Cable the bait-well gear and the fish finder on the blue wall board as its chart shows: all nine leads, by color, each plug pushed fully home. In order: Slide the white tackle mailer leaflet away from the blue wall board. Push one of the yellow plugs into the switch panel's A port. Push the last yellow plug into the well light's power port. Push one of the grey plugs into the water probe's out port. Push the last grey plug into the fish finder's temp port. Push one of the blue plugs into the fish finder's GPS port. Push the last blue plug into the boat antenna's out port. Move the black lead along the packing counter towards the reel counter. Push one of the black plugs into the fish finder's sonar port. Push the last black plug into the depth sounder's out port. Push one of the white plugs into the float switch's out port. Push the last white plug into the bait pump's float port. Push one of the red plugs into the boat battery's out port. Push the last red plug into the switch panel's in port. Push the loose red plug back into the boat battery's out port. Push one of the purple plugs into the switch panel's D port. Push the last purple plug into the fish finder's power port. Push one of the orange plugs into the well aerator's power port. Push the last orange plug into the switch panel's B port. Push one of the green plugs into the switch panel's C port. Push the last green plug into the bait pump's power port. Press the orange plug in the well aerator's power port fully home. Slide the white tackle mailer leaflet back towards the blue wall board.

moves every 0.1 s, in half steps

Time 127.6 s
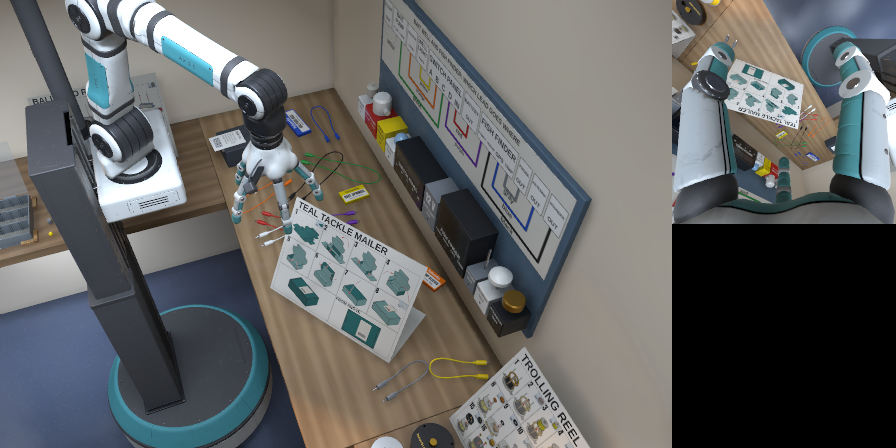C549 R472725462500600500465500594158t500410647i585472647m553573647r447573647l415472647e389653521

R498498501
B500497500
B502489500
B503479500
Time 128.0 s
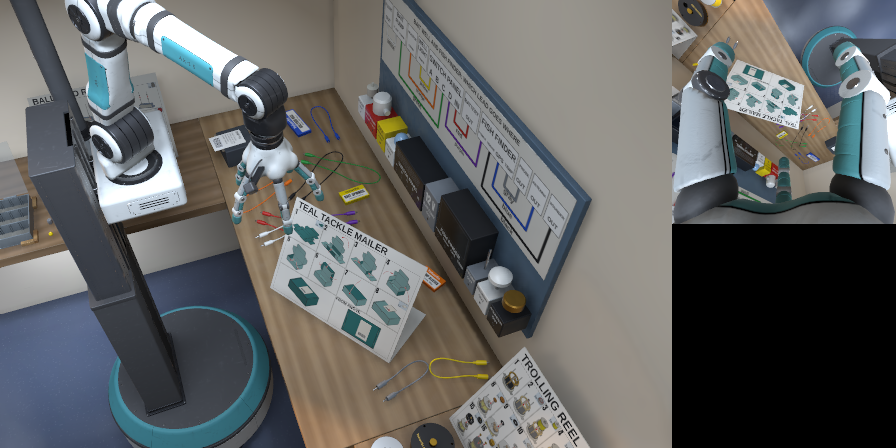C549 R473724461500600500465500594158t500410647i585472647m553573647r447573647l415472647e390653520

B505469500
R504504491 B506459500
B507451500
B508445500
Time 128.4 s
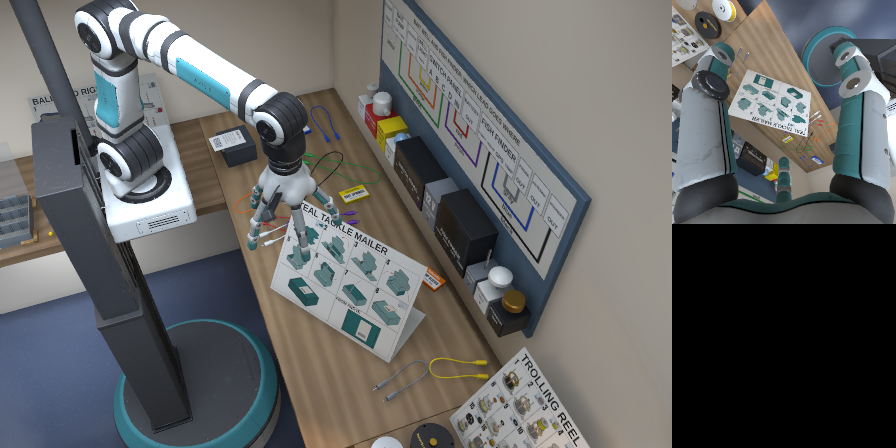C549 R482725443500600500465500594158t500410647i585472647m553573647r447573647l415472647e399653504

B509440500
B510437500
B510435500
B509435500
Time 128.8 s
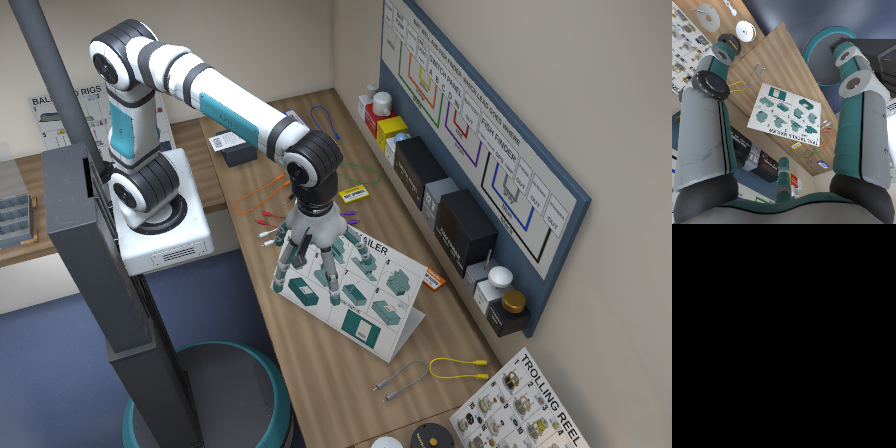C549 R497725418500600500465500594158t500410647i585472647m553573647r447573647l415472647e412653480

B509437500
B509442500
B508447500
B507454500
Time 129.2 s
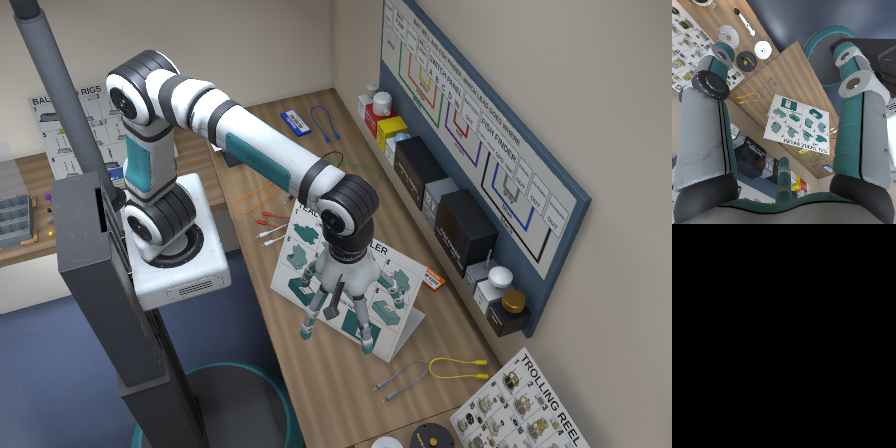C549 R509725395500600500465500594158t500410647i585472647m553573647r447573647l415472647e425653456

B506462500
B504471500
B502481500
B501491500
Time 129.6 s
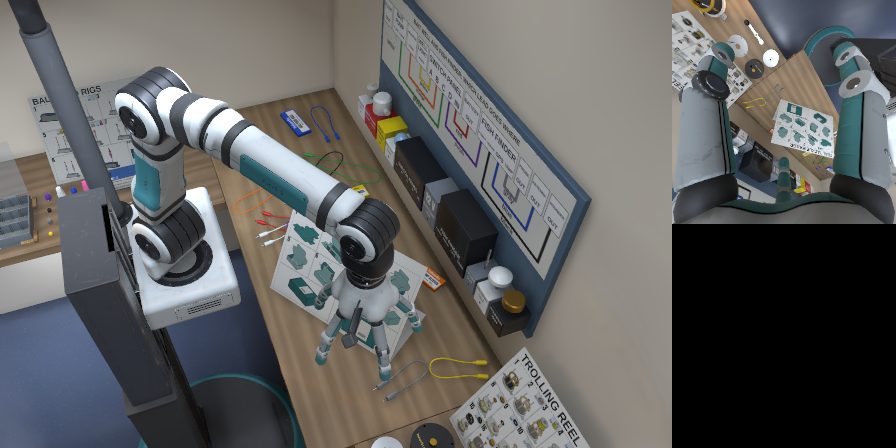C549 R515725385500600500465500594158t500410647i585472647m553573647r447573647l415472647e431653445

hold
hold
hold
hold
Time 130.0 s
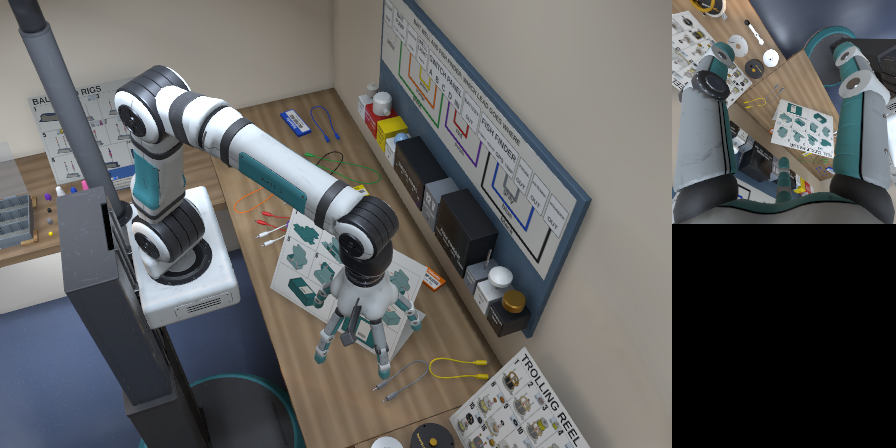C549 R514725385500600500465500594158t500410647i585472647m553573647r447573647l415472647e432653444

hold
hold
hold
R504514510502498503500t500501500i499500500m499499500r501499500l501500500
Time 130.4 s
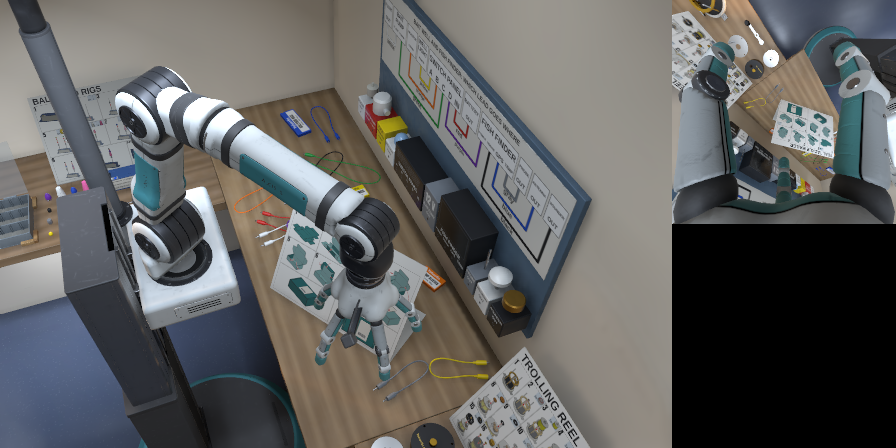C549 R514725385500600500465500594158t500410647i585472647m553573647r447573647l415472647e432653444

R512534519504498507500t500504500i496501500m497496500r503496500l504501500
R520554528508504509500t500508500i493503500m496494500r504494500l507503500
R526568538510512513500t500510500i491503500m494492500r506492500l509503500
R531586547511520517500t500510500i490503500m494492500r506492500l510503500
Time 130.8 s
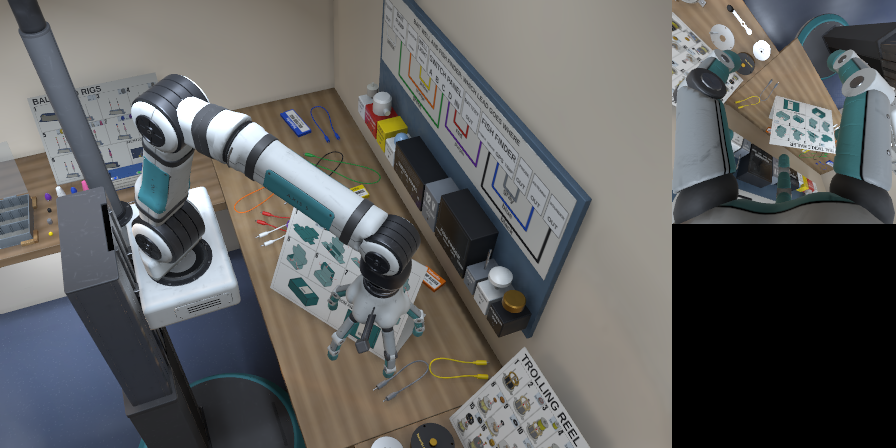C549 R519738393491599507471491595145t500419647i577475647m547565647r453565647l423475647e438655441

R534598554510526520500t500508500i490503500m494491500r506491500l510503500
R536604558507532519500t500506500i490503500m494491500r506491500l510503500
R536604558505538520500t500505500i490504500m494491500r506491500l510504500
R536604558504542521500t500506500i490504500m493491500r507491500l510504500
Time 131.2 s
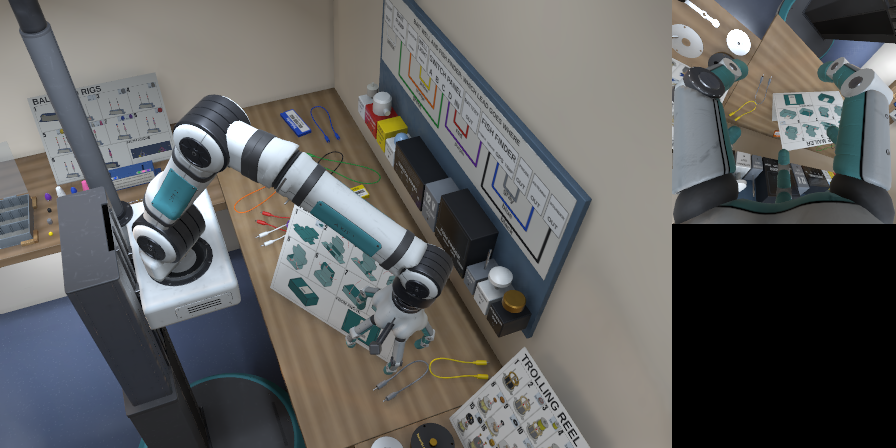C549 R527762406478596516499483599123t500428647i565479647m540555647r460555647l435479647e454662436

R536604558499546522500t500507500i490503500m493491500r507491500l510503500
R535604556497548521500t500508500i489503500m493491500r507491500l511503500
R535602556495550522500t500508500i489503500m493491500r507491500l511503500
R533604557491550524500t500508500i489504500m493491500r507491500l511504500
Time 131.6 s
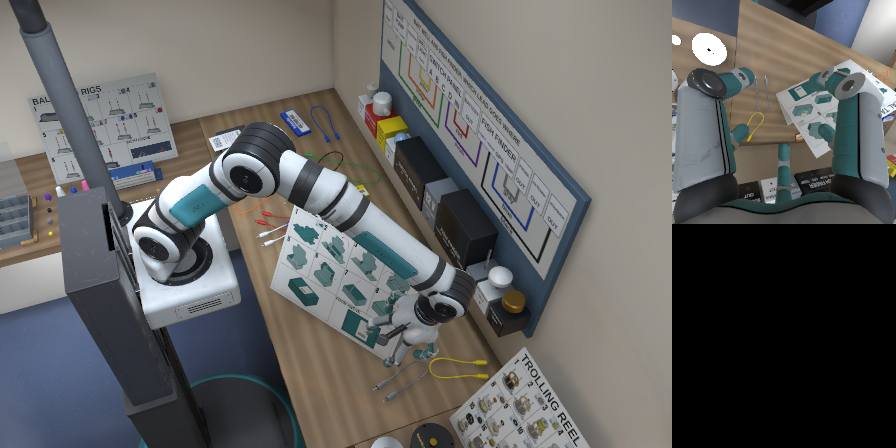C549 R536786418468592524538490592099t500437647i553483647m532545647r468544647l447483647e471674434

R533604557489550523500t500509500i489504500m493490500r507490500l511504500
R533604557487548520500t500509500i489504500m493490500r507490500l511504500
R533604557486546518500t500509500i489504500m493490500r507490500l511504500
R530604556486544518500t500509500i494502500m497495500r503495500l506502500
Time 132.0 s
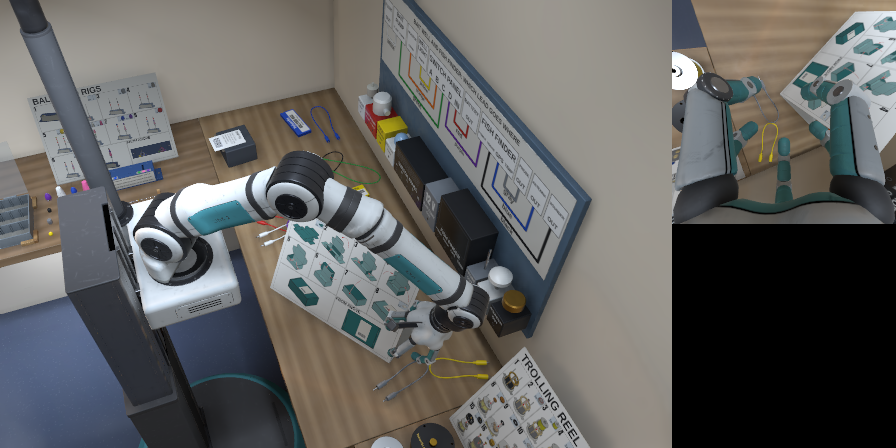C549 R543809431461588527569508572074t500448647i541487647m524533647r476533647l459487647e487690435

R530604556486542516500t500510500i494502500m497496500r503496500l506502500
R528606553485538514500t500511500
R524606551487532513500t500502499i497501499m498498499r502498499l503501499
R517596543490526511500t500509497i485504495m491488495r509488495l515505495
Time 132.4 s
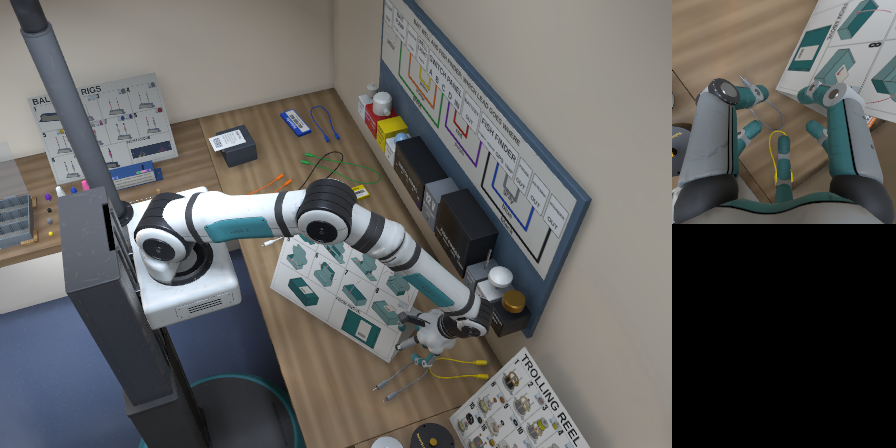C549 R550833443458586529583524550063t500457647i536489647m522531647r478531647l464488647e498711439

R509582530493520507500t500502500i499500500m500499500r500499500l501500500
R500564519496512505500t500504501
R495550510498506504500t500499501i503499501m502503501r498503501l497499501
R494532506t500502501i503499501m502503501r498503501l497499501
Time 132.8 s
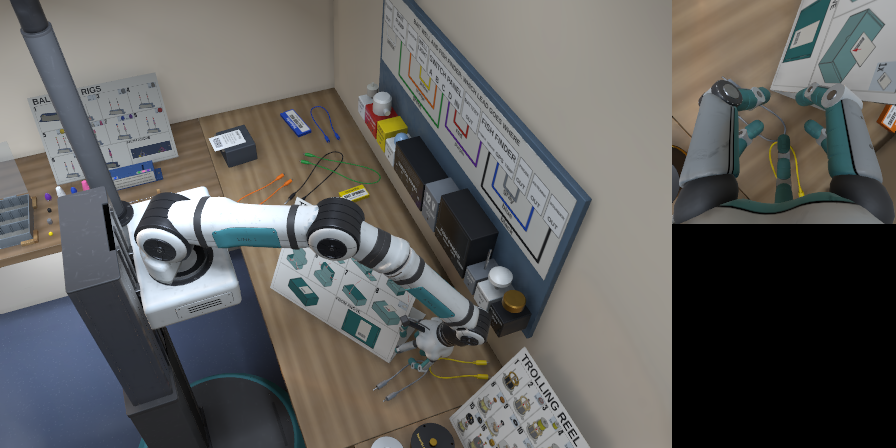C549 R550847447456585529586530542058t500461647i534489646m521529646r479529646l466489646e502725441

R495518503500502500500t500502500
hold
R497500499
hold
hold
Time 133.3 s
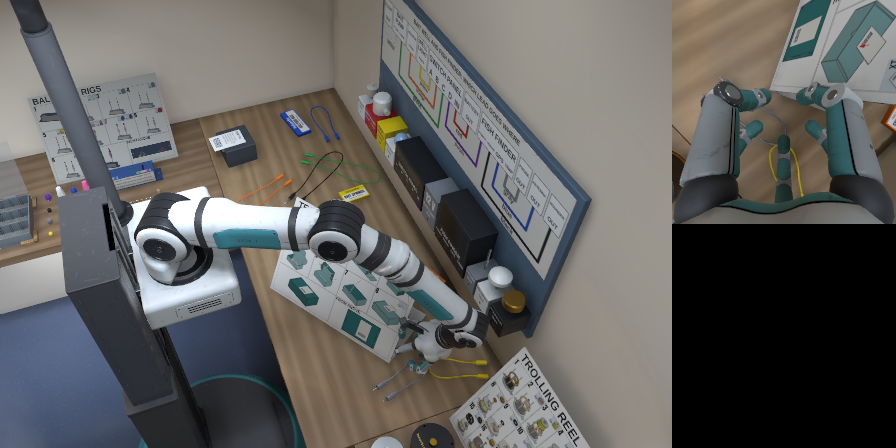C549 R550849447456585530586530541059t500462647i535489647m522530647r478530647l465489647e503727441

hold
hold
R496496500
hold
R497496499
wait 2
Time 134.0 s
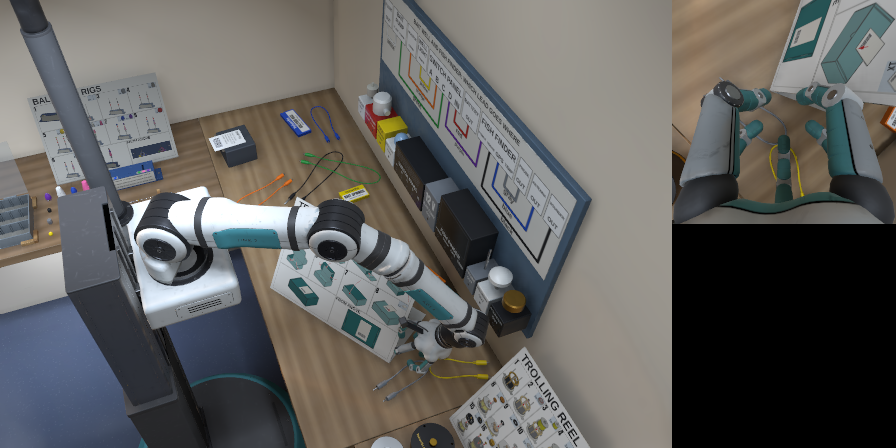C549 R550848447456585530586530541059t500462647i535489647m522530647r478530647l465489647e502726441

R485508509
R471518518
R467516523
R467510523
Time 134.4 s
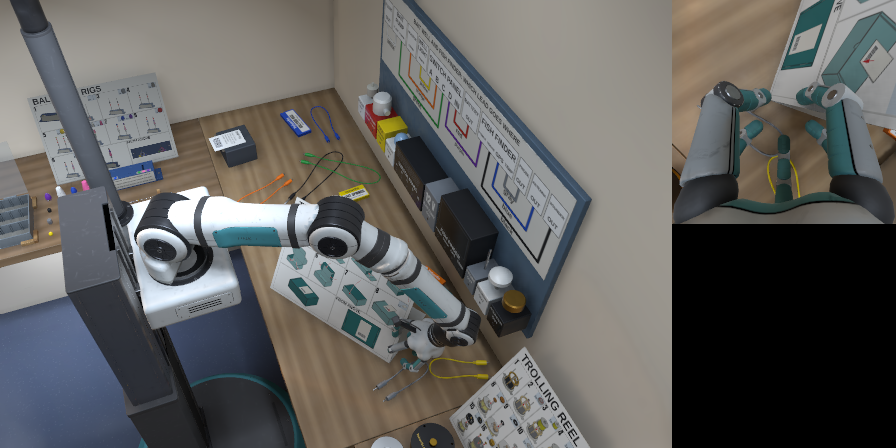C549 R545852450456585530586530541059t500462647i535489647m522530647r478530647l465489647e502725442

R469504522
R472502520
R479500515
R486498508
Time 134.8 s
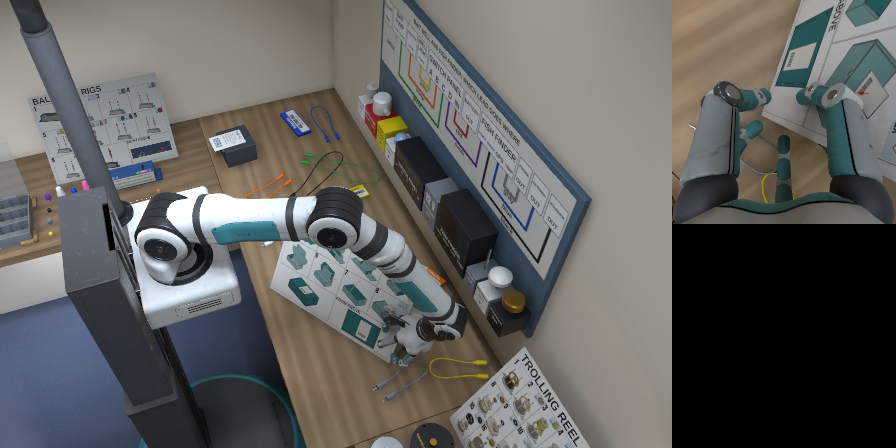C549 R539853455456585530586530541059t500462647i535489647m522530647r478530647l465489647e502721444

R492498503
R496498500
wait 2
Rt500502500i498501500m499498500r501498500l502501500
Rt500506500i495502500m497495500r504495500l506502500
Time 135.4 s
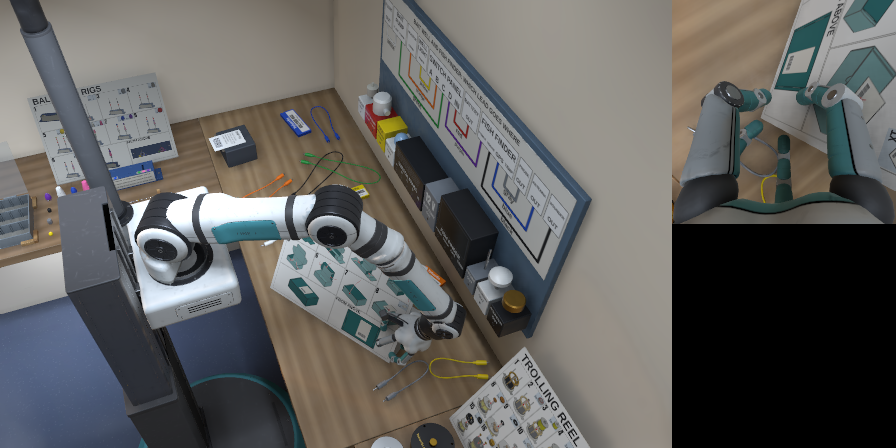C549 R539853455456585530586530541057t500463647i535489647m522530647r478530647l465489647e502720444

Rt500509500i491503500m495493500r506493500l509503500
Rt500511500i489503500m493491500r507491500l511503500
Rt500511500i488504500m493490500r507490500l511503500
Rt500511500i488504500m492490500r507490500l512504500
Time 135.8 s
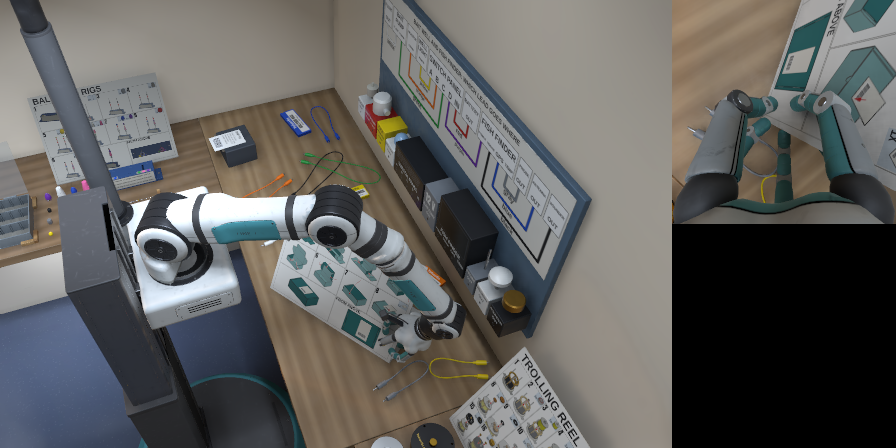C549 R539853455456585530586530541034t500476647i523492647m515520647r485521648l477492647e502720444

Rt500511500i488504500m492490500r504494500l512504500
Rt500510499i491503499m494492499r502498498l509503499
Rt500506495i490504493m494491493r508489492l510503493
Rt500513489i479508482m486480481r517478482l521507482
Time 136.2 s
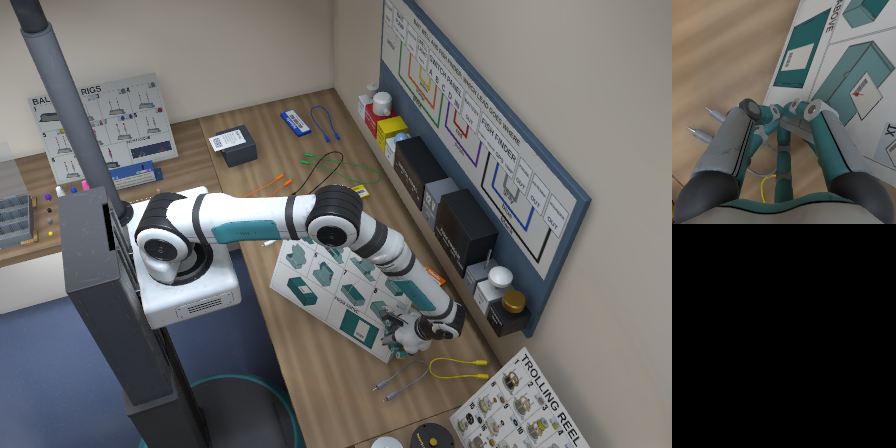C549 R539853455456585530586530541016t500487644i512494645m509513646r488515645l489496644e502720444

Rt500521482i469512469m479471468r523468469l530510470
Ri472513473m481474471l526508476
Rt500512491i481510484m484480480r515478481l516506486
Rt500506495i490508491m488487487r510485489l508504494
Rt500500499i498505498m492493494r505492496l500502500
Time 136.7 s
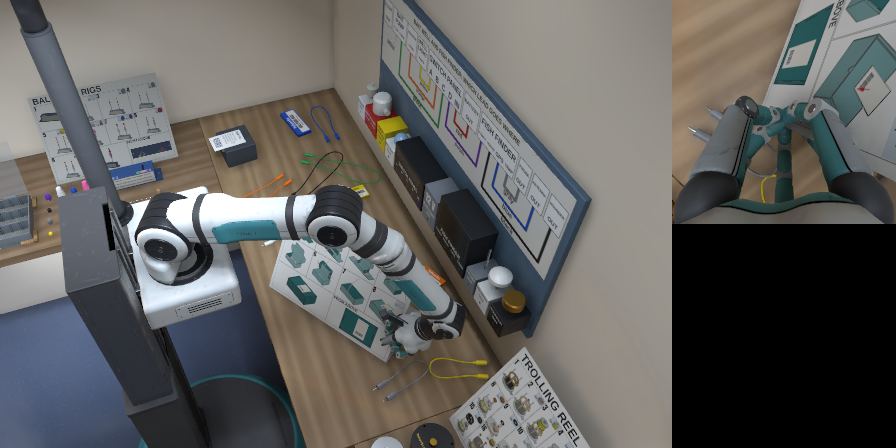C549 R539853455456585529586530542010t500488641i508494641m510510644r493511643l495497639e502720444

Rt500494503i507503503m497501499r500499501l491500505
R498498501500500500500t500492503i510502504m499503500r497502501l488499506
Rt500493503i509503504r498502501
Rt500501499i500504499m496494496r502495497l501501499
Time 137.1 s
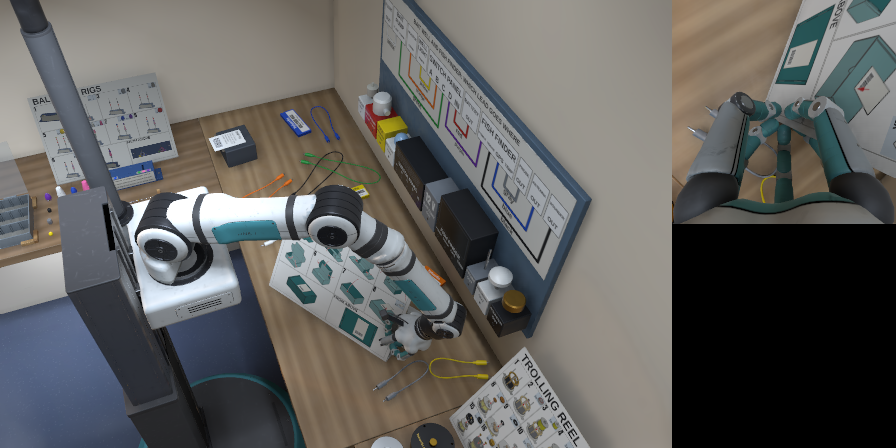C549 R539853455456585529586530542020t500481644i515495644m510515646r491513644l484497644e502721445

Rt500516491i481508486m486479483r513482485l520506485
Rt500527482i468512471m478469468r520472471l534509471
Ri471512472m479470468r520474471l529509473
Rt500514491i481510484m483477477r515479480l517507486
Rt500507495i489507492m487482485r511484487l509505493
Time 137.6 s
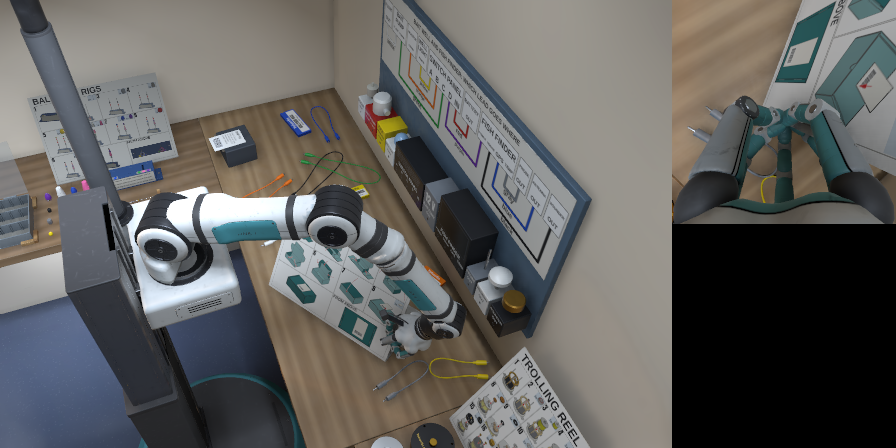C549 R539853455456585529586530542008t500489640i507497638m509511644r494509642l495499638e502720445

Rt500502499i496505498m491489491r507491494l502503499
Rt500496502i505503503m496495497r502497499l494501504
Rt500491504i512501506m501502500r497504503l487498507
Ri512501506m500502500l487499506
hold
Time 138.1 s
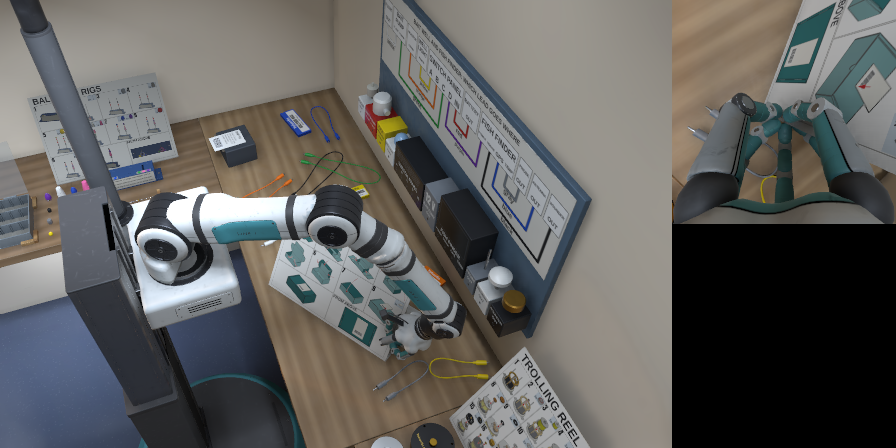C549 R539853455456585529586530542018t500482644i513496643m511515646r493512644l486497643e502720445

Rt500509495i491505493m490485489r508489491l511504492
Rt500522486i474510479m481472476r517476478l529507478
Rt500527481i466512469m478467466r520472469l535508469
Rt500517489i478511480m480474473r516477477l523508480
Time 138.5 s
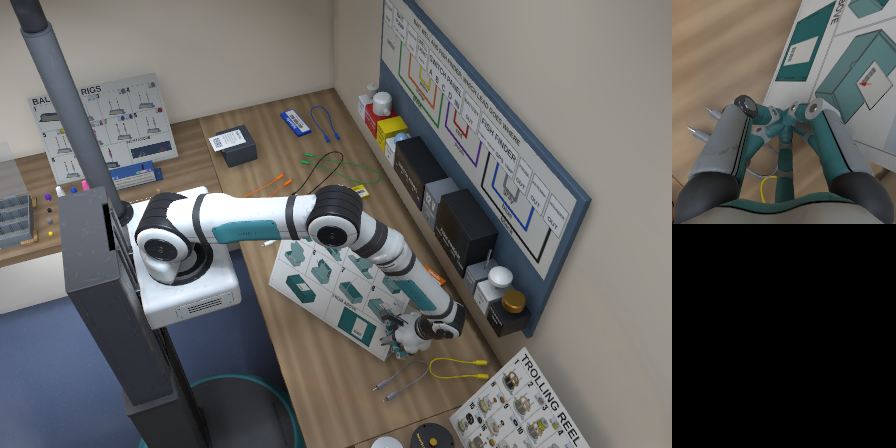C549 R539853455456585529586530542006t500489640i507496638m510510643r498508640l494498638e502721445

Rt500510493i486509489m484480481r510483485l514506489
Rt500504497i494507495m488486488r506489492l506504495
Rt500498501i501505501m493493494r501495498l499502501
Rt500492504i510503506m498500499r497502503l491499505
Rt500490504i514502507m500503500r495505504l488498506
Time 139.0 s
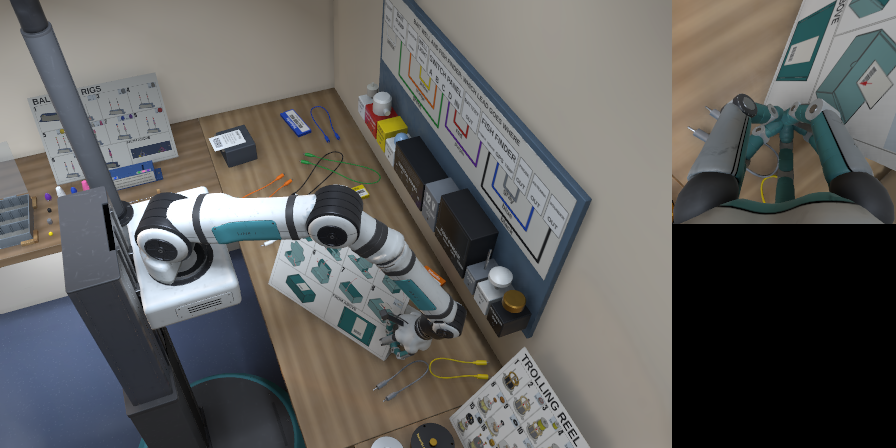C549 R539853455456585529586530542013t500484642i509497640m511513645r497510642l490498641e502720445

Rt500492503m499501500
Rt500507496i494505495m490486490r506491493l509503494
Rt500522487i475509480m481472476r515477479l527508479
Rt500527481i467511470m477467466r519472470l534509470
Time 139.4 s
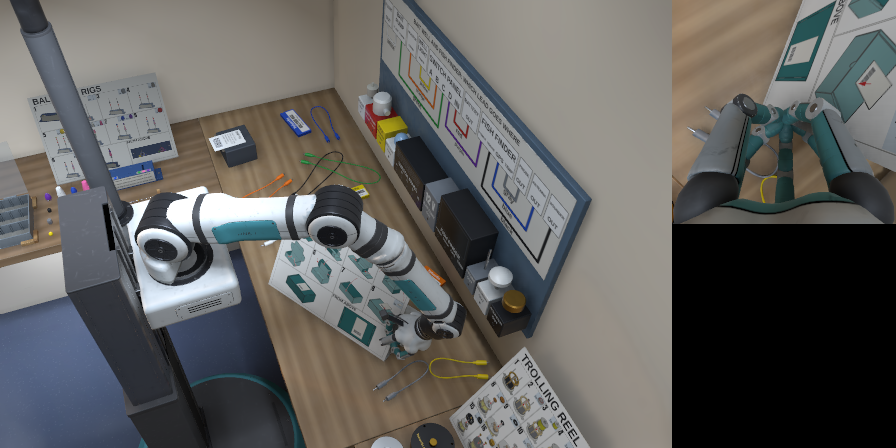C549 R539853455456585529586530542007t500489640i507496638m509511643r498508640l493498638e502721445

Rt500519487i476512477m479472470r516476474l525508477
Rt500512491i484510486m483477477r511481482l517506485
Rt500507496i491508493m487483485r506486489l509504492
Rt500501499i499506499m492490491r501492495l502502498
Rt500495503i507504504m497496497r496499501l494499503
Rt500490505i515502508m502503501r491506505l487497507
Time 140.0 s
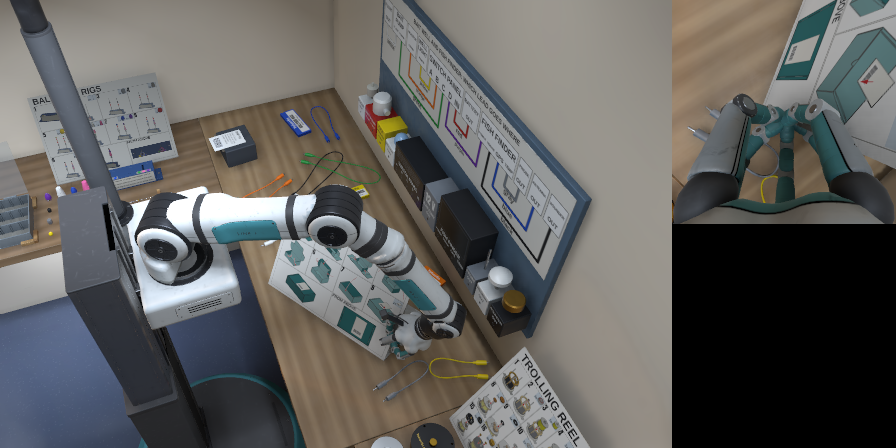C549 R539853455456585529586530542010t500486641i507497639m511512644r498508641l491498640e502720445

Rt500491504l488498506
Rt500499500i505503502m497495496r498499500l498501500
Rt500515491i483508487m485479483r511483486l520506486
Rt500527482i468511472m477468468r520472471l534509471
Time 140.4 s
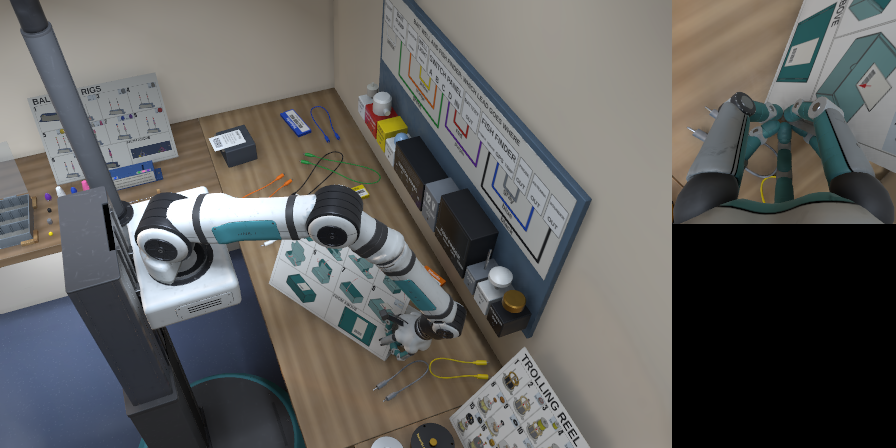C549 R539853455456585529586530542008t500487640i508496639m509512643r496507640l490498639e502721445

Rt500523484i470512473m479469469
Rt500515490i480511483m481474474r513479480l520508482
Rt500509494i488509490m485480482r508484487l513505489
Rt500504497i495507496m490486488r504490493l506503495
R494496499t500498501i503505502m494492494r500496499l498501501
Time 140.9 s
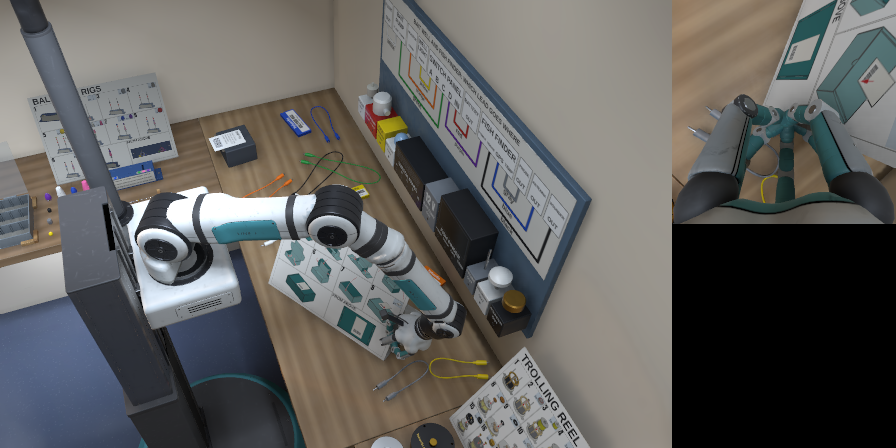C549 R539853455456585529586531541007t500488640i506497638m510511643r500507639l493498638e502720445

R476496496502504499500t500492504i511503506m500500499r495503503l490498505
R457498491502510499500t500490505i515502508m502502501r493506505l487497506
R457498491500510500500
R465496493500508500500t500507496i495505496m491486490r504492494l509503494
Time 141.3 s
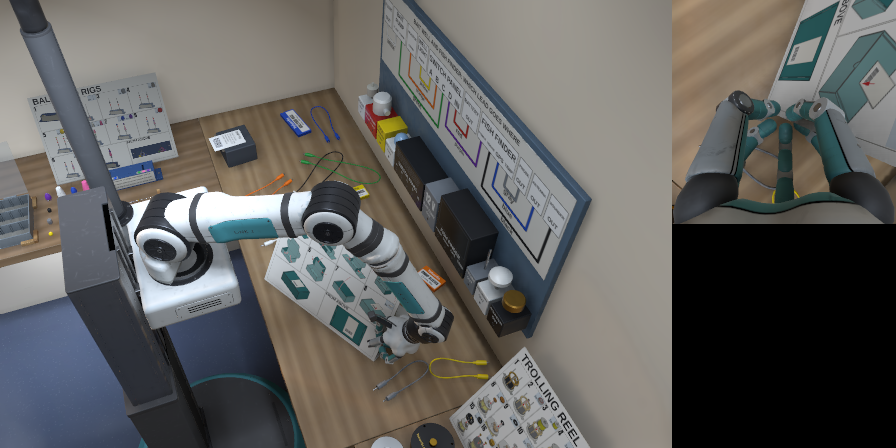C549 R531853454458585532588530536021t500479644i516497644m513516646r494512644l481496644e500716443

R462496493500510500500t500522486i476509479m481472475r515478479l528508479
R452498487500512500500t500528481i468511470m477467466r519472470l535510470
R439498481500516500500t500519487i476512477m480472470r515477476l526508478
R428498479500518500500t500512492i485510487m483477478r510482484l516506487
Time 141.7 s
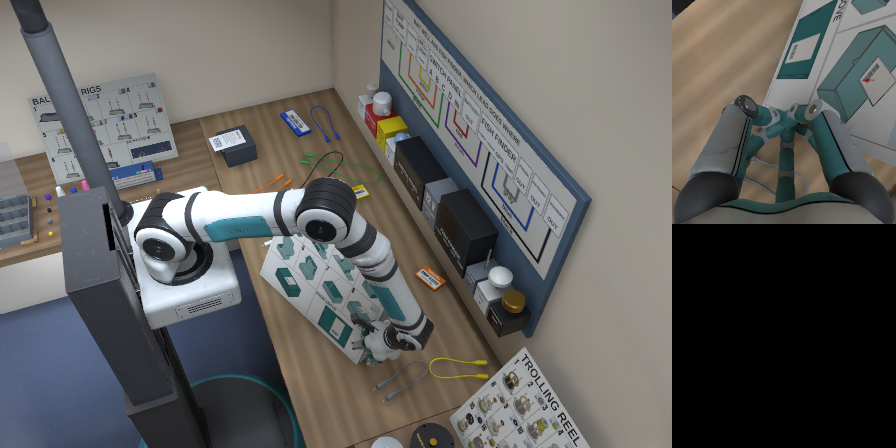C549 R520853450462585536592530527005t500490639i506497637m510510643r501507638l494499637e498710439

R426496475502520499500t500506496i492508494m487483485r505488491l509503494
R428496474502520499500t500500499i499506500m492489492r502494497l501501499
R438498475500518500500t500494503i507504505m497496497r496501502l494499504
R446498477500514500500t500489505i515501508m502503501r491508506l487497507
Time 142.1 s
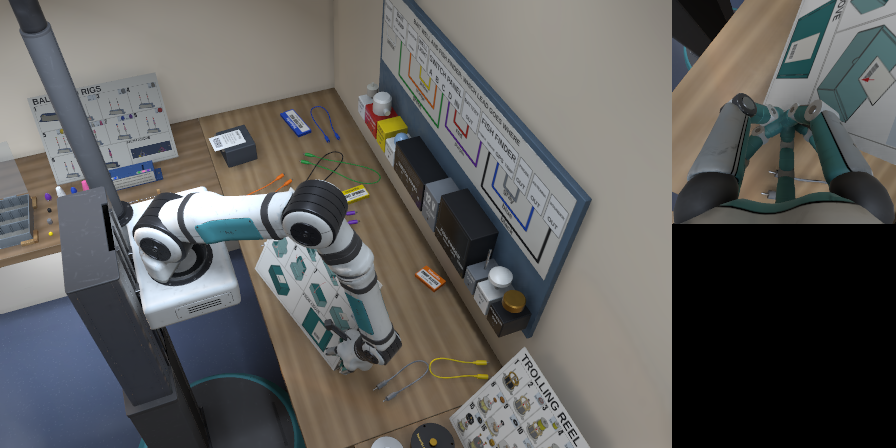C549 R505853445468585541595530513010t500485641i506498638m512512644r500507640l490498640e493704431

R442498475500516500500l488497506
R436498469500518500500t500499500i507502503m496495496r498501500l499500500
R433498464500520500500t500516491i484507487m484479483r511484486l520506486
R435496463500520500500t500527482i469511472m476468468r519472471l534510471
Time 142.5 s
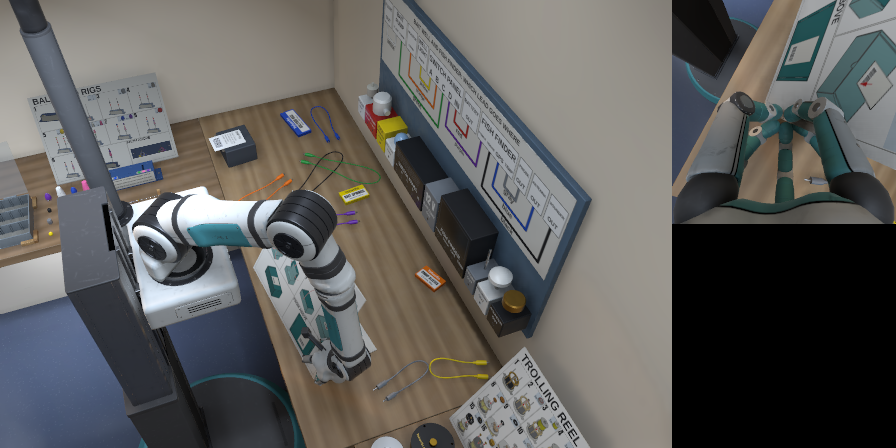C549 R492853438474585546596529499008t500487640i508496639m509512643r498507639l491498639e488700421

R441496466500516500500t500524484i471511473m479469468l530508474
R453498473501512502500t500515490i481510483m482474474r511480481l520507483
R466500479500508500500t500509495i489508491m485480482r507486489l512504491
R473498484500508500500t500503498i496507497m490486489r503492495l505502497
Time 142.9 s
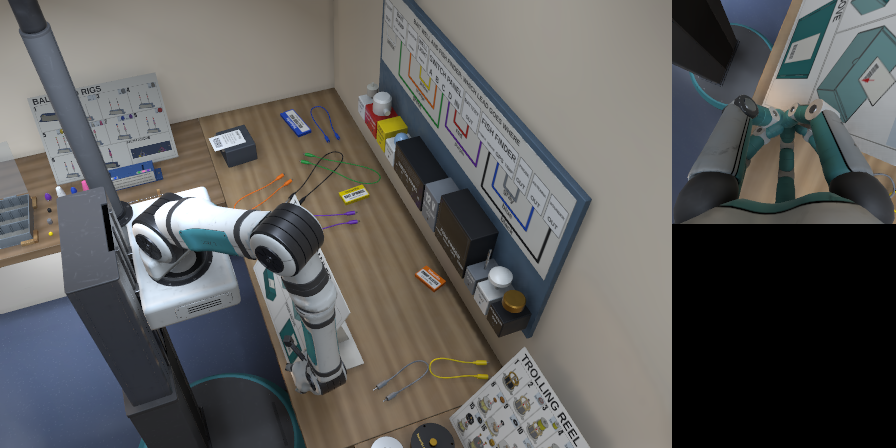C549 R482853432478585548595530491006t500489639i506497637m511511643r501506638l493499637e482699412

R468496480500510500500t500497501i503505502m494492494r498498500l498500501
R464498476500510500500t500492504i511502506m499499499r493505504l490498505
R475498483t500490505i515501508m501502501r491508506l487497507
Rr493507505
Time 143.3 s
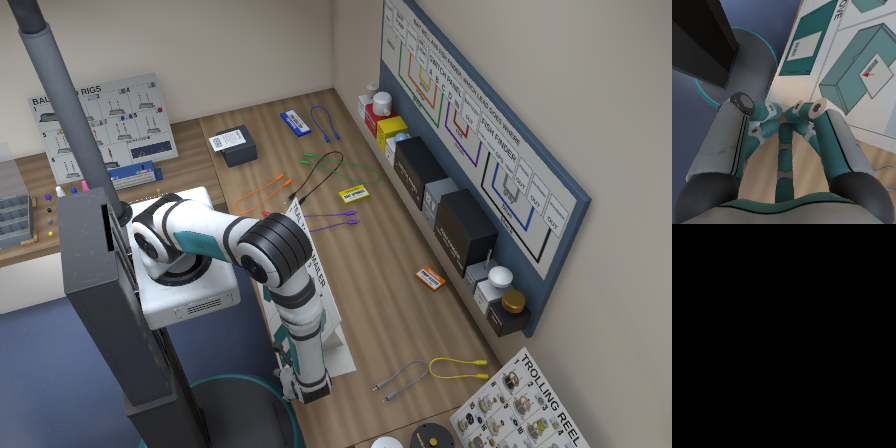C549 R477852428481585549594530486017t500480644i515498643m511512644r494512643l484496643e478699407

Rt500507496i494505495m493489492r505493494l509503494
Rt500522486i474510479m483477478r516477479l528508478
Rt500528481i466511469m479471469r520471470l535510469
Rt500518487i476510478m481474472r514479478l525508478
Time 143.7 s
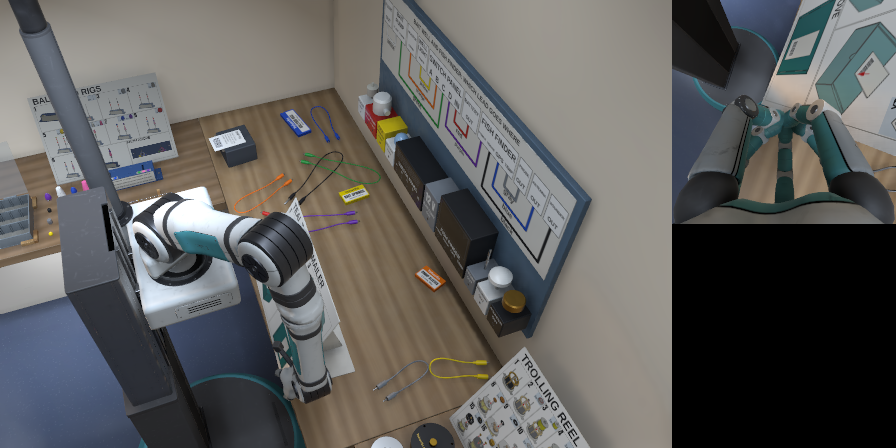C549 R477852429480585549594530486001t500491639i507498637m508508641r498505638l492498638e478698407

Rt500511493i484508486m484480481r511485486l517507486
Rt500485508i517498510m504508506r493510509l483496509
Rt500488508i514499510m501505506r496508509l486497509
Rt500493506i510500508r497506507l490498507
Rt500504502i506500504m498499501r500501503l501501503
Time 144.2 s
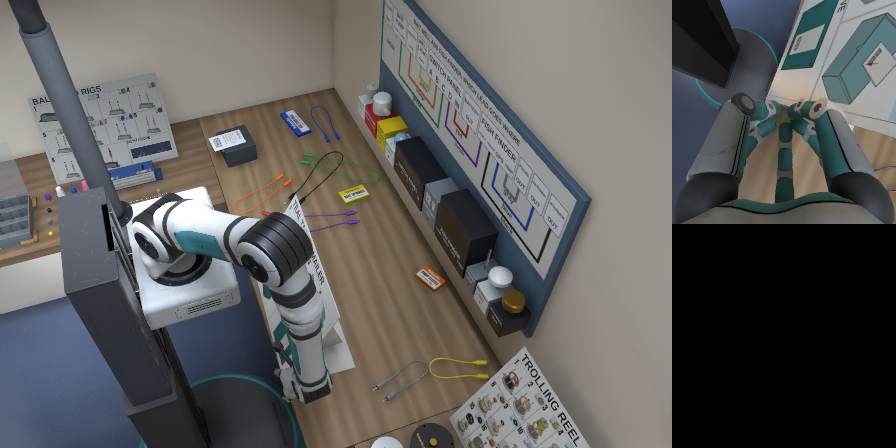C549 R477852428481585549594530486018t500480646i517498646m510513647r494512646l480495646e478698407

Rt500507500i499500501m497496500r501497501l506502501
Rt500503500i498499501m497496500l502500500
Rt500503500i497499501l503500500
Ri496500500l503500500
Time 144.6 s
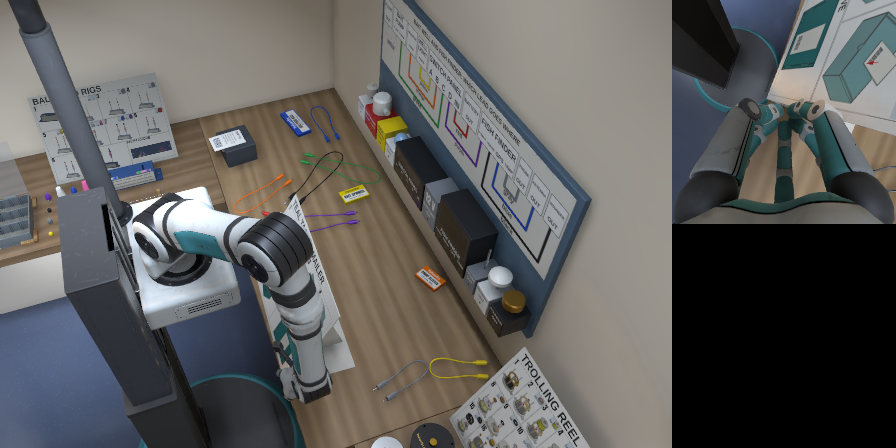C549 R477852429480585549594530486010t500485646i516497647m508511647r494510647l484496646e478698407

Rt500508495i488503492m491489491r509489491l512503493
Rt500516489i476507482m483478481r516479481l524507483
Rt500509492i484505487m488485486r511486486l516505487
Rt500490500i505499498m502503497r498505497l495499498
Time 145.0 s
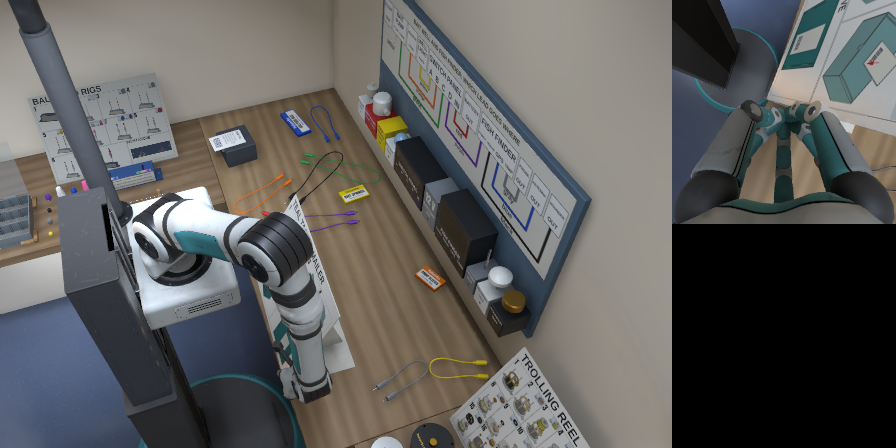C549 R477852429480585549594530486000t500491643i510497643m506506645r496505644l490496644e478698407

Rt500475504i523494503m514520502r486522503l477494503
Rt500476504i527493504m517524503r483525504l473493504
Rt500479503r485521504l478494504
Rt500490501i512496501m508511501
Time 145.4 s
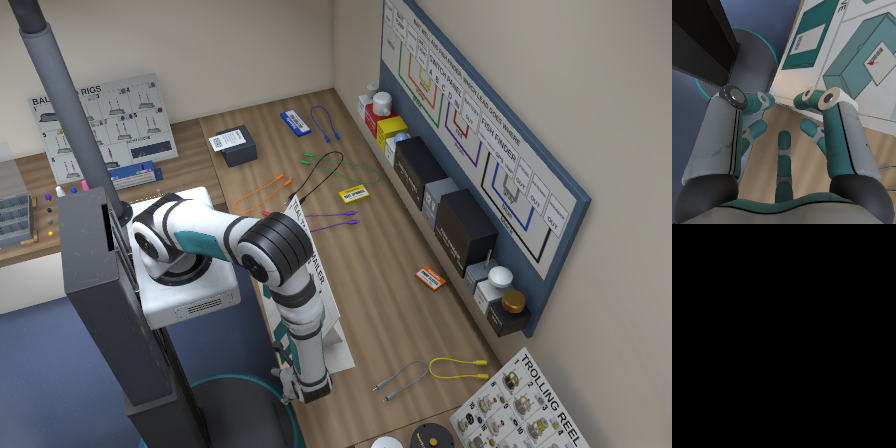C549 R477852429480585549594530486050t500467646i533490647m520526647r482526647l467490647e478698407

Ri504498500
Rt500499500l499499500
hold
R499500498
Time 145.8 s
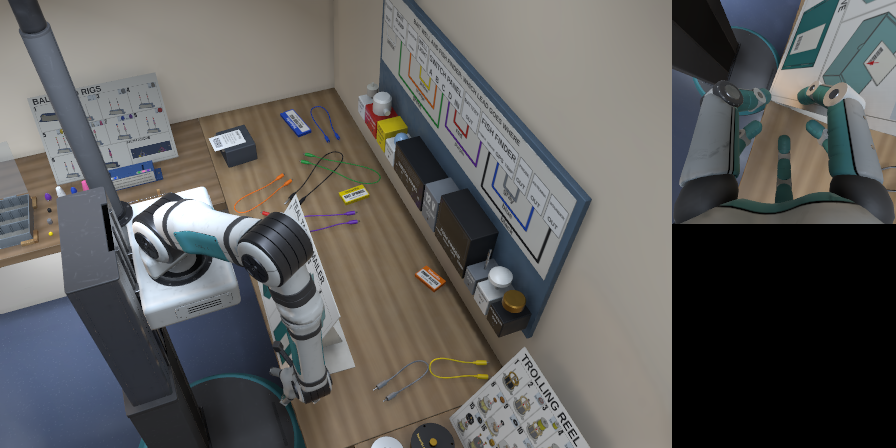C549 R477852428480585549594530486060t500462646i537489647m523530647r478530647l463488647e478698407

R500500496i499500500m499500500l501500500
R500498496
R500498493
R503496486
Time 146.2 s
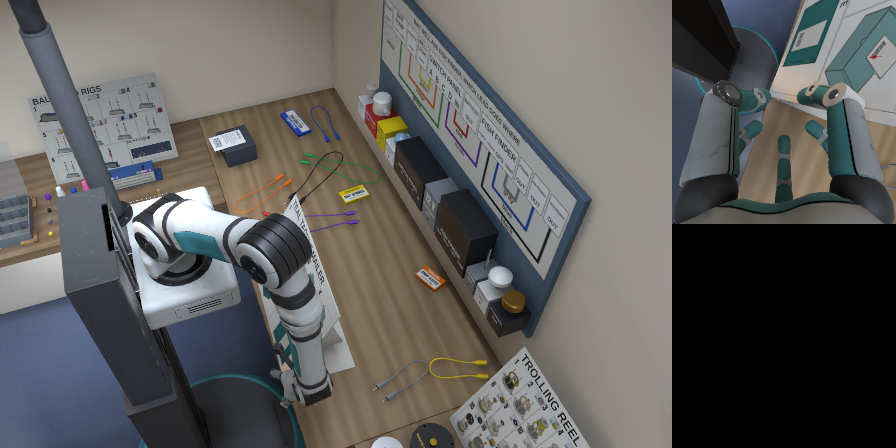C549 R477852427480585549594530486059t500462646i536489647m522530647r478530647l464488647e477699406

R505494481
R506492475
R508486471
R508480471
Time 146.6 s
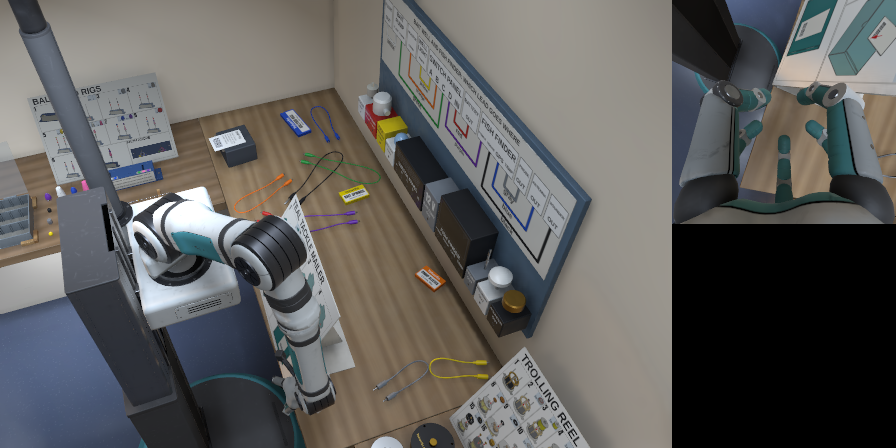C549 R479850421481585549594530486059t500462646i536489647m522530647r478530647l464489647e475698404

R508472471
R507466474
R523462488496500498500
R546462507494498494500
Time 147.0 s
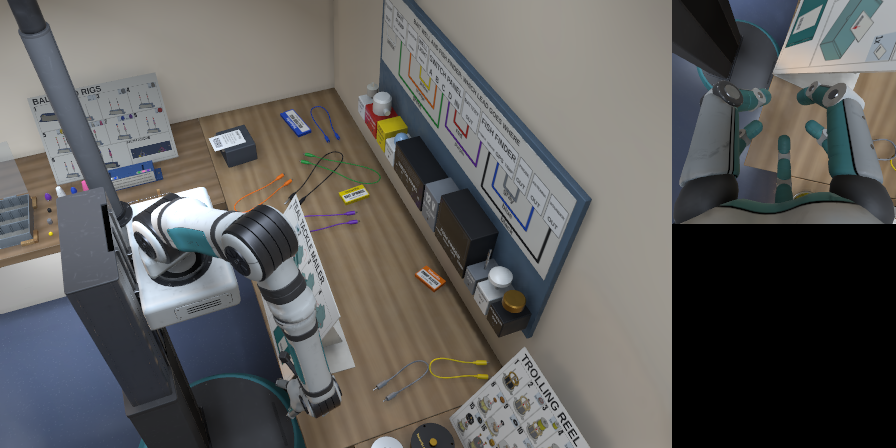C549 R484843416482586548595528485059t500462646i536489647m522530647r478530647l464489647e472692406

R567456517494506490500
R581450520497520488500
R589444522500536486500
R596442523503550486500
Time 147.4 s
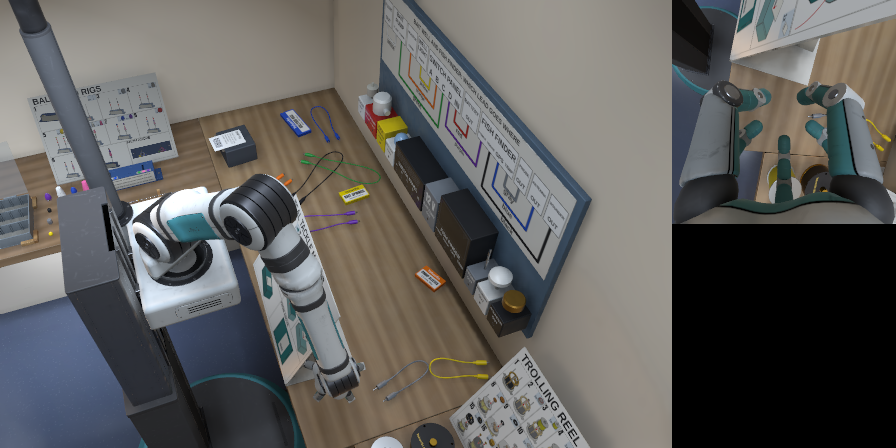C549 R503832421499588547592519466059t500462646i536489647m522530647r478530647l464489647e472684414

R599440523508556486500
R602438524512558485500
R602438524515556486500
R601438522515550486500
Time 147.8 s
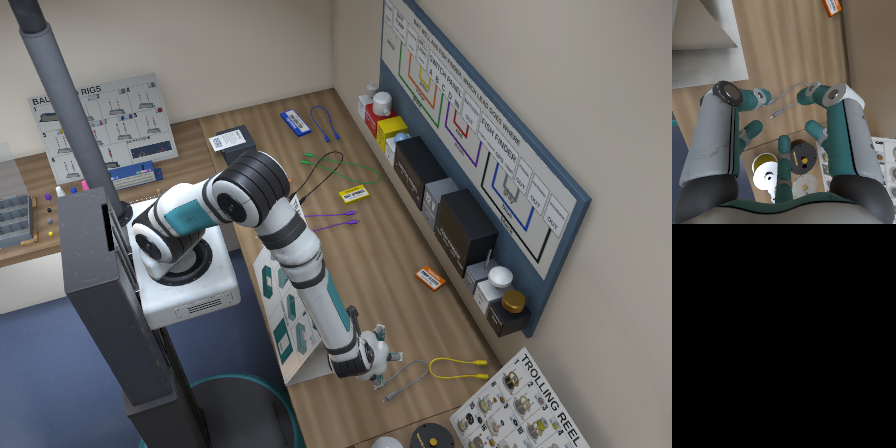C549 R527818426527583549572516433059t500462646i536489647m522530647r478530647l464489647e469677421

R593444520514540484500
R580452519510528486500
R563460515507516489500
R547468511503506489500
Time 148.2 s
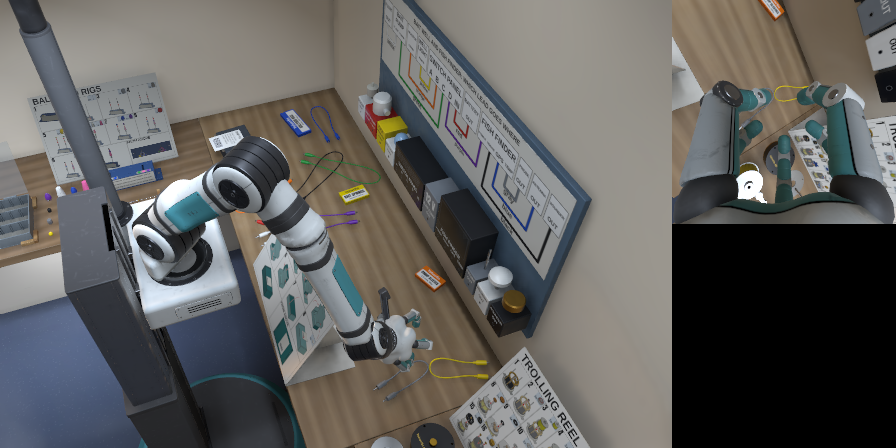C549 R544808430543577548561515422059t500462646i536489647m522530647r478530647l464489647e469675426

R532478506
R519486505500500496500
R507494503500500496500
hold
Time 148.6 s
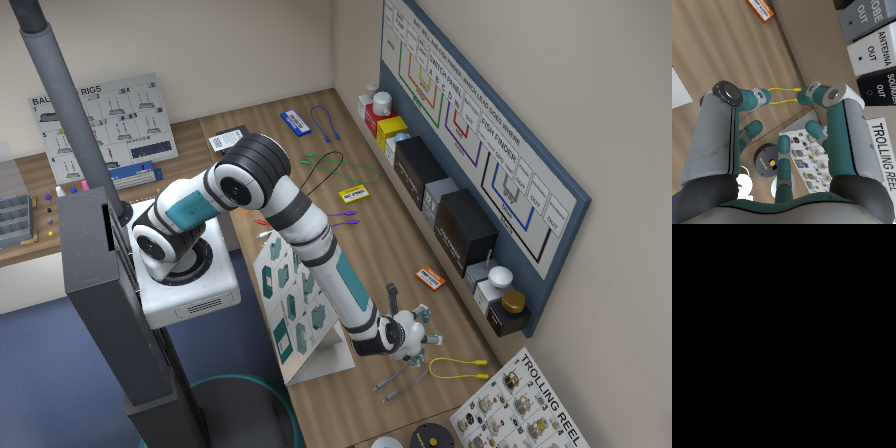C549 R548806431546575547561512422059t500462646i536489647m522530647r478530647l464489647e469674428

R497498499
hold
hold
R498504501
R498516501e500518500
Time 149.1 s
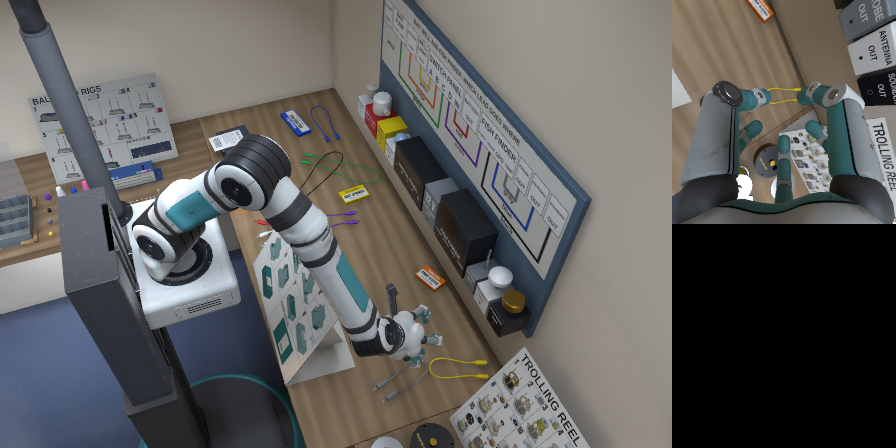C549 R549807431546575547561512422059t500462646i536489647m522530647r478530647l464489647e469675427

R497530499e498532501
R496540500e500542500
R497548499e505546497
R498546501e503546498
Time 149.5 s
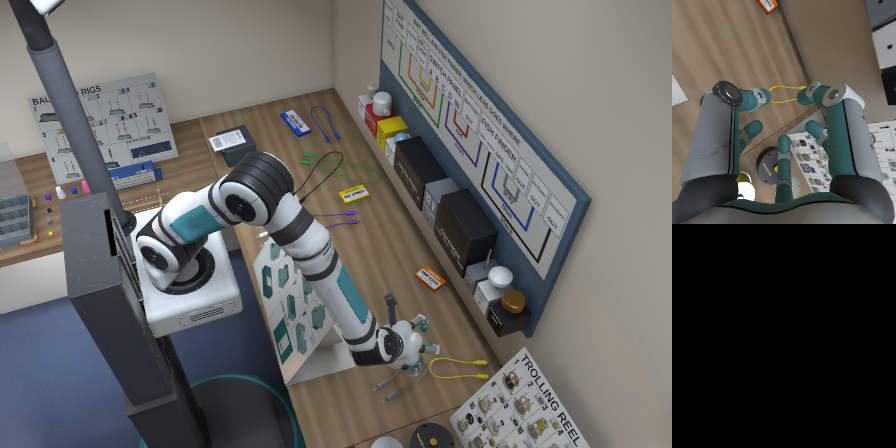C549 R548817431546575547561512422059t500462646i536489647m522530647r478530647l464489647e470683427

R498542501e500542500
R497540502e500542500
R497538499e500540500
R497534499e498538501
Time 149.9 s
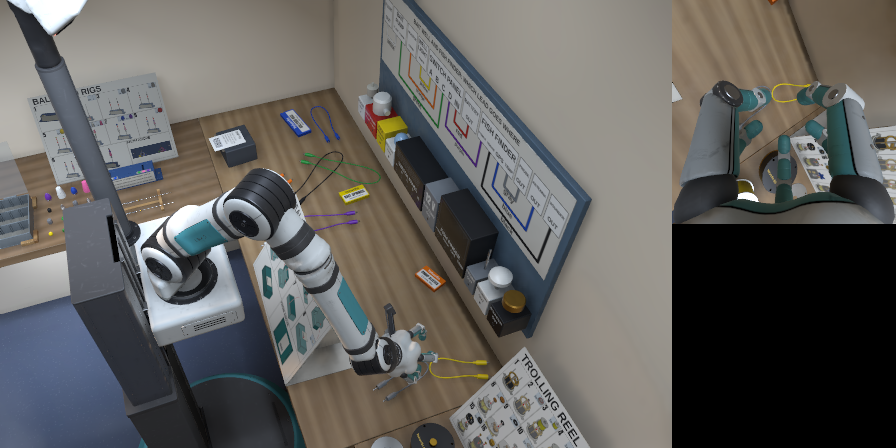C549 R548826431546575547561512422059t500462646i536489647m522530647r478530647l464489647e470693427

R497538499e500540500
R498538501e500540500
R498530501e495536503
R498514501e492522505
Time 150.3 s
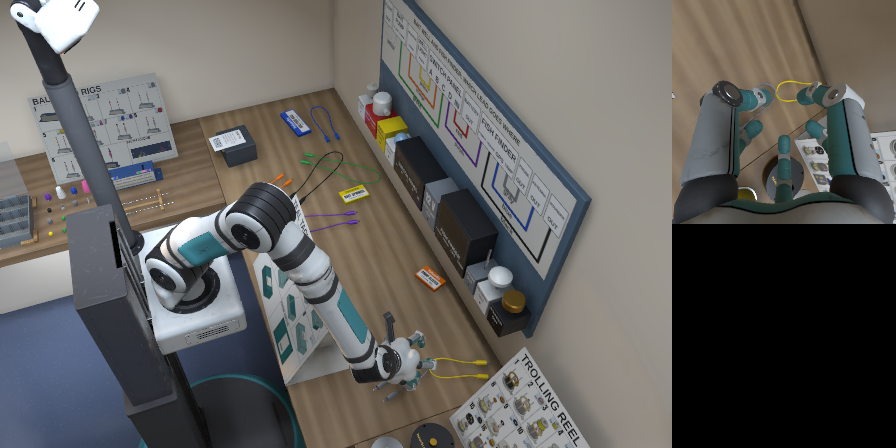C549 R549834431546575547561512422059t500462646i536489647m522530647r478530647l464489647e470701427

hold
hold
R497500499
hold
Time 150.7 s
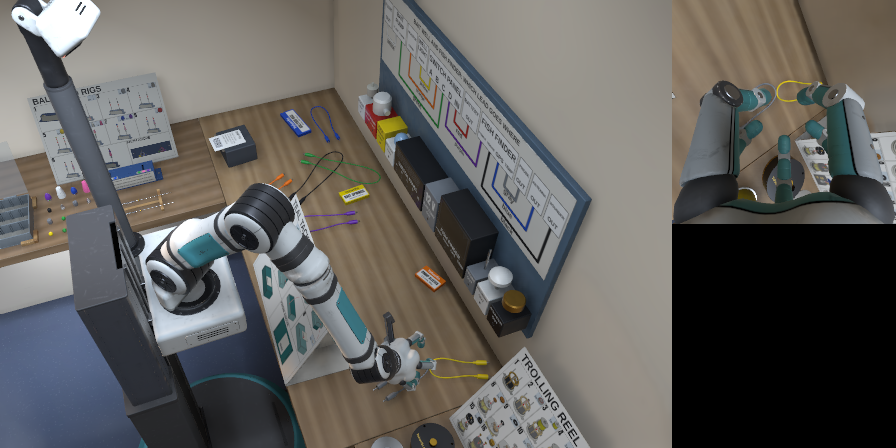C549 R548834431546575547561512422059t500462646i536489647m522530647r478530647l464489647e469702428

hold
R489514497
R483530496500502500500
R487548498499510503500
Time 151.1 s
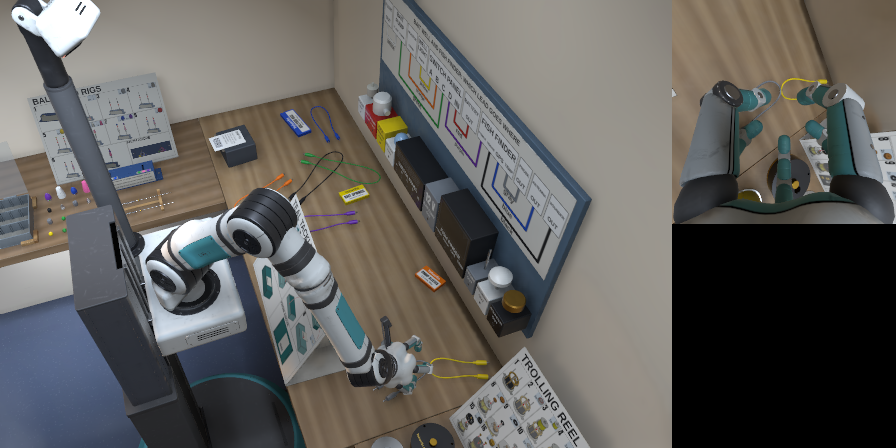C549 R547839430546575547559513421059t500462646i536489647m522530647r478530647l464489647e470704426

R500560504500520504500
R538558519500532504500
R576546531500540504500
R595532540502548503500
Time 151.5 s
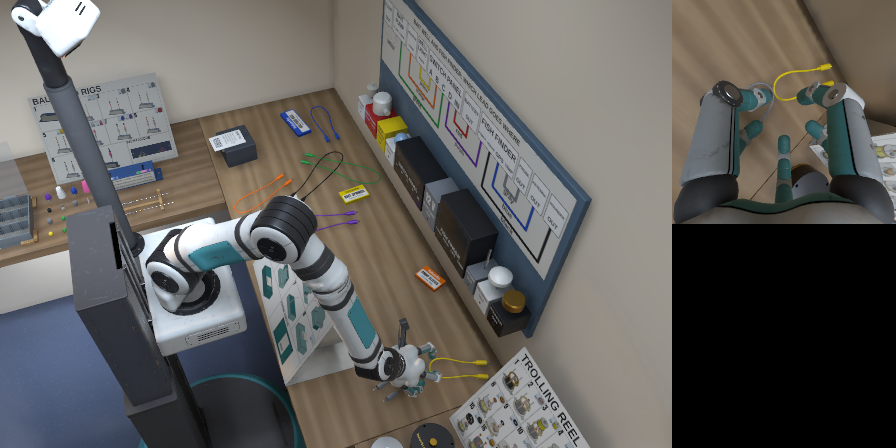C549 R558851435554577535537516408059t500462646i536489647m522530647r478530647l464489647e479711429

R601524541503552501500
R599520542503550501500
R596520541504548500500
R586520536505540497500
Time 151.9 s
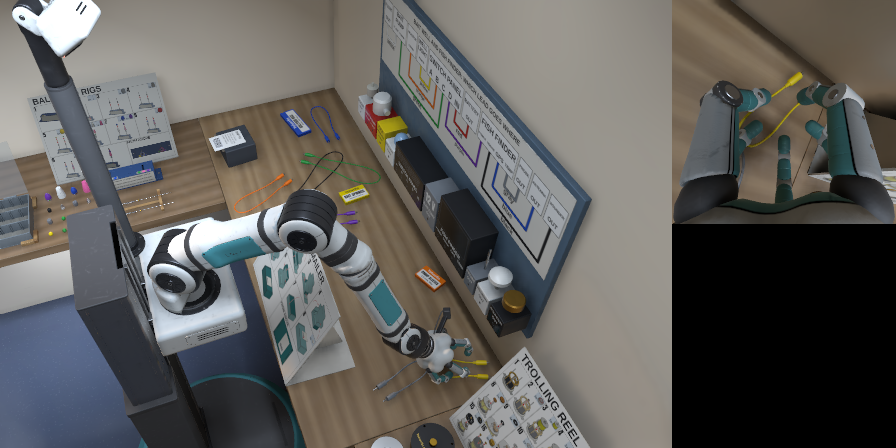C549 R580857443562577516501519402059t500462646i536489647m522530647r478530647l464489647e489720441

R573518530502528496500
R558512521501516497500
R543508516501508497500
R528506511501504497500
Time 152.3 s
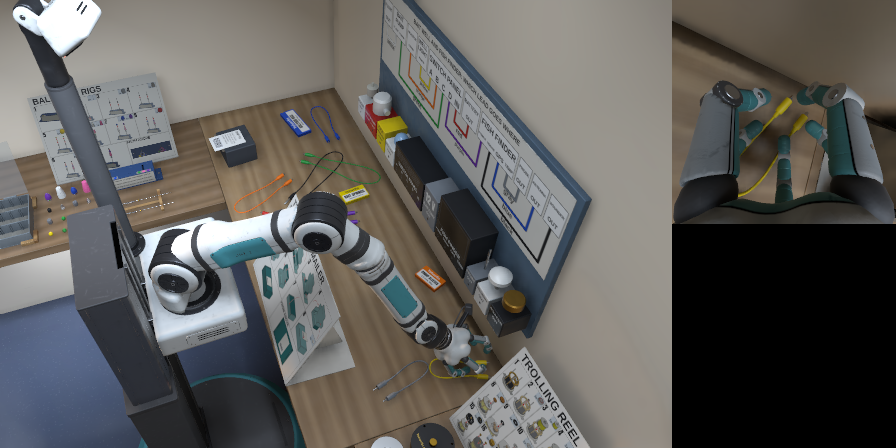C549 R592860447564576510491520403059t500462646i536489647m522530647r478530647l464489647e494727447

R516502507
hold
R500498500
hold
hold
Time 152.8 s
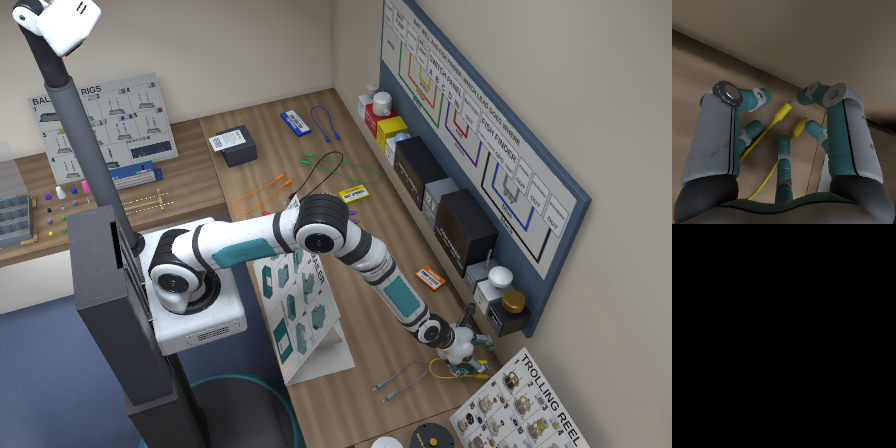C549 R594861448565576509490520403059t500462646i536489647m522530647r478530647l464489647e495729447

R499496494
R499496487
R498496478
R498498473500502500500
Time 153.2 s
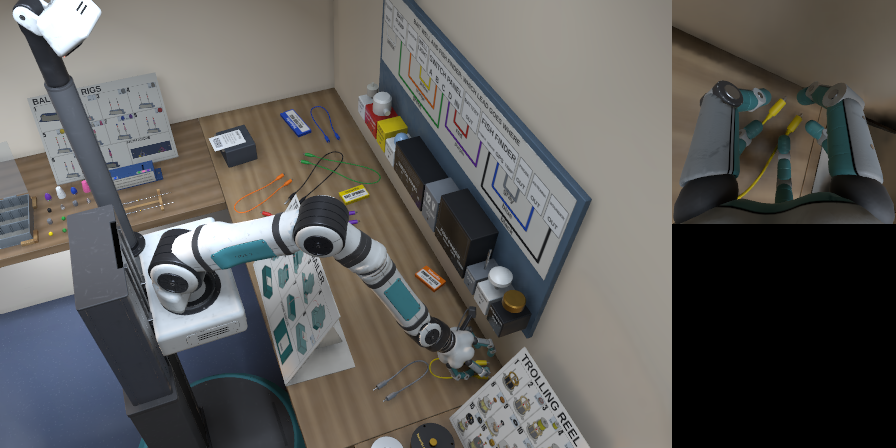C549 R593860444565576509490520403059t500462646i536489647m522530647r478530647l464489647e495729446

R498498473
R498498473
R497496476
R498496482
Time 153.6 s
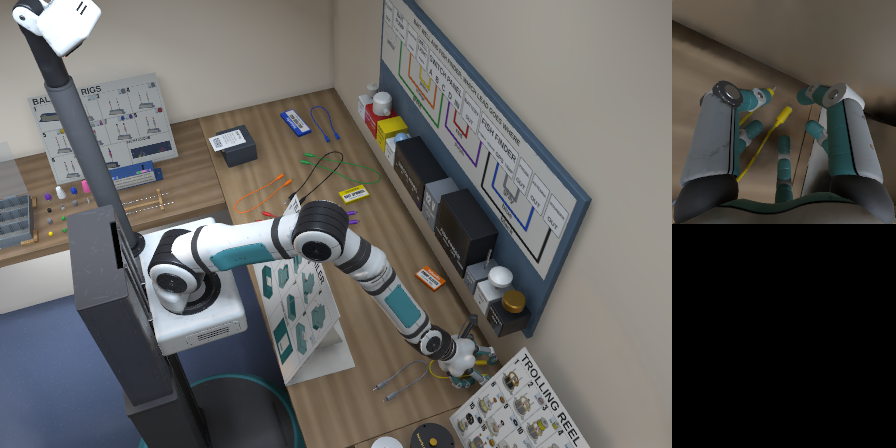C549 R593860439565576509490520403059t500462646i536489647m522530647r478530647l464489647e495729443

R498498489
R499498494
R498498497
hold
hold
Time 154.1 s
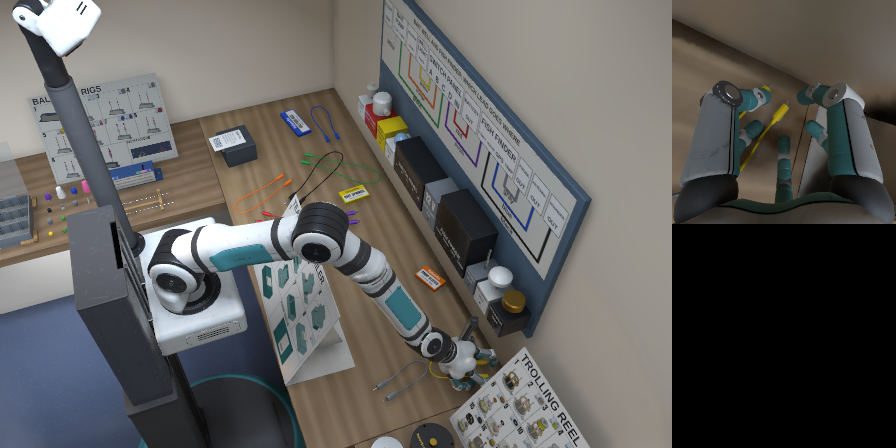C549 R593860437565576509489520403059t500462646i536489647m522530647r478530647l464489647e495729442

R509508504501502497500t500501500i498500500m499499500r501498500l502501500
R519518505t500505500i495501500m497496500r503495500l506502500
R509524504t500508500i492502500m495493500r505493500l509503500
R497520499t500511500i490503500m494491500r506491500l511503500
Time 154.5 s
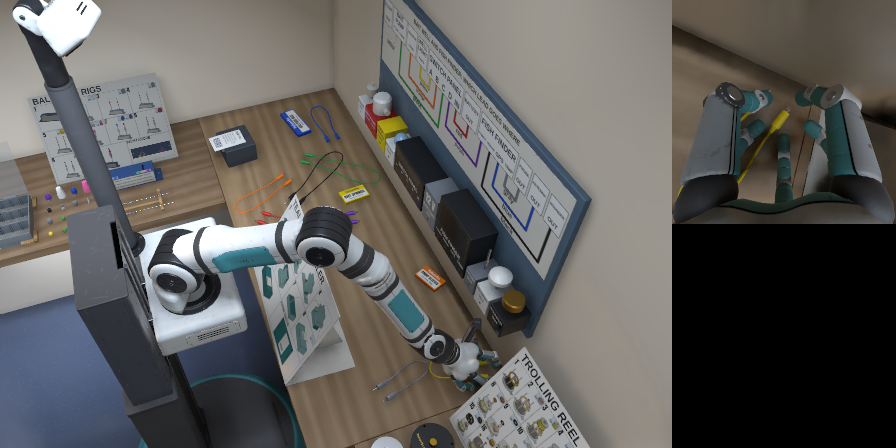C549 R596864438566575508489521403051t500466646i532489647m520527647r481527647l469490647e497733442

R493514500t500511500i489504500m493490500r506491500l511504500
R496512500t500512500i488504500m493490500r505491500l509504500
R496512500t500511500i488504500m493490500r505491501l509505501
R496512500t500512500i488504500m492490500r504491501l508504501
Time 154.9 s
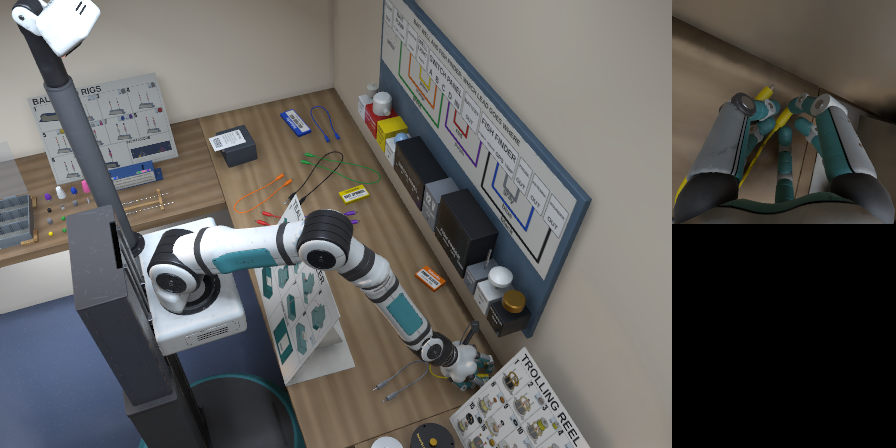C549 R595866438566575508489521403023t500480647i520494647m512517647r491515645l484493646e497735442

R497510499t500504498i494502497m496495497r500496499l503503498
R497510499t500502497i495502495m496495495r499496497l502504497
Rt500506497i492503495m494492495r502492496l506505496
R497506499i493502498r501493498
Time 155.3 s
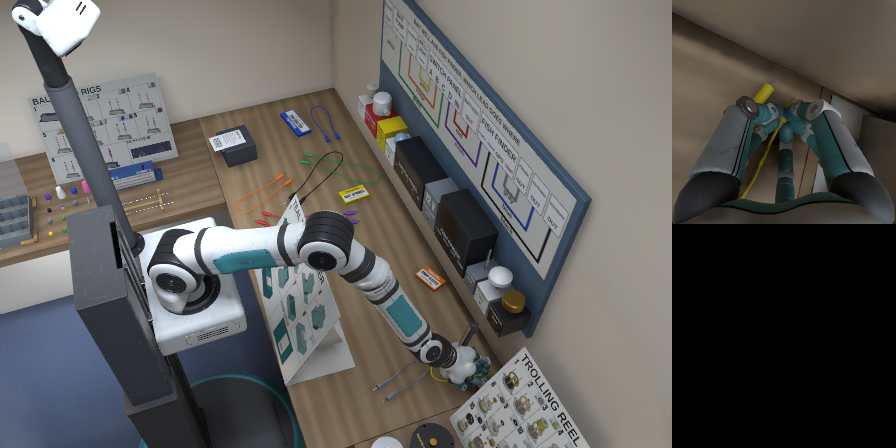C549 R595867438566575508489521403011t500485645i511496643m508510644r496511643l490493644e498736442

Rm495494498l505505499
R498504501m495495497
R497496502
R495484503
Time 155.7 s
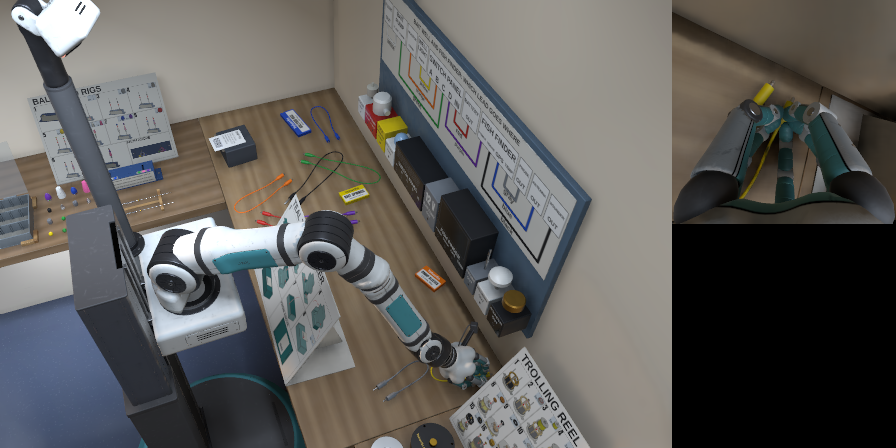C549 R595867438566575508489521403009t500487646i509496645m508509646r495511645l490494645e497735442

R490466506498498501500
R482456509497496502500
R487468506498496501500
R495488503
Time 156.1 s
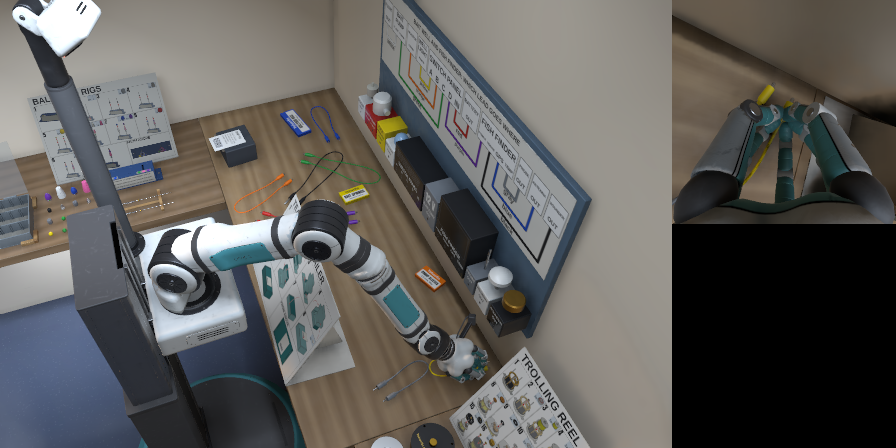C549 R593860440565576509491519402009t500487646i509497645m507509646r495511645l490494646e495729443

hold
hold
hold
R469482519493486504500
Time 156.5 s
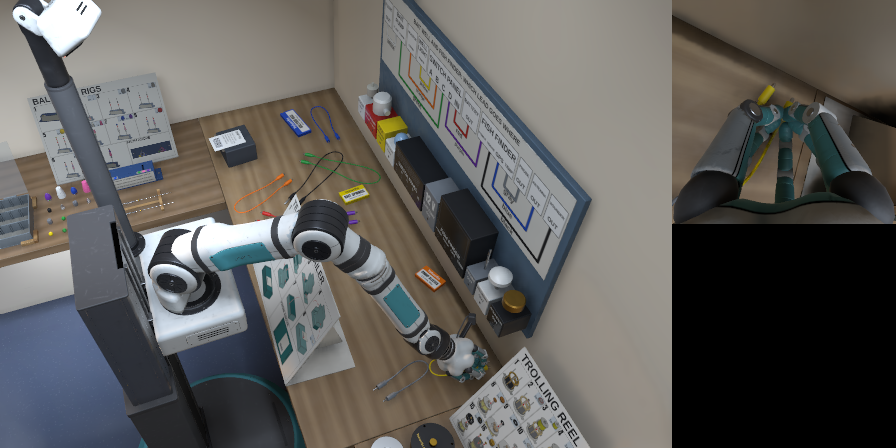C549 R593860440565576509491519402009t500487646i509497645m507509646r495511645l490494646e495729443

R443466540484470508500
R428464552478456507500
R425472554480446505500
R428480552493440500500
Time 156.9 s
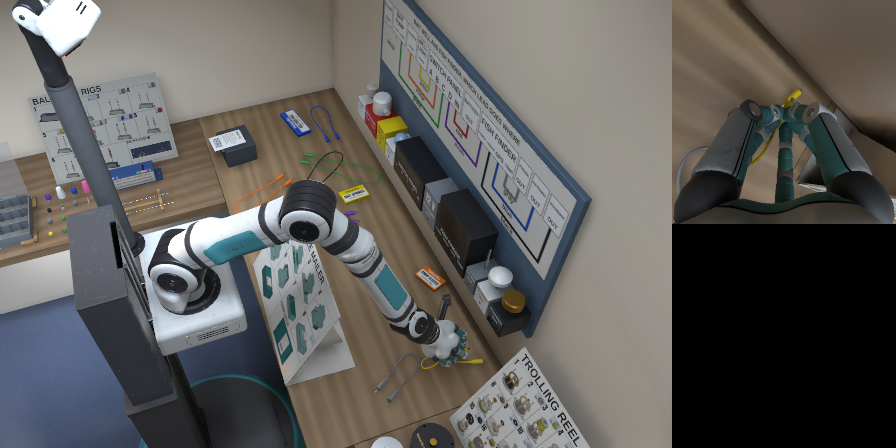C549 R579854450557580517521505402009t500487646i509496645m507509646r495511645l490494646e488717446

R431484555507438496500
R426486567518442498500
R425488580522448501500
R427490590519458505500l506504497
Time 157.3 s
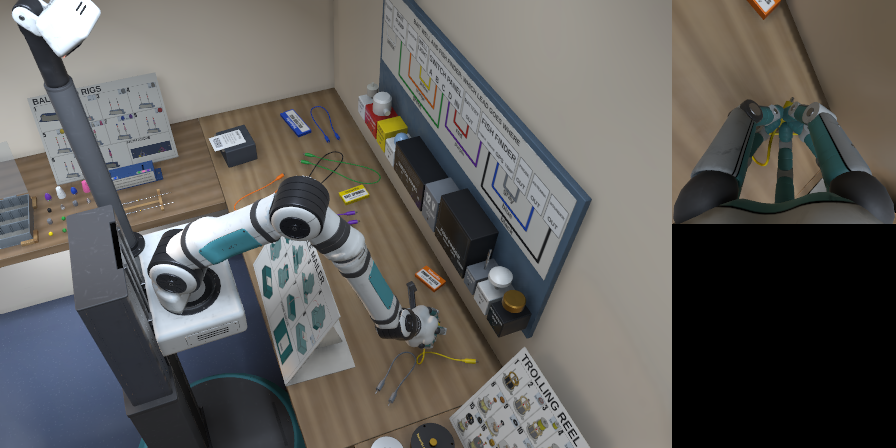C549 R563851466546576546560512421009t500487646i509497645m507509646r495511645l490494646e485714444

R428492596518468506500t500506497i495502497m495494496r503492496l507505496
R436496598517476508500i494503496m494493495l509505495
R442498597517478508500t500507496i493503495m493492494r504490495l510506494
R447498597519478507500t500504498i497502498m496495497r502494497l506504496
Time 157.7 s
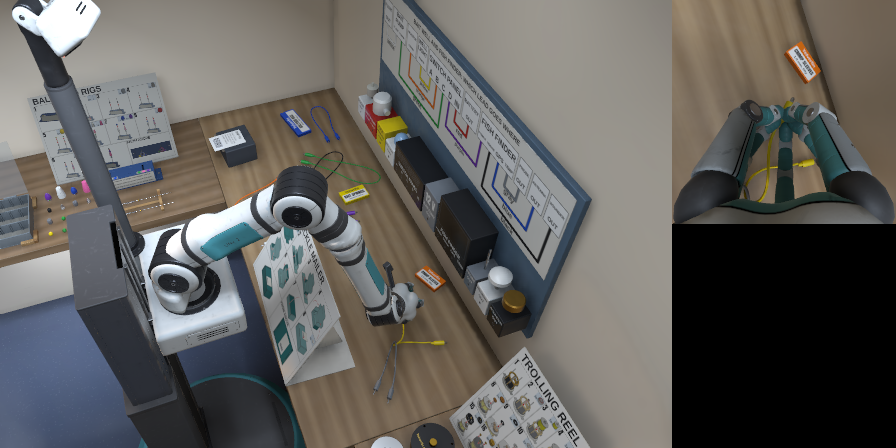C549 R549850488530571563573525437008t500488646i508497644m507509645r495511645l490495646e486713451

R450498594519480507500
R451498596520480509500
R454496597521480511500r502493497
R456492596520482509500
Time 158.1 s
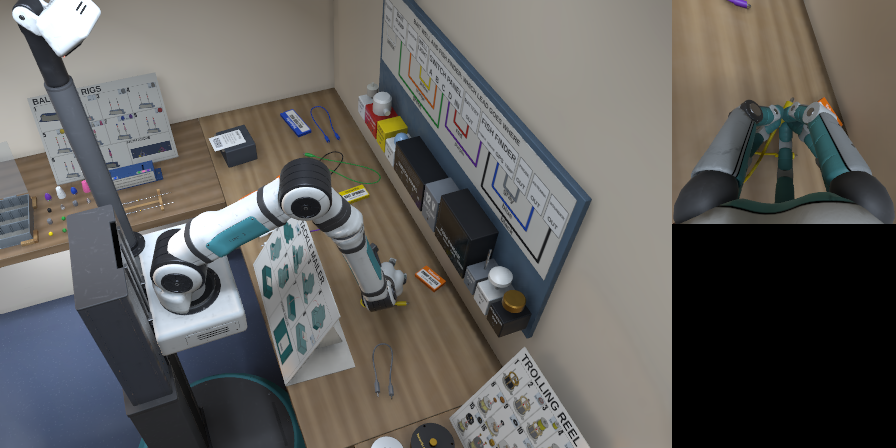C549 R538849510515563576580538453008t500487646i509497644m507509646r495511646l490495646e488716459

R456490596521482508500
R460486595522482510500
R464482593521482511500
R468468588520482509500
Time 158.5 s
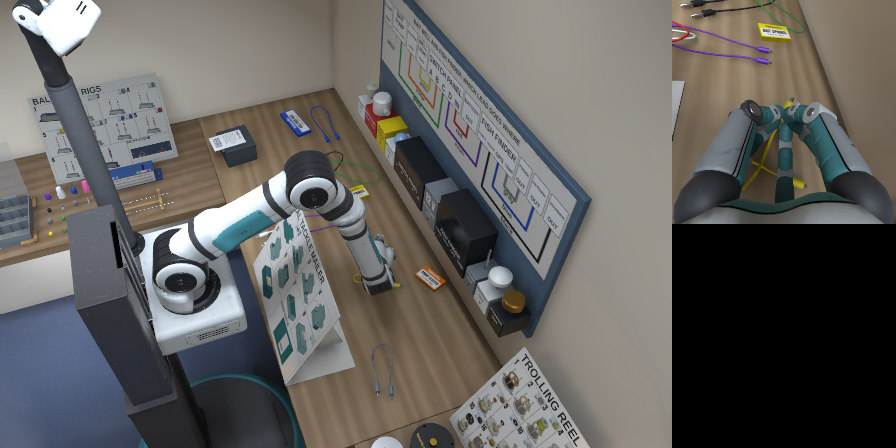C549 R529846532500551586582549471008t500487646i509497644m507509646r495511646l490495646e489720470

R470454577519484507500
R477436561519486507500
R482424547519486507500
R487416532515486505500
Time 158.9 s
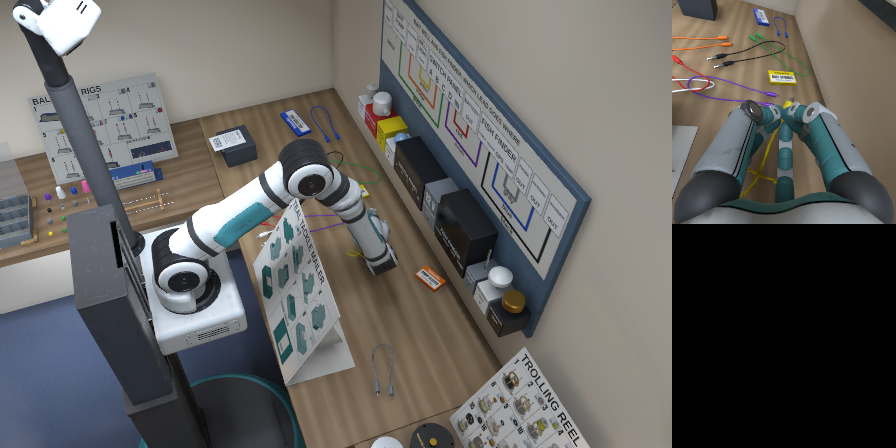C549 R523833547487539591581557487008t500487646i509497644m507509646r495511646l490495646e486718476

R490414522513490506500
R492416521510510513500
R491422520503532520500
R491438512500544531500
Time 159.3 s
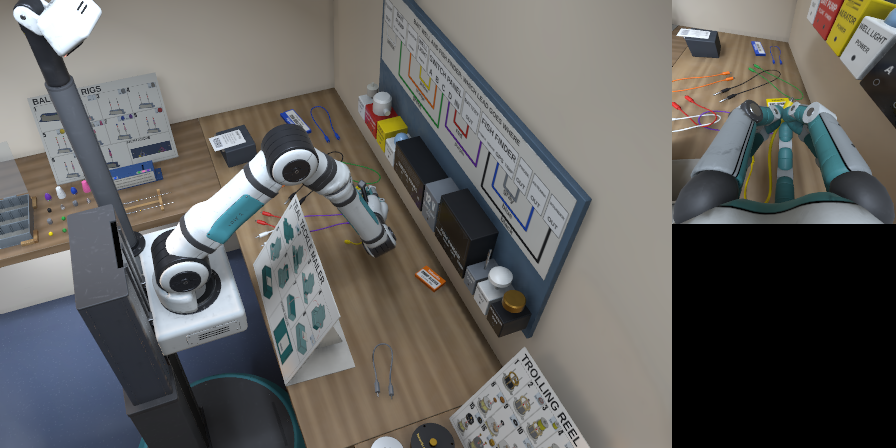C549 R522815553491532594574565485008t500487646i509497644m507509646r495511646l490495646e477707476

R494456509503548538500
R501468509502550541500
R506472510503550543500
R512476511506548543500
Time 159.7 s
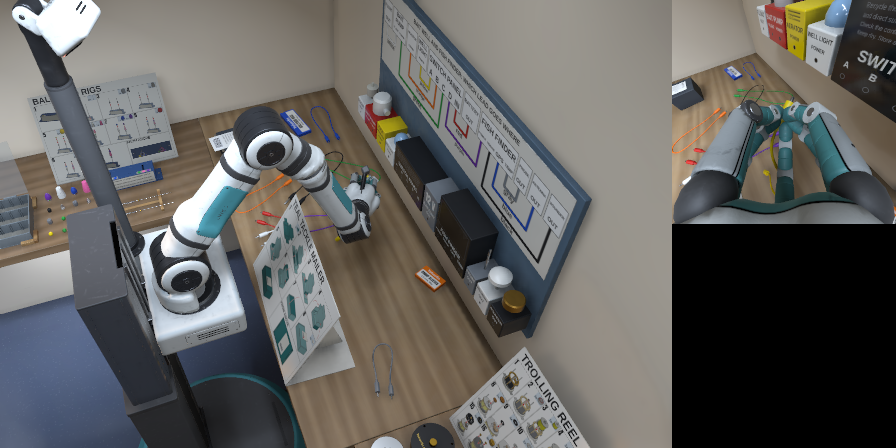C549 R523807555517532593540584464008t500487646i509497644m507509646r495511646l490495646e466698477

R518480510509546541500
R523484511509542537500
R526490512508534532500
R527492509509526525500
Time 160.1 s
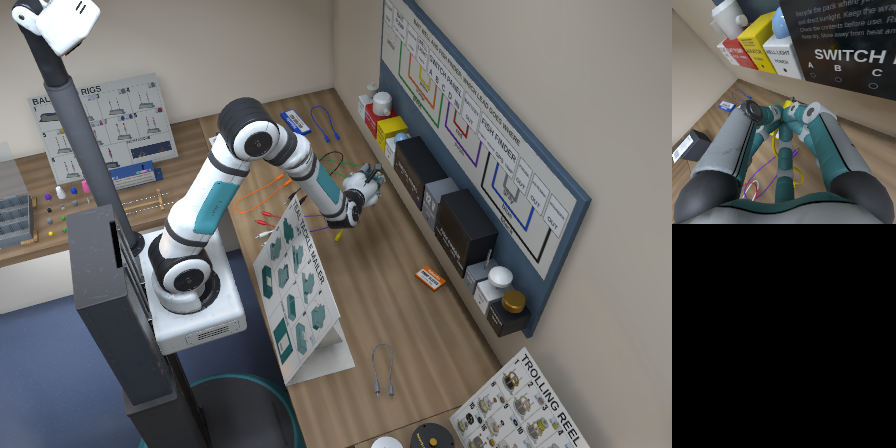C549 R528804558536534587502593463008t500487646i509497644m507509646r495511646l490495646e460695479

R523496507509520518500
R517498504505514511500
R508496502501508506500
hold
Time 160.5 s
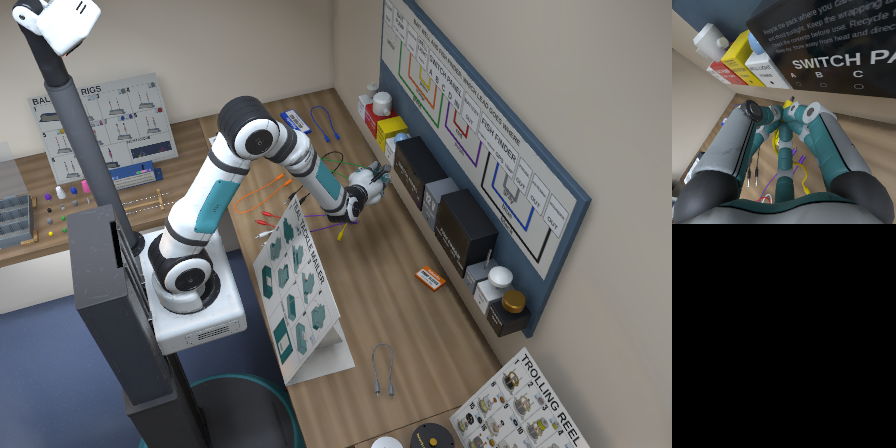C549 R533803560542535584488594467008t500487646i509497644m507509646r495511646l490495646e460695480

hold
hold
hold
hold
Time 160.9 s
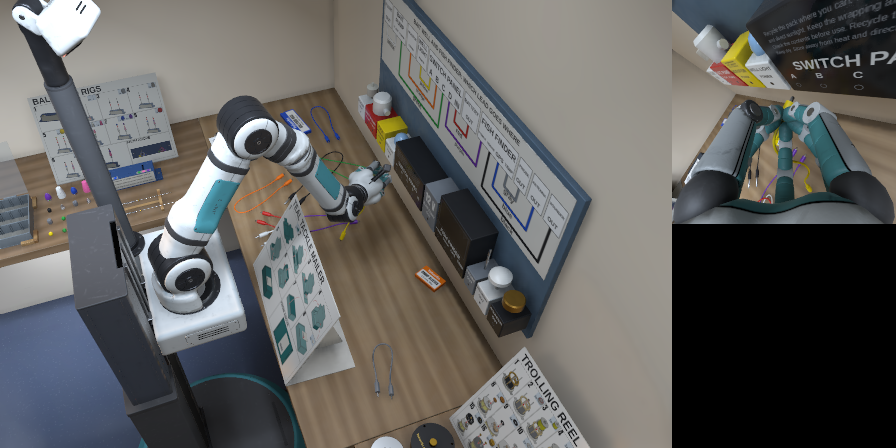C549 R533803560542535584488594467008t500487646i509497644m507509646r495511646l490495646e460695480

R501498494
hold
hold
hold
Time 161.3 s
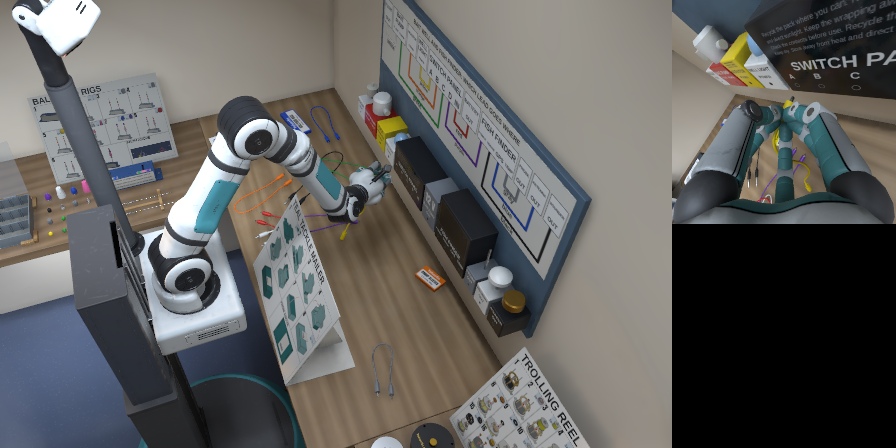C549 R533803559542535584488594467008t500487646i509497644m507509646r495511646l490495646e460695480

hold
R508494502500494507500
R519490505497490511500
R520492502498492508500
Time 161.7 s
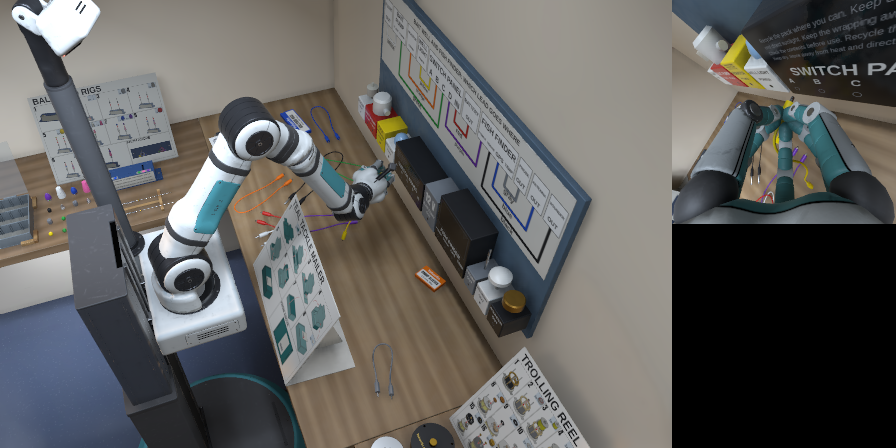C549 R535803560537537585486593466008t500487646i509497644m507509646r495511646l490495646e461695479

R513496499
R507498500
R506498501
R507496500
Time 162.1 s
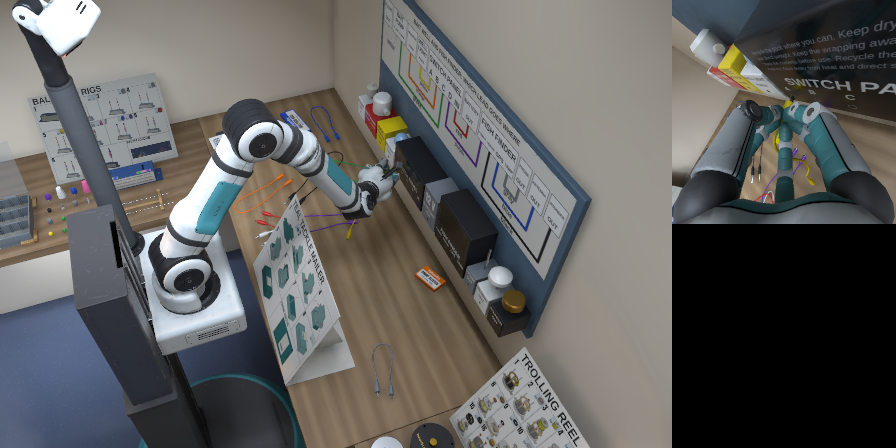C549 R537802561535538586485592465008t500487646i509497644m507509646r495511646l490495646e462696479

R509496499
R512496500
R514498500
R517496501
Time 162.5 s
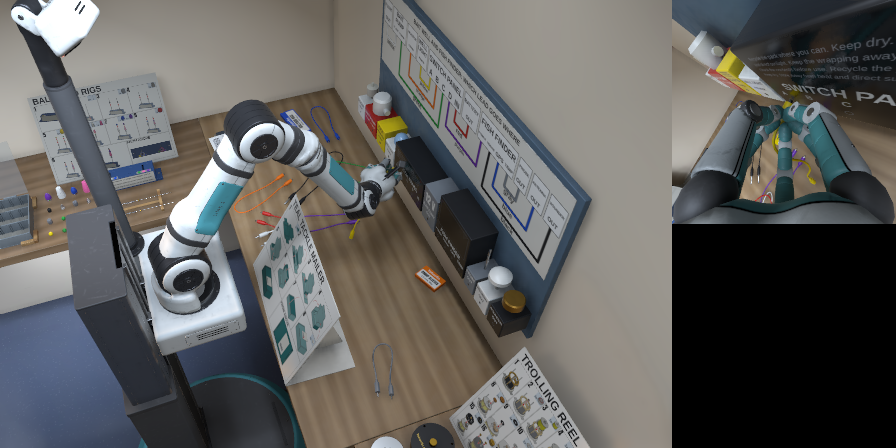C549 R539803561535538586485592465009t500488646i509497644m507509646r494512646l488495646e463697480

R518494503
R521494503t500504498l508503496
R523496507
R519498505
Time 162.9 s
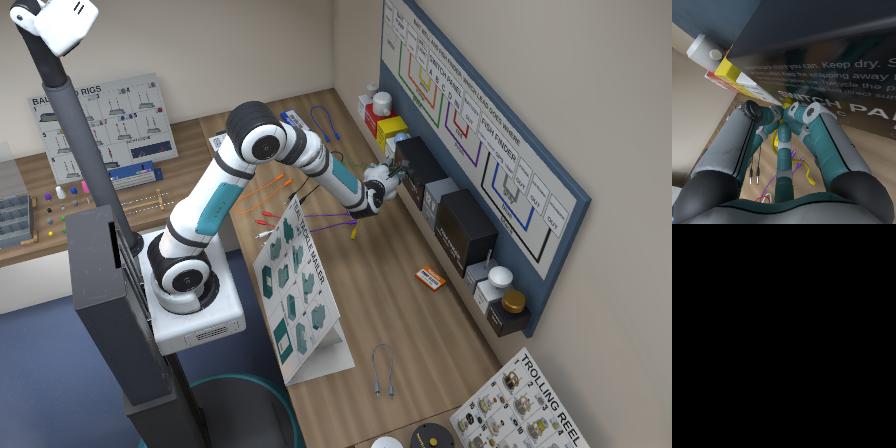C549 R541802562534538586485592465009t500488646i509497644m506509646r492512647l487495646e464698480

R519496505
hold
R518498506
R511498503
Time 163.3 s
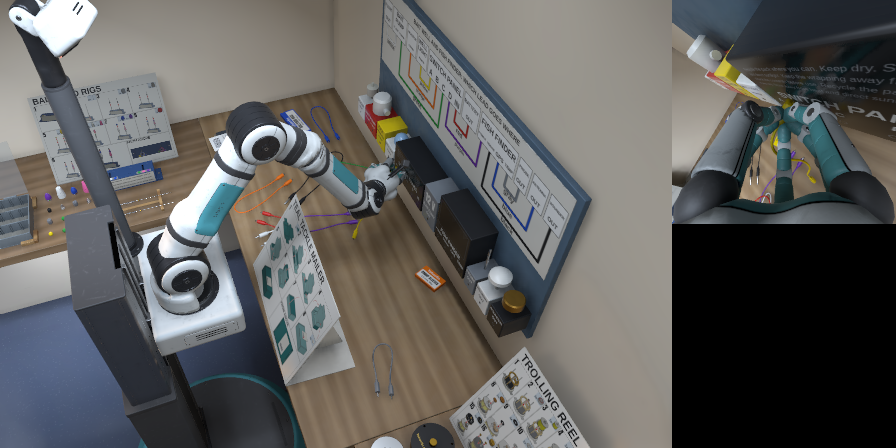C549 R541802562534538586485592465009t500489646i509497644m505509645r491513647l486496647e465698480

R503498501
R500498500
R499498498i496501498
R499498498
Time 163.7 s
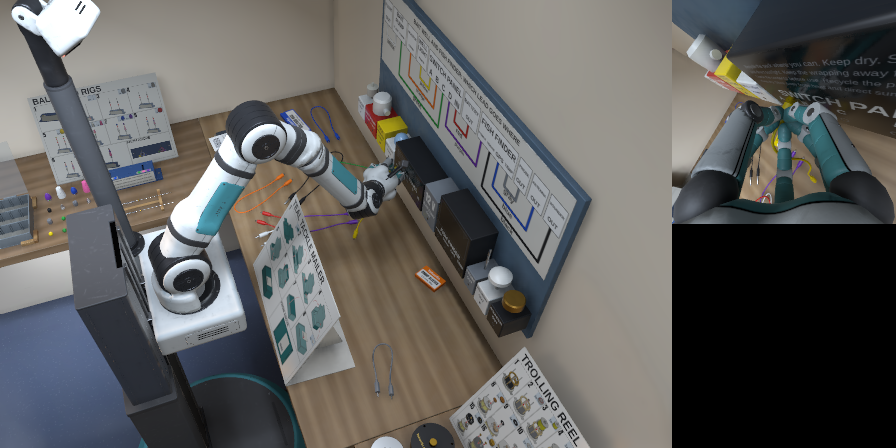C549 R541802562535538586485592465008t500489646i509497644m505509645r493512647l488495646e464697480

hold
hold
R501496497t500501499i499500499m499498498r502495497l505503497
Rt500490500i510497501m506507500r495504499l494499499
Rt500481501i522493502m514518501r488515500l481495500
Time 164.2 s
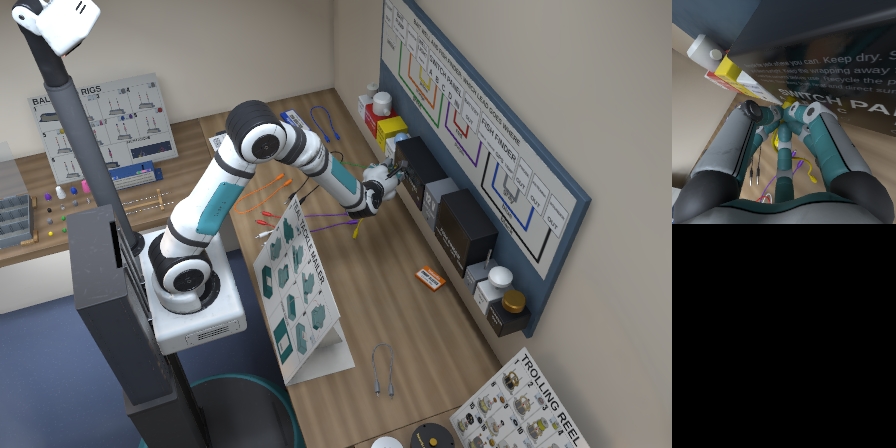C549 R540802562535538586485592465010t500487646i510497644m507510645r493512646l487495646e464697480

Rt500477501i526492502m515521501r485518500l477494500
R498496497t500482501i527492504r487517501l479494501
Ri528491505r493509501l489497501
R508496497500500500500i529491505
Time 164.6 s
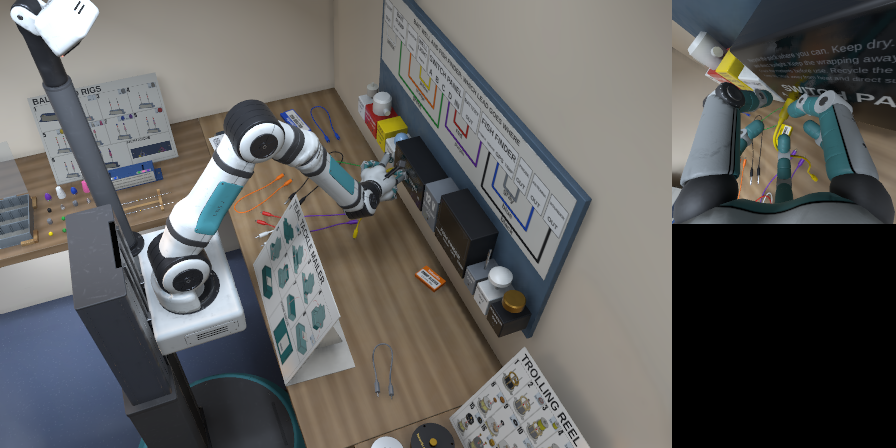C549 R539802562535538585485592465057t500464647i520494642m521529646r479530647l465489646e463697480

Ri530490505r499501500
R511494498i533489505
R511494498i534489505
R512492497i536488505
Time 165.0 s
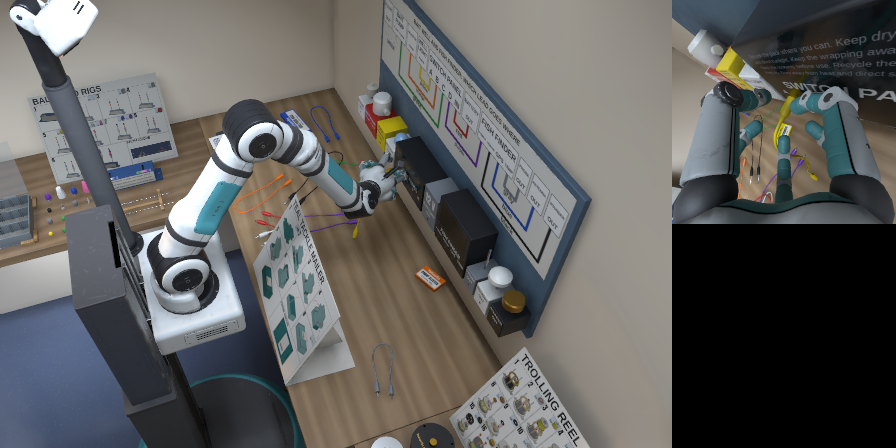C549 R538803561535538585485592465059t500463647i525492643m522531646r478530647l464489647e463697480

R513490494i537488505
R514486489i537487504
R513478480i538487504
R511472472i537487503
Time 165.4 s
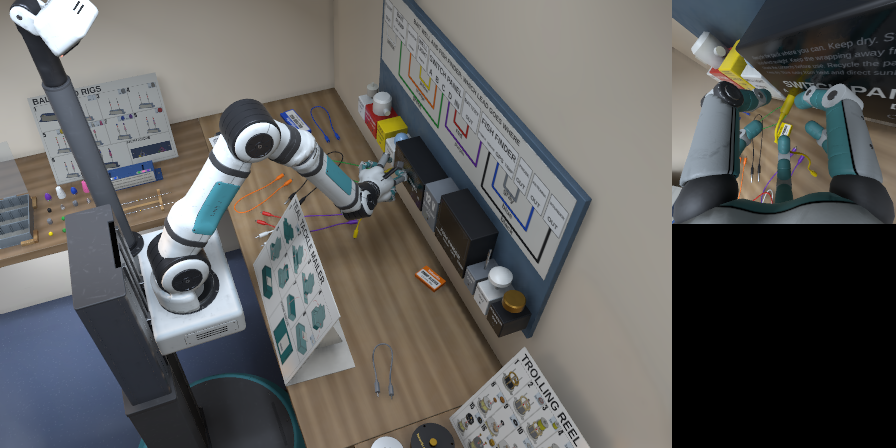C549 R538801559536538585485592465059t500463647i533490645m522531646r478531647l464489647e461695478

R505468466i535487502
R496470463
R484472463i523490499
R467482469496498498500i516493500
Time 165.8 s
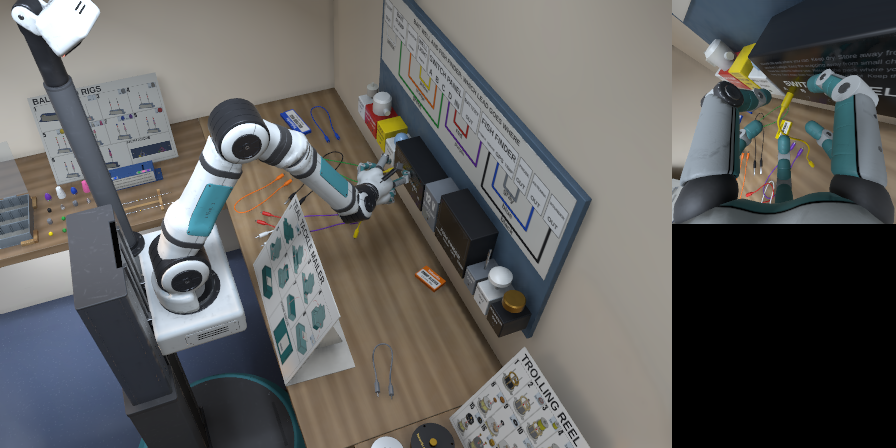C549 R536795551536538585485592465059t500463647i556482648m522531646r478531647l464489647e456690472

R448496481488494496500i505497500
R442516494477490489500i482506500
R448536507466486479500i474509499
R456550513457482473500i476509499
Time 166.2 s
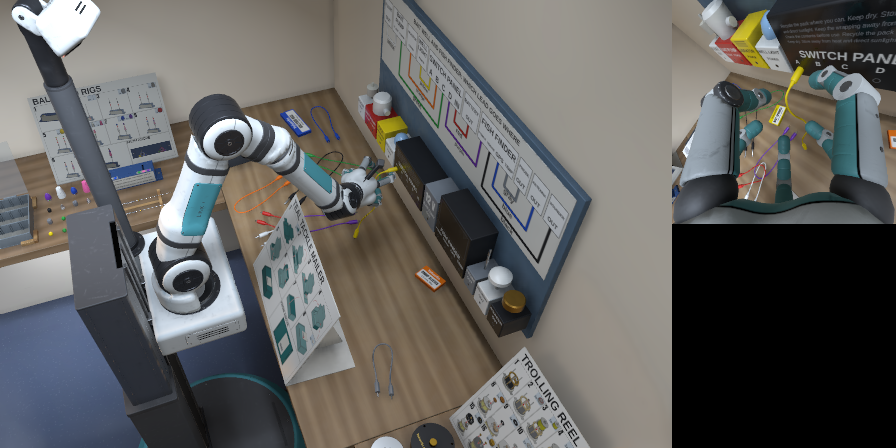C549 R525799550535549580496586449059t500463647i550483648m522531646r478531647l464489647e448687472

R463552516452478468500i486506498
R467550516450474470500i493503499
R469546515449472471500
R473542514452472471500
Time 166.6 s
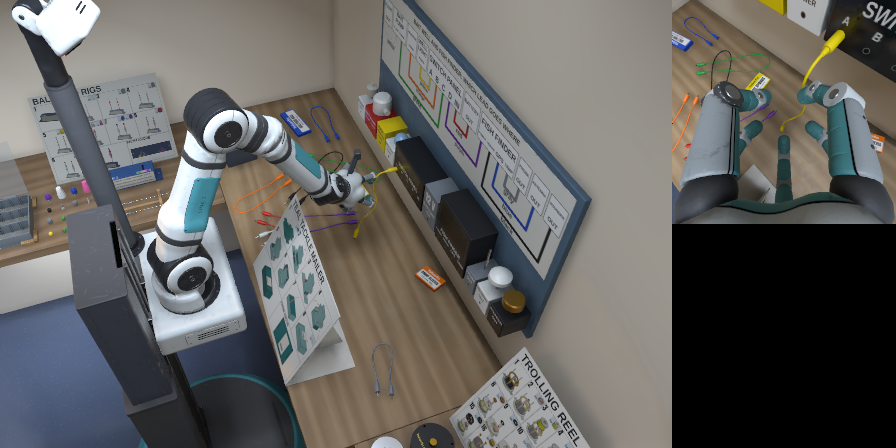C549 R517811553535568564526559423059t500463647i536488647m522531646r478531647l464489647e446687477

R473542514453470473500
R474540511454468475500
R479534511457470480500
R479534511458470481500
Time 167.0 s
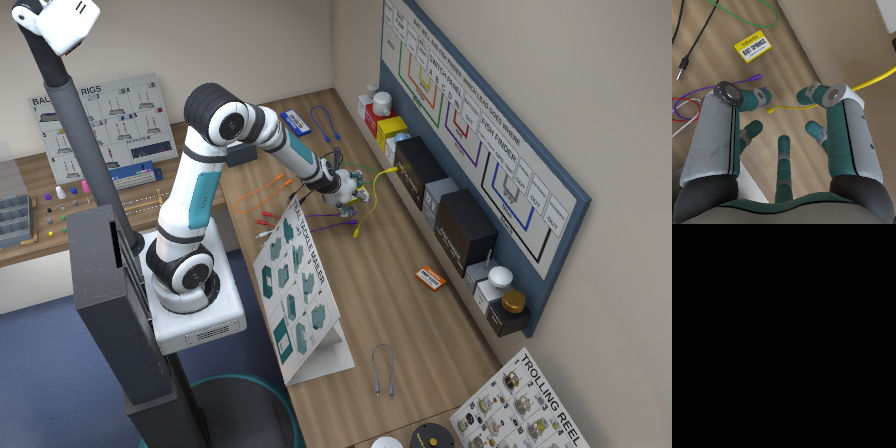C549 R512821556536581546553522418059t500463647i536488647m522531646r478531647l464489647e445689484

R480538513455468481500
R476544515450464479500
R473550517443458481500
R475552516442458482500
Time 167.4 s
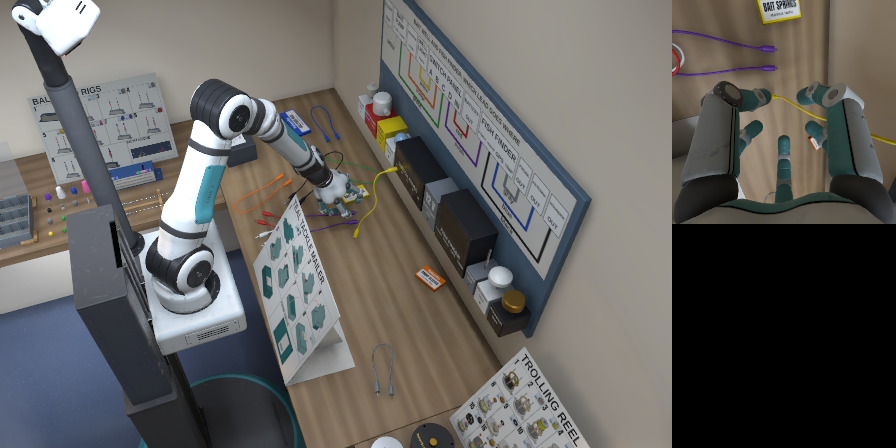C549 R508831559539589523575483436059t500463647i536488647m522531646r478531647l464489647e446694495

R476550515446460484500
R481552514449462489500
R482556513448466492500
R490558511449470494500
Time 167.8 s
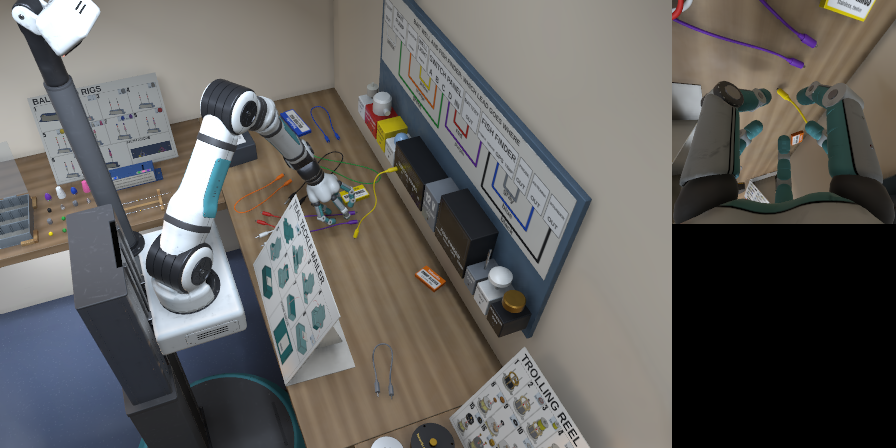C549 R503844562544590497586457474059t500463647i536488647m522531646r478531647l464489647e446705511

R501558506455474495500
R513554499466484498500
R523544495478494499500
R524530492488498500500
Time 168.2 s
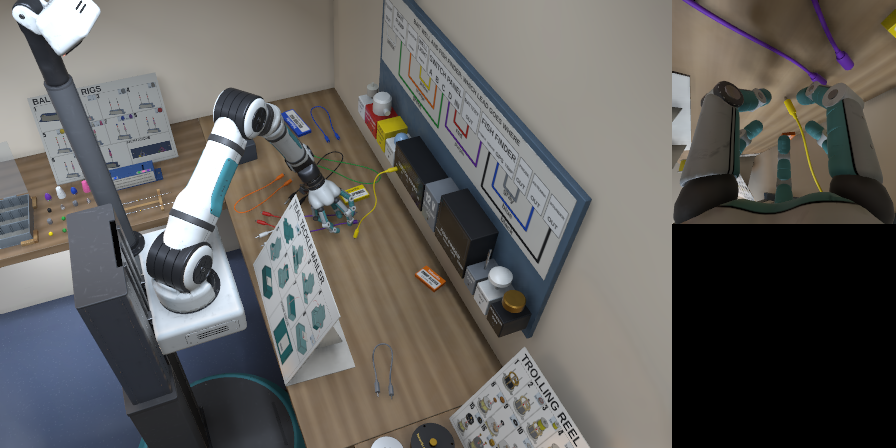C549 R506856563547586478587451498059t500463647i536488647m522531646r478531647l464489647e450720522

R516516492
R508506495500502500500
hold
hold
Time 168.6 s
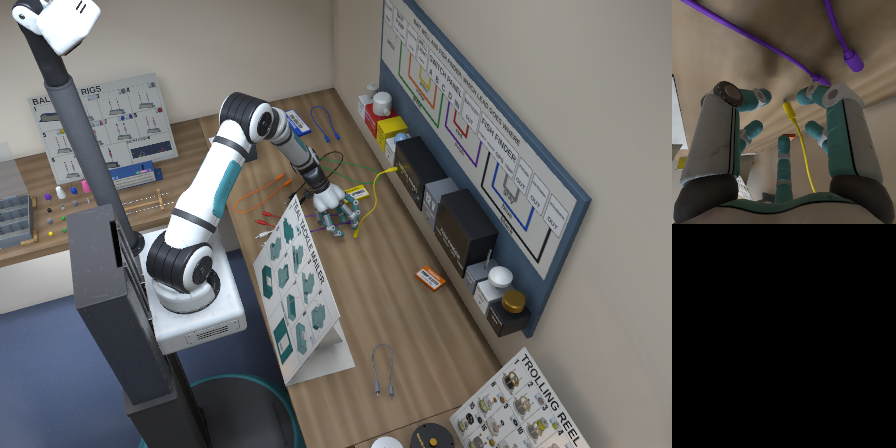C549 R509858562547585476588452499059t500463647i536488647m522531646r478531647l464489647e451722523

hold
R516514492t500504500i497501500m499498501r502497500l504501500
R532528487502500499500t500507500i493502500m497495501r504494500l507502500
R529522489t500510500i490503500m495492500r506492500l510503500
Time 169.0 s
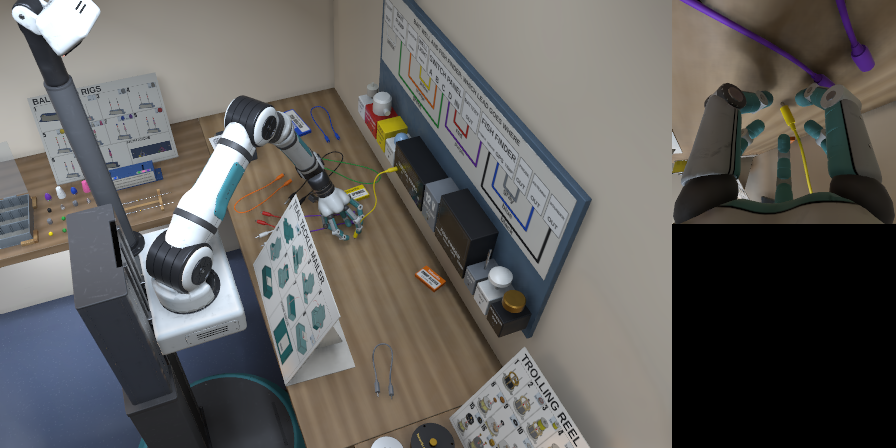C549 R513862560547585477587451498052t500467647i532490647m520528647r480528647l468490647e454725523

R515506493t500511500i489504500m493490500r507491500l511504500
R505498497t500512500i488504500m493490500r507490500l512504500
R501498497t500512500i488504500m493490500r507490500l512504500
R503498498t500512500i488504500m493490500r507490500l512504500
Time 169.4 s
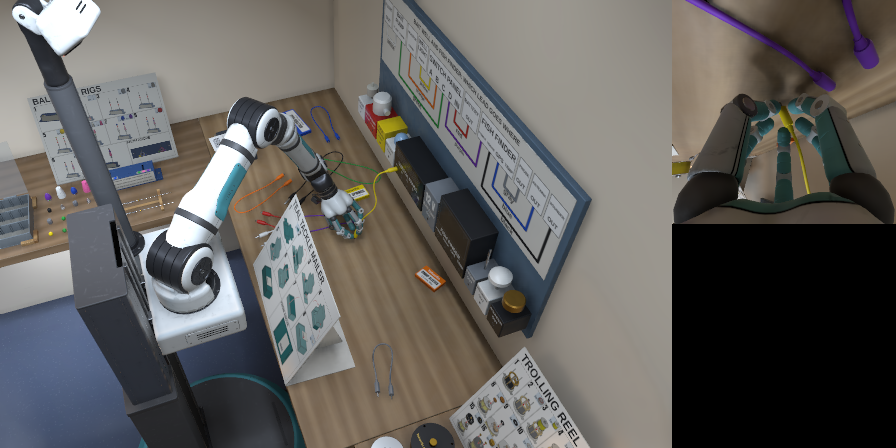C549 R515863560547585477587451498025t500481647i519494647m513517647r488517647l481494647e455726523

R507498496t500506499i494502499m493490499r507491499l506502499
R507500496t500506499i494502499m499499499r501499499l507502499
R505500497t500503498i495502497m496495496r504495496l506502497
R502500496t500510495i485505491m489487490r511487490l515505491
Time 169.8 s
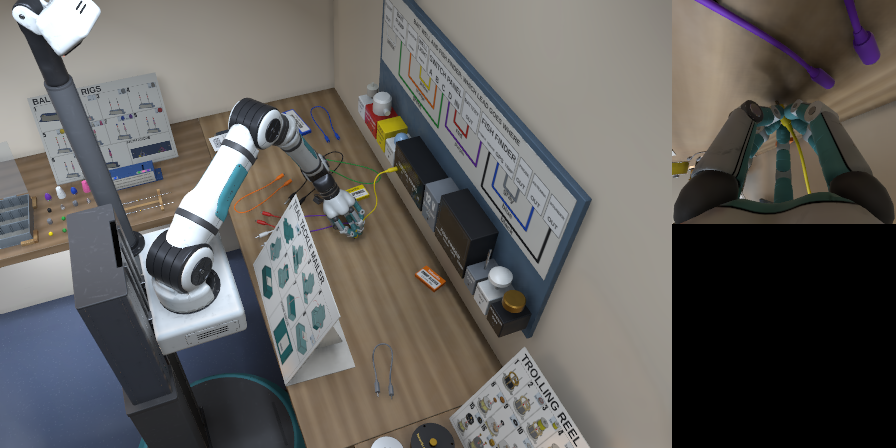C549 R516863560547585477587451498014t500488646i512497646m511512646r489512646l489497646e456727523

R502500496t500517488i476508481m482478481r517478481l524508481
Rt500523483i469510473m477472472r522473473l531510472
R501496497t500522483r522473472l531510472
R501488497502500499500t500523482i469510471m476472469r523472470l532510470
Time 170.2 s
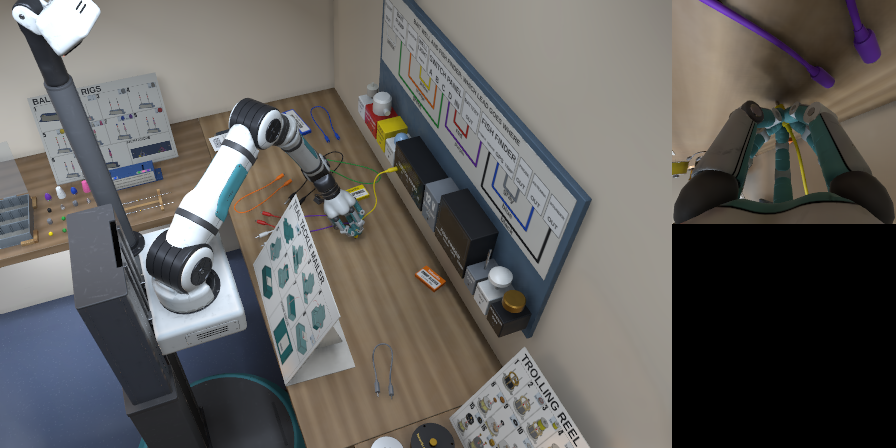C549 R517863560547585477587451498008t500491644i509497644m510509645r490509645l491497644e456727523

R501476497t500524481i468510469m476472467r524472468l533511468
R501460497507504496500i467510469m475471467r525472467l534511467
R501450497511510491500t500524480i467510468m475471466l534511466
R502444499514522484500r525472466
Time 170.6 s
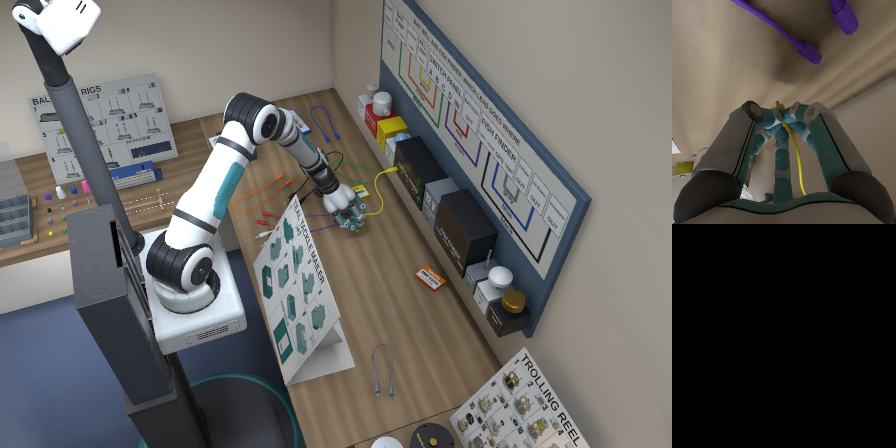C549 R517854560550584479584447490008t500491643i509497644m510509645r490509645l491497644e455721520

R501442502520532478500
R499442506528538473500r526472466
R497440507533540470500
R495444508537542468500
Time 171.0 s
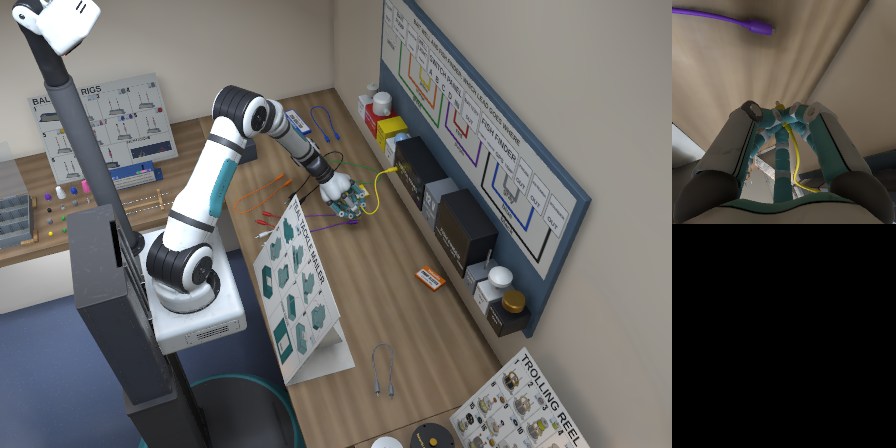C549 R518841562561577481564438455007t500492643i509497644m510509645r490509645l491497644e450714517

R495448508539540469500m474471465
R495452508540538470500
R495452508542538469500
R494454509545534470500i466510468
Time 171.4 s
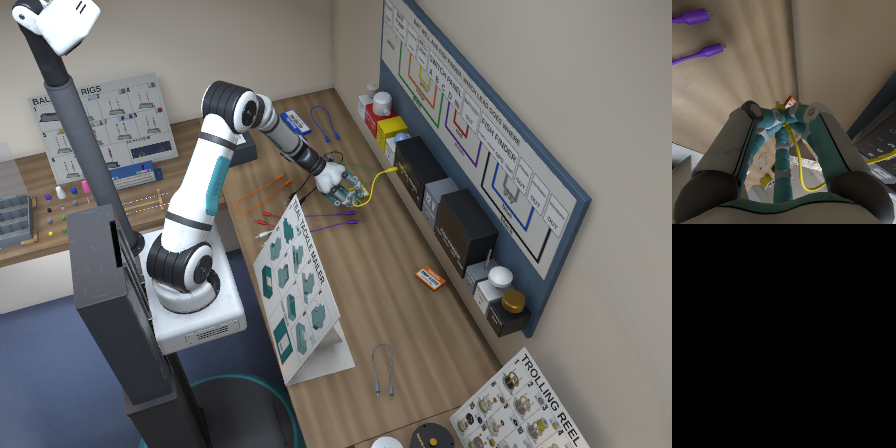C549 R517830564573567484532446422007t500492643i509497643m510509645r490509645l491497644e445710516

R495456510548532470500
R494458509551530473500m474472466
R494456509552528475500
R495456508552526475500
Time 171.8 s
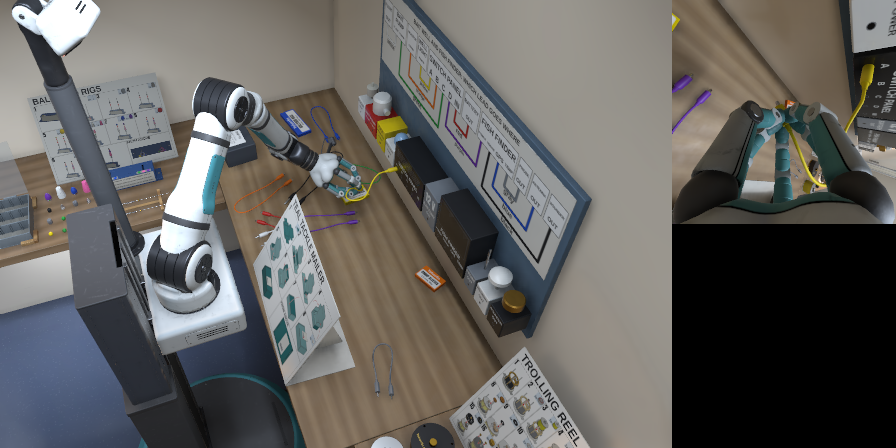C549 R516821567583556491504478403007t500492643i509497644m510509645r490509645l491497644e441706514

R496456509553524476500
R497456511556522477500r527472466l535510467
R500454512557520479500
R501452513558518480500
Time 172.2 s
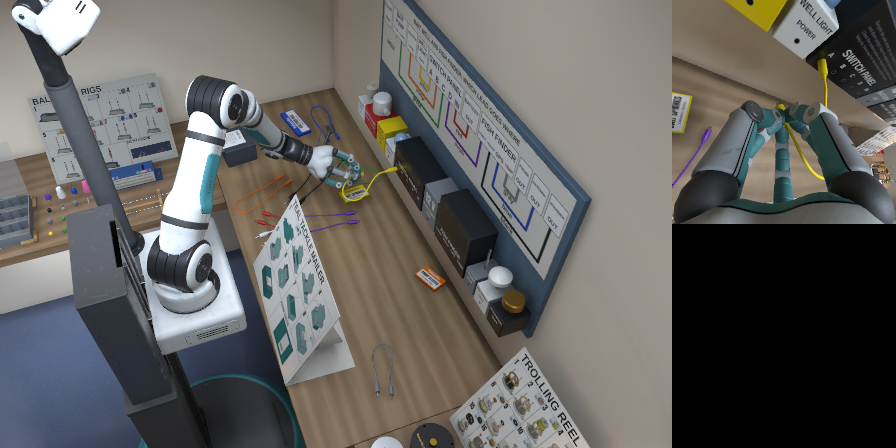C549 R517810570590543498487522403007t500492643i509497644m510509645r490509645l491497644e438703512

R507452515558516483500m473472466
R517462516552514484500i466509468m473472465
R526472515544514487500
R532484513534512491500
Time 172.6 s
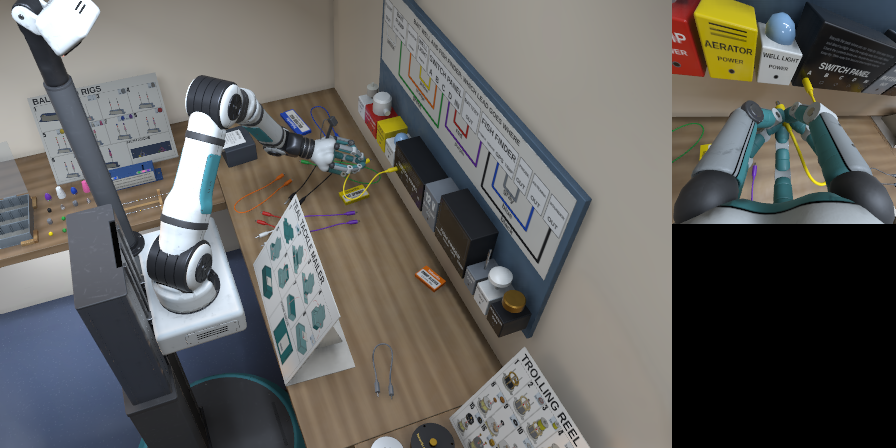C549 R521803574594533502482557420007t500492643i509497644m510509645r490509645l491497644e438703512

R535492511524508492500r527473466
R526496507511504495500
R515496502505502497500
R506498499502502499500
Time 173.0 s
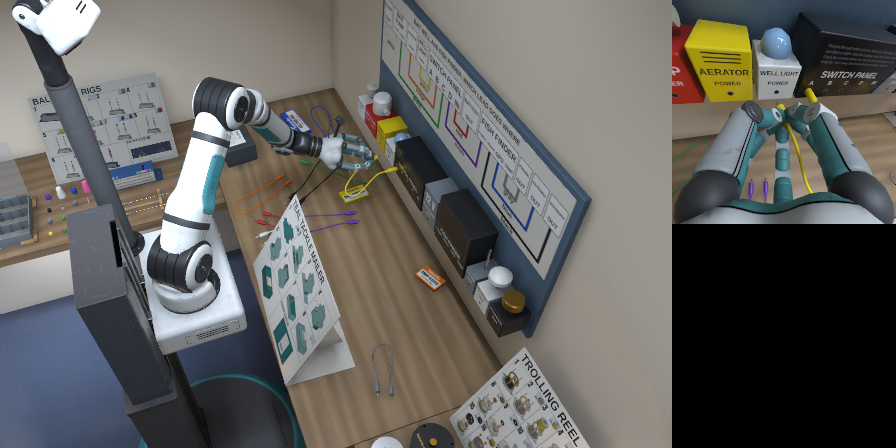C549 R527803576595530501481564425007t500492643i509497644m510509645r490509645l491497644e441706514

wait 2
Rm472473465r528473466
hold
R502498499499506506500
R506498501496512512500
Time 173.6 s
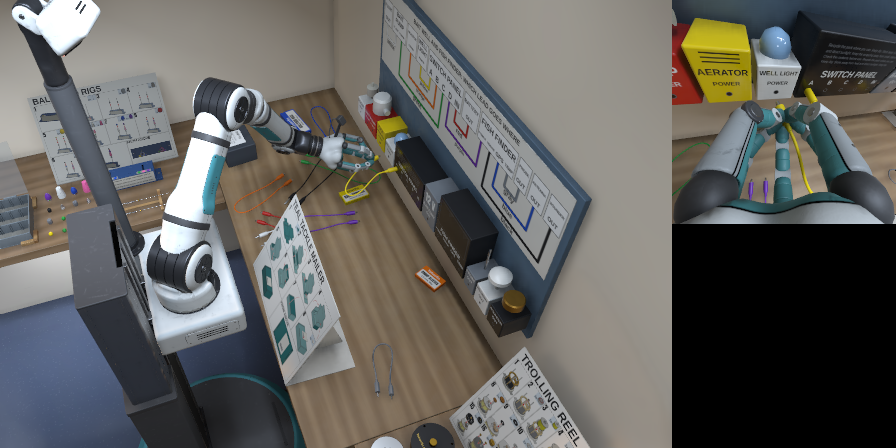C549 R527803576595532499478563426007t500492643i509497644m510509645r490509645l491497644e441706514

R507496503495516515500
R508496502495516515500
R508498502495514515500
R508498502496514512500r528473465
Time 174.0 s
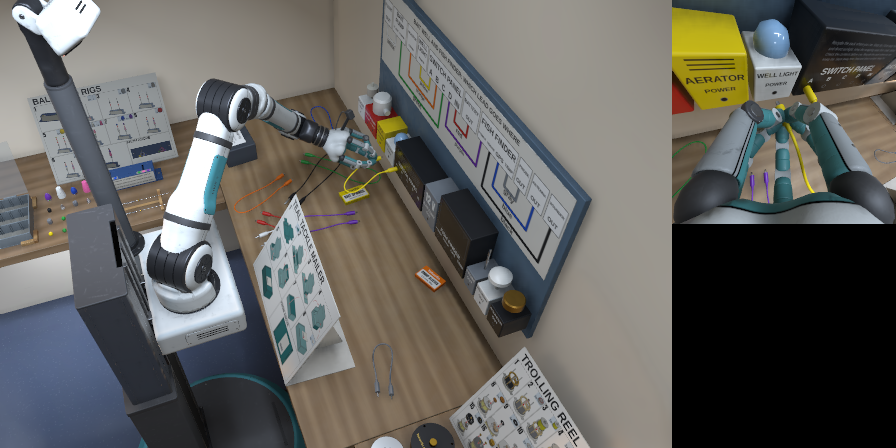C549 R529803577590542487463557427007t500492643i509497644m510509645r490509645l491497644e442708515

R508496502498510508500l534509467
R510496501i466508468
R509496499500500500500
R509498499
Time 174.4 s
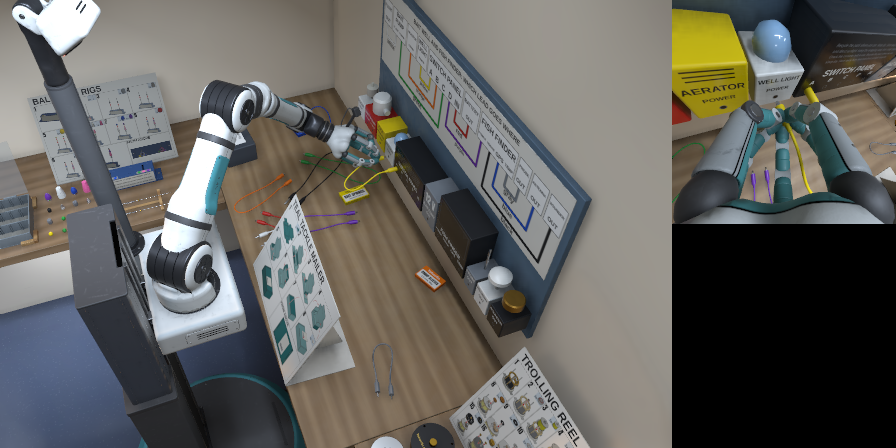C549 R531803578587545482457554428007t500492643i509497644m510509645r490509645l491497644e444710516

R507498500
R507498500
R508496502
R508496502m471473465
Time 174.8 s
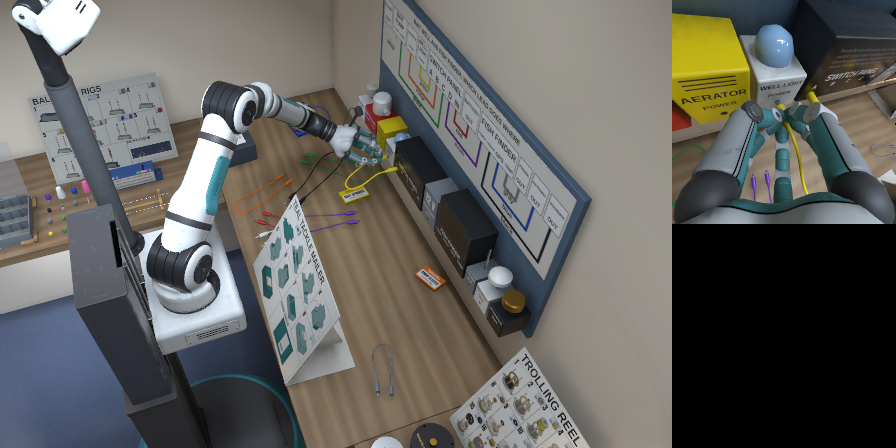C549 R533803578587545482457554428007t500492643i509497643m509509645r490509645l491497644e444711517

R511496503r529474465
R512496504
R516496507m471473464
R519496507
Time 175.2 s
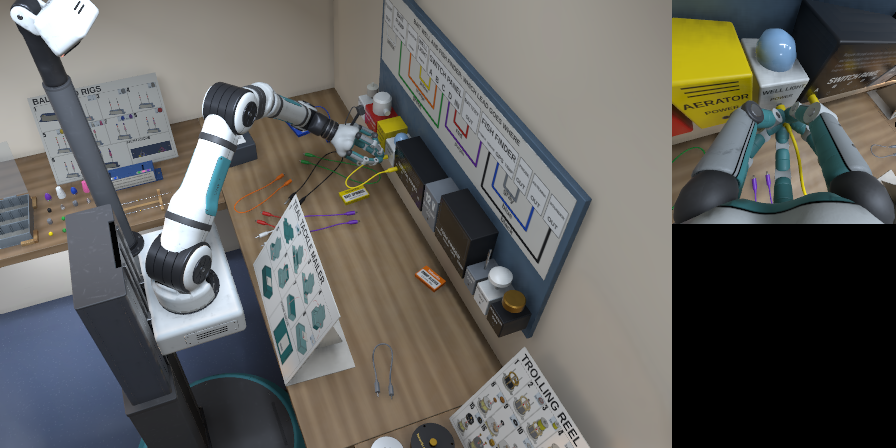C549 R534802579587545482457554428007t500492643i509498643m509510645r490509645l491497644e445712517

R521496508l534508468
R521496508i466507468
R521496508i466510467m476469465r525470465l534510466
R524496509t500522482
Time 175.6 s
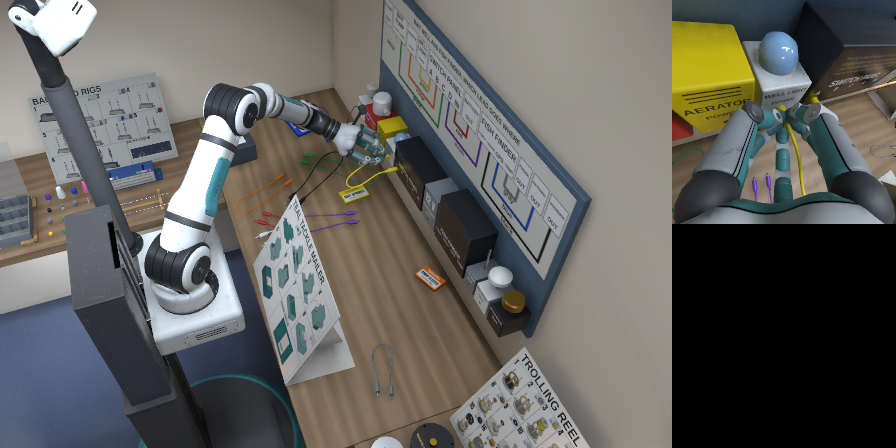C549 R535803580587546481457554428008t500493642i509499643m510511645r490510645l491498644e446713518

hold
hold
R518496506
R509496504
R506496501
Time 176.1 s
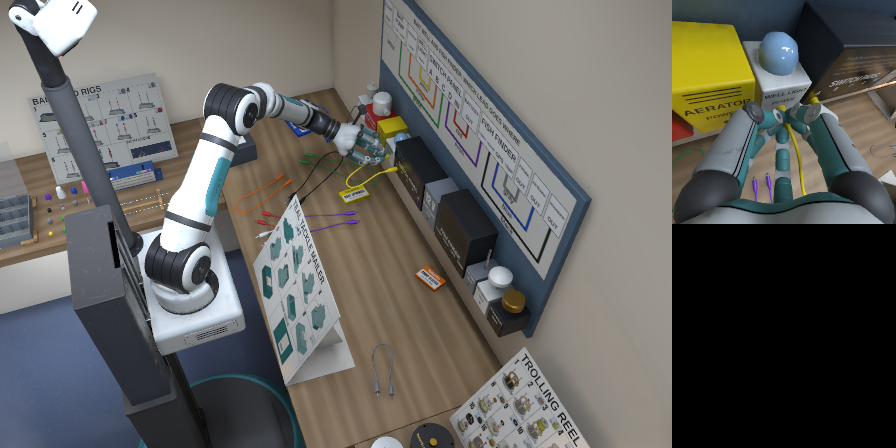C549 R535803580587546482457554428007t500493642i509499643m510510645r490510645l491498644e446712518

R502496499
hold
hold
R503496501t500517487i473508477m480475476r520476476l528508476
Rt500506496i490503493m492490493r508491493l511503493
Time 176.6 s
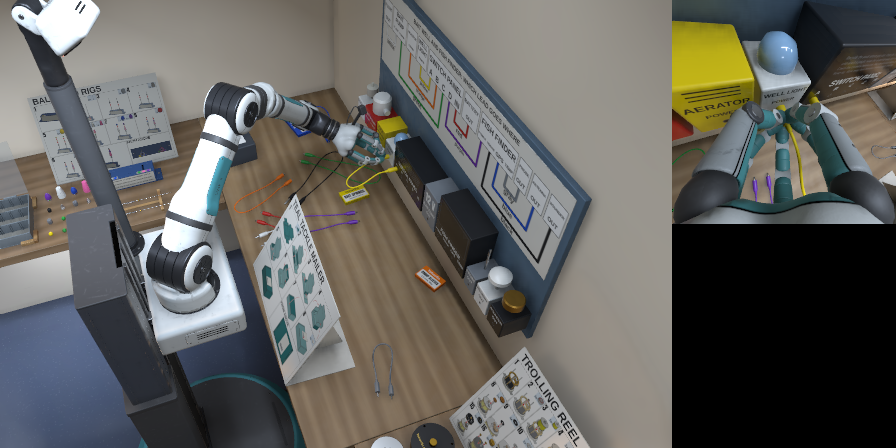C549 R535803579587545482457554428008t500493642i509499643m510510645r490510645l491498644e446712517

R500496500t500499500i500500501m500500501r500500501l499500500
Ri501500500m500501500r500501500
R500494500t500500499m500500499r500500499
R497490502t500500499i500500499l500500499
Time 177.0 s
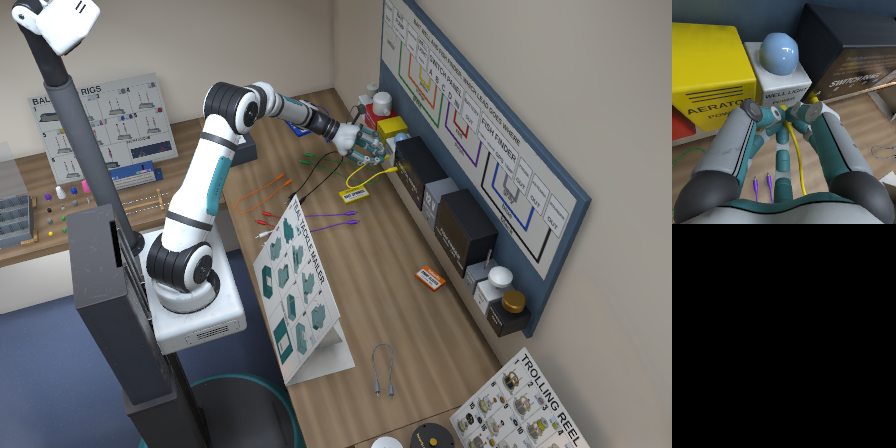C549 R535802580587545482457554428014t500490643i511498644m512513646r488513646l489498644e445712517

R490482506t500498499i502499499m501500498r499500498l498499499
R482472509t500492501i507497501m503504499r497504499l492496501
R473468510t500487503i512495502m505509500r495510500l488495502
R466466509t500483503i515494502m506512501r494512501l485494502
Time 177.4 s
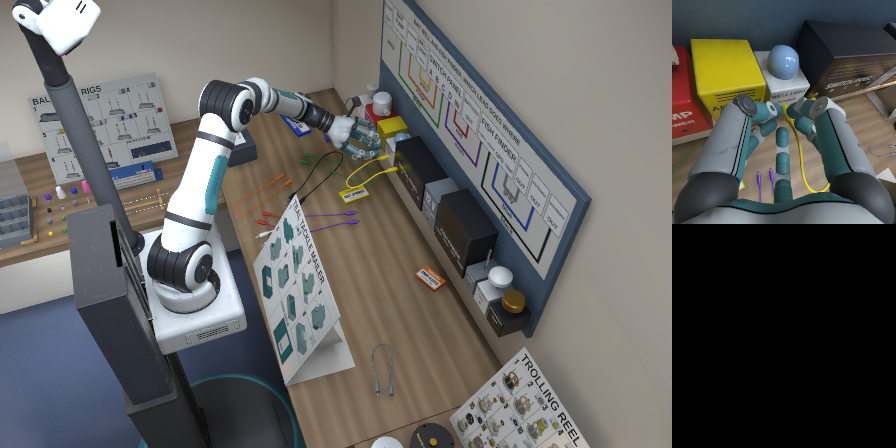C549 R530796583588545483458554428028t500481645i519495645m515518645r485518645l481495645e443710517

R460468504t500484503i515494502m507512502r493512502l485495502
R453472496t500485501i514494501m507511501r493511501l486495501
R451474478503502501500i510496501r496507501
R454478456506506501500t500494500
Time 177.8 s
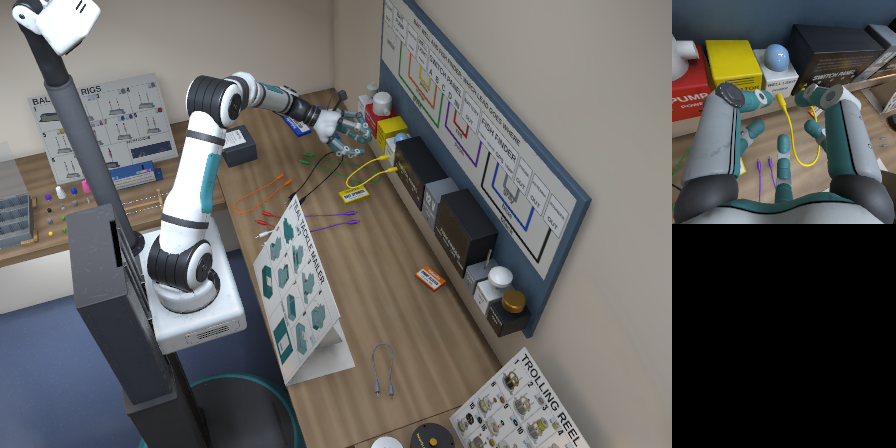C549 R520791580587546483457555429057t500464646i533489646m522529646r478529646l466489646e437704513

R465480425509512504500
R478484403512516504500
R484484387518522506500
R488484378520528506500i501500500
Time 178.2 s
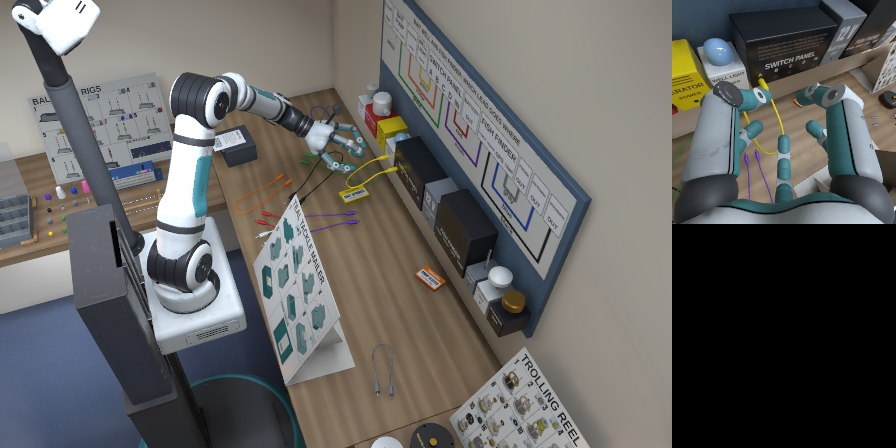C549 R515788558583551477446561442059t500463647i535489647m523530646r478530647l465489646e434694501

R490484377523530507500
R491486376523534507500
R496490376524538504500
R500498375524540504500
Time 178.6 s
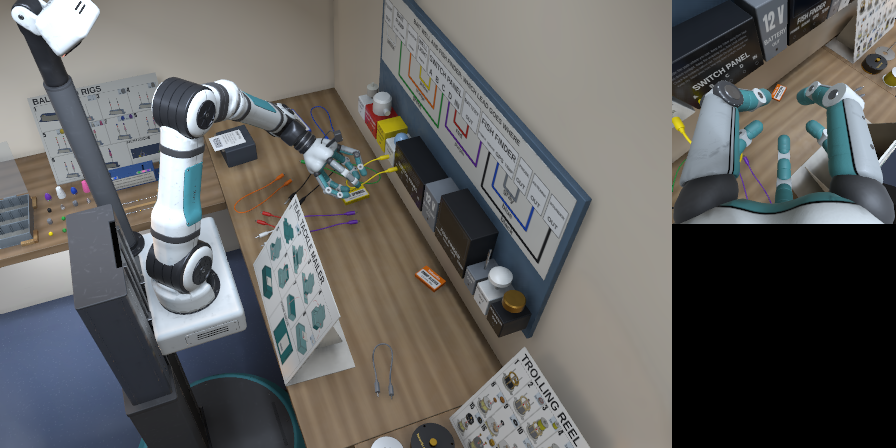C549 R513786531574559467432567470059t500463647i536489647m523530646r478530647l465489646e430685484

R503508376524542504500
R507516378524544504500
R511526380523546502500
R516536382522548501500
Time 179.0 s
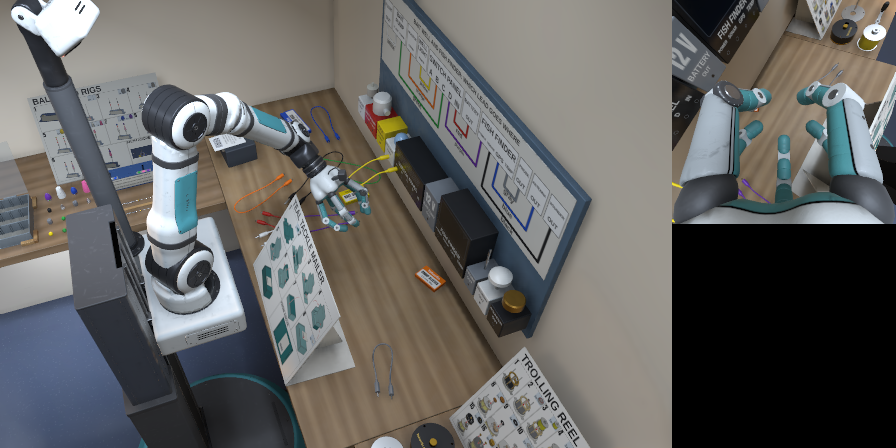C549 R515791504559568456427568506059t500463647i536489647m523530646r478530647l465489646e429682472

R520546389521550499500
R523552394517550497500
R526562397514550496500
R530568401514548496500
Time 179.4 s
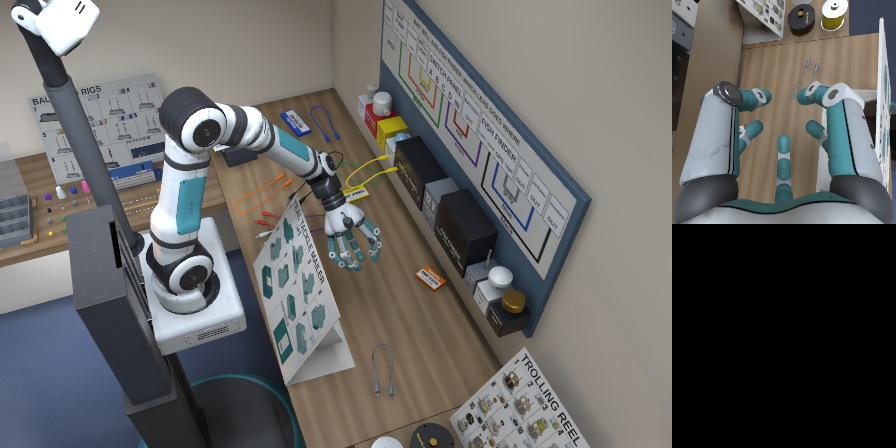C549 R520804481541573446438566542059t500463647i536489647m523530646r478530647l465489646e437683472

R534572406513548494500
R534576411510548494500
R534580415507546493500
R535584417505544492500
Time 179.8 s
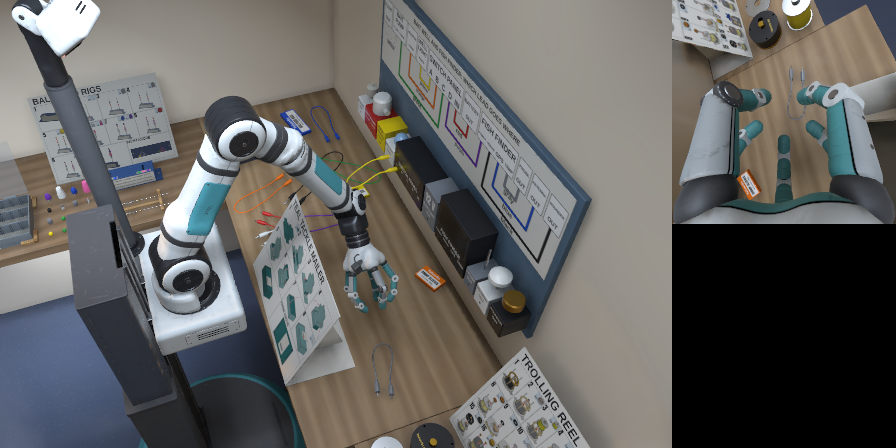C549 R527822461524576439461564566059t500463647i536489647m523530646r478530647l465489646e455690474

R535584417505540492500
R534584418503538493500
R532586419500536493500
R531588424500532493500
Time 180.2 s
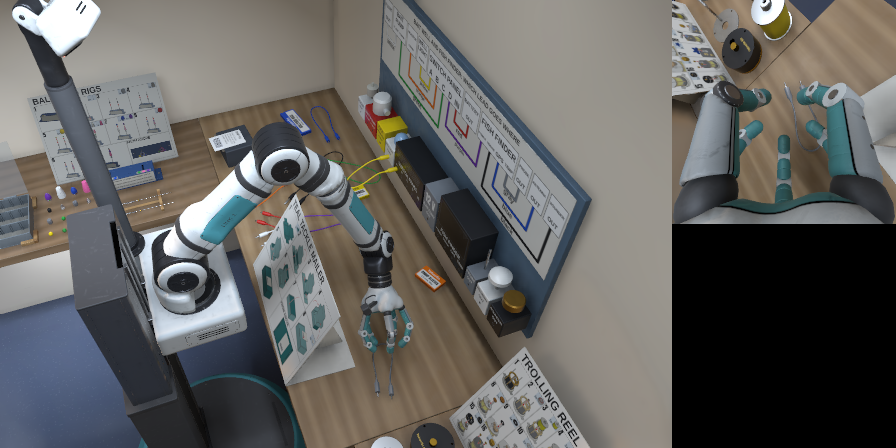C549 R534841443508576436485565575059t500463647i536489647m523531646r478530647l465489646e475704471

R524582436499524494500
R517574452499518494500
R509560469500512496500
R503546482
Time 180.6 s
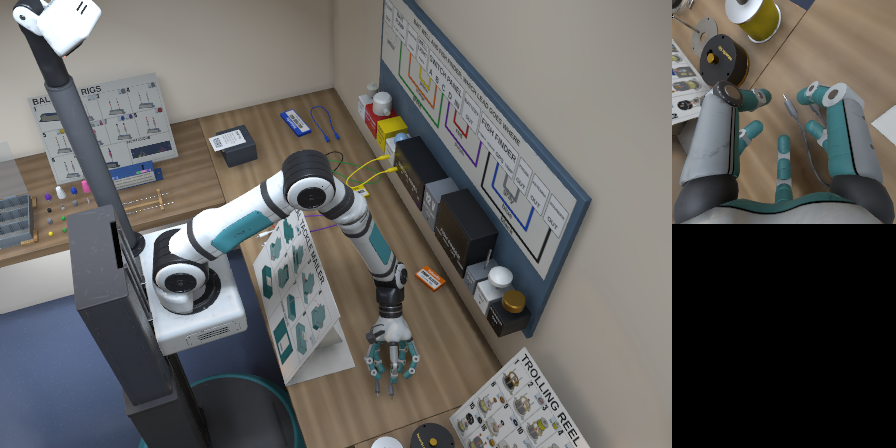C549 R537857433502576435497565576059t500463647i536489647m523531646r478530647l465489646e488718467

R499530491499502498500
R499518494
hold
hold
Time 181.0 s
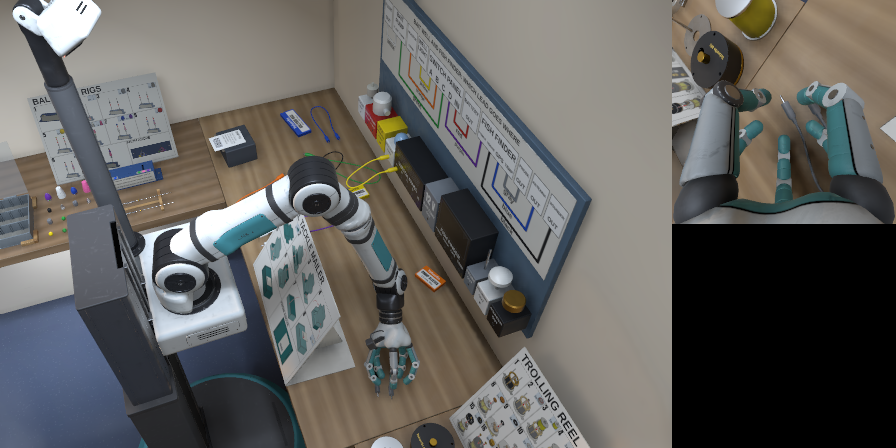C549 R537860432502575434498566575059t500463647i536489647m523531646r478530647l465489646e491722467

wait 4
R498500501
hold
hold
hold
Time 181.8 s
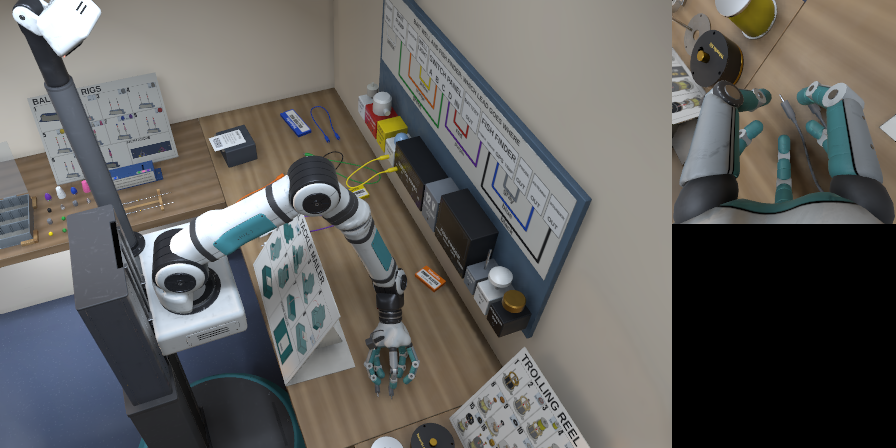C549 R537861433502575434498566575059t500463647i536489647m523531646r478530647l465489646e491722467

R499506487491504501500t500503500i497501500m498498500r502497500l503501500
R498514478482506502500t500507500i493502500m496495500r504494500l506502500
R497522488487504501500t500510500i490503500m494492500r506492500l510503500
R498522501494502499500t500511500i489503500m493491500r507491500l511503500
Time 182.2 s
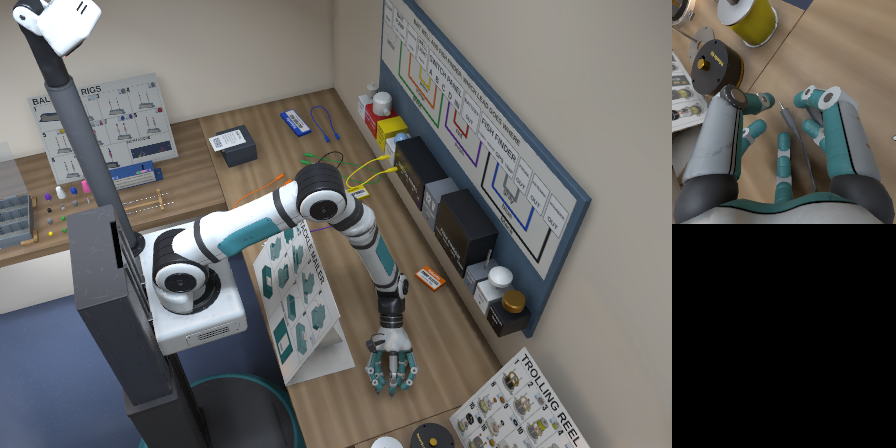C549 R537864430499569428500572569044t500470647i529491647m519524646r482523647l471491647e494728468

R498516504t500511500i488504500m493491500r507490500l512503500
R498512501t500511500i488504500m493492501r507491500l512504500
R499512498t500512500i488504500m493493501r507492501l512504500
R499512498t500510500i494502500m493493501r504497501l508503500
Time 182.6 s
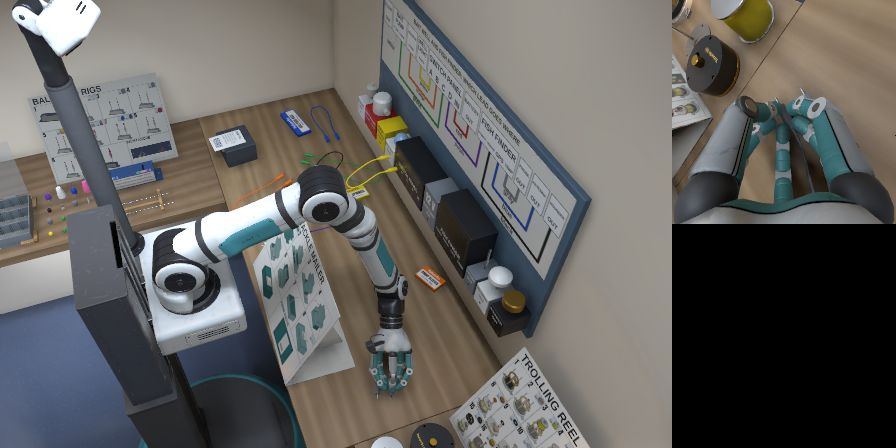C549 R537866431499569428500572569015t500484647i516495647m511511646r490511646l484495647e495730469

R499510498t500505500i494502500m498501501l506502500
R499508498t500502498i495502497m496500498r504499498l505502497
R496508498t500504497i491503495m495498497r506497497l508503495
Rt500505497i490504495m494497497r507496497l509504495
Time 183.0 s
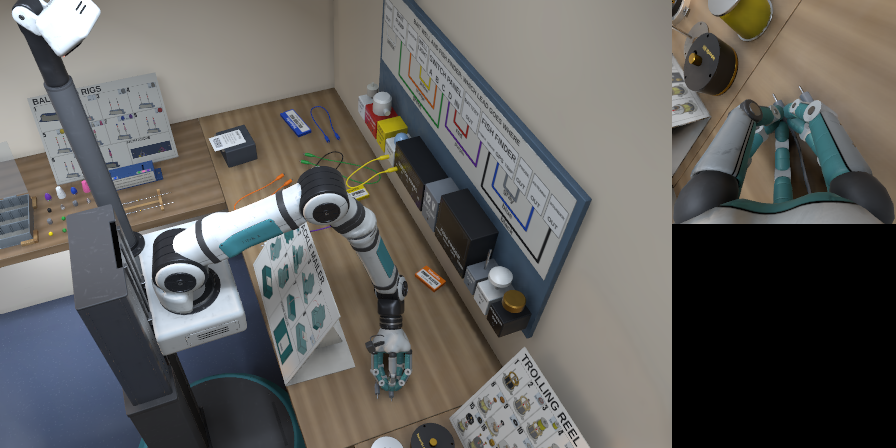C549 R537867431500569428500572569007t500488645i512495646m509507644r492507645l488495646e496731469

R498506497t500503500i495503498m496501500r504499500l505503498
R498504497t500504498i493504496m495499498r505497497l507504496
R498494497t500504498r505497497
R498482497m494498498
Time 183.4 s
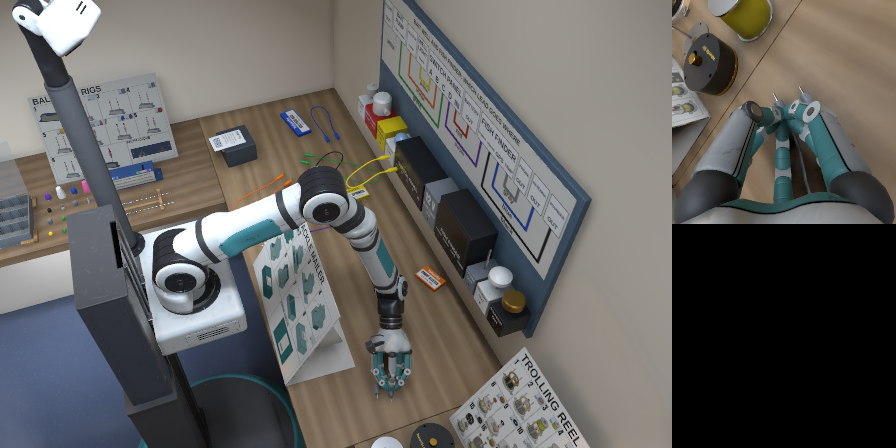C549 R537867431500569428500572569006t500489645i511496646m509508645r492507645l489496646e495731469

R499462498498498501500i493503496
R497450499499496503500r505496497l507503496
R497466499
R499488498t500504498i492503495m494495496r506495496l508503495
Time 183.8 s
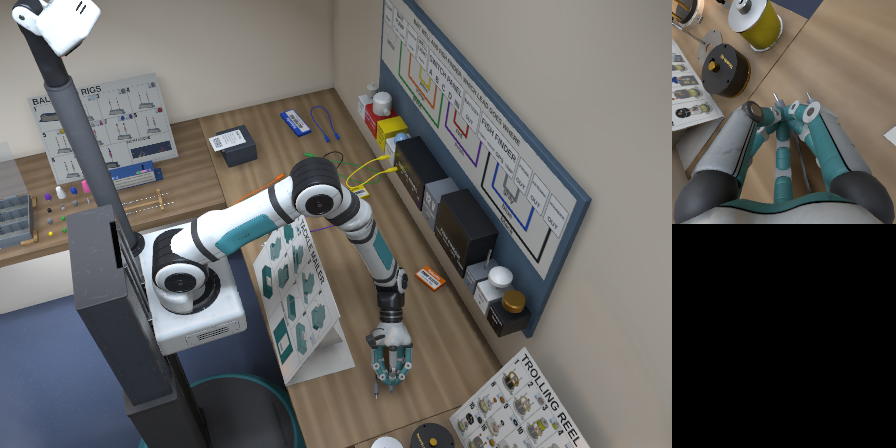C549 R537859431500569428498572569006t500490645i511496646m508508646r493508645l489496646e492724468

Rt500505498i491504495m494494495r507493495l509504495
Rt500506497i490504494m493493494r507492494l511504494
Ri489504493m492492493r508492493l512504493
Rt500507496i487504492m491491493r509491493l513505492
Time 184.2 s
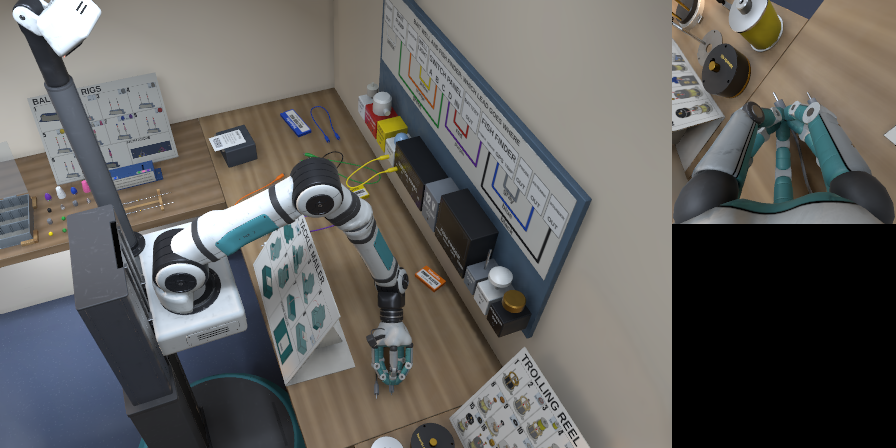C549 R537859431500569428498572569005t500490645i510496645m508508645r493507645l490496646e492724468

Rt500500501i498501499m497500499r502499499l503501499
R499502498t500505497i491503494m493493495r507493495l510504494
R499522498501502497500t500510493i484506489m489487489r511487489l517506488
R499538498501504497500t500499501i500500501m498500501r501501501l500501500
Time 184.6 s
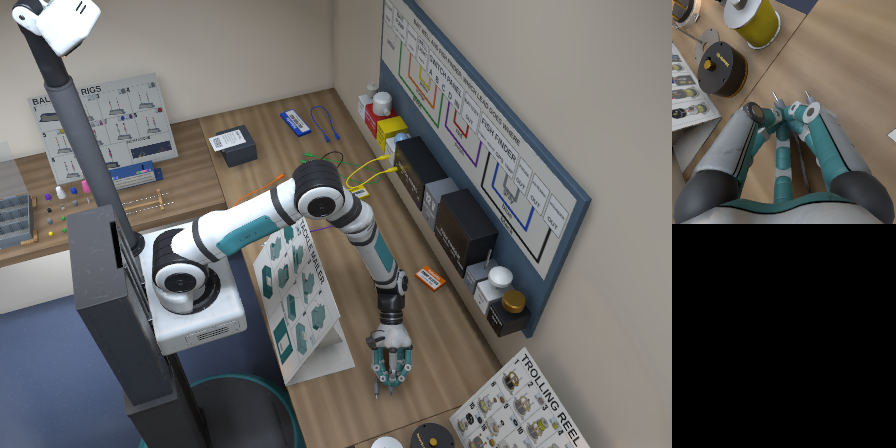C549 R537863431500569428499572569004t500491645i510497645m508508645r493507645l490496646e493726468

R499534498
R499520498m498501501
R497510499
hold
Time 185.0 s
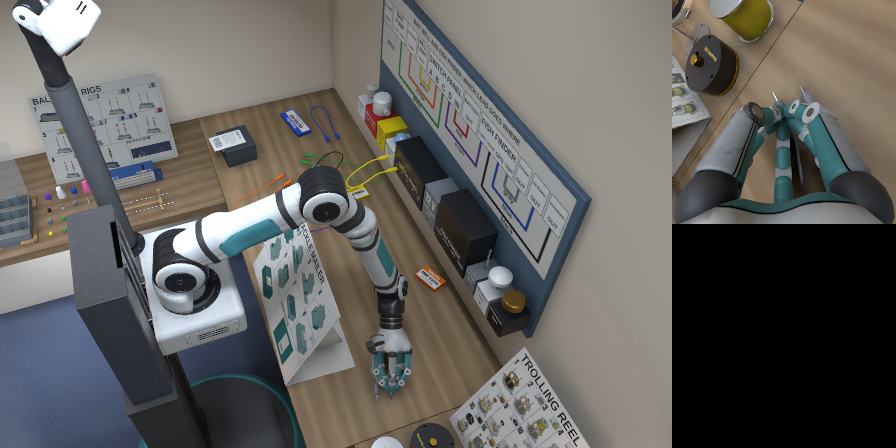C549 R537867431499569428500572569007t500488647i512496648m508509647r492508647l488496647e495731469

Rm498500500
R499502498
Rm497500500r502501500
hold
Rt500499500i500501499m498502500r501503500l500501500
Rt500496499i503500499m500506499r499507500l497500499
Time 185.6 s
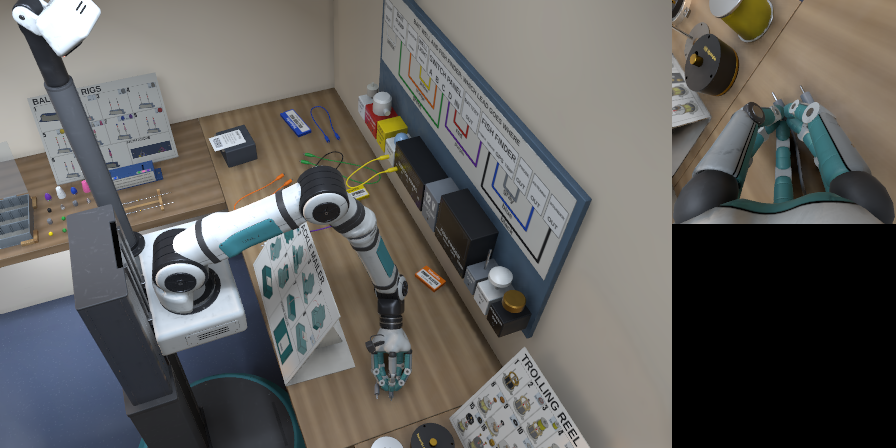C549 R537867431499569428500572569007t500488647i512495648m508508647r492508647l488495647e495731469

Rt500492499i506499499m503510499r496511499l494498499
Rt500490499i509498499m506514499r494515499l491498499
Rt500488500i511497500m509518500r491519500l489497500
Rt500488500i512496500m512522501r488523502l488496500
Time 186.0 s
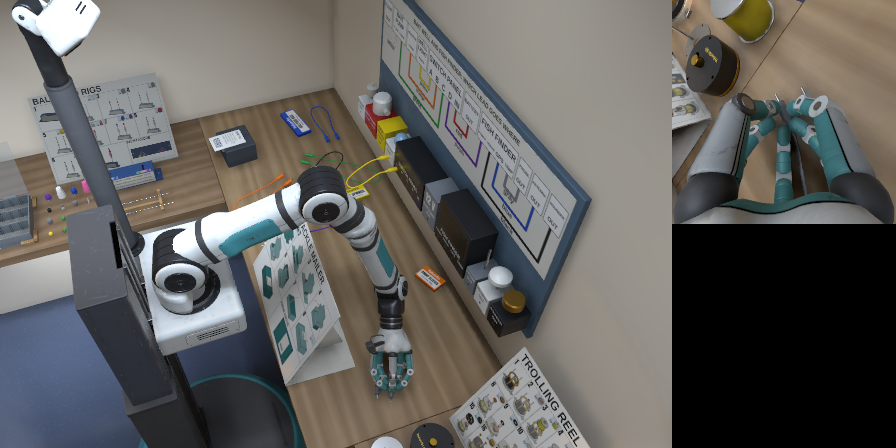C549 R537866430500569428500572569020t500478646i520494646m510513642r490513642l480494646e495730469

Rt500488500i512496500m515526502r484527503l488496500
Rt500489500i512496500m517529502r482530503l488496500
Ri509497500m517530503r482531503
Rm516530504r483530504
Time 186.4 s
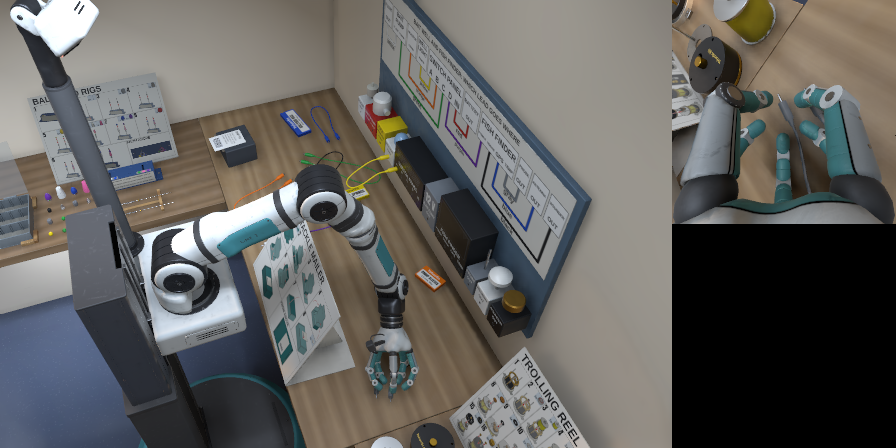C549 R537865430500570429501571570048t500464646i533489646m519523640r481523641l467489646e495729468

R496516500498500501500m514529505r485529505
R497518502t500499500m513528505r486528505
R496520505m512528505r487527505l499500500
R496518505m512528505r488528505
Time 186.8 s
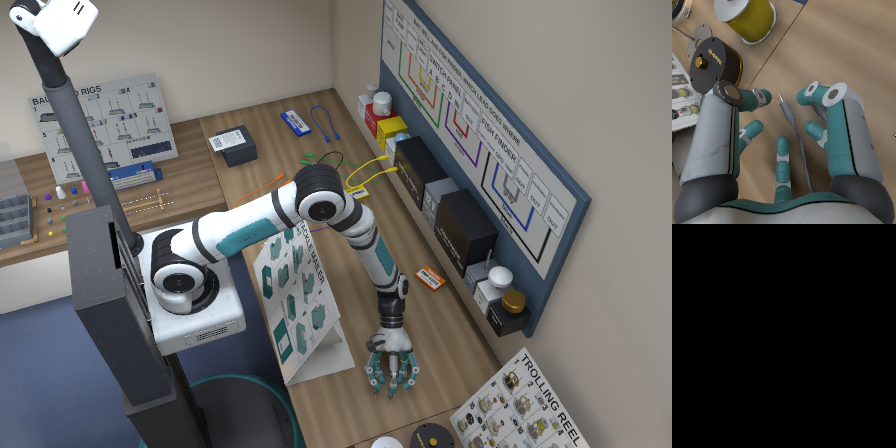C549 R537864430500571429501571571057t500463646i535489646m523528642r477528642l465489646e494728468

R495514508m512528505r488528505
R495510508m511528506r489528506
R495504508m510528505r490528505
R497498507m509527505r491527505
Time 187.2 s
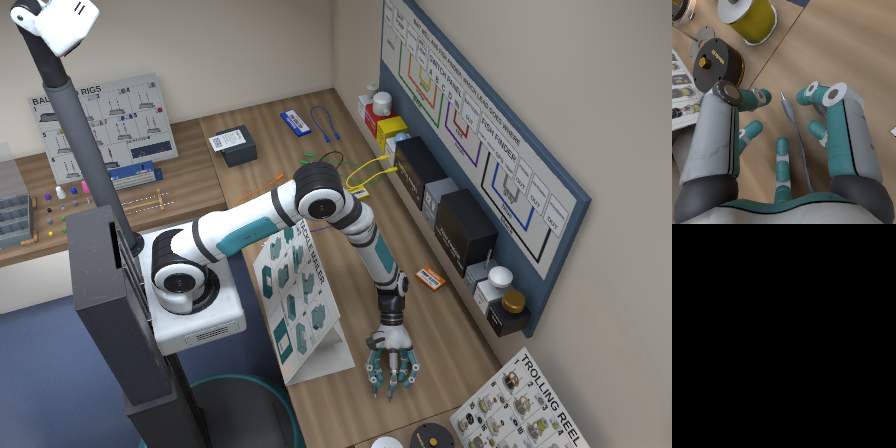C549 R537863431500570428501572570065t500463646i535489646m526533646r474533646l464489646e494727469

R496494505r494525503
R497494502m505521502r496521502
R497494502m503516501r498517501
R497498502m502512501r499512501
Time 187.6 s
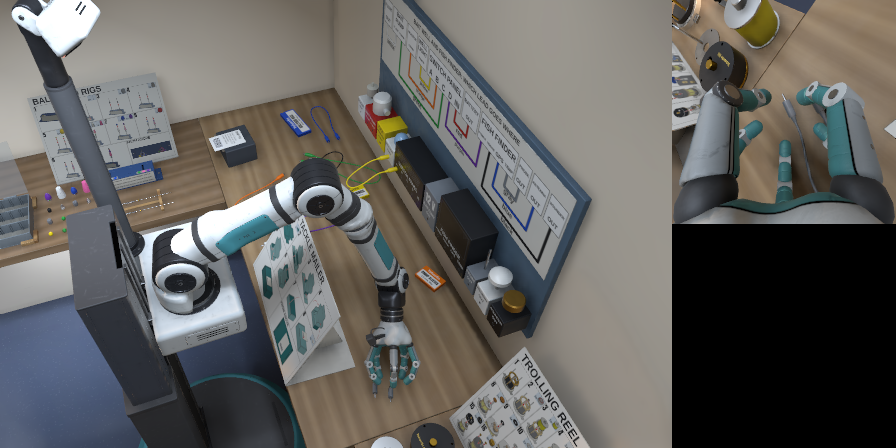C549 R537860432500569428500572569078t500463646i535489646m528544649r472543650l464489646e492725469

R497500499m500507500r500507500
Rm499503500r502503500
Rm497499500r503500499
Rm496496500r504497499
Rm495494499r505495499
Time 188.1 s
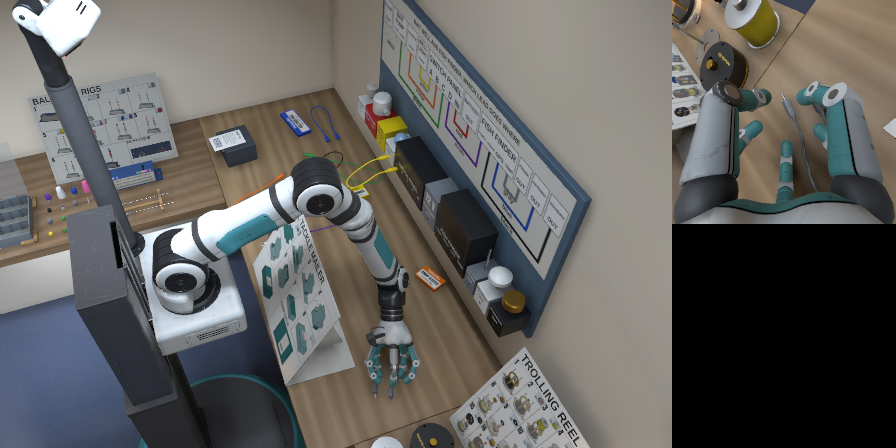C549 R537860432500570428500572570077t500463646i535489646m527544650r474544649l464489646e492725469

R496500498m495492498r505493498
R490500499m497490497r503489498
R485500502m498491498r501490498
R479500504504502500500
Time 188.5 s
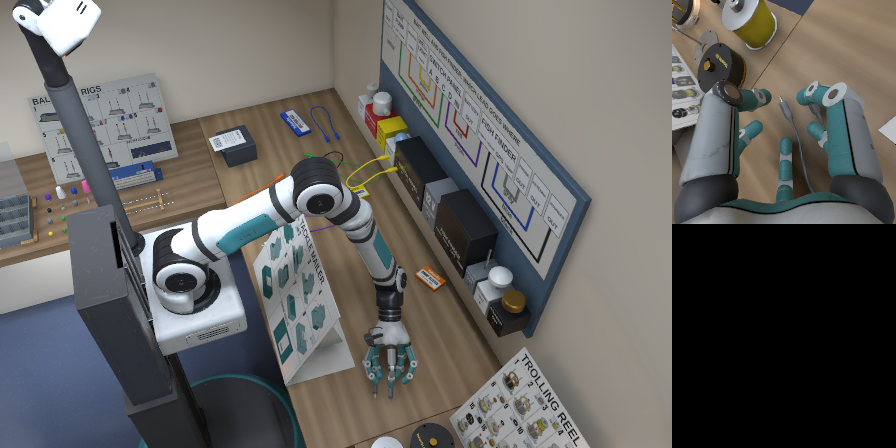C549 R535860432500569428500572569063t500463646i535489646m522534647r478534647l464489646e492725469

R473500502509506499500
R472498501512508500500
R473498502512506500500
R476500503507504500500
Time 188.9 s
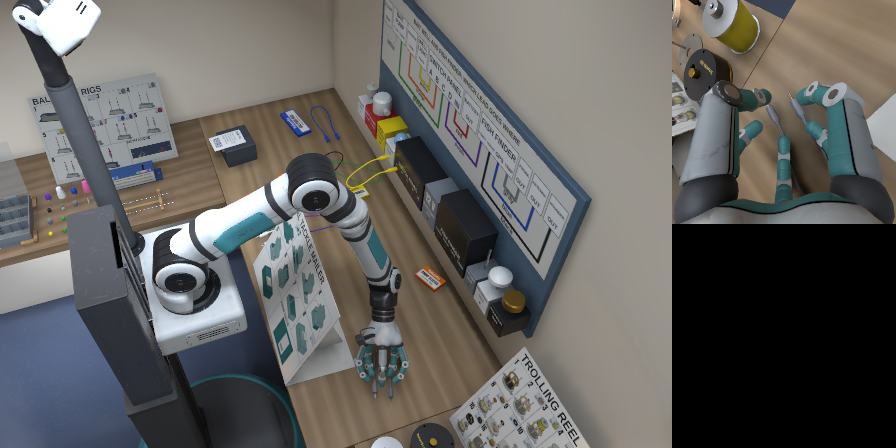C549 R530860433497575434504567575060t500463646i535489646m522531647r478531647l464489646e490721468

R482500502
R486500500
R491500501
hold
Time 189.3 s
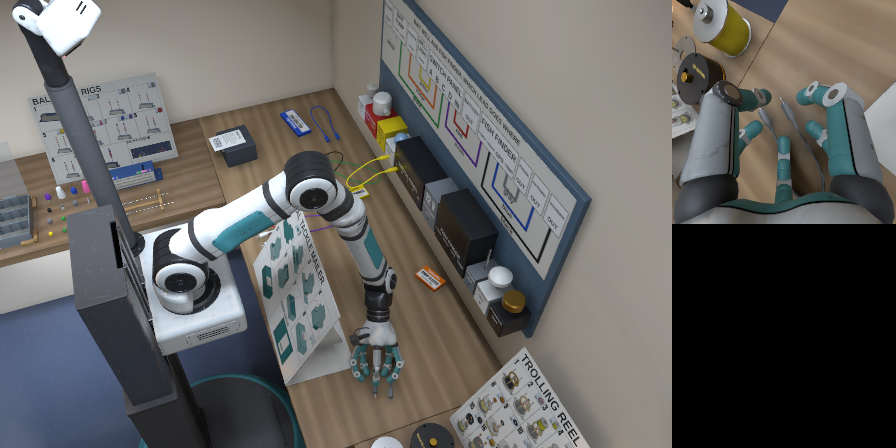C549 R527861434496575434504566575060t500463646i535489646m522531647r478531647l464489646e489720468

hold
hold
R498508485500498500500t500503500i497501500m498497500r502497500l503501500
R498516473502496499500t500506500i494502500m496494500r504494500l506502500
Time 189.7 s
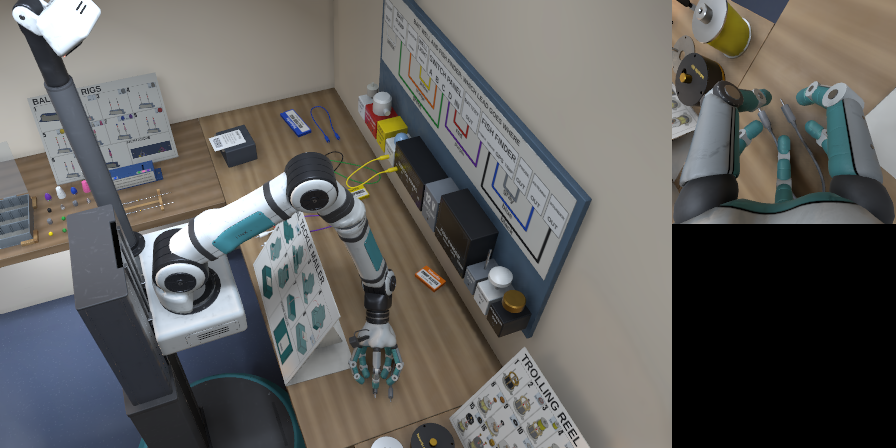C549 R527862432497575434503566575057t500464646i534489646m521530647r478530647l465489646e490720467

R497522483502496499500t500509500i491503500m494491500r506492500l509503500
R497520499t500511500i489503500m493490500r507491500l511503500
R499516506t500511500i489503500m493490500r507491500l511503500
R499512503t500511500i489504500m493492500r507492500l511504500
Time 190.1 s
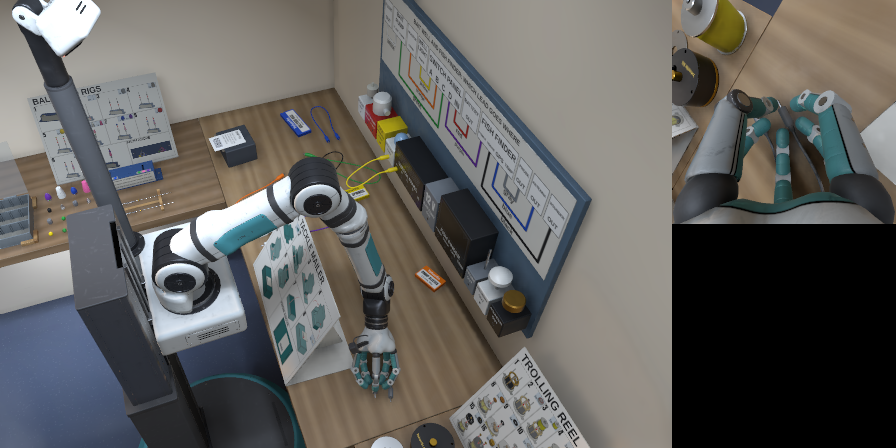C549 R526866432498576435503565576028t500476646i523492647m514516646r486516646l477492647e492723467

R498512501t500511500i489504500m493493500r507493501l511504500
R500512500t500509500i491503500m496498501r506495501l509503500
R499510498t500506496i490503494m493494495r506496496l510503494
R499508498t500513490i479507483m485485485r514486485l522507483
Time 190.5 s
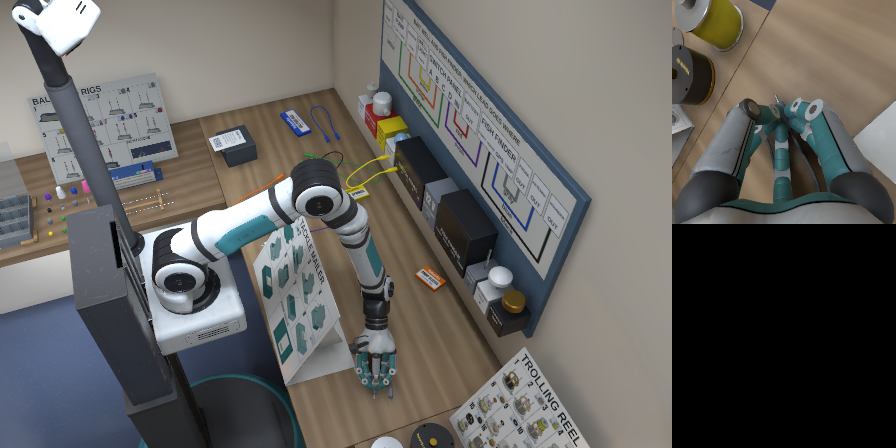C549 R526867432498576435503565576009t500487645i512495645m509508644r491508644l487495645e492724467

R498508497t500521481i468511469m478476471r521477471l532511469
Rt500525482i467512469m477473469r523474470l533513469
Rt500522485i469510473m477474471r522475472l531512472
Rm477474470r522475471l532512471
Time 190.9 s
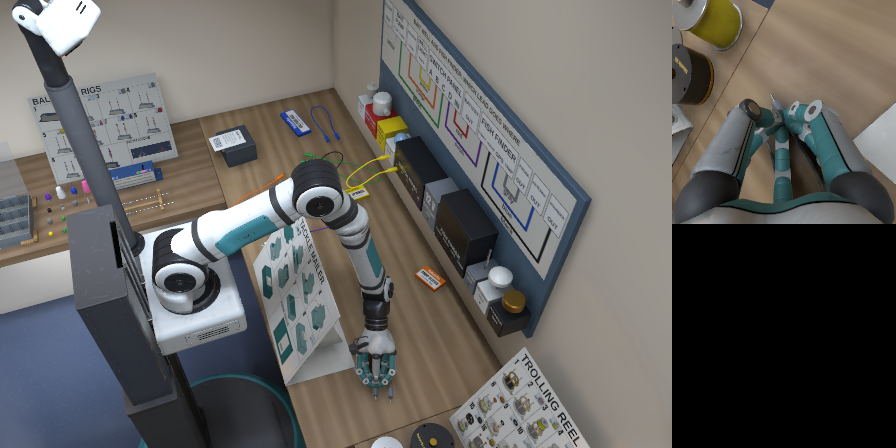C549 R527868432498576435503565576002t500492641i508497642m508505642r493506642l491496642e493725467

R499494498t500521484i469511471r522474470
R498482497m477474468
R499462498498498501500r522474469
R500452500499496503500t500501500i495503497m493495496r506495496l506503497
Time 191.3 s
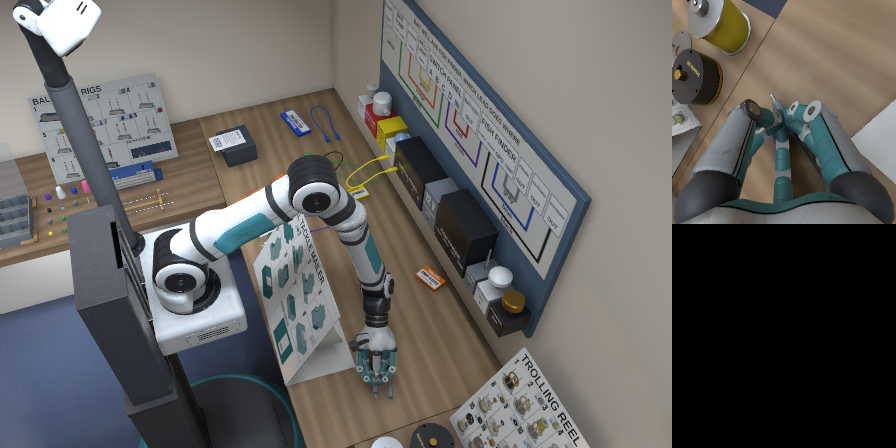C549 R527862432498575434501566575002t500492642i508496642m507506643r493506643l492496642e491722467

R500468500t500511493i480507486m484483483r515483484l520508485
R499488498498500501500t500521483i469511470m477473467r522473468l532512469
Rt500494504i506499504m501505503r498506503l496500503
Rt500497504l494499503
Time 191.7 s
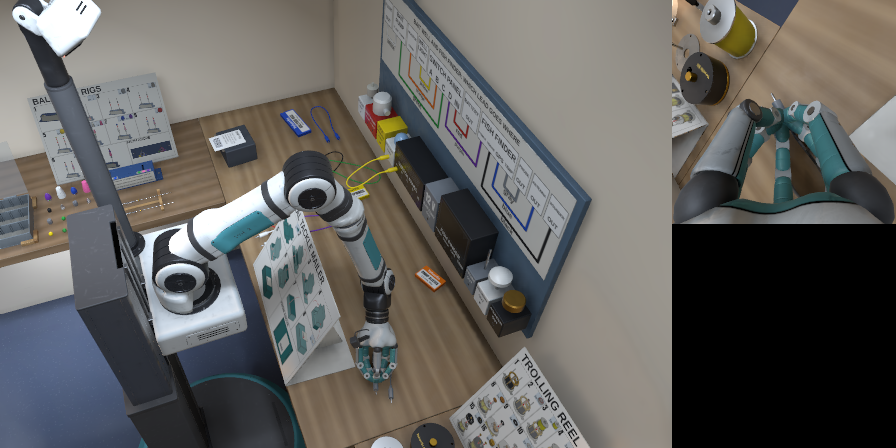C549 R527860432498575434500566575007t500489644i510496644m508508645r492508645l490496644e489719467

hold
Rt500504497i493503495m493493494r506493495l508503495
Rt500517488i474509482m483477481r517478482l527509482
Rt500501501i498501501m499499501r501499501l501500501
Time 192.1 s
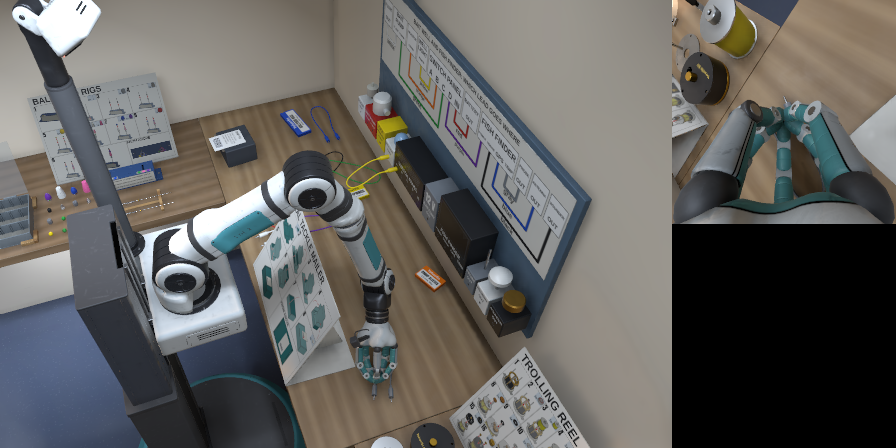C549 R527860432498575434500566575002t500491644i509496644m505506644r494508644l492497644e489719467

Rt500503499i496502498m497496498r503497498l504501498
Rt500514492i481507486m488484486r512484486l518506486
Rt500496501i503499501m503504501r498503501l496499501
Rt500491502i508498502m506508502r496507502l492497502
Rt500487502i512497502m507511502r493510502l488496503
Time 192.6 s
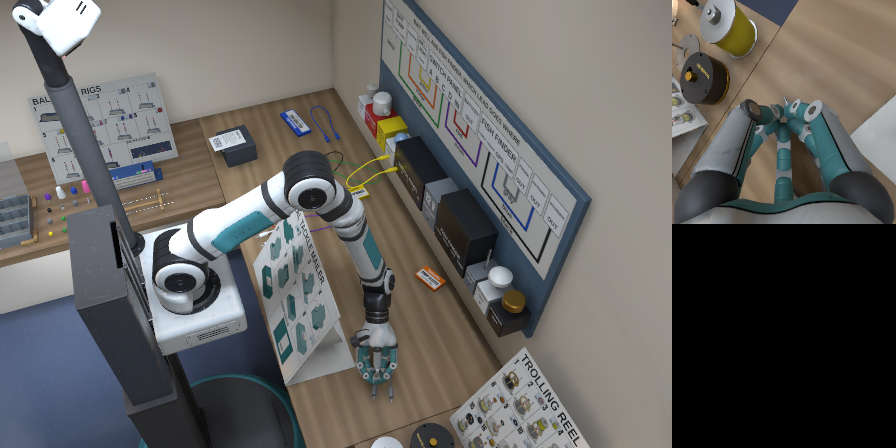C549 R527860432498575434500566575014t500485647i514495646m508511646r491512646l486495646e489719467

Rt500487500i512497500m507511501r493510501l488496501
Rt500488500i512496500m508511500r493510500l488496500
Rt500489500i512496500m508510500r493510500l488496500
Rt500489500i512496500m508510500r493510500l488496500
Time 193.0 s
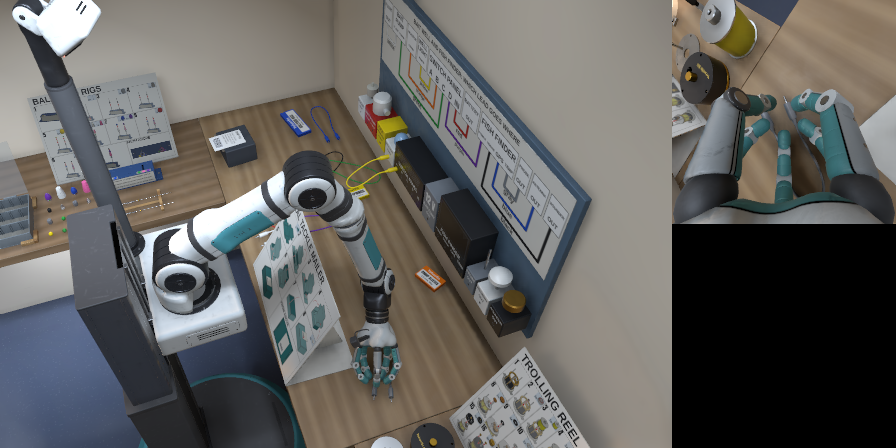C549 R527860432498575434500566575042t500470647i528491646m517523646r483523646l473491646e489719467

Rt500491500i510497500m507509500r494509500l490497500
Rl493498500
hold
hold
R499498498
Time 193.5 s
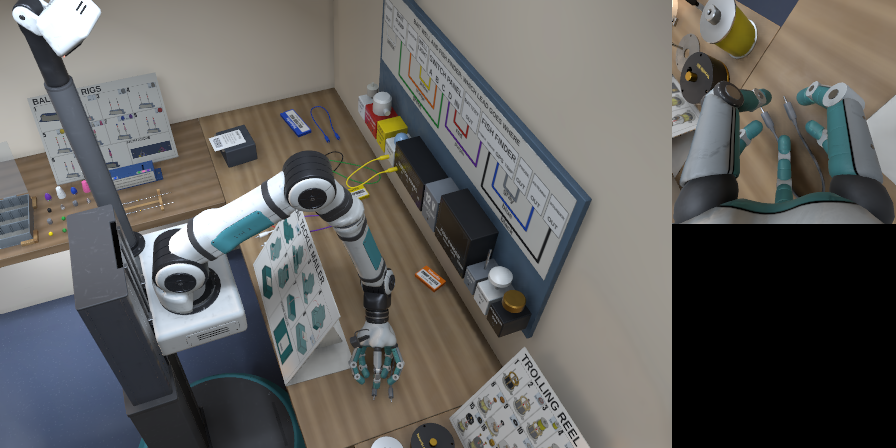C549 R527860432498575434500566575059t500463647i536489646m522531646r478531646l464489646e489719467

R499496498
R499494498
R497492499
R497488499
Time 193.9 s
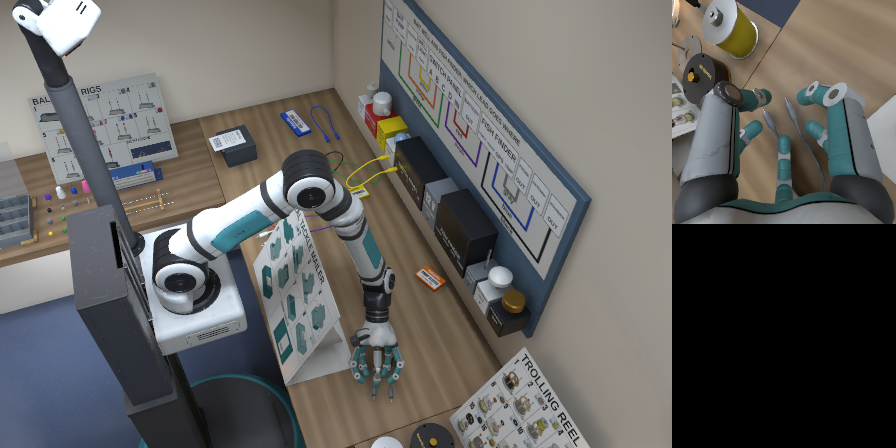C549 R527858432498575434501566575059t500463647i536489646m522531646r478531646l464488646e488718467

R499484498
R499480498
R499476498
R497472499
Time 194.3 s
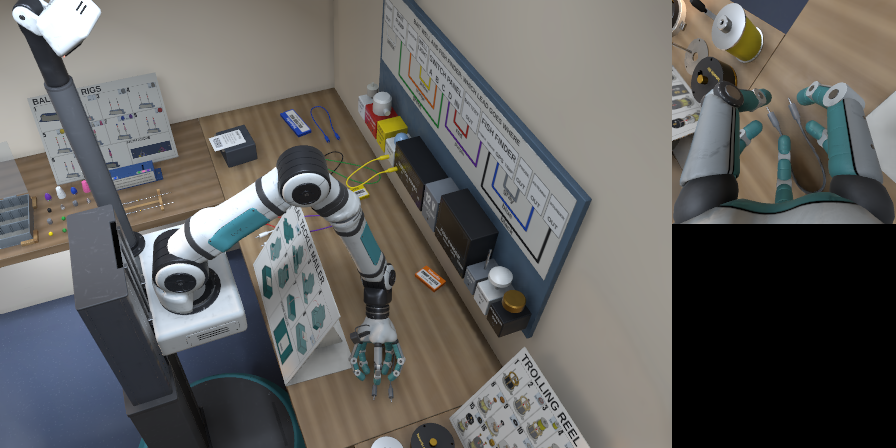C549 R527854432498575434501566575059t500463647i536489646m522531646r478531646l464488646e486715467

R497472499
R499478498
R502488499
R510504496
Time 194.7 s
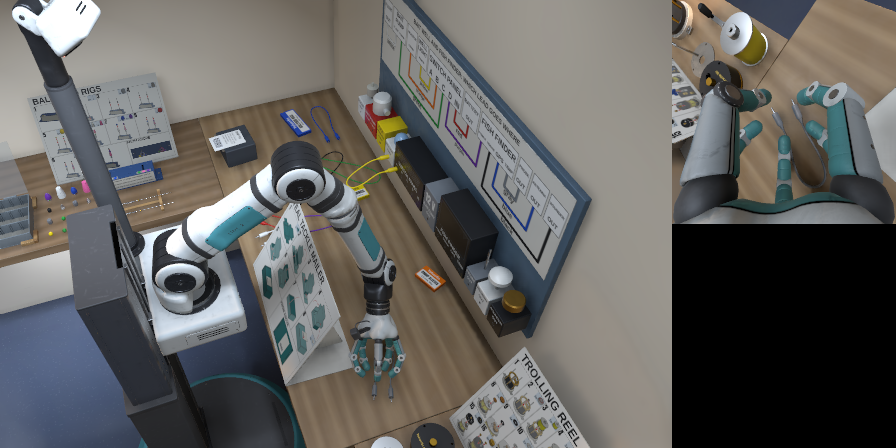C549 R527850432498575434501566575059t500463647i536489646m522531646r478531646l464488646e484712466

R518518496
R523524495494504499500
R523526495489506497500
R521526496489506497500
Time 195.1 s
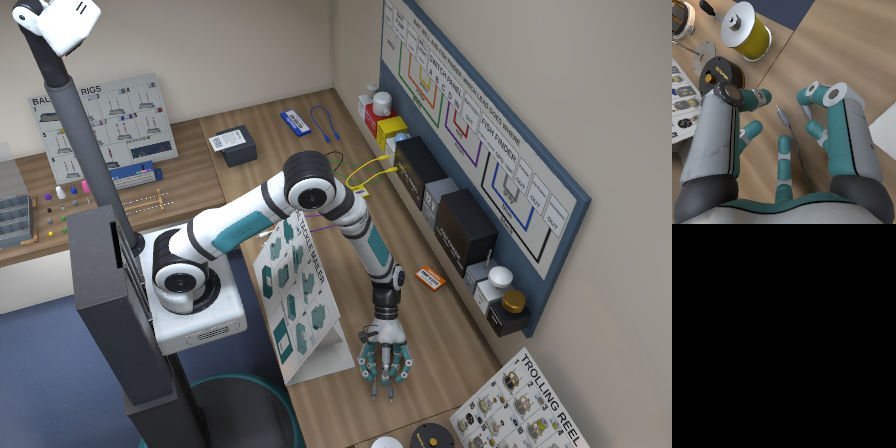C549 R533856431496571430503570571059t500463647i536489646m522531646r478531646l464488646e489719467

R520522497492506498500
R517518497
R514514496
R510510496
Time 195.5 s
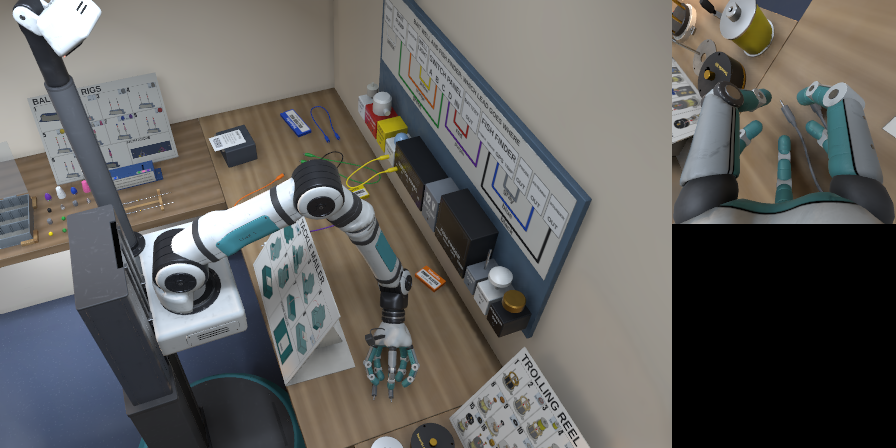C549 R536860431495570428505572569059t500463647i536489646m522531646r478531646l464488646e493725468

hold
R499500498
hold
hold
R500508488498494501500t500502500i499500500m499499500r500499500l501500500
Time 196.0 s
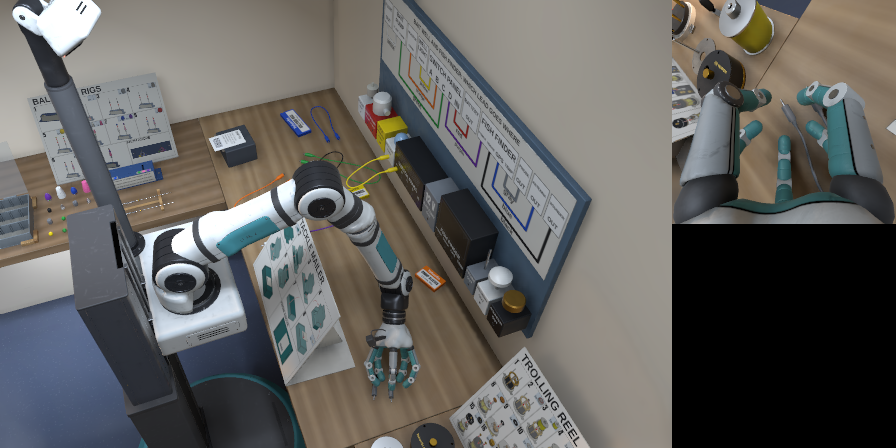C549 R537860430495570428505572569059t500463647i536489646m522531646r478531646l464488646e493726468

R498516482498490501500t500506500i495501500m497496500r502496500l505501500
R497522488t500509500i492502500m495493500r504493500l508503500
R497522499t500511500i490503500m494491500r506491500l510503500
R499516503t500511500i489503500m493492500r507492500l511504500
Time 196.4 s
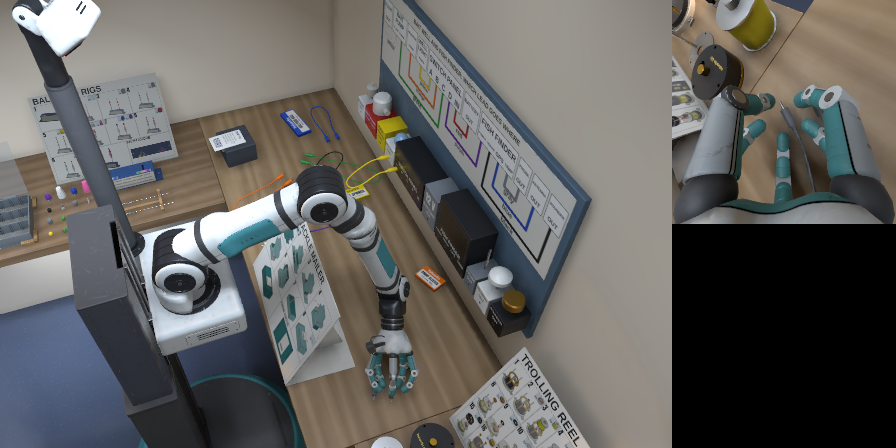C549 R537864429498569428502572569042t500471647i529490646m519522645r481522645l470490646e495729467

R498514501t500511500i489504500m493494501r507494501l511504500
R496514498t500511500i489504500m492494501r508494501l511504500
R498514497t500511500i489504500m492494501r508494501l512504500
R498512497t500506500m493495501r507495501l505502500
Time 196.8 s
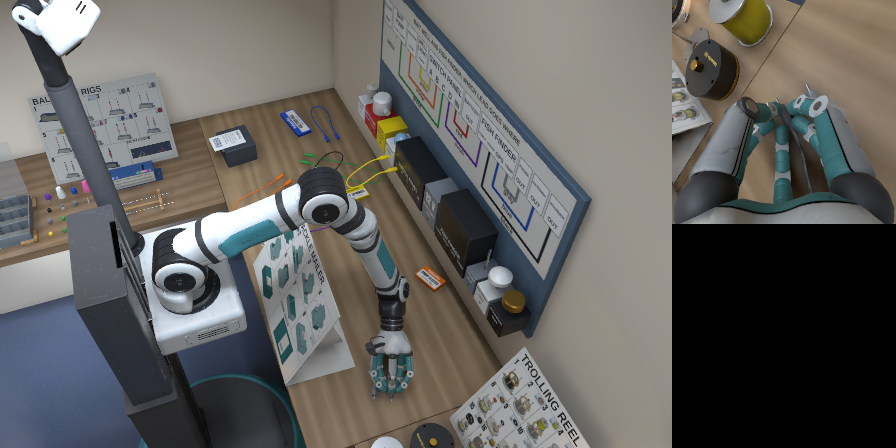C549 R537866429498569428502572569015t500484647i517495647m511511645r489511646l483495647e496731468

R498510497t500504500m498502501r502502501l506502500
R498508497t500503499i496501498m498501500r503501500l504501498
Rt500505497i493503495m495499497r505499497l509503495
R498506497
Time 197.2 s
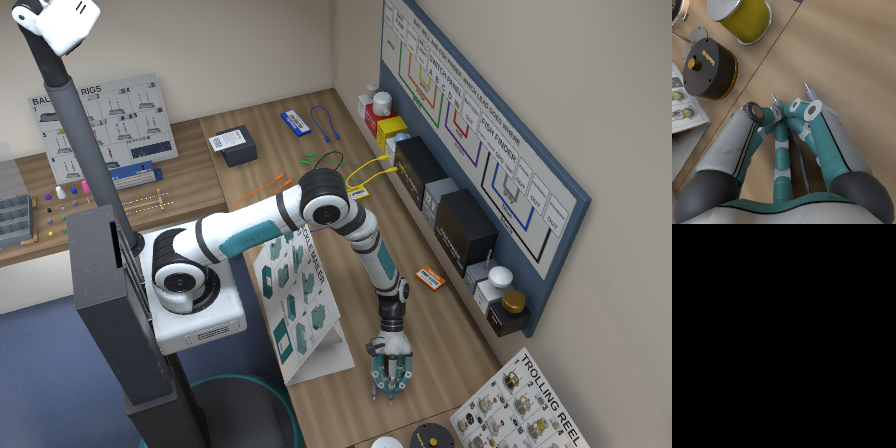C549 R537867429498569428502572569007t500489646i513495646m509507645r491507645l487495647e496731468

Rt500505498i492504496m494498498r506498498l508504496
R498496497t500505498
R498482497499498498500
R496462498496498498500r505497497l507503496
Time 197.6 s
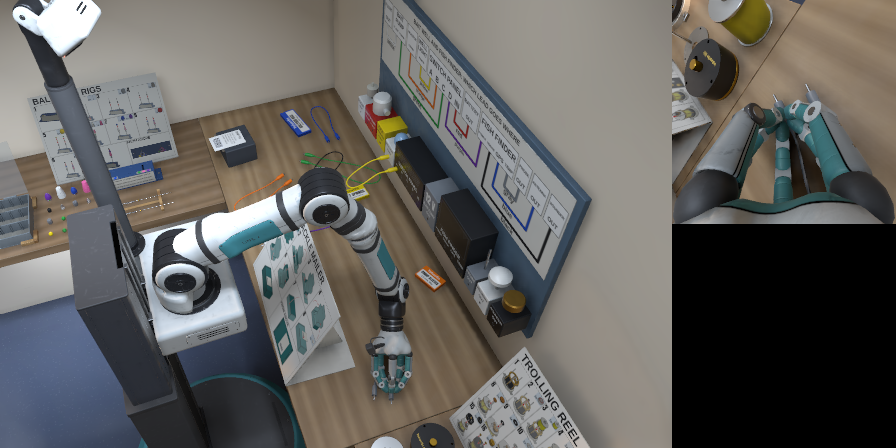C549 R537866429499569428502572569006t500491646i512496646m508508646r492508646l488496646e495730467

R496452500496498498500t500498501i499500501m498501501r502501501l501500500
R497466502497498499500
Rt500498501r503501501
Rm497499500
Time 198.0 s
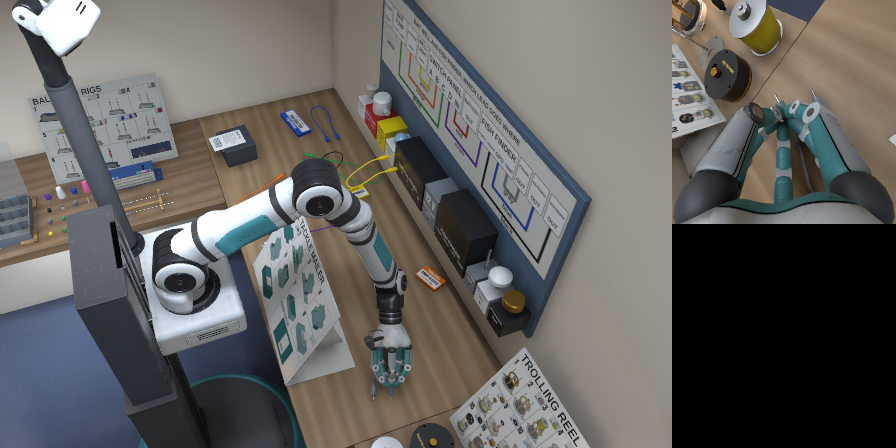C549 R536859429500568427501573568009t500489647i512496648m508510647r492510647l488496647e492725468

hold
Rr503499499
Rm497498498
Rr503498498
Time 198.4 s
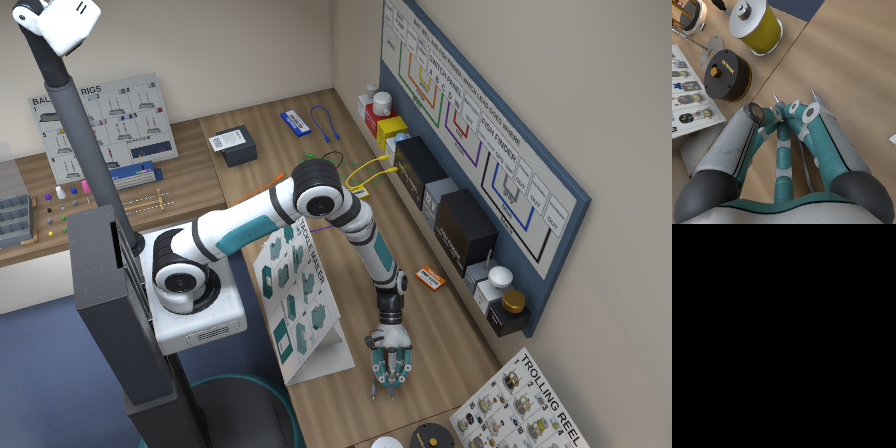C549 R536859429500568426501574568009t500489647i512496648m508510648r492510648l488496647e493725468

R501498497m496498498
Rm496498498r504498498
R499500498r504498498
R499498498t500499500i500501499m496499497r504499498l501501500
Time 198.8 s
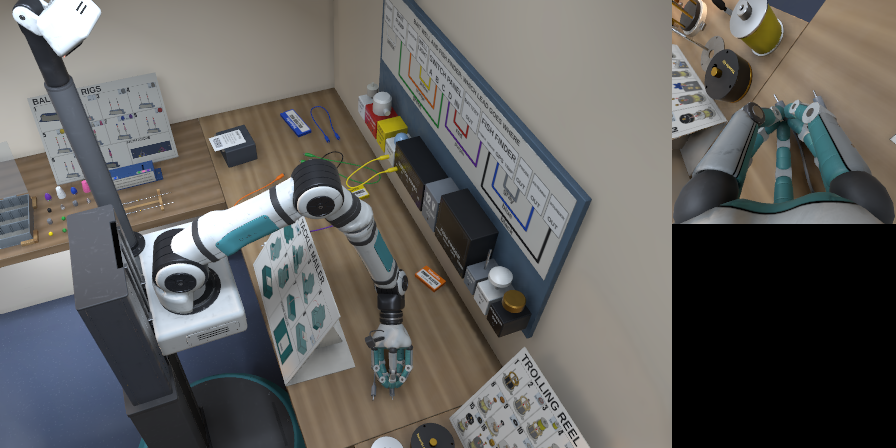C549 R537859429500568426501574568008t500489647i512496648m508510648r492510647l488496647e493725468

Rt500495500i503499499m498502497r501502498l497500500
Rt500492500i506498499m501506497r499506497l494498499
Rt500489500i509497499m504510497r496510497l491497499
Rt500489500i511497500m507513498r493513498l489496500
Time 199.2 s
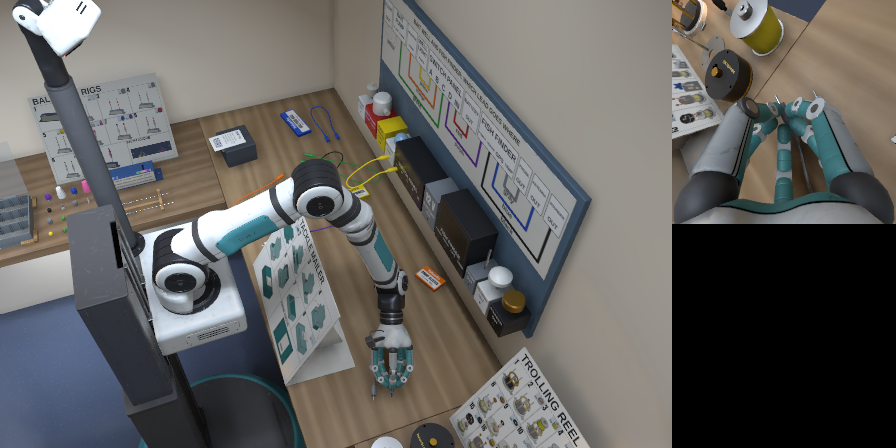C549 R537859429500568426501574568019t500482647i517494646m509514645r491514645l483495646e493725468

Rt500488500i512496500m509513500r491513500l488496500
Rt500488500i512496500m509510502r491510502l488496500
Rt500488500i512496500m508508503r492509502l488496500
Rm506505502
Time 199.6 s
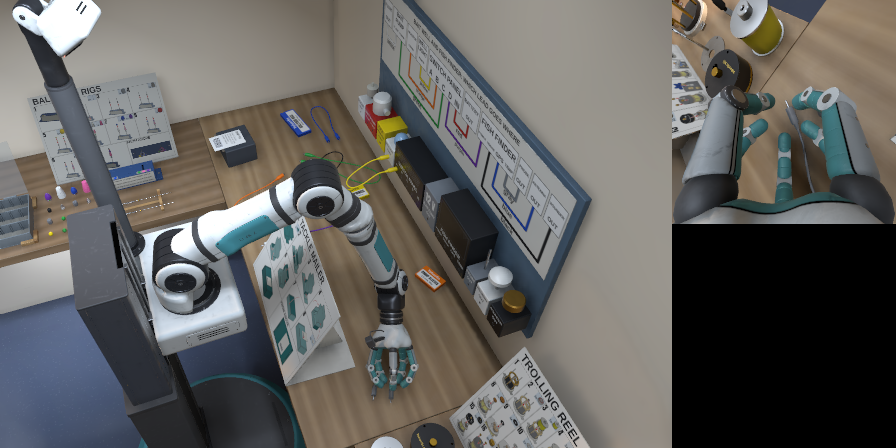C549 R537859429500568426501574568050t500467647i530490646m519527645r481527645l470490646e493725468

hold
Rl497499500
hold
Ri501500500
hold
R497498499
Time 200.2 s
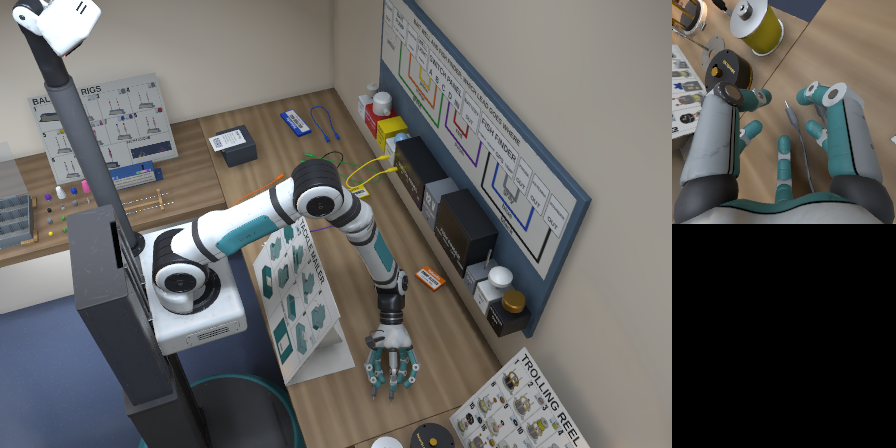C549 R537859429500568426501574568058t500463647i535488646m522530646r478530646l464488646e493725468

R497494499
R499492498
R499488498
R499484498
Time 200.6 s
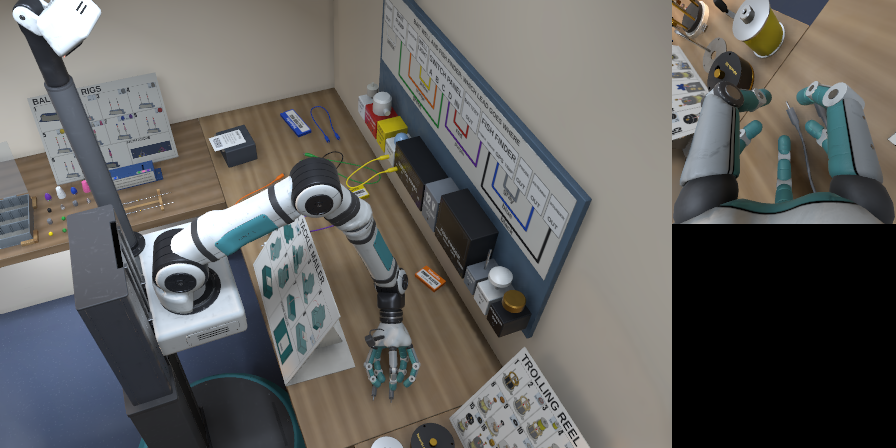C549 R537857429500568426501574568059t500463647i536488646m522530646r478530646l464488646e492724468

R500478500
R500476500
R497474499
R497472499
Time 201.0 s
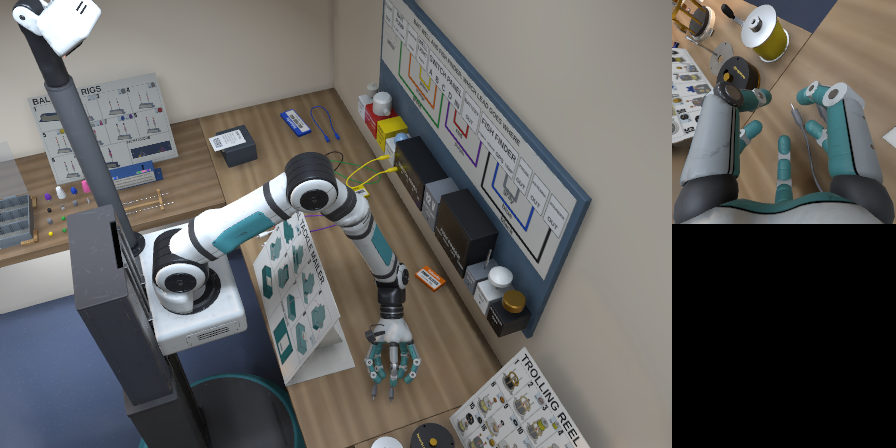C549 R537852429500568426501574568059t500463647i536488646m522530646r478530646l464488646e490720467

R499478498
R499484498
R499490498
hold
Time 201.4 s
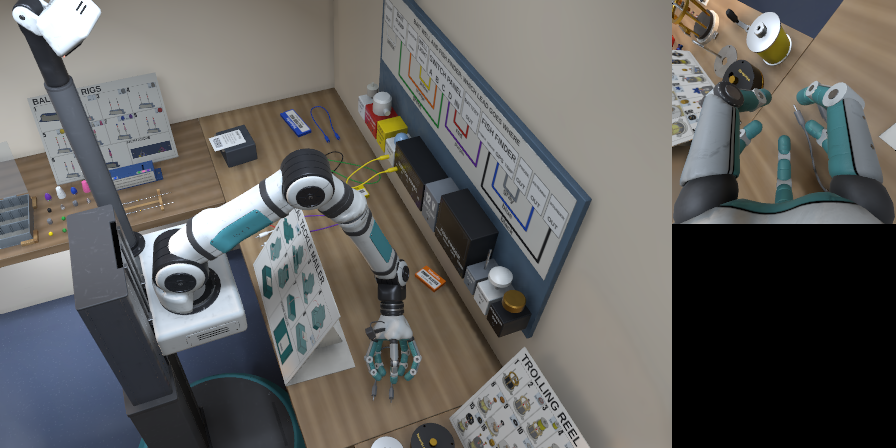C549 R537849429500568426501574568059t500463647i536488646m522530646r478530646l464488646e488717467

hold
R489508502
R482518504502502499500
R477522505509508499500
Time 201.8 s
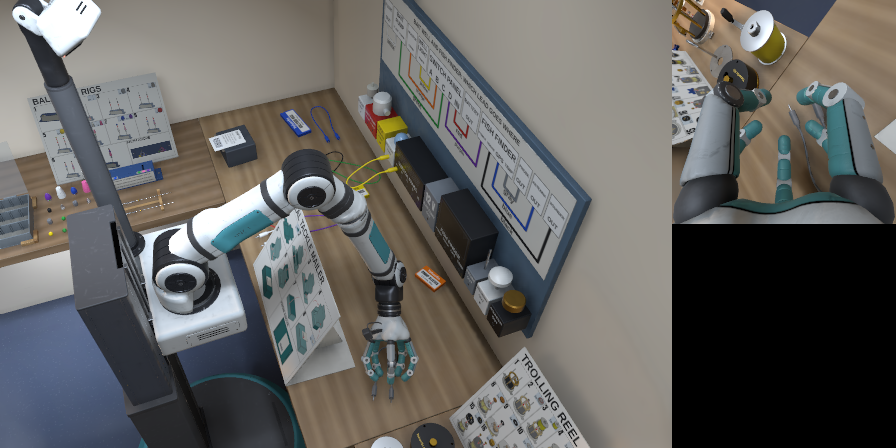C549 R534852430499569427502573569059t500463647i536489646m522530646r478530646l464488646e488718468

R477524505518514498500
R478522502521518499500
R479520501522520501500
R480520503516514499500
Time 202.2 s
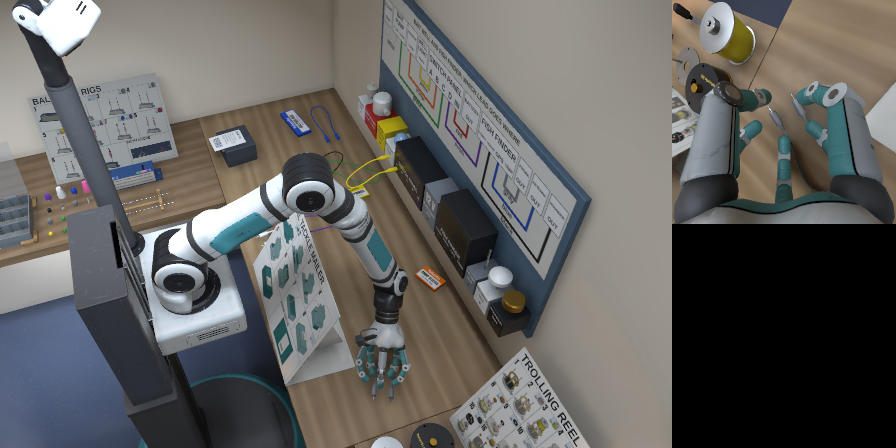C549 R530857431491579439513562578059t500463647i536489646m522530646r478530646l464488646e489718464

R482520504507506500500
R483514503503502501500
R489508502
hold
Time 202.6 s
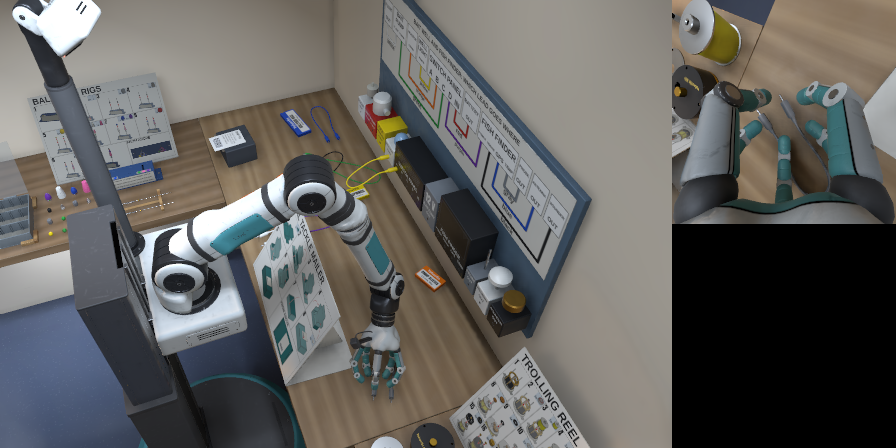C549 R527860432490580441514560579059t500463647i536489646m522530646r478530646l464488646e489718464

R497500499
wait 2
R496508486491498501500t500504500i497501500m498498500r501498500l503501500
R492518476485498502500t500507500i494502500m496495500r503495500l506502500
R495522489491498501500t500510500i491503500m494492500r505492500l509503500
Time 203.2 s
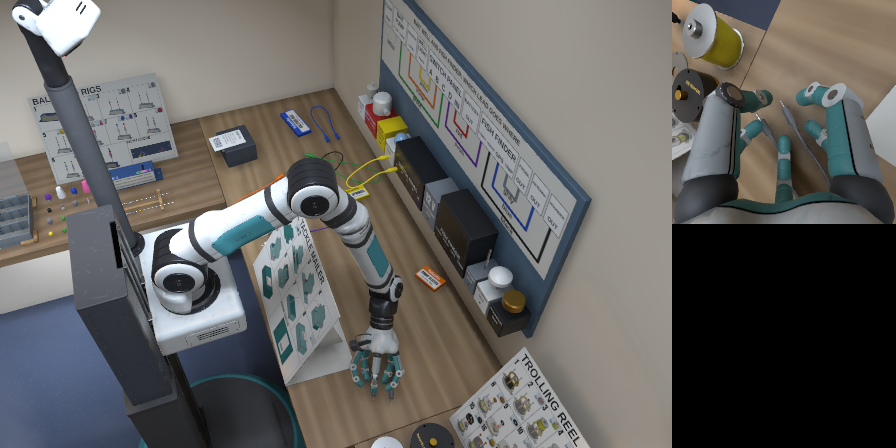C549 R526863429489576436512565575054t500466647i534489646m521528646r479529646l466489646e491722464

R498520501t500511500i489503500m493491500r506491500l511504500
R499516506t500511500i489504500m493490500r506491500l511504500
R499512503t500511500i489504500m493492501r507493501l511504500
R498512501t500512500i489504500m493493501r507494501l511504500
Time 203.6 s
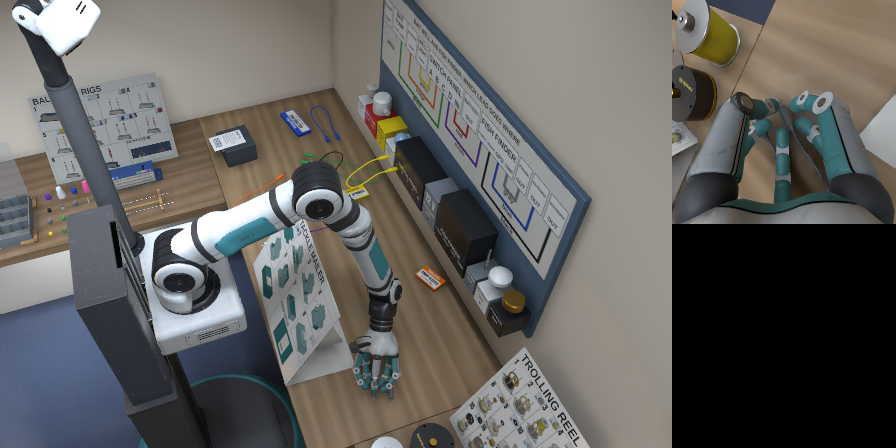C549 R526866430490576435512565575026t500479647i522493647m513515646r486516645l478493647e493725465

R497512499t500505500i489503500m493494501r507494502l511504500
R497510499t500505500i494501500m497498501r503500502l506502500
R499510498i496501499m499502500r501504501l504501499
R498508497t500508497i492503495m494497496r505498497l509503495
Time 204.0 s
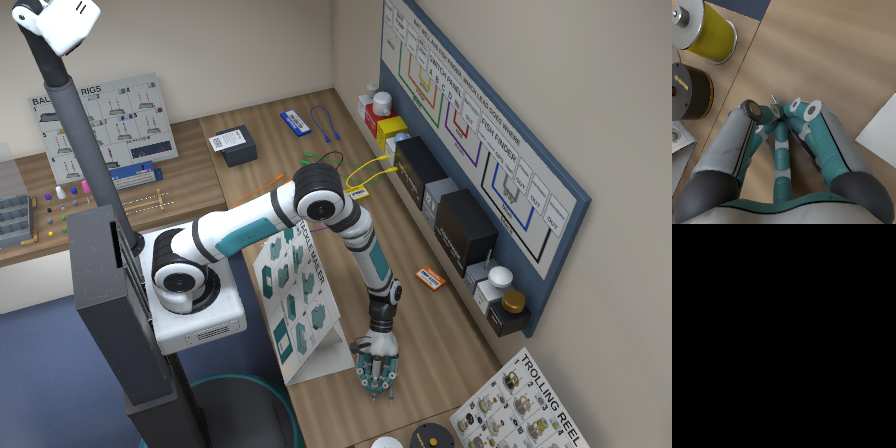C549 R527867431490576435512565575009t500487647i514494647m509507646r490508645l486495648e494726466

Ri492504495
R496506498
Rm494498498
hold
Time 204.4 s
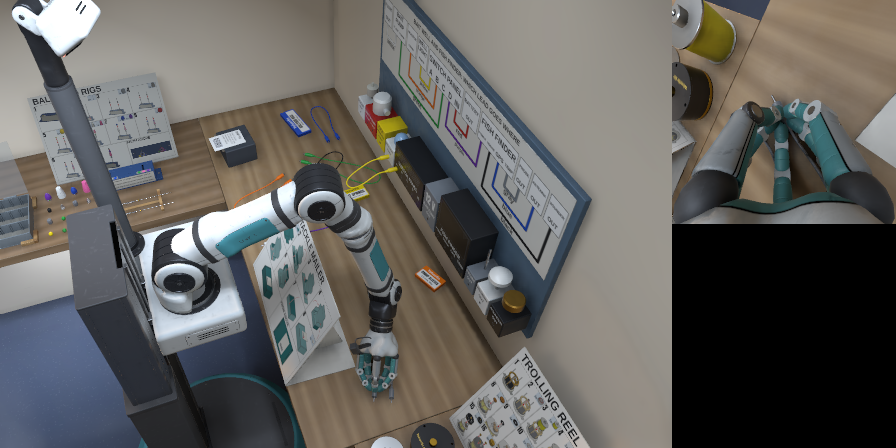C549 R527868431490575435512566574007t500489646i512495646m509506644r491507644l488495646e494726466

R498504497
R498494497
R498482497
R499462498499498503500r505498498
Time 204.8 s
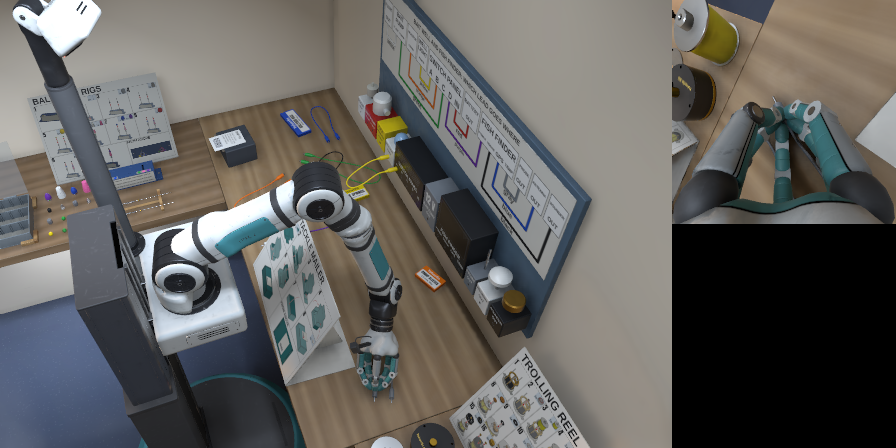C549 R527865430490575435512566575007t500490646i512496646m508508645r490509645l489496646e493725466

R500450500498496504500m495496497
R500466500499496503500
hold
R499498498
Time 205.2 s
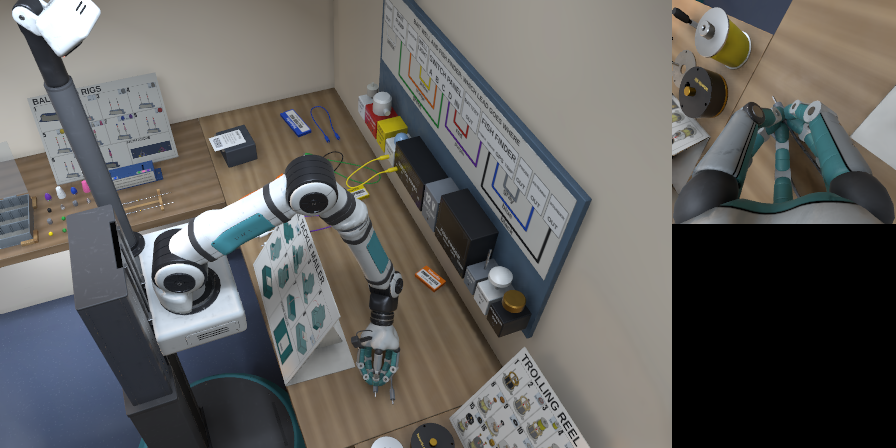C549 R527859431490575435509566575007t500490646i512496646m508508645r490509645l489496646e490720465

hold
R500492500498498501500
R507460503493488511500
R513424506484478524500
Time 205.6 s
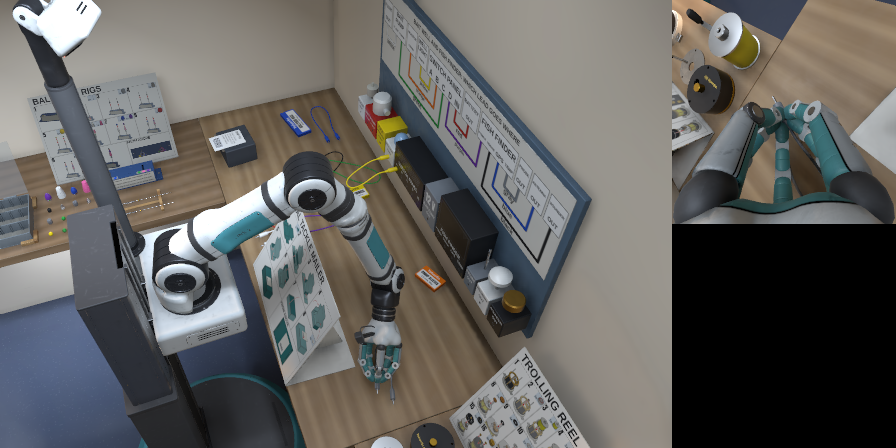C549 R528853431490572431500569572007t500490646i512496646m508508645r490509645l489496646e489719466

R518400510473470529500i494503496
R523394514464464529500
R521400515457460522500
R517408516454456512500
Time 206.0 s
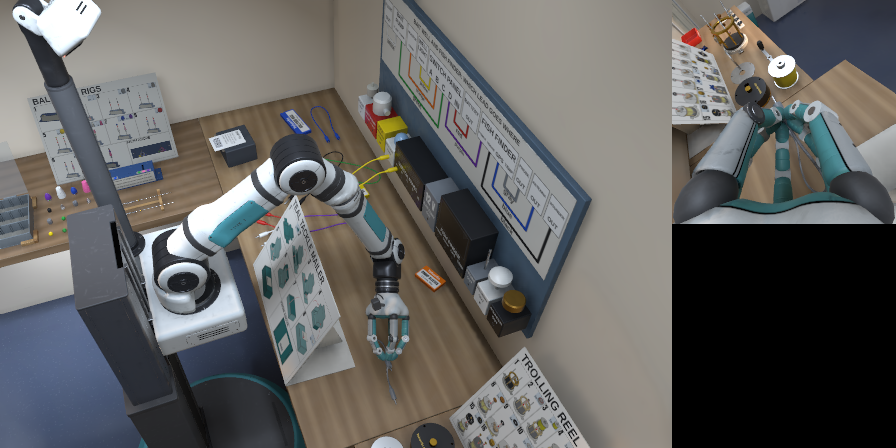C549 R533831434501548413469583546007t500490646i511496645m508508645r490509645l489496646e483713473

R512412516461454505500i494502497
R512412516470452505500
R512412516475450506500
R512414519479448508500
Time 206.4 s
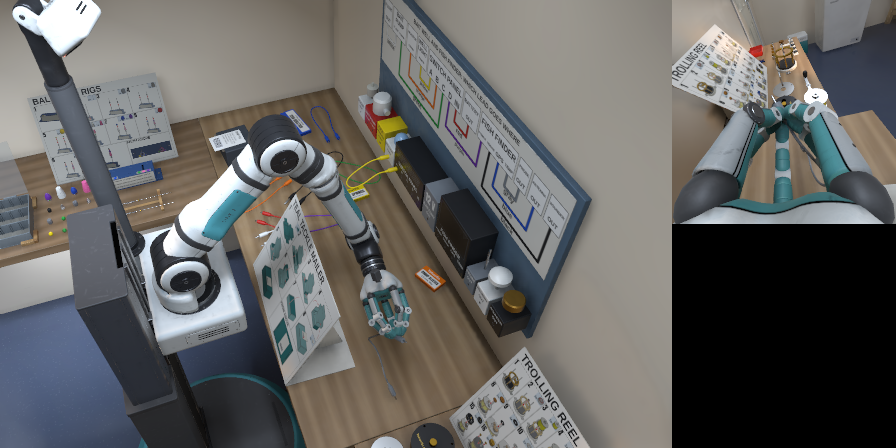C549 R537811438533530410454588512007t500490646i511496646m508508645r490509645l489497646e473704477

R513416525481448507500
R515420531480450505500r506497497
R517428543480452503500
R519438554482452502500
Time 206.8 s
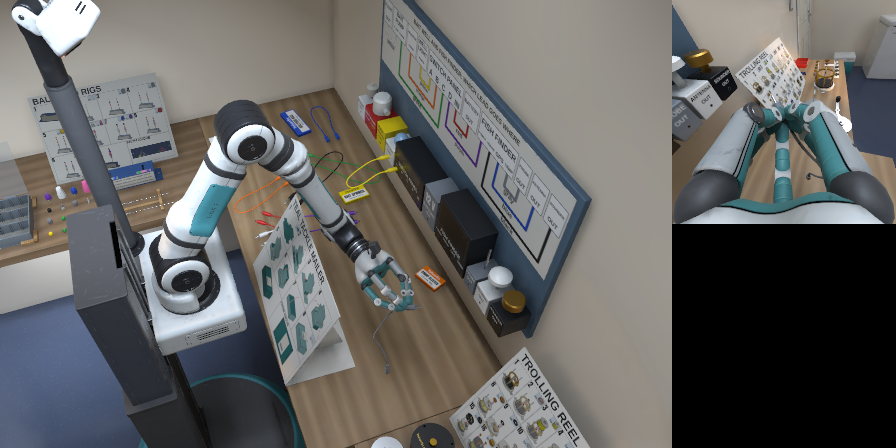C549 R542793447564519426452585481007t500490645i511496646m508508645r490509645l489497645e459693474

R523454563483454499500
R527472566486456500500
R536504546489458509500
R541536521490458525500
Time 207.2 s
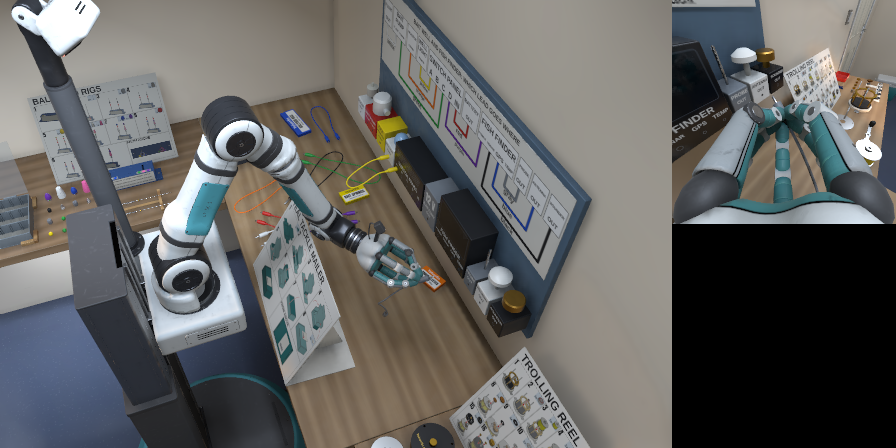C549 R550791460584517449458580457007t500490645i511496646m508508645r490509645l489497645e454690473

R543550497489462540500
R539548483488466550500
R538534486487470548500
R542518495489474540500
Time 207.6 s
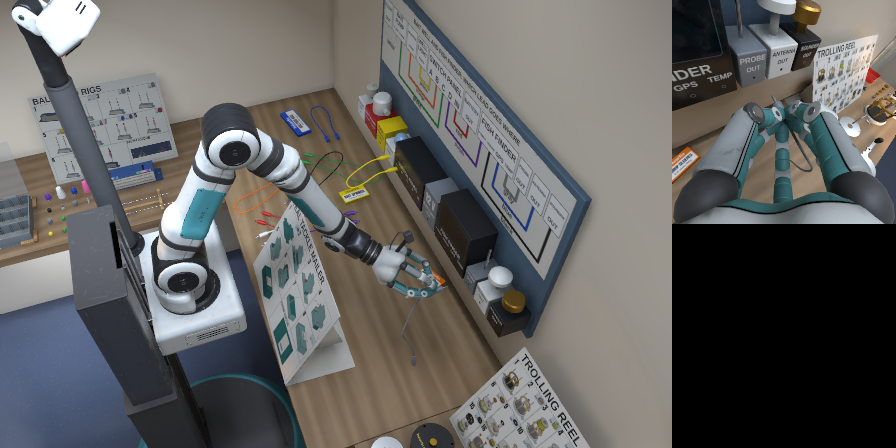C549 R559801459584542467447558438007t500491645i511496646m508508645r490509645l490498645e454688466

R543508504492480529500
R538502507495486519500
R526500505497492511500
R515498502499496506500
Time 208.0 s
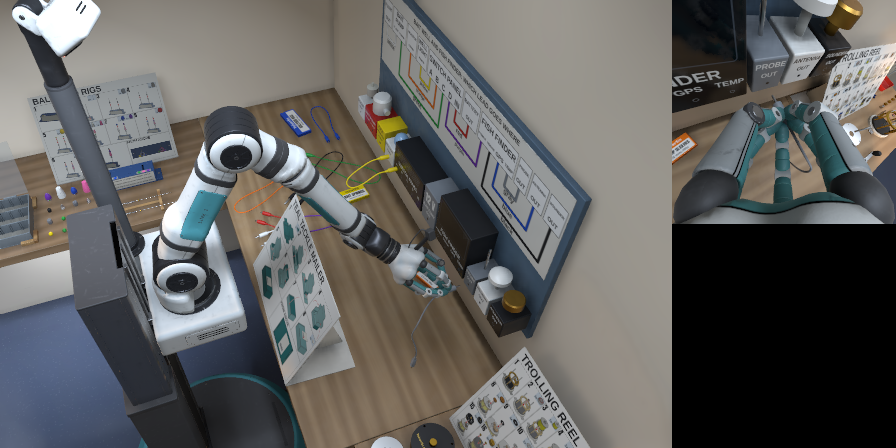C549 R567802461581552473446548431007t500491645i511496646m508508645r490509645l490498645e455689464

R506498501
hold
hold
hold
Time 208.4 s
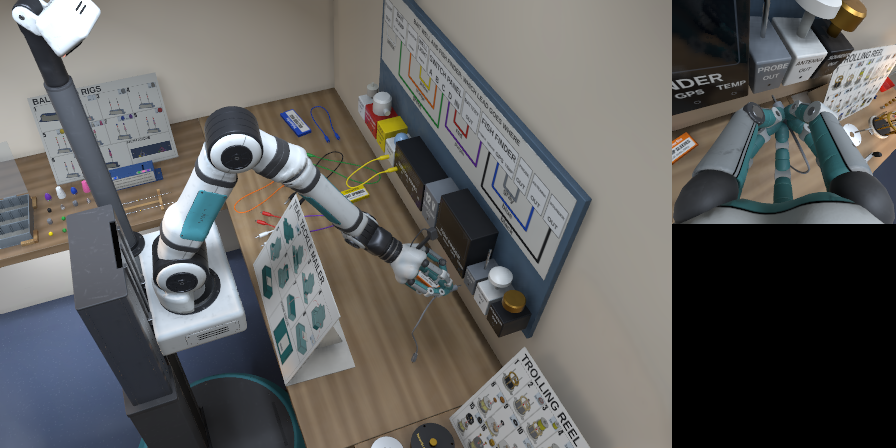C549 R567802461581552473446548431007t500491645i511496646m508508645r490509645l490498645e455689464

hold
hold
hold
hold
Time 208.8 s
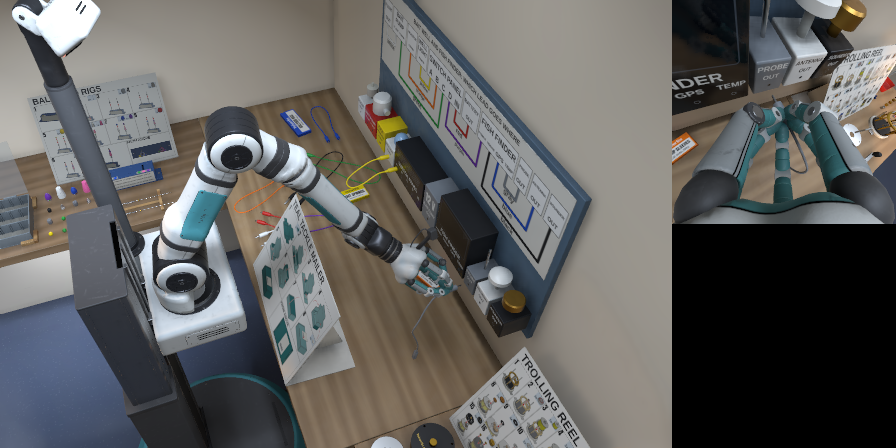C549 R567802461581552473446548431007t500491645i511496646m508508645r490509645l490498645e455689464

hold
hold
hold
hold
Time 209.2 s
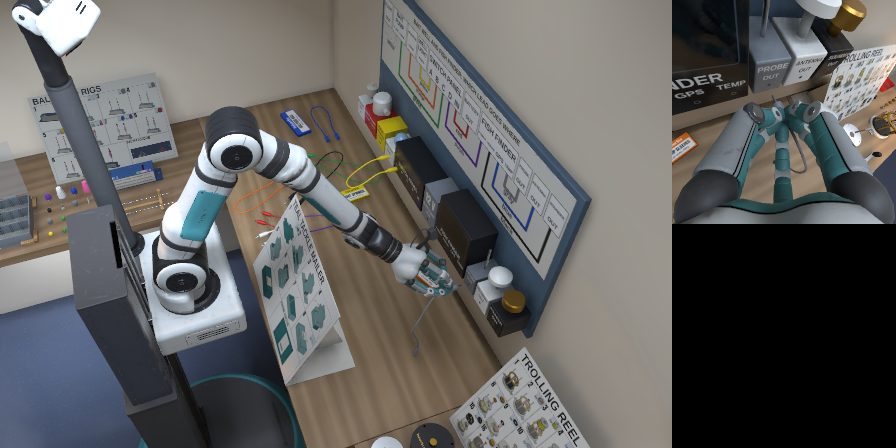C549 R567802461581552473446548431007t500491645i511496646m508508645r490509645l490498645e455689464

hold
hold
hold
hold
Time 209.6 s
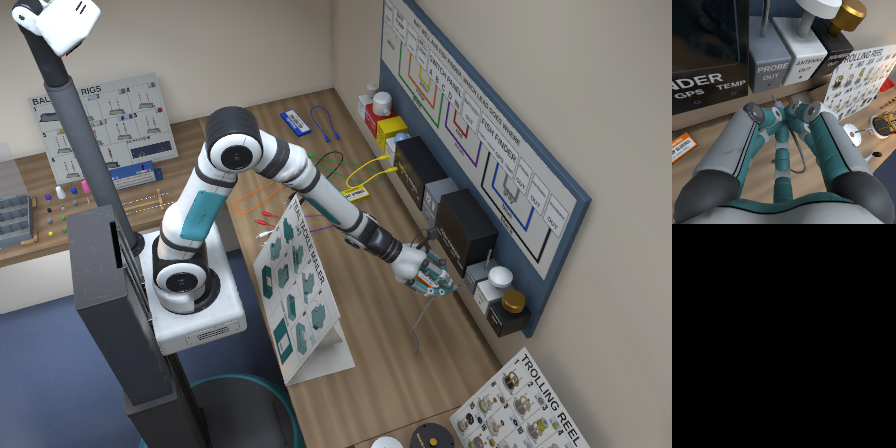C549 R567802461581552473446548431007t500491645i511496646m508508645r490509645l490498645e455689464

hold
hold
hold
hold
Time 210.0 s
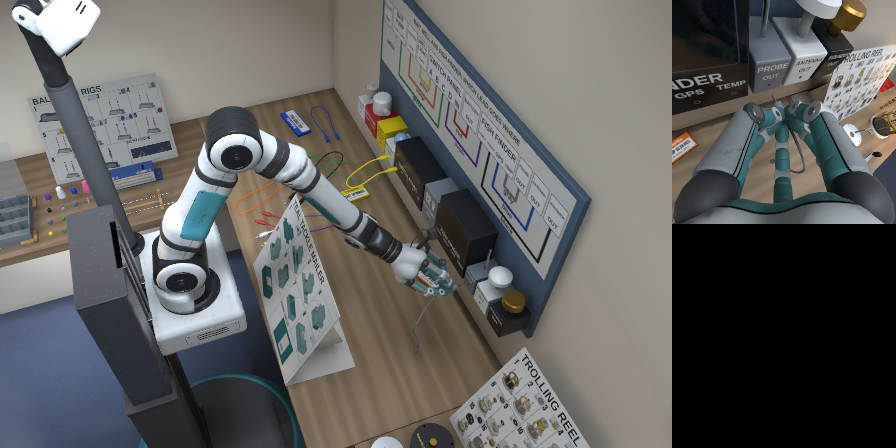C549 R567802461581552473446548431007t500491645i511496646m508508645r490509645l490498645e455689464

hold
hold
hold
hold
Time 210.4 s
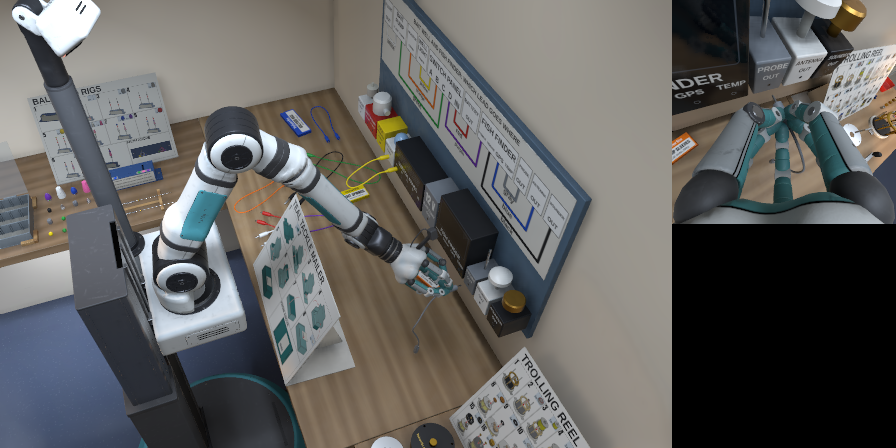C549 R567802461581552473446548431007t500491645i511496646m508508645r490509645l490498645e455689464

hold
hold
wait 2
R499498498
R509498499498504501500
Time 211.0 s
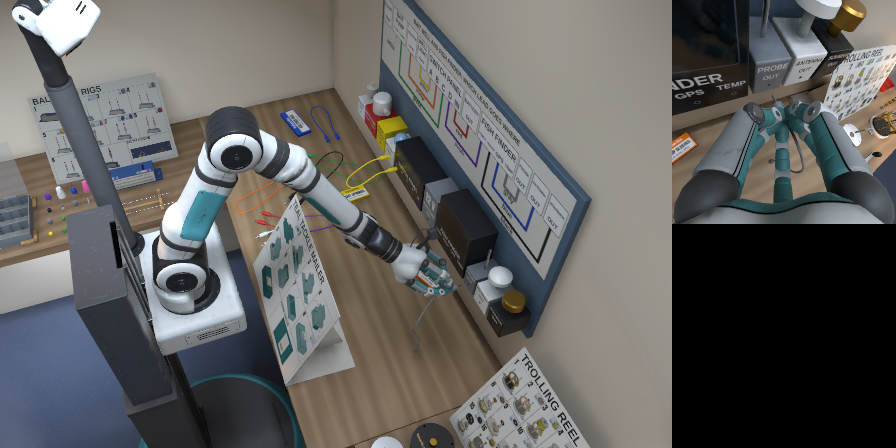C549 R568802461581552473446548431007t500491645i511496646m508508645r490509645l490498645e455689464

R518498503499508503500
R518500506499506503500
R509498504
R506498501
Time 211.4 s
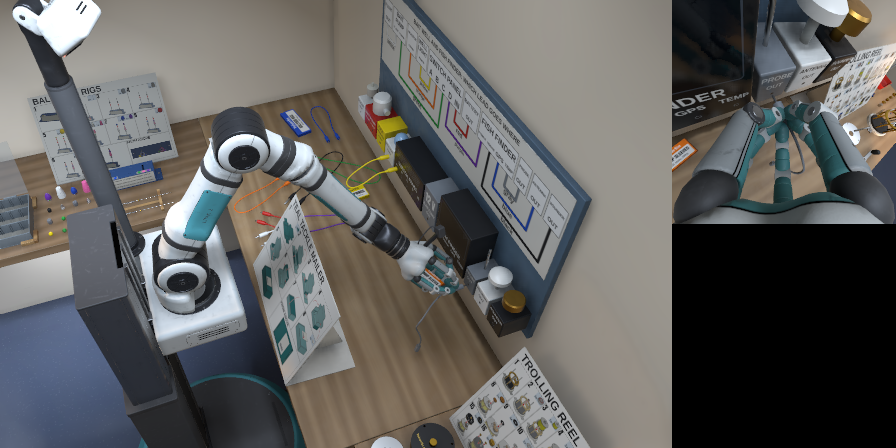C549 R571802462579553469443546432007t500491645i511496646m508508645r490509645l490498645e458690466

R504498500
R507498500
R508498502
R509496504
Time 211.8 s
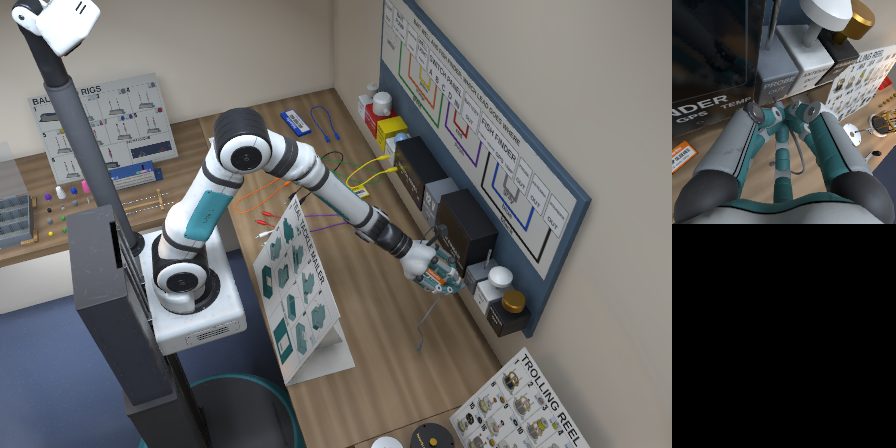C549 R573802463579553469442546433007t500491645i511496646m508508646r490509645l490498645e459691466

R512496504
R515496505m495495497
R515498505i494502497
R516496507
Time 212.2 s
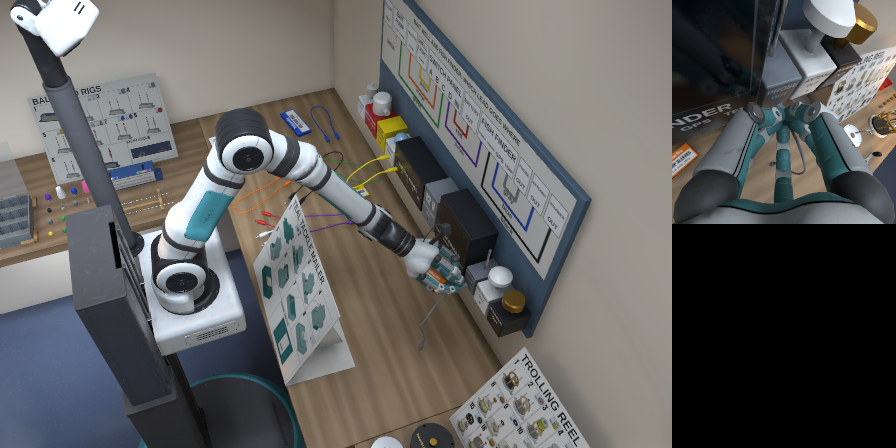C549 R574802464579554469442546433009t500491645i511497645m508510646r490512646l490498645e460692466

R521496508
R524498509
R527498509r506493496
hold
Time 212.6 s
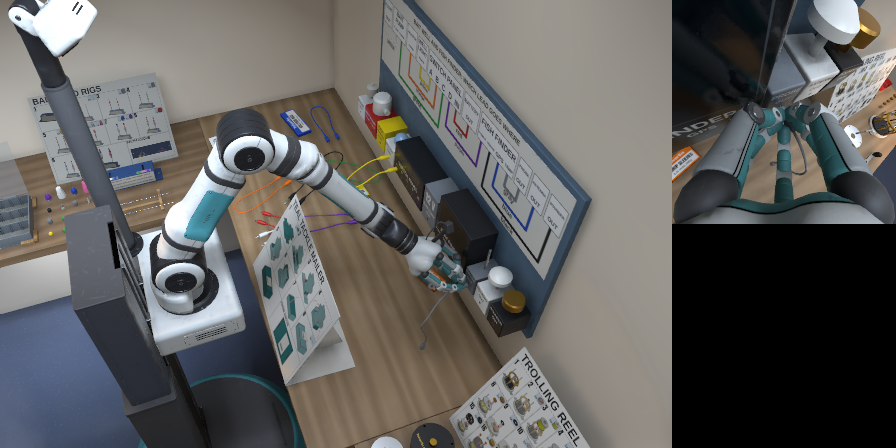C549 R576801465579554469442546433011t500491645i511497645m510510647r488513647l490498645e461693467

hold
R505502497t500502499i494501497m492493495r508493496l506500497
R497502495t500503498i492502496m491492494r509493495l507501496
R493502493t500505497i491502495m490491493r509492494l508501495
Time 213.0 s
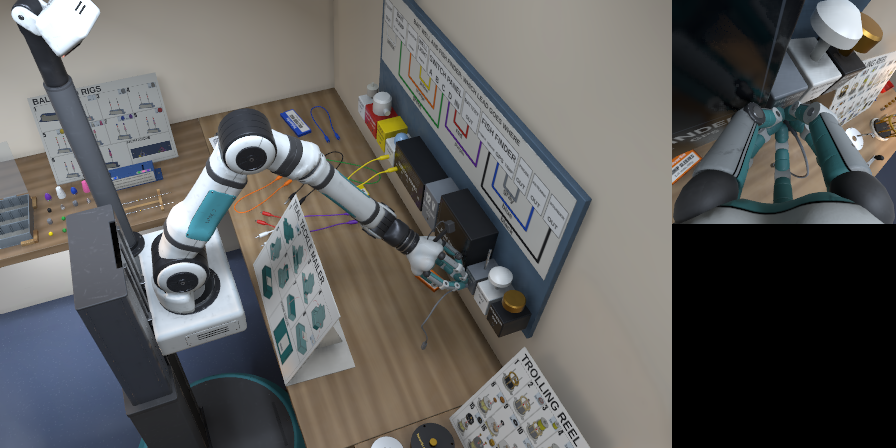C549 R577801465579553470443546432009t500491645i510496646m510508647r489510646l490498645e461692467

R490502492t500500499i498501498m494498497r505498497l501500499
R491500494i499502499r505499498
Rr506499498
Rm493498498
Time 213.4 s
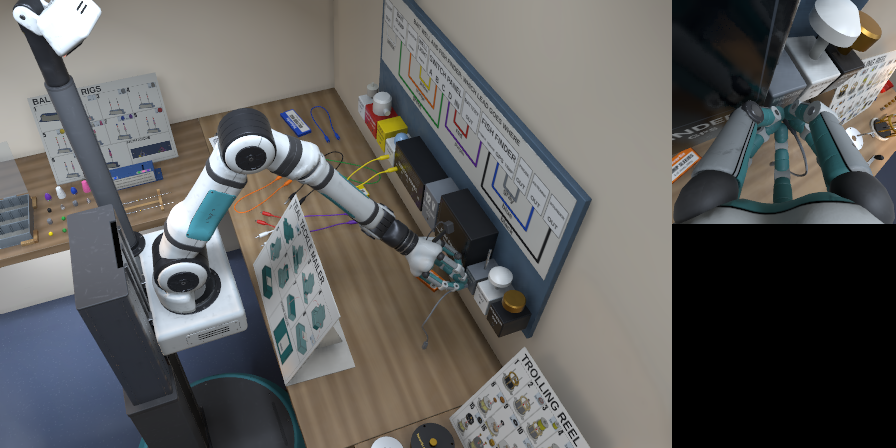C549 R576801465579553470443547432010t500489645i511496646m510508646r488509646l489496645e461692467

R494500494
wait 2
Rr505499498l501501499
Rt500498500i502501499m496502498r504501499l498500500
Rt500493501i507500500m499506499r501505500l493499501
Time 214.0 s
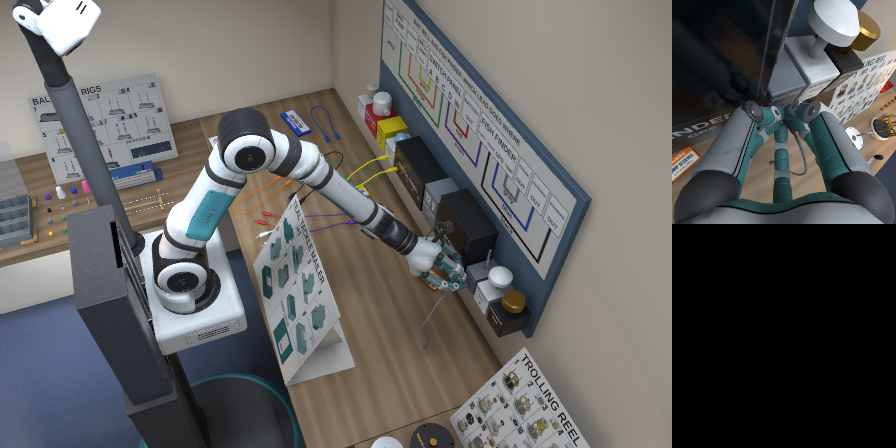C549 R576801465579553470443547432010t500489645i512495646m510508647r488509646l489496645e460692467

Rt500490501i510499501m501509500r499507501l491498502
Rm501509500r499508500
Rm502509501r500508501
Rt500496501m502507501r501507501l498499500
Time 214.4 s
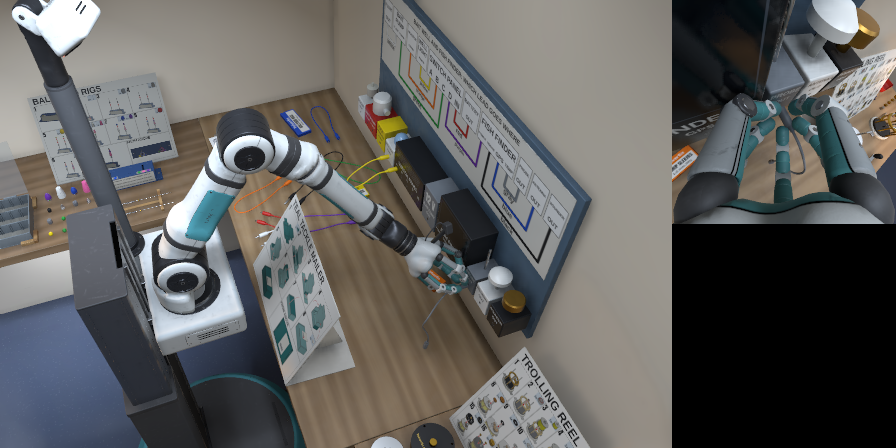C549 R575801464579553469443546432024t500481646i521494647m511516646r487516646l480494647e460692467

Ri500499500
Rm501500500r501500500
R499498498m500498500r500498500
R496498498t500497502i499500500
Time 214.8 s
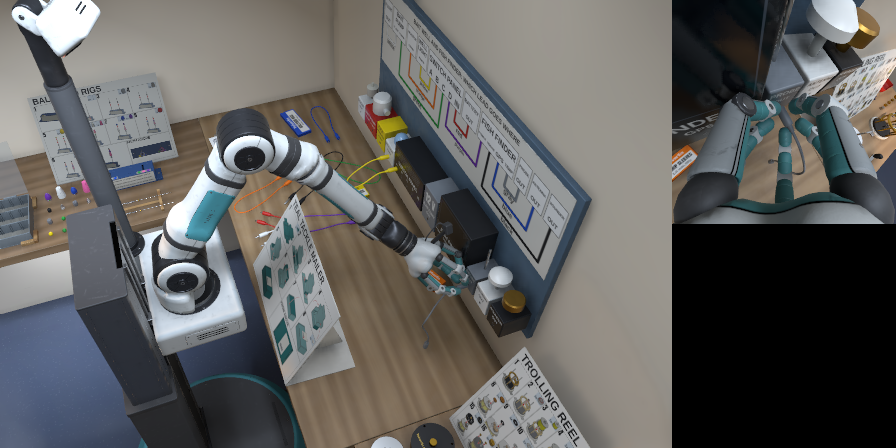C549 R575802464579553469443546432027t500480646i521494647m513519647r488519647l480494647e460692467

Rt500496502i499500500
R493498497
hold
hold
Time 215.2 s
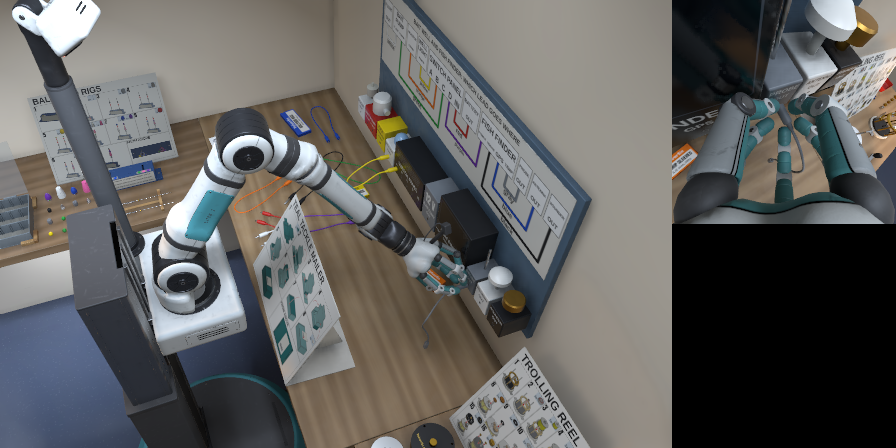C549 R575801464579553469443546432028t500477647i520494647m512517647r488517647l480494647e460692466

Rt500501500
hold
R498500497501496497500
R498500497502490492500
R495498496503486489500
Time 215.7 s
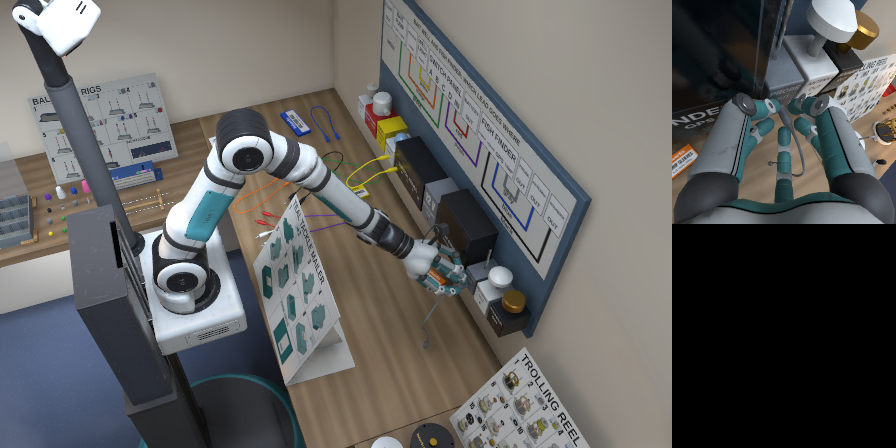C549 R575802464582550474448549430027t500478647i520494647m512517647r488517647l480494647e460691466

R495498496503486489500
R496500498502486487500
R496500498502484487500
R496500498502488492500
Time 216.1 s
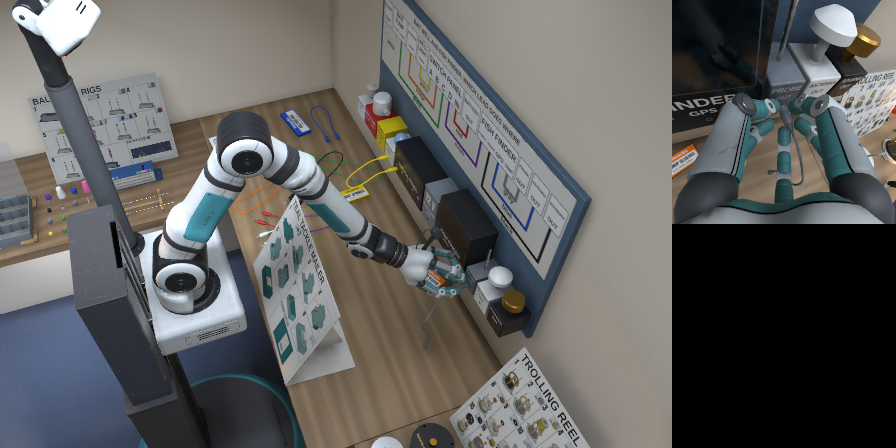C549 R574801464589543484460554426027t500478647i520494647m512517647r488517647l480494647e460691464

hold
hold
Rt500502500r500499500l501500500
R493502493t500505500i496501500m498497500r502496500l504501500
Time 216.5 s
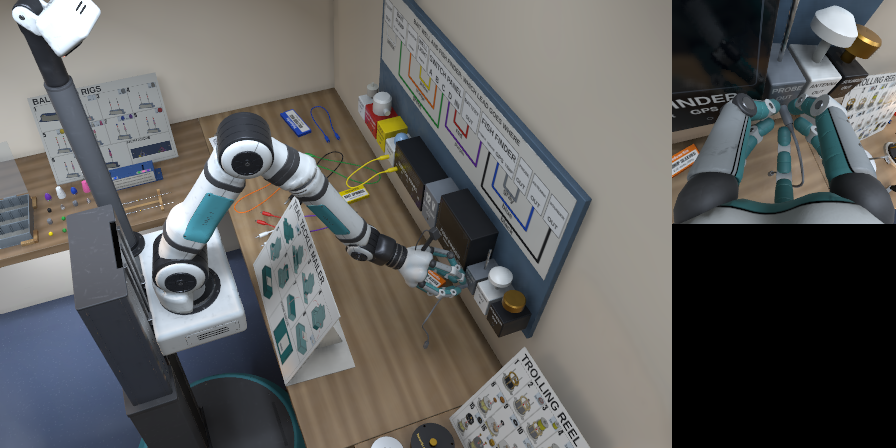C549 R574802464589543485462554425026t500479647i520494647m512517647r488517647l480494647e460691463

R490504487t500506500i495501500m496494500r503495500l505501500
R492502491t500506500m497496500r503495500l505501500
Rt500506500i495502500m497495500r504495500l505502500
Ri495502500m497495500r504496500l505502500
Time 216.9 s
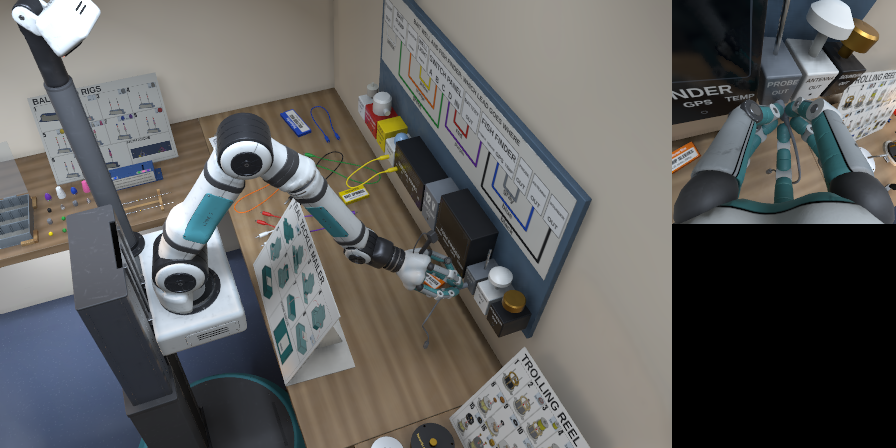C549 R573802463589543485461554425014t500486647i515495647m509513647r491512648l485495647e460691463

Rt500502499i498501499m499498499r502498499l502501499
R502498499t500507496i491503495m494492495r507491494l509503495
R506498501t500501500i498501500m497497499r503497499l502500500
R508498502r503498499
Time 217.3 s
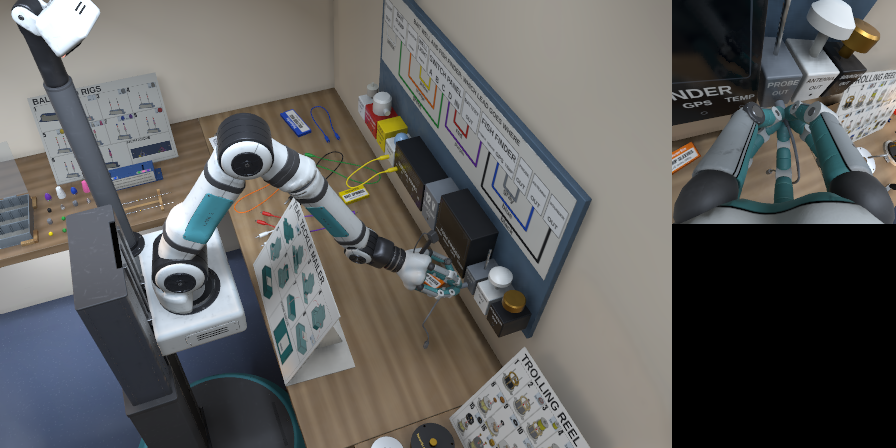C549 R573802463589543485461554425010t500489646i512497646m509511647r491511648l488497646e461692463

R514498503t500503499i496501498m495495497r505494497l504501498
R515498505t500510494i487504492m490488491r510487490l513504492
R518496506m490487491r510486491l513504492
R520496506t500507496i491502495m493490493r508489493l509502495
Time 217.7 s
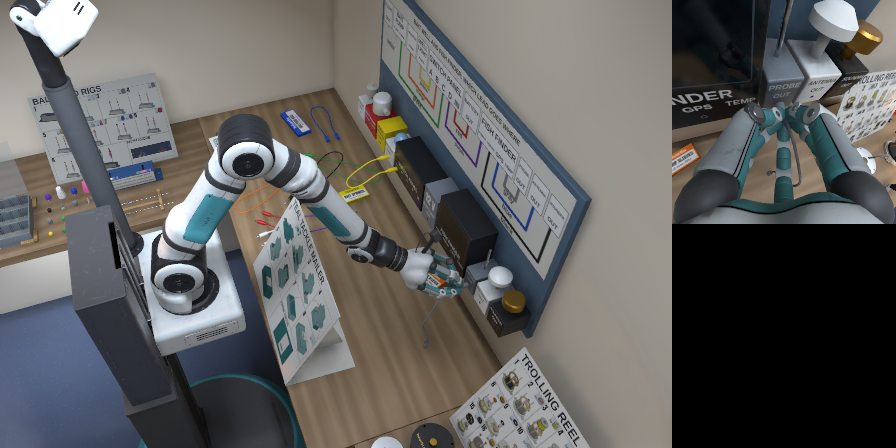C549 R575803463589543484461554426008t500491646i510498646m508511647r492511647l490498646e462692463

R521496508t500505497i493501496m493491494r507491494l507501496
Rt500505498i494501497m494492495r507491495l507501497
hold
R511496503
R504498500t500504498i494500497r506491495l506500497
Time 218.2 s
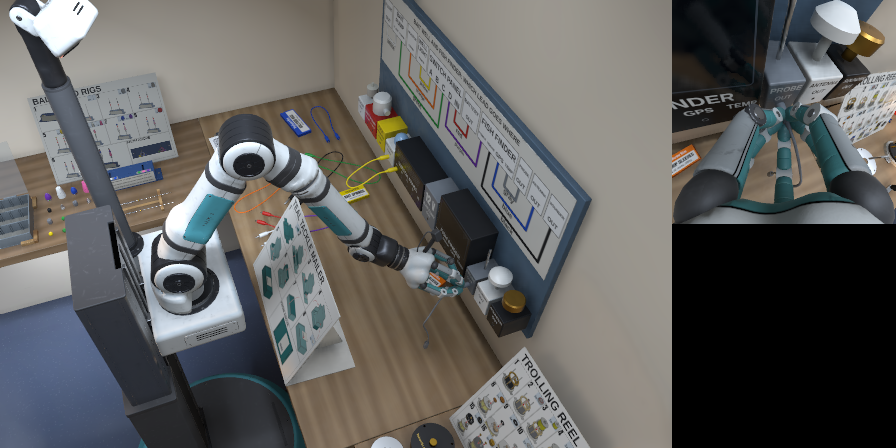C549 R575802464589543484461554426010t500491646i511498646m509512647r492512648l490498646e462692463

R502498499t500503499i496500498m495493497r505492496l504500498
R499496498t500502499i497499499m495494497r504494497l503500498
R499496498t500502499i498499499m496495498l502500499
Rt500502499m496496497r504495497
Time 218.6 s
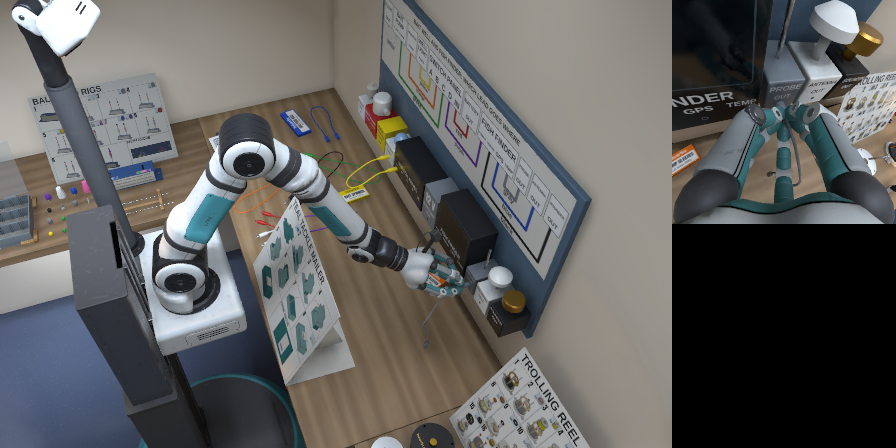C549 R575802463589543485461554425010t500490647i511497646m509511648r491511648l489497646e461692463

Rt500502499i498500499l502500499
hold
Rt500501499i499500500m497497498r503496498l501500499
R499498498t500494500i505498501m501502499r499501499l495498500
Rt500482501i516494501m508512500r492512500l484494501
Rt500476500i523492500m512518499r487518498l477492500
Rt500478500i520493500m512517500r488518499l479493500
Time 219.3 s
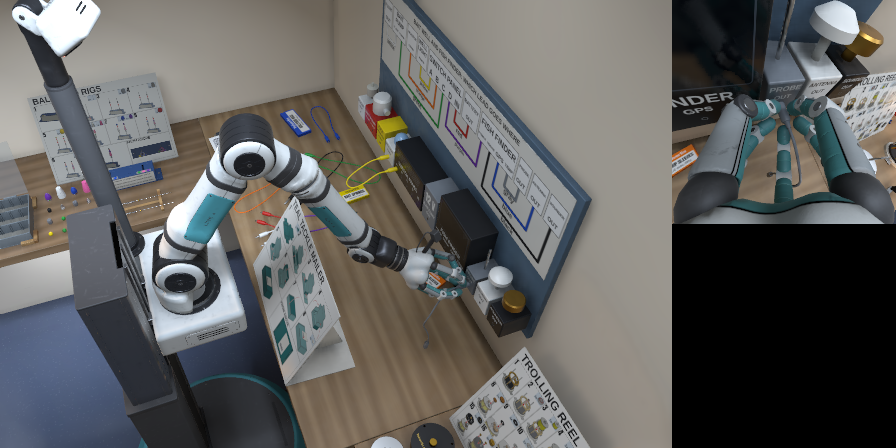C549 R575802463589543485461554425032t500475648i522493647m514519647r486519647l478493647e461692463

Rl487495500
Rt500490500r496506500
Rt500491501
Rt500491502
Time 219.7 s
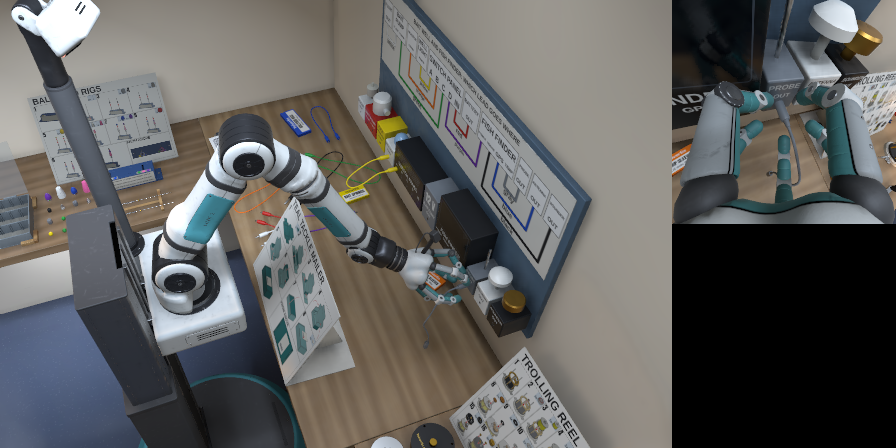C549 R574803463589543485461554425057t500466645i535489647m522530647r478531647l465488647e461692463

Rt500491502
R500496500t500490503
Rt500490503
Rt500489503
R499494503t500489503
R496490505t500489503
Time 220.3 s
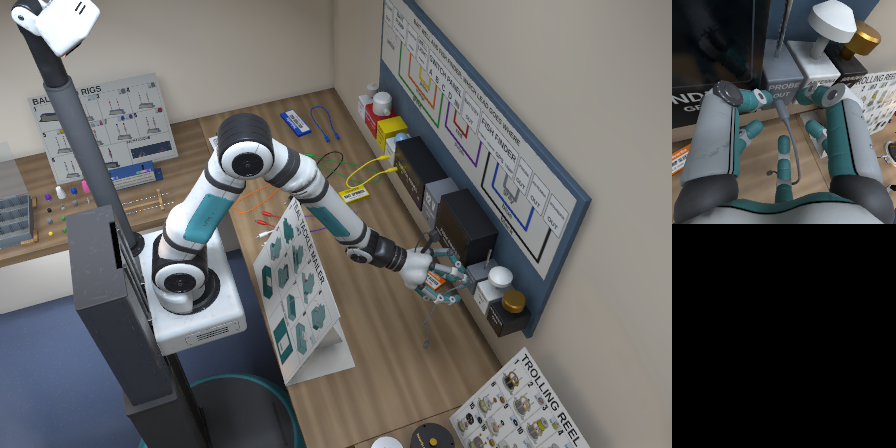C549 R574802463589543485461554425058t500464645i535489647m522530647r478531647l465488647e461692463

R491482508t500489503
R486474511t500489503
R478468514
R470466512t500494502
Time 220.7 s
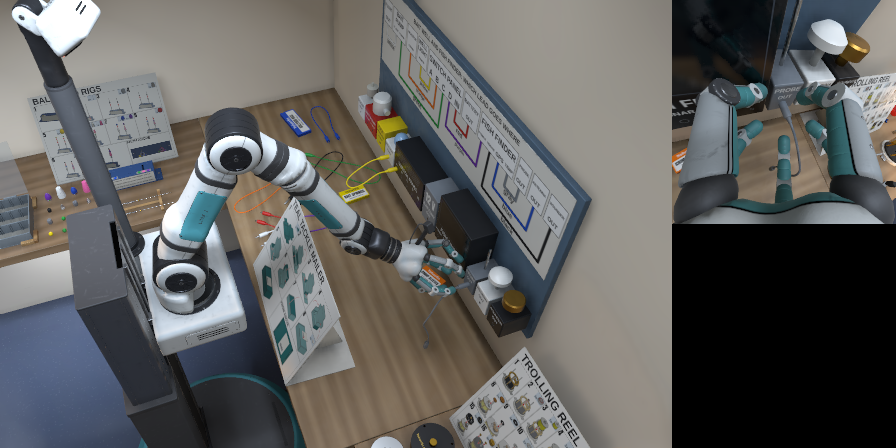C549 R570797466589542485462554425065t500454648i535489647m522530647r478531647l465488647e455689463

R459468506t500500501
R451472500t500507499
R447482483493496500500t500508498
R450494465482490502500t500507498
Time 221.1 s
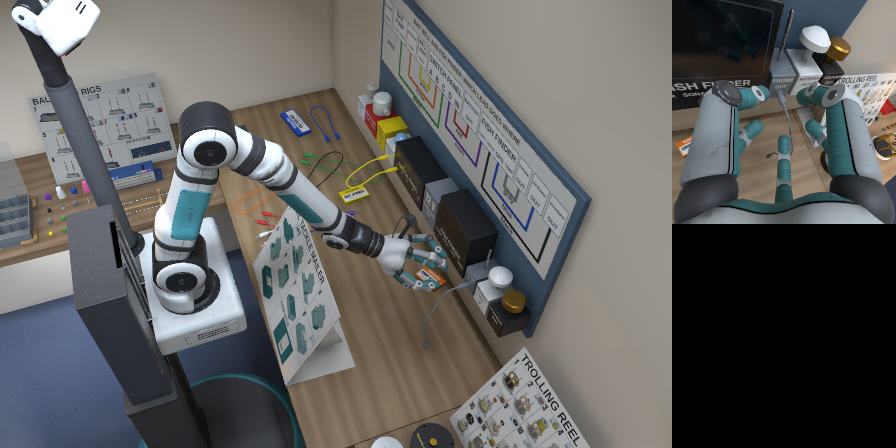C549 R559792465590542485463551422061t500460647i535489647m522530647r478531647l465488647e445684462

R461510449470482505500
R474524439458474508500
R483534435451470509500
R487538437451466509500
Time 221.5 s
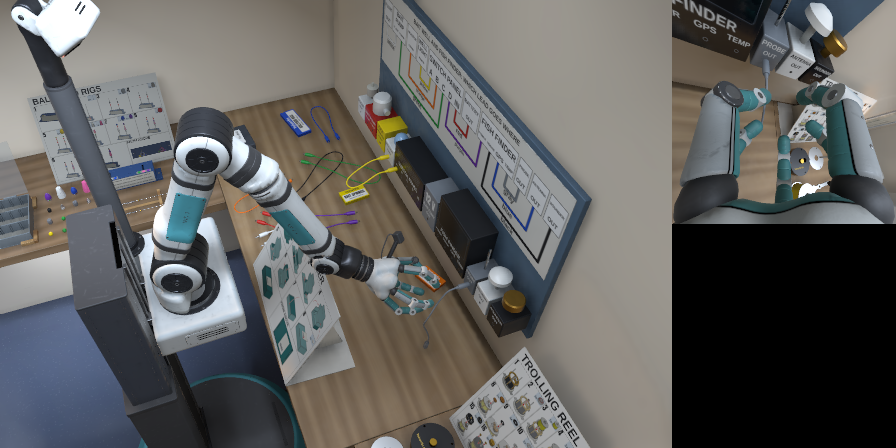C549 R554798452590543490480520404060t500462647i535489647m522530647r478531647l465488647e444684457

R490540445450462507500
R493540450450460507500
R492544458453458508500
R494546464457456506500
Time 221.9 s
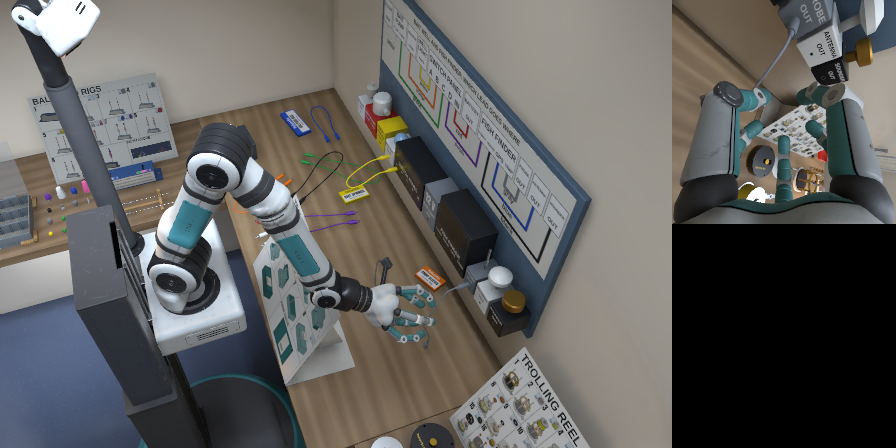C549 R552808442588547502511483402060t500462647i535489647m522530647r478531647l465488647e451687450

R495548470458454505500
R495550477460450504500
R497550483462448503500
R498552485465448501500
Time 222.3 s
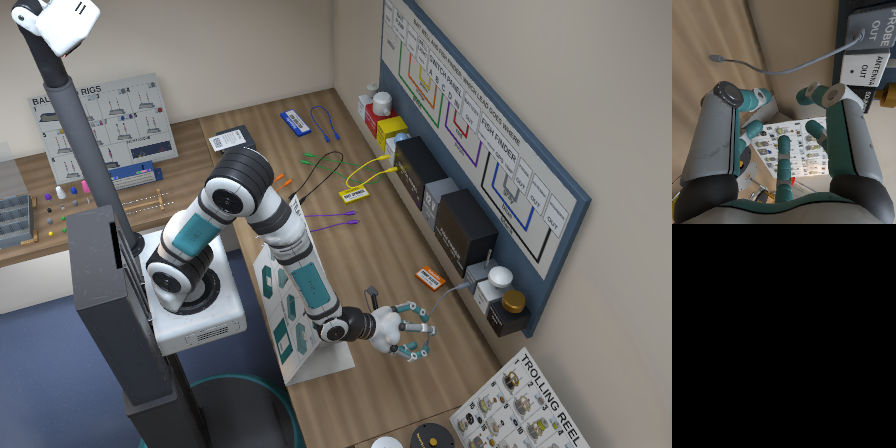C549 R552819438583552520546456423060t500462647i535489647m522530647r478531647l465488647e460693440

R498550489466448498500
R499550494467446497500
R500550496471444495500
R501550497471444492500
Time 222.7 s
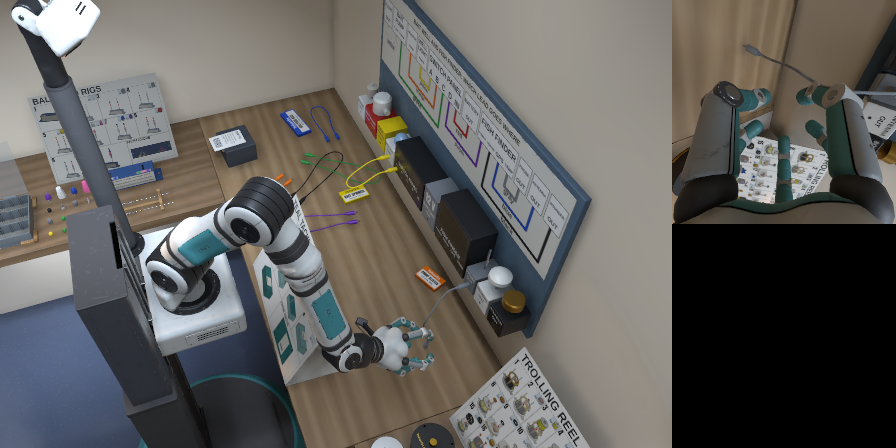C549 R552831437572556540569439461060t500462647i535489647m522530647r478531647l465488647e469701430

R500548500471444492500
R501548502472444489500
R503550505474442488500
R504550507474442488500
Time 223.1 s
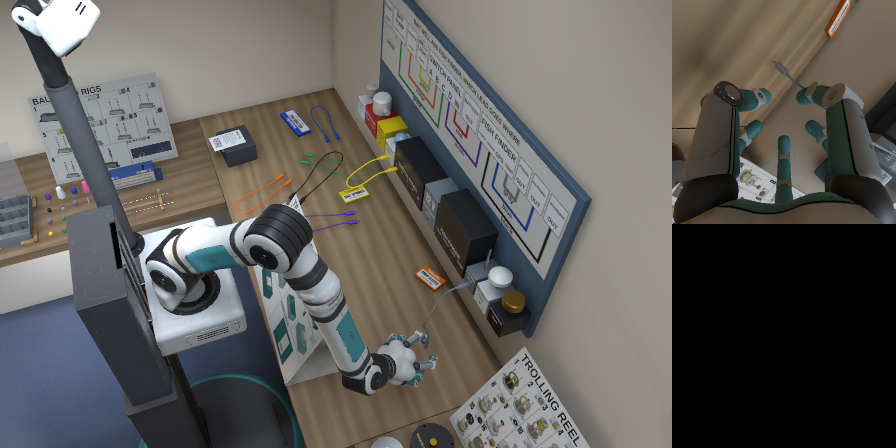C549 R552843438556561556570429507060t500462647i535489647m522530647r478531647l465488647e477711424

R507548512475444487500
R509548518478444488500
R513540525481450488500
R515530528484458489500
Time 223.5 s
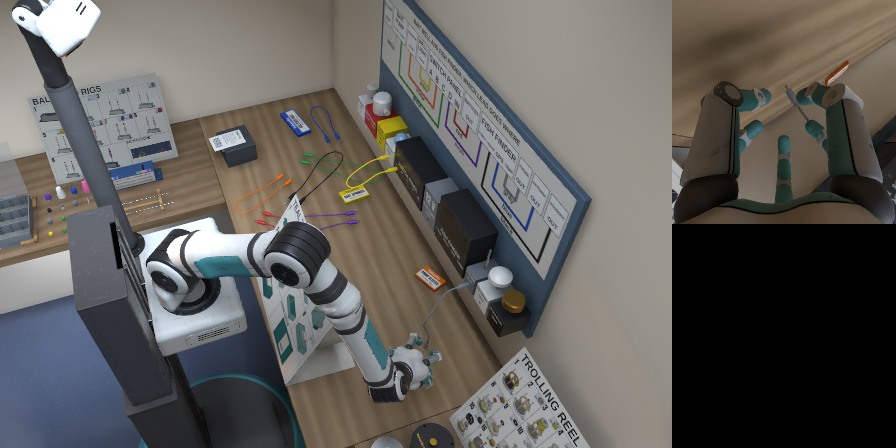C549 R555853443537567565553427544060t500462647i535489647m522530647r478531647l465488647e485722423

R512524528489470493500
R511518526492480495500
R510512520496488498500
R506508513
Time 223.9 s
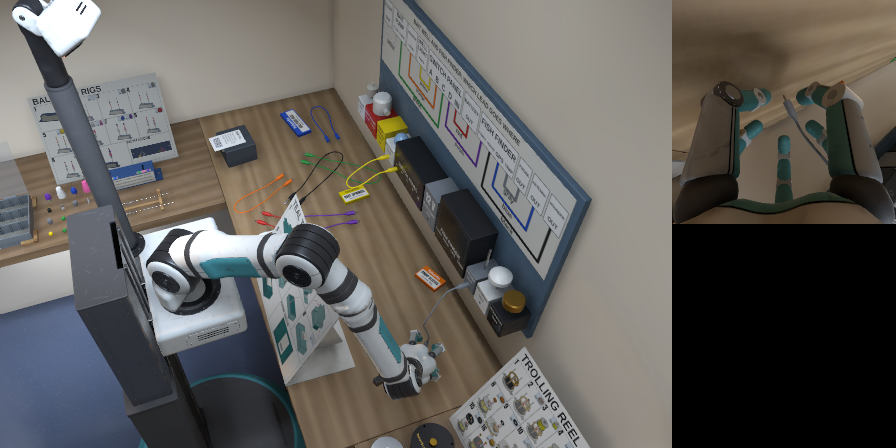C549 R557857448529569566543429555060t500462647i535489647m522530647r478531647l465488647e489727426

R501502506
R498498504499500498500
hold
R497498499500500500500
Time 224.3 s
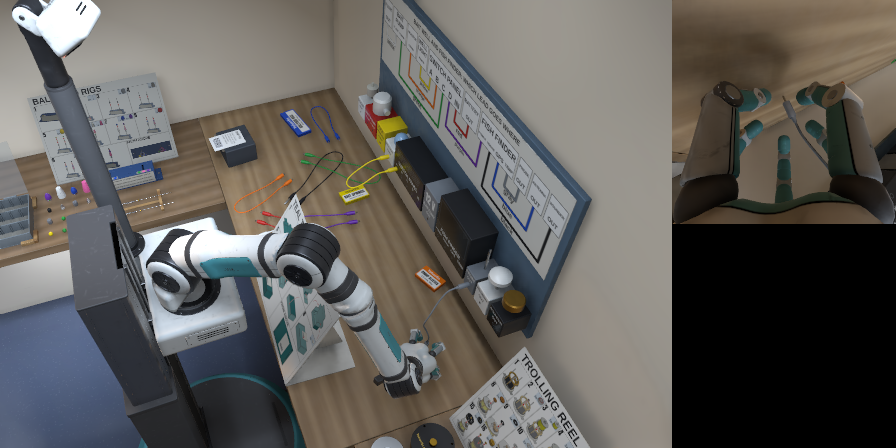C549 R557858448530569566543429555060t500462647i535489647m522530647r478531647l465488647e489727426

hold
R499500503t500502500i498501500m498498500r501499500l502501500
R507512522t500506500i494502500m496495500r503496500l505502500
R513520537t500509500i491503500m494492500r505493500l508503500
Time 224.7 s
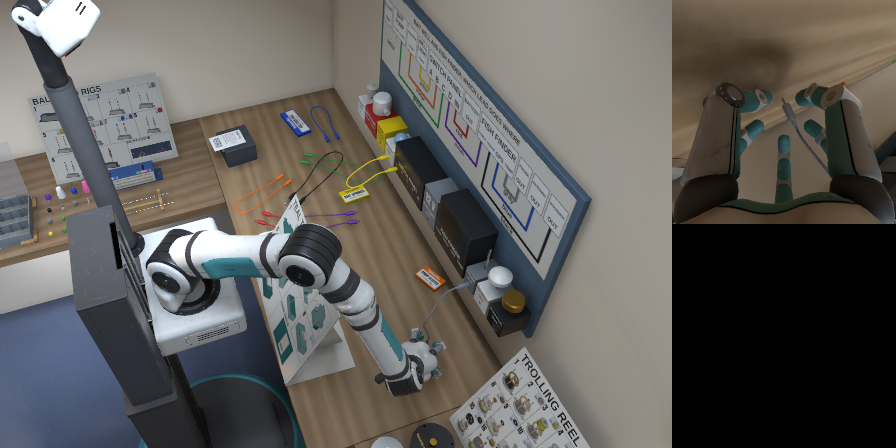C549 R559860451529569566543429555054t500466647i532490647m520528647r479529647l467489647e490729427

R512514530t500511500i489503500m493491500r506491500l510503500
R507502515t500511500i489504500m493490500r507490500l511504500
R501496506t500511500i488504500m493490500r507490500l512504500
Rt500511500i488504500m493490500r507490500l512504500
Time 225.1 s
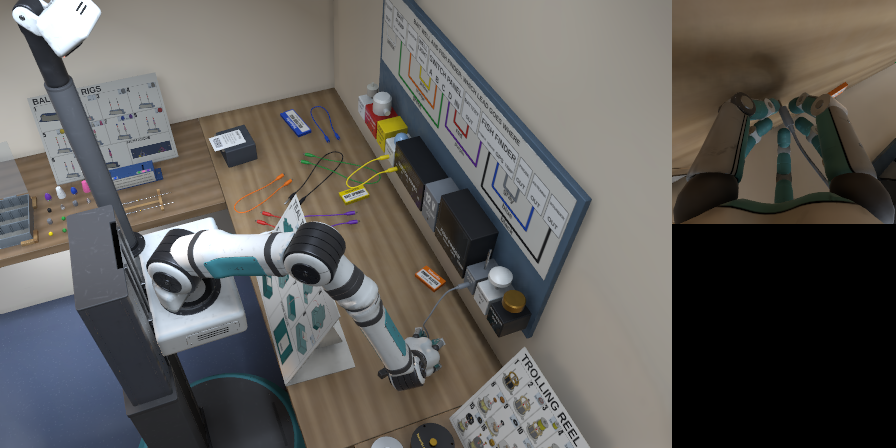C549 R560861454529569566543429555027t500479647i520494647m512517648r487518647l479493647e492730430

R500498504t500511499i491503499m496494499r507490499l512504499
R503498508t500506499i494502499m496494499r504495499l506502499
R503496508t500505500i495501499m497496499r504495499l505502499
R501496506t500504498i492502496m494493496r504494496l507502496
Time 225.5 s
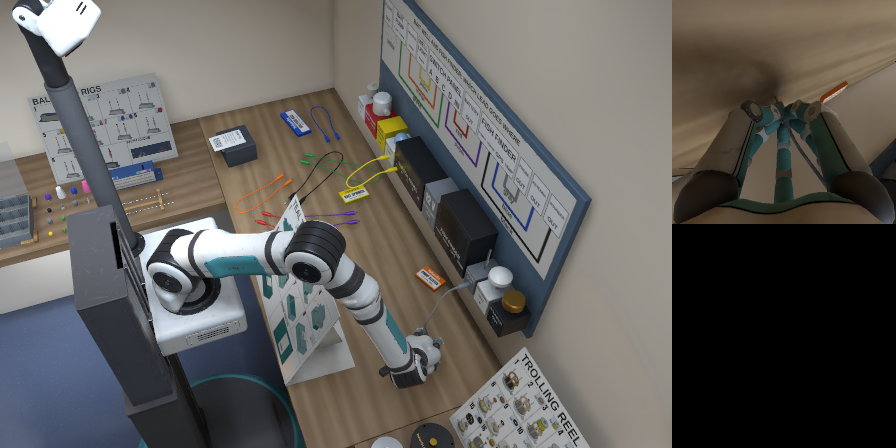C549 R561861456530569566543429555012t500487647i512496647m509511647r491512647l488496647e492730430

Rt500513492i481506487m487483486r512484487l519506487
Rt500520485i472509477m481475476r518477477l528509477
R498498501t500518488i474508481m483478480r516479482l525508481
Rt500518488i474508481m483478480r516479482l526508481
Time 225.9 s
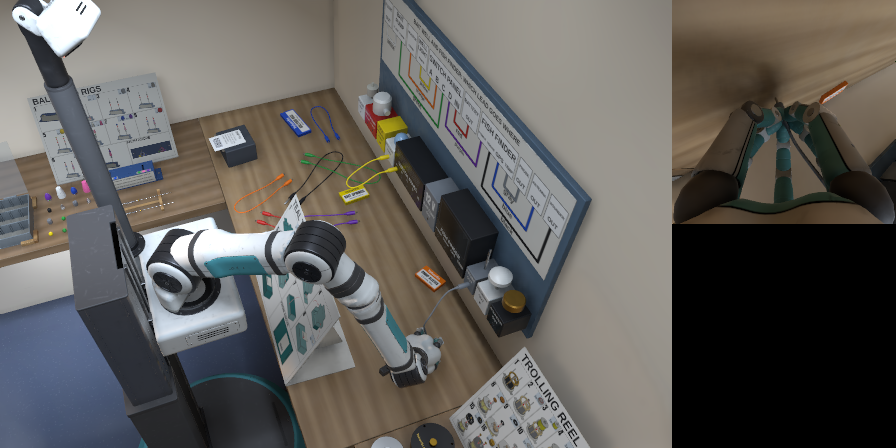C549 R561861456530569566543429555006t500490645i510497645m508509645r492509645l490497645e492730431

Rt500520486i472509477m481475476r518477478l528509477
Ri471510476
R498488501
R497476499498502501500t500519487i472509477m481476477r518478479l527509478
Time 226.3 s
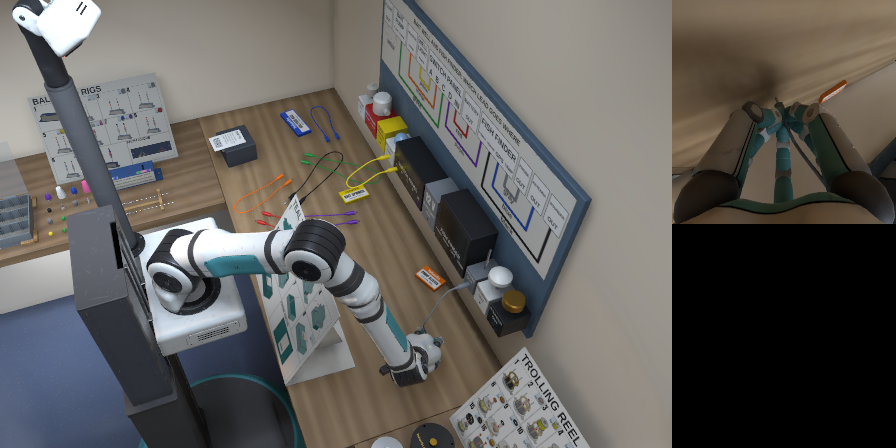C549 R562859456530569566543429555006t500491644i509497645m508508645r492508645l490497645e492730431

R497462499500506504500t500518487i473509478m482477478r517478479l527509479
R496450500504512507500
R493450500507526512500t500517488i474508479m482477479r517479480l526509480
R492452498511538517500
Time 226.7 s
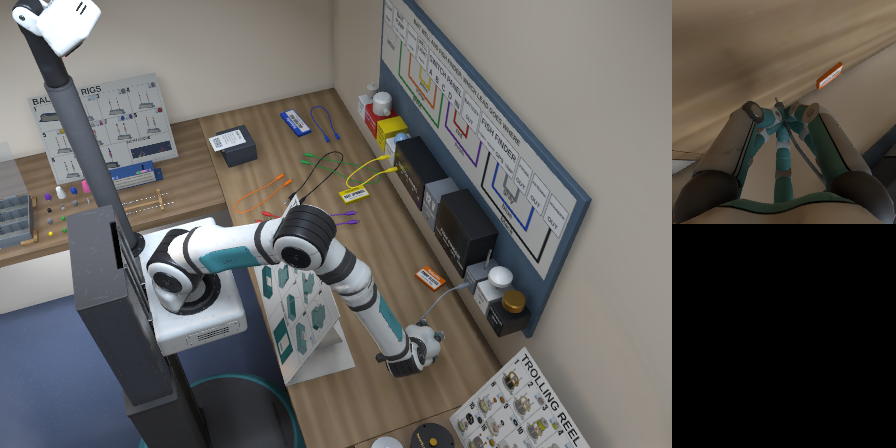C549 R561849456534569564556431545006t500491644i509497645m508508646r492508645l490497645e488721432

R487452498516546523500
R483454496520550525500
R483456496522552524500t500517489i475508480m483478479r516480481l525508480
R483460496522554524500
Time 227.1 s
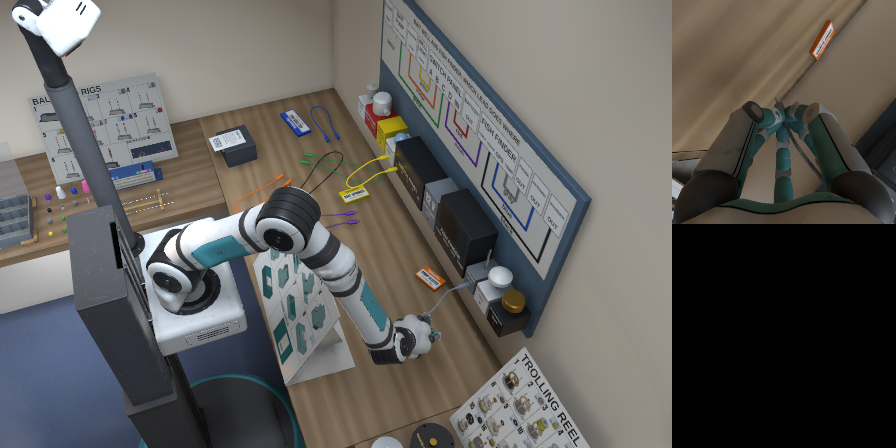C549 R558839455546567558579439507006t500491644i509497645m508508646r492508645l490497645e481711434

R485462498524552523500
R485462502527552521500t500516489i475508481m483479480r516480482l524508481
R486464504529552520500i476508482m483479481r515481483l524508482
R487466506529550520500t500515490m484480482l523508483
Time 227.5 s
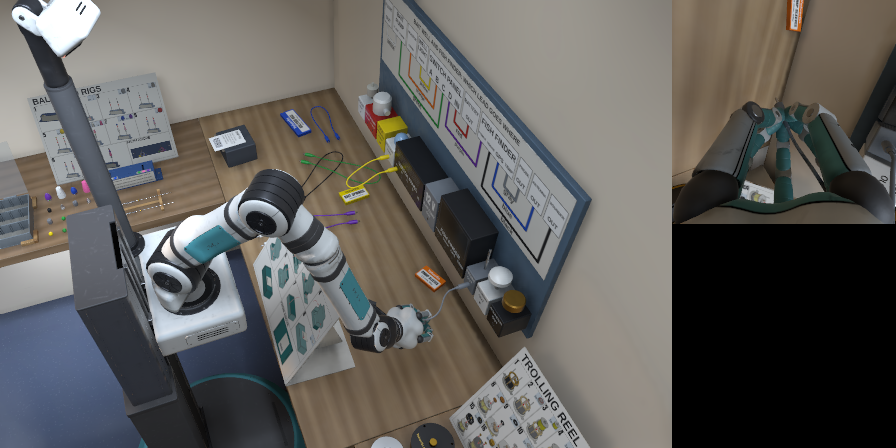C549 R556832455557564551582456463006t500491645i510497645m508509646r492509645l490497645e474703437

R488466507530550519500i477507483r515482484
R489466509534550517500l522507483
R489466509535550514500
R490466511536548513500t500514491i478507484m485481483r514482485l522507484
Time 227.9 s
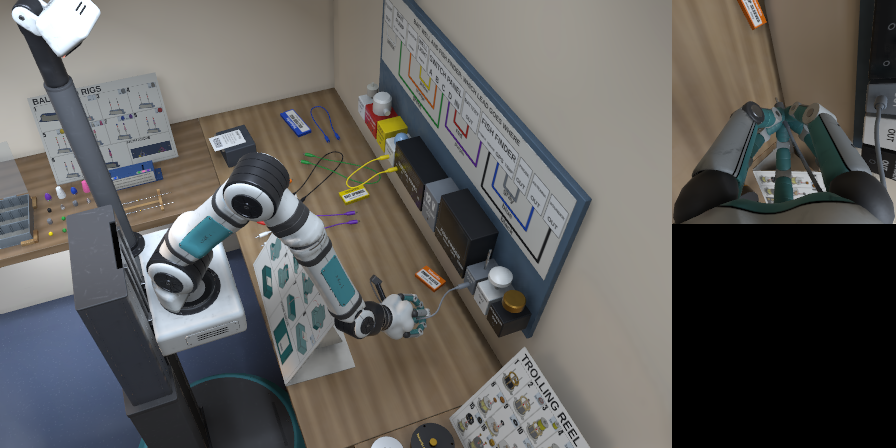C549 R554824457568560543564481425006t500491645i510497645m508509646r492509645l490497645e467697441

R490468514538548512500
R490468514538548512500
R491466512540546511500r514483485
R492466514543546509500
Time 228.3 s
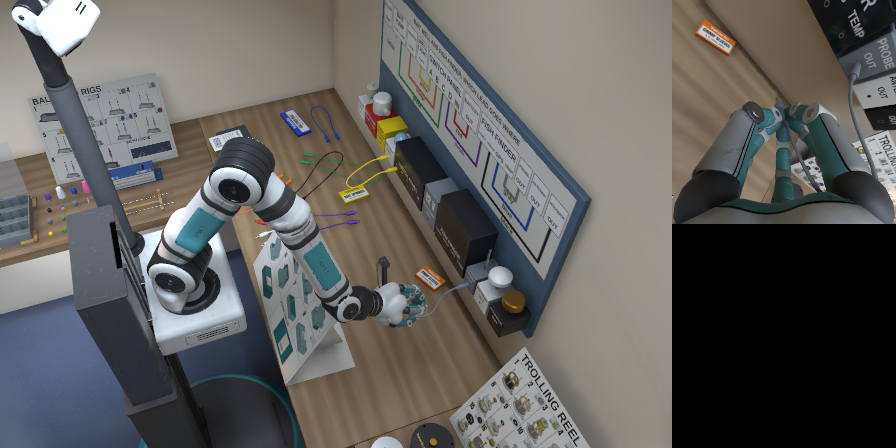C549 R553817460577555533532512406006t500490645i510497645m508509646r492509645l490497645e461692446

R493466516544546506500t500514491i479507484m485482484l521507485
R492466517544544506500
R494466518545542505500
R497464518546542502500t500513491i479507485r513484486
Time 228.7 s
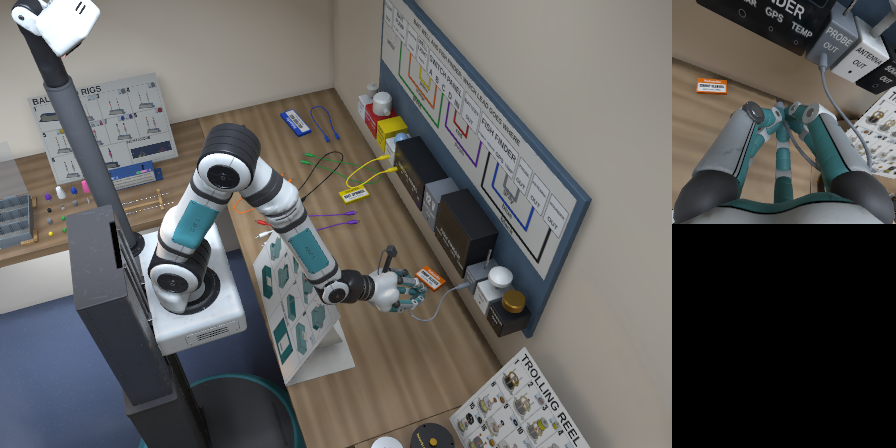C549 R552810463584548524499545411006t500490645i510497645m508509646r492509645l490497645e455688451

R504464521547540499500
R512464523547538499500
R521474522542534500500
R529482520537528498500r514483486
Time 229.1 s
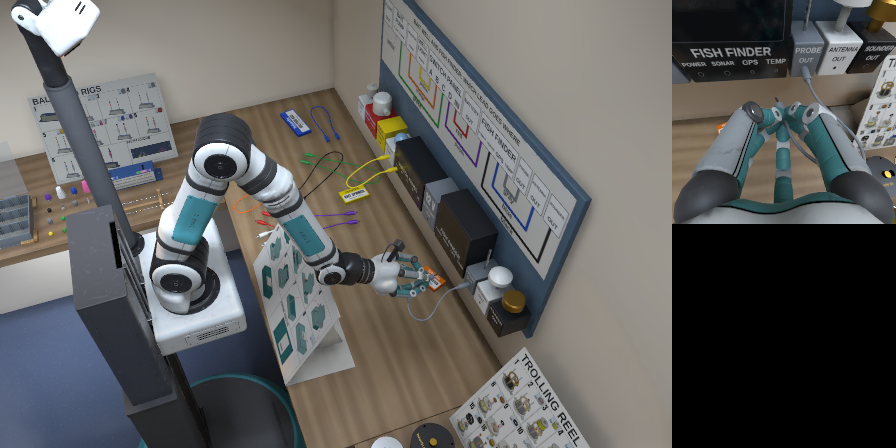C549 R556803468590541514477572435006t500490645i510497645m508509646r492509645l490497645e452687456

R534492517527520498500
R536496513517514497500t500514491i478507484m485481483r514483485l522507484
R527498509509506499500
R515496505
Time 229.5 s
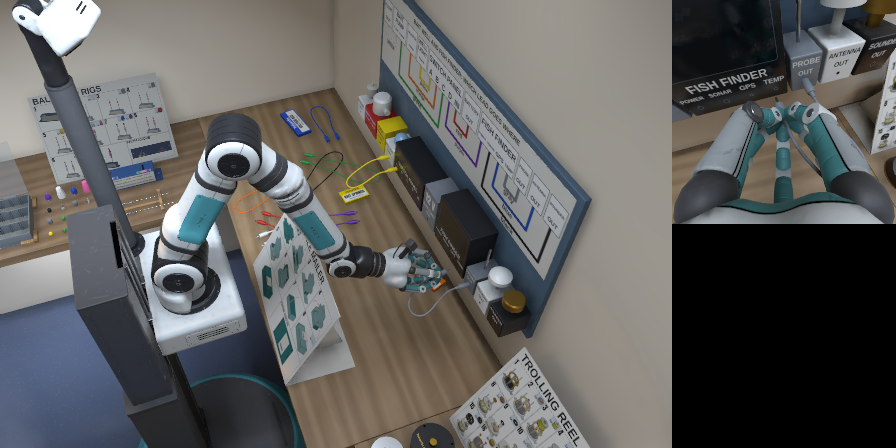C549 R563802471591539511473579446006t500490645i510497645m508509646r492509645l490497645e456689459

R504498500
hold
hold
hold
R508500502498510504500
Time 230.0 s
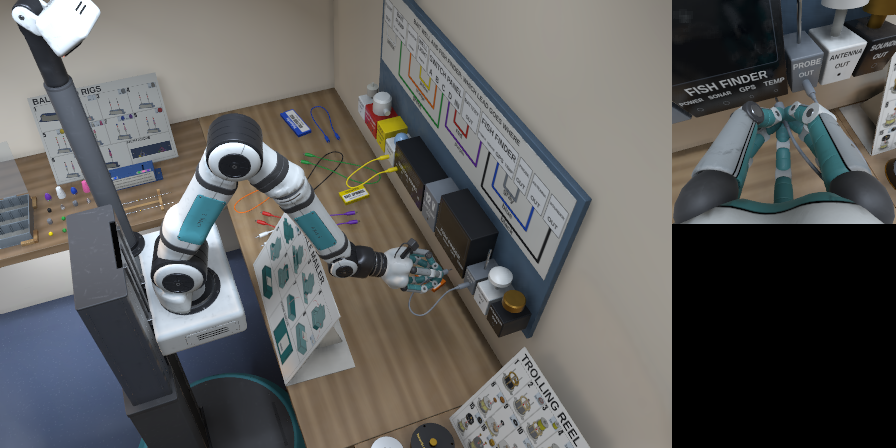C549 R563802471591539511473579446006t500490645i510497645m508508646r492509645l490497645e457689459

R518500506497516507500
R517500508499512506500m485482484l521507485
R510498505
R507498500
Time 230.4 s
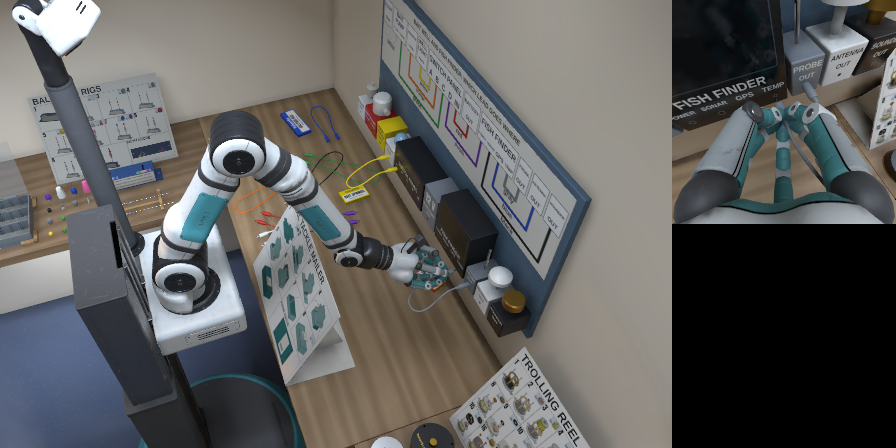C549 R567803473590542503465578447006t500490645i510497645m508509646r492509645l490497645e457690462

R506498499
R507498500
R507498503
R509496504
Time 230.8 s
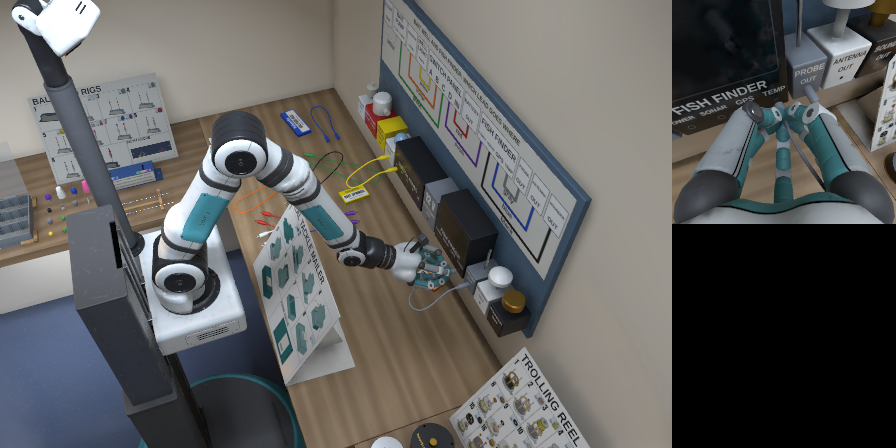C549 R568803473590543503465577447006t500490645i510497645m508509646r492509645l490497645e458690462

R512496504
R515496505
R516496507
R519494507
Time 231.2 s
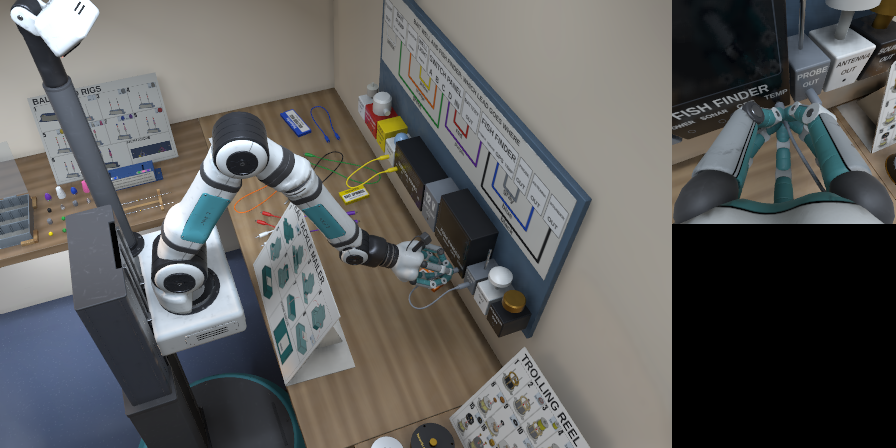C549 R570803474590543503465577447006t500491645i510497645m508509646r492509645l490497645e459691463

R523494507
R527494509
R524494509t500511493i481506487m487483486r512485487l518506487
R527496509t500511493i480506486m486482485r513483487l520505487
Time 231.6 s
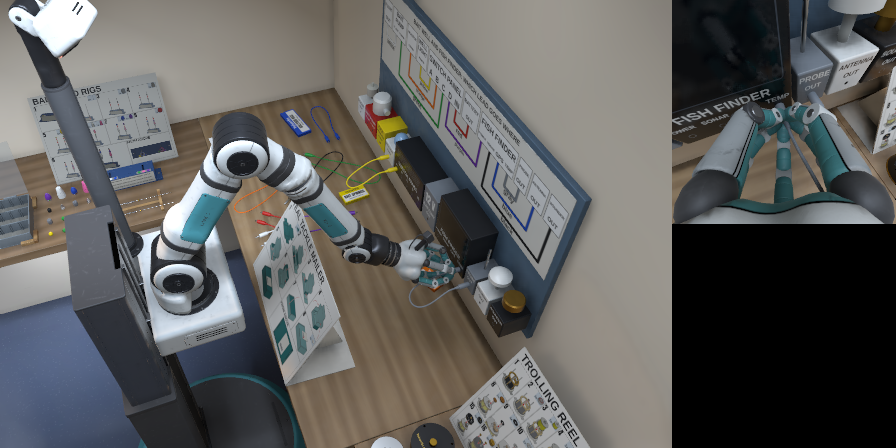C549 R571803474590543503464577447007t500492644i510498645m508510646r492510645l490498645e460691463

Rt500512492i479506485m485481484r514482485l521505485
R518496506i478506484m484479483r514481485
R511496503t500512492l522505485
R506496501
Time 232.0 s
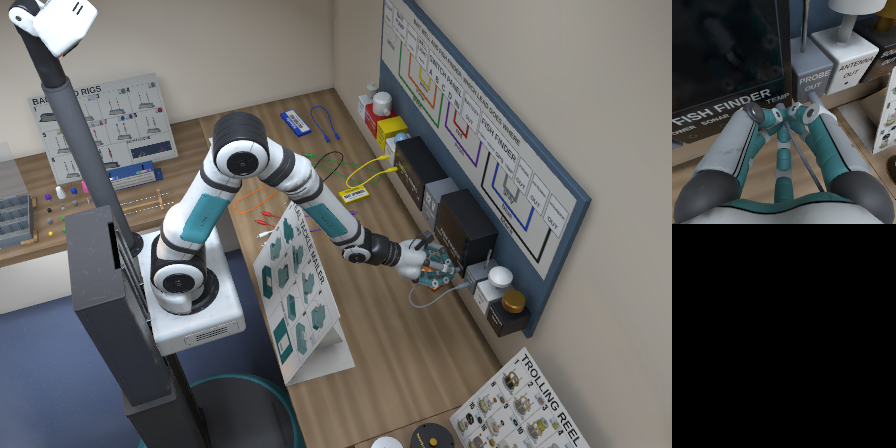C549 R571803474590543503465577447007t500492644i510498645m508510646r492510645l490498645e459691463

R503496501
hold
hold
R504496502t500509494i482505487m487483486r512485488l518505487
R503496501t500494499i499500495m497498494r502499495l501499495
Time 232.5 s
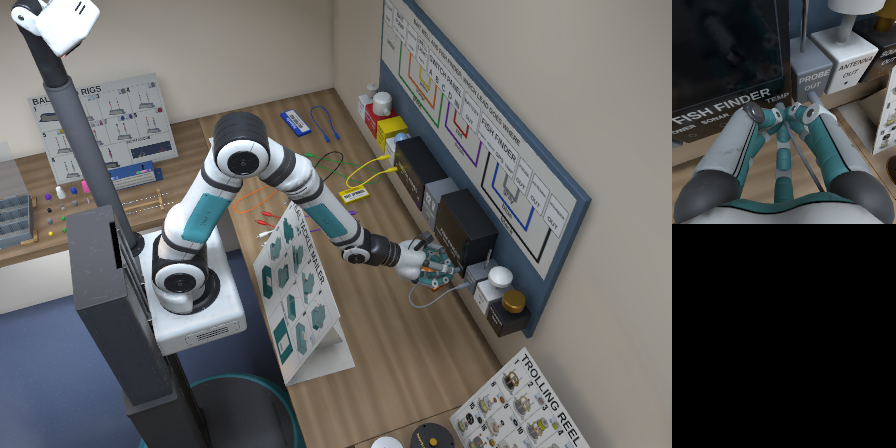C549 R571803474590543503465577447006t500492644i510498645m508510646r492510645l490498645e459691463

Rt500481502i519493501m510515500r490515501l482493501
Rt500477502i526491502m514521501r486521502l475491502
R497492502t500475503i527491503m515522502r484522503l473491503
R491490501t500485501i515495501m509513501r491513501l484495501
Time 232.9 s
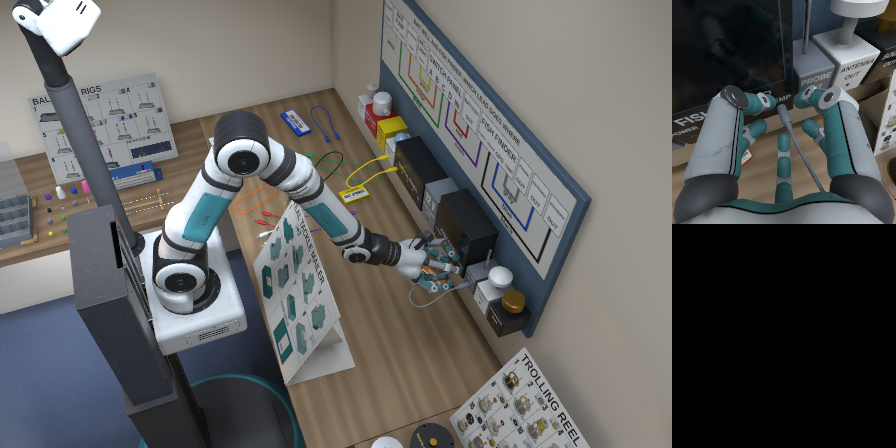C549 R571802475590542503465577447053t500468646i533489646m521529646r479529646l467489646e459691463

R488480503t500491501i506498500m503505500r497504500l494498500
R484472505t500494501i501500500
R477468505t500496501
R470466505t500499500m500499500
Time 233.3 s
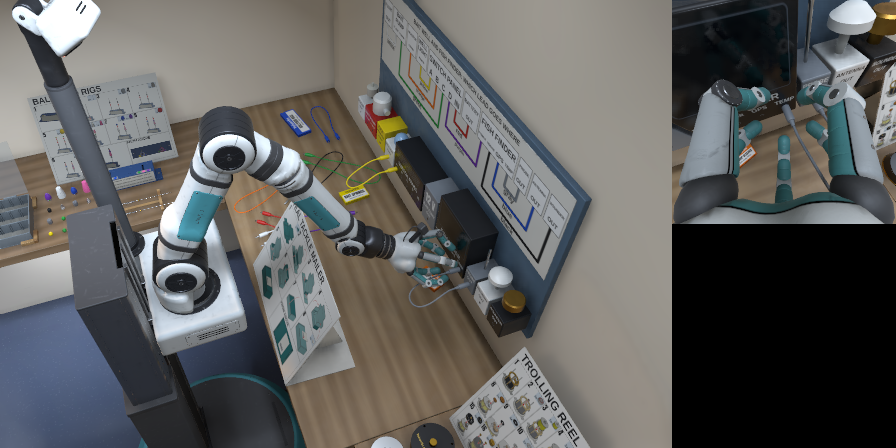C549 R567796476591542503466578447061t500461647i536488646m522531646r478530646l464488646e453687462

R461466501t500501500
R457470499t500502500
R472482496
hold
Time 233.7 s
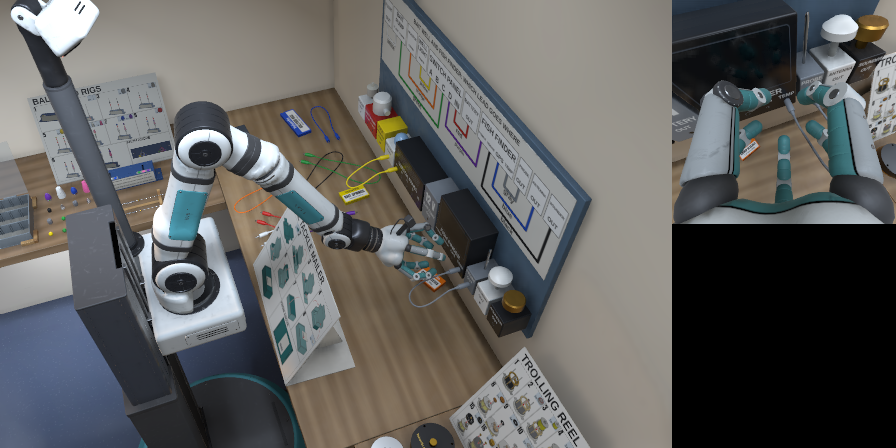C549 R560791476591542503466578447059t500462647i536489646m522530646r478530646l464488646e443684461

R501500497
hold
hold
R498488497e500490500
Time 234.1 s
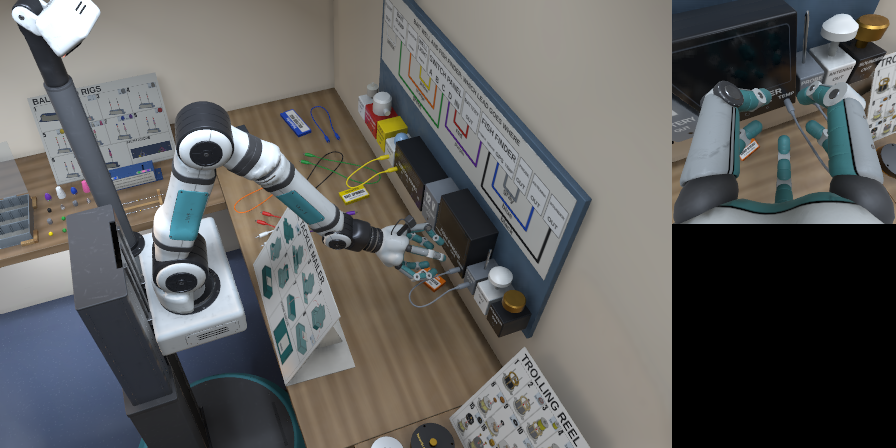C549 R560791476590542503466577447059t500463647i536489646m522530646r478530646l464488646e443684461

R498472497e500474500
R499458498e497462499
R499450498e492458498
R499450498e492458498
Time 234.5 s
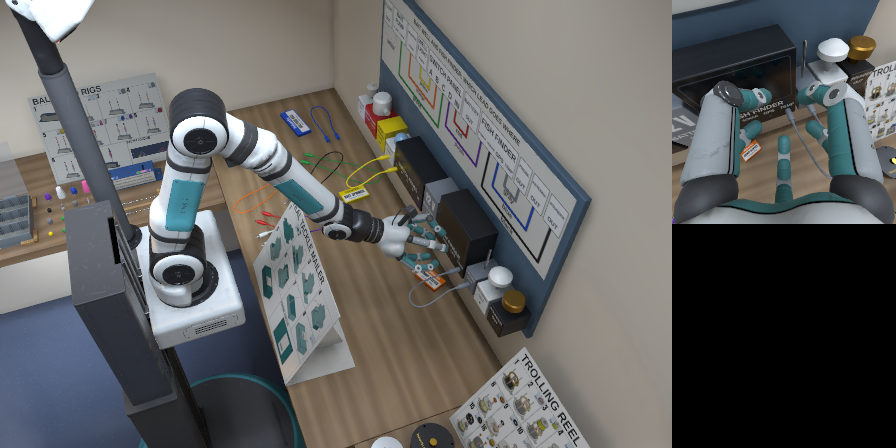C549 R560781476591542503466578447059t500463647i536489646m522530646r478530646l464488646e442676461

R498456497e497460499
R499460498e500460500
R499462498e503462501
R499470498e508464502
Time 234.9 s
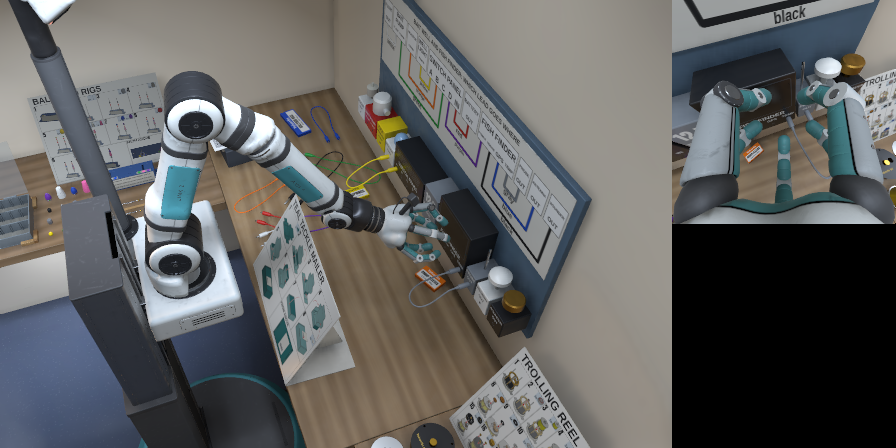C549 R560773476591542503466578447059t500463647i536489646m522530646r478530646l464488646e442667461

Re511476503
R498496497
hold
R497496499500500500500
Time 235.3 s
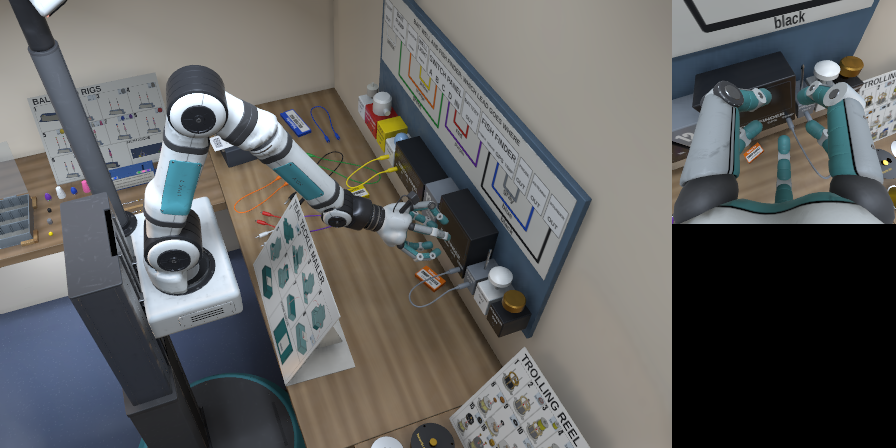C549 R560772476590542503466577447059t500463647i536489646m522530646r478530646l464488646e443665461

hold
hold
B500504500
B500513500
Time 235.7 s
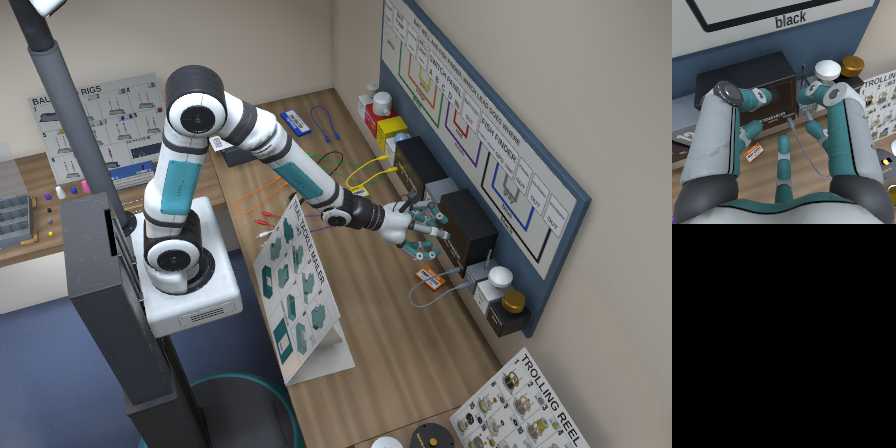C549 R560772477590543503465577447059t500463647i536489646m522530646r478530646l464488646e443665462

R497498499 B500523500
B500531500
B501539500
B501547500
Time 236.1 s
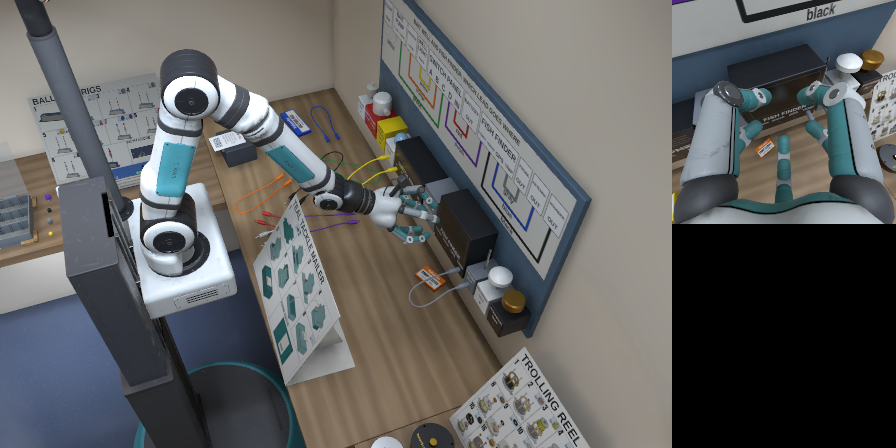C549 R555772491590543503466577447059t500463647i536489646m522530646r478530646l464488646e438665474

B500553500
B500557501
B501560501
B501561500
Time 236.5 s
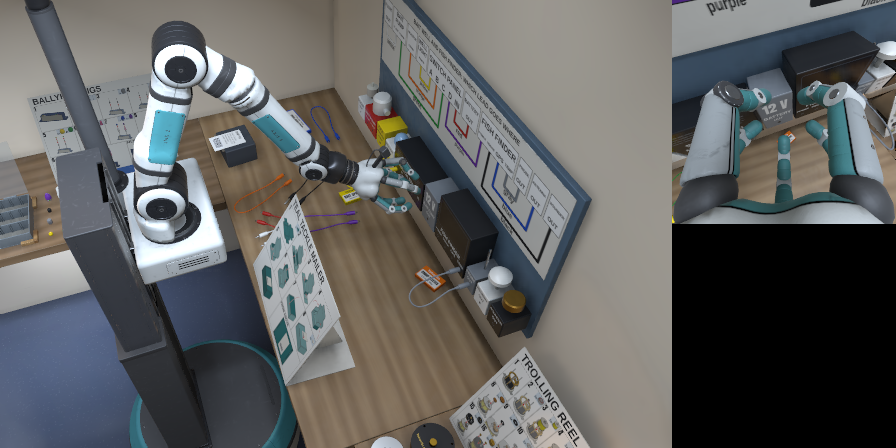C549 R546772516590543503466577447059t500463647i536489646m522530646r478530646l464488646e430665498

B501561500
B500560500
B500557500
B500552501
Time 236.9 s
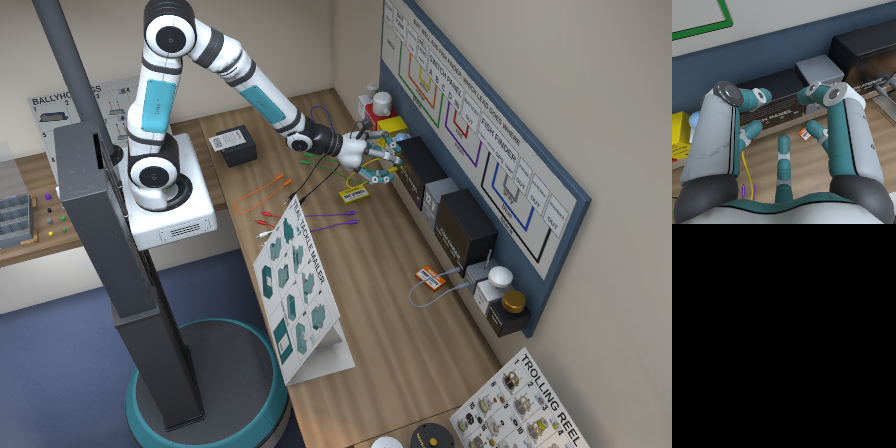C549 R537772541590543503466577447059t500463647i536489646m522530646r478530646l464488646e421665523

B501546501
B501539500
B500531500
B500522500
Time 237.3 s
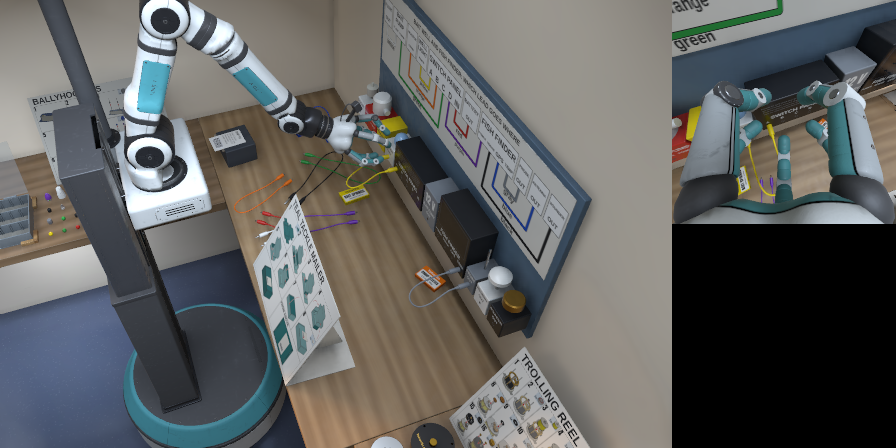C549 R531772556590543503466577447059t500463647i536489646m522530646r478530646l464488646e415665539

B500512500
hold
hold
hold
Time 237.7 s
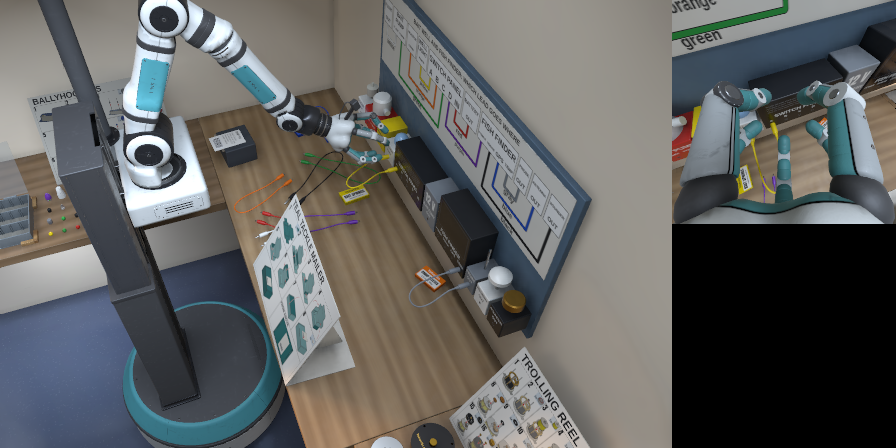C549 R531772557590543503466577447059t500463647i536489646m522530646r478530646l464488646e414665542

hold
hold
hold
hold
hold
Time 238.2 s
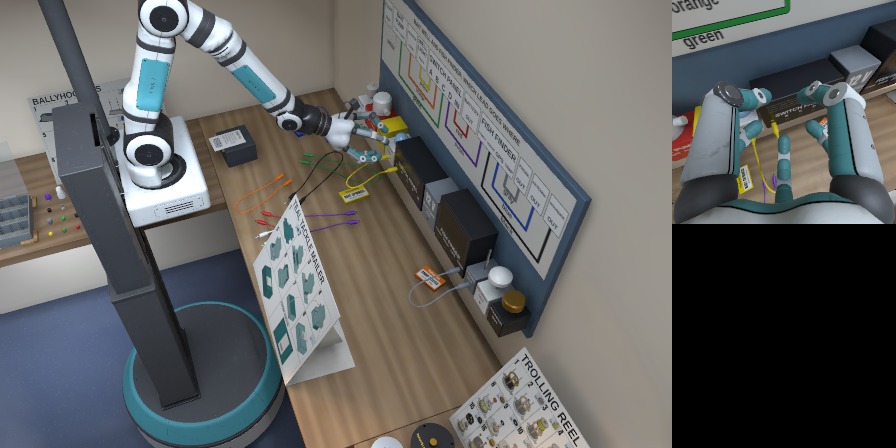C549 R531772558590543503466577447059t500463647i536489646m522530646r478530646l464488646e413665542

R486508508499496503500
R474520523497492507500
R460532539496488512500
R449544551493482519500
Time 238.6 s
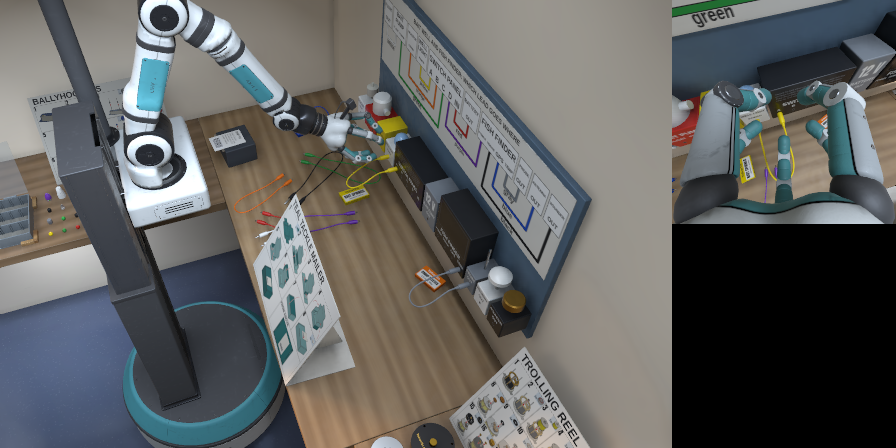C549 R526777563588547508465574443059t500463647i536489646m522530646r478530646l464488646e413664543

R439554561490476525500
R429562572486470530500
R428564578482464532500
R431564578482462532500
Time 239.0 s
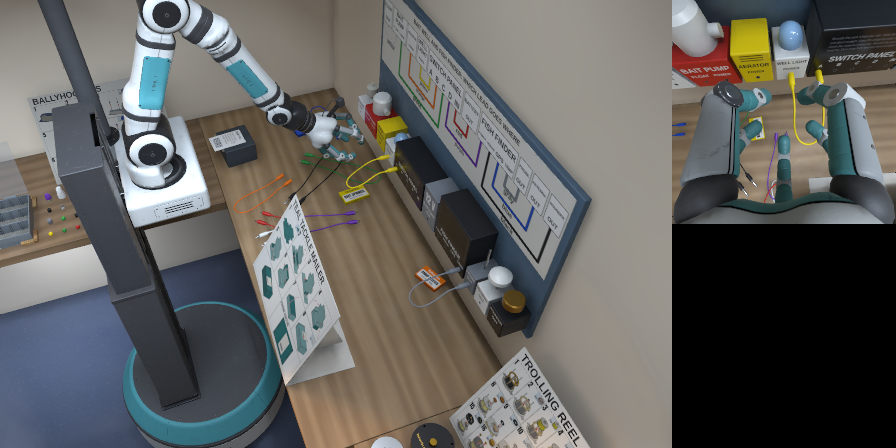C549 R511791579573566519465560428059t500463647i536489646m522530646r478530646l464488646e413665547

R436560575482462532500
R442558574480462532500
R446560580477458531500
R448562594475454532500
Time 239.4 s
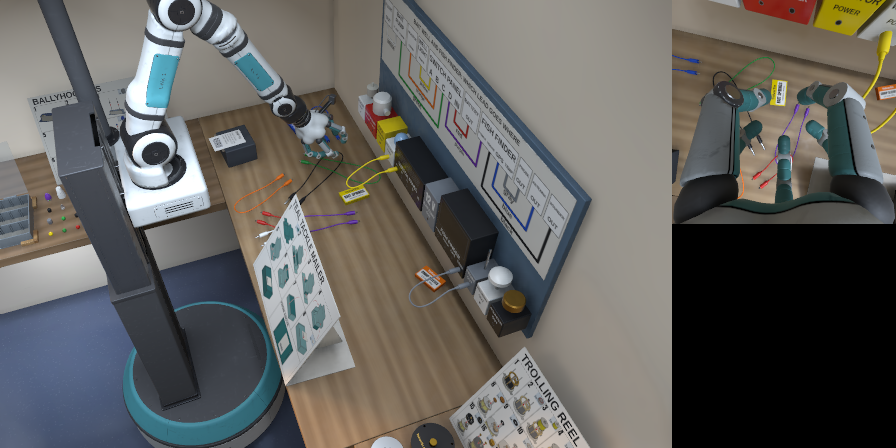C549 R497805597548584525477539411059t500463647i536489646m522530646r478530646l464488646e418668554

R453564609475450532500
R460566621475446532500
R471564624476446529500
R485558620479450523500
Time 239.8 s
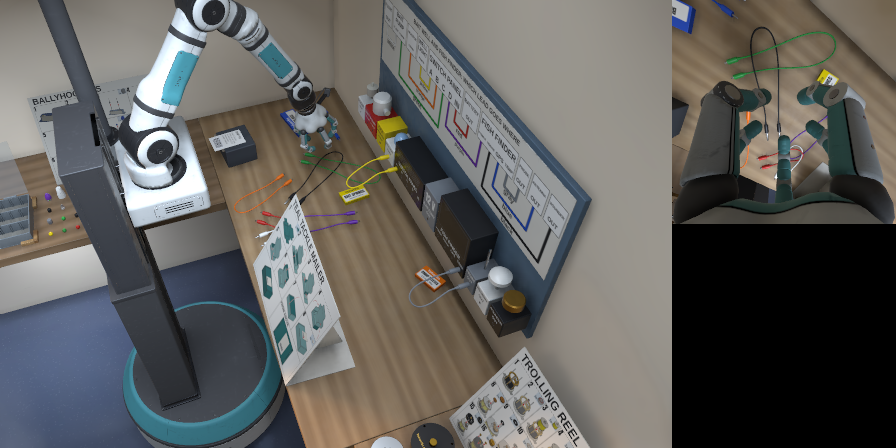C549 R488821622518597519508518402059t500463647i536489646m522530646r478530646l464488646e429679571

R496550615483456518500
R503546611485460514500
R510544607487462510500
R512544603490466506500
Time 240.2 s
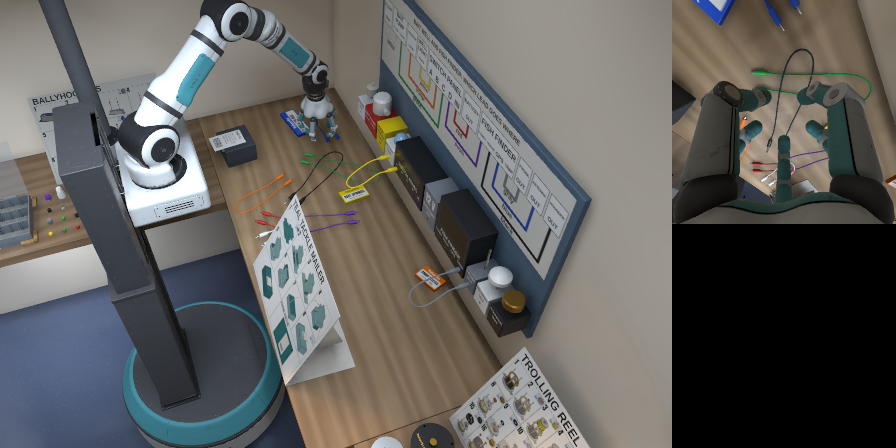C549 R488832647502600509537507407059t500463647i536489646m522530646r478530646l464488646e437698589

R513544598492470503500
R510544592493474500500
R511546585496478498500
R510548576499482498500
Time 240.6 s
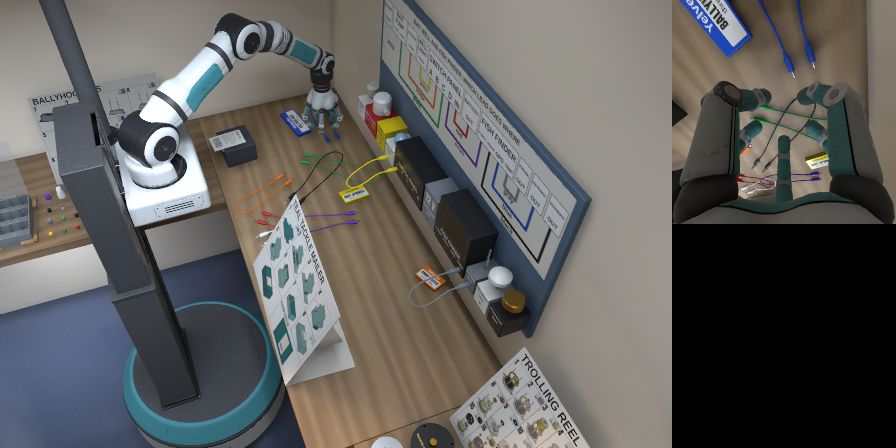C549 R491843668499600502555502417059t500463647i536489646m522530646r478530646l464488646e439721602

R508552559499484498500
R505552539499488498500
R502550522501494497500
R500544507501498497500
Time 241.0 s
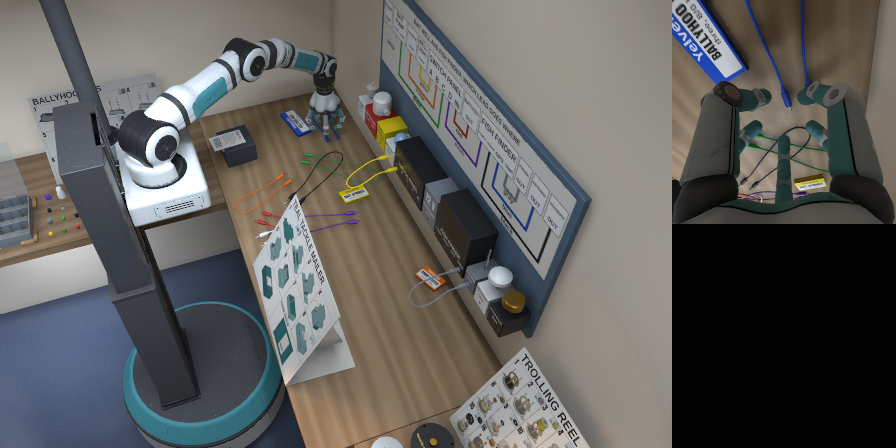C549 R492855678500600500563500422059t500463647i536489646m522530646r478530646l464488646e439741607

R500530500502498499500
R500516500
R499506498
hold
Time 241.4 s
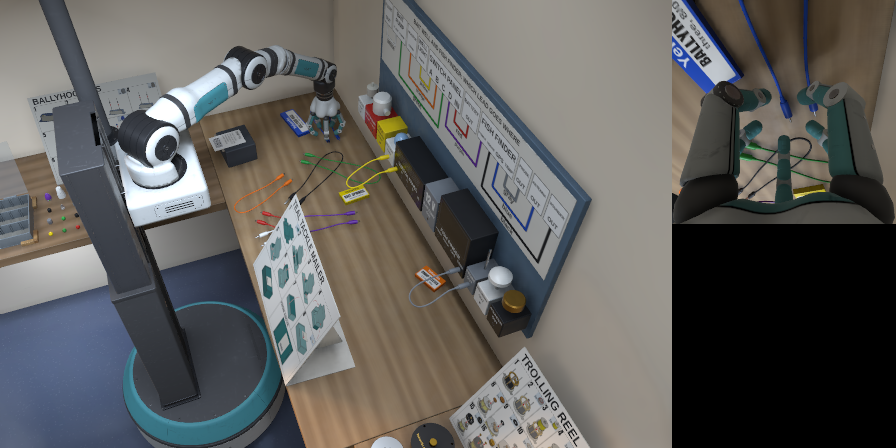C549 R492860679500600500564500423059t500463647i536489646m522530646r478530646l464488646e440746608

hold
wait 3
R500496496
hold
R500496496
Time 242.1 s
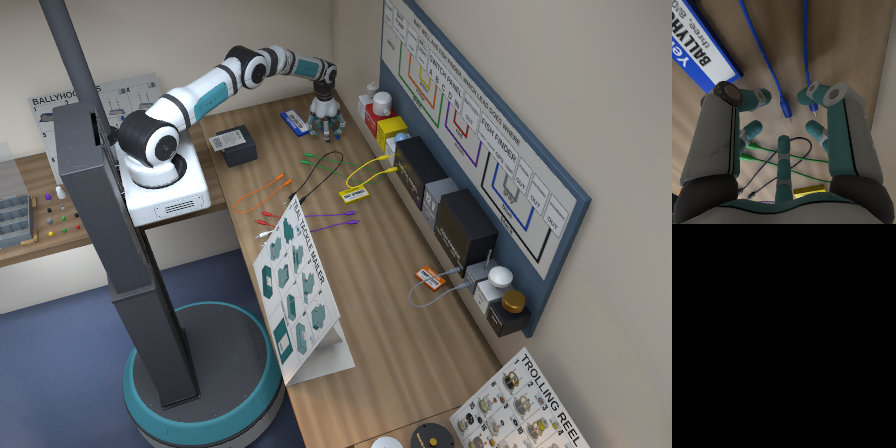C549 R493860679500600500564500423059t500463647i536489646m522530646r478530646l464488646e440745608

hold
hold
R497516492498500501500t500502500i499500500m499499500r501499500l501500500
R497534488t500505500i496501500m497497500r503496500l504501500
R498536489t500509500i492502500m495494500r505494500l508503500
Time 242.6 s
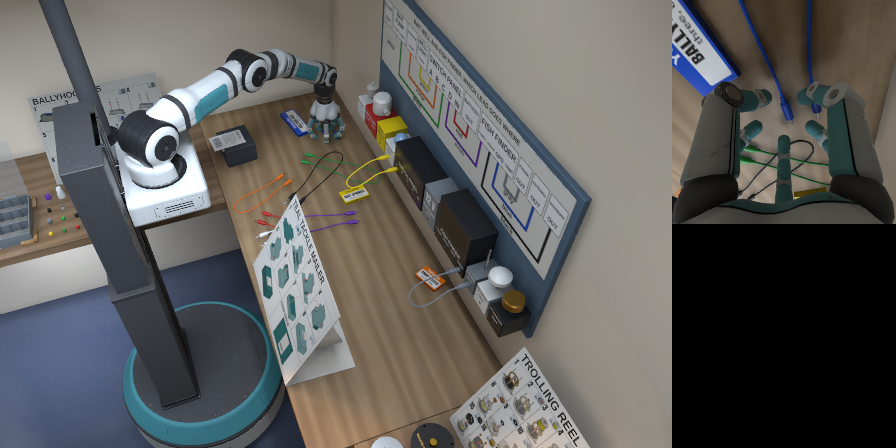C549 R492864677500600499564500423056t500464647i535489646m522529646r479529646l465488646e440749607

R500522496t500511500i490503500m494492500r506492500l510504500
R498512497t500511500i489503500m493491500r507491500l511504500
R499504498t500511500i489504500m493491500r507490500l511504500
Rt500511500i489504500m493491500r507490500l511503500
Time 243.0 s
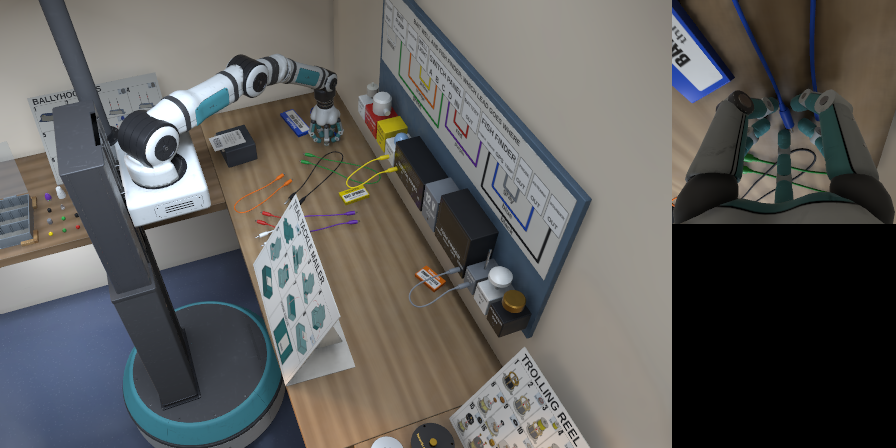C549 R493868678500600500564500423033t500477647i524492647m515521647r486520647l476492647e440753607

Rt500505500i489504500m493491500r506491500l511503500
Rt500505500i495502500m497496500r503496500l505501500
R497502495t500502499i498501499m499498499r502498499l503501500
Rt500515492i483506489m490486489r512485489l515505490
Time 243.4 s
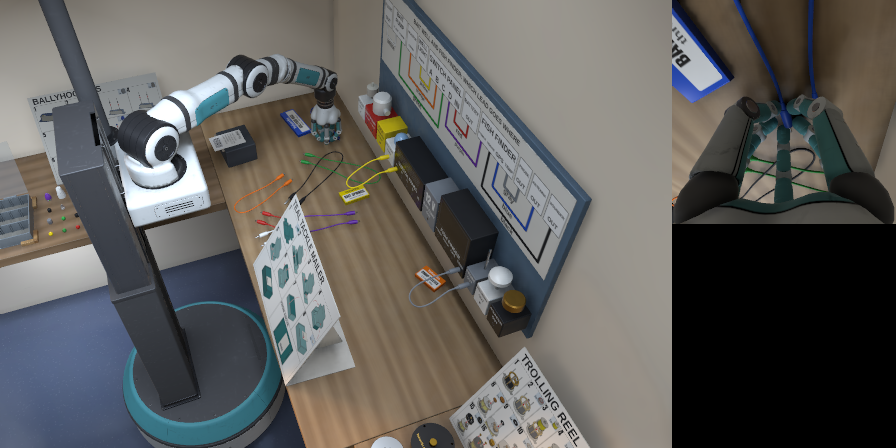C549 R493867678500600500564500423023t500482648i519494648m511516648r488516648l485495647e440752607

R497502495t500524484i469510477m482474477r520474476l527509478
R497494495t500528481i464511472m479471473r523470471l530510474
R498482497t500527481i463510470r526470469l523508480
R499464498t500524483i466507473m479476475r523473472l522509480
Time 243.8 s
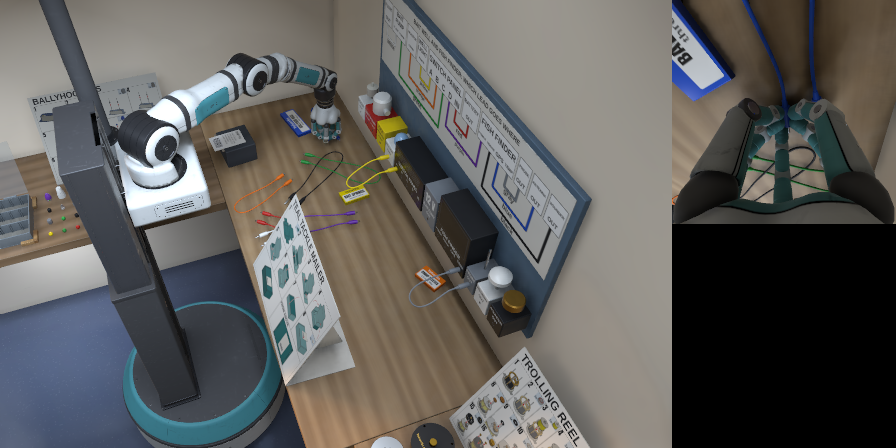C549 R493866677500600500564500423011t500488644i516499645m511509644r489510645l494497641e440751607

R496452498t500518488i471505480m482481482r519480481l517507486
R493436497i472504481r517484483l515507488
R492424495502500499500i472504480l515507487
R489408493i470505479m481479480r519482481l517507486
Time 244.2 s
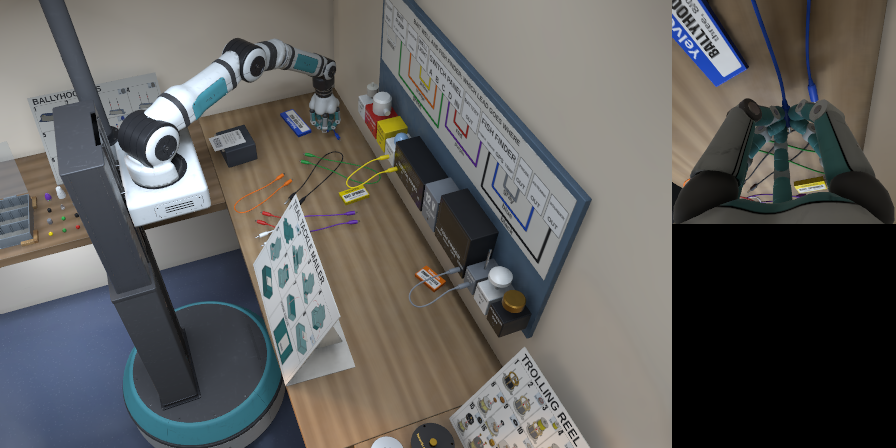C549 R492853677500600500564500423010t500488644i516500645m511510644r490506643l495497640e439737607

R485400491502500499500t500519487i470505478m481479479
R482396490502500499500t500520486i469505476m480478477r520481479l518508484
R480396487503500498500t500522484i466506473m478475474r521479475l521509481
R478396488502500496500t500523483i465506472m478475473r522478474l522509480
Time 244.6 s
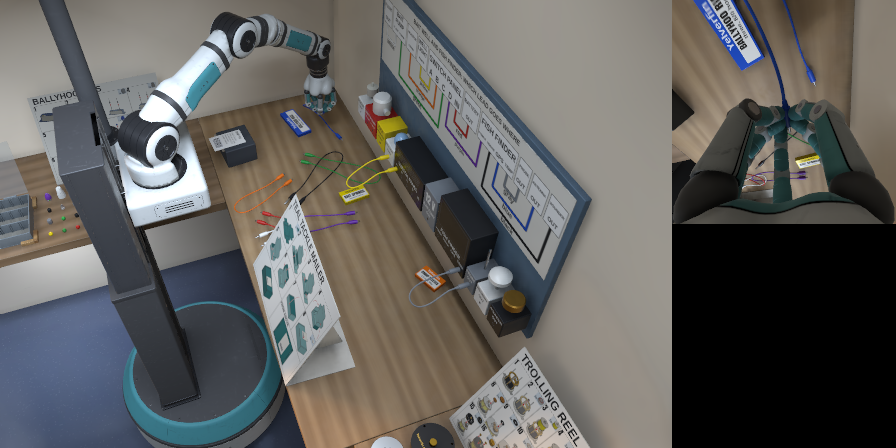C549 R488831676502600503564501423010t500488644i516500645m511510644r490506643l495497640e435715603

R478398488502500496500
R477398486503500498500l521509480
R478398483r521478475
R478398483503500498500
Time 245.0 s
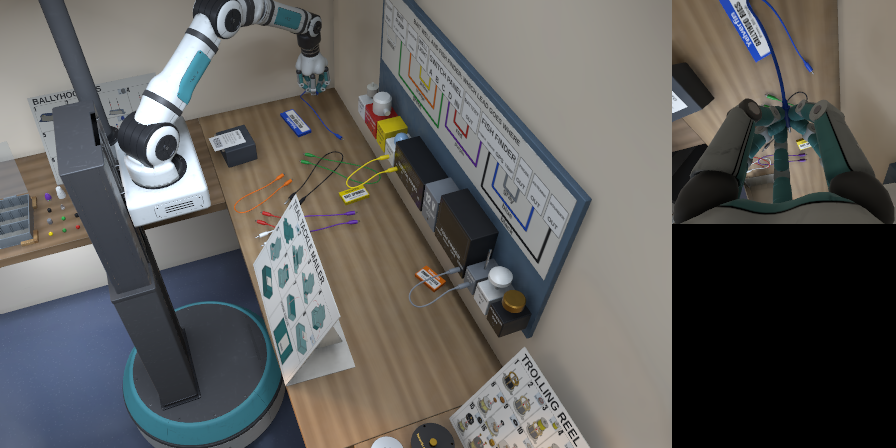C549 R483809673504600505564501423010t500488644i516500645m511510644r490506643l495497640e429698596

R478400483505500497500i466506472
R478398480505500497500
R480398479503500498500t500522484
R481398477503500498500
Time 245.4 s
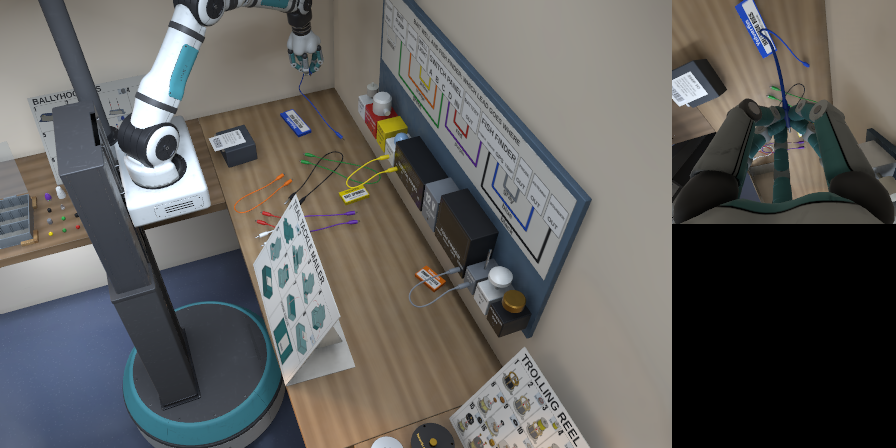C549 R479786669507599509564503423010t500488644i516500645m511510644r490506643l495497640e421684586

R481400474504500495500
R483402468506500494500
R480406461507500496500
R476414447505500497500
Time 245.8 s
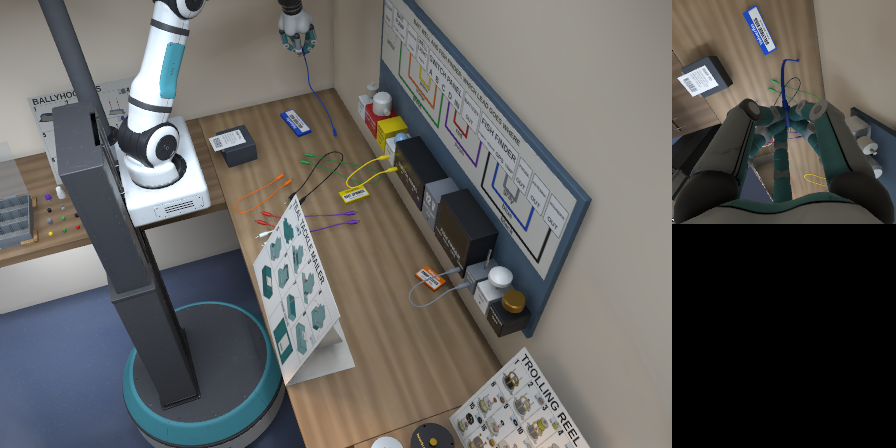C549 R475765663511598514564504423010t500488644i516500645m511510644r490506643l495497640e413673574

R475424433502500496500
R474442420501500497500
R472460409501500497500
R473476411
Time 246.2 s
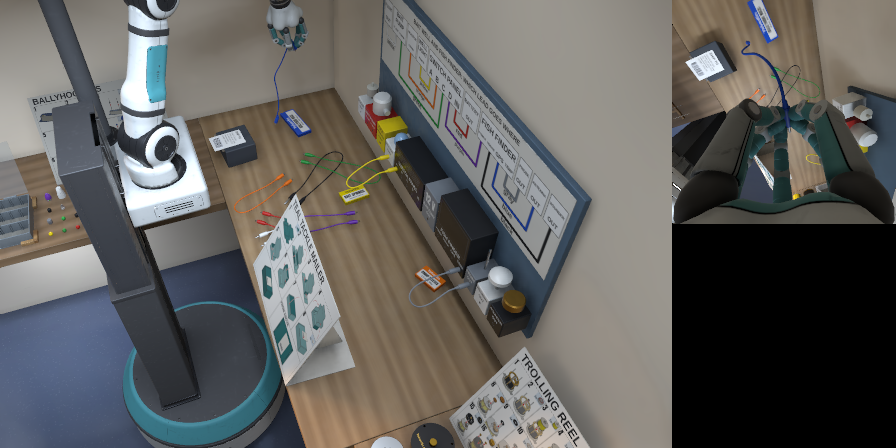C549 R469752646514598516564503423010t500488644i516500645m511510644r490506643l495497640e402664557

R477486418
R481492427
R483494438497500499500
R484494448
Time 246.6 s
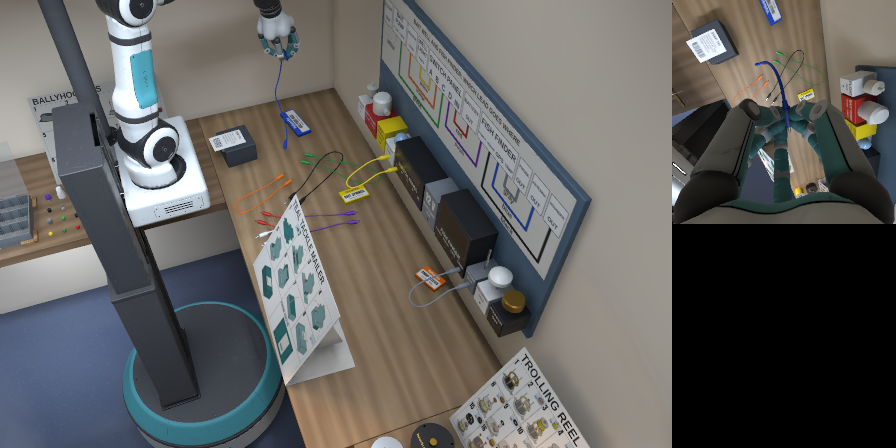C549 R465750630514598516564503423010t500488644i516500645m511510644r490506643l495497640e393661545

R487496456
R492496468
R496496479
R498498489
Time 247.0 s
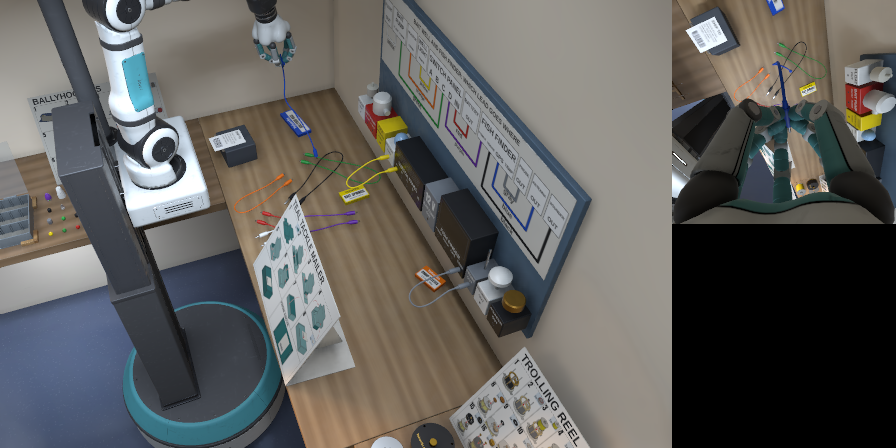C549 R463750624514598515564502423010t500488644i516500645m511510644r490506643l495497640e390660540

hold
hold
hold
hold
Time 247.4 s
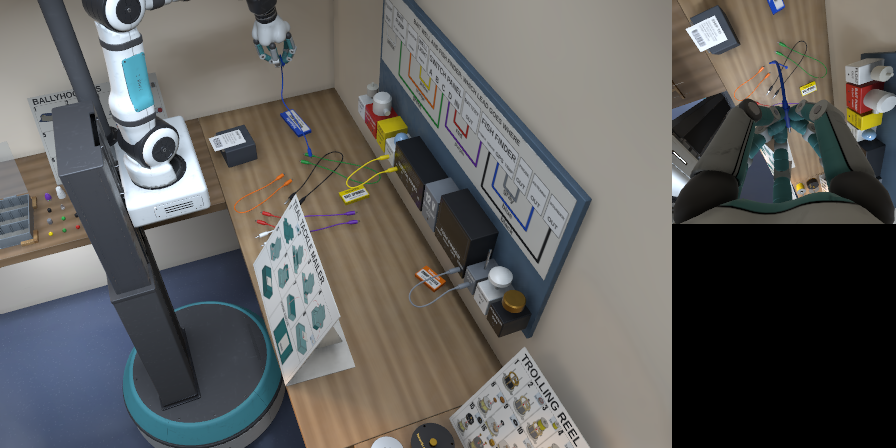C549 R463750623514598515564502423010t500488644i516500645m511510644r490506643l495497640e390660540

hold
hold
hold
hold
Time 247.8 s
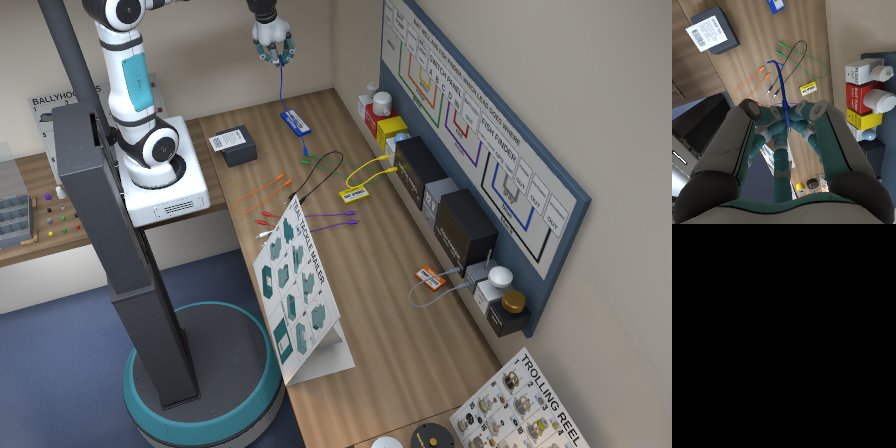C549 R463750623514598515564502423010t500488644i516500645m511510644r490506643l495497640e390660540

hold
hold
hold
hold
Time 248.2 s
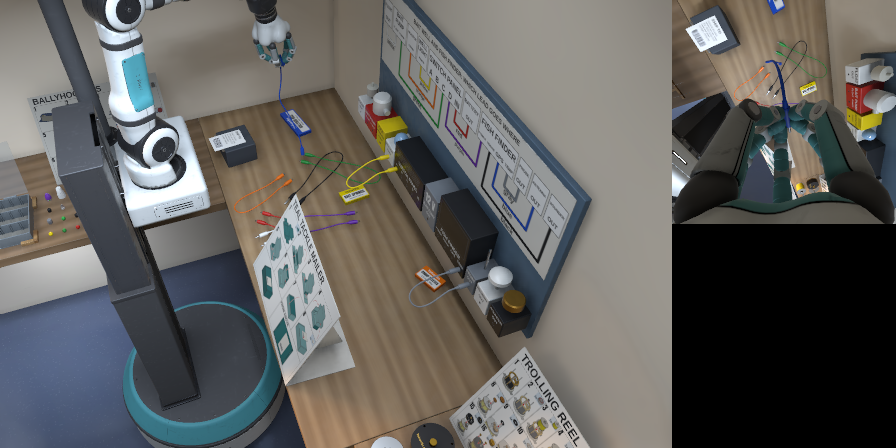C549 R463750623514598515564502423010t500488644i516500645m511510644r490506643l495497640e390660540

hold
hold
hold
hold
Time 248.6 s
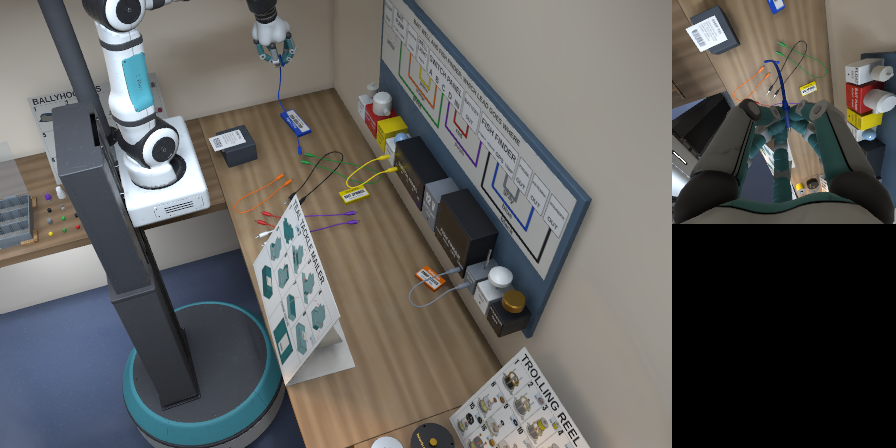C549 R463750623514598515564502423010t500488644i516500645m511510644r490506643l495497640e390660540

hold
hold
hold
hold
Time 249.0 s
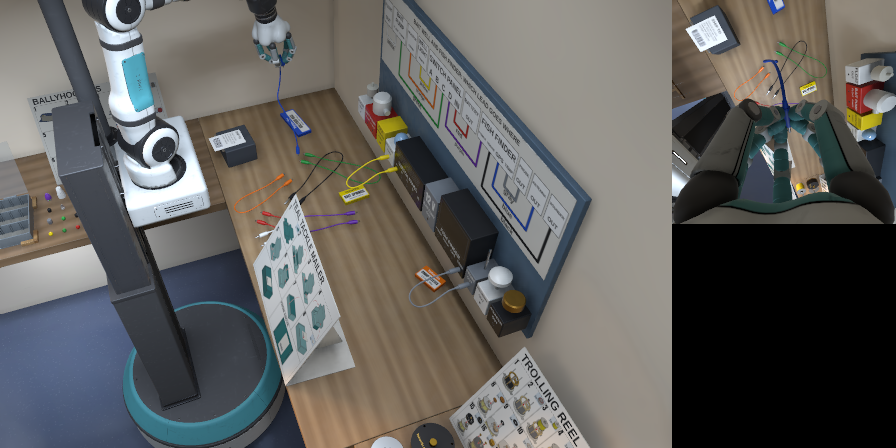C549 R463750623514598515564502423010t500488644i516500645m511510644r490506643l495497640e390660540

hold
hold
hold
hold
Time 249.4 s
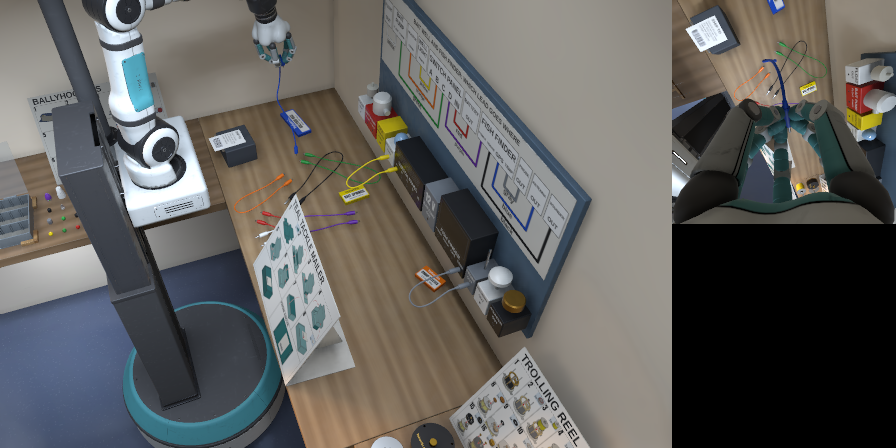C549 R463750623514598515564502423010t500488644i516500645m511510644r490506643l495497640e390660540

hold
hold
hold
hold
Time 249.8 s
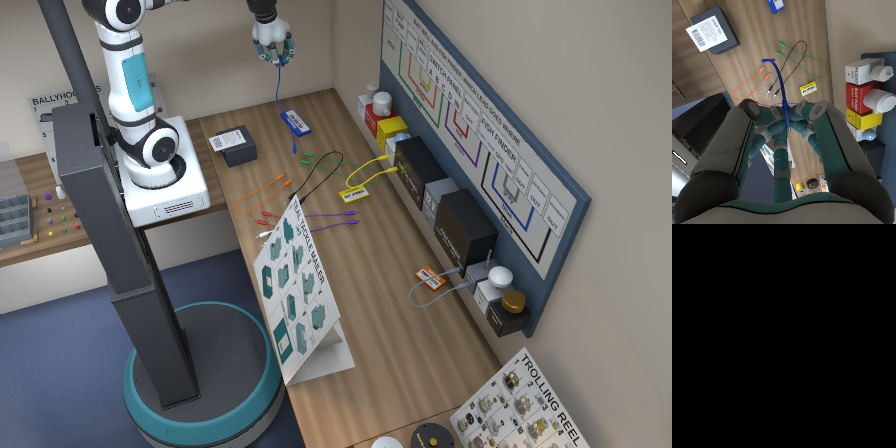C549 R463750623514598515564502423010t500488644i516500645m511510644r490506643l495497640e390660540

hold
hold
hold
hold
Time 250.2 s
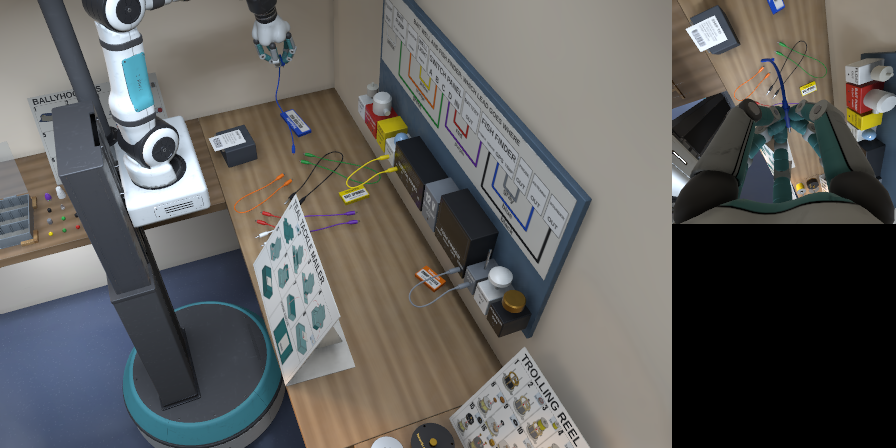C549 R463750623514598515564502423010t500488644i516500645m511510644r490506643l495497640e390660540

hold
hold
hold
hold
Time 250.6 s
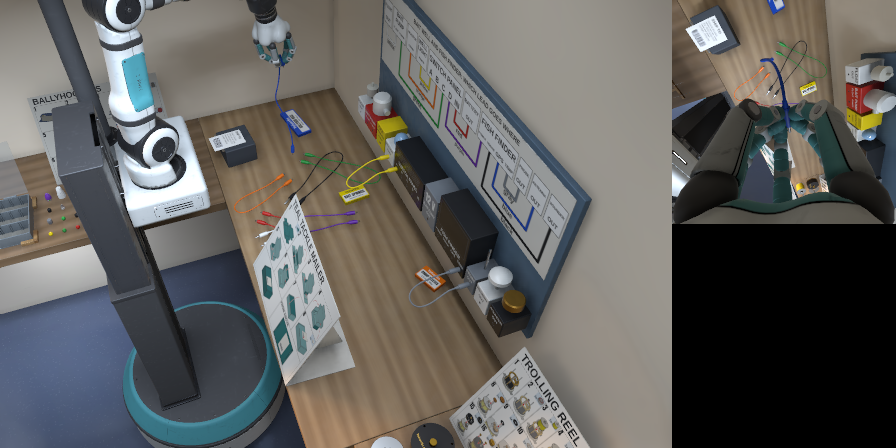C549 R463750623514598515564502423010t500488644i516500645m511510644r490506643l495497640e390660540

hold
hold
hold
hold
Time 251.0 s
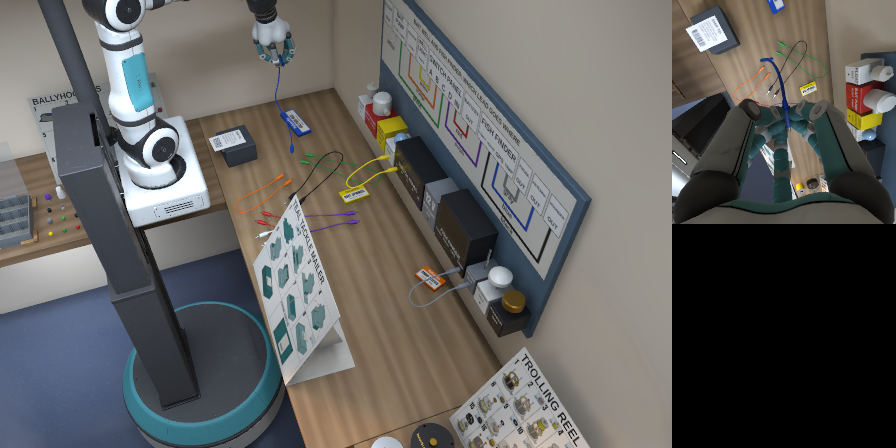C549 R463750623514598515564502423010t500488644i516500645m511510644r490506643l495497640e390660540

hold
hold
hold
hold
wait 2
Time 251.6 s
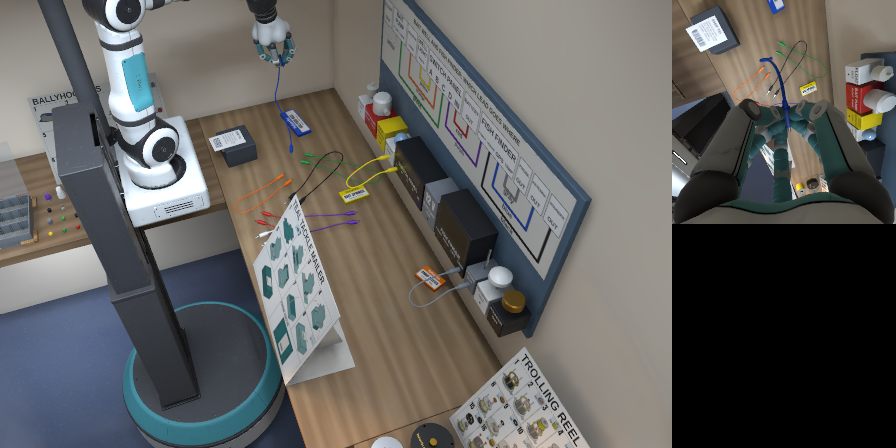C549 R463750623514598515564502423010t500488644i516500645m511510644r490506643l495497640e390660540

B500496500
B500485500
B500471500
B499458500
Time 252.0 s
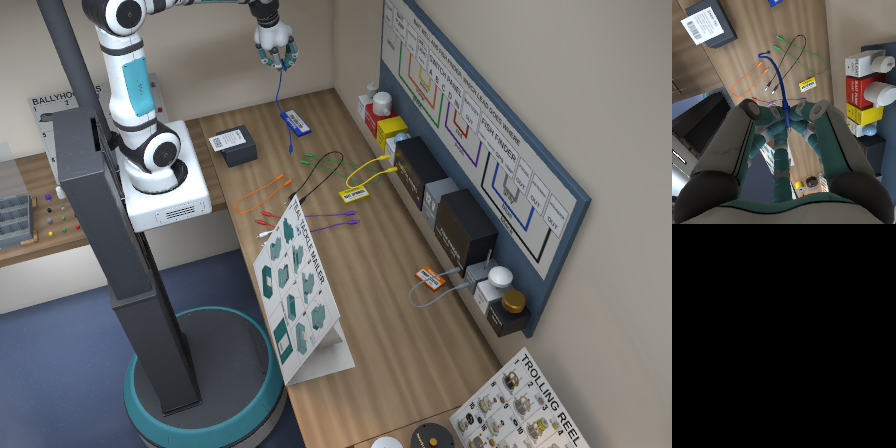C549 R466750616514598514564502423010t500488644i516500645m511510644r490506643l495497640e392660534

B499449500
B499443501
B500441501
B500443500
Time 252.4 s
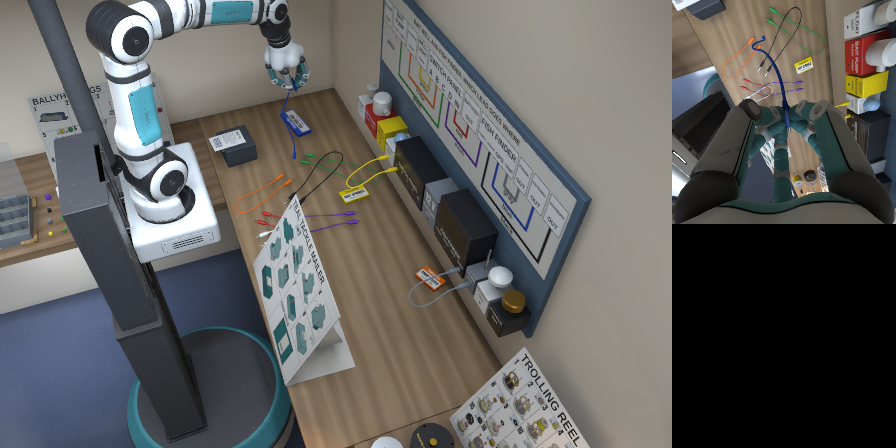C549 R474749591514598515564502423010t500488644i516500645m511510644r490506643l495497640e400660511

B499449500
B499459500
B499470500
B500484500
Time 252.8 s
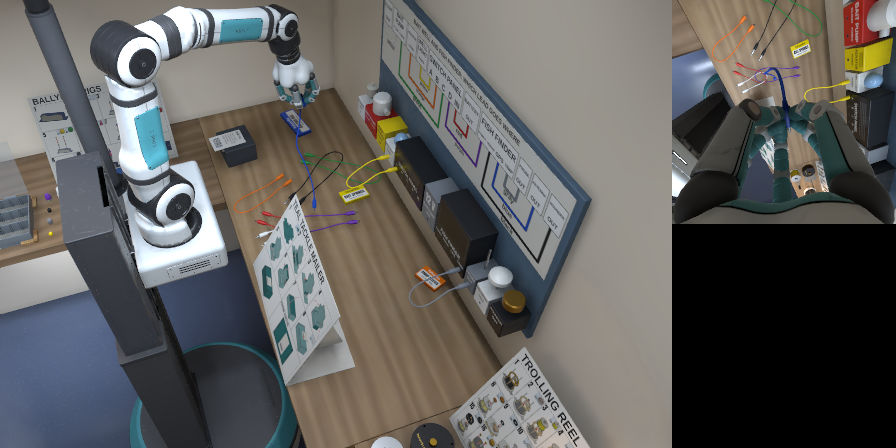C549 R480749575514598515564503423010t500488644i516500645m511510644r490506643l495497640e407660493

hold
hold
hold
hold
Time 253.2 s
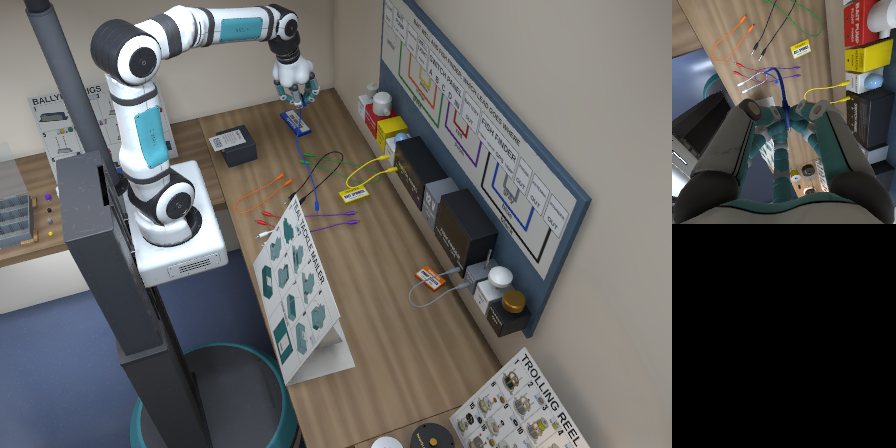C549 R480750576514598515564502423010t500488644i516500645m511510644r490506643l495497640e407660492

hold
hold
hold
hold
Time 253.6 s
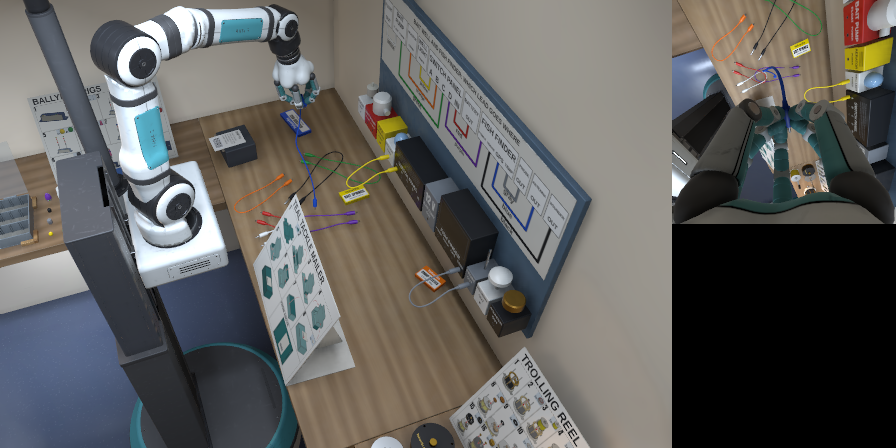C549 R480750576514598515564502423010t500488644i516500645m511510644r490506643l495497640e407660492

hold
hold
hold
hold
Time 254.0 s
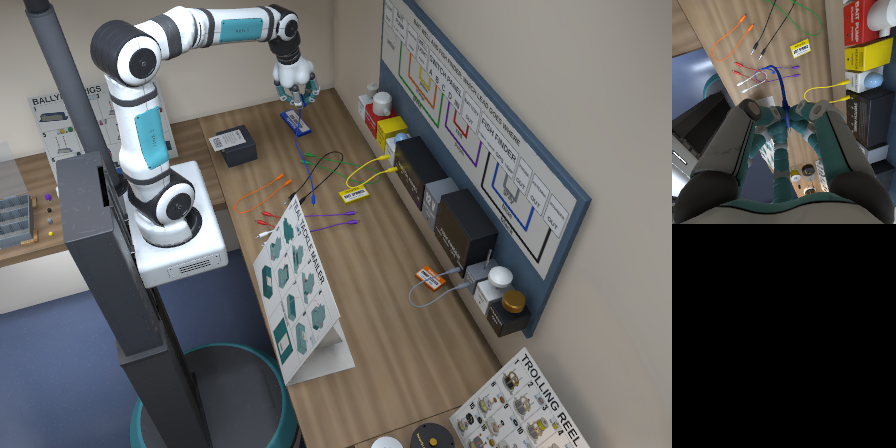C549 R480750576514598515564502423010t500488644i516500645m511510644r490506643l495497640e407660492

hold
R503498489
R505498478
R509498466499500498500
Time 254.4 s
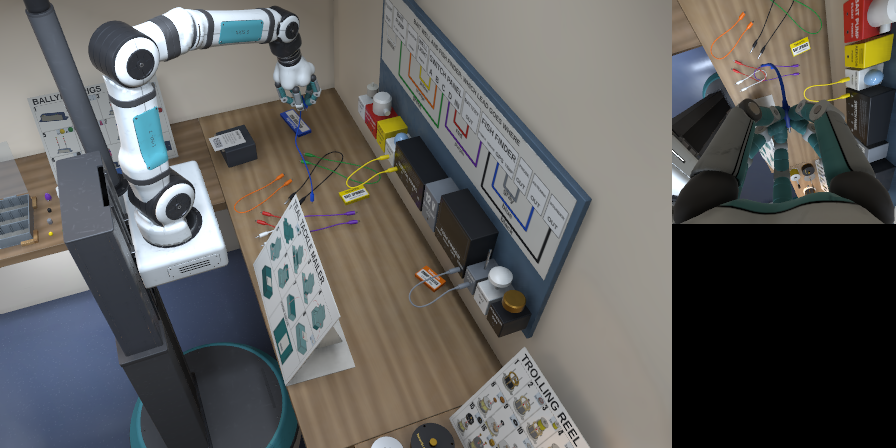C549 R481750573514598515564502423010t500488644i516500645m511510644r490506643l495497640e406660491

R514498454
R519500439499502498500
R525500426498502497500
R529500414496500498500
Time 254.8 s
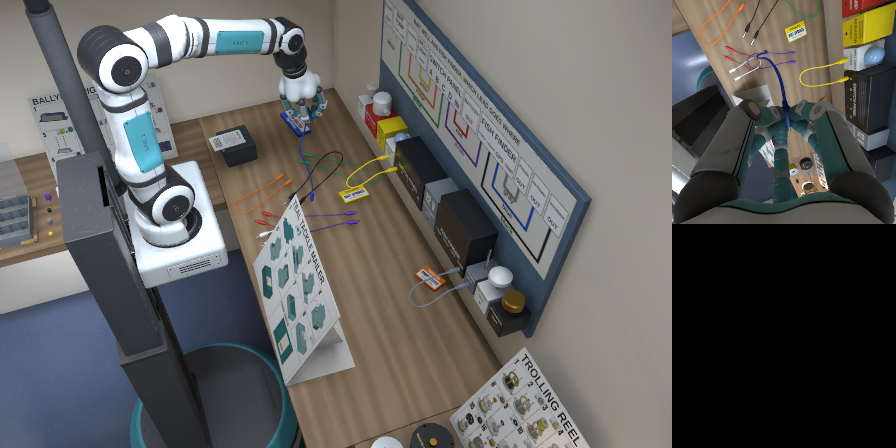C549 R486750559516598513564500423010t500488644i516500645m511510644r490506643l495497640e402660487

R533500404496500498500
R536500402495502496500
R538502401495502496500
R544504404495504496500
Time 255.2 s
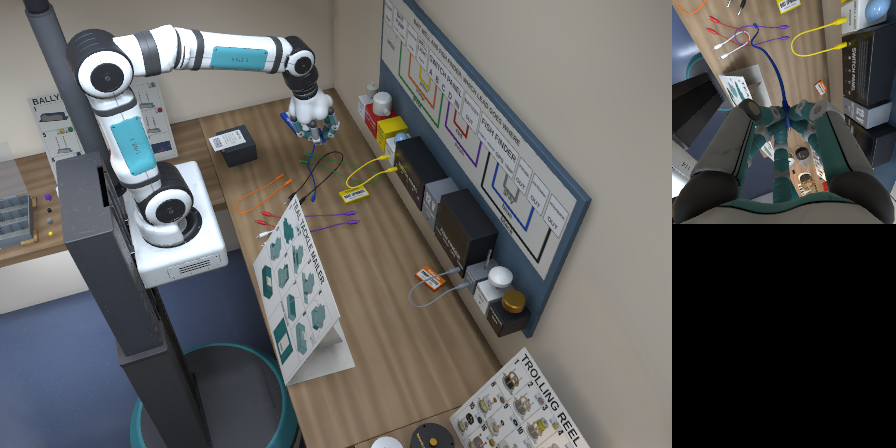C549 R494750537519598511563497422010t500488644i516500645m511510644r490506643l495497640e397661484

R552510409496506493500
R564518420497508492500
R572528434499510494500
R579542449499512494500
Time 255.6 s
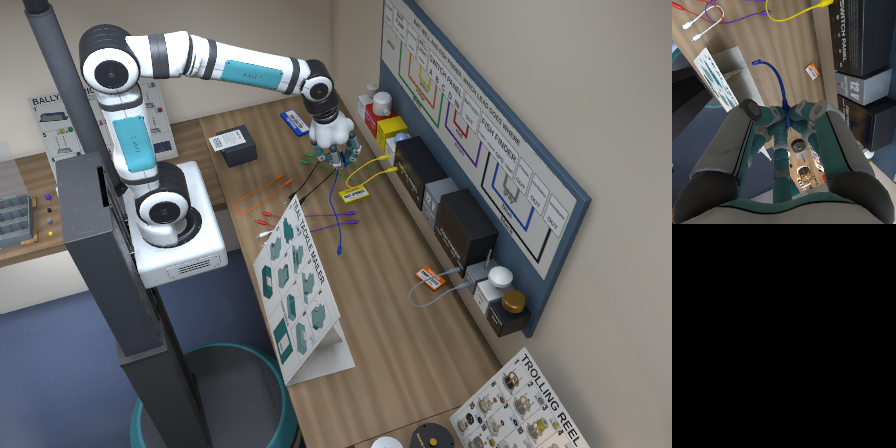C549 R508755521523597509557493418010t500488644i516500645m511510644r490506643l495497640e401660488

R577556464500516493500
R552574475502516496500
R525590480502516499500
R504594469499514503500
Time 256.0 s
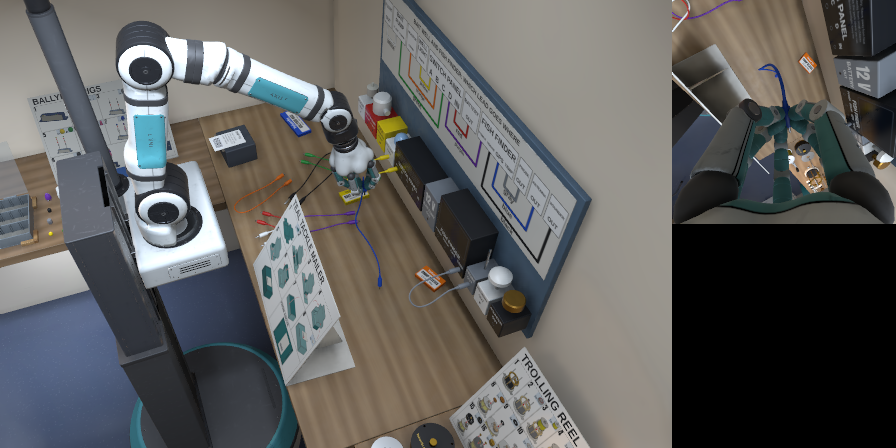C549 R518773515525597506547494412010t500488644i516500645m511510644r490506643l495497640e415661491

R491592456499510506500
R488588446498508508500
R486584440496506509500
R487582437496506509500
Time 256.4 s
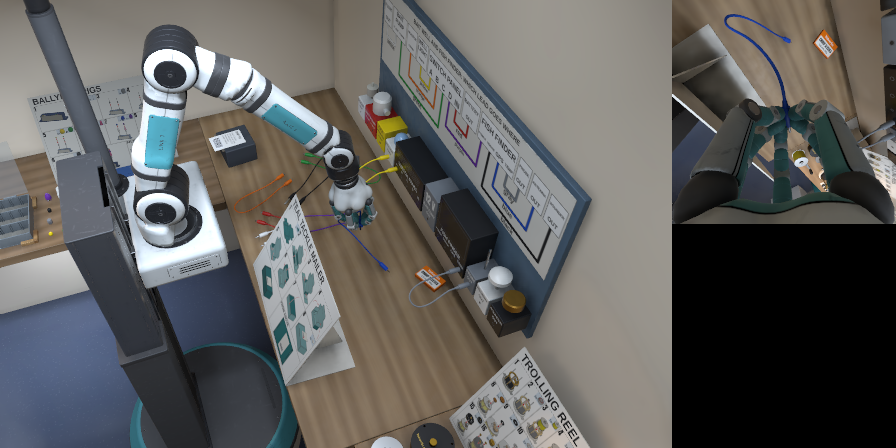C549 R516793503519598503543495410010t500488644i516500645m511510645r490506643l495497640e427663492

R486580436496506509500
R489578434496502509500
R494578433496500509500
R499580434497498507500
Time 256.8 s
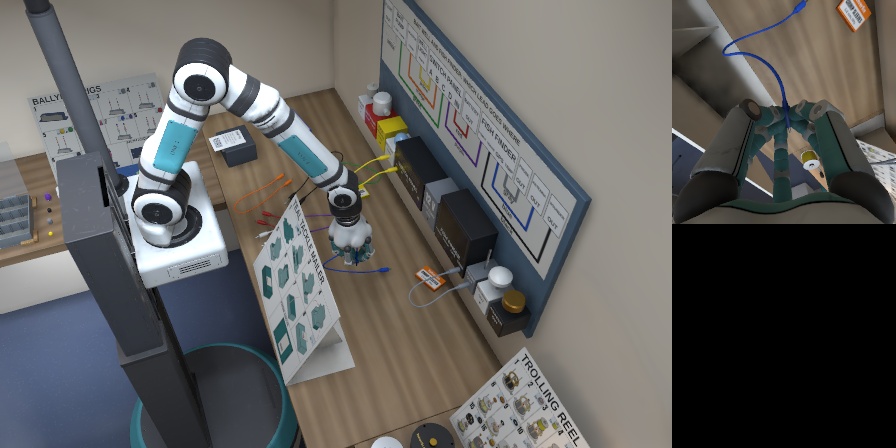C549 R514811489511599501542496409010t500488644i516500645m511510645r490506643l495497640e441668489

R504578434497496507500
R506578433497494507500
R510578433497492507500
R513576433499490506500
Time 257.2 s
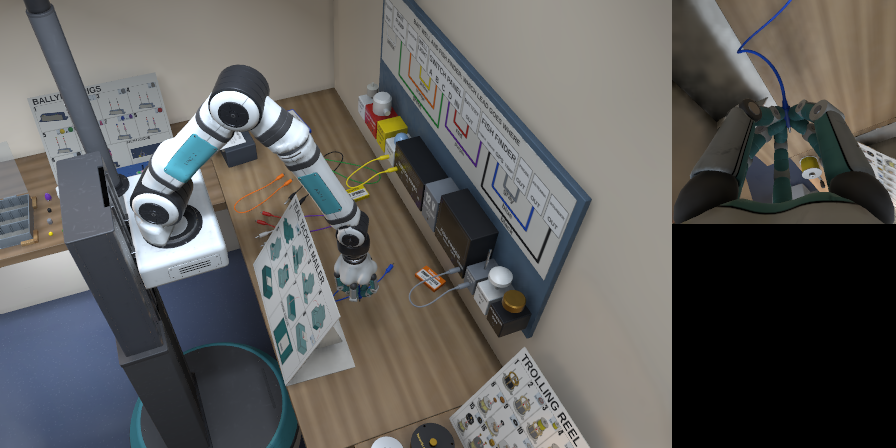C549 R516829474505600500547498412010t500488644i516500645m511510645r490506643l495497640e458678482

R514574432498488504500
R517574433498488504500
R522574432499488503500
R525572430499486503500
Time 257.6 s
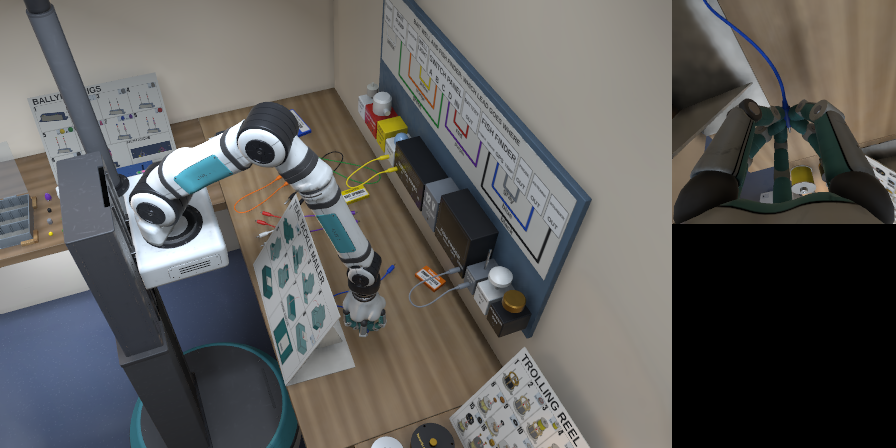C549 R521846459502600500555499417010t500488644i516500645m511510645r490506643l495497640e470692472

R527568429499486503500
R530562427499488503500
R534554425498490501500
R535540431
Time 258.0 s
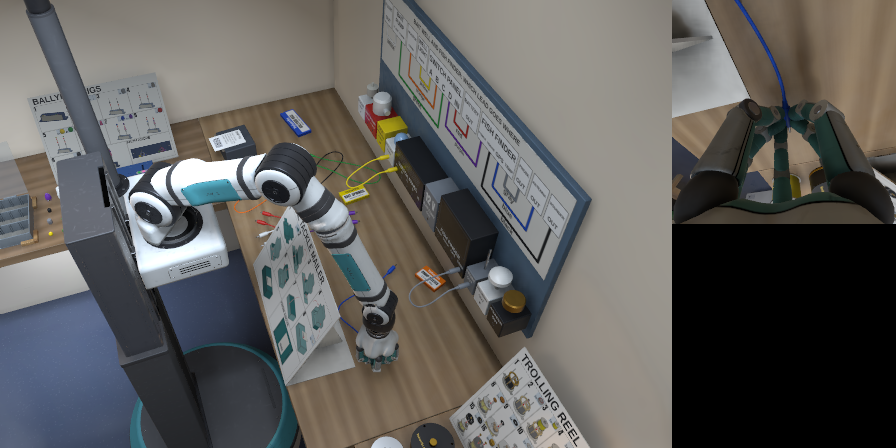C549 R528860442500600500562501422010t500488644i516500645m511510645r490506643l495497640e478708462

R531530443499496498500
R521528461
R511528479500498500500
R506520491
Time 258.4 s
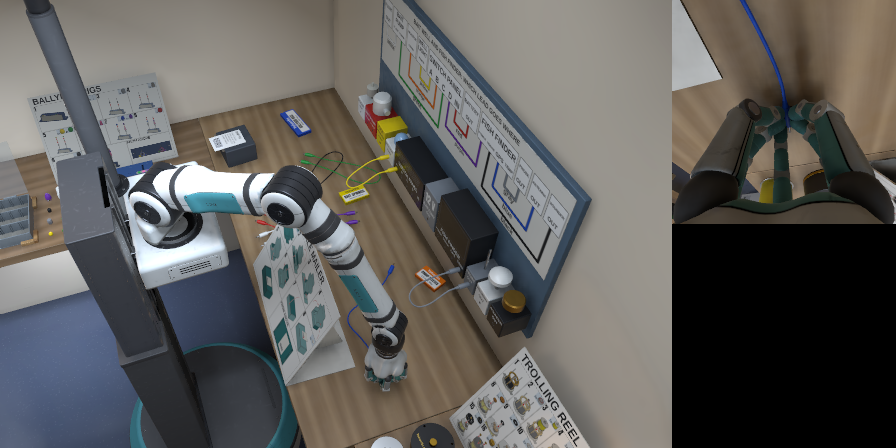C549 R533867435499600501564501423010t500488644i516500645m511510645r490506643l495497640e481718456

R501512497
R497504499499500498500
hold
R498502501
hold
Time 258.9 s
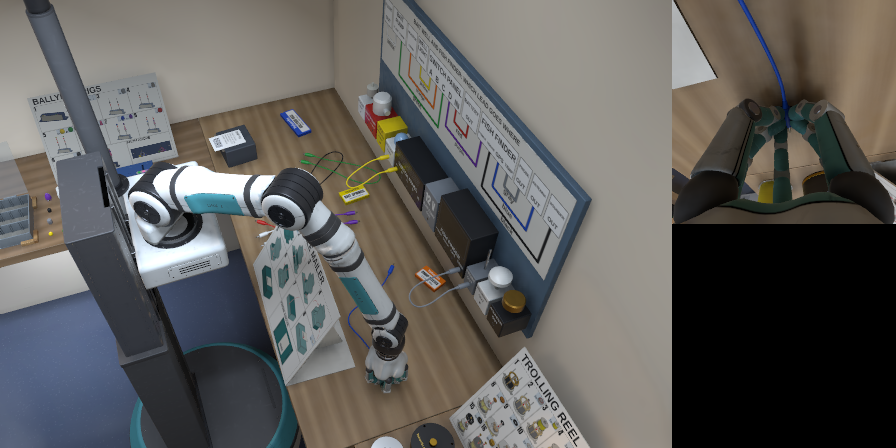C549 R533867434500600501564500423010t500488644i516500645m511510645r490506643l495497640e481720456

Ri467507473m478475474r520478475l521508481
Rt500511491i477504483m485484484r514487485l510505490
Rt500491499i500496496m499504497r499507498l488497502
Rt500476502i518491501m510519502r488521503l471492507
Rt500476503i521489502m512522503r487523504l470492508
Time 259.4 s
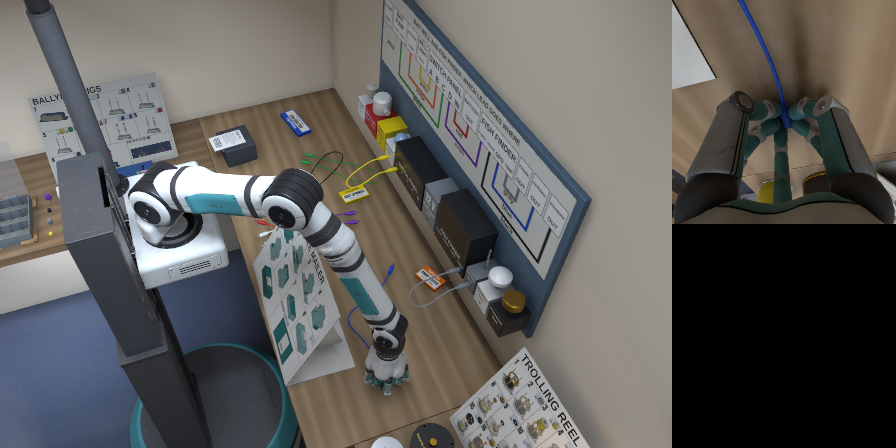C549 R533868434500600501564500423031t500475645i522496644m514518644r485516644l482493643e481720456

Rt500478504i522488504m514523504r489522505
Rt500492501i510494502m506509501r496511502
Ri502498501m503504501r499506501l494498501
Rt500501500l496499500
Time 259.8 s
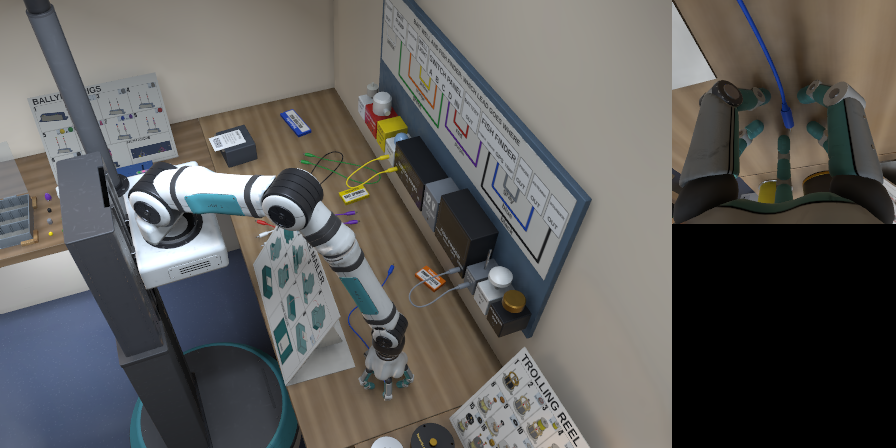C549 R533868434500600500564500423061t500462647i537488647m523532647r478530646l465489647e481720456

R498498501m500499500l496499500
Rm499498500
R498494501i499501500l501500500
R497492499
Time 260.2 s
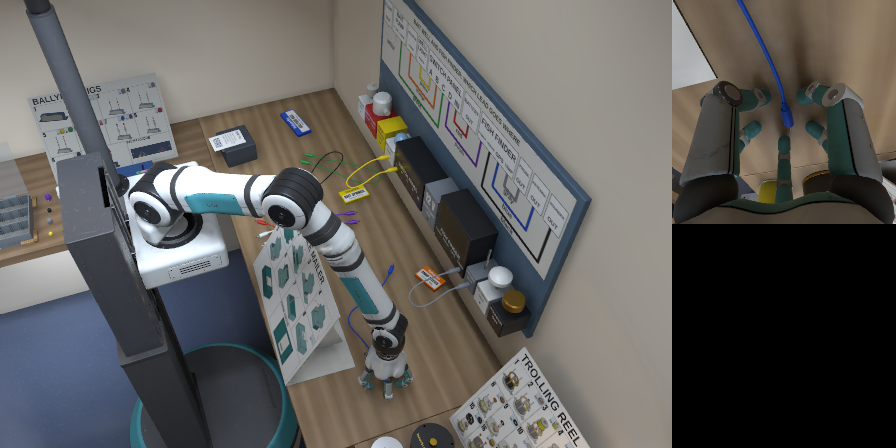C549 R533867434500600500564500423060t500462647i536488647m522531647r478531647l463488647e481720456

R497488499r500499500
R497482502
R497478502
R498476501
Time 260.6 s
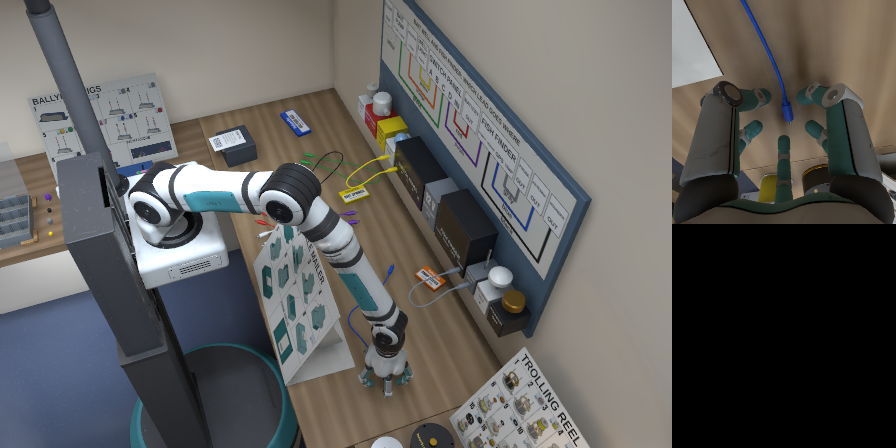C549 R533864434500600500564500423059t500462647i535489647m522530647r478531647l464488646e480717456

R498472501
R498472501
R498476501
R497484499
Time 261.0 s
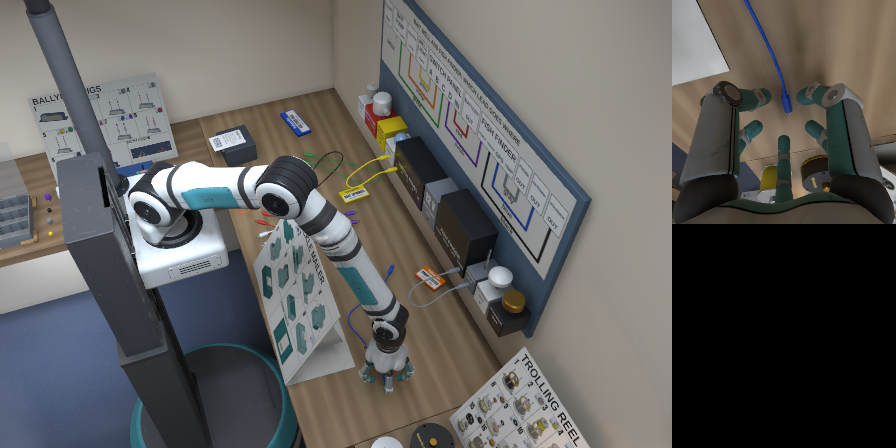C549 R533859435500600500564500423059t500462647i535489647m522530647r478531647l464488646e479713457

R497490499
hold
R498498501
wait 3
R498498504
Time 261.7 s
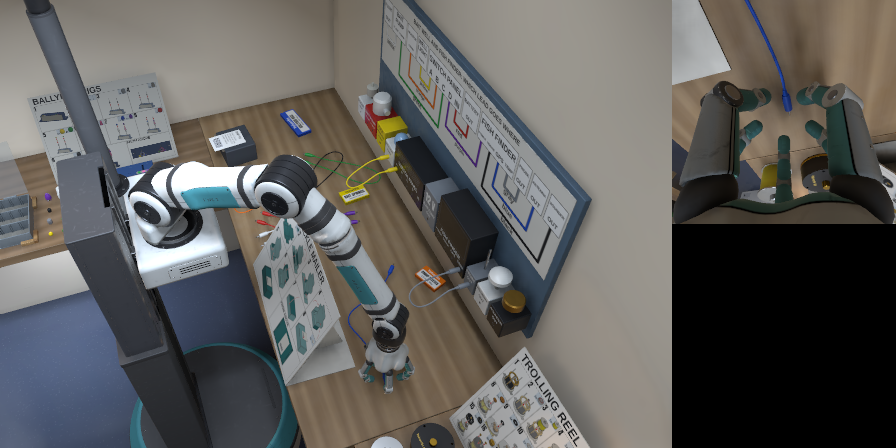C549 R533858434500600500564500423059t500462647i535489647m522530647r478531647l464488646e478712457

hold
hold
R498498501
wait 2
R499500506498492501500
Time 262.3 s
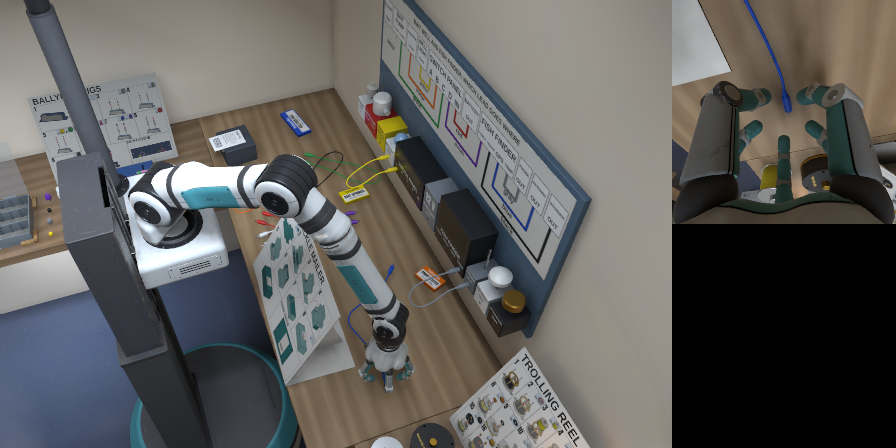C549 R533858435500600500564500423059t500462647i535489647m522530647r478531647l464488646e478712457

R498500508497480502500
R498500508495468503500
R498498504493458504500
R498498504492446505500
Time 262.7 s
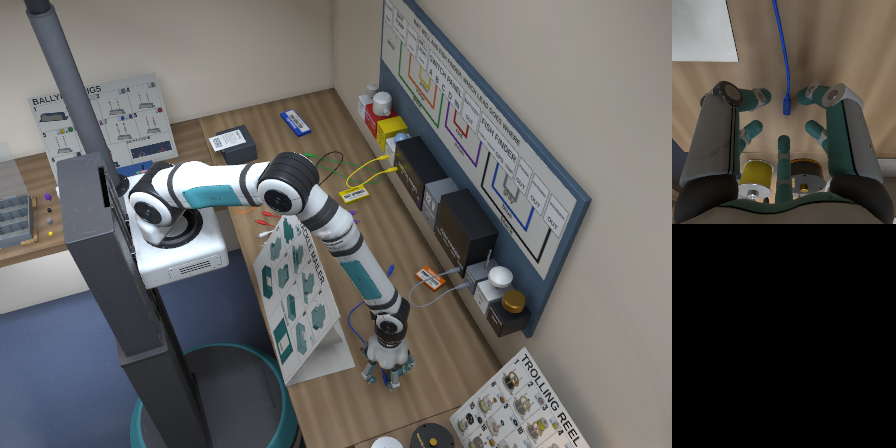C549 R533858436498600496583500444059t500462647i535489647m522530647r478531647l464488646e479712459

R498498504492438505500
R498498504491434508500
R499498503491434508500
R499500503489434509500
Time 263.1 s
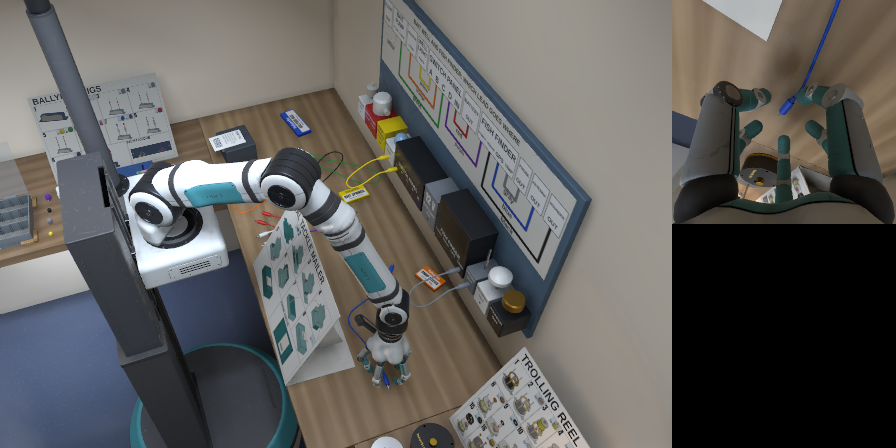C549 R533859436496599487600503492059t500462647i535489647m522530647r478531647l464488646e480712462

R498498504490434511500
R498498504491436512500
R497498502491436512500
R497500502492434514500
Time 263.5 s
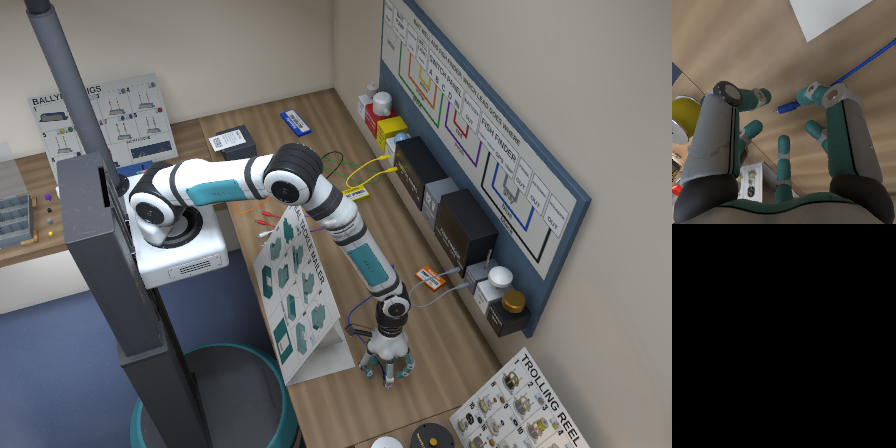C549 R533859437495597478590513541059t500462647i535489647m522530647r478531647l464488646e481712466

R499498503492436514500
R499498503491436515500
R498498504491436515500
R497500502492436517500
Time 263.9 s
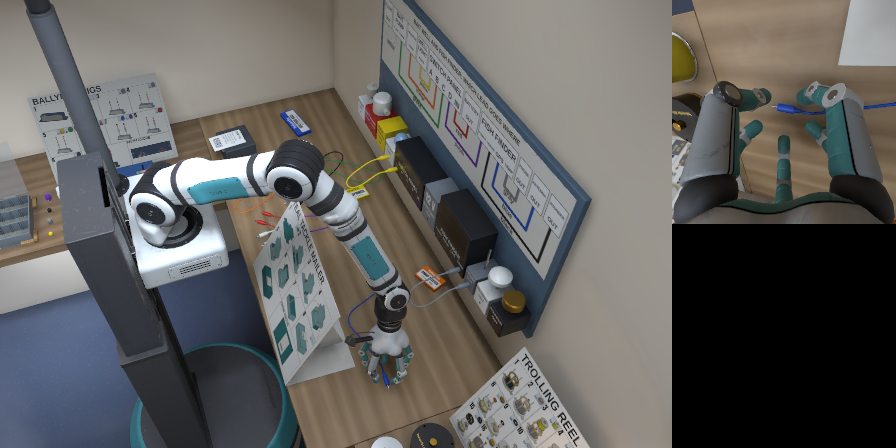C549 R533859437497595470557526578059t500462647i535489647m522530647r478531647l464488646e482712469

R497498502490436518500
R498498504491438520500
R499498503491438520500
R498500501491438520500
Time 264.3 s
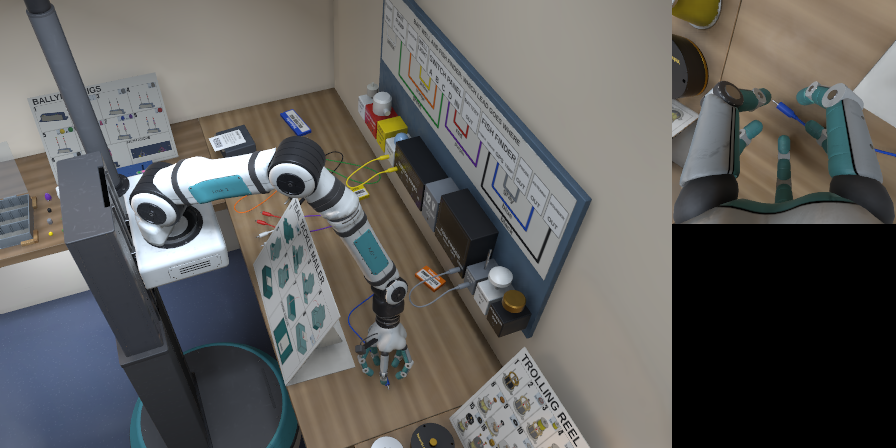C549 R533859437499593462509538592059t500462647i535489647m522530647r478531647l464488646e483713471

R497500502492438521500
R497498502490438522500
R497498502490438522500
R497498502490438522500
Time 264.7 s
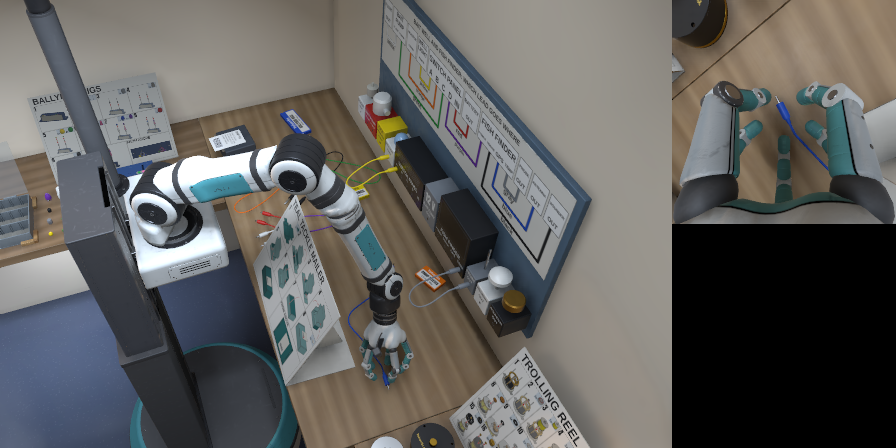C549 R533859437502590457458540581059t500462647i535489647m522530647r478531647l464488646e483713473

R497498502490438522500
R499498503490438522500
R499500503490440525500
R497500502488440526500
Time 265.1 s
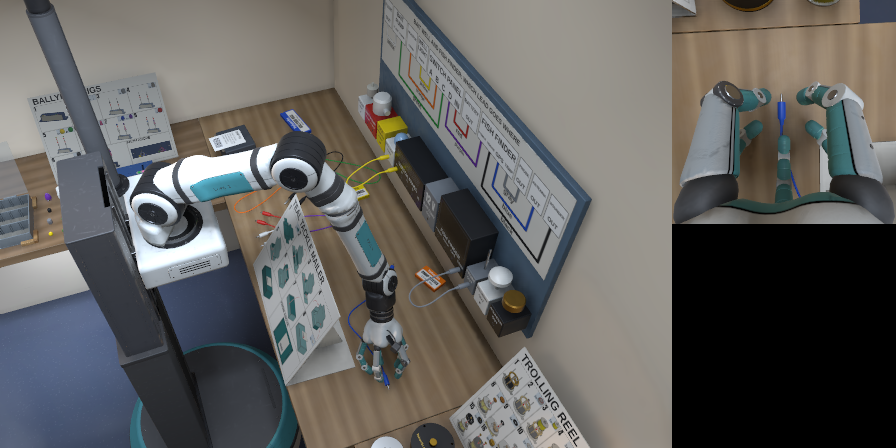C549 R533859438507587452419533548059t500462647i535489647m522530647r478531647l464488646e484713475

R497500502490442525500
R498498501490448522500
R498498501492456517500
R497498502492466514500
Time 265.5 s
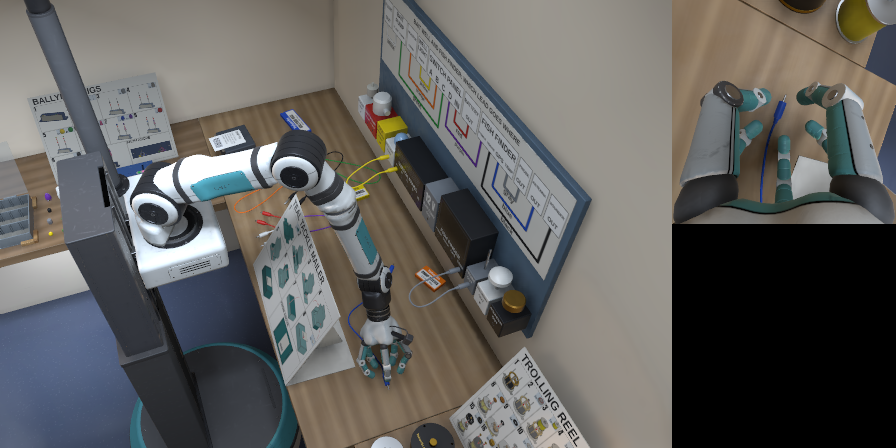C549 R533859438512586450403521512059t500462647i535489647m522530647r478531647l464488646e484712476

R497498502495474510500
R498500504497484507500
R499500506499492503500
R499500506
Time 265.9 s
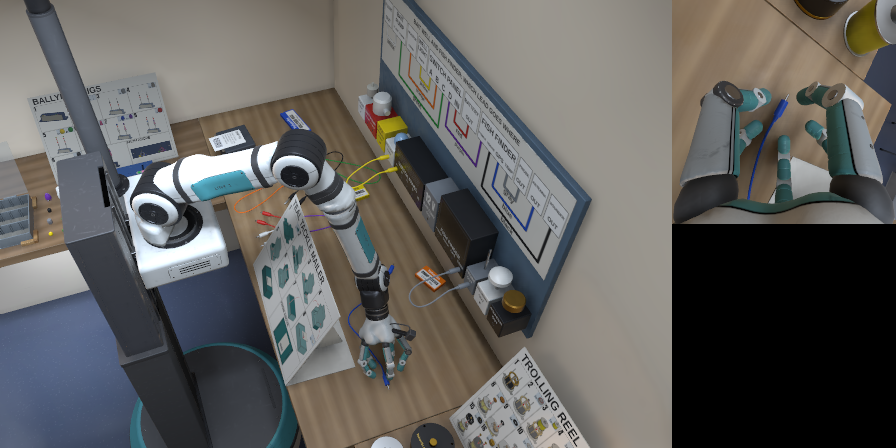C549 R533859439514585449401516501059t500462647i535489647m522530647r478531647l464488646e484712477

R498500504500500500500
hold
R497498499
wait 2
R503512482503500501500t500504500i496501500m498497500r502497500l503501500
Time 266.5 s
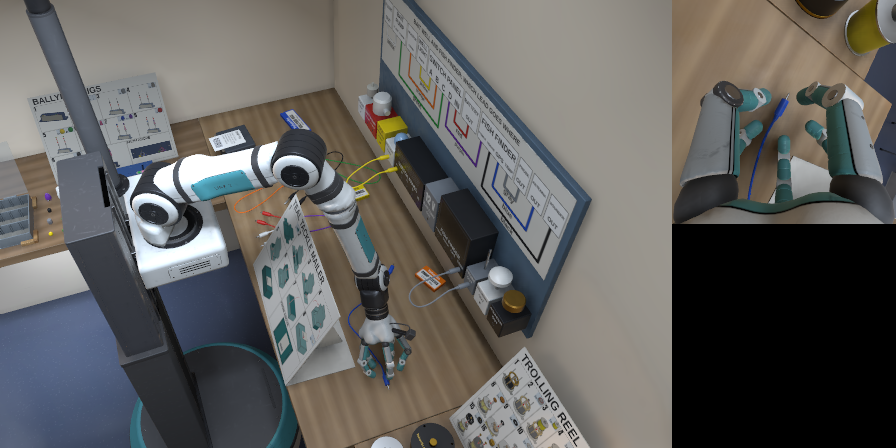C549 R533859439514585449401516501059t500462647i535489647m522530647r478531647l464488646e484712477

R507526470506502501500t500507500i493502500m496494500r504494500l506502500
R503528482t500510500i490503500m494492500r506492500l509503500
R498522501t500511500i489504500m493491500r507491500l511504500
R496514509t500512500i488504500m493490500r507490500l511504500
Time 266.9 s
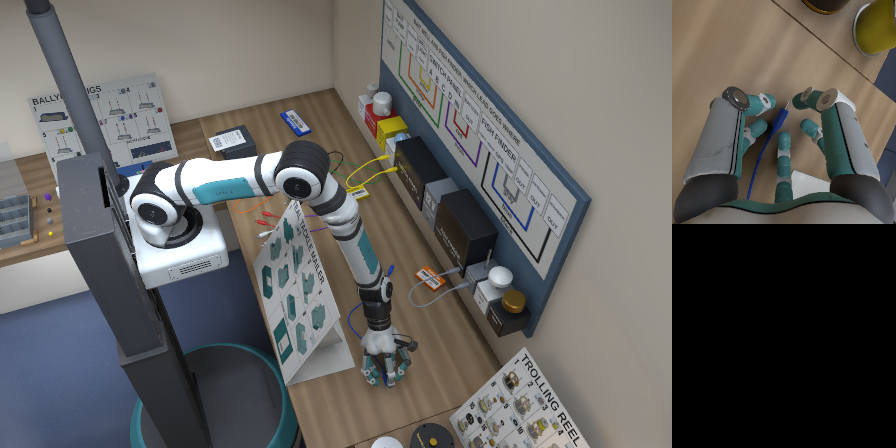C549 R534865436512586451401516502041t500472647i527491647m517523647r484523647l473491646e486718474

R497508507t500512500i488504499m493490500r507490500l511504500
R498508504t500512499i488504499m493490499r506490500l510504500
R497508502t500506499i494502499m496495499l510504500
R497508502t500505500i495501500m496495500r498500501l498500501
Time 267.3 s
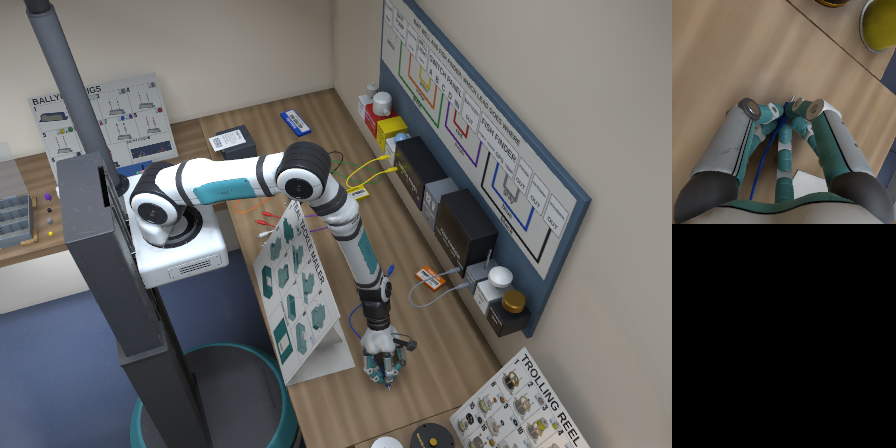C549 R534867437513586451401516502014t500486646i515495647m509513647r492513646l486494646e486719474

Rt500502499i495501498m498497498r501497498l502502498
R497508499t500505498i491503495m496494496r503493496l505503496
Rr503493496
R496508500t500503498i491503495m497496497
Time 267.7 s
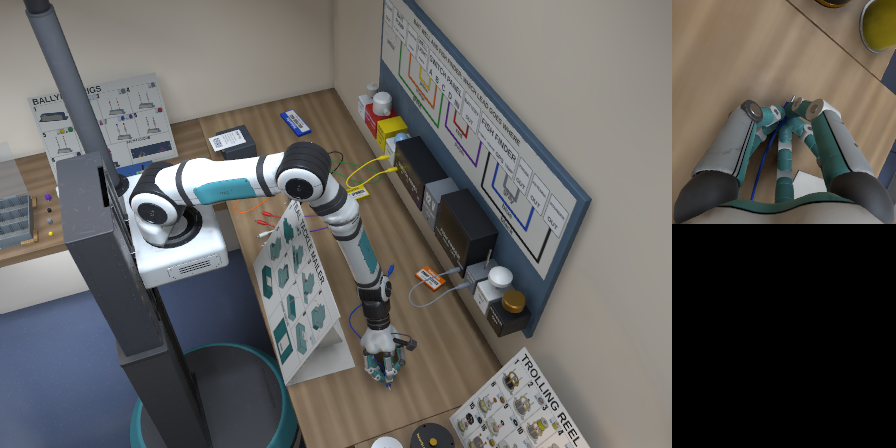C549 R534867437513586451401516502008t500489645i515495647m507508644r493512646l486494646e486719475

Rr503493497l506503497
hold
Rm498498499
R494496499
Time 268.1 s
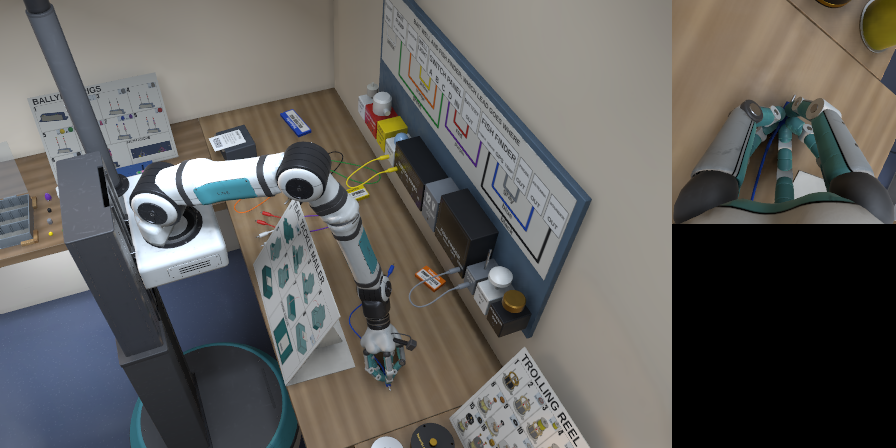C549 R534867437513586450401516502007t500489645i515494647m506507644r493512646l487494646e486719475

R494482499502500499500
R497462499502506496500
R497446499505516492500t500503498i493503496m498497498r503493495l507504496
R497436499506528487500t500504498i492503496m497496498r504492495l508505496
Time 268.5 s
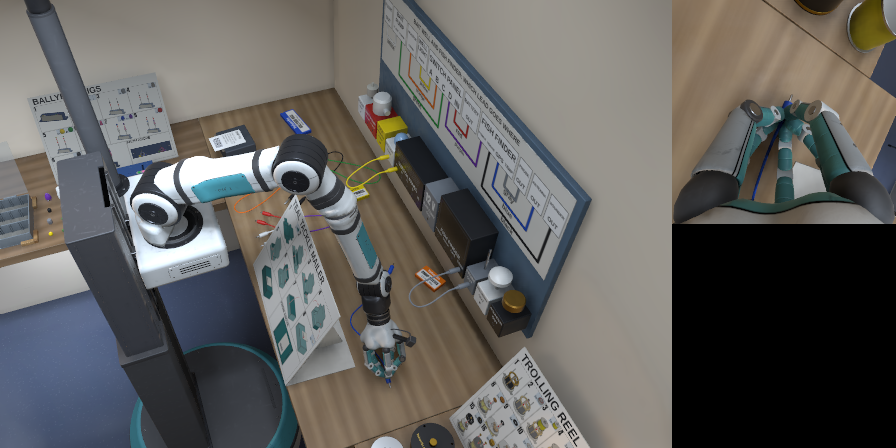C549 R534860437513586451402519508006t500489644i511496645m505507644r494512646l488494645e484713475

R497432499510540482500t500505498i491503495m497495497r504491494l509505495
R500428500513550480500t500505497i490504494m496494496r505490493l509505494
R500428500515558479500t500506497i489504493m495493495r506488493l510506493
R498430501517560478500t500507496i487504492m494492494r507487492l512506492
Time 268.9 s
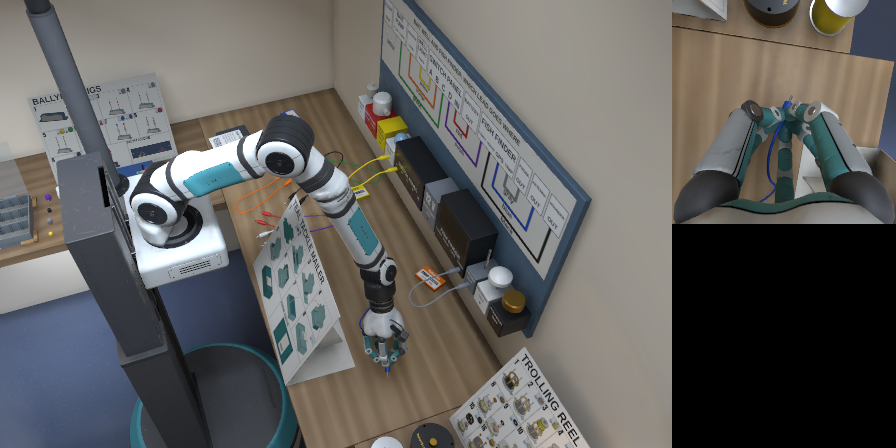C549 R534844437509589455416531545005t500490644i511496645m505507643r494511645l488494645e477701475

R497436502519560477500i487505492l513506492
R497440502519560477500t500508495i486505491m493491493r508486490l514507491
R499442503520558478500t500509495i485505490m493490492r509485489l515507490
R498446504521558480500t500510494i484506489m492489491r509484488l516507489
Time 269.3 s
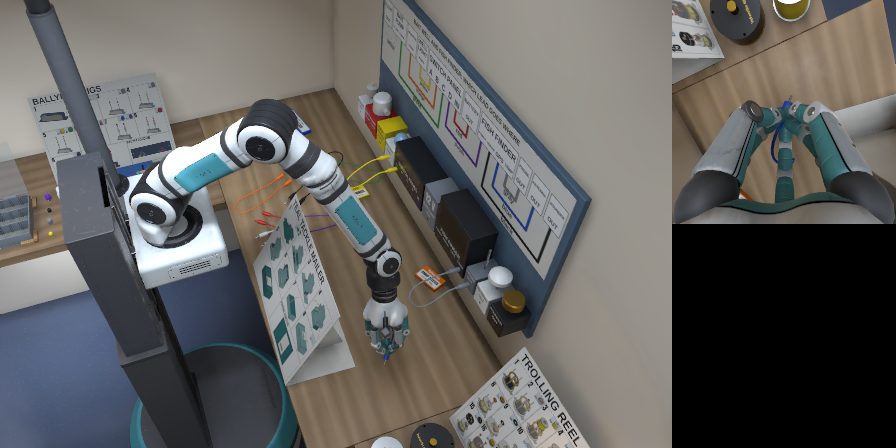C549 R533831438508593465451534581004t500491644i510496645m505507643r494511645l489494645e469691474

R498448504523558481500i483506489m492488491r510483488l517508489
R497448507523558481500t500511494i482506488m491488490r510482487l518508488
R497450507523558481500t500512493i481506487m490487489r511481486l519508487
R497452507526558481500t500512492i480507486m490486488r512480485l520509486
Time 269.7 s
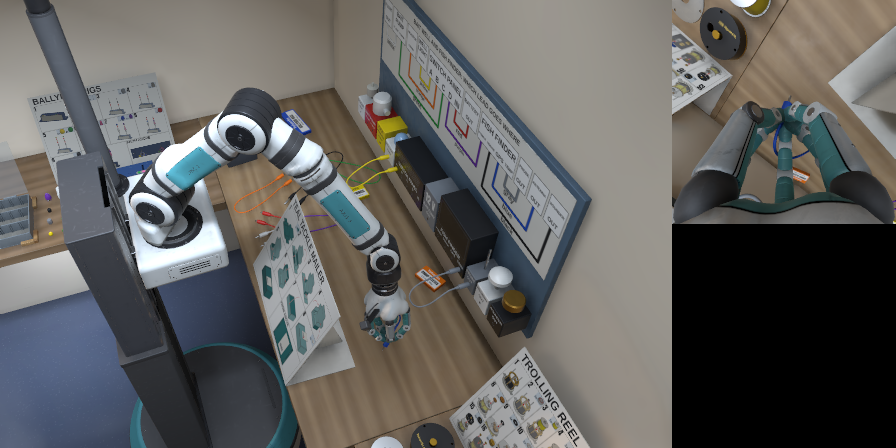C549 R533820440509597478497522597003t500492644i510497645m505506643r495511645l489494645e462683472

R496452509527558483500t500513492i479507485m489485487r512479484l521510485
R496452509527558483500t500513491i478507484m488484486r513479483l520511484
R496454509527556483500t500514491i477507483m488483485r514478482l521511483
R495454510530556484500
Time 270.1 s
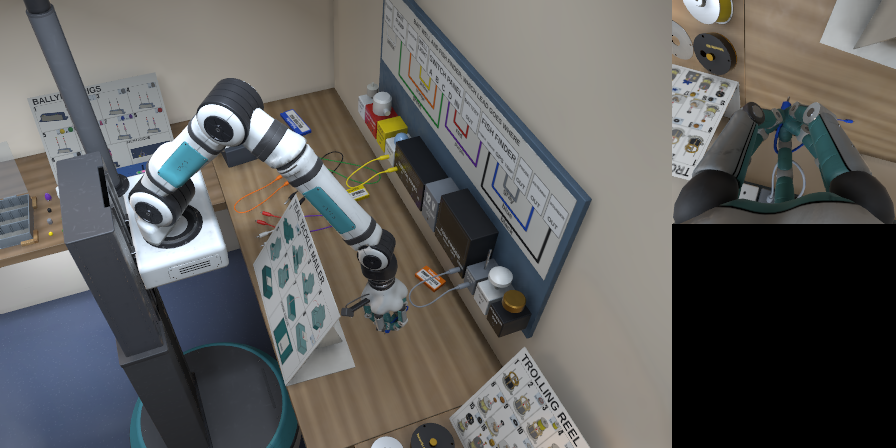C549 R533810442516598493542500591002t500492644i509497644m504506643r495511645l490494645e454677471

R496454512531556485500t500512492i479507485m489485487r513480484l520510485
R494456513532556487500t500511493i481506487m491486489r512481486l518509487
R494456513534556486500t500509494i483505488m492488490r510483487l517508488
R494456513534556486500t500510493i482506487m491487489r511482486l518509487
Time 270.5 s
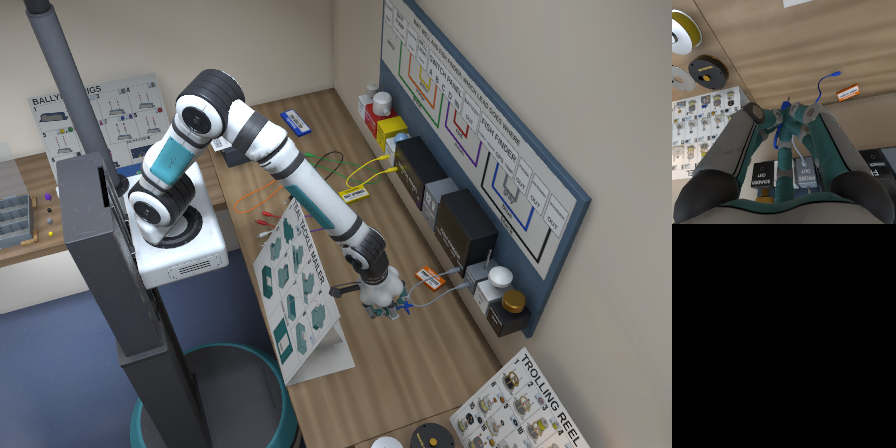C549 R533800446527596507575474561002t500492644i509497645m504506643r494511646l490494645e445672471

R495456515535554488500t500512492i479506485m490485488r512480484l520509485
R496456517537552487500t500513491i477507483m489484486r514478482l522510483
R497456521537552487500t500512492i479506485m490485488r513480484l520509485
R496458524539552490500i478507484m489484487r513479483l521510484
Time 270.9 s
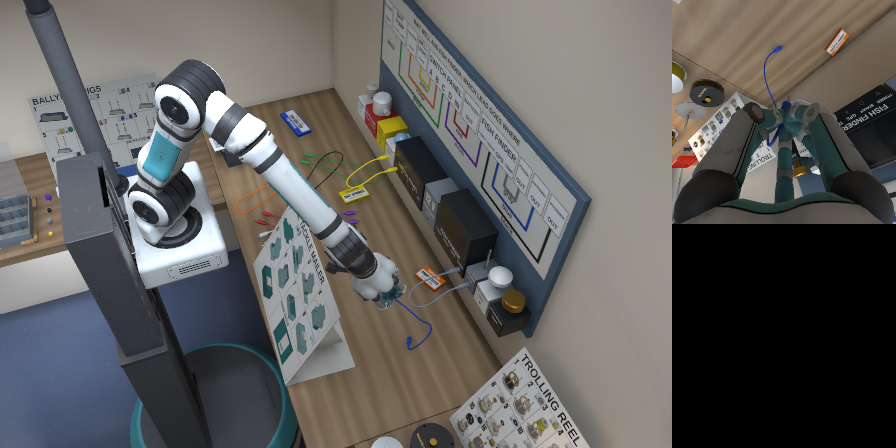C549 R533790450542589518588455516002t500493644i509497645m504506643r494511646l490494645e437668472

R495460526540552489500t500513491i477507483m489483486r514478482l522510483
R496462531543550490500
R497466537544548491500i478507483
R501480544545546496500i478507484m489484486r514479482
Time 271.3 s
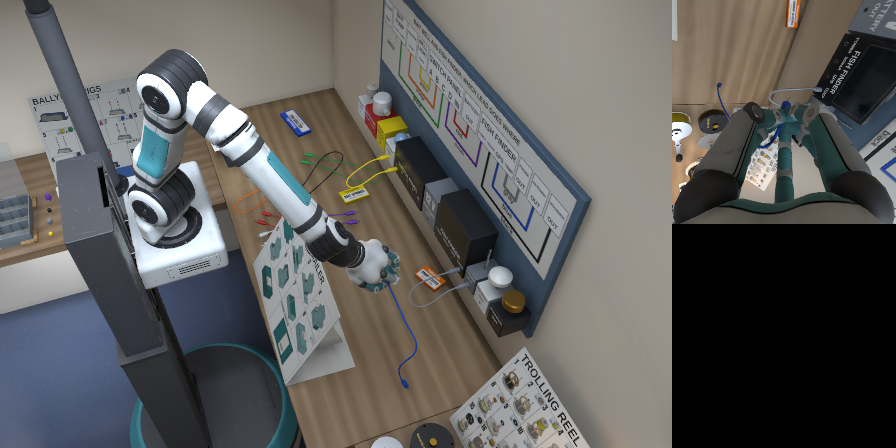C549 R533782457557578526581452466002t500492644i509497645m504506643r494510646l490494645e430665475

R506498551547546499500l521510484
R513514551548544501500t500496502i500500501m502502502r500498499l499503500
R519528545550544504500t500503498i491503494m497495496r506490493l509506494
R525540536549544507500t500510493i482506487m491487489r511482486l518509487
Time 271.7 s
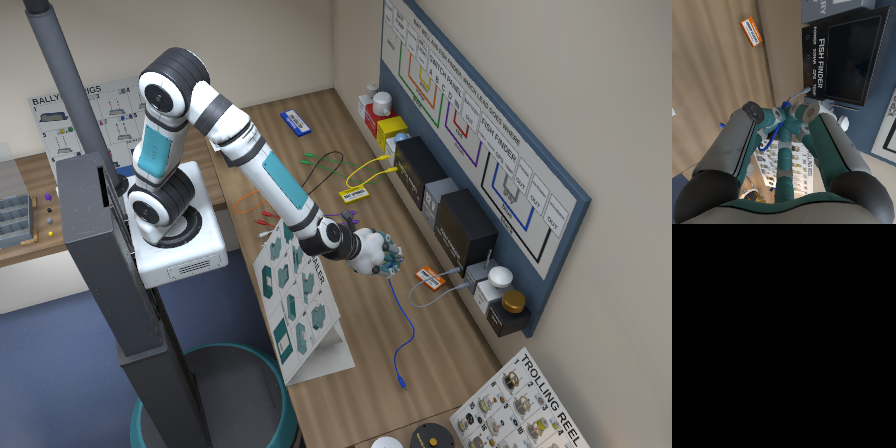C549 R536784468566569531562473426005t500491645i511497646m505507644r493512646l488493646e432666476

R531548528547544508500t500515490i477508482m488483485r515478482l523511483
R538554523546546509500i477508482r515478481l523511482
R545556519544546510500t500515490i476508481m488482484r515477480l524511481
R552548519539540506500
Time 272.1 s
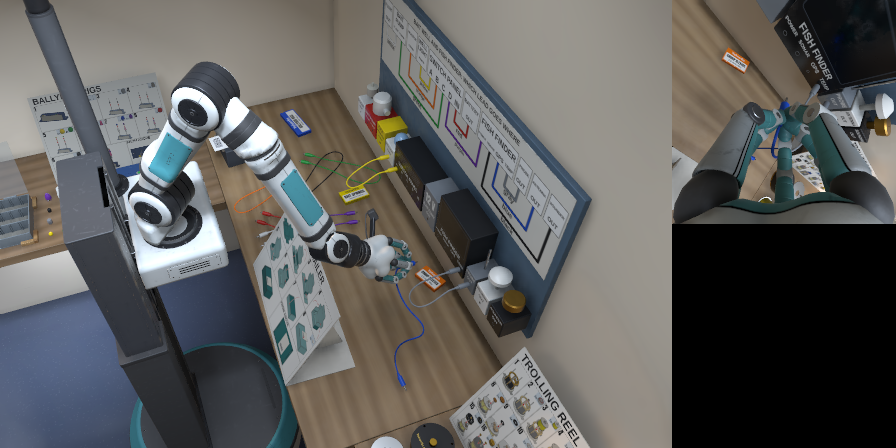C549 R545796474572563530533508406001t500493643i509497645m503505643r494510646l489494645e446672474

R556536522532534502500t500513491
R552520519521522499500i476507482m488483485l524511482
R546508516511510498500r515478481l523511482
R531500512505504497500i477507482
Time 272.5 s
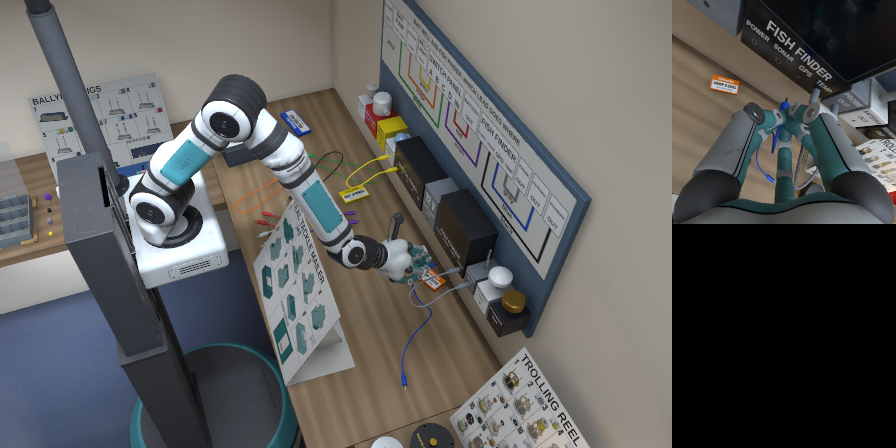C549 R557802478576559527515525404000t500493643i509497645m503505643r494510646l489494645e457679475

R516498507i477507483m489484486r514478482l523511483
R507496503t500512492
hold
Rr514479482l522510483
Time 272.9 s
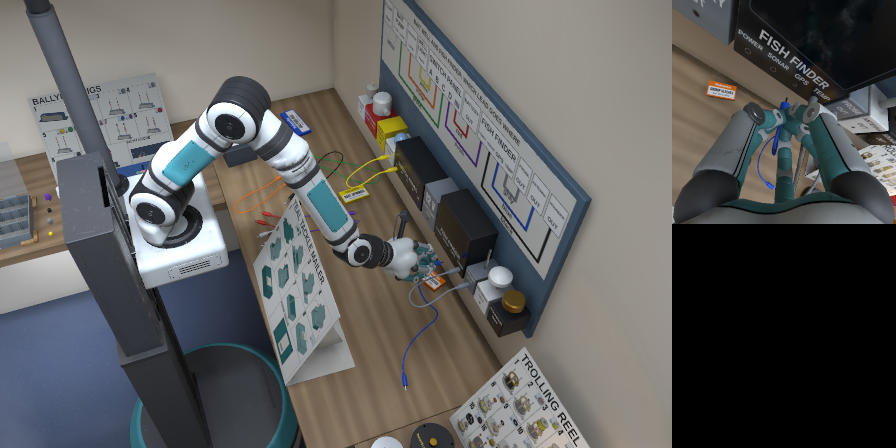C549 R560802479577558527515525404000t500493643i509497645m503505642r494510646l489494645e458680475

Ri478507484m490485487
Rr514479483l522510484
Rt500511492l521510484
hold
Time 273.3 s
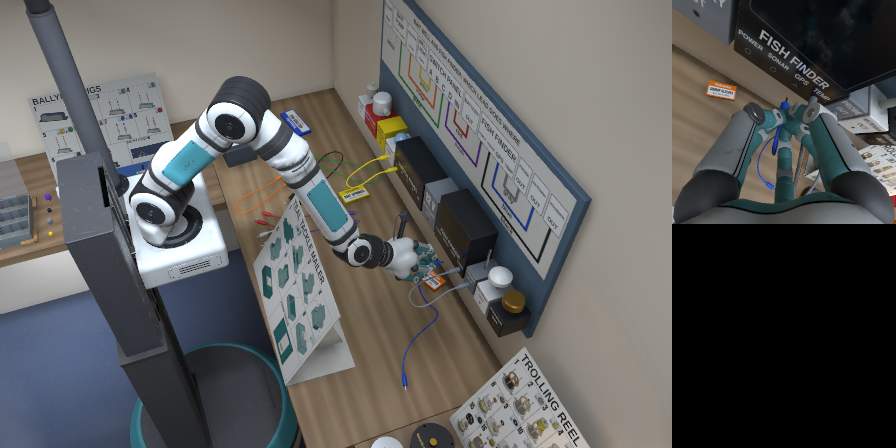C549 R560802479577558527515525404000t500493643i510497645m503505642r494510646l489494645e458680475

R497498499501500497500i479507484r513480483
R498500501504504488500t500509495i482506488m492489491r511482487l518509488
R501500502508506479500t500506496i485505490m494491493r509485489l515508490
R502502503509506476500t500507496i483505489m493490492r510484488l516508489
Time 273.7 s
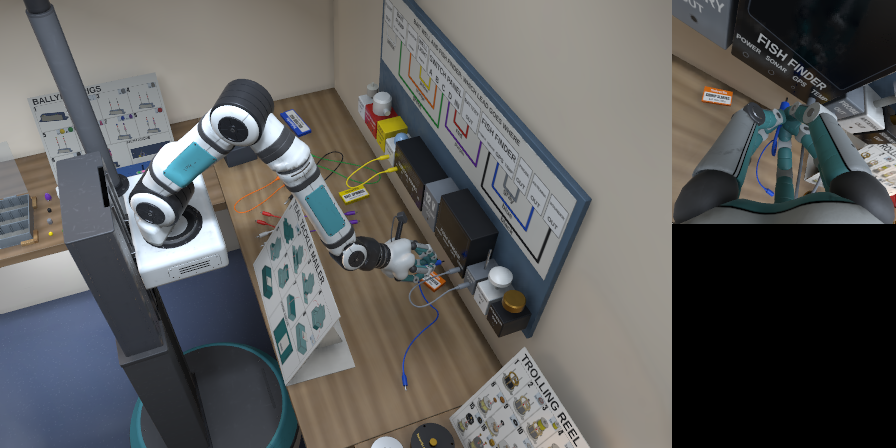C549 R560802479582550527515527405001t500493643i510497645m503505642r494510646l489494645e460682474

R504500502508506479500t500507496i485505490m494491493r510485489l515508490
R504498502504504488500i484505489r510484488l516508489
R507498503t500506496i485504491m495492494r509486490l514508491
R508498505i486504491
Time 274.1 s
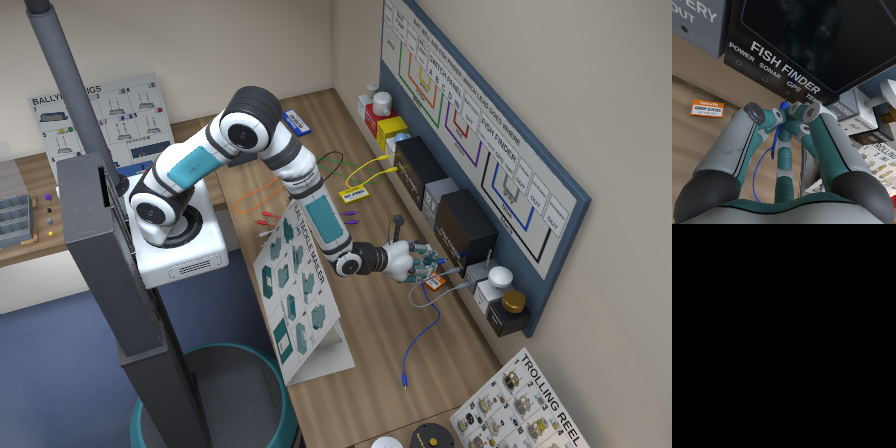C549 R562802480587541526515529405001t500493644i510497645m503505642r494510646l489494646e463685474

R507498503t500506497i486504492m495493495r508486491l513507492
R507498503t500506497i487504492r508487491
R507498503
R507498503l513507492
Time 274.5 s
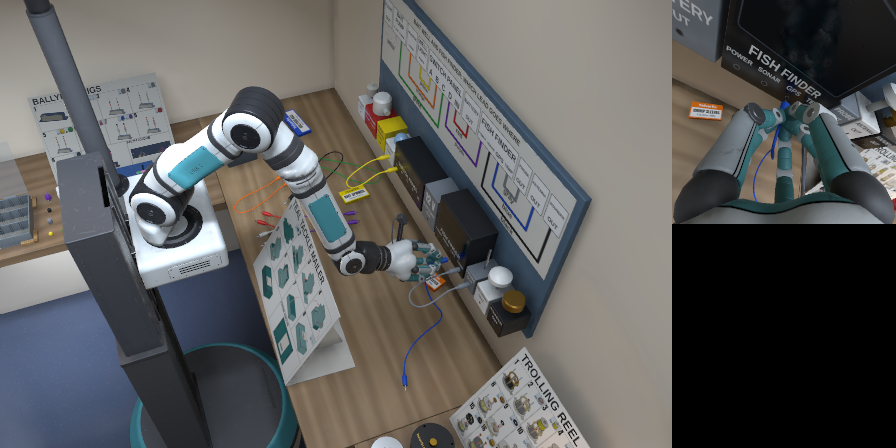C549 R564802481587541526515529405002t500492644i510497646m503505643r494511647l489494646e464685475

R507496503t500505497i488504493m496494496r507488492l512507493
R509496504t500498501i499500499m503503502r501497498l501503499
R512496504t500501500i494502497m500499500r504493496l506505497
R515496505t500505497i488503493m497494496r507488492l511506493
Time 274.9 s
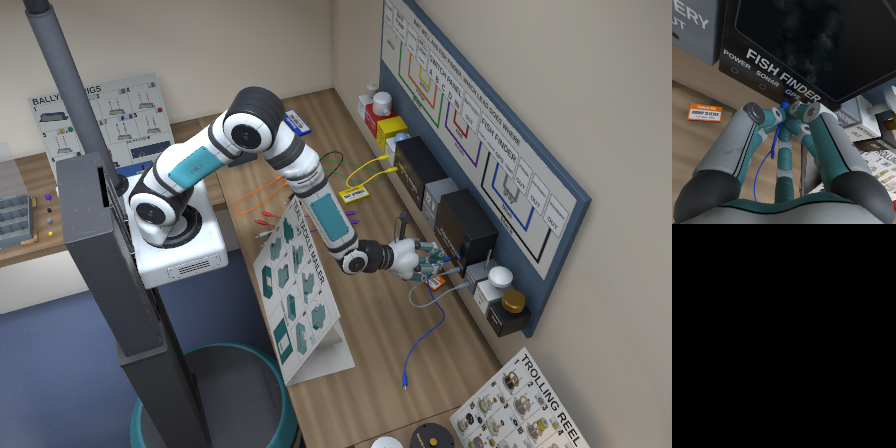C549 R566802482587541526515529405004t500491645i512497646m504506644r493512647l487494646e465686475

R515496505t500509495i483505490m494490493r510484489l516507490
R518494506t500508495i484505490
R521494508t500503498i491503495m498496498r506489494l509505495
R525496510t500501500i494502497m499498500r504492496l506504497
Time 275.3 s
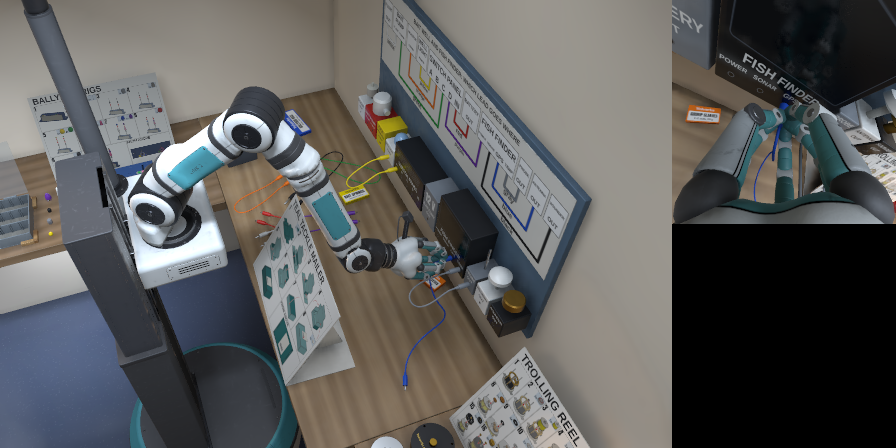C549 R567801482587542526515529405002t500493644i510497646m503506643r493512647l488494646e465686476

R524498509m500498499
R523496507i493502496
Rt500502499m499498499
R515496505r505491495l508504496
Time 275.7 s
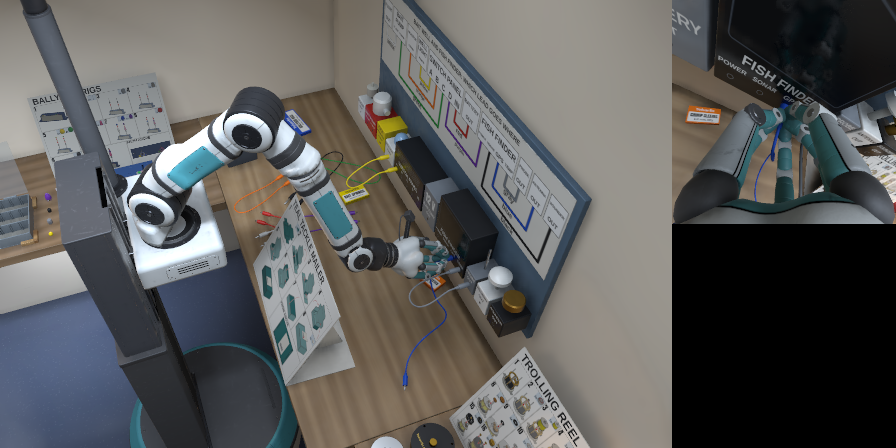C549 R568801482587542526514529405003t500492645i511497646m503506643r493512647l487494646e465686476

R508496502
R503498501
R500496500
hold
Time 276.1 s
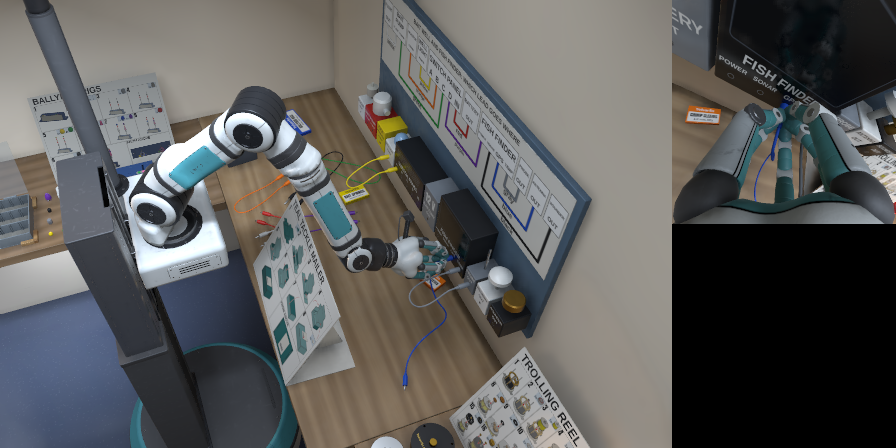C549 R567801482587542526515529405004t500492645i511497646m503506644r493512647l487494646e465686476

hold
hold
R500498500t500493501i501499498m504505501r500498498l500501499
Rt500481502i515494500m513516503r491510500l486497501
R500496500t500471502i523492500m518523503r486517499l478495500
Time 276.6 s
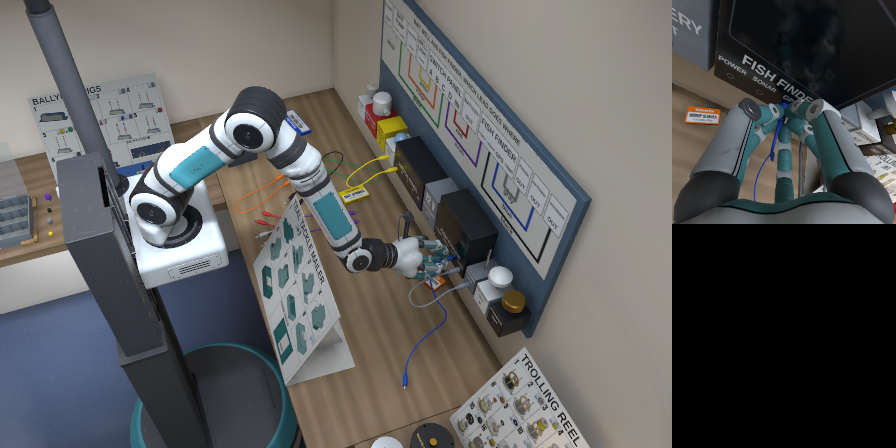C549 R568801482587541526515529405020t500481646i517494646m509513645r490515646l483493646e465686476

R497494499i522493501m516521503r485519500l477494501
R493488500m510513501r490513500l485496500
R489478497m504506500r496506500l493498500
R486470497r499501500
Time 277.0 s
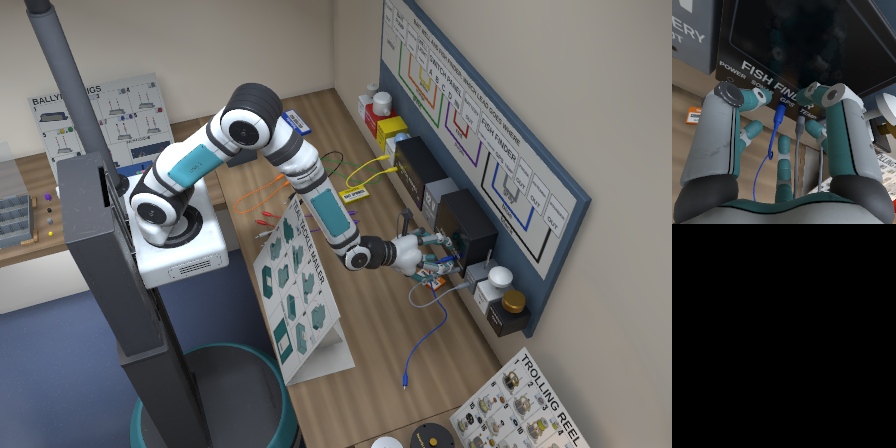C549 R566798482587541526515529405059t500462647i535489647m522530647r478531646l464488646e463684476

R479464497
R472460494
R464464492
R457468487
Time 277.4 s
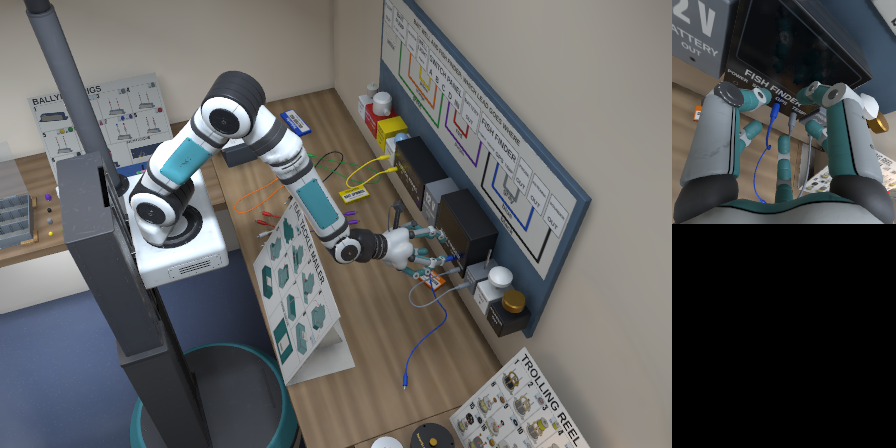C549 R560790480587541526515529405059t500462647i536488647m522530647r478530646l464488646e455678476

R445472483503504505500
R433480476507510512500
R418490471515520524500
R412504468521528534500
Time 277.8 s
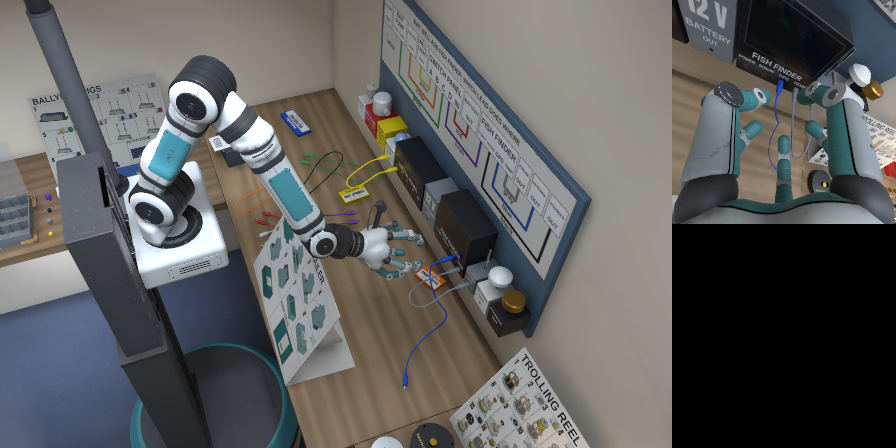C549 R544787475584550520500538407059t500462647i536488647m522530647r478530646l464488646e443670477

R425528459523534540500
R447552453521538546500
R472570451520542547500
R492578453514546545500
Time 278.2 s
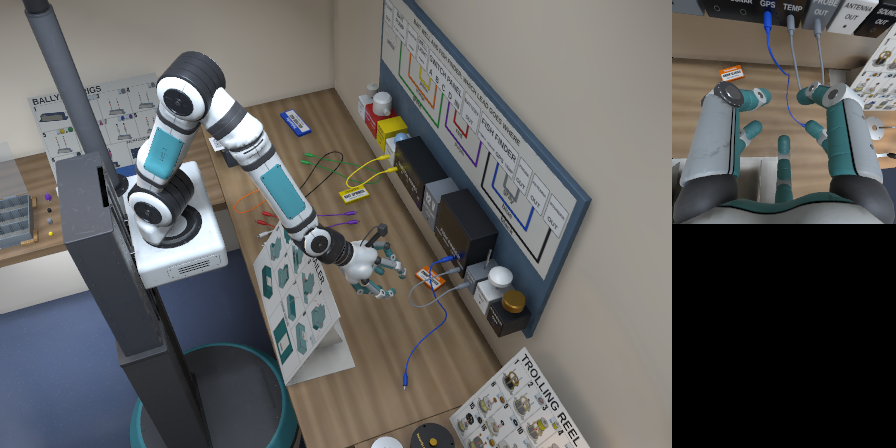C549 R533801464567574508459545421059t500462647i536489647m522530647r478530646l464488646e438668477

R507584454509552544500
R513580457503554538500
R510554470499538524500
R505524485497520511500
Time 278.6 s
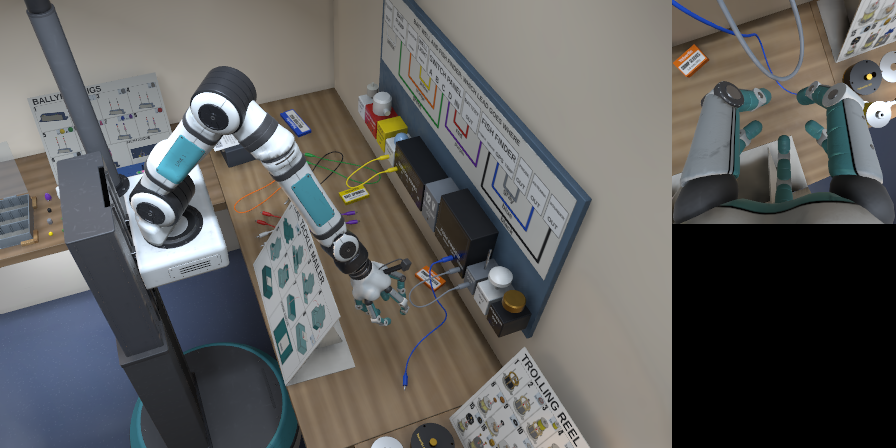C549 R535816456548587491427533440059t500462647i536489647m522530647r478530646l464488646e451675476

R500508493499510506500
R498506497499506503500
R499504498
R501502497498502501500
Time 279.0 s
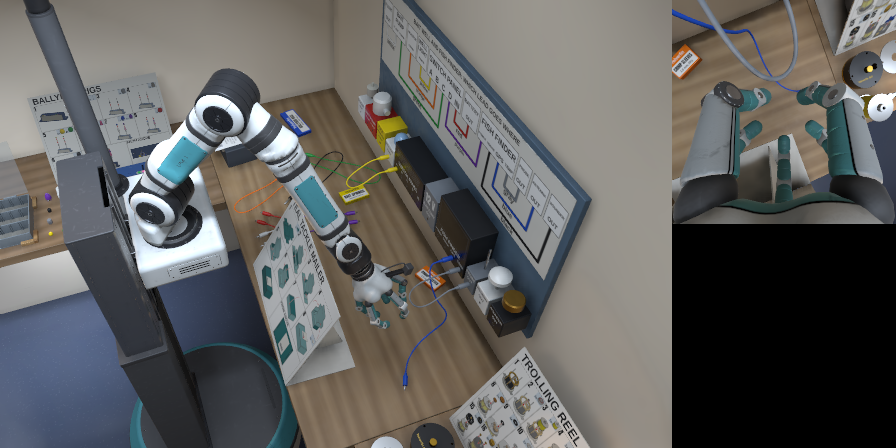C549 R535817455545589489424532443059t500462647i536489647m522530647r478530646l464488646e453676476

hold
R499500498
hold
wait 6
R499504498500502500500
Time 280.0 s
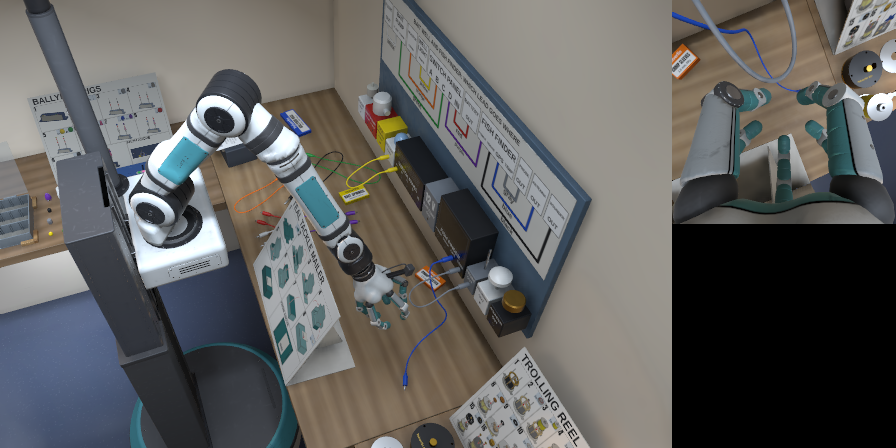C549 R535818455545589489424531443059t500462647i536489647m522530647r478530646l464488646e454677476

R500514493500504504500
R506534482499516510500
R512552474496530517500
R517560471494536518500
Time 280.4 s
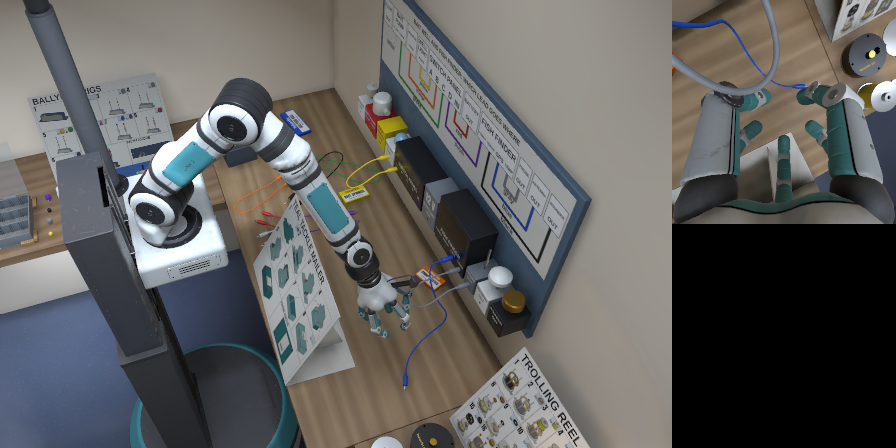C549 R537825451536592483415524453059t500462647i536489647m522530647r478530646l464488646e461682475

R517560471493536516500
R515556474489536512500
R517550478480536505500
R522552482474536500500
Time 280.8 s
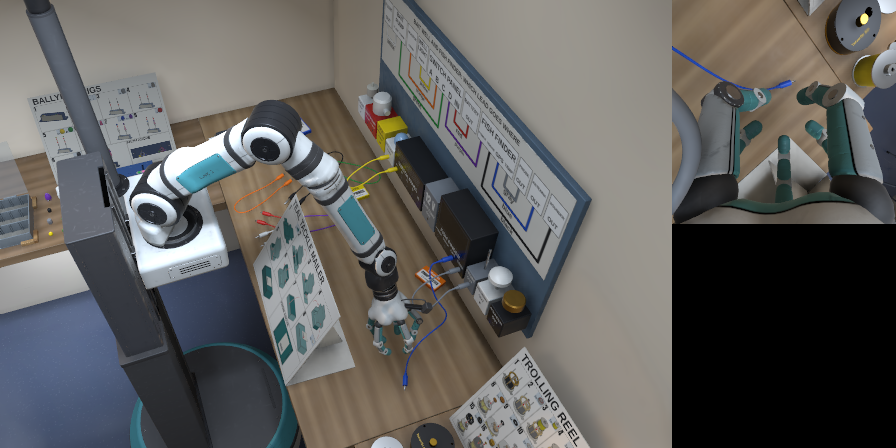C549 R540839445520592467403513477059t500462647i536489647m522530647r478530646l464488646e473695476

R525560484469536496500
R527562486468532490500
R524560490472524485500
R515552491480516487500
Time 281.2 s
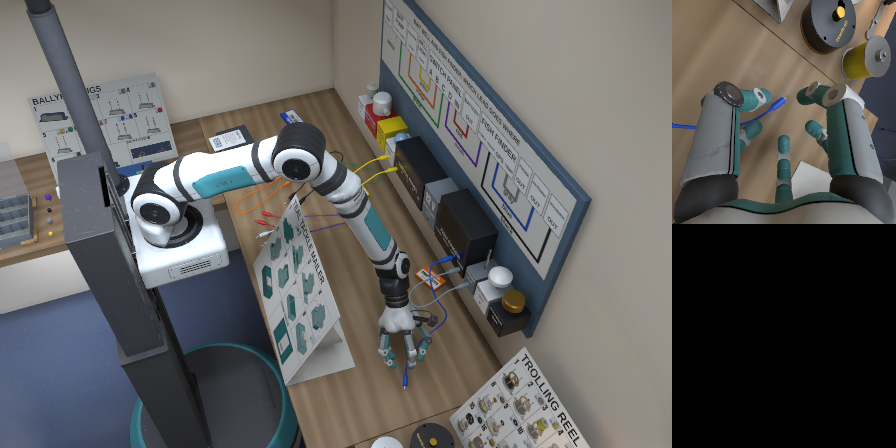C549 R546852441515581444401516498059t500462647i536489647m522530647r478530646l464488646e485713481

R506544491489508493500
R501532494493504497500
R500518496
R499506498
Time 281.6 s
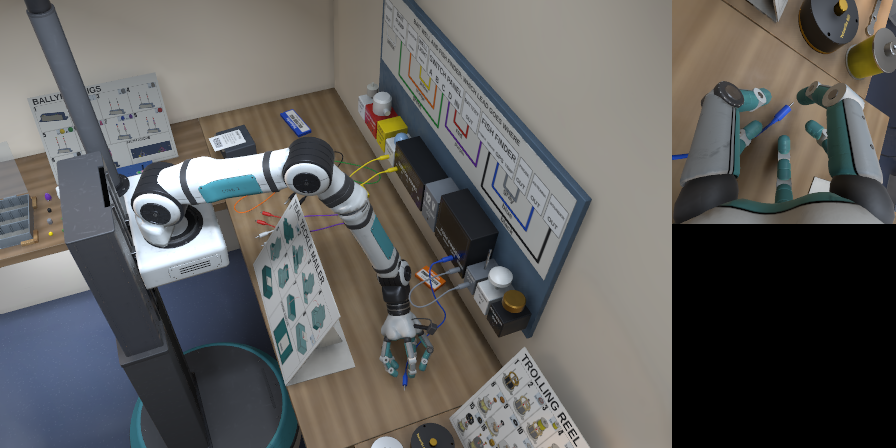C549 R547860439514577438402519502059t500462647i536489647m522530647r478530646l464488646e488722482

hold
hold
hold
R498500501500498500500
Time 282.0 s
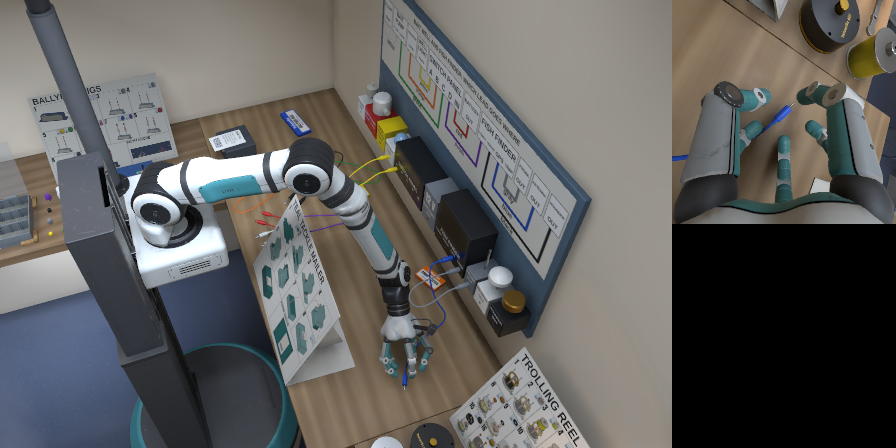C549 R547860439514577438402520502059t500462647i536489647m522530647r478530646l464488646e488723482

R497500499500494500500
R497500499499492498500
R497498499499490498500
R497498499497488499500
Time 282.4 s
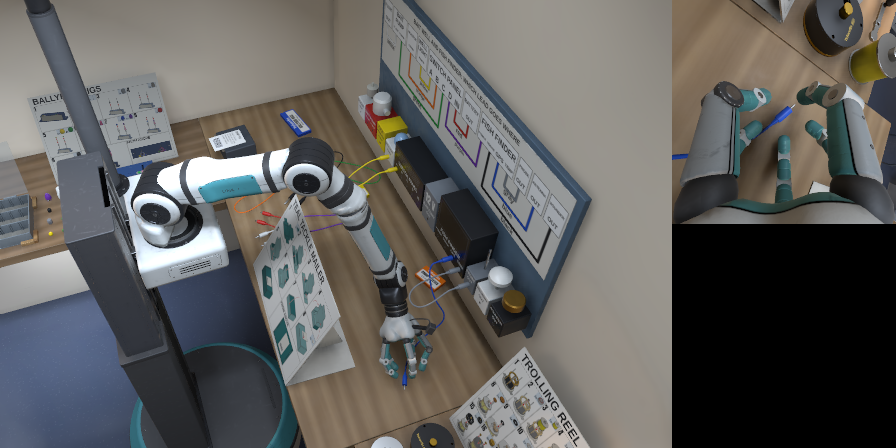C549 R547860439518577439402520496059t500462647i536489647m522530647r478530646l464488646e488722481

R497498499497488499500
R496500500499490498500
R498500501499494498500
R497500499500496500500
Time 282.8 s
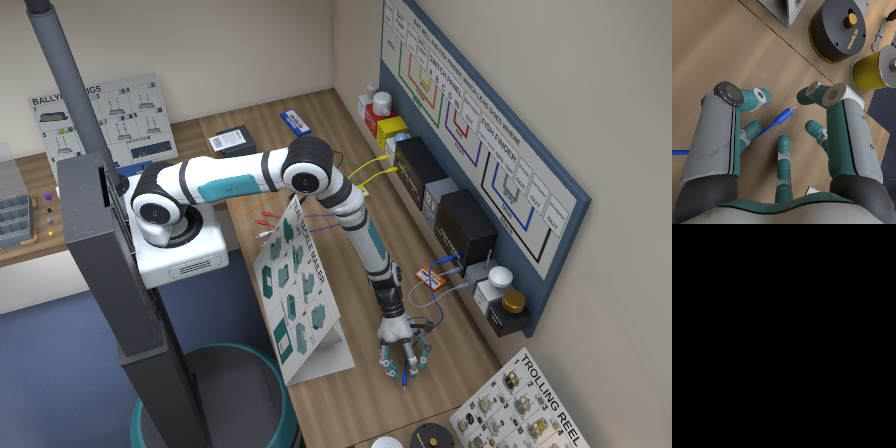C549 R547860439523576439403521489059t500462647i536489647m522530647r478530646l464488646e488721481

hold
R497498499
hold
hold
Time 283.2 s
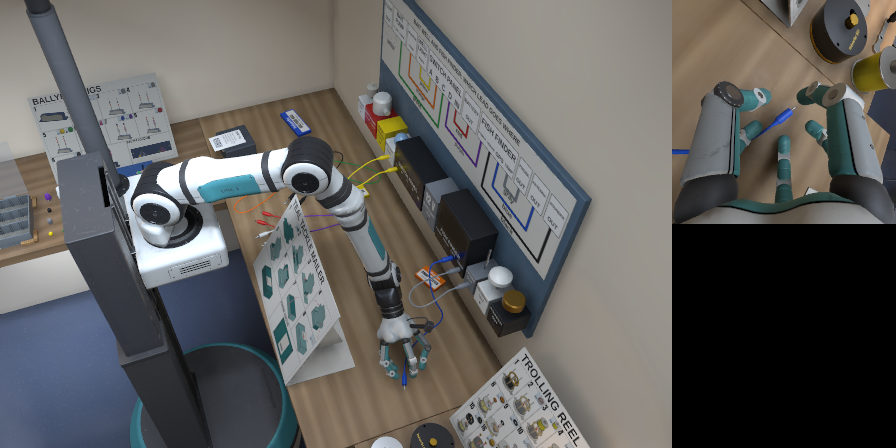C549 R547861439524576439403520488059t500462647i536489647m522530647r478530646l464488646e488721481

R502502487497494499500
R506504475497490499500
R503508479
R500512493500498500500
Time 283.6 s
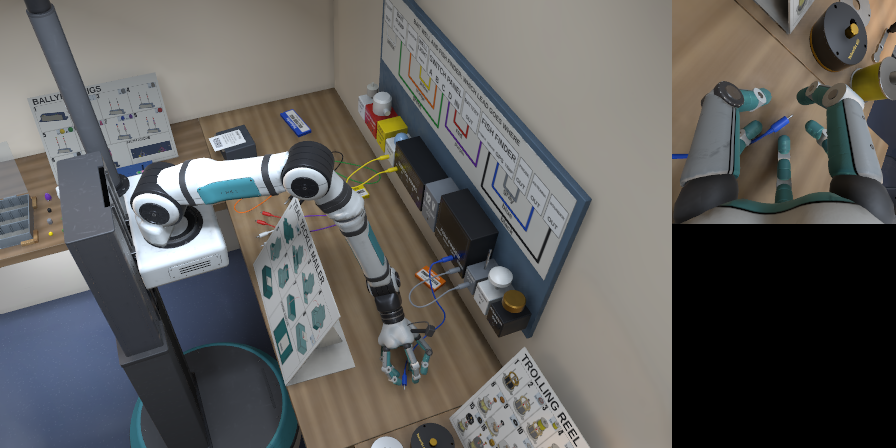C549 R548862435526575440404520483059t500462647i536489647m522530647r478530646l464488646e488723479

R498510501
R498504501
hold
Rl500500501
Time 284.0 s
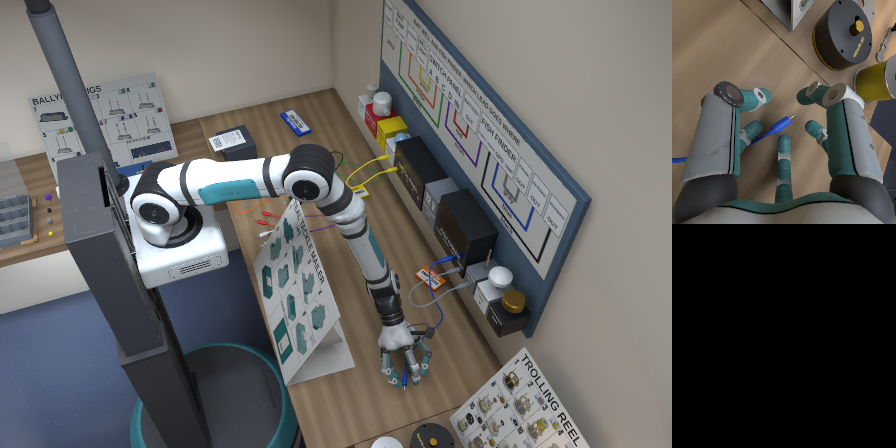C549 R548863436526575440404520483059t500462647i536489647m522530647r478530646l465488646e488724478

hold
hold
Rl499500501
Rt500502500i499500500l500501501
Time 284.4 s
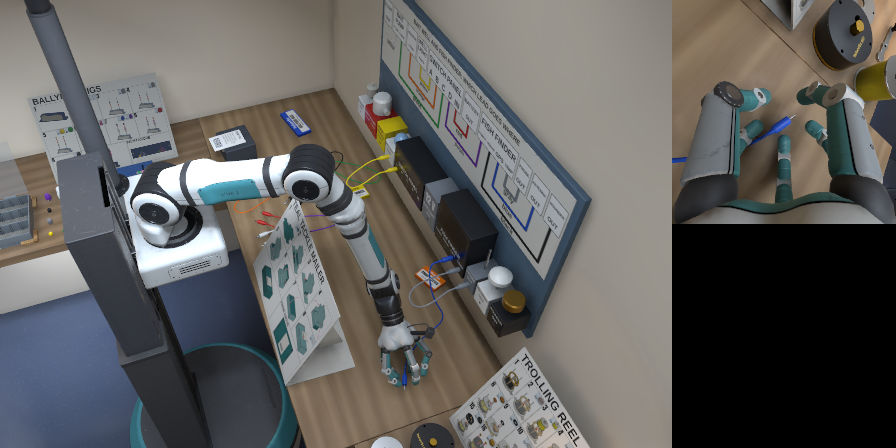C549 R548863436526575440404520483059t500462647i536489647m522530647r478530646l466488647e488724478

R498502501t500505499i496501500m498497500r501498500l503502500
R497504502t500508500i493502500m496494500r504495501l507503500
R496506505t500510500i490503500m494491500r505492501l509504500
R494510506t500511500i489504500m493490500r506491501l510504500
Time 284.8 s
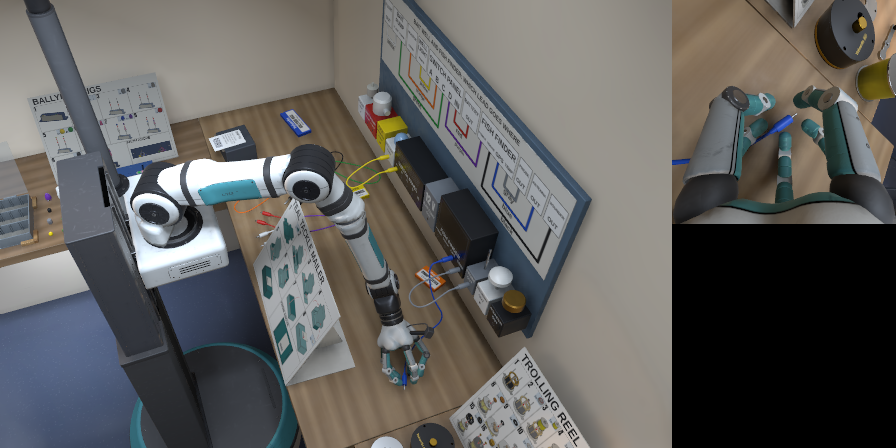C549 R548864436526575440404520483043t500471647i529491647m518524647r484525647l473491647e489724479

R496512505t500512500i488504500m493490500r505490500l511504500
R498510504t500512500i488504500m493490500r505490500l510504500
R498510501t500512500i488504500m493490500r504490501l510504501
R498510501t500506499i494502499m496495499r502494500l504503500
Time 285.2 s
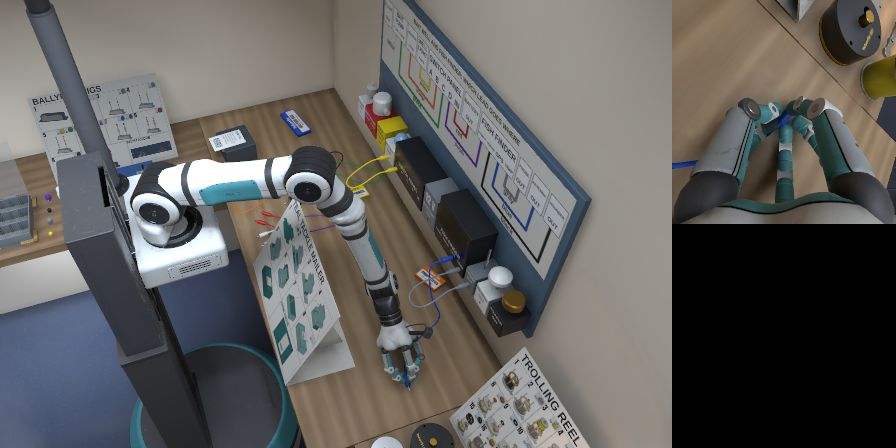C549 R547867437526575440404520483015t500485647i516495648m510513647r493513646l487493647e489726479

R497510499t500505499i494502499m496495499r496501500l504503500
R497510499t500504498i494502497m496495497r500496498l503504498
Rt500507497i491503496m494493496r501493497l506505497
R494508499t500506497i493502496m495494496l505504497
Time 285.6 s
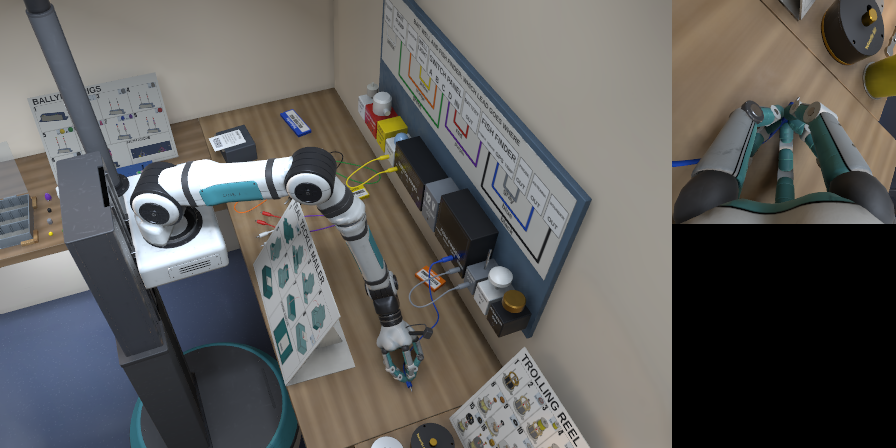C549 R548867438527575440404520483009t500488646i511496646m508510646r495512644l491494645e489727480

hold
R496508498500500500500
hold
hold
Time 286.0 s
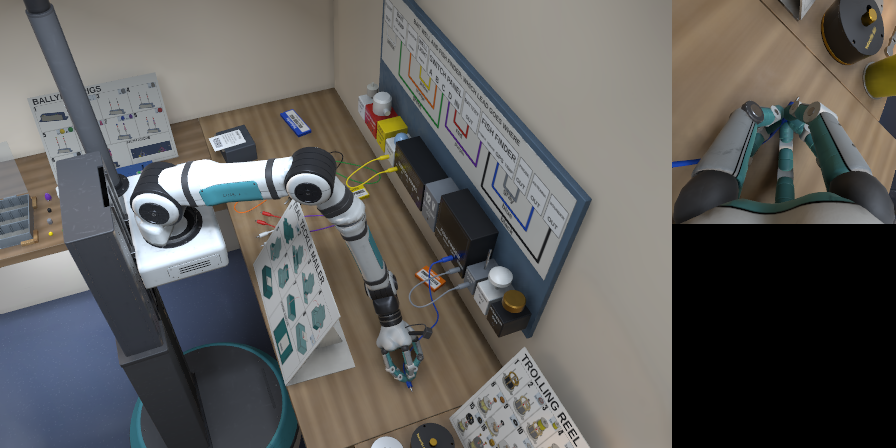C549 R548867438527575440404521483008t500488646i511496646m508509646r496511644l491494645e490727480

R494500499
R493490497
R487476494r501494498
R475462490502498503500t500505497i495502497m496495497r502493497l506504496
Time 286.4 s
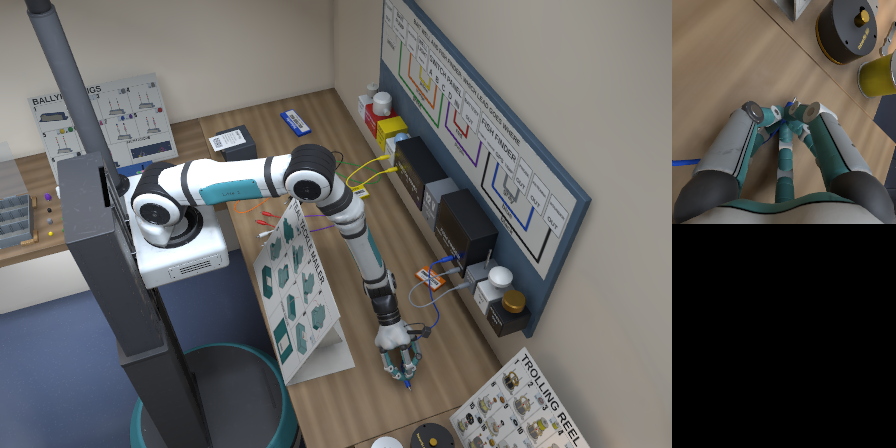C549 R546864437527575440404520482008t500488646i510496645m507509645r494512645l490495646e489725479

R476468491t500506497i493502496m496494496r503492496l507504495
R488486496t500507496i492503495m495493495r504491495l508504494
Rt500508496i491503495m494493494r504490494l509505494
R500498500i490503494m494492494r505489494l510505494
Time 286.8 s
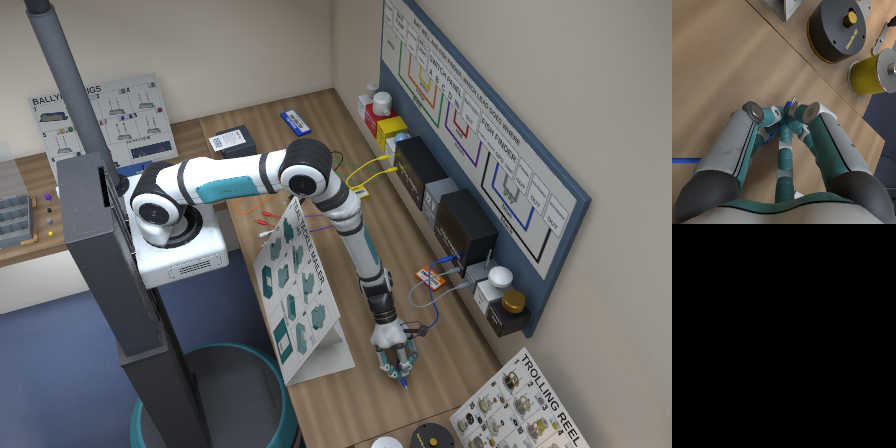C549 R543861436526576441403519482007t500489646i509497645m506508645r495511645l490495645e487720478

Rt500509495i489504493m493491493r506488493l511505493
Ri489504493m493490493r506487492l513506492
R485478495505494504500t500510494i487504492m492489492r507486491l514506491
R467448488512484511500t500511493i486505491m491488491r508486490l515506490
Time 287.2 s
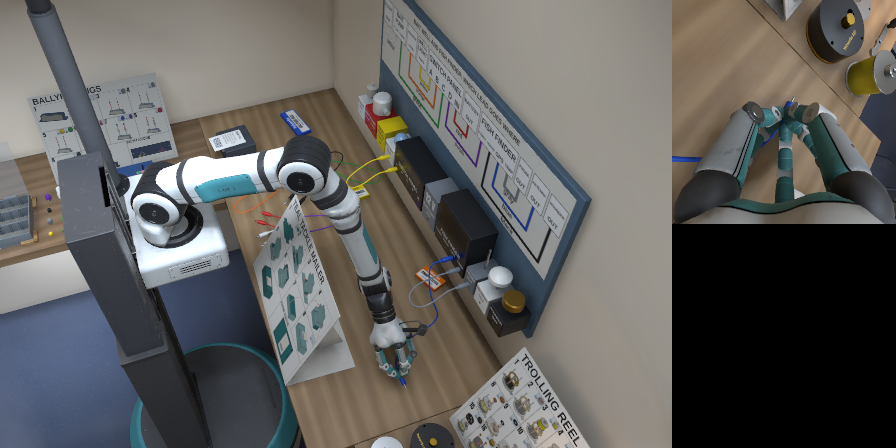C549 R542858436526578444404517479006t500490646i508497644m506508645r495511645l491496645e486717477

R470416486516470514500t500512492i486505490m491488490r508485489l516507489
R489394493518456510500t500513492i485505489m490487489r509484488
R504390500519448505500t500513492i484506489m490486489r509483488l517507488
R511402503515448502500t500512493i485505490m491487490r508484489l516507489
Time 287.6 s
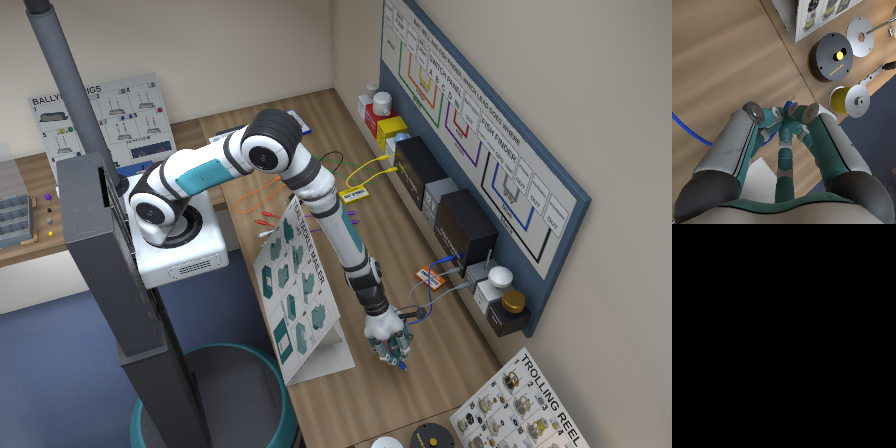C549 R540836435537586465415516450005t500490645i508497644m505507644r495511645l491496645e472695471

R511428503510458501500t500508496i490503494m494492494r505489493l511505493
R508456502506474499500t500499502i503499503m502502503r496501502l498501502
R507474503503482498500t500503499i497501499m498498499r501495498l504502498
R506478501503486498500t500506496i493503496m495494496r504491495l508504495
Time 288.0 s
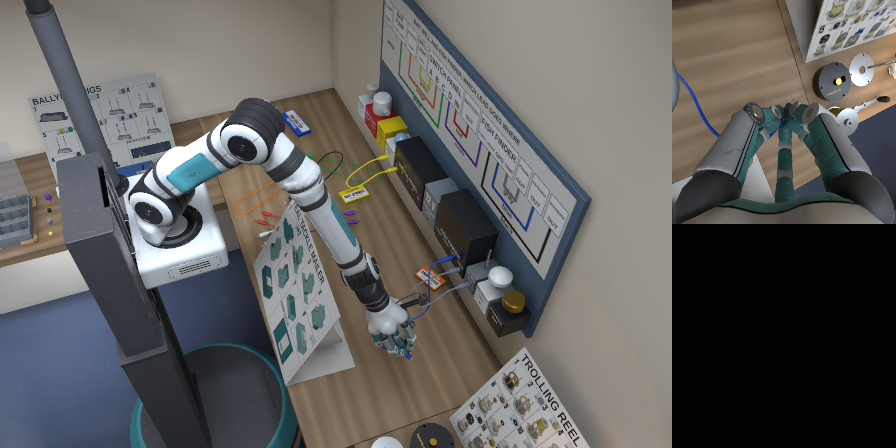C549 R543827436543587476427518434009t500489647i510496646m507509646r493512646l489496646e464687468

R504476500503486498500t500501499i500500501m499500500r500496500l500501500
R506474501502486499500i501500501m500500501r500496501
R504478502502486499500r500495500l500501501
R500486500t500501500r501497499
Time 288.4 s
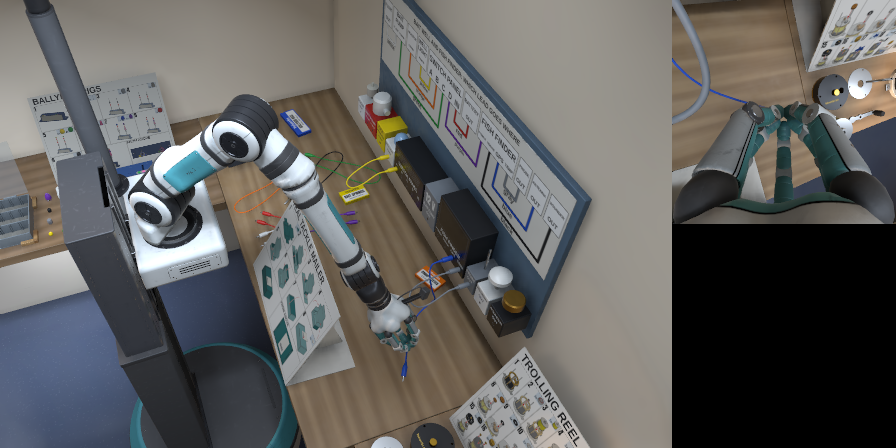C549 R544823436546587482434520428009t500488647i511496647m507510647r492510648l488496647e461684468

Rr501499499
hold
hold
hold
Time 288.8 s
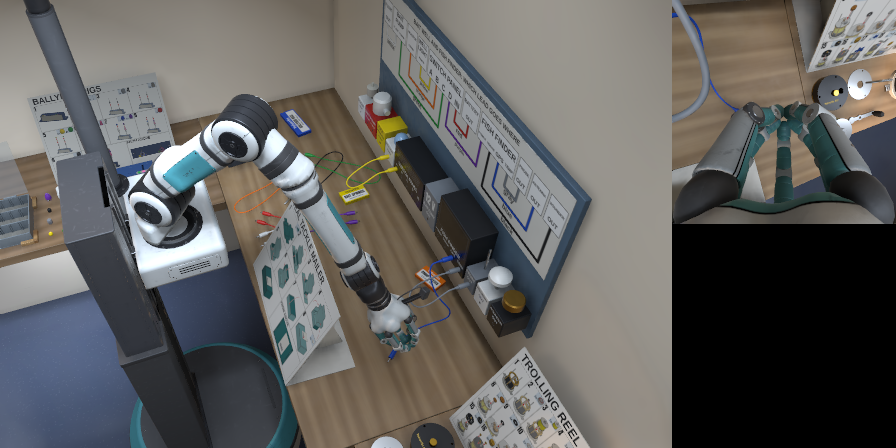C549 R544823436546587482434520428009t500488647i511496647m507510647r493510647l488496647e461684467

hold
hold
hold
hold
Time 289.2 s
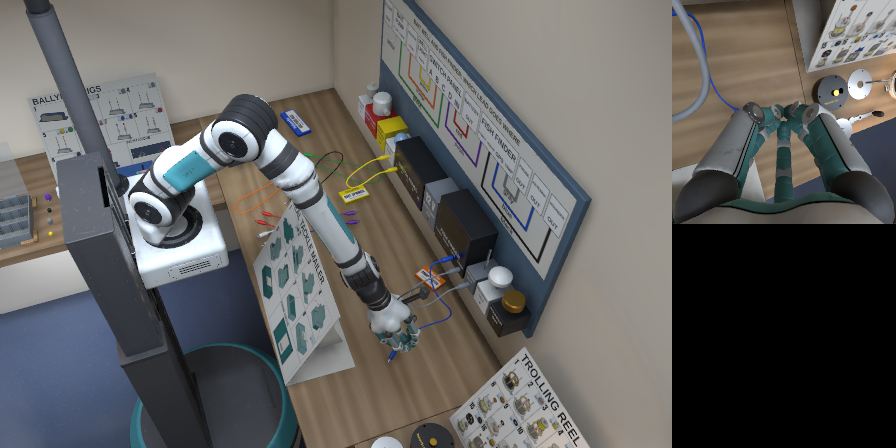C549 R544823436546587482434520428009t500488647i511496647m507510647r493510647l488496647e461684467

R503486501500494500500
R508470502501488497500
R517458504500478496500
R523450507499468494500
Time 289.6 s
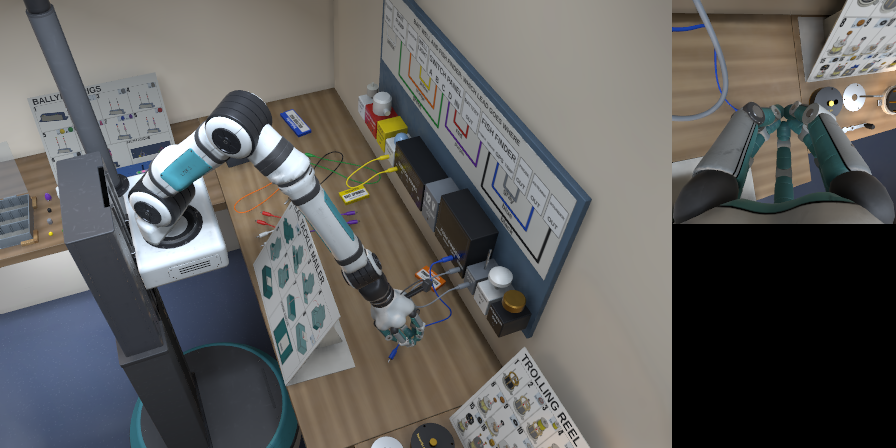C549 R547816437549586488444521420009t500488647i511496647m507510647r493510647l488496647e458682467

R526446507500462493500
R528444506500462493500
R537450510499456491500
R550456516498448485500
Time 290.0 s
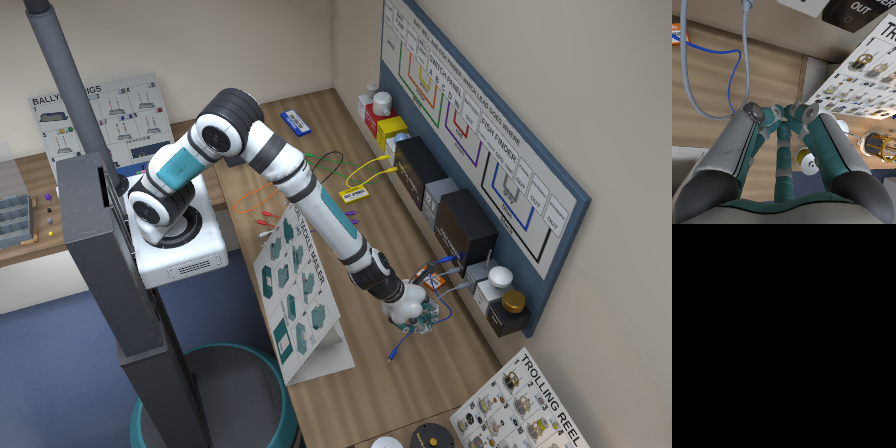C549 R556805440556583505475523406009t500488647i511496647m507510647r493510647l488496647e455680466

R558468518497450480500
R558480518499456479500
R554490518499466484500
R546496516497478488500
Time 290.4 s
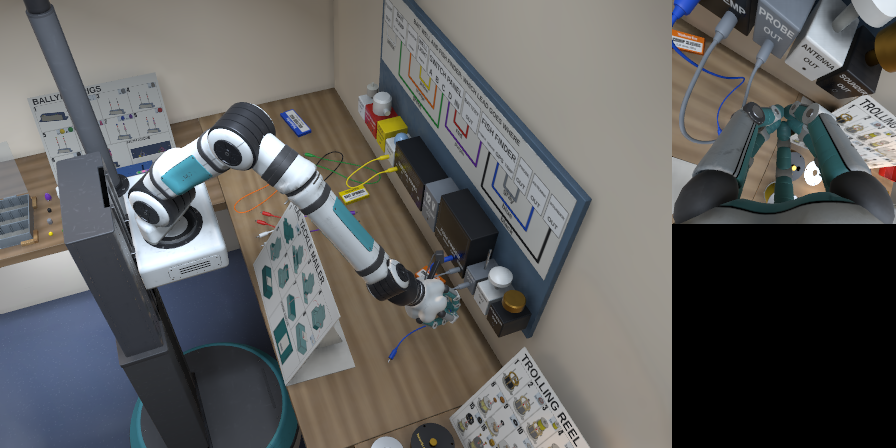C549 R569801444562575521507522403009t500488647i511496647m507510647r493510647l488496647e460685463

R532498513497490492500
R517496508500496496500
R505496504
hold
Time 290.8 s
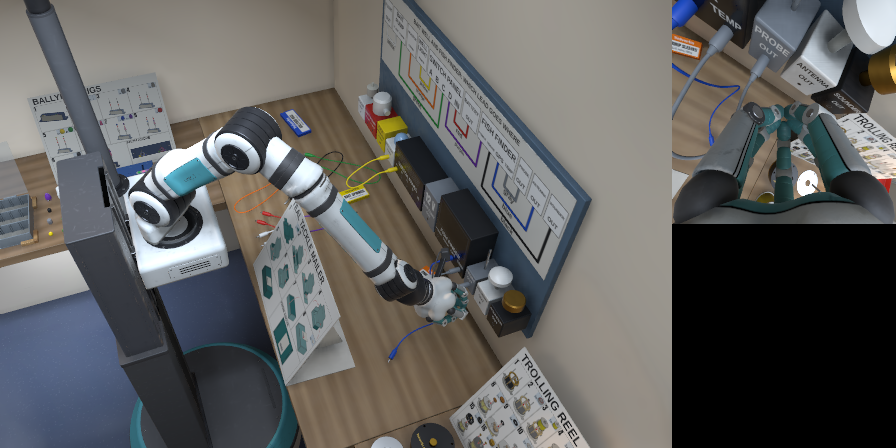C549 R572801446563574523510521403009t500488647i511496647m507510647r493510647l488496647e462687462

R498498501
hold
Rt500501499m500499499
R486494497500502500500t500497499i503499499m502502499r499502499l497499499
R470490490501506502500t500494499i506498499m504505499r497505499l494498499
R453488485505518504500t500491500i509497500m505507500r495508500l491497500
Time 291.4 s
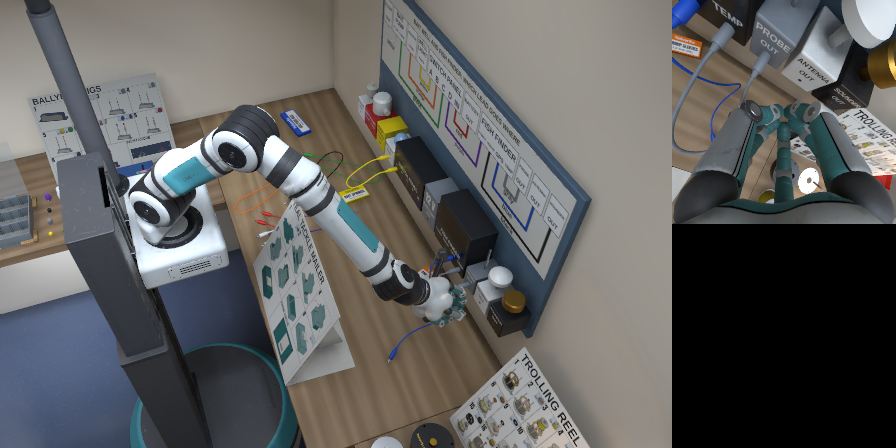C549 R570800445564574522508522403012t500485647i513496646m508511646r492511646l487495647e461686463

R442490482511532507500t500489500i511496500m507509500r493509500l489497500
R435494482515544509500t500489500i512496501m507510500r493510500l488496500
R431500479516554511500t500489500i512496500m507510500r492510500l488496500
R430508482516558511500t500489500i512496500m507510500r492510500l488496500
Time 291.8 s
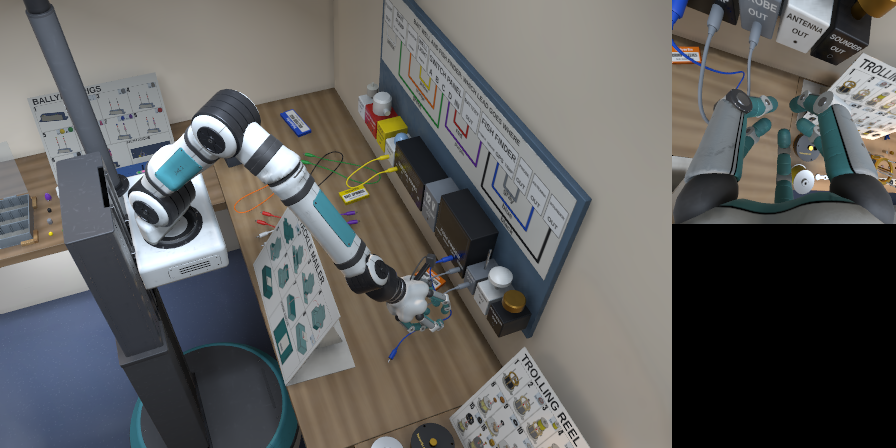C549 R556799440564576509475532408038t500472647i525492646m516522646r484521646l474492646e452678465

R432514488516558511500t500490500i510497500m506509500r493509500l490497500
R437524501516560514500r496506500
R444532511517560516500
R452542525516560514500
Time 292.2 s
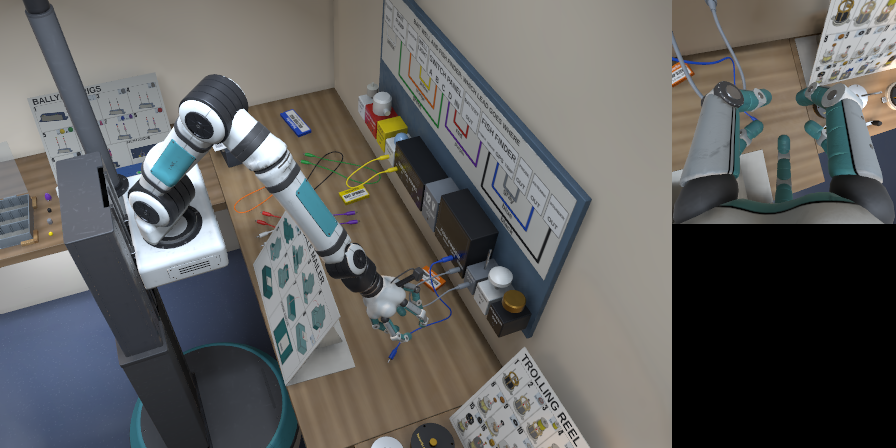C549 R542805439556582492435538434058t500463647i535489646m521530646r478530646l465489646e448674470

R462548533513560513500
R473546536509554511500
R481536530506544506500
R485532528504538502500
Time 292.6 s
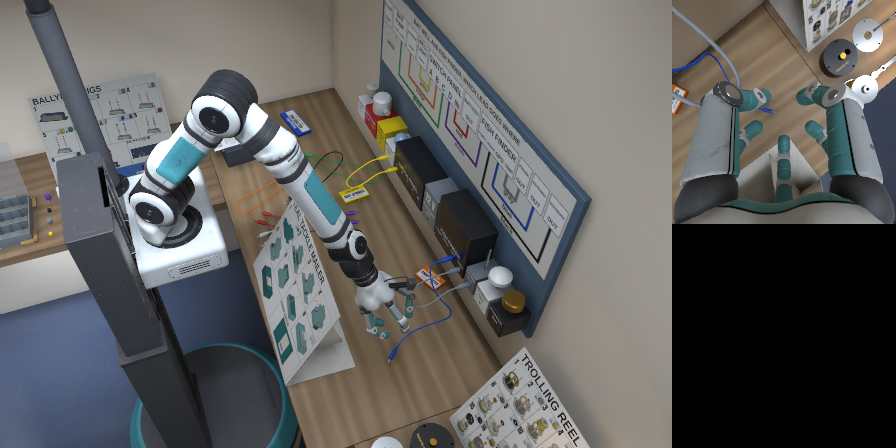C549 R536814446543587478412536469059t500462647i535489646m522530646r478530646l465489646e453676475

R485538533501544502500
R486548542499554503500
R490556549498560501500
R493558549496562500500
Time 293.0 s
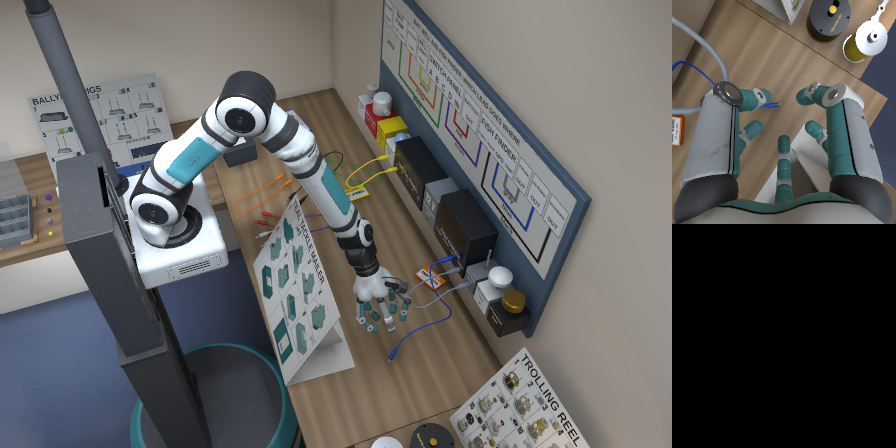C549 R533825454531588463407535506059t500462647i535489646m522530646r478530646l464489646e462682482

R498562546494562499500
R506564541492560495500
R516568530491560494500
R527572516490560492500
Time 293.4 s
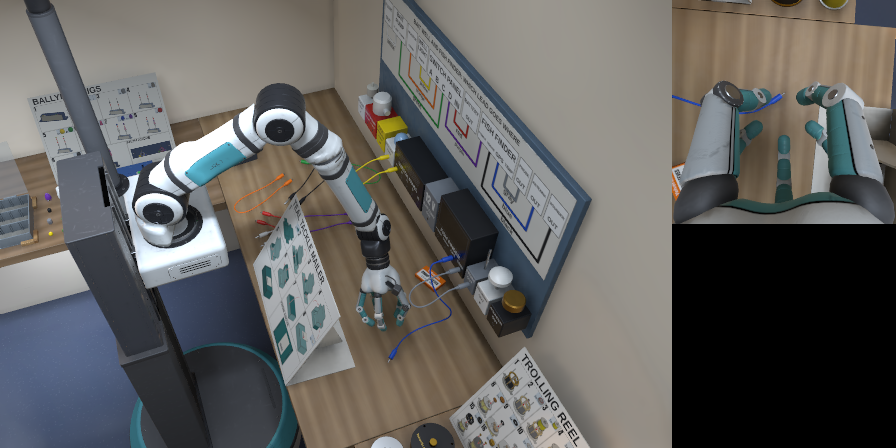C549 R534840462511585448420539546059t500462647i535489646m522530646r478530646l464489646e477698492

R527570502492554491500
R520564490495546492500
R510554486496536493500
R505546485495524496500
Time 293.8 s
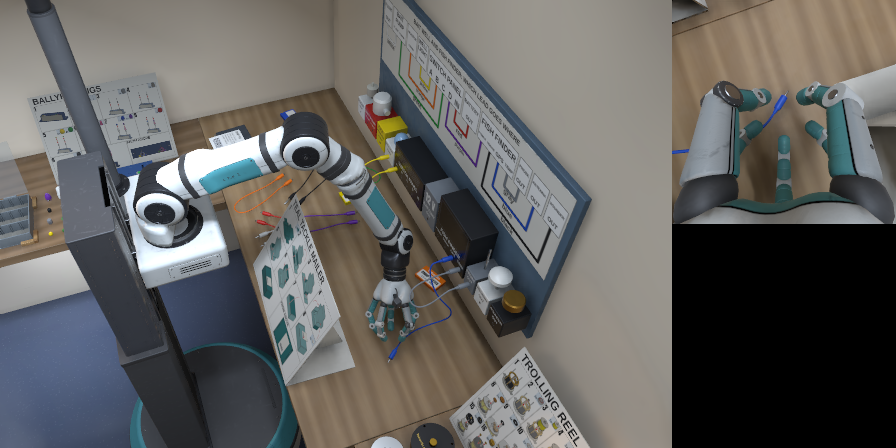C549 R539854461496582442444546569059t500462647i535489646m522530646r478530646l464489646e487717494

R503534486498512497500
R501522490500504500500
R500510496
hold
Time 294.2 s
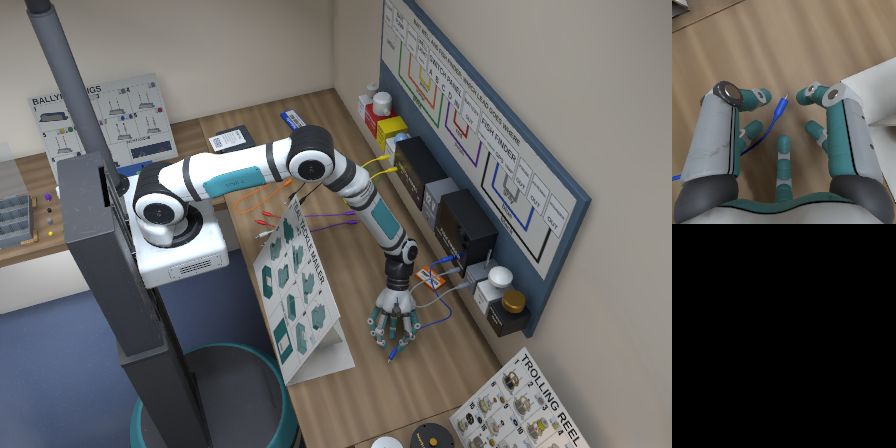C549 R539860459492581442449547572059t500462647i535489646m522530646r478530646l464489646e489724493

hold
R498498497m501500500
R491506482501500497500t500504500i497501500m499497500r502497500l503501500
R485514469502498496500t500507500i493502500m496494500r504494500l507502500
R495518480t500510500i490503500m494492500r506492500l510503500
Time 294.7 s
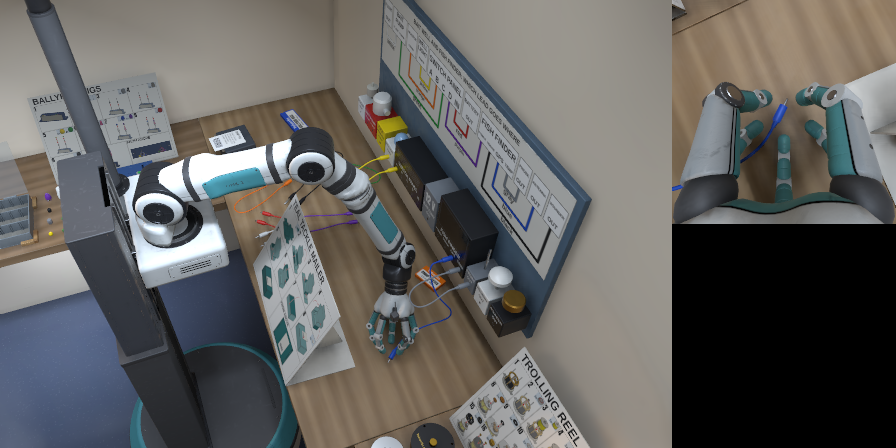C549 R538862456494581442449547572054t500466647i533489647m521528646r479528646l467489646e489723491

R505518497t500511500i489504500m493491500r507491500l511504500
R508516505t500512500i488504500m493491500r507490500l511504500
R507510503t500512500i488504500m493491500r507490500l511504500
R504508500t500512500i488504500m493490500r506491501l512504500
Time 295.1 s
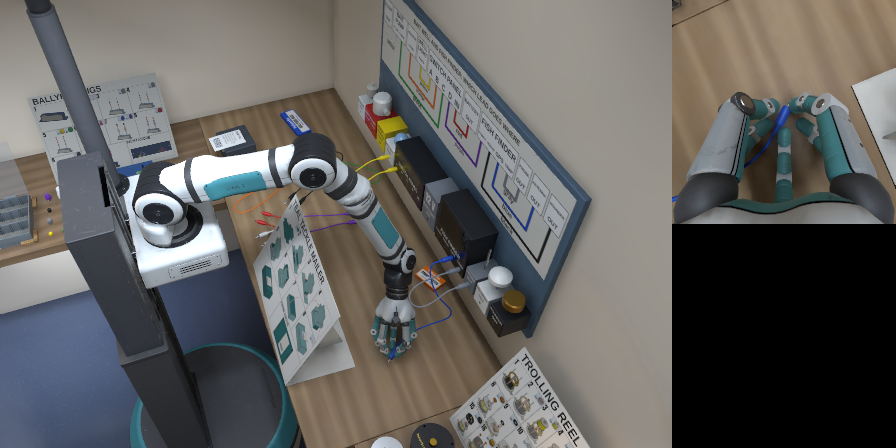C549 R540865456494582442449547572027t500479647i520493647m513518647r488517646l479493647e490727491

R502508499t500505500i494502500m493491500r505492501l511503500
R503508501t500505499i494502499m497495499r499500500l503501499
R503506501i498501499m498497499r499500500l502501499
Rt500507497i491503495m495494495r502493496l509505494
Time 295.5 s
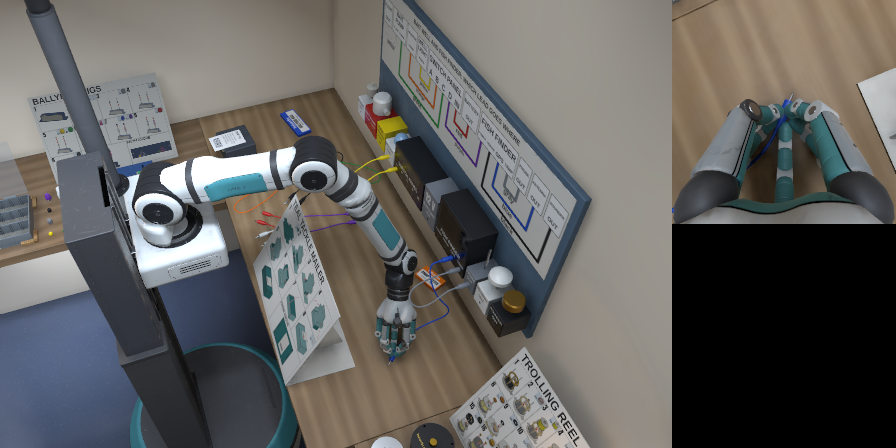C549 R541867456494582442449547572011t500487646i514495647m509511647r494511645l485494647e490729491

R500504500r503493497
hold
R499504498
hold
R499502498
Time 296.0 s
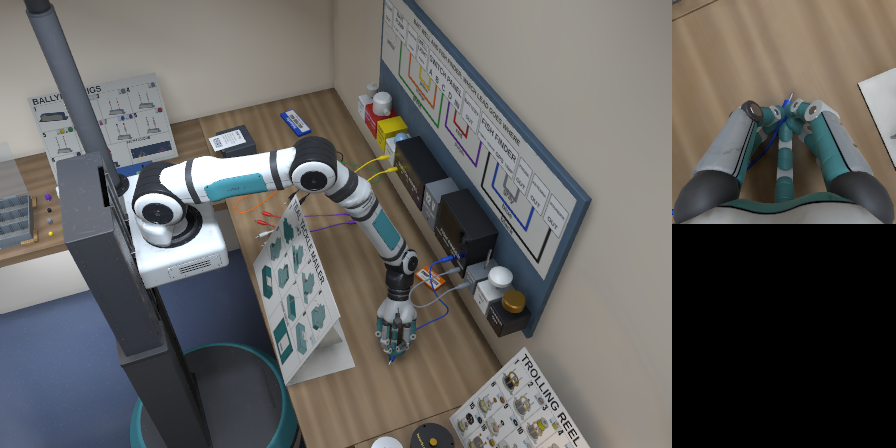C549 R541867456494581442449547572007t500488646i514495647m507508644r495511645l486494647e490729491

R499494498
R499482498
R497462495501496502500i492503496m497497498r502493496l509504495
R494452494499492503500t500505497i491503495m497496497r503491495l510505494
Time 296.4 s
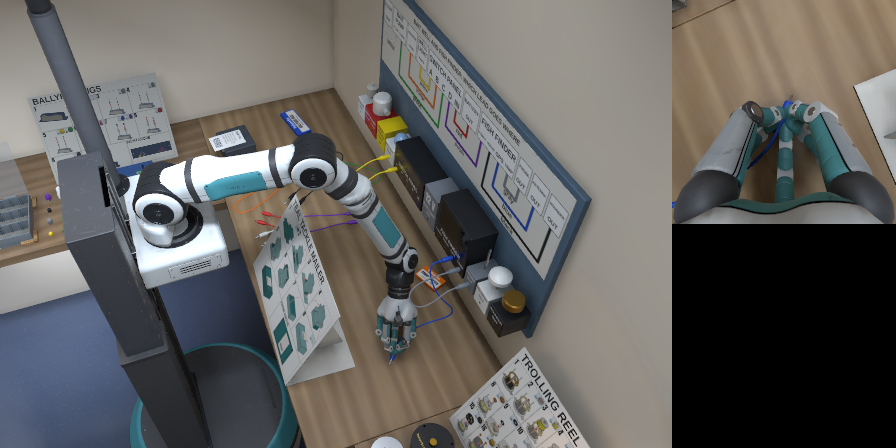C549 R541863456494582442447547571006t500489645i511496646m506508644r495511646l487494646e489725491

R495468496i490503495m496495497r504490495l511505494
R497488499t500506497i489504494m495494496r505489494l512506493
Rt500506496i488504493m495493495r506488493l513506492
Rt500507496i487504492m494493494r506487492l514506491
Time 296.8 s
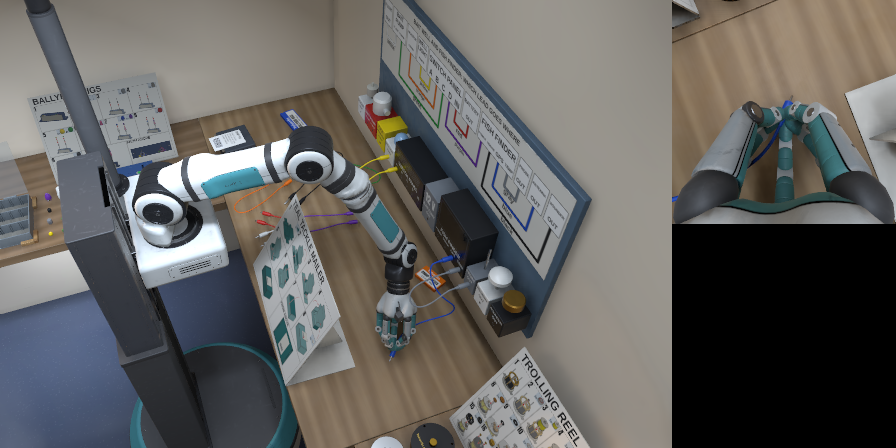C549 R540859455495581442445547570005t500490645i510496646m506507644r495511646l488494646e488722490

Rt500508495i486505491m493492493r507486491l515507490
Rt500509495i485505490m493491493r508486490l516507490
R497494495500496500500i484506490m492490493r508485490l517508489
R493472481498480504500t500510494i484506489m492490492r509484489l517508488
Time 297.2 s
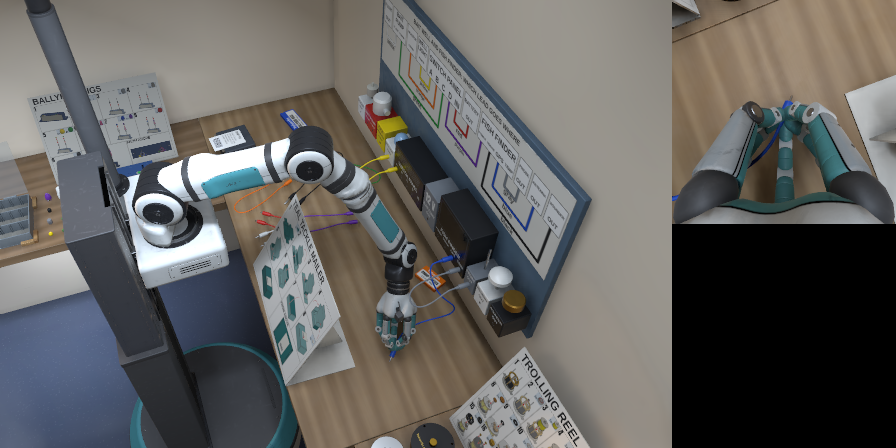C549 R540859455496581442444546569003t500491645i510496645m505506643r495511646l489494646e488721490

R487450463496462509500
R485446446492450514500i485505490r508485490l516507489
R489452436490442514500t500509495m493491493
R495460435490440514500l516507490
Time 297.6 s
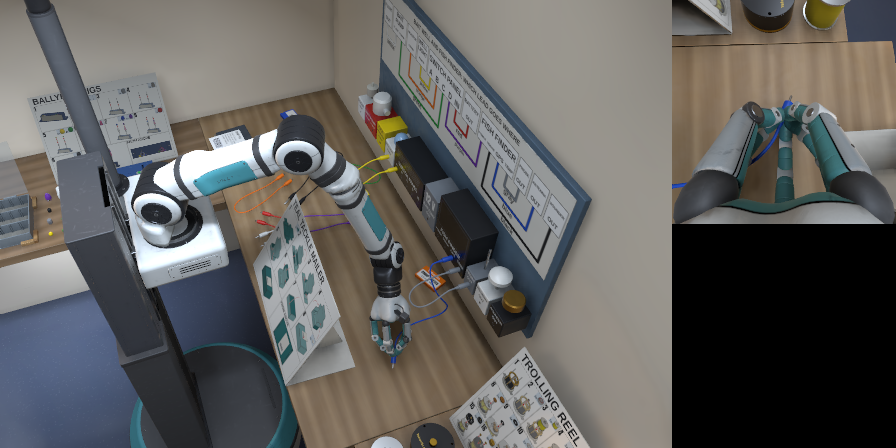C549 R538848444510578439420543542003t500491645i510496645m505506643r495510646l489494646e483709485

R498464440487440513500t500508495r507486490l515507490
R502460450484440512500t500510494i484506489m492490492r508484489l517508488
R502452461485440509500t500511493i482506488m491489491r509483488l519508487
R502444473484440508500t500512493i481507487m490488490r510482487l520509486
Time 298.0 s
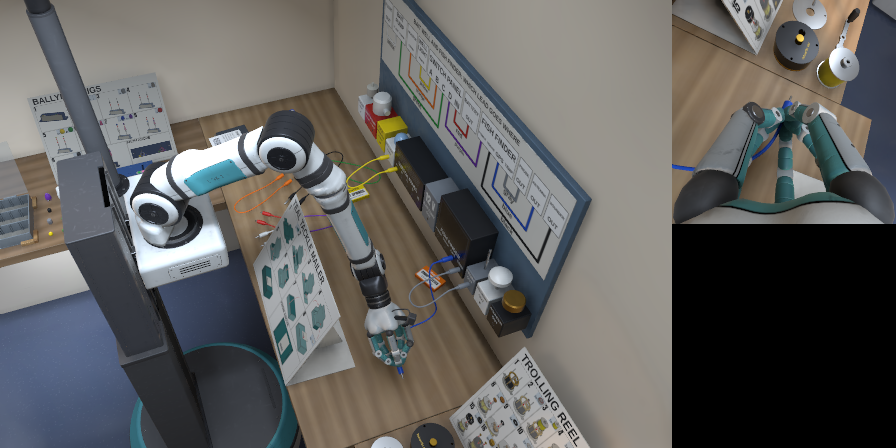C549 R539839433532574440407537496003t500492645i510497645m505506643r495510646l490494646e477700477

R504440483483440506500t500511493
R505440492482440504500i482506487m491488490r510483487l518509487
R505440497480440503500t500510494i483506488m491488491r510483488l518509488
R507438500479442501500m492489491r509484488l517509488
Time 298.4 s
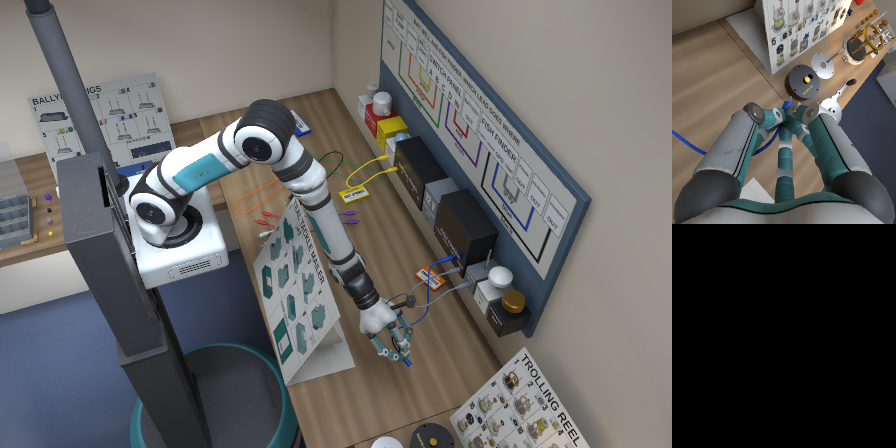C549 R541826431554568450418529450002t500492644i510497645m505506643r495510646l489494646e468690472

R509438504480442498500t500509494i483505489m492489492
R513442506482440497500i484505489m492490492r509484489l517508488
R518444510482442494500t500509495i484505490m493490493l516508489
R528448515481442493500t500508495i485505490r509485490
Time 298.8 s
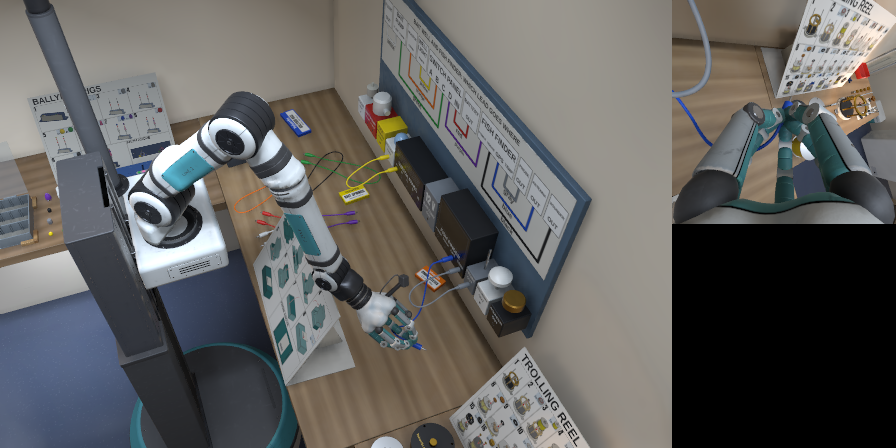C549 R545813433573561469449520416003t500492644i510497645m505506643r495510646l489494646e459682467

R540452522483442492500
R553460528484440489500m493491493r508485490l516508490
R562468532484440486500i486505491r508486490l515508490
R565478533487448487500t500507496m494492494r508486491
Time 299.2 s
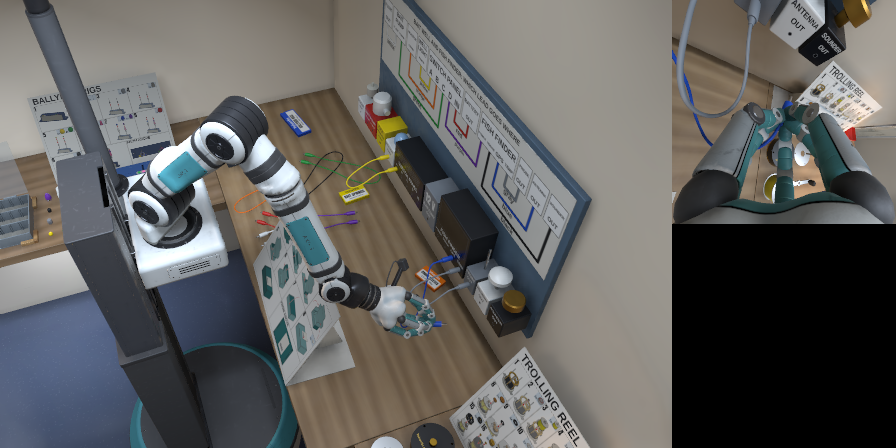C549 R557804439585552498492509401003t500492645i510497646m505506644r495510646l489494646e457683463

R564486531491456489500i487504492l514507491
R558492525495468492500r507487491
R547496518497480492500
R531498512500488496500t500505497i490503494m496495496r506489493l511506493
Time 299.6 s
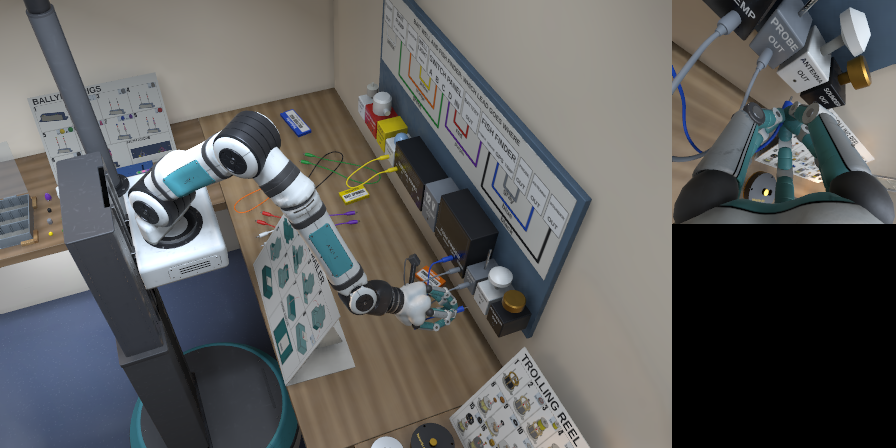C549 R569802445587547516517504401003t500492645i510497646m505506644r495510646l489494646e463689460

R516496507499494498500t500503498i492503495m497497498r504491495l509506494
R507494503
Rl509506495
Rt500504498m497496497l510506494
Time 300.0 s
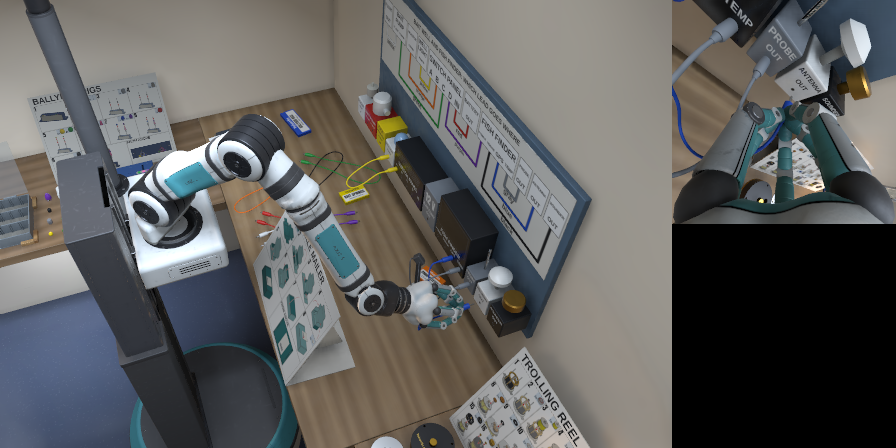C549 R572802446586547518519503402004t500491645i510497646m505507644r494511647l488494647e464690460

Ri491503495
Rr505490494
hold
Rr505491494
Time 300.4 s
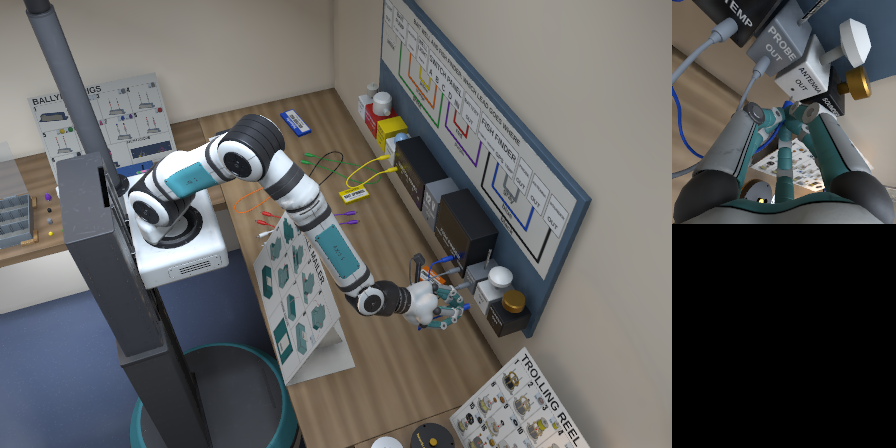C549 R572802446586547518519503402004t500491645i511497646m505507644r494511647l488494647e464690460

hold
Rr504491495l509506494
Ri492503495
hold
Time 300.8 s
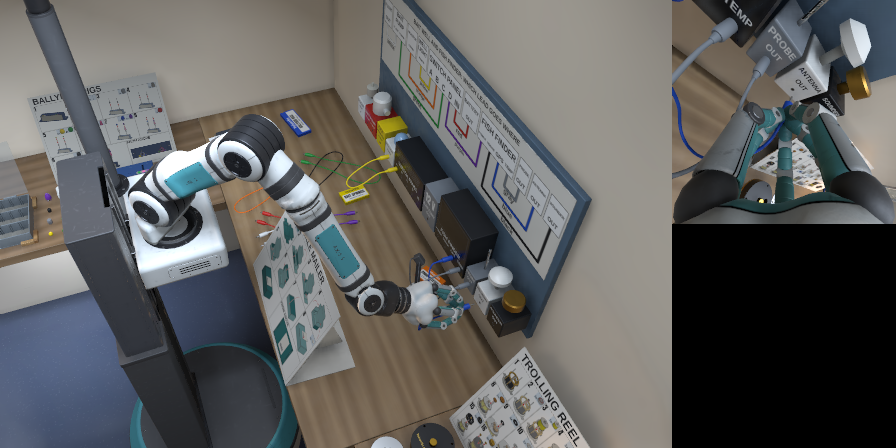C549 R572802446587547518519503402004t500491645i511497646m505507644r494511647l488494647e464690460

hold
R505496504497498511500m497496498
R513494506494496520500
R515494505494498513500i491503495m497496497r505490494l510506494
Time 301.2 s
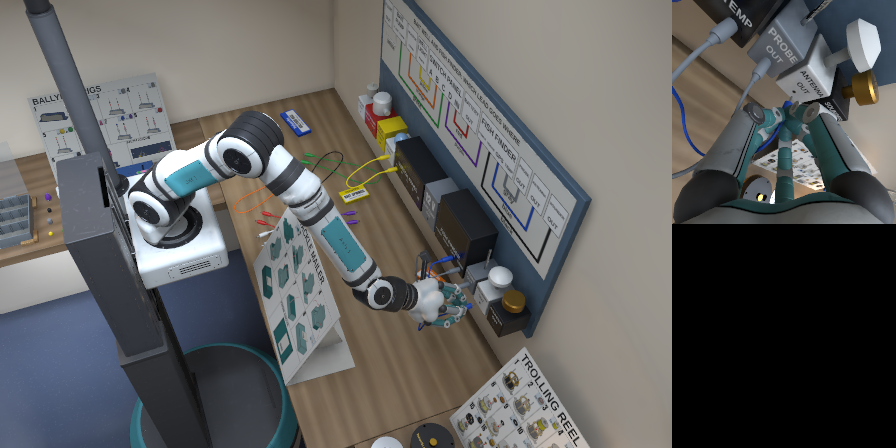C549 R574802447582555518521502402004t500491645i511497646m505507644r494511647l488494647e463689462

R510496505m497496497r504491494
R505496504498500501500i492503495l509505494
R504496502r504491495
R507496503i491503495
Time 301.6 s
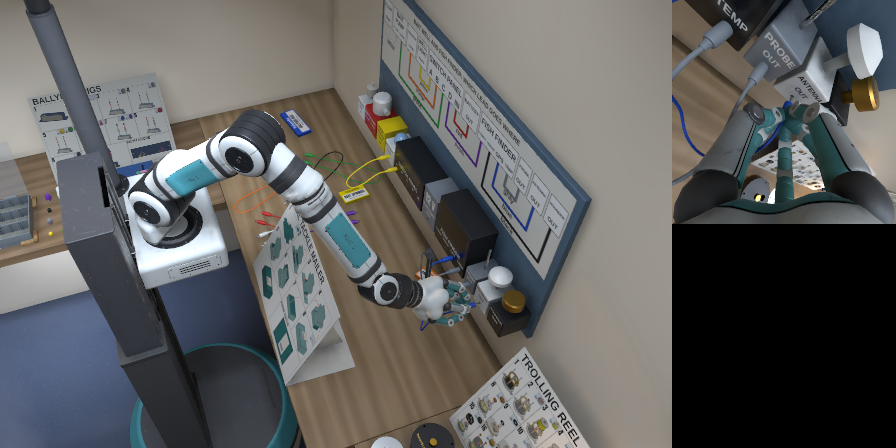C549 R576802447581556518521501402004t500491645i511497646m505507644r494511646l488494647e464689462

R508498505r505490495l510506494
R508498505r505490494
R510496505t500505497i490503494m496495496l511506493
R514496508t500506497i489504494m495494496r506488493l512506493
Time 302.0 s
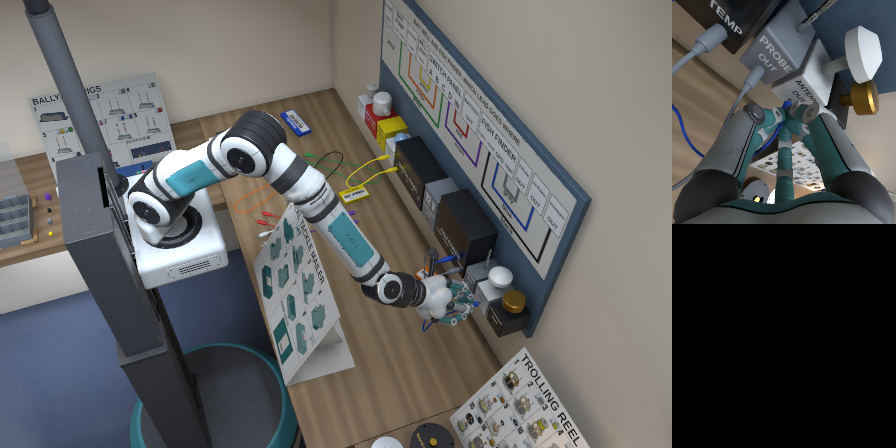C549 R578801448581556518520501402004t500491645i510497646m505507644r494511646l488494647e465690463

R515496509t500507496i487504492m495493495r507488492l514507492
R515494509m494492494r508487491l514507491
R518494510
R523496511m495493495r507487492l514507492
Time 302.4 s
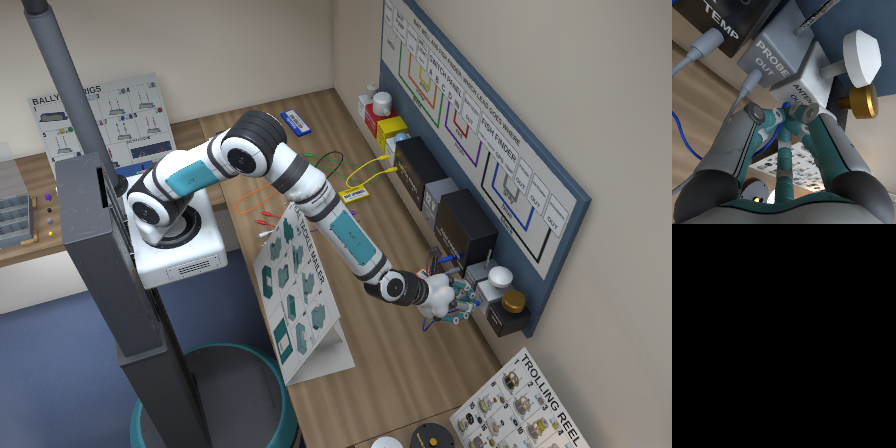C549 R579801448581556517520501402003t500492645i510497646m504506644r494511646l488494646e466690463

R526496512
R522498510i487504492r508487491l515507491
Rt500503498i492503495m498496498r506491495l510505494
R514496508t500502499i494502496m499498499r505493496l509505495
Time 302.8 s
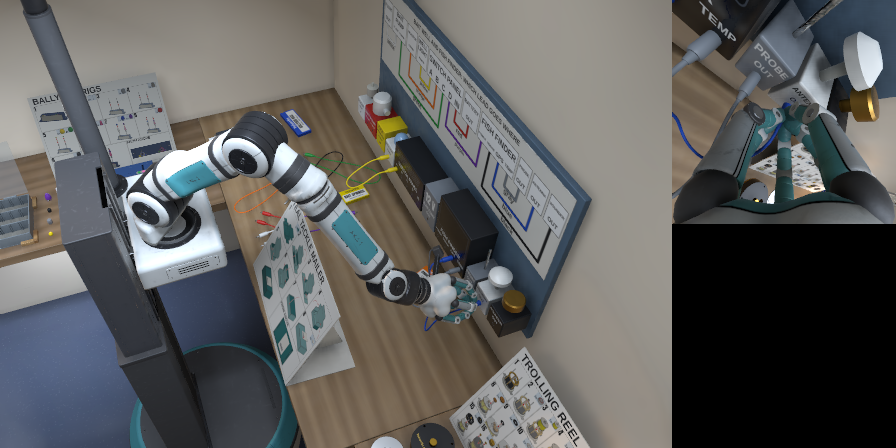C549 R580801449581557517520501402004t500491645i510497646m504507644r493511646l487494647e466691464

R508496505
R502496503i492502496m499497498r505491495
R498496501t500504498i491503495m498496497r506490494l511506494
Rt500505497i490503494m497495496r507489493l512506493
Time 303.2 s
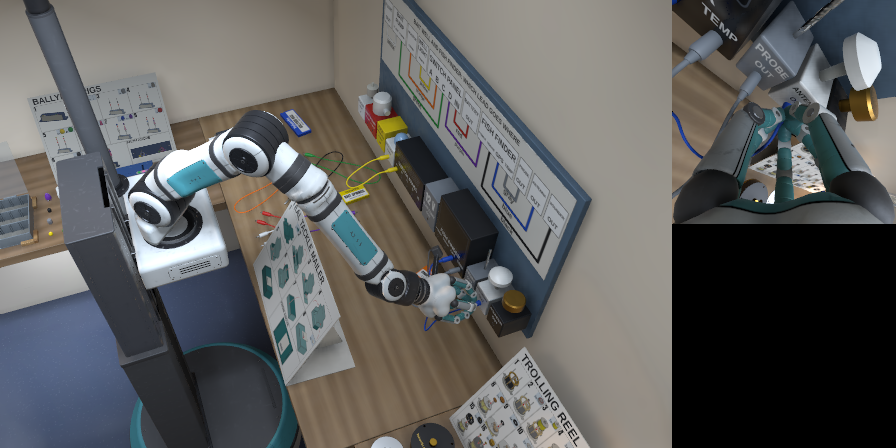C549 R580801449581556518520501402004t500491645i511497646m504507644r493511647l487494647e466690464

Rt500506497i489504493m496494496r508488493l513506492
Rt500506496i487504492m496493495r508487492l514507491
Rt500507496m495492495r509486491l515507491
Ri487504492
R499496503t500498499i496501496m500500499r503494495l506504495
Rt500483502i512496500m510514502r493509499l489499499
R498496501t500477502i524492501m517523503r485518500l478495500
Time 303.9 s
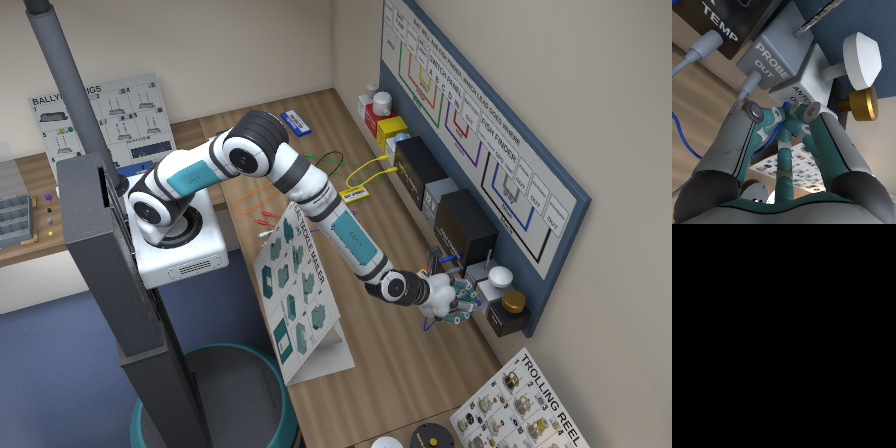C549 R580801449581556518520501402008t500488644i512496645m505508643r493512646l486493646e466690463

R496496500t500474502i524492501m517522503r484520500l476495500
R493494500r488515501
R493488500r495507501l492498501
R491480501l498499500
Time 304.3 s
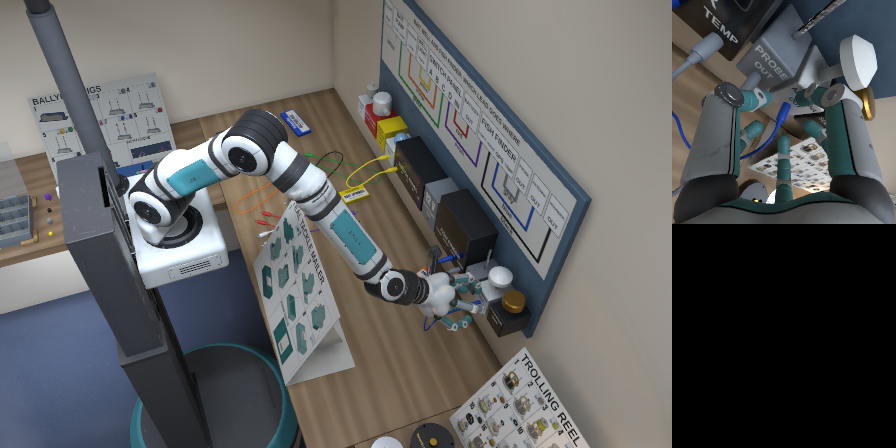C549 R579800449581556518520501402058t500463646i534489646m521529646r478530646l464489646e465689464

R487470501
R478462499
R470460497
R464462494
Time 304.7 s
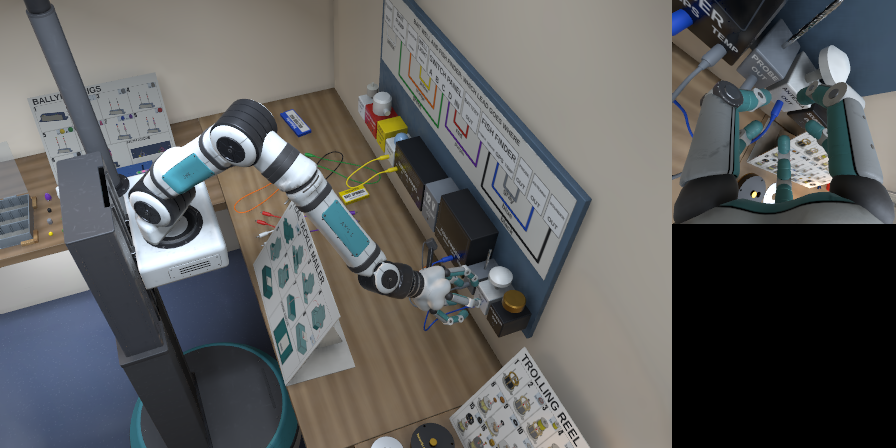C549 R575793448581555518520501402059t500463646i536488646m522530646r478531647l464489646e459684465

R455468492
R446476503502500503500
R438484522501502506500
R435494550500500507500
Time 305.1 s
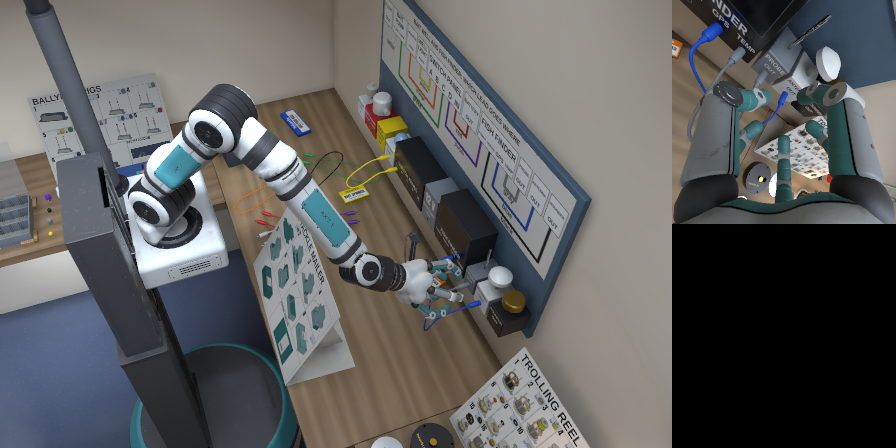C549 R564788449580557517519502402059t500463646i536488646m522530646r478531647l464488646e451677467

R433502577498498508500
R431506594497496511500
R428506604497494511500
R429508605495492510500
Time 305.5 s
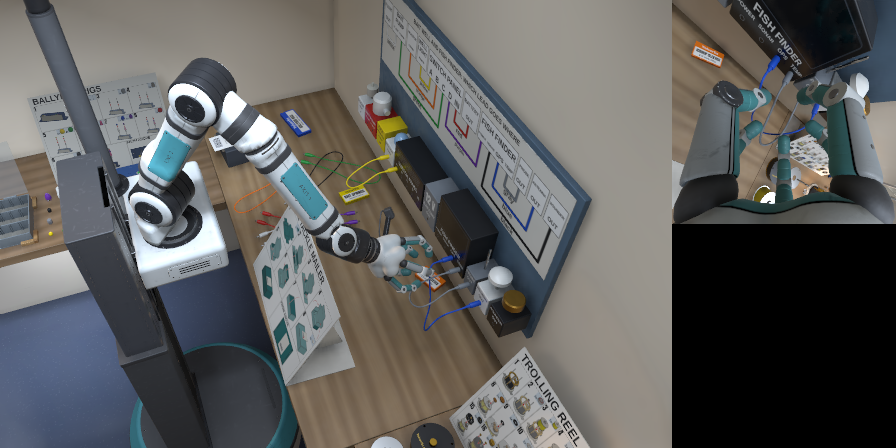C549 R549789469575563518522502402059t500463646i536488646m522530646r478531647l464488646e441669477

R429508605495490510500
R430508607495488510500
R432510606492488510500
R432510606490486511500
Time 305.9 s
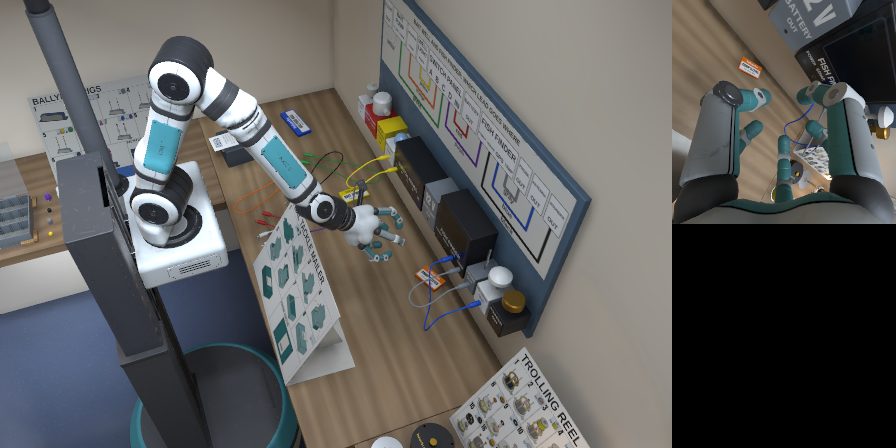C549 R533791493569570520529498404059t500463646i536488646m522530646r478531647l464488646e431665486

R432510606492482510500
R434510607492480510500
R434510607490480511500
R434510607491478512500
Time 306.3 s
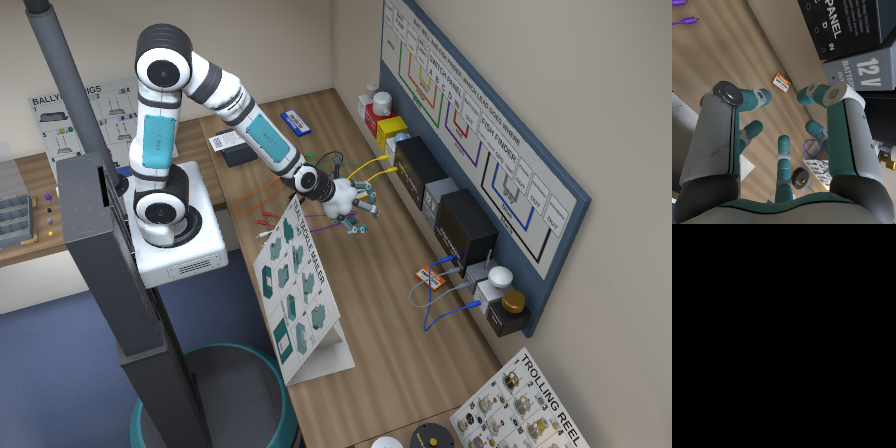C549 R518794517560576523542494410059t500463646i536488646m522530646r478531647l464488646e423662492

R434512607494478513500
R437514603496478512500
R439514599493478511500
R440514601493476511500
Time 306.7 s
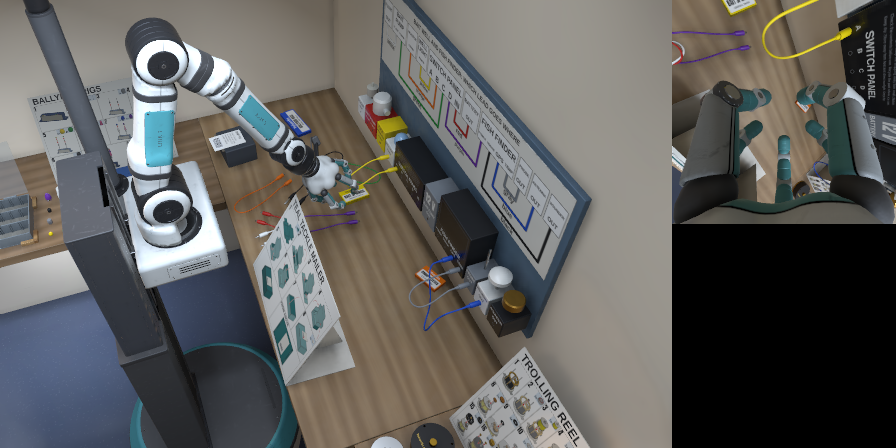C549 R504796540549583527557493418059t500463646i536488646m522530646r478531647l464488646e420662496

R438518605493476511500
R433522612490476511500
R429526617489476509500
R429528617489478509500
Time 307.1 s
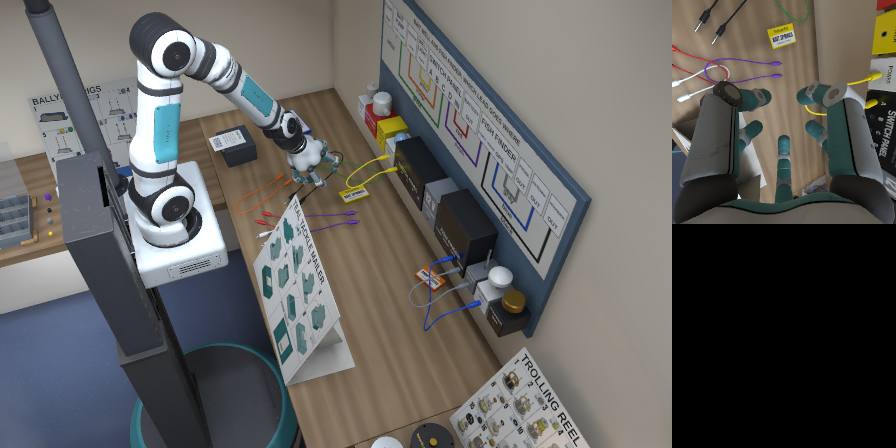C549 R489800564537589528572492431059t500463646i536488646m522530646r478531647l464488646e421663505

R430530612489478509500
R434534607489480509500
R437538603490482511500
R440548601491484512500
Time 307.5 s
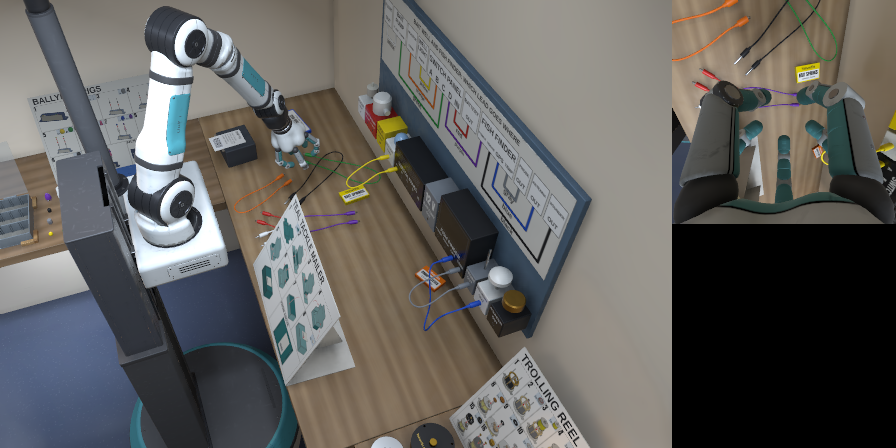C549 R474808589526594523582491443059t500463646i536488646m522530646r478531647l464488646e424669521

R445560593490486514500
R460580572488492515500
R475600546484498517500
R489616523484504519500
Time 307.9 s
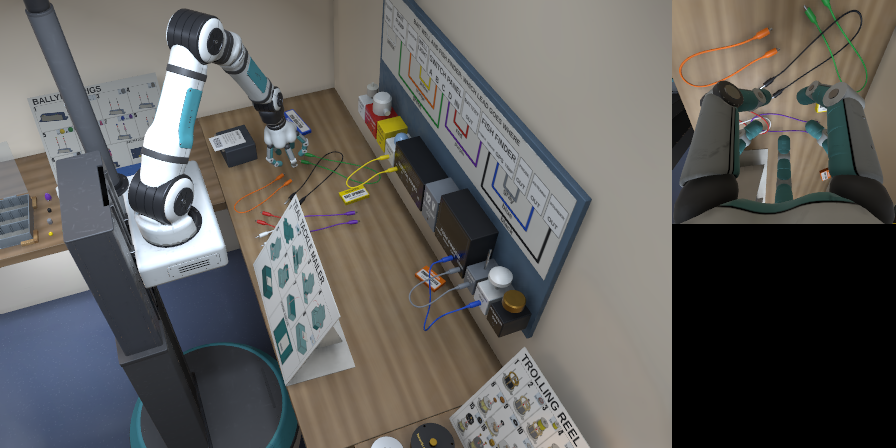C549 R464826605514598514586495449059t500463646i536488646m522530646r478531647l464488646e429682541

R498622508486506518500
R503610498488506515500
R502592496490506511500
R499572498493504507500
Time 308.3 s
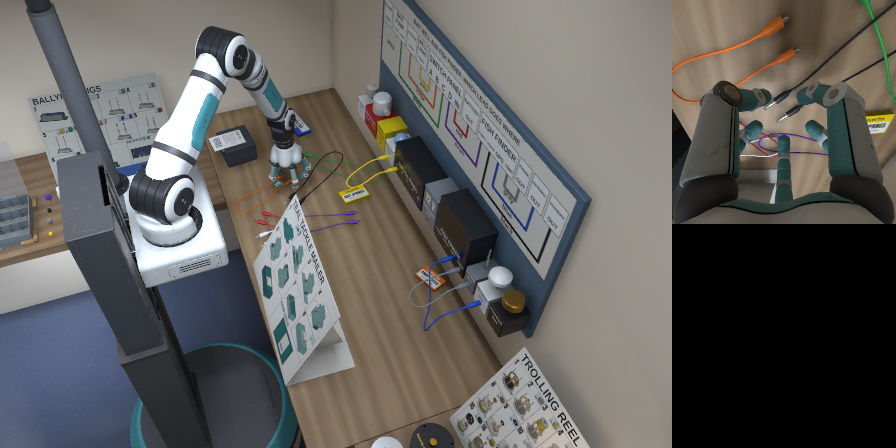C549 R464851606503600503583499445059t500463646i536488646m522530646r478531647l464488646e438702556

R499554498496502505500
R501534497
R500518496500500500500
R499506498500500500500
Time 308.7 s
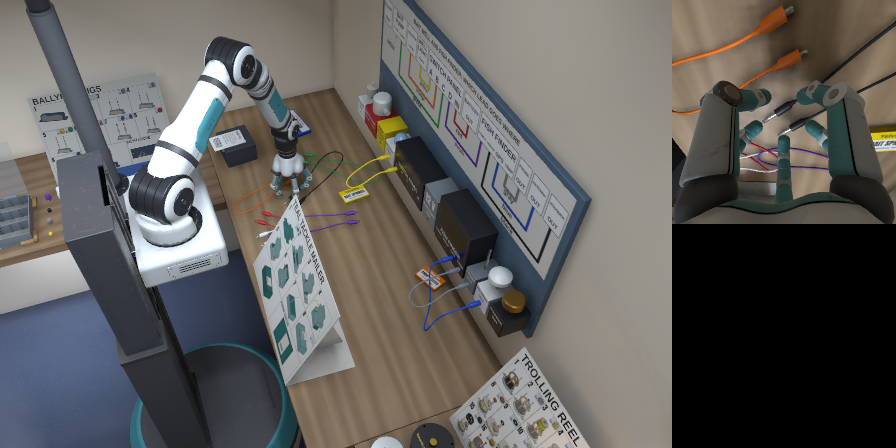C549 R464860606501600500583500444059t500463646i536488646m522530646r478531647l464488646e440709559

R499500498
hold
hold
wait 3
R500498496
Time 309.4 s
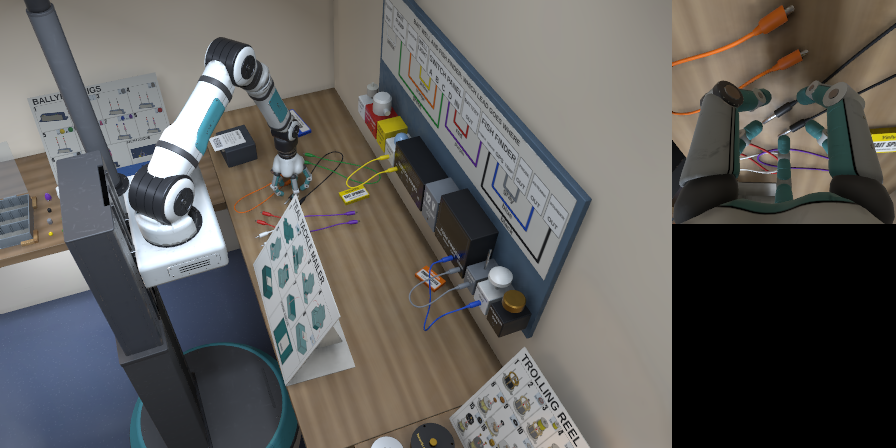C549 R464860606500600500583500444059t500463646i536488646m522530646r478531647l464488646e440709559

hold
hold
hold
R497516495500498500500t500503500i498501500m498498500r502497499l502501500
R496534493500496500500t500506500i494502500m496496500r504494499l506502500
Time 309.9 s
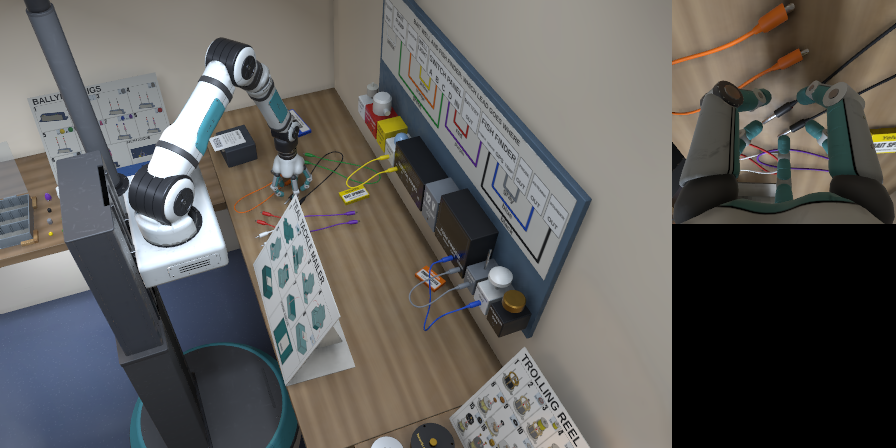C549 R464862605500600500583500445059t500463646i536488646m522530646r478530647l465489646e441711560

R497534495t500509500i491503500m494493500r506491499l509503500
R498522497t500511500i489504500m493491500r507491500l511503500
R498512497t500512500i489504500m493491500r507491500l511503500
R498504497t500512500i489504500m493491500r507491500l511504500
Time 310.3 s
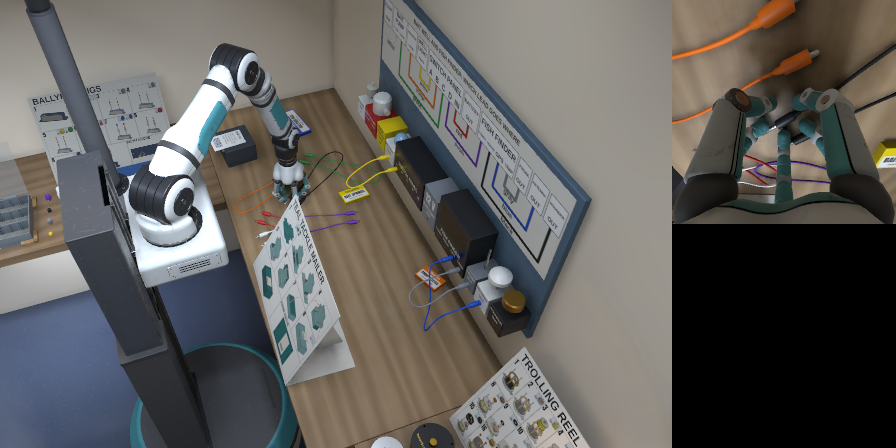C549 R464868605500600500584500446036t500475647i525492647m515521647r485521647l475492646e441715562

Rt500511500i489504500m493490500r507491500l511504500
R501502497t500506497i491503496m495493496r505493496l508503496
Rt500516489i476508484m486480484r514480484l523508484
Rt500524481i465512469m479470469r522470469l535512469
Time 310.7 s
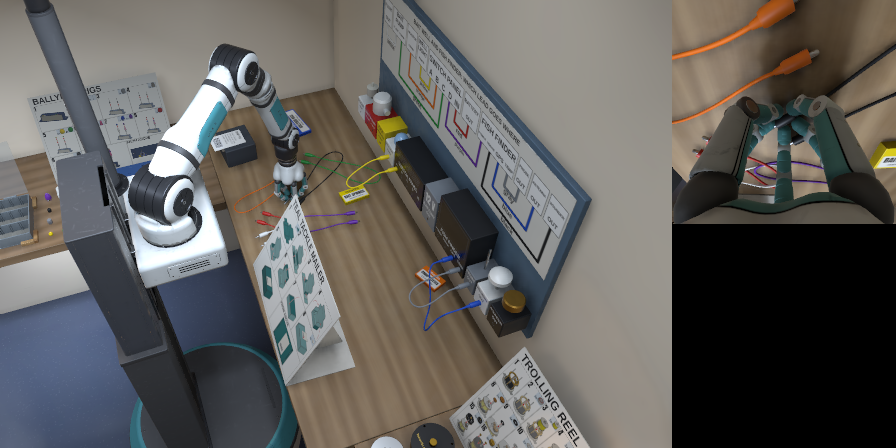C549 R464868605500600500584500446015t500487643i517493646m509514645r491514645l482493646e442715562

Rt500523482i463513466m479469468r522469468l537514466
R498496497t500515488i468515470r518472471l535517467
R499492498t500514489i470514472r516472472l531517471
R500484500t500512491i473514476m482472473r513473476l528516475
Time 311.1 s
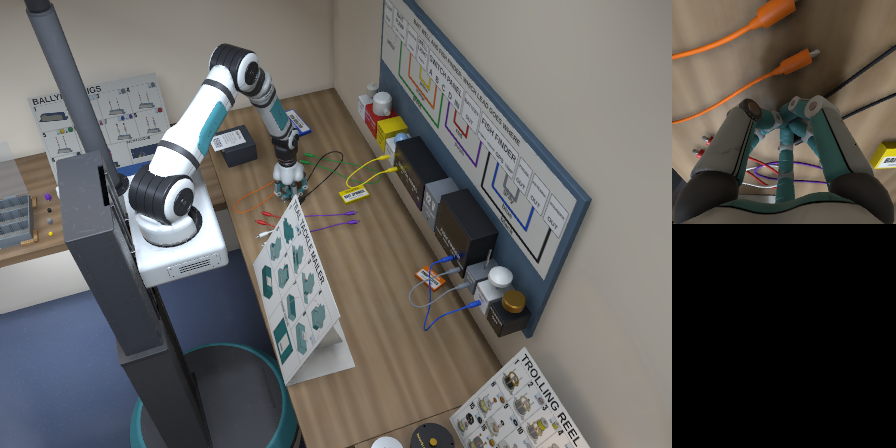C549 R464868605500600500584500446006t500494638i511491642m508512643r496512642l487492643e441715561

R501472502t500507496i479512483m485477481r509478484l521514483
R502462503t500506496i480512484m486478482r508479485l520514484
R504452507m486478481
R509444511t500507496
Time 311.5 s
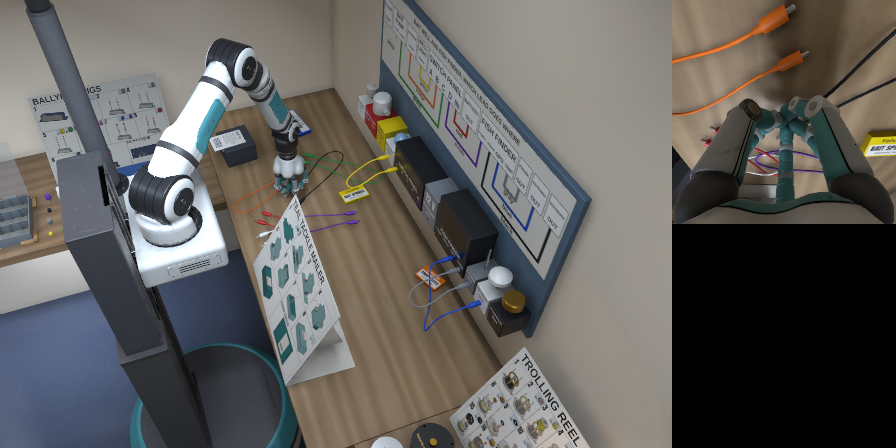C549 R464860606501600500584500446006t500494638i511491642m508512643r496512642l487492644e440710559

R515438521502502499500l520515483
R520434532504502500500
R523434540505500497500
R527436544507500496500
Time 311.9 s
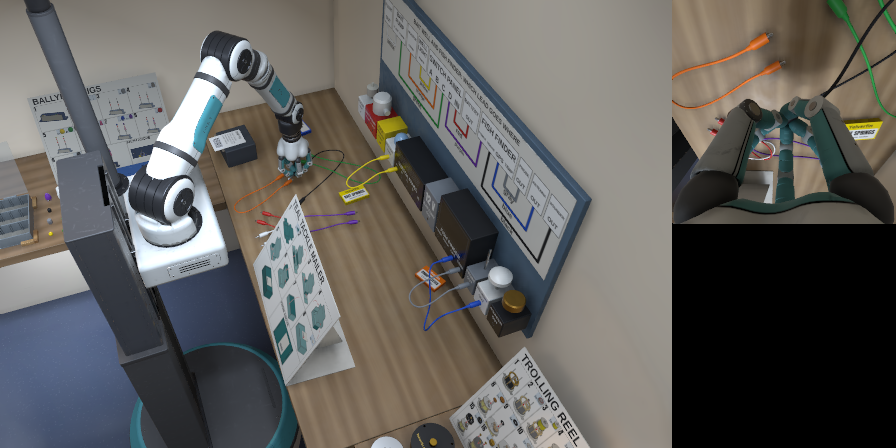C549 R469846613502600503584500445006t500494639i511491642m508513643r496512643l487492644e439703556

R527440547505500497500
R528442546505500497500m486477481l520515484
R528444546507500496500m486477480
R530442548507500496500r508478484
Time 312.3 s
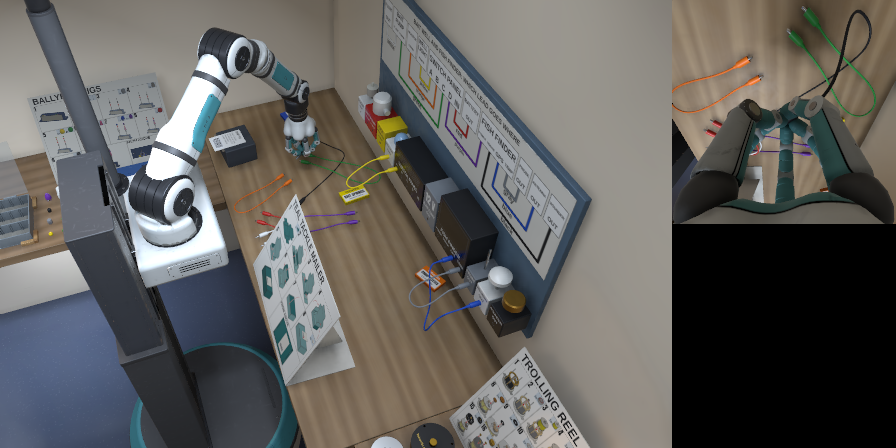C549 R476834624504600507584500445006t500494639i511491642m508512643r496512643l486493644e439700554

R527440547508500495500
R527438544508500495500l520516484
R525436541508500495500
R523434537510500494500m487476480
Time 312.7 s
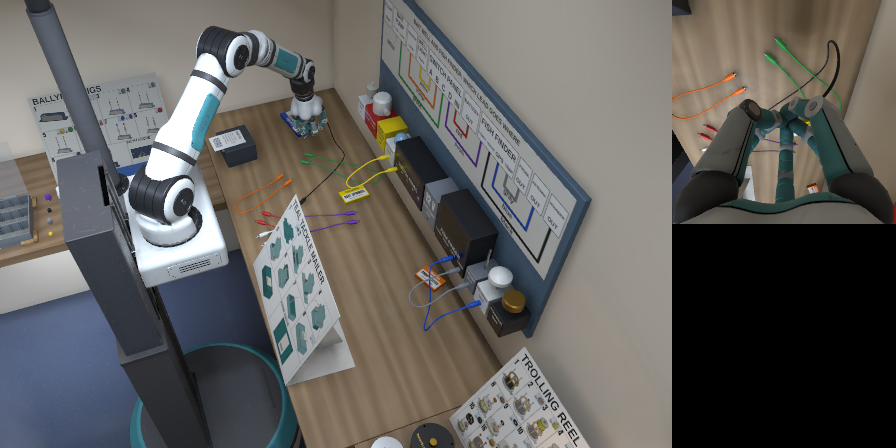C549 R482820635508599513583500445006t500494639i511491642m508512643r496512643l486493644e438698553

R521432534510500494500
R522430531510500494500r507478484
R520428528512500493500
R518426524512500493500
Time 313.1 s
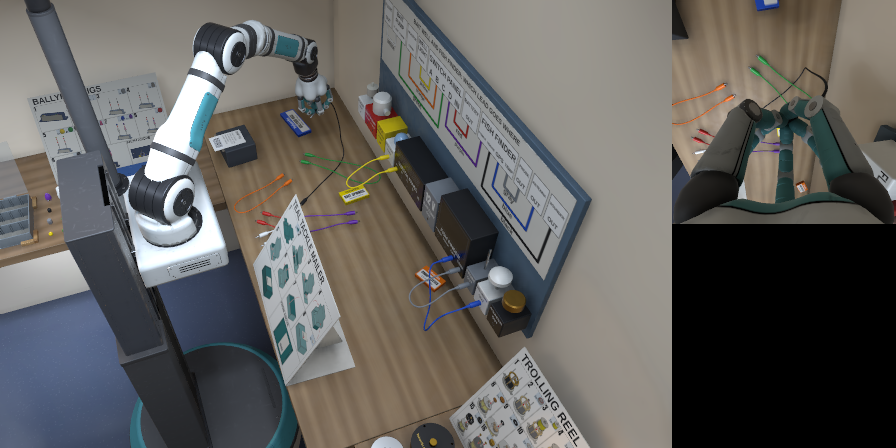C549 R487805643513597521584501445006t500494639i511491642m508512643r496512643l486493644e437694550

R516422523512500493500m487476479
R516422518512500493500l519517483
R513422513514500492500
R512420511514500492500
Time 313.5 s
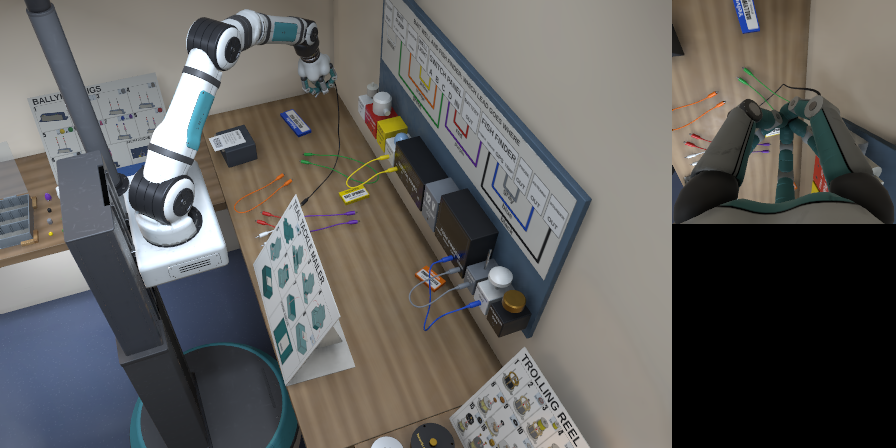C549 R491788648519594530584501445006t500494639i511491642m508512643r496512643l486493644e435689546

R508418509512500493500
R507418507512500493500
R508418505512500493500l519517484
R508418502510500494500r506477484
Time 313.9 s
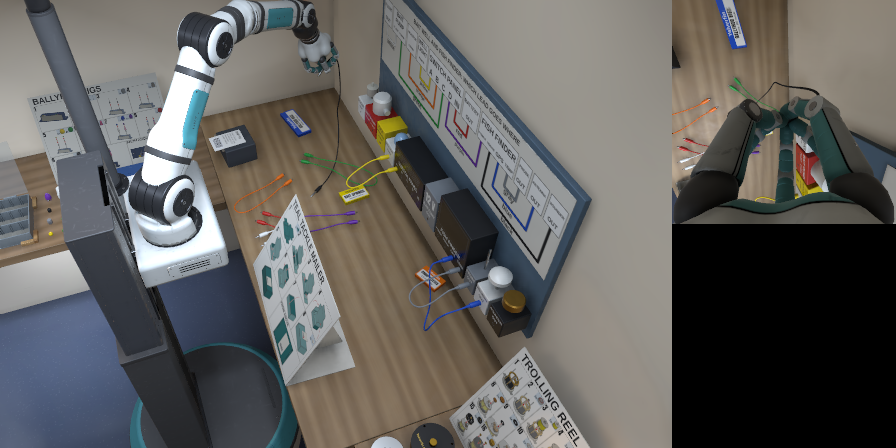C549 R493770651524589538584501445006t500494639i511491642m508512643r496512643l486493644e432683541

R504418500508500495500
R503418498508500495500
R501418494508500495500m487475479
R501418490506500494500
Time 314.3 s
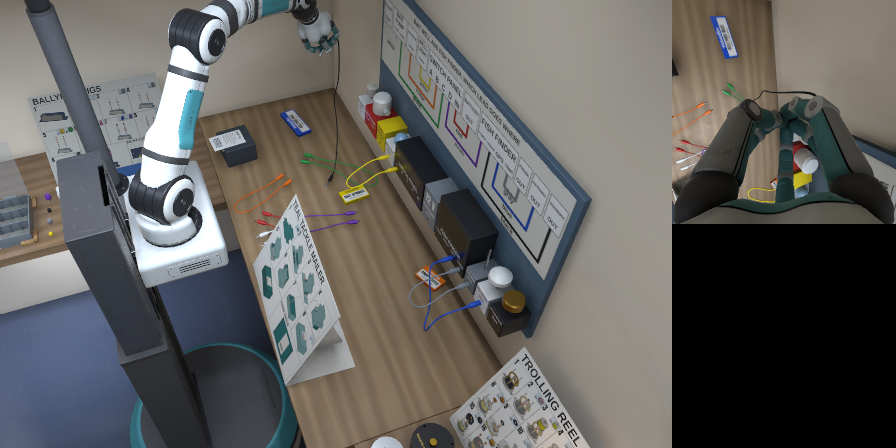C549 R495752651527586544584501445006t500494639i511491642m508512643r496512643l486493644e429678535

R500418488504500495500
R498418489503500498500m487475478
R498424489503500498500
R498432489503500498500
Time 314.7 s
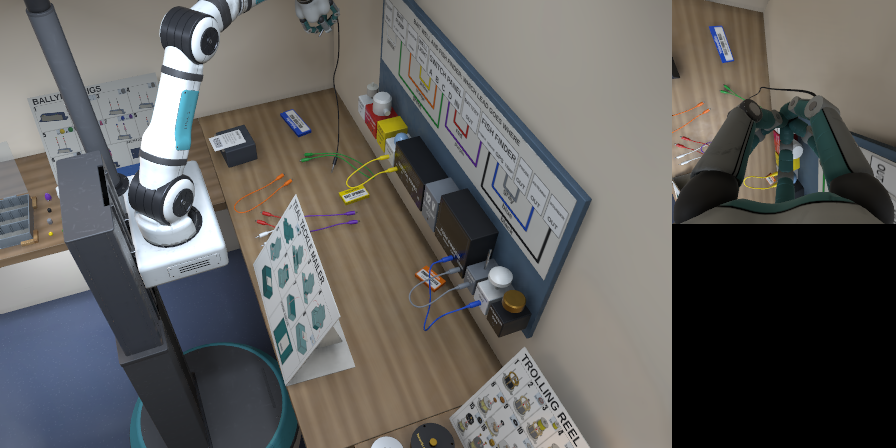C549 R495735649529584546584501445006t500494639i511491642m508512643r496512643l486493644e427674531

R498440489503500498500
R498448489l518518484
R496456490502500499500r505477484
R497464492
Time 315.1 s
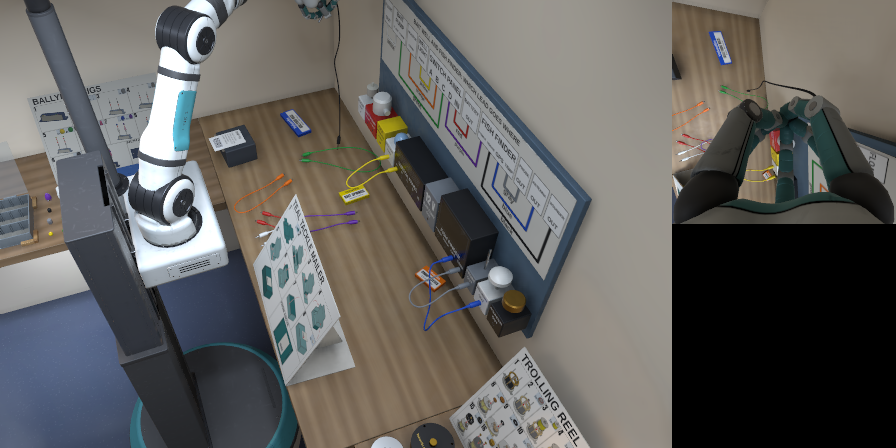C549 R495724648530582548584501445006t500494639i511491642m508512643r496512643l486493644e426673528

R499476494502500499500
R500484496
R500490496
hold
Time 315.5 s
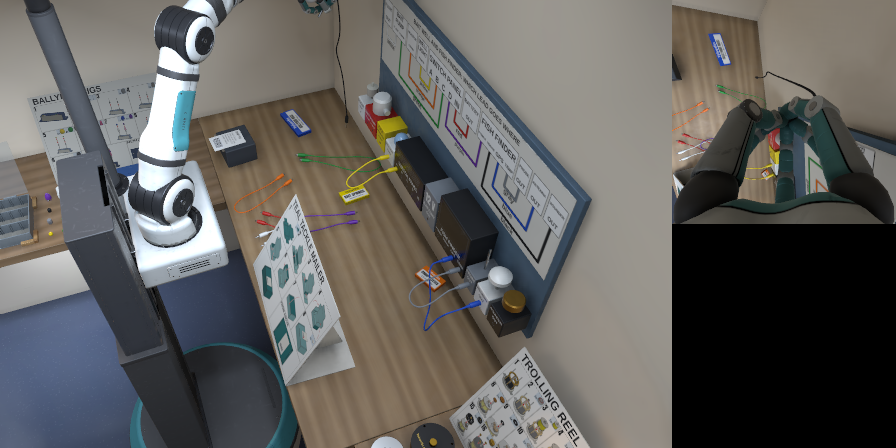C549 R495720647531582548584501445006t500494639i511491642m508512643r496512643l486493644e426672528

R497496495
hold
hold
Rm487475477
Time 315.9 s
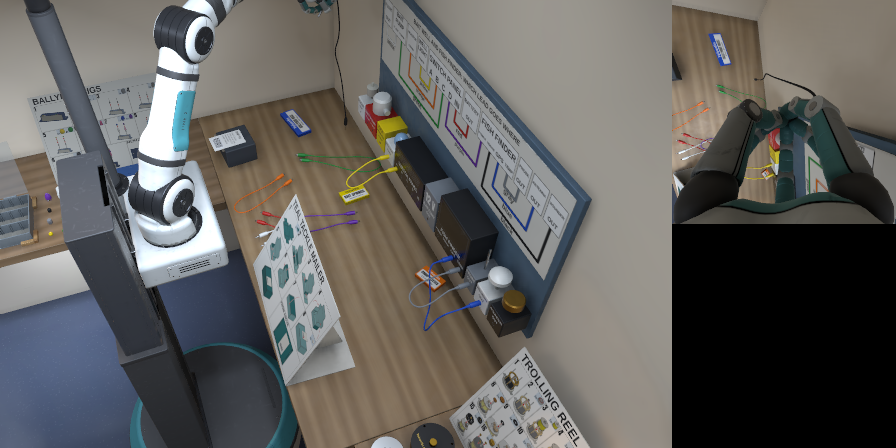C549 R494720647531582548584501445006t500494639i511491642m508512643r496512643l486493644e426672527

hold
Rr504476484
hold
Rm487474477l518518485
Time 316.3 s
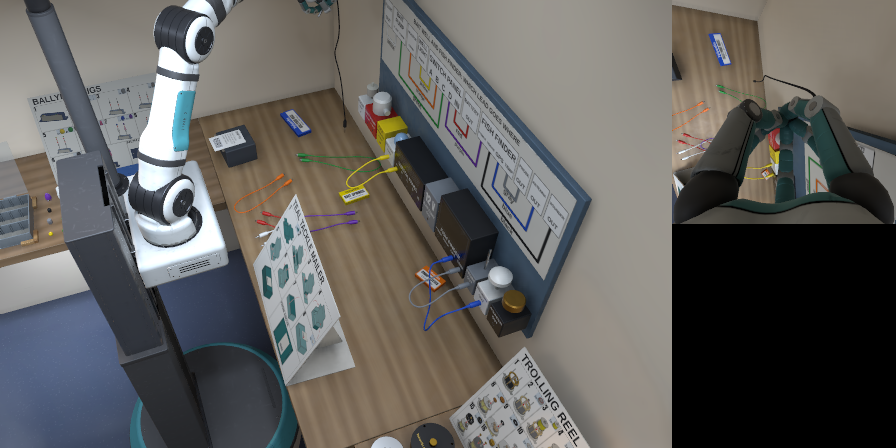C549 R494720647531582548584501445006t500494639i511491642m508512643r495512643l486493644e426672527

hold
hold
hold
hold
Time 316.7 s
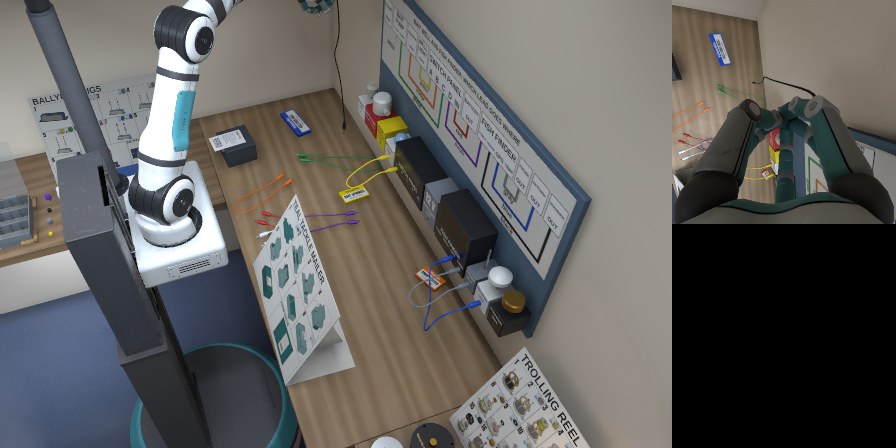C549 R494720647531582548584501445006t500494639i511491642m508512643r495512643l486493644e426672527

hold
hold
hold
hold
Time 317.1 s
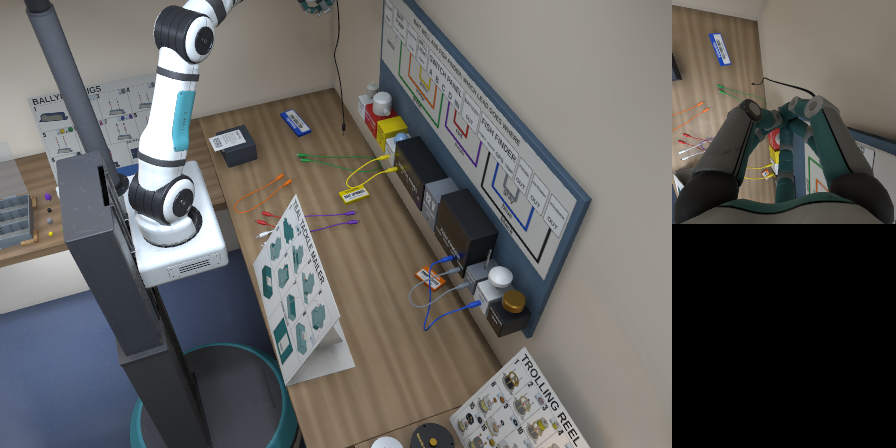C549 R494720647531582548584501445006t500494639i511491642m508512643r495512643l486493644e426672527

hold
hold
Rl518519484
hold
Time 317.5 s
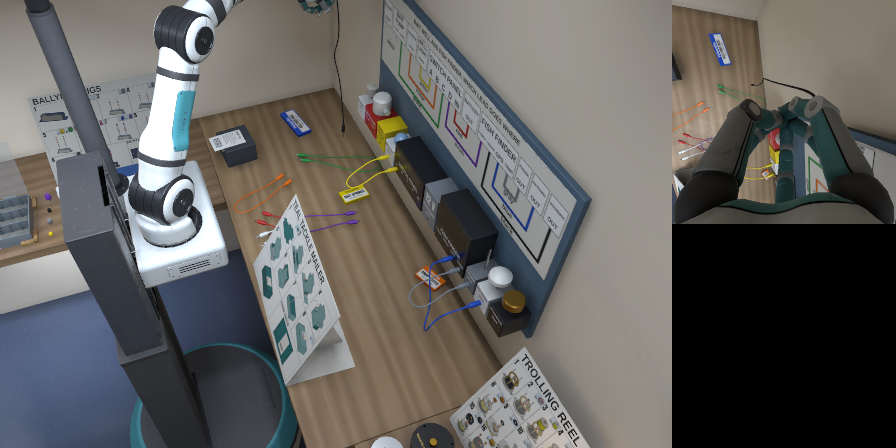C549 R494720647531582548584501445006t500494639i511491642m508512643r495512643l486493644e426672527

hold
hold
Rr503476484
hold
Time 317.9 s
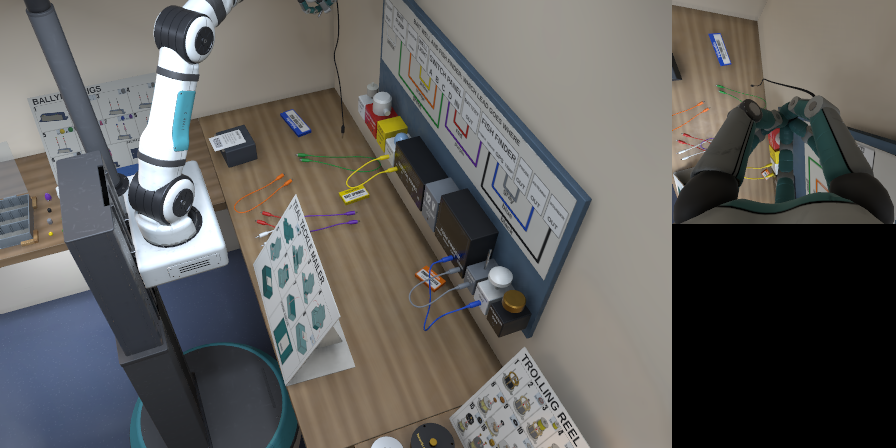C549 R494720647531582548584501445006t500494639i511491642m508512643r495512643l486493644e426672527

hold
hold
hold
Rm487474476
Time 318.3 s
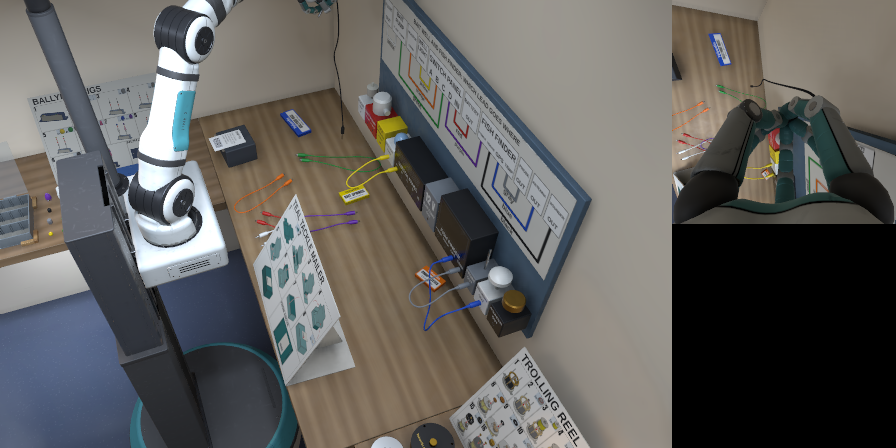C549 R494720647531582548584501445006t500494639i511491642m508512643r495512643l486493644e426672527

Rr503475484
hold
hold
hold
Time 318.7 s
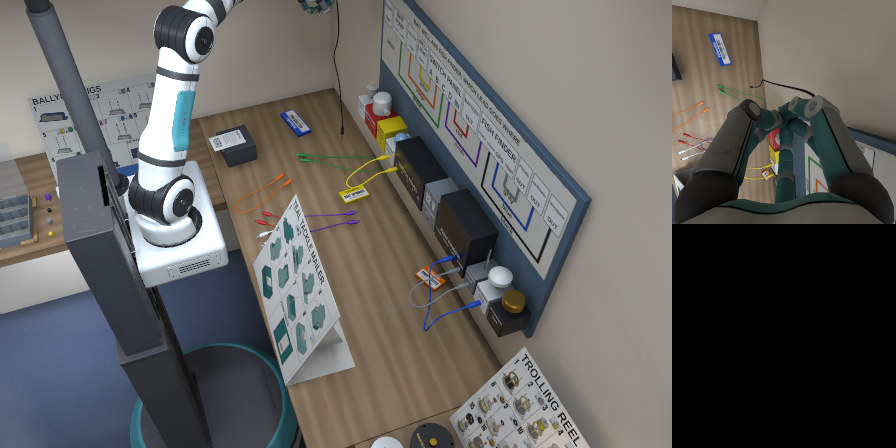C549 R494720647531582548584501445006t500494639i511491642m508512643r495512643l486493644e426672527

hold
hold
hold
hold
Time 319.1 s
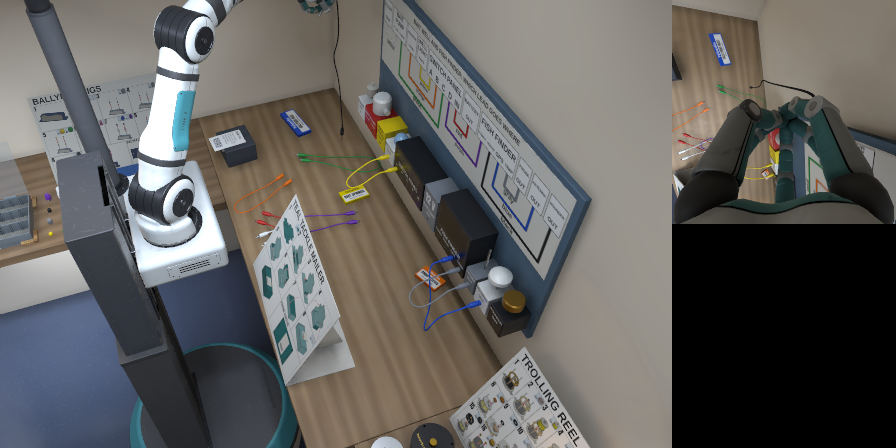C549 R494720647531582548584501445006t500494639i511491642m508512643r495512643l486493644e426672527

hold
hold
hold
hold
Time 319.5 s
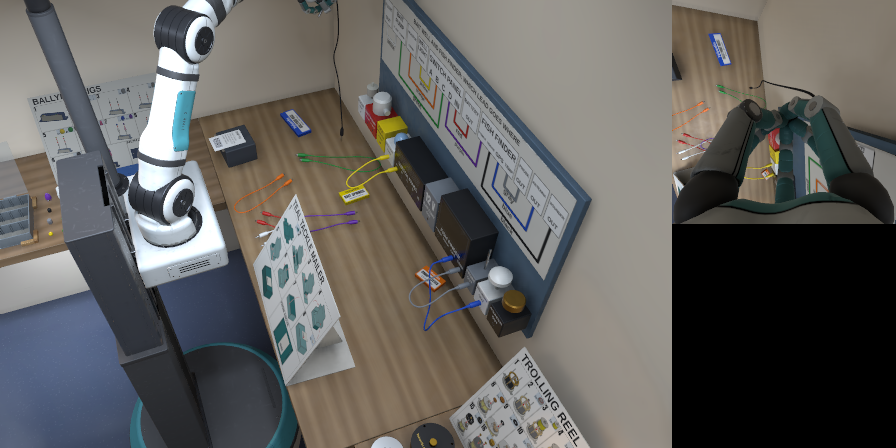C549 R494720647531582548584501445006t500494639i511491642m508512643r495512643l486493644e426672527

hold
hold
hold
hold
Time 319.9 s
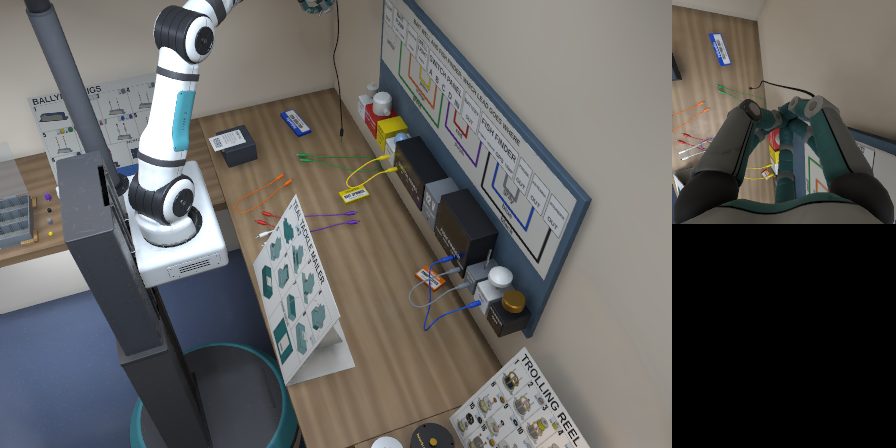C549 R494720647531582548584501445006t500494639i511491642m508512643r495512643l486493644e426672527

hold
hold
hold
hold
hold
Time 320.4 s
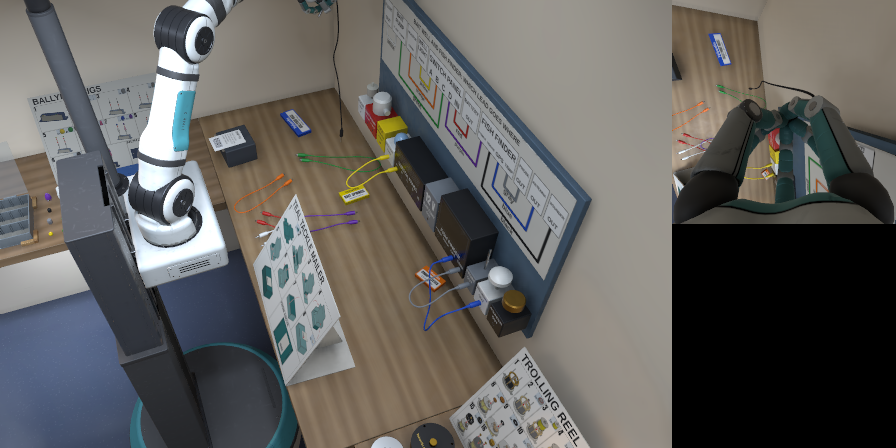C549 R494720647531582548584501445006t500494639i511491642m508512643r495512643l486493644e426672527

Rr502475484
hold
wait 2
R493496488497498499500m487473476
R487496480494494499500
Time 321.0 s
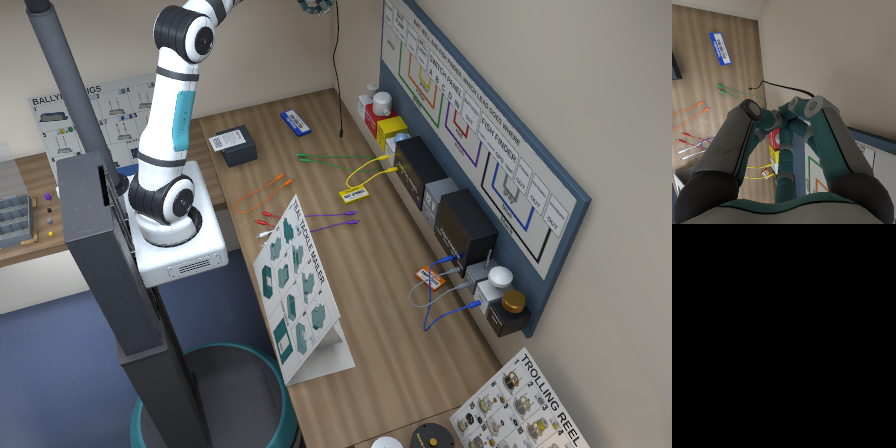C549 R494720647530582548584500446006t500494639i511491642m508512643r495512643l486493644e425672527

R481494469491488496500
R476492458486484497500
R468490445479478497500
R462490434475472497500t500508494i478513482m486472474r504473482l519520483
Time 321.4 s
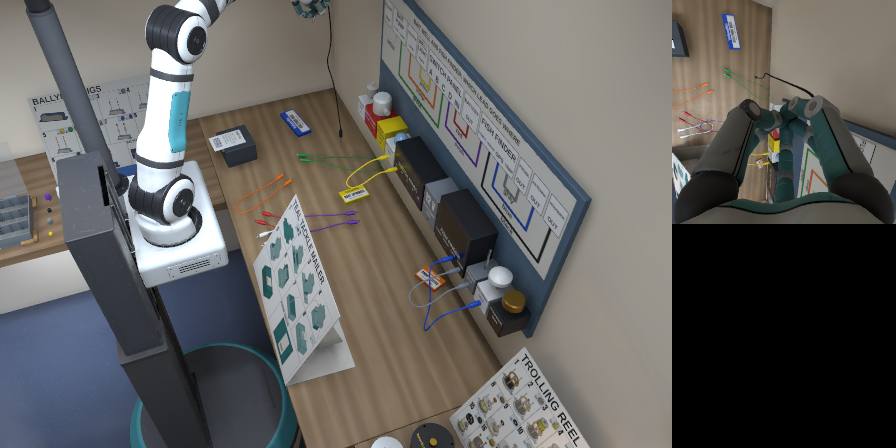C549 R489719638527587542590493457006t500494639i511491642m508512643r495512643l486493644e422669522

R456490421473468498500t500511492i475514478m484470469r506471478l523521479
R456490410471464499500t500513490i472515474m482468465r508468474l526522475
R462488401471464499500t500514489i470515472m481467463r509467472l528522473
R472490398474466500500
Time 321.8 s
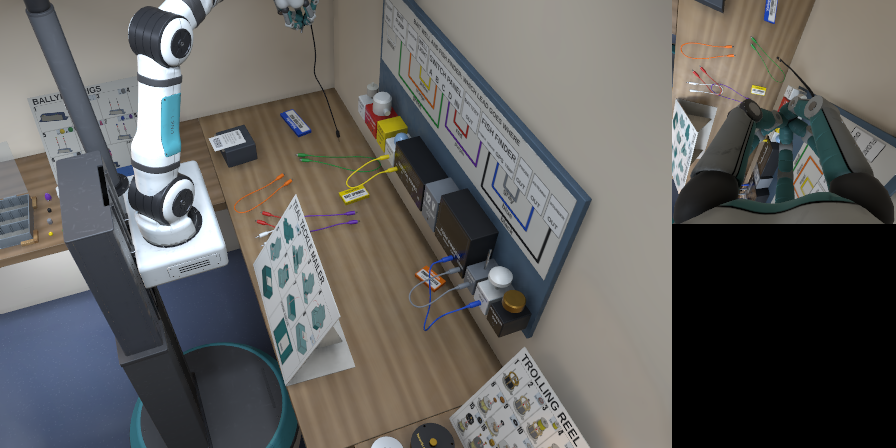C549 R480718619519594529598485485006t500494639i511491642m508512643r495512643l486494644e417664512

R485492396478470499500
R498492395481474500500
R509494393483478499500
R515496394487480498500
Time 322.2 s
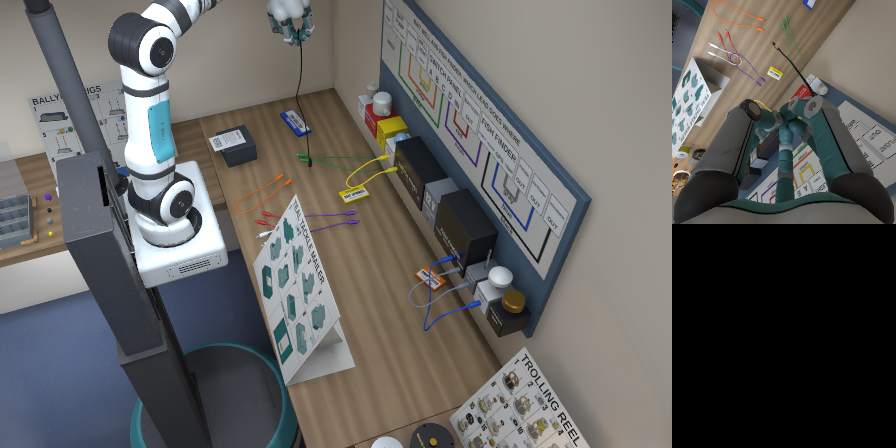C549 R479716596515597520598483507006t500494639i511491642m508512643r495512643l486494644e412661500

R522496395490484499500
R527496396489486497500
R531498398491488496500
R534498399492490498500
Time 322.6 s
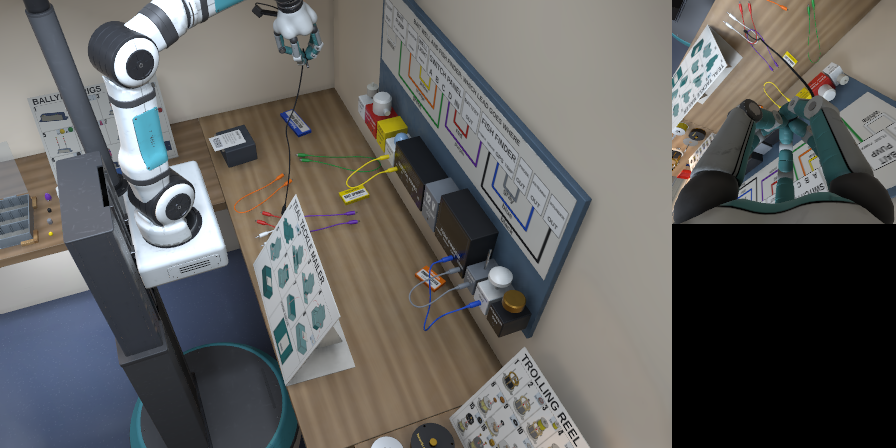C549 R484716574515598515596482520006t500494639i511491642m508512643r495512643l486494644e405660490

R535498401492490498500m481467462
R537498400493492497500
R537500400493492497500
R538500401493492497500
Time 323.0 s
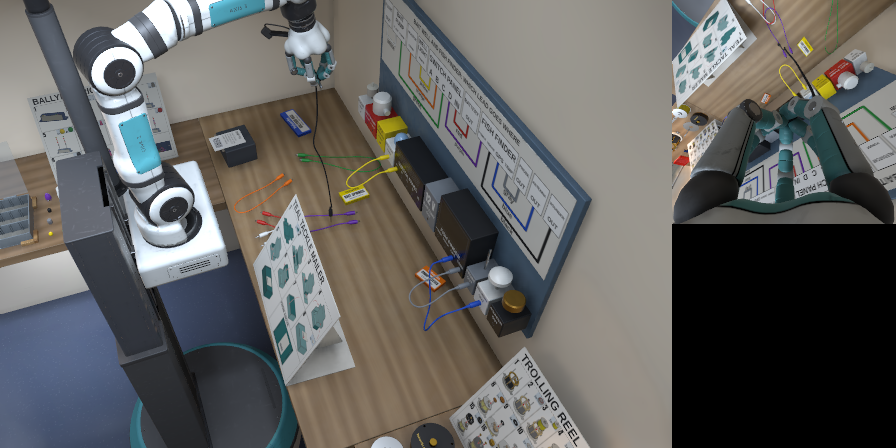C549 R492716552515598511594482528006t500494639i511491642m508512643r495512643l486494644e400660486

R540500402493492497500
R540500402492494498500
R539500400493496497500
R542500401493496497500
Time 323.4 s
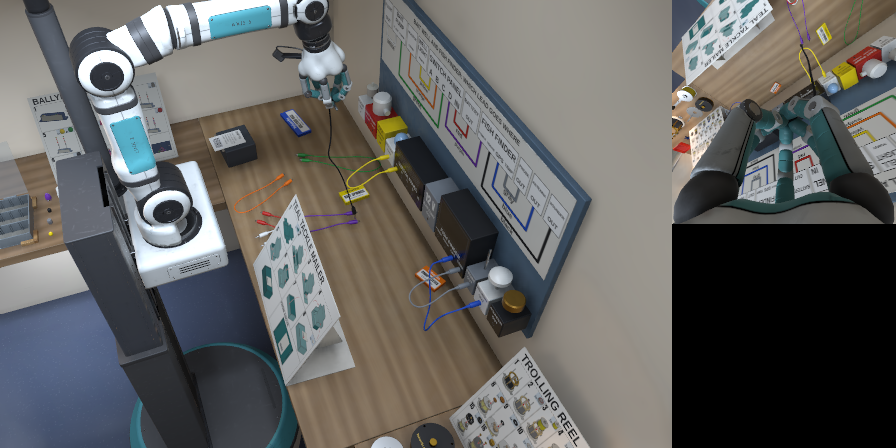C549 R501717530516598508592482533006t500494639i511491642m508512643r495512643l486494644e397660486

R546500403494500494500
R551504407496502493500
R560506415496504493500
R572508427496508490500
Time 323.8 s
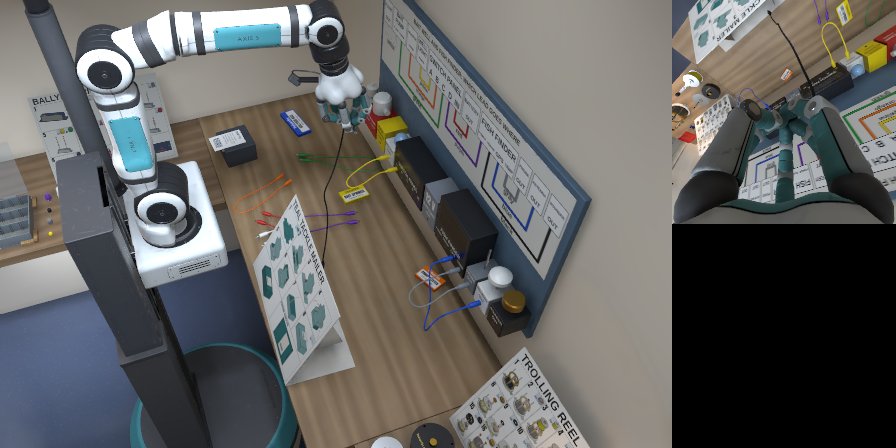C549 R512717510520598505592479534006t500494639i511491642m508512643r495512643l486494644e400660488

R586512445500510486500
R591518460501512483500
R582538473502516485500
R563560477504518488500
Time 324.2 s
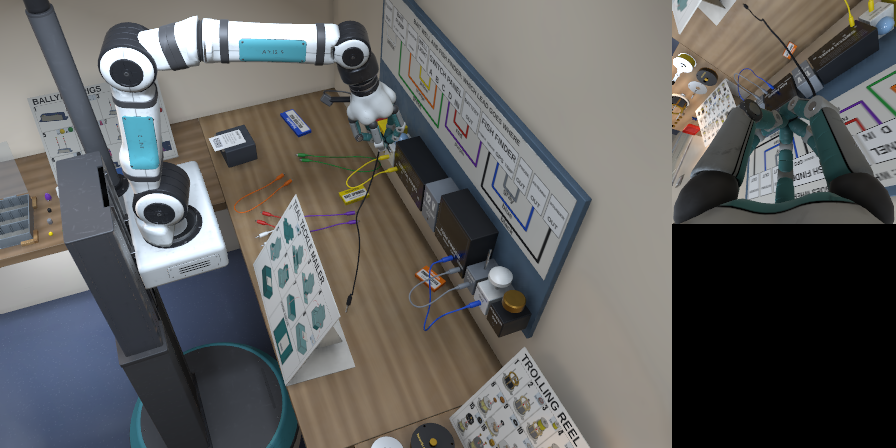C549 R531723501530595504592470525006t500494639i511491642m508512643r495512643l486494644e411660489

R529576470504518495500r509466471
R495586461503516501500t500514489
R477586451500514504500
R470580444500514507500
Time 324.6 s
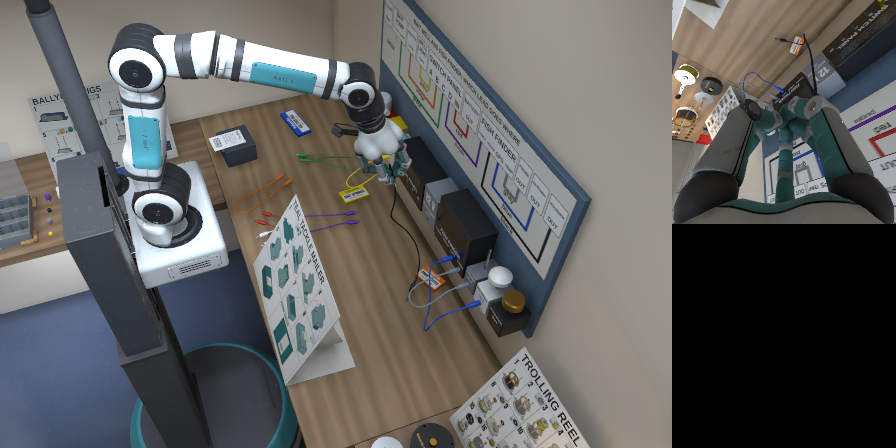C549 R533741493530595502594470513006t500494639i511491642m508512643r495512643l486494644e414661489

R471578438500512507500
R472578435499512510500t500512491i474514476m483469466r506469475l524521477
R472576435499512510500t500509493i477513480m484471470r504471479l521520481
R474574436498510508500t500512491i474514476m483469466r506468475l524521477
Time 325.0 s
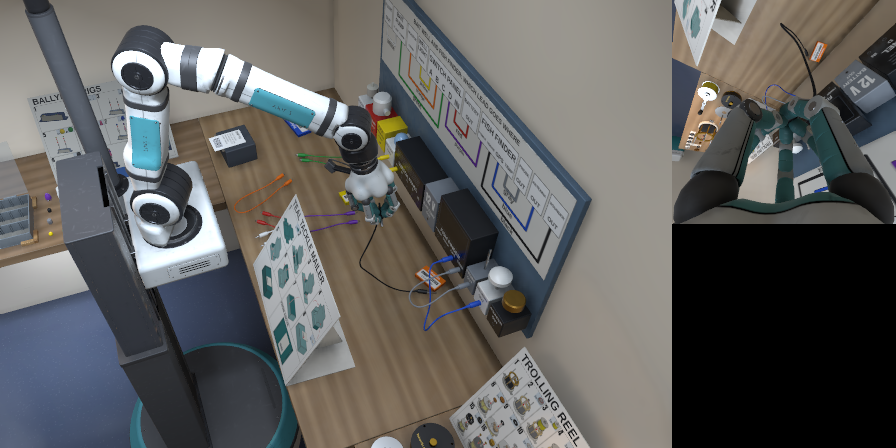C549 R526759479524597500597476504006t500494639i511491642m508512643r495512643l486494644e417661487

R475574433498508508500t500514489i471515472m481467462r508466471l528522473
R477576432499506510500
R483574431499506510500
R485574430499504510500
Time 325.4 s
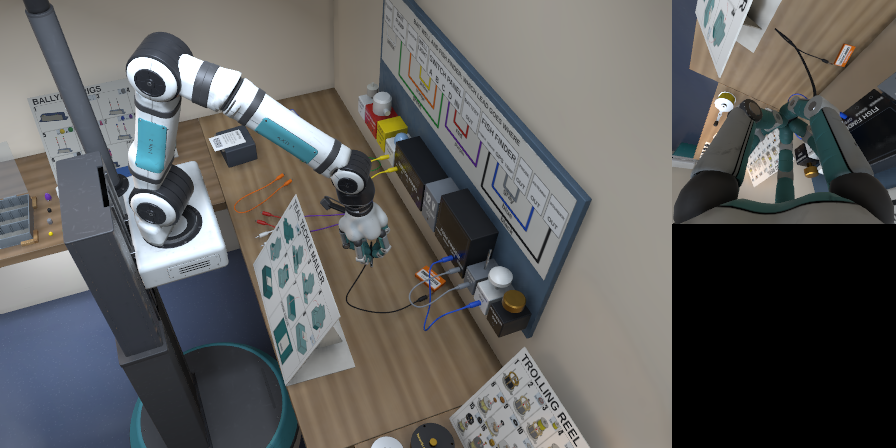C549 R521776464517599498599483499006t500494639i511491642m508512643r495512643l486494644e425663484

R487572430499502510500
R491572428498502508500
R492572427498500508500
R495572428501498509500
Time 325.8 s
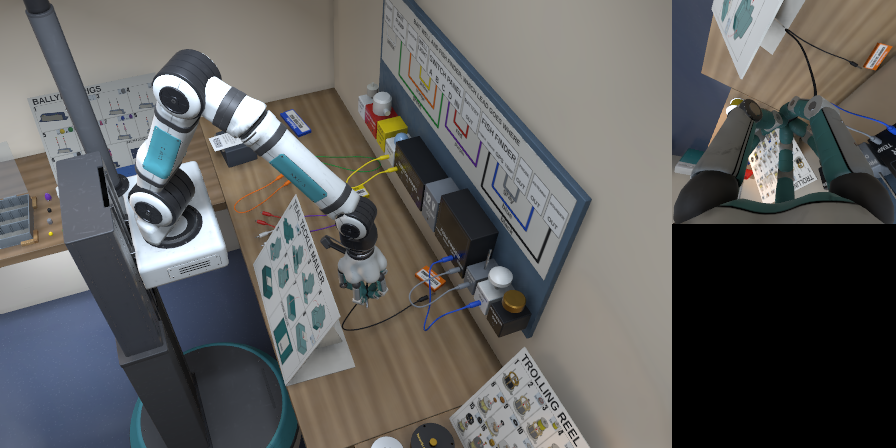C549 R519793448509600498600491498006t500494639i511491642m508512643r495512643l486494644e438668476

R498572428501494509500
R499574430500490507500
R498578433499482506500
R500580436499472506500
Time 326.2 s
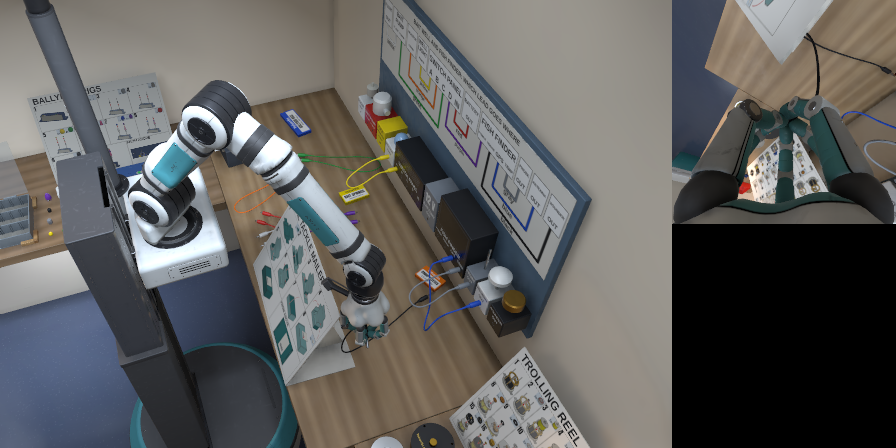C549 R519810432503600500600497507006t500494639i511491642m508512643r495512643l486494644e451677465

R503582444500460504500
R505582452499450503500
R508580464498442501500
R510574475500436500500m481467461
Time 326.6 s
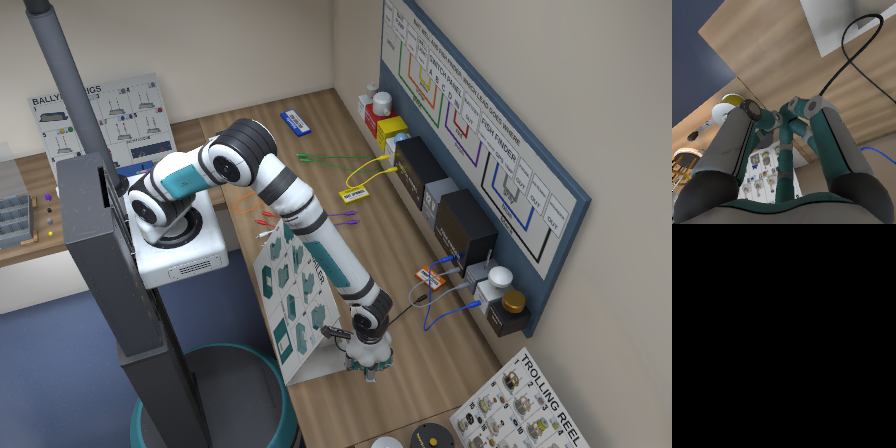C549 R521829421500600501591500543006t500494639i511491642m508512643r495512643l486494644e462690455

R516570483499436498500
R521566489499436498500
R531564497499434498500
R544564503499434498500
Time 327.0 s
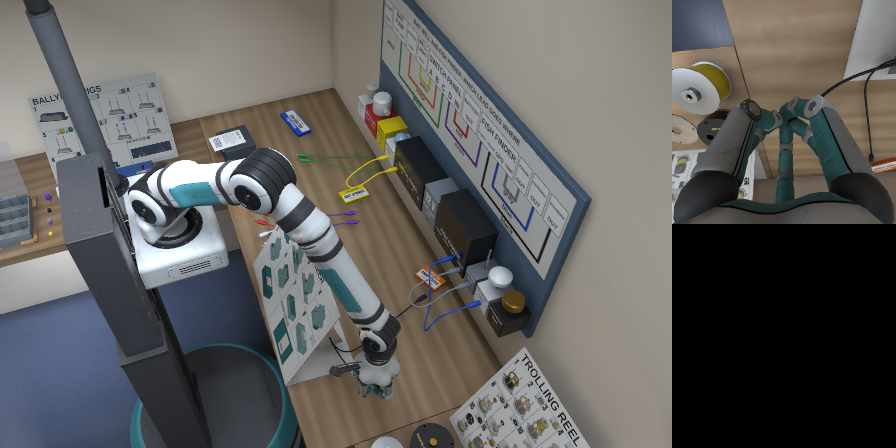C549 R526845418500600501559500581006t500494639i511491642m508512643r495512643l486494644e470704450

R556564510499436498500
R564562517499438498500
R561554519499446498500
R551546518499458498500
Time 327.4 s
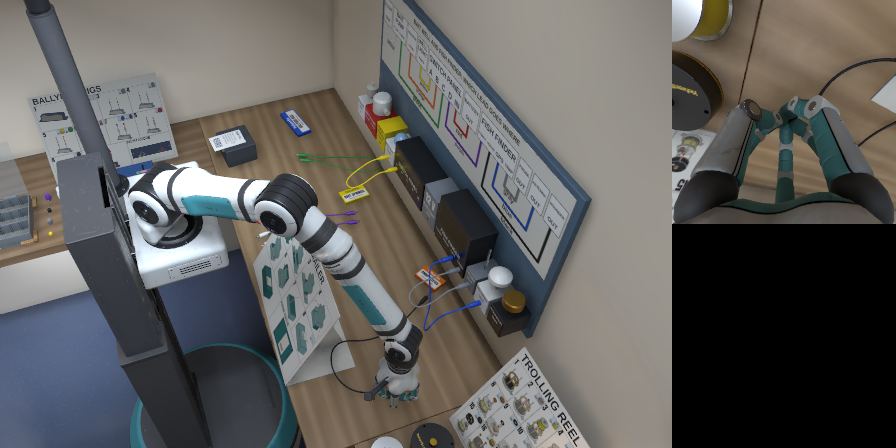C549 R540859421499600500516500599006t500494639i511491642m508512643r495512643l486494644e479720451

R535538514499474498500
R520532509499486498500l528521474
R510522505501492497500t500512490i473515475m482469464r506467474l525521477
R505512504t500508495i479513483m485473473r501472482l519519485
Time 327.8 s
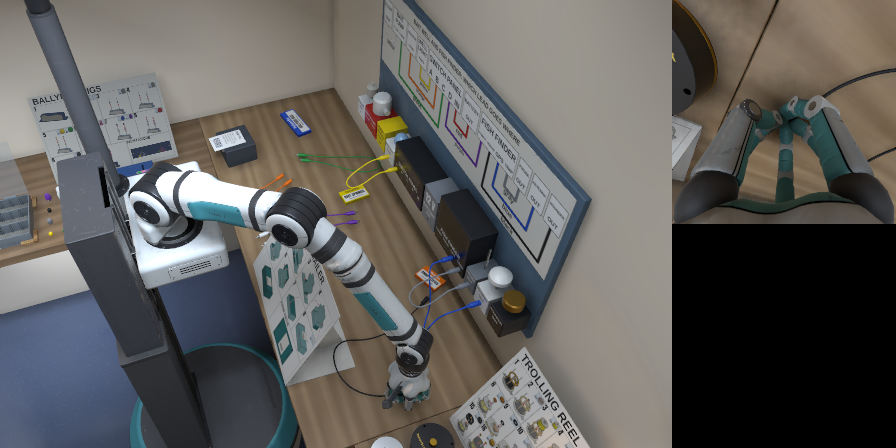C549 R546867423500600500501500600006t500494639i511491642m508512643r495512643l486494644e482730452

R501504502t500507496i480512484m486474474r500473483l517519486
hold
Rt500507495l518519484
hold
hold
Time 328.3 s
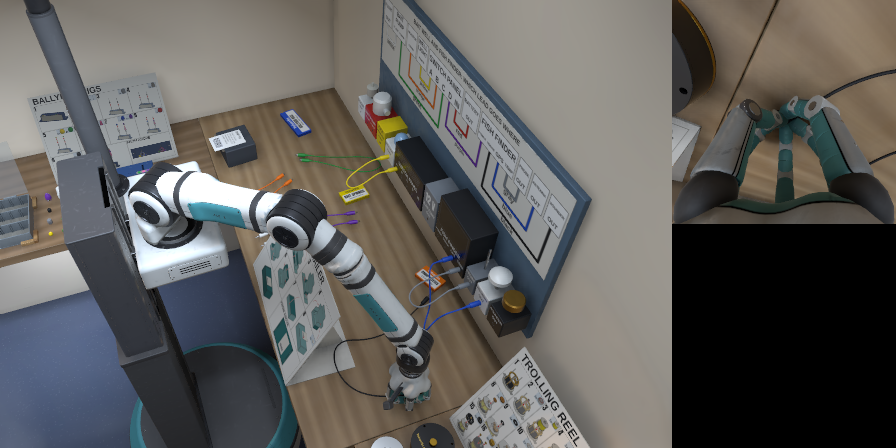C549 R546867423500600501501499600006t500494639i511491642m508512643r495512643l485493645e483730452

hold
R498496504
hold
R498498504
hold
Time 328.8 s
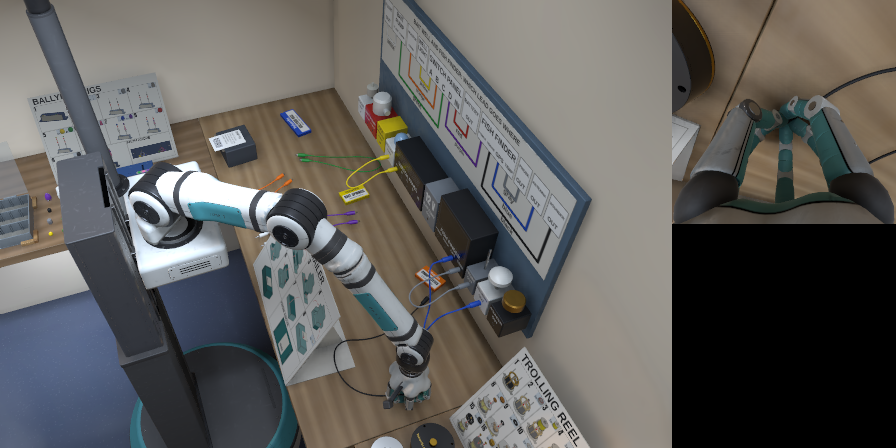C549 R546867423500600501501499600006t500494639i511491642m508512643r495512643l485493645e483730452

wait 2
Rt500504497i488507492m492484487r504485491l512509492
Rt500501500i499501499m499498499r500498499l501501499
Rt500499500i501500500m500501500r499500500l499500500
Rm500501500r499501500
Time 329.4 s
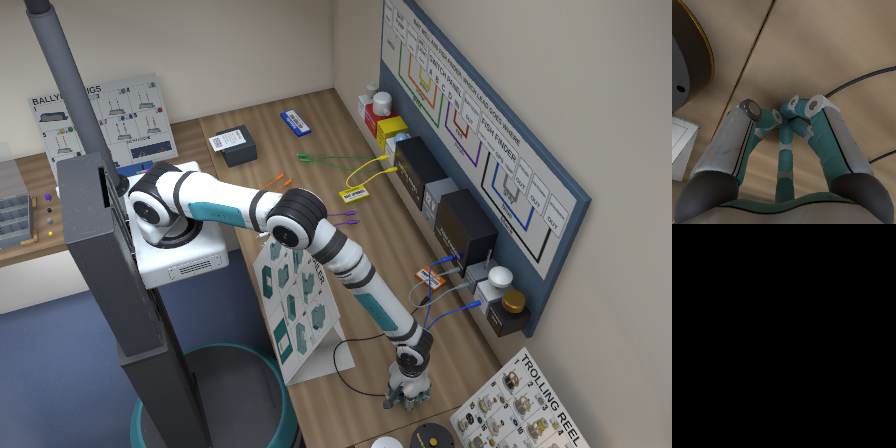C549 R546867423500600501501499600007t500494639i512490643m508513644r495512643l485492645e483730452

Rt500498500i500500499m500501500r499501500l498500500
Rt500498500i500500499m501501500r499501500l498500500
Rt500495501i503499500m503503500r498504500l495499500
Rt500486505i510499502m508510501r493508502l490498501
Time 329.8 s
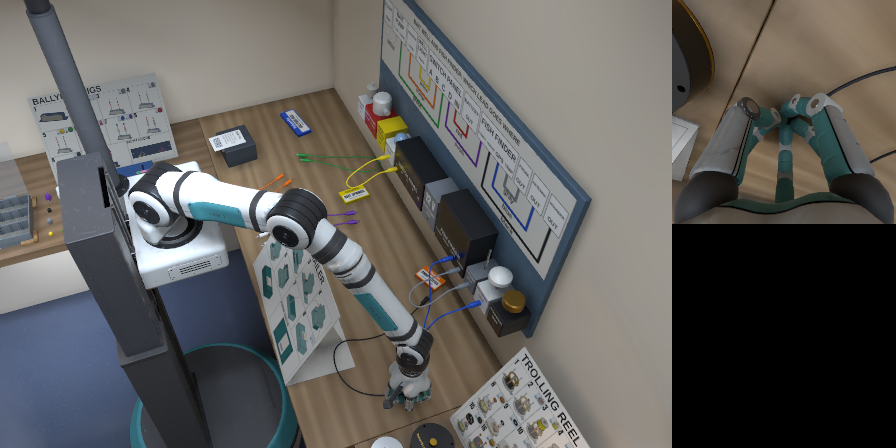C549 R546867423500600501501499600011t500492639i514489643m509514644r493513643l483492645e483730452

Rt500480507i515498503m511513503r489512503l487498502
Rt500478506i518499503m510514503r488513503l485497502
Rt500483504i515499502m507510502r490511502l488497501
Rt500489502m504505501l492498500
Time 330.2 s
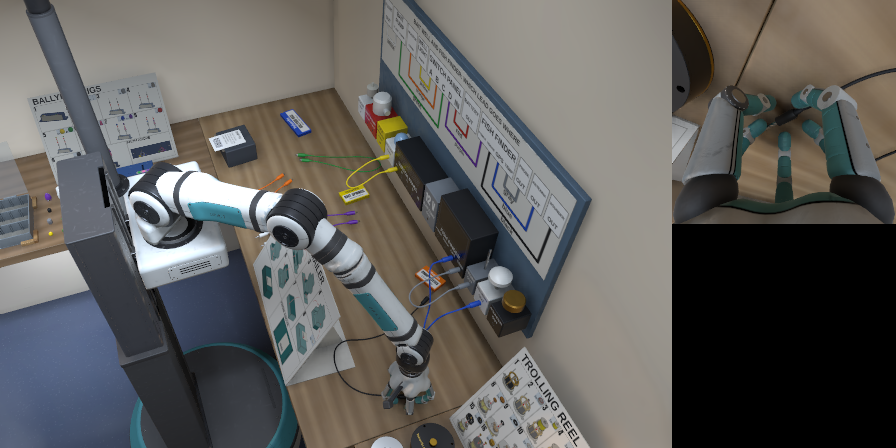C549 R546867423500600501501499600050t500468646i531488646m520528646r482527646l469489647e483730452

hold
Rt500497500
hold
R498496501
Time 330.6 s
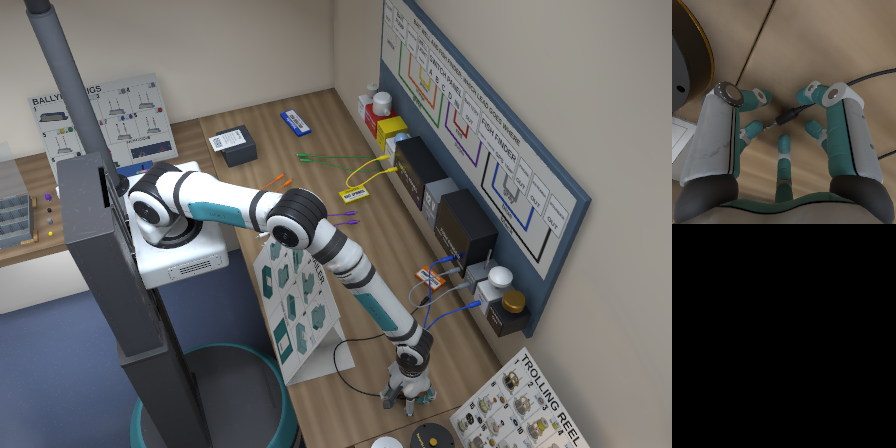C549 R546867423500600501501499600058t500463647i535488646m522530647r479530647l465488646e483730452

R498494501i500501500
R498492501
R497490502
R497486502
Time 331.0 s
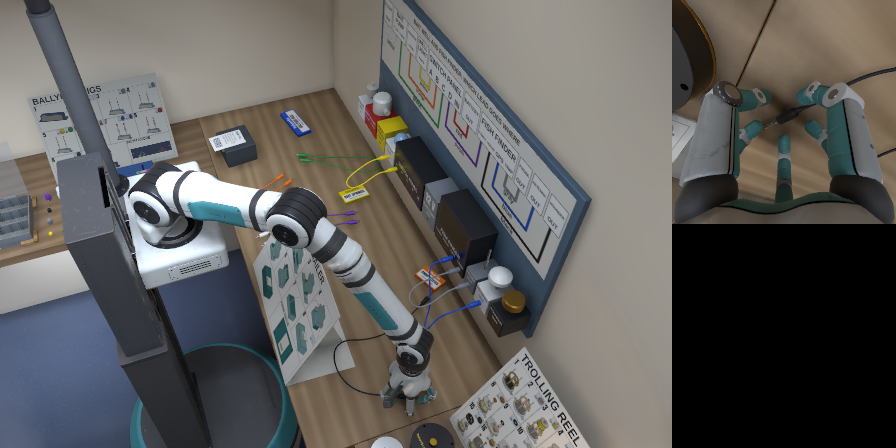C549 R546866423500600501501499600058t500463647i536488646m522530647r479530647l465488646e482729452

R498480501
R498476501
R497472499
R497472499
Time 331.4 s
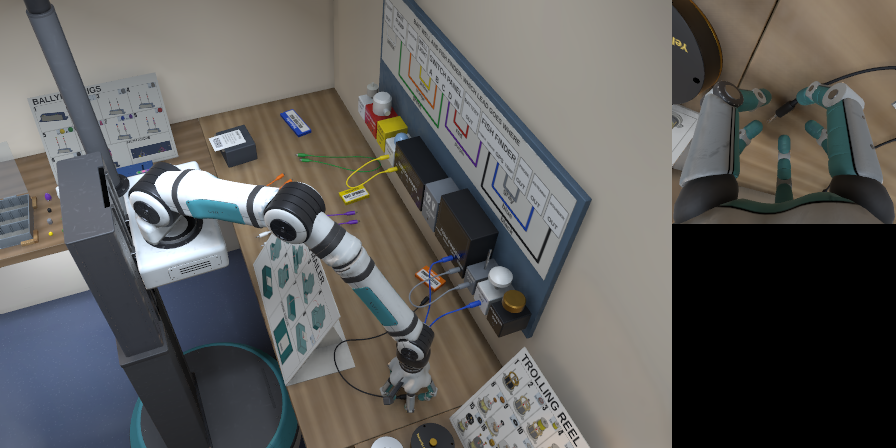C549 R546862423500600501501499600058t500463647i536489646m522530647r479530647l465488646e482725453

R498474501
R498480501
R498486501
hold
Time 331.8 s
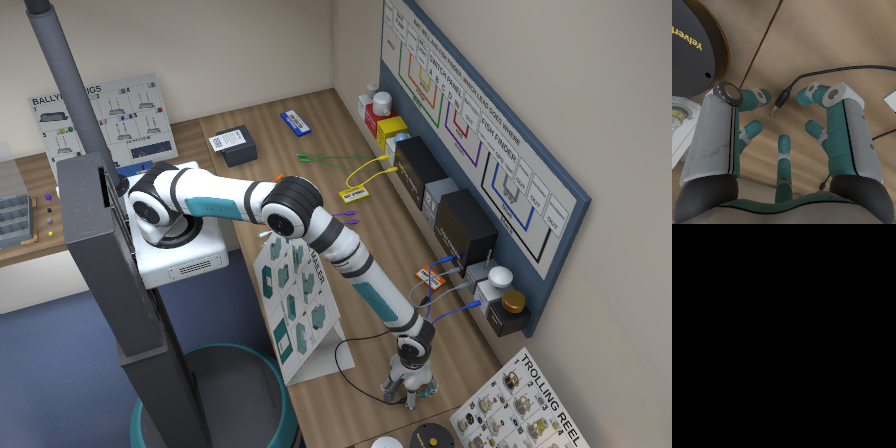C549 R546858423500600500501500600058t500462647i536489646m522530647r479530647l465488646e481722453

hold
hold
R497478502500502500500
R496460505500506500500
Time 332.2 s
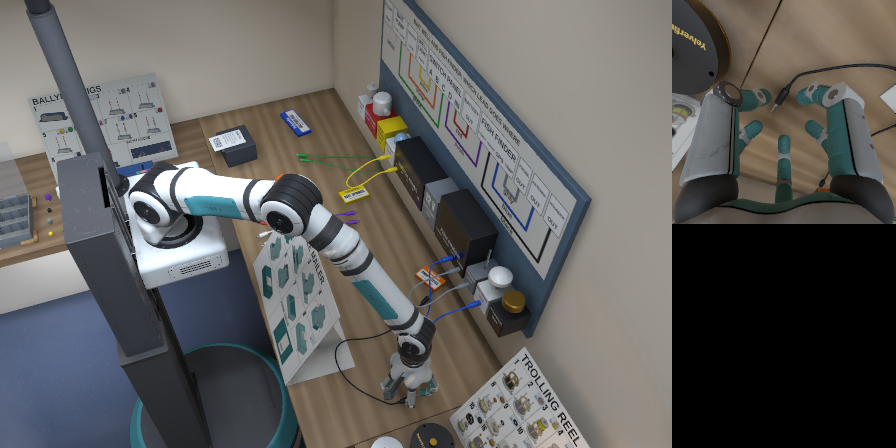C549 R546855423500600500502500600058t500462647i536489646m522530647r479530647l465488646e480721453

R493456519502520496500
R487464536507538493500
R483484553511550491500
R481508564513558490500
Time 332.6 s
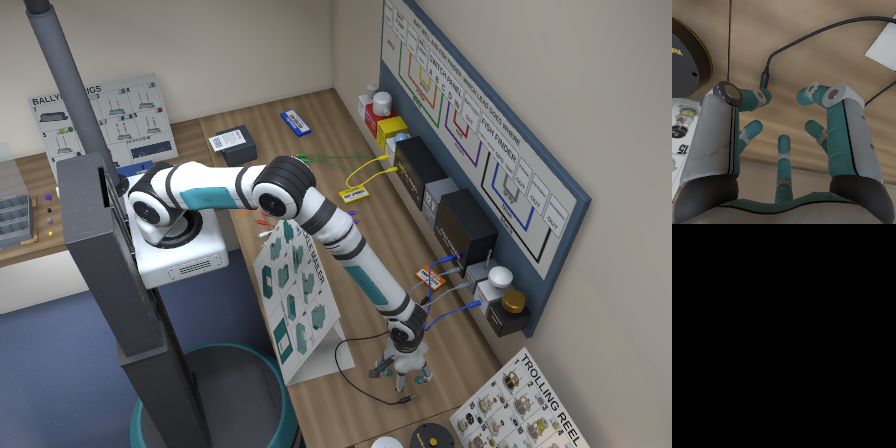C549 R544850433507600505533493594058t500462647i536489646m522530647r479530647l465488646e478712456

R481520564514560492500
R482522558516560492500
R487518555517560494500
R493512554520560495500
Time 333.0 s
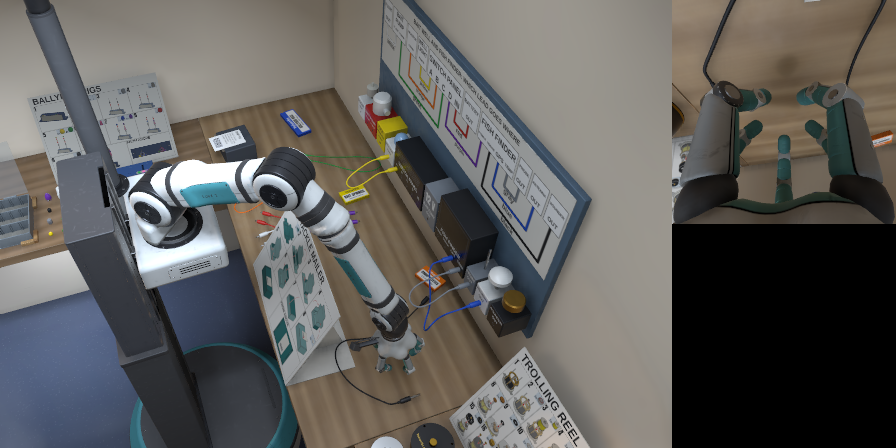C549 R541854446516598512571480568058t500462647i536489646m522530647r478530647l464488646e478709459

R498508553521560496500
R501504551521558496500
R505500553524558497500
R508496551525558499500
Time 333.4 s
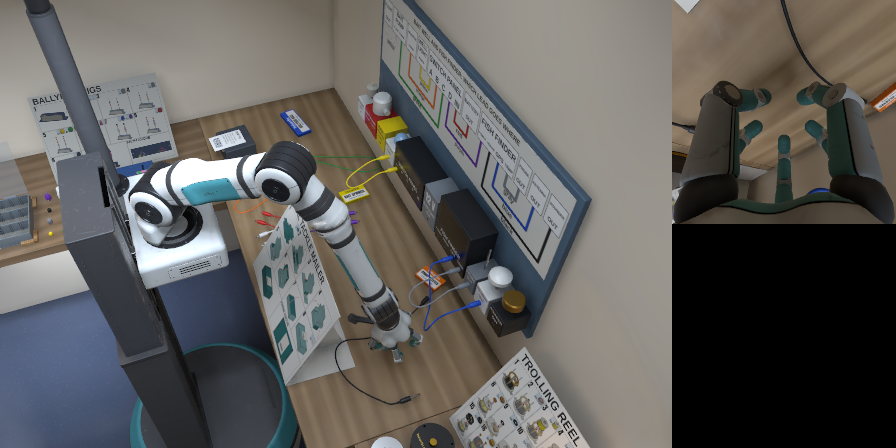C549 R543855458525595519592470524058t500462647i536489646m522530647r479530647l465488646e478708462

R512494549526558500500
R513492548529556501500
R517488546529556501500
R518486548530556503500
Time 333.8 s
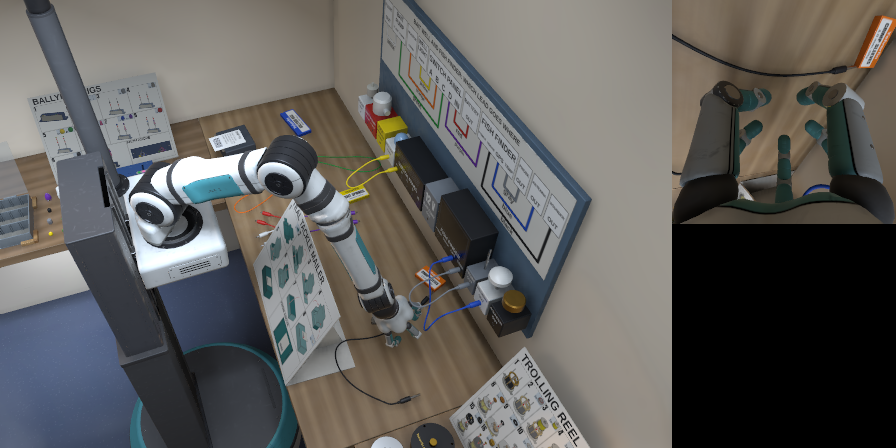C549 R547854469534591525593472476058t500462647i536489646m522530647r479530647l464488646e479707466

R521486548533554503500
R522484547533552503500
R523484549534552505500
R524486551536552506500
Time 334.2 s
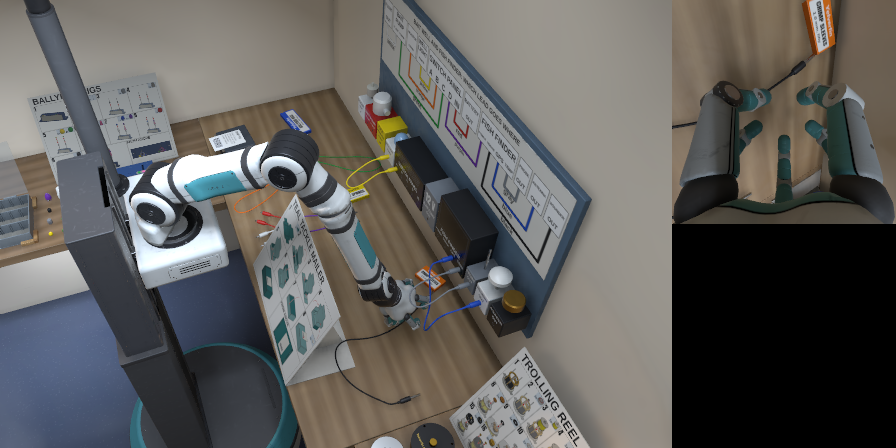C549 R553851480543585532575487435058t500462647i536489646m522530647r479530647l464488646e480707470

R528492556538550507500
R530498556538548507500
R529512550533542508500
R525528541528534506500
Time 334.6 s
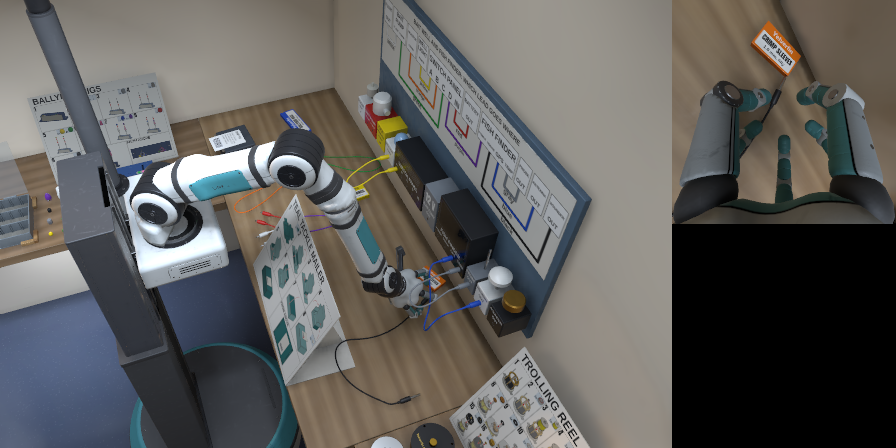C549 R560852492550578538548512413058t500462647i536489646m522530647r479530647l464488646e483711475

R517538527521524503500
R510540513513516502500
R506530506507508500500
R502518503
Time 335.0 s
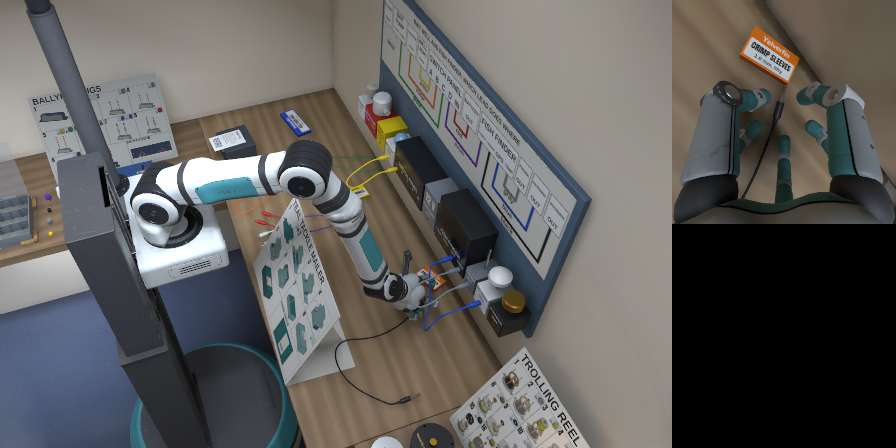C549 R562860495552576539538521410058t500462647i536489646m522530647r478530647l464488646e487720476

hold
hold
R497498499
hold
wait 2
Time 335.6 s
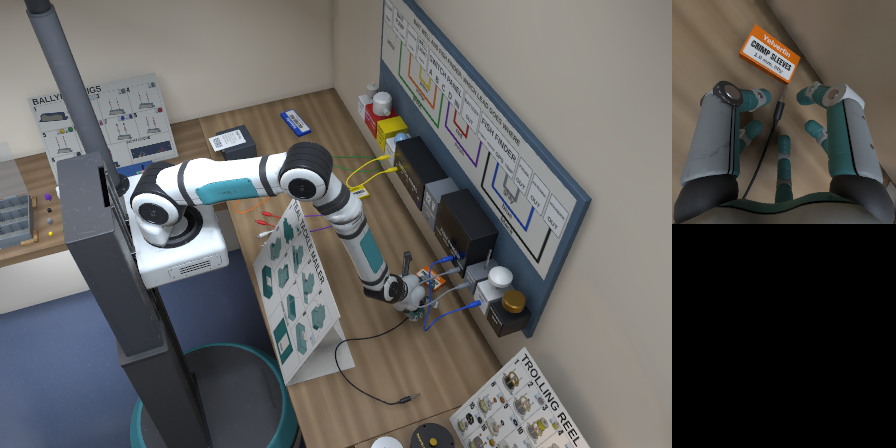C549 R563861495552576539538520410058t500462647i536489646m522530647r479530647l464488646e487721476

R510506505t500503500i497501500m498497500r502497500l503501500
R519516512500498500500t500507500i494502500m496494500r504494500l506502500
R511522507t500510500i491503500m494492500r506491500l509503500
R499520498t500511500i489503500m493491500r507490500l511504500
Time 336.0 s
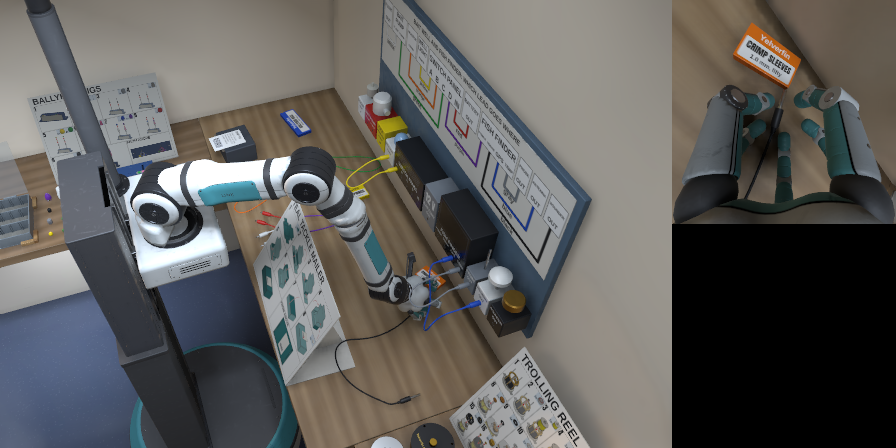C549 R565864496552576540539520410043t500470647i530491647m518524647r483524647l472490646e489725477

R492514495t500511500i489504500m493490500r507490500l511504500
R493512497t500511500i488504500m492490500r506491500l509505501
R496512498t500512500i488504500m492490500r505491501l509505501
R497512499t500510500i489503500m496495500r501496501l508504501
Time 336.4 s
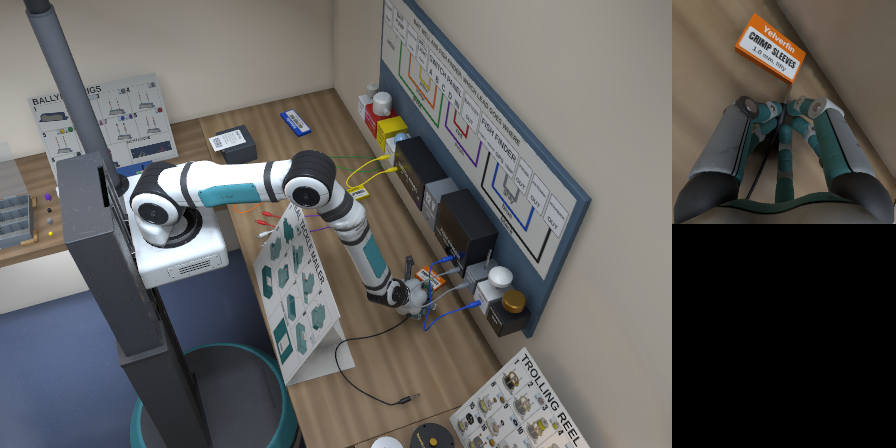C549 R564867496552576540539520410016t500484647i517495647m509514648r494513646l486493646e489727477

R497510499t500505500i494502500m496495499r497500501l496501501
R497510499t500501499i498501498m498497498r498498499l498503500
Rt500506497i492503495m493491495r502491497l506506497
R497508499t500507497l506506498
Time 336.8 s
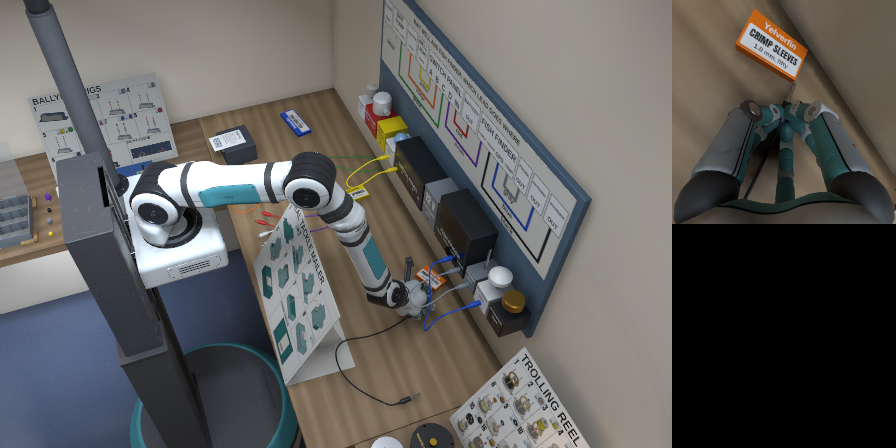C549 R564867495552576540539520410009t500487646i511496645m508510646r496511645l490492645e489728476

Rl505506498
Ri494502497r501493497
Rt500506497m494494496r501492497
R498506501
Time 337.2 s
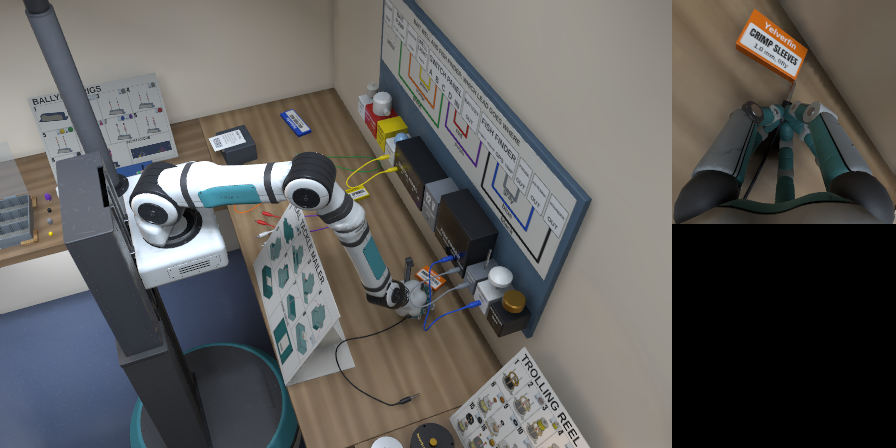C549 R564867495552575540539520410008t500487647i510496645m508509647r497511645l490492645e489728476

R498498501499500498500
R498486501
R497466499l505505497
R492450498502502499500t500501500i502500501m499500500r498498500l499502501
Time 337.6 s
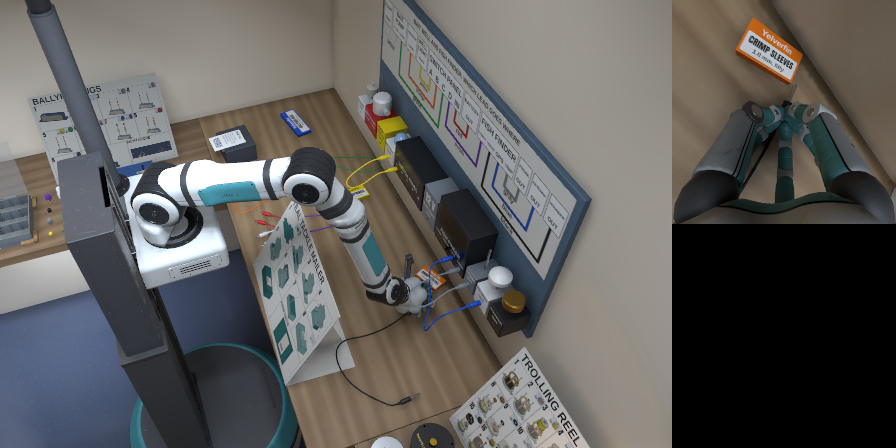C549 R564863495553575539539520410007t500488647i510496645m507508646r495510646l489494646e488724477

R476436491504506502500t500506497i495502497m495494496r503493496l505505497
R458430486507510507500l506505496
R440426479511514514500t500501500i500501501m499500500r499498500l502503500
R427422473513518518500l501504500
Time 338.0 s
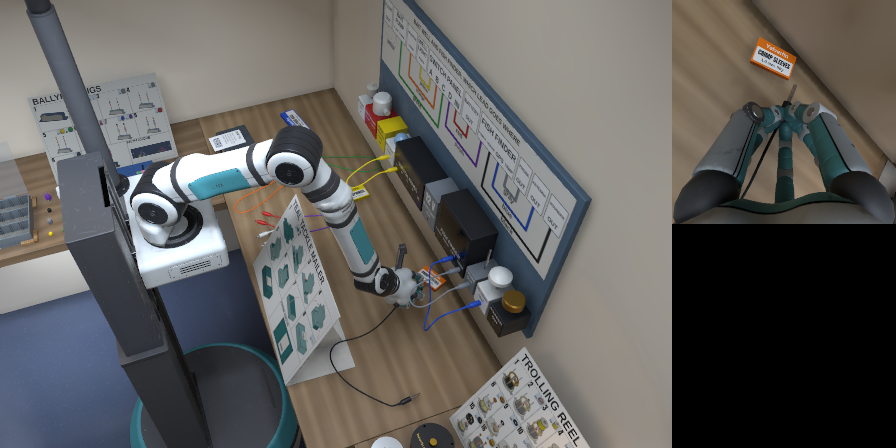C549 R554847491551577539529528408009t500488647i511496646m508509647r494512647l488494647e482709475

R431414472513520518500
R442406475514520515500r499497499l503504499
R460396478512520509500r499496498l503504499
R477390481510518505500r499495498l504504499
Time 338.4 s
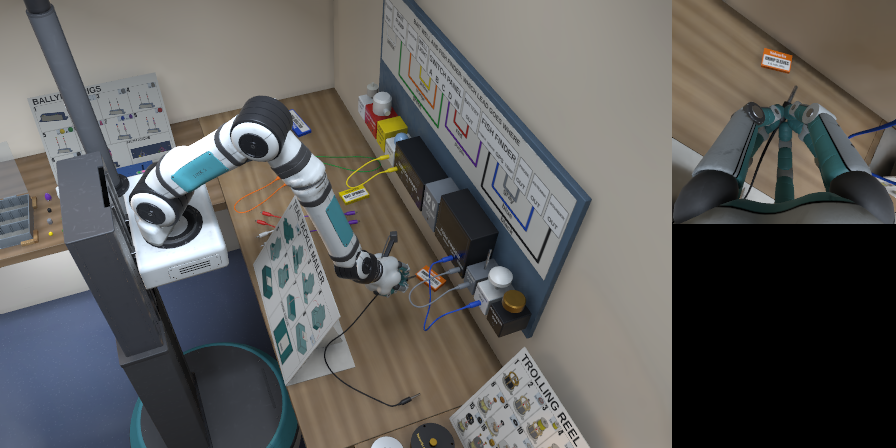C549 R543826486551577539511539408010t500487648i511496647m508510648r493512648l487495648e468689473

R492392486510514501500r500494498l504505498
R497432492506508499500r500494498
Rr500493498l505505497
Rr500493497
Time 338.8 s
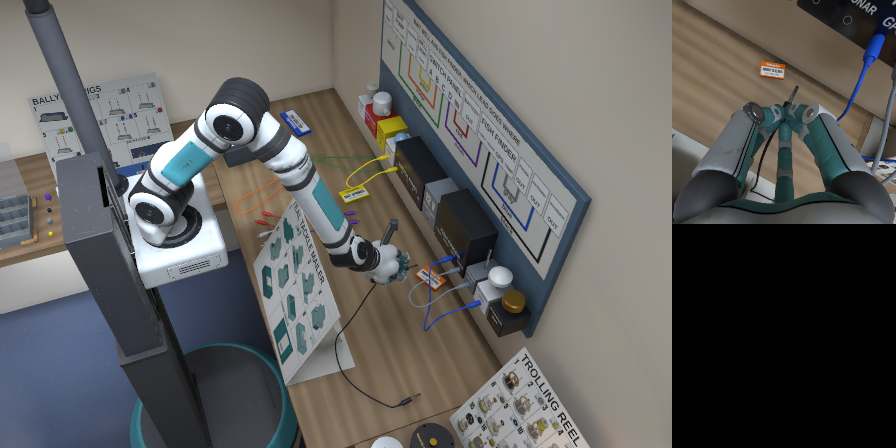C549 R542814485553575539507542409010t500487648i511496647m508510648r493512648l488495648e458680474

R502498499r500492497l505505496
Rl505506496
Rr499492497l505506496
Rr499491496l506506496
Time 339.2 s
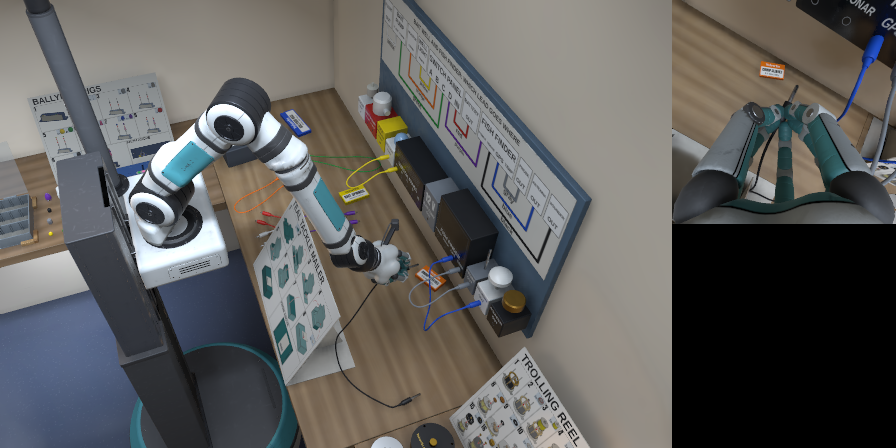C549 R543814485553575539507542409010t500487648i511496647m508510648r494511648l488495648e458680474

Rt500501499
R504482500502502499500r499491496l506507495
R514458500502504496500r499491496
R517444501501504494500r499490496
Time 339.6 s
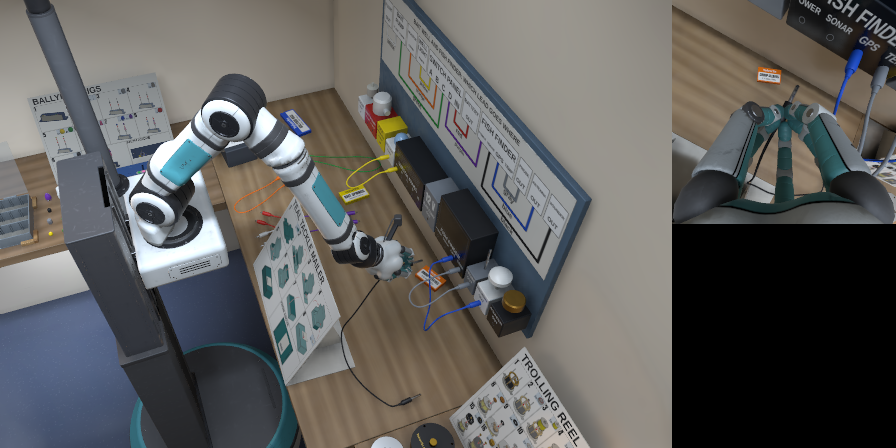C549 R545808485555574539506543410009t500487647i511496647m508510648r494511647l488495647e456678475

R517442501501504494500
R526458505502502496500r499490496l507508495
R535480511502498496500
R532496510r499489496
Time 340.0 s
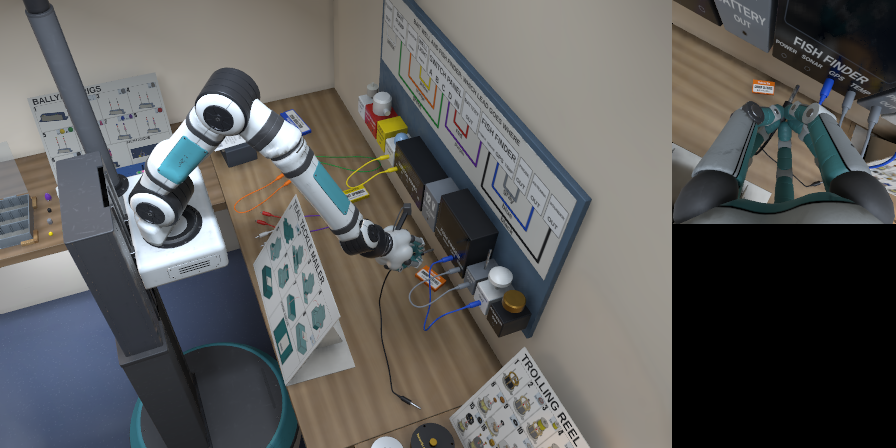C549 R552801487557572539507544410009t500487647i511496647m508510648r494511647l488495647e453676476

R520498506501498497500
R507498503l507509495
R498498501499500498500r499489496l508509495
R497498499
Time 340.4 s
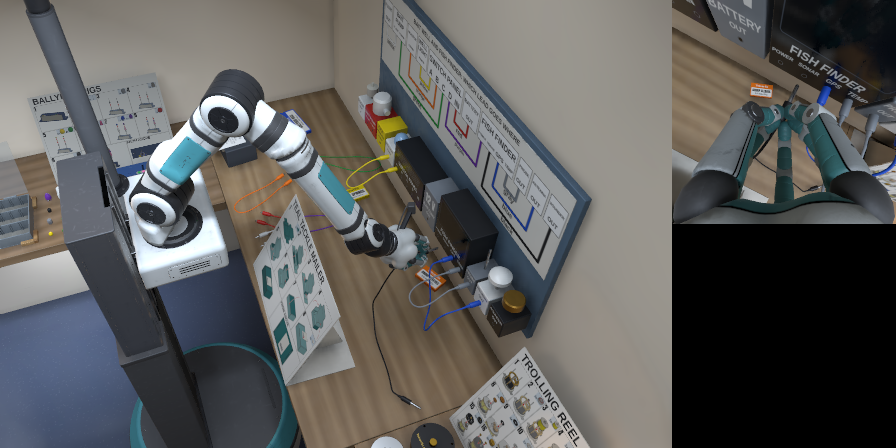C549 R554801487558572540508543410009t500487647i511496647m508510648r493510647l488495647e455677477

Rr499488495l508510494
Rl508510494
hold
Rr499488495
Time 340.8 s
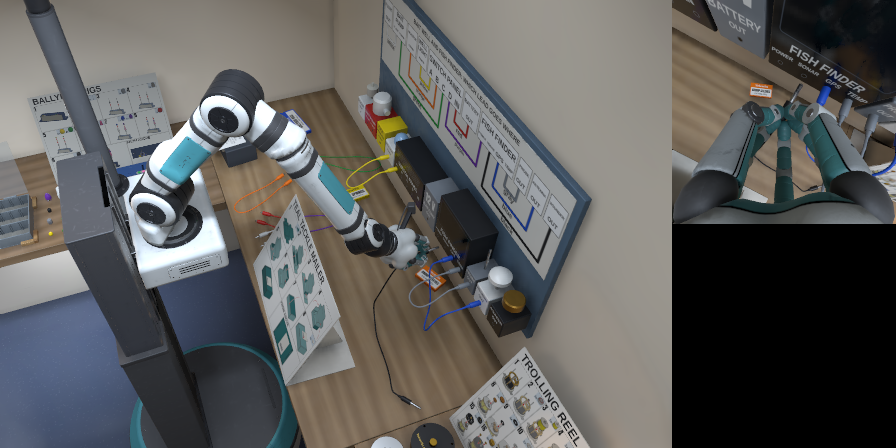C549 R554801487558572539508543410009t500487647i511496647m508510648r493510647l489496647e455677477

R499498498l508510494
Rr499488495
hold
hold
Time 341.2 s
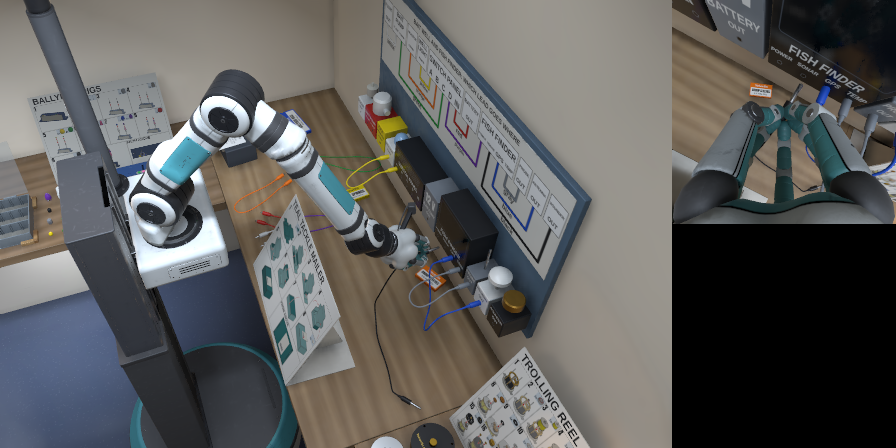C549 R554801487558572539508543410009t500487647i511496647m508510648r493510647l489496647e455677477

R507502503498498508500
R516504507495496515500
R516502507496496509500r499488494l508511494
R510498505
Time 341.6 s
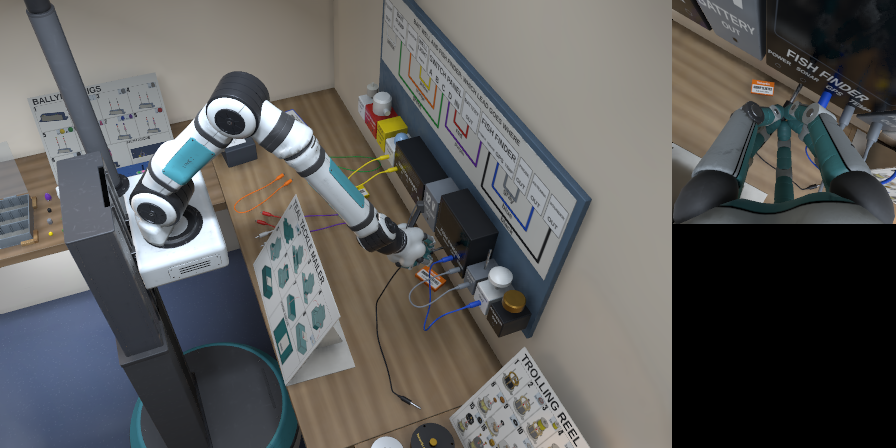C549 R557802488552576539507542409009t500487647i511496647m508510648r493510647l489496647e457679477

R507498503
R504496502r499487494l508511493
R503494501
R504492500
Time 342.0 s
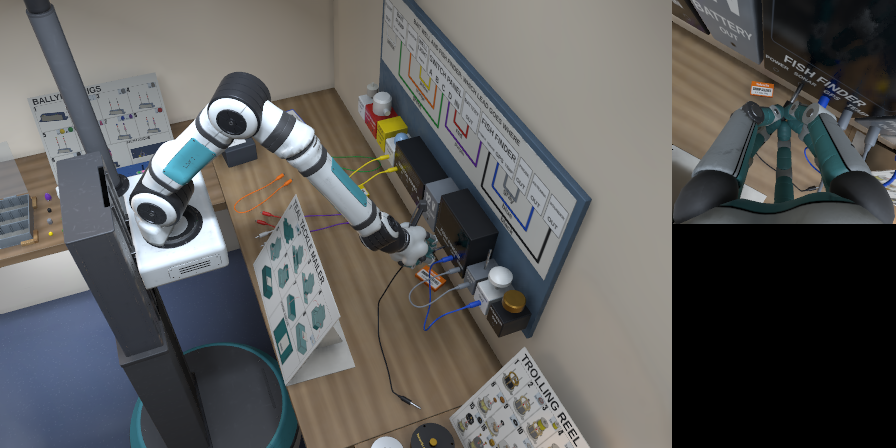C549 R558802489552576539507542409009t500487647i511496647m508510648r493510647l489496647e458679478

R502492499
Rl509511493
hold
Rl509512493
R500498500t500503500i498501500m498497499r500493497l505507497
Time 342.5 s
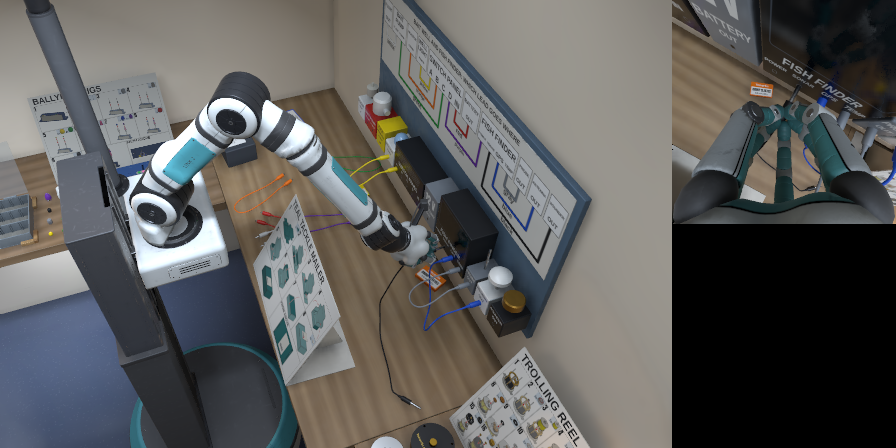C549 R559801489552576539507542409009t500487647i511496647m508510648r493510647l489496647e458679478

R504494500t500506499i495502500m495494500r500498499l502502499
R508490502t500506499r500499499l501501499
R509492504t500507498i493502501m494492500r500499499l501501499
R511494503t500508499i491502500m494491498r501498499
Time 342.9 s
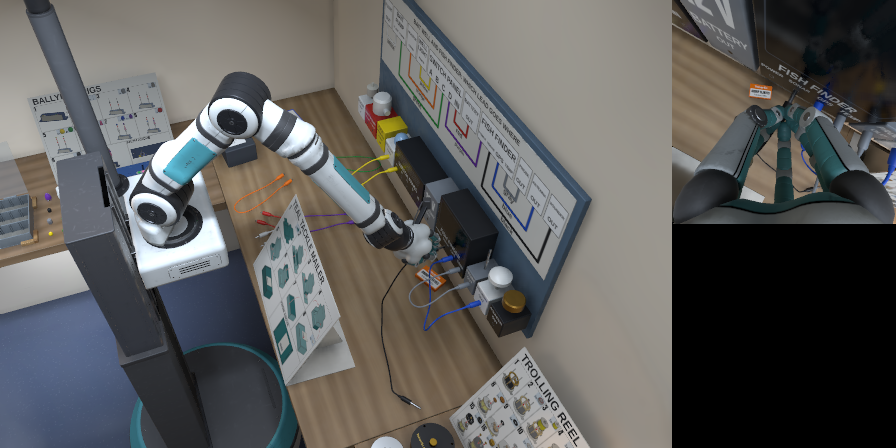C549 R561800489552576539507542409008t500490648i510497649m505509650r492511647l487496647e458679478

R513494502i491503498r501498499l502500499
R515494505t500509499i491502497m495491496
R516496507t500508496i491502496m496491496r505495497l507501497
R519496507t500508495i489502495m496489495r507494496l510502495
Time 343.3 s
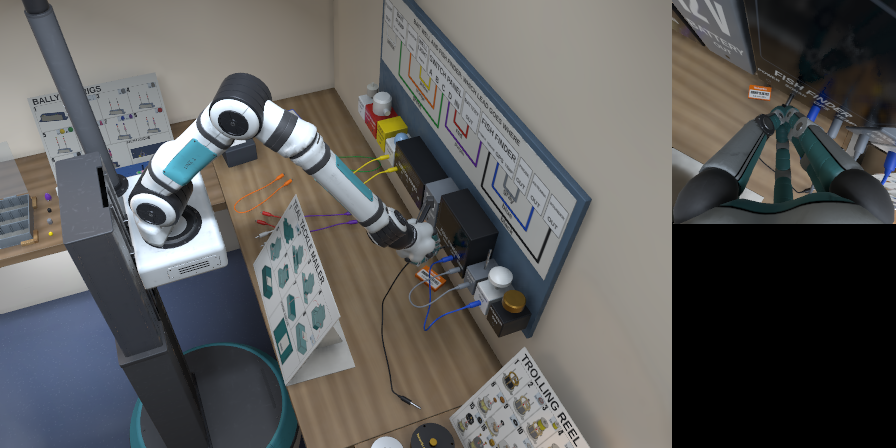C549 R562799489551577539507542409006t500492650i510499651m501507650r488513649l482496649e459680478

R521496508t500506494i489502495r508493495
R527496509
R530498510m499493497
R531498512i490502495l514502494
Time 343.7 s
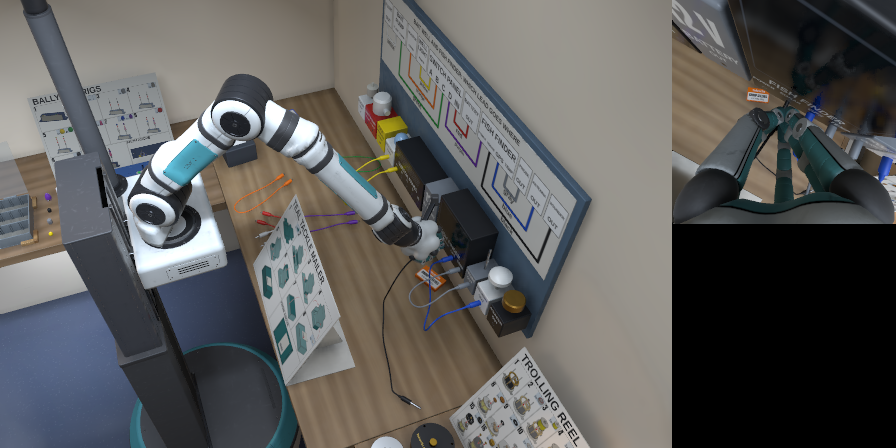C549 R566798490551576539507542409004t500492648i509500651m498504648r490514648l487495647e461681479

R513502506
R507500503i491502495l506504497
R507500503
Rl505504497
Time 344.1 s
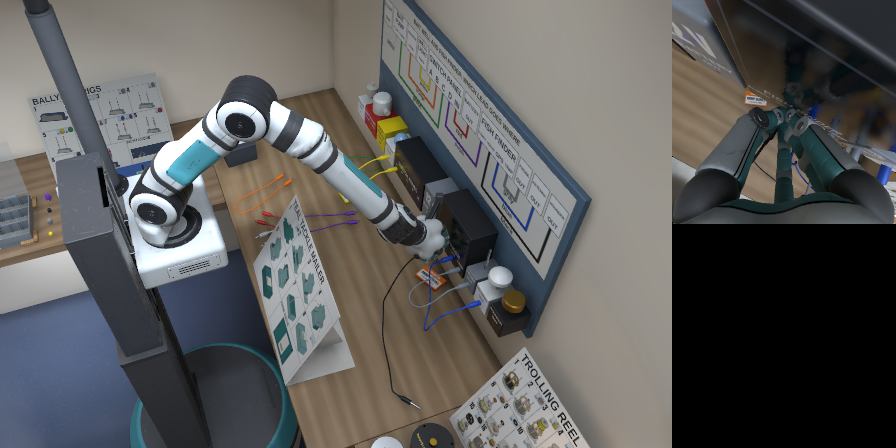C549 R568799491552576539507542409005t500492648i508500650m497504648r490514649l488495647e462682479

R500500500t500506496i493501496m499494497
R494500499r505492495
R493500497
Rt500506497i493502496
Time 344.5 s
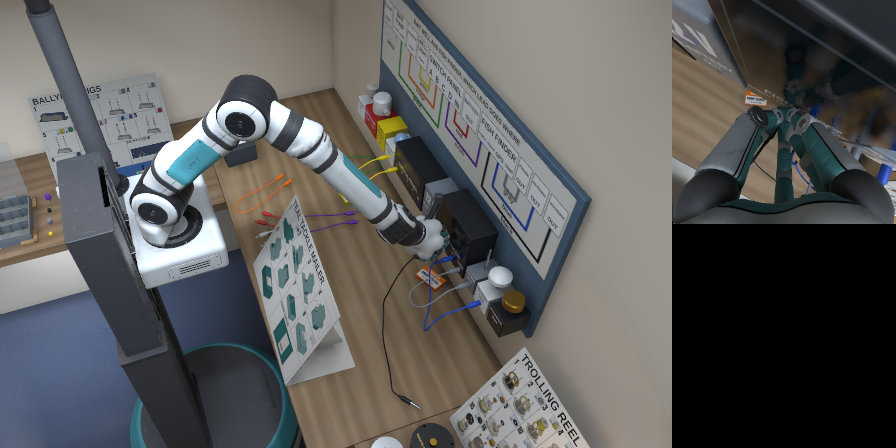C549 R567799491552576539507542409004t500491647i509500650m498504648r490514648l488494647e461682479

Rt500506497r504492496
Rm498495498
Ri492502496l504504498
hold
Rt500505497
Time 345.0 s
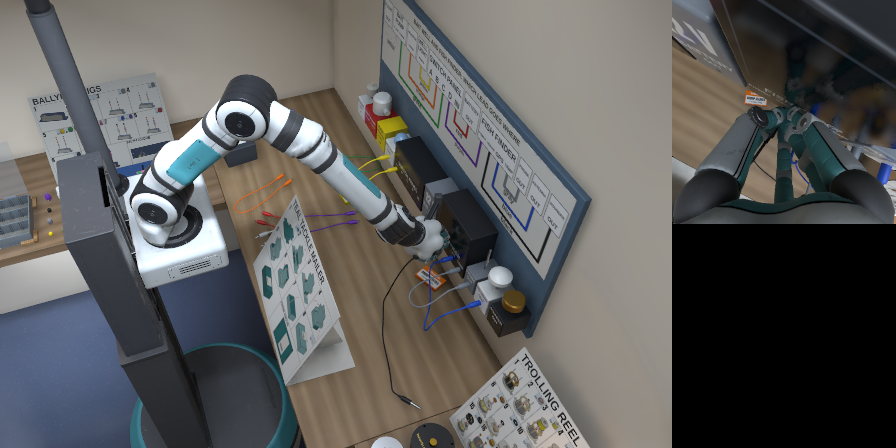C549 R567799491552576539507542409004t500491648i510500650m498504648r490514648l488494647e461682479

Ri493501496l503504498
Rt500500498i498500497m501500500r502495497l499503498
Rt500491499i508497498m509511502r498500498l493501499
Rt500486499i514495498m510513500r496503499l490500500
Ri514494498m513516502r496503499l490500501
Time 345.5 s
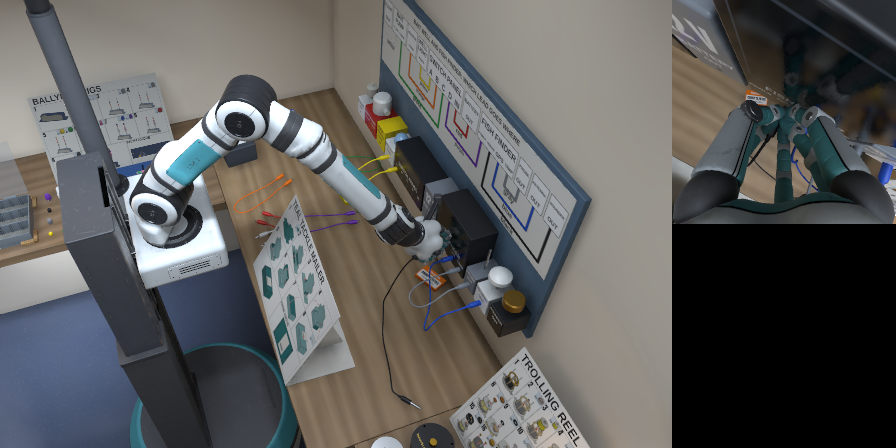C549 R567799491552576539507542409012t500484646i511499647m500507647r489515647l485493645e461682479

Rt500493500i516493499m509510499
Ri516493502m505505499l495501501
Ri517492504m502501498r500501500
Rt500501500i518491507m502501500l499501500
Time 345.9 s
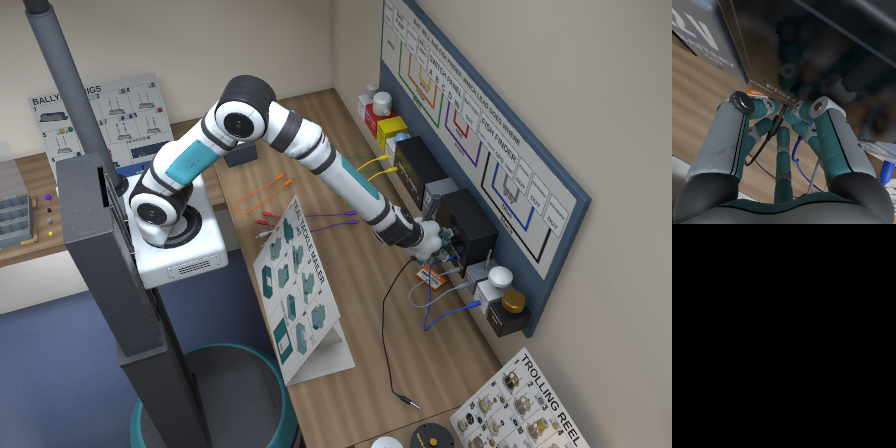C549 R566799490552576539507542409027t500477646i512498640m509517647r486517647l478493647e461682479

Ri519491508m502500500
R504494502i520490509l501501500
R501494502i522490509l501501500
R501494502i522489509m501500500l502501500
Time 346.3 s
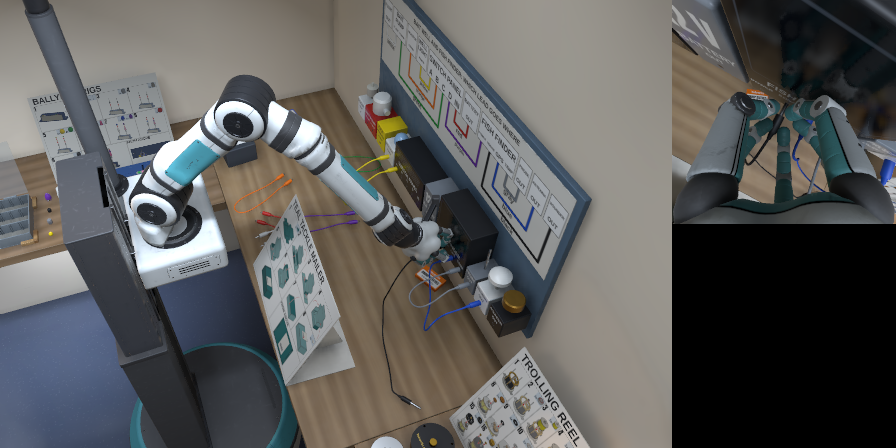C549 R565799490552576539507542410026t500478646i515496643m511517647r487517647l478493647e461681478

Ri522489508
Ri521490508l502501500
R507494503t500501500i520490507m501500500r501500500
Ri520490507
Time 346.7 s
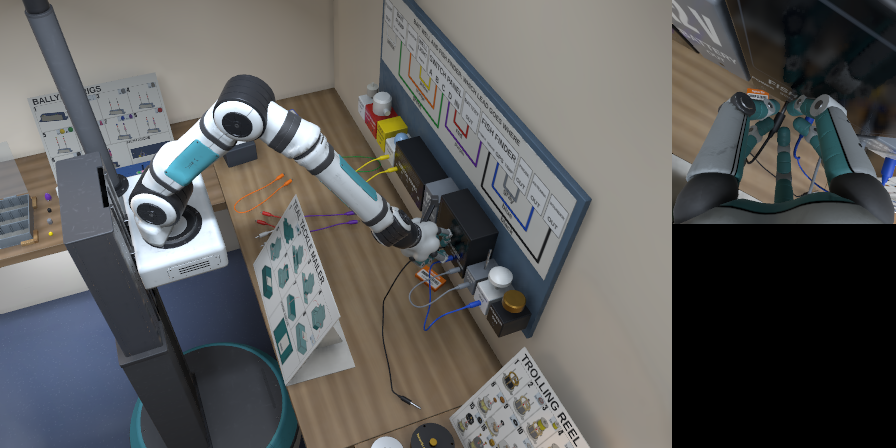C549 R565799490552576539507542410027t500478646i519494646m512517647r487517647l480493647e460681478

R507494503499500498500
R499496503502502492500
R494498501505504485500
R488502500507504481500l500501499
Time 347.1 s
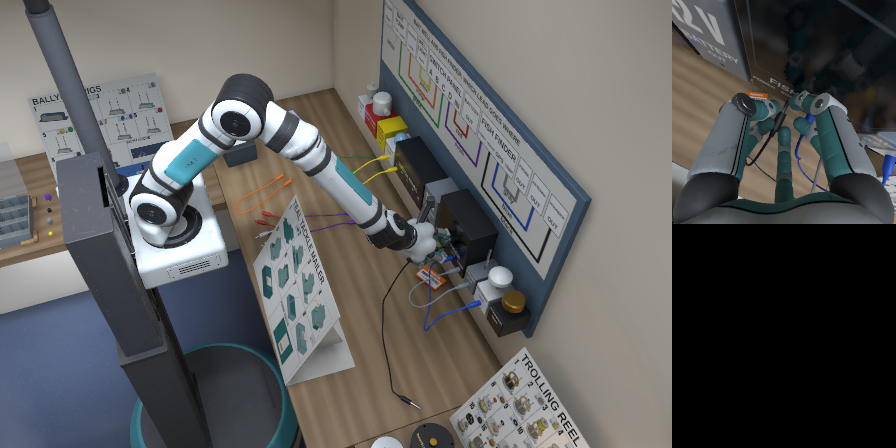C549 R564799490557572540508544410026t500479646i526490650m512517647r488518647l481493647e459680478

R486504500507504481500i512495502
R483506496507506481500i507497501r499499500
R483504496506506482500i502500500r498499500
R488502496503502489500i491505497
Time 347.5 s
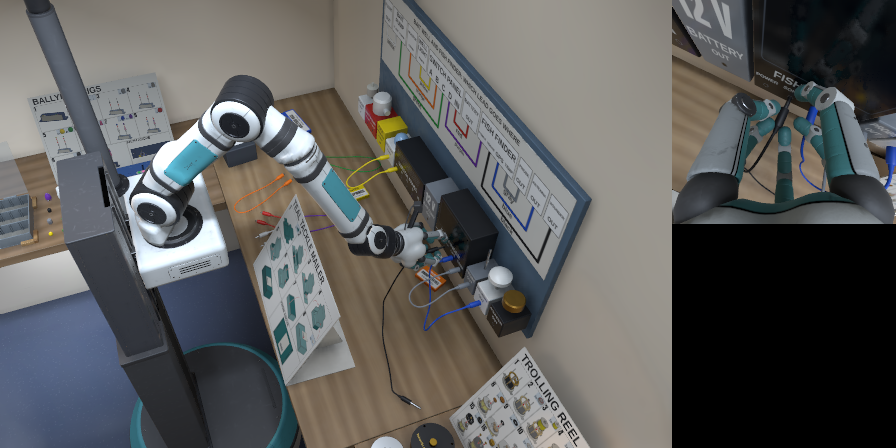C549 R562800490568561541510547412026t500479646i535486651m512517647r488517647l481494646e459680477

Ri487507496
Ri487506496l499500501
Ri492504497
hold
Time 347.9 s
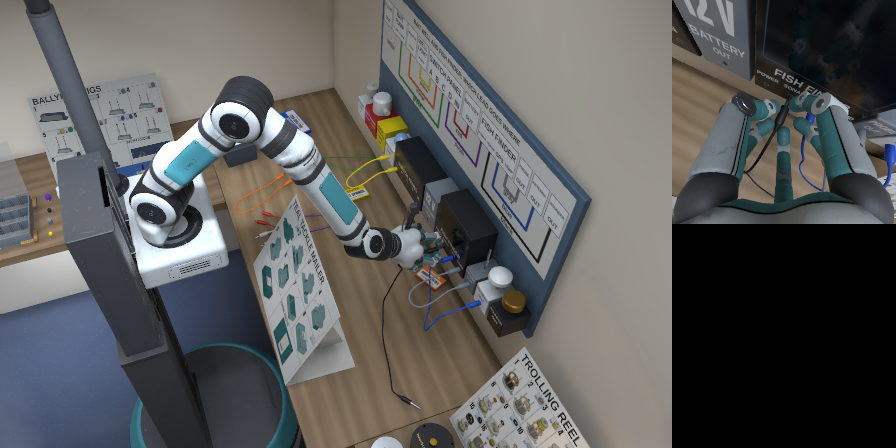C549 R561801489569560541511547412026t500479646i522492647m512517647r487517647l480494647e459681476

hold
R490502499t500502500i497501500m499498500r502498500l503500500
R485506498t500505500i494502500m497496500r503496500l506501500
R487504498i491503500
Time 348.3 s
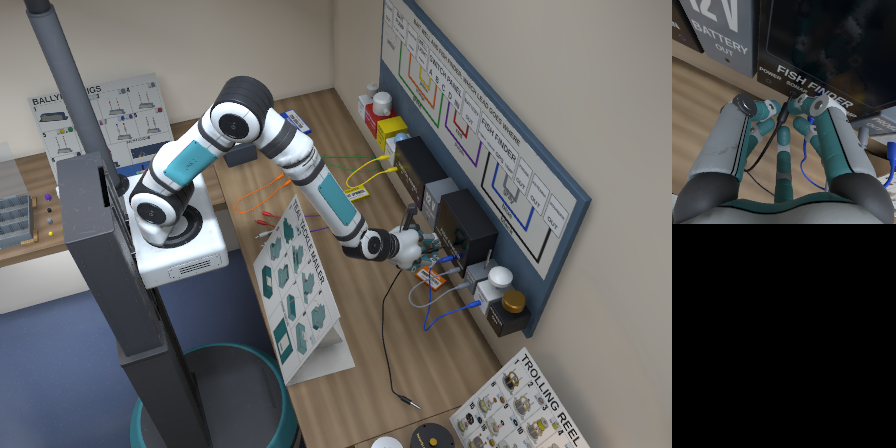C549 R560801489569560541511547412023t500481646i519494647m511516647r488516647l481494647e459681476

R494502499t500505501i495502500m497496500r504496500l506502500
Rt500505500i494502499m497495499r504496499l506502499
Rt500505500m497496500r503496500
R500498500t500508496i488504494m493491494r507490494l512504493
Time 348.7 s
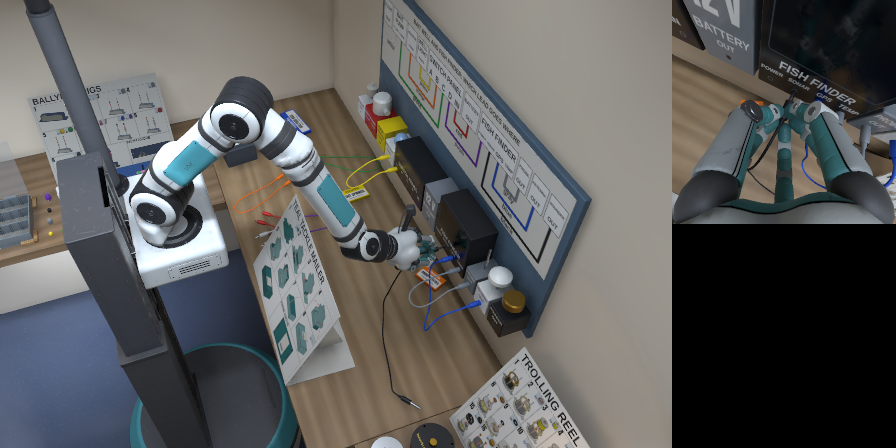C549 R559802489569560541511547412012t500487647i512496647m508511647r492513647l487495647e459681476

R507498503t500515491i478507486m487482486r513480486l522508485
R522498510t500518488i474508482m485479482r516477481l526510481
R537498515t500511494i483506489m491487490r510484489l518507489
R535498514t500509494
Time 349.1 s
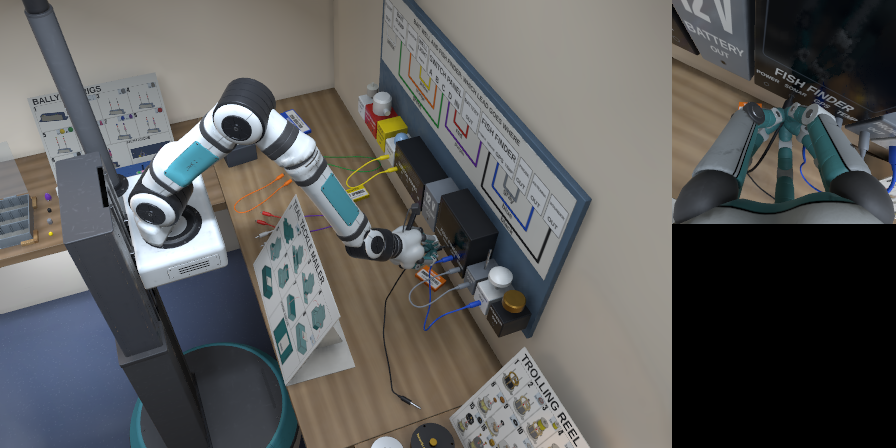C549 R562802490569560541511547412004t500491645i508498645m503508644r495511646l489495646e461682477

R528498511i484505490
R522498510t500509495i485505491m493488492r509485490
R519498507t500508495m494489492r509485490l517507489
R520498509t500509495
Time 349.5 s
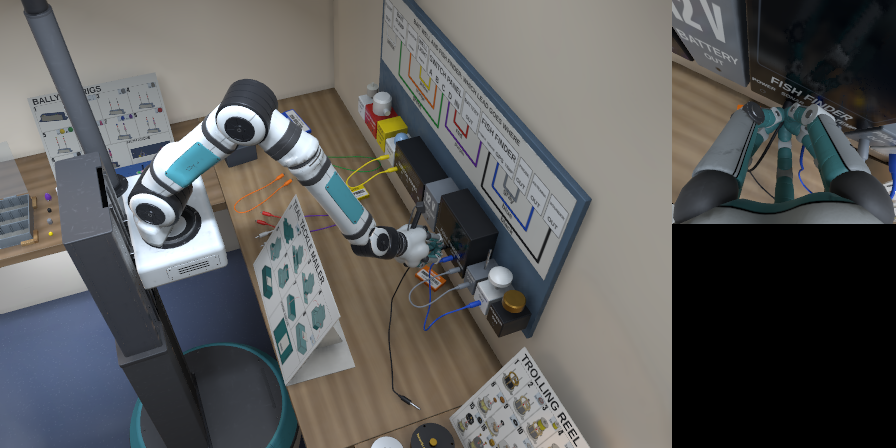C549 R565802491569560541511547412004t500491645i508498645m504507644r493511647l488495646e462683477

R519498507
R513498506t500508495i486504491m494489493r509486490l517507490
R509498504m494490493l516507490
R504498502t500507496i487504492r508486491l516506491
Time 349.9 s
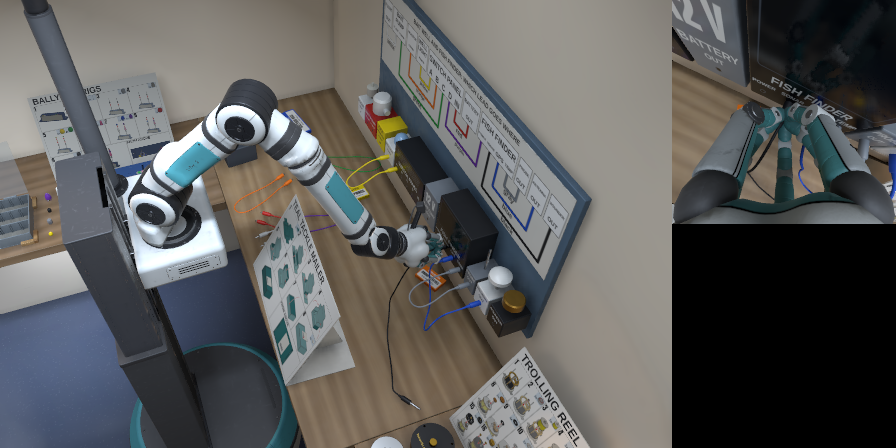C549 R565802491569560541511547412005t500491645i508498645m504508644r493511647l488495647e462683477

R501498502m495490494l515506491
R501498502
Rm495491494r508487491
Rt500507496i488504493r508487492
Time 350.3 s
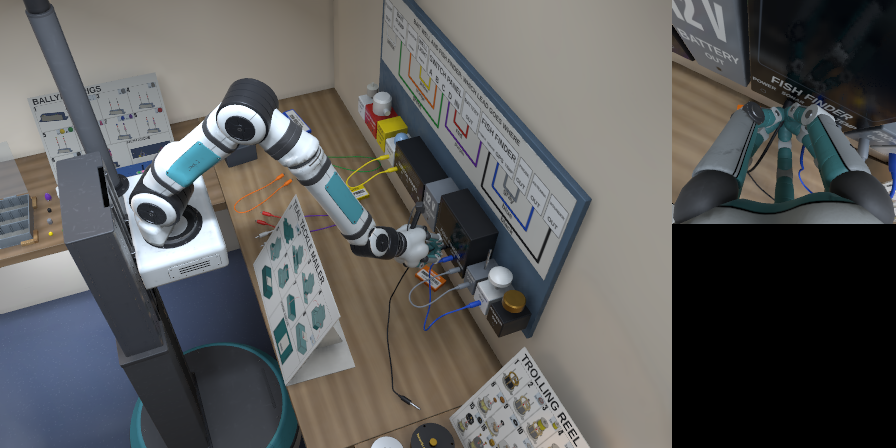C549 R564802491569560541511547412005t500490645i509497646m504508645r494511647l489495647e462682477

Rr507488492l514506492
Rt500506496i489503493m496492494l513506492
R501498502t500498499i498501497m501499498r502495496l504503496
R498498501t500483501i514495500m510513501r492509499l488498499
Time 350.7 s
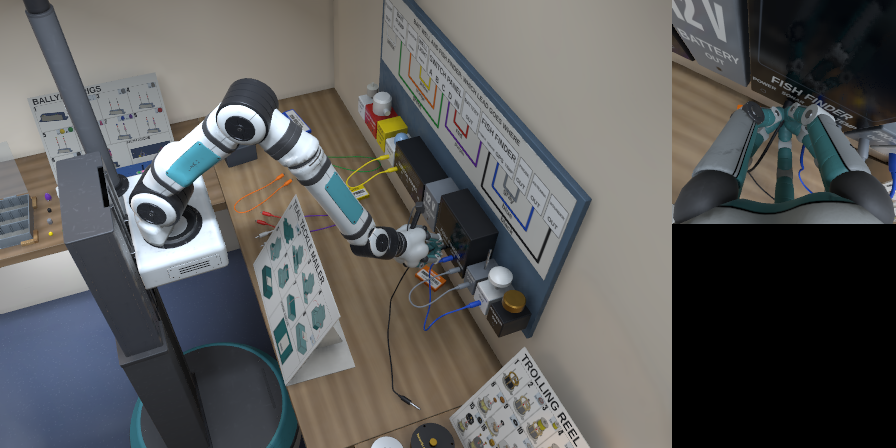C549 R564802491569560541511547412006t500489645i509497646m505508644r494512647l489495647e462682477

Rt500480501i525492501m517521502r485518500l477494500
R496498498t500477501i525492501m516521502r484519500l475494500
R492494495t500485501m511515502l482495501
R491490494m507513502r495506500l492497500
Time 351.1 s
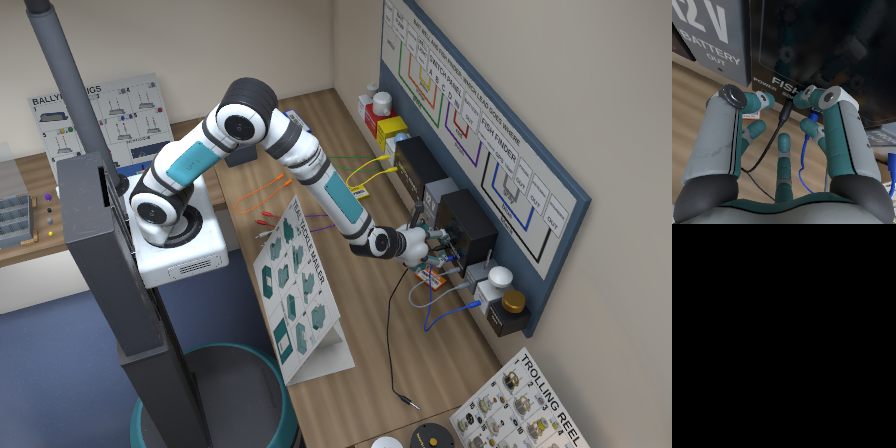C549 R564801491569560541512547412051t500466646i532489646m519523645r479529646l466489646e461682477

R488482491m505512502
R483474487t500499500m504510502
R474468485m501504501
R468468482m499498500
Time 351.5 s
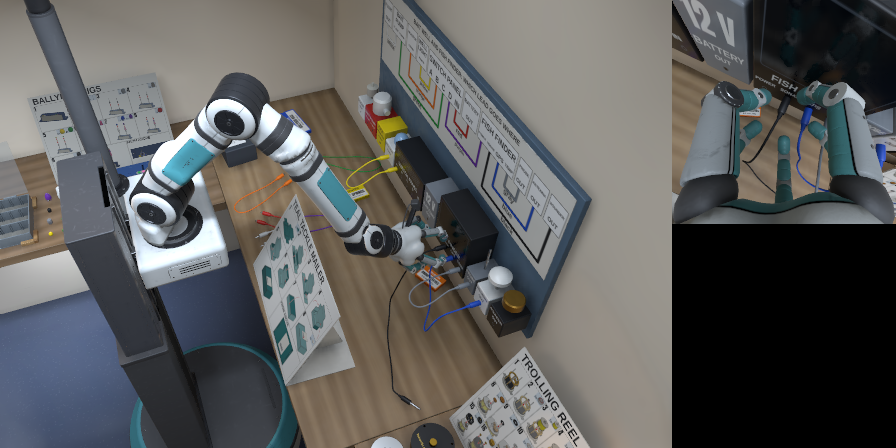C549 R560796488569560541511547412062t500463647i536488646m524534647r478530646l464488646e456678477

R462470481
R457476480500502500500m498497500
R452482471500508504500m499498500
R450488458501514509500
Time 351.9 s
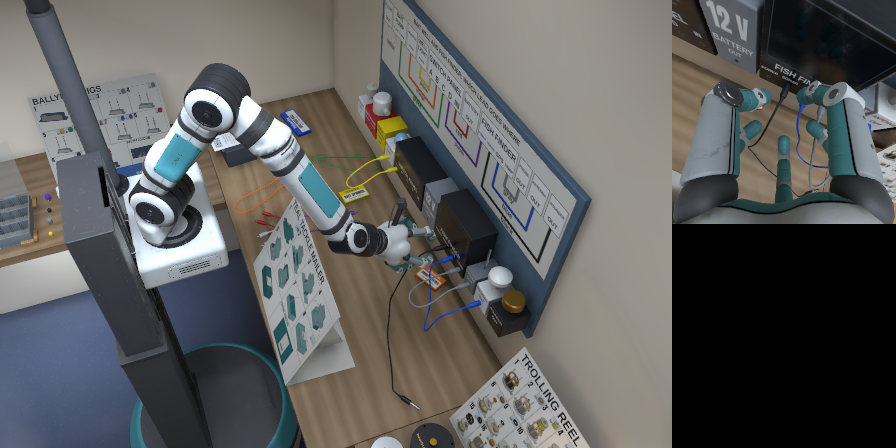C549 R551791483570560539508547412060t500463647i536488646m522531647r478530646l464488646e448673476

R461502437501522516500
R473518418499532522500
R480528404500542526500
R483532397499550529500
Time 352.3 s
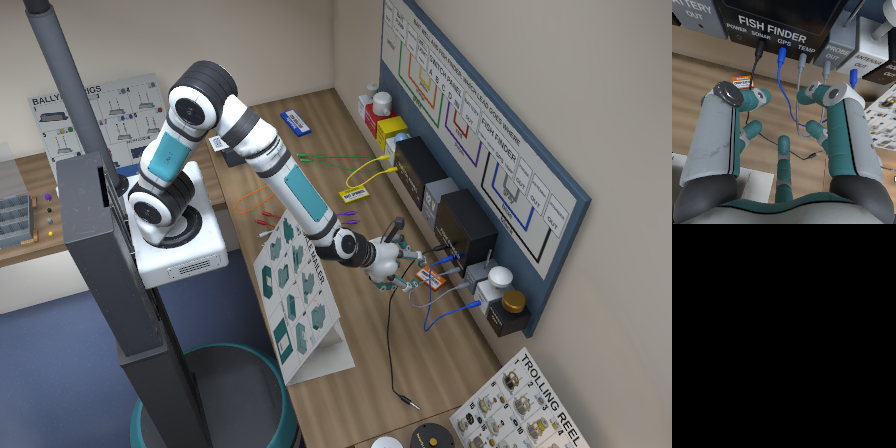C549 R544795466567571523480547414059t500463647i536488646m522531647r478530646l464488646e443671474

R487532400495552526500
R489534406493552523500
R491538414493552519500
R492546423491552515500
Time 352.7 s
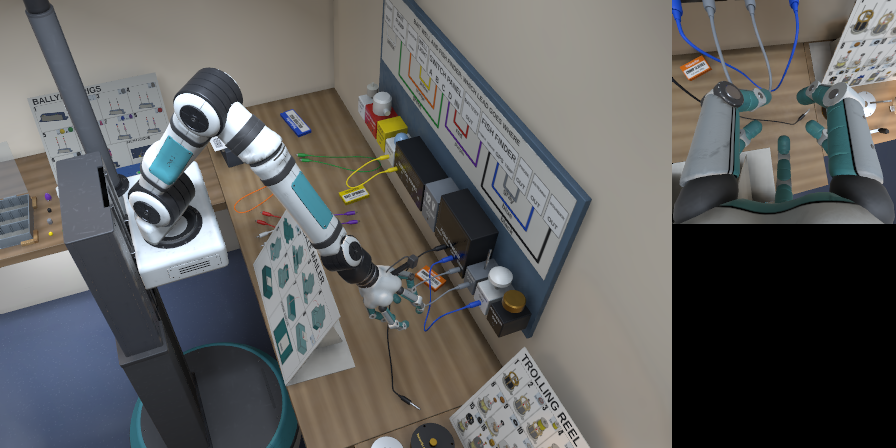C549 R542803444557582496441537428059t500463647i536488646m522531647r478530646l464488646e446673471

R493564429488554515500
R495580435486554516500
R497586457484546512500
R500584481484536508500
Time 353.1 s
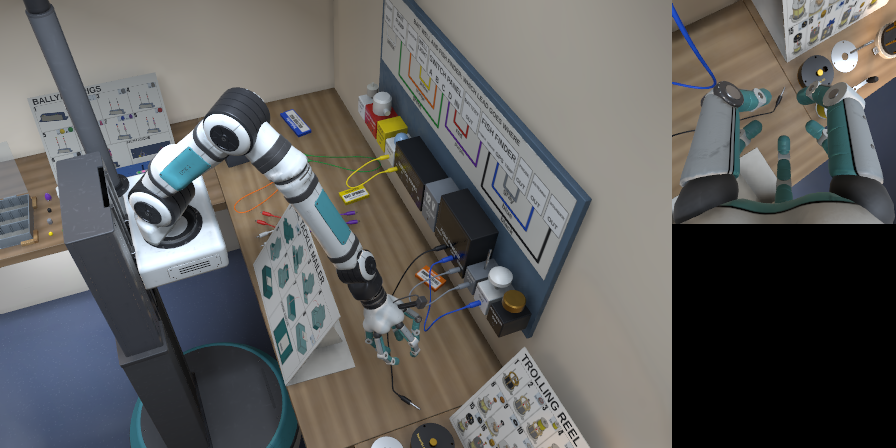C549 R540820429541586469415524454059t500463647i536488646m522531647r478530646l464488646e459683468

R502582492483532503500
R502592496484530501500
R503606498482528497500
R505604497482522494500
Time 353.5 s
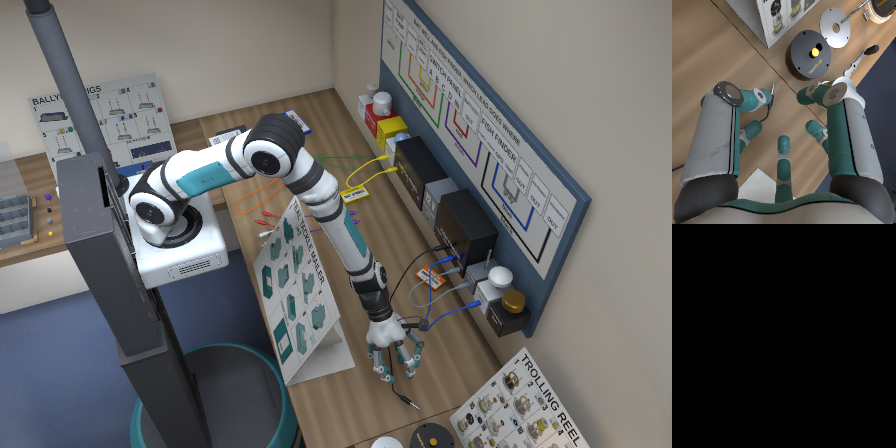C549 R541841427531581451406519472059t500463647i536488646m522531647r478530646l464488646e475700470

R506590494484516493500
R505572492490512495500
R503554493495508496500
R501536494
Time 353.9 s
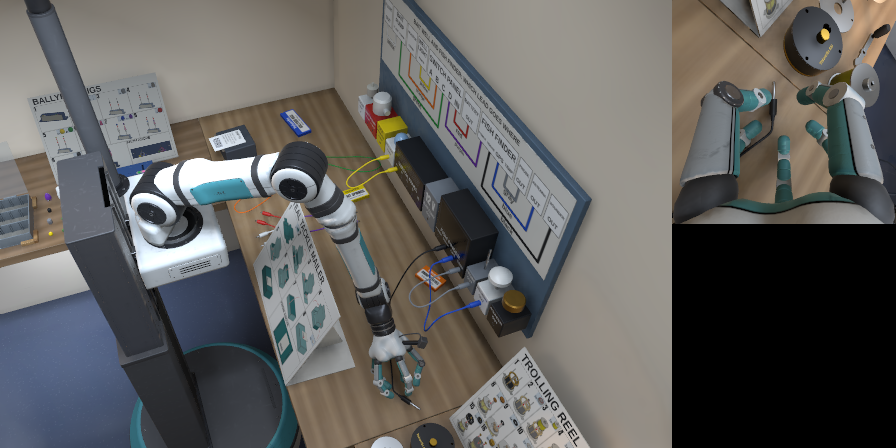C549 R542858425528576442404520481059t500463647i536488646m522531647r478530646l464488646e484716470

R500520496499500498500
R499508498
R499502498
hold
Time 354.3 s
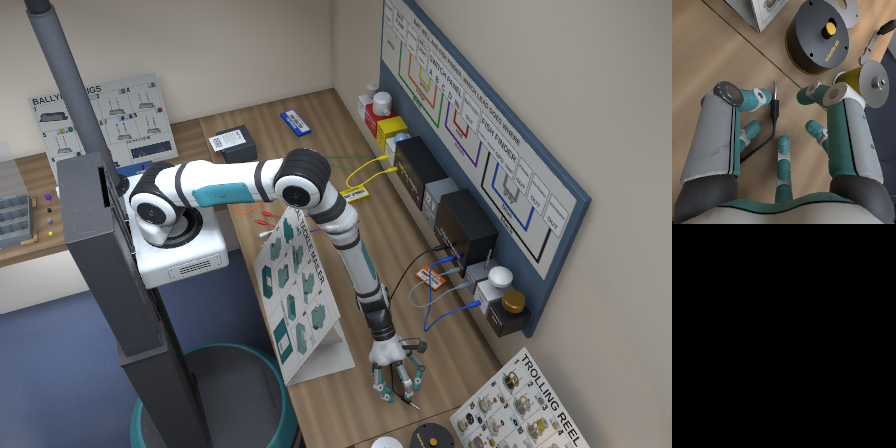C549 R542861424528576441404521480059t500463647i536488646m522531647r478530646l464488646e485719470

R498498501
hold
hold
R505500485
R511502472497500499500
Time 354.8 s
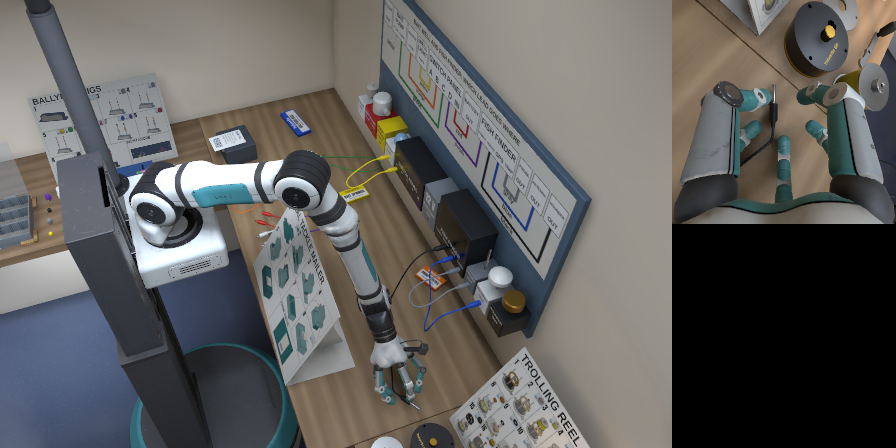C549 R543861422528576441404521481059t500463647i536488646m522531647r478530646l464488646e485720469

R508508479
R501512494500500500500
R498510501
R498504501
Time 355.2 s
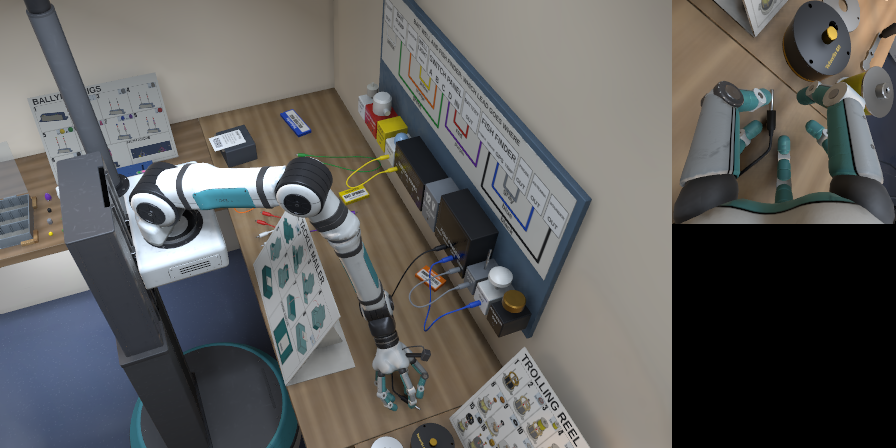C549 R544863420528575441404520480059t500463647i536488646m522531647r478530646l464488646e486723468

Rr500500501l500500501
Rl500501501
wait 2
R498502501t500504500i498501500m498497500r501498500l502502500
R498504504t500507500i494502500m496494500r503495500l506503500
R494508506t500510500i491503500m494492500r505492500l508504500
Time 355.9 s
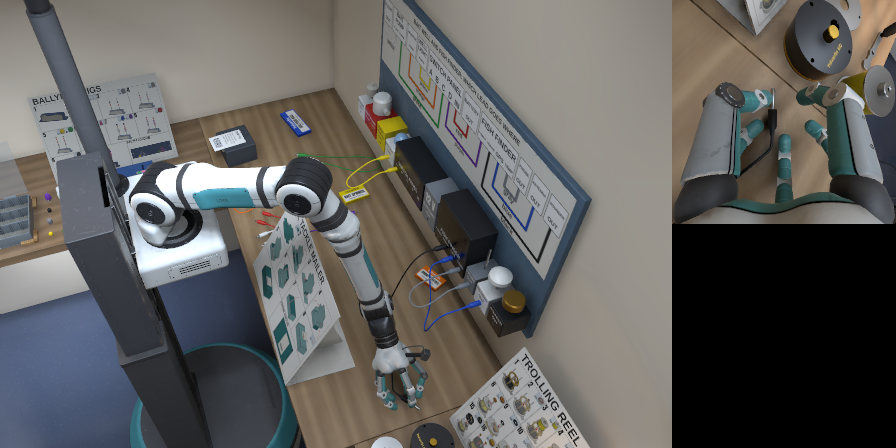C549 R544864420528575441404520481053t500466647i534489646m521529647r481528646l468489646e486723468

R494512506t500511500i489504500m493490500r506491500l510504500
R494512506t500512500i489504501m493490500r505490501l510504501
R496512505t500512500i489504500m492490500r505491501l510504501
R497512502t500512500i489504500m492490500r505491501l509505501
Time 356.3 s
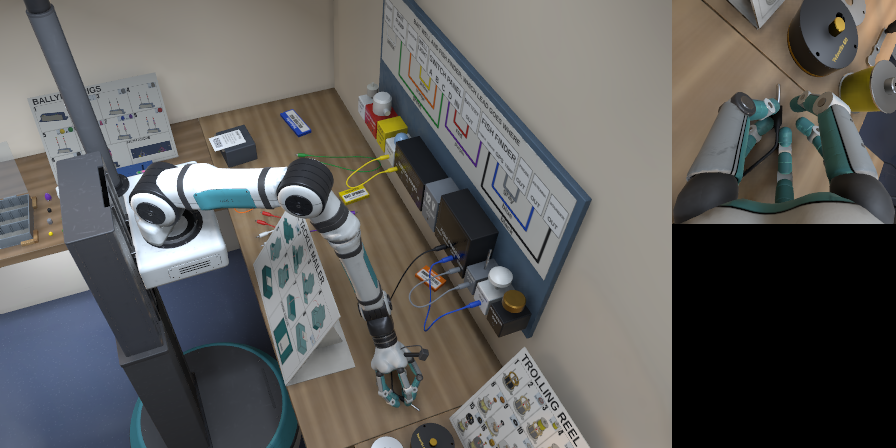C549 R544866422528575441404520480026t500479647i523493647m513518647r490517646l482492646e487725468

R498512501t500506499i488504499m496495499r501496500l503503500
R498510501t500506499i494502499m496495499r500495500l495501500
R496510500t500503500i494501500m497496499r499496501
Rt500506497i494502495m494492495r501493497l505505497
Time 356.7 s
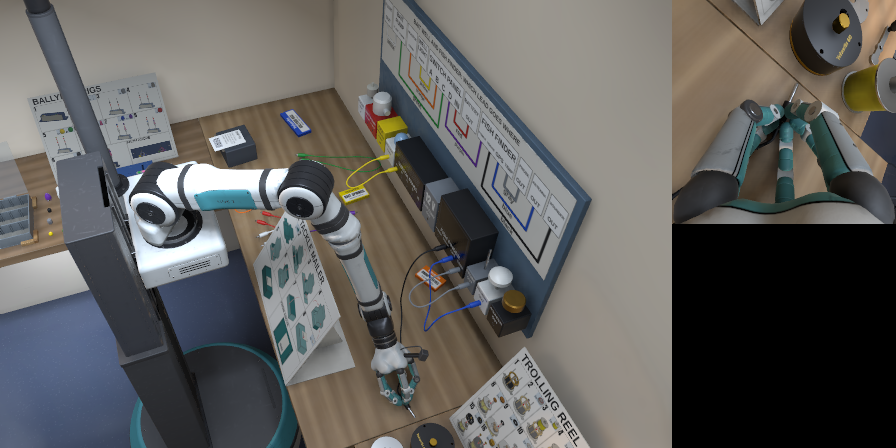C549 R544867422528575440404521481010t500487647i513496647m509511647r496511645l488493644e487726468

R496508500t500503498i497501498m496496497r498497499l502504501
Rt500506497i494502496m494493495r501494497l506506499
Rl505505499
hold
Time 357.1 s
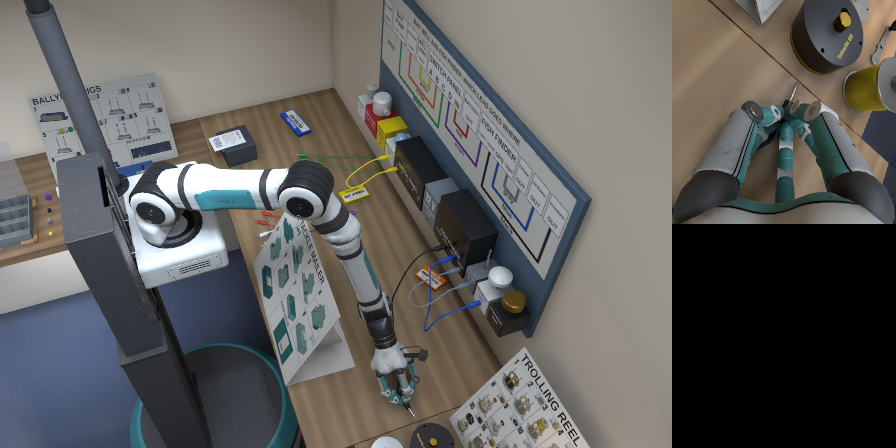C549 R544867422528575440404521480007t500488646i511496645m508509646r496510645l490494644e487726469

R497504499
R497496502
R498484504l505504498
R499466506499498503500t500505497i495502497m494494496l506504497
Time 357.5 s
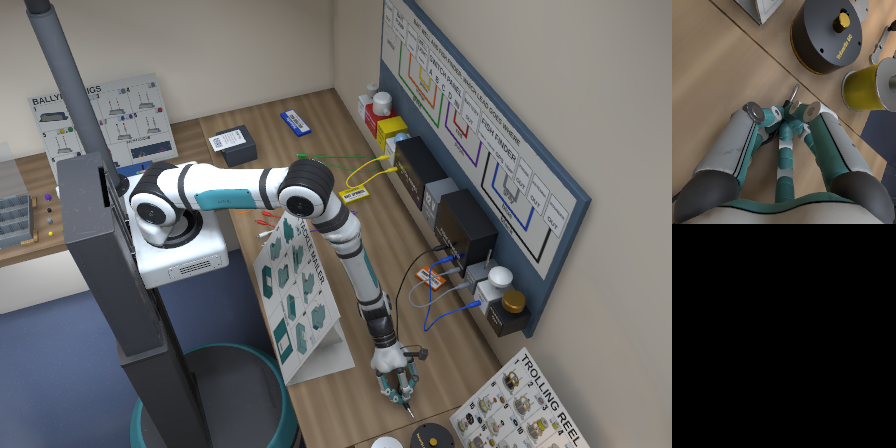C549 R544866422528575441404520480006t500490646i510496645m508509646r495511646l490494645e487725469

R500454507498496504500
R497468507t500505497i494502497r502493496l506505496
R498488504i493502496m494493495r503492495l508505495
Rt500506496i492503495m493492494r504491494l509505494
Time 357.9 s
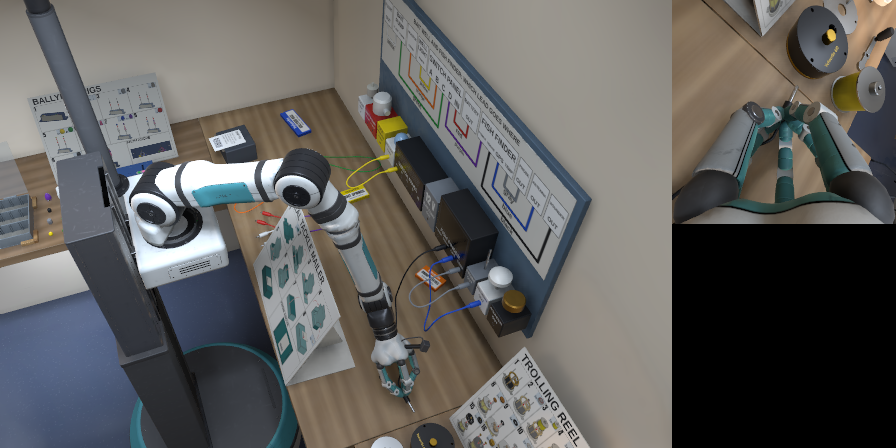C549 R544860424528575440404518478006t500490646i510497645m507508646r495511646l489495646e486720470

Rt500504498i496502498m495495497r502493497l506504497
hold
Rm496495496
Rt500505498i495502497m495494496r503493496l507504496
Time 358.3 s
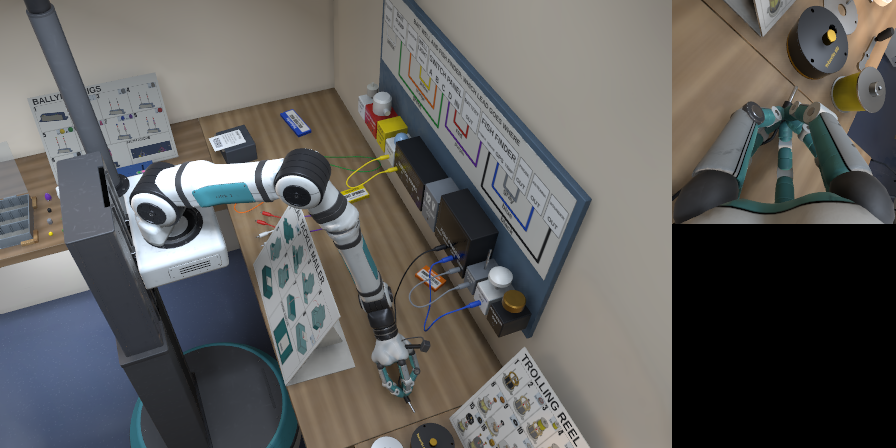C549 R544860424528575440404518479007t500489646i510497645m507509646r495511646l489495646e486720470

R497494499500498500500t500506497i493502496m494493495r504491495l509505495
R499464503495486508500t500507496i492503495m493492494r504490494l510505494
R497428507489474516500t500499501i501500502m500501501r499498501l501502501
R493406504483462522500r498498501
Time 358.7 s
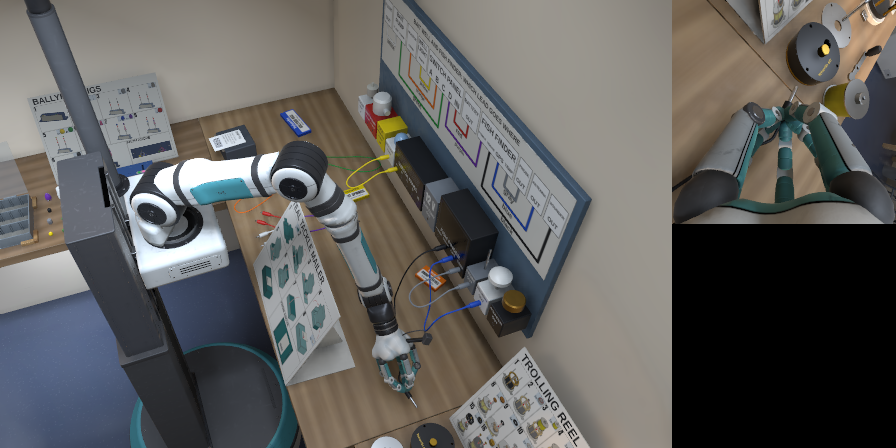C549 R544852424530575440406511468006t500490646i510497645m507508646r494511646l489495647e483713471

R490400499478454525500l501503500
R490402495474452526500r499496499
R491410494473450524500t500501499m499499499r500495498l503504498
R491428494476458518500
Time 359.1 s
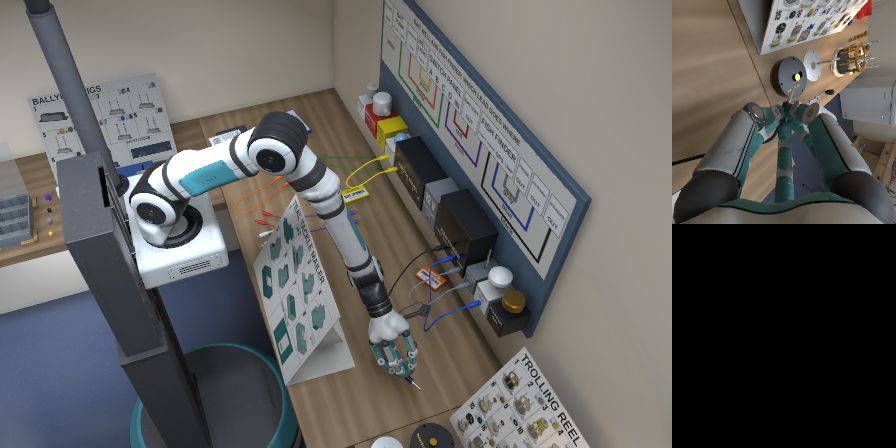C549 R542831424538570439425485436010t500488647i512496647m507510647r493512648l487495648e473696472

R493464497486480508500r500494498l504504497
hold
R500500500r500494498l505505497
Rr500493497
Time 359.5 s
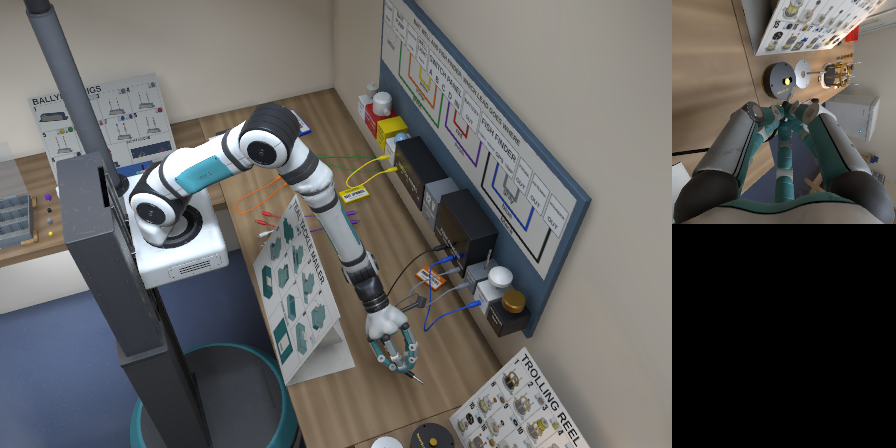C549 R542826423541568439431479430009t500488647i512496647m507510647r493511648l487495648e471693472

Rl505505497
Rl505506496
Rr500493496l506506496
Rr500492496
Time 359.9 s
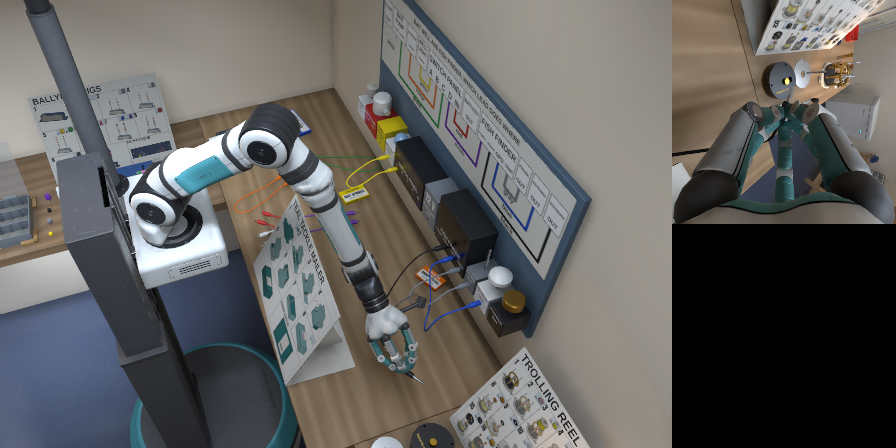C549 R542826423541568439431479431009t500488647i512496647m507510647r493511647l488495647e471693472

hold
Rl506507496
hold
Rr499491497
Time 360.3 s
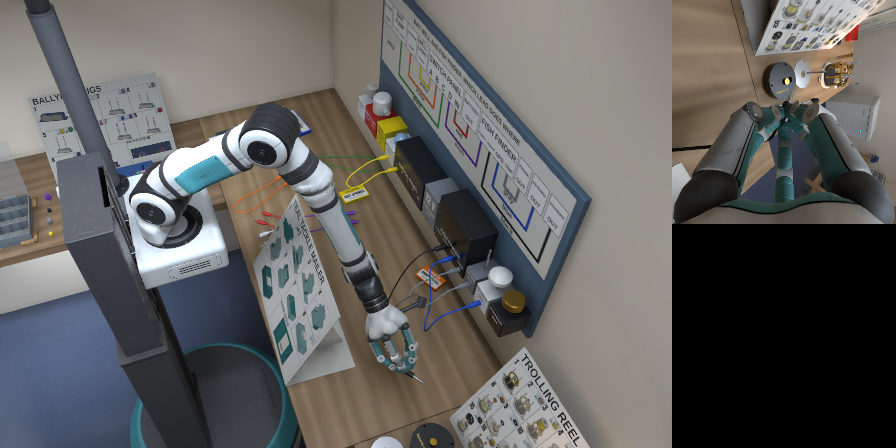C549 R542826423541568439431479431009t500488647i512496647m507510647r494511647l488495647e471693472

R497496499498498501500r499491496l507507495
R497484499495490503500
R496472498492484505500l507508495
R495470496489482505500r499490496l507508495
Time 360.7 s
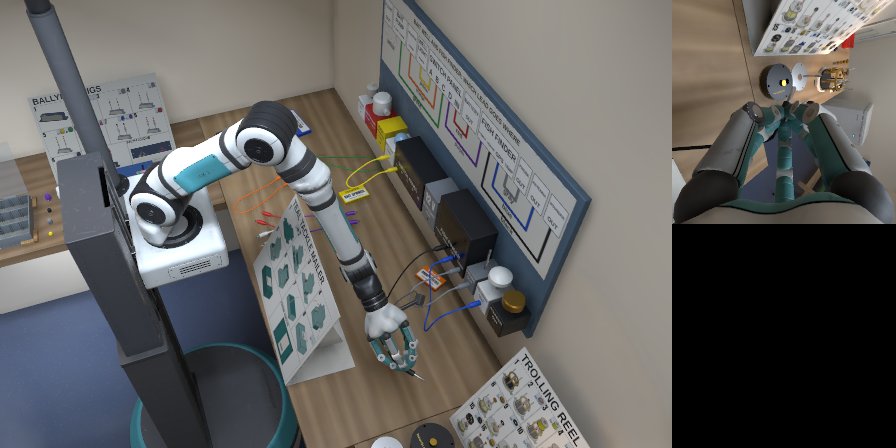C549 R542823423543566439437474427009t500488647i512496647m507510647r494510647l488495647e469691472

R495464496487478506500
R498446497476466508500l508508495
R505428497468456508500l508509495
R520426502464452506500
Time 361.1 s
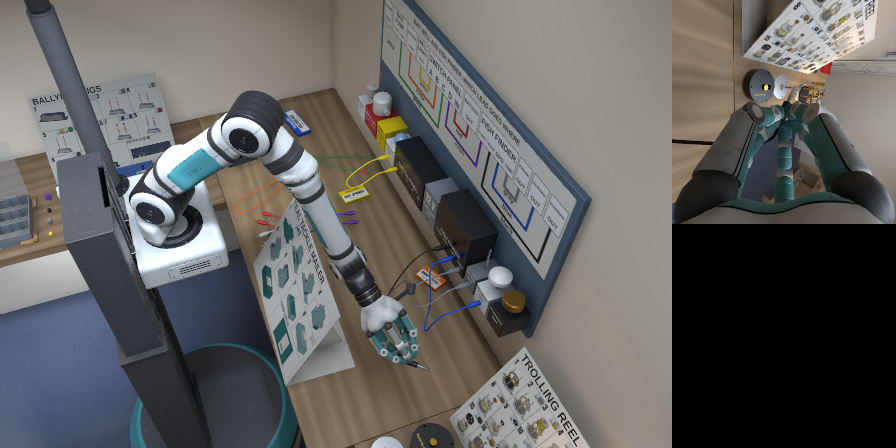C549 R543812422555559441458458420009t500488647i512496647m507510647r493510647l488495647e463685472

R539436509464450503500r499489496
R564462519464450499500
R581486528465452496500l508509494
R584498530471458495500
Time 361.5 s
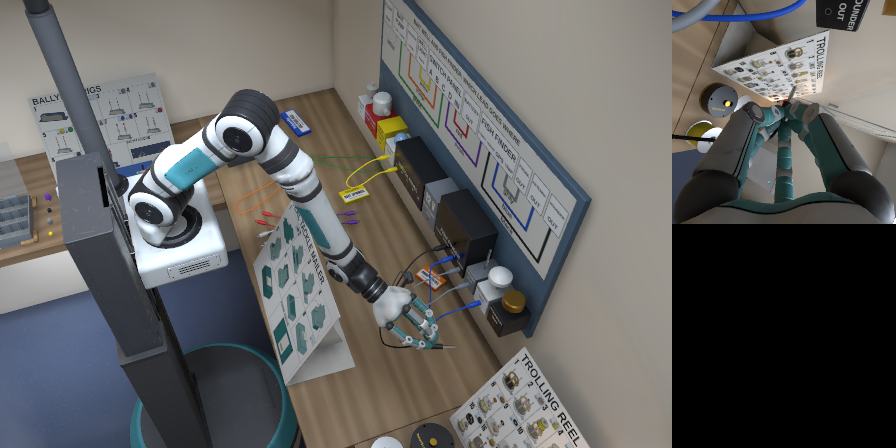C549 R557803426575544451489435425008t500488647i512496647m508510647r494510647l488495647e463685471

R575500526477466493500r499489495l509510493
R558500521484478493500r499488495
R543498516492486495500
R528498511496492498500
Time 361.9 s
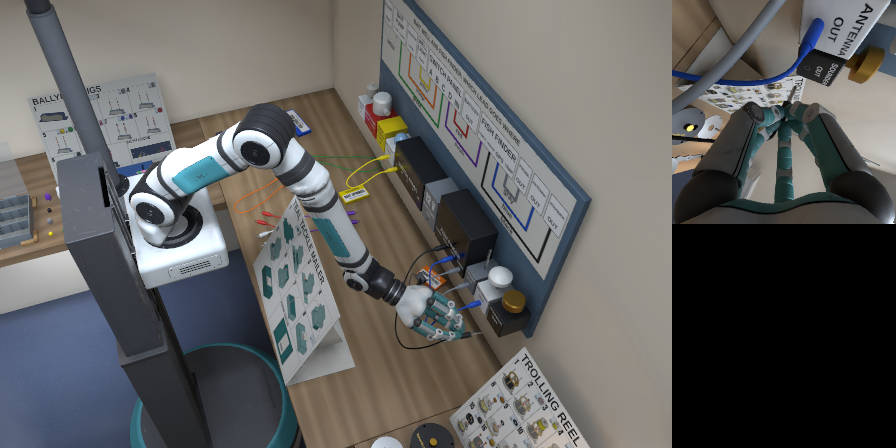C549 R571803432585535461500426432008t500488647i512496647m508510647r494510647l489495647e469692470

R513498506
R502500503l509511493
hold
R498498501r499487495
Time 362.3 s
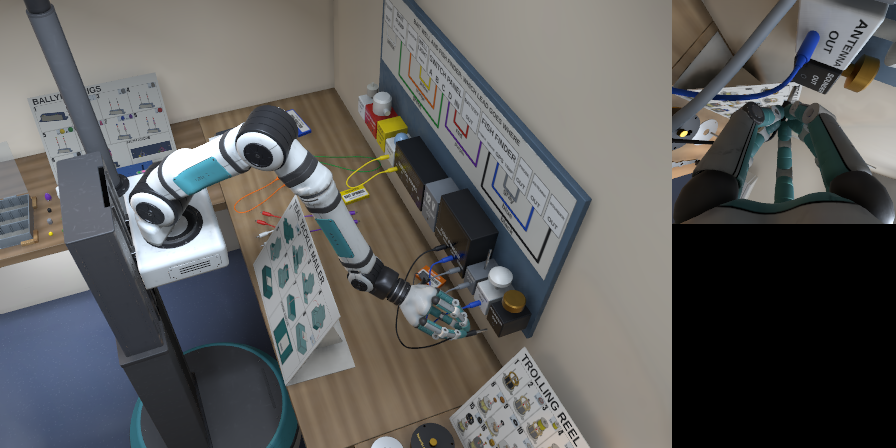C549 R573803432586535462500426433008t500488647i512496647m508510647r494510647l489496647e470693470

hold
R500496500501498497500
R506496501501492494500
R510496505504486491500r498487494
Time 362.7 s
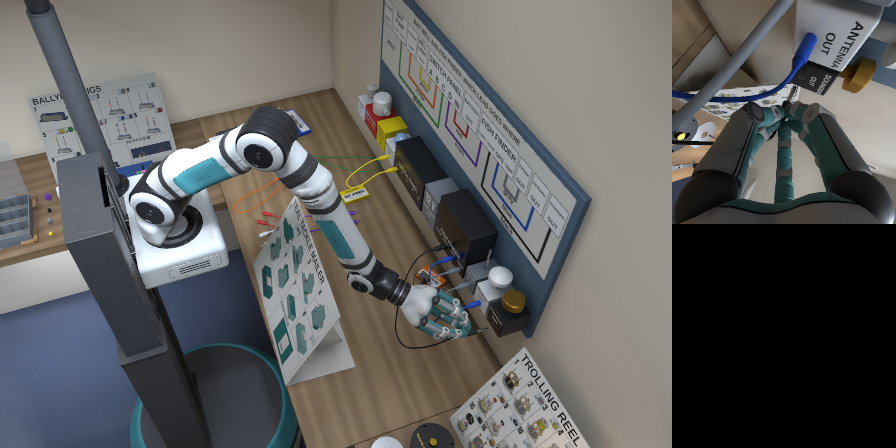C549 R574802433587533464501426433008t500488647i512496647m508510647r494510647l489496647e470693469

R510496505503490493500l509512493
R508498505501496497500
R506498506r498487494
R505498504l509512492
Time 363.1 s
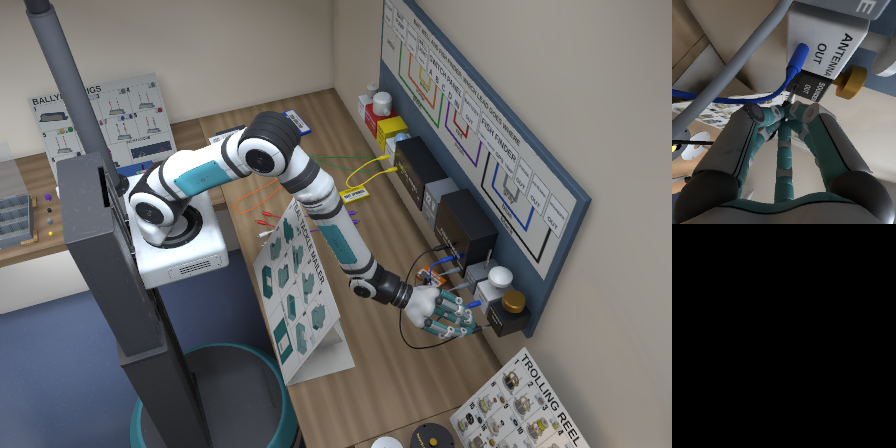C549 R577802434590531469501427432008t500488647i512496647m508510647r494510647l489496647e471695468

R507496503
R508496502
R512498504l509513492
R514498508l510513492
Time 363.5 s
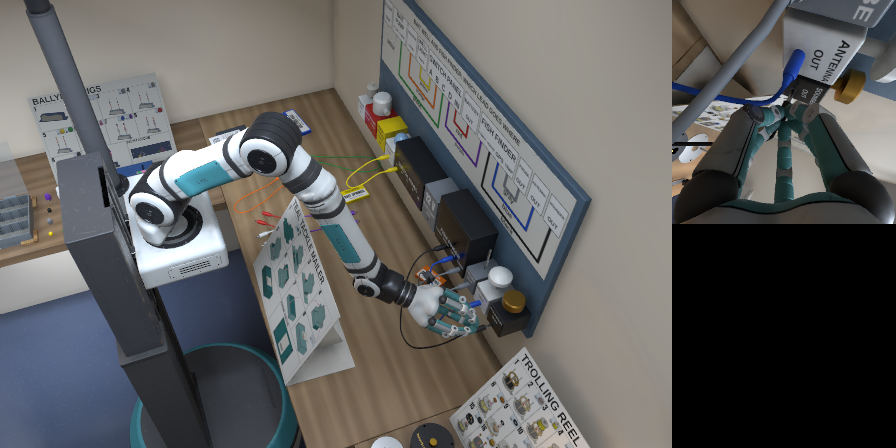C549 R579802435590531469502427432008t500488647i512496647m508510647r494510647l489496647e472696469

R517496508r498486493
R520494509
R523496511t500501499
R523496511t500502499r499485493
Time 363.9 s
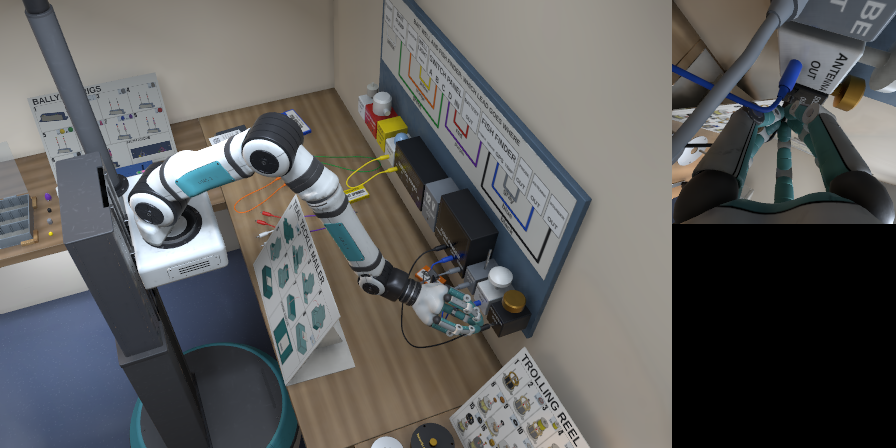C549 R581802436589531468501427432009t500488647i512496647m507510647r492511647l488497647e473697470

R529494513r500484493
R535494514l513511491
R535496511r502482493
R527496509r502482492l515511491
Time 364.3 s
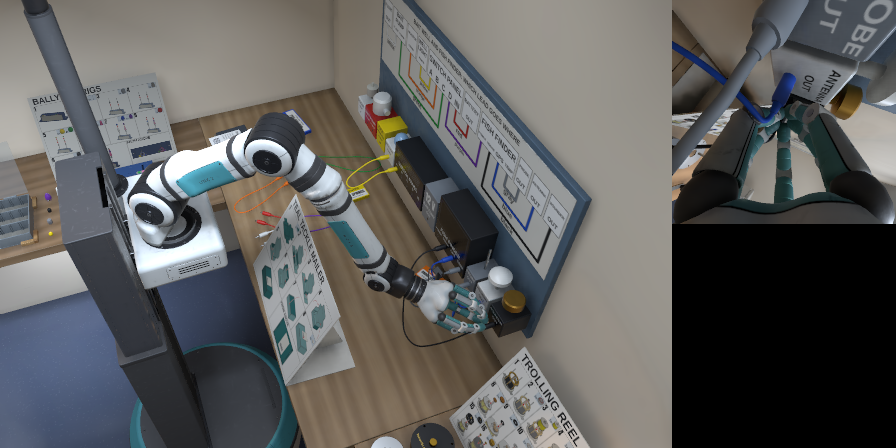C549 R584802437589532468501427432010t500489647i512497647m507510647r491512648l486497647e474698471

Rr503481491l515511490
Rl516511490
R517496504r505480490l517510489
R508496502l518510489
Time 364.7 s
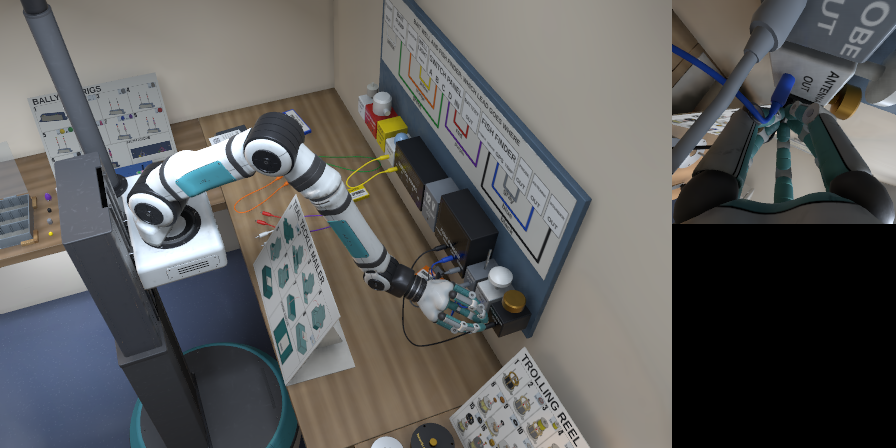C549 R584802437589532468501427432010t500489646i512497647m507510647r490512648l486497648e474698471

R506496501t500501500r505479489
R503496501r505480489l518511489
Rl517511488
R505496504r504480489l517512488
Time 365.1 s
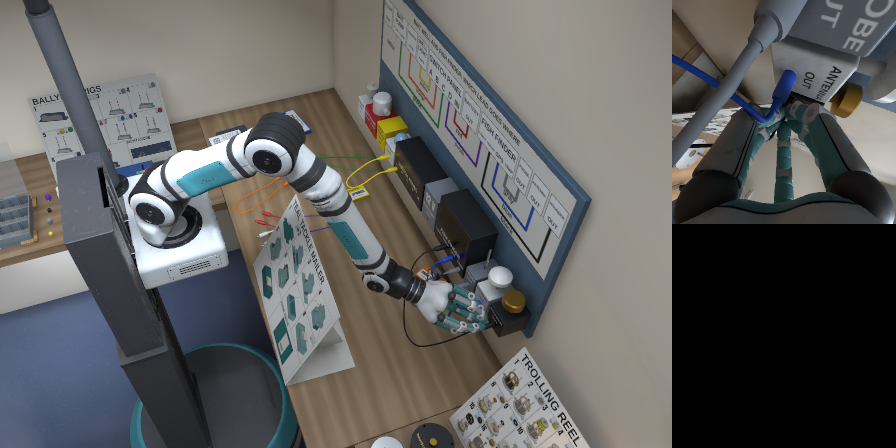C549 R584802437590531468501427432008t500488647i512496647m507510647r493510647l488496648e474697471

hold
Rt500502499i499500499r504481488l517512487
hold
Rt500500499i500500499m500501500r503482488l515512487
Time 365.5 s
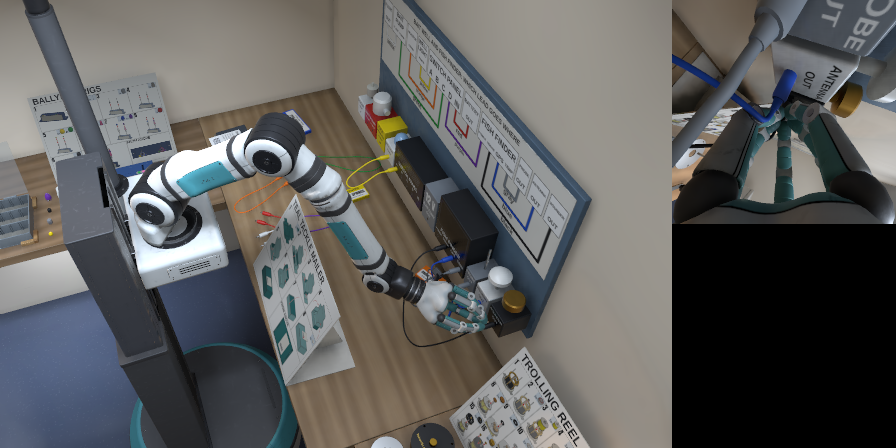C549 R584802437590531468501427432008t500489647i512496647m507510647r493510647l489496647e474697471

R503496505t500496499i504499500m502503500r500485489l511511488
R500494504t500491499i507497500m504506500r497489490l506509489
Rt500487499i510497500m506508500r494493491l502508490
R495494503t500483499i511496500m507510500r491497492l497506492
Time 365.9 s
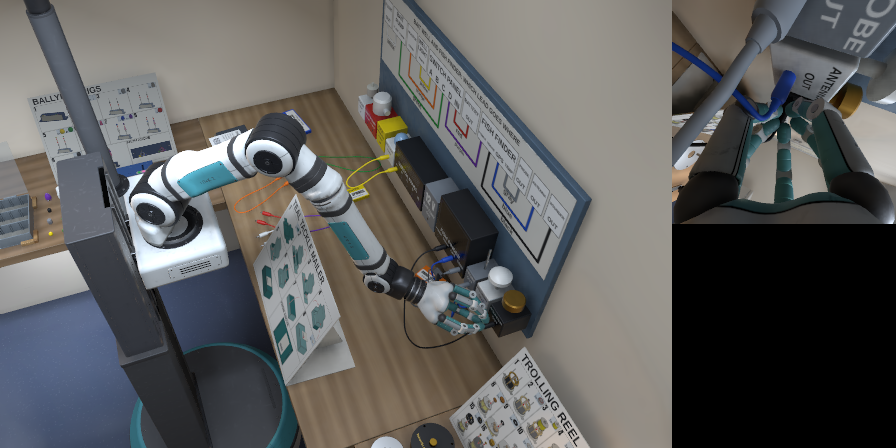C549 R584802437590531469502427432018t500481646i517494647m510514647r492511644l487495644e474697471

R489494505t500482499i512496500m507510500r488502494l492505494
R480492505t500481498i512496500m507510500r487506496l488503496
R473488505t500482498i515495500m507510500r486511499l483500498
R469486503t500486499i510497500r490513504l482497502
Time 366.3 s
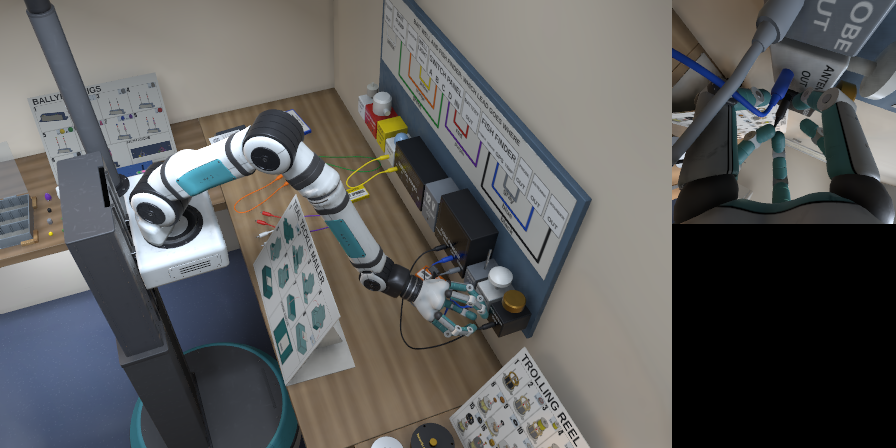C549 R581801438590531469502427432050t500459644i530490646m518525647r478516639l476498638e472695471

R463482502t500492500i505498500r499513507l484494503
R457478499t500502502r503509506l493493506
R450472496t500506503m501501500r504506504l499493506
R446468493t500508503
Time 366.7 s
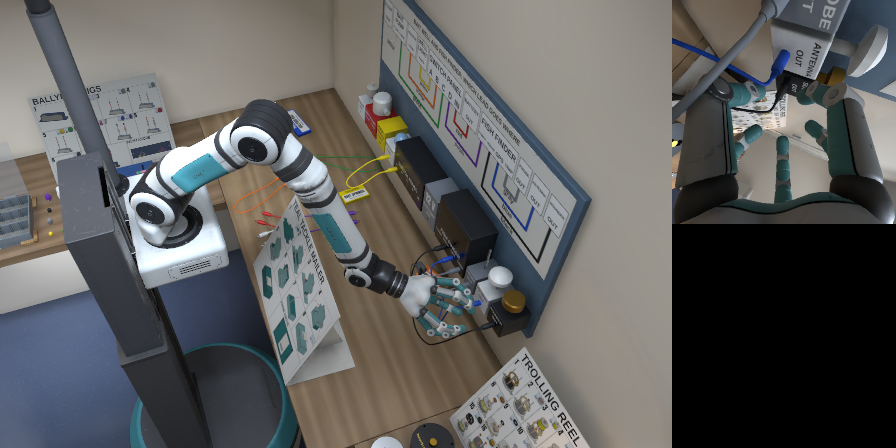C549 R572796437590531469501427432064t500455645i536488646m522530647r477530646l462491644e467689471

R449460494t500507501
R452456495
R454452491t500503500
R458444489499502498500
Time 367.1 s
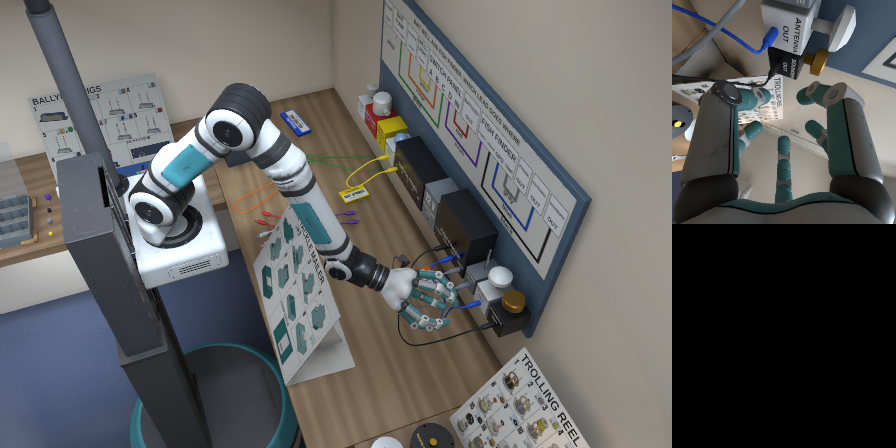C549 R562787436590531469501427432060t500462646i536488646m522530647r477531646l464489646e457680471

R474426493497500495500
R488412507495494492500
R488416541494488494500
R482430573494482501500
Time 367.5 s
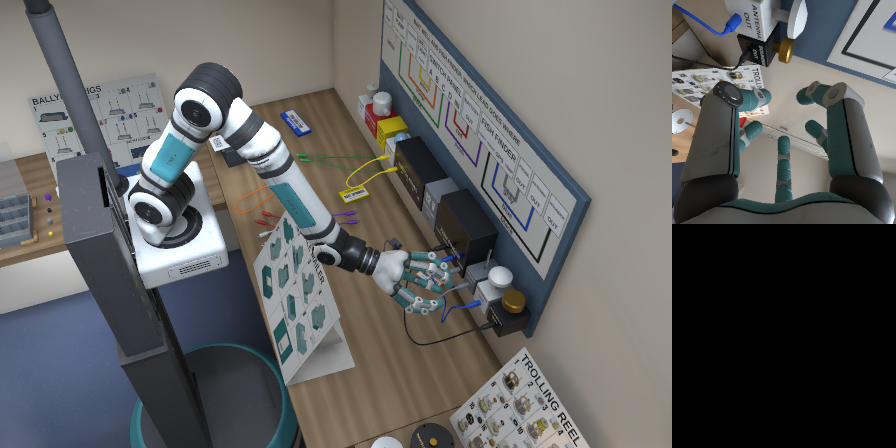C549 R557770439592526472501425434060t500462647i536488646m522530647r477531646l464489646e443671475

R471458598494476506500
R464482612496472509500
R461498616496470512500
R460508614495470515500
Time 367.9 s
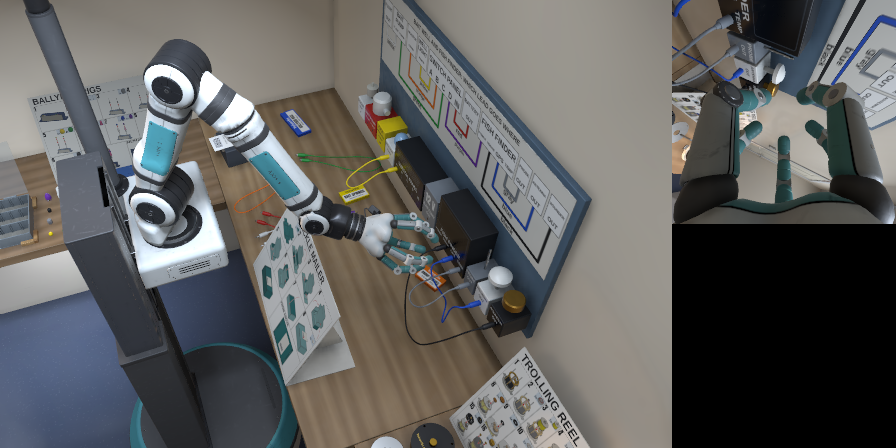C549 R551764463594532489519423439059t500462647i536488646m522530647r477531646l464489646e430664483

R460514614493468516500
R460516614491466515500
R457518614489466516500
R457518614489464516500
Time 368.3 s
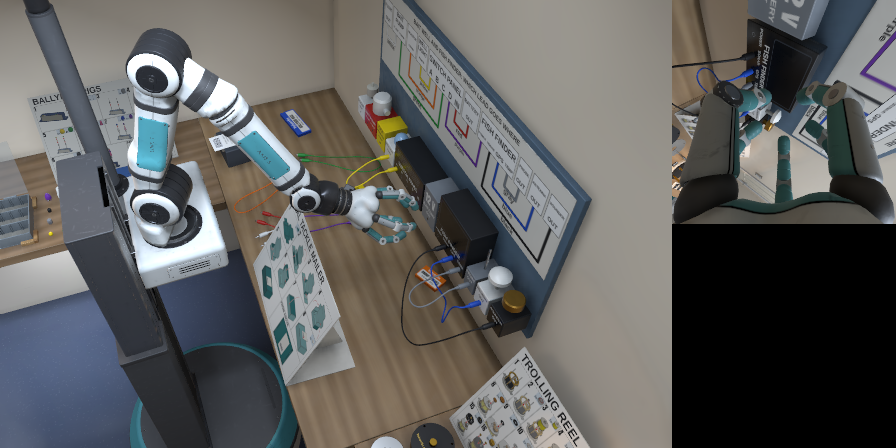C549 R542768489590543509541423452059t500462647i536488646m522530647r477531646l464489646e422662487

R460520614488462515500
R459524612486462516500
R458526611483462515500
R456526612482462513500
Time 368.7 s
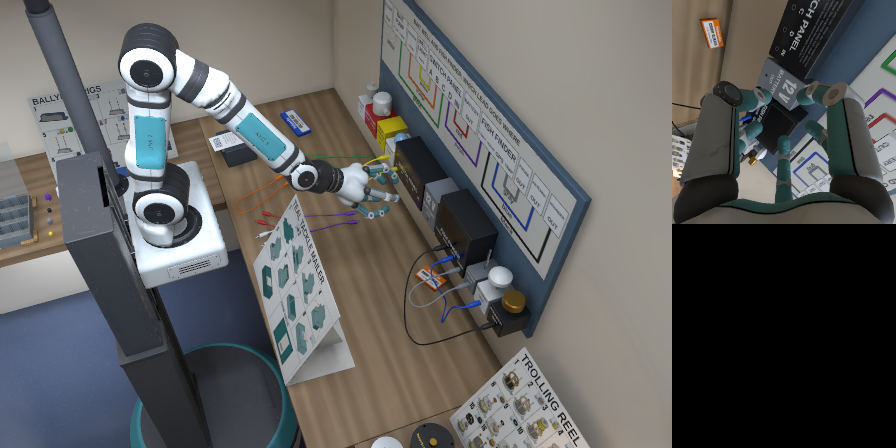C549 R532774515579554527560424475059t500462647i536488646m522530647r477531646l464489646e418661490

R454530611481460512500
R452532608480460513500
R448536605479460511500
R443540601477458509500
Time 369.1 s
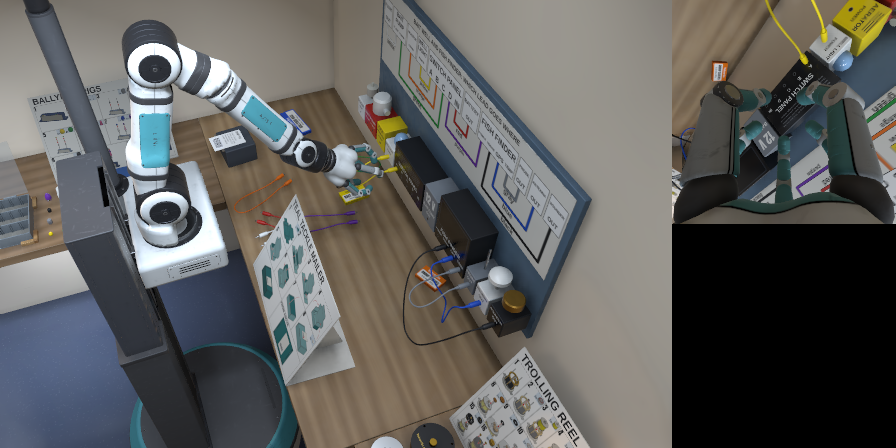C549 R521781539565566538569428506059t500462647i536488646m522530647r477531646l464489646e419662494

R438546597476460510500
R434550591475460509500
R429556582474460507500
R427560569473462505500
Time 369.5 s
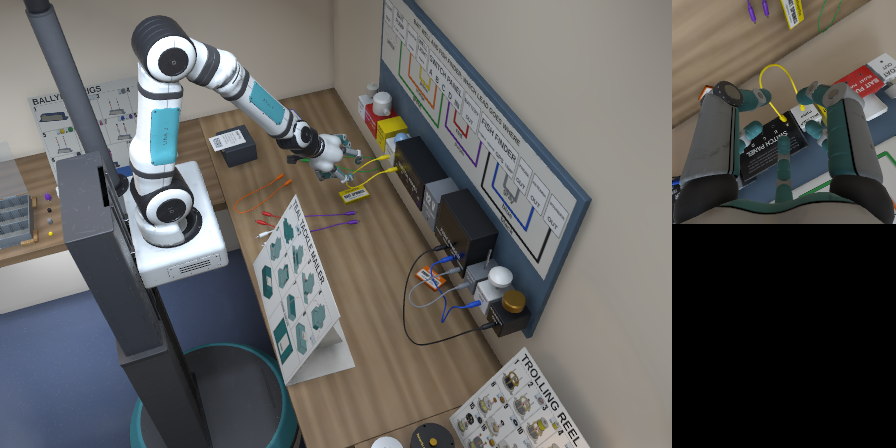C549 R506792560548578541566437541059t500462647i536488646m522530647r477531646l464489646e423663501

R431558548475468506500
R436554530477474505500
R451542516483482503500
R468526506492490503500
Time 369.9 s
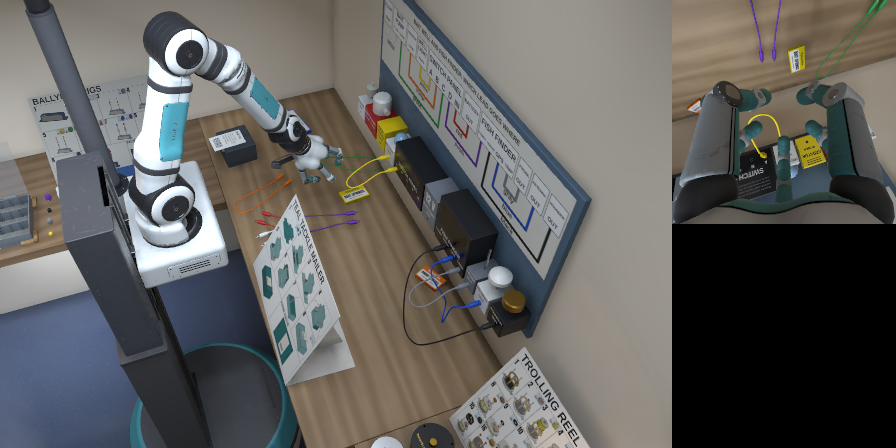C549 R493803568537586535558449563059t500462647i536488646m522530647r477531646l464489646e426665508

R478516499496494500500
R485512498496496500500
R485512498496496500500
R485512498496496500500
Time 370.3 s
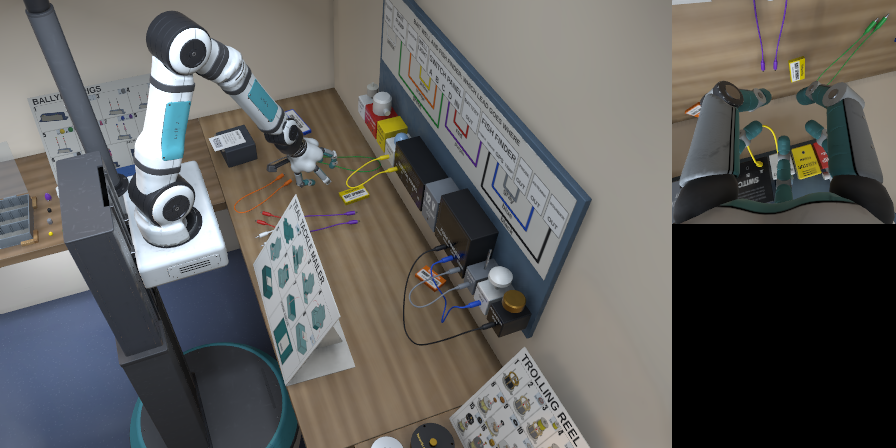C549 R490807568535588533556452568059t500462647i536488646m522530647r477531646l464489646e427666510

R485510498496496500500
R485510498494496501500
R485512498494496501500
R486512497496496500500
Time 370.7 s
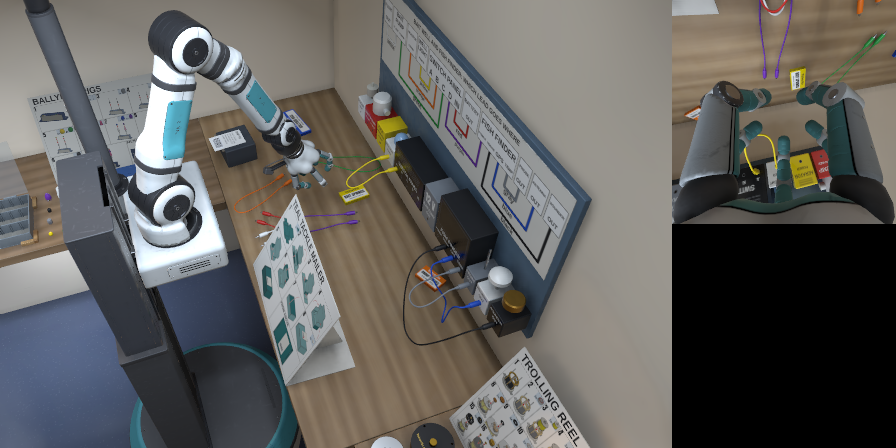C549 R486810568532589531554456572059t500462647i536488646m522530647r477531646l464489646e428667511

R486510497496496500500
R487506498
R492504498497498499500
hold
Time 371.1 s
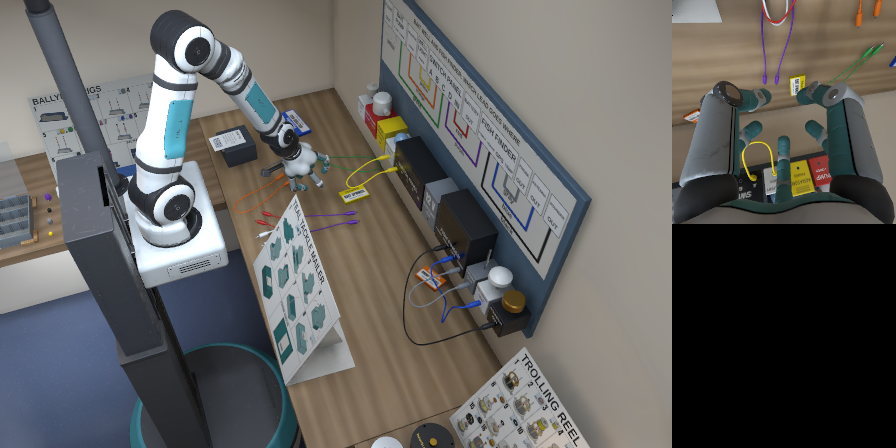C549 R484812568530590530552458574059t500462647i536488646m522530647r477531646l464489646e428667513

hold
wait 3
R500498496
hold
hold
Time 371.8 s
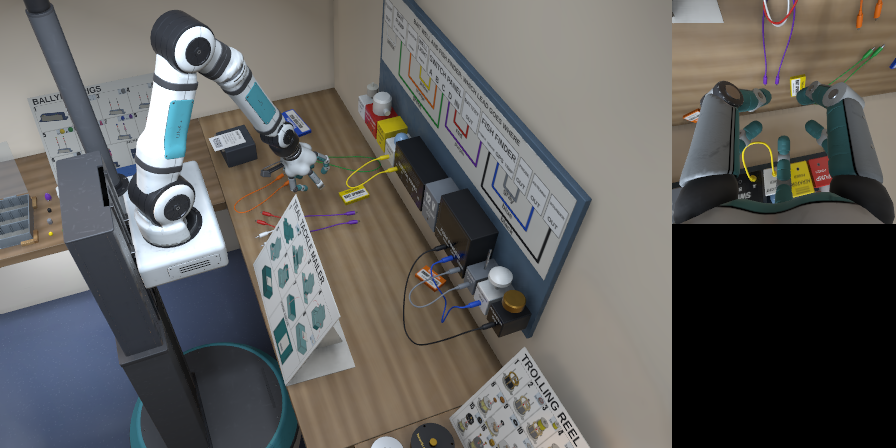C549 R484812568530591530552458574059t500462647i536488646m522530647r477531646l464489646e428667513

R498500497500500500500
R489510490497498502500
R473526484490492506500
R443554477479484511500
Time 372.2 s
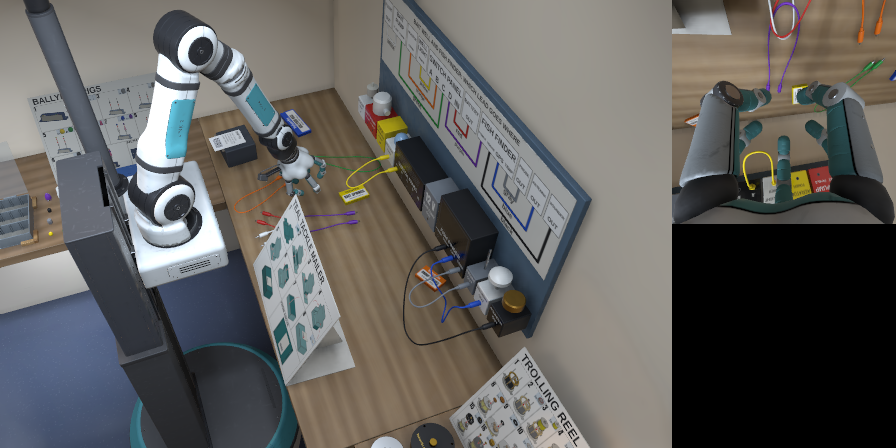C549 R480816565526593526550464579059t500462647i536488646m522530647r477531646l464489646e429668514

R417578472472476515500
R409584472468474517500
R413582474468472517500
R417582476469468515500
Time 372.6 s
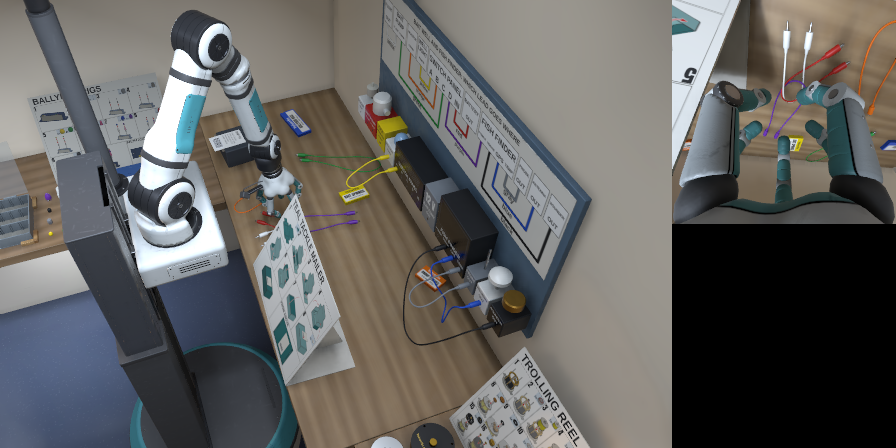C549 R460835559510599506535491593059t500462647i536488646m522530647r477531646l464489646e434675527

R422584478469468510500
R441580480473472505500
R460574485479476501500
R477560489486484500500
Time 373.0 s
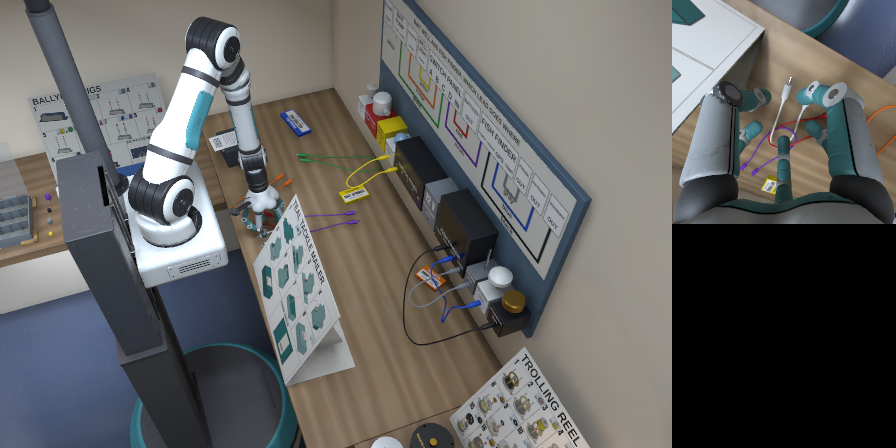C549 R448853556508599488515511598059t500462647i536488646m522530647r477531646l464489646e435689546

R488546491491492501500
R496530493
R498516497500498500500
R498506497
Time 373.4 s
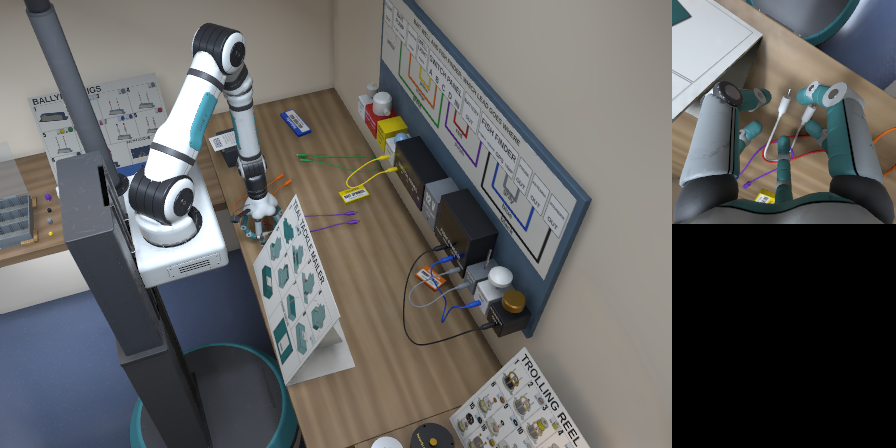C549 R447859555508599485512514598059t500462647i536488646m522530647r477531646l464489646e437696552

R499500498500500500500
hold
hold
R500518496500502500500t500502500i499501500m499498500r501499500
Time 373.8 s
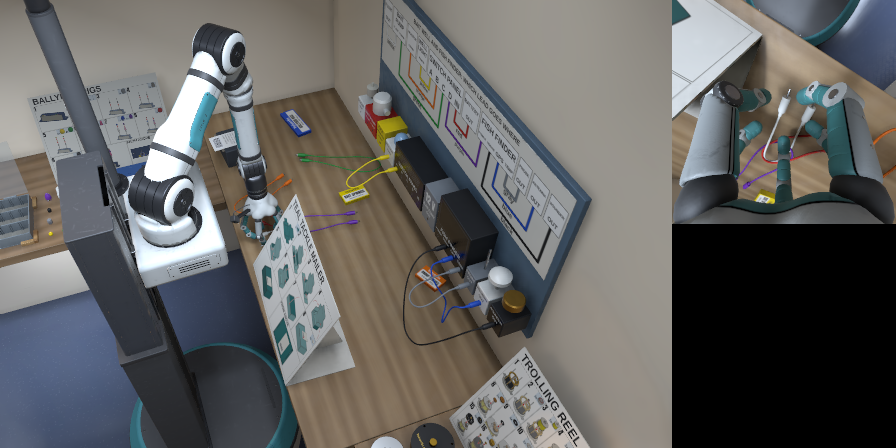C549 R447859555508599485512514598059t500462647i536488646m522530647r477531646l464489646e437696552

R500536496499504498500t500505500i496502500m497496500r503497500l504501500
R500534496t500508500i492503500m495493500r505494500l507502500
R498524497t500510500i490503500m493491500r506492500l510503500
R498518497t500511500i489503500m496494502r506491500l511503500
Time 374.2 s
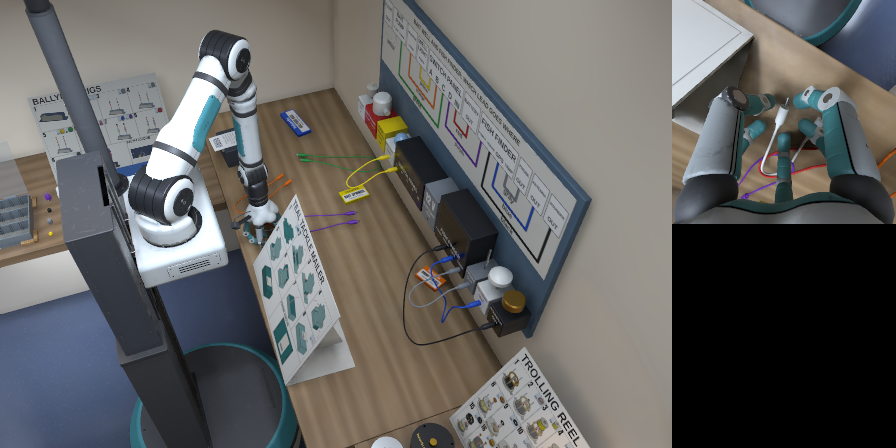C549 R447867554508598485514514598041t500472647i528491647m516521646r482525646l471491646e439703556

R499510498t500512500i489503500m494492501r507491500l511503500
R501504497t500512500i489504500m494492500r507491500l511503500
Rt500505500i489504500m497498501r507490500l511504500
Rt500505500i495502500m497497500r503496500l505502500
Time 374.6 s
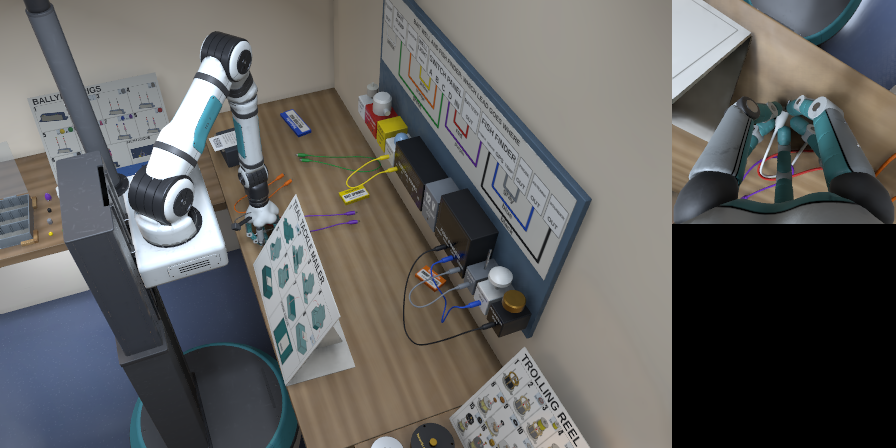C549 R448867555508599485514514598020t500482647i518494648m510513647r489516648l482494647e439704557

Rt500500499i499500500r500500499l505502500
Rt500507496i489503494m495493495r506491494l508503495
Rt500518489i474508483m486481485r516478483l523508484
R499494498t500526482i463511470m481474473r522469472l533511472
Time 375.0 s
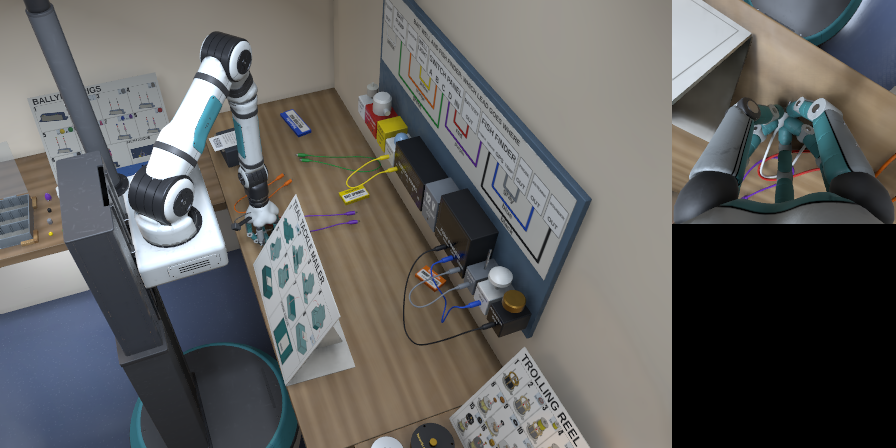C549 R448867554508598485514514598008t500487644i516497646m504507642r494514645l487494645e439704557

R499486498t500525482i461511466m483476475r521467469l534513470
R499474498t500522484i465509469m484476475r517470472l532516470
R500466500i471510473m488482481r515471473l529515472
R501456502t500518487i472509475m489483483r516473474l527510475
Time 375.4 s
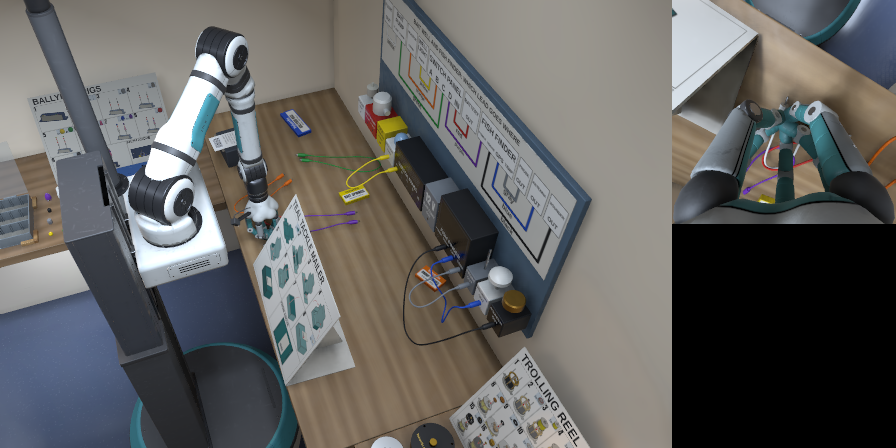C549 R448861555508598485514514598000t500492642i509497643m500502638r496512644l491497643e438699554

R505446504500502500500t500492505i505498504m508510509r495501503l495499504
R512436511500506500500t500494504i502499502m507508507r497499501l498500502
R518432517500512500500t500504497i487504492m498496498r506486491l513505492
R521432522500516500500t500497502i500499501m506508506r499500501l499499501
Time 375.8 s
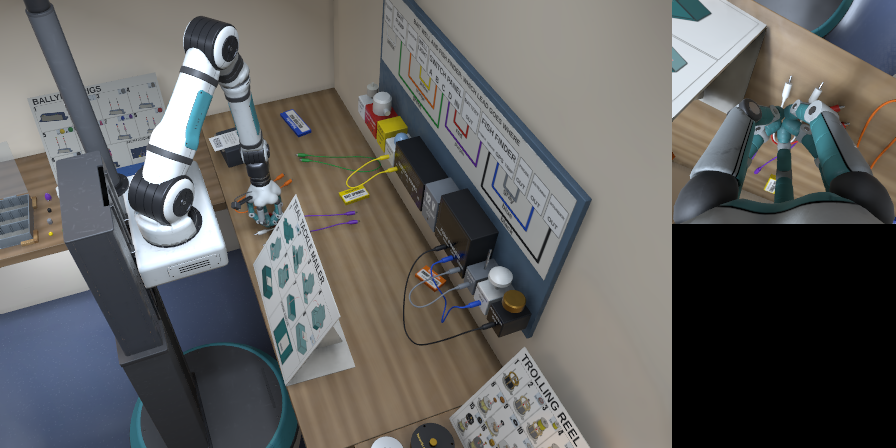C549 R451847558507599484520514597003t500489644i511496645m503504641r493510644l491497644e434688546

R523432526500516500500t500501500i496501498m501501501r502497498l503501499
R525434529500518500500t500498501i498501499m503504503r500499500l500499500
R528436530500520500500t500498501i501500500m504505503r500500501l498499501
R530438529500520500500t500499501i498501499m502502502r501499500l500499500
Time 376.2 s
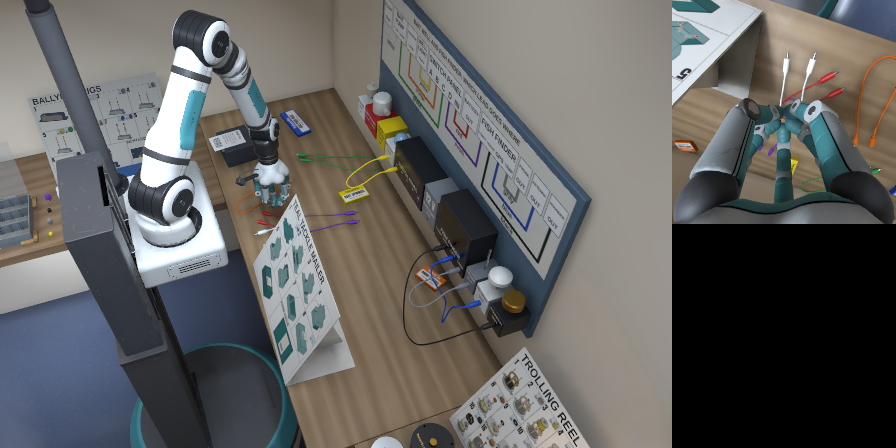C549 R457833565505599484534514593010t500486645i512495646m506509645r491511646l488496645e432680537

R519460519500512500500t500501500i496502498m500499500r502498498l502501499
Rt500508496i488504493m493491494r507490493l511504494
Rt500513492i481506488m489485488r511485488l518506488
R499498498t500497502i504499502m503504502r498502502l496499502
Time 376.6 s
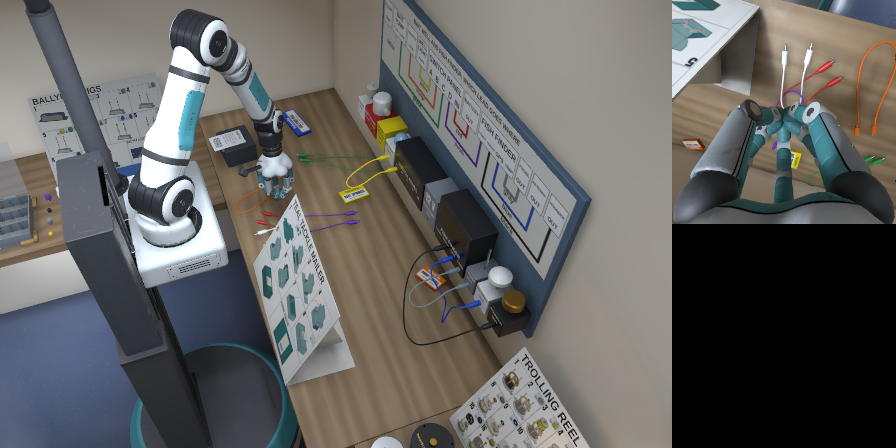C549 R458829567504599483537514592004t500489644i509497644m505507644r494509644l492497644e431678535

R496504493498500501500t500492502i509498502m506508502r496506502l491497502
R491516485497500502500t500489502i512497502m508511503r493509502l487496503
R482530476497496507500t500489501i512496501m508511502r493510501l487496502
R476540465502490511500t500489500i512496501m508510501r493510501l488496501
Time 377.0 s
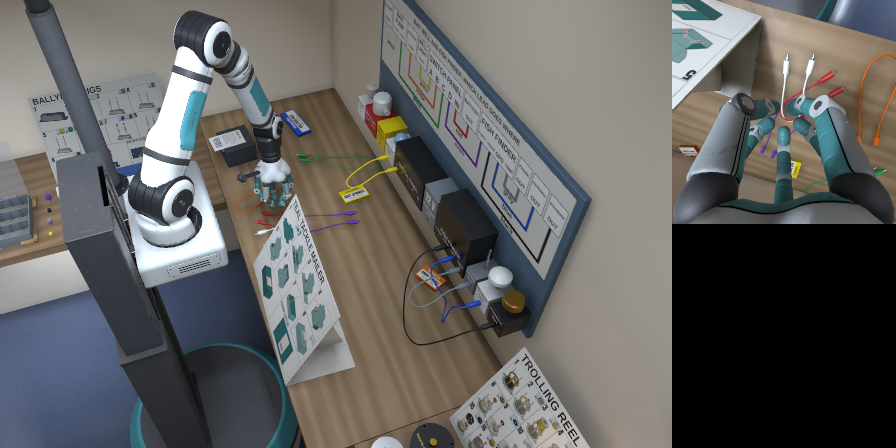C549 R456834564501598482534517592028t500477647i521493646m513518647r487518646l479493647e432680537

R472554459508484514500t500488500i512496500m508510500r493510500l488496500
R473568456514478515500t500488500i512496500m507510500r493510500l488496500
R478572464515476512500t500490500i510497500m506509500r494509500l490497500
R485568476511478507500
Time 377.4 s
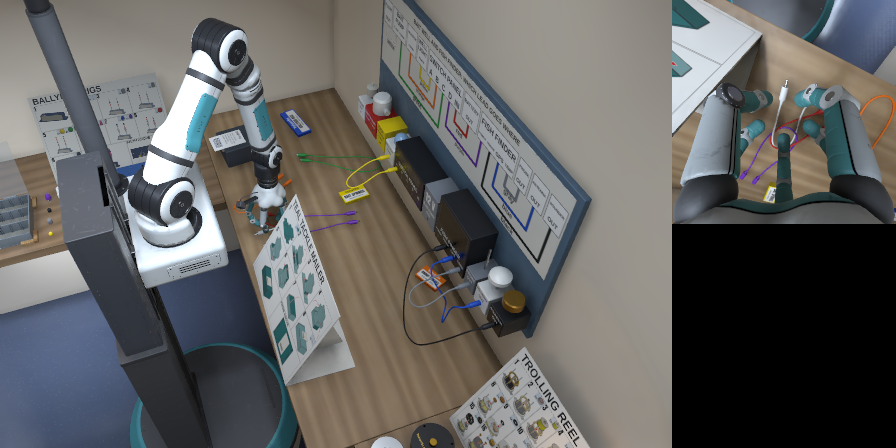C549 R450850556494599490518511598055t500464647i533489647m521528647r480528646l467489647e440687541

R491556489507484503500
R496544493502492503500m501501500r499501500
R498530497
R498518497
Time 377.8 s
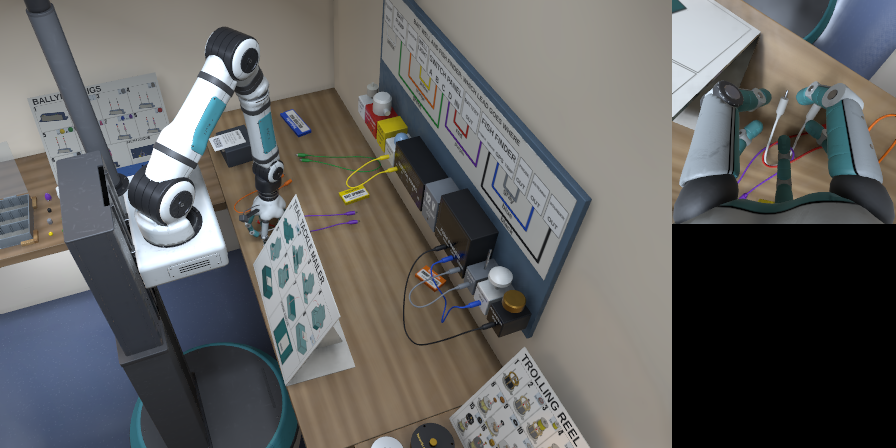C549 R450859555492599491512510599059t500462647i535489647m522530647r478530647l465489647e445696547

R499508498500500500500
hold
hold
R498500497i499500500m500499500
R498516497t500504500i496501500m498496500r502497500l504501500
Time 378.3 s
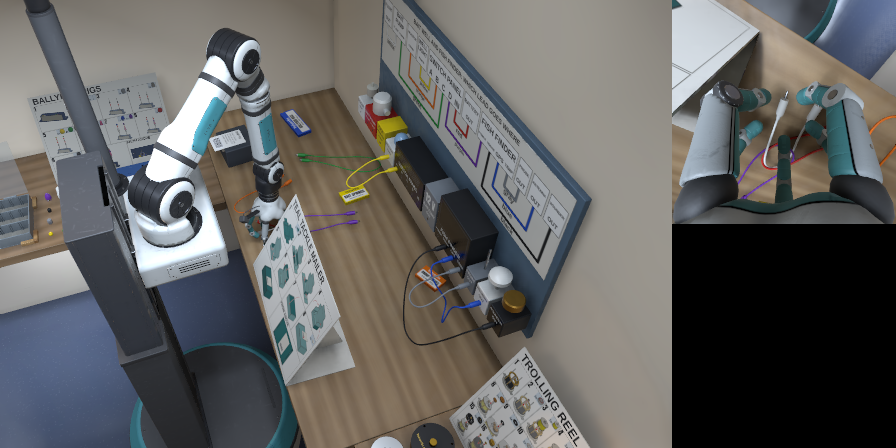C549 R450860555492599491512510599059t500462647i535489647m522530647r478530647l465489647e445697547

R498532497t500507500i493502500m495494500r504494500l507502500
R499532498499500498500t500510500i490503500m494492500r506491500l510503500
R499524498t500511500i489504500m493491500r507490500l511504500
R499514498t500511500i488504500m493490500r507490500l512504500
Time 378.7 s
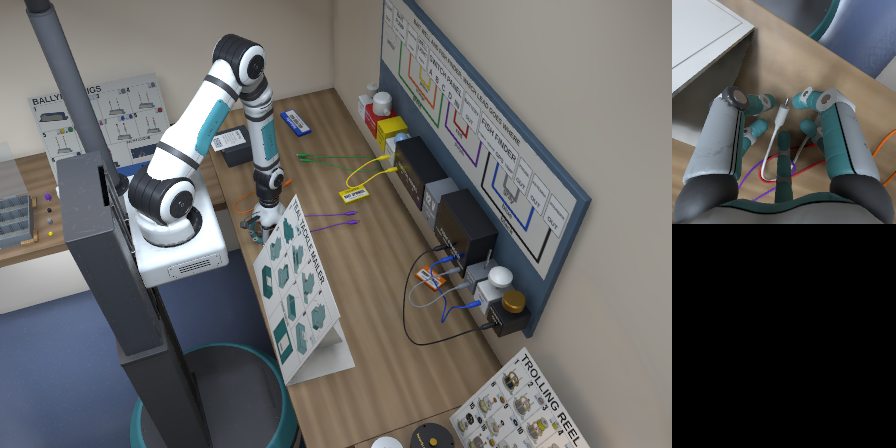C549 R449867555493599490512511599041t500472647i527491647m517523647r483523647l473491647e447703551

R498506497t500512500i488504500m493490500r507490500l512504500
R498504497t500509500i494502499r505493500
R498506497t500509496i487504493m492489493r507490494l513504493
Rt500517488i473509481m485479482r515479483l526509481
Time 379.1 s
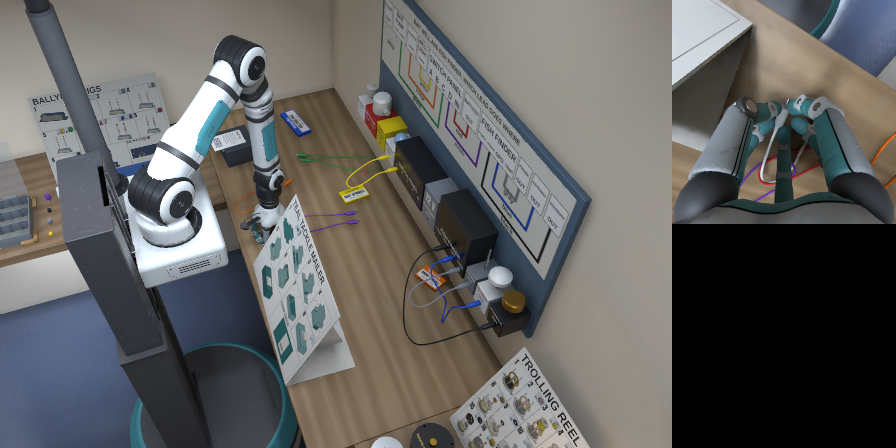C549 R450867555493599491512510599019t500482647i519494647m509513646r490515647l482494647e448704551

Rt500526479i461512466m479471468r522469468l537513466
Rt500525481i459511464m483477474r521468467l536513467
Rt500524482i465507469r516470471l531516471
Rm484477475
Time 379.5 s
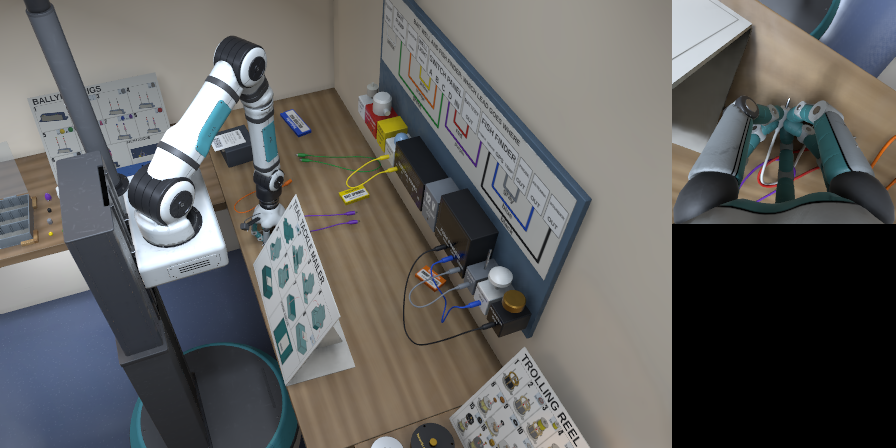C549 R449868555493599490512510599007t500486643i513501643m504506640r496513643l488493643e448704552

R498500497m484477474r514470471l530517471
R498492497l530518472
R498482497
R499472498m484476473r517470470l529519472
R499466498498502501500
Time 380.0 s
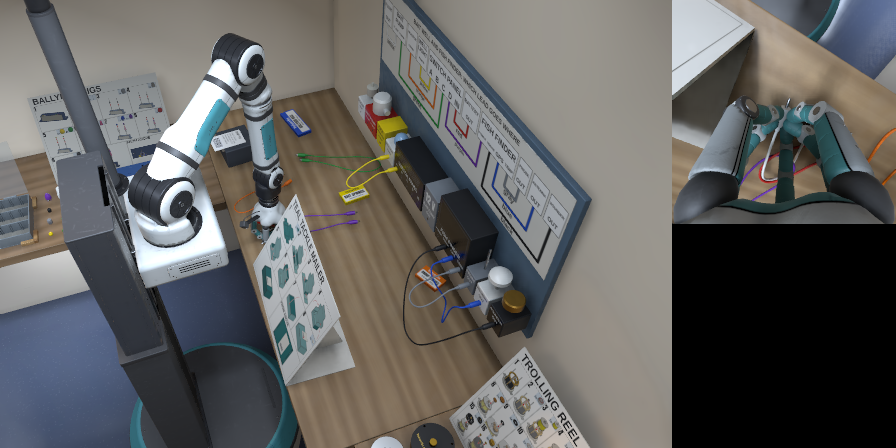C549 R449865555493599490512510599007t500486643i513501643m504506640r495513643l488493643e447701550

R502454499
R504444502500502500500t500522483m485475472l528520472
R507436507500506500500
R512432516500510500500
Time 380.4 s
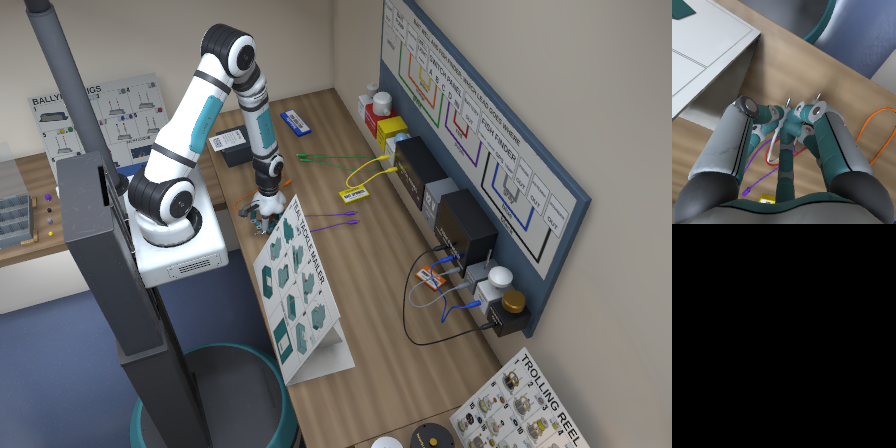C549 R450853556492599490515511598007t500486643i513501643m504506640r495513643l488493643e443691544

R518432522501512497500t500523482m484477475l532515469
R520432525501514497500
R522434528501516497500
R525436529502518496500
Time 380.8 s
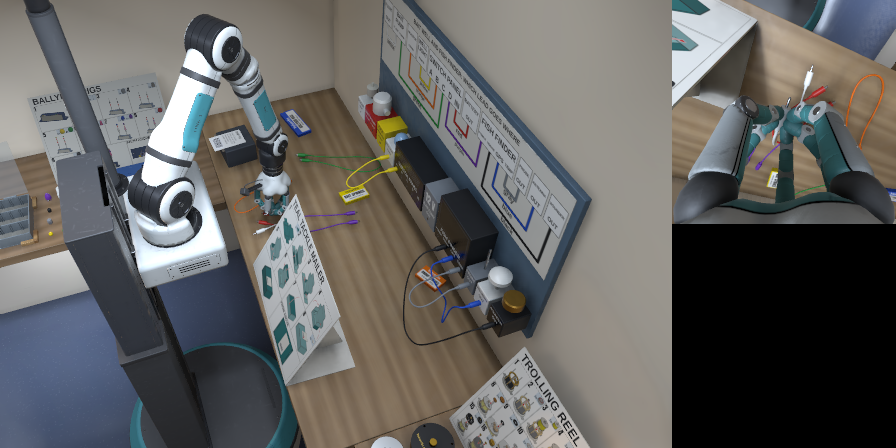C549 R455838562493599491525510596007t500486643i513501643m504506640r496512643l489492643e437681536

R526436531502518496500
R526436531502516496500
R525436529502516496500
R525436529502516496500
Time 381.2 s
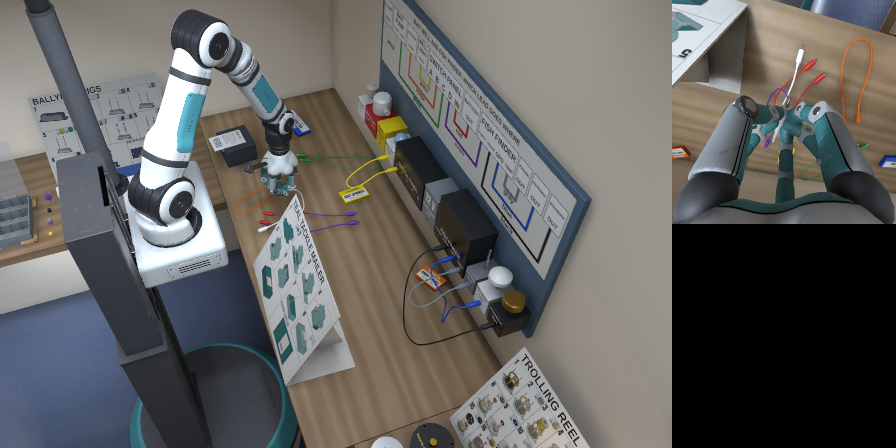C549 R461824570495600494538507592007t500486643i513501643m504506640r496512643l489492643e433675529

R524436527502516496500
R525436529502516496500
R523436530502516496500
R522436528501514497500
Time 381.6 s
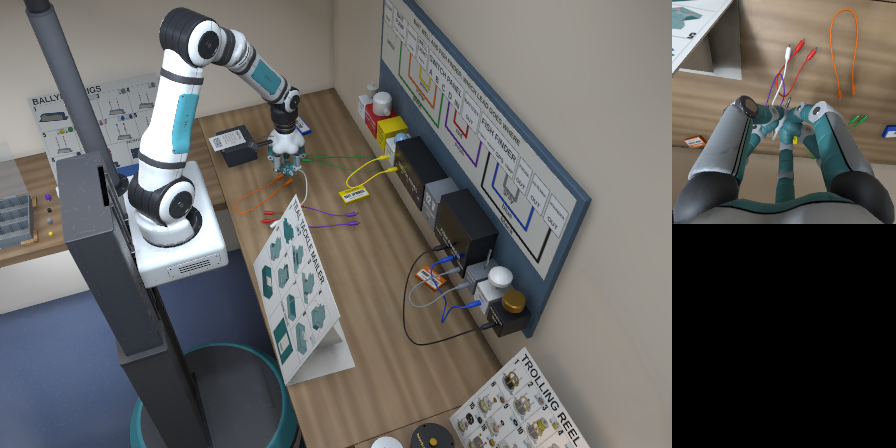C549 R467810577497600496550505587007t500486643i513501643m504506640r496512643l489492643e429671523

R523434530503514498500
R525436529503514498500
R522440524502514499500
R518446522501512497500
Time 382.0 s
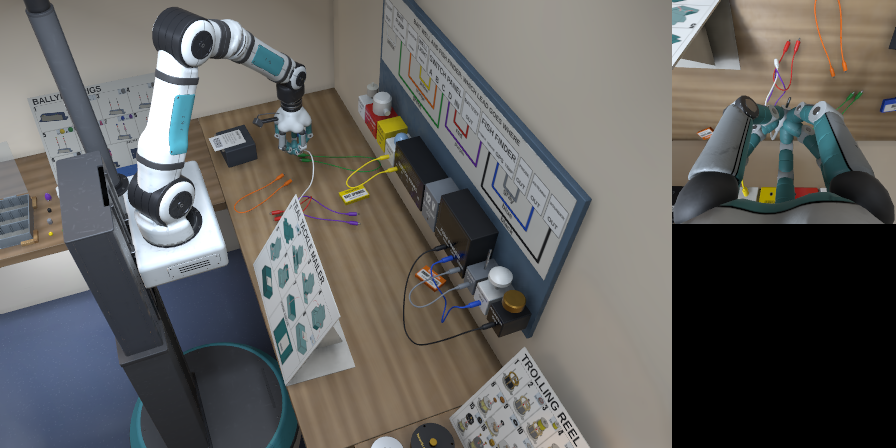C549 R472796583498600498559503581007t500486643i513501643m504506640r496512643l489492643e427669520

R517452520502510496500
R513458518503508498500
R510466513502508499500
R508472509500506500500
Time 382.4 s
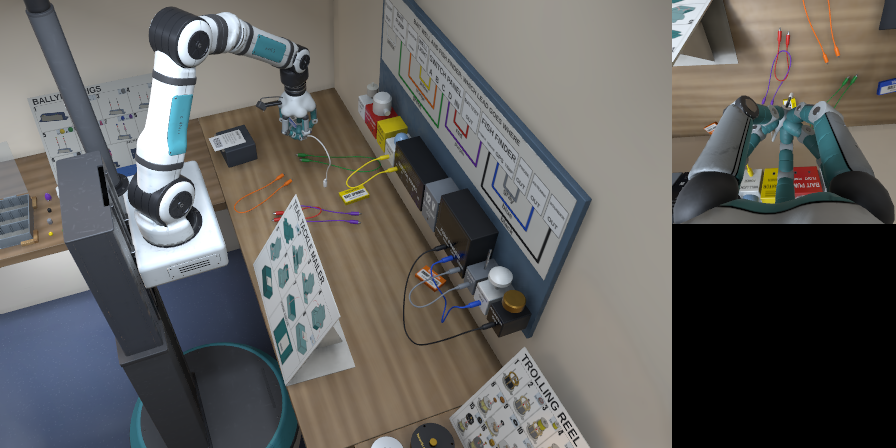C549 R476787588500600499564501576007t500486643i513501643m504506640r496512643l489492643e426668519

R506480506502504499500
R504488502
R502492499
hold
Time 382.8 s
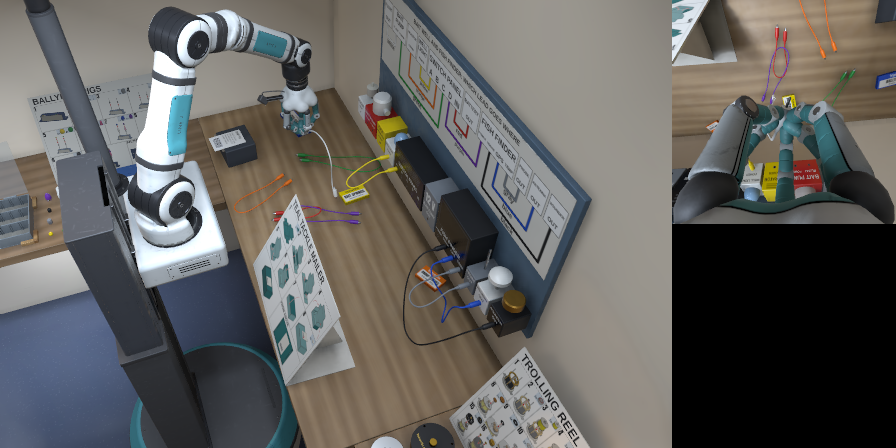C549 R477784589500600500566500575007t500486643i513501643m504506640r496512643l489492643e426668519

R499498498
hold
hold
hold
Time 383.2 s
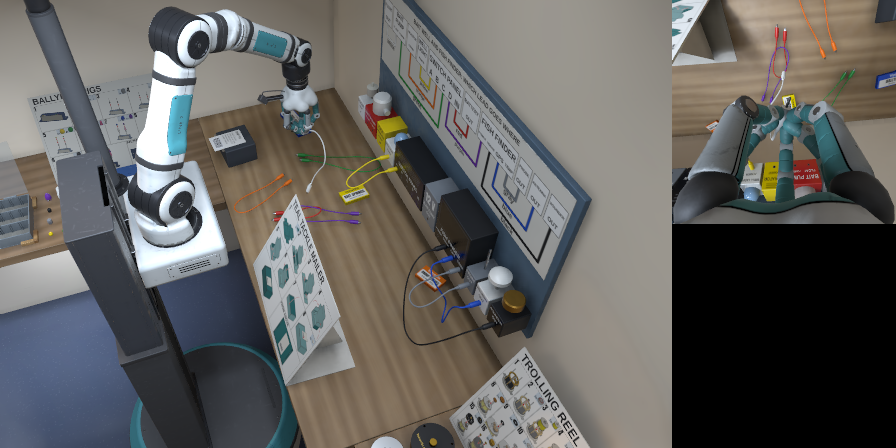C549 R477784590500600500566500575007t500486643i513501643m504506640r496512643l489492643e426668519

hold
hold
hold
hold
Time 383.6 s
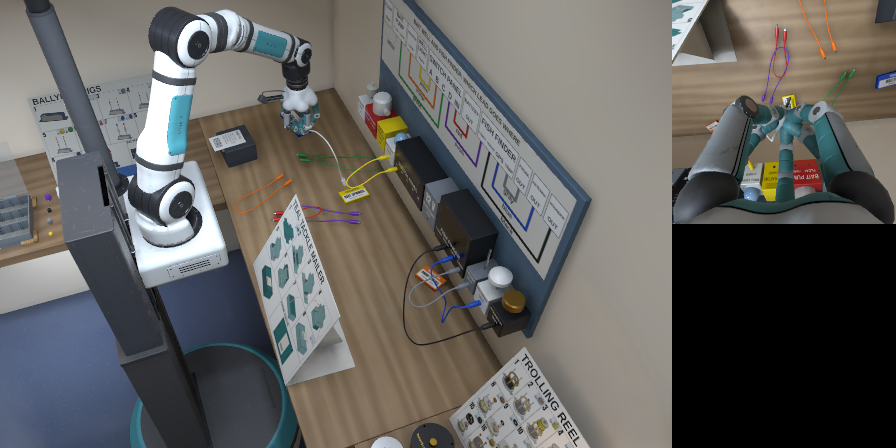C549 R477784590500600500566500575007t500486643i513501643m504506640r496512643l489492643e426668519

hold
hold
hold
hold
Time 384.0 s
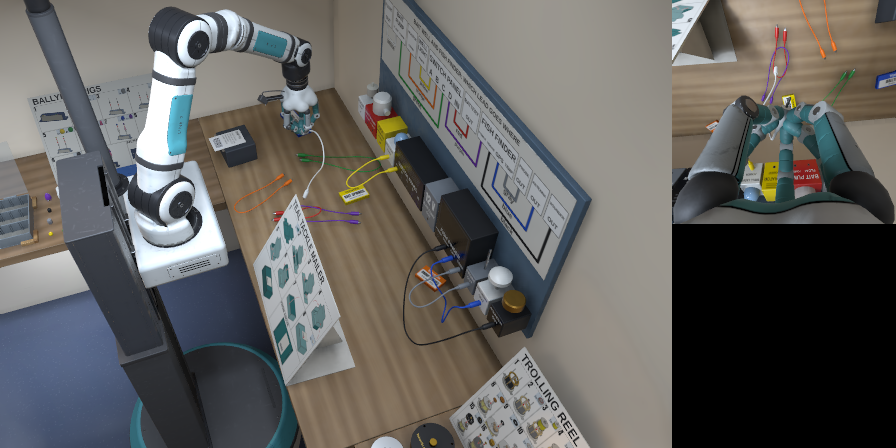C549 R477784590500600500566500575007t500486643i513501643m504506640r496512643l489492643e426668519

hold
hold
hold
hold
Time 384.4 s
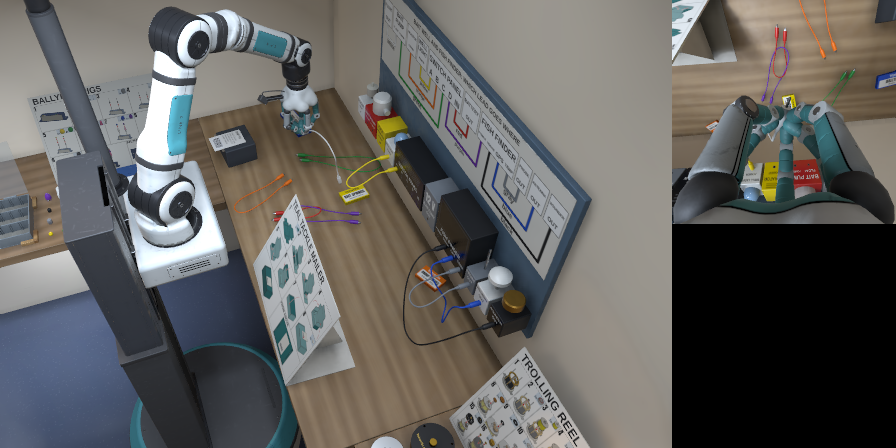C549 R477784590500600500566500575007t500486643i513501643m504506640r496512643l489492643e426668519

hold
hold
hold
hold
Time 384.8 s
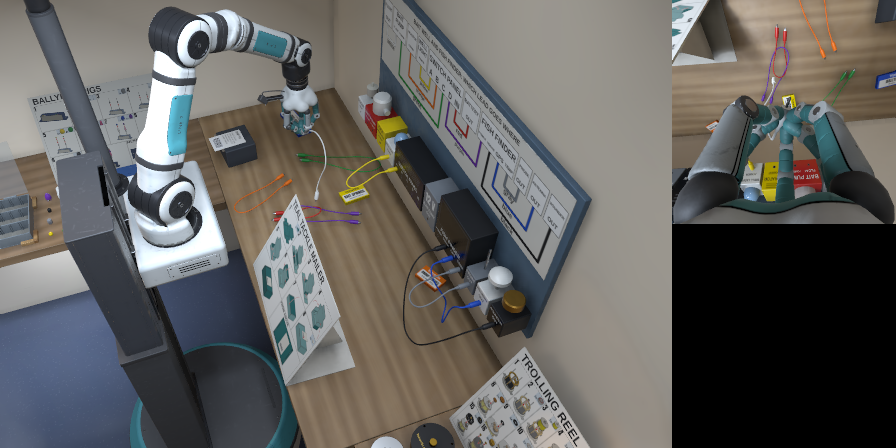C549 R477784590500600500566500575007t500486643i513501643m504506640r496512643l489492643e426668519

hold
hold
hold
hold
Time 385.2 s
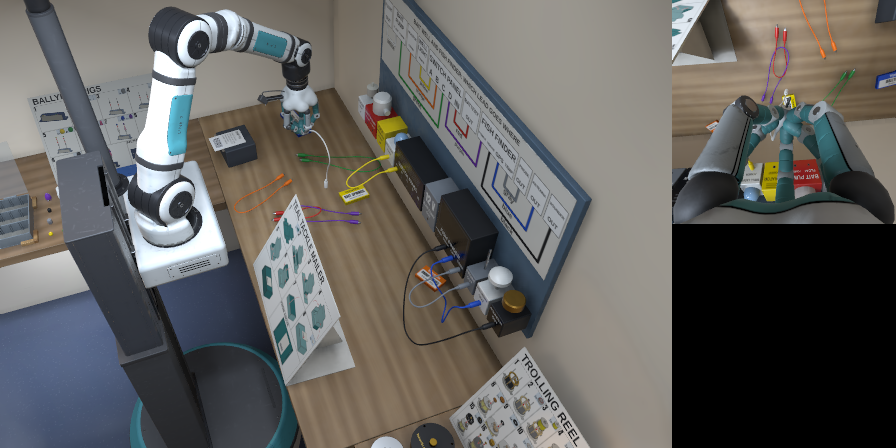C549 R477784590500600500566500575007t500486643i513501643m504506640r496512643l489492643e426668519

hold
hold
hold
hold
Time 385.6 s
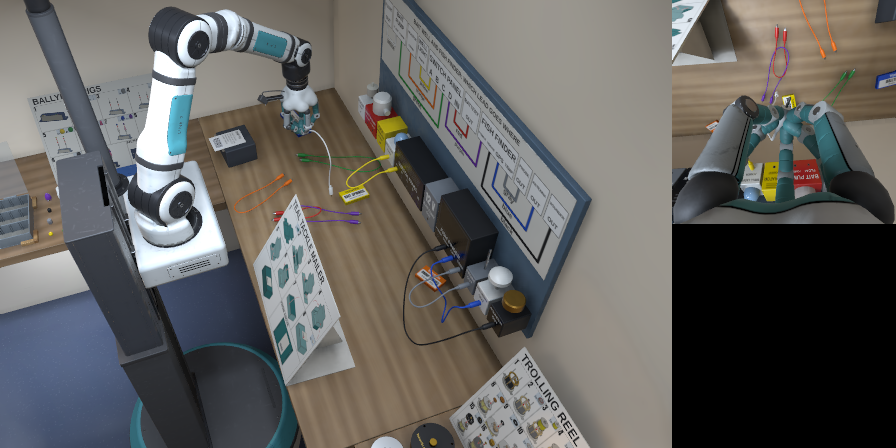C549 R477784590500600500566500575007t500486643i513501643m504506640r496512643l489492643e426668519

hold
hold
hold
hold
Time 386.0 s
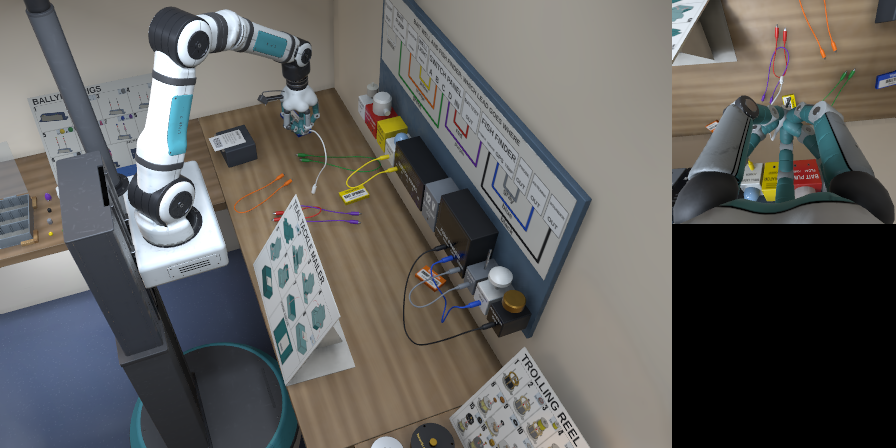C549 R477784590500600500566500575007t500486643i513501643m504506640r496512643l489492643e426668519

hold
hold
hold
hold
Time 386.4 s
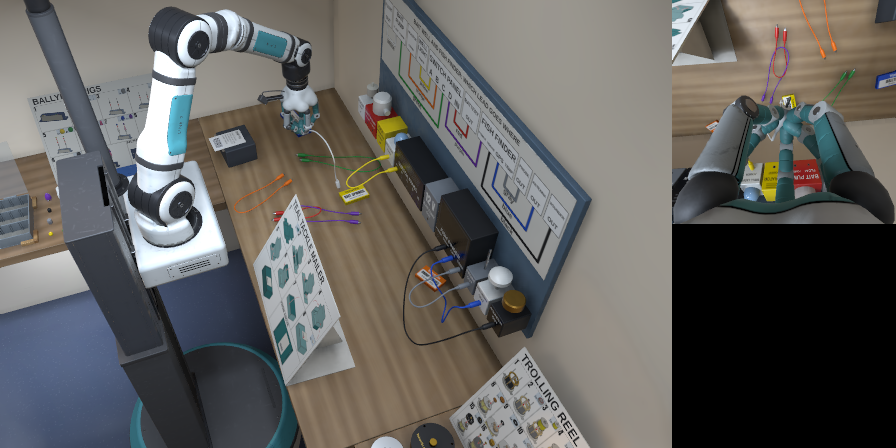C549 R477784590500600500566500575007t500486643i513501643m504506640r496512643l489492643e426668519

hold
hold
hold
hold
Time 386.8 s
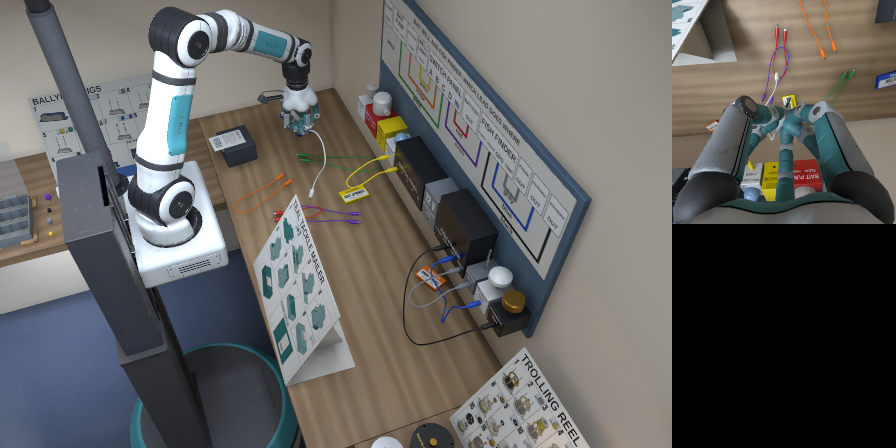C549 R477784590500600500566500575007t500486643i513501643m504506640r496512643l489492643e426668519

hold
hold
hold
R499498498500506500500
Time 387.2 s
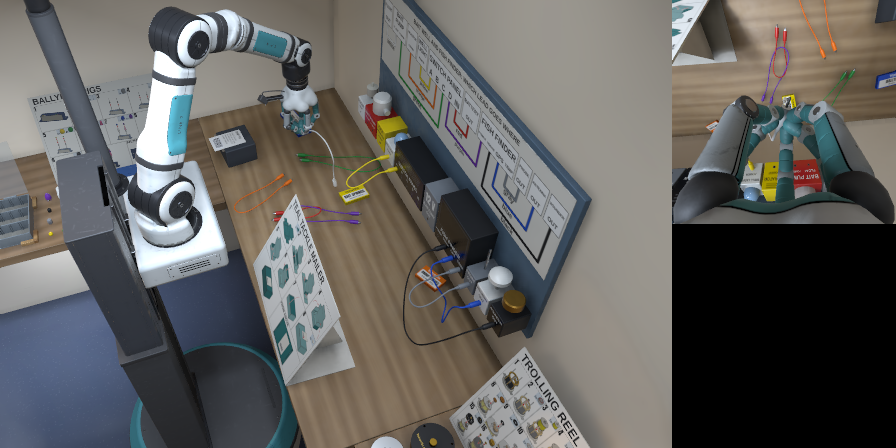C549 R477784590500600500566500575007t500486643i513501643m504506640r496512643l489492643e426668519

R499498503500514500500
R501498506500520500500
R502498511500526500500
R502498515500536500500
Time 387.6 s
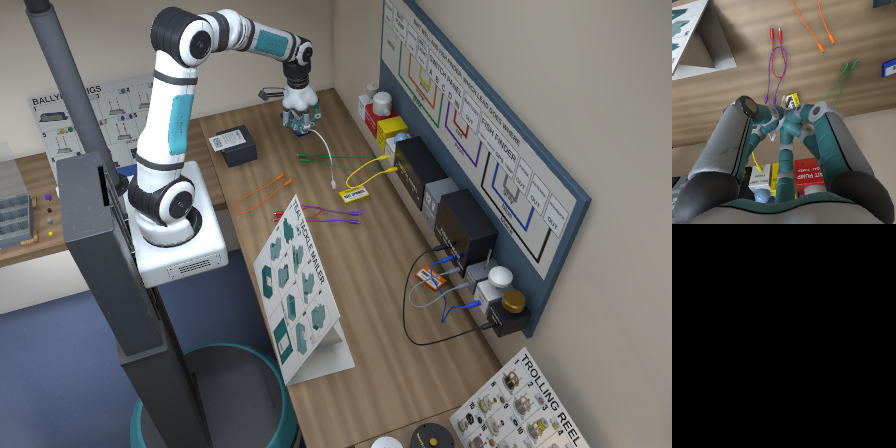C549 R478784591500600500576500565007t500486643i513501643m504506640r496512643l489492643e427669520

R503496517500546500500
R504496521502554499500
R506498525502560499500
R506498525500564500500
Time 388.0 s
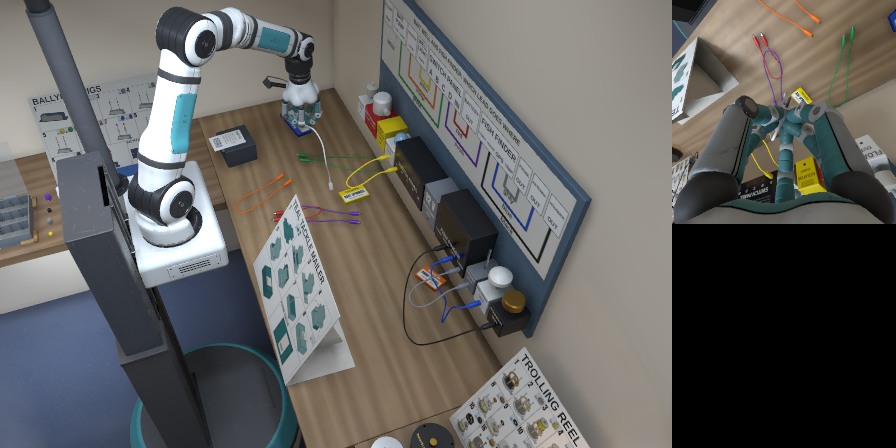C549 R479784597500600500596500529007t500486643i513501643m504506640r496512643l489492643e428671524

R505498523500564500500
R505498523502564499500
R505500523502564499500
R504500521502564499500
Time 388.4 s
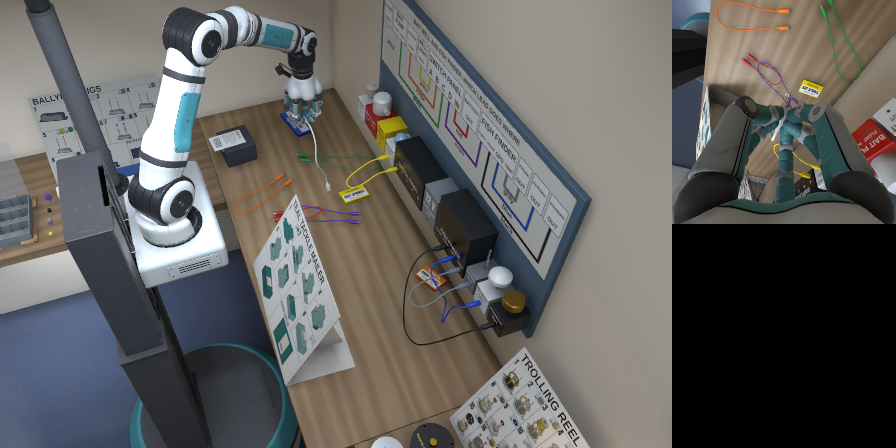C549 R480785603500600500598500480007t500486643i513501643m504506640r496512643l489492643e430674528

R505500520502564499500
R504502518500564500500
R504502518500564500500
R505502516502564499500
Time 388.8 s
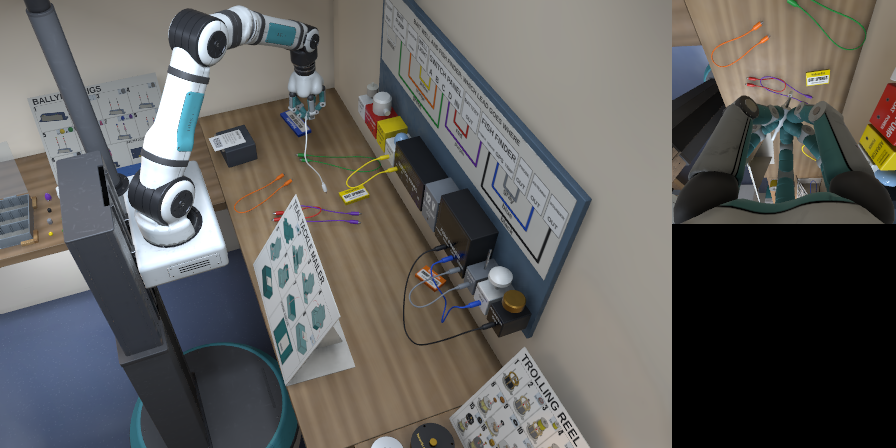C549 R482785608500600499576500435007t500486643i513501643m504506640r496512643l489492643e432676531

R505504511502564499500
R505506508500564500500
R505508508500564500500
R505512508502562499500
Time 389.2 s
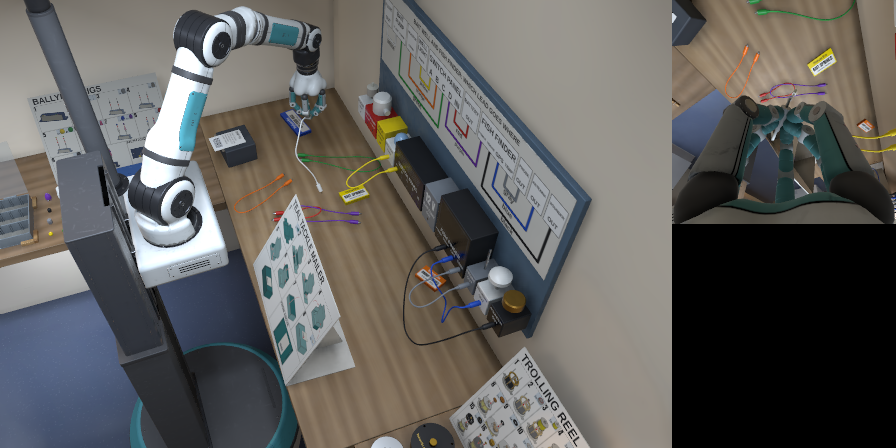C549 R483787611500600499536499407007t500486643i513501643m504506640r496512643l489492643e433679534

R507520507502562499500
R509540506500558500500
R511560507500550500500
R514578508502530499500
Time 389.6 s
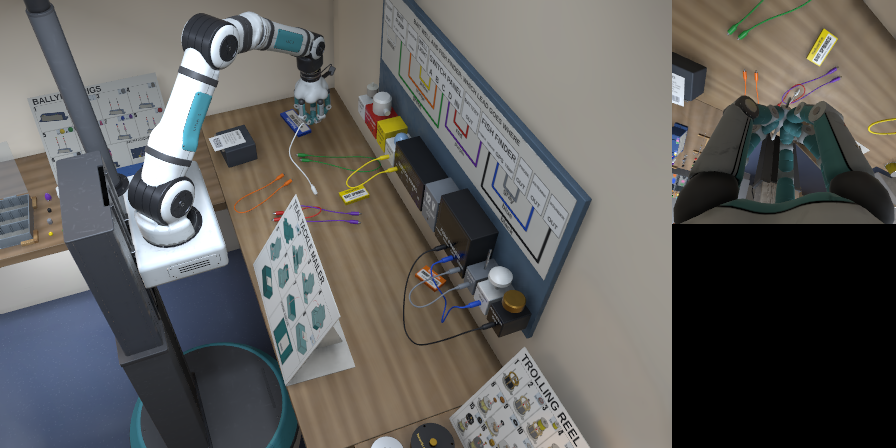C549 R485796613500600499493499400007t500486643i513501643m504506640r496512643l489492643e437683539

R515590505
R515596505
R516598507
R514598508
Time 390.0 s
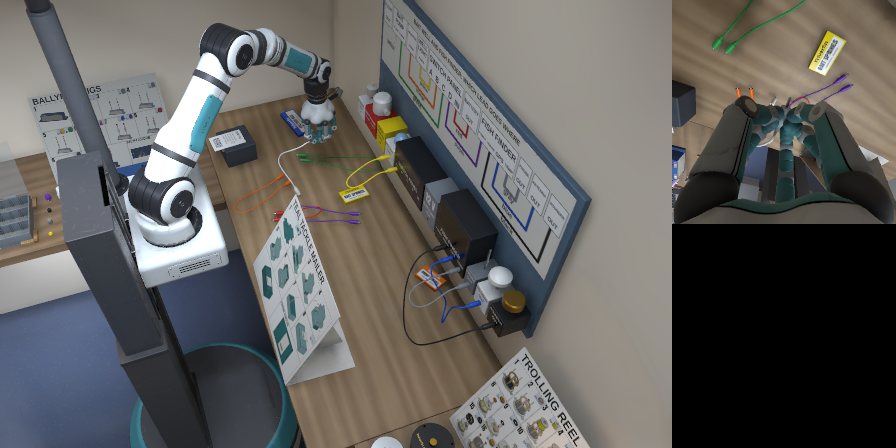C549 R489818615500600500489500401007t500486643i513501643m504506640r496512643l489492643e443695547

R514596508
R517596508
R517596508
R516596507
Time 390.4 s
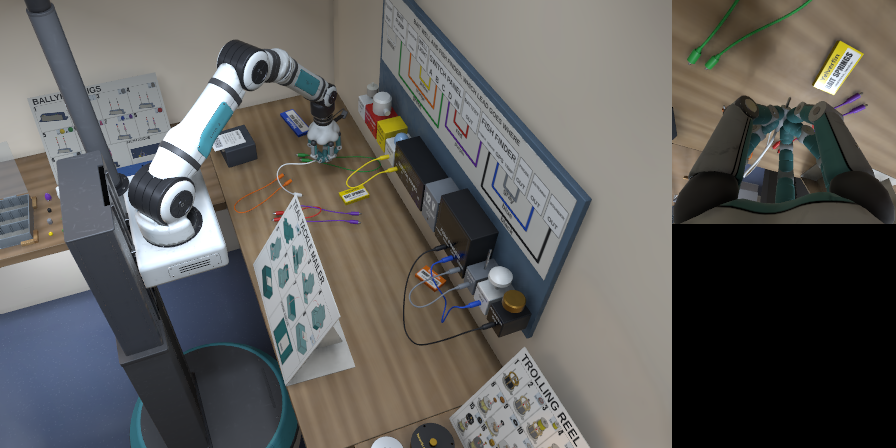C549 R493840618500600500489500401007t500486643i513501643m504506640r496512643l489492643e449710554

R516594507
R512584504
R509570504
R506554501
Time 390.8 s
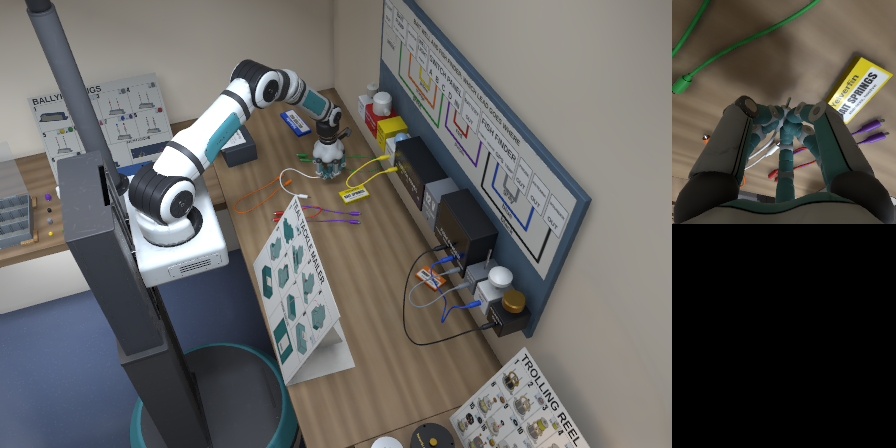C549 R496860620500600500489500401007t500486643i513501643m504506640r496512643l489492643e453726559

R502540499
R501524497
R499512498
R499504498
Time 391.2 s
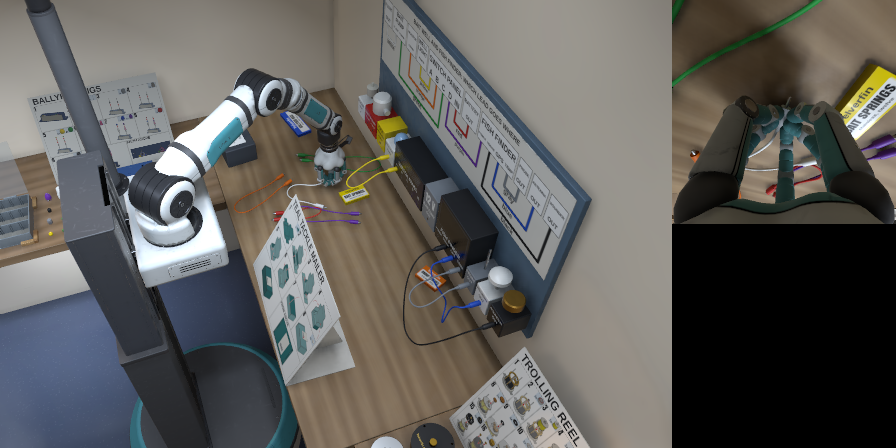C549 R497866620500600500489500401007t500486643i513501643m504506640r496512643l489492643e454732560

hold
hold
hold
hold
Rt500520486i470506474m487481480r515474475l528514474
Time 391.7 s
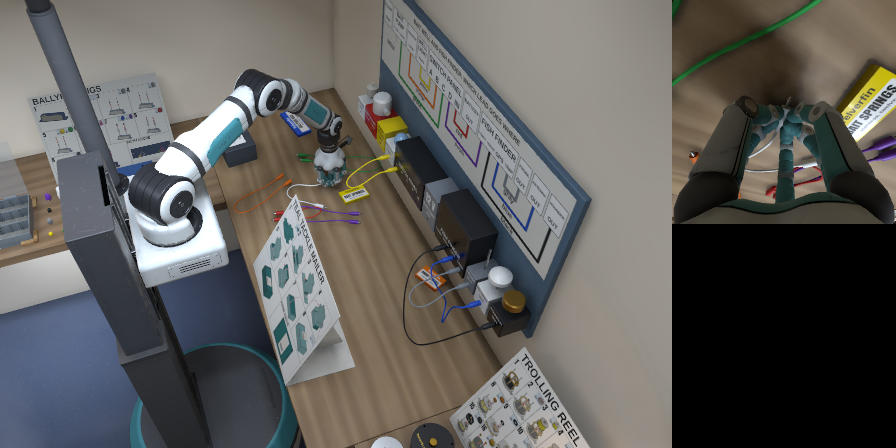C549 R497867620501600500489500401007t500486643i513501643m504506640r496512643l489492643e454732560

Rt500503495i489500490m498496494r504490490l510507490
Rt500484502i514492501m513516504r489510501l485499501
Rt500476504i523489504m518524507r483518504l476495504
Rt500474506l472495505
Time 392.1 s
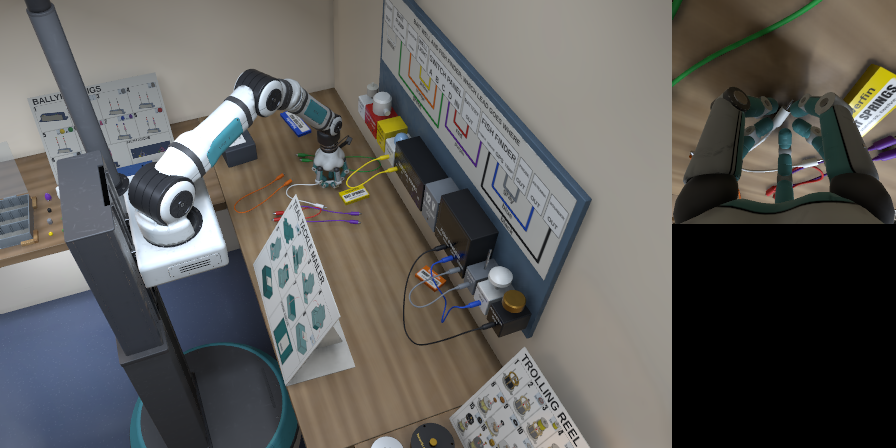C549 R497867620501600500489500401039t500470645i526494645m515520644r485522645l475491645e454732560

Rt500486503i514492504l482496504
Rt500496501i506496501l493499501
Rt500501499i502498500r498502500
Rl501500499
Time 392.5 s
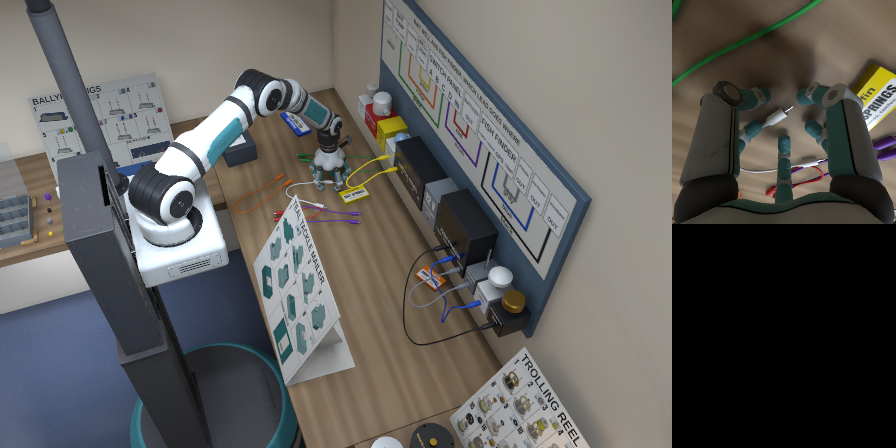C549 R497867620501600500489500401059t500462647i536489647m522530647r479530647l463488647e454732560

R499496498l501500500
R499494498
R499492498
R498488497
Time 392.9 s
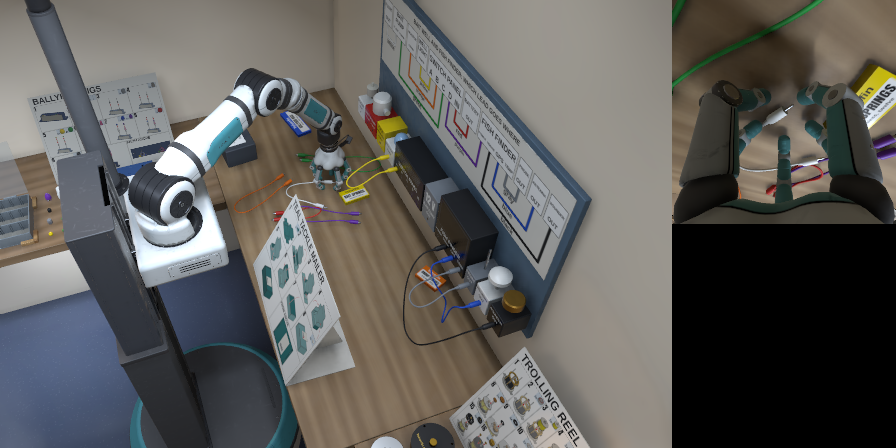C549 R497866620501600500489500401059t500462646i536489647m522530647r478530646l464488647e454732560

R498484497
R499480498
R499476498
R499474498
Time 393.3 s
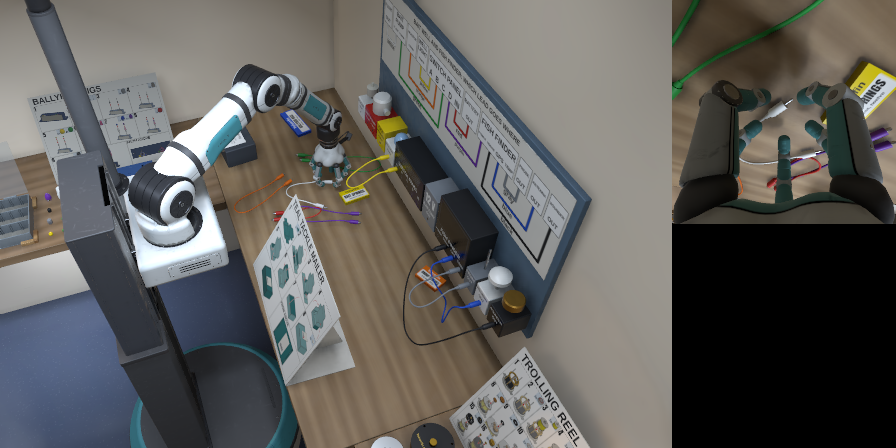C549 R496862620501600500489500401059t500462646i536489647m522530647r478530646l464488647e454729559

R499472498
R501472497
R500478496
R498486497
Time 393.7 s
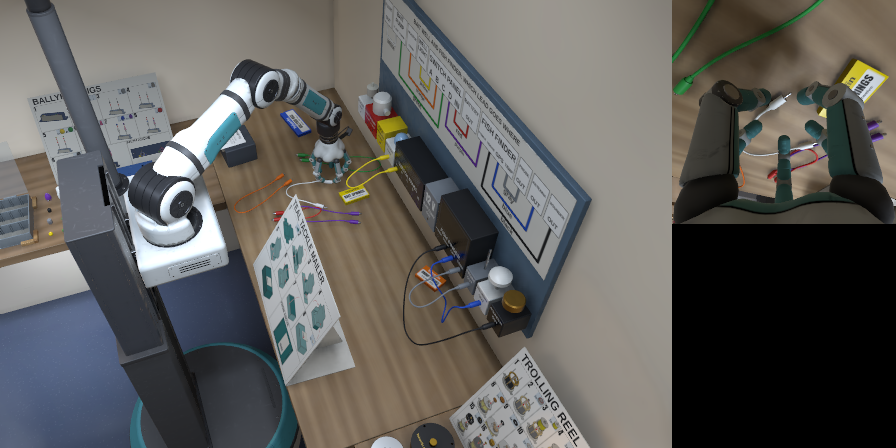C549 R497857620501600500489500401059t500462646i536489647m522530647r478530646l464488647e453725558

hold
R499498498
hold
hold
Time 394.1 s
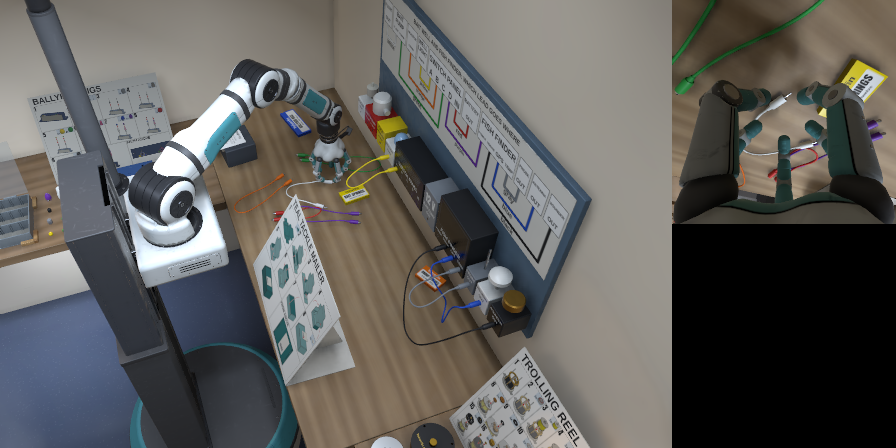C549 R497857620501600500489500401059t500462646i536489647m522530647r478530646l464488647e453724558

R493502500498494501500
R487504501497484499500
R488502500495472496500
R494498499494460494500
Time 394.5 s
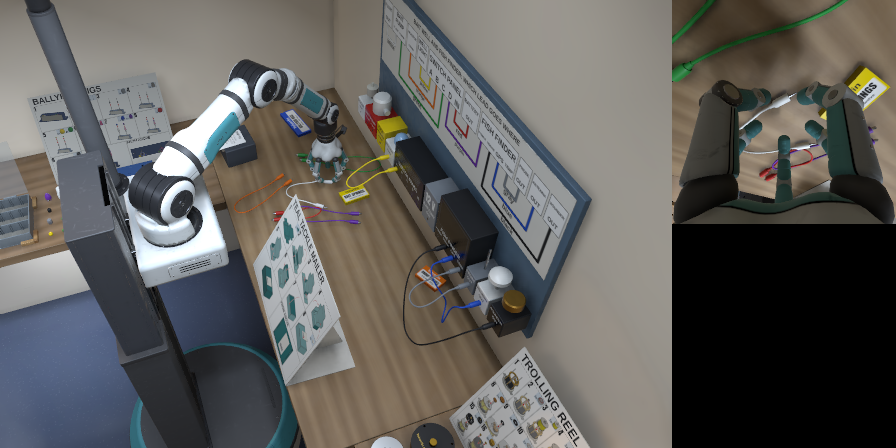C549 R495858620502600497505497400059t500462646i536489647m522530647r478530646l464488647e452725559

R497498499494448494500
R497500499494440494500
R497500499491438494500
R496498498489438493500
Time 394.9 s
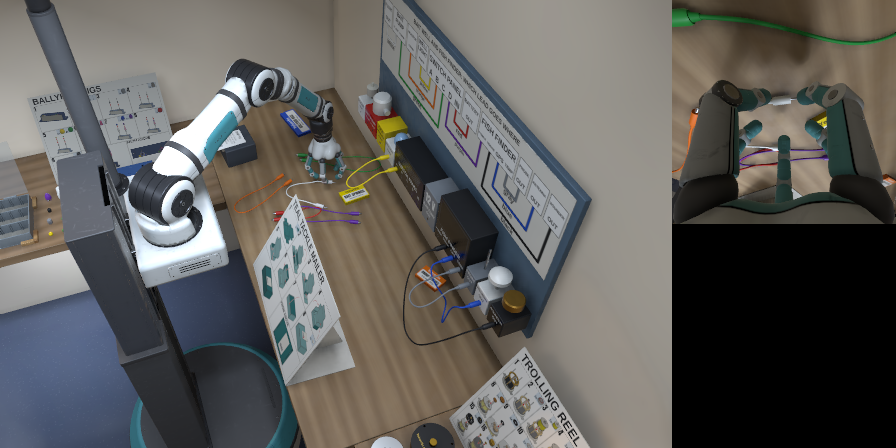C549 R495858620509599493549490413059t500462646i536489647m522530647r478530646l464488647e450726561

R496498498490438495500
R494498499488438496500
R497498499485438495500
R497498499485438495500
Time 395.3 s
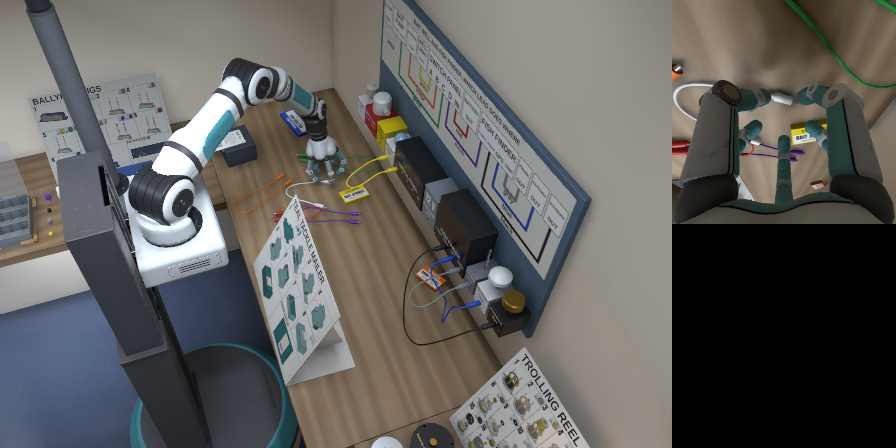C549 R494858621517598489583480448059t500462646i536489647m522530647r478530646l464488647e447726563

R496498498486438497500
R496498498485438498500
R497498499483440496500
R497500499483440496500
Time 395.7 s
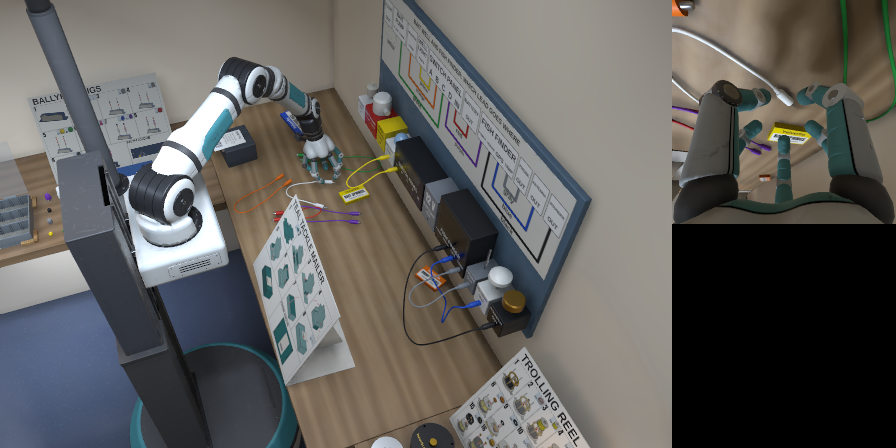C549 R494858621524596487597475494059t500462646i536489647m522530647r478530646l464488647e445726564

R496500498482440497500
R496498498480440498500
R496498498478440499500
R496498498477440498500
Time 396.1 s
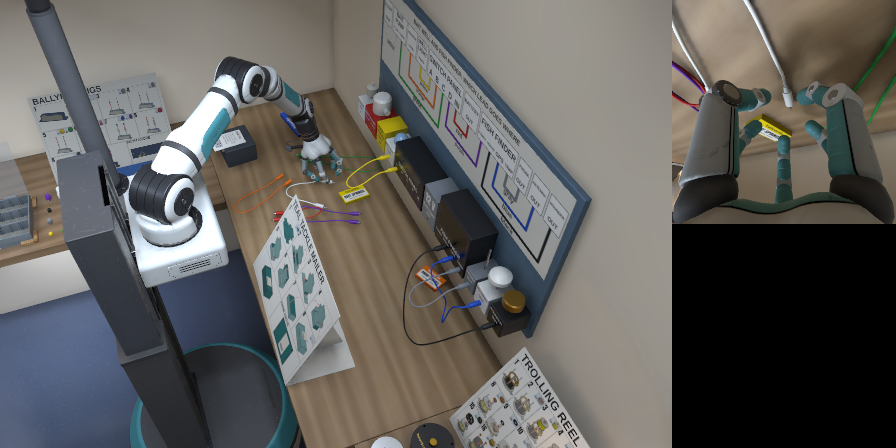C549 R494859621532594485587477543059t500462646i536489647m522530647r478530646l464488647e442727565

R496498498477440498500
R496498498478442499500
R498500497476442499500
R499500498476442499500
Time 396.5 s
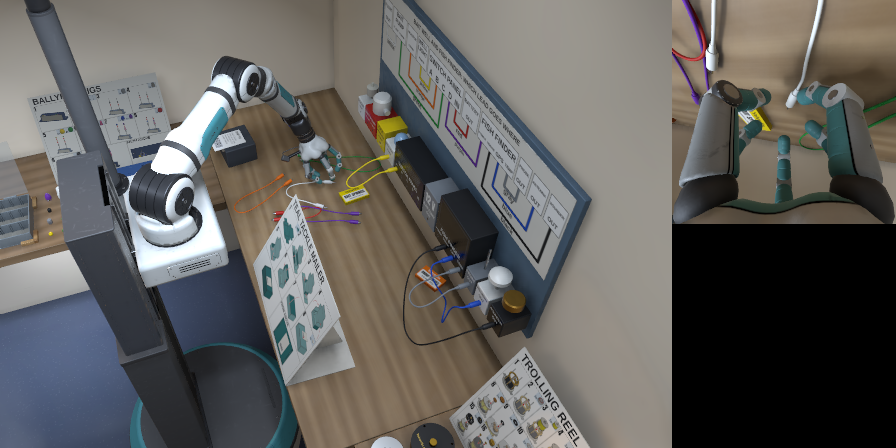C549 R494859621540591485558488580059t500462646i536489647m522530647r478530646l464488647e440727567

R496498498474442500500
R494498499473442498500
R496498498473444498500
R498500497471444499500
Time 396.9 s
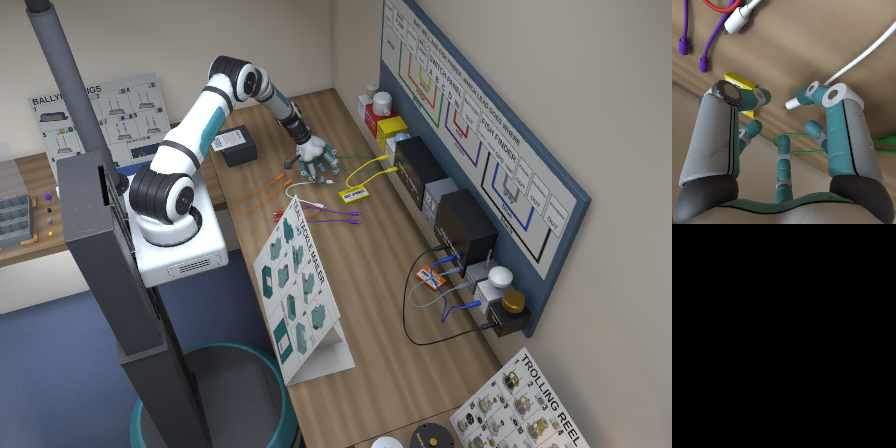C549 R493859621547587485517507598059t500462646i536489647m522530647r478530646l464488647e438727568

R496498498471444499500
R496498498471444499500
R497498499471444499500
R496500498468446498500
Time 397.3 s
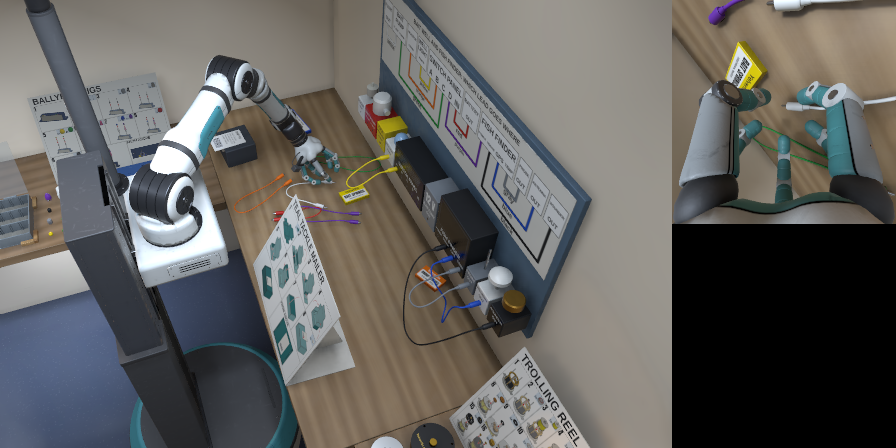C549 R493859621553584487475530592059t500462646i536489647m522530647r478530646l464488647e436727568

R496500498467446497500
R496498498468446498500
R496498498467446499500
R496498498466446498500
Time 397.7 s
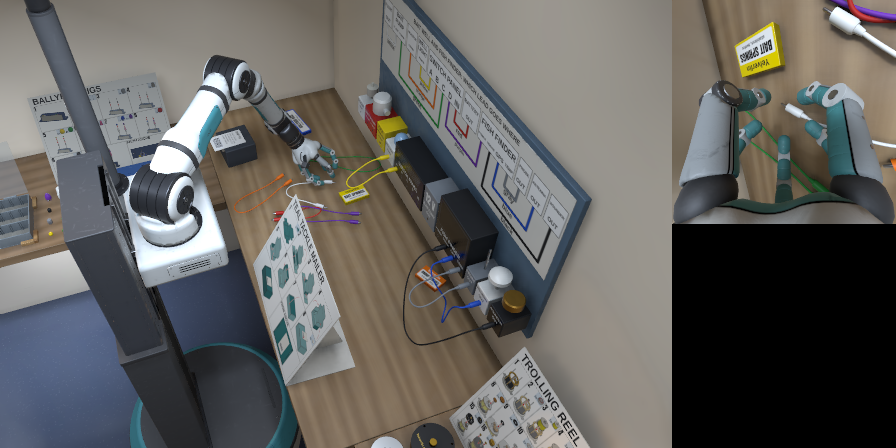C549 R493859621559580490441551563059t500462646i536489647m522530647r478530646l464488647e434727569

R496500498465448496500
R496498498466450498500
R498498497470454497500
R499498498475462497500
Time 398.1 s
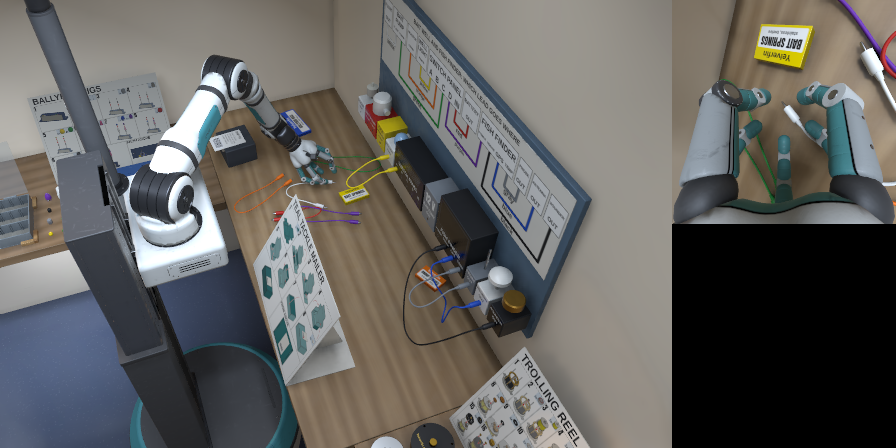C549 R492859621564577493426563523059t500462646i536489647m522530647r478530646l464488647e433728570

R496500498480470498500
R494500499485478498500
R493502500492488498500
R488504500497496499500
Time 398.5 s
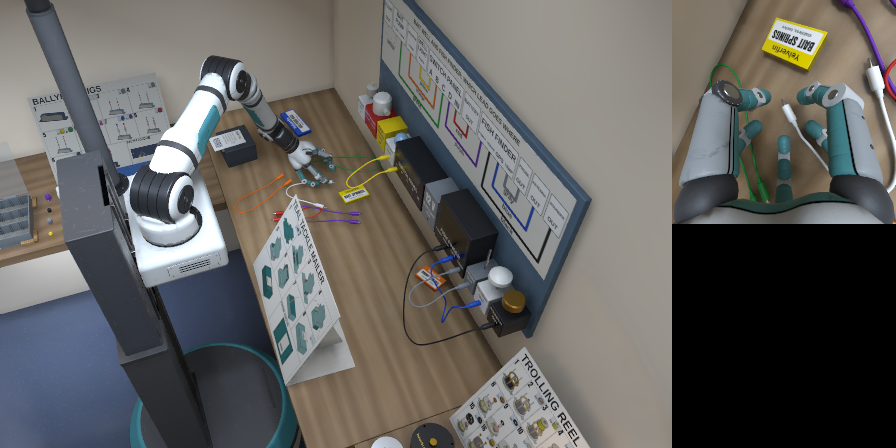C549 R491860621565575494425566506059t500462646i536489647m522530647r478530646l464488647e432728570

hold
R497498499500500500500
hold
hold
R513508494t500501501i498500500m499499500r501499500l502501500
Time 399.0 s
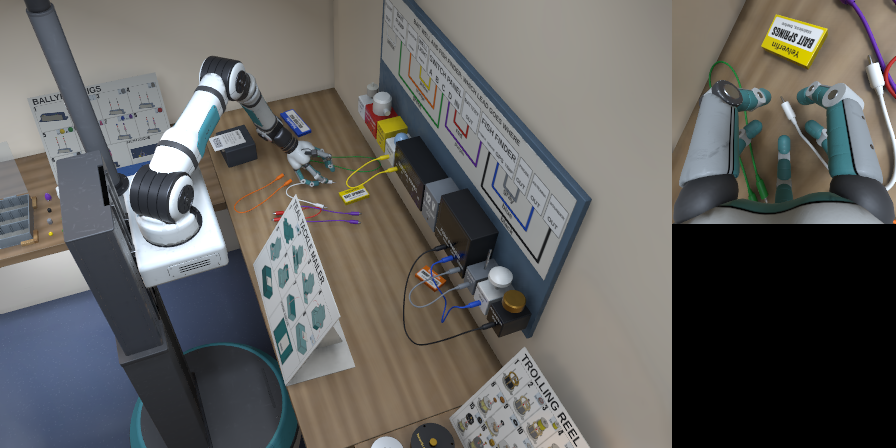C549 R491861622565575494425566506059t500462646i536489647m522530647r478530646l464488647e431729571

R522518493503498501500t500504501i494502500m497496500r503496500l506502500
R513522494t500508500i491503500m495493500r505493500l509503500
R498520497t500510500i489503500m493491500r506491500l511504500
R492516498t500511499i489504499m493491500r507491500l511504499
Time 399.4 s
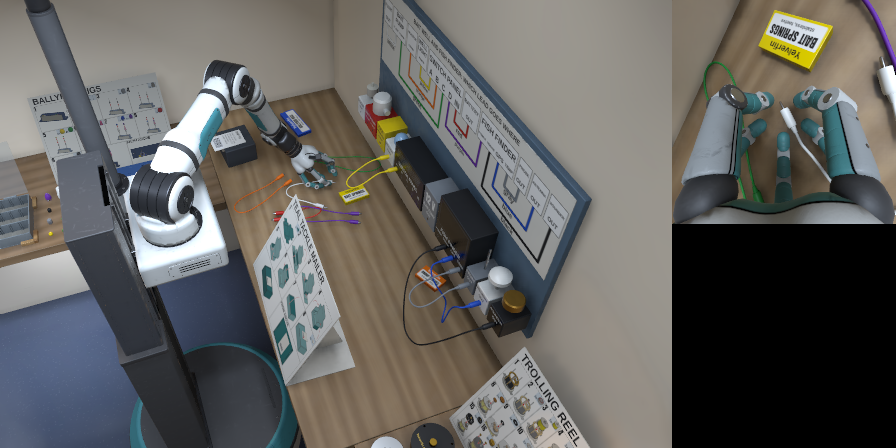C549 R493865622565576496424565506043t500469647i528491647m518522646r482522646l471491647e433732571

R495514496t500511500i488504500m493493501r507493501l512504500
R498512497t500511500i488504500m493493501r507494501l512504500
R498512497t500511501i489503500m493494502r507494502l511504500
R498510497t500508500i494502499m498502501r503500501l506502499
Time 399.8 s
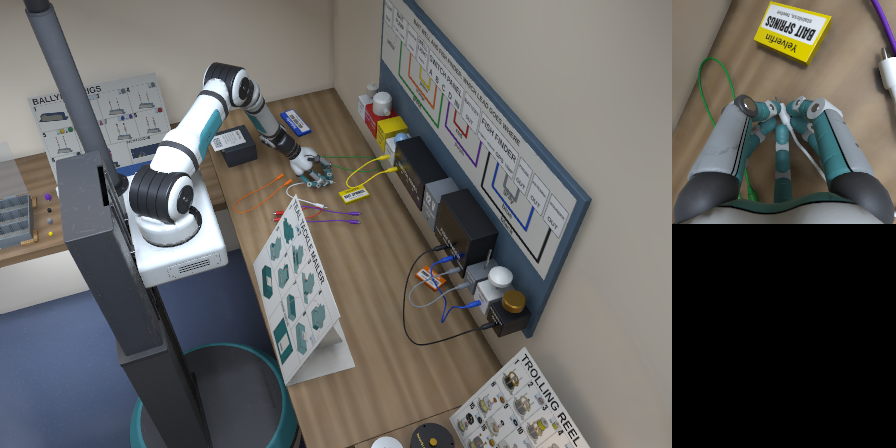C549 R492867622565576496424565506015t500482647i516495647m511509646r489510645l484495648e433734571

R500510496i495502499m501506501r499506501l505502499
Rt500503498i495502497m495500499r504501499l505502497
Rt500507495i487505492m490493495r509494495l513505492
R500508496t500515490i477508483m484485487r515485488l523508483
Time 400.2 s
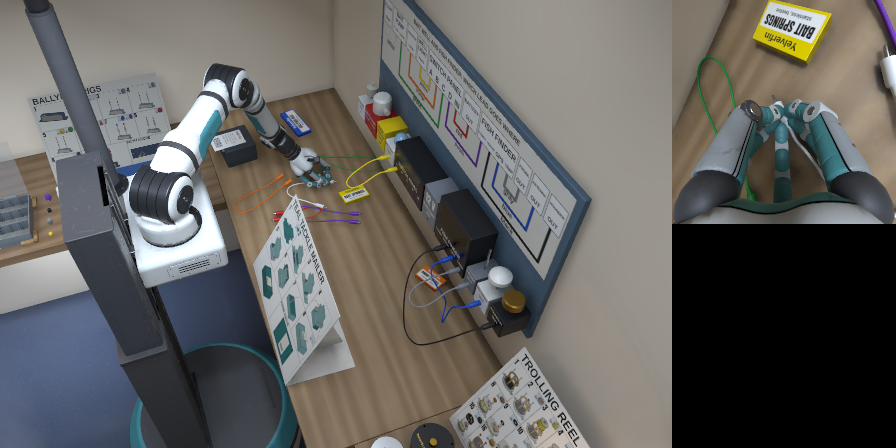C549 R492868622565576496424565506008t500488646i512495646m509506644r491507644l488495646e433735571

Rt500517488i474510480m483482483r517483484l526510480
Rt500512492i481508486m486487488r513488489l519508486
R499502494t500508496i487506492m490492493r509493494l513506492
R499494494t500507497i488506493m490493494
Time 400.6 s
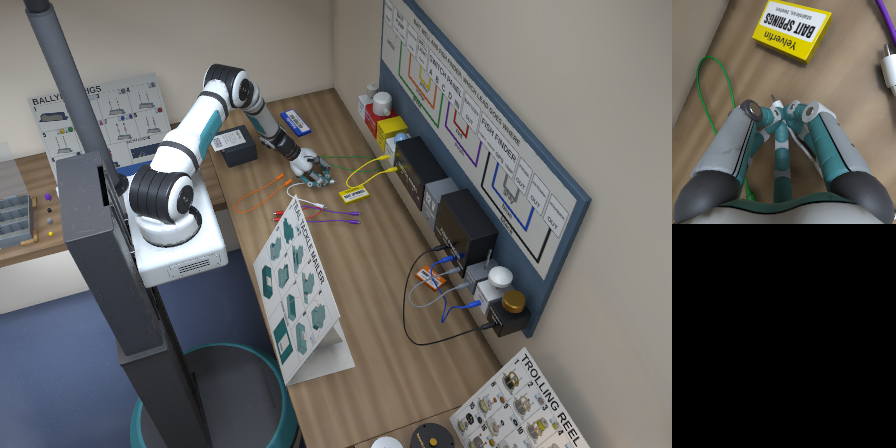C549 R492868622565576496425565506005t500489644i510495645m508505644r491506643l490495645e433735571

R500482496t500503498i492505495m493496496r506497497l508504495
R500462496499496498500t500502499i495504497m495498498r505499499l506503497
R498450497500494496500m494497498
R498466497r505497498
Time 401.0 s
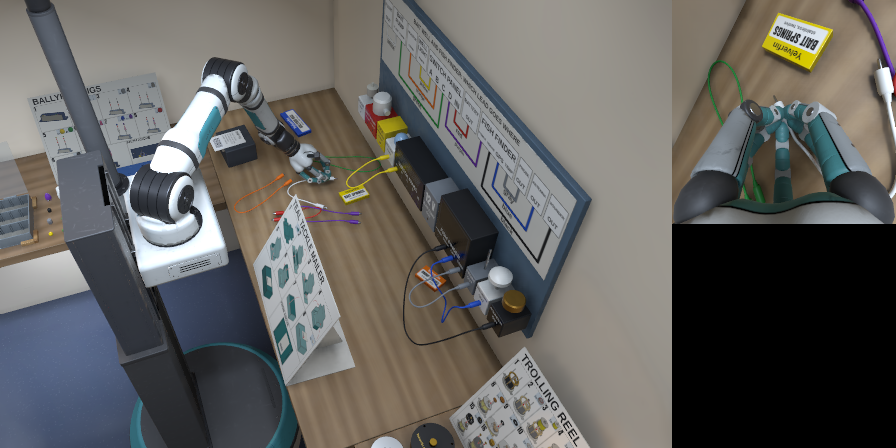C549 R492861621566575497425566504008t500489645i510495646m509508646r491509645l490496646e432729570

Ri494503496
R499496498
hold
hold
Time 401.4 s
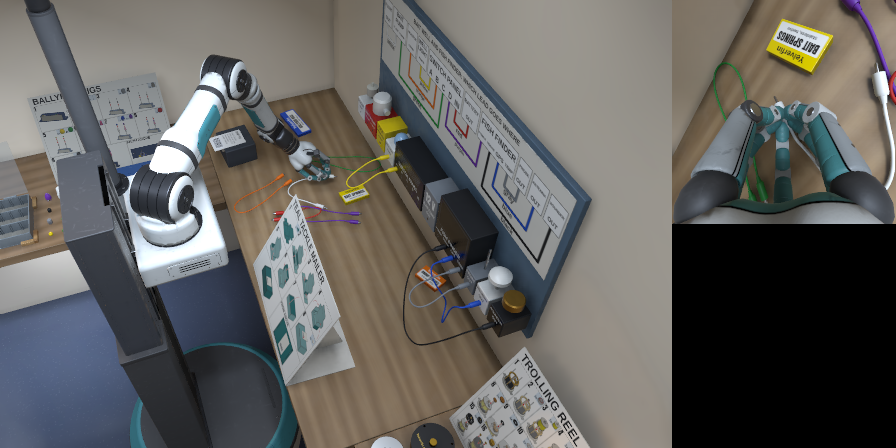C549 R492860621567575497426567504008t500489645i510496646m508508646r491509646l490496646e432727570

hold
R500468496500484488500
R500438496498466478500
R499426494499456472500m494495496
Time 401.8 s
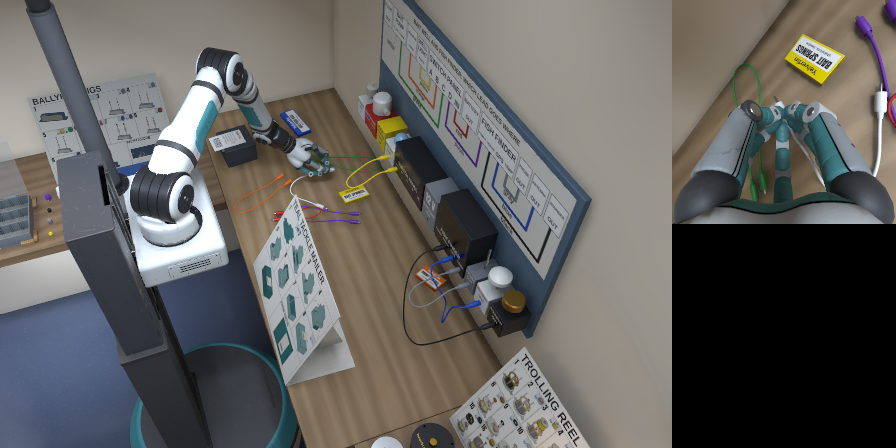C549 R493851622574567509434574491008t500489645i510496646m508508646r491509646l490496646e431722569

R500424493503452470500
R502414496505456466500
R503404498509462461500
R504406500518476453500
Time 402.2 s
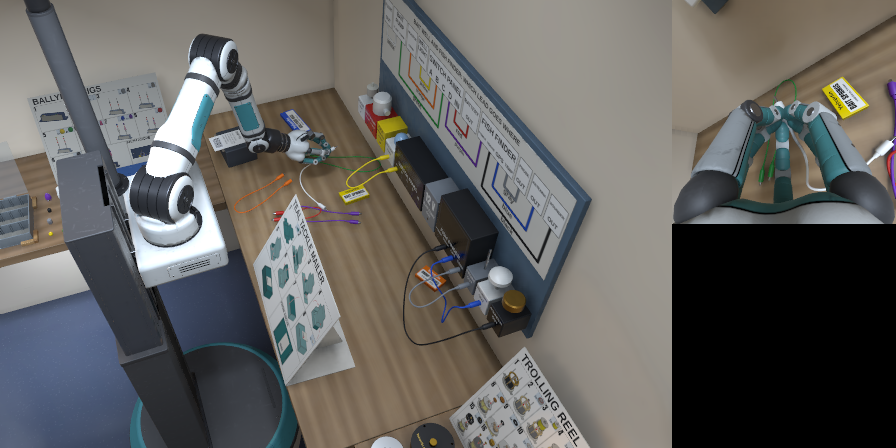C549 R494831622582544536462590478008t500489645i510496646m508508646r491509646l490496646e430709564

R506412501525488449500
R507414503518496461500
R511416503505502481500
R515422502487510510500
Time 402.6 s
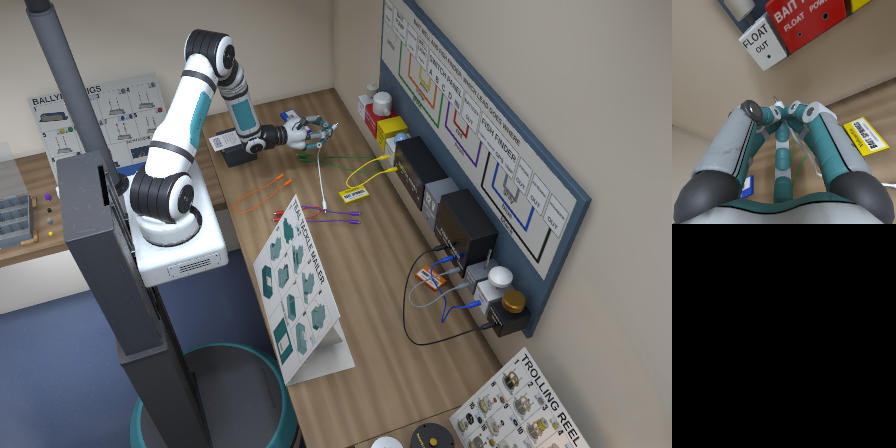C549 R496812623589523540481597485008t500489645i510496646m508508646r491509646l490496646e428705562

R517434501474516535500
R518448506476516545500
R520460509484514546500
R522470510490510544500
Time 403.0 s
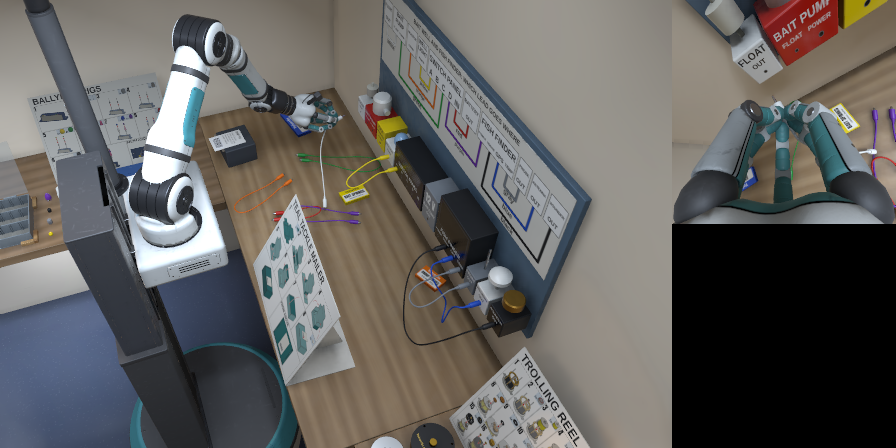C549 R500803624579556525449582475008t500489645i510496646m508508646r491509646l490496646e427689550

R527478509494506539500
R530486510498502532500
R529492508502502522500
R522496505502500515500
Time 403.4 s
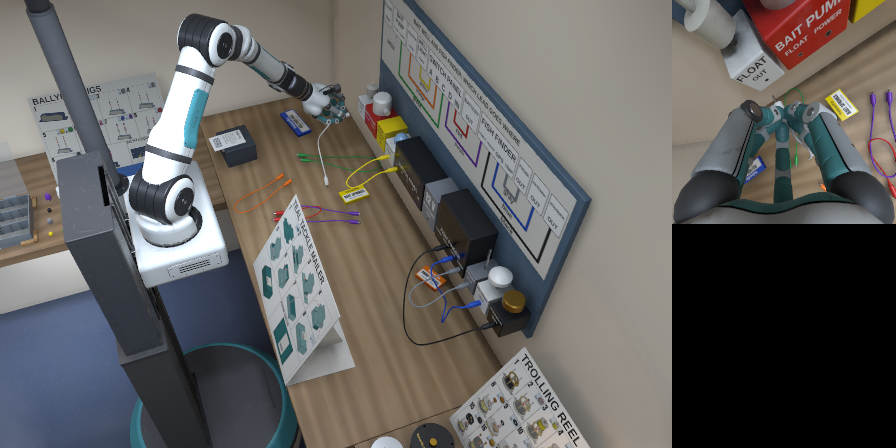C549 R506801627566572523432569475008t500489645i510496646m508508646r491509646l490496646e431686545

R517496504501500509500
R510496501
hold
hold
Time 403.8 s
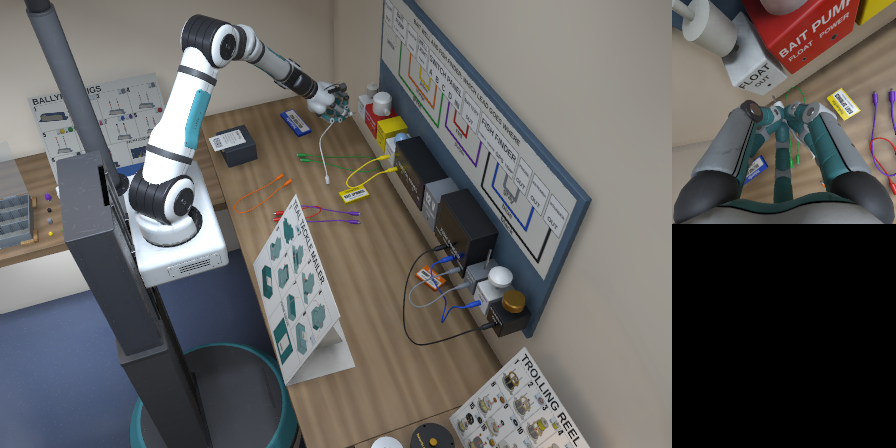C549 R508801628564574523430568475008t500489645i510496646m508508646r491509646l490496646e433687545

hold
hold
R509496499499506503500
R515496502499510503500
R514498503499506503500
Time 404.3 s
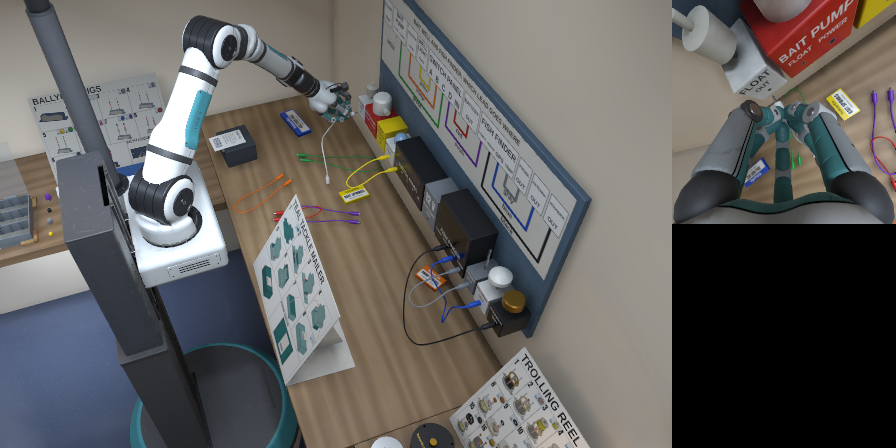C549 R510801628563575520429567478008t500489645i510496646m508508646r491509646l490496646e434688546

R510498501
R507496500
R506496499
R507496500
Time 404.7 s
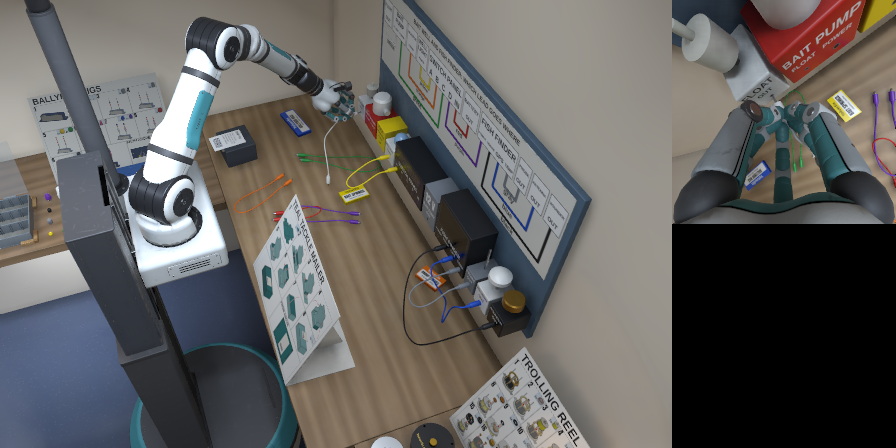C549 R512801629563575519428566478008t500489645i510496646m508508646r491509646l490496646e435689546

R507498500
hold
hold
hold
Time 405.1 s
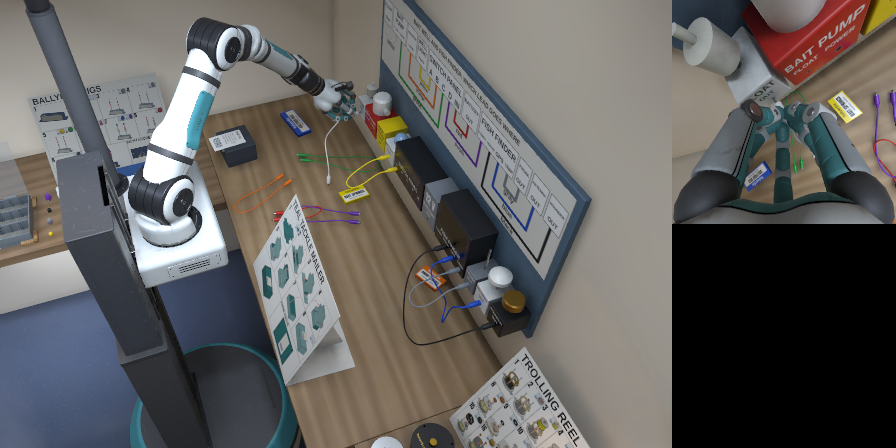C549 R513801629563575519428566478008t500489645i510496646m508508646r491509646l490496646e436690547

R507496500
R513496502
R515496502
R515496502
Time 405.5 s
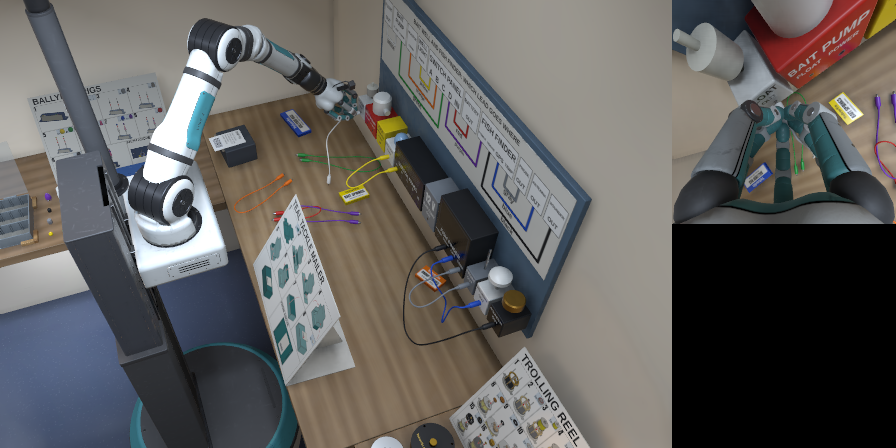C549 R514801630563575519428566478009t500489645i510496645m508509647r491510646l490497646e436690547

R517494504
R521496503i494502497r506494496
R524496504
R525498506
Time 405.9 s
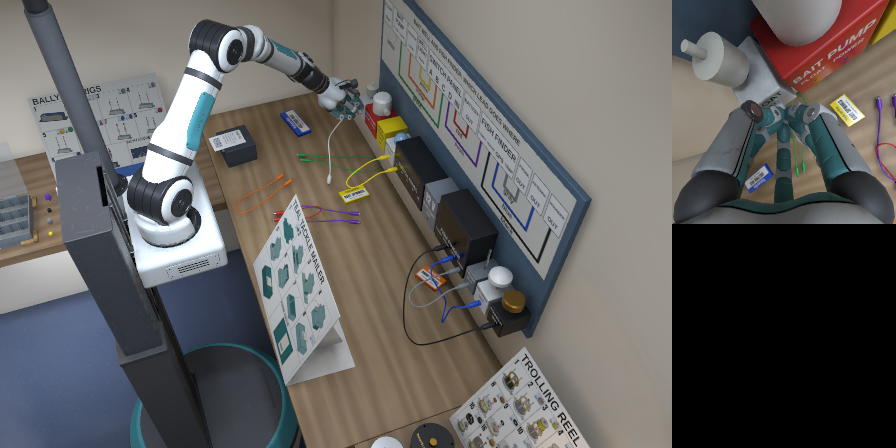C549 R516800630562576519428565478010t500490645i510497645m509511647r491512647l490497646e437691547

R522498505
hold
R512502500
R502502496
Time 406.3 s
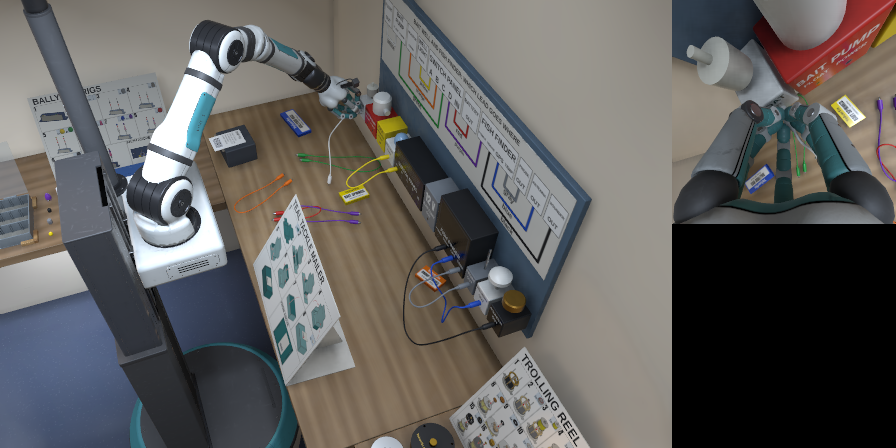C549 R517800631562576519428565478011t500490645i510497645m510510647r490512647l491498646e438692547

R497502495t500499501i497500499m494496497r505495498l503500499
R494500494r505496497
hold
Rt500501499i497502498l503501498
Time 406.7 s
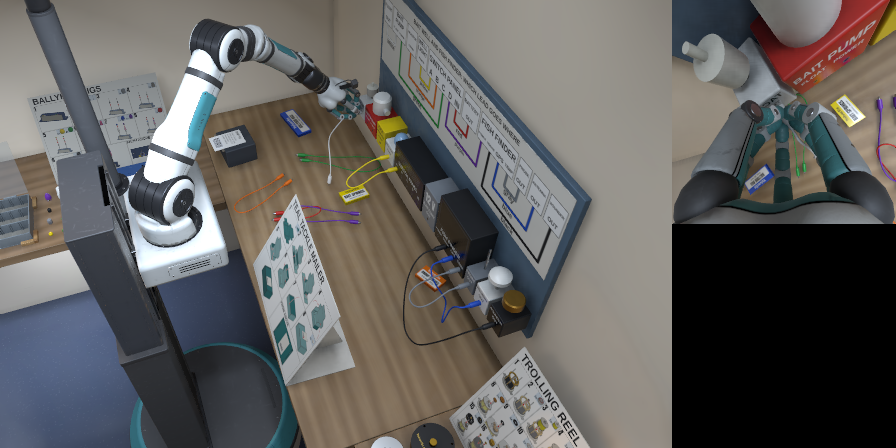C549 R516800630563575520428566478011t500488646i510496646m510509647r489510647l490497646e437691547

Rt500501499
hold
hold
hold
hold
hold
hold
Ri498502498
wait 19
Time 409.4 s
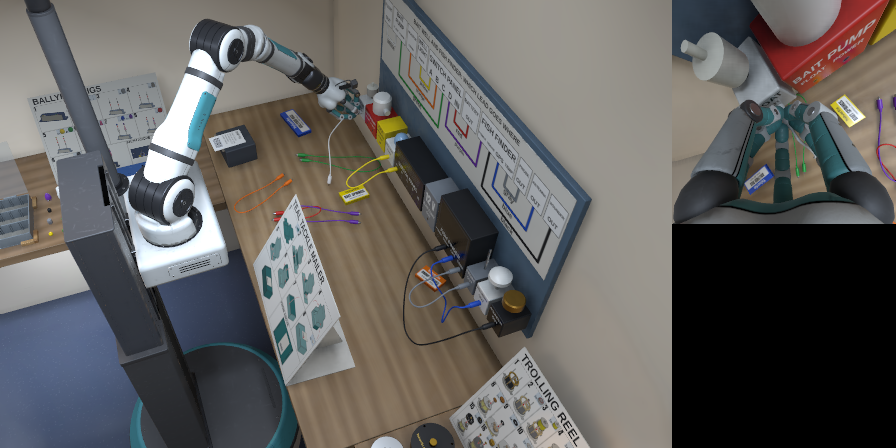C549 R516800630563575519428566478010t500488645i511496645m510509647r489510646l490497646e437691547

hold
hold
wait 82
Rt500500499r505498498
R495498496t500494501i504500500m499503499r501503499l496499500
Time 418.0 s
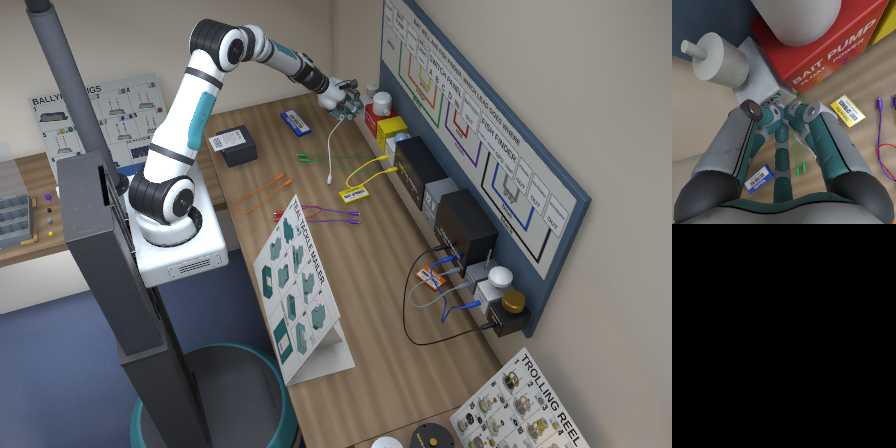C549 R516800630563575519428566478011t500488645i511496645m510509647r489510646l490496646e437691547

Rt500482502i516496502m507514500r494513500l484495501
R495496496t500476501i524494501m512521500r489520500l476493500
R495492496t500480501i522494501m513520501r488518501l478493501
R492486495t500485500m508512500
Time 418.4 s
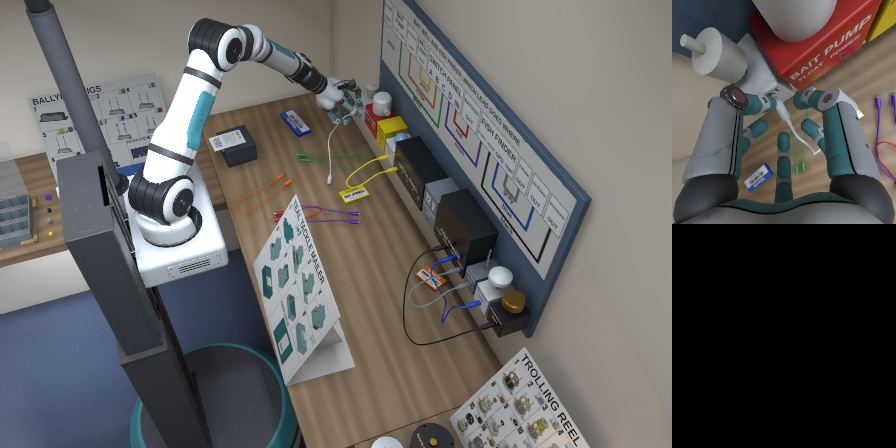C549 R514800630563575519428566478049t500470645i532491646m520527647r480527646l469490646e436690547

R489478493t500487502i506497500
R485472491t500489502r499502500
R478466490t500491502
R468464490t500496501
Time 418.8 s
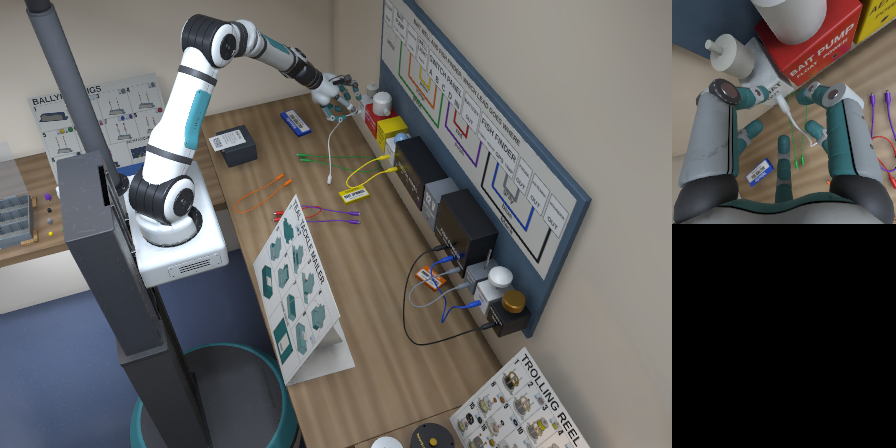C549 R511794629563575520428566478062t500458647i535488647m522530646r478530647l465489647e433686544

R458468486t500503500
R452476480t500505500
R447492476501504502500
R446510474505508504500
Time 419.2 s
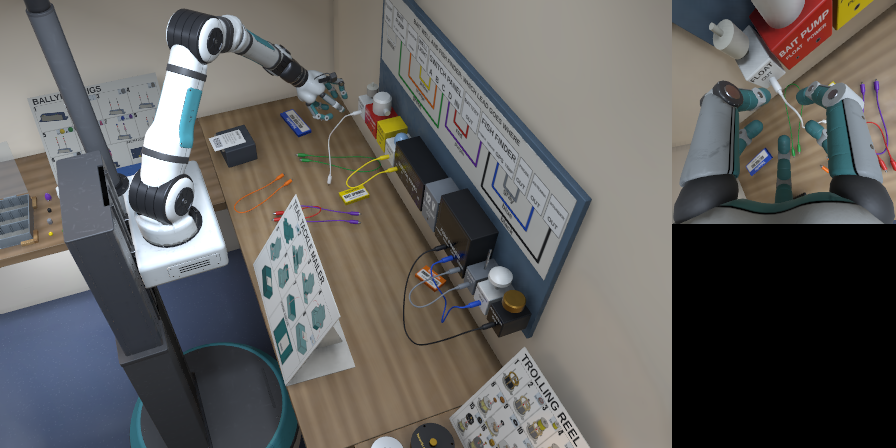C549 R500791625563575519427566480059t500462647i535488647m522530646r478530647l465489647e428680540

R454538475512516504500
R462562477520526506500
R468572480528534506500
R473570479530538507500
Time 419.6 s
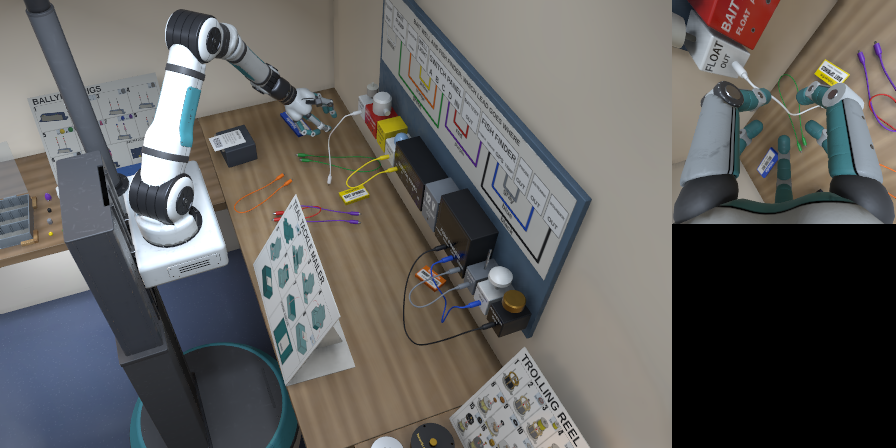C549 R492805620564575519423564507059t500462647i535488647m522530646r478530647l465489647e426682543

R476566480533538508500
R478562480536538508500
R478562480537538510500
R479560482538538512500
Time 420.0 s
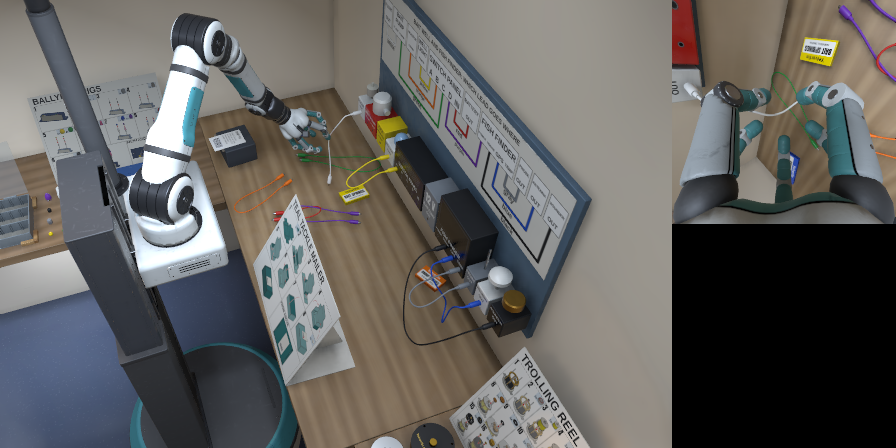C549 R487819617564574520427551545059t500462647i535488647m522530646r478530647l465489647e427688549

R481560484539538513500
R482560483540538515500
R483562484540538515500
R485566483539538518500
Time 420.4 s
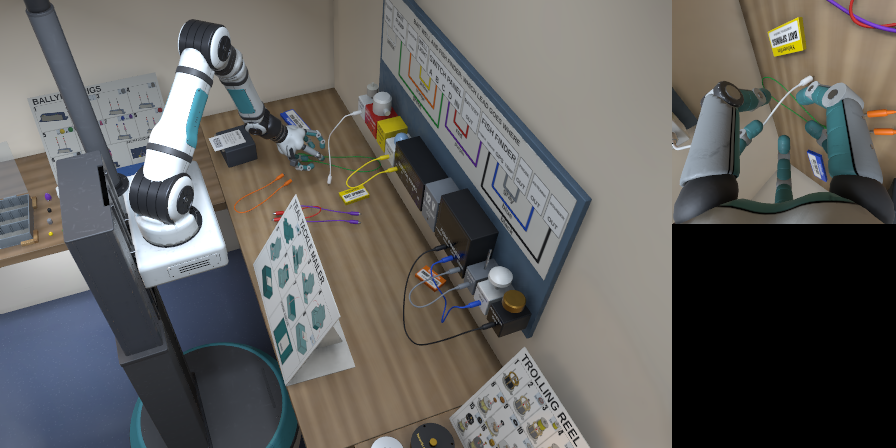C549 R483834614562575524441525577059t500462647i535488647m522530646r478530647l465489647e428695554

R486572485539540521500
R493574488539540521500
R504570495535536518500
R515564502530532514500
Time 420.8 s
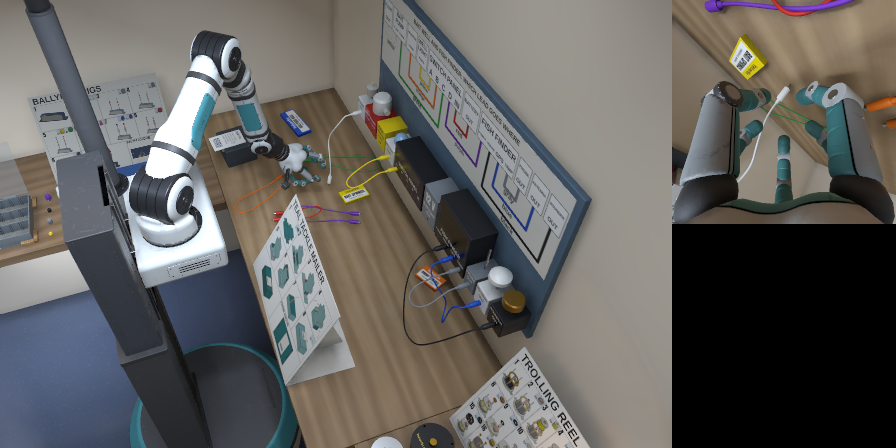C549 R483850613559576527464494593059t500462647i535488647m522530646r478530647l465489647e432705561

R523550507522524510500
R525534510515516505500
R520520509508508502500
R512510504
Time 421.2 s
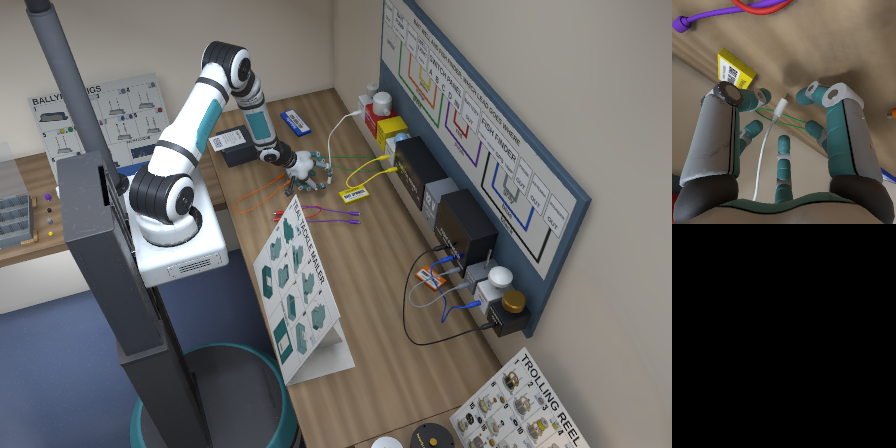C549 R488858615559576528475484596059t500462647i535488647m522530646r478530647l465489647e436714564

hold
hold
hold
R514514503503500498500t500504500i497501500m498498500r502497500l504501500
R527526509506500499500t500508500i494502500m496495500r504494500l507502500
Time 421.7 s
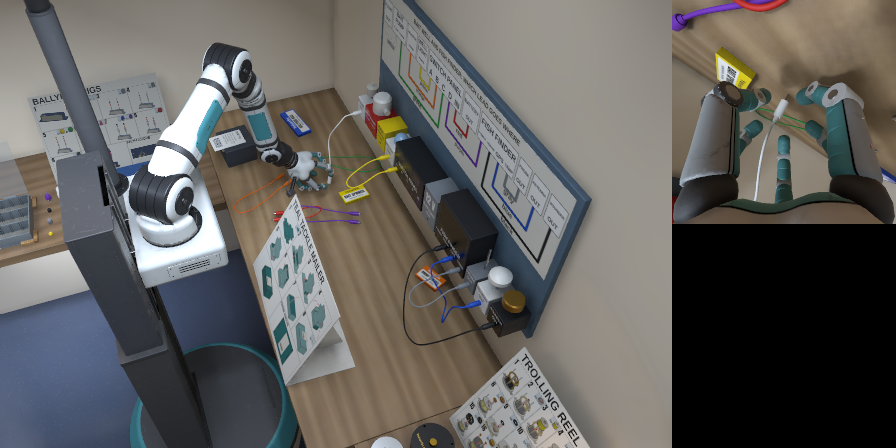C549 R490859616559575529475483595058t500463647i535488647m522530646r478530647l465489647e438717564

R521520508t500511500i490503500m494492500r506492500l510503500
R510506505502500499500t500512500i489504500m494491500r507491500l511504500
R506498501t500511500i488504500m493490500r507490500l512504500
Rt500511500i488504500m493490500r507490500l512504500
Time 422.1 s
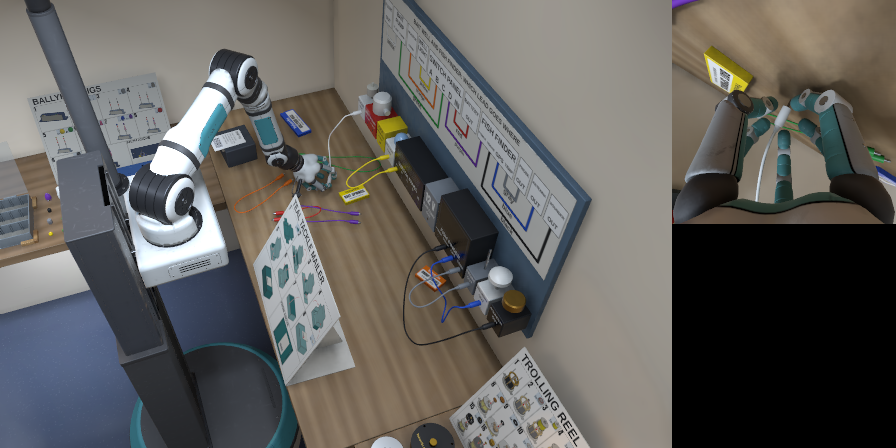C549 R493862618560574530475482595035t500476647i524492647m515521647r485521647l476492647e440721565

R503496501t500511500i488504500m493490500r507490500l512504500
R506498501t500506499i494502499m493491499l506502499
R507498500t500506499i494502499m497495500r500499499l501501499
R504498500t500502499i498501499m499499499r502496498l505502498
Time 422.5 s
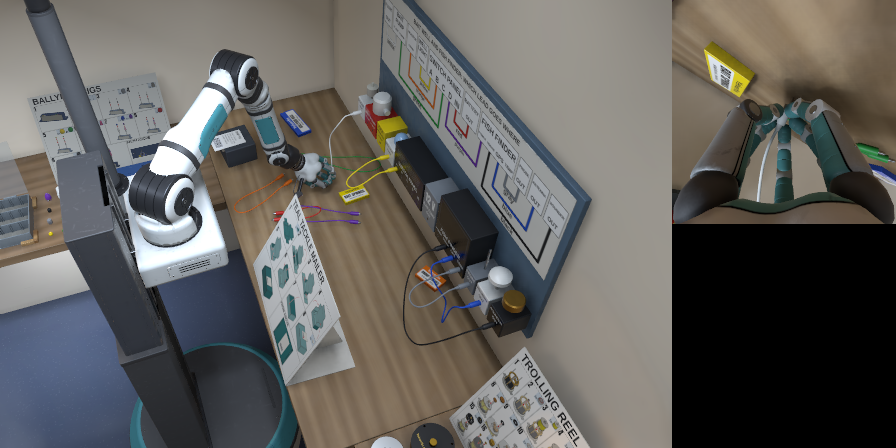C549 R495862618560574530475482595014t500486647i514495647m508511647r490515648l484494648e441721564

Rt500507496i490503495m495493495r507489493l513505493
R502498499t500514491i479507486m488484486r514479485l525509485
Rt500521486i470510476m483477478r520471475l533512474
Rt500521485i469510473m484478477r520470471l534514470
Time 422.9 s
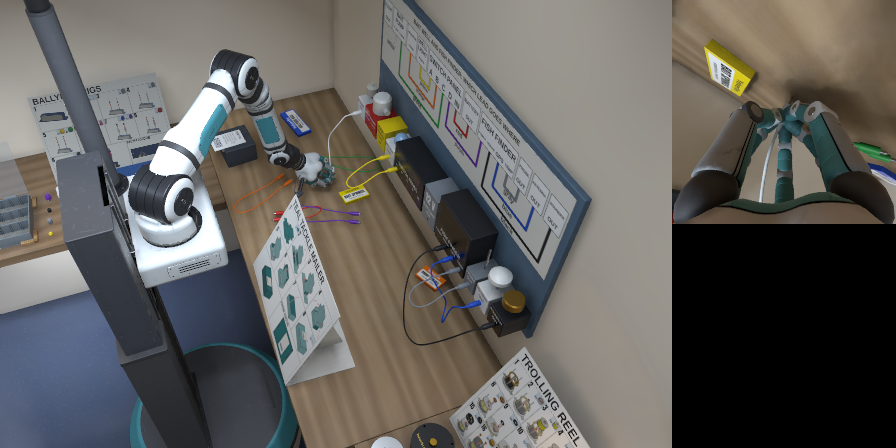C549 R495862618560574530475482595005t500492643i510497645m505507643r493513646l488494646e441721564

Ri470509475r519470472
R501500497t500518486m485478478r517470473l532515471
R501490497t500517487i472508476l532514472
R501478497m486478479r516471474l531514473
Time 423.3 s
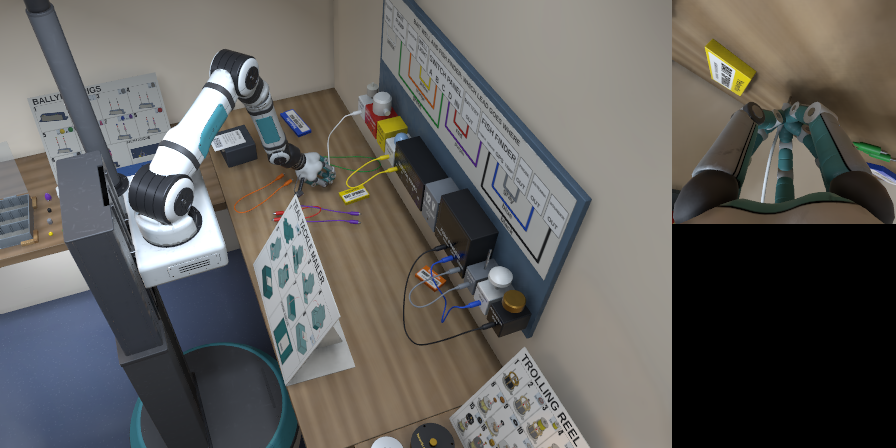C549 R495861618560574530475482595003t500493643i509498644m504507643r494512646l489494646e441720564

R502460499495494496500t500513491i478506483m489483485r513477481l525512480
R502450499490488492500t500511493i480506486m490485488r512479484l522511483
R502446499484478486500
R503448498477468481500l523511483
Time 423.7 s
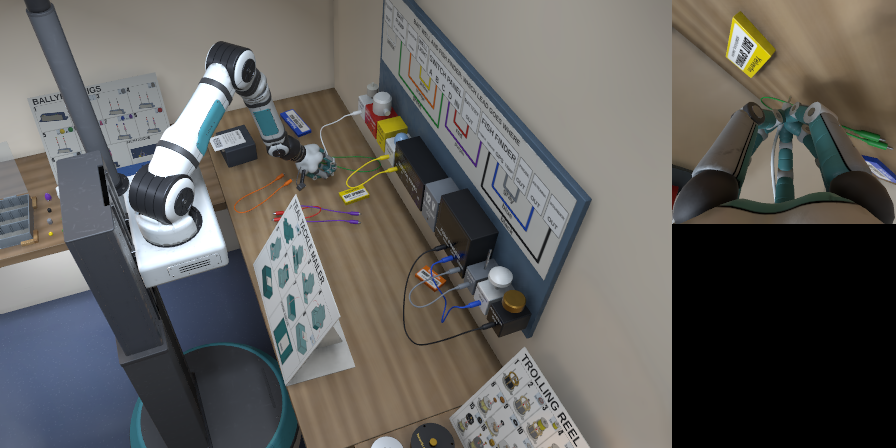C549 R496851619561573531464491593004t500493643i510498644m504507643r494513646l489494646e439713561

R502448496468460475500t500512492i479506484m489484486r513477482l525511481
R503448493463456471500t500514491i476507482m488482484r514475480l527512479
R502452492463454471500t500516488i474508479m487480481r516473477l529513476
R504454491460454470500r516473476l530513475
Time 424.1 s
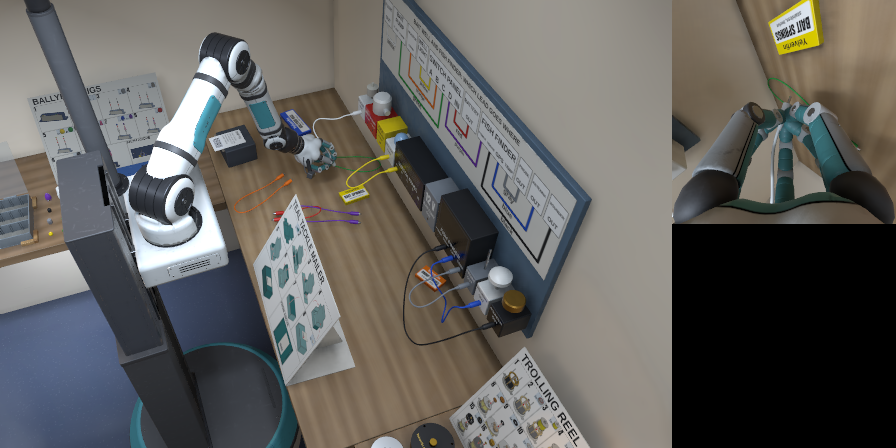C549 R497840618565569533437523574004t500493643i509498644m504507643r494513646l489494646e437705558

R504456491460456470500r516473477l529513476
R501458490460458470500t500513491i478506483m489483485r514476481l526512480
R503460489459458469500t500509494i483505488m492487490r511481486l521510485
R503460489458458467500t500505497i488503492m495491494r507485490l516508490
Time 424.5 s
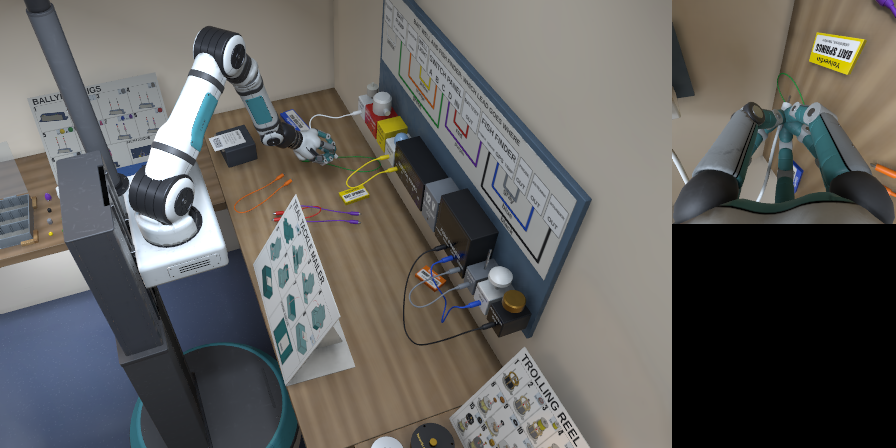C549 R498831616569564535428558538004t500493643i509498644m504507643r494513646l489494646e436699555

R503460489458460467500t500501499i493501496m498496498r504490494l510506494
R503460489458460467500t500502499r504489494
R502462487457460468500t500504498i491503495m497495497r506488493l512507492
R502462487457462468500i489503494m496494496r506487492l514508491
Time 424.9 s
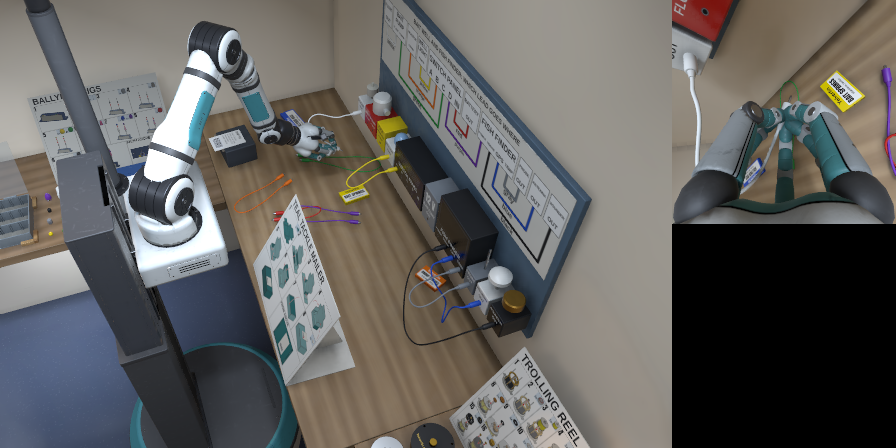C549 R499823614573558537440580493005t500492644i511497645m505507643r494513646l488493647e434694552

R504460488456464466500t500506497i488504493m495493495r507486491l515508490
R505458490456464466500t500506496i487504492m495492494r508485490l516508489
R505458490454464467500t500507496i486504491m494491493r508484489l517509488
R507456489453466466500t500508495i485504490m493490492r509483488l518509487
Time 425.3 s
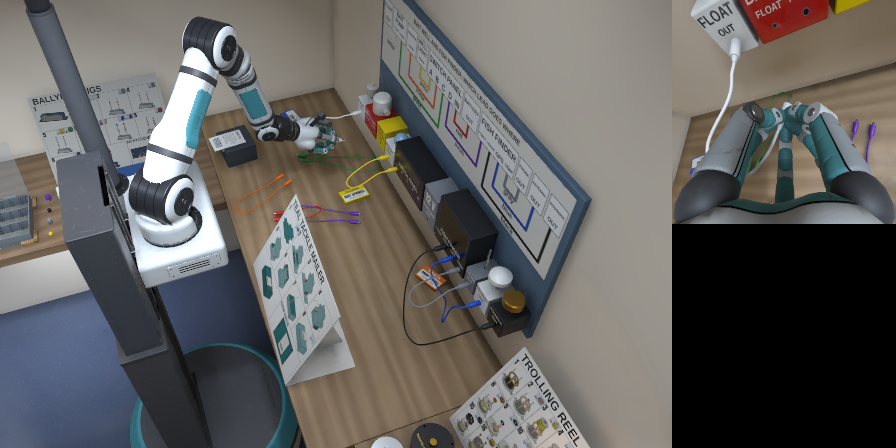C549 R500814613576552539469581451004t500492644i510497645m504507643r494513646l488493647e433689548

R511454488453468466500t500509495i484505489m493489492r510482488l519510487
R515454491454468467500t500509494i483505488m492488491r510481487l520510486
R523460495460472470500t500510494i482505488m492487490r511481486l521510485
R531470500467478473500t500511493i481505487m491487489r512480485l522511484
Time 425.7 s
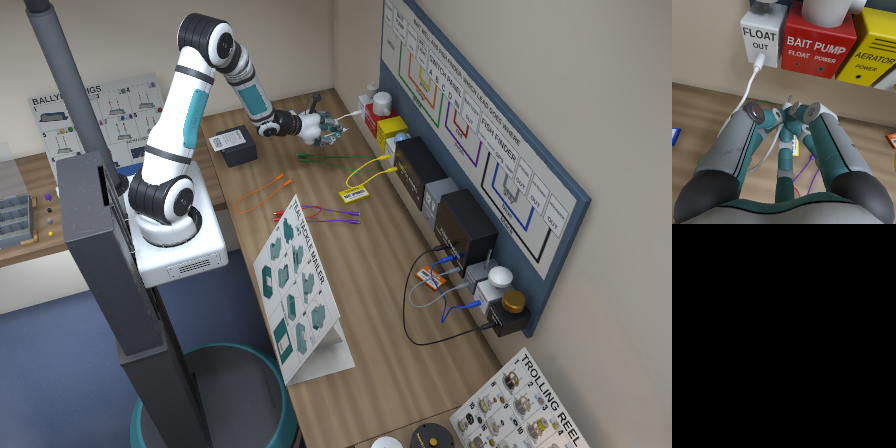C549 R504804611579547540502563422004t500493643i510497645m504507643r494513646l488493647e432685543

R536482506474484481500i480506486m490486488r512479484l523511483
R536492508483490487500t500512492i479506485m490485487r513478482l524511482
R528496506t500513492i478506484m489484487r513477482l525512481
R515496502499498498500t500513491i478507483m489483486r514476481l526512480
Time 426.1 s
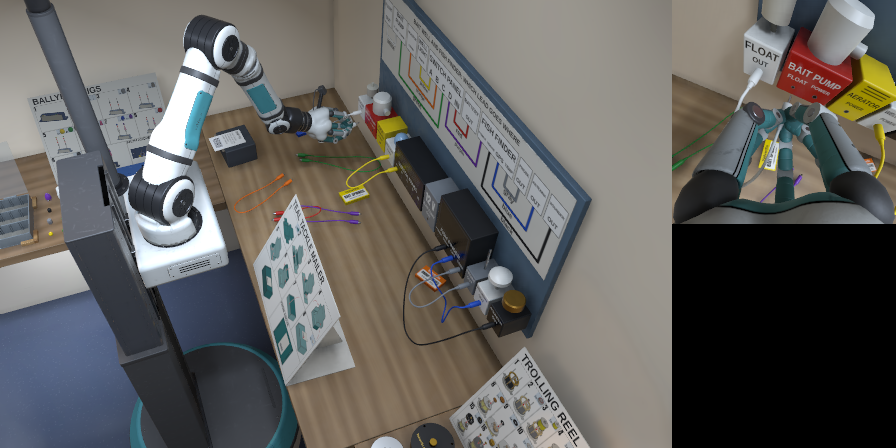C549 R512802613580544540515550415004t500493643i509498644m504507643r494513646l489493646e435686543

R504496500i477507482m488483485r514476480l526512479
Rt500513491i477507483l526512480
R499498498m489483485r514476481
Ri478506483
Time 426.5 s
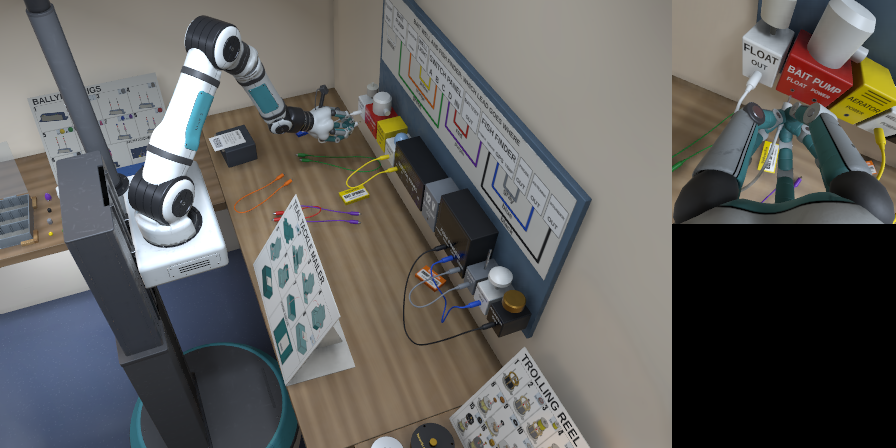C549 R512802614580544541516550415003t500493643i509498644m504507643r494513646l489493646e436687543

R501498497498500501500
R503496498496502509500m489483486
R506494499494502520500r514477481
R506494499491502524500
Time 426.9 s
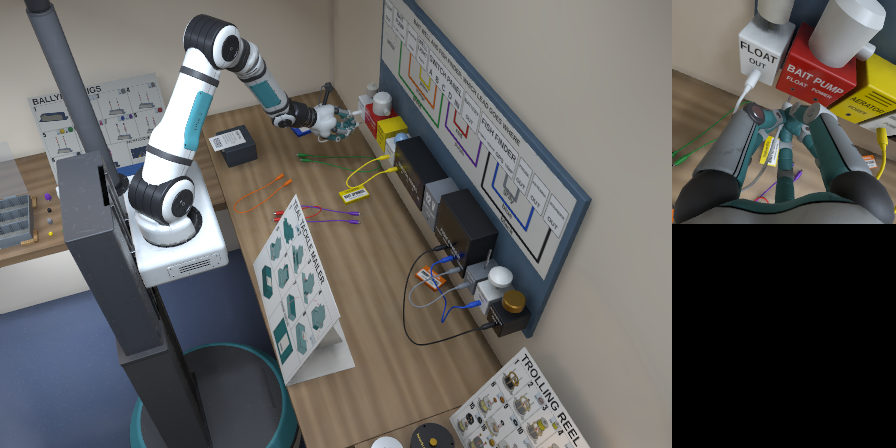C549 R513802614576553538510548413003t500493643i509498644m504507643r494513646l489493646e436685541

R506492499491504524500
R506494501491504524500
R507494503492502521500
R507496500497500514500
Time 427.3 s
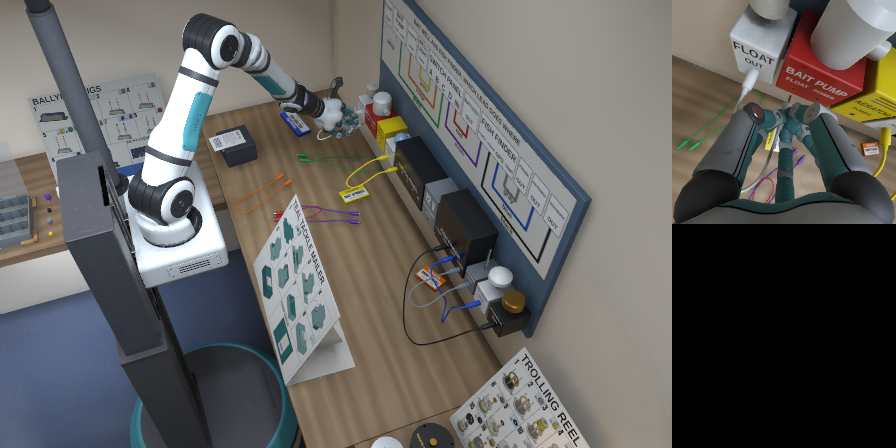C549 R515802615567567533500543410003t500493643i509498644m504507643r494513646l489493646e436683538

R509496499m489484486
R510496501i478506484l525512481
R508498502
R507498500
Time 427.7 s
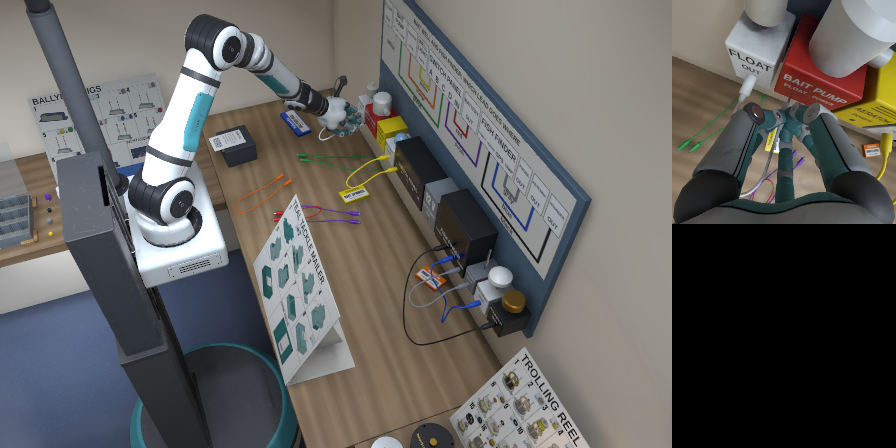C549 R517802615566568533500544410003t500493643i509498644m504507643r494513646l489494646e437683538

R506498499
R506496499
R509496499
R510496501
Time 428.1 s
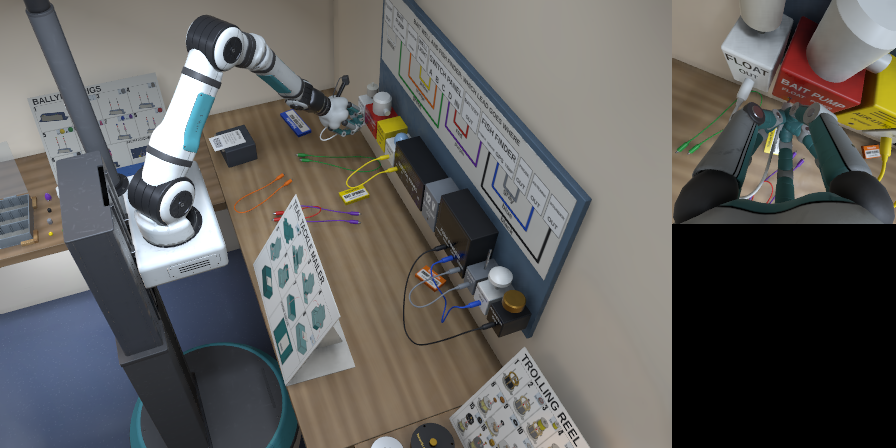C549 R519802616566568533500544410003t500493643i509498644m504507643r494513646l489494646e438684538

R514496503
R517496504
R517496504
R519494505
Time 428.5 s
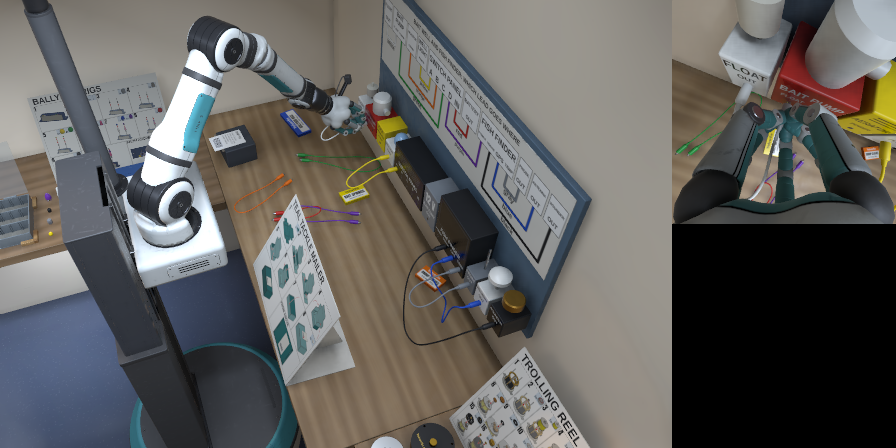C549 R520801616565568533500543410003t500493643i509498644m503508643r494513646l489493646e439684538

R524494504m490483486
R525496506t500512492
R526494507
R528494506t500512492
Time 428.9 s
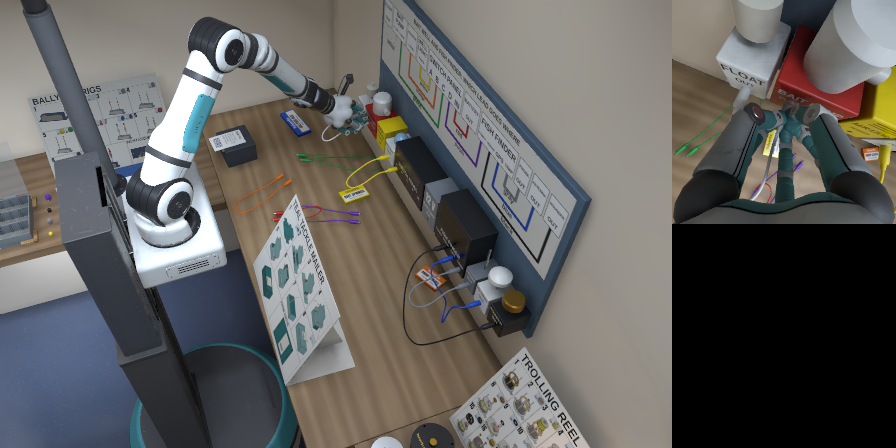C549 R521801617565569533500543410004t500494643i509499644m503508643r494513646l489493646e440685539

Ri478505484
R519496505
R513496502
R507496500
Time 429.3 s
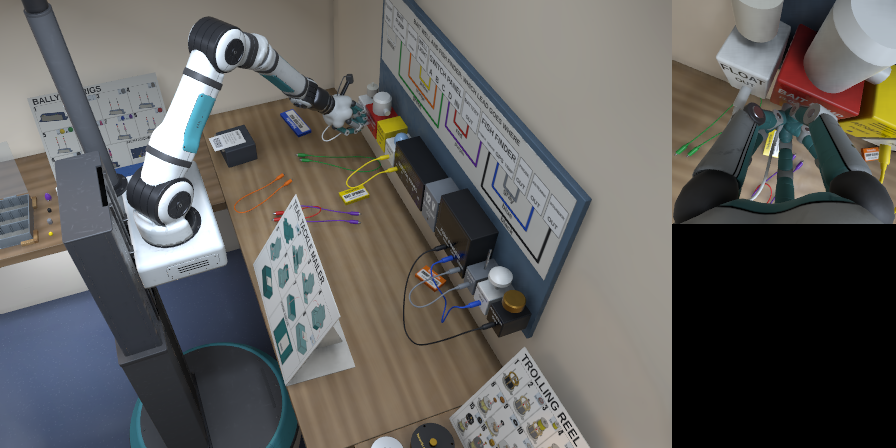C549 R521801617565569533500543410004t500494643i509499644m503508643r494513647l489493646e440685538

R506494499
R506494499i479505484r514476481
hold
hold
R506496499t500506496i489503493m495491494r507487492l513506492
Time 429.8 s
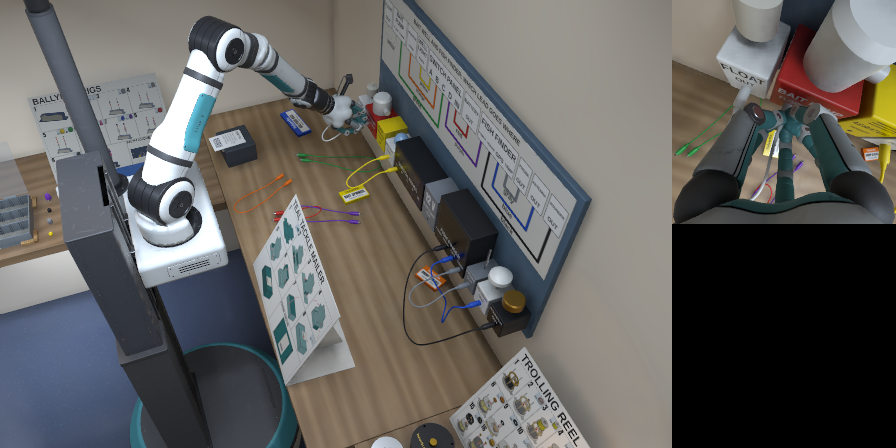C549 R521801617565568533500543410003t500494643i509499644m503508643r494513647l489493646e439684538

R503496498t500501500i499500500m499500500r501500500l500500501
Rt500499500i501500500m500501500r500501500l499500500
R501496497m501501500
R498492497t500499500i500500499r500500499l500500499
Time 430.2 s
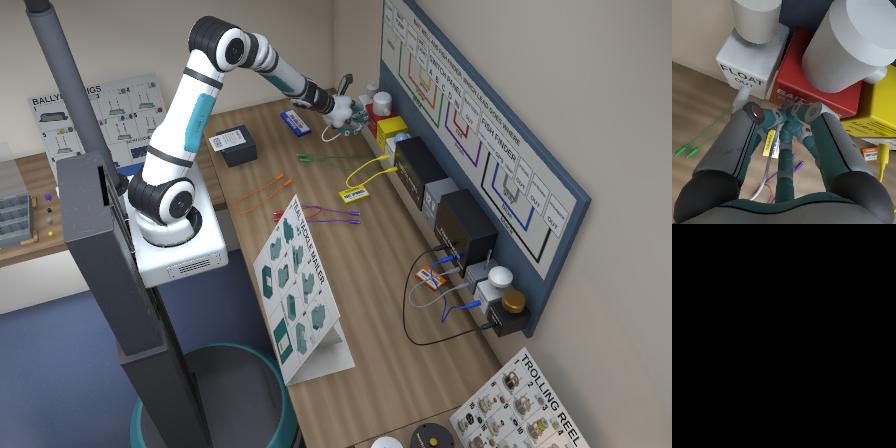C549 R521801616566568533500544410008t500492643i512498645m503509643r492516648l486492648e439684538

R494488494t500499500m502501500
R486480490t500495500i503498499m504504500r498502498l497499498
R478472488t500488501i508496500m508508502r495504499l492499499
R474466485t500484503i511495501m510512503r493507500l489499500
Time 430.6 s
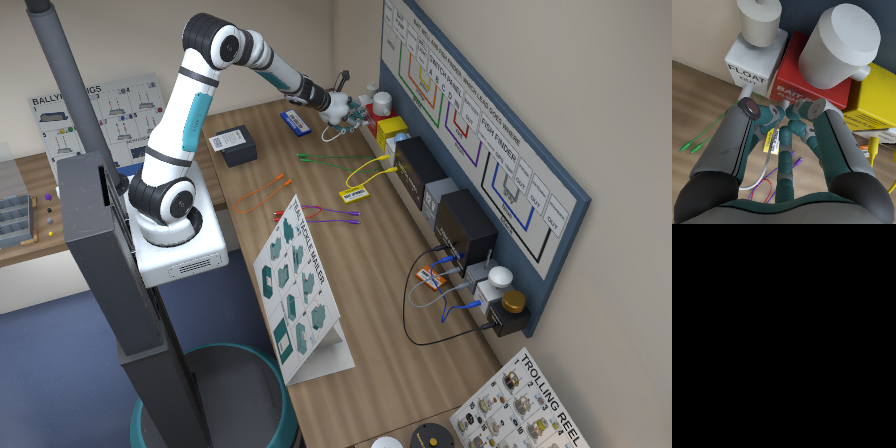C549 R518796615566568533500544410019t500485644i516496645m508514644r489518646l482492646e437681536

R471466483t500483503i514494502m511513503r491509501l487499501
R462472481t500485502i514495501m510513502r492509500l488498500
R456476478500502500500t500486501i513495501m510512501r492509500l488497500
R450484477505506504500m506508501
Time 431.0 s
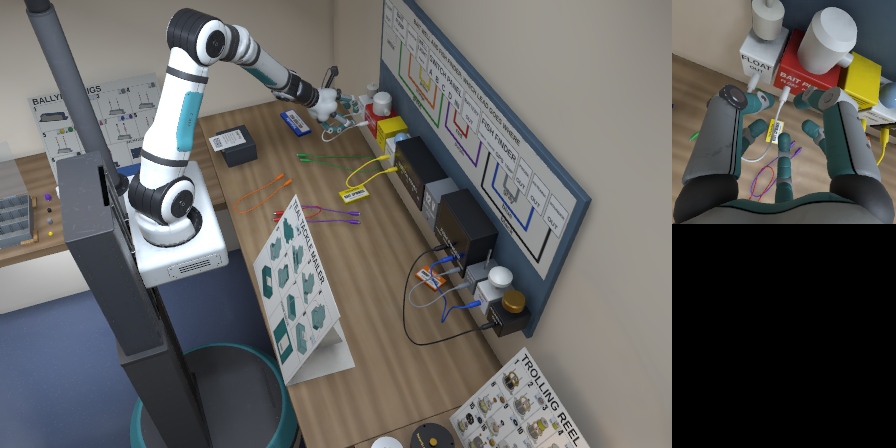C549 R509791611566568533499544410052t500466647i532490646m520528646r480528646l468489646e431676531

R450496477511514510500i506498500m503504500
R453510477519524516500m501501500
R457522477526534524500
R462528477531542528500
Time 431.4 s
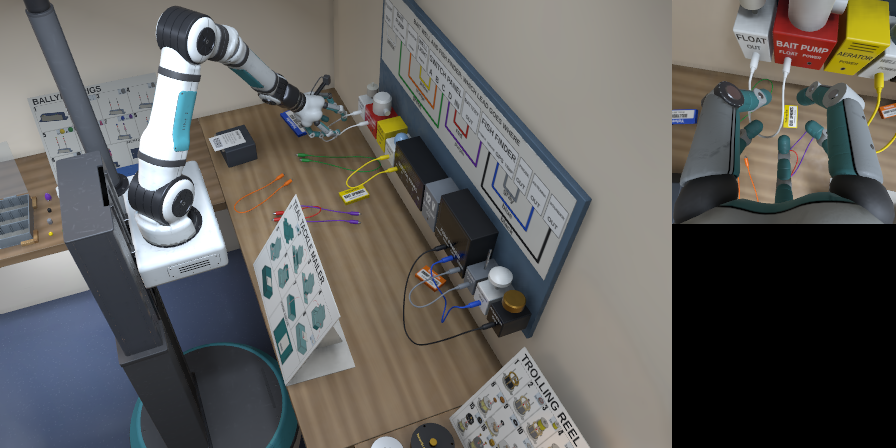C549 R499794607563572531474557422059t500463647i536489646m522530646r478530647l465488647e427673528

R465530477534546528500
R468530480532546529500
R471530480532548529500
R473528479531550528500
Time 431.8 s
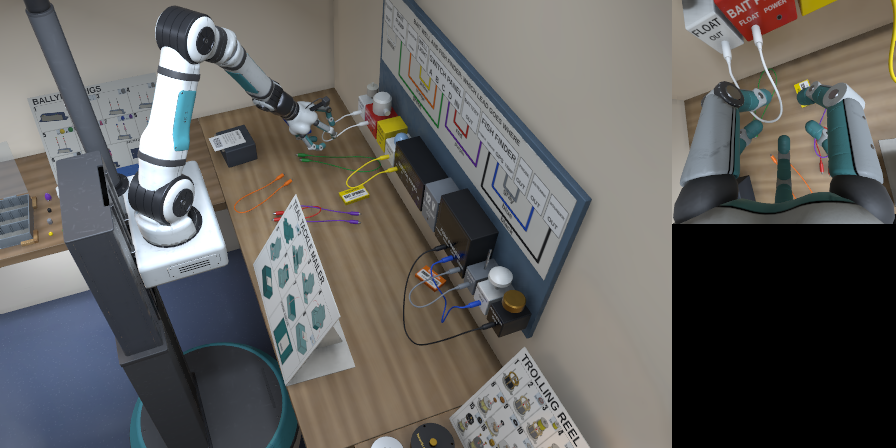C549 R492801602557577528437563455059t500463647i536489646m522530646r478530647l465488647e426673529

R474526481531550528500
R475524483530550529500
R475524483529550527500
R476524484527552525500
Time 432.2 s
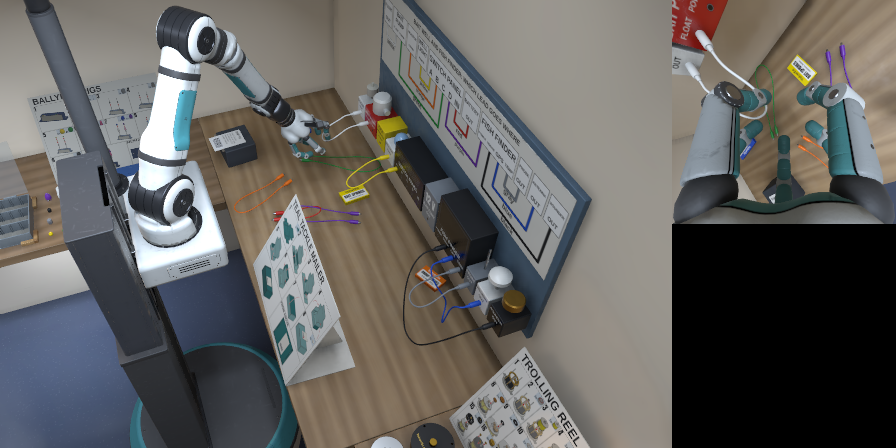C549 R487807599551582525415553498059t500463647i536489646m522530646r478530647l465488647e426673530

R476524484526552526500
R478524483525552525500
R478524483525554525500
R479522485524554523500
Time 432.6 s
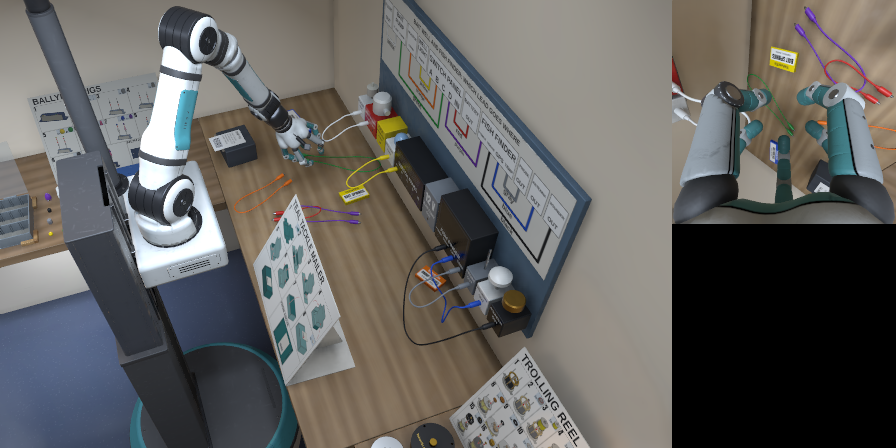C549 R482813596544587522416532543059t500463647i536489646m522530646r478530647l465488647e427674531

R479522485522556524500
R479522485522556524500
R479522485521556522500
R479524485518556522500
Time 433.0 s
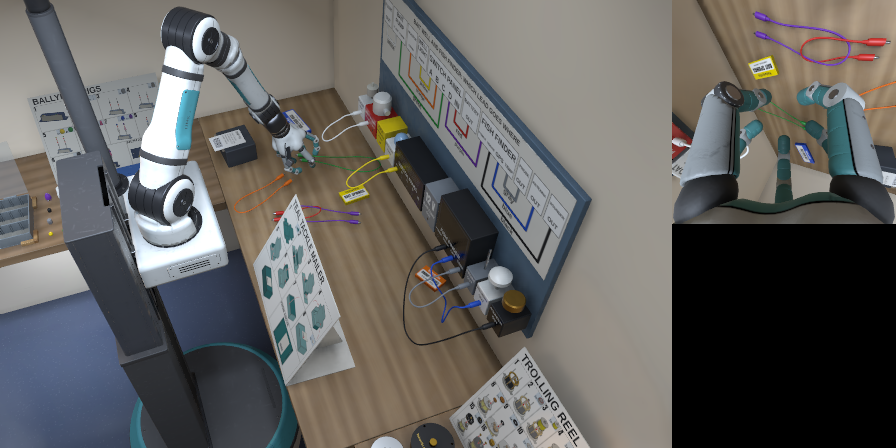C549 R477819593537591518439509579059t500463647i536489646m522530646r478530647l465488647e428675533

R479524485516558523500
R479522485515558521500
R479522485516558518500
R479524485514558519500
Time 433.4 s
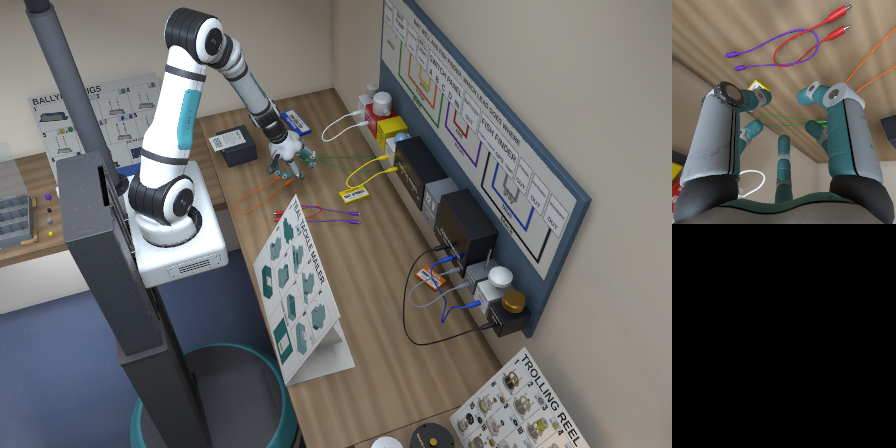C549 R472824590530594515481491598059t500463647i536489646m522530646r478530647l465488647e429677535

R481524484514560519500
R481524484513560518500
R479524485512560519500
R479524485509560518500
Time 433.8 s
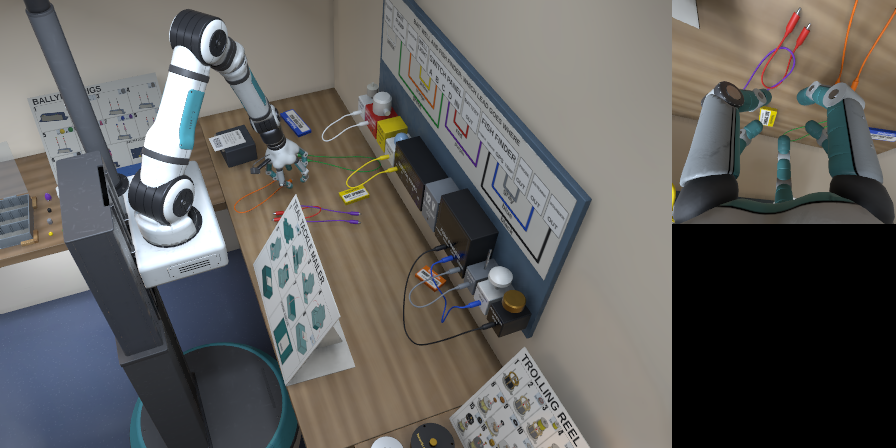C549 R468830588523597511529482594059t500463647i536489646m522530646r478530647l465488647e430679537

R479526485508560516500
R478528483508562516500
R478528483507562515500
R479528485505562516500
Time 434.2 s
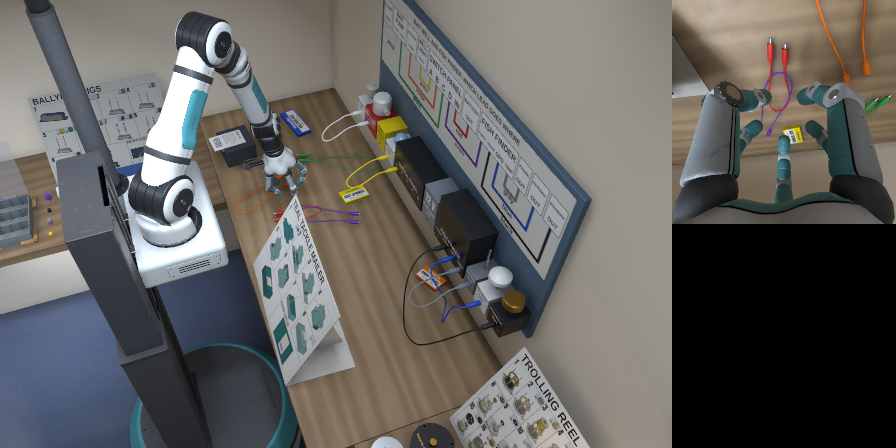C549 R463837585515599507571484568059t500463647i536489646m522530646r478530647l465488647e432683540

R477530486505562516500
R476532484503562512500
R478534483501562513500
R479538485501562513500
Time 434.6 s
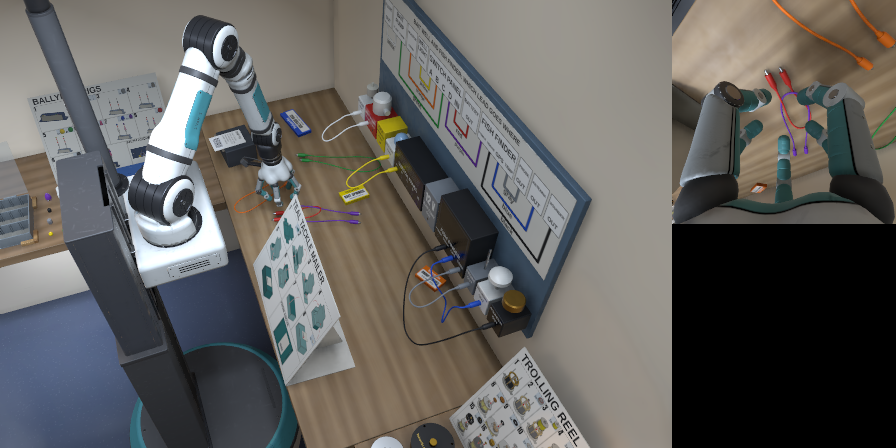C549 R458845582507600503596492526059t500463647i536489646m522530646r478530647l465488647e434687545

R479544485500562512500
R483544487498554508500
R489542490498544508500
R494540494499532506500
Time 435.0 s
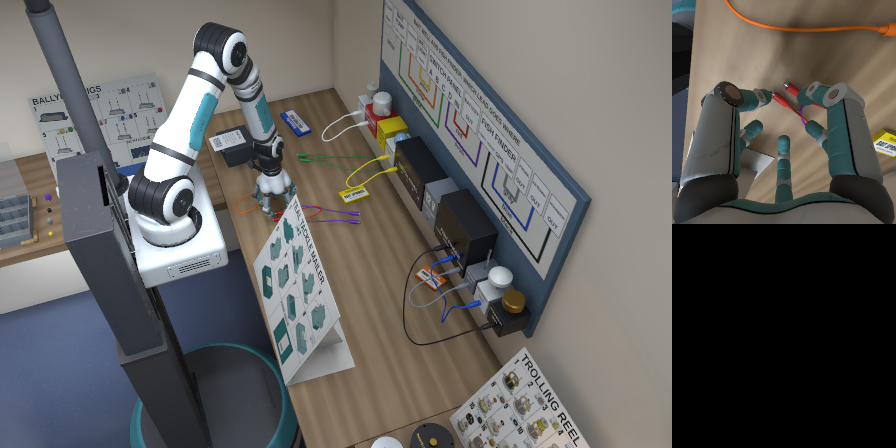C549 R455855580501600500599499488059t500463647i536489646m522530646r478530647l465488647e438695550

R497536495499520503500
R498526497
R499516498500502500500
R499506498
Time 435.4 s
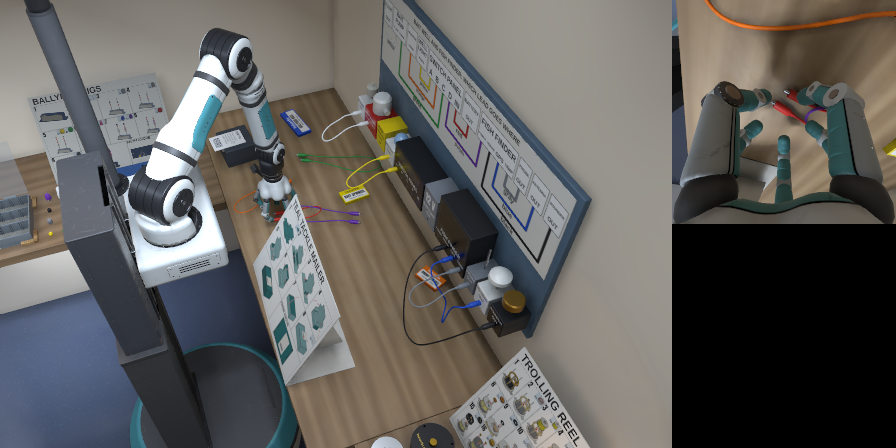C549 R454860579500600499598500481059t500463647i536489646m522530646r478530647l465488647e440700553

hold
hold
R501516497503498501500t500504500i497500500m498497500r502497500l504501500
R501534497t500508500i494502500m496495500r504494500l507503500
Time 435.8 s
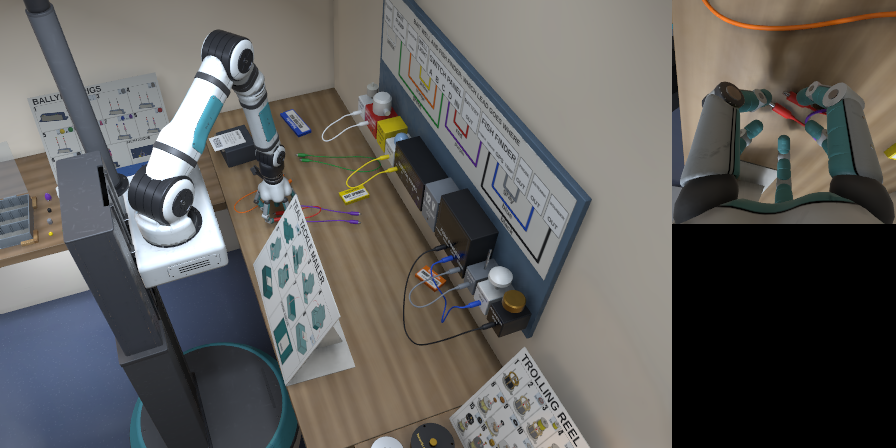C549 R455863579500600500598500482056t500465647i535489646m521529646r479529647l466489647e441701554

R500532496t500510500i491503500m494492500r506492500l510503500
R498522497t500511500i489504500m493491500r507491500l511504500
R499512498t500511500i489503500m493490500r507490500l511504500
R499506498t500512500i503499500m493490500r507490500l512504500
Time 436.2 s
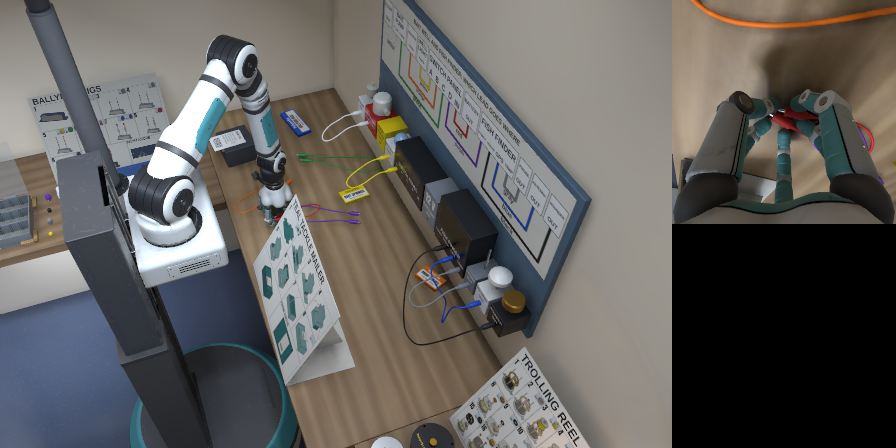C549 R455868579500600500598500482031t500478647i524492647m514520647r486519647l478493647e442706556

R499504498t500506500m493490500r507490500l510503500
Rt500500499i507498500m497495500r504495500l506502500
Rt500500499i500501500m499498499r502498499l503501499
Rt500516492i480506492m489485489r511485489l519507488
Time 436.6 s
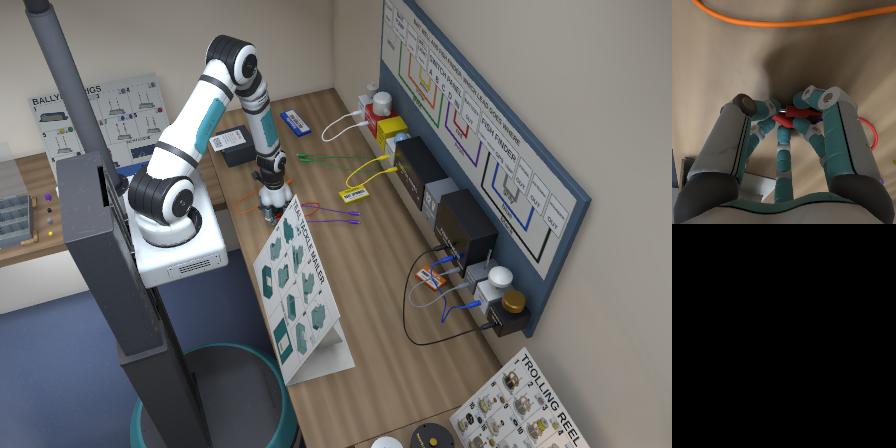C549 R455867579500600500598500482024t500479647i529491647m512515648r489516648l482494648e442706556

Rt500528483i465511479m479473475r520473475l533511474
Rt500535475i459513469m474466462r525466462l541513462
Ri465512472r525469465l539510464
Rt500531477m475466463l538508465
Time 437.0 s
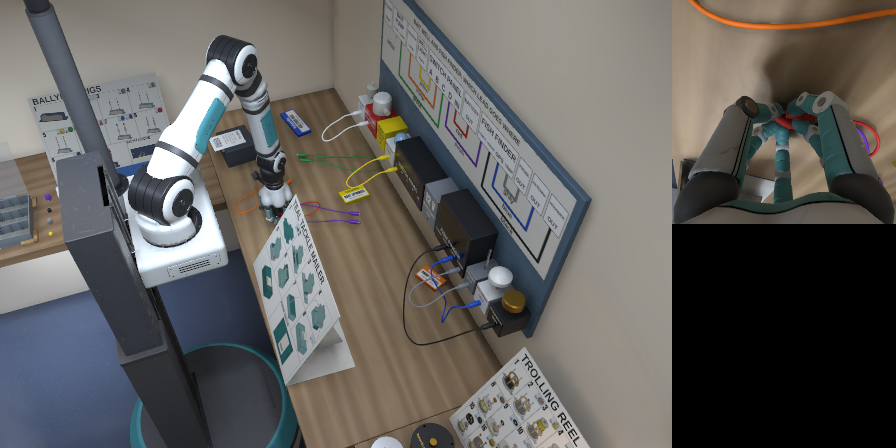C549 R455868580500600501598500482017t500484646i520493643m511514646r489510644l486499645e442707557

R500496496l538508466
R500486496
R500474496
R498464497m476469466
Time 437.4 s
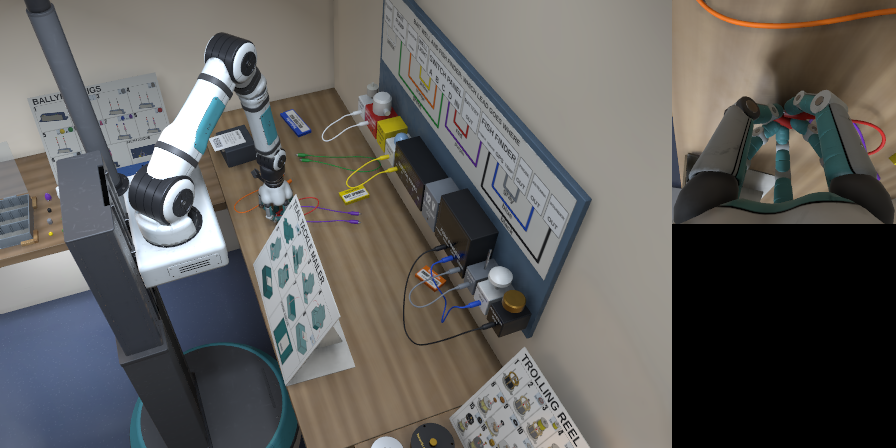C549 R455864579500600500598500482015t500485645i518489643m511511645r490511645l486500644e442704555

R499454498i468516473r524470466l538506467
R501446497500498500500t500526480i469521471m475476471l537502467
R506436499t500518488i482527482m474486480r514467471l529494478
R510428501500498500500t500513492i487518489m473493485r507469477l523489484
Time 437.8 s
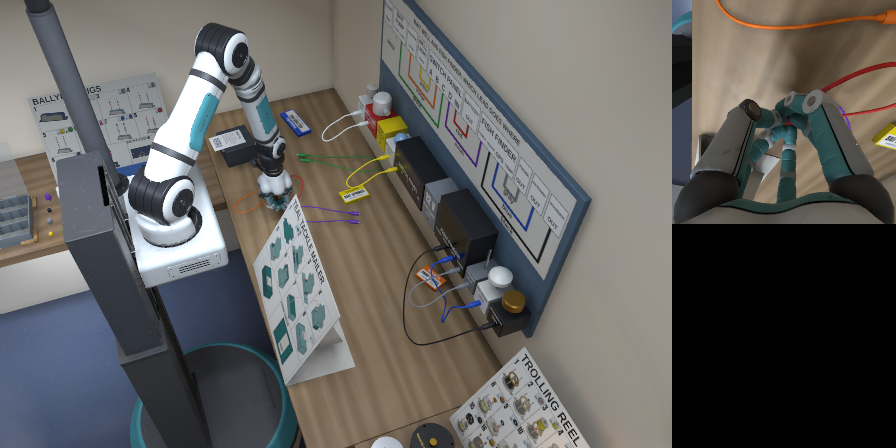C549 R456852580500600501599500483009t500493640i510484640m515503643r499515644l491507641e439695549

R513426502500496500500m472493485r506468477l524488484
R515428502500496500500m472495485r507468476l526487482
R518428503500496500500t500515490i483518485m475483477r513473476l527498479
R520428502500494500500t500516488i481519483m475482475r515471474l529498476
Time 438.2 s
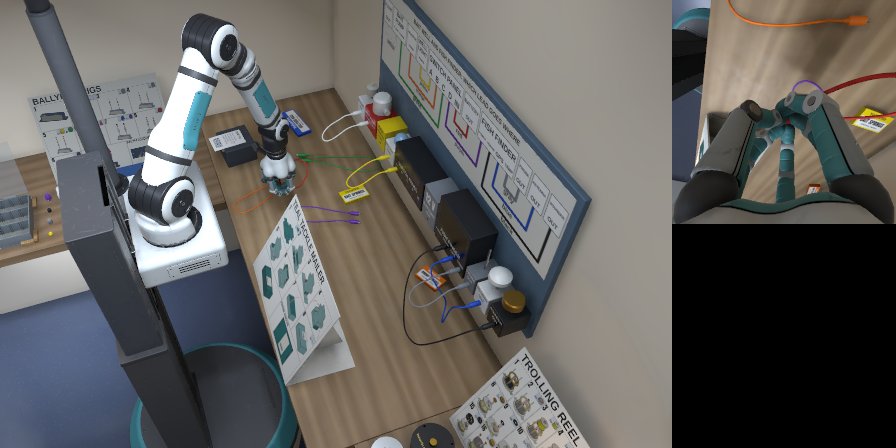C549 R460836580500600501599500486008t500493641i510484640m515503643r497514644l490506642e435684540

R519428500500492500500t500518486i479520481m474480472r516470471l531498474
R519428500500492500500t500519485i478520479m472479470r516468469l532498472
R518428498500490500500i477521478m471479469r515467468l533497471
R520428497499488498500
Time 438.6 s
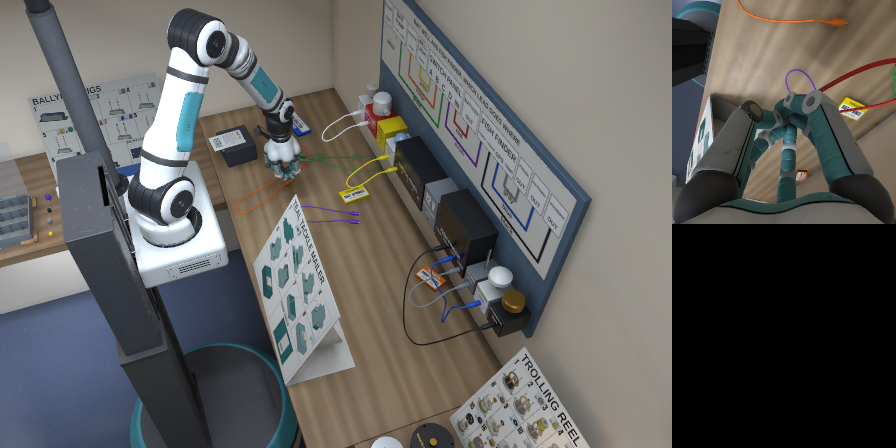C549 R464820581500600501600500494008t500494640i509483640m516502643r500514643l491507641e431676530

R518426496497488499500
R516426495498486501500
R516428495500484500500
R516428495500484500500
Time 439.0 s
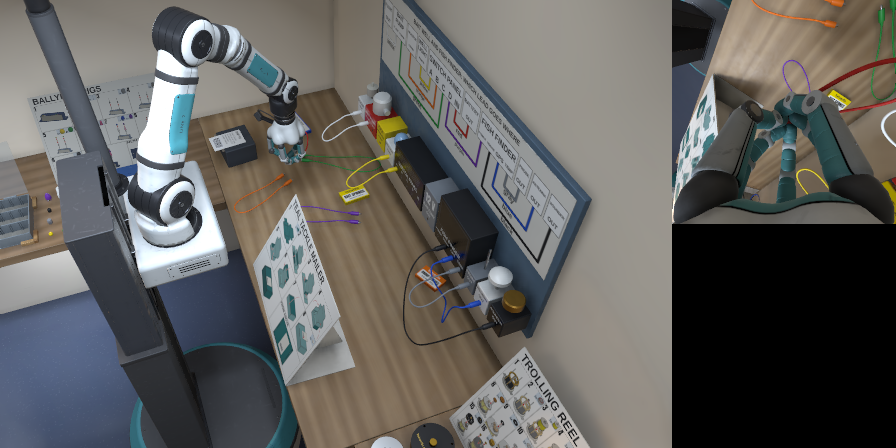C549 R468804580500600501600500505008t500494640i509483640m516502643r500514643l491507641e427670521

R513432494500486500500
R513440494500486500500
R511448495500488500500
R508454495500490500500
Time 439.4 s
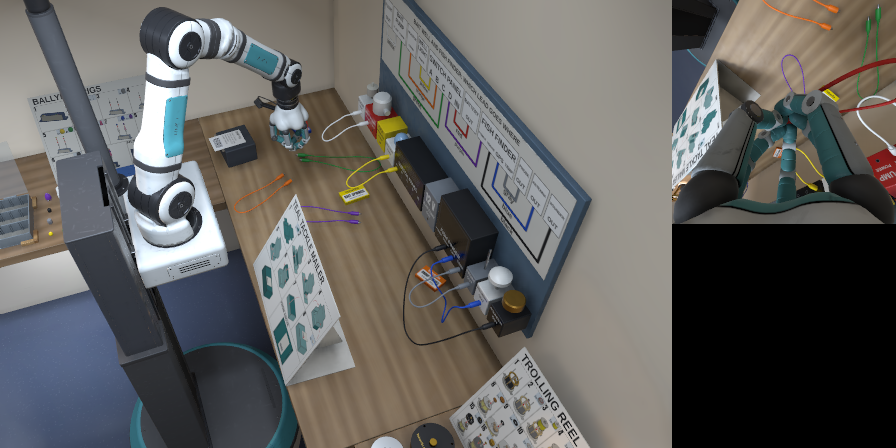C549 R471791579500600501599500515008t500494640i509483640m516502643r500514643l491507641e423666514

R507462493500490500500
R506468494500492500500
R505478497
R503486498500498500500
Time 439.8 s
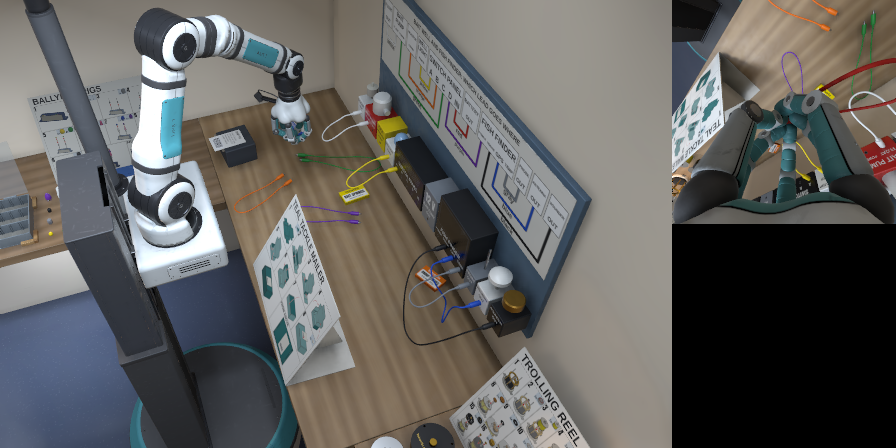C549 R472785579500600501598500520008t500494640i509483640m516502643r500514643l491507641e421665511

R501492497
R498496497
hold
hold
R503498489500496500500
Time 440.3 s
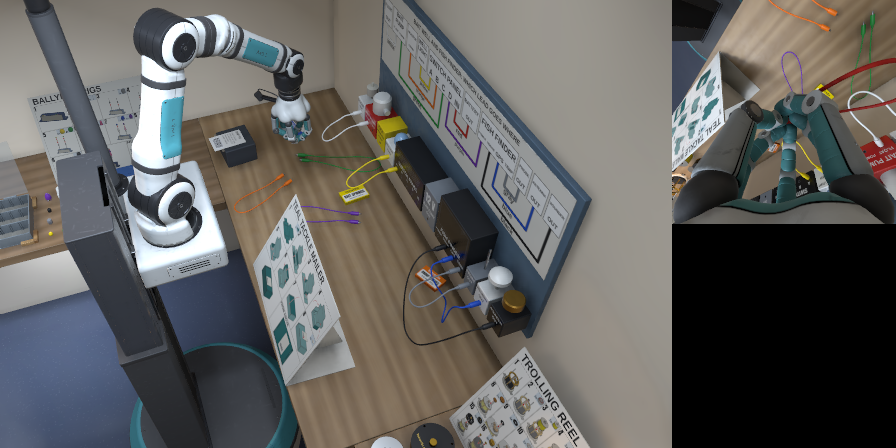C549 R472785579500600501598500520008t500494640i509483640m516502643r500514643l491507641e421665511

R509498480500494500500
R514498470500492500500
R520498460500490500500
R528498447500486500500
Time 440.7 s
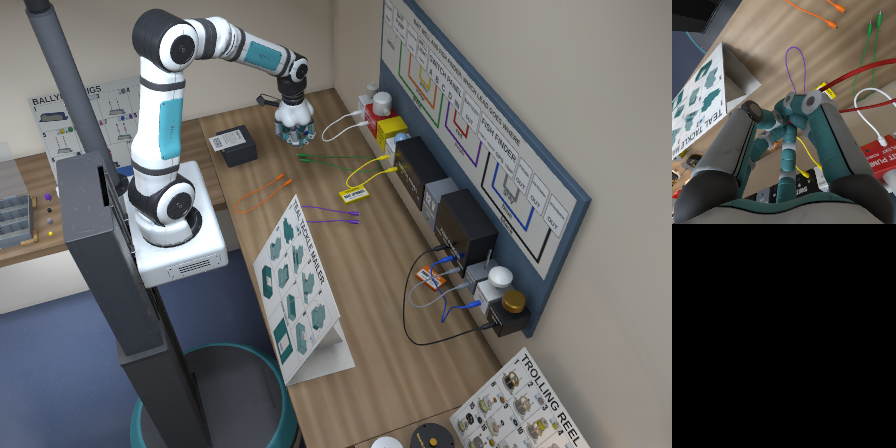C549 R475785573500600501597500526008t500494640i509483640m516502643r500514643l491507641e421664508

R535500436499482498500
R542500424499480498500
R546500415500478500500
R548502411500476500500
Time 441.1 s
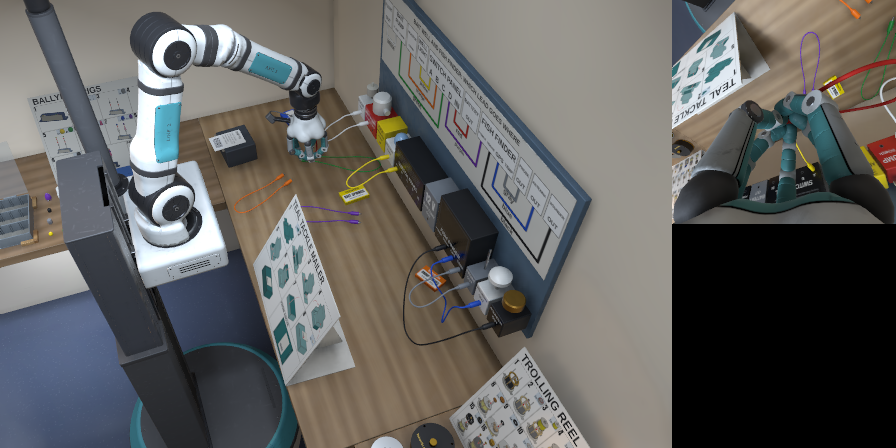C549 R485785557500600501591500541008t500494640i509483640m516502643r500514643l491507641e421663503

R550506410499474498500
R548510411499474498500
R549512413499476498500
R549514413499476498500
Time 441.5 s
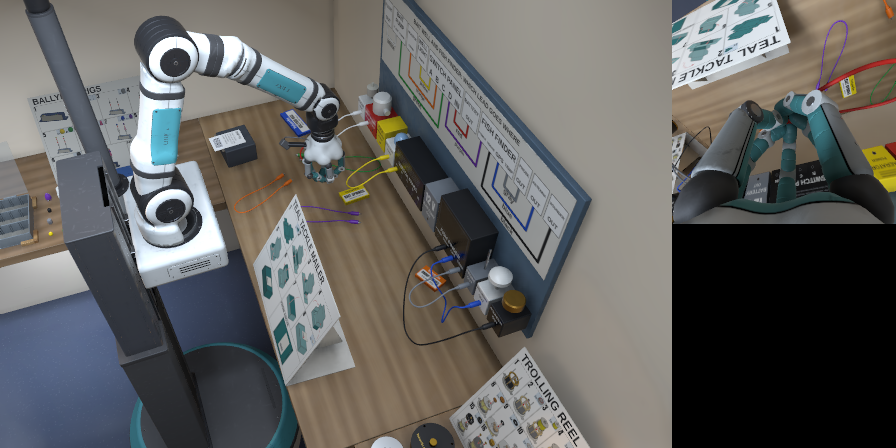C549 R496787538500600501582499558008t500494640i509483640m516502643r500514643l491507641e424663499

R549518413499476498500
R549524416499478498500
R548532418497478499500
R551544426497480499500
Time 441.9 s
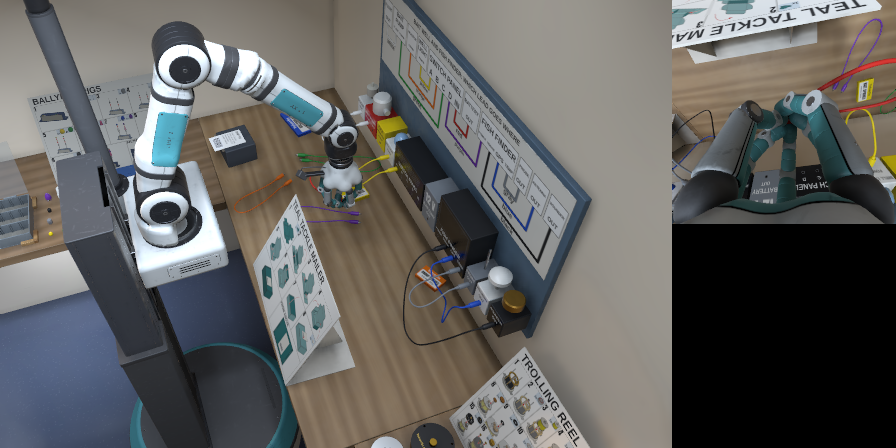C549 R507793519500600501570499571008t500494640i509483640m516502643r500514643l491507641e432665497

R551556438500482500500
R549570453499486498500
R544580468499492498500
R539588483
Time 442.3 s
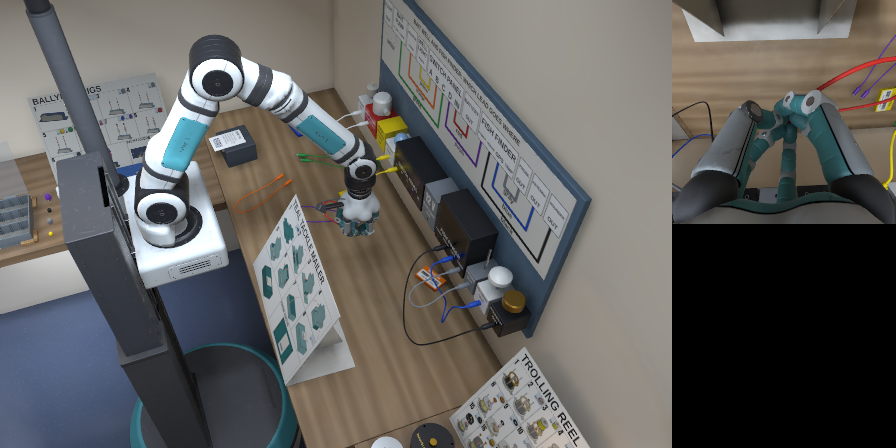C549 R518808509499600501562500578006t500495640i509483640m515501642r502513642l492508641e448672496

R534592493r512468471
R529594498l531495473
R528594499i479522479r511468471
R524594501
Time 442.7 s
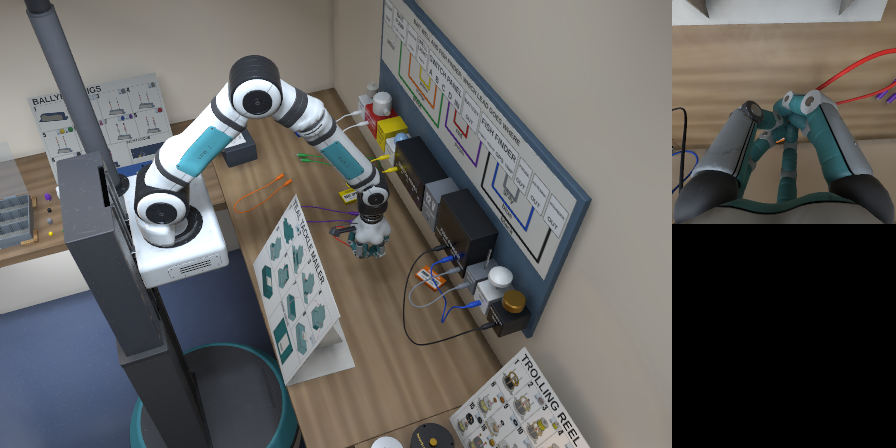C549 R525829508499600501562500578007t500495640i508482639m515501642r502513642l492508640e465685498

R520596502
R516596499
R512594500
R507584500
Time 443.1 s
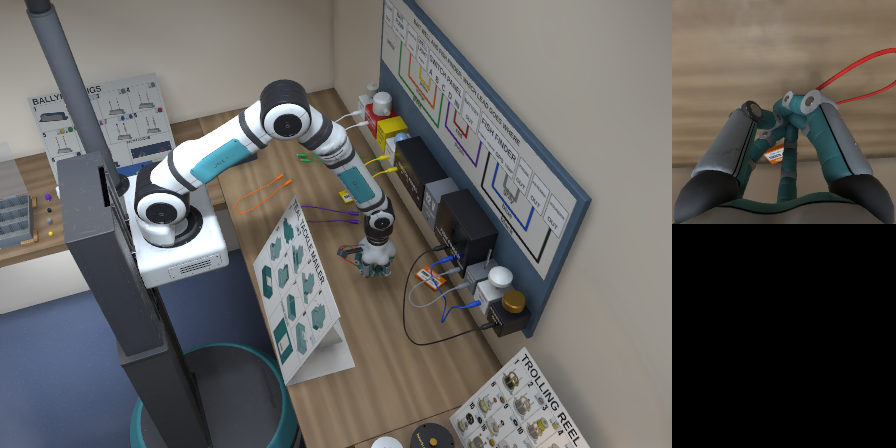C549 R530851508499600501562500578007t500495640i508482639m515501642r502513642l492508640e478701500

R506572501
R503554501
R500540500
R499526498
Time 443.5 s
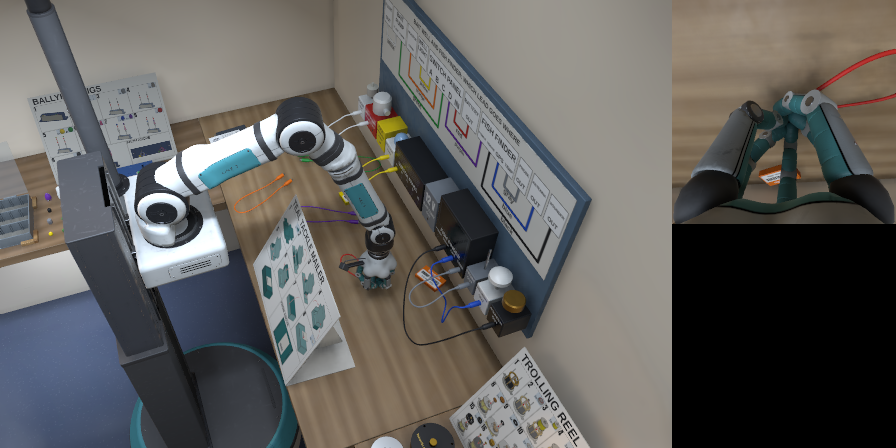C549 R531864508500600501562500578007t500495640i508482639m515501642r502513642l492508640e484712501

R497514499
R497506499m472481471l530496474
Ri480522480r511469472
R497504499m472482472r510469472l529495475
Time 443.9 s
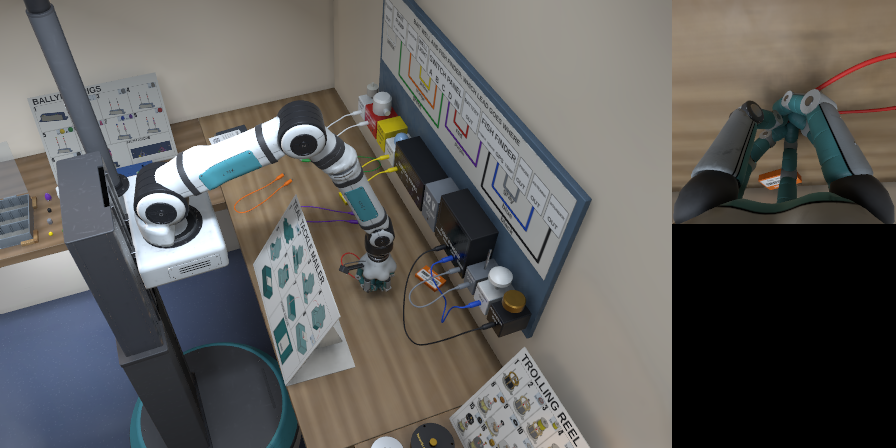C549 R531866508500600501562499578007t500494641i508481639m515500642r503513642l493508640e484713500

Rt500517486r510470473l528495476
Ri480523481m472483473
Rt500517487i480521481m474482473r511471474l527497477
Rt500506494i488518489m479490483r505479484l517495487
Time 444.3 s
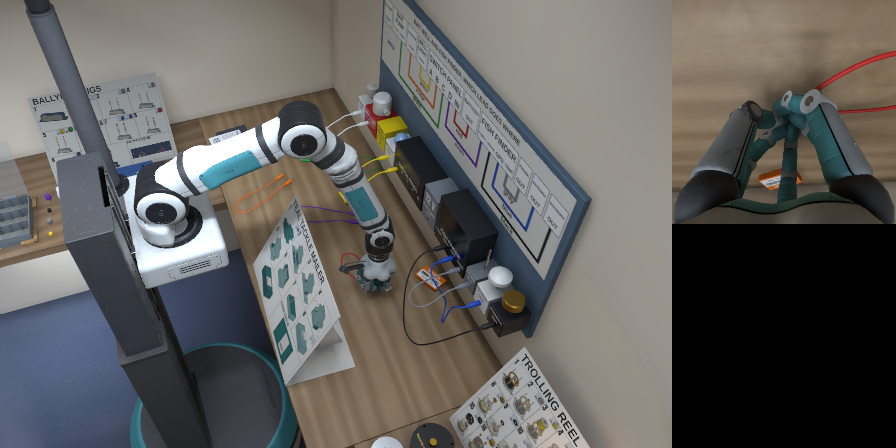C549 R531866508500600501562499578007t500494641i508481639m516500642r503513642l494508640e484713500

Rt500485503i506512501m494509498r491499499l493490501
Rt500472505i523506506m506526504r479516504l473484506
Rt500473506i525505507m510532506r477520506l469483508
Rt500478505m515528508r481518506l476487506
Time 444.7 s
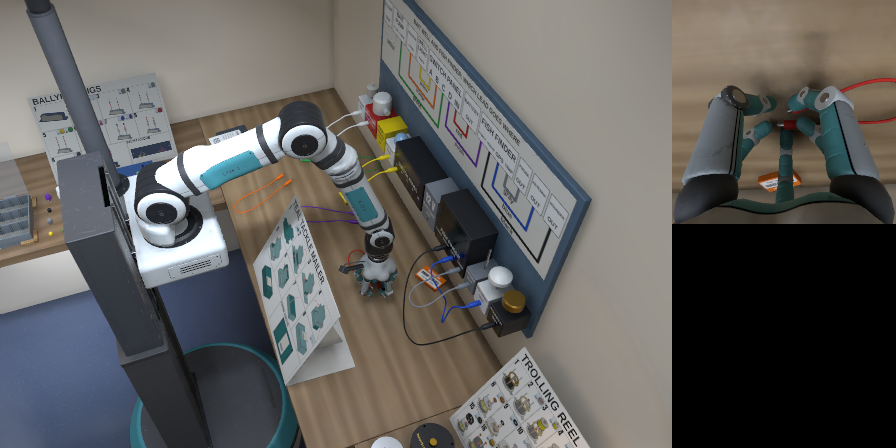C549 R531867508500600501562499578044t500469645i528488645m520522645r485526645l470493645e484713501

Ri511500502m508518503r489509502l489493502
Rm501506501r495502501
Rm498500500
hold
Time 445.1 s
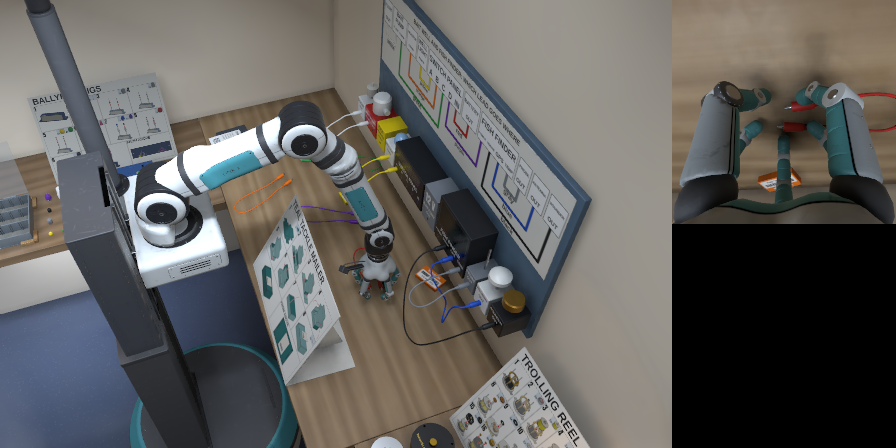C549 R530867508500600501562500578061t500462647i535488646m523532647r478530647l464489646e484713501

R499496498
R499494498
R499492498
R499488498
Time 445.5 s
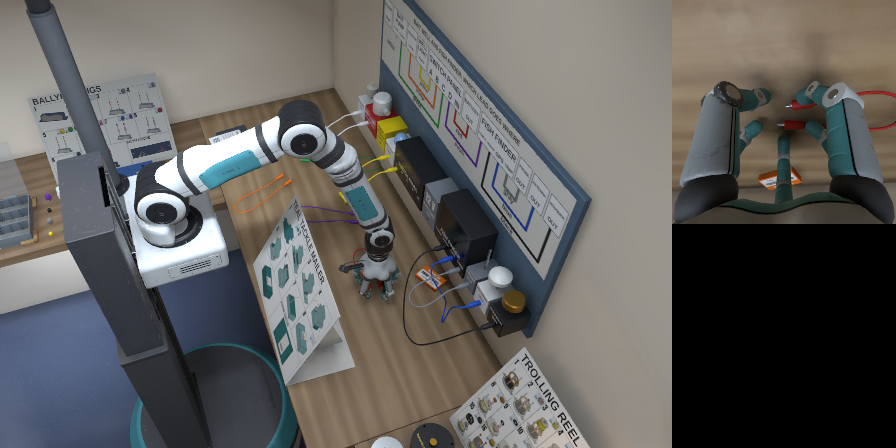C549 R531866508500600501562500578060t500462647i535488646m522530647r478530647l464488646e484713501

R497482499
R497478499
R499476498
R499474498
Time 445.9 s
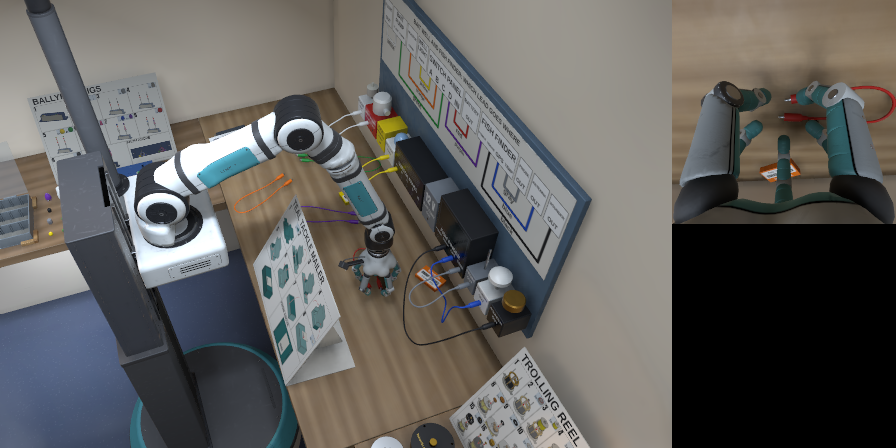C549 R531861508500600501562499578060t500462647i535488646m522530647r478530647l464488646e482709500

R499472498
R497478499
R499484498
R499492498
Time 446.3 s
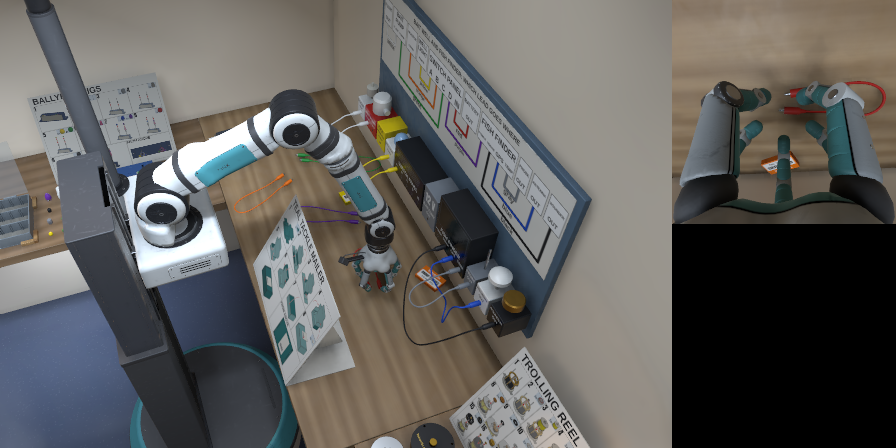C549 R531857508500600501562499578060t500462647i535488646m522530647r478530647l464488646e481706500

R499496498
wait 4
R498498501
hold
hold
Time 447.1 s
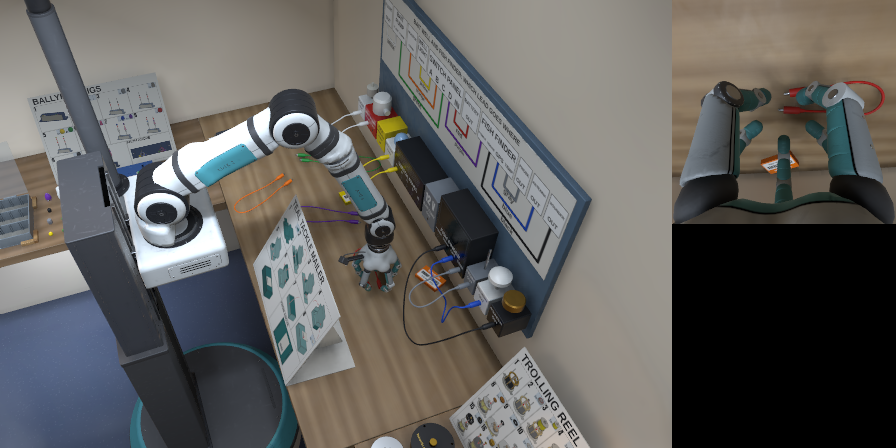C549 R530857508500600501562500578060t500462647i535488646m522530647r478530647l464488646e480705500

hold
R491502508498494501500
R483506515495486503500
R485506514488476503500
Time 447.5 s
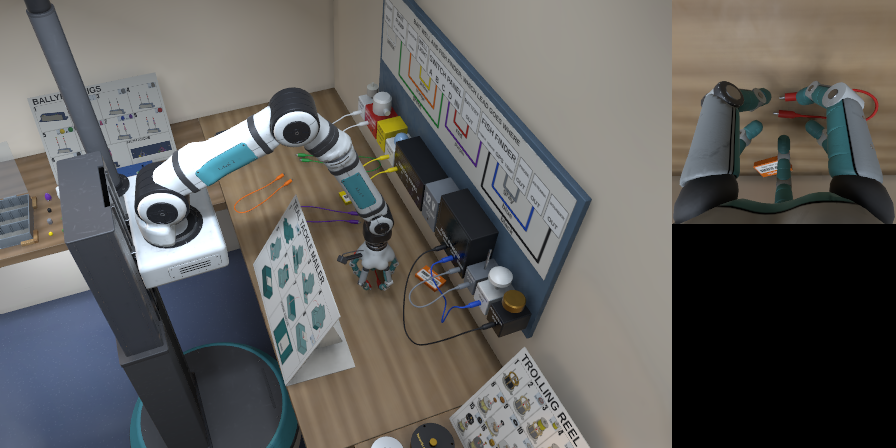C549 R528858510499600497556503583060t500462647i535488646m522530647r478530647l464488646e480706502

R492504510482464502500
R493502507477454500500
R493502507472448501500
R493502507469446500500
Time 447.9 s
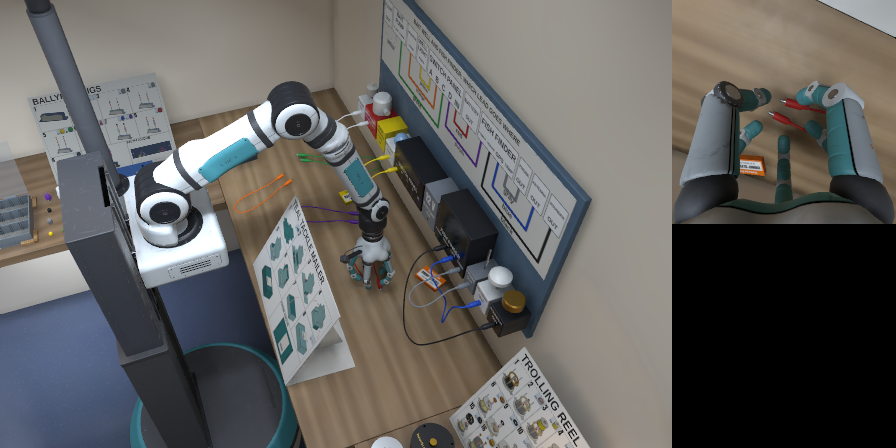C549 R527859512502598479523520595060t500462647i535488646m522530647r478530647l464488646e479707510

R493500507468446498500
R493500507468446498500
R493502507468446498500
R492502505468446498500
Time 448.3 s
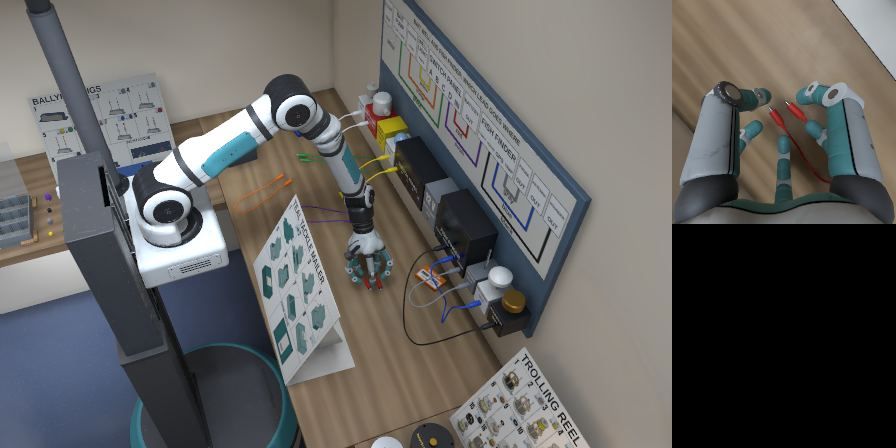C549 R526859513516590459484543589060t500462647i535488646m522530647r478530647l464488646e477710520

R492502505470446497500
R492502505476452496500
R490502504481460495500
R489504505485468498500
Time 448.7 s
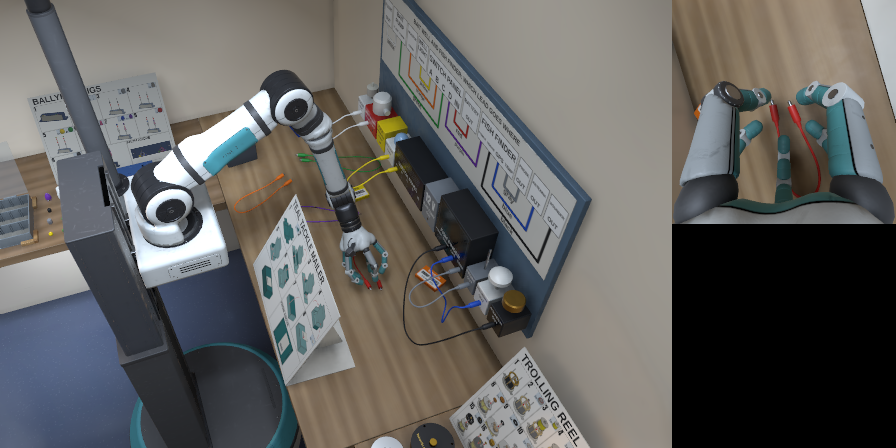C549 R525860514533582453457558569060t500462647i535488646m522530647r478530647l464488646e475712527

R488504507490476499500
R491504508494486499500
R491504508
hold
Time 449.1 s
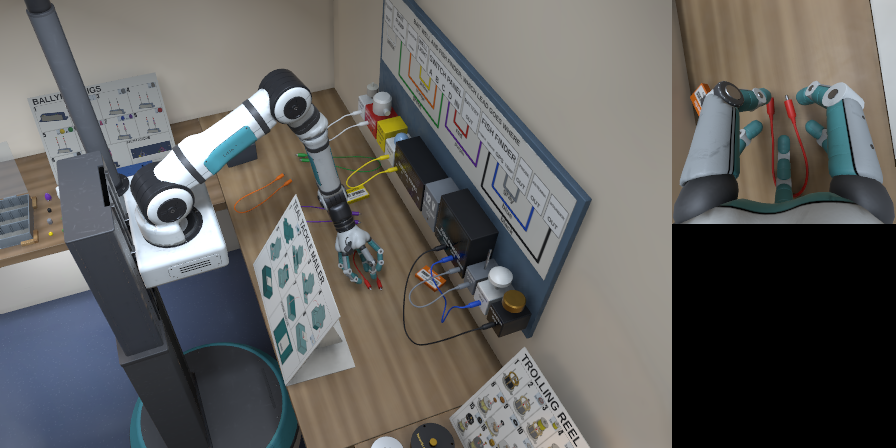C549 R523861517538580453451561563060t500462647i535488646m522530647r478530647l464488646e474713530

R497500499501500502500
R498498497
R498498497500500500500
R500500496t500503500i499501500m499498500r502498500l501500500
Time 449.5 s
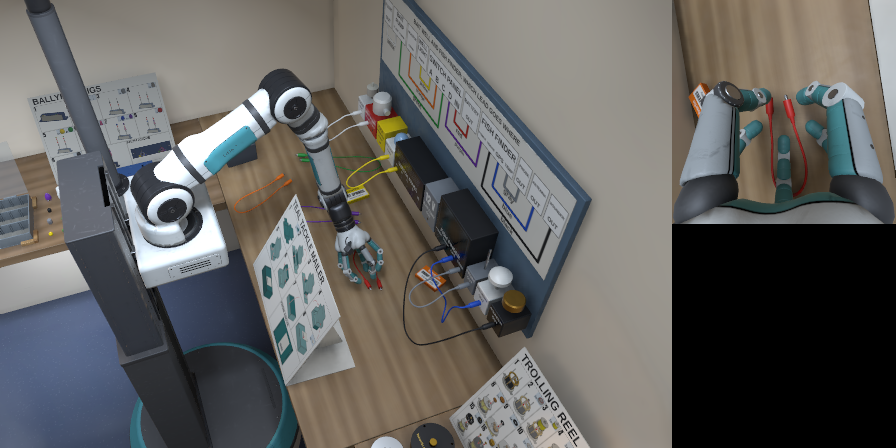C549 R523861516537580453451560563059t500462647i535488646m522530647r478530647l464488646e474713530

R509508488t500506500i496502500m497496500r504495500l504501500
R513518480500502500500t500509500i492503500m495493500r506493500l508502500
R508522486t500511500i490503501m493491500r507491500l510503501
R499520498t500512500i489503500m493490500r507490500l511504500
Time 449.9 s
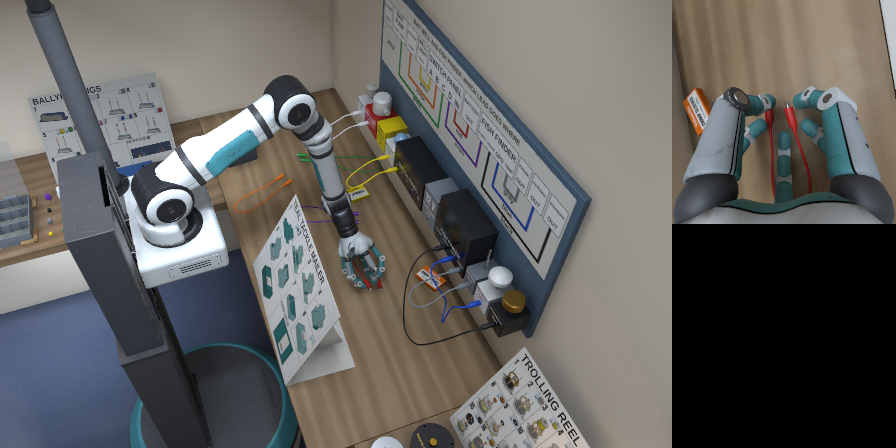C549 R525865514537580452451560563040t500473647i528491647m517523647r484522647l472490647e476717529

R492516503t500512500i489504500m493490500r507490500l511504500
R494510501t500512499i488504499m493492500r507492500l511504499
R498510501t500506499i488504499m492493500r507493500l512504499
R499510498t500506499i494502499m496498500r504497500l508503499
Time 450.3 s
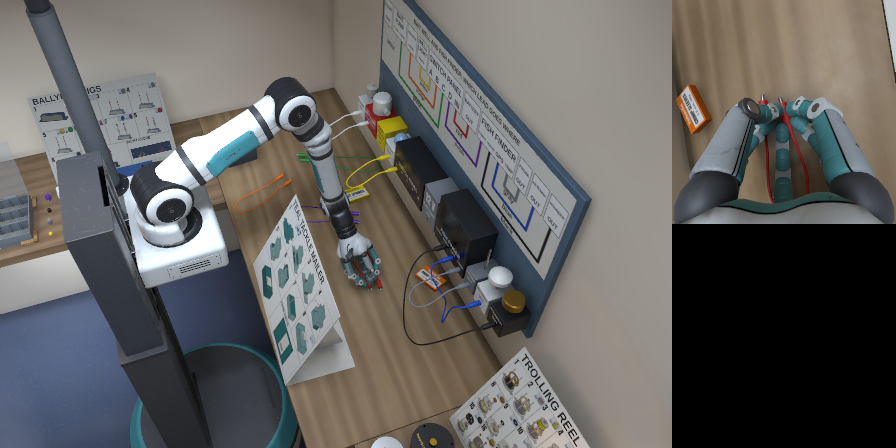C549 R524867515537580452451560563013t500485646i515495647m511510646r490509646l484495647e476719530

R499510498t500504500i495502500m499504501r501502501l505502500
R498510497t500501500i499501499m497502500r503501500l501500499
Rt500504498i491503496m492496497r507496497l508503496
R500508496t500504497i491504495r507496497
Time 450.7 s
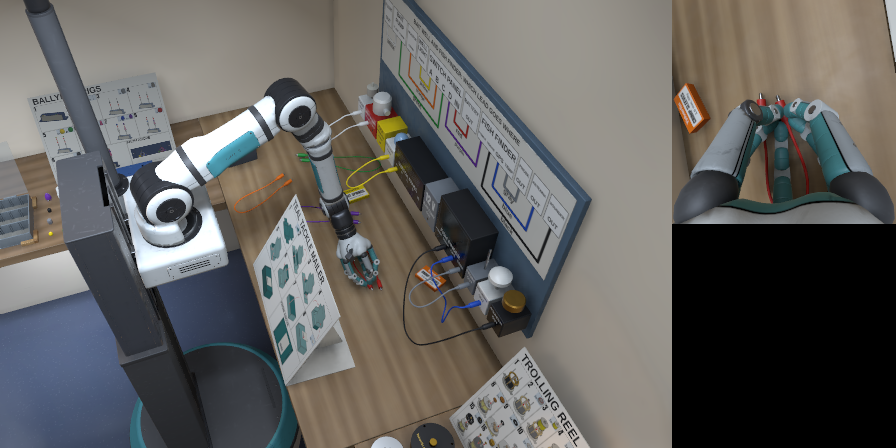C549 R524868515537580452451560563009t500487646i512494646m510507645r491506645l487494646e476720531

hold
hold
hold
R500504496
R500496496
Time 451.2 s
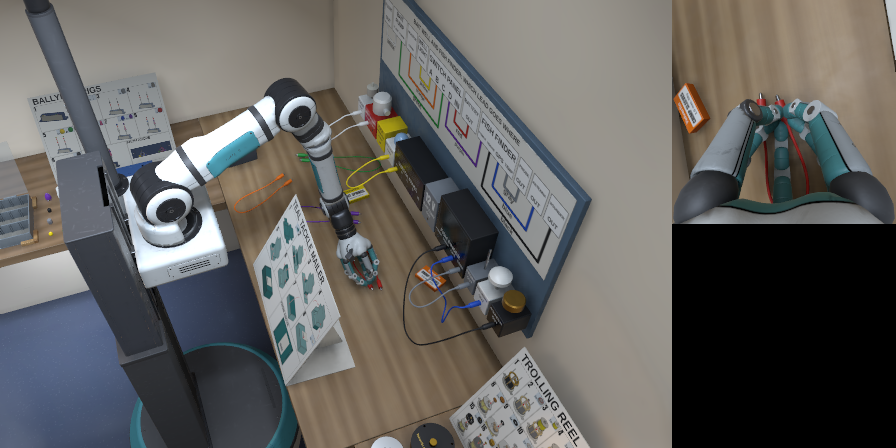C549 R524868515537580452451560563008t500487646i512494646m510506645r491506645l488494646e476720531

R500482496
R500462496503498498500
R500450496503496498500
R498464497
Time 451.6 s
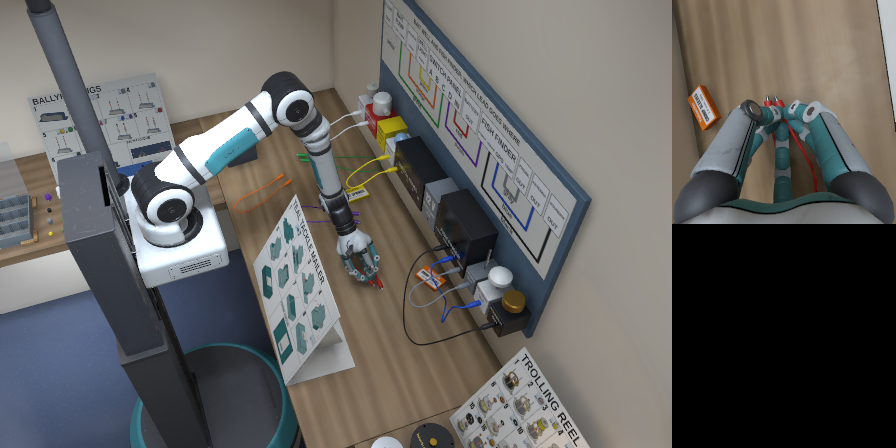C549 R524861515538580454451560563008t500488645i511495646m509508646r491507646l489495646e474713529

hold
hold
hold
hold
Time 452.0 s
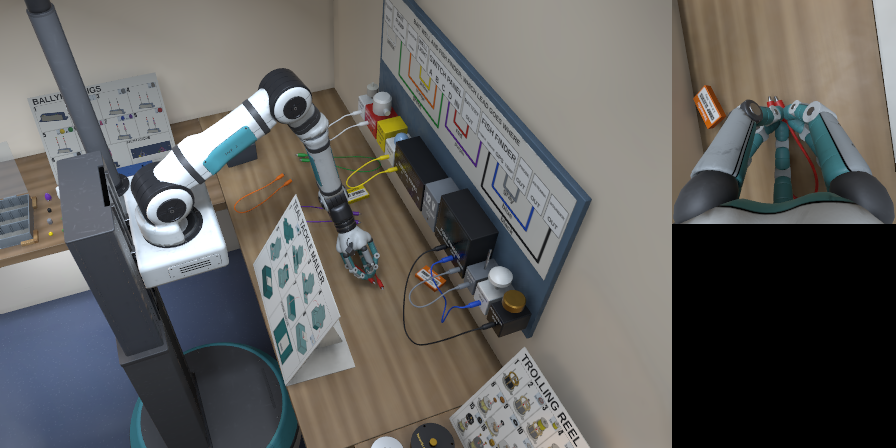C549 R524859515538580454451560563008t500488645i511495646m509508646r491507646l489495646e474712529

R503456493511492498500
R508414490521482496500
R512390485521470499500
R514382484512462500500
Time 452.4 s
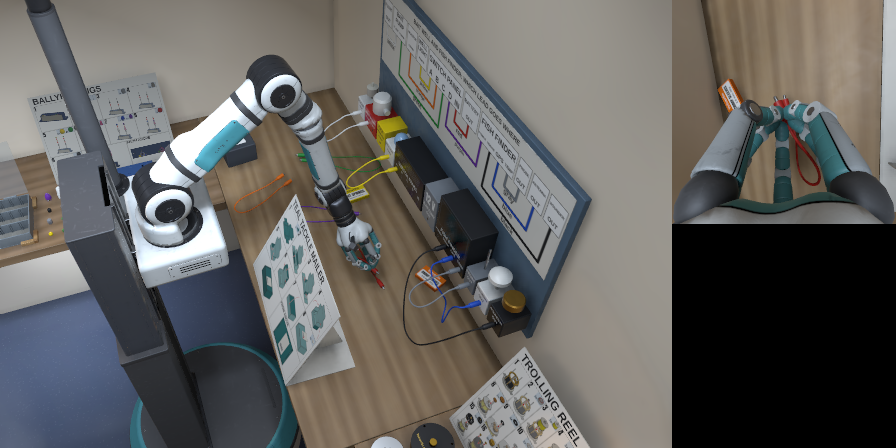C549 R526844514545584469443553562008t500488645i511495646m509508646r491507646l489495646e468695519

R513390490485466488500
R510406494459474476500
R511416498446482470500
R511418498442488468500
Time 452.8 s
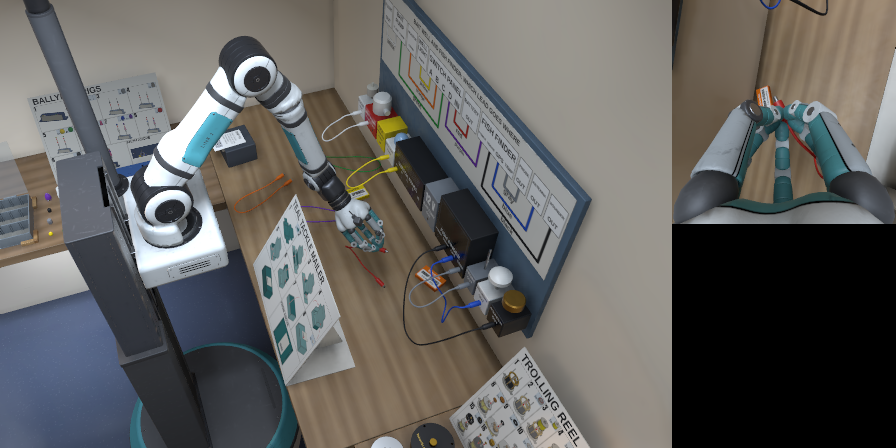C549 R530821512562568462441573534008t500488645i511495646m509508646r491507646l489495646e457684518

R510416494441494466500
R512416493441498466500
R516420495448492481500
R518432496455482500500
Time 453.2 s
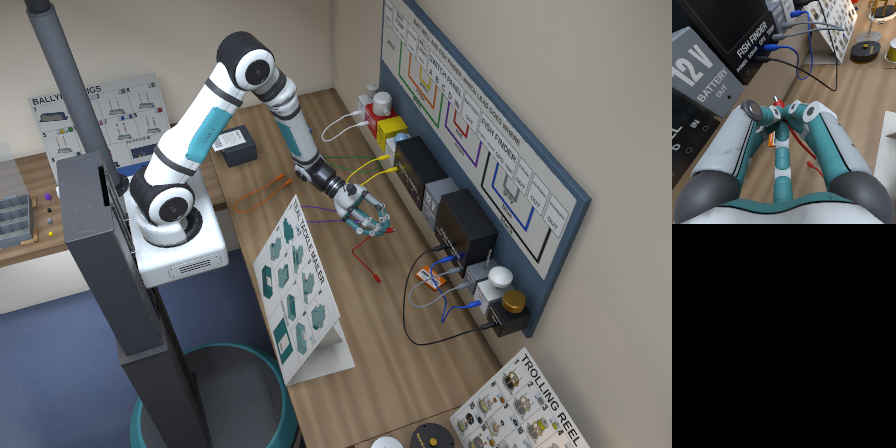C549 R533802511576534445456590496008t500489645i511496646m509508646r491507646l489495646e455686524

R518466496461472520500
R520502497467466537500
R524516501470462542500
R528514506471460541500
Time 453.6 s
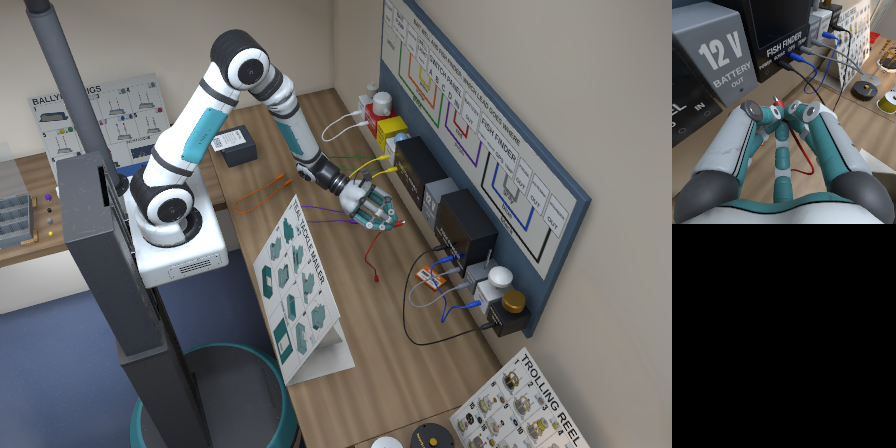C549 R539800512580539455443572461008t500489645i511496646m509508646r491507646l489495646e454682519

R529508508476464536500
R530502507480468529500
R530500507485472521500
R528498506490480514500
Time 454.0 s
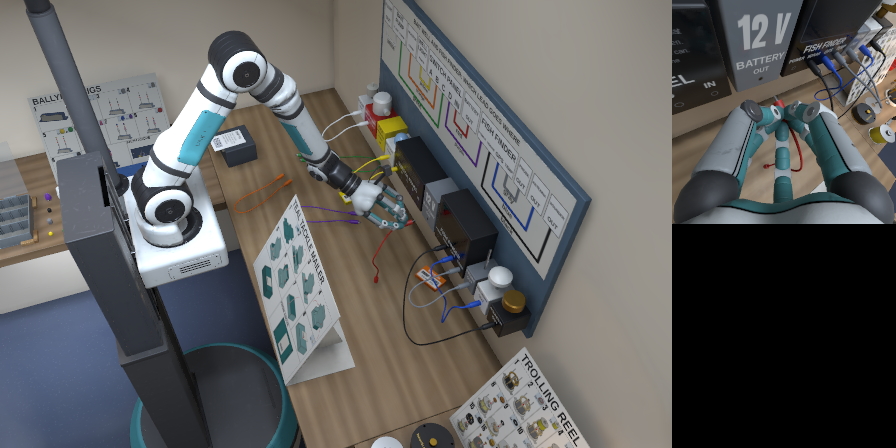C549 R545802514579552468442550436008t500489645i511496646m509508646r491507646l489495646e453679513

R521496503494488506500
R514498503498494504500
R506498501
hold
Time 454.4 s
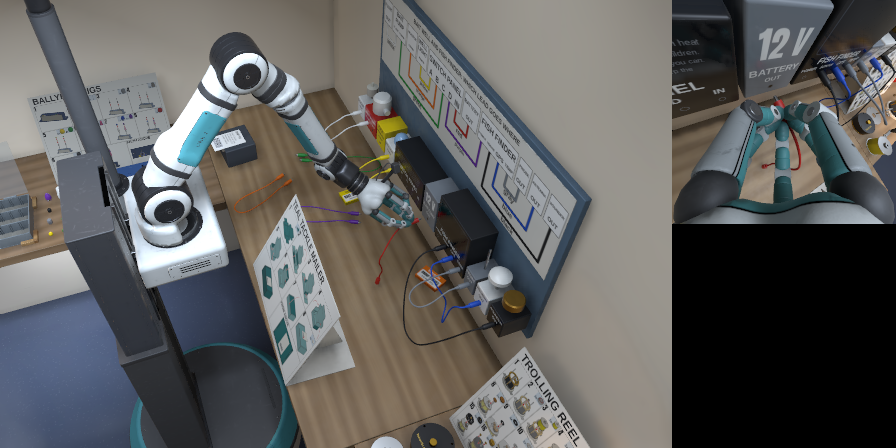C549 R549802516579554471443545431008t500489645i511496646m509508646r491507646l489495646e454679512

hold
hold
hold
hold
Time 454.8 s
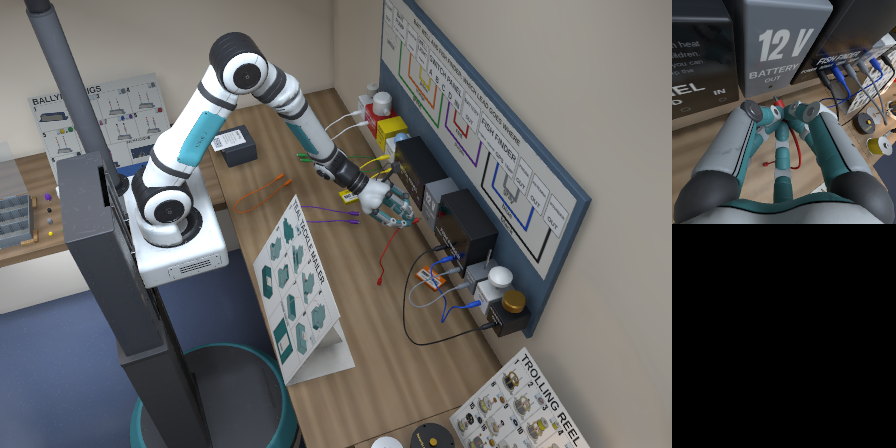C549 R549802516579554471444545431008t500489645i511496646m509508646r491507646l489495646e454679512

hold
hold
hold
hold
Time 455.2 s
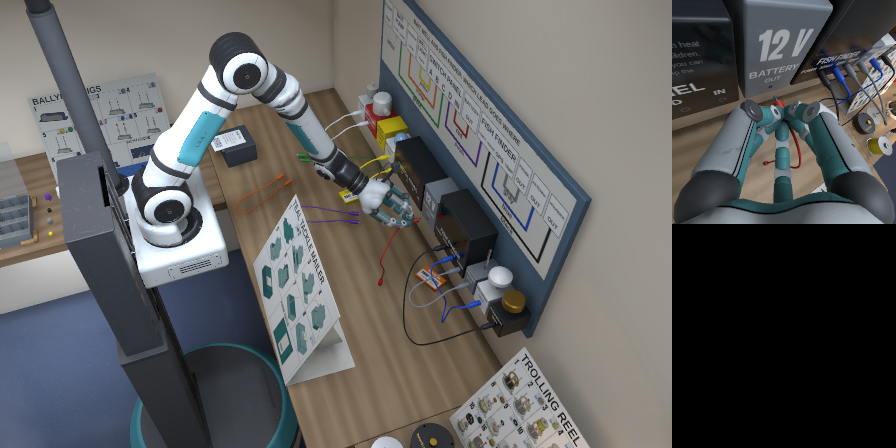C549 R549802516579554471444546431008t500489645i511496646m509508646r491507646l489495646e454679512

hold
hold
hold
hold
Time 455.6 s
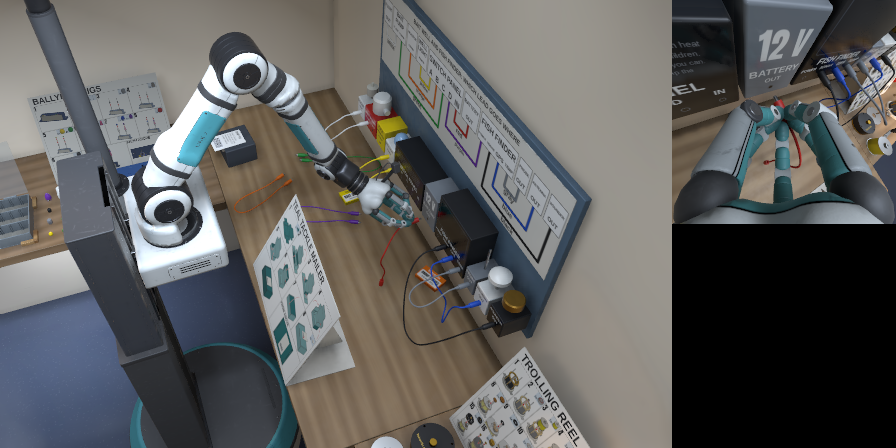C549 R549802516579554471444546431008t500489645i511496646m509508646r491507646l489495646e454679512

hold
hold
R510502496499500506500
R518504498496500509500
R517502501497500507500
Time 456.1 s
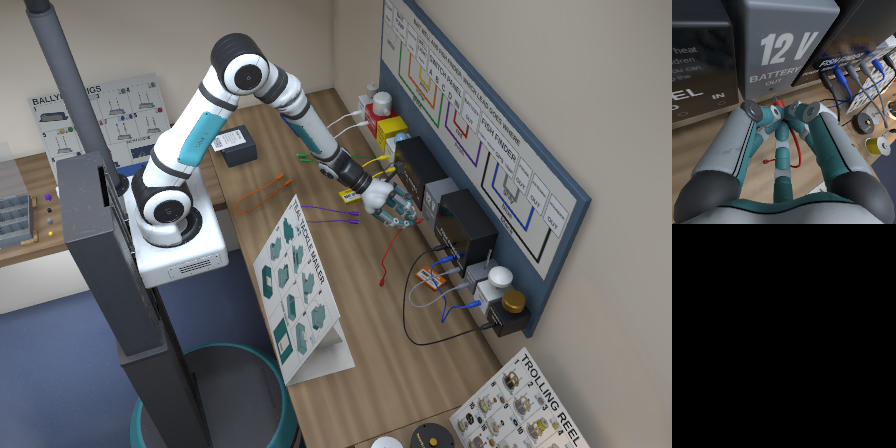C549 R551802516577556470442542430008t500489645i511496646m509508646r491507646l489495646e455680512

R512498500
R507498500
R506498501
R505496504
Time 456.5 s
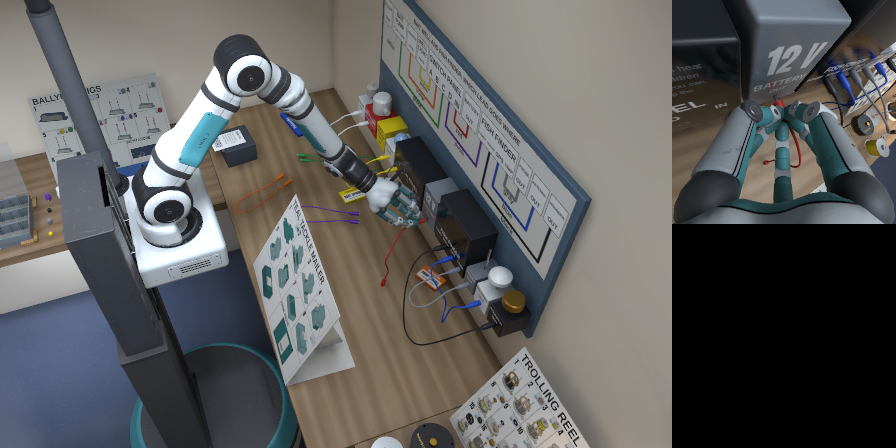C549 R554803516577557470442541430008t500489645i511496646m509508646r491507646l489495646e456681512

R505494504
R504494502
hold
hold
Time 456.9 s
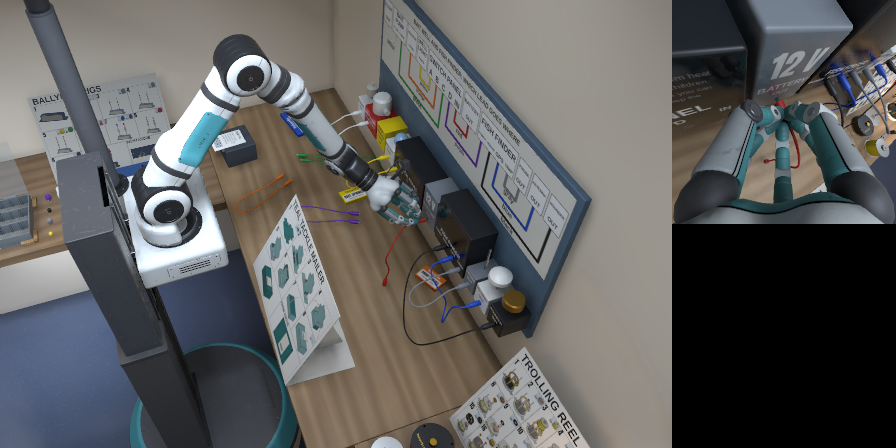C549 R554802517576557469441541430008t500489645i510496645m509509646r491508646l489495646e456681513

R503498498
hold
hold
Ri495502497
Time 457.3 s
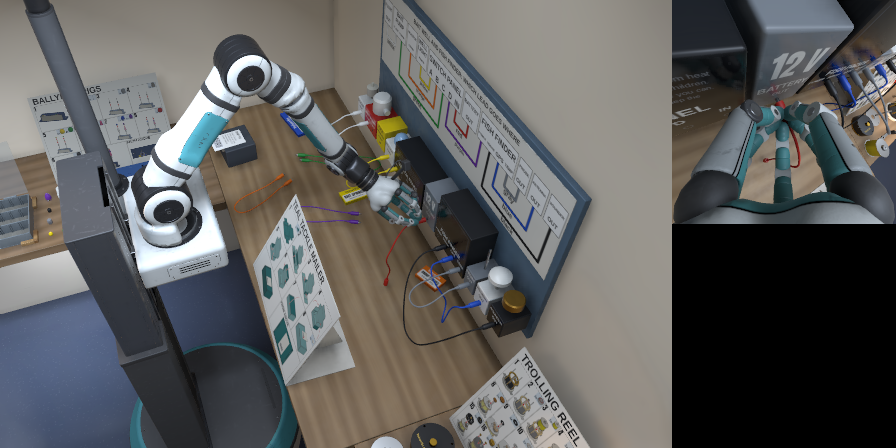C549 R554802517576557469441541430008t500489645i510496645m509509646r491508646l489496646e456681513

hold
hold
R508496502
R512496504
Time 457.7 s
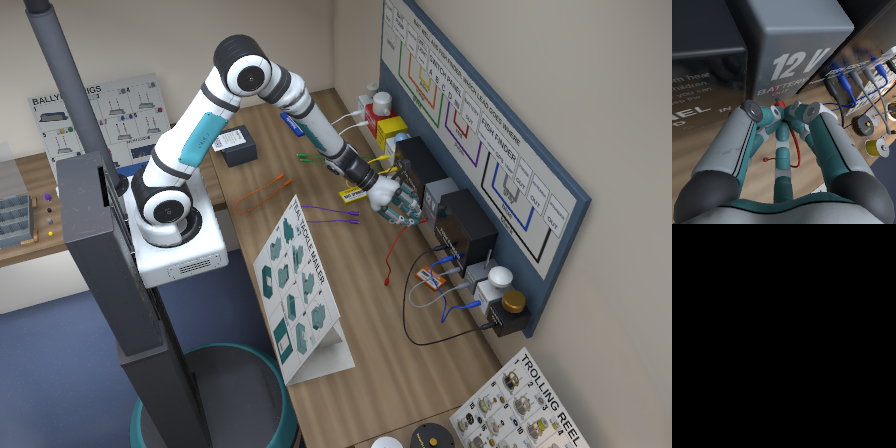C549 R554802517576557469441541430009t500489645i510496645m509510646r491509646l489496645e456681513

R515494505
R518494506r507494496l505502497
R520496506
R523496507
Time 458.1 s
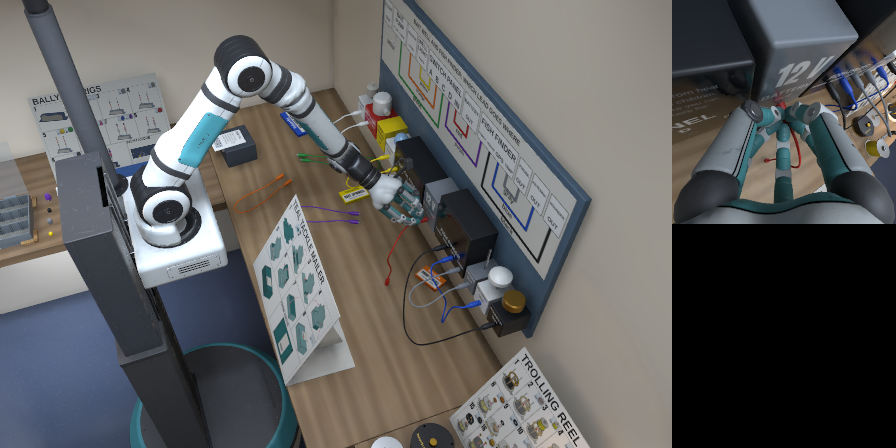C549 R556802518576557469441541430010t500490645i510497645m509511647r491510647l490497645e457682513

R521498503
R519498505
R521498503
Rm493491495
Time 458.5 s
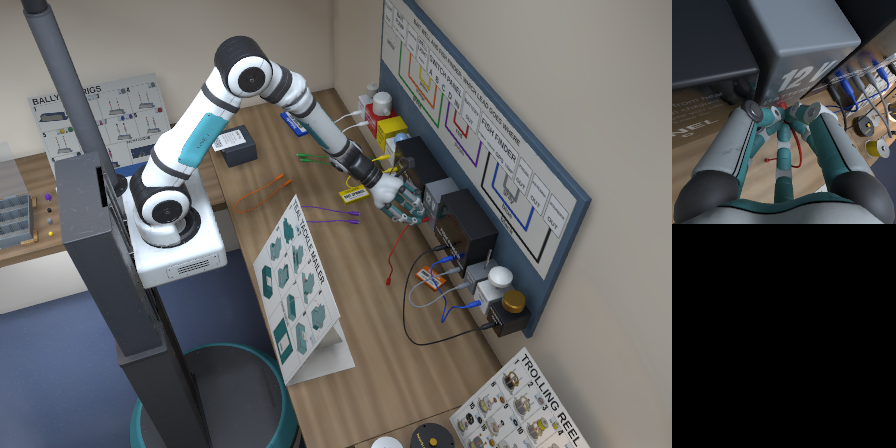C549 R556801519576557469441541431012t500490644i510498645m510513647r491512648l490497645e457682513

R513498502t500499500i498500499m495493496r505494496l501500499
R505500497
R502500496
R500498496i498500499m495494497
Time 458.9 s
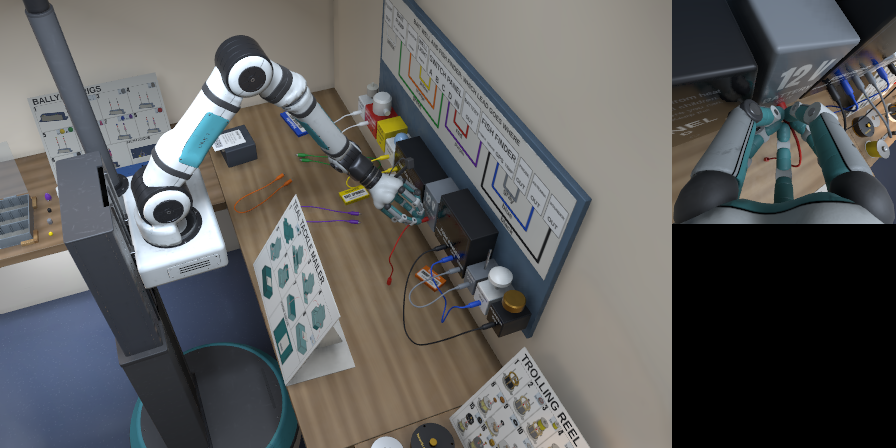C549 R556802518576557469441541430011t500489644i510497645m510512647r491511647l489497645e456682513

hold
R501498497r505495497
Rt500503499i495501497m493493495r507493495l505501497
Rm493493495
hold
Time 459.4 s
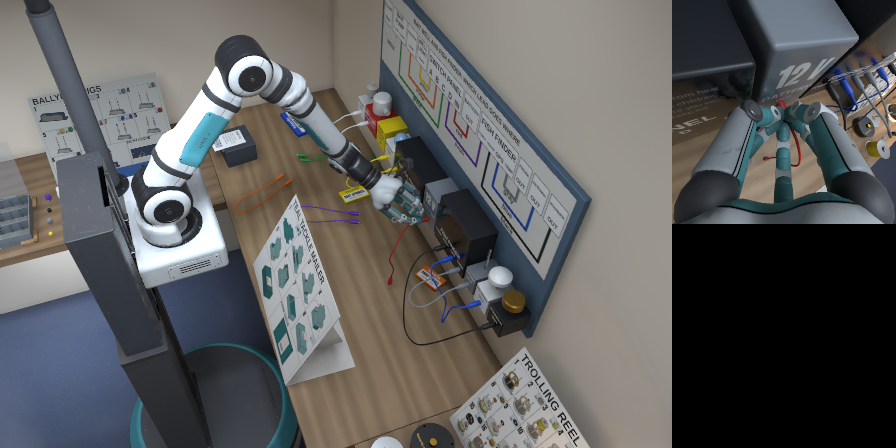C549 R556802518576557469441541430009t500490645i510497645m509511647r491510647l489497644e456682513

Rl505501498
hold
hold
hold
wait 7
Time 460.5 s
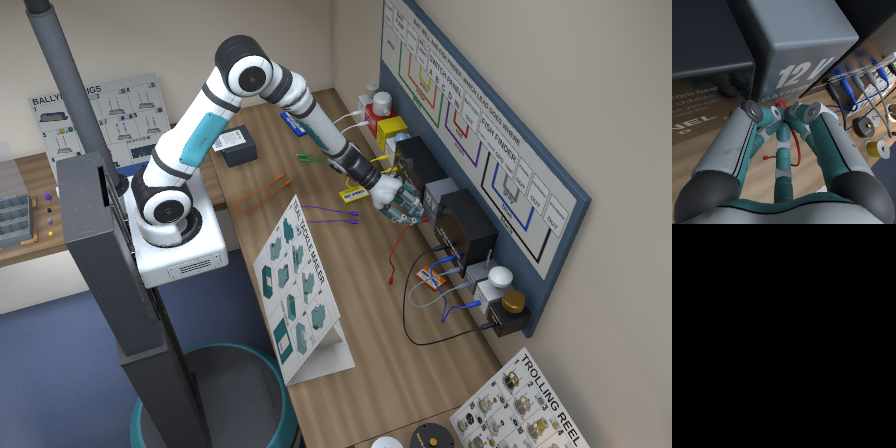C549 R556802518576557469441541430009t500490645i510497645m509510647r491510646l490497645e456682513

hold
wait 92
Rt500501499i496501498m494494496r506494496l503501498
Rt500492501i505498500m500502498r500502498l495498500
R499498498t500480502i518494502m508513500r491514500l482494502
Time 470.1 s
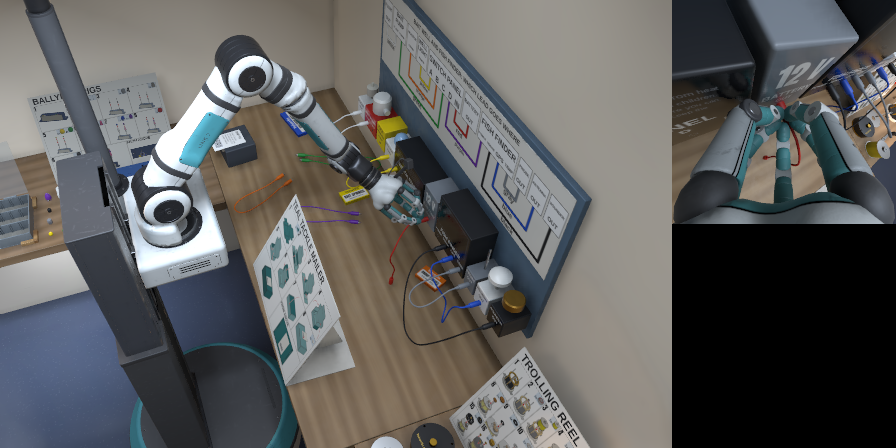C549 R556802518576557470441541430013t500486645i512496645m510511646r491511646l488496645e456682513

Rt500478502i525492502m512519500r487520500l476492502
Rt500479501m513520501r487520501l479493502
Rt500482501m508512501r492512501
R506494501t500482501m503505500
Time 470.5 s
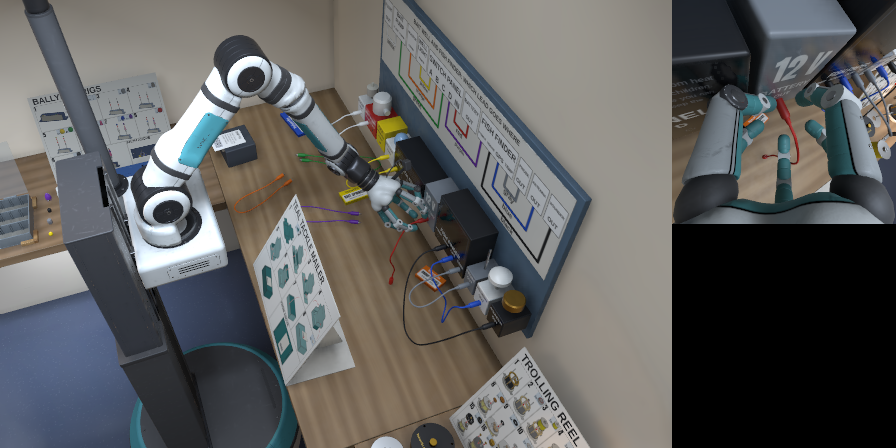C549 R555802518577557470442542430053t500471644i534489647m522530647r478530647l466489647e456681513

Rt500482502i502499500
Rt500481503l499500500
Rt500481504
Rt500480505
Rt500479505
Rt500478505
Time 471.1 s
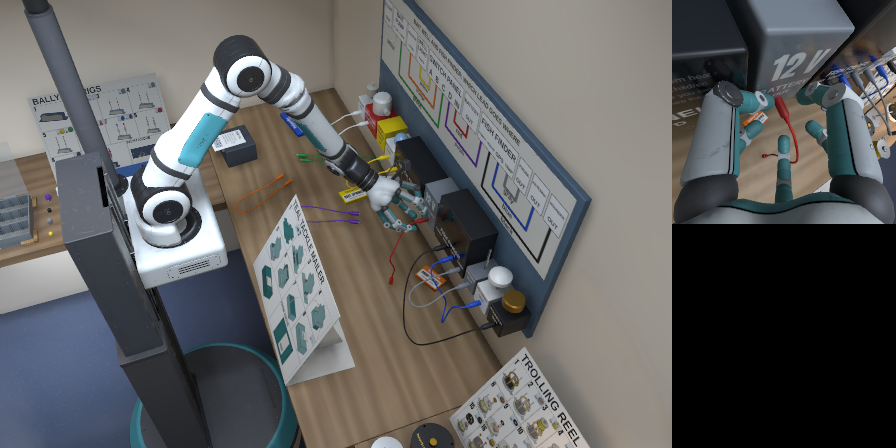C549 R554802517577557470442542430055t500468643i535488647m522530647r478530647l464488647e456681513

R509490506t500477506
R504484510t500475506
R498476513t500474506
R493470516t500474505
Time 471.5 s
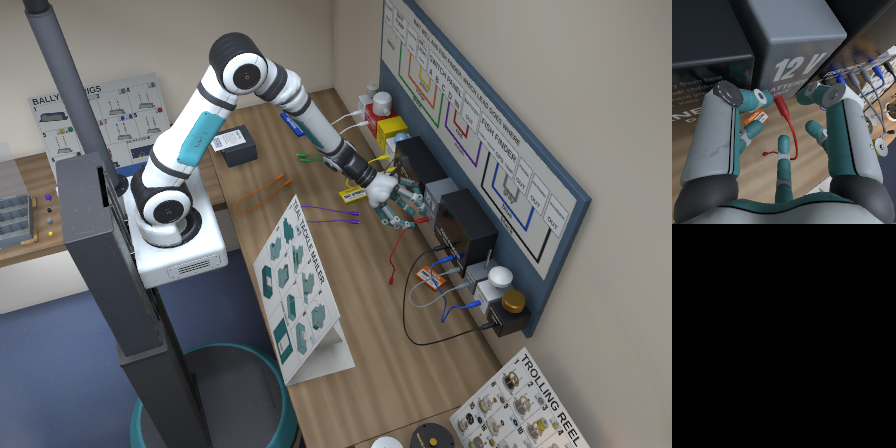C549 R553799519577557470442541430058t500464645i535488647m522530647r478530647l464488647e454680513

R484464517
R476462515
R465466508
R456476501503502501500t500489502
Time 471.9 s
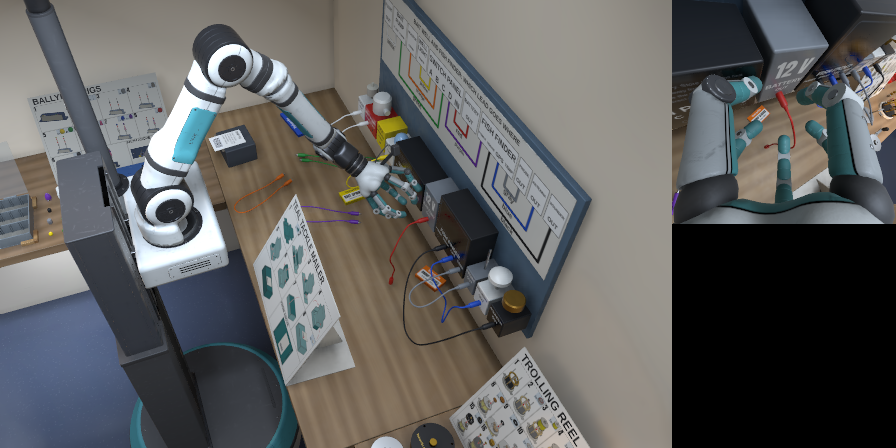C549 R546792522577557470442542430072t500444649i535488647m522530647r478530647l464488647e447675512

R450492491511508498500t500499501
R451508486520516497500t500515499
R464528492532524494500t500518497
R478542499540532492500t500516497
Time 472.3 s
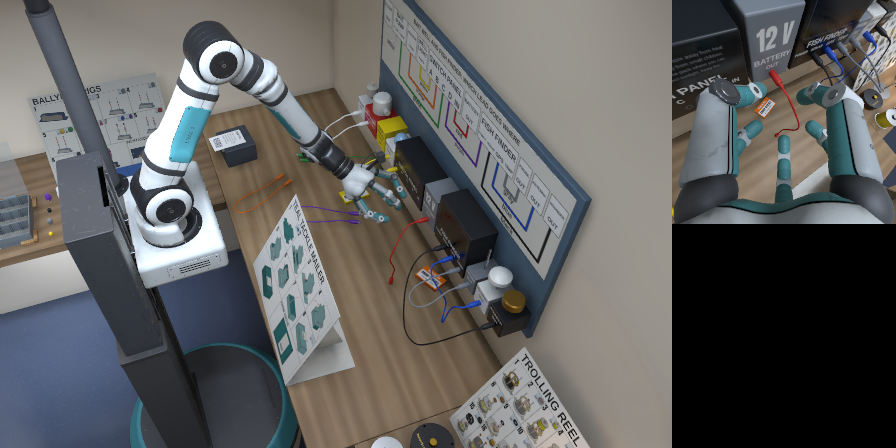C549 R537796520574560470435556449063t500457648i535488647m522530647r478530647l464488647e443672511

R487548501544538491500
R489546502547542492500
R488544500547544492500
R489540502546544490500
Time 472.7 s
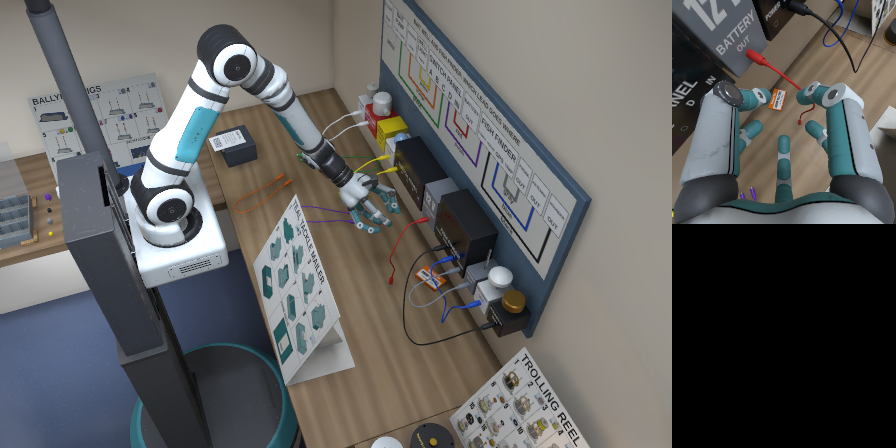C549 R535807521569566469430571494059t500462647i535488647m522530647r478530647l464488647e448676515

R492538503545544489500
R492538503545546489500
R492536503544546491500
R494536501543546490500
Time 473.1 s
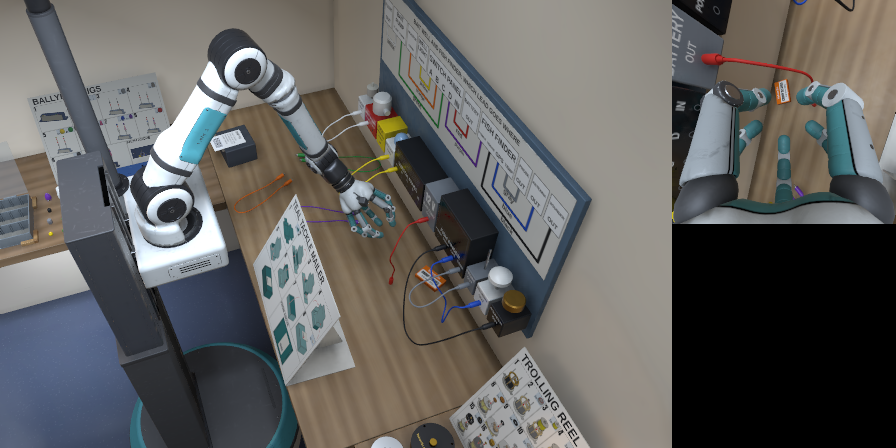C549 R533816522563571469442570542059t500462647i535488647m522530647r478530647l464488647e452680517

R493536500541548491500
R494534501541548491500
R494534501540550489500
R494534501539550490500
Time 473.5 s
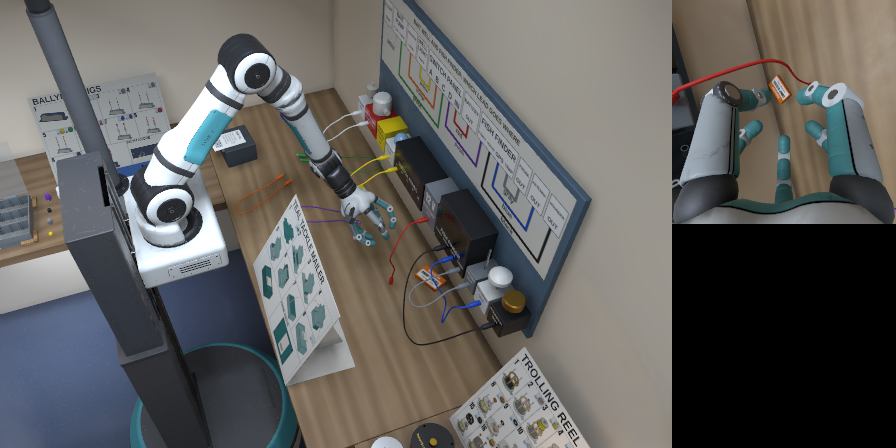C549 R532824523557576468471555579059t500462647i535488647m522530647r478530647l464488647e457685520

R494534501537550491500
R496534500536552490500
R496536500536552490500
R496536500536552490500
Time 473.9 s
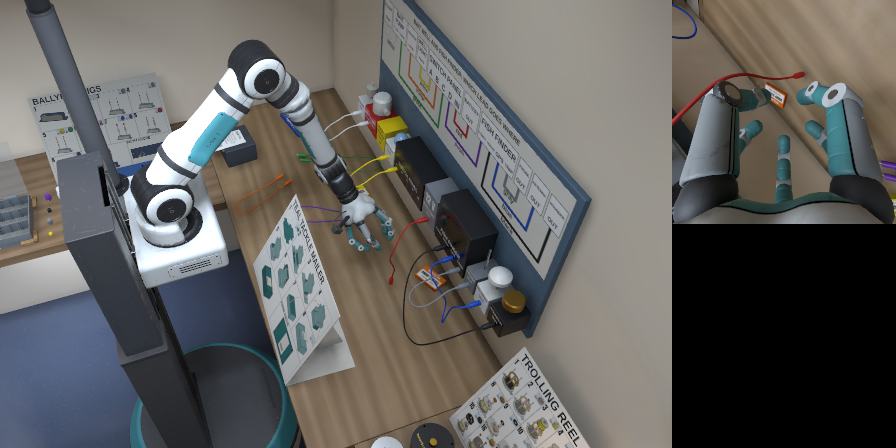C549 R531833524551580468510531595059t500462647i535488647m522530647r478530647l464488647e461690522

R497538499534554491500
R497540499531554490500
R497540499531554490500
R498542497531556490500
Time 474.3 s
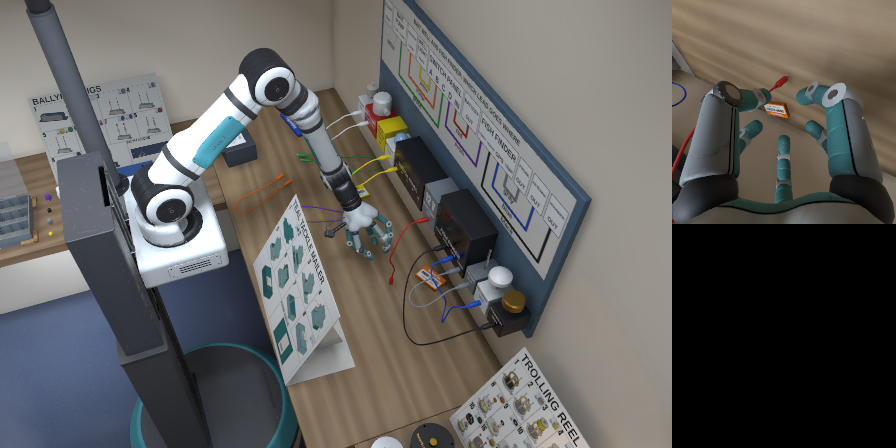C549 R530842524544584469551505586059t500462647i535488647m522530647r478530647l464488647e466695523

R501546494530556491500
R505546492527554490500
R510542486523548491500
R516538483519540493500
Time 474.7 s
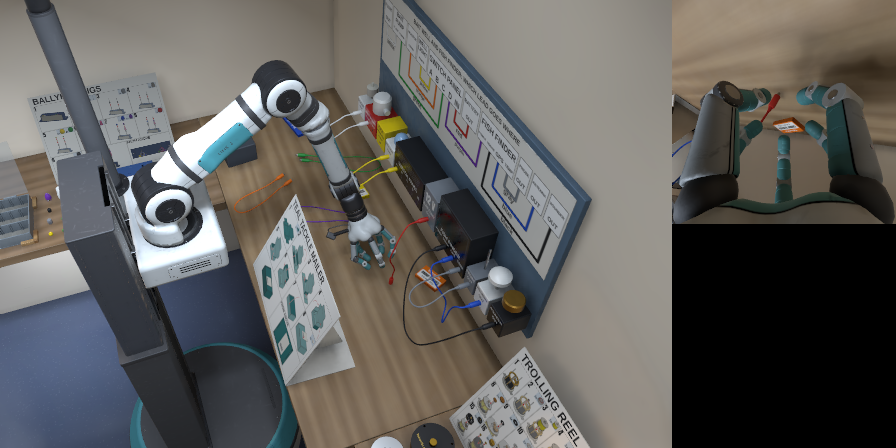C549 R532853523537587469580487558059t500462647i535488647m522530647r478530647l464488647e472703524

R518534479514528496500
R517528478508518497500
R512520485
R506510491
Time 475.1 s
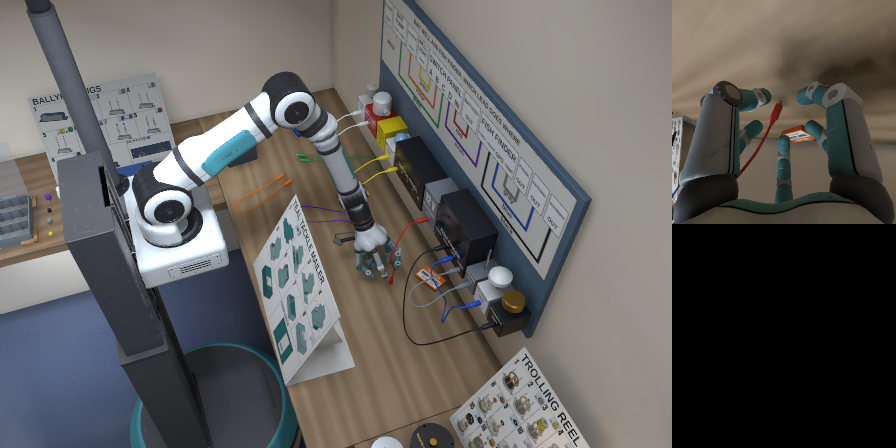C549 R536859519535588469586483548059t500462647i535488647m522530647r478530647l464488647e476709522

R501502494
hold
hold
hold
R510512486502500499500t500503500i498501500m499498500r502498500l503501500
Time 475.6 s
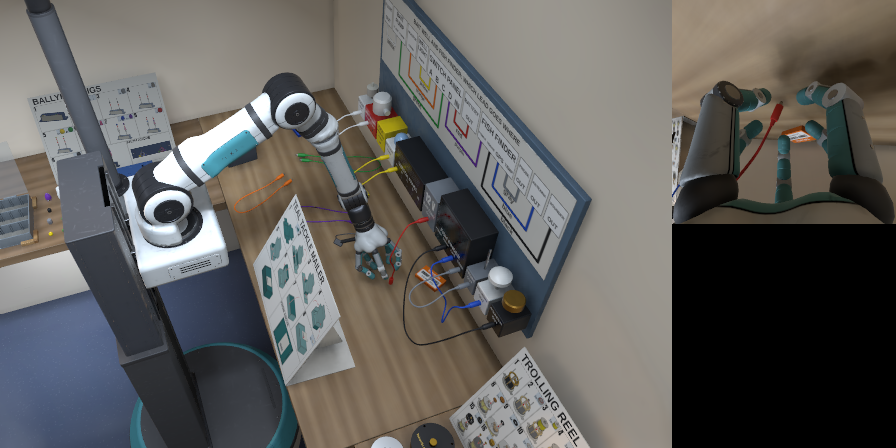C549 R536859519535588469586482548059t500462647i535488647m522530647r478530647l464488647e476710521

R520524476502502499500t500506500i494502500m497495500r504495500l506502500
R517518478t500509500i491503500m495493500r506492500l509503500
R510504486t500511500i489504500m493491500r507491500l511504500
R503498493t500511500i488504500m493490500r507490500l512504500
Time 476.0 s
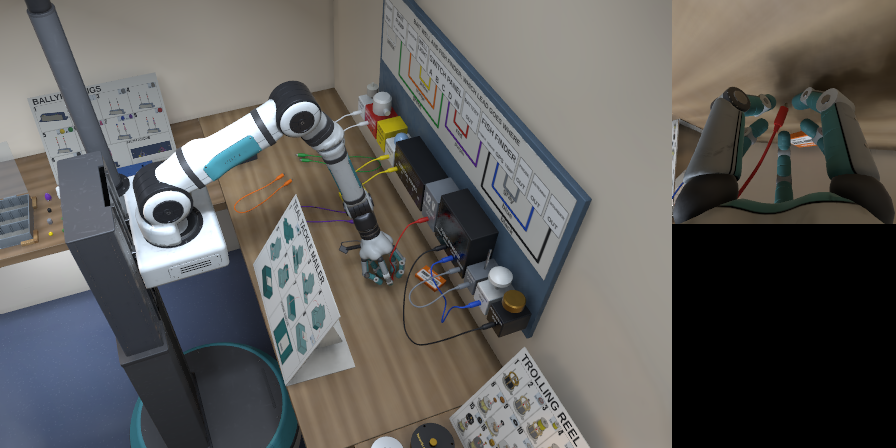C549 R540862515535588469586482547040t500473647i526492647m517523647r484523647l474491647e479713519

R500498496t500512500i488504500m493490500r507490500l512504500
R501500494t500511500i488504500m493490500r507490500l512504500
R505500492t500511499m493490499l506502499
R505500492t500506499i494502499m496495499r501498499l502501499
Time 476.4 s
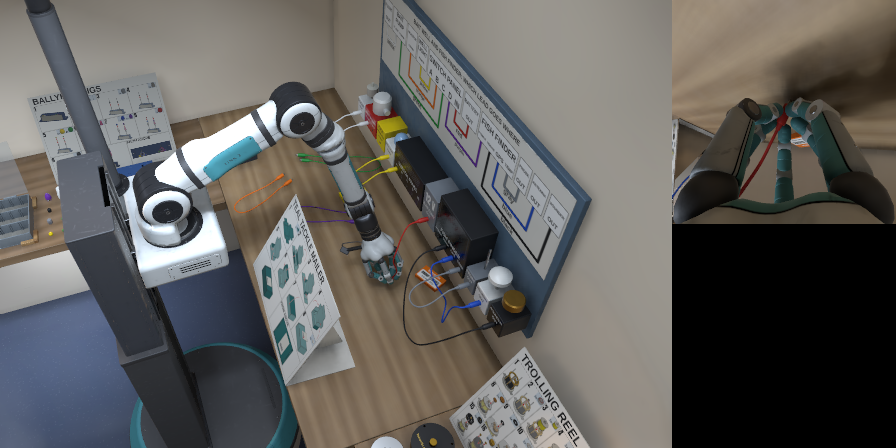C549 R541862514535588469586482547015t500486647i514495647m509512647r491514648l484494647e480714518

R505500492m498497499r501497498l503501498
Rt500505497i490503494m495493495r506490494l512505494
R500498496t500512492i480506486m489485487r513481486l522508486
Rt500516489i475508481m486481483r516476481l527510481
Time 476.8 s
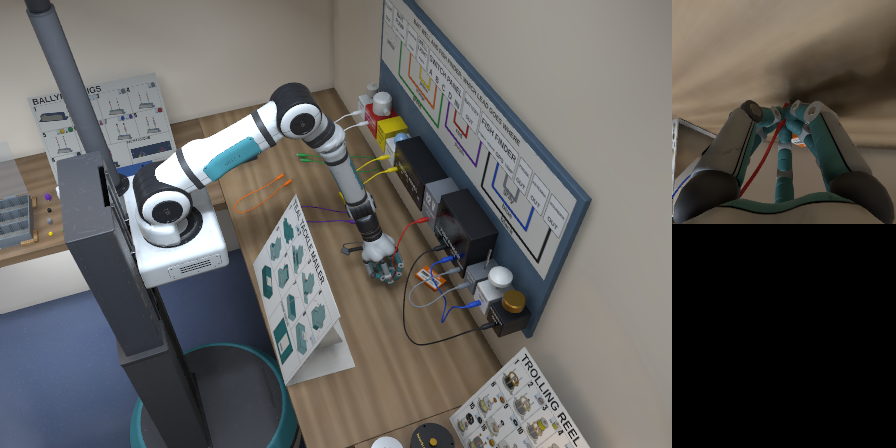C549 R541862514535588469586482547007t500490644i511496645m506508644r493512646l487494646e480714518

Rt500517488i473509479m486481481r516474478l529511478
Rt500520485i470510474m483478477r518471473l532514472
Rt500523482i466511468m481474472r520467467l536515466
R501492497l536516466
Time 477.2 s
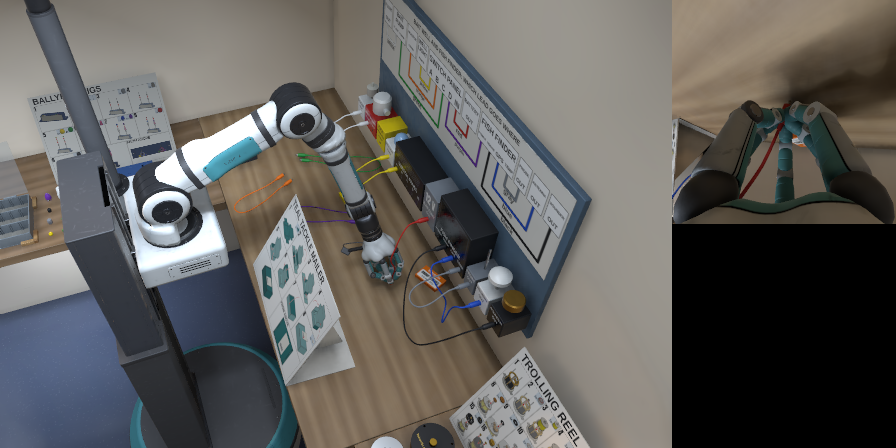C549 R541862514535588469586482547005t500491644i509497644m505507643r495512645l488494645e480714518

R501480497502500499500i466511467m481474471r520467466
R501462497505504497500t500519486i472510475m484479479r516471474l531514473
R501450497511510495500t500515490i476508481m487482484r513474480l527513479
R501448497521520496500
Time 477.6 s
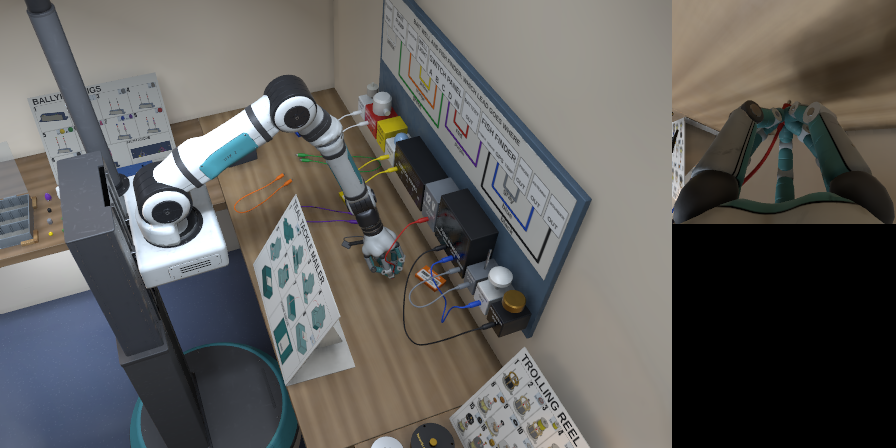C549 R541854514536589473588477541005t500491644i509497644m505507643r495512645l488494646e477707516

R501450497530528495500i475508480r513474479
R499450498537536496500
R496448500543540494500i476508481m487483484r512474479l526514478
R494450501547542492500t500516489i475509480m487482484r513473478l528514477
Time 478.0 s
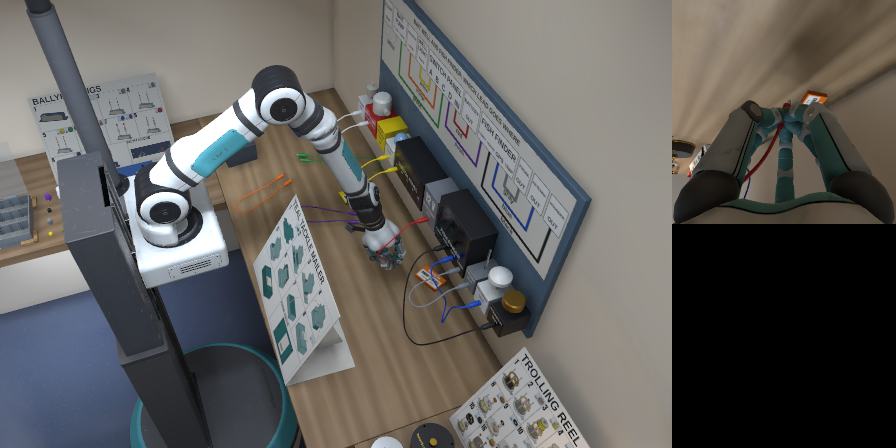C549 R541843515535593491594466506005t500491644i509497644m506507643r495512646l488494646e473696508

R491452501547544492500t500519486i472510476m485479480r514470474l530515473
R491456501545542493500t500521484i469510472m483477476r516468470l533516469
R489460502543542494500t500522483i468511470m482476475r517467468l534517467
R488462503545540496500
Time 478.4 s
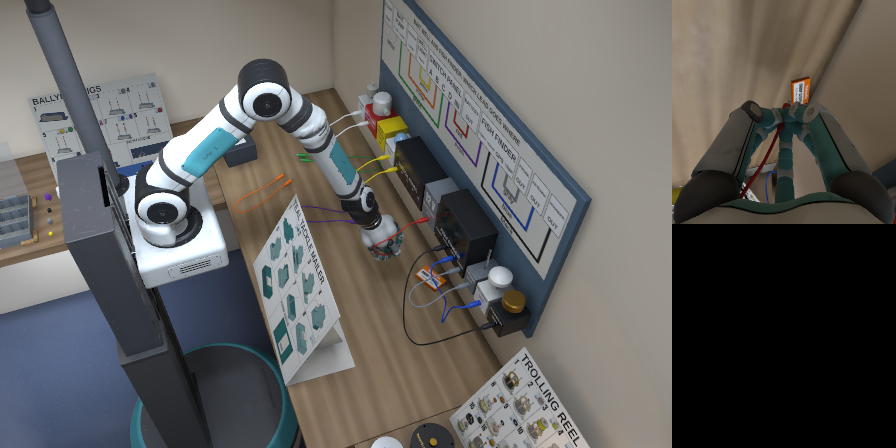C549 R540833516540591511587466463004t500491644i509497644m505507643r495512645l488494645e467688501

R487464506545540496500
R487464506546540498500
R487462506546540498500
R484460505546540495500
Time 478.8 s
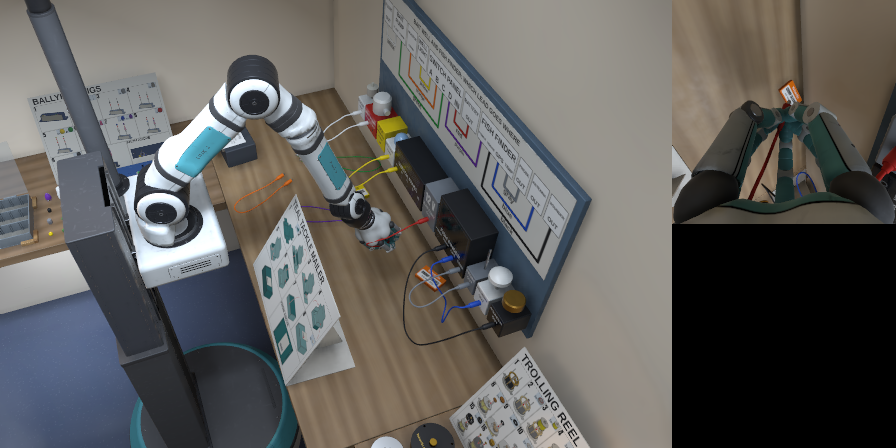C549 R538825519548583527569483430004t500491644i509497644m505507643r495512645l488494645e462682496

R483458503545542493500t501521484r516466468
R480456503545544489500
R484450508544544484500
R488448515543542483500
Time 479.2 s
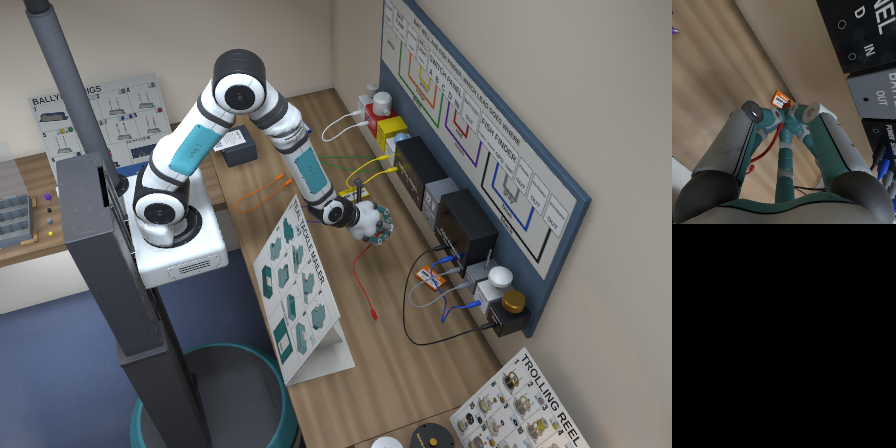C549 R535814521565568534542506409004t500491644i509497644m505507643r495512645l488494645e457678494

R494444520542540481500t501521484m484476476l534518467
R505448520537536480500
R517454520528528480500
R529472520518518484500
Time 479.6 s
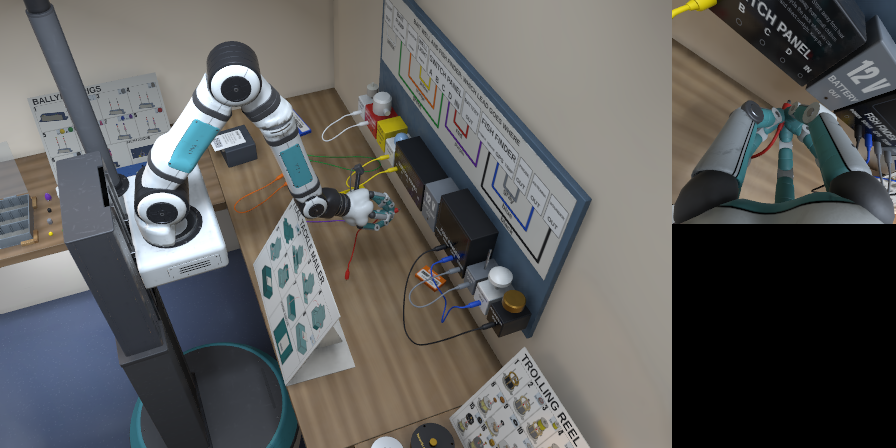C549 R538803525581549531521525405004t500491644i509497644m505507643r495512645l488494645e454676498

R535488518511510488500t501519486i471510474m485479480r513467471l532518470
R528496511506504491500t501513491i477508482m490484487r509472479l525516478
R517498504t501513491
R506498501t501513491r508472479
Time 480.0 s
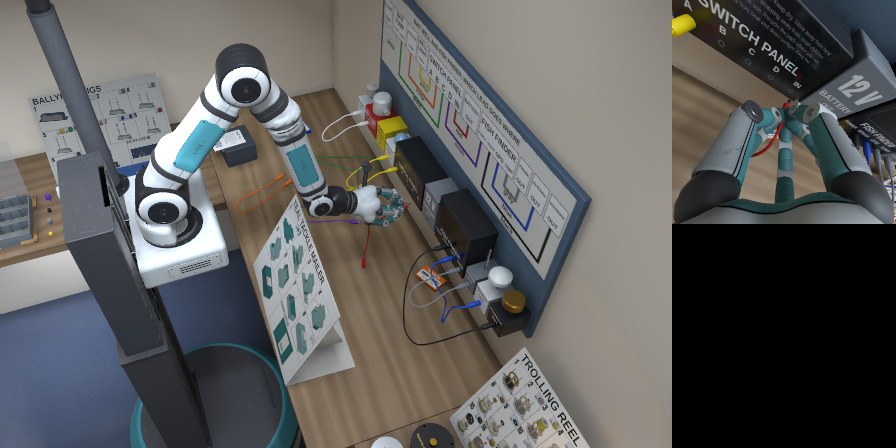C549 R544802528585544530519528406005t500491644i509497644m505507643r494512645l488494646e457679501

Rt501514491l526516478
hold
hold
hold
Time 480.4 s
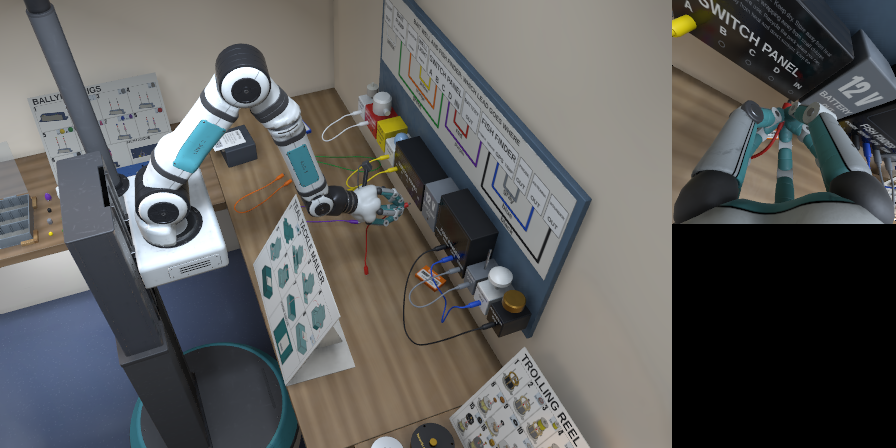C549 R544802528585544530519528406005t500490644i509497644m505507643r494511645l488494646e457679501

hold
Rt501513491i478508482m491485488r508472479l525516478
hold
hold
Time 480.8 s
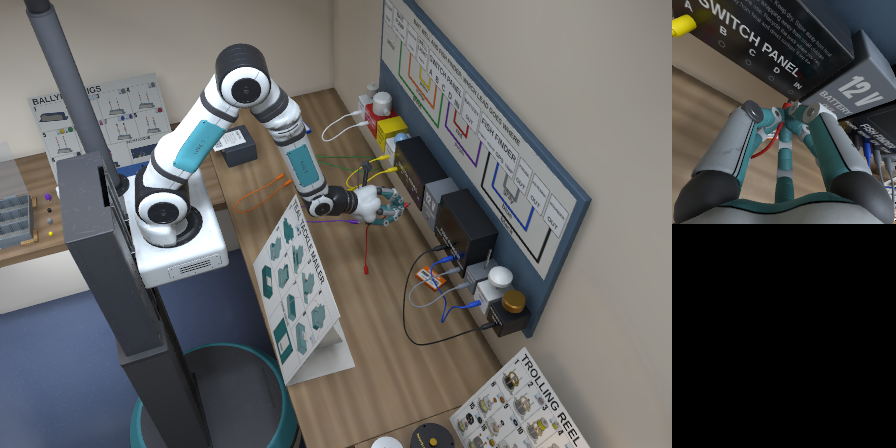C549 R544802528585544530519528406005t500490644i509497644m505507643r494511645l488494646e457679501

R502496499498502508500t501513491m487483484
R507496500496502517500
R508496502493502519500t501514490i476508481m487482483r509470477l527517476
R507496503493502519500t501514490
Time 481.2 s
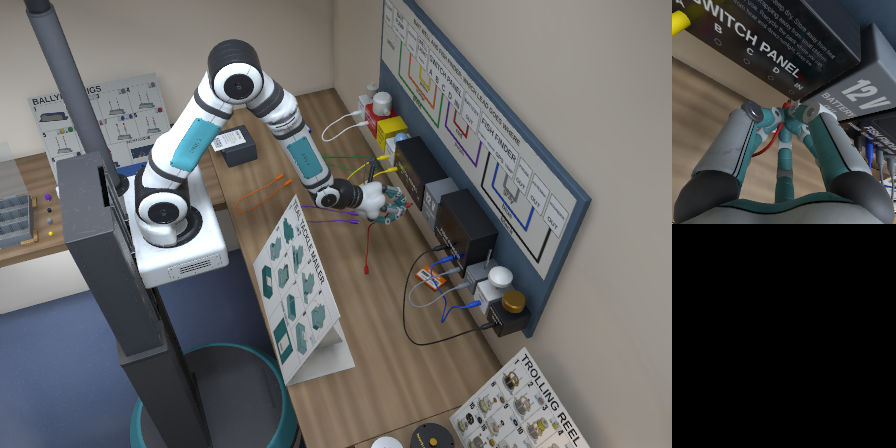C549 R546802528580554527515526405005t500490644i509497644m505507643r494511645l488494646e454677501

R509496504t501517488i473509477m486479479r511468473l530518472
R510498501t501517488
R510500501t500515490i477508482m488482484r515477480l526511480
R508498502t500512493i482506487m491487489r512481485l522509485
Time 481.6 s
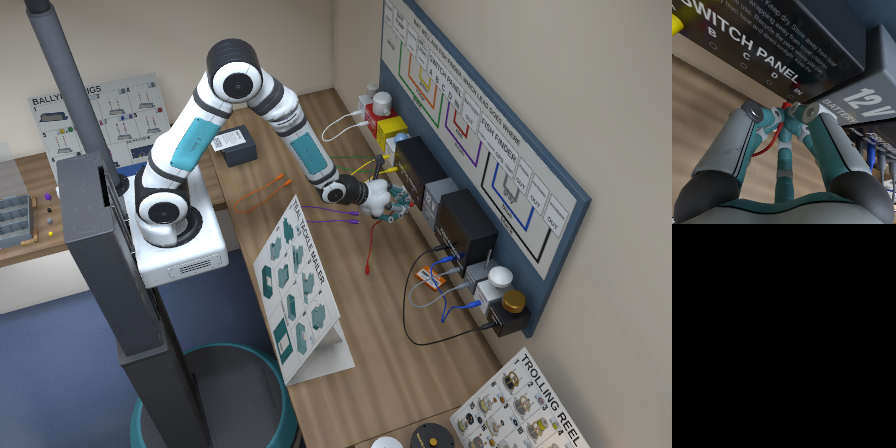C549 R548802529578557527514526404004t500490644i509497644m505507643r494511645l488494646e453676501

R507496500t500508495i487505491m494491493r509485489l516508489
R507496500500500500500i486505490m493490492l517508488
R507498500t500510494i485505489m492489491r509483488l519509487
R508496502t500511493i483506488m492488490r510482486l520509486
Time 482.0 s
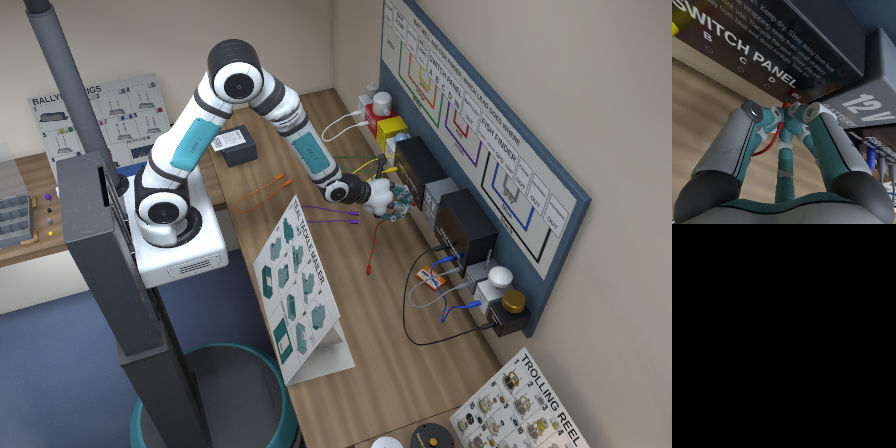C549 R549802530578557526514526404005t500490644i509497644m504507643r495512645l488494646e454677501

R511496503m491487490r510481486l521510486
R515496505t500512492i481506487m491486489r511480485l522510484
R518496506t500513492i481507486m490485488r512479484l523510483
R520494506t500513491i480507485m490485487r513478483l524511482
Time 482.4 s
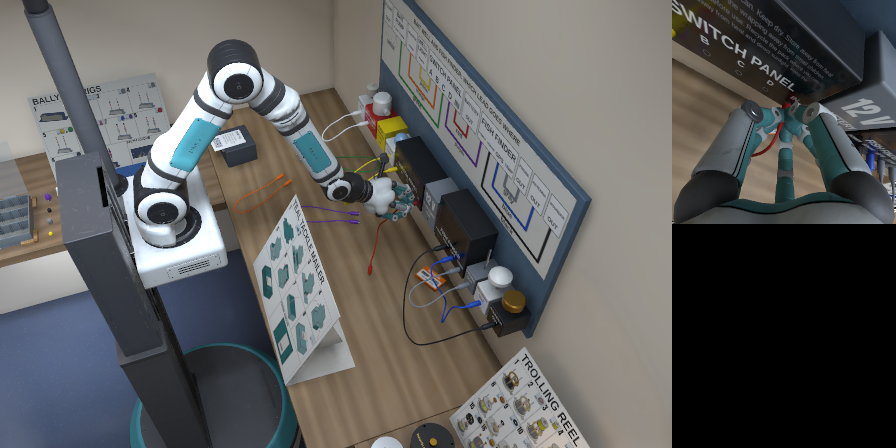C549 R551802530577558526513525404005t500490644i509497644m504507642r495512646l488494646e454677501

R524496509t500514491i479507484m489484487r513477482l525511481
R524498509t500515490i478507483m488483485r514476480l526511480
R523494507i477508482m488482485l527512479
R526494507t500516489i476508481m488481484r515475478l528512478
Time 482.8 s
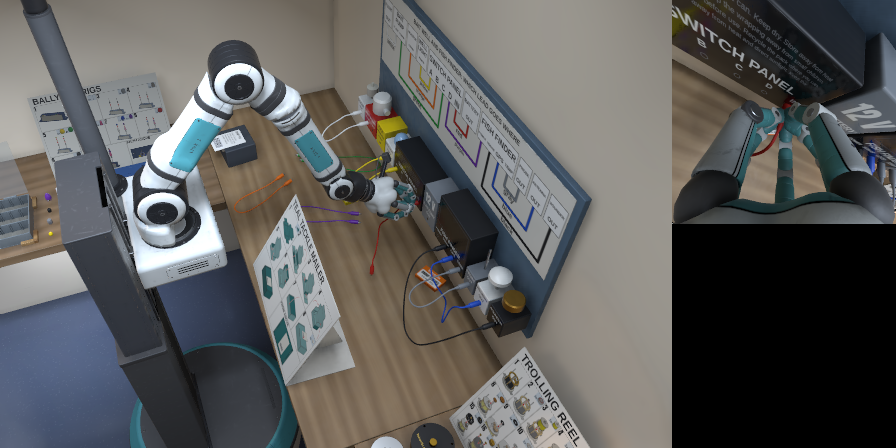C549 R552802531577558526513525404005t500491644i508497644m504507642r494512646l488494646e455677502

Rt500516488i476508480m487481483r516474477l529512477
Rt500517488i475508479m487480482r517473476l530513476
R519496505t500518487i474508478m486479481r517472475l530513475
R511496503i473509477m486478480r518472474l531513474
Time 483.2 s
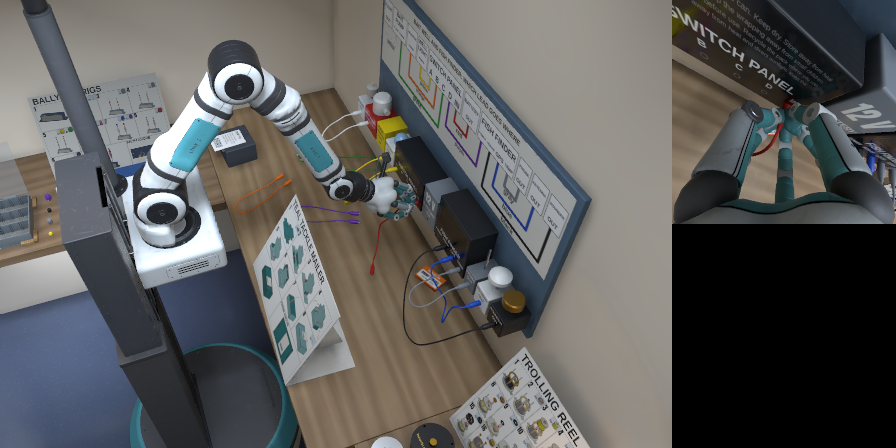C549 R551802531577558526513525404004t500491643i508497644m504507642r494512646l488494646e455677502

R507496500t500519486i472509476m485478479r518471473l532514473
R504496500i472509475m484477478r518470472l533514472
R503494501t500520485i471509474m484476477r519470471l533514471
Rt500521484i470510472m483476475r519469469l534514469
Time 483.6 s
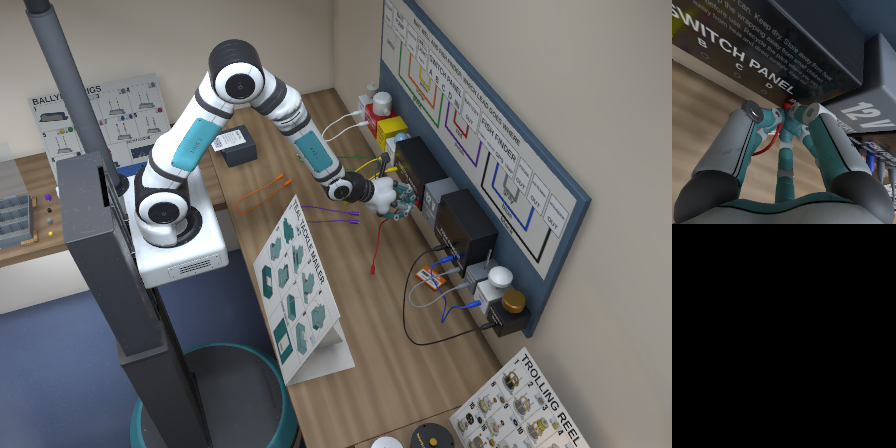C549 R551802530578557526513525404004t500491643i508498644m504507643r495512645l488493646e454677501

R504496500i469510472m483475474r519469469l535515468
Rt500522483i469510471r519469468l535515467
hold
Rl534515468
Rt500517488i476508480m486480482r515475478l528512478
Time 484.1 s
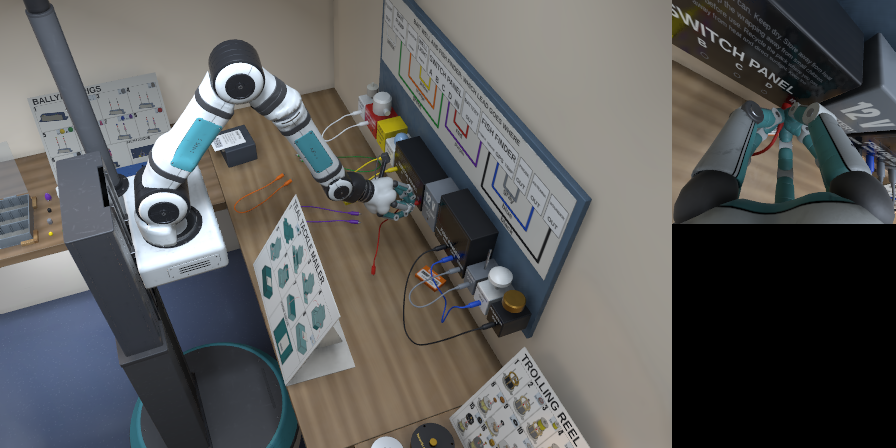C549 R551802530578557526514526404004t500491643i508497644m504507642r495512646l488493646e454677501

Rt500506497i491503495m495493495r506491494l511504494
R503496501t500499500i501500500m500501500r501500500l500500501
Rr499500500l499500500
Rt500499499i500500499m501500499r500500499
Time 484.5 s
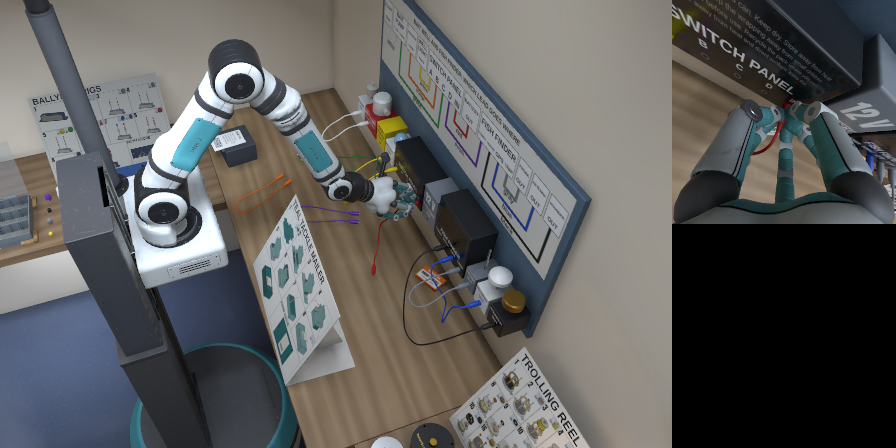C549 R551802531578557526514526404008t500489644i511497645m505509643r493514647l486493647e454677501

Ri500500499m501500500r500500499l500500499
Rt500498500i501499499m502502500r499501499l499499499
Rt500493501i507498500m505506501r496504499l494499499
Rt500488502i511496501m508510503r492508499l489498499
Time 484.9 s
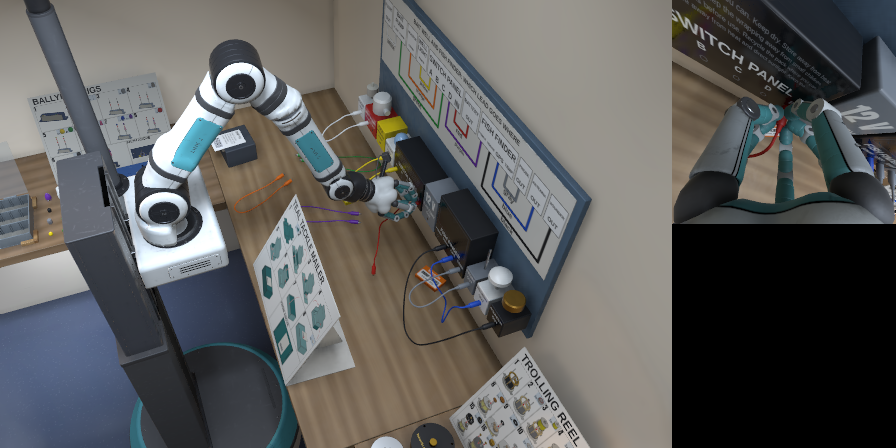C549 R552801531578557526514526404016t500485644i514496644m507512643r491516646l483492646e454677502

Rt500485502i514495502m510513503r489511499l485498499
Rt500485502i515495502m511514503r490510501l487498501
Rt500486501i514495501m510513501r492509501l488497501
Rt500490500i514496501m507509501r495506501l492498501
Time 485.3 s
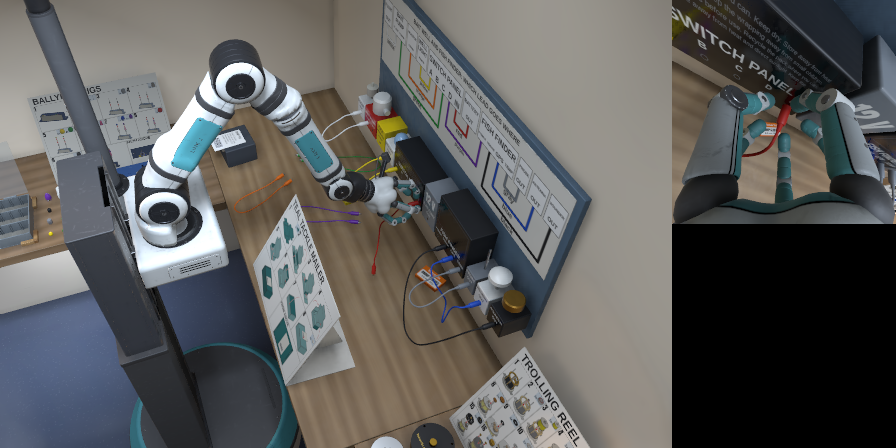C549 R552802531578557526514526404051t500467647i526491645m519527646r480528646l468489646e454677501

Rt500494500i514496502
Ri514496502
Ri515495503
Ri515495503
Ri516495504
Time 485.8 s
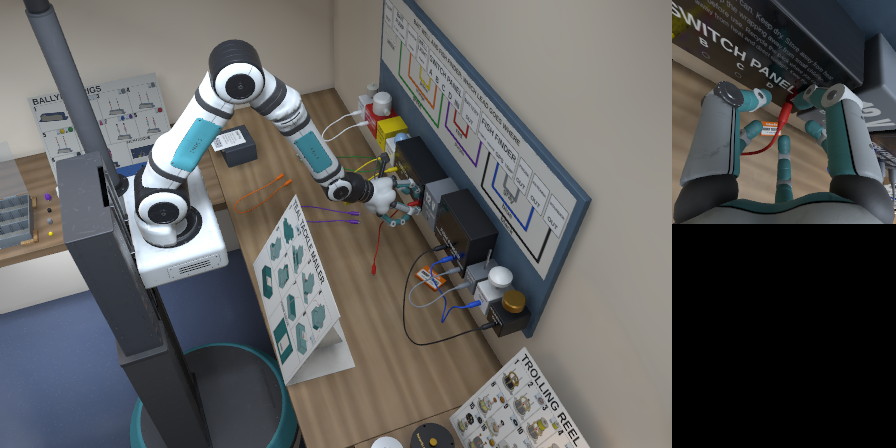C549 R551802530578557526514526404058t500463647i531490644m521530647r478530646l464488647e454677501

R503494498i516495504
R502492499i517495504
R502486499i517495504
R499476498i517495504
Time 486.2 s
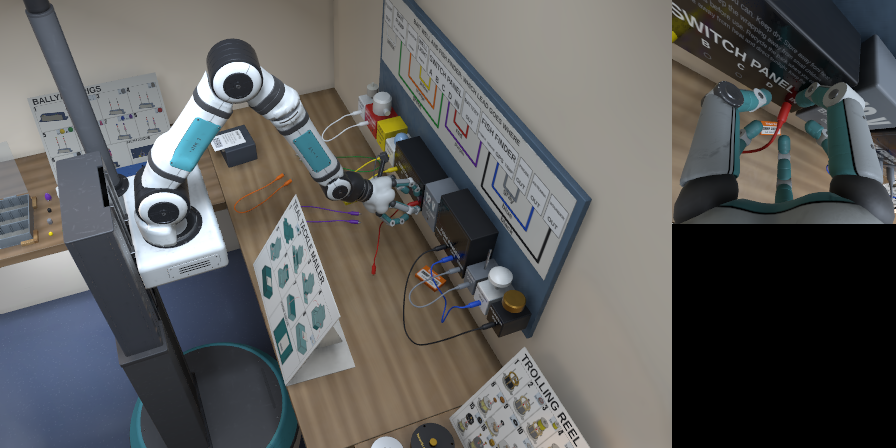C549 R550800530578557526514526404058t500463647i534489645m521530647r478530646l464488647e454676501

R495466496i516495504
R487460494i515495504
R478458490
R468460487i508497502
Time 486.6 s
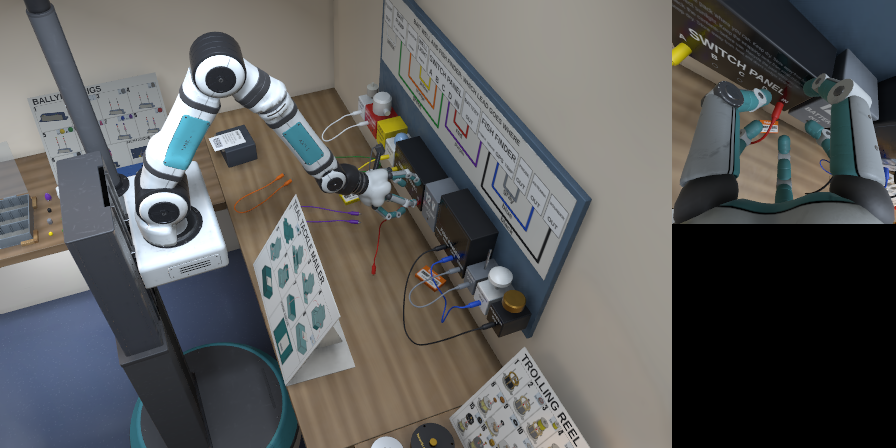C549 R547792529578557526514526404058t500463647i548485649m521530647r478530646l464488647e446671499

R459468483498498501500i496501500
R453486477491492501500i489503498
R452508471484486501500i487504497
R465534470476474499500
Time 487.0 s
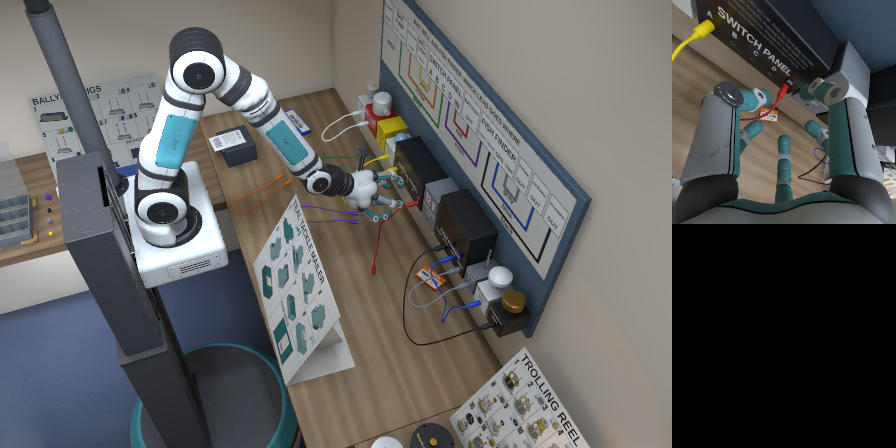C549 R537792524576559528522517404058t500463647i539487647m521530647r478530646l464488647e438667496

R480552472467462497500
R490560473462452495500
R494560475461448491500
R492556476463446490500
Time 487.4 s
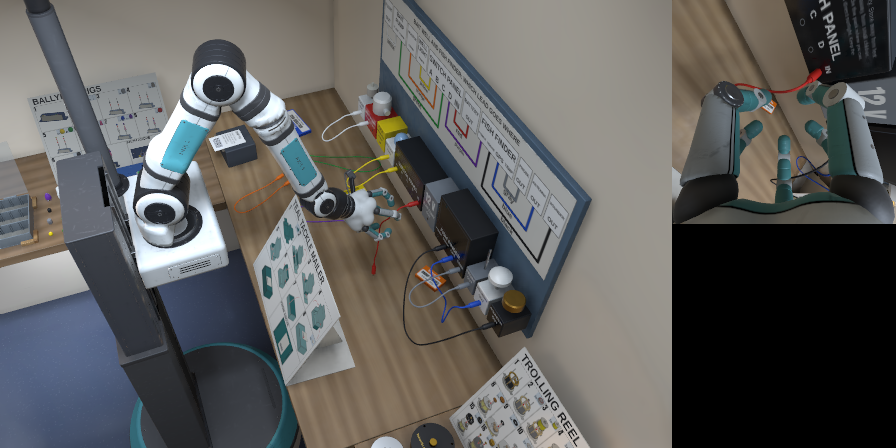C549 R534805519567565536556488418058t500463647i536488647m521530647r478530646l464488647e448672493

R493552478465444489500
R493550478468442487500
R495548480472442485500
R495546480473442484500
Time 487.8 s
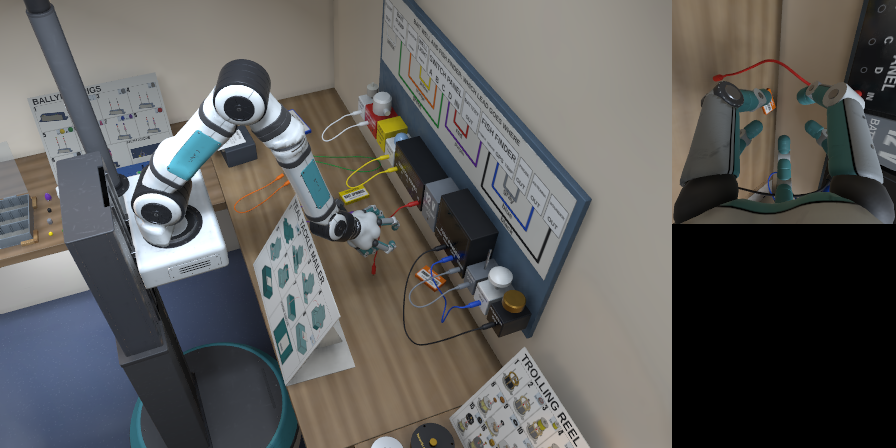C549 R533817515555568548582464456058t500463647i536488647m521530647r478530646l464488647e458679487

R496546482475442483500
R498546482477442481500
R497544483477440481500
R497544483479440482500
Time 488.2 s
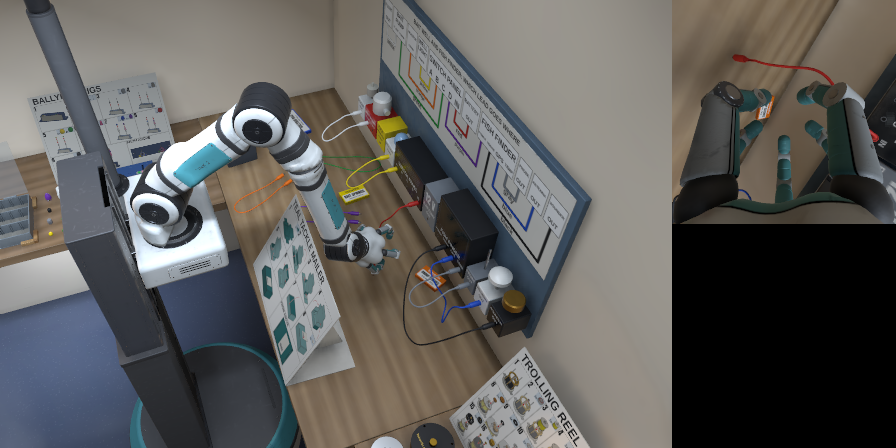C549 R533827512541571557585448504058t500463647i536488647m521530647r478530646l464488647e467687481

R496544486481440481500
R497546488483440480500
R497546488485438479500
R498546489485438479500
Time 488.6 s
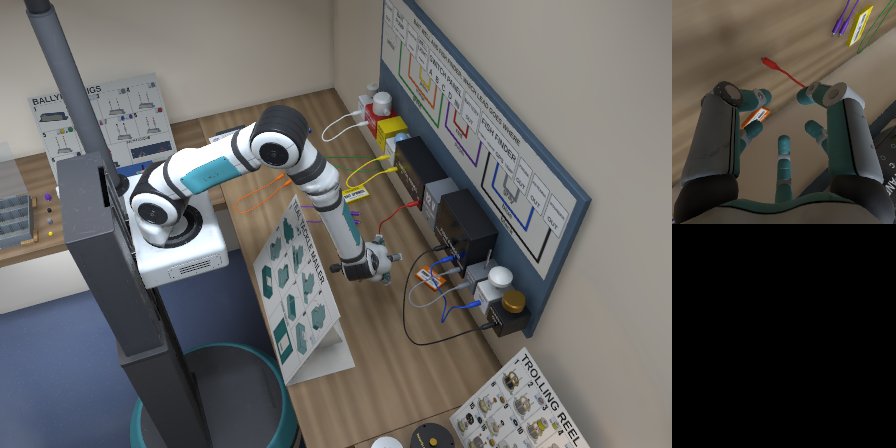C549 R532838509523574563564439548058t500463647i536488647m521530647r478530646l464488647e475698476

R497548492485438479500
R496552498487438480500
R497552502488440481500
R497546511491446485500
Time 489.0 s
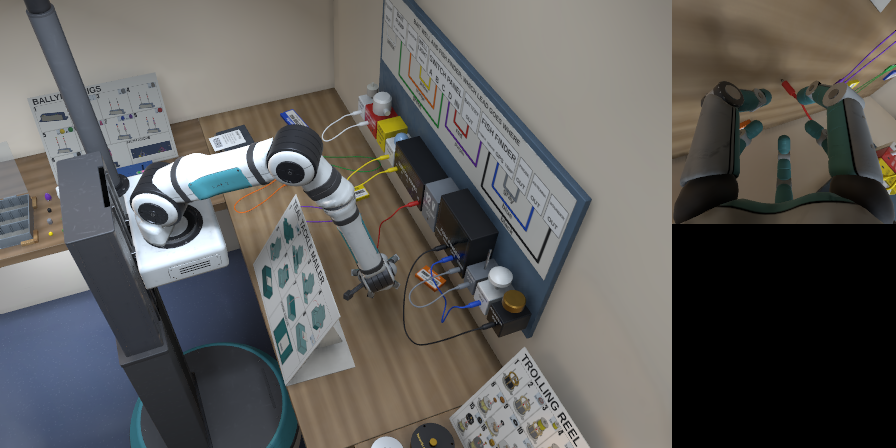C549 R531850509504578563524438575058t500463647i536488647m521530647r478530646l464488647e482709476

R495538519493454488500
R496532524495466492500
R497526525496476493500
R497518521498486497500
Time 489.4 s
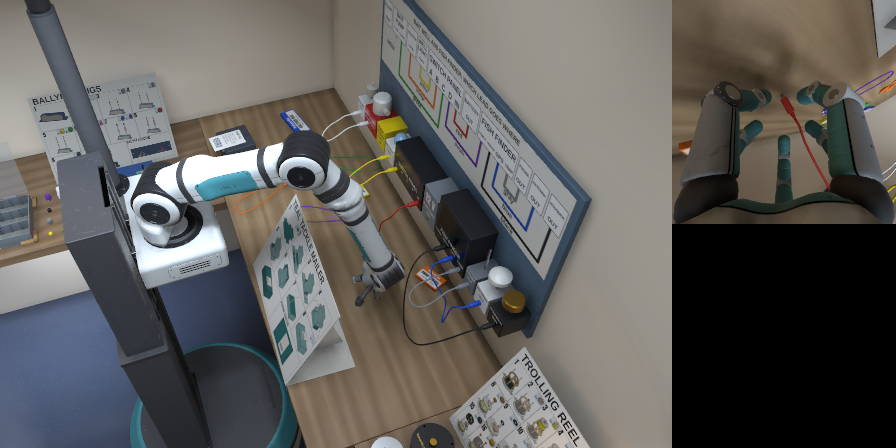C549 R530857514494580560502440580058t500463647i536488647m521530647r478530646l464488647e486717480

R497512514
R499504506
R498500501500500500500
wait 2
R496496500500502500500
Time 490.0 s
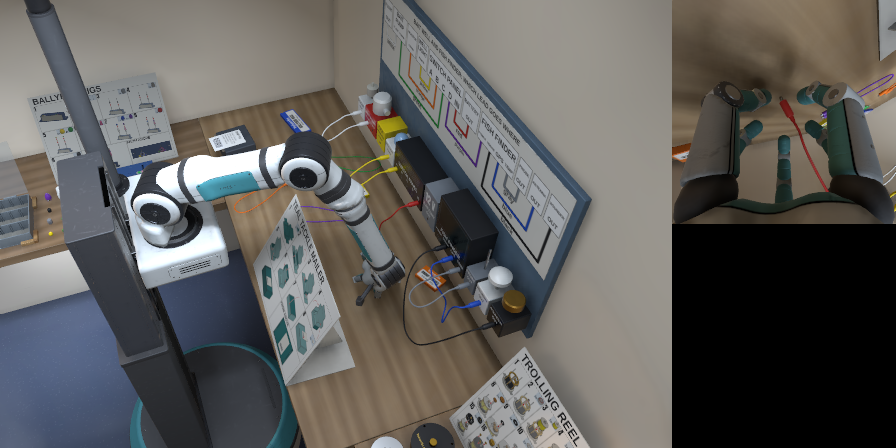C549 R530859515493580560501440580058t500463647i536488647m521530647r478530646l464488647e487718482

R494496501499506498500
R494498501500512496500
R494498501499514494500
R494498499497514495500
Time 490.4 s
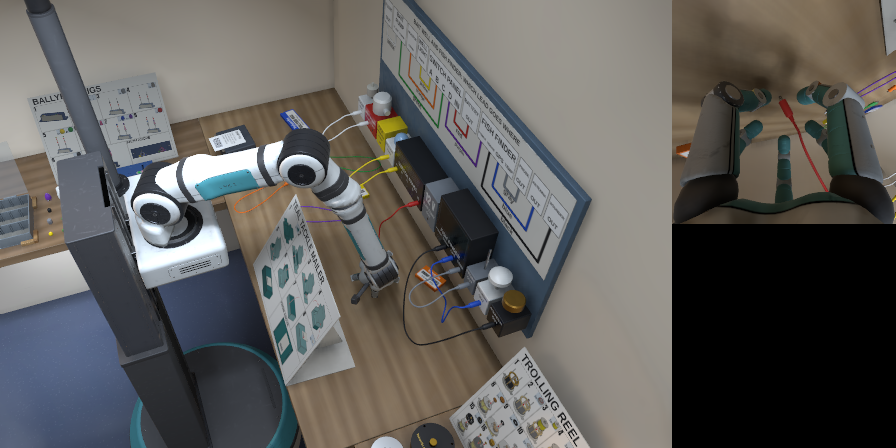C549 R529858516500581559505441580058t500463647i536488647m521530647r478530646l464488647e486716482

R494498499497514495500
R496498500500512496500
R496498500501508497500
R496498500499506498500
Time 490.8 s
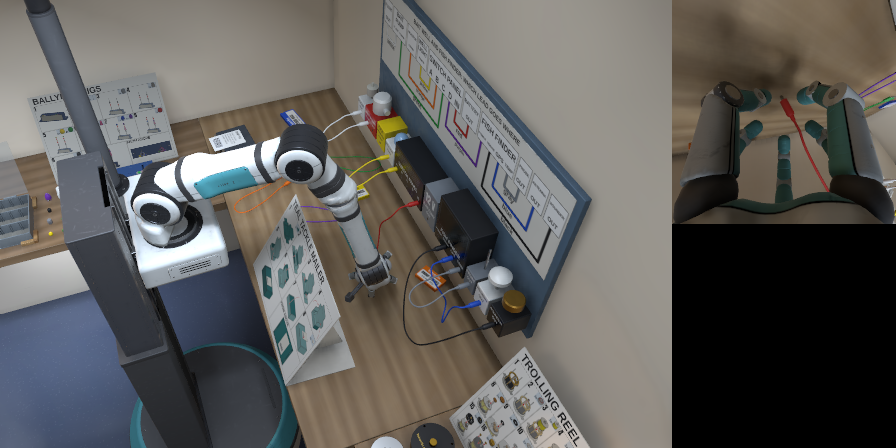C549 R529858516507581558511441580058t500463647i536488647m521530647r478530646l464488647e485714482

R496498500
R496498500
hold
hold
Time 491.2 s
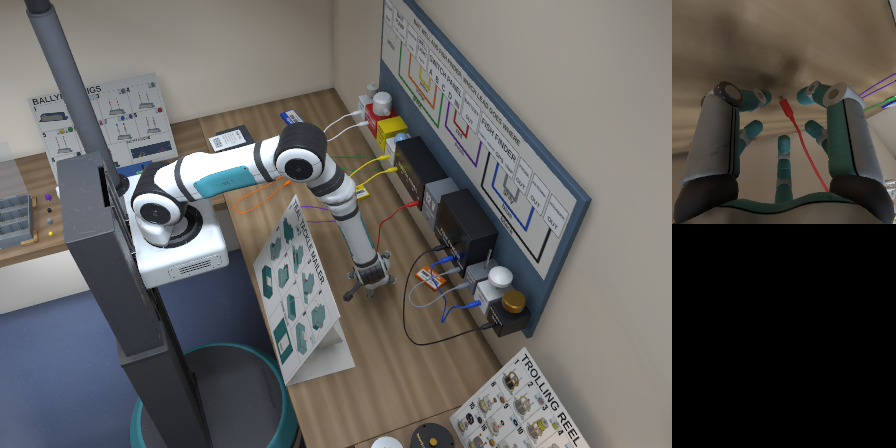C549 R529858516508581558512442580058t500463647i536488647m521530647r478530646l464488647e485713482

R501516513t500504500i497501500m498497500r502497500l503501500
R502532527t500507500i493502500m496494500r504495500l507502500
R501526525t500510500i490503500m494492500r506492500l510503500
R501508516t500511500i489504500m493491500r506491500l511504500
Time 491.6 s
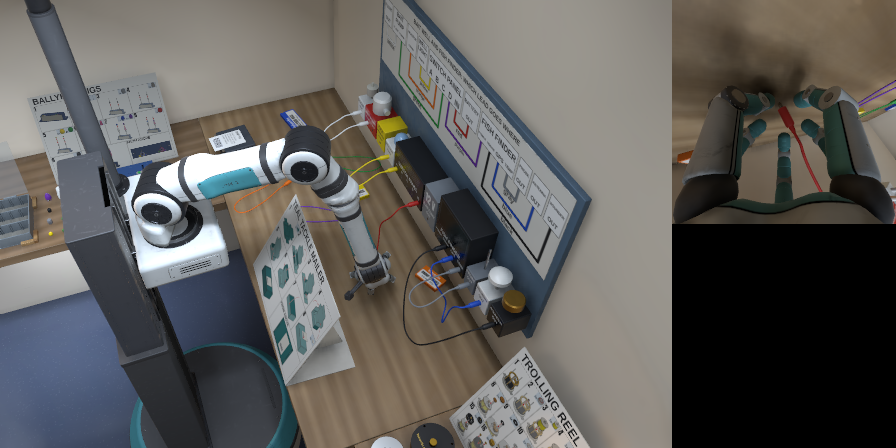C549 R529863520508581558512442581044t500471647i529490647m517524647r482525647l471491647e487717485

Rt500511500i489504500m493490500r507490500l512504500
R498498501t500511500i488504500m493490500r507490500l512504500
R499498503t500512500i488504500m493490500r507490500l512504500
R500498507t500505499i493502499m498496499r504494499l506502499
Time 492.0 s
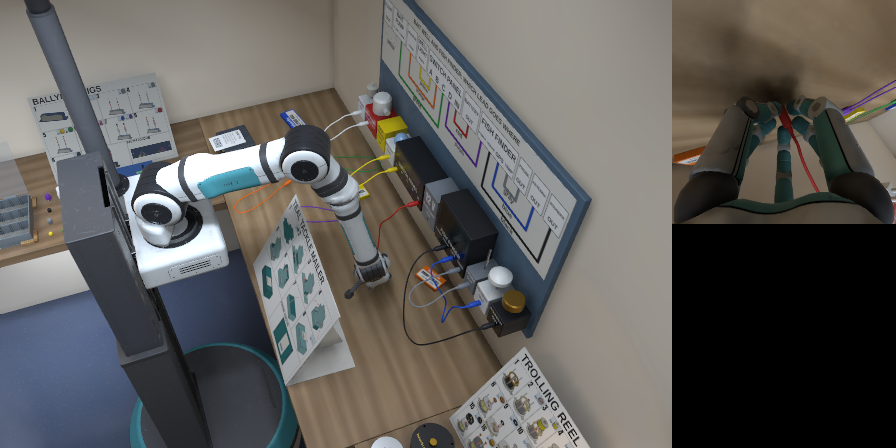C549 R529863521508581558512442580019t500484647i517495647m511514648r489515647l484495647e487718486

R500498507t500507495i489504493m493490493r507490493l512504493
R499500506t500515488i477507482m484479481r515480482l523507482
R498500504t500525481i468510470m477471469r522472470l533510470
Rt500524481i469510470m476472467r522473469l532511469
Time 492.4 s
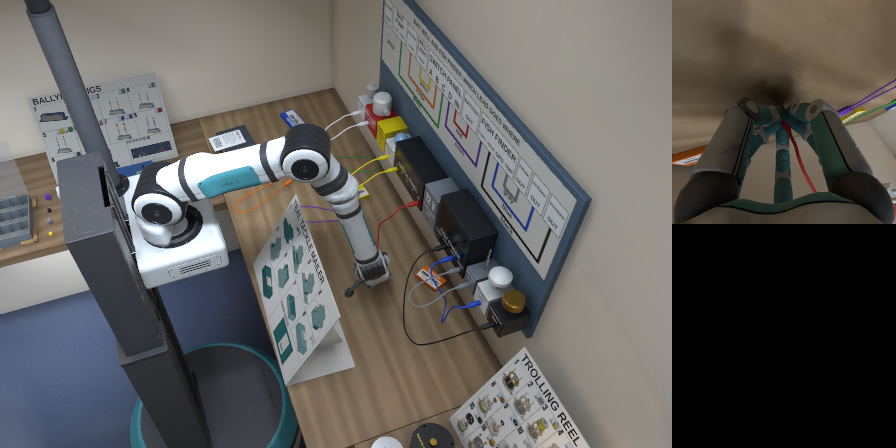C549 R530863523508581558512442581009t500489643i510496642m510509644r491509643l490496643e487718487

R498498501t500523483m476473469r522474471
hold
hold
Rt500521484l531510470
R500488500
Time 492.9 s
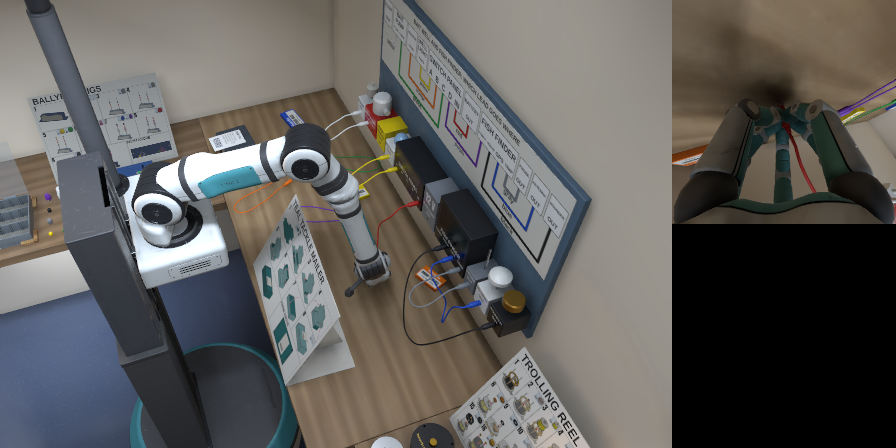C549 R530863523508581558512442581009t500489642i510496642m510509644r491509643l491497643e487718487

R500476500501500497500
R500460500500496493500
R502450499502492487500r523475472
R503440498504484476500
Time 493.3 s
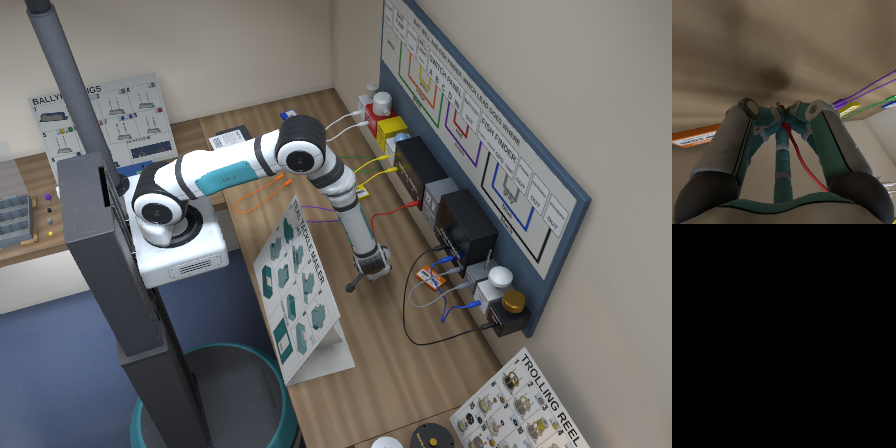C549 R530856523511581558506441581009t500489642i510496642m510509644r491509643l491497643e484711487

R501434494504476465500
R504432491503472456500i469510470m475474469l532510469
R504434488501470448500
R505438485498470444500
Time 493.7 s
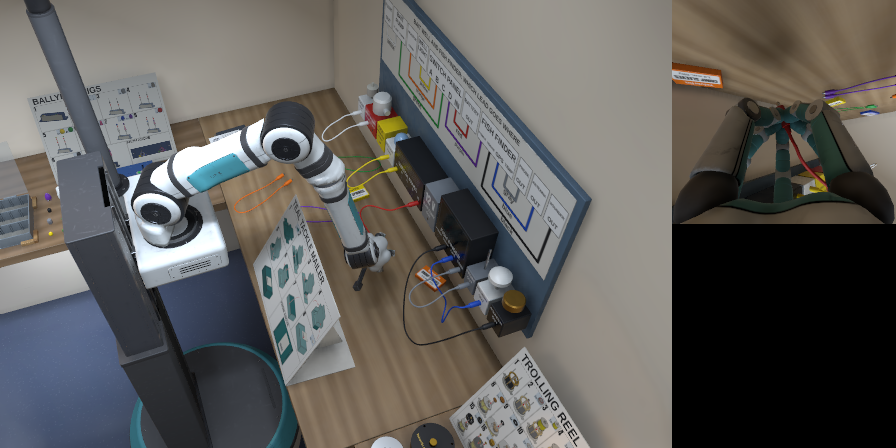C549 R532841521524574563470444577009t500489642i510496642m510509644r491509643l491497643e478700484

R504444483493470443500
R504448483489472444500
R504448483486474443500t500520485m474475469r524476472
R504450483481476443500
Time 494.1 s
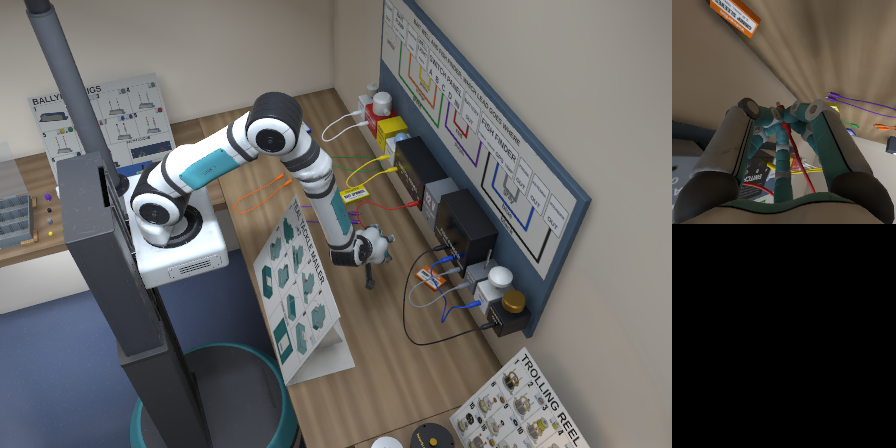C549 R533829518541565564435471570009t500489642i510496642m509509644r491509643l491497643e472693481

R504450483478478445500
R504452483475480445500
R506452482473482446500
R507452481469482446500i469510469l532509467
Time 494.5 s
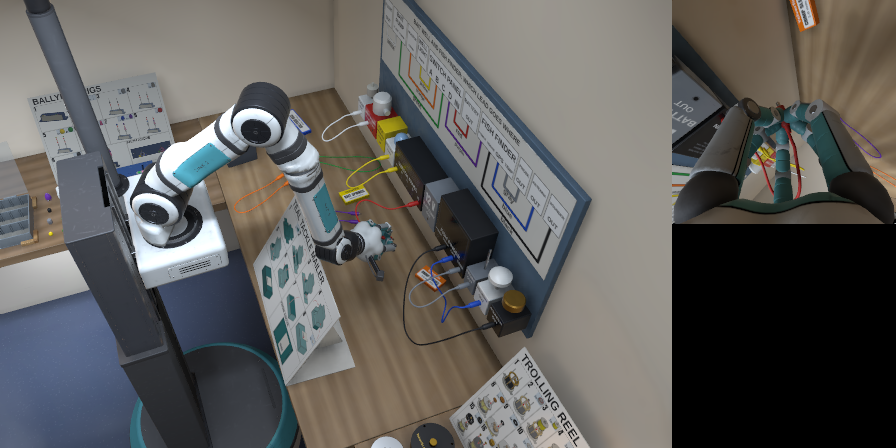C549 R535818514557557560422514561009t500489642i510496642m509509644r491509643l491497643e466686480

R509450485466484448500
R512450485464486449500
R516452488463486452500
R525458494466488457500
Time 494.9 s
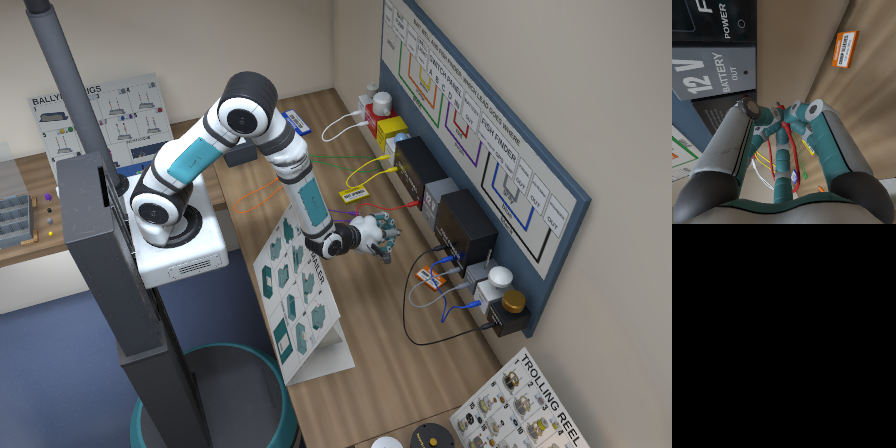C549 R539807510570548553430558541009t500489642i510496642m509509644r491509643l491497642e461681481

R532468499471490464500t500520486i468510469r525477473
R536482506479492473500
R535492511487494482500
R527496509494496490500
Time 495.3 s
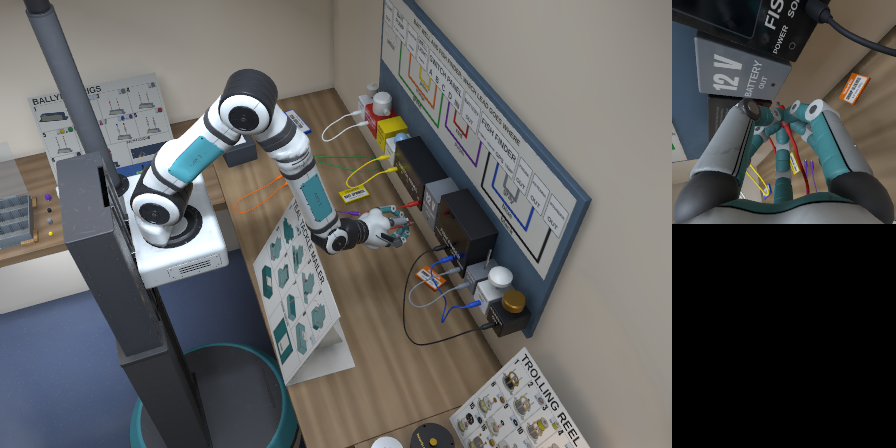C549 R547802512576541550442577525009t500490642i510497642m509509644r491510643l491497642e462682483

R515498505i468510468m473475469l533509467
R506498501501500497500
hold
hold
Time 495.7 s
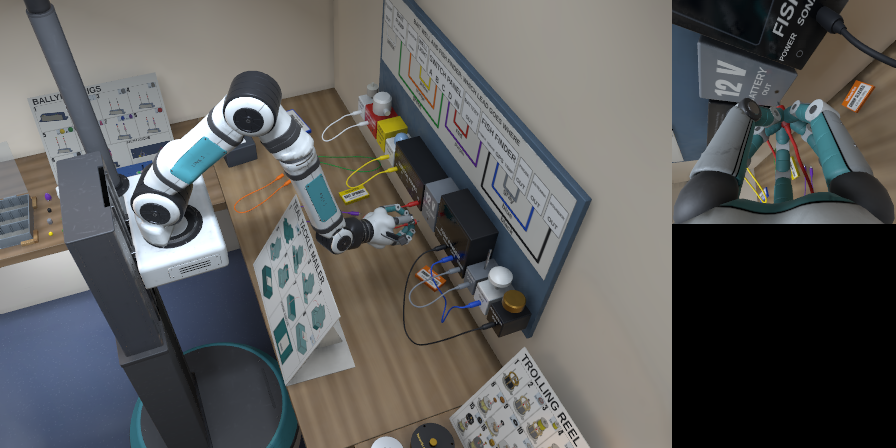C549 R550802512577540550443579524009t500490642i510497642m509510644r491510643l491497642e463683484

R504498502498496508500
R510500505495490515500
R514498503494488518500
R513500502494490518500
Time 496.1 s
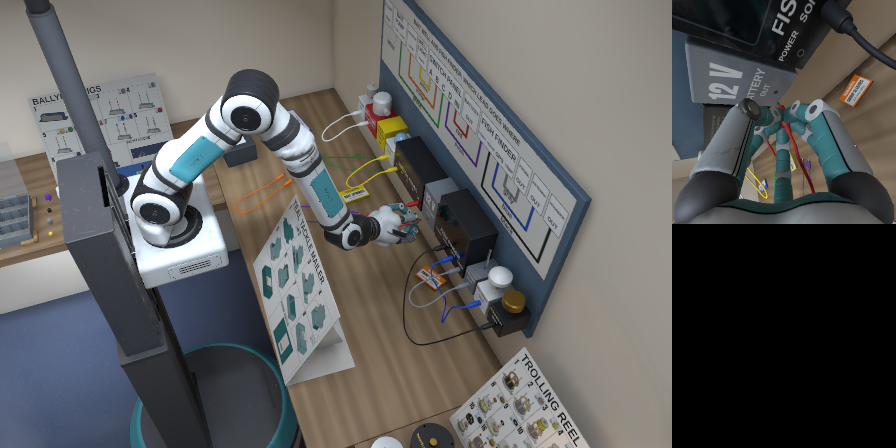C549 R552803513570548553435574519009t500490642i510497642m509510644r491510643l491497642e462682484

R511498503495494510500t500519486m472476469r526478472l533509466
R509498504
R509498504
R508498502
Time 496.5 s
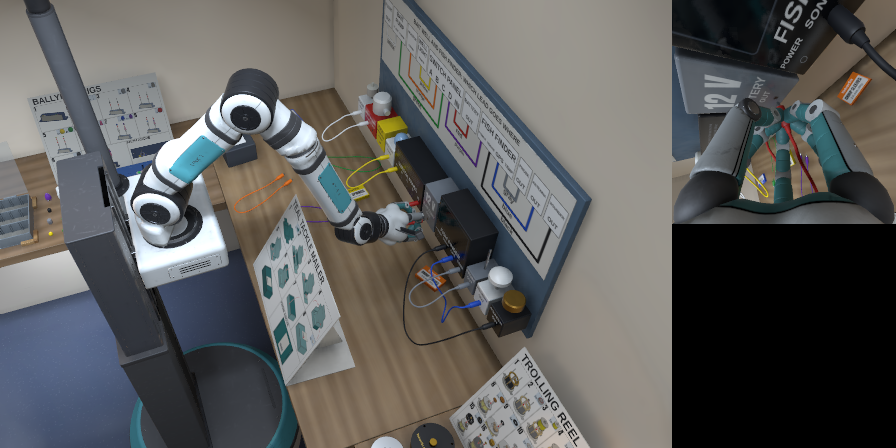C549 R554803514566552554431571515009t500490642i510497642m509510644r491510643l491497642e462682484

R507498503
R506498501t500519487i468509467r526478473
R506498501
R508496502
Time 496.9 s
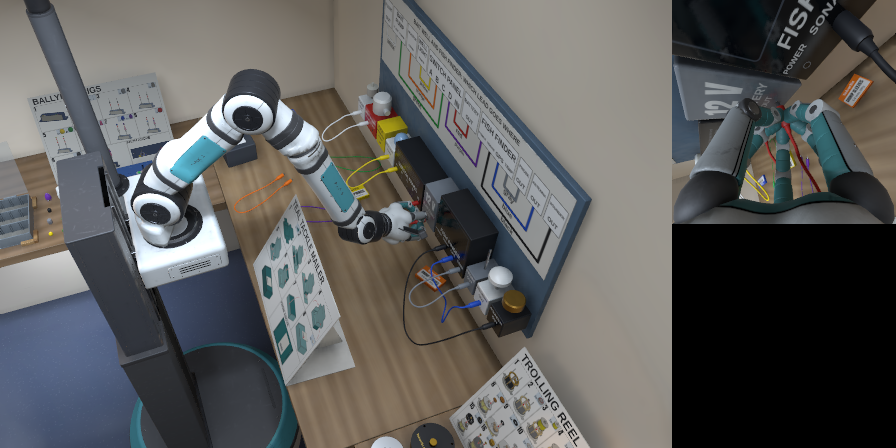C549 R556803515566552554431571515009t500490643i510497642m509510644r491510643l491497642e463683484

R511496503
R514496503
R517494504
R520494506t500518487i467509467m472477470l534508466
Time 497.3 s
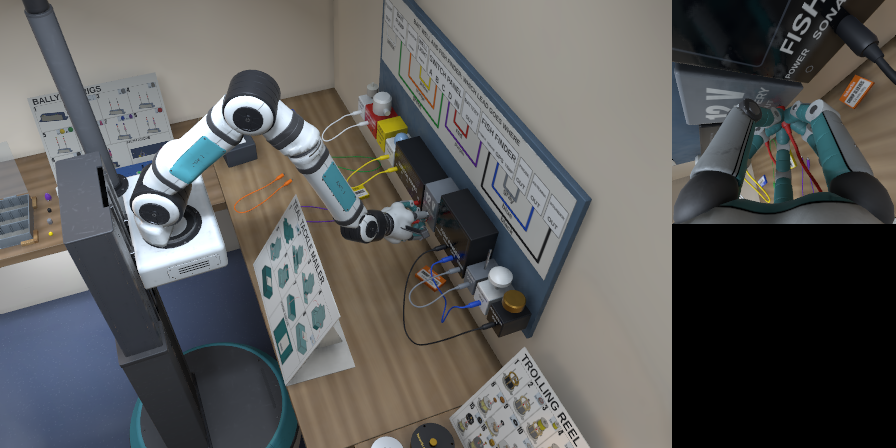C549 R557803515566553554431571515009t500490642i510497642m509510644r491510643l491497642e463683485

R523494507
R523496507
R523494507t500521483i470509472m477471468r522472469l531509471
hold
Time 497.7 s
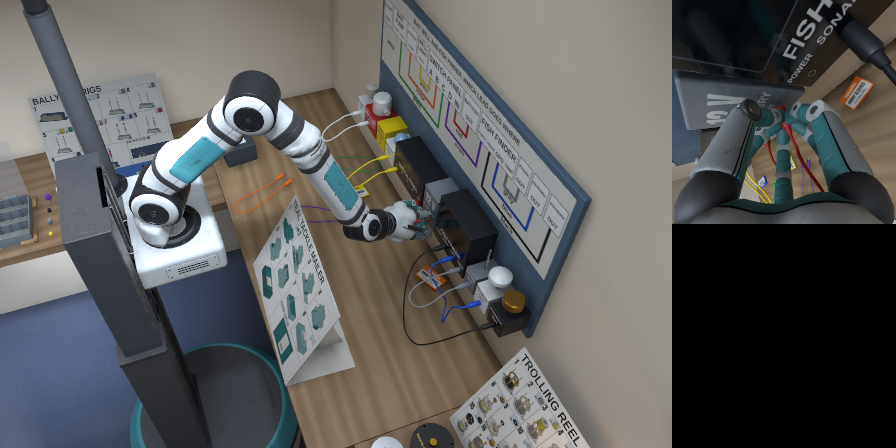C549 R558803516565553554431571515009t500491642i510498642m509511644r491511644l491498642e464684485

R523496507
R523496507
R517496504
R508496502
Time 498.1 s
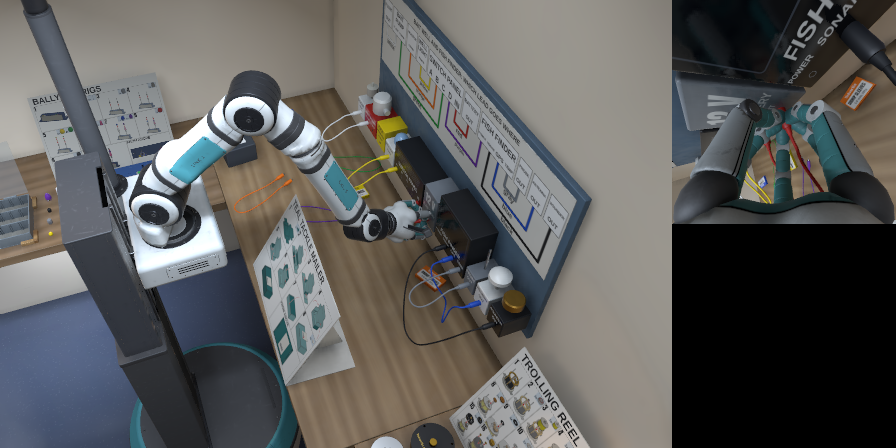C549 R559803516566553554431571515009t500492641i510498641m510510644r490511644l490498642e464684485

R504496500
R502496499
R502496499
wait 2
R502496499t500511493i483505488m486484486r513484487l517505487
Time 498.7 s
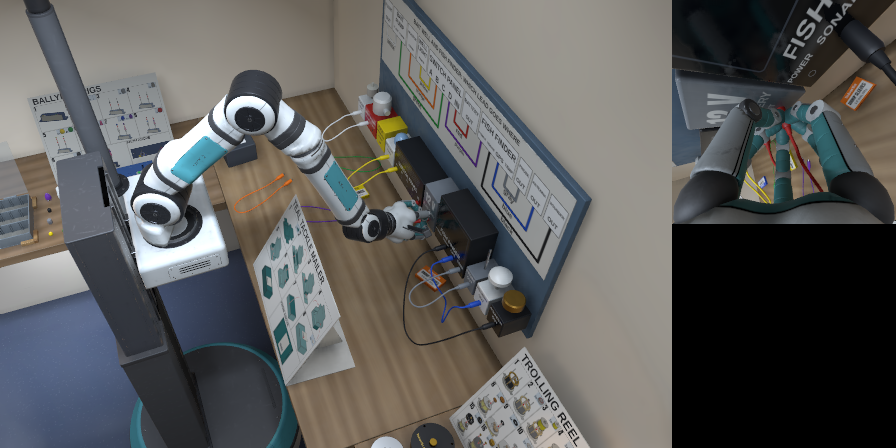C549 R558803516566552554431571515009t500491642i510498642m510510644r490510643l491498642e464683485

Rt500501500i499500500m500499500r500499500l501500500
R499496498t500499500i501500500m500501500r500501500l499500500
hold
R502496499t500500499i500500499m500500499r500500499l500500499
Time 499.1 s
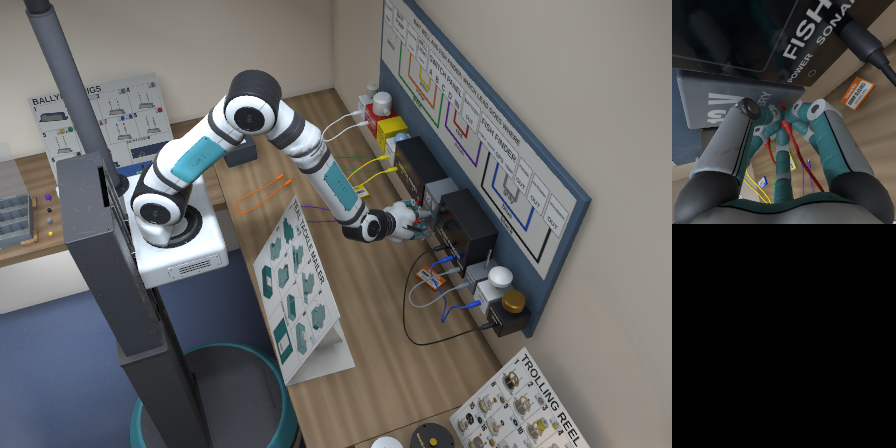C549 R558803516566552554431571515014t500489643i512498642m512512645r489513644l488498643e463683485

Rt500500499i501500499l500500499
Rt500495500i505498500m502503499r498503499l495498500
Rt500488502i511495502m505509500r494509501l488495502
Rt500483504i515494504m508514501r491515502l484494504
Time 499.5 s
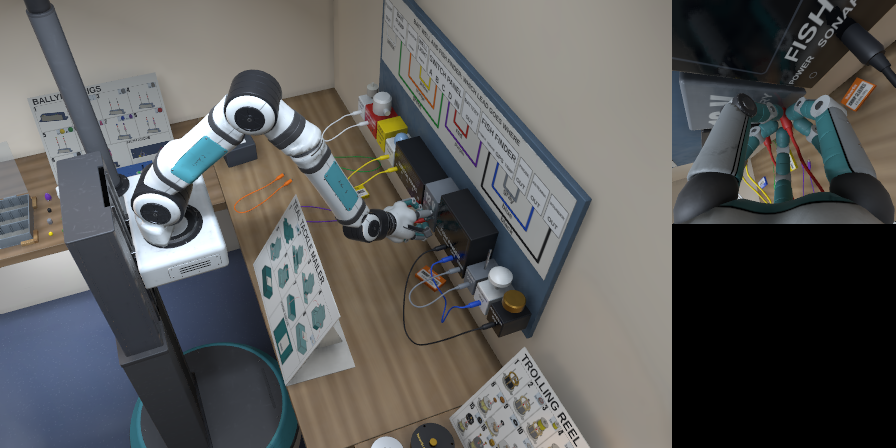C549 R559802516566552554431571515026t500482643i518495643m514517644r486517644l482495643e463683485

Rt500482504i517493504m508514502r491515503l483493504
Rt500480504i515495503m507511502r493511502l486494503
Rt500478504m504506501r497505501l490496501
Rt500477504i506498501
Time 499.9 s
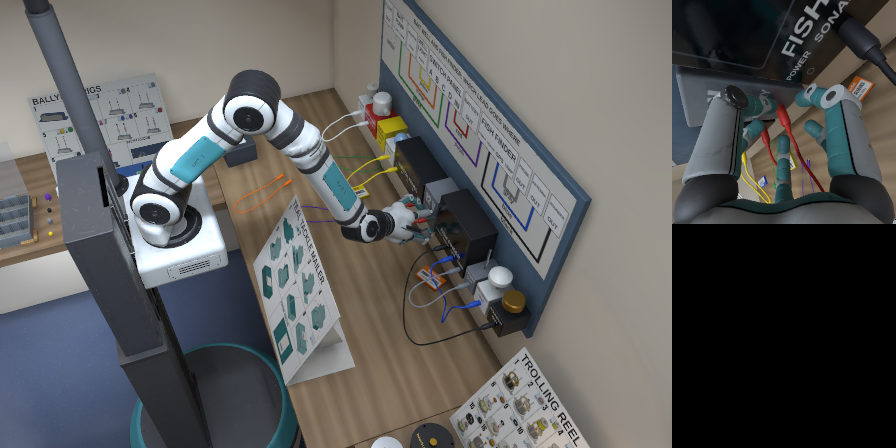C549 R557803515566552554431571515051t500473643i534489646m522529646r478530647l466489647e463683485

Rt500477505
Rt500476505m500501500
Rt500476506
Rt500475506
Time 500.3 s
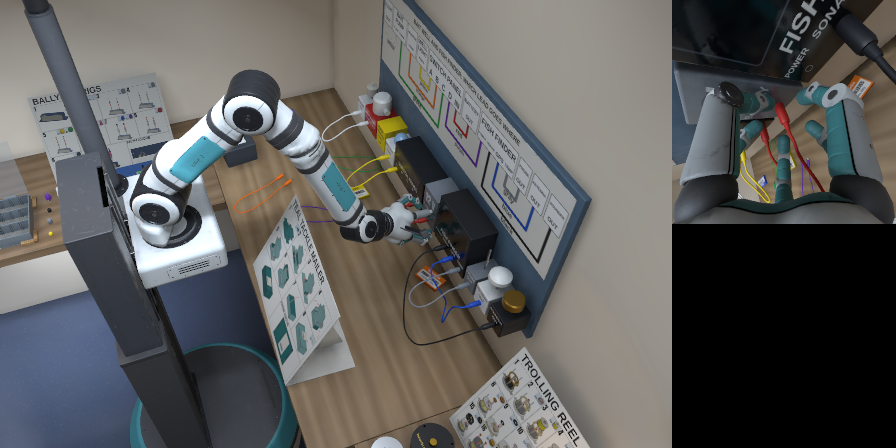C549 R557803515566552554431571515054t500469643i535489647m522530647r478530647l465488647e463683485

R510494501t500474506
R510492501t500472506
R509488499t500471506
R508480495t500471506
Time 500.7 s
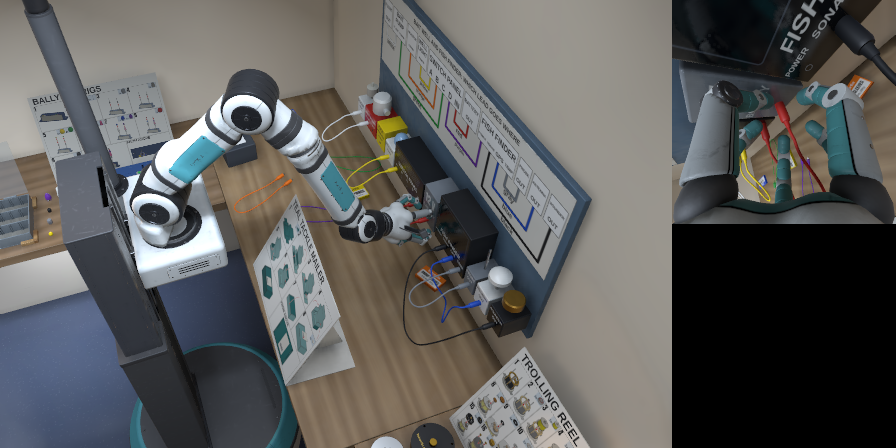C549 R556802515566552554431571515056t500466644i535489647m522530647r478530647l465488647e463683485

R508472490t500471506
R503466486t500472505
R496460482
R487460480
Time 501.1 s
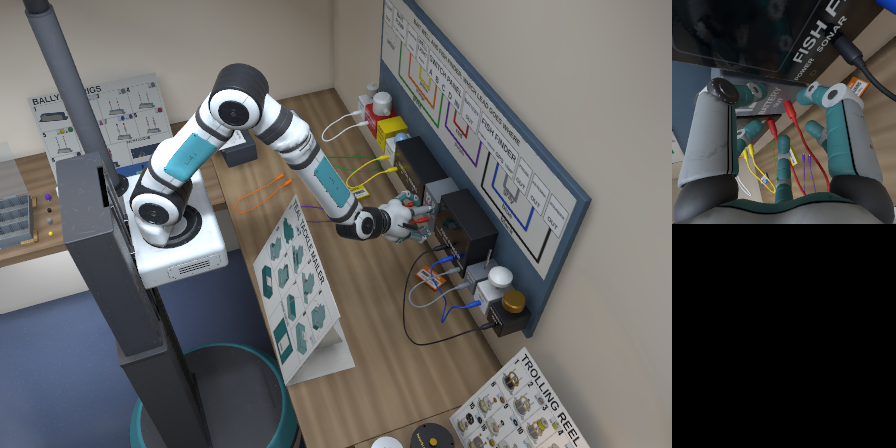C549 R554795511566552554432571515065t500453648i535489647m522530647r478530647l465488647e458678483

R476464477t500483502
R462466484504502502500t500493501
R442468498510508508500t500510500
R426464510517516513500t500520498
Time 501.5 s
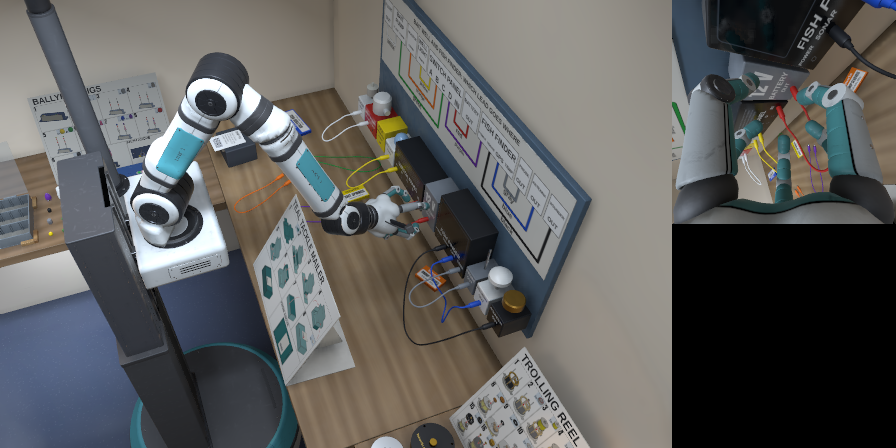C549 R545788509567552553430568522070t500446649i535489647m522530647r478530647l465488647e448672483

R416460519528526518500t500519497
R424452533537532522500
R446444553546534521500t500505499
R473444566550532521500t500502500
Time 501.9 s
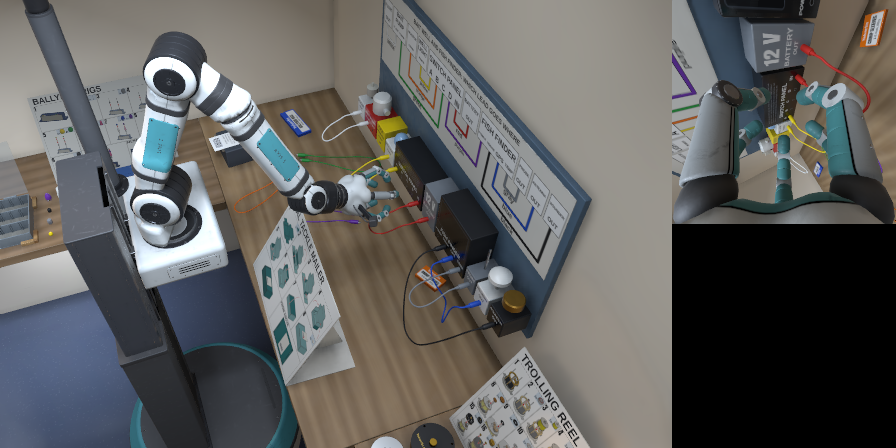C549 R531777518572546551431544557060t500461647i535489647m522530647r478530647l465488647e430664487

R500448573553530521500
R519456573556528522500
R524468570554526523500
R519480568554524526500
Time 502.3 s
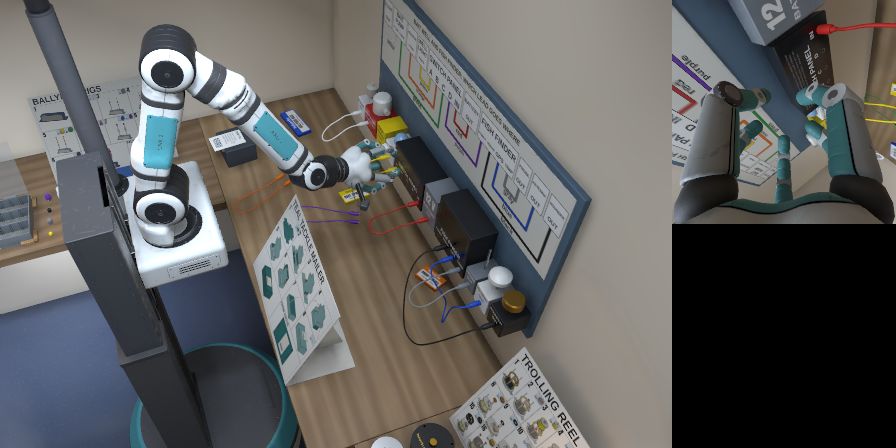C549 R535768535576538552442503582059t500462647i535489647m522530647r478530647l465488647e426663492

R506494570553524528500
R494506567551524532500
R487516562550522535500
R479524558548522536500
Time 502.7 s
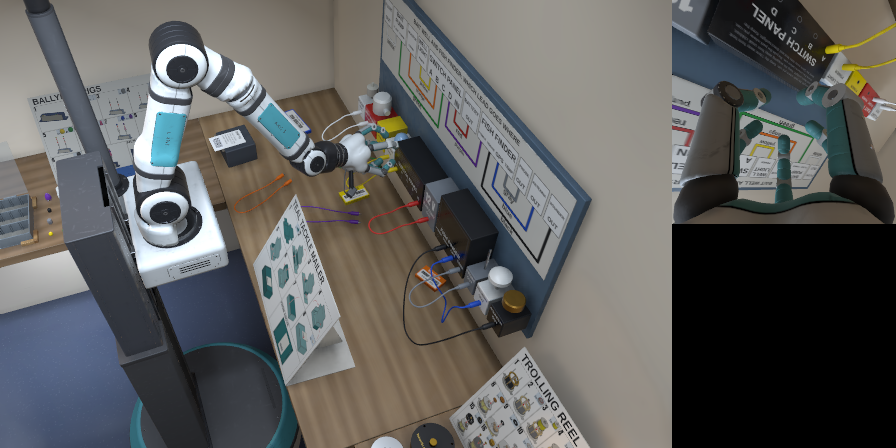C549 R534770550576537553463457583059t500462647i535489647m522530647r478530647l465488647e429664497

R475528551547524537500
R471530548545526538500
R469532545545526538500
R468534543544528536500
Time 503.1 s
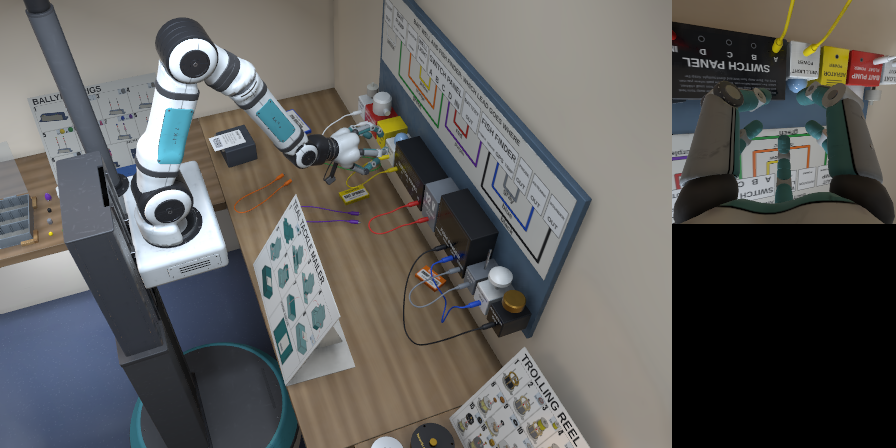C549 R528778561576541551497425566059t500462647i535489647m522530647r478530647l465488647e432666503

R469536541544528536500
R468538539542528537500
R467536537542530537500
R464538537542532537500
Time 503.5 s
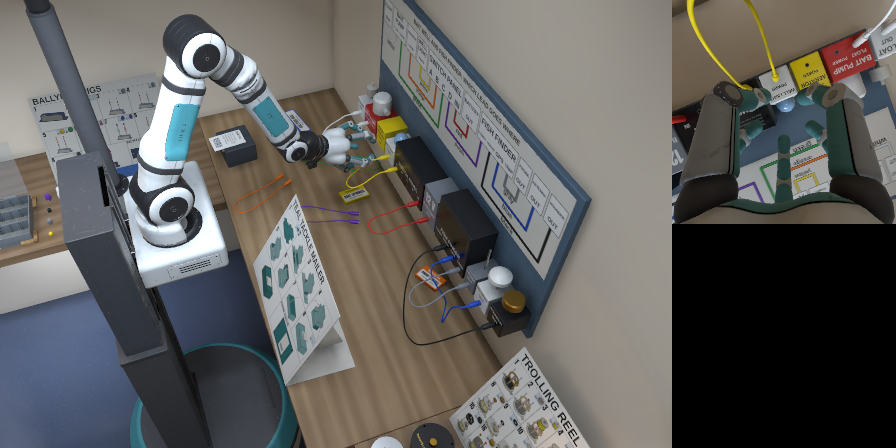C549 R520787570575546547533412534059t500462647i535489647m522530647r478530647l465488647e434668510

R464538537542534537500
R466540536541536536500
R466542536540536534500
R463544535540536534500
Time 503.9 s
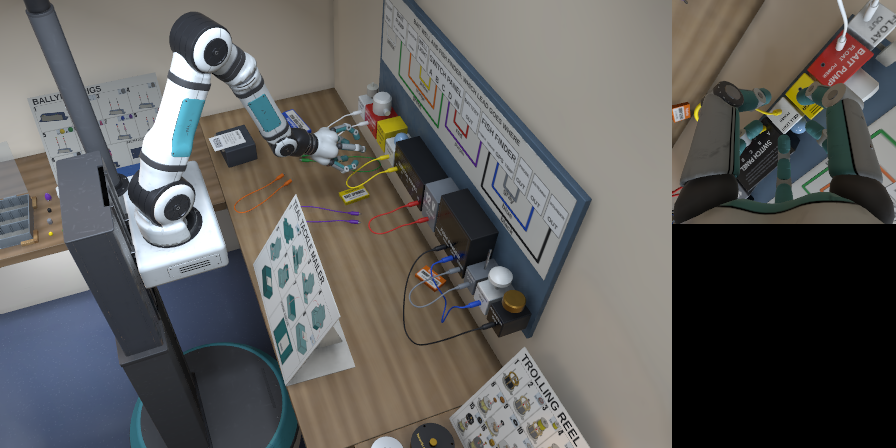C549 R513797579574553542560420493059t500462647i535489647m522530647r478530647l465488647e435672519

R464544534540538534500
R465548531537540533500
R465550531536542532500
R465554527538542531500
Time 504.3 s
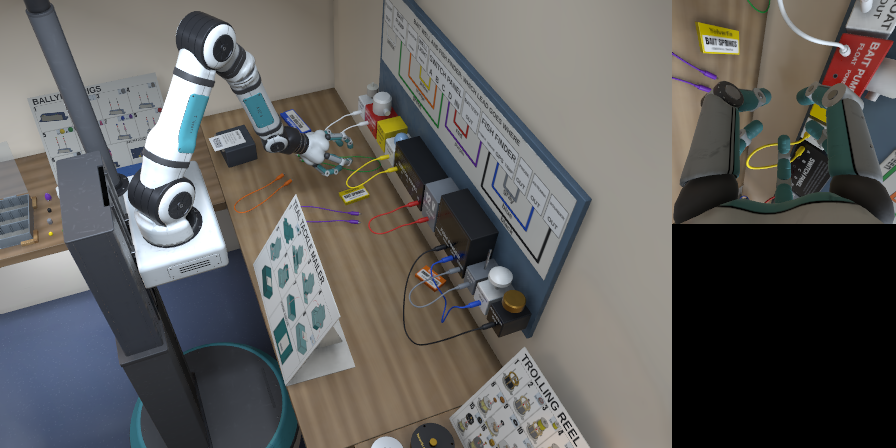C549 R505808587572559535568445452059t500462647i535489647m522530647r478530647l465488647e435677530

R466558521537544529500
R473562510533548527500
R481564495530550526500
R492560479529552524500
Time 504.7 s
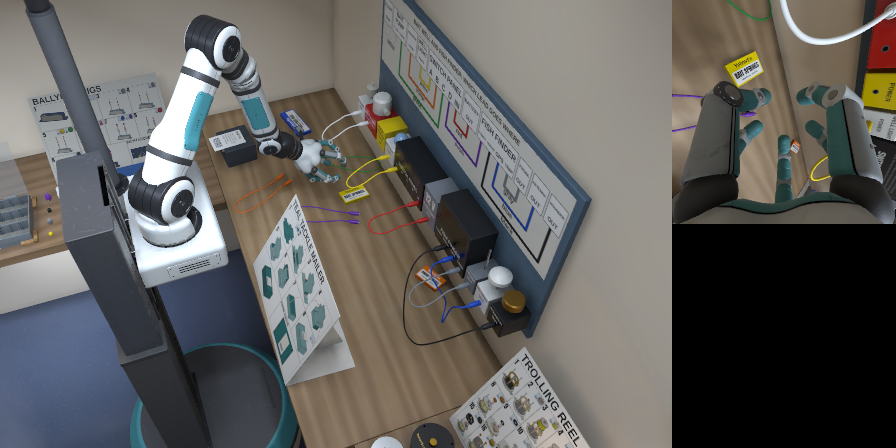C549 R500823588571567524552475418059t500462647i535489647m522530647r478530647l465488647e437685541

R504554465529554520500
R513552457527556516500
R519554458526558515500
R521562466526558512500
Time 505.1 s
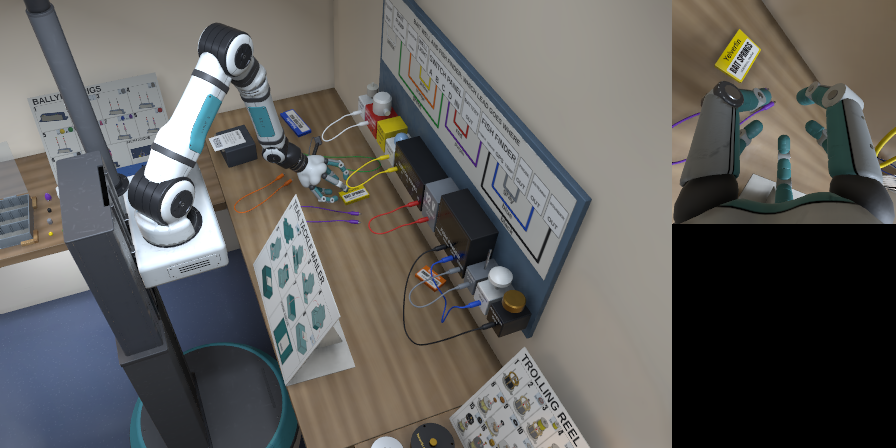C549 R503836579569572507512499401059t500462647i535489647m522530647r478530647l465488647e442693546

R525570475527558509500
R525572484525552506500
R525570491524546504500
R523562495518536503500
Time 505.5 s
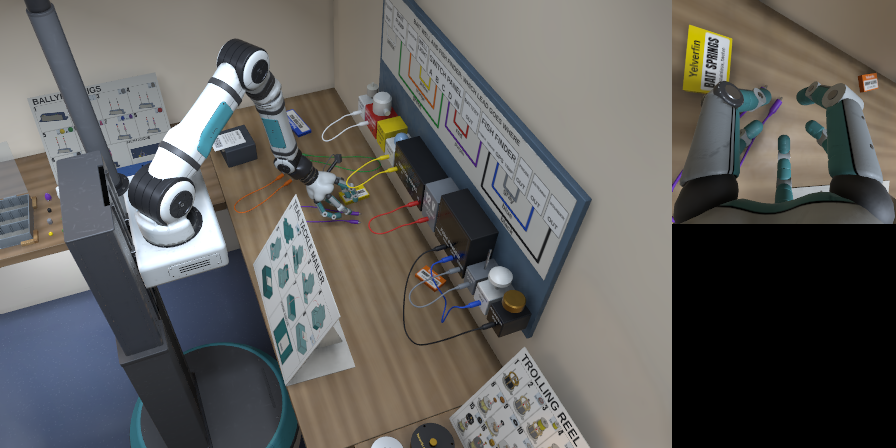C549 R509853576566575495474517405059t500462647i535489647m522530647r478530647l465488647e449707553

R517550497510522501500
R511536498506512501500
R505522497503506501500
R502510496
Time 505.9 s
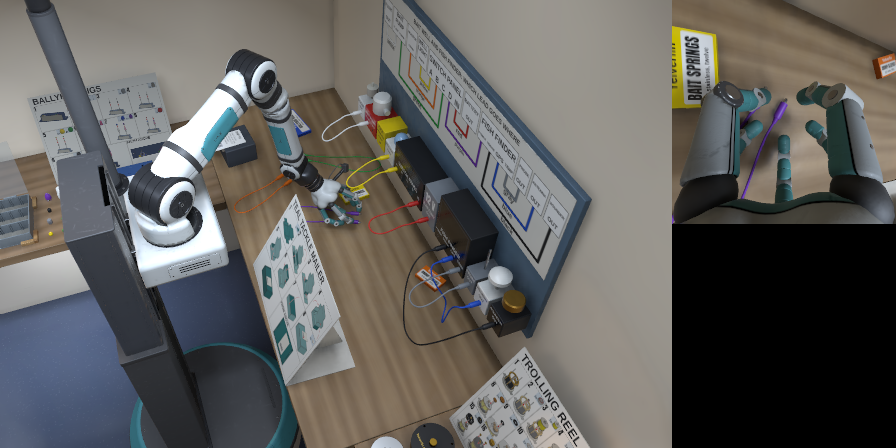C549 R512860576565576492465520408059t500462647i535489647m522530647r478530647l465488647e452715555

R501502497
hold
hold
R511508495t500504500i496501500m498497500r502497500l503501500
R522518493502502499500t500508500i493502500m496494500r504494500l507502500
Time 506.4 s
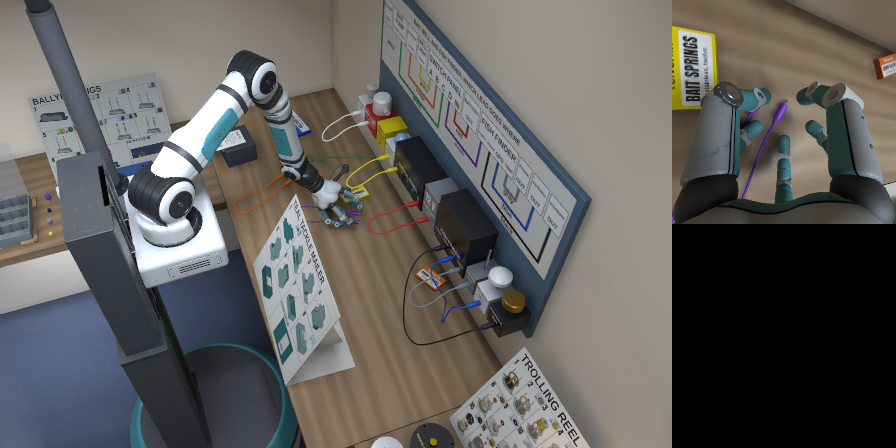C549 R513861576565575492465520408058t500463647i535489647m522530647r478530647l465489647e453717555

R513522494t500511500i490503500m494492500r506492500l510503500
R497520499t500511500i489504500m493491500r507490500l511504500
R493514500t500511500i488504500m493490500r507490500l511504500
R496512498t500511500i488504500m493490500r505490501l510505501
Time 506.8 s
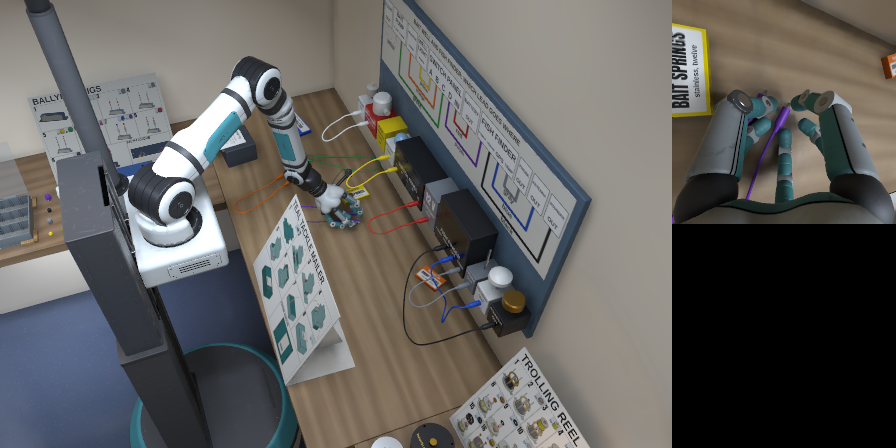C549 R514865576565575492464521409033t500476647i524492647m515521647r488519646l478491646e455721556

R498512497t500512500i488504500m493490500r505491501l509505501
R498510497t500506500i494502500m493491500r501496501l505503501
R498510497t500506500i493502499m496495500r497501501l496501501
R498508497t500503498i495501497m498497497r499496499l501503499
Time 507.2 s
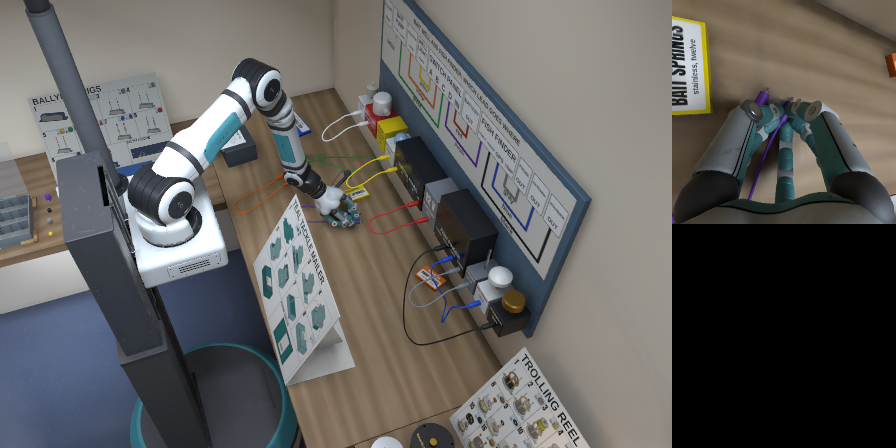C549 R514867576565575492464521409012t500485647i514496647m509511648r495512646l489493646e455723556

R498508497t500504498i494502497m497497497r499496499l501504499
Rt500503497i496501497
Rt500504498m497497498r499496499l501504500
Rt500506497i493502496m495495496r500493497l504505498
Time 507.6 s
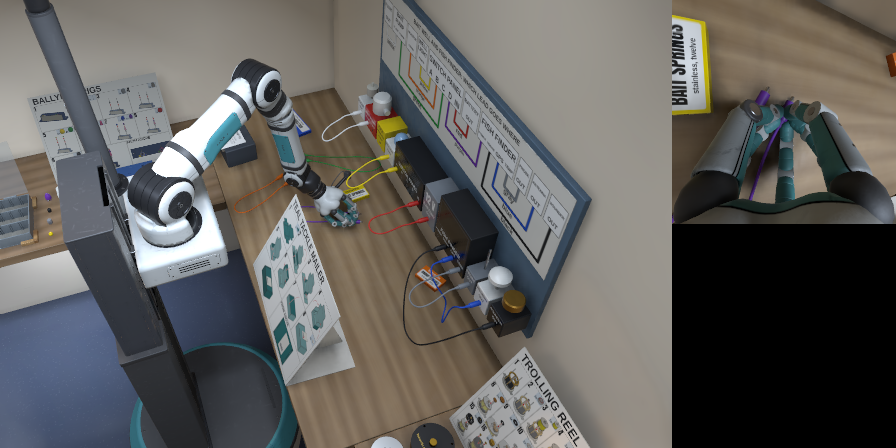C549 R514867576565575492464521409010t500487646i511496646m509510646r497511645l490493645e455723557

hold
hold
R500496496
R497482495500500500500
R491464494501500497500
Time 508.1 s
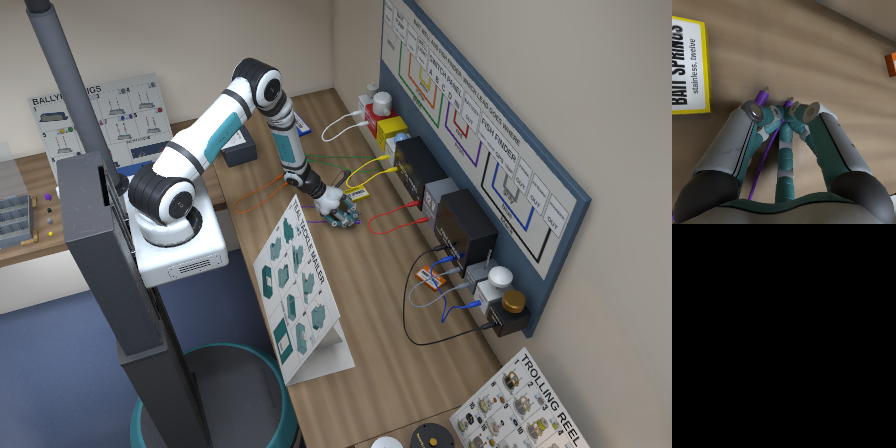C549 R514866575565575492464521409008t500488646i510497645m508510645r495511645l489494645e454721556

R479450492500498493500
R456444482497498480500
R432444474494498468500
R416438470492490460500
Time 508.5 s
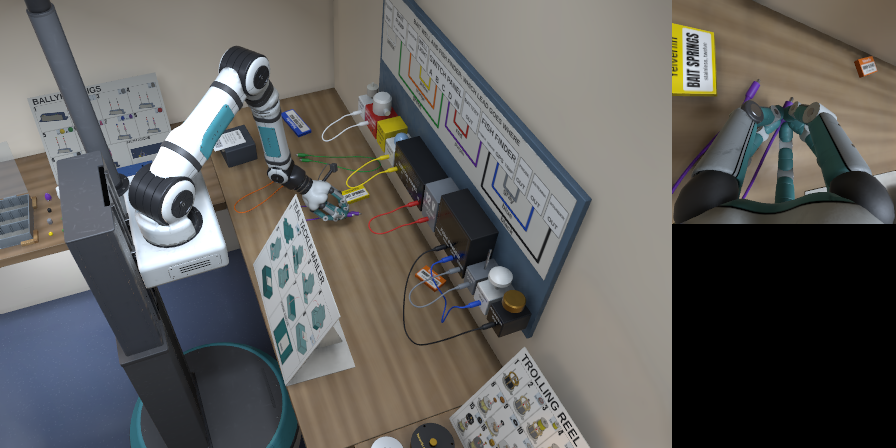C549 R505855572575565492469524408008t500488646i509497645m508510645r495511645l489494645e446714558

R411428466489482460500
R427408470486478473500
R450388477484476486500
R473378484485478491500
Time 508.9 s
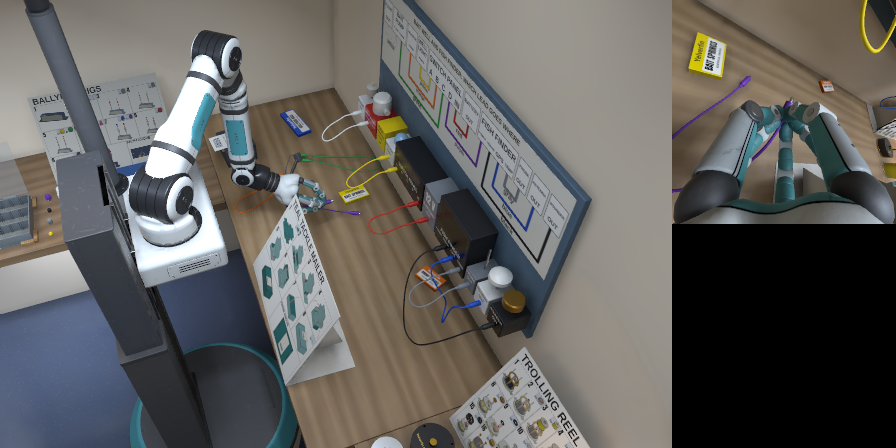C549 R489834567587548500489520403008t500488646i509497645m508510645r495511645l489494645e432702559

R490374487486480490500
R508376483488486489500
R527382471490492487500
R551402454488502489500r502493497
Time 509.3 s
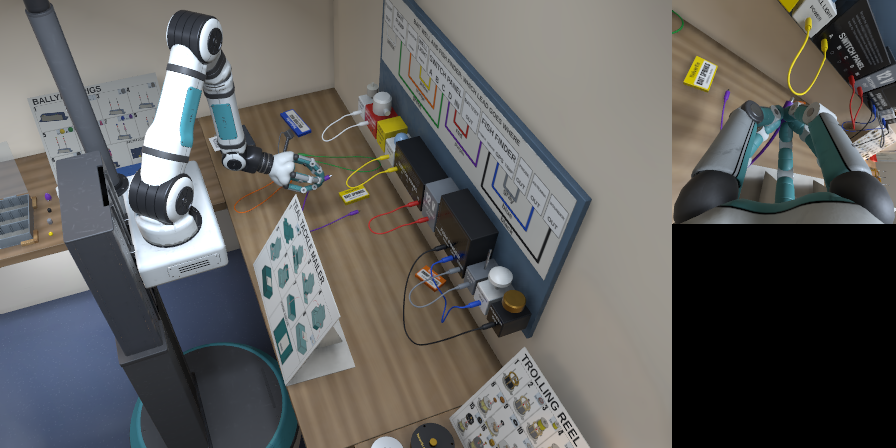C549 R491807563591542506502511401008t500488646i509497645m508510645r495511645l489494645e426681541

R571428437485510488500
R584458427484514489500
R591482422481518493500
R596496419481522495500
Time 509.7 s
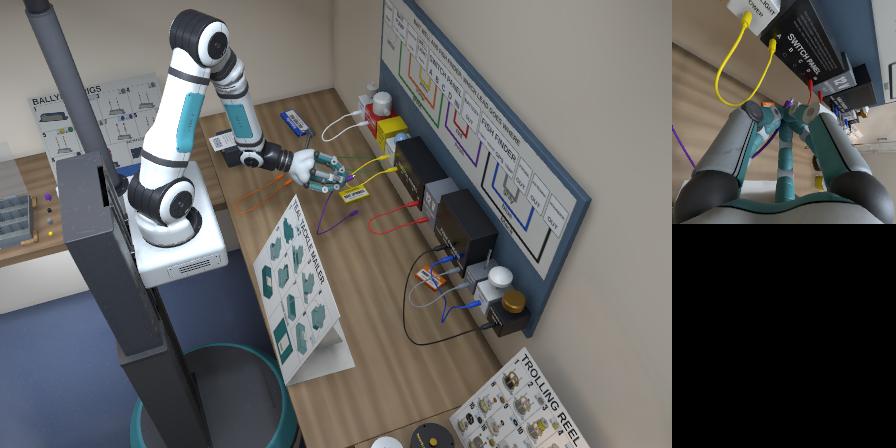C549 R509797548593536492493498400008t500488646i509497645m508510645r495511646l489494645e434676530

R595504422480520498500
R588512441478508518500
R576518462478494540500
R562514485482484544500
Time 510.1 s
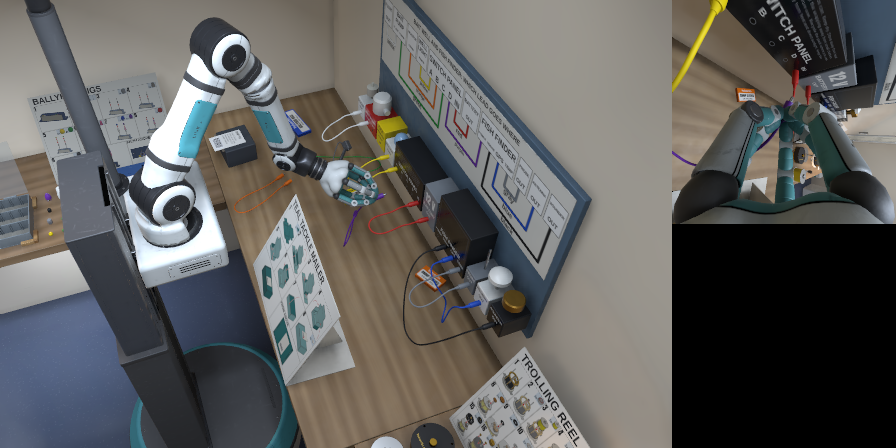C549 R529800535587546480489480403008t500488646i509497645m508509645r495511646l489494645e444677521

R550508504488480538500
R543502513494480528500
R541498512499484517500
R529496508502490511500
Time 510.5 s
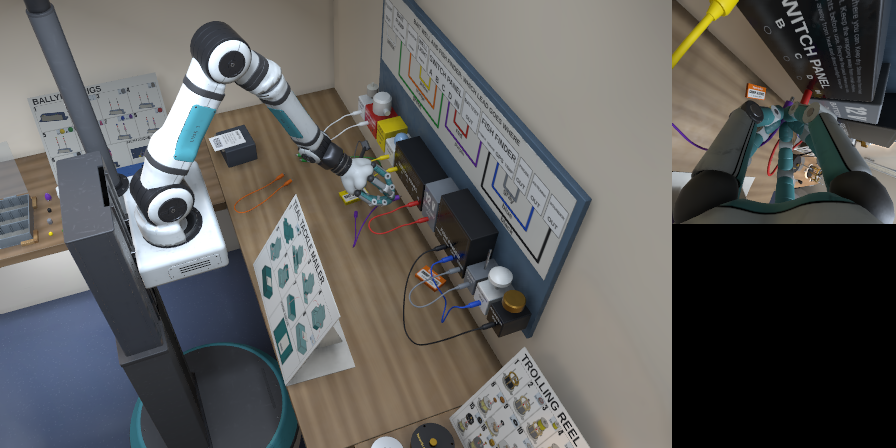C549 R539801537577563488507473404008t500488646i509497645m508509645r495511646l489494645e445675515

R517498504501496506500
hold
R501498497
hold
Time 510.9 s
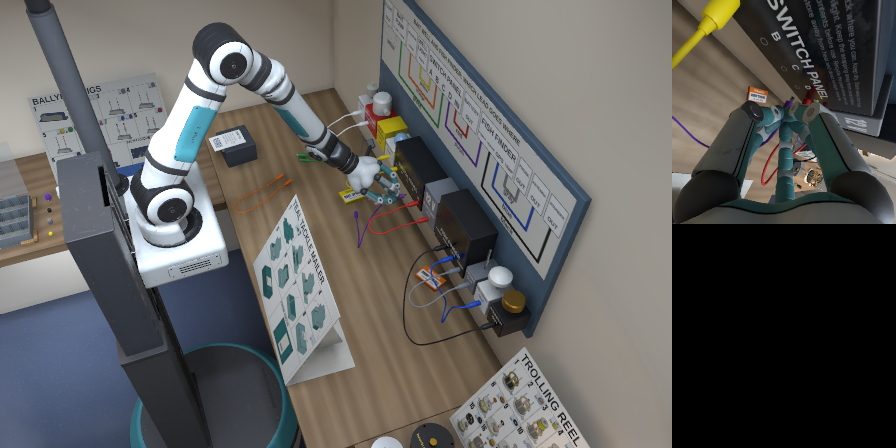C549 R541801538575565490510474404008t500488646i509497645m508509645r495511646l489494645e446675514

hold
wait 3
R498498497
hold
hold
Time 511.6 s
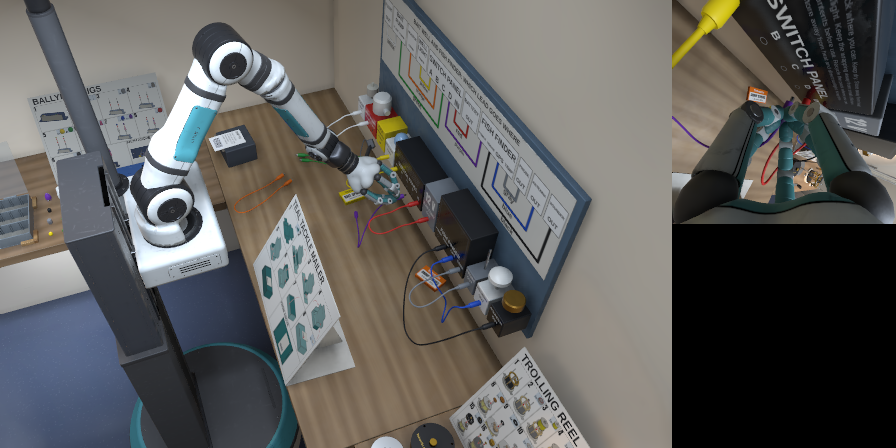C549 R541801538575565490510474404008t500488646i509497645m508509645r495511646l489494645e446675514

R509498499498504504500
R517498504496508509500
R516500507
R512498504499502503500
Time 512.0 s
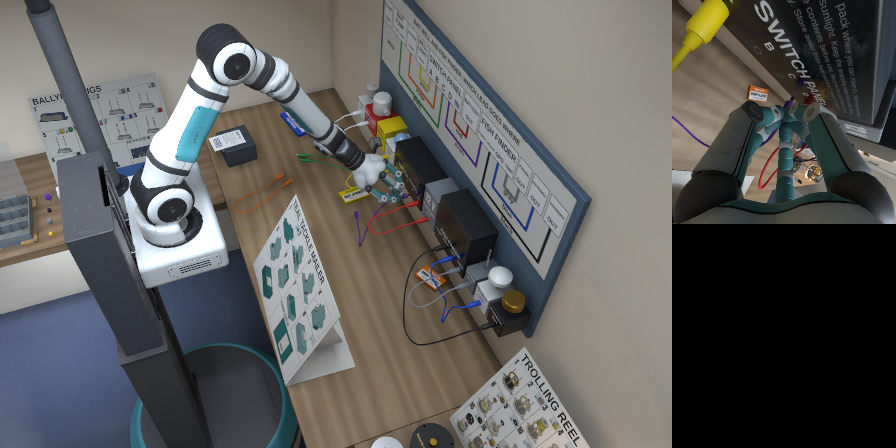C549 R544802539572568486507473404008t500488646i509497645m508509645r495511646l489494645e448676516

R507496500
R507496500
R507498500
R507498500
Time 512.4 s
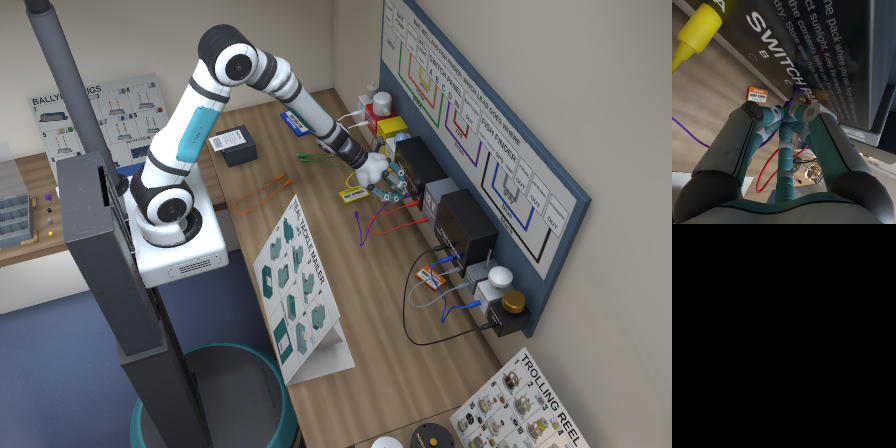C549 R546801540572568486507473404008t500488646i509497645m508509645r495511646l489495645e448677516

hold
hold
hold
R508496502
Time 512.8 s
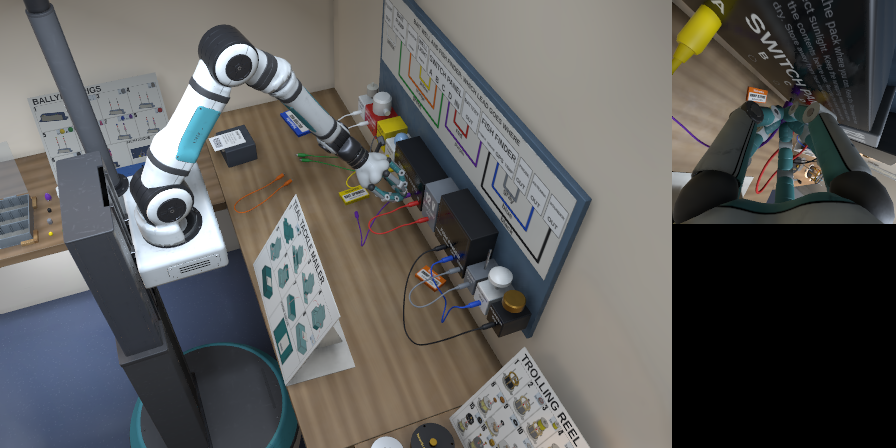C549 R546801540572568486507473404008t500488646i509497645m508510645r495511646l489495646e449677516

R514496503
R517496504
R518494506
R520494506
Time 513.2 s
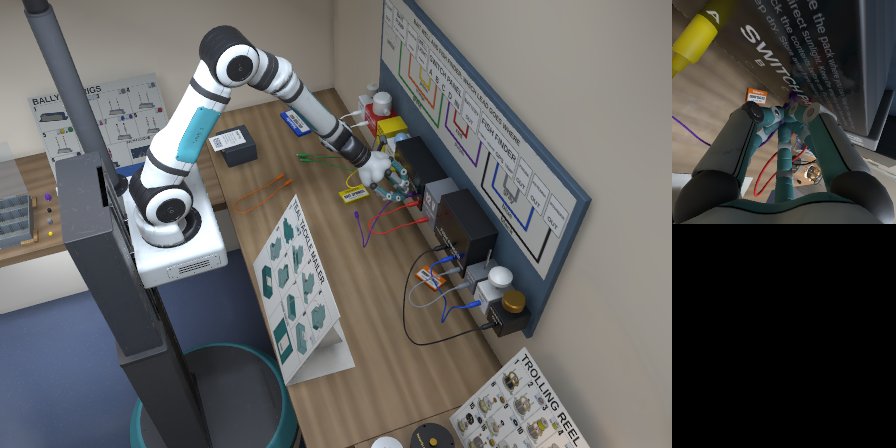C549 R548801541571569485507472404009t500489646i509497645m506510645r492512647l487495646e450678516

R523496507
R521498503
R519498505l508503496
R521500503
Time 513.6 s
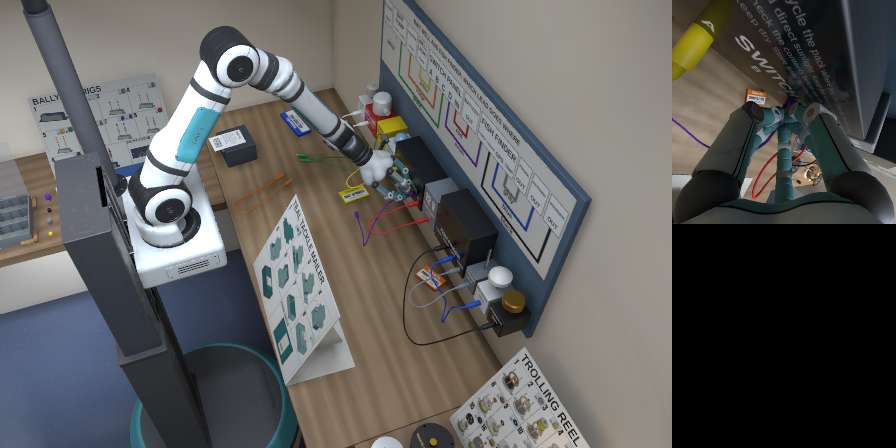C549 R548801541571569485507472404009t500489645i509497645m506510645r491513647l486495647e450679517

hold
R513500502
R506500499t500501499i499500499m500498499r504494497l506502497
R501500497
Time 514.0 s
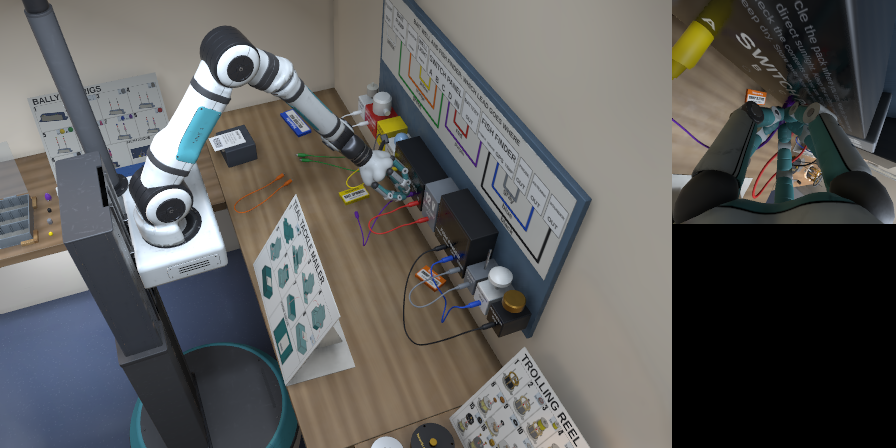C549 R548801541571569485507473404009t500489645i510497645m506510645r492512647l486495646e450678517

R498498497t500503498i495501498m498496498r505492496l508503496
hold
Rr504492496
hold
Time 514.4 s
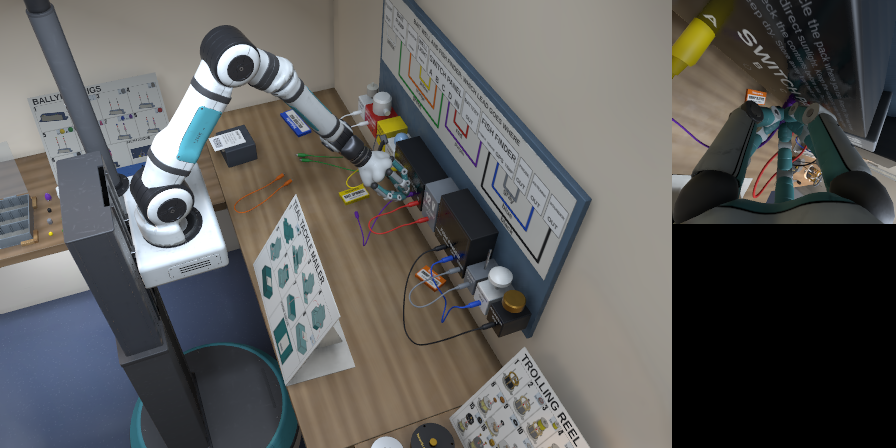C549 R548801541571568486507473404008t500489645i509497645m506510645r493512646l488494646e449678516

hold
hold
hold
hold
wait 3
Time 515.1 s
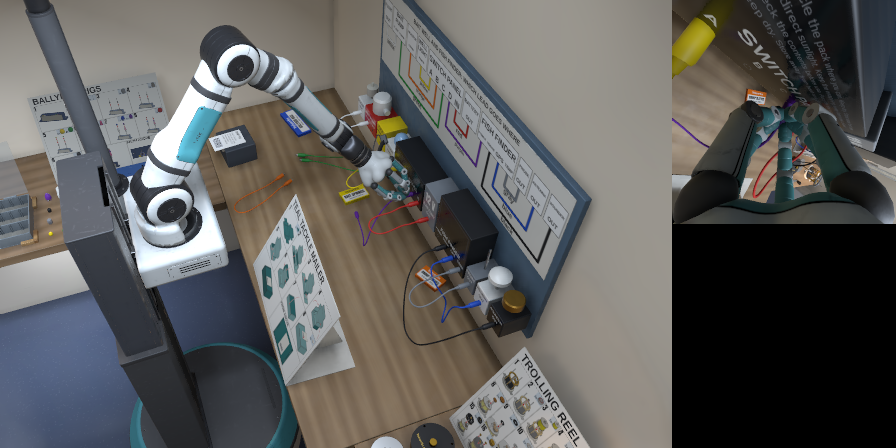C549 R548801541572568486507473404008t500489645i509497645m506510645r493511646l488494646e449678516

hold
hold
hold
hold
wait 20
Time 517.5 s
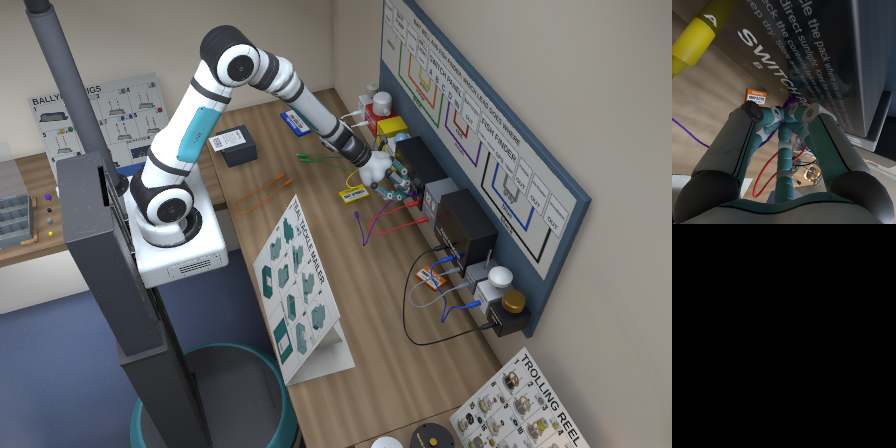C549 R548801541572568486507473404008t500489645i509497645m506510645r493512646l488494646e449678516

hold
hold
hold
hold
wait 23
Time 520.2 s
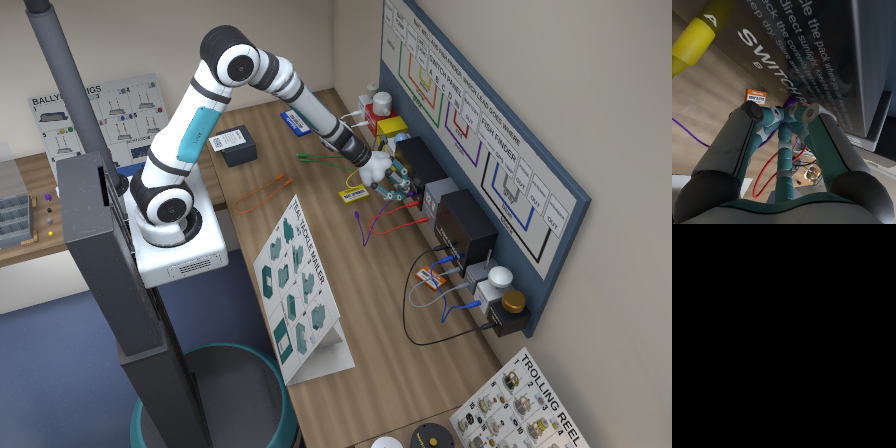C549 R548801541572568486507473404008t500489645i509497645m506510645r493512646l488494646e449678516

hold
hold
hold
hold
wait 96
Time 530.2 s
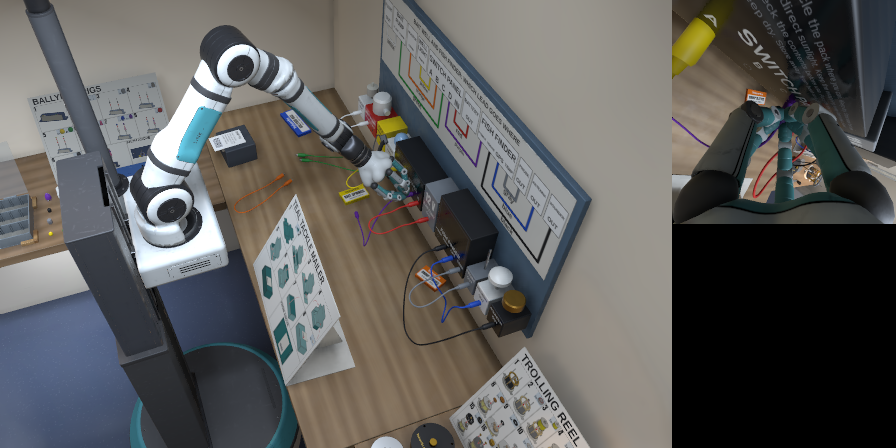C549 R548801541572568486507473404008t500489645i509497645m506510645r493512646l488494646e449678516

hold
hold
hold
hold
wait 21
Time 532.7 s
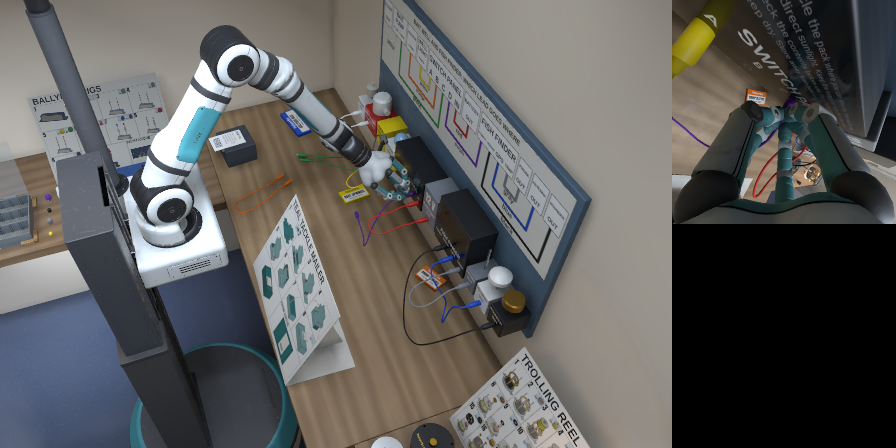C549 R548801541572568486507473404008t500489645i509497645m506510645r493512646l488494646e449678516

hold
hold
hold
hold
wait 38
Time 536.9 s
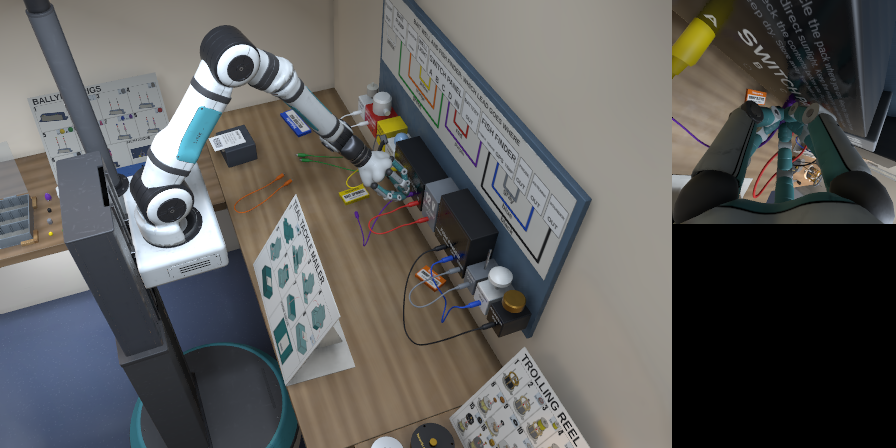C549 R548801541572568486507473404008t500489645i509497645m506510645r493512646l488494646e449678516

hold
hold
hold
hold
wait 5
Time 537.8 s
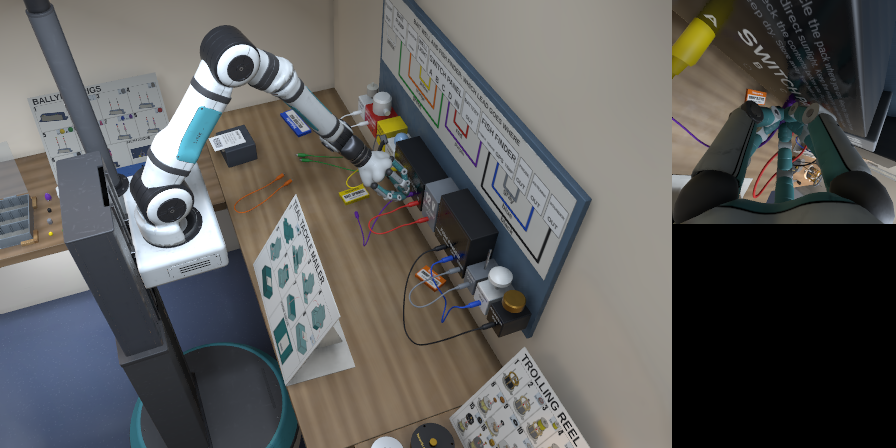C549 R548801541572568486507473404008t500489645i509497645m506510645r493512646l488494646e449678516

hold
hold
hold
hold
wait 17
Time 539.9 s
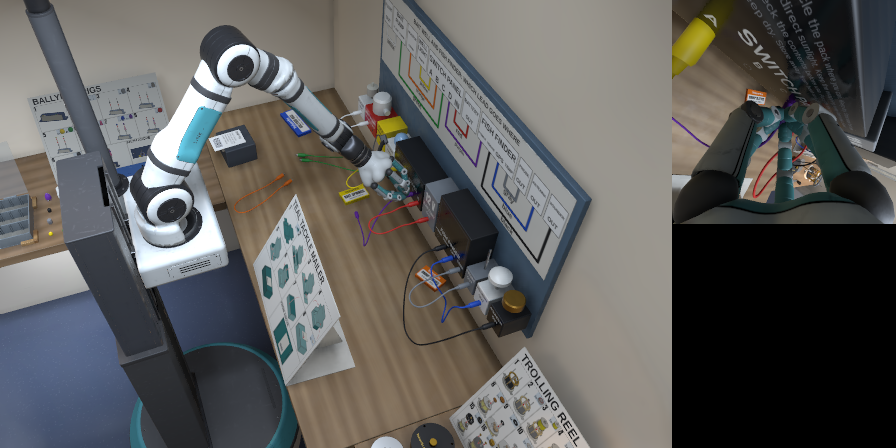C549 R548801541572568486507473404008t500489645i509497645m506510645r493512646l488494646e449678516

hold
hold
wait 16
R501498497t500503499i496501498r503493496l506504497
R498498497t500495500i504498500m503503500r498500498l498501499
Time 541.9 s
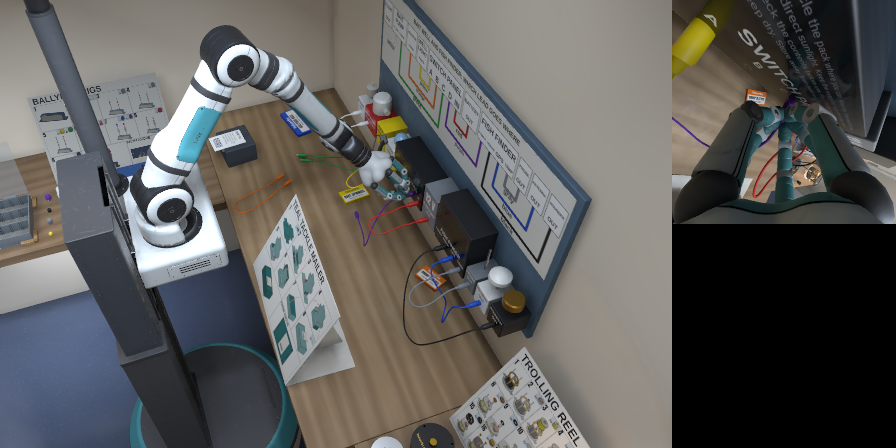C549 R548801541572568486507473404008t500489645i509497645m506510645r493511646l488494646e449678516

Rt500482502i518494502m511514502r490511501l485497501
R496496498t500479501i525492502m515520502r485518501l477494501
R493494497t500479501i523493502r484519501l477494501
R493486500i524492502m508511500r491512500l486496500
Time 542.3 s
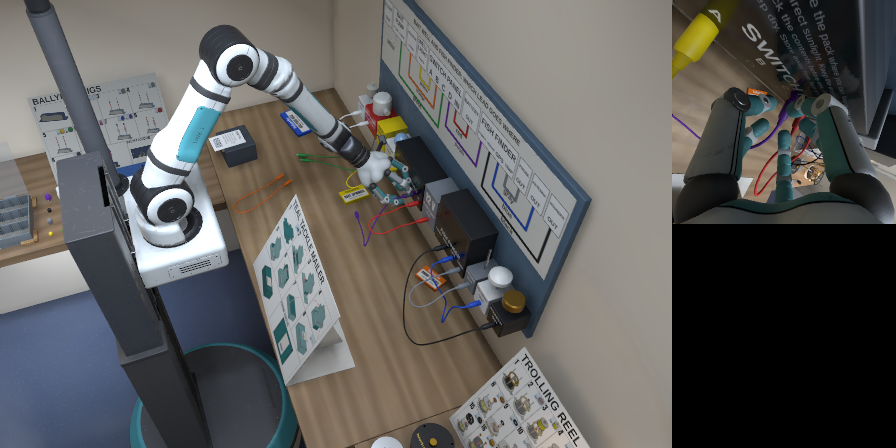C549 R547801540572568486507473404046t500469647i519494644m518525647r482525647l470490647e449677516

R489478502i524492503
R482472502i524492503
R475468501t500499500i522493502m501501500
R468468498i518494502
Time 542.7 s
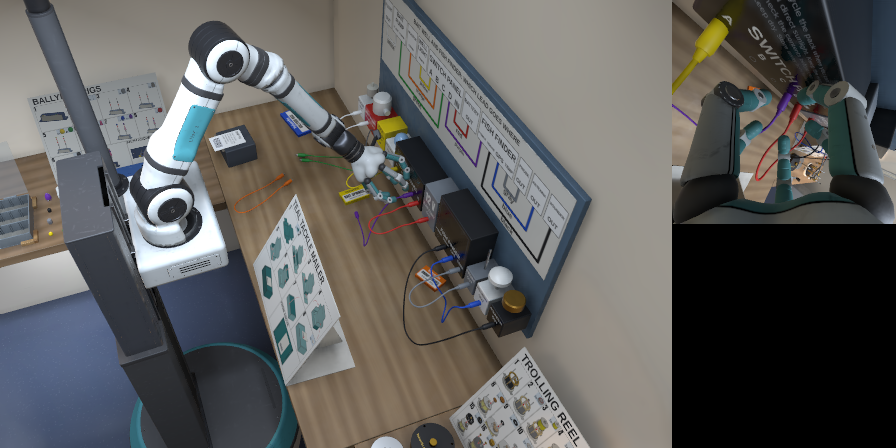C549 R543796541572568486507473404059t500463647i540487646m522530646r478531647l464488646e444674514

R458472493i510497501
R448476488i494502501
R440484483502496503500i488504500
R439494481504488510500i488504500
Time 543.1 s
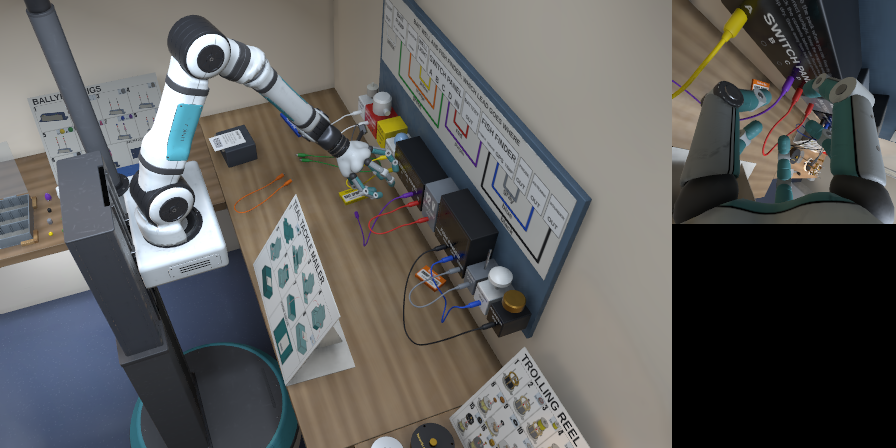C549 R532791539571569488509473404059t500463647i543486647m522530646r478531647l464488646e435668510

R460500489511478514500
R487502501519470519500
R512510516519476516500i498501500
R530516529520484509500
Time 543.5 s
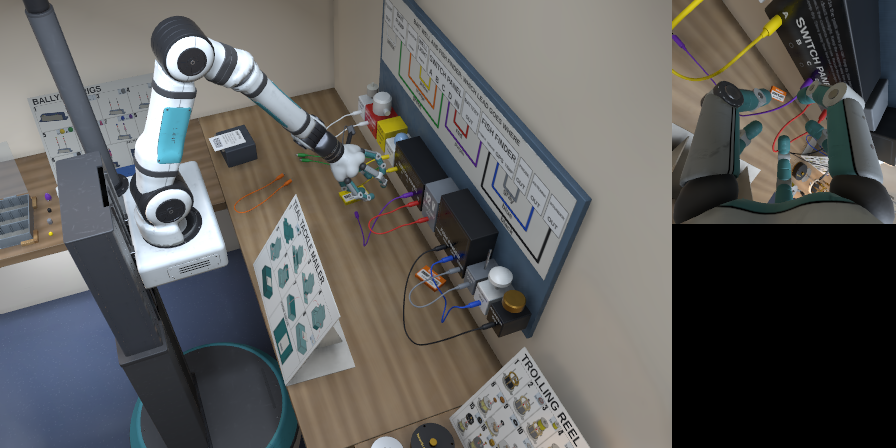C549 R528792541564577508528486405059t500463647i536488647m522530646r478531647l464488646e431666504

R533524531517490508500
R516526514509490506500
R494526499502488503500
R477528486497486502500
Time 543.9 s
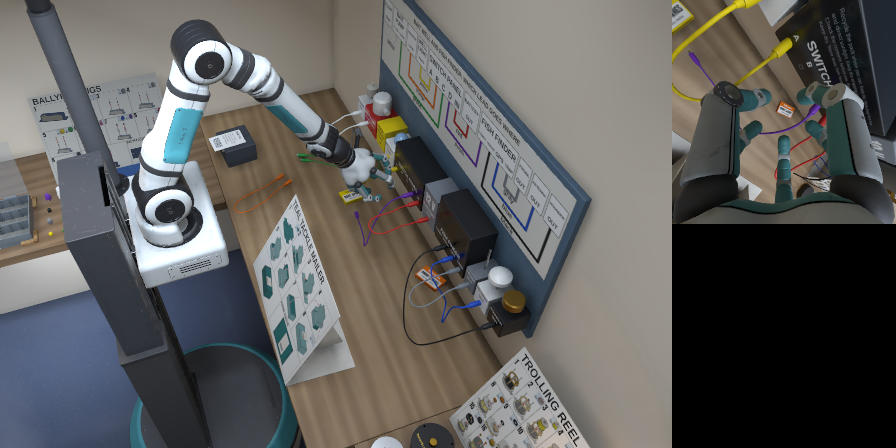C549 R531798545559579519537494407059t500463647i536489647m522530646r478531647l464488646e438669505

R468530482494482501500
R465532482490476499500
R462536481489472497500
R460540485489468497500
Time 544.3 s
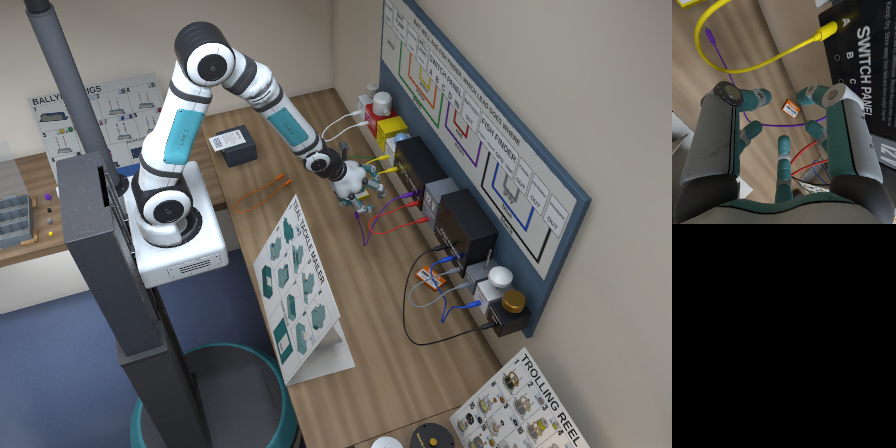C549 R524806542555580523552488416059t500463647i536489647m522530646r478531647l464488646e440669505

R464542494489462497500
R466546502489456497500
R472554512491448496500
R478562525494442494500
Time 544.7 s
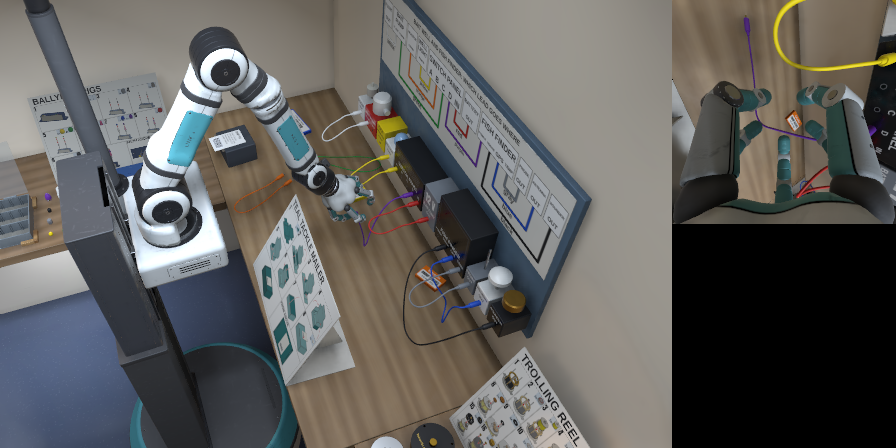C549 R516817543548581534577480439059t500463647i536489647m522530646r478531647l464488646e448674506

R488568538500438496500
R501574547505436497500
R512578549518448503500
R520582547532466513500
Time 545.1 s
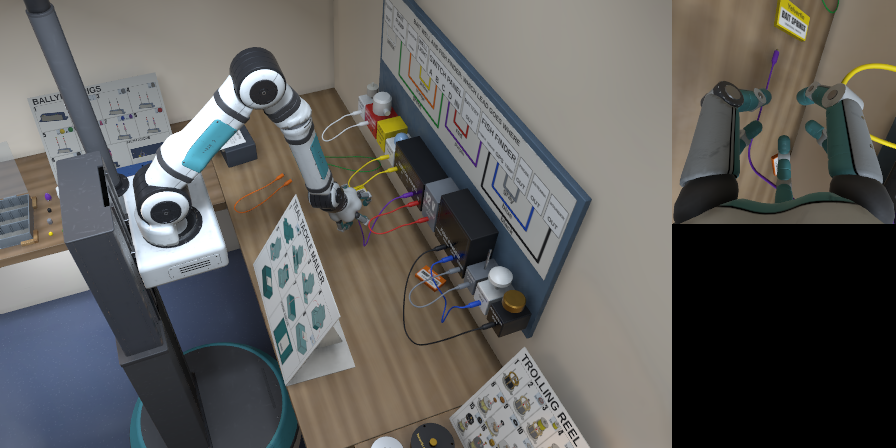C549 R516834554529578555595481477059t500463647i536489647m522530646r478531647l464488646e466689509

R517572539535492526500
R508554528532518537500
R498536527528536541500
R490524530522542543500
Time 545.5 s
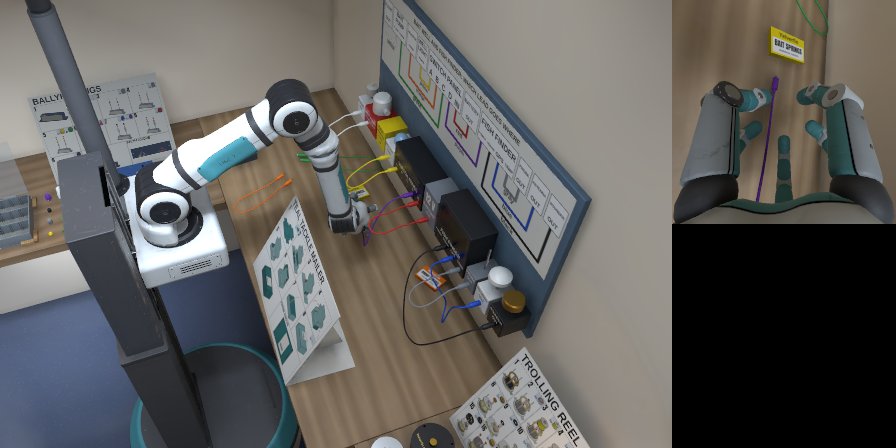C549 R517847562517568571594511467059t500463647i536489647m522530646r478531647l464488646e479706509

R487520532516544544500
R486520535513544544500
R484522536511540540500
R486522535509534537500
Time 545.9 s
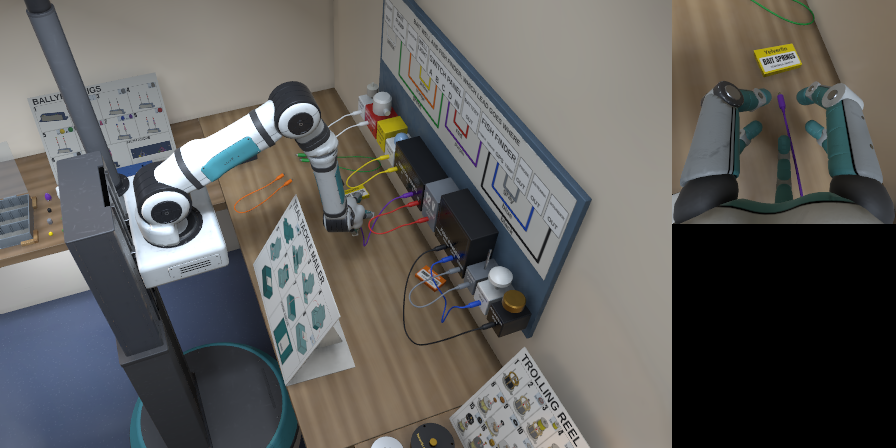C549 R515852570518566573569544443059t500463647i536489647m522530646r478531647l464488646e480712516

R490526530508526528500
R497530525505516520500
R502528515503508512500
R504518507
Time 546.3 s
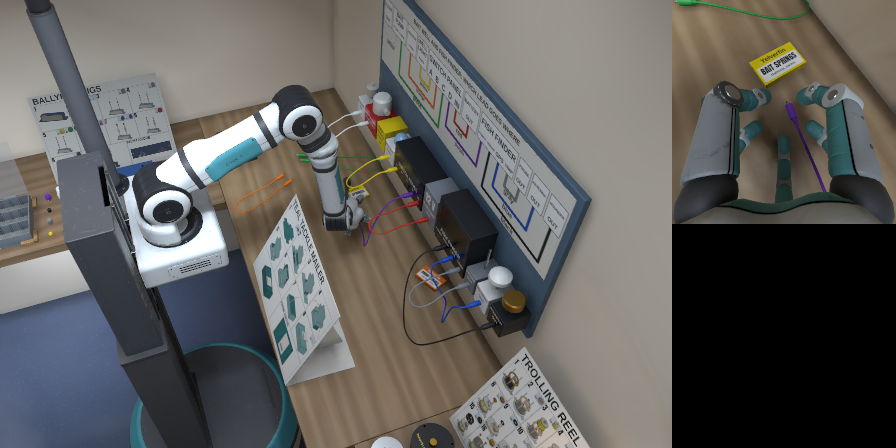C549 R514859576517566573552557436059t500463647i536489647m522530646r478531647l464488646e481718521

R503508501
hold
hold
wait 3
R499496498
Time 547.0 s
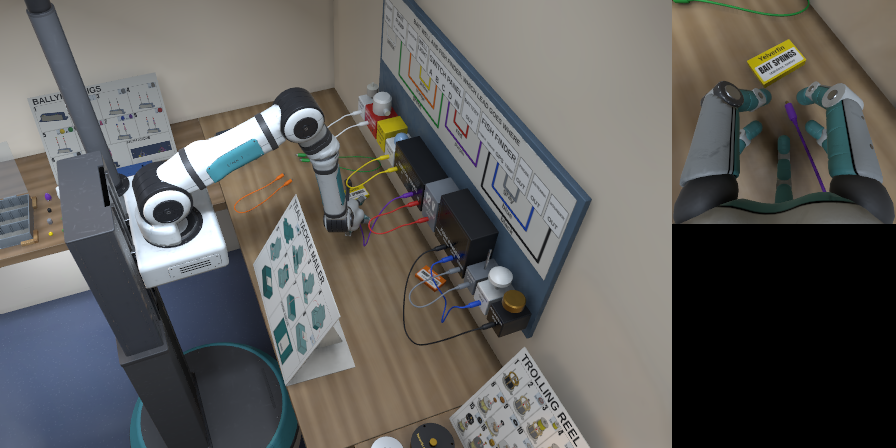C549 R514860577517566573552557436059t500463647i536489647m522530646r478531647l464488646e481719521

hold
hold
R499498498
R500498500499502498500
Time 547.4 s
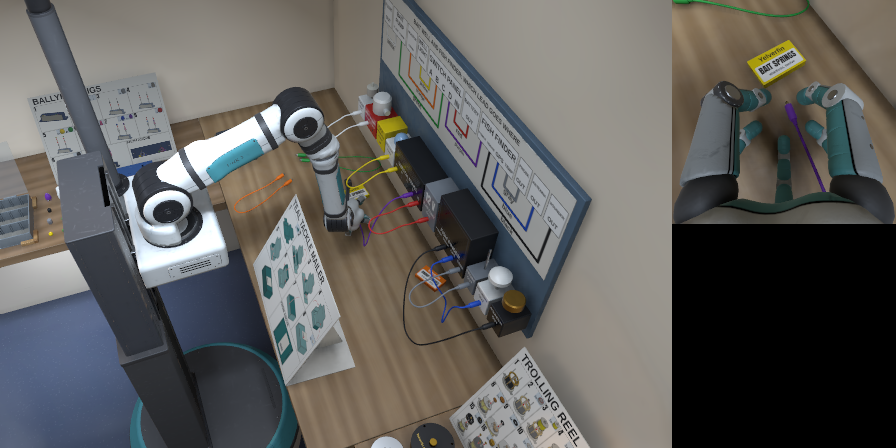C549 R514860577517566573552557436059t500463647i536489647m522530646r478531647l464488646e481719521

R500498500496504498500
R498498501492506498500
R497498499489508497500
R497496499491508496500
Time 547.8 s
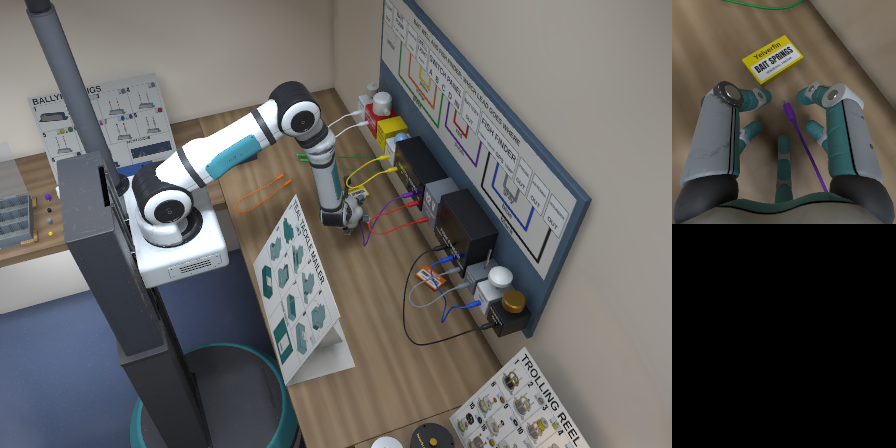C549 R514860577522570567549552430059t500463647i536489647m522530646r478531647l464488646e479717524

R498496501491506496500
R497498499490506499500
R497498499493504500500
R497496499496502498500
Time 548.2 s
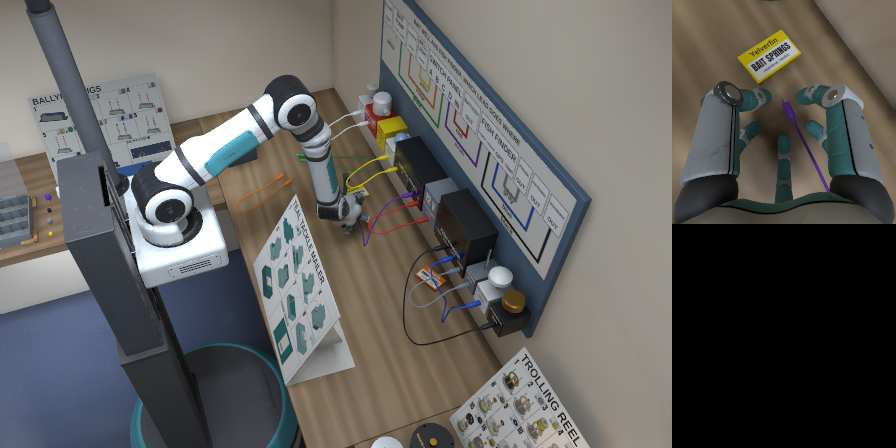C549 R514860577525574562548547425059t500463647i536489647m522530646r478531647l464488646e477715526

hold
R500498500
hold
hold
hold
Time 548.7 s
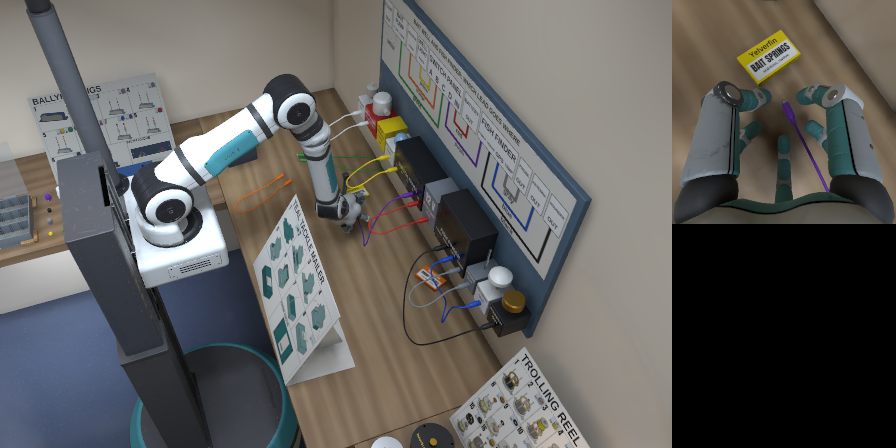C549 R514860578526574562548546425059t500463647i536489647m522530646r478531647l464488646e476714527

R498500501498500501500t500504500i496501500m498498500r502497500l503501500
R499502506497500499500t500507500i492502500m496495500r504494500l506502500
R498502508497500499500t500510500i490503500m494492500r506492500l509503500
R498502508497500499500t500511500m493491500r507491500l511503500
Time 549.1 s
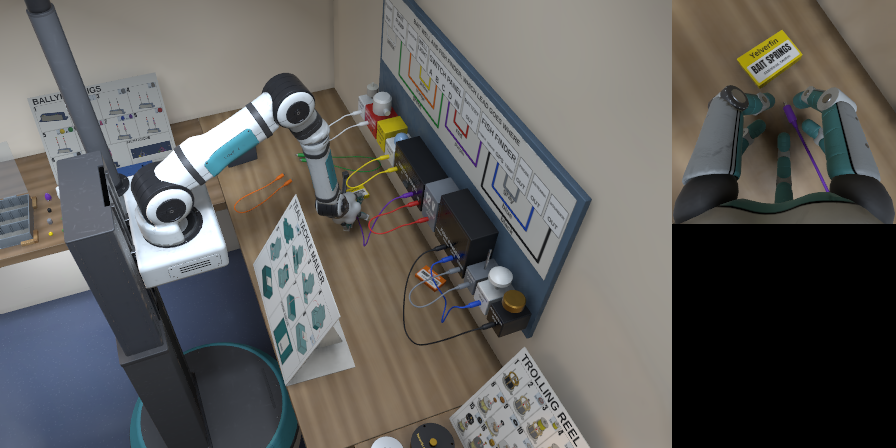C549 R514861579526575560548545424045t500470647i528491647m518525647r482525647l470490646e476715528

R498502508497500499500t500505500i494502499m497496500r503496500l509503500
R499504506497500499500t500504500i495502499m497496500r503496500l505501500
R503508501t500502499i496501499m498498499r502497499l502501499
R510512496t500509496i489504495m493490495r507490495l509503495
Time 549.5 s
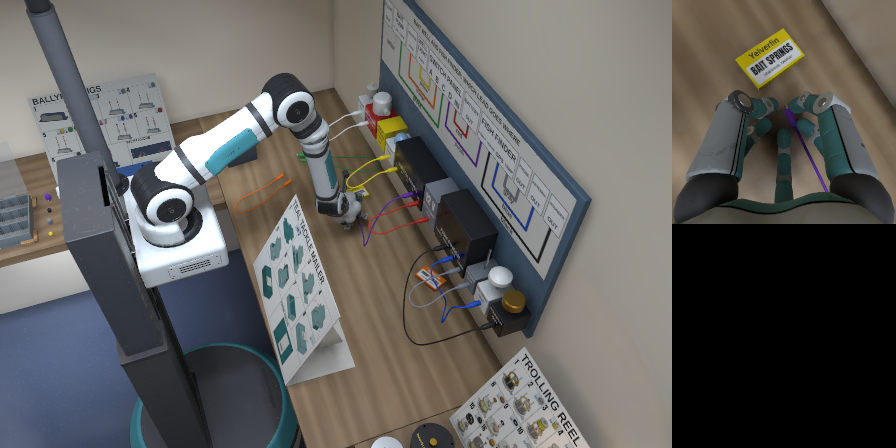C549 R515863581526576559548543423033t500476646i523493646m514520646r486520646l477492646e475716530

R510514494t500501500i499500500m499499500r501498500l501500500
R507514493t500504498i494502497m496495497r504495497l507502497
R505508497t500496502i504498502m503503502r497503502l496499502
R502504496m502502502l498499502
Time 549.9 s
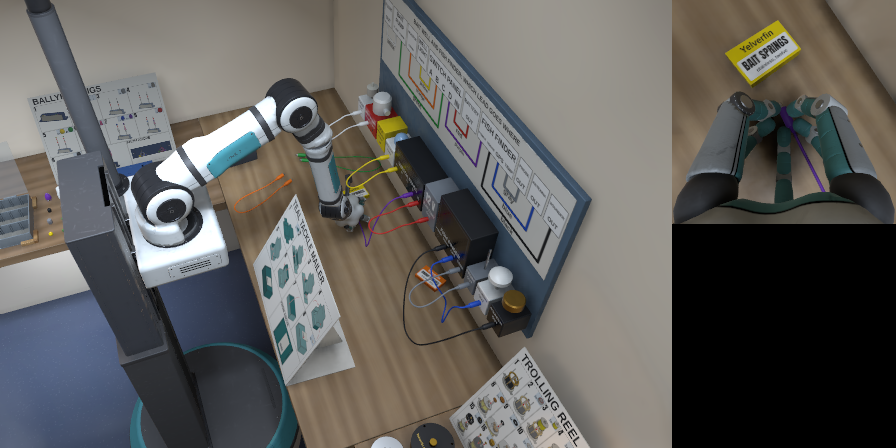C549 R517865580526576559548543423025t500479645i519494645m512517645r488516644l481494644e477719529

Rm503503503r497504503
Rr497505503
Ri501500501m500501500
Rr497506503
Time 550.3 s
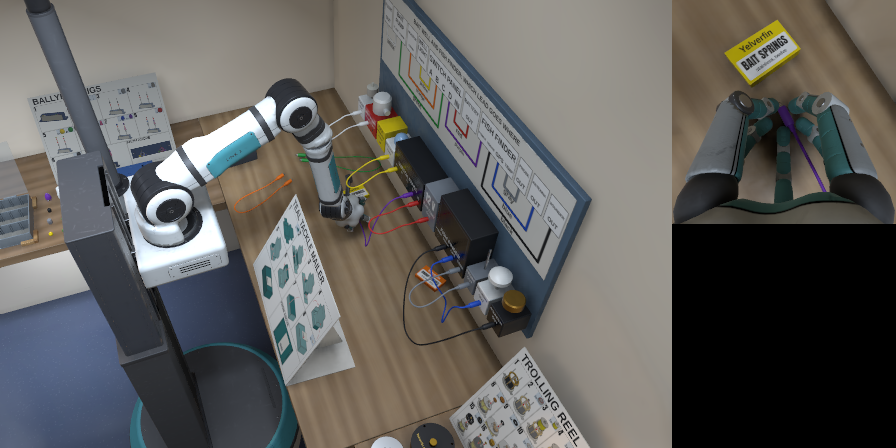C549 R517865580526576559548543423029t500476646i522492646m514519647r488516646l478492647e477719529

Rr497507503
hold
Rt500501500i498501500m499499500r500502502l502501500
R501502497t500505500i495502500m497496500r502498501l505502500
R501504497t500508500i492503500m495493500r505495500l508503500
R502506496t500511500i490503500m494491500r503497500l510503500
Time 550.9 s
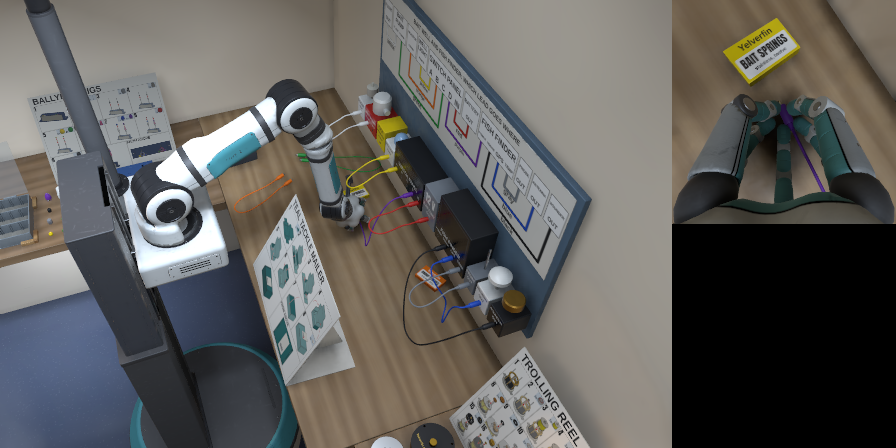C549 R517866580526577559548543423019t500482647i517494647m511515647r491512646l483494647e477719529

R502506496t500505500i495502500m500500499r500501500l506502500
R503504498t500505500i495502500m501502500l505502500
R503504498t500505496i491503494m493492494r505494496l509503494
Rt500513491i480506485m485481486r512486489l520507485
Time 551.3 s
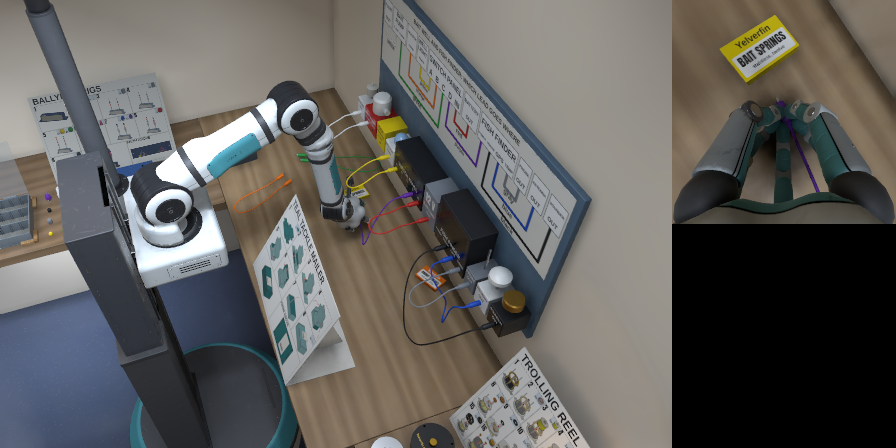C549 R518867579526577559548543423010t500488645i512496647m510513646r492508644l489496646e478720529

R501504497t500519486i471509476m480473478r517479481l528509476
Rt500522484i468511472m479472474r520476476l530511473
Rt500526480i464513466m476469467r522473469l534513466
Rt500526479i463513464m476469465r523472468l535513465
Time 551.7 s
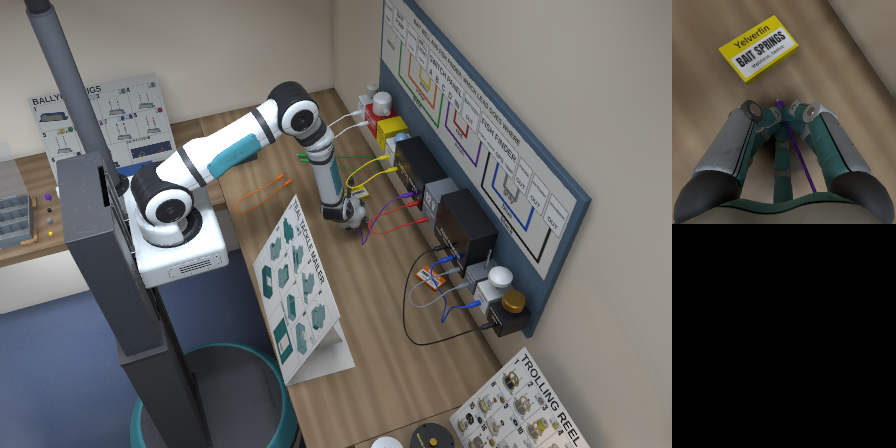C549 R518867579526576559548543424005t500490644i510496645m509508644r492506643l491496644e478721529

R501500497
R500492496t500525480i464513465m476471466
R501480494499500498500m476472467l535513466
R497470492494494494500t500523482i466511467
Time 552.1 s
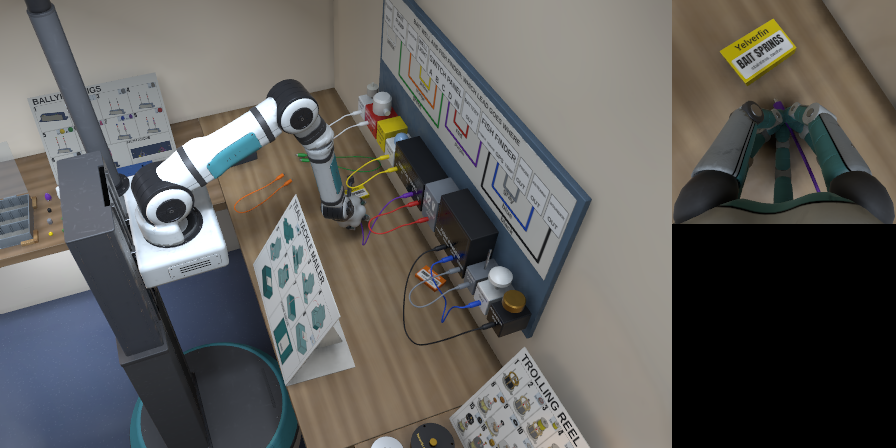C549 R518864579526576559549542424003t500493642i508497644m510505644r493507644l492497644e477719528

R496464490491486489500t500518487i471509474m478478475r520476475l530510474
R492470491488474484500t500514490i476508480m481482481r517480481l525508480
R489478490483462480500t500514491i476508481r516480482l524508481
R483484487476454477500t500511493i480507485m484486485r514483486l520507485
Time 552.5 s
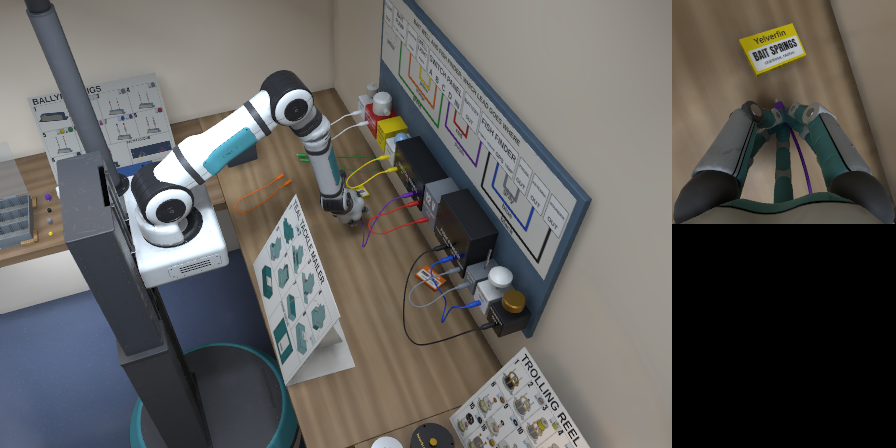C549 R516859577523580555570525434004t500492643i508497644m510506644r493507644l491497644e475712527

R482486486474448474500t500508496i485505490m487490490r511487491l515505490
R480488487474446474500t500499500i496502498m493499498r503498498l504502498
R477490486474444476500
R478492483475442478500t500497502i503500501m498505501r499503501l498500501
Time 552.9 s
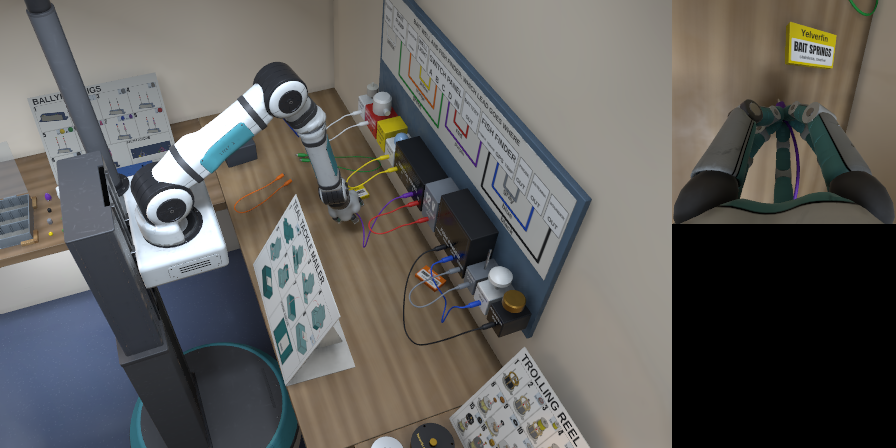C549 R512857574518586547594499467009t500489645i510496645m510508646r492509645l490497646e472707527

R481492484476442477500t500501499i496502497m493497497r504496497l505502497
R481490481476442477500t500511494i482507488m486486488r513485488l518506488
R482484478477442479500t500520486i471510476m479475475r520475476l530510475
R488480472477442479500t500521486i470510475m478474474r521474474l530510474
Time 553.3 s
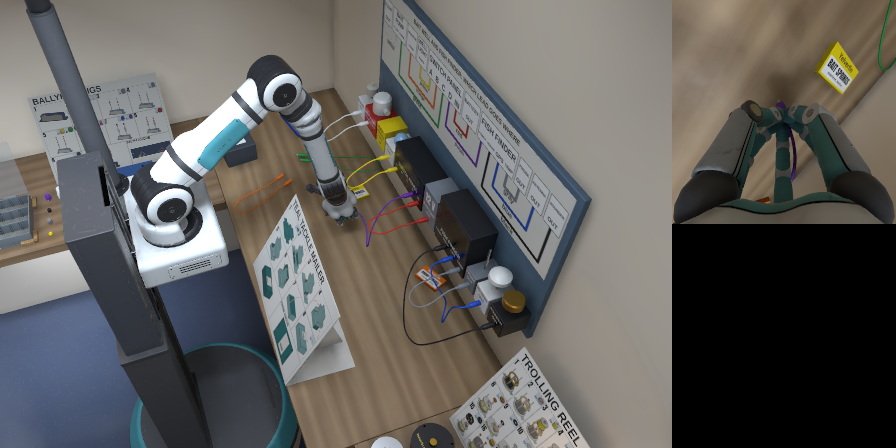C549 R508854570514591538597480514005t500491644i508497644m509508645r492508645l492497644e469702527

R492476468479442478500t500519486i472509476m479476474r520476475l528509475
R493472462481442477500t500518487i473509477m480477475r519476476l527509476
R498468459481442477500i474509478m480477476r519477477l527509477
R505466455481442477500t500517488m480478477l526508478
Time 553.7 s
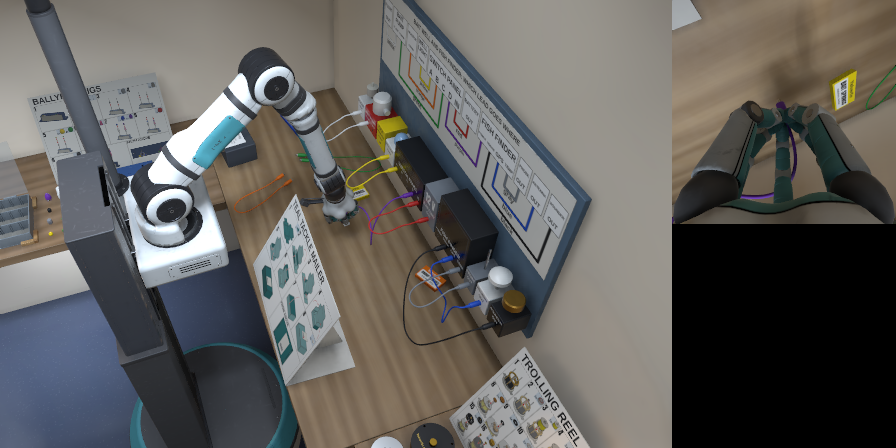C549 R508848561515594530575469558005t500491643i508498644m509508645r492508645l493498644e465695524

R513464449481444474500
R521460442485448472500i474508479
R528458438487456475500m481478477
R533462439491464477500
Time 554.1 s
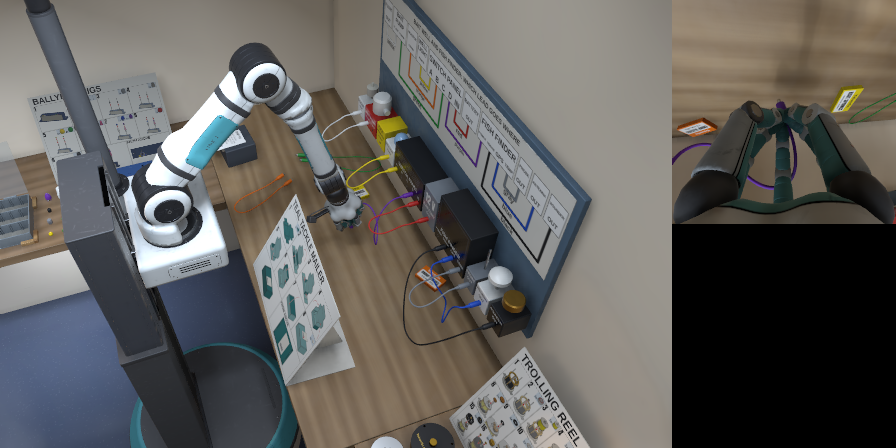C549 R514839549523593527542465584005t500491644i508497644m509508645r492508645l493498644e462688516

R535466446495472477500r519477478
R536466447498478478500i475508479
R536466447501480478500r519478478
R536466445503478475500
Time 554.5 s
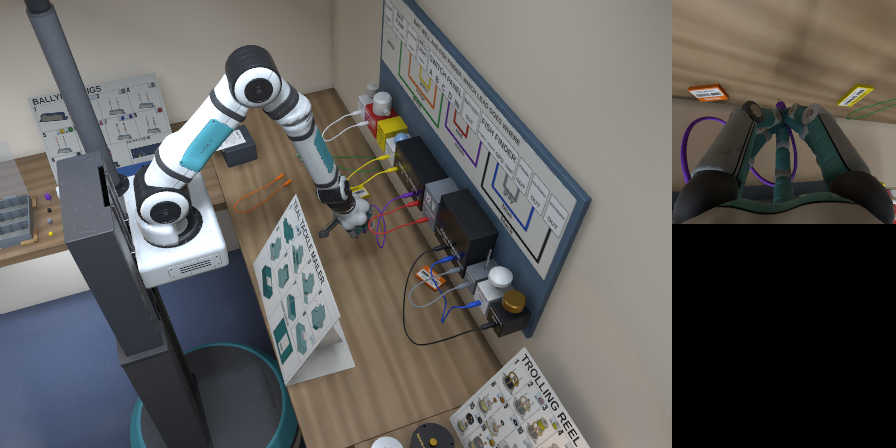C549 R522832537534589532520460590005t500491644i508497644m509508645r492508645l493498644e461684507

R539464438504476469500m481478478l526508479
R541462430506472464500
R538464425504466457500t500516488
R534466422501462452500
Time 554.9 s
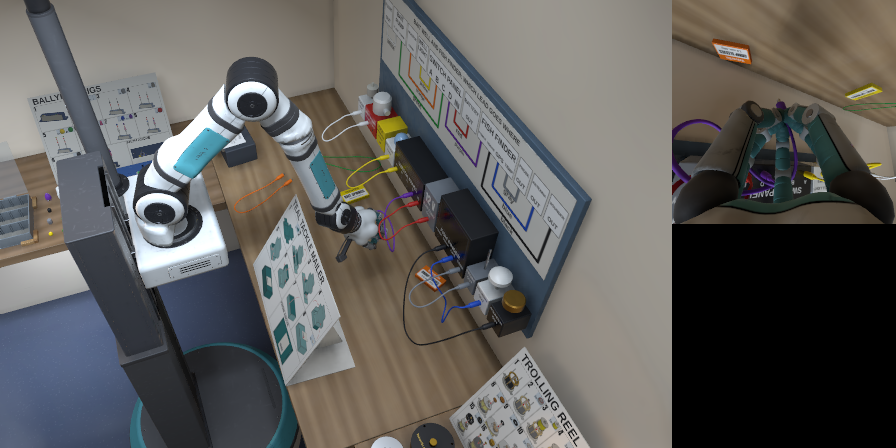C549 R531824522549575544486457589005t500491643i508497644m509508645r492508645l493498644e462682494

R527470427492460449500
R522474432482462448500t500517488m480478477r519477477l526508478
R519478439474464450500t500518488i473509478m480477476r519477477l527509477
R517482445468468452500t500518487i473509477r520476476l527509476
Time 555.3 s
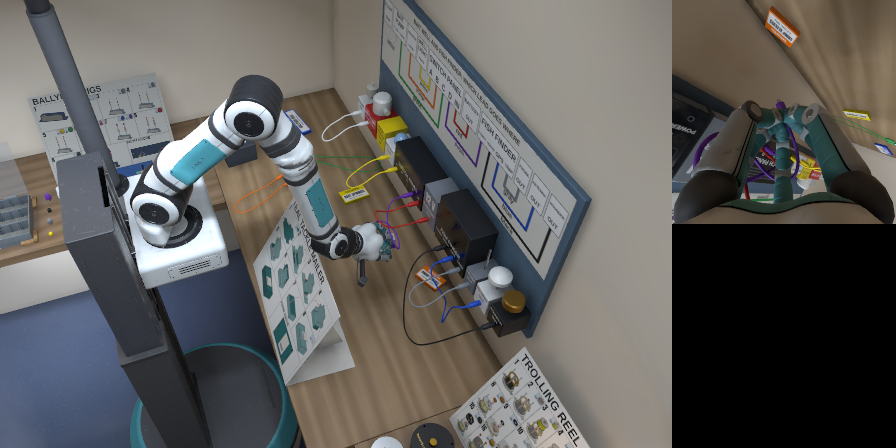C549 R537818508561561550449483584005t500491643i507497644m509507645r492508645l493498644e464684482

R515484448462472453500
R513484452456474456500r519477476l527509477
R513482457453474459500t500517488i474509478r519477477
R512482459451476460500
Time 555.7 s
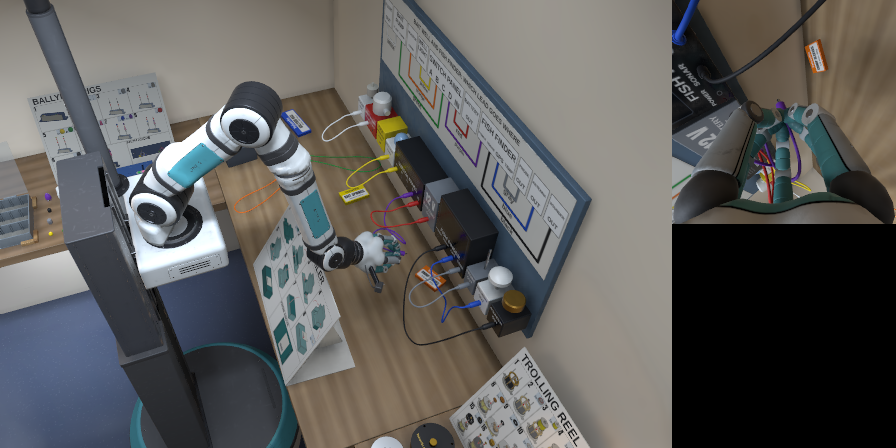C549 R541815497571555544434530569005t500491643i507497644m509508645r492508645l493498644e463684477

R511482465451478462500m480477477
R510480475449478463500l526508478
R511474488449476463500
R512468500449474463500
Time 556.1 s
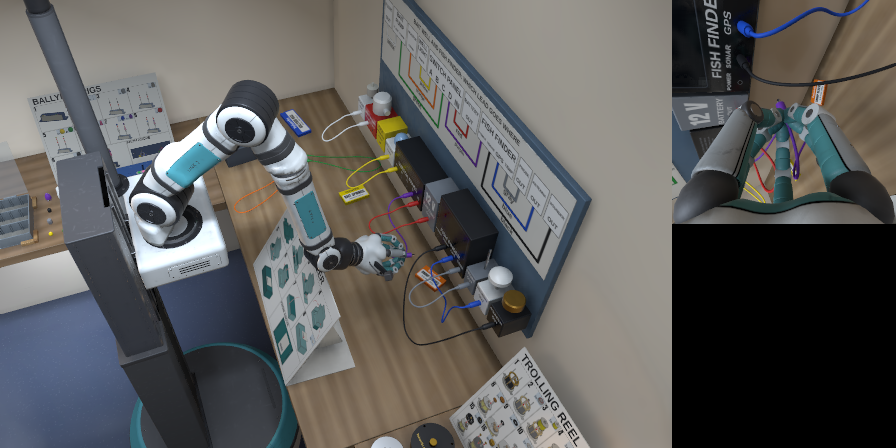C549 R544810493579550537438569538005t500491643i507498644m509508645r492508645l493498644e462683476

R518464510457474465500i474508478
R525462517466474472500m480478477
R532470518476480480500
R537482515484486486500
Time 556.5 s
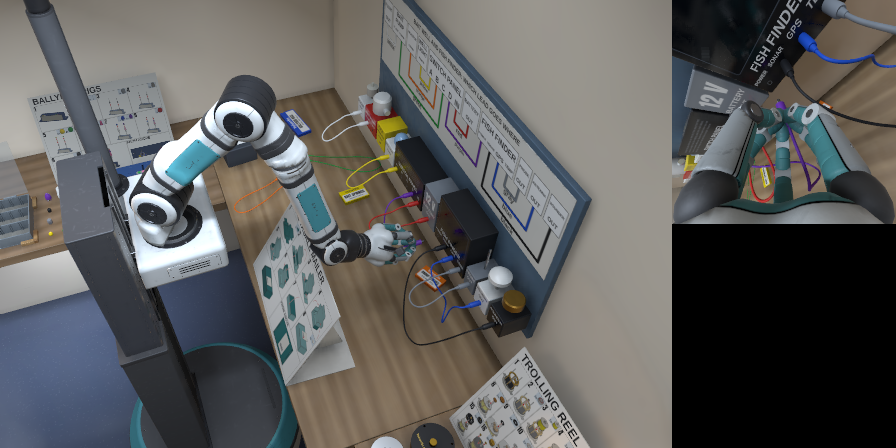C549 R550803496581544539449586509005t500491643i507497644m509508645r492508645l493498644e461681478

R531492512493492493500
R519496507498498497500
R508498502499500498500
hold
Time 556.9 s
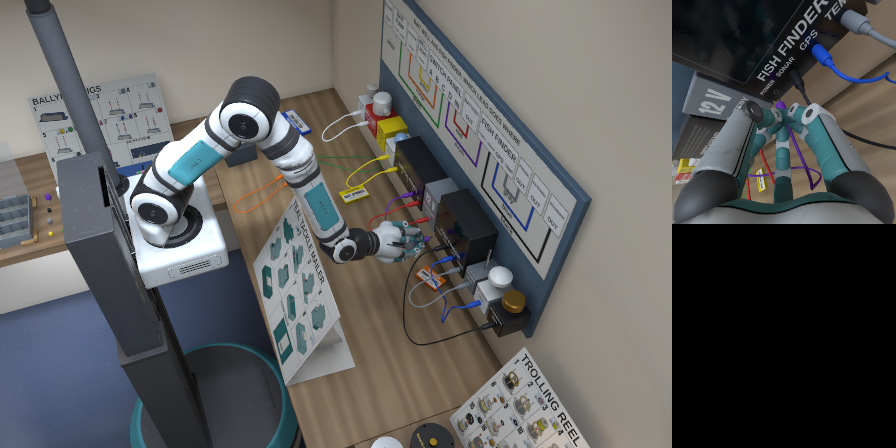C549 R555802498581542540452587506005t500491643i507497644m509508645r492508645l493498644e462683479

hold
R497498499
hold
hold
R497498502
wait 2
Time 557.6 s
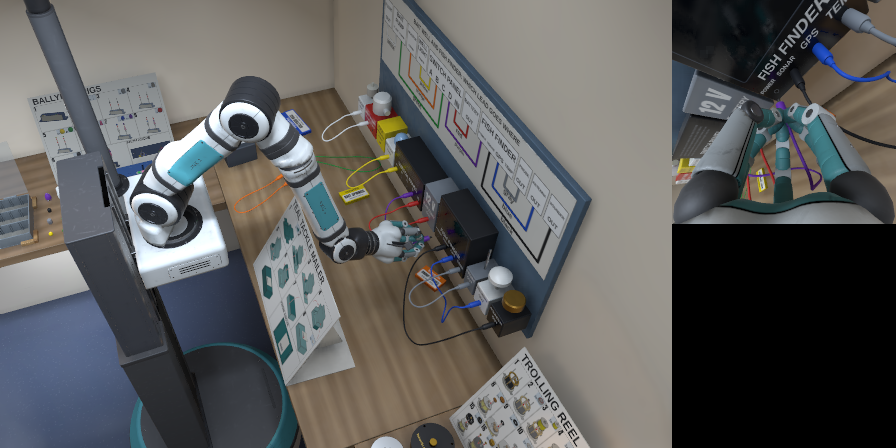C549 R554802498581542540452587506005t500491643i507497644m509508645r492508645l493498644e462683479

R508496502496500509500
R518494506493500519500
R516494507495500515500
R510496505
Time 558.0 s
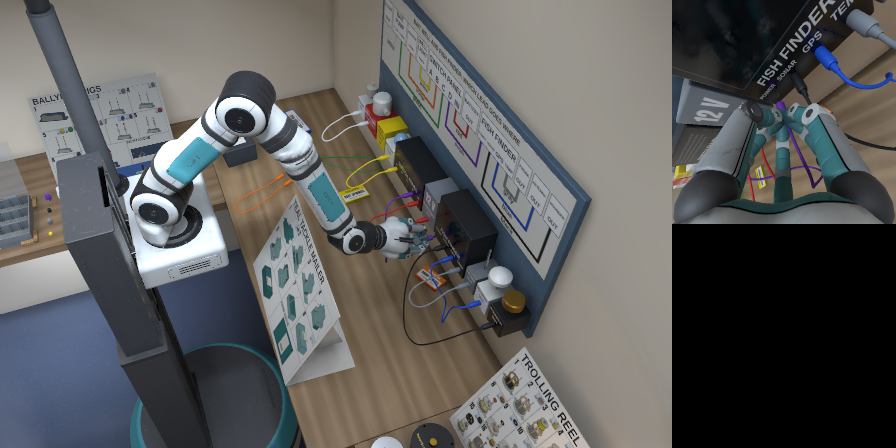C549 R557802499577551539444583503005t500491643i507497644m509508645r492508645l493498644e460681481

R508498502
R506498501
R506496501
R508496502
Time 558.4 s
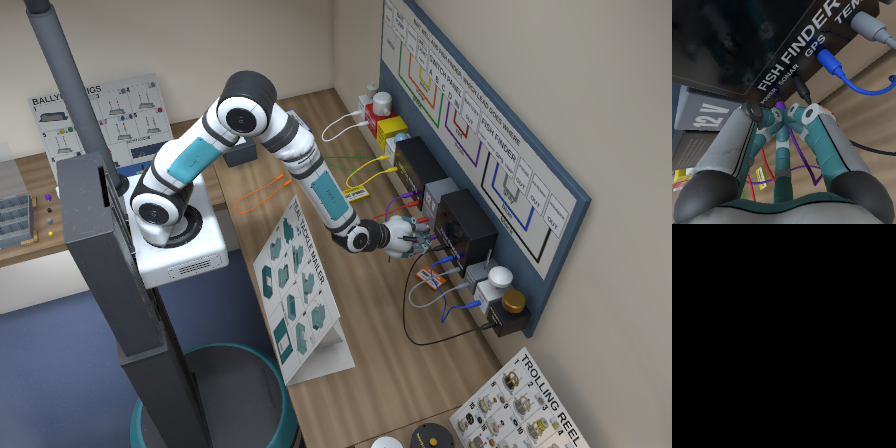C549 R559802500577551539443582503005t500491643i507498644m509508645r492508645l493498644e461681481

R511496503
R515496505
R518494506
R520494506
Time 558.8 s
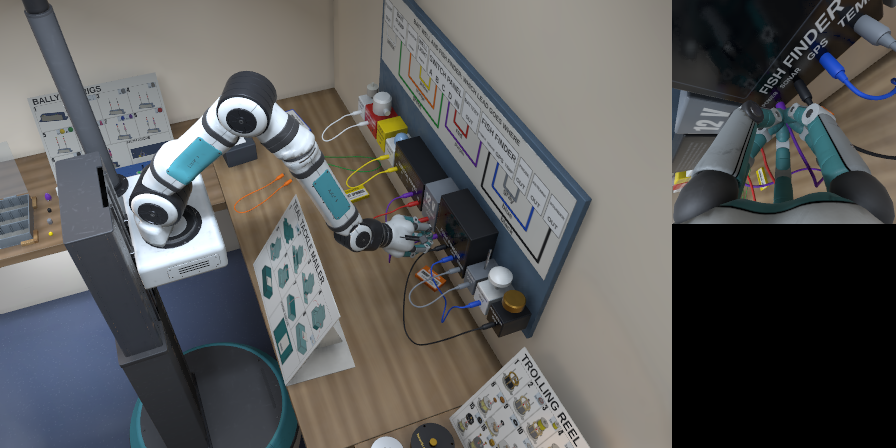C549 R560802500576552539443582503005t500491643i507498644m509508645r492508645l493498644e461682482

R524496509l526508478
R524498509
R523494507
R524496509
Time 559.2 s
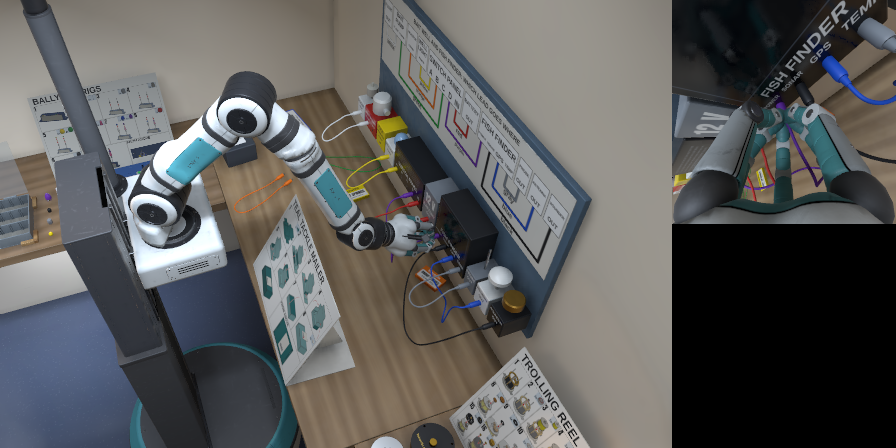C549 R561802500576552539442582503006t500492643i507498644m509508645r492509645l493498644e462682482

hold
hold
R518496506
R511496503
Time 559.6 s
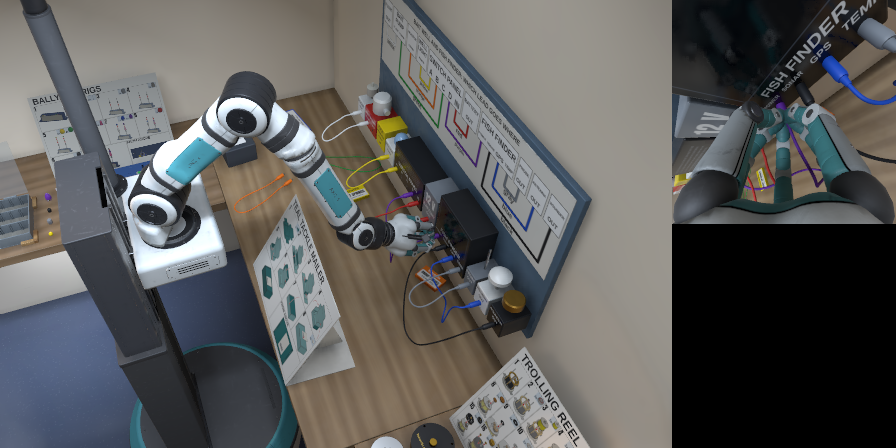C549 R561802500576552539442582503006t500492643i507498644m509508645r492509645l493498644e462682482

R506496501
R503496501
hold
Ri475508479
hold
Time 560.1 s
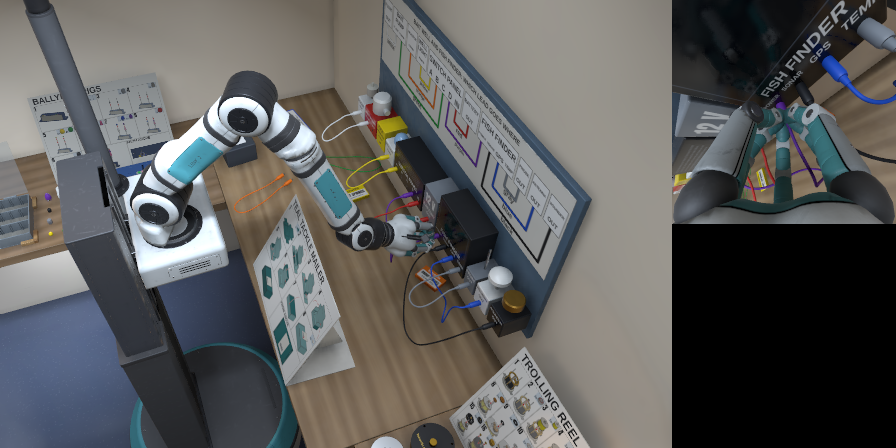C549 R561802500576552539443582503005t500491643i507498644m509508645r492508645l493498644e462682482

hold
R503496501t500513491i479507483m483481481r516480481l522506482
Rt500497498i497501495m494496493r505496493l503500494
R500496500t500480502i520493501m508515500r491515500l480493501
Rt500475503i528491503m513522502r486522502l472491503
R496494498t500476504m514524502r485524503
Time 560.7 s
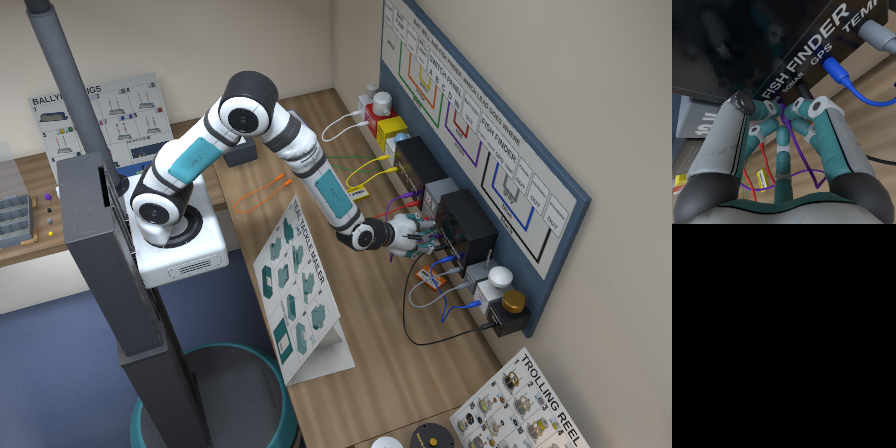C549 R562801500577551539443582503029t500476645i520493644m513517645r487517644l480493644e461682482

R493488497m510515502r490515502
R491480494i511498501m504506500r496505500
R489472490t500497500i505499501m501500500
R483464487t500499500i502499500m499499500r501499500
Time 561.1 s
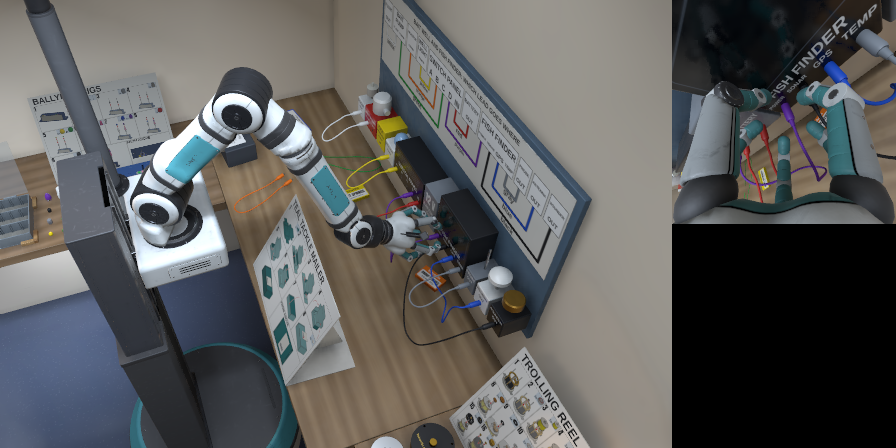C549 R560797499577551539443582503061t500463647i536489646m523531646r477531646l465489647e458679482

R477460486i499500500
R468462482i499500500
R460466480
R449470478504502502500
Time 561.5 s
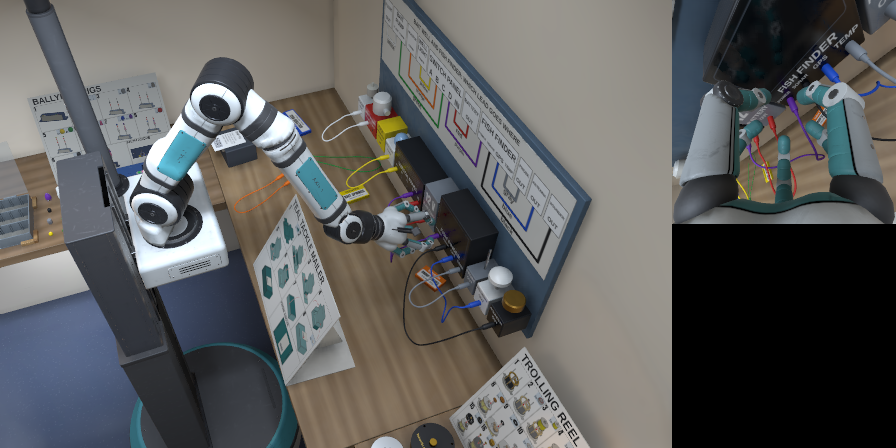C549 R553789495577551539444582503060t500462647i536488647m522531646r478531646l464489647e449673481

R439470481510506505500
R437472513519510512500
R441476549528516518500
R447486585535522523500
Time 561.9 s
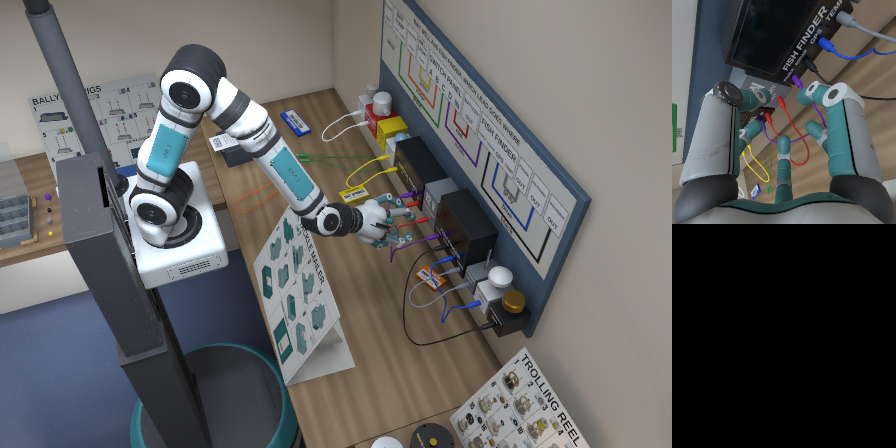C549 R540784498576552539438576519060t500462647i536488647m522531646r478531646l464489647e437667483

R450494606540528527500
R454498611544530529500
R454500608547530530500
R458502604548532532500
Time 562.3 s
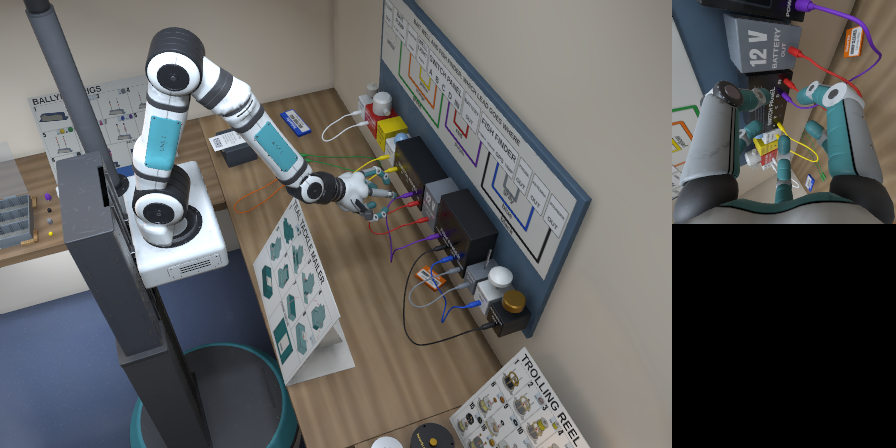C549 R530783523573555540433549556060t500462647i536488647m522531646r478531646l464489647e429664491

R461500597546532533500
R464500593546532533500
R466500589545532531500
R467502587543532532500
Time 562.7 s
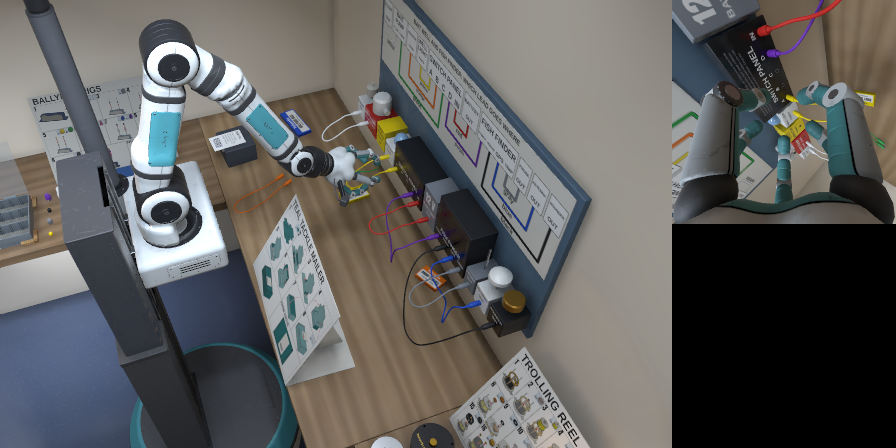C549 R522784544570558541444508583060t500462647i536488647m522531646r478531646l464489647e425663497

R468502586543534532500
R467502584543534532500
R468500581543534532500
R469502578543536535500
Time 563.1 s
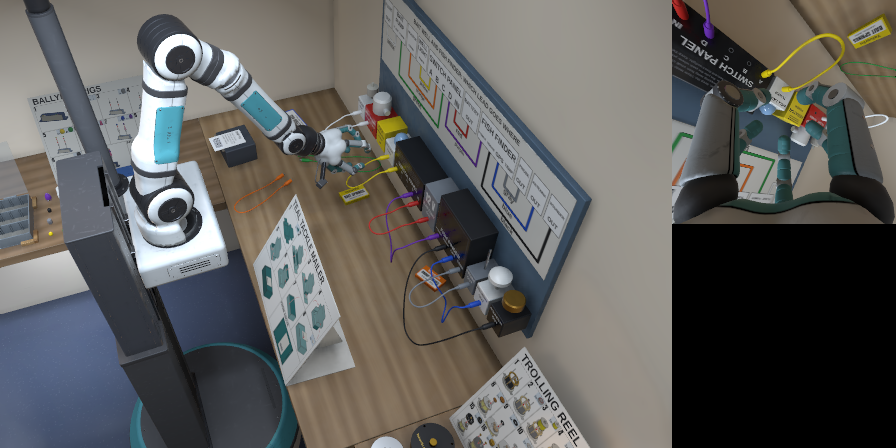C549 R515785564567561543472468590060t500462647i536488647m522531646r478531646l464489647e424664503

R469504578543536535500
R467504579542536533500
R466506578539536532500
R464508574540536534500
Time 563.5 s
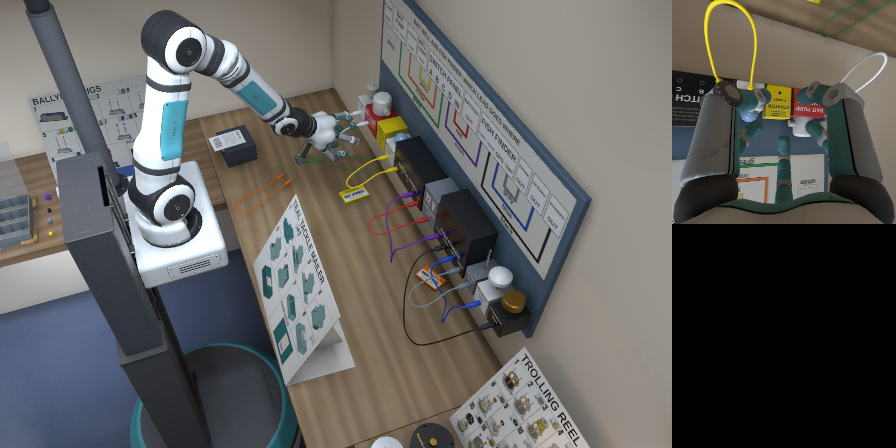C549 R508787582563564544510438578060t500462647i536488647m522531646r478531646l464489647e425665510

R464510572540538534500
R463512573539538532500
R461516574537538533500
R459520570538538535500
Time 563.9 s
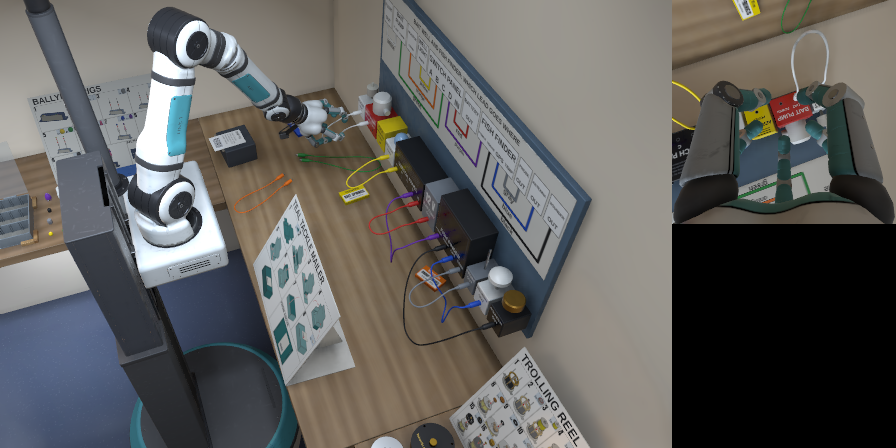C549 R500790599559567545547426548060t500462647i536488647m522531646r478531646l464489647e426668519

R458524569538540535500
R453528565536540534500
R449534562536540534500
R446544553536540534500
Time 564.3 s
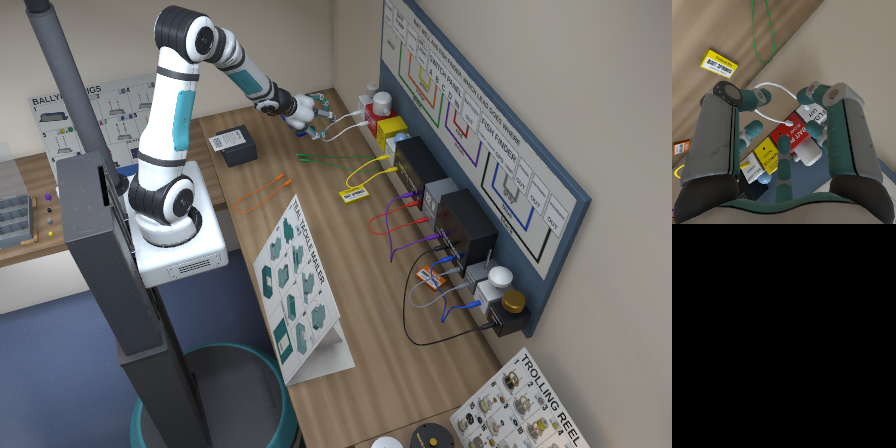C549 R489797615556570546575435508060t500462647i536488647m522531646r478531646l464489647e425673530

R444554542536540534500
R442564529533542534500
R443570514533540534500
R445572499532538532500
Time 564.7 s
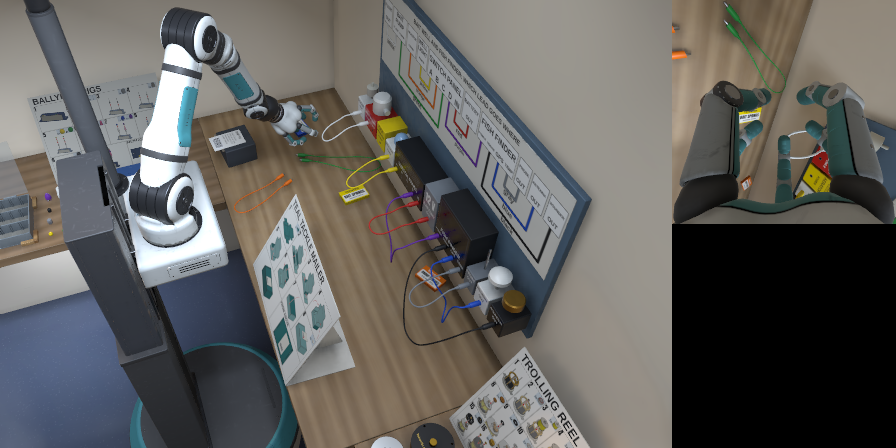C549 R477812622552572546585459467060t500462647i536488647m522531646r478531646l464489647e425681541

R447576486530538533500
R446582482530540533500
R447588479527540533500
R446598477527540533500
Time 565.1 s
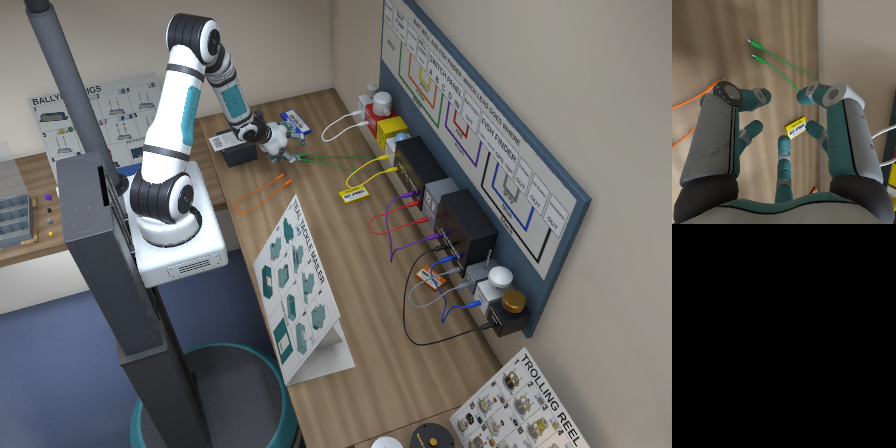C549 R465831619548574547577491437060t500462647i536488647m522531646r478531646l464489647e423690552

R448602481526538531500
R462596488520532525500
R478584495516524518500
R494566501510514513500
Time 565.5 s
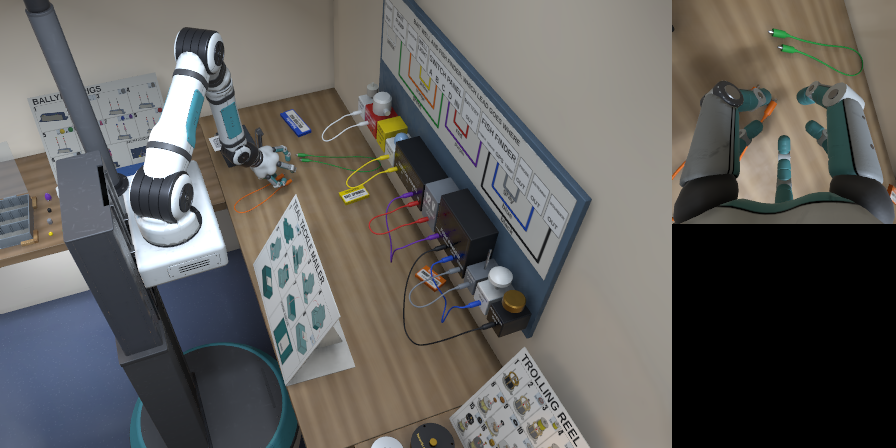C549 R457852617546575548558515420060t500462647i536488647m522531646r478531646l464489647e422706564

R502548503505508508500
R504530502503504505500
R503516501503502501500
R503506501
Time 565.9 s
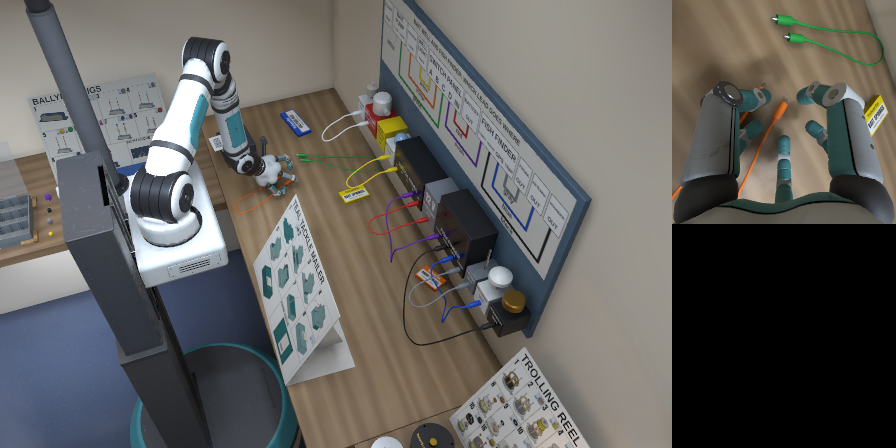C549 R457861618545575548554520418060t500462647i536488647m522531646r478531646l464489647e424713567

hold
hold
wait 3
R500496496
hold
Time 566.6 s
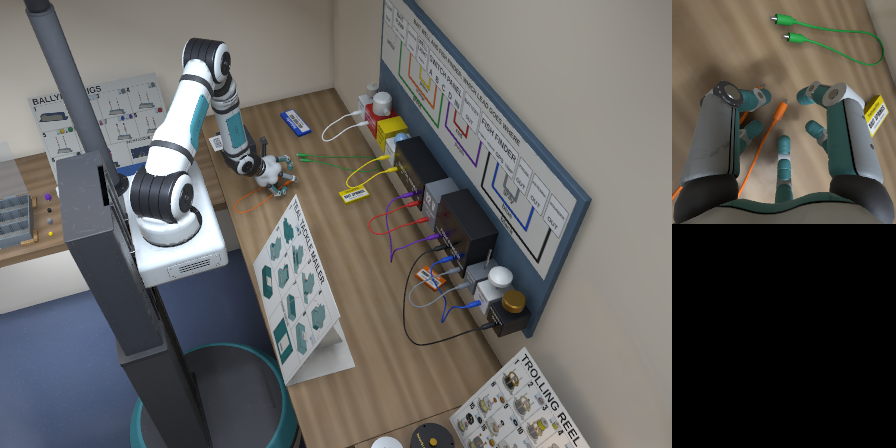C549 R457861618545575548554520418060t500462647i536488647m522531646r478531646l464489647e424714567

hold
hold
R507508507501502502500t500504500i497501500m498497500r502497500l504501500
R514516515501504502500t500507500i493502500m496495500r504495500l507502500
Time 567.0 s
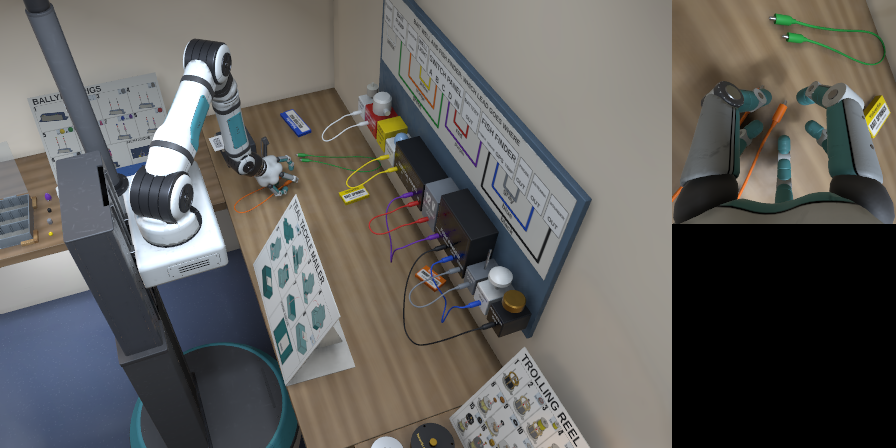C549 R459862619545576548553520418057t500464647i535489647m521530646r479530646l466489647e425715568

R510520508t500510500i490503500m494492500r505492500l510503500
R498520497t500511500i489504500m494491500r506491500l512504500
R493514493t500511500i489504500m493490500r506491500l511504500
R495512496t500511500i488504500m493490500r504491501l510505500
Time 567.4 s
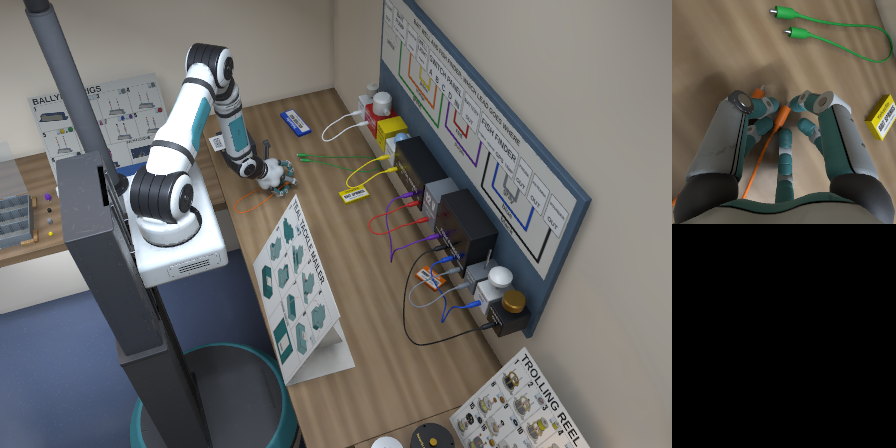C549 R459866619545576547552521417031t500477647i523493647m514520647r489519645l481492646e425718569

R498512497t500512500i488504500m493490500r504491501l509505500
R500512496i489503500m493491500r503492502l503503501
R500510496i494502500m497495500r495502502l497501501
R499510498t500502499i497501499m499498499r496500501l498502501
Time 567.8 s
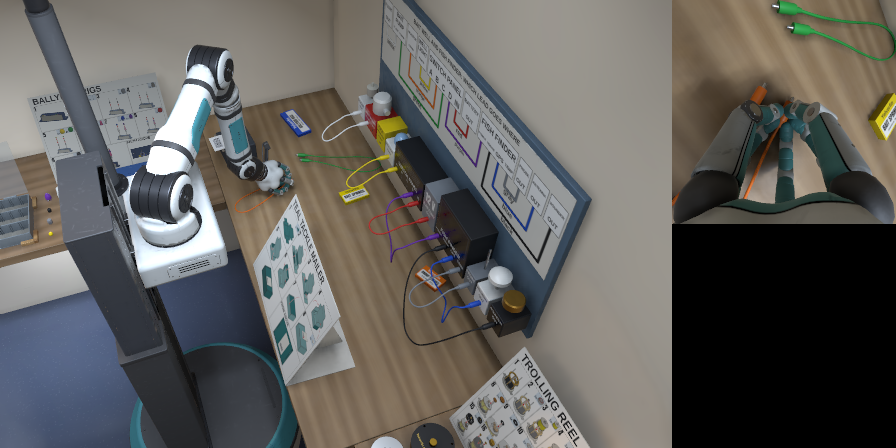C549 R458867619545575548553521417012t500486647i512496647m509512648r496512645l489493645e425720570

Rt500503498i496501497m497497497r498498499l501504499
R501508497m497497497r497497500
Rt500503498
Rt500505497i493502496m495495496r499494499l504504498
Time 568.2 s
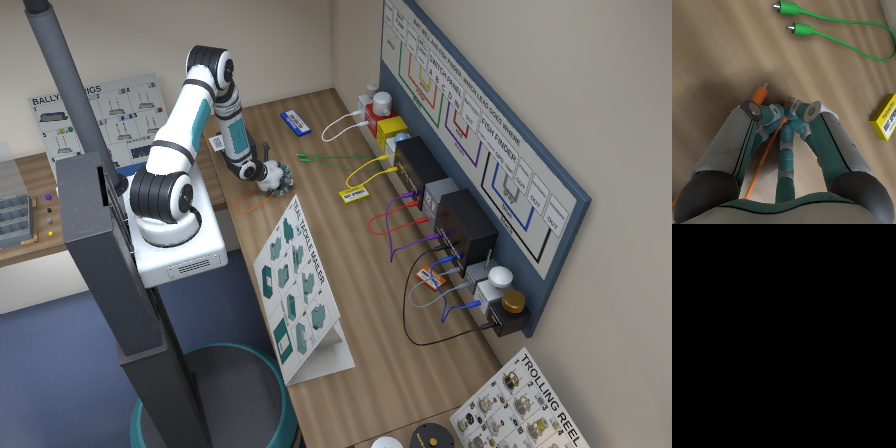C549 R458867619545575548553521418010t500487646i512496646m509510646r496512644l490494644e425720570

Rm495495496
R501506497
R501496497t500505498
R501484497r499495498
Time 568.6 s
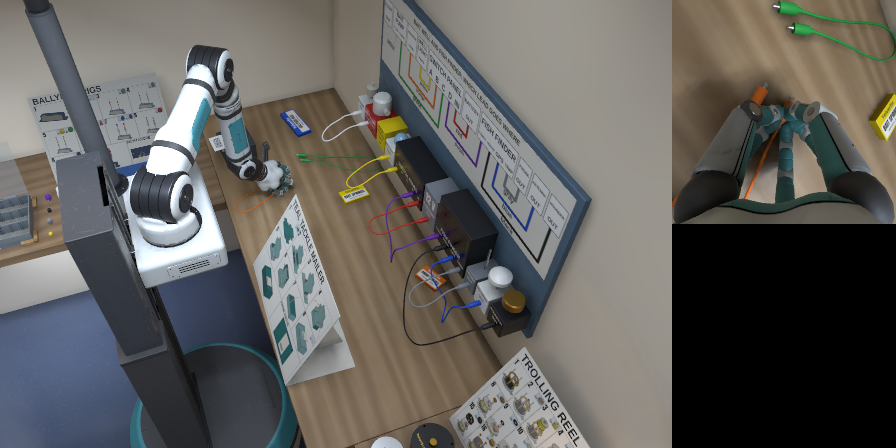C549 R458867619545575548553521417009t500488646i510496645m508509645r495512645l490494645e425720570

R501462494
R500442493500500496500i495502497
R502424487501498483500
R504412476504498469500
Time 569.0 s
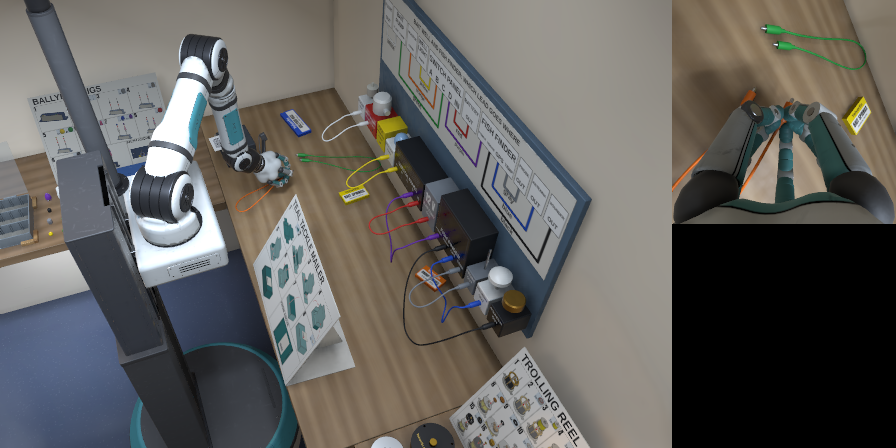C549 R459853617551571548555516418009t500488646i510496645m507509645r495512645l489495645e423710566

R512402462508500455500
R522398449513506445500
R532400438519518448500
R541406430526530458500
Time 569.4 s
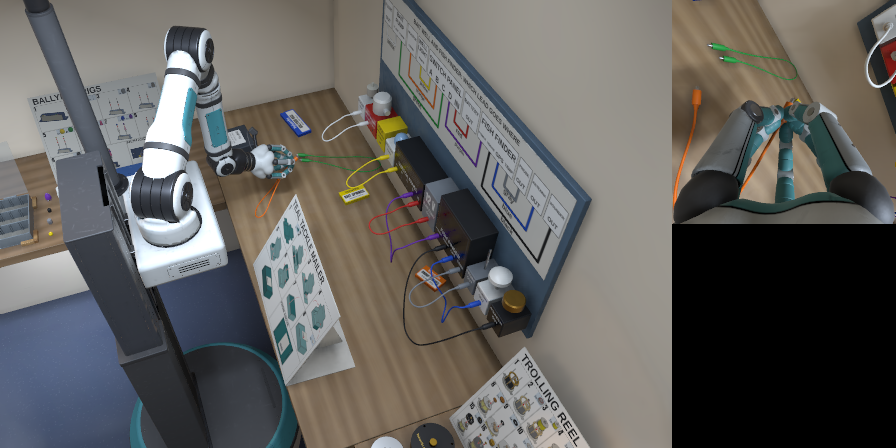C549 R466831606576543549551506414009t500488646i510496645m507509645r495512645l489495645e416703564

R548410430524536471500
R554410431519540481500
R564412437514542489500
R573414443514542492500
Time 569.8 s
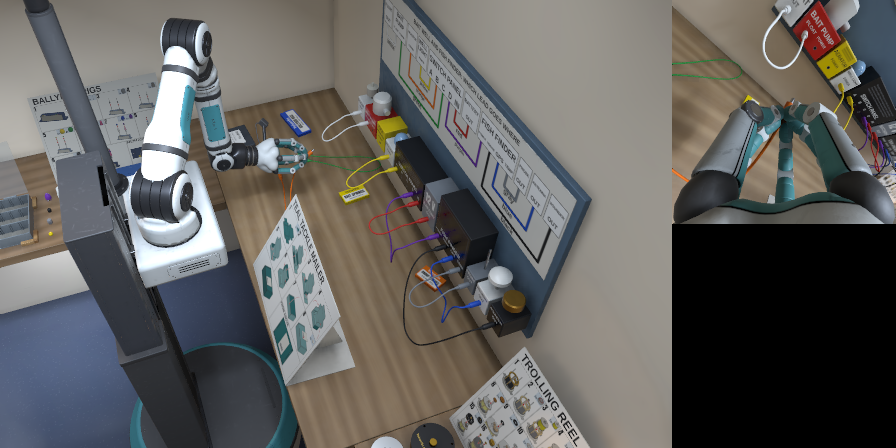C549 R479811591592527528526513404009t500488646i510496645m507509645r495512645l489495645e417695558

R583420456515542493500
R589426468516542495500
R586438479513538499500
R581454487510532508500
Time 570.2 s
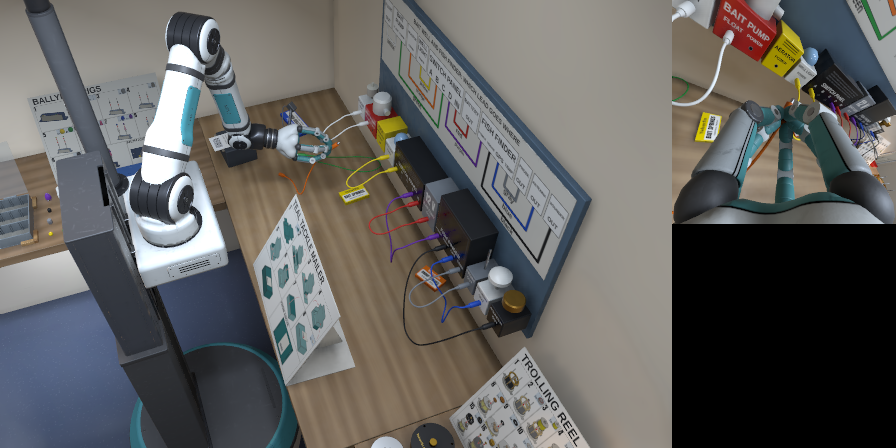C549 R498796584597525503497523403009t500488646i510496645m507509645r495512645l489495645e424686548

R574478499501518528500
R566502508491504546500
R553518514482488551500
R542526519477474550500
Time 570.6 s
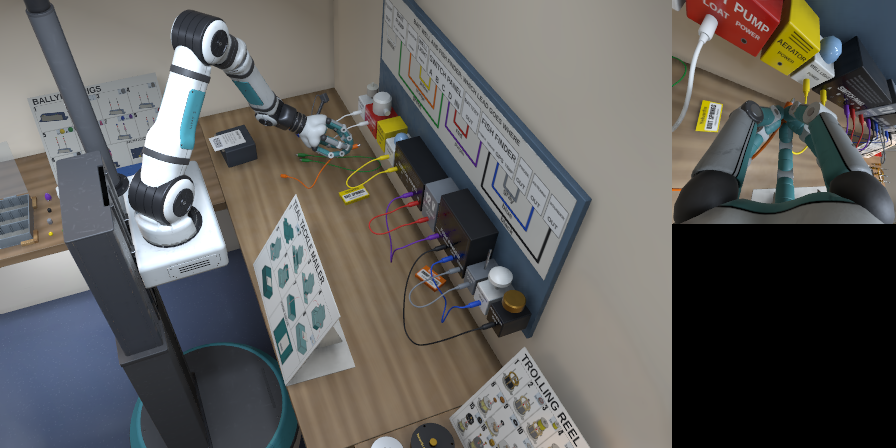C549 R512799587584555500492511401009t500488646i510496645m507509645r495512645l489495645e431680538

R539518518478470540500
R537506515483474529500
R535498511488482519500
R531496509492486510500
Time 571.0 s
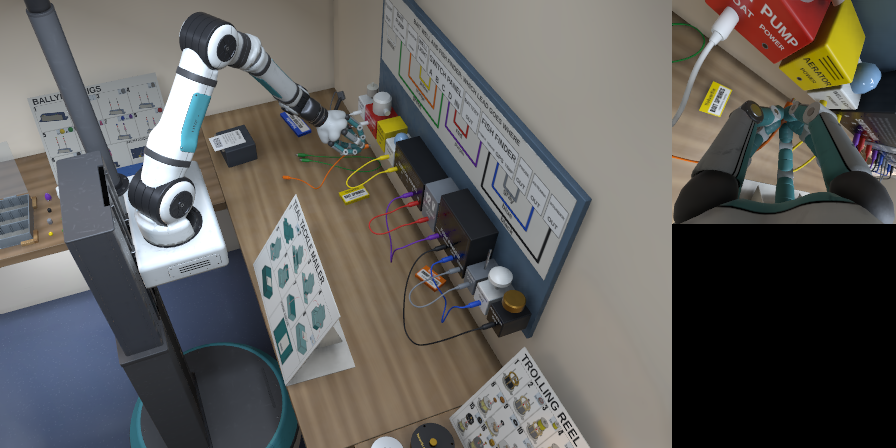C549 R520801591571570505508499400009t500488646i510496645m507509645r495512645l489495645e436679534

R519498505496492505500
R512498500499496503500
hold
R501498497
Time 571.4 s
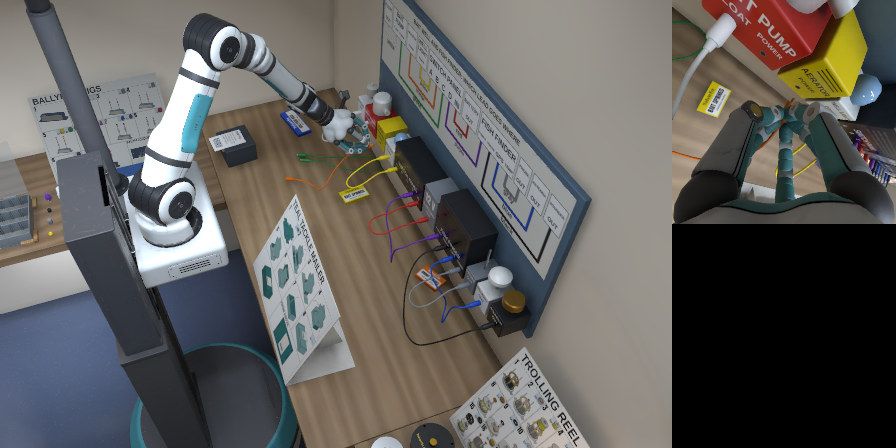C549 R522802591569572506511498401009t500488646i510496645m507509645r495512645l489495645e438680533

hold
hold
hold
hold
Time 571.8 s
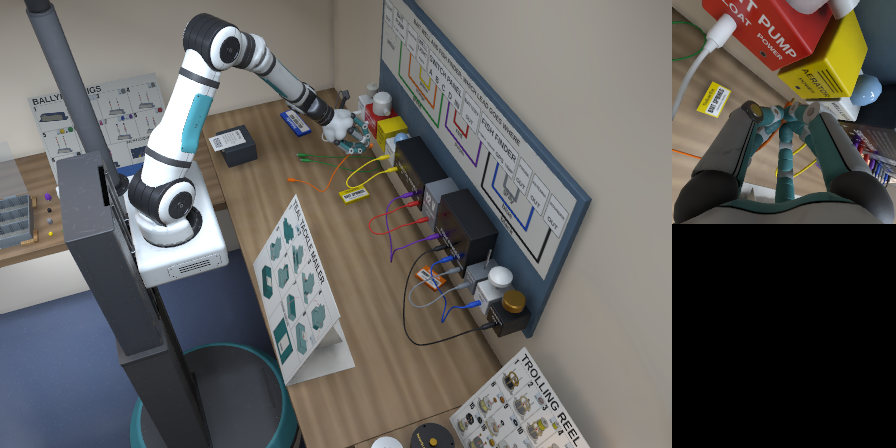C549 R522802591569572506512498401009t500488646i510496645m507509645r495512645l489495645e438680533

hold
hold
hold
hold
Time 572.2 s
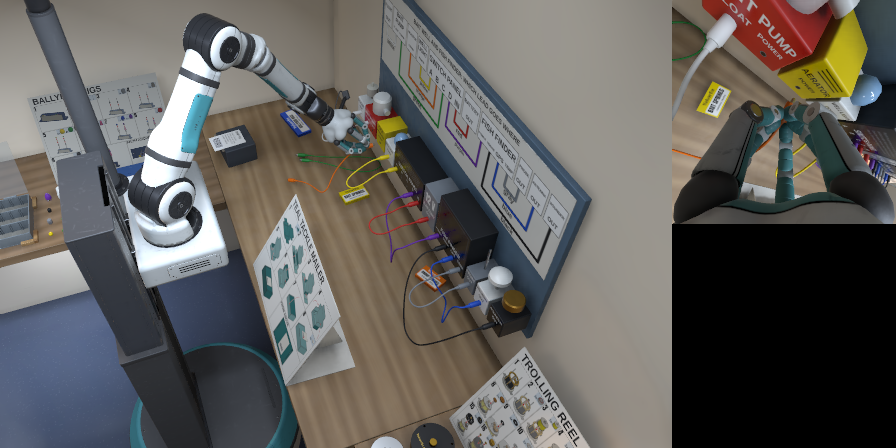C549 R522802591569572506512498401009t500488646i510496645m507509645r495512645l489495645e438680533

hold
hold
hold
hold
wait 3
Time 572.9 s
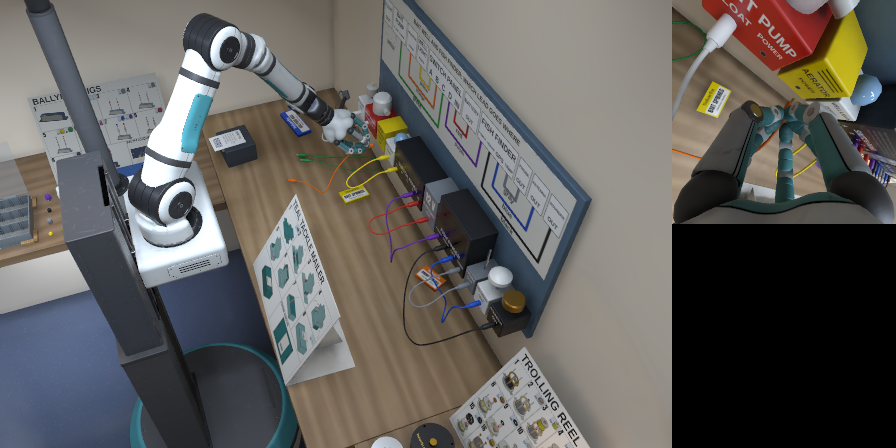C549 R522802591569572506512498401009t500488646i510496645m507509645r495512645l489495645e438680533

hold
hold
hold
hold
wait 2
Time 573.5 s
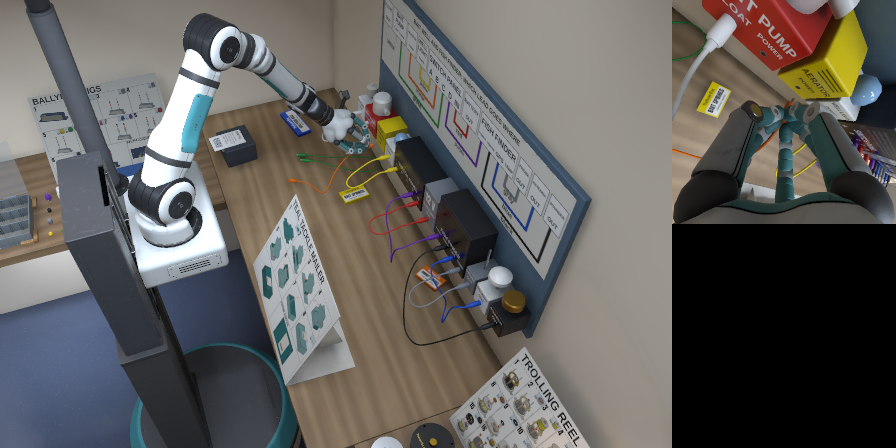C549 R522802591569572506512498401009t500488646i510496645m507509645r495512645l489495645e438680533

hold
hold
R508494502497500507500
R516492507494500513500
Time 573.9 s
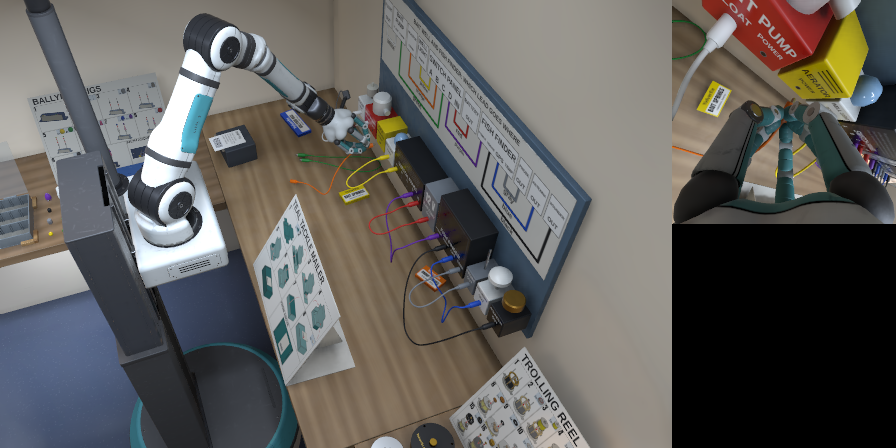C549 R523801592568573506512497401009t500488646i510496645m507509645r495512645l489495645e438680533

R514496508
R511498503499500503500
R507496500
R506496499
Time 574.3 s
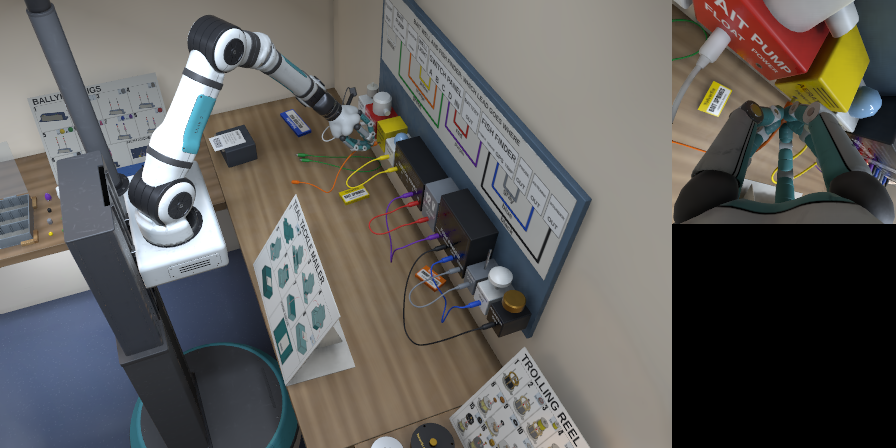C549 R526801593565576504512496401009t500488646i510496645m507509645r495512645l489495645e440681534

R507496500
R507496500
hold
hold
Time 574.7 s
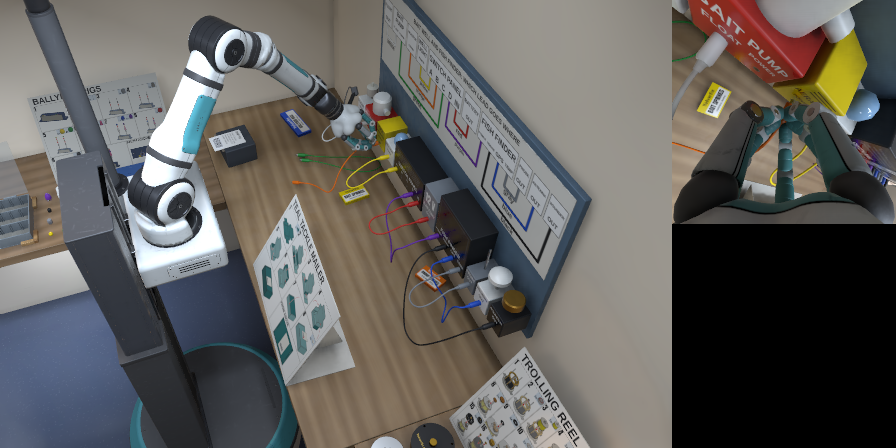C549 R527801594565576504512496401009t500488646i510497645m507509645r494512645l489495645e441682534

hold
hold
hold
R502498499
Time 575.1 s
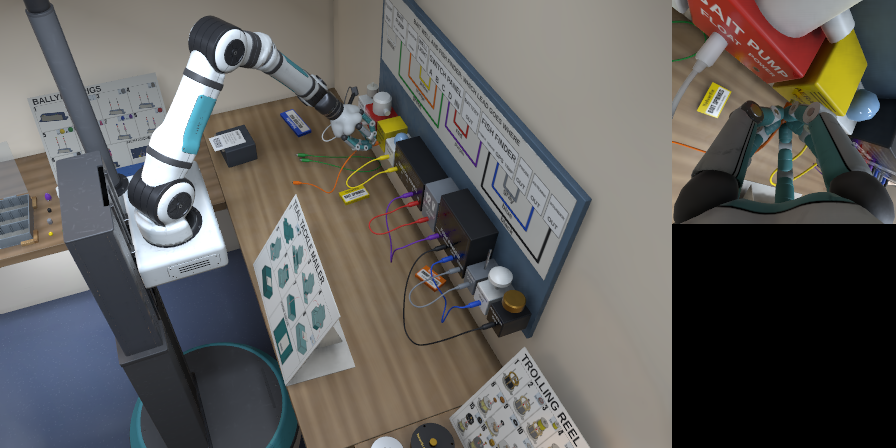C549 R527801594565576504512496401009t500488646i510497645m507509645r494512645l489495645e441682534

hold
hold
R507496500
R513496502
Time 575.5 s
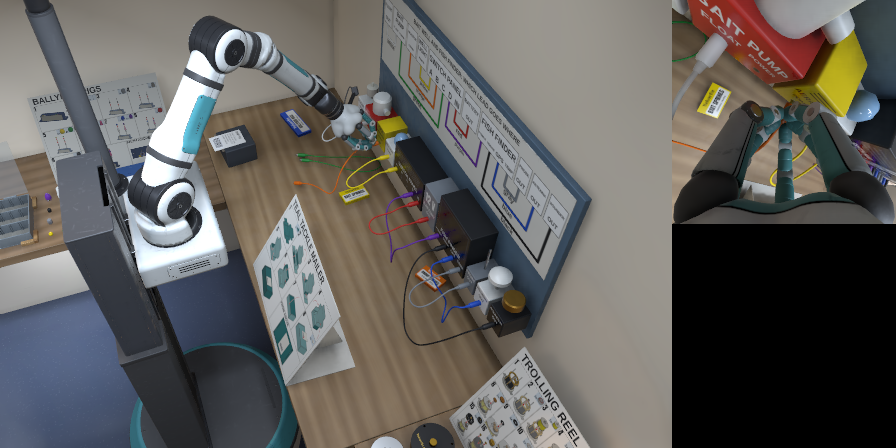C549 R527801594565576504512496401009t500488646i510497645m507509645r493512645l488495645e441682534

R515496502l506503497
R517496504
R520496506
R523496507m498496498
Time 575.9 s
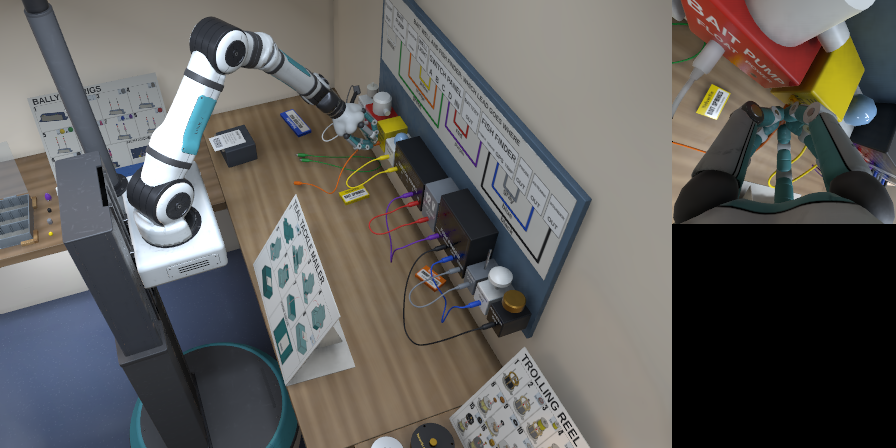C549 R529800595564576504512495401009t500489645i510497645m505509644r491513646l486495646e442683534

R521498503
R519498505
R521498503
hold
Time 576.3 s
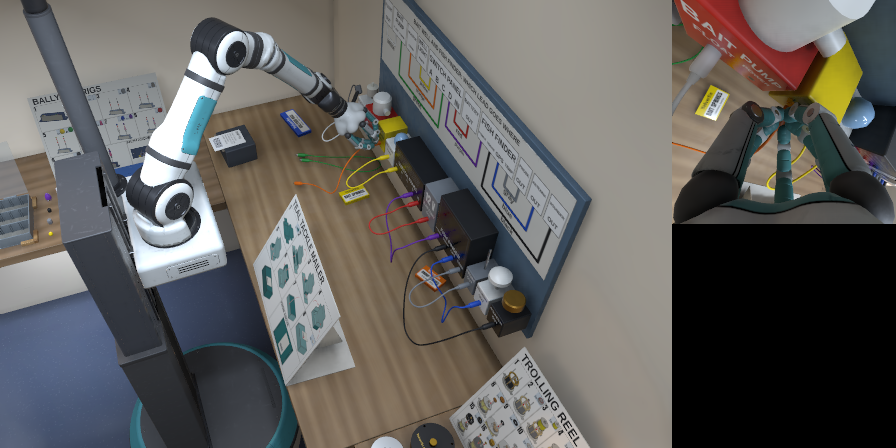C549 R530800595564577504512495401009t500489645i509497644m504509644r490514646l485496647e442683535

R515500502t500501500i499500500m501499500r504495498l506501498
R507500500
R502500499t500500499i500501500
R500500496
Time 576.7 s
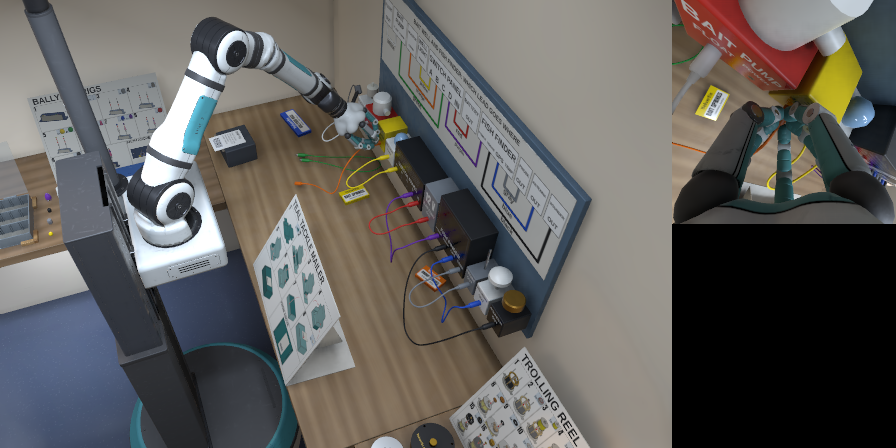C549 R529800595564576504512495401010t500489646i510497645m505510645r491514647l487495647e442683534

R500498496t500501499
R501498497
hold
Ri498500499
hold
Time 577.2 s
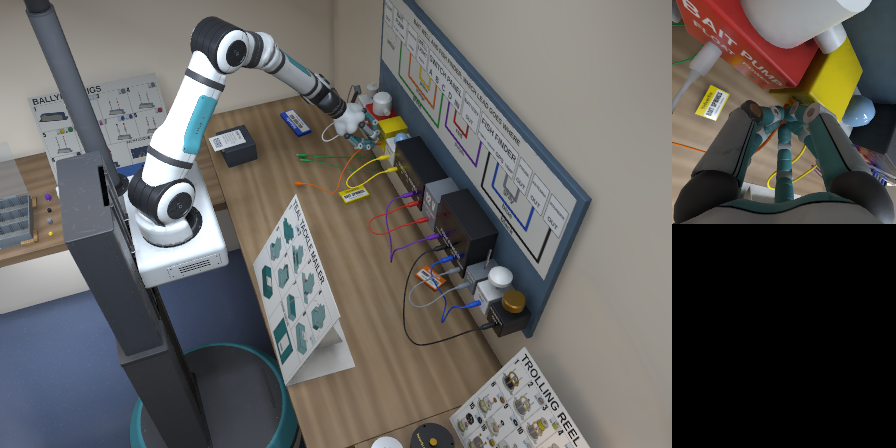C549 R529800594565576504512496401010t500488646i510497645m506510645r491513646l487495647e441683534

hold
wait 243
R499498498t500501500i499500499m501499500r502496498l503502498
R498498497t500493501i507498501m505505501r497503500l495500500
R498498497t500481501i519494501m512515502r490512500l483496500
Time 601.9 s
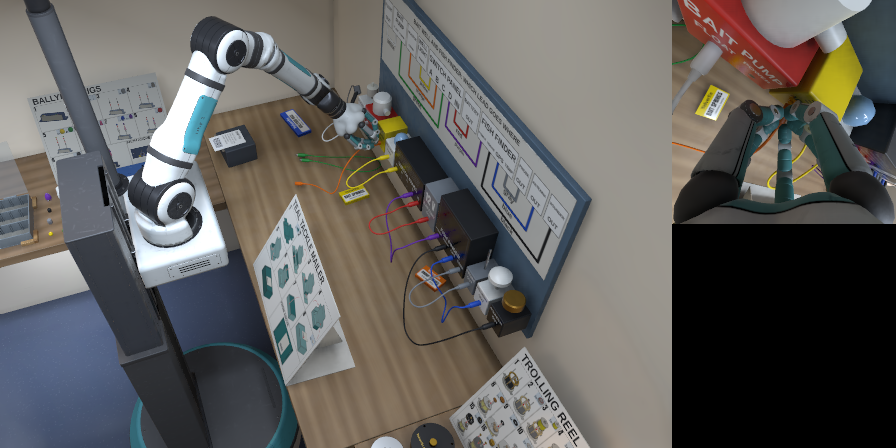C549 R529800594565576504512496401014t500485646i512496645m508512645r491514646l486494646e441682534

R495498496t500477500i524492501m515520501r487517500l478494500
R493492497t500481500i526491502r488515500l480494500
R494484499i527491503
R492478498i527491503
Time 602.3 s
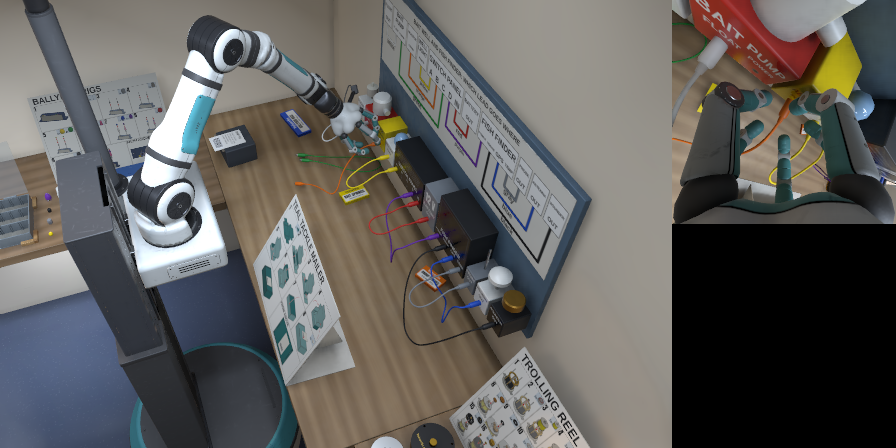C549 R527799594565576504512496401057t500464646i524492643m521529646r479530646l465489646e440681533

R486472497i527491503
R479466497t500499500i525492503
R470466493i518494502
R459470488i510497502
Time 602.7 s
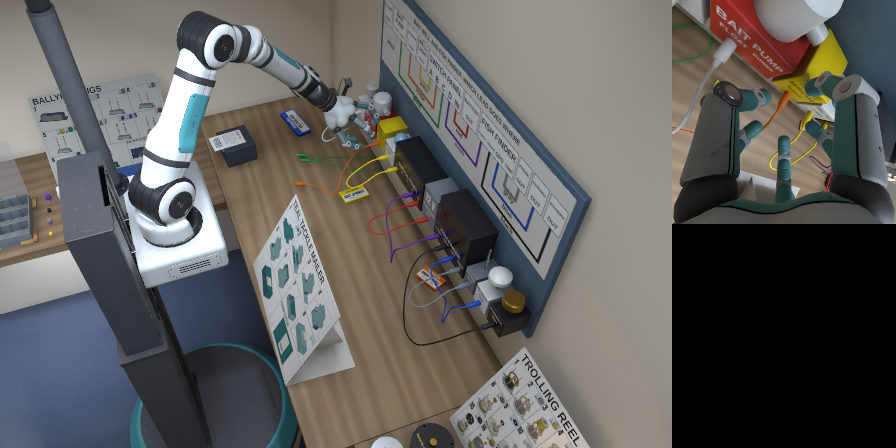C549 R521792593565576505512496401059t500463647i550484646m522530646r478531646l464488646e436677530

R450474484500498500500i493503501
R440484483497492499500i486505500
R432498481495486496500i486505500
R423522486493476493500i491503499
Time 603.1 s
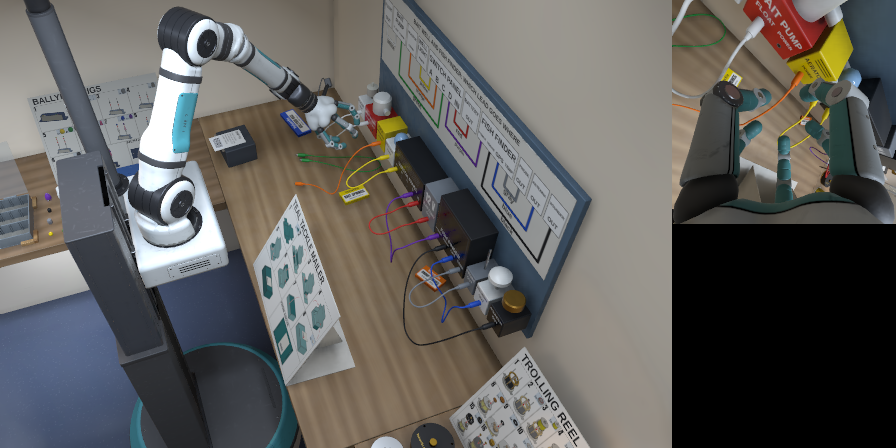C549 R508791590566574508520493402059t500462647i539488647m522530646r478531646l464488646e428672525

R418544492490466492500
R420554496492460491500
R425554497496458493500i499500500
R431550498500458500500
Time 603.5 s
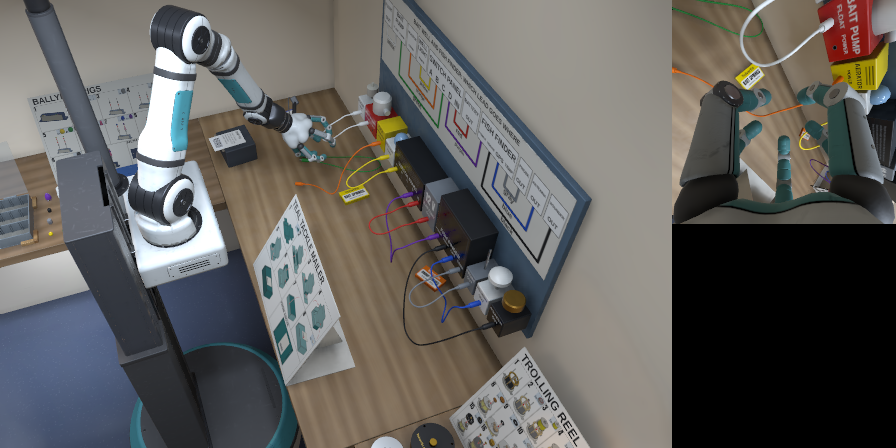C549 R490803591566571525548486413059t500462647i536488646m522530646r478531646l464488646e424671527

R436548500502460503500
R441548499503464508500
R444548502504466514500
R448548504503466517500
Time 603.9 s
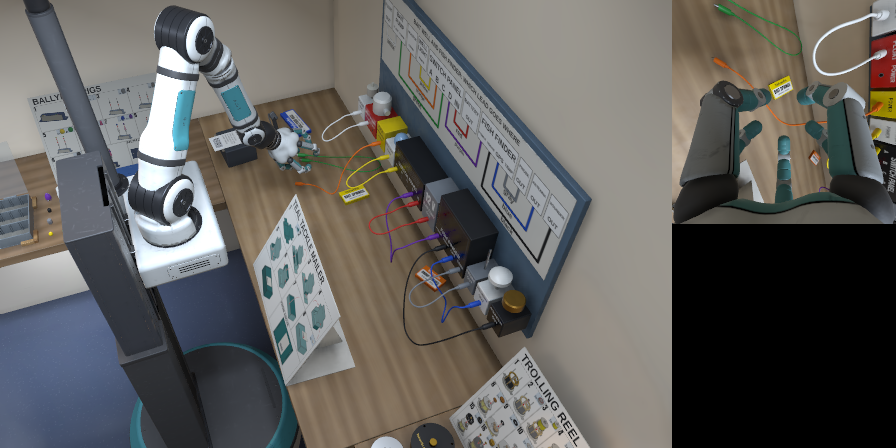C549 R477814592551575543571492430059t500462647i536488646m522530646r478531646l464488646e425673529

R450548507503468520500
R452550511501470521500
R458552516499470522500
R468556524498472523500
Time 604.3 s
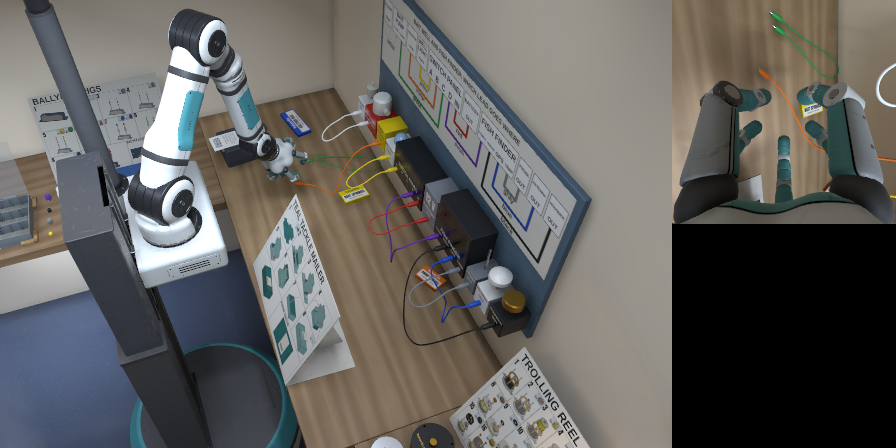C549 R466826595528581551585504447059t500462647i536488646m522530646r478531646l464488646e431678534

R480558532497474521500
R491562539496474517500
R501566547495472515500
R510568550494474513500
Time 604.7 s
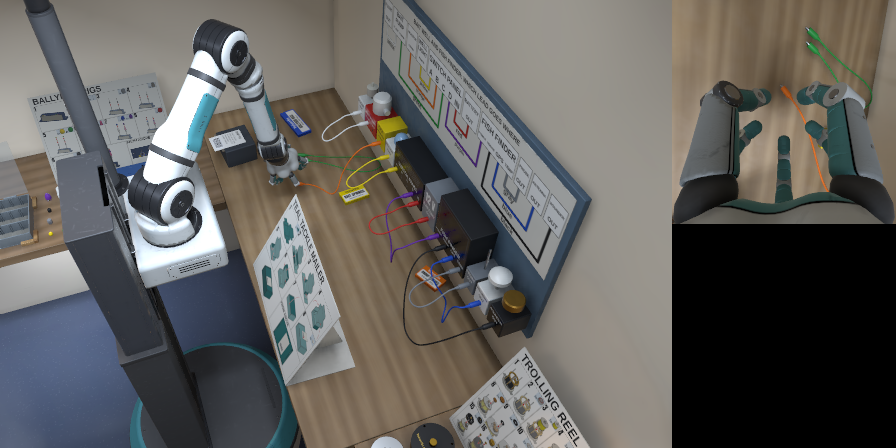C549 R464841605507586551593514465059t500462647i536488646m522530646r478531646l464488646e440689544

R515570543493478507500
R515568535493482504500
R513558525495488503500
R511544514498494501500
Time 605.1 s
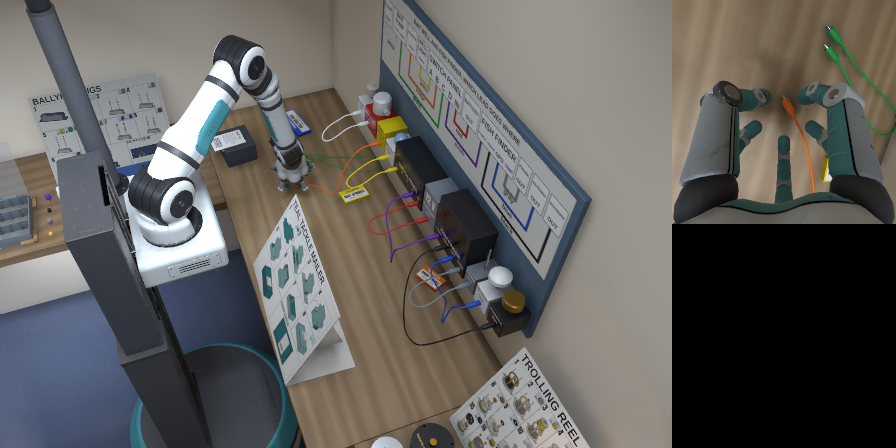C549 R467856613498588547596515475059t500462647i536488646m522530646r478531646l464488646e447704552

R507526507500498500500
R504512502
R502504499
hold
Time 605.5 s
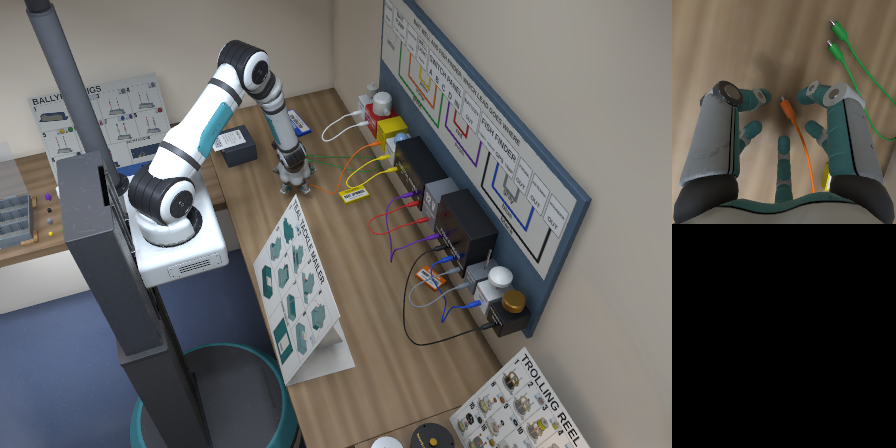C549 R468859614498588547596516476059t500462647i536488646m522530646r478531646l464488646e449708554

R499498498
hold
R500502500t500502500i499500500m499499500r501499500l501500500
R501522509499500498500t500505500i495502500m497496500r503496500l504502500
R503536517499502498500t500509500i492503500m495493500r505493500l508503500
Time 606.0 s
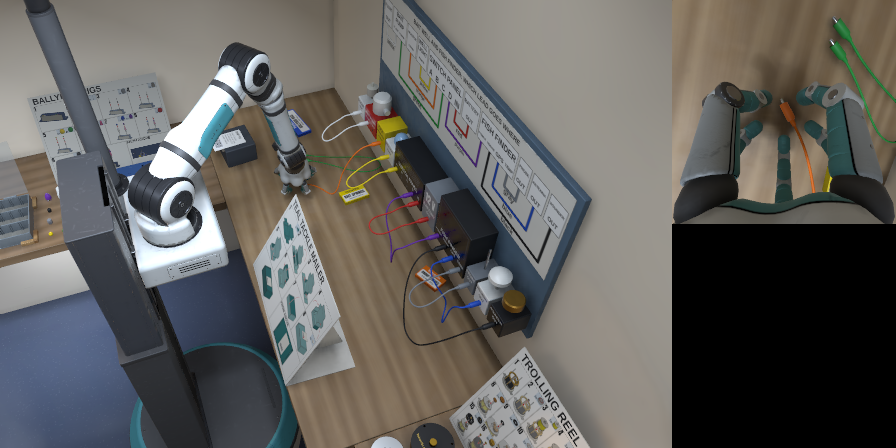C549 R468863615498588547596515475054t500465647i534489646m520529646r479529646l466489646e449711555

R506528513t500511500i490503500m494491500r506491500l510503500
R507510503t500511500i489503500m494491500r507491500l511503500
R503500498t500511500i489503500m493490500r507491500l511503500
Rt500511500i489504500m493490500r507491500l511504500
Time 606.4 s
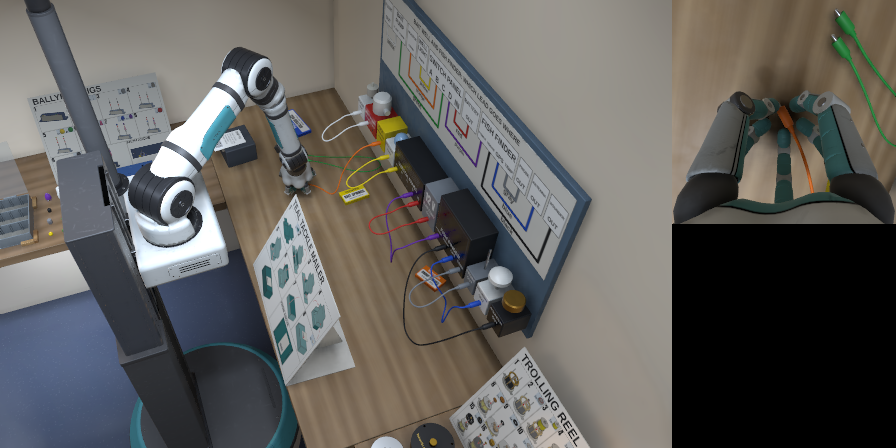C549 R470865617499588547596515475029t500479647i522493647m513518647r486519647l477492647e450715556

R502500499t500512500i488504500m493490500r507490500l511504500
R504504500t500505500i492503500m497496500r506491500l510504500
R505504497t500505500m500501500r500501500l505502500
R504504495t500502499i498501499m497497498r503498498l501500499
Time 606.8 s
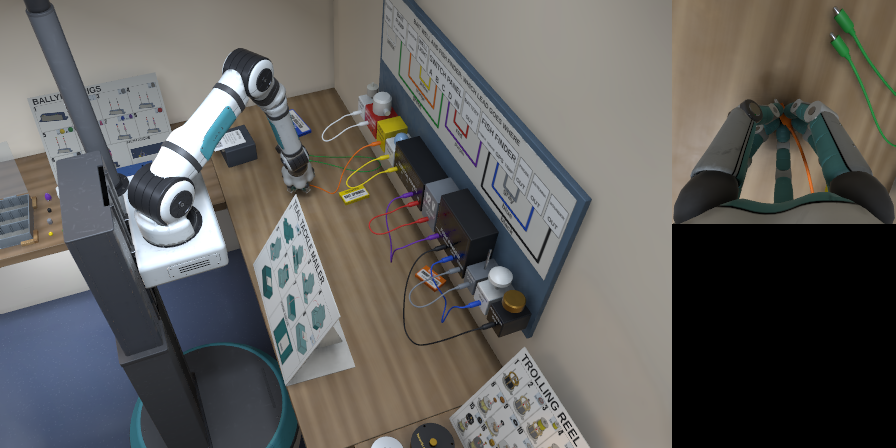C549 R470866617499588547596515475018t500485648i513496647m511514648r489513648l487496647e450715556

R503504498499500498500t500508496i493502495m492491494r507493494l506502495
hold
Rm493492495
Ri497501499l502501499
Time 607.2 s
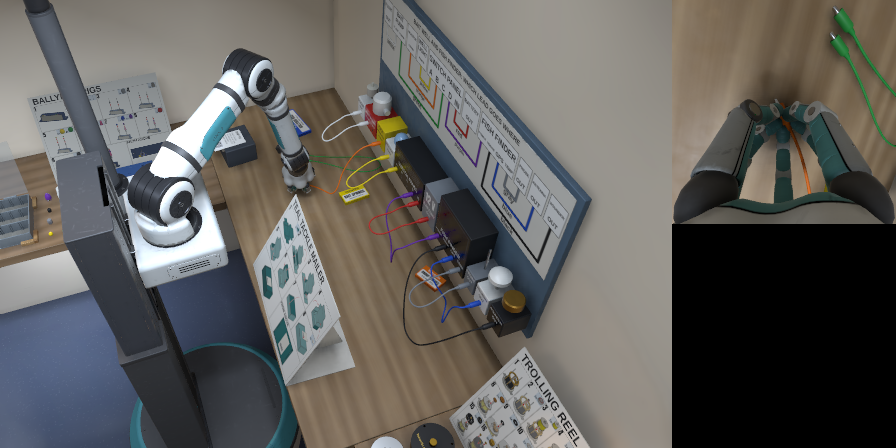C549 R471866617499588547596515475015t500485647i510497644m510512647r490512646l491497643e450716556

Ri498501499
R501502497l501500500
R501492497
R502482499501500497500
R503470498503494493500i496502498r506494496l503501499
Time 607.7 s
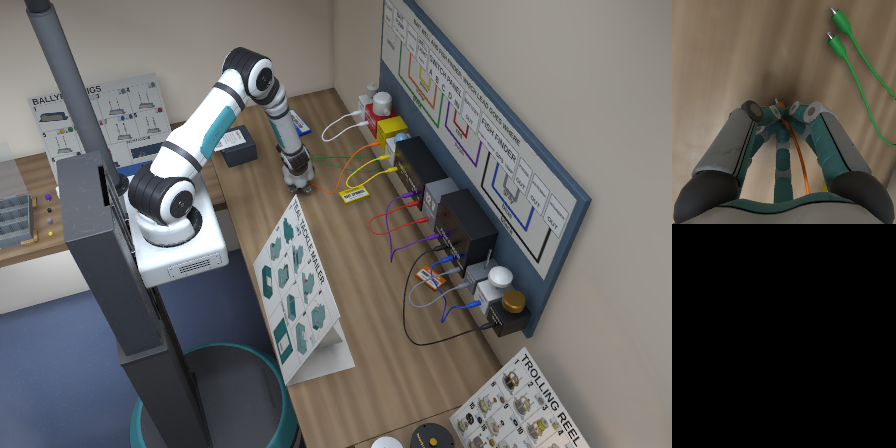C549 R471864617499588547596514475011t500488646i510497644m510510646r490510646l490497644e450714556

R507462496503488486500t500506497i495502497m493493495r507494495l504501498
R517466497503480479500t500507496i494502497m492492494r507493495l505502497
R524476497502470473500t500508496i493502496m491491494r508492494l506502496
R532482499498466466500t500508495i492502495m491491492r509491493l507502495
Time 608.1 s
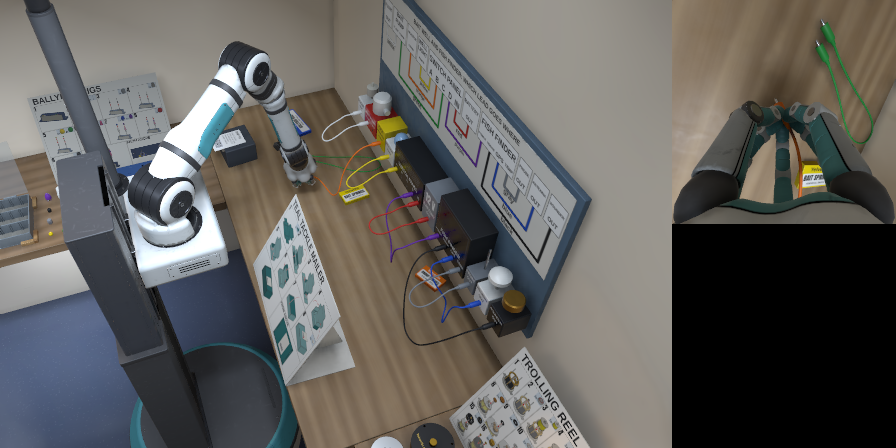C549 R475858617505587549600500491010t500489646i509497644m509509646r490509646l491497644e449709553

R536486501496464463500t500506497i495501497m493493495r507494495l504501498
R538486505495462461500t500504498i497501499m494495496r506496497l502500499
R542480500493462462500
R541456475490466469500
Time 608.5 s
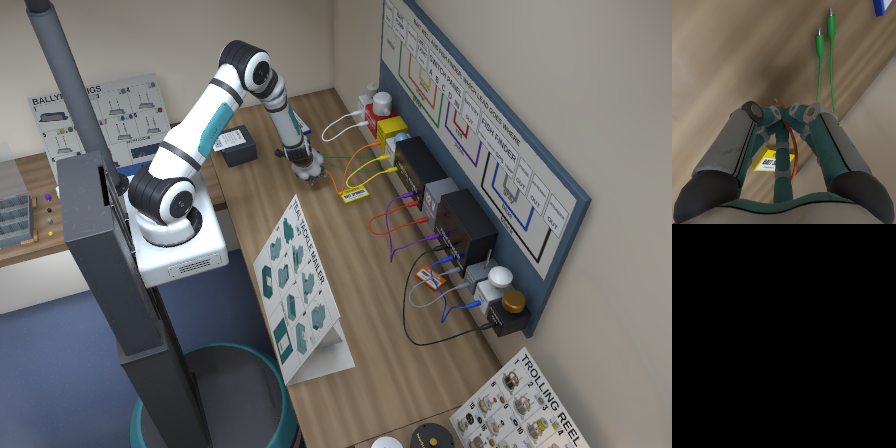C549 R484855617516586548594472519010t500488646i509497644m509509646r490509646l491497644e450708552

R536432447488470477500t500505497i496501498l503501499
R528434419483464480500t500506497i495501497m493494495r507494495l504501498
R521450405477456479500t500507496i494502496m492493494r508493494l506502497
R519468408479448478500t500508495i492502495m491492493r509492493l507502496
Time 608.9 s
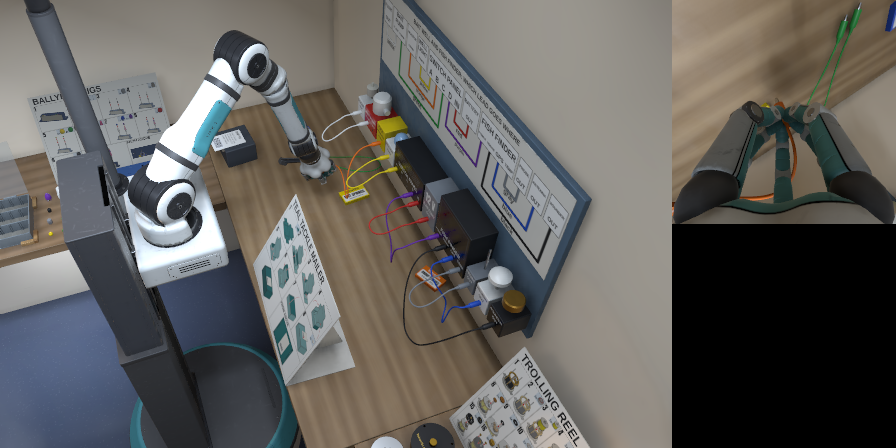C549 R491842601518589542578461549009t500489646i509497644m509509646r490509646l491497644e450694541

R518482416481444477500t500504498i497501499m494495497r506496497l502500499
R519490420481442477500t500504498
R521490424484442477500
R524490424487440480500t500506497i495501497m493494495r507494495l504501498
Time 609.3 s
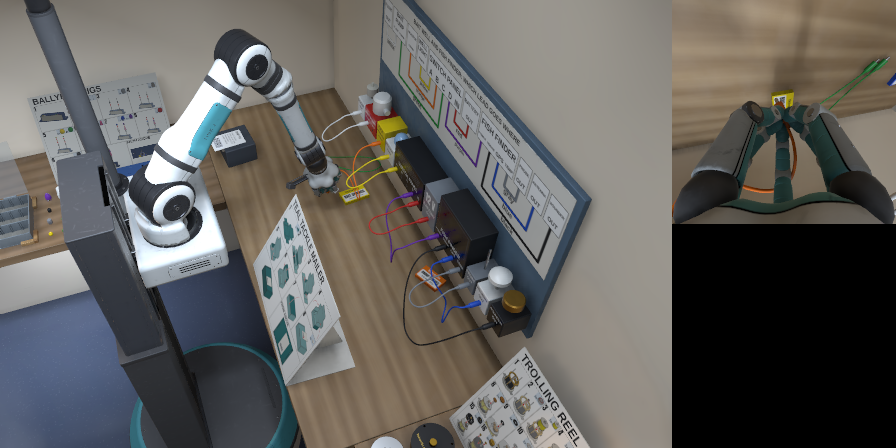C549 R496839584517591538541459581010t500488646i509497645m509509647r490510646l491497644e453689532

R527490422491440477500t500507496i494502496m492493494r508493494l505501497
R529488418493440478500t500508496i493502496m491492494r509492494l506502497
R529484418496440479500i492502495m491491493r509491493l507502496
R532478419501440476500t500509495i491503494m490490492r510490492l508503495
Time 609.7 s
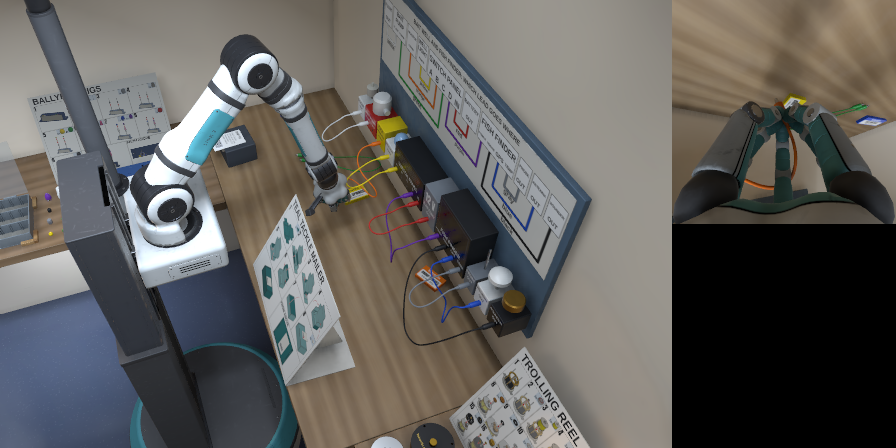C549 R502836566514591540493460592009t500489646i509497644m509509647r490510646l491497644e458686520

R533474416506442475500t500510494i490503493m490489490r511489491l510503494
R534466415511448472500i489504493m489488490r511488491l511503494
R534460418516454469500t500511494i488504493m488487490r512487490l512504493
R529452425520462464500t500512493i487504492m488486489r513486489l512504492
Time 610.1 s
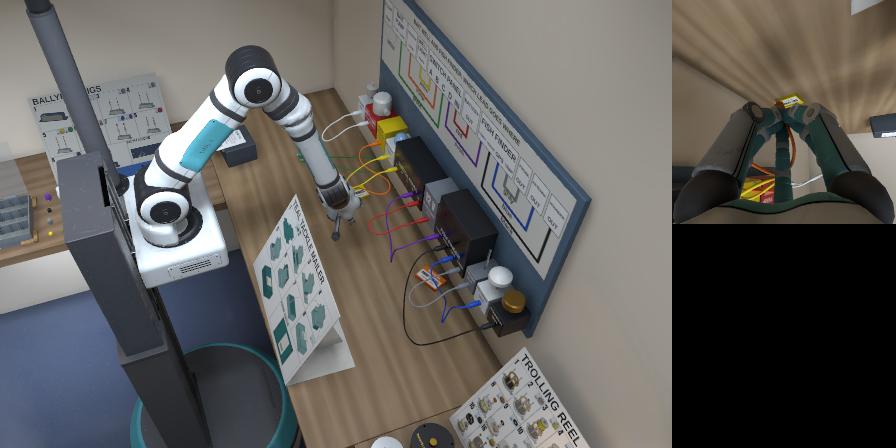C549 R510829549514584553449460576008t500490646i508498644m509509646r491509646l492497644e461683504

R526444432524472459500t500513492i486504491m487485488r513486488l513504491
R521436442524484455500i485505489m486484486r514485486l514504490
R520426457524496447500i486504490m487485487r513485487l513504491
R517424482517502440500t500512493i486504491m487486488r513486488l513504492
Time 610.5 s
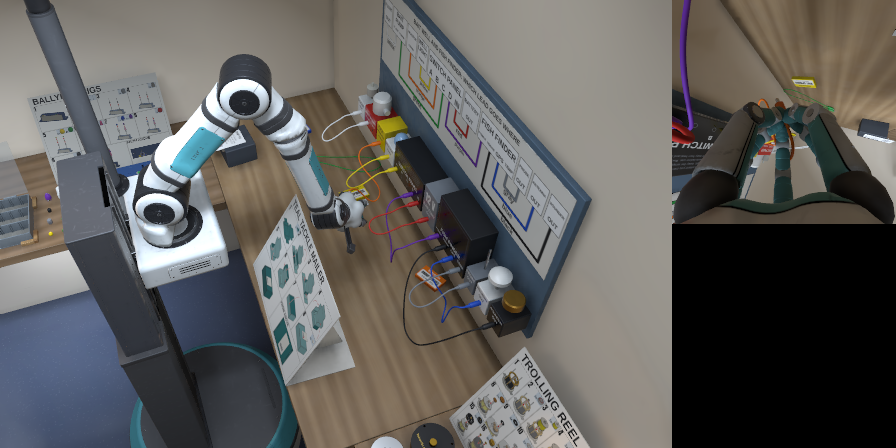C549 R516814537532565569427471562007t500490646i508498644m509509646r491509646l492498643e458679491

R517428504508506436500i487504491r512487489l512504492
R516444525496504437500
R514466541483500438500i487504492m488486489
R516486549473496441500t500511493i488504492
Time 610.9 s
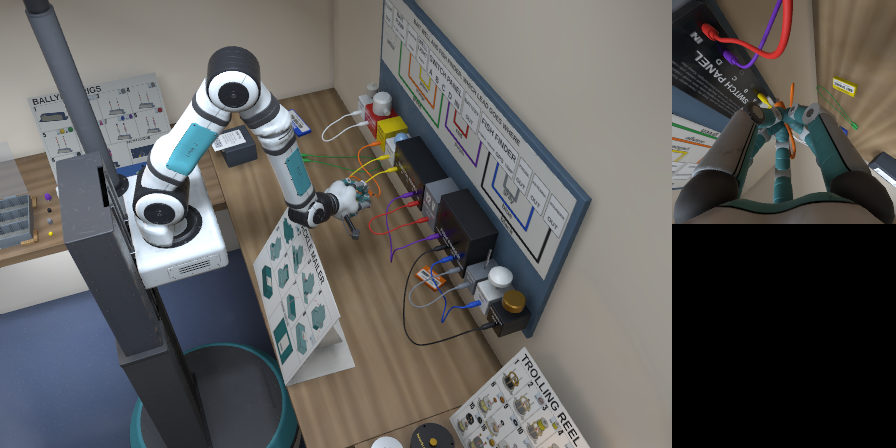C549 R521801541560545567423510563008t500490646i508498644m509509646r491509646l492498643e454676495

R523498545466494446500m488487490r512487490l511503493
R531504535465492451500r512488490
R536508527469490458500t500511494i488504493
R536506520478492469500r511488490
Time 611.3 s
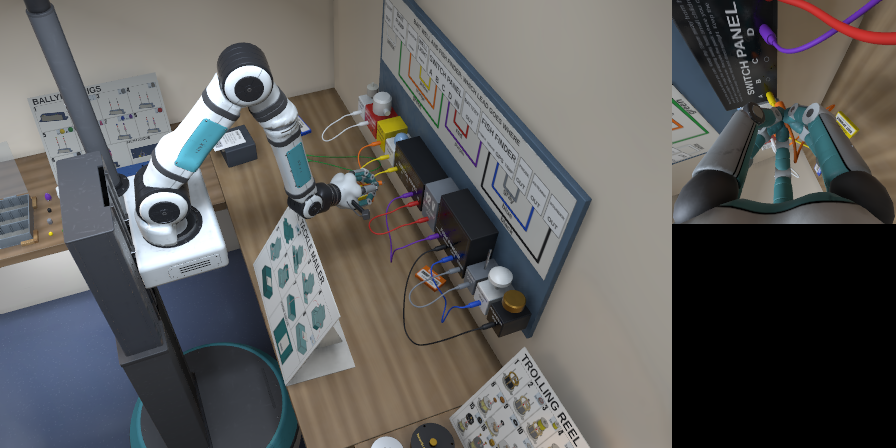C549 R528802549571536561431552550008t500490646i508498644m509509647r491509646l492498643e459681504

R536502516487494480500t500510494i489503493l510503494
R530500510494496487500m489488490r511488491
R519500505497498492500t500509495i490503494m490489491r510489492l509503495
R510498501i491503495m490490492r510490492l508502495
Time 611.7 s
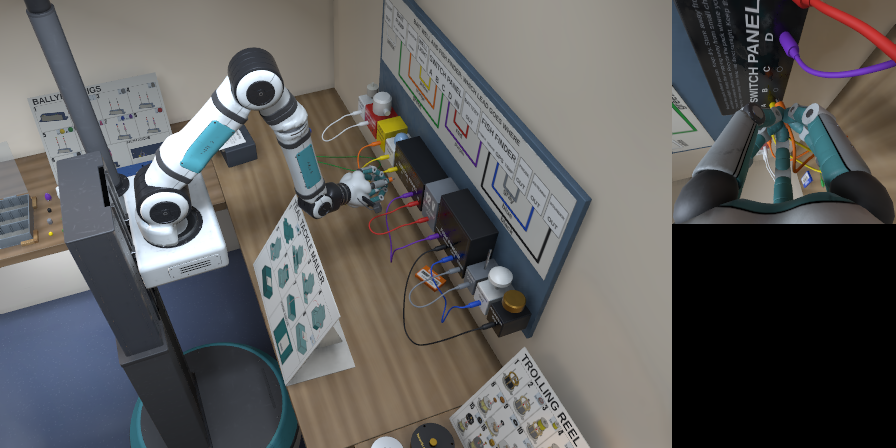C549 R535803552573532561436563544008t500490646i508498644m509509647r491509646l492498644e463685506

Rt500508495i492502495
R499498498m491490493r509491493l507502496
Rt500508496i493502496m491491493l506502497
hold
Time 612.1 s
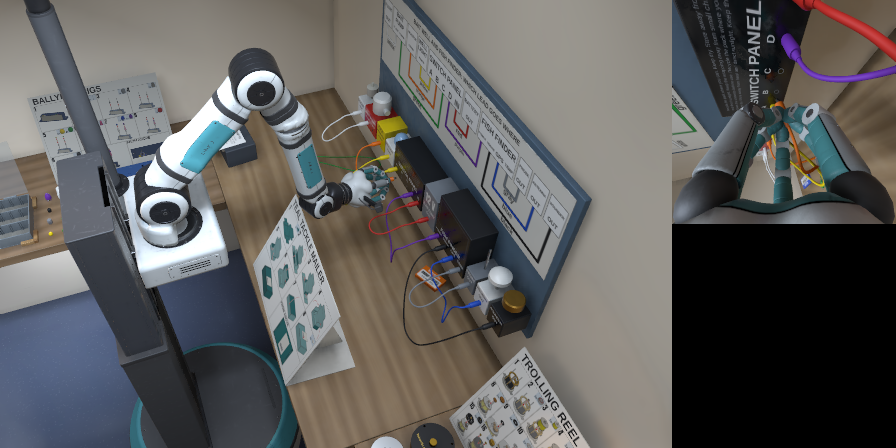C549 R535803552573532561436563544008t500489646i508498644m509509647r491509647l492498644e463685506

Rt500499500i503499502m497500500r503500500l498499503
hold
Rr504500500l498499502
Rr505498498
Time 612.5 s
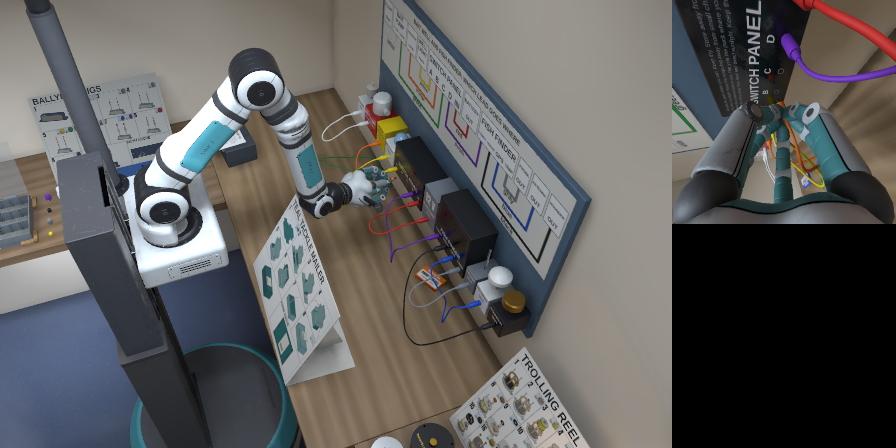C549 R535803552573532561436563544013t500487647i510497646m510511648r490511648l490497646e463685506

Rm495498498r506497498
hold
Rm494498497r506496497
Rm493497497r507496497
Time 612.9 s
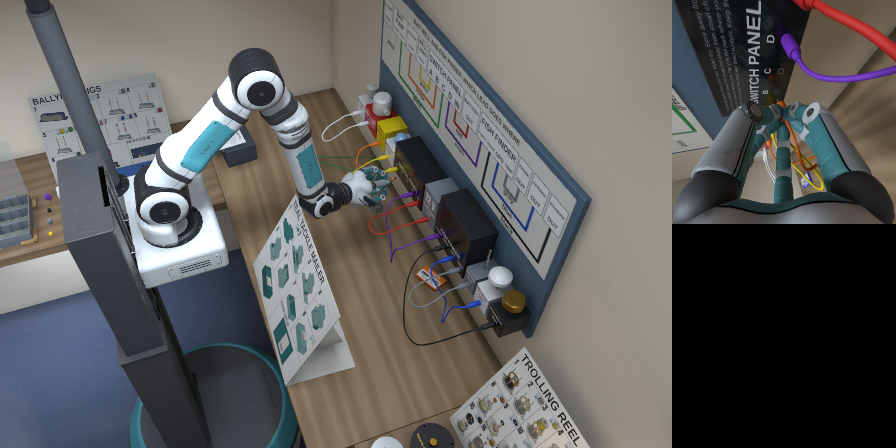C549 R535803552573532561436563544012t500487647i510497646m510510648r491511648l490497646e463685506

Rr507496496
Rm492497496
Rr508496495
Rm491497496
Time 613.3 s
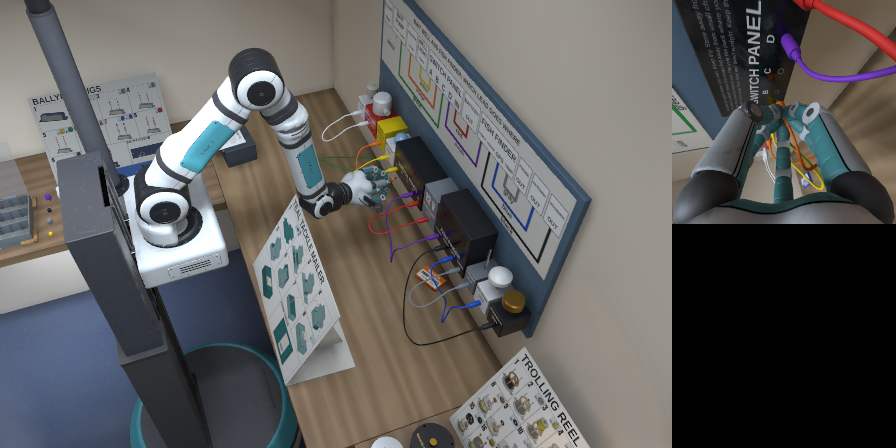C549 R535803552573532561436563544011t500487647i510496646m509510648r491510648l490496646e463685506

Rm491497496r508495495
Rr509495495
R502496499498496504500m490497495
R503496498496492509500
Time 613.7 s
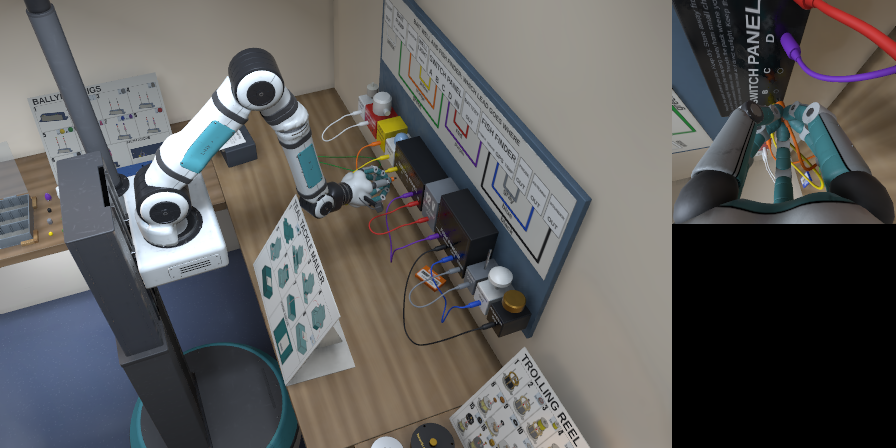C549 R536803553572533561434562543011t500487647i510496646m509510647r491510647l490496646e462684506

R505494497496490512500m489497495r510495495
R506494494496488512500
R508496497498492508500
R509498499m488497495r511495494
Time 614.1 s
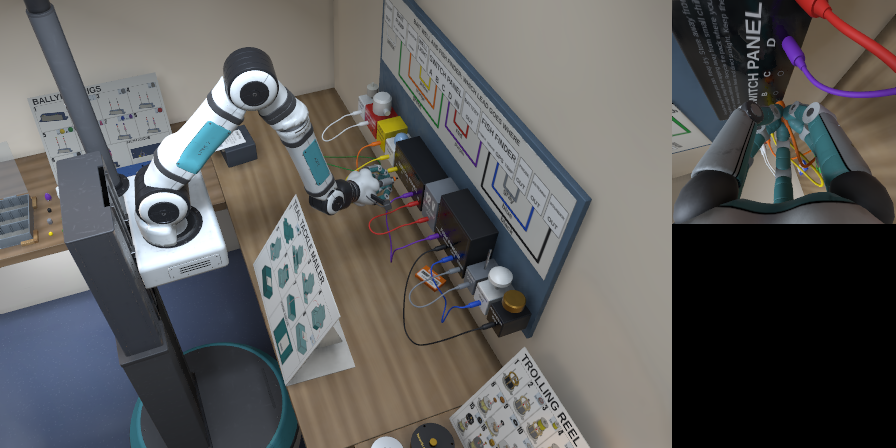C549 R537802552564541565427558536010t500487647i511496646m509509647r491510647l490496646e461682502

R508498502
R508498502r512494494
R508498502m487497495
R507498500
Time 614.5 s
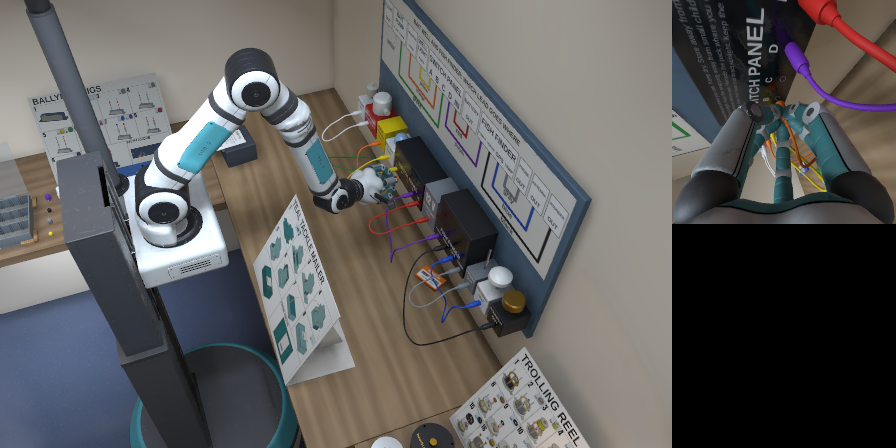C549 R539802553564541565427558536010t500486647i511496646m509509647r492510647l489496646e461683503

R507498500m486497495
R509496499r513494493
R513496502
R515496502m486497494r514494493
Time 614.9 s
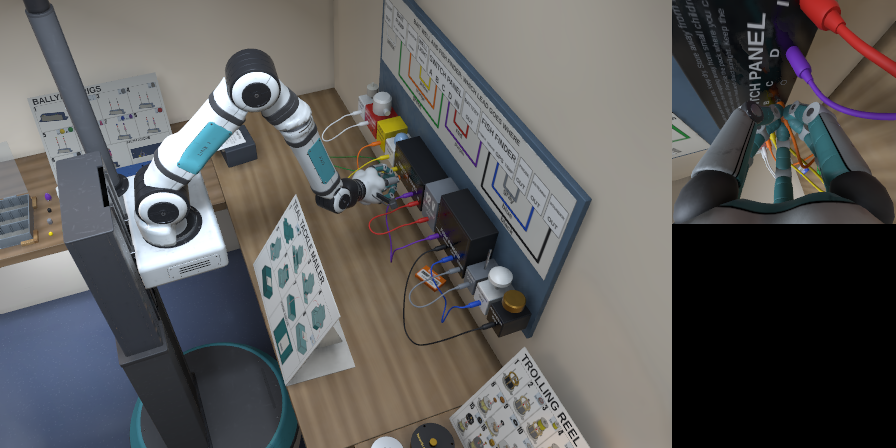C549 R541802553564541565426557536010t500486647i511496646m508510647r492510647l489496647e462683503

R518494503
R522494505m485496493r514493492
R525494506
R523496507r515492492
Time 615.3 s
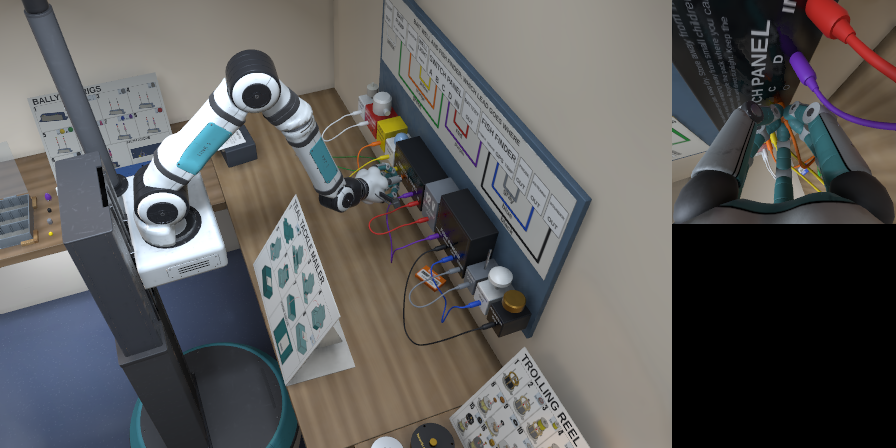C549 R542802554563542565426557535012t500487647i511496646m508511647r491511648l489496647e462684503

R525494506
R525494506m484494492r516491491
R525496506m484493492
R525496506m484492492r516489490
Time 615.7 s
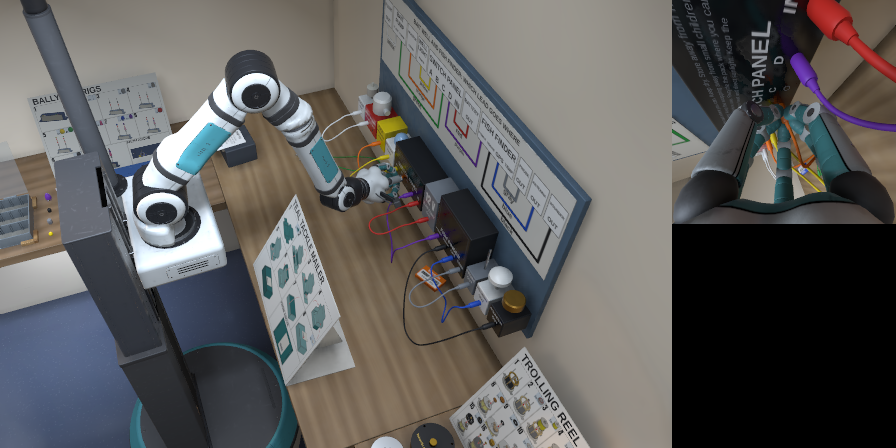C549 R543802554563542566426557535012t500487647i511497646m508512647r492512648l489497647e462684503

R519496505
R513496502m483491491r516488489
R507496500r517488489
R503496498m483491491r517488489
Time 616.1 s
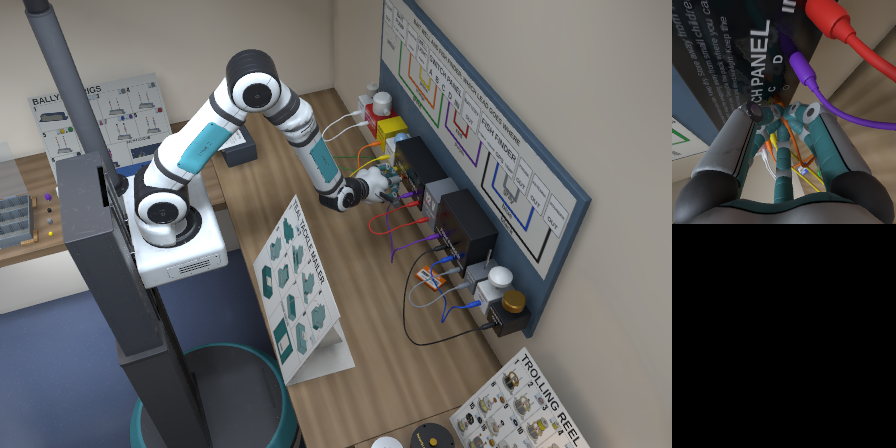C549 R542802554563542565426557535011t500487647i511497646m508511647r491511648l489496647e462683503

Rm483491490r518488488
Rm483491490r518488488
Rm483491490
R506494499r519487488
Rt500500499i502499501m484493490r518489488l498500500
Rt500496499i505498500m486496490r515493488l495499500
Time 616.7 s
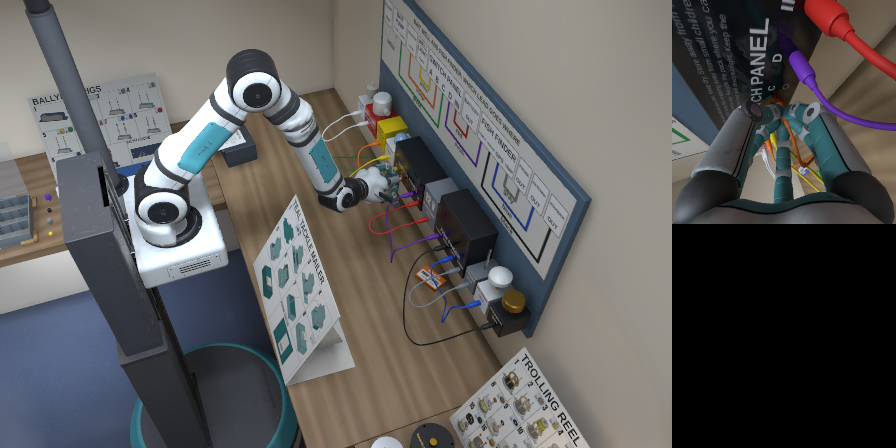C549 R542802554563541565426557536010t500486647i511496646m508510647r492510647l489496646e462683503

R505494497t500493500i508498501m489500491r513497489l492498500
Rt500490500i511497500m491505492r510501490l489497500
Rt500489500i514496500m495509493r506506492l488496500
Rt500489500i517494499m498513495r503510494l488496500
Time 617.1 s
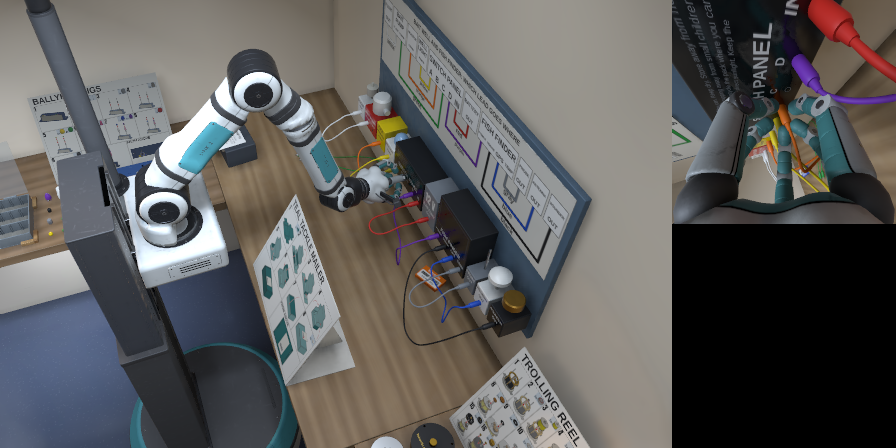C549 R543802554564541565427558536024t500475646i522493646m508516642r492515642l478493646e462683503

Rt500489500i519493499m502516497r499513496l488496500
Rt500487500i520493499m506518499r494516499l488496500
Rt500487500i518494499m509513504r491514504
Rt500487501i513495500m512504507r487507507
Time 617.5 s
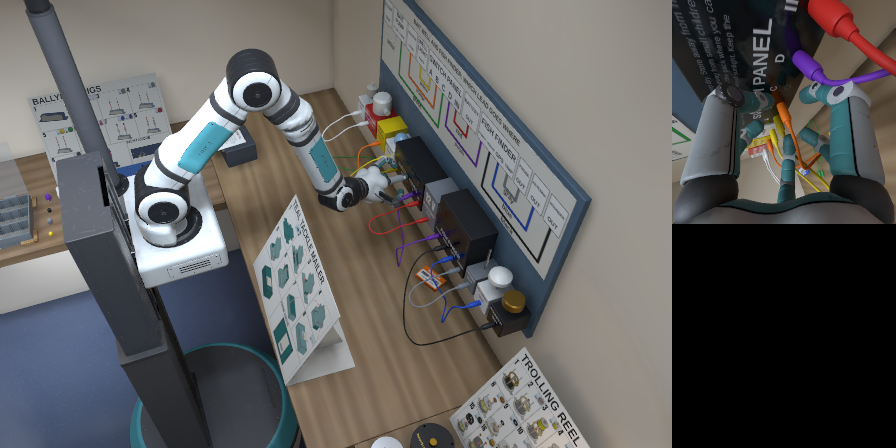C549 R542802554564541565427558536053t500467644i541487645m513534642r487531641l465489646e462683503

Rt500488502
Rt500489503i504498501m507496503r493499504
R502496496i500499501r496499502
R503494493t500489503i498500501
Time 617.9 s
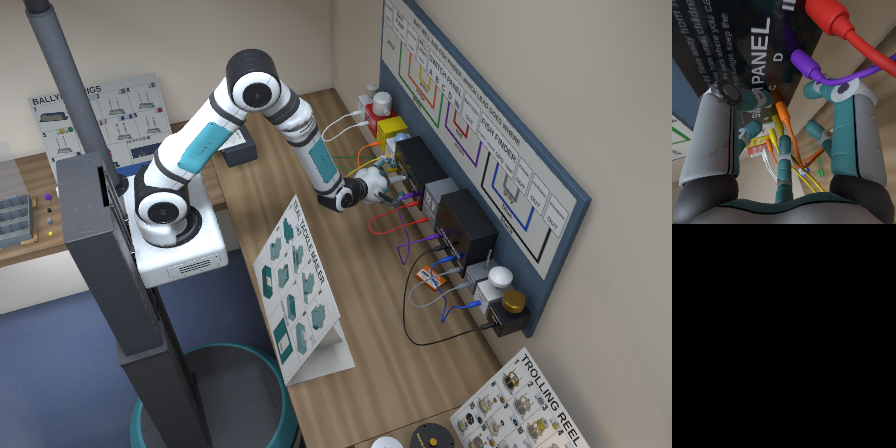C549 R542802554564541565427558536058t500464645i545486646m522531646r479531646l464488646e462683503

R504488491t500489503i496500501r497499501
R500480486t500489503i495500501r498499501
R499472479t500490503i495500501r500499500
R492468472t500491504i495500501r501500500
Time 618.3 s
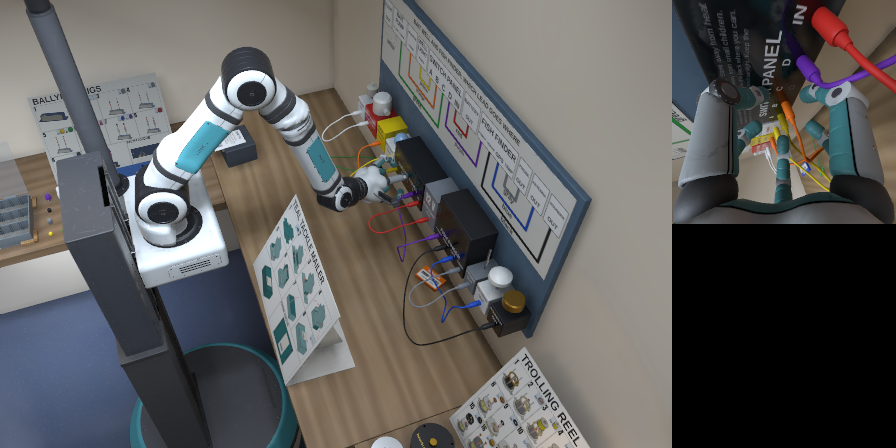C549 R541798551564541565427557536063t500458647i539489647m522531646r477530647l464488646e460681501

R486462466t500494503i496499501
R477464463t500500501
R466468464t500507498i498496500
R450474479500502504500t500508498i500499500
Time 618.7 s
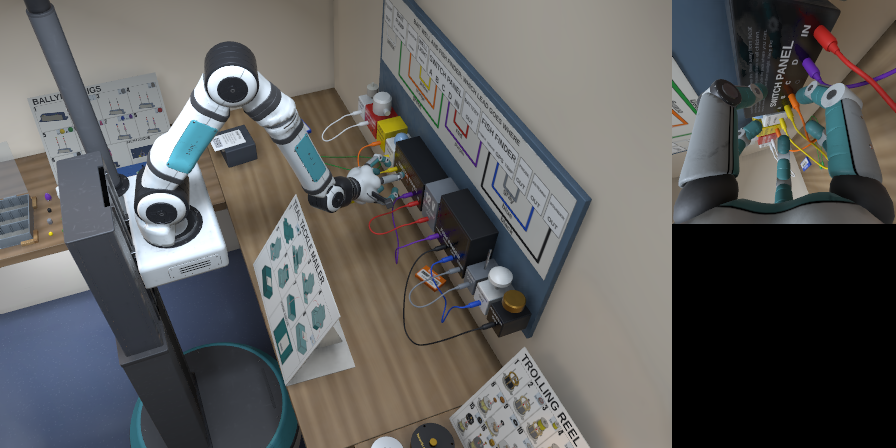C549 R535791544564541565427557537063t500457648i535487647m522531646r478530647l464488646e453675496

R438478499502504511500t500507498i500501499
R426480525504504518500
R418480551508506528500
R413482568510510536500
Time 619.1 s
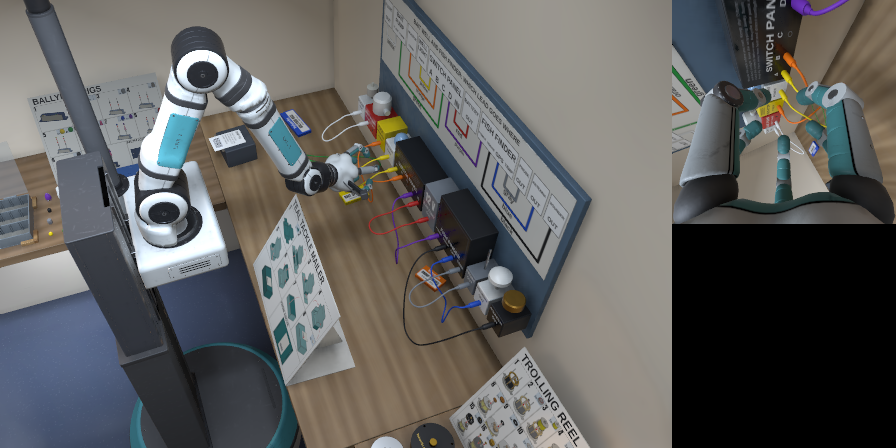C549 R519787552560549564420542543060t500462647i535488646m522531646r478530647l464488646e438668498

R410484575513514539500
R410484579514518545500
R412488583514522550500
R417496587513526551500
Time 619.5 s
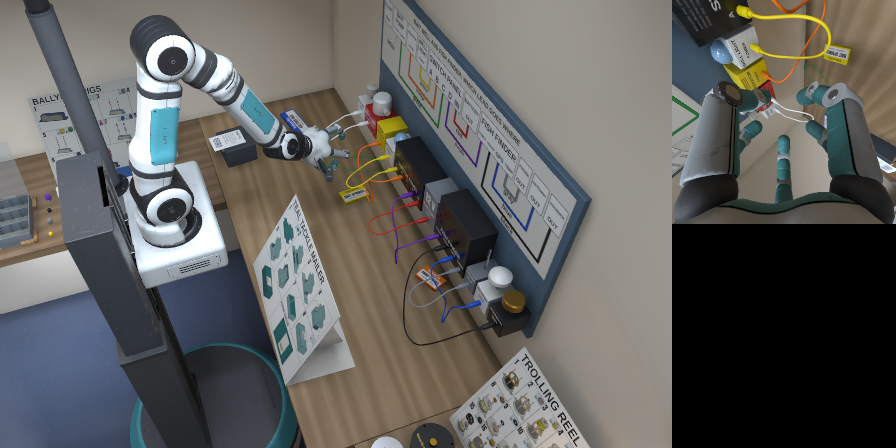C549 R499786570550561561419508559059t500462647i535489646m522531646r478530647l464488646e422663500

R424508587512530554500
R437518584509534553500
R449528581506536551500
R460532572503536547500
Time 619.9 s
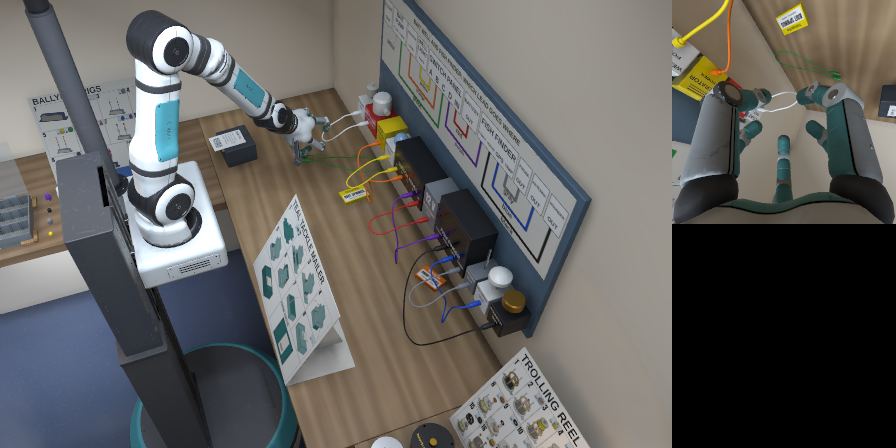C549 R485791589539576553442475578059t500463647i535489646m522531646r478530647l464488646e419663506

R468532562502536541500
R472538562500540538500
R475546565497546537500
R478550568493552535500
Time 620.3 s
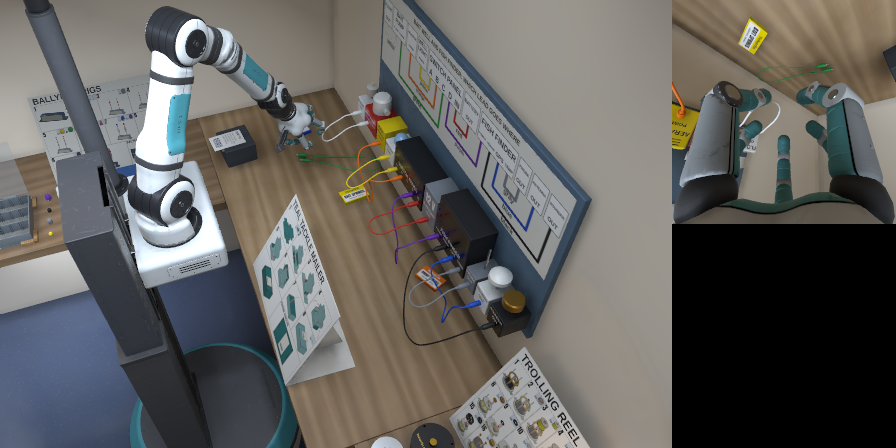C549 R480800603530587540480465591059t500463647i535489646m522531646r478530647l464488646e424668519

R483554567494556532500
R488554564496558531500
R492554559495560526500
R495556557494560525500
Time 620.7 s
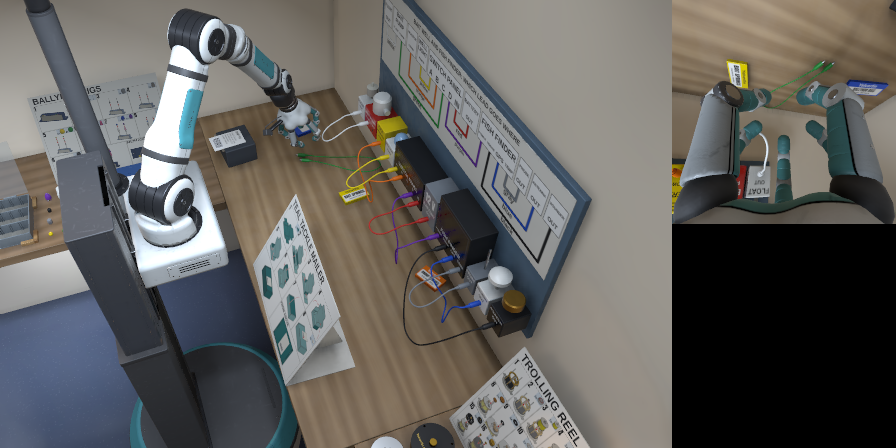C549 R477813618524594523530471591059t500463647i535489646m522531646r478530647l464488646e429679537

R495558557496558524500
R495560560497558521500
R493564561495560519500
R493568561495558519500
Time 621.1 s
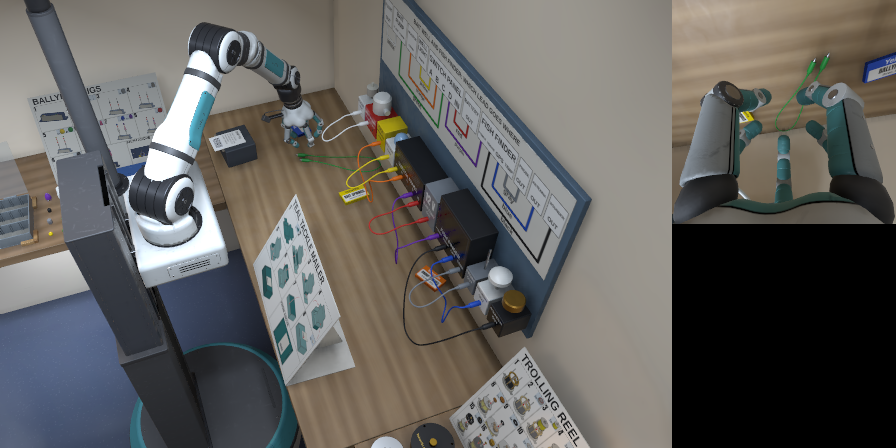C549 R476828631516598509572483568059t500463647i535489646m522531646r478530647l464488646e434696554

R494570563497556518500
R495574560498554515500
R497576556498550515500
R498572546498540513500
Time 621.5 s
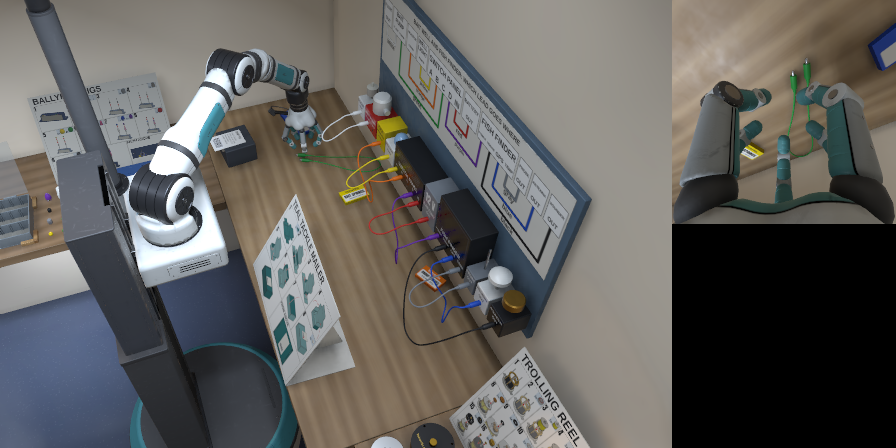C549 R475845645505600501594495534059t500463647i535489646m522531646r478530647l464488646e438721566

R498566532501532509500
R497558518501524506500
R499550506500514504500
R500536500501506502500
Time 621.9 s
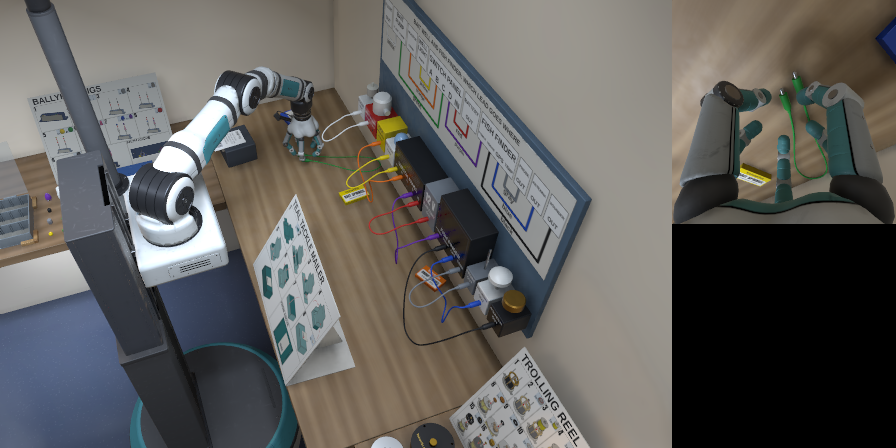C549 R475858648500600500598500519059t500463647i535489646m522531646r478530647l464488646e440739569

R499520498500504500500
R499508498
hold
hold
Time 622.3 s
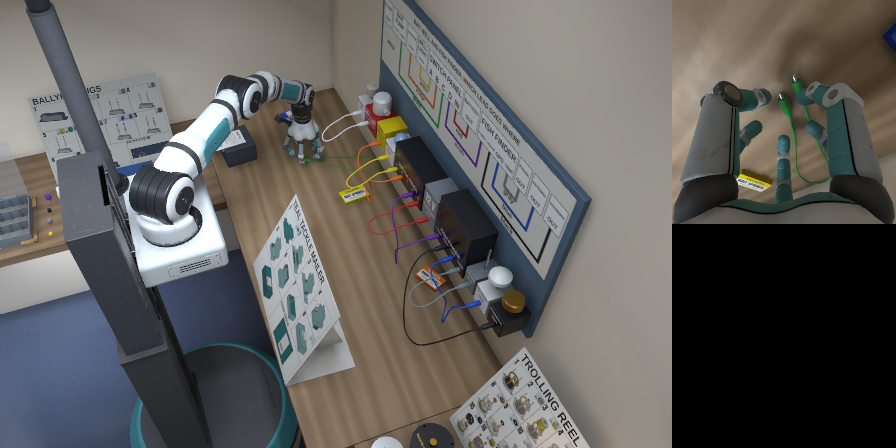C549 R475861649500600500598500518059t500463647i535489646m522531646r478530647l464488646e440743570

R500498496502496499500
R495502492503482501500
R491506485501470502500
R489512483500478500500
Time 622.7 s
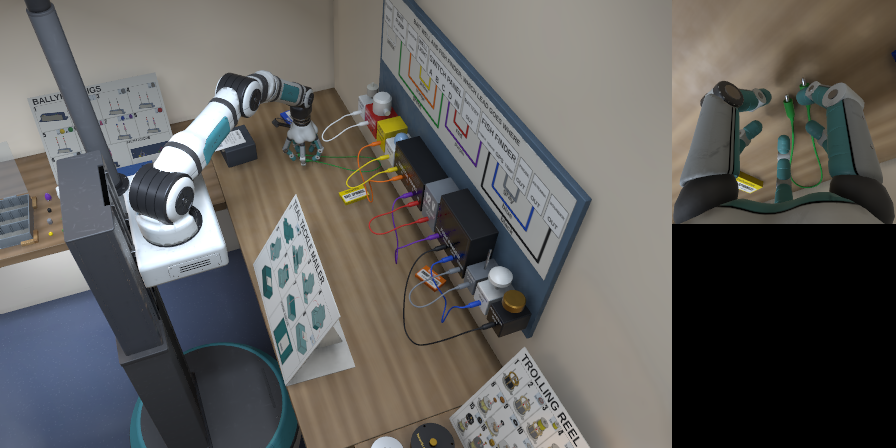C549 R473862647500600500595500532059t500463647i535489646m522531646r478530647l464488646e440741569

R489518483500492500500
R493520488
R497518492
R499514498
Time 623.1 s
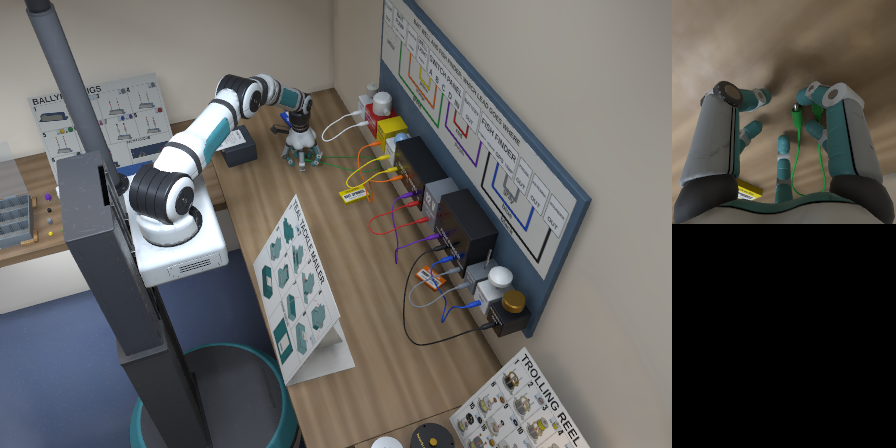C549 R472867645500600500594500533059t500463647i535489646m522531646r478530647l464488646e440742570

R499510498
R497506492
R497502488500502500500
R497502483500514500500
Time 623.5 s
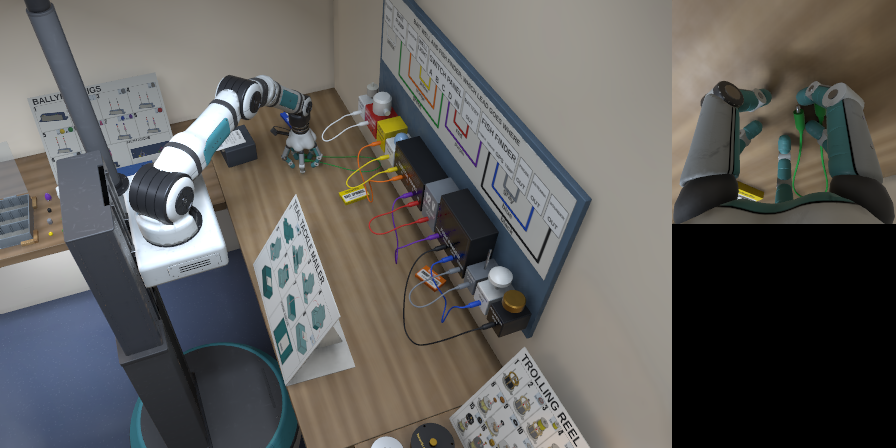C549 R472868644500600500595500531059t500463646i535489646m522531646r479530646l464488646e440743570

R496500479500526500500
R497500480500520500500
R498500485500508500500t500499500r498500500
hold
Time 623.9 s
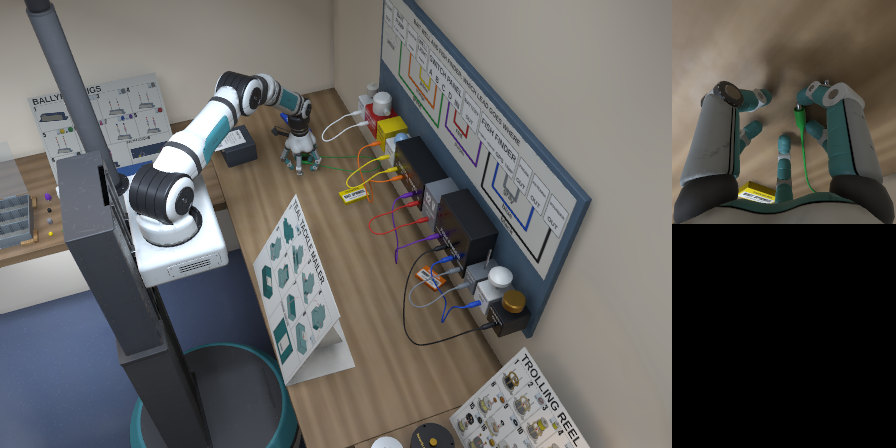C549 R472868641500600500598500520059t500463646i536489646m522530646r479530646l464488646e440740569

hold
hold
R500500500500514500500t500503500i497501500m498498500r502498500l502501500
R502500503500524500500t500506500i494502500m496495500r504495500l505502500
R504500510500518500500t500510500i491503500m494493500r506492500l509503500
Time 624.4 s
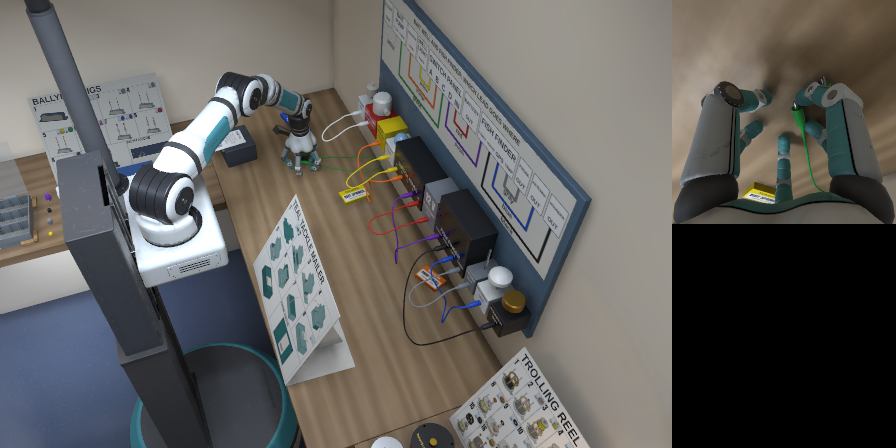C549 R472868642500600500599500511055t500465646i533489646m521529646r479529646l466489646e440740569

R503500512t500511500i489504500m493491500r507491500l510503500
R503500512t500511500i489504500m493491500r507491500l510503500
R504502510t500511500i489504500m494491500r507491500l511503500
R501502506t500511500i489504500m494490500r507491500l511503500
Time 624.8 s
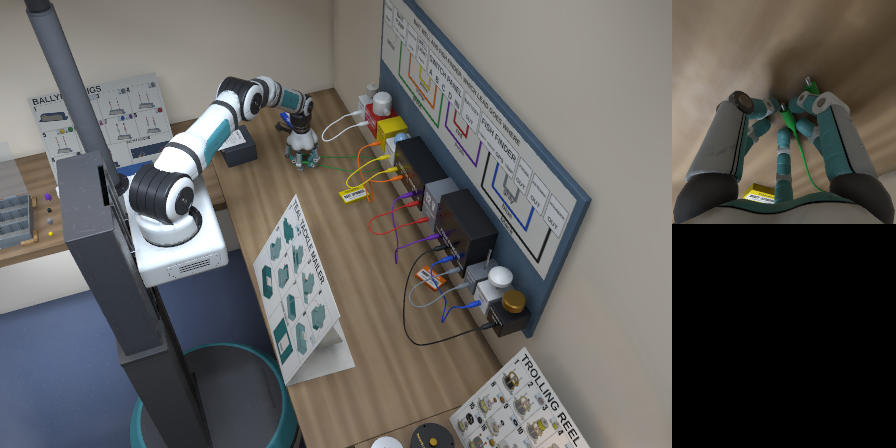C549 R473868645500600500600500508030t500478646i521493646m513519646r486518646l477492646e440744569

R500504500t500504500i496502500m495492500r503496500l510503500
Rt500499500i502500500m501500500r500501500l504502500
Rt500501499i499500499m499499499r502498499l502501500
Rt500515493i481506490m489485490r512485490l514505491
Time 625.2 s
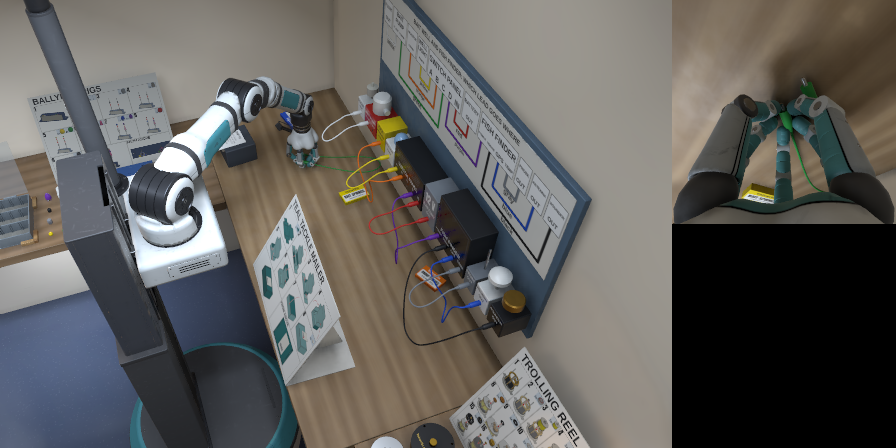C549 R474868646500600501600500508024t500480647i519494647m512516647r487516647l484495647e440745570

Rt500526485i466511476m479473477r521473477l529509477
Rt500534476i458513463m474465463r527465463l536512465
R500502496m475469465r527471466l526508475
R500494496t500529478i461507466r524475469l526512474
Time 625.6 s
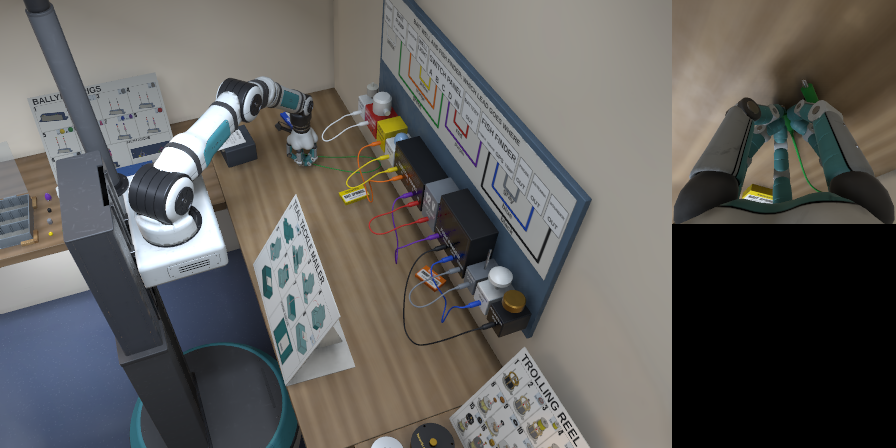C549 R473868646500600500600500508011t500486645i515500645m510512645r490505643l495496640e440745570

R499484494500498500500t500527479i463505468m475470467r523477471l525513475
R496468490500496500500t500525481i464503471m477470469r522478473l524513476
R495454489500494500500t500524482i465502472m477471470r522478474l523513477
R493444485500490500500i465501472r522479474l522514477
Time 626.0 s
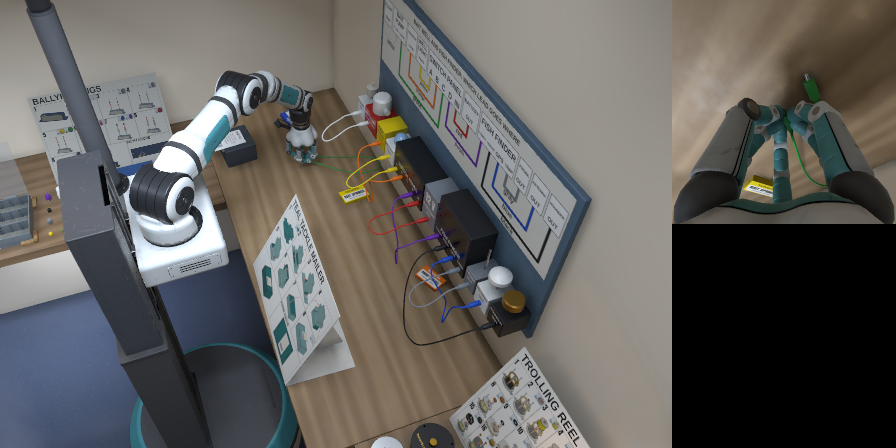C549 R473862644500600500599500511011t500487645i514500645m510512645r490505643l494496640e440738569

R490434480500486500500t500524483i465501473m477471471r522479475
R484426470500480500500i465500473m477472471l522515477
R480420461500474500500
R478420453498468501500t500523483i465499474m477472472r521479475l521516477
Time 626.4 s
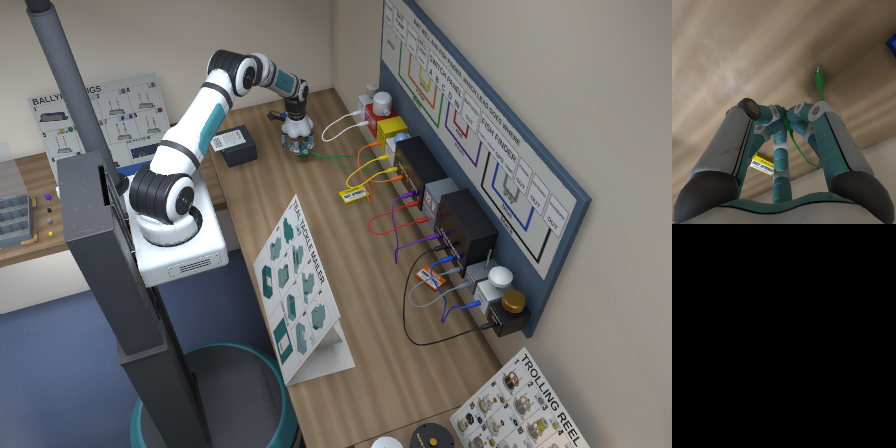C549 R470847638500600501597499526011t500487645i514500645m510512645r490505643l494496640e438719565

R475424448498466501500
R473426446500464500500i465498474l521517477
R472426444498464501500
R472428444498464501500i465497475r521480476l521518477
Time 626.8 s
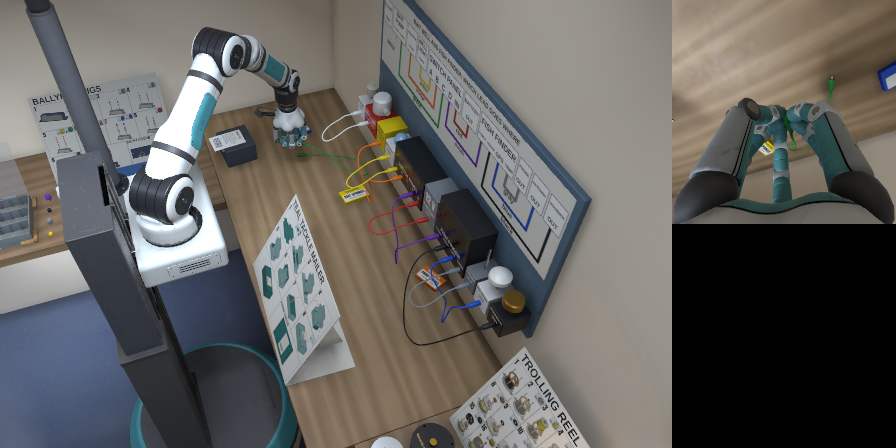C549 R464830627500600501586499551011t500487645i514500645m510512645r490505643l494496641e434699556

R472430444498464501500
R472430444497464499500i465496475m477473473l521519476
R474428443499464498500
R476428442500464500500t500523484i465495475l521520476
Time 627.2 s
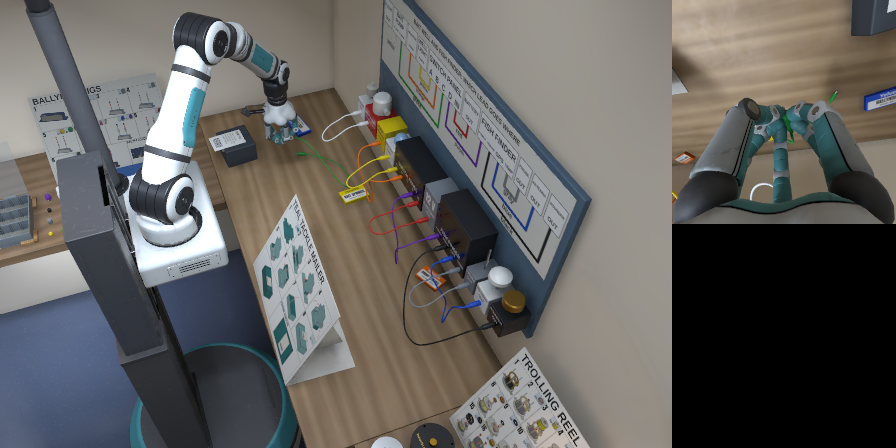C549 R458815615501600501568499573011t500487645i514500645m510512645r490505643l494496641e428684544

R475428440498466501500l520521475
R476430442498466501500
R476430442498466501500i465494475m478474473l520522475
R477428441498468501500
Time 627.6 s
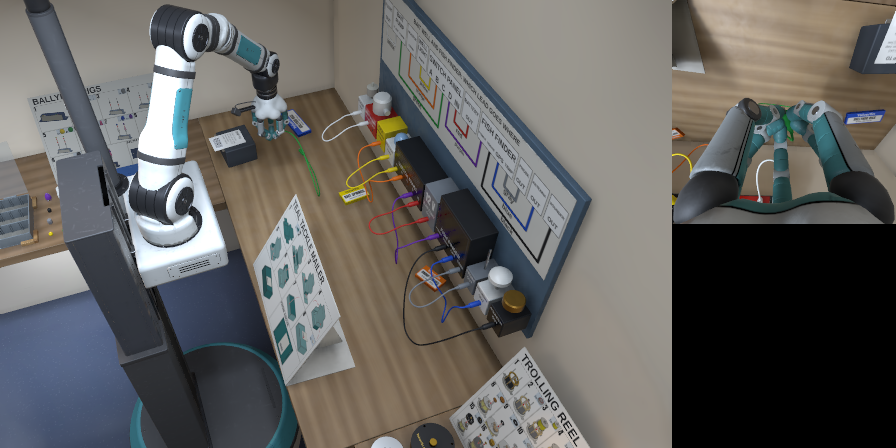C549 R453800602500600501547499588011t500487645i514499645m510512645r490505643l494496641e422672529

R477428441499468498500t501522484i465493475m478474474l520523474
R477430441499468498500t501524482i465495474m478476476l522509480
R477430441498470501500
R480428442498470501500t501523483i465494474m477476475l522512479
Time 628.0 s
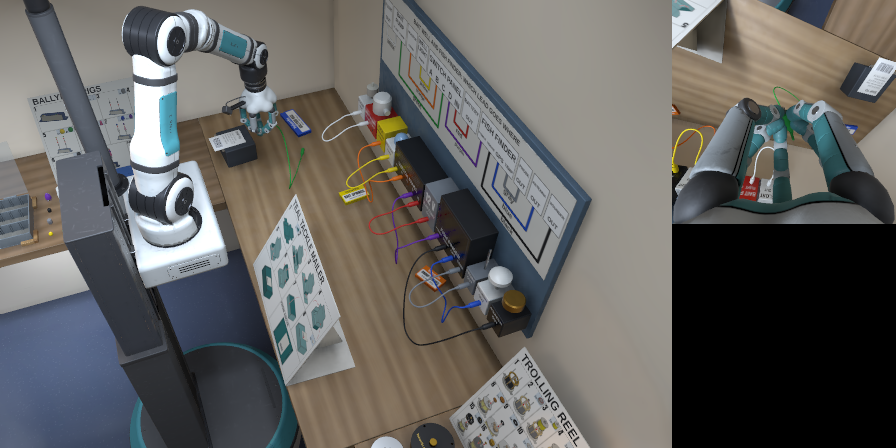C549 R448784589500600501524499597011t500487645i514499645m510512645r490505643l494496641e414664511

R480430442498468501500
R481436446498472501500t501523484l522513478
R482442452498476501500
R484448458498478501500t501523484i464493474l522514478
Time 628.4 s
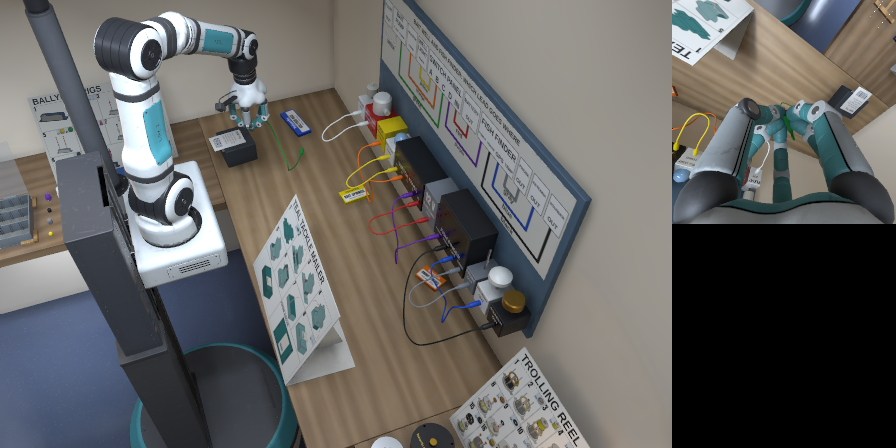C549 R444770578500600501502499600011t500486645i514499645m510512645r490505643l494496641e407660495

R487456463499480498500
R490462469499484498500
R491470475498486501500t501522484i465492475m477477476r521480477l522515477
R496478482498490501500
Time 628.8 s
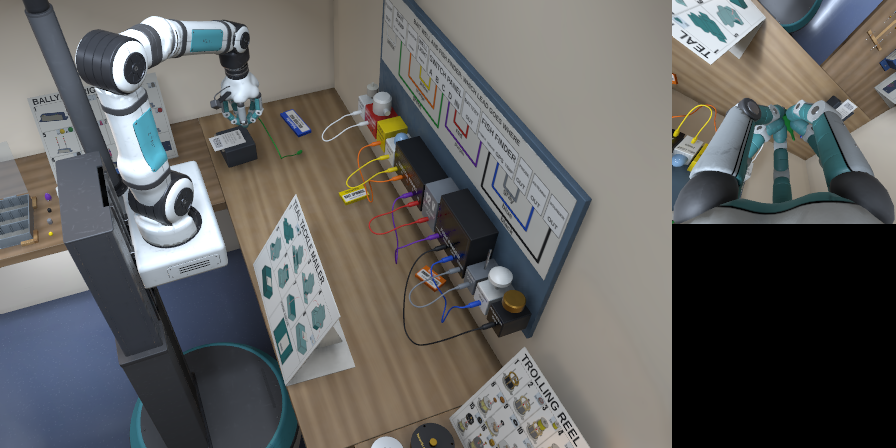C549 R441762571500600501488499599011t500486645i514499645m510512645r490505643l494496641e402660485

R497486488
R499494494500498500500
hold
R501498497
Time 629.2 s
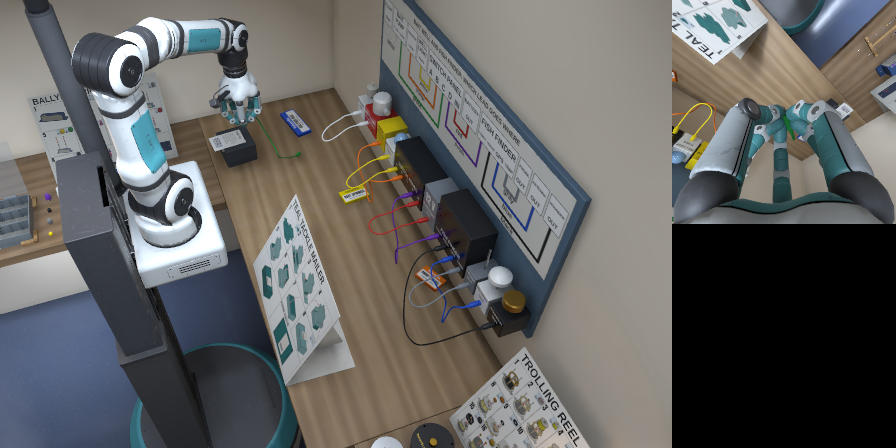C549 R441760570500600500486500599011t500486645i514499645m509512645r490505643l494496641e401660483

Rt501522485l522516476
hold
hold
hold
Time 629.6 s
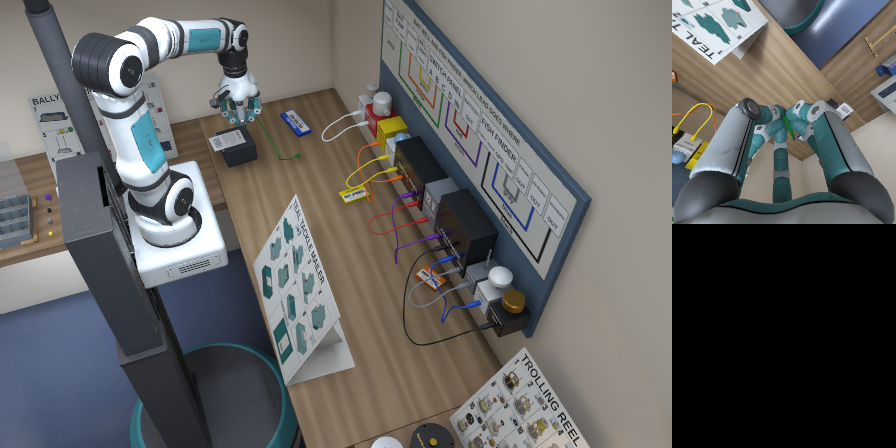C549 R441760570500600500486500599011t500486645i514499645m509512645r490505643l494496641e401660483

Rt501522485i465491476m477477477l522517475
Rt501521485
hold
hold
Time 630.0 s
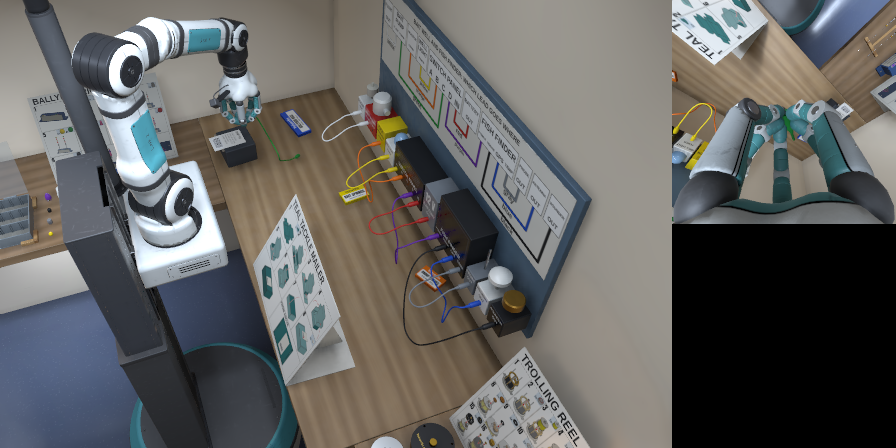C549 R441760570500600500486500599011t500486645i514499645m510512645r490505643l494496641e401660483

Rt501521485i466491476r521481477l522517474
Rt501521485m477478477
R502506499500498500500t501521486l523518474
R503514501500496500500t501521485l523518473
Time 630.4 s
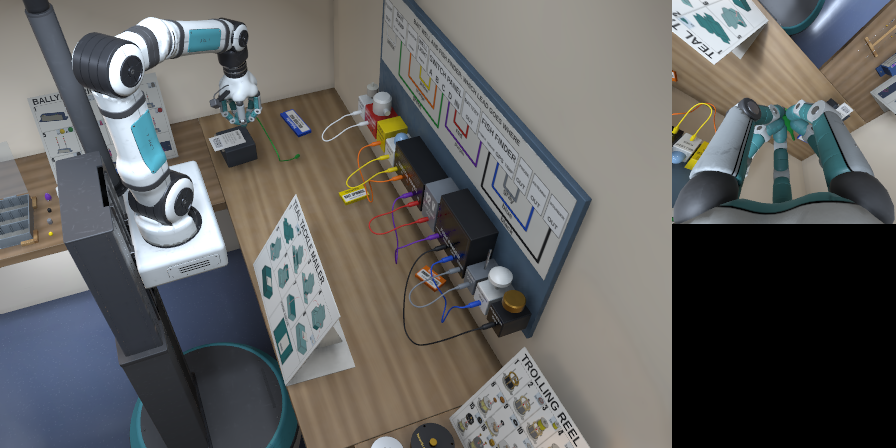C549 R441761570500600500485500599011t500486645i514499645m510512645r490505643l494496641e402660483

R504526502500492500500t501521486r521480477
R506538506501488502500t501521486
R508554509501484502500t501521486
R509570511502480499500t501521486
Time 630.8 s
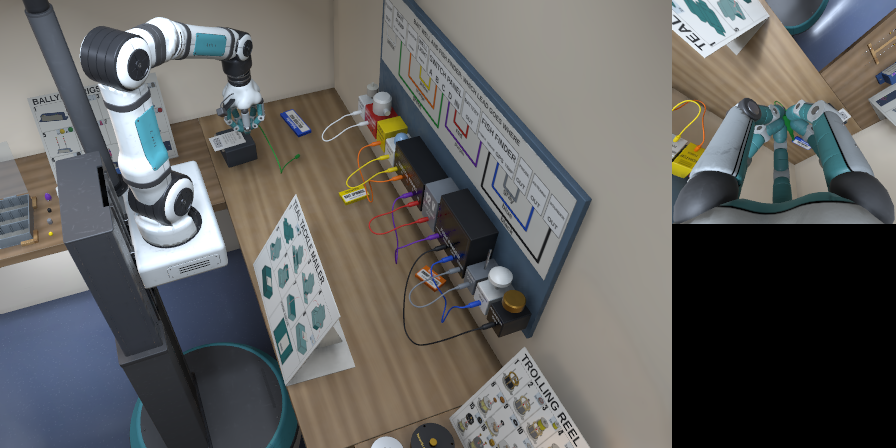C549 R442770572499600500477500597011t500486645i514499645m510512645r490505643l494496641e404660489

R511584514502474499500t501521486
R515594517502472499500t501520486l523519472
R519600516500472500500t501520486i466490477r520481478
R521602515500470500500t501520486
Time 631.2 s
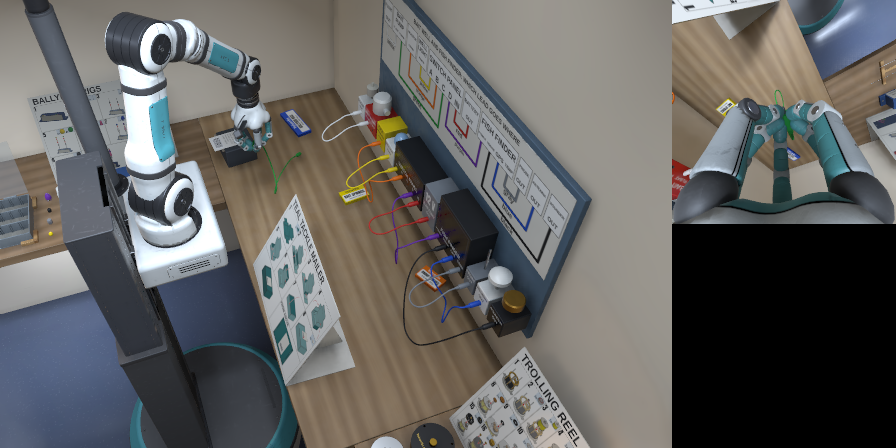C549 R445790576499600500457500590011t500486645i514499645m510512645r490505643l494496641e412662505

R526600512502472499500t501521486
R531598509503474498500t501521485l523520471
R536596506502476499500t501521486
R543594504502478499500t502520487
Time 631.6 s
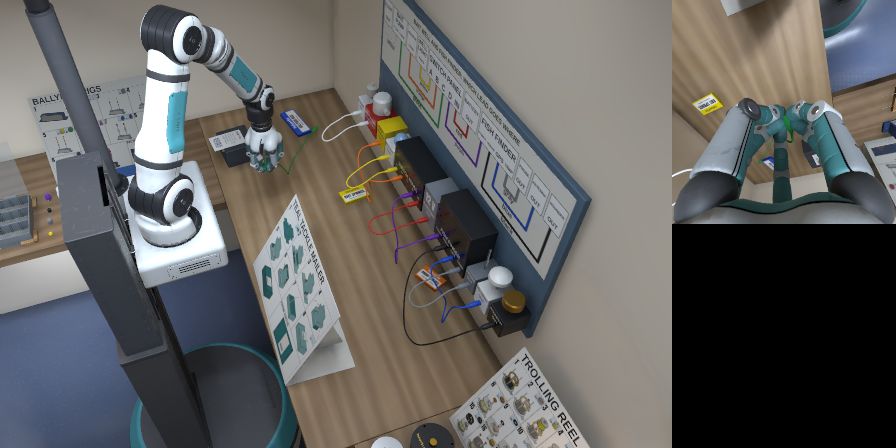C549 R452813578499600500440500580011t500486645i514499645m510513645r490505643l494496641e423670523

R548592501502480499500t502520487
R553590498502482499500t502520487
R556588496502482499500t502520486
R559586489501484497500t502520487m477479478
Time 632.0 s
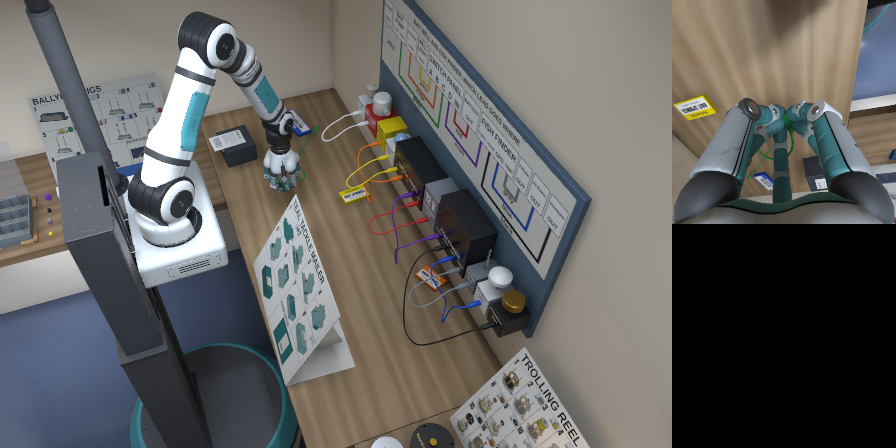C549 R464834579499600500428499570011t500486645i514499645m510512645r490505643l494496641e437682537

R561582481501486497500t502520486i467490477l523521470
R563578473502486499500t502520487
R563572461502488499500t502520487
R564566448501490497500t502520487
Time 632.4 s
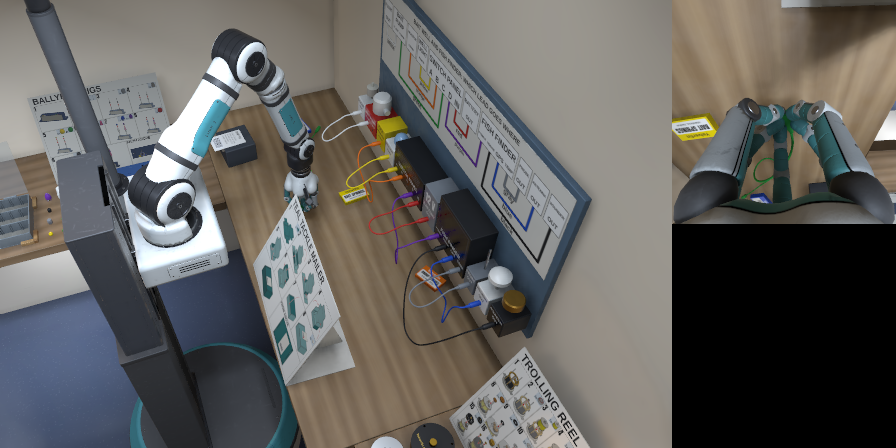C549 R478852573499600500421499562012t500486645i514499645m510513645r490505643l494496641e451696542

R564556439501492497500t502520487l523521469
R564548432t502520487i467490478
R557540432502496499500t502520487
R547532440t502520487
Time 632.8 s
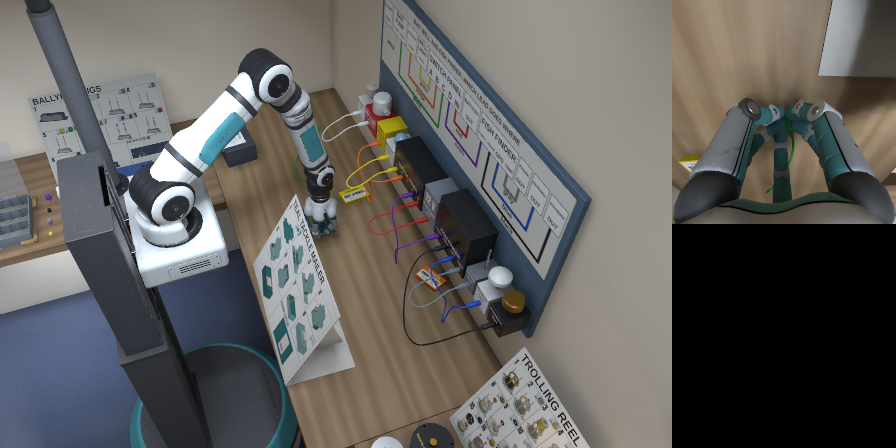C549 R492864559499600501418499558012t500486645i514499645m510513645r490505643l494496641e465705537

R536522452t502519487
R527514460499500498500t502519487
R519506470t502519487
R510502482t502520487m476479478
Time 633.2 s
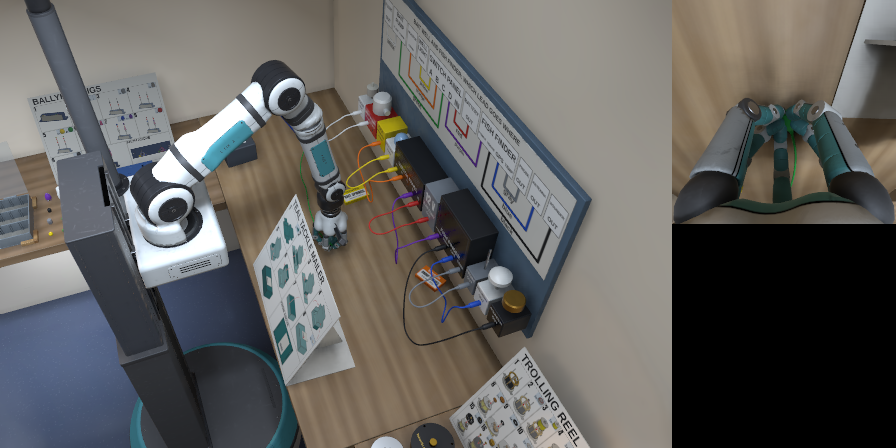C549 R498868550500600501418499557012t500486645i514499645m510513645r490505643l494496640e470709531

R504502491t502520487l524522468
Rt502520487
Rt502519487
Rt502519488l524521469
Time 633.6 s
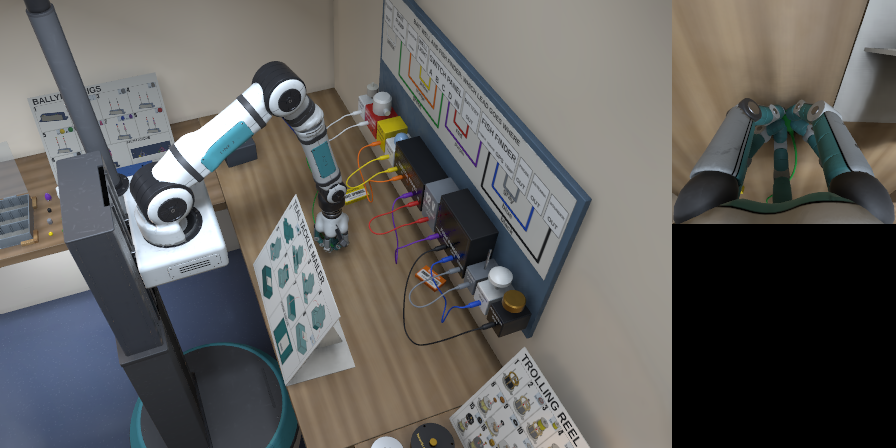C549 R499868550500600501418499557012t500487645i514499645m509513645r490506643l494497640e471709531

Rt502519488
Rt502519488
R501500494t502519487l523521469
R501500490t502519488m476480479r520481479l523521470
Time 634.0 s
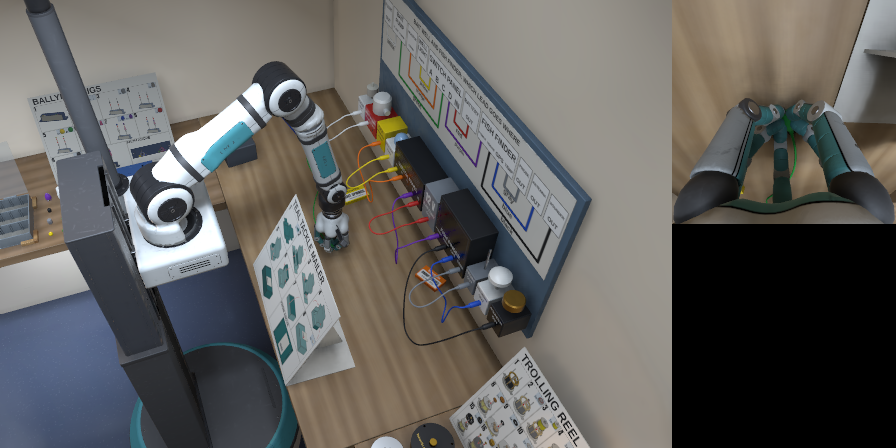C549 R499868549500600501418500557012t500486645i514499645m509513645r490505643l494496640e471709531

R500498486500502500500t502518488i468490479r520482479
R500498481500504500500t502518488m477480479
R503496475500506500500t502518488l523520471
R504496469500506500500t502518488
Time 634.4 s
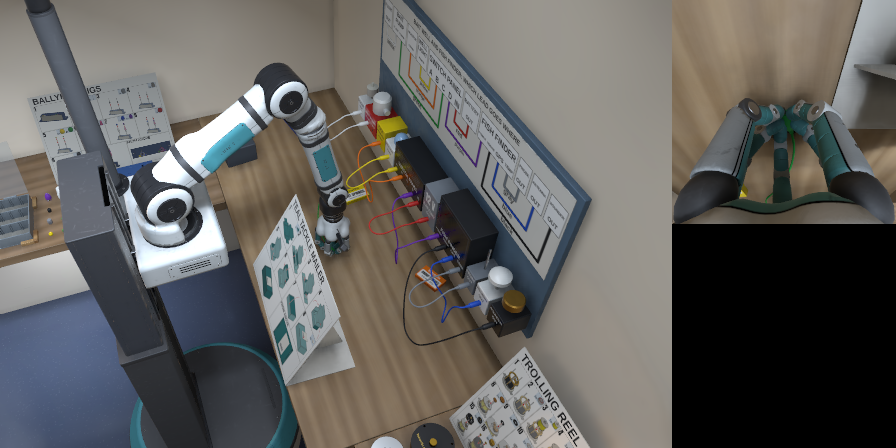C549 R500867545500600501420499560012t500486645i514499645m509513646r490506643l494496640e472708528

R508498467499506498500t502518488
R509500469t502518488
R507500474500502500500t502518488
R506502480500502500500t502518488
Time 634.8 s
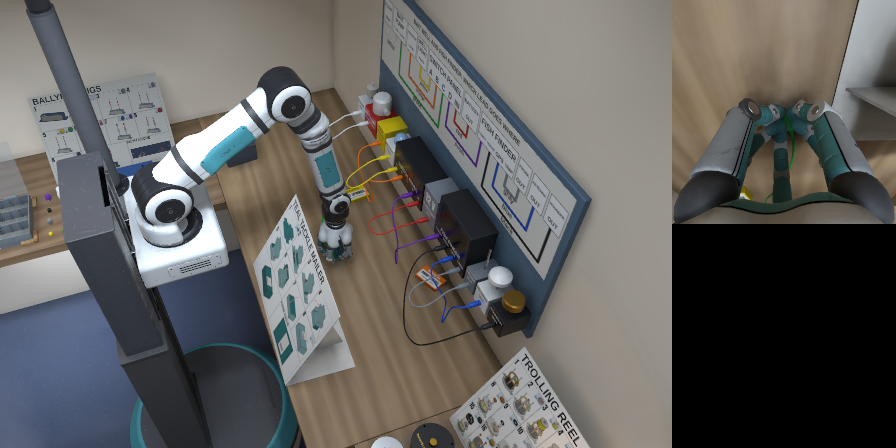C549 R502868539500600501422500562012t500486645i514499645m509513646r490506643l494496640e474708525

R502502485t502518488
R501502490t502518488
R500502493t502518489m477481480
Rt502518489
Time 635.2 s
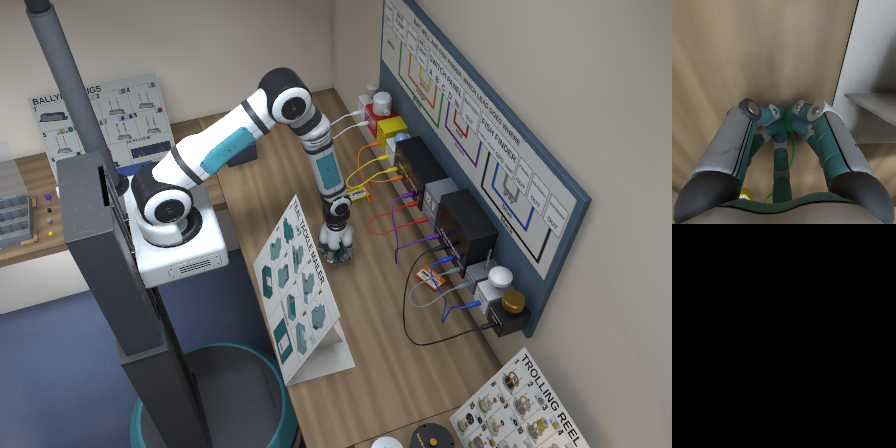C549 R502868537500600501422500563012t500486645i514499645m509513646r490506643l494496640e475708523

Rt502518489
Rt502517489r519482480
Rt502516490i470494481m481480482r517483482l523515474
Rt501507496i486497493m490491493r509492493l511508490
Rt500499500i500499500m499500500r500500501l499500500
Rm500501500r500501500
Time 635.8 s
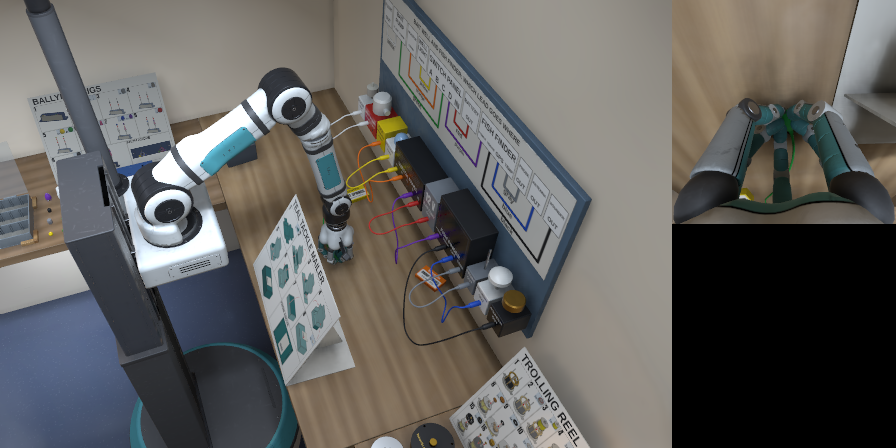C549 R502868537500600501422500563013t500485646i515499646m510513646r489506643l494496640e475708523

Ri500499500r500501500
Rt500500499i500499499m500500499r500501499l498500500
Rt500498500i501498500m501501500r500501500l497500501
Rt500493500i505495500m503505500r498505500l492498502
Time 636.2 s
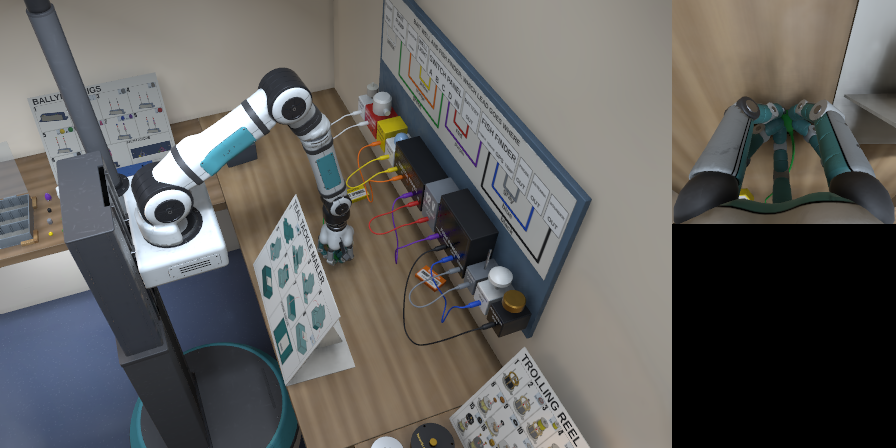C549 R502868537500600500422500563017t500484646i517500645m511515646r487507644l493496640e475708523

Rt500487501i510492501m506509501r496511502l485497505
Rt500483500i515490500m509513500r494515502l481496505
Rt500480500i514493500m511516500r493518502l480495504
Rt500479499i514494500m512518499r493515501l482495502
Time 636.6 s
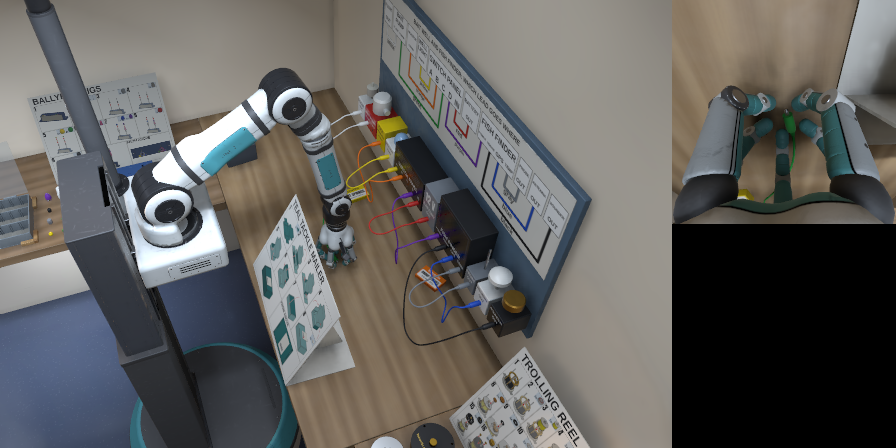C549 R502868537500600500422500563044t500468646i529491646m518525646r483521646l476492645e475708523

Rt500484499i507497501m510515499l488497501
Rt500495501i504499501m508511500r497505501l494498501
Rt500505501i501500501m500500501l497499501
Rt500509501m496493501l498499501
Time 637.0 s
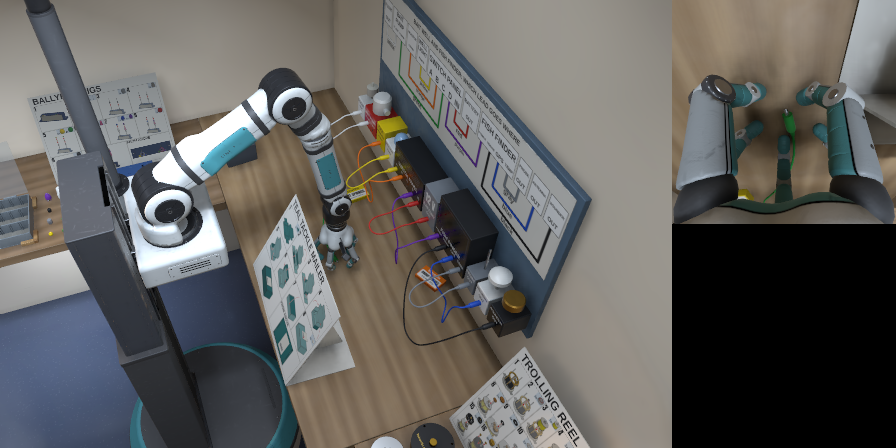C549 R502868537500600500422500563070t500456646i535489646m528539645r478530646l465489646e475708523

Rm494491501l498499501
Rm495493501
Ri502500501m496495501l498500501
hold
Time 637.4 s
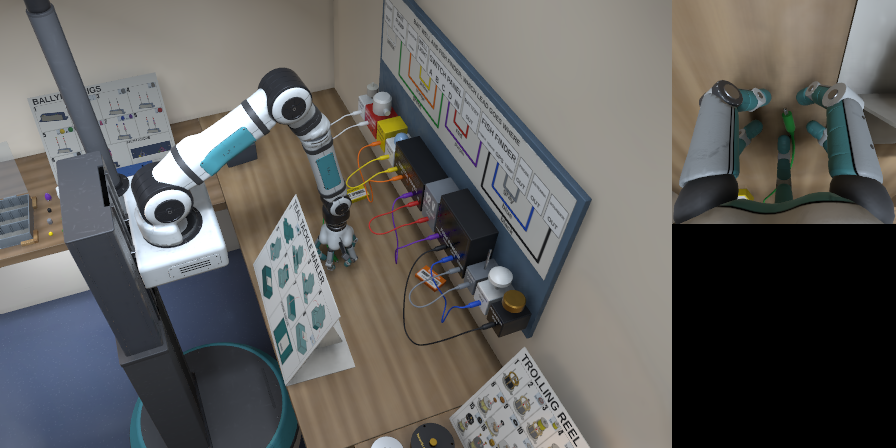C549 R502868537500600500422500563060t500462646i535488647m523531647r478530647l464488647e475708523

Rm497497500l498500501
Rm498497500
R501500497
R501498497
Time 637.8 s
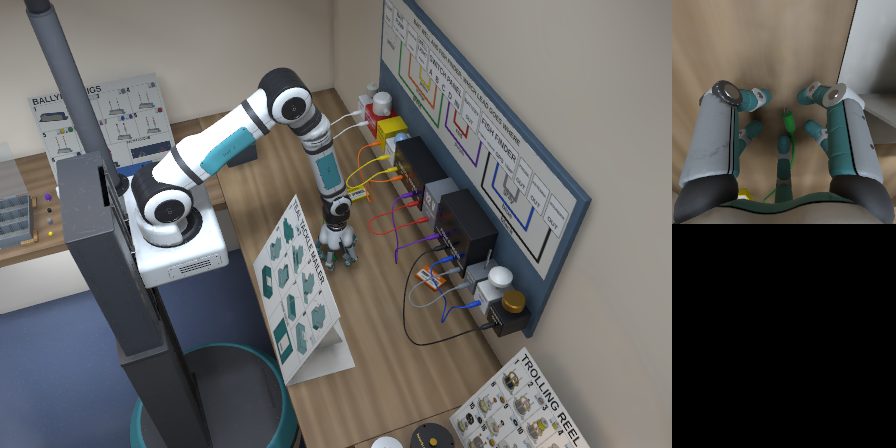C549 R502868537500600500422500563058t500462646i536489647m521529647r478530647l464489647e475708523

R501494497
R499490498m501501500
R499484498i499500500m501502500l501500500
R499480498l501500499
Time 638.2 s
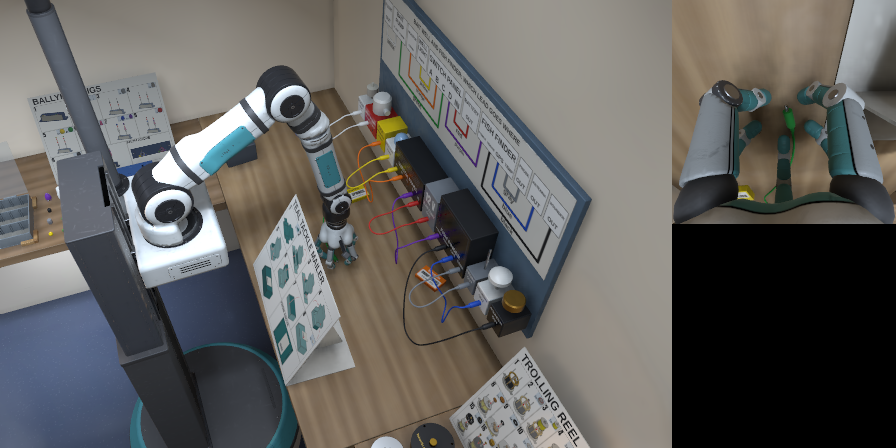C549 R502865537500600500422500563058t500462646i536489647m521529647r478530647l463488647e474706523

R499476498m501501500
R499474498
R498472497
R498476497
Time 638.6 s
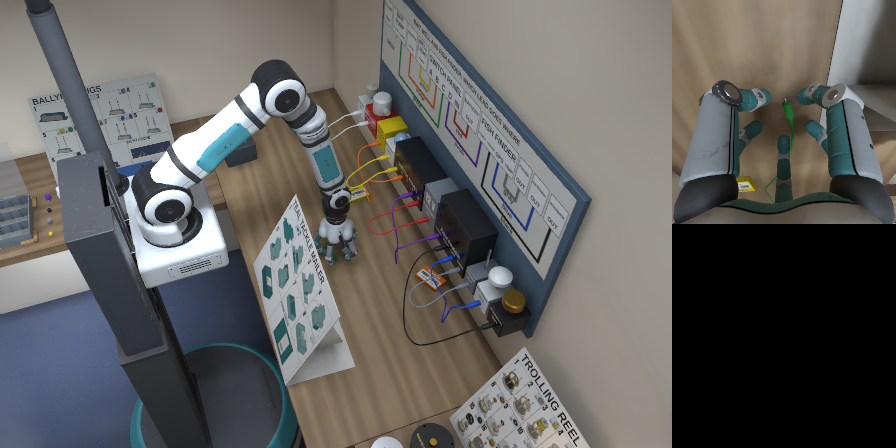C549 R502860537500600500422500563059t500462646i536489647m522530647r478530647l464488647e471702522

R501482497
R497492502497504502500
R494500509489510505500
R492504510482514504500
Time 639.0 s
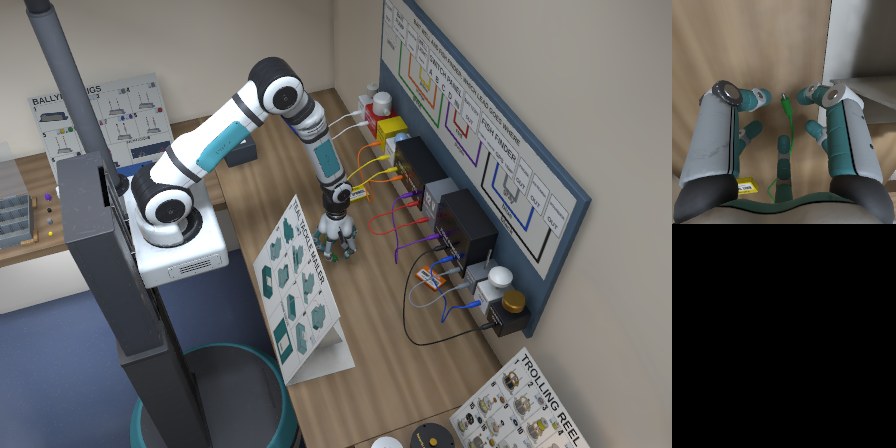C549 R502859538498600495425502566059t500462646i536489647m522530647r478530647l464488647e470701523

R494504506477518500500
R496502505470518493500
R496500505465518486500
R495502503466516479500
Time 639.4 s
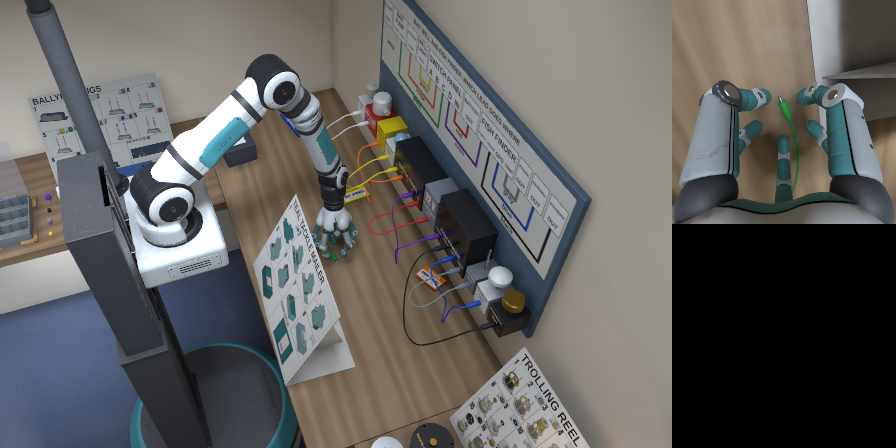C549 R501860539503596472436523573059t500462646i536489647m522530647r478530647l464488647e467705532

R495502503466512472500
R495502503468510468500
R495502503473508465500
R494502501480504463500
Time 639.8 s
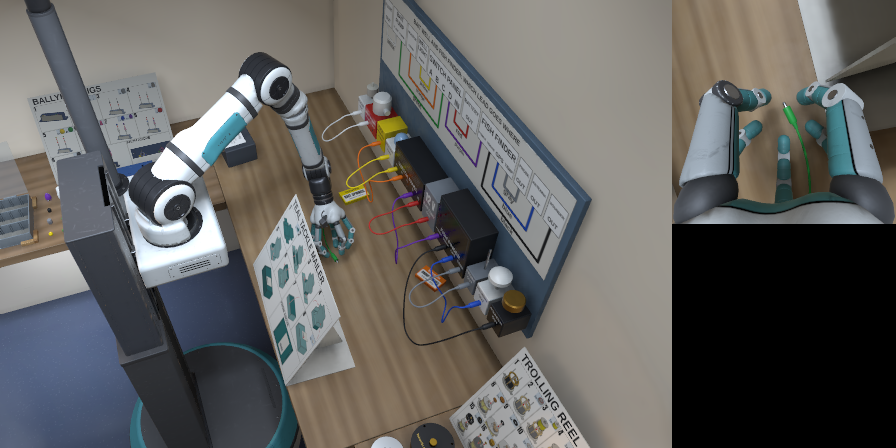C549 R500860540522584450450554568059t500462646i536489647m522530647r478530647l464488647e462711544

R495502503484500467500
R495502503489500474500
R493502504495498484500
R493502504
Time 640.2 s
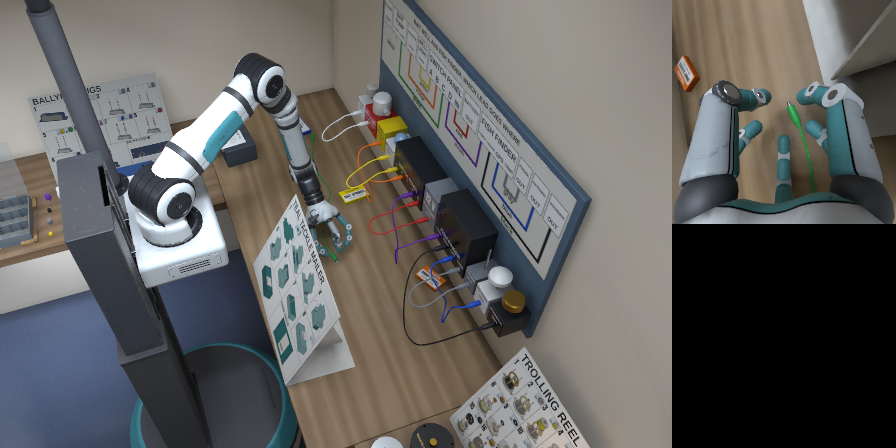C549 R500860541536576445459565564059t500462646i536489647m522530647r478530647l464488647e457716551

hold
hold
R498502497t500499501i499500500m499499500r501500500
R498510489498508501500t500503501i496501500m497496500r503497500l503501500
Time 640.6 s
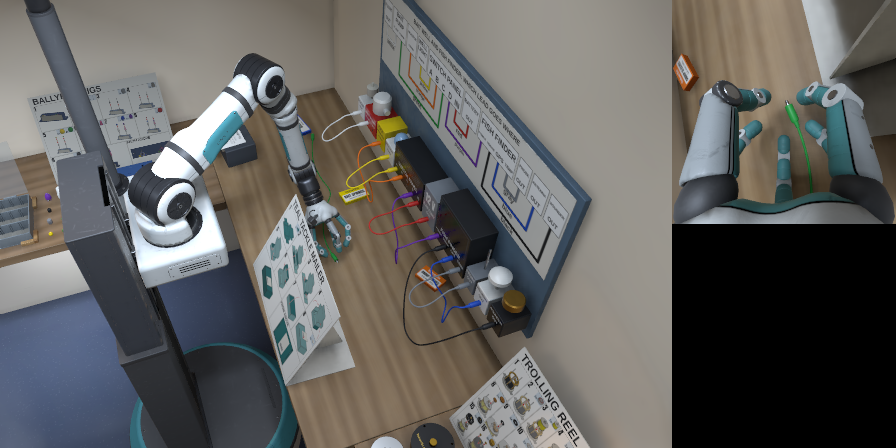C549 R499861541535576445460565564059t500462647i535489647m522530647r478530647l464488647e457716552

R500516486498514501500t500506500i492502500m495494500r505494500l507502500
R500520493t500510500i490503500m494492500r506491500l510503500
R497520499t500511500i488504500m493491500r507490500l511504500
R496516500t500511500i488504500m493491500r507491500l511504500
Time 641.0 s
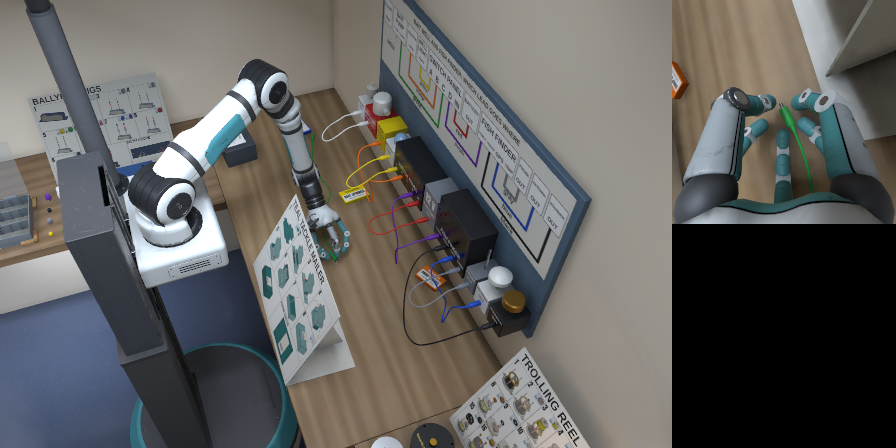C549 R499865540532575443463566566034t500473647i525492647m515518646r485518646l474492647e459721552

R497512499t500511500i488504500m493492501r507493501l512504500
R497512499500500500500t500511500i488504499m493493501r507494501l512504500
R499512498t500511500i493502499m496498501r503499501l511503500
R498510497t500506499i494502499m500505500r500505501l506502499
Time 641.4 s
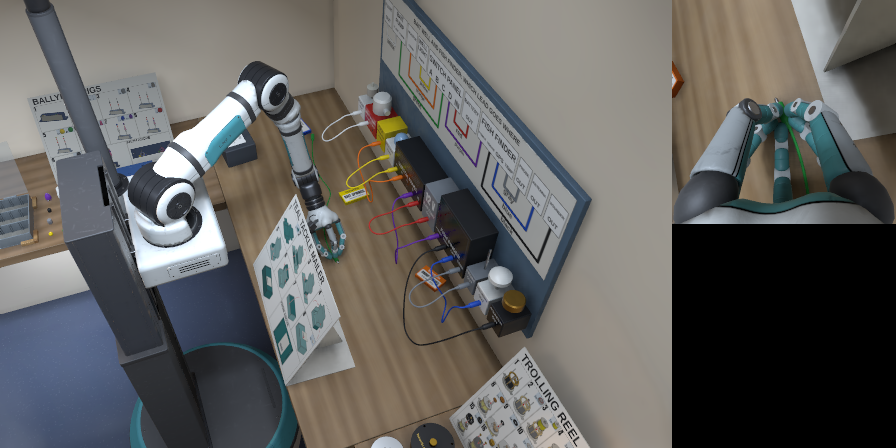C549 R499867541532575443463566566011t500486647i514494647m510507646r490508645l486495648e459723553

R500510496t500501499i497502498m497502500r503503500
R500510496t500503497i491504495m493497497r507498498l508503495
hold
hold
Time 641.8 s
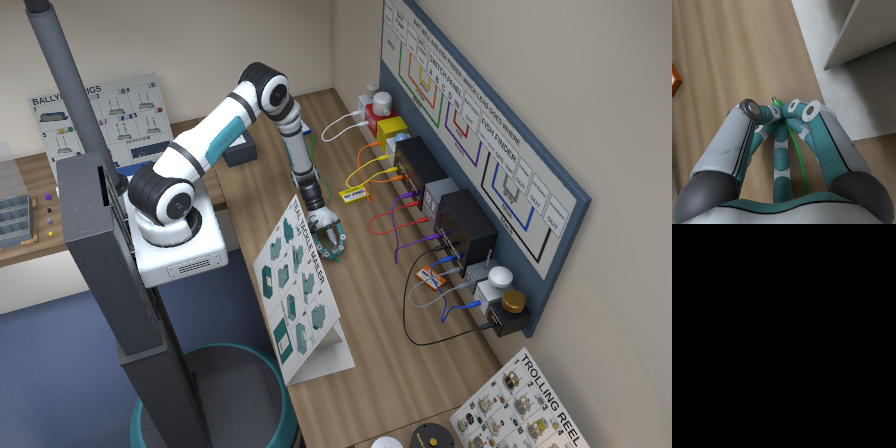C549 R499868541532575443463566566007t500487646i511494646m509505644r491505644l488494646e459723553

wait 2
R499504494
R499496494
R499484494
R501468490
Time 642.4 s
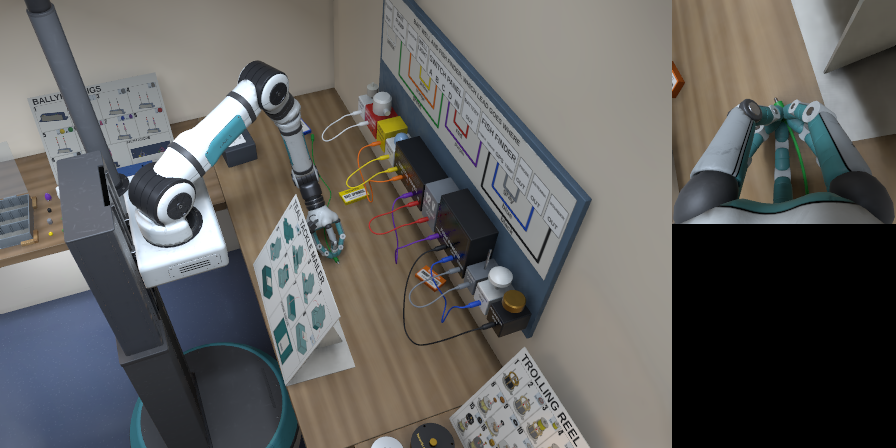C549 R499866540532575443463566566008t500488645i511495646m509507645r491508645l489495646e459722553

R504454488499498503500m494497497
R513446471495494508500t500503499
R521444454493492511500r506497497
R530444434492490514500
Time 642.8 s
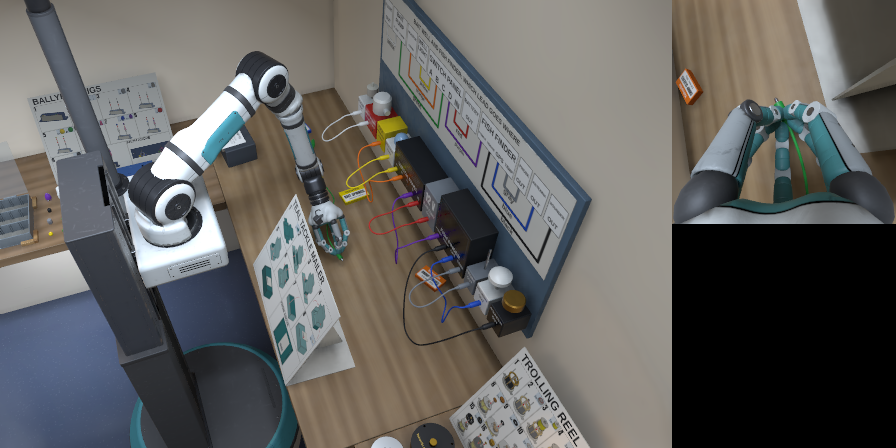C549 R503854533530576442455565562008t500489645i511495646m509508645r491508645l489495646e460712547

R535444424491490515500m494496497l505503497
R532442423486490516500i493503496
R526436432479488515500
R519428451469482515500
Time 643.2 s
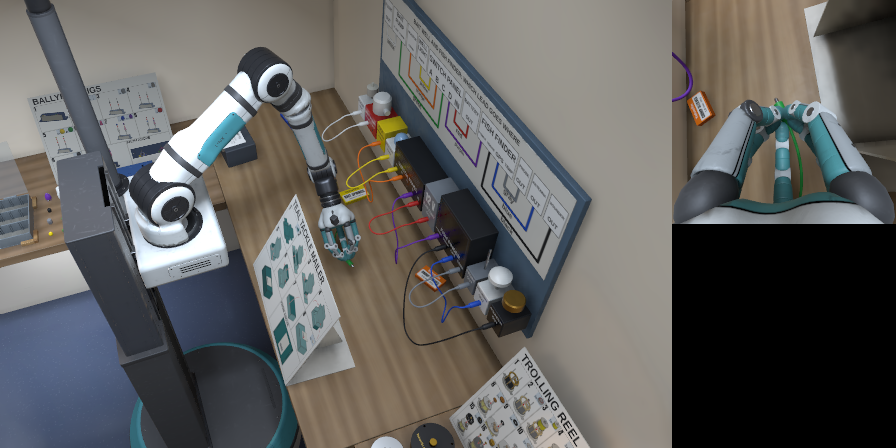C549 R509841517526571435442566548008t500489645i510496646m509508646r491508645l489496646e463702535

R513422471462474514500
R507420512463468513500r506496497
R506422551472464512500
R518422571492462514500
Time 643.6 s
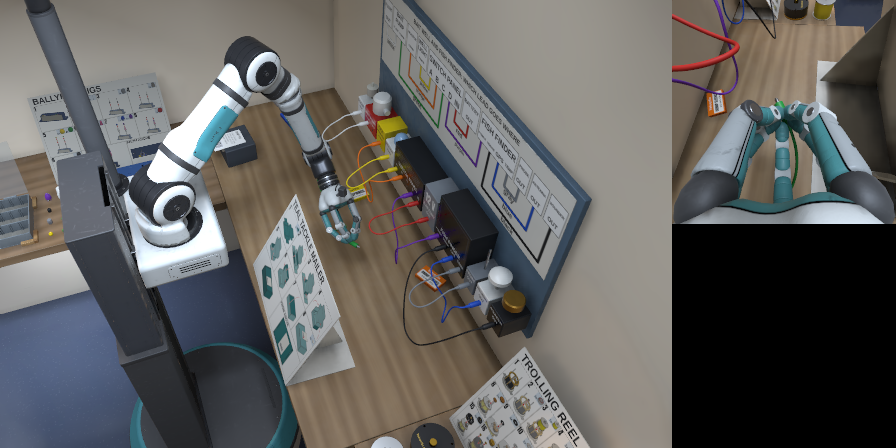C549 R512823523537559428426566516008t500489645i510496646m509508646r491508646l489496646e457696536

R533422572513460513500l506503497
R544422552528456506500
R547430534532452502500
R536458524526452496500
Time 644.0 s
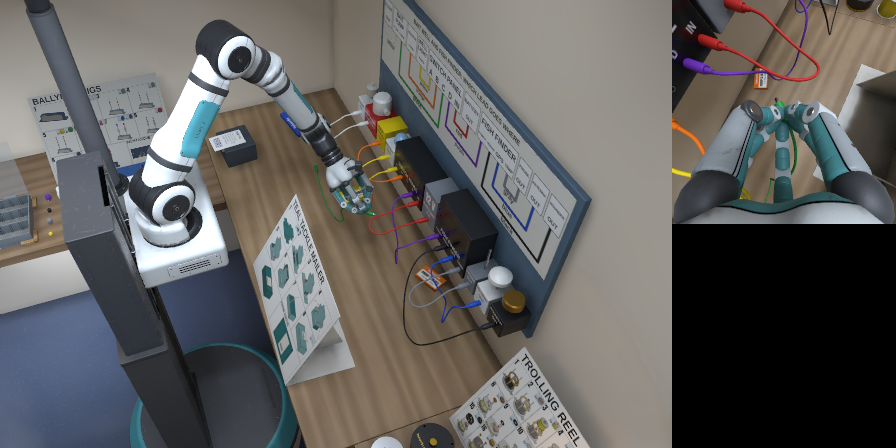C549 R523808535555572457421561501008t500489645i510496646m509508646r491508646l489496646e446680525

R525486525517450494500
R520490528514446496500
R520478528512444500500
R530472522509450499500
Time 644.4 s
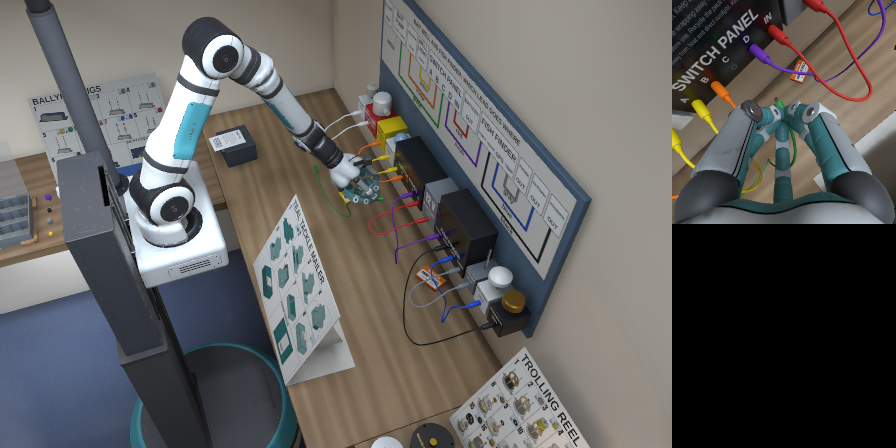C549 R528804542567573489427563475008t500489645i510496646m509508646r491508646l489496646e441674517

R543476516505460497500
R544486510501468497500
R536492508501476497500
R525496506501486497500
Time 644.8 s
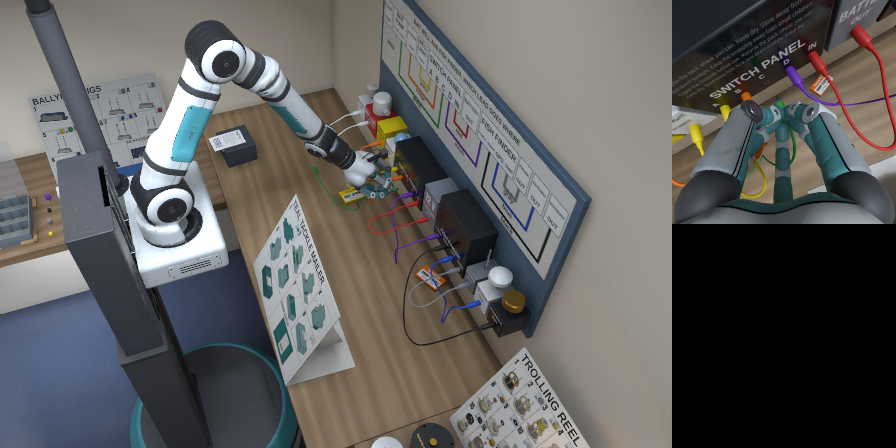C549 R537802545569572504435565461008t500489645i510496646m509508646r491508646l489496646e443673512

R514496503502492499500
R507496500
hold
hold
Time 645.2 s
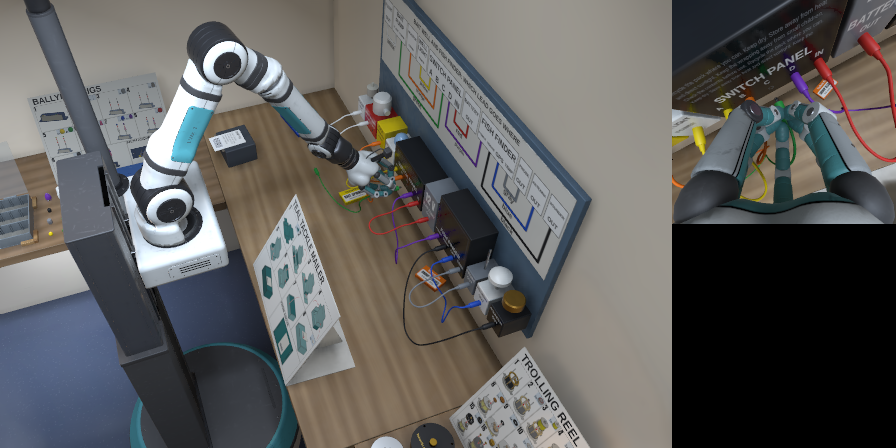C549 R539801546569572506436565460008t500489645i510496646m509508646r491508646l489496646e444673512

hold
hold
hold
hold
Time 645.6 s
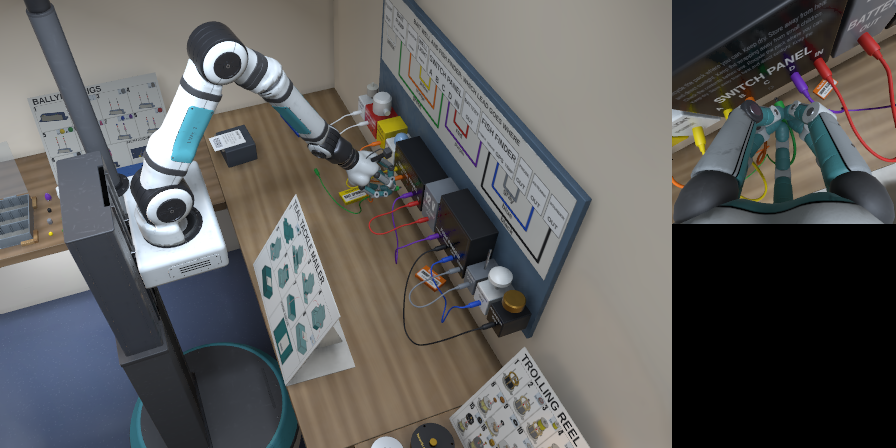C549 R539801546569572506436565460008t500489645i510496646m509508646r491508646l489496646e444673512

hold
hold
R504496500499500498500
R513494502501500497500
R514496503
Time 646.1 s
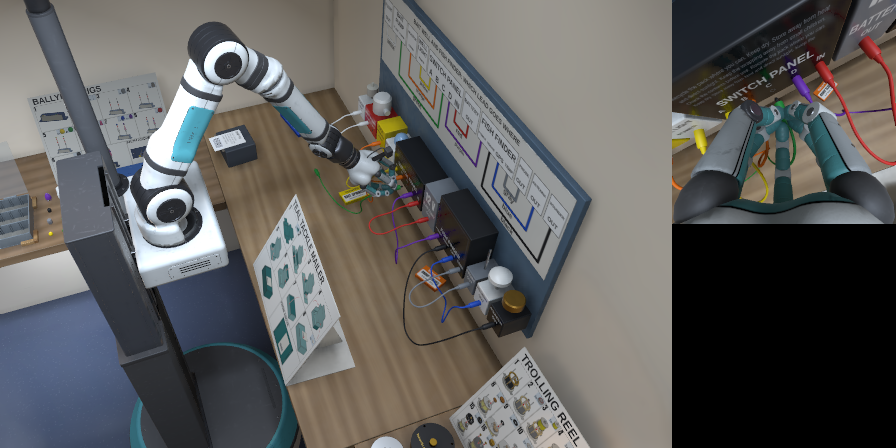C549 R540801547570571506437566460008t500489645i510496646m509508646r491508646l489496646e445674512

R510498501
R509498499
R507498500
R507498500
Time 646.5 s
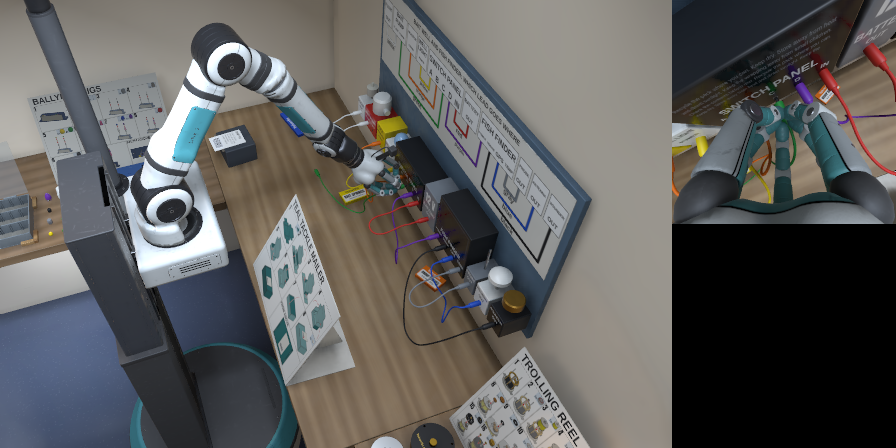C549 R542801547570571506437566460008t500489645i510496646m509508646r491509646l489496646e446675513

R507496500m494495496
hold
hold
hold
R508496502
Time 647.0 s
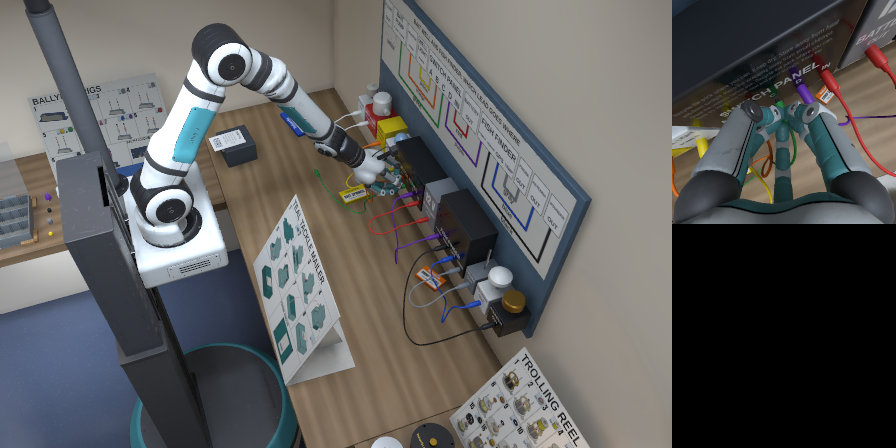C549 R543801547570571506436566460008t500489645i510496646m509508646r491509646l490496646e446675513

R514496503
R517494504
R519494505
R523494507t500502499
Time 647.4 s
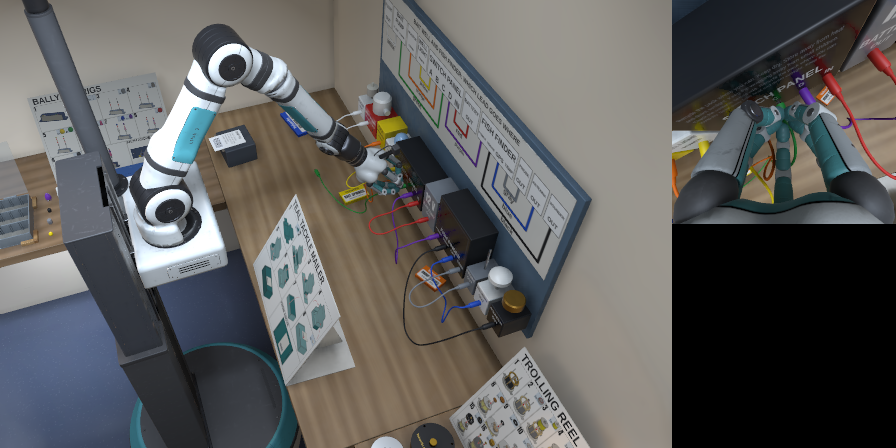C549 R544801548569572506436565460010t500489645i510497645m509511647r491511647l490497646e447675513

R526496507i494502497
R521498503
R522498505l505501497
hold
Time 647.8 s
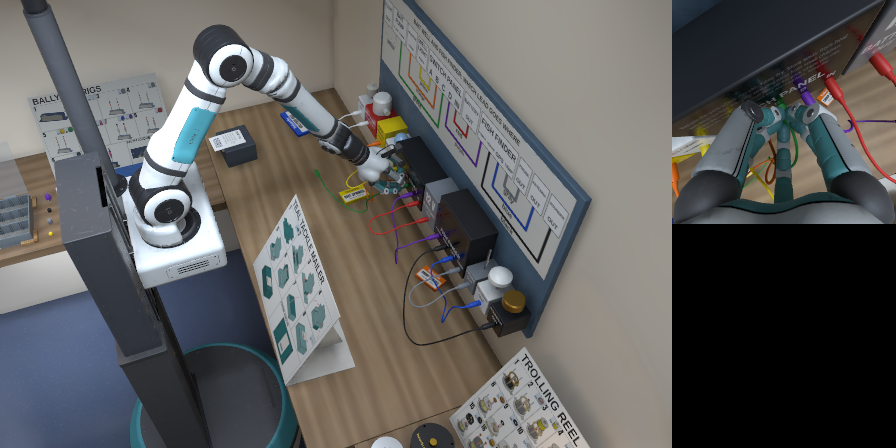C549 R546800549569572506436565460011t500490645i510498645m509511647r491512647l490498645e448676513

hold
R514498503t500499500i497500499m495494497r504495497l502500499
R507498500
R502500499
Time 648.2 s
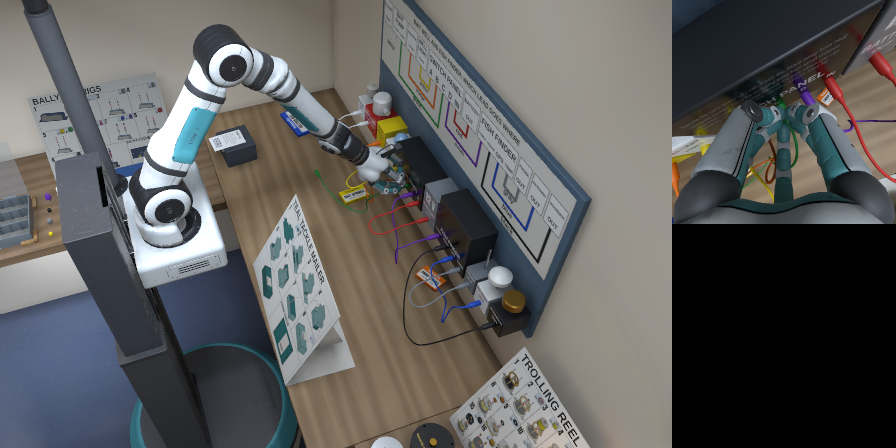C549 R545800548569572506436565460011t500489645i510497646m509511647r491512647l490497645e447676513

R499500498
Rm495495497
R502498499
hold
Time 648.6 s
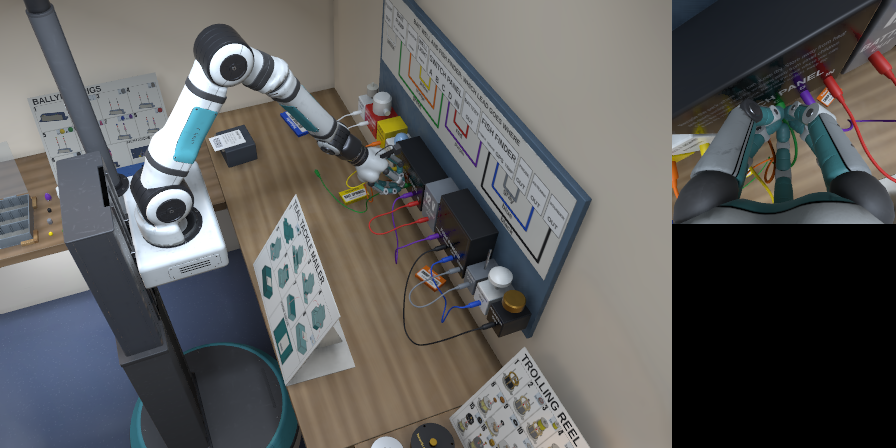C549 R545800548570571506436566460010t500488645i510496646m509510647r491511646l490497646e447675513

Rt500501500
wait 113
R501498497t500499500i498501498m496497498r504497498l501500499
R499498498t500495501i503499499m499501499r501501499l496499500
R498498497t500490501i509497500m503507500r497507500l491497501
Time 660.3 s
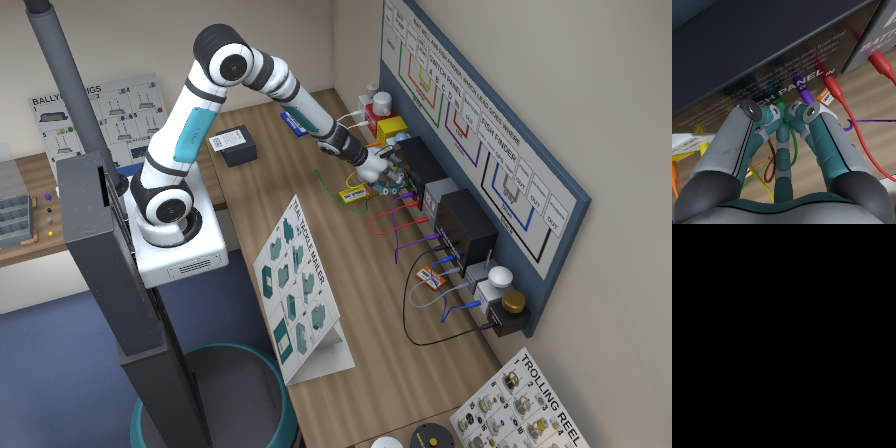C549 R545800548570571506437566460013t500486646i512496646m510511647r490511646l488496646e447675513

R496496498t500489501i511497501m504509500r496509500l489497501
R493492497i510497501m505509500r495509501l491497501
R491486496m503506500r497505501
R489478497m502502500
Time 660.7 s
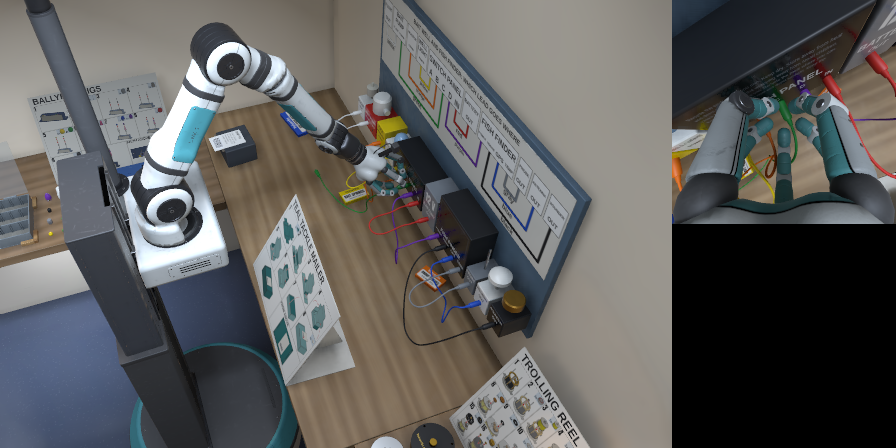C549 R544799548570571506437566460031t500477646i522493646m514519646r486519647l478493647e445674513

R488472500
R494470499503500501500
R501470494504500500500
R508478483506500499500
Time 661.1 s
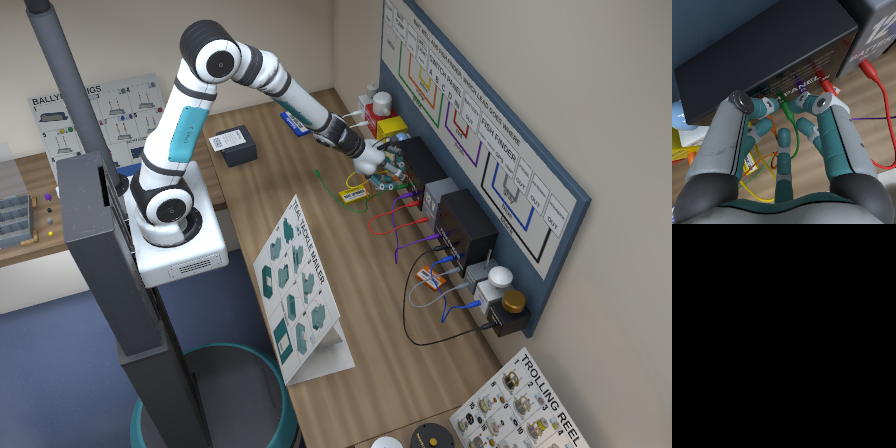C549 R543792548570571508437567461032t500477646i522493646m514519646r486519647l478493647e441671510

R515486474507500500500
R519494470506500501500
R519500470506500499500
R513510475506498499500
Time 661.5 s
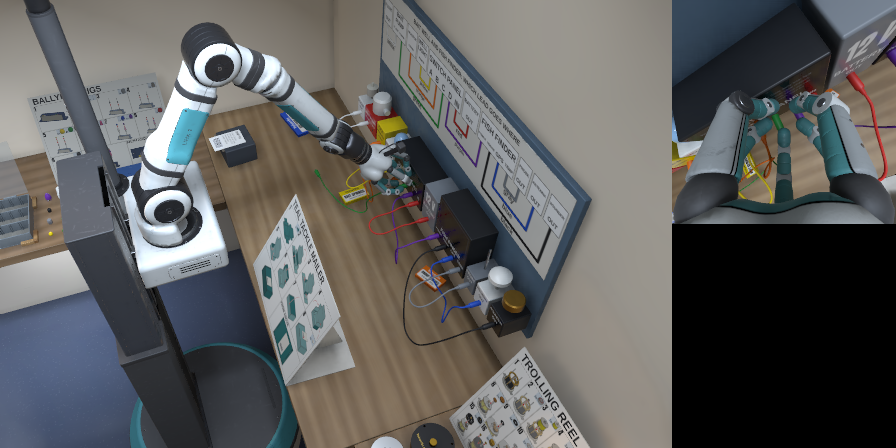C549 R547792542570570512437569464031t500478646i522493646m514519646r486519647l478493647e442671507

R507516481506498499500
R504512488504500500500t500498501
hold
Rt500497502
hold
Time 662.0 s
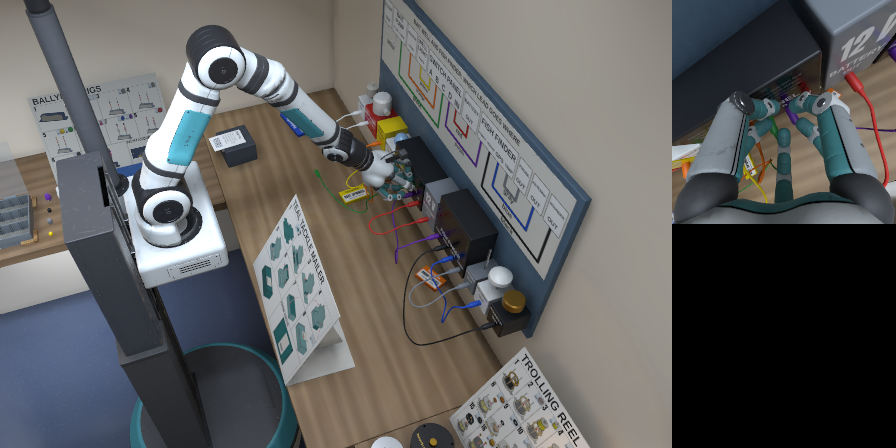C549 R548794541570570514437570465031t500478646i522493646m514519646r486519647l478493647e444672506

R501500497
R503506493t500496502
R506514491
R506518491t500495502
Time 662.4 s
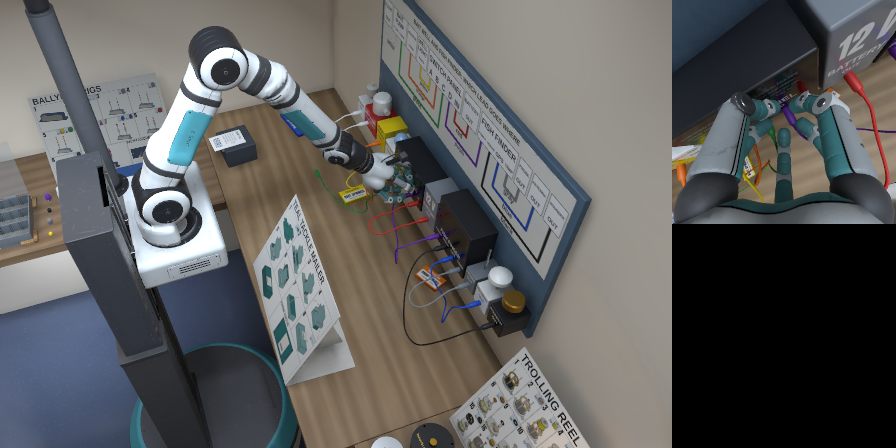C549 R548796540571570514438570465030t500479646i522493646m514519646r486519647l478493647e446673506

R505518492
R504514495t500494502
R502510496t500493502
Rt500493503
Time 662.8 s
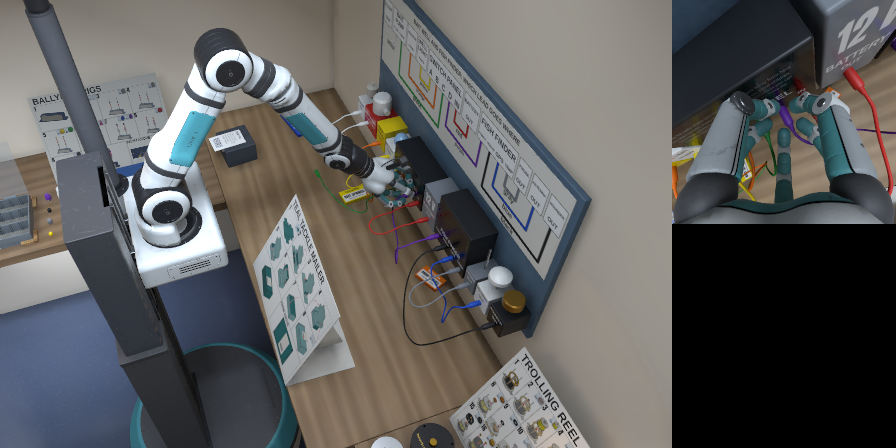C549 R549799539571569514438570465031t500478646i522493646m514519646r486519647l478493647e448674507

Rt500492503
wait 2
R503502498t500497502i499500500m499499500r501498500l502501500
R504506500t500503501i496502500m497496500r503495500l505502500
R504510500t500507501i492503500m495493500r505493500l508503500
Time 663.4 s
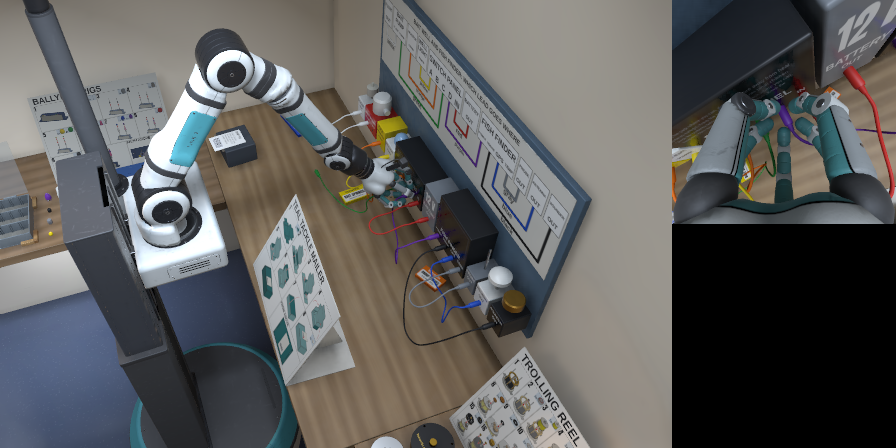C549 R549800539571569514438570466026t500480646i521493647m513518647r487517647l480494647e448674507

R502510499t500509501i490503500m493491500r507491500l510503500
R499506498t500504501i495501500m497496500r502497500l505502500
R498504497t500505500i495501500m500501500r500501499l505502500
Rt500503498i496501498m495495496r505495496l504501497
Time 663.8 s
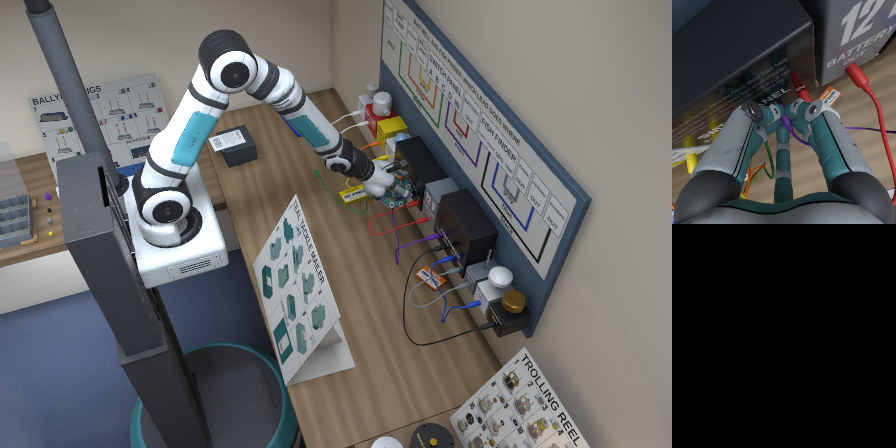C549 R549802539570570514437570465017t500487647i514495647m512514647r489514647l487496647e450675508

R502500499t500508495i489504493m490489492r510488492l512503493
R504498500t500513491i482506487m485482486r515481486l519506486
R508496502t500517488i477507482m482477481r518477481l523507482
R514496503t500520486i474508479m479474476r521474476l527508478
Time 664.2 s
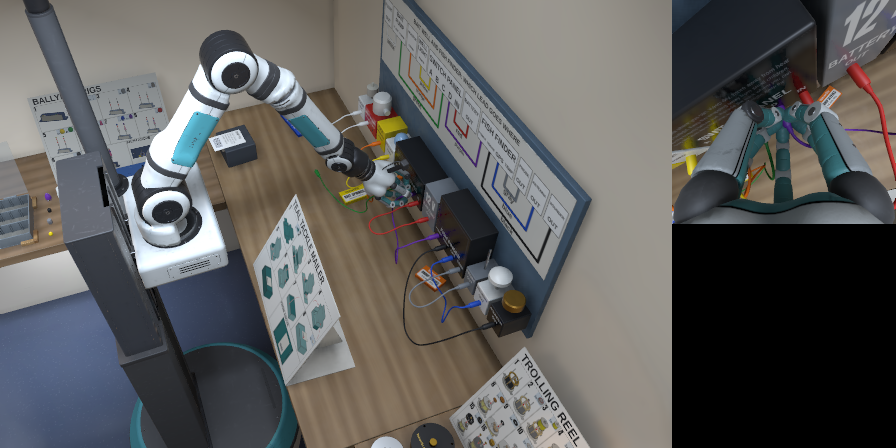C549 R549802540570570514437570465011t500490644i509497644m511511646r490511646l491498644e450676508

R518498503t500521485i472508476m477472472r523472472l529509475
R519498505t500523483i470509474m476471470r525470469l531509473
R522498505i470509473m476470469r525470468l531509472
R524498504t500522483
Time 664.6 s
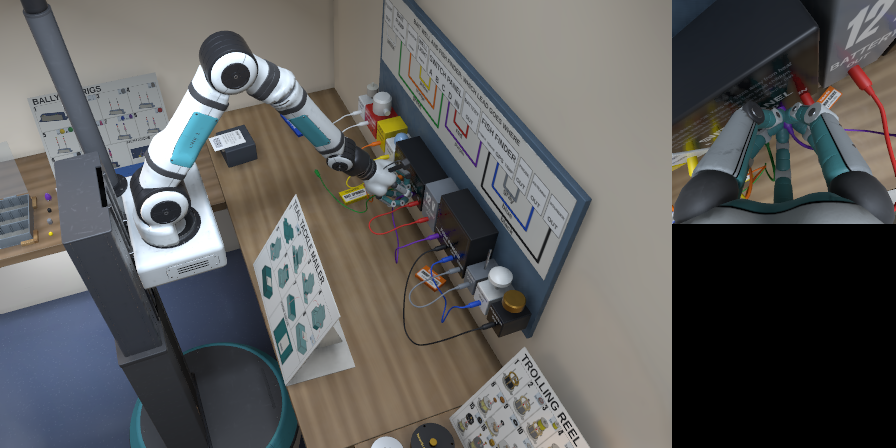C549 R550802540570570513437569465010t500492643i509499643m511511646r490511646l491499644e451676508

Rm476470469r524470468l531508472
R518500503t500520484i471507474r524470469l531507473
R510500501t500519485i471507475m476472470
R506500499
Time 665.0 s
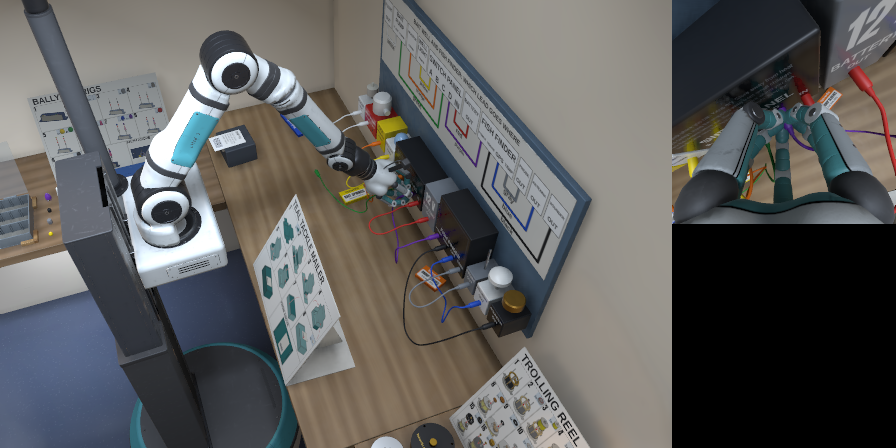C549 R550802540570570514437570465009t500493643i509499643m511510646r489510646l491500643e451676508

R501500497
R497500495
R494500494l530507473
R494500494m476473471r525472470l530508473
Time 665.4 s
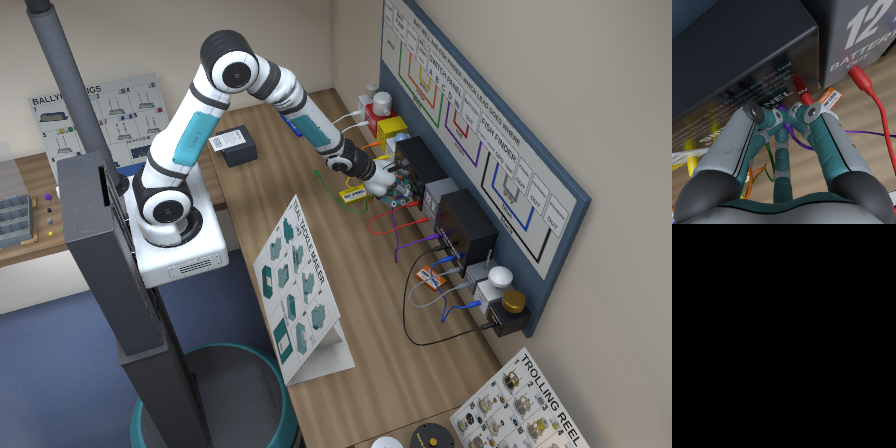C549 R550802540571569514438570465009t500492643i509498643m511509645r489509646l491499644e450676508

R493500493
hold
Rl530509473
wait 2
R497498495t500511493i484505489m486486488r514484487l517505488
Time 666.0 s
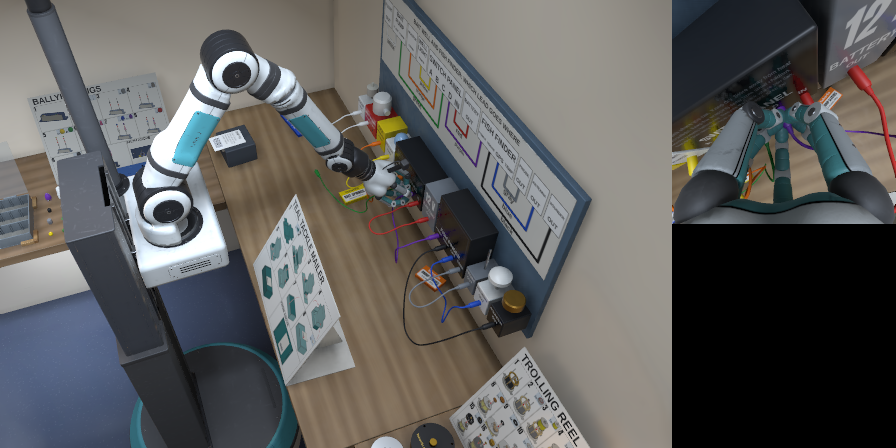C549 R550802540571569514438570466008t500492643i509498643m512509645r489509646l491498644e450675508

R501498497t500499500i499500500m499500500r500499500l501500500
Ri501500500m500501500r500501500l499500500
R501496497
R499492498t500500499i500500499m500500499r501500499l500500499
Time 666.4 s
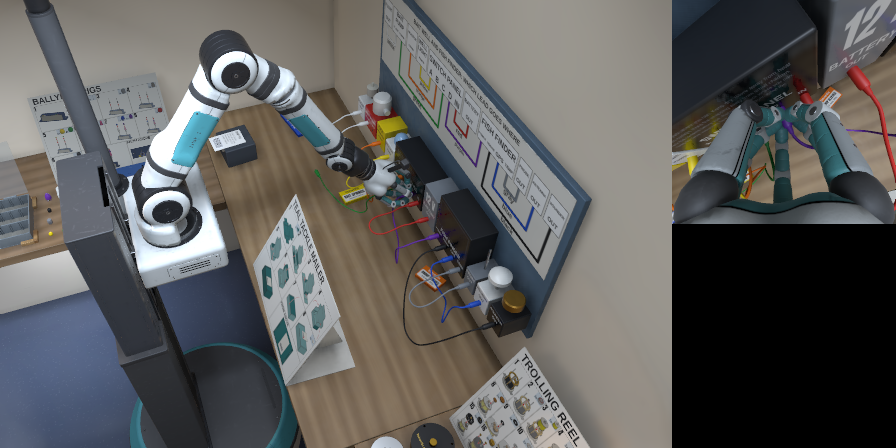C549 R550801540570570514437570466014t500490644i511498644m513512647r487512647l489498645e450676508

R496488498t500500499i500500499r500500499l500500499
R492478498t500497500i503499500m502502499r499502499l497499500
R487470498t500497500i502499500m501501499r499501498
R481466495t500496501i503498501m500501500r500502499l496498501
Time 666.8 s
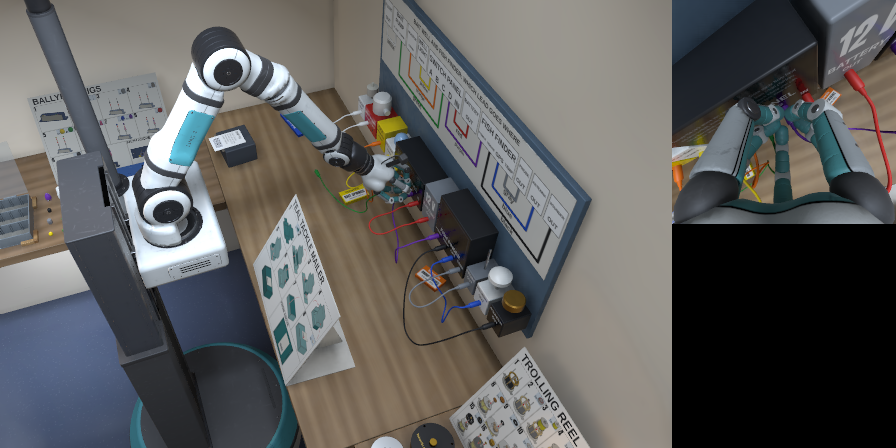C549 R548796540571570514438570465018t500487644i513497644m514513646r487513646l487497644e446673507

R480466494t500495501i504498502m499502500l495497501
R485478495t500495502i505498502m498503501r501502501l495497502
Rt500495502i505498502r501502501
hold
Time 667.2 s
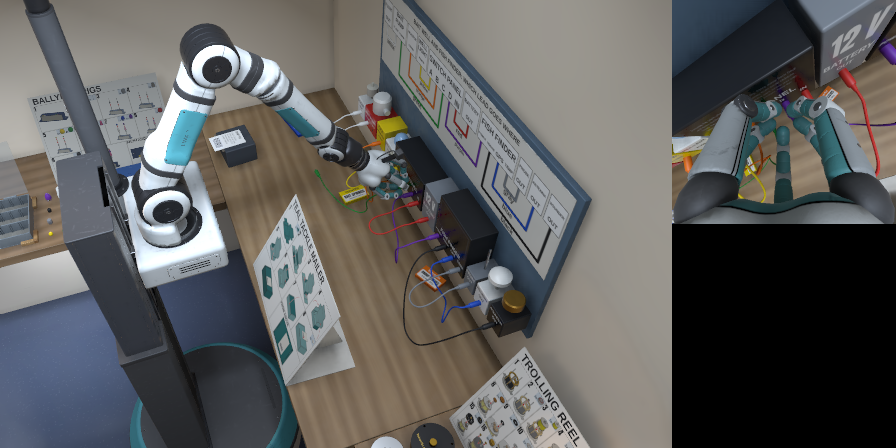C549 R545793540570570514437570465023t500481646i518495646m513515647r487516647l482495646e442670505

hold
R481490493t500498500i502499501m500502500r500502500l498499500
R460480492499496503500t500494500i505498501m502505500r498504500l494498500
R435466510499480510500t500491500i508497500m504507500r495507500l491497500
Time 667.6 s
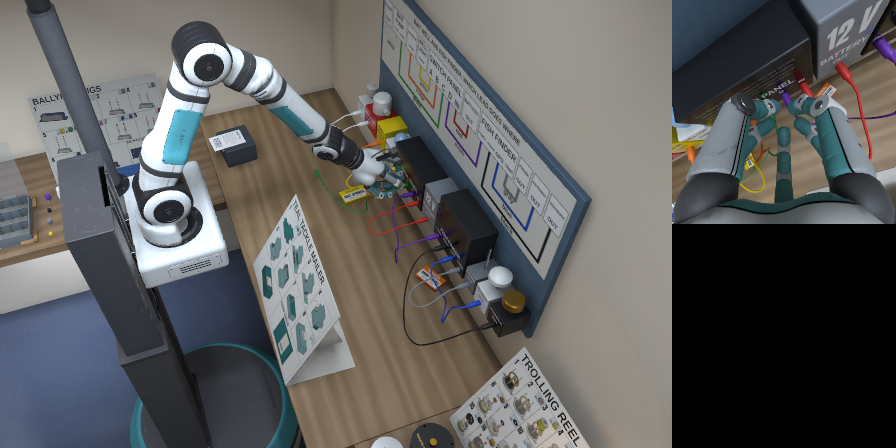C549 R540790540569571516437569463029t500477646i521493647m513518647r487518647l479493646e438668504

R420460533497464518500t500489500i511496500m506509500r494509500l489496500
R425484561491454520500t500489500i512496500m507510500r493510500l489496500
R439516580487450520500t500490500i511496500m507509500r494509500l490496500
R447548566486458518500t500494500
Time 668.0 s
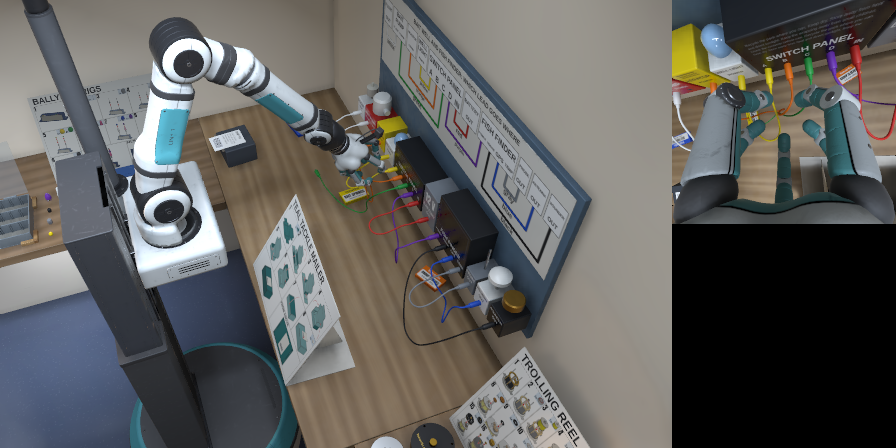C549 R524790554550581529445556438055t500464646i533489646m520528647r480528646l467489646e430665502

R444564542486468516500
R429568542490472518500m501501500r499501500
R417564552496470524500
R414560563501468528500
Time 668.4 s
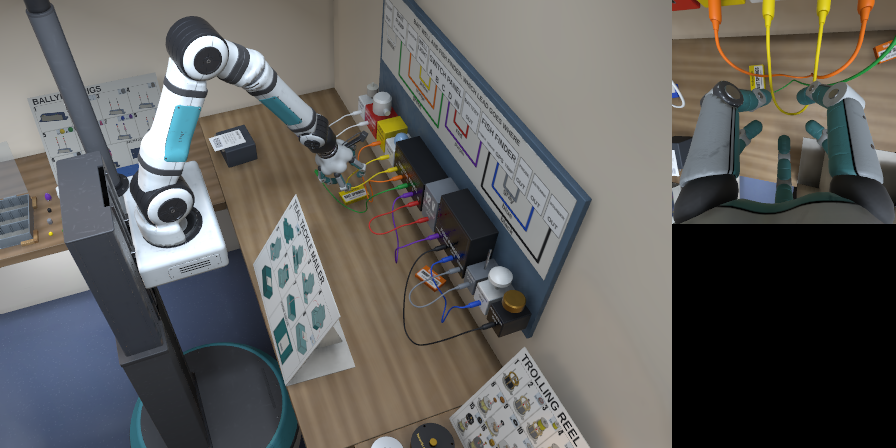C549 R507806565530590533453544423059t500463646i536488646m522530647r478530647l464488646e436668509

R420556573505468530500
R429558582511472529500
R437560588516476525500
R452570586515484521500
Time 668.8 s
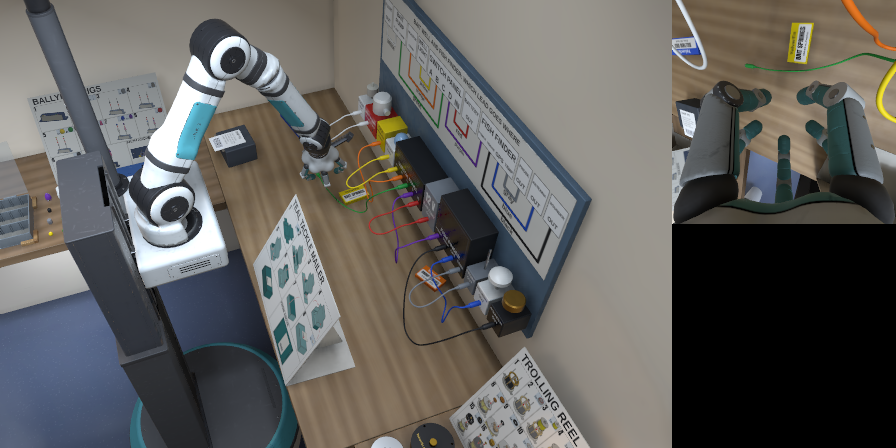C549 R491820584504590543461541418059t500463646i536488646m522530647r478530647l464488646e444676520

R465584580512492519500
R477600566509498518500
R489610554506500513500
R497600556509486504500
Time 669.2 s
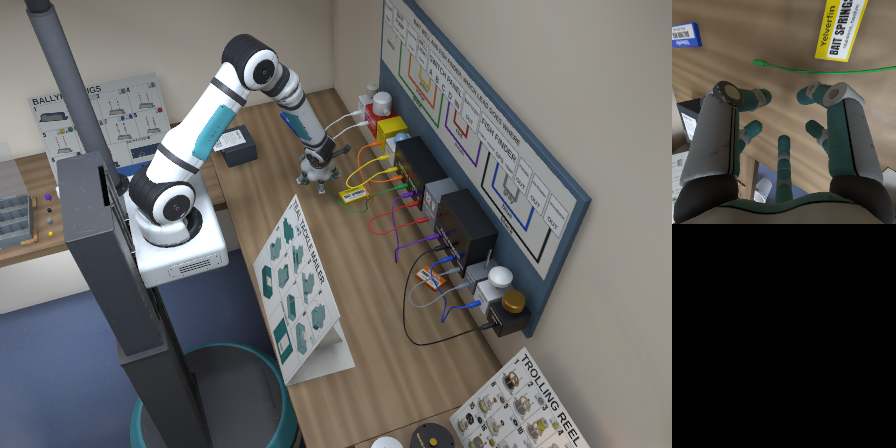C549 R487843599492588547459540418059t500463646i536488646m522530647r478530647l464488646e456694535

R503582566518468491500
R508558570525458480500
R510540569531454474500
R508530566533458473500
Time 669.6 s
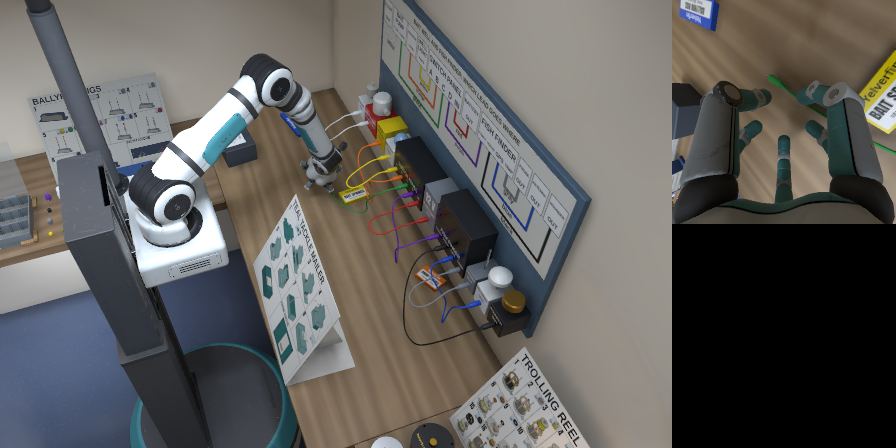C549 R488855615487579560494559420059t500463646i536488646m522530647r478530647l464488646e462712544

R505526561527466476500
R499522552519476481500
R495520545514486489500
R496514531508494495500
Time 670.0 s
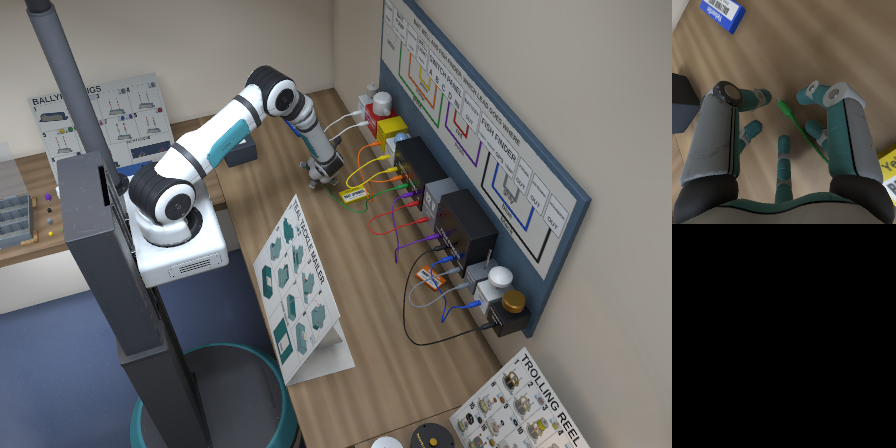C549 R488860627486573567513569429059t500463646i536488646m522530647r478530647l464488646e463723549

R498506515503496498500
R498500504502498499500
hold
hold
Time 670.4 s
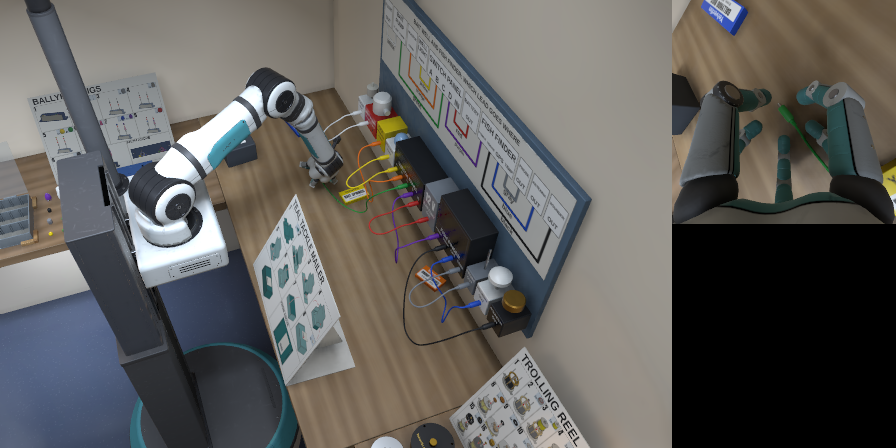C549 R488861628485572568515569429059t500463646i536488646m522530647r478530647l464488646e463725550

hold
R496506509502500499500t500503500i497501500m498497500r502497500l502501500
R493516519t500506500i494502500m496494500r504494500l505502500
R495522510t500510500i491503500m494492500r506492500l509503500
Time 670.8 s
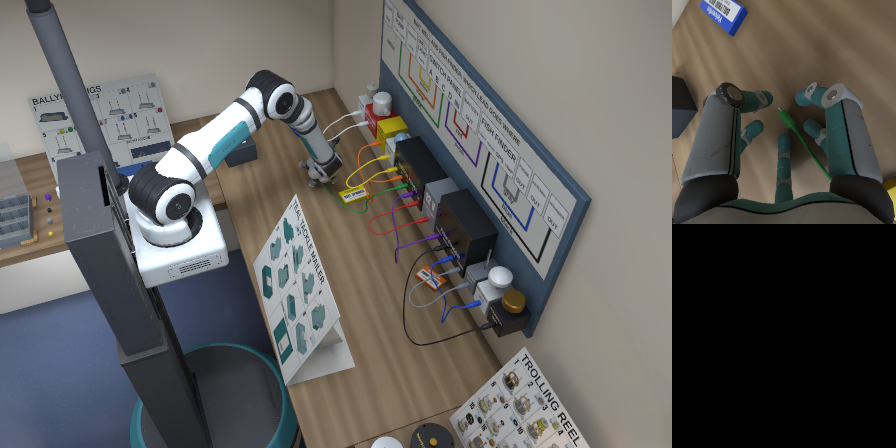C549 R487863631485572568515570430051t500467646i533489646m520527647r480527647l467489646e463728552

R498520497t500511500i489504500m493491500r507491500l510504500
R499514491t500512500i489504500m493491500r507491500l511504500
R499512494t500511500i489504500m493492500r507492500l511504500
R500512496t500511500i489504500m493493501r507493501l511503500
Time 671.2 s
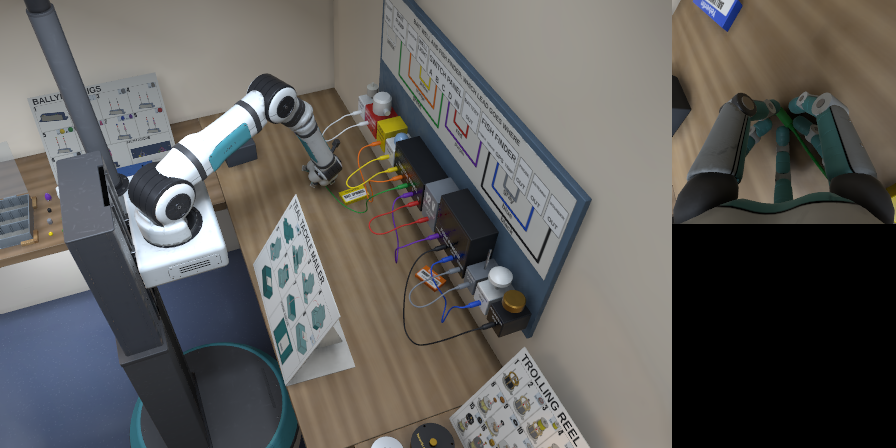C549 R487866630486572568515570430021t500480647i521493647m512513645r488513645l479493647e463731552

R499512498t500510500i489504500m494494501r506494501l511504500
R498510497t500505500i495502500m497499501r500504501l505502500
R498508497t500504500i494502500m500505501r499507501l505502500
R498508497t500503499i494502497m495500499r505500499l505502498
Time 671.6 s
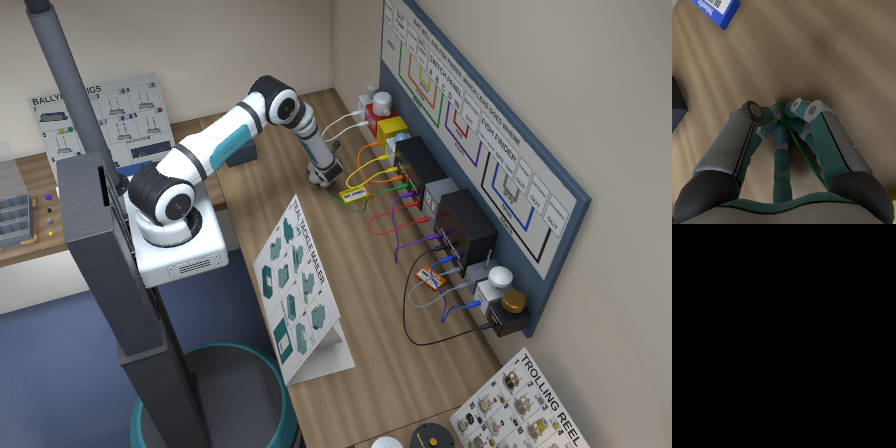C549 R487867630486572568515570430010t500488647i514495648m510508645r489508644l486495647e464732552

Rt500506497i491503495m493496497r508496498l509503495
hold
R496506498i492504495
hold
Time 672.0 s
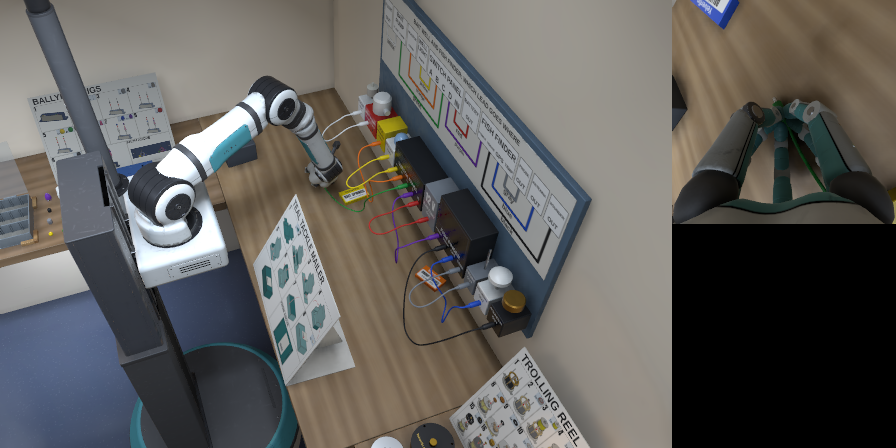C549 R487868630486572568515570430005t500489646i512495647m508506645r491506645l488494646e464732552

R496504498
R496494498
R495482496
R495464492500502500500r507497497
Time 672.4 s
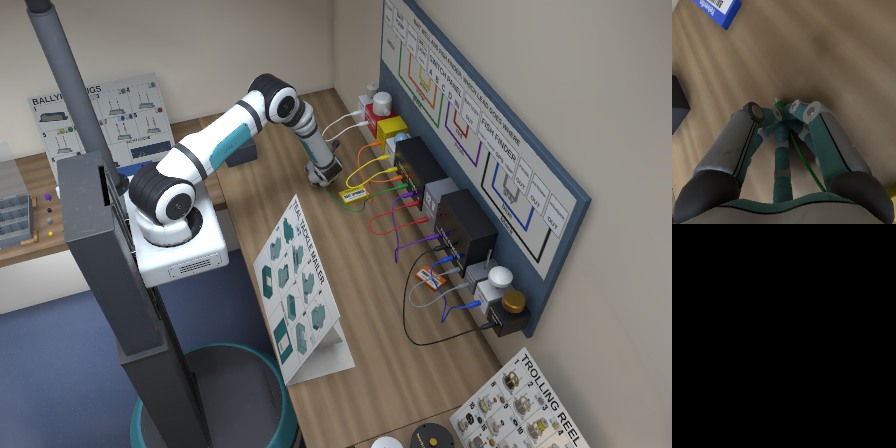C549 R487865630486572568515569430006t500490645i512495646m509507646r491507646l488495646e463731552

R491450482501506502500i493503496
R478458457495514508500
R462468432491522515500
R453460416488532519500
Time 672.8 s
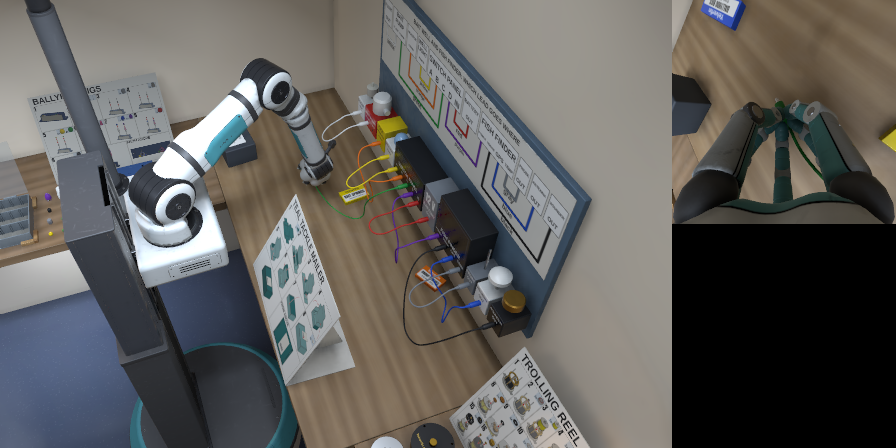C549 R481857619489574567499567426006t500490645i511495646m509508646r491508646l488495646e461718549

R453444409487542520500
R462422416490548518500
R475404426493552516500
R495394439497554511500
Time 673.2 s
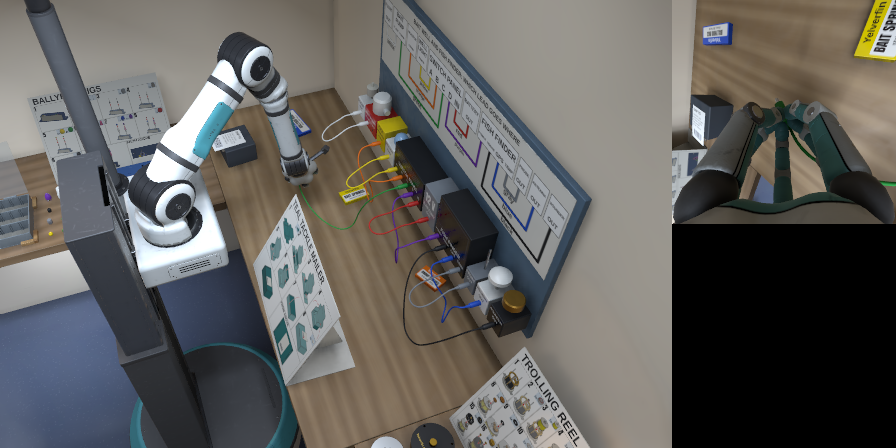C549 R475839601504577563463560429006t500490645i511495646m509508646r491508646l488495646e453696540

R513388452504556507500
R528386462509558506500
R539386471512558504500
R554392485517556504500
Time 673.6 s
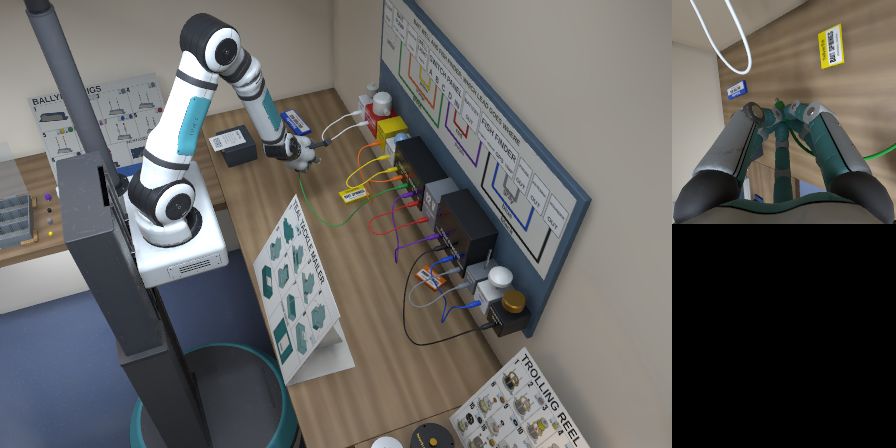C549 R482814594529573562435562457006t500490645i511495646m509508646r491508646l488495646e438676526

R569404497521554503500
R587426514521550503500
R597450527520546506500
R593480532516538507500
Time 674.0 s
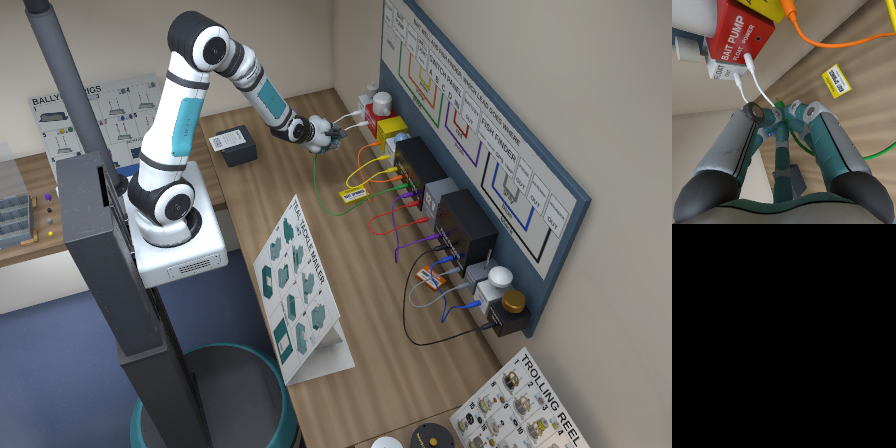C549 R502800598548566558423563493006t500490645i511495646m509508646r491508646l488495646e434672521

R581504532510528505500
R565508525508518502500
R550502516507510500500
R531498509503506498500
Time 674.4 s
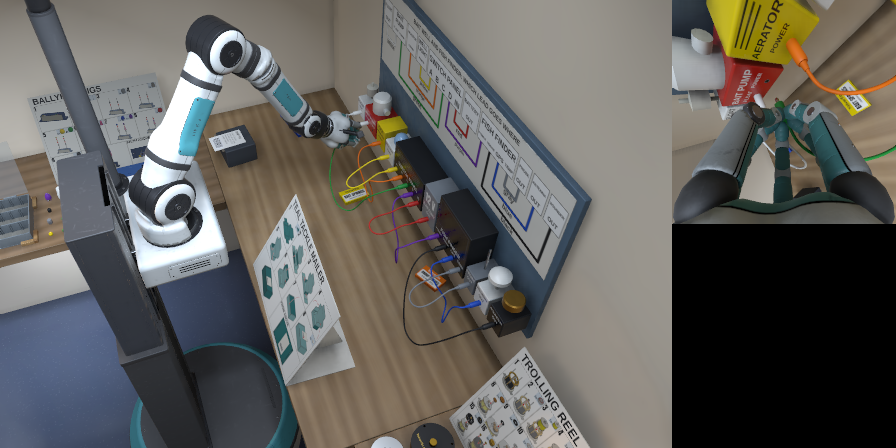C549 R516802603553564556421561506006t500490645i511495646m509508646r491508646l488495646e441677526

R517498504
R506496501502502499500
hold
hold
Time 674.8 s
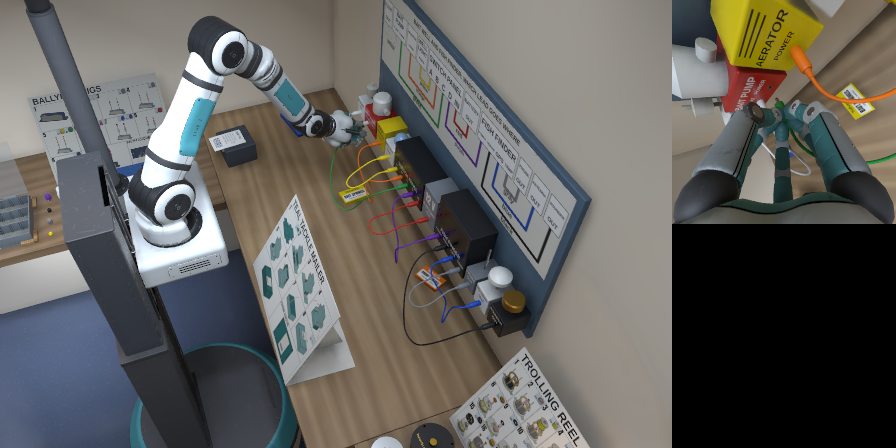C549 R517801604554563555421561507006t500490645i511495646m509508646r491508646l488495646e442678527

R508498502501502494500
R515500505502504492500
R515500505501502494500
R511496503
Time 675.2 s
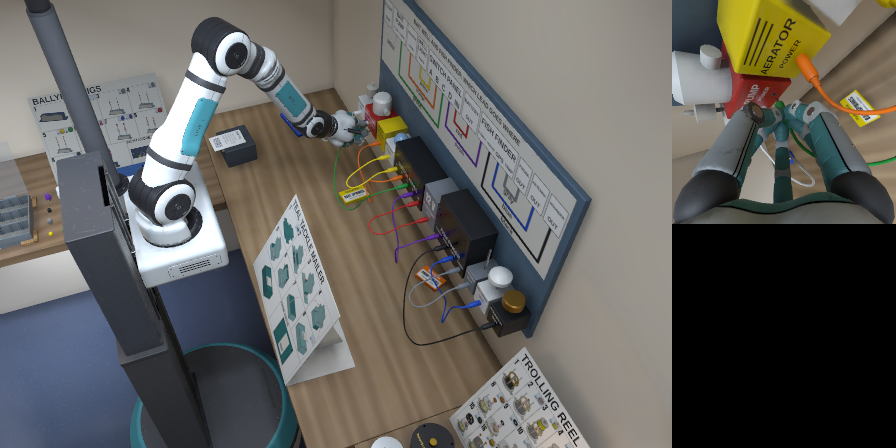C549 R520802605558560555424565509006t500490645i511495646m509508646r491508646l488495646e443680528

R509496499
R506498499
R507498500
R507496500
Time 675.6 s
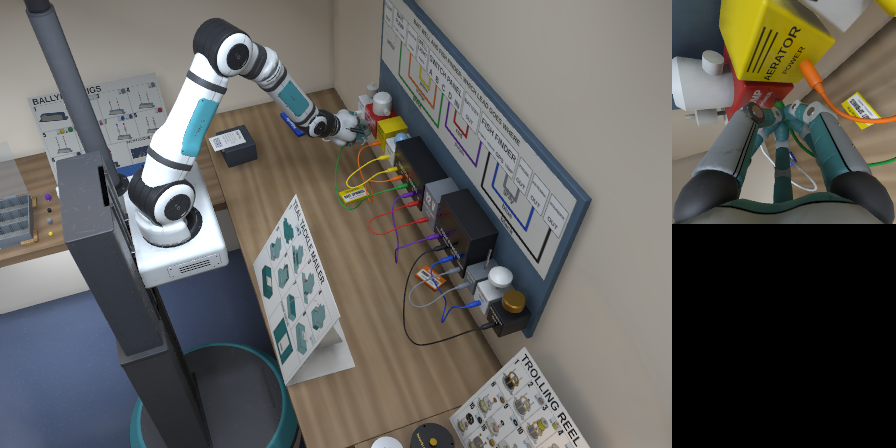C549 R522802605558561555424564509006t500490645i511496646m509508646r491508646l488495646e444681529

R512496500
R515494502
R518494503
R521494503
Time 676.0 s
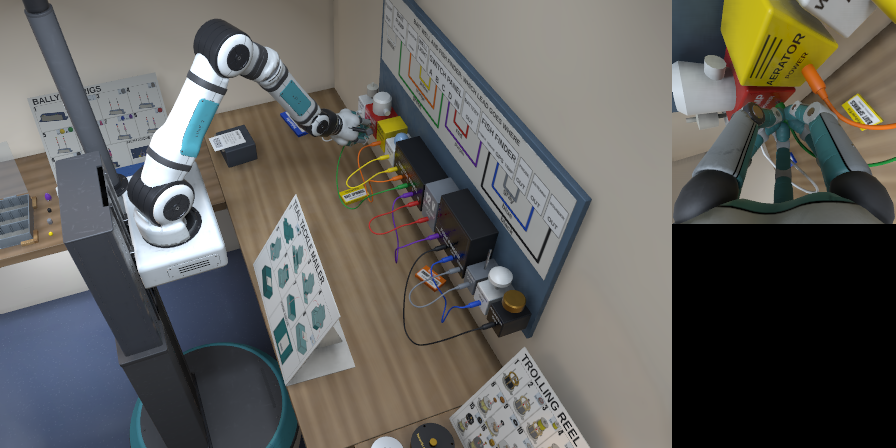C549 R523801606557561555424564508008t500491645i511497646m509510647r491510647l489497645e445681529

R522494505
R526494507
R524496509
R520496506
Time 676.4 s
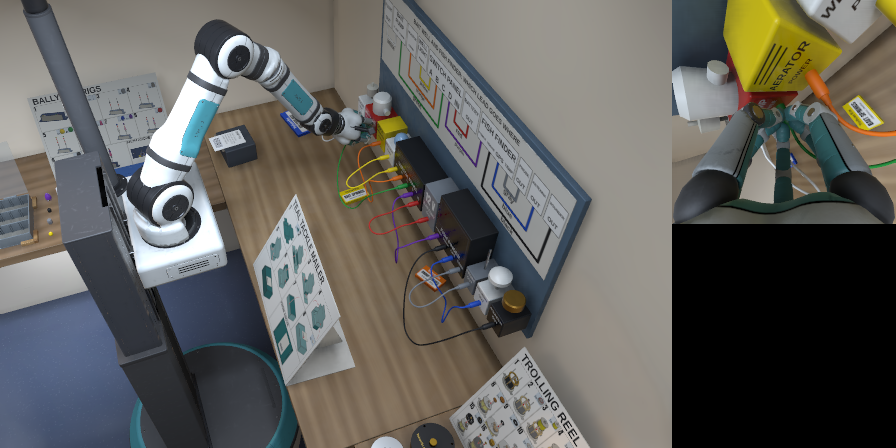C549 R524801606557561555423564508009t500491645i511497646m509511647r491511647l489497645e445682529

hold
hold
R514498503t500499500i497500498m495495497r505495497l503500499
R507498500t500499500
R503498501t500500501
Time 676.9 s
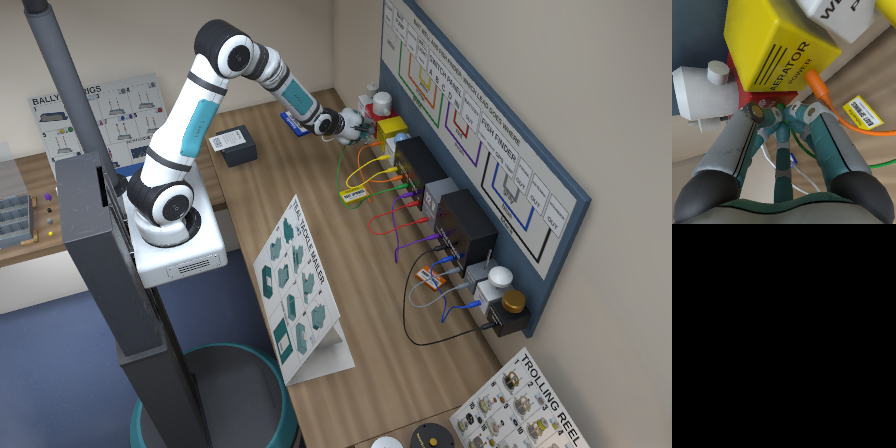C549 R524801606557561555424564508009t500490645i511497646m509511647r491511647l488497646e445681529

R502498499t500501500
R502498499
Rt500503498i493502497m494493496r507493496l506502497
Rr507493495
hold
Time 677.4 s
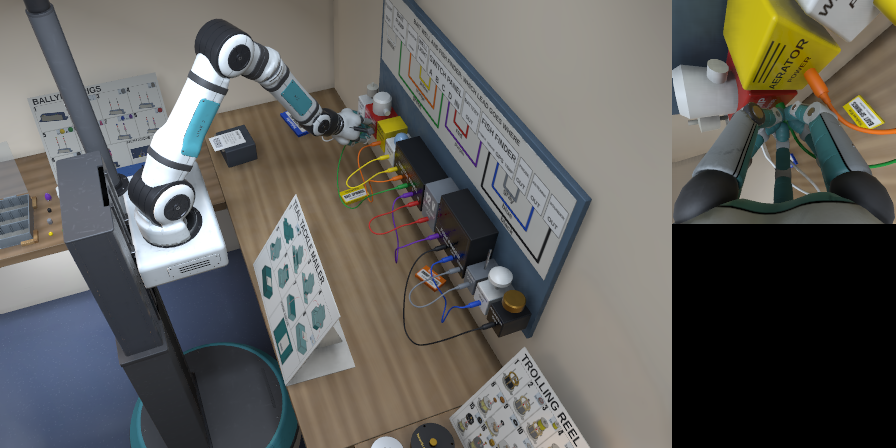C549 R524801606557561555424564508007t500491645i511497646m509510647r491509647l489497646e445681529

Rt500502499i495501497m494494496r506494496l505501497
R501496497t500488503i508497501m502506500r498506500l492497501
R500496496t500469505i533489504m518527503r482527503l467489504
R498496497t500452503i546485502m528541501r475537502l452485502
R494494494t500455499i544486499m527539499r473538499l456486500
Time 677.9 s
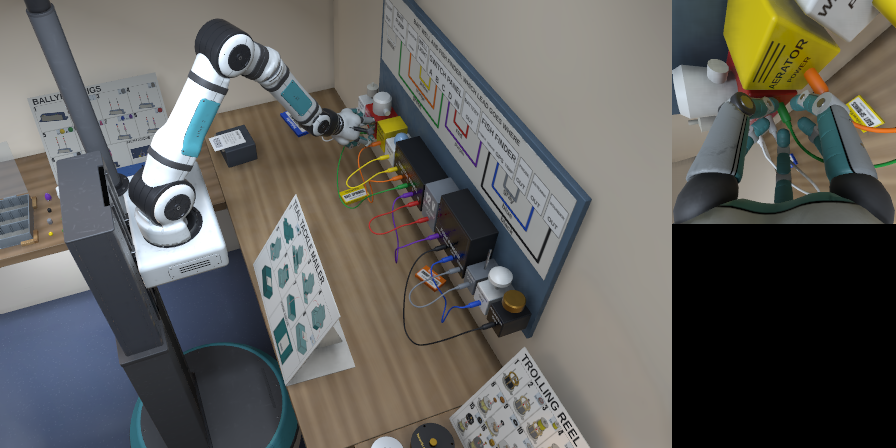C549 R523801606557561555424564508049t500472647i530490649m521528649r479528649l465489649e444681529

R496484490t500458498i537489496m517525497
R502478485t500459497i534490495r487518496
R503474482t500461496i530492495m503504499r491513497
R497472480t500463496i527493496r493510498
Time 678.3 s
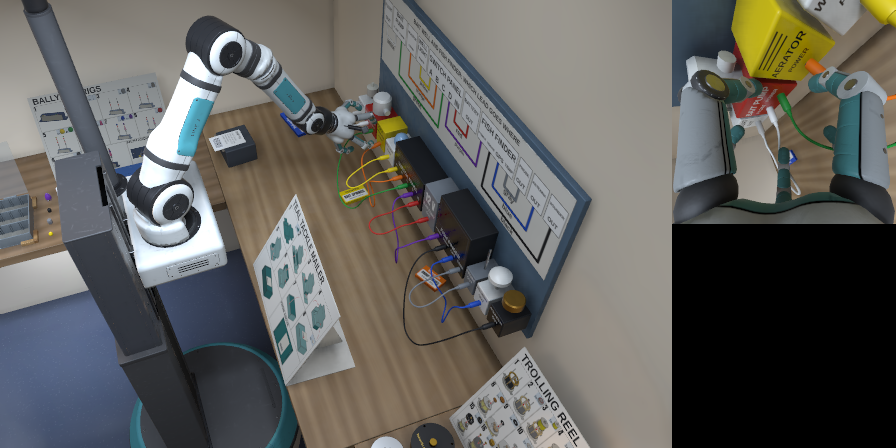C549 R520797604558560555424565508109t500443644i558481645m538553647r461553646l438480647e441678526

R492472479t500471497i523493497
R477476479501500502500t500504503i499500502r499501501
R464478480t500516505i488503504r503496502
R460480478t500517505i485504504r504494502
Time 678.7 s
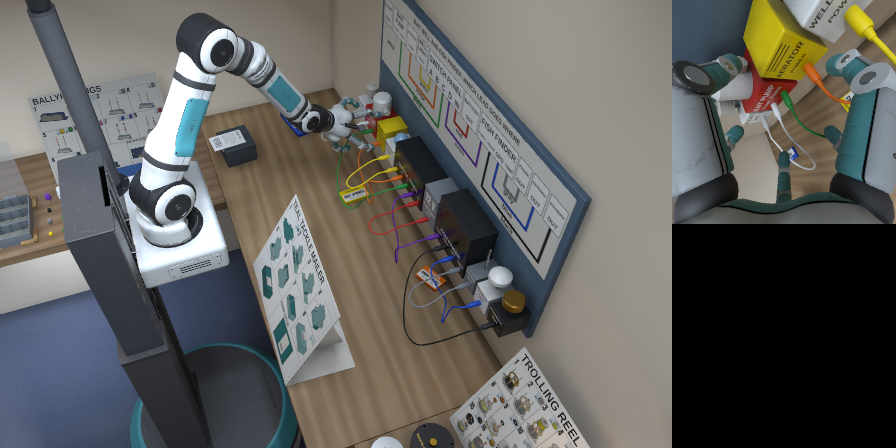C549 R517792599558560555424565509125t500425645i572477645m538553647r458558646l438480647e437673521

R464468466503502501500
R469456451505508504500r502497500
R476454428505516511500
R484462406504522521500
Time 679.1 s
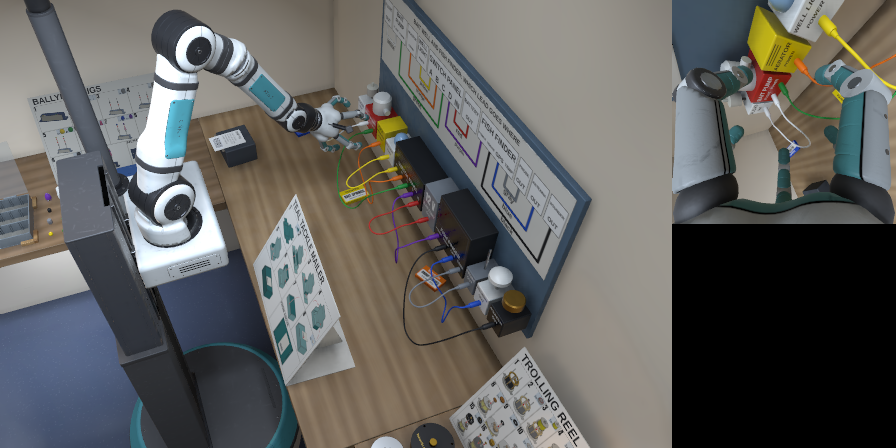C549 R510784589559561553423561516116t500434647i563479647m538553647r462553647l438480647e427666511

R504486389501536535500
R523512382497544544500
R524518414499536536500
R518512453500520519500
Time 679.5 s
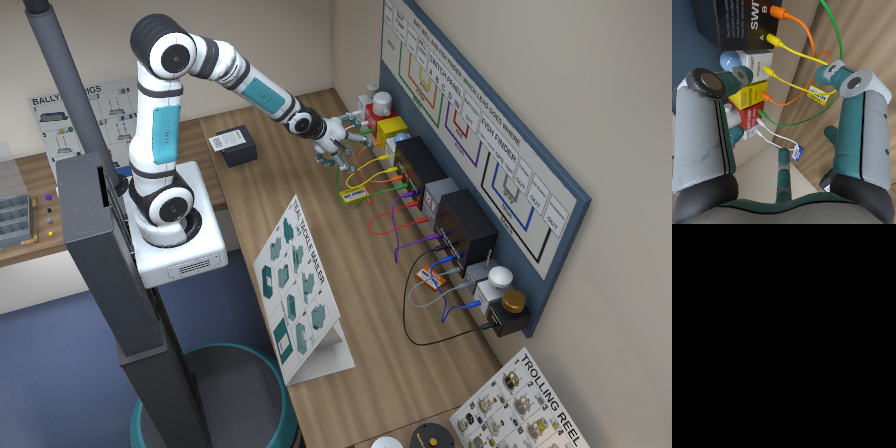C549 R512785567553576538416539538115t500434647i563479647m538553647r462553646l438480647e422663502

R510508475498510508500
hold
R502500492
hold
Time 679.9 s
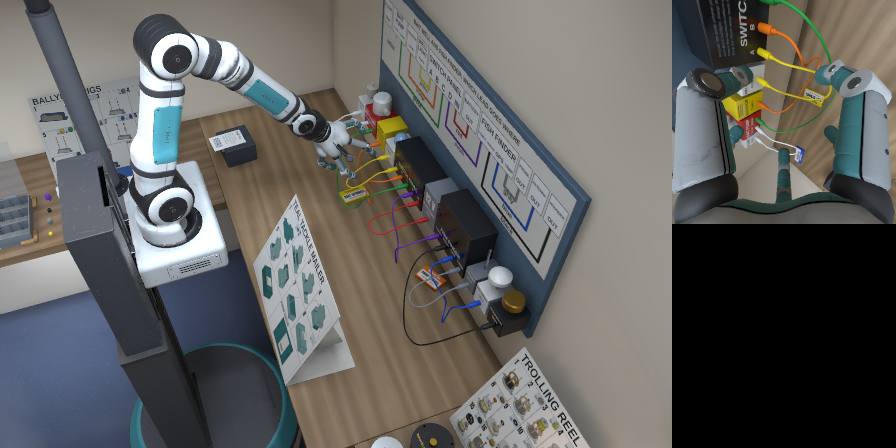C549 R513786564552578535417536542115t500434647i563479647m538553647r462553646l438480647e423663502

hold
hold
R500500504499496498500t500501500i498501500m498498500r502497500l502501500
R504500514499492494500t500505500i494502500m496495500r504495500l506502500
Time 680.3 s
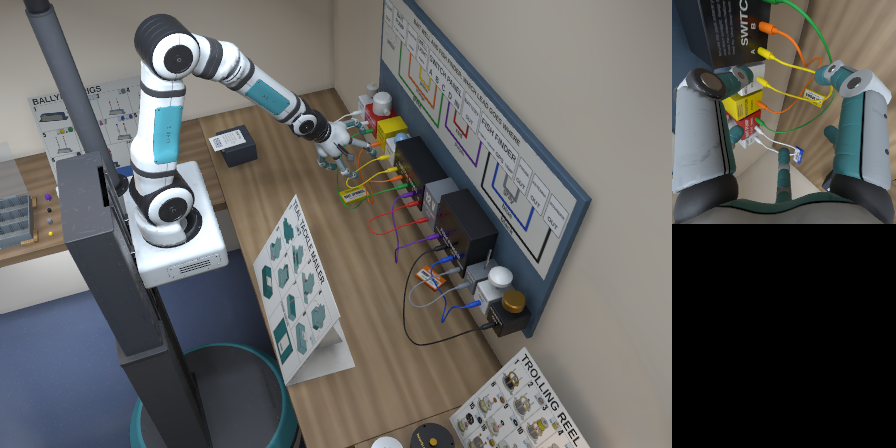C549 R513786565552578536416538540114t500434647i562480647m538552647r462552646l438480647e423663502

R508502524498488489500t500508500i491503500m494492500r506492500l509503500
R509504530497484488500t500510500i489504500m493491500r507491500l511503500
R510504536495482484500t500508500i489504500m493490500r507490500l511503500
R510504539493480478500t500506500i489504500m493490500r507490500l511504500
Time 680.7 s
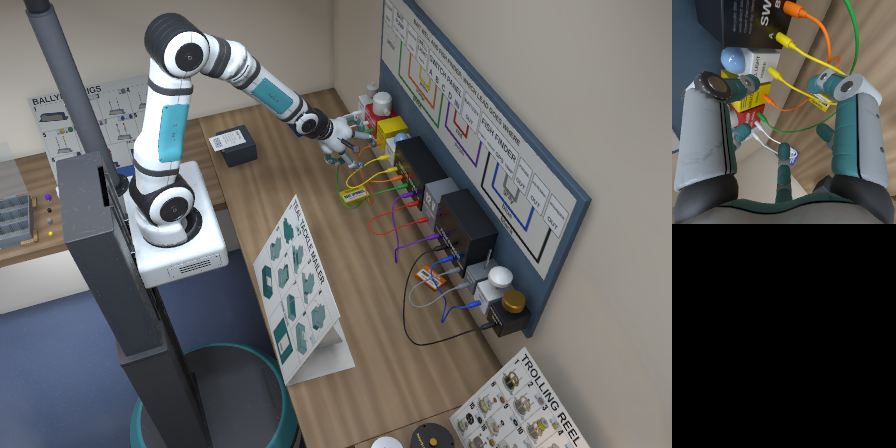C549 R516787573555573540417548527090t500445647i550484647m530542647r470542647l450484647e427665506

R512504538492478476500t500507500i489504500m493490500r507490500l511504500
R513506537493478478500t500509500i488504500m493490500r507490500l512504500
R514506534493480478500t500511500i488504500m493490500r507490500l512504500
R515508531493484478500t500511500i488504500m493490500r507490500l512504500
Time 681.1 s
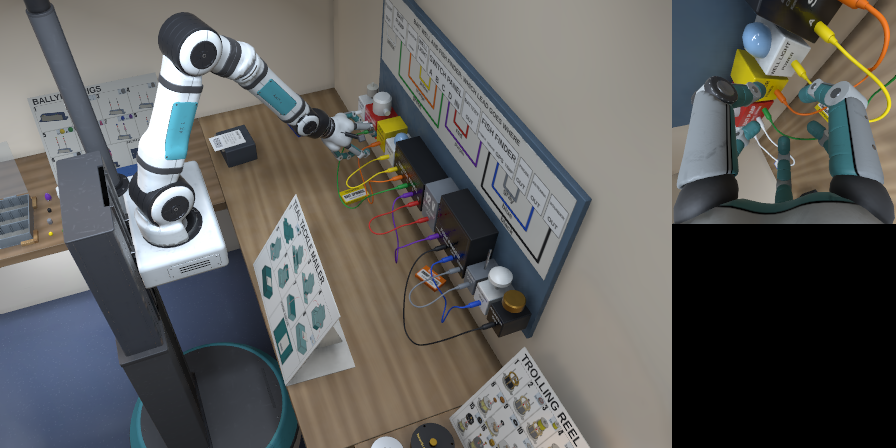C549 R520789581561566545423563511065t500455647i537488647m522531647r478531647l463488647e432668512

R520510528496486482500t500511500i488503500m493490500r507490500l512504500
R522514524495488484500t500511500i488503500m493490500r507490500l512504500
R521514518495492489500t500511500i494502500m497496500r503496500l506502500
R517512513497496492500t500512500i494502500m497496500r503496500l506502500
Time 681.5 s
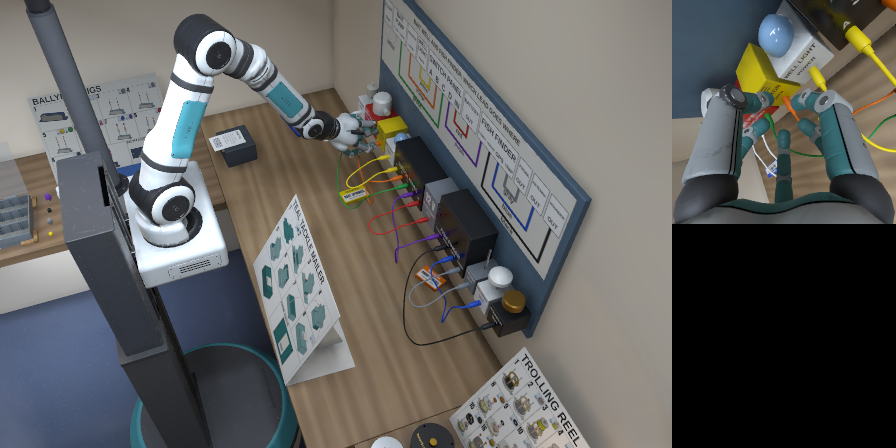C549 R525792587564561547430571503041t500469647i526491647m516522647r484522647l474492647e437672517

R517508508t500505498i494502497m496495497r504495497l507502497
R513508506501500497500t500514493i479507489m487482489r513482489l522507489
R510506505t500503500i499501500m499498500r501499500l501500500
R506504501t500506499i494502498m497495498r503496498l506502498
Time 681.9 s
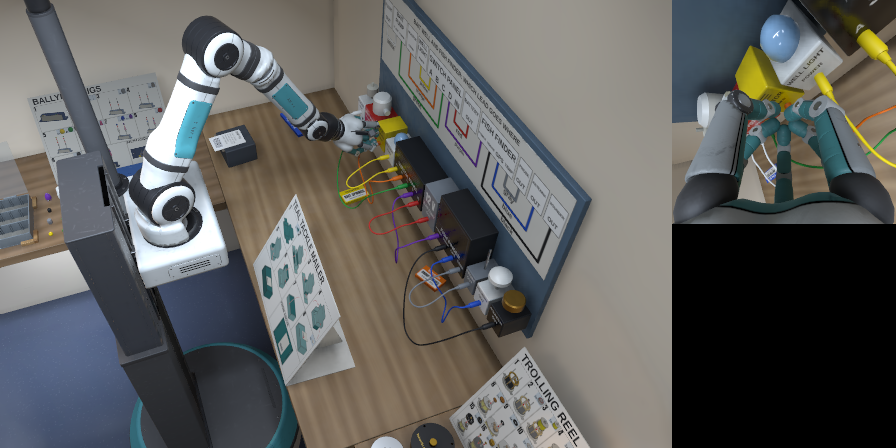C549 R528794589565560547431572502019t500479644i515495643m509513643r491512642l486495643e441674520

Rt500511495i487504493m493490493r507490493l513504492
R501496497t500498502i506498503m504505503r496505503l494498503
Rt500495503
hold
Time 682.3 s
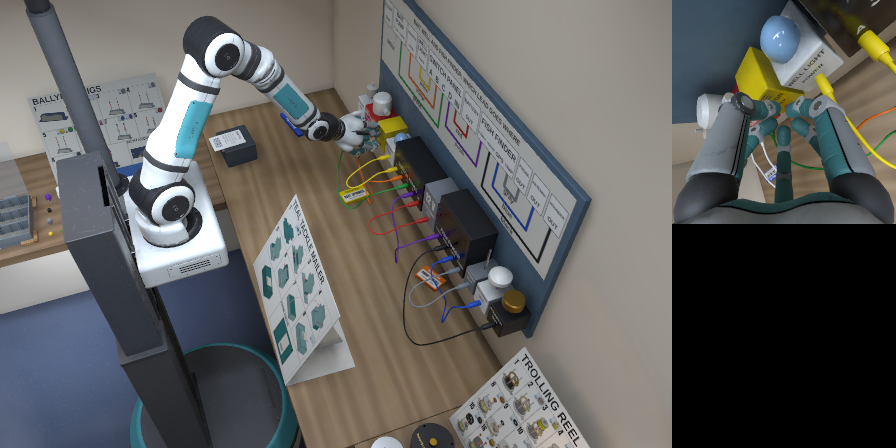C549 R528794589565560547431572503025t500478646i519494645m512516645r488516645l482494645e441675520

Rm504506503r496506503l492498503
R498502497t500497500i505499501m503504501r497504501l495498501
R498506497t500497500i503499500m502503500
R497506499m501502500l498499500
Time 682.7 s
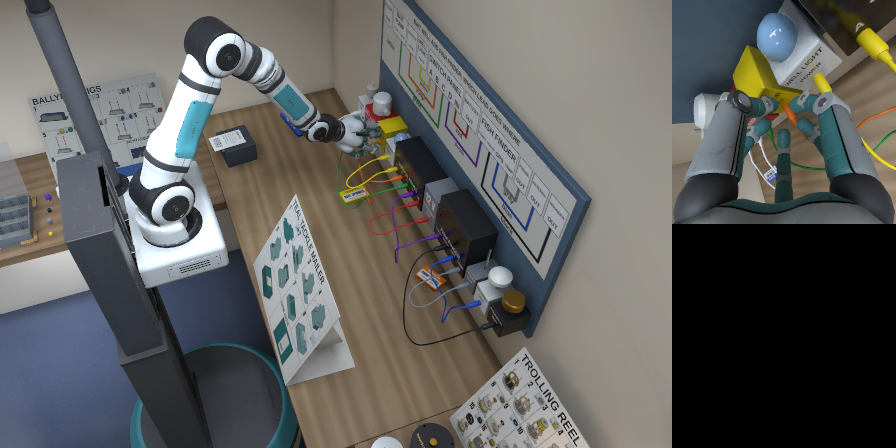C549 R528795589565560547431572503035t500475647i524492647m515520646r485521647l476492647e442675520

R497506499
hold
hold
hold
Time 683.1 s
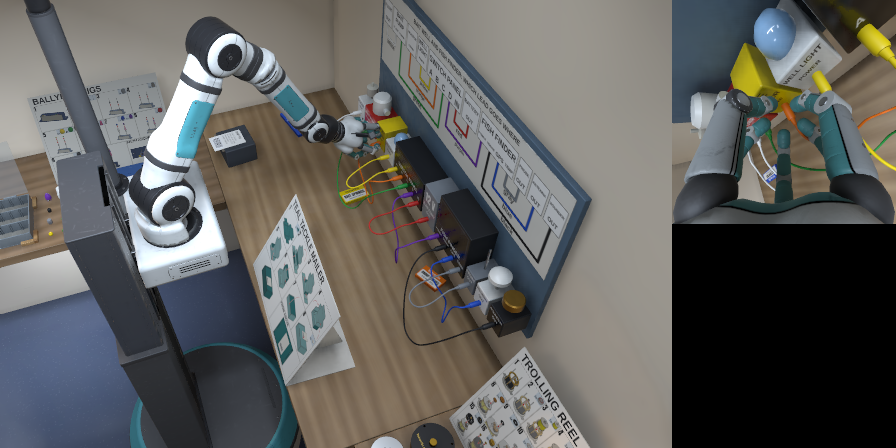C549 R528796589565560547431572503036t500474647i525492646m515521647r485521647l476492647e442676521

R504504500499502503500
R508512502
R505514504
R499512503
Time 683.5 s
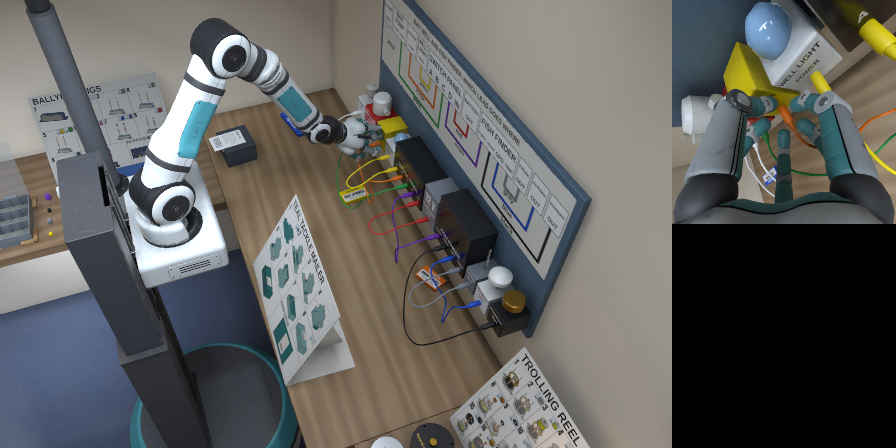C549 R529799590564561546430571503036t500474647i525492646m515521647r485521647l476492647e444677523

R497506499
R497502499
hold
hold
R500498496
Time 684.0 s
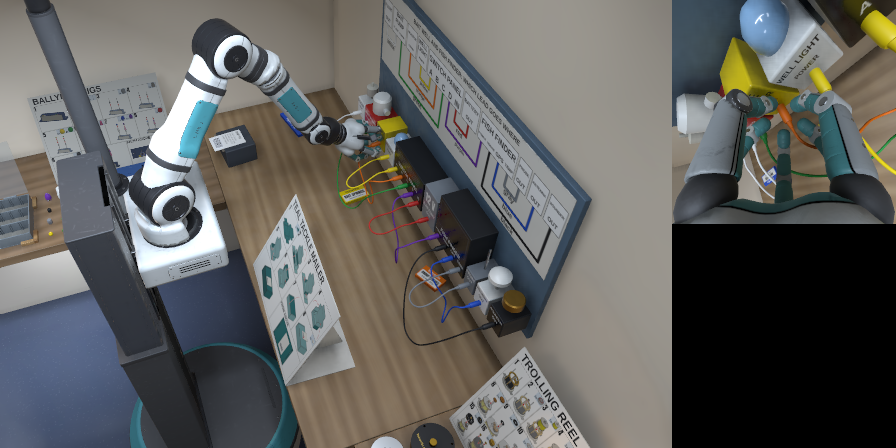C549 R529800591564561546430571503036t500474647i525492646m515521647r485521647l476492647e444678524

hold
Rt500502500i499500500m499499500r501498500l502501500
R499500498t500505500i496501500m497496500r503496500l505502500
R500500500t500505500
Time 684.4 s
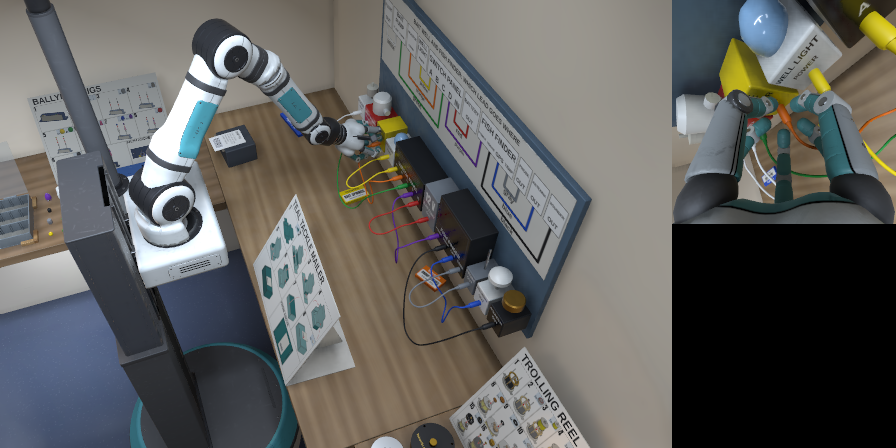C549 R529800591564561546430571503033t500476647i524492646m515520647r485520647l477492647e445678524

R501502502t500505500i495502500m497496500r503496500l506502500
R501504502t500505500i495502500m497496500r503496500l506502500
R501504502t500505500i495502500m497496500r503496500l506502500
R500502500t500505500i495501500m497496500r504495500l506502500
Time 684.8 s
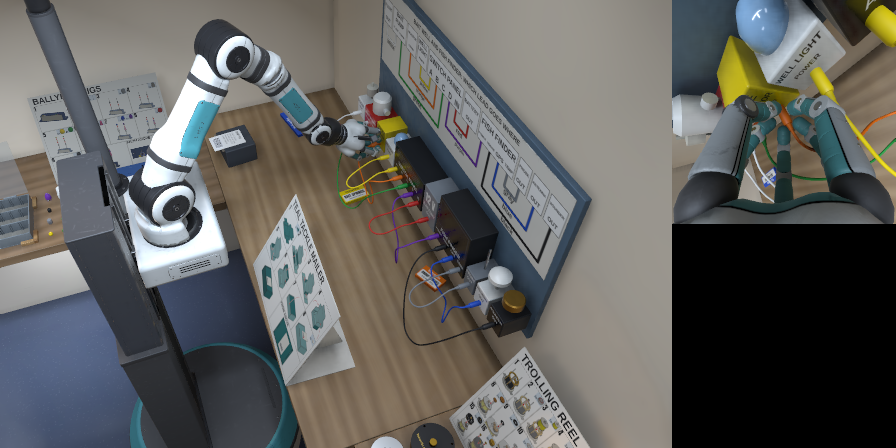C549 R529802592564561546430571503022t500482647i518494647m511515647r489515647l483494647e445679525

R500500500t500505500i495501500m497496500r504495500l506502500
R500500500t500505500i495502500m500500499r501500500l506502500
R506498501t500505500i495502500m500501499r500501499l506502499
R508498502t500505500i495502500l507502501
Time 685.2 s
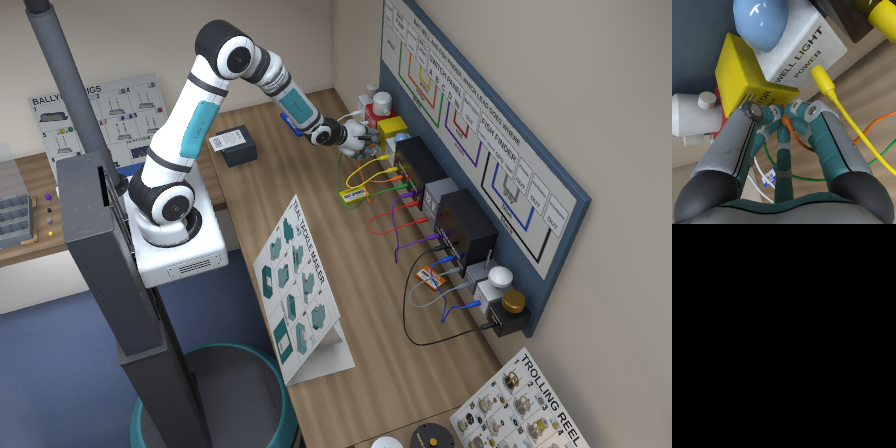C549 R530802592564561546430571503016t500488647i513496647m511514647r490514648l489497648e446680525

R510498501t500506500i494502500l504501500
R510498501t500503499i494502499l502500498
R510498501t500507496i490502494m493491495r506491495l514503492
R510500501t500518487i474507480m483477482r517476482l531506478
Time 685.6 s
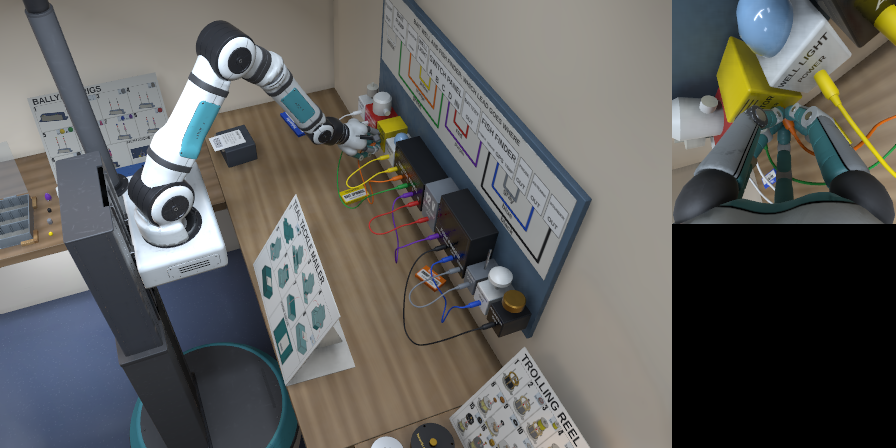C549 R531802593564561546430571503016t500491647i511499648m512517647r489515647l490500648e446680525

R510500501t500528477i463510464m475466467r525467466l543509461
R507500500t500529475i460510460m474465462r526466463l545509456
R501502497m473468464r525468464
R497502495t500526478m473471466l544508457
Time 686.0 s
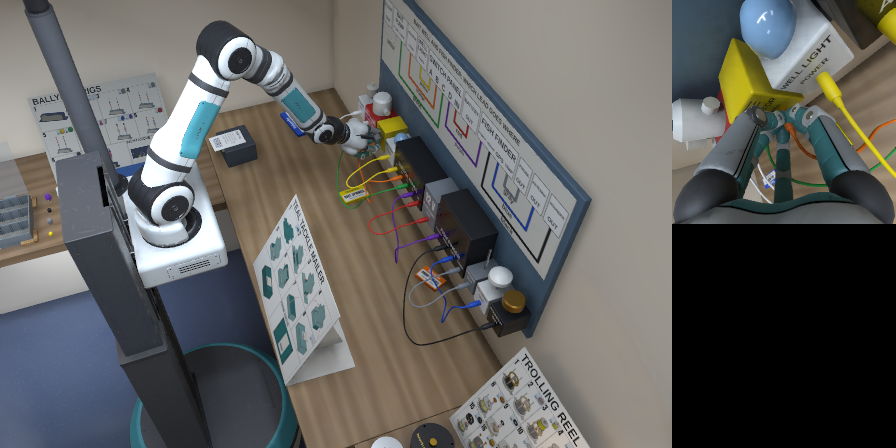C549 R531801593565561546430572503008t500495644i509499646m512511645r490511645l492500647e446680525

R494502494m472472466r525470465l544508456
R491502494r526470465l545507456
R489502493i461509462
R488502491m471472466
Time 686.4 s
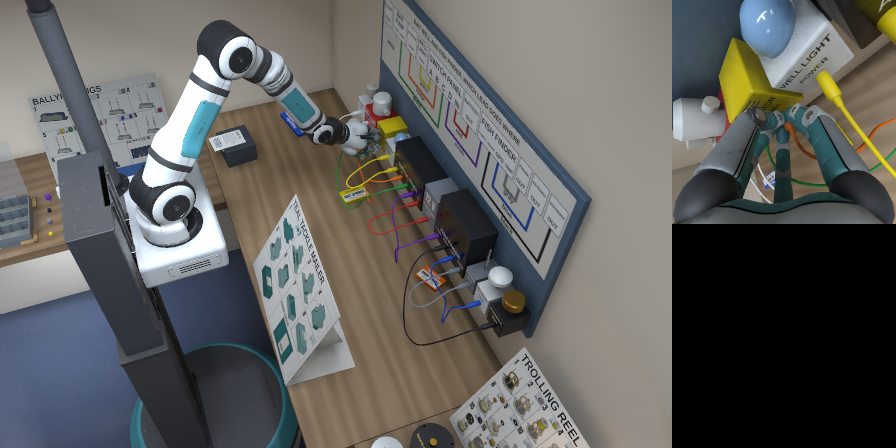C549 R531801593565560546431572503008t500495644i509499646m512511645r490511645l492500648e446680525

Rm471473466
Rl545507456
Rr527471465
Ri461509462m470473466l545506456
hold
R497500495i461508462m470474466r527472465
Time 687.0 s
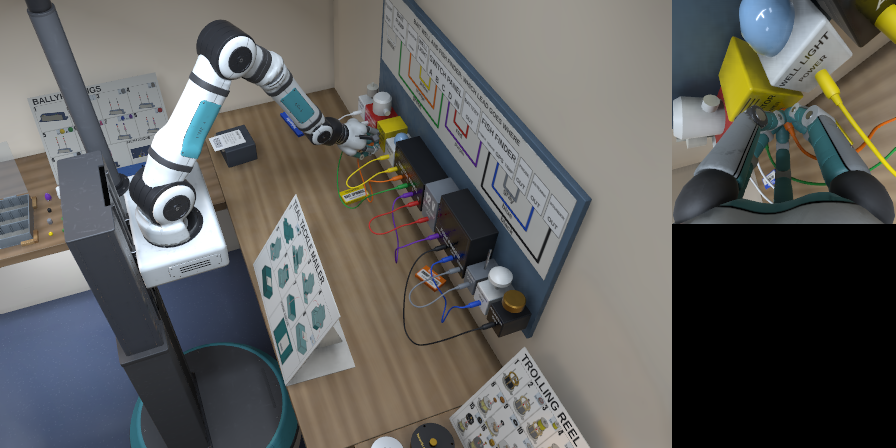C549 R531801593565560546431572503008t500495644i509499646m512511645r490510645l492499648e446680525

R502498496l545506455
R506496499m469474465r528472465l546505455
R509498499
R513498502i461507462l546504455
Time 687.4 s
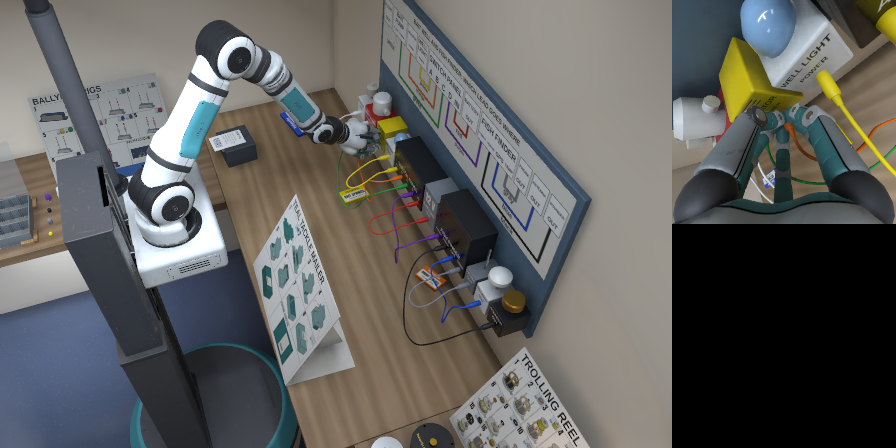C549 R531801593564561546430572503008t500495644i509499646m512511645r490511645l492500648e446680525

R514498503m469474465
R513500502
Rr529472465
R506500499i461506462m468474465l546503455
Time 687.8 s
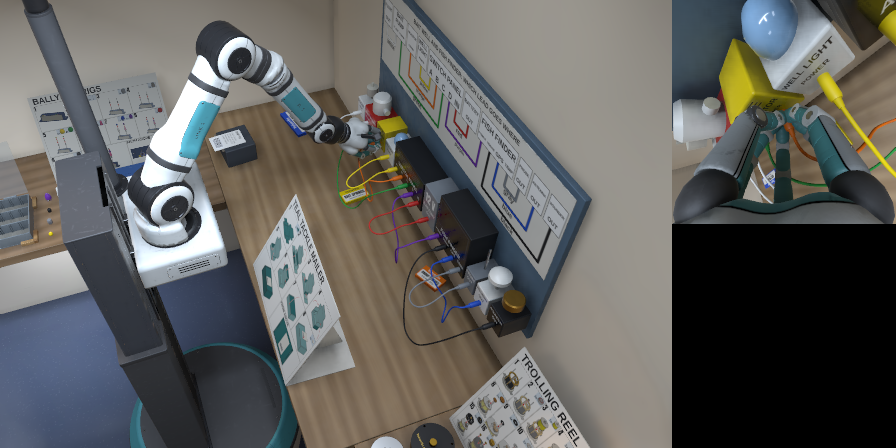C549 R531801593564561546430571503008t500495644i509499646m512511645r490511645l492499648e447680525

R503498498m468475465r529473465
R500498496
R497498495
Rr530473465l546502455
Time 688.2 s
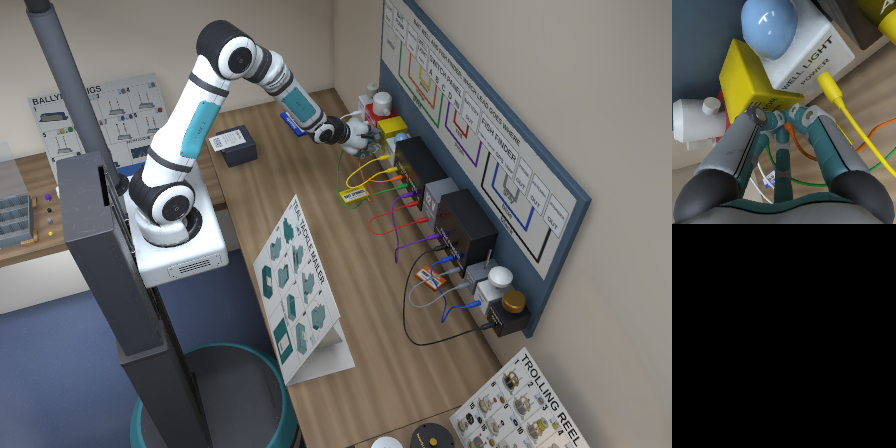C549 R531801593564561546430571503008t500495644i509499646m512511645r490511645l492499648e446680525

Ri460505462m467475465
hold
Rm467476465r530474465
Rt500520484i469507474m473477473r523476474l539505467
Rt500507496i487501493m490492494r510492494l515501492
R500498496t500499500i500499500m500500501r500500501l500499500
Rm500501500r500501500
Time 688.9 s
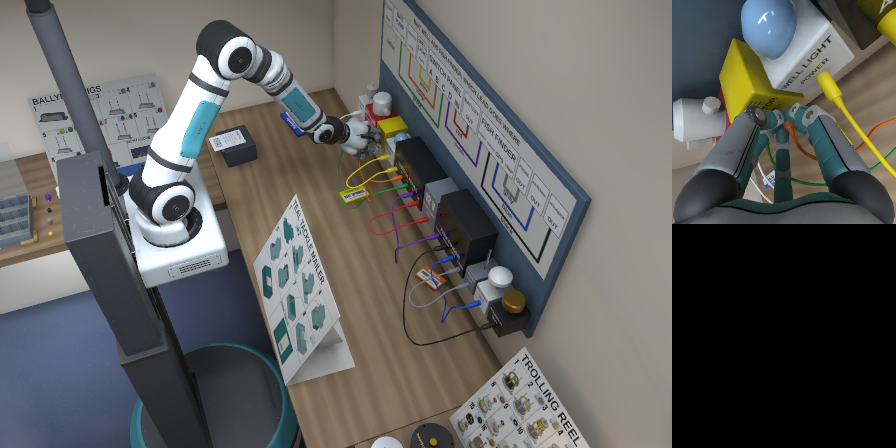C549 R531801593564561546430572503011t500493645i510499647m513512646r489511647l490499649e446680525

R501496497t500500499i500500499r500500499l500500499
R501492497t500501499i500500499m499500499r501500499l500500499
R497486495t500499499i502499499m500502499r500501499l499499499
R492476491t500492500i506497500m502506499r498505499l494497499
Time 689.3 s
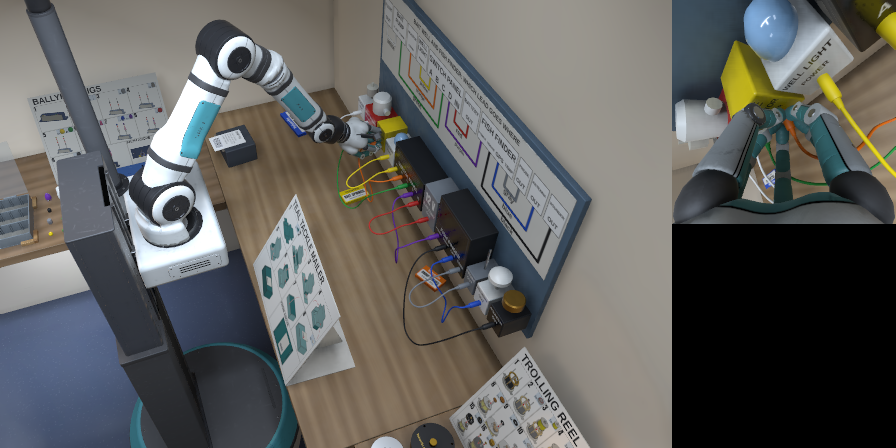C549 R531800593564561546430571503015t500492645i512498646m514514647r487513647l488499648e445679524

R488470489t500490501i507496500m502508499r497508499l491495499
R480466487t500491502m502508500r498506500l493496499
R470462486m500504501r499503501
R461464482t500497501m499500501r501499501
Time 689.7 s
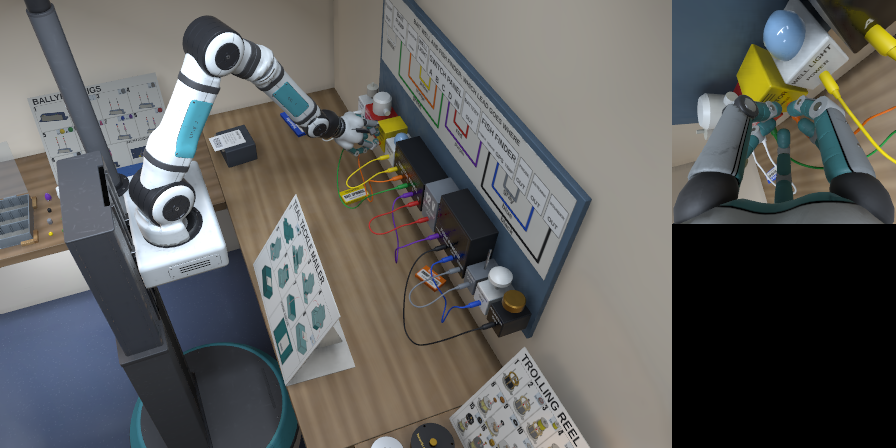C549 R527793590564561546430572503031t500482646i519495646m516522646r485520646l481495647e440674520

R458472481i501499500m498498500
R472482489m498497500r502497500
Rm498497500
Rm498497500
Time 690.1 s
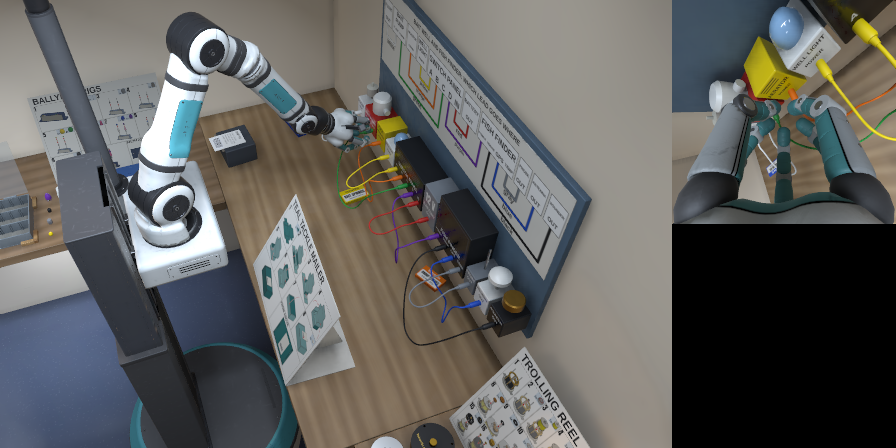C549 R521789588564561546430572503028t500480647i519494646m514519647r487517647l481494647e435671517

Rm498497500r501499500
R497496495t500498500i502499500m500499500r500501500l498499500
R484486489502500499500t500494500i505498500m502503500r497504500l495498500
R470474478t500491500i508497500m505506500r495507500l492497500
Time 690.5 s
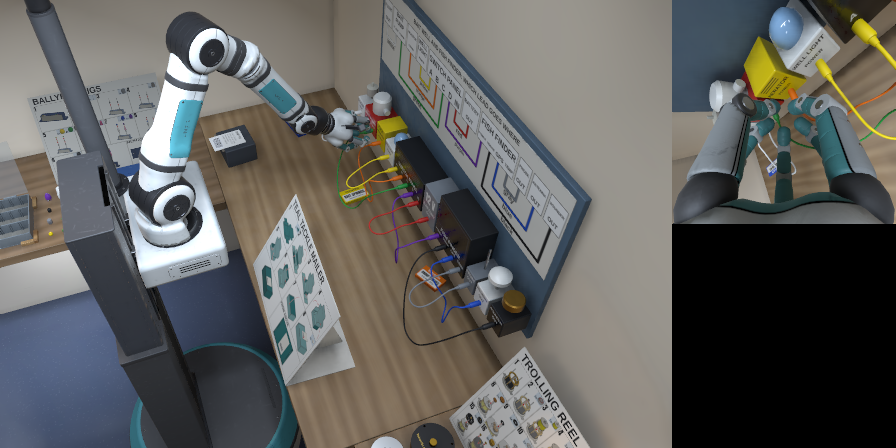C549 R520788588565561546430572503028t500478647i521493646m513518647r487518647l479494647e433670516

R459460464504502500500t500489500i510497500m506509500r493509500l489496500
R455450450507506503500t500489500i511496500m507510500r493510500l488496500
R465450425509514504500t500489500i512496500m507510500r493510500l488496500
R484456399510520505500t500489500i512496500m507510500r493510500l488496500
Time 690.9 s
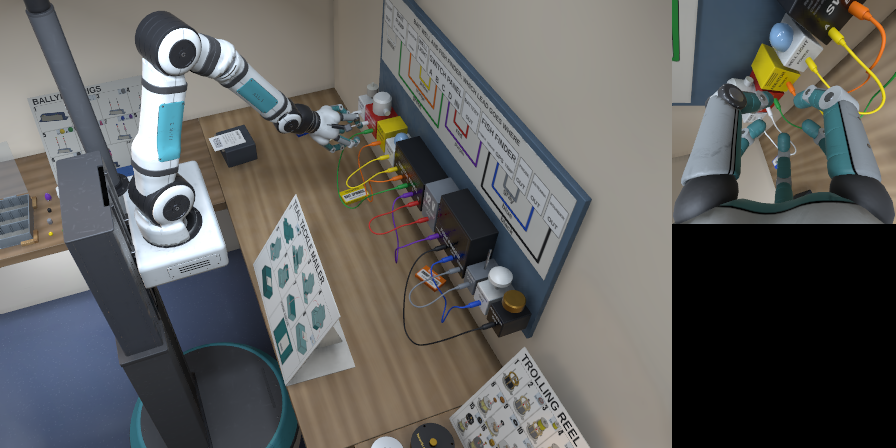C549 R511778577566559546430571511053t500465647i532489646m520528646r480528646l467490647e421663504

R511470385510528508500t500488500i512496500m507510500r493510500l488496500
R531484379509536511500t500488500i512496500m508510500r493510500l488496500
R543494379512540511500t500488500i512496500m508510500r493510500l489496500
R548498381512540511500t500489500i512496500m508510500r493510500l489496500
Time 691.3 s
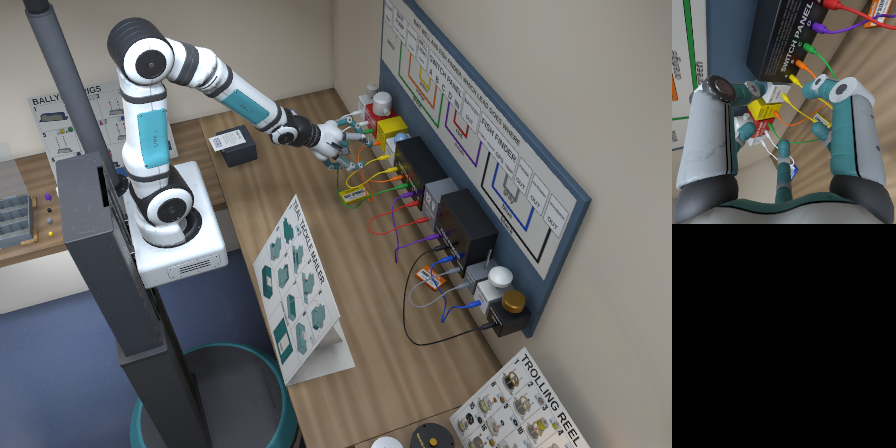C549 R517774551572561534431564534082t500450647i546485646m529539647r472539647l454485647e413661494

R546502377512542511500t500489500i512496500m507510500r493510500l489496500
R541500373514544510500t500489500i512496500m507510500r492510500l488496500
R535502370516544511500t500491500i509497500m506508500r494508500l490497500
R530502371516546511500
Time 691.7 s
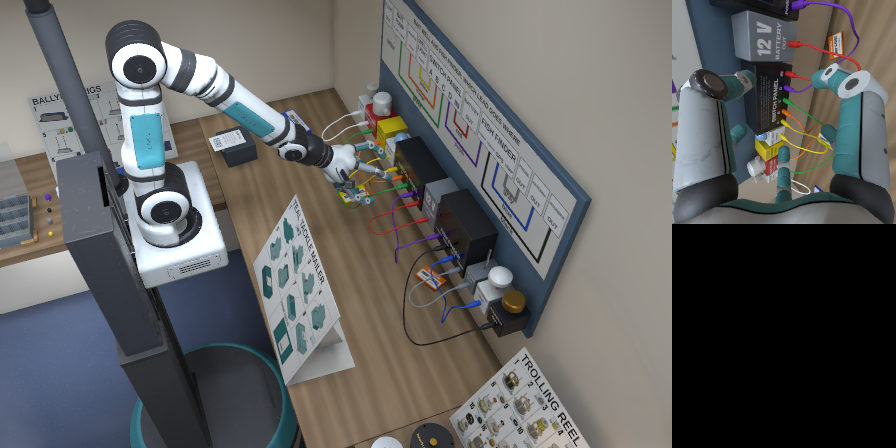C549 R525774524574564518440552561109t500437647i559481646m537550647r463550647l441481647e411660491

R525502369517546508500m502503500
R519504368517546508500
R514504367520548509500
R509506367521548508500
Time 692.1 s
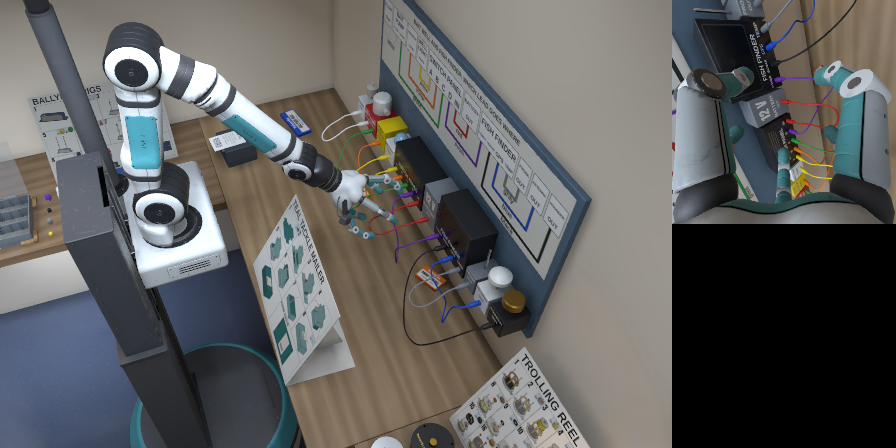C549 R529775496573568501463538585114t500435647i562480646m539553647r462552647l438480647e411660489

R505508368520548506500
R500508371522546505500
R491510388519540505500
R486514405515534505500
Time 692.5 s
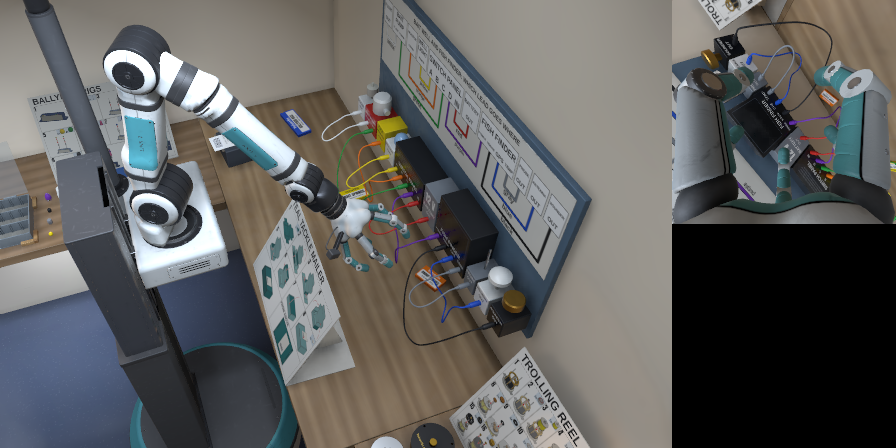C549 R529776470568572489492522597114t500435647i562480646m539553647r462552647l438480647e413661487

R484514413514530503500
R485510430511524503500
R487508456506514501500
R490506473503508501500
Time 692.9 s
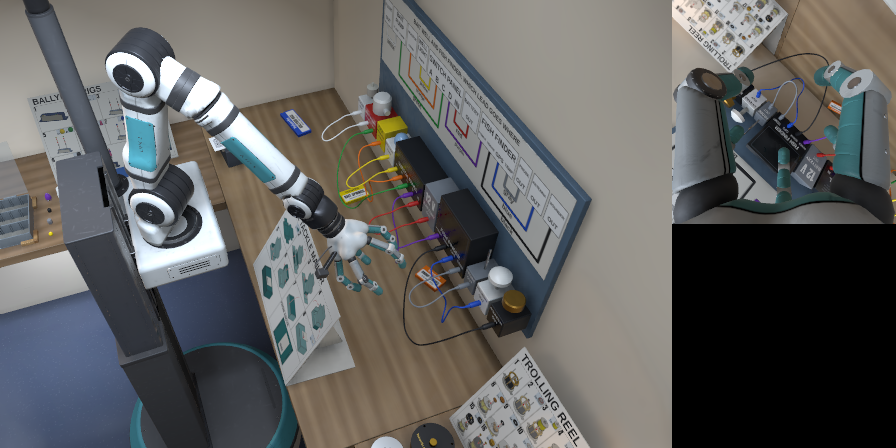C549 R526778456564575483509514599114t500435647i562480646m539553647r462552647l438480647e415661486

R492504479503506501500
R493504481503506501500
R492504484504506500500
R492502484504506500500
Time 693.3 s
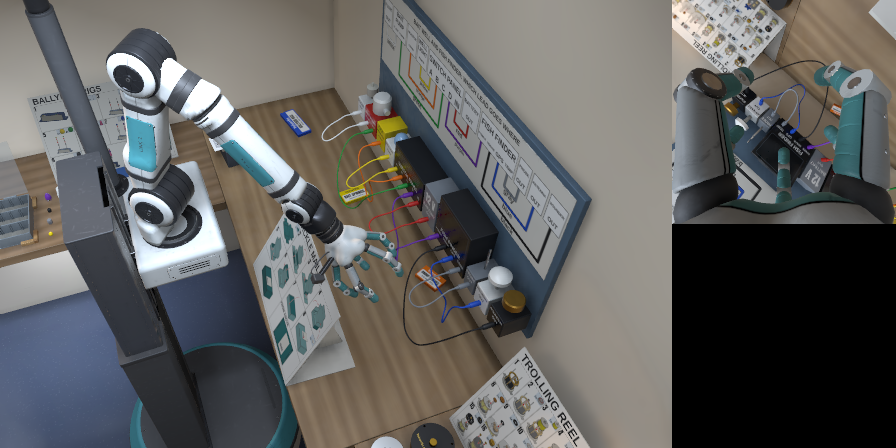C549 R525779453563576481515512598114t500435647i562480646m539553647r462552647l438480647e415661485

R492502484503504501500
R492502484503504501500
R492502484504504500500
R492502484504504500500
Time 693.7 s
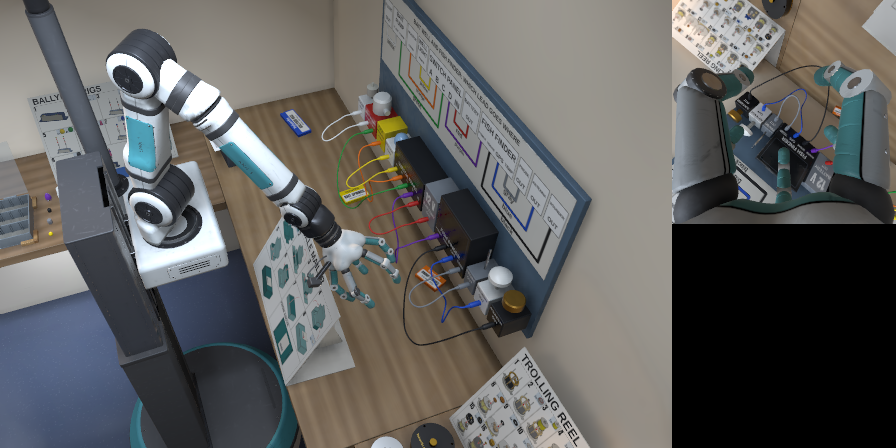C549 R523780450561576480519511598114t500435647i562480646m539553647r462552647l438480647e416661485

R492504484504504500500
R491504482506504501500
R491502482506504501500
R494502483506504499500
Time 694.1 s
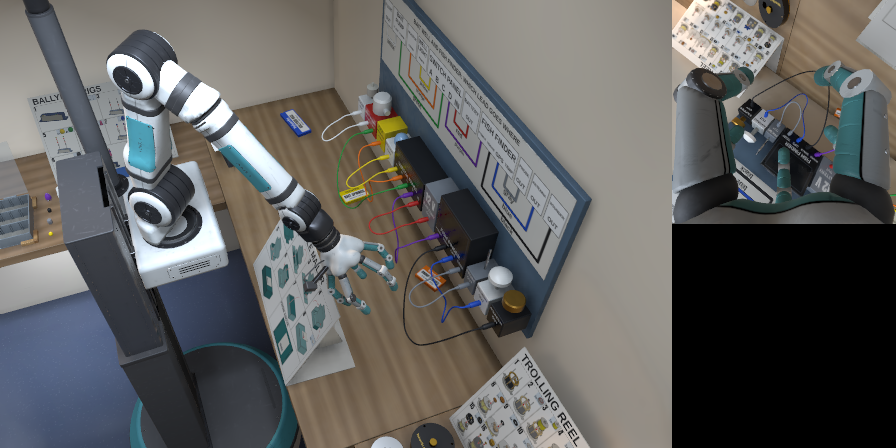C549 R522781446559578479523509597114t500435647i562480646m539553647r462552647l438480647e416661484

R492502484504504500500e501502497
R482506476507510500500e509490492
R466520453511522503500
R452532433515530505500
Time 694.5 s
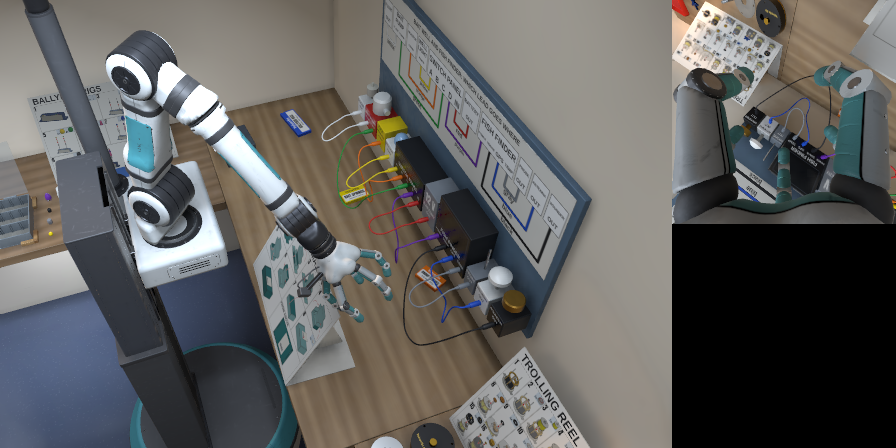C549 R518783440557579478532503595114t500435647i562480646m539553647r462552647l438480647e416661483

R440528429518536506500
R421536426521544508500
R408546428523548511500
R401554432523548511500
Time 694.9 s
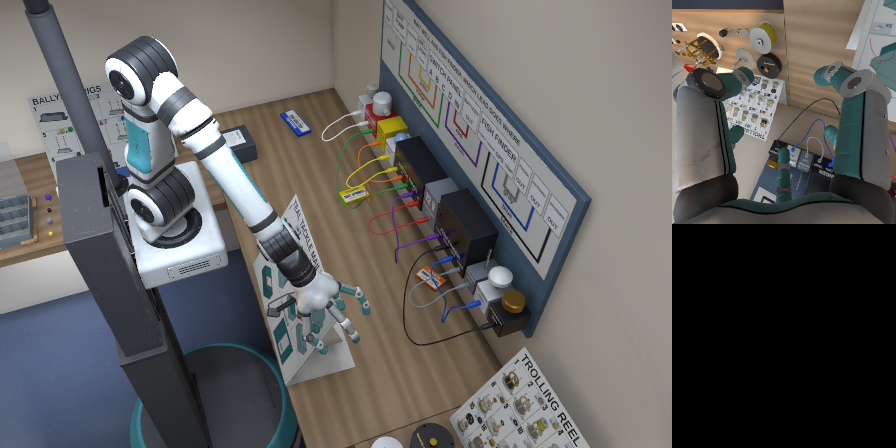C549 R501790425545586476560491580114t500435647i562480646m539553647r462552647l438480647e417662479

R400564442525548510500
R401574453529548513500
R408584470530546514500
R415594489531540516500
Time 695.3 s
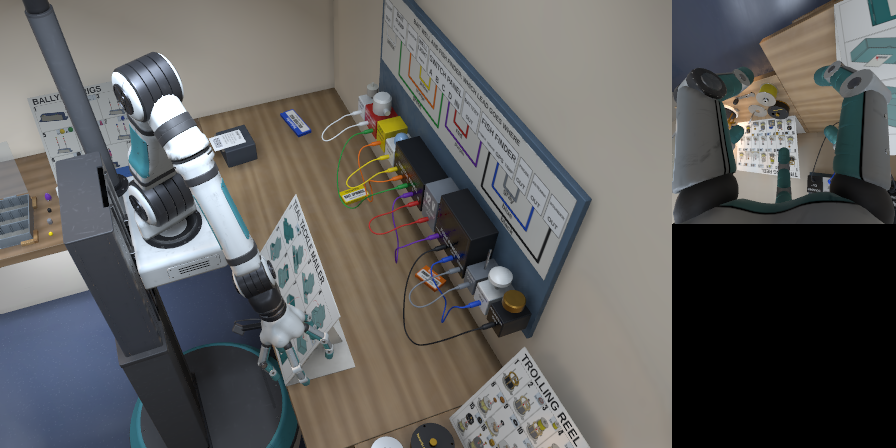C549 R480806415530594482584483551114t500435647i562480646m539553647r462552647l438480647e422664469

R425602509532534518500
R439606526533530519500
R448608542533526519500
R453606550533522519500
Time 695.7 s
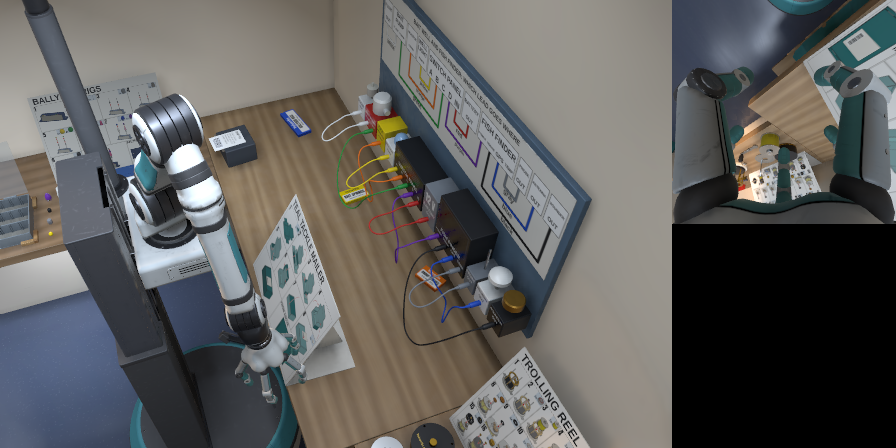C549 R465830420515599502596485525114t500435647i562480646m539553647r462552647l438480647e432674451

R454602559532518520500
R457596567530516519500
R459582570528512518500
R462562568522506517500
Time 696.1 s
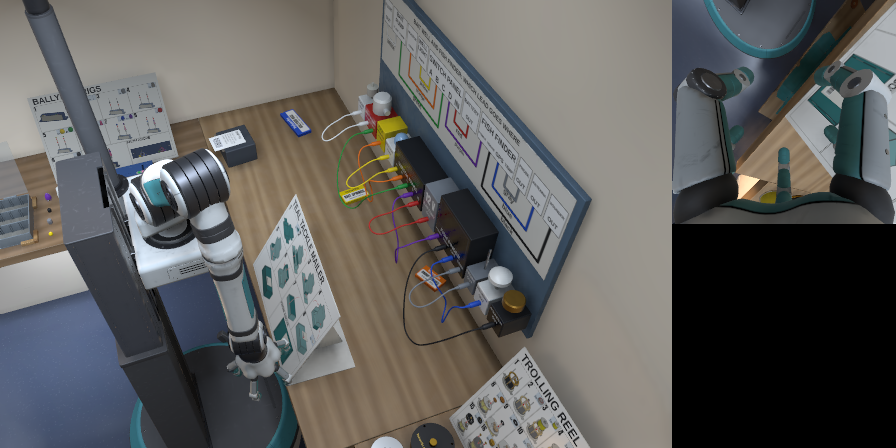C549 R455851435502597525599496510114t500435647i562480646m539553647r462552647l438480647e443690435

R468542562516502511500
R476526553512500509500
R482514539509500506500
R489508523505500504500
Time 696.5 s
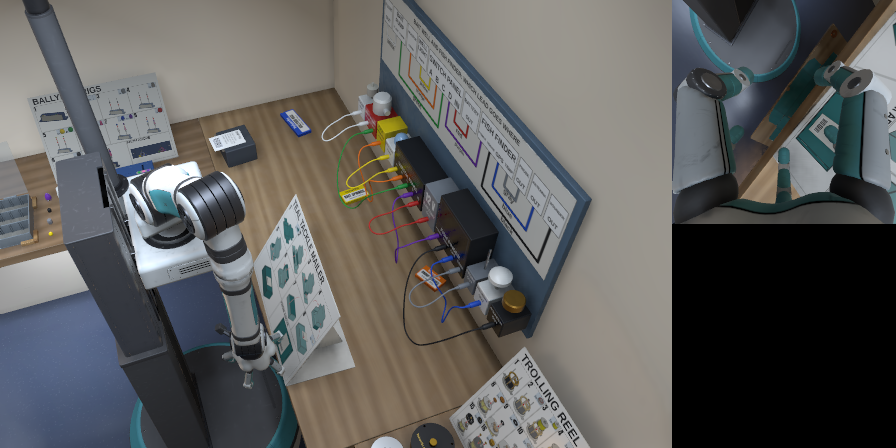C549 R450858447495594534600502509114t500435647i562480646m539553647r462552647l438480647e448698431

R494504513
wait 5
R499500503
hold
R499500503
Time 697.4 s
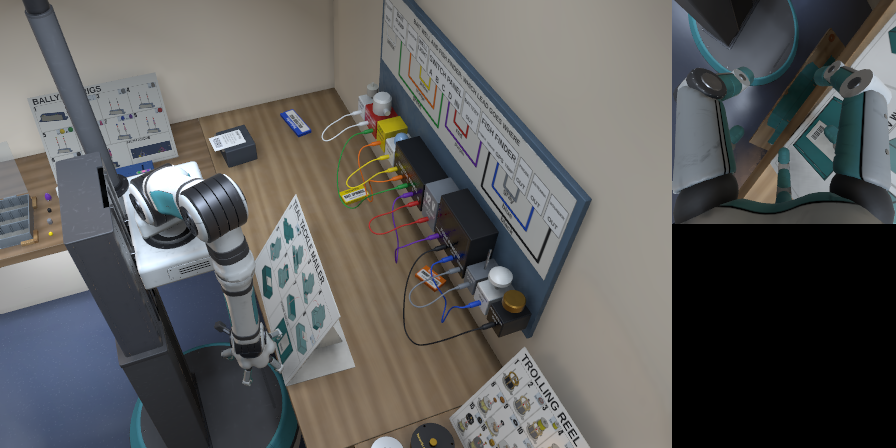C549 R449859449494593535600503509114t500435647i562480646m539553647r462552647l438480647e449699431

hold
hold
R504498502
R507498503
R514500503500498500500
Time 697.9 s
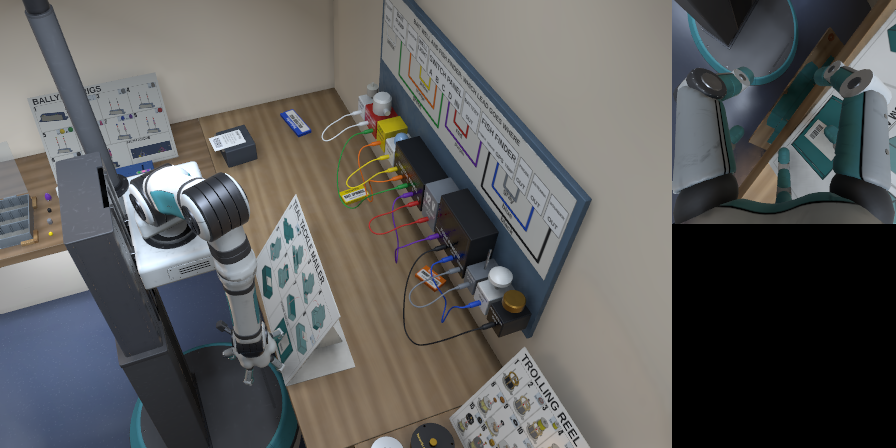C549 R450859449494593535599503510114t500435647i562480646m539553647r462552647l438480647e450699432

R519500505
R526498505500498500500
R532498506500496500500
R535500504500494500500r500501500
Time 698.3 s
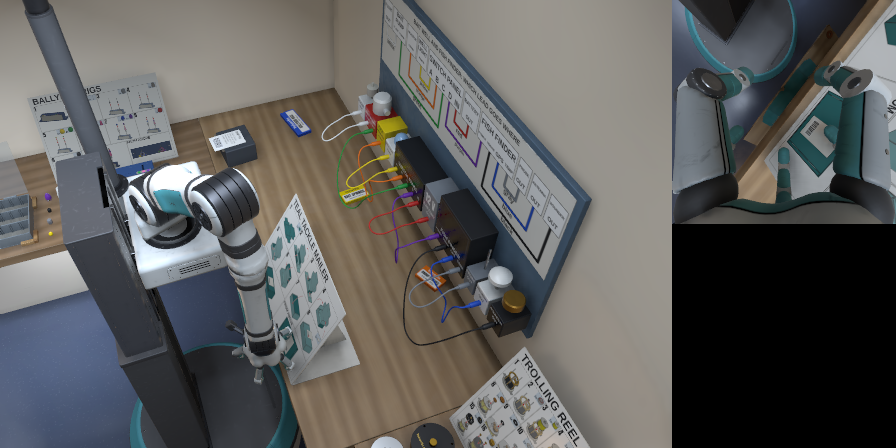C549 R457859450493593535599503512114t500435647i562480646m539552647r462552647l438480647e454699435

R538500497500492500500
R542500495500490500500
R543500497500490500500
R545498500500490500500
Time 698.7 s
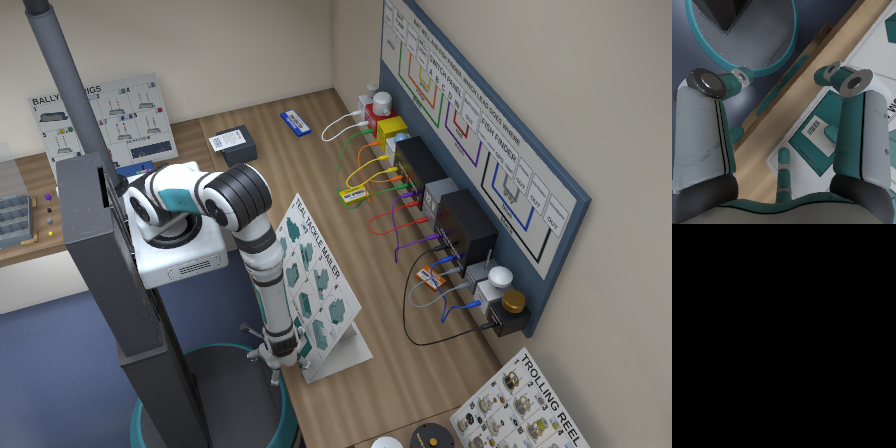C549 R466859449490593535598504520114t500435647i562480646m539552647r462552647l438480647e459700439

R545498500500490500500m499502500
R540500501500490500500
R539500502499490498500
R537500503499490498500
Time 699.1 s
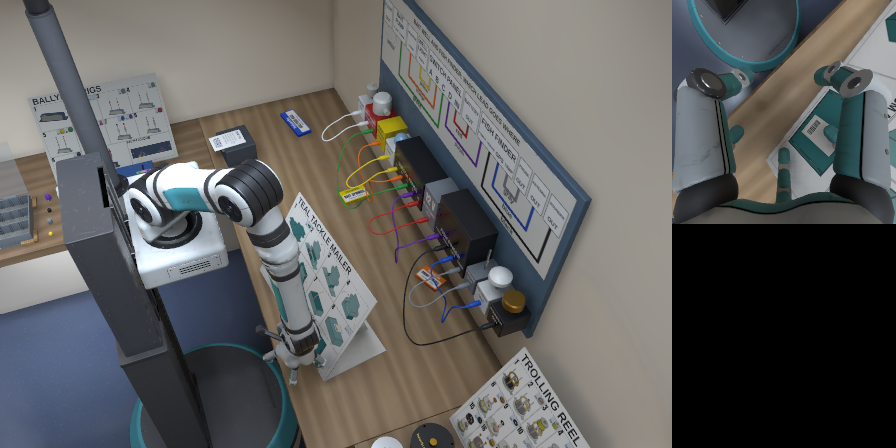C549 R475859449487593533596503528114t500435647i562480646m538552647r462553647l438480647e463702443

R533500503500492500500
R527498502500494500500
R523498502500496500500m500502499
R515498502500496500500
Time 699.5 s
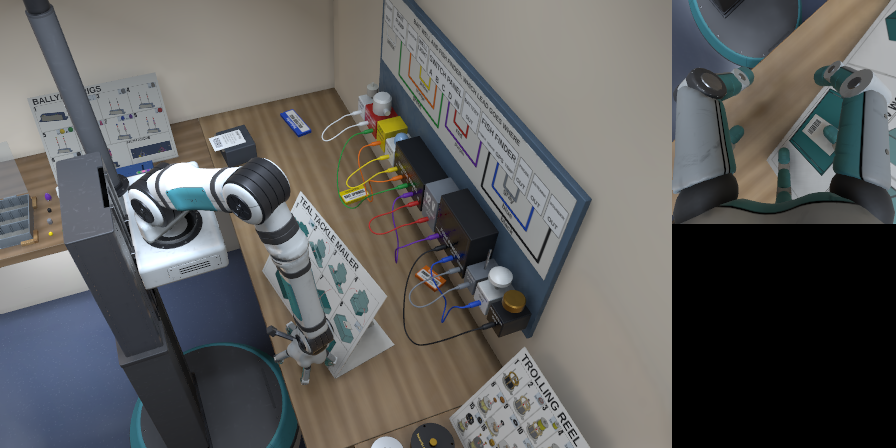C549 R481859449485593533595504532114t500435647i562480646m538552646r462553647l438480647e466703445

R508500502
R503500501m501503500
hold
R498498501
hold
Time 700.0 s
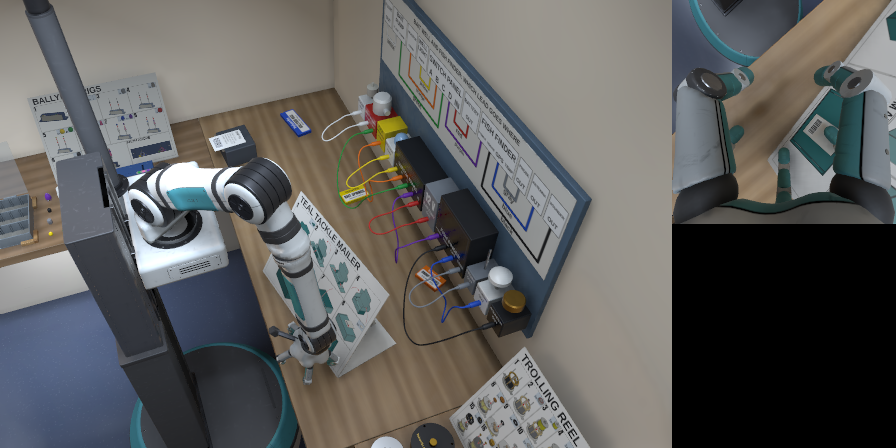C549 R482859449485593533594504533115t500435647i562480646m538554646r462553647l438480647e467703446

hold
R504500502500496500500
R508500505500492500500
R512498509500492500500m501501501
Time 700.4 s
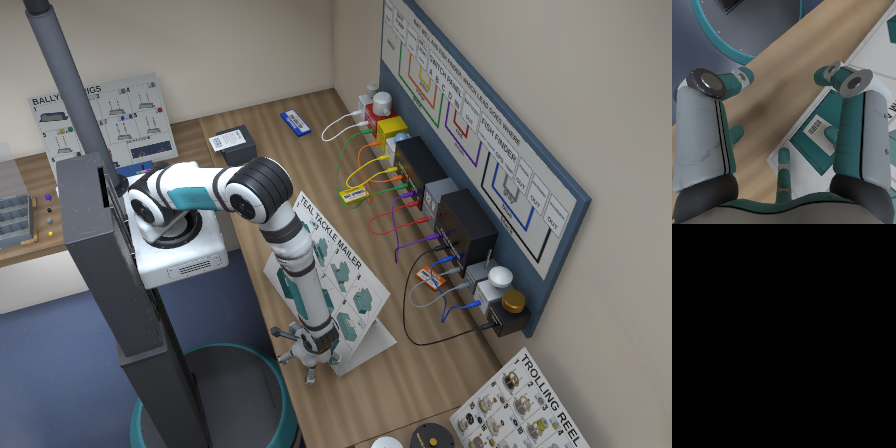C549 R483859450484593532593503536115t500435647i562480646m538554646r462553647l438480647e467704446

R517498513500494500500
R523500514500494500500
R527500514500492500500
R532498513500492500500m500501500
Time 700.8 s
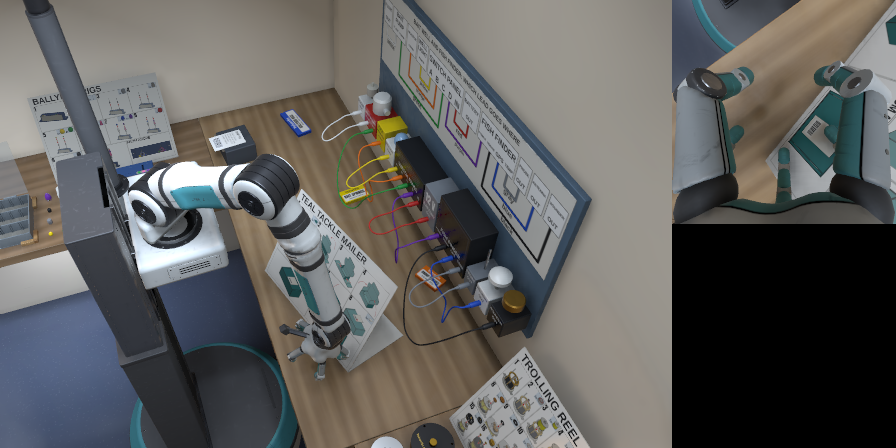C549 R489859453482593532591503542115t500435647i562480646m539553647r462553647l438480647e470705450

R535498511499490498500
R538500507499490498500m500501499
R537500503500490500500
R533498501500492500500
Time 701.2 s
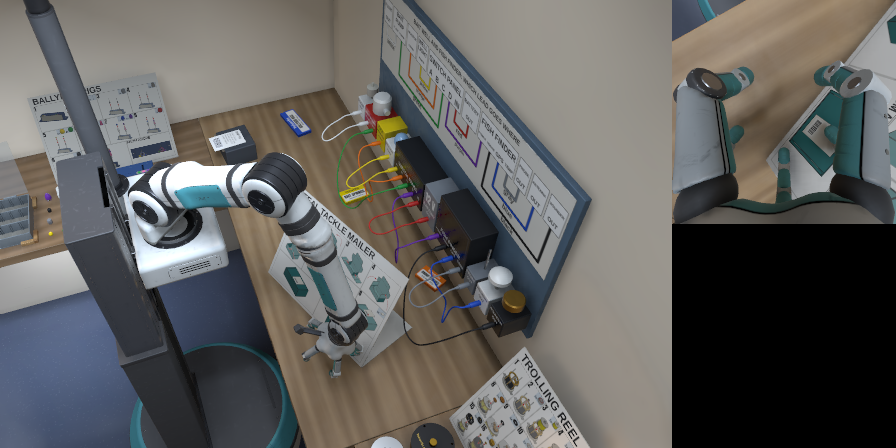C549 R498859454480593530587503549115t500435647i562480646m539553647r462553647l438480647e474707453

R531498497500492500500
R528498496500494500500
R522498498500496500500m499500500
R515498498499496498500
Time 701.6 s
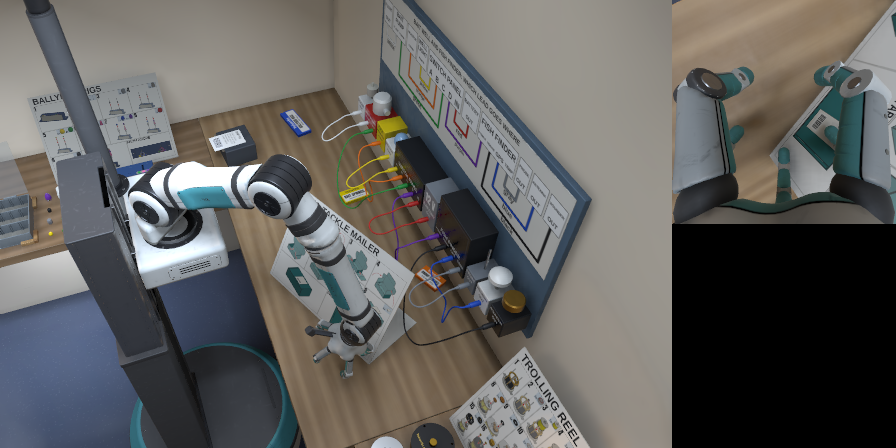C549 R504859453478593529585504552114t500435647i562480646m539553646r462552647l438480647e476710454

R508498497
R502498499
hold
hold
Rr499501500
hold
hold
Rr499502500
Rm500500501
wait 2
R501498502500498500500
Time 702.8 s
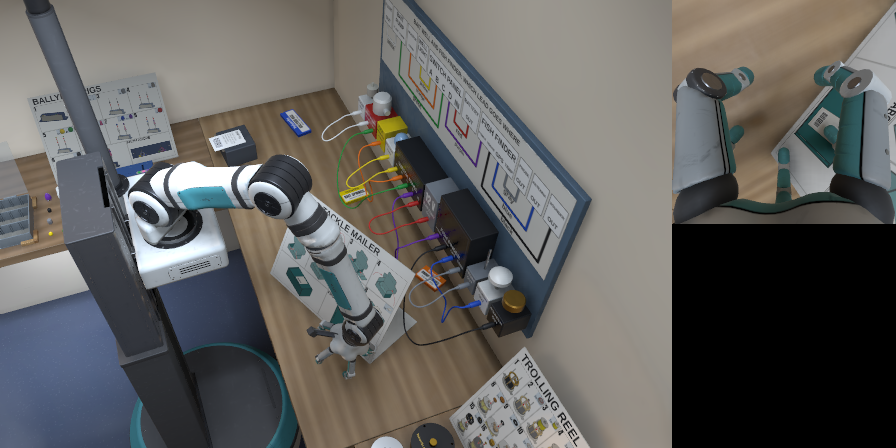C549 R505859453479593528585503553114t500435647i562480646m538553647r462553647l438480647e476710455

R506498501m500500499
R513500502500496500500
R517500501500494500500
R515498502
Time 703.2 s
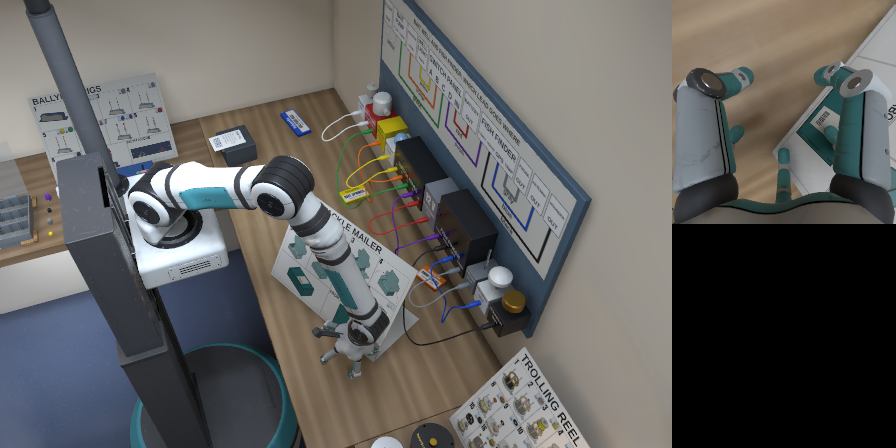C549 R508859453478593528583503556114t500435647i562480646m538553646r461553647l438480647e477711455

R513498502500496500500
R507498500r500502499
R503498501
hold
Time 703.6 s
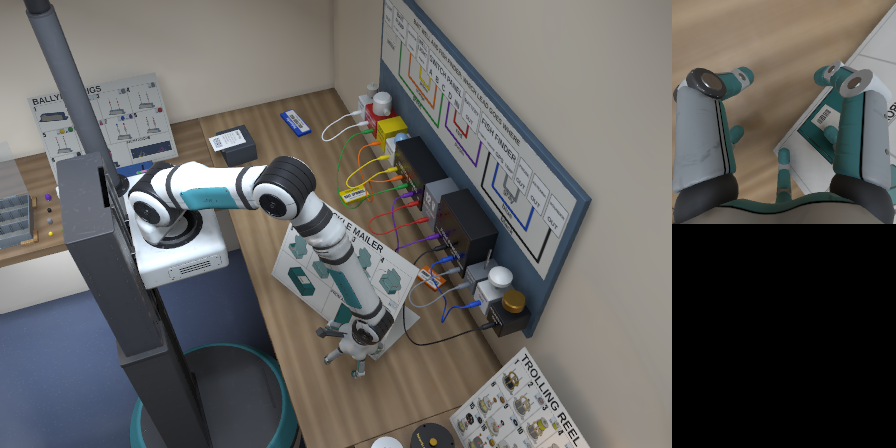C549 R510859453477593528582503557114t500435647i562480646m538553646r462553646l438480647e478712456

hold
hold
R491498494r499502500
R481494484
R464488468r500500501
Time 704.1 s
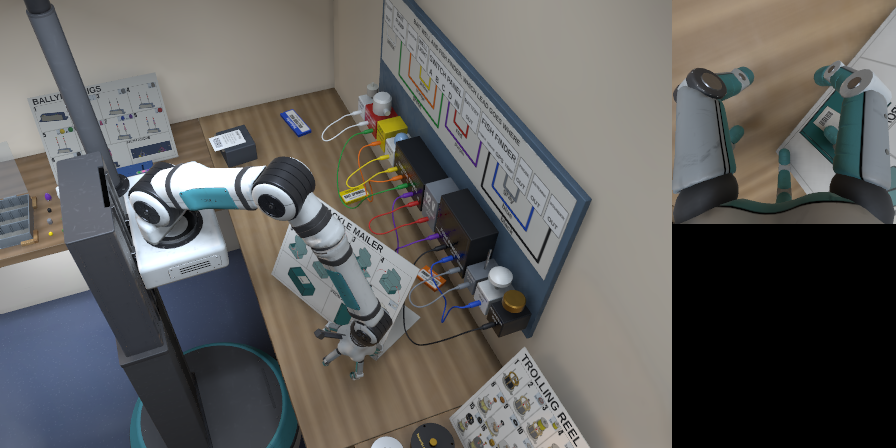C549 R508859451477593527582503557115t500435647i562480646m538553646r461554646l438480647e477711455

R449478456r500499501
R445458449
R446436451
R452422457
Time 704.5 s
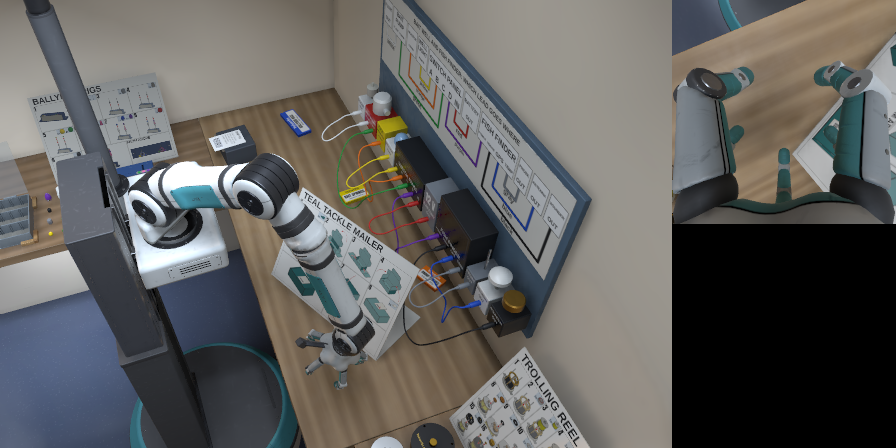C549 R497850441478593528582503557115t500435647i562480646m538553646r461554647l438480647e468702449

R460416462r500499500
R463412464
R464410466
R468418471
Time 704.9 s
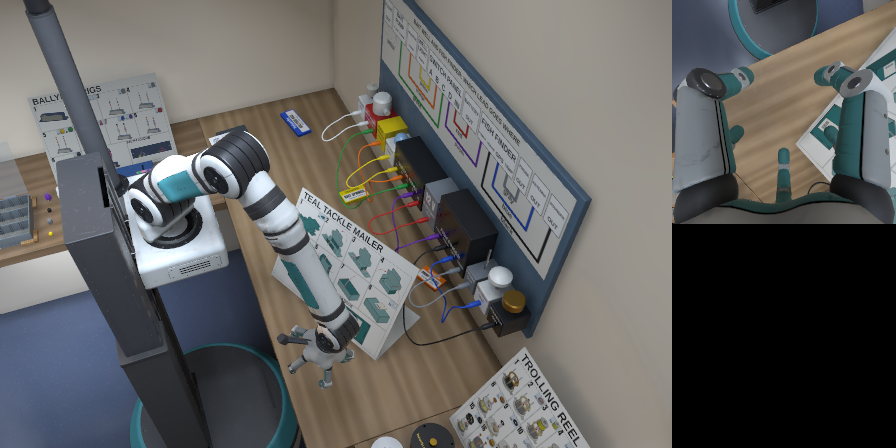C549 R489831432478594528582503557115t500435647i562480646m538553646r461553647l438480647e456688450

R474430476
R482452483
R489470490
R495486496
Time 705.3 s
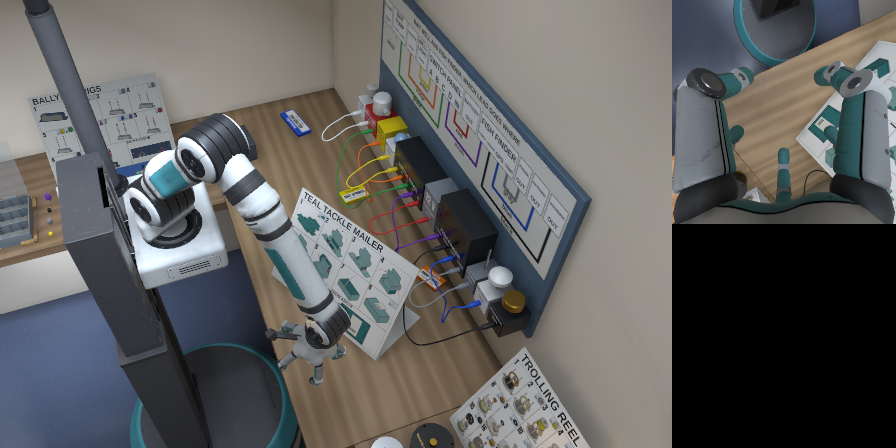C549 R485819428478593527582503557115t500435647i562480646m538553646r461553647l438480647e449682452

hold
hold
hold
hold
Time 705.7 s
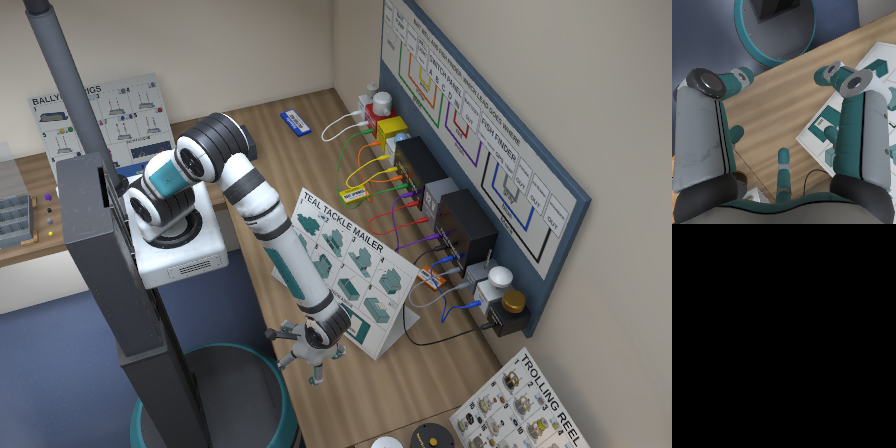C549 R484819428477593528582503557115t500435647i562480646m538553646r461553647l438480647e449682452

hold
hold
hold
hold
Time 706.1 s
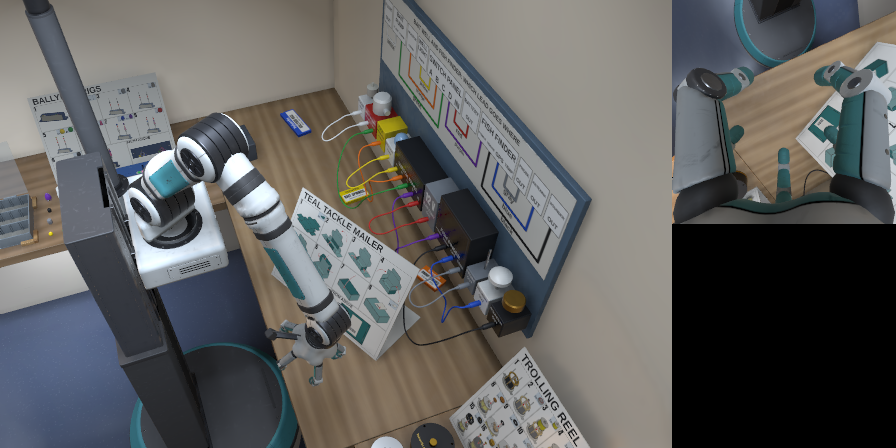C549 R485819428477593528582503557115t500435647i562480646m538553646r461553647l438480647e449682452

done
